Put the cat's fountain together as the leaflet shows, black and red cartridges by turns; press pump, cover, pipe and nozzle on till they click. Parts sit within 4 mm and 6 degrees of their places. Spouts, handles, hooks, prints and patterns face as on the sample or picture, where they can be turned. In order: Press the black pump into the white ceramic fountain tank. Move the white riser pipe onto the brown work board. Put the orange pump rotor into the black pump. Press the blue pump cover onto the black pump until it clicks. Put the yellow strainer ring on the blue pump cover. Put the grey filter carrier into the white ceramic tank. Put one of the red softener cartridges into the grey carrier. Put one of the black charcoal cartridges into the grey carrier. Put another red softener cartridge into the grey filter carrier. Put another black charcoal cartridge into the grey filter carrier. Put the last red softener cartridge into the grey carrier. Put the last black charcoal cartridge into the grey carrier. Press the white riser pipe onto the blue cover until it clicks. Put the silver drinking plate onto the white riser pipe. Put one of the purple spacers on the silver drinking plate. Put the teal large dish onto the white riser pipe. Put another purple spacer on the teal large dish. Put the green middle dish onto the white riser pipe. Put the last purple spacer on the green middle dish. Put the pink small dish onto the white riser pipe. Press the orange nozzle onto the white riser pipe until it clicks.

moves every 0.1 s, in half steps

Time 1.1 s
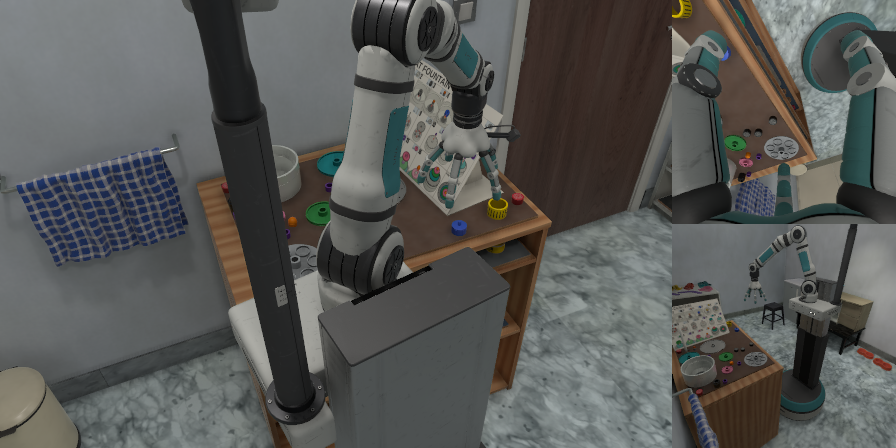C541 R556706520500600500412500452158t500410647i585472647m553573647r447573647l415472647e513584449

R500498498
R500504498
R500514500e500516500
R498530500e500532498
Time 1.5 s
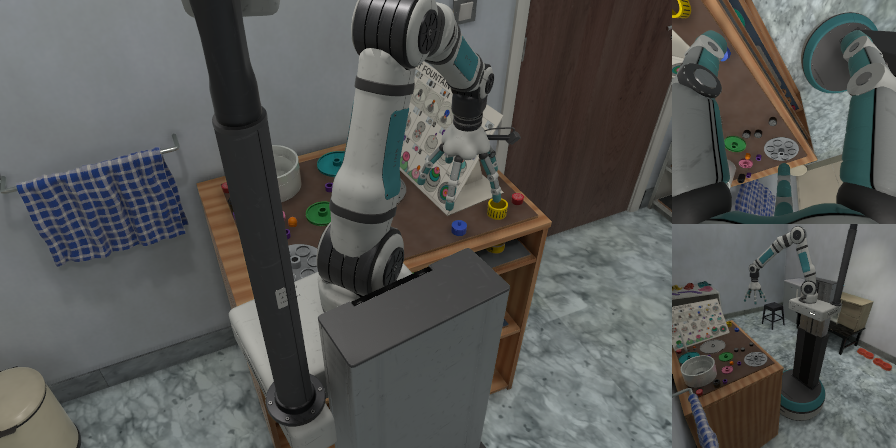C541 R556708520500600500412500452158t500410647i585472647m553573647r447573647l415472647e513585450

R498542498e500542500
R500552498e502544506
R500548498e502544504
R500544498e500542500
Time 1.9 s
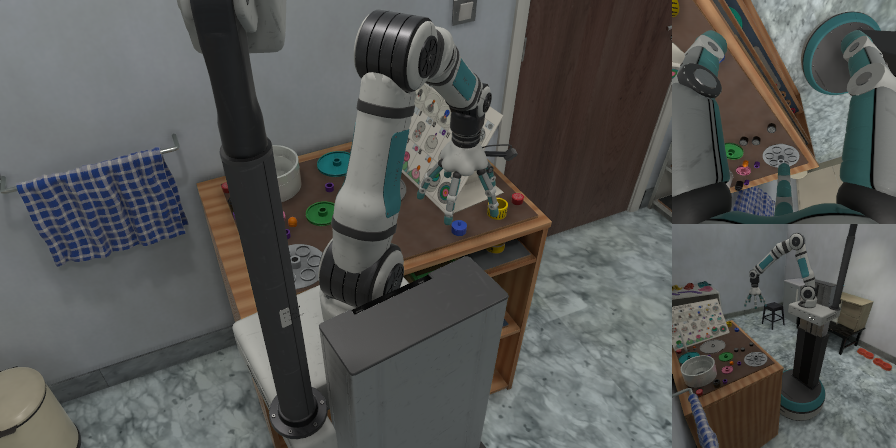C541 R556719520500600500412500452158t500410647i585472647m553573647r447573647l415472647e513594450

R500538500e500542498
R500540498e500542500
R500538500e500540498
R500538498e500540500
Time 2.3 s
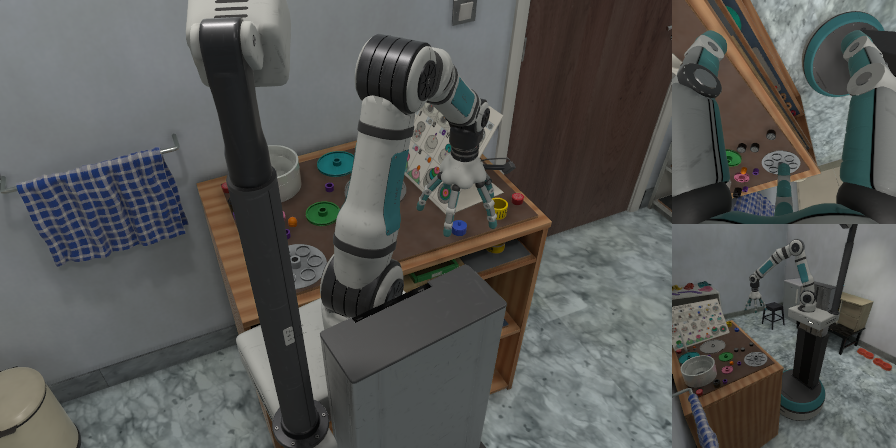C541 R556728520500600500412500452158t500410647i585472647m553573647r447573647l415472647e513603450

R498538498e500540500
R498534498e498540498
R500524500e496536492
hold
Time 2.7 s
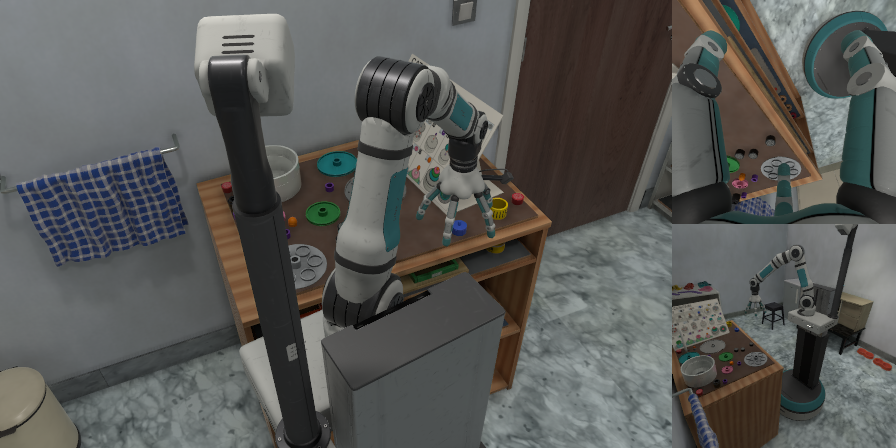C541 R556734520500600500412500452158t500410647i585472647m553573647r447573647l415472647e513611450

hold
hold
hold
hold
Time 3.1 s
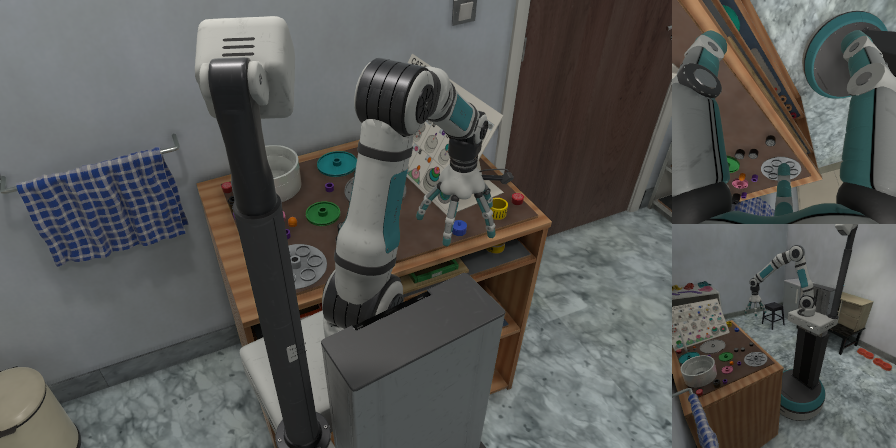C541 R556734520500600500412500452158t500410647i585472647m553573647r447573647l415472647e513612449

R484494497500496500500t500502500i498501500m499498500r501498500l502501500
R464488496500492500500t500505500i495502500m497496500r503496500l505502500
R436488493502486500500t500509500i492503500m495493500r505493500l508503500
R413494491502482500500t500510500i491503500m494492500r506492500l509503500
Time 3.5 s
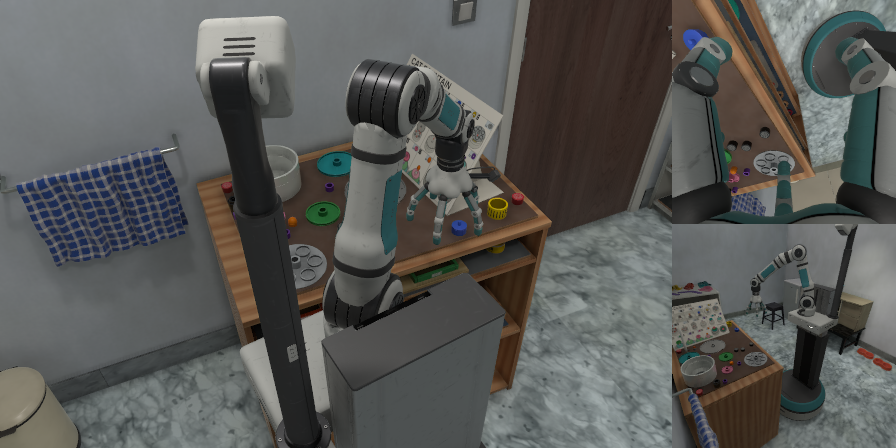C541 R546732519500600501416501446149t500417647i579475647m549567647r451567647l421475647e509610446

R399498487502480500500t500510500i490503500m494491500r506491500l510503500
R393502486502478502500t500507500i490503500m494491500r506491500l510503500
R391506484502476502500t500506500i490503500m494491500r506491500l510503500
R393508482502476502500t500505500i490503500m493491500r507491500l510503500
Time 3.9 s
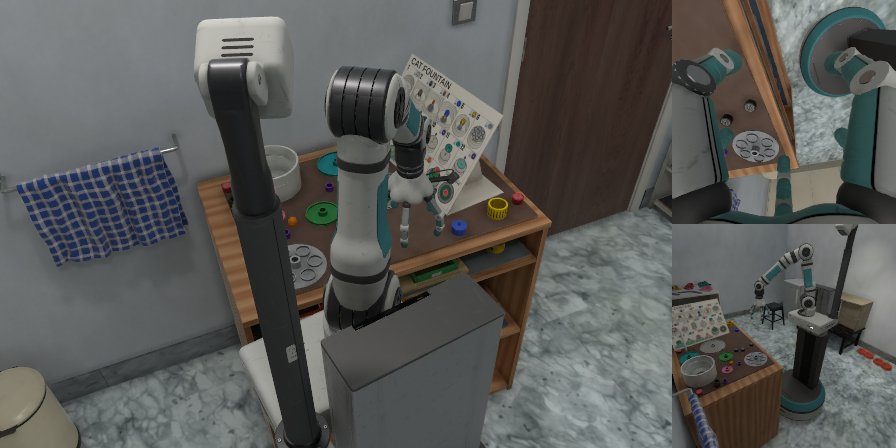C541 R523733516500600502426502433125t500427647i567478647m541556647r459556647l433478647e502608439

R395510480502476500500t500506500i490503500m493491500r507491500l510503500
R395510480502478500500t500507500i490503500m493491500r507491500l510503500
R393510478502478502500t500508500i489503500m493491500r507491500l511503500
R393510476502478502500t500508500i489504500m493491500r507491500l511504500
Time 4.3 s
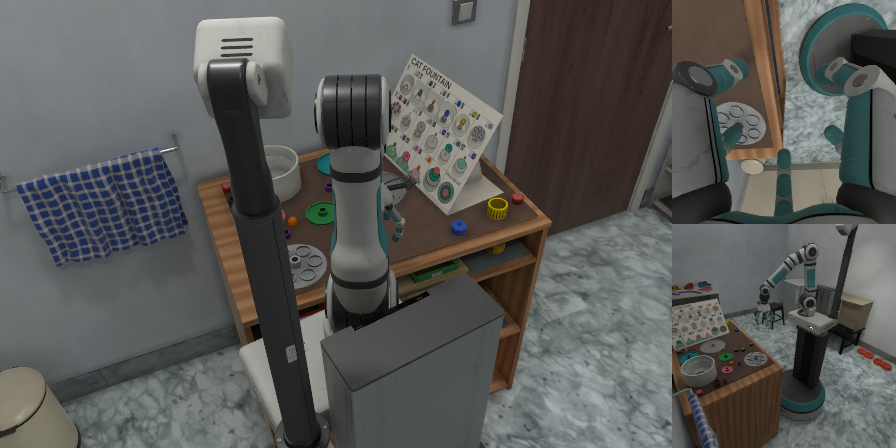C541 R500735511501600504438503421102t500436647i555482647m533546647r467546647l445482647e498607432

R395512476500476502500t500509500i489504500m493491500r507491500l511504500
R397512475500476502500t500509500i489504500m493491500r507491500l511504500
R396512473502476502500t500509500i489504500m493490500r507490500l511504500
R396512471502478502500t500509500i489504500m493490500r507490500l511504500
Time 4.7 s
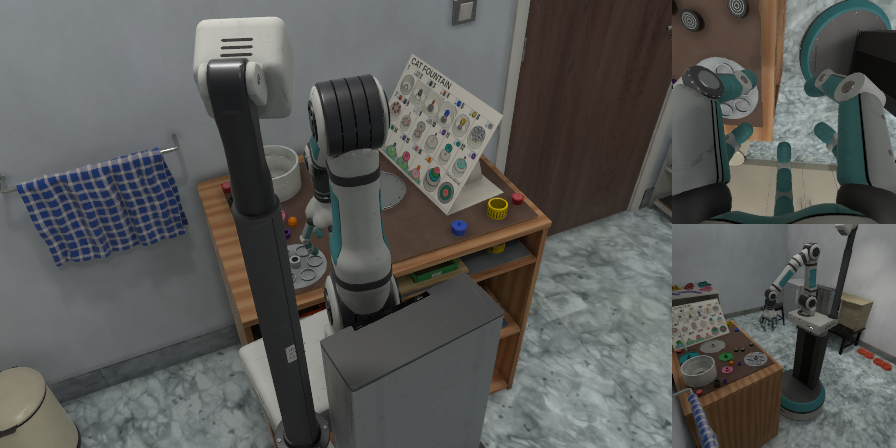C541 R478738506500600505453504412077t500447647i542487647m525535647r475535647l458487647e496607430

R396514469502478502500t500510500i494502500m497495500r503495500l506502500
R396514467502476502500t500511500i494502500m497495500r503495500l506502500
R396514467502476502500t500511500i496501500l504501500
R398514467500478500500t500506500
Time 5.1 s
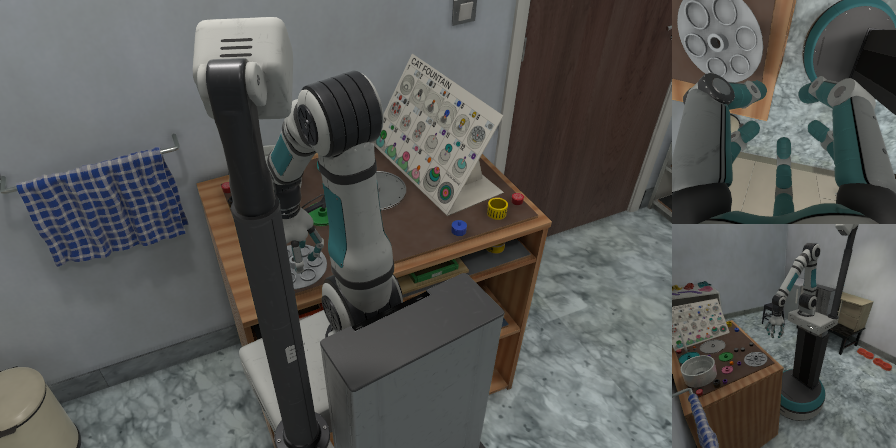C541 R455741498500600506469506405059t500460647i535489647m521529647r479529647l465489647e493607432

R398516467500478500500t500506500
R398516465502476502500t500503498i495501498m497496498r503496498l505501498
R400514463502476502500t500503500i499500500m500500499r500500499l501500500
R400514461502478500500m500501500r500501500
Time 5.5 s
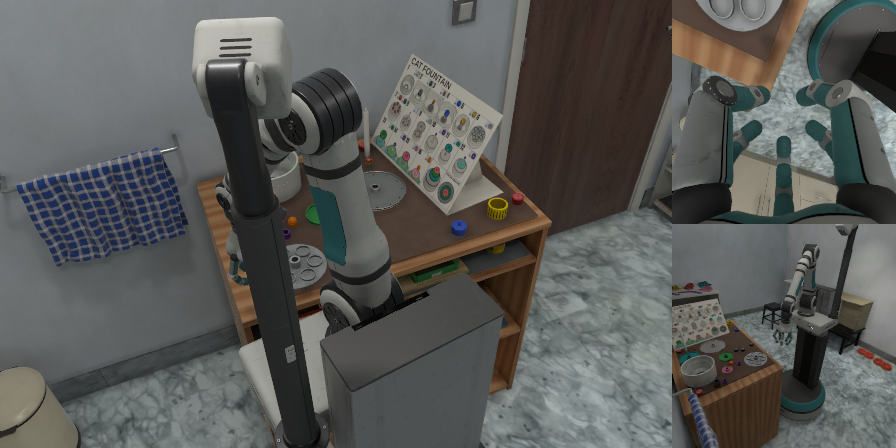C541 R434745491500600508486508401053t500464646i532489646m520527646r480527646l468489646e486608436

R400516461502478500500
R400516461500476500500i501500500l499500500
R402516459500476500500
R402518457502478502500
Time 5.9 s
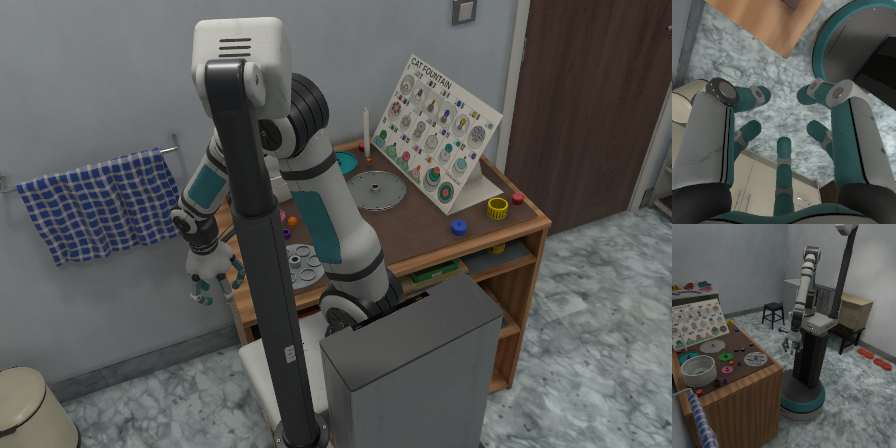C541 R412748482500600509503509400055t500464647i533489647m521529647r479529647l467489647e474611439

R403520455502478502500
R405520453500476500500
R411520455500478500500
R422520456502480500500
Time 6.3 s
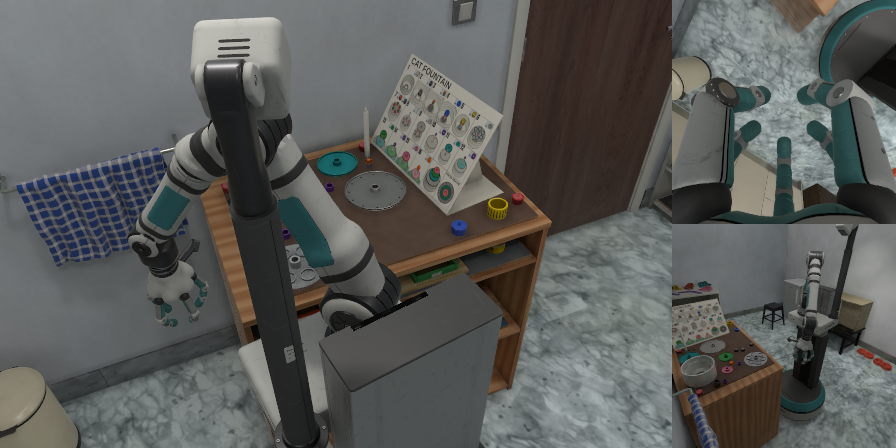C541 R392753472499600510519510402055t500464647i534489647m521529647r479529647l466489647e460616440

R444518467502484500500
R465516478500490500500
R485508491
hold
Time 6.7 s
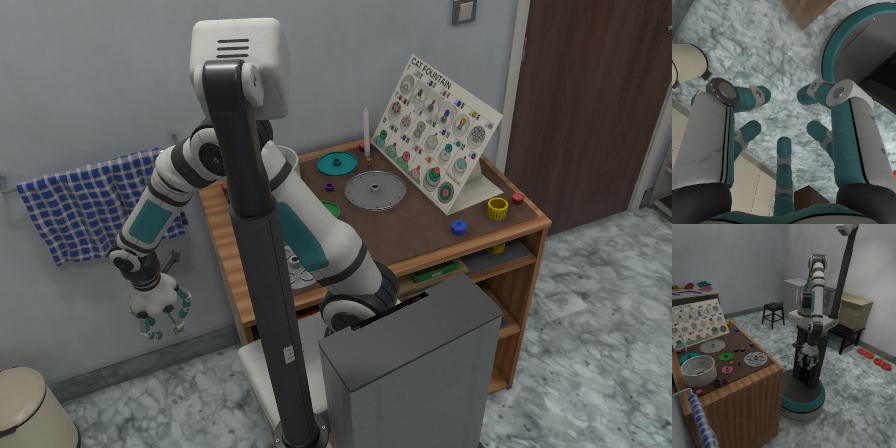C541 R385756468499599510525510404055t500464647i534489647m521529647r479529647l466489647e453620439

R502496500500500502500
hold
hold
hold
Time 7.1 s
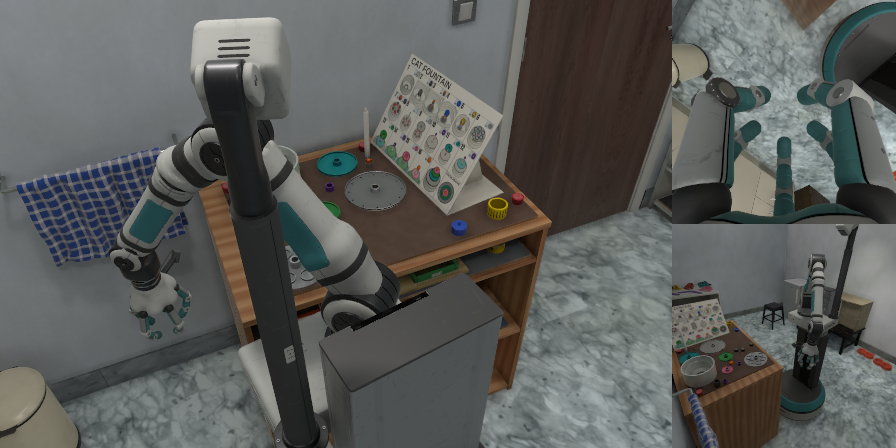C541 R385756468499599510525510404055t500464647i534489647m521529647r479529647l466489647e453620439

R504498498
R506496498
hold
hold
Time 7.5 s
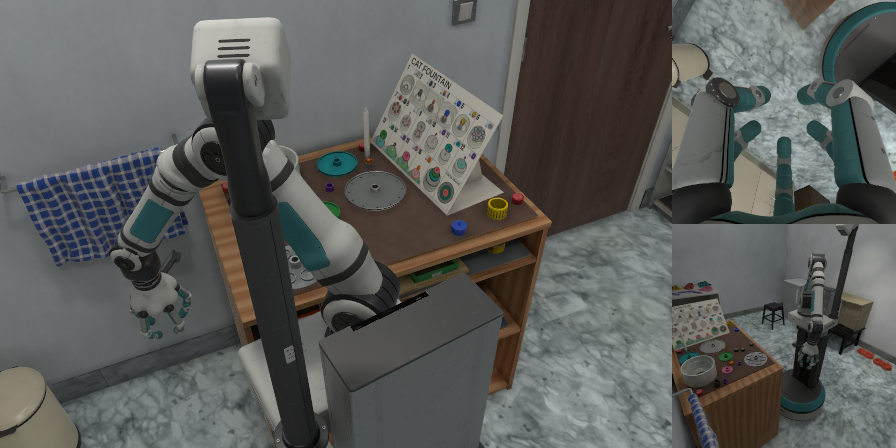C541 R385756468499599510525510404055t500464647i534489647m521529647r479529647l466489647e453620439

hold
B501503499
B504513495
B509526490
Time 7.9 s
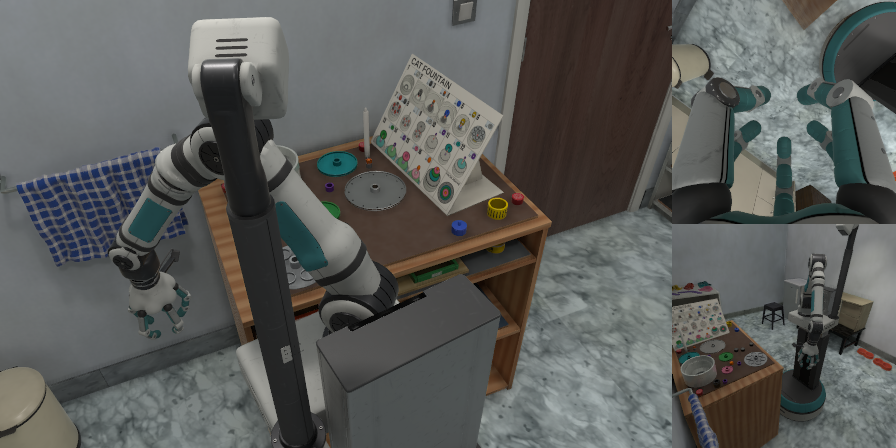C541 R383755468498599510524510404055t500464647i534489647m521529647r479529647l466489647e451620439

B513539485
B516549481
B519556479
B520559478
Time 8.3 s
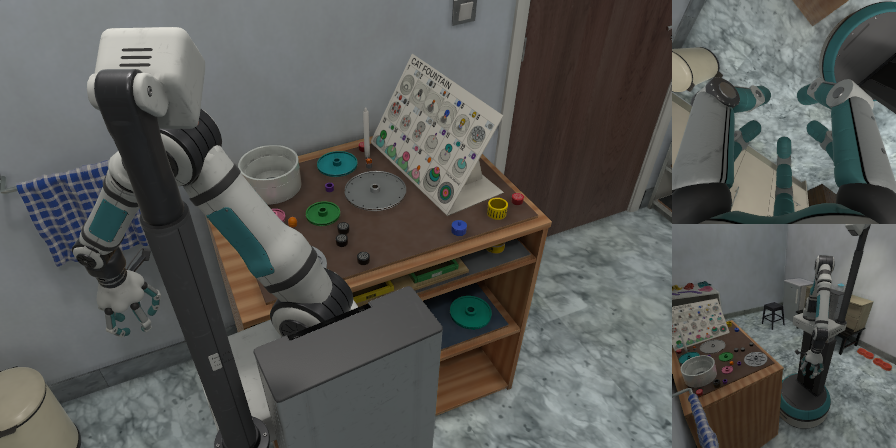C541 R364756471499599510519510402055t500464647i534489647m521529647r479529647l466489647e433620438

B520558478
B518553479
B515545482
B511534486
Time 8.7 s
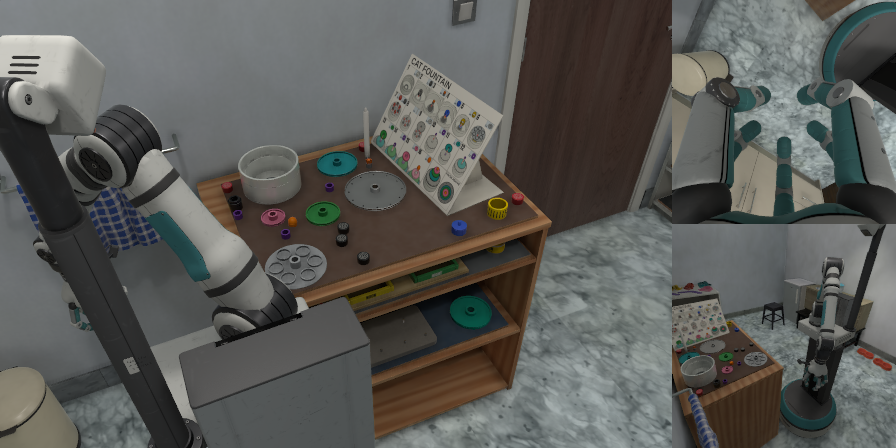C541 R344756476500599510513510401055t500464647i534489647m521529647r479529647l466489647e411620439

B507521491
B503508496
B500503496
B499506490
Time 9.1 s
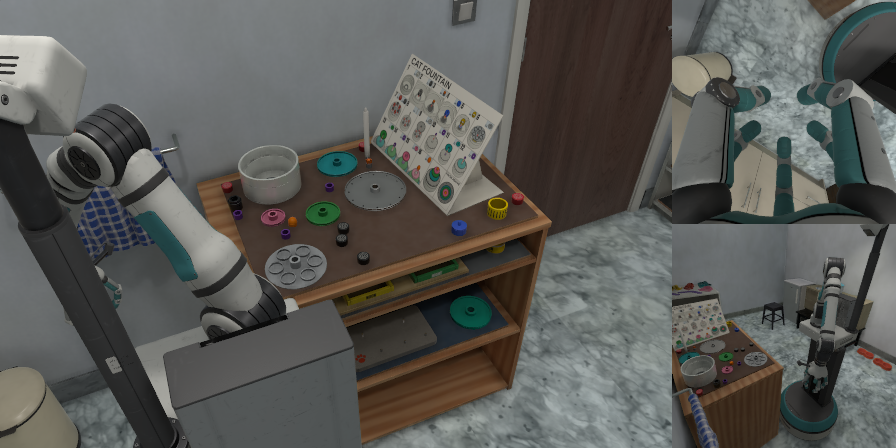C541 R343755477500599510511510401055t500464647i534489647m521529647r479529647l466489647e406619439

B500512482
B500518475
B501523469
R502498500 B501528462
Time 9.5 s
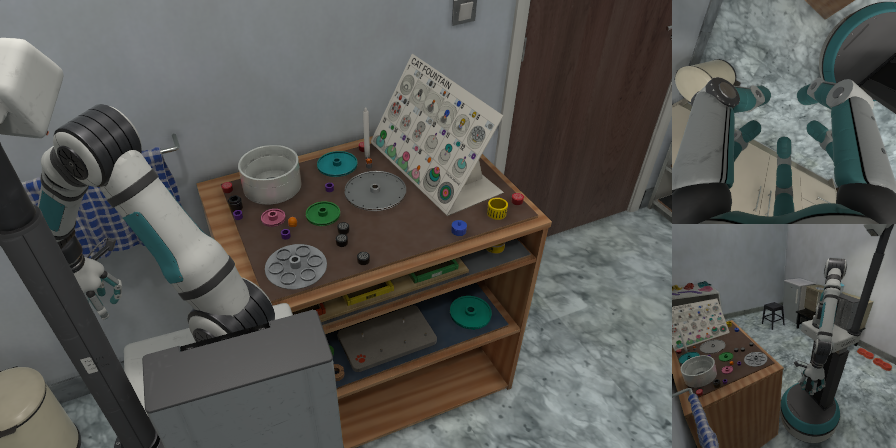C541 R340756483501599510503510401055t500464647i534489647m521529647r479529647l466489647e401620440

B501531455
B501535449
B501538443
B502542438
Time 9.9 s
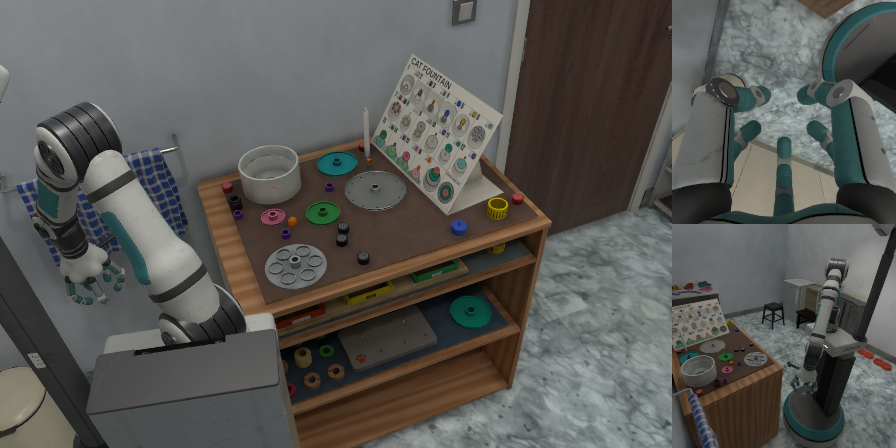C541 R340756495503599510488510401055t500464647i534489647m521529647r479529647l466489647e393620443

B502546433
B503549429
B503551425
B503553422
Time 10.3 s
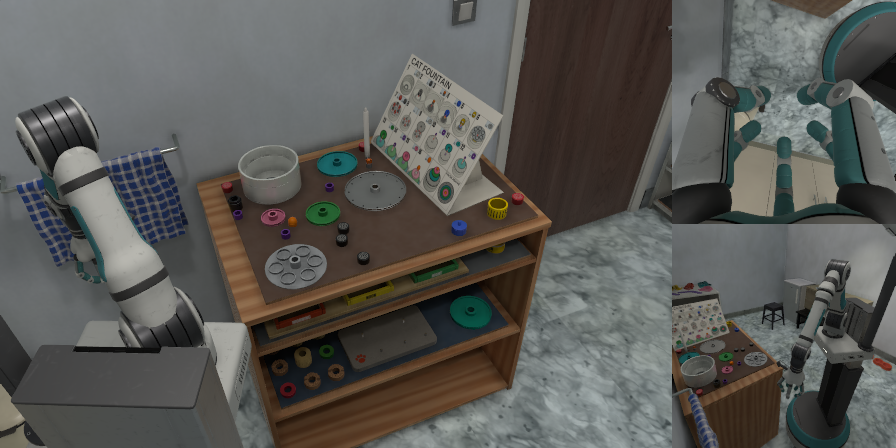C541 R341756512505599509467510406055t500464647i534489647m521529647r479529647l466489647e383620449

B503556419
B504557417
B504558416
B504558415
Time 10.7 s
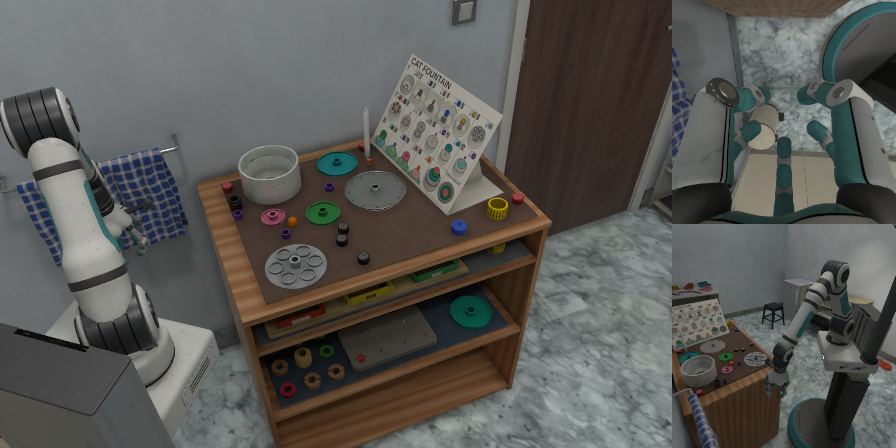C541 R347756530507599508445510417055t500464647i534489647m521529647r479529647l466489647e372620458

B504559414
B504559414
B503558415
B503557417
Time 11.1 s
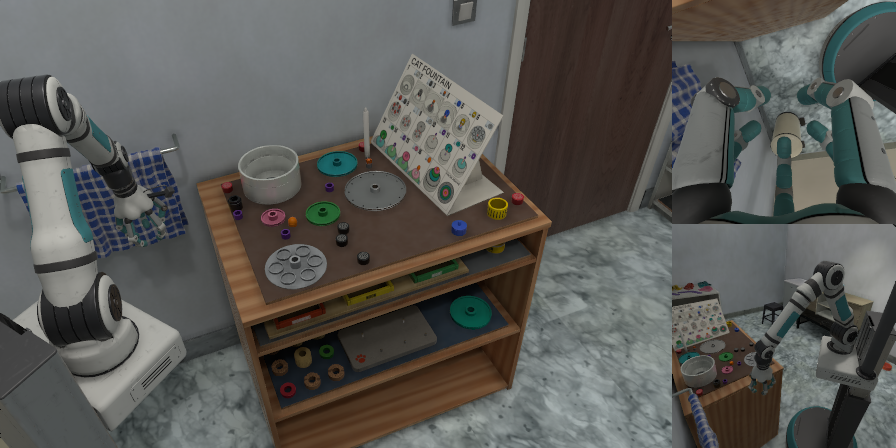C541 R358756546509599506426510434055t500464647i534489647m521529647r479529647l466489647e364620471

B503555419
B504554421
B503552424
B503549428
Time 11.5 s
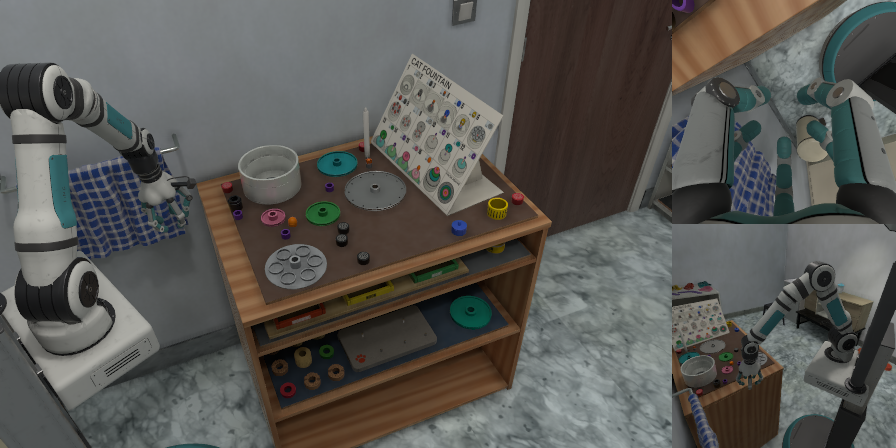C541 R371756558510599504412510453055t500464647i534489647m521529647r479529647l466489647e359620484

B502546433
B502543438
B501539443
B501535448
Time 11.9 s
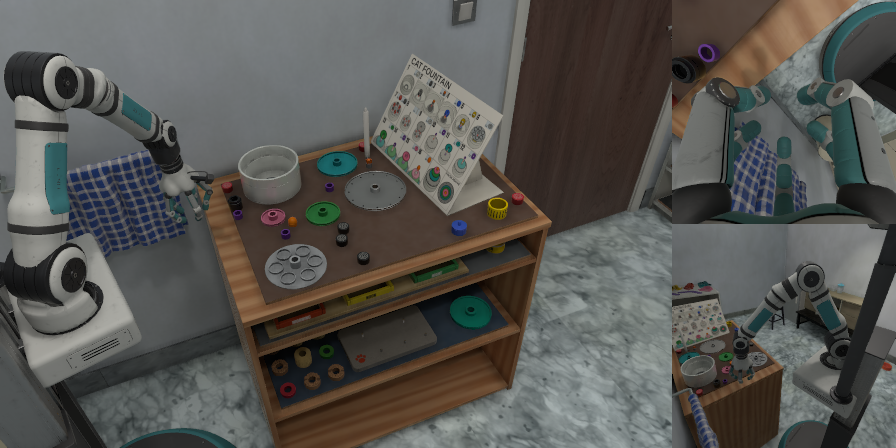C541 R383756565510599502405510469055t500464647i534489647m521529647r479529647l466489647e358620494

B501531454
B501527461
B501522467
B500518474
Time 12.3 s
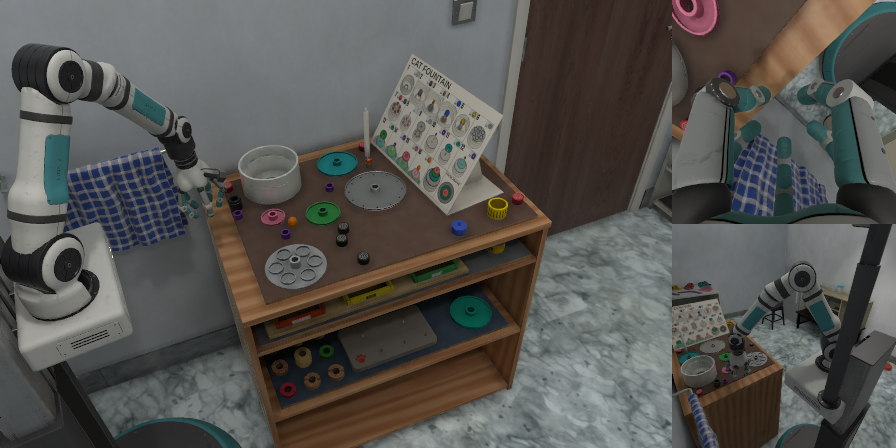C541 R391756568510599501403510480055t500464647i534489647m521529647r479529647l466489647e359620501

B500513481
B500508488
B500504495
B502509499
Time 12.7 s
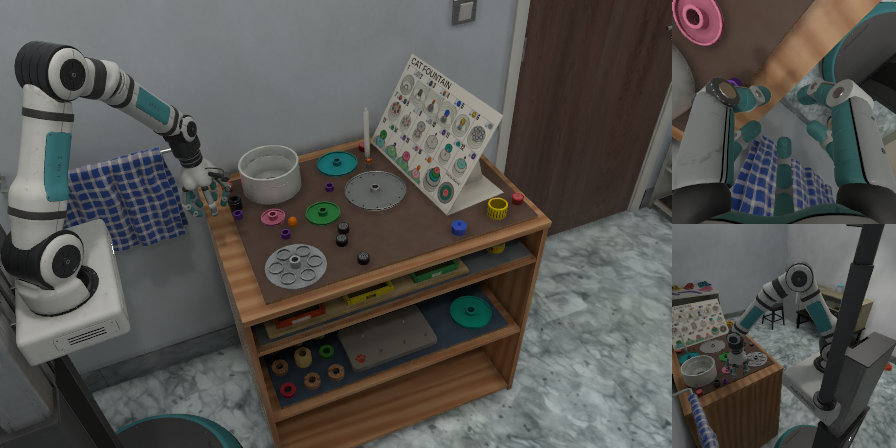C541 R393756569510599501402510483055t500464647i534489647m521529647r479529647l466489647e359620504

B506523501
B509538501
B512549500
B513552500
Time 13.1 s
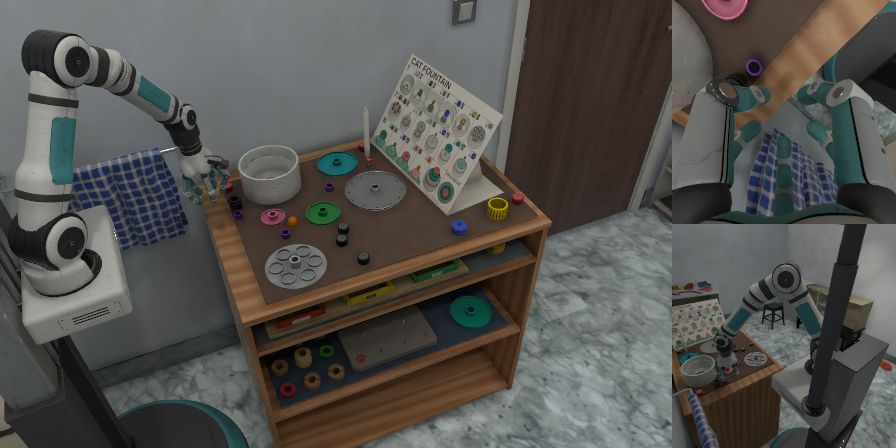C541 R390756586510599501402510483055t500464647i534489647m521529647r479529647l466489647e356620518

B512547500
B509536501
B505521500
hold
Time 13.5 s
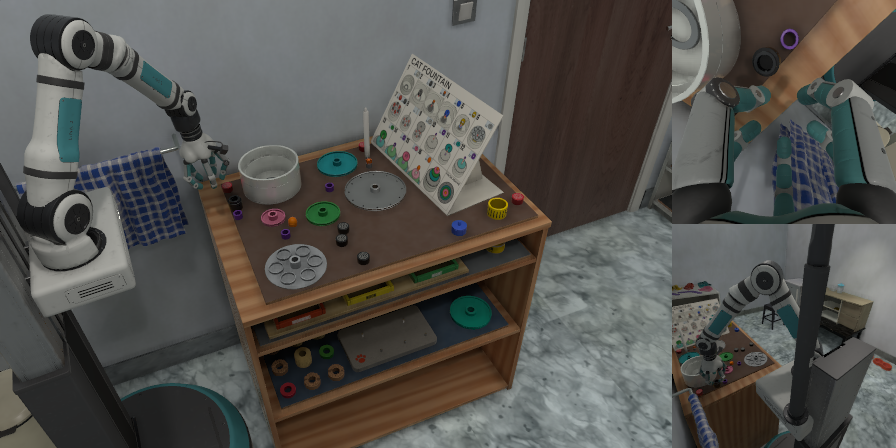C541 R388756601510599500402510483055t500464647i534489647m521529647r479529647l466489647e353619534

hold
hold
hold
hold
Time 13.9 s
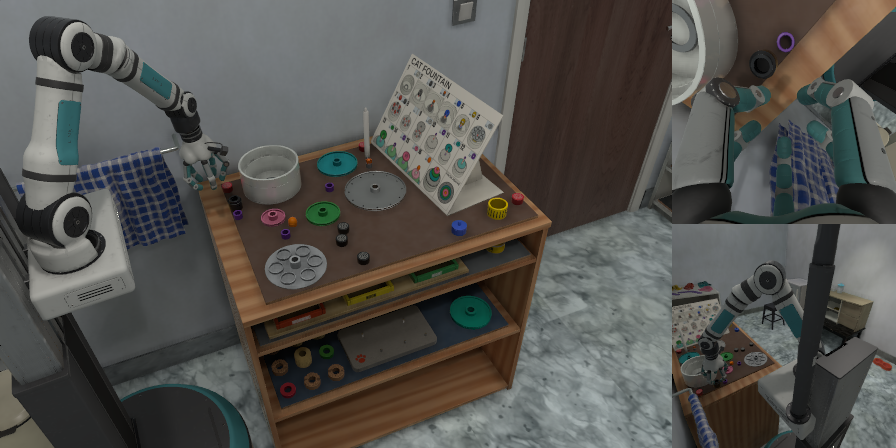C541 R388756599510599501402510483055t500464647i534489647m521529647r479529647l466489647e354620534

hold
hold
hold
R512494499500502500500
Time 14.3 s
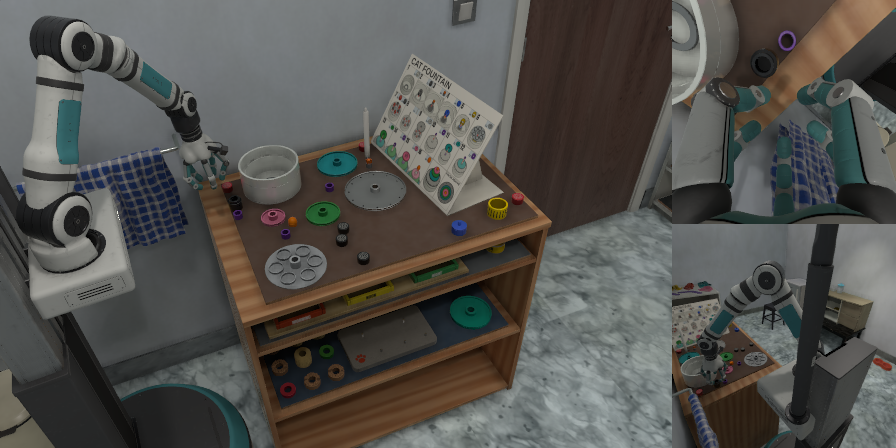C541 R388756600510599500402510483055t500464647i534489647m521529647r479529647l466489647e353620534

R526494505498506500500
R549506509498508500500
R561520511498510500500
R552522507498510500500
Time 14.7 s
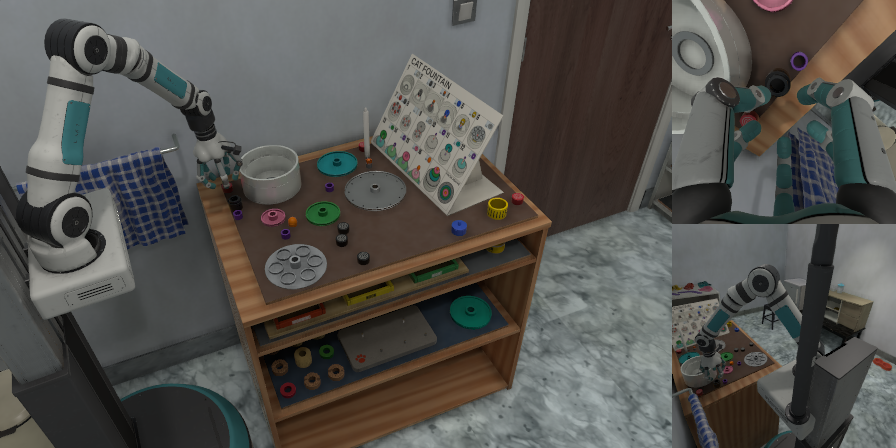C541 R399758602510599498401510489055t500464647i534489647m521529647r479529647l466489647e358623538

R534518504498506500500
R514510501
hold
hold
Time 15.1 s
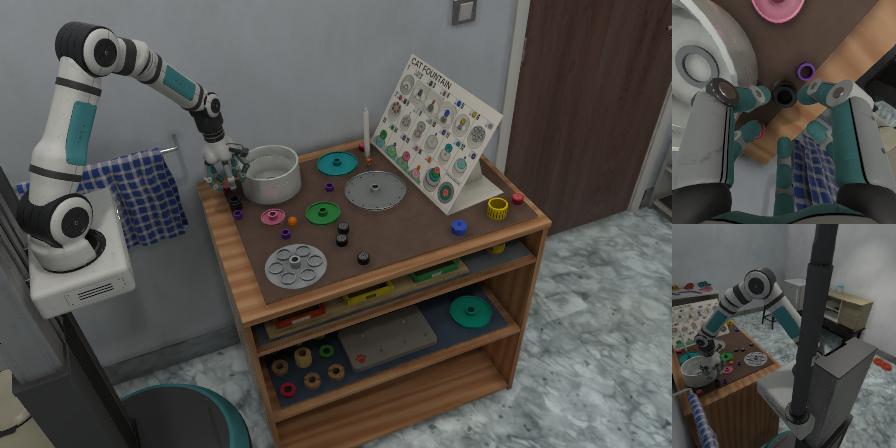C541 R402760603510599497401509491055t500464647i534489647m521529647r479529647l466489647e361626541

hold
R500510496
R500526496
R500548496
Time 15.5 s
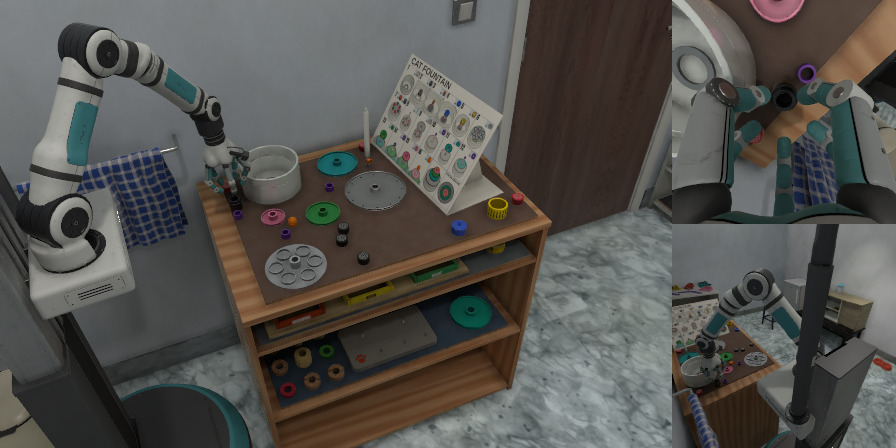C541 R402764603510599497401510491055t500464647i534489647m521529647r479529647l466489647e362627542

R500562496
R500562496
R498550498t500503500i498501500m499498500r501498500l502501500
R498536498t500506500i495502500m497496500r503496500l505501500
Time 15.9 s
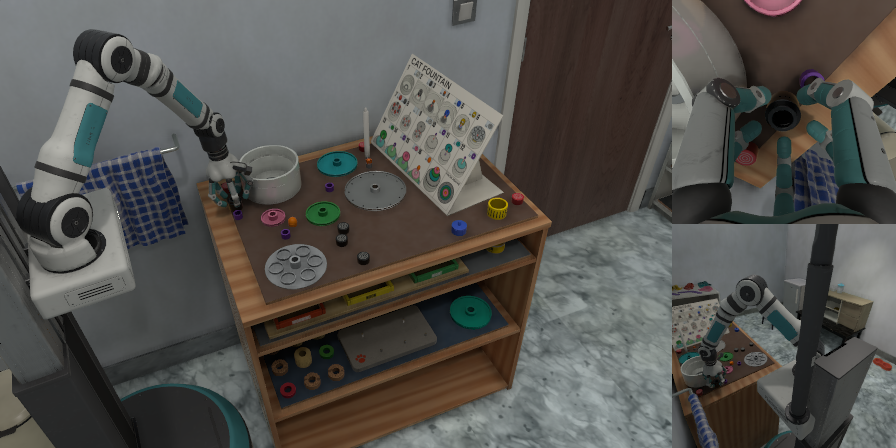C541 R402777602510599497401509490053t500466647i533489647m520528647r480528647l467490647e365634548

R498526498t500506500m497496500r503496500
R500514496t500506500i495501500m497496500r503496500l505501500
Rt500506500i495501500m497496500r503496500l505502500
Rt500506500i495501500m497496500r503496500l505502500
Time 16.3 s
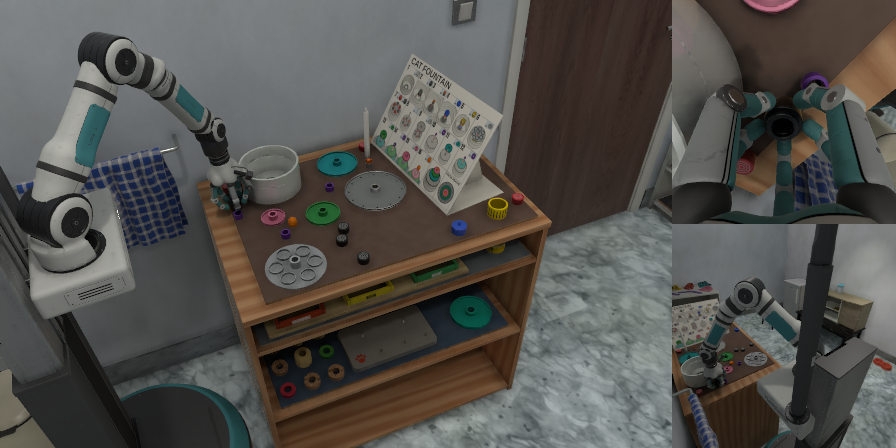C541 R402780602510599497401510491041t500473647i527491647m517523647r483524647l473491647e366636550

Rt500501500i495502500m497495500r500499500l505502500
R498498498t500500499i495502500m499498500l501500500
Rt500504499i499501500m499498499r501497499l502501499
Rt500517493i483506491m489485491r512483491l519506491
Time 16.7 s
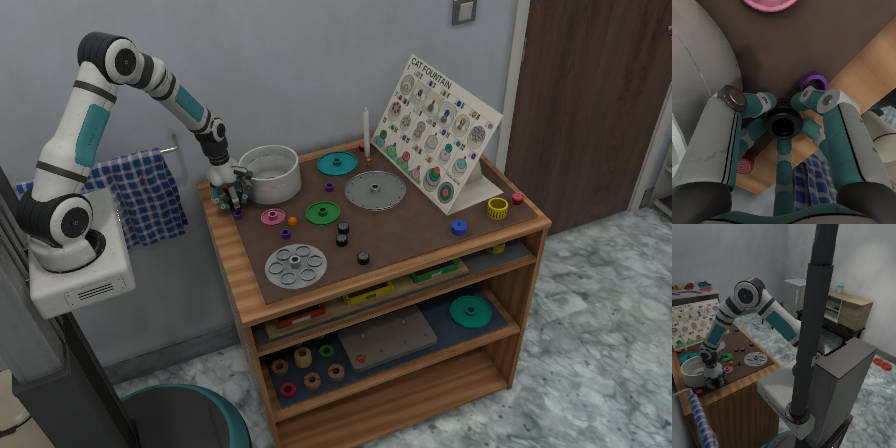C541 R402780602510599497401510491039t500474647i524492647m516522647r483524647l473492647e366636550

Rt500527485i469510479m480473479r521471479l534511478
R500496498t500526485i469510478m480473478r520471478
R500482498m480473478r520471478l533509478
R500466498m479473478r520470477l534509477
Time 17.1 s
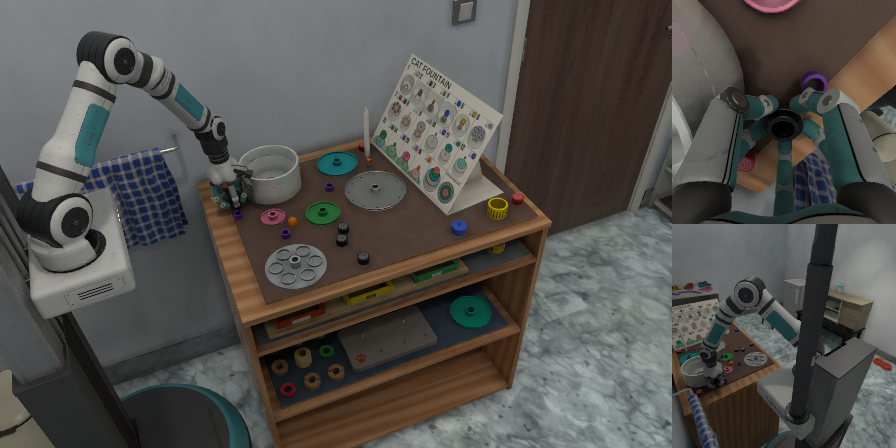C541 R402777603510599497401510491035t500476646i522493645m515520646r484523647l475493647e366635549

R500440498i471509480
R500420500t500526484i469510478m478472476r522469475l536509475
R508406508t500529482i466511475m476469473r524466471l539510471
R519406515t500531479i463512470m474466468r525463466l542511466
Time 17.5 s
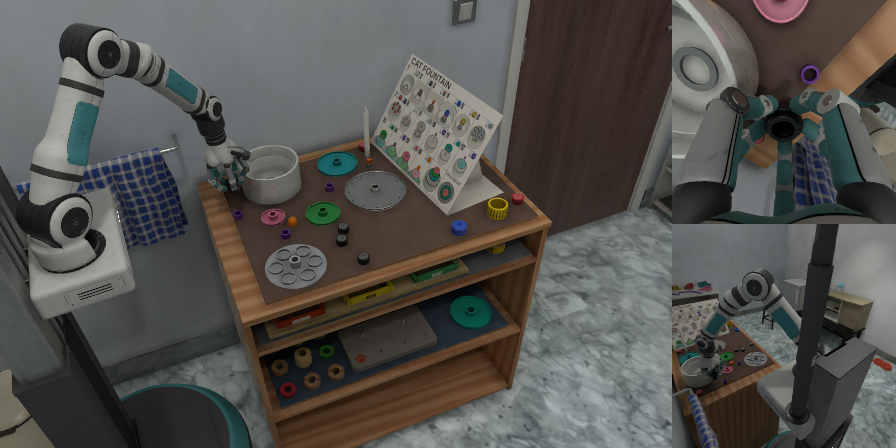C541 R403761604510599497401510491035t500476646i522493645m515520646r484523647l475493646e362628542

R538422534t500532479i462512470r526463466l543511466
R555442551500498502500
R567466563
R572482564
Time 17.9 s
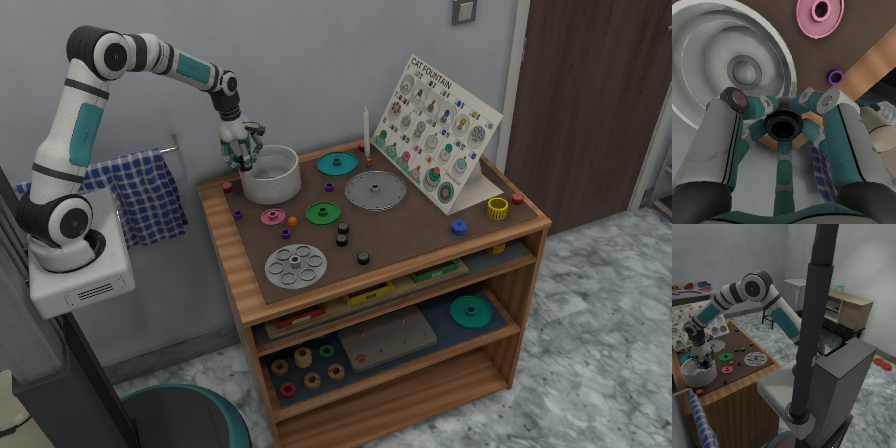C541 R415750615509600497401509490035t500477646i522493645m515520646r485523647l475493646e365629543

R567494561
R559500555502498500500
R544506540
R527508523
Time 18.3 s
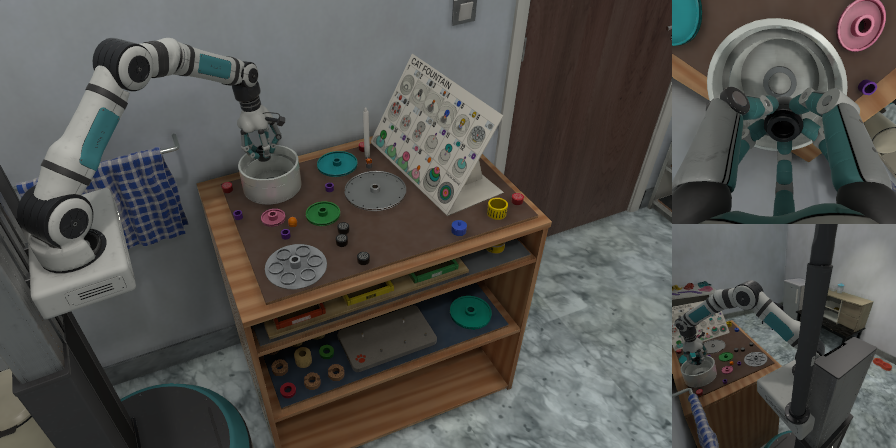C541 R427751626508600498401508489035t500477646i522493645m515520646r485523647l475493646e372640551

R513504509t500531479m473467468
hold
hold
hold
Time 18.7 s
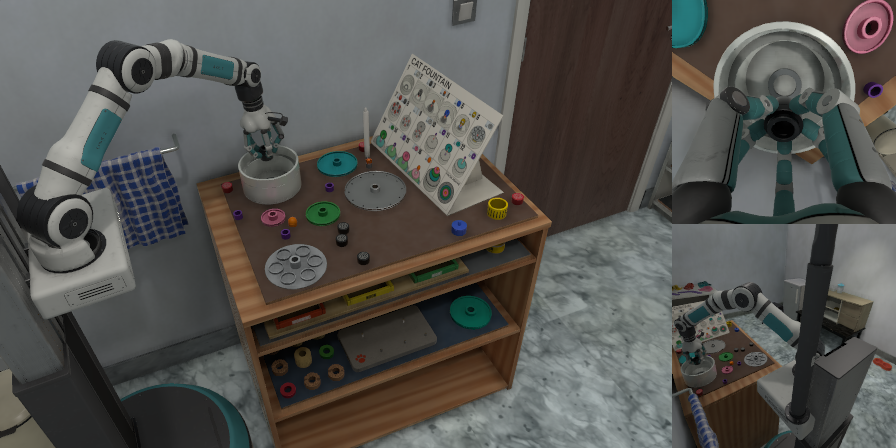C541 R428752627509600498401509489035t500477646i522493645m515520646r484523647l475493646e373642552

hold
R500512498502498502500
R500530496502496504500
R502556496502496504500
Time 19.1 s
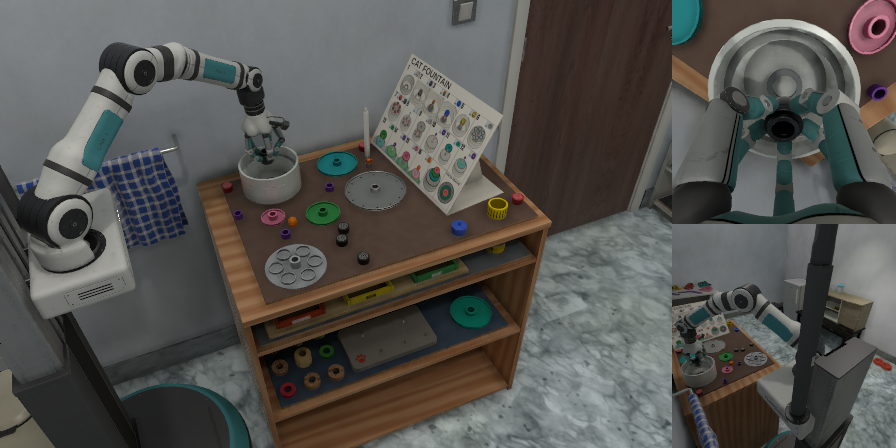C541 R428756627507600499401507487035t500477646i522493645m515520646r484523647l475493646e374644552

R504572496504496504500
R502574496
R500562496502498502500
R500546496
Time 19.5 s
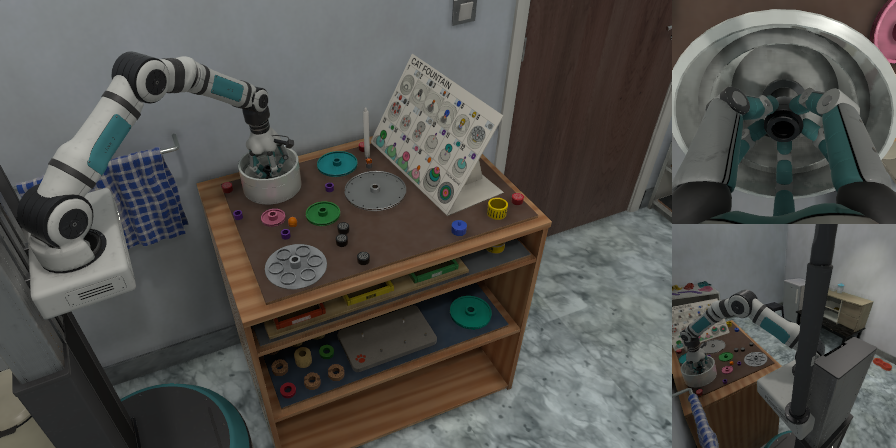C541 R428772627505600501401505485035t500477646i522493645m515520646r484523647l475493646e378651556

R500532496i463512471m472468468r526463465l543510465
R500514496
R498502498
hold
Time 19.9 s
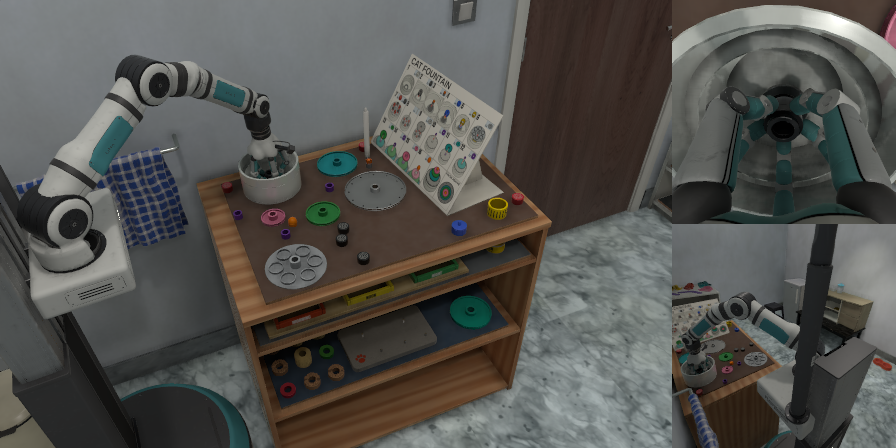C541 R428775627505600501401505485035t500477646i522494645m514521646r484522647l475493646e379653557

hold
R500504498
R500510498500498500500
R500512498
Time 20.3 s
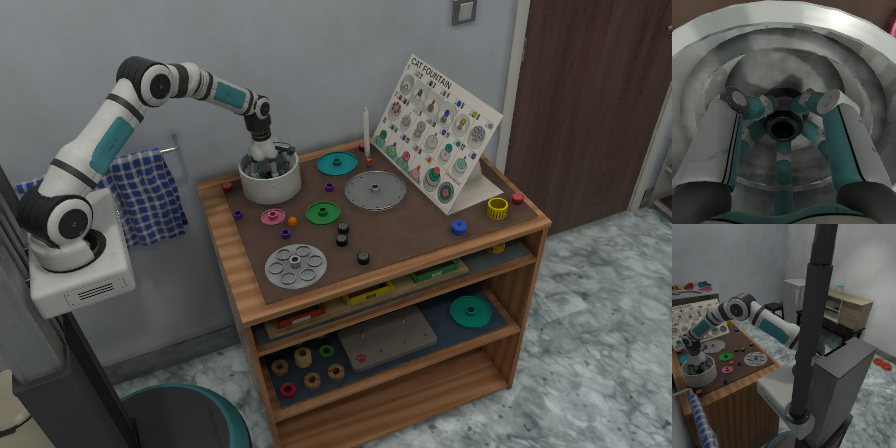C541 R428777627505600501401505484035t500477646i522494645m514521646r484522647l475492646e379654557

R500510498
R498506496t499531480i463510472l543512465
hold
hold
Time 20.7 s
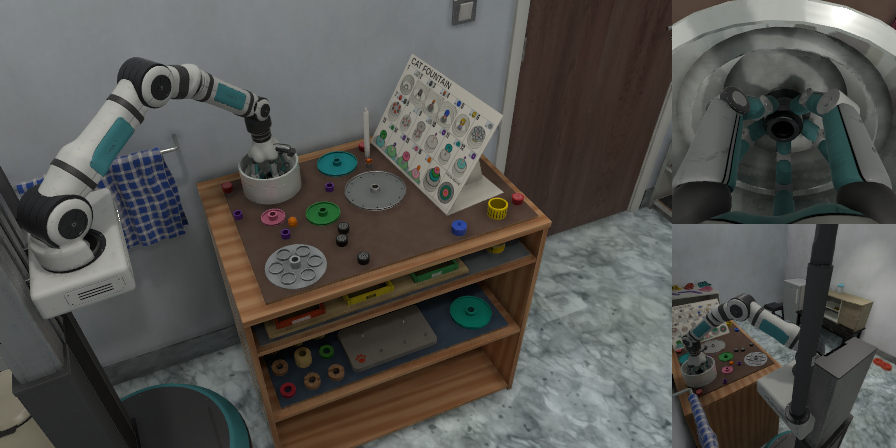C541 R428778627505600501401505484035t500477646i522494645m514521646r484522647l475493646e379655558

R498504496
R498506496
R498510496
R500512496
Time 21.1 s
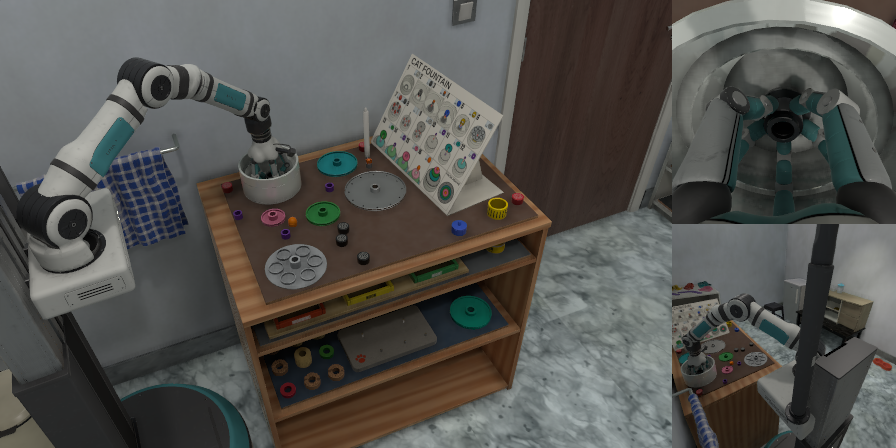C541 R428778627505600501401505484035t500477646i522493645m514521646r484522646l475493646e379655558

R498516496
R498518496
Rt500532479i462512469m476465468r526464467l542512467
hold
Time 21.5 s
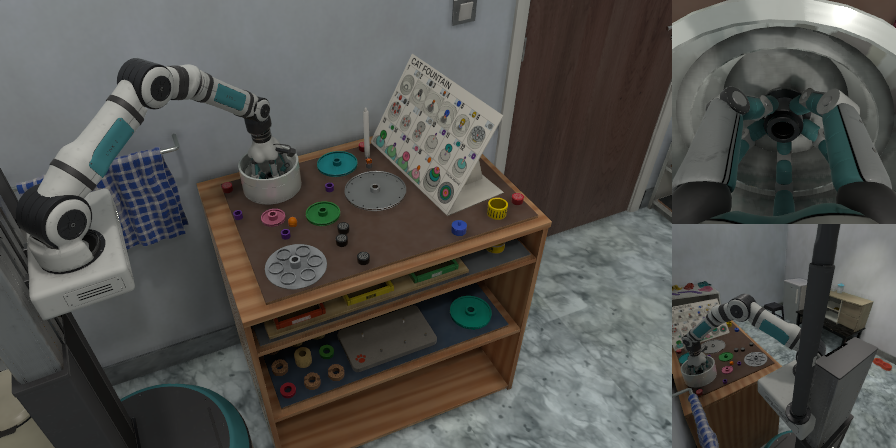C541 R428778627505600501401505484035t500477646i522493645m514521646r484523646l475493646e379656558

hold
R498522496
R500524496
R500528494
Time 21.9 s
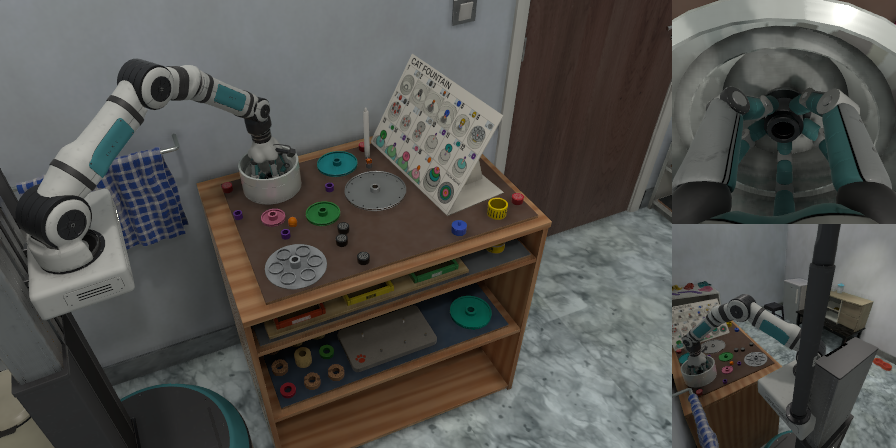C541 R428778627505600501401505485035t500477646i522493645m515520646r485523646l475493646e379656558

R500528496
hold
hold
R500516496t500517491i478507487m486480487r515479487l524507487
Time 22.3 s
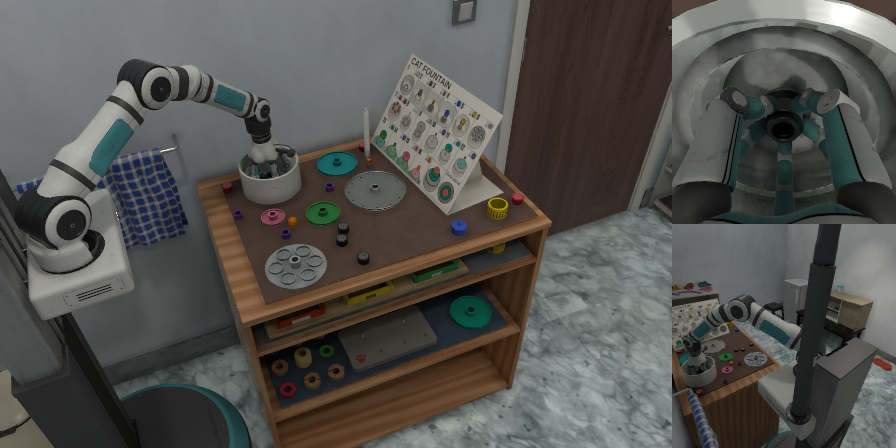C541 R428778627505600501401505485035t500477646i522493645m515520646r485523646l475493646e380656558

R500506496t500499500i499500500m500499500r500499500l501500500
R500502496i500500501m500500501r500501500l500500501
R500500496i500500499m500500499l499500500
R500498496t500500499i500500499m500500499r500500499
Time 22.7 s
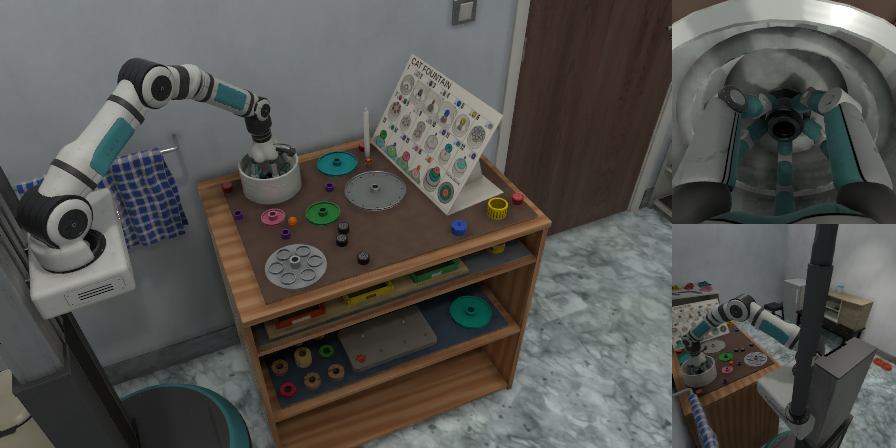C541 R428778627505600501401505484040t500475646i524493646m516523646r483525647l473493647e379656558

Rt500499499l500500499
R498498496t500495500i504498500m502502500r498502500l496498500
R498496496t500491500i508497500m504505500r496504499l494496499
Rt500493501i508497501m505506501r495505500l494496500
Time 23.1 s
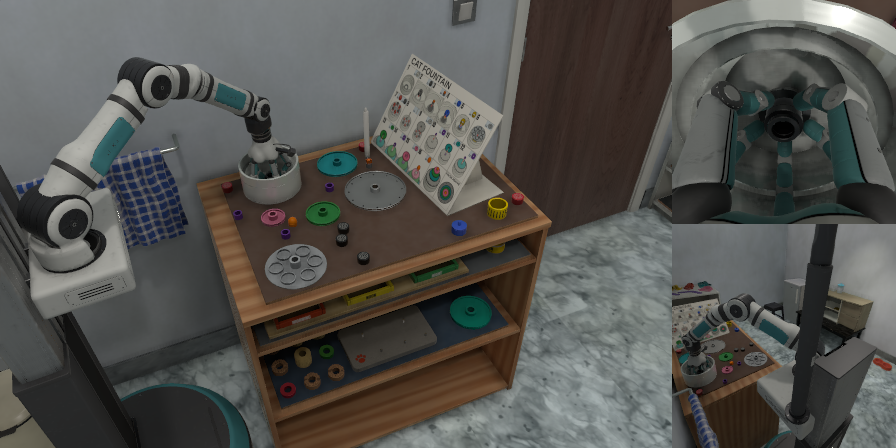C541 R428778627505600501401505484049t500468646i529491645m519526646r481528646l469491646e379655558

Ri505498501m502503500r497502500l497498500
R498496496r500499500
R498482496r501498500l501500500
R500464498
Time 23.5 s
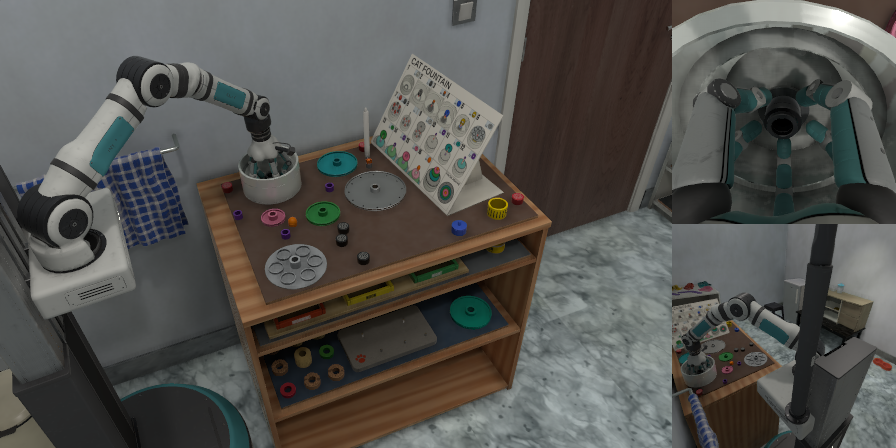C541 R428776627505600501401505484052t500466647i532490646m520528646r480528646l467490646e379654557

R500436498
R502414496500502500500t500502500i499500500l501500500
R513404487502506498500t500505500i496501500m497497500r502497500l504501500
R529408476502512498500t500505500m495494500r504494500
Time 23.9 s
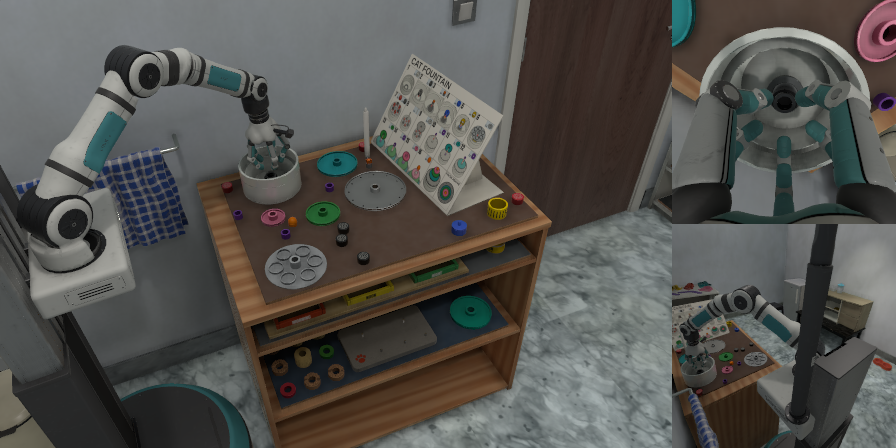C541 R430758626506600502401506487048t500469647i530490646m519526646r481527646l470490646e377646553

R554424461502520498500t500505500i496501500m495493500r503496500l504501500
R573444448504526498500t500505500i496501500m498496500r503496500l504502500
R583456440504528498500t500504500i496501500m498497500r503496500l504502500
R585460437504528498500i496502500l504502500
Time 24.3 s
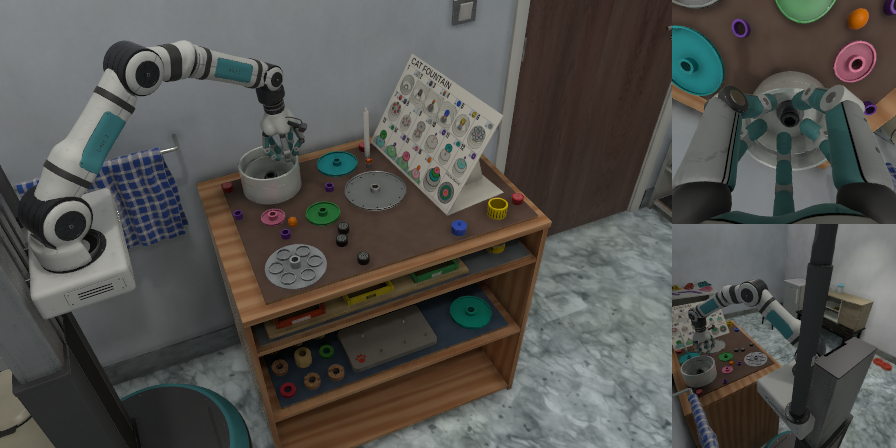C541 R446747615508600503400508506036t500475647i526491646m515521646r484521647l474492646e380640545

R587462437504528496500t500504498i496502498m497496498r502497498l504501498
R585464437504528496500t500509496i489504495m493490495r507491495l511503495
R585464437504528496500t500501500i501500500m500501500r500501500l500499500
R587466437504528496500t500502499i496501499m498497499r503496499l504501499
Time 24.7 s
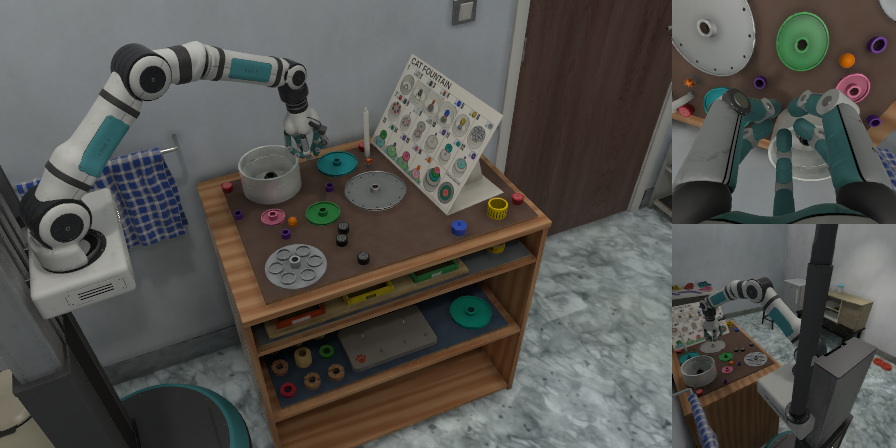C541 R465739603511599504404510527025t500480645i520494644m512516644r488517644l480493644e386639538

R587468437506528496500t500495502i504498503m503505503r497504503l496499503
R587470437506528498500
R587468437506528498500i503499502
R587470437506528496500
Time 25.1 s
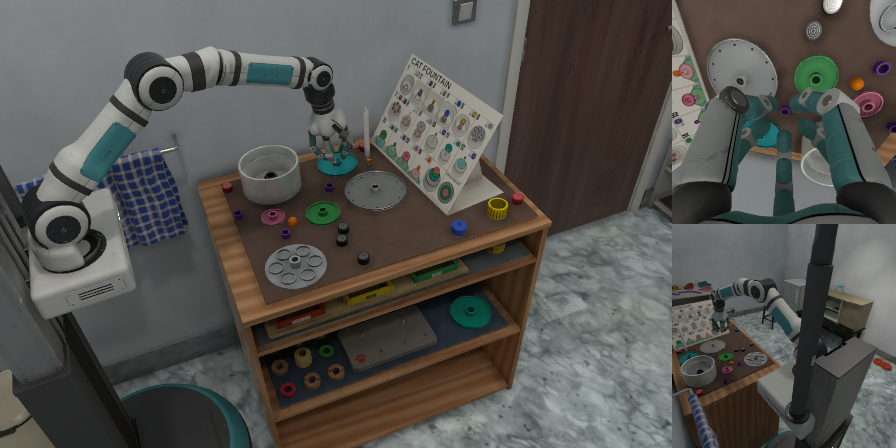C541 R484733590514599505412509547032t500476646i523492646m514520646r486520646l477493646e393642532

R587470435506528496500
R587470435506528498500
R587474437506528498500
R587476437506526498500
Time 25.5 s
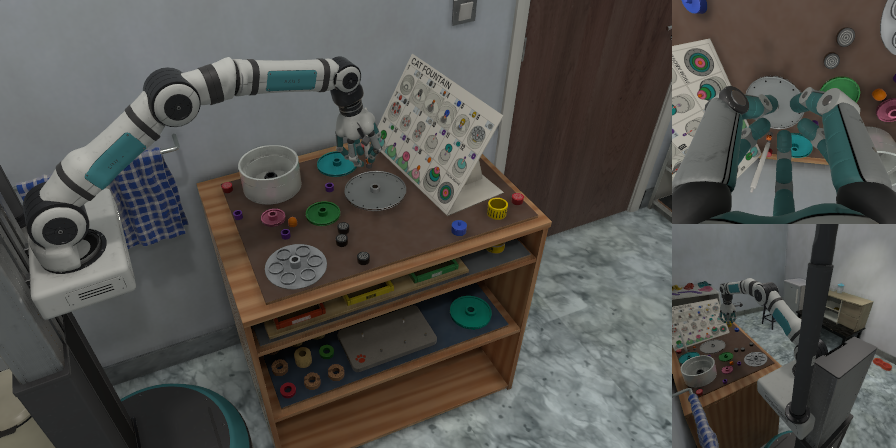C541 R503727577516598507424508564032t500476646i523492646m514520646r486520647l477493647e402649527

R583480440506526498500
R577484442506524498500
R558492455506518496500
R536500470504512498500
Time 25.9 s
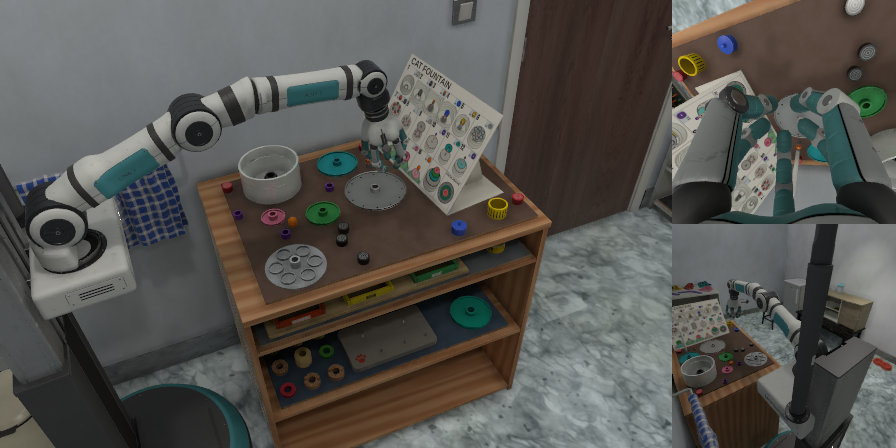C541 R518725567519598508435506576032t500476646i523492647m514520646r486520647l477493647e411662523

R515500485502506498500
hold
hold
hold
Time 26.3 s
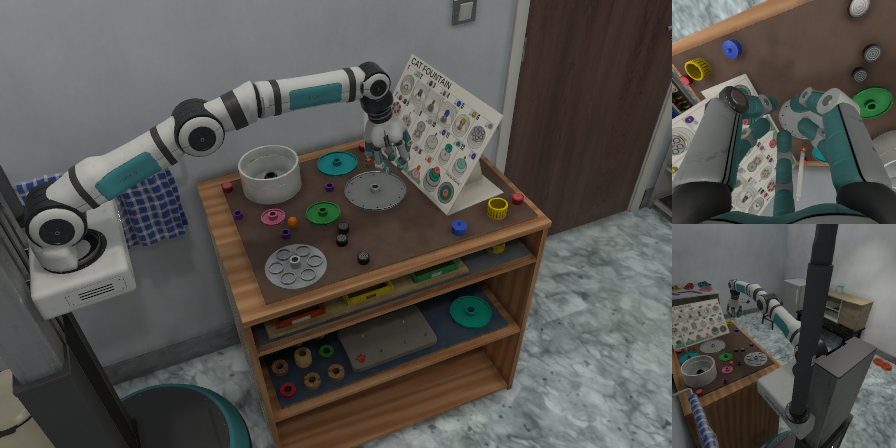C541 R520725566519598508436506577032t500476646i523492647m514520646r486520647l477493647e413665523

R498500498
hold
B500496499
B499484496
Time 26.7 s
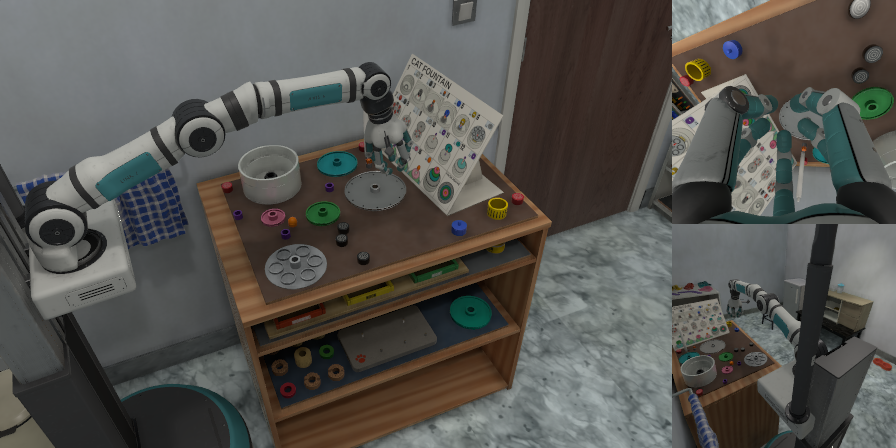C541 R520725565520598508436507577032t500476646i523492647m514520646r486520647l477493647e413665522

B498467492
B497454488
B496448486
B496450487
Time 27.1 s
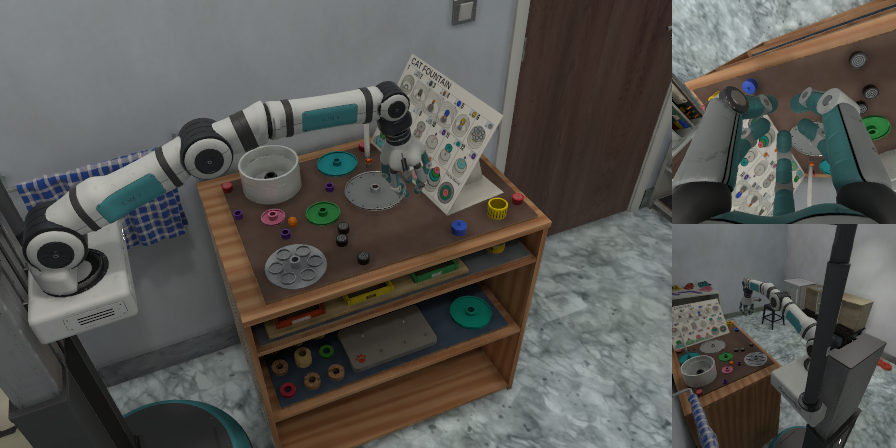C541 R530725538520598507439506579032t500476646i523492647m514520646r486520647l477493647e420665503

B497460490
B498476493
B499492498
B500498504
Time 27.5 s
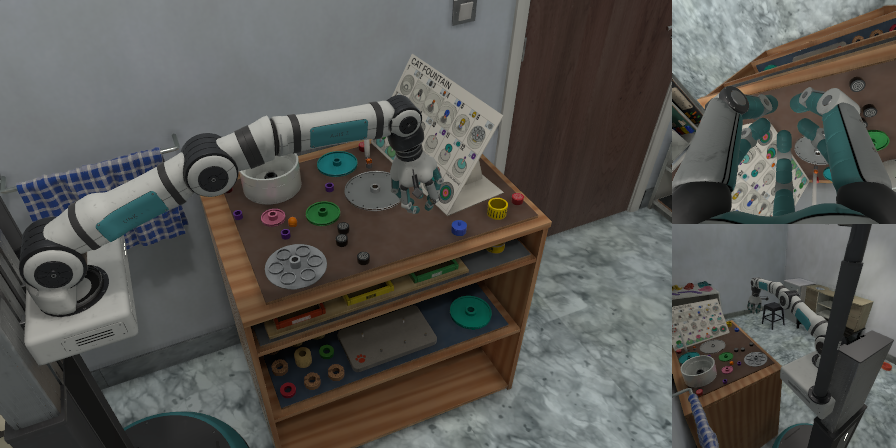C541 R533725527520598507440506580032t500476646i523492647m514520646r486520647l477493647e424665490

B501495512
B501489519
B500483525
B500478532
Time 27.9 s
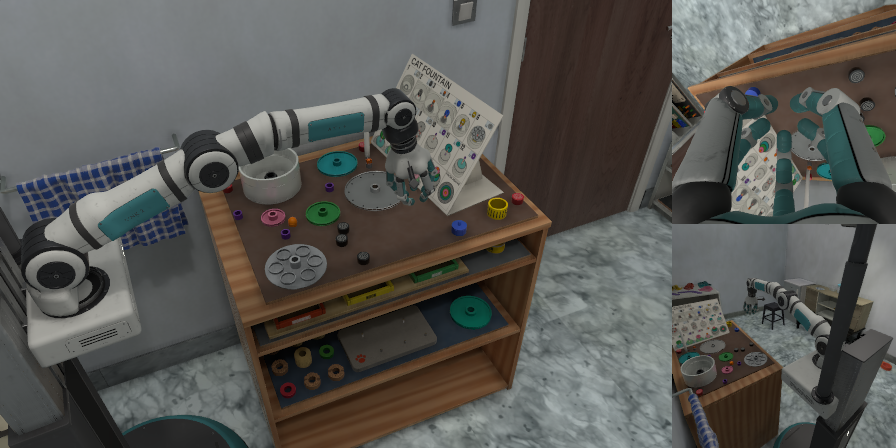C541 R531725535519598508435507576032t500476646i523492647m514520646r486520647l477493647e424665491

B501475539
B502472545
B502468550
B502464556
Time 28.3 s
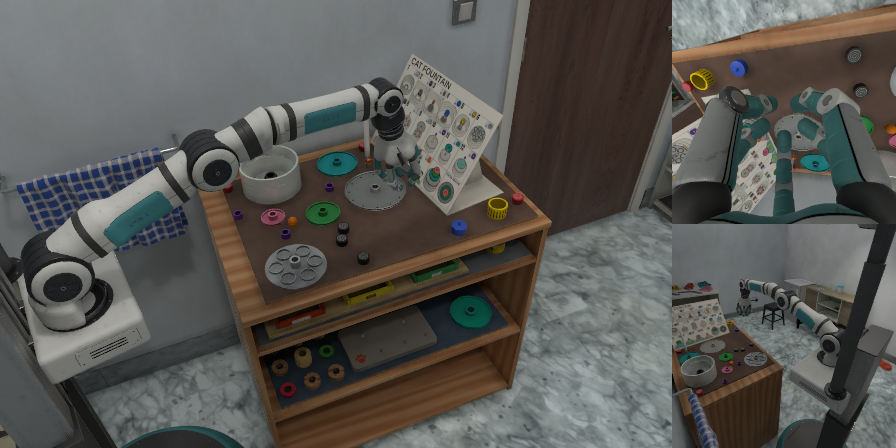C541 R523726551518598511425507566032t500476646i523492647m514520646r486520647l477493647e424665492

B503461561
B503459566
B504456570
B504454574
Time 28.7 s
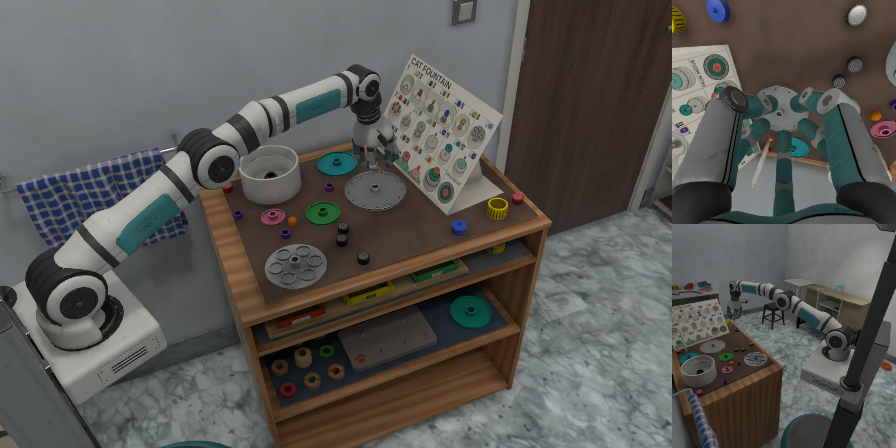C541 R509725571516598514414507550032t500476646i523492647m514520646r486520647l477493647e424666494

B504451577
B504450580
B505448582
B505447584
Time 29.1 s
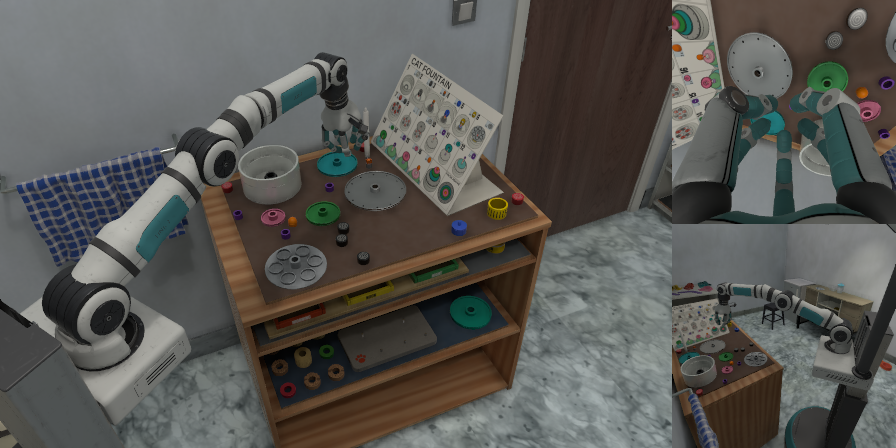C541 R488725591512598517404507528032t500476646i523492647m514520646r486520647l477493647e423666495

B505446586
B505446586
B505446586
B505446586
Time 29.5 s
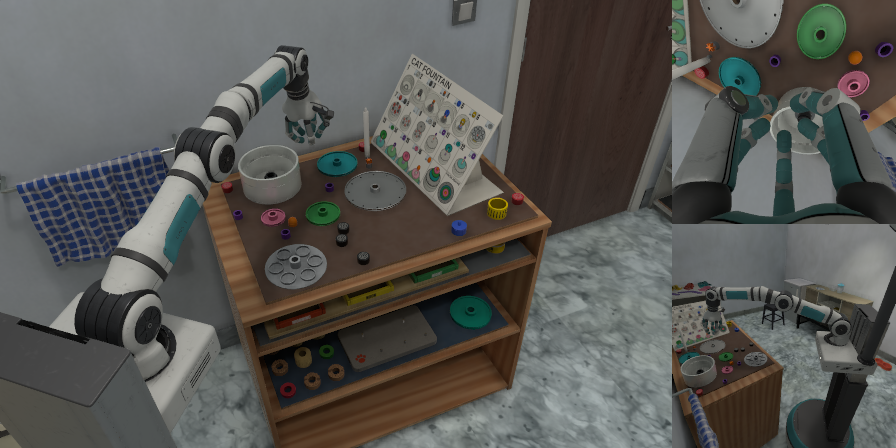C541 R460725606507598520400507503032t500476646i523492647m514520646r486520647l477493647e422666497

B505447585
B505448583
B504449581
B504451578
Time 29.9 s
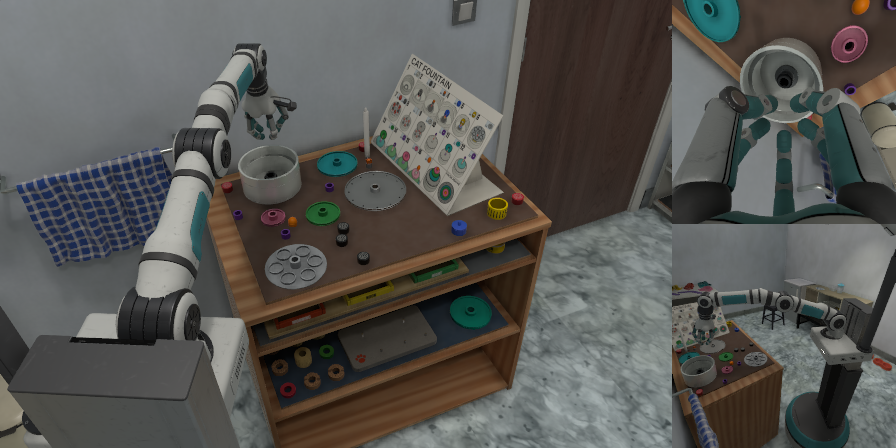C541 R431726614502598521403507478032t500476646i523492647m514520646r486520647l477493647e420666499

B504453575
B504455571
B503458567
B502461562
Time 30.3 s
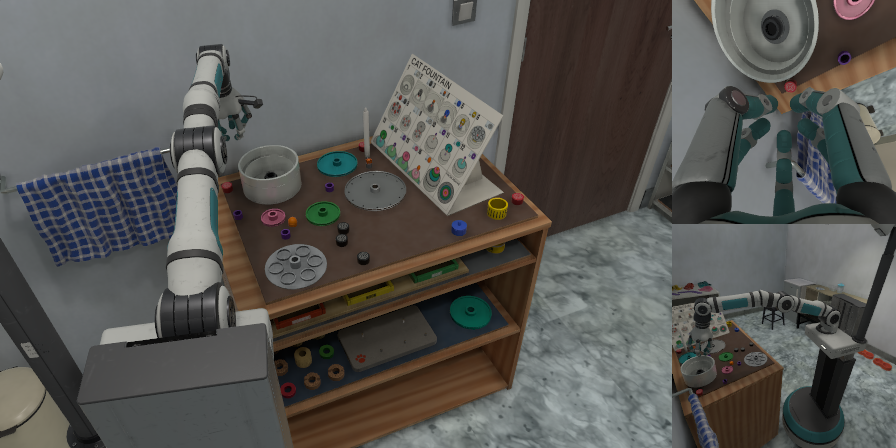C541 R405725615498598521409507459032t500476646i523492647m514520646r486520647l477493647e418666500

B502464557
B502467552
B502471546
B501475540
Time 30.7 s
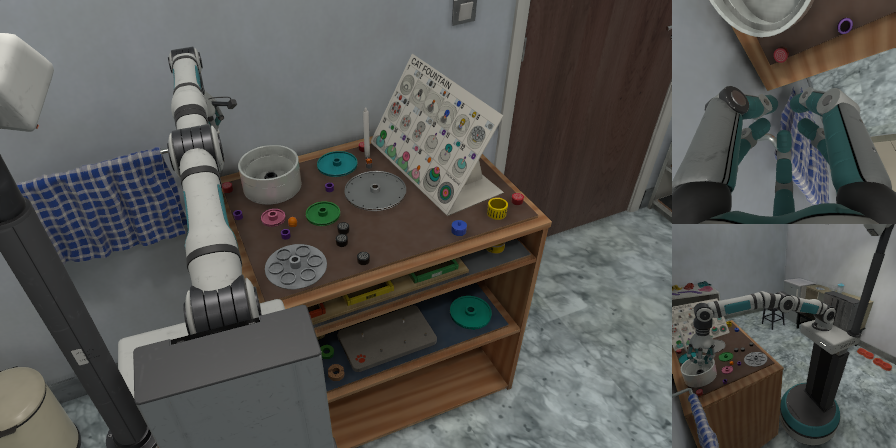C541 R387725612494598520416507446032t500476646i523492647m514520646r486520647l477493647e417665500

B501479534
B501483527
B501487520
B500491513
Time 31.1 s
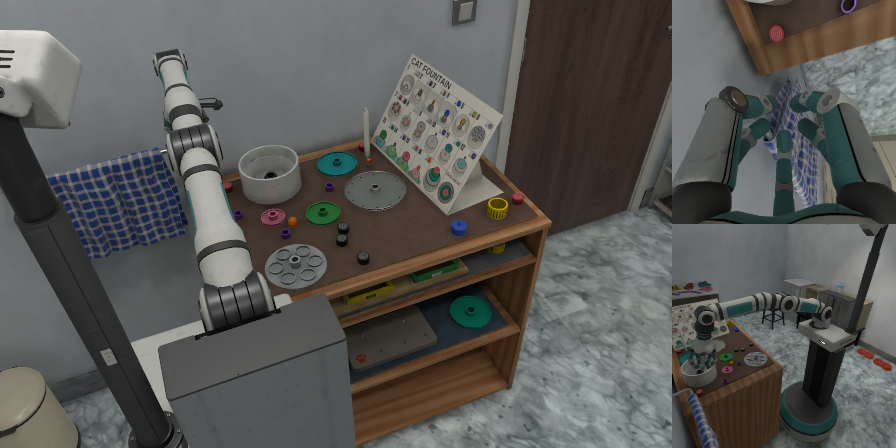C541 R378725609493598520421507440032t500476646i523492647m514520646r486520647l477493647e416665500

B500496507
B500497502
B500492500
B501483500
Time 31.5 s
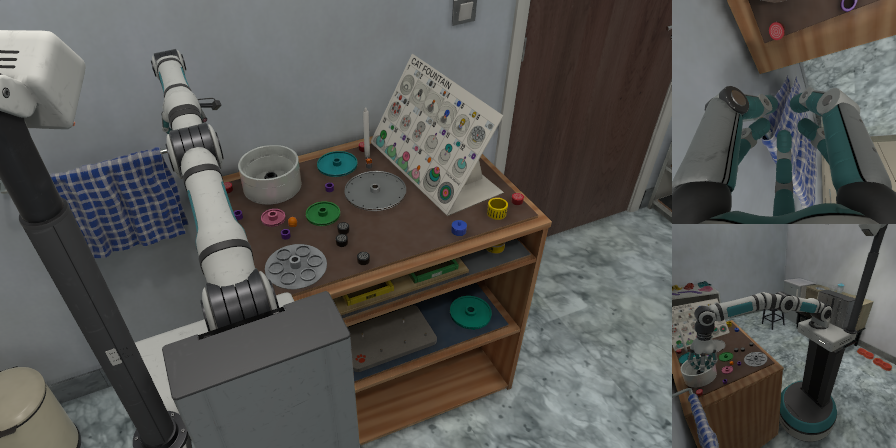C541 R378725609493598520421507439032t500476646i523492647m514520646r486520647l477493647e417665501

B502474500
B502466499
B502458499
B502452500
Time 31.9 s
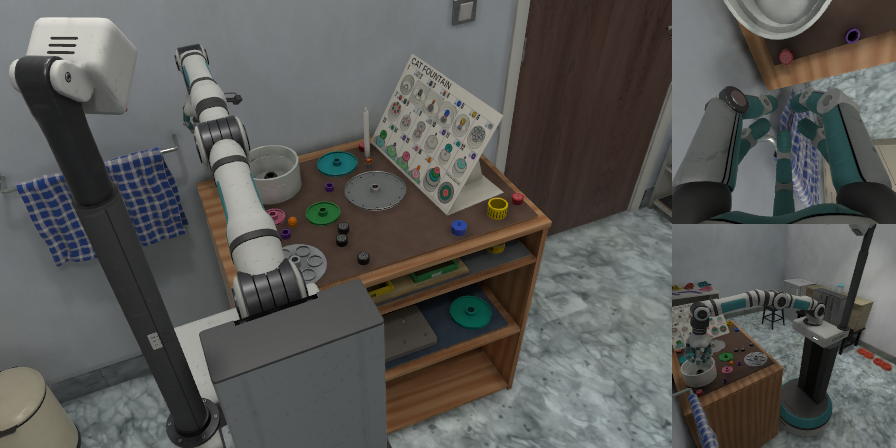C541 R393725616493598520421507439032t500476646i523492647m514520646r486520647l477493647e430665506

B503447500
B503442500
B504437500
B504433500
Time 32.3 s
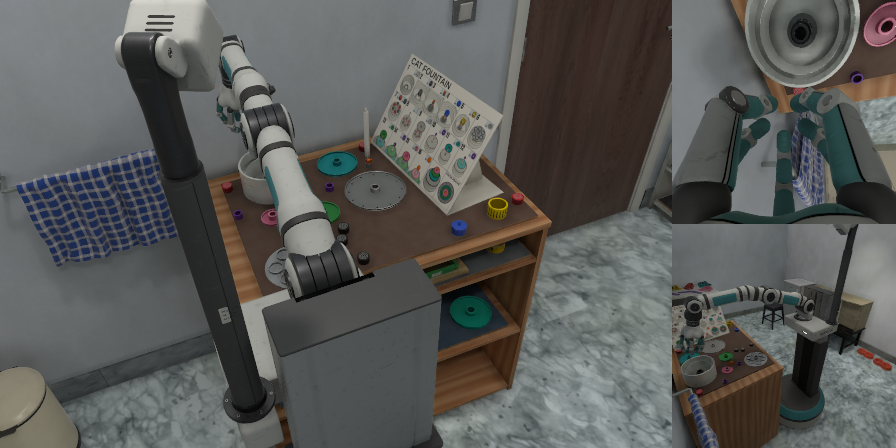C541 R416725627493598520421507439032t500476646i523492647m514520646r486520647l477493647e452665517

B504430499
B504428499
B504428500
B504428500
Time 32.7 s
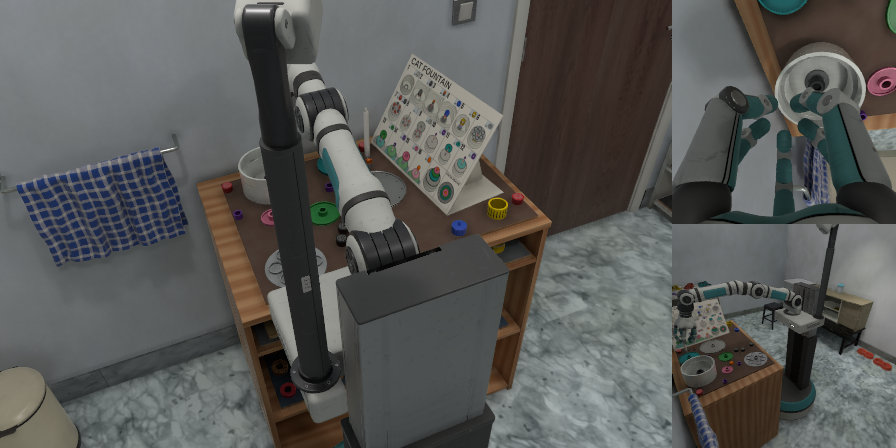C541 R445725640493598520421506439032t500476646i523492647m514520646r486520647l477493647e480665529

B504429500
B504431499
B503434499
B503438500
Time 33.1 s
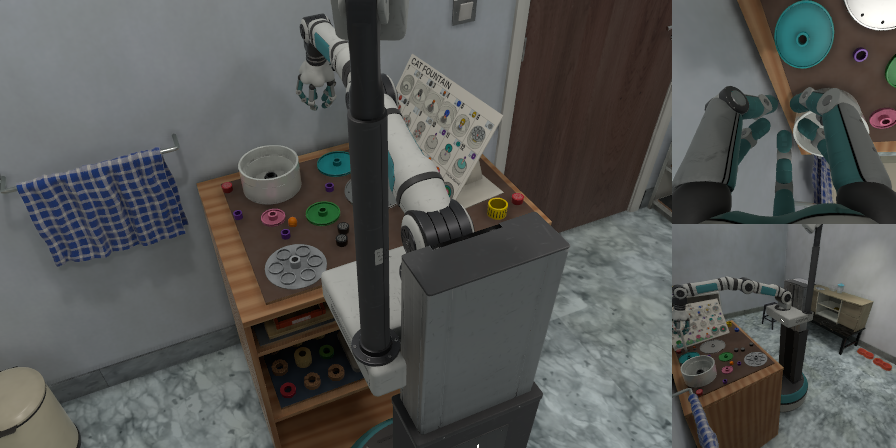C541 R472725652493598520421506439032t500476646i523492647m514520646r486520647l477493647e507665542

B503443500
B503448500
B503454500
B502461500
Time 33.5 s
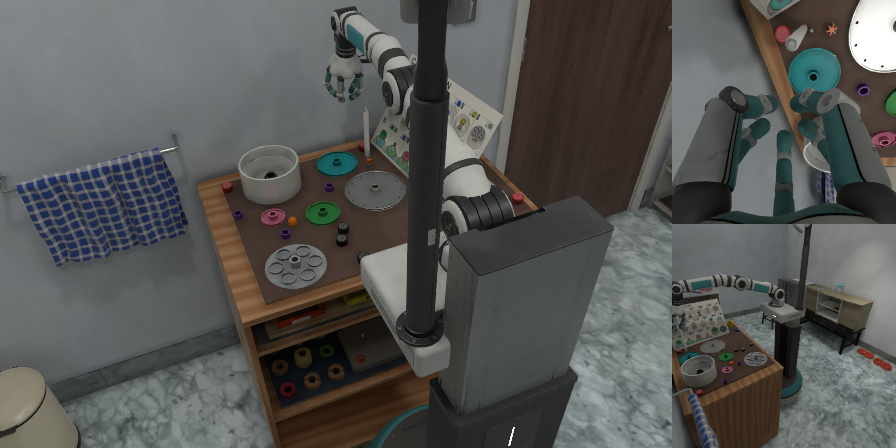C541 R491725661493598520421506439032t500476646i523492647m514520646r486520647l477493647e528665551

B502469499
B501477500
B501485500
B500493500
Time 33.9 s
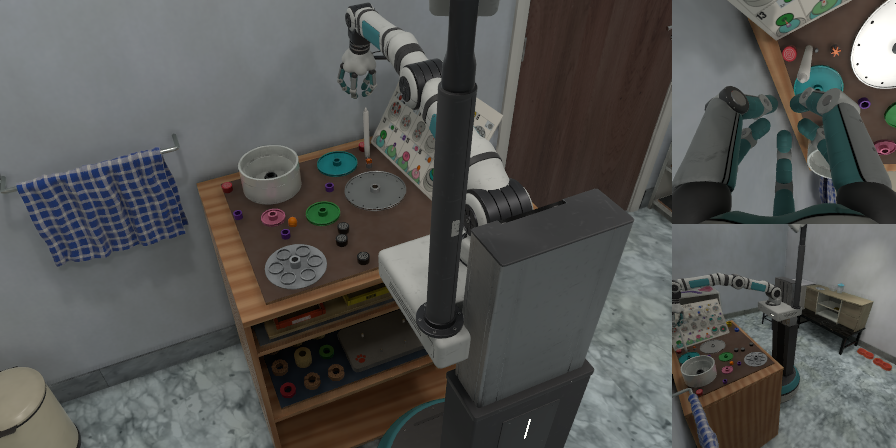C541 R500725665493598520421506439032t500476646i523492647m514520646r486520647l477493647e538665555

hold
hold
R504500494498506500500
R510502493496512502500
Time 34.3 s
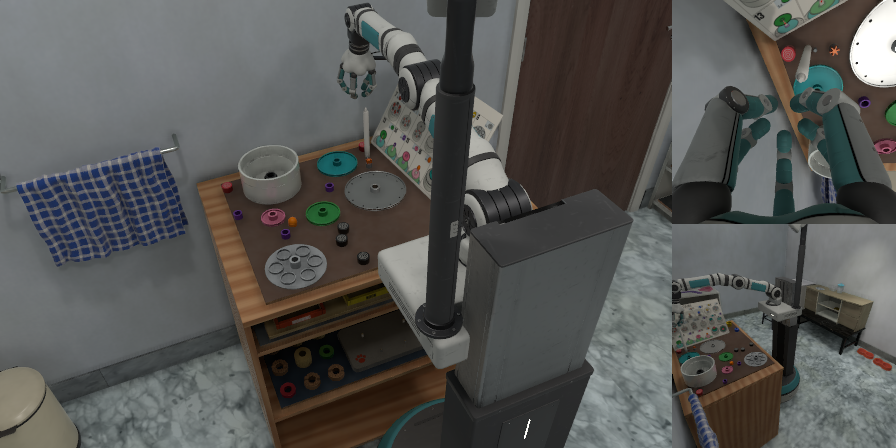C541 R500726664493598519419506442032t500476646i523492647m514520646r486520647l477493647e538666556

R514510493496518502500
R516514493494524502500
R516520491492530502500
R516522491492532502500
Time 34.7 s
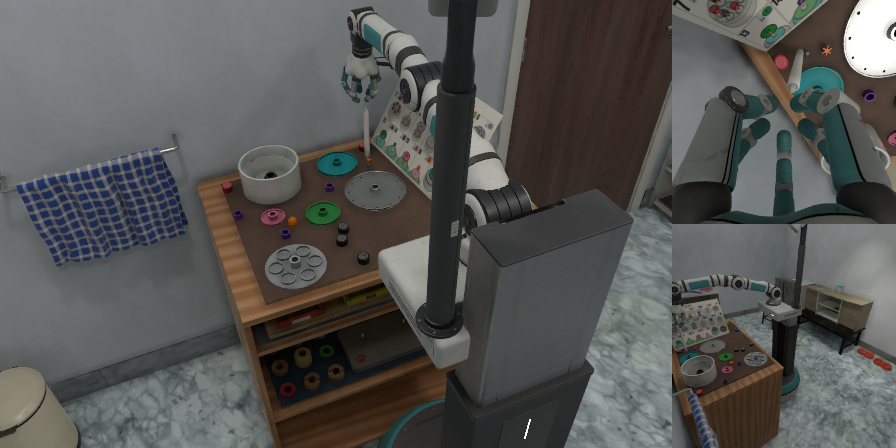C541 R502730663495599515409502458032t500476646i523492647m514520646r486520647l477493647e538667556

R513520489492530502500
R513520489492530502500
R514522491494530502500
R514526493494528500500
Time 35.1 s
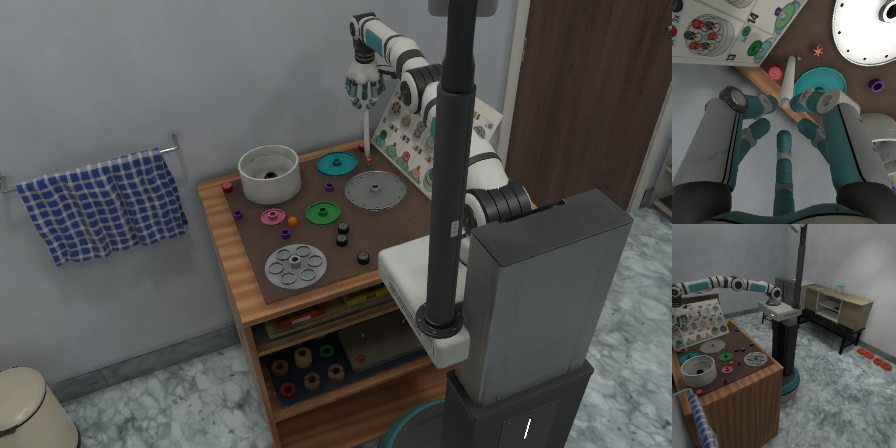C541 R505735662496599511402499479032t500476646i523492647m514520646r486520647l477493647e539669557

R510538493496518500500
R504550496t500501500i499501500m500499500r501499500l502500500
R502544496t500504500i495502500m498496500r503496500l505501500
R502532496
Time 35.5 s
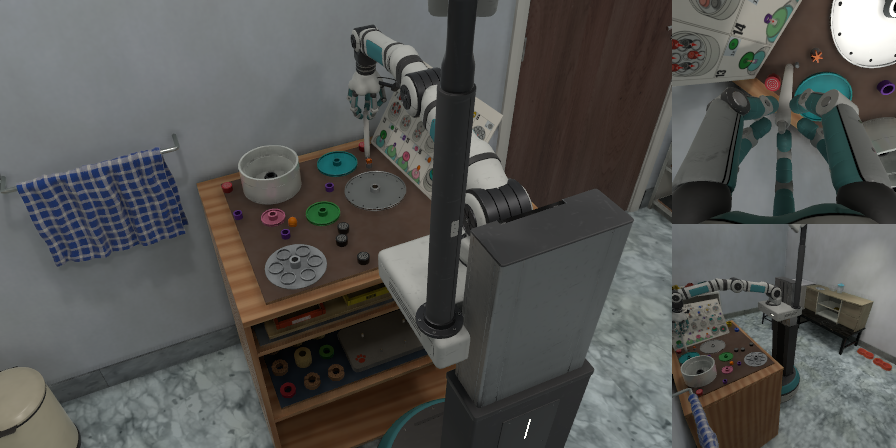C541 R505744661497599510401499484028t500478646i521493647m513518647r487518647l480493647e539672558

R504514498t500504500i495501500m497496500r503496500l505502500
Rt500504500i495501500m497496500r503496500l505502500
Rt500504500i495501500m497496500r503496500l505502500
Rt500504500i495502500m497496500r503495500l505502500
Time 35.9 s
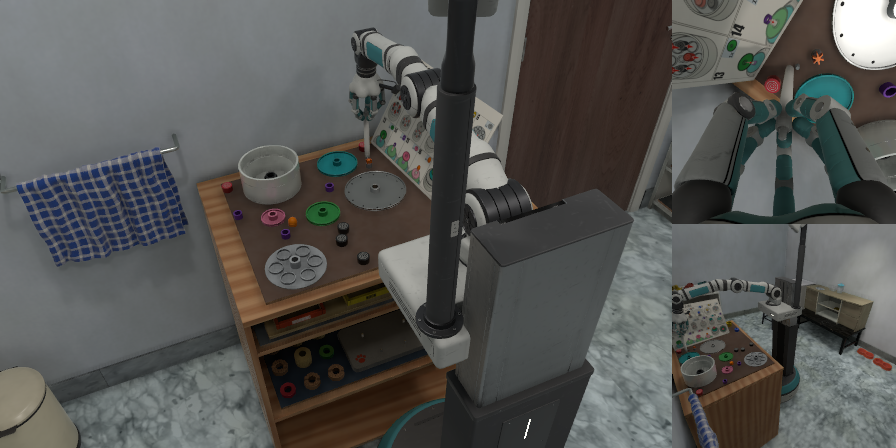C541 R505745661497599510401499484018t500483646i515495647m510514647r490514647l485495647e539672558

Rt500504501i495502500m497496500r503495500l505502500
Rt500504501i499501500m497496500r502497500l501501500
Rt500503500m500500499r500499499
Rt500514491i478507485m487482486r514481485l522507485
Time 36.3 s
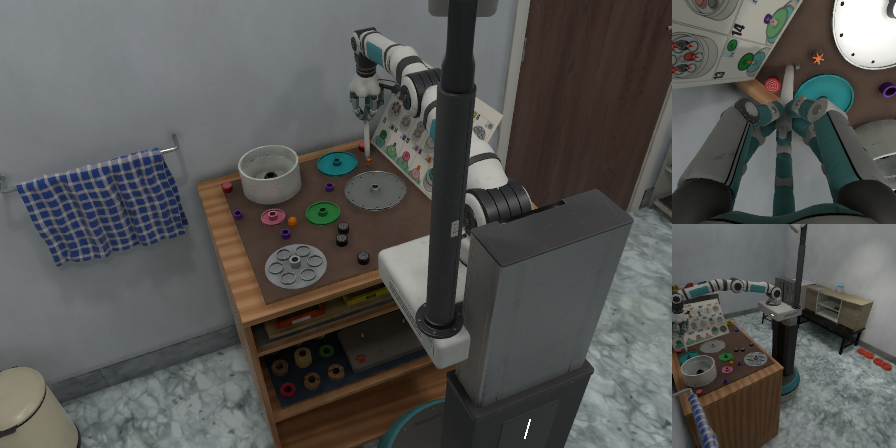C541 R505745661497599510401499484014t500486648i515495648m509513647r491512648l486495648e539672558

Rt500527478i462513466m477468466r524467465l539513465
Rt500535468i454515448m472461449r529461448l546515448
R502490496t500533470i455515450m472462450l545514450
R502476496502500502500
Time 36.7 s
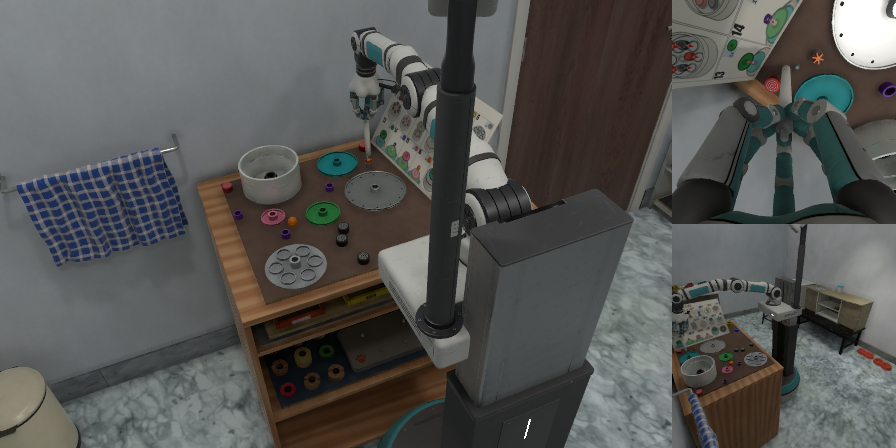C541 R505744661497599510401499484010t500488645i512496646m509511646r492511646l489497646e539672558

R502464496504500502500t500532472i456514451l544513451
R504460498506500502500
R502470496
hold
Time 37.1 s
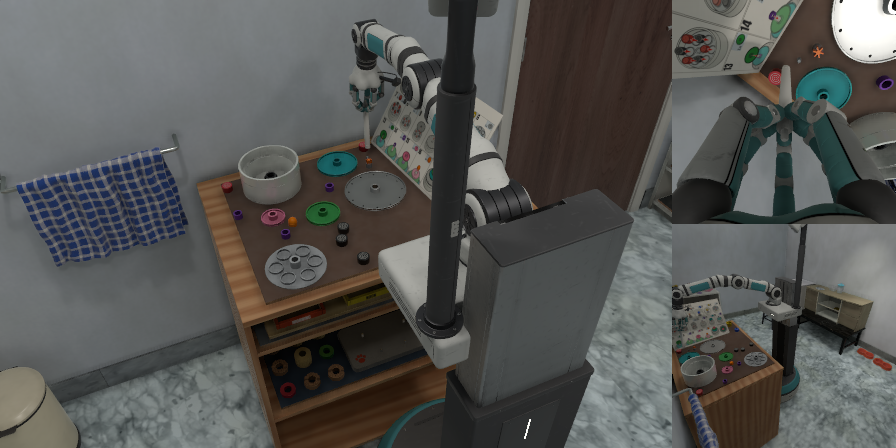C541 R505738661496599513401498484010t500488645i512496646m509511646r492511646l489497646e540665556

R502496498
hold
hold
hold
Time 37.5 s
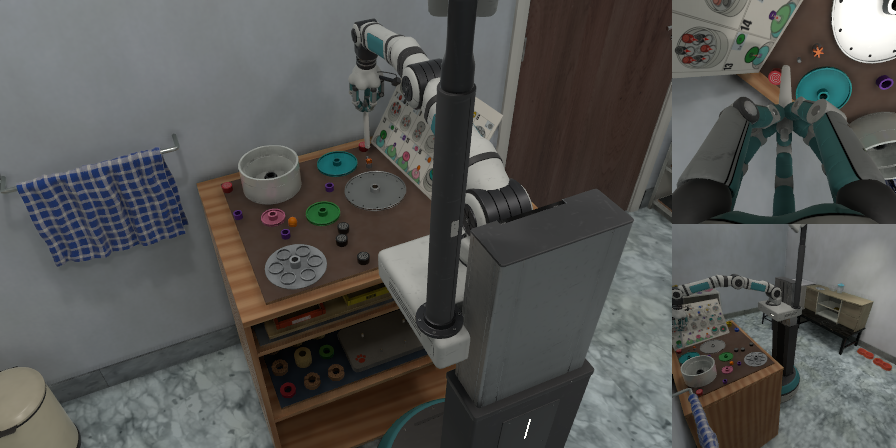C541 R505738661496599513401498484010t500488645i512496646m509511646r492511646l489497646e540666556

hold
R504498496
Ri456515451m471463450
hold
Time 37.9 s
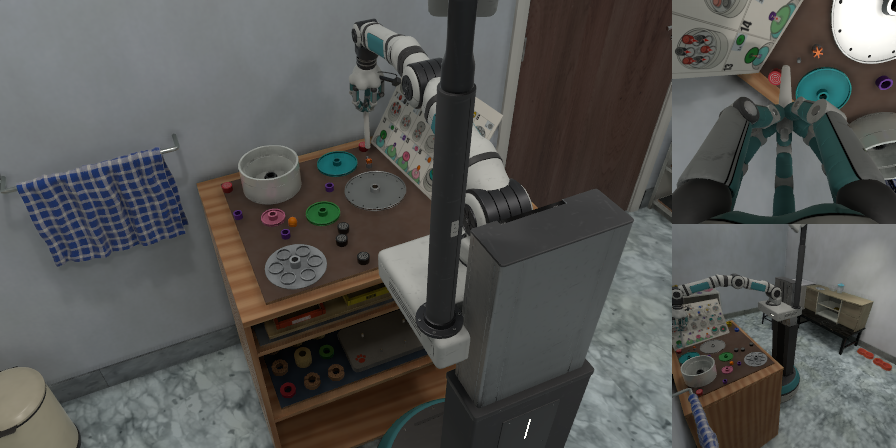C541 R505738661496599513401498484010t500488645i512496646m509511646r492511646l489497646e540665556

hold
R503488484
R504478468
R505474444
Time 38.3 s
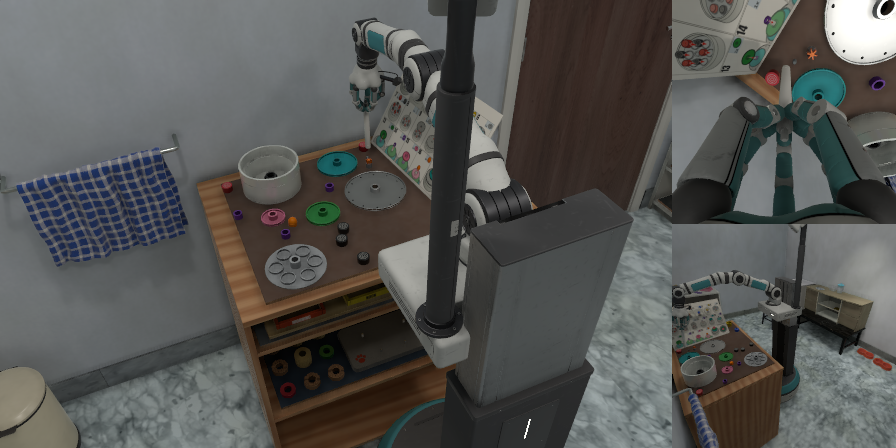C541 R506735657496599513401498484010t500488645i512496646m508511646r492511646l488497646e540659554

R506482424498500500500
R507488409
R507494403496498500500
R507496400
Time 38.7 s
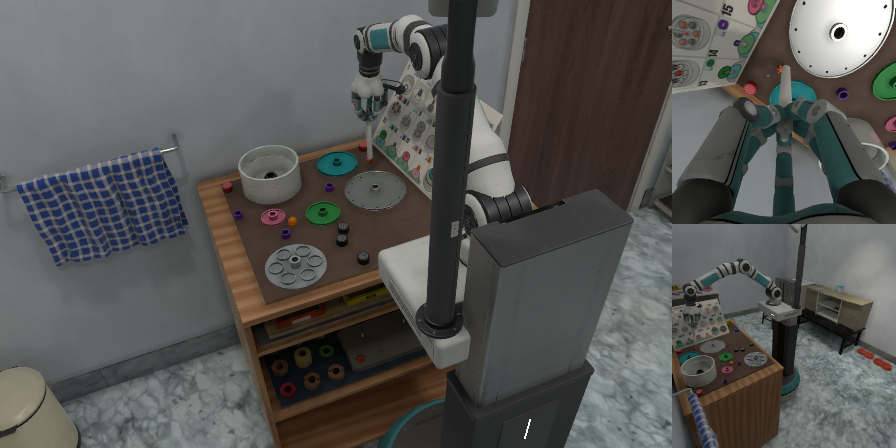C541 R507734638496599512401498483010t500488645i512496646m508511646r492511646l489497646e542639541

R507498398496500500500
R509500397496500500500
R507502398
R507504398496500500500t500531473m470463449r529462448l544514452
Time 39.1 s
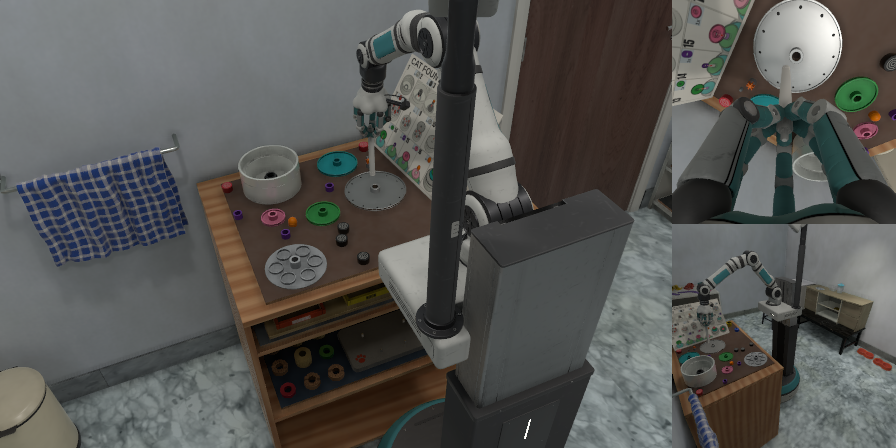C541 R508734616495599511401497483010t500488645i512496646m508511646r492511646l489497646e545626528

R509504397496500500500
R509504399496498500500
R507504400496498500500
R507506400
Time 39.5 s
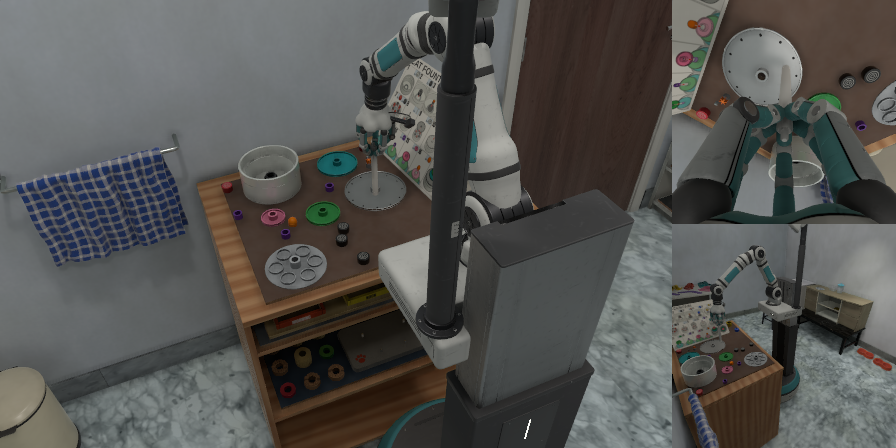C541 R509736595495600508402497483010t500488645i512496646m508511646r492511646l488497646e548617514

R507508400496500500500
R509510399
R509512399496498502500
R509514405
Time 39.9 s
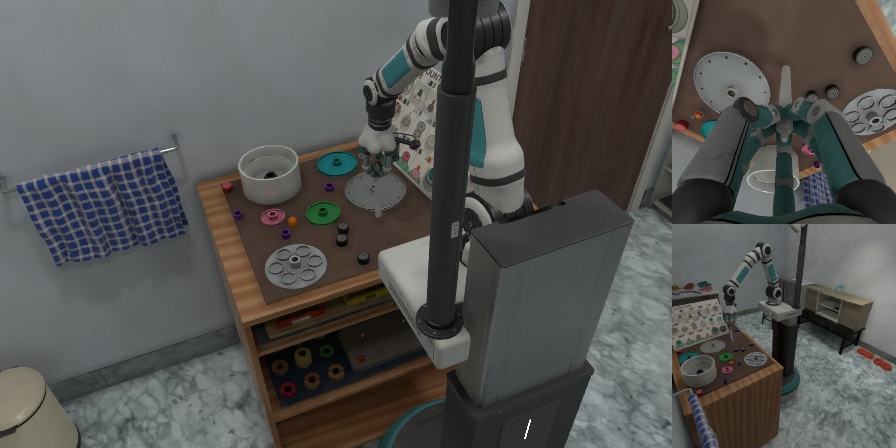C541 R510738573494600507402496482010t500488645i512496646m508511646r492511646l488497646e552611502

R507518413496500500500
R505524440
R503526472
R504520492
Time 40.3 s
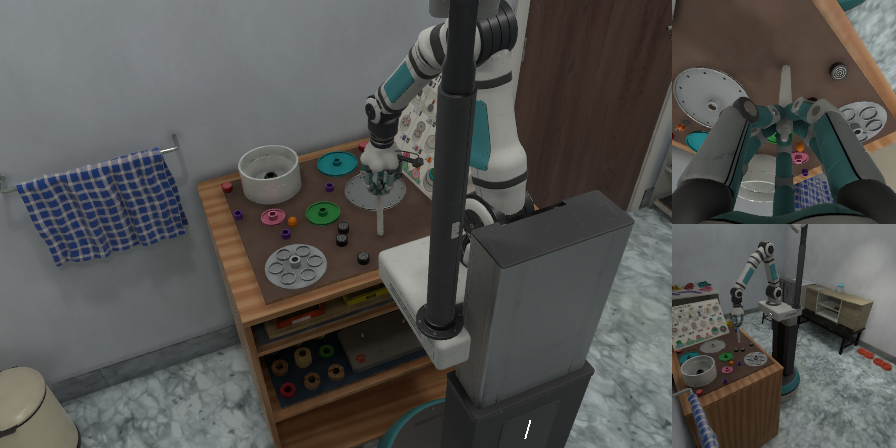C541 R511743563495600506402496482010t500488645i512496646m508511646r492511646l488497646e553610497

hold
hold
hold
hold
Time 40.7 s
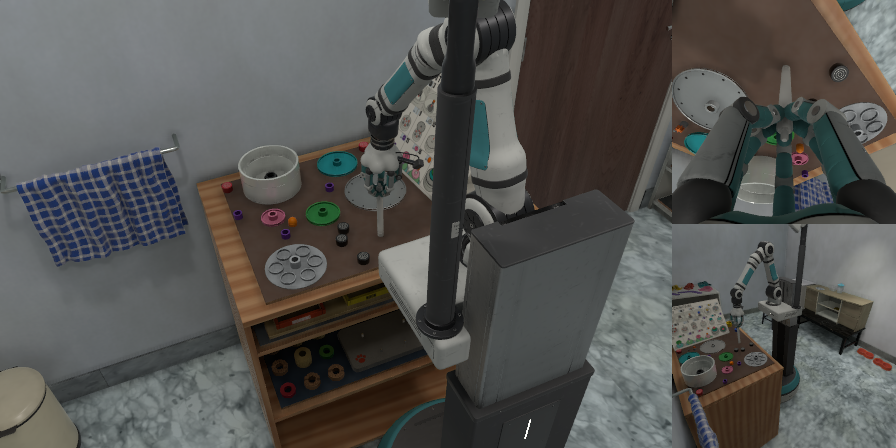C541 R511744563495600505402496482010t500488645i512496646m508511646r492511646l488497646e553610497

R502498500
hold
R502498502
hold
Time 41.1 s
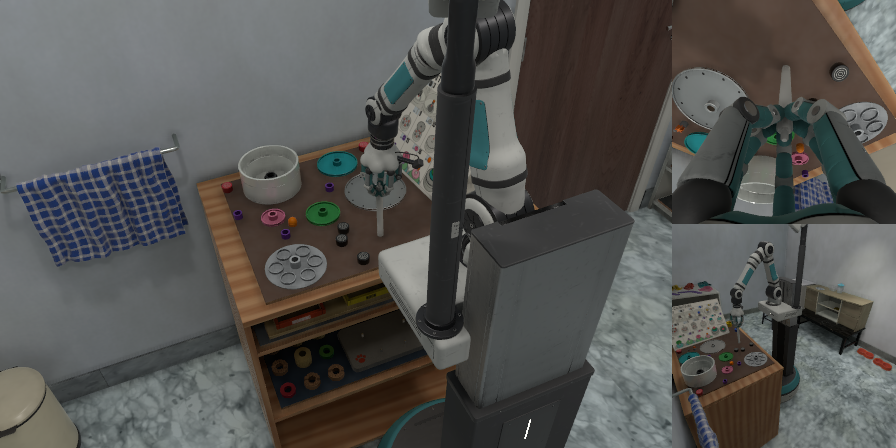C541 R511744563495600505402496482010t500488645i512496646m508511646r492511646l488497646e553610498

hold
hold
R502500498
R502502498t500531474i457515452m470463448r529462447
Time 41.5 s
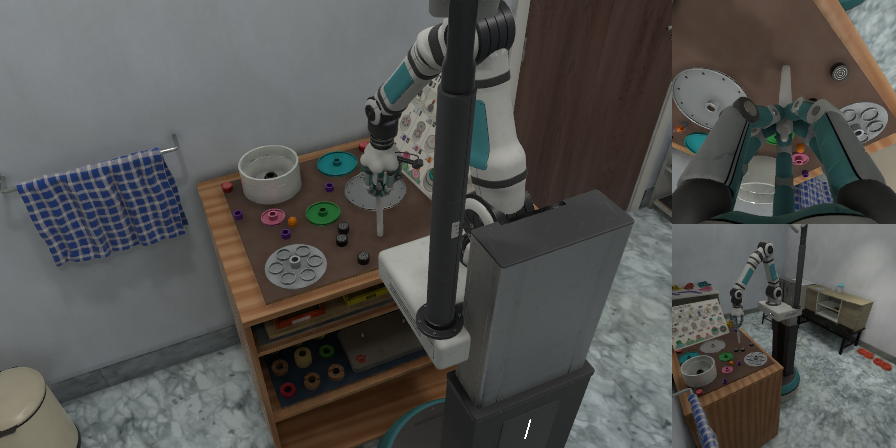C541 R511744563495600505402496482010t500488645i512496646m508511646r492511646l488497646e552610498

R504504498
R504504498
R504504498
R502504498
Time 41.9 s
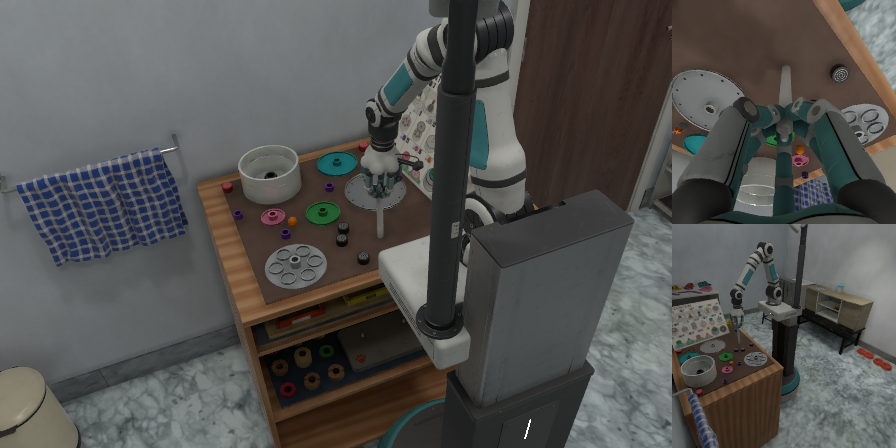C541 R511746563495600505402496482010t500488645i512496646m508511646r492511646l488497646e552610498

R502504500
R502504500
hold
R504498500
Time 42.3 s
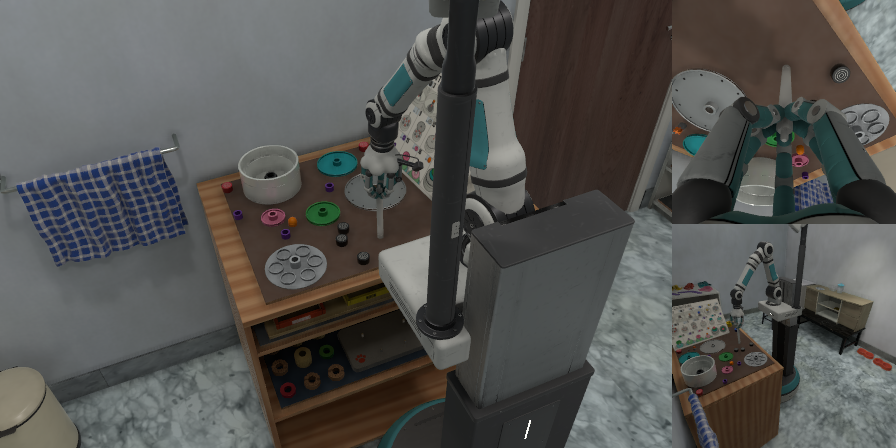C541 R511746563495600505402496482010t500488645i512496646m508511646r492511646l488497646e552610499

hold
Rt500530474m470463447r530462446l543514453
hold
hold
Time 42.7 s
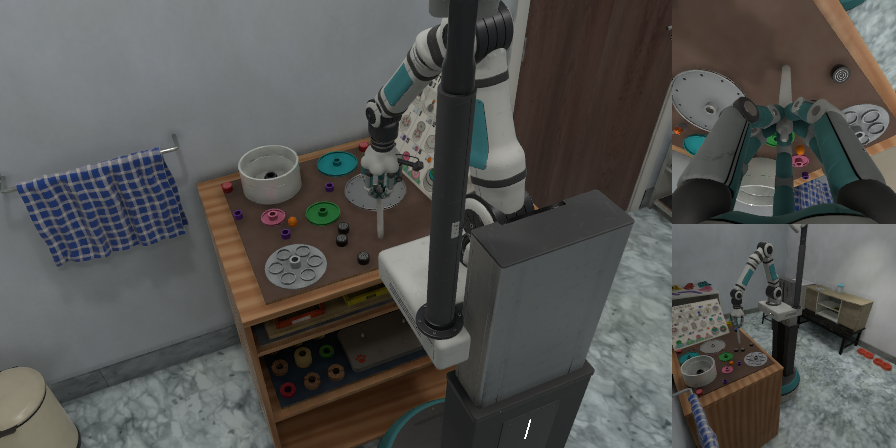C541 R511746563495600505402496482010t500488645i512496646m508511646r492511646l488497646e552611499

hold
R502500500t500520486i469511475m478473472r522473472l531510475
Rt500504498i494502497m495495497r505494497l506502497
Rt500499500i501500500m500500501r500500501l500500501
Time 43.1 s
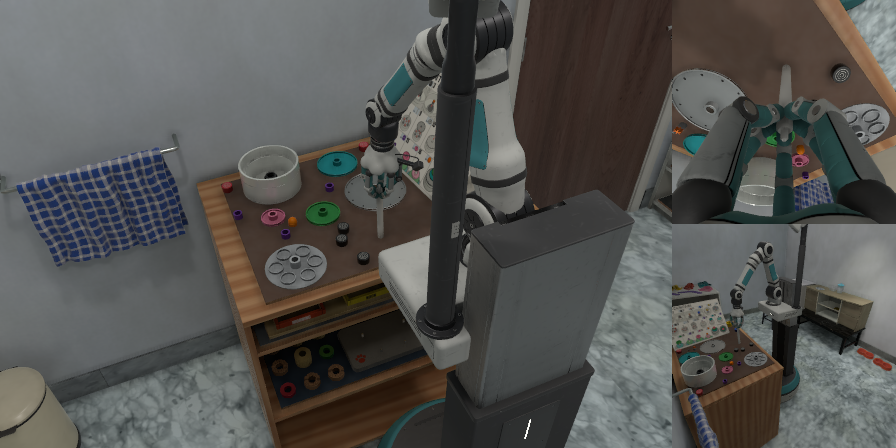C541 R511746563495600505402496482012t500487645i513496646m509512647r492512647l487496647e552610499

R504500498m500501500r500501500l500500499
R504500498t500500499i500500499m500500499r500500499l500500499
Rt500500499i500500499m500500499r500500499l500500499
R502498500t500497499i503499499m501503499r498502499l497499499
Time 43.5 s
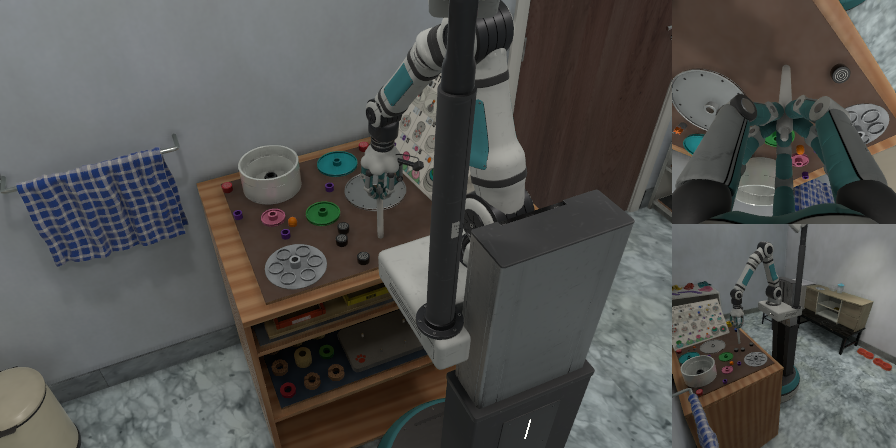C541 R511746563495600505402496482016t500485645i515495646m510513647r491513647l486496647e552610499

Rt500491500i508497499m504507499r495507498l491497499
Rt500489501i510497500m505508499r494509499l488496500
Rt500493501i507498501m504505500r496506500l492497501
R504496498t500498501i503499501m502502501r498502501l497499501
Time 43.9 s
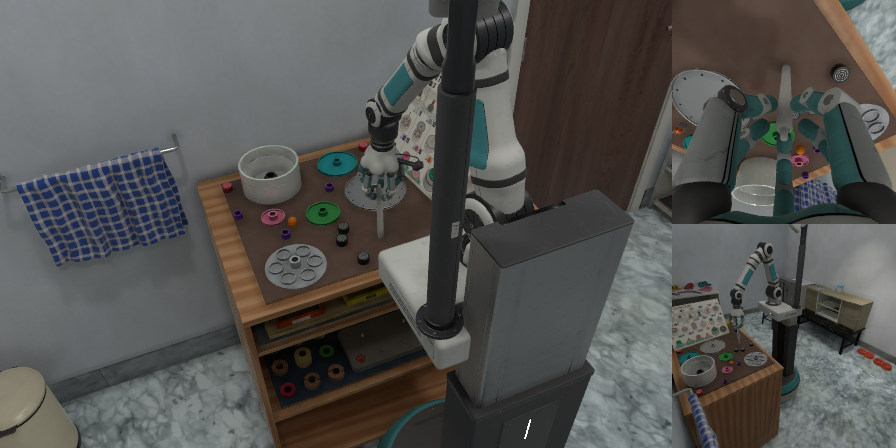C541 R511745563495600505402496482033t500475646i523493646m514520646r485520646l476492646e552610499

R504482498t500500501
R502464500
R502436504
R503422516500504500500
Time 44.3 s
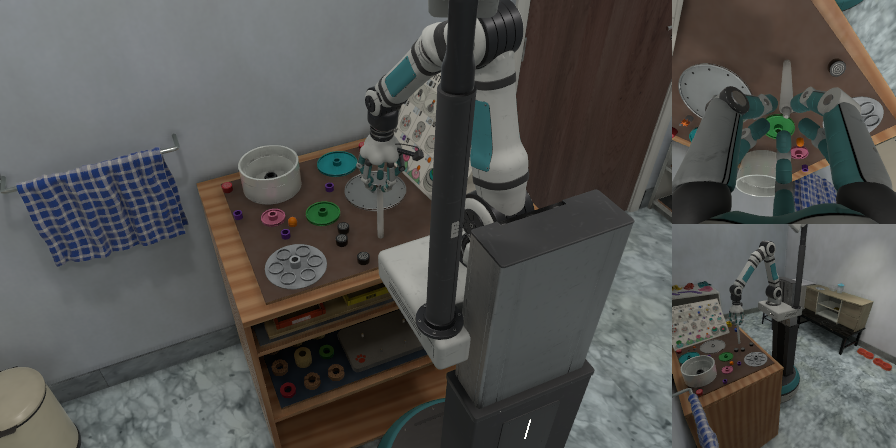C541 R511736564495600505402496483033t500476647i524493646m515520647r485520647l477493646e555609494

R501448552498512500500
R499488590496518500500
R496516612496522498500
R496526614498524498500
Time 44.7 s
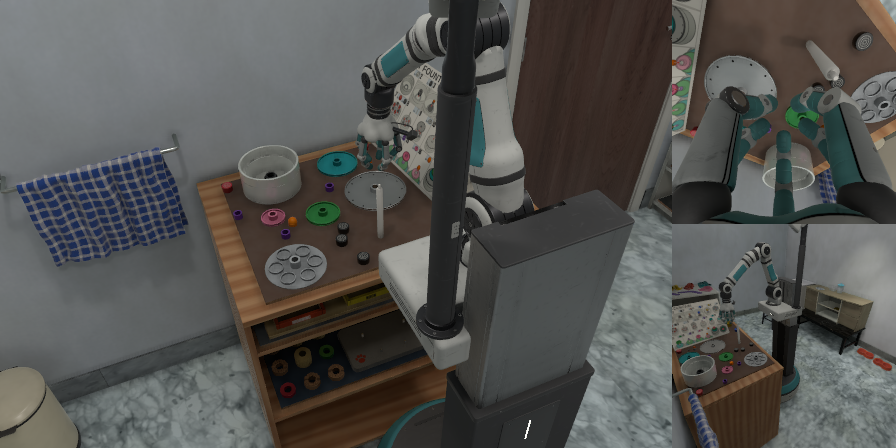C541 R510734583496600503400496496033t500476647i524493646m515520647r485520647l477493646e552612503

R498530610498524500500
R500530608498522500500
R500532606500522498500
R498534606500522498500
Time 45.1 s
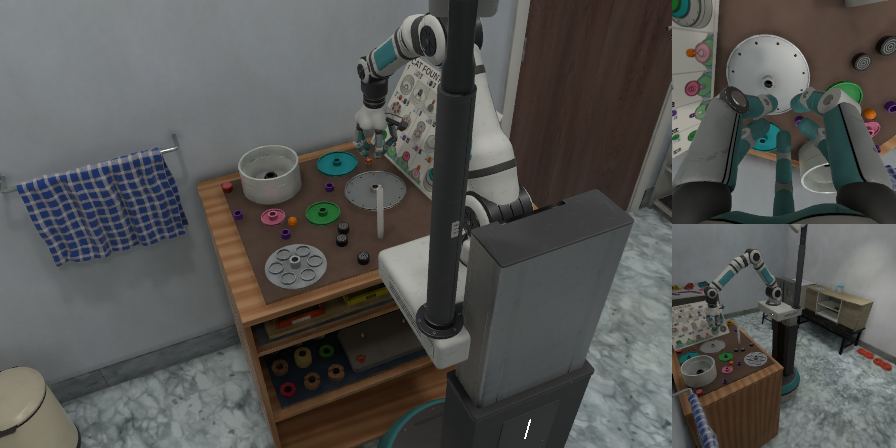C541 R509741606498600502401497513033t500476647i524493646m515520647r485520647l477493646e545622523

R498536606500524500500
R498536606500524500500
R498538606500522498500
R498540604500522498500
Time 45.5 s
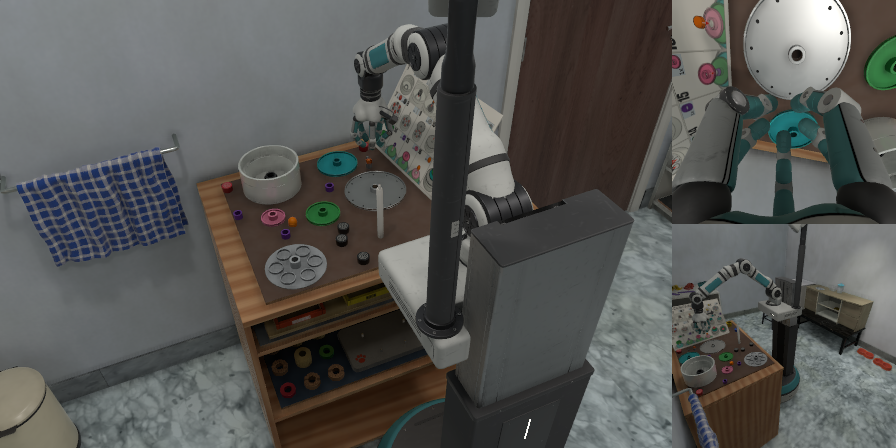C541 R508749629499600500405499530033t500476647i524493646m515520647r485520647l477493646e541639541

R497542598500522500500
R499540588500520500500
R499536564502514500500
R498528540502510500500
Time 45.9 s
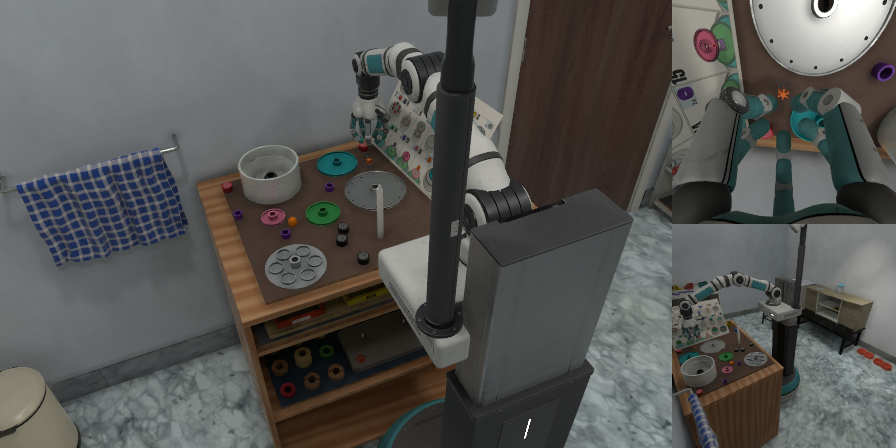C541 R507758646500600500409500542033t500476647i524493646m515520647r485520647l477493646e539660554

R499512516
R502502504
hold
hold
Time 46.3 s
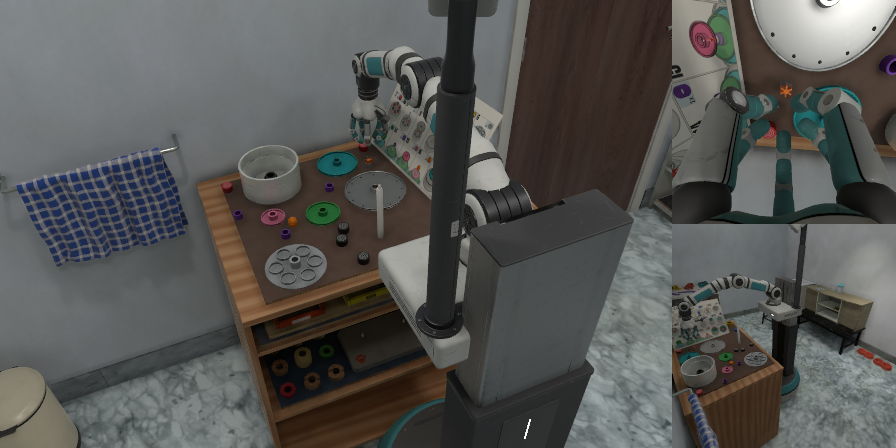C541 R507759647500600500410500543033t500476647i524493646m515520647r485520647l477493646e539664555

hold
hold
R500498498
R500496496
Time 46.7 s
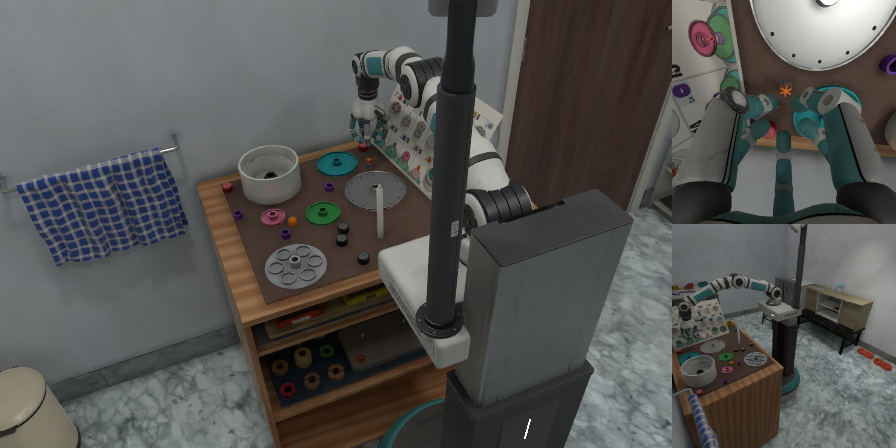C541 R507759647500600500410500543033t500476647i524493646m515520647r485520647l477493646e539664555

hold
hold
hold
R500512500
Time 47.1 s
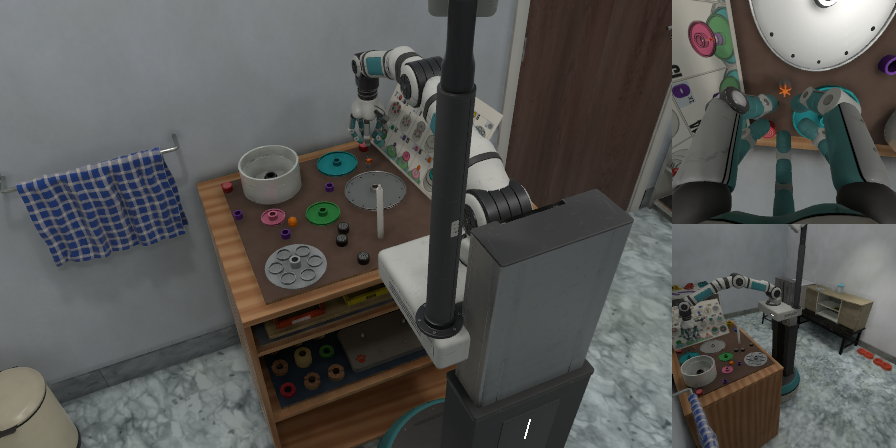C541 R507759647500600500410500543033t500476647i524493646m515520647r485520647l477493646e539664555

R498528498
R498550498
R498564498
R500564498
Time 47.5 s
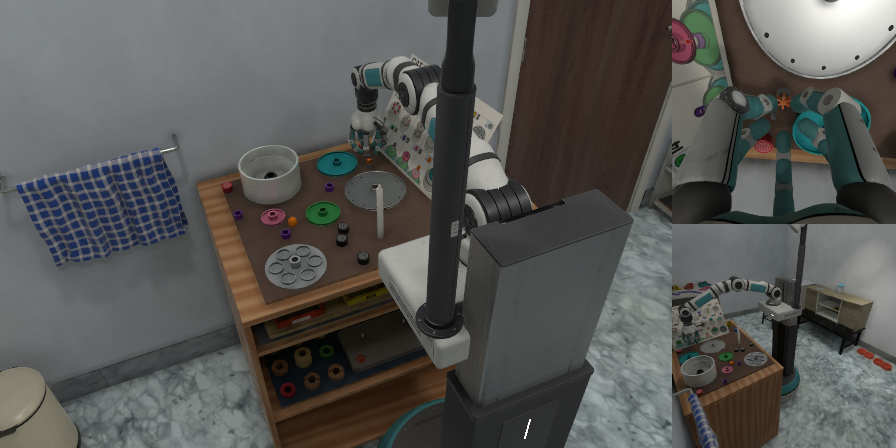C541 R506771647500600500410500543033t500476647i524493646m515520647r485520647l477493646e538669557

R500554498t500502500i499500500m499499500r501499500l501500500
R502540498t500505500i496501500m497496500r503496500l505501500
R502528498t500505500
R502512498t500505500i496501500m497496500r503496500l505501500
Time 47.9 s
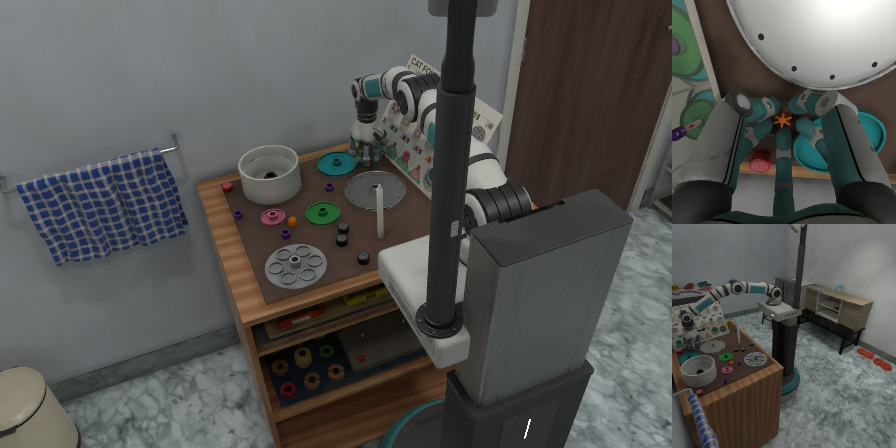C541 R506779647500600500410500543025t500480647i521493646m512517647r488517647l480493647e537675558

Rt500505500i496501500m497496500r503496500l505502500
Rt500505500i496501500m497496500r503496500l505502500
Rt500505500i496502500m497496500r503496500l505502500
Rt500506500i495502500m497495500r504496500l505502500
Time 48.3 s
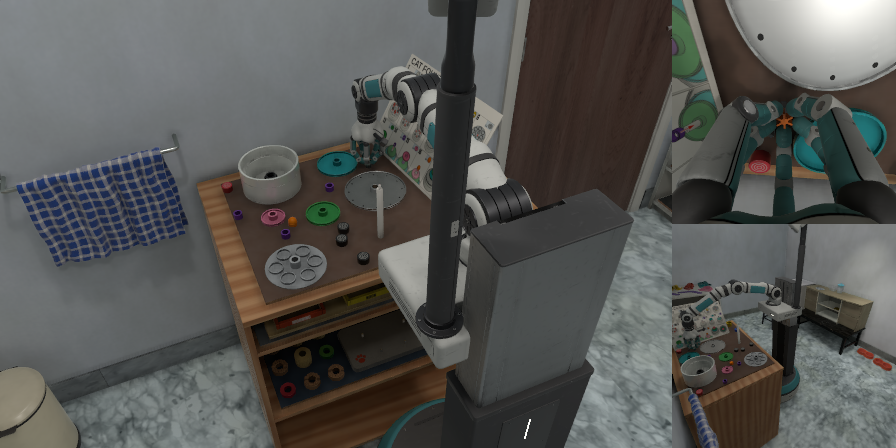C541 R506779647500600500410500543017t500485647i516495647m510514648r490514647l484495647e537675558

Rt500500499i495502500m499499499r501500499l501500499
Ri495501500l500500499
Rt500506497i495501497m495494496r504493496l507502496
Rt500510496i492503494m492489494r508488494l513504494
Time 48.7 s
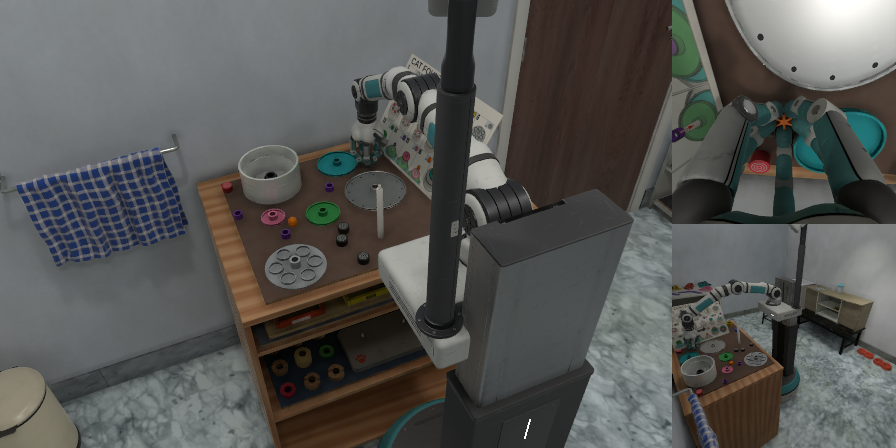C541 R506779647500600500410500543015t500486647i514495647m510513647r490514647l485495647e537675558

Rt500511495i489504492m491487492r509487492l515505492
R502490498t500510495r510487492
R502474498m490489492r510486491l513506492
R496454492i491504495m489491492r510487491
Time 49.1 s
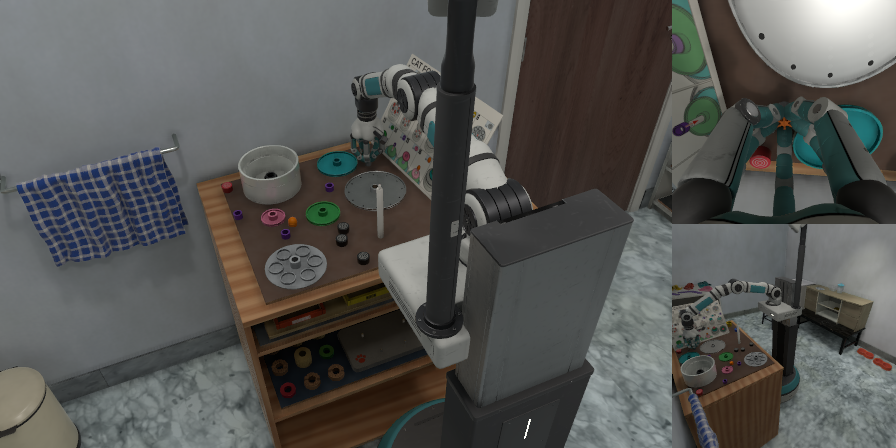C541 R505776647500600500410500543013t500488646i512496645m511510646r490514648l487494646e537674558

R481436479m488492493
R460434462i492503496r510486491l511507494
R441444447
R430458436
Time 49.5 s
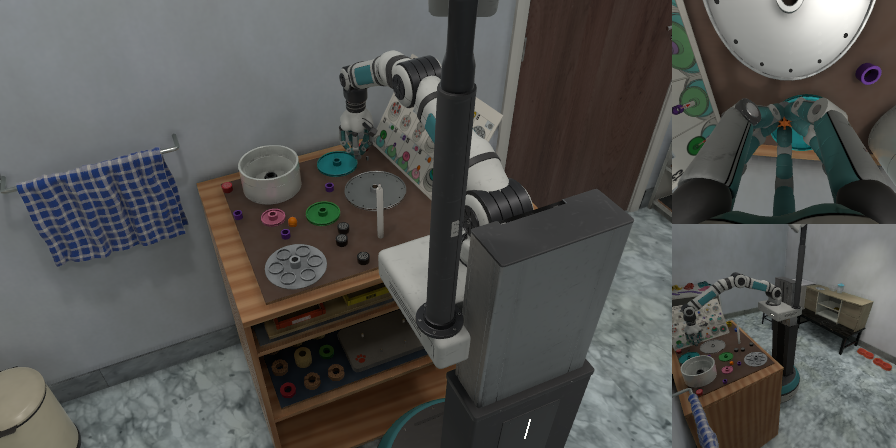C541 R495764638500600501410499543013t500488646i512496645m510510647r490514648l487495647e534662553

R426464432
R426466432i493503496m487492492r510485490l511508493
R426468432
R424470430
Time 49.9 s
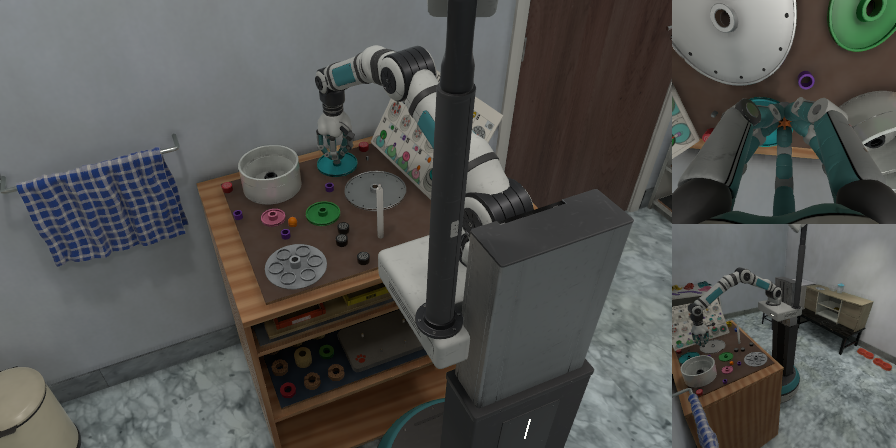C541 R479757624500600501410500543013t500488646i512496645m510511647r490514648l487495647e527652544

R424472430
R424472430i494502497m486492492r511485490
R426474430498498500500
R426476430
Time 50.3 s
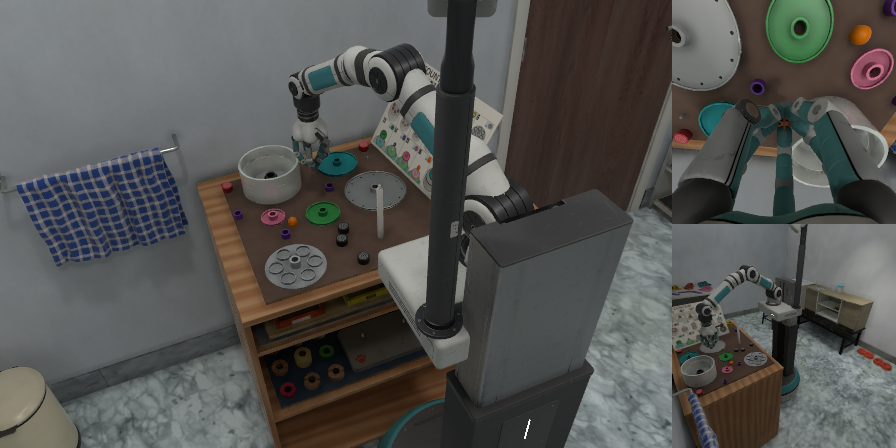C541 R463752609500600500409500542013t500488646i512496646m510511647r490514648l487495647e521647536

R424476432i494501497m486493492r511485489l511509492
R422476432
R424478430500500500500
R426482432
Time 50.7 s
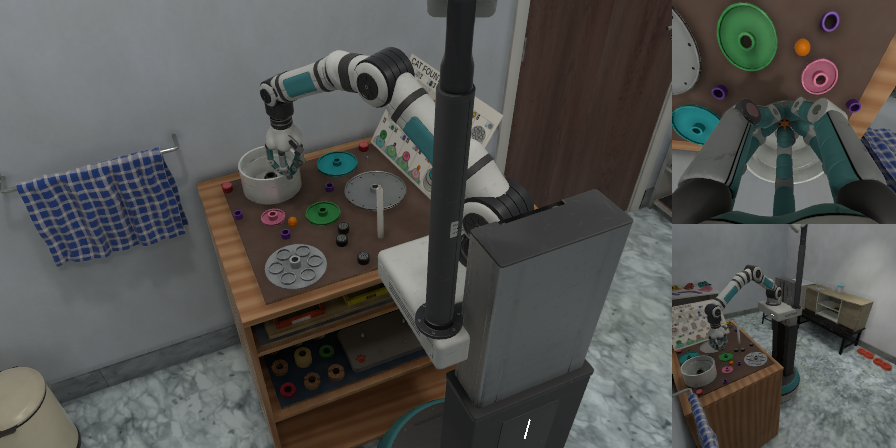C541 R446747594501600500409500542013t500488646i512496646m510511647r490514648l487495647e514645529

R430486436
R443494445
R462500462t501507496i495501497m485493492r512484489l511510493
R481504479
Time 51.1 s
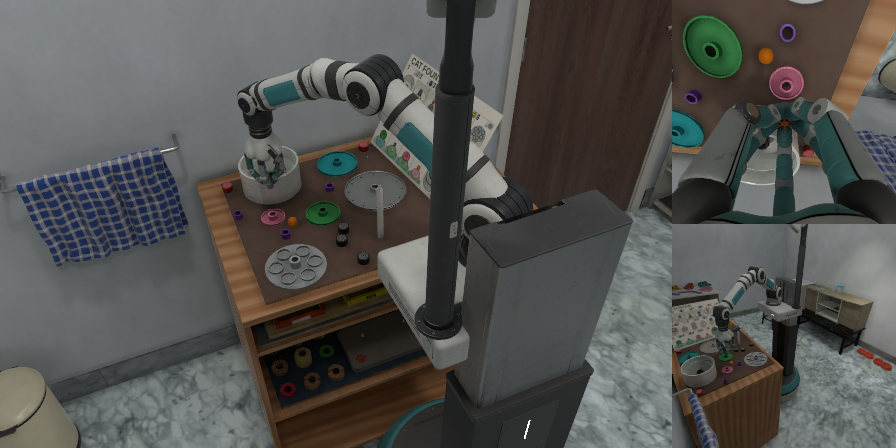C541 R434747584501600500409500542013t500488646i512496645m510511647r490514648l487495647e508646524

hold
R502498498
hold
hold
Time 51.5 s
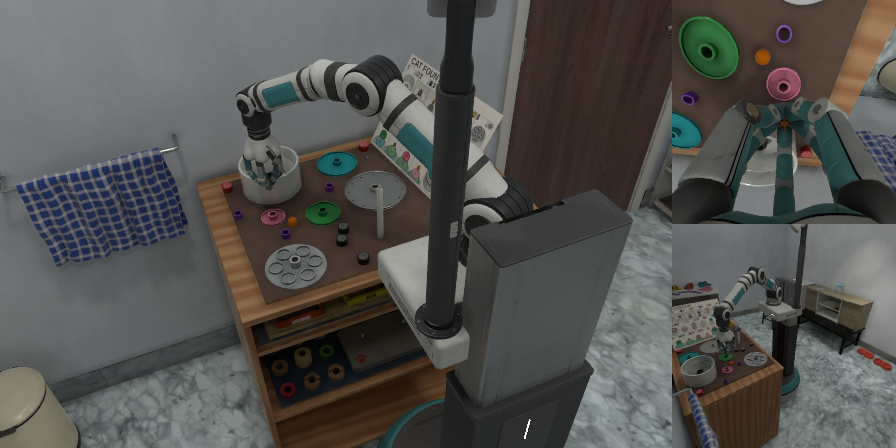C541 R434747583500600500409500542013t500488646i512496645m510511647r491514648l487495647e508647524

B500501500
Rt501507496l510511492 B500505500
B499511500
B498518500
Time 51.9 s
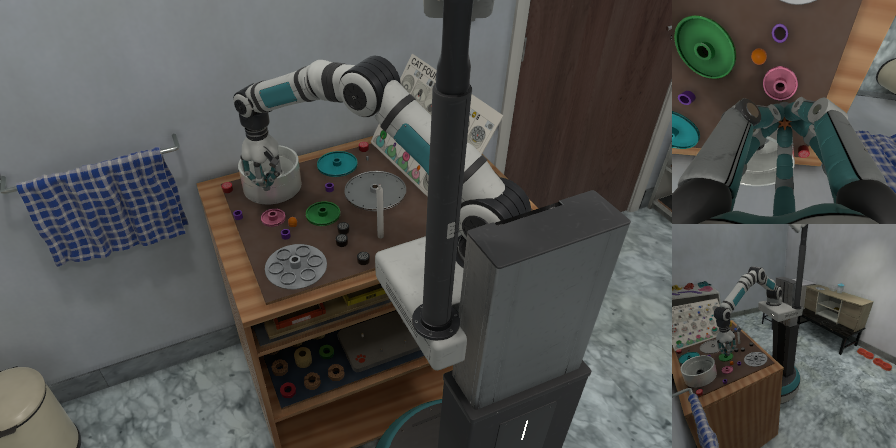C541 R431747582500600500409500542013t500488646i512496645m510511647r491515648l487496647e506647523

B498524500
B497529500
Rt501508496m484492491r512483488l511511492 B497534500
Rt501508496r512482488 B497539500
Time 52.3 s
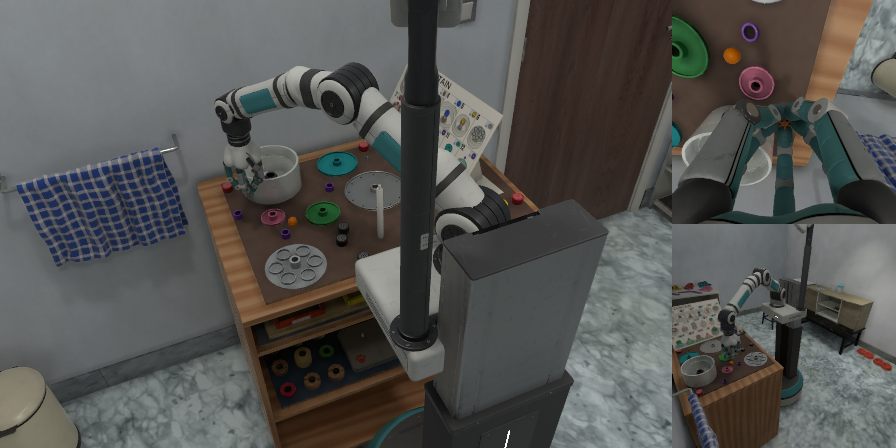C541 R419747576500600500409500542013t500489646i512496645m510511647r491515648l487496647e495647517

Rt501508496i494501497r512482487 B496544500
Rt501508496 B496547500
B495551500
B495554500
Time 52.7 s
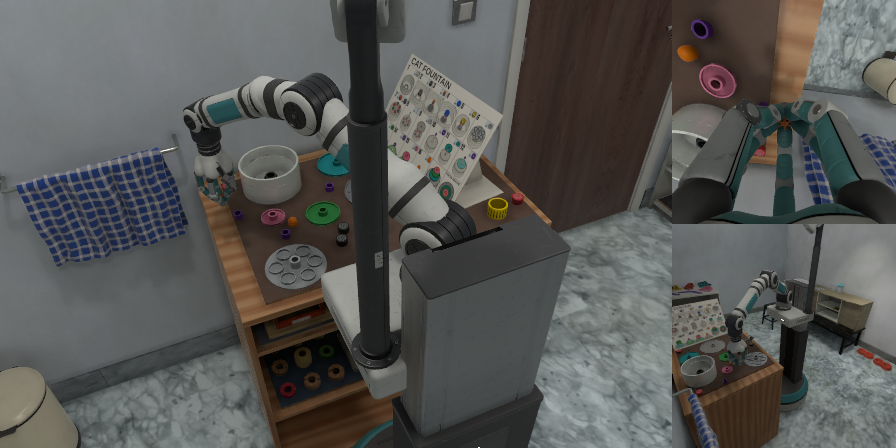C541 R401747567500600500409500542013t500489646i512496645m510511647r491515648l487496647e477647509

B495557499
B495559500
B495561500
Rt501508495 B495561500
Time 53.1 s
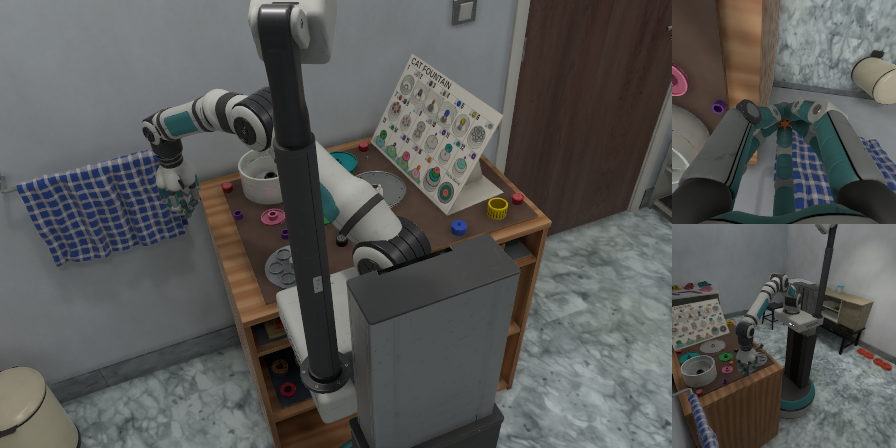C541 R378747556500600500409500542013t500489646i512496645m510511647r491515648l487496647e455647497

Rt501508495 B495561500
Rt501508495 B494561500
Rt501508496 B494560500
Rt501508496 B495559500
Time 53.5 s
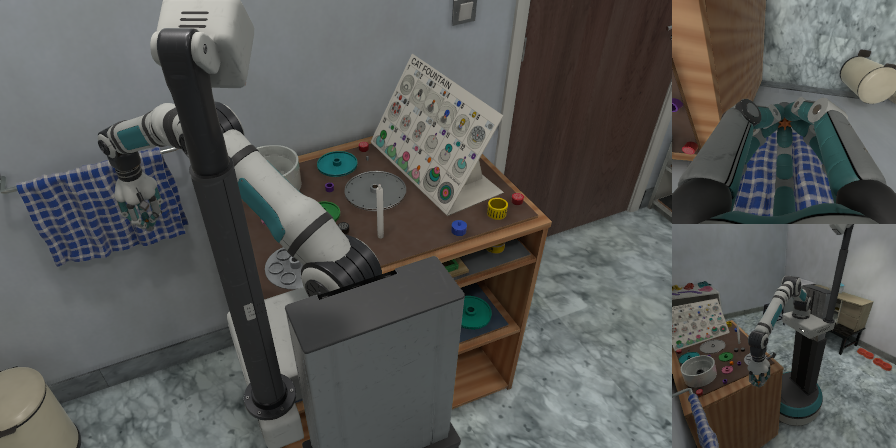C541 R355747544500600500409500542013t500489646i512496645m510511647r491515648l487496647e431647486

Rt501508496 B495557500
R502498500t501508496 B495554500
Rt501508496 B496550500
Rt501508495 B496546500
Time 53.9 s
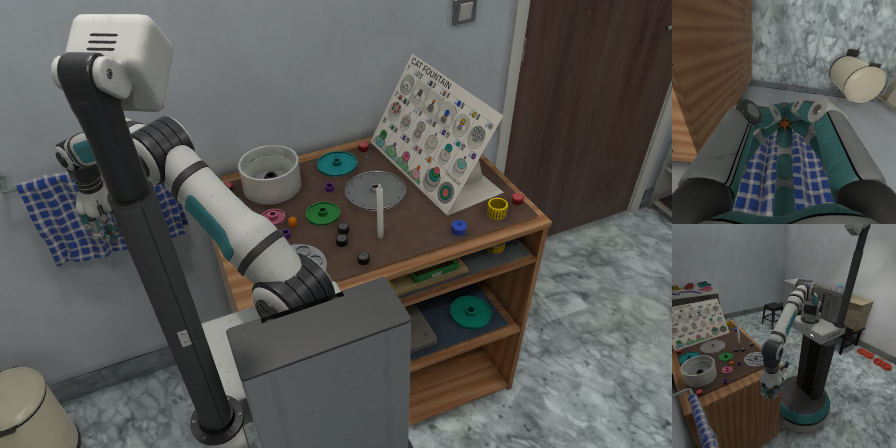C541 R334747534500600500409500542013t500489646i512496645m510511647r490515648l487496647e410647476

Rt501508495i494502497 B496543499
Rt501508495 B497538499
Rt501508496 B497533500
Rt502508496 B497528501
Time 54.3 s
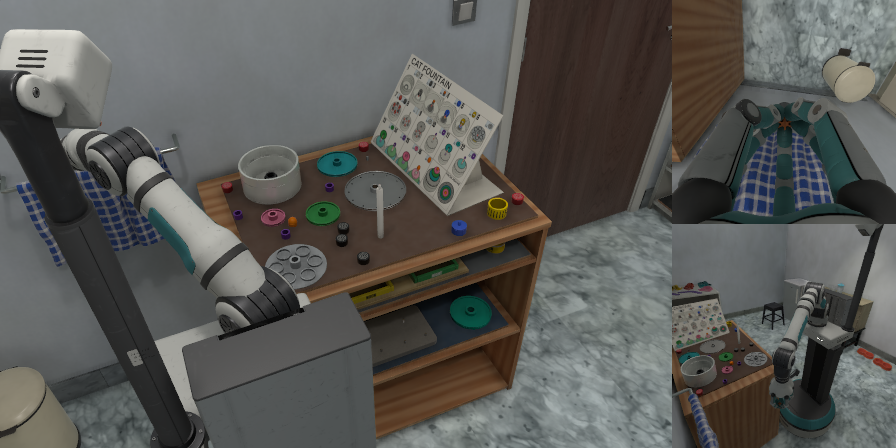C541 R320747528500600500409500543013t500489646i512496645m510511647r490515648l487496647e395647468

Rt502508496 B498522500
Rt502508495 B499516500
Rt502508495 B499510500
Rt502508495 B500505500
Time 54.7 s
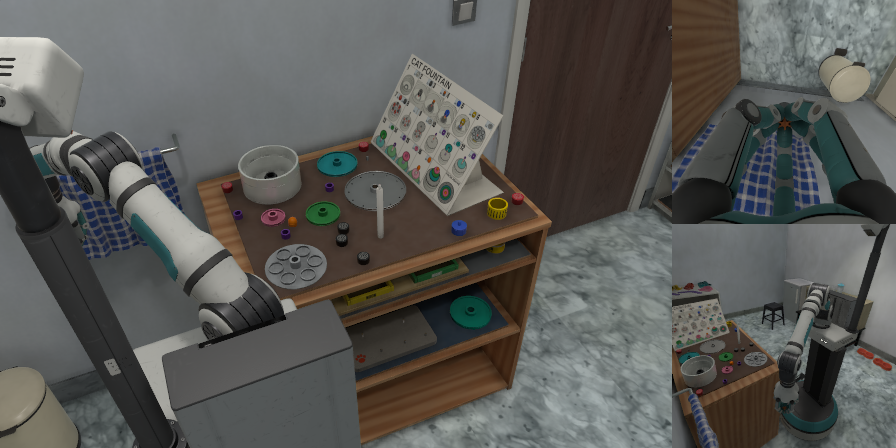C541 R314747525500600500409500543013t500489646i512496645m510511647r490515648l487496647e389647465

Rt502508496i494501497 B500503496
Rt502508496 B500506490
Rt502508496 B500511483
Rt502508495 B501516476
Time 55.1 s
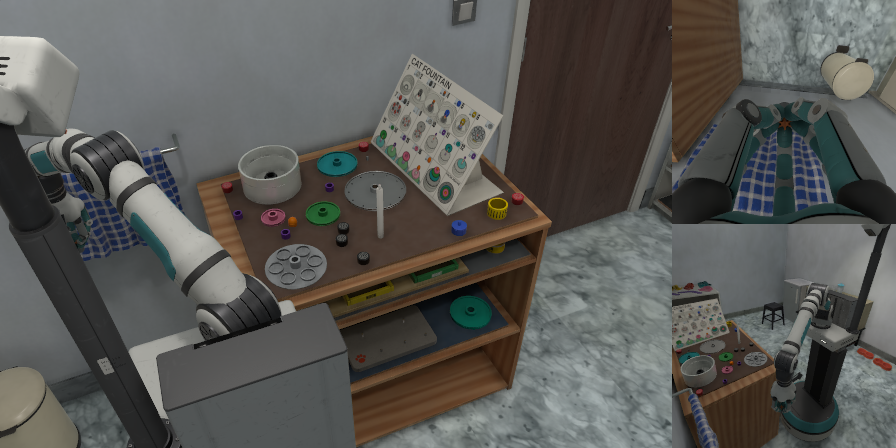C541 R316747529500600500411500546013t500489646i512496645m510511647r490515648l487496647e388647466

Rt502508495 B502521468
Rt502508495 B502525461
Rt502508496 B502529455
Rt502508496 B502533448
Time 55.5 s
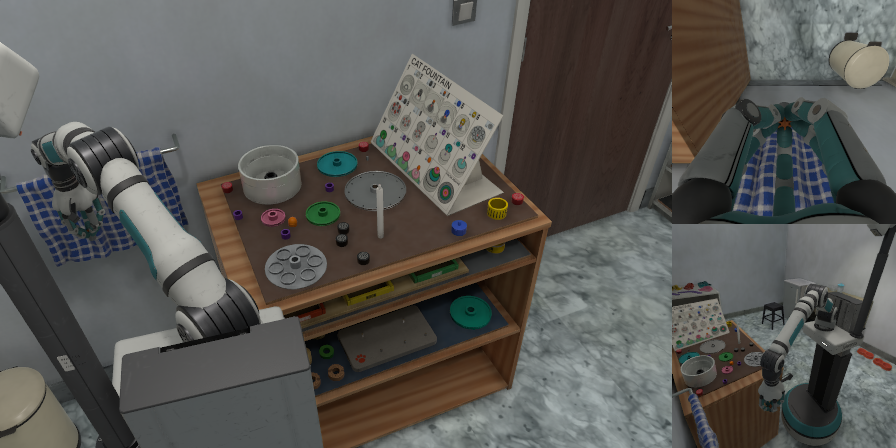C541 R321747541500600500417500556013t500489646i512496645m510511647r490515648l487496647e385647470

Rt502508496 B503537442
Rt502508495 B504540437
Rt502508495 B505543432
Rt502508495 B505546428
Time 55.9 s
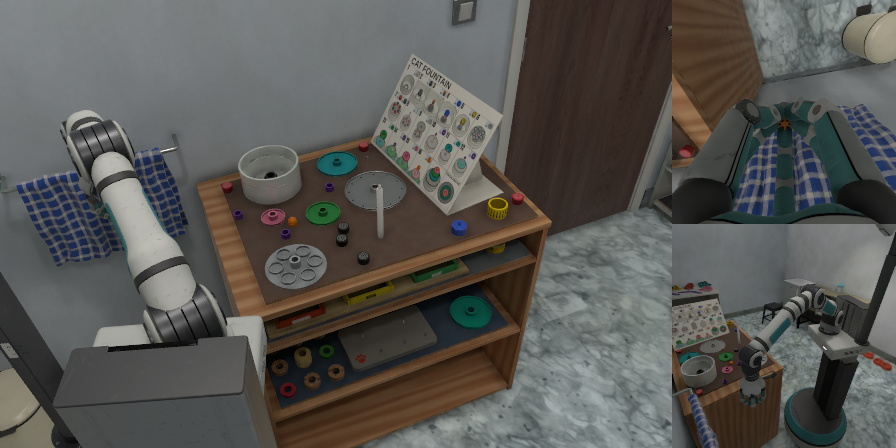C541 R333747559500600500430500571013t500489646i512496645m510511647r490515648l487496647e382647477

Rt502508496 B505548424
Rt502508496 B505550421
Rt502508496 B505552418
Rt502508496 B506553416
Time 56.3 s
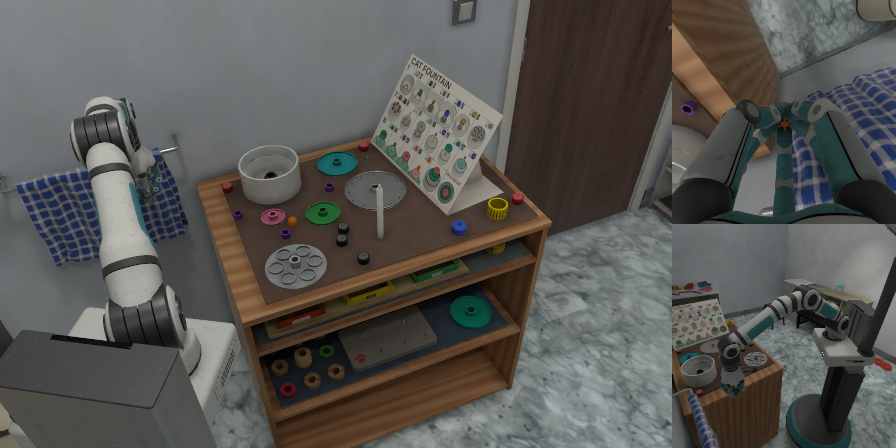C541 R352747578500600500448500586013t500489646i512496645m510511647r490515648l487496647e380647486

Rt502508495 B506554415
Rt502508495 B506554415
Rt502508495 B506554415
Rt502508496 B506554416
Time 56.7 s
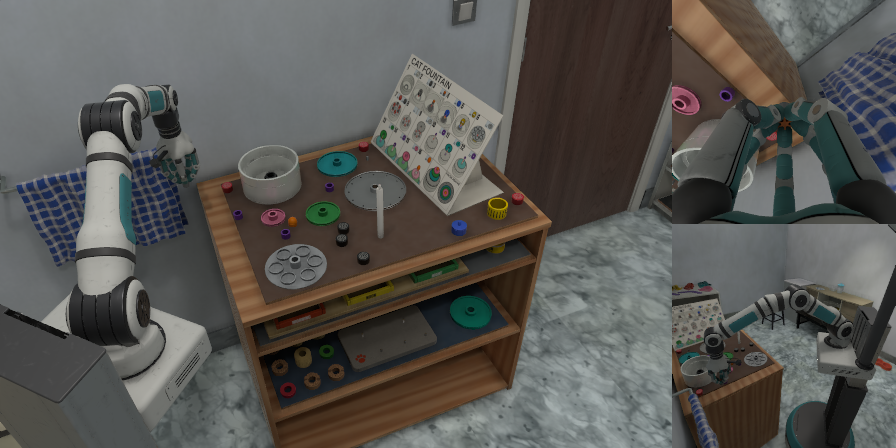C541 R376747593500600500472500596013t500489646i512496645m510511647r490515648l487496647e380647497

Rt502508496 B506553417
Rt502508496 B506551419
Rt502508495 B505549422
Rt502508495 B505547425
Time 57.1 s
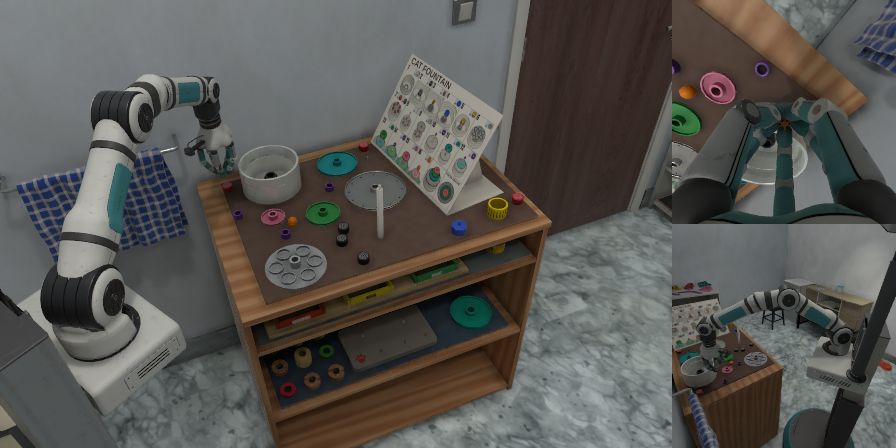C541 R401747601500600500495500600013t500489646i512496645m510511647r490515648l487496647e383647506

Rt502508495l510511492 B504545429
Rt502508495 B504542434
Rt502508496 B503538440
Rt502508496m483492490 B503535445
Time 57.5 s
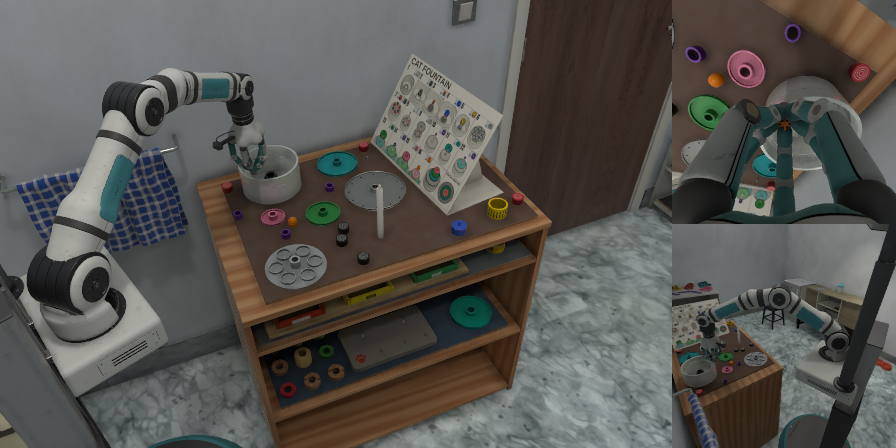C541 R423747603500600500514500599013t500489646i512496645m510511647r490515648l487496646e387647514

Rt502508496 B503531451
Rt502508496 B502527457
Rt502508495 B501523464
Rt502508495 B501518471
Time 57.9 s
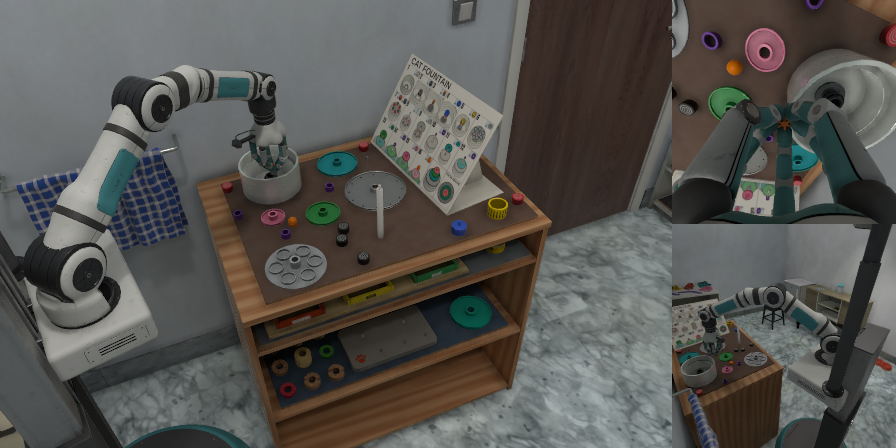C541 R437747601500600500526500597013t500489646i512496645m510511647r490515648l487496646e390647518

Rt502508496 B501513479
Rt502508496 B500509487
Rt502508496 B500504494
Rt502508496
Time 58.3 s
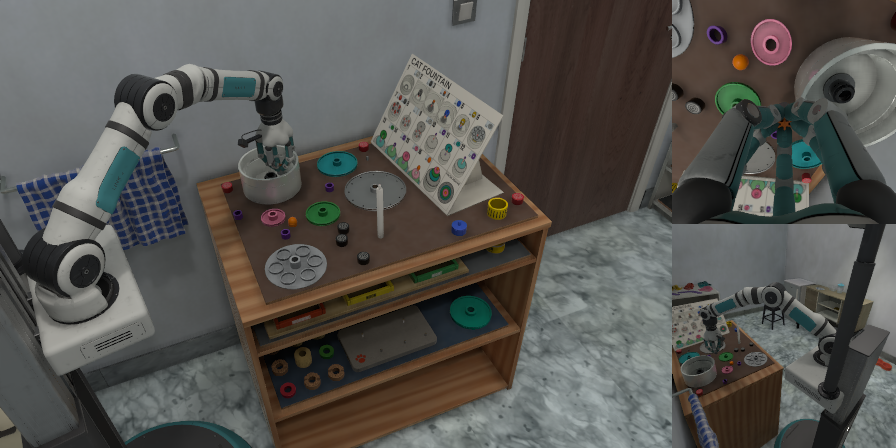C541 R440747601500600500529500596013t500489646i512496645m510511647r490515648l487496646e391647519

Rt502508495
Rt502508495
Rt502508495
Rt502508496
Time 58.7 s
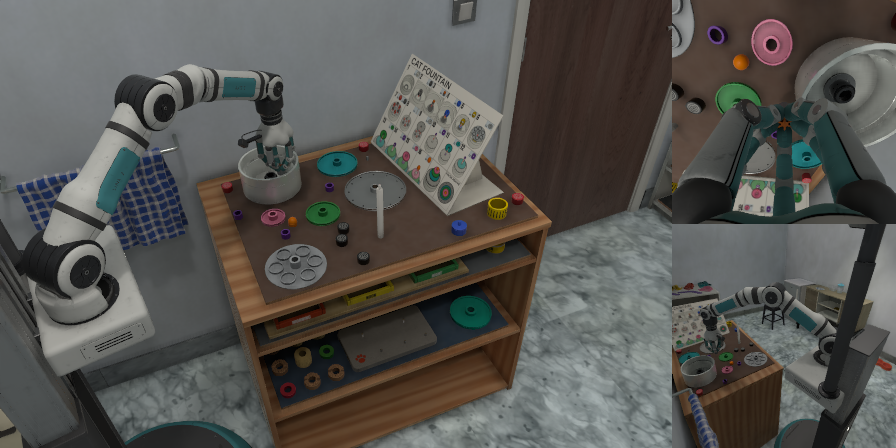C541 R440747601500600500529500596013t500489646i512496645m510511647r490515648l487496646e391647519

Rt502508496
Rt502508496
Rt502508496
Rt502508495
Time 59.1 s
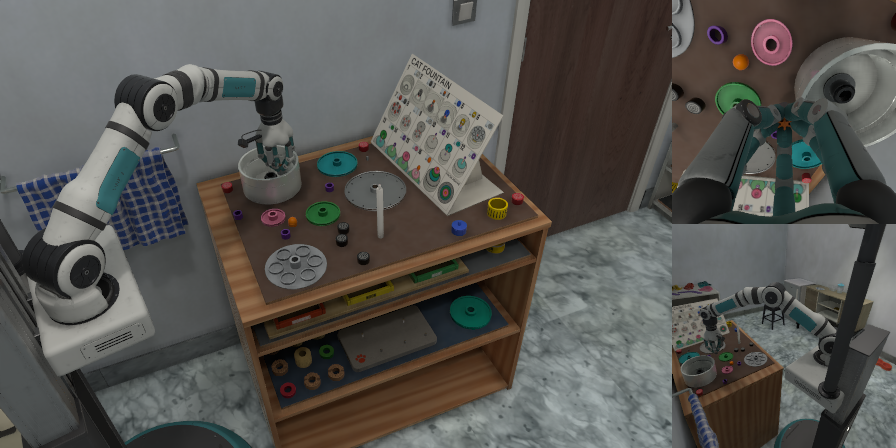C541 R440747601500600500529500596013t500489646i512496645m510511647r490515648l487496646e391647519

Rt502508495
R496494502t502508495
R491484513t502508496
R482480533t502508496
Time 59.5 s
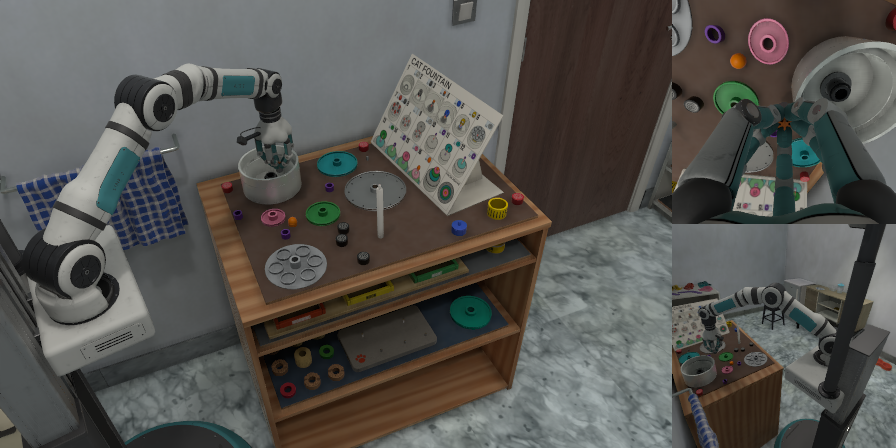C541 R439745603500600500529500596013t500489646i512496645m510511647r490515648l487496646e391647520

R467488562502500500500t502508496
R456506584502500498500t502508495
R455518591502500498500t502508495
R460524580t502508495
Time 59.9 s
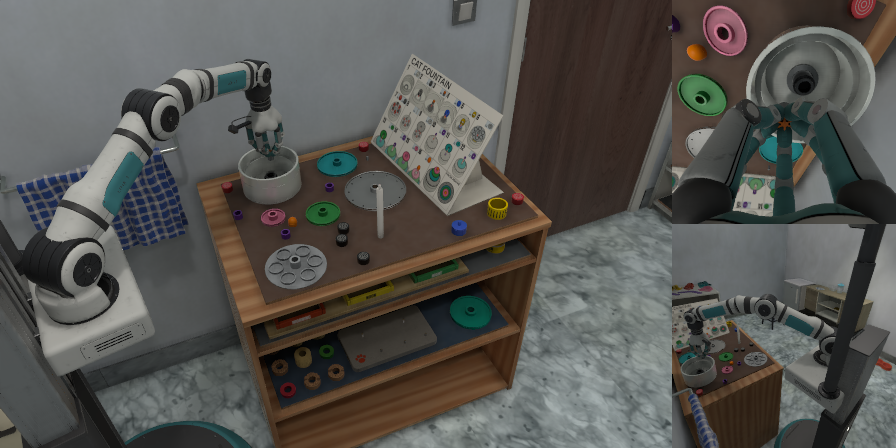C541 R430747621501600500529499596013t500489646i512496645m510511647r490515648l487496646e388659529

R471524554t502508496r513482487
R482518529t502508496
R492506508t502508496
R498500500504500500500t502508496
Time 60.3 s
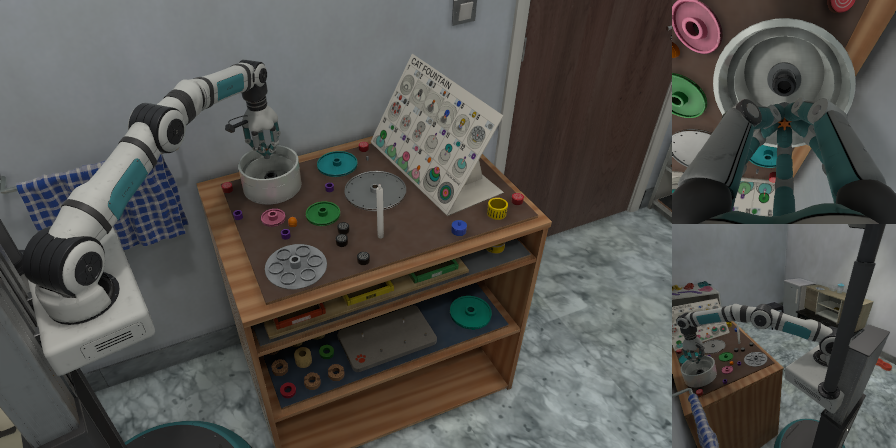C541 R427751627501600501529499596013t500489646i512496645m510511647r490515648l487496646e387671534

Rt502508495
Rt502508495
R500502496500498500500t502508495
R500518498500496500500t502508496
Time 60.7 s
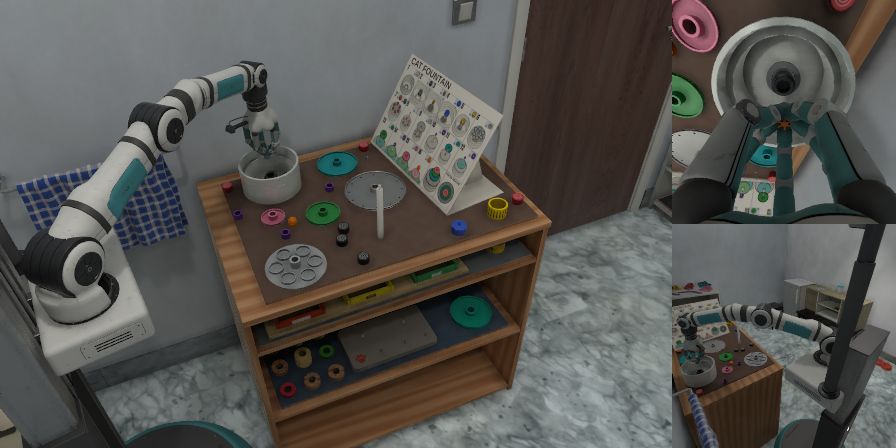C541 R428752627501600502529498596013t500489646i512496645m510511647r490515648l487496646e387670534

R498536498500496500500t502508496
R498554498500496500500t502508496
R498558498500496500500t502508496l510511493
R500548496t502508495
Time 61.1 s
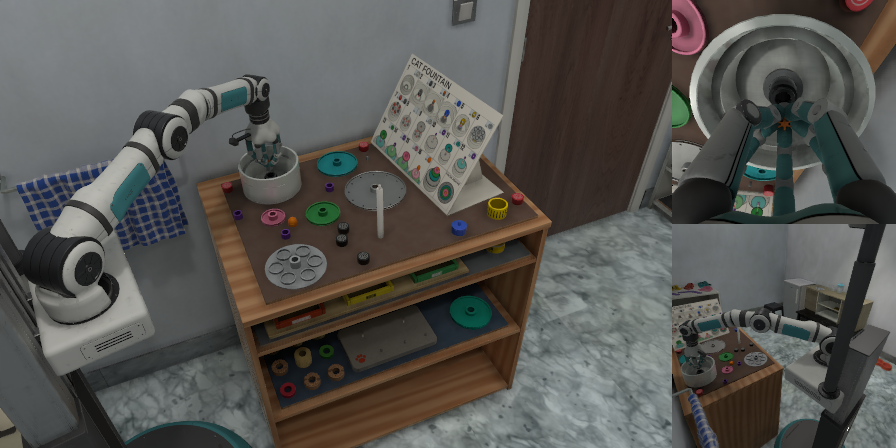C541 R427764628501600501526499597013t500489646i512496645m510511647r490515648l487496647e387676535

R500528496t502508495
R500510496t502508495
R498502496t502508496
Rt502508496
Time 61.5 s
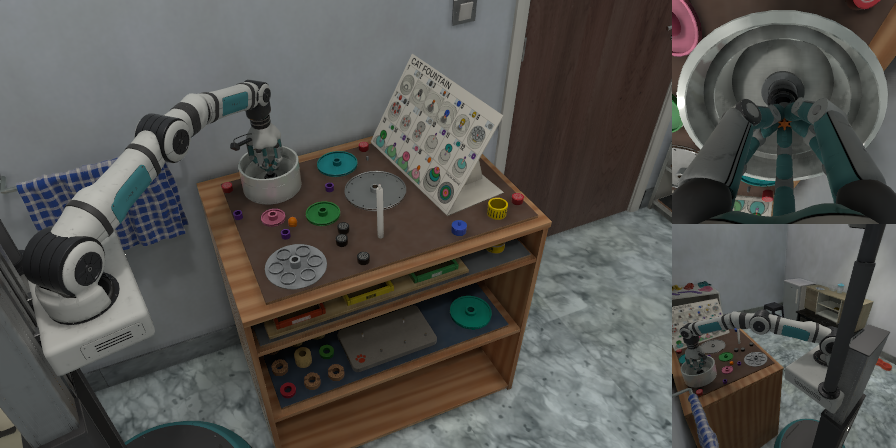C541 R428766628501600501526499597013t500489646i512496645m510511647r490515648l487496647e388679536

Rt502508496
Rt502508495
Rt502508495
R498496494t502508495
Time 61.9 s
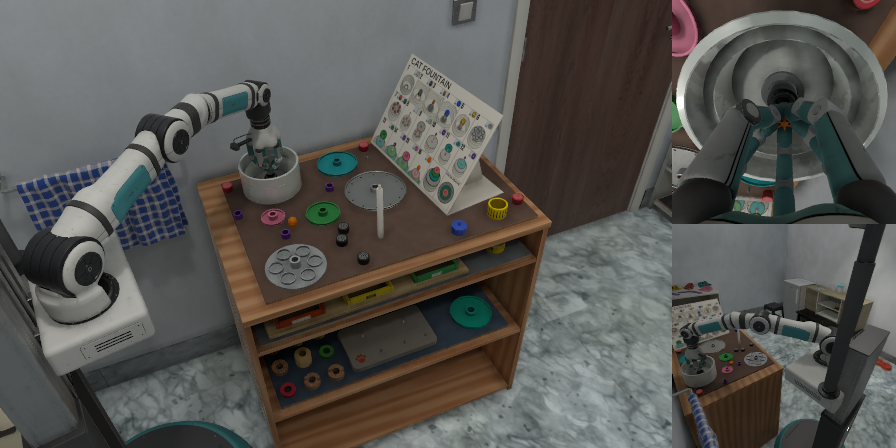C541 R428766628501600501526499597013t500489646i512496645m510511647r490515648l487496647e388679536

Rt502508496l511511492
Rt502508496
R500496496t502508496
Rt502508495m484492491
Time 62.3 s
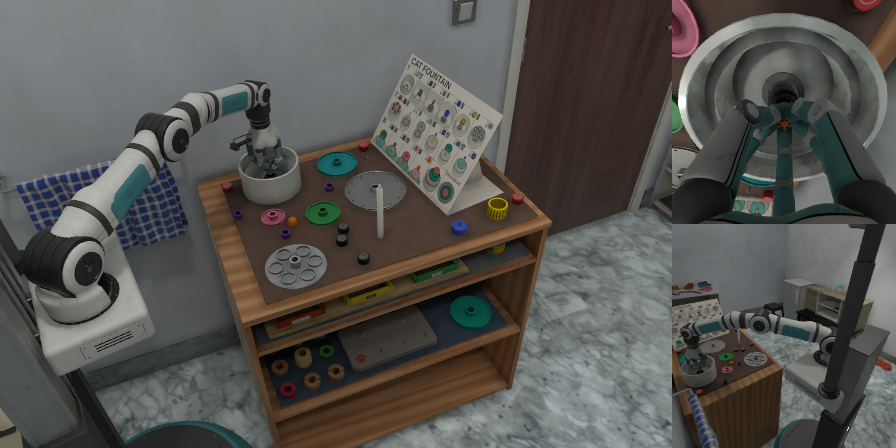C541 R427766628501600501526499597013t500489646i512496645m510511647r490515648l487496647e388678535

R500498496500498500500t502508495
R498502496t502508495
R498506496t502508496
R498510496t502508496
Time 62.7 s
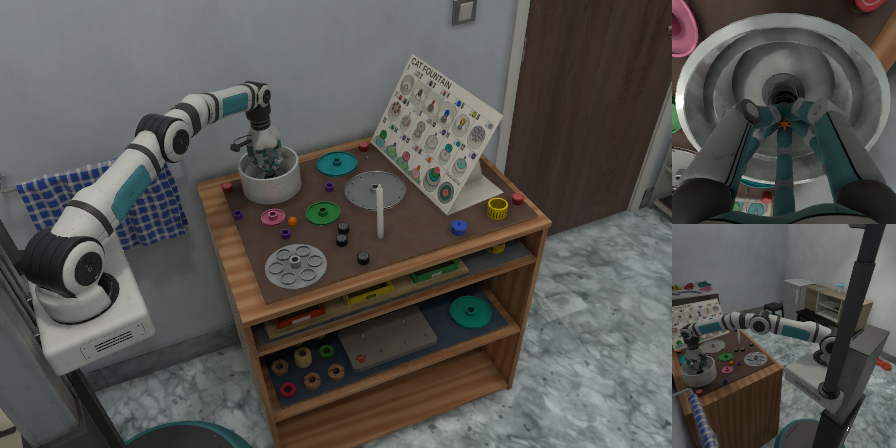C541 R427767628501600501525499597013t500489646i512496645m510511647r490515648l487496647e388679536

R500510496t502508496
R500510496t502508495
R500510496t502508495
R498510496t502508495
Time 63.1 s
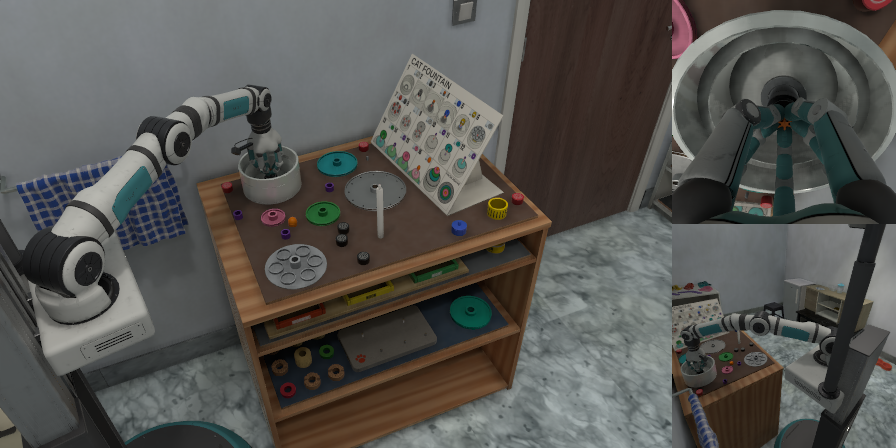C541 R428770628501600501525499597013t500489646i512496645m510511647r490515648l487496647e388681536

R498508496t502508496
R498504496t502508496
Rt502508496
R500498496t502508496
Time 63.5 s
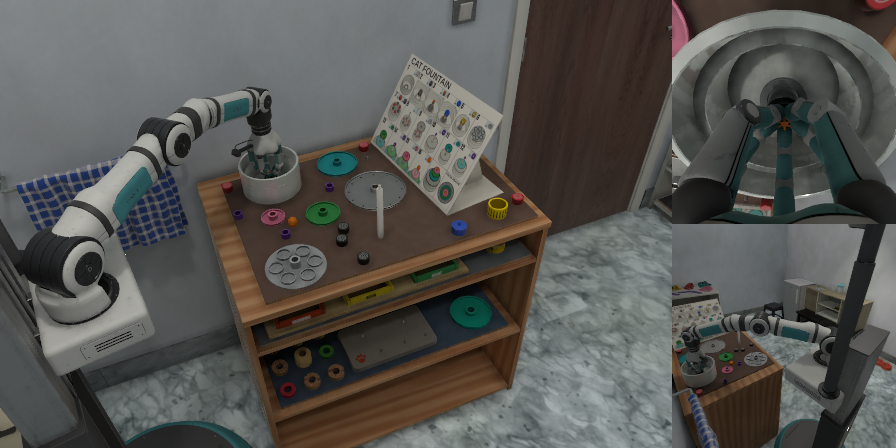C541 R427772628501600501525499597013t500489646i512496645m510511647r490515648l487496647e388681536

Rt502508495
Rt502507496i495501497m487492492r511484489l510508493
R498498496t501503498i498501499m494497497r505493496l504504497
Rt500499500i501500500m500501500r500501500l499500500
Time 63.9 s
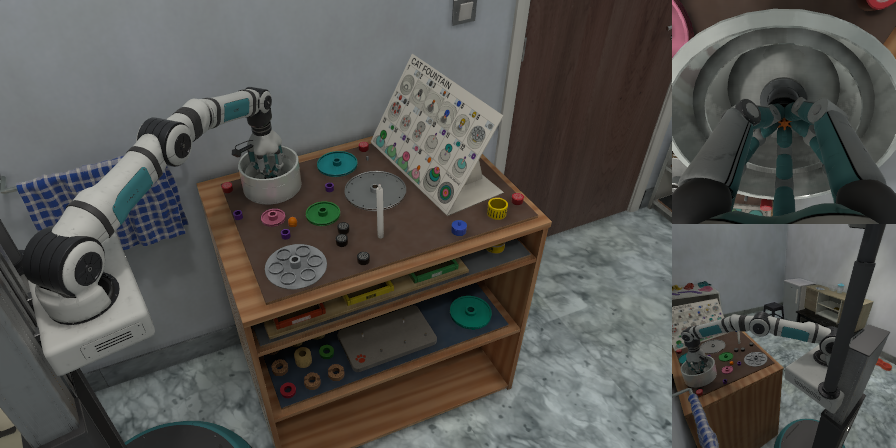C541 R428772628501600501525499597014t500488646i512496646m510511647r490515648l486495647e388682536

hold
R500496496t500499500m500501500r500501500l499500500
R500494496t500499500i501499500
Rt500498500i503499500m501502499r499501499l498500499
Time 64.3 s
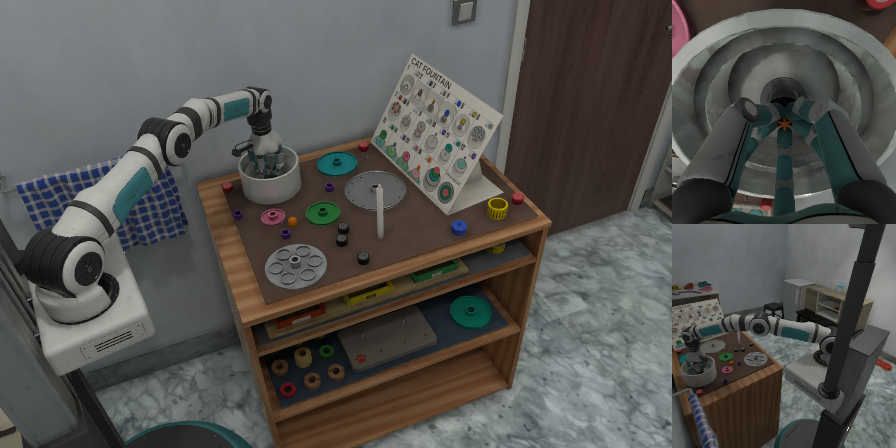C541 R428771628501600501525499597018t500487646i513496646m511513647r489517648l485495647e388681536

R498494496t500493500i506498500m503505499r497504498l494499499
Rt500490500i510497501m505509499r495506498l490497500
Rt500491500i508497501m503507500r496504499l493498500
Ri505498501m501503500r498501500
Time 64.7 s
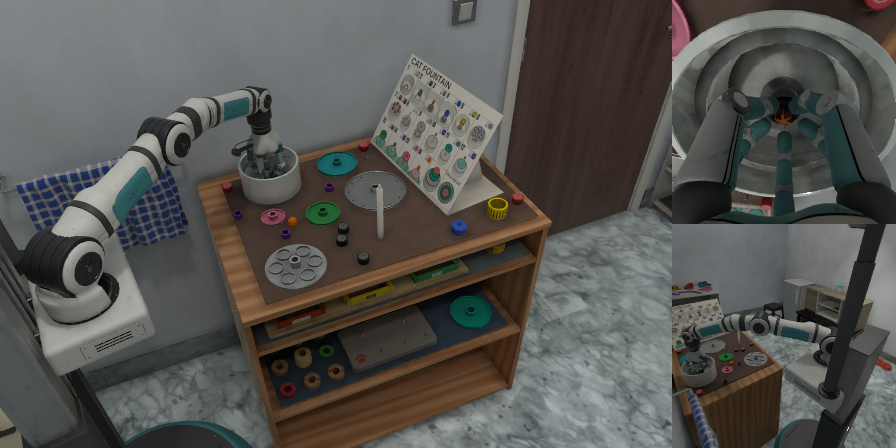C541 R428771628501600501525499597033t500477646i522493646m515520646r485521646l477493646e388681536

Rr500499500
R500484496
R500468496
R500440494
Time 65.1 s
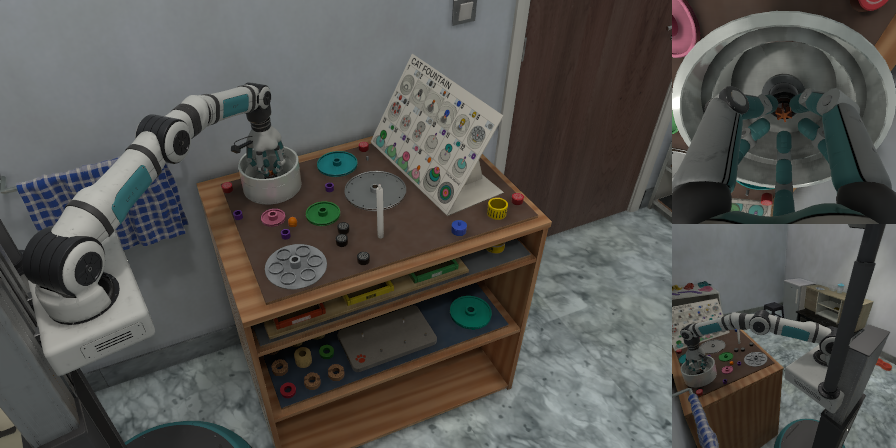C541 R428767627501600501525499597033t500476646i523493646m514520646r485520646l477493646e388679536

R501420486500502500500t500498500i502499500m501501500r500501500l498499500
R508430464500506500500t500495500i505498500m503504500r497503500l495498500
R517462435500510500500t500492500i508497500m505507500r495506500l492497500
R524482415500512500500t500491500i509497500m506508500r494507500l491497500
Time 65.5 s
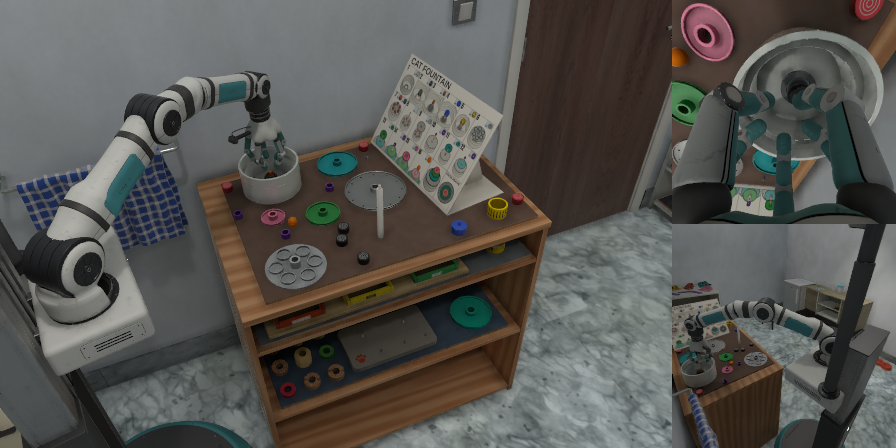C541 R430756618501600501530498595044t500470646i528491646m518524646r482524646l472491646e388663531

R527486402500514500500
R528488392500516500500
R530492388500516500500r499502500
R530494388498516502500
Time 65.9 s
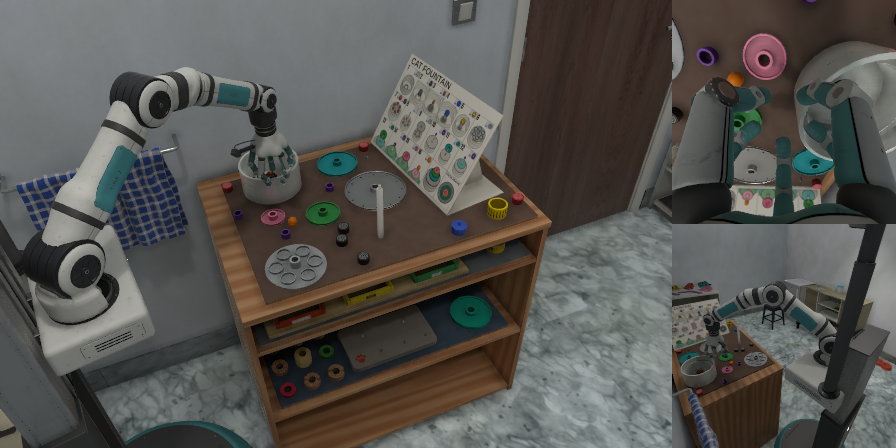C541 R437754596501600502540498591054t500465646i533489646m521528646r479528646l466489646e390645519

R530496388498516502500
R530496388500516500500
R530496388500516500500
R530496388498516500500
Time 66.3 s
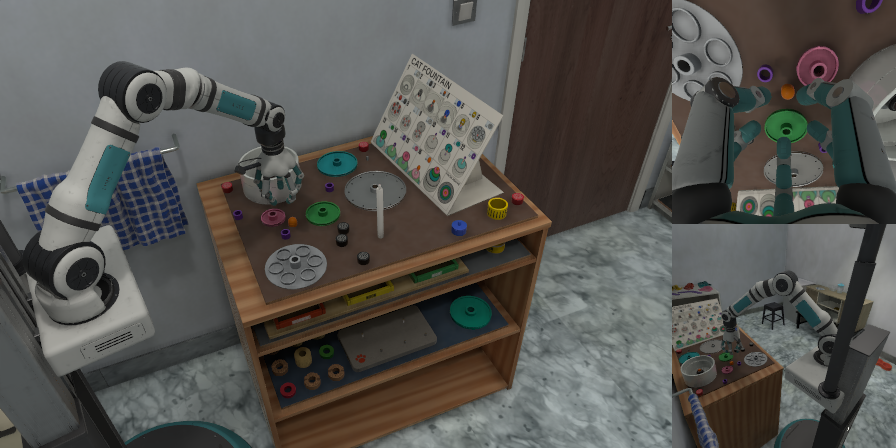C541 R444754573500600502551498586055t500465646i533489646m521529646r479529646l466489646e391634507

R532496388498516500500
R532496388498516500500
R530498388498516500500
R530498388498516500500
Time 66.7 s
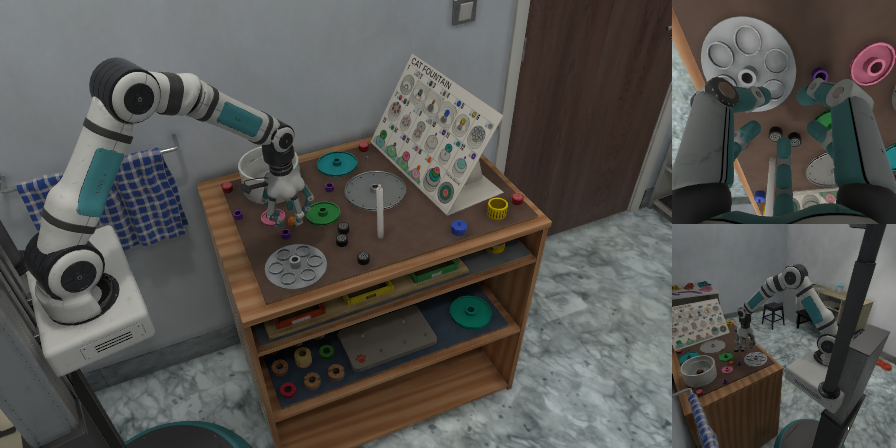C541 R451754549500600501561499579055t500465646i533489646m521529646r479529646l466489646e393627495

R530498390500516500500
R530498390500518500500
R530500388498518500500
R532500388498516500500
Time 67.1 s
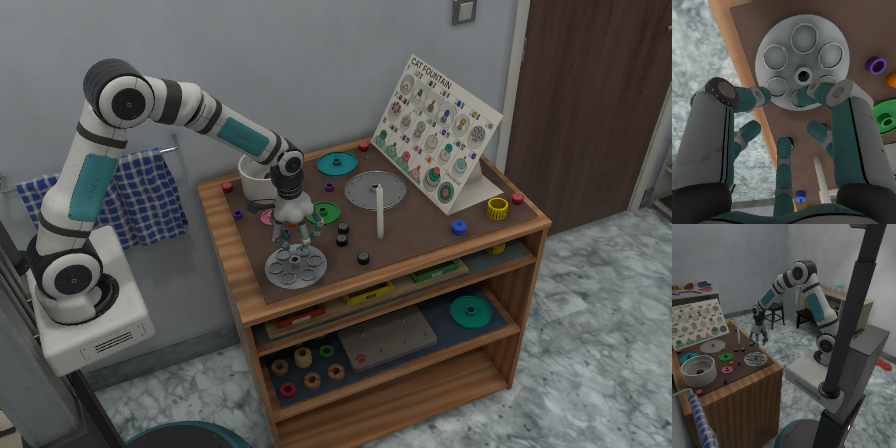C541 R457754526500600501571499571055t500465646i533489646m521529646r479529646l466489646e394623485

R532500388500516500500
R530500388500516500500
R530500390498516500500
R530500390498516500500
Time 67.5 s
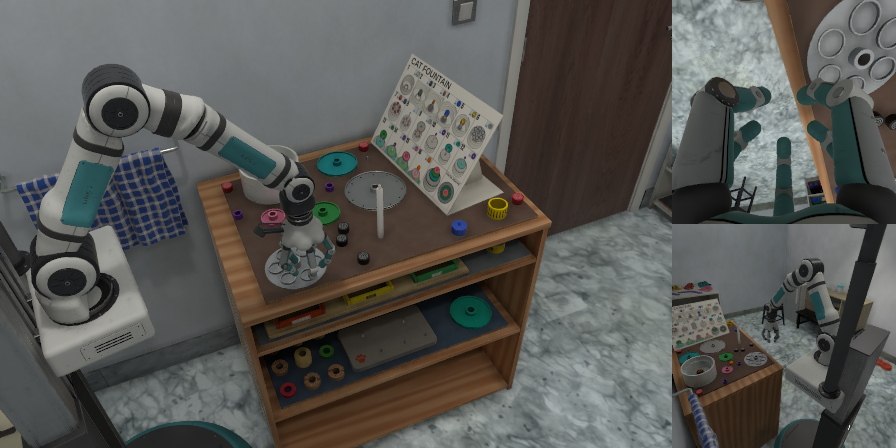C541 R465754503500600501579499562055t500465646i533489646m521529646r479529646l466489646e397620475

R530500388498516500500
R530500388500516498500
R530500390500516498500
R530500390498516500500
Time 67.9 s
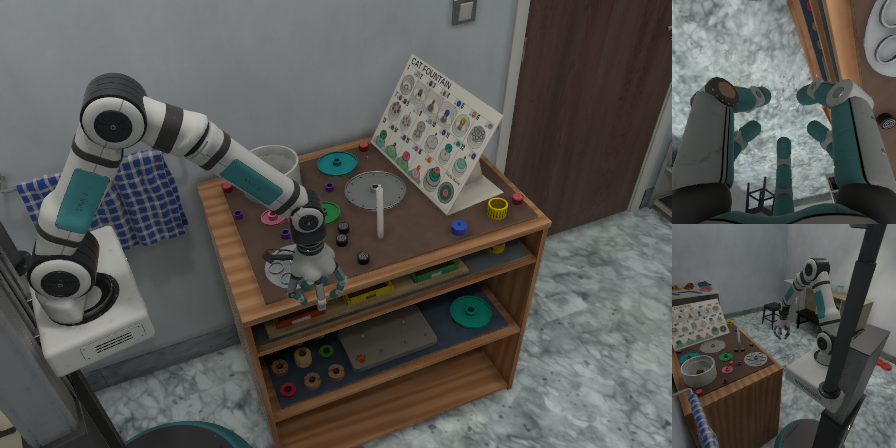C541 R471754479501600501585499552055t500465646i533489646m521529646r479529646l466489646e399620466

R530502390498516500500
R530502390498516500500
R530500390498516500500
R530500390498516500500
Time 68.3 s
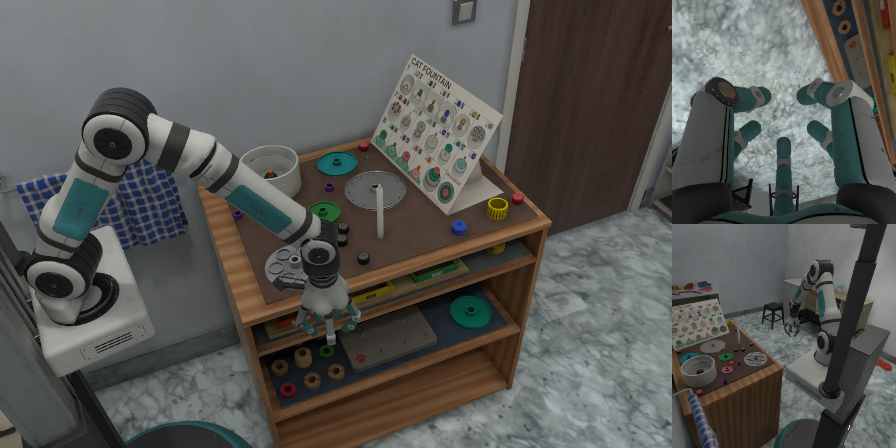C541 R478755456500600501591500542055t500465646i533489646m521529646r479529646l466489646e403622457

R530502390500516500500
R530502390500518498500
R530502390498516500500
R528502390498516500500
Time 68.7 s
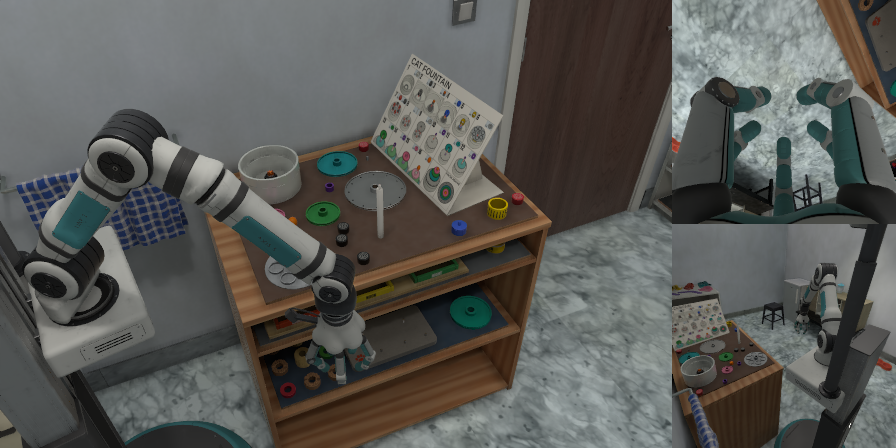C541 R486756433500600501595500530055t500465646i533489646m521529646r479529646l466489646e408626447

R530502390498516500500
R528502392498516498500
R530502392498516498500
R528504392500516500500
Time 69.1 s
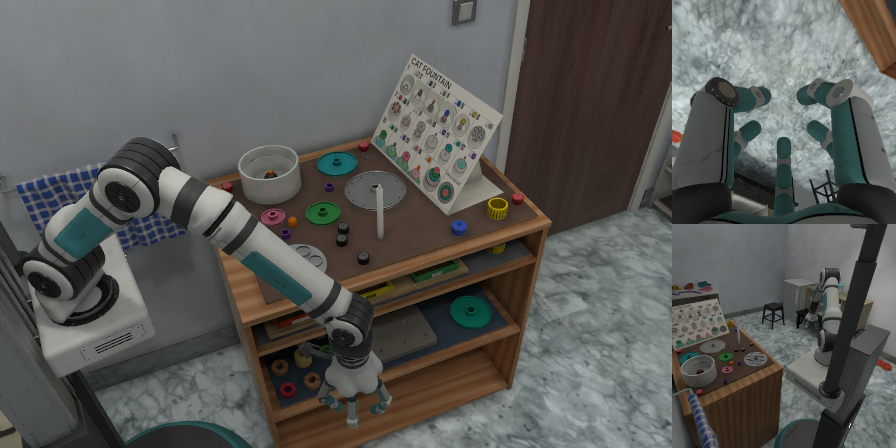C541 R492756409500600501598500519055t500465646i533489646m521529646r479529646l466489646e413633437

R528504392500516500500
R528504392498518498500
R530502392498518498500
R528504392498516500500
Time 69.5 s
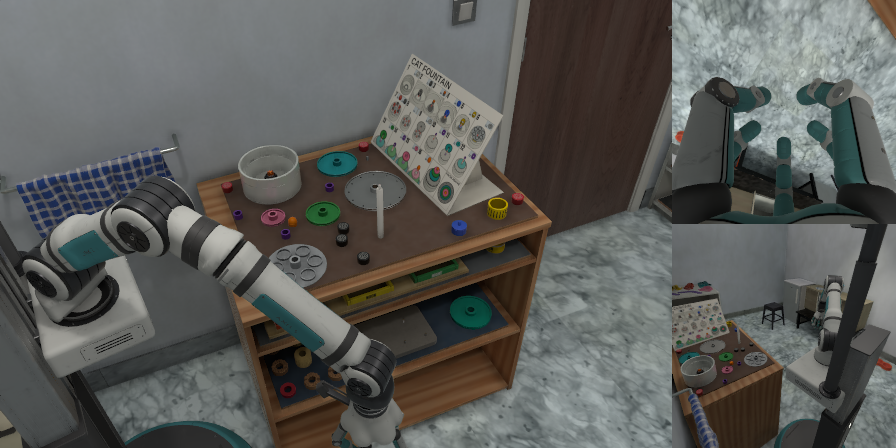C541 R499758386500600501600500506055t500465646i533489646m521529646r479529646l466489646e418644425

R528506392498516500500
R525504403498514498500
R513502441500508498500
R503498482
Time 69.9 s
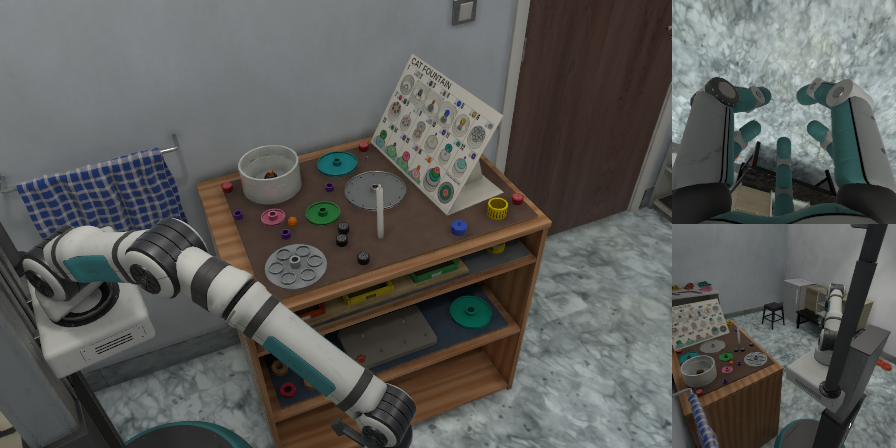C541 R504759369500600501600500498055t500465646i533489646m521529646r479529646l466489646e422656416

hold
hold
hold
hold
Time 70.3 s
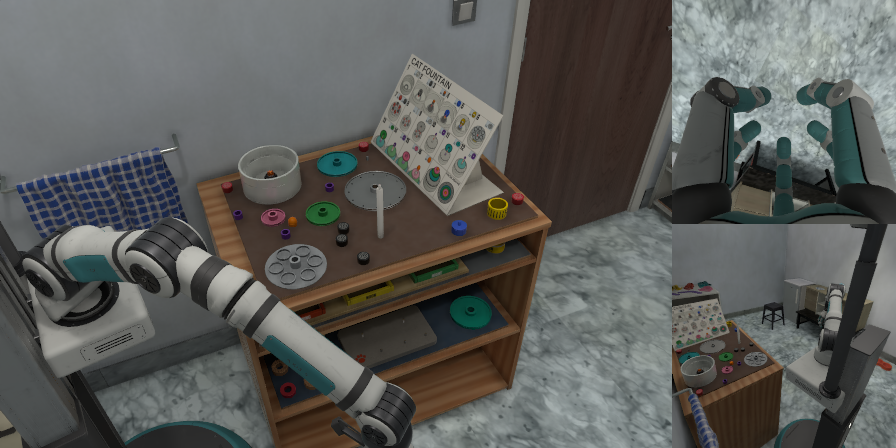C541 R504759370500600500600500498055t500465646i533489646m521529646r479529646l466489646e422657416

R498498502
R498498504
hold
R496496502
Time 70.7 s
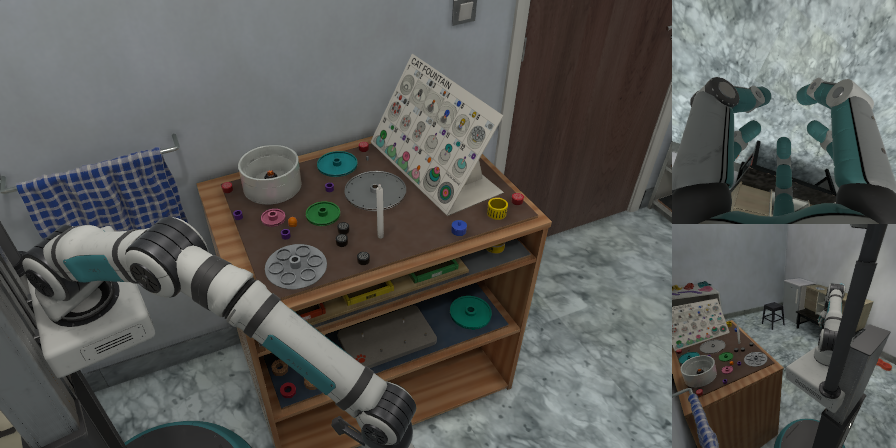C541 R504759370500600500600500498055t500465646i533489646m521529646r479529646l466489646e422656416

hold
hold
R505502478500504500500
R515506439500510500500
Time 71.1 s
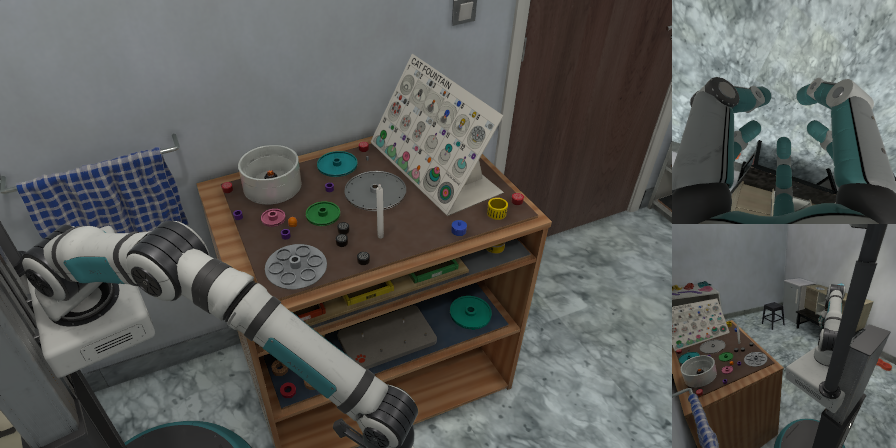C541 R505759367500600500600500496055t500465646i533489646m521529646r479529646l466489646e423658415

R518510427500512500500
R513512441500510500500
R506506468
hold
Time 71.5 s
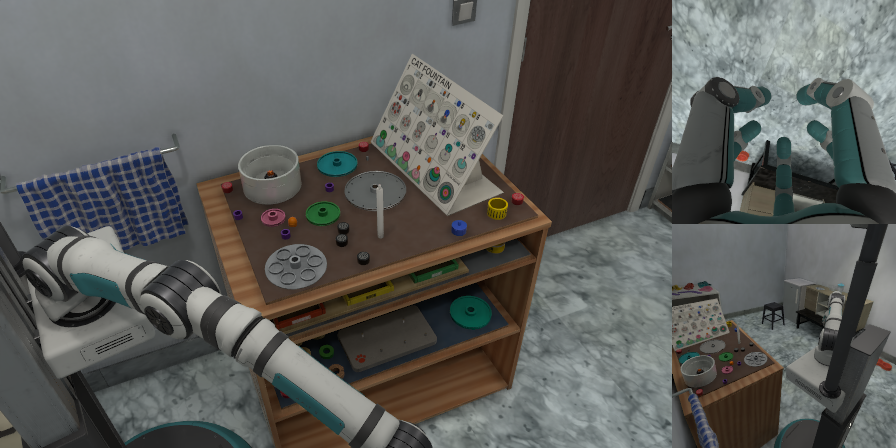C541 R508762356500600501600500490055t500465646i533489646m521529646r479529646l466489646e425673409

hold
hold
hold
B500499502
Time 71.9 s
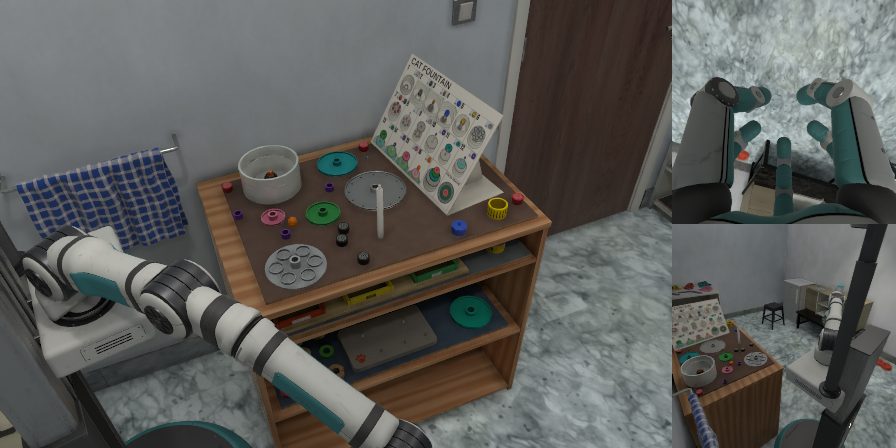C541 R508762356500600500600500490055t500465646i533489646m521529646r479529646l466489646e425673409

B500495507
B500491515
B501486523
B501481530
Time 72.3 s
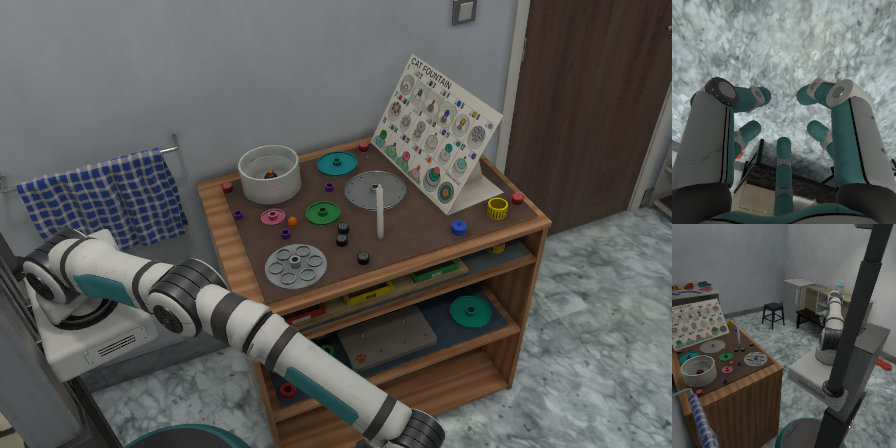C541 R515761361500600500600500496055t500465646i533489646m521529646r479529646l466489646e428673410

B502476537
B502473544
B503469550
B503466556
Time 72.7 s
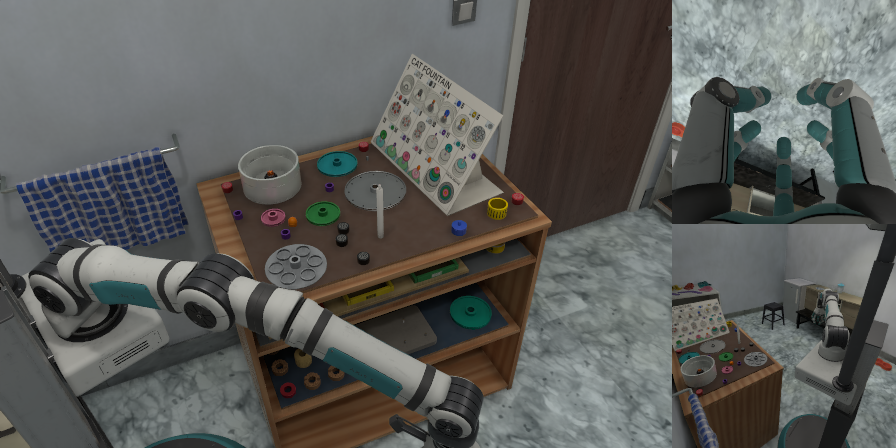C541 R532761376500600500600500509055t500465646i533489646m521529646r479529646l466489646e439673412

B503462562
B503459567
B504456571
B505454575
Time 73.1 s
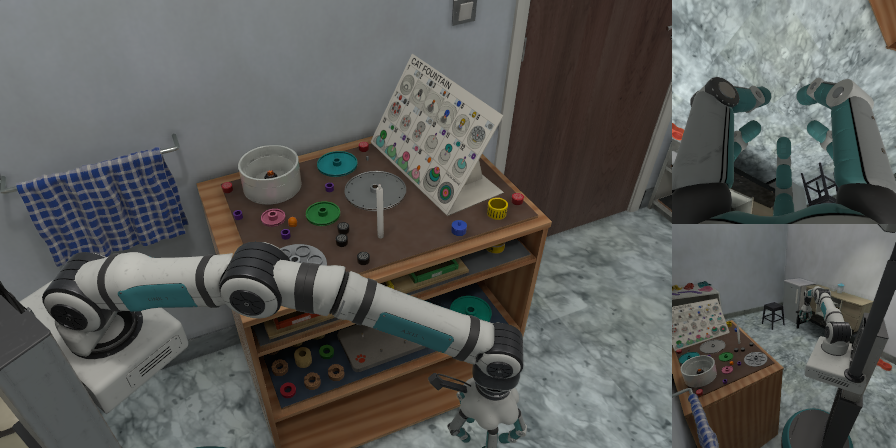C541 R554761401500600500596500529055t500465646i533489646m521529646r479529646l466489646e455673418

B506451579
B506450582
B506449583
B505448584
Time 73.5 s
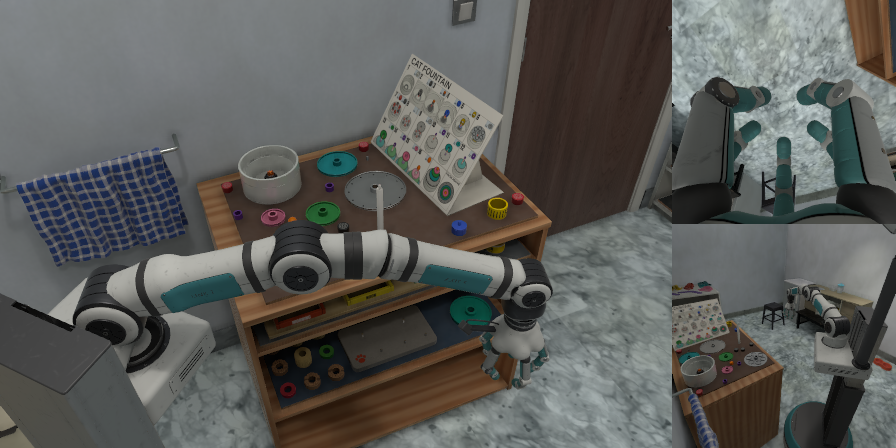C541 R572762438500600500586500551055t500465646i533489646m521529646r479529646l466489646e472673430

B505448585
B506448586
B506448585
B506449583
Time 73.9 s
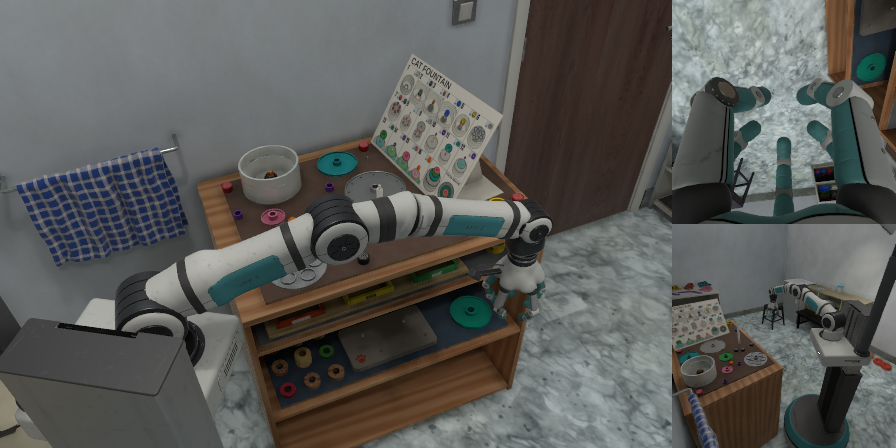C541 R581762479500600500570500571055t500465646i533489646m521529646r479529646l466489646e486673446

B505450581
B505452578
B505454575
B505457571
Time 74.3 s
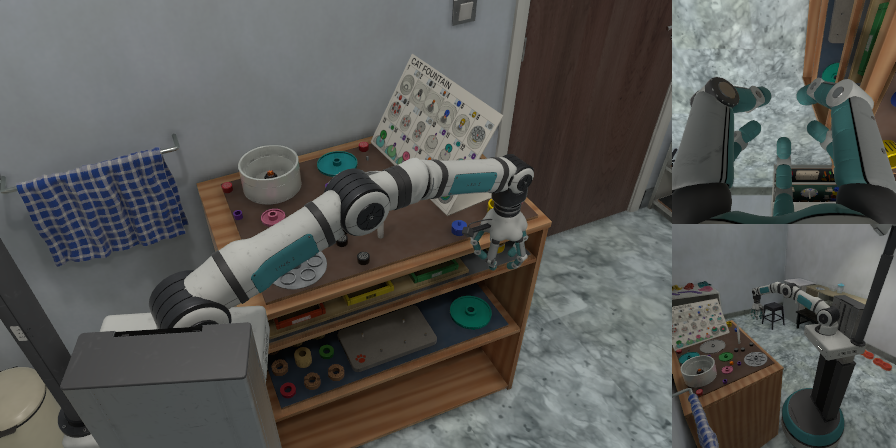C541 R580761517500600500552500585055t500465646i533489646m521529646r479529646l466489646e495673463

B504459567
B503463561
B502466555
B502470549
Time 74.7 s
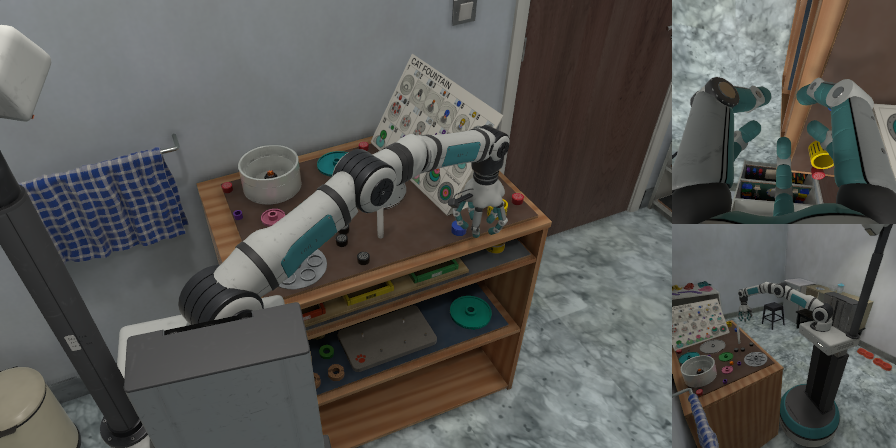C541 R574762546500600500536500593055t500465646i533489646m521529646r479529646l466489646e500673479

B502474543
B502478536
B501482529
B500486522
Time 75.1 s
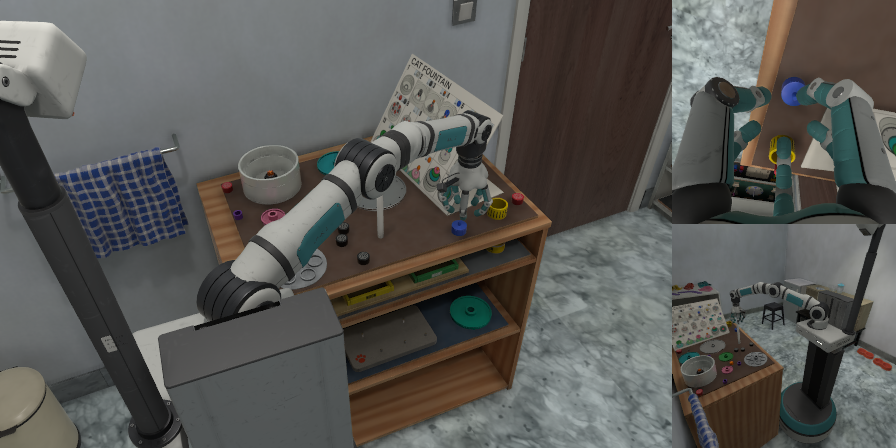C541 R568762562500600500526500596055t500465646i533489646m521529646r479529646l466489646e501672488

B500491514
B500496506
hold
hold
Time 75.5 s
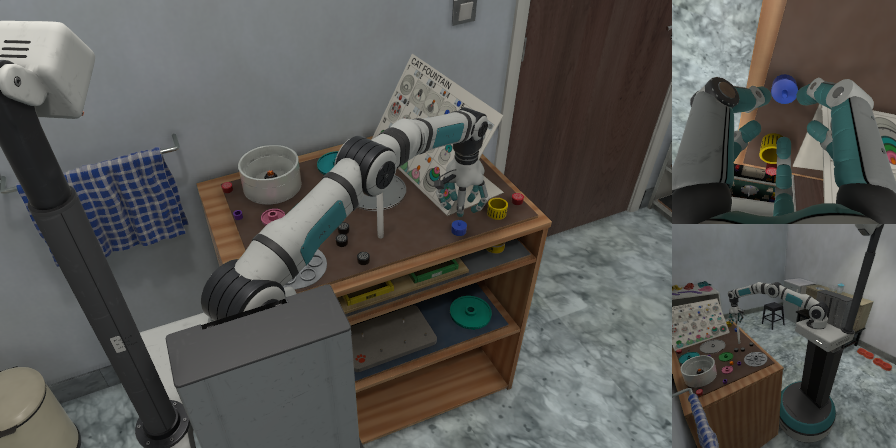C541 R566761564500600500525500597055t500465646i533489646m521529646r479529646l466489646e501672490

R498504498500494500500
R500516498500488500500
R498538500500480500500
R498554500500476500500
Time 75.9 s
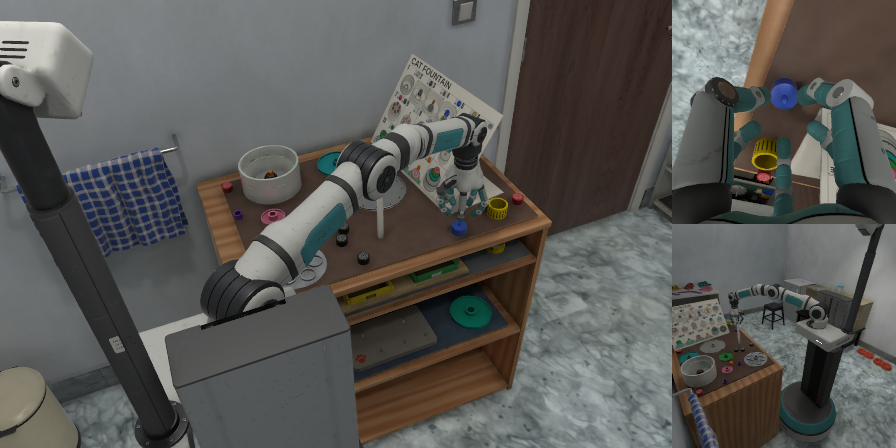C541 R566767564500600500514501599055t500465646i533489646m521529646r479529646l466489646e501675491

R498566500502482498500
R498566498t500501500i499501500m499499500r501499500l501500500
R498552498t500504500i496502500m497497500r503496500l504501500
R498534498500500500500
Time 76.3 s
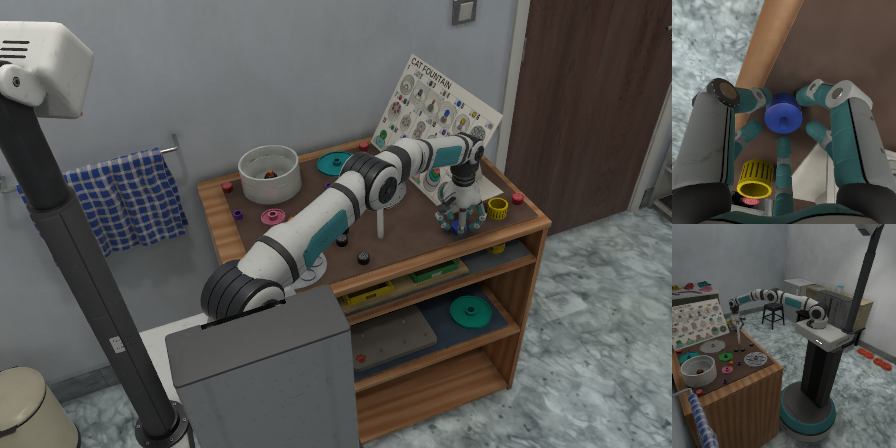C541 R566780565500600500509500600050t500467646i531490646m520527646r480527646l468489646e502683492

R498516498t500504500i496501500m498497500r503496500l504501500
Rt500504500i496501500m498496500r503496500l504502500
Rt500504500i496501500m498497500r503496500l504502500
Rt500504500i496501500m498497500r503496500l504502500
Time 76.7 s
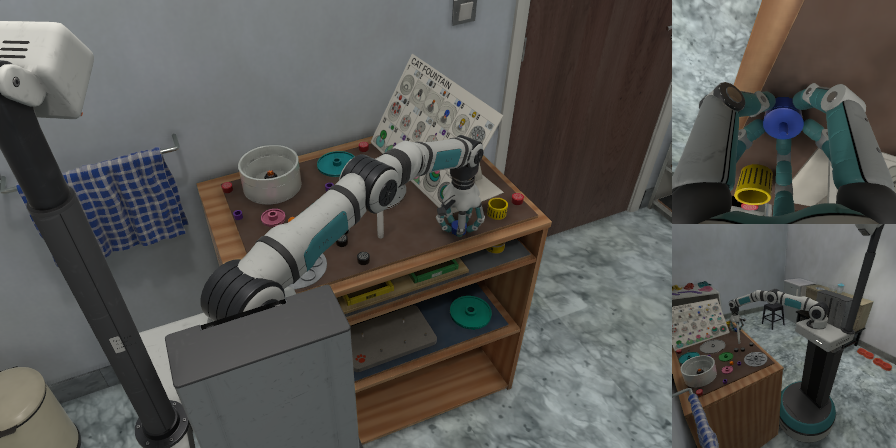C541 R566782565500600500509500600041t500472646i527491646m517523646r484523647l472491646e502685492

Rt500504500i495501500m497497500r503496500l504501500
Rt500499500i495501500m497497500r499500500l499500500
Ri500500499m499499500r499500499l499500500
Rt500513494i484506491m491487492r511484491l517505492
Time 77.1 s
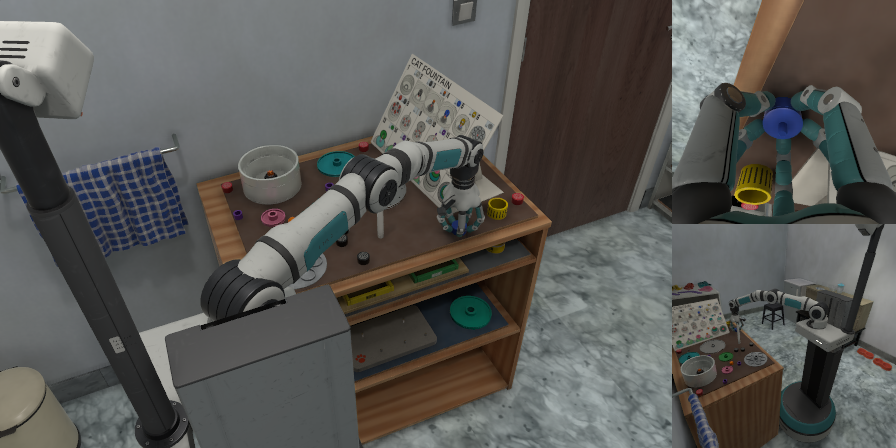C541 R566782565500600500509500600040t500471647i525491647m515522647r483523647l472491647e502685492

R500494496t500524487i470510480m483475481r520473480l532510481
R500478496t500526486i467511478m481473478r522471477l534511478
R496462496
R477452487t500525486i468511478m481474479r521471477l534510477
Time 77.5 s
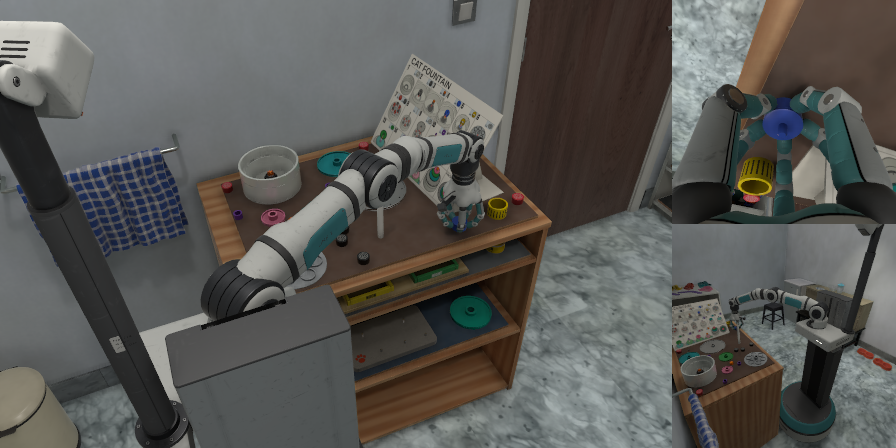C541 R566777564500600500509500600034t500474646i523492645m515520645r485521646l474493646e502682492

R457450476t500525485i467511477m480473478r521470476l535509476
R436456465t500526485r521469475l536509476
R420466456t500526484i466511476m479472477r522469474l536509475
R409474453t500528482i464512473m478470474r523467471l538510472
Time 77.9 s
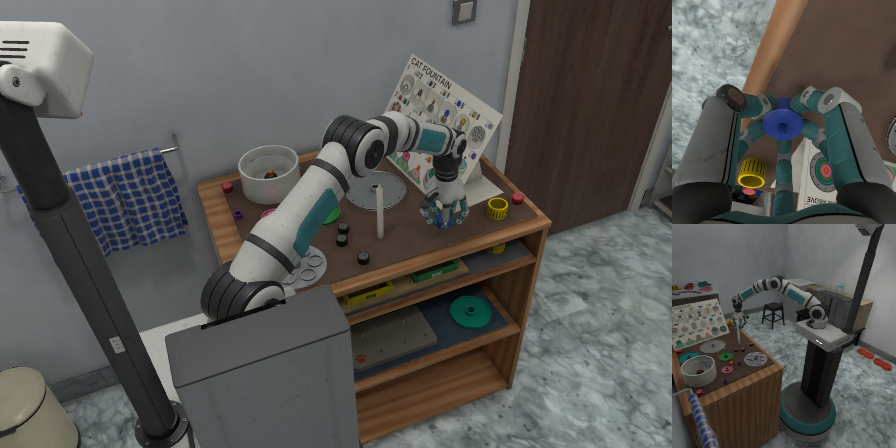C541 R551769557501600501509499600034t500474646i523492645m514520645r485521646l474493646e496659488

R401478451t500531480i461513469m476468471r525465468l541511468
R395482453
R395482453m477468471r525465467
R393482456
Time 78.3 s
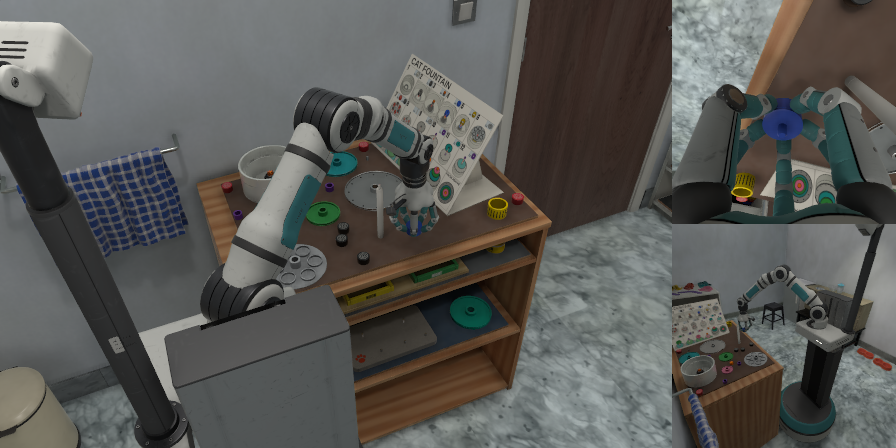C541 R530765547501600501509499600034t500475646i523493645m514520645r485521646l474493646e485640483

R394482458
R392484462
R392484464
R392484464
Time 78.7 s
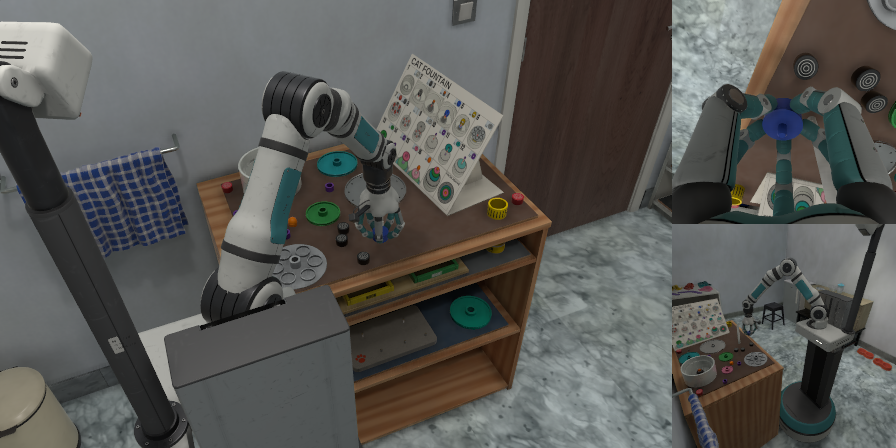C541 R507762540501600500509499600034t500475646i523493645m514520645r485521646l474493646e473629477

R392484466
R390484468
R390486470
R390486472
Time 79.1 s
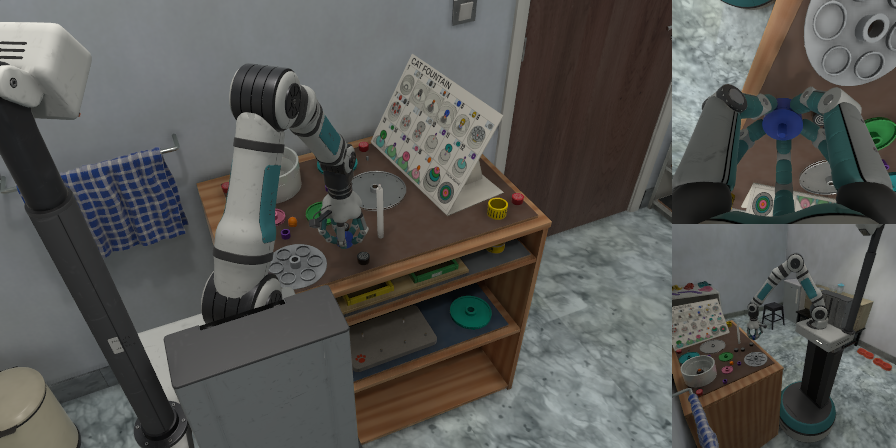C541 R483759533501600500509500600034t500475646i523493645m514520645r485521646l474493646e461621470

R390486474
R391486476
R391486476
R391486478
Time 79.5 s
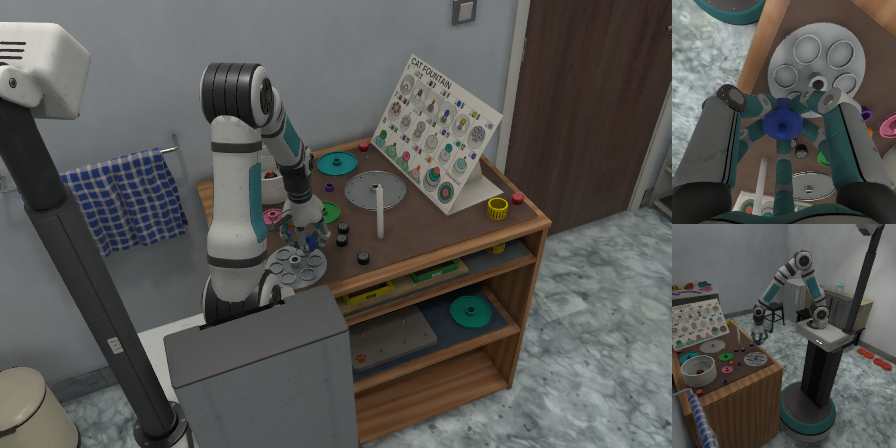C541 R460756528501600500509500600034t500475646i523493645m514520645r485521646l474493646e451616464

R389486480
R389488482
R389488484
R389488486
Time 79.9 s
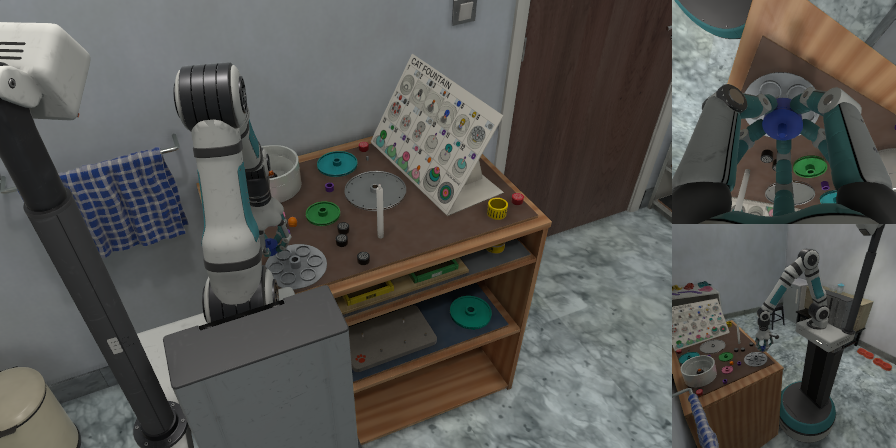C541 R436754524501600500509500600034t500475646i523493645m514520645r485521646l474493646e442613460

R389486488i462512470m477469472l542510468
R389488490500498502500
R389488492
R388488494
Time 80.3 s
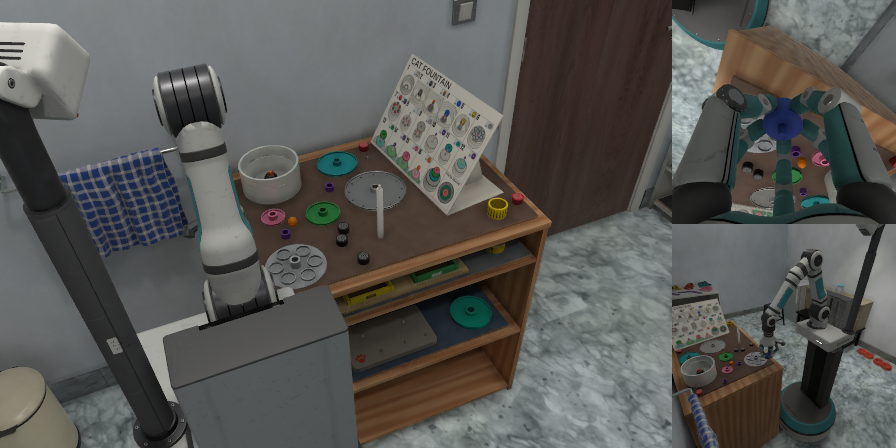C541 R412752522501600501508499600034t500475646i523493645m514520645r485521646l474492646e434613457

R388488496
R388488496
R390488498
R390490500
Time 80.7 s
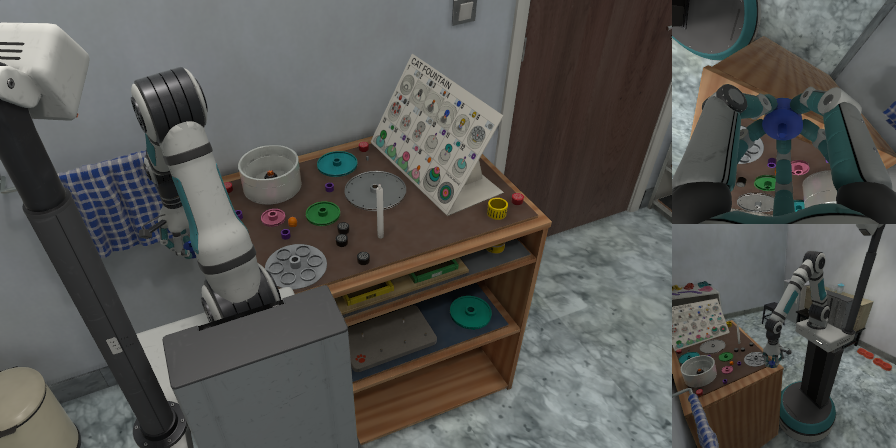C541 R387750521501600500508499600034t500475646i523493645m514520645r485521646l474492646e426615458

R390490502
R388490504
R390490504
R390490506
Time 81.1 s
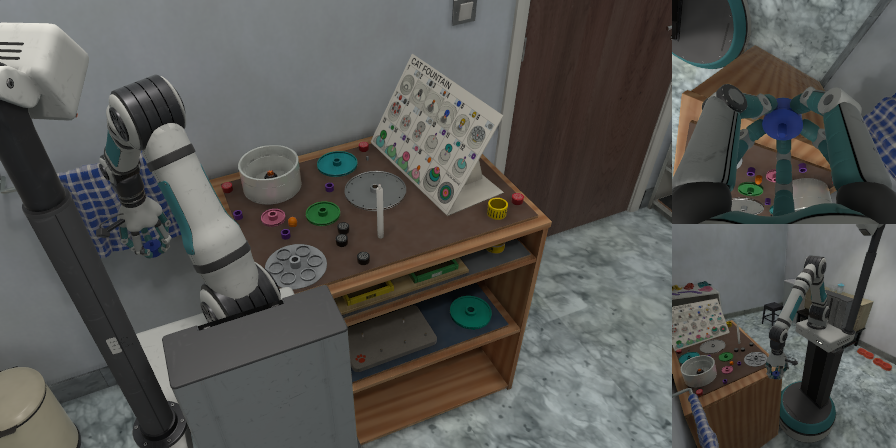C541 R363748522501600500508500600034t500475646i523493645m514520645r485521646l474492646e415619461

R390490508
R390490512
R391492514
R395494514m478469473r525464466l542511467
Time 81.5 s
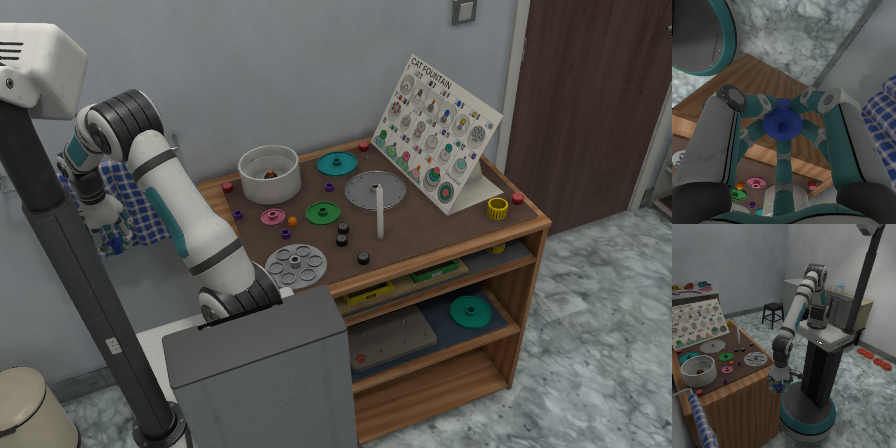C541 R339746524501600500508500600034t500475646i523493645m514520645r485521646l474492646e403627465

R401496515
R415498515
R439502513
R464504508
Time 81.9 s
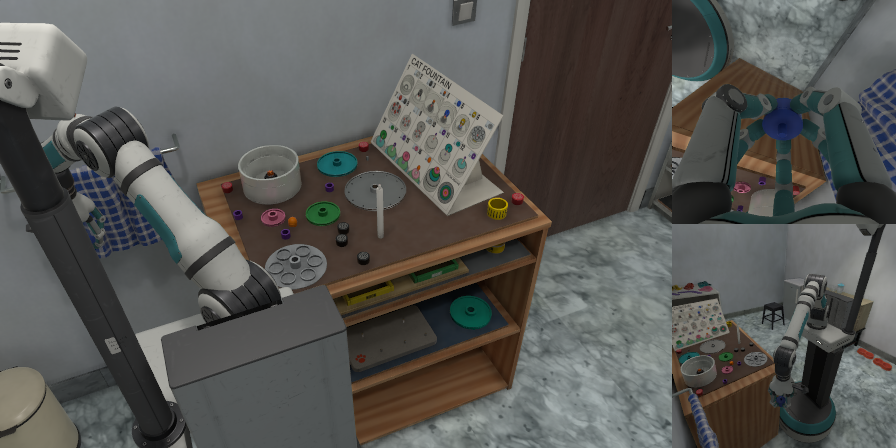C541 R322747527501600500508500600034t500475646i523493645m514520645r485521646l474492646e393637469

R488502503
hold
hold
hold
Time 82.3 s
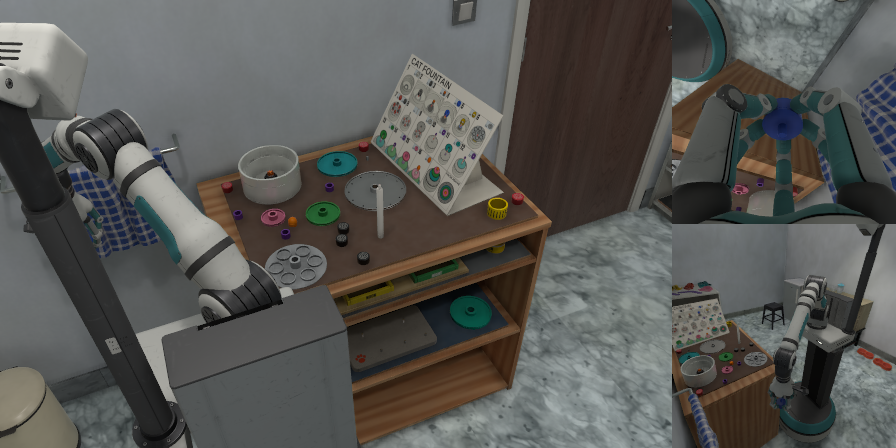C541 R321747527500600500508500600034t500475646i523493645m514520645r485521646l474492646e392638469

hold
hold
hold
R504496500
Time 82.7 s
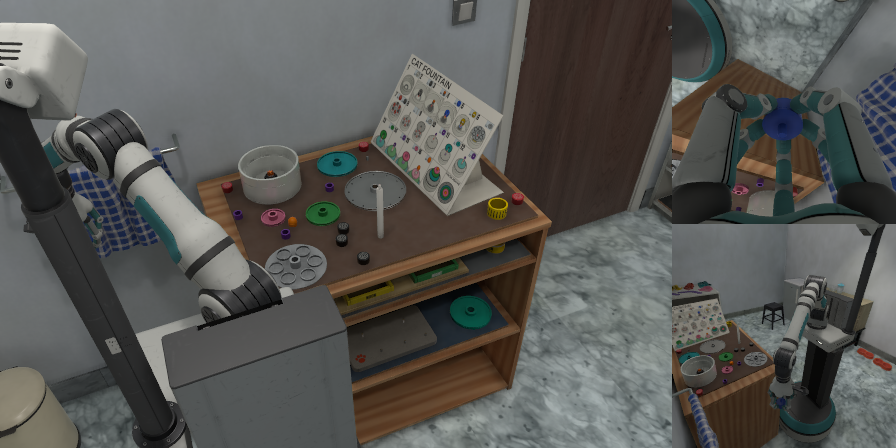C541 R321747528500600500508500600034t500475646i523493645m514520645r485521646l474492646e392638469

hold
hold
R504498498
B500500499
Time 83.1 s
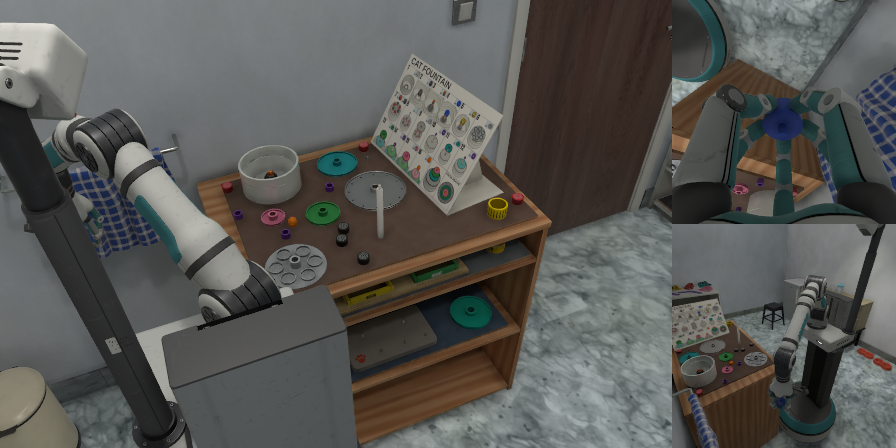C541 R321747528500600500508500600034t500475646i523493645m514520645r485521646l474492646e392638469

Rt500531479i462511471m478469474 B500503495
B500508487
B500513479
B500517472
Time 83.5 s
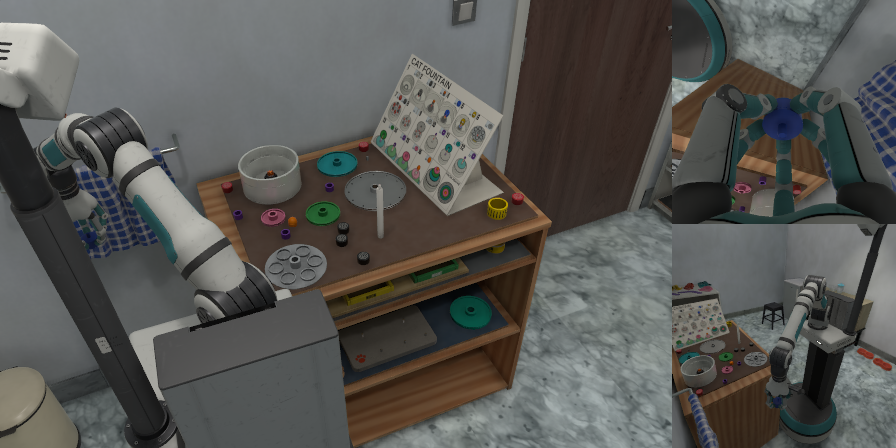C541 R323747532500600500512500599034t500475645i523493645m514520645r485521646l474492646e391638470

B500521465
B501525458
B501528452
B501532446
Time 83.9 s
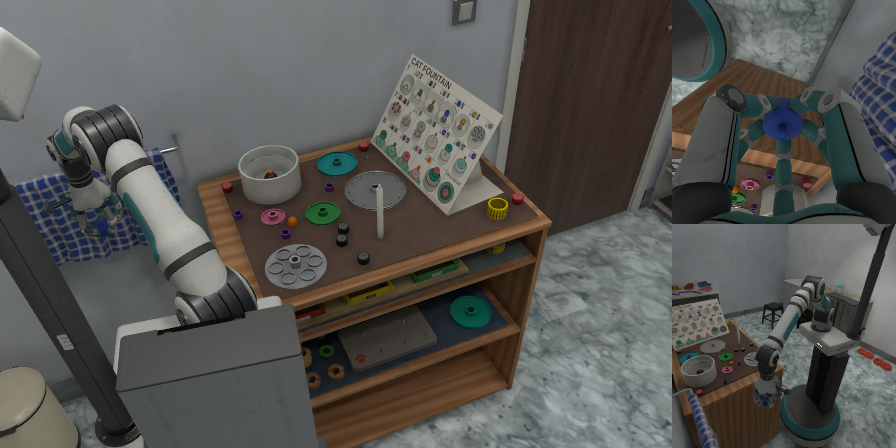C541 R329747544500600500525500597034t500475645i523493645m514520645r485521646l474492646e389638474

B501535441
B502539435
B502541431
B502544426
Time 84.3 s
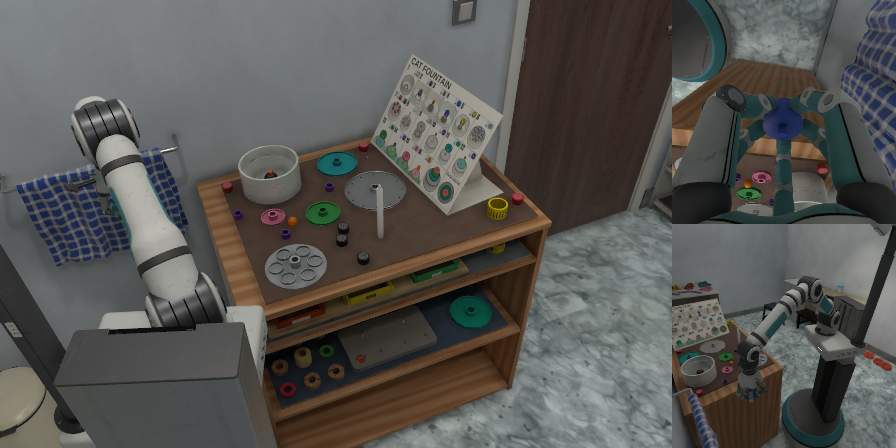C541 R341747560500600500543500590034t500475645i523493645m514520645r485521646l474492646e386638480

B503546423
B503548420
B503549418
B503549415
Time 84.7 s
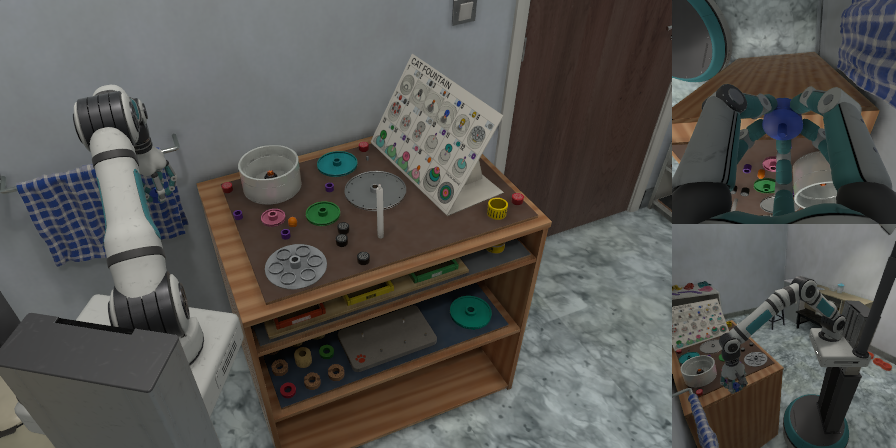C541 R360747577500600500564500577034t500475645i523493645m514520645r485521646l474492646e384638488

B503550414
B503551414
B503551415
B504550416
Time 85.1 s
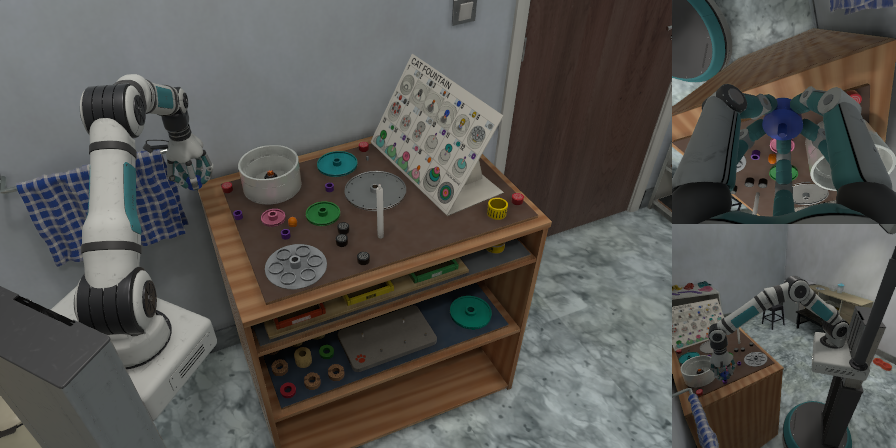C541 R383747589500600500581500558034t500475645i523493645m514520645r485521646l474492646e384638496

B504549417
B503548419
Rl542510466 B502546422
B502544425
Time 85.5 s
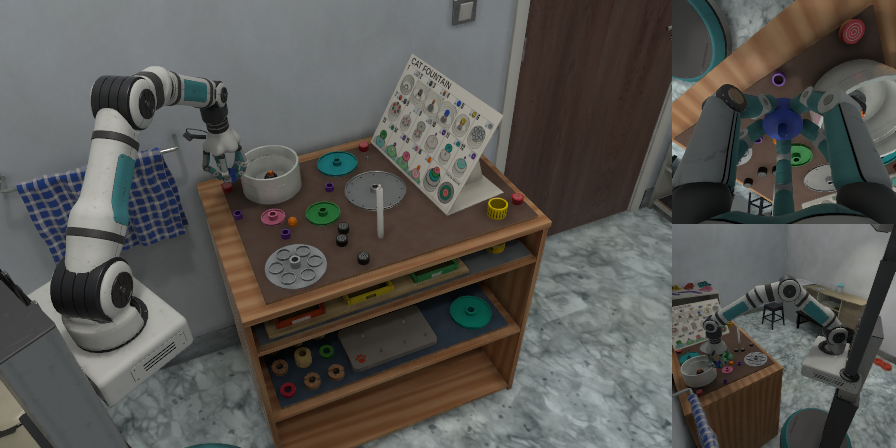C541 R407747594500600500593500538034t500475645i523493645m514520645r485521646l475492646e387638505

B502542429
B502539434
B502536439
B501533444
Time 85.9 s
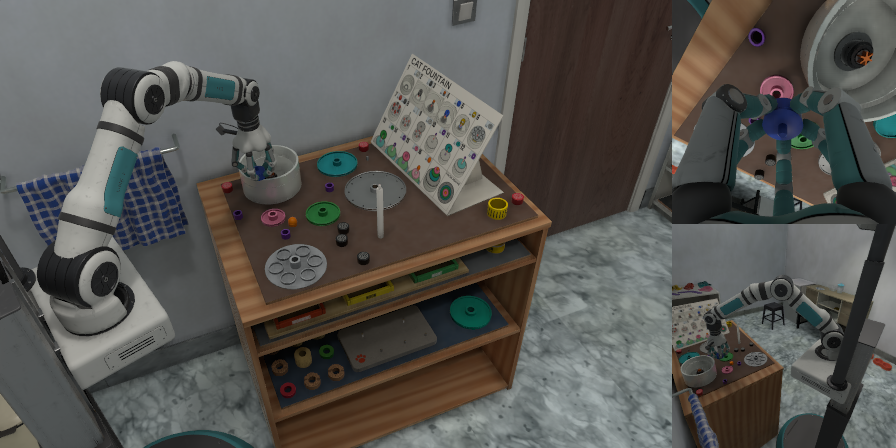C541 R428747595500600500598500519034t500475645i523493645m514520645r485521646l475492646e390638511

B501529450
Rm478470474 B500526457
B500522464
B500518470
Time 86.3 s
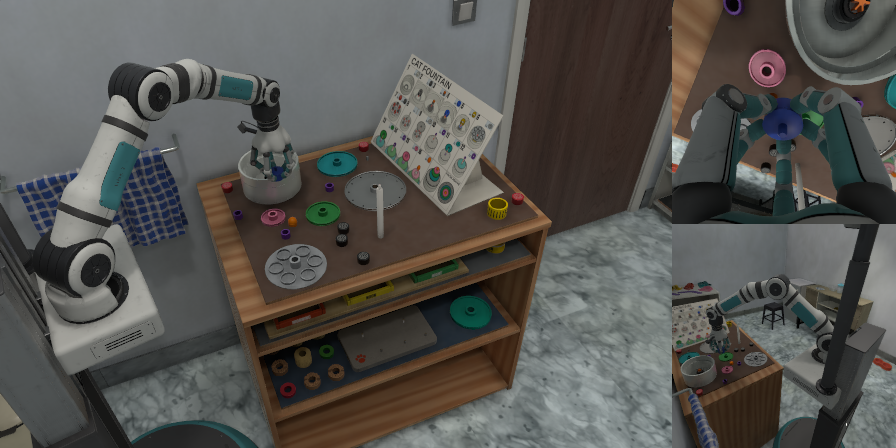C541 R440747593500600500600500507034t500475645i523493645m514520645r485521646l475492646e393638514

B501513477
B500509485
B500504493
hold
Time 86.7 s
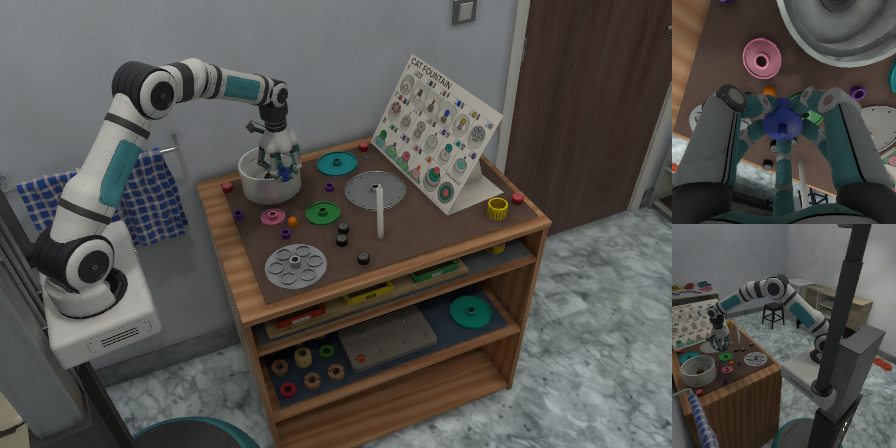C541 R444747592500600500600500503034t500475645i523493645m514520645r485521646l475492646e394638515

hold
hold
hold
R498496500
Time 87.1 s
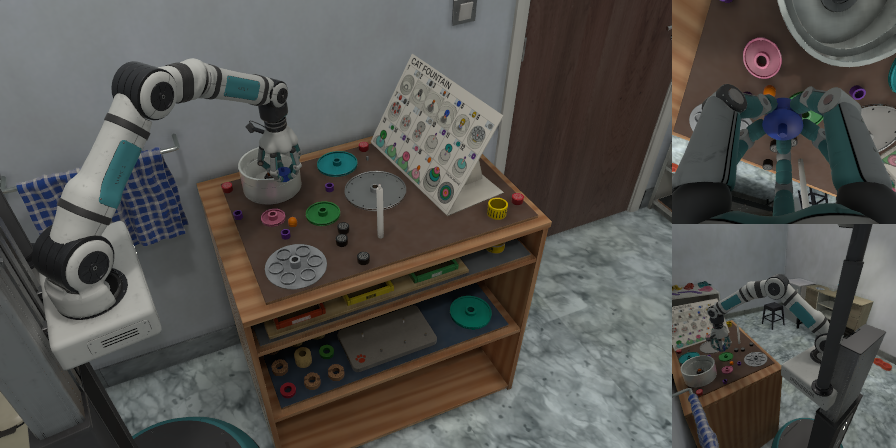C541 R444747592500600500600500503034t500475645i523493645m514520645r485521646l475492646e394638515

R494486508
R487476523
R475482551
R462496578500498502500
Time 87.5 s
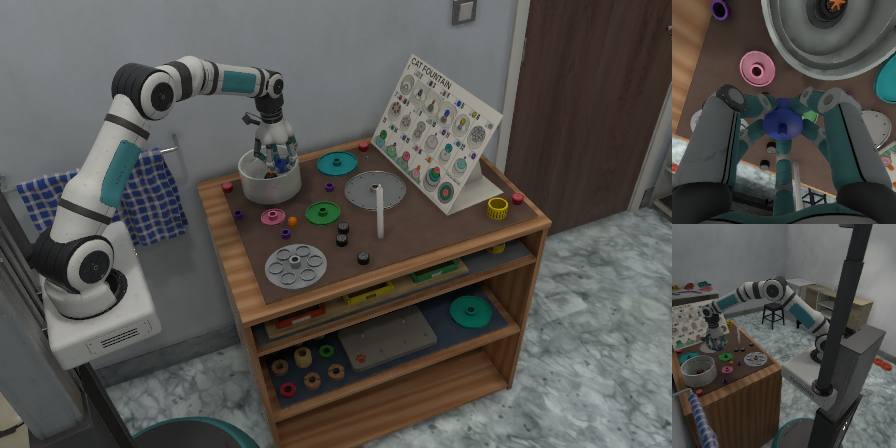C541 R440744600500600500600500503034t500475645i523493645m514520645r485521646l475492646e393640518

R457510596
R455520599500498502500m478470475r526464465
R455528593
R460530584500498500500
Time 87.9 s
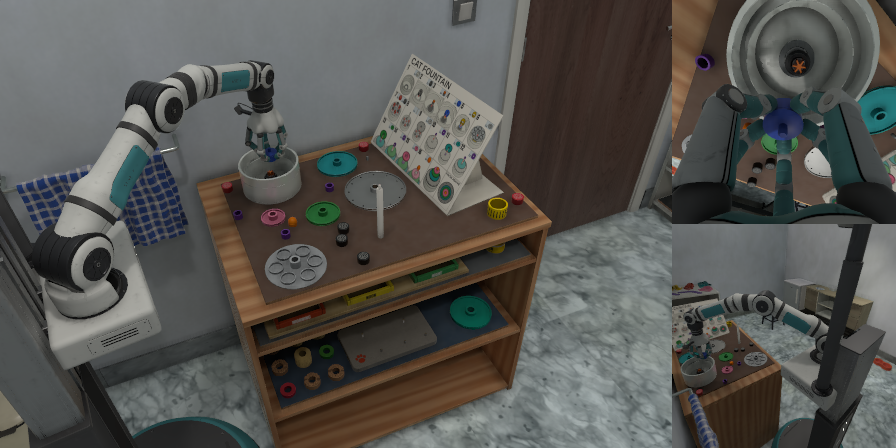C541 R431749621499600499600501505034t500475645i523493645m514520645r485521646l475492645e391656531

R471528560500498500500
R482524535
R493512514
hold
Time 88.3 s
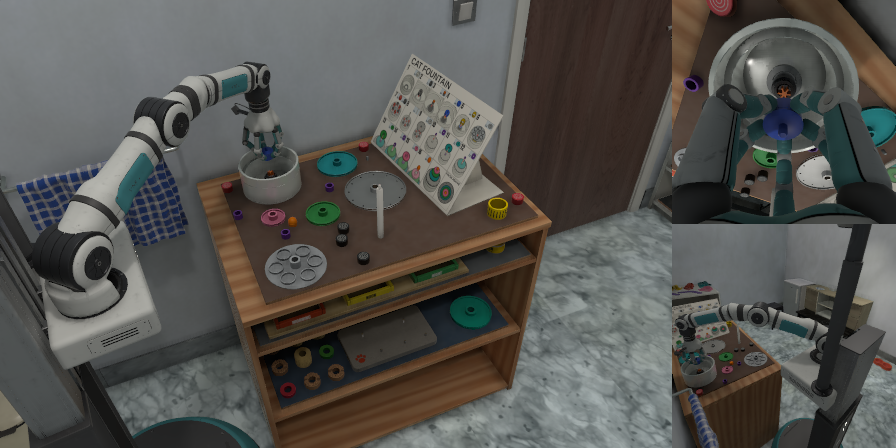C541 R428754628499600498600501505034t500475645i523493645m514520645r485521646l475492645e390669537

hold
hold
R498498496
hold
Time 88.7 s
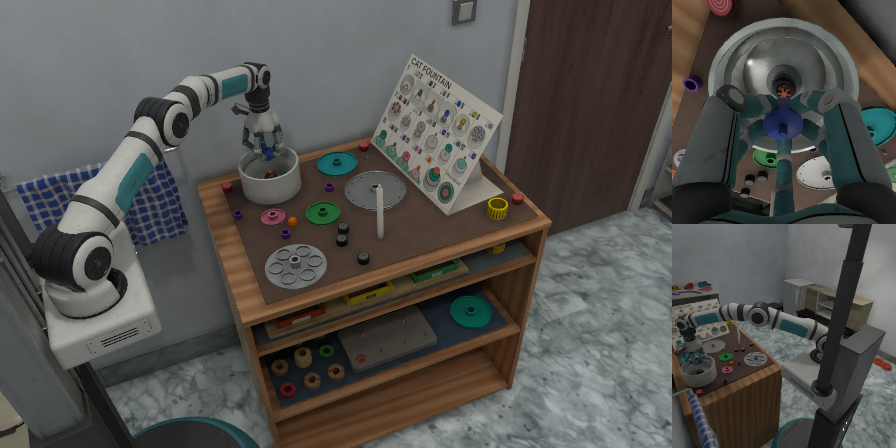C541 R428754628499600499600501505034t500475645i523493645m514520645r485521646l475492645e390669537

R498506496
R500520496
R500540496
R500556496
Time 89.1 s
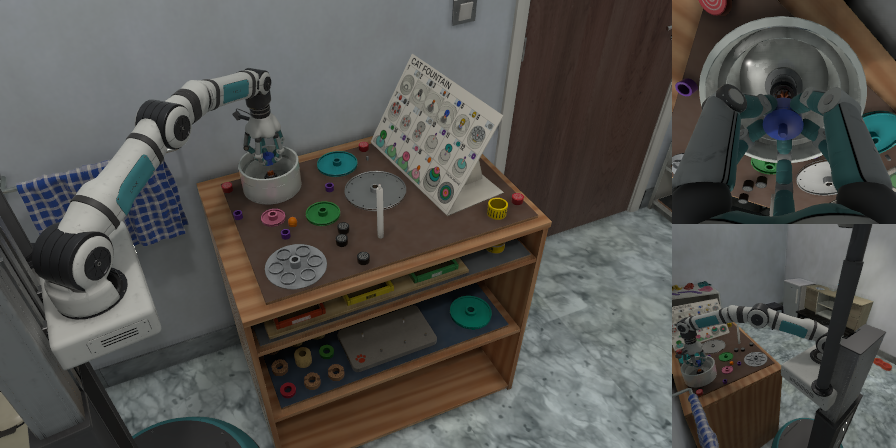C541 R428760628499600499600501505034t500475645i523493645m514520645r485521646l475492645e390671537

R498558496
R498544498
R498526496
hold
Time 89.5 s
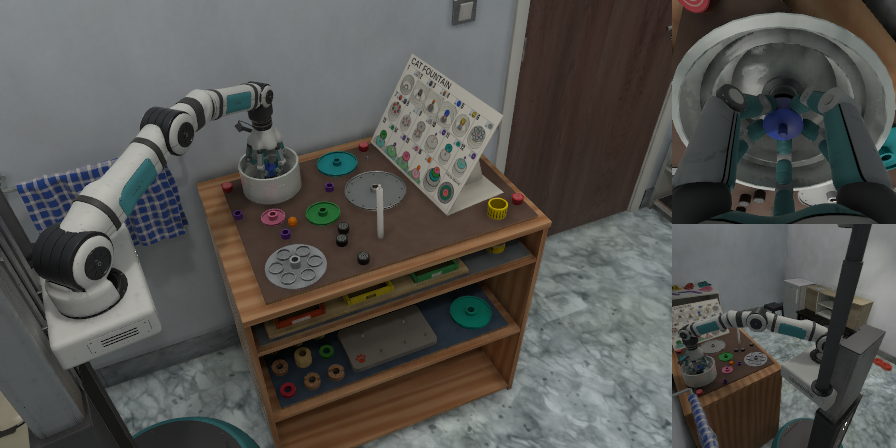C541 R428769628499600499600501505034t500475645i523493645m514520645r485521646l475492645e390676539

hold
hold
Rt501531479i462511472r525463464l542510466
hold
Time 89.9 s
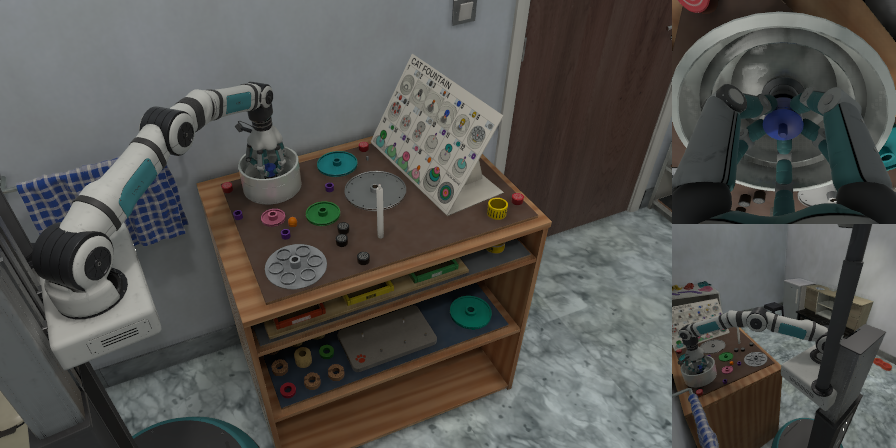C541 R428769628499600499600501505034t500475645i523493645m514520645r485521646l475492645e390676539

R500504496
R500510496
R500514496
R498510496
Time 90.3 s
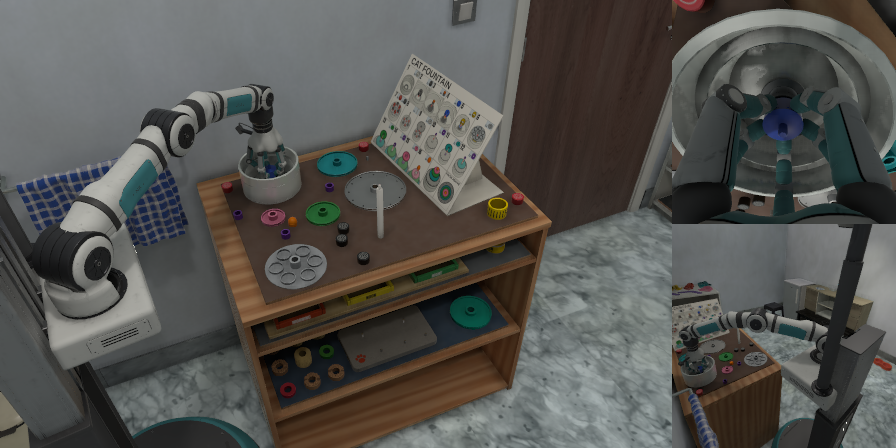C541 R428771628499600499600501505034t500475645i523492645m514520645r485520645l475492645e390677539

R498510496
hold
R498508496500498502500t501532479i461512471m477471476r524464466l542510468
hold
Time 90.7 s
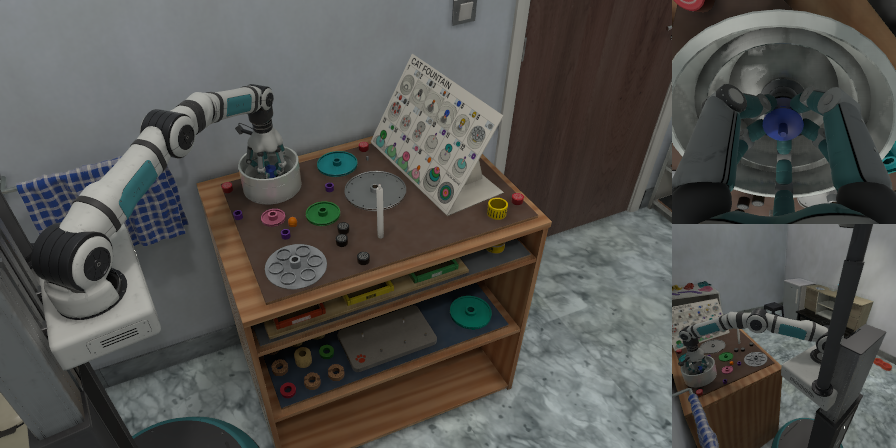C541 R428771628499600499600501506034t500474645i523492645m514520645r485520645l475492645e390678539

hold
R498504498
R496500500
R494500498
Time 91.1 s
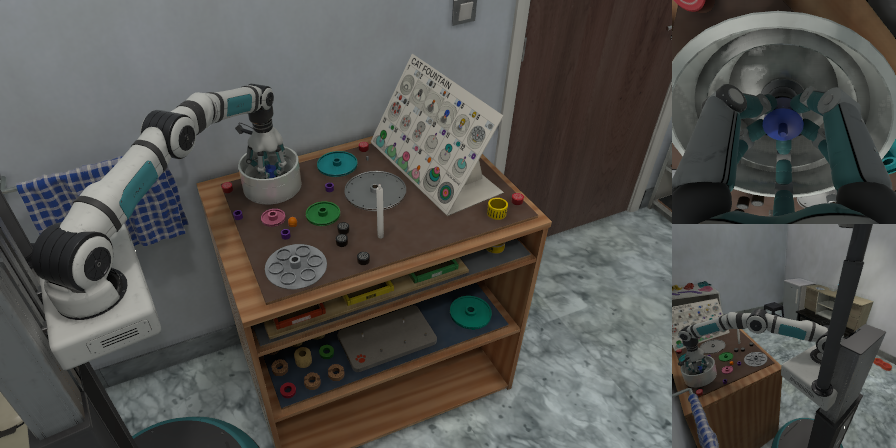C541 R428771629499600498600501506034t500475645i523493645m514520645r485520645l475492645e390679539

R494500494
R495500490
R497500490
R500500492
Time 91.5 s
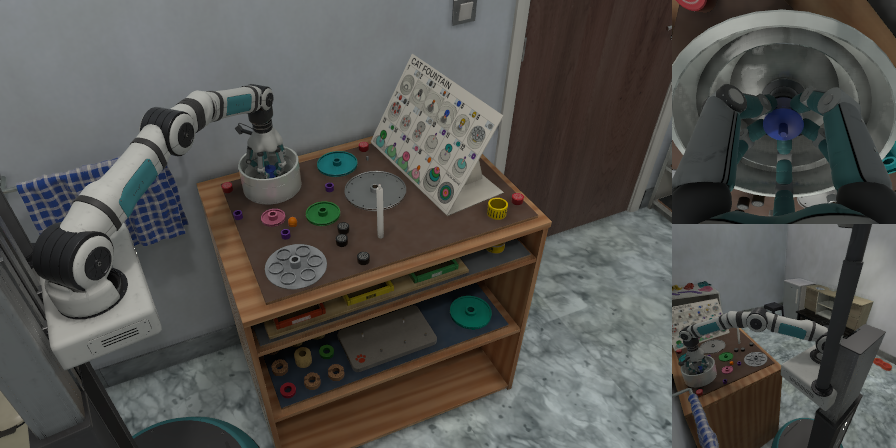C541 R428771628499600499600501506034t500475645i523492646m514520645r486521645l475492645e390676539

R504500494
R504500496
R504500498
R500496502
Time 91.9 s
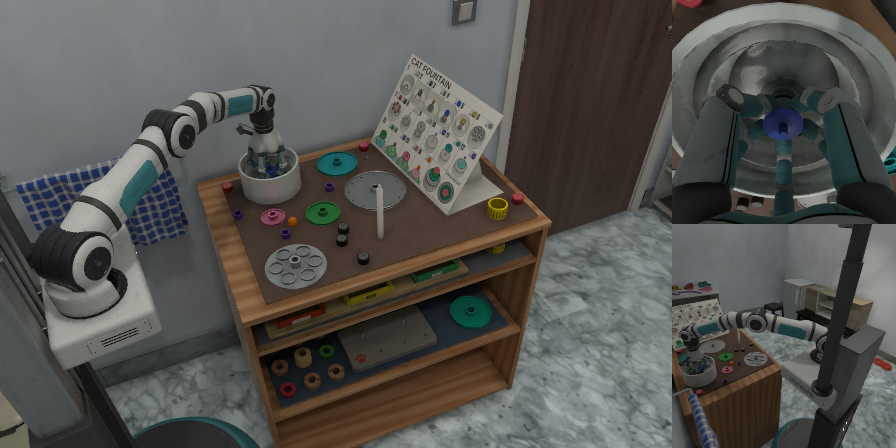C541 R428771628498600499600502506034t500474645i523492646m514520645r485520645l475492645e391678539

R496496504
R494496502
R494498500
R496498498
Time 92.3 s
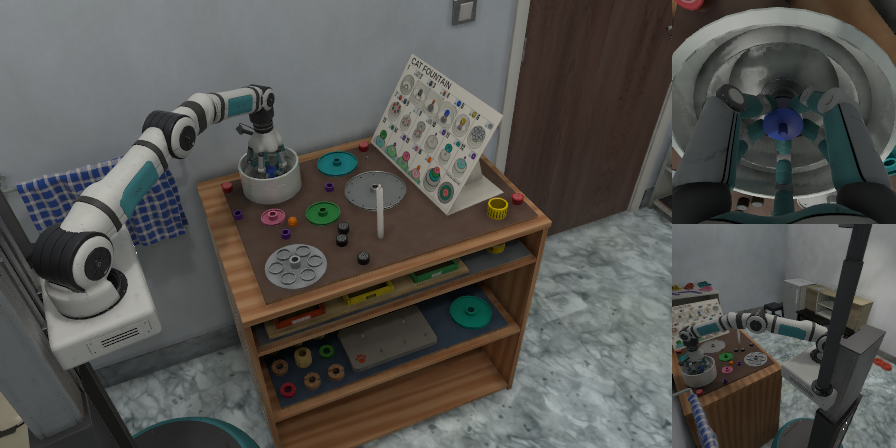C541 R428771628498600498600502506034t500475645i523493646m514520645r485520645l475492645e391679539

R498498496
R498502496
R498504496
hold
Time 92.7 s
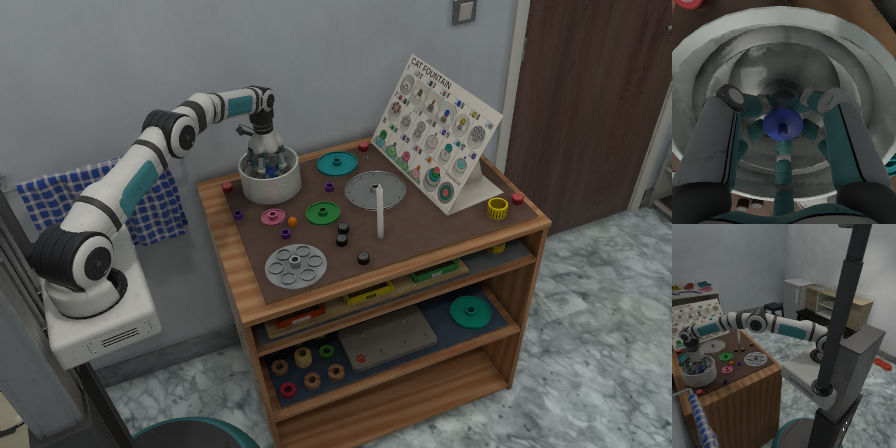C541 R428772628498600499600502506034t500475645i523493646m514520645r485520645l475492645e391678539

hold
R498504498
R498508498
R498510496
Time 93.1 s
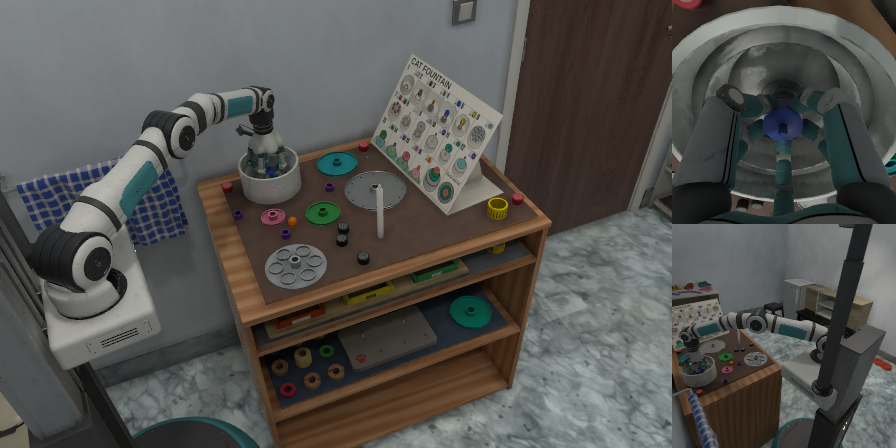C541 R428772628499600499600502506034t500475645i523493645m514520645r485520645l475492645e391679539

R498514496
R498518498
R498522496
R498524498t500531480i461513468m477468469r525466468l540513469
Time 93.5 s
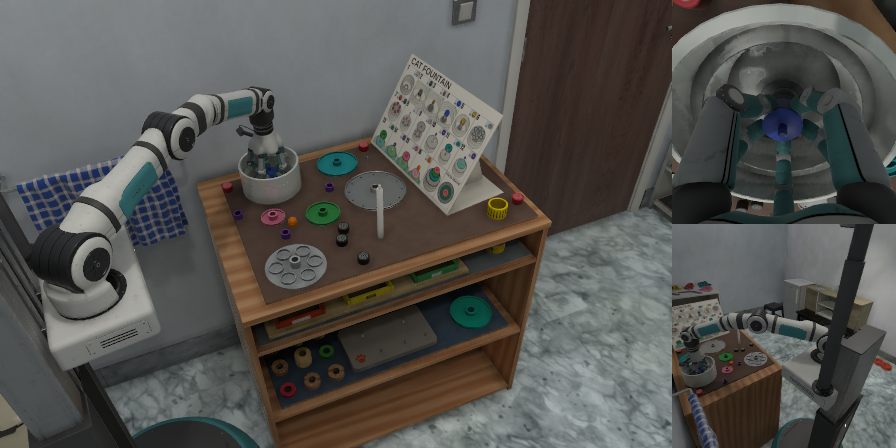C541 R428772628499600499600501506034t500475645i523493645m514520645r485520645l475492645e391679539

R498526498
hold
hold
R498516496t500517492i478507488m487482488r515480488l524507488
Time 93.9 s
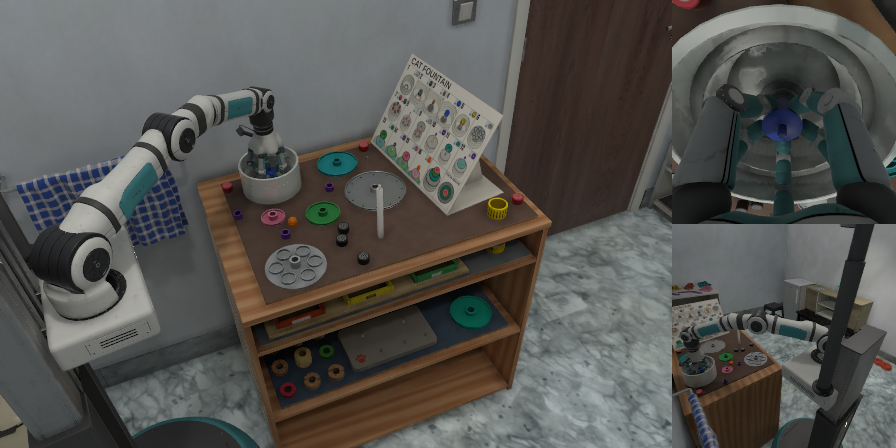C541 R428772628499600499600501506034t500475645i522493645m513520645r485520645l474493645e391680539

R498506496t500499500i499500500m500499500r500499500l501500500
R498502496i500500501m500499500r500499500l500500501
R498500496i500500499m500500499r500500499l500500499
R498498496t500500499i500500499m500500499r501500499l501500499
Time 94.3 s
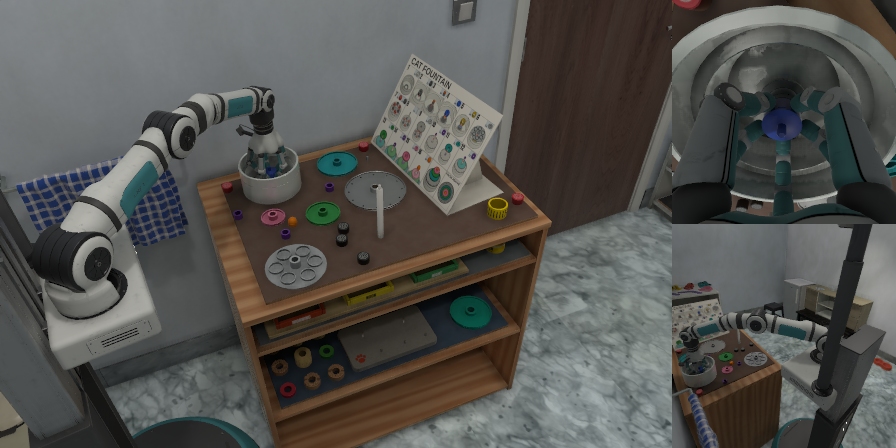C541 R428772628498600499600502506038t500472646i524492646m514521645r483522646l471492646e391679539

Rt500500499i501500499r501500499l500500499
Rt500496500i504499500m503503500r498503500l497499500
R498496496t500494500i508498500m505505501r498504500l496498500
Rt500494501i507498501m506506502r497505501l496498501
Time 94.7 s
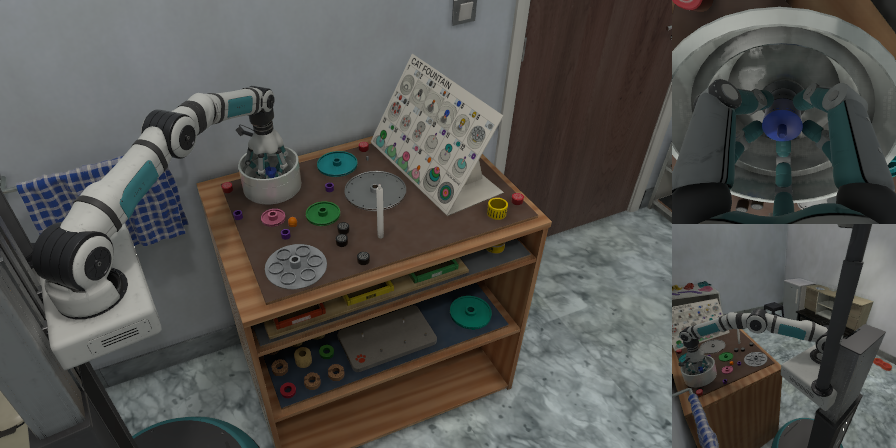C541 R428772628498600499600502506047t500468646i529491645m518525645r481525646l469491646e391678539

Rt500497501m503504501l498499500
Rr499502501
hold
hold
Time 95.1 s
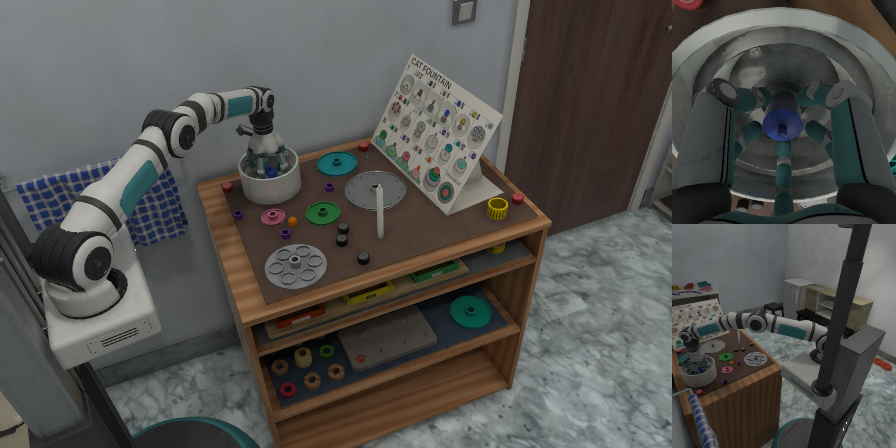C541 R428772628498600499600502506052t500466647i532490646m520528646r480528647l467490646e391678539

Rl500500501
hold
hold
R500480496
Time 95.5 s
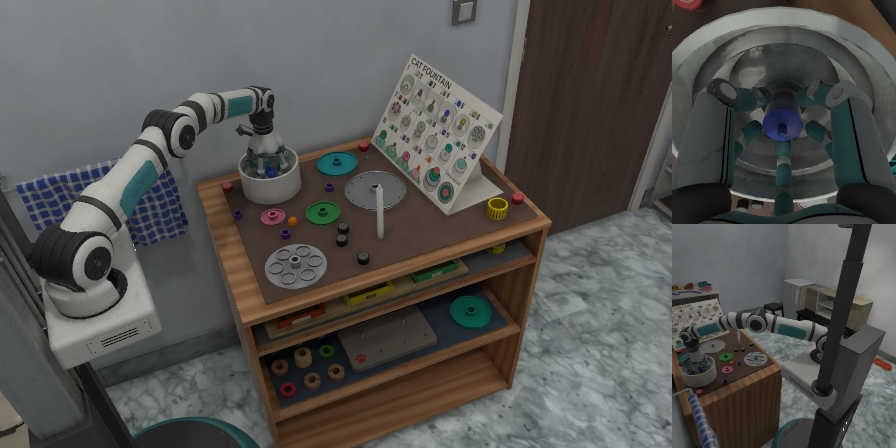C541 R428772628498600499600502506052t500466647i532490646m520528646r480528647l467490647e391678539

R500458494
R500430492
R501416484500502500500t500498500i502499501m502502501r499501500l498499500
R508432460t500495500i506498501m504504501r497504500l495498500
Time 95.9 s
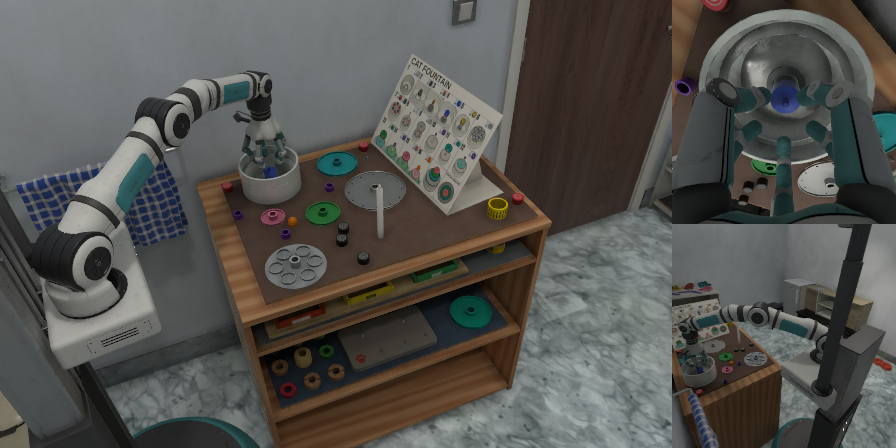C541 R428758626499600499600501505054t500465647i533490647m520528646r479528647l467490647e390669537

R514462429500504500500t500492500i508497500m505506500r496506500l493497499
R519480407500504500500t500494500m504505500l494498500
R522484395500506498500
R526486386500506498500
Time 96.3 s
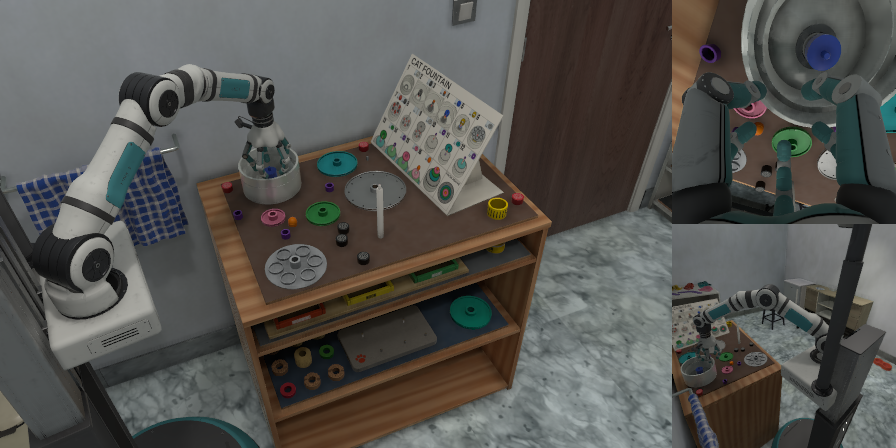C541 R433754606499600500600501502067t500458647i540487646m525534647r476534647l460487647e391649526

R526488384500506500500
R524492385500506500500
R524494385
R526494384498506500500
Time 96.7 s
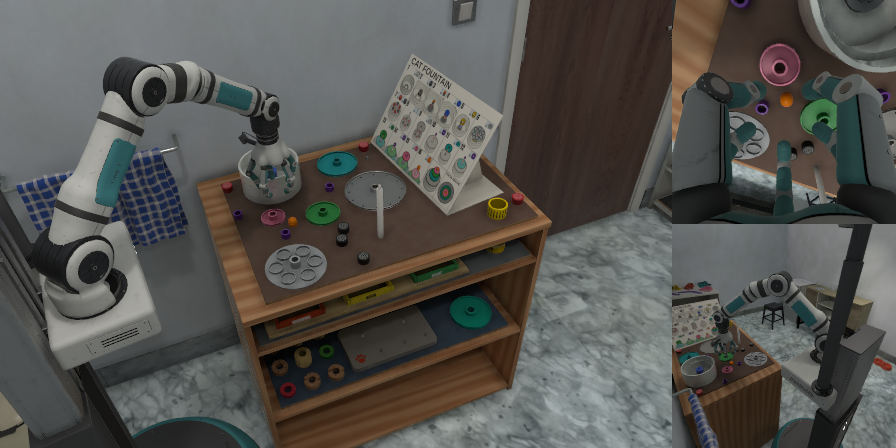C541 R439752582500600500600500498068t500458647i540487646m525534647r476534647l460487647e392634513

R526492384498506500500
R526494384500506498500
R524494385500506498500
R524494385500506500500
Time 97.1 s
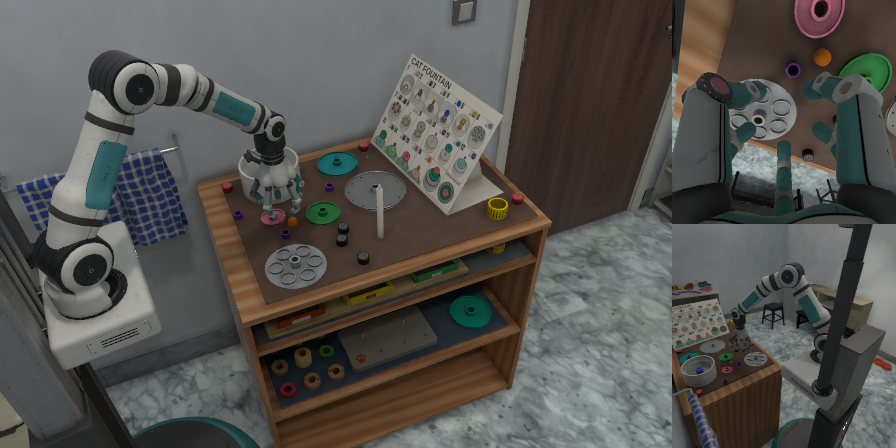C541 R445751558500600501600500494068t500458647i540487646m525534647r476534647l460487647e392625500

R526496386500506500500
R526496386
R526496384498504498500
R526496384498506498500
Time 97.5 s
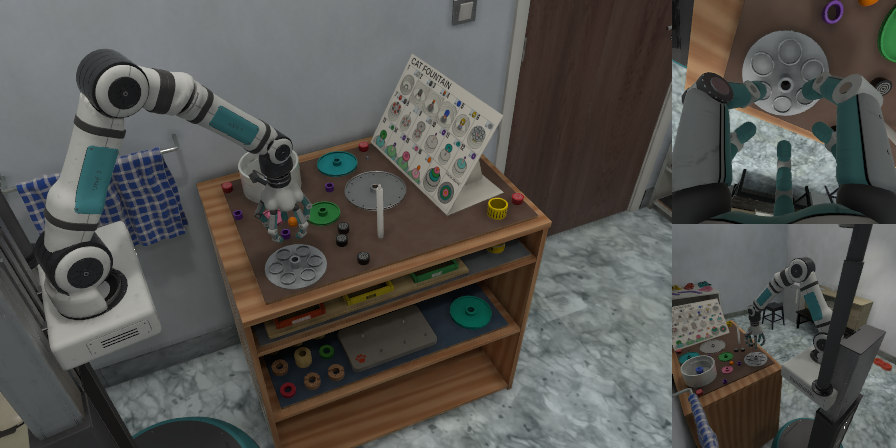C541 R451751534501600501599499490068t500458647i540487646m525534647r476534647l460487647e392619488

R526496384500506500500
R526496384500506500500
R526498384500506498500
R526498386498506498500
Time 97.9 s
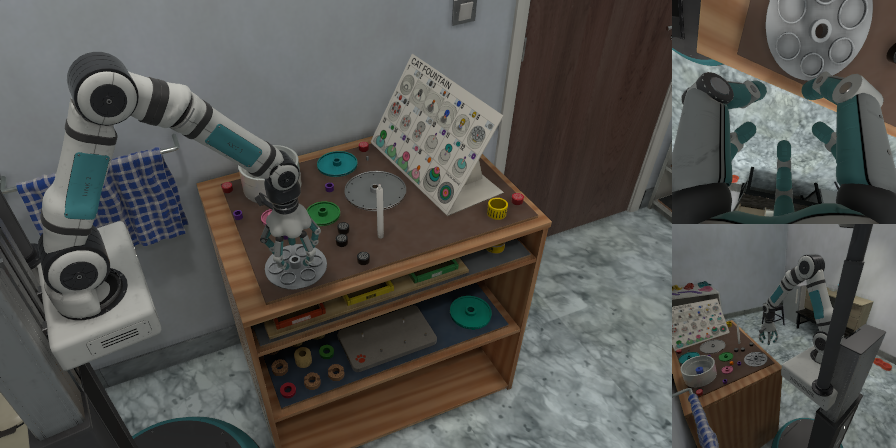C541 R456751510501600501599499485068t500458647i540487646m525534647r476534647l460487647e392616478

R524498387498506498500
R526498386500506498500
R526498384500506500500
R526498384498506500500
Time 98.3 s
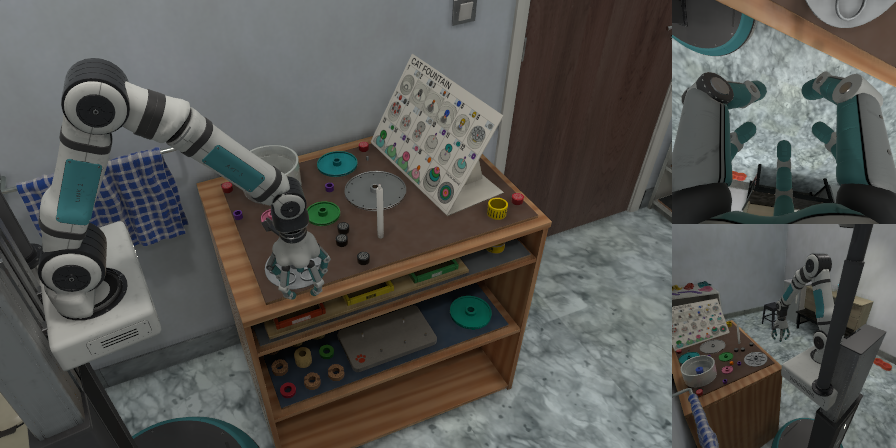C541 R462751486501600502598499481068t500458647i540487646m525534647r476534647l460487647e392615469

R524498385498506498500
R524498385500506498500
R524498387500504500500
R526500386500506500500
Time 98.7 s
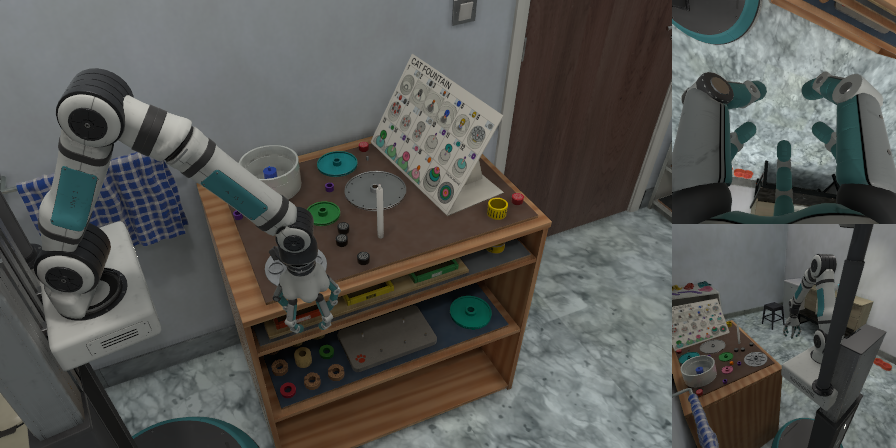C541 R468750461502600502597499478068t500458647i540487646m525534647r476534647l460487647e395615460

R526500386498506498500
R526500386498506498500
R526498386498506498500
R526500386500506500500
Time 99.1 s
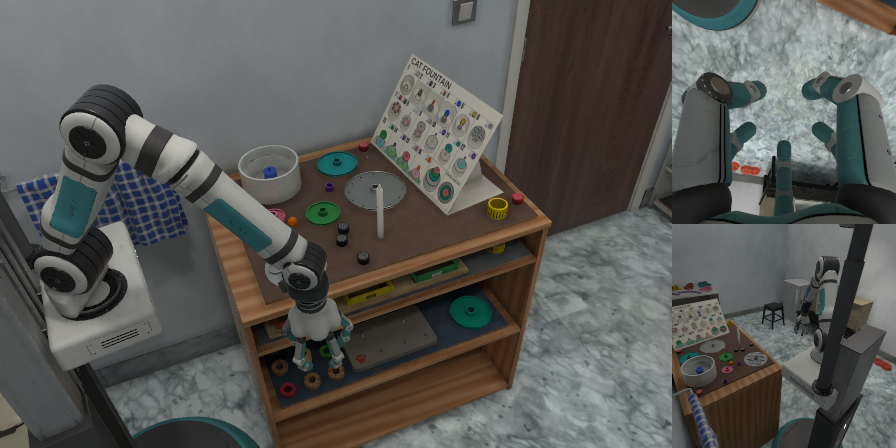C541 R474751437503600502596498473068t500458647i540487646m525534647r476534647l460487647e399618452

R524500387500506500500
R524500387500506498500
R524500387498506498500
R524500387
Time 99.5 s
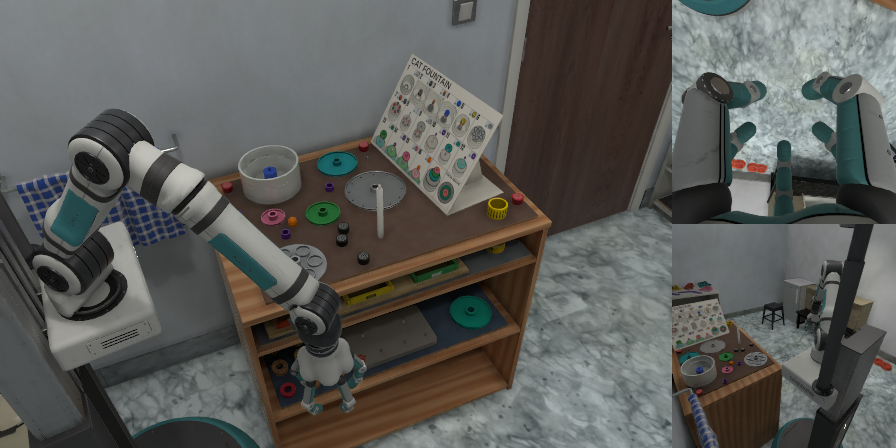C541 R480751413503600502595498469068t500458647i540487646m525534647r476534647l460487647e404623441

R524502389500504500500
R524502389500506498500
R524504389500506498500
R524504391498506498500
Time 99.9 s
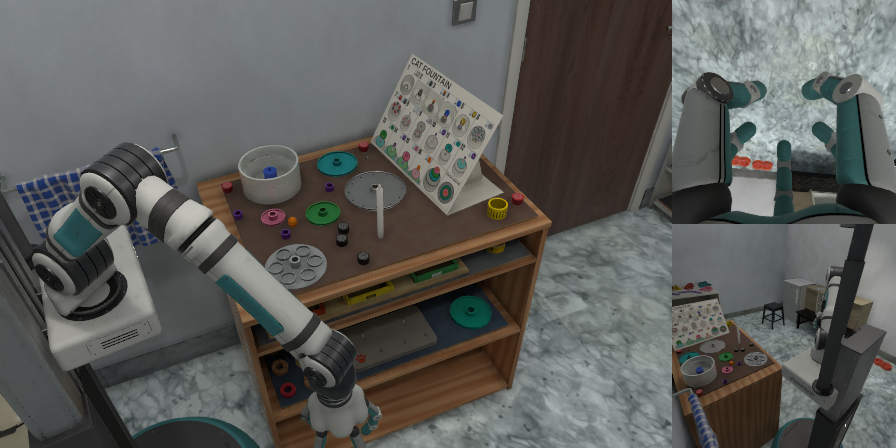C541 R486752389503600503594498466068t500458647i540487646m525534647r476534647l460487647e410631430

R523506397498506498500
R519506411500506498500
R513508435
R506508464
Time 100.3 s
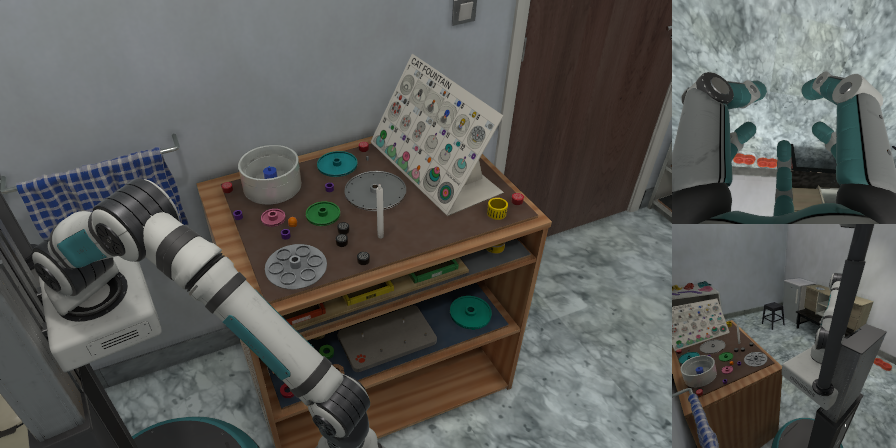C541 R490754372504600503593497463068t500458647i540487646m525534647r476534647l460487647e414640420

R501502486
hold
hold
hold
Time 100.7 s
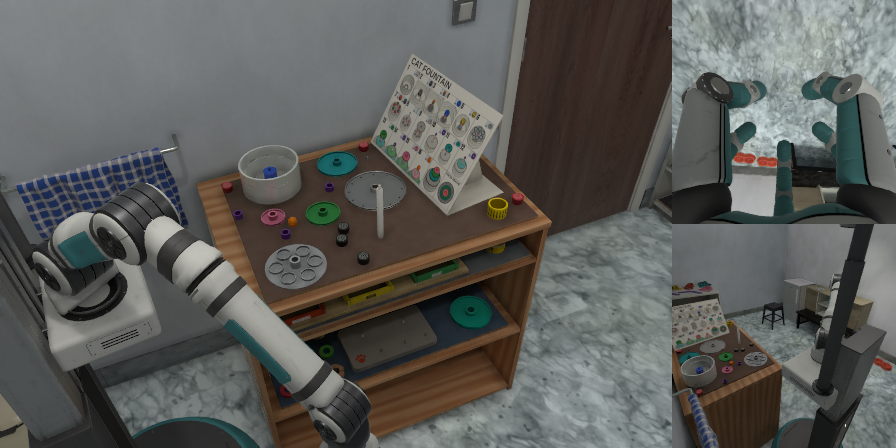C541 R490754371504600503593497463068t500458647i540487646m525534647r476534647l460487647e414641419

hold
hold
R496498504
R496498506
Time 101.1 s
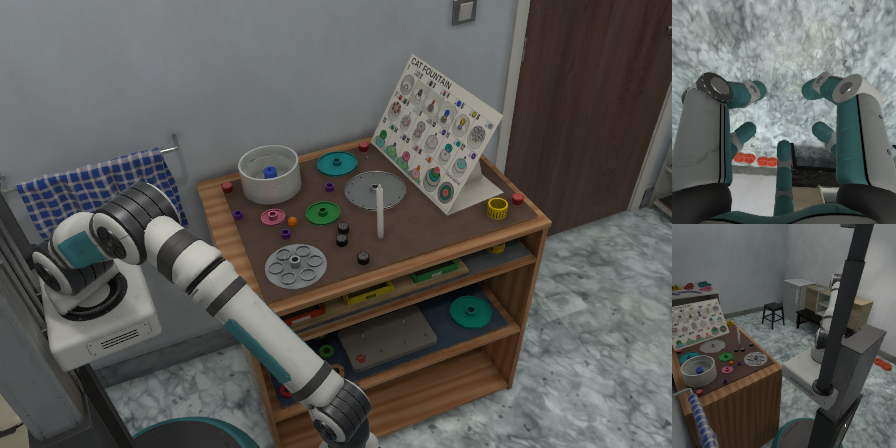C541 R490754371504600503593497463068t500458647i540487646m525534647r476534647l460487647e414641419

hold
hold
hold
B500499502
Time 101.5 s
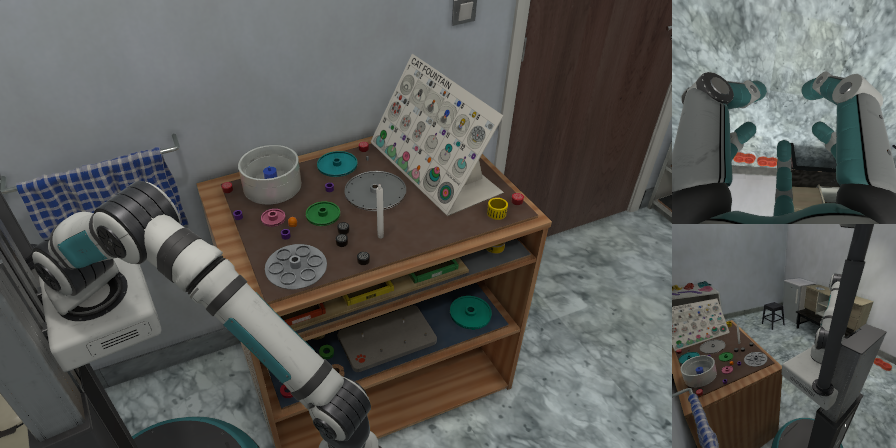C541 R490754371504600503593497463068t500458647i540487646m525534647r476534647l460487647e414641419

B500496506
B500491513
R498500500 B500487521
B500482529
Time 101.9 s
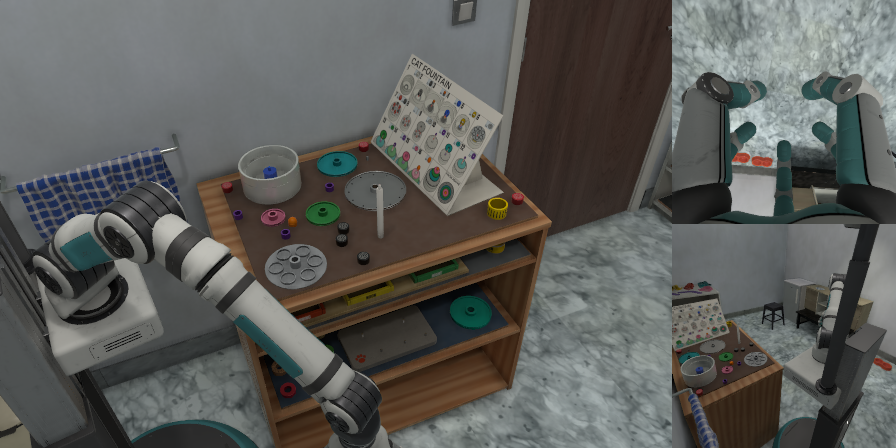C541 R496755375504600503594497467068t500458647i540487646m525534647r476534647l460487647e417641419

B499478535
R498498500 B499474542
B500470548
B501466554
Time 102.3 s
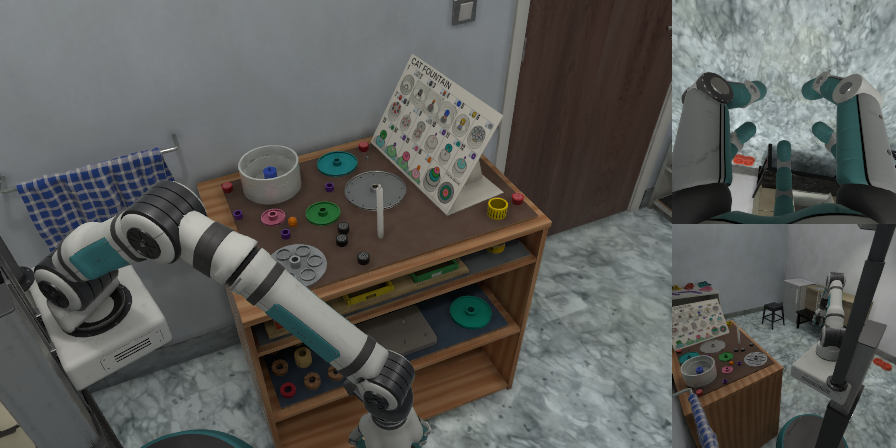C541 R510754385504600503598497480068t500458647i540487646m525534647r476534647l460487647e425641419

B501463559
B501460565
B501457570
B501454574
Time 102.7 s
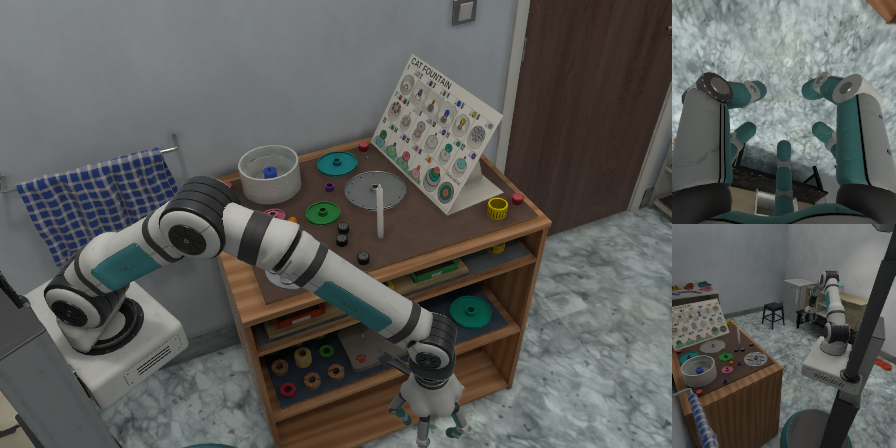C541 R528755404503600504600497499068t500458647i540487646m525534647r476534647l460487647e439641420

B501452577
B502450580
B502449582
B502448584
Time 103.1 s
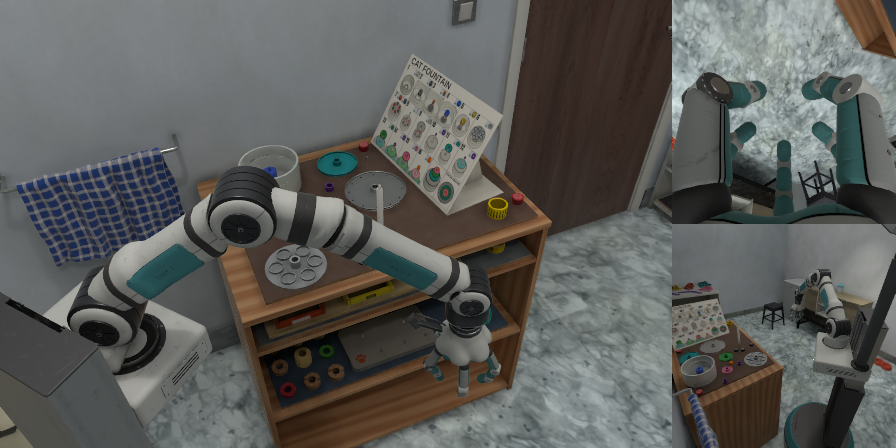C541 R546755431502600505597497523068t500458647i540487646m525534647r476534647l460487647e454641425

B502447585
B502447586
B502447586
B502448585
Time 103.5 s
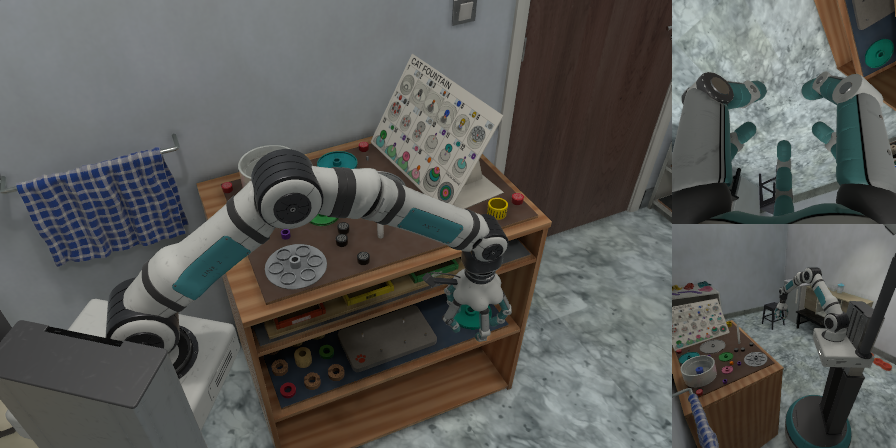C541 R557755463501600505588497547068t500458647i540487646m525534647r476534647l460487647e469641435

B502448583
B502450581
B502451579
B501453575
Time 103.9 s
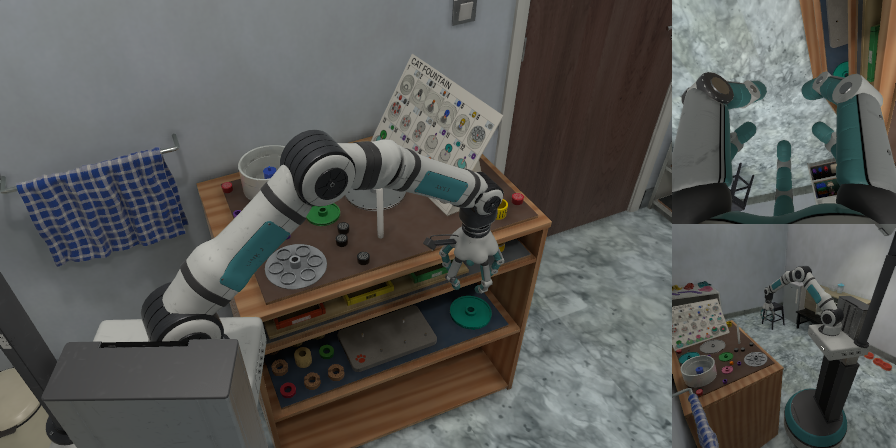C541 R559755496500600505575497567068t500458647i540487646m525534647r476534647l460487647e481641448

B501456571
B501459567
B501462562
B500465557
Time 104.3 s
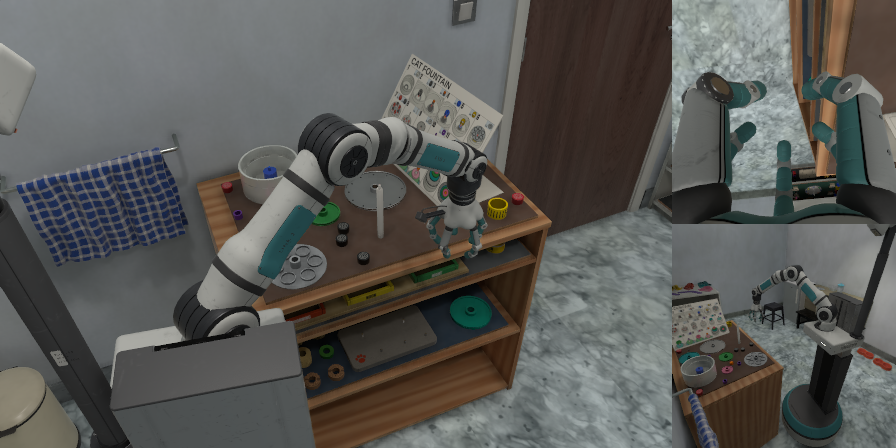C541 R555755522499600505560497580068t500458647i540487646m525534647r476534647l460487647e488641460

B500468551
B500472545
B500476538
B500481531
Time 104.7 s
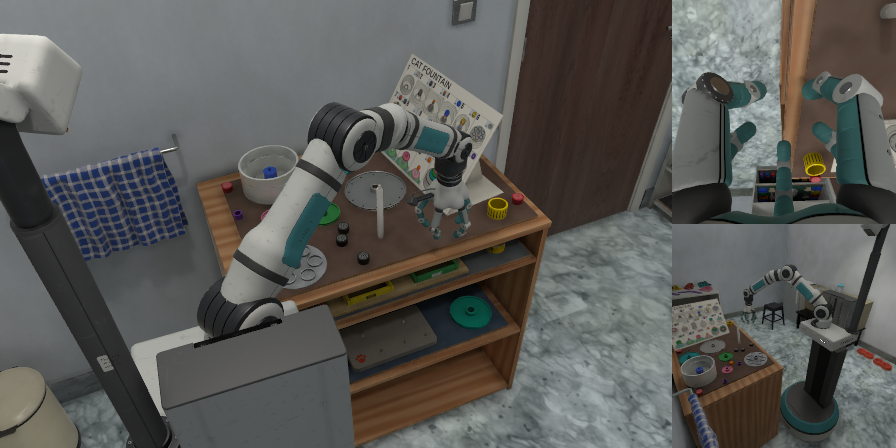C541 R550755538498600505550497587068t500458647i540487646m525534647r476534647l460487647e491641469

B500485524
B500490517
B499494510
B500495504
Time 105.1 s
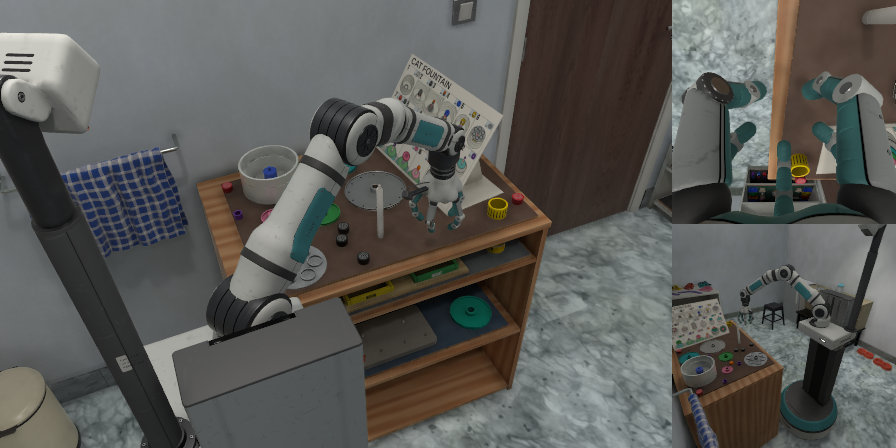C541 R547755544498600505546497589068t500458647i540487646m525534647r476534647l460487647e492641472

B502488501
B505474499
B508459499
B510448500
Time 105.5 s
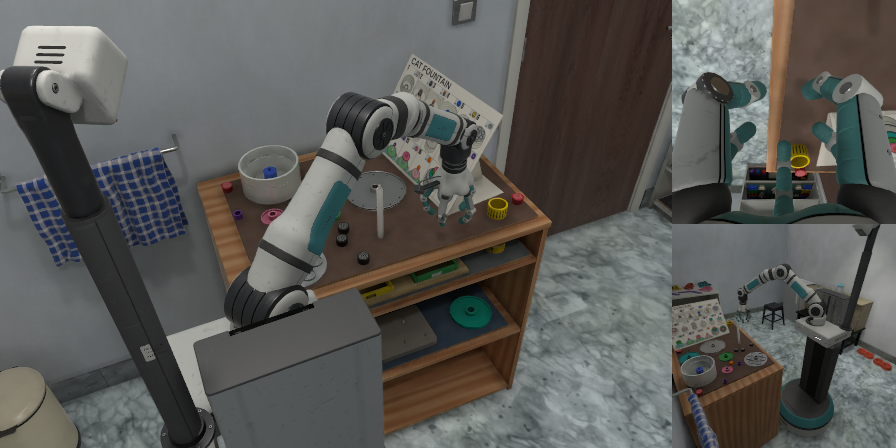C541 R558754550498600505546496589068t500458647i540487646m525534647r476534647l460487647e501641478

B511443500
B511444500
B510451500
B507462500
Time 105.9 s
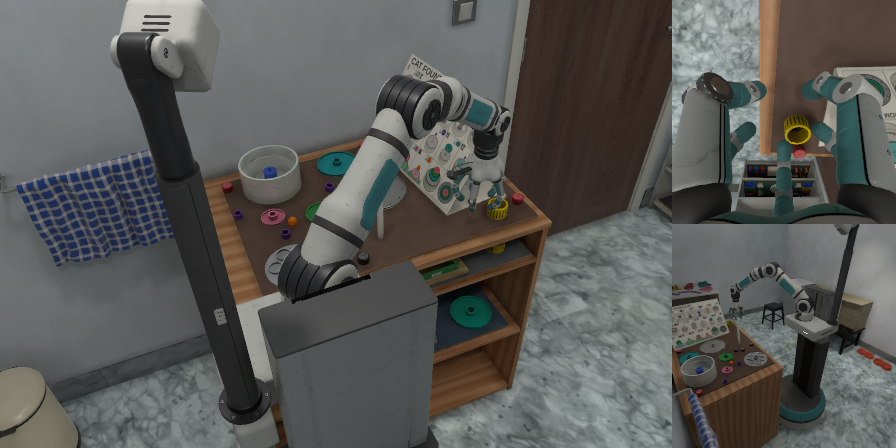C541 R578755563498600504546497589068t500458647i540487646m525534647r476534647l460487647e521641491

B504477500
hold
hold
hold
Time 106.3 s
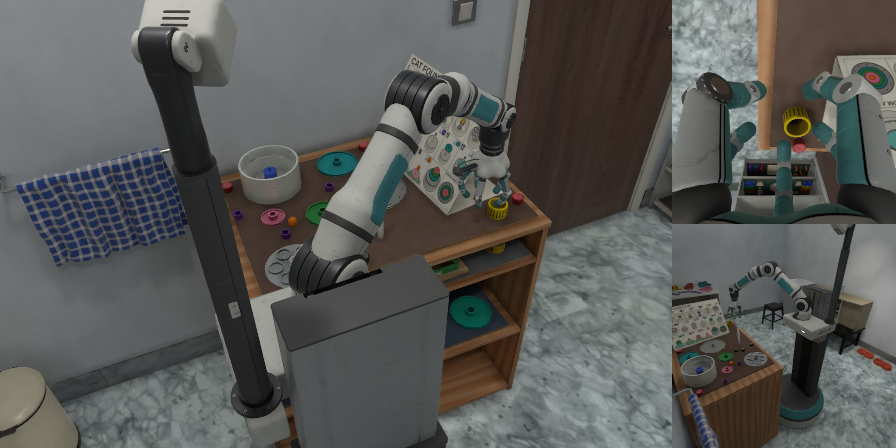C541 R580754564498600505546497589068t500458647i540487646m525534647r476534647l460487647e526640493

hold
hold
hold
hold
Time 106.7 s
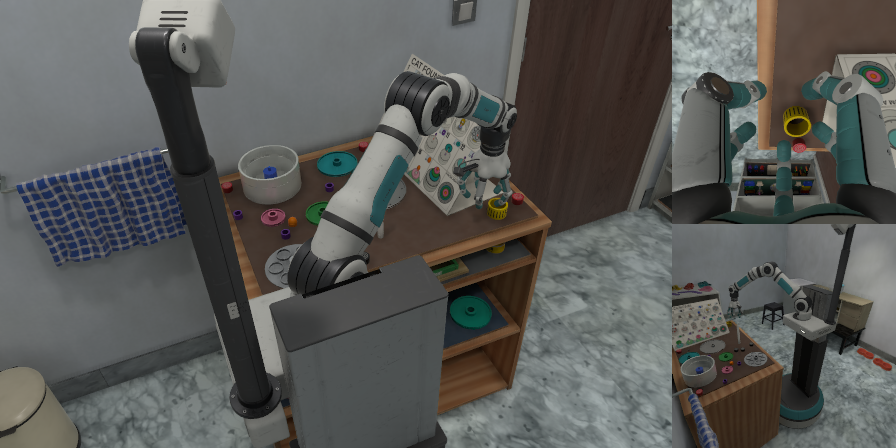C541 R581755565498600505546497589068t500458647i540487646m525534647r476534647l460487647e526641494

hold
hold
hold
R510492495
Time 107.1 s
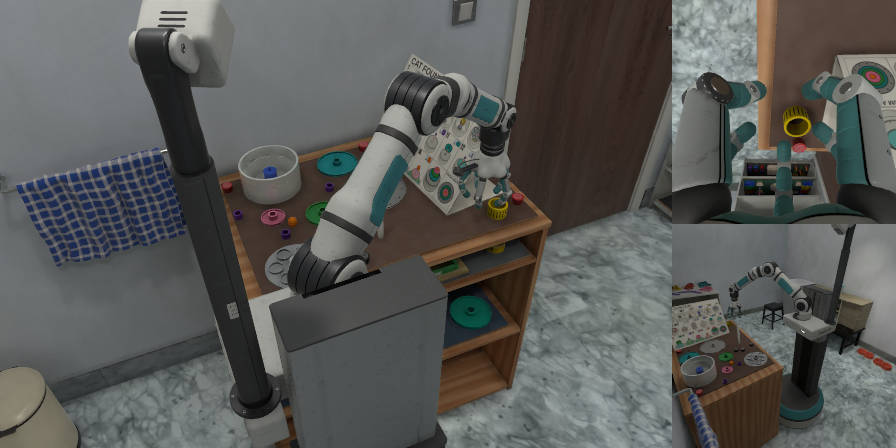C541 R581755565498600505546497589068t500458647i540487646m525534647r476534647l460487647e526641494

R522486493500498500500
R544486494500494500500
R562492503500492500500
R567504524502492500500
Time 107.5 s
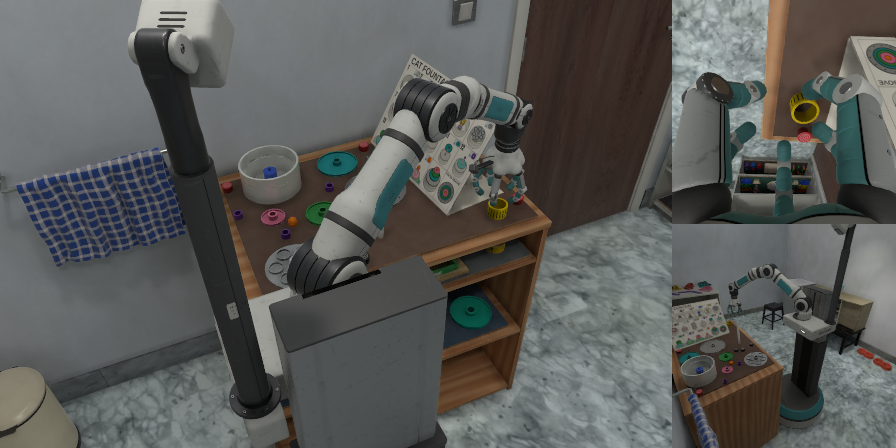C541 R592753565497600504542497591068t500458647i540487646m525534647r476534647l460487647e530645494

R557514549502492498500
R529518565500492498500
R505516566500492498500
R493514550
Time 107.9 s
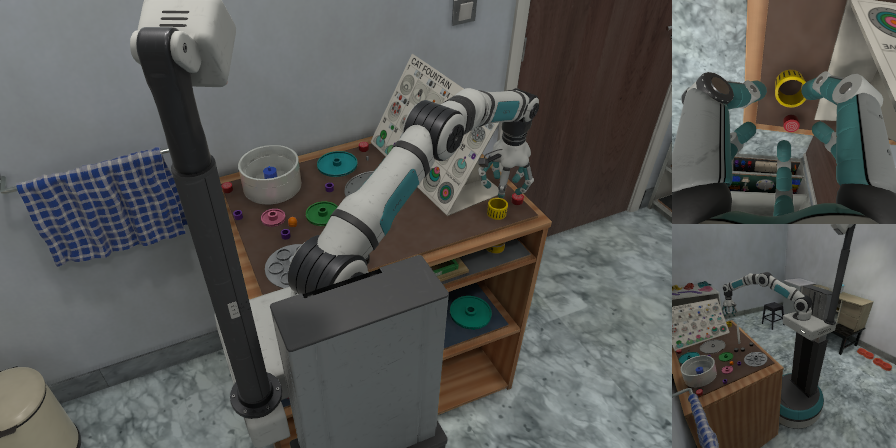C541 R597757579498600504536497593068t500458647i540487646m525534647r476534647l460487647e535661501

R492512530502498498500
R495506512
hold
hold
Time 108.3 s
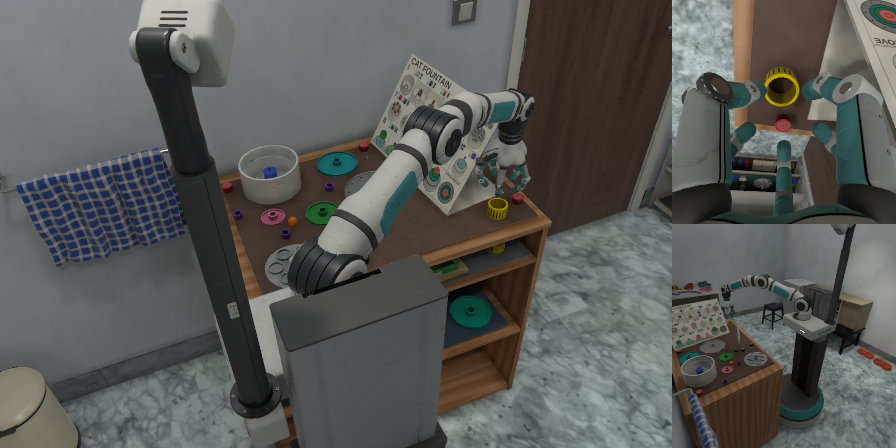C541 R596758582498600505536496593068t500458647i540487646m525534647r476534647l460487647e535665504

R498510496
R498526498
R498550498
R498564498500498500500
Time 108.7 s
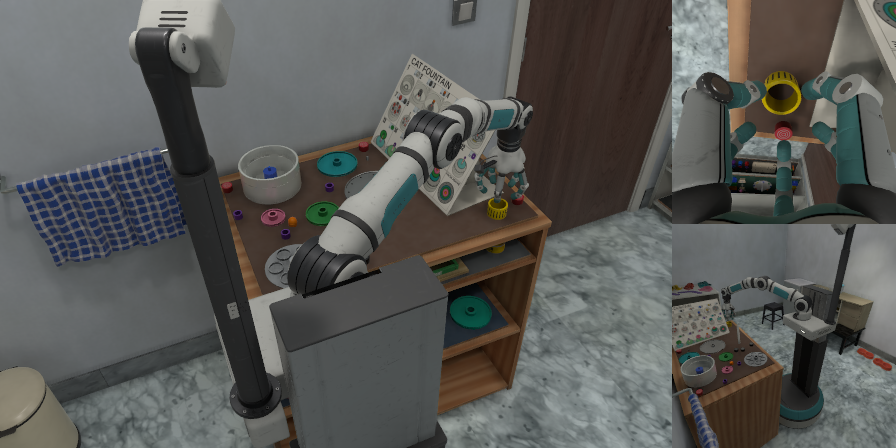C541 R596766582498600505536496593068t500458647i540487646m525534647r476534647l460487647e535668504

R498564498
R500552498t500502500i499500500m499499500r501498500l502501500
R500536498t500505500i496501500m497496500r503496500l506502500
R500526496r503496500
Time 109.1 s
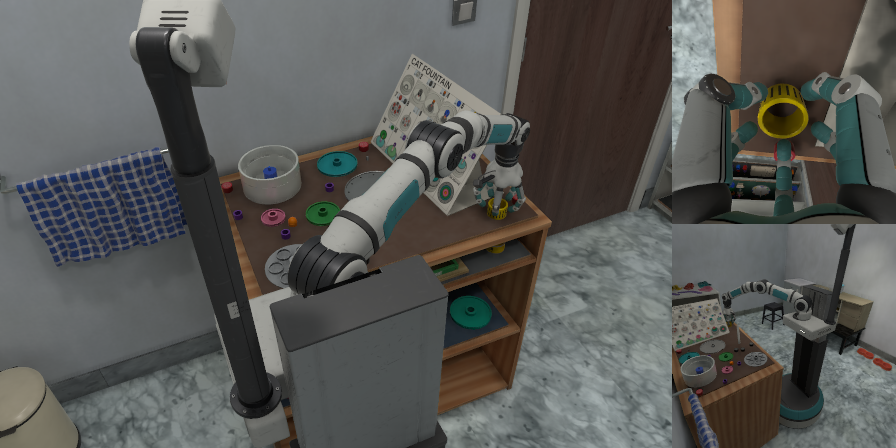C541 R596777582498600505535496593062t500461647i538487646m523532647r477532647l463488647e537675506

R498512498t500505500i496502500m497496500r503496500l506501500
Rt500505500i496502500m497496500r503496500l506501500
Rt500505500i496501500m497496500r503496500l506502500
Rt500505500i496501500m497496500r503496500l506502500
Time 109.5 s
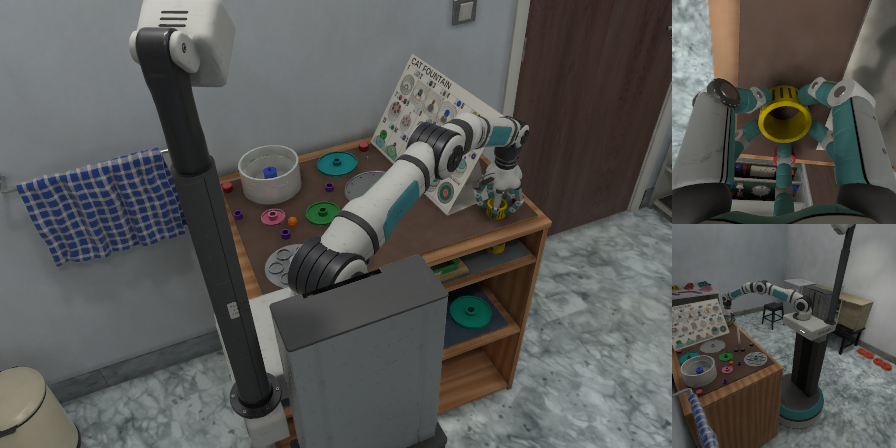C541 R596778582498600505535496593053t500466647i534489646m521528647r480528647l469490647e537677506

Rt500500499i496501500m499500500r500499500l501501499
R500498496t500502499i499500500m498498499r501498499l503501499
Rt500507497i493502497m494492496r506492496l510503495
Rt500512496i486504494m490486493r510486493l517506493
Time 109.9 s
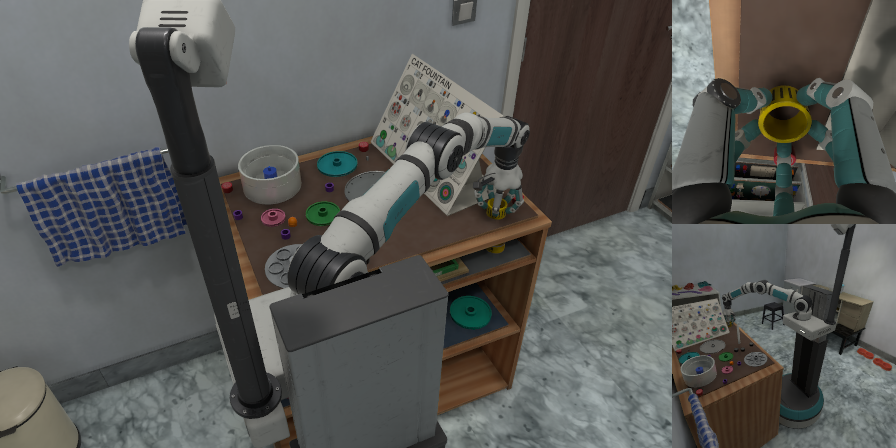C541 R596778582498600505535496593051t500467646i533489646m520528647r481527647l470490647e537676506

R498494498t500514495i482506493m488483492r512483492l521507491
R498478498i483506493
R496460494l519506492
R485440479m487485492
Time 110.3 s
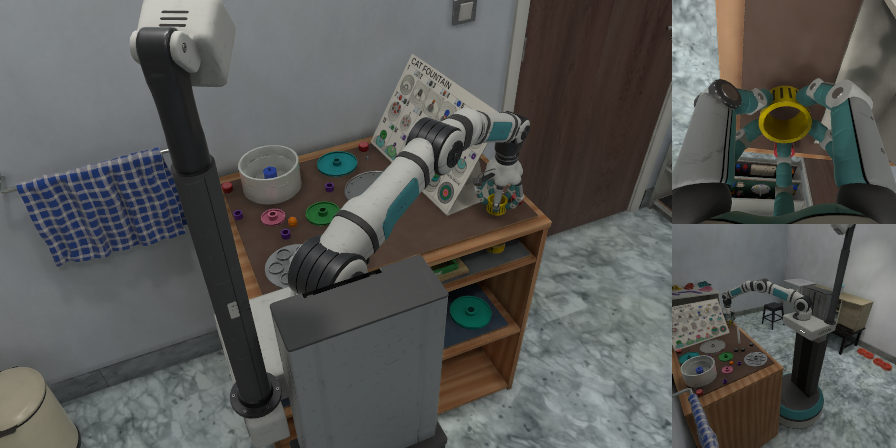C541 R596773581498600505535496593049t500468646i532489646m521527646r481526646l470490647e536673506

R468430460
R445436445
R425452438
R413462441
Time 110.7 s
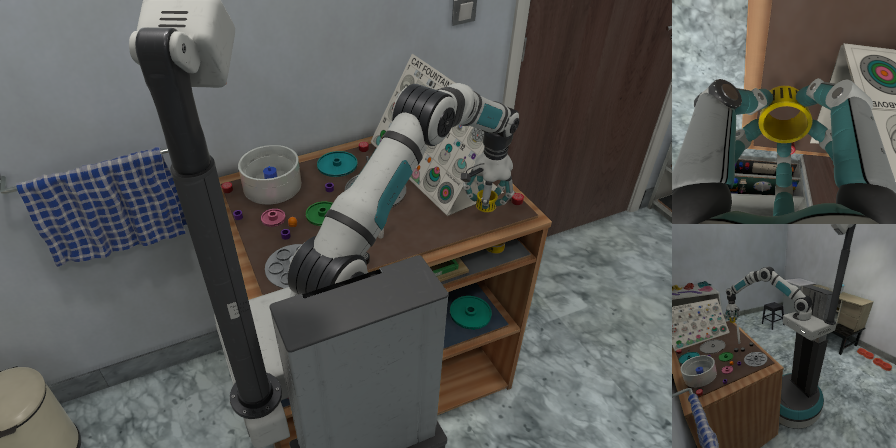C541 R583761570499600505535495593049t500468646i532489646m520527646r481526646l470490647e530650499

R407468443
R401472447
R397474451
R395476455
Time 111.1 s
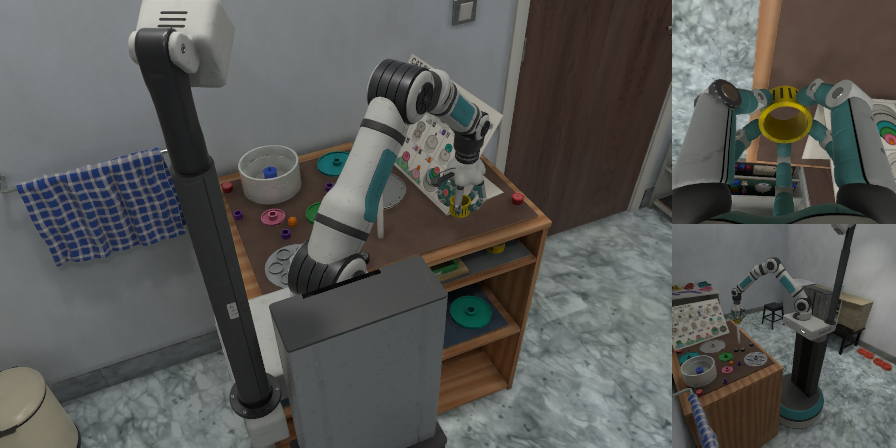C541 R562756559499600505535495593049t500468646i532489646m520527646r481526646l470490647e518633491

R394478460
R392480464498498502500
R392480466
R392482468
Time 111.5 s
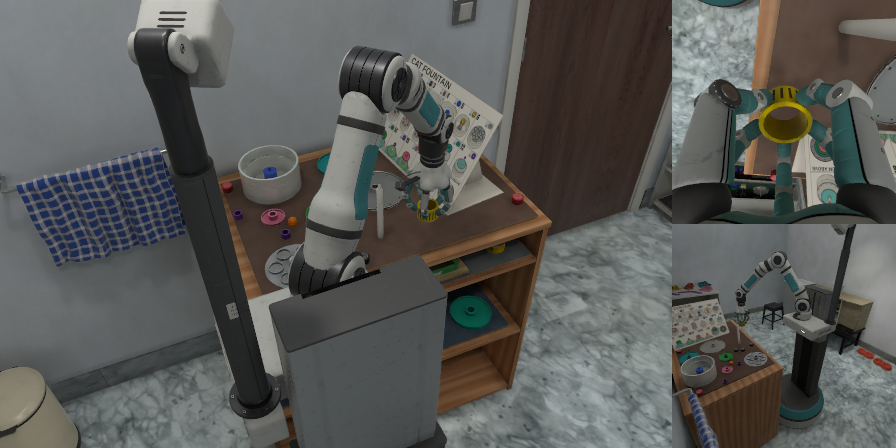C541 R539752552499600505535496594049t500468646i532489646m520527646r481526646l470490647e506622483

R390484470
R390486474
R391486476
R391488478
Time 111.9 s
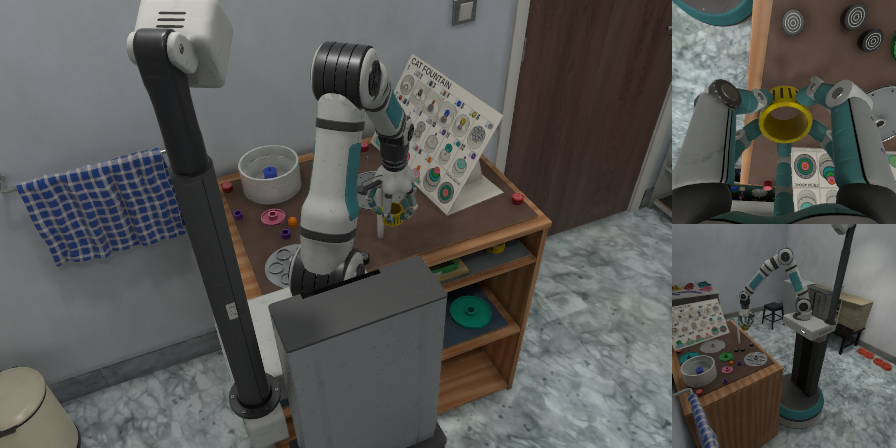C541 R516749546499600505535496594049t500468646i532489646m520527646r481526646l470490647e495615476

R389488480
R389490482500498502500
R389490482
R389490484
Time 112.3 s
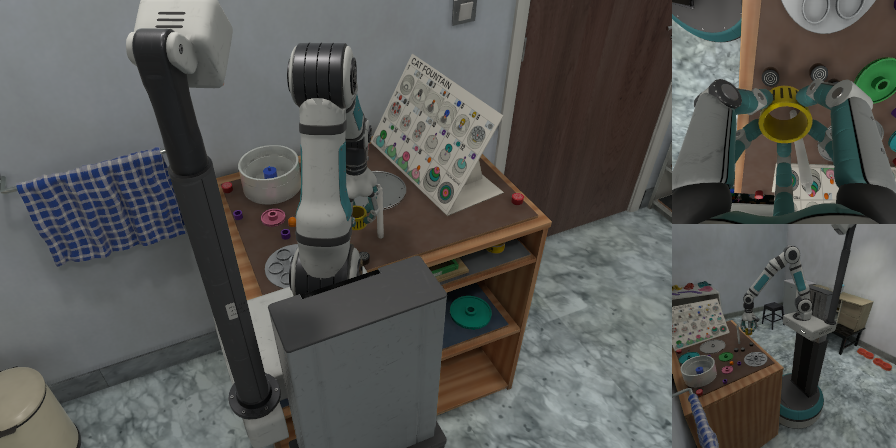C541 R492747542499600505534496594049t500468646i532489646m520527646r481526646l470490647e486612470

R389490486
R389492488
R387492490
R387494490
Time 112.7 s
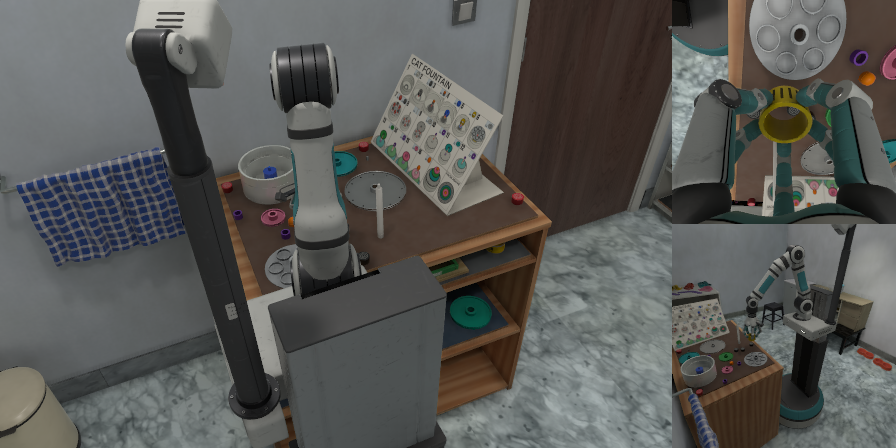C541 R468746540499600505534496594049t500468646i532489646m520527646r481526646l470490647e479611466

R387494490500498500500
R389494492
R388494494
R388496496
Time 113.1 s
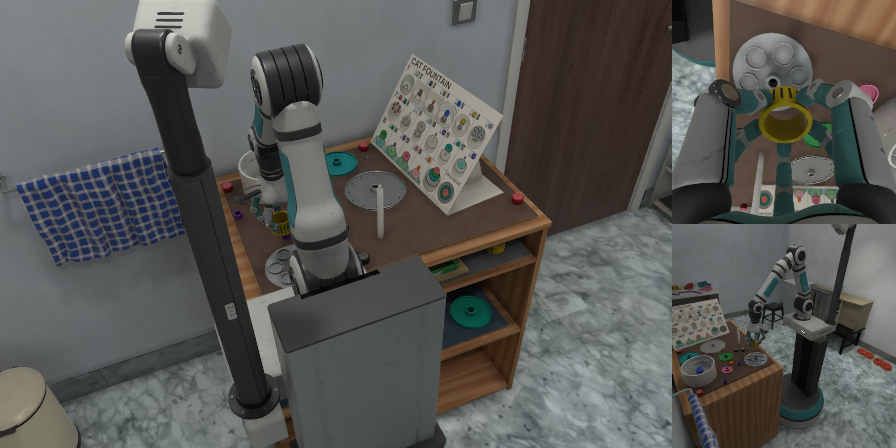C541 R443745538499600505533496594049t500468646i532489646m520527646r481526646l470490647e472611466

R390496496
R390496498
R388496498
R388498498
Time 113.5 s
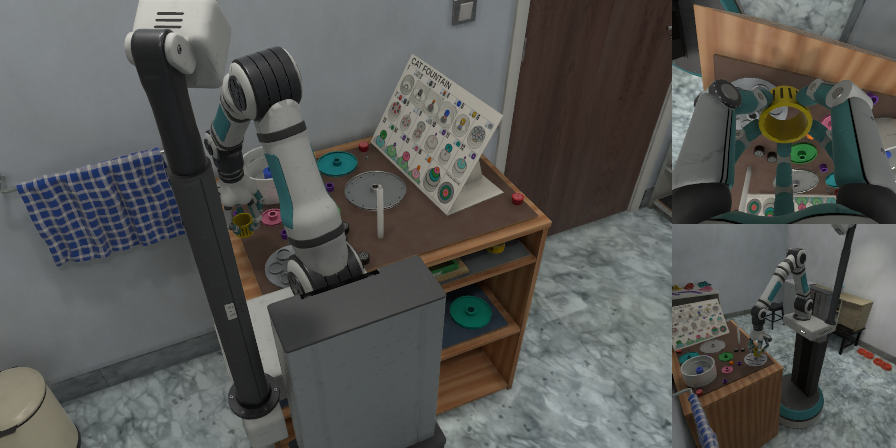C541 R419744537499600505533496594049t500468646i532489646m520527646r481526646l470490647e463614470

R390498498500498502500
R390498500
R390498500
R390498502
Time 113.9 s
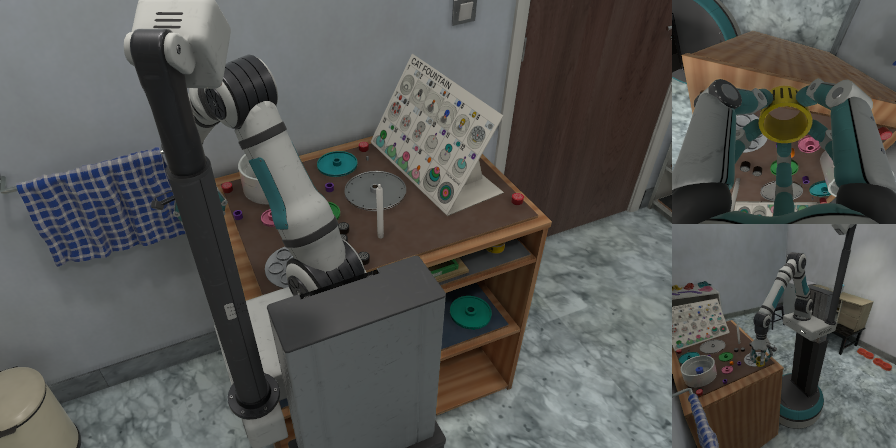C541 R395744537499600505532496595049t500468646i532489646m520527646r481526646l470490647e452619474

R390500502m486486492r512485492
R390502502
R392502504
R398502505500498502500
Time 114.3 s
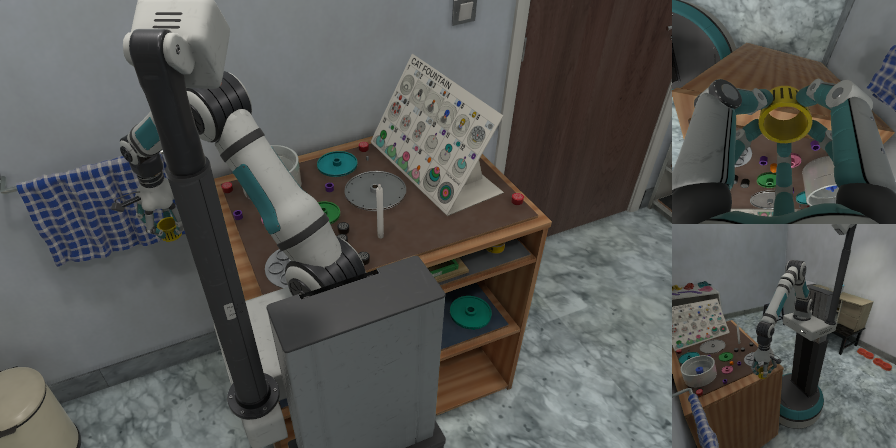C541 R371745538499600505532496595049t500468646i532490646m520527646r481526646l470490647e439627478

R406504505
R426506504
R448508501
R476504499
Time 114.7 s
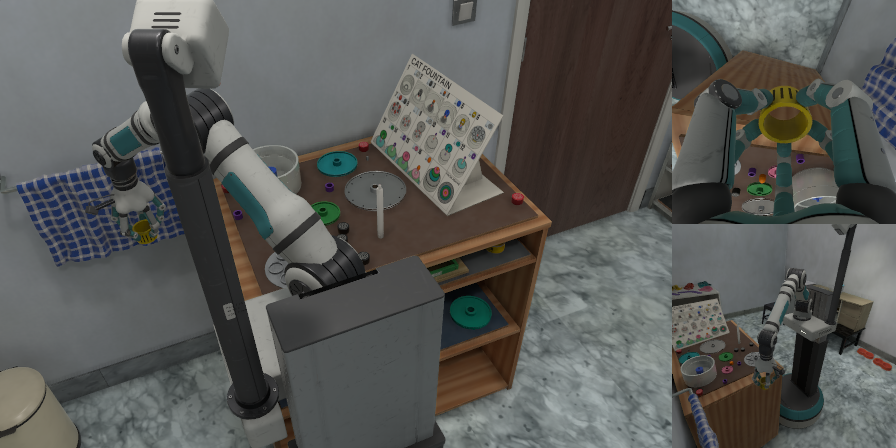C541 R356747538499600504532496595049t500468646i532490646m520527646r481526646l470490647e429636480

hold
R504496500500500502500
hold
R502498500
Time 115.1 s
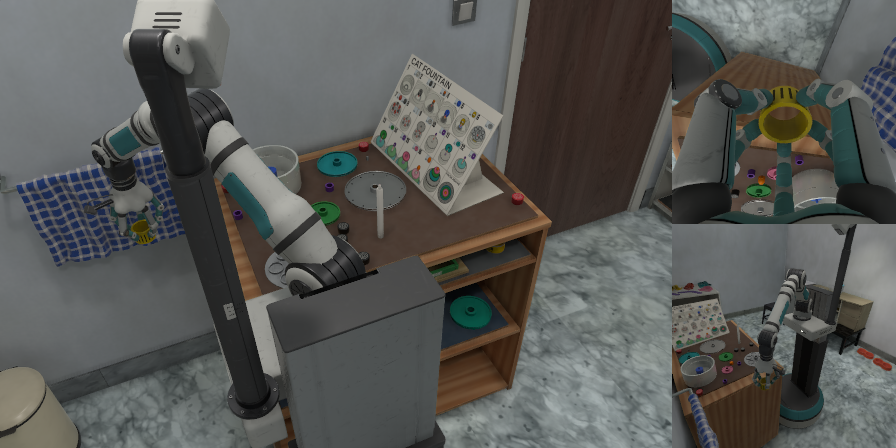C541 R356747539498600504532496595049t500468646i532490646m520527646r481526646l470490647e429637480

B499505500
B498514499
B496526498
B495536498
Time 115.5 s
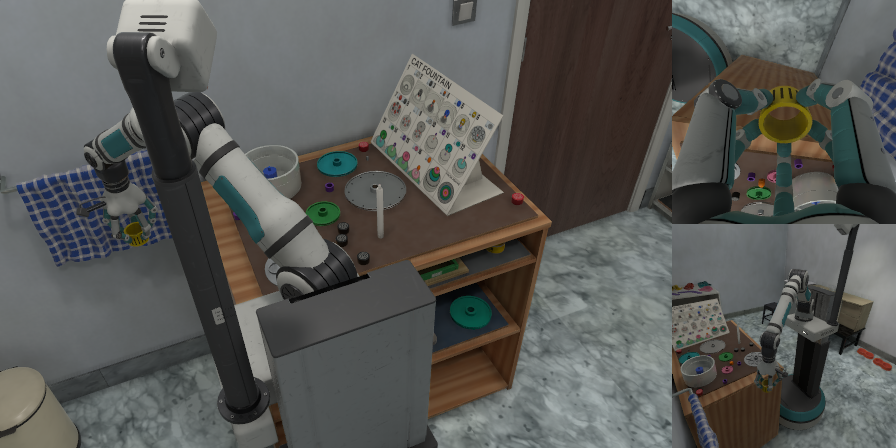C541 R350747536498600504532497595049t500468646i532490646m520527646r481526646l470490647e424637478

B493544498
B493548498
B492549498
B493546498
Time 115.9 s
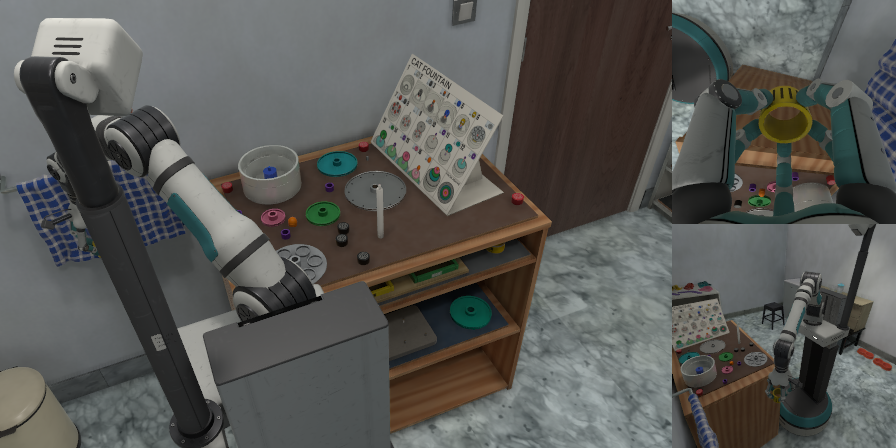C541 R332747526499600504533496594049t500468646i532490646m520527646r481526646l470490647e407637468

B494540498
B495531498
B497521499
Rm487485492 B499509499
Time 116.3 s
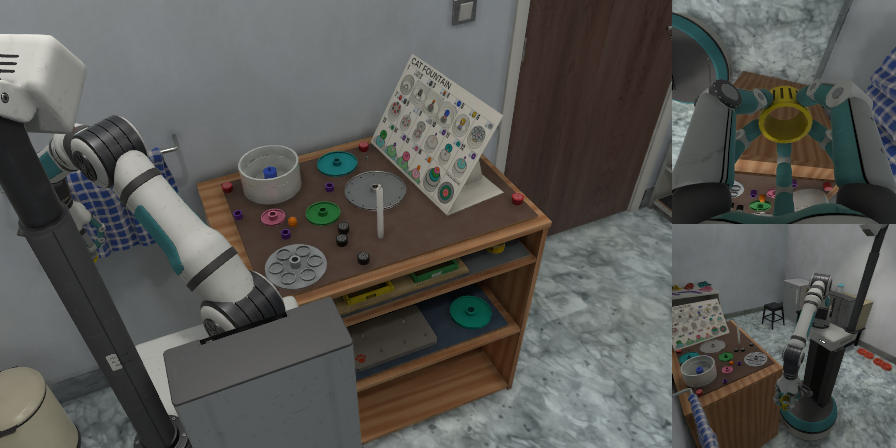C541 R322747520499600505533496594049t500468646i532490646m520527646r481526646l470490647e395637462

B500503497
B500505491
B500510483
B501516476
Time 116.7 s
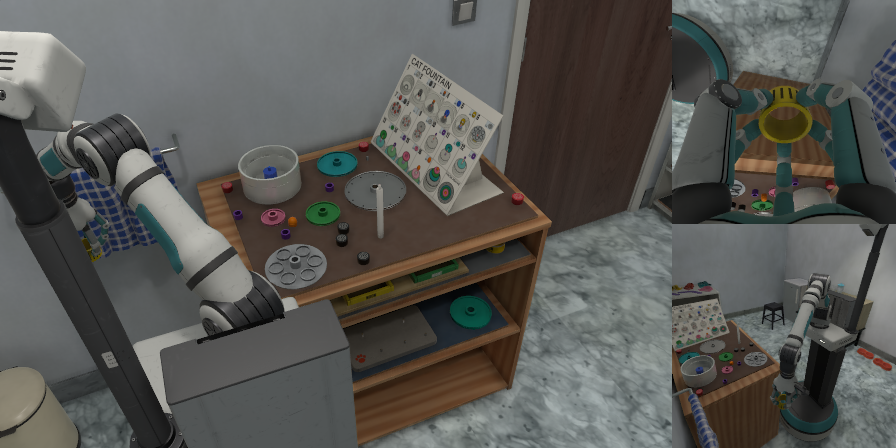C541 R324747524499600504536496593049t500468646i532490646m520527646r481526646l470490647e394637462

B501521469
B502525462
B502528455
B503532448
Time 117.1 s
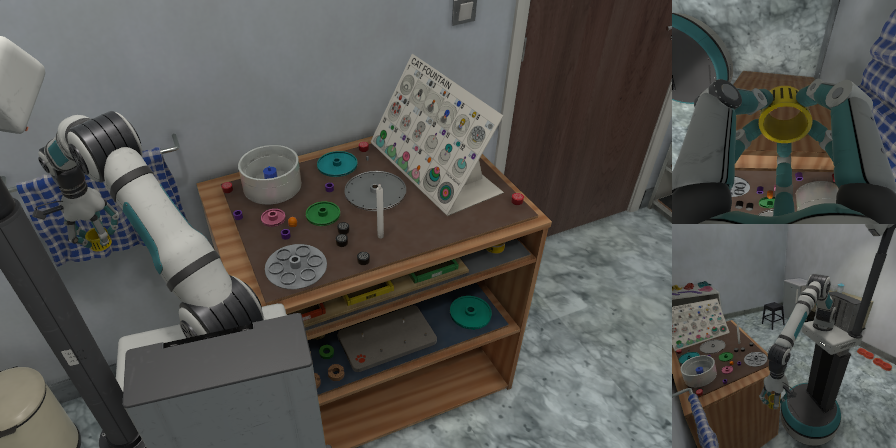C541 R328747536499600505547496588049t500468646i532490646m520527646r481526646l470490647e391637466

B503535442
B504538437
B504541433
B504545428
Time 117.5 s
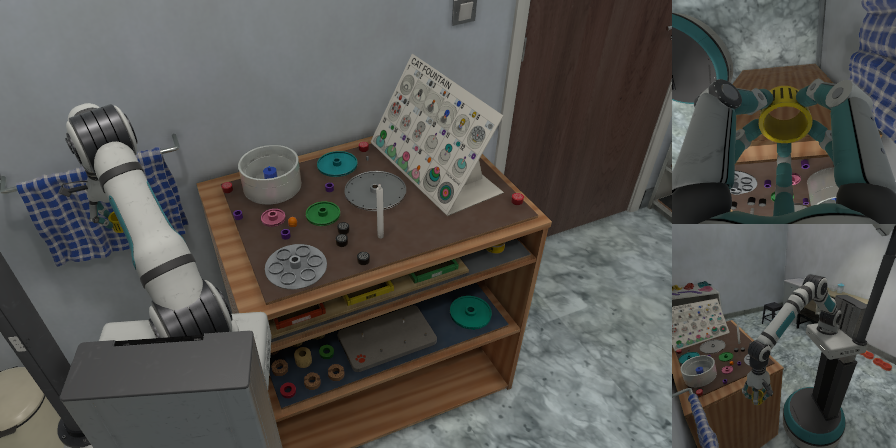C541 R339747553500600505563496577049t500468646i532490646m520527646r481526646l470490647e387637472

B504547424
B505549421
B506550419
B506551417
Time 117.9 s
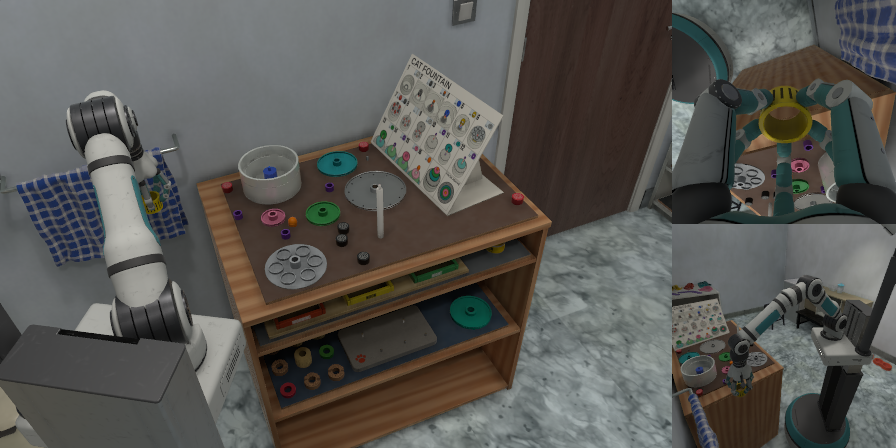C541 R356747571501600505580496560049t500468646i532490646m520527646r481526646l470490647e384637481

B506552415
B506553415
B506553415
B506552415
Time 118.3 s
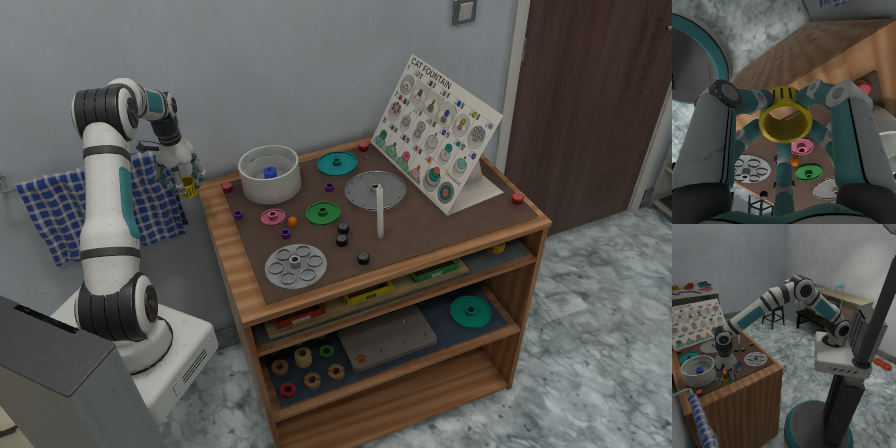C541 R378747586502600504592496538049t500468646i532490646m520527646r481526646l470490647e383637491

B506551416
B506550419
Ri483506492l518507492 B505549422
B505547424
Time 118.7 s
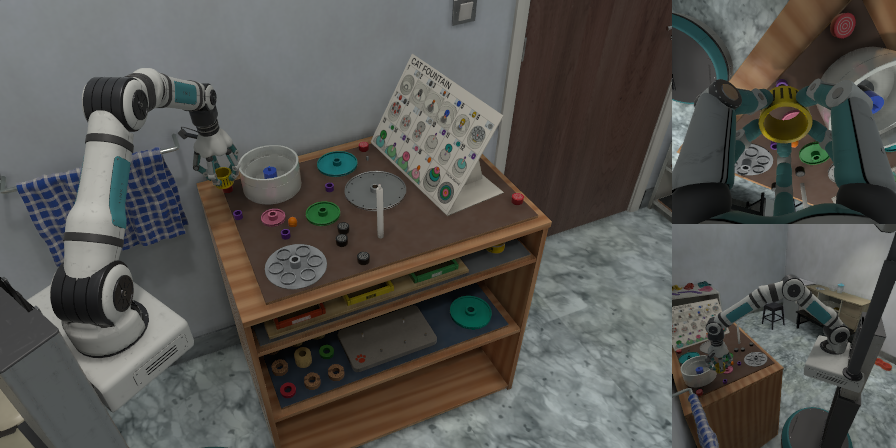C541 R402747594503600503599497515049t500468646i532490646m520527646r481526646l470490647e384637501

B504544428
B504541433
B503538438
B503535443
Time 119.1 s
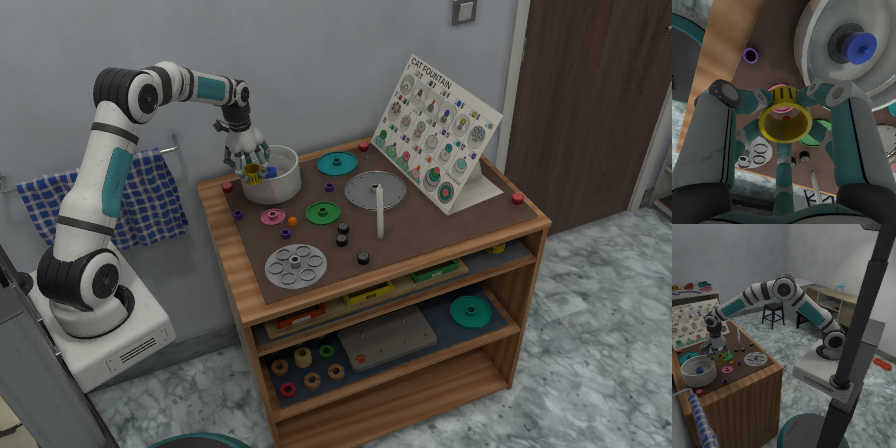C541 R423747596504600503600496496049t500468646i532490646m520527646r481526646l470490647e387637509

B503532449
B502528455
B501523462
B501519469
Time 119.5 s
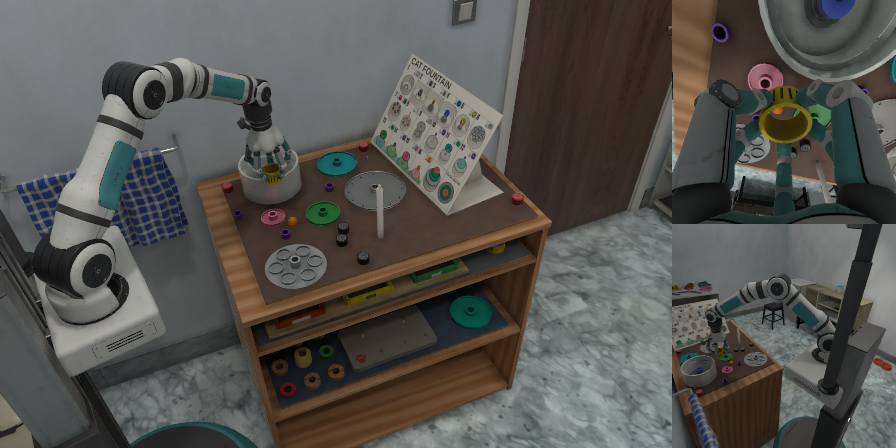C541 R437747595504600502599496483049t500468646i532490646m520527646r481526646l470490647e390637514

B501515476
B501511483
B500506490
hold
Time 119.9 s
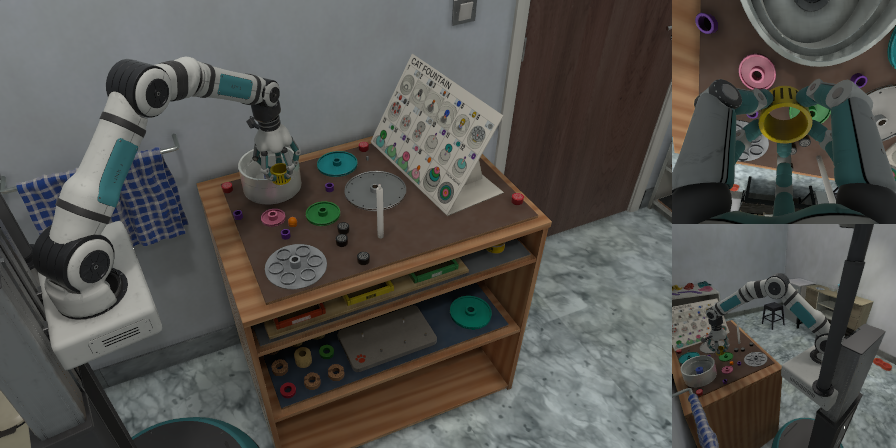C541 R441747594504600502598496479049t500468646i532490646m520527646r481526646l470490647e391637515

hold
hold
hold
hold
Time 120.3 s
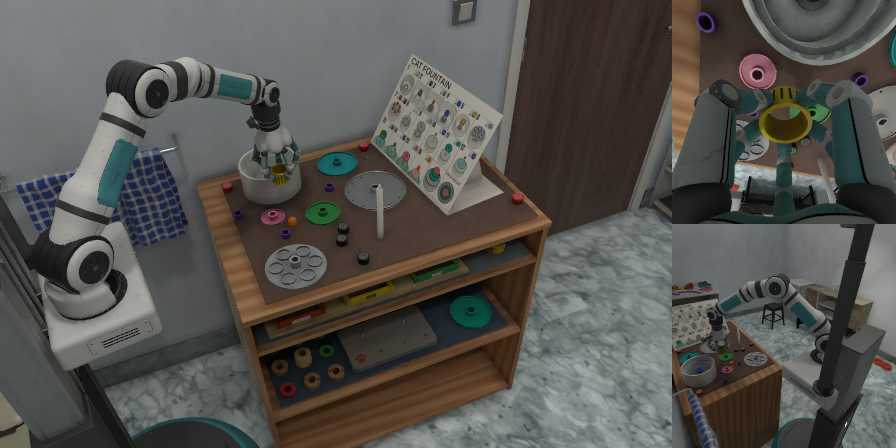C541 R441747594504600502598496479049t500468646i532490646m520527646r481526646l470490647e391637515

R496486506
R491474519
R478476545500502500500
R468488570
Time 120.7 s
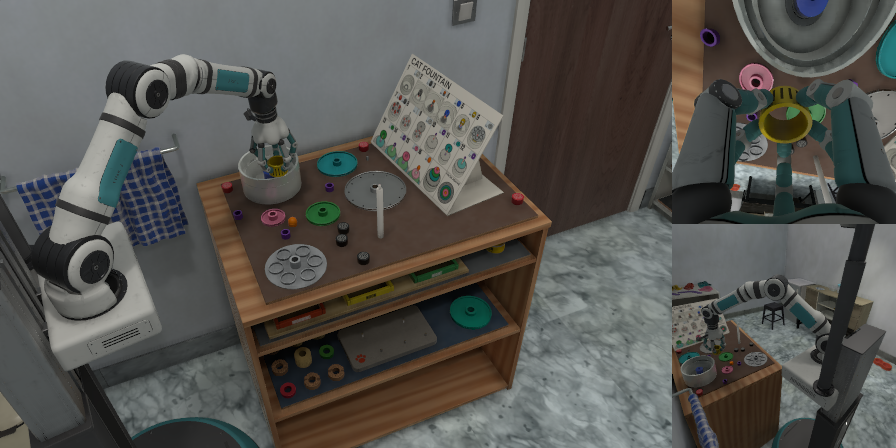C541 R438743601504600502597496478049t500468646i532490646m520527646r481526646l470490647e390638517

R463500588
R461510592502502500500
R463518588
R466522578502502502500
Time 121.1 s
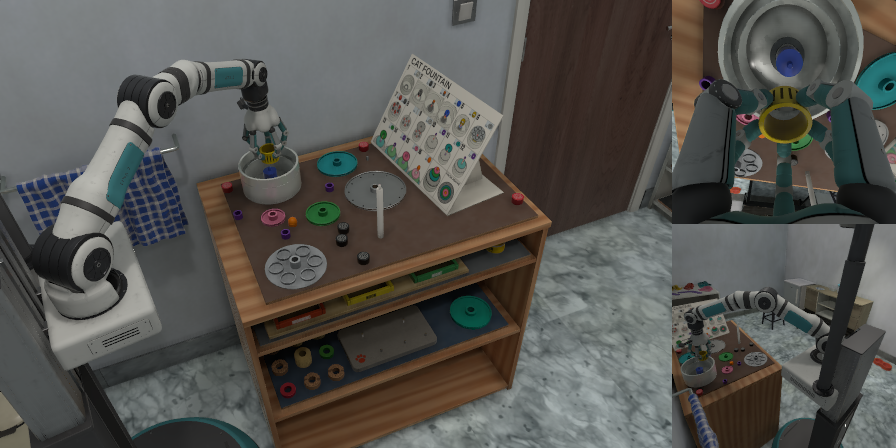C541 R430746621504600502597497477049t500468646i532490646m520527646r481526646l470490647e388651529

R475522555
R486520531
R493510512
hold
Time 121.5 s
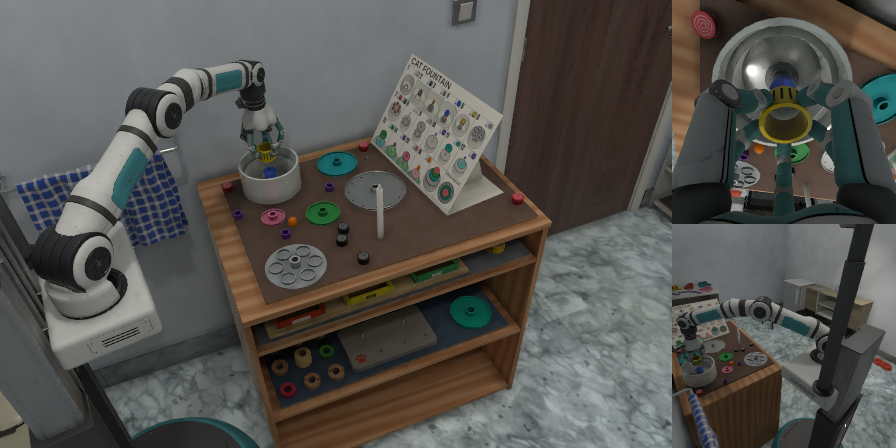C541 R427750628503600502597497476049t500468646i532490646m520527646r481526646l470490647e388662534

hold
hold
hold
hold
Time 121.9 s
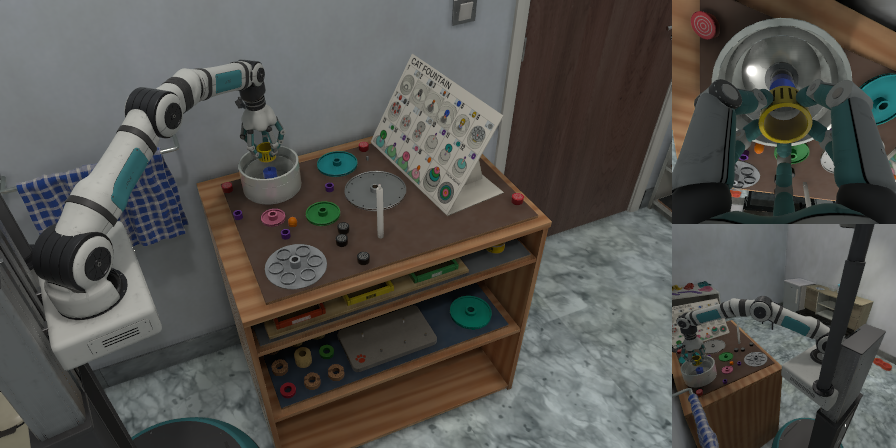C541 R427750628503600502597497476049t500468646i532490646m520527646r481526646l470490647e388662534

R500496494
R502496492
hold
hold
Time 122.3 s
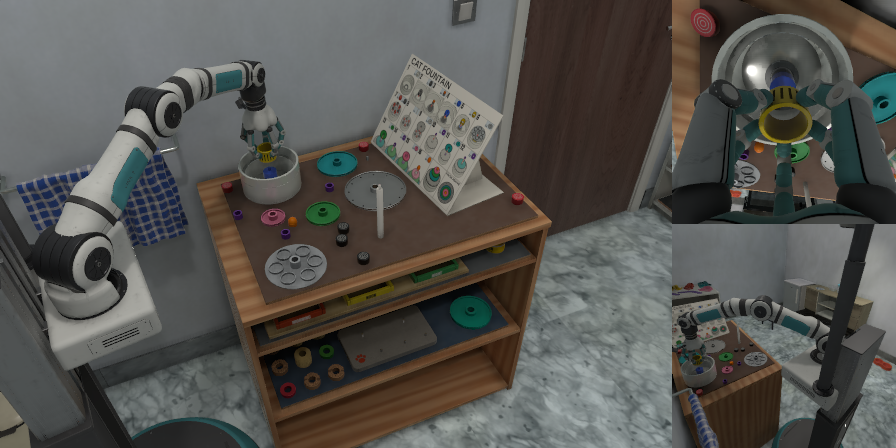C541 R428750627503600503597497476049t500468646i532490646m520527646r481526646l470490647e388661534

hold
R498516496
R498534496
R498546498
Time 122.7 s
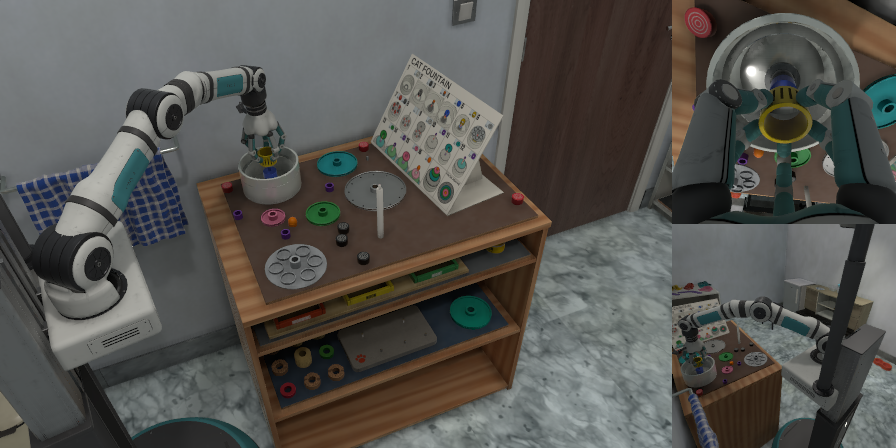C541 R428755627503600502597497476049t500468646i532490646m520527646r481526646l470490647e388662535

R498546498500500498500
R498538496
R498526496
R500524496
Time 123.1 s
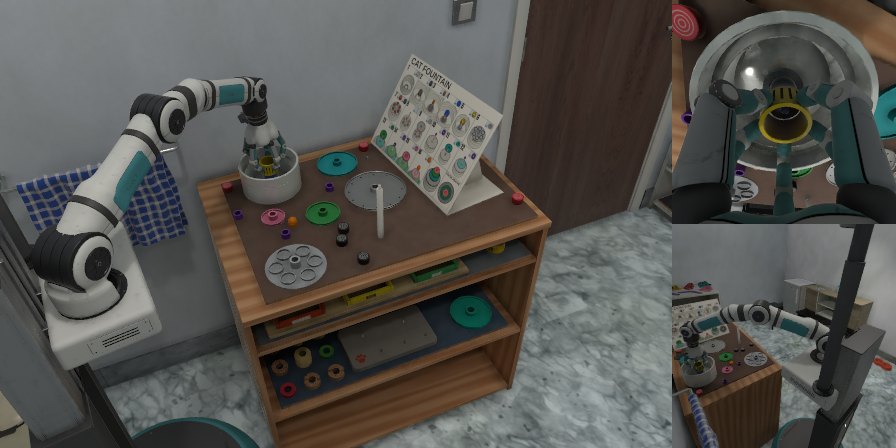C541 R427763627504600502597497477049t500468646i532490646m520527646r481526646l470490647e388666536

R500526496
R500532496
R500538498
R500536498
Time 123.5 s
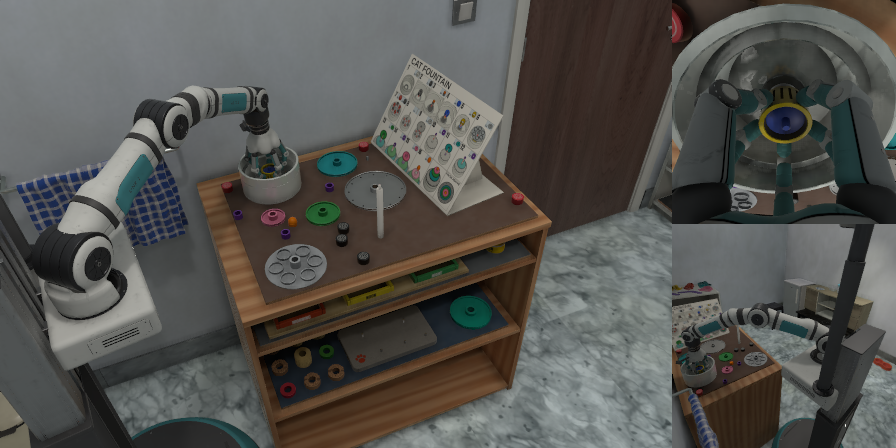C541 R428771627504600502597497476049t500468646i532490646m520527646r481526646l470490647e389670537

R498528496t500510496i487504495m490489495r510488494l514505494
R498516496t500503499i496502499m497496499r503496499l505502499
Rt500499500i501500500m500501500r499500500l499500500
R500500498
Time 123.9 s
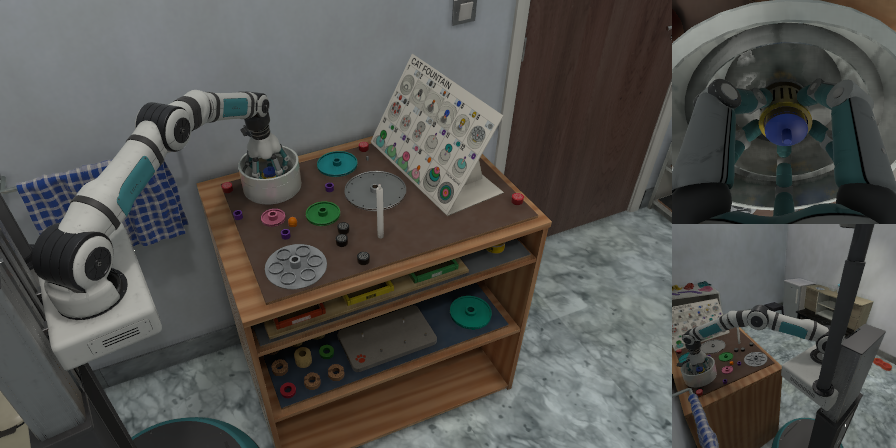C541 R428774627504600502597497476053t500467646i533489646m521529647r480528647l469490647e389673538

Rt500499500m500500499r500500499
R498500496t500499500i501500500m500500499r500500499l500500499
R498500496t500497500i502499500m502502500r499502500l498499500
Rt500494500i507498500m504505500r496506500l492497500
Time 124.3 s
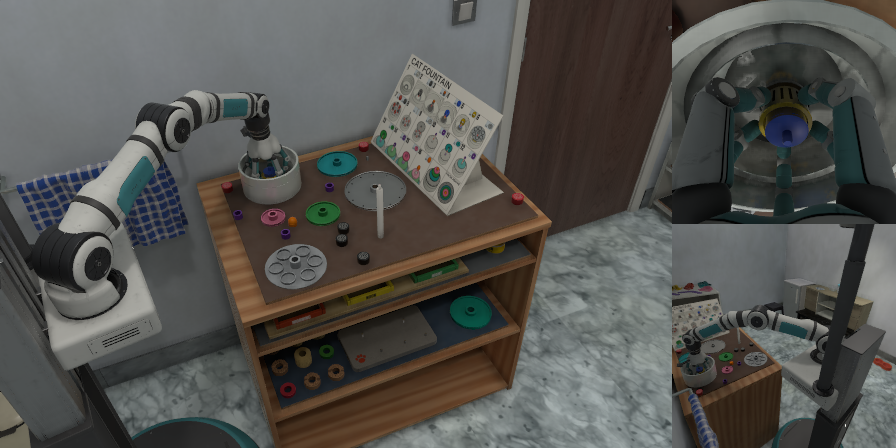C541 R427775627504600502597497476056t500464647i535489646m522530646r479529647l467489647e389673538

Ri506498500l491497500
Ri504498500m502503500r497504500l495498500
Ri501499501r499501500
R500494496t500499500i499500500m499499500
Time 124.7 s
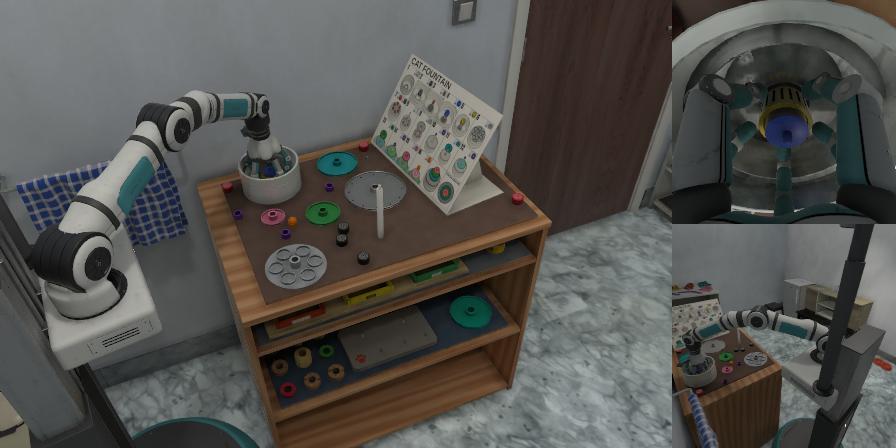C541 R428775627504600502597497476066t500460647i540487647m525534646r476533647l461487647e389673538

R500482496
R500462496
R498434498
R500414492t500502500m499499500r501498500l502501500
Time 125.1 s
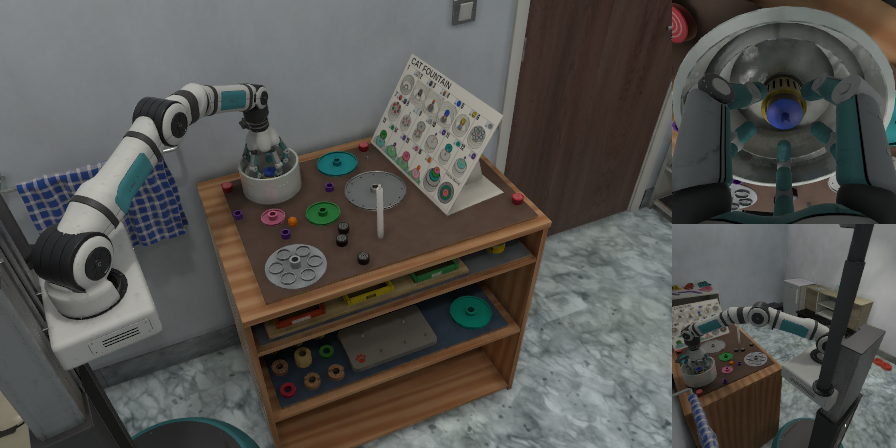C541 R428765627504600502597497476065t500459647i539487646m524532646r476533647l461487647e389669537

R506416468t500505500i496501500m497496500r503496500l506502500
R515432437498502502500t500509500i492503500m495494500r505493500l509503500
R521458411t500505500i490503500m497496500r503496500l505502500
R526478394t500505500i496501500m497496500r503496500l506502500
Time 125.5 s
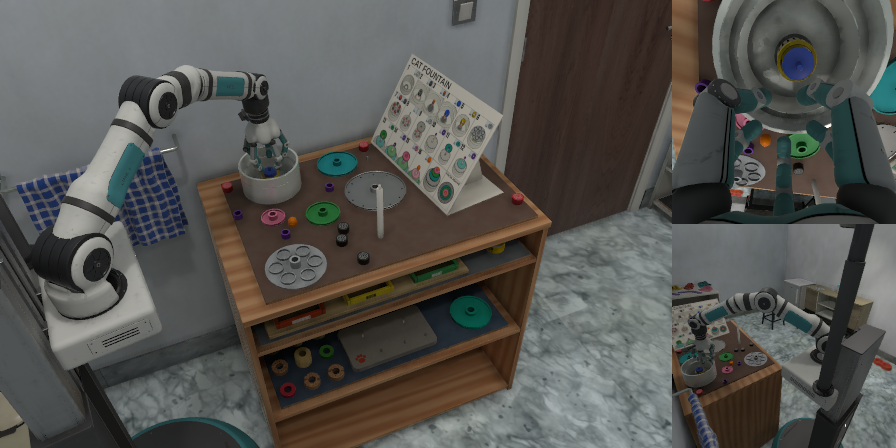C541 R431754613503600502597497476052t500467647i532490646m520528646r480528647l468490647e389652529

R528492388t500504500i496501500m497496500r503496500
R528496388498500502500t500503499i498501499m498497499r503497499l505502498
R526498390t500507498i491503497m494492497r506492497l510503496
R526500390t500501500i499501500m500499500r501499500l501500500
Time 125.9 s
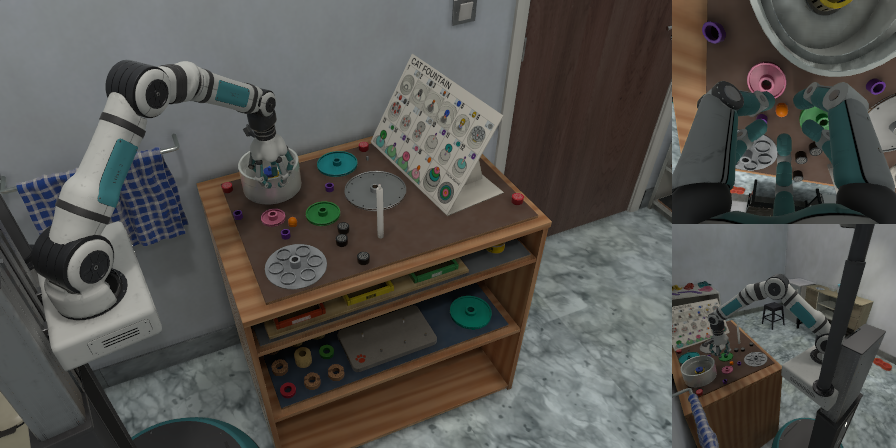C541 R437753590502600502597498476039t500472645i526491645m516522645r484522645l476492645e391637516

R526502388498502502500t500502499i497501499m498497499r502496499l504501499
R528502388t500497501i503499502m502503502r498502501l495499502
R528504390
R526506390l496499501
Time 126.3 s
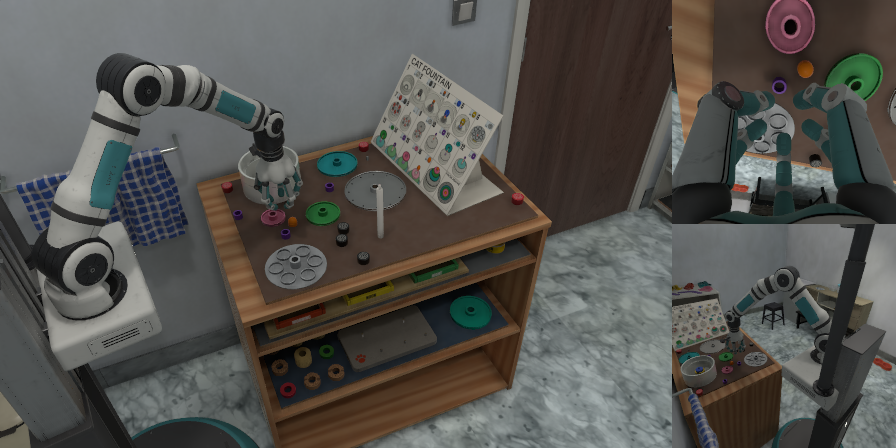C541 R444755567501600501597499475042t500470646i528491646m517524646r483523646l472491646e393629505

R526506390498500502500
R526508392
R527512396
R523516405498502500500
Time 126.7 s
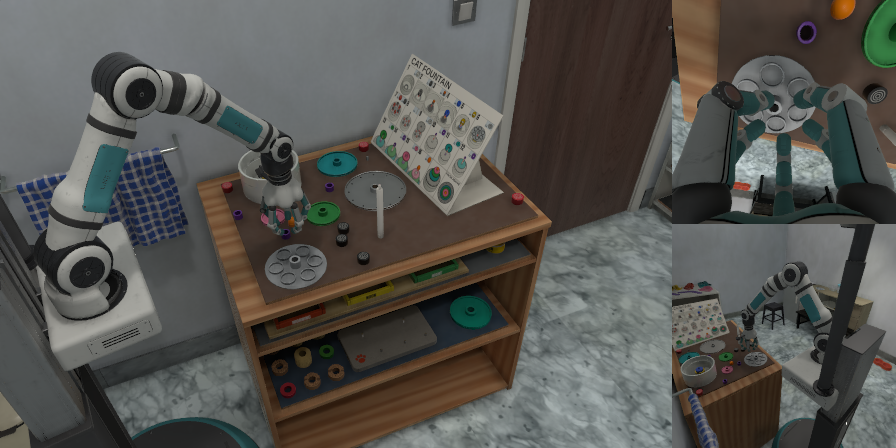C541 R450757545500600501597500475043t500470646i528491647m517524647r483523646l471491646e395624495

R516516429
R510516455
R505510478
hold
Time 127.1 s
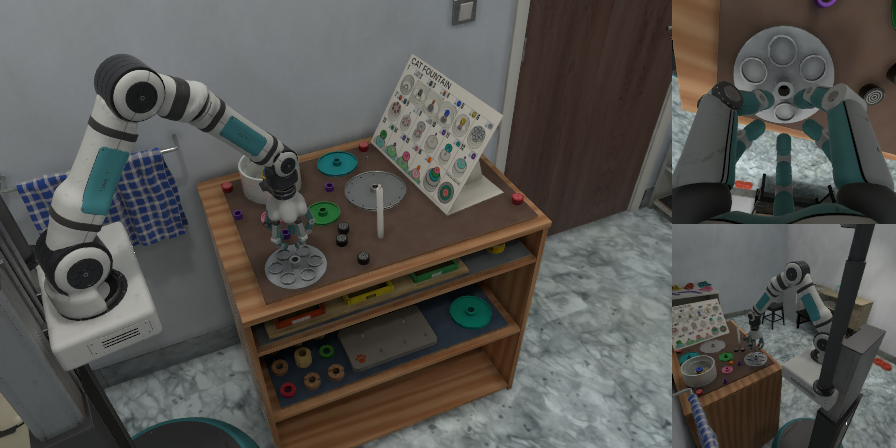C541 R452760537500600500597500474043t500470646i528491647m517524647r483523646l471491646e397624492

hold
hold
R500512498
R500528498
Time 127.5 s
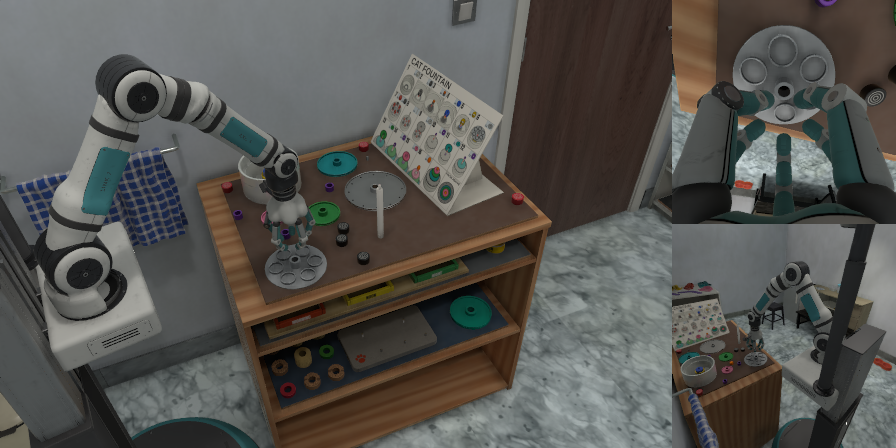C541 R452762537500600500597500474043t500470646i528491647m517524647r483523646l471491646e398624492

R500550498
R500562498
R498562496
R498552496t500501500i498501500m499498500r500500501l501500500
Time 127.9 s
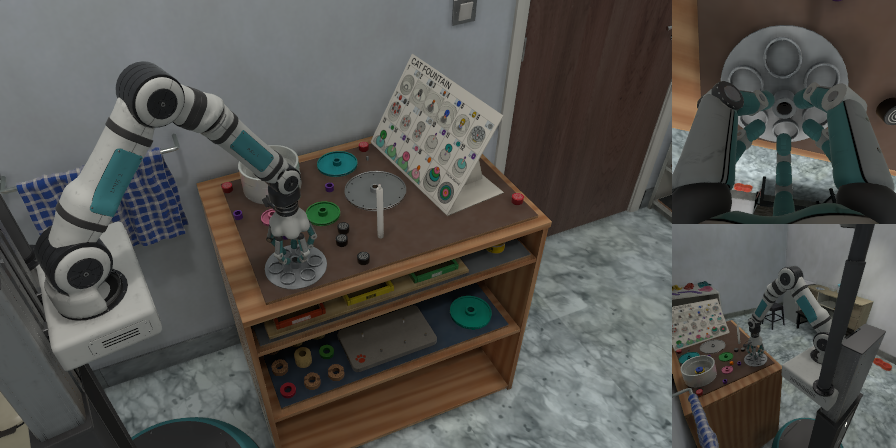C541 R452775537500600500597500474043t500470646i528491647m517524647r483523646l471491646e403630497

R500540498t500504500i495502500m497496500r502497501l504501500
R500528498
R498514498t500504500i495502500m497495500r503496500l504501500
Rt500504500i495501500m497495500r504495500l504501500
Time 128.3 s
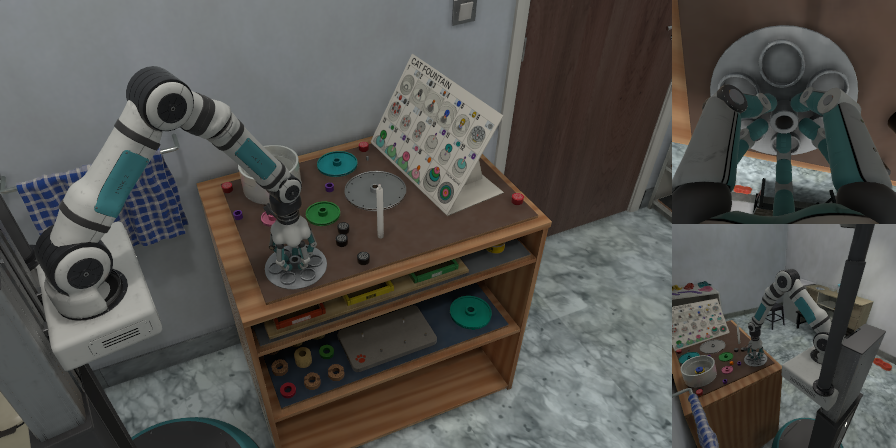C541 R452780537500600500597500474034t500475646i523493647m514520647r485520647l475492646e406634499

Rt500504500i495501500m497495500r504495500l504501500
Rt500504500i495501499m496495499r504495499l504502500
Rt500504500i497501499m496495499r504495499l505502500
R500498496t500499500i500500499m499499499r501499499l505502500
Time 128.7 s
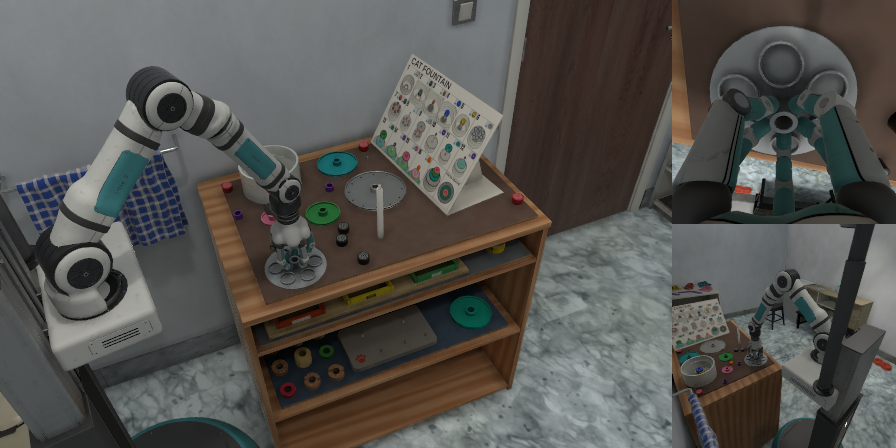C541 R452780537500600500597500474027t500478647i521493647m512517648r487517648l479493647e406634499

Rt500501499i498501499m498498498r502497498l501500499
Rt500509495i486505493m491488492r508489492l511504493
R500496498t500518491i476508486m485480485r515480486l521507487
R500478498t500522488i470510480m481475480r518476480l527509481
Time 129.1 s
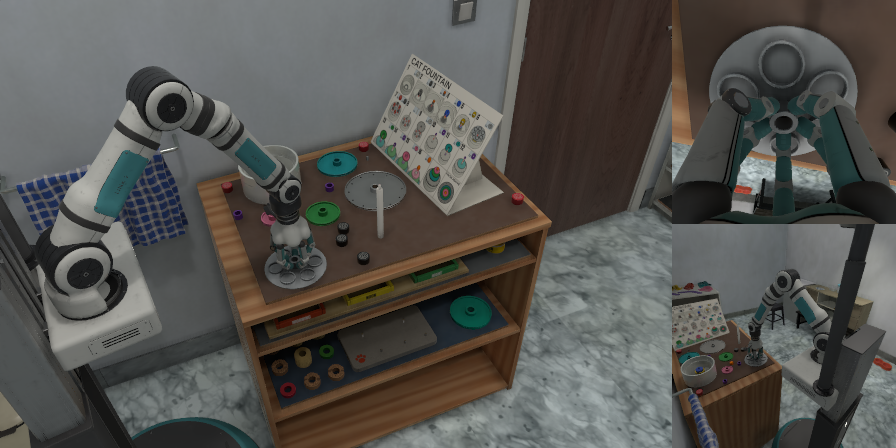C541 R452780537500600500597500474024t500479646i520494646m512516646r488515646l481494646e406634499

R498458502500498500500l526509482
R491438519500496500500
R482426539500492500500i472508481r519477481
R471430566500490500500
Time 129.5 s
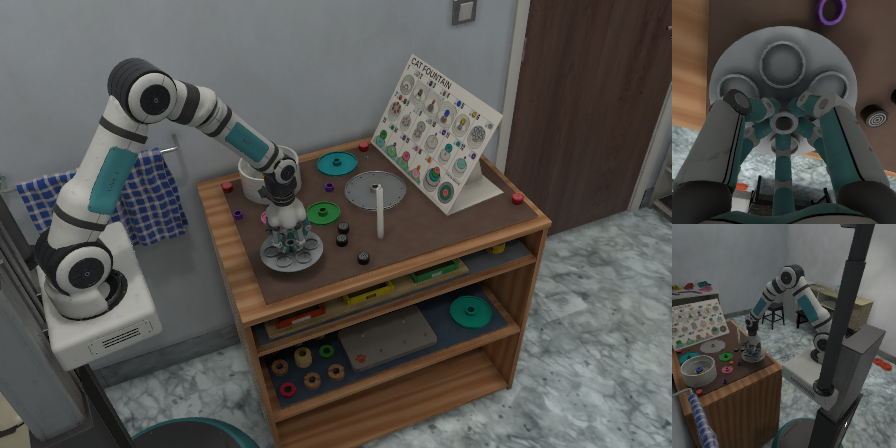C541 R449767543501600500598499478023t500480646i519494646m512516646r488515646l481494645e400628497

R464442584500488500500
R461452594500488502500
R459456596500488502500
R459460596500488500500
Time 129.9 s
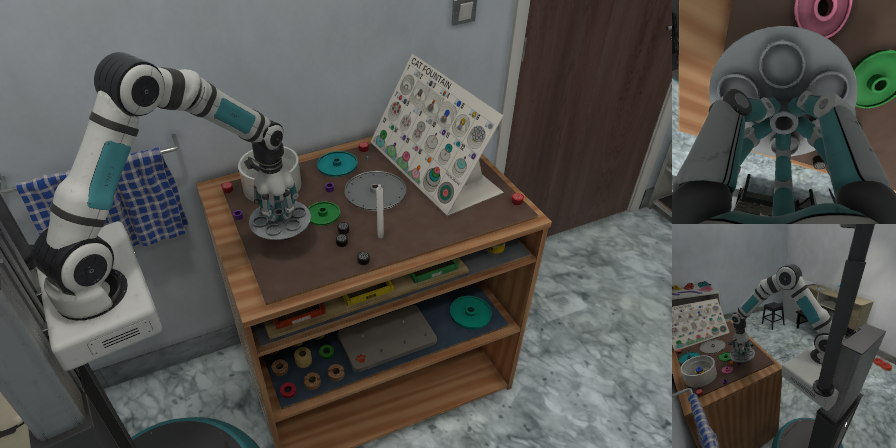C541 R441757563500600499599500487023t500480646i519494646m512516646r488515646l481494645e393627502

R459460596502486500500
R457462596502486500500r520478481l525509483
R457466596502488500500
R459472594500488500500
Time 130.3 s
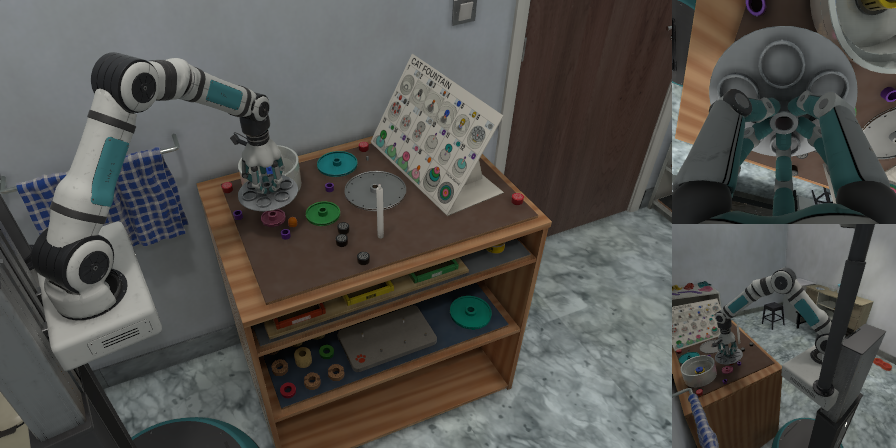C541 R432750584501600500600499496023t500480646i519494646m512515646r488515646l481494645e388630510

R463478588500488502500
R471490566502492502500i471507480
R482502541502494500500
R491502517
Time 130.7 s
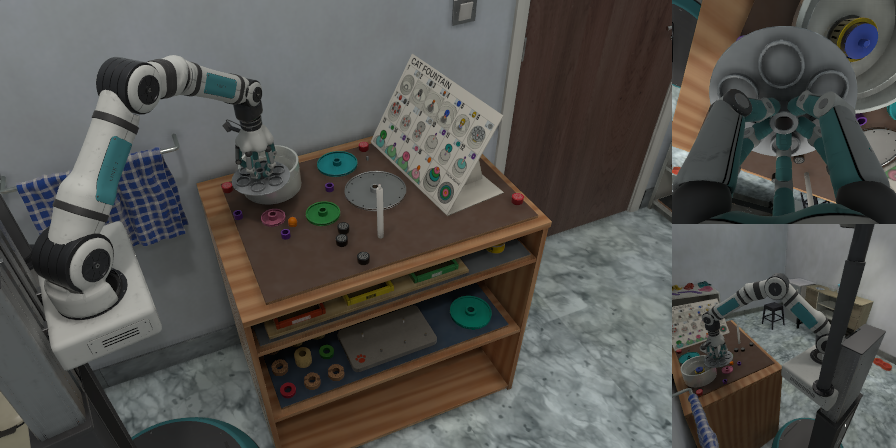C541 R426749598500600500600500503023t500480646i519494646m512515646r489516646l481494645e386636517

hold
hold
R500498496
R500496500
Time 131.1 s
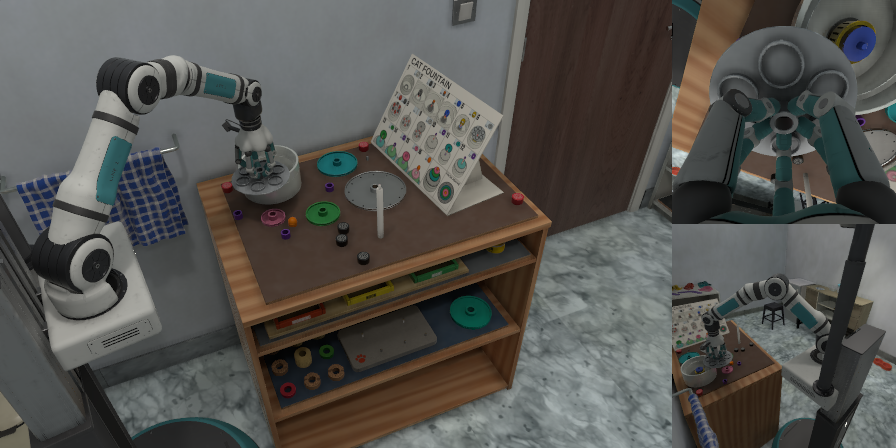C541 R426749598500600500600500503023t500480646i519494646m512515646r489516646l481494645e386636518

R500488508
R499480522
R501486548
R504498572
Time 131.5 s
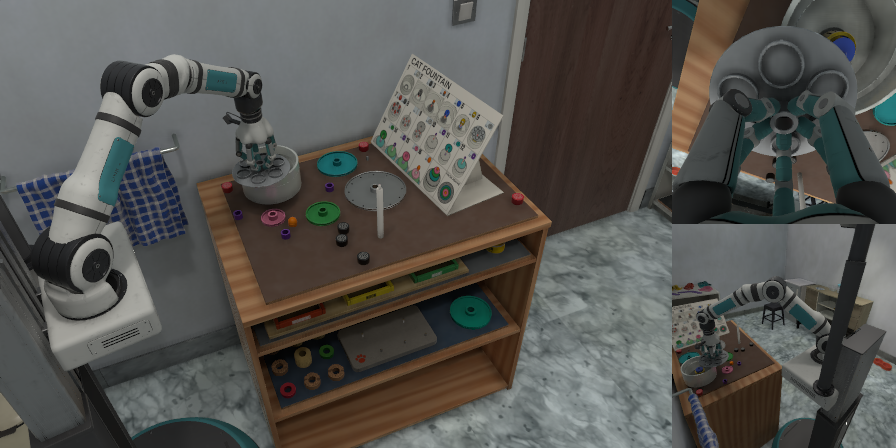C541 R427747606500600500600500503023t500480646i519494646m512515646r489516646l481494645e386639520

R505512586502502500500r520479481l525508483
R505520588
R502524578
R503526564
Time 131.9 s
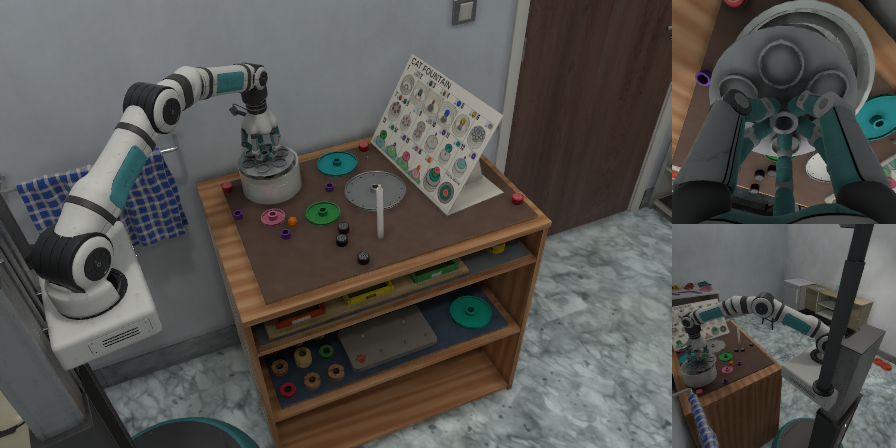C541 R428752624500600500600500502023t500480646i519494646m512515646r489516646l481494645e389657532

R502526538
R501528516
R498524502
R498524496r519478482l525508484
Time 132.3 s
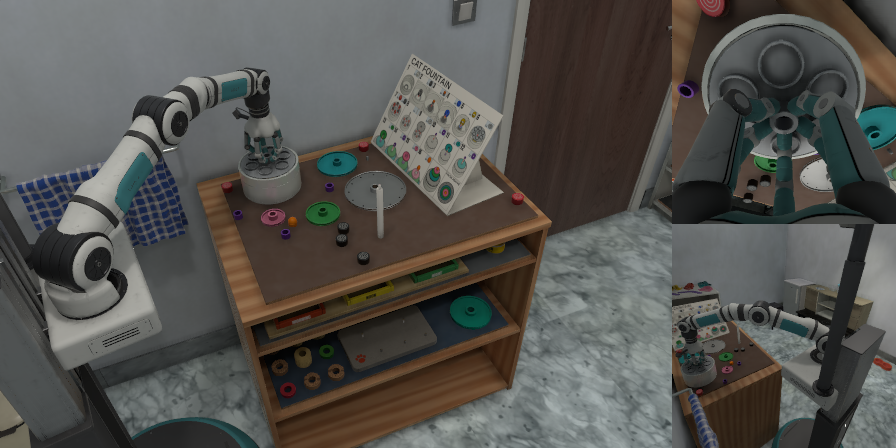C541 R428758628500600500600500502023t500480646i519494646m512515646r489516646l481494645e389668536

R500524496
R500524496
R500514496
hold
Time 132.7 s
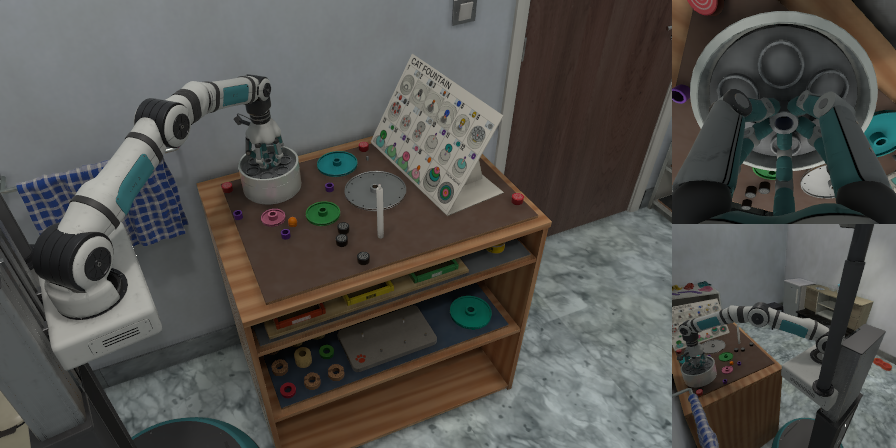C541 R428762628500600500600500502023t500480646i519494646m512515646r489516646l481494645e390670537

hold
hold
R498500498
R498504498502500498500t500515491i477506486m485481486r514483487l519506488
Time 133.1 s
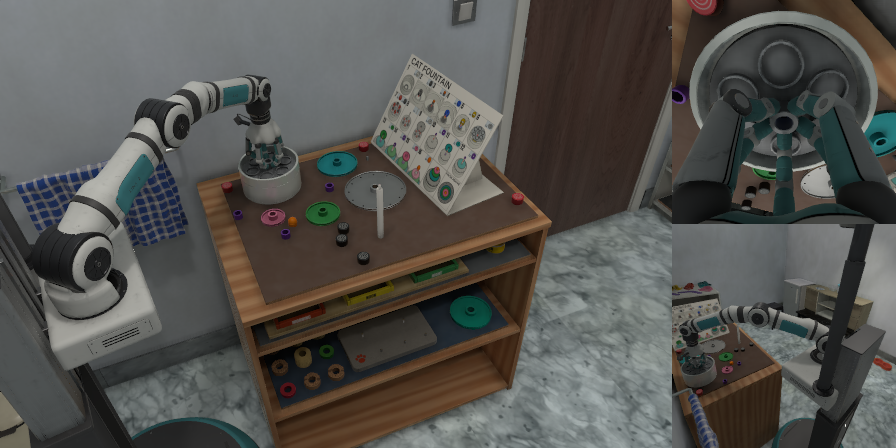C541 R428763628500600501600500502023t500480646i519494646m512515646r489516646l481494645e390670537

R498506498t500505497i492502496m495493496r505494496l507502496
Rt500499500i501500500m501500500r500501500l499500500
R498498496
R500498496m500501500r500501500
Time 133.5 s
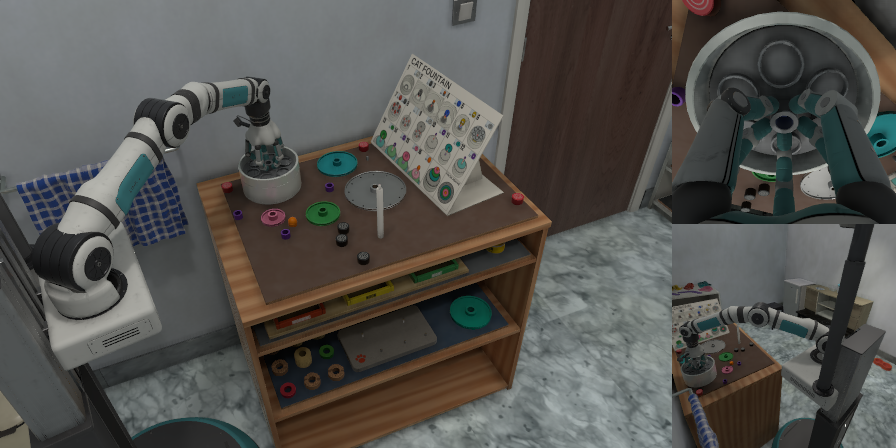C541 R428764628501600501600499502028t500477646i522493647m514517647r488518647l480494646e389670537

R500500496t500500499i500500499l500500499
Rt500497499i502499499m501502499r499502499l498499499
Rt500494500i505498499m504506499r496506499l494498500
Rt500494501i506498500m504507499r495506500l494498501
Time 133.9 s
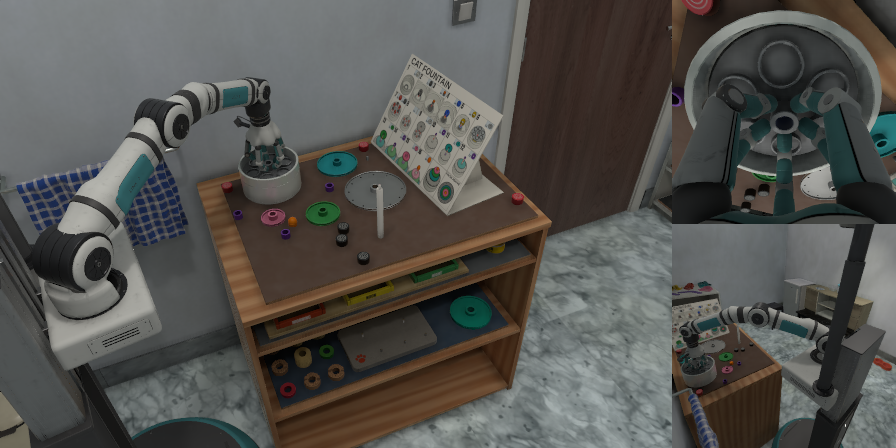C541 R428764628501600501600499502035t500473646i524492646m515520646r486521646l476493645e390670537

Rt500497501i504499500m502505500r496504500
Ri502499501m501502501r498501501
R498496496
R498480496m500499500
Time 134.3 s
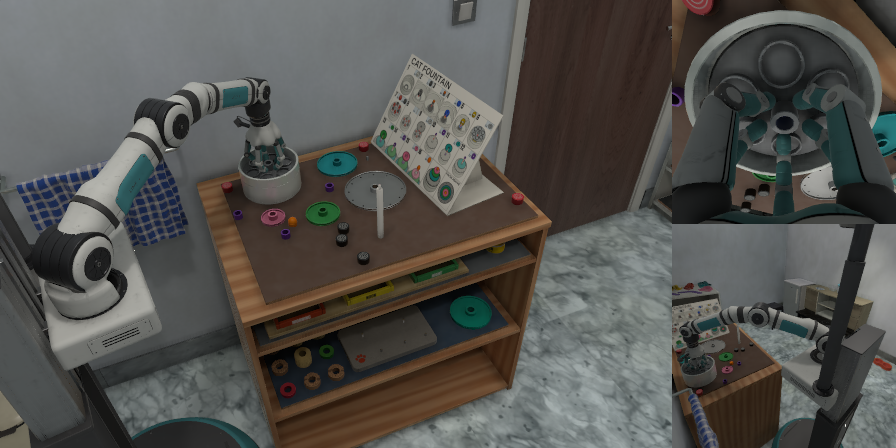C541 R428764628501600501600499502041t500472646i527491647m517524647r483523647l474492646e390670537

R500462494t500498500i502500500m501501500r499502500l497499500
R505436482500506500500t500497500i502499500m501502500
R512422463500512502500
R521418443500514502500
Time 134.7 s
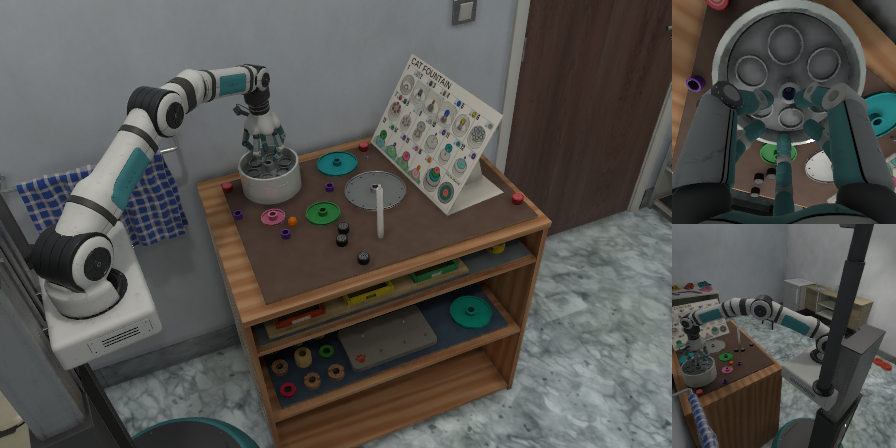C541 R430750623500600502600500496046t500469646i529490647m518525647r482525647l471491646e389660533

R528426426498516502500i501500500r499501500
R532432416498518500500
R533438414500518500500
R533444414500518502500
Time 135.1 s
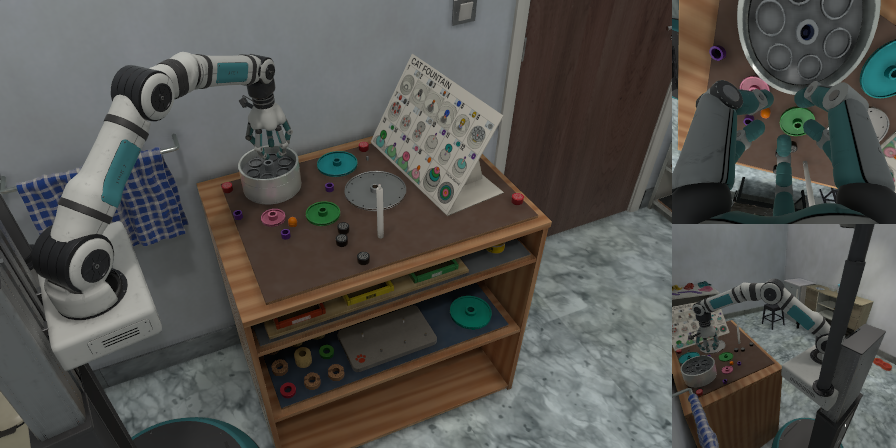C541 R437737606500600502599500483047t500469646i530490647m518525647r481526647l471491646e390643521

R532452418498516502500
R523470437498512500500
R514488459498508500500
R507498480
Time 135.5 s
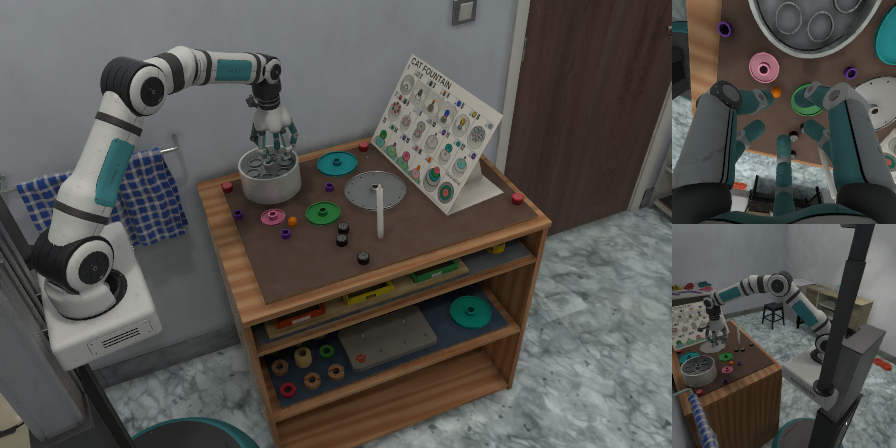C541 R441732595499600501597501475047t500469646i530490647m518525647r481526647l471491646e391634513

R502498492
hold
hold
B500499501
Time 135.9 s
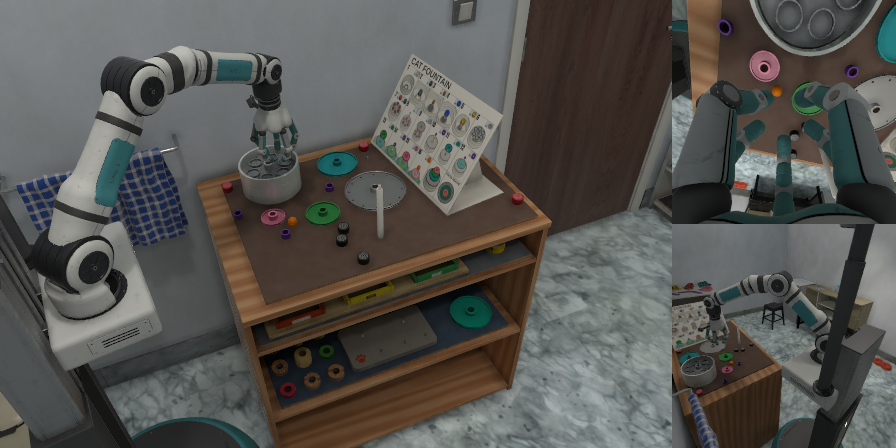C541 R442732594499600500597501475047t500469646i530490647m518525647r481526647l471491646e391634513

B500496506
B500491514
B500487522
B499482528
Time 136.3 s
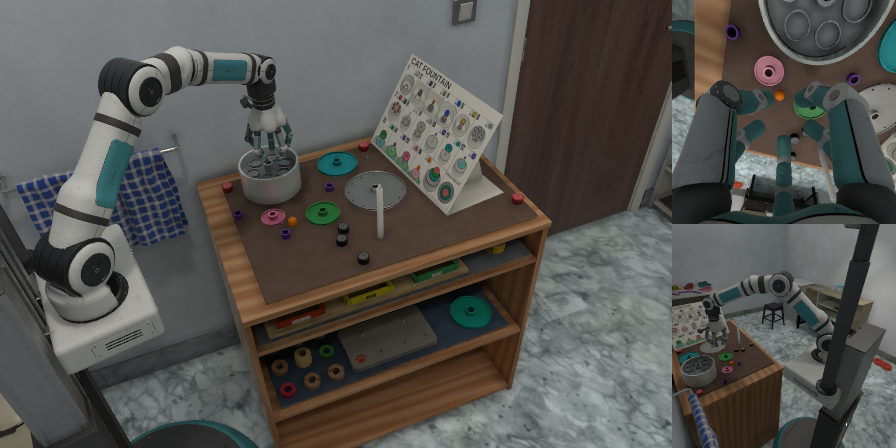C541 R437732595499600500598501480047t500469646i530490647m518525647r481526647l471491646e390634511

B499478535
B500474542
B500471548
B500467554
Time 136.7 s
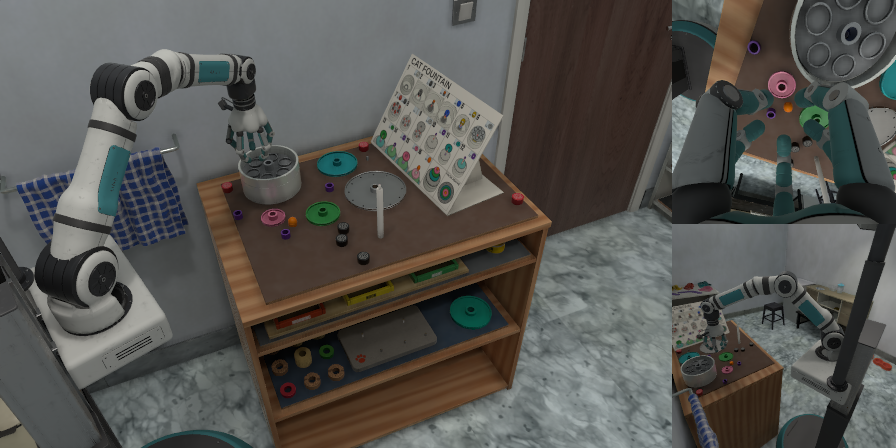C541 R423732596499600500600501493047t500469646i530490647m518525647r481526647l471491646e387634507

B501463560
B501460565
R502498496 B501457569
B501455573
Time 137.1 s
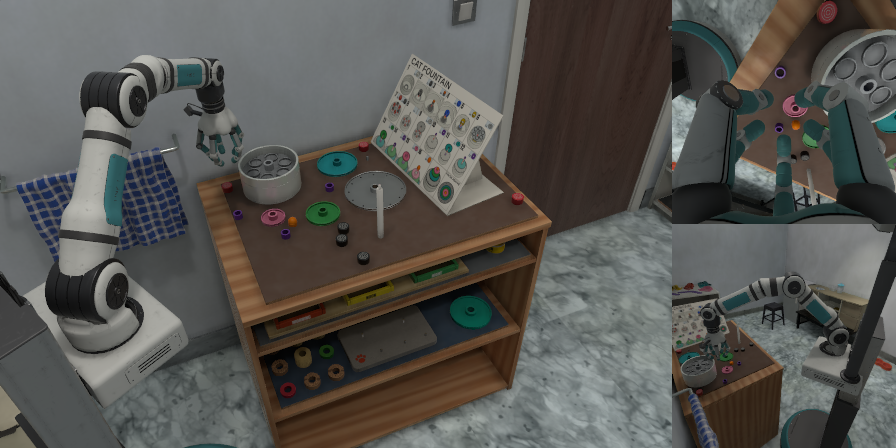C541 R402732594499600500599501513047t500469646i530490647m518525647r481526647l471491646e385634500

B501452577
B501451580
B502449583
B502448584
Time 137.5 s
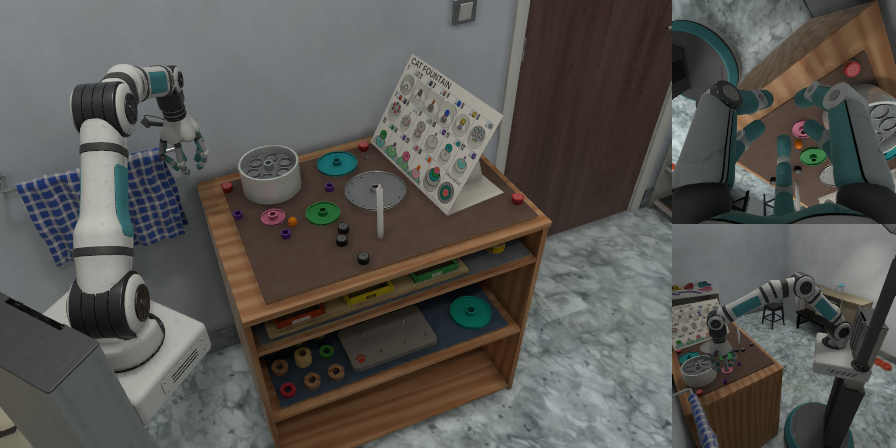C541 R377732586499600500593501536047t500469646i530490647m518525647r481526647l471491646e383634491

B502447585
B502448586
B502448586
B502448585
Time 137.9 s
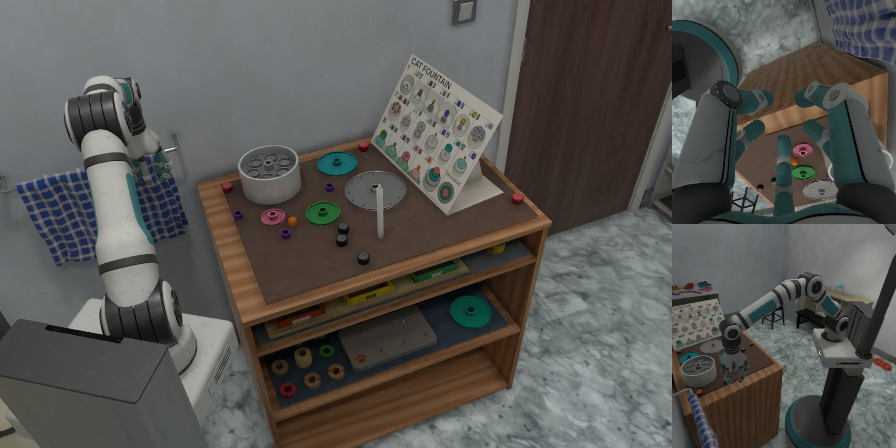C541 R354732571499600500581501558047t500469646i530490647m518525647r481526647l471491646e384634481

B502448583
B502450581
B501452578
B501454575
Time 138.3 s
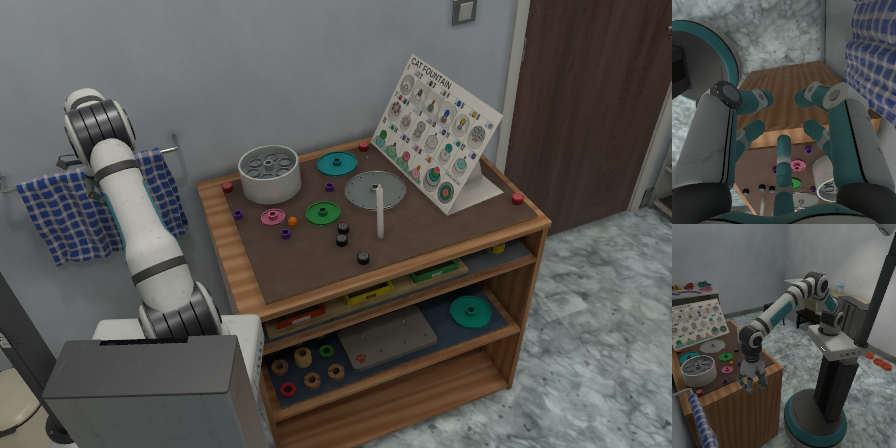C541 R337732552499600500565501576047t500469646i530490647m518525647r481526647l471491646e387634472

B501456572
B501459567
B501462562
B500465557
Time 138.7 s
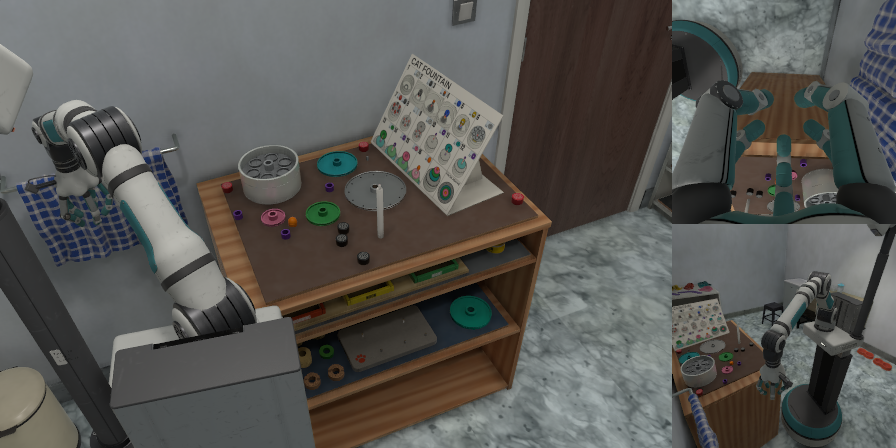C541 R326732534500600500549501587047t500469646i530490647m518525647r481526647l471491646e391634465

B500469551
B500473544
B500477538
B500481532
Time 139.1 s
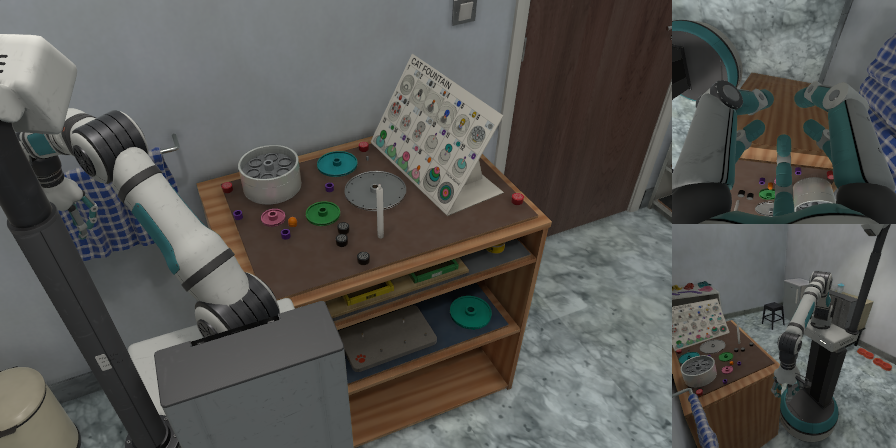C541 R321732522500600500537501593047t500469646i530490647m518525647r481526647l471491646e395634461

B500485525
B499489517
B499494510
B500497503
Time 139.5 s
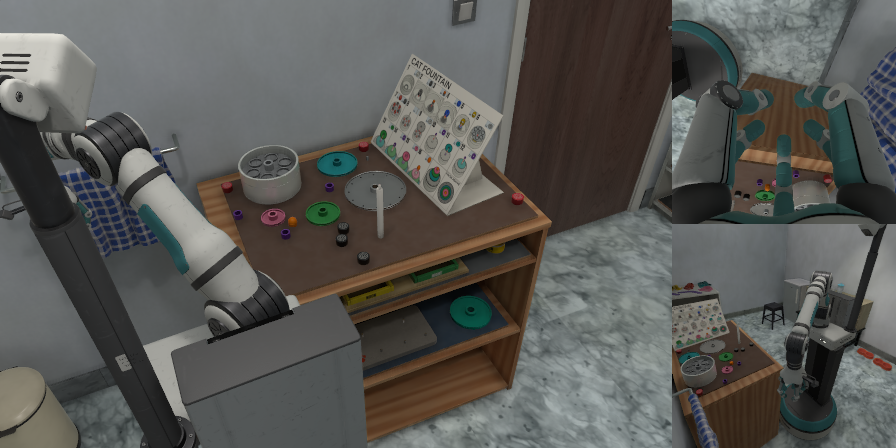C541 R320732517500600500533501594047t500469646i530490647m518525647r481526647l471491646e397634459

B500496500
B500492499
B500486500
B500480500
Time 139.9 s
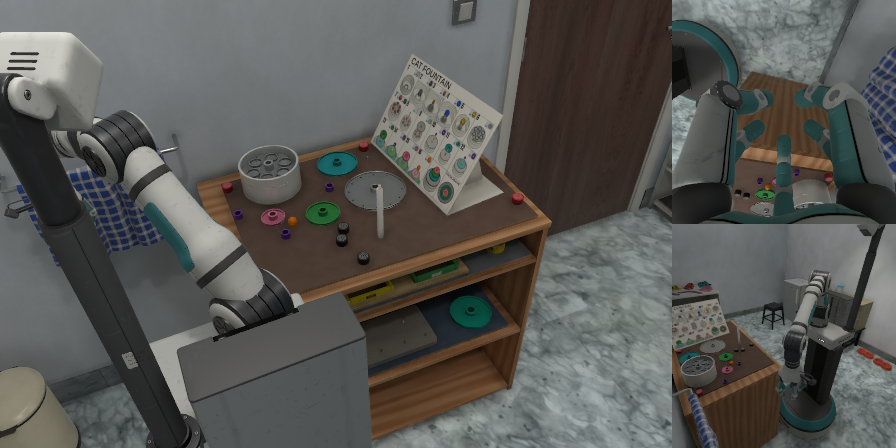C541 R324732519500600500533501594047t500469646i530490647m518525647r481526647l471491646e400634460

B500475500
B500470500
B500465500
B500461500
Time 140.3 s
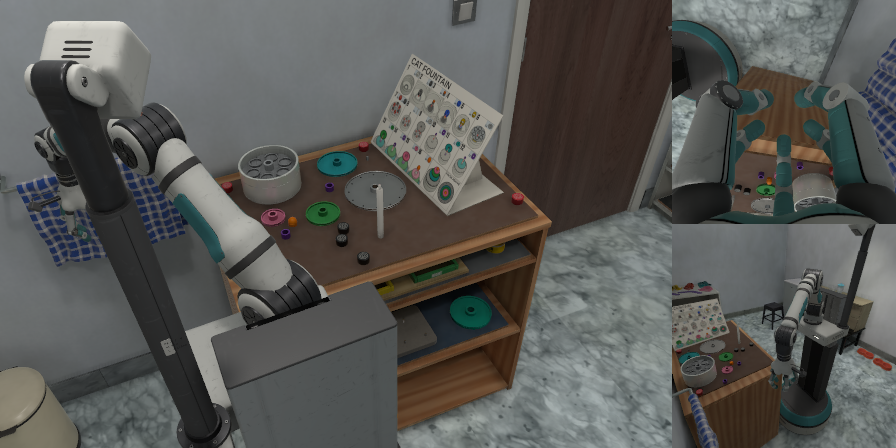C541 R336732524500600499533501594047t500469646i530490647m518525647r481526647l471491646e411634465

B500457500
B500452500
B500448500
B500444499
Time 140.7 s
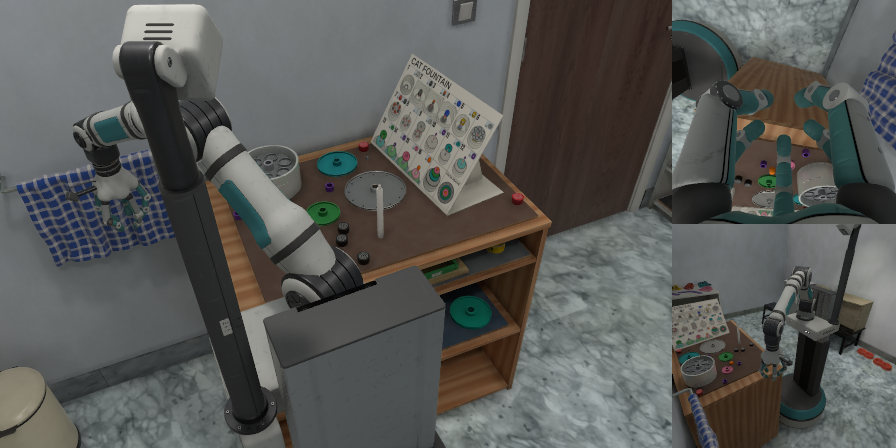C541 R356732532500600500533501594047t500469646i530490647m518525647r481526647l471491646e430634473

B500441499
B500438500
B500435500
B500432500
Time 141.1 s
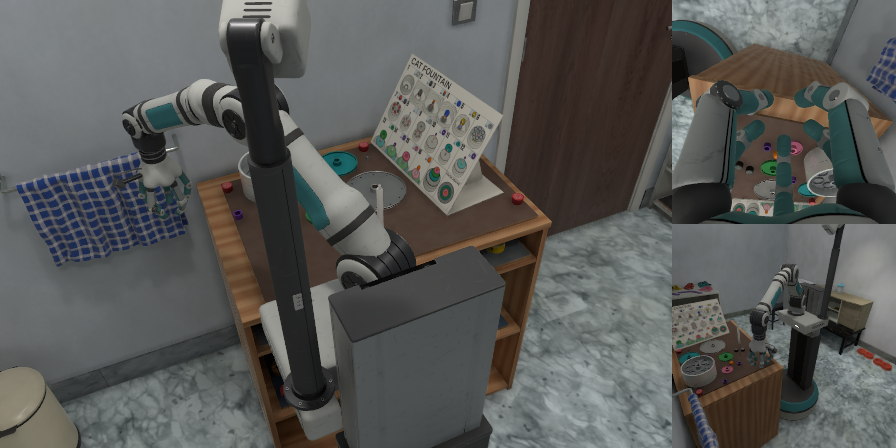C541 R381732542500600500533501594047t500469646i530490647m518525647r481526647l471491646e454634483

B500430500
B500428500
B500427499
B500425499
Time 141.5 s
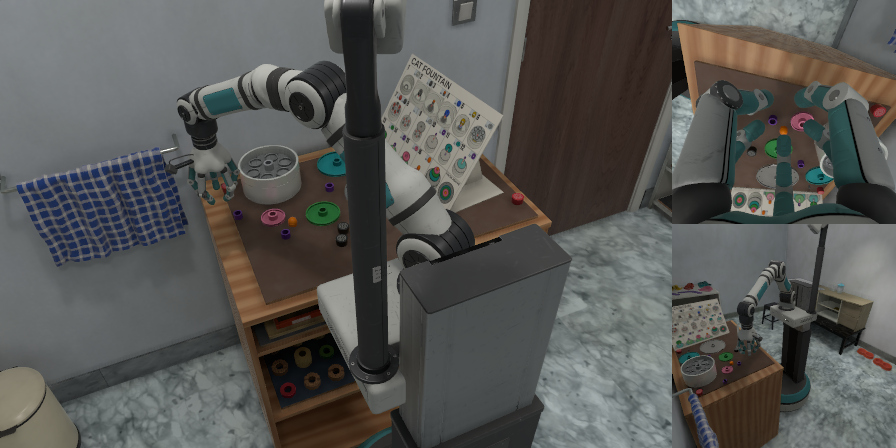C541 R410732554500600499534501594047t500469646i530490647m518525647r481526647l471491646e483634494

B500424500
B500424500
B500424500
B500424500
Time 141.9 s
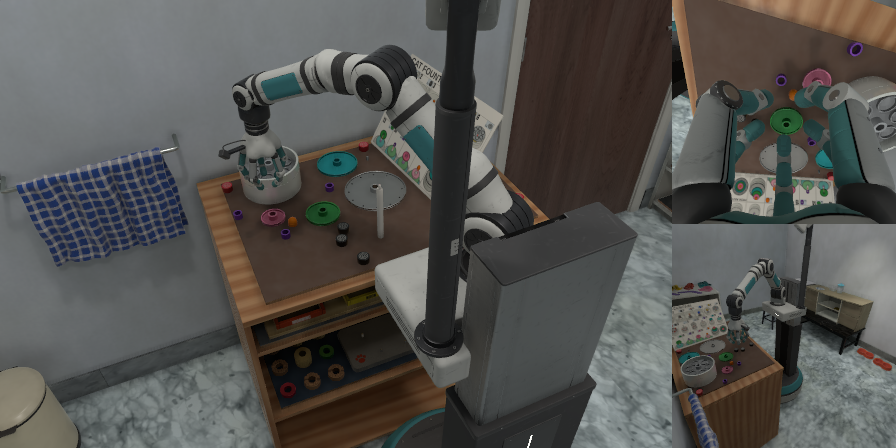C541 R440732566500600499534501594047t500469646i530490647m518525647r481526647l471491646e513634507

B500425500
B500426499
B500427499
B500429500
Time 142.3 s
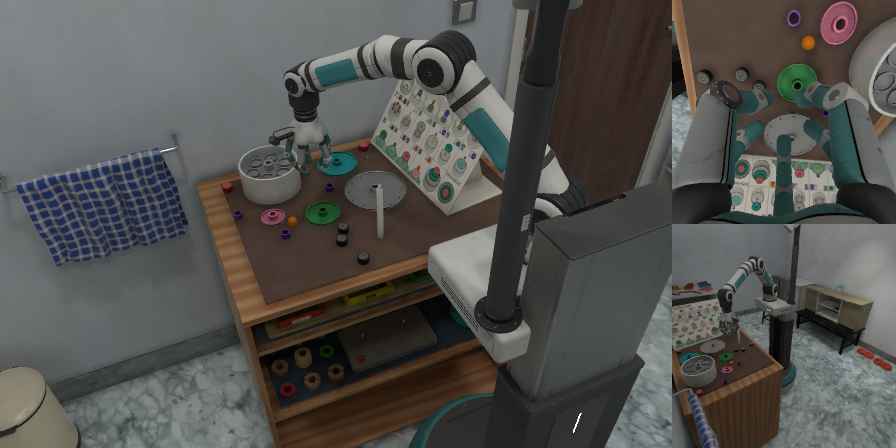C541 R469732579500600499534501594047t500469646i530490647m518525647r481526647l471491646e542634519

B500431500
B500434500
B500436500
B500439500
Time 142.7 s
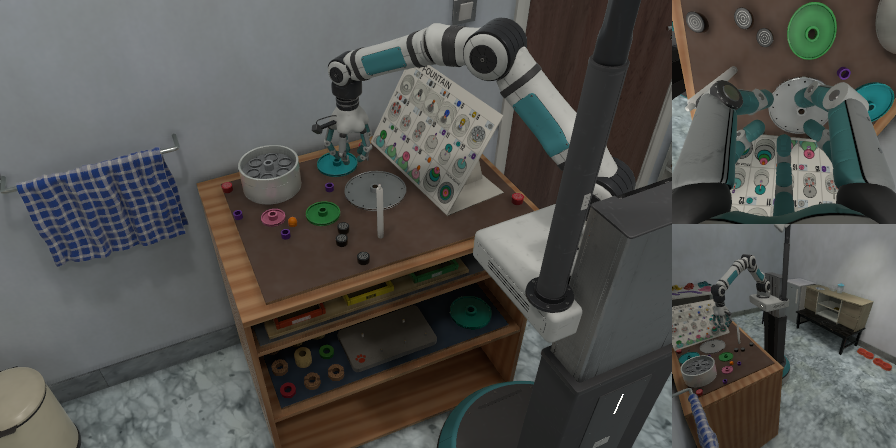C541 R495732589500600499534501594047t500469646i530490647m518525647r481526647l471491646e569634529

B500442500
B500446499
B500450499
B500455500
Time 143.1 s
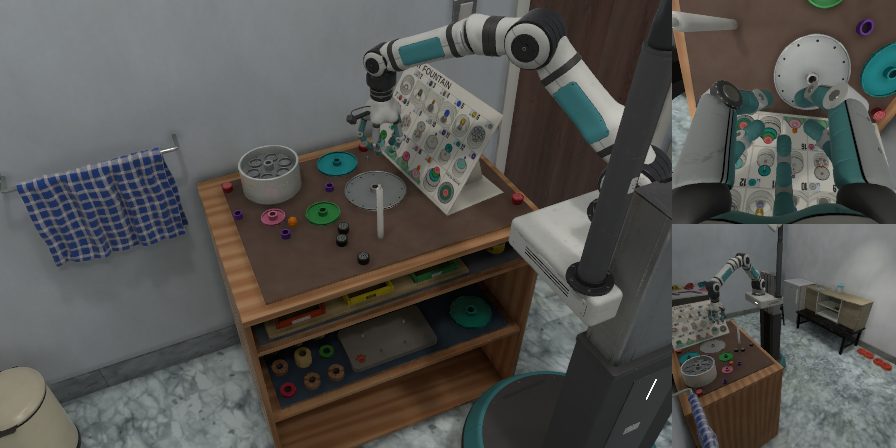C541 R517732598499600499534501594047t500469646i530490647m518525647r481526647l471491646e591634538

B500459500
B500463500
B500468500
B500473500
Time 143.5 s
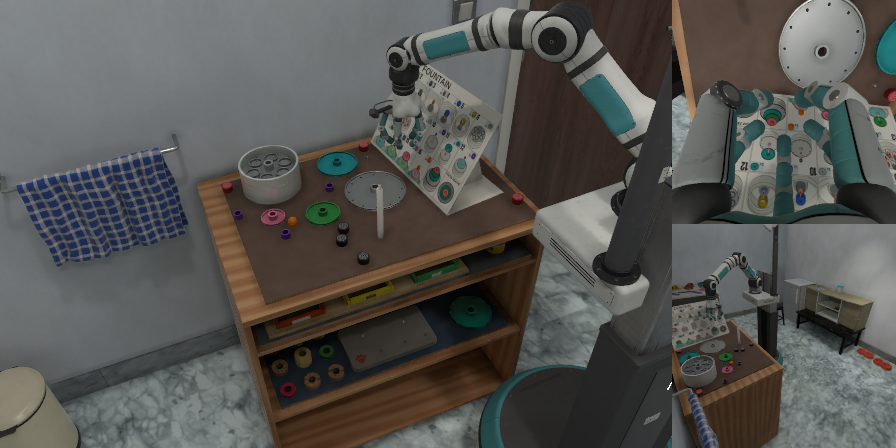C541 R531732604499600499534501594047t500469646i530490647m518525647r481526647l471491646e605634544

B500478500
B500483500
B500488500
B500493500
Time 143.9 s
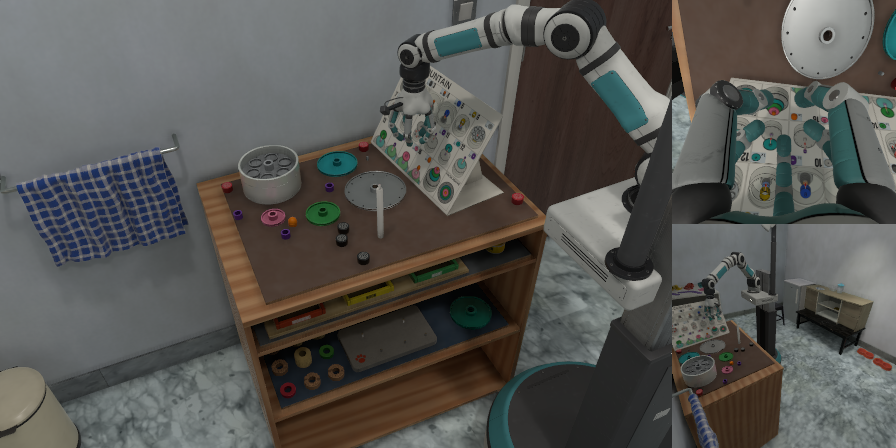C541 R537732606499600499534501594047t500469646i530490647m518525647r481526647l471491646e613634547

B500497501
B500497505
B500493512
B500487520
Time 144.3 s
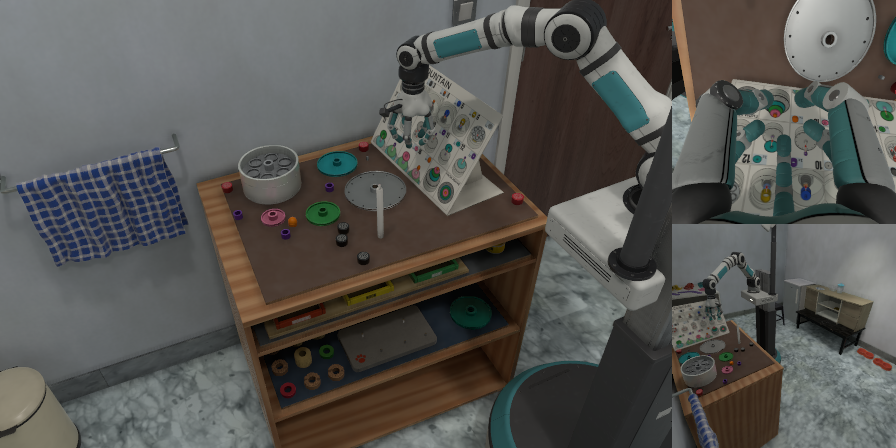C541 R536732603500600499532501595047t500469646i530490647m518525647r481526647l471491646e614634547

B500482526
B500478533
B500474539
B501470546
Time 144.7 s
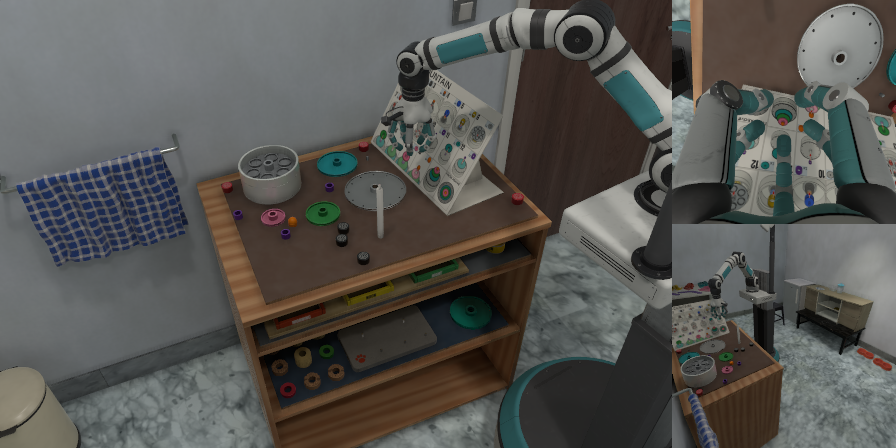C541 R535732593500600499522501598047t500469646i530490647m518525647r481526647l471491646e617634545

B501466551
B502463557
B502460562
B502456567
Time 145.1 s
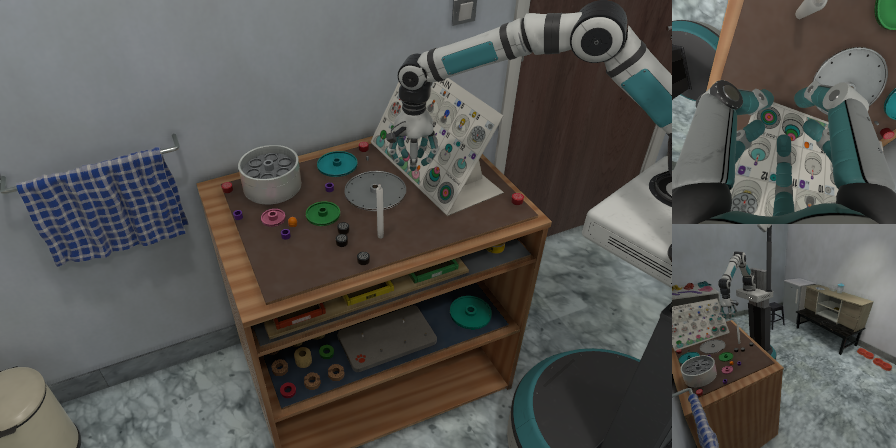C541 R534732576500600499504501600047t500469646i530490647m518525647r481526647l471491646e623634543

B502453571
B503451574
B503449577
B503447581
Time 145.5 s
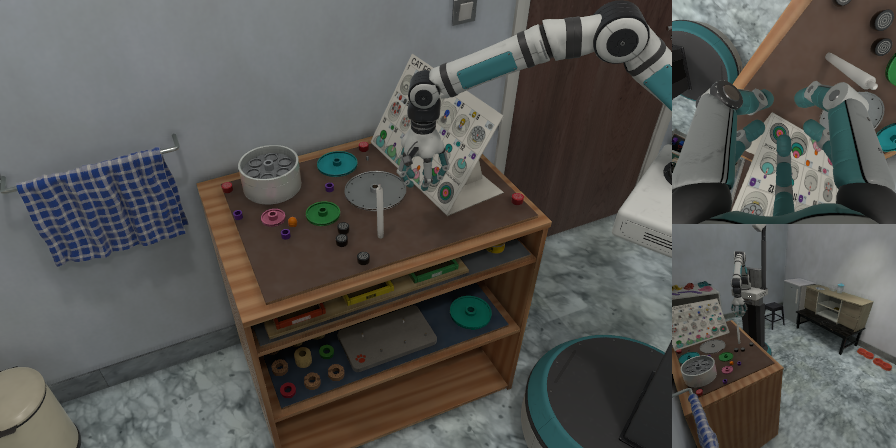C541 R538732553500600499482501598047t500469646i530490647m518525647r481526647l471491646e632634541

B503446583
B504445585
B504444586
B504443586
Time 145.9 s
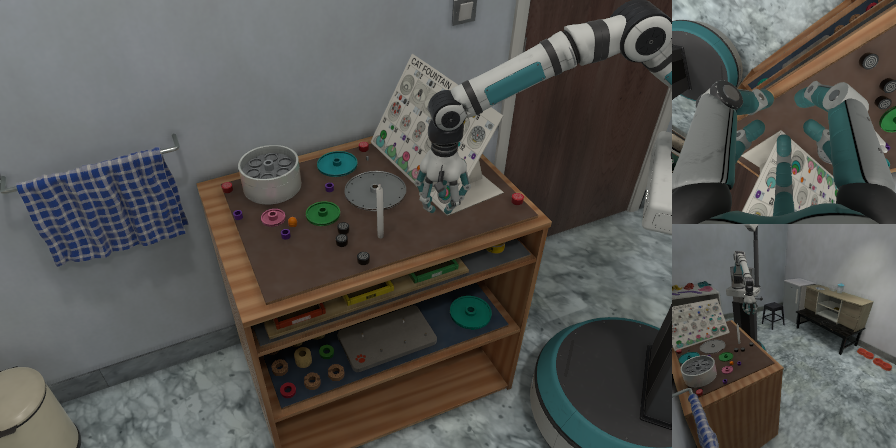C541 R548732530500600499458501591047t500469646i530490647m518525647r481526647l471491646e642634542

B504444586
B504444586
B503445585
B503446582
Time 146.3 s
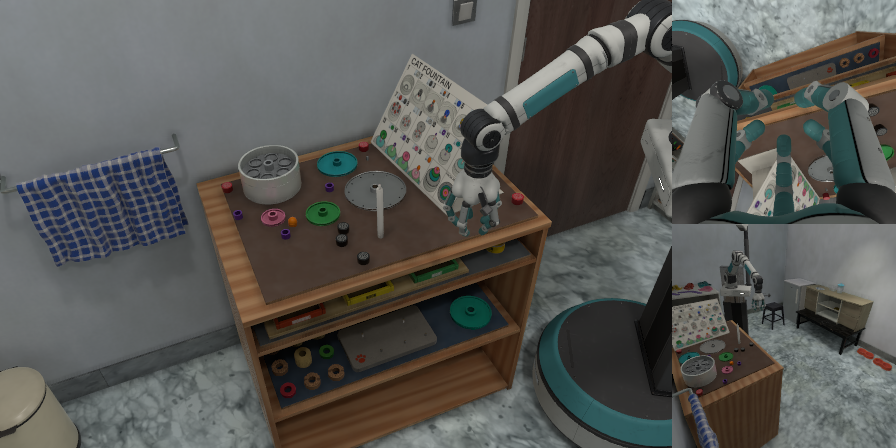C541 R564732509500600499436501577047t500469646i530490647m518525647r481526647l471491646e652634545

B503448580
B503449577
B503451574
B503454570
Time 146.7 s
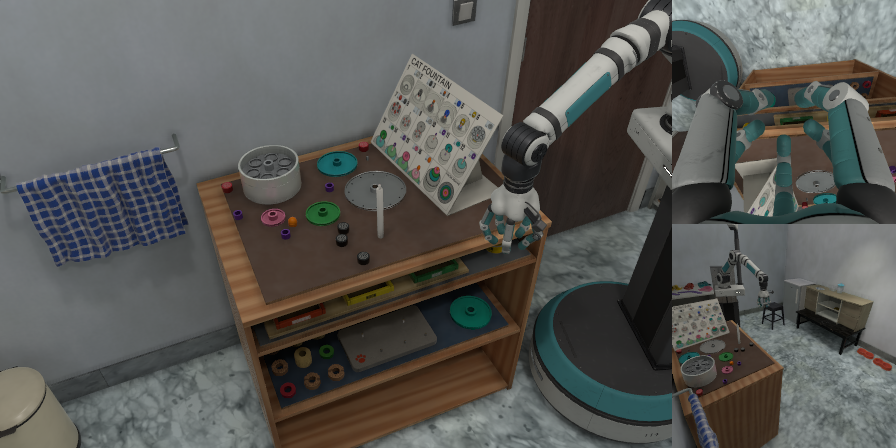C541 R582732496500600500421501561047t500469646i530490647m518525647r481526647l471491646e660634550

B502457566
B502460561
B501464556
B501467551
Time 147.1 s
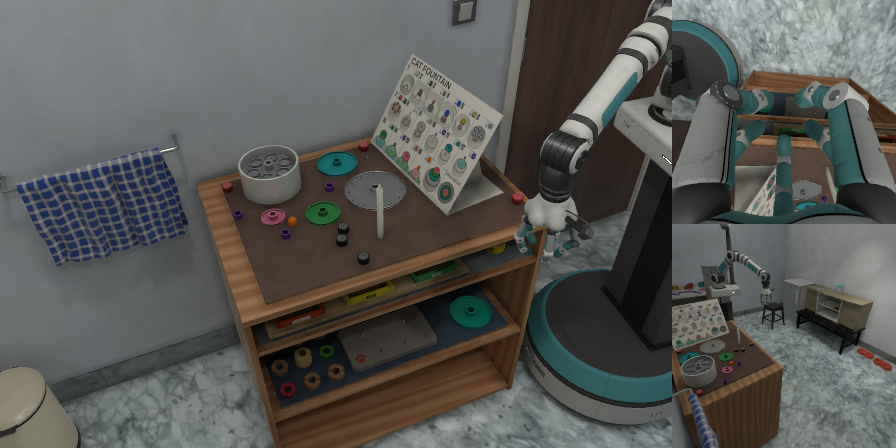C541 R598732488500600500411501546047t500469646i530490647m518525647r481526647l471491646e666634555

B501471545
B501475539
B500479532
B500483525
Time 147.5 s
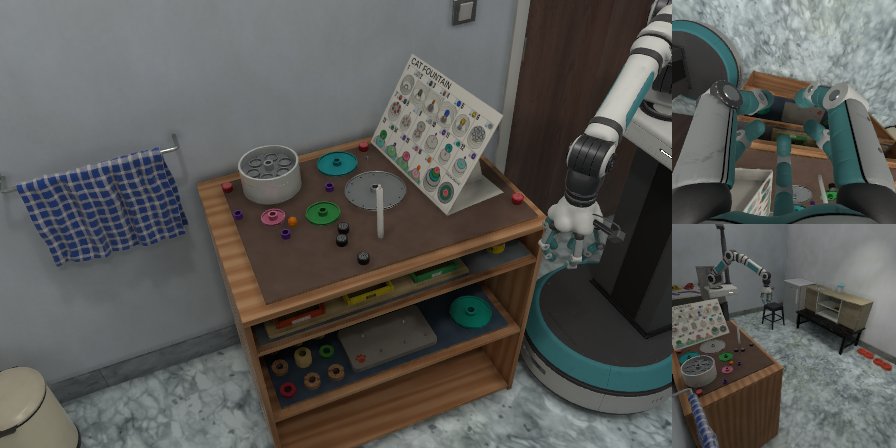C541 R609732484500600500407501536047t500469646i530490647m518525647r481526647l471491646e669634559

B500488518
B500493511
B500496505
B501492501
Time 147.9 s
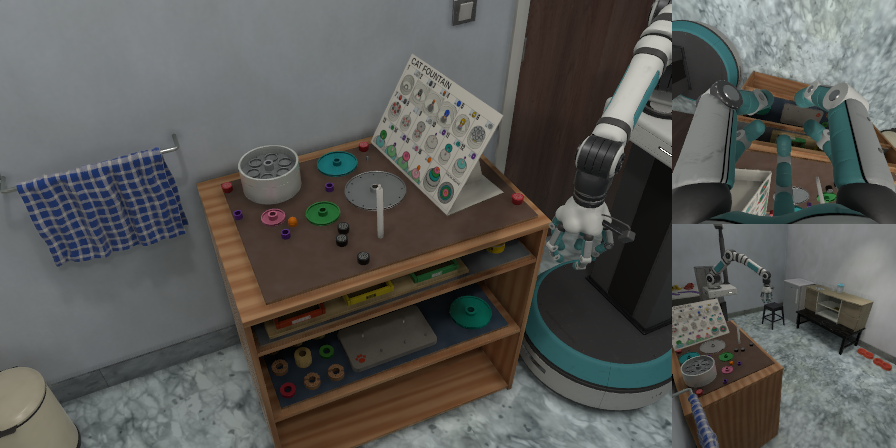C541 R612732483500600500406501533047t500469646i530490647m518525647r481526647l471491646e670634560

B503481500
B505466500
B507453499
B508444499
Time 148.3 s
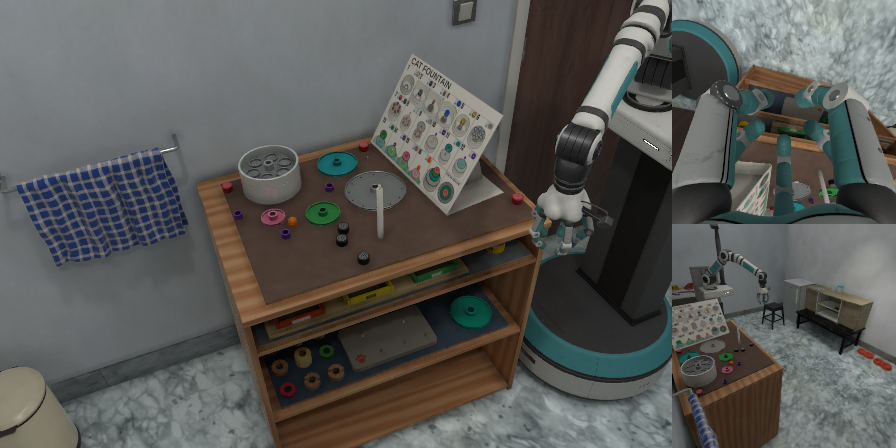C541 R603732497500600500406501533047t500469646i530490647m518525647r481526647l471491646e663634572

B508440500
B508439500
B508442500
B508449500
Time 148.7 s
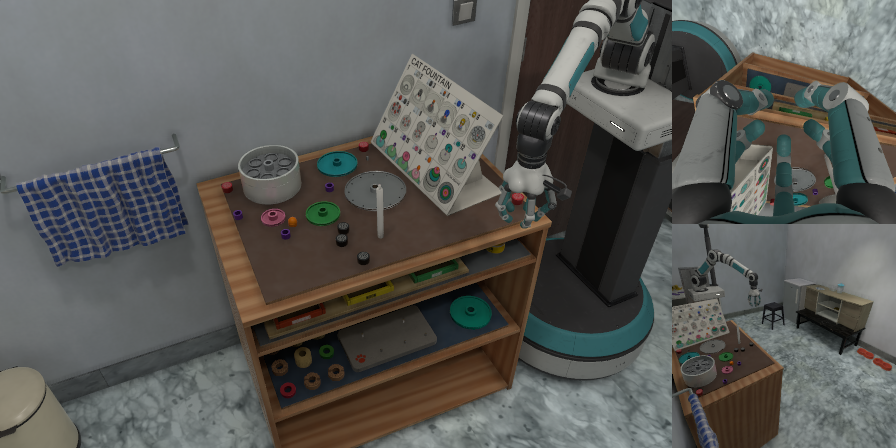C541 R590732520501600499406501533047t500469646i530490647m518525647r481526647l471491646e650634594

B506459500
B504471500
B502485500
hold
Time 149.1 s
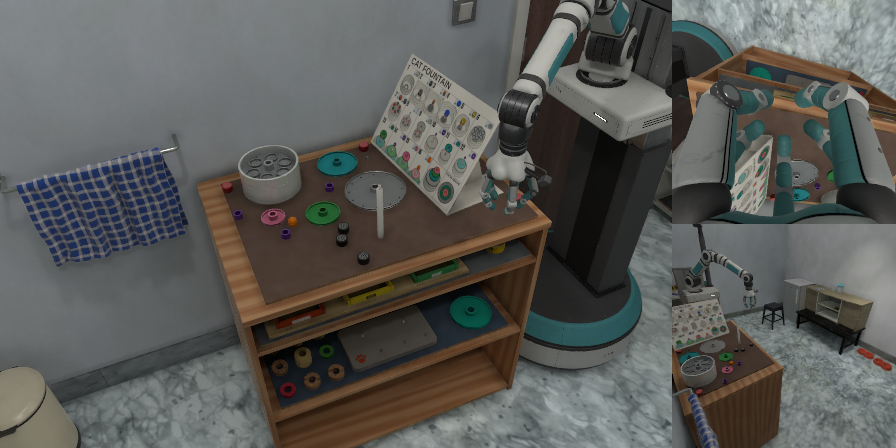C541 R585732529501600499406501533047t500469646i530490647m518525647r481526647l471491646e643634605

hold
hold
hold
hold
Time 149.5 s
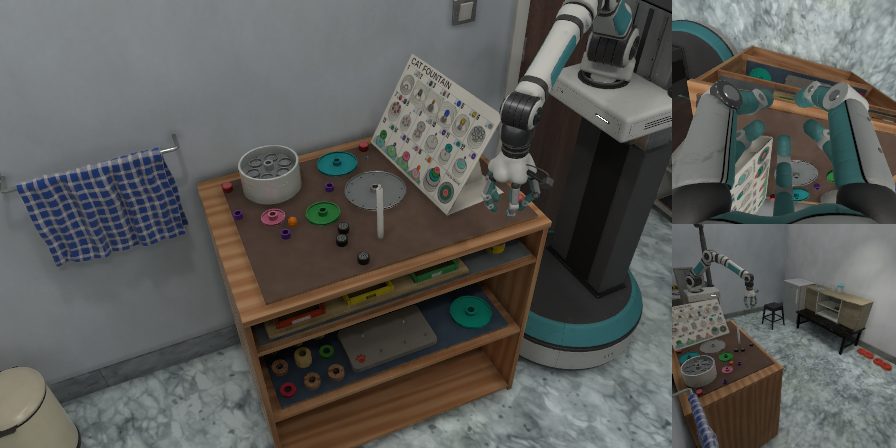C541 R585732528500600500406501533047t500469646i530490647m518525647r481526647l471491646e643634605

R493490518500502500500
R486486533500506500500
R471490556500512500500
R458498576500516500500
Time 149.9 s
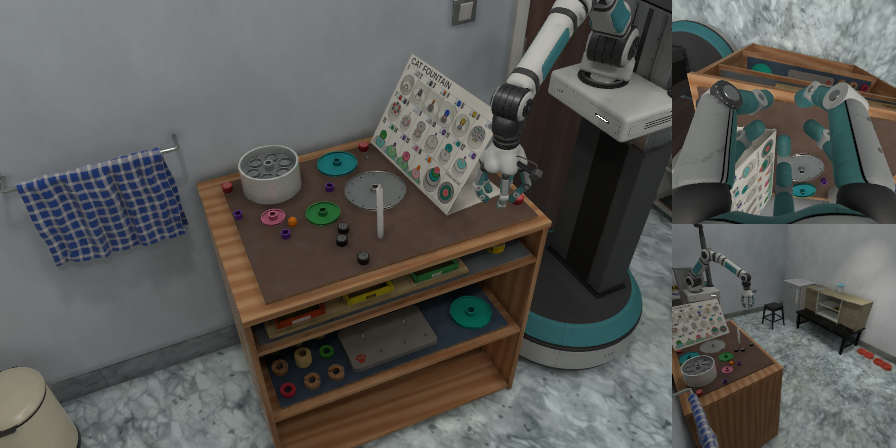C541 R581731536501600500408501539047t500469646i530490647m518525647r481526647l471491646e643632608

R451504593500518498500
R449506597500518498500
R447510599500518500500
R447512597502518500500
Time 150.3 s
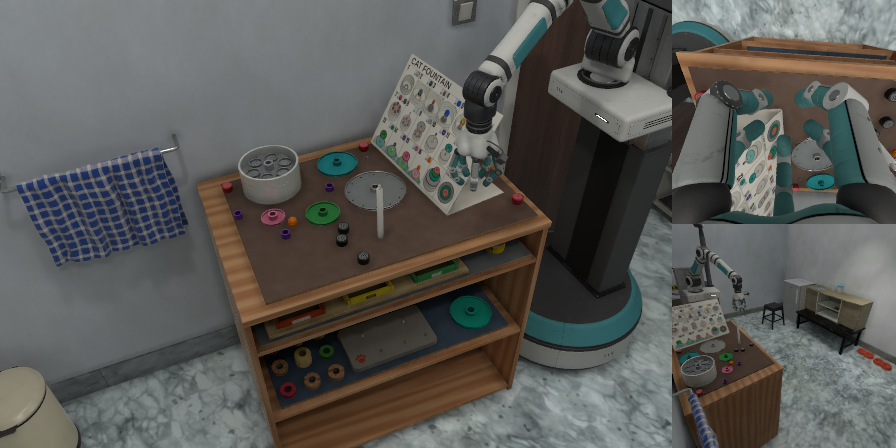C541 R569733557501600499414502551047t500469646i530490647m518525647r481526647l471491646e639628617

R449514597502518500500
R449514597500518500500
R449514597500518500500
R447514597502520500500
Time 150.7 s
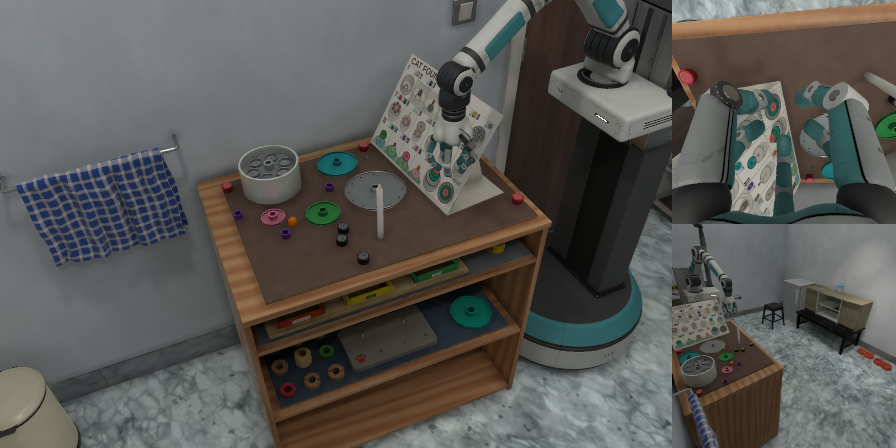C541 R558736577502600499422502562047t500469646i530490647m518525647r481526647l471491646e634627625

R447516597502520500500
R449518597502518500500
R449518597502518500500
R449518597502518500500
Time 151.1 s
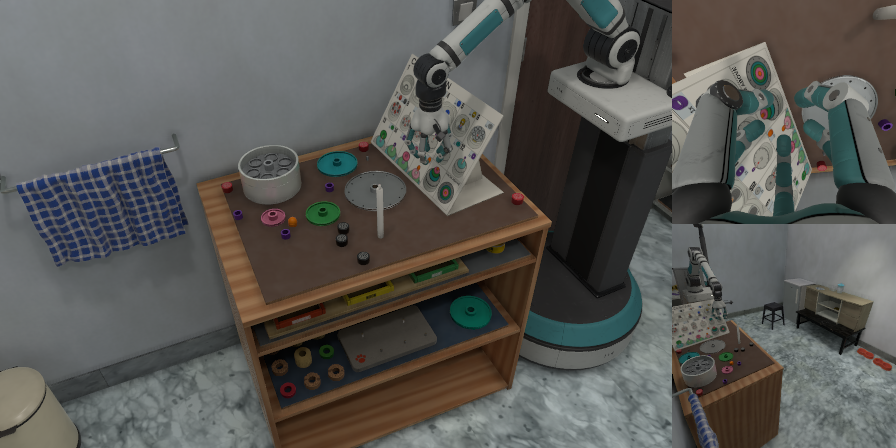C541 R546740597503600500431502573047t500469646i530490647m518525647r481526647l471491646e628629632

R447518597500518500500
R447518597500518500500
R449520597502520500500
R449518595502520500500
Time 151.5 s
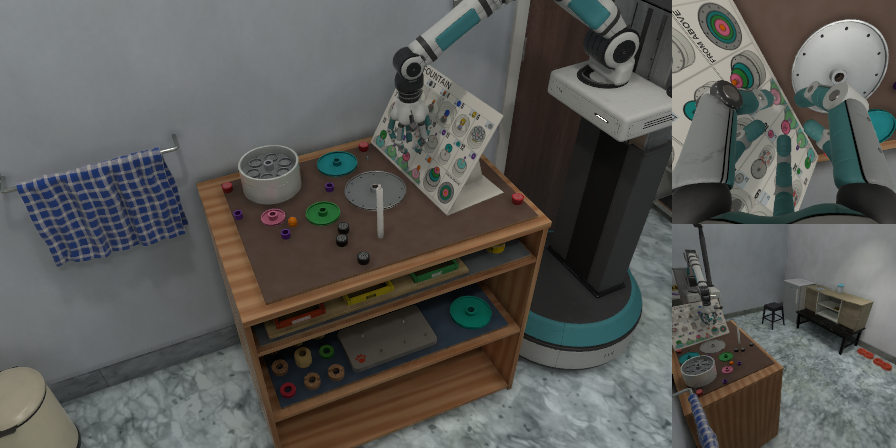C541 R535745617504600500442502582047t500469646i530490647m518525647r481526647l471491646e621634639

R449518595502518500500
R449520595502518500500
R449522595502518500500
R449522595500518500500
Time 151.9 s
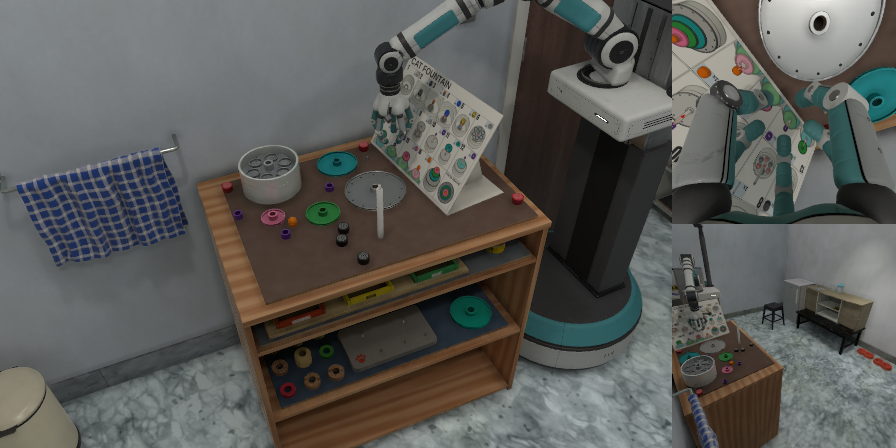C541 R523750637504600500454502589047t500469646i530490647m518525647r481526647l471491646e613641647

R449520595500518500500
R449522595502518500500
R451524595502520500500
R451526593502520502500
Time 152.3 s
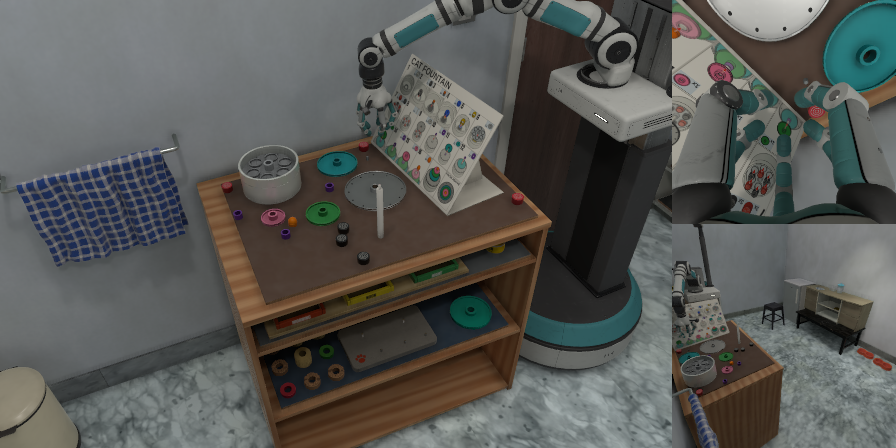C541 R512755657505600500467502594047t500469646i530490647m518525647r481526647l471491646e604653655

R453524589502518502500
R458524578502516500500
R469524558502512500500
R482520537502508502500
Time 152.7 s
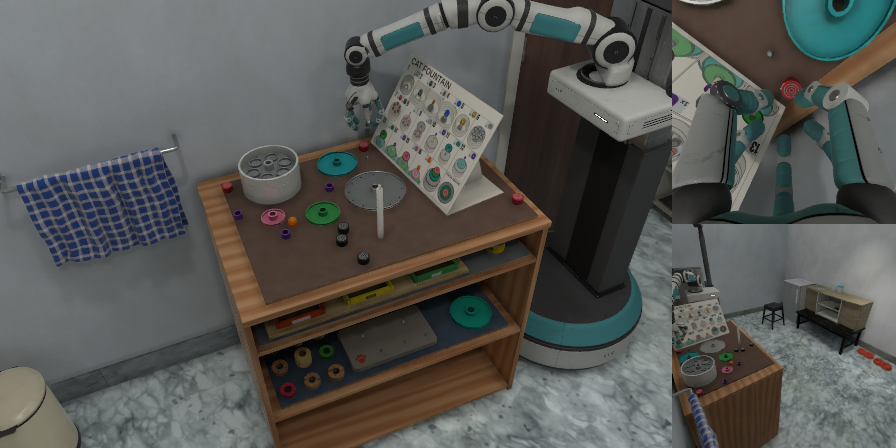C541 R503760672506600501477501597047t500469646i530490647m518525647r481526647l471491646e598668663

R493508516
R500500504
hold
hold
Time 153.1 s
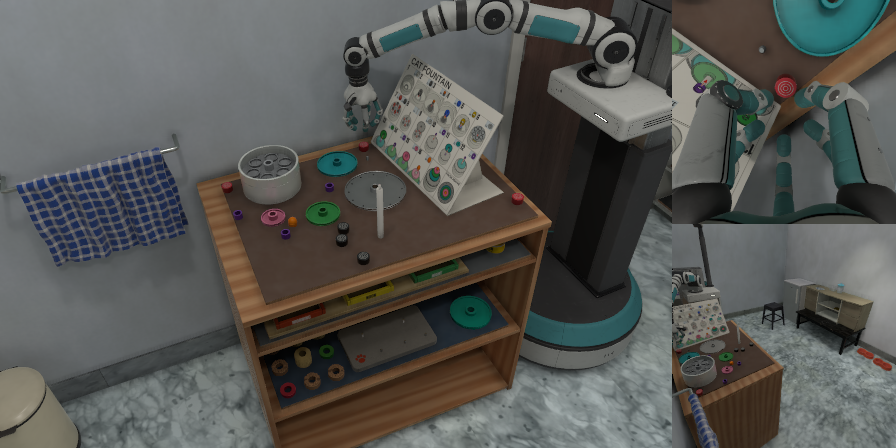C541 R502761673505600501478500598047t500469646i530490647m518525647r481526647l471491646e597671664

hold
hold
hold
R504498496
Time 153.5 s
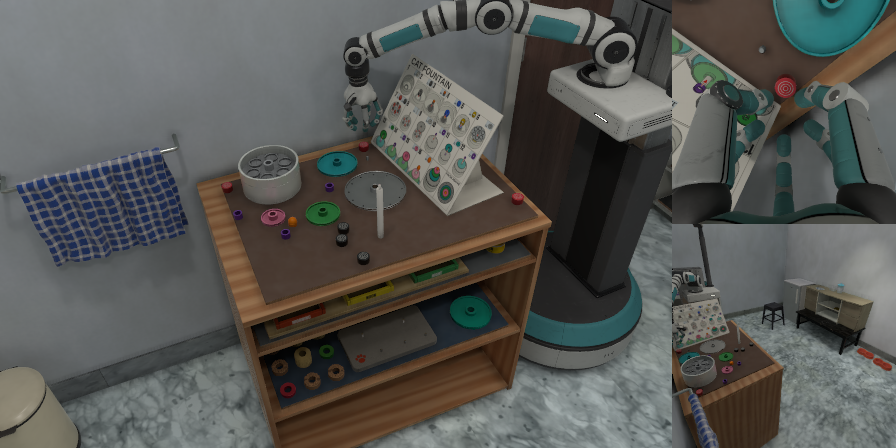C541 R502761673505600501478500598047t500469646i530490647m518525647r481526647l471491646e597670664

R506498494
hold
hold
hold
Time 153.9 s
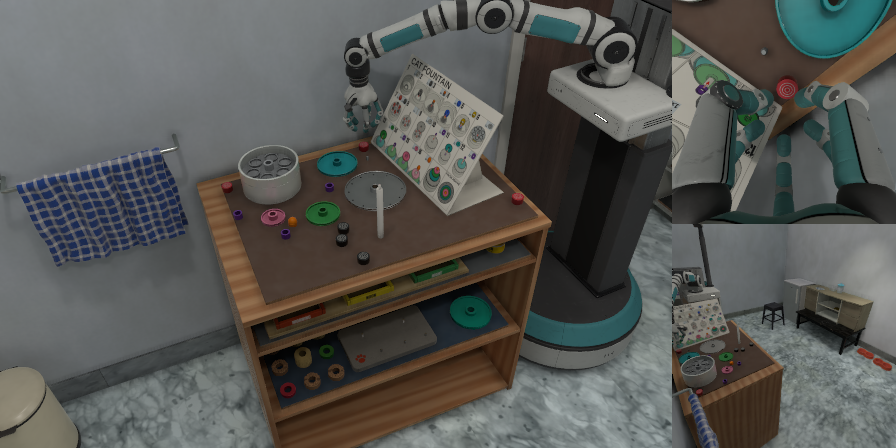C541 R503761672505600501478500598047t500469646i530490647m518525647r481526647l471491646e598670663

R502510502
R500526502
R500550502
R500564500
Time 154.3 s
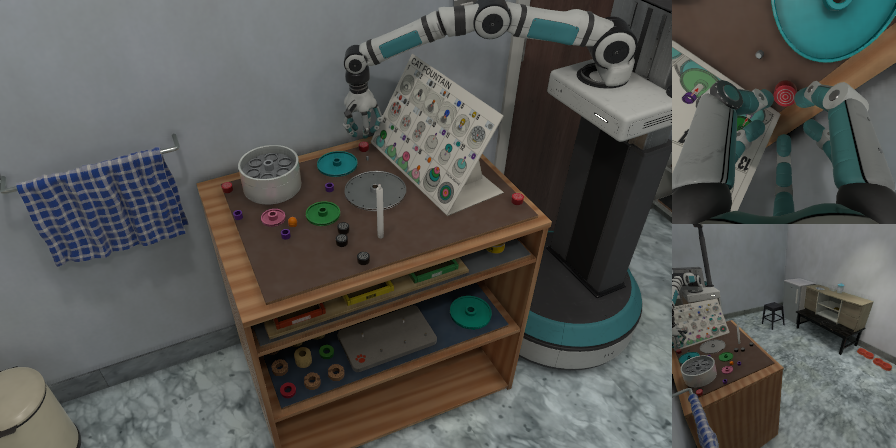C541 R502769673505600501478500598047t500469646i530490647m518525647r481526647l471491646e596674664

R502564500
R502552500500500500500t500501500i498501500m499498500r501498500l501500500
R504538500t500505500i495502500m497495500r503496500l504501500
R504528500r503496500
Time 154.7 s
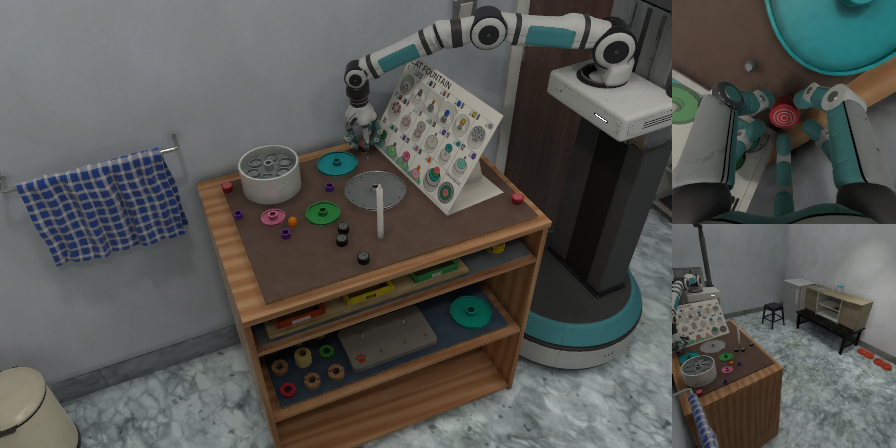C541 R502780673505600501478500598041t500471646i527491647m517523647r483524647l472491646e595682664

R502514500t500505500i495502500m497495500r503496500l504501500
Rt500505500i495501500m496495500r503496500l504501500
Rt500505500i495501500m496495500r503496500l504501500
Rt500505500i495501499m496495499r503496499l504501500
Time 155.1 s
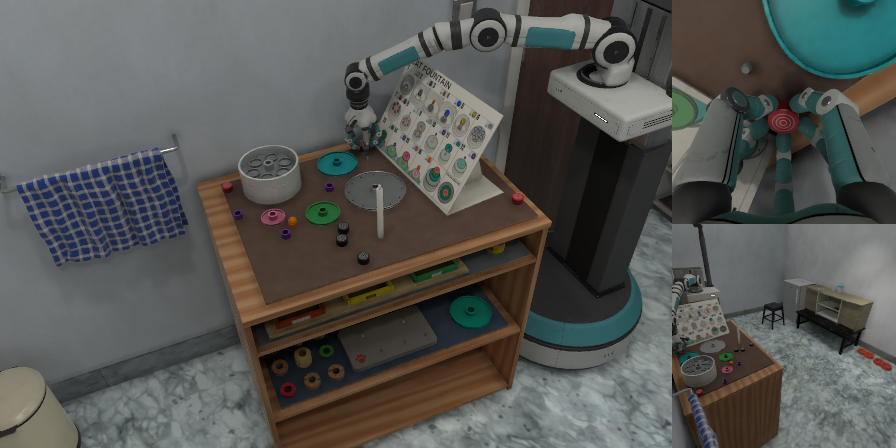C541 R502781673505600501478500598031t500476647i522493647m514519648r486520647l476492647e595683664

Rt500499500i494502500m499499499r501499500l499500500
Rt500503498i496502498m496495497r503496498l504501498
Rt500508496i491503495m493490494r507491495l510503495
Rt500512495i486505492m490486492r510487492l515505493
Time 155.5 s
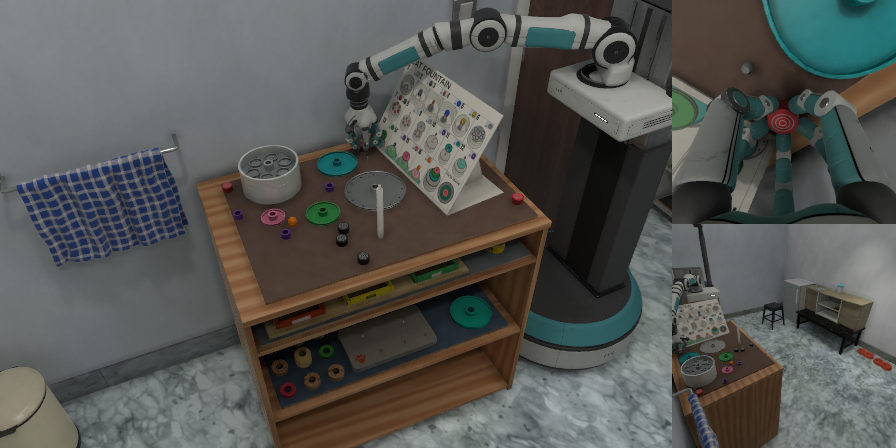C541 R502781673505600501478500598029t500477646i521493647m513518647r486519647l477492646e595683664

R502494500t500512495i486505492m490486492r510487492l515505493
R502478500t500511495
R506460496
R517444477
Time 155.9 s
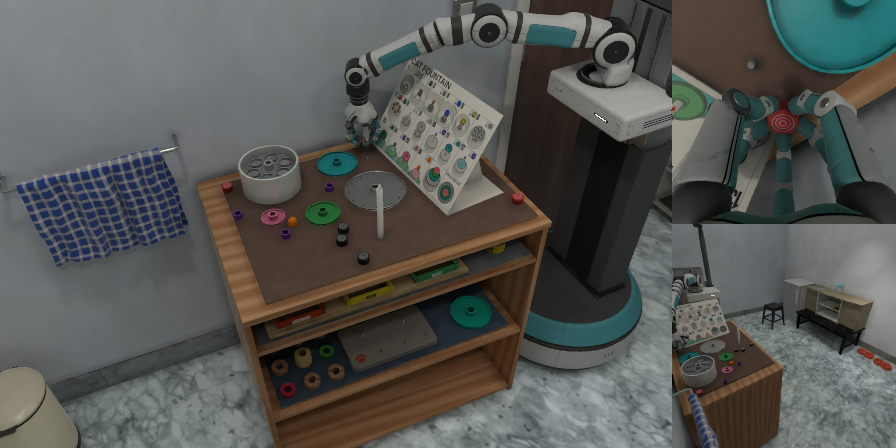C541 R503776672505600501478500598028t500478646i520493646m513517647r486519647l477493646e595680664

R530438452
R542442428
R551456413
R555464405
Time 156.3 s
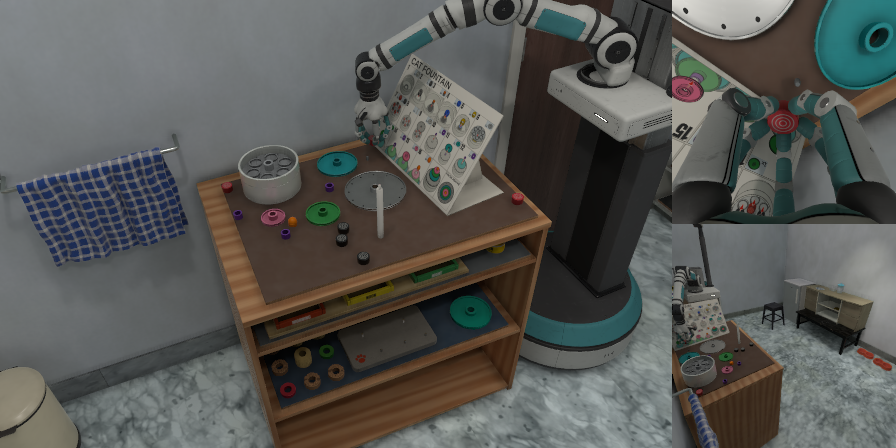C541 R512766656505600501478500597028t500478646i520493646m513517647r486519647l477493646e600661657

R555468405
R555470405
R555470405
R557472405
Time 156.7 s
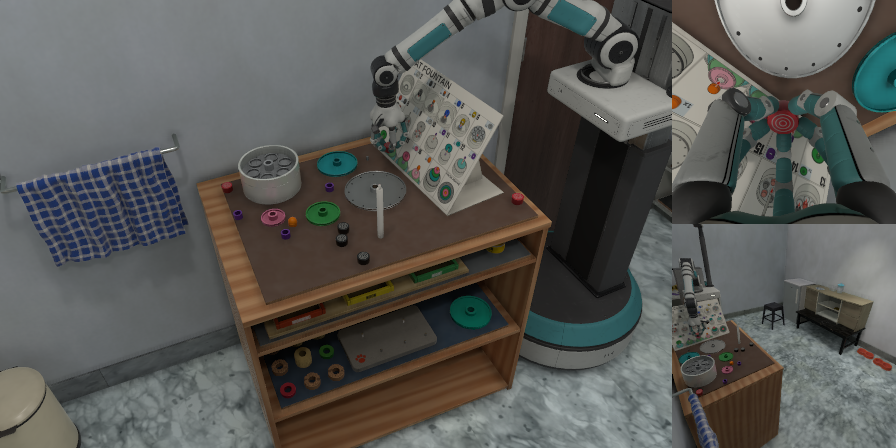C541 R523760636505600501478500597028t500478646i520493646m513517647r486519647l477493646e608648648

R555472405498500500500
R555474405
R555474405
R557476405
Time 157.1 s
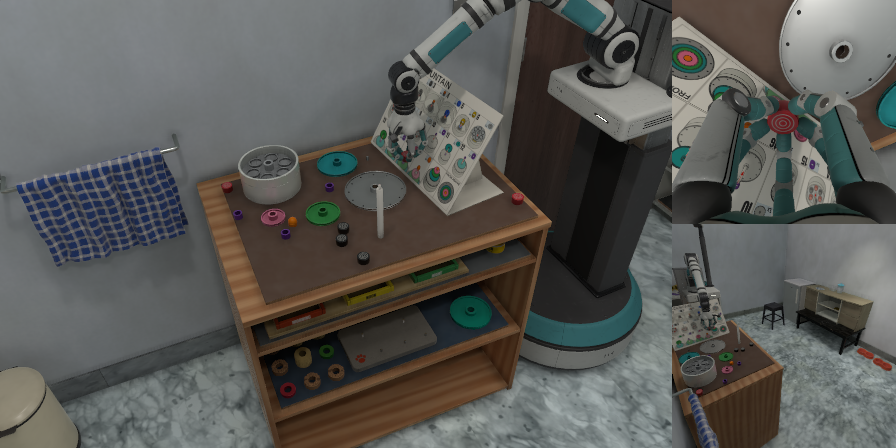C541 R535754615504600501478500598028t500478646i520493646m513517647r486519647l477493646e615639639

R555474405
R555476405
R555476405
R555476405
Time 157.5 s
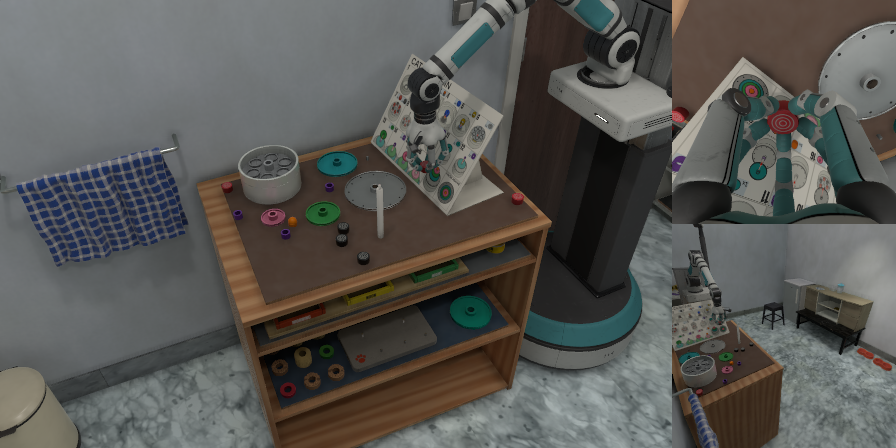C541 R547750594504600501478500598028t500478646i520493646m513517647r486519647l477493646e623634631

R557476405
R555478407
R555478407
R555478405
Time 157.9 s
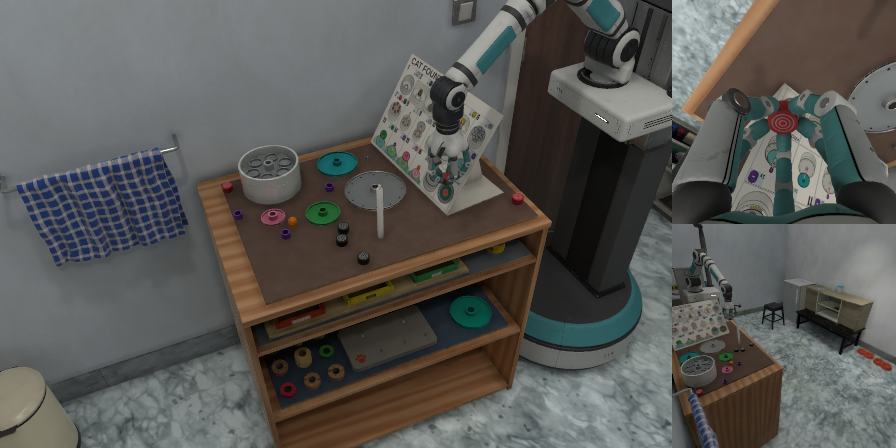C541 R559745574505600501478500598028t500478646i520493646m513517647r486519647l477493646e629632623

R555478405i486504493r509486492
R555480407
R555480407
R555480405
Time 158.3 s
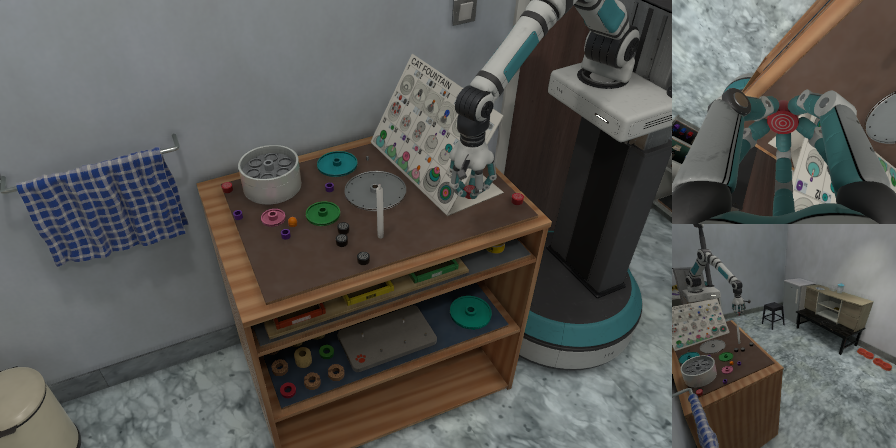C541 R570741553505600501478500597028t500478646i520493646m512517647r486518647l477493646e635633615

R555482405
R553486411
R550490419
R539496438
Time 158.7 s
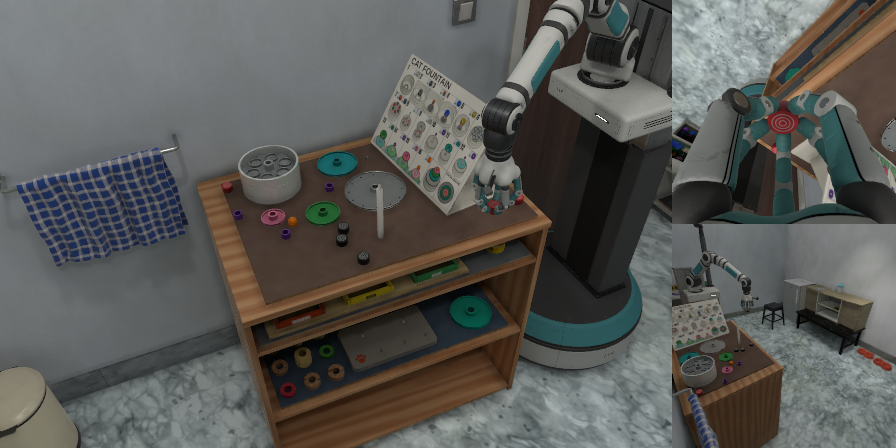C541 R581739534505600501478500597028t500478646i520493646m512517647r486518647l477493646e639636606

R524500461
R511502483
hold
hold
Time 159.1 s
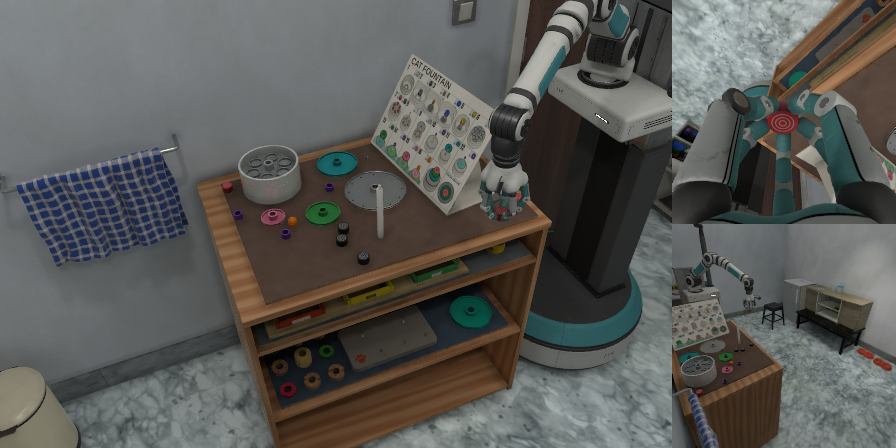C541 R583740530505600501478500598028t500478646i520493646m512517647r486518647l477493646e640638603

hold
hold
hold
R500496504
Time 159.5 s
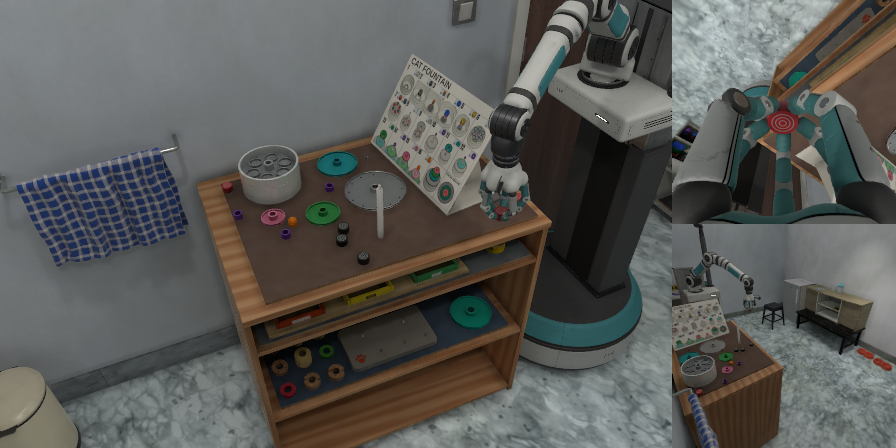C541 R583740530505600501478500598028t500478646i520493646m512517647r486518647l477493646e640638603

R500496506
hold
hold
hold
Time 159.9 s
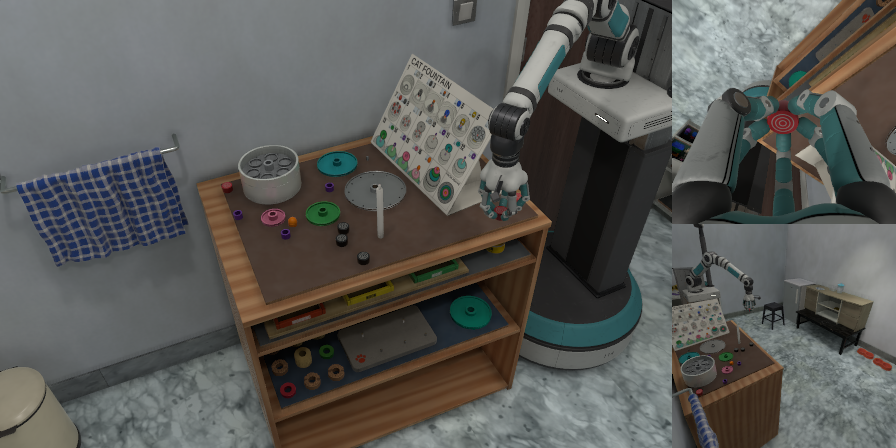C541 R583740531505600501478500598028t500478646i520493646m512517647r486518647l477493646e640637604

B500503500
B499510500
B498519499
B497529498
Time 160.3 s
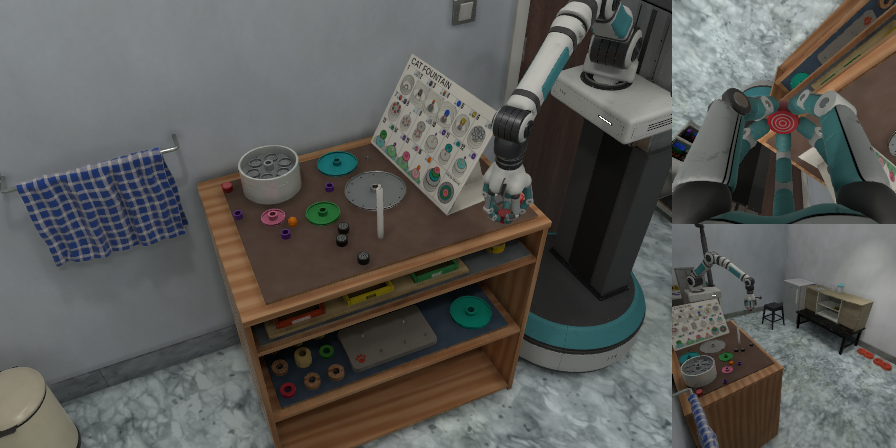C541 R585739526505600500478501598028t500478646i520493646m512517647r486518647l477493646e642638600

B496538497
B495545497
B495550497
B495553497
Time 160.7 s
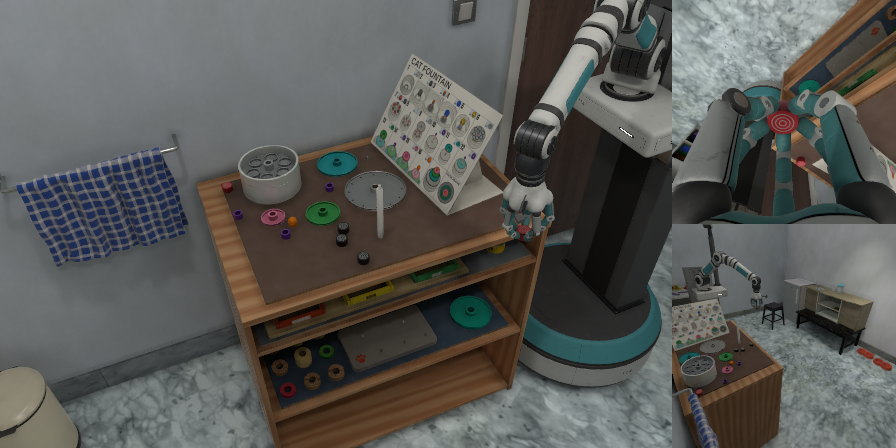C541 R594739509505600501479500598028t500478646i520493646m512517647r486518647l477493646e650638584

B495554497
B494554497
B494551497
Rt499511494i487504493l515504492 B495547497
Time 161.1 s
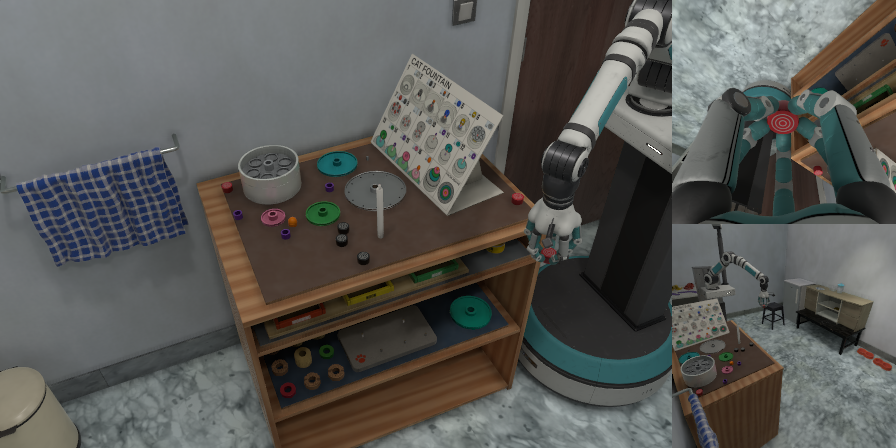C541 R603740490505600501480500598028t500478646i520493646m512517647r486518647l477493646e660637565

B496541498
B497533498
R500498504 B498524498
B499515499
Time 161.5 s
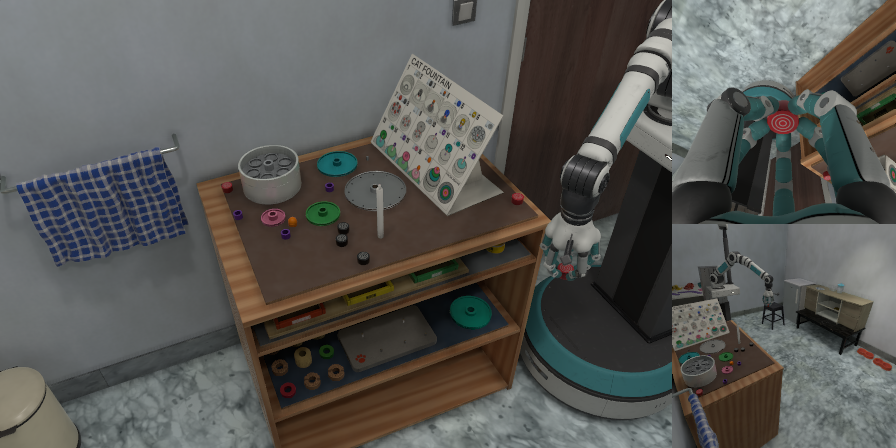C541 R608740479505600501480500598028t500478646i520493646m513517647r486518647l477493646e666637552

B499506499
B500503496
B500506490
B500511482
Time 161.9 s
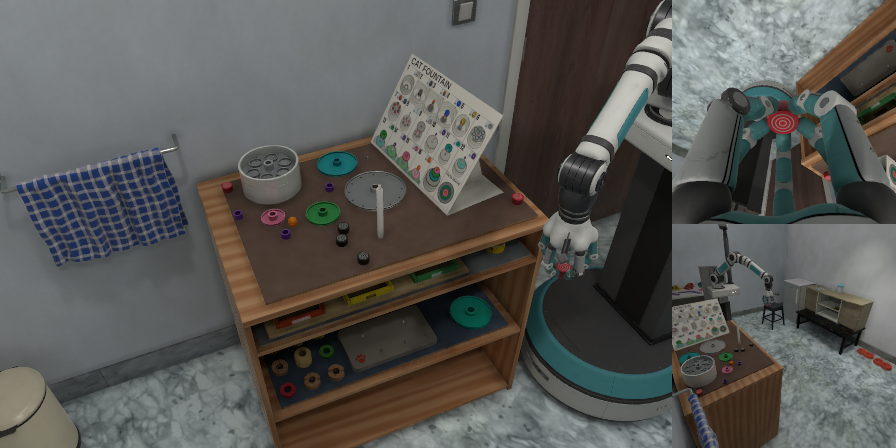C541 R606739480505600500482501598028t500478646i520493646m513517647r486518647l477493646e666637550

B500516475
B501521468
B501525462
B502528456
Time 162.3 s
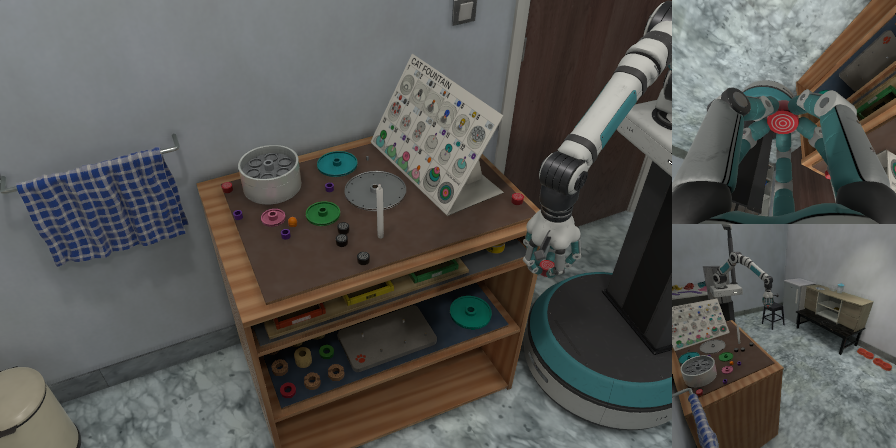C541 R597740483505600500492500600028t500478646i520493646m513517647r486518647l477493646e664638548

B502532450
B502535445
B502539440
B503542435
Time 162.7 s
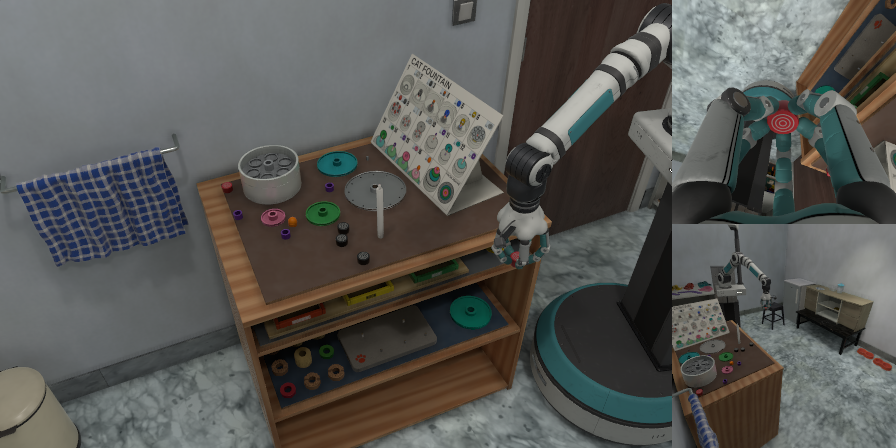C541 R582740491505600499509500600028t500478646i520493646m513517647r486518647l477493646e659638544

B504544430
B504546426
B504549423
B505551420
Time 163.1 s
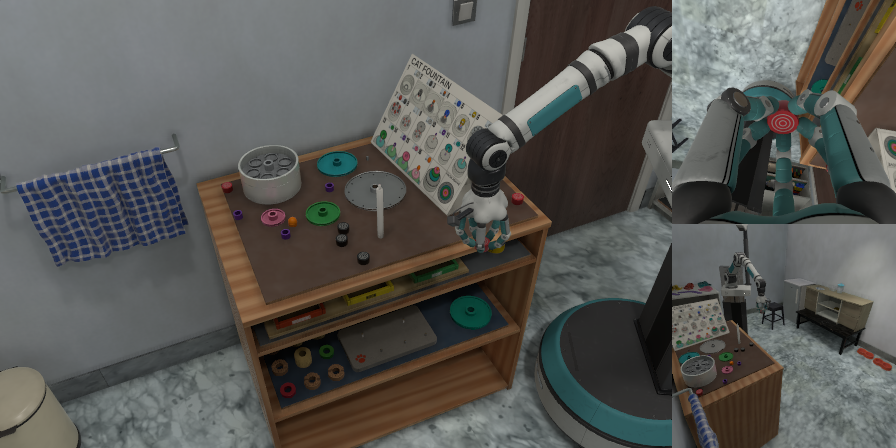C541 R565740506504600498531500595028t500478646i520493646m513517647r486518647l477493646e652638540

B505553418
B505554416
B505554414
B505554414
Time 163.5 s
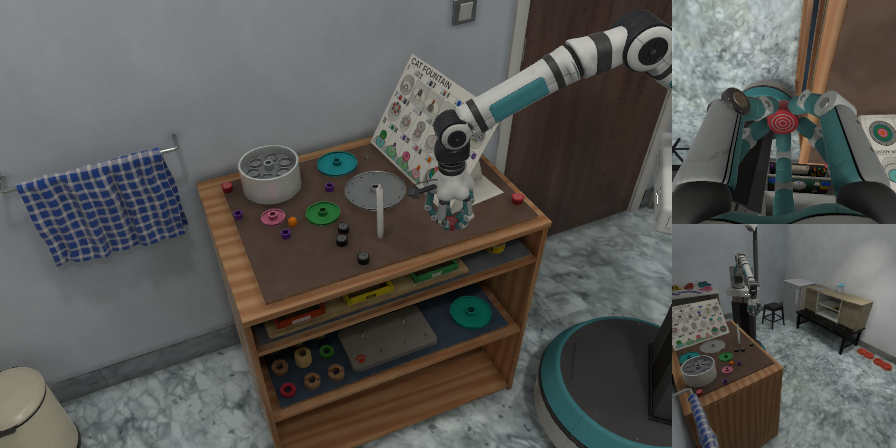C541 R550740527504600497554500584028t500478646i520493646m513517647r486518647l477493646e643638538

B505554414
B505555414
B505554415
B505553417
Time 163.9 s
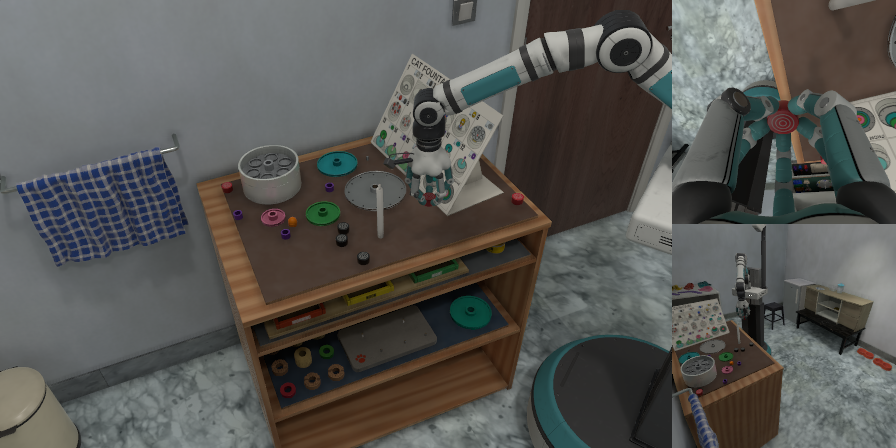C541 R541740551503600496573500568028t500478646i520493646m513517647r486518647l477493646e633638538

B505551419
B504550421
B504548425
B504545429
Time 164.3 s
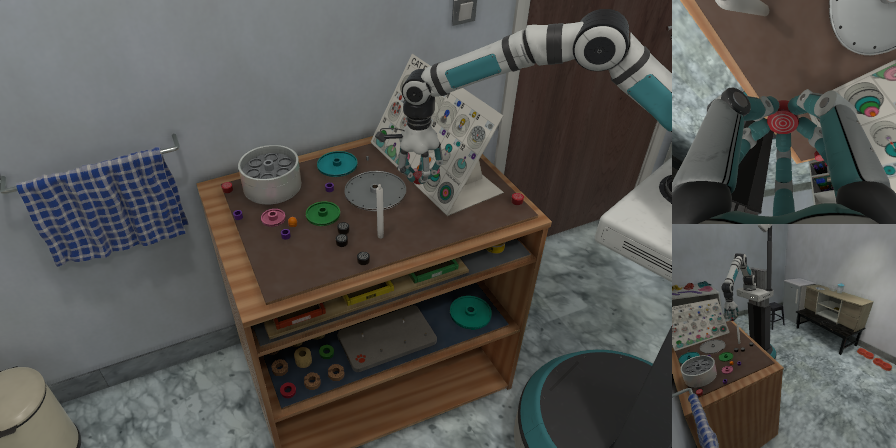C541 R537740574502600496587500549028t500478646i520493646m513517647r486518647l477493646e625638541

B503543433
B503540437
B502537442
B502533447
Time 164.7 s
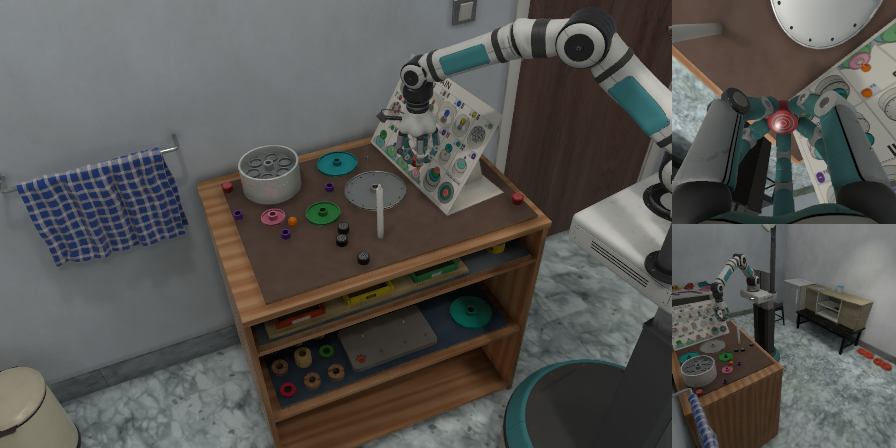C541 R539740592501600495594500533028t500478646i520493646m513517647r486518647l477493646e618637544

B502529453
B502526459
B501522466
B500518472
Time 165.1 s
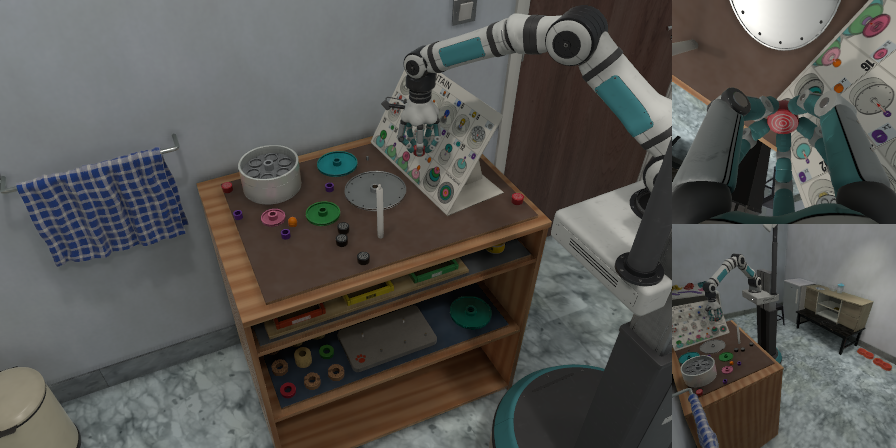C541 R541740604501600495598500522028t500478646i520493646m513517647r486518647l477493646e615637547

B500513479
B500509486
B500504493
Rt499511495m491488493 B500502498
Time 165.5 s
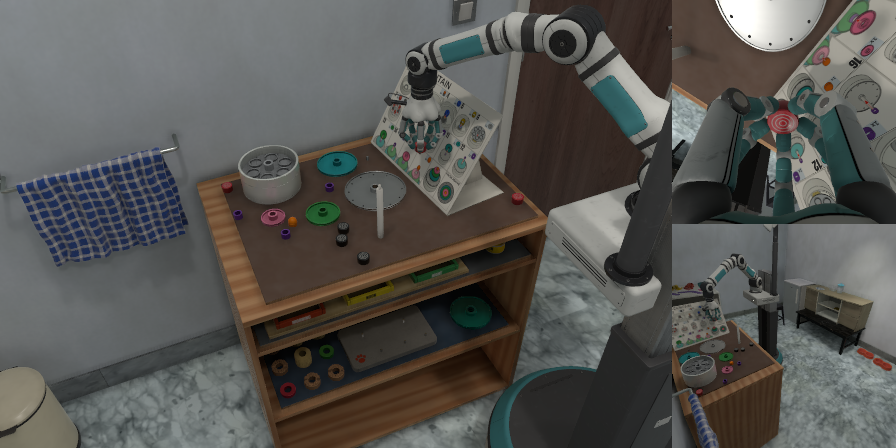C541 R543740607500600495598500518028t500478646i520493646m513517647r486518647l477493646e614637548

B500504500
B500508500
B500513500
B500517500
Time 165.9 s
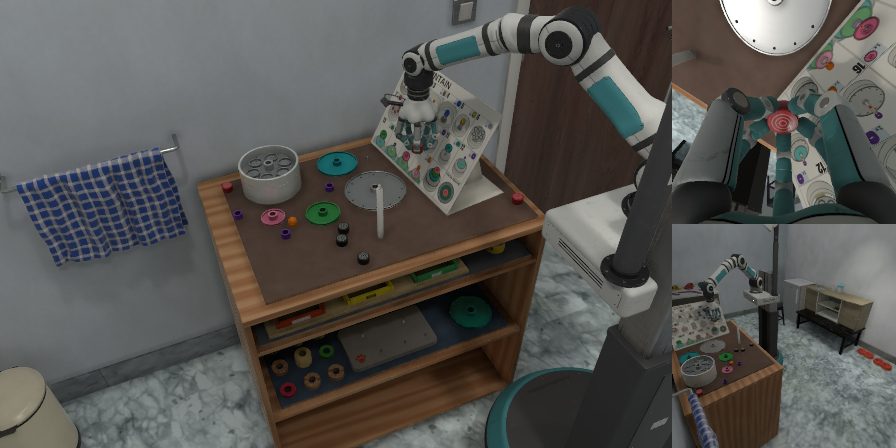C541 R539740606500600495598501518028t500478646i520493646m513517647r486518647l477493646e610638547

B500521500
B500525500
B500529500
B500533500
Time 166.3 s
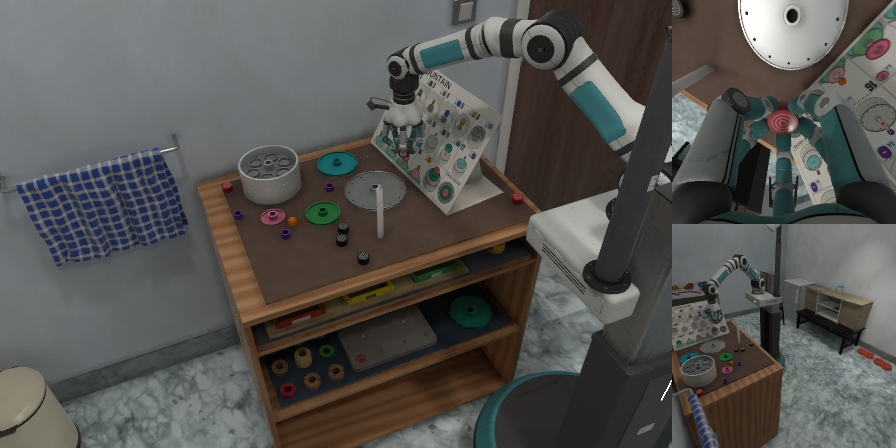C541 R529740602500600495598500518028t500478646i520493646m513517647r486518647l477493646e601638543

B500536500
B500539500
B500543500
B500546499
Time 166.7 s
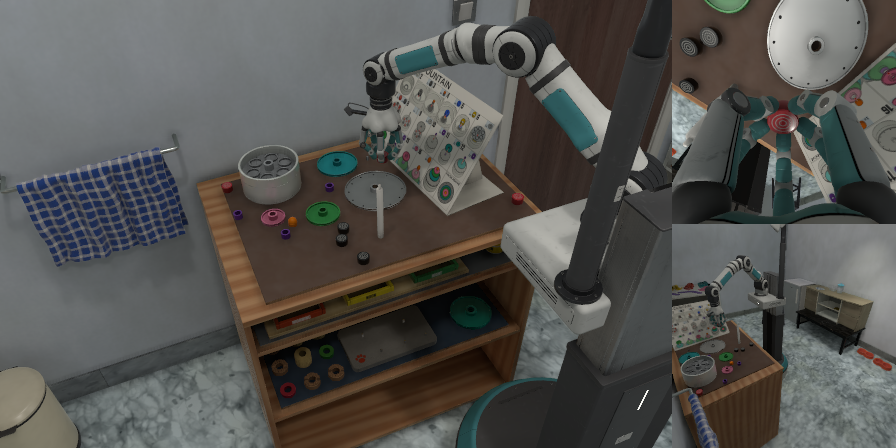C541 R512740596500600495598501518028t500478646i520493646m513517647r486518647l477493646e585638538

B500549499
B500552500
B500555500
B500557500
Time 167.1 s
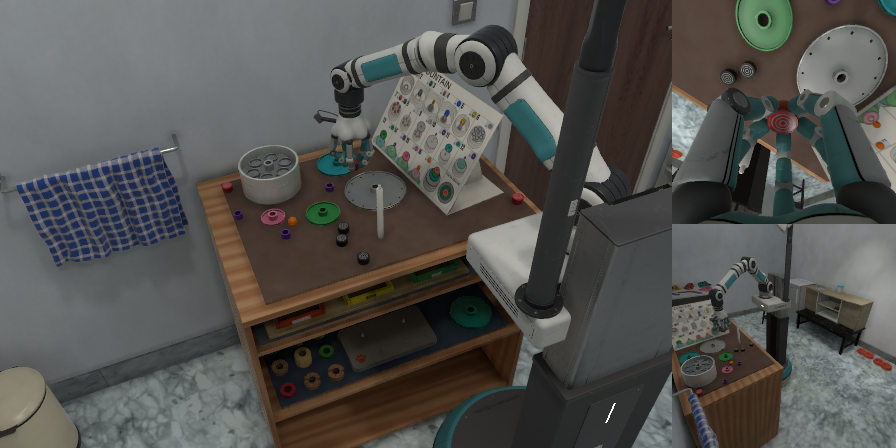C541 R491740589500600495598500518028t500478646i520493646m513517647r486518647l477493646e565638530

B500559500
B500561500
B500563500
B500564500
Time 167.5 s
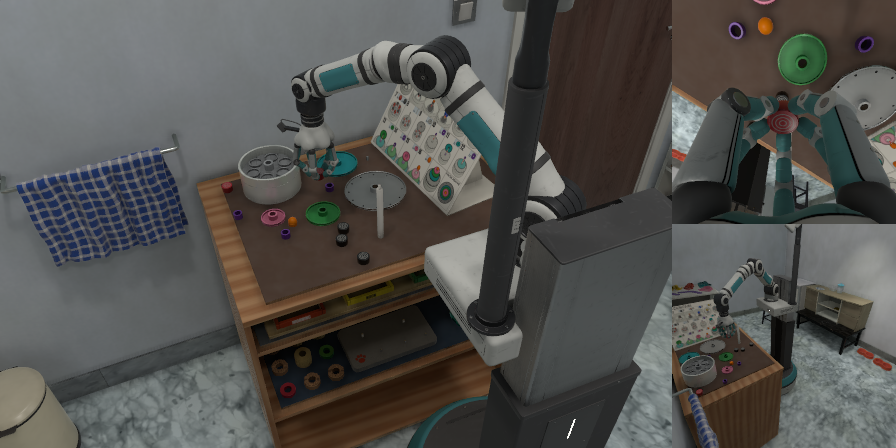C541 R466740580500600495598500518028t500478646i520493646m513517647r486518647l477493646e540638521

B500565499
B500566499
B500567500
B500568500
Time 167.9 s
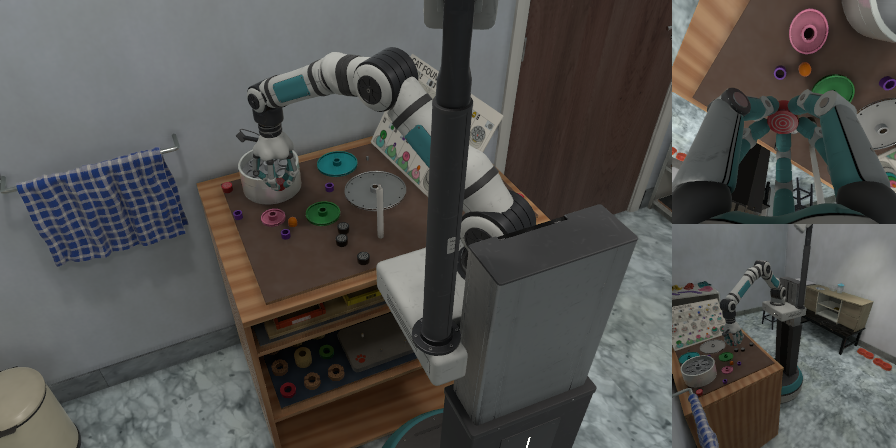C541 R440740570500600495598500518028t500478646i520493646m513517647r486518647l477493646e514638512

Rt499511495i488504494r509485491l515505493 B500568500
Rt499511495 B500568500
Rt499511495m492487493 B500567500
Rt499508496i492502496m495491495r507490494l511504494 B500566499
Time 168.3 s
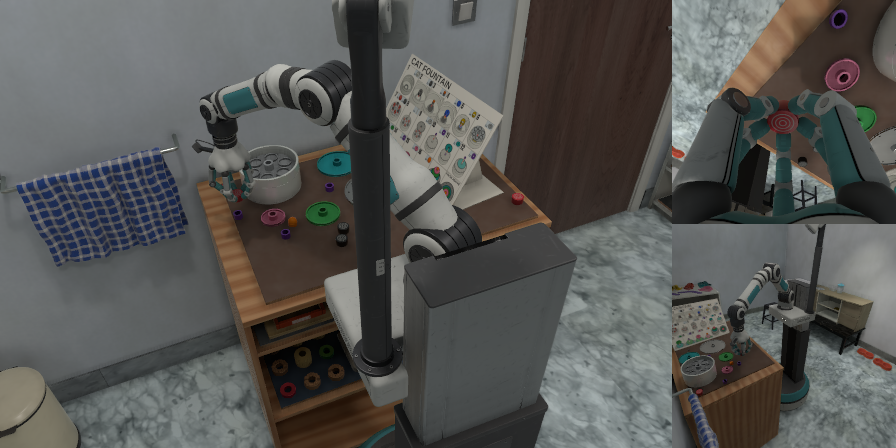C541 R413740560500600495598500518028t500477646i520493646m513517647r486518646l477493646e486637502

Rt499508496 B500565499
Rt499508496 B500564500
Rt499509496m493492495r506489494l511503495 B500563500
B500562500
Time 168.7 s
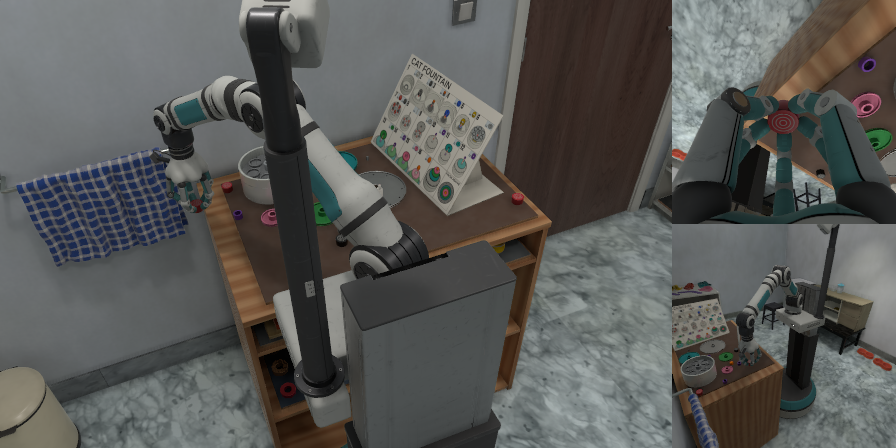C541 R387740551500600495598500518029t500477646i521492647m513517647r487518646l478493646e461637493

B500560500
B500558500
B500555499
B500552499
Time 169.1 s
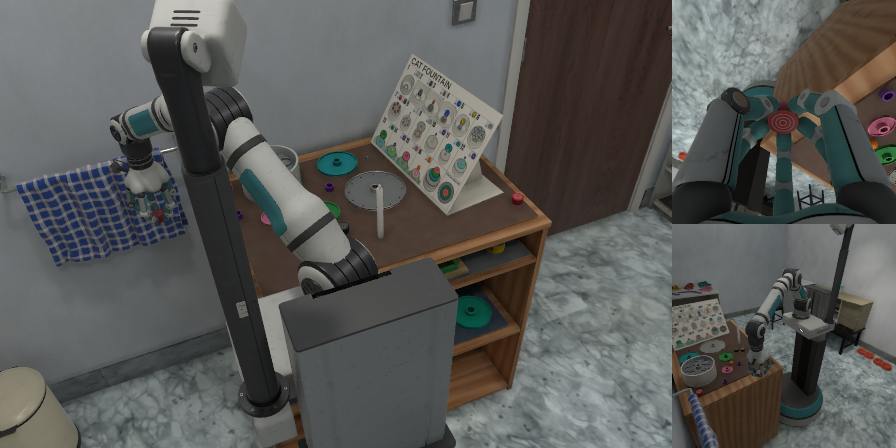C541 R364740543500600495598500517029t500477646i521493647m513517647r487518646l478493646e437637484

B500549500
B500547500
B500544500
B500541500
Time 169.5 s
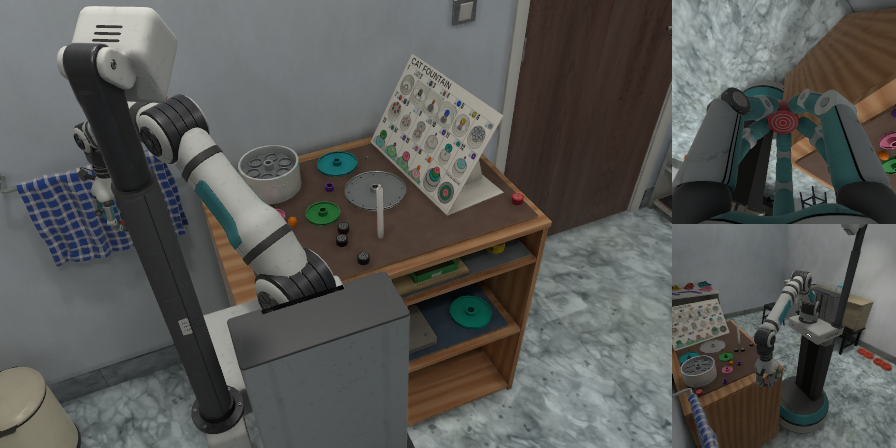C541 R346740537500600495598500517029t500477646i521493647m513517647r487518646l478493646e418637478

B500537500
B500533500
B500529500
B500526500
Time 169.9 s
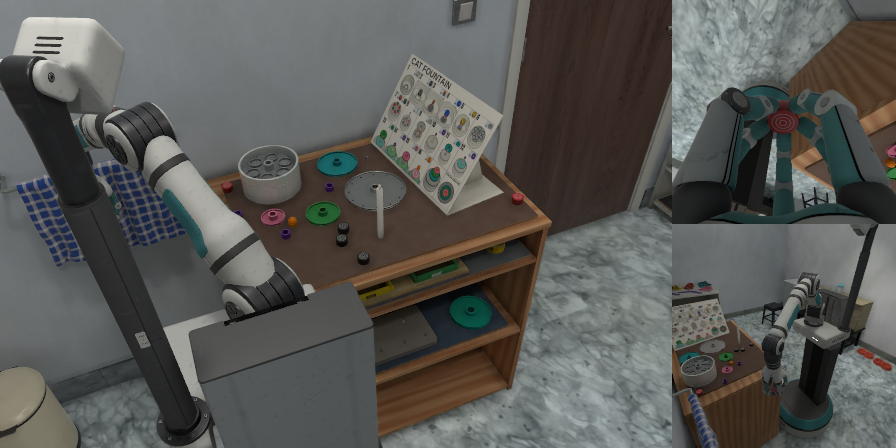C541 R333740532500600495598500517029t500477646i521493647m513517647r487518646l478493646e405637473

B500522500
B500518500
B500513500
Rt499509496i492504496r505489495l511502495 B500509499
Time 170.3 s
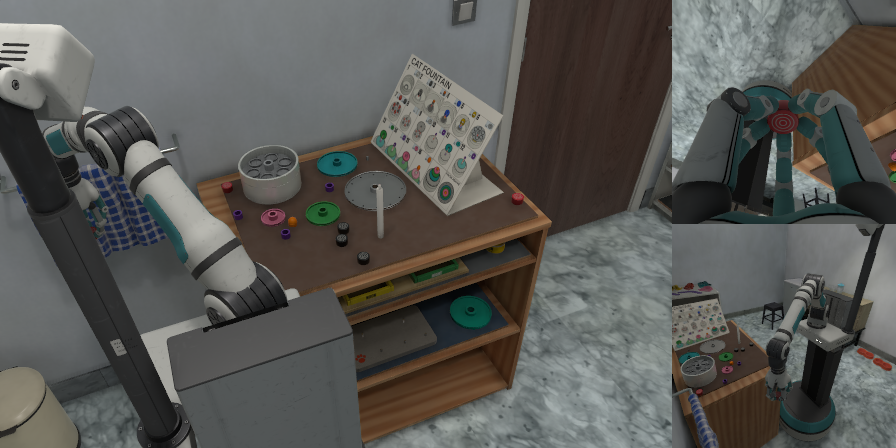C541 R326740530501600495598500517029t500477646i521493647m513517647r487518646l478493646e397637470

B500505500
B500503499
B500503495
B500507488
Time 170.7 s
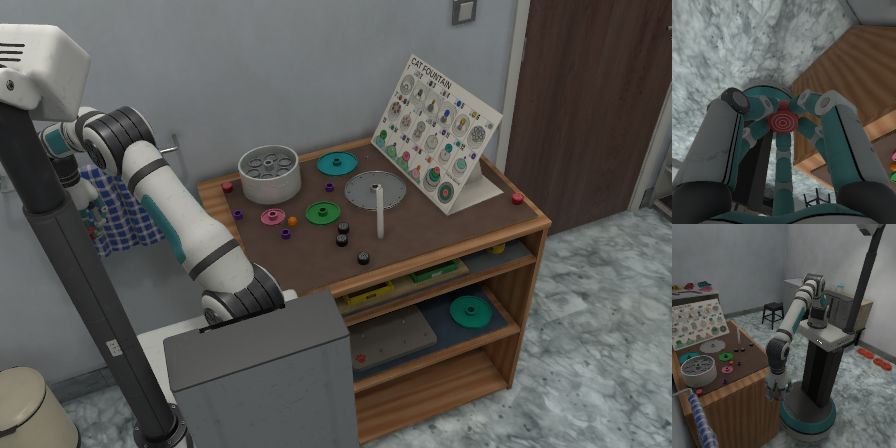C541 R326739531500600495599500516029t500477646i521493647m513517647r486518647l478492646e396637470

B500513480
B500518473
B501522467
B501525462
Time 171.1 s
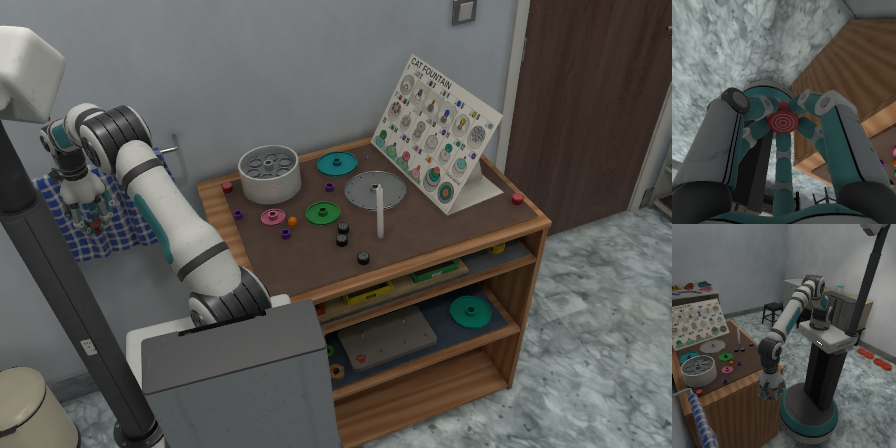C541 R329740538500600495600500508029t500477646i521493647m513517647r486518647l478492646e393638472

B501529455
B501533449
Rt499509496i491502496m494492496l511504495 B501537443
B502540439
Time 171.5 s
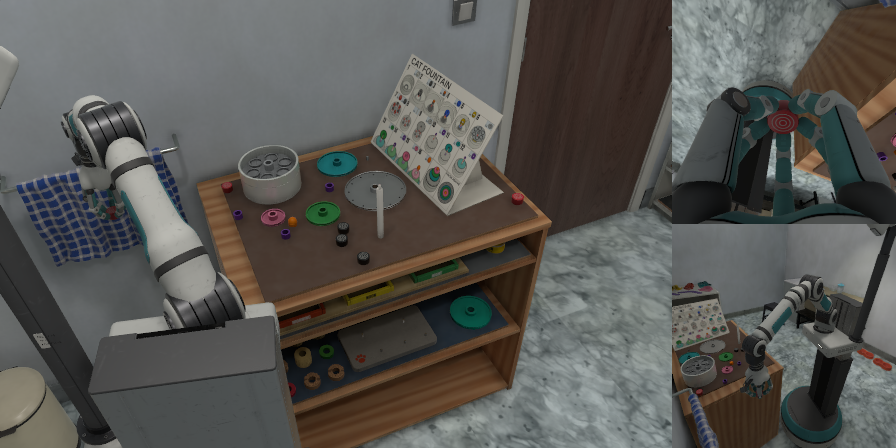C541 R336740552499600495600500492029t500477646i521493647m513517647r486518647l477492646e390638476

B502543434
B502546429
B503548425
B503550422
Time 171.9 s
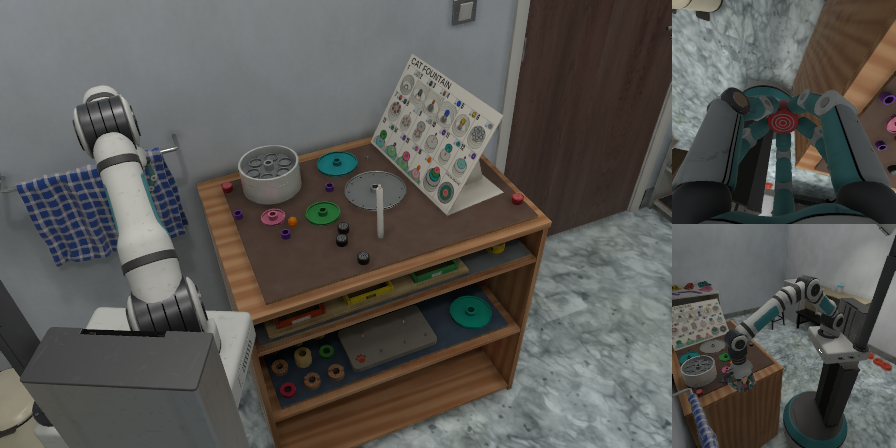C541 R350739568498600496596500471029t500477646i521493647m513517647r486518647l477492646e386638482

B503552420
B503553417
B504555416
B504555415
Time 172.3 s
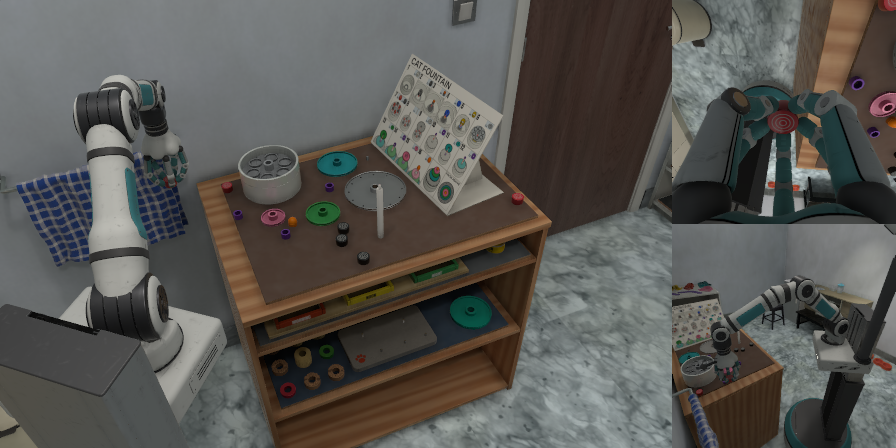C541 R369740583497600496586501449029t500477646i521493647m513517647r486518647l477492646e383638490

B504556414
B503556413
B503555414
B504554416
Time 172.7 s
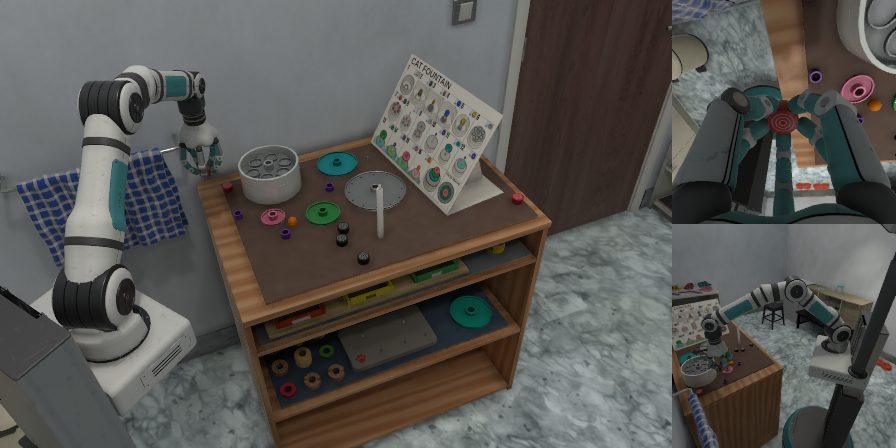C541 R392740592496600497570500429029t500477646i521493647m513517647r486518647l477492646e383638499

B504553418
Rt499509496r507490494l511503495 B503552419
B503551422
B502549425
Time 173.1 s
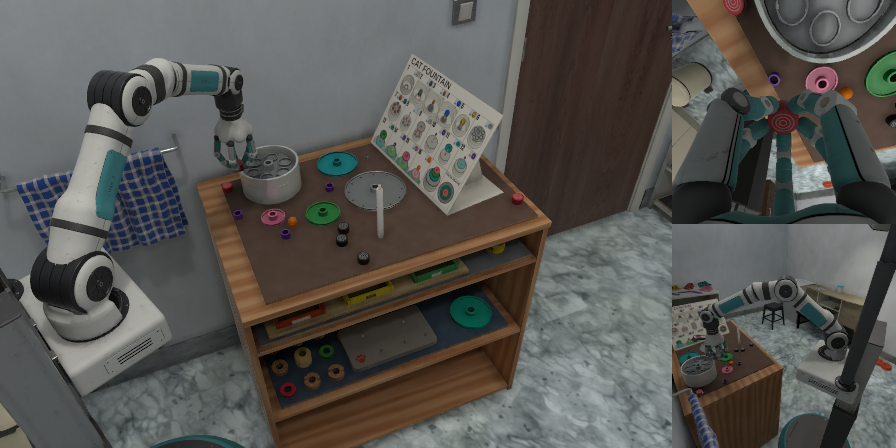C541 R415740596496600498551501414029t500477646i521493647m513517647r487518646l477492646e384638508

B502546429
B502542433
B502540438
B502537444
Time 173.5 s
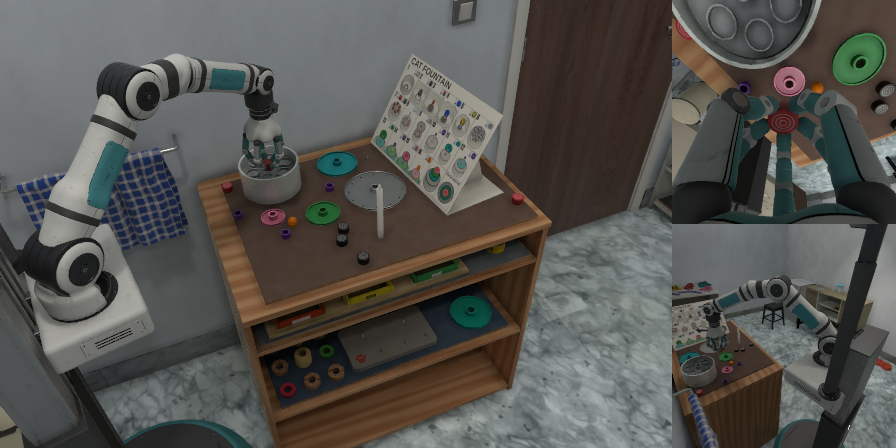C541 R435740595495600499533501406029t500477646i521493647m513517647r487518646l477492646e387638515

B501533449
B501529454
B500525460
B500521467
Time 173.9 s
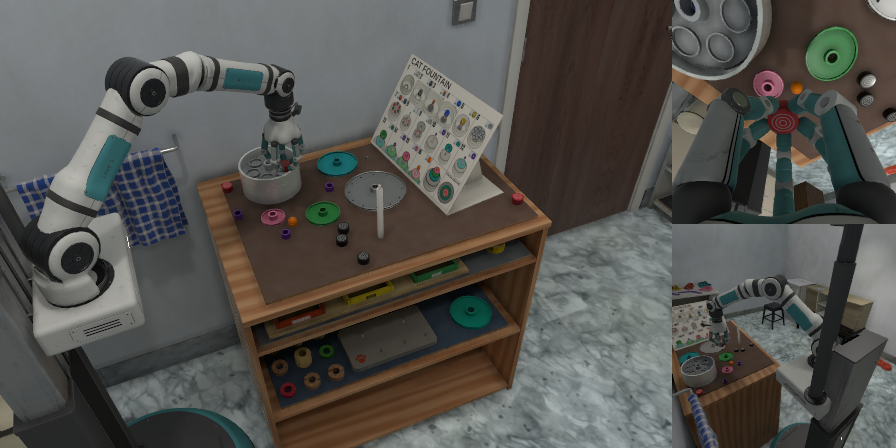C541 R447740592495600499521500402029t500477646i521493647m513517647r487518646l477492646e390637519

B500517474
B500513481
B500509487
hold
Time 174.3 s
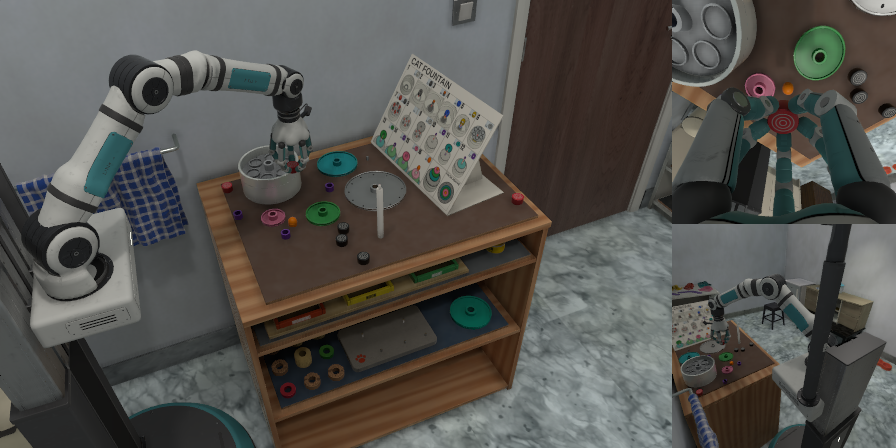C541 R452740590495600500516500401029t500477646i521493647m513517647r487518646l477492646e391637521

B504507498
B510519500
B516532500
B517536500
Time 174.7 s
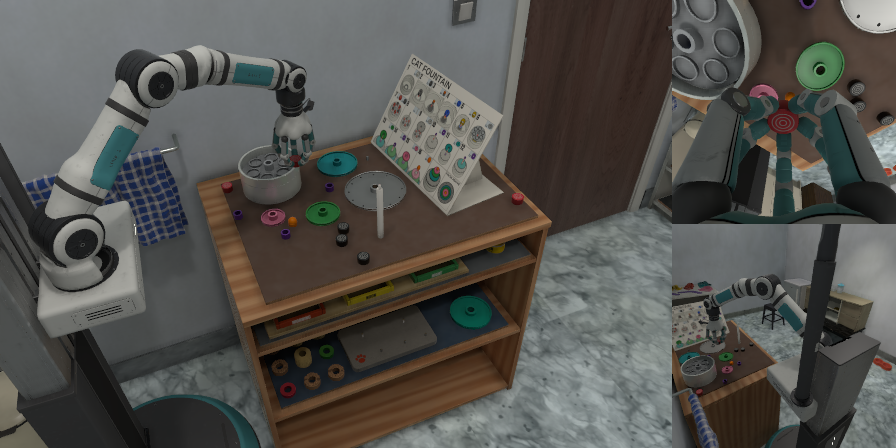C541 R454739600495600500516501401029t500477646i521493647m513517647r487518646l477492646e392638529

B515530500
Rt499509496i491504496m493492495r505489494 B508516500
hold
hold
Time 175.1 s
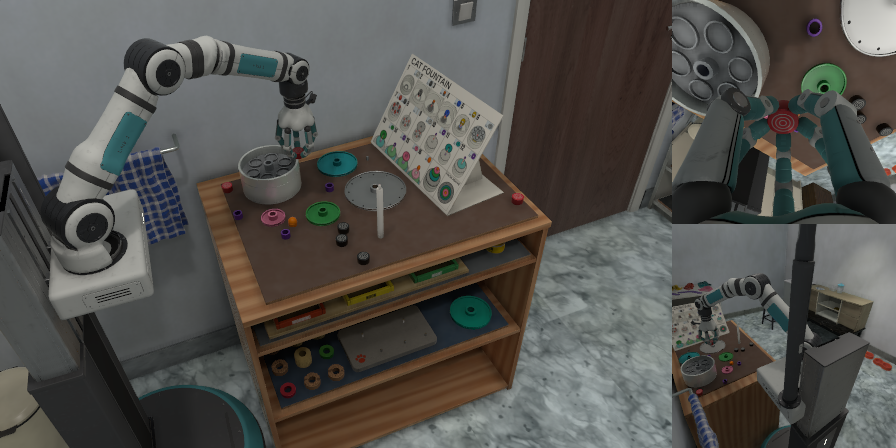C541 R455739607495600500516500401029t500477646i521493647m513518647r486518646l477492646e393637537

hold
hold
hold
hold
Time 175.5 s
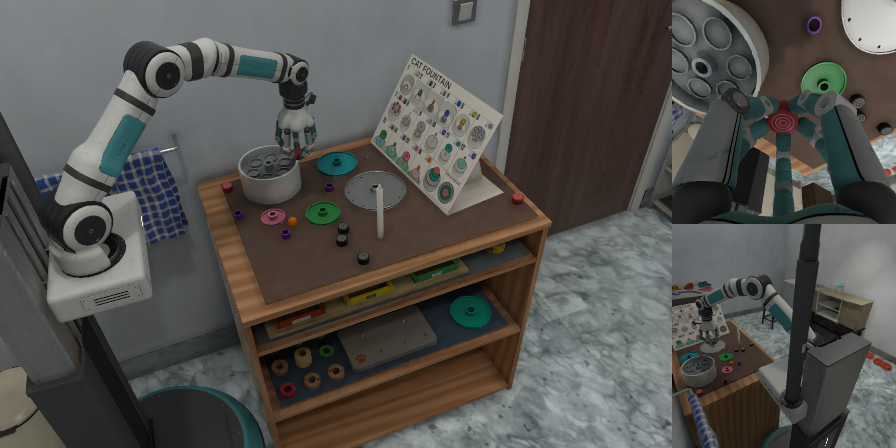C541 R454740607495600500516500401029t500477646i521493647m513518647r486518646l477492646e393638537

hold
hold
hold
hold
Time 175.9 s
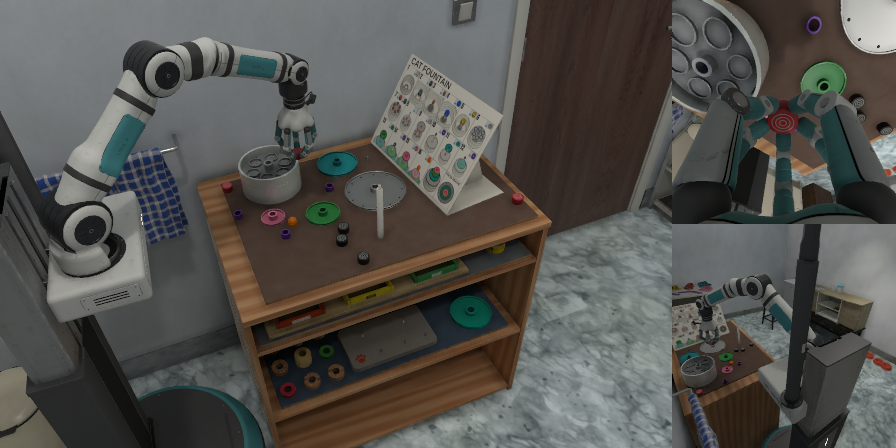C541 R454740607495600500516500401029t500477646i521493647m513518647r486518646l477492646e393637537

R490494507500506498500t499509496i491502495m494492495r506490494
R479494515500514498500
R462506530498524496500
R450524543498532494500
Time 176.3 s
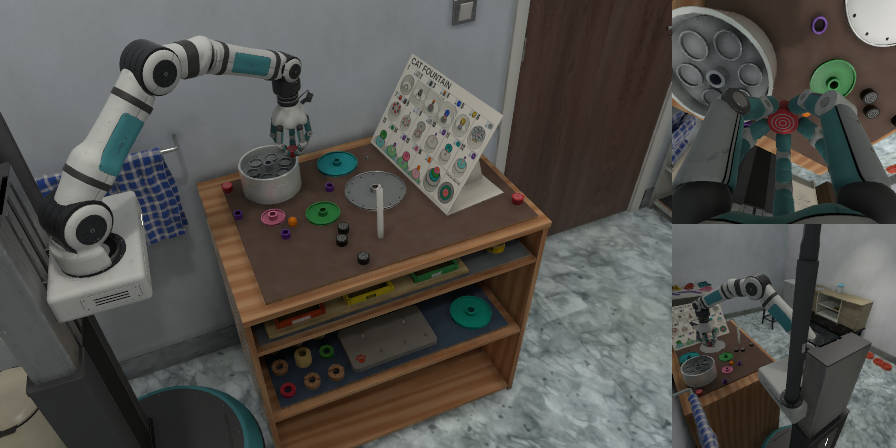C541 R449741612497600499503499400029t500477646i521493646m513517647r486518646l477492646e391637539

R444538547498534494500
R448542543500534494500t499509496m494492496r506490495
R462536530500526496500t499509496
R477524517500518496500t499510495i489503495m493490495r507489494l512504494
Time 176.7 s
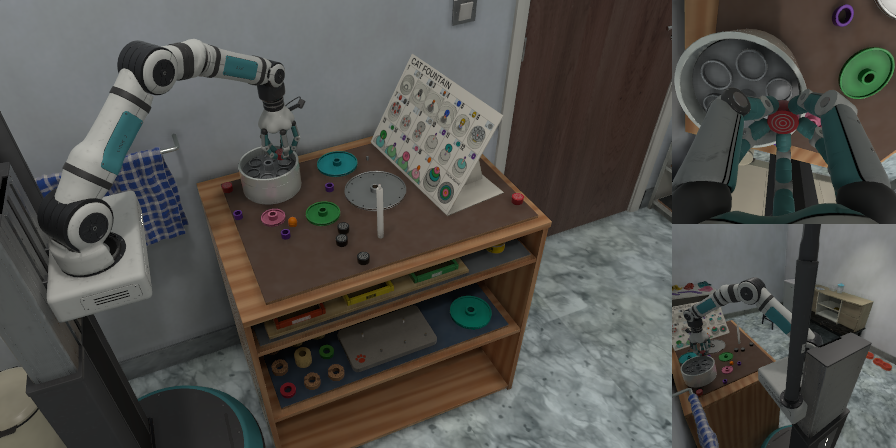C541 R440749620501600498481498402029t500477646i521493646m513518647r486518646l477492646e387640545

R490510507t499509496i491502496m494492496r506490495l511503495
Rt499509496
Rt499509496
Rt499509496
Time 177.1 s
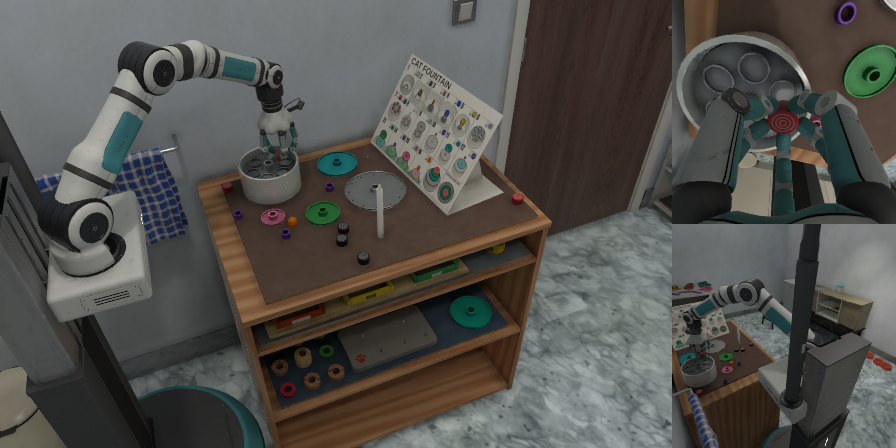C541 R439750621501600498479498402029t500477646i521493646m513518647r486518646l477492646e387641546

R498500496
R498510498
R498522498
R498532498500502502500
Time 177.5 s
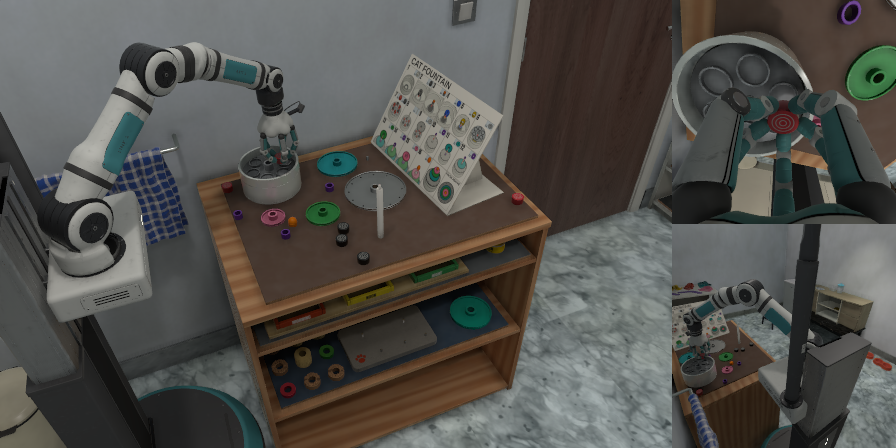C541 R439754621501600498479498402029t500477646i521493646m513518647r486518646l477492646e387642547

R498538498
R500536496
R500530496
R498522496
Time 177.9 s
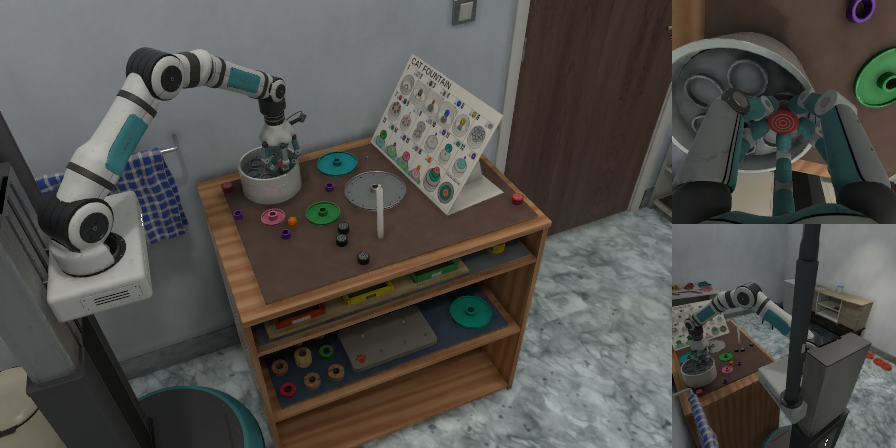C541 R439761621500600498478498402029t500477646i521493646m513518647r486518646l477492646e389646549

R498514498t499507497i493502497m495493497r505492496l508502497
R500506498t500502499i498501499m498498499r502497499l503501499
R500502498t500499500i501500500m500501500r499500500l499500500
Rr499500500
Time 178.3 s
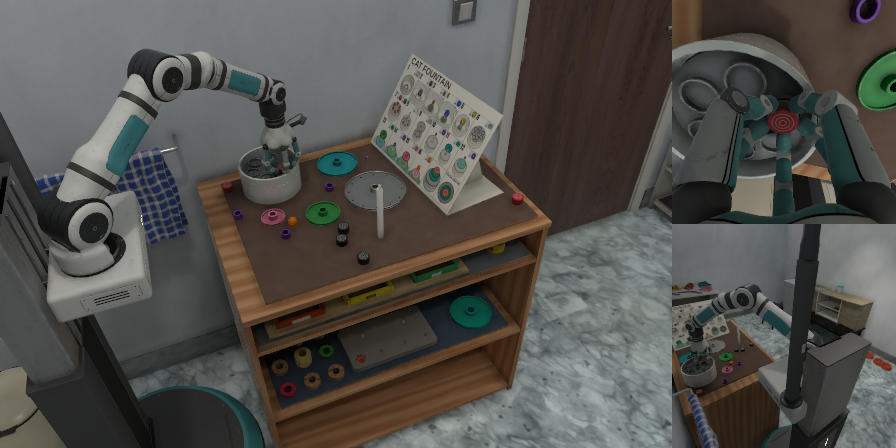C541 R439763621501600498478498402031t500476647i521493646m513518647r485519647l476492646e390647550

R498498496t500499500m501501500r500501500
Ri502499500r500501500l499499500
R500496496t500497500i504499500m503503500r498502499l497499500
R500490496i505498500r498502499l496498500
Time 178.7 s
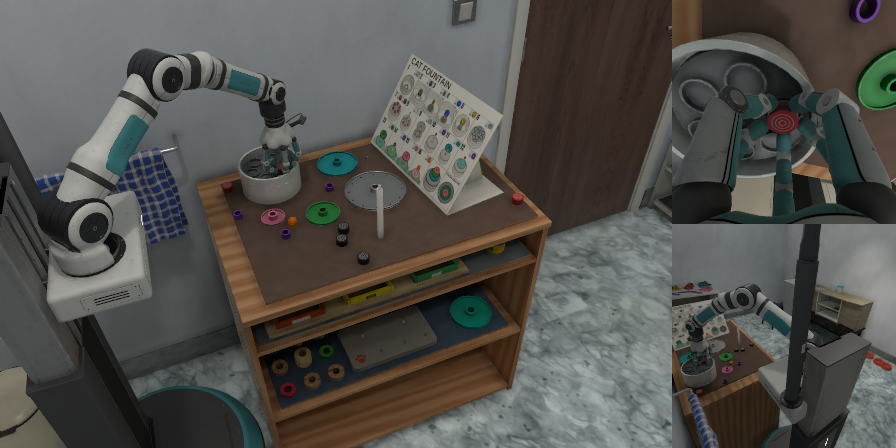C541 R439762621501600498478498402034t500474647i523492646m514519647r484521647l475492646e389647550

R500484498m503504500
R498486498l499499500
R498492498i501500500m502502500l501500500
Rl501501500
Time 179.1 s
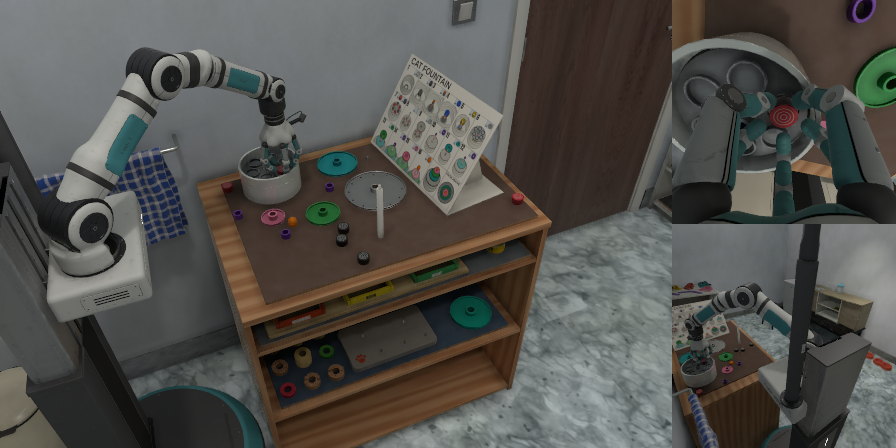C541 R439761621501600498478498402039t500473647i526491646m517523647r483522646l473491646e389646549

Rm500500499
R500494496
R500484496500498500500t500499500
R504470492500496500500t500498500i502500500m501502500r499502500l498499500
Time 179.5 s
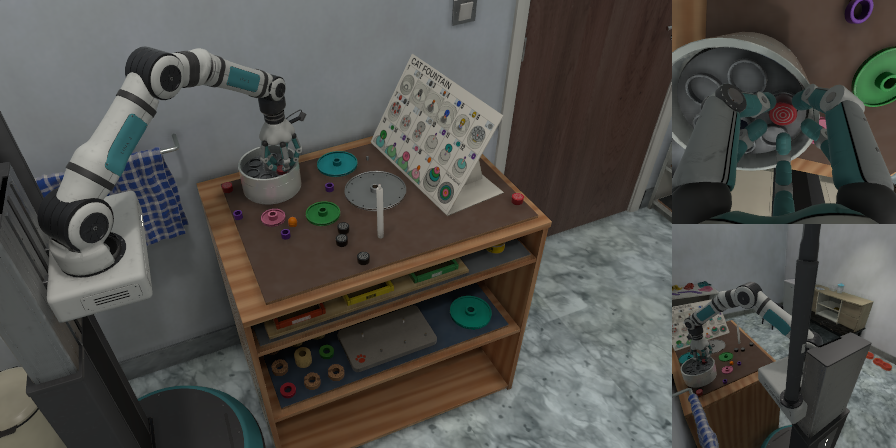C541 R439759621501600498479498402039t500472647i526491646m517522646r483522646l473492646e389645549

R518466469502490500500t500496500i504499500m502503500r498503500l497499500
R535470442502482500500
R550478423500478500500
R556488415500476500500
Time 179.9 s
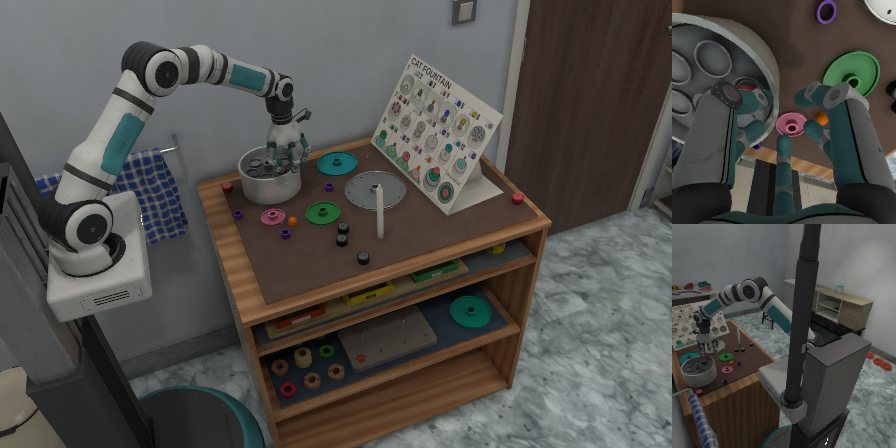C541 R448754609501600499492499400046t500469647i530490646m518525646r481525646l471491646e391640542

R557496413500474500500
R557498411500472500500
R559500411500474500500
R559504411500474500500
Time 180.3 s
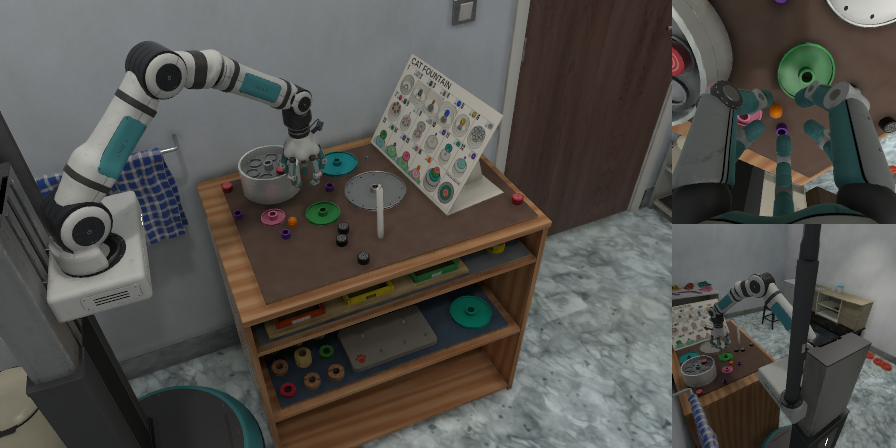C541 R461754590501600500512499401046t500469647i530490646m518525646r481525646l470490646e396636533

R557506411500474500500
R557506413500474500500
R557508413500474500500
R557512413500474500500
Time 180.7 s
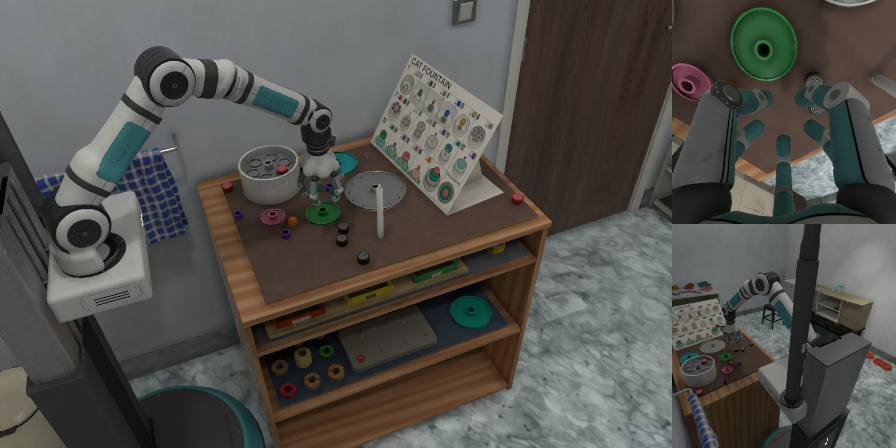C541 R474756572500600500531500405046t500469647i530490646m518525646r481525646l470490646e402636526

R554514417500476500500
R548516425500478500500
R533518446500482500500
R520518467500488500500
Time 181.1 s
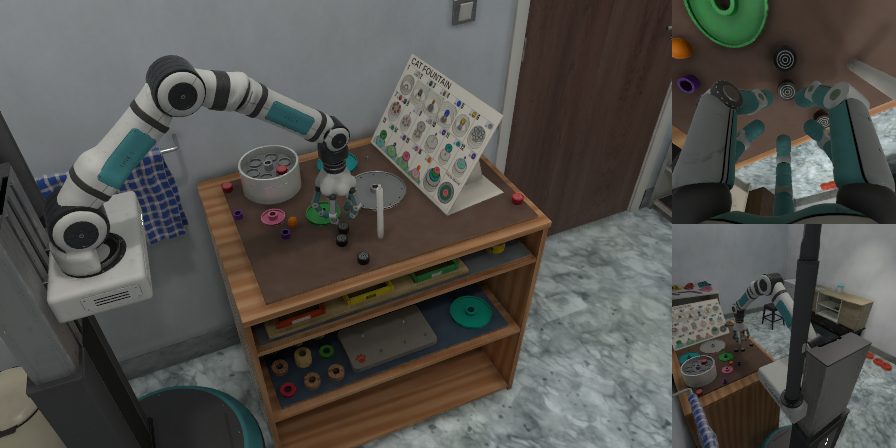C541 R483760559500600500545500411046t500469647i530490646m519525646r481525646l470490646e408639520

R509510483
hold
hold
hold
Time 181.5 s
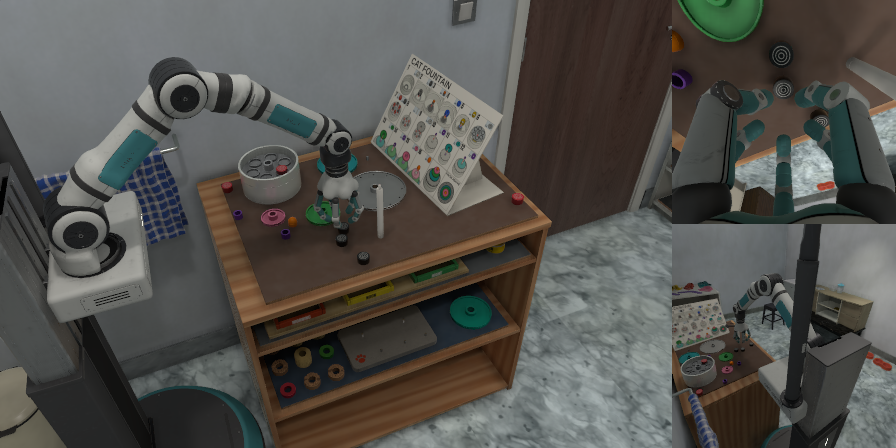C541 R484761558500600500546500411046t500469647i530490646m519525646r481525646l470490646e409640519

R498512498
R498528498
R498550498
R498564498
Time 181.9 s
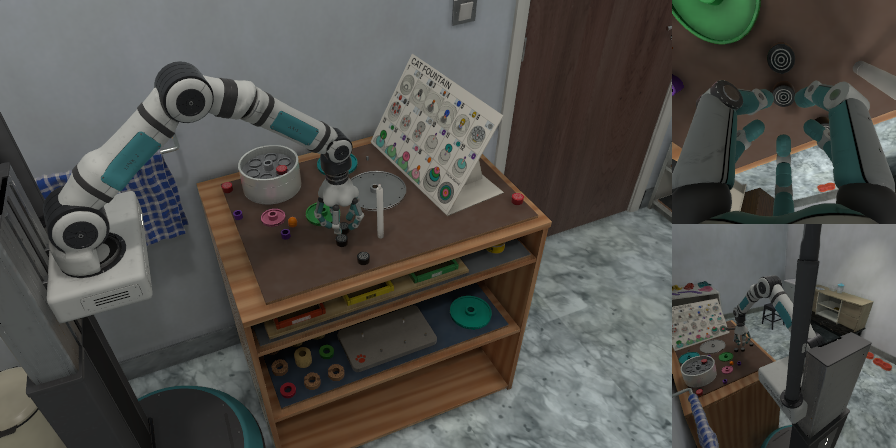C541 R483769558500600500546500411046t500469647i530490646m519525646r481525646l470490646e411643520

R498564498
R496552498t500502500i499500500m499499500r501500500l501500500
R496538498t500505500i496501500m497497500r503497500l504501500
R498528498t500505500
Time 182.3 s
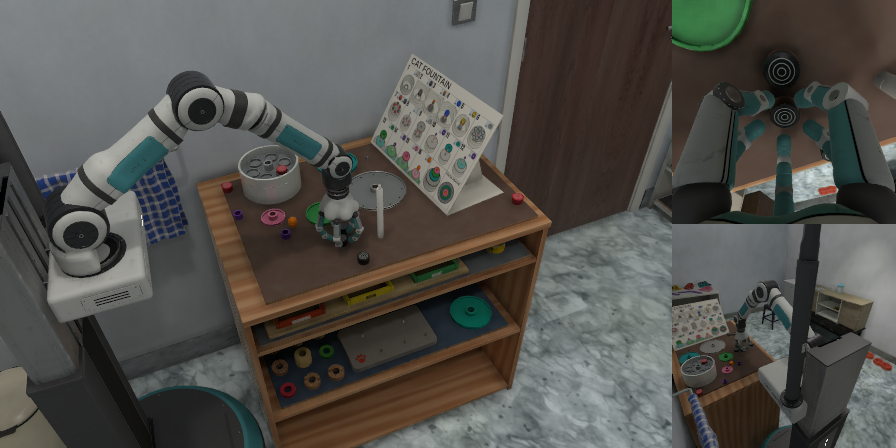C541 R483780558500600500546500411042t500472647i528491646m517524646r483524646l472491646e415649522

R500514498t500505500i496502500m497497500r502497500l504501500
Rt500505500i496502500m498496500r502496500l504501500
Rt500505500i496502500m498496500r502497500l504501500
Rt500505500i495501500m498496500r503497500l504501500
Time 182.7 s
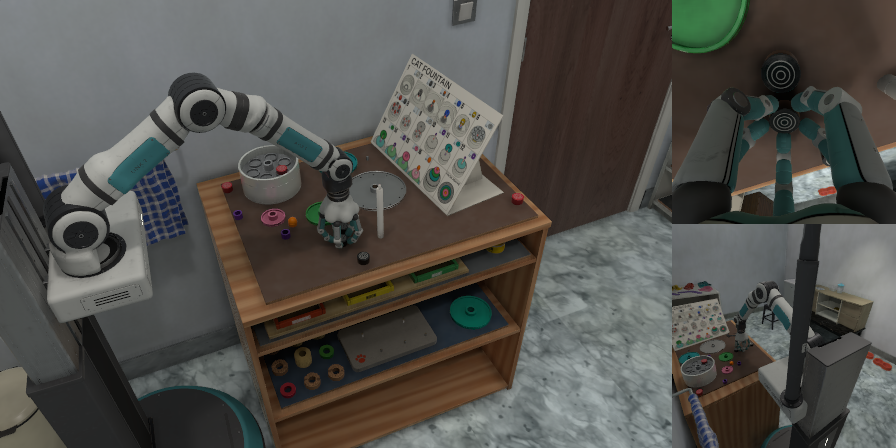C541 R483781558500600500546500411033t500477647i524493647m515520647r485520646l477492646e416650523

Rt500503500i495501500m497496500r503496500l504502500
Rt500500499i495501500m500501500r500501500l504502500
Rt500504499i497501499m498497499r502497499l502501499
Rt500508496i492503495m494492495r505493495l508502495
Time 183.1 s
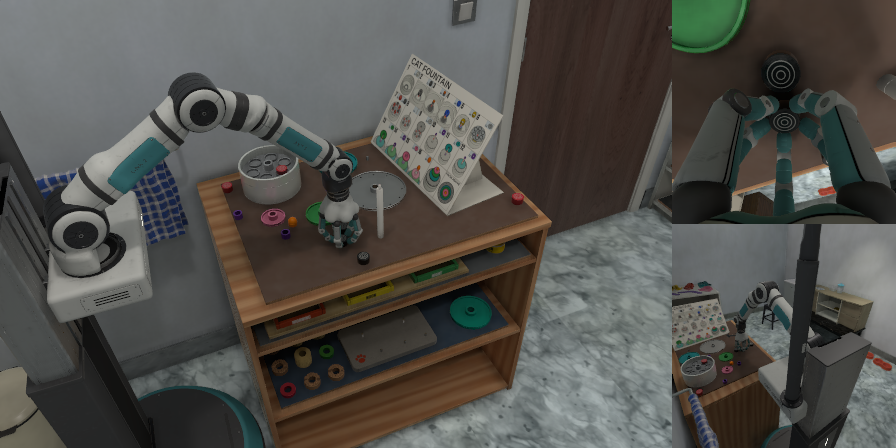C541 R483781558500600500546500411032t500478647i522493647m515520647r485520647l478493647e416650523

Rt500512494i487504492m490487492r509487492l513504492
Rt500512494i486505492m490486491r510486492l514504492
hold
R500498496i487504493r510487493l513504494
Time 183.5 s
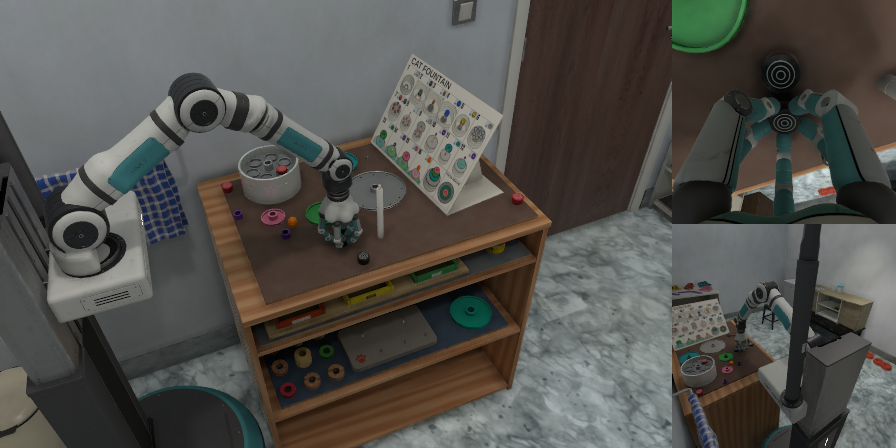C541 R483781558500600500546500411029t500479646i521494646m514519646r486519646l479493645e416650523

Rm490487492
hold
hold
R498480498
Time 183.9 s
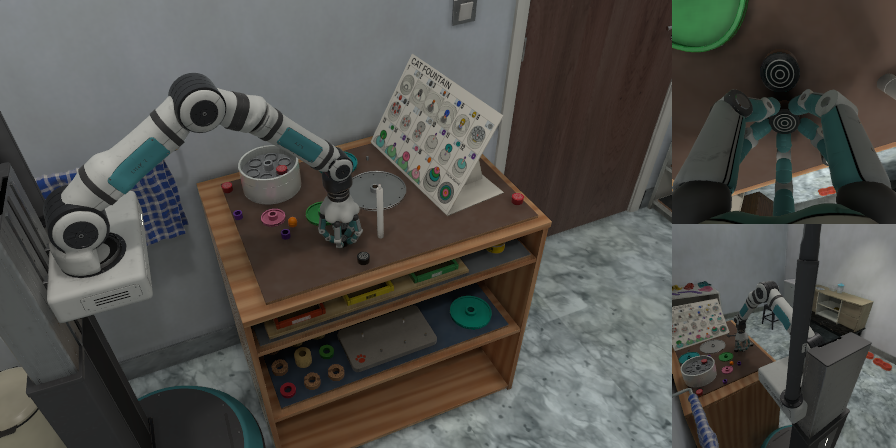C541 R483781558500600500546500411029t500479646i521493646m514519646r486519646l479493646e416650523

R496458500
R483436515500506500500
R464428534500512500500
R443434555500516500500
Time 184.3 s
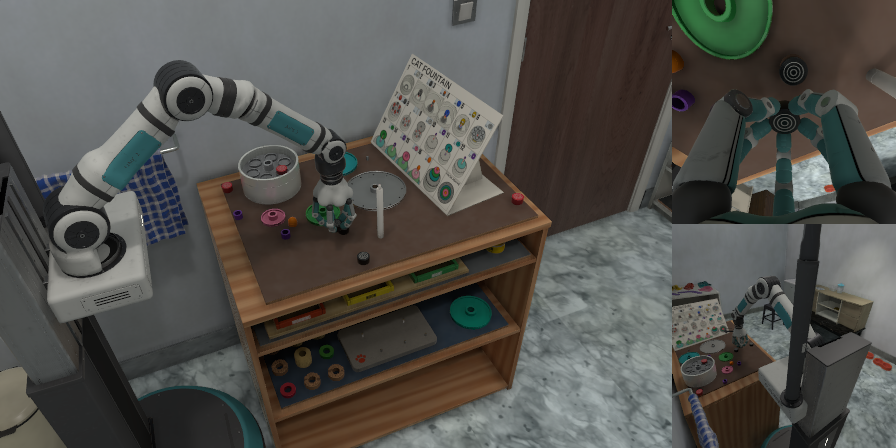C541 R478768563500600500540500409029t500479646i521493646m514519646r486519646l479493646e410643523

R431448568498518500500
R426458574498518500500
R424462574500520500500
R422464574500520500500
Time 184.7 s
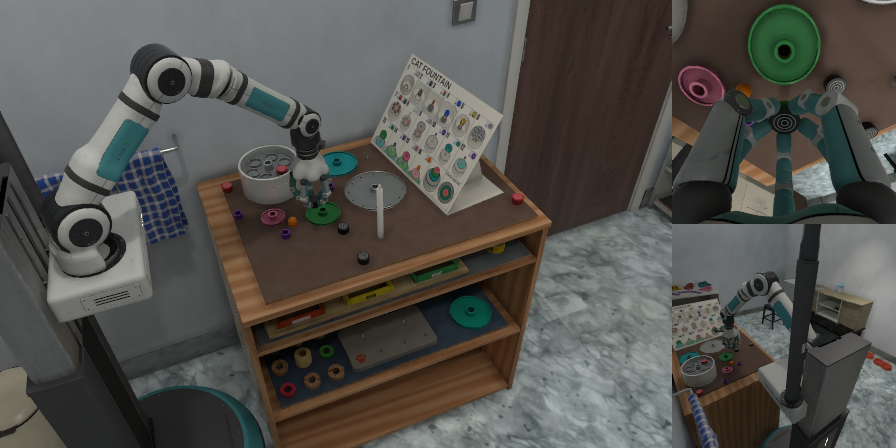C541 R462759579500600499527499404029t500479646i521493646m514519646r486519646l479493646e400636528

R422464576500520500500
R422468576500520502500
R422470576500518502500
R422472576500518500500
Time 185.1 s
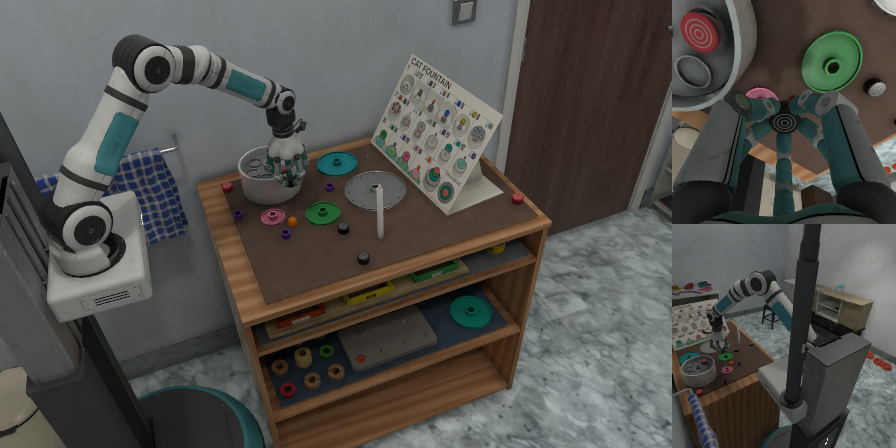C541 R446753596500600498513498401029t500479646i521493646m514519646r486519646l479493646e390632533

R420472576498520500500
R424476574500520500500
R430482570500516500500
R447494553500512500500
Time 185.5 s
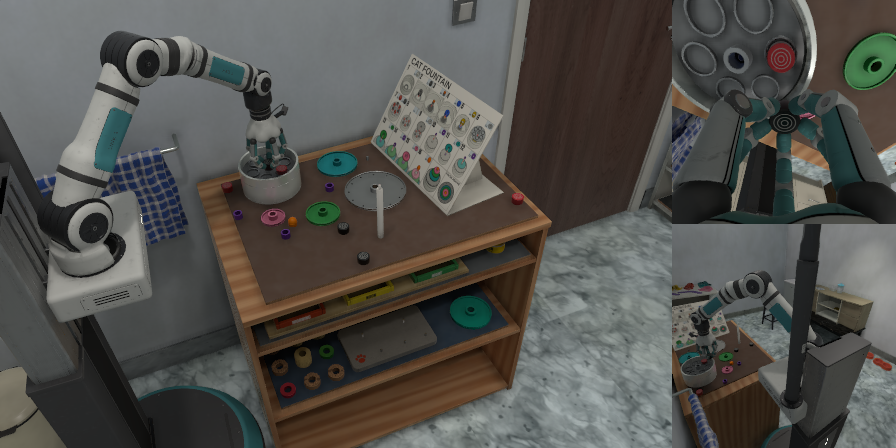C541 R430749612500600497500497400029t500479646i521493646m514519646r486519646l479493646e383632540

R464504534500510500500
R483506513t500510495i487505493r511488492
hold
hold
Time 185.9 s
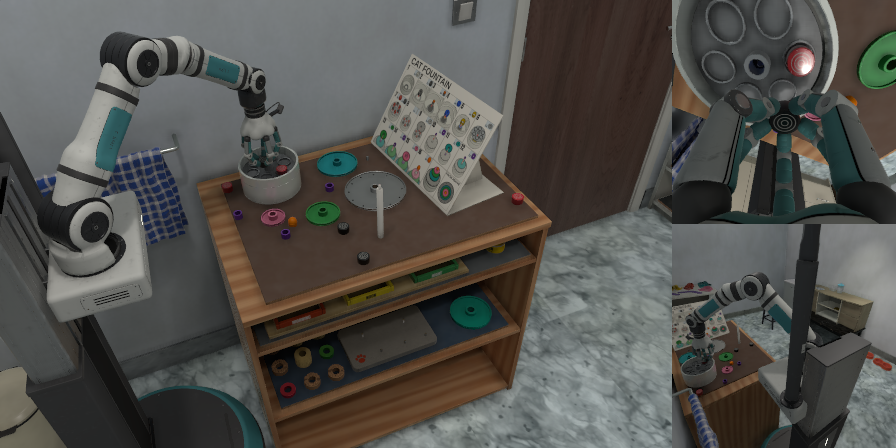C541 R427750615500600497497497400029t500479646i521493646m514519646r486519646l479493646e381634542

hold
hold
R498516500500498502500
R498534502498498502500
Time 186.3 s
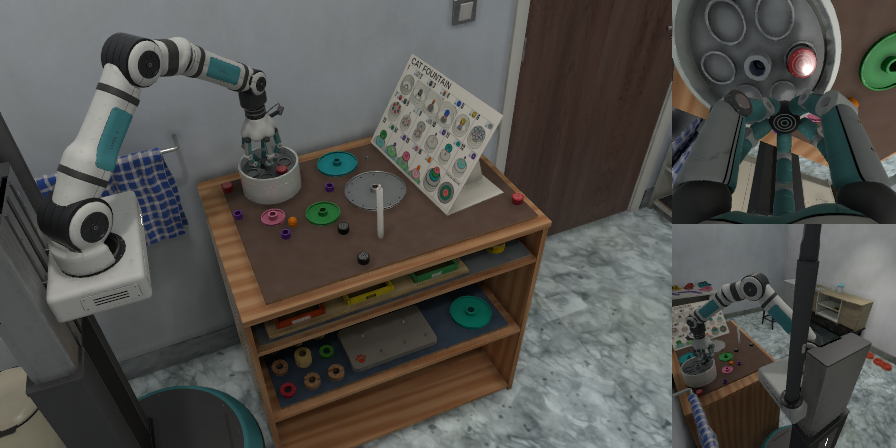C541 R427753615499600497497497400029t500479646i521493646m514519646r486519646l479493646e382634543

R500546500
R500546498
R498536496
R498524496t500508496i490504495m492491494r508490494l510503495
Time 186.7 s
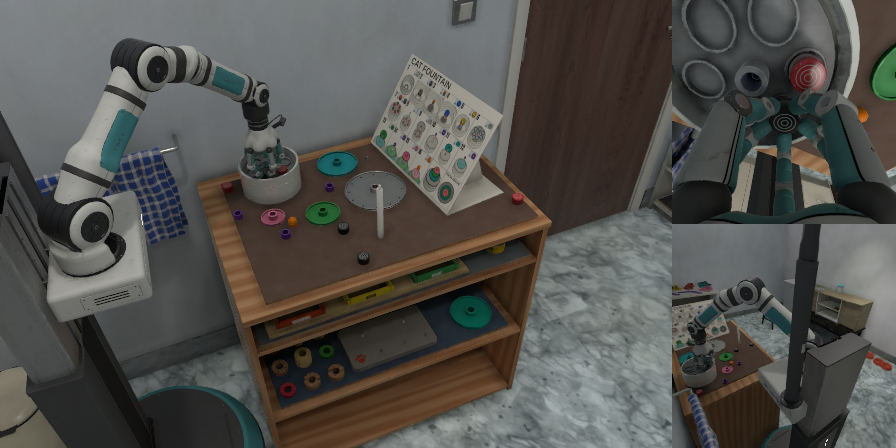C541 R427762615499600496498496400029t500479646i521493646m514519646r486519646l479493646e384639546

R498512496t500503499i497501498m497497498r503497498l504501498
R500504498t500499500i501500500m501500500r500501500l499500500
hold
R498496496t500499500m500501500r500501500l499500500
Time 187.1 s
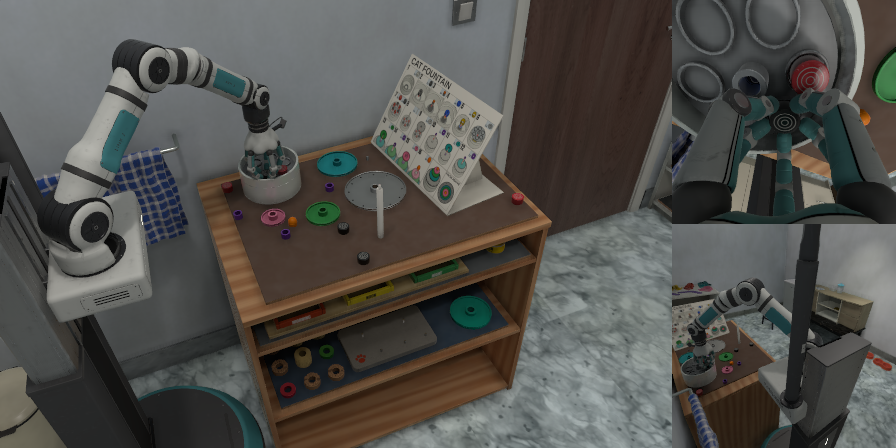C541 R427763615499600496498496400032t500477647i523493646m515520647r485520647l478493646e384640547

R498494496i501500500m500501500r499501500
R498492496t500497500i503499500m501503500r498503500l497499500
R500488498t500496499i504499499m502503499r497504499
R500484498i503499500r498503500l497499500
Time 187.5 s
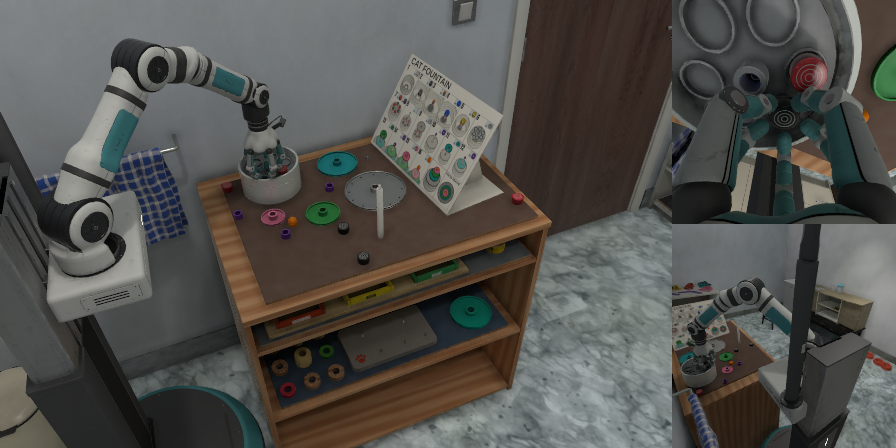C541 R427761615499600496498496400039t500474646i525492646m516522646r483523646l475492646e384639547

R498486498t500497500m501501500r500501500
Rr501499500
hold
Rm499499500r500499500
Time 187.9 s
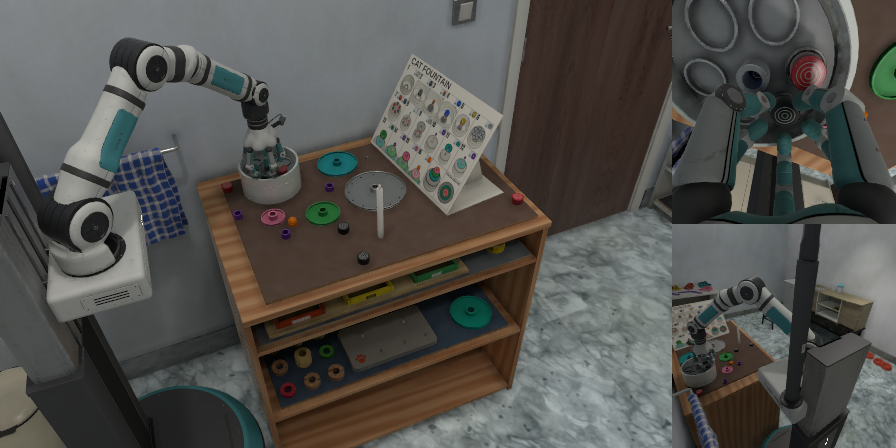C541 R427760615499600496498496400040t500472647i526492646m517523646r484523646l474492646e384639546

R500496498
R500486496500496500500
R498476496500492500500
R498472496500484500500
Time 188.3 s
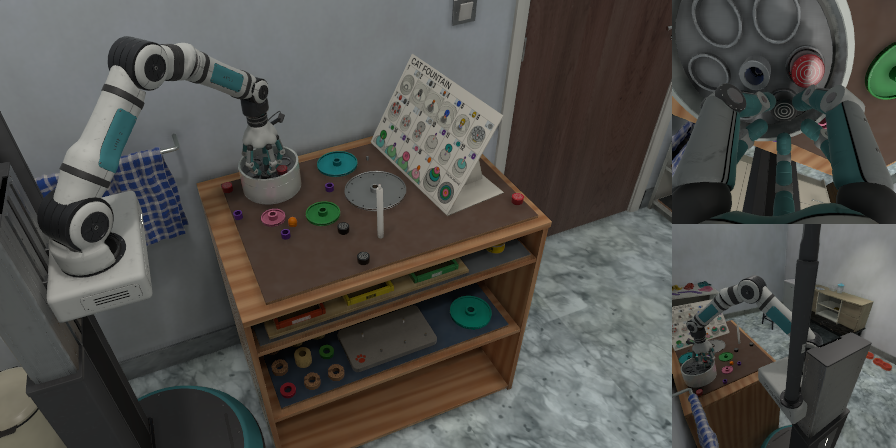C541 R427757615499600496502496400040t500472647i526492646m516522646r483523646l474492646e383638545

R498474496500476500500t500498500i502499500m501502500r499501500l498499500
R496474496500470500500t500496500i504498500m502503500r498503500l496499500
R494472496500466500500
R492470494500464500500
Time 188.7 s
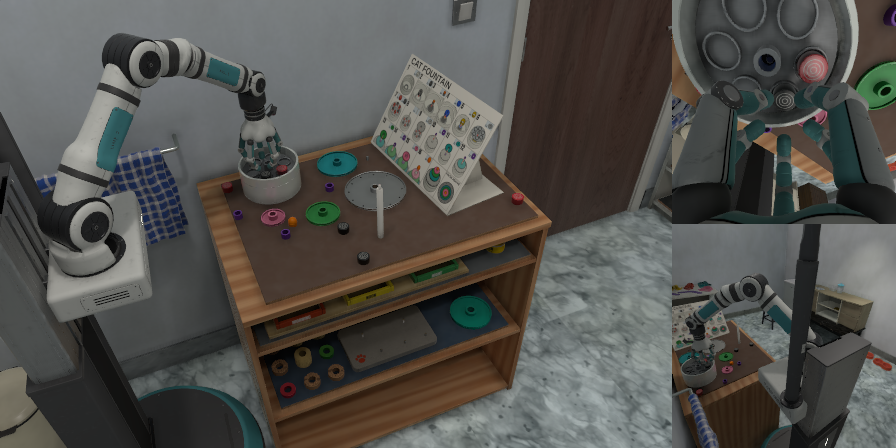C541 R426752615500600496525496403046t500469647i530490646m518525646r482525646l471491646e382635543

R490470493500464500500
R489472491500462500500
R487472491500462500500
R483474491500462498500
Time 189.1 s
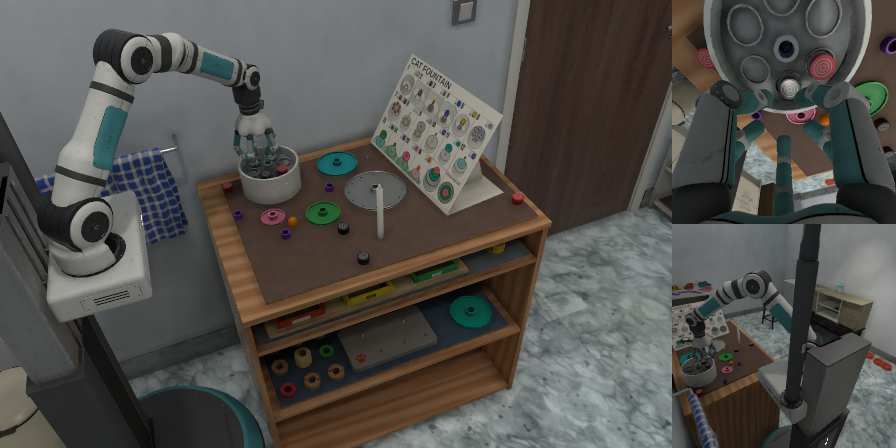C541 R424746613502600496550496414047t500468647i530490646m518525646r481526646l470491646e379631541

R481474491500462498500
R479476489498462500500
R479478491498462500500
R478482491498462500500
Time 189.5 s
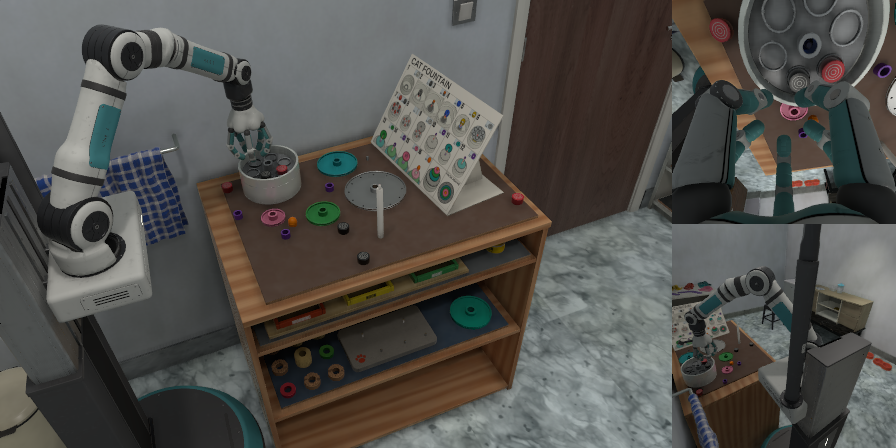C541 R420742612503600496573495432047t500468647i530490646m518525646r481526646l470491646e376627538

R476482491498462500500
R472486491498462500500
R470490494498462500500
R470494496498462498500
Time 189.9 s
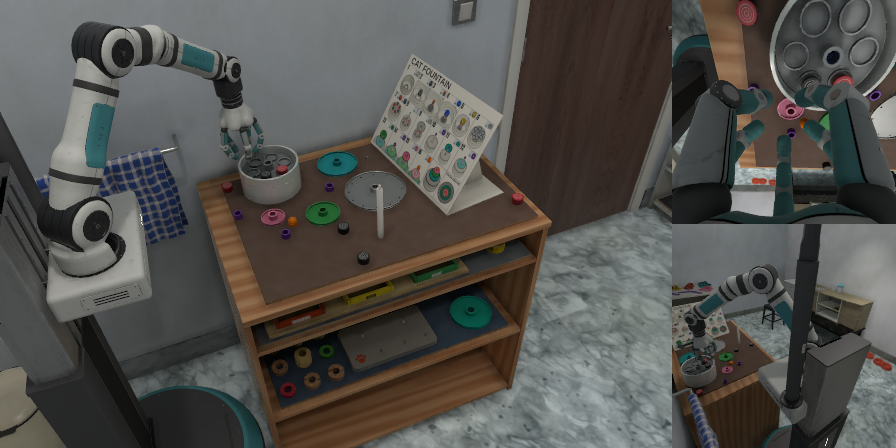C541 R414740611505600495589494455047t500468647i530490646m518525646r481526646l470491646e372625536

R472496497498462498500
R470498500498462500500
R470504500498464500500
R472508501498464500500
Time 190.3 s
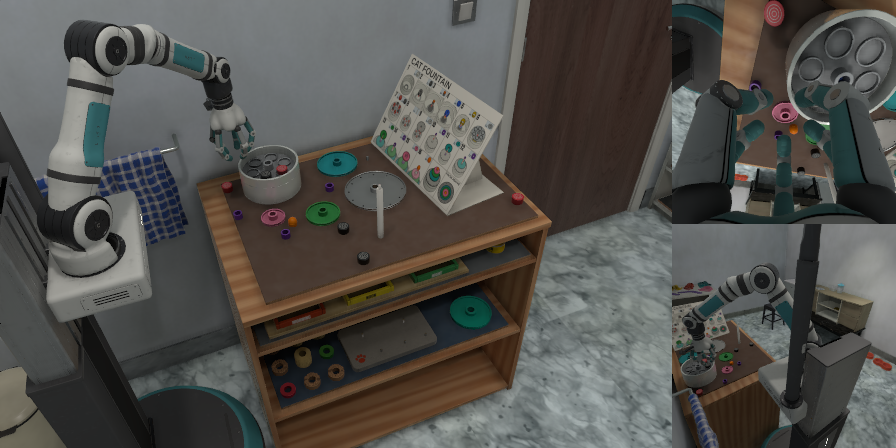C541 R408740611507600496598492481047t500468647i530490646m518525646r481526646l470491646e369623535

R472508505498462500500
R474510507498462500500
R476512507496462500500
R476514507496462500500
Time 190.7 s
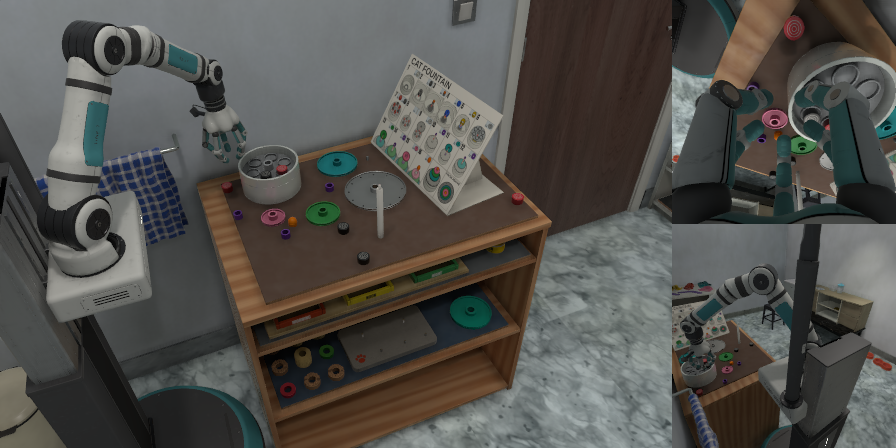C541 R403743613508600495599492510047t500468647i530490646m518525646r481526646l470491646e367624537

R478516509496462500500
R478516509498462500500
R481516511498462500500
R483516511496462498500
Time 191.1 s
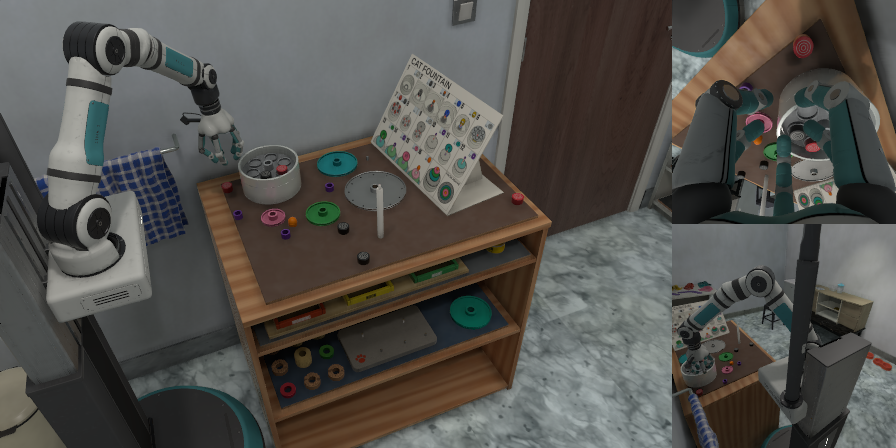C541 R399747616510599495592493538047t500468647i530490646m518525646r481526646l470491646e366625539

R483518513496462498500
R485518513496462500500
R487518513496464500500
R487518513496464500500
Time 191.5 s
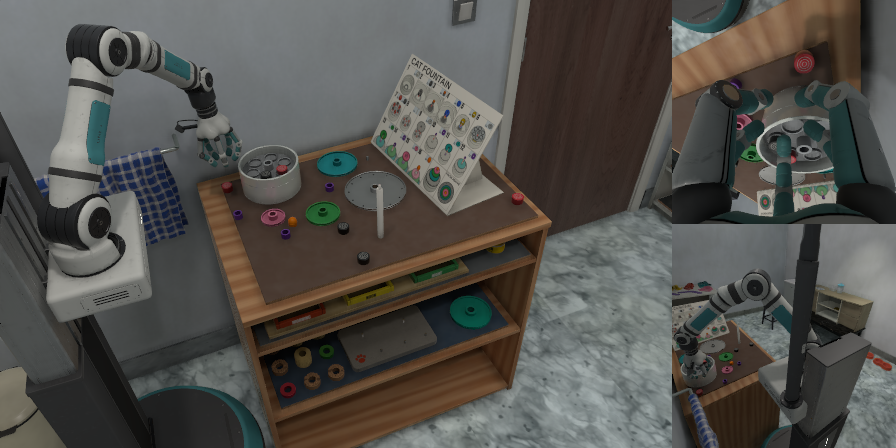C541 R396752619511599495578494562047t500468647i530490646m518525646r481526646l470491646e365628543

R485518513496462500500
R487520513496462500500
R489520513496462500500
R491520513496462498500
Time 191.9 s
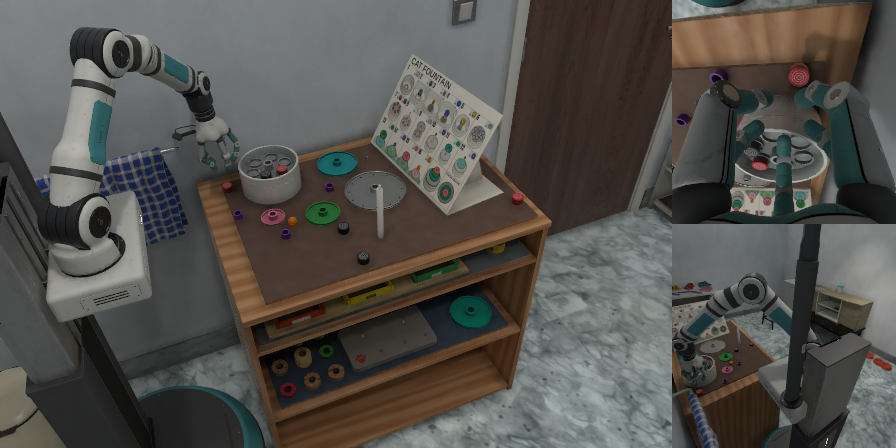C541 R394756622513599495558497582047t500468647i530490646m518525646r481526646l470491646e364631547

R491520513496462498500
R491520513496464500500
R493518510496468500500
R494514508498476500500
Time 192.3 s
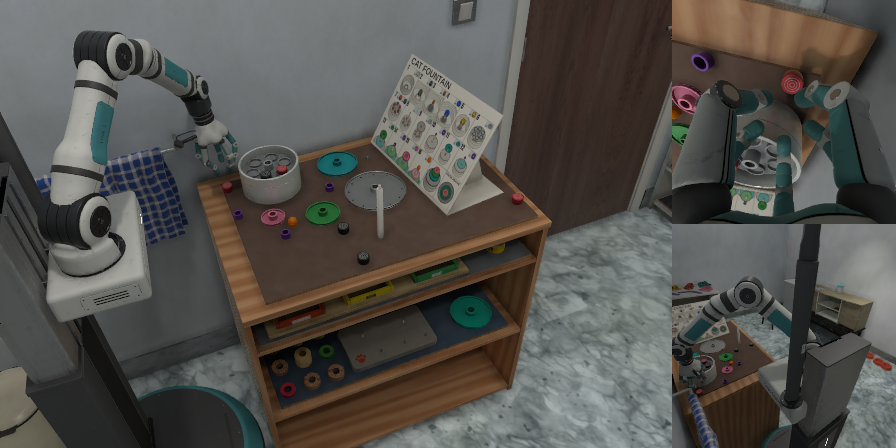C541 R392761626515599495535500593047t500468647i530490646m518525646r481526646l470491646e364635551

R496510502498484500500
R498504500498492500500
hold
hold
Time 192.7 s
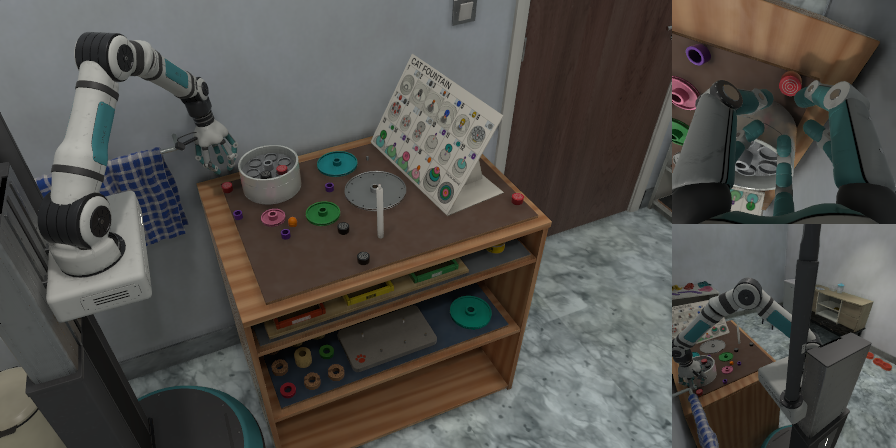C541 R392762626515599494530501595047t500468647i530490646m518525646r481526646l470491646e364636552

R498498496502500500500
hold
hold
R500510498
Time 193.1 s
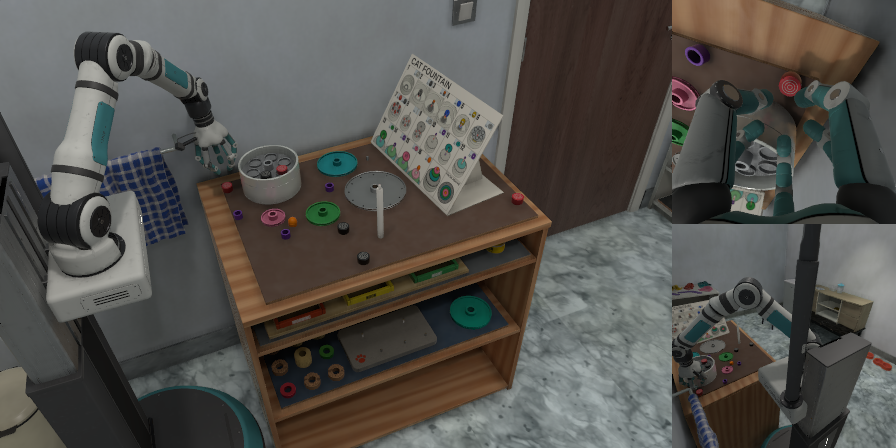C541 R392762626515599495530500595047t500468647i530490646m518525646r481526646l470491646e364636552

R498526496
R498550496
R496564496
R498562496
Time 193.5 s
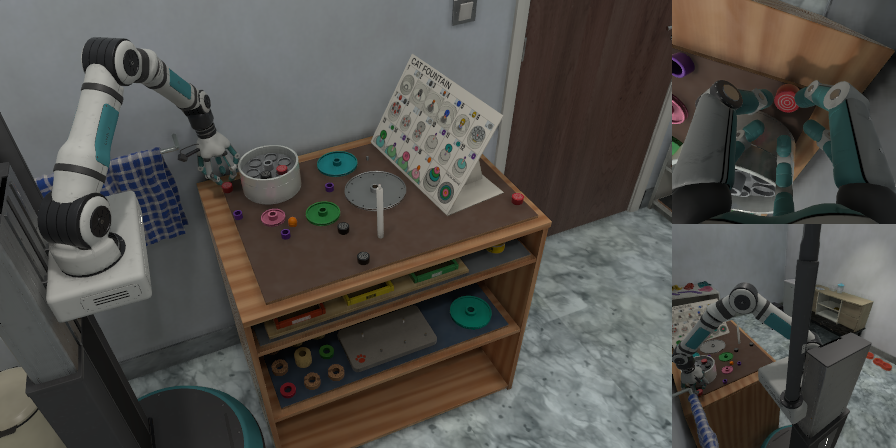C541 R392774626515599495530500595047t500468647i530490646m518525646r481526646l470491646e364641556

R498552496t500502500i499501500m499499500r501499500l501500500
R500540496t500505500i496502500m497496500r503496500l504501500
R498528496
R500512498t500505500i496501500m497496500r503496500l504501500
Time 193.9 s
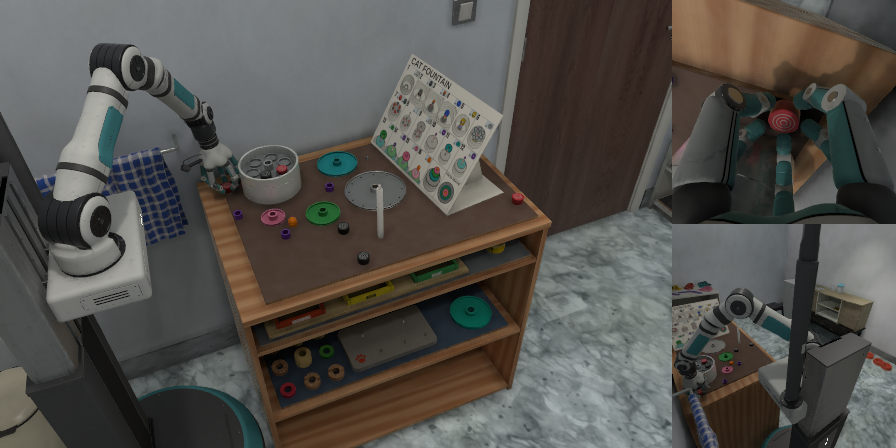C541 R392782626515599495530500595039t500473647i527491646m516522646r484523646l473491646e365646559

Rt500505500i496501500m497496500r503496500l504501500
Rt500505500i496501500m497496500r503496500l504501500
Rt500505500i496501500m497496500r503496500l504501500
Rt500500499i496501500m500499500r500499500l504501500
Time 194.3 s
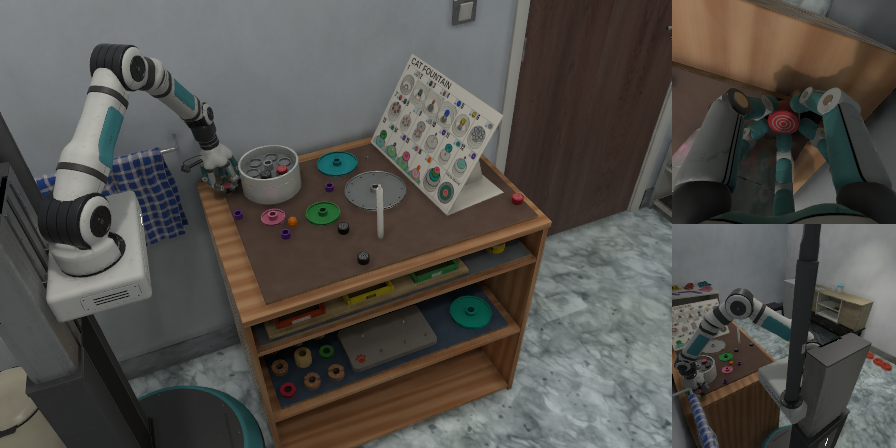C541 R392782626515599495530500595031t500477647i523493646m514519647r486520647l476492647e365646560

Rt500500499i496501500l499500500
Rt500502499i499500500m499498499r501498499l501500499
Rt500507498i495502497m495493497r505493497l507502497
R498496498t500510496i490503494m492489494r508489494l512504494
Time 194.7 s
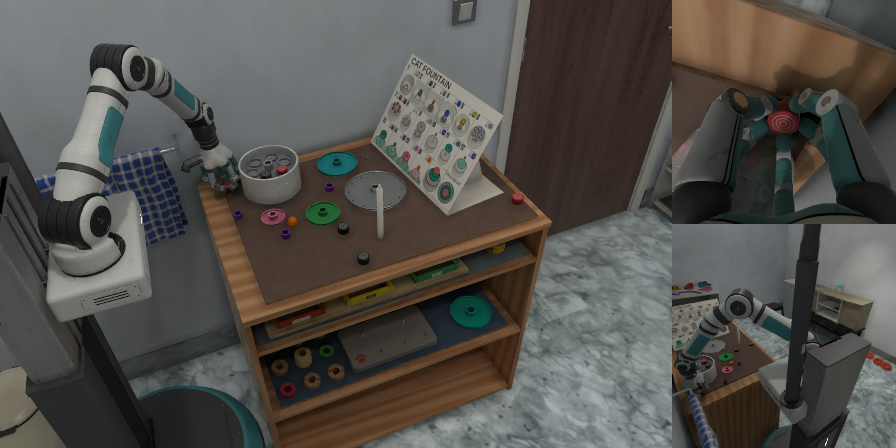C541 R392782626515599495530500595030t500477647i522493646m514519647r486519647l477493646e365646560

R498480498
R498460496500502500500
R499444488502512500500
R499438478502522502500m492490494l511503495
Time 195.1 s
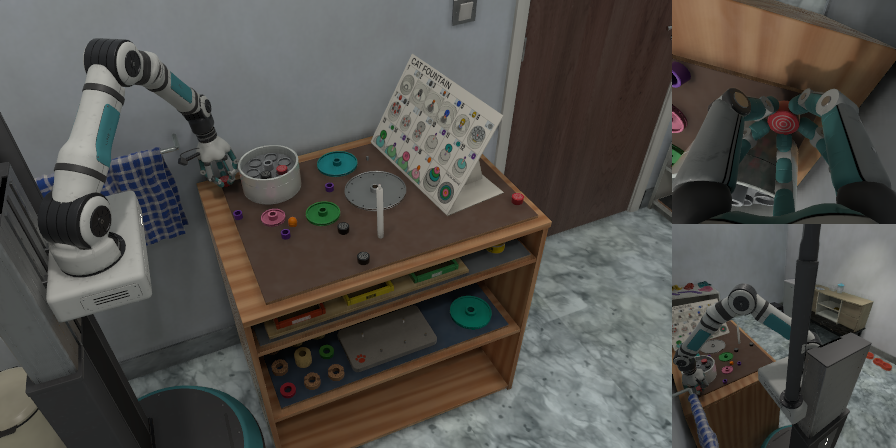C541 R392773624514599495536499593029t500478646i521493646m513518647r486519647l478493646e365642557

R498440468502532504500t500509496i490503495
R498446462502538504500r508489494
R502448460502540502500i490504495l512504495
R502448462502540502500t500510496m491489494
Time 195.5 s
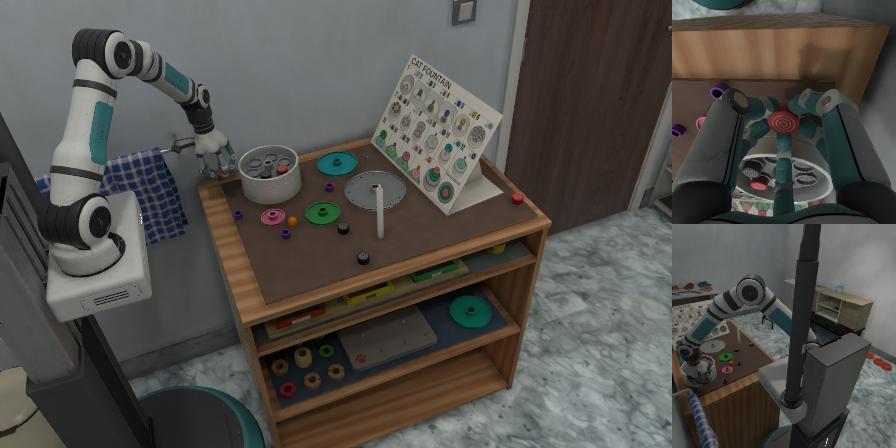C541 R392762617511599494560499580029t500478646i521493646m513518647r487519647l478493646e364632548

R504448462502540504500m491489493l512504494
R504448462500540504500i489504494r508488493l513504494
R508448464500540504500t500510495
R508446466500538502500i488504494m490488493
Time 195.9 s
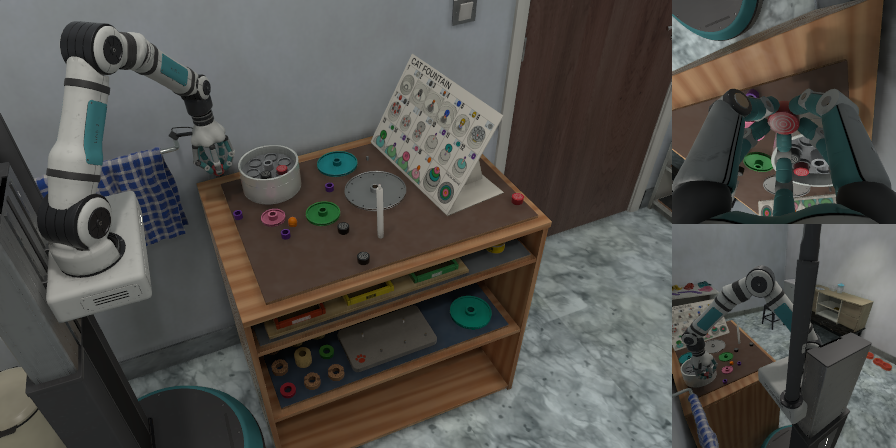C541 R393751609506600492581500559029t500478647i521493646m513518647r487519647l478493646e364625540

R512446467500538502500
R516446471498540502500t500511495m490488492r509487492l514504493
R523446479498540502500
R529446488498540502500i487504494m490487492
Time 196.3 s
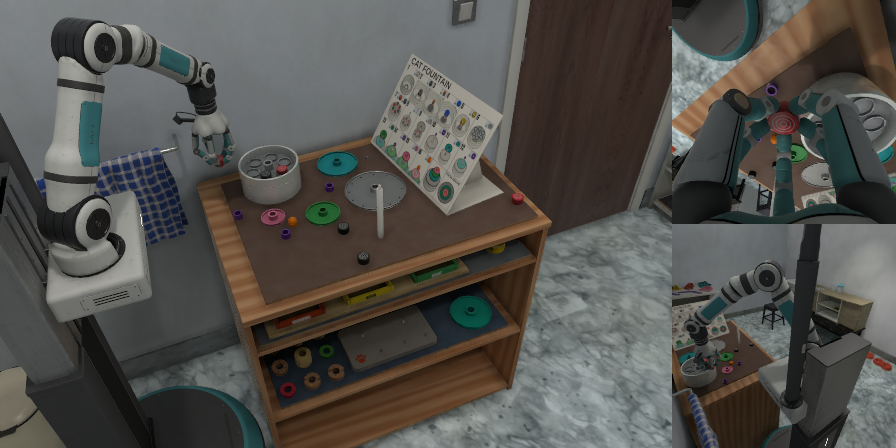C541 R397740604502600491594501533029t500478647i521493646m513518647r487519646l478493646e365620532

R538456500498540502500l515504493
R545466514498540502500
R546484528496538502500
R544500538496538502500
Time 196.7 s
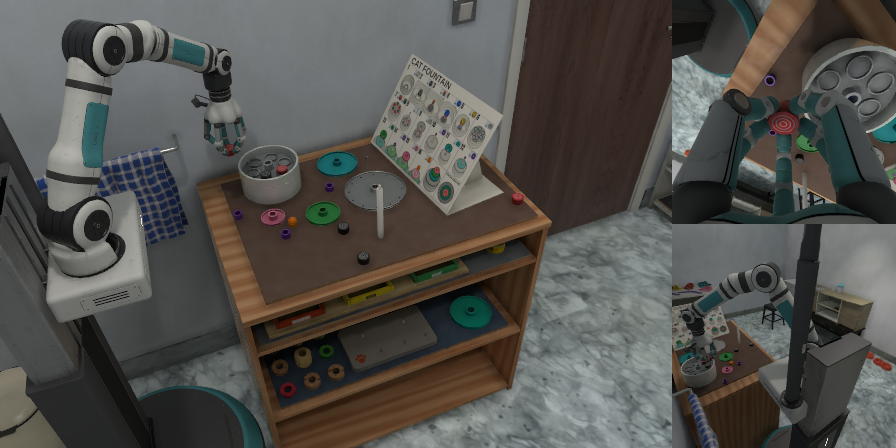C541 R406734609497599489600504504029t500478647i521493646m513518647r487519646l478493646e369622533

R538514542496540500500
R534524540496540500500
R530532536498538500500
R526538533498538500500
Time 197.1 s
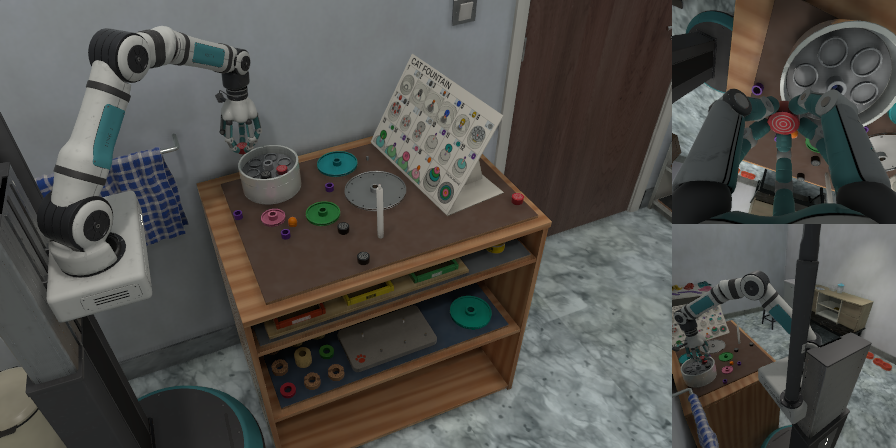C541 R414740618493599487597504475029t500478647i521493646m513518647r487519646l478493646e376632543

R517542525496536500500
R511542517496532500500
R507534510498526500500
R504526504498520500500
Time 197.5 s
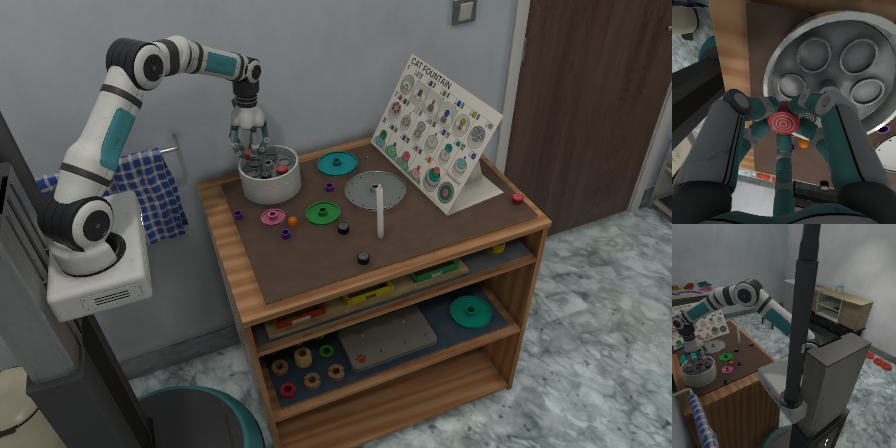C541 R416749622489598486589503454029t500478647i521493646m513518647r487519646l478493646e380640549

R500514500
hold
R498496498502500498500
hold
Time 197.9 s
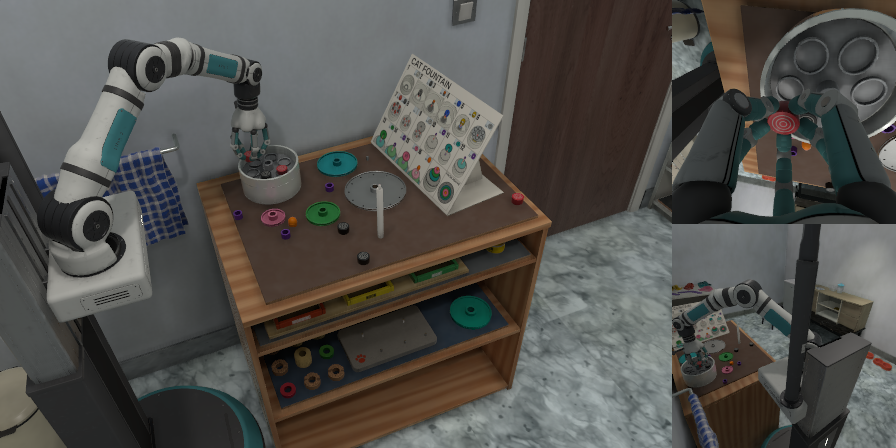C541 R416750622489598486588503452029t500478647i521493646m513518647r487519646l478493646e380641550

hold
R500504498500506502500
R500510498500510502500
R500526498500514502500
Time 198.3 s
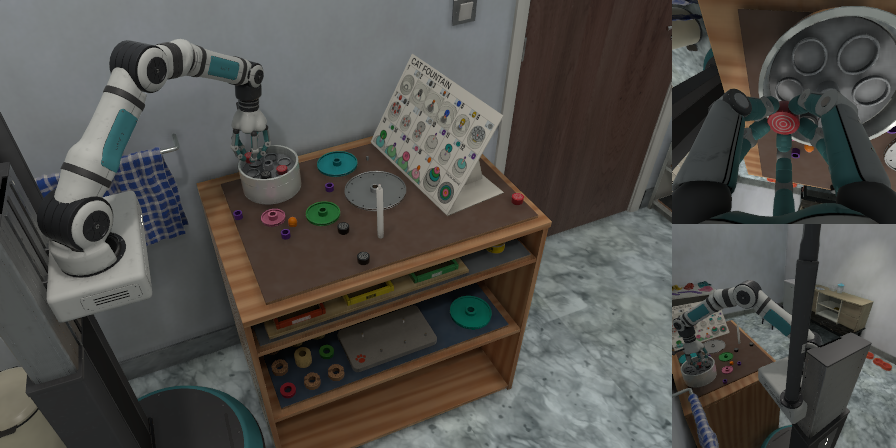C541 R416752622488598487585504448029t500478647i521493646m513518647r487519646l478493646e381642550

R498538498500514500500
R498542498500508500500
R498538498
R500528498
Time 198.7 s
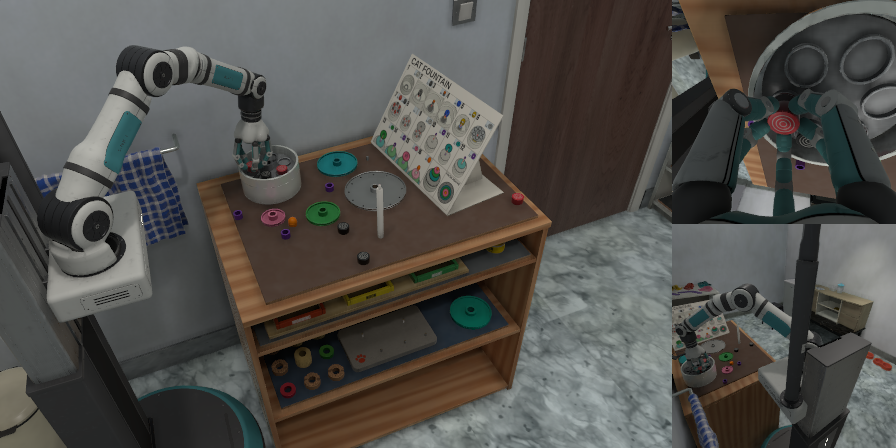C541 R416761622487598487582504443029t500478647i521493646m513518647r487519646l478493646e383646553

R500520498t500509496i490503495m492491495r507490495l511504495
R498508498t500503498i497501498m497497498r502496498l504501498
R498502496t500499500i501500500m501500500r500501500l499500500
hold
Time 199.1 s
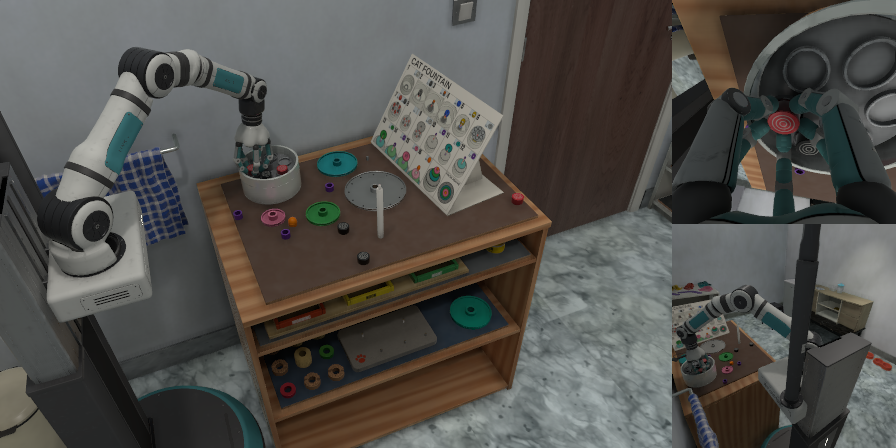C541 R416763622487598487582504443032t500477647i522493646m514519647r486520647l477492646e383647554

R500496496t500499500i501500500m500501500r500501500
Rt500499500m500501500r499500500l499500500
R498494498t500497500i503499500m501502500r498502500l497499500
R498488498t500496500m502503500r497503500l496498500
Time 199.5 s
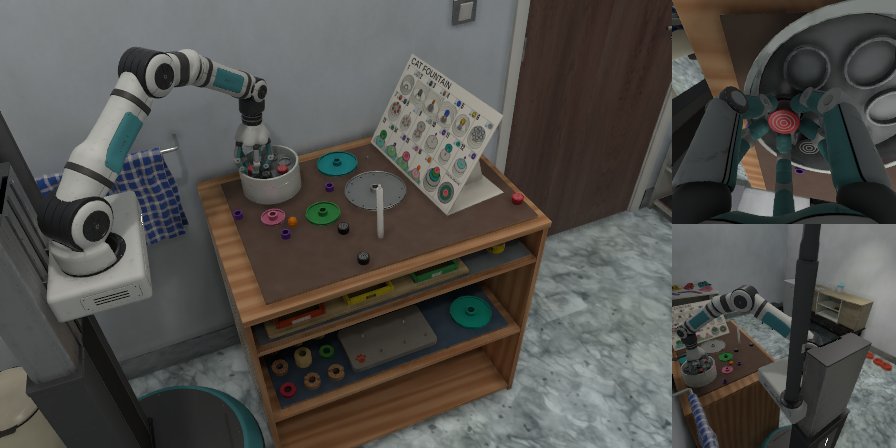C541 R416763622487598487582504443035t500474647i524492646m515521647r485521647l475492646e383647553

R498482498r498502500
Rr499501500l499499500
Rm501501499
R500496498i501500500
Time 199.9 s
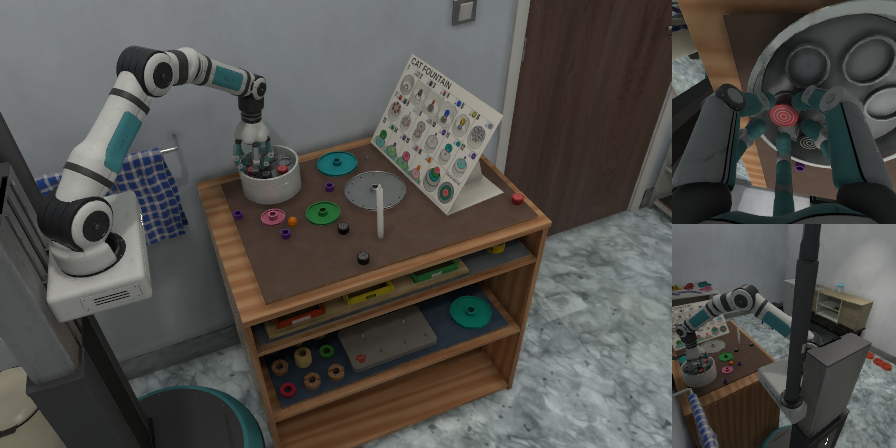C541 R416761622487598487582504443040t500472647i526492646m516523647r483523647l473491647e383646553

Rl500501500
R500494496t500499500i502499500m501501500r500501500l499500500
R500482494t500497499i504498500m502503500r498503499l497499500
R505468490500502500500l497499500
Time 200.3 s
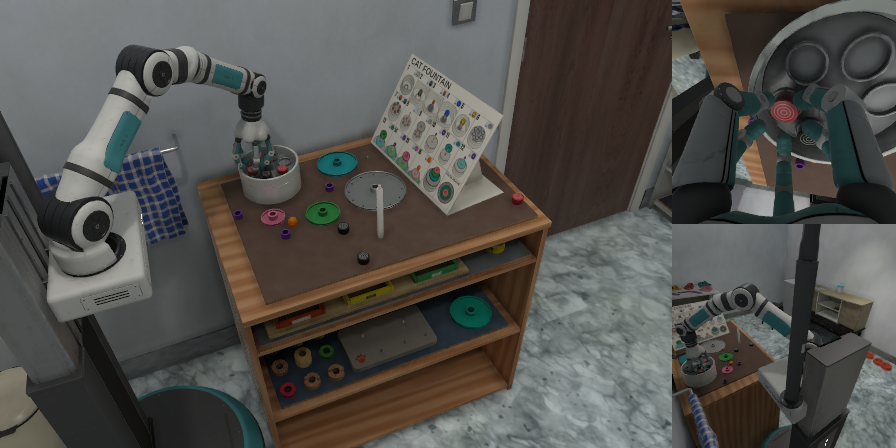C541 R417759622487598488582504443043t500470646i528491646m518524646r483524646l472491646e383645552

R528466468502504498500t500498500r498502500
R551472441502506496500i501500500
R566480424502508496500
R572488420502510496500
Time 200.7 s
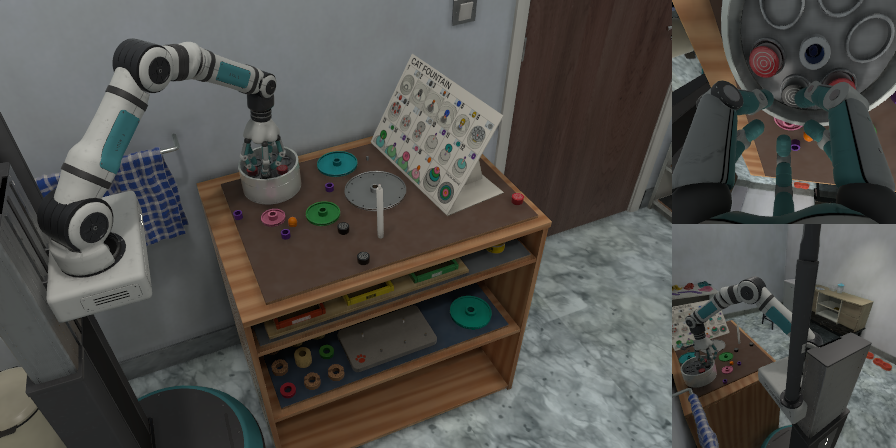C541 R428754610488599490579503439047t500469647i530490646m519526646r481526647l470490647e385639545

R574494420502508496500
R574496420502508496500
R574498420502508496500
R574498418502508494500
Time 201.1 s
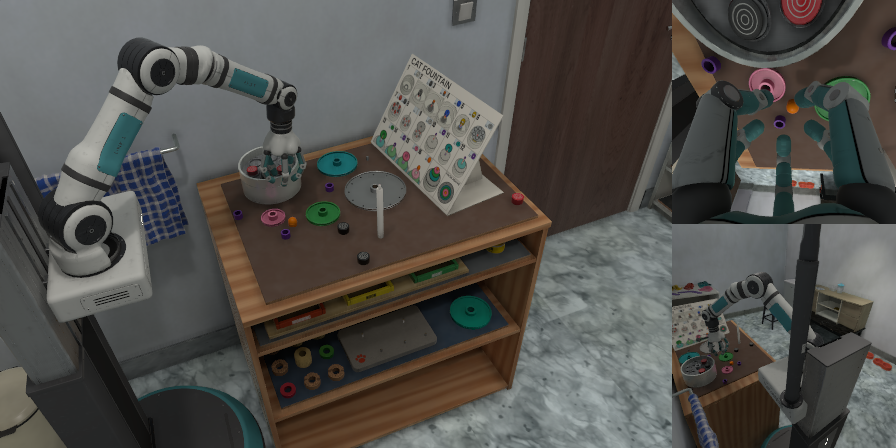C541 R444754594490599492575502434047t500469647i530490646m519526646r481526647l470490647e391636537

R574500418502508494500
R574500420504508496500
R572502420502508496500
R574502420502508494500
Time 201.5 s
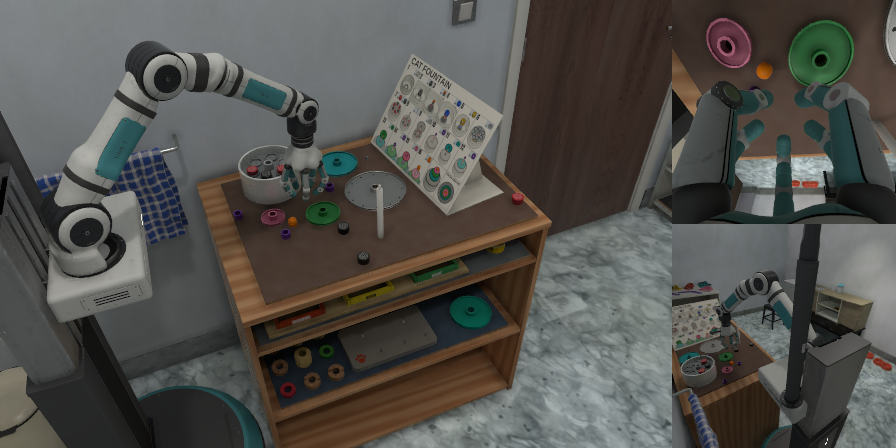C541 R461754577493600494571501430047t500469647i530490646m519526646r481526647l470490647e397634529

R574504420502508494500
R574504420504510496500
R572506420504510496500
R572506418502508496500
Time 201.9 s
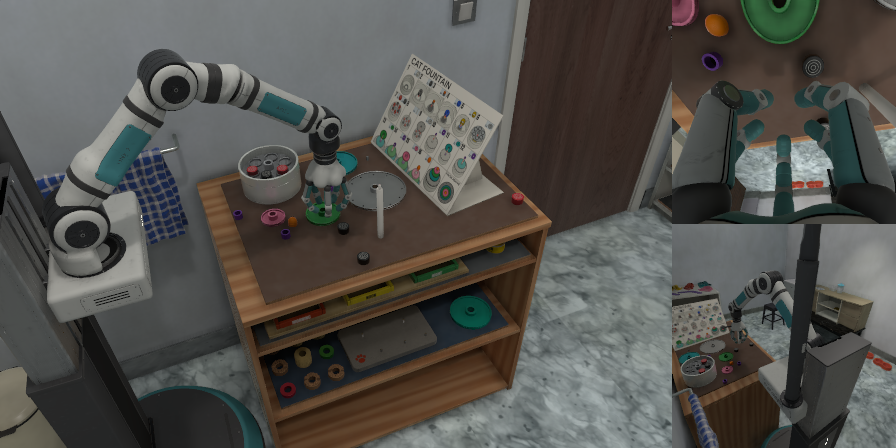C541 R477756560496600497566501425047t500469647i530490646m519526646r481526647l470490647e404636521

R574508420502508496500
R572510422502508496500
R568512424502508496500
R562514431502508496500
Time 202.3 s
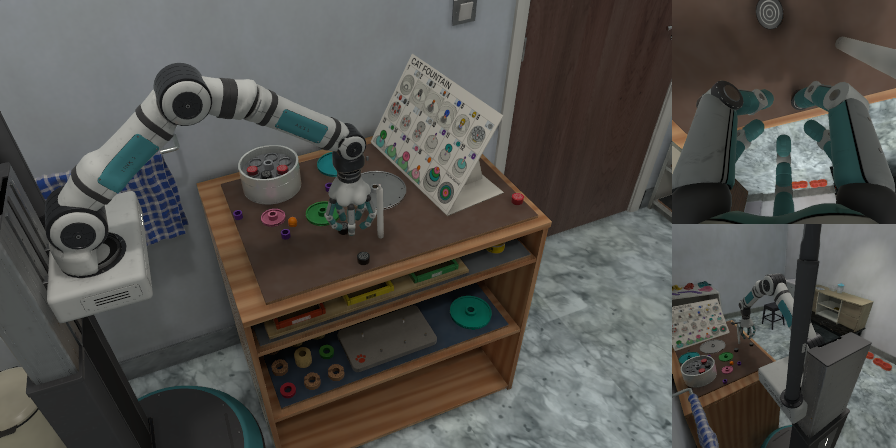C541 R493758544498600499562500421047t500469647i530490646m519526646r481526647l470490647e412641514

R545514448502506496500
R528514466502504496500
R511508483
R502502494
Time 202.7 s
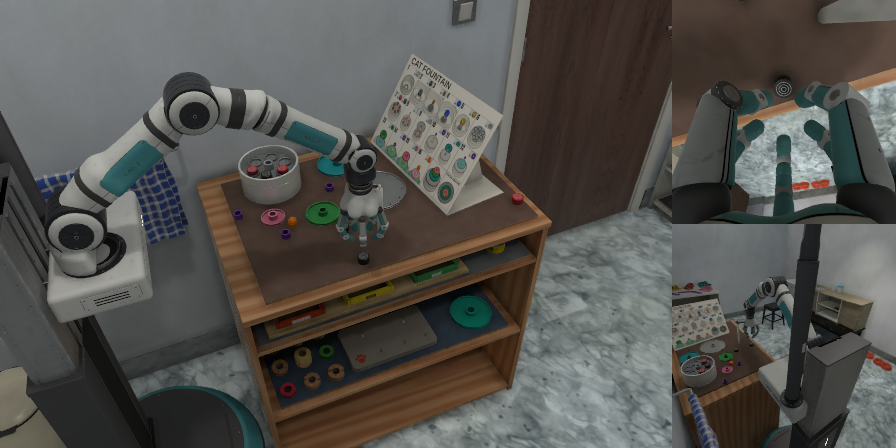C541 R498761538500600500560500420047t500469647i530490646m519526646r481526647l470490647e416644511

hold
hold
hold
hold
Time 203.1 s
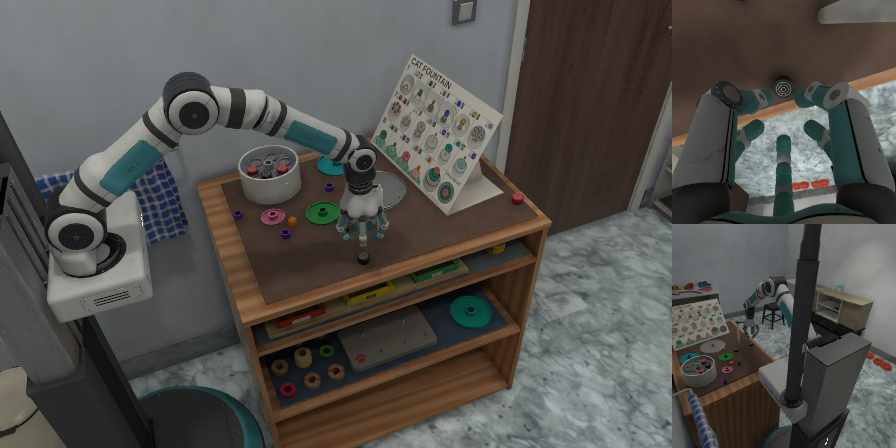C541 R498761539500600500560500420047t500469647i530490646m519526646r481526647l470490647e416644511

R498512498
R498528500
R498550500
R498564500
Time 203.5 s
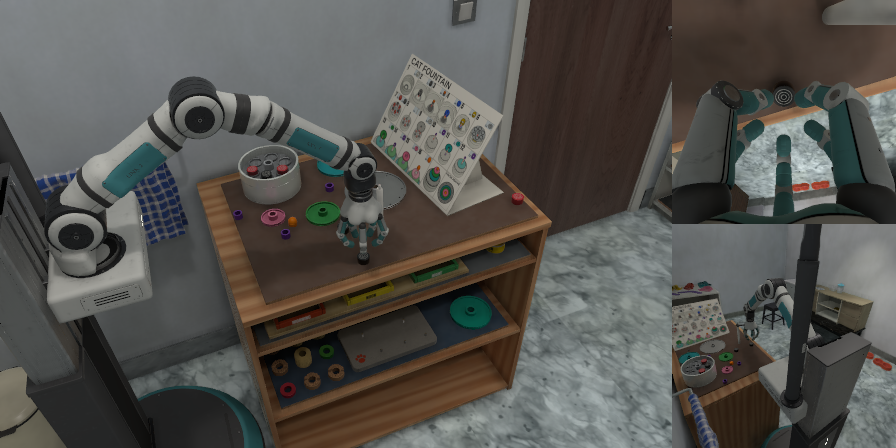C541 R498769539500600500560500420047t500469647i530490646m519526646r481526647l470490647e418647512

R498564498
R498552498t500502500i499500500m499499500r501499500l502501500
R498538498t500505500i496501500m498497500r503496500l505502500
R498526498t500505500
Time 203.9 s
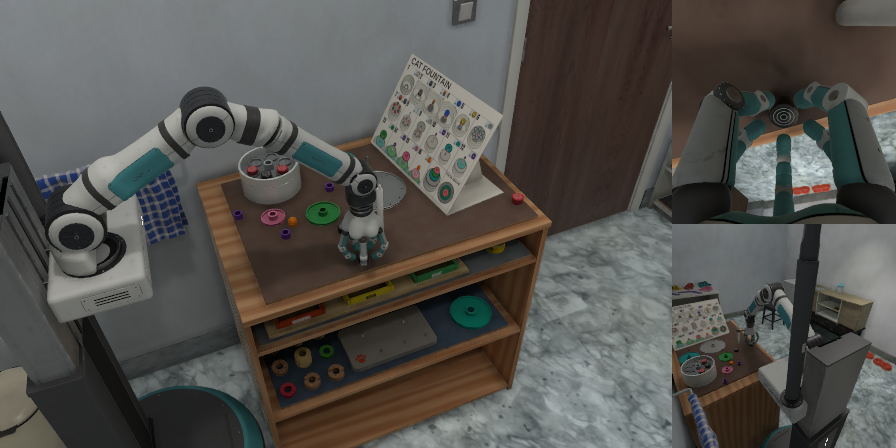C541 R498780539500600500560500420042t500472647i528491646m518524646r482524647l473491647e422653513

R498514498t500505500i496502500m498497500r503496500l505502500
Rt500505500i496502500m497496500r503496500l505501500
Rt500505500i496502500r503496500l505501500
Rt500505500i495501500m497496500r503496500l505501500
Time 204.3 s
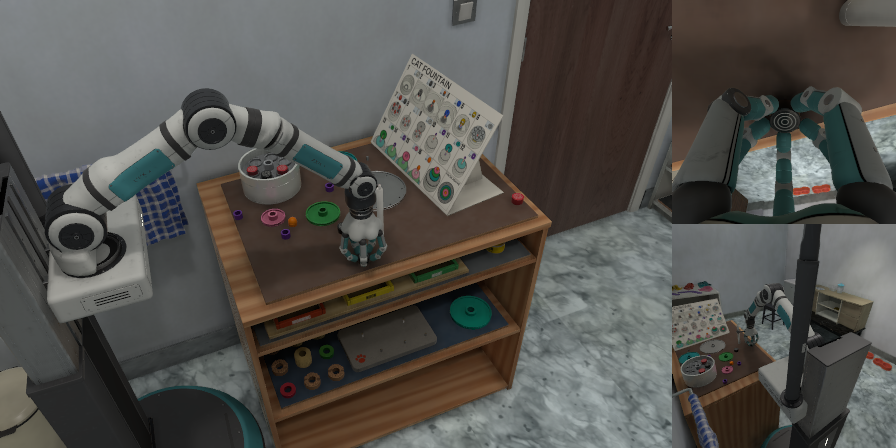C541 R498781539500600500560500420033t500477647i524493647m515521647r485520647l478493647e422655513

Rt500501500i495501500m497496500r501499500l505502500
Rt500502499i499500500m499499500r502498499l502501499
Rt500506497i494502497m496495497r505493496l507503496
Rt500510495i488504494m493490494r509488493l513504493
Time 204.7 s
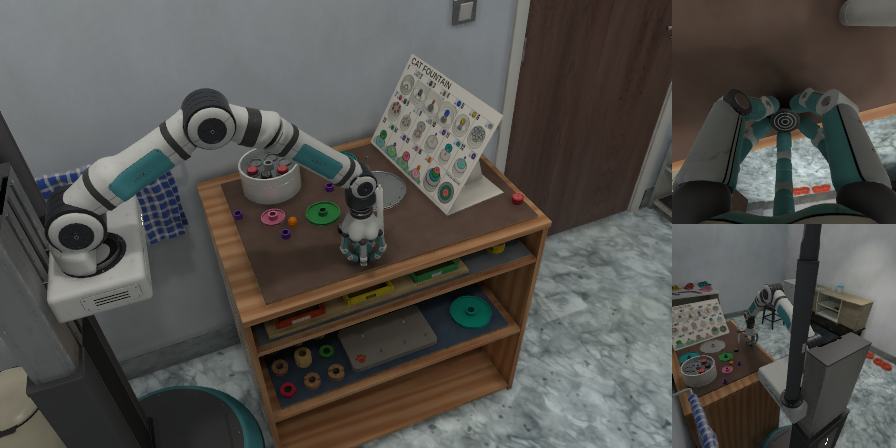C541 R498781539500600500560500420030t500478647i523493647m514520647r486519647l479493647e422655513

R498496498t500512494i485505491m491487491r510486491l516505491
R498480498i485505492m491487492
R496462500l514505492
R487444517500498500500i486505493m492488493r509487492
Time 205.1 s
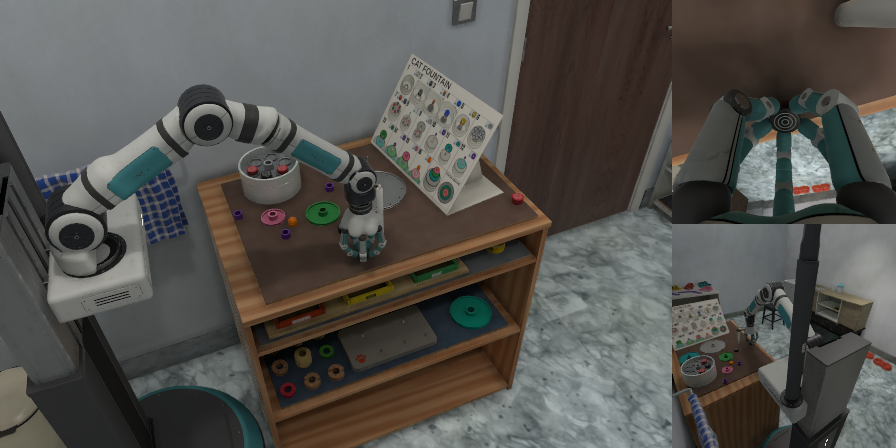C541 R497776539500600500560500420029t500479646i522493646m514519646r487518646l480493646e421652513

R474436537
R461442562502498498500
R450456579502496498500
R445464587
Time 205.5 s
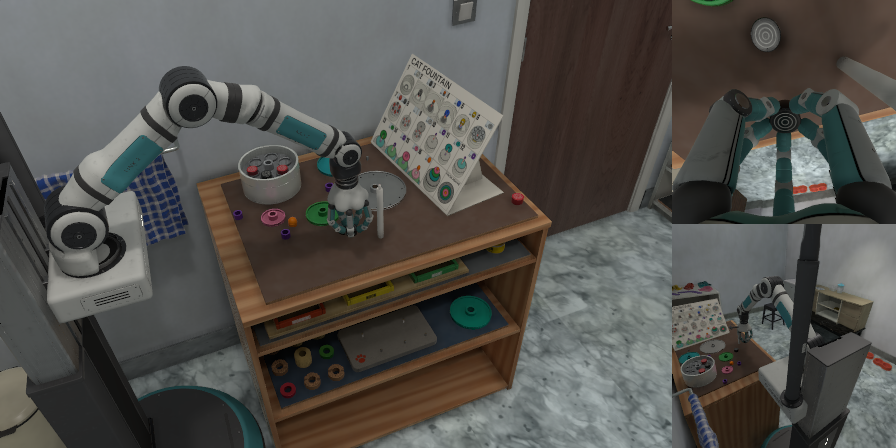C541 R489765554501600500562500421029t500479646i522493646m514519646r487518646l480493646e414644517

R445468589500498500500
R443472589502496500500
R443472589502496500500
R443474589
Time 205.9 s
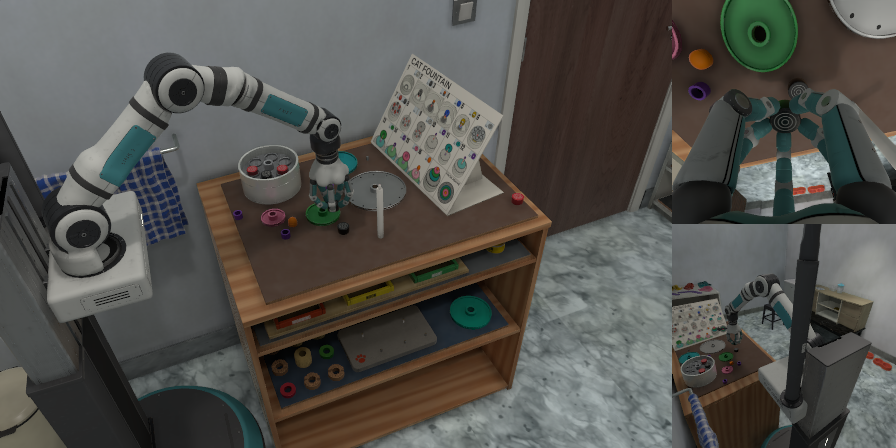C541 R477759573502600501563500423029t500479646i522493646m514519646r487518646l480493646e406640525

R445474589502498500500
R445476589502496498500
R443476589502496498500
R443476589502496500500
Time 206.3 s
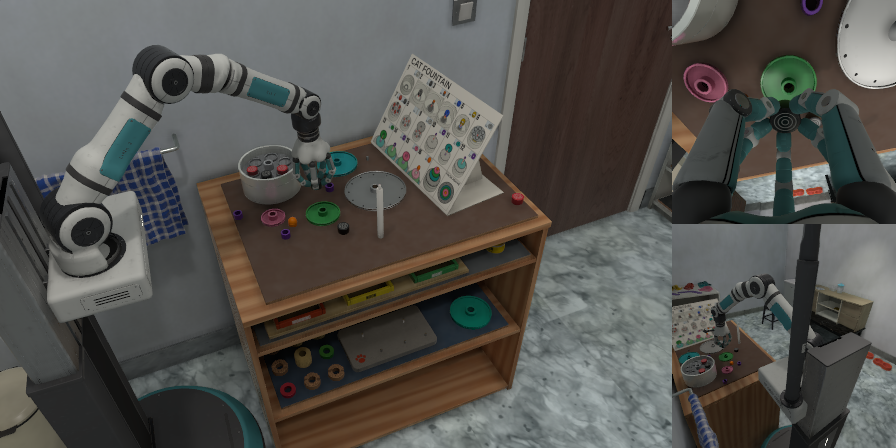C541 R465755593503600501565499424029t500479646i522493646m514519646r487518646l480493646e399638533

R443476589502496500500
R443480589
R443480589500496498500
R443482589
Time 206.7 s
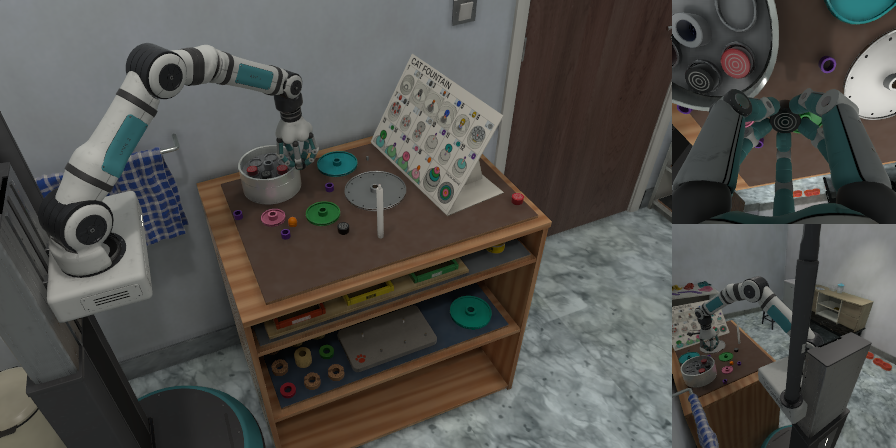C541 R453750613504600501567498426029t500479646i522493646m514519646r487518646l480493646e393640541

R443482589502496500500
R444486585502496500500
R450490579
R461500558502498498500
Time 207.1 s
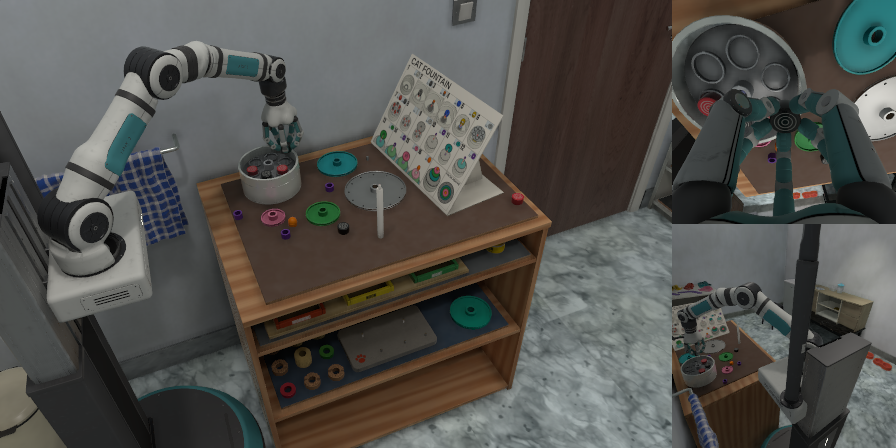C541 R441749631504600502569499427029t500479646i522493646m514519646r487518646l480493646e388646549

R476504537
R489502515
hold
hold
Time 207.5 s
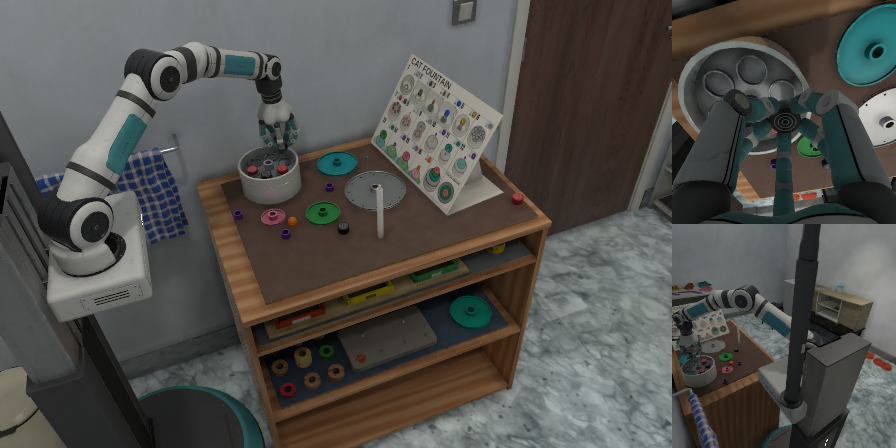C541 R439750634505600502569499428029t500479646i522493646m514519646r487518646l480493646e387648552

hold
R496508498500498500500
R496522498500496500500
R496534498
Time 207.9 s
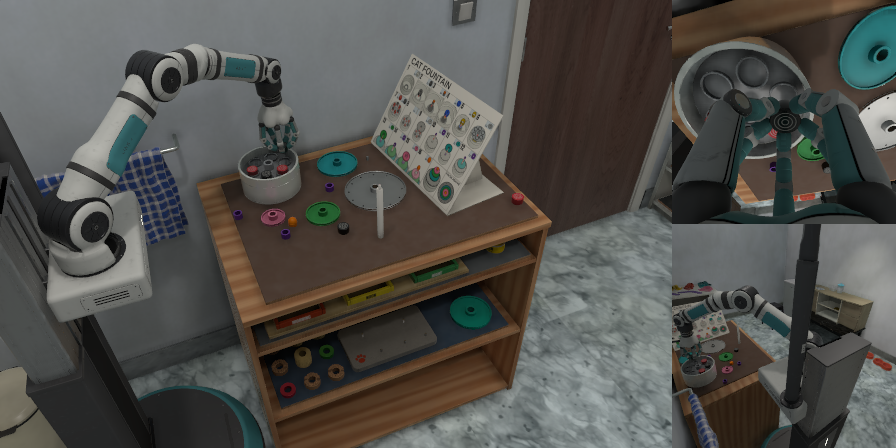C541 R439753635504600502570499429029t500479646i522493646m514519646r487518646l480493646e387649553

R498538496
R498536496
R498532496
R498522498
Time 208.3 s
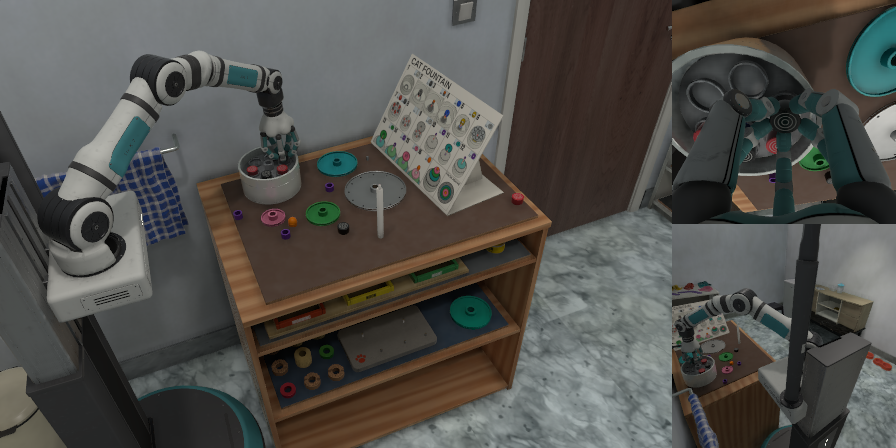C541 R439761635504600502570499429029t500479646i522493646m514519646r487518646l480493646e388652554

R498514498t500508496i489505495m494491495r507491495l511503495
R498508498t500503499i496502499m498497499r502497499l504501499
Rt500499500i500499500m500501500r500501500l499500500
R500498496i500499500
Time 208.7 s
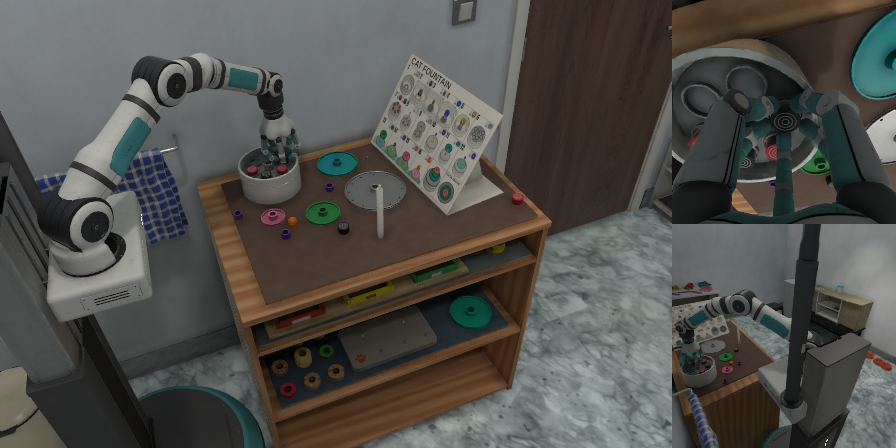C541 R439763635504600502570499429032t500478647i523493647m515521647r486520647l479493647e388654555

R500496496i501500499m500500499r500500499
Rt500499499i501500499m501500499r500500499l499500499
R498494498t500497500i503499500m502502500r498502500l497499500
R498486498t500495500i504499500m503503500r497503500l496499500
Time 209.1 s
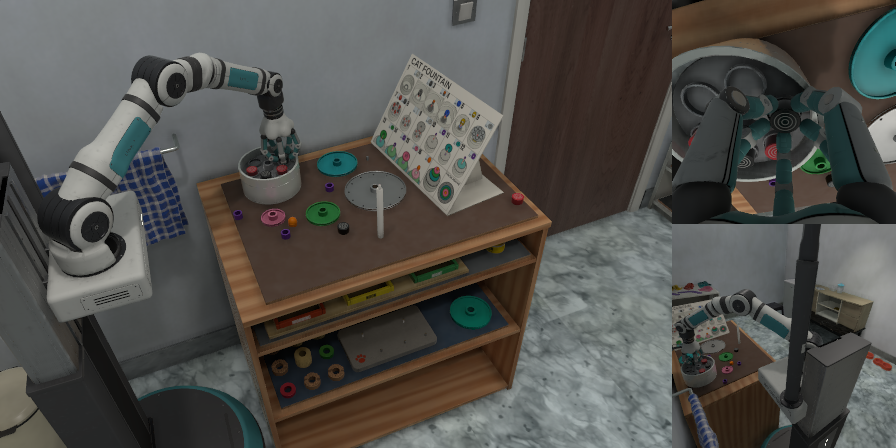C541 R439762635504600502570499429036t500475646i525492646m516522646r485521647l477492646e388653555

R498482498t500497500i504499500m502502500r498503500l497499500
R500486496t500498500i501500500m501501500r499501500l498499500
Rm499500500
Rt500499500m499499500l499500500
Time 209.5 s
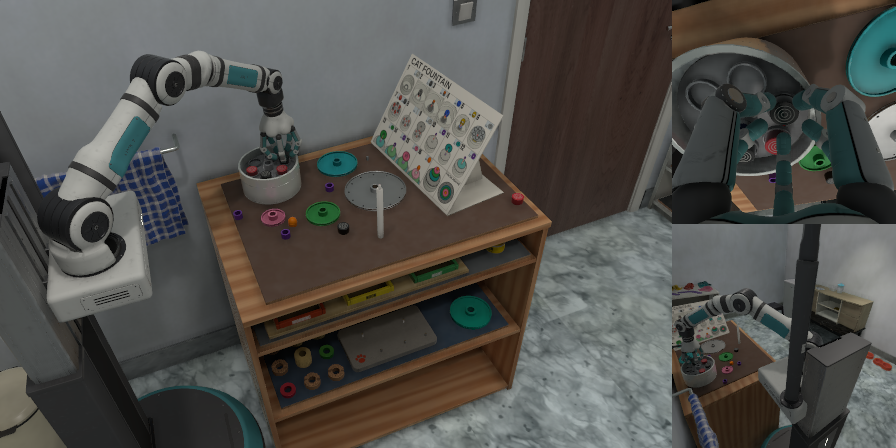C541 R439760634505600502570499429040t500473647i527492646m517523646r483523647l474491646e388652554

hold
R498496496
R498484494
R499470484t500498500i502499500m501502500r499502500l498499500
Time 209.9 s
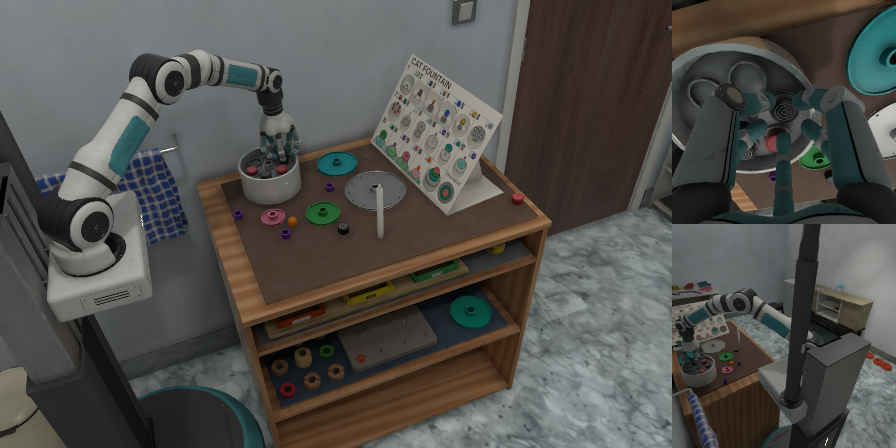C541 R439758634504600502570499429040t500472647i526492646m516523646r483522647l474492646e388652554

R504464454500506500500t500496500i504499500m502503500r498503500l496499500
R506468422500510500500t500497500
R507474400500512502500
R508478389500512502500
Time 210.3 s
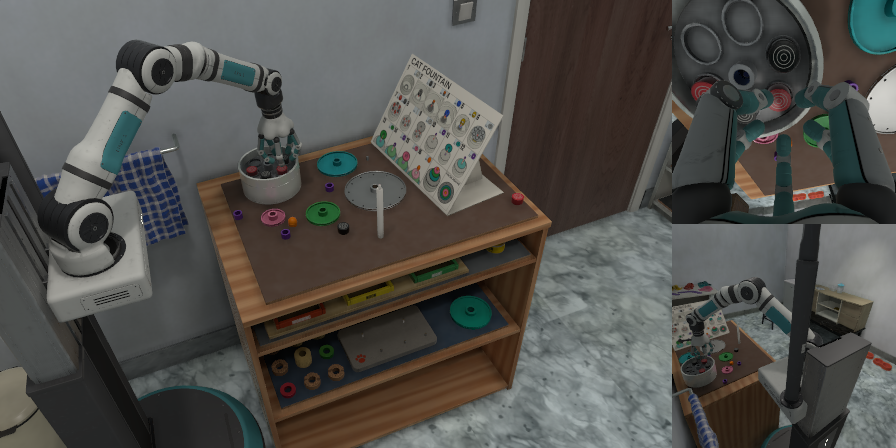C541 R440753617504600503565499424046t500469647i530491646m518525646r481525647l470491646e387640545

R510480387500514500500
R508482389500514500500
R508484389500512502500
R508484387500512502500
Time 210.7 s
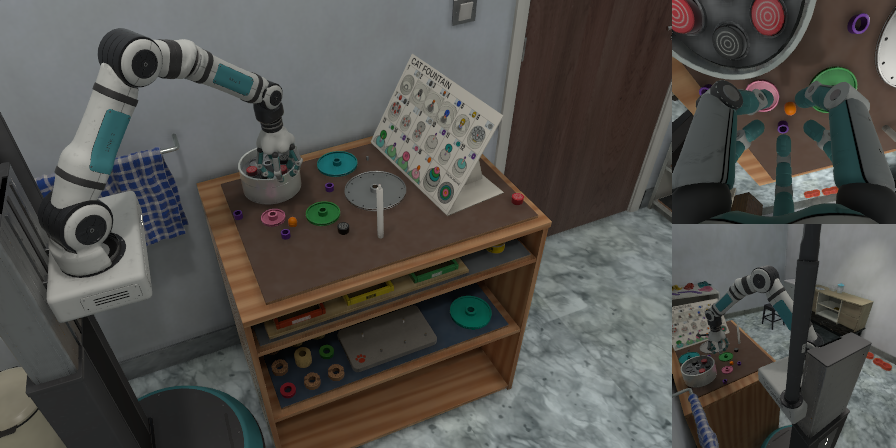C541 R443749594504600503558500418047t500469647i530491646m518525646r481525647l470491646e385628532

R510486387498514500500
R508486387498514500500
R508486387498514502500
R508486387500512500500
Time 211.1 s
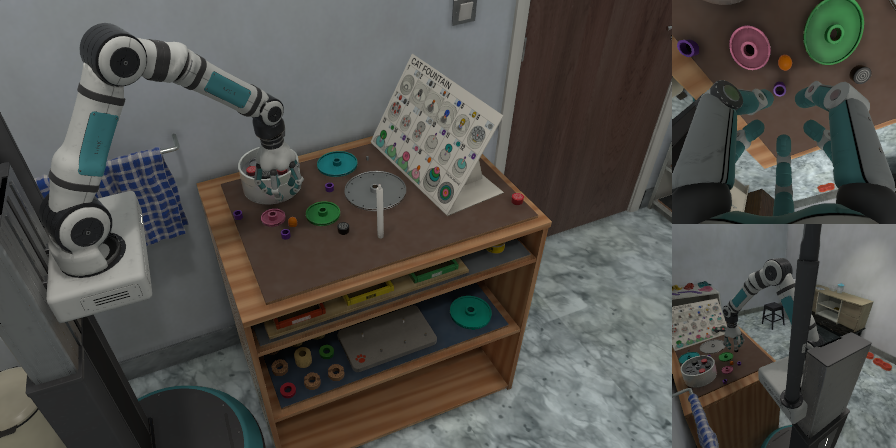C541 R445747570503600502549500413047t500469647i530491646m518525646r481525647l470491646e383620519

R508488387500512500500
R508488389500514500500
R510490389498514502500
R510490387498514502500
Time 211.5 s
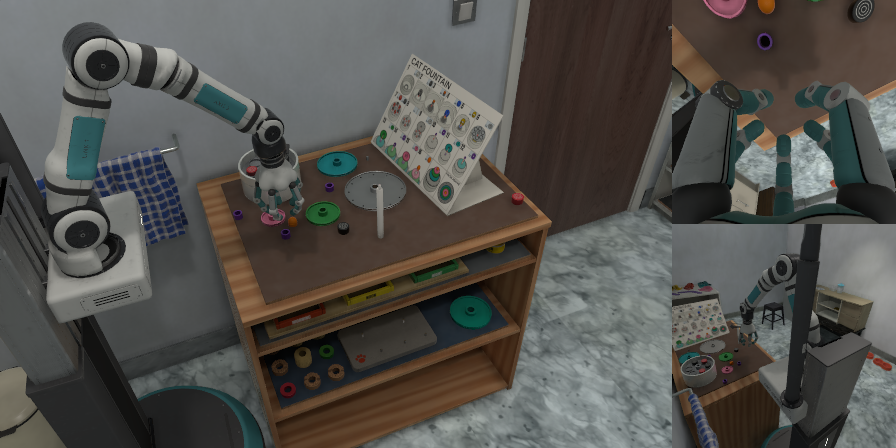C541 R447745547503600502540501408047t500469647i530491646m518525646r481525647l470491646e380615508

R508490387498514500500
R508488387498512500500
R508490387500512500500
R510490387500514500500
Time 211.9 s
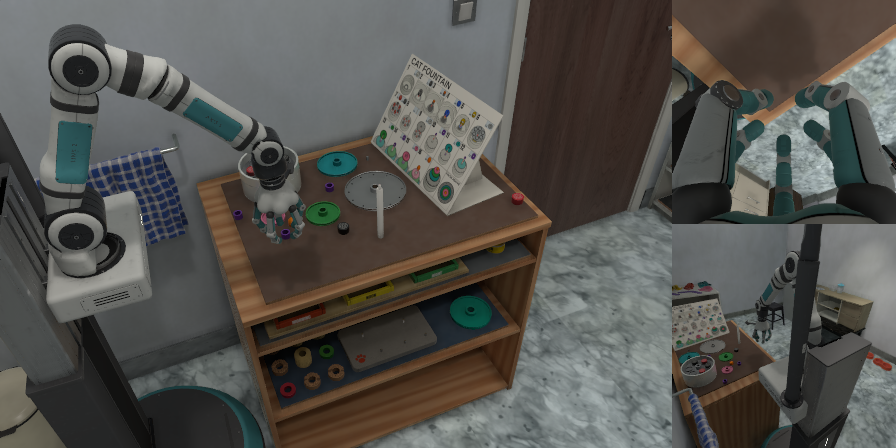C541 R449743523503600503531502405047t500469647i530491646m518525646r481525647l470491646e376612498

R510490387498514500500
R508492387498512502500
R508492387498512502500
R508490387498514500500
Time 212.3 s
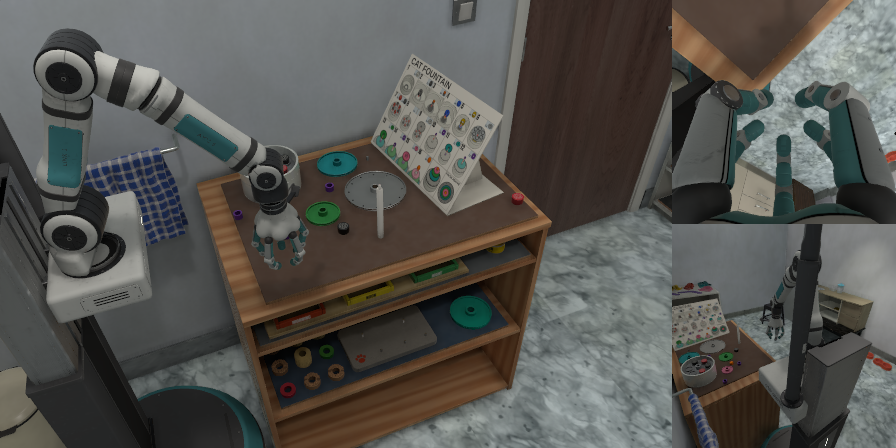C541 R452741499502600502522502402047t500469647i530491646m518525646r481525647l470491646e375611491

R508490389498514500500
R508492389498512500500
R510492387498512500500
R510494387500514500500
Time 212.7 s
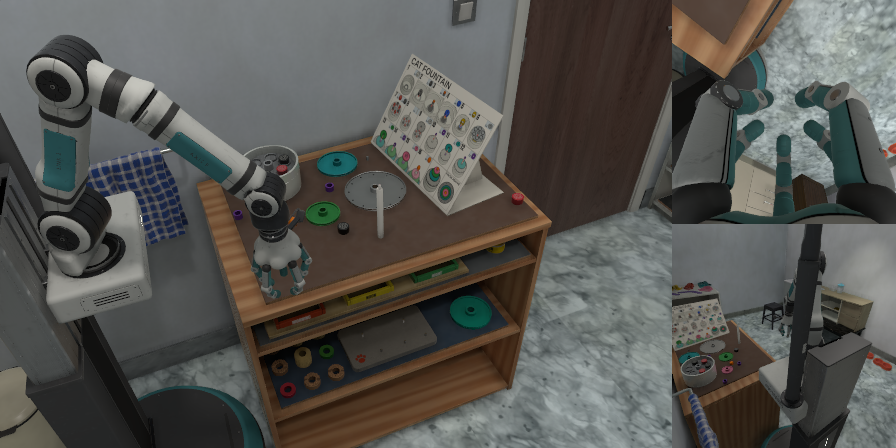C541 R454740475502600502512501401047t500469647i530491646m518525646r481525647l470491646e375611485

R510494389500514500500
R510494389498514500500
R508494389498514502500
R508494389498512502500
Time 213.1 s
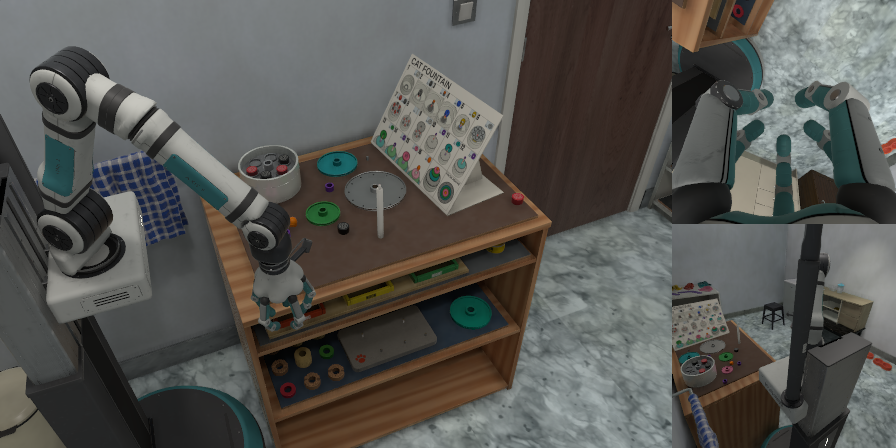C541 R456739452501600502502502400047t500469647i530491646m518525646r481525647l470491646e379613478

R508494389498512500500
R508496389498514500500
R508498393498514500500
R507502403498512500500
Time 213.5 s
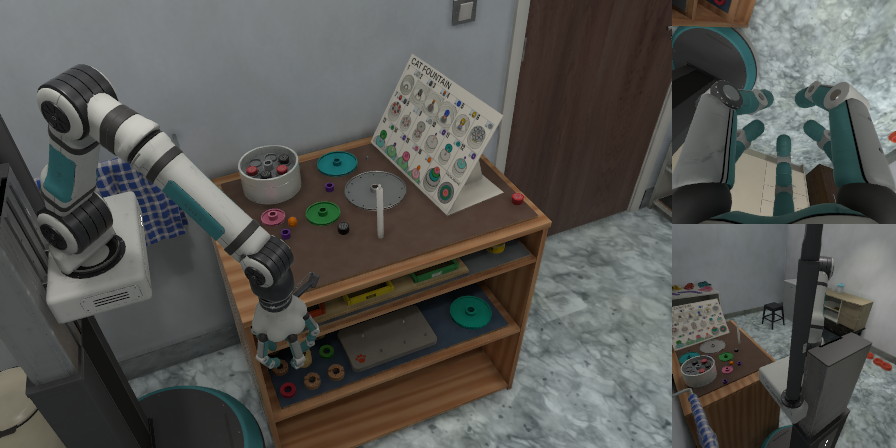C541 R459738428501600502492502400047t500469647i530491646m518525646r481525647l470491646e384617469

R504506428498508500500
R502508454498506500500
R501504478
hold
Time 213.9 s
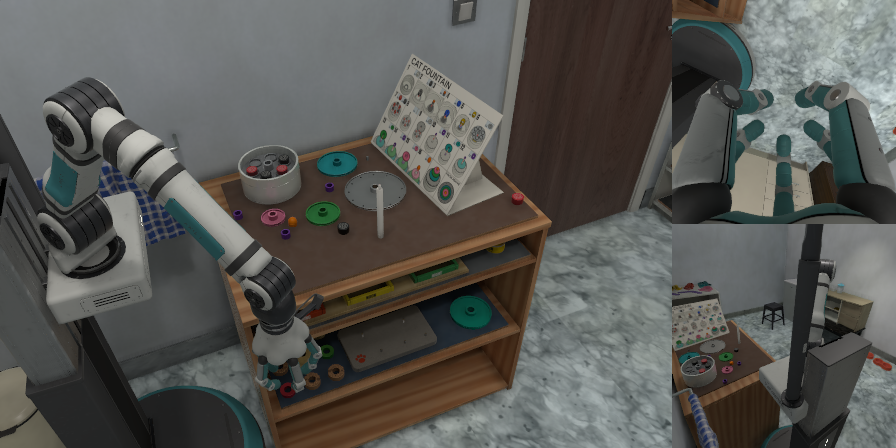C541 R460740419501600501488501401047t500469647i530491646m518525646r481525647l470491646e387620463

hold
hold
hold
hold
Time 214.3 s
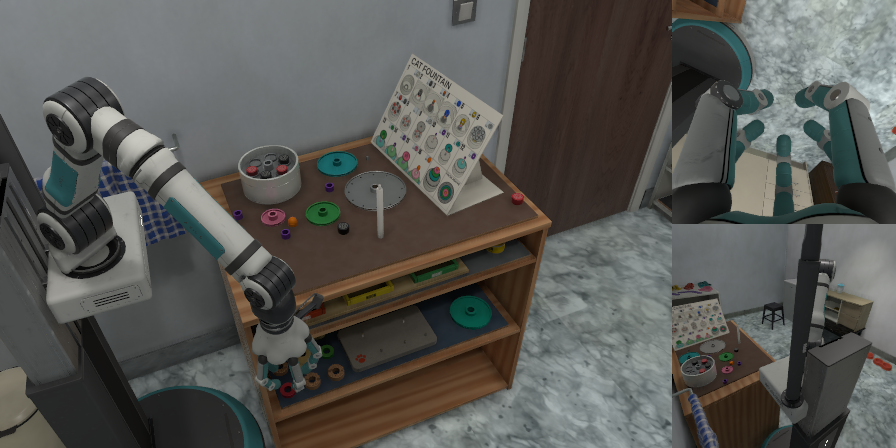C541 R460740420501600501489501401047t500469647i530491646m518525646r481525647l470491646e387620464

R496498504
hold
hold
hold
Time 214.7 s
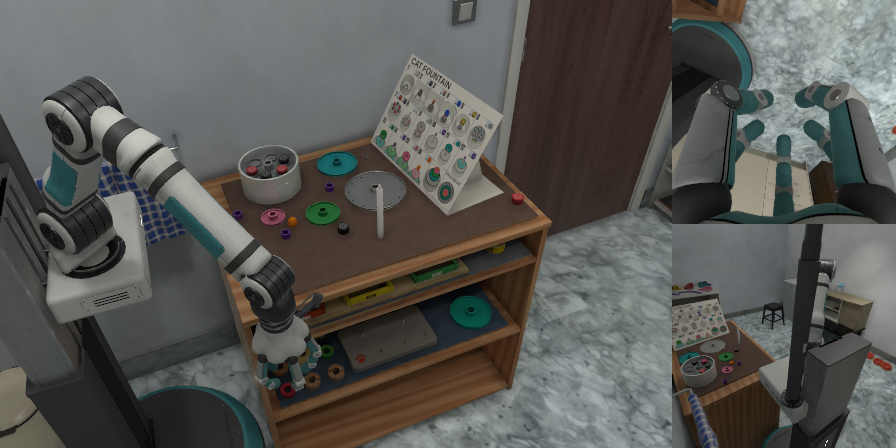C541 R459740420501600501489501401047t500469647i530491646m518525646r481525647l470491646e387620464

B499497501
B494488502
B489477505
B484467507
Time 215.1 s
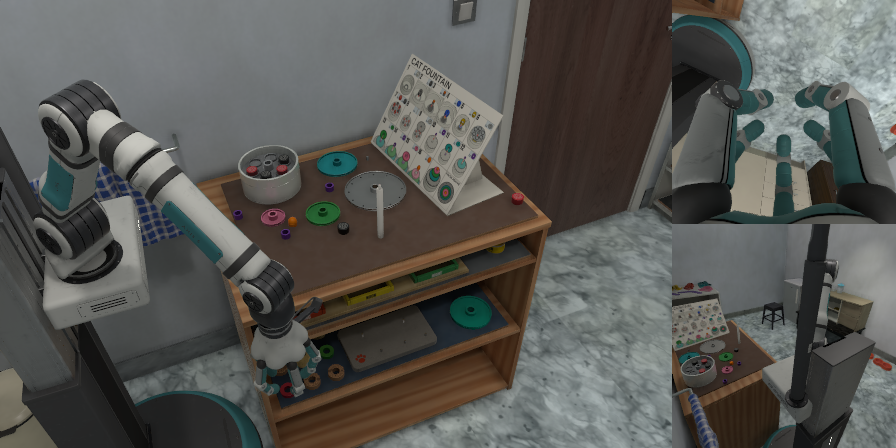C541 R459739415501600500490500401047t500469647i530491646m518525646r481525647l470491646e386620459

B482462508
B481462508
R500498502 B484468507
B489478505
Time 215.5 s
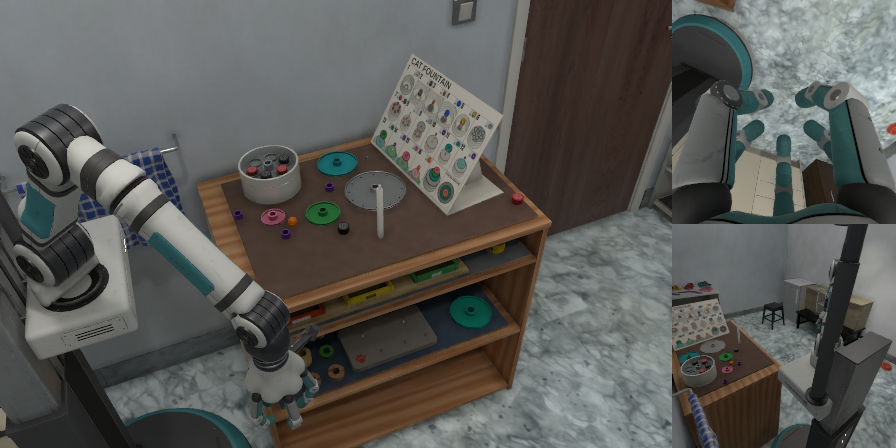C541 R458740400501600501492501400047t500469647i530491646m518525646r481525647l470491646e385620443

B496490502
B500496503
B501496508
B500491516
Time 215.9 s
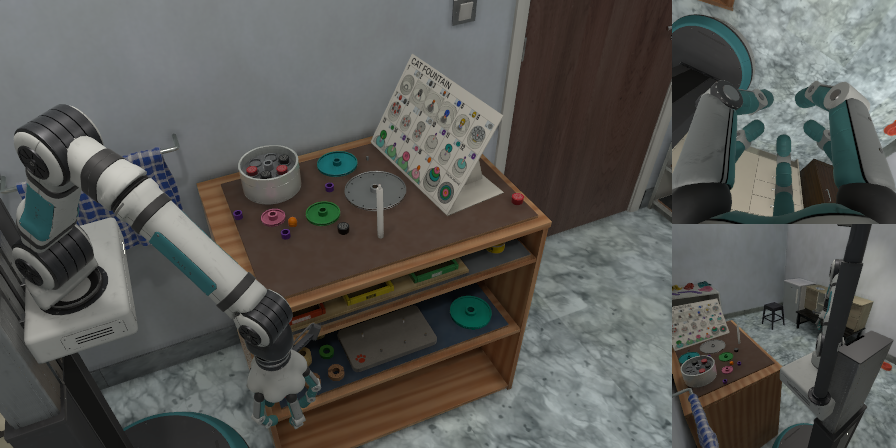C541 R460739401501600500494500400047t500469647i530491646m518525646r481525647l470491646e385619441

B500485523
B501479530
B501475536
B501472543
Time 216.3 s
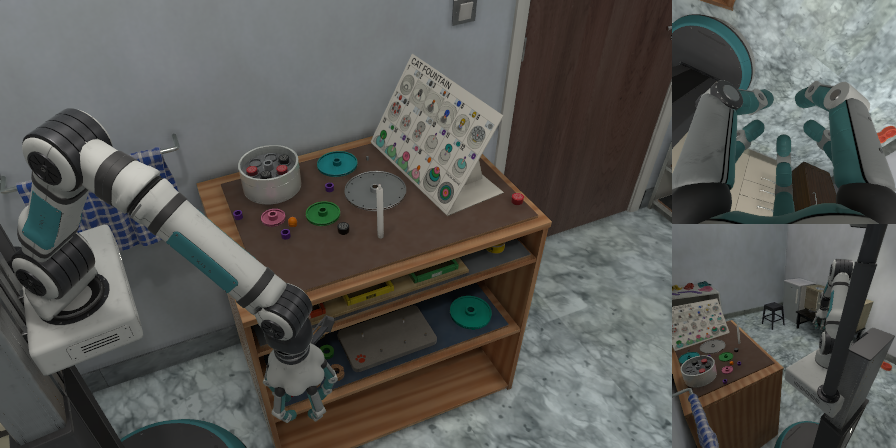C541 R469740404501600501503501400047t500469647i530491646m518525646r481525647l470491646e390620438

B502469549
B502465554
B503461559
B503458565
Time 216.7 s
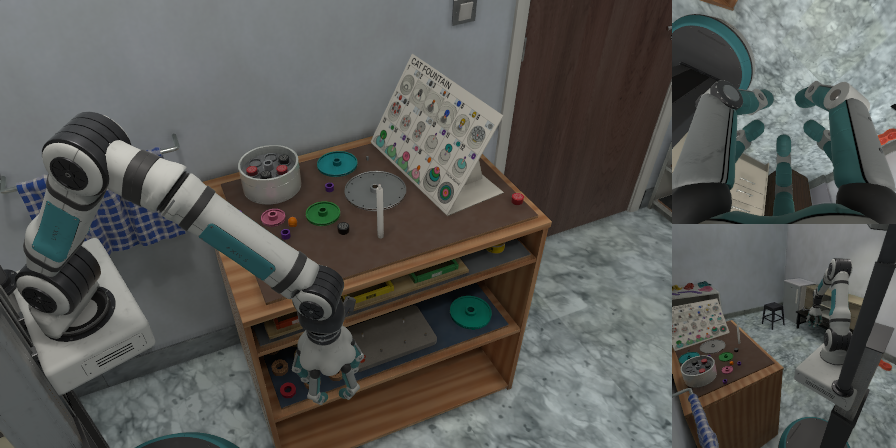C541 R482739414501600501520501402047t500469647i530491646m518525646r481525647l470491646e399620434

B504455569
B504452573
B504450577
B504448580
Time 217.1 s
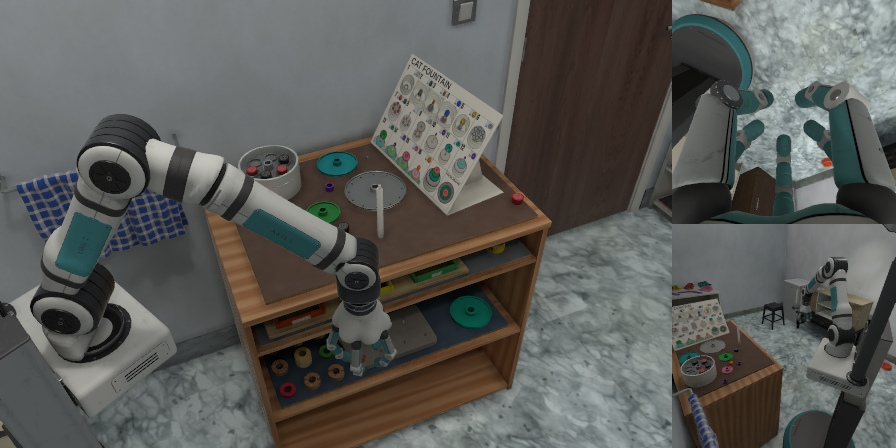C541 R498739430501600501541501409047t500469647i530491646m518525646r481525647l470491646e412620431

B505447582
B505446584
B505445585
B505444586
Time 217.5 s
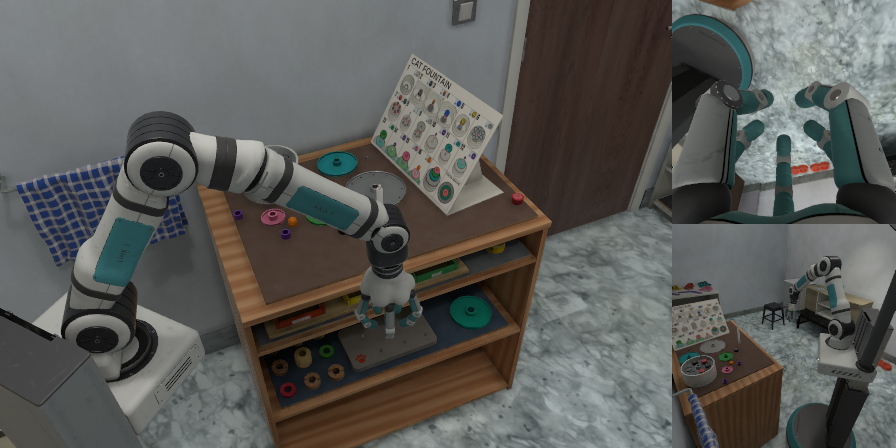C541 R511739452500600501562501422047t500469647i530491646m518525646r481525647l470491646e427620432

B505444586
B505444586
B505445585
B505446584
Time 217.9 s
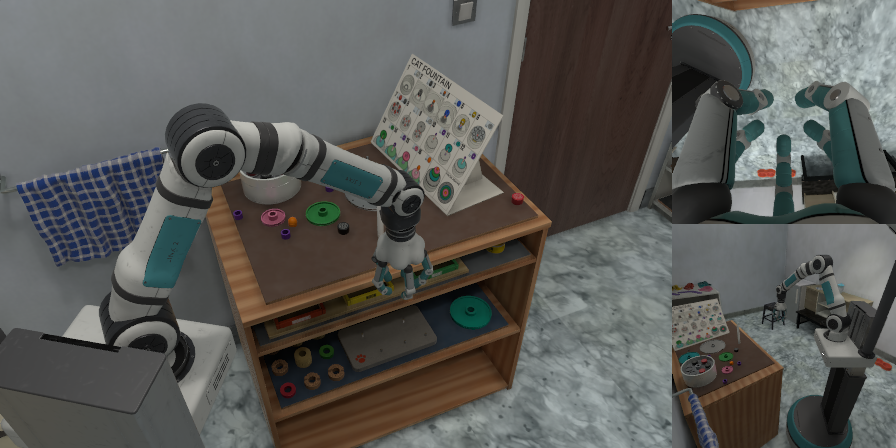C541 R518740477500600501580501440047t500469647i530491646m518525646r481525647l470491646e442620436

B505447581
B505449578
B504451575
B504454572
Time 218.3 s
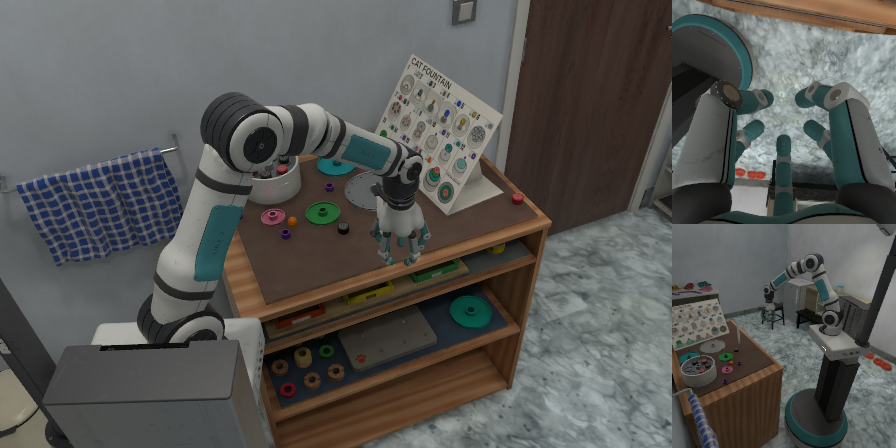C541 R519740501500600501592501460047t500469647i530491646m518525646r481525647l470491646e454620443

B503456568
B503459563
B502462558
B502466552
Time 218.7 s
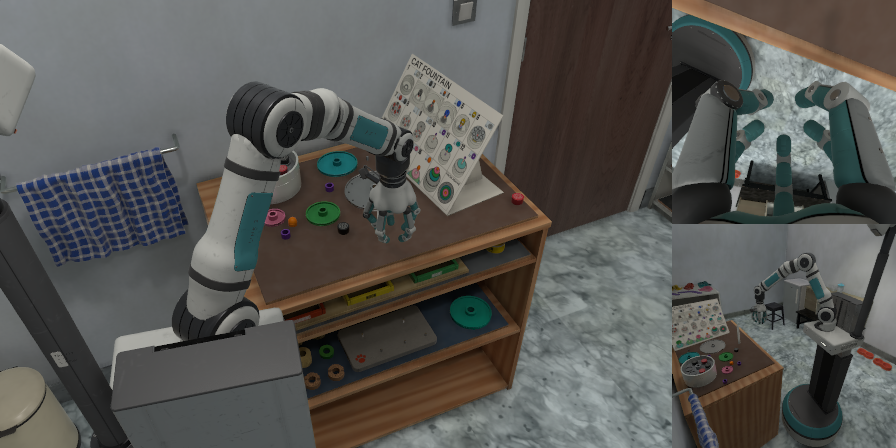C541 R516740519499600501597501477047t500469647i530491646m518525646r481525647l470491646e463620451

B502470546
B502474540
B501478534
B500482528
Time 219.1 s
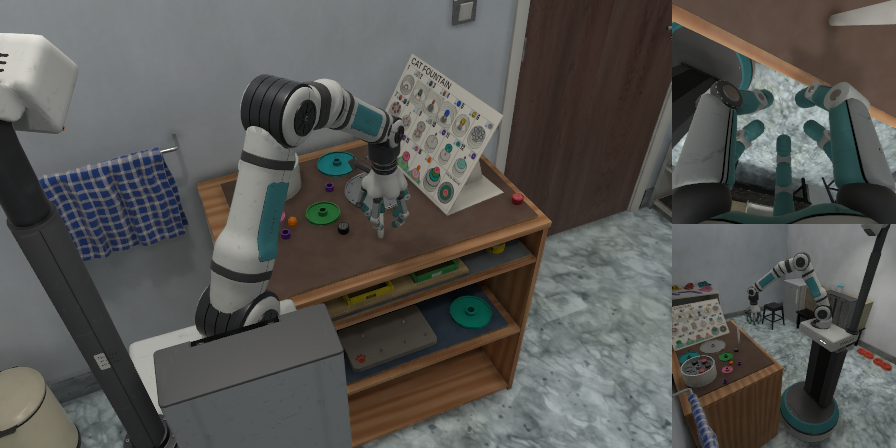C541 R512740530499600501599501488047t500469647i530491646m518525646r481525647l470491646e468620457

B500487521
B500491514
B500496507
B501494502
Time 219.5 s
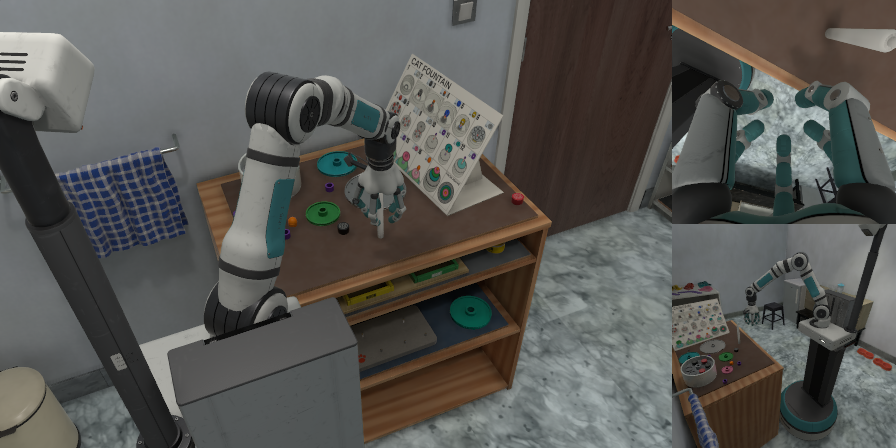C541 R510740534499600501600501492047t500469647i530491646m518525646r481525647l470491646e469620459

B502485499
B504471499
B506458500
B507448501
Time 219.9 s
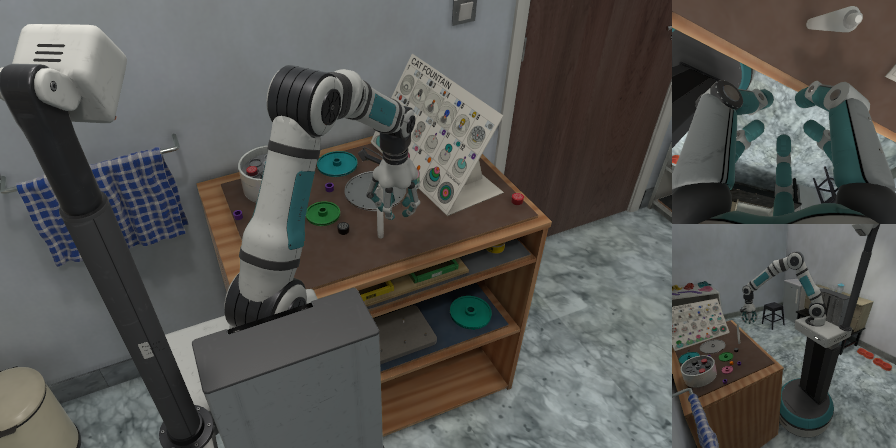C541 R522739540500600501600500492047t500469647i530491646m518525646r481525647l470491646e479620465

B508441501
B508438500
B508438500
B508441500
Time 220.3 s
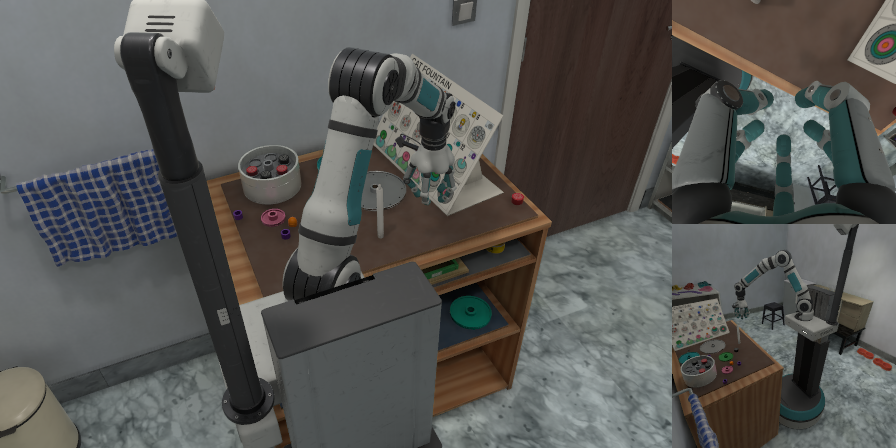C541 R546740553499600501600501492047t500469647i530491646m518525646r481525647l470491646e502620477

B507448501
B505457500
B504469500
B502483500
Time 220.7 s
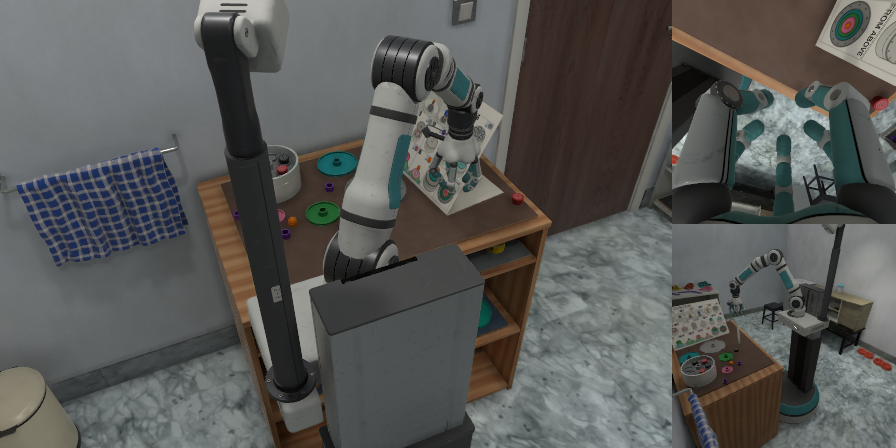C541 R561740561499600501600501492047t500469647i530491646m518525646r481525647l470491646e519619486

hold
hold
hold
hold
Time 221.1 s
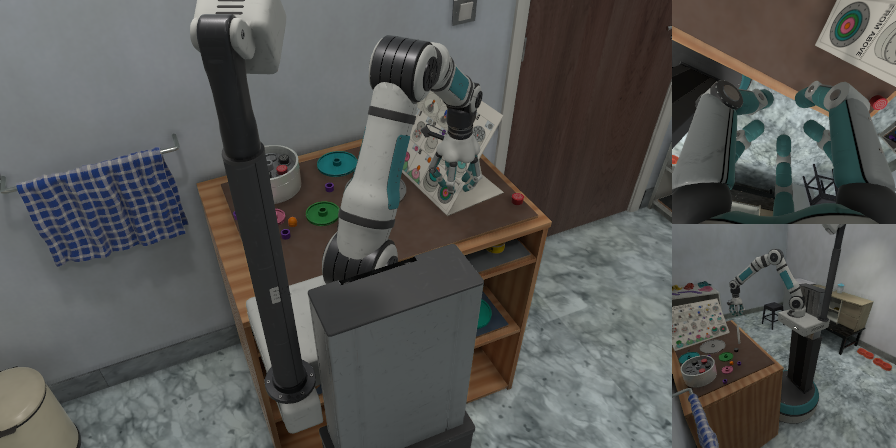C541 R560739560500600501600501492047t500469647i530491646m518525646r481525647l470491646e519619486

hold
hold
hold
hold
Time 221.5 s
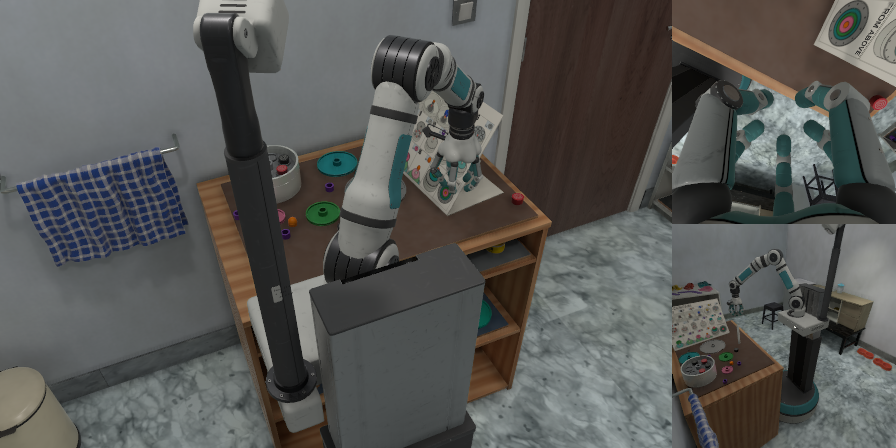C541 R561740561499600501600501492047t500469647i530491646m518525646r481525647l470491646e520620487

R511492489
R529488482
R553492471502502500500
R574500462502504500500
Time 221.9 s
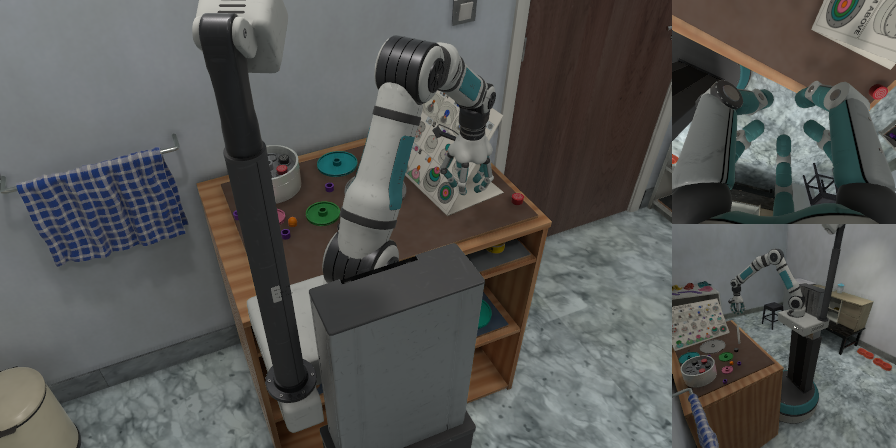C541 R569738557499600502600501491047t500469647i530491646m518525646r481525647l470491646e522619485

R588506457
R594510457500504500500
R596514463500504498500
R599518471502504498500
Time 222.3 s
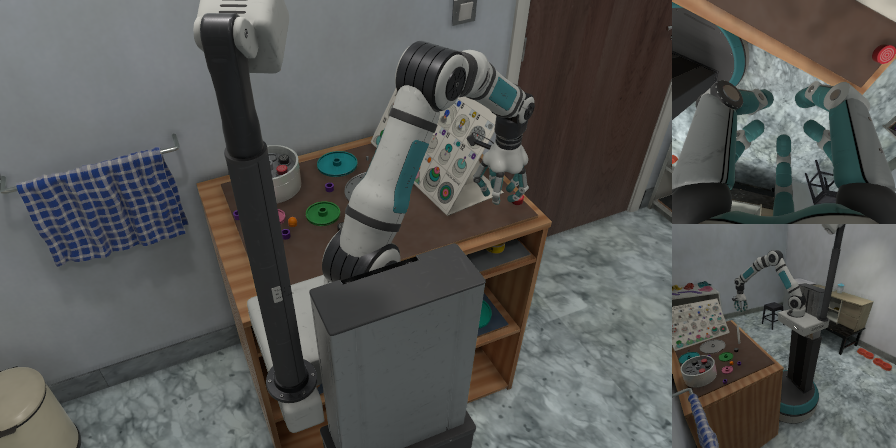C541 R589741549499600502599501489047t500469647i530491646m518525646r481525647l470491646e531622484

R599522479
R600524489502504498500
R597528507
R589532525502504498500
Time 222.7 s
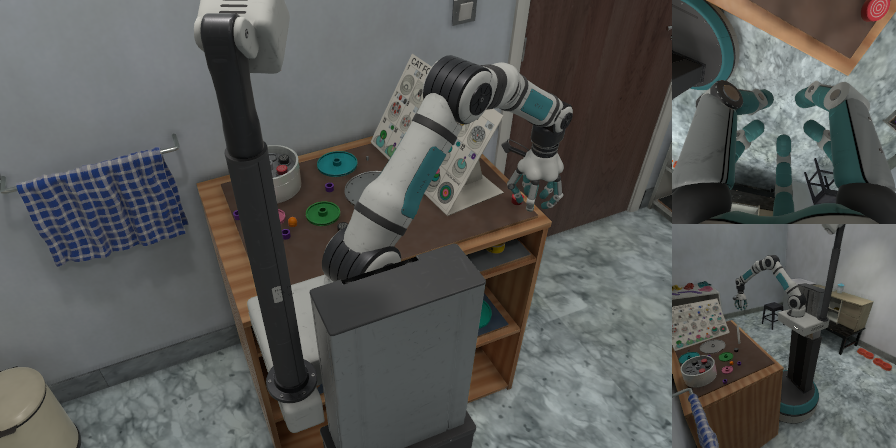C541 R611747548500600503599501486047t500469647i530491646m518525646r481525647l470491646e543631487

R573534550
R554534571502504498500
R527530591502504498500
R507526598502504498500
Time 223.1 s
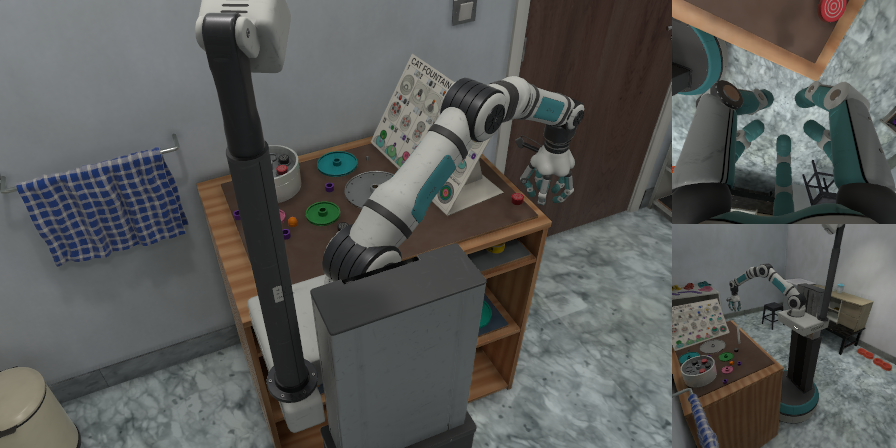C541 R621754565500600504599501483047t500469647i530491646m518525646r481525647l470491646e552648497

R489522601
R481520599502504500500
R473518594
R470516582502502498500
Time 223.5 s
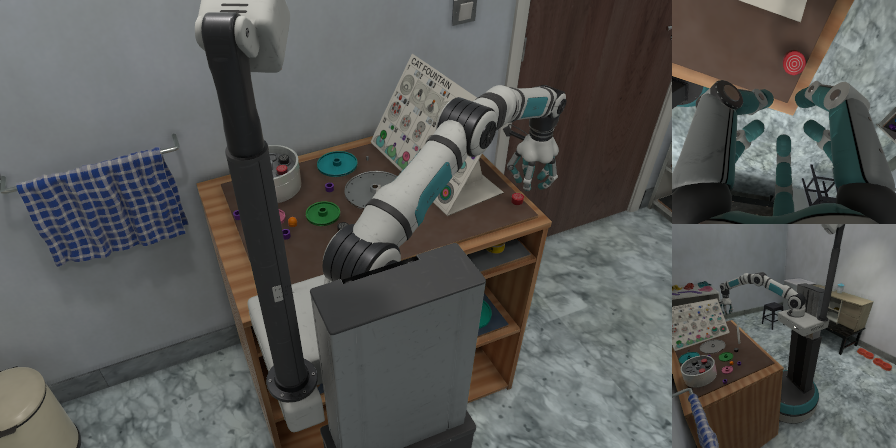C541 R616759586500600504598501481047t500469647i530491646m518525646r481525647l470491646e553665508

R475514559502502498500
R484512537
R493506514
R496500502502500500500
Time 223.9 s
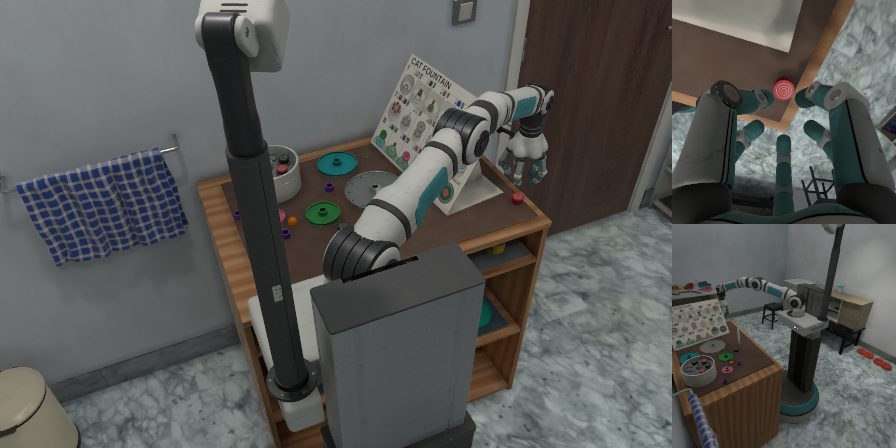C541 R614761593501600504598500480047t500469647i530491646m518525646r481525647l470491646e551673513

hold
hold
R500510498
R500526500
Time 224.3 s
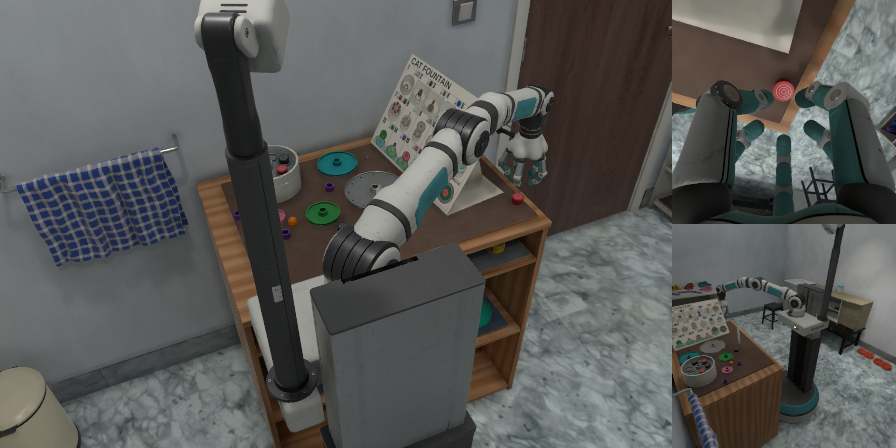C541 R614763593501600505598500480047t500469647i530491646m518525646r481525647l470491646e551673513

R498550502
R498562502
R498564500
R500552498t500502500i499500500r501499500l501500500
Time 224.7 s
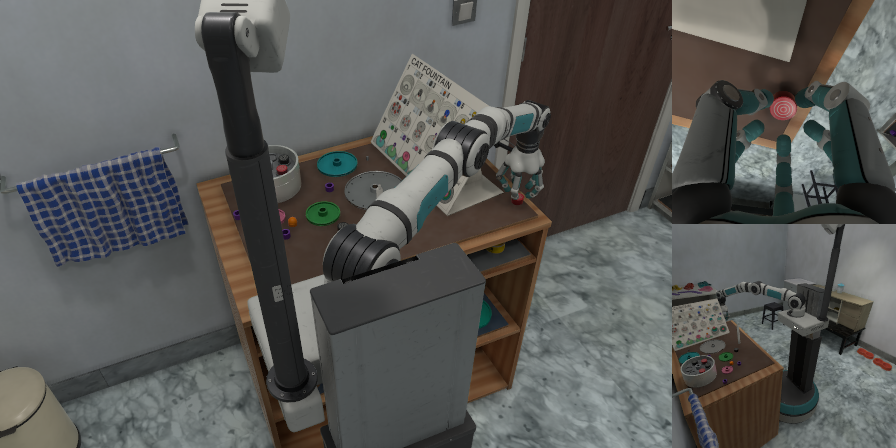C541 R614776594501600505598500480047t500469647i530491646m518525646r481525647l470491646e552682515

R498538498t500505500i496501500m498497500r503496500l504501500
R498526496
R498514496t500505500i496501500r503496500l505501500
Rt500505500i496501500m498497500r503496500l505501500
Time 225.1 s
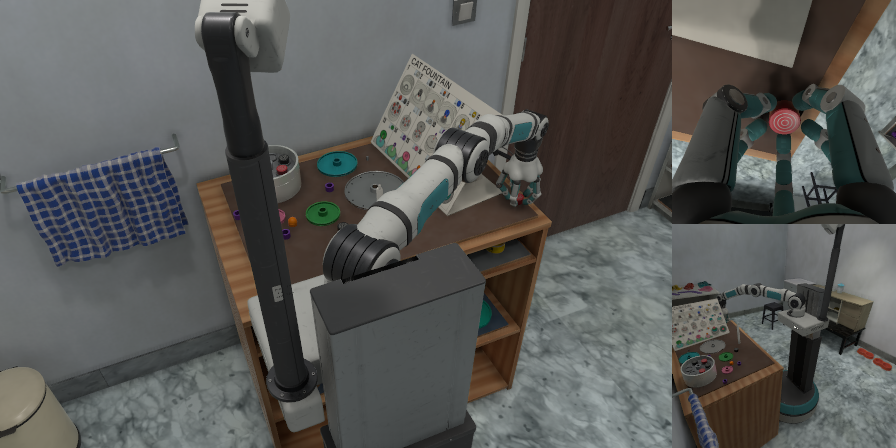C541 R614782594501600505598500480037t500474647i526492646m516523646r484521647l474492647e552686515

Rt500505500i496501500m498497500r503496500l505501500
Rt500505500i496501500m498497500r503496500l505502500
Rt500501500i495501500m498497501r501499500l505502500
Rt500500499i495501500m498497500l505502500
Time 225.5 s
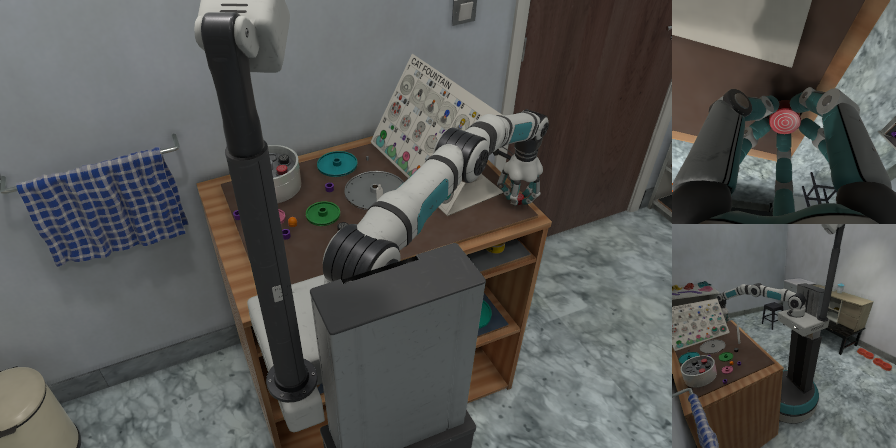C541 R614781594501600505598500480032t500477647i523493647m515520647r486520648l478493647e552686515

Rt500504498i497501498m498497498r504495497l504501498
Rt500509496i492503495m495493495r507490494l509503494
R500494498t500511495i488504493m493490493r509487492l513504492
R500478498t500508496i490503495m494492495r507489494l510503494
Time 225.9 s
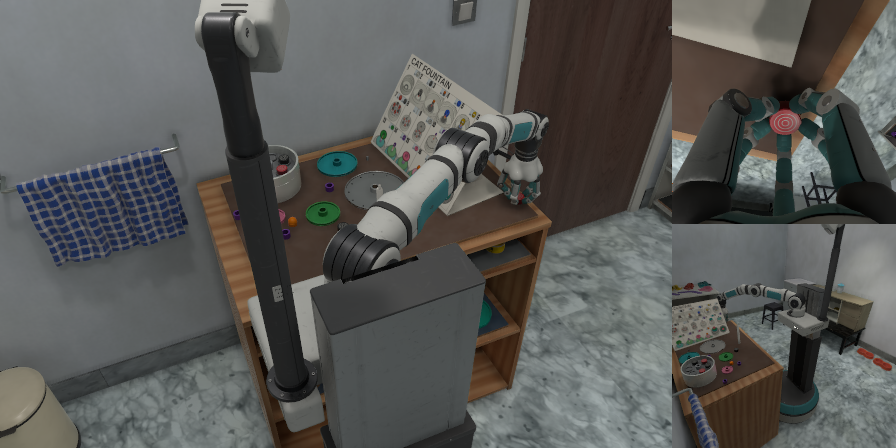C541 R614781594501600505598500480030t500479646i522493646m514519646r487519646l480493646e552687515

R498464494502500500500t500508497r507490495l509503496
R496464468502494502500m494493496
R493476440502488502500
R484488421502484504500
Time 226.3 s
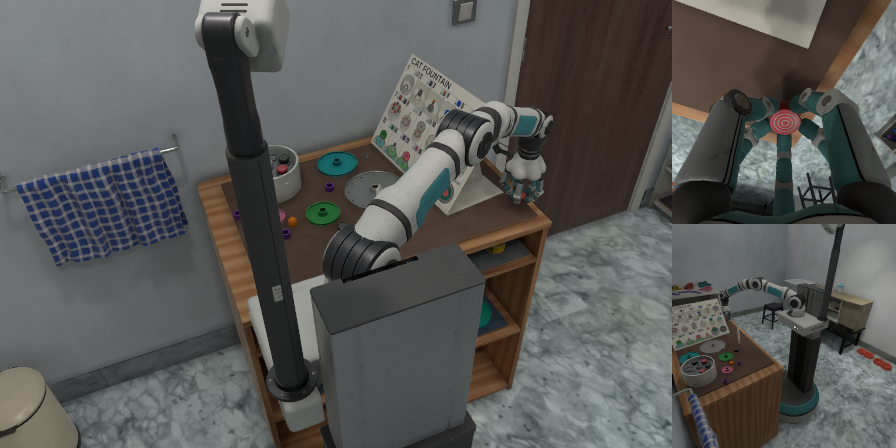C541 R613775586499600506599501486030t500479647i522493646m514519646r486519647l479493646e553673512

R471496411504480504500
R455500410504478504500
R437498411502474504500i490504495m494492496r507489494l511503495
R421496416502472504500t500510495i489504494m493491494r508488493l512504493
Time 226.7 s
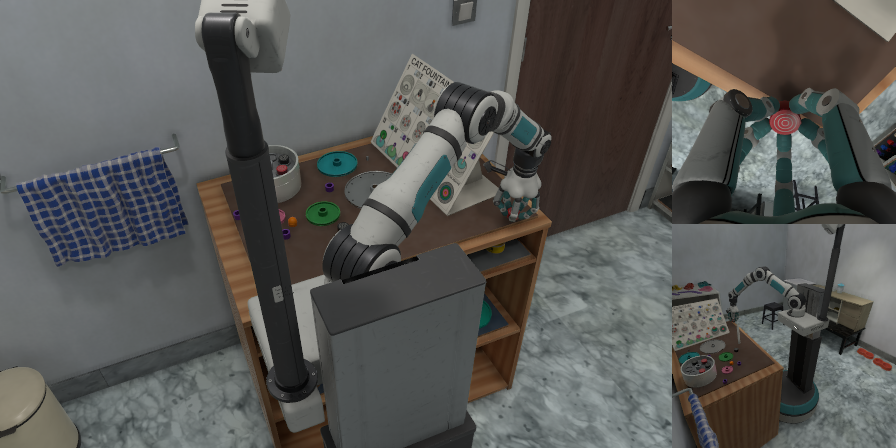C541 R602775568496600509600504504030t500479647i522493646m514519646r486519647l480493646e550653504

R410492425502472502500t500511495i487505494m492490494r509486493l514504493
R402488435502474502500i486505493m491489493r509486492l514504492
R397486445502474500500m491489494
R393484452500476500500t500510495i488504494m492490494l512504493
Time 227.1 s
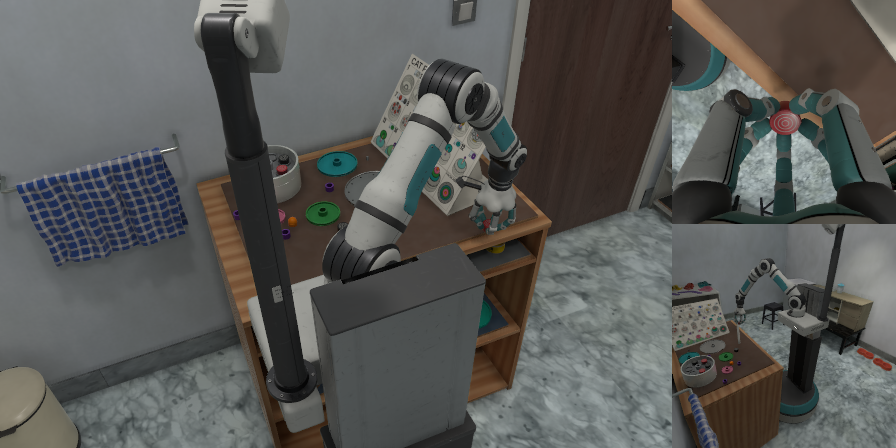C541 R582773555494599510597503523029t500479647i522493646m514520646r486519647l480493646e541637497

R390484460500476500500t500507497i491503496m494493497r507490495l509503496
R390482466500476500500t500509496i490503495m493491495r508488494l511504494
R390482470500476500500t500510495i488504494m492490494r509487492l513504493
R388482472502478500500
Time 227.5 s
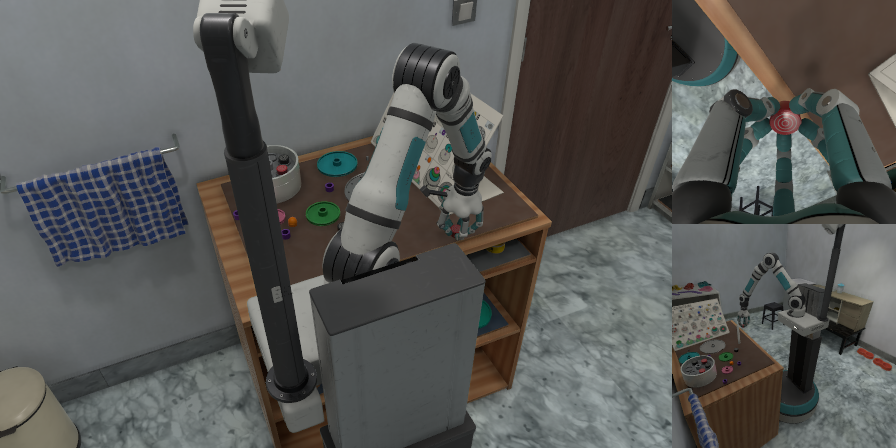C541 R558769548493599510592502540029t500479647i522493646m514520646r486519647l480493646e530627492

R386482474502478500500
R387482478500478500500i487504494m492489494
R387482482500478500500i486504493m491489493r509486492l514505492
R387482482500478500500
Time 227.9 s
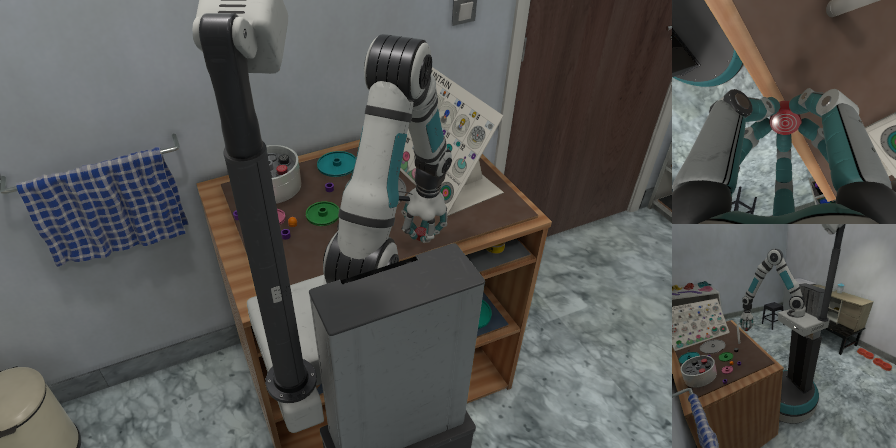C541 R534766543493599509584501554029t500479646i522493646m514519646r486519647l480493646e517619487

R387480484502478500500
R387480484502478500500
R389482486500480500500
R389482488500480500500
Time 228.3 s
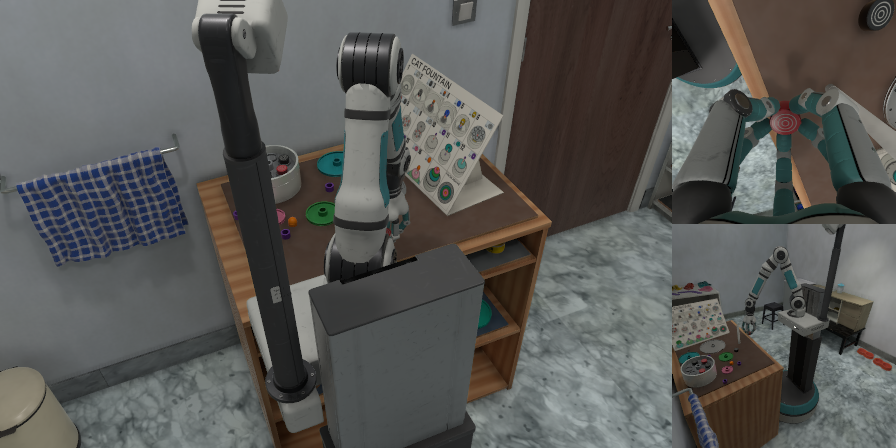C541 R510762540493599509575500567029t500479646i522493646m514519646r486519647l480493646e505614482

R387482488500478500500
R385482488500478500500
R387484490500478500500
R387484492500480500500
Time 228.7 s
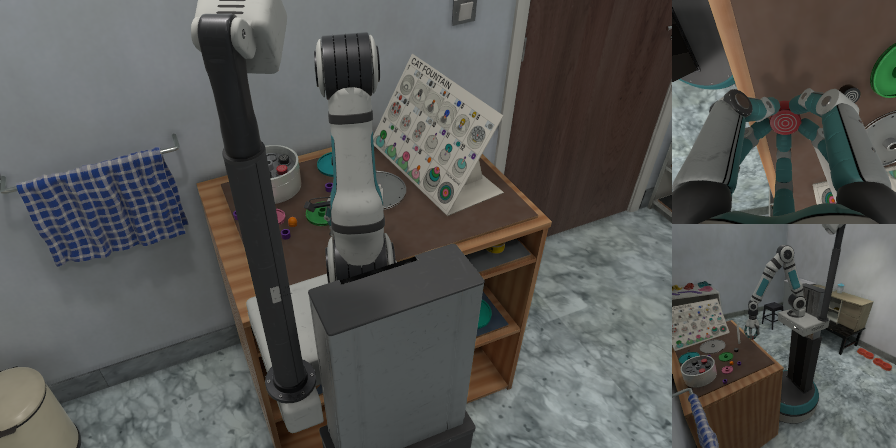C541 R485759538493599508563498578029t500479646i522493646m514519646r486519647l480493646e496612477

R387484492500480500500
R387484492500478500500
R387484492500478502500
R387484492500478502500
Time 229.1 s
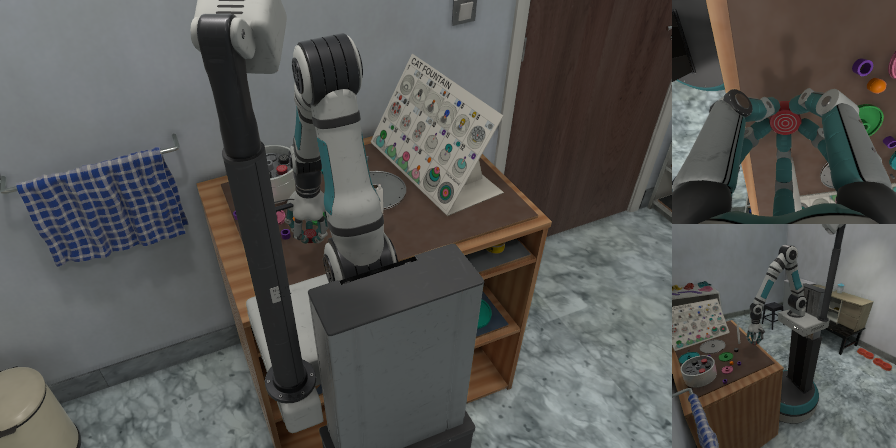C541 R461756535493600507550498587029t500479646i522493646m514519646r486519647l480493646e488612474

R387484492500478500500
R385484492500478500500
R385486492500478500500
R387486492498478500500
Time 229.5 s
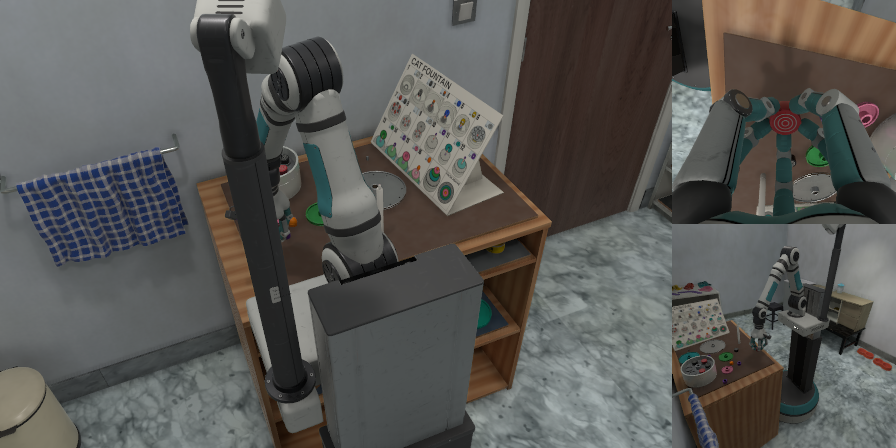C541 R436753533493600506535497594029t500479646i522493646m514519646r486519647l480493646e479613474

R387486492498478500500
R387486492500478500500
R387488490500478502500
R389488488498478502500
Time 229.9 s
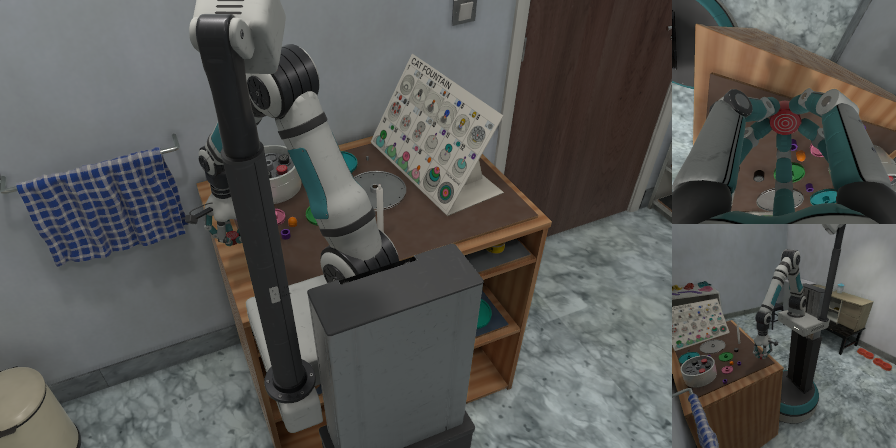C541 R412751531493600504519497598029t500479646i522493646m514519646r486519647l480493646e469617476

R389488488498478500500
R389490488498478500500
R389490488498476500500
R389490486500476502500
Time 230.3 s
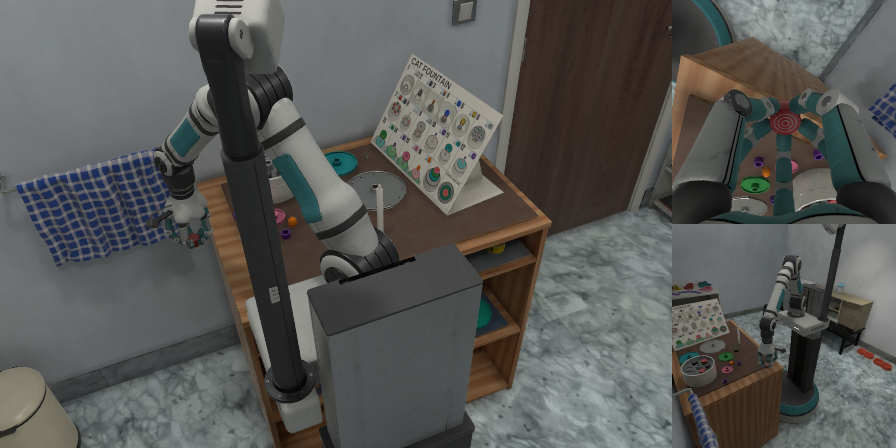C541 R387749528494600502502499600029t500479646i522493646m514519646r486519647l480493646e457623478

R389490486500476502500
R395490486498478500500
R405492485498480500500
R429494488498486502500
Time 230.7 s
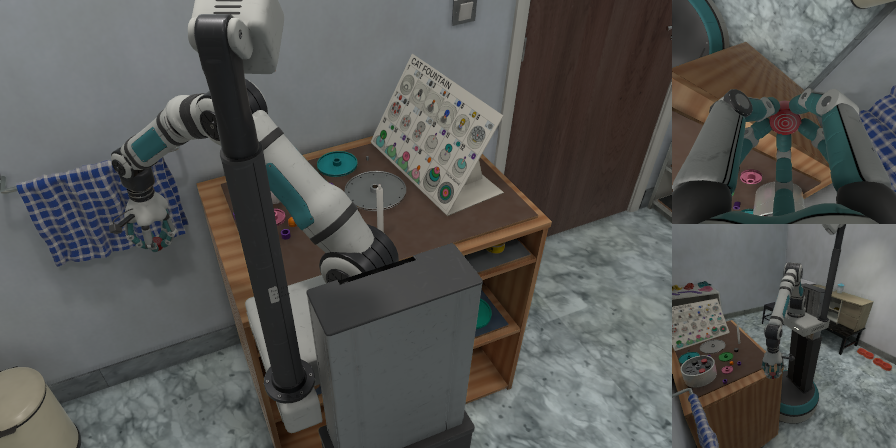C541 R365748525494600500487500599029t500479646i522493646m514519646r486519647l480493646e445631479

R468496494500492502500
hold
hold
hold
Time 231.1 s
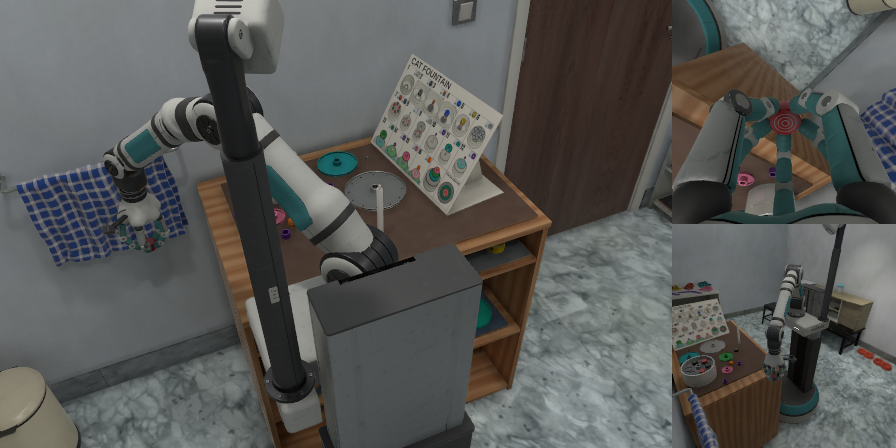C541 R363747525494600500484499599029t500479646i522493646m514519646r486519647l480493646e443633479

hold
Rt500511494i487505493l514504493
R506498500
hold
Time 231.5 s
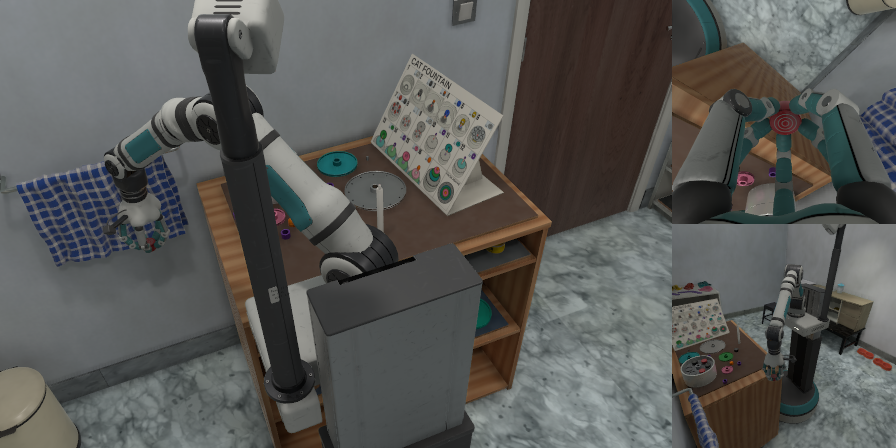C541 R363748525494600500484499599029t500479646i522493646m514520646r486519647l480493646e443633479

hold
hold
R478496495500496500500
R458496492498490500500
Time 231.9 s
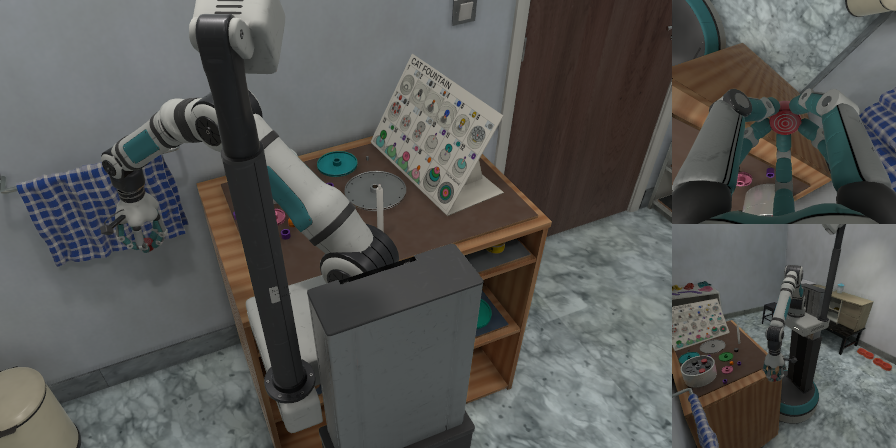C541 R360747525494600499482500598029t500479646i522493646m514520646r486519647l480493646e442634479

R466496494
hold
hold
hold
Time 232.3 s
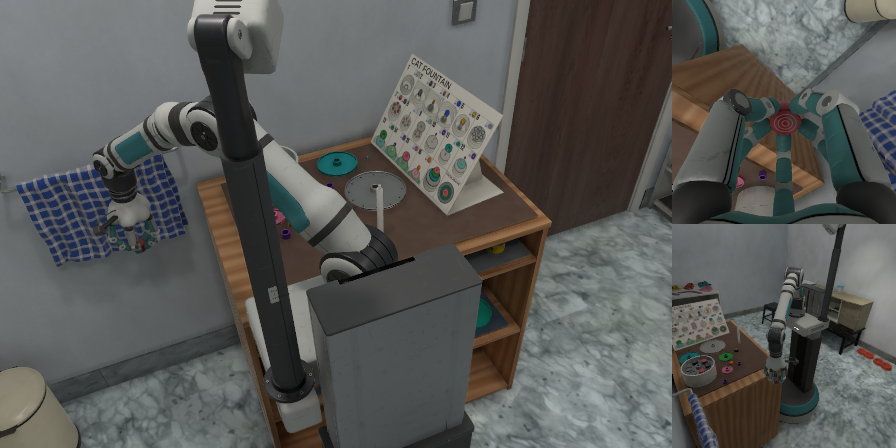C541 R357747524494600498480500598029t500479646i522493646m514520646r486519647l480493646e439637480

hold
hold
R502498498 B500502500
B499509500
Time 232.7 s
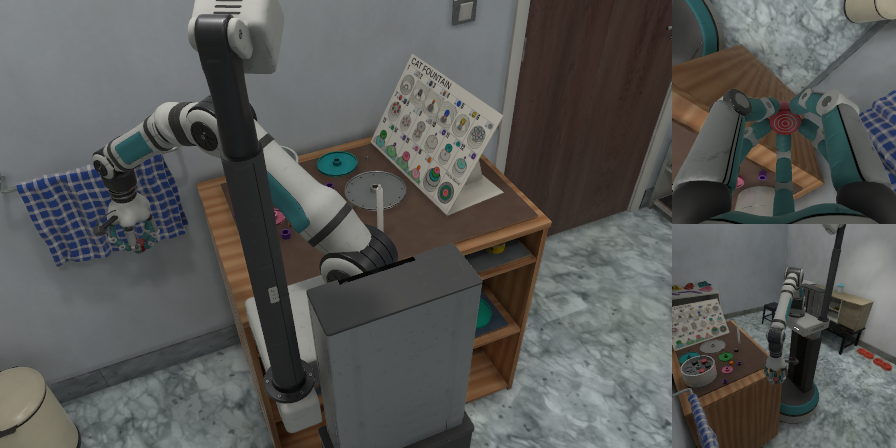C541 R357747524494600498480500598029t500479646i522493646m514520646r486519647l480493646e439637480

B498519499
B496528499
B495536499
B495543499
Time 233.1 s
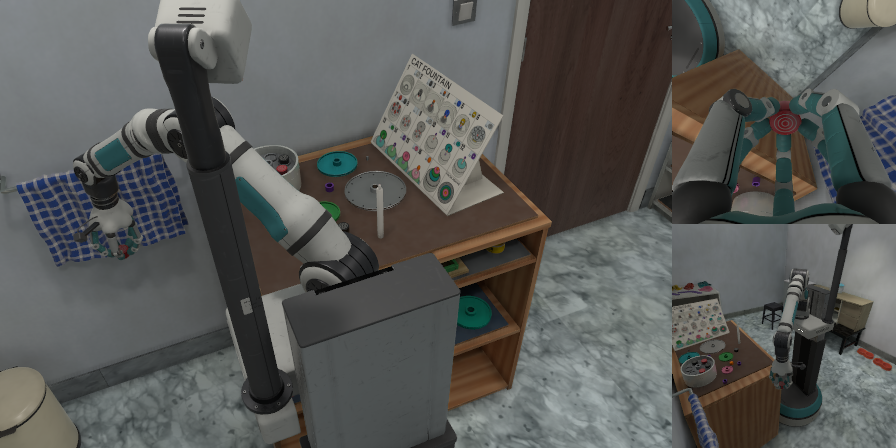C541 R345747518494600498480500598029t500479646i522493646m514520646r486519647l480493646e430637475

B494549499
B494552499
B493552499
Rt500510495i487504493r510487492l514505492 B494551499
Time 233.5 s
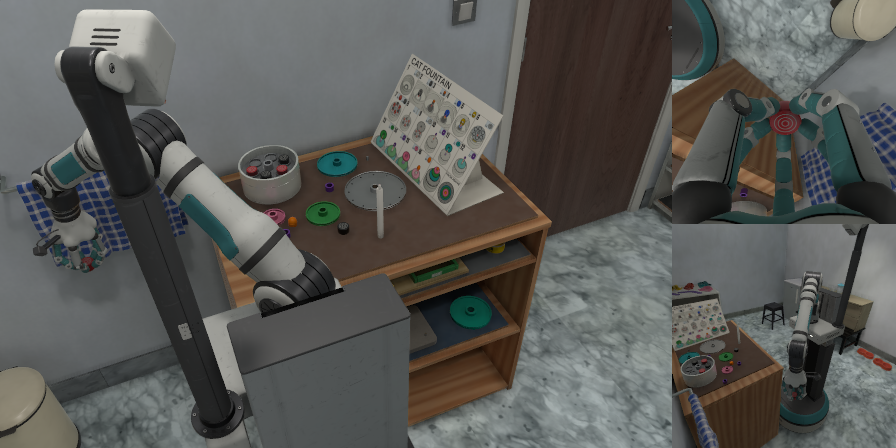C541 R326747508494600498481500598029t500479646i522493646m514520646r486519647l480493646e410637465

B494548499
B495544499
Rt500507497i491503496m493493496r507490495l509504495 B495538499
B496530499
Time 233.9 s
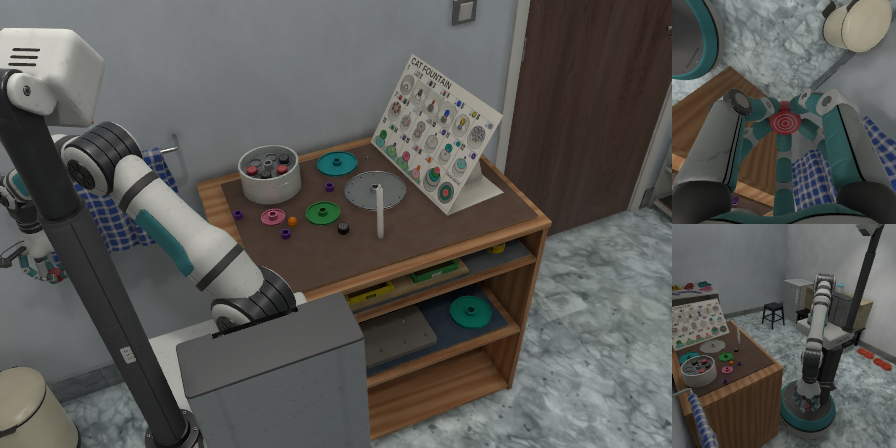C541 R310747500494600498481500598030t500479646i522493646m514520646r486519647l479493646e394637456

B497521500
B499511500
B500504498
B500503494
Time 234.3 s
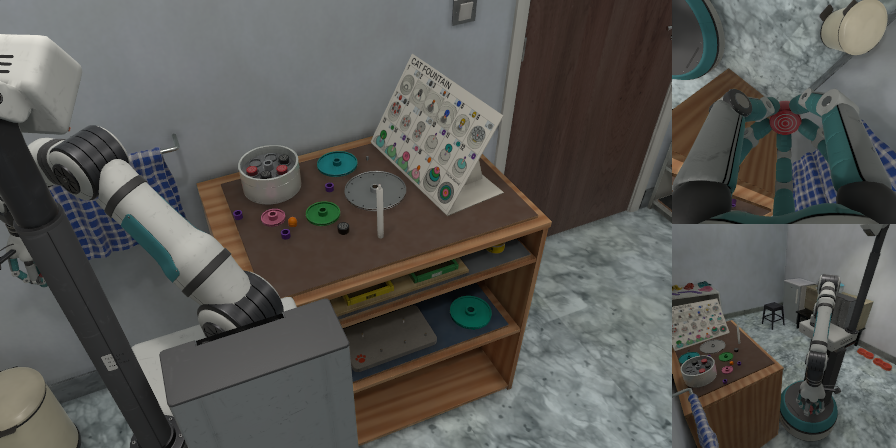C541 R307747499494600498481500598030t500479646i522493646m514520646r486519647l479493646e389636454

B500508487
B500513480
B500518473
B500523467
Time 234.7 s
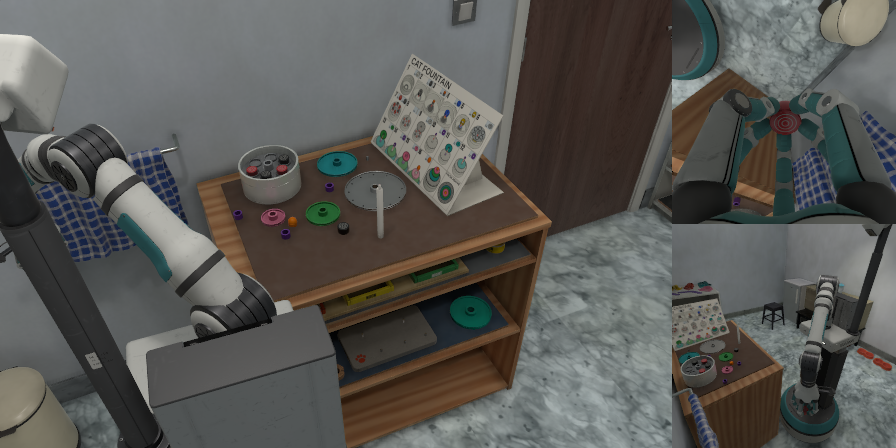C541 R307747506494600499488500599030t500479646i522493646m514520646r486519647l479493646e386637455

B500527460
B501530454
B501534448
B502538443
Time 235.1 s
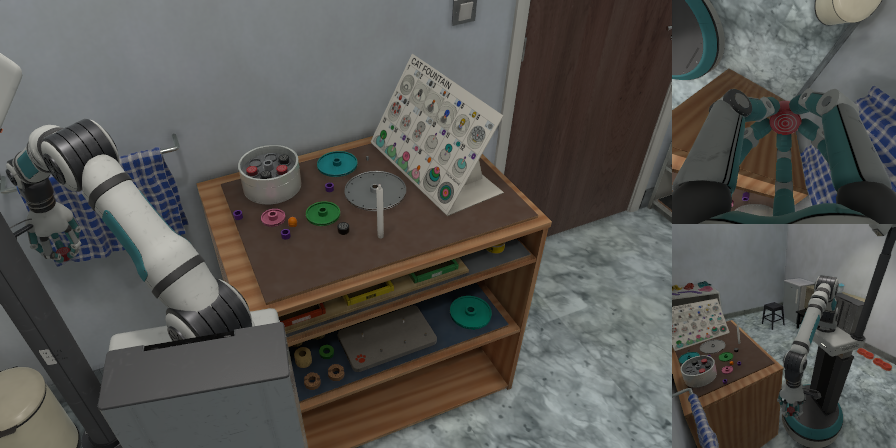C541 R310747522493600500502500600030t500479646i522493646m514520646r486519647l479493646e382637460

B502541438
B502544433
B502546429
B503549425
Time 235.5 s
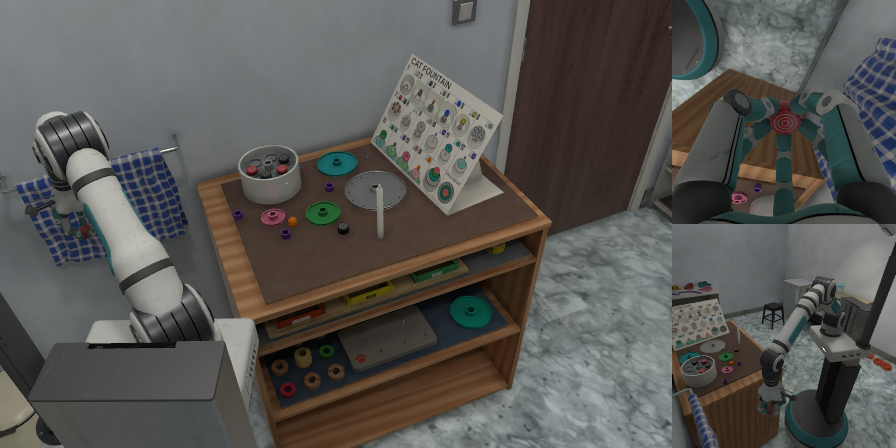C541 R318747543494600501522500597030t500479646i522493646m514520646r486519647l479493646e376637467

B503551422
B503553419
B504554417
B504555415
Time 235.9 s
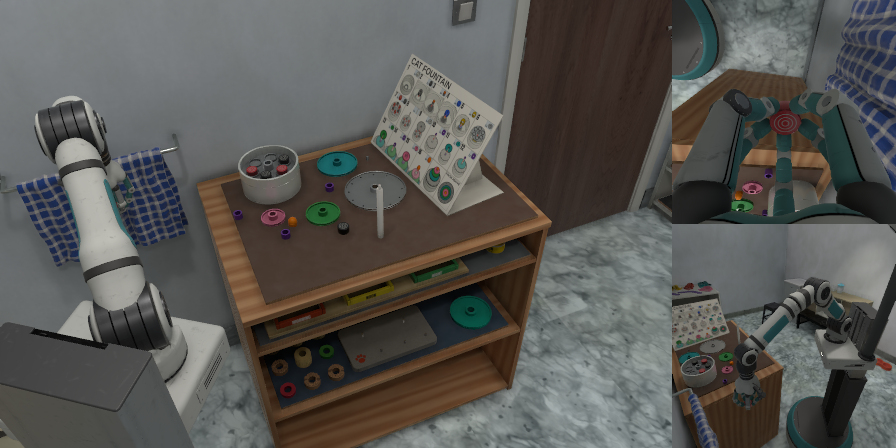C541 R333747565494600503545500589030t500479646i522493646m514520646r486519647l479493646e371637478

B504556414
B503556414
B504556414
B504556415
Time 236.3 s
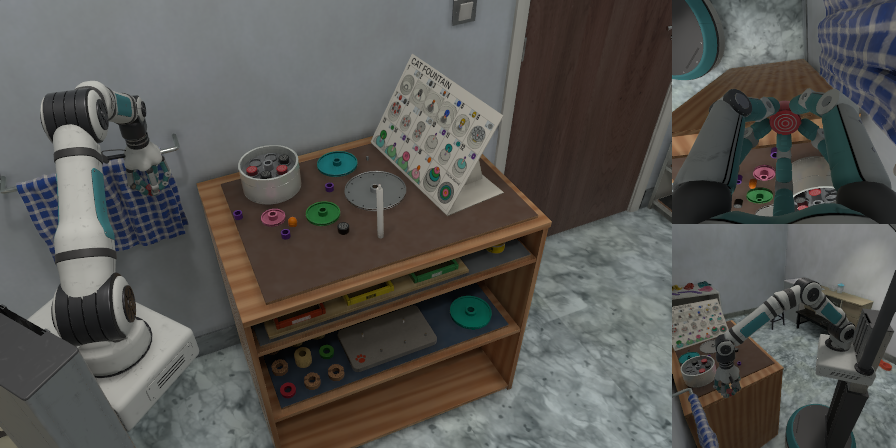C541 R354747584495600504566500575030t500479646i522493646m514520646r486519647l479493646e369637490

B503555416
B503554418
B503552420
B503550423
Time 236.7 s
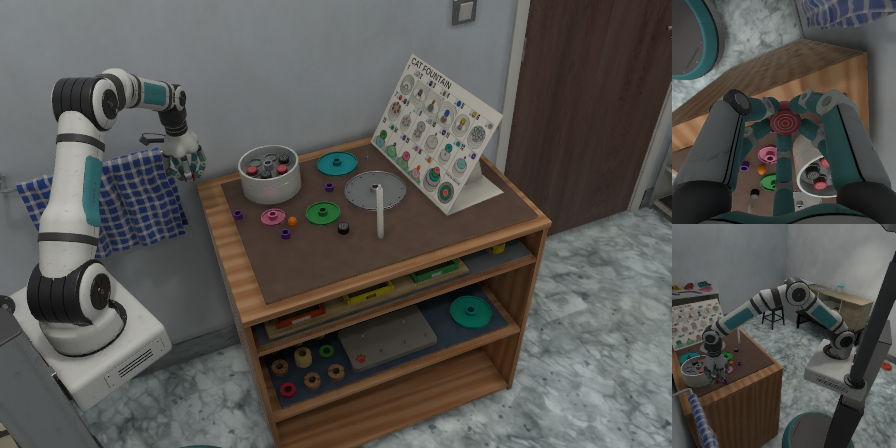C541 R378747597496600505582500557030t500479646i522493646m514520646r486519647l479493646e369637502

B503548426
Rm494492495r507489494 B503546430
B502543435
B501539440
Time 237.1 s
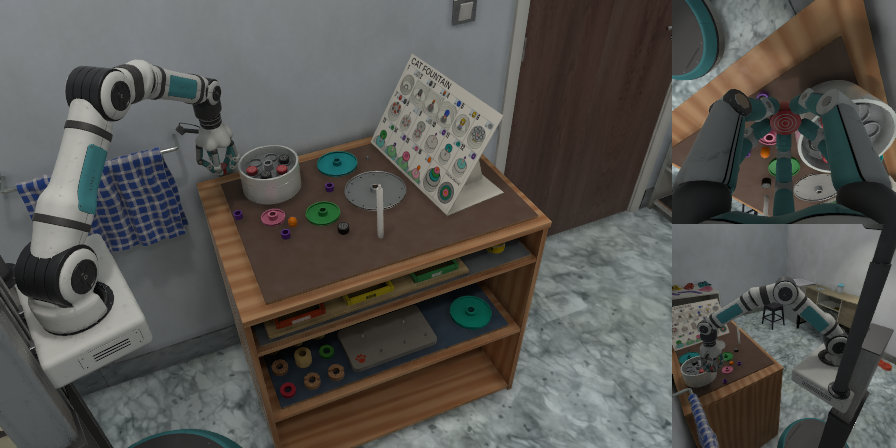C541 R400747603497600506592501539030t500479646i522493646m514520646r486519647l479493646e372637512

B501536445
B501532450
B501529456
B501525462
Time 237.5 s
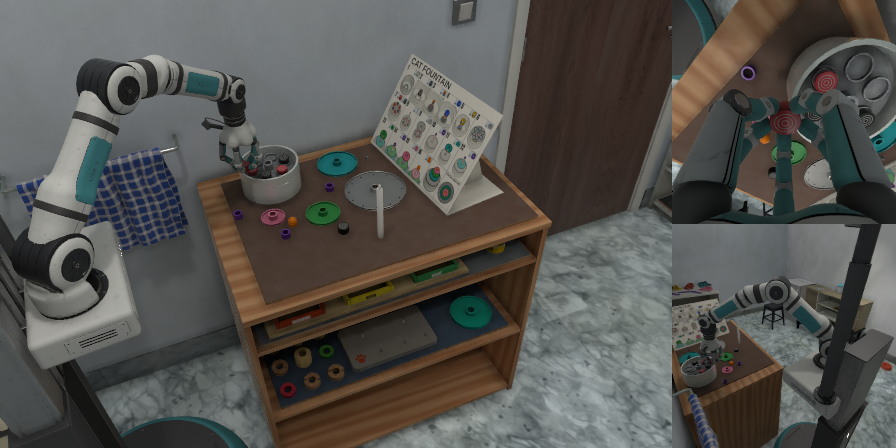C541 R416747604498600506597500525030t500479646i522493646m514520646r486519647l479493646e376637519

B500521469
B500516475
B500511482
B500506489
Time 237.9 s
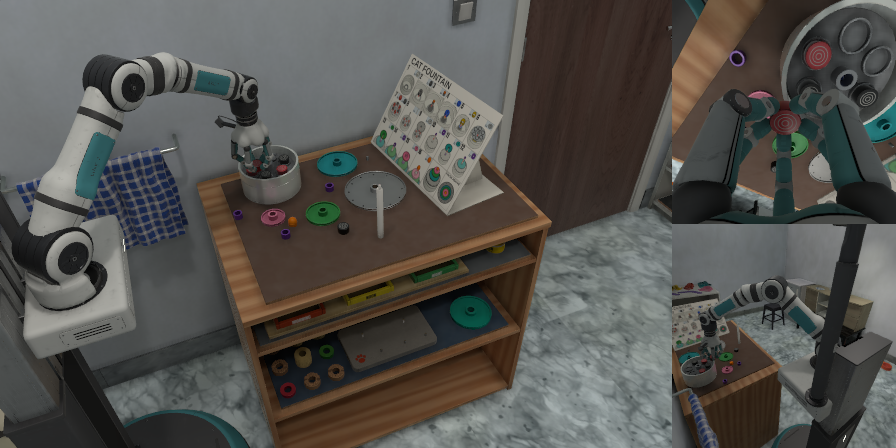C541 R423747604498600506598500519030t500479646i522493646m514520646r486519647l479493646e378637522

B500504496
B503511500
B508525500
B513539500
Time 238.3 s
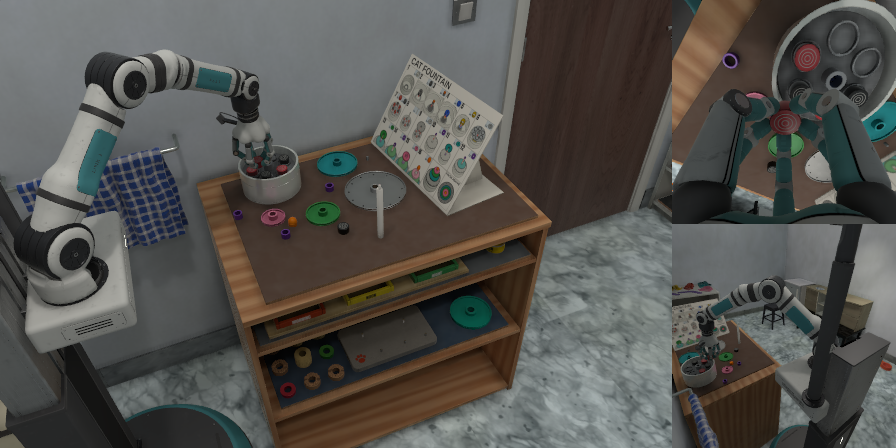C541 R423747610498600507598500518030t500479646i522493646m514520646r486519647l479493646e378637527

B515545500
B514543500
B511532499
B505516499
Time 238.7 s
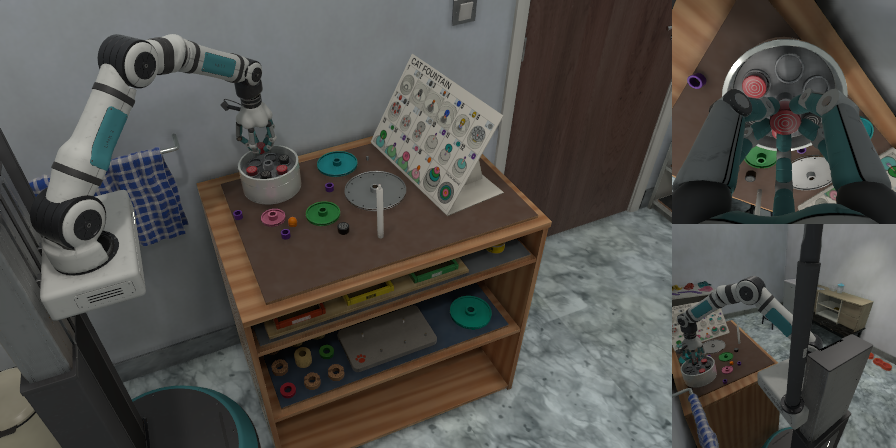C541 R423748629499600506598500518030t500479646i522493646m514520646r486519647l479493646e377637545

hold
hold
hold
hold
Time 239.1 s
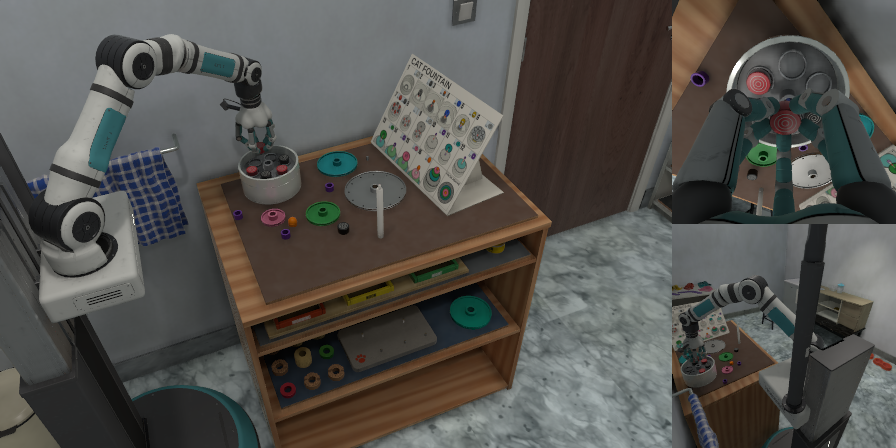C541 R423747627499600507598500518030t500479646i522493646m514520646r486519647l479493646e377636546

hold
hold
hold
hold
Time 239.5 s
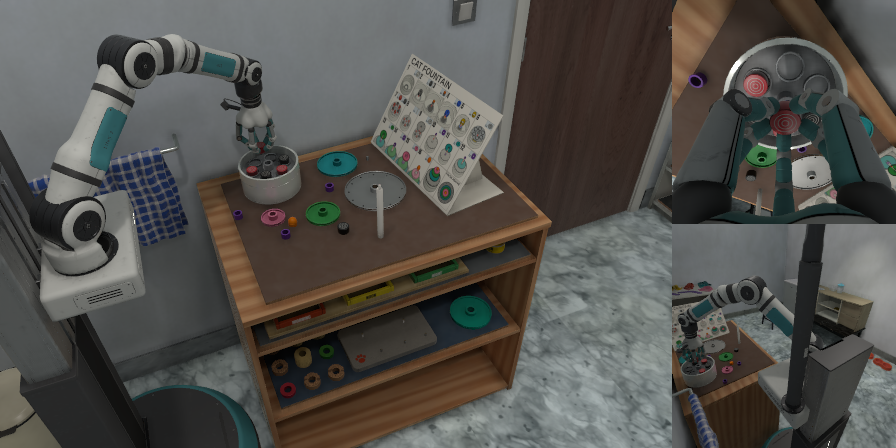C541 R423747628498600506598500518030t500479646i522493646m514520646r486519647l479493646e377637546

hold
hold
R502498508
R507500522500498500500
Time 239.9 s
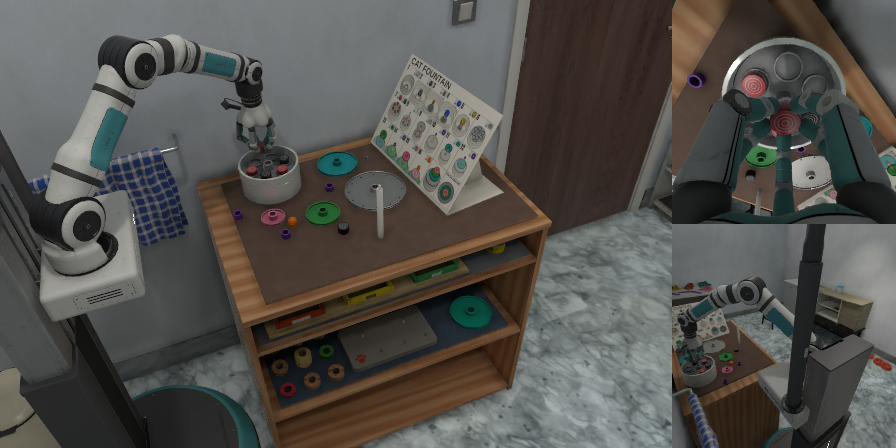C541 R424747629498600506598500518030t500479646i522493646m514520646r486519647l479493646e378637547

R512514541502496500500m493492495r508489493l510503495
R517532551
R514544545502496500500
R510546534
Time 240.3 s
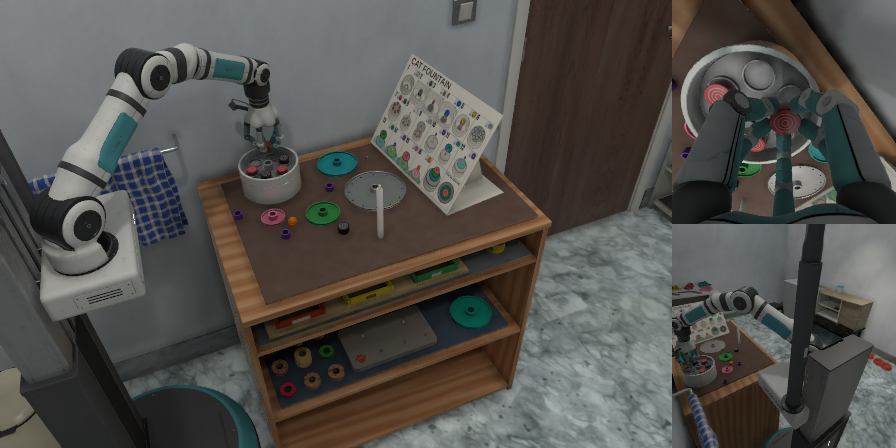C541 R427755639498600507598501521030t500479646i522493646m514520646r486519646l480493646e381648554

R505540516t499509496i489504494m492491494r509488493l512504494
R500534502502500498500t499509496
R500524496t499509496
R498518496t500506497i492503496m494493496r507491495l509503496
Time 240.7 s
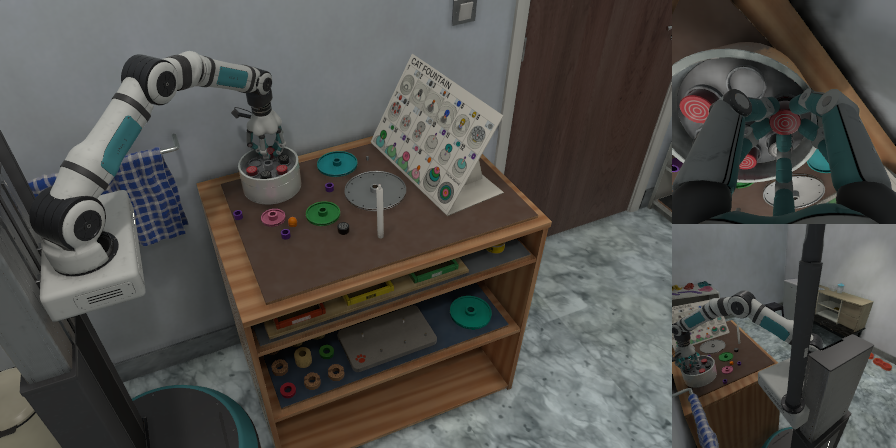C541 R427762641499600507598500521029t500479646i522493646m514519645r486519646l480493646e382653557

R500510498t500502499i497501499m498498499r502497499l503501499
R500504498t500499500i501500500m500501500r500501500l499500500
R500500496
Rt500499500i501500500m500501500r500500499l499500500
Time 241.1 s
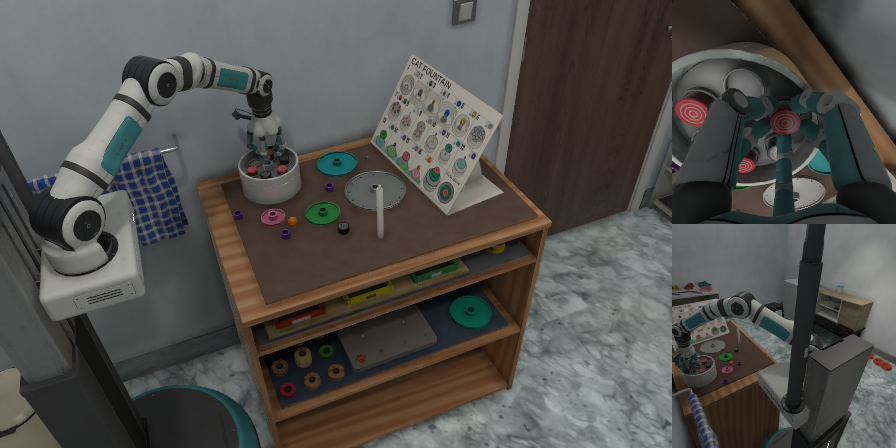C541 R427763641499600507598500521033t500477647i523493646m515521646r485520647l479493646e382654557

R498498496t500499500i501500500m501500500r500500499l499500500
R498496496t500497500i504499500m502502500r498502500l496499500
R498488498t500497500i505499500m502503500r498503500l495499500
R498482498i505498500l495498500
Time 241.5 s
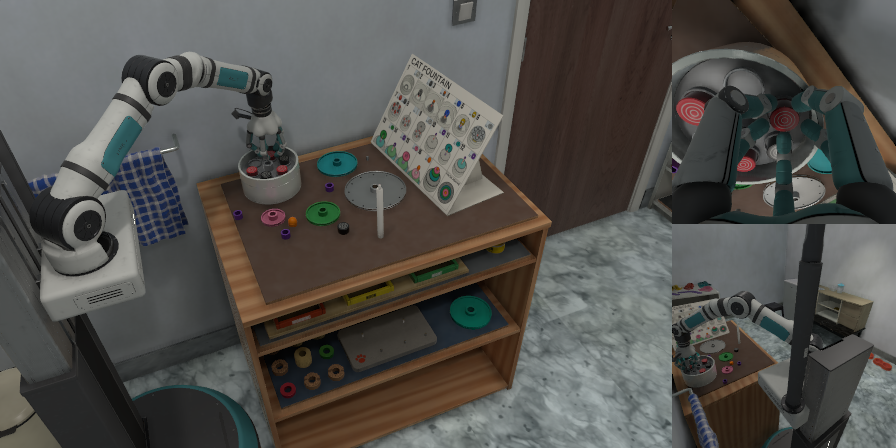C541 R427762641499600507598500521038t500474647i526492646m516523646r484522647l475492646e382653557

Rt500498500i502499500m500501500r499501500l497499500
R500494496t500498500
Ri499500501
Rm500499501
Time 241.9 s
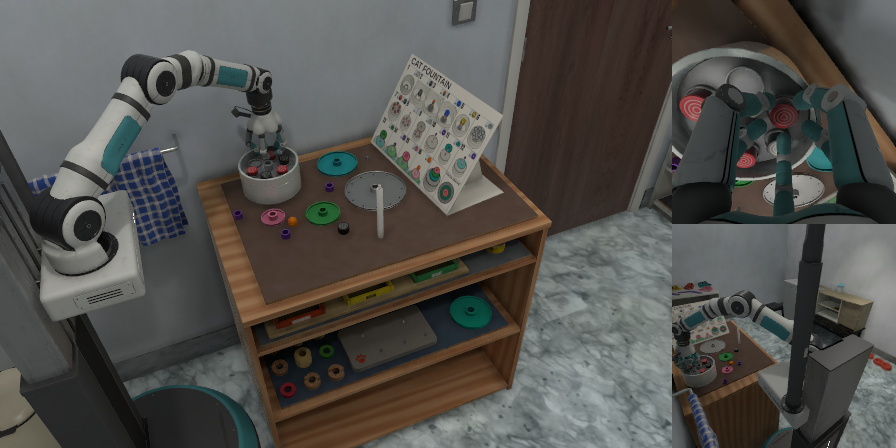C541 R427761641499600507598500521040t500472647i527491646m516523646r483523647l474491646e382653556

R498494496
R500482496
R503470490t500498500i501500500m501501500r499501500l498500501
R522468469t500496500i503499500m502503500r498503500l497499501
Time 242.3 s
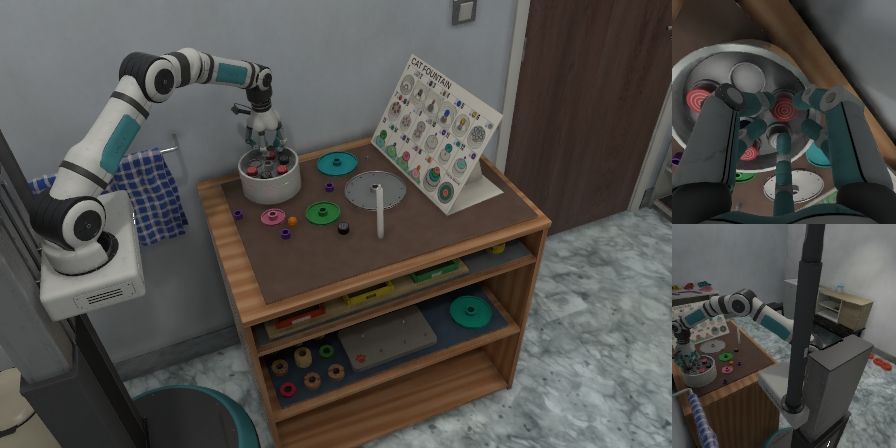C541 R428757640499600508598500521041t500471647i527491647m517523647r483523647l473491647e382651555

R543470444498500500500l497499500
R556480425t500498500
R562488417498500500500
R566494414l499500500
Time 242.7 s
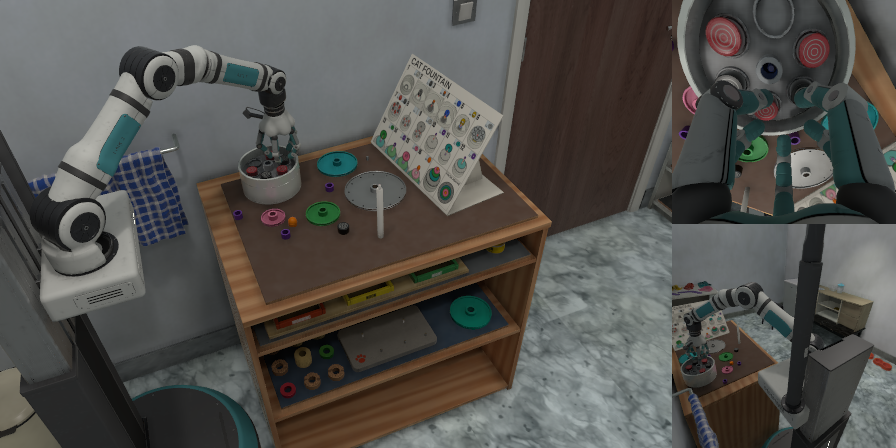C541 R441754624499600506598500521047t500468647i530490647m519526647r481526647l471490646e386645548

R566496414496500498500
R566500414
R564502415
R566502414496502500500
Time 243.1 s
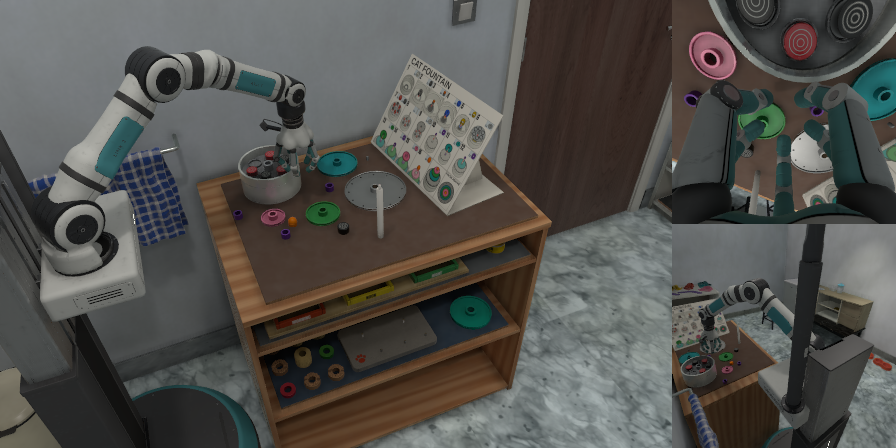C541 R455754606499600505598500521047t500468647i530490647m519526647r481526647l470490646e392642540

R566502414
R566506414496500498500
R564506415
R564508417498500498500
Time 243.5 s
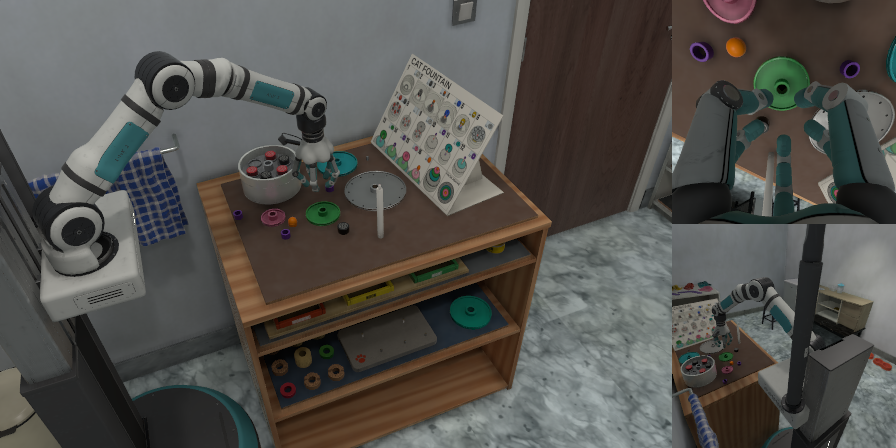C541 R470756589500600502598500521047t500468647i530490647m519526647r481526647l470490646e399642533

R564510417
R560514421496500500500
R554516427
R539516448498500498500
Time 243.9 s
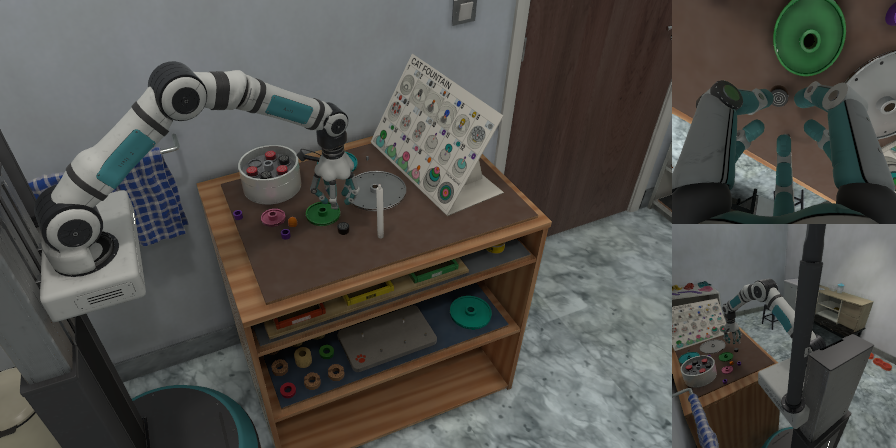C541 R482759573499600501598501520047t500468647i530490647m519526647r481526647l470490646e406646527

R522516465
R509508483
hold
R500498498
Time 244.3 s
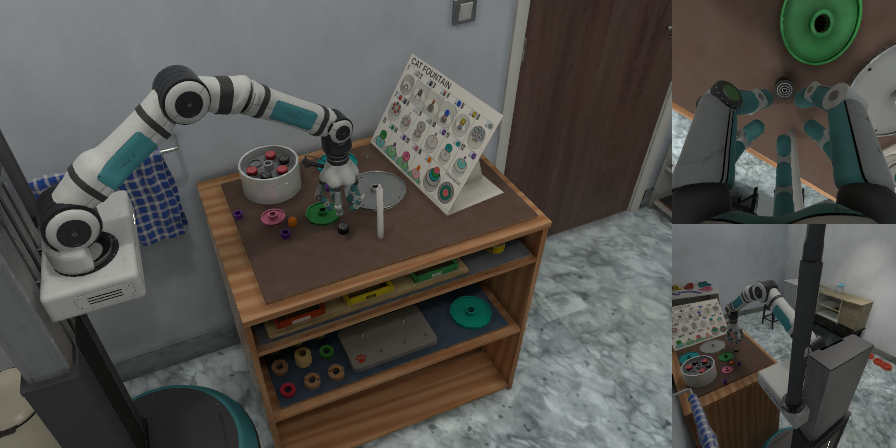C541 R485761570500600500598500521047t500468647i530490647m519526647r481526647l470490646e408647526

hold
R498500498
R498510498
R498526498
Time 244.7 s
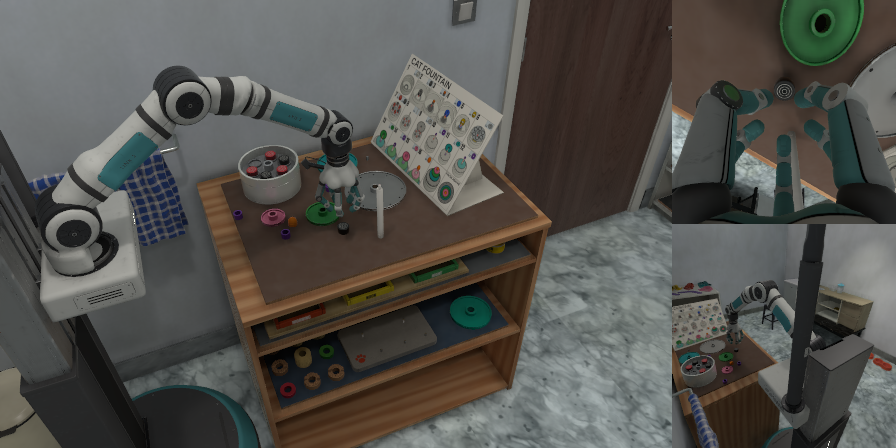C541 R485763570500600500598500521047t500468647i530490647m519526647r481526647l470490646e408647526

R500548498500502500500
R500564500
R498564498
R498554498t500502500i498501500m499498500r501499500l501500500
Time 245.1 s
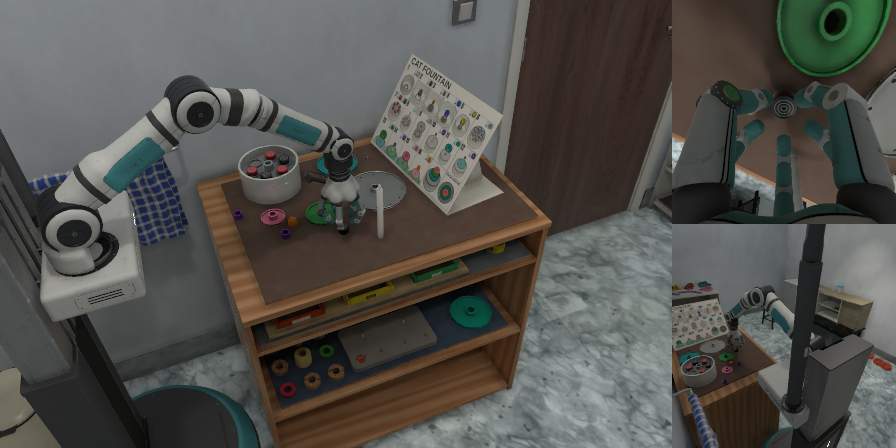C541 R485776570500600500598500520047t500468647i530490647m519526647r481526647l470490646e411654528

R498538498t500506500i495502500m497495500r503496500l504501500
R498528498
R500512498t500506500i495502500m497495500r503496500l504501500
Rt500506500i494502500m496495500r503496500l504501500
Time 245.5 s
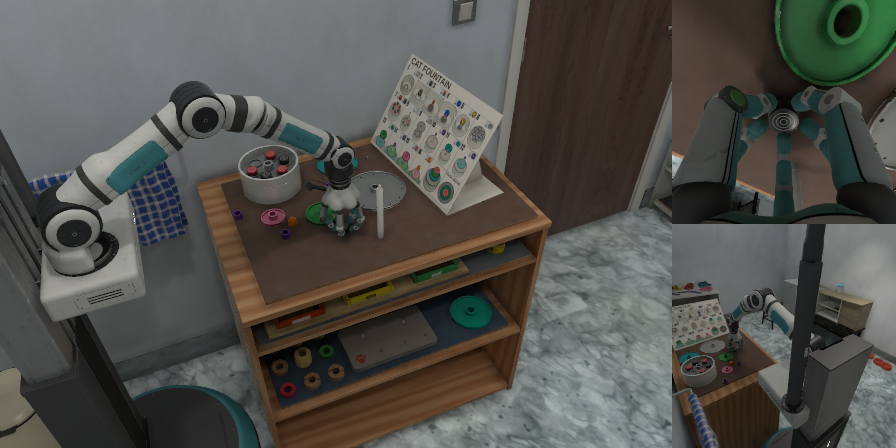C541 R485781570500600500598500520036t500475647i524492647m515521647r484522647l474491646e413658529

Rt500505500i494501500m496495500r503496500l504502500
R498498496t500506500i494502500m496495500r503496500l504502500
Rt500500499i499500499m499499499r501499499l504502500
Rt500503499i496501499m497496498r502497499l502500500
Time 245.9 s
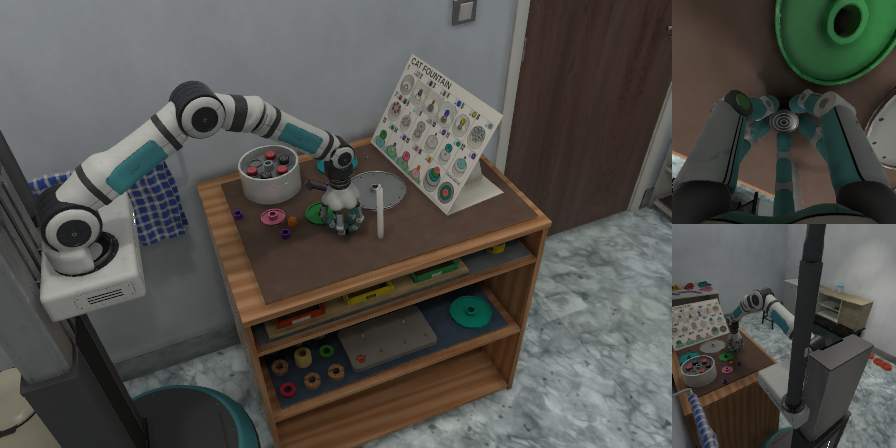C541 R485781570500600500598500520032t500477648i522493648m514520648r485520647l477493647e413658529

Rt500507497i491503496m494491495r506492496l507502497
Rt500511495i485505493m490486492r509488493l512504494
R498496498t500513493i483505490m489484490r511486491l515505491
R498482498i483505491l514505492
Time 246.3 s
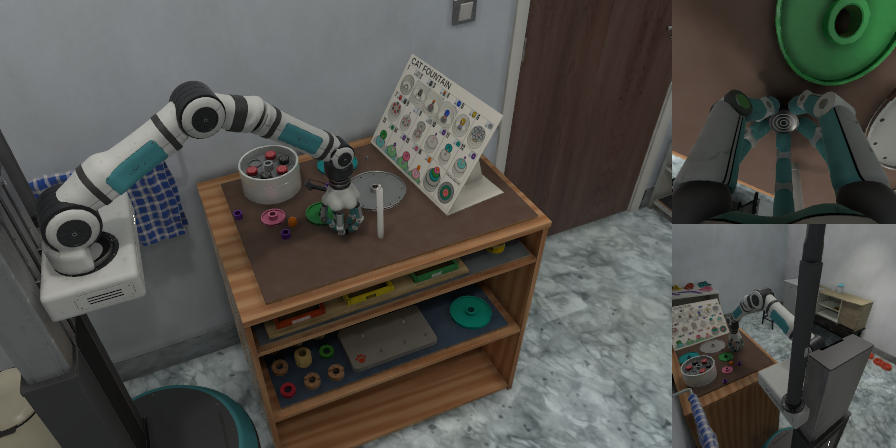C541 R485781570500600500598500520029t500479647i520494647m513518647r486519647l478493646e413658529

R498462500t500510495i486504493m491487492r509488493l512504494
R488438509t500508497i489503495m492489494r508491495l509503496
R473424521t500508496i489504494
R454424538500498502500t500509496
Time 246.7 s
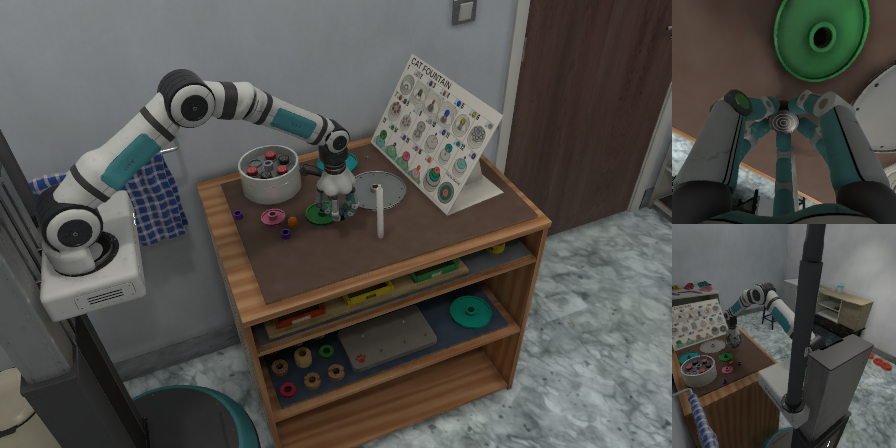C541 R481768574500600500598500520029t500478647i520494647m513518647r486519647l478493646e409651528

R441432553
R433442562
R431448564500500502500
R429454564502500502500
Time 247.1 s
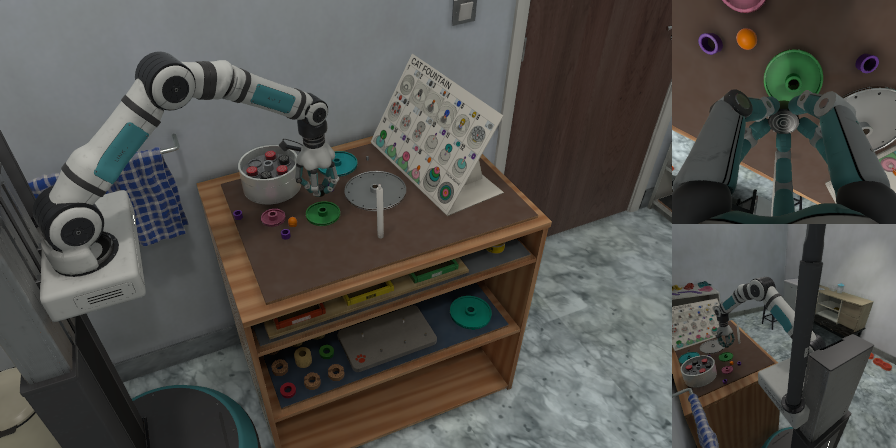C541 R467756587499600500598501520029t500478647i520494647m513519647r486519647l478493646e399642532

R427458564
R425462566502498502500
R424466568
R424472570
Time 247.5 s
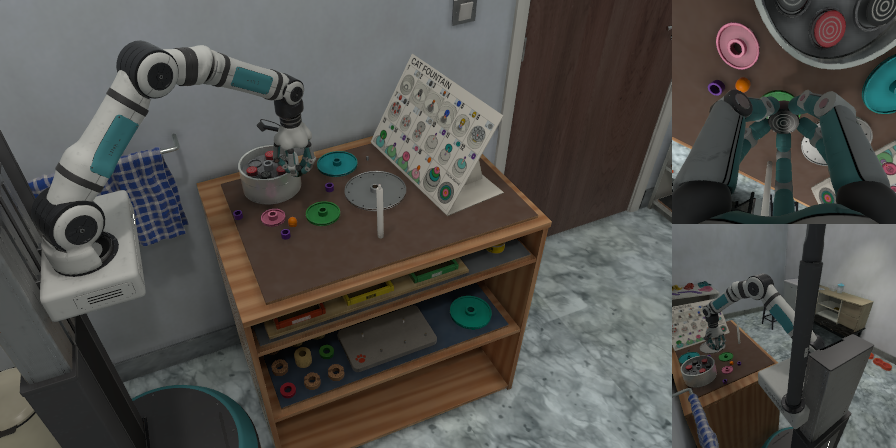C541 R451749602499600501598501521029t500478647i520494647m513519647r486519647l478493646e390637536

R424476570500500504500
R422482570
R422486570502498502500
R420492570502498502500
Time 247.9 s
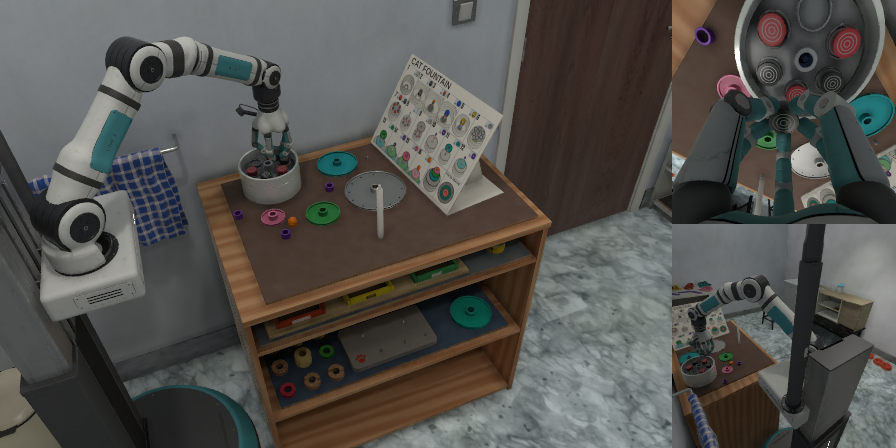C541 R434746618497600501597503522029t500478647i520494647m513519647r486519647l478493646e383637542

R422496570
R428506568502500502500
R435512560
R450518541i488503495r509491494l510504495
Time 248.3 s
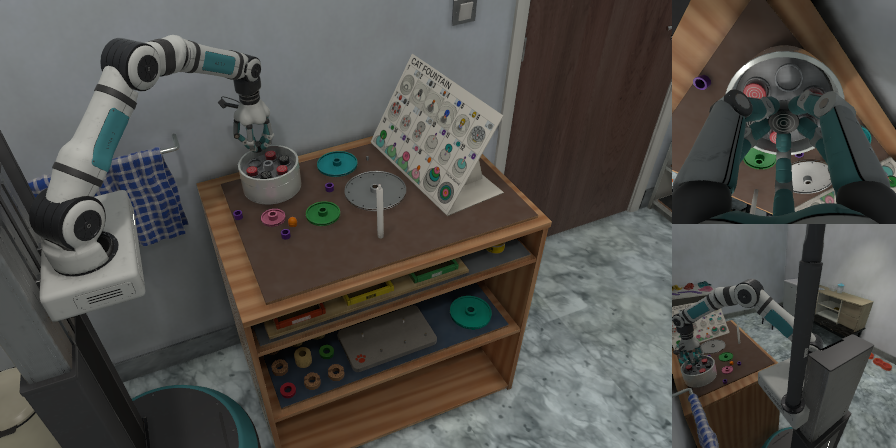C541 R419748632496600502597503522029t500478647i520494647m513519647r486519647l478493646e377640549

R469516526502498502500
R487510511
R496502500
hold
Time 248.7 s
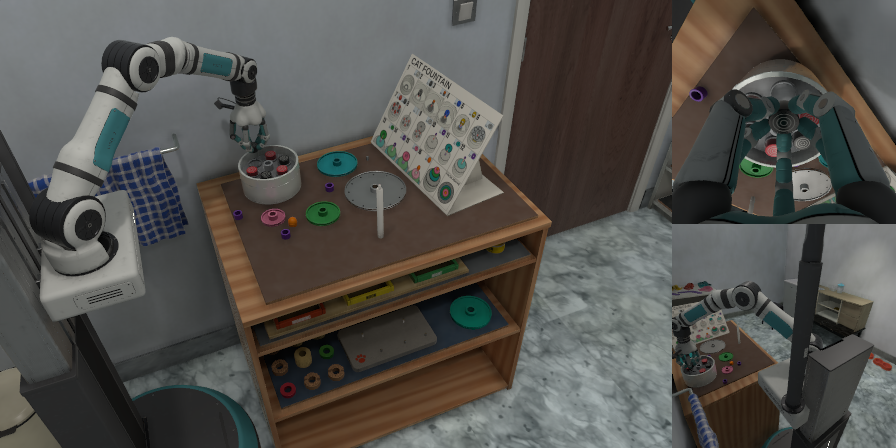C541 R416750634495600502597504523029t500478647i520493647m513518647r486519647l478493646e376642552

hold
hold
hold
R498508498502502500500
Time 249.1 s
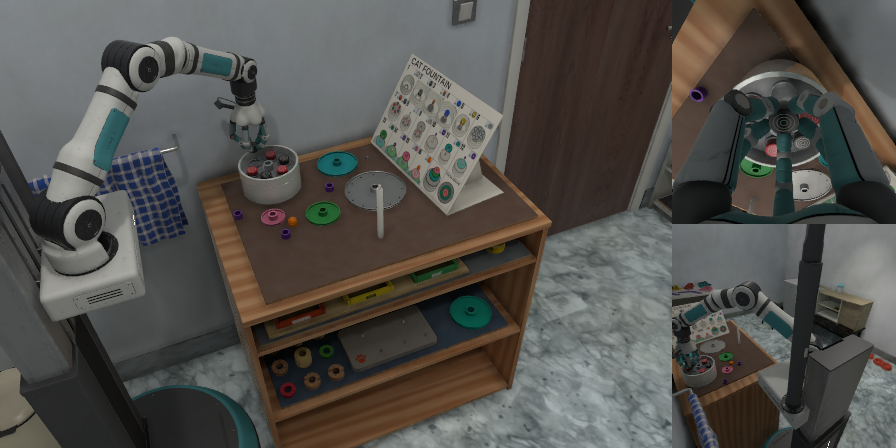C541 R416750634495600503597504523029t500478647i520493647m513518647r486519647l478493646e376642552

R498522498
R498534496502502500500
R498538496
R498536496
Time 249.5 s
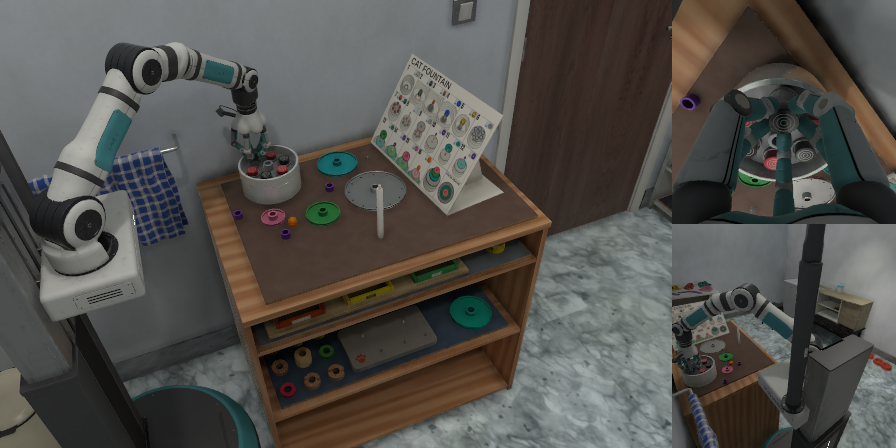C541 R416758634495600504598504522029t500478647i520493647m513518647r486519647l478493646e377644553

R498530498i488504493
R498522498
R500516496t500506497i491503495m494491495r506493496l507503496
R500506496t500502499i497501499m498497499r502498499l503501499
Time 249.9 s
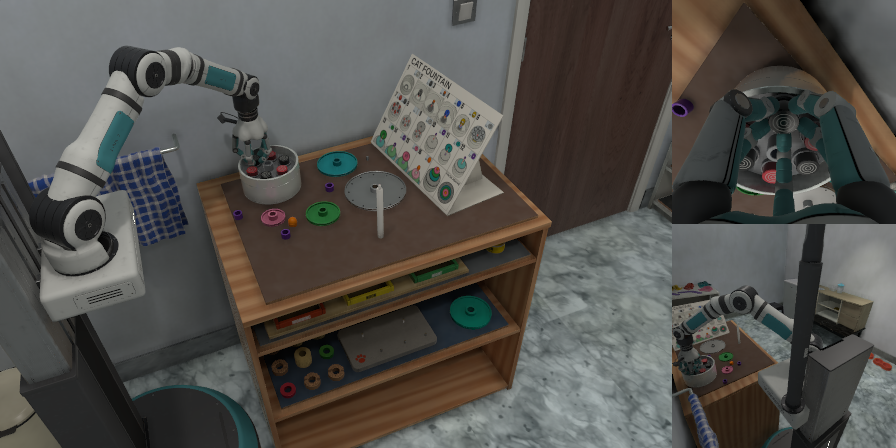C541 R416763634495600504598504522030t500478647i521493647m514518647r486519647l478493646e378647555

R500500498t500499500i500500501m500501500r500501500l499500500
Ri501500500m500501500
Rt500499500m500501500r499501500l499500500
R498496496i501500500m501501500
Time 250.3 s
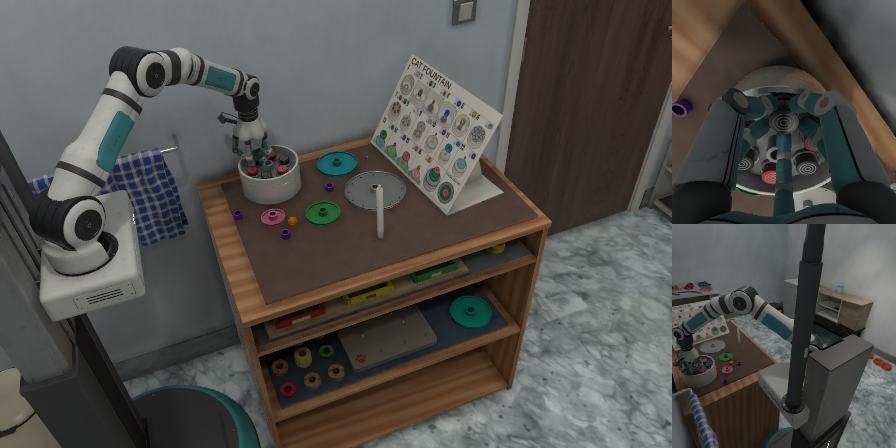C541 R416763634495600504598504522033t500476647i521493647m514520648r485520647l476493647e378647555

R498494496t500497500i504499500m502502500r498503500l497499500
R498488498t500495500i507497500m503504499r497505500l495498500
R500484498t500496499i507497499m502503499r497505499
R500486498i504499499m501501499r499502499l498499500
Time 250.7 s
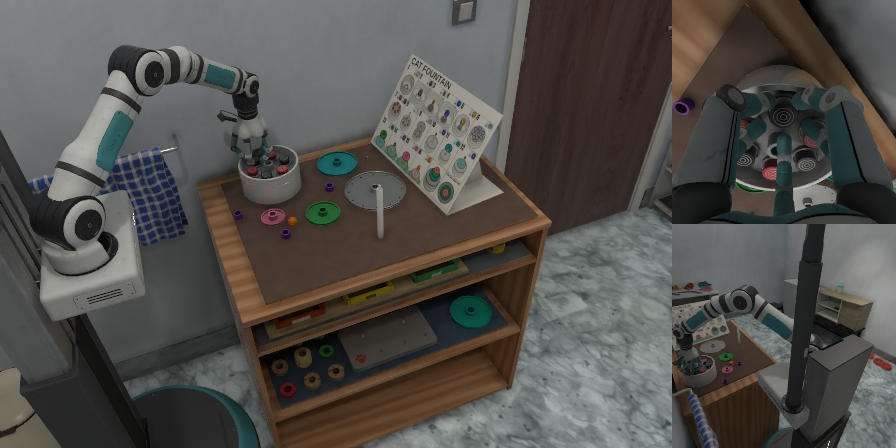C541 R416761634495600504598504522042t500472647i527491647m517523647r483525647l472491647e378646554

Ri501500500r500499500l501500500
Ri499501500r501498500
hold
R498496496t500501500i498501500m499498500l501500500
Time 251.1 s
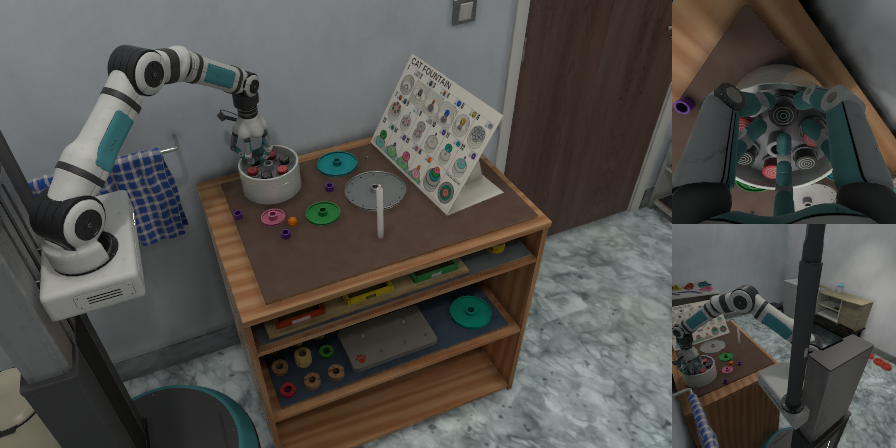C541 R416760634495600504598504522041t500472646i527491647m517523647r483523646l473491647e378646554

R500482494t500504500i496501500m498497500r502497500l504501500
R507466490t500502500i496501499m497497499r502497499l504501499
R533454472500502498500t500505498i491503496m494493496r505492497l509503496
R556452453t500501500i499500500m499499500r501499500l501501500
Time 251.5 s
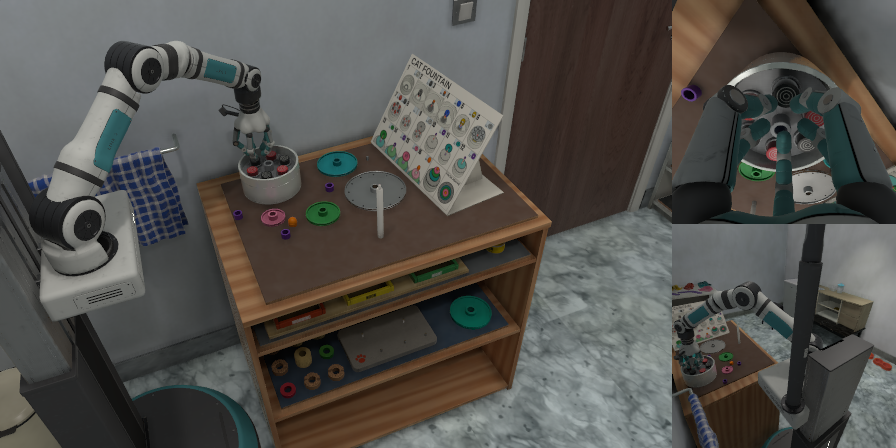C541 R421753631496600504598503521030t500476645i521493645m513518645r486519645l479493645e378643551

R573454440500504498500t500502500i498501500m499498500r501499500l502501500
R581458436t500504499i495502498m497495498r503496498l505502498
R583460434498504498500t500499500i501500500m500500501r500500501l499500500
R582464432t500498501i503499501m502503501r499501501l497499501
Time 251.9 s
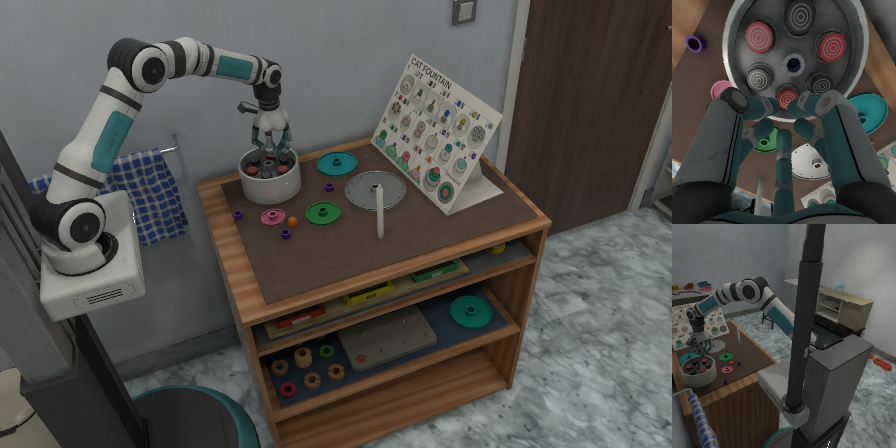C541 R438745617497600503598502518027t500477645i520494645m512516645r487517645l481494644e383638543

R584464431498504498500r498503502
R584466431500504496500
R584468431
R584468431498502498500
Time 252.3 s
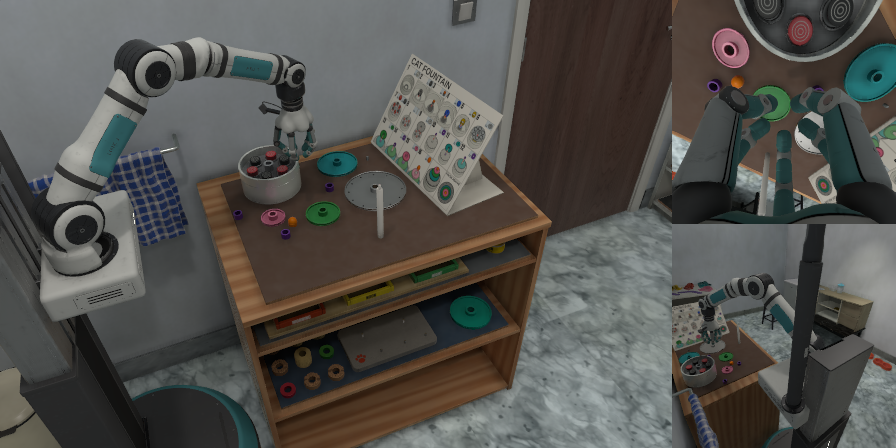C541 R457738603499600503599501516033t500475647i523493646m514520646r486519646l477493646e389636536

R586468431498504498500
R584470431500504496500
R584472429500504496500
R584472429
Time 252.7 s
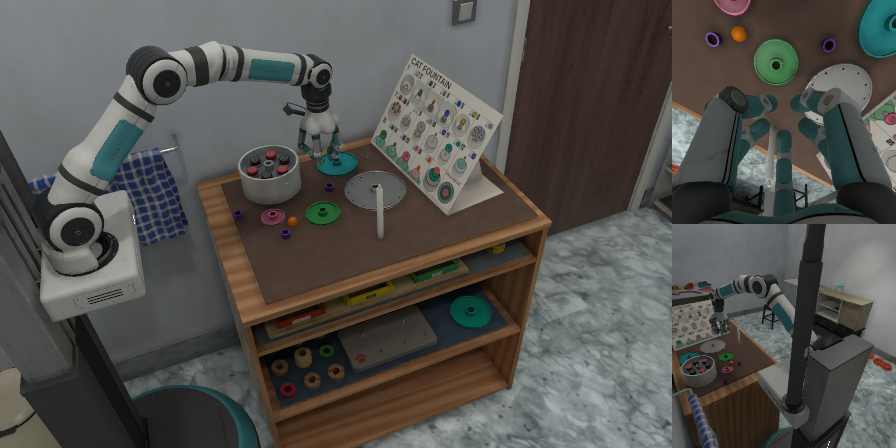C541 R476732589500600503599499514033t500475647i523493646m515520646r486519646l477493646e396638530

R586472429498504498500
R586472431
R584474431500504496500
R584476431
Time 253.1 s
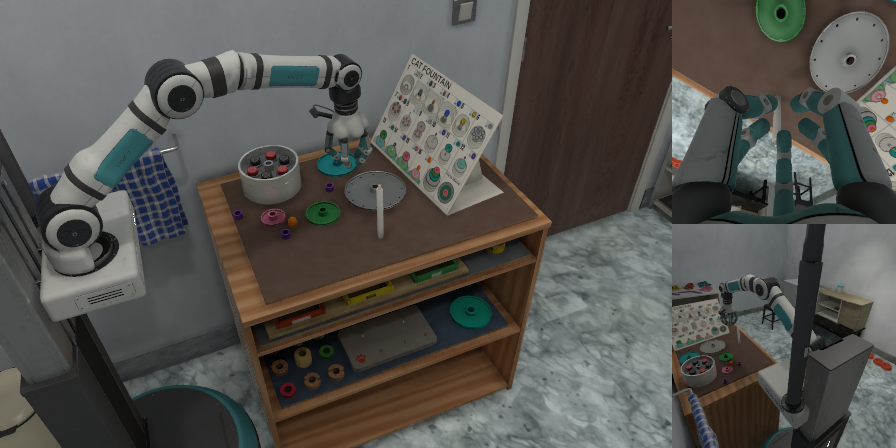C541 R495727575502600502599498511033t500475647i523493646m515520646r486519646l477493646e405643525

R582480432498502496500
R577486436498502498500
R558494453500504498500
R536500468
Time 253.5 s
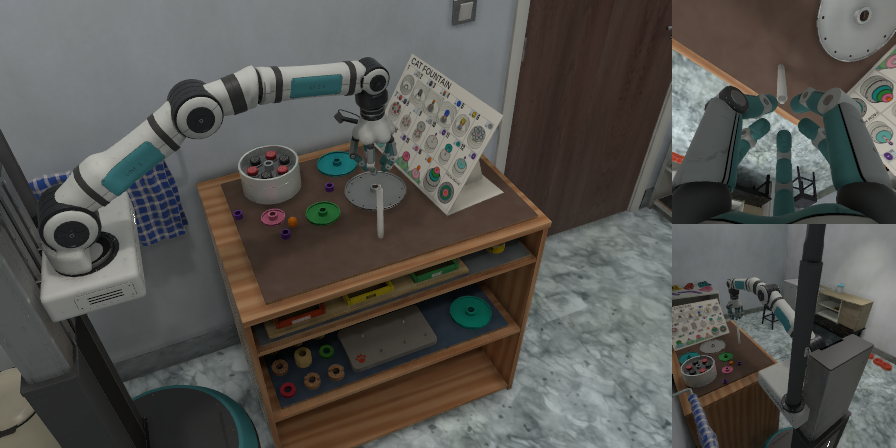C541 R510725564503600502600497509033t500475647i523493646m515520646r486519646l477493646e414653521

R515502483
hold
hold
hold
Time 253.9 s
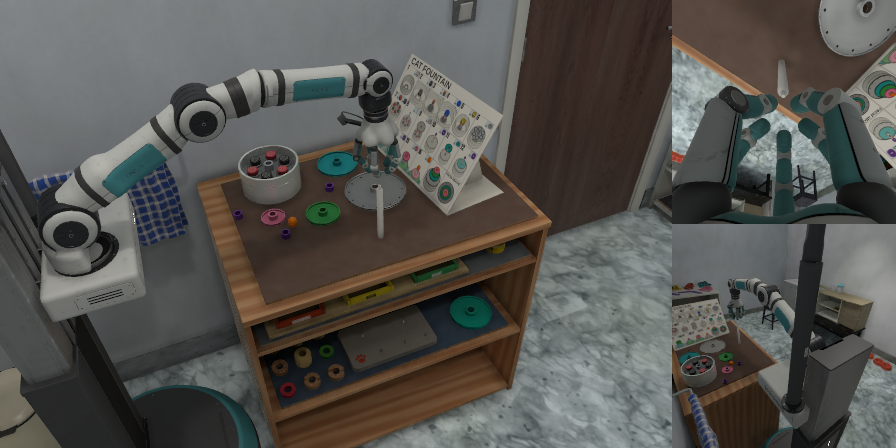C541 R511725563503600502600497509033t500475647i523493646m515520646r486519646l477493646e415655521

R498512498498500502500
R498528498
R498550500498500504500
R498562498
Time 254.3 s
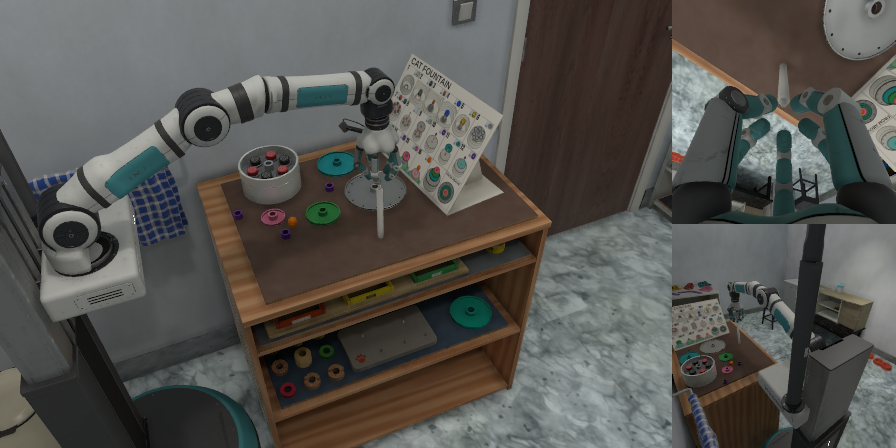C541 R511733563501600500600499509033t500475647i523493646m515520646r486519646l477493646e417658522

R498564498500500502500
R498552496t500502500i499500500m499499500r501499500l500500501
R498538496t500505500i496501500m497496500r503496500l504501500
R498526496t500505500l504501500
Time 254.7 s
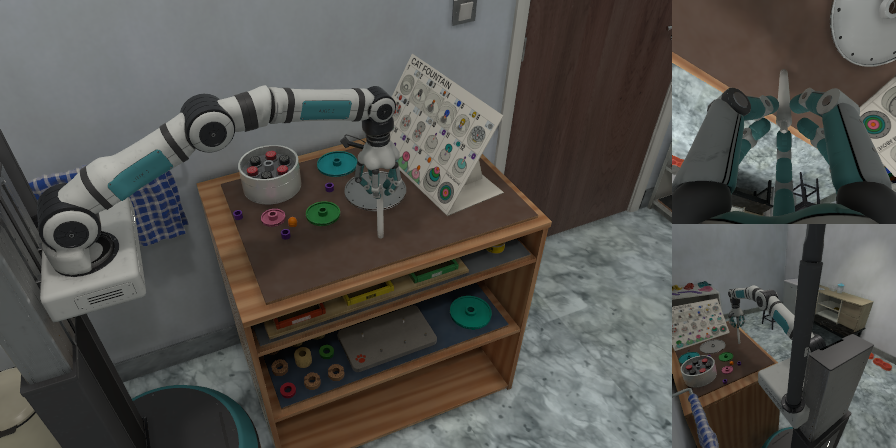C541 R511744563500600500600500509028t500478647i522493646m513518647r487518647l478493647e418662522

R498514498t500505500i496501500m497496500r503496500l505501500
Rt500505500i496501500m497496500r503496500l504501500
Rt500505500i496501500m497496500r503496500l504501500
Rt500505500i496501500m497496500r503496500l505502500
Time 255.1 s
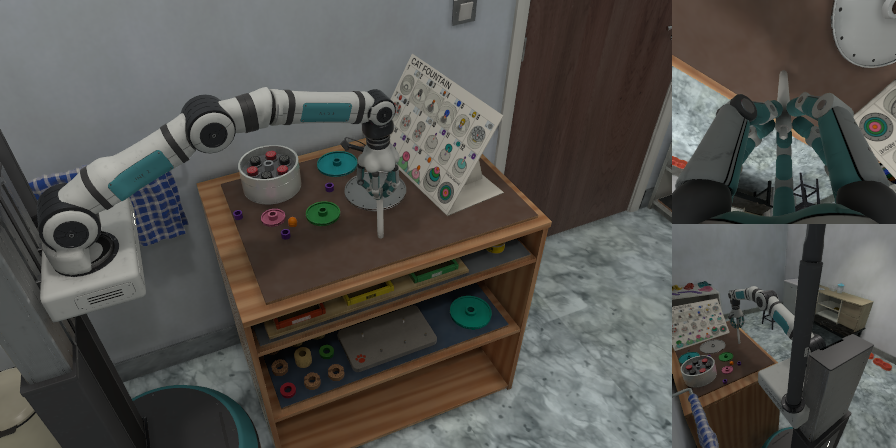C541 R511745563500600500600500509017t500484647i517494646m510514647r490513647l483494647e419663522

R498498496t500505500i496501500m497496500r503496500l505502500
Rt500501500i496502500m497496500r500499500l505502500
Rt500500499i496502500m500499499l505502499
Rt500502499i499500500m498498499r501497499l502501499
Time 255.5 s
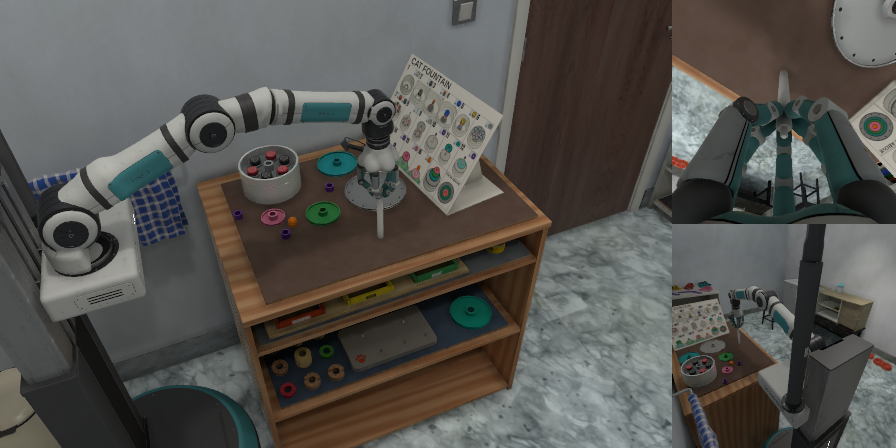C541 R511745563500600500600500509015t500485647i514495647m509513648r491513648l486495648e419663522

R498496498t500518490i481506487m487481486r514481486l521507486
R498484498t500530479i465511468m476467467r524467466l537512467
R498470496t500537467i456514451m471461448r529461448l545515449
R498462496t500536468i458514453r528461449l544514450
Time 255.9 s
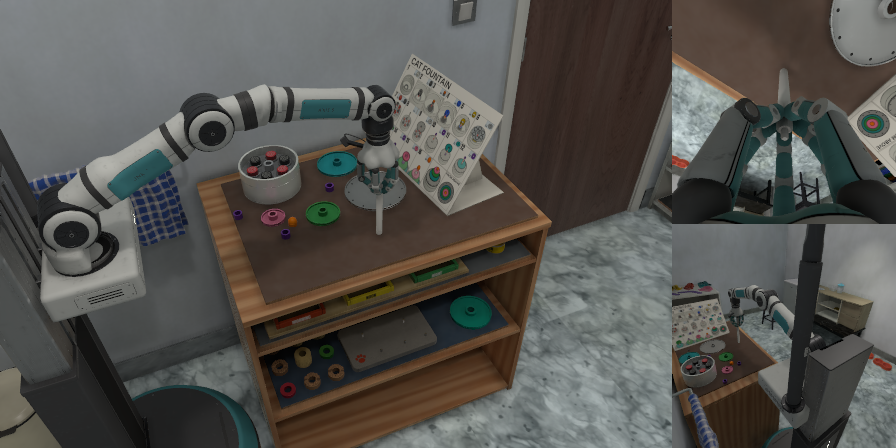C541 R511742563500600500600500509010t500488646i512496645m508511647r492511646l488497646e418662522

R498464496t500535469i458514454m472462449r528462450l543514451
R498476498t500535470l543513452
hold
hold
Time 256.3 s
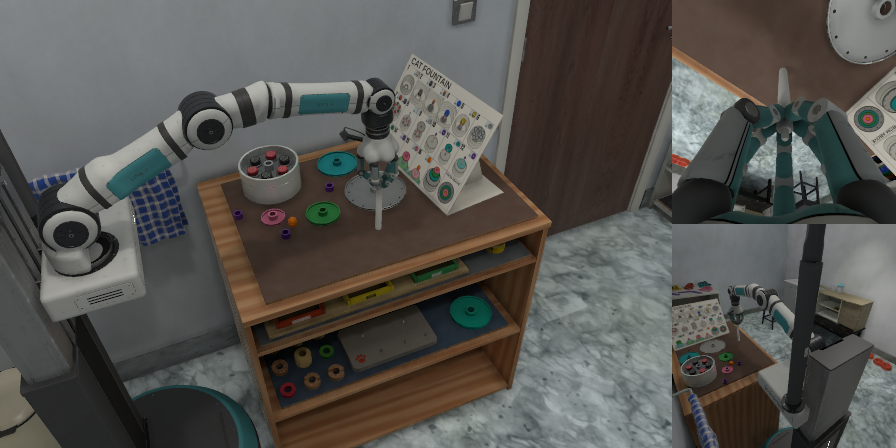C541 R511738563500600500600500509010t500488646i512496645m508511647r492511646l488497646e418661522

hold
R490486503
R477472513
R456464530500498500500
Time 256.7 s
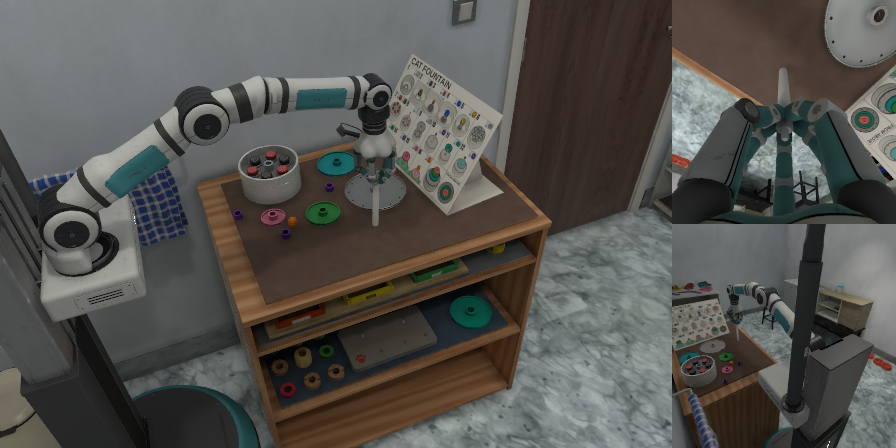C541 R508735565500600500600499509010t500488646i512496645m508511647r492511646l488497646e416658522

R436462545
R423464556
R419466560500500498500
R417470560
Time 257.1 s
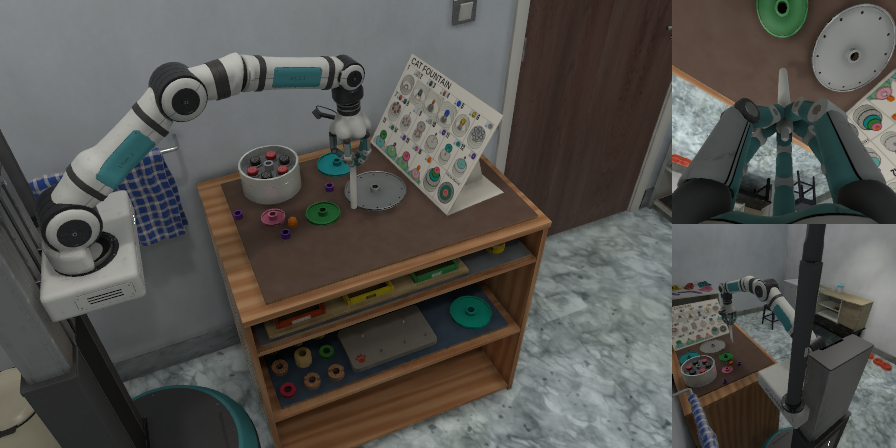C541 R492728578502600500599498510010t500488646i512496645m508511647r492511646l488497646e406645526

R417472560
R415474561500498500500
R415474563
R415474563
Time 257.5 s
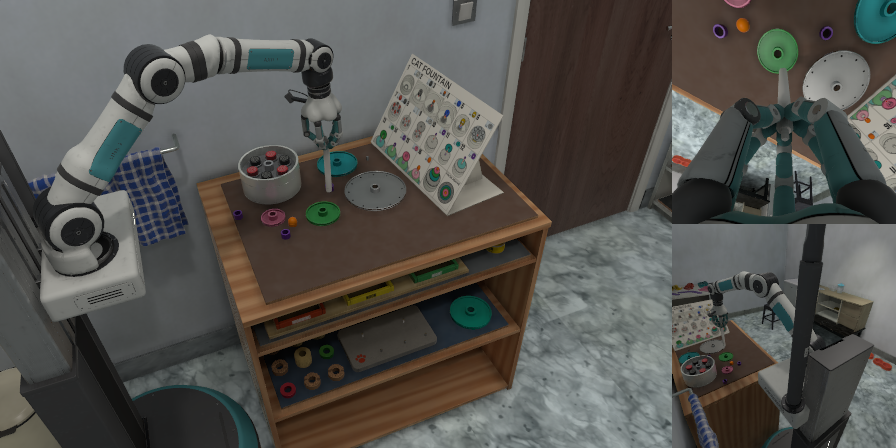C541 R474723592502600500599498511010t500488646i512496645m508511647r492511646l488497646e396636529

R417476560500500500500
R417478560
R415480563500498500500
R415480563
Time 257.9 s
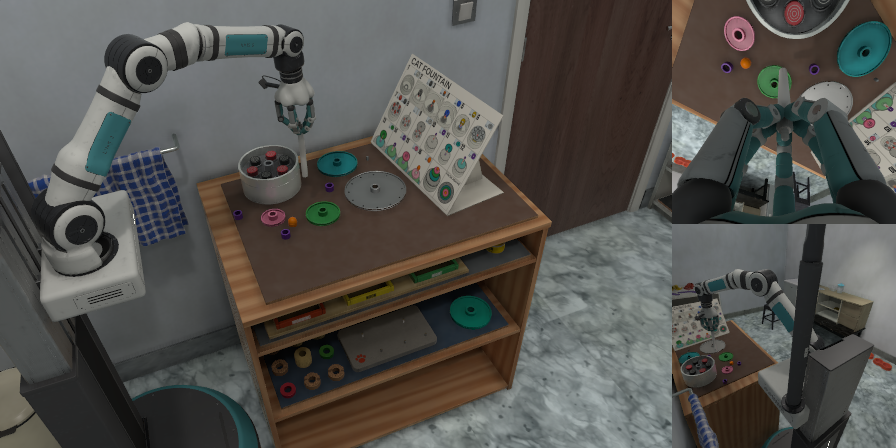C541 R456719605503600499599497512010t500488646i512496645m508511646r492511646l488497646e387632533

R415480563502498498500
R415480563
R415484563t500534471m471461448r528462449
R419488558500500500500
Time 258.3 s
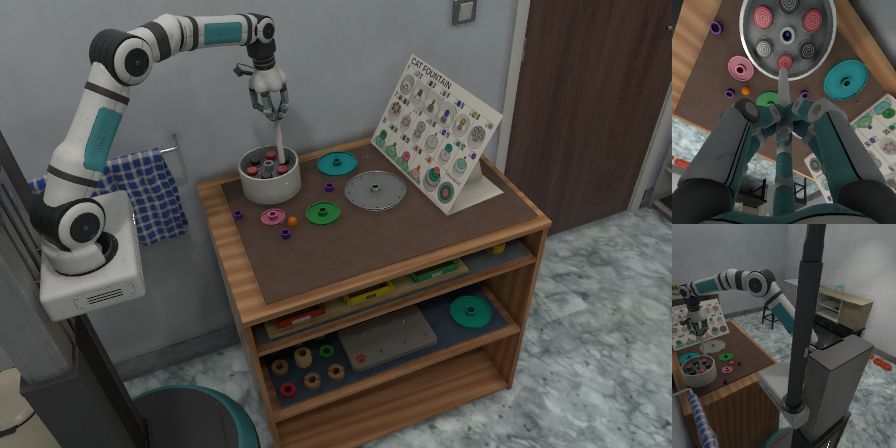C541 R438715619504600500599496512010t500488646i512496645m508511646r492511646l488497646e379630537

R427492554
R444498539
R463504524
R482504509
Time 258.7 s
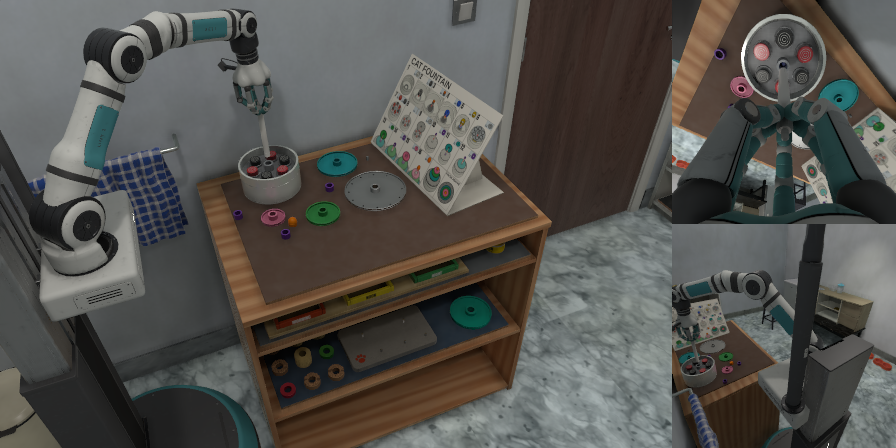C541 R427716627504600499599496512010t500488646i512496645m508511646r492511646l488497646e374631541

hold
hold
hold
hold
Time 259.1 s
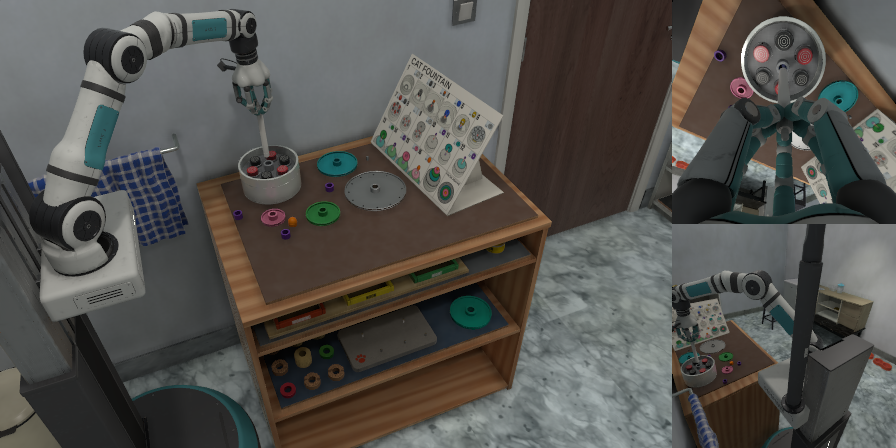C541 R427716627504600500599496512010t500488646i512496645m508511646r492511646l488497646e374631541

R500508496
R500516496
R498520496500498500500
R498518496
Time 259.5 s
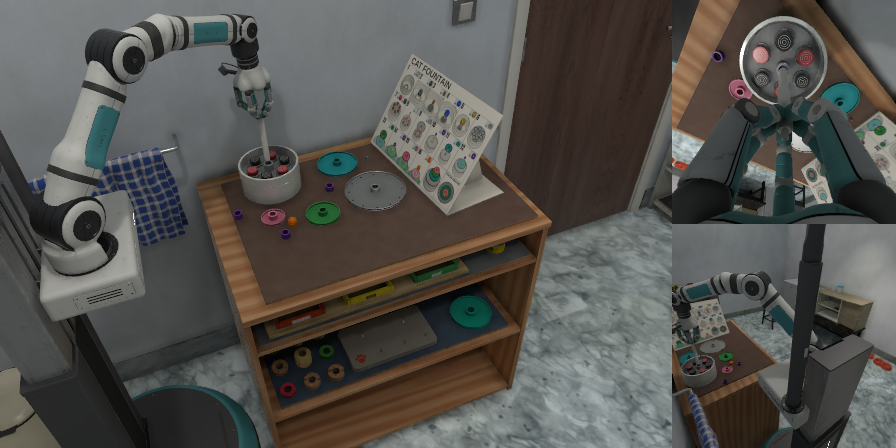C541 R427720627504600500599496513010t500488646i512496645m508511646r492511646l488497646e374631542

R498510496
hold
hold
hold
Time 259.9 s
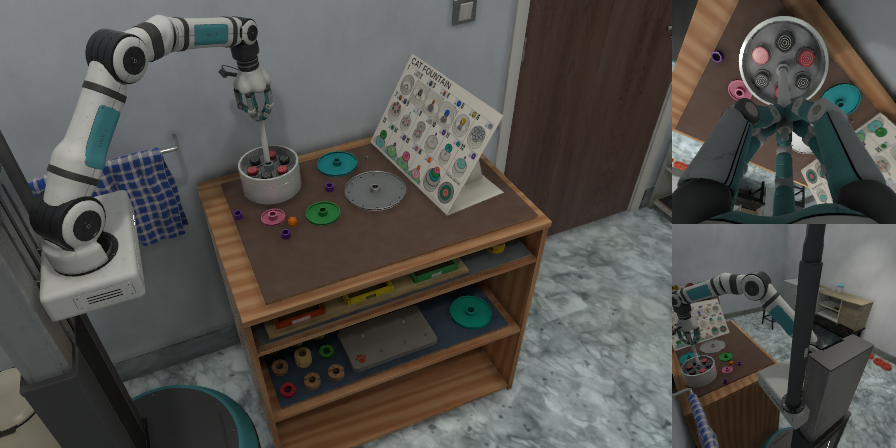C541 R427721627504600500599496513010t500488646i512496645m508511646r492511646l488497646e374632542

hold
hold
R498496496
hold
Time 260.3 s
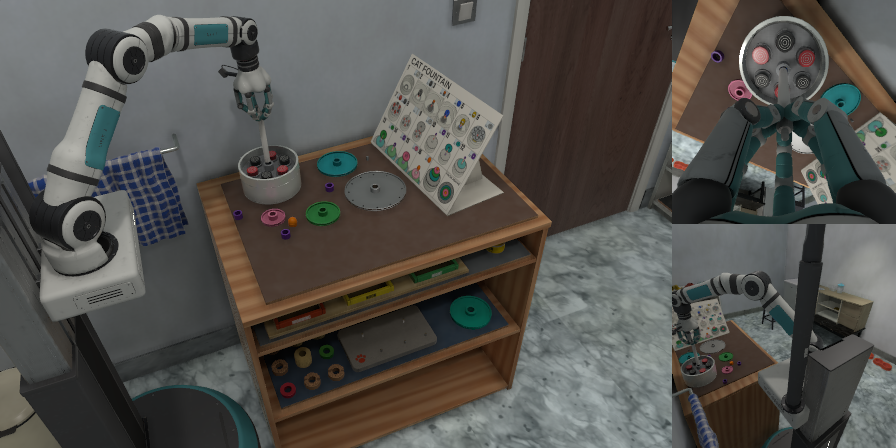C541 R427720627504600500599496513010t500488646i512496645m508511646r492511646l488497646e374631542

hold
hold
R498500496t500534472i459514455m471461447r529462448l543514452
R498504498
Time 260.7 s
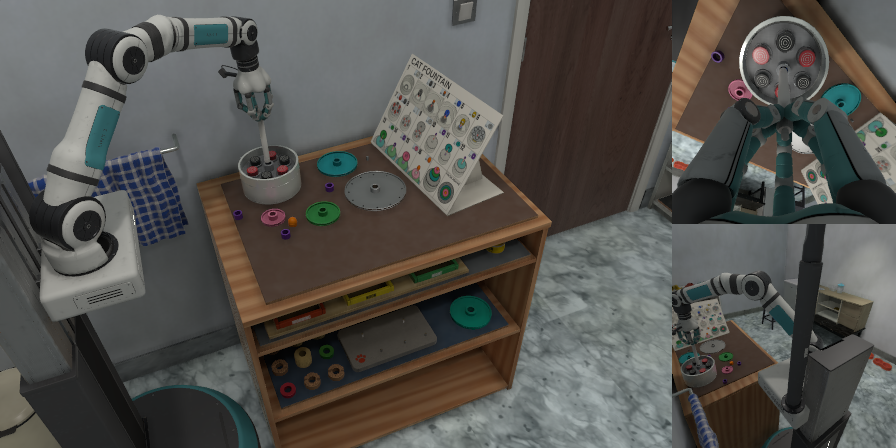C541 R427721627504600500599496513010t500488646i512496645m508511647r493511646l488497646e374631542

R498508498
R498508498
R498508496
R500506496
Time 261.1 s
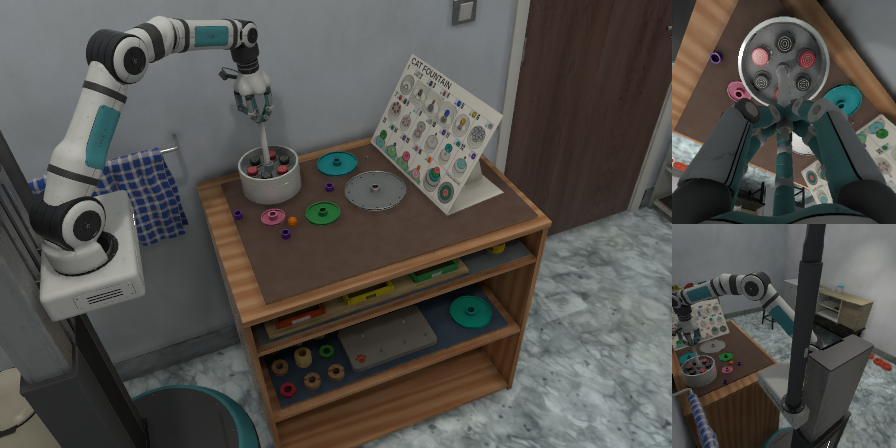C541 R427722627504600500599496513010t500488646i512496645m508511646r493511646l488497646e375632542

R498510498
R498514500
R498518500
R498498498
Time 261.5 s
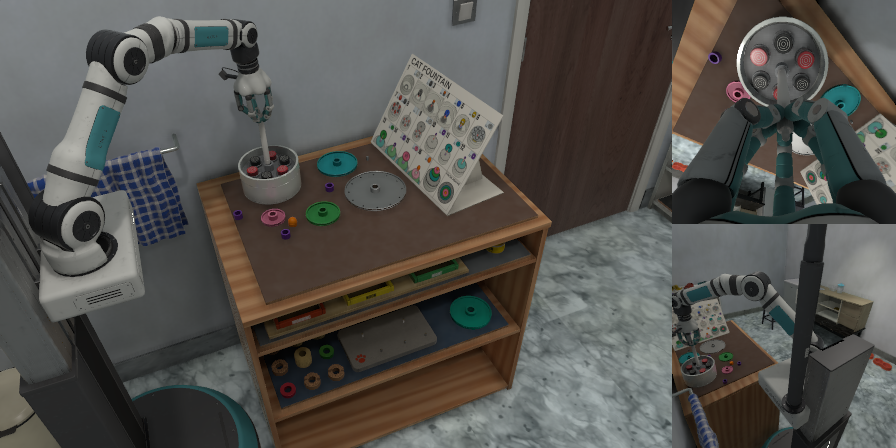C541 R427722628504600500599496513010t500488646i512496645m508511646r493511646l488497645e375632543

R498498498t500535469i458513454m472461449r527461450l543513452
hold
hold
hold
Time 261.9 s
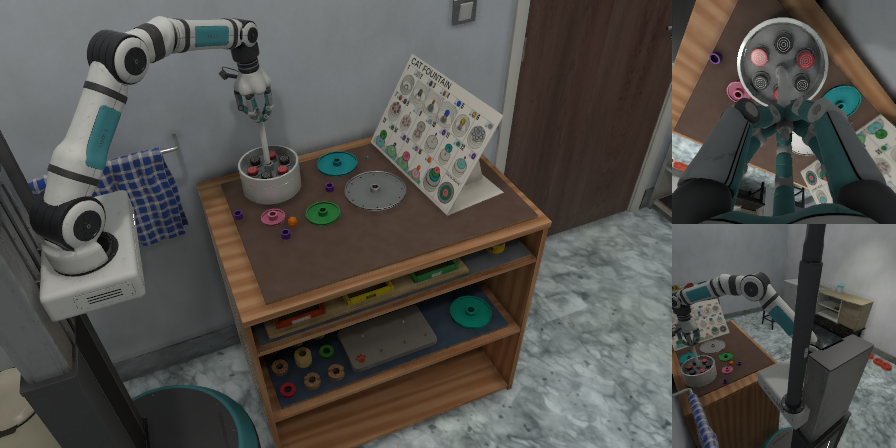C541 R427722628504600500599496513010t500488646i512496645m508511646r492511646l488497646e375632543

hold
R498496498
R498492498
R500488492
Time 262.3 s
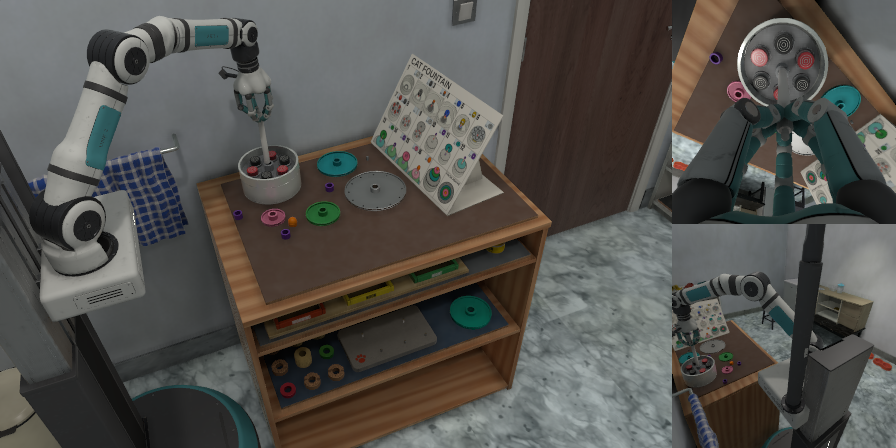C541 R427722628504600500599496513010t500488646i512496645m508511647r492511646l488497646e375632543

R501486486
R501492488
R500498494
R498502498500502500500
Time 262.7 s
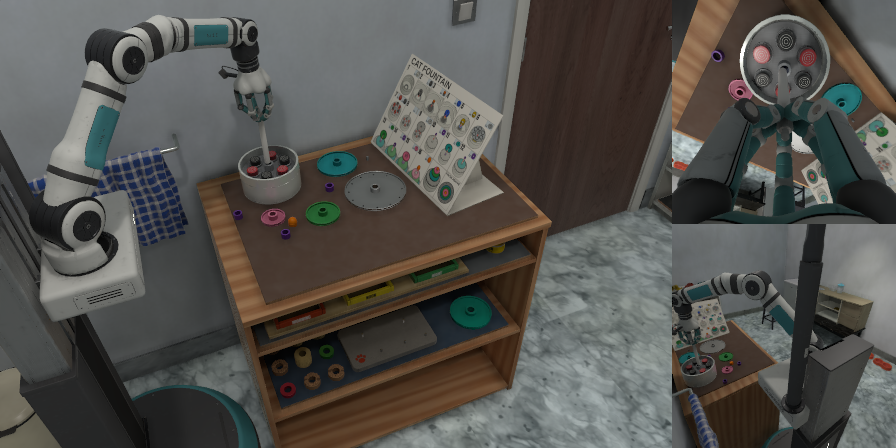C541 R428721626504600500599496513010t500488646i512496645m508511647r492511646l488497646e374631542

R498502498
hold
hold
hold
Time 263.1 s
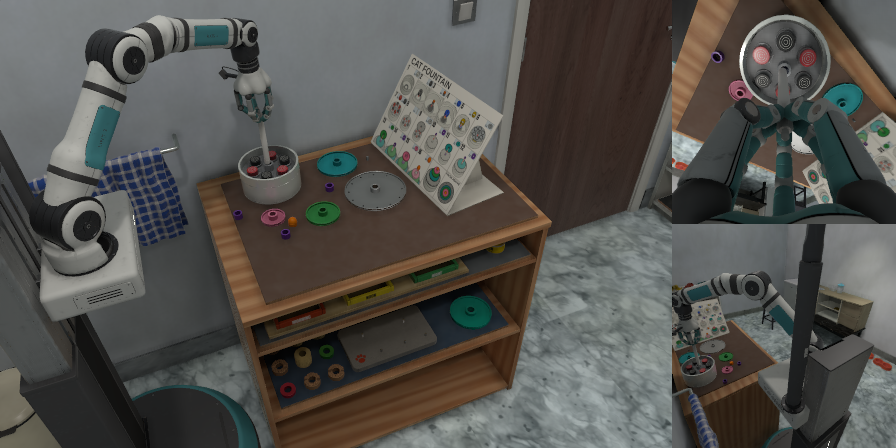C541 R427721626504600500599496512010t500488646i512496645m508511647r492511646l488497646e375631542

R498500496
R498506496
R498508498
R498508500
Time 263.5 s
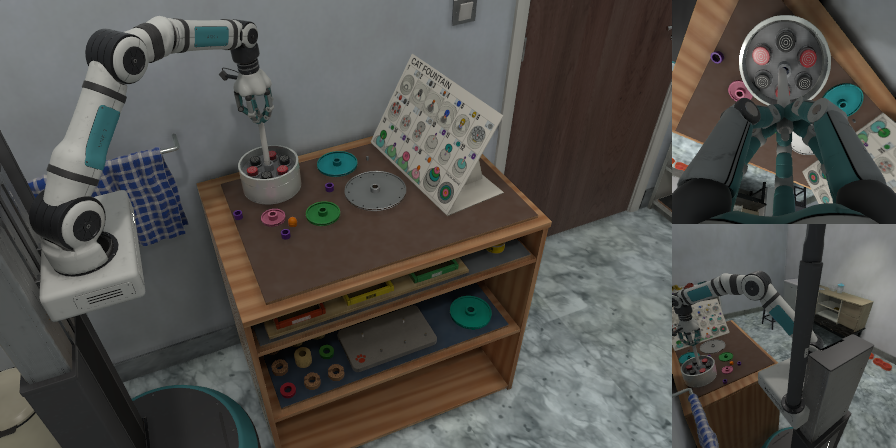C541 R427722627504600500599496512010t500488646i512496645m508511646r492511646l488497646e375631542

R498510502
R498512504
R500498498
hold
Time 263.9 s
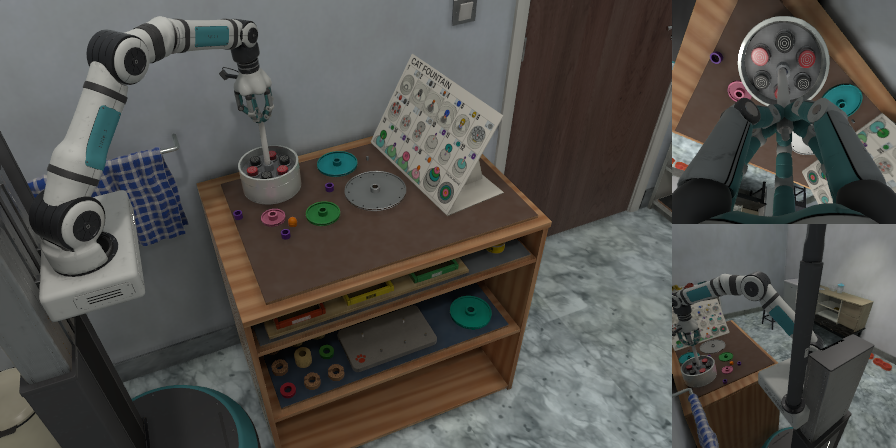C541 R428722627504600499599496512010t500488646i512496645m508511647r492511646l488497645e375632543

hold
hold
hold
R498498496
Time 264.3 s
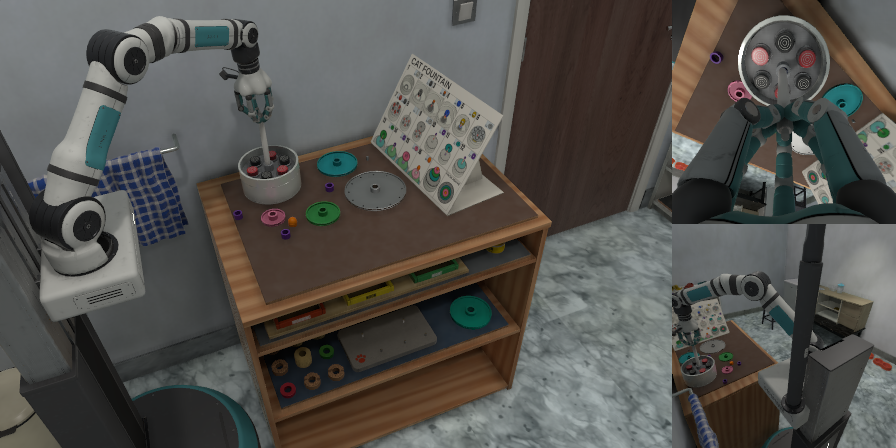C541 R427722627504600500599496512010t500488646i512496645m508511647r492511646l488497645e375632542

hold
R498496496
R498492496
R500488496
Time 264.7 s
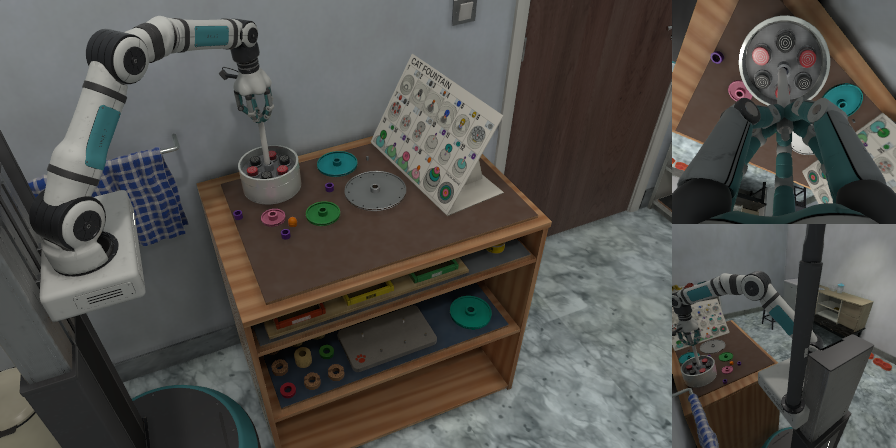C541 R427722627504600500599496512010t500488646i512496645m508511647r492511646l488497645e375632542

R500486496m471462450r528462450
hold
R500498496
R500502498
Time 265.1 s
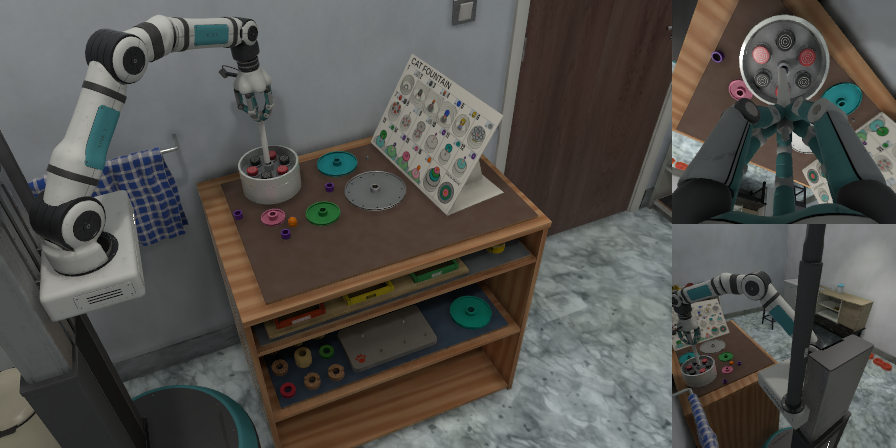C541 R428721627504600500599496512010t500488645i512496645m508511647r492511646l488497645e375631542

R498504498
hold
R498498496
hold
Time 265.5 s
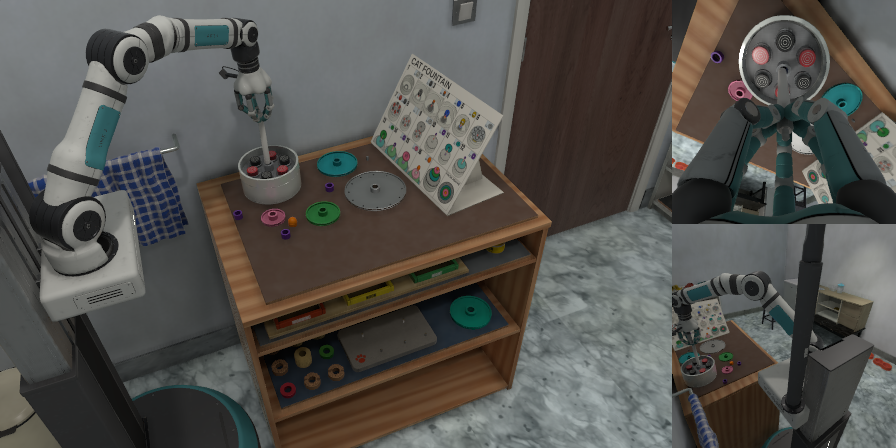C541 R428722627504600500599496512010t500488645i512496645m508511647r492511646l488497645e375632542

hold
hold
R498502496
R498506498
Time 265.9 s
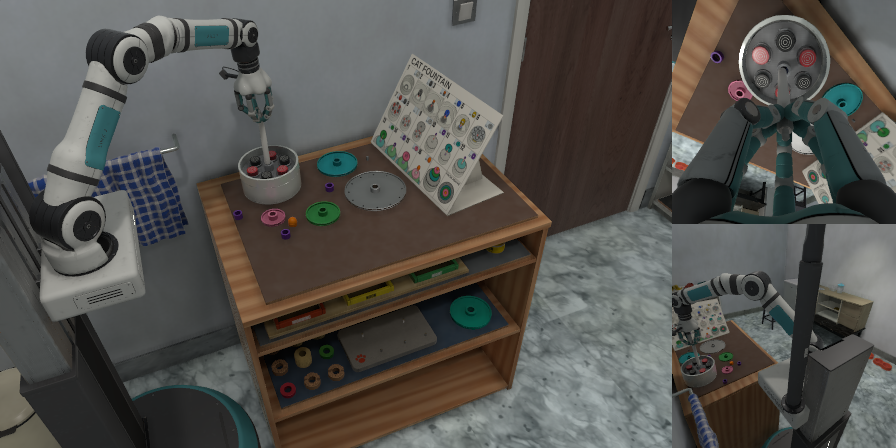C541 R427722627504600500599496512010t500488645i512496645m508511647r492511646l488497645e375632542

R498508498
R498508500
R496512500
R496514502500498500500
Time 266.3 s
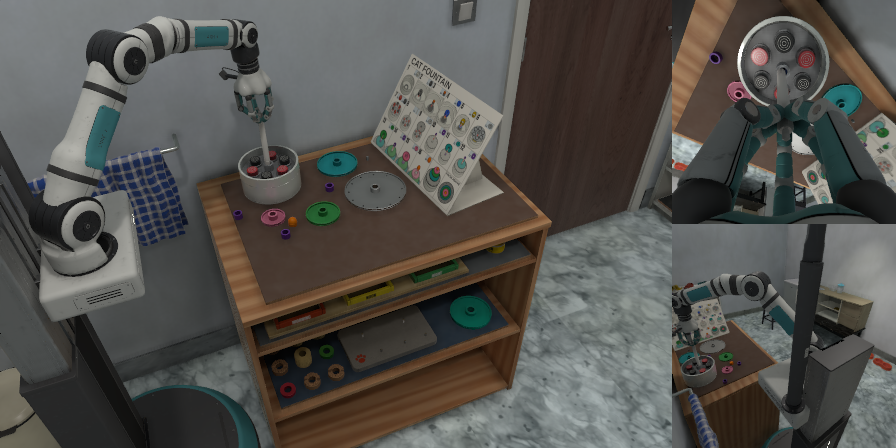C541 R427722627504600500599496512010t500489645i512496645m508512647r493511646l488497645e375632543

R500498496500500500500
hold
hold
hold
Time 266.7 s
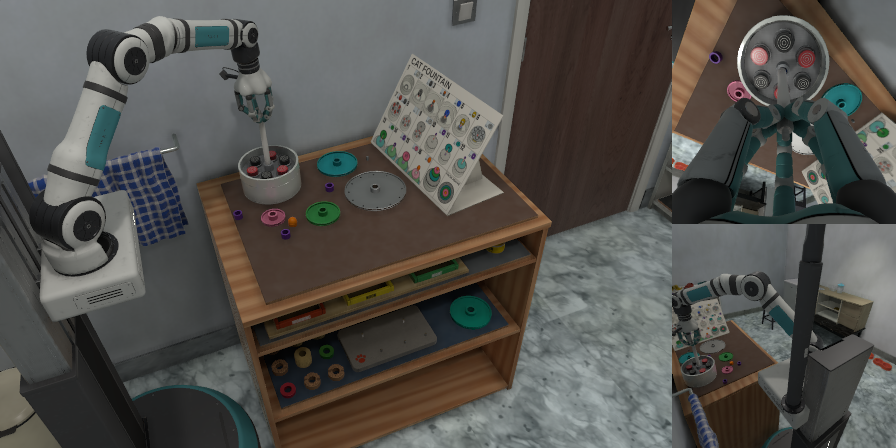C541 R428722627504600500599496512010t500489645i512496645m508512647r493511646l488497645e375632543

hold
hold
R498494498
R498490498
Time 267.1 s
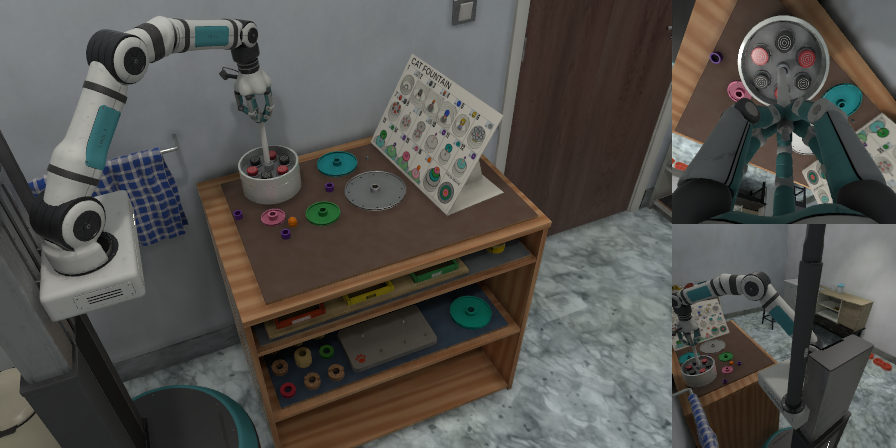C541 R427722627504600500599496512010t500489645i512496645m508512647r493511646l488497645e375632542

R500488498
R500488496
R500492496
R500498498
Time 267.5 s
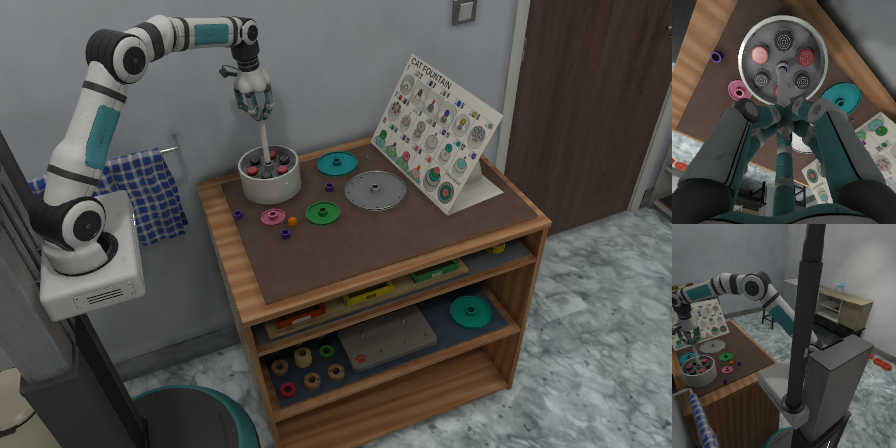C541 R428721627504600500599496512010t500489645i512496645m508512647r493511646l488497645e375632542

R500504498
R498504496500498500500
R498500496
hold
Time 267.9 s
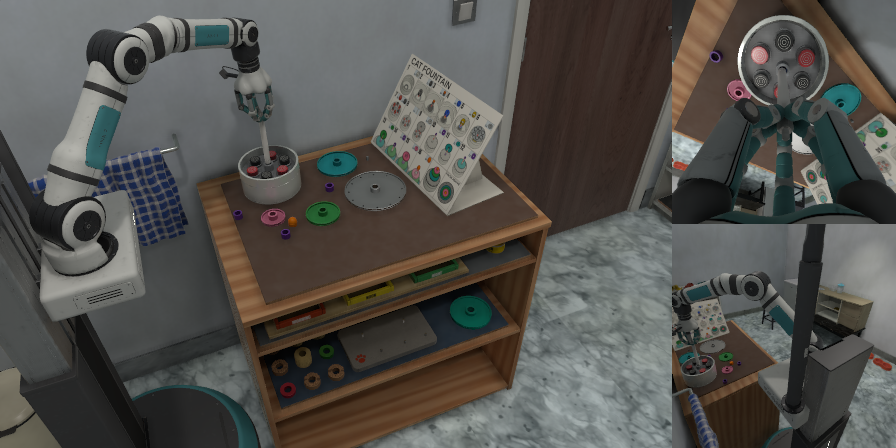C541 R428721627504600500599496513010t500489645i512496645m508512647r493511646l488497645e375632542

hold
hold
R498500496
R498504496
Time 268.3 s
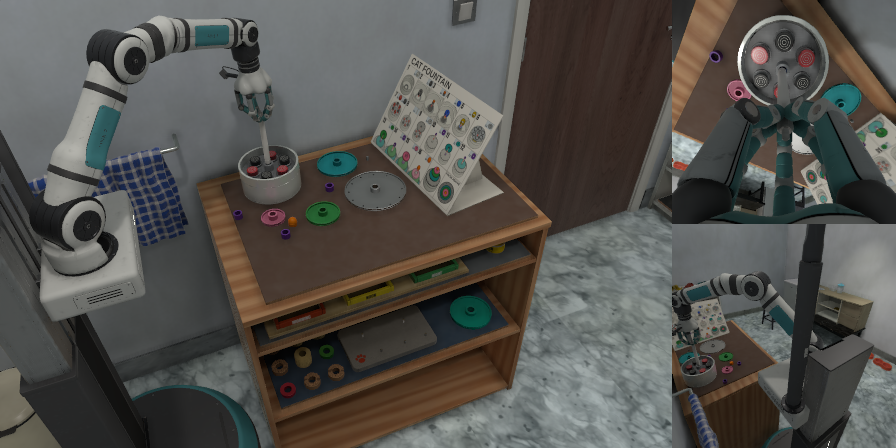C541 R428722627504600500599496513010t500489645i512496645m508512647r493511646l488497645e375632542

R498508498
R496508498t500535470i458514454m472461449r528462449l543514452
R496510498
R496514498
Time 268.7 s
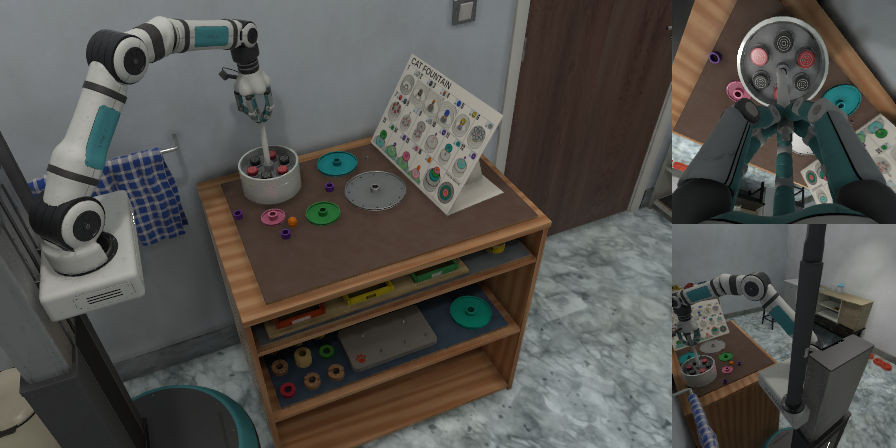C541 R427722628504600500599496513010t500489645i512496645m508511647r493511646l488497645e375632543

R496518498
R500498498500500500500
hold
hold
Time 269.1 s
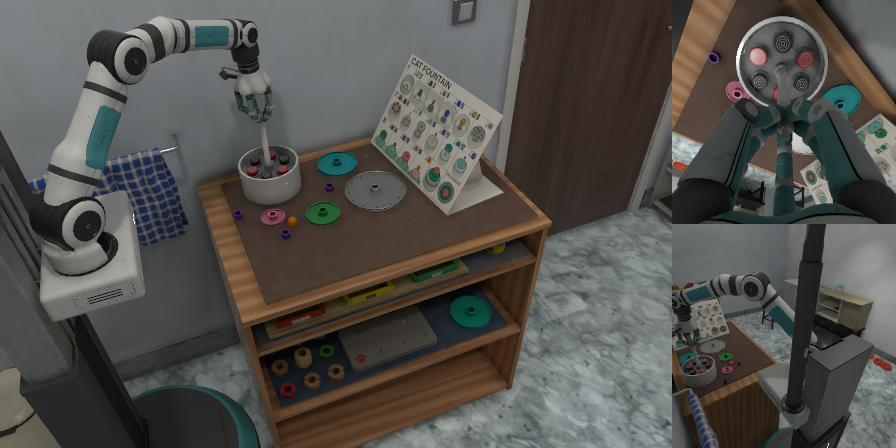C541 R428723628504600500599496513010t500489645i512496645m508511647r493511646l488497645e375632543

hold
hold
hold
R498494496
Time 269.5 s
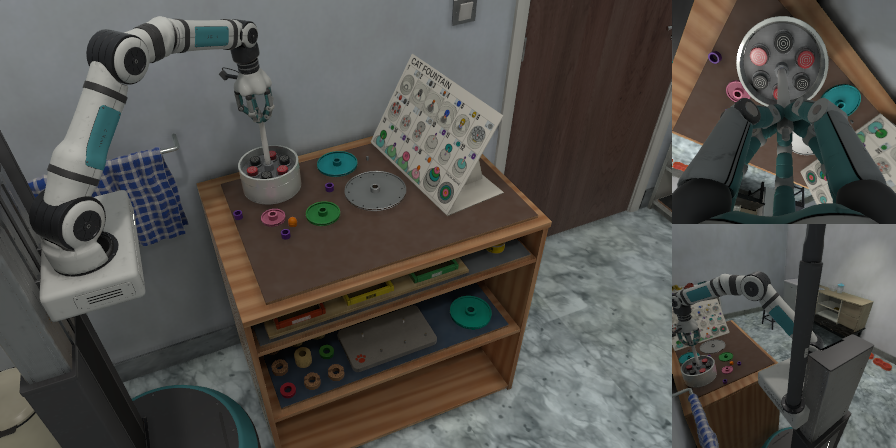C541 R427723628504600500599496513010t500489645i512496645m508511647r493511646l488497645e375632543

R498490496
R496486494
R496486492500500502500
R496492494
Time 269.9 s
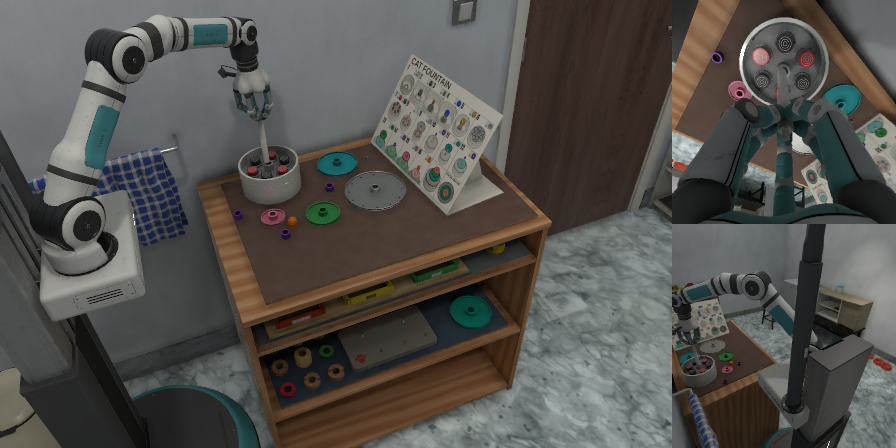C541 R427721627504600500599496513010t500489645i512496645m508511647r493511646l488497645e374631542

R498500496
R498504498
R498504496
R498500496
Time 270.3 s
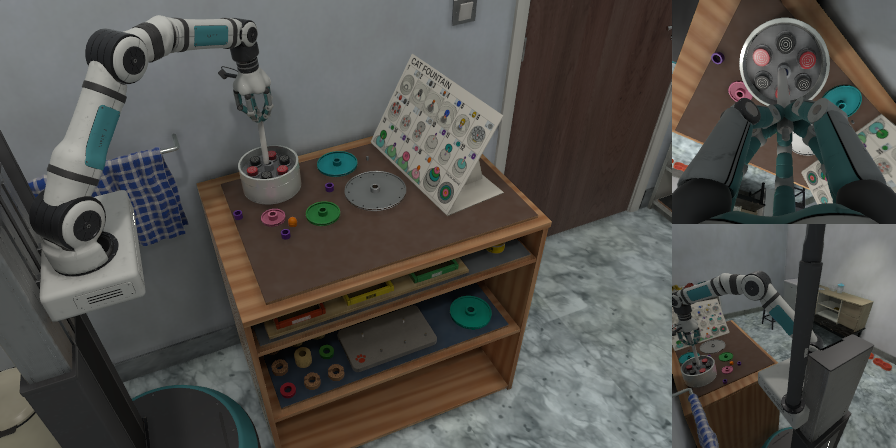C541 R427722627503600500599497513010t500489645i512496645m508511647r493511646l488497645e374631542

hold
hold
hold
R498500498
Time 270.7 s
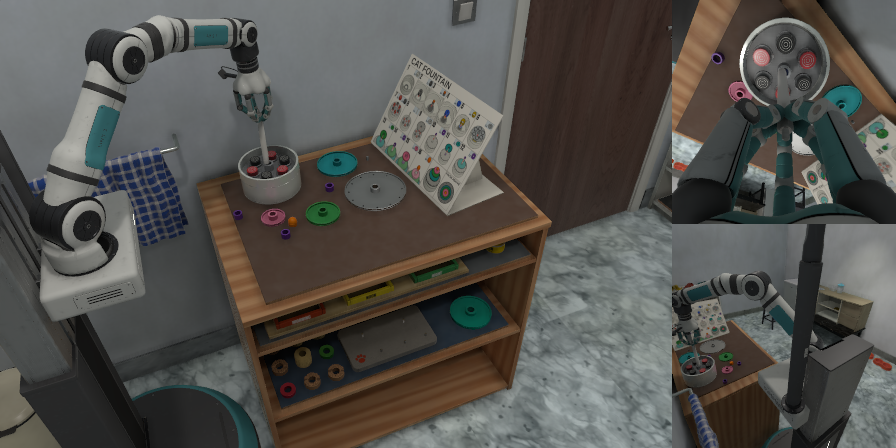C541 R427722627503600500599497513010t500489645i512496645m508511647r493511646l488497645e374631542

R498504498
R500506498
R500508498
R502510500
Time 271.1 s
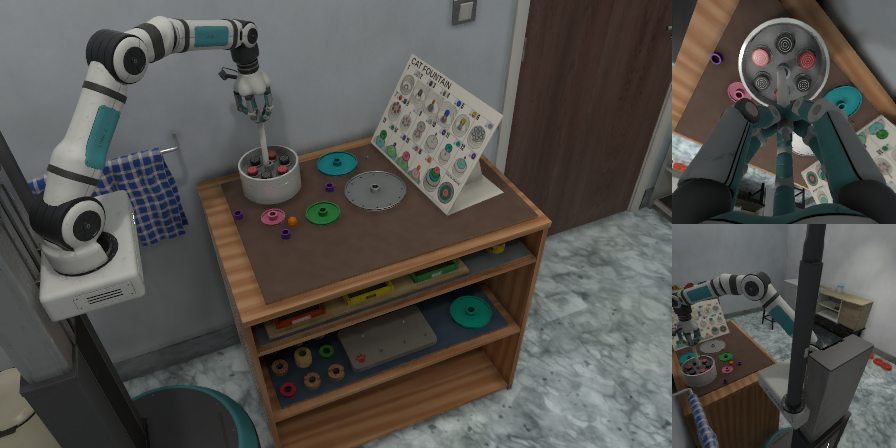C541 R427722627504600500599496513010t500489645i512496645m508511647r493511646l488497645e375632542

R502514500
R500498498
R500498498
hold
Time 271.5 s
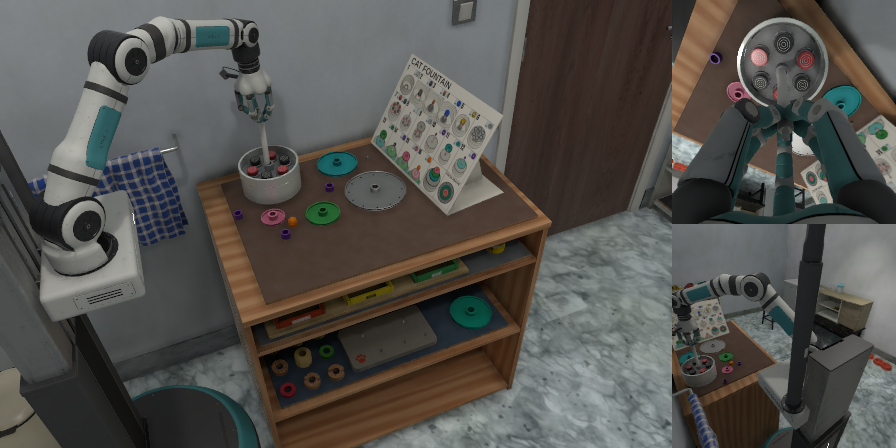C541 R428722628503600500599497513010t500489645i512496645m508511647r493511646l488497645e375633543

hold
hold
hold
hold
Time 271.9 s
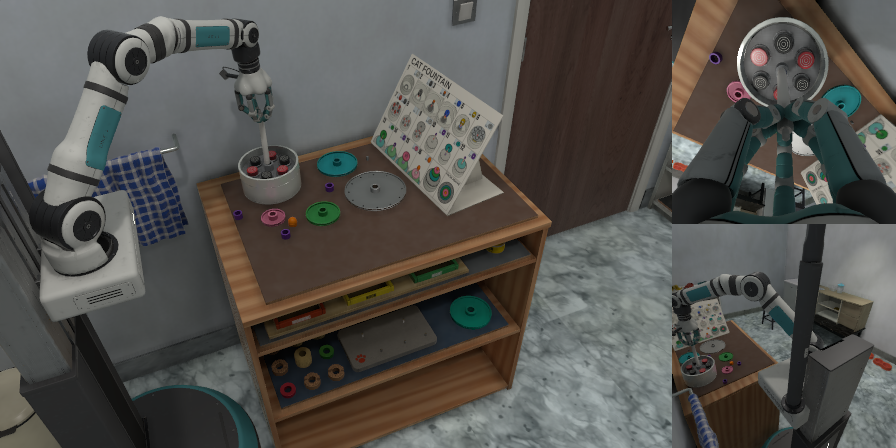C541 R428722628503600500599497513010t500489645i512496645m508511647r493511646l488497645e375632543

R500496498
R500492498
R498488498
R496486496500502498500
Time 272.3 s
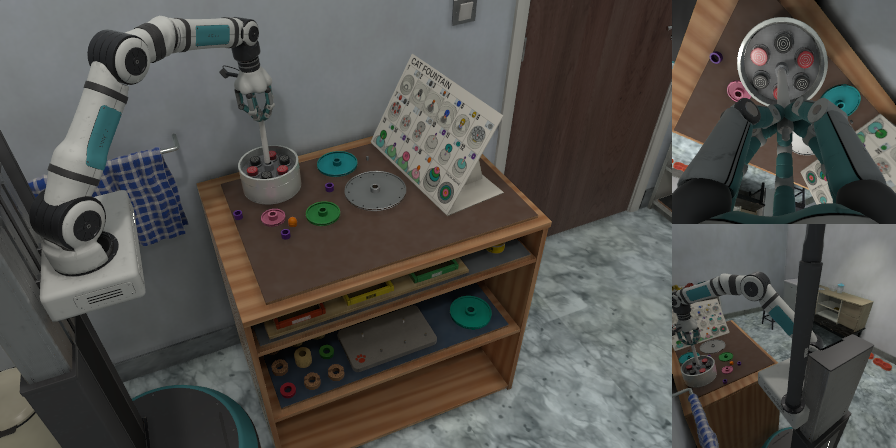C541 R428721628503600500599497513010t500489645i512496645m508511647r493511646l488497645e375632543

R496492496
R498500498
R498502498
R498502496
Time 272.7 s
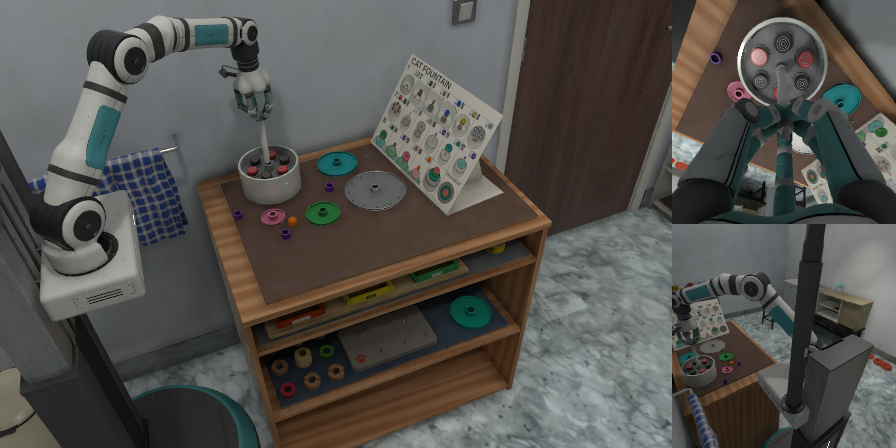C541 R427721628504600500599496512010t500489645i512496645m508511647r493511646l488497645e375632543

R498500496
hold
hold
R500500496
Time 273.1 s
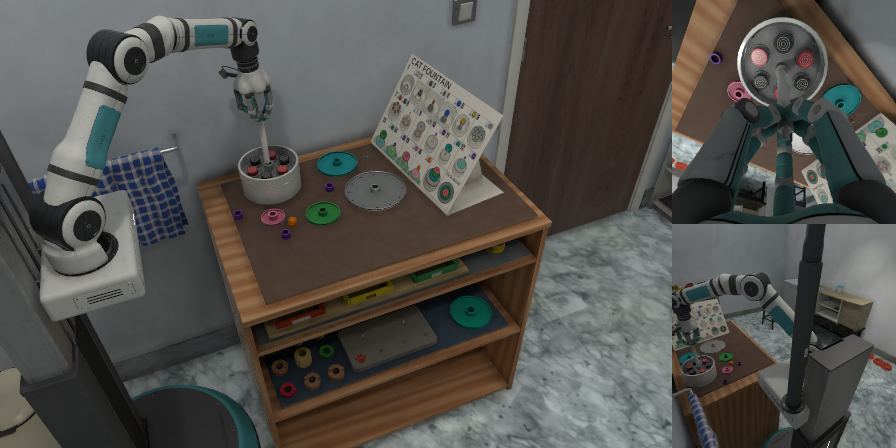C541 R427722628504600500599496512010t500489645i512496645m508511647r493511646l488497645e375632543

R498504496
R498506496
R498508496
R498510496
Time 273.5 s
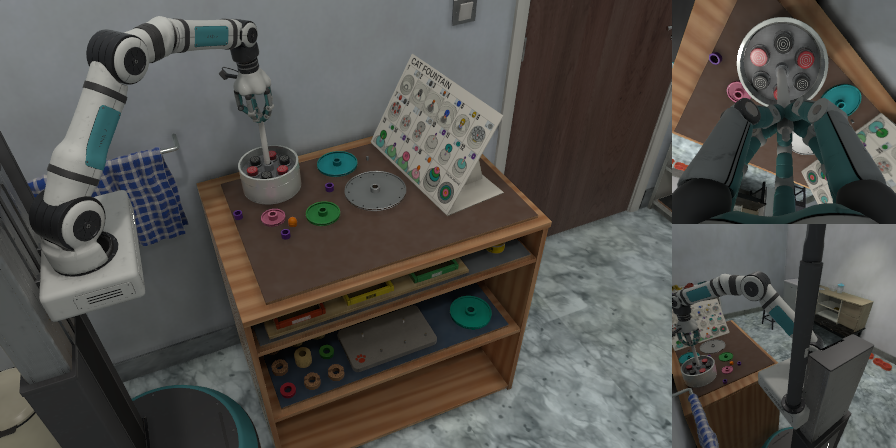C541 R427722628504600500599496512010t500489645i512496645m508511647r493511646l488497645e375632543

R498514496
R500498498
R500498496
hold
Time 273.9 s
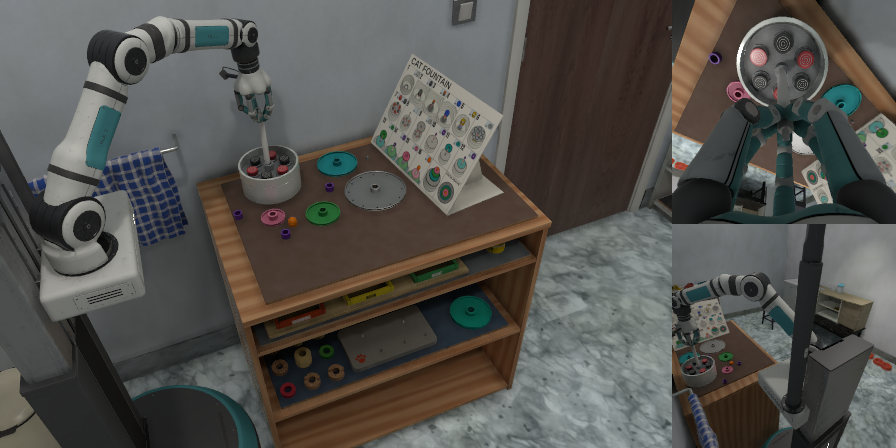C541 R427722628504600500599496512010t500489645i512496645m508511647r493511646l488497645e375632543

hold
hold
hold
R498494496
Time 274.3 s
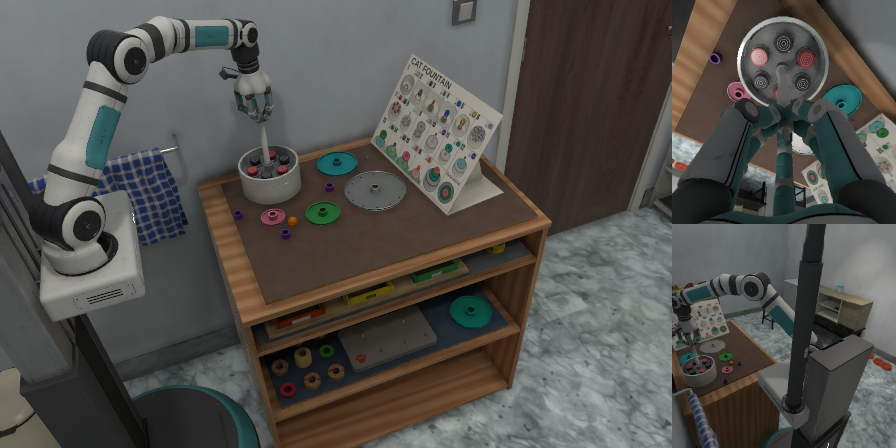C541 R427722628504600500599496512010t500489645i512496645m508511647r493511646l488497645e375632543

R498490496
R496488498500498500500
R494488498
R494492498
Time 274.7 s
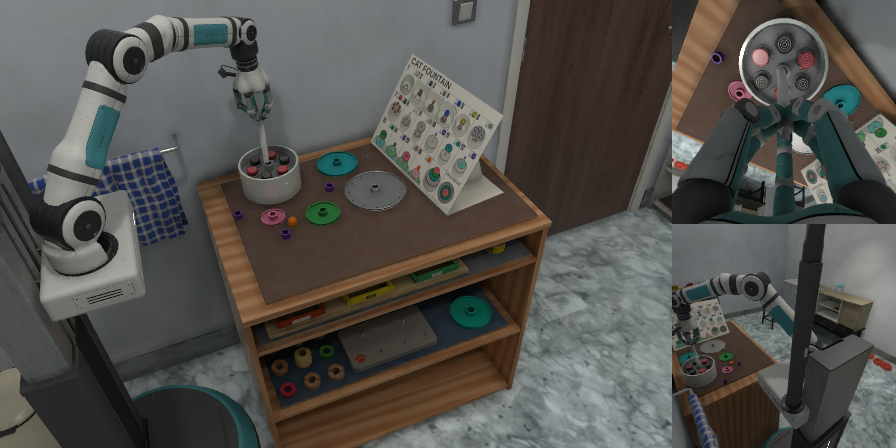C541 R427721628504600500599496513010t500489645i512496645m508511647r493511646l488497645e374632542

R496498496
R498502496
R500502496
hold
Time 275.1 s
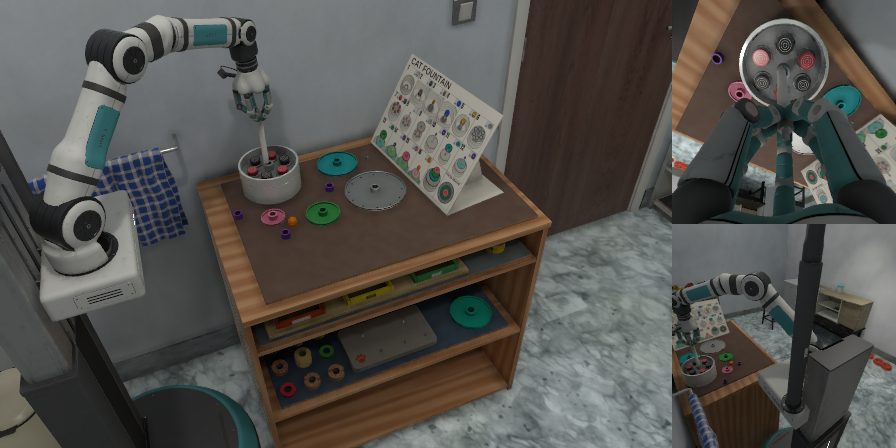C541 R426721628504600499599496513010t500489645i512496645m508511647r493511646l488497645e374632542

hold
R498498498
hold
hold
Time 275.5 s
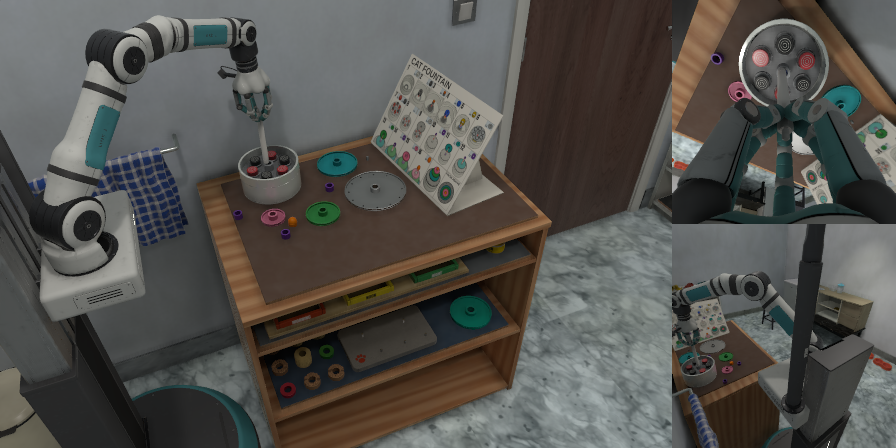C541 R426722628504600499599496513010t500489645i512496645m508511647r493511646l488497645e374632543

hold
R500498496502500500500
R502498494
R504498494502500500500
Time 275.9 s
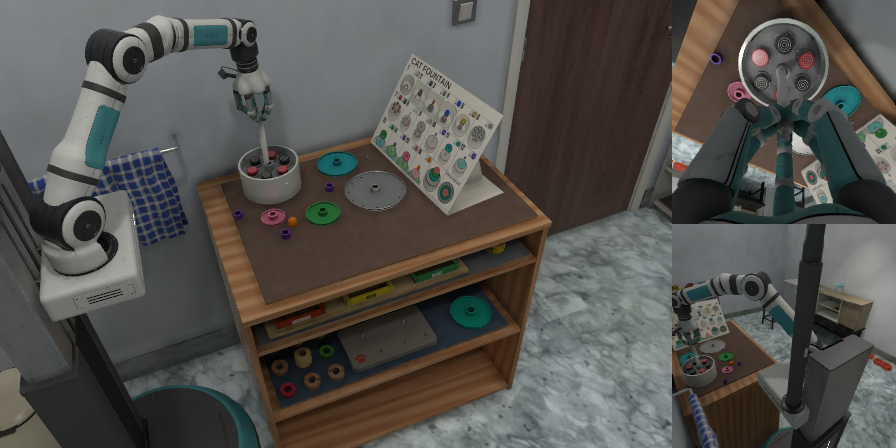C541 R427722627504600500599496513010t500489645i512496645m508511647r493511646l488497645e374631542

hold
R500498496502500498500
hold
hold
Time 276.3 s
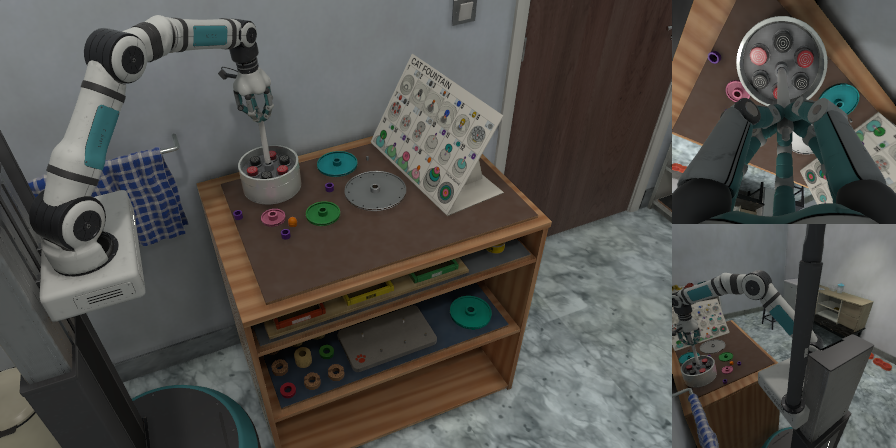C541 R427722627505600501599495513010t500489645i512496645m508511647r493511646l488497645e374631542

hold
hold
R500502498
R500504498
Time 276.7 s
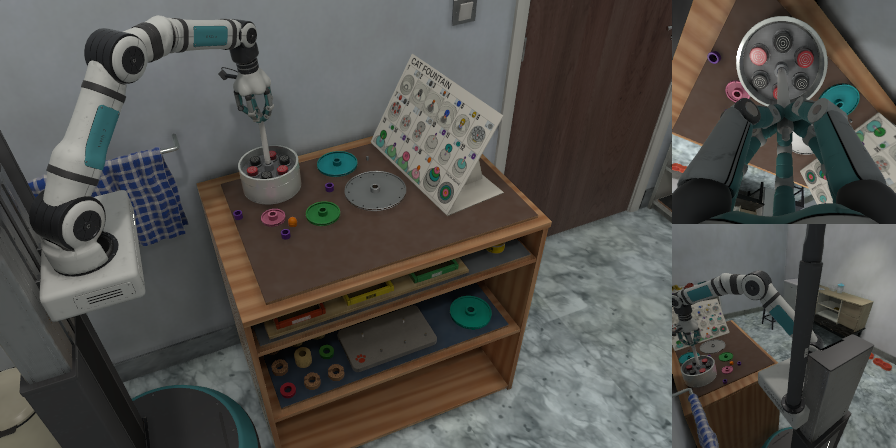C541 R427722627505600501599495513010t500489645i512496645m508511647r493511646l488497645e374631542

R498506496
R498506496
hold
hold
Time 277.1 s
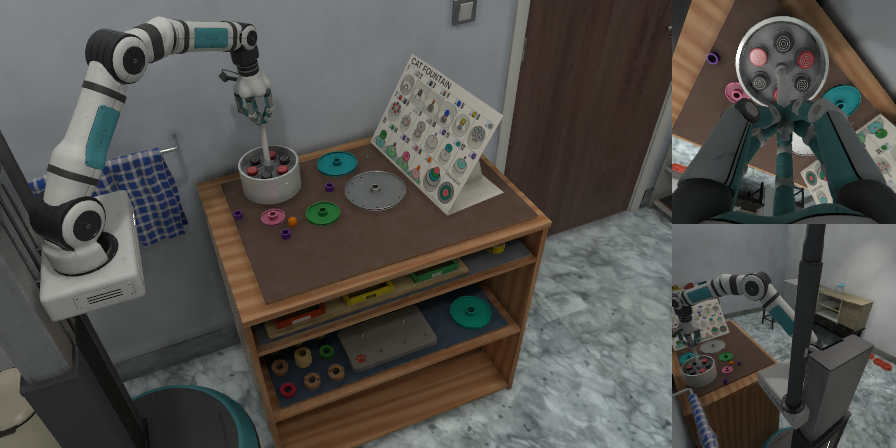C541 R427724627505600501599495513010t500489645i512496645m508511647r493511646l488497645e374631542

hold
R498500498
R498504498
R498506498
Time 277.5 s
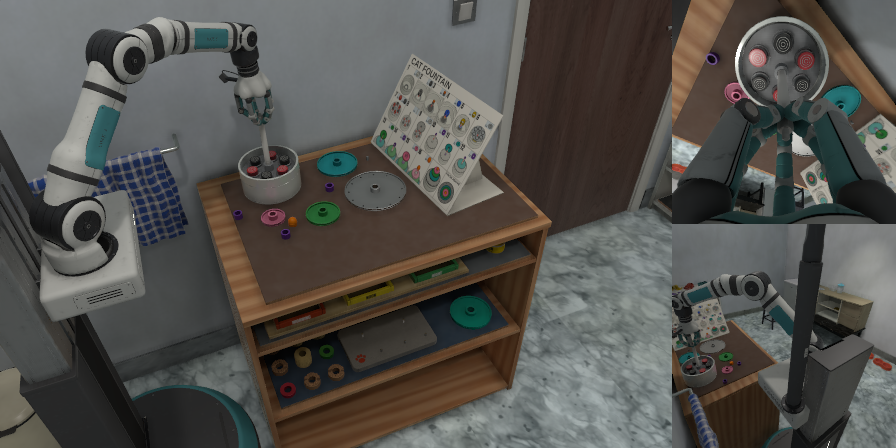C541 R427725627505600501599495513010t500489645i512496645m508511647r493511646l488497645e374632542

R498506498
R498508498
R500508498
R500508496
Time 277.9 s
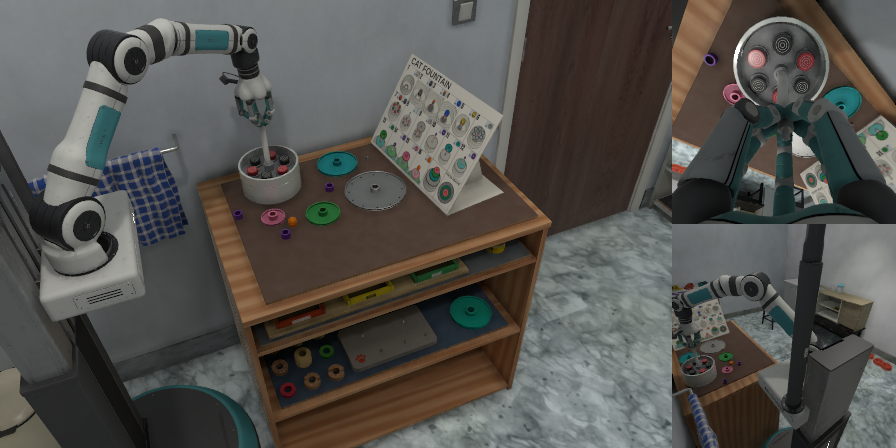C541 R427726628505600501599495513010t500489645i512496645m508511647r493511646l488497645e375632543

R498512496
R498516496
R500498498
hold
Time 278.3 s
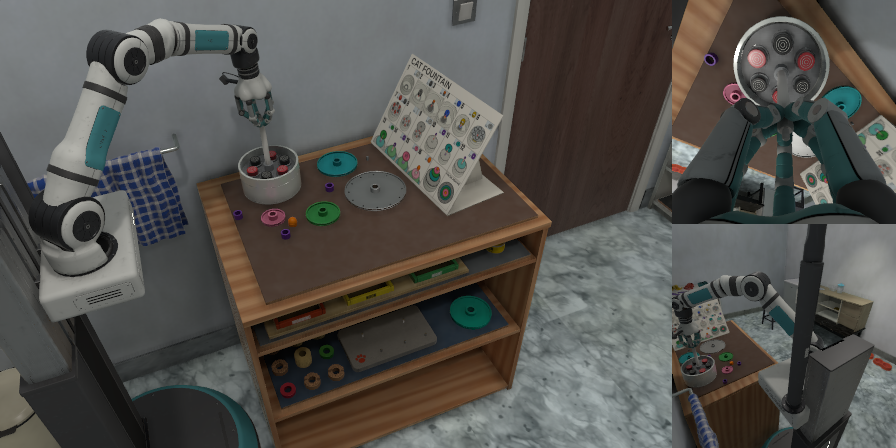C541 R427726628505600501599495513010t500489645i512496645m508511647r493511646l488497645e375632543

hold
hold
hold
hold
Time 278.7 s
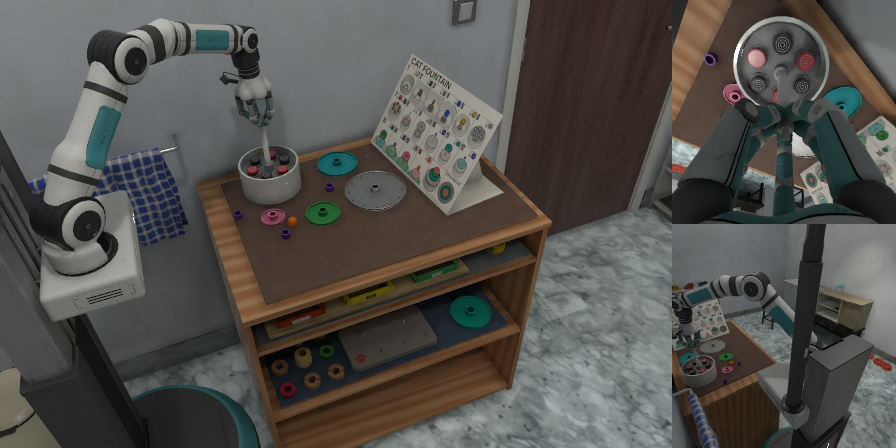C541 R427726628505600501599495513010t500489645i512496645m508511647r493511646l488497645e375632543

R498498496
R498498498
R500498498
R500500498
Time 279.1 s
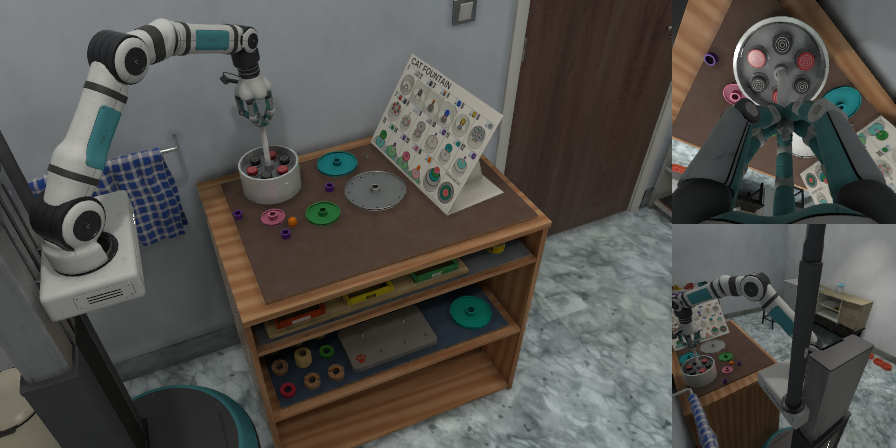C541 R428726628505600501599495513010t500489645i512496645m508511647r493511646l488497645e375632543

R498502496
R498506496r527461450l543513452
R498508496
R500512498
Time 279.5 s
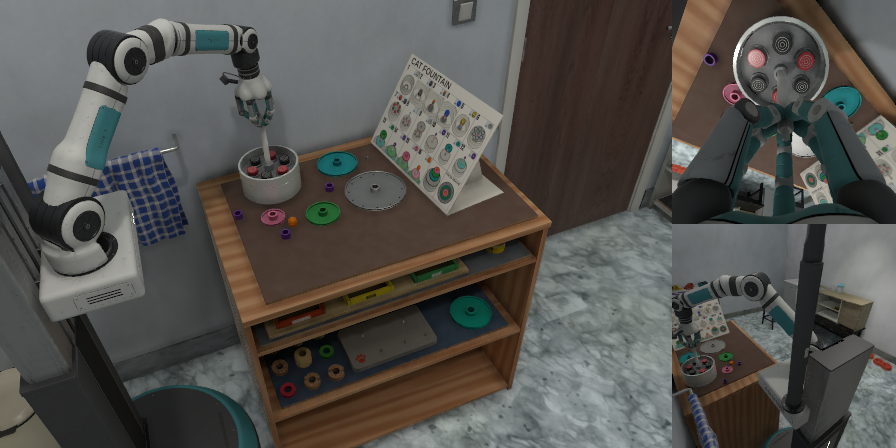C541 R427726628505600501599495513010t500489645i512496645m508511647r492511646l488497645e375632543

R498516498
R500498498500500500500
R498498496
hold
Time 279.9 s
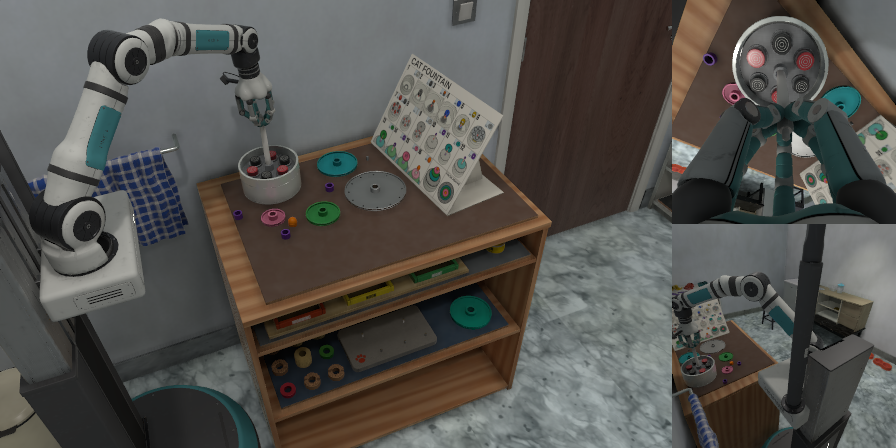C541 R428726628505600501599495513010t500489645i512496645m508511647r492511646l488497645e375633543

hold
hold
hold
R498498498500500502500
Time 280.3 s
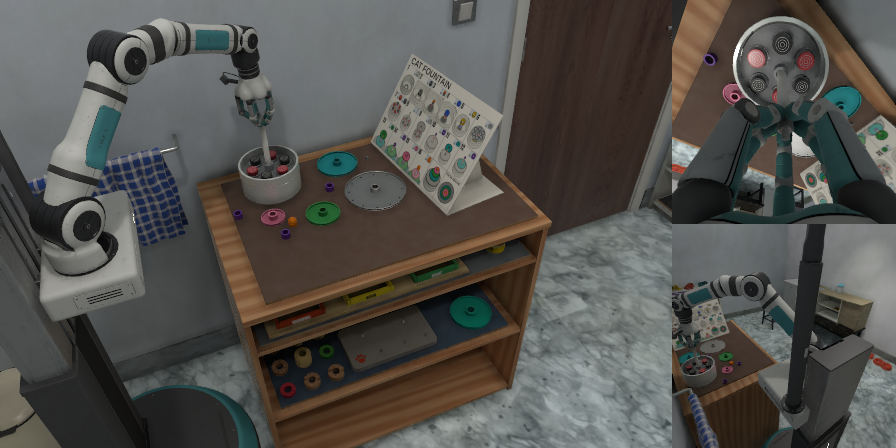C541 R427726628505600501599495513010t500489645i512496645m508511647r492511646l488497645e375632543

R496496500
R496496498
hold
hold
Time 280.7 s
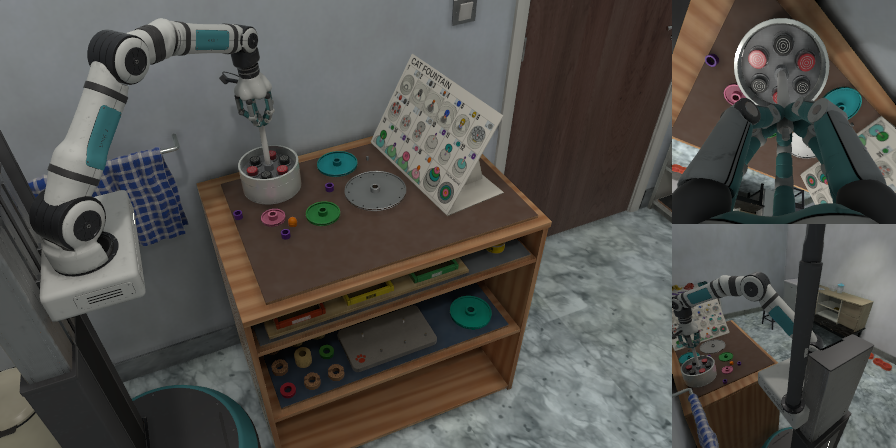C541 R427726628504600501599496513010t500488646i512496645m508511647r492511646l488497645e375632543

R500498496
hold
hold
hold
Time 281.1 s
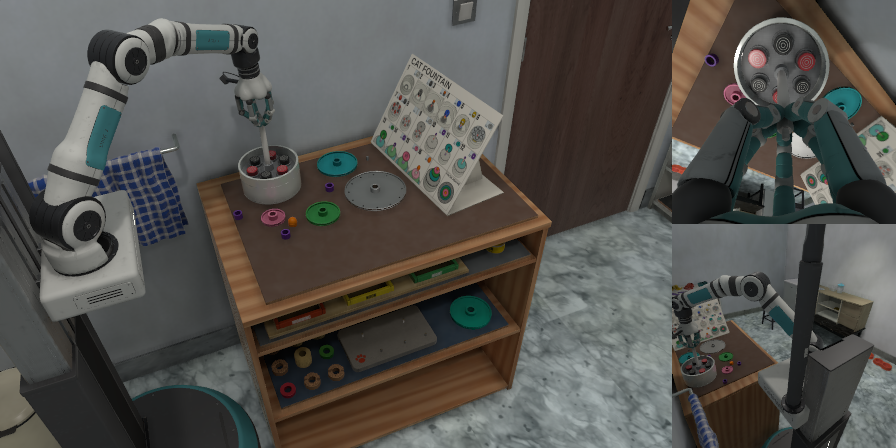C541 R427726628504600501599496513010t500489645i512496645m508511647r492511646l488497645e375632543

R500496496
hold
R502498496
R500500498
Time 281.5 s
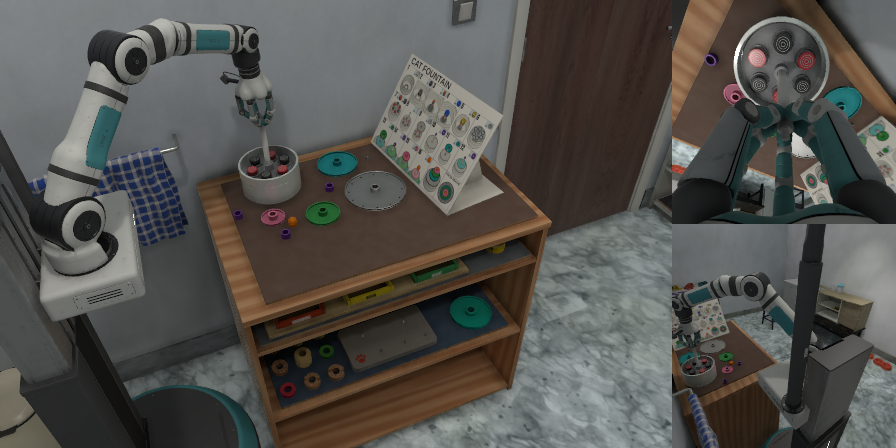C541 R428726628504600501599496513010t500489645i512496645m508511647r492511646l488497645e375632543

R498504498
R498506498
R498506496
R500506496
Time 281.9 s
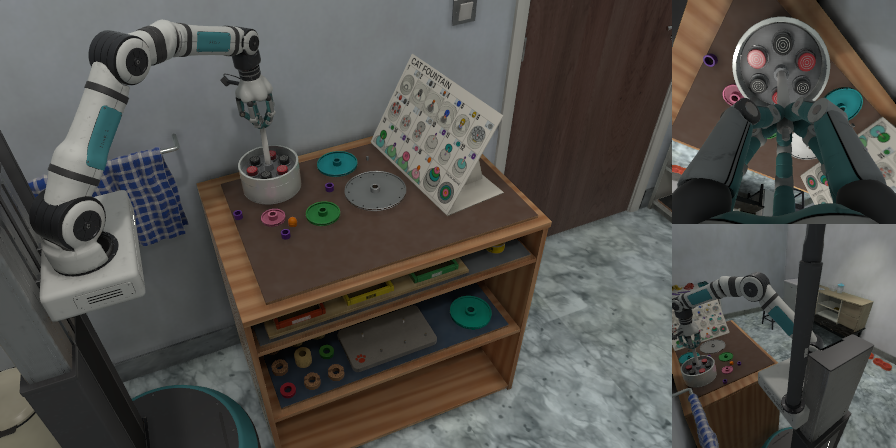C541 R428728628504600501599496513010t500489645i512496645m508511647r492511646l488497645e375633543

R498506496
R498506496
hold
hold
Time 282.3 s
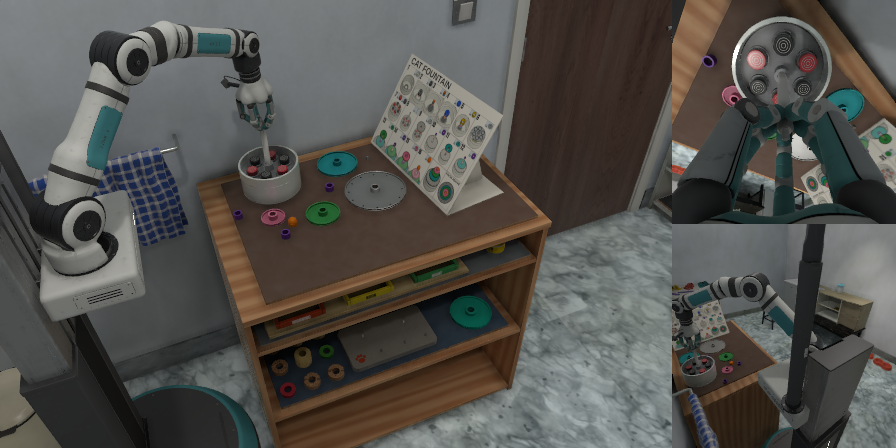C541 R427729628504600501599496513010t500489645i512496645m508511647r492511646l488497645e375633543

hold
R500500498
R500506498
R498508498
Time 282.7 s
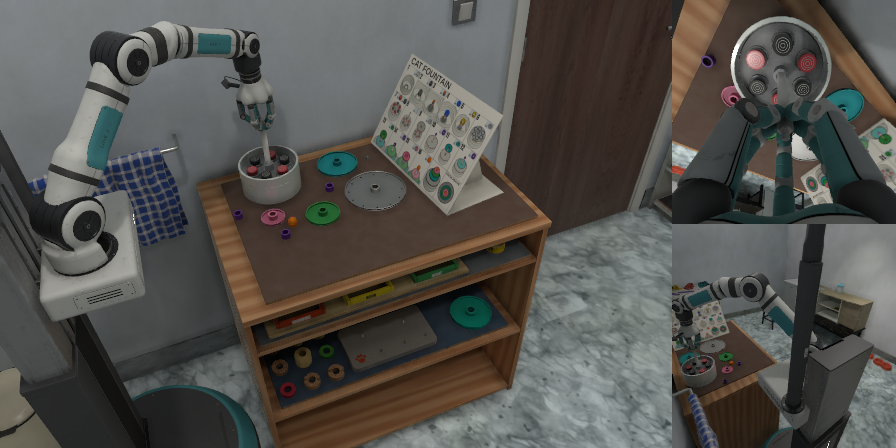C541 R428729628504600501599496513010t500489645i512496645m508511647r492511646l488497645e376633544

R498510496
R498514496
R498518496
R498522496
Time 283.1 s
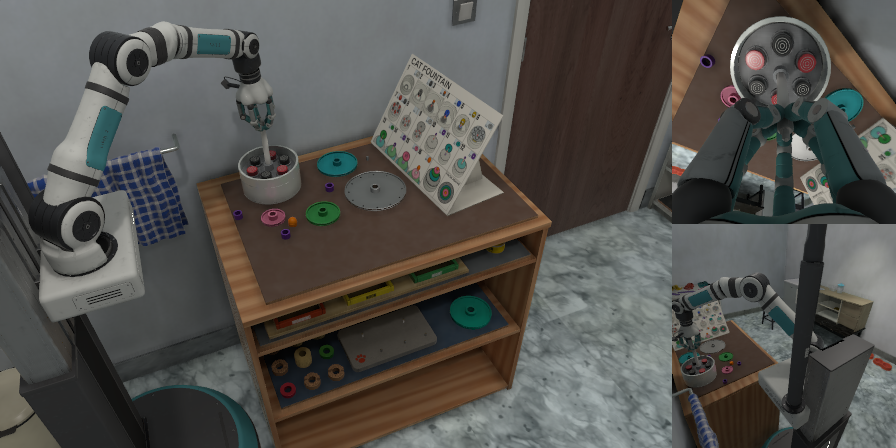C541 R428730628505600502599495513010t500489645i512496645m508511647r492511646l488497645e376634544

R498524496
hold
hold
R500514496t500520487i474508481m483476479r517476479l527508480
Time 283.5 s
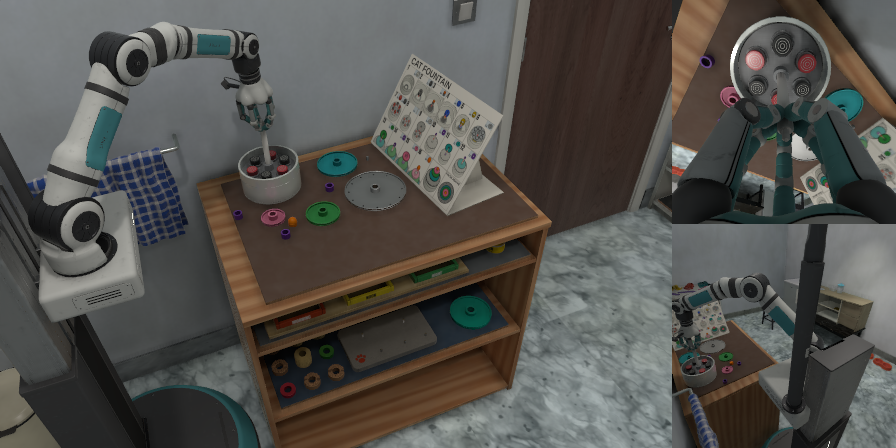C541 R427730628505600502599495513010t500489645i512496645m508511647r492511646l488497645e376634544

R500506496t500499500i499500500m500499500r500499500l501500500
R500504496i501500500m500501500r500501500l499500500
R498502496
R498500494t500500499m500500499r500500499
R498498496i500500499m500500499r500500499l500500499
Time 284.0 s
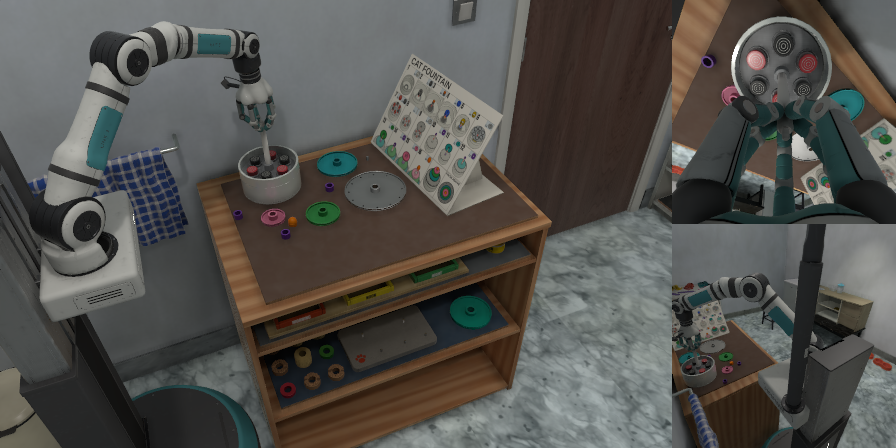C541 R428730628504600501599496513015t500486646i514496646m510514647r491513647l486496646e376634544

Rt500496499i504499499m502503499r498503499l496499499
Rt500490500i509497500m505507499r495507499l491497500
Rt500489501i511496501m506507500r494508500l490496501
Rt500493501i507497501m504505500r496505500l493497501
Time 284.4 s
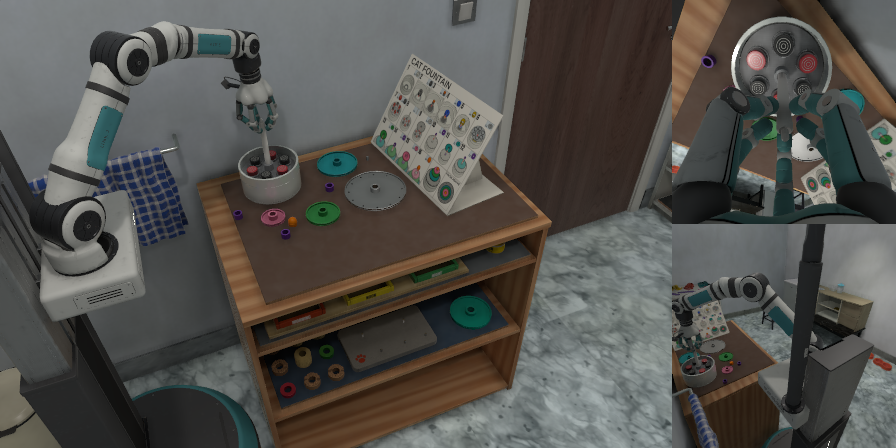C541 R427730628504600501599496513032t500476646i523493646m514519646r486520646l478493646e376633544

R500494496t500498501i502499502m501502501r498502501l497498501
R500480496
R500462496t500497500i502500500m501502500r498502500l498499500
R509442487500502500500t500496500i504499500m503503500r498503500l496499500
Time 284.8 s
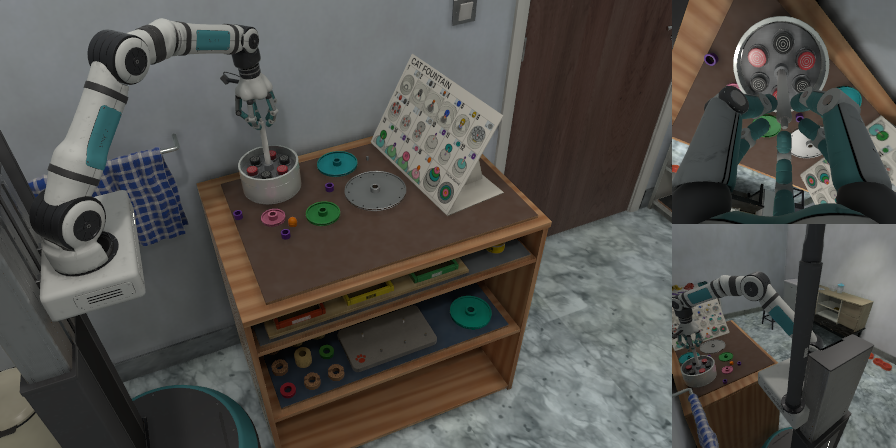C541 R428724627504600501599496513036t500474647i524492647m515521647r485521646l476492646e375632543

R527436473500504500500t500496500
R549458445500506500500m502502500
R566490422500510500500
R571508408500512500500
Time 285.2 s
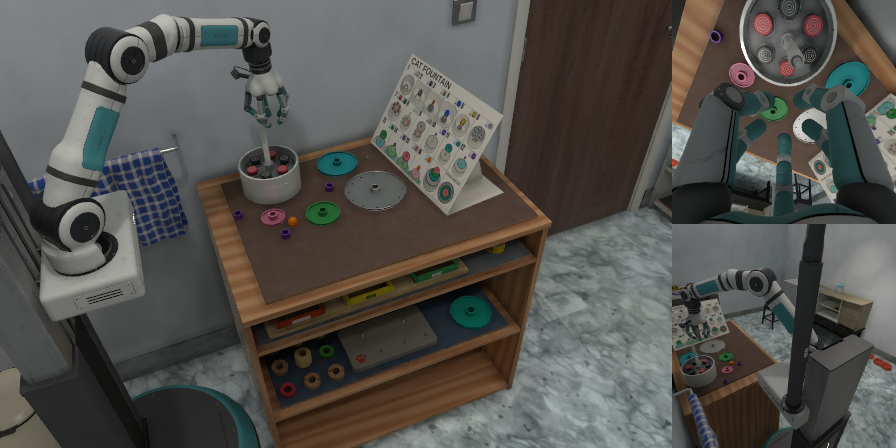C541 R439718615504600501600496507042t500471647i528491647m517523647r483523647l472491647e377629537

R567514404500512500500
R563516403500510500500
R559516403500510498500
R557518401500510498500
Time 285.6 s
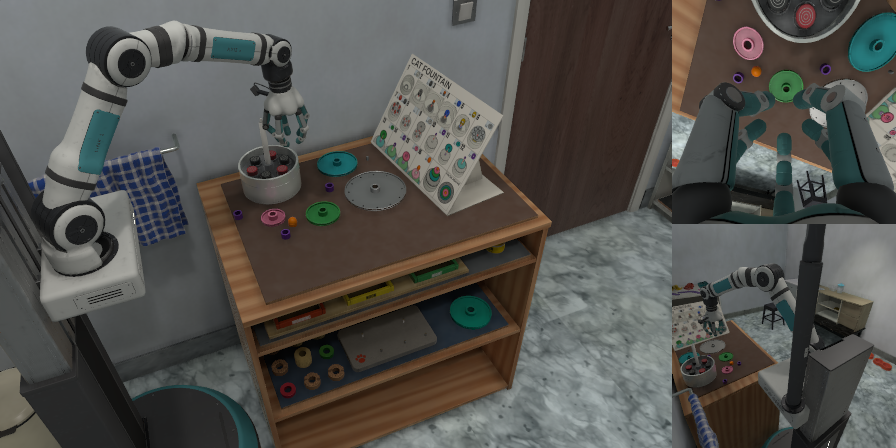C541 R453722595505600501600495499042t500471647i528491647m517523647r483523647l472491647e381625528

R557520401500512500500
R557520399500512500500
R555520399498510500500
R551520397498510498500
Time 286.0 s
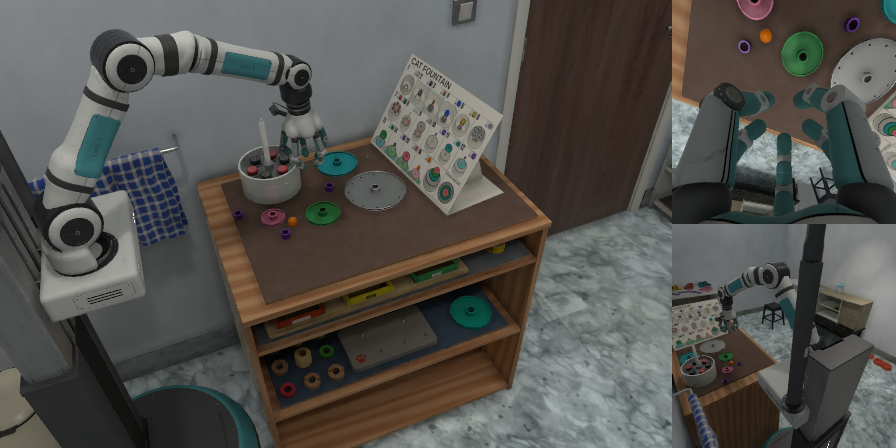C541 R465727574504600501600496491042t500471647i528491647m517523647r483523647l472491647e386624520

R551520397500510498500
R549520397500512500500
R549522397500512500500
R549524395500510500500
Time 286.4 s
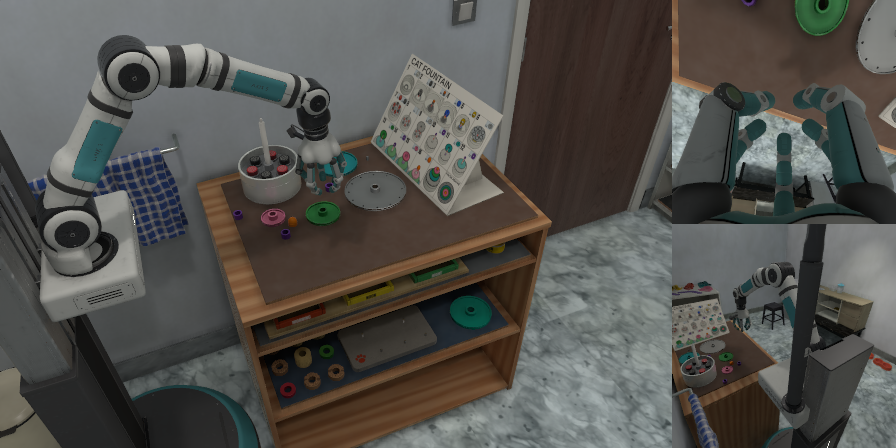C541 R476732553504600501598496483042t500471647i528491647m517524647r483523647l472491647e390624513

R549522395500510498500
R547522395500512498500
R545522395498512500500
R545524395498510500500
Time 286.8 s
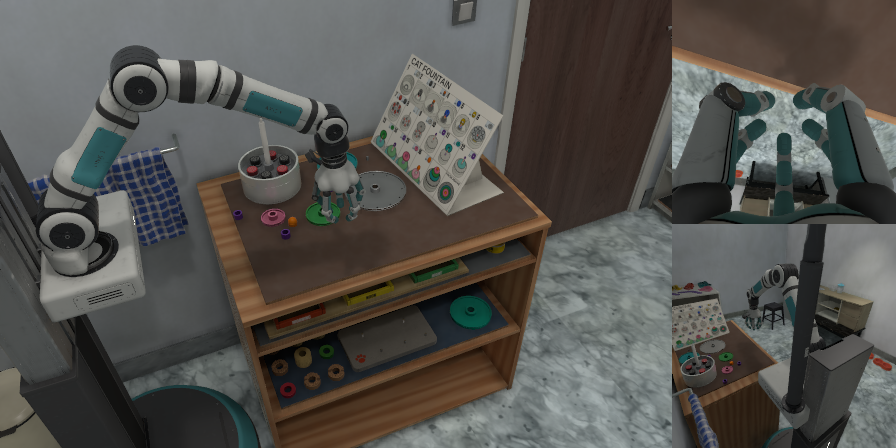C541 R487737531504600500597496475042t500471647i528491647m517524647r483523647l472491647e397627506

R545524395500510500500
R545524395500510498500
R542522394500512498500
R543522396500512500500
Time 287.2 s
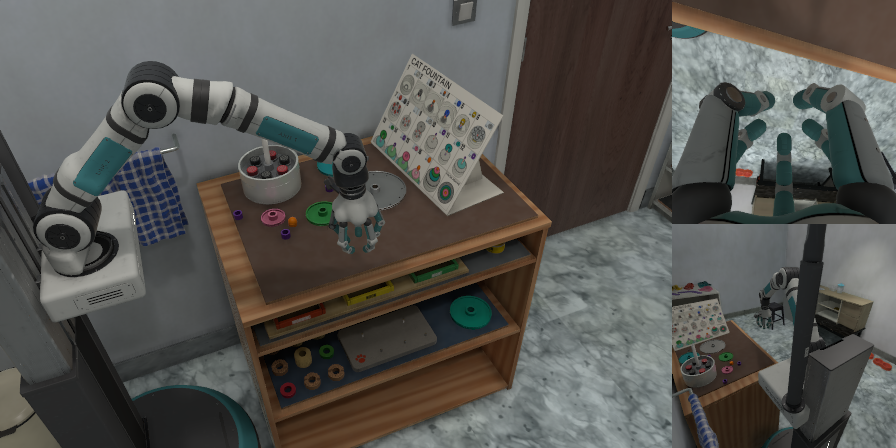C541 R497742508504600500594496467042t500471647i528491647m517524647r483523647l472491647e404631498

R541524396500510500500
R541526396500510498500
R540524394498512498500
R540524394498512500500
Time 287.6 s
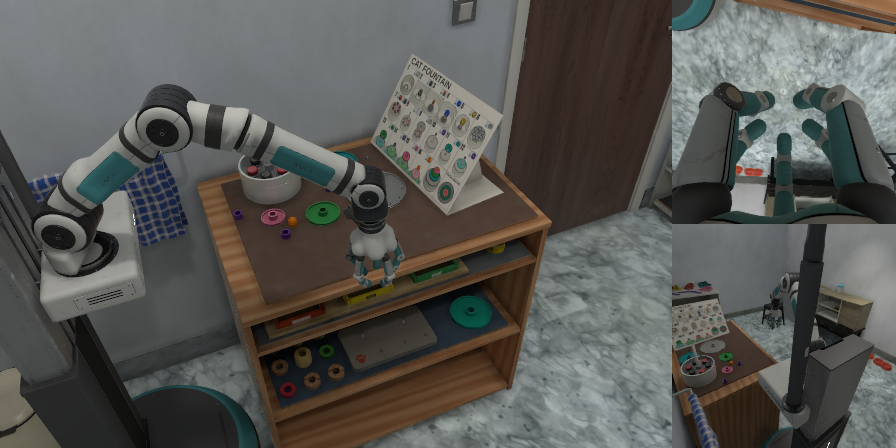C541 R506748486504600500591496460042t500471647i528491647m517524647r483523647l472491647e411639489

R541526396500510500500
R539526396500510498500
R539526396500510498500
R537526396500510498500
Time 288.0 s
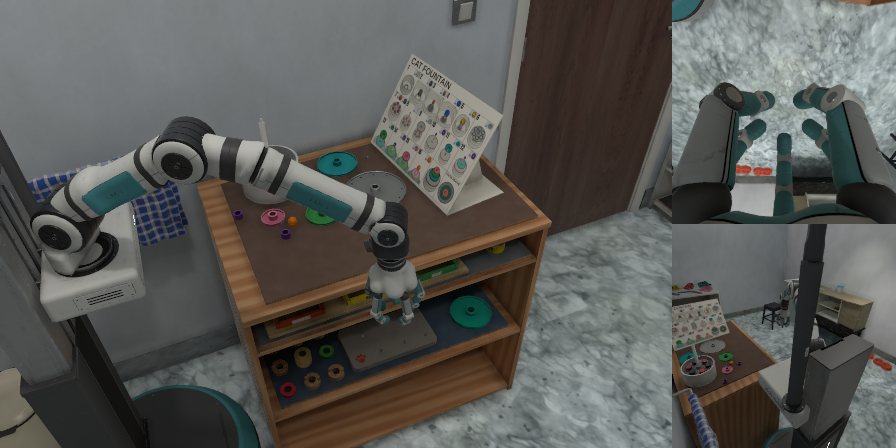C541 R515754464504600500588496453042t500471647i528491647m517524647r483523647l472491647e418650479

R537526396498512498500
R533526402498512498500
R529526412500510500500
R522524433500506500500
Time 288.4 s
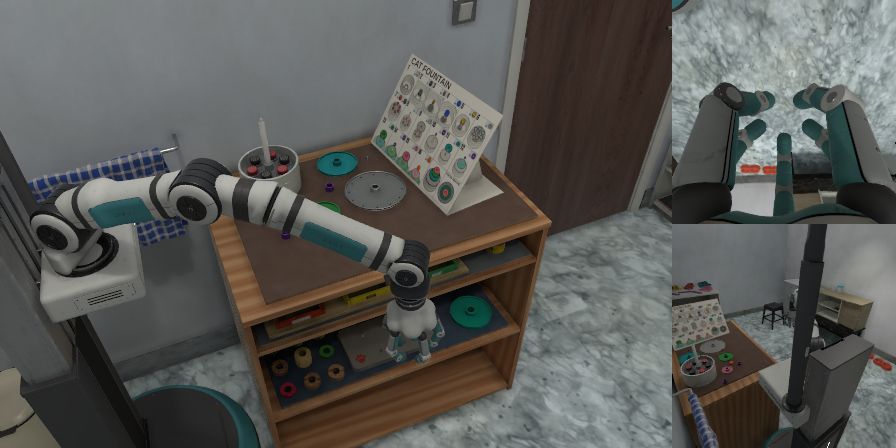C541 R523760444504600500584497446042t500471647i528491647m517524647r483523647l472491647e424666469

R514518455500504498500
R505508478
hold
R498498500498500500500
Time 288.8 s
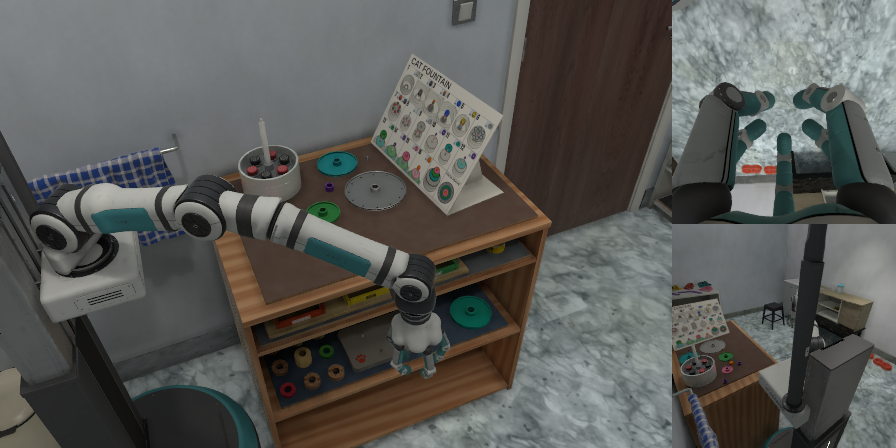C541 R524762439505600500584496445042t500471647i528491647m517524647r483523647l472491647e426674466

hold
hold
hold
hold
R496496504
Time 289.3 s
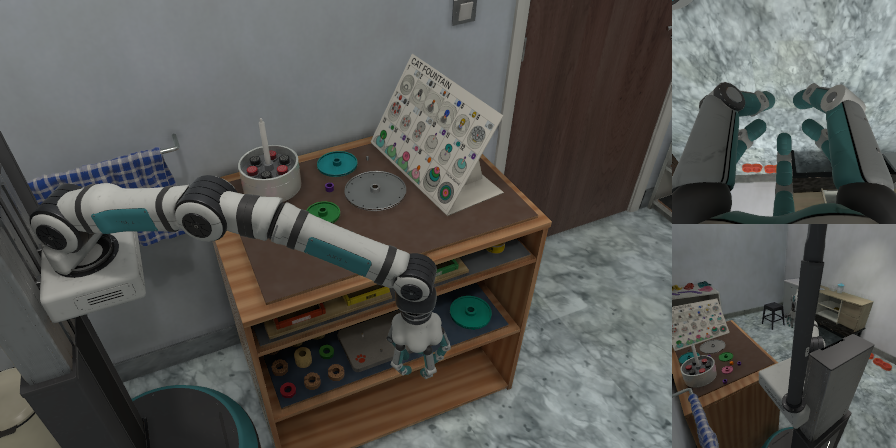C541 R524762439504600499584496445042t500471647i528491647m517524647r483523647l472491647e426674466

R496496506
hold
hold
hold
B499497500
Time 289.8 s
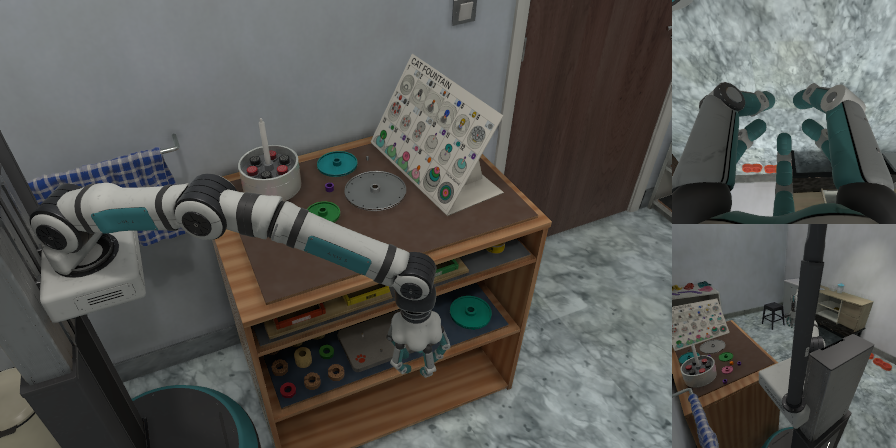C541 R524762440504600499584496445042t500471647i528491647m517524647r483523647l472491647e426673466

B497488501
B493475503
B490463504
B488457505
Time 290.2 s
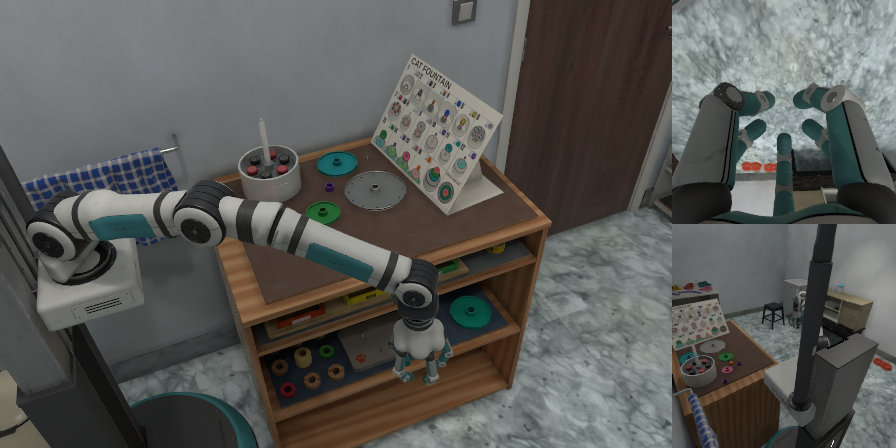C541 R525762432504600499584496446042t500471647i528491647m517524647r483523647l472491647e427673458

B488456505
B489462504
B492472503
B496486502
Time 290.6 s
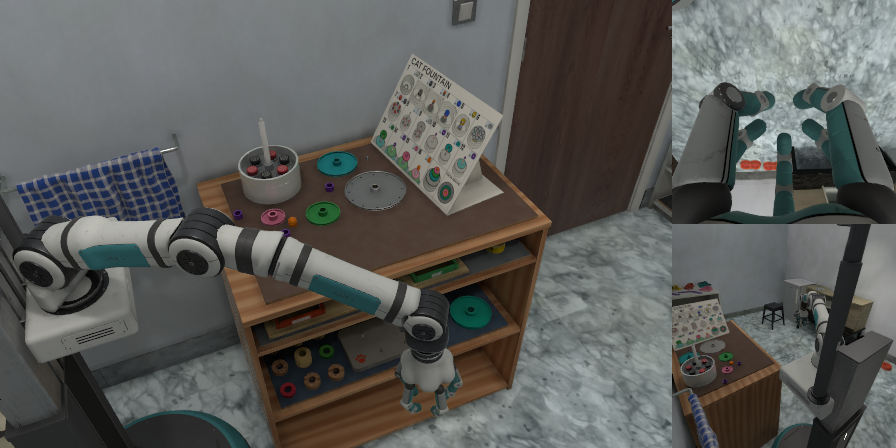C541 R527762416504600499585496447042t500471647i528491647m517524647r483523647l472491647e428674442

B499496503
B501497507
B501491514
B501485522
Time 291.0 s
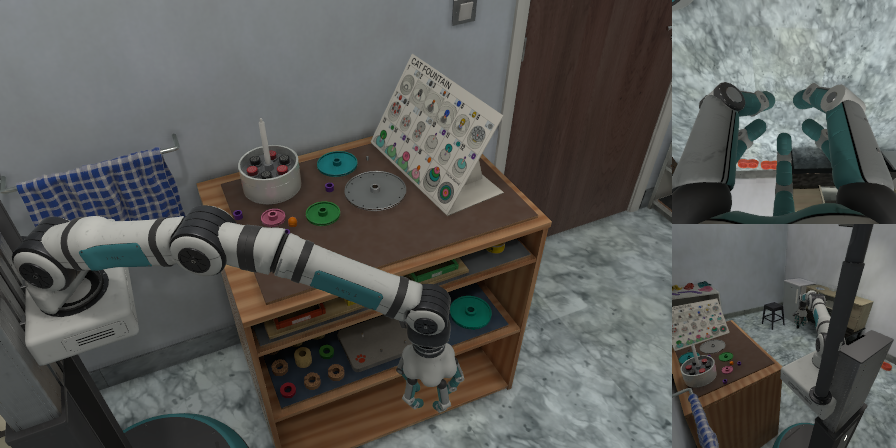C541 R529762420505600499586496449042t500471647i528491647m517524647r483523647l472491647e430673442

B500480529
B501476535
B501471542
B502468548
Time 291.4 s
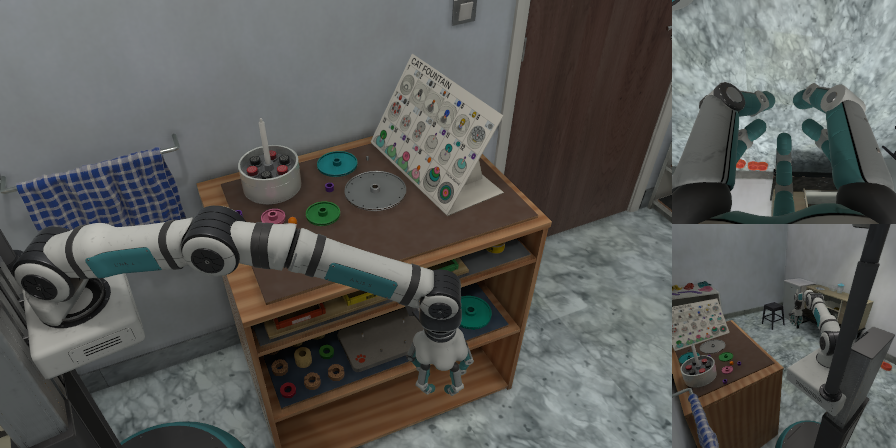C541 R535762430505600500591496458042t500471647i528491647m517524647r483523647l472491647e435674443

B502464554
B503461559
B503457564
B503454568
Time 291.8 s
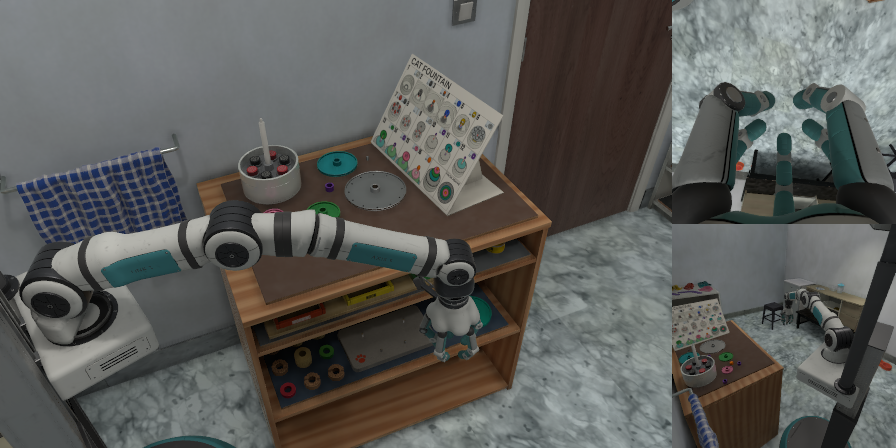C541 R544762451505600500596496474042t500471647i528491647m517524647r483523647l472491647e443674446

B504451573
B505449577
B505447579
B505446582
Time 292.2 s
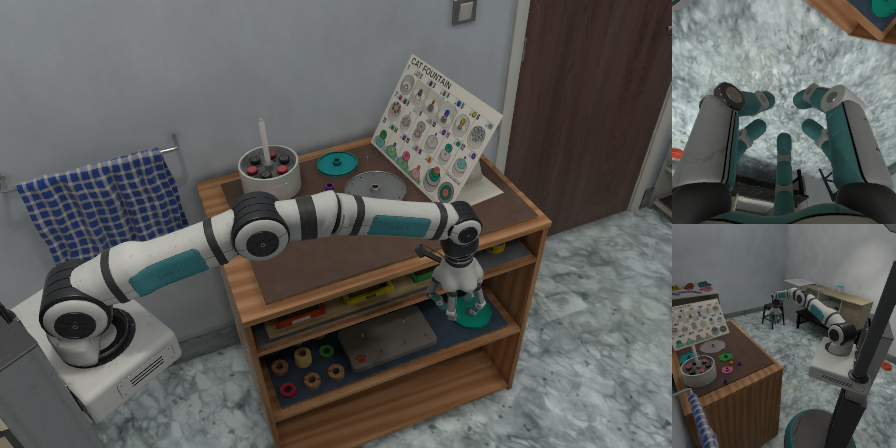C541 R551762480504600501600496496042t500471647i528491647m517524647r483523647l472491647e453674452

B505444584
B505443585
B505443586
B505443586
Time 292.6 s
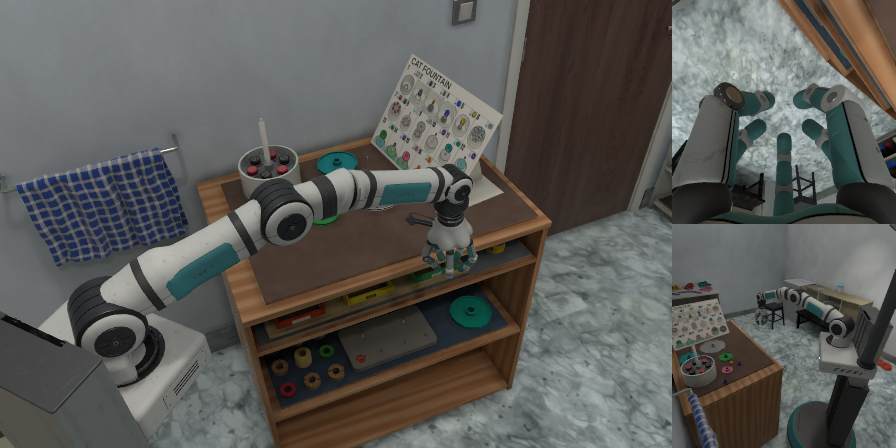C541 R550762513504600502598496521042t500471647i528491647m517524647r483523647l472491647e462674462

B505443586
B505444585
B505445583
B505446581
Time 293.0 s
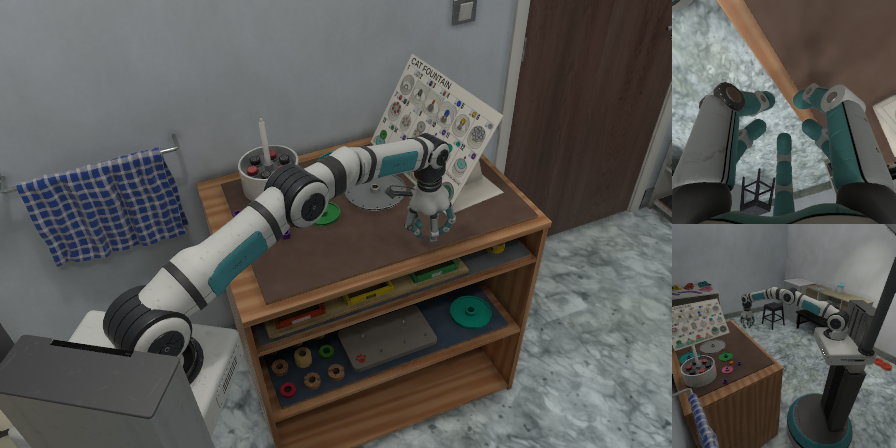C541 R540762545503600503589496545042t500471647i528491647m517524647r483523647l472491647e468674473

B505448578
B504450575
B503453571
B503456567
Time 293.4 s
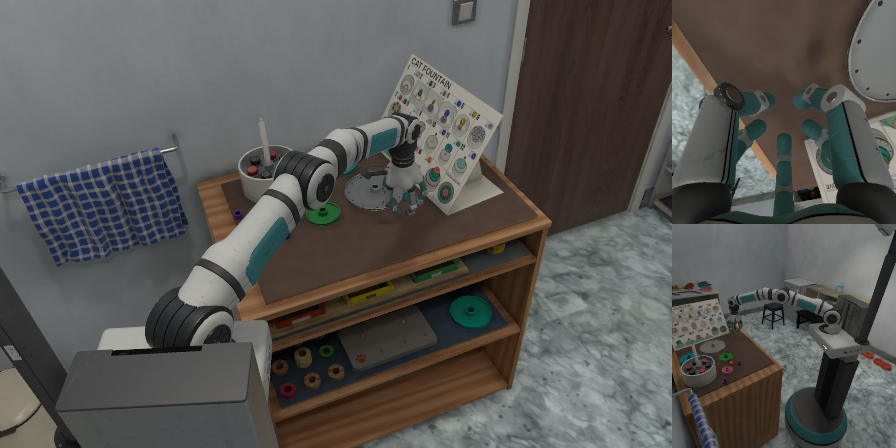C541 R525762570502600504577496564042t500471647i528491647m517524647r483523647l472491647e471674484

B503459562
B503462557
B502466551
B502470545
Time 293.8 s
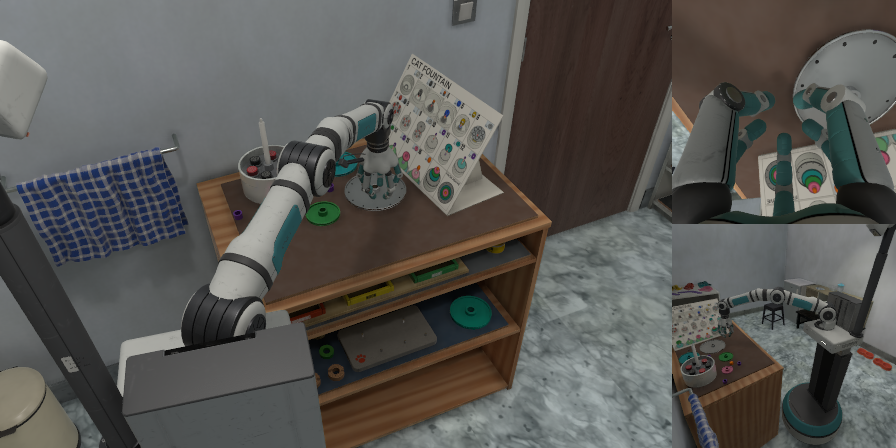C541 R510762587502600504565496576042t500471647i528491647m517524647r483523647l472491647e472674493

B501474539
B501478532
B500483525
B500487519
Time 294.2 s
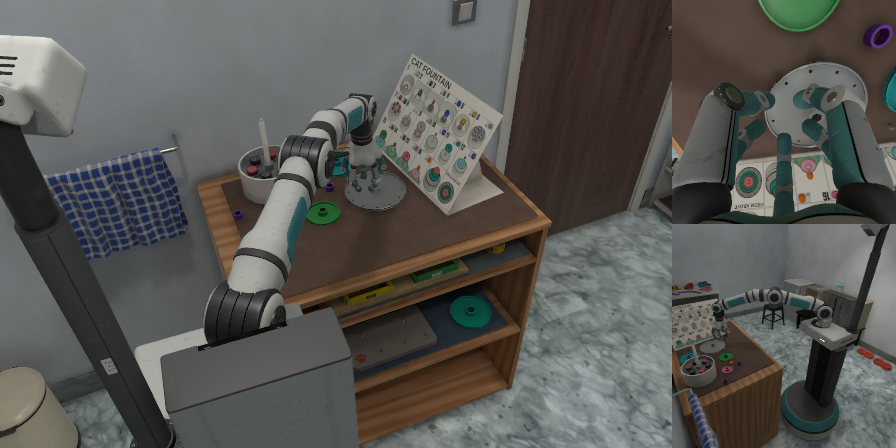C541 R500762596501600504557496582042t500471647i528491647m517524647r483523647l472491647e471673498

B500492512
B501496505
B504491501
B509477500
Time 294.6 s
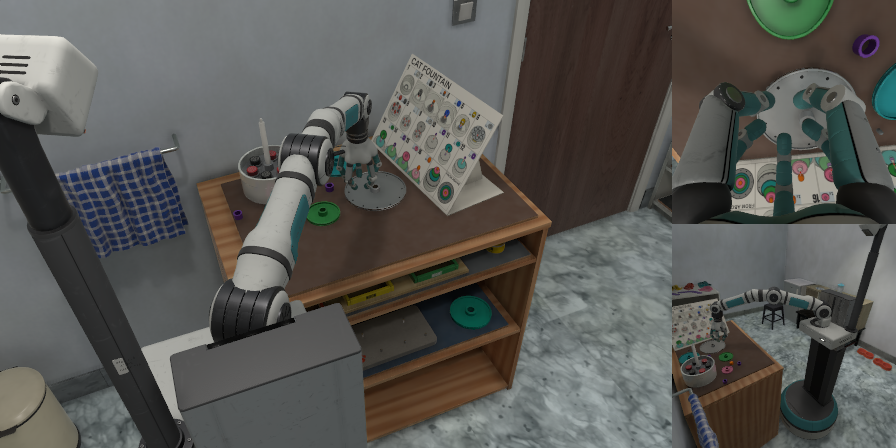C541 R498762598501600504555496584042t500471647i528491647m517524647r483523647l472491647e472673500

B514463500
B516458499
B514462499
B510475500
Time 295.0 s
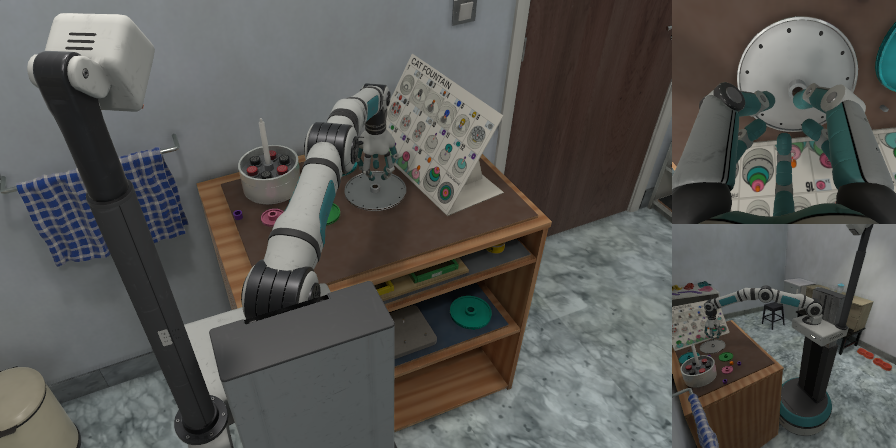C541 R513763610501600504555496583042t500471647i528491647m517524647r483523647l472491647e485674511

hold
hold
hold
hold
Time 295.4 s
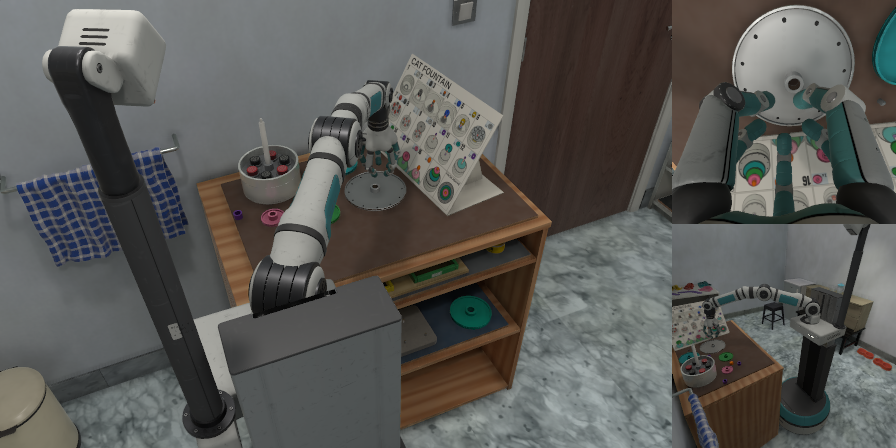C541 R513761611501600505555495584042t500471647i528491647m517524647r483523647l472491647e487672513

hold
hold
hold
hold
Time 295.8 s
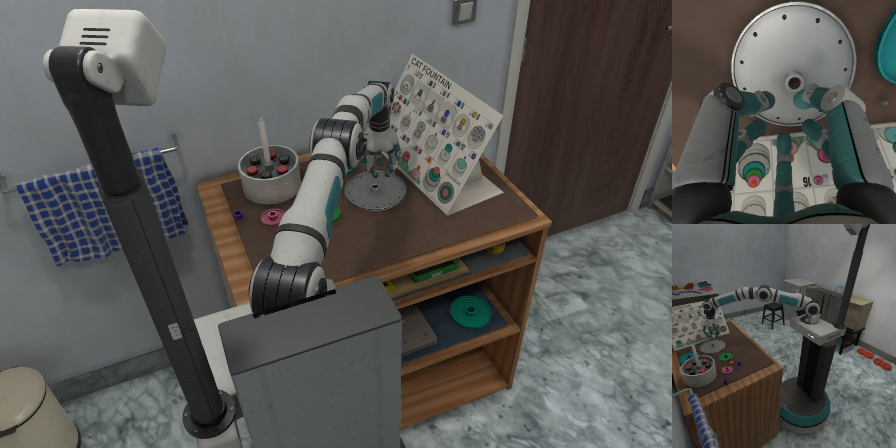C541 R514762611501600504555496583042t500471647i528491647m517524647r483523647l472491647e487674513

R496500498500494500500
R494504500500486500500
R492510502500478498500
R490514505502470498500
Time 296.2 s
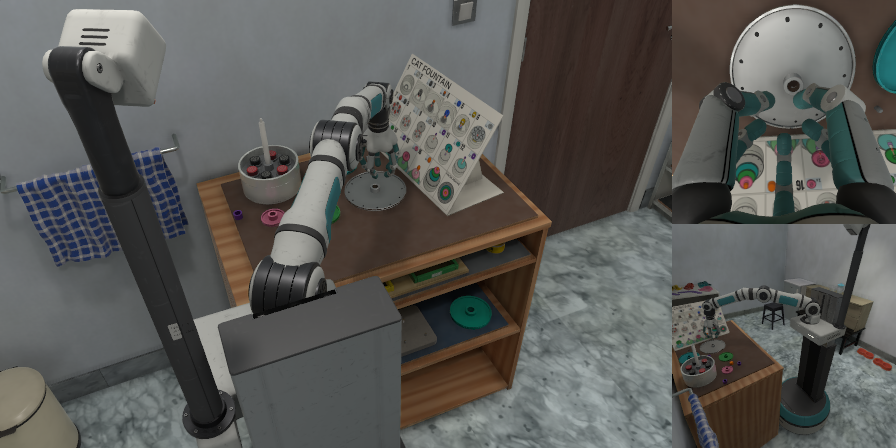C541 R513764612501600504547496588042t500471647i528491647m517524647r483523647l472491647e487675514

R488518505502466498500
R488522505500466498500
R488528507500464498500
R488534507500466498500
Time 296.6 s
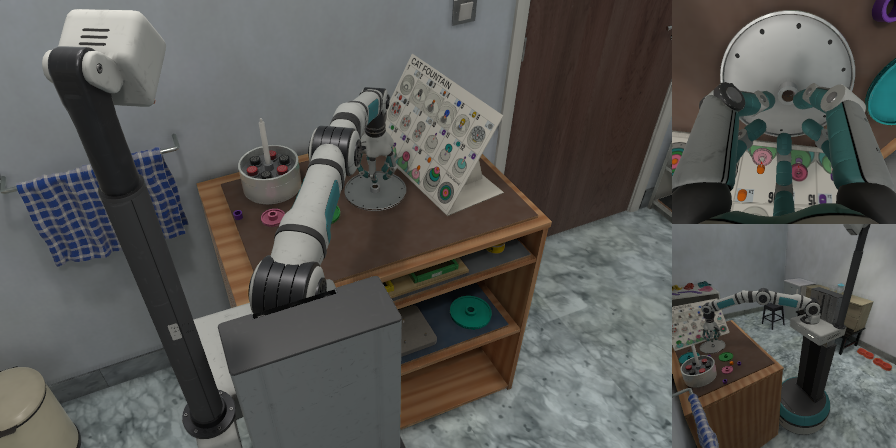C541 R511769614501600505523495597042t500471647i528491647m517524647r483523647l472491647e486680515

R490544503502474498500
R494554500502482500500t500502500i497501500m499499500r501498500l502500500
R498548498500492500500t500505500i494502500m497496500r503496500l505501500
R500536498t500505500
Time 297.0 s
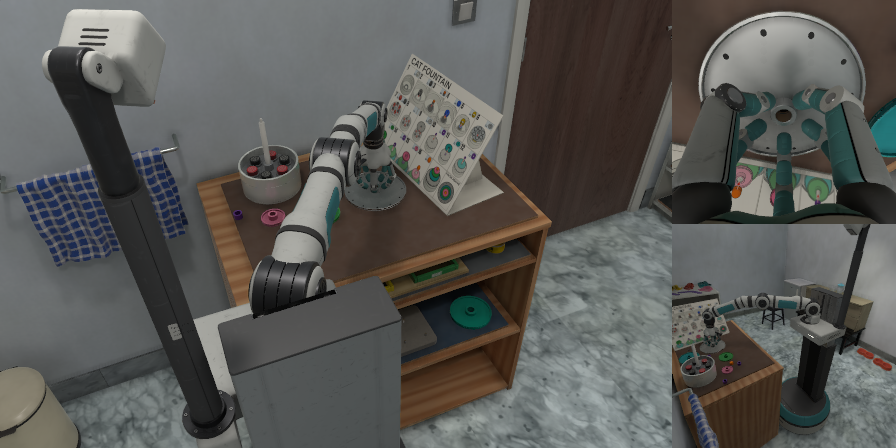C541 R509780614501600505509495600039t500473647i526492647m517523647r484522647l474491647e485688516

R500516498t500505500i494502500m497496500r503496500l505502500
Rt500505500i494502500m497496500r503496500l505502500
Rt500505500i494502500m497496500r503496500l505502500
Rt500503500i498500499m497496500r503495500l505502500
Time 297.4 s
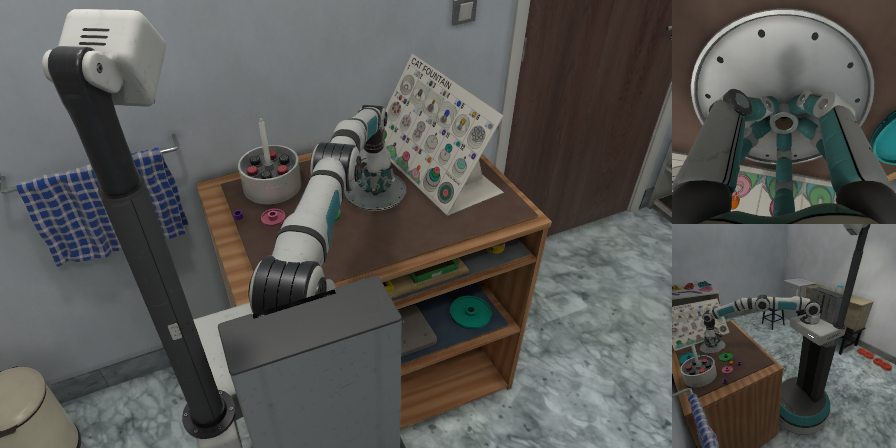C541 R509782615501600505509495599028t500478647i520494648m513518647r487518647l479493647e485691516

Rt500502499i496501498m499498499r501498499l502501499
Rt500507496i488504494m494492495r506492495l510503495
Rt500513493i481506489m490486490r510486490l517505490
Rt500511494i483506490m490487491r509487491l515505491
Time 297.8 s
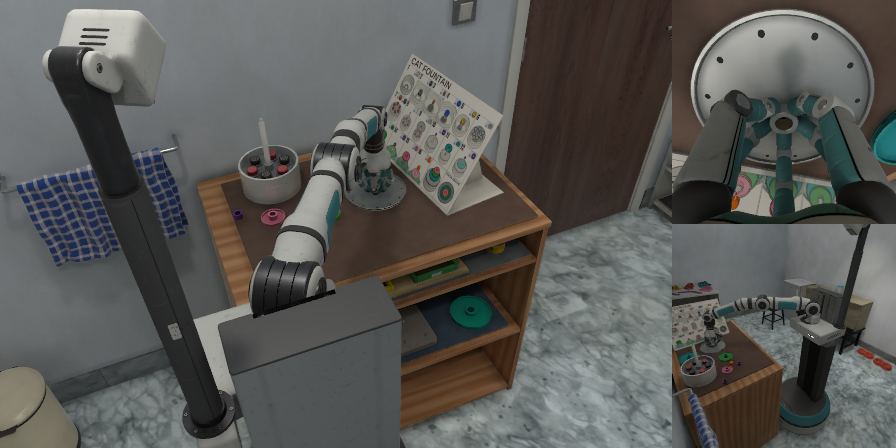C541 R509782615501600505509495599025t500480646i519494647m512517646r488517647l480494647e485691516

R498494496m491488492
R498478496i484505492r509488492l515504492
R496460496500498500500
R485442491500488500500t500511494i483505491m491487492r510487491l516504491
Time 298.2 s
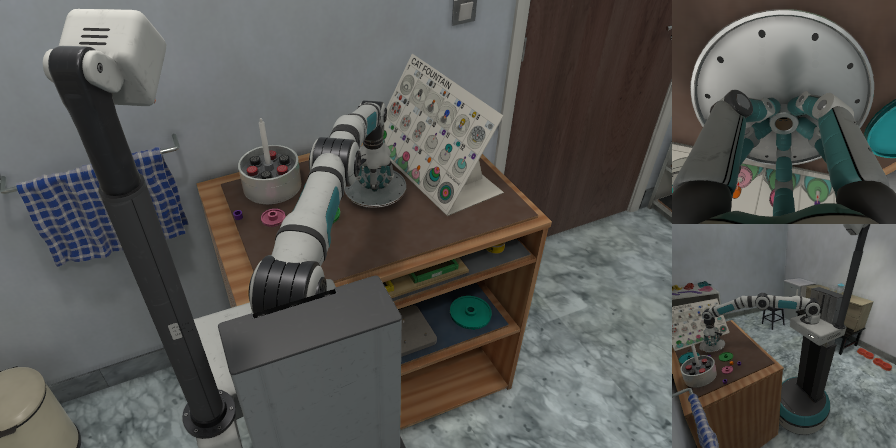C541 R509777614501600505507495600025t500480646i519494647m512517646r488516646l480494646e485687516

R469436486500478500500
R451438479500470498500t500512494i481506489m490486491r511486490l518505490
R436452471498466498500t500514493i479507488m488484489r512484489l520505489
R430460470498462500500t500515492i478507487r513483488l521505488
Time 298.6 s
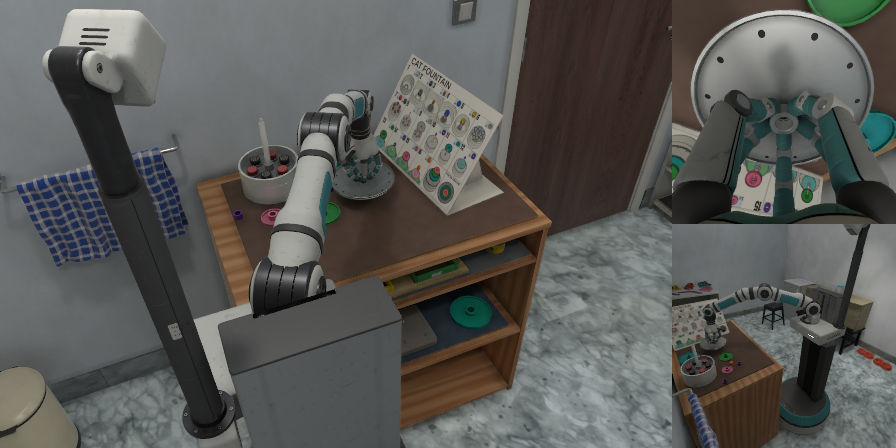C541 R498766610501600505485496599024t500480646i519494647m512516646r488516646l481494646e481669513

R428464470498462500500
R428464468498462500500
R428464468498462500500
R430466468498462500500
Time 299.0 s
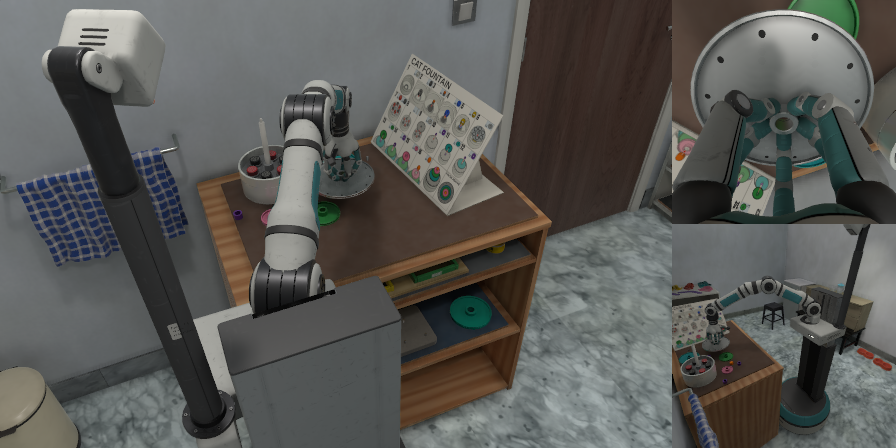C541 R483760603500600504457497590024t500480646i519494647m512516646r488516646l481494646e474656509

R428468470500462500500
R428470470500462500500
R428468468498462500500
R428470468498462500500
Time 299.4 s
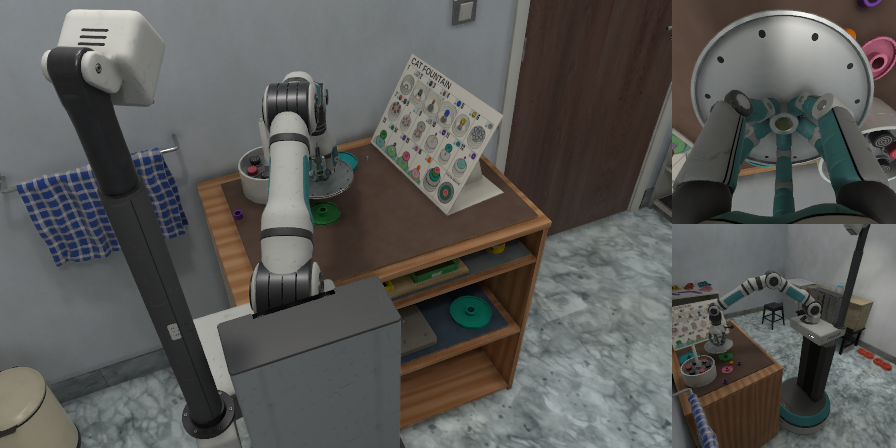C541 R468754597499600503434497575024t500480646i519494647m512516646r488516646l481494646e467647504

R428470468498462500500
R428470468498462500500
R428470470500462500500
R428472470500462502500
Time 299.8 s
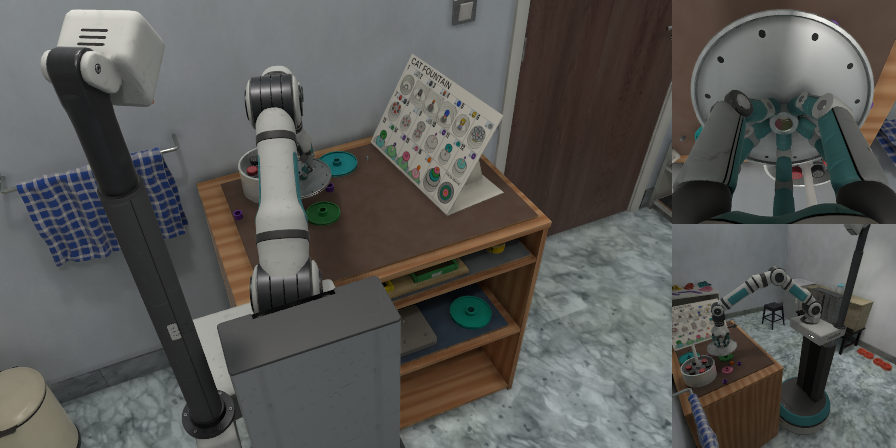C541 R452748591499600502415498553024t500480646i519494647m512516646r488516646l481494646e460640499

R428472468498462502500
R430472468498462500500
R428472470500462500500
R428472470500462502500
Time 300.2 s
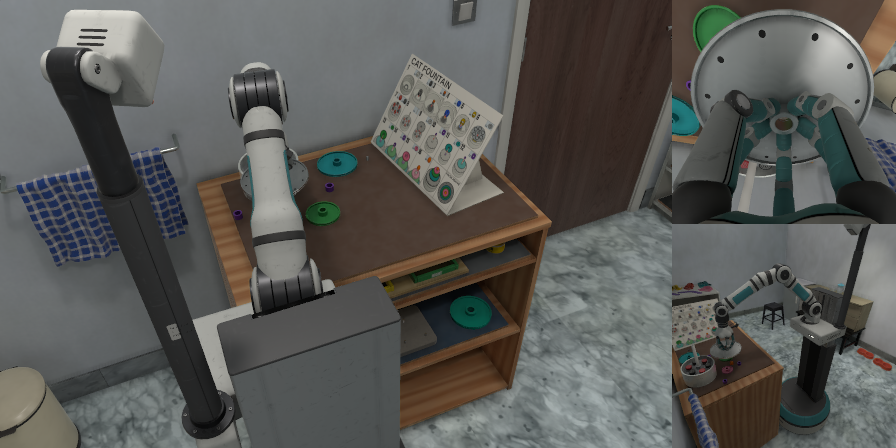C541 R436743584498600501404498527024t500480646i519494647m512516646r488516646l481494646e454635494

R428474468498462502500
R430474468500462502500
R428474468500464502500
R428474468500464502500
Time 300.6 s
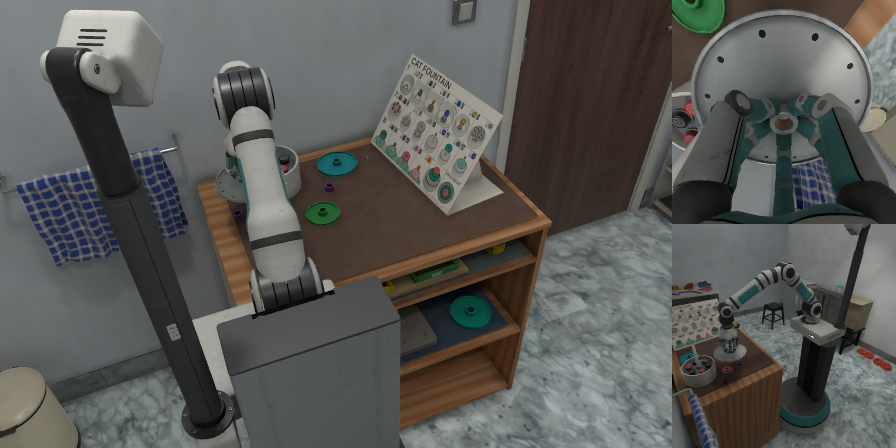C541 R421738578497600500400497500024t500480646i519494647m512516646r488516646l481494646e448631489

R428476470500462500500
R430478470500462500500
R428478470500462502500
R432478470498464502500
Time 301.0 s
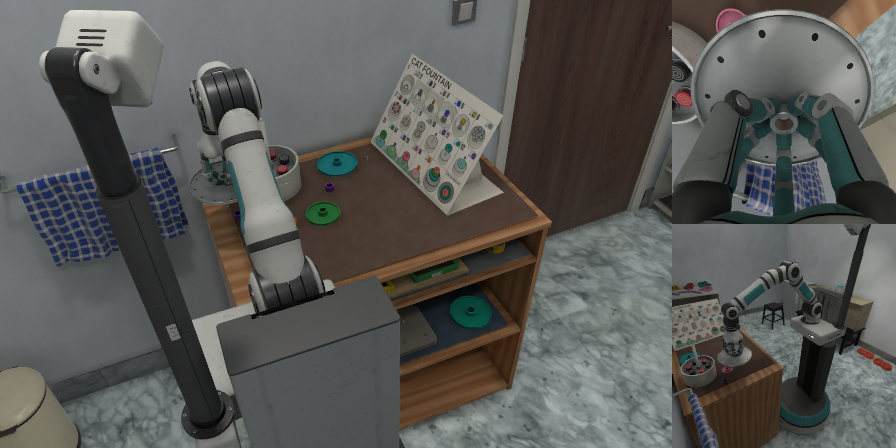C541 R405734571497600499404497472024t500480646i519494647m512516646r488516646l481494646e443629485

R438484471500466502500
R455492478500474502500
R471500486500484502500
R488500493500492502500
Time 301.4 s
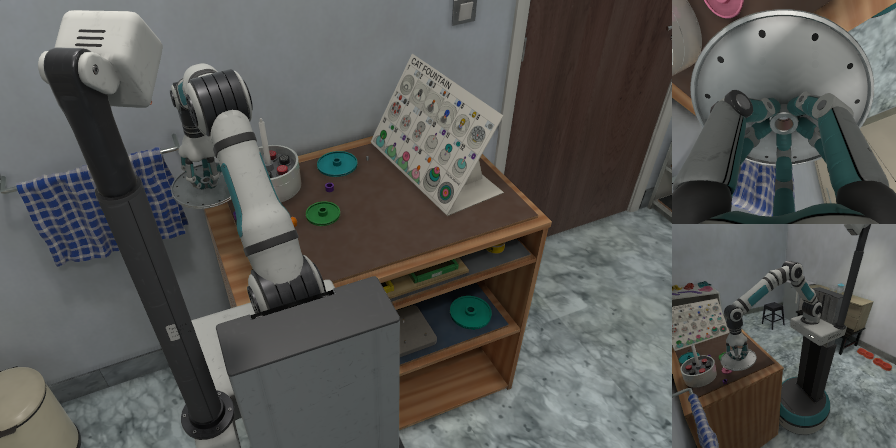C541 R396733567496600499410496456024t500480646i519494647m512516646r488516646l481494646e439629483

hold
hold
Rr513484489l521504488
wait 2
R504498500
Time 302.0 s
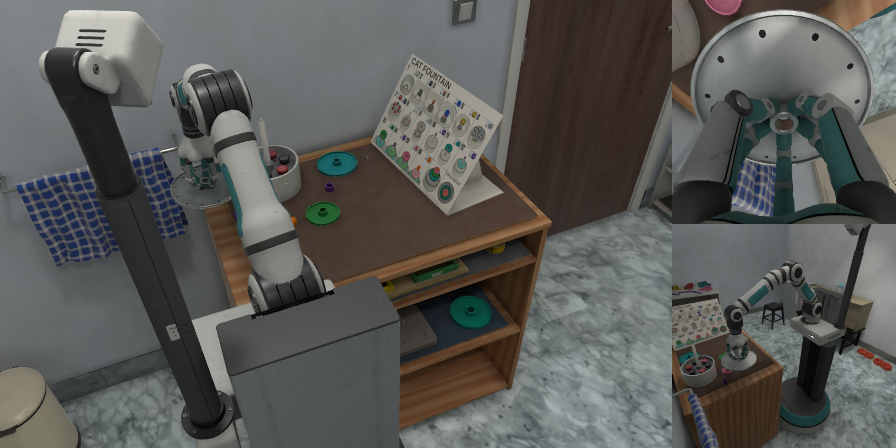C541 R395733567496600499410496456024t500480646i519494647m512516646r488516646l481494646e439629483

R506498502
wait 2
R504496498
hold
B499502500
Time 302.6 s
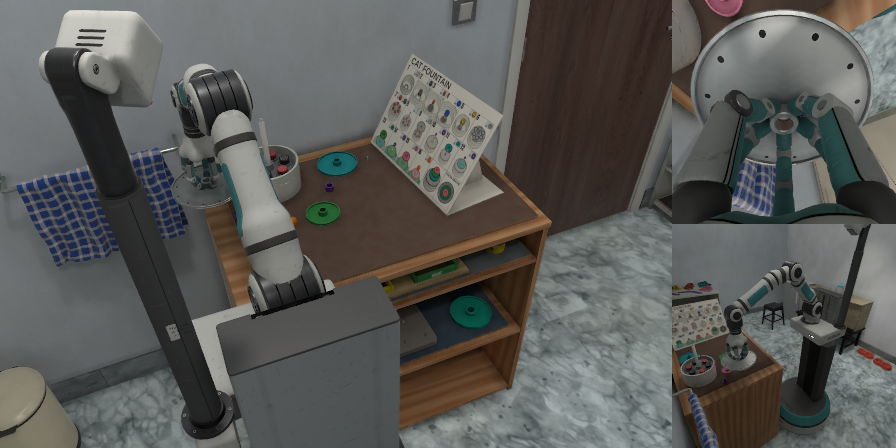C541 R396733567496600499410496456024t500480646i519494647m512516646r488516646l481494646e439629484

B497511502
B494524505
B491535507
B490538507
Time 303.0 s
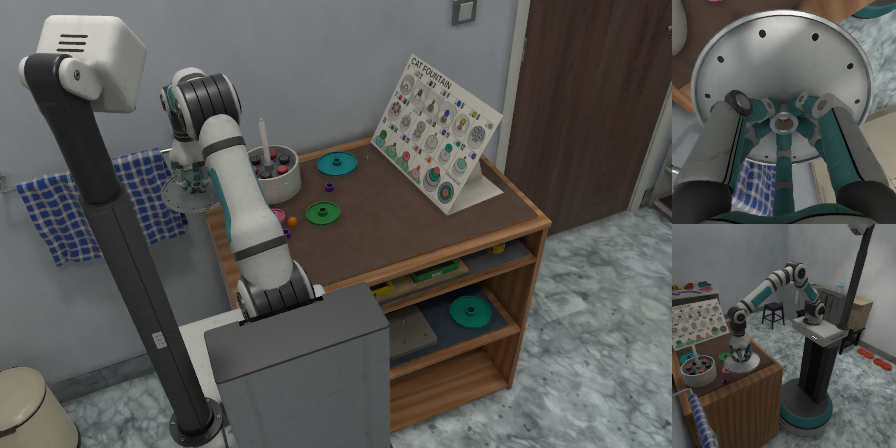C541 R388733562495600498411495455024t500480646i519494647m512516646r488516646l481494646e431629478

B492533507
B495521505
B498508501
B500503495
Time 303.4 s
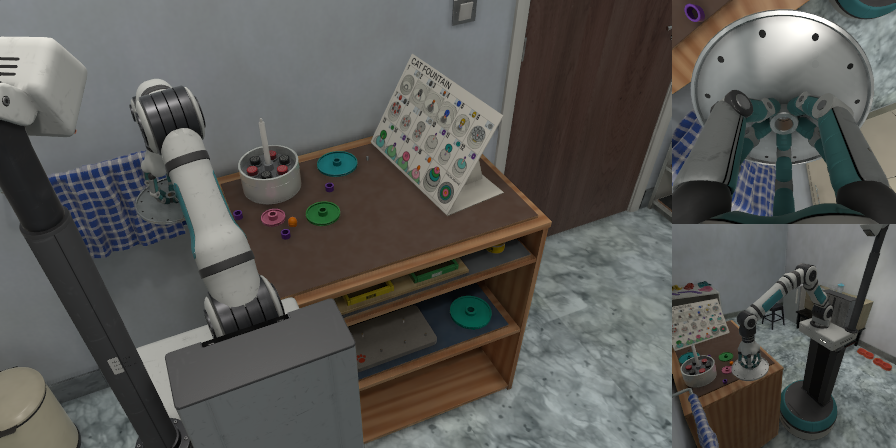C541 R376733554496600499412496453024t500480646i519494647m512516646r488516646l481494646e421629472

B500505488
B500511481
B500517475
B500522468
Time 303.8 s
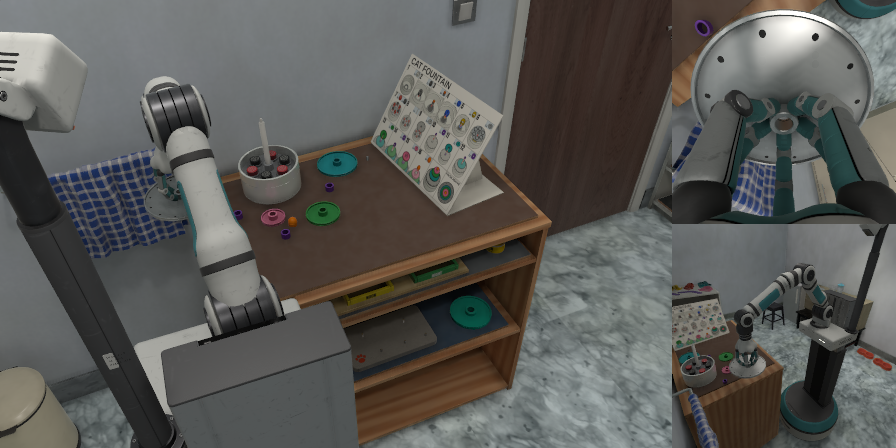C541 R381733557495600499409495458024t500480646i519494647m512516646r488516646l481494646e421629472

R500498498 B500526461
B501530455
B502533450
B502537444
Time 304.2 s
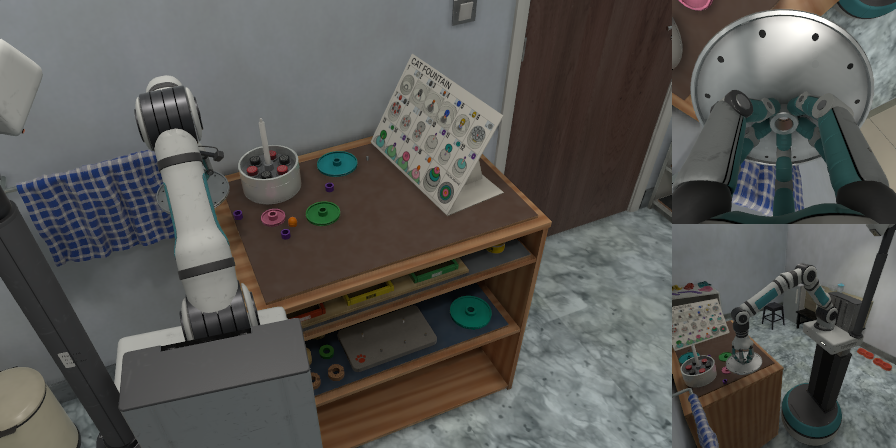C541 R389733561495600499405495470024t500480646i519494647m512516646r488516646l481494646e418629472

B502540439
Rr514484488 B502543434
B502545430
B502548426
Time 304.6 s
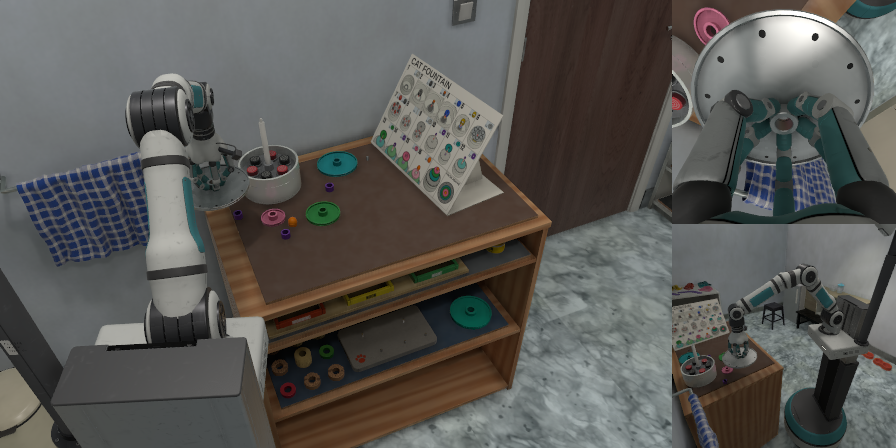C541 R403733566495600500401495489024t500480646i519494647m512516646r488516646l481494646e414629473

B503550422
B503552419
B503554417
B504555416
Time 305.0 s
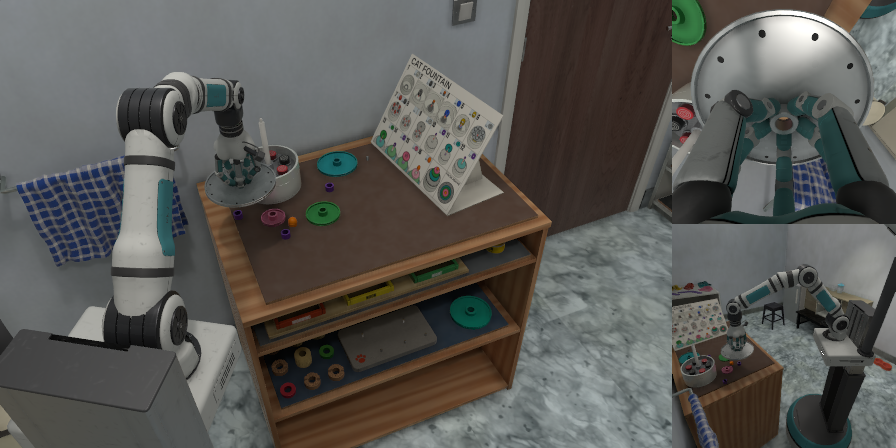C541 R421733568496600501401495513024t500480646i519494647m512516646r488516646l481494646e410629474

B504556415
B504556414
B503556414
B504555414
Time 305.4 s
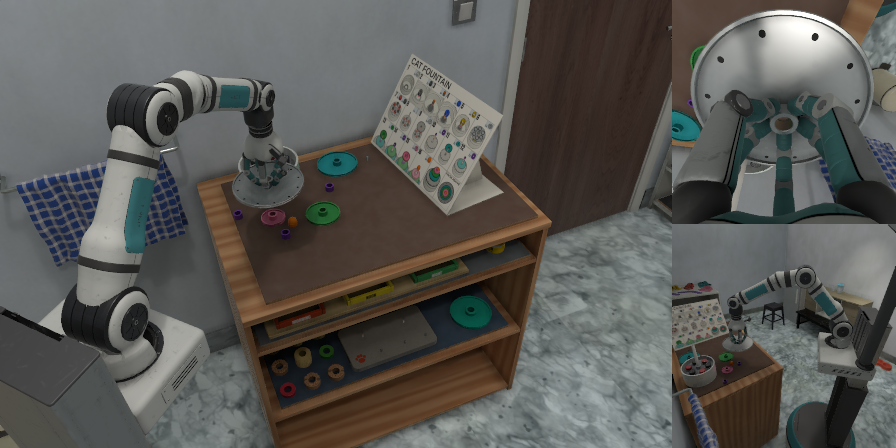C541 R440733565496600502407495537024t500480646i519494647m512516646r488516646l481494646e406629477

B504555415
B503554417
B503552420
B503550422
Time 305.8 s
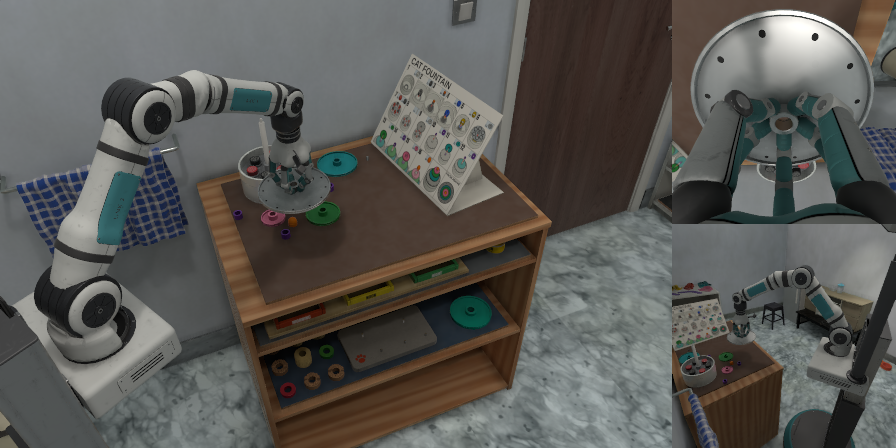C541 R457733557497600503419495559024t500480646i519494647m512516646r488516646l481494646e402629481

B503549425
B502547429
B502543434
B502540438
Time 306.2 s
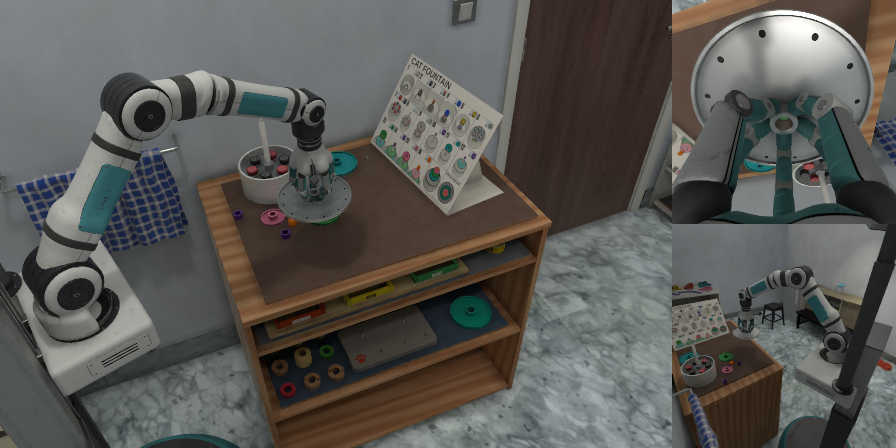C541 R470733548498600504434496575024t500480646i519494647m512516646r488516646l481494646e400629485

B501537443
B501534448
B501529455
B501525461
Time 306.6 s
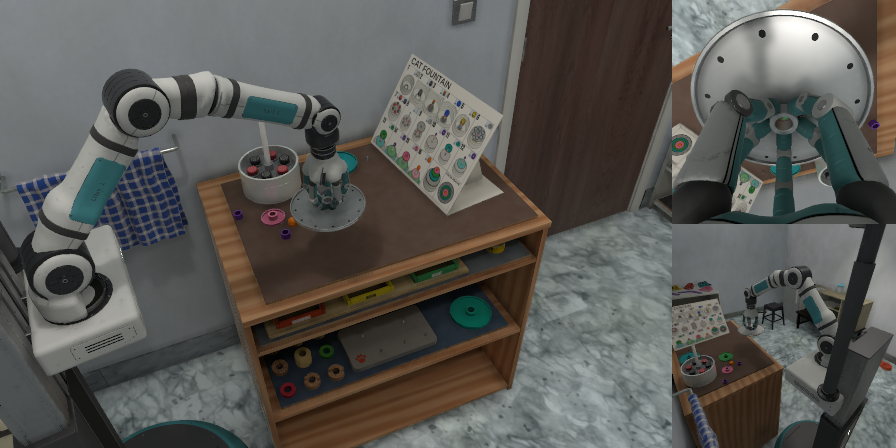C541 R478733539498600504446495584024t500480646i519494647m512516646r488516646l481494646e399629488

B500521467
B500518473
B500513480
B500508487
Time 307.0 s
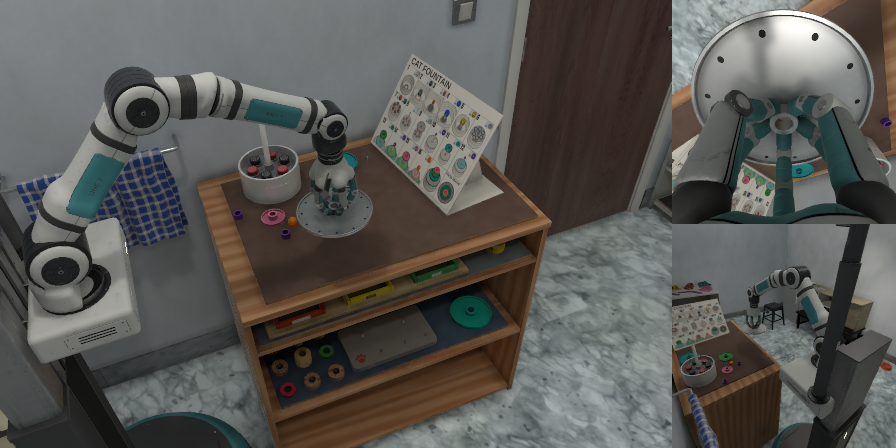C541 R482733534499600504454495588024t500480646i519494647m512516646r488516646l481494646e399629489

B500504494
B501506499
B502516500
B503530500
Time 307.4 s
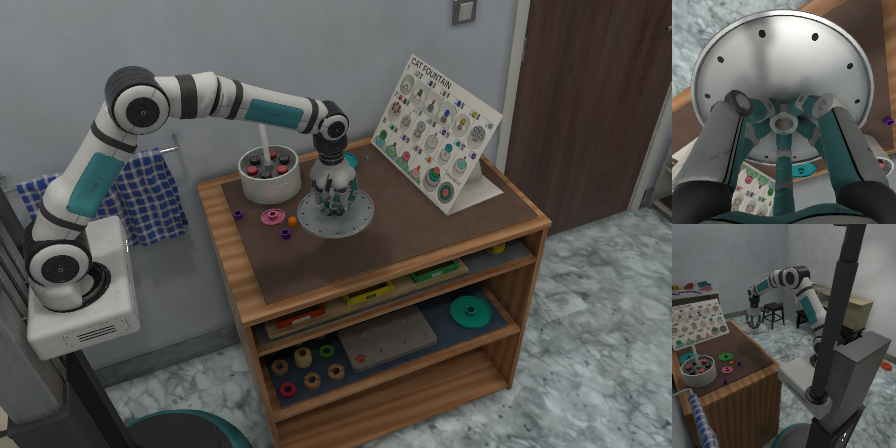C541 R482733535499600505455495589024t500480646i519494647m512516646r488516646l481494646e399629492

B505543500
B507552500
B508559500
B508563500
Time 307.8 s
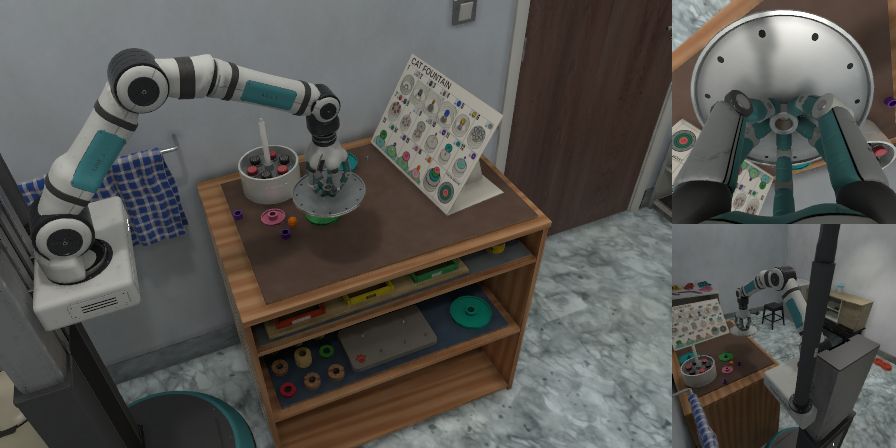C541 R477733557499600504454495589024t500480646i519494647m512516646r488516646l481494646e394629513

B507563500
B507560500
B507555500
B506546500
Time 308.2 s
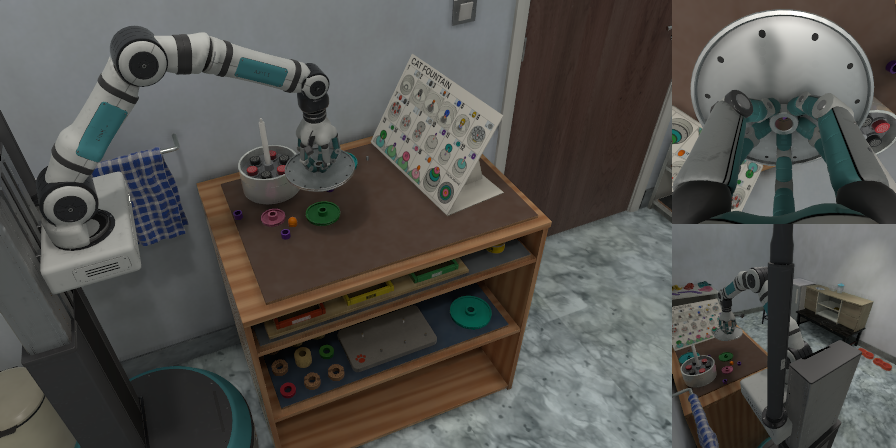C541 R471733582499600504454496589024t500480646i519494647m512516646r488516646l481494646e388629538

B504535500
Rm489483488l522504487 B503522500
B501509499
hold
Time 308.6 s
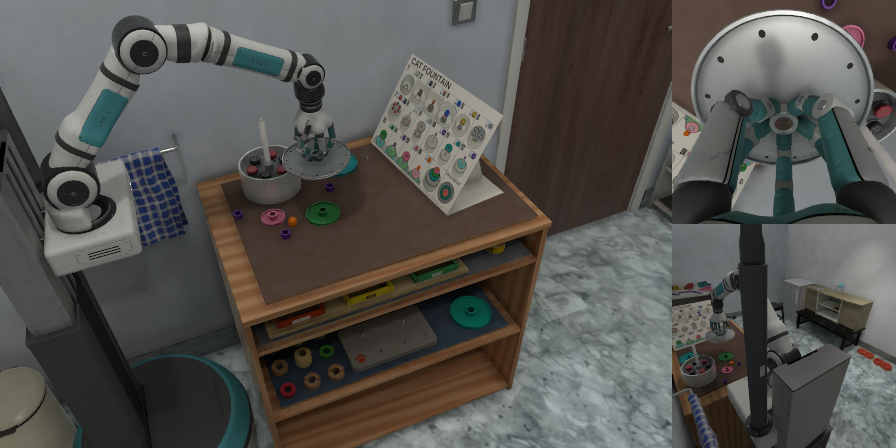C541 R468733593499600504455496589024t500480646i519494647m512516646r488516646l481494646e385629548

hold
hold
hold
hold
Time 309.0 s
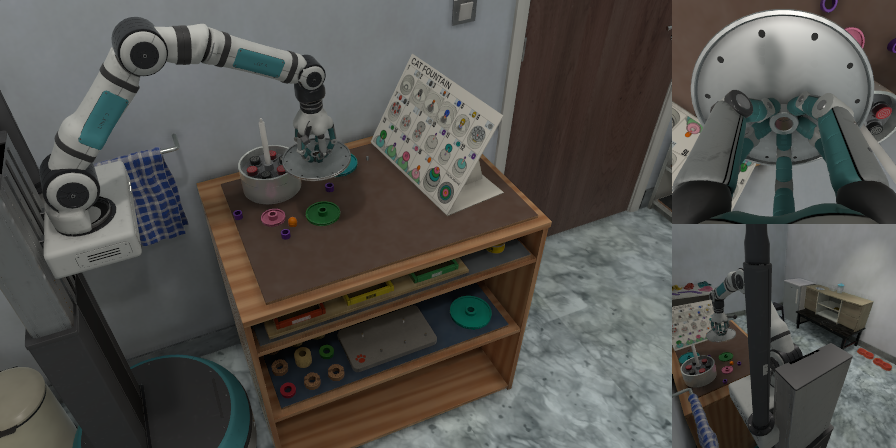C541 R469733592499600504455495589024t500480646i519494647m513516646r488516646l481494646e385629548

Rm488484489
hold
hold
R494480502
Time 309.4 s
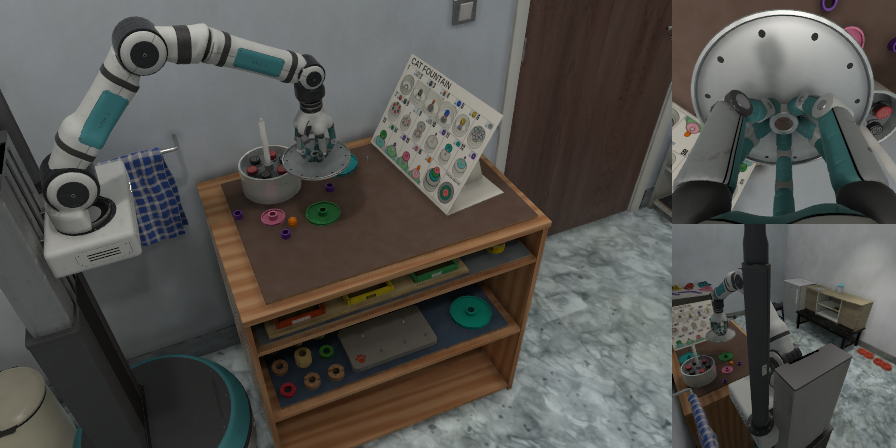C541 R469733592499600504455496589024t500480646i519494647m512516646r488516646l481494646e385629548

R486462509
R471444522500502500500
R458436532500504500500
R446434543500504500500
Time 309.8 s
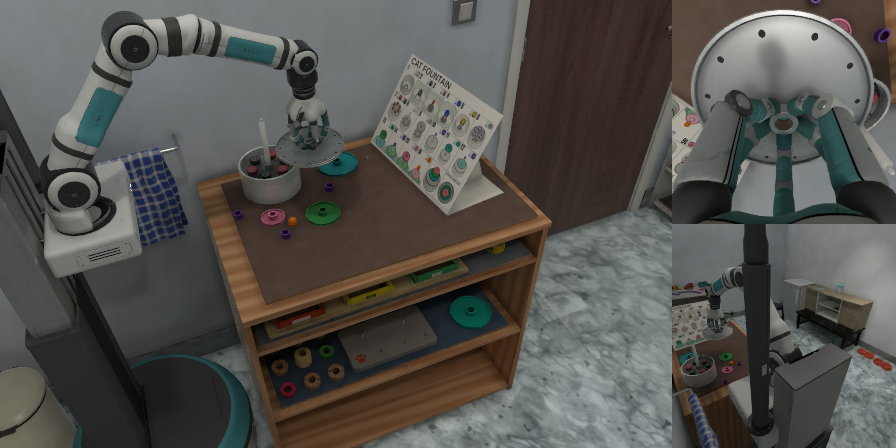C541 R463723597499600504456496590024t500480646i519494647m512516646r488516646l481493646e380625548

R439440549
R435450554498504502500
R433458558
R429470560500504500500
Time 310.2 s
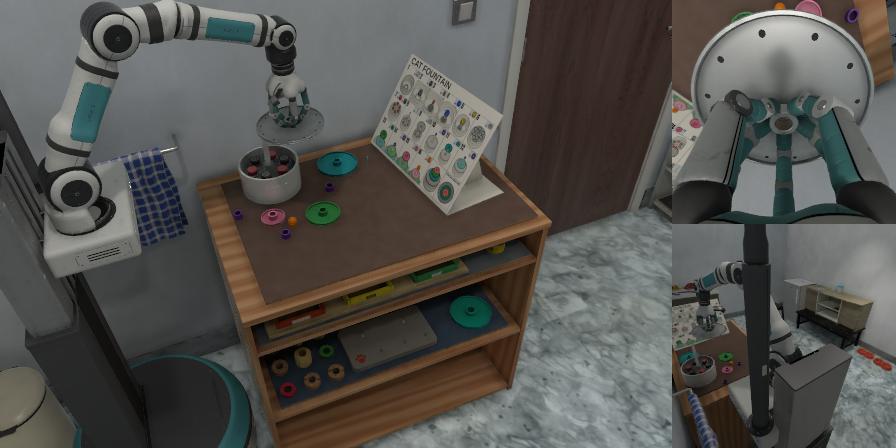C541 R450713608499600503458497591024t500480646i519494647m512516646r488516646l481493646e371620550

R427480562
R425494560500504502500
R429508560
R439524551500502500500
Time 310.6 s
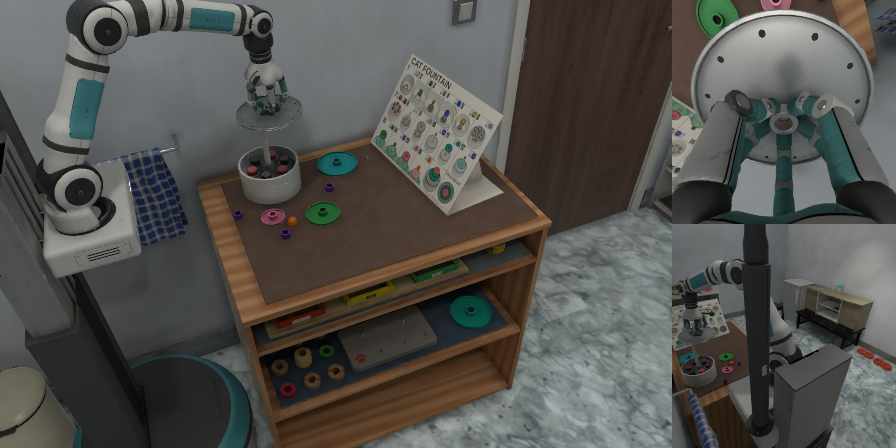C541 R434712622499600503461497592024t500480646i519494647m512516646r488516646l481493646e364619553

R452536539500502500500
R473540517
R490538503
R500528496
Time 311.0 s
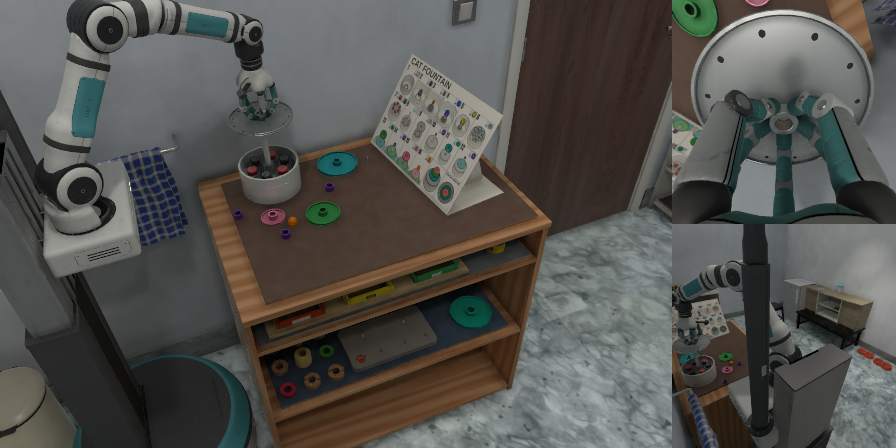C541 R428721628499600502462497592024t500480646i519494647m512516646r488516646l481493646e364620556

R498520496
R498518496
R498516498
R500508498
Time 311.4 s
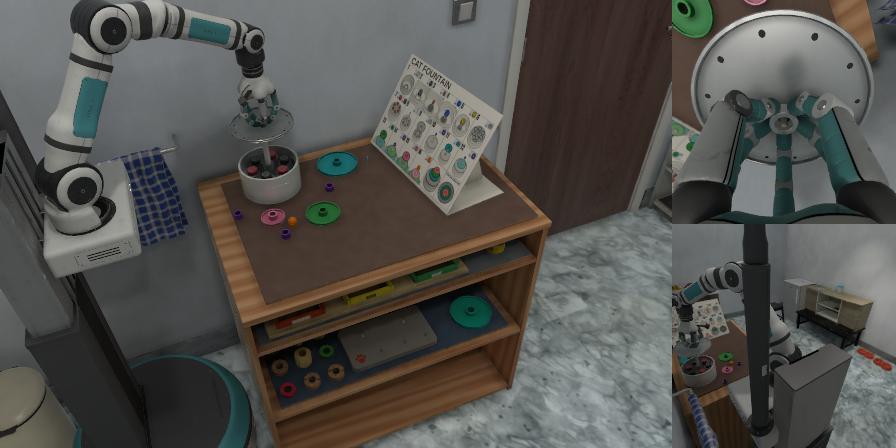C541 R428725628498600503461497592024t500480646i519494647m512516646r488516646l481493646e365621557

Rm488485489l522503487
hold
hold
hold
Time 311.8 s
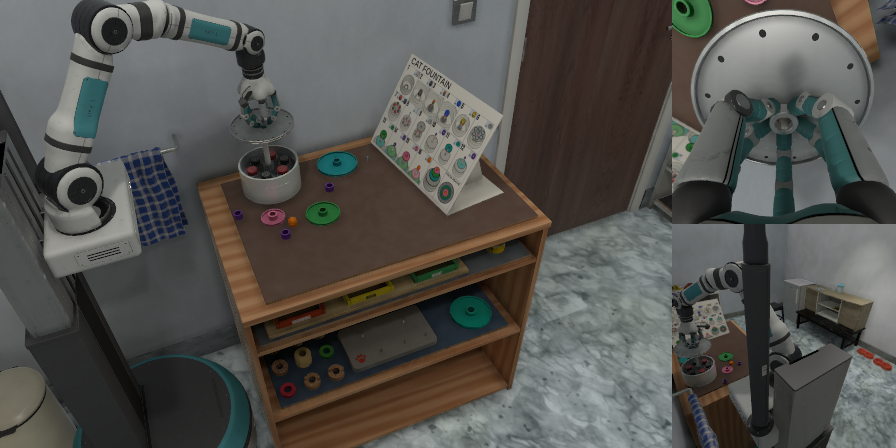C541 R428726628499600503461497592024t500480646i519494647m512516646r488516646l481493646e365621558

R498512496t500513493i479506488m489486491r512486490l520503489
R498530496t500511495i482505490m491488493r510488492l518502491
R498542498t500510495i484504491m492490494r509490493l516501492
R500546498t500509496i485504493m493491495r509491494l514501493
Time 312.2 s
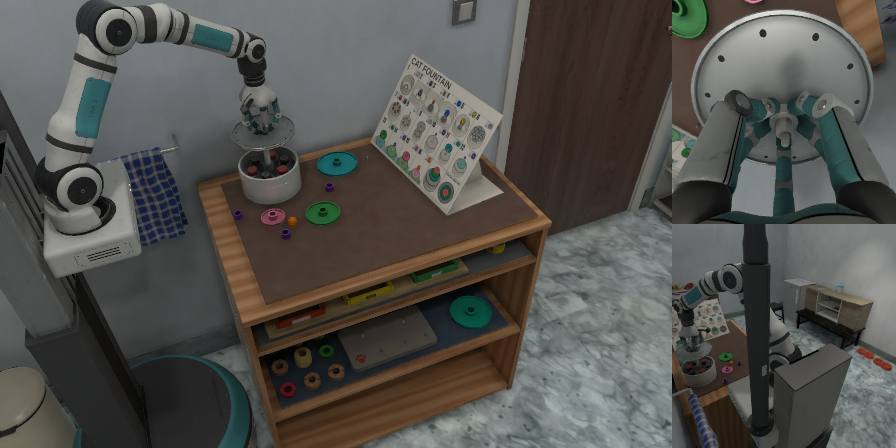C541 R428733628498600503461497592025t500480647i519494647m512517646r488516646l481493646e367622559

R498548496t500508496i487504493m494492495r508492495l513501493
R498544496504502500500l513501494
R500534496510502503500i487504493m494493495r507493495l512501494
R502522494516500505500t500507497i488503494m494493496
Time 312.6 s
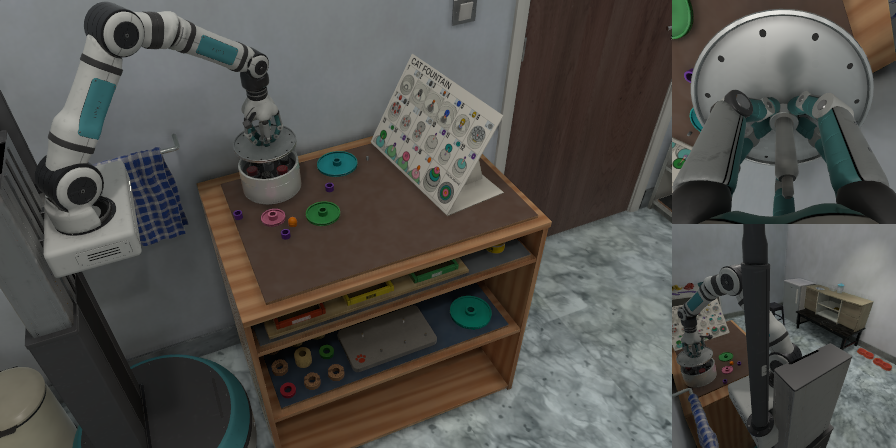C541 R428742628497600507462492592025t500479647i519494647m512517646r488517646l480493646e369625561

R502508492518500507500m495493496r507493496l511501495
R500500492521500509500
R500496492522500509500
R502498492522500507500
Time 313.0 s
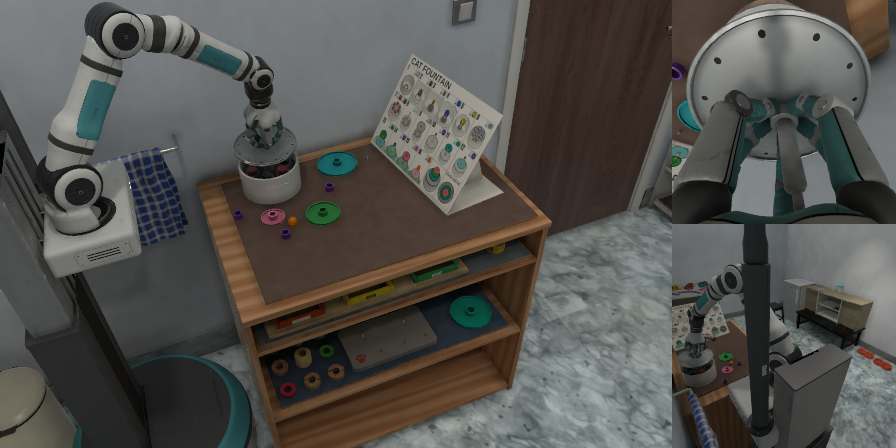C541 R428743627491597522463476590026t500480646i519494647m513517647r488518647l480493647e371624558

R502498492520500507500r507492495
R500500494521500509500
R500504494522500509500
R500508494522500509500
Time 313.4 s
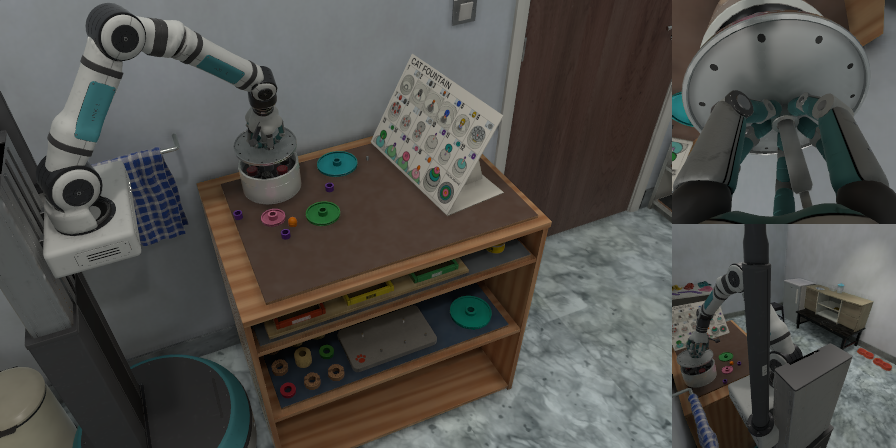C541 R428743626486592536465462585027t500483645i519495647m514519647r487520648l482492646e373623554

R500512494522500509500t500503499i489502494m493492495r508490493l510503495
R500514494523500511500t500501500l508505496
R500518496523500511500
R498524496522500509500t500498502i490501496m492489494l506505497
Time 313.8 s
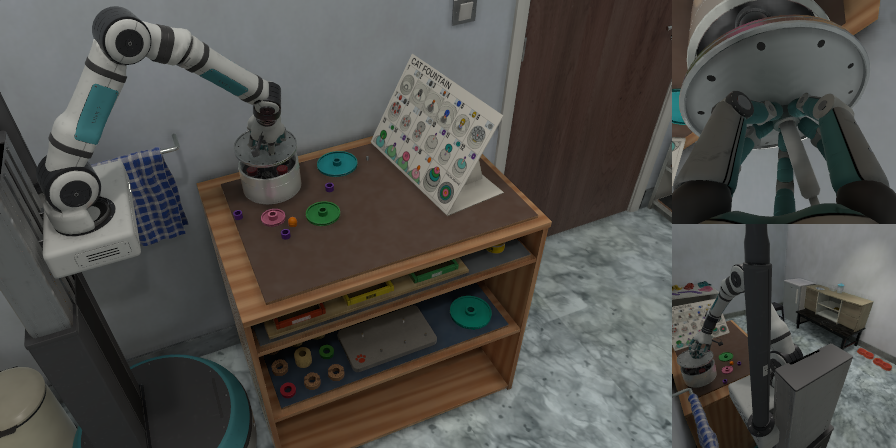C541 R429745626480585549468447579023t500483644i517495646m512517646r489518646l483493646e376625552

R498530496518500507500m490488492r508487492
R498530494512500505500t500501500i492504496m496494497
R498540498r506491495
R498546498i491504495l506505496
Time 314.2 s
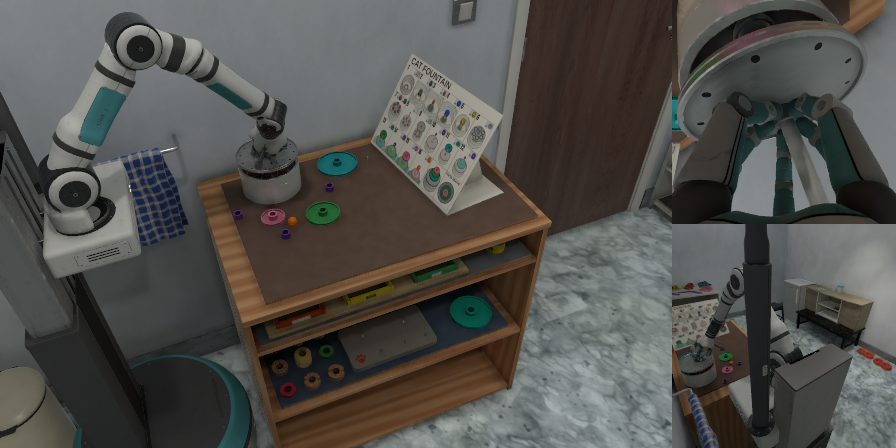C541 R429752626478580555469441574022t500484644i517495646m513516646r488517646l483494646e381628553

R496538498m494494496
R496526498
R496514498
Rt500499501i492503496m493495496
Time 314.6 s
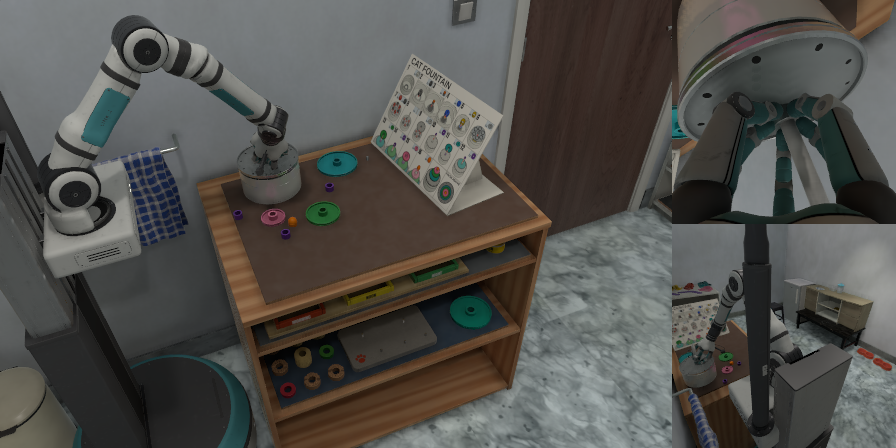C541 R429756626478580555470441574022t500484644i517495646m513516646r487516646l483495645e384631554

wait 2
R496502500i496501498m496497498r504496498l503502498
R496496500t500500499i499500500m500499500r500499500l501500500
R496494500t500499500i501500500m501500500r500501500l499500500
R498494498m500501500r500501500l499500500
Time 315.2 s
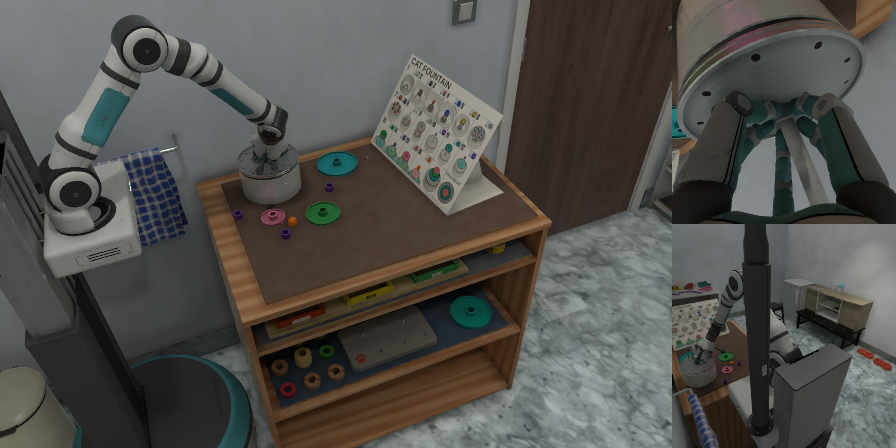C541 R429756626478581555470441575024t500483645i518494647m514516646r486517646l482493646e383630554

R498494498t500499500i501500500m500501500r500501500
R498492498m500502500r500502500l499500500
R498488498t500495500i505499500m503505500r497505500l495499500
R498486498t500491501i508497500m503506500r496506500l493498501
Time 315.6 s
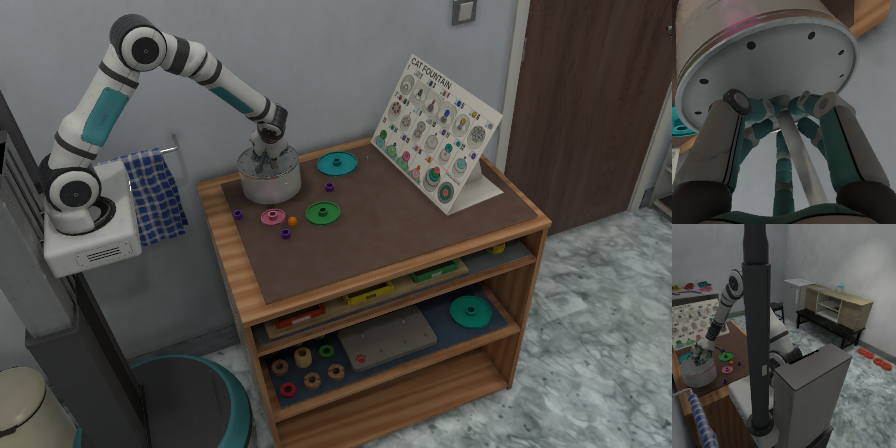C541 R429754626478581555470441575031t500479645i521494646m515519646r485520646l479493646e383630554

Rt500490501m502504500l493498501
Rt500494501r499502500
Rt500498501m500501500
hold
R498494496l499500500
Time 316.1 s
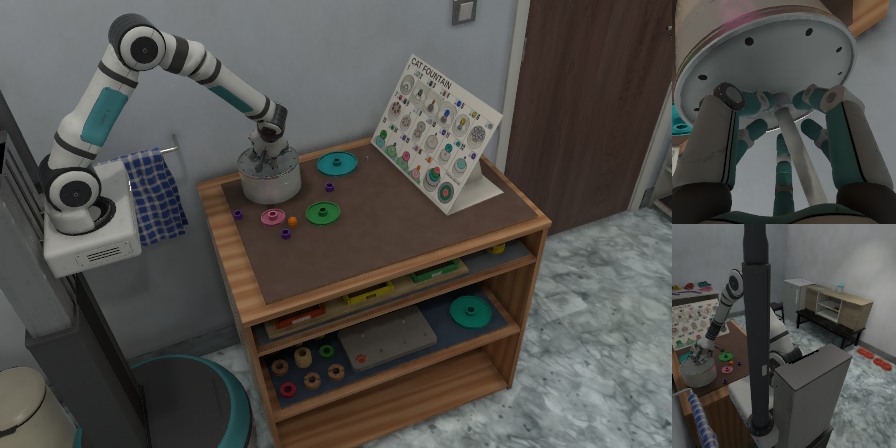C541 R428753626478581555470441575040t500472646i527491647m516523646r483523646l474492647e382629554

R498480496
R500464498
R498442498494500498500
R498426500488498495500
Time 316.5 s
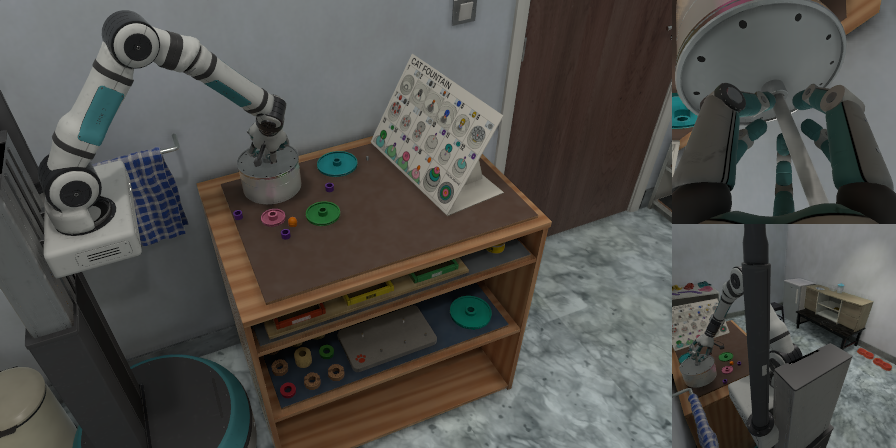C541 R429747626478581554469442576040t500472647i527491647m516523646r483523646l473492647e379626552

R496422502478498491500
R496426504469500490500
R496420506467500488500
R500416504467500486500
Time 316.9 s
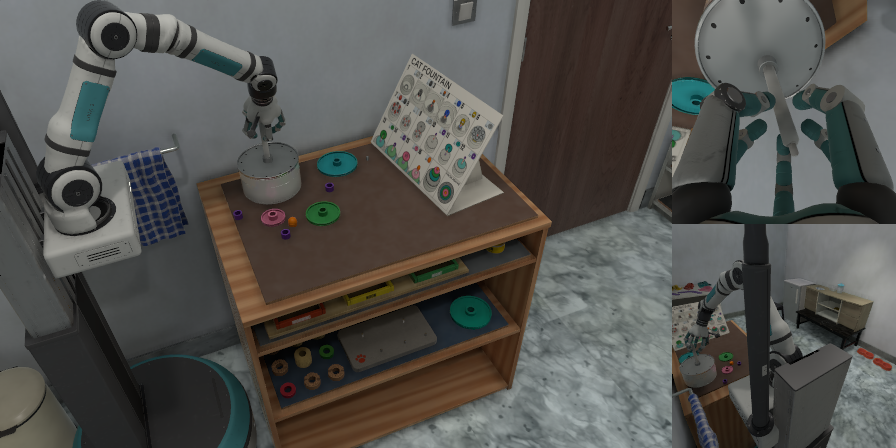C541 R428731627485592537465460585040t500472647i527491647m516523646r483523646l473492647e369620550

R516422499469508490500
R536440494476516495500
R559480489482526499500
R575520484486532503500
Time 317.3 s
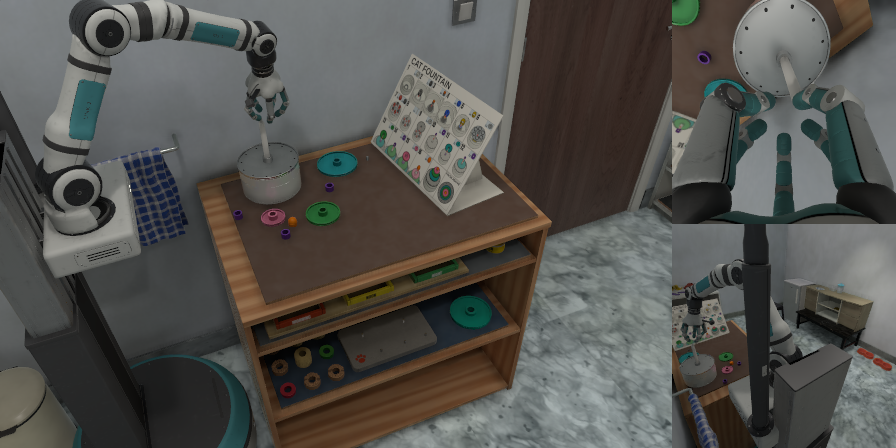C541 R436719626492598520473479594040t500472647i527491647m516523646r483523646l473492647e368620552

R579544484488534503500
R577550484490534503500
R571554484490536501500
R567558484490536499500
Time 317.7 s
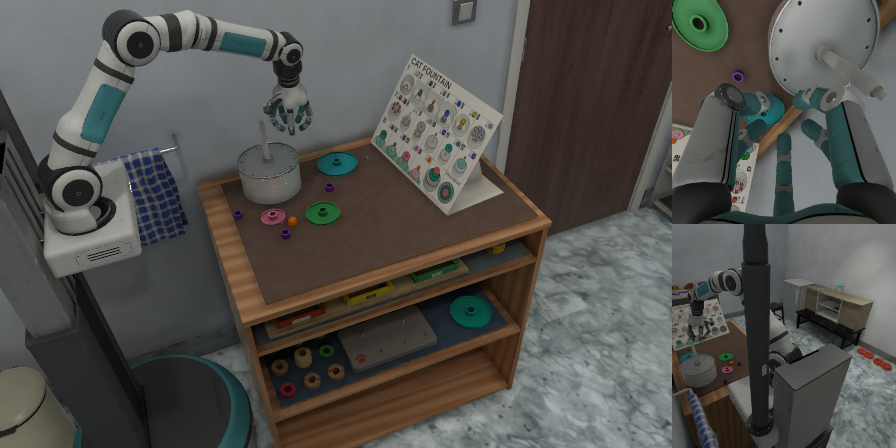C541 R453730623494599513499487599040t500472647i527491647m516523646r483523646l473492647e380630558

R563564487490534499500
R559568489490534499500
R555572489490536499500
R552574489490536497500
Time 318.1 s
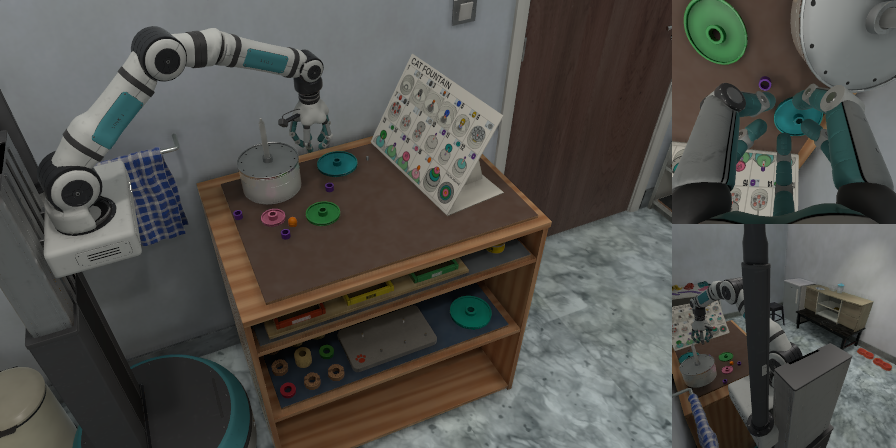C541 R466745621497600506525495597040t500472647i527491647m516523646r483523646l473492647e390642563

R542574490492534496500
R532570492494530496500
R520556493494522496500
R510538495496516496500
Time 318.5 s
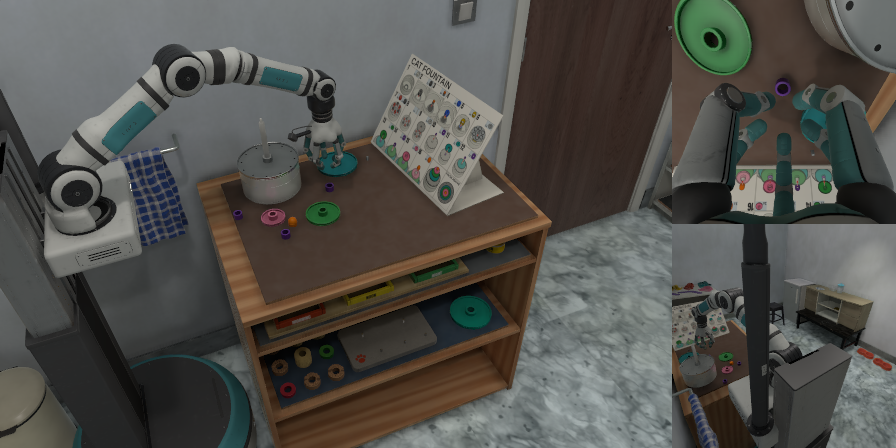C541 R474760619499600501545500589040t500472647i527491647m516523646r483523646l473492647e397654566

R502516498
hold
hold
hold
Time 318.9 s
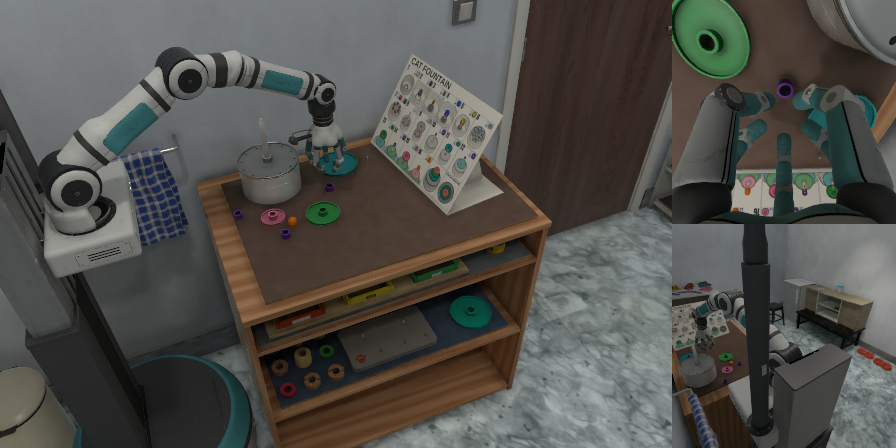C541 R474762619501600500548500588040t500472647i527491647m516523646r483523646l473492647e397655567

R498512498
R498528498
R498550498
R498562498
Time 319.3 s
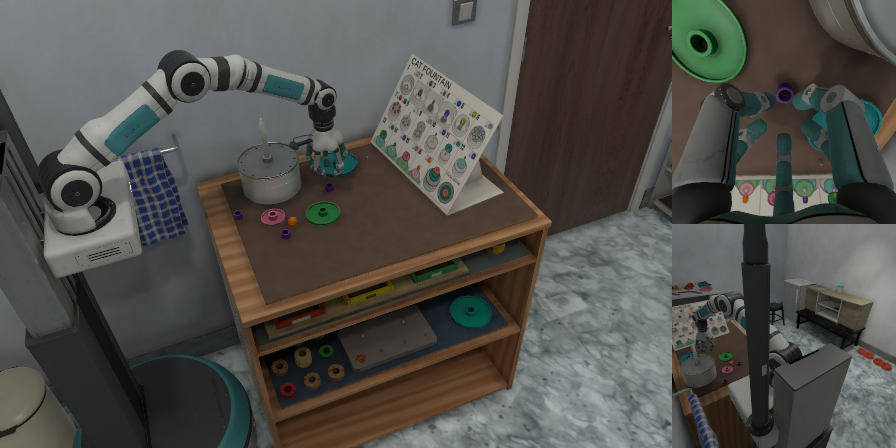C541 R474768619501600500548500588040t500472647i527491647m516523646r483523646l473492647e399658568

R498564498
R498552498t500502500i498500500m500499500r501499500l502500500
R498538498t500505500i495502500m498497500r502497500l505501500
R498526498
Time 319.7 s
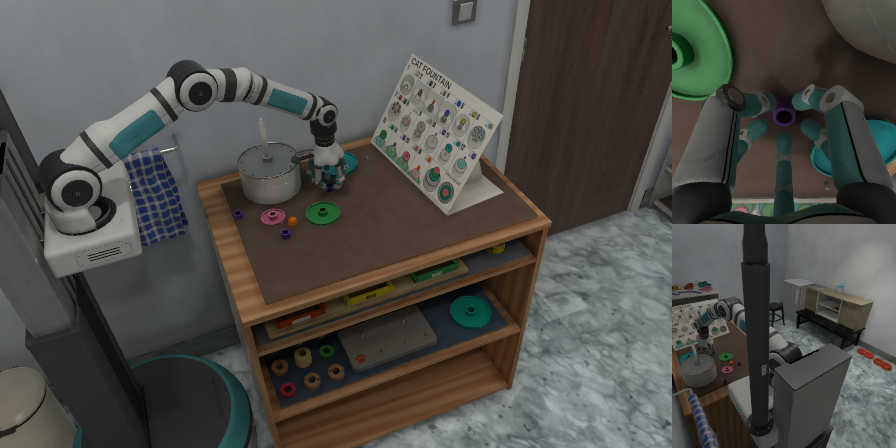C541 R474780619500600500548500588038t500474647i525492647m516522646r484522646l475492647e401665569

R498514496t500505500i495502500m497497500r502496500l505502500
Rt500505500i495502500m497497500r503496500l505502500
Rt500505500i495501500m497497500l505502500
R500496498t500505500i495501500m498496500r503496500l505502500
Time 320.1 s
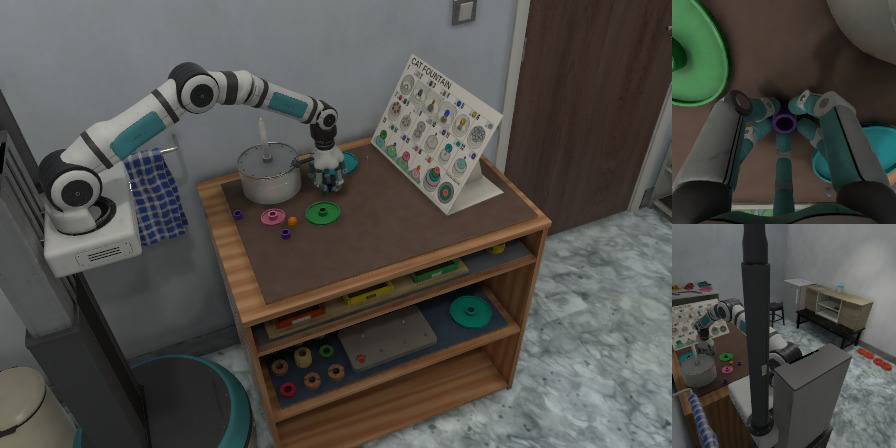C541 R474782619500600500548500588027t500480647i520494647m513518646r487518646l480494647e401666570

Rt500505500i494502500m498496500r503496500l505502500
Rt500501500i499500499m498496500r501500500l501500499
Rt500503498i494502497m497496498r503496498l506502497
Rt500507495i489504493m494492494r506491494l511503493
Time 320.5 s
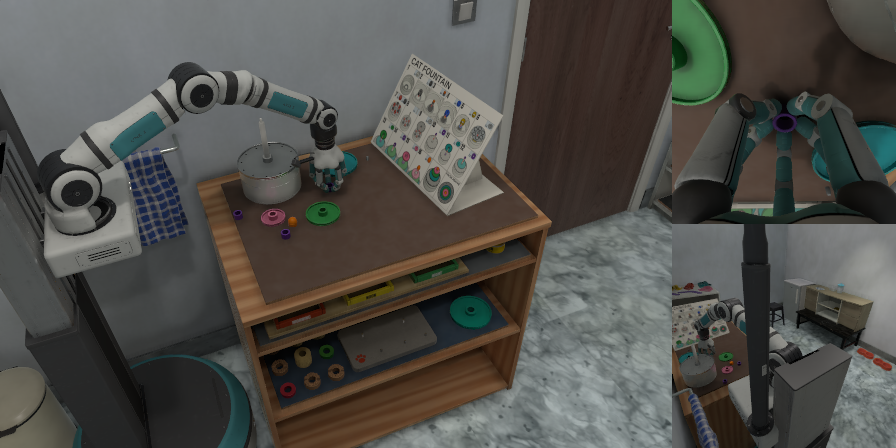C541 R474782619501600500548500588024t500482647i518494647m512517647r488517647l482494647e401666570

R498496498t500510494i485505491m492489492r509488492l515505492
R498480498
R498460498i486505493r508489493
R496432498t500508496i487505493
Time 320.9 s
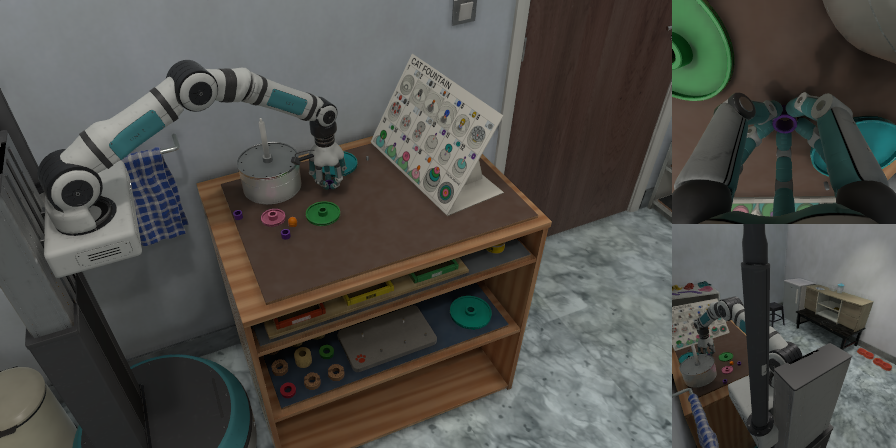C541 R474778619501600500548500588022t500483646i517494646m511516646r488516646l483494646e400664569

R490410499500498502500l513505493
R478398501
R464398504500498500500
R452400507500498500500
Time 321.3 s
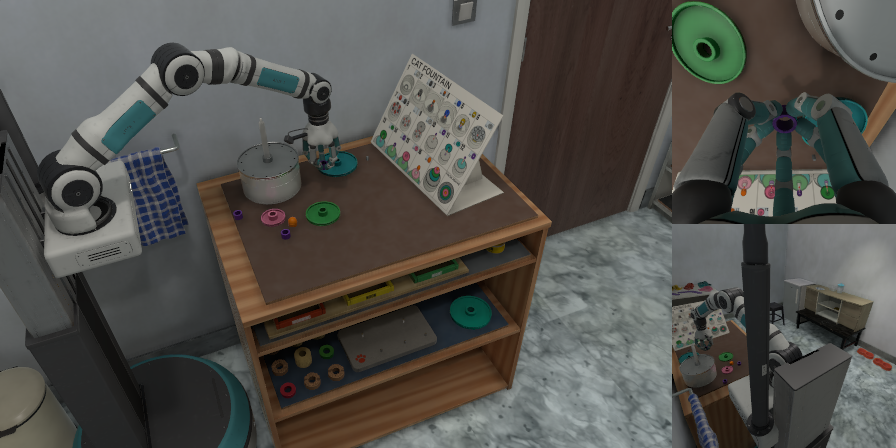C541 R470759620500600500547500588022t500483646i517494646m511516646r488516646l483494646e394650567

R444404507500496500500
R438408509
R432412510500498502500
R428414510500498502500
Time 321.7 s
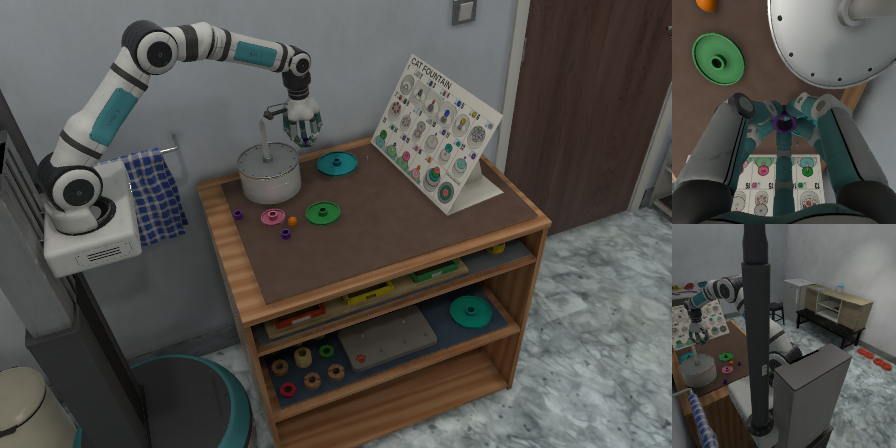C541 R457739623501600500545499589022t500483646i517494646m511516646r488516646l483494646e383636563

R426418510500496502500
R425420512
R423424512498496500500
R423428512
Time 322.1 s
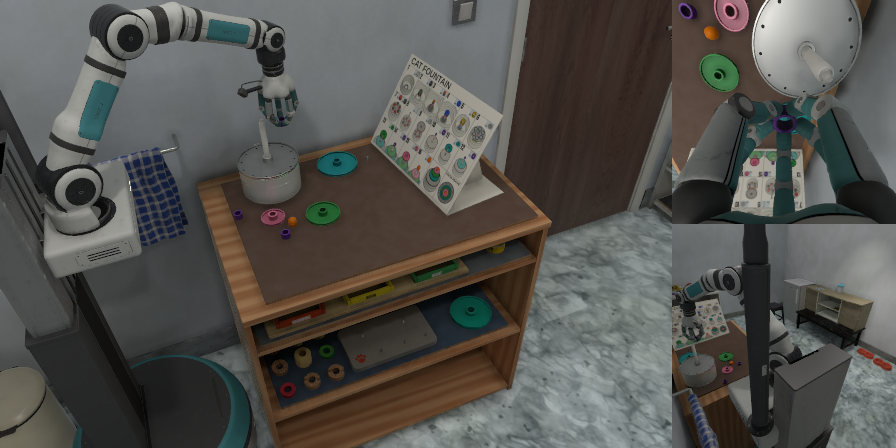C541 R441722625501600500543500590022t500483646i517494646m511516646r488516646l483494646e371624559

R426438510500498502500
R442458507500498502500
R460480504
R480494501
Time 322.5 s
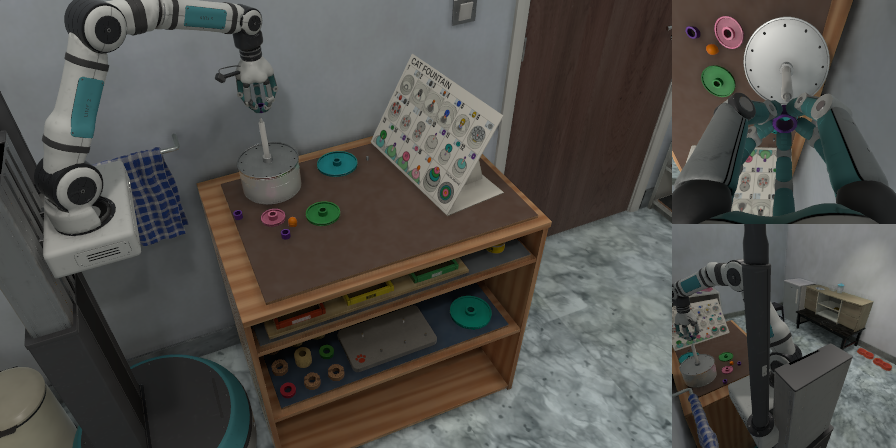C541 R428713628500600500542500591022t500483646i517494646m511516646r488516646l483494646e363619556

hold
hold
R498514494502500500500
R496528494
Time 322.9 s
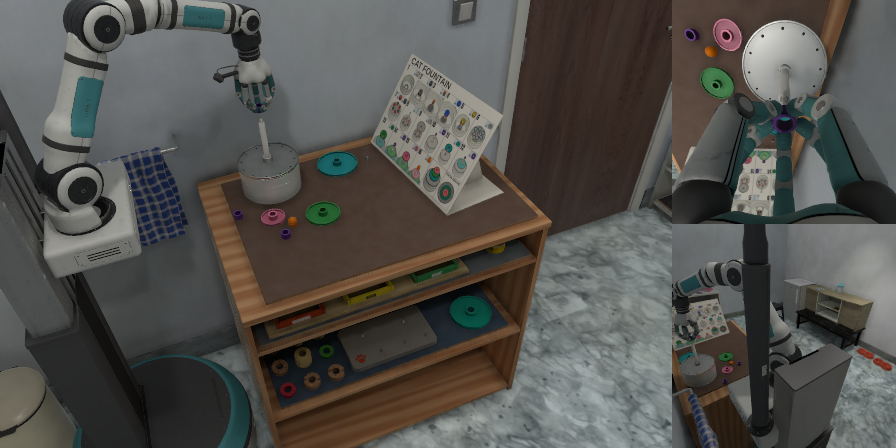C541 R428714628500600500542500591022t500483646i517494646m511516646r488516646l483494646e362619556

R496536496502500500500
R498536496
R500530496
R500522496
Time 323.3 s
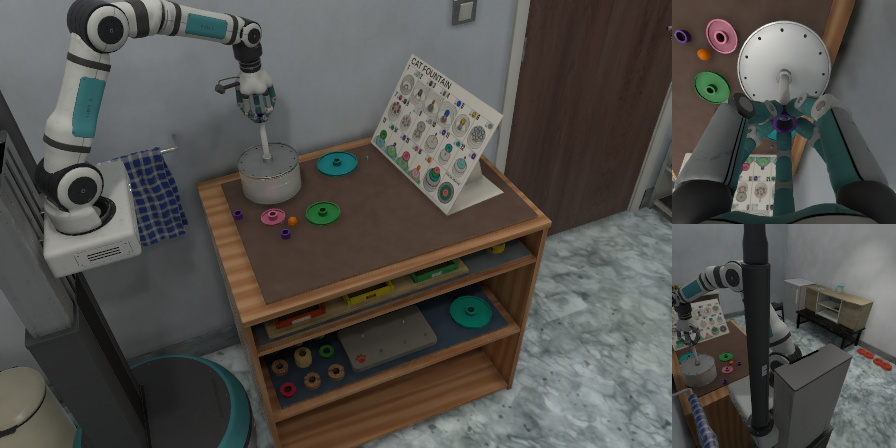C541 R427722627500600501542499591022t500483646i517494646m511516646r488516646l483494646e364620557

R498518498
R498518496
hold
Ri487506493m493488493r508488493l512506493
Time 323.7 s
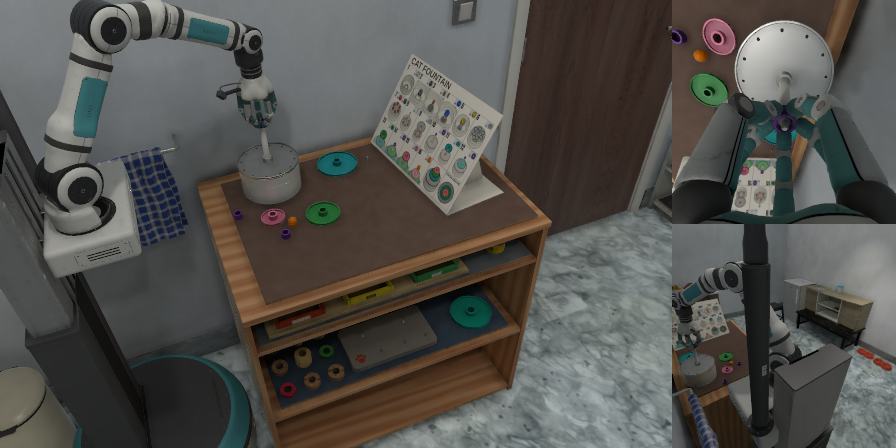C541 R427726627500600501542499591022t500483646i517494646m511516646r488516646l483494646e365621558

R498498498
R498498498
R498500498t500506497i489505494m494490494r507490494l511505494
R498514498t500504498i492504495m495492495r505492495l508504495
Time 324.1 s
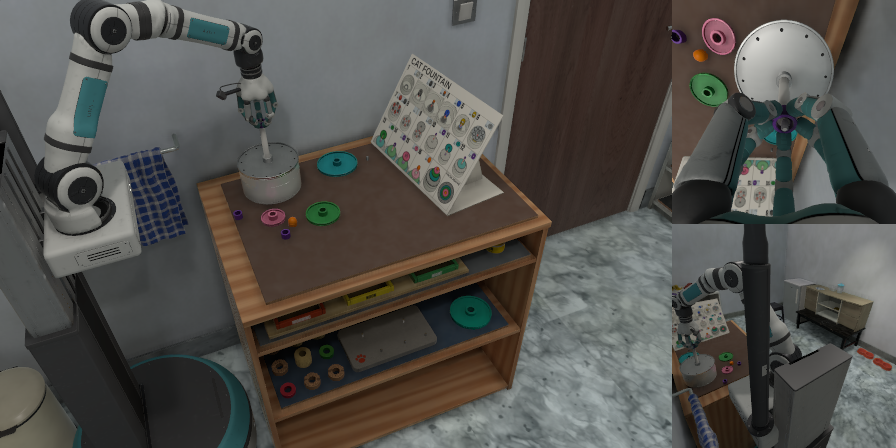C541 R427726627500600501542499591022t500483646i517494647m512516646r488516646l483495646e365621558

R498530496t500503499i494504497m497494497r504494497l506503497
R498542496t500502499i495503497m497495497r503495497l505503497
R500548498t500501500i496503498m498496498r503496498l504503498
R498550498502498500500i496502498r502496498l503502498
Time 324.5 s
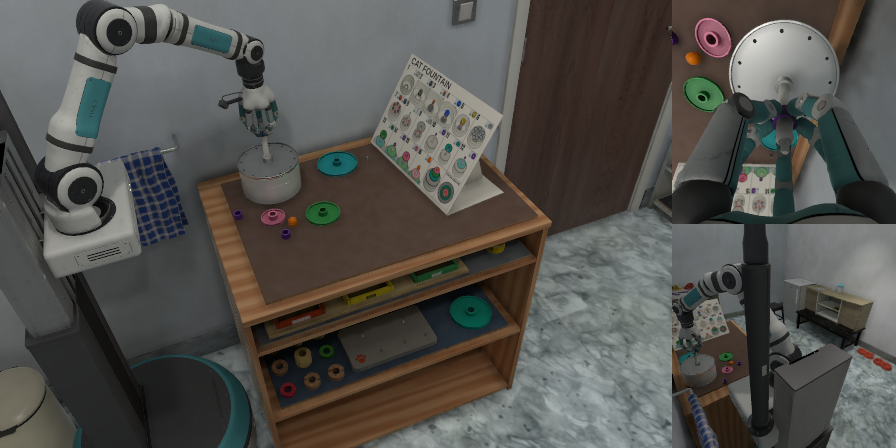C541 R427735627500600501542499591023t500482646i518494647m512517646r488517646l482495647e367623560

R498546496504498502500i497502498m499497498
R500536496508500508500i497502499m499497499r502497499l503502499
R502524496513500511500t500501499m499498499l503502499
R502512494515500515500r502498499
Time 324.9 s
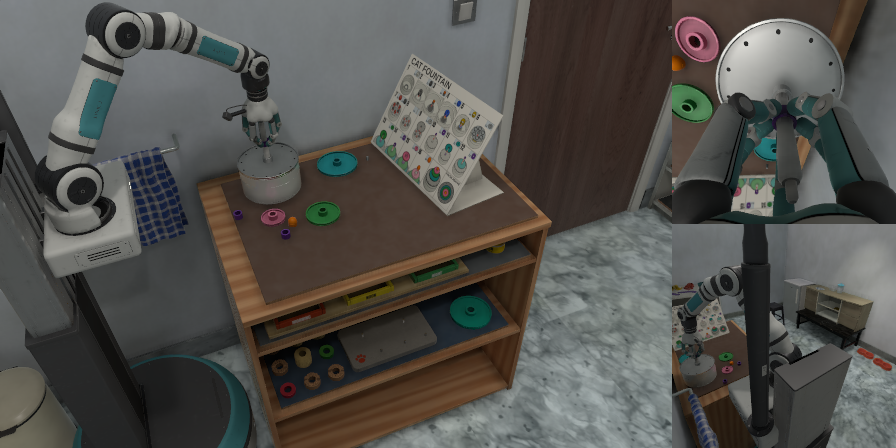C541 R427743627495600506541497591024t500482647i518494647m512517646r487517647l482494647e370626562

R500502494515500517500i497502499
R500498496515500517500l502501499
R500500496515500517500
R500500496515500517500m499498499
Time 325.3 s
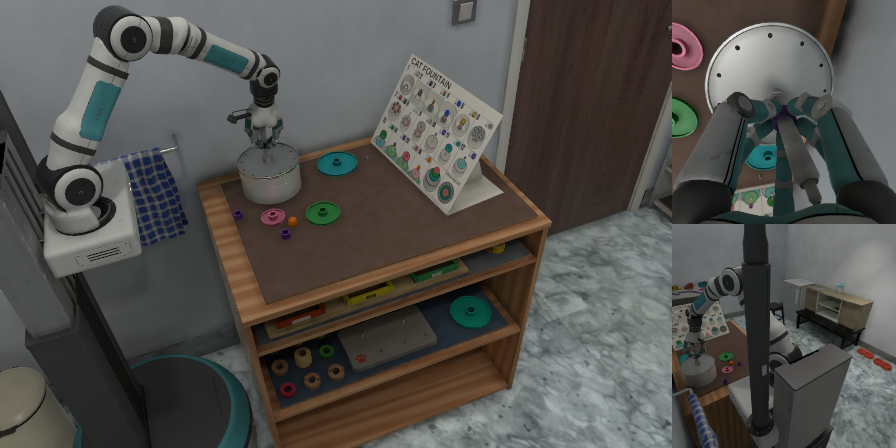C541 R428744627483597516542492590024t500482646i518494648m512517646r487517647l482494647e374627560

R500500496517500517500t500501500i497501498
R502502494517500517500
R500502494515500517500
R500502496515500517500
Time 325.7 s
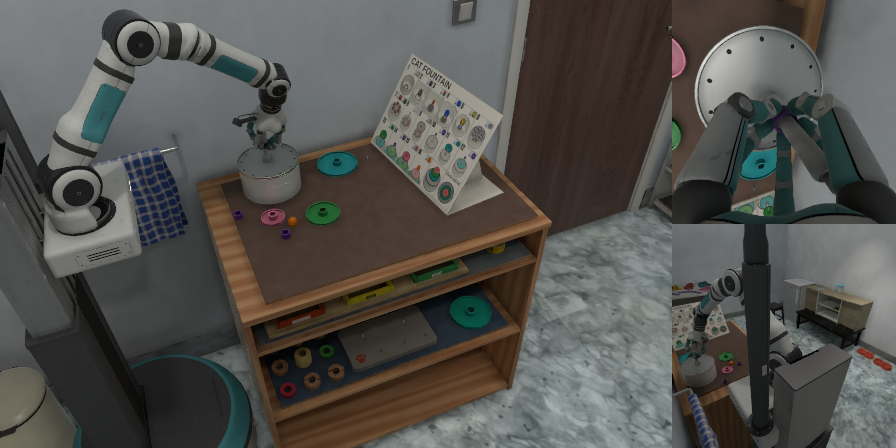C541 R428744627471592527543487589025t500482647i519494647m513517647r488517647l482494647e379629558

R500502496517500517500
R500502496517500517500
R500504496515500517500
R500506496515500517500m498498499
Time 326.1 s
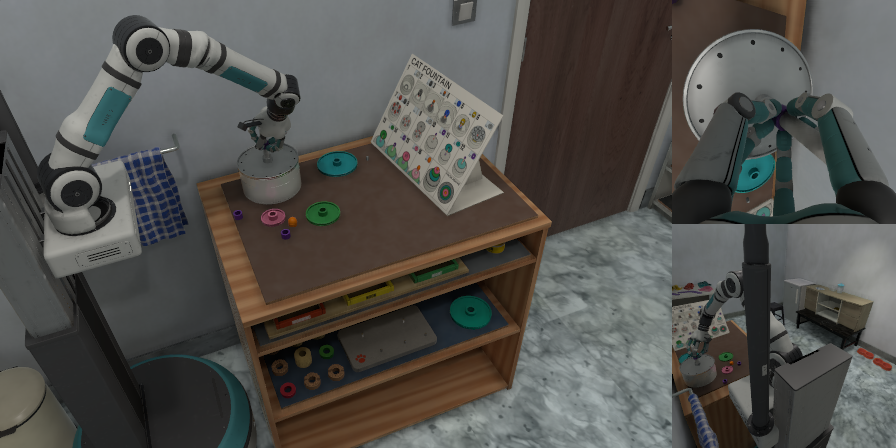C541 R428744627460584537545483588024t500482647i518495647m513517646r488517647l482494647e384632557

R500510496513500515500r501499499l503501499
R500522496509500510500t500501499i498500499m498499499
R498534496504500504500
R498534496
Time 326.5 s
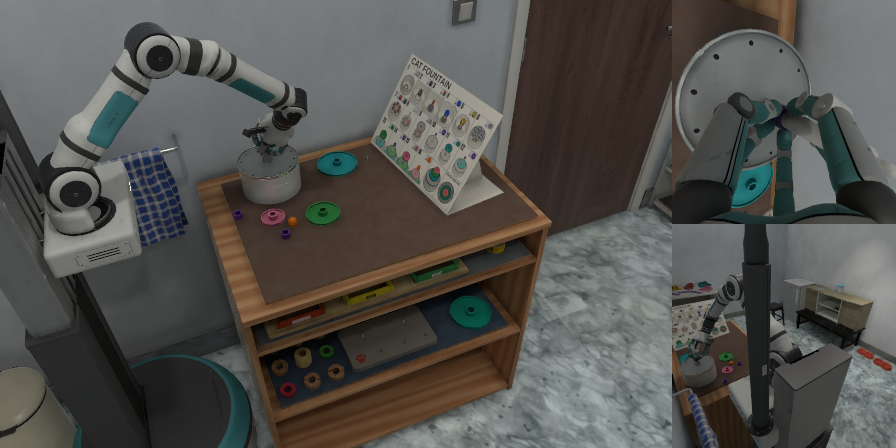C541 R428748627454578542546480586024t500482646i518494647m513518647r488517646l482495646e388637557

R498526498i497501499
R498514498
hold
hold
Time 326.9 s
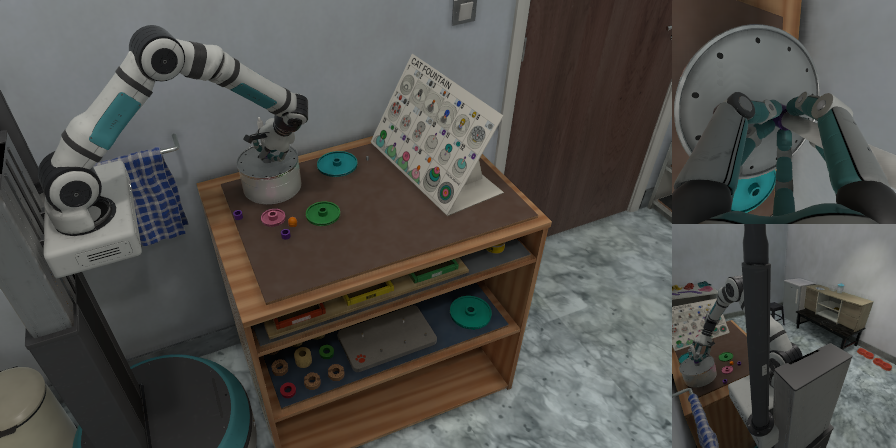C541 R428752627454578542546480586024t500482646i518494647m513518647r488517646l483495646e390638558

hold
Rt500499500i498501499m499498499l501500499
Rt500495500i503499499m501501499r498502500l497499500
Rt500491501i507498500m503504500r496505501l492497501
Rt500490501i509497500m504505500r495506501l491497501
R498496498l490497501
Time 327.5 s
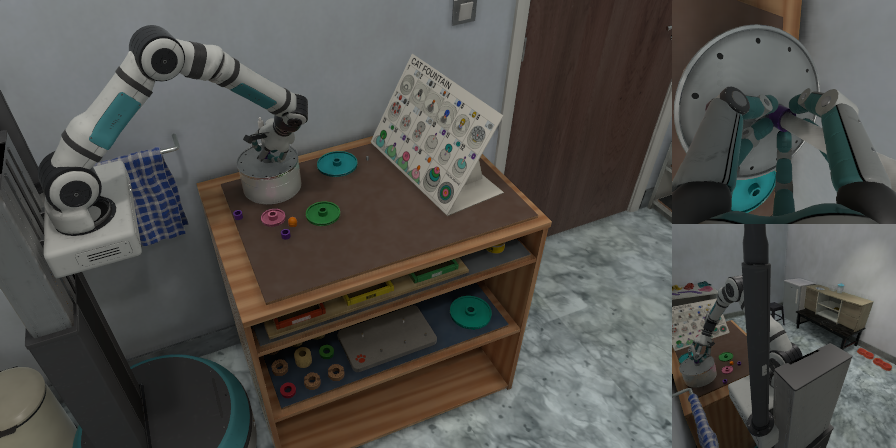C541 R428752627454578542546480586035t500474647i523492647m515521646r485520647l480494645e390638558

R498494498t500497500i504499500l490497501
R498490496l491497502
R498488496
Rl500500501
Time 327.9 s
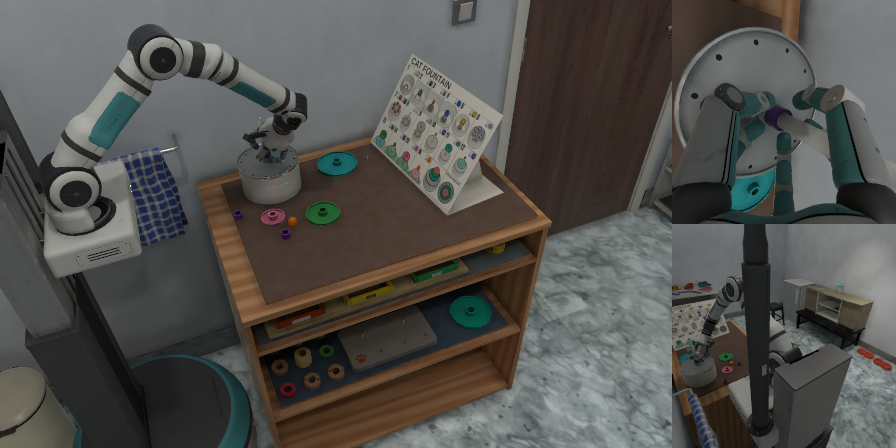C541 R428751627454578542546480586041t500472647i527491647m517523646r483523647l470490647e389637558

R500494498l502501500
Rl503501500
hold
R498496496
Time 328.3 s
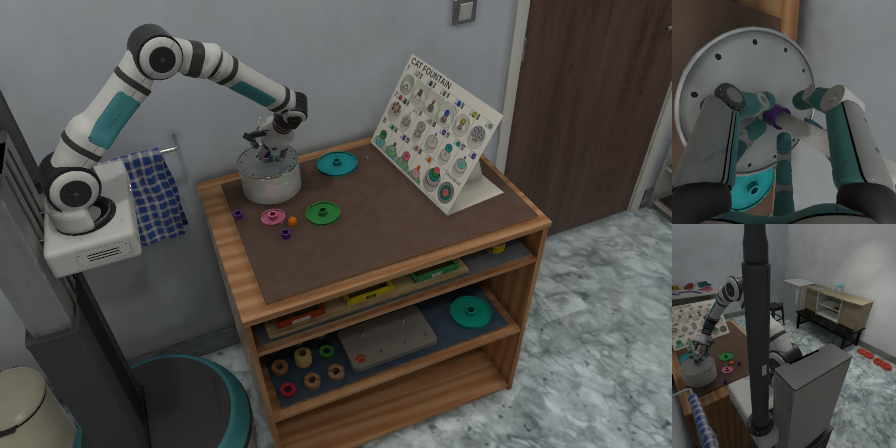C541 R428750627454578542546481586041t500472647i527491647m517523646r483523647l472491647e389637558

R498482496
R498464498
R498448498494500492500
R498438500485500483500
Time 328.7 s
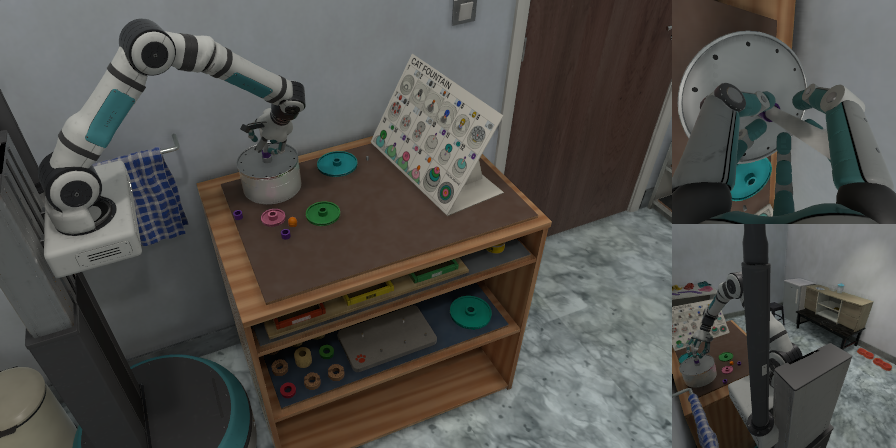C541 R428742627457581540546482587041t500472647i527491647m517523646r483523647l473491647e386634556

R494432500479500477500
R494430502477500475500
R494424502477500473500
R498420502477500473500
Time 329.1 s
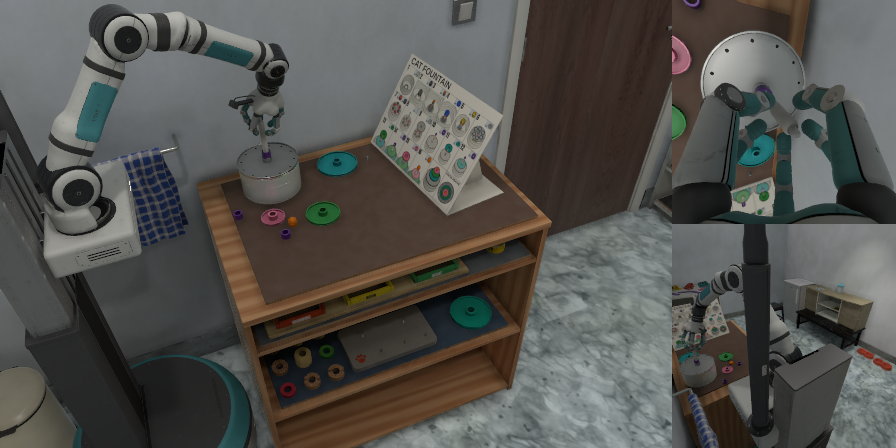C541 R428728627474593525543488589041t500472647i527491647m517523646r483523647l473491647e374624555

R514420507479500475500
R535432518485498479500
R560472529491498484500
R580512536495500488500
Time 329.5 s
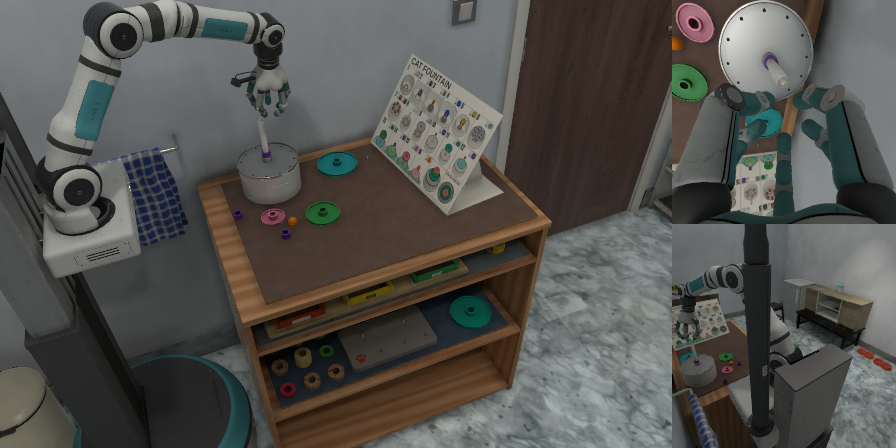C541 R437718632488598515541491591041t500472647i527491647m517523646r483523647l473491647e371624557

R586540539497500488500
R584550538499498488500
R576558534499498488500
R574564532499500486500
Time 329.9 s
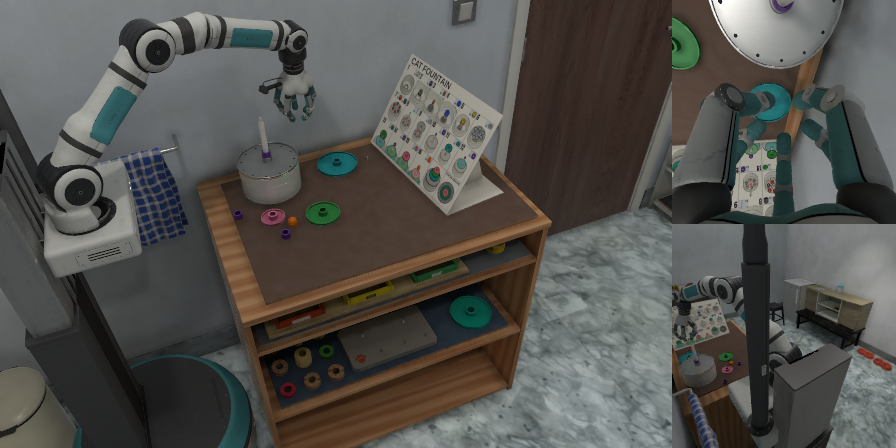C541 R455729640495599513539490591041t500472647i527491647m517523646r483523647l473491647e383637566

R570570532499500486500
R568574530499498488500
R564580529499498488500
R562582527499500486500
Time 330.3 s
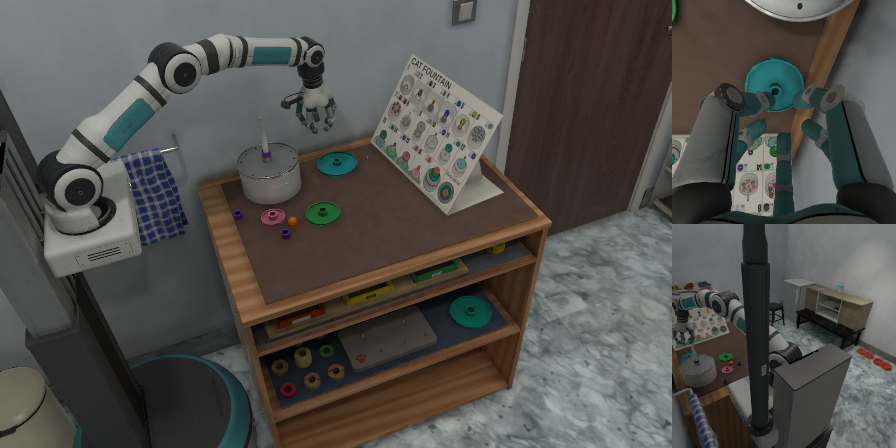C541 R470745648504599512538488592041t500472647i527491647m517523646r483523647l473491647e392655574

R553580523499500486500
R545576520499498488500
R531560512500498492500
R516542507500500494500
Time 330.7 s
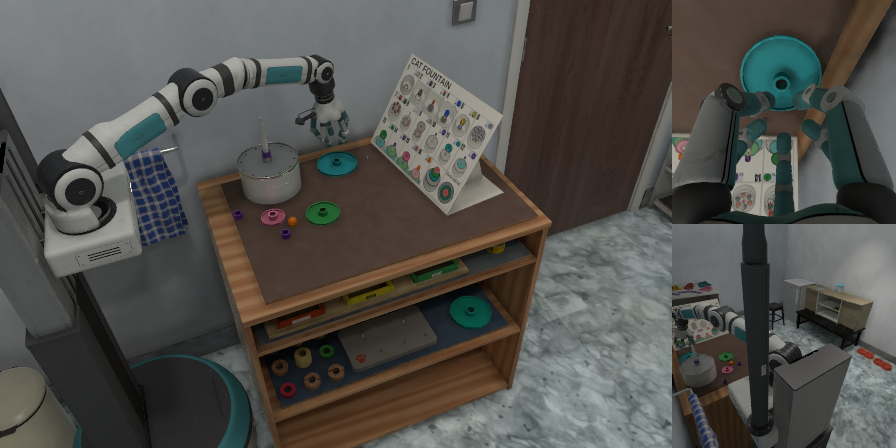C541 R479760652510599510536487592041t500472647i527491647m517523646r483523647l473491647e397674579

R506518502
R500504498
hold
R498498496
R498500496
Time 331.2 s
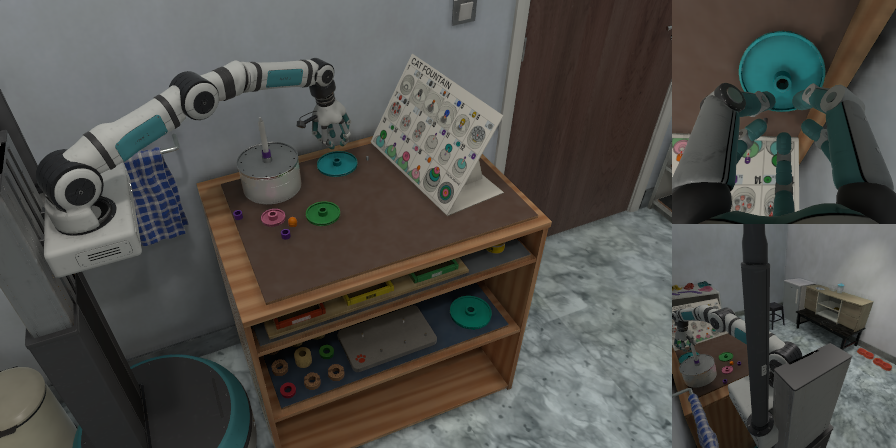C541 R480762652512599511536486592041t500472647i527491647m517523646r483523647l473491647e397677579

R498512496
R498526496
R498548496
R498564496
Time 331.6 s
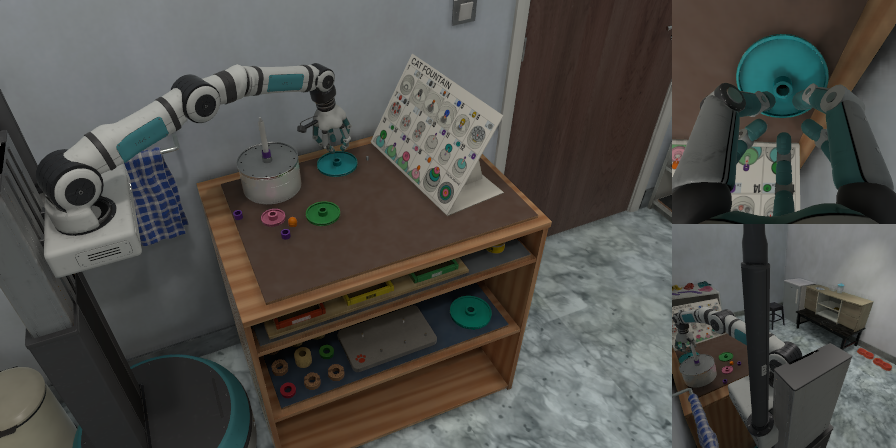C541 R480768652512599510536486592041t500472647i527491647m517523646r483523647l473491647e398680580

R498564496
R498552498t500502500i498501500m499499500r501498500l502501500
R498538496t500505500i495502500m497496500r503495500l506502500
R498526496t500505500
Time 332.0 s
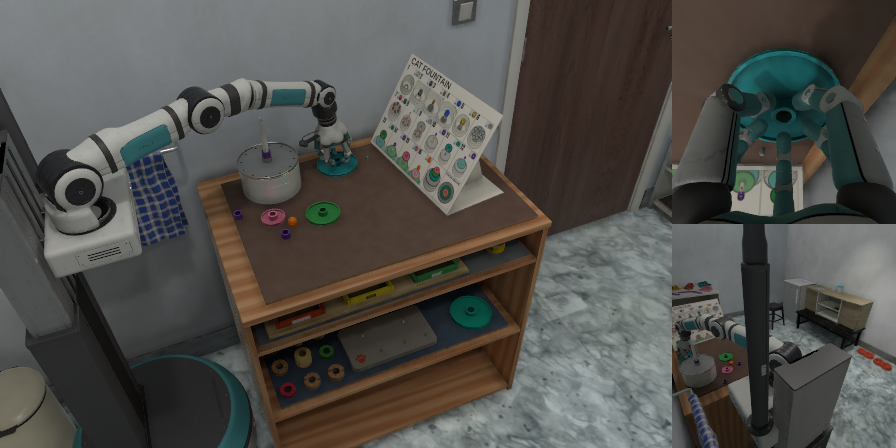C541 R480780652511599510536486592038t500473647i525492647m516522646r484521647l474492647e399688581

R498512496t500505500i495501500m497496500r504495500l506502500
Rt500505500i495501500m497496500r504495500l506502500
Rt500505500i495501500m497496500r504495500l506502500
Rt500505500i495502500m497496500r501499499l506502499
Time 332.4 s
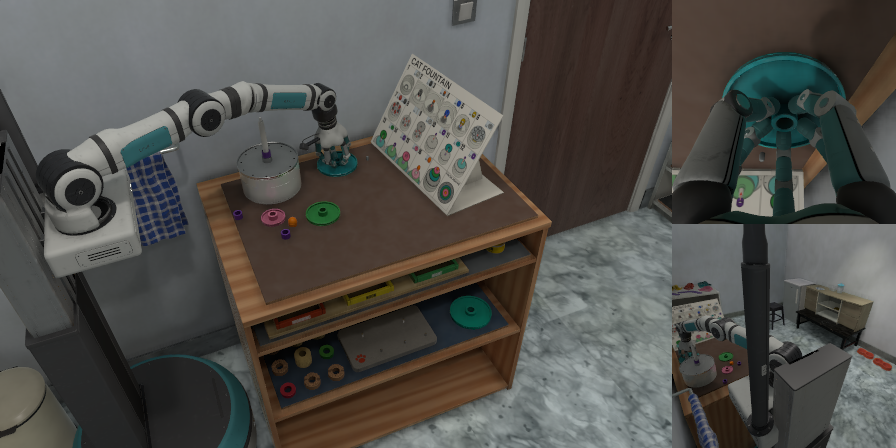C541 R480782652512599511536486592026t500480647i520493647m513518647r487517648l481494648e399690581

Rt500501499i498501499m499499499r503497498l503501498
Rt500505497i492503496m496494496r507491495l509503495
Rt500509494i486504491m492488492r511485491l515504491
Rt500510495i485505492m491488493r511485491l516505492
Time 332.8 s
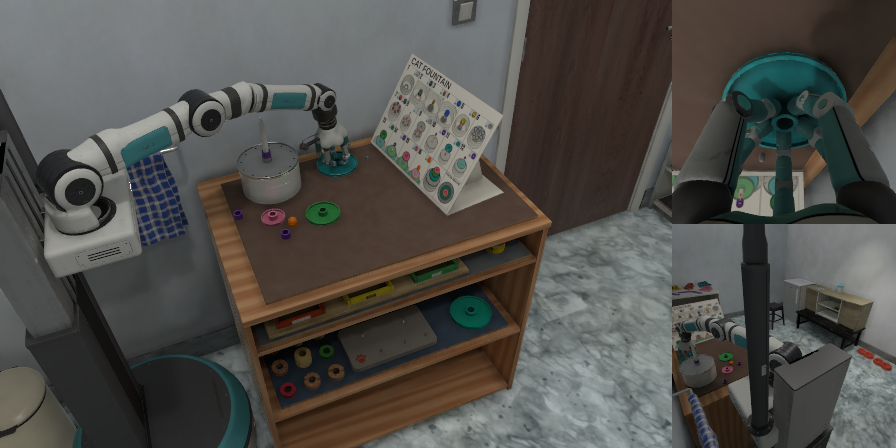C541 R480782652512599510536486592024t500481646i519494646m512517646r488516647l482494647e399690581

Rt500508496i488504493m493491494r509488492l512504493
Rt500507497i488504494r509489493l512504494
hold
hold
R498496496
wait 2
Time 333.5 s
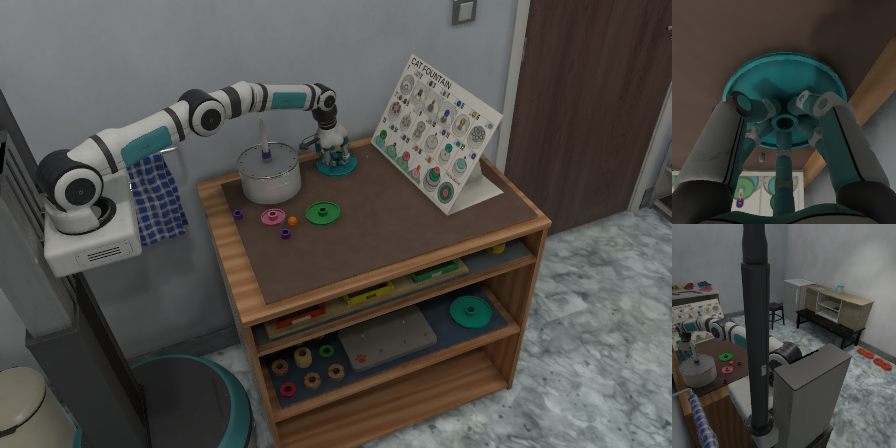C541 R479782652512599510536486592024t500481646i519493647m512516646r488516647l482494647e399690581

R498478498
R496458496500498500500
R492436492500490500500
R485426489498478500500
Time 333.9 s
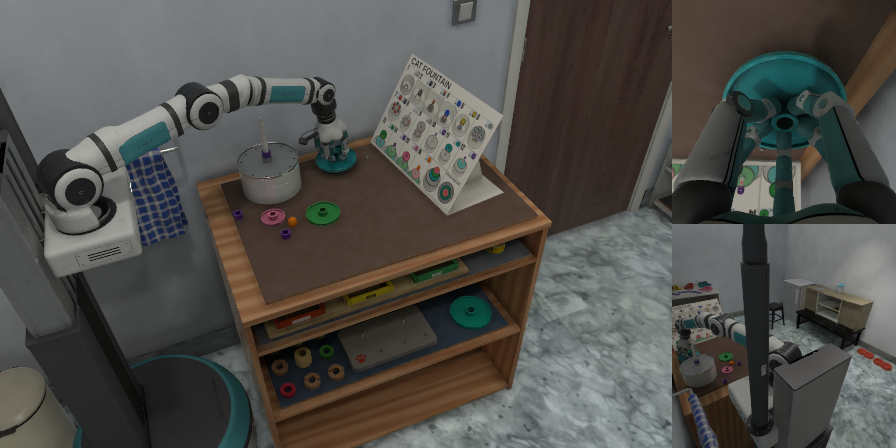C541 R479775652511599511533486593023t500481646i519493647m512516646r488516647l482494647e398683580

R475422483498468500500t500509495i486505492m492490494r509487492l513505492
R467426478498464502500t500510495i484505491m491489493r510486491l515506492
R465428474498462502500t500511494i483506490m490488492r511485490l516506490
R463430474498460502500
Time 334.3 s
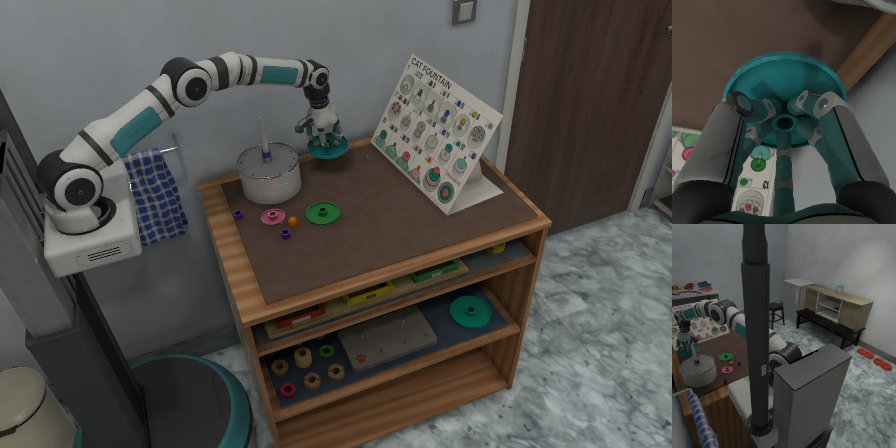C541 R473759648508599512509488599023t500481646i519493646m512516646r488516647l483495647e395664577

R461432474498460500500
R461432474498462500500m489488492
R459434474498462502500
R459434474498462502500
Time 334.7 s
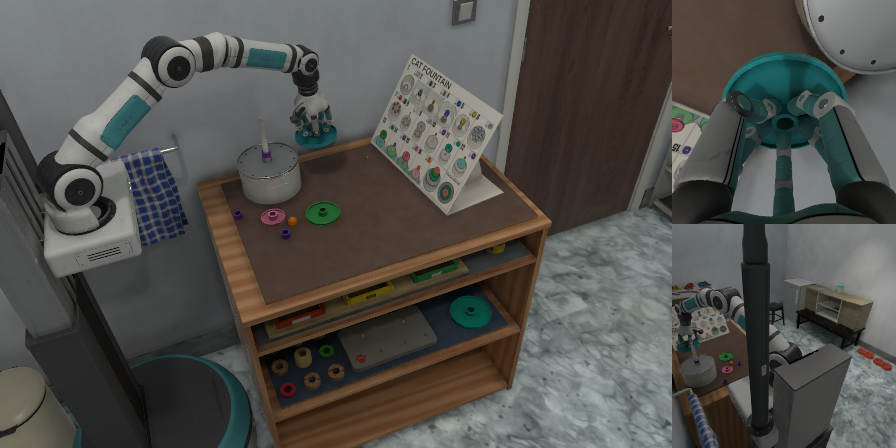C541 R464745643504599512480489597023t500482646i519494646m512517646r488516647l483495646e389649572

R461438474500462502500
R463442474500464502500
R469458478500474502500
R479476485500484500500
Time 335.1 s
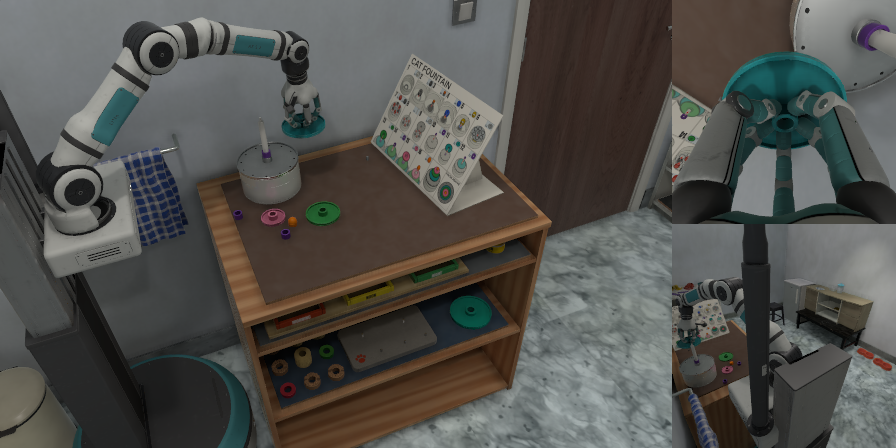C541 R457734638500599513457488589023t500482646i519494646m512517646r488516647l483495646e384638567

R489490491500492500500
hold
hold
hold
hold
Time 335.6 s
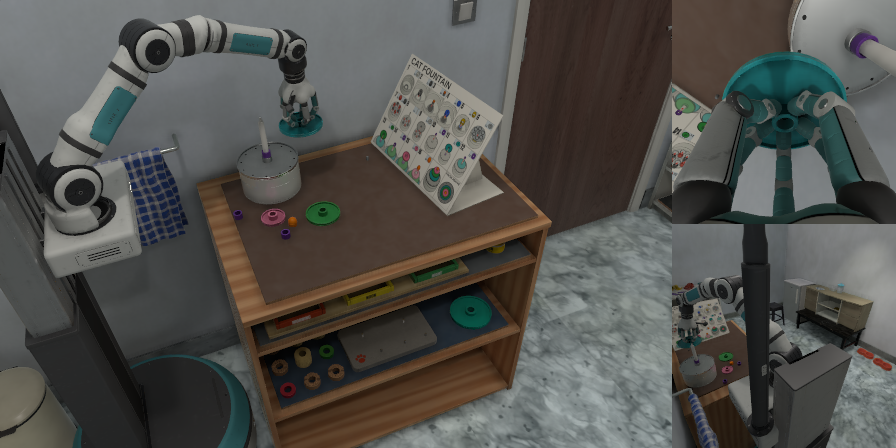C541 R456733637500599513454488588023t500482646i519494646m512517646r488516647l483495646e383637566

R496480496
R492462496
R479440491
R465428486
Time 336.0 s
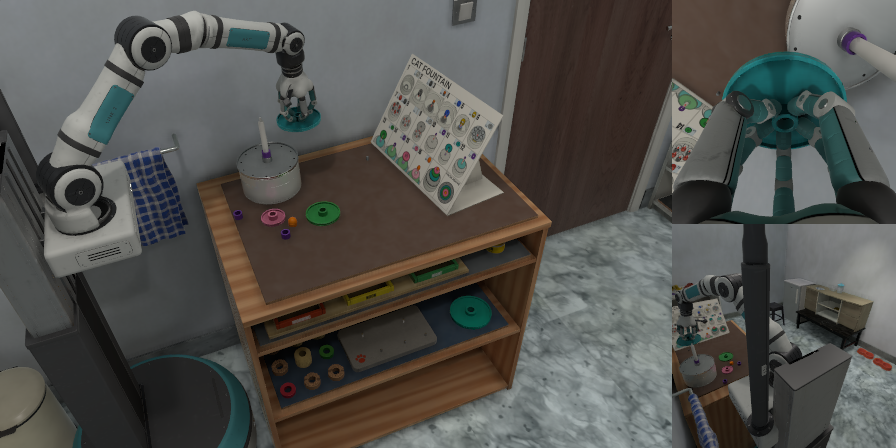C541 R454726637500599513454488588023t500482646i519494646m512517646r488516647l483495646e380634564

R445430479502498502500
R429444474
R418462470
R414480469
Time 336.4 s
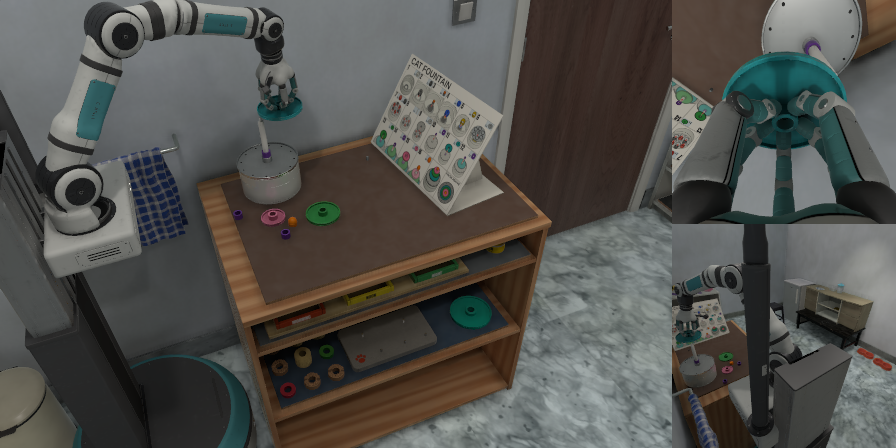C541 R440715632499599514453487587023t500482646i519494646m512517646r488516647l483495646e369622557

R424502472
R441520479
R467532488t500509496i485505492m491489493r511487492l513505493
R490534495t500507496i486504492m492491494r510489492l511504494
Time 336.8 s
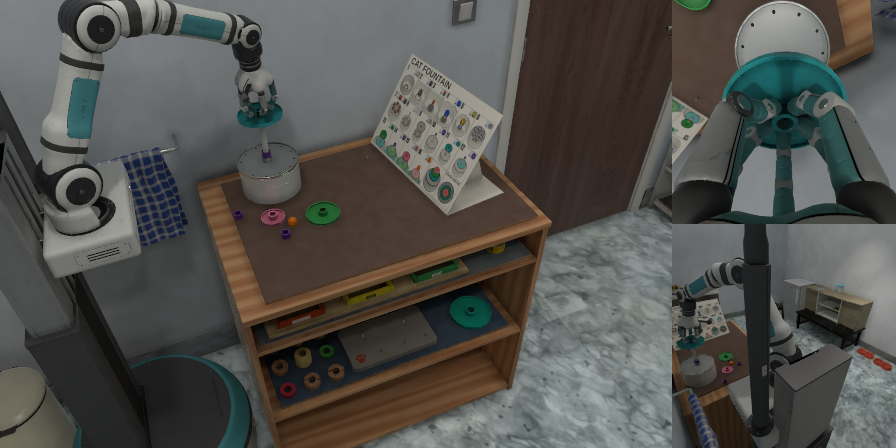C541 R428718628499599514453487587023t500482646i519494646m512517646r488516647l483495646e362617552

R498528496t501507497i487504493m492491495r509489493l510504495
R500522496
R498518496
R498516498502500500500
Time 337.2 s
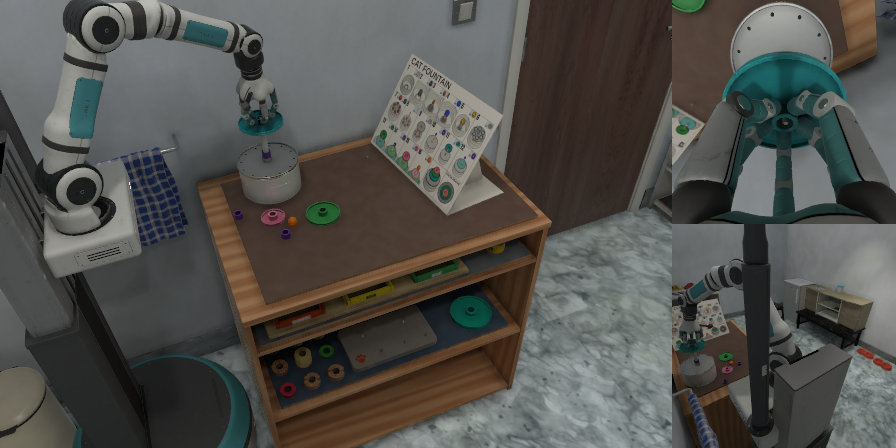C541 R428724628499599514453487587023t500481646i519493646m512516646r488516647l482494647e363618553

hold
R500500496
Rt501508496i486505493m492491494l512505494
Rt501509495i485505492m491490493r510487492l514505493
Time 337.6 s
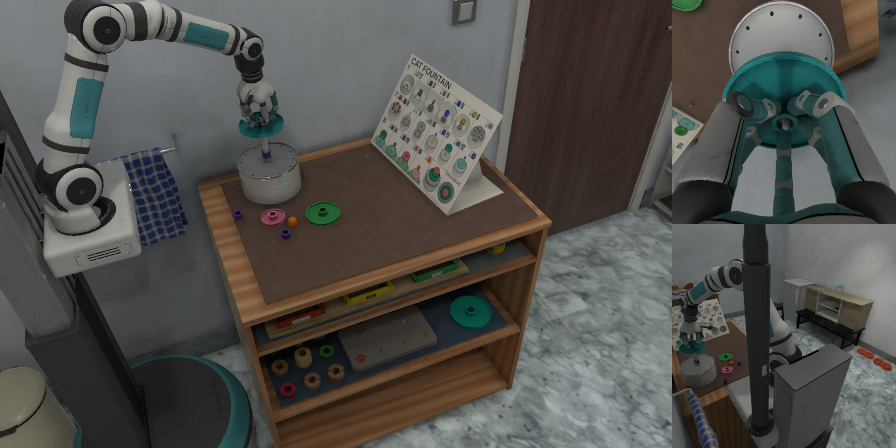C541 R428725628499599514453487587023t500481646i519493646m512516646r488516647l482494647e364619554

R498500496t501510495i484505491m490489492r511486491l514505492
R498514496t501508496i487505493m492491494r509489493l512505494
R498528498t501506497i489504494m493493495r508490494l509504495
R500540498t501505497i490503495m494494496r507492495l508503496
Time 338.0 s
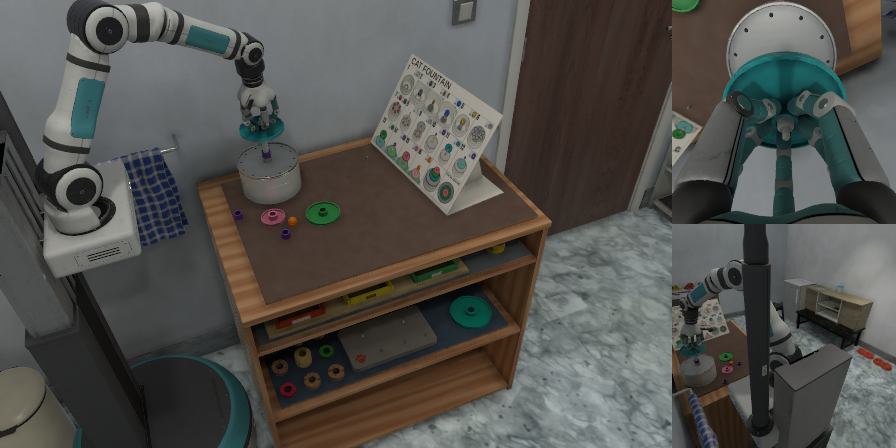C541 R428730628499599514453487587024t500481646i519494646m512517646r488516647l482494647e364619555

R500546498t501504498i491503496m494495497l507503497
R500548496m495495497r506493496l506503497
R498546496i492503496m495496497
R500538496506500504500t501503499i494502497m497497498r504495497l504502498
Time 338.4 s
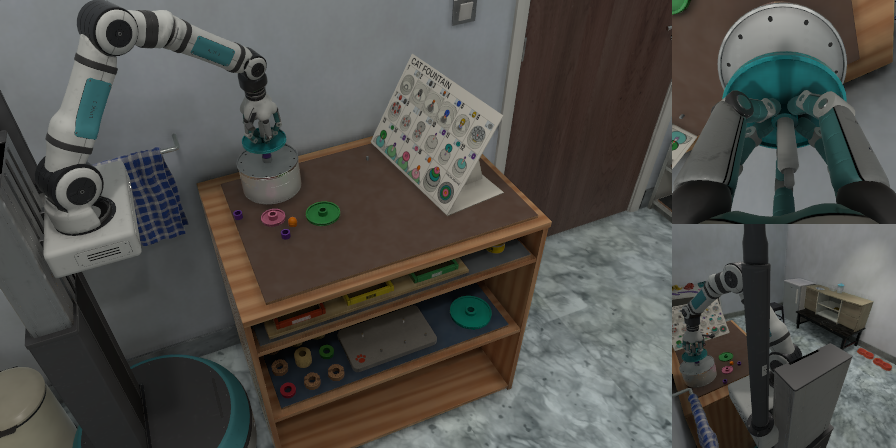C541 R428740628498599515453486587024t500481646i520493647m512517646r488516647l482494647e368622558

R500528494512500507500
R502514492517500511500
R502502494517500511500m496497498
R502498494517500511500
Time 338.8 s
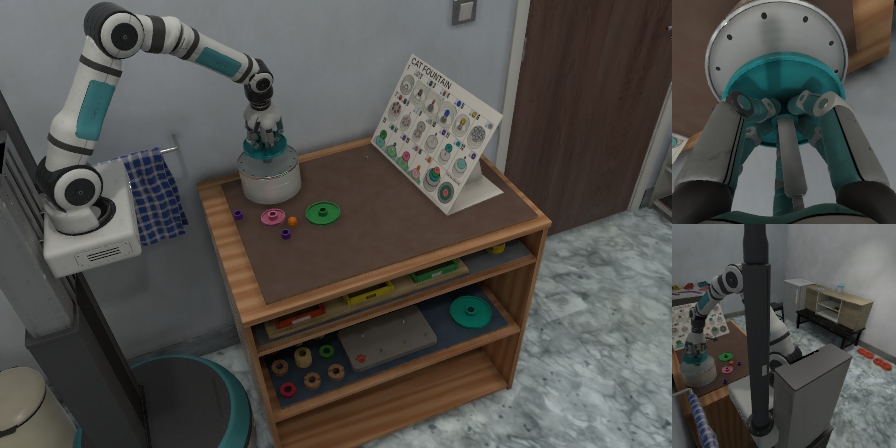C541 R428743627491596526455473585025t500481646i520493647m512518647r488517648l482494647e371623557

R500500494519500513500
R500502494519500513500
R502504494519498513500
R500506496519498513500
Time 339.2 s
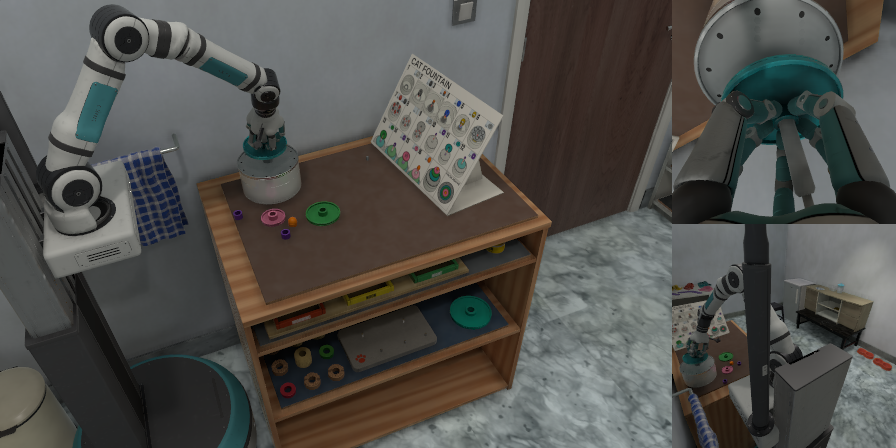C541 R429743627482591537457459580026t500483645i519494646m513520648r487518648l482495647e374624555

R500508496519500513500t500500501i493502497m496494497r506493496l505502498
R500516496517500511500m496493496
R498522496510500507500i493503497
R498510498506500504500i495503497m496494497l503501498
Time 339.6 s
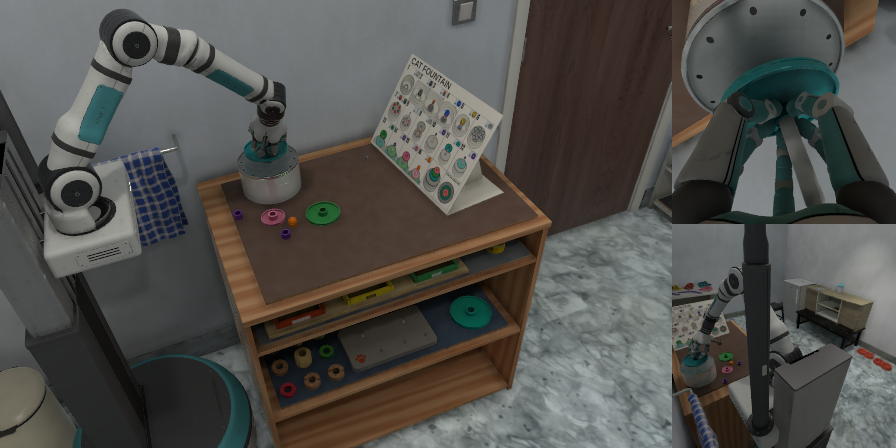C541 R429746627476586545460449576022t500483646i518494646m511517646r489515647l483495647e378627554

R498502496m497496498r504496498
hold
Rm497495497l504501498
Ri497502498m497496498r503497498l503501499
R498498498i499501500m499499500r501499500l501500500
R496496498i501500500m500501500r500501500l499500500
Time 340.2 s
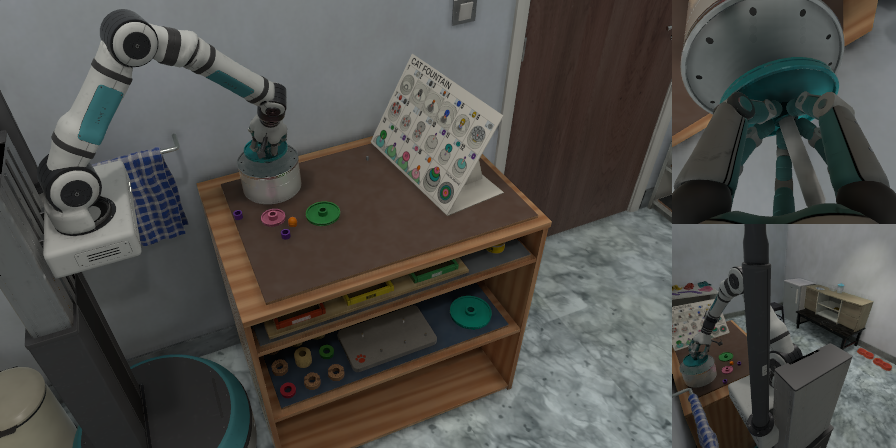C541 R429746627476585546460448576023t500482646i518494646m512517646r489516647l482495647e379627554

R496494498t500499500m500501500
R498494498m501501500r499501500l499500500
R500494498t500498500i501500500l499500500
R500492498t500496500i503499500m502502500r498503500l497499500
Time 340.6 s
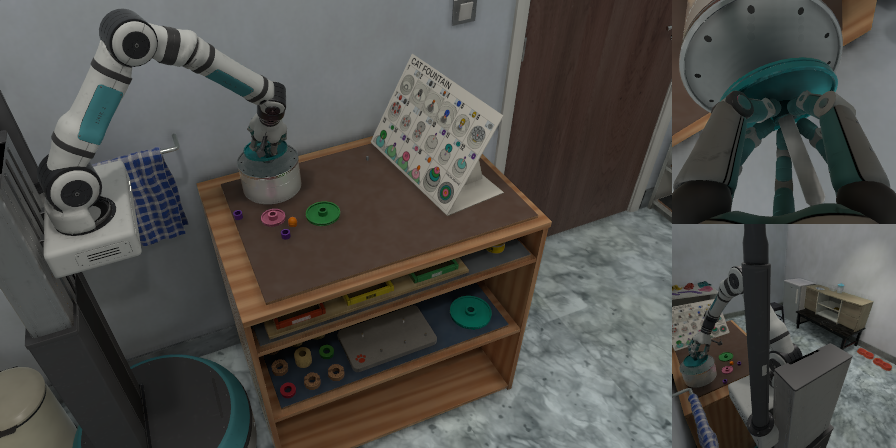C541 R428745627476586546460448576026t500480646i519493646m513519647r488517647l481495647e379627554

R498488496t500492500i507498500m504505500r496506499l493497500
R498486496t500492500i508498500m504505500l492497500
Ri506498501
Ri503499501m501501500
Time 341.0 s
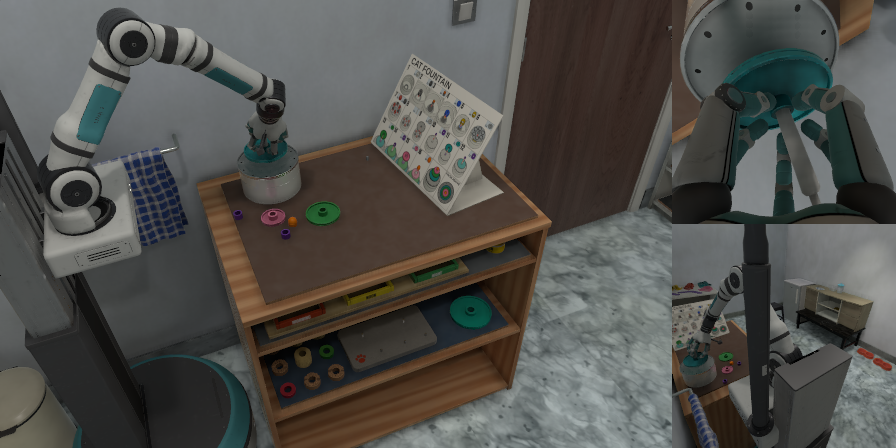C541 R428744627476586546460448576040t500472646i527491646m516523647r484522646l474492647e378626553

Rl499499500
hold
R498494498
R498482498498500498500
R498468498496500496500
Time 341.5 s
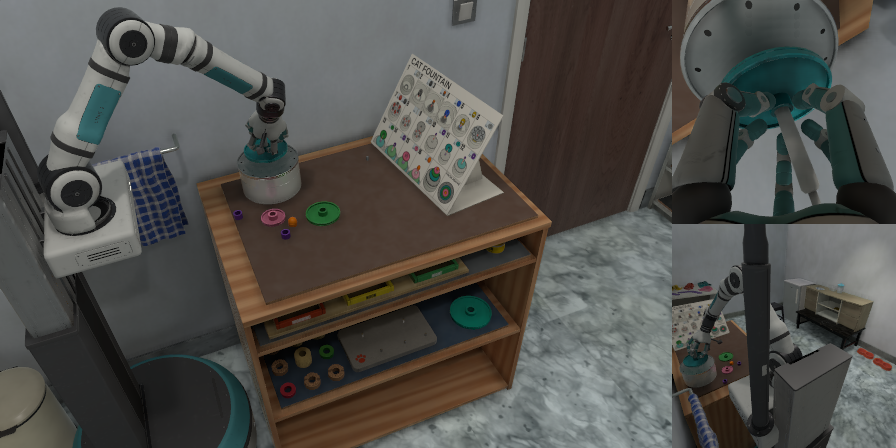C541 R428742627476586545460449576040t500472646i527491647m516523646r484523646l473491647e377625553

R498448500487500491500
R496432502479500485500
R494414504475502483500
R496408498475502483500i499501499m500499500l501500499
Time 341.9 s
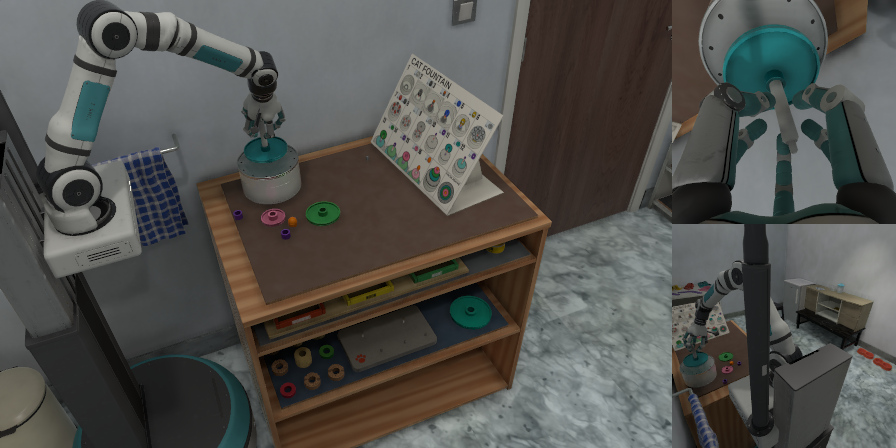C541 R428729627485593534457463582040t500472646i527491647m516523646r484523646l473491647e368620551

R505418472479510489500i499500500l500500499
R513442443482520497500l499500500
R518482417486528503500l499500500
R521518405486532505500
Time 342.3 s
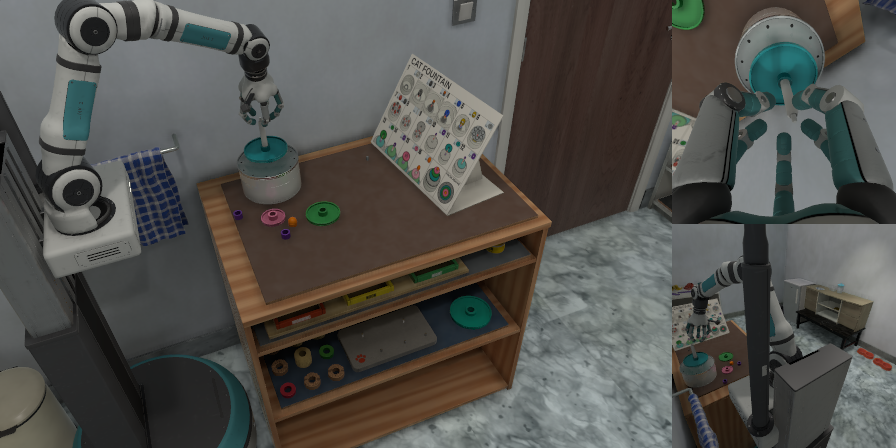C541 R431718617492597522467476591040t500472646i526491647m516522646r484523646l473491646e362615545

R521540403486534505500
R521550407488534503500
R519558409488532501500
R517562413488532501500
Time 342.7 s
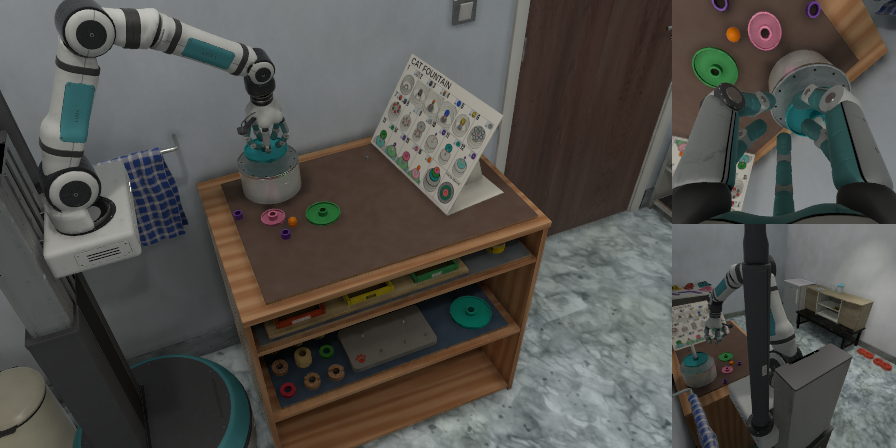C541 R436728597494599515491484598040t500472646i526491647m516522646r484523646l473491646e364615542

R518568417488534501500
R518572419488534501500
R516576423488534499500
R514578427488534497500
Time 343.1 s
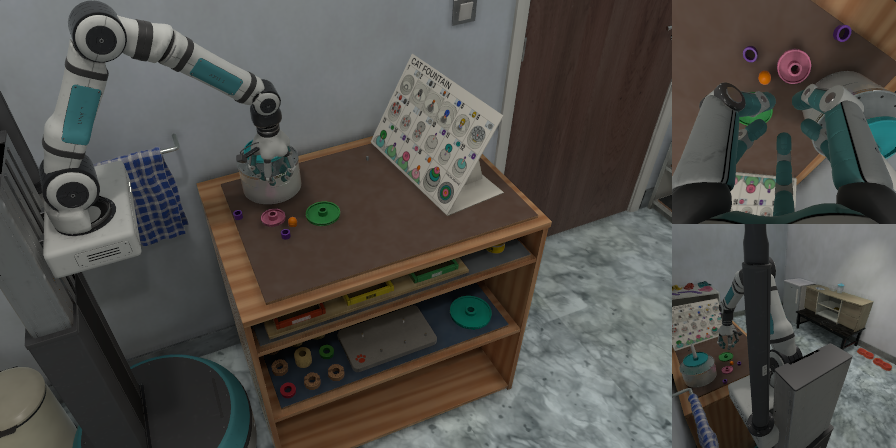C541 R440744580497600508516493598040t500472646i526491647m516522646r484523646l473491646e370617541

R513576435488532497500
R511572443490528497500
R506560460494522498500
R503540476496516498500
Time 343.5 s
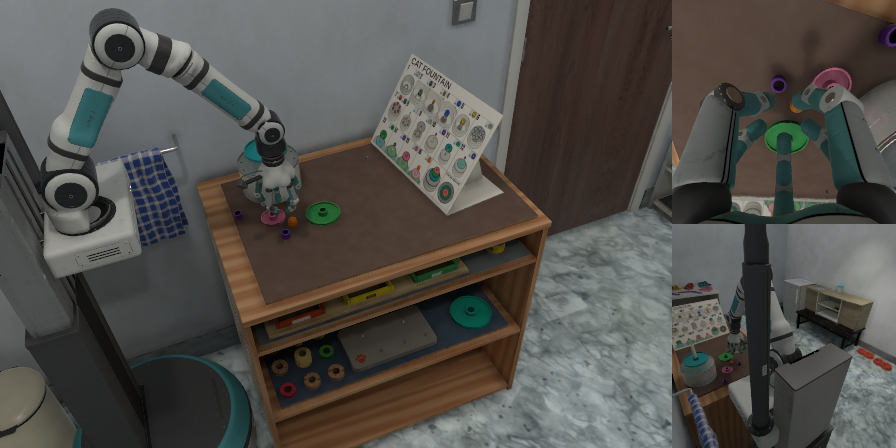C541 R443759568499600501536499593040t500472646i526491647m516522646r484523646l473491646e378622541

R501518490
R500504496
hold
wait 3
R500500500
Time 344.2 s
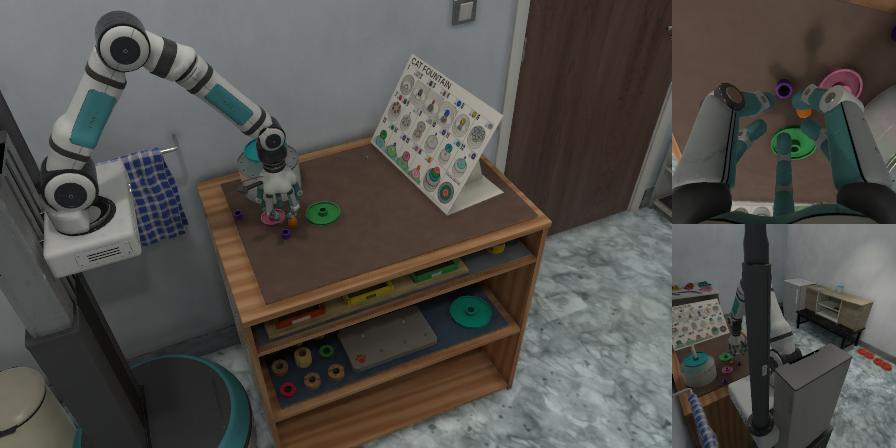C541 R443762567500600500539500592040t500472646i526491647m516522646r484523646l473491646e380623541

hold
hold
hold
R498510498
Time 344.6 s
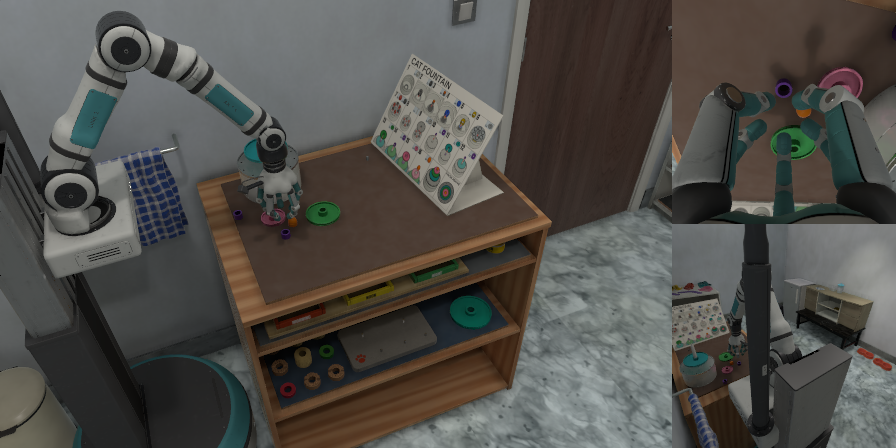C541 R443762567500600500539500592040t500472646i526491647m516522646r484523646l473491646e380623542

R498528498
R498550498
R500564498
R498564496
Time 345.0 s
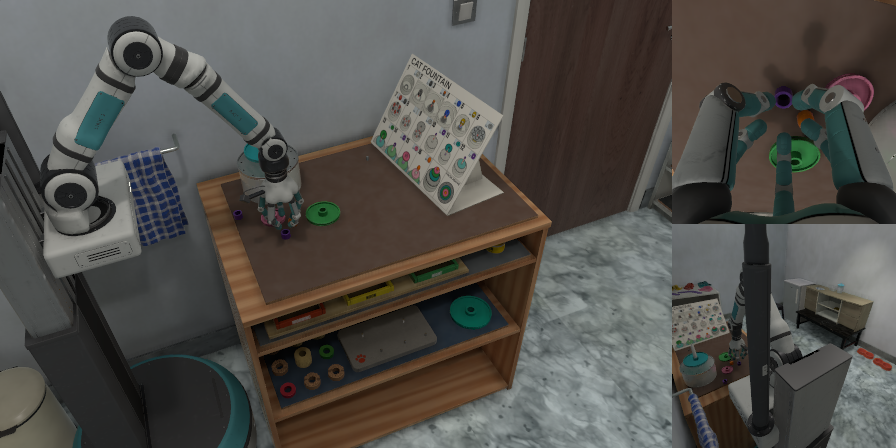C541 R443772568500600500539500592040t500472646i526491647m516522646r484523646l473491646e386628544

R498552496t500501500i498501500m499499500r501499500l501500500
R498538498t500504500i495502500m497496500r503496500l504501500
R498528498
R498514498t500504500i495502500m497496500r503496500l504501500
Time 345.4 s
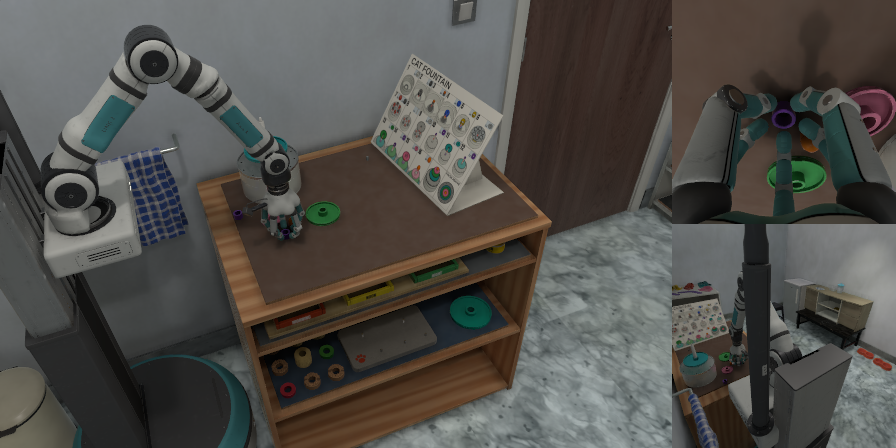C541 R443782567500600500539500592034t500475646i523492647m515520647r485520647l475492646e391634546

Rt500504500i495502500m497496500r503496500l504501500
Rt500504500i495502500m497496500r503496500l504501500
Rt500504500i494502499m497496500r503496500l504501500
Rt500504500i494502499m497496500r503496500l504501500
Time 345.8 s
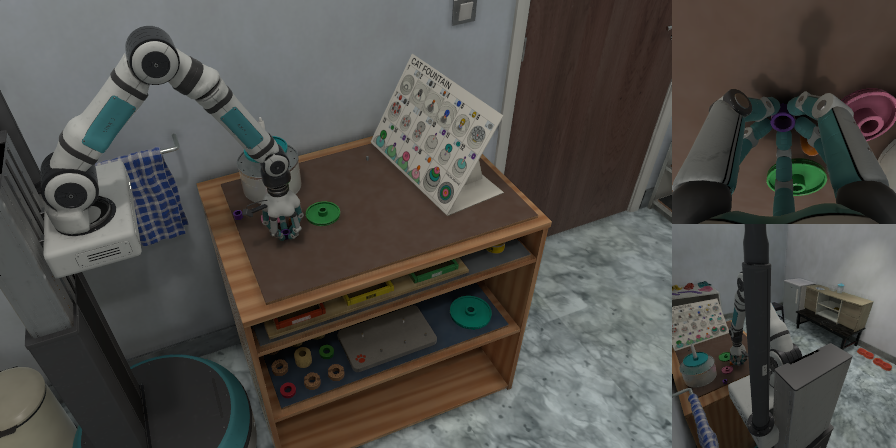C541 R443782567500600500539500592024t500479646i518494647m512516647r488516647l479493646e391634546

Rt500502500i499500499m500500499r500500499l499500500
Rt500503499i494502497m497495497r504495497l505502498
Rt500506497i489504494m493491494r507491494l510503495
R500496498t500509495i485505492m491488493r509487492l514505493
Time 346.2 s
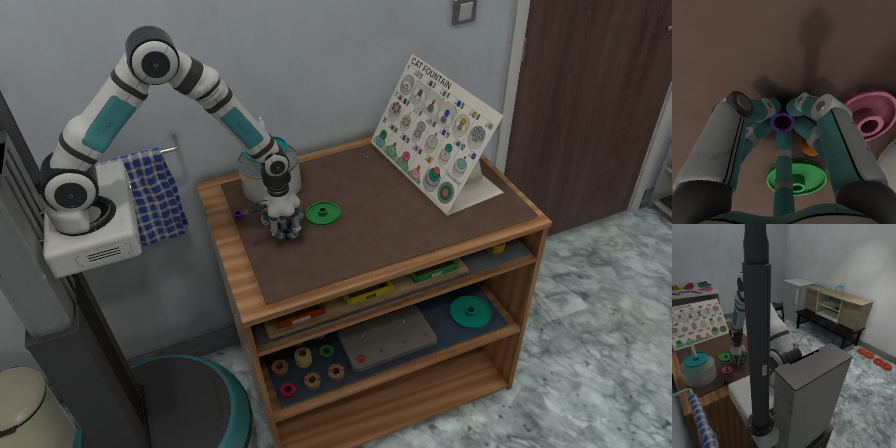C541 R443782567500600500539500592022t500480647i517494647m511515646r489515647l480494646e391634546

R500482498l513504493
R498464500m493490493r509489493
R494440508
R491420521
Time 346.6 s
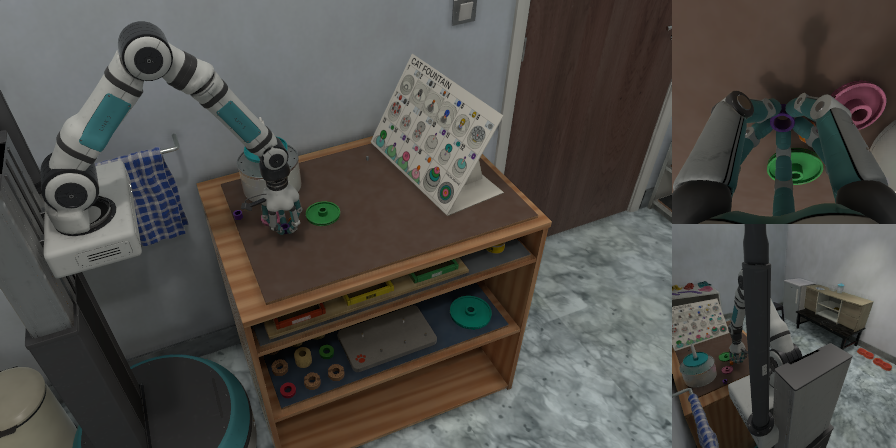C541 R443775568500600500539500592021t500481646i516494647m510514646r489515646l481494646e387630545

R488414541
R485416557
R484418567498498500500
R482420569
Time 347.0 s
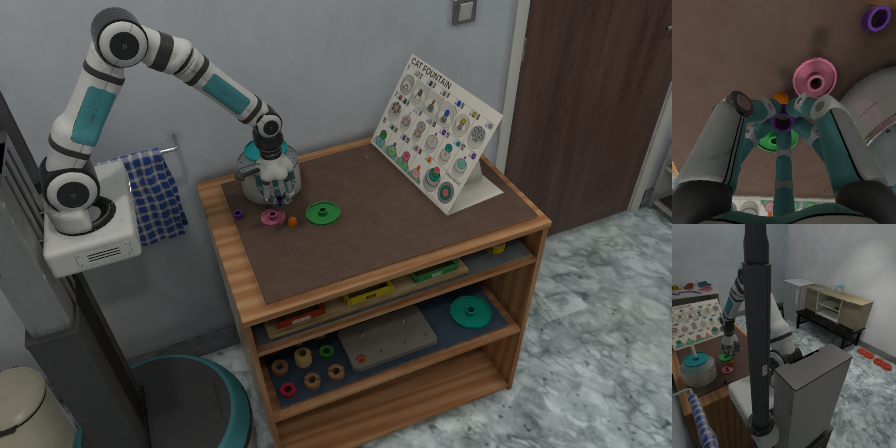C541 R440757580500600500539500592021t500481646i517494647m510514646r489515646l481494646e376622546

R482422571
R482424569502498502500
R482424571
R482424571
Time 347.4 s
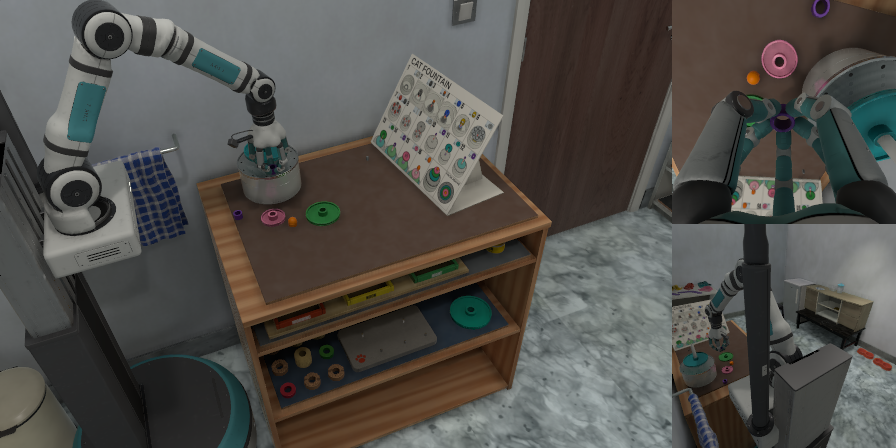C541 R436741595500600500537500593021t500481646i517494647m510514646r489515646l481494646e368618548

R480426573500498500500
R480426573
R480428573
R482430573502498502500
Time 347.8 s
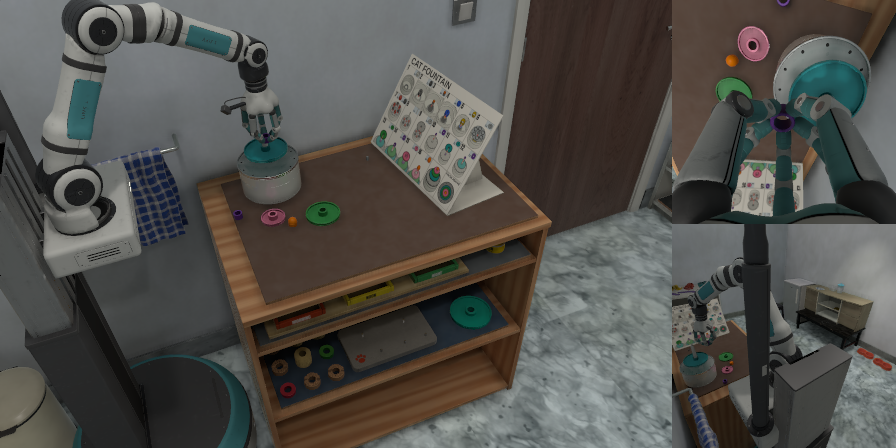C541 R432725612500600499537500593021t500481646i517494647m510514646r489515646l481494646e364617551

R482434573
R482442567500498500500
R485462551
R490480533
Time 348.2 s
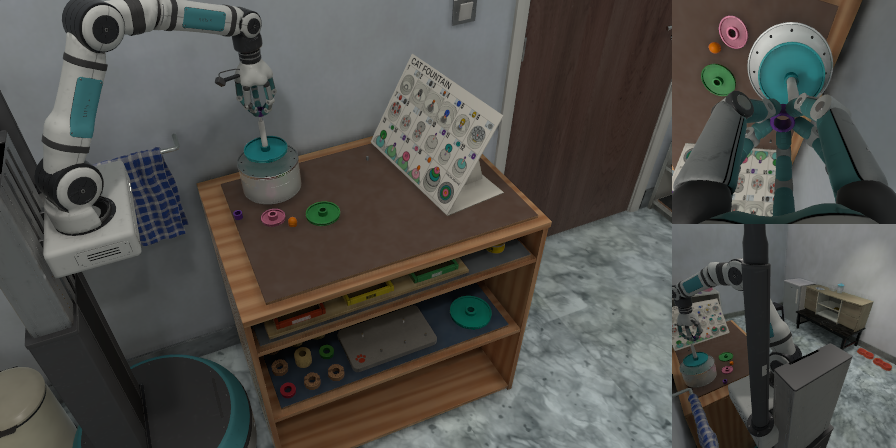C541 R428714626500600499535501594021t500481646i517494647m510514646r489515646l481494646e362619555

R495492514
Rt500509495i487505492m494490494l513503493
hold
R500498496502500500500
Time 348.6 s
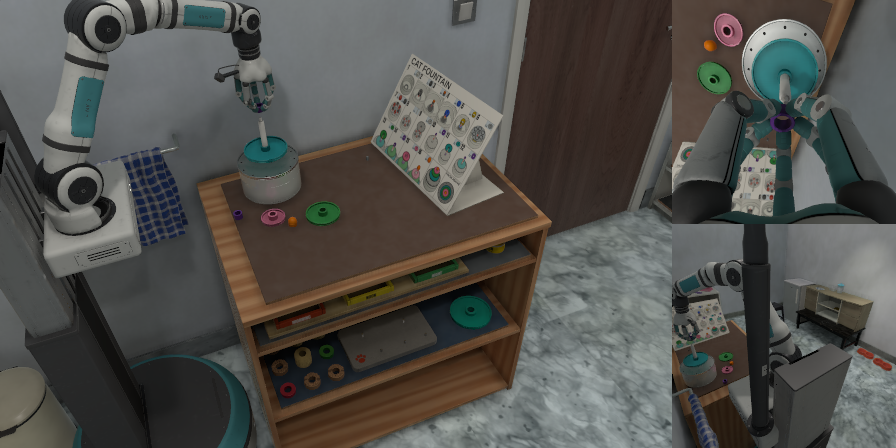C541 R428713628500600499535500594021t500481646i517494646m510514646r489515646l481494646e363619556

hold
R498502498
R496514500500500502500
R494526500498502502500
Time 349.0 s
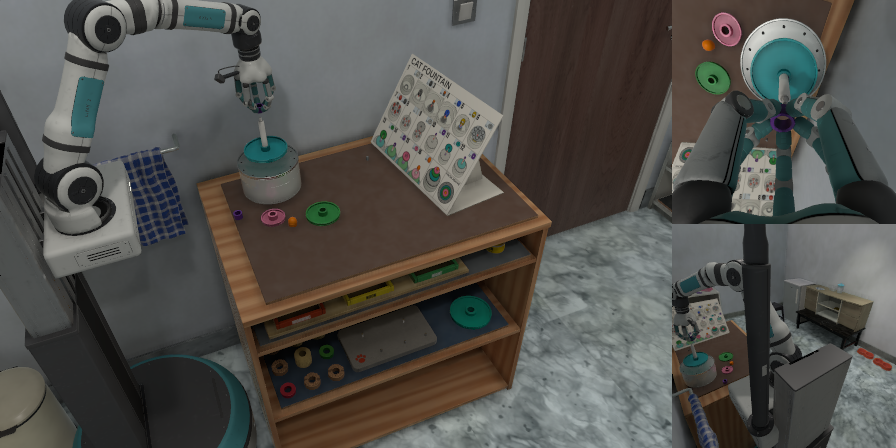C541 R428714629500600500535500594021t500481646i517494646m511514646r489515646l481494646e363620556

R496532500
R496532498500500500500
R498528496
R498522496
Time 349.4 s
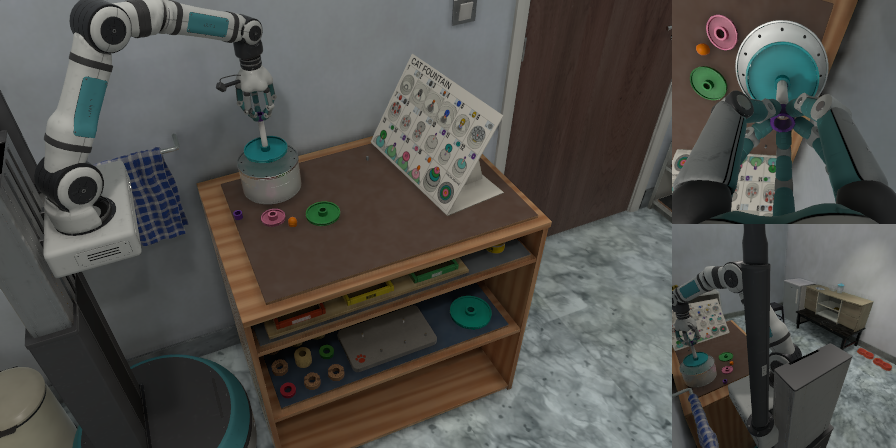C541 R427721629499600499536501593021t500481646i517494646m511514646r489515646l481494646e364621558

R500520496
R498524496
R498530498
R500536498
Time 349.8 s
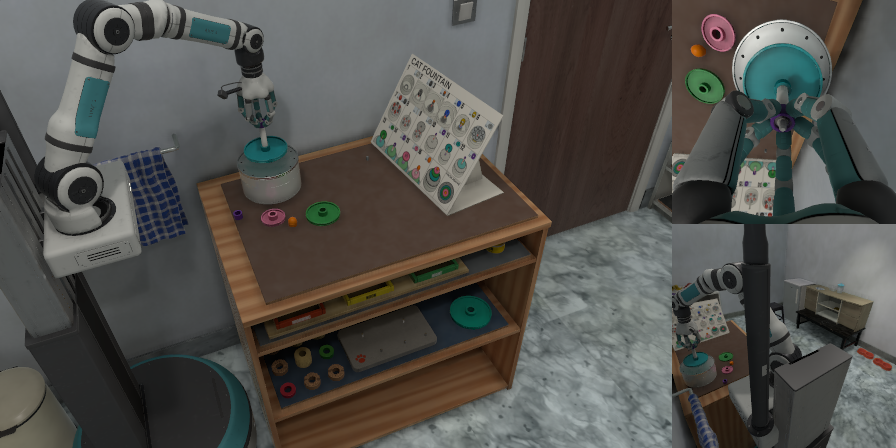C541 R427727629499600499536501593021t500481646i517494646m511514646r489515646l481494646e366622560

R500540496
R500540496i487505493m493491495
R498540496
R498538498
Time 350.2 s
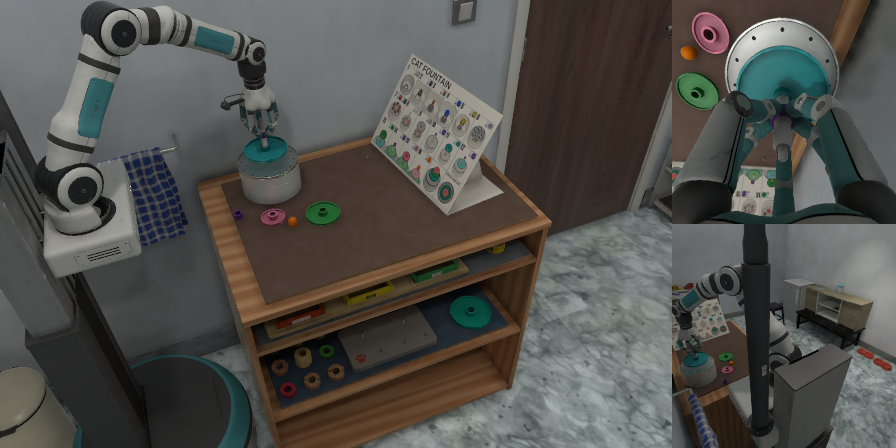C541 R427736629499600499536501593021t500481646i517495646m511515646r489515646l481494646e368625562

R498532498
R498524496t500506497i490504495m495492496r507491495l510502495
R498514496t500502499i497501499m498497499r502497499l503501499
Rt500499500i501500500m500501500r500501500l499500500
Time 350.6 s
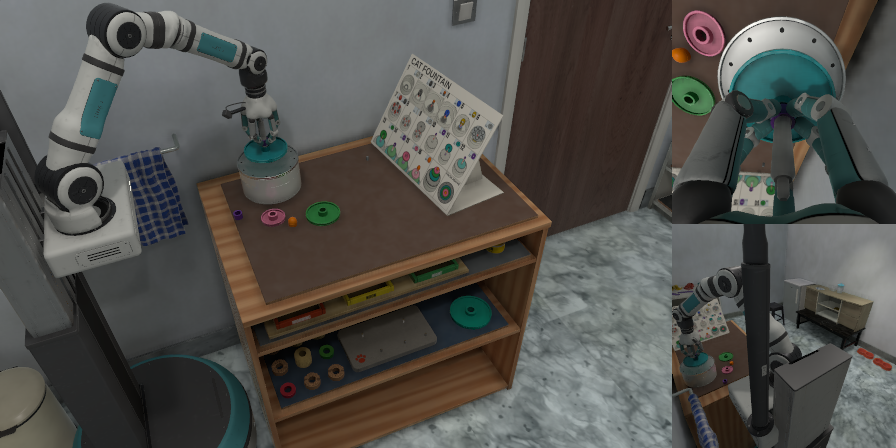C541 R427742629499600499536501593022t500481646i517495647m511515647r489515647l481494646e369626564

R498500498
R500500498m500501499r500501499
Rt500499499i501500499m501501499r500500499l499500499
R500500498t500497500i503499500m502502500r498502500l497499500
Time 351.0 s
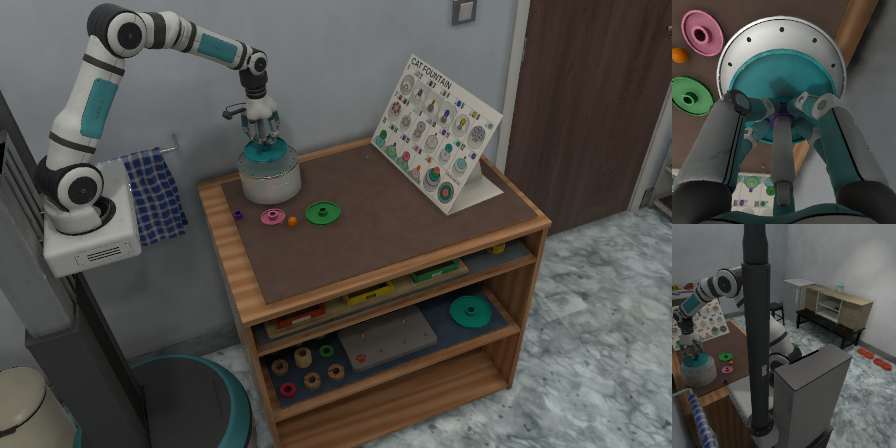C541 R427743629499600499536501593025t500479646i519494647m511516646r488517647l479493646e370627564

R498500496t500493500i508497500m504505500r496505500l494498500
Rt500495501i507498500
Ri504498500l497499501
Rr499501500l500500501
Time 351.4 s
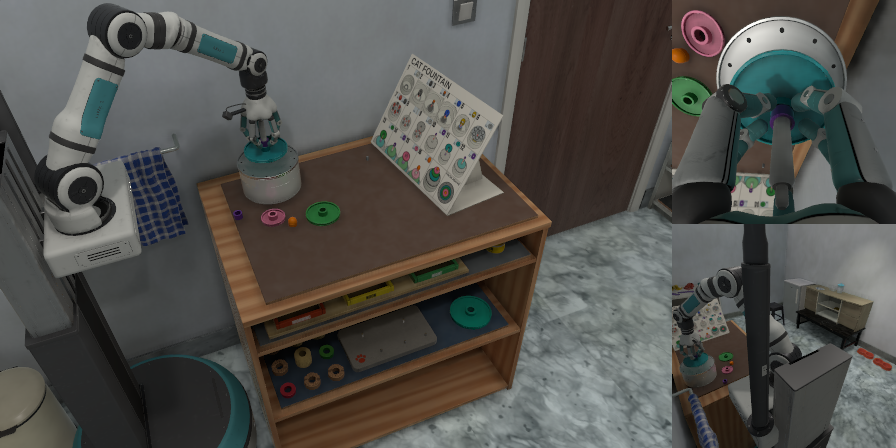C541 R427743629499600499536501593036t500474646i525492647m515521646r484521647l474492647e370627564

R500496498
R498482498l501500500
R498462498
R498434498
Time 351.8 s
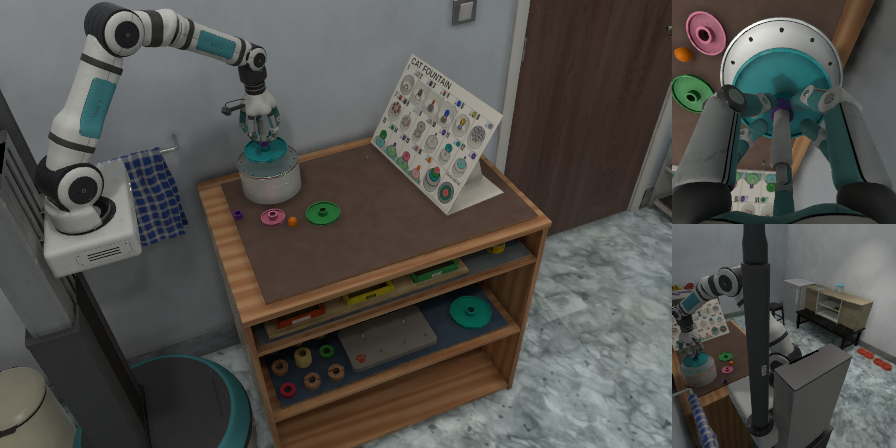C541 R427738629499600499536501593037t500473647i525491647m515521646r484521647l475492647e369626563

R500412496t500498500i502500500m501501500r499501500l499499500
R504398492m502502500r499502500l498499500
R513402483500502500500
R540442460500508500500
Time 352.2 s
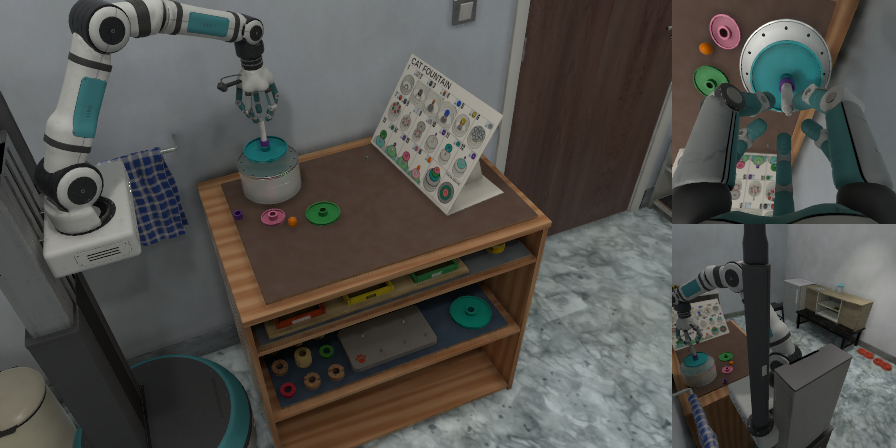C541 R429718627499600500537500593041t500472647i527491647m517523646r483523647l473491647e364620557

R565490436500510500500
R574528426500512500500
R572546428500512500500
R567556432500512500500
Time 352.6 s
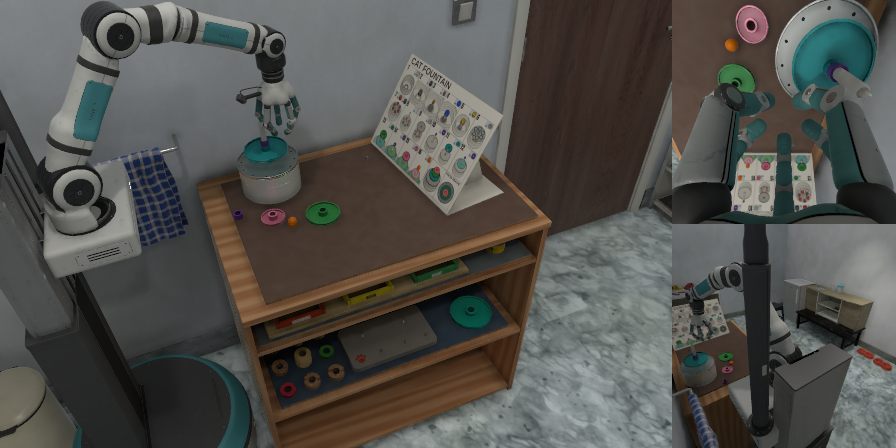C541 R445725612499600500545501589041t500471647i527491647m517523647r483523647l473491647e371622554

R563562437500512498500
R561570439500512498500
R557574441500510498500
R555578445500510498500
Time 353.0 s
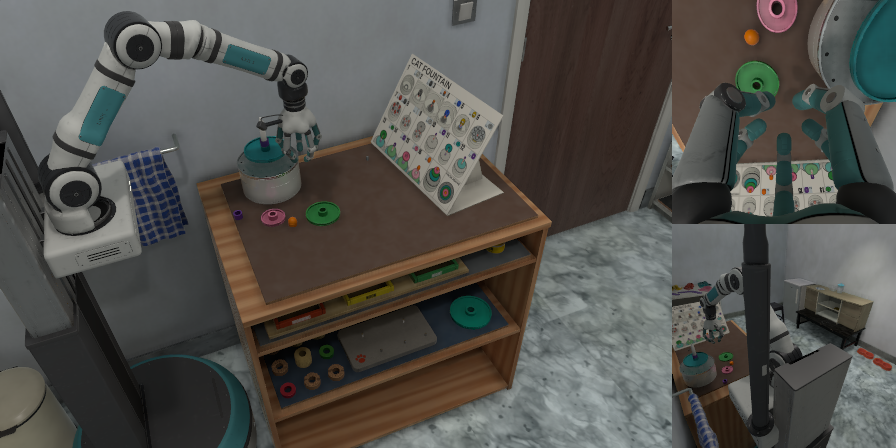C541 R458740600499600500552501585041t500471647i527491647m517523647r483523647l473491647e381628553

R551580449500512498500
R546582454500512498500
R540578458500510498500
R526560471500508498500
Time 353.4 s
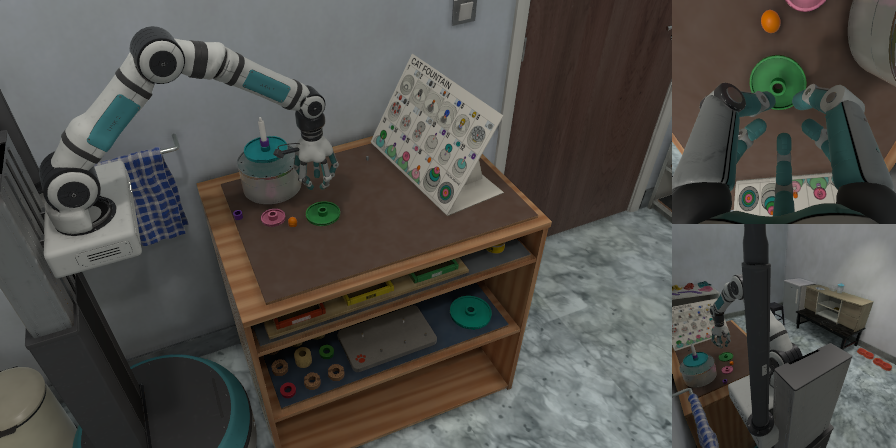C541 R468758591499600500559501581041t500471647i527491647m517523647r483523647l473491647e391637553

R513540481
R506518492502502498500
hold
hold
R498498498
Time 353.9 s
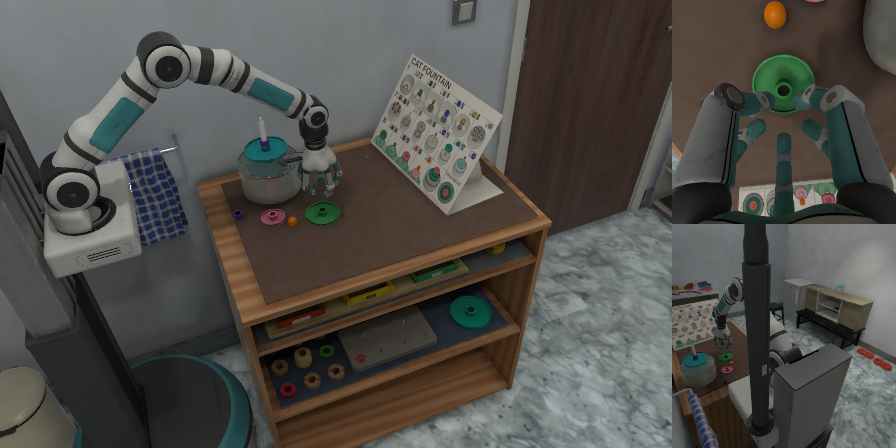C541 R469762590500600500560500580041t500471647i527491647m517523647r483523647l473491647e394640553

R498500498
R498512498
R500526496
R500548496
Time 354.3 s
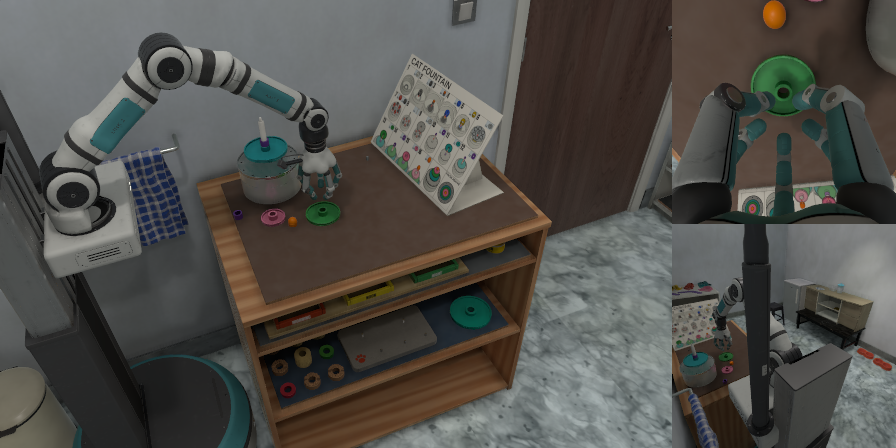C541 R469765590500600500560500580041t500471647i527491647m517523647r483523647l473491647e395641553

R500564498
R498564498
R498552498500500500500t500502500i498500500m499499500r501499500l502501500
R498538496t500505500i495501500m497496500r503496500l505502500
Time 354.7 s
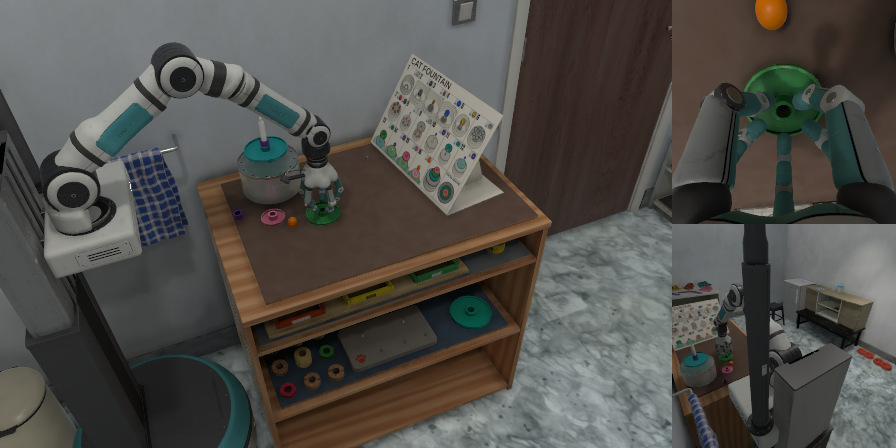C541 R469778590500600500560500580041t500472647i527491647m517523647r483523647l473491647e400648555

R498528498t500505500l505502500
R500514498t500505500i495502500m497496500r503496500l506502500
Rt500505500i495502500m497496500r503496500l506502500
Rt500505500i495502500m497496500r503496500l506502500
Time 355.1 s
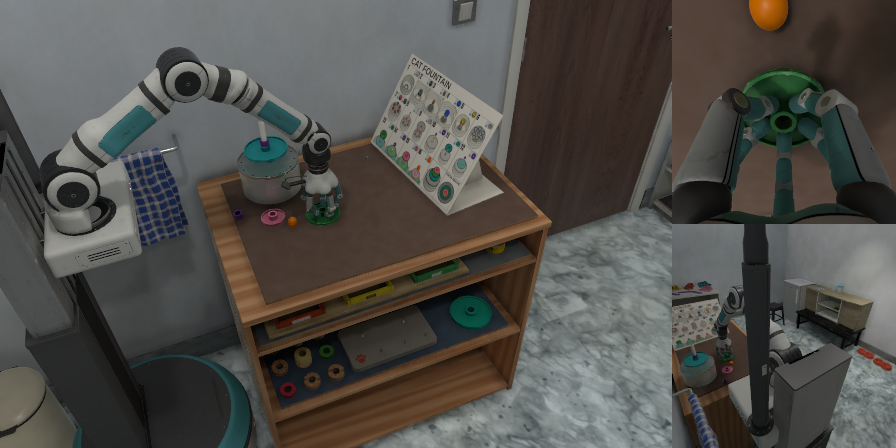C541 R469782590500600500560500580030t500478647i521493647m514519647r486519647l479493647e401651556

Rt500505500i495502500m497496500r503496500l506502500
Rt500500499i499500500m497496500r501499500l501500499
Rt500504498i494502497m497496497r503496497l506502496
Rt500508496i489503494m494492494r506491494l512504493
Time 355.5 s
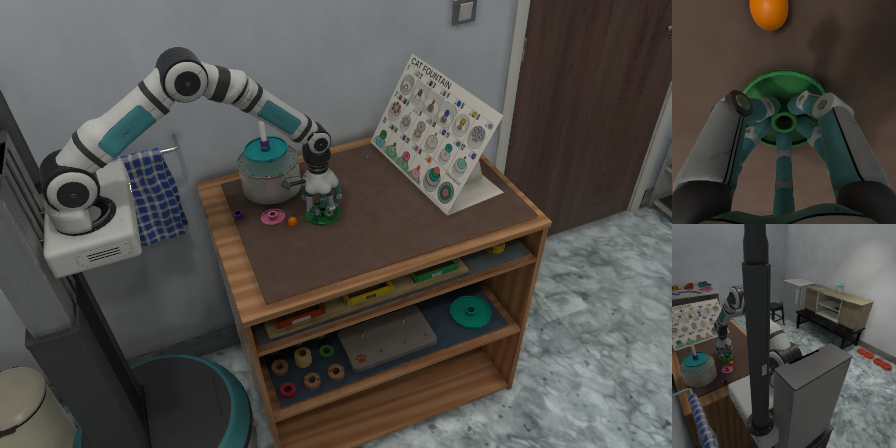C541 R469782590500600500560500580025t500480647i519494647m512516647r488517647l481494647e401651556

Rt500512494i484505490m491488491r510487491l517506490
R498494498i484505491
R498480498l516505491
R498462498m491488492
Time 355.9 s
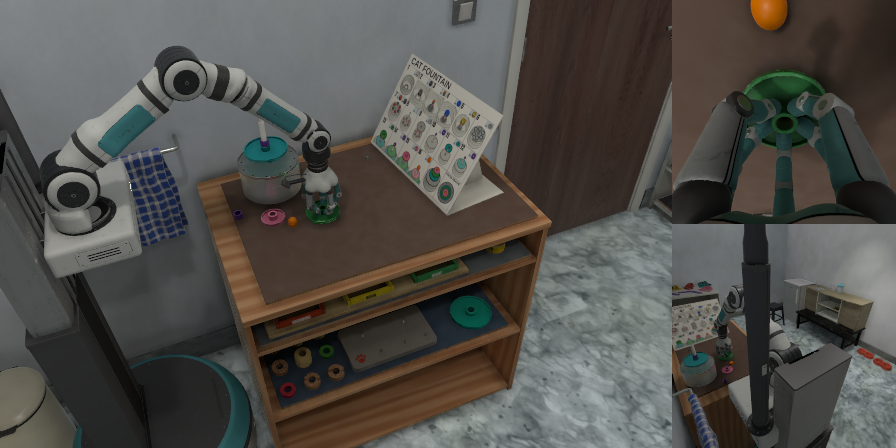C541 R469779590500600500560500580023t500481646i519495646m512516646r488516646l482495646e400650556

R496434498
R492412502
R485398511
R477396519
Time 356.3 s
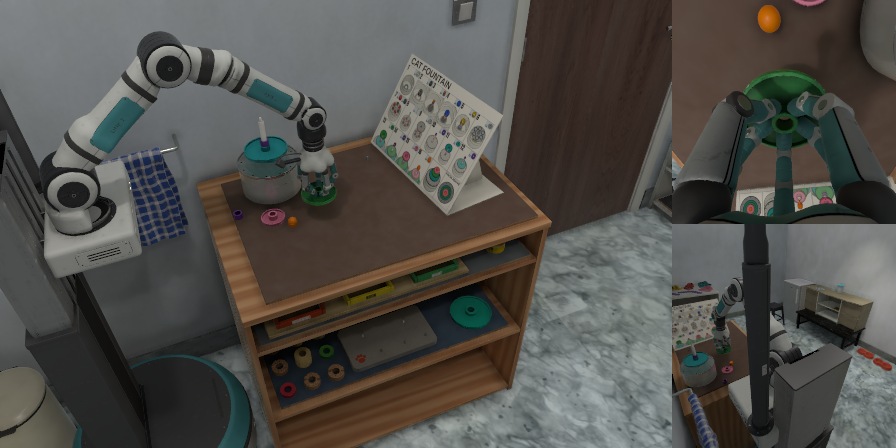C541 R467761592500600500560499580023t500481646i519495646m512516646r488516646l482495646e394640554

R469398526500498500500
R464402532
R458404536500498502500
R454408538
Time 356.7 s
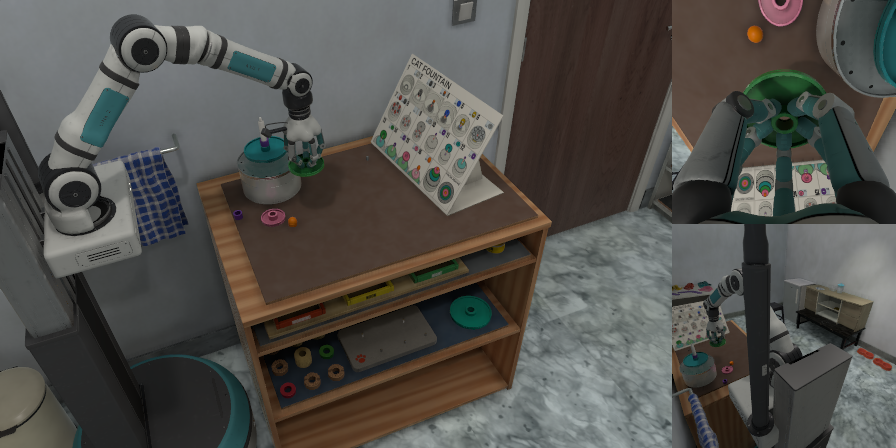C541 R459740599500600500559500581023t500481646i519495646m512516646r488516646l482495646e383630553

R450414543500498500500
R448418547500498500500
R443422549
R441426553500498502500
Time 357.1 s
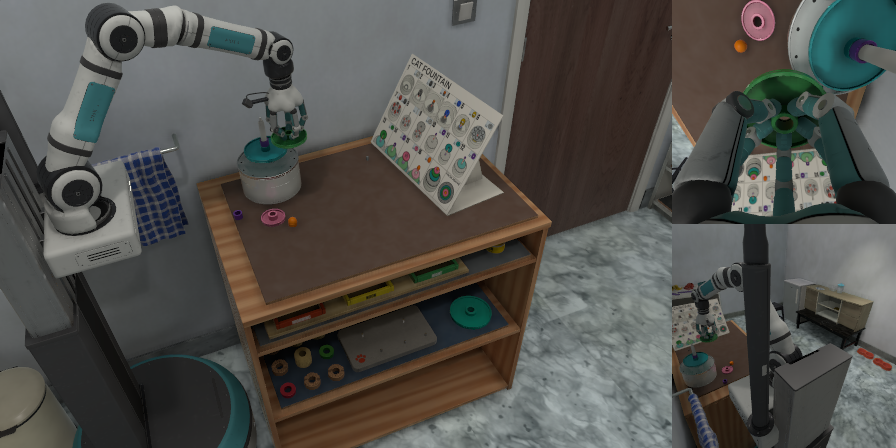C541 R447723610500600500558500581023t500481646i519495646m512516646r488516646l482495646e373623552

R435434556
R433442560
R431454560500498500500i484503491l516504492
R435470558
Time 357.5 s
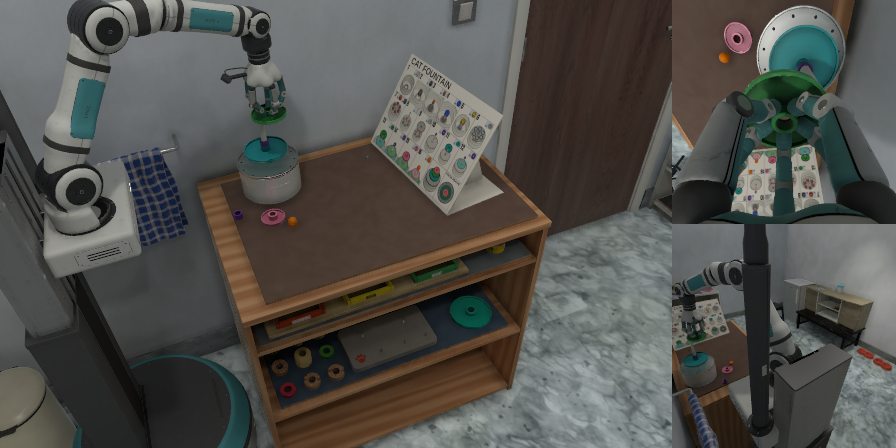C541 R433712623500600500557500582023t500481646i518494646m512516646r488516646l482494647e365619554

R450490543
R469504526
R486506509
R494502500
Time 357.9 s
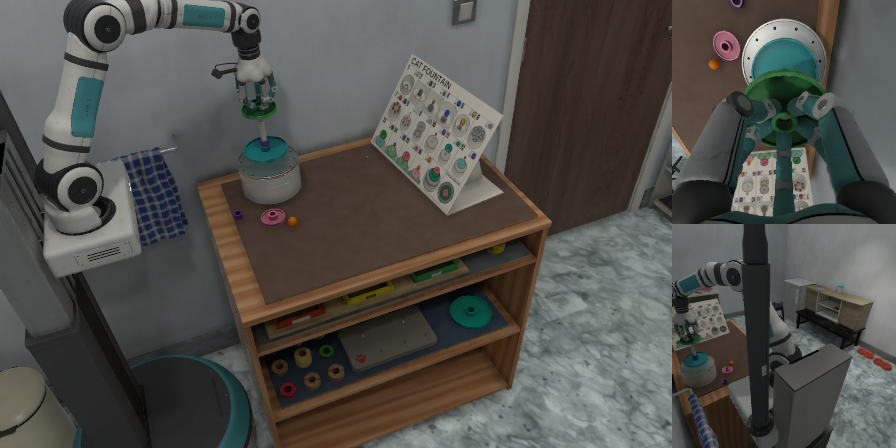C541 R428713628500600500557500582023t500481646i518494646m512516646r488516646l482494647e362619556

hold
hold
R498512496500496502500
R498526496500494502500
R498534496
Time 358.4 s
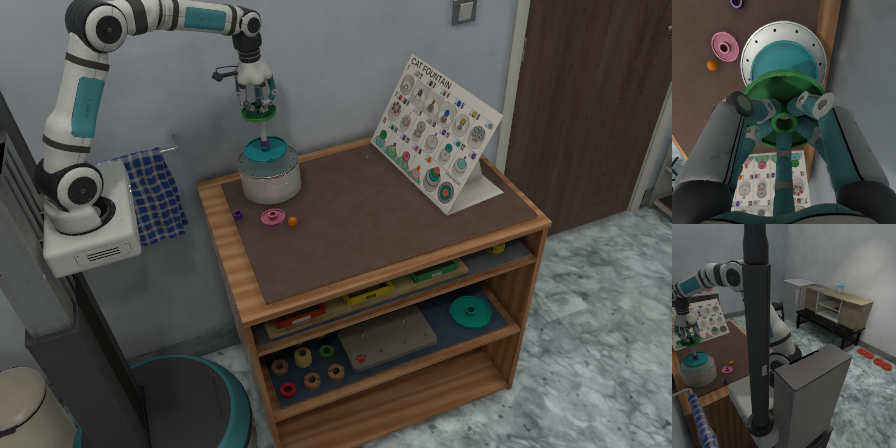C541 R427716628499600500555501583023t500481646i518494646m512516646r488516646l482494647e363620557

R498532498
R498528498
R498522496
R498520496
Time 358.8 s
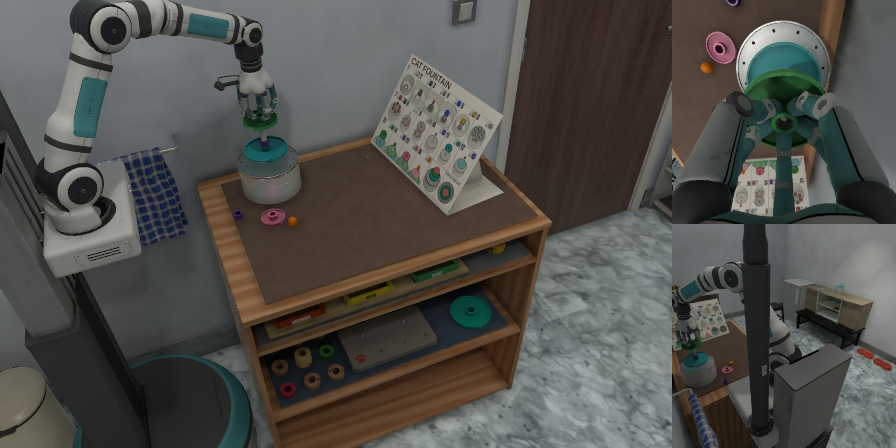C541 R427723628499600500555501584023t500481646i518494646m512516646r488516646l482494647e364621558

R498522496
R500528498
R500534498
R498540496
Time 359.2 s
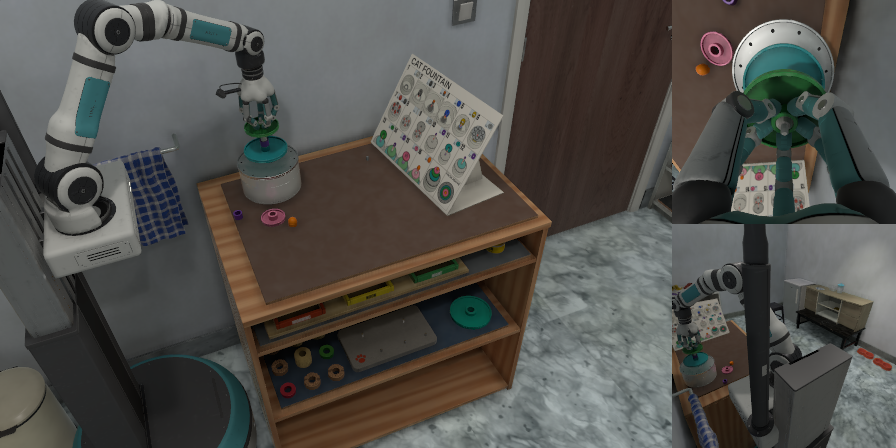C541 R427729628499600500555501584023t500481646i518494646m512516646r488516646l482494647e366623560

R498538496
R498532496
R500524496t500508496i488502494m493491494r507491494l512503494
R500514498t500503499i496501498m497497498r503497498l504501498
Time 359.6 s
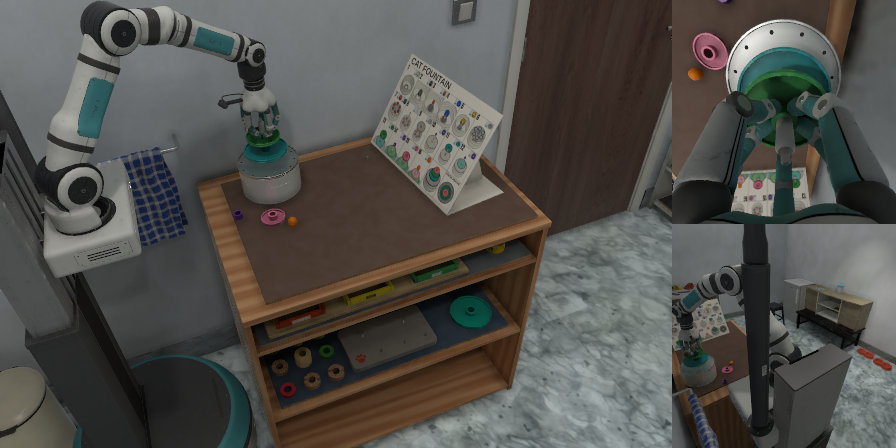C541 R427737628499600500555501584023t500481646i519494646m512516646r488516646l482494647e368624562

Rt500499500i501500500m500501500r500501500l499500500
R498500498
Rm500501500r499500500
R498500496t500499500i500500499m501500500r499500500l499500500
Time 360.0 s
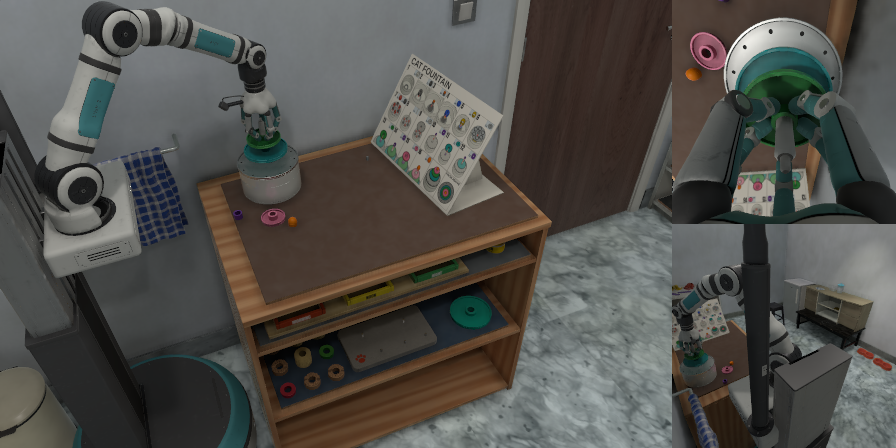C541 R427738628499600500555501584027t500479647i520494647m513518647r487518647l480494647e368625562

R498500496t500497499i502499499m502502499r498502499l497499499
Rt500493499i506497499m504505499r496505499l492497499
Rt500494500i506497500m503505500r497505500l494498500
Ri504498501m502503501r498503501
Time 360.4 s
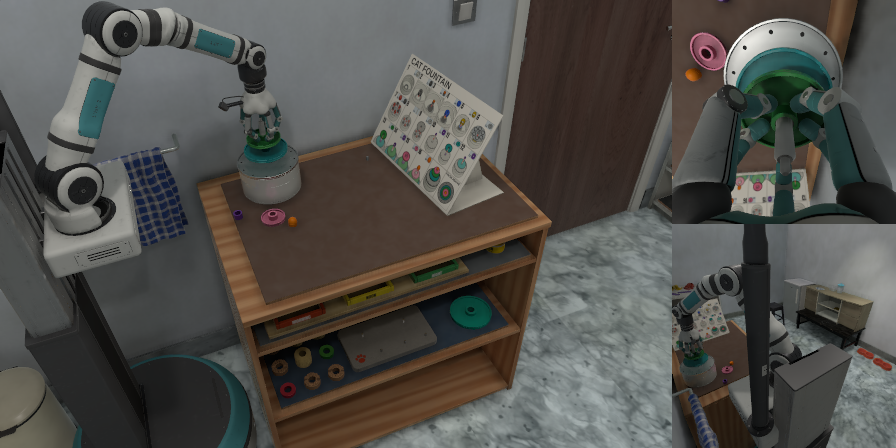C541 R427738628499600500555501584037t500474646i524492646m516521646r484521646l475492646e368625562

Rm500501501
R500496498
R500484498
R498466496
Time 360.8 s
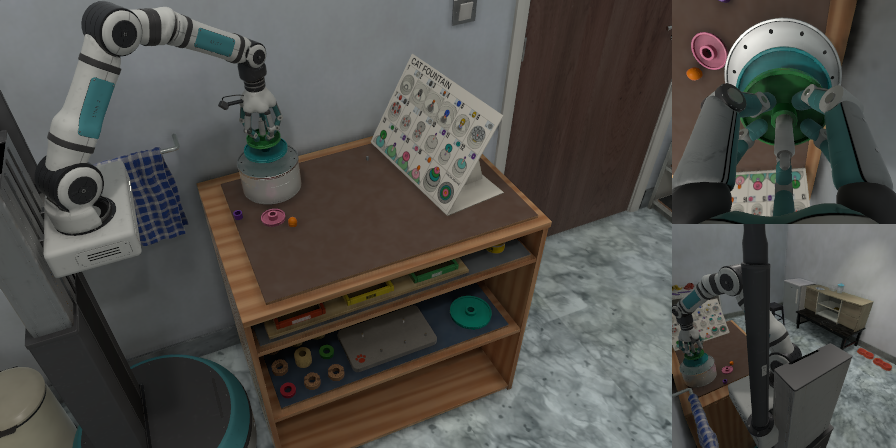C541 R427736628499600500555501584039t500473646i526491647m516522647r484522647l474492647e368625562

R498438496
R498416494i501500500m501500500
R489416481500496500500
R476434461500494500500
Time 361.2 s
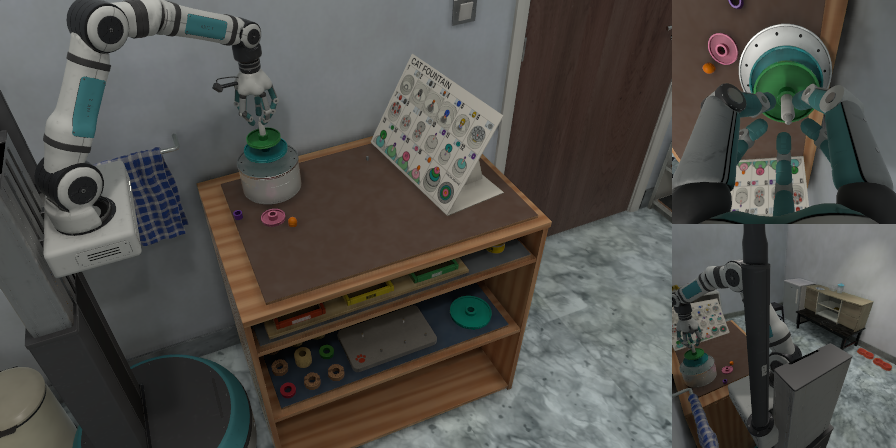C541 R426720626499600500553501585039t500472646i527491647m517522647r484522647l474492647e363620557

R463480440500492500500
R456526424500490500500
R454558424500490500500
R456570430500490500500
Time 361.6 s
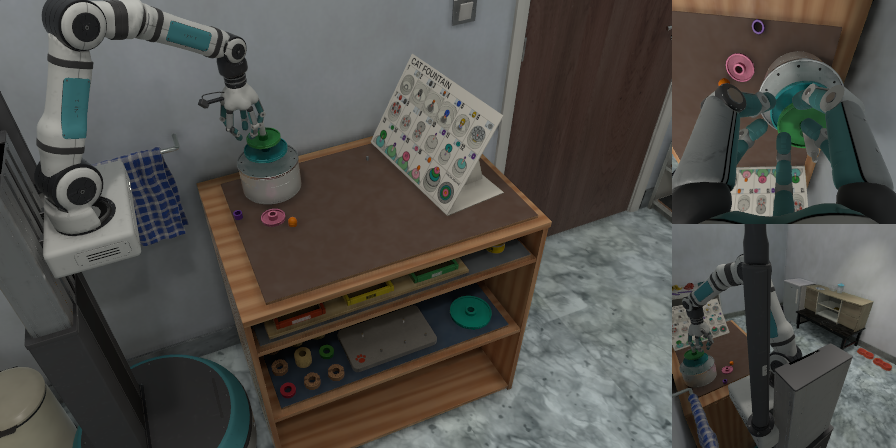C541 R417727611500600500547500588039t500472646i527491647m517522647r484522647l474492647e356614548

R460576434500490500500
R465580438500490500500
R465584442500490500500
R467588448500490500500
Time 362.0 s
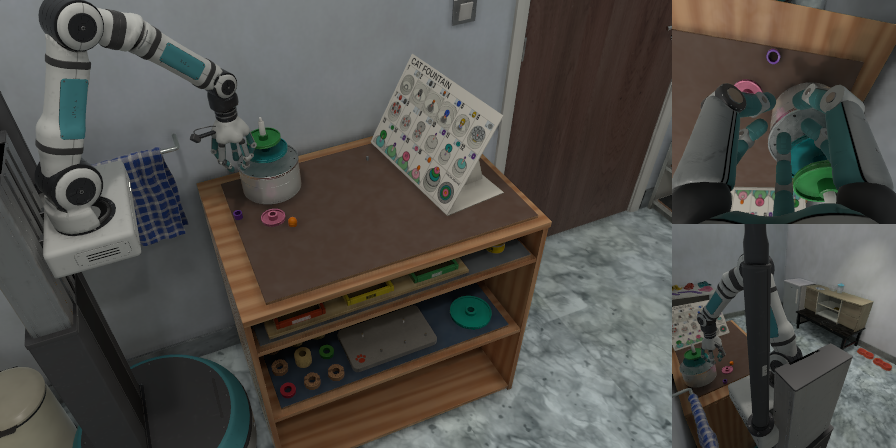C541 R409745599500600500541500591039t500472646i527491647m517522647r484522647l474492647e356613546

R471586453500490500500
R476578459500490500500
R482562471500492500500
R489542483
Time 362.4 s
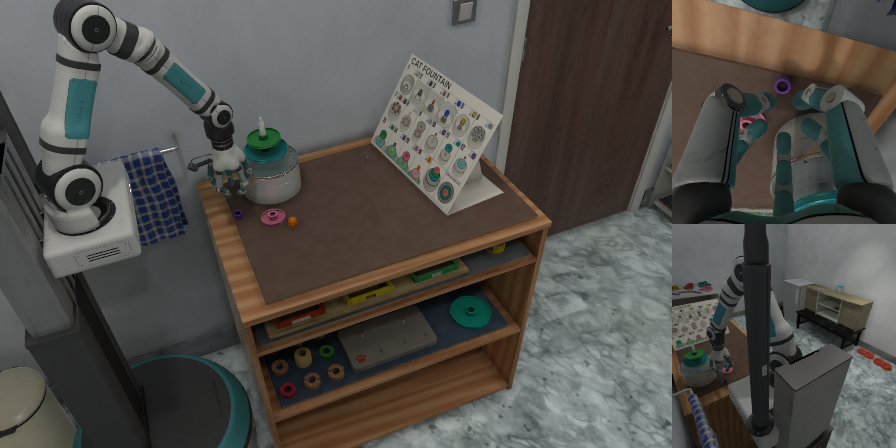C541 R405760592499600500535500594039t500472646i527491647m517522647r484522647l474492647e361616549

R495520490500498498500
hold
hold
hold
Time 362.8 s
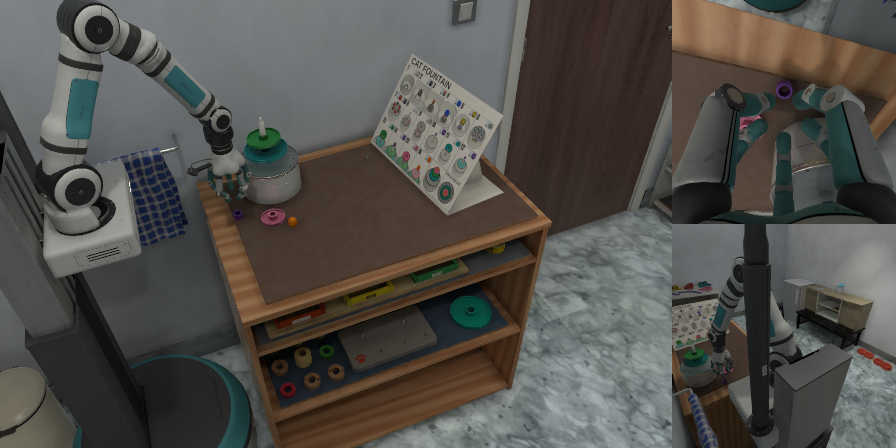C541 R405762591500600500534500594039t500472646i527491647m517522647r484522647l474492647e362617550

R500510500
R500528498
R500550498
R498564498
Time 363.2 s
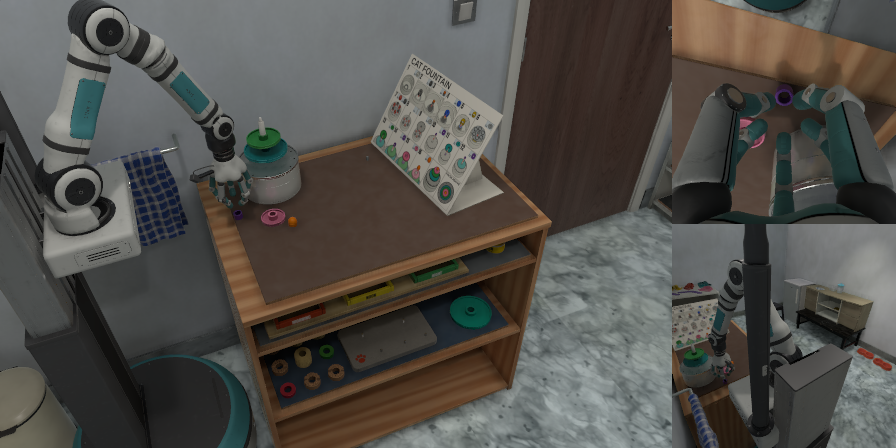C541 R405770591500600500534500594039t500472646i527491647m517522647r484522647l474492647e365619554

R498564498
R498554498t500501500i498501500m498499500r501498500l502501500
R498538496t500505500i495502500m496496500r503496500l505502500
R500526496i495502500r503496500l506502500
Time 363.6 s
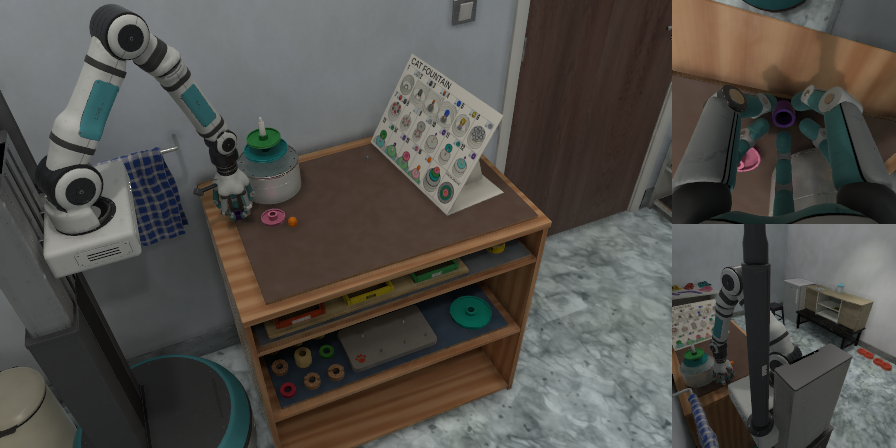C541 R405781591500600500534500594034t500475647i525492647m515520647r485520647l476493647e372626560

R500512498t500505500i494502500m497496500r504496500l506501500
Rt500505500i494502500m497495500r504495500l506502500
R498498498t500505500i494502500m497495500l506502500
Rt500505500i494502499m497495499r503495499l506502499
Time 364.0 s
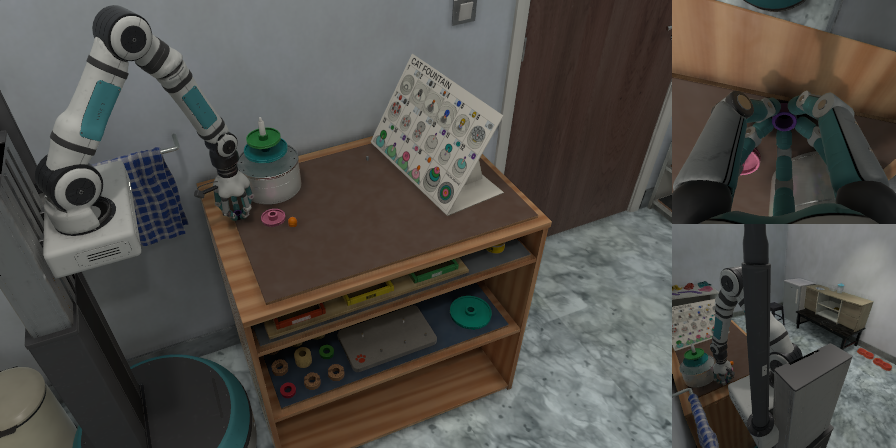C541 R405782591500600500534500594024t500480647i519494648m512516648r488516647l481494648e373627561

Rt500501499i497501498m498498498r502498498l503501498
Rt500504497i492502495m495494496r505493496l508502495
Rt500508495i487504492m492489493r507489493l513504492
Rt500510495i485505492m491488492r509488492l515505491
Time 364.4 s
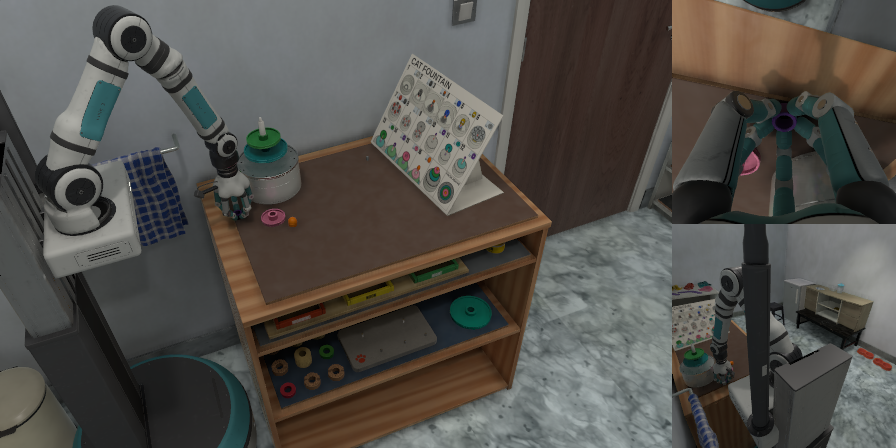C541 R405782591500600500534500594021t500481646i518494646m511515647r489515646l482494647e373627561

R498496498t500509496l515505492
R500482498m492488493r508489493
R500464498
R502436502
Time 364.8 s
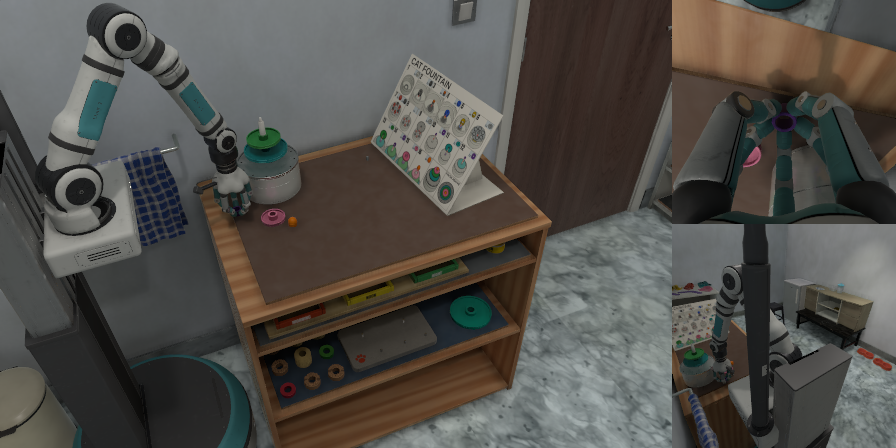C541 R405777591500600500534500594021t500482646i518494647m511515646r490515646l483494647e371625559

R507414510
R513402521500498502500
R520402531
R524402537500498500500
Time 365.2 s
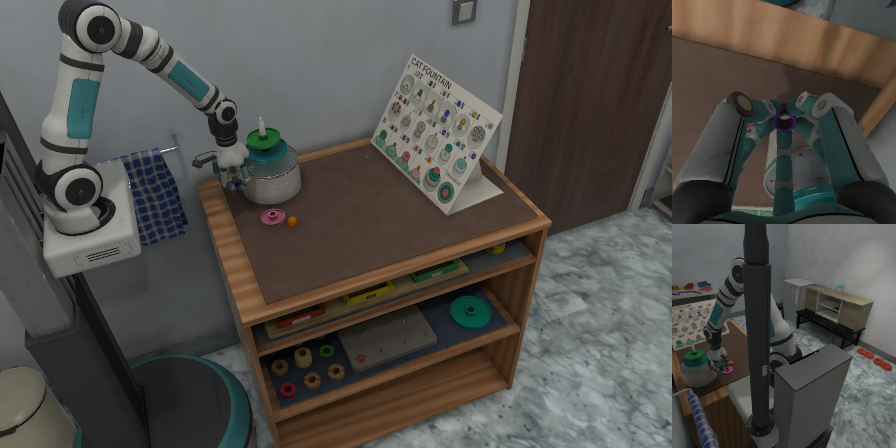C541 R409757597500600500533500594021t500482646i518494647m511515646r490515646l483494647e362617551

R526404539
R526404541500498500500
R528406545
R531410548500498500500
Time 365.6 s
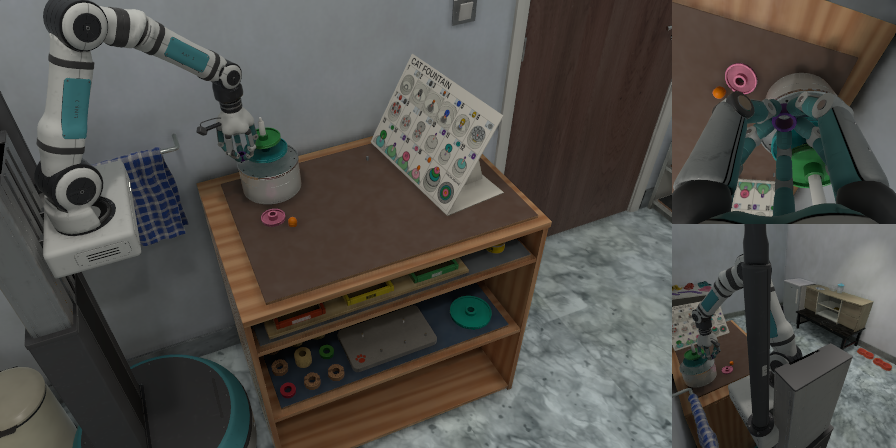C541 R415736607500600500532500595021t500482646i518494647m511515646r490515646l483494647e357614548

R533412550
R535416552500498500500
R537420556
R537428558
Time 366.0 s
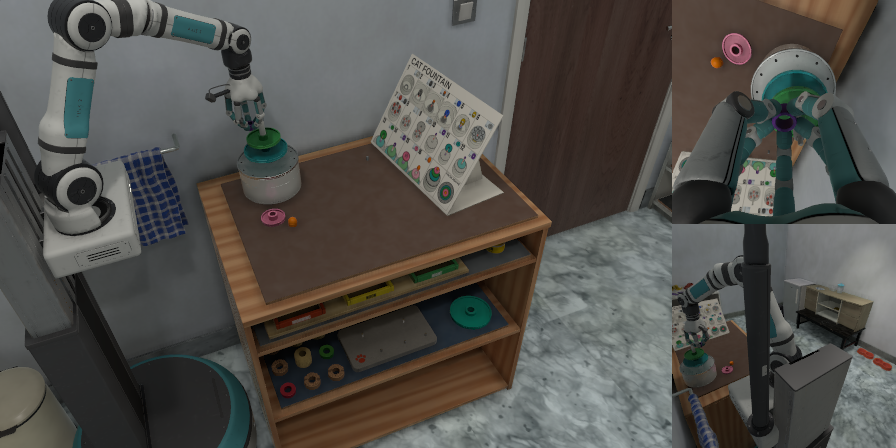C541 R422719619500600500531500595021t500482646i518494647m511515646r490515646l483494647e358615550

R535442558500498500500
R529466547
R520488529
R509498512502500500500m493487492l514505492
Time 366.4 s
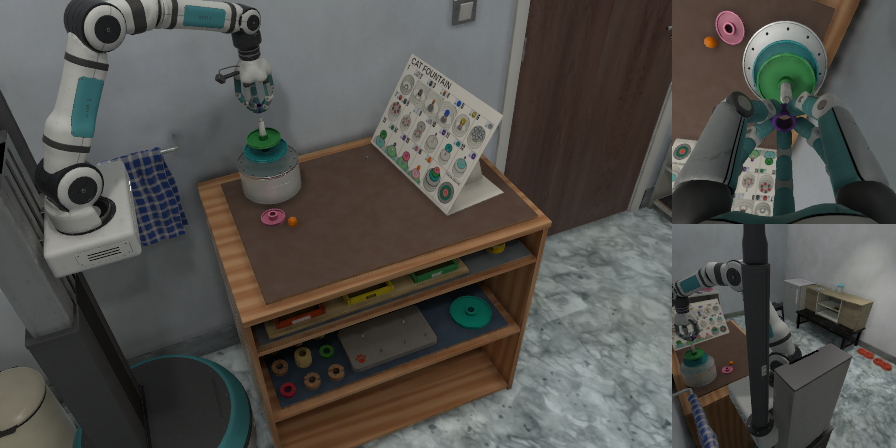C541 R428713628500600499530501595021t500482646i518494647m511515646r490515646l483494647e362619556

R502498502
hold
hold
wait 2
R496512496t500509495i487506492r507488493
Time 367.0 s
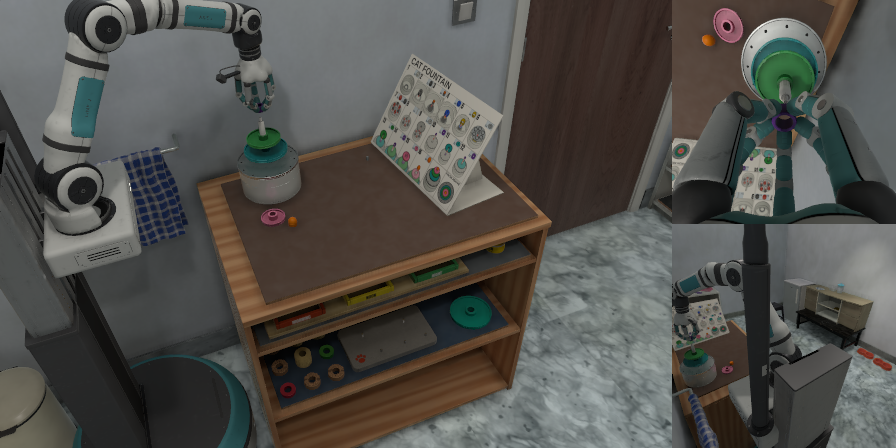C541 R428713628500600500530500595021t500482646i518494647m511515646r490515646l483494647e363619556

R494524498500502502500
R494532498
R498532498
R500528496
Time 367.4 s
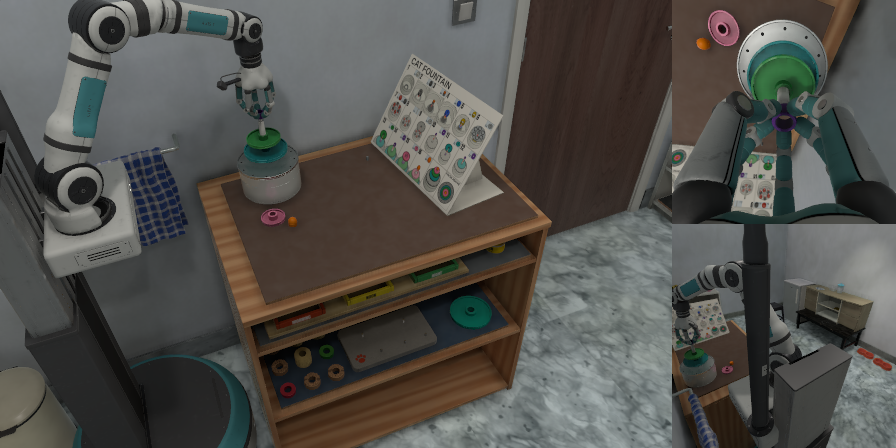C541 R427720629499600500531500595021t500482646i518494646m511515646r489515646l483494647e364621558

R500522496
R498520496
R498522496
R498528498
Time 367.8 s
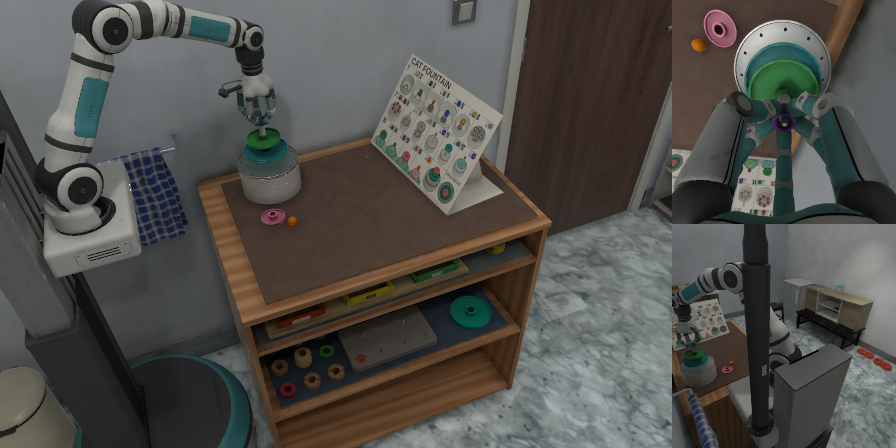C541 R427725628499600500531501595021t500482646i518494646m511515646r489515646l483494647e365622559

R500532498
R498530496
R498522496t500507496i490505495m494491494r505491495l511504494
R498510496t500502499i497502498m498497498r502497498l504501498
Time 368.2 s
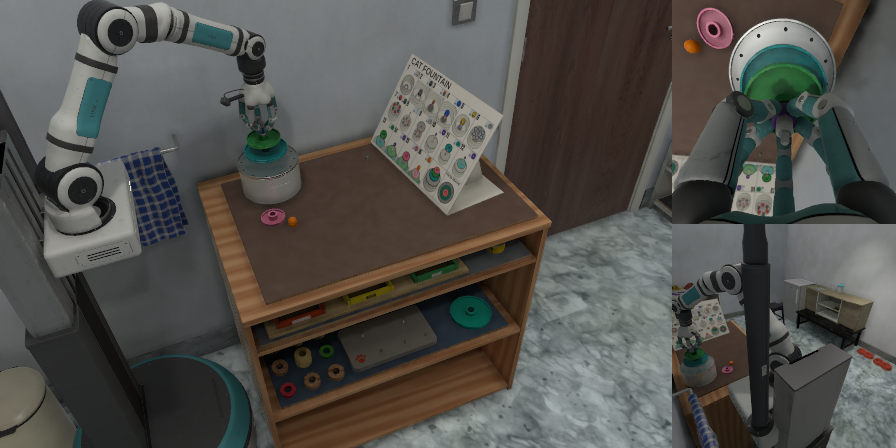C541 R427732628499600500531501595021t500482646i518494646m511515646r489515646l483494647e367623560

R500504498t500499500i501500500m501500500r500501500l499500500
Rm501500500
R500500498t500499500m501500500r499500500l499500500
R498500498t500499500i501500500m500501500r499500500
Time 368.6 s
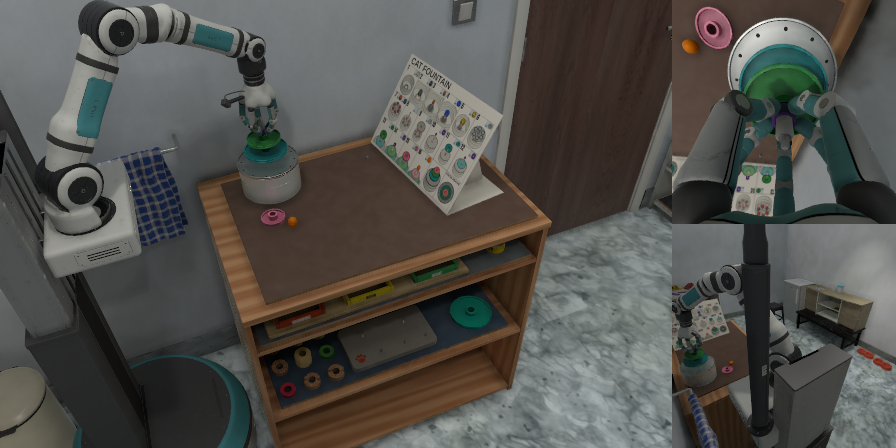C541 R428732629499600500531500595024t500480646i520494647m512517647r489516647l481494647e367624561

R498500496t500497500i503499500m502502500r498502500l497499500
R498500496t500494500i506498499m504505499r496506499l493498499
Ri505498500m503504500r497505500l494498500
Ri503499500
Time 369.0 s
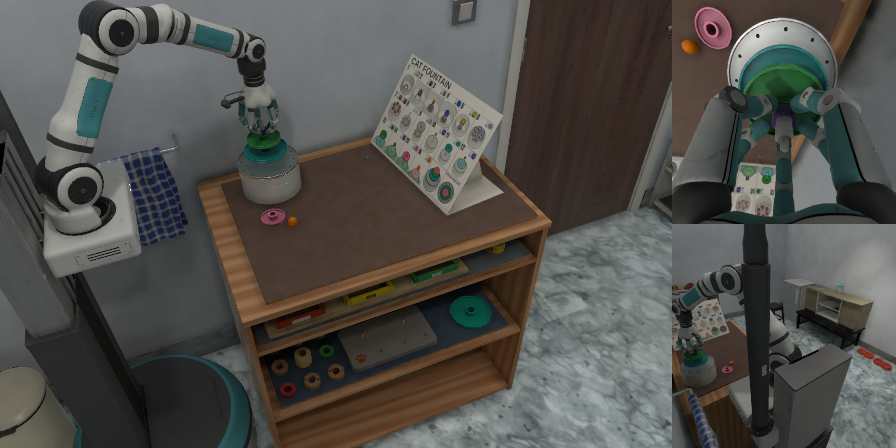C541 R427733628499600500531500595034t500475646i524492646m515520646r485520646l476492646e367624561

hold
R500496498
R500484498
R498468496
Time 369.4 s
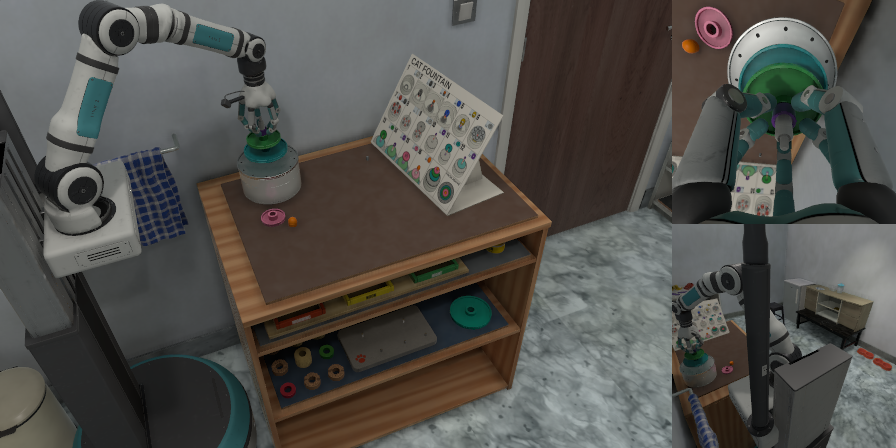C541 R428732629499600500531500595036t500474646i525492646m515521647r485521647l475492647e367623561

R498442496
R502426492500502500500t500498500i502499500m501502500r498502500l498499500
R523438473500512500500
R545466448500522500500m501502500
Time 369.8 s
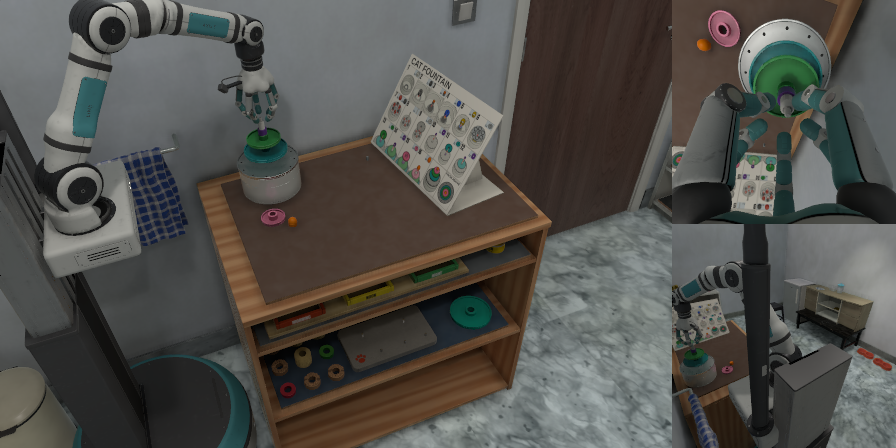C541 R429719626499600500534500594039t500472646i526491646m516522647r484522647l473491647e365620557

R550508429498528500500m501501500
R542540422498530500500
R524560423500530498500
R510570425500530498500
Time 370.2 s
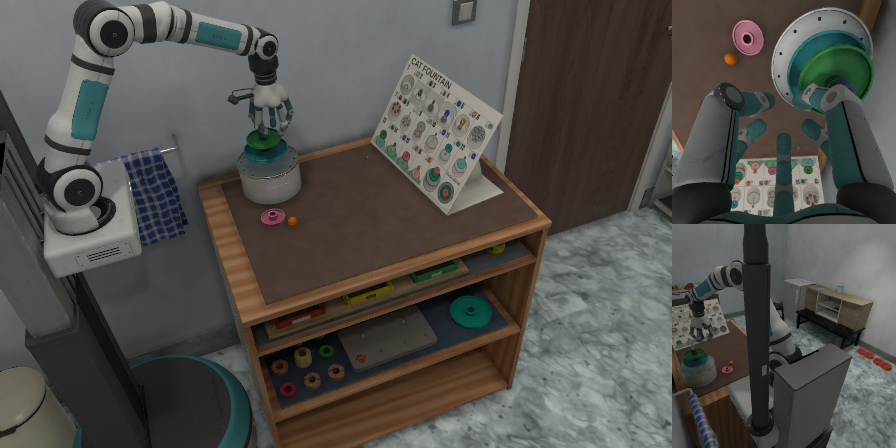C541 R439726611499600500554501584041t500472646i527491646m517523647r483523647l473491647e368620552

R498576428500530498500
R492580432500530498500
R485580439500528500500
R477582443500528500500
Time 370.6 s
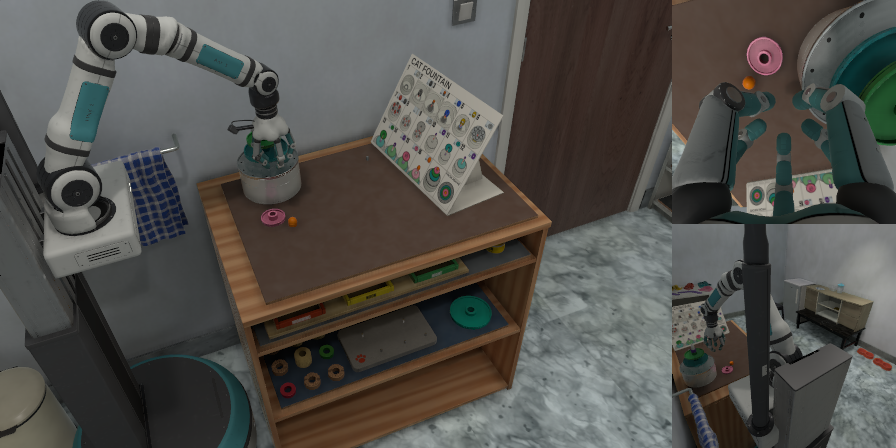C541 R437743597499600500571500571041t500472646i527491646m517523647r483523647l473491647e371620550

R473580449500528498500
R474572455500526498500
R478554469500520500500
R487538481500512500500
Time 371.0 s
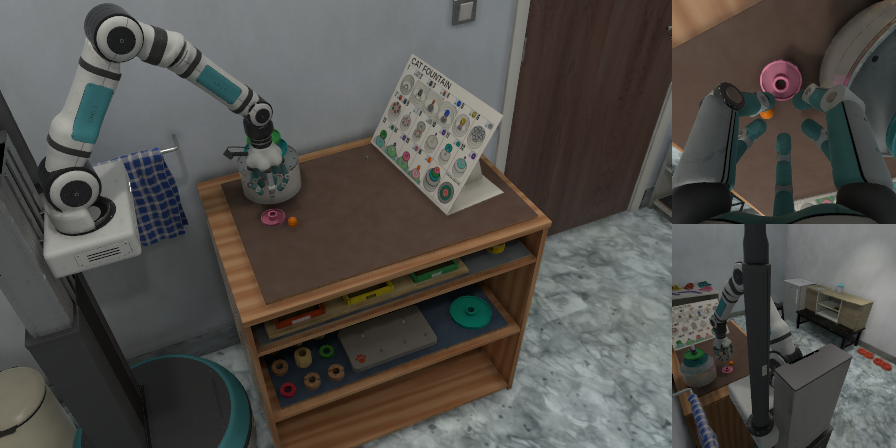C541 R433759589500600500583500556041t500472646i527491646m517523647r483523647l473491647e374622550

R493518490500506500500
hold
hold
R498498498
R498500498
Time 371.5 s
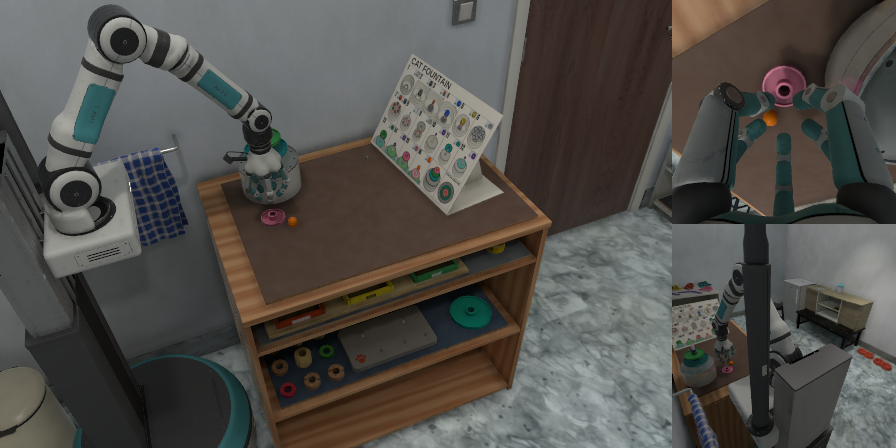C541 R432761588500600500584500554041t500472646i527491646m517523647r483523647l473491647e375623550

R500512498
R500526498
R500548498
R498564498
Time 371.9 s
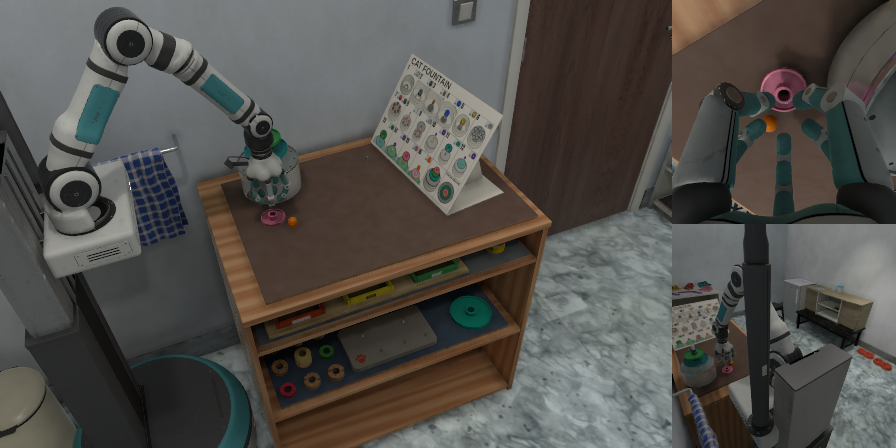C541 R432767588500600500584500554041t500472646i527491646m517523647r483523647l473491647e378626552

R498564496
R498554496t500501500i499501500m499498500r501499500l502501500
R498540496t500504500i496502500m497496500r503496500l506502500
R498528498m497496500
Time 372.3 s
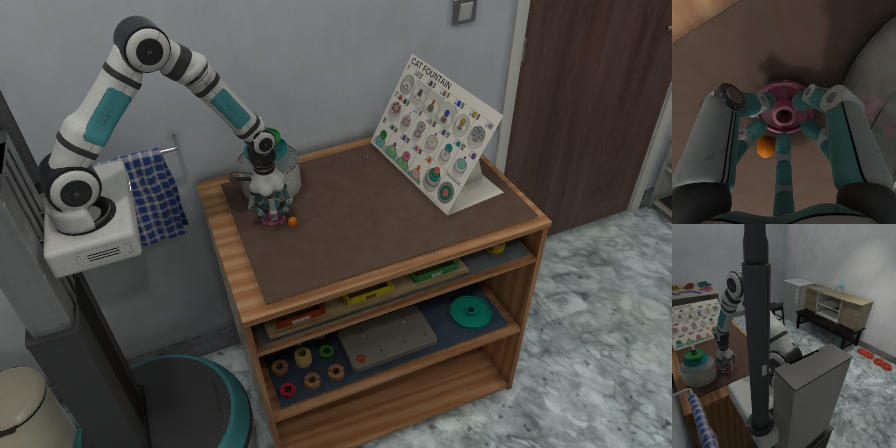C541 R432780588500600500584501554038t500473646i526492646m516522647r484522647l474492647e384632556

R500512498t500504500i496501500m497496500r503496500l506502499
Rt500504500i495501500m497496500r503496500l506502499
Rt500504500i495501500m497496500r503496500l505502500
Rt500504500i495501500m497496500r503496500l505501500
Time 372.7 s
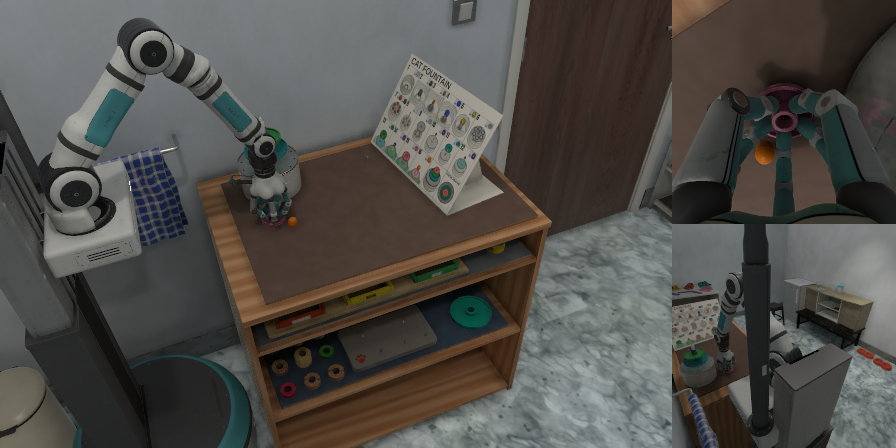C541 R432781588500600500584500554027t500478646i521493647m513517647r487518647l481494647e385633557

R498498498t500504501i495502500m499499500r504495500l500500499
Rt500501499i497501498m497497498r502497498l504501498
Rt500505497i491503495m494492495r506493495l509503495
Rt500509494i486505491m490487491r509488491l515505492
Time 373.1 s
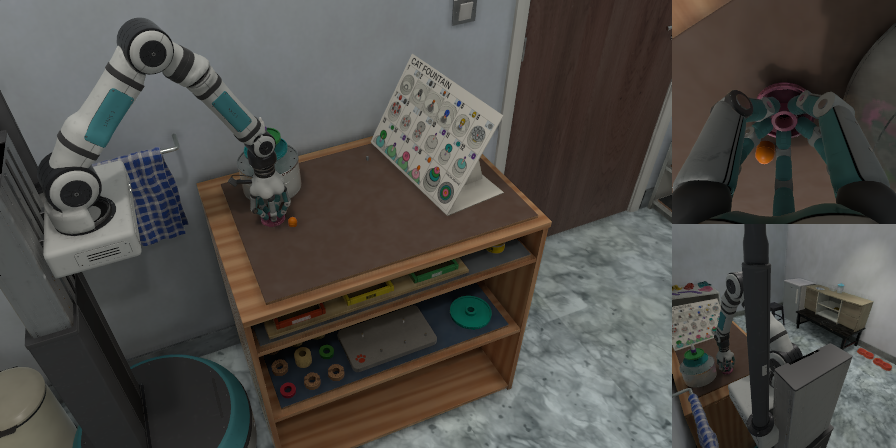C541 R432781588500600500584500554025t500479646i520493647m512516647r488516647l481494647e385633557

R500496498t500510494i485505491m490486491r510487491l516506491
R500480498i485505492
R500460498t500509496
R498434500l515505492
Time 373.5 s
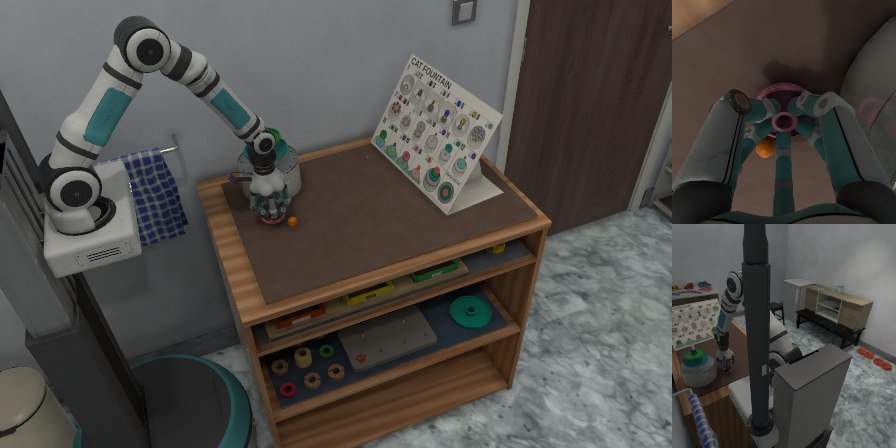C541 R432778588500600500584500554023t500480645i519494646m512516647r488515646l482494646e383631556

R498412504500498500500
R497398510
R497394518
R497392526500498500500
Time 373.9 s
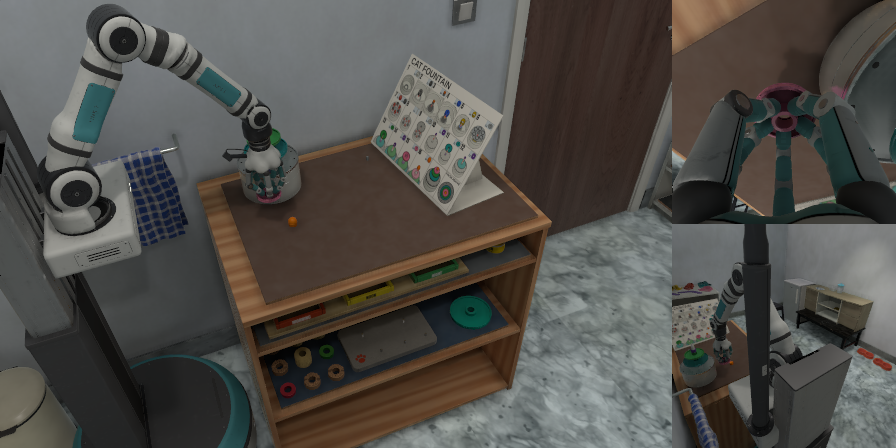C541 R432757590500600500583500555023t500480646i519494646m512516647r488515646l482494646e373622550

R496394532
R494398538
R494400542500498500500
R495404550
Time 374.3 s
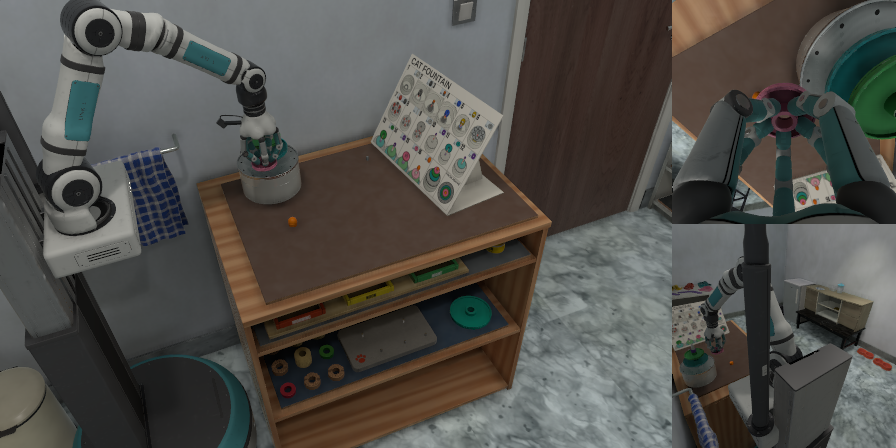C541 R431735599501600500583500556023t500480646i519494646m512516647r488515646l482494646e363616547

R495410558
R494416568500498502500
R492424575
R490440579502498500500t500509495i485503492m490488492r510489492l514506492
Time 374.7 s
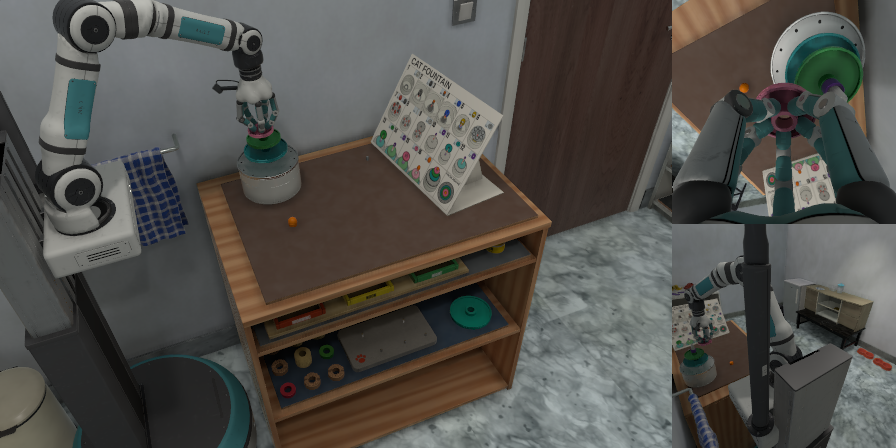C541 R429718613500600499582500557023t500480646i519494646m512516647r488515646l482494646e361616549

R490456579
R493480562
R496496540
R497502518
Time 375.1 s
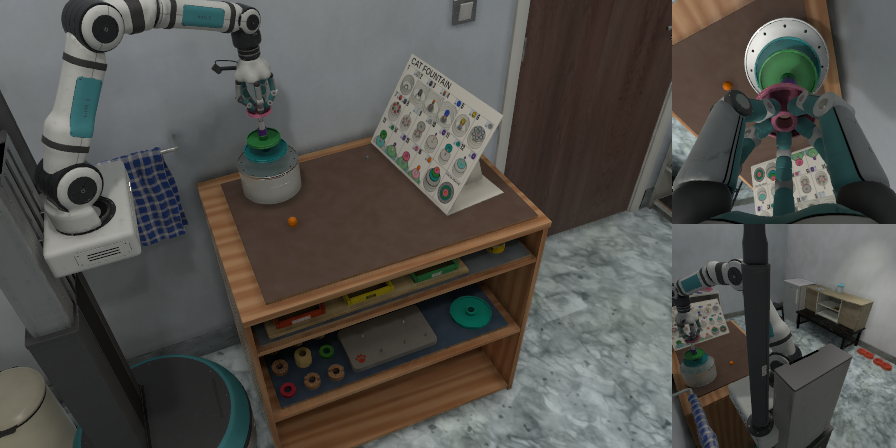C541 R428713627500600500582500558023t500480646i519493646m512516647r489515646l482494646e362619555

hold
hold
hold
R500498496500498500500
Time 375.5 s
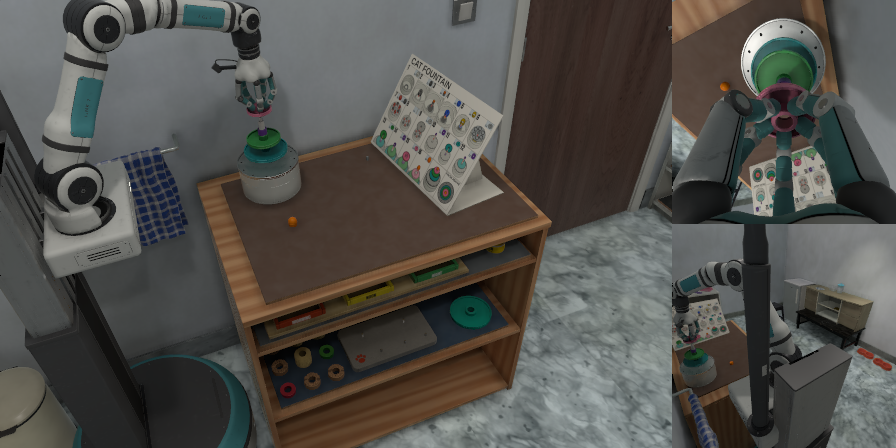C541 R428713628500600500582500558023t500480646i519493646m512516647r489515646l482494646e362619556

hold
R498506496
R494518496500500502500
R494528498498500502500
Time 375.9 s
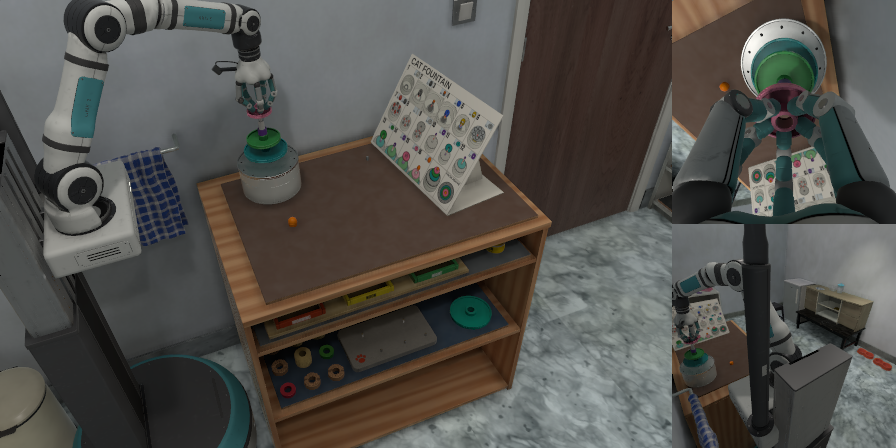C541 R427715628500600500581500558023t500480646i519493646m512516647r489515646l482494646e363619556

R498532498
R500530498i485504492m489488492l514504493
R498524496
R498520496
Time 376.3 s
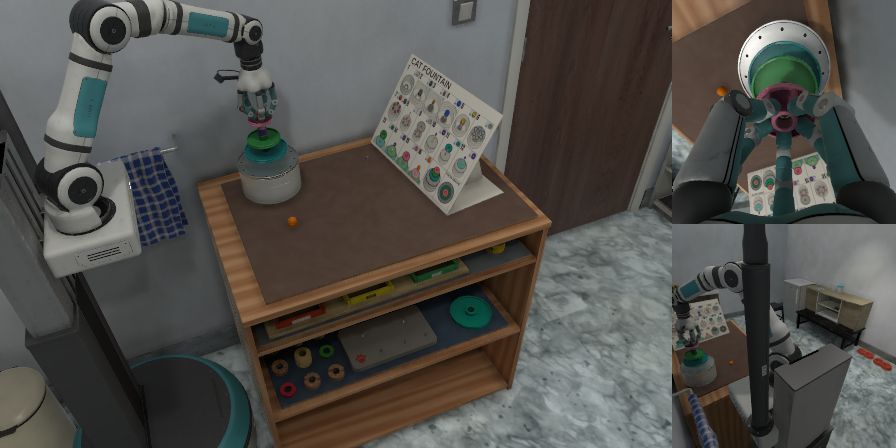C541 R427721628499600499581501558023t500480646i519493646m512516647r489515646l482494646e364621558

R498518496
R498518496
R498518498
R500514498t500505497i492502496m495494496r505494496l507503496
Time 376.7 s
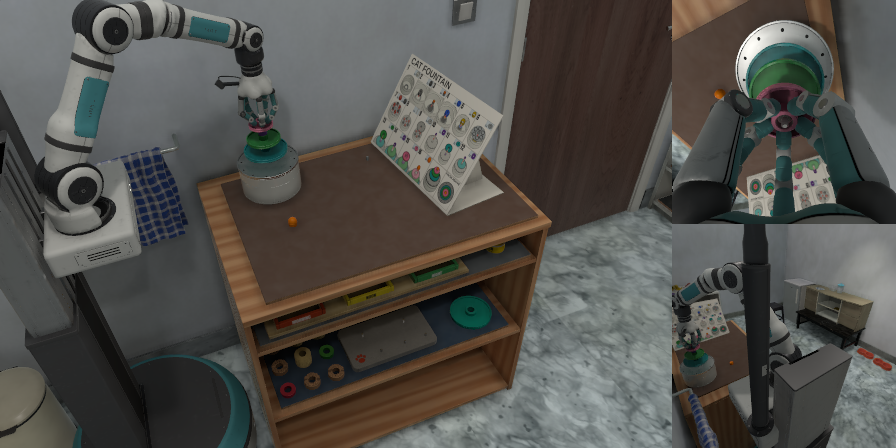C541 R427726628499600499581501558023t500480646i519494646m512516647r489515646l482494646e365622559

Rt500501500i499500500m500499500r500499500l501500500
R498502496t500499500i501500500m500501500r500501500l499500500
Rm500501500r500501500
R498500496t500499499i501500499m500501499r500501499l499500499
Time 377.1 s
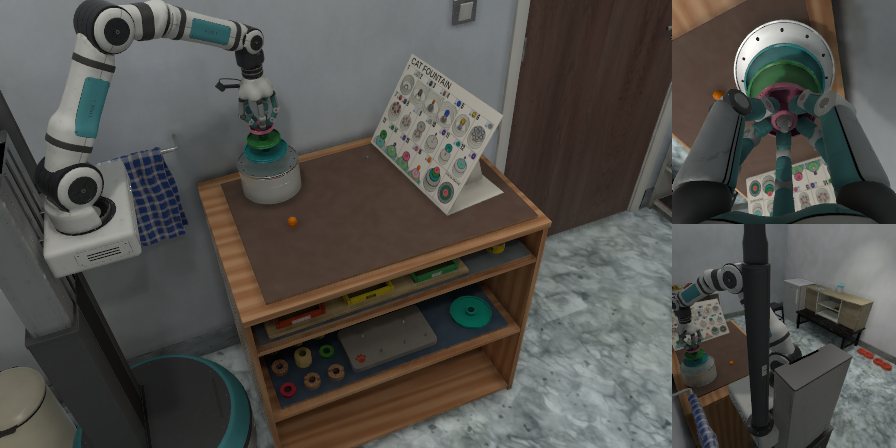C541 R427727628499600499581501558026t500479646i521493647m513517647r487517647l481494647e365622559

R500500498r500501499
R500500498t500495500i505498500m503504500r497504500l495498500
Rt500494501m504506500r496505500l493498500
R498498496m503504500r497504500l494498500
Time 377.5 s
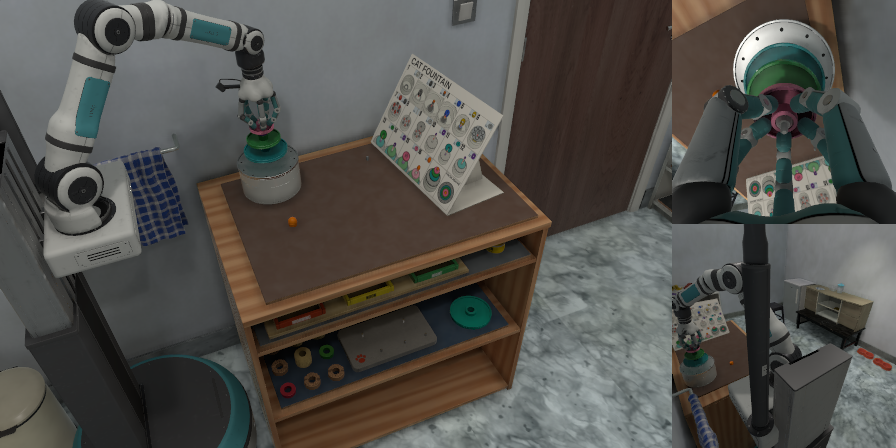C541 R427727628499600499581501558034t500475646i524492646m515520647r485520646l477492646e366622560

Rt500498501m501502500
hold
hold
R500484498
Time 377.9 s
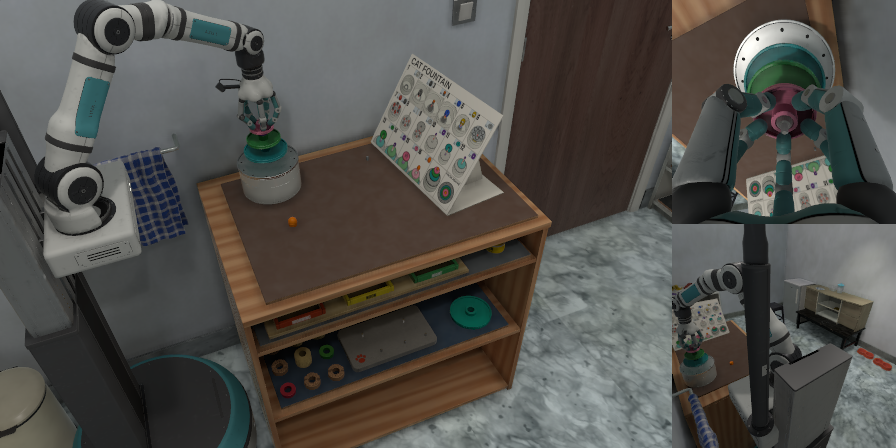C541 R427727628499600499581501558038t500473647i526491647m516522647r484522646l474491646e366622559

R500468496t500499500i501500500r500501500
R503450484
R508444470500498500500
R521470443500496500500
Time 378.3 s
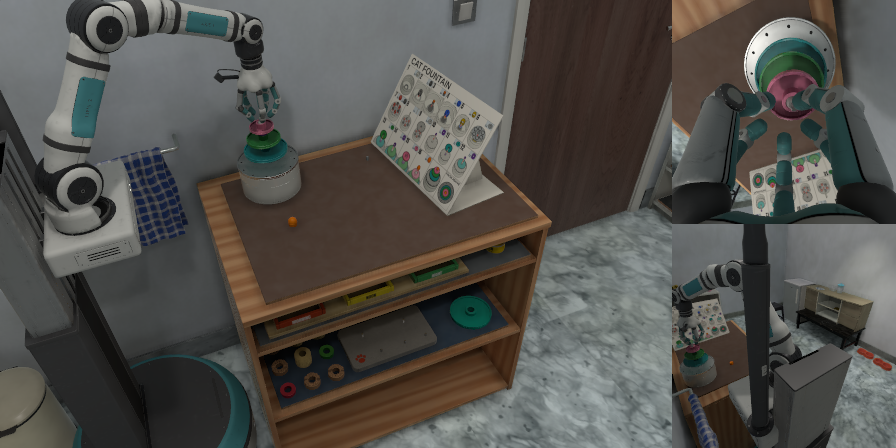C541 R429718624499600499581501559039t500472647i527491647m516522647r484523646l474491646e364620556

R530508420500494500500
R535536410500494500500
R533548414500494500500
R530560420500494500500
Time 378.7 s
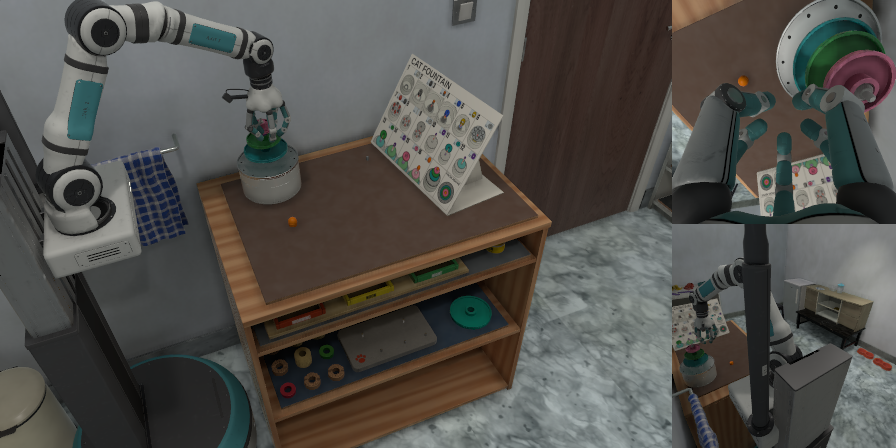C541 R436726606499600500578501563040t500472647i527491647m516522647r484523646l474491646e365618550

R526566425500494500500
R526570429500492498500
R524572431500492498500
R523578435500494498500
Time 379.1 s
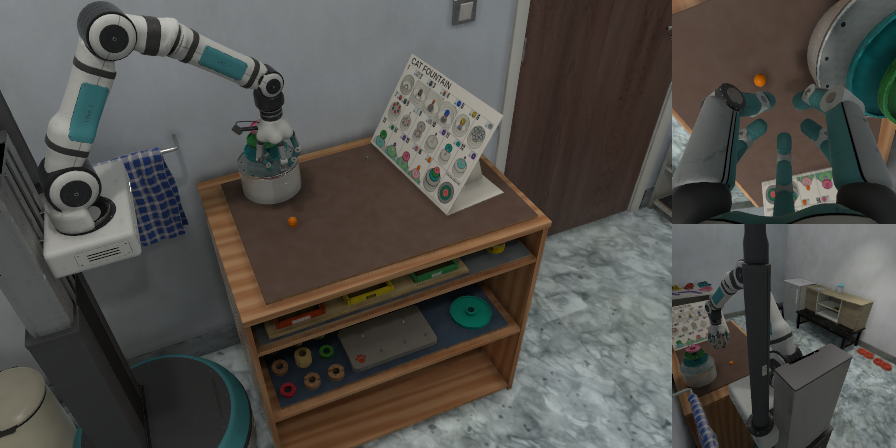C541 R442742592499600500574501567040t500472647i527491647m516522647r484523646l474491646e371620548

R523578439500494498500
R519578447500494500500
R516572455500496500500
R510556467500496498500
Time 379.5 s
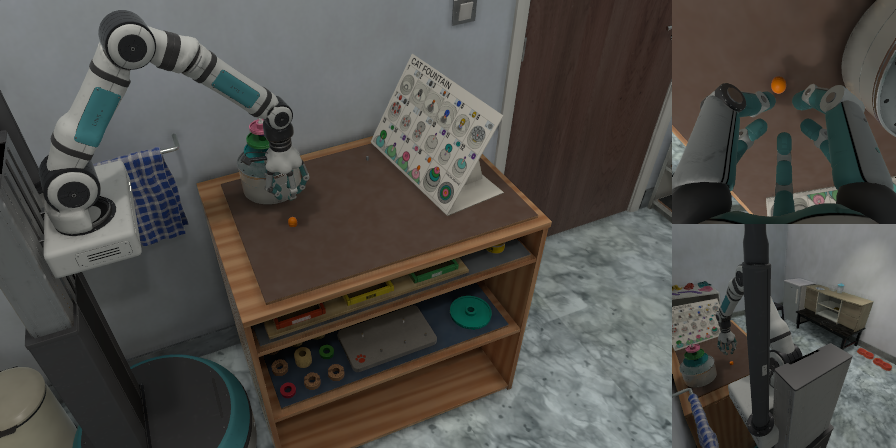C541 R447758582499600500572501570040t500472647i527491647m516522647r484523646l474491646e380625547

R505538480
R500518492
hold
hold
hold
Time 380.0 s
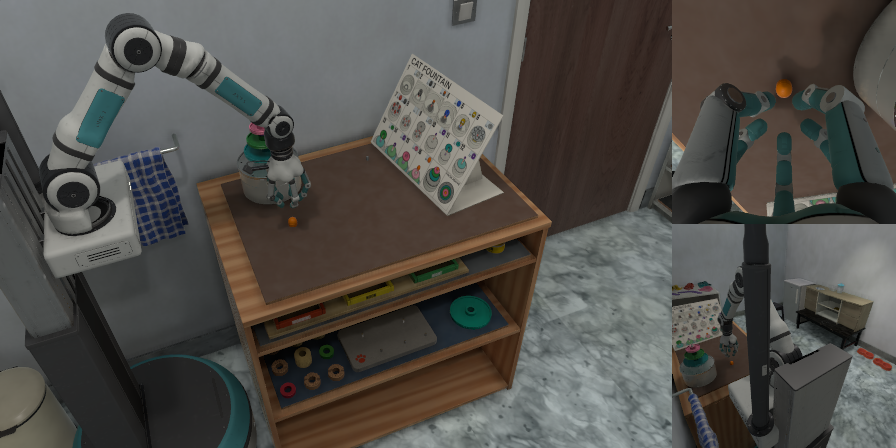C541 R447762580500600500571500570040t500472647i527491647m516522647r484523646l474491646e383627548

R500510496
R500528498
R500550498
R500564498
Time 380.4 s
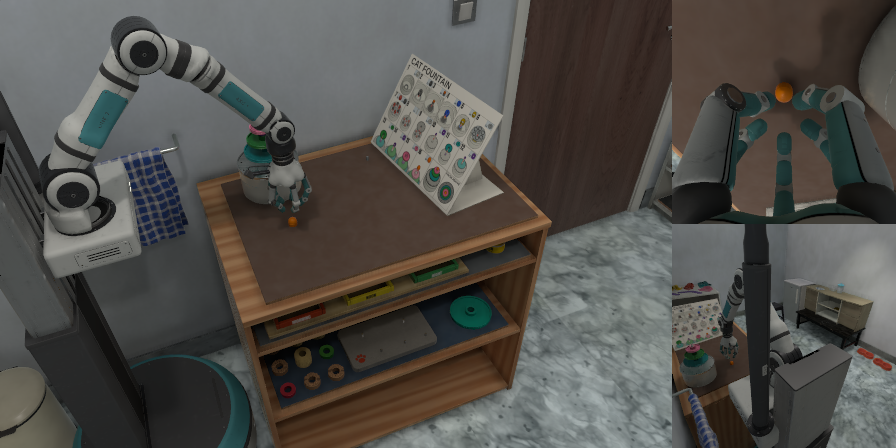C541 R447768580500600500571500570040t500472647i527491647m516522647r484523646l474491646e386630549

R498564498
R498552498t500502500i498501500m499499500r500499500l501500500
R498538498502500500500t500505500i495502500m497496500r502496500l504501500
R500526496t500505500
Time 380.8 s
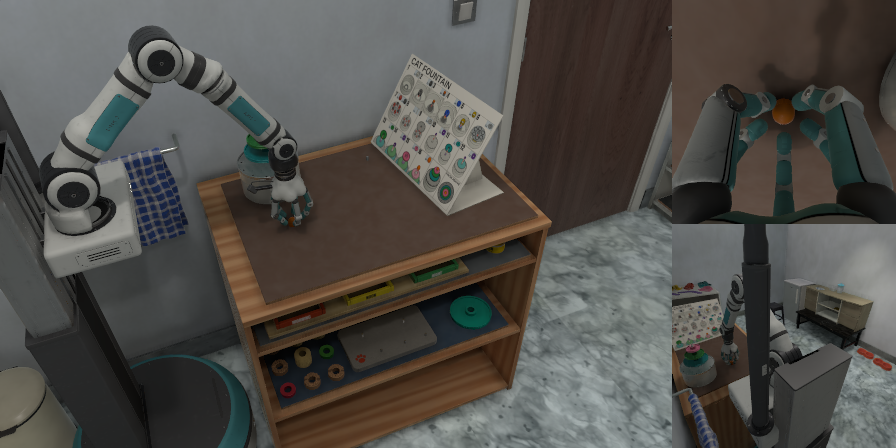C541 R447780580500600500571500570037t500474647i525492647m515521647r484522646l475491646e391637552

R500514496t500505500i495501500m497496500r503496500
Rt500505500i495501500m497496500r503496500l504502500
Rt500505500i495501500m497496500r503496500
Rt500505500i495502500m497496500r503496500l504501500
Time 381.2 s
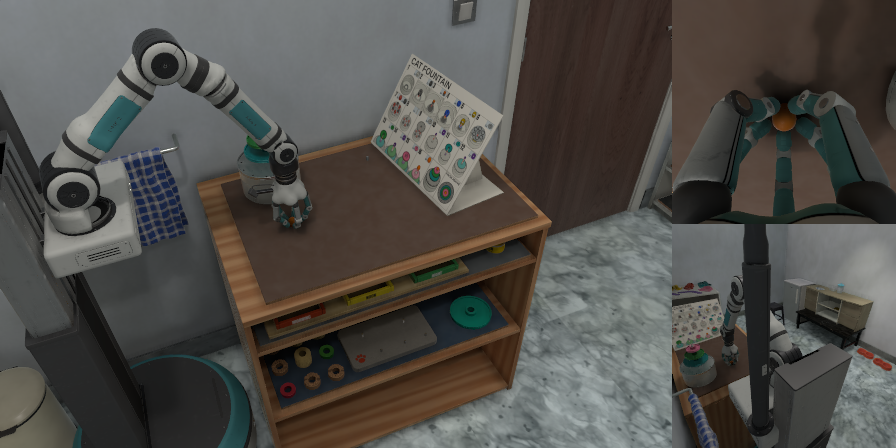C541 R447782580500600500571500570025t500480647i520493647m512517647r487517647l479493646e392638552

Ri495502500m497495500r503496500l504501500
Rt500500499i499500499m500499499r500500499l504501500
Rr500500499l502501500
Rt500510495i487504493m492489493r508490494l510503495
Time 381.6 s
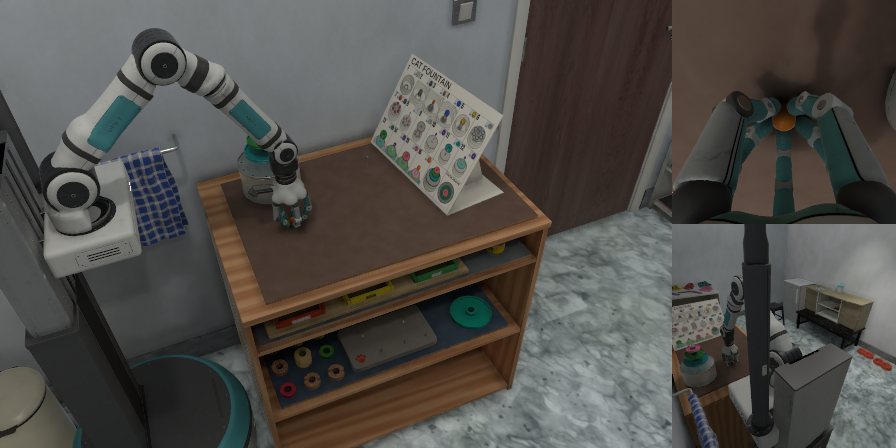C541 R447782580500600500571500570024t500480647i519494647m512516647r488516647l481494647e392638552

R498494498t500517491i478508487m486481487r514482488l518506488
R498480498t500517491i477508486m486480486r514481487l520506487
R498460498t500516492i479507487m487481487
R498430502l519506488
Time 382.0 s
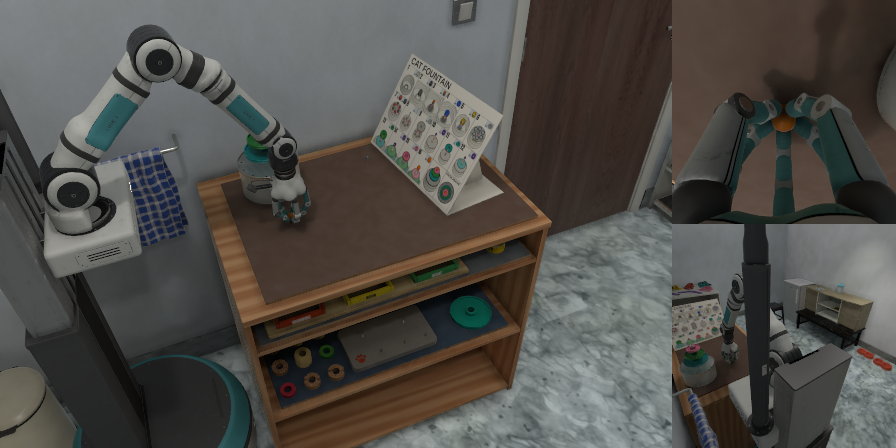C541 R447776580500600500571500570020t500483646i516494646m510515647r489515646l483494646e390635551

R494408508500498500500
R489396521
R484396535t500518490i476508485m485479484r515480485l521507486
R481400549500498500500t500520489i474509483m483477482r517478483l524508484
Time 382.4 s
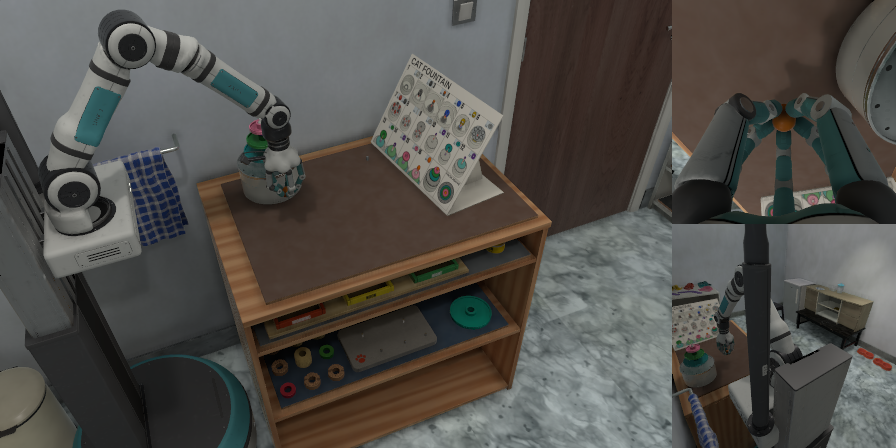C541 R445755586500600500571500571020t500483647i516495646m510515647r489515646l483494646e380625549

R477406555t500521487i472510480m482475479r518476480l526509481
R473410562
R471412566500498502500i472509480
R472416570
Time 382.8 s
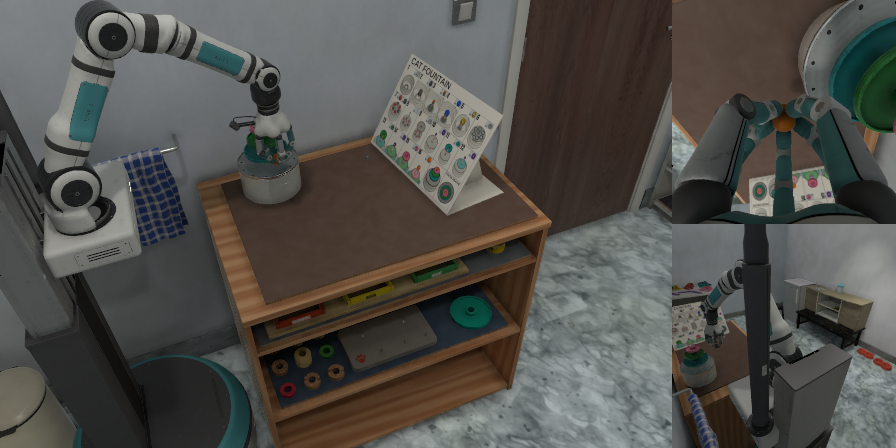C541 R439736600500600500570500572019t500483646i516495646m510515647r489515646l483495646e370620549

R470420572500498500500
R468424574
R468426576t500515491i479507487m487481486r514481486l520506487
R468430576502498502500t500515492i480507488m487481487r514482487l519506488
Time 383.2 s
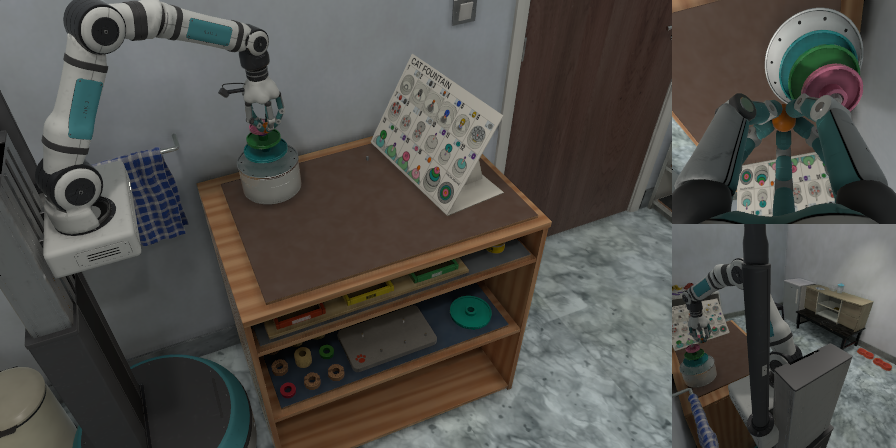C541 R432720617500600500569500572020t500483646i516495647m510515647r489515646l483494646e364618552

R470440572t500517490i477507485m485479484r516480484l522507485
R475460555500498500500t500519488i474508482m484477482r517478482l524508483
R482482537t500518490i476508484m485478484r516479484l522508485
R491494517t500515492i479507487m487481487r514482487l519507488
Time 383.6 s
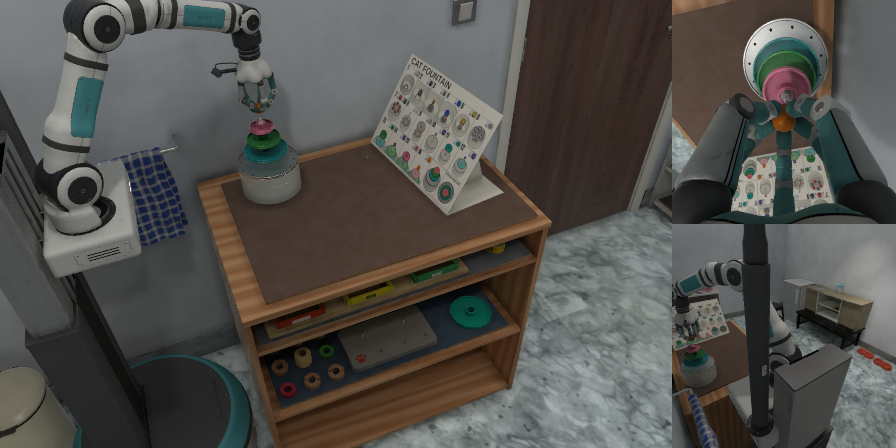C541 R428713628500600499568500573020t500483646i516495647m510515647r489515646l483495646e362619556

Rl519506488
hold
Rm486481486
hold
hold
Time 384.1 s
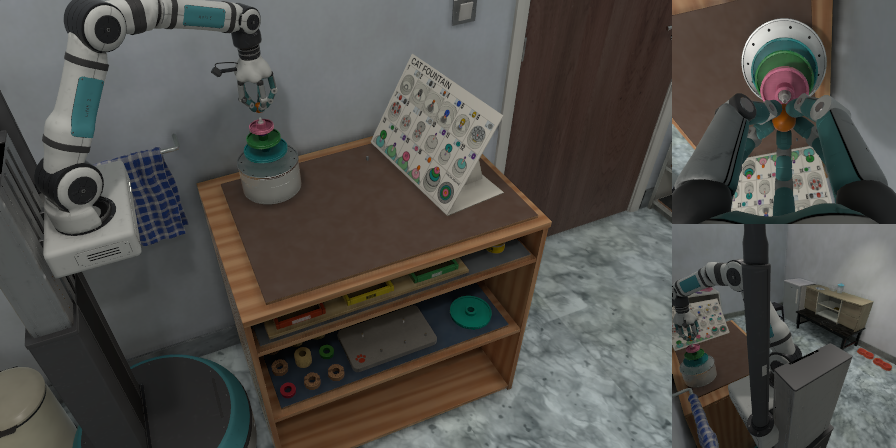C541 R428713628500600500568500573020t500483647i516495647m510515647r489515646l483495646e363619556

R496508496502502500500
R492518496504504500500
R494520496
R496518496502502498500
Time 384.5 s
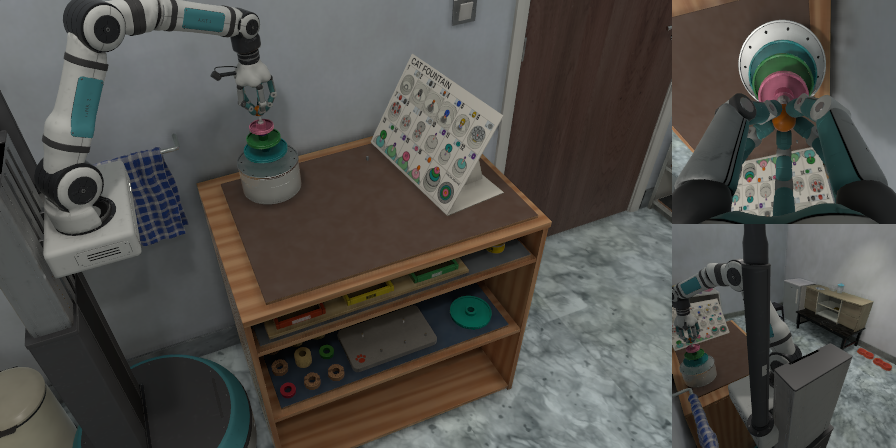C541 R427716628500600501569499572020t500483647i516495647m510515647r489515646l483495646e362619556

R498512496
hold
hold
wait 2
R498504498
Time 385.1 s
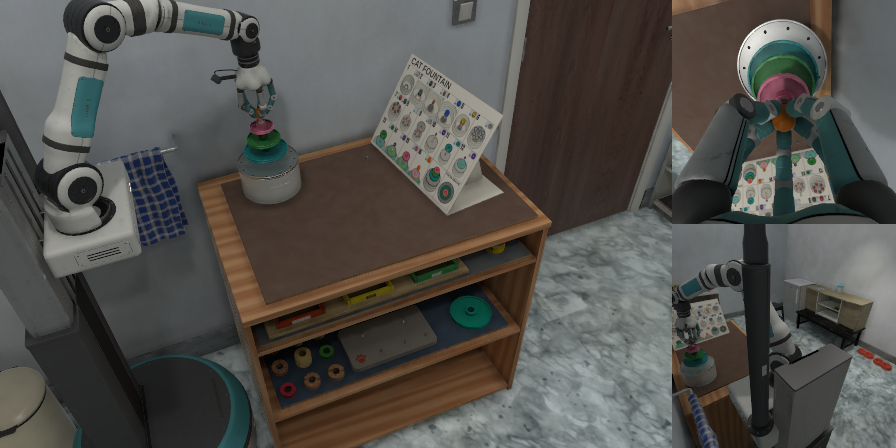C541 R427718628501600502570498572020t500483647i516495647m510515647r489515646l483495646e362619556

R498508498
R498512498
R500510496
R502510496t500516491i478508486m485480485r515481486l520507487
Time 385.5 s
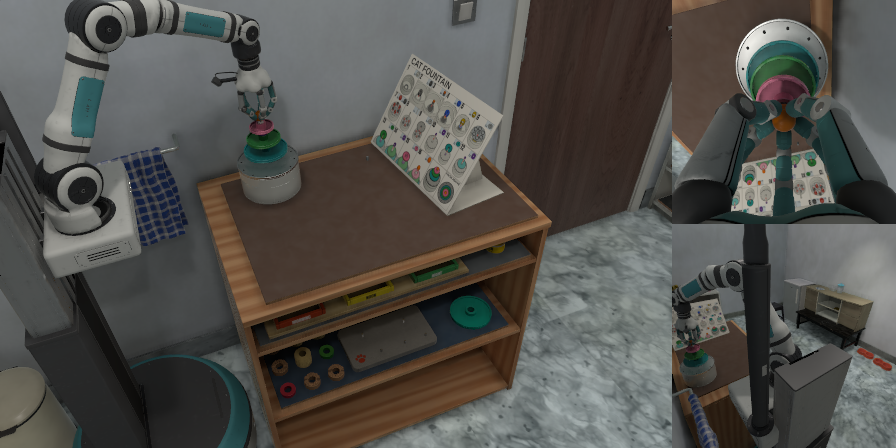C541 R427720628501600502570498572020t500483647i516495647m510515647r489515646l483495646e363619556

R504514496t500518490i476509484m483478483r516479484l523508485
Rt500520488i473509481m482476480r518476481l525509482
Rt500521487i472510480m481475479r518475480l526509481
hold
Rr518476480
Rt500524484i468511475m479471473r521472474l531510476
R500512496t500531477i460513463m474464461r526465462l538513464
R500514496t500532476i459513462m474464460r527464461l539513463
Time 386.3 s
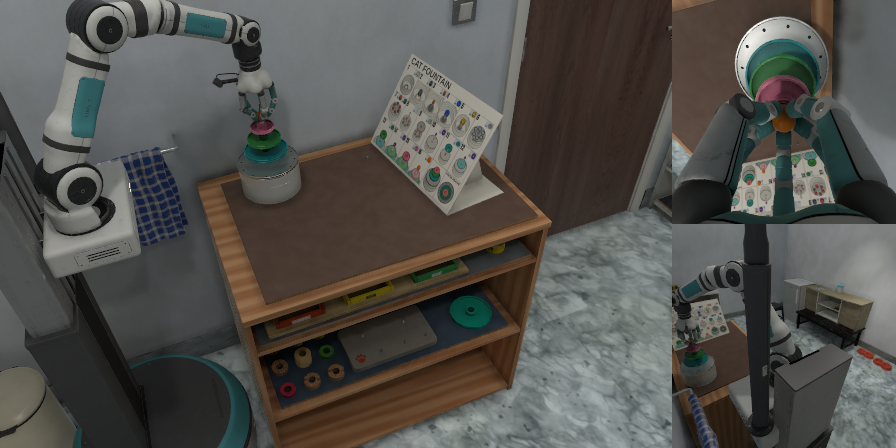C541 R428721628501600502570498572019t500484646i516495646m510515646r489515646l483495645e364620557

R498518496i459513461m474464459r527464460
R498520494
R498520496t500532475i458513460m474463460r526464461
R500524498
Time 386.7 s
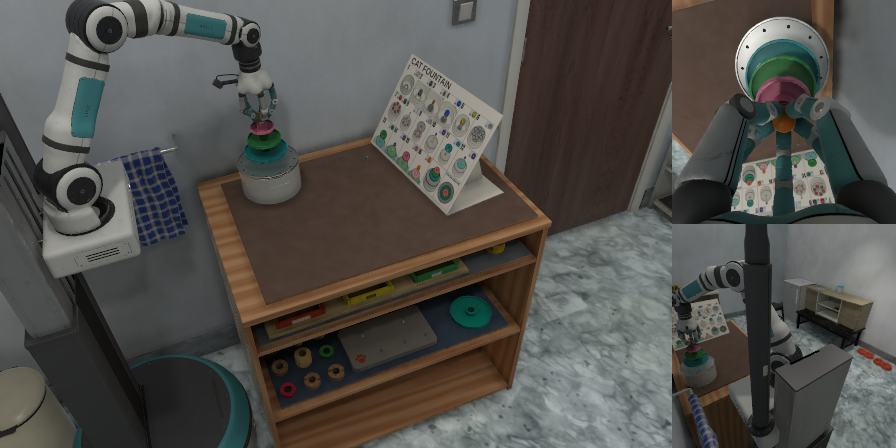C541 R428721628502600502570497572019t500484646i516495646m510515646r489515646l483495645e364620557

R500526498
R500528496
R500524498
R500528496
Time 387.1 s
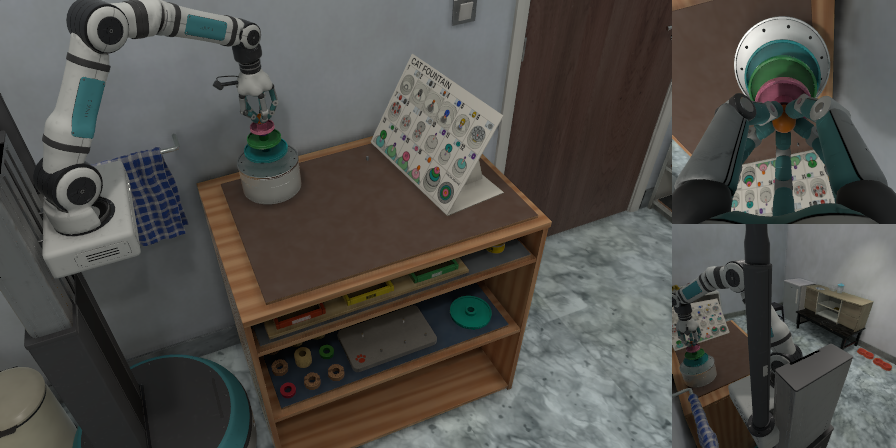C541 R428722628502600502570497572019t500484646i516495646m510515646r488515646l483495645e364620557

hold
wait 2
R500532498
R500536498
R500540496
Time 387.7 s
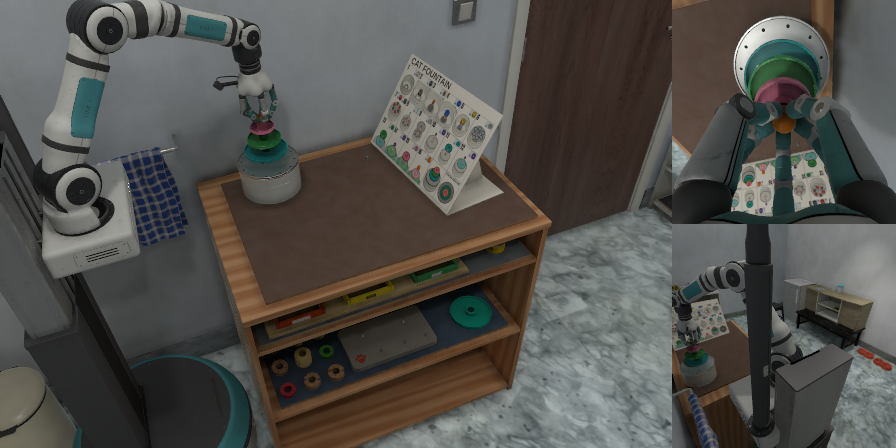C541 R428723628502600503570497572019t500484645i515496646m510515646r488515646l483495645e364620557

R500542496
hold
hold
R500544498
R500546498
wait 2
R498526496t500517490i476508484m485478483r516479484l523507485
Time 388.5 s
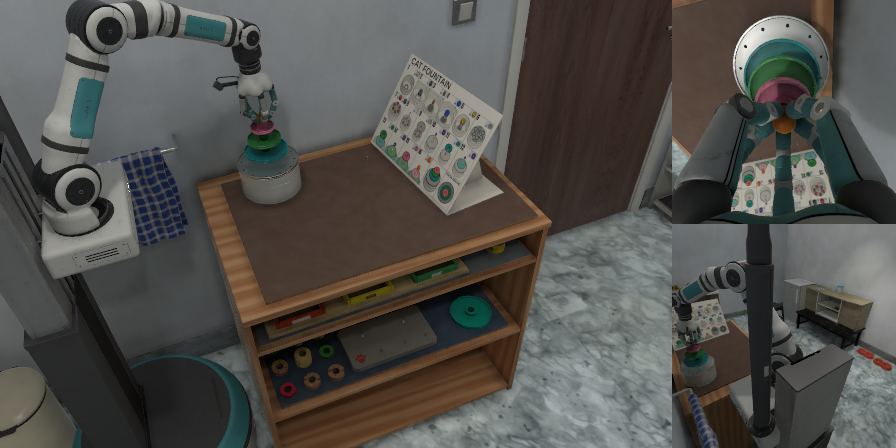C541 R428723628502600503570497572019t500484645i515496646m510515646r488515646l483495645e364621558

R496508494t500500501i499500500m500499500r500499500l501500500
R498502496t500499500i501500500m500501500r500500501l500501500
R498502496r500500499l500500499
R498500496t500500498m500500499r500500499l500500499
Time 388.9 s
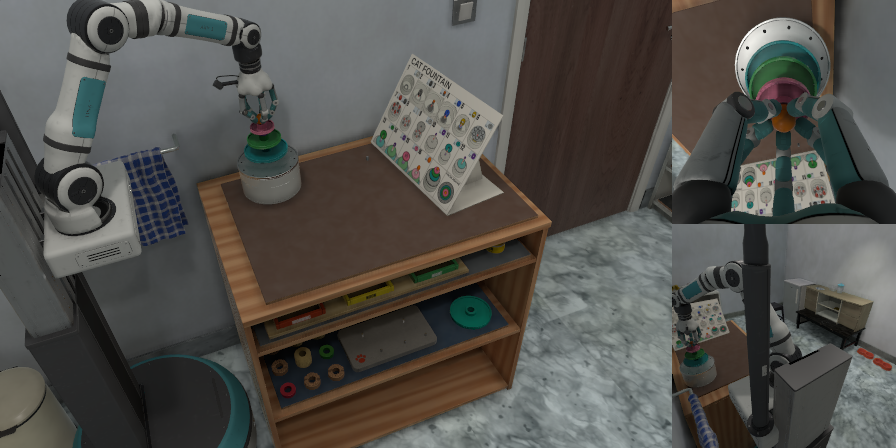C541 R427722628501600502570498572023t500482646i518495646m511517647r487517647l481494645e364620557

R498498496t500500499i500500499r500500499l500500499
Rt500496499i504499499m503503499r498503499l496499499
Rt500492501i508497500m505506500r496505500l493498501
Ri508497500m505506500r496506500l492497501
Ri505498501m503503501r499503501l496498502
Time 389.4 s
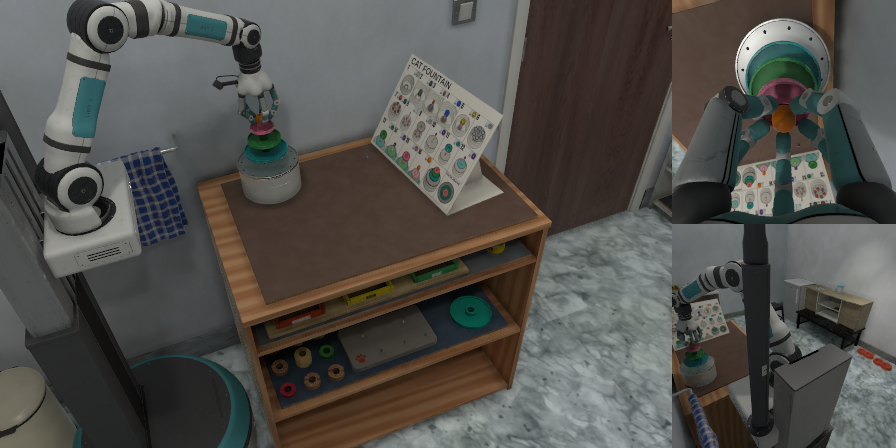C541 R427722628501600502570498572035t500475646i524493646m515521646r484521646l475493645e363620557

Rl499499501
Rm500499500
R498490498
R498476498l501500500
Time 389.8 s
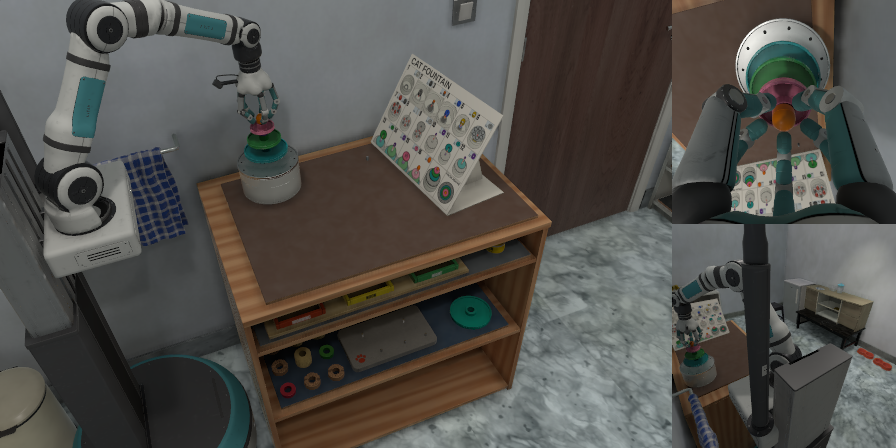C541 R427721628501600502570498572038t500473647i526492647m516522647r484522647l474492646e363620557

R492458492t500496500i503499500m502503500r498503500l497499500
R479442481t500494500i506498500m503505500r496505500l494498500
R460442466m503505500
R437458451t500497500
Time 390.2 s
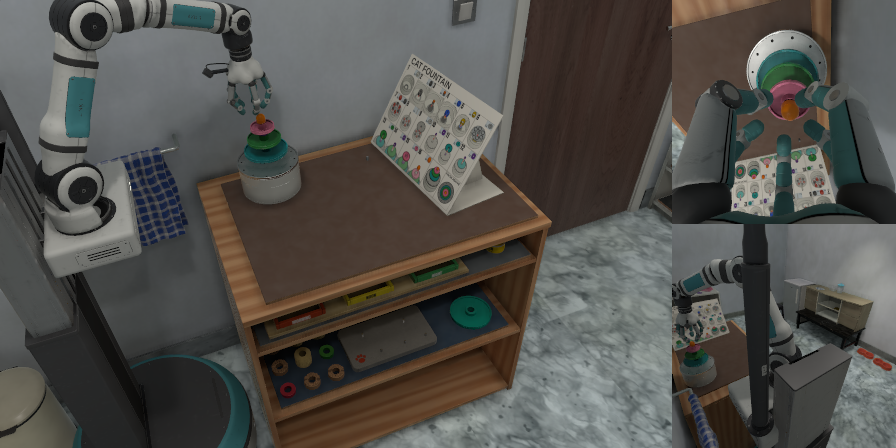C541 R422710623501600502570498572048t500468647i531490647m519526647r481526647l469490646e358615551

R423476442
R419486438
R421496440
R425502442
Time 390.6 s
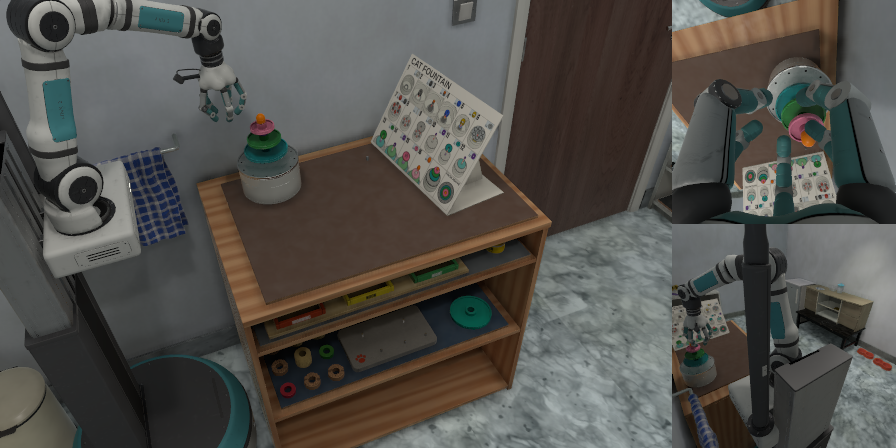C541 R405708611501600502570498572050t500467647i532490647m519527647r480527647l468490647e345609538

R439508453
R460512468
R479512483
hold
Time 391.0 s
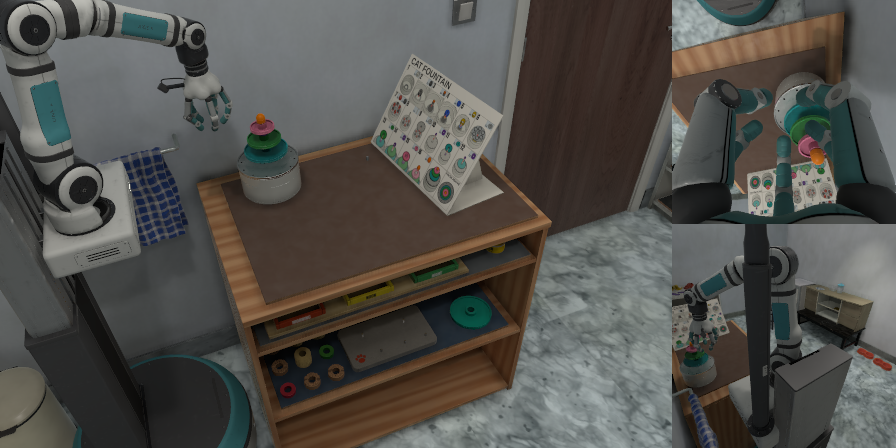C541 R397711605501600502570498572050t500467647i532490647m519527647r480527647l468490647e339607531

hold
hold
hold
hold
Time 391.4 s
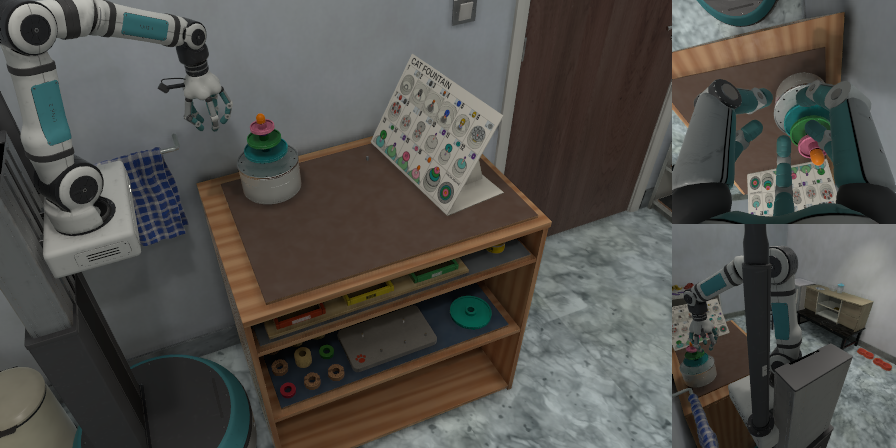C541 R397711605501600502570498572050t500467647i532490647m519527647r480527647l468490647e339607531

hold
hold
hold
hold
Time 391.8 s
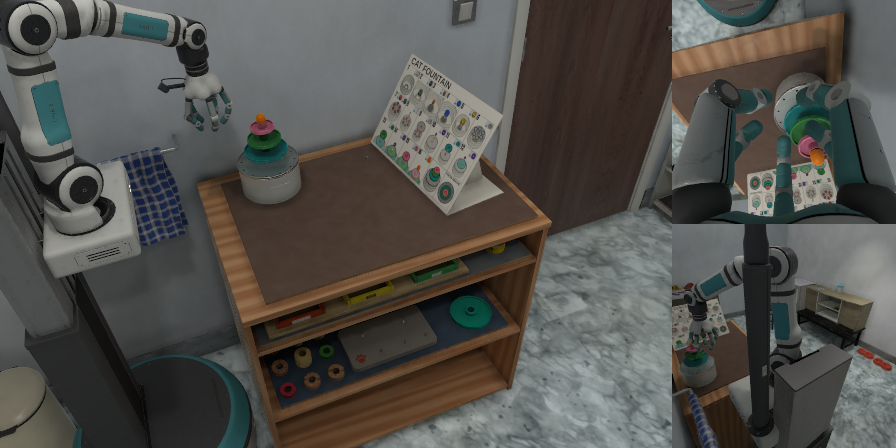C541 R397711605501600502570498572050t500467647i532490647m519527647r480527647l468490647e339607531

done
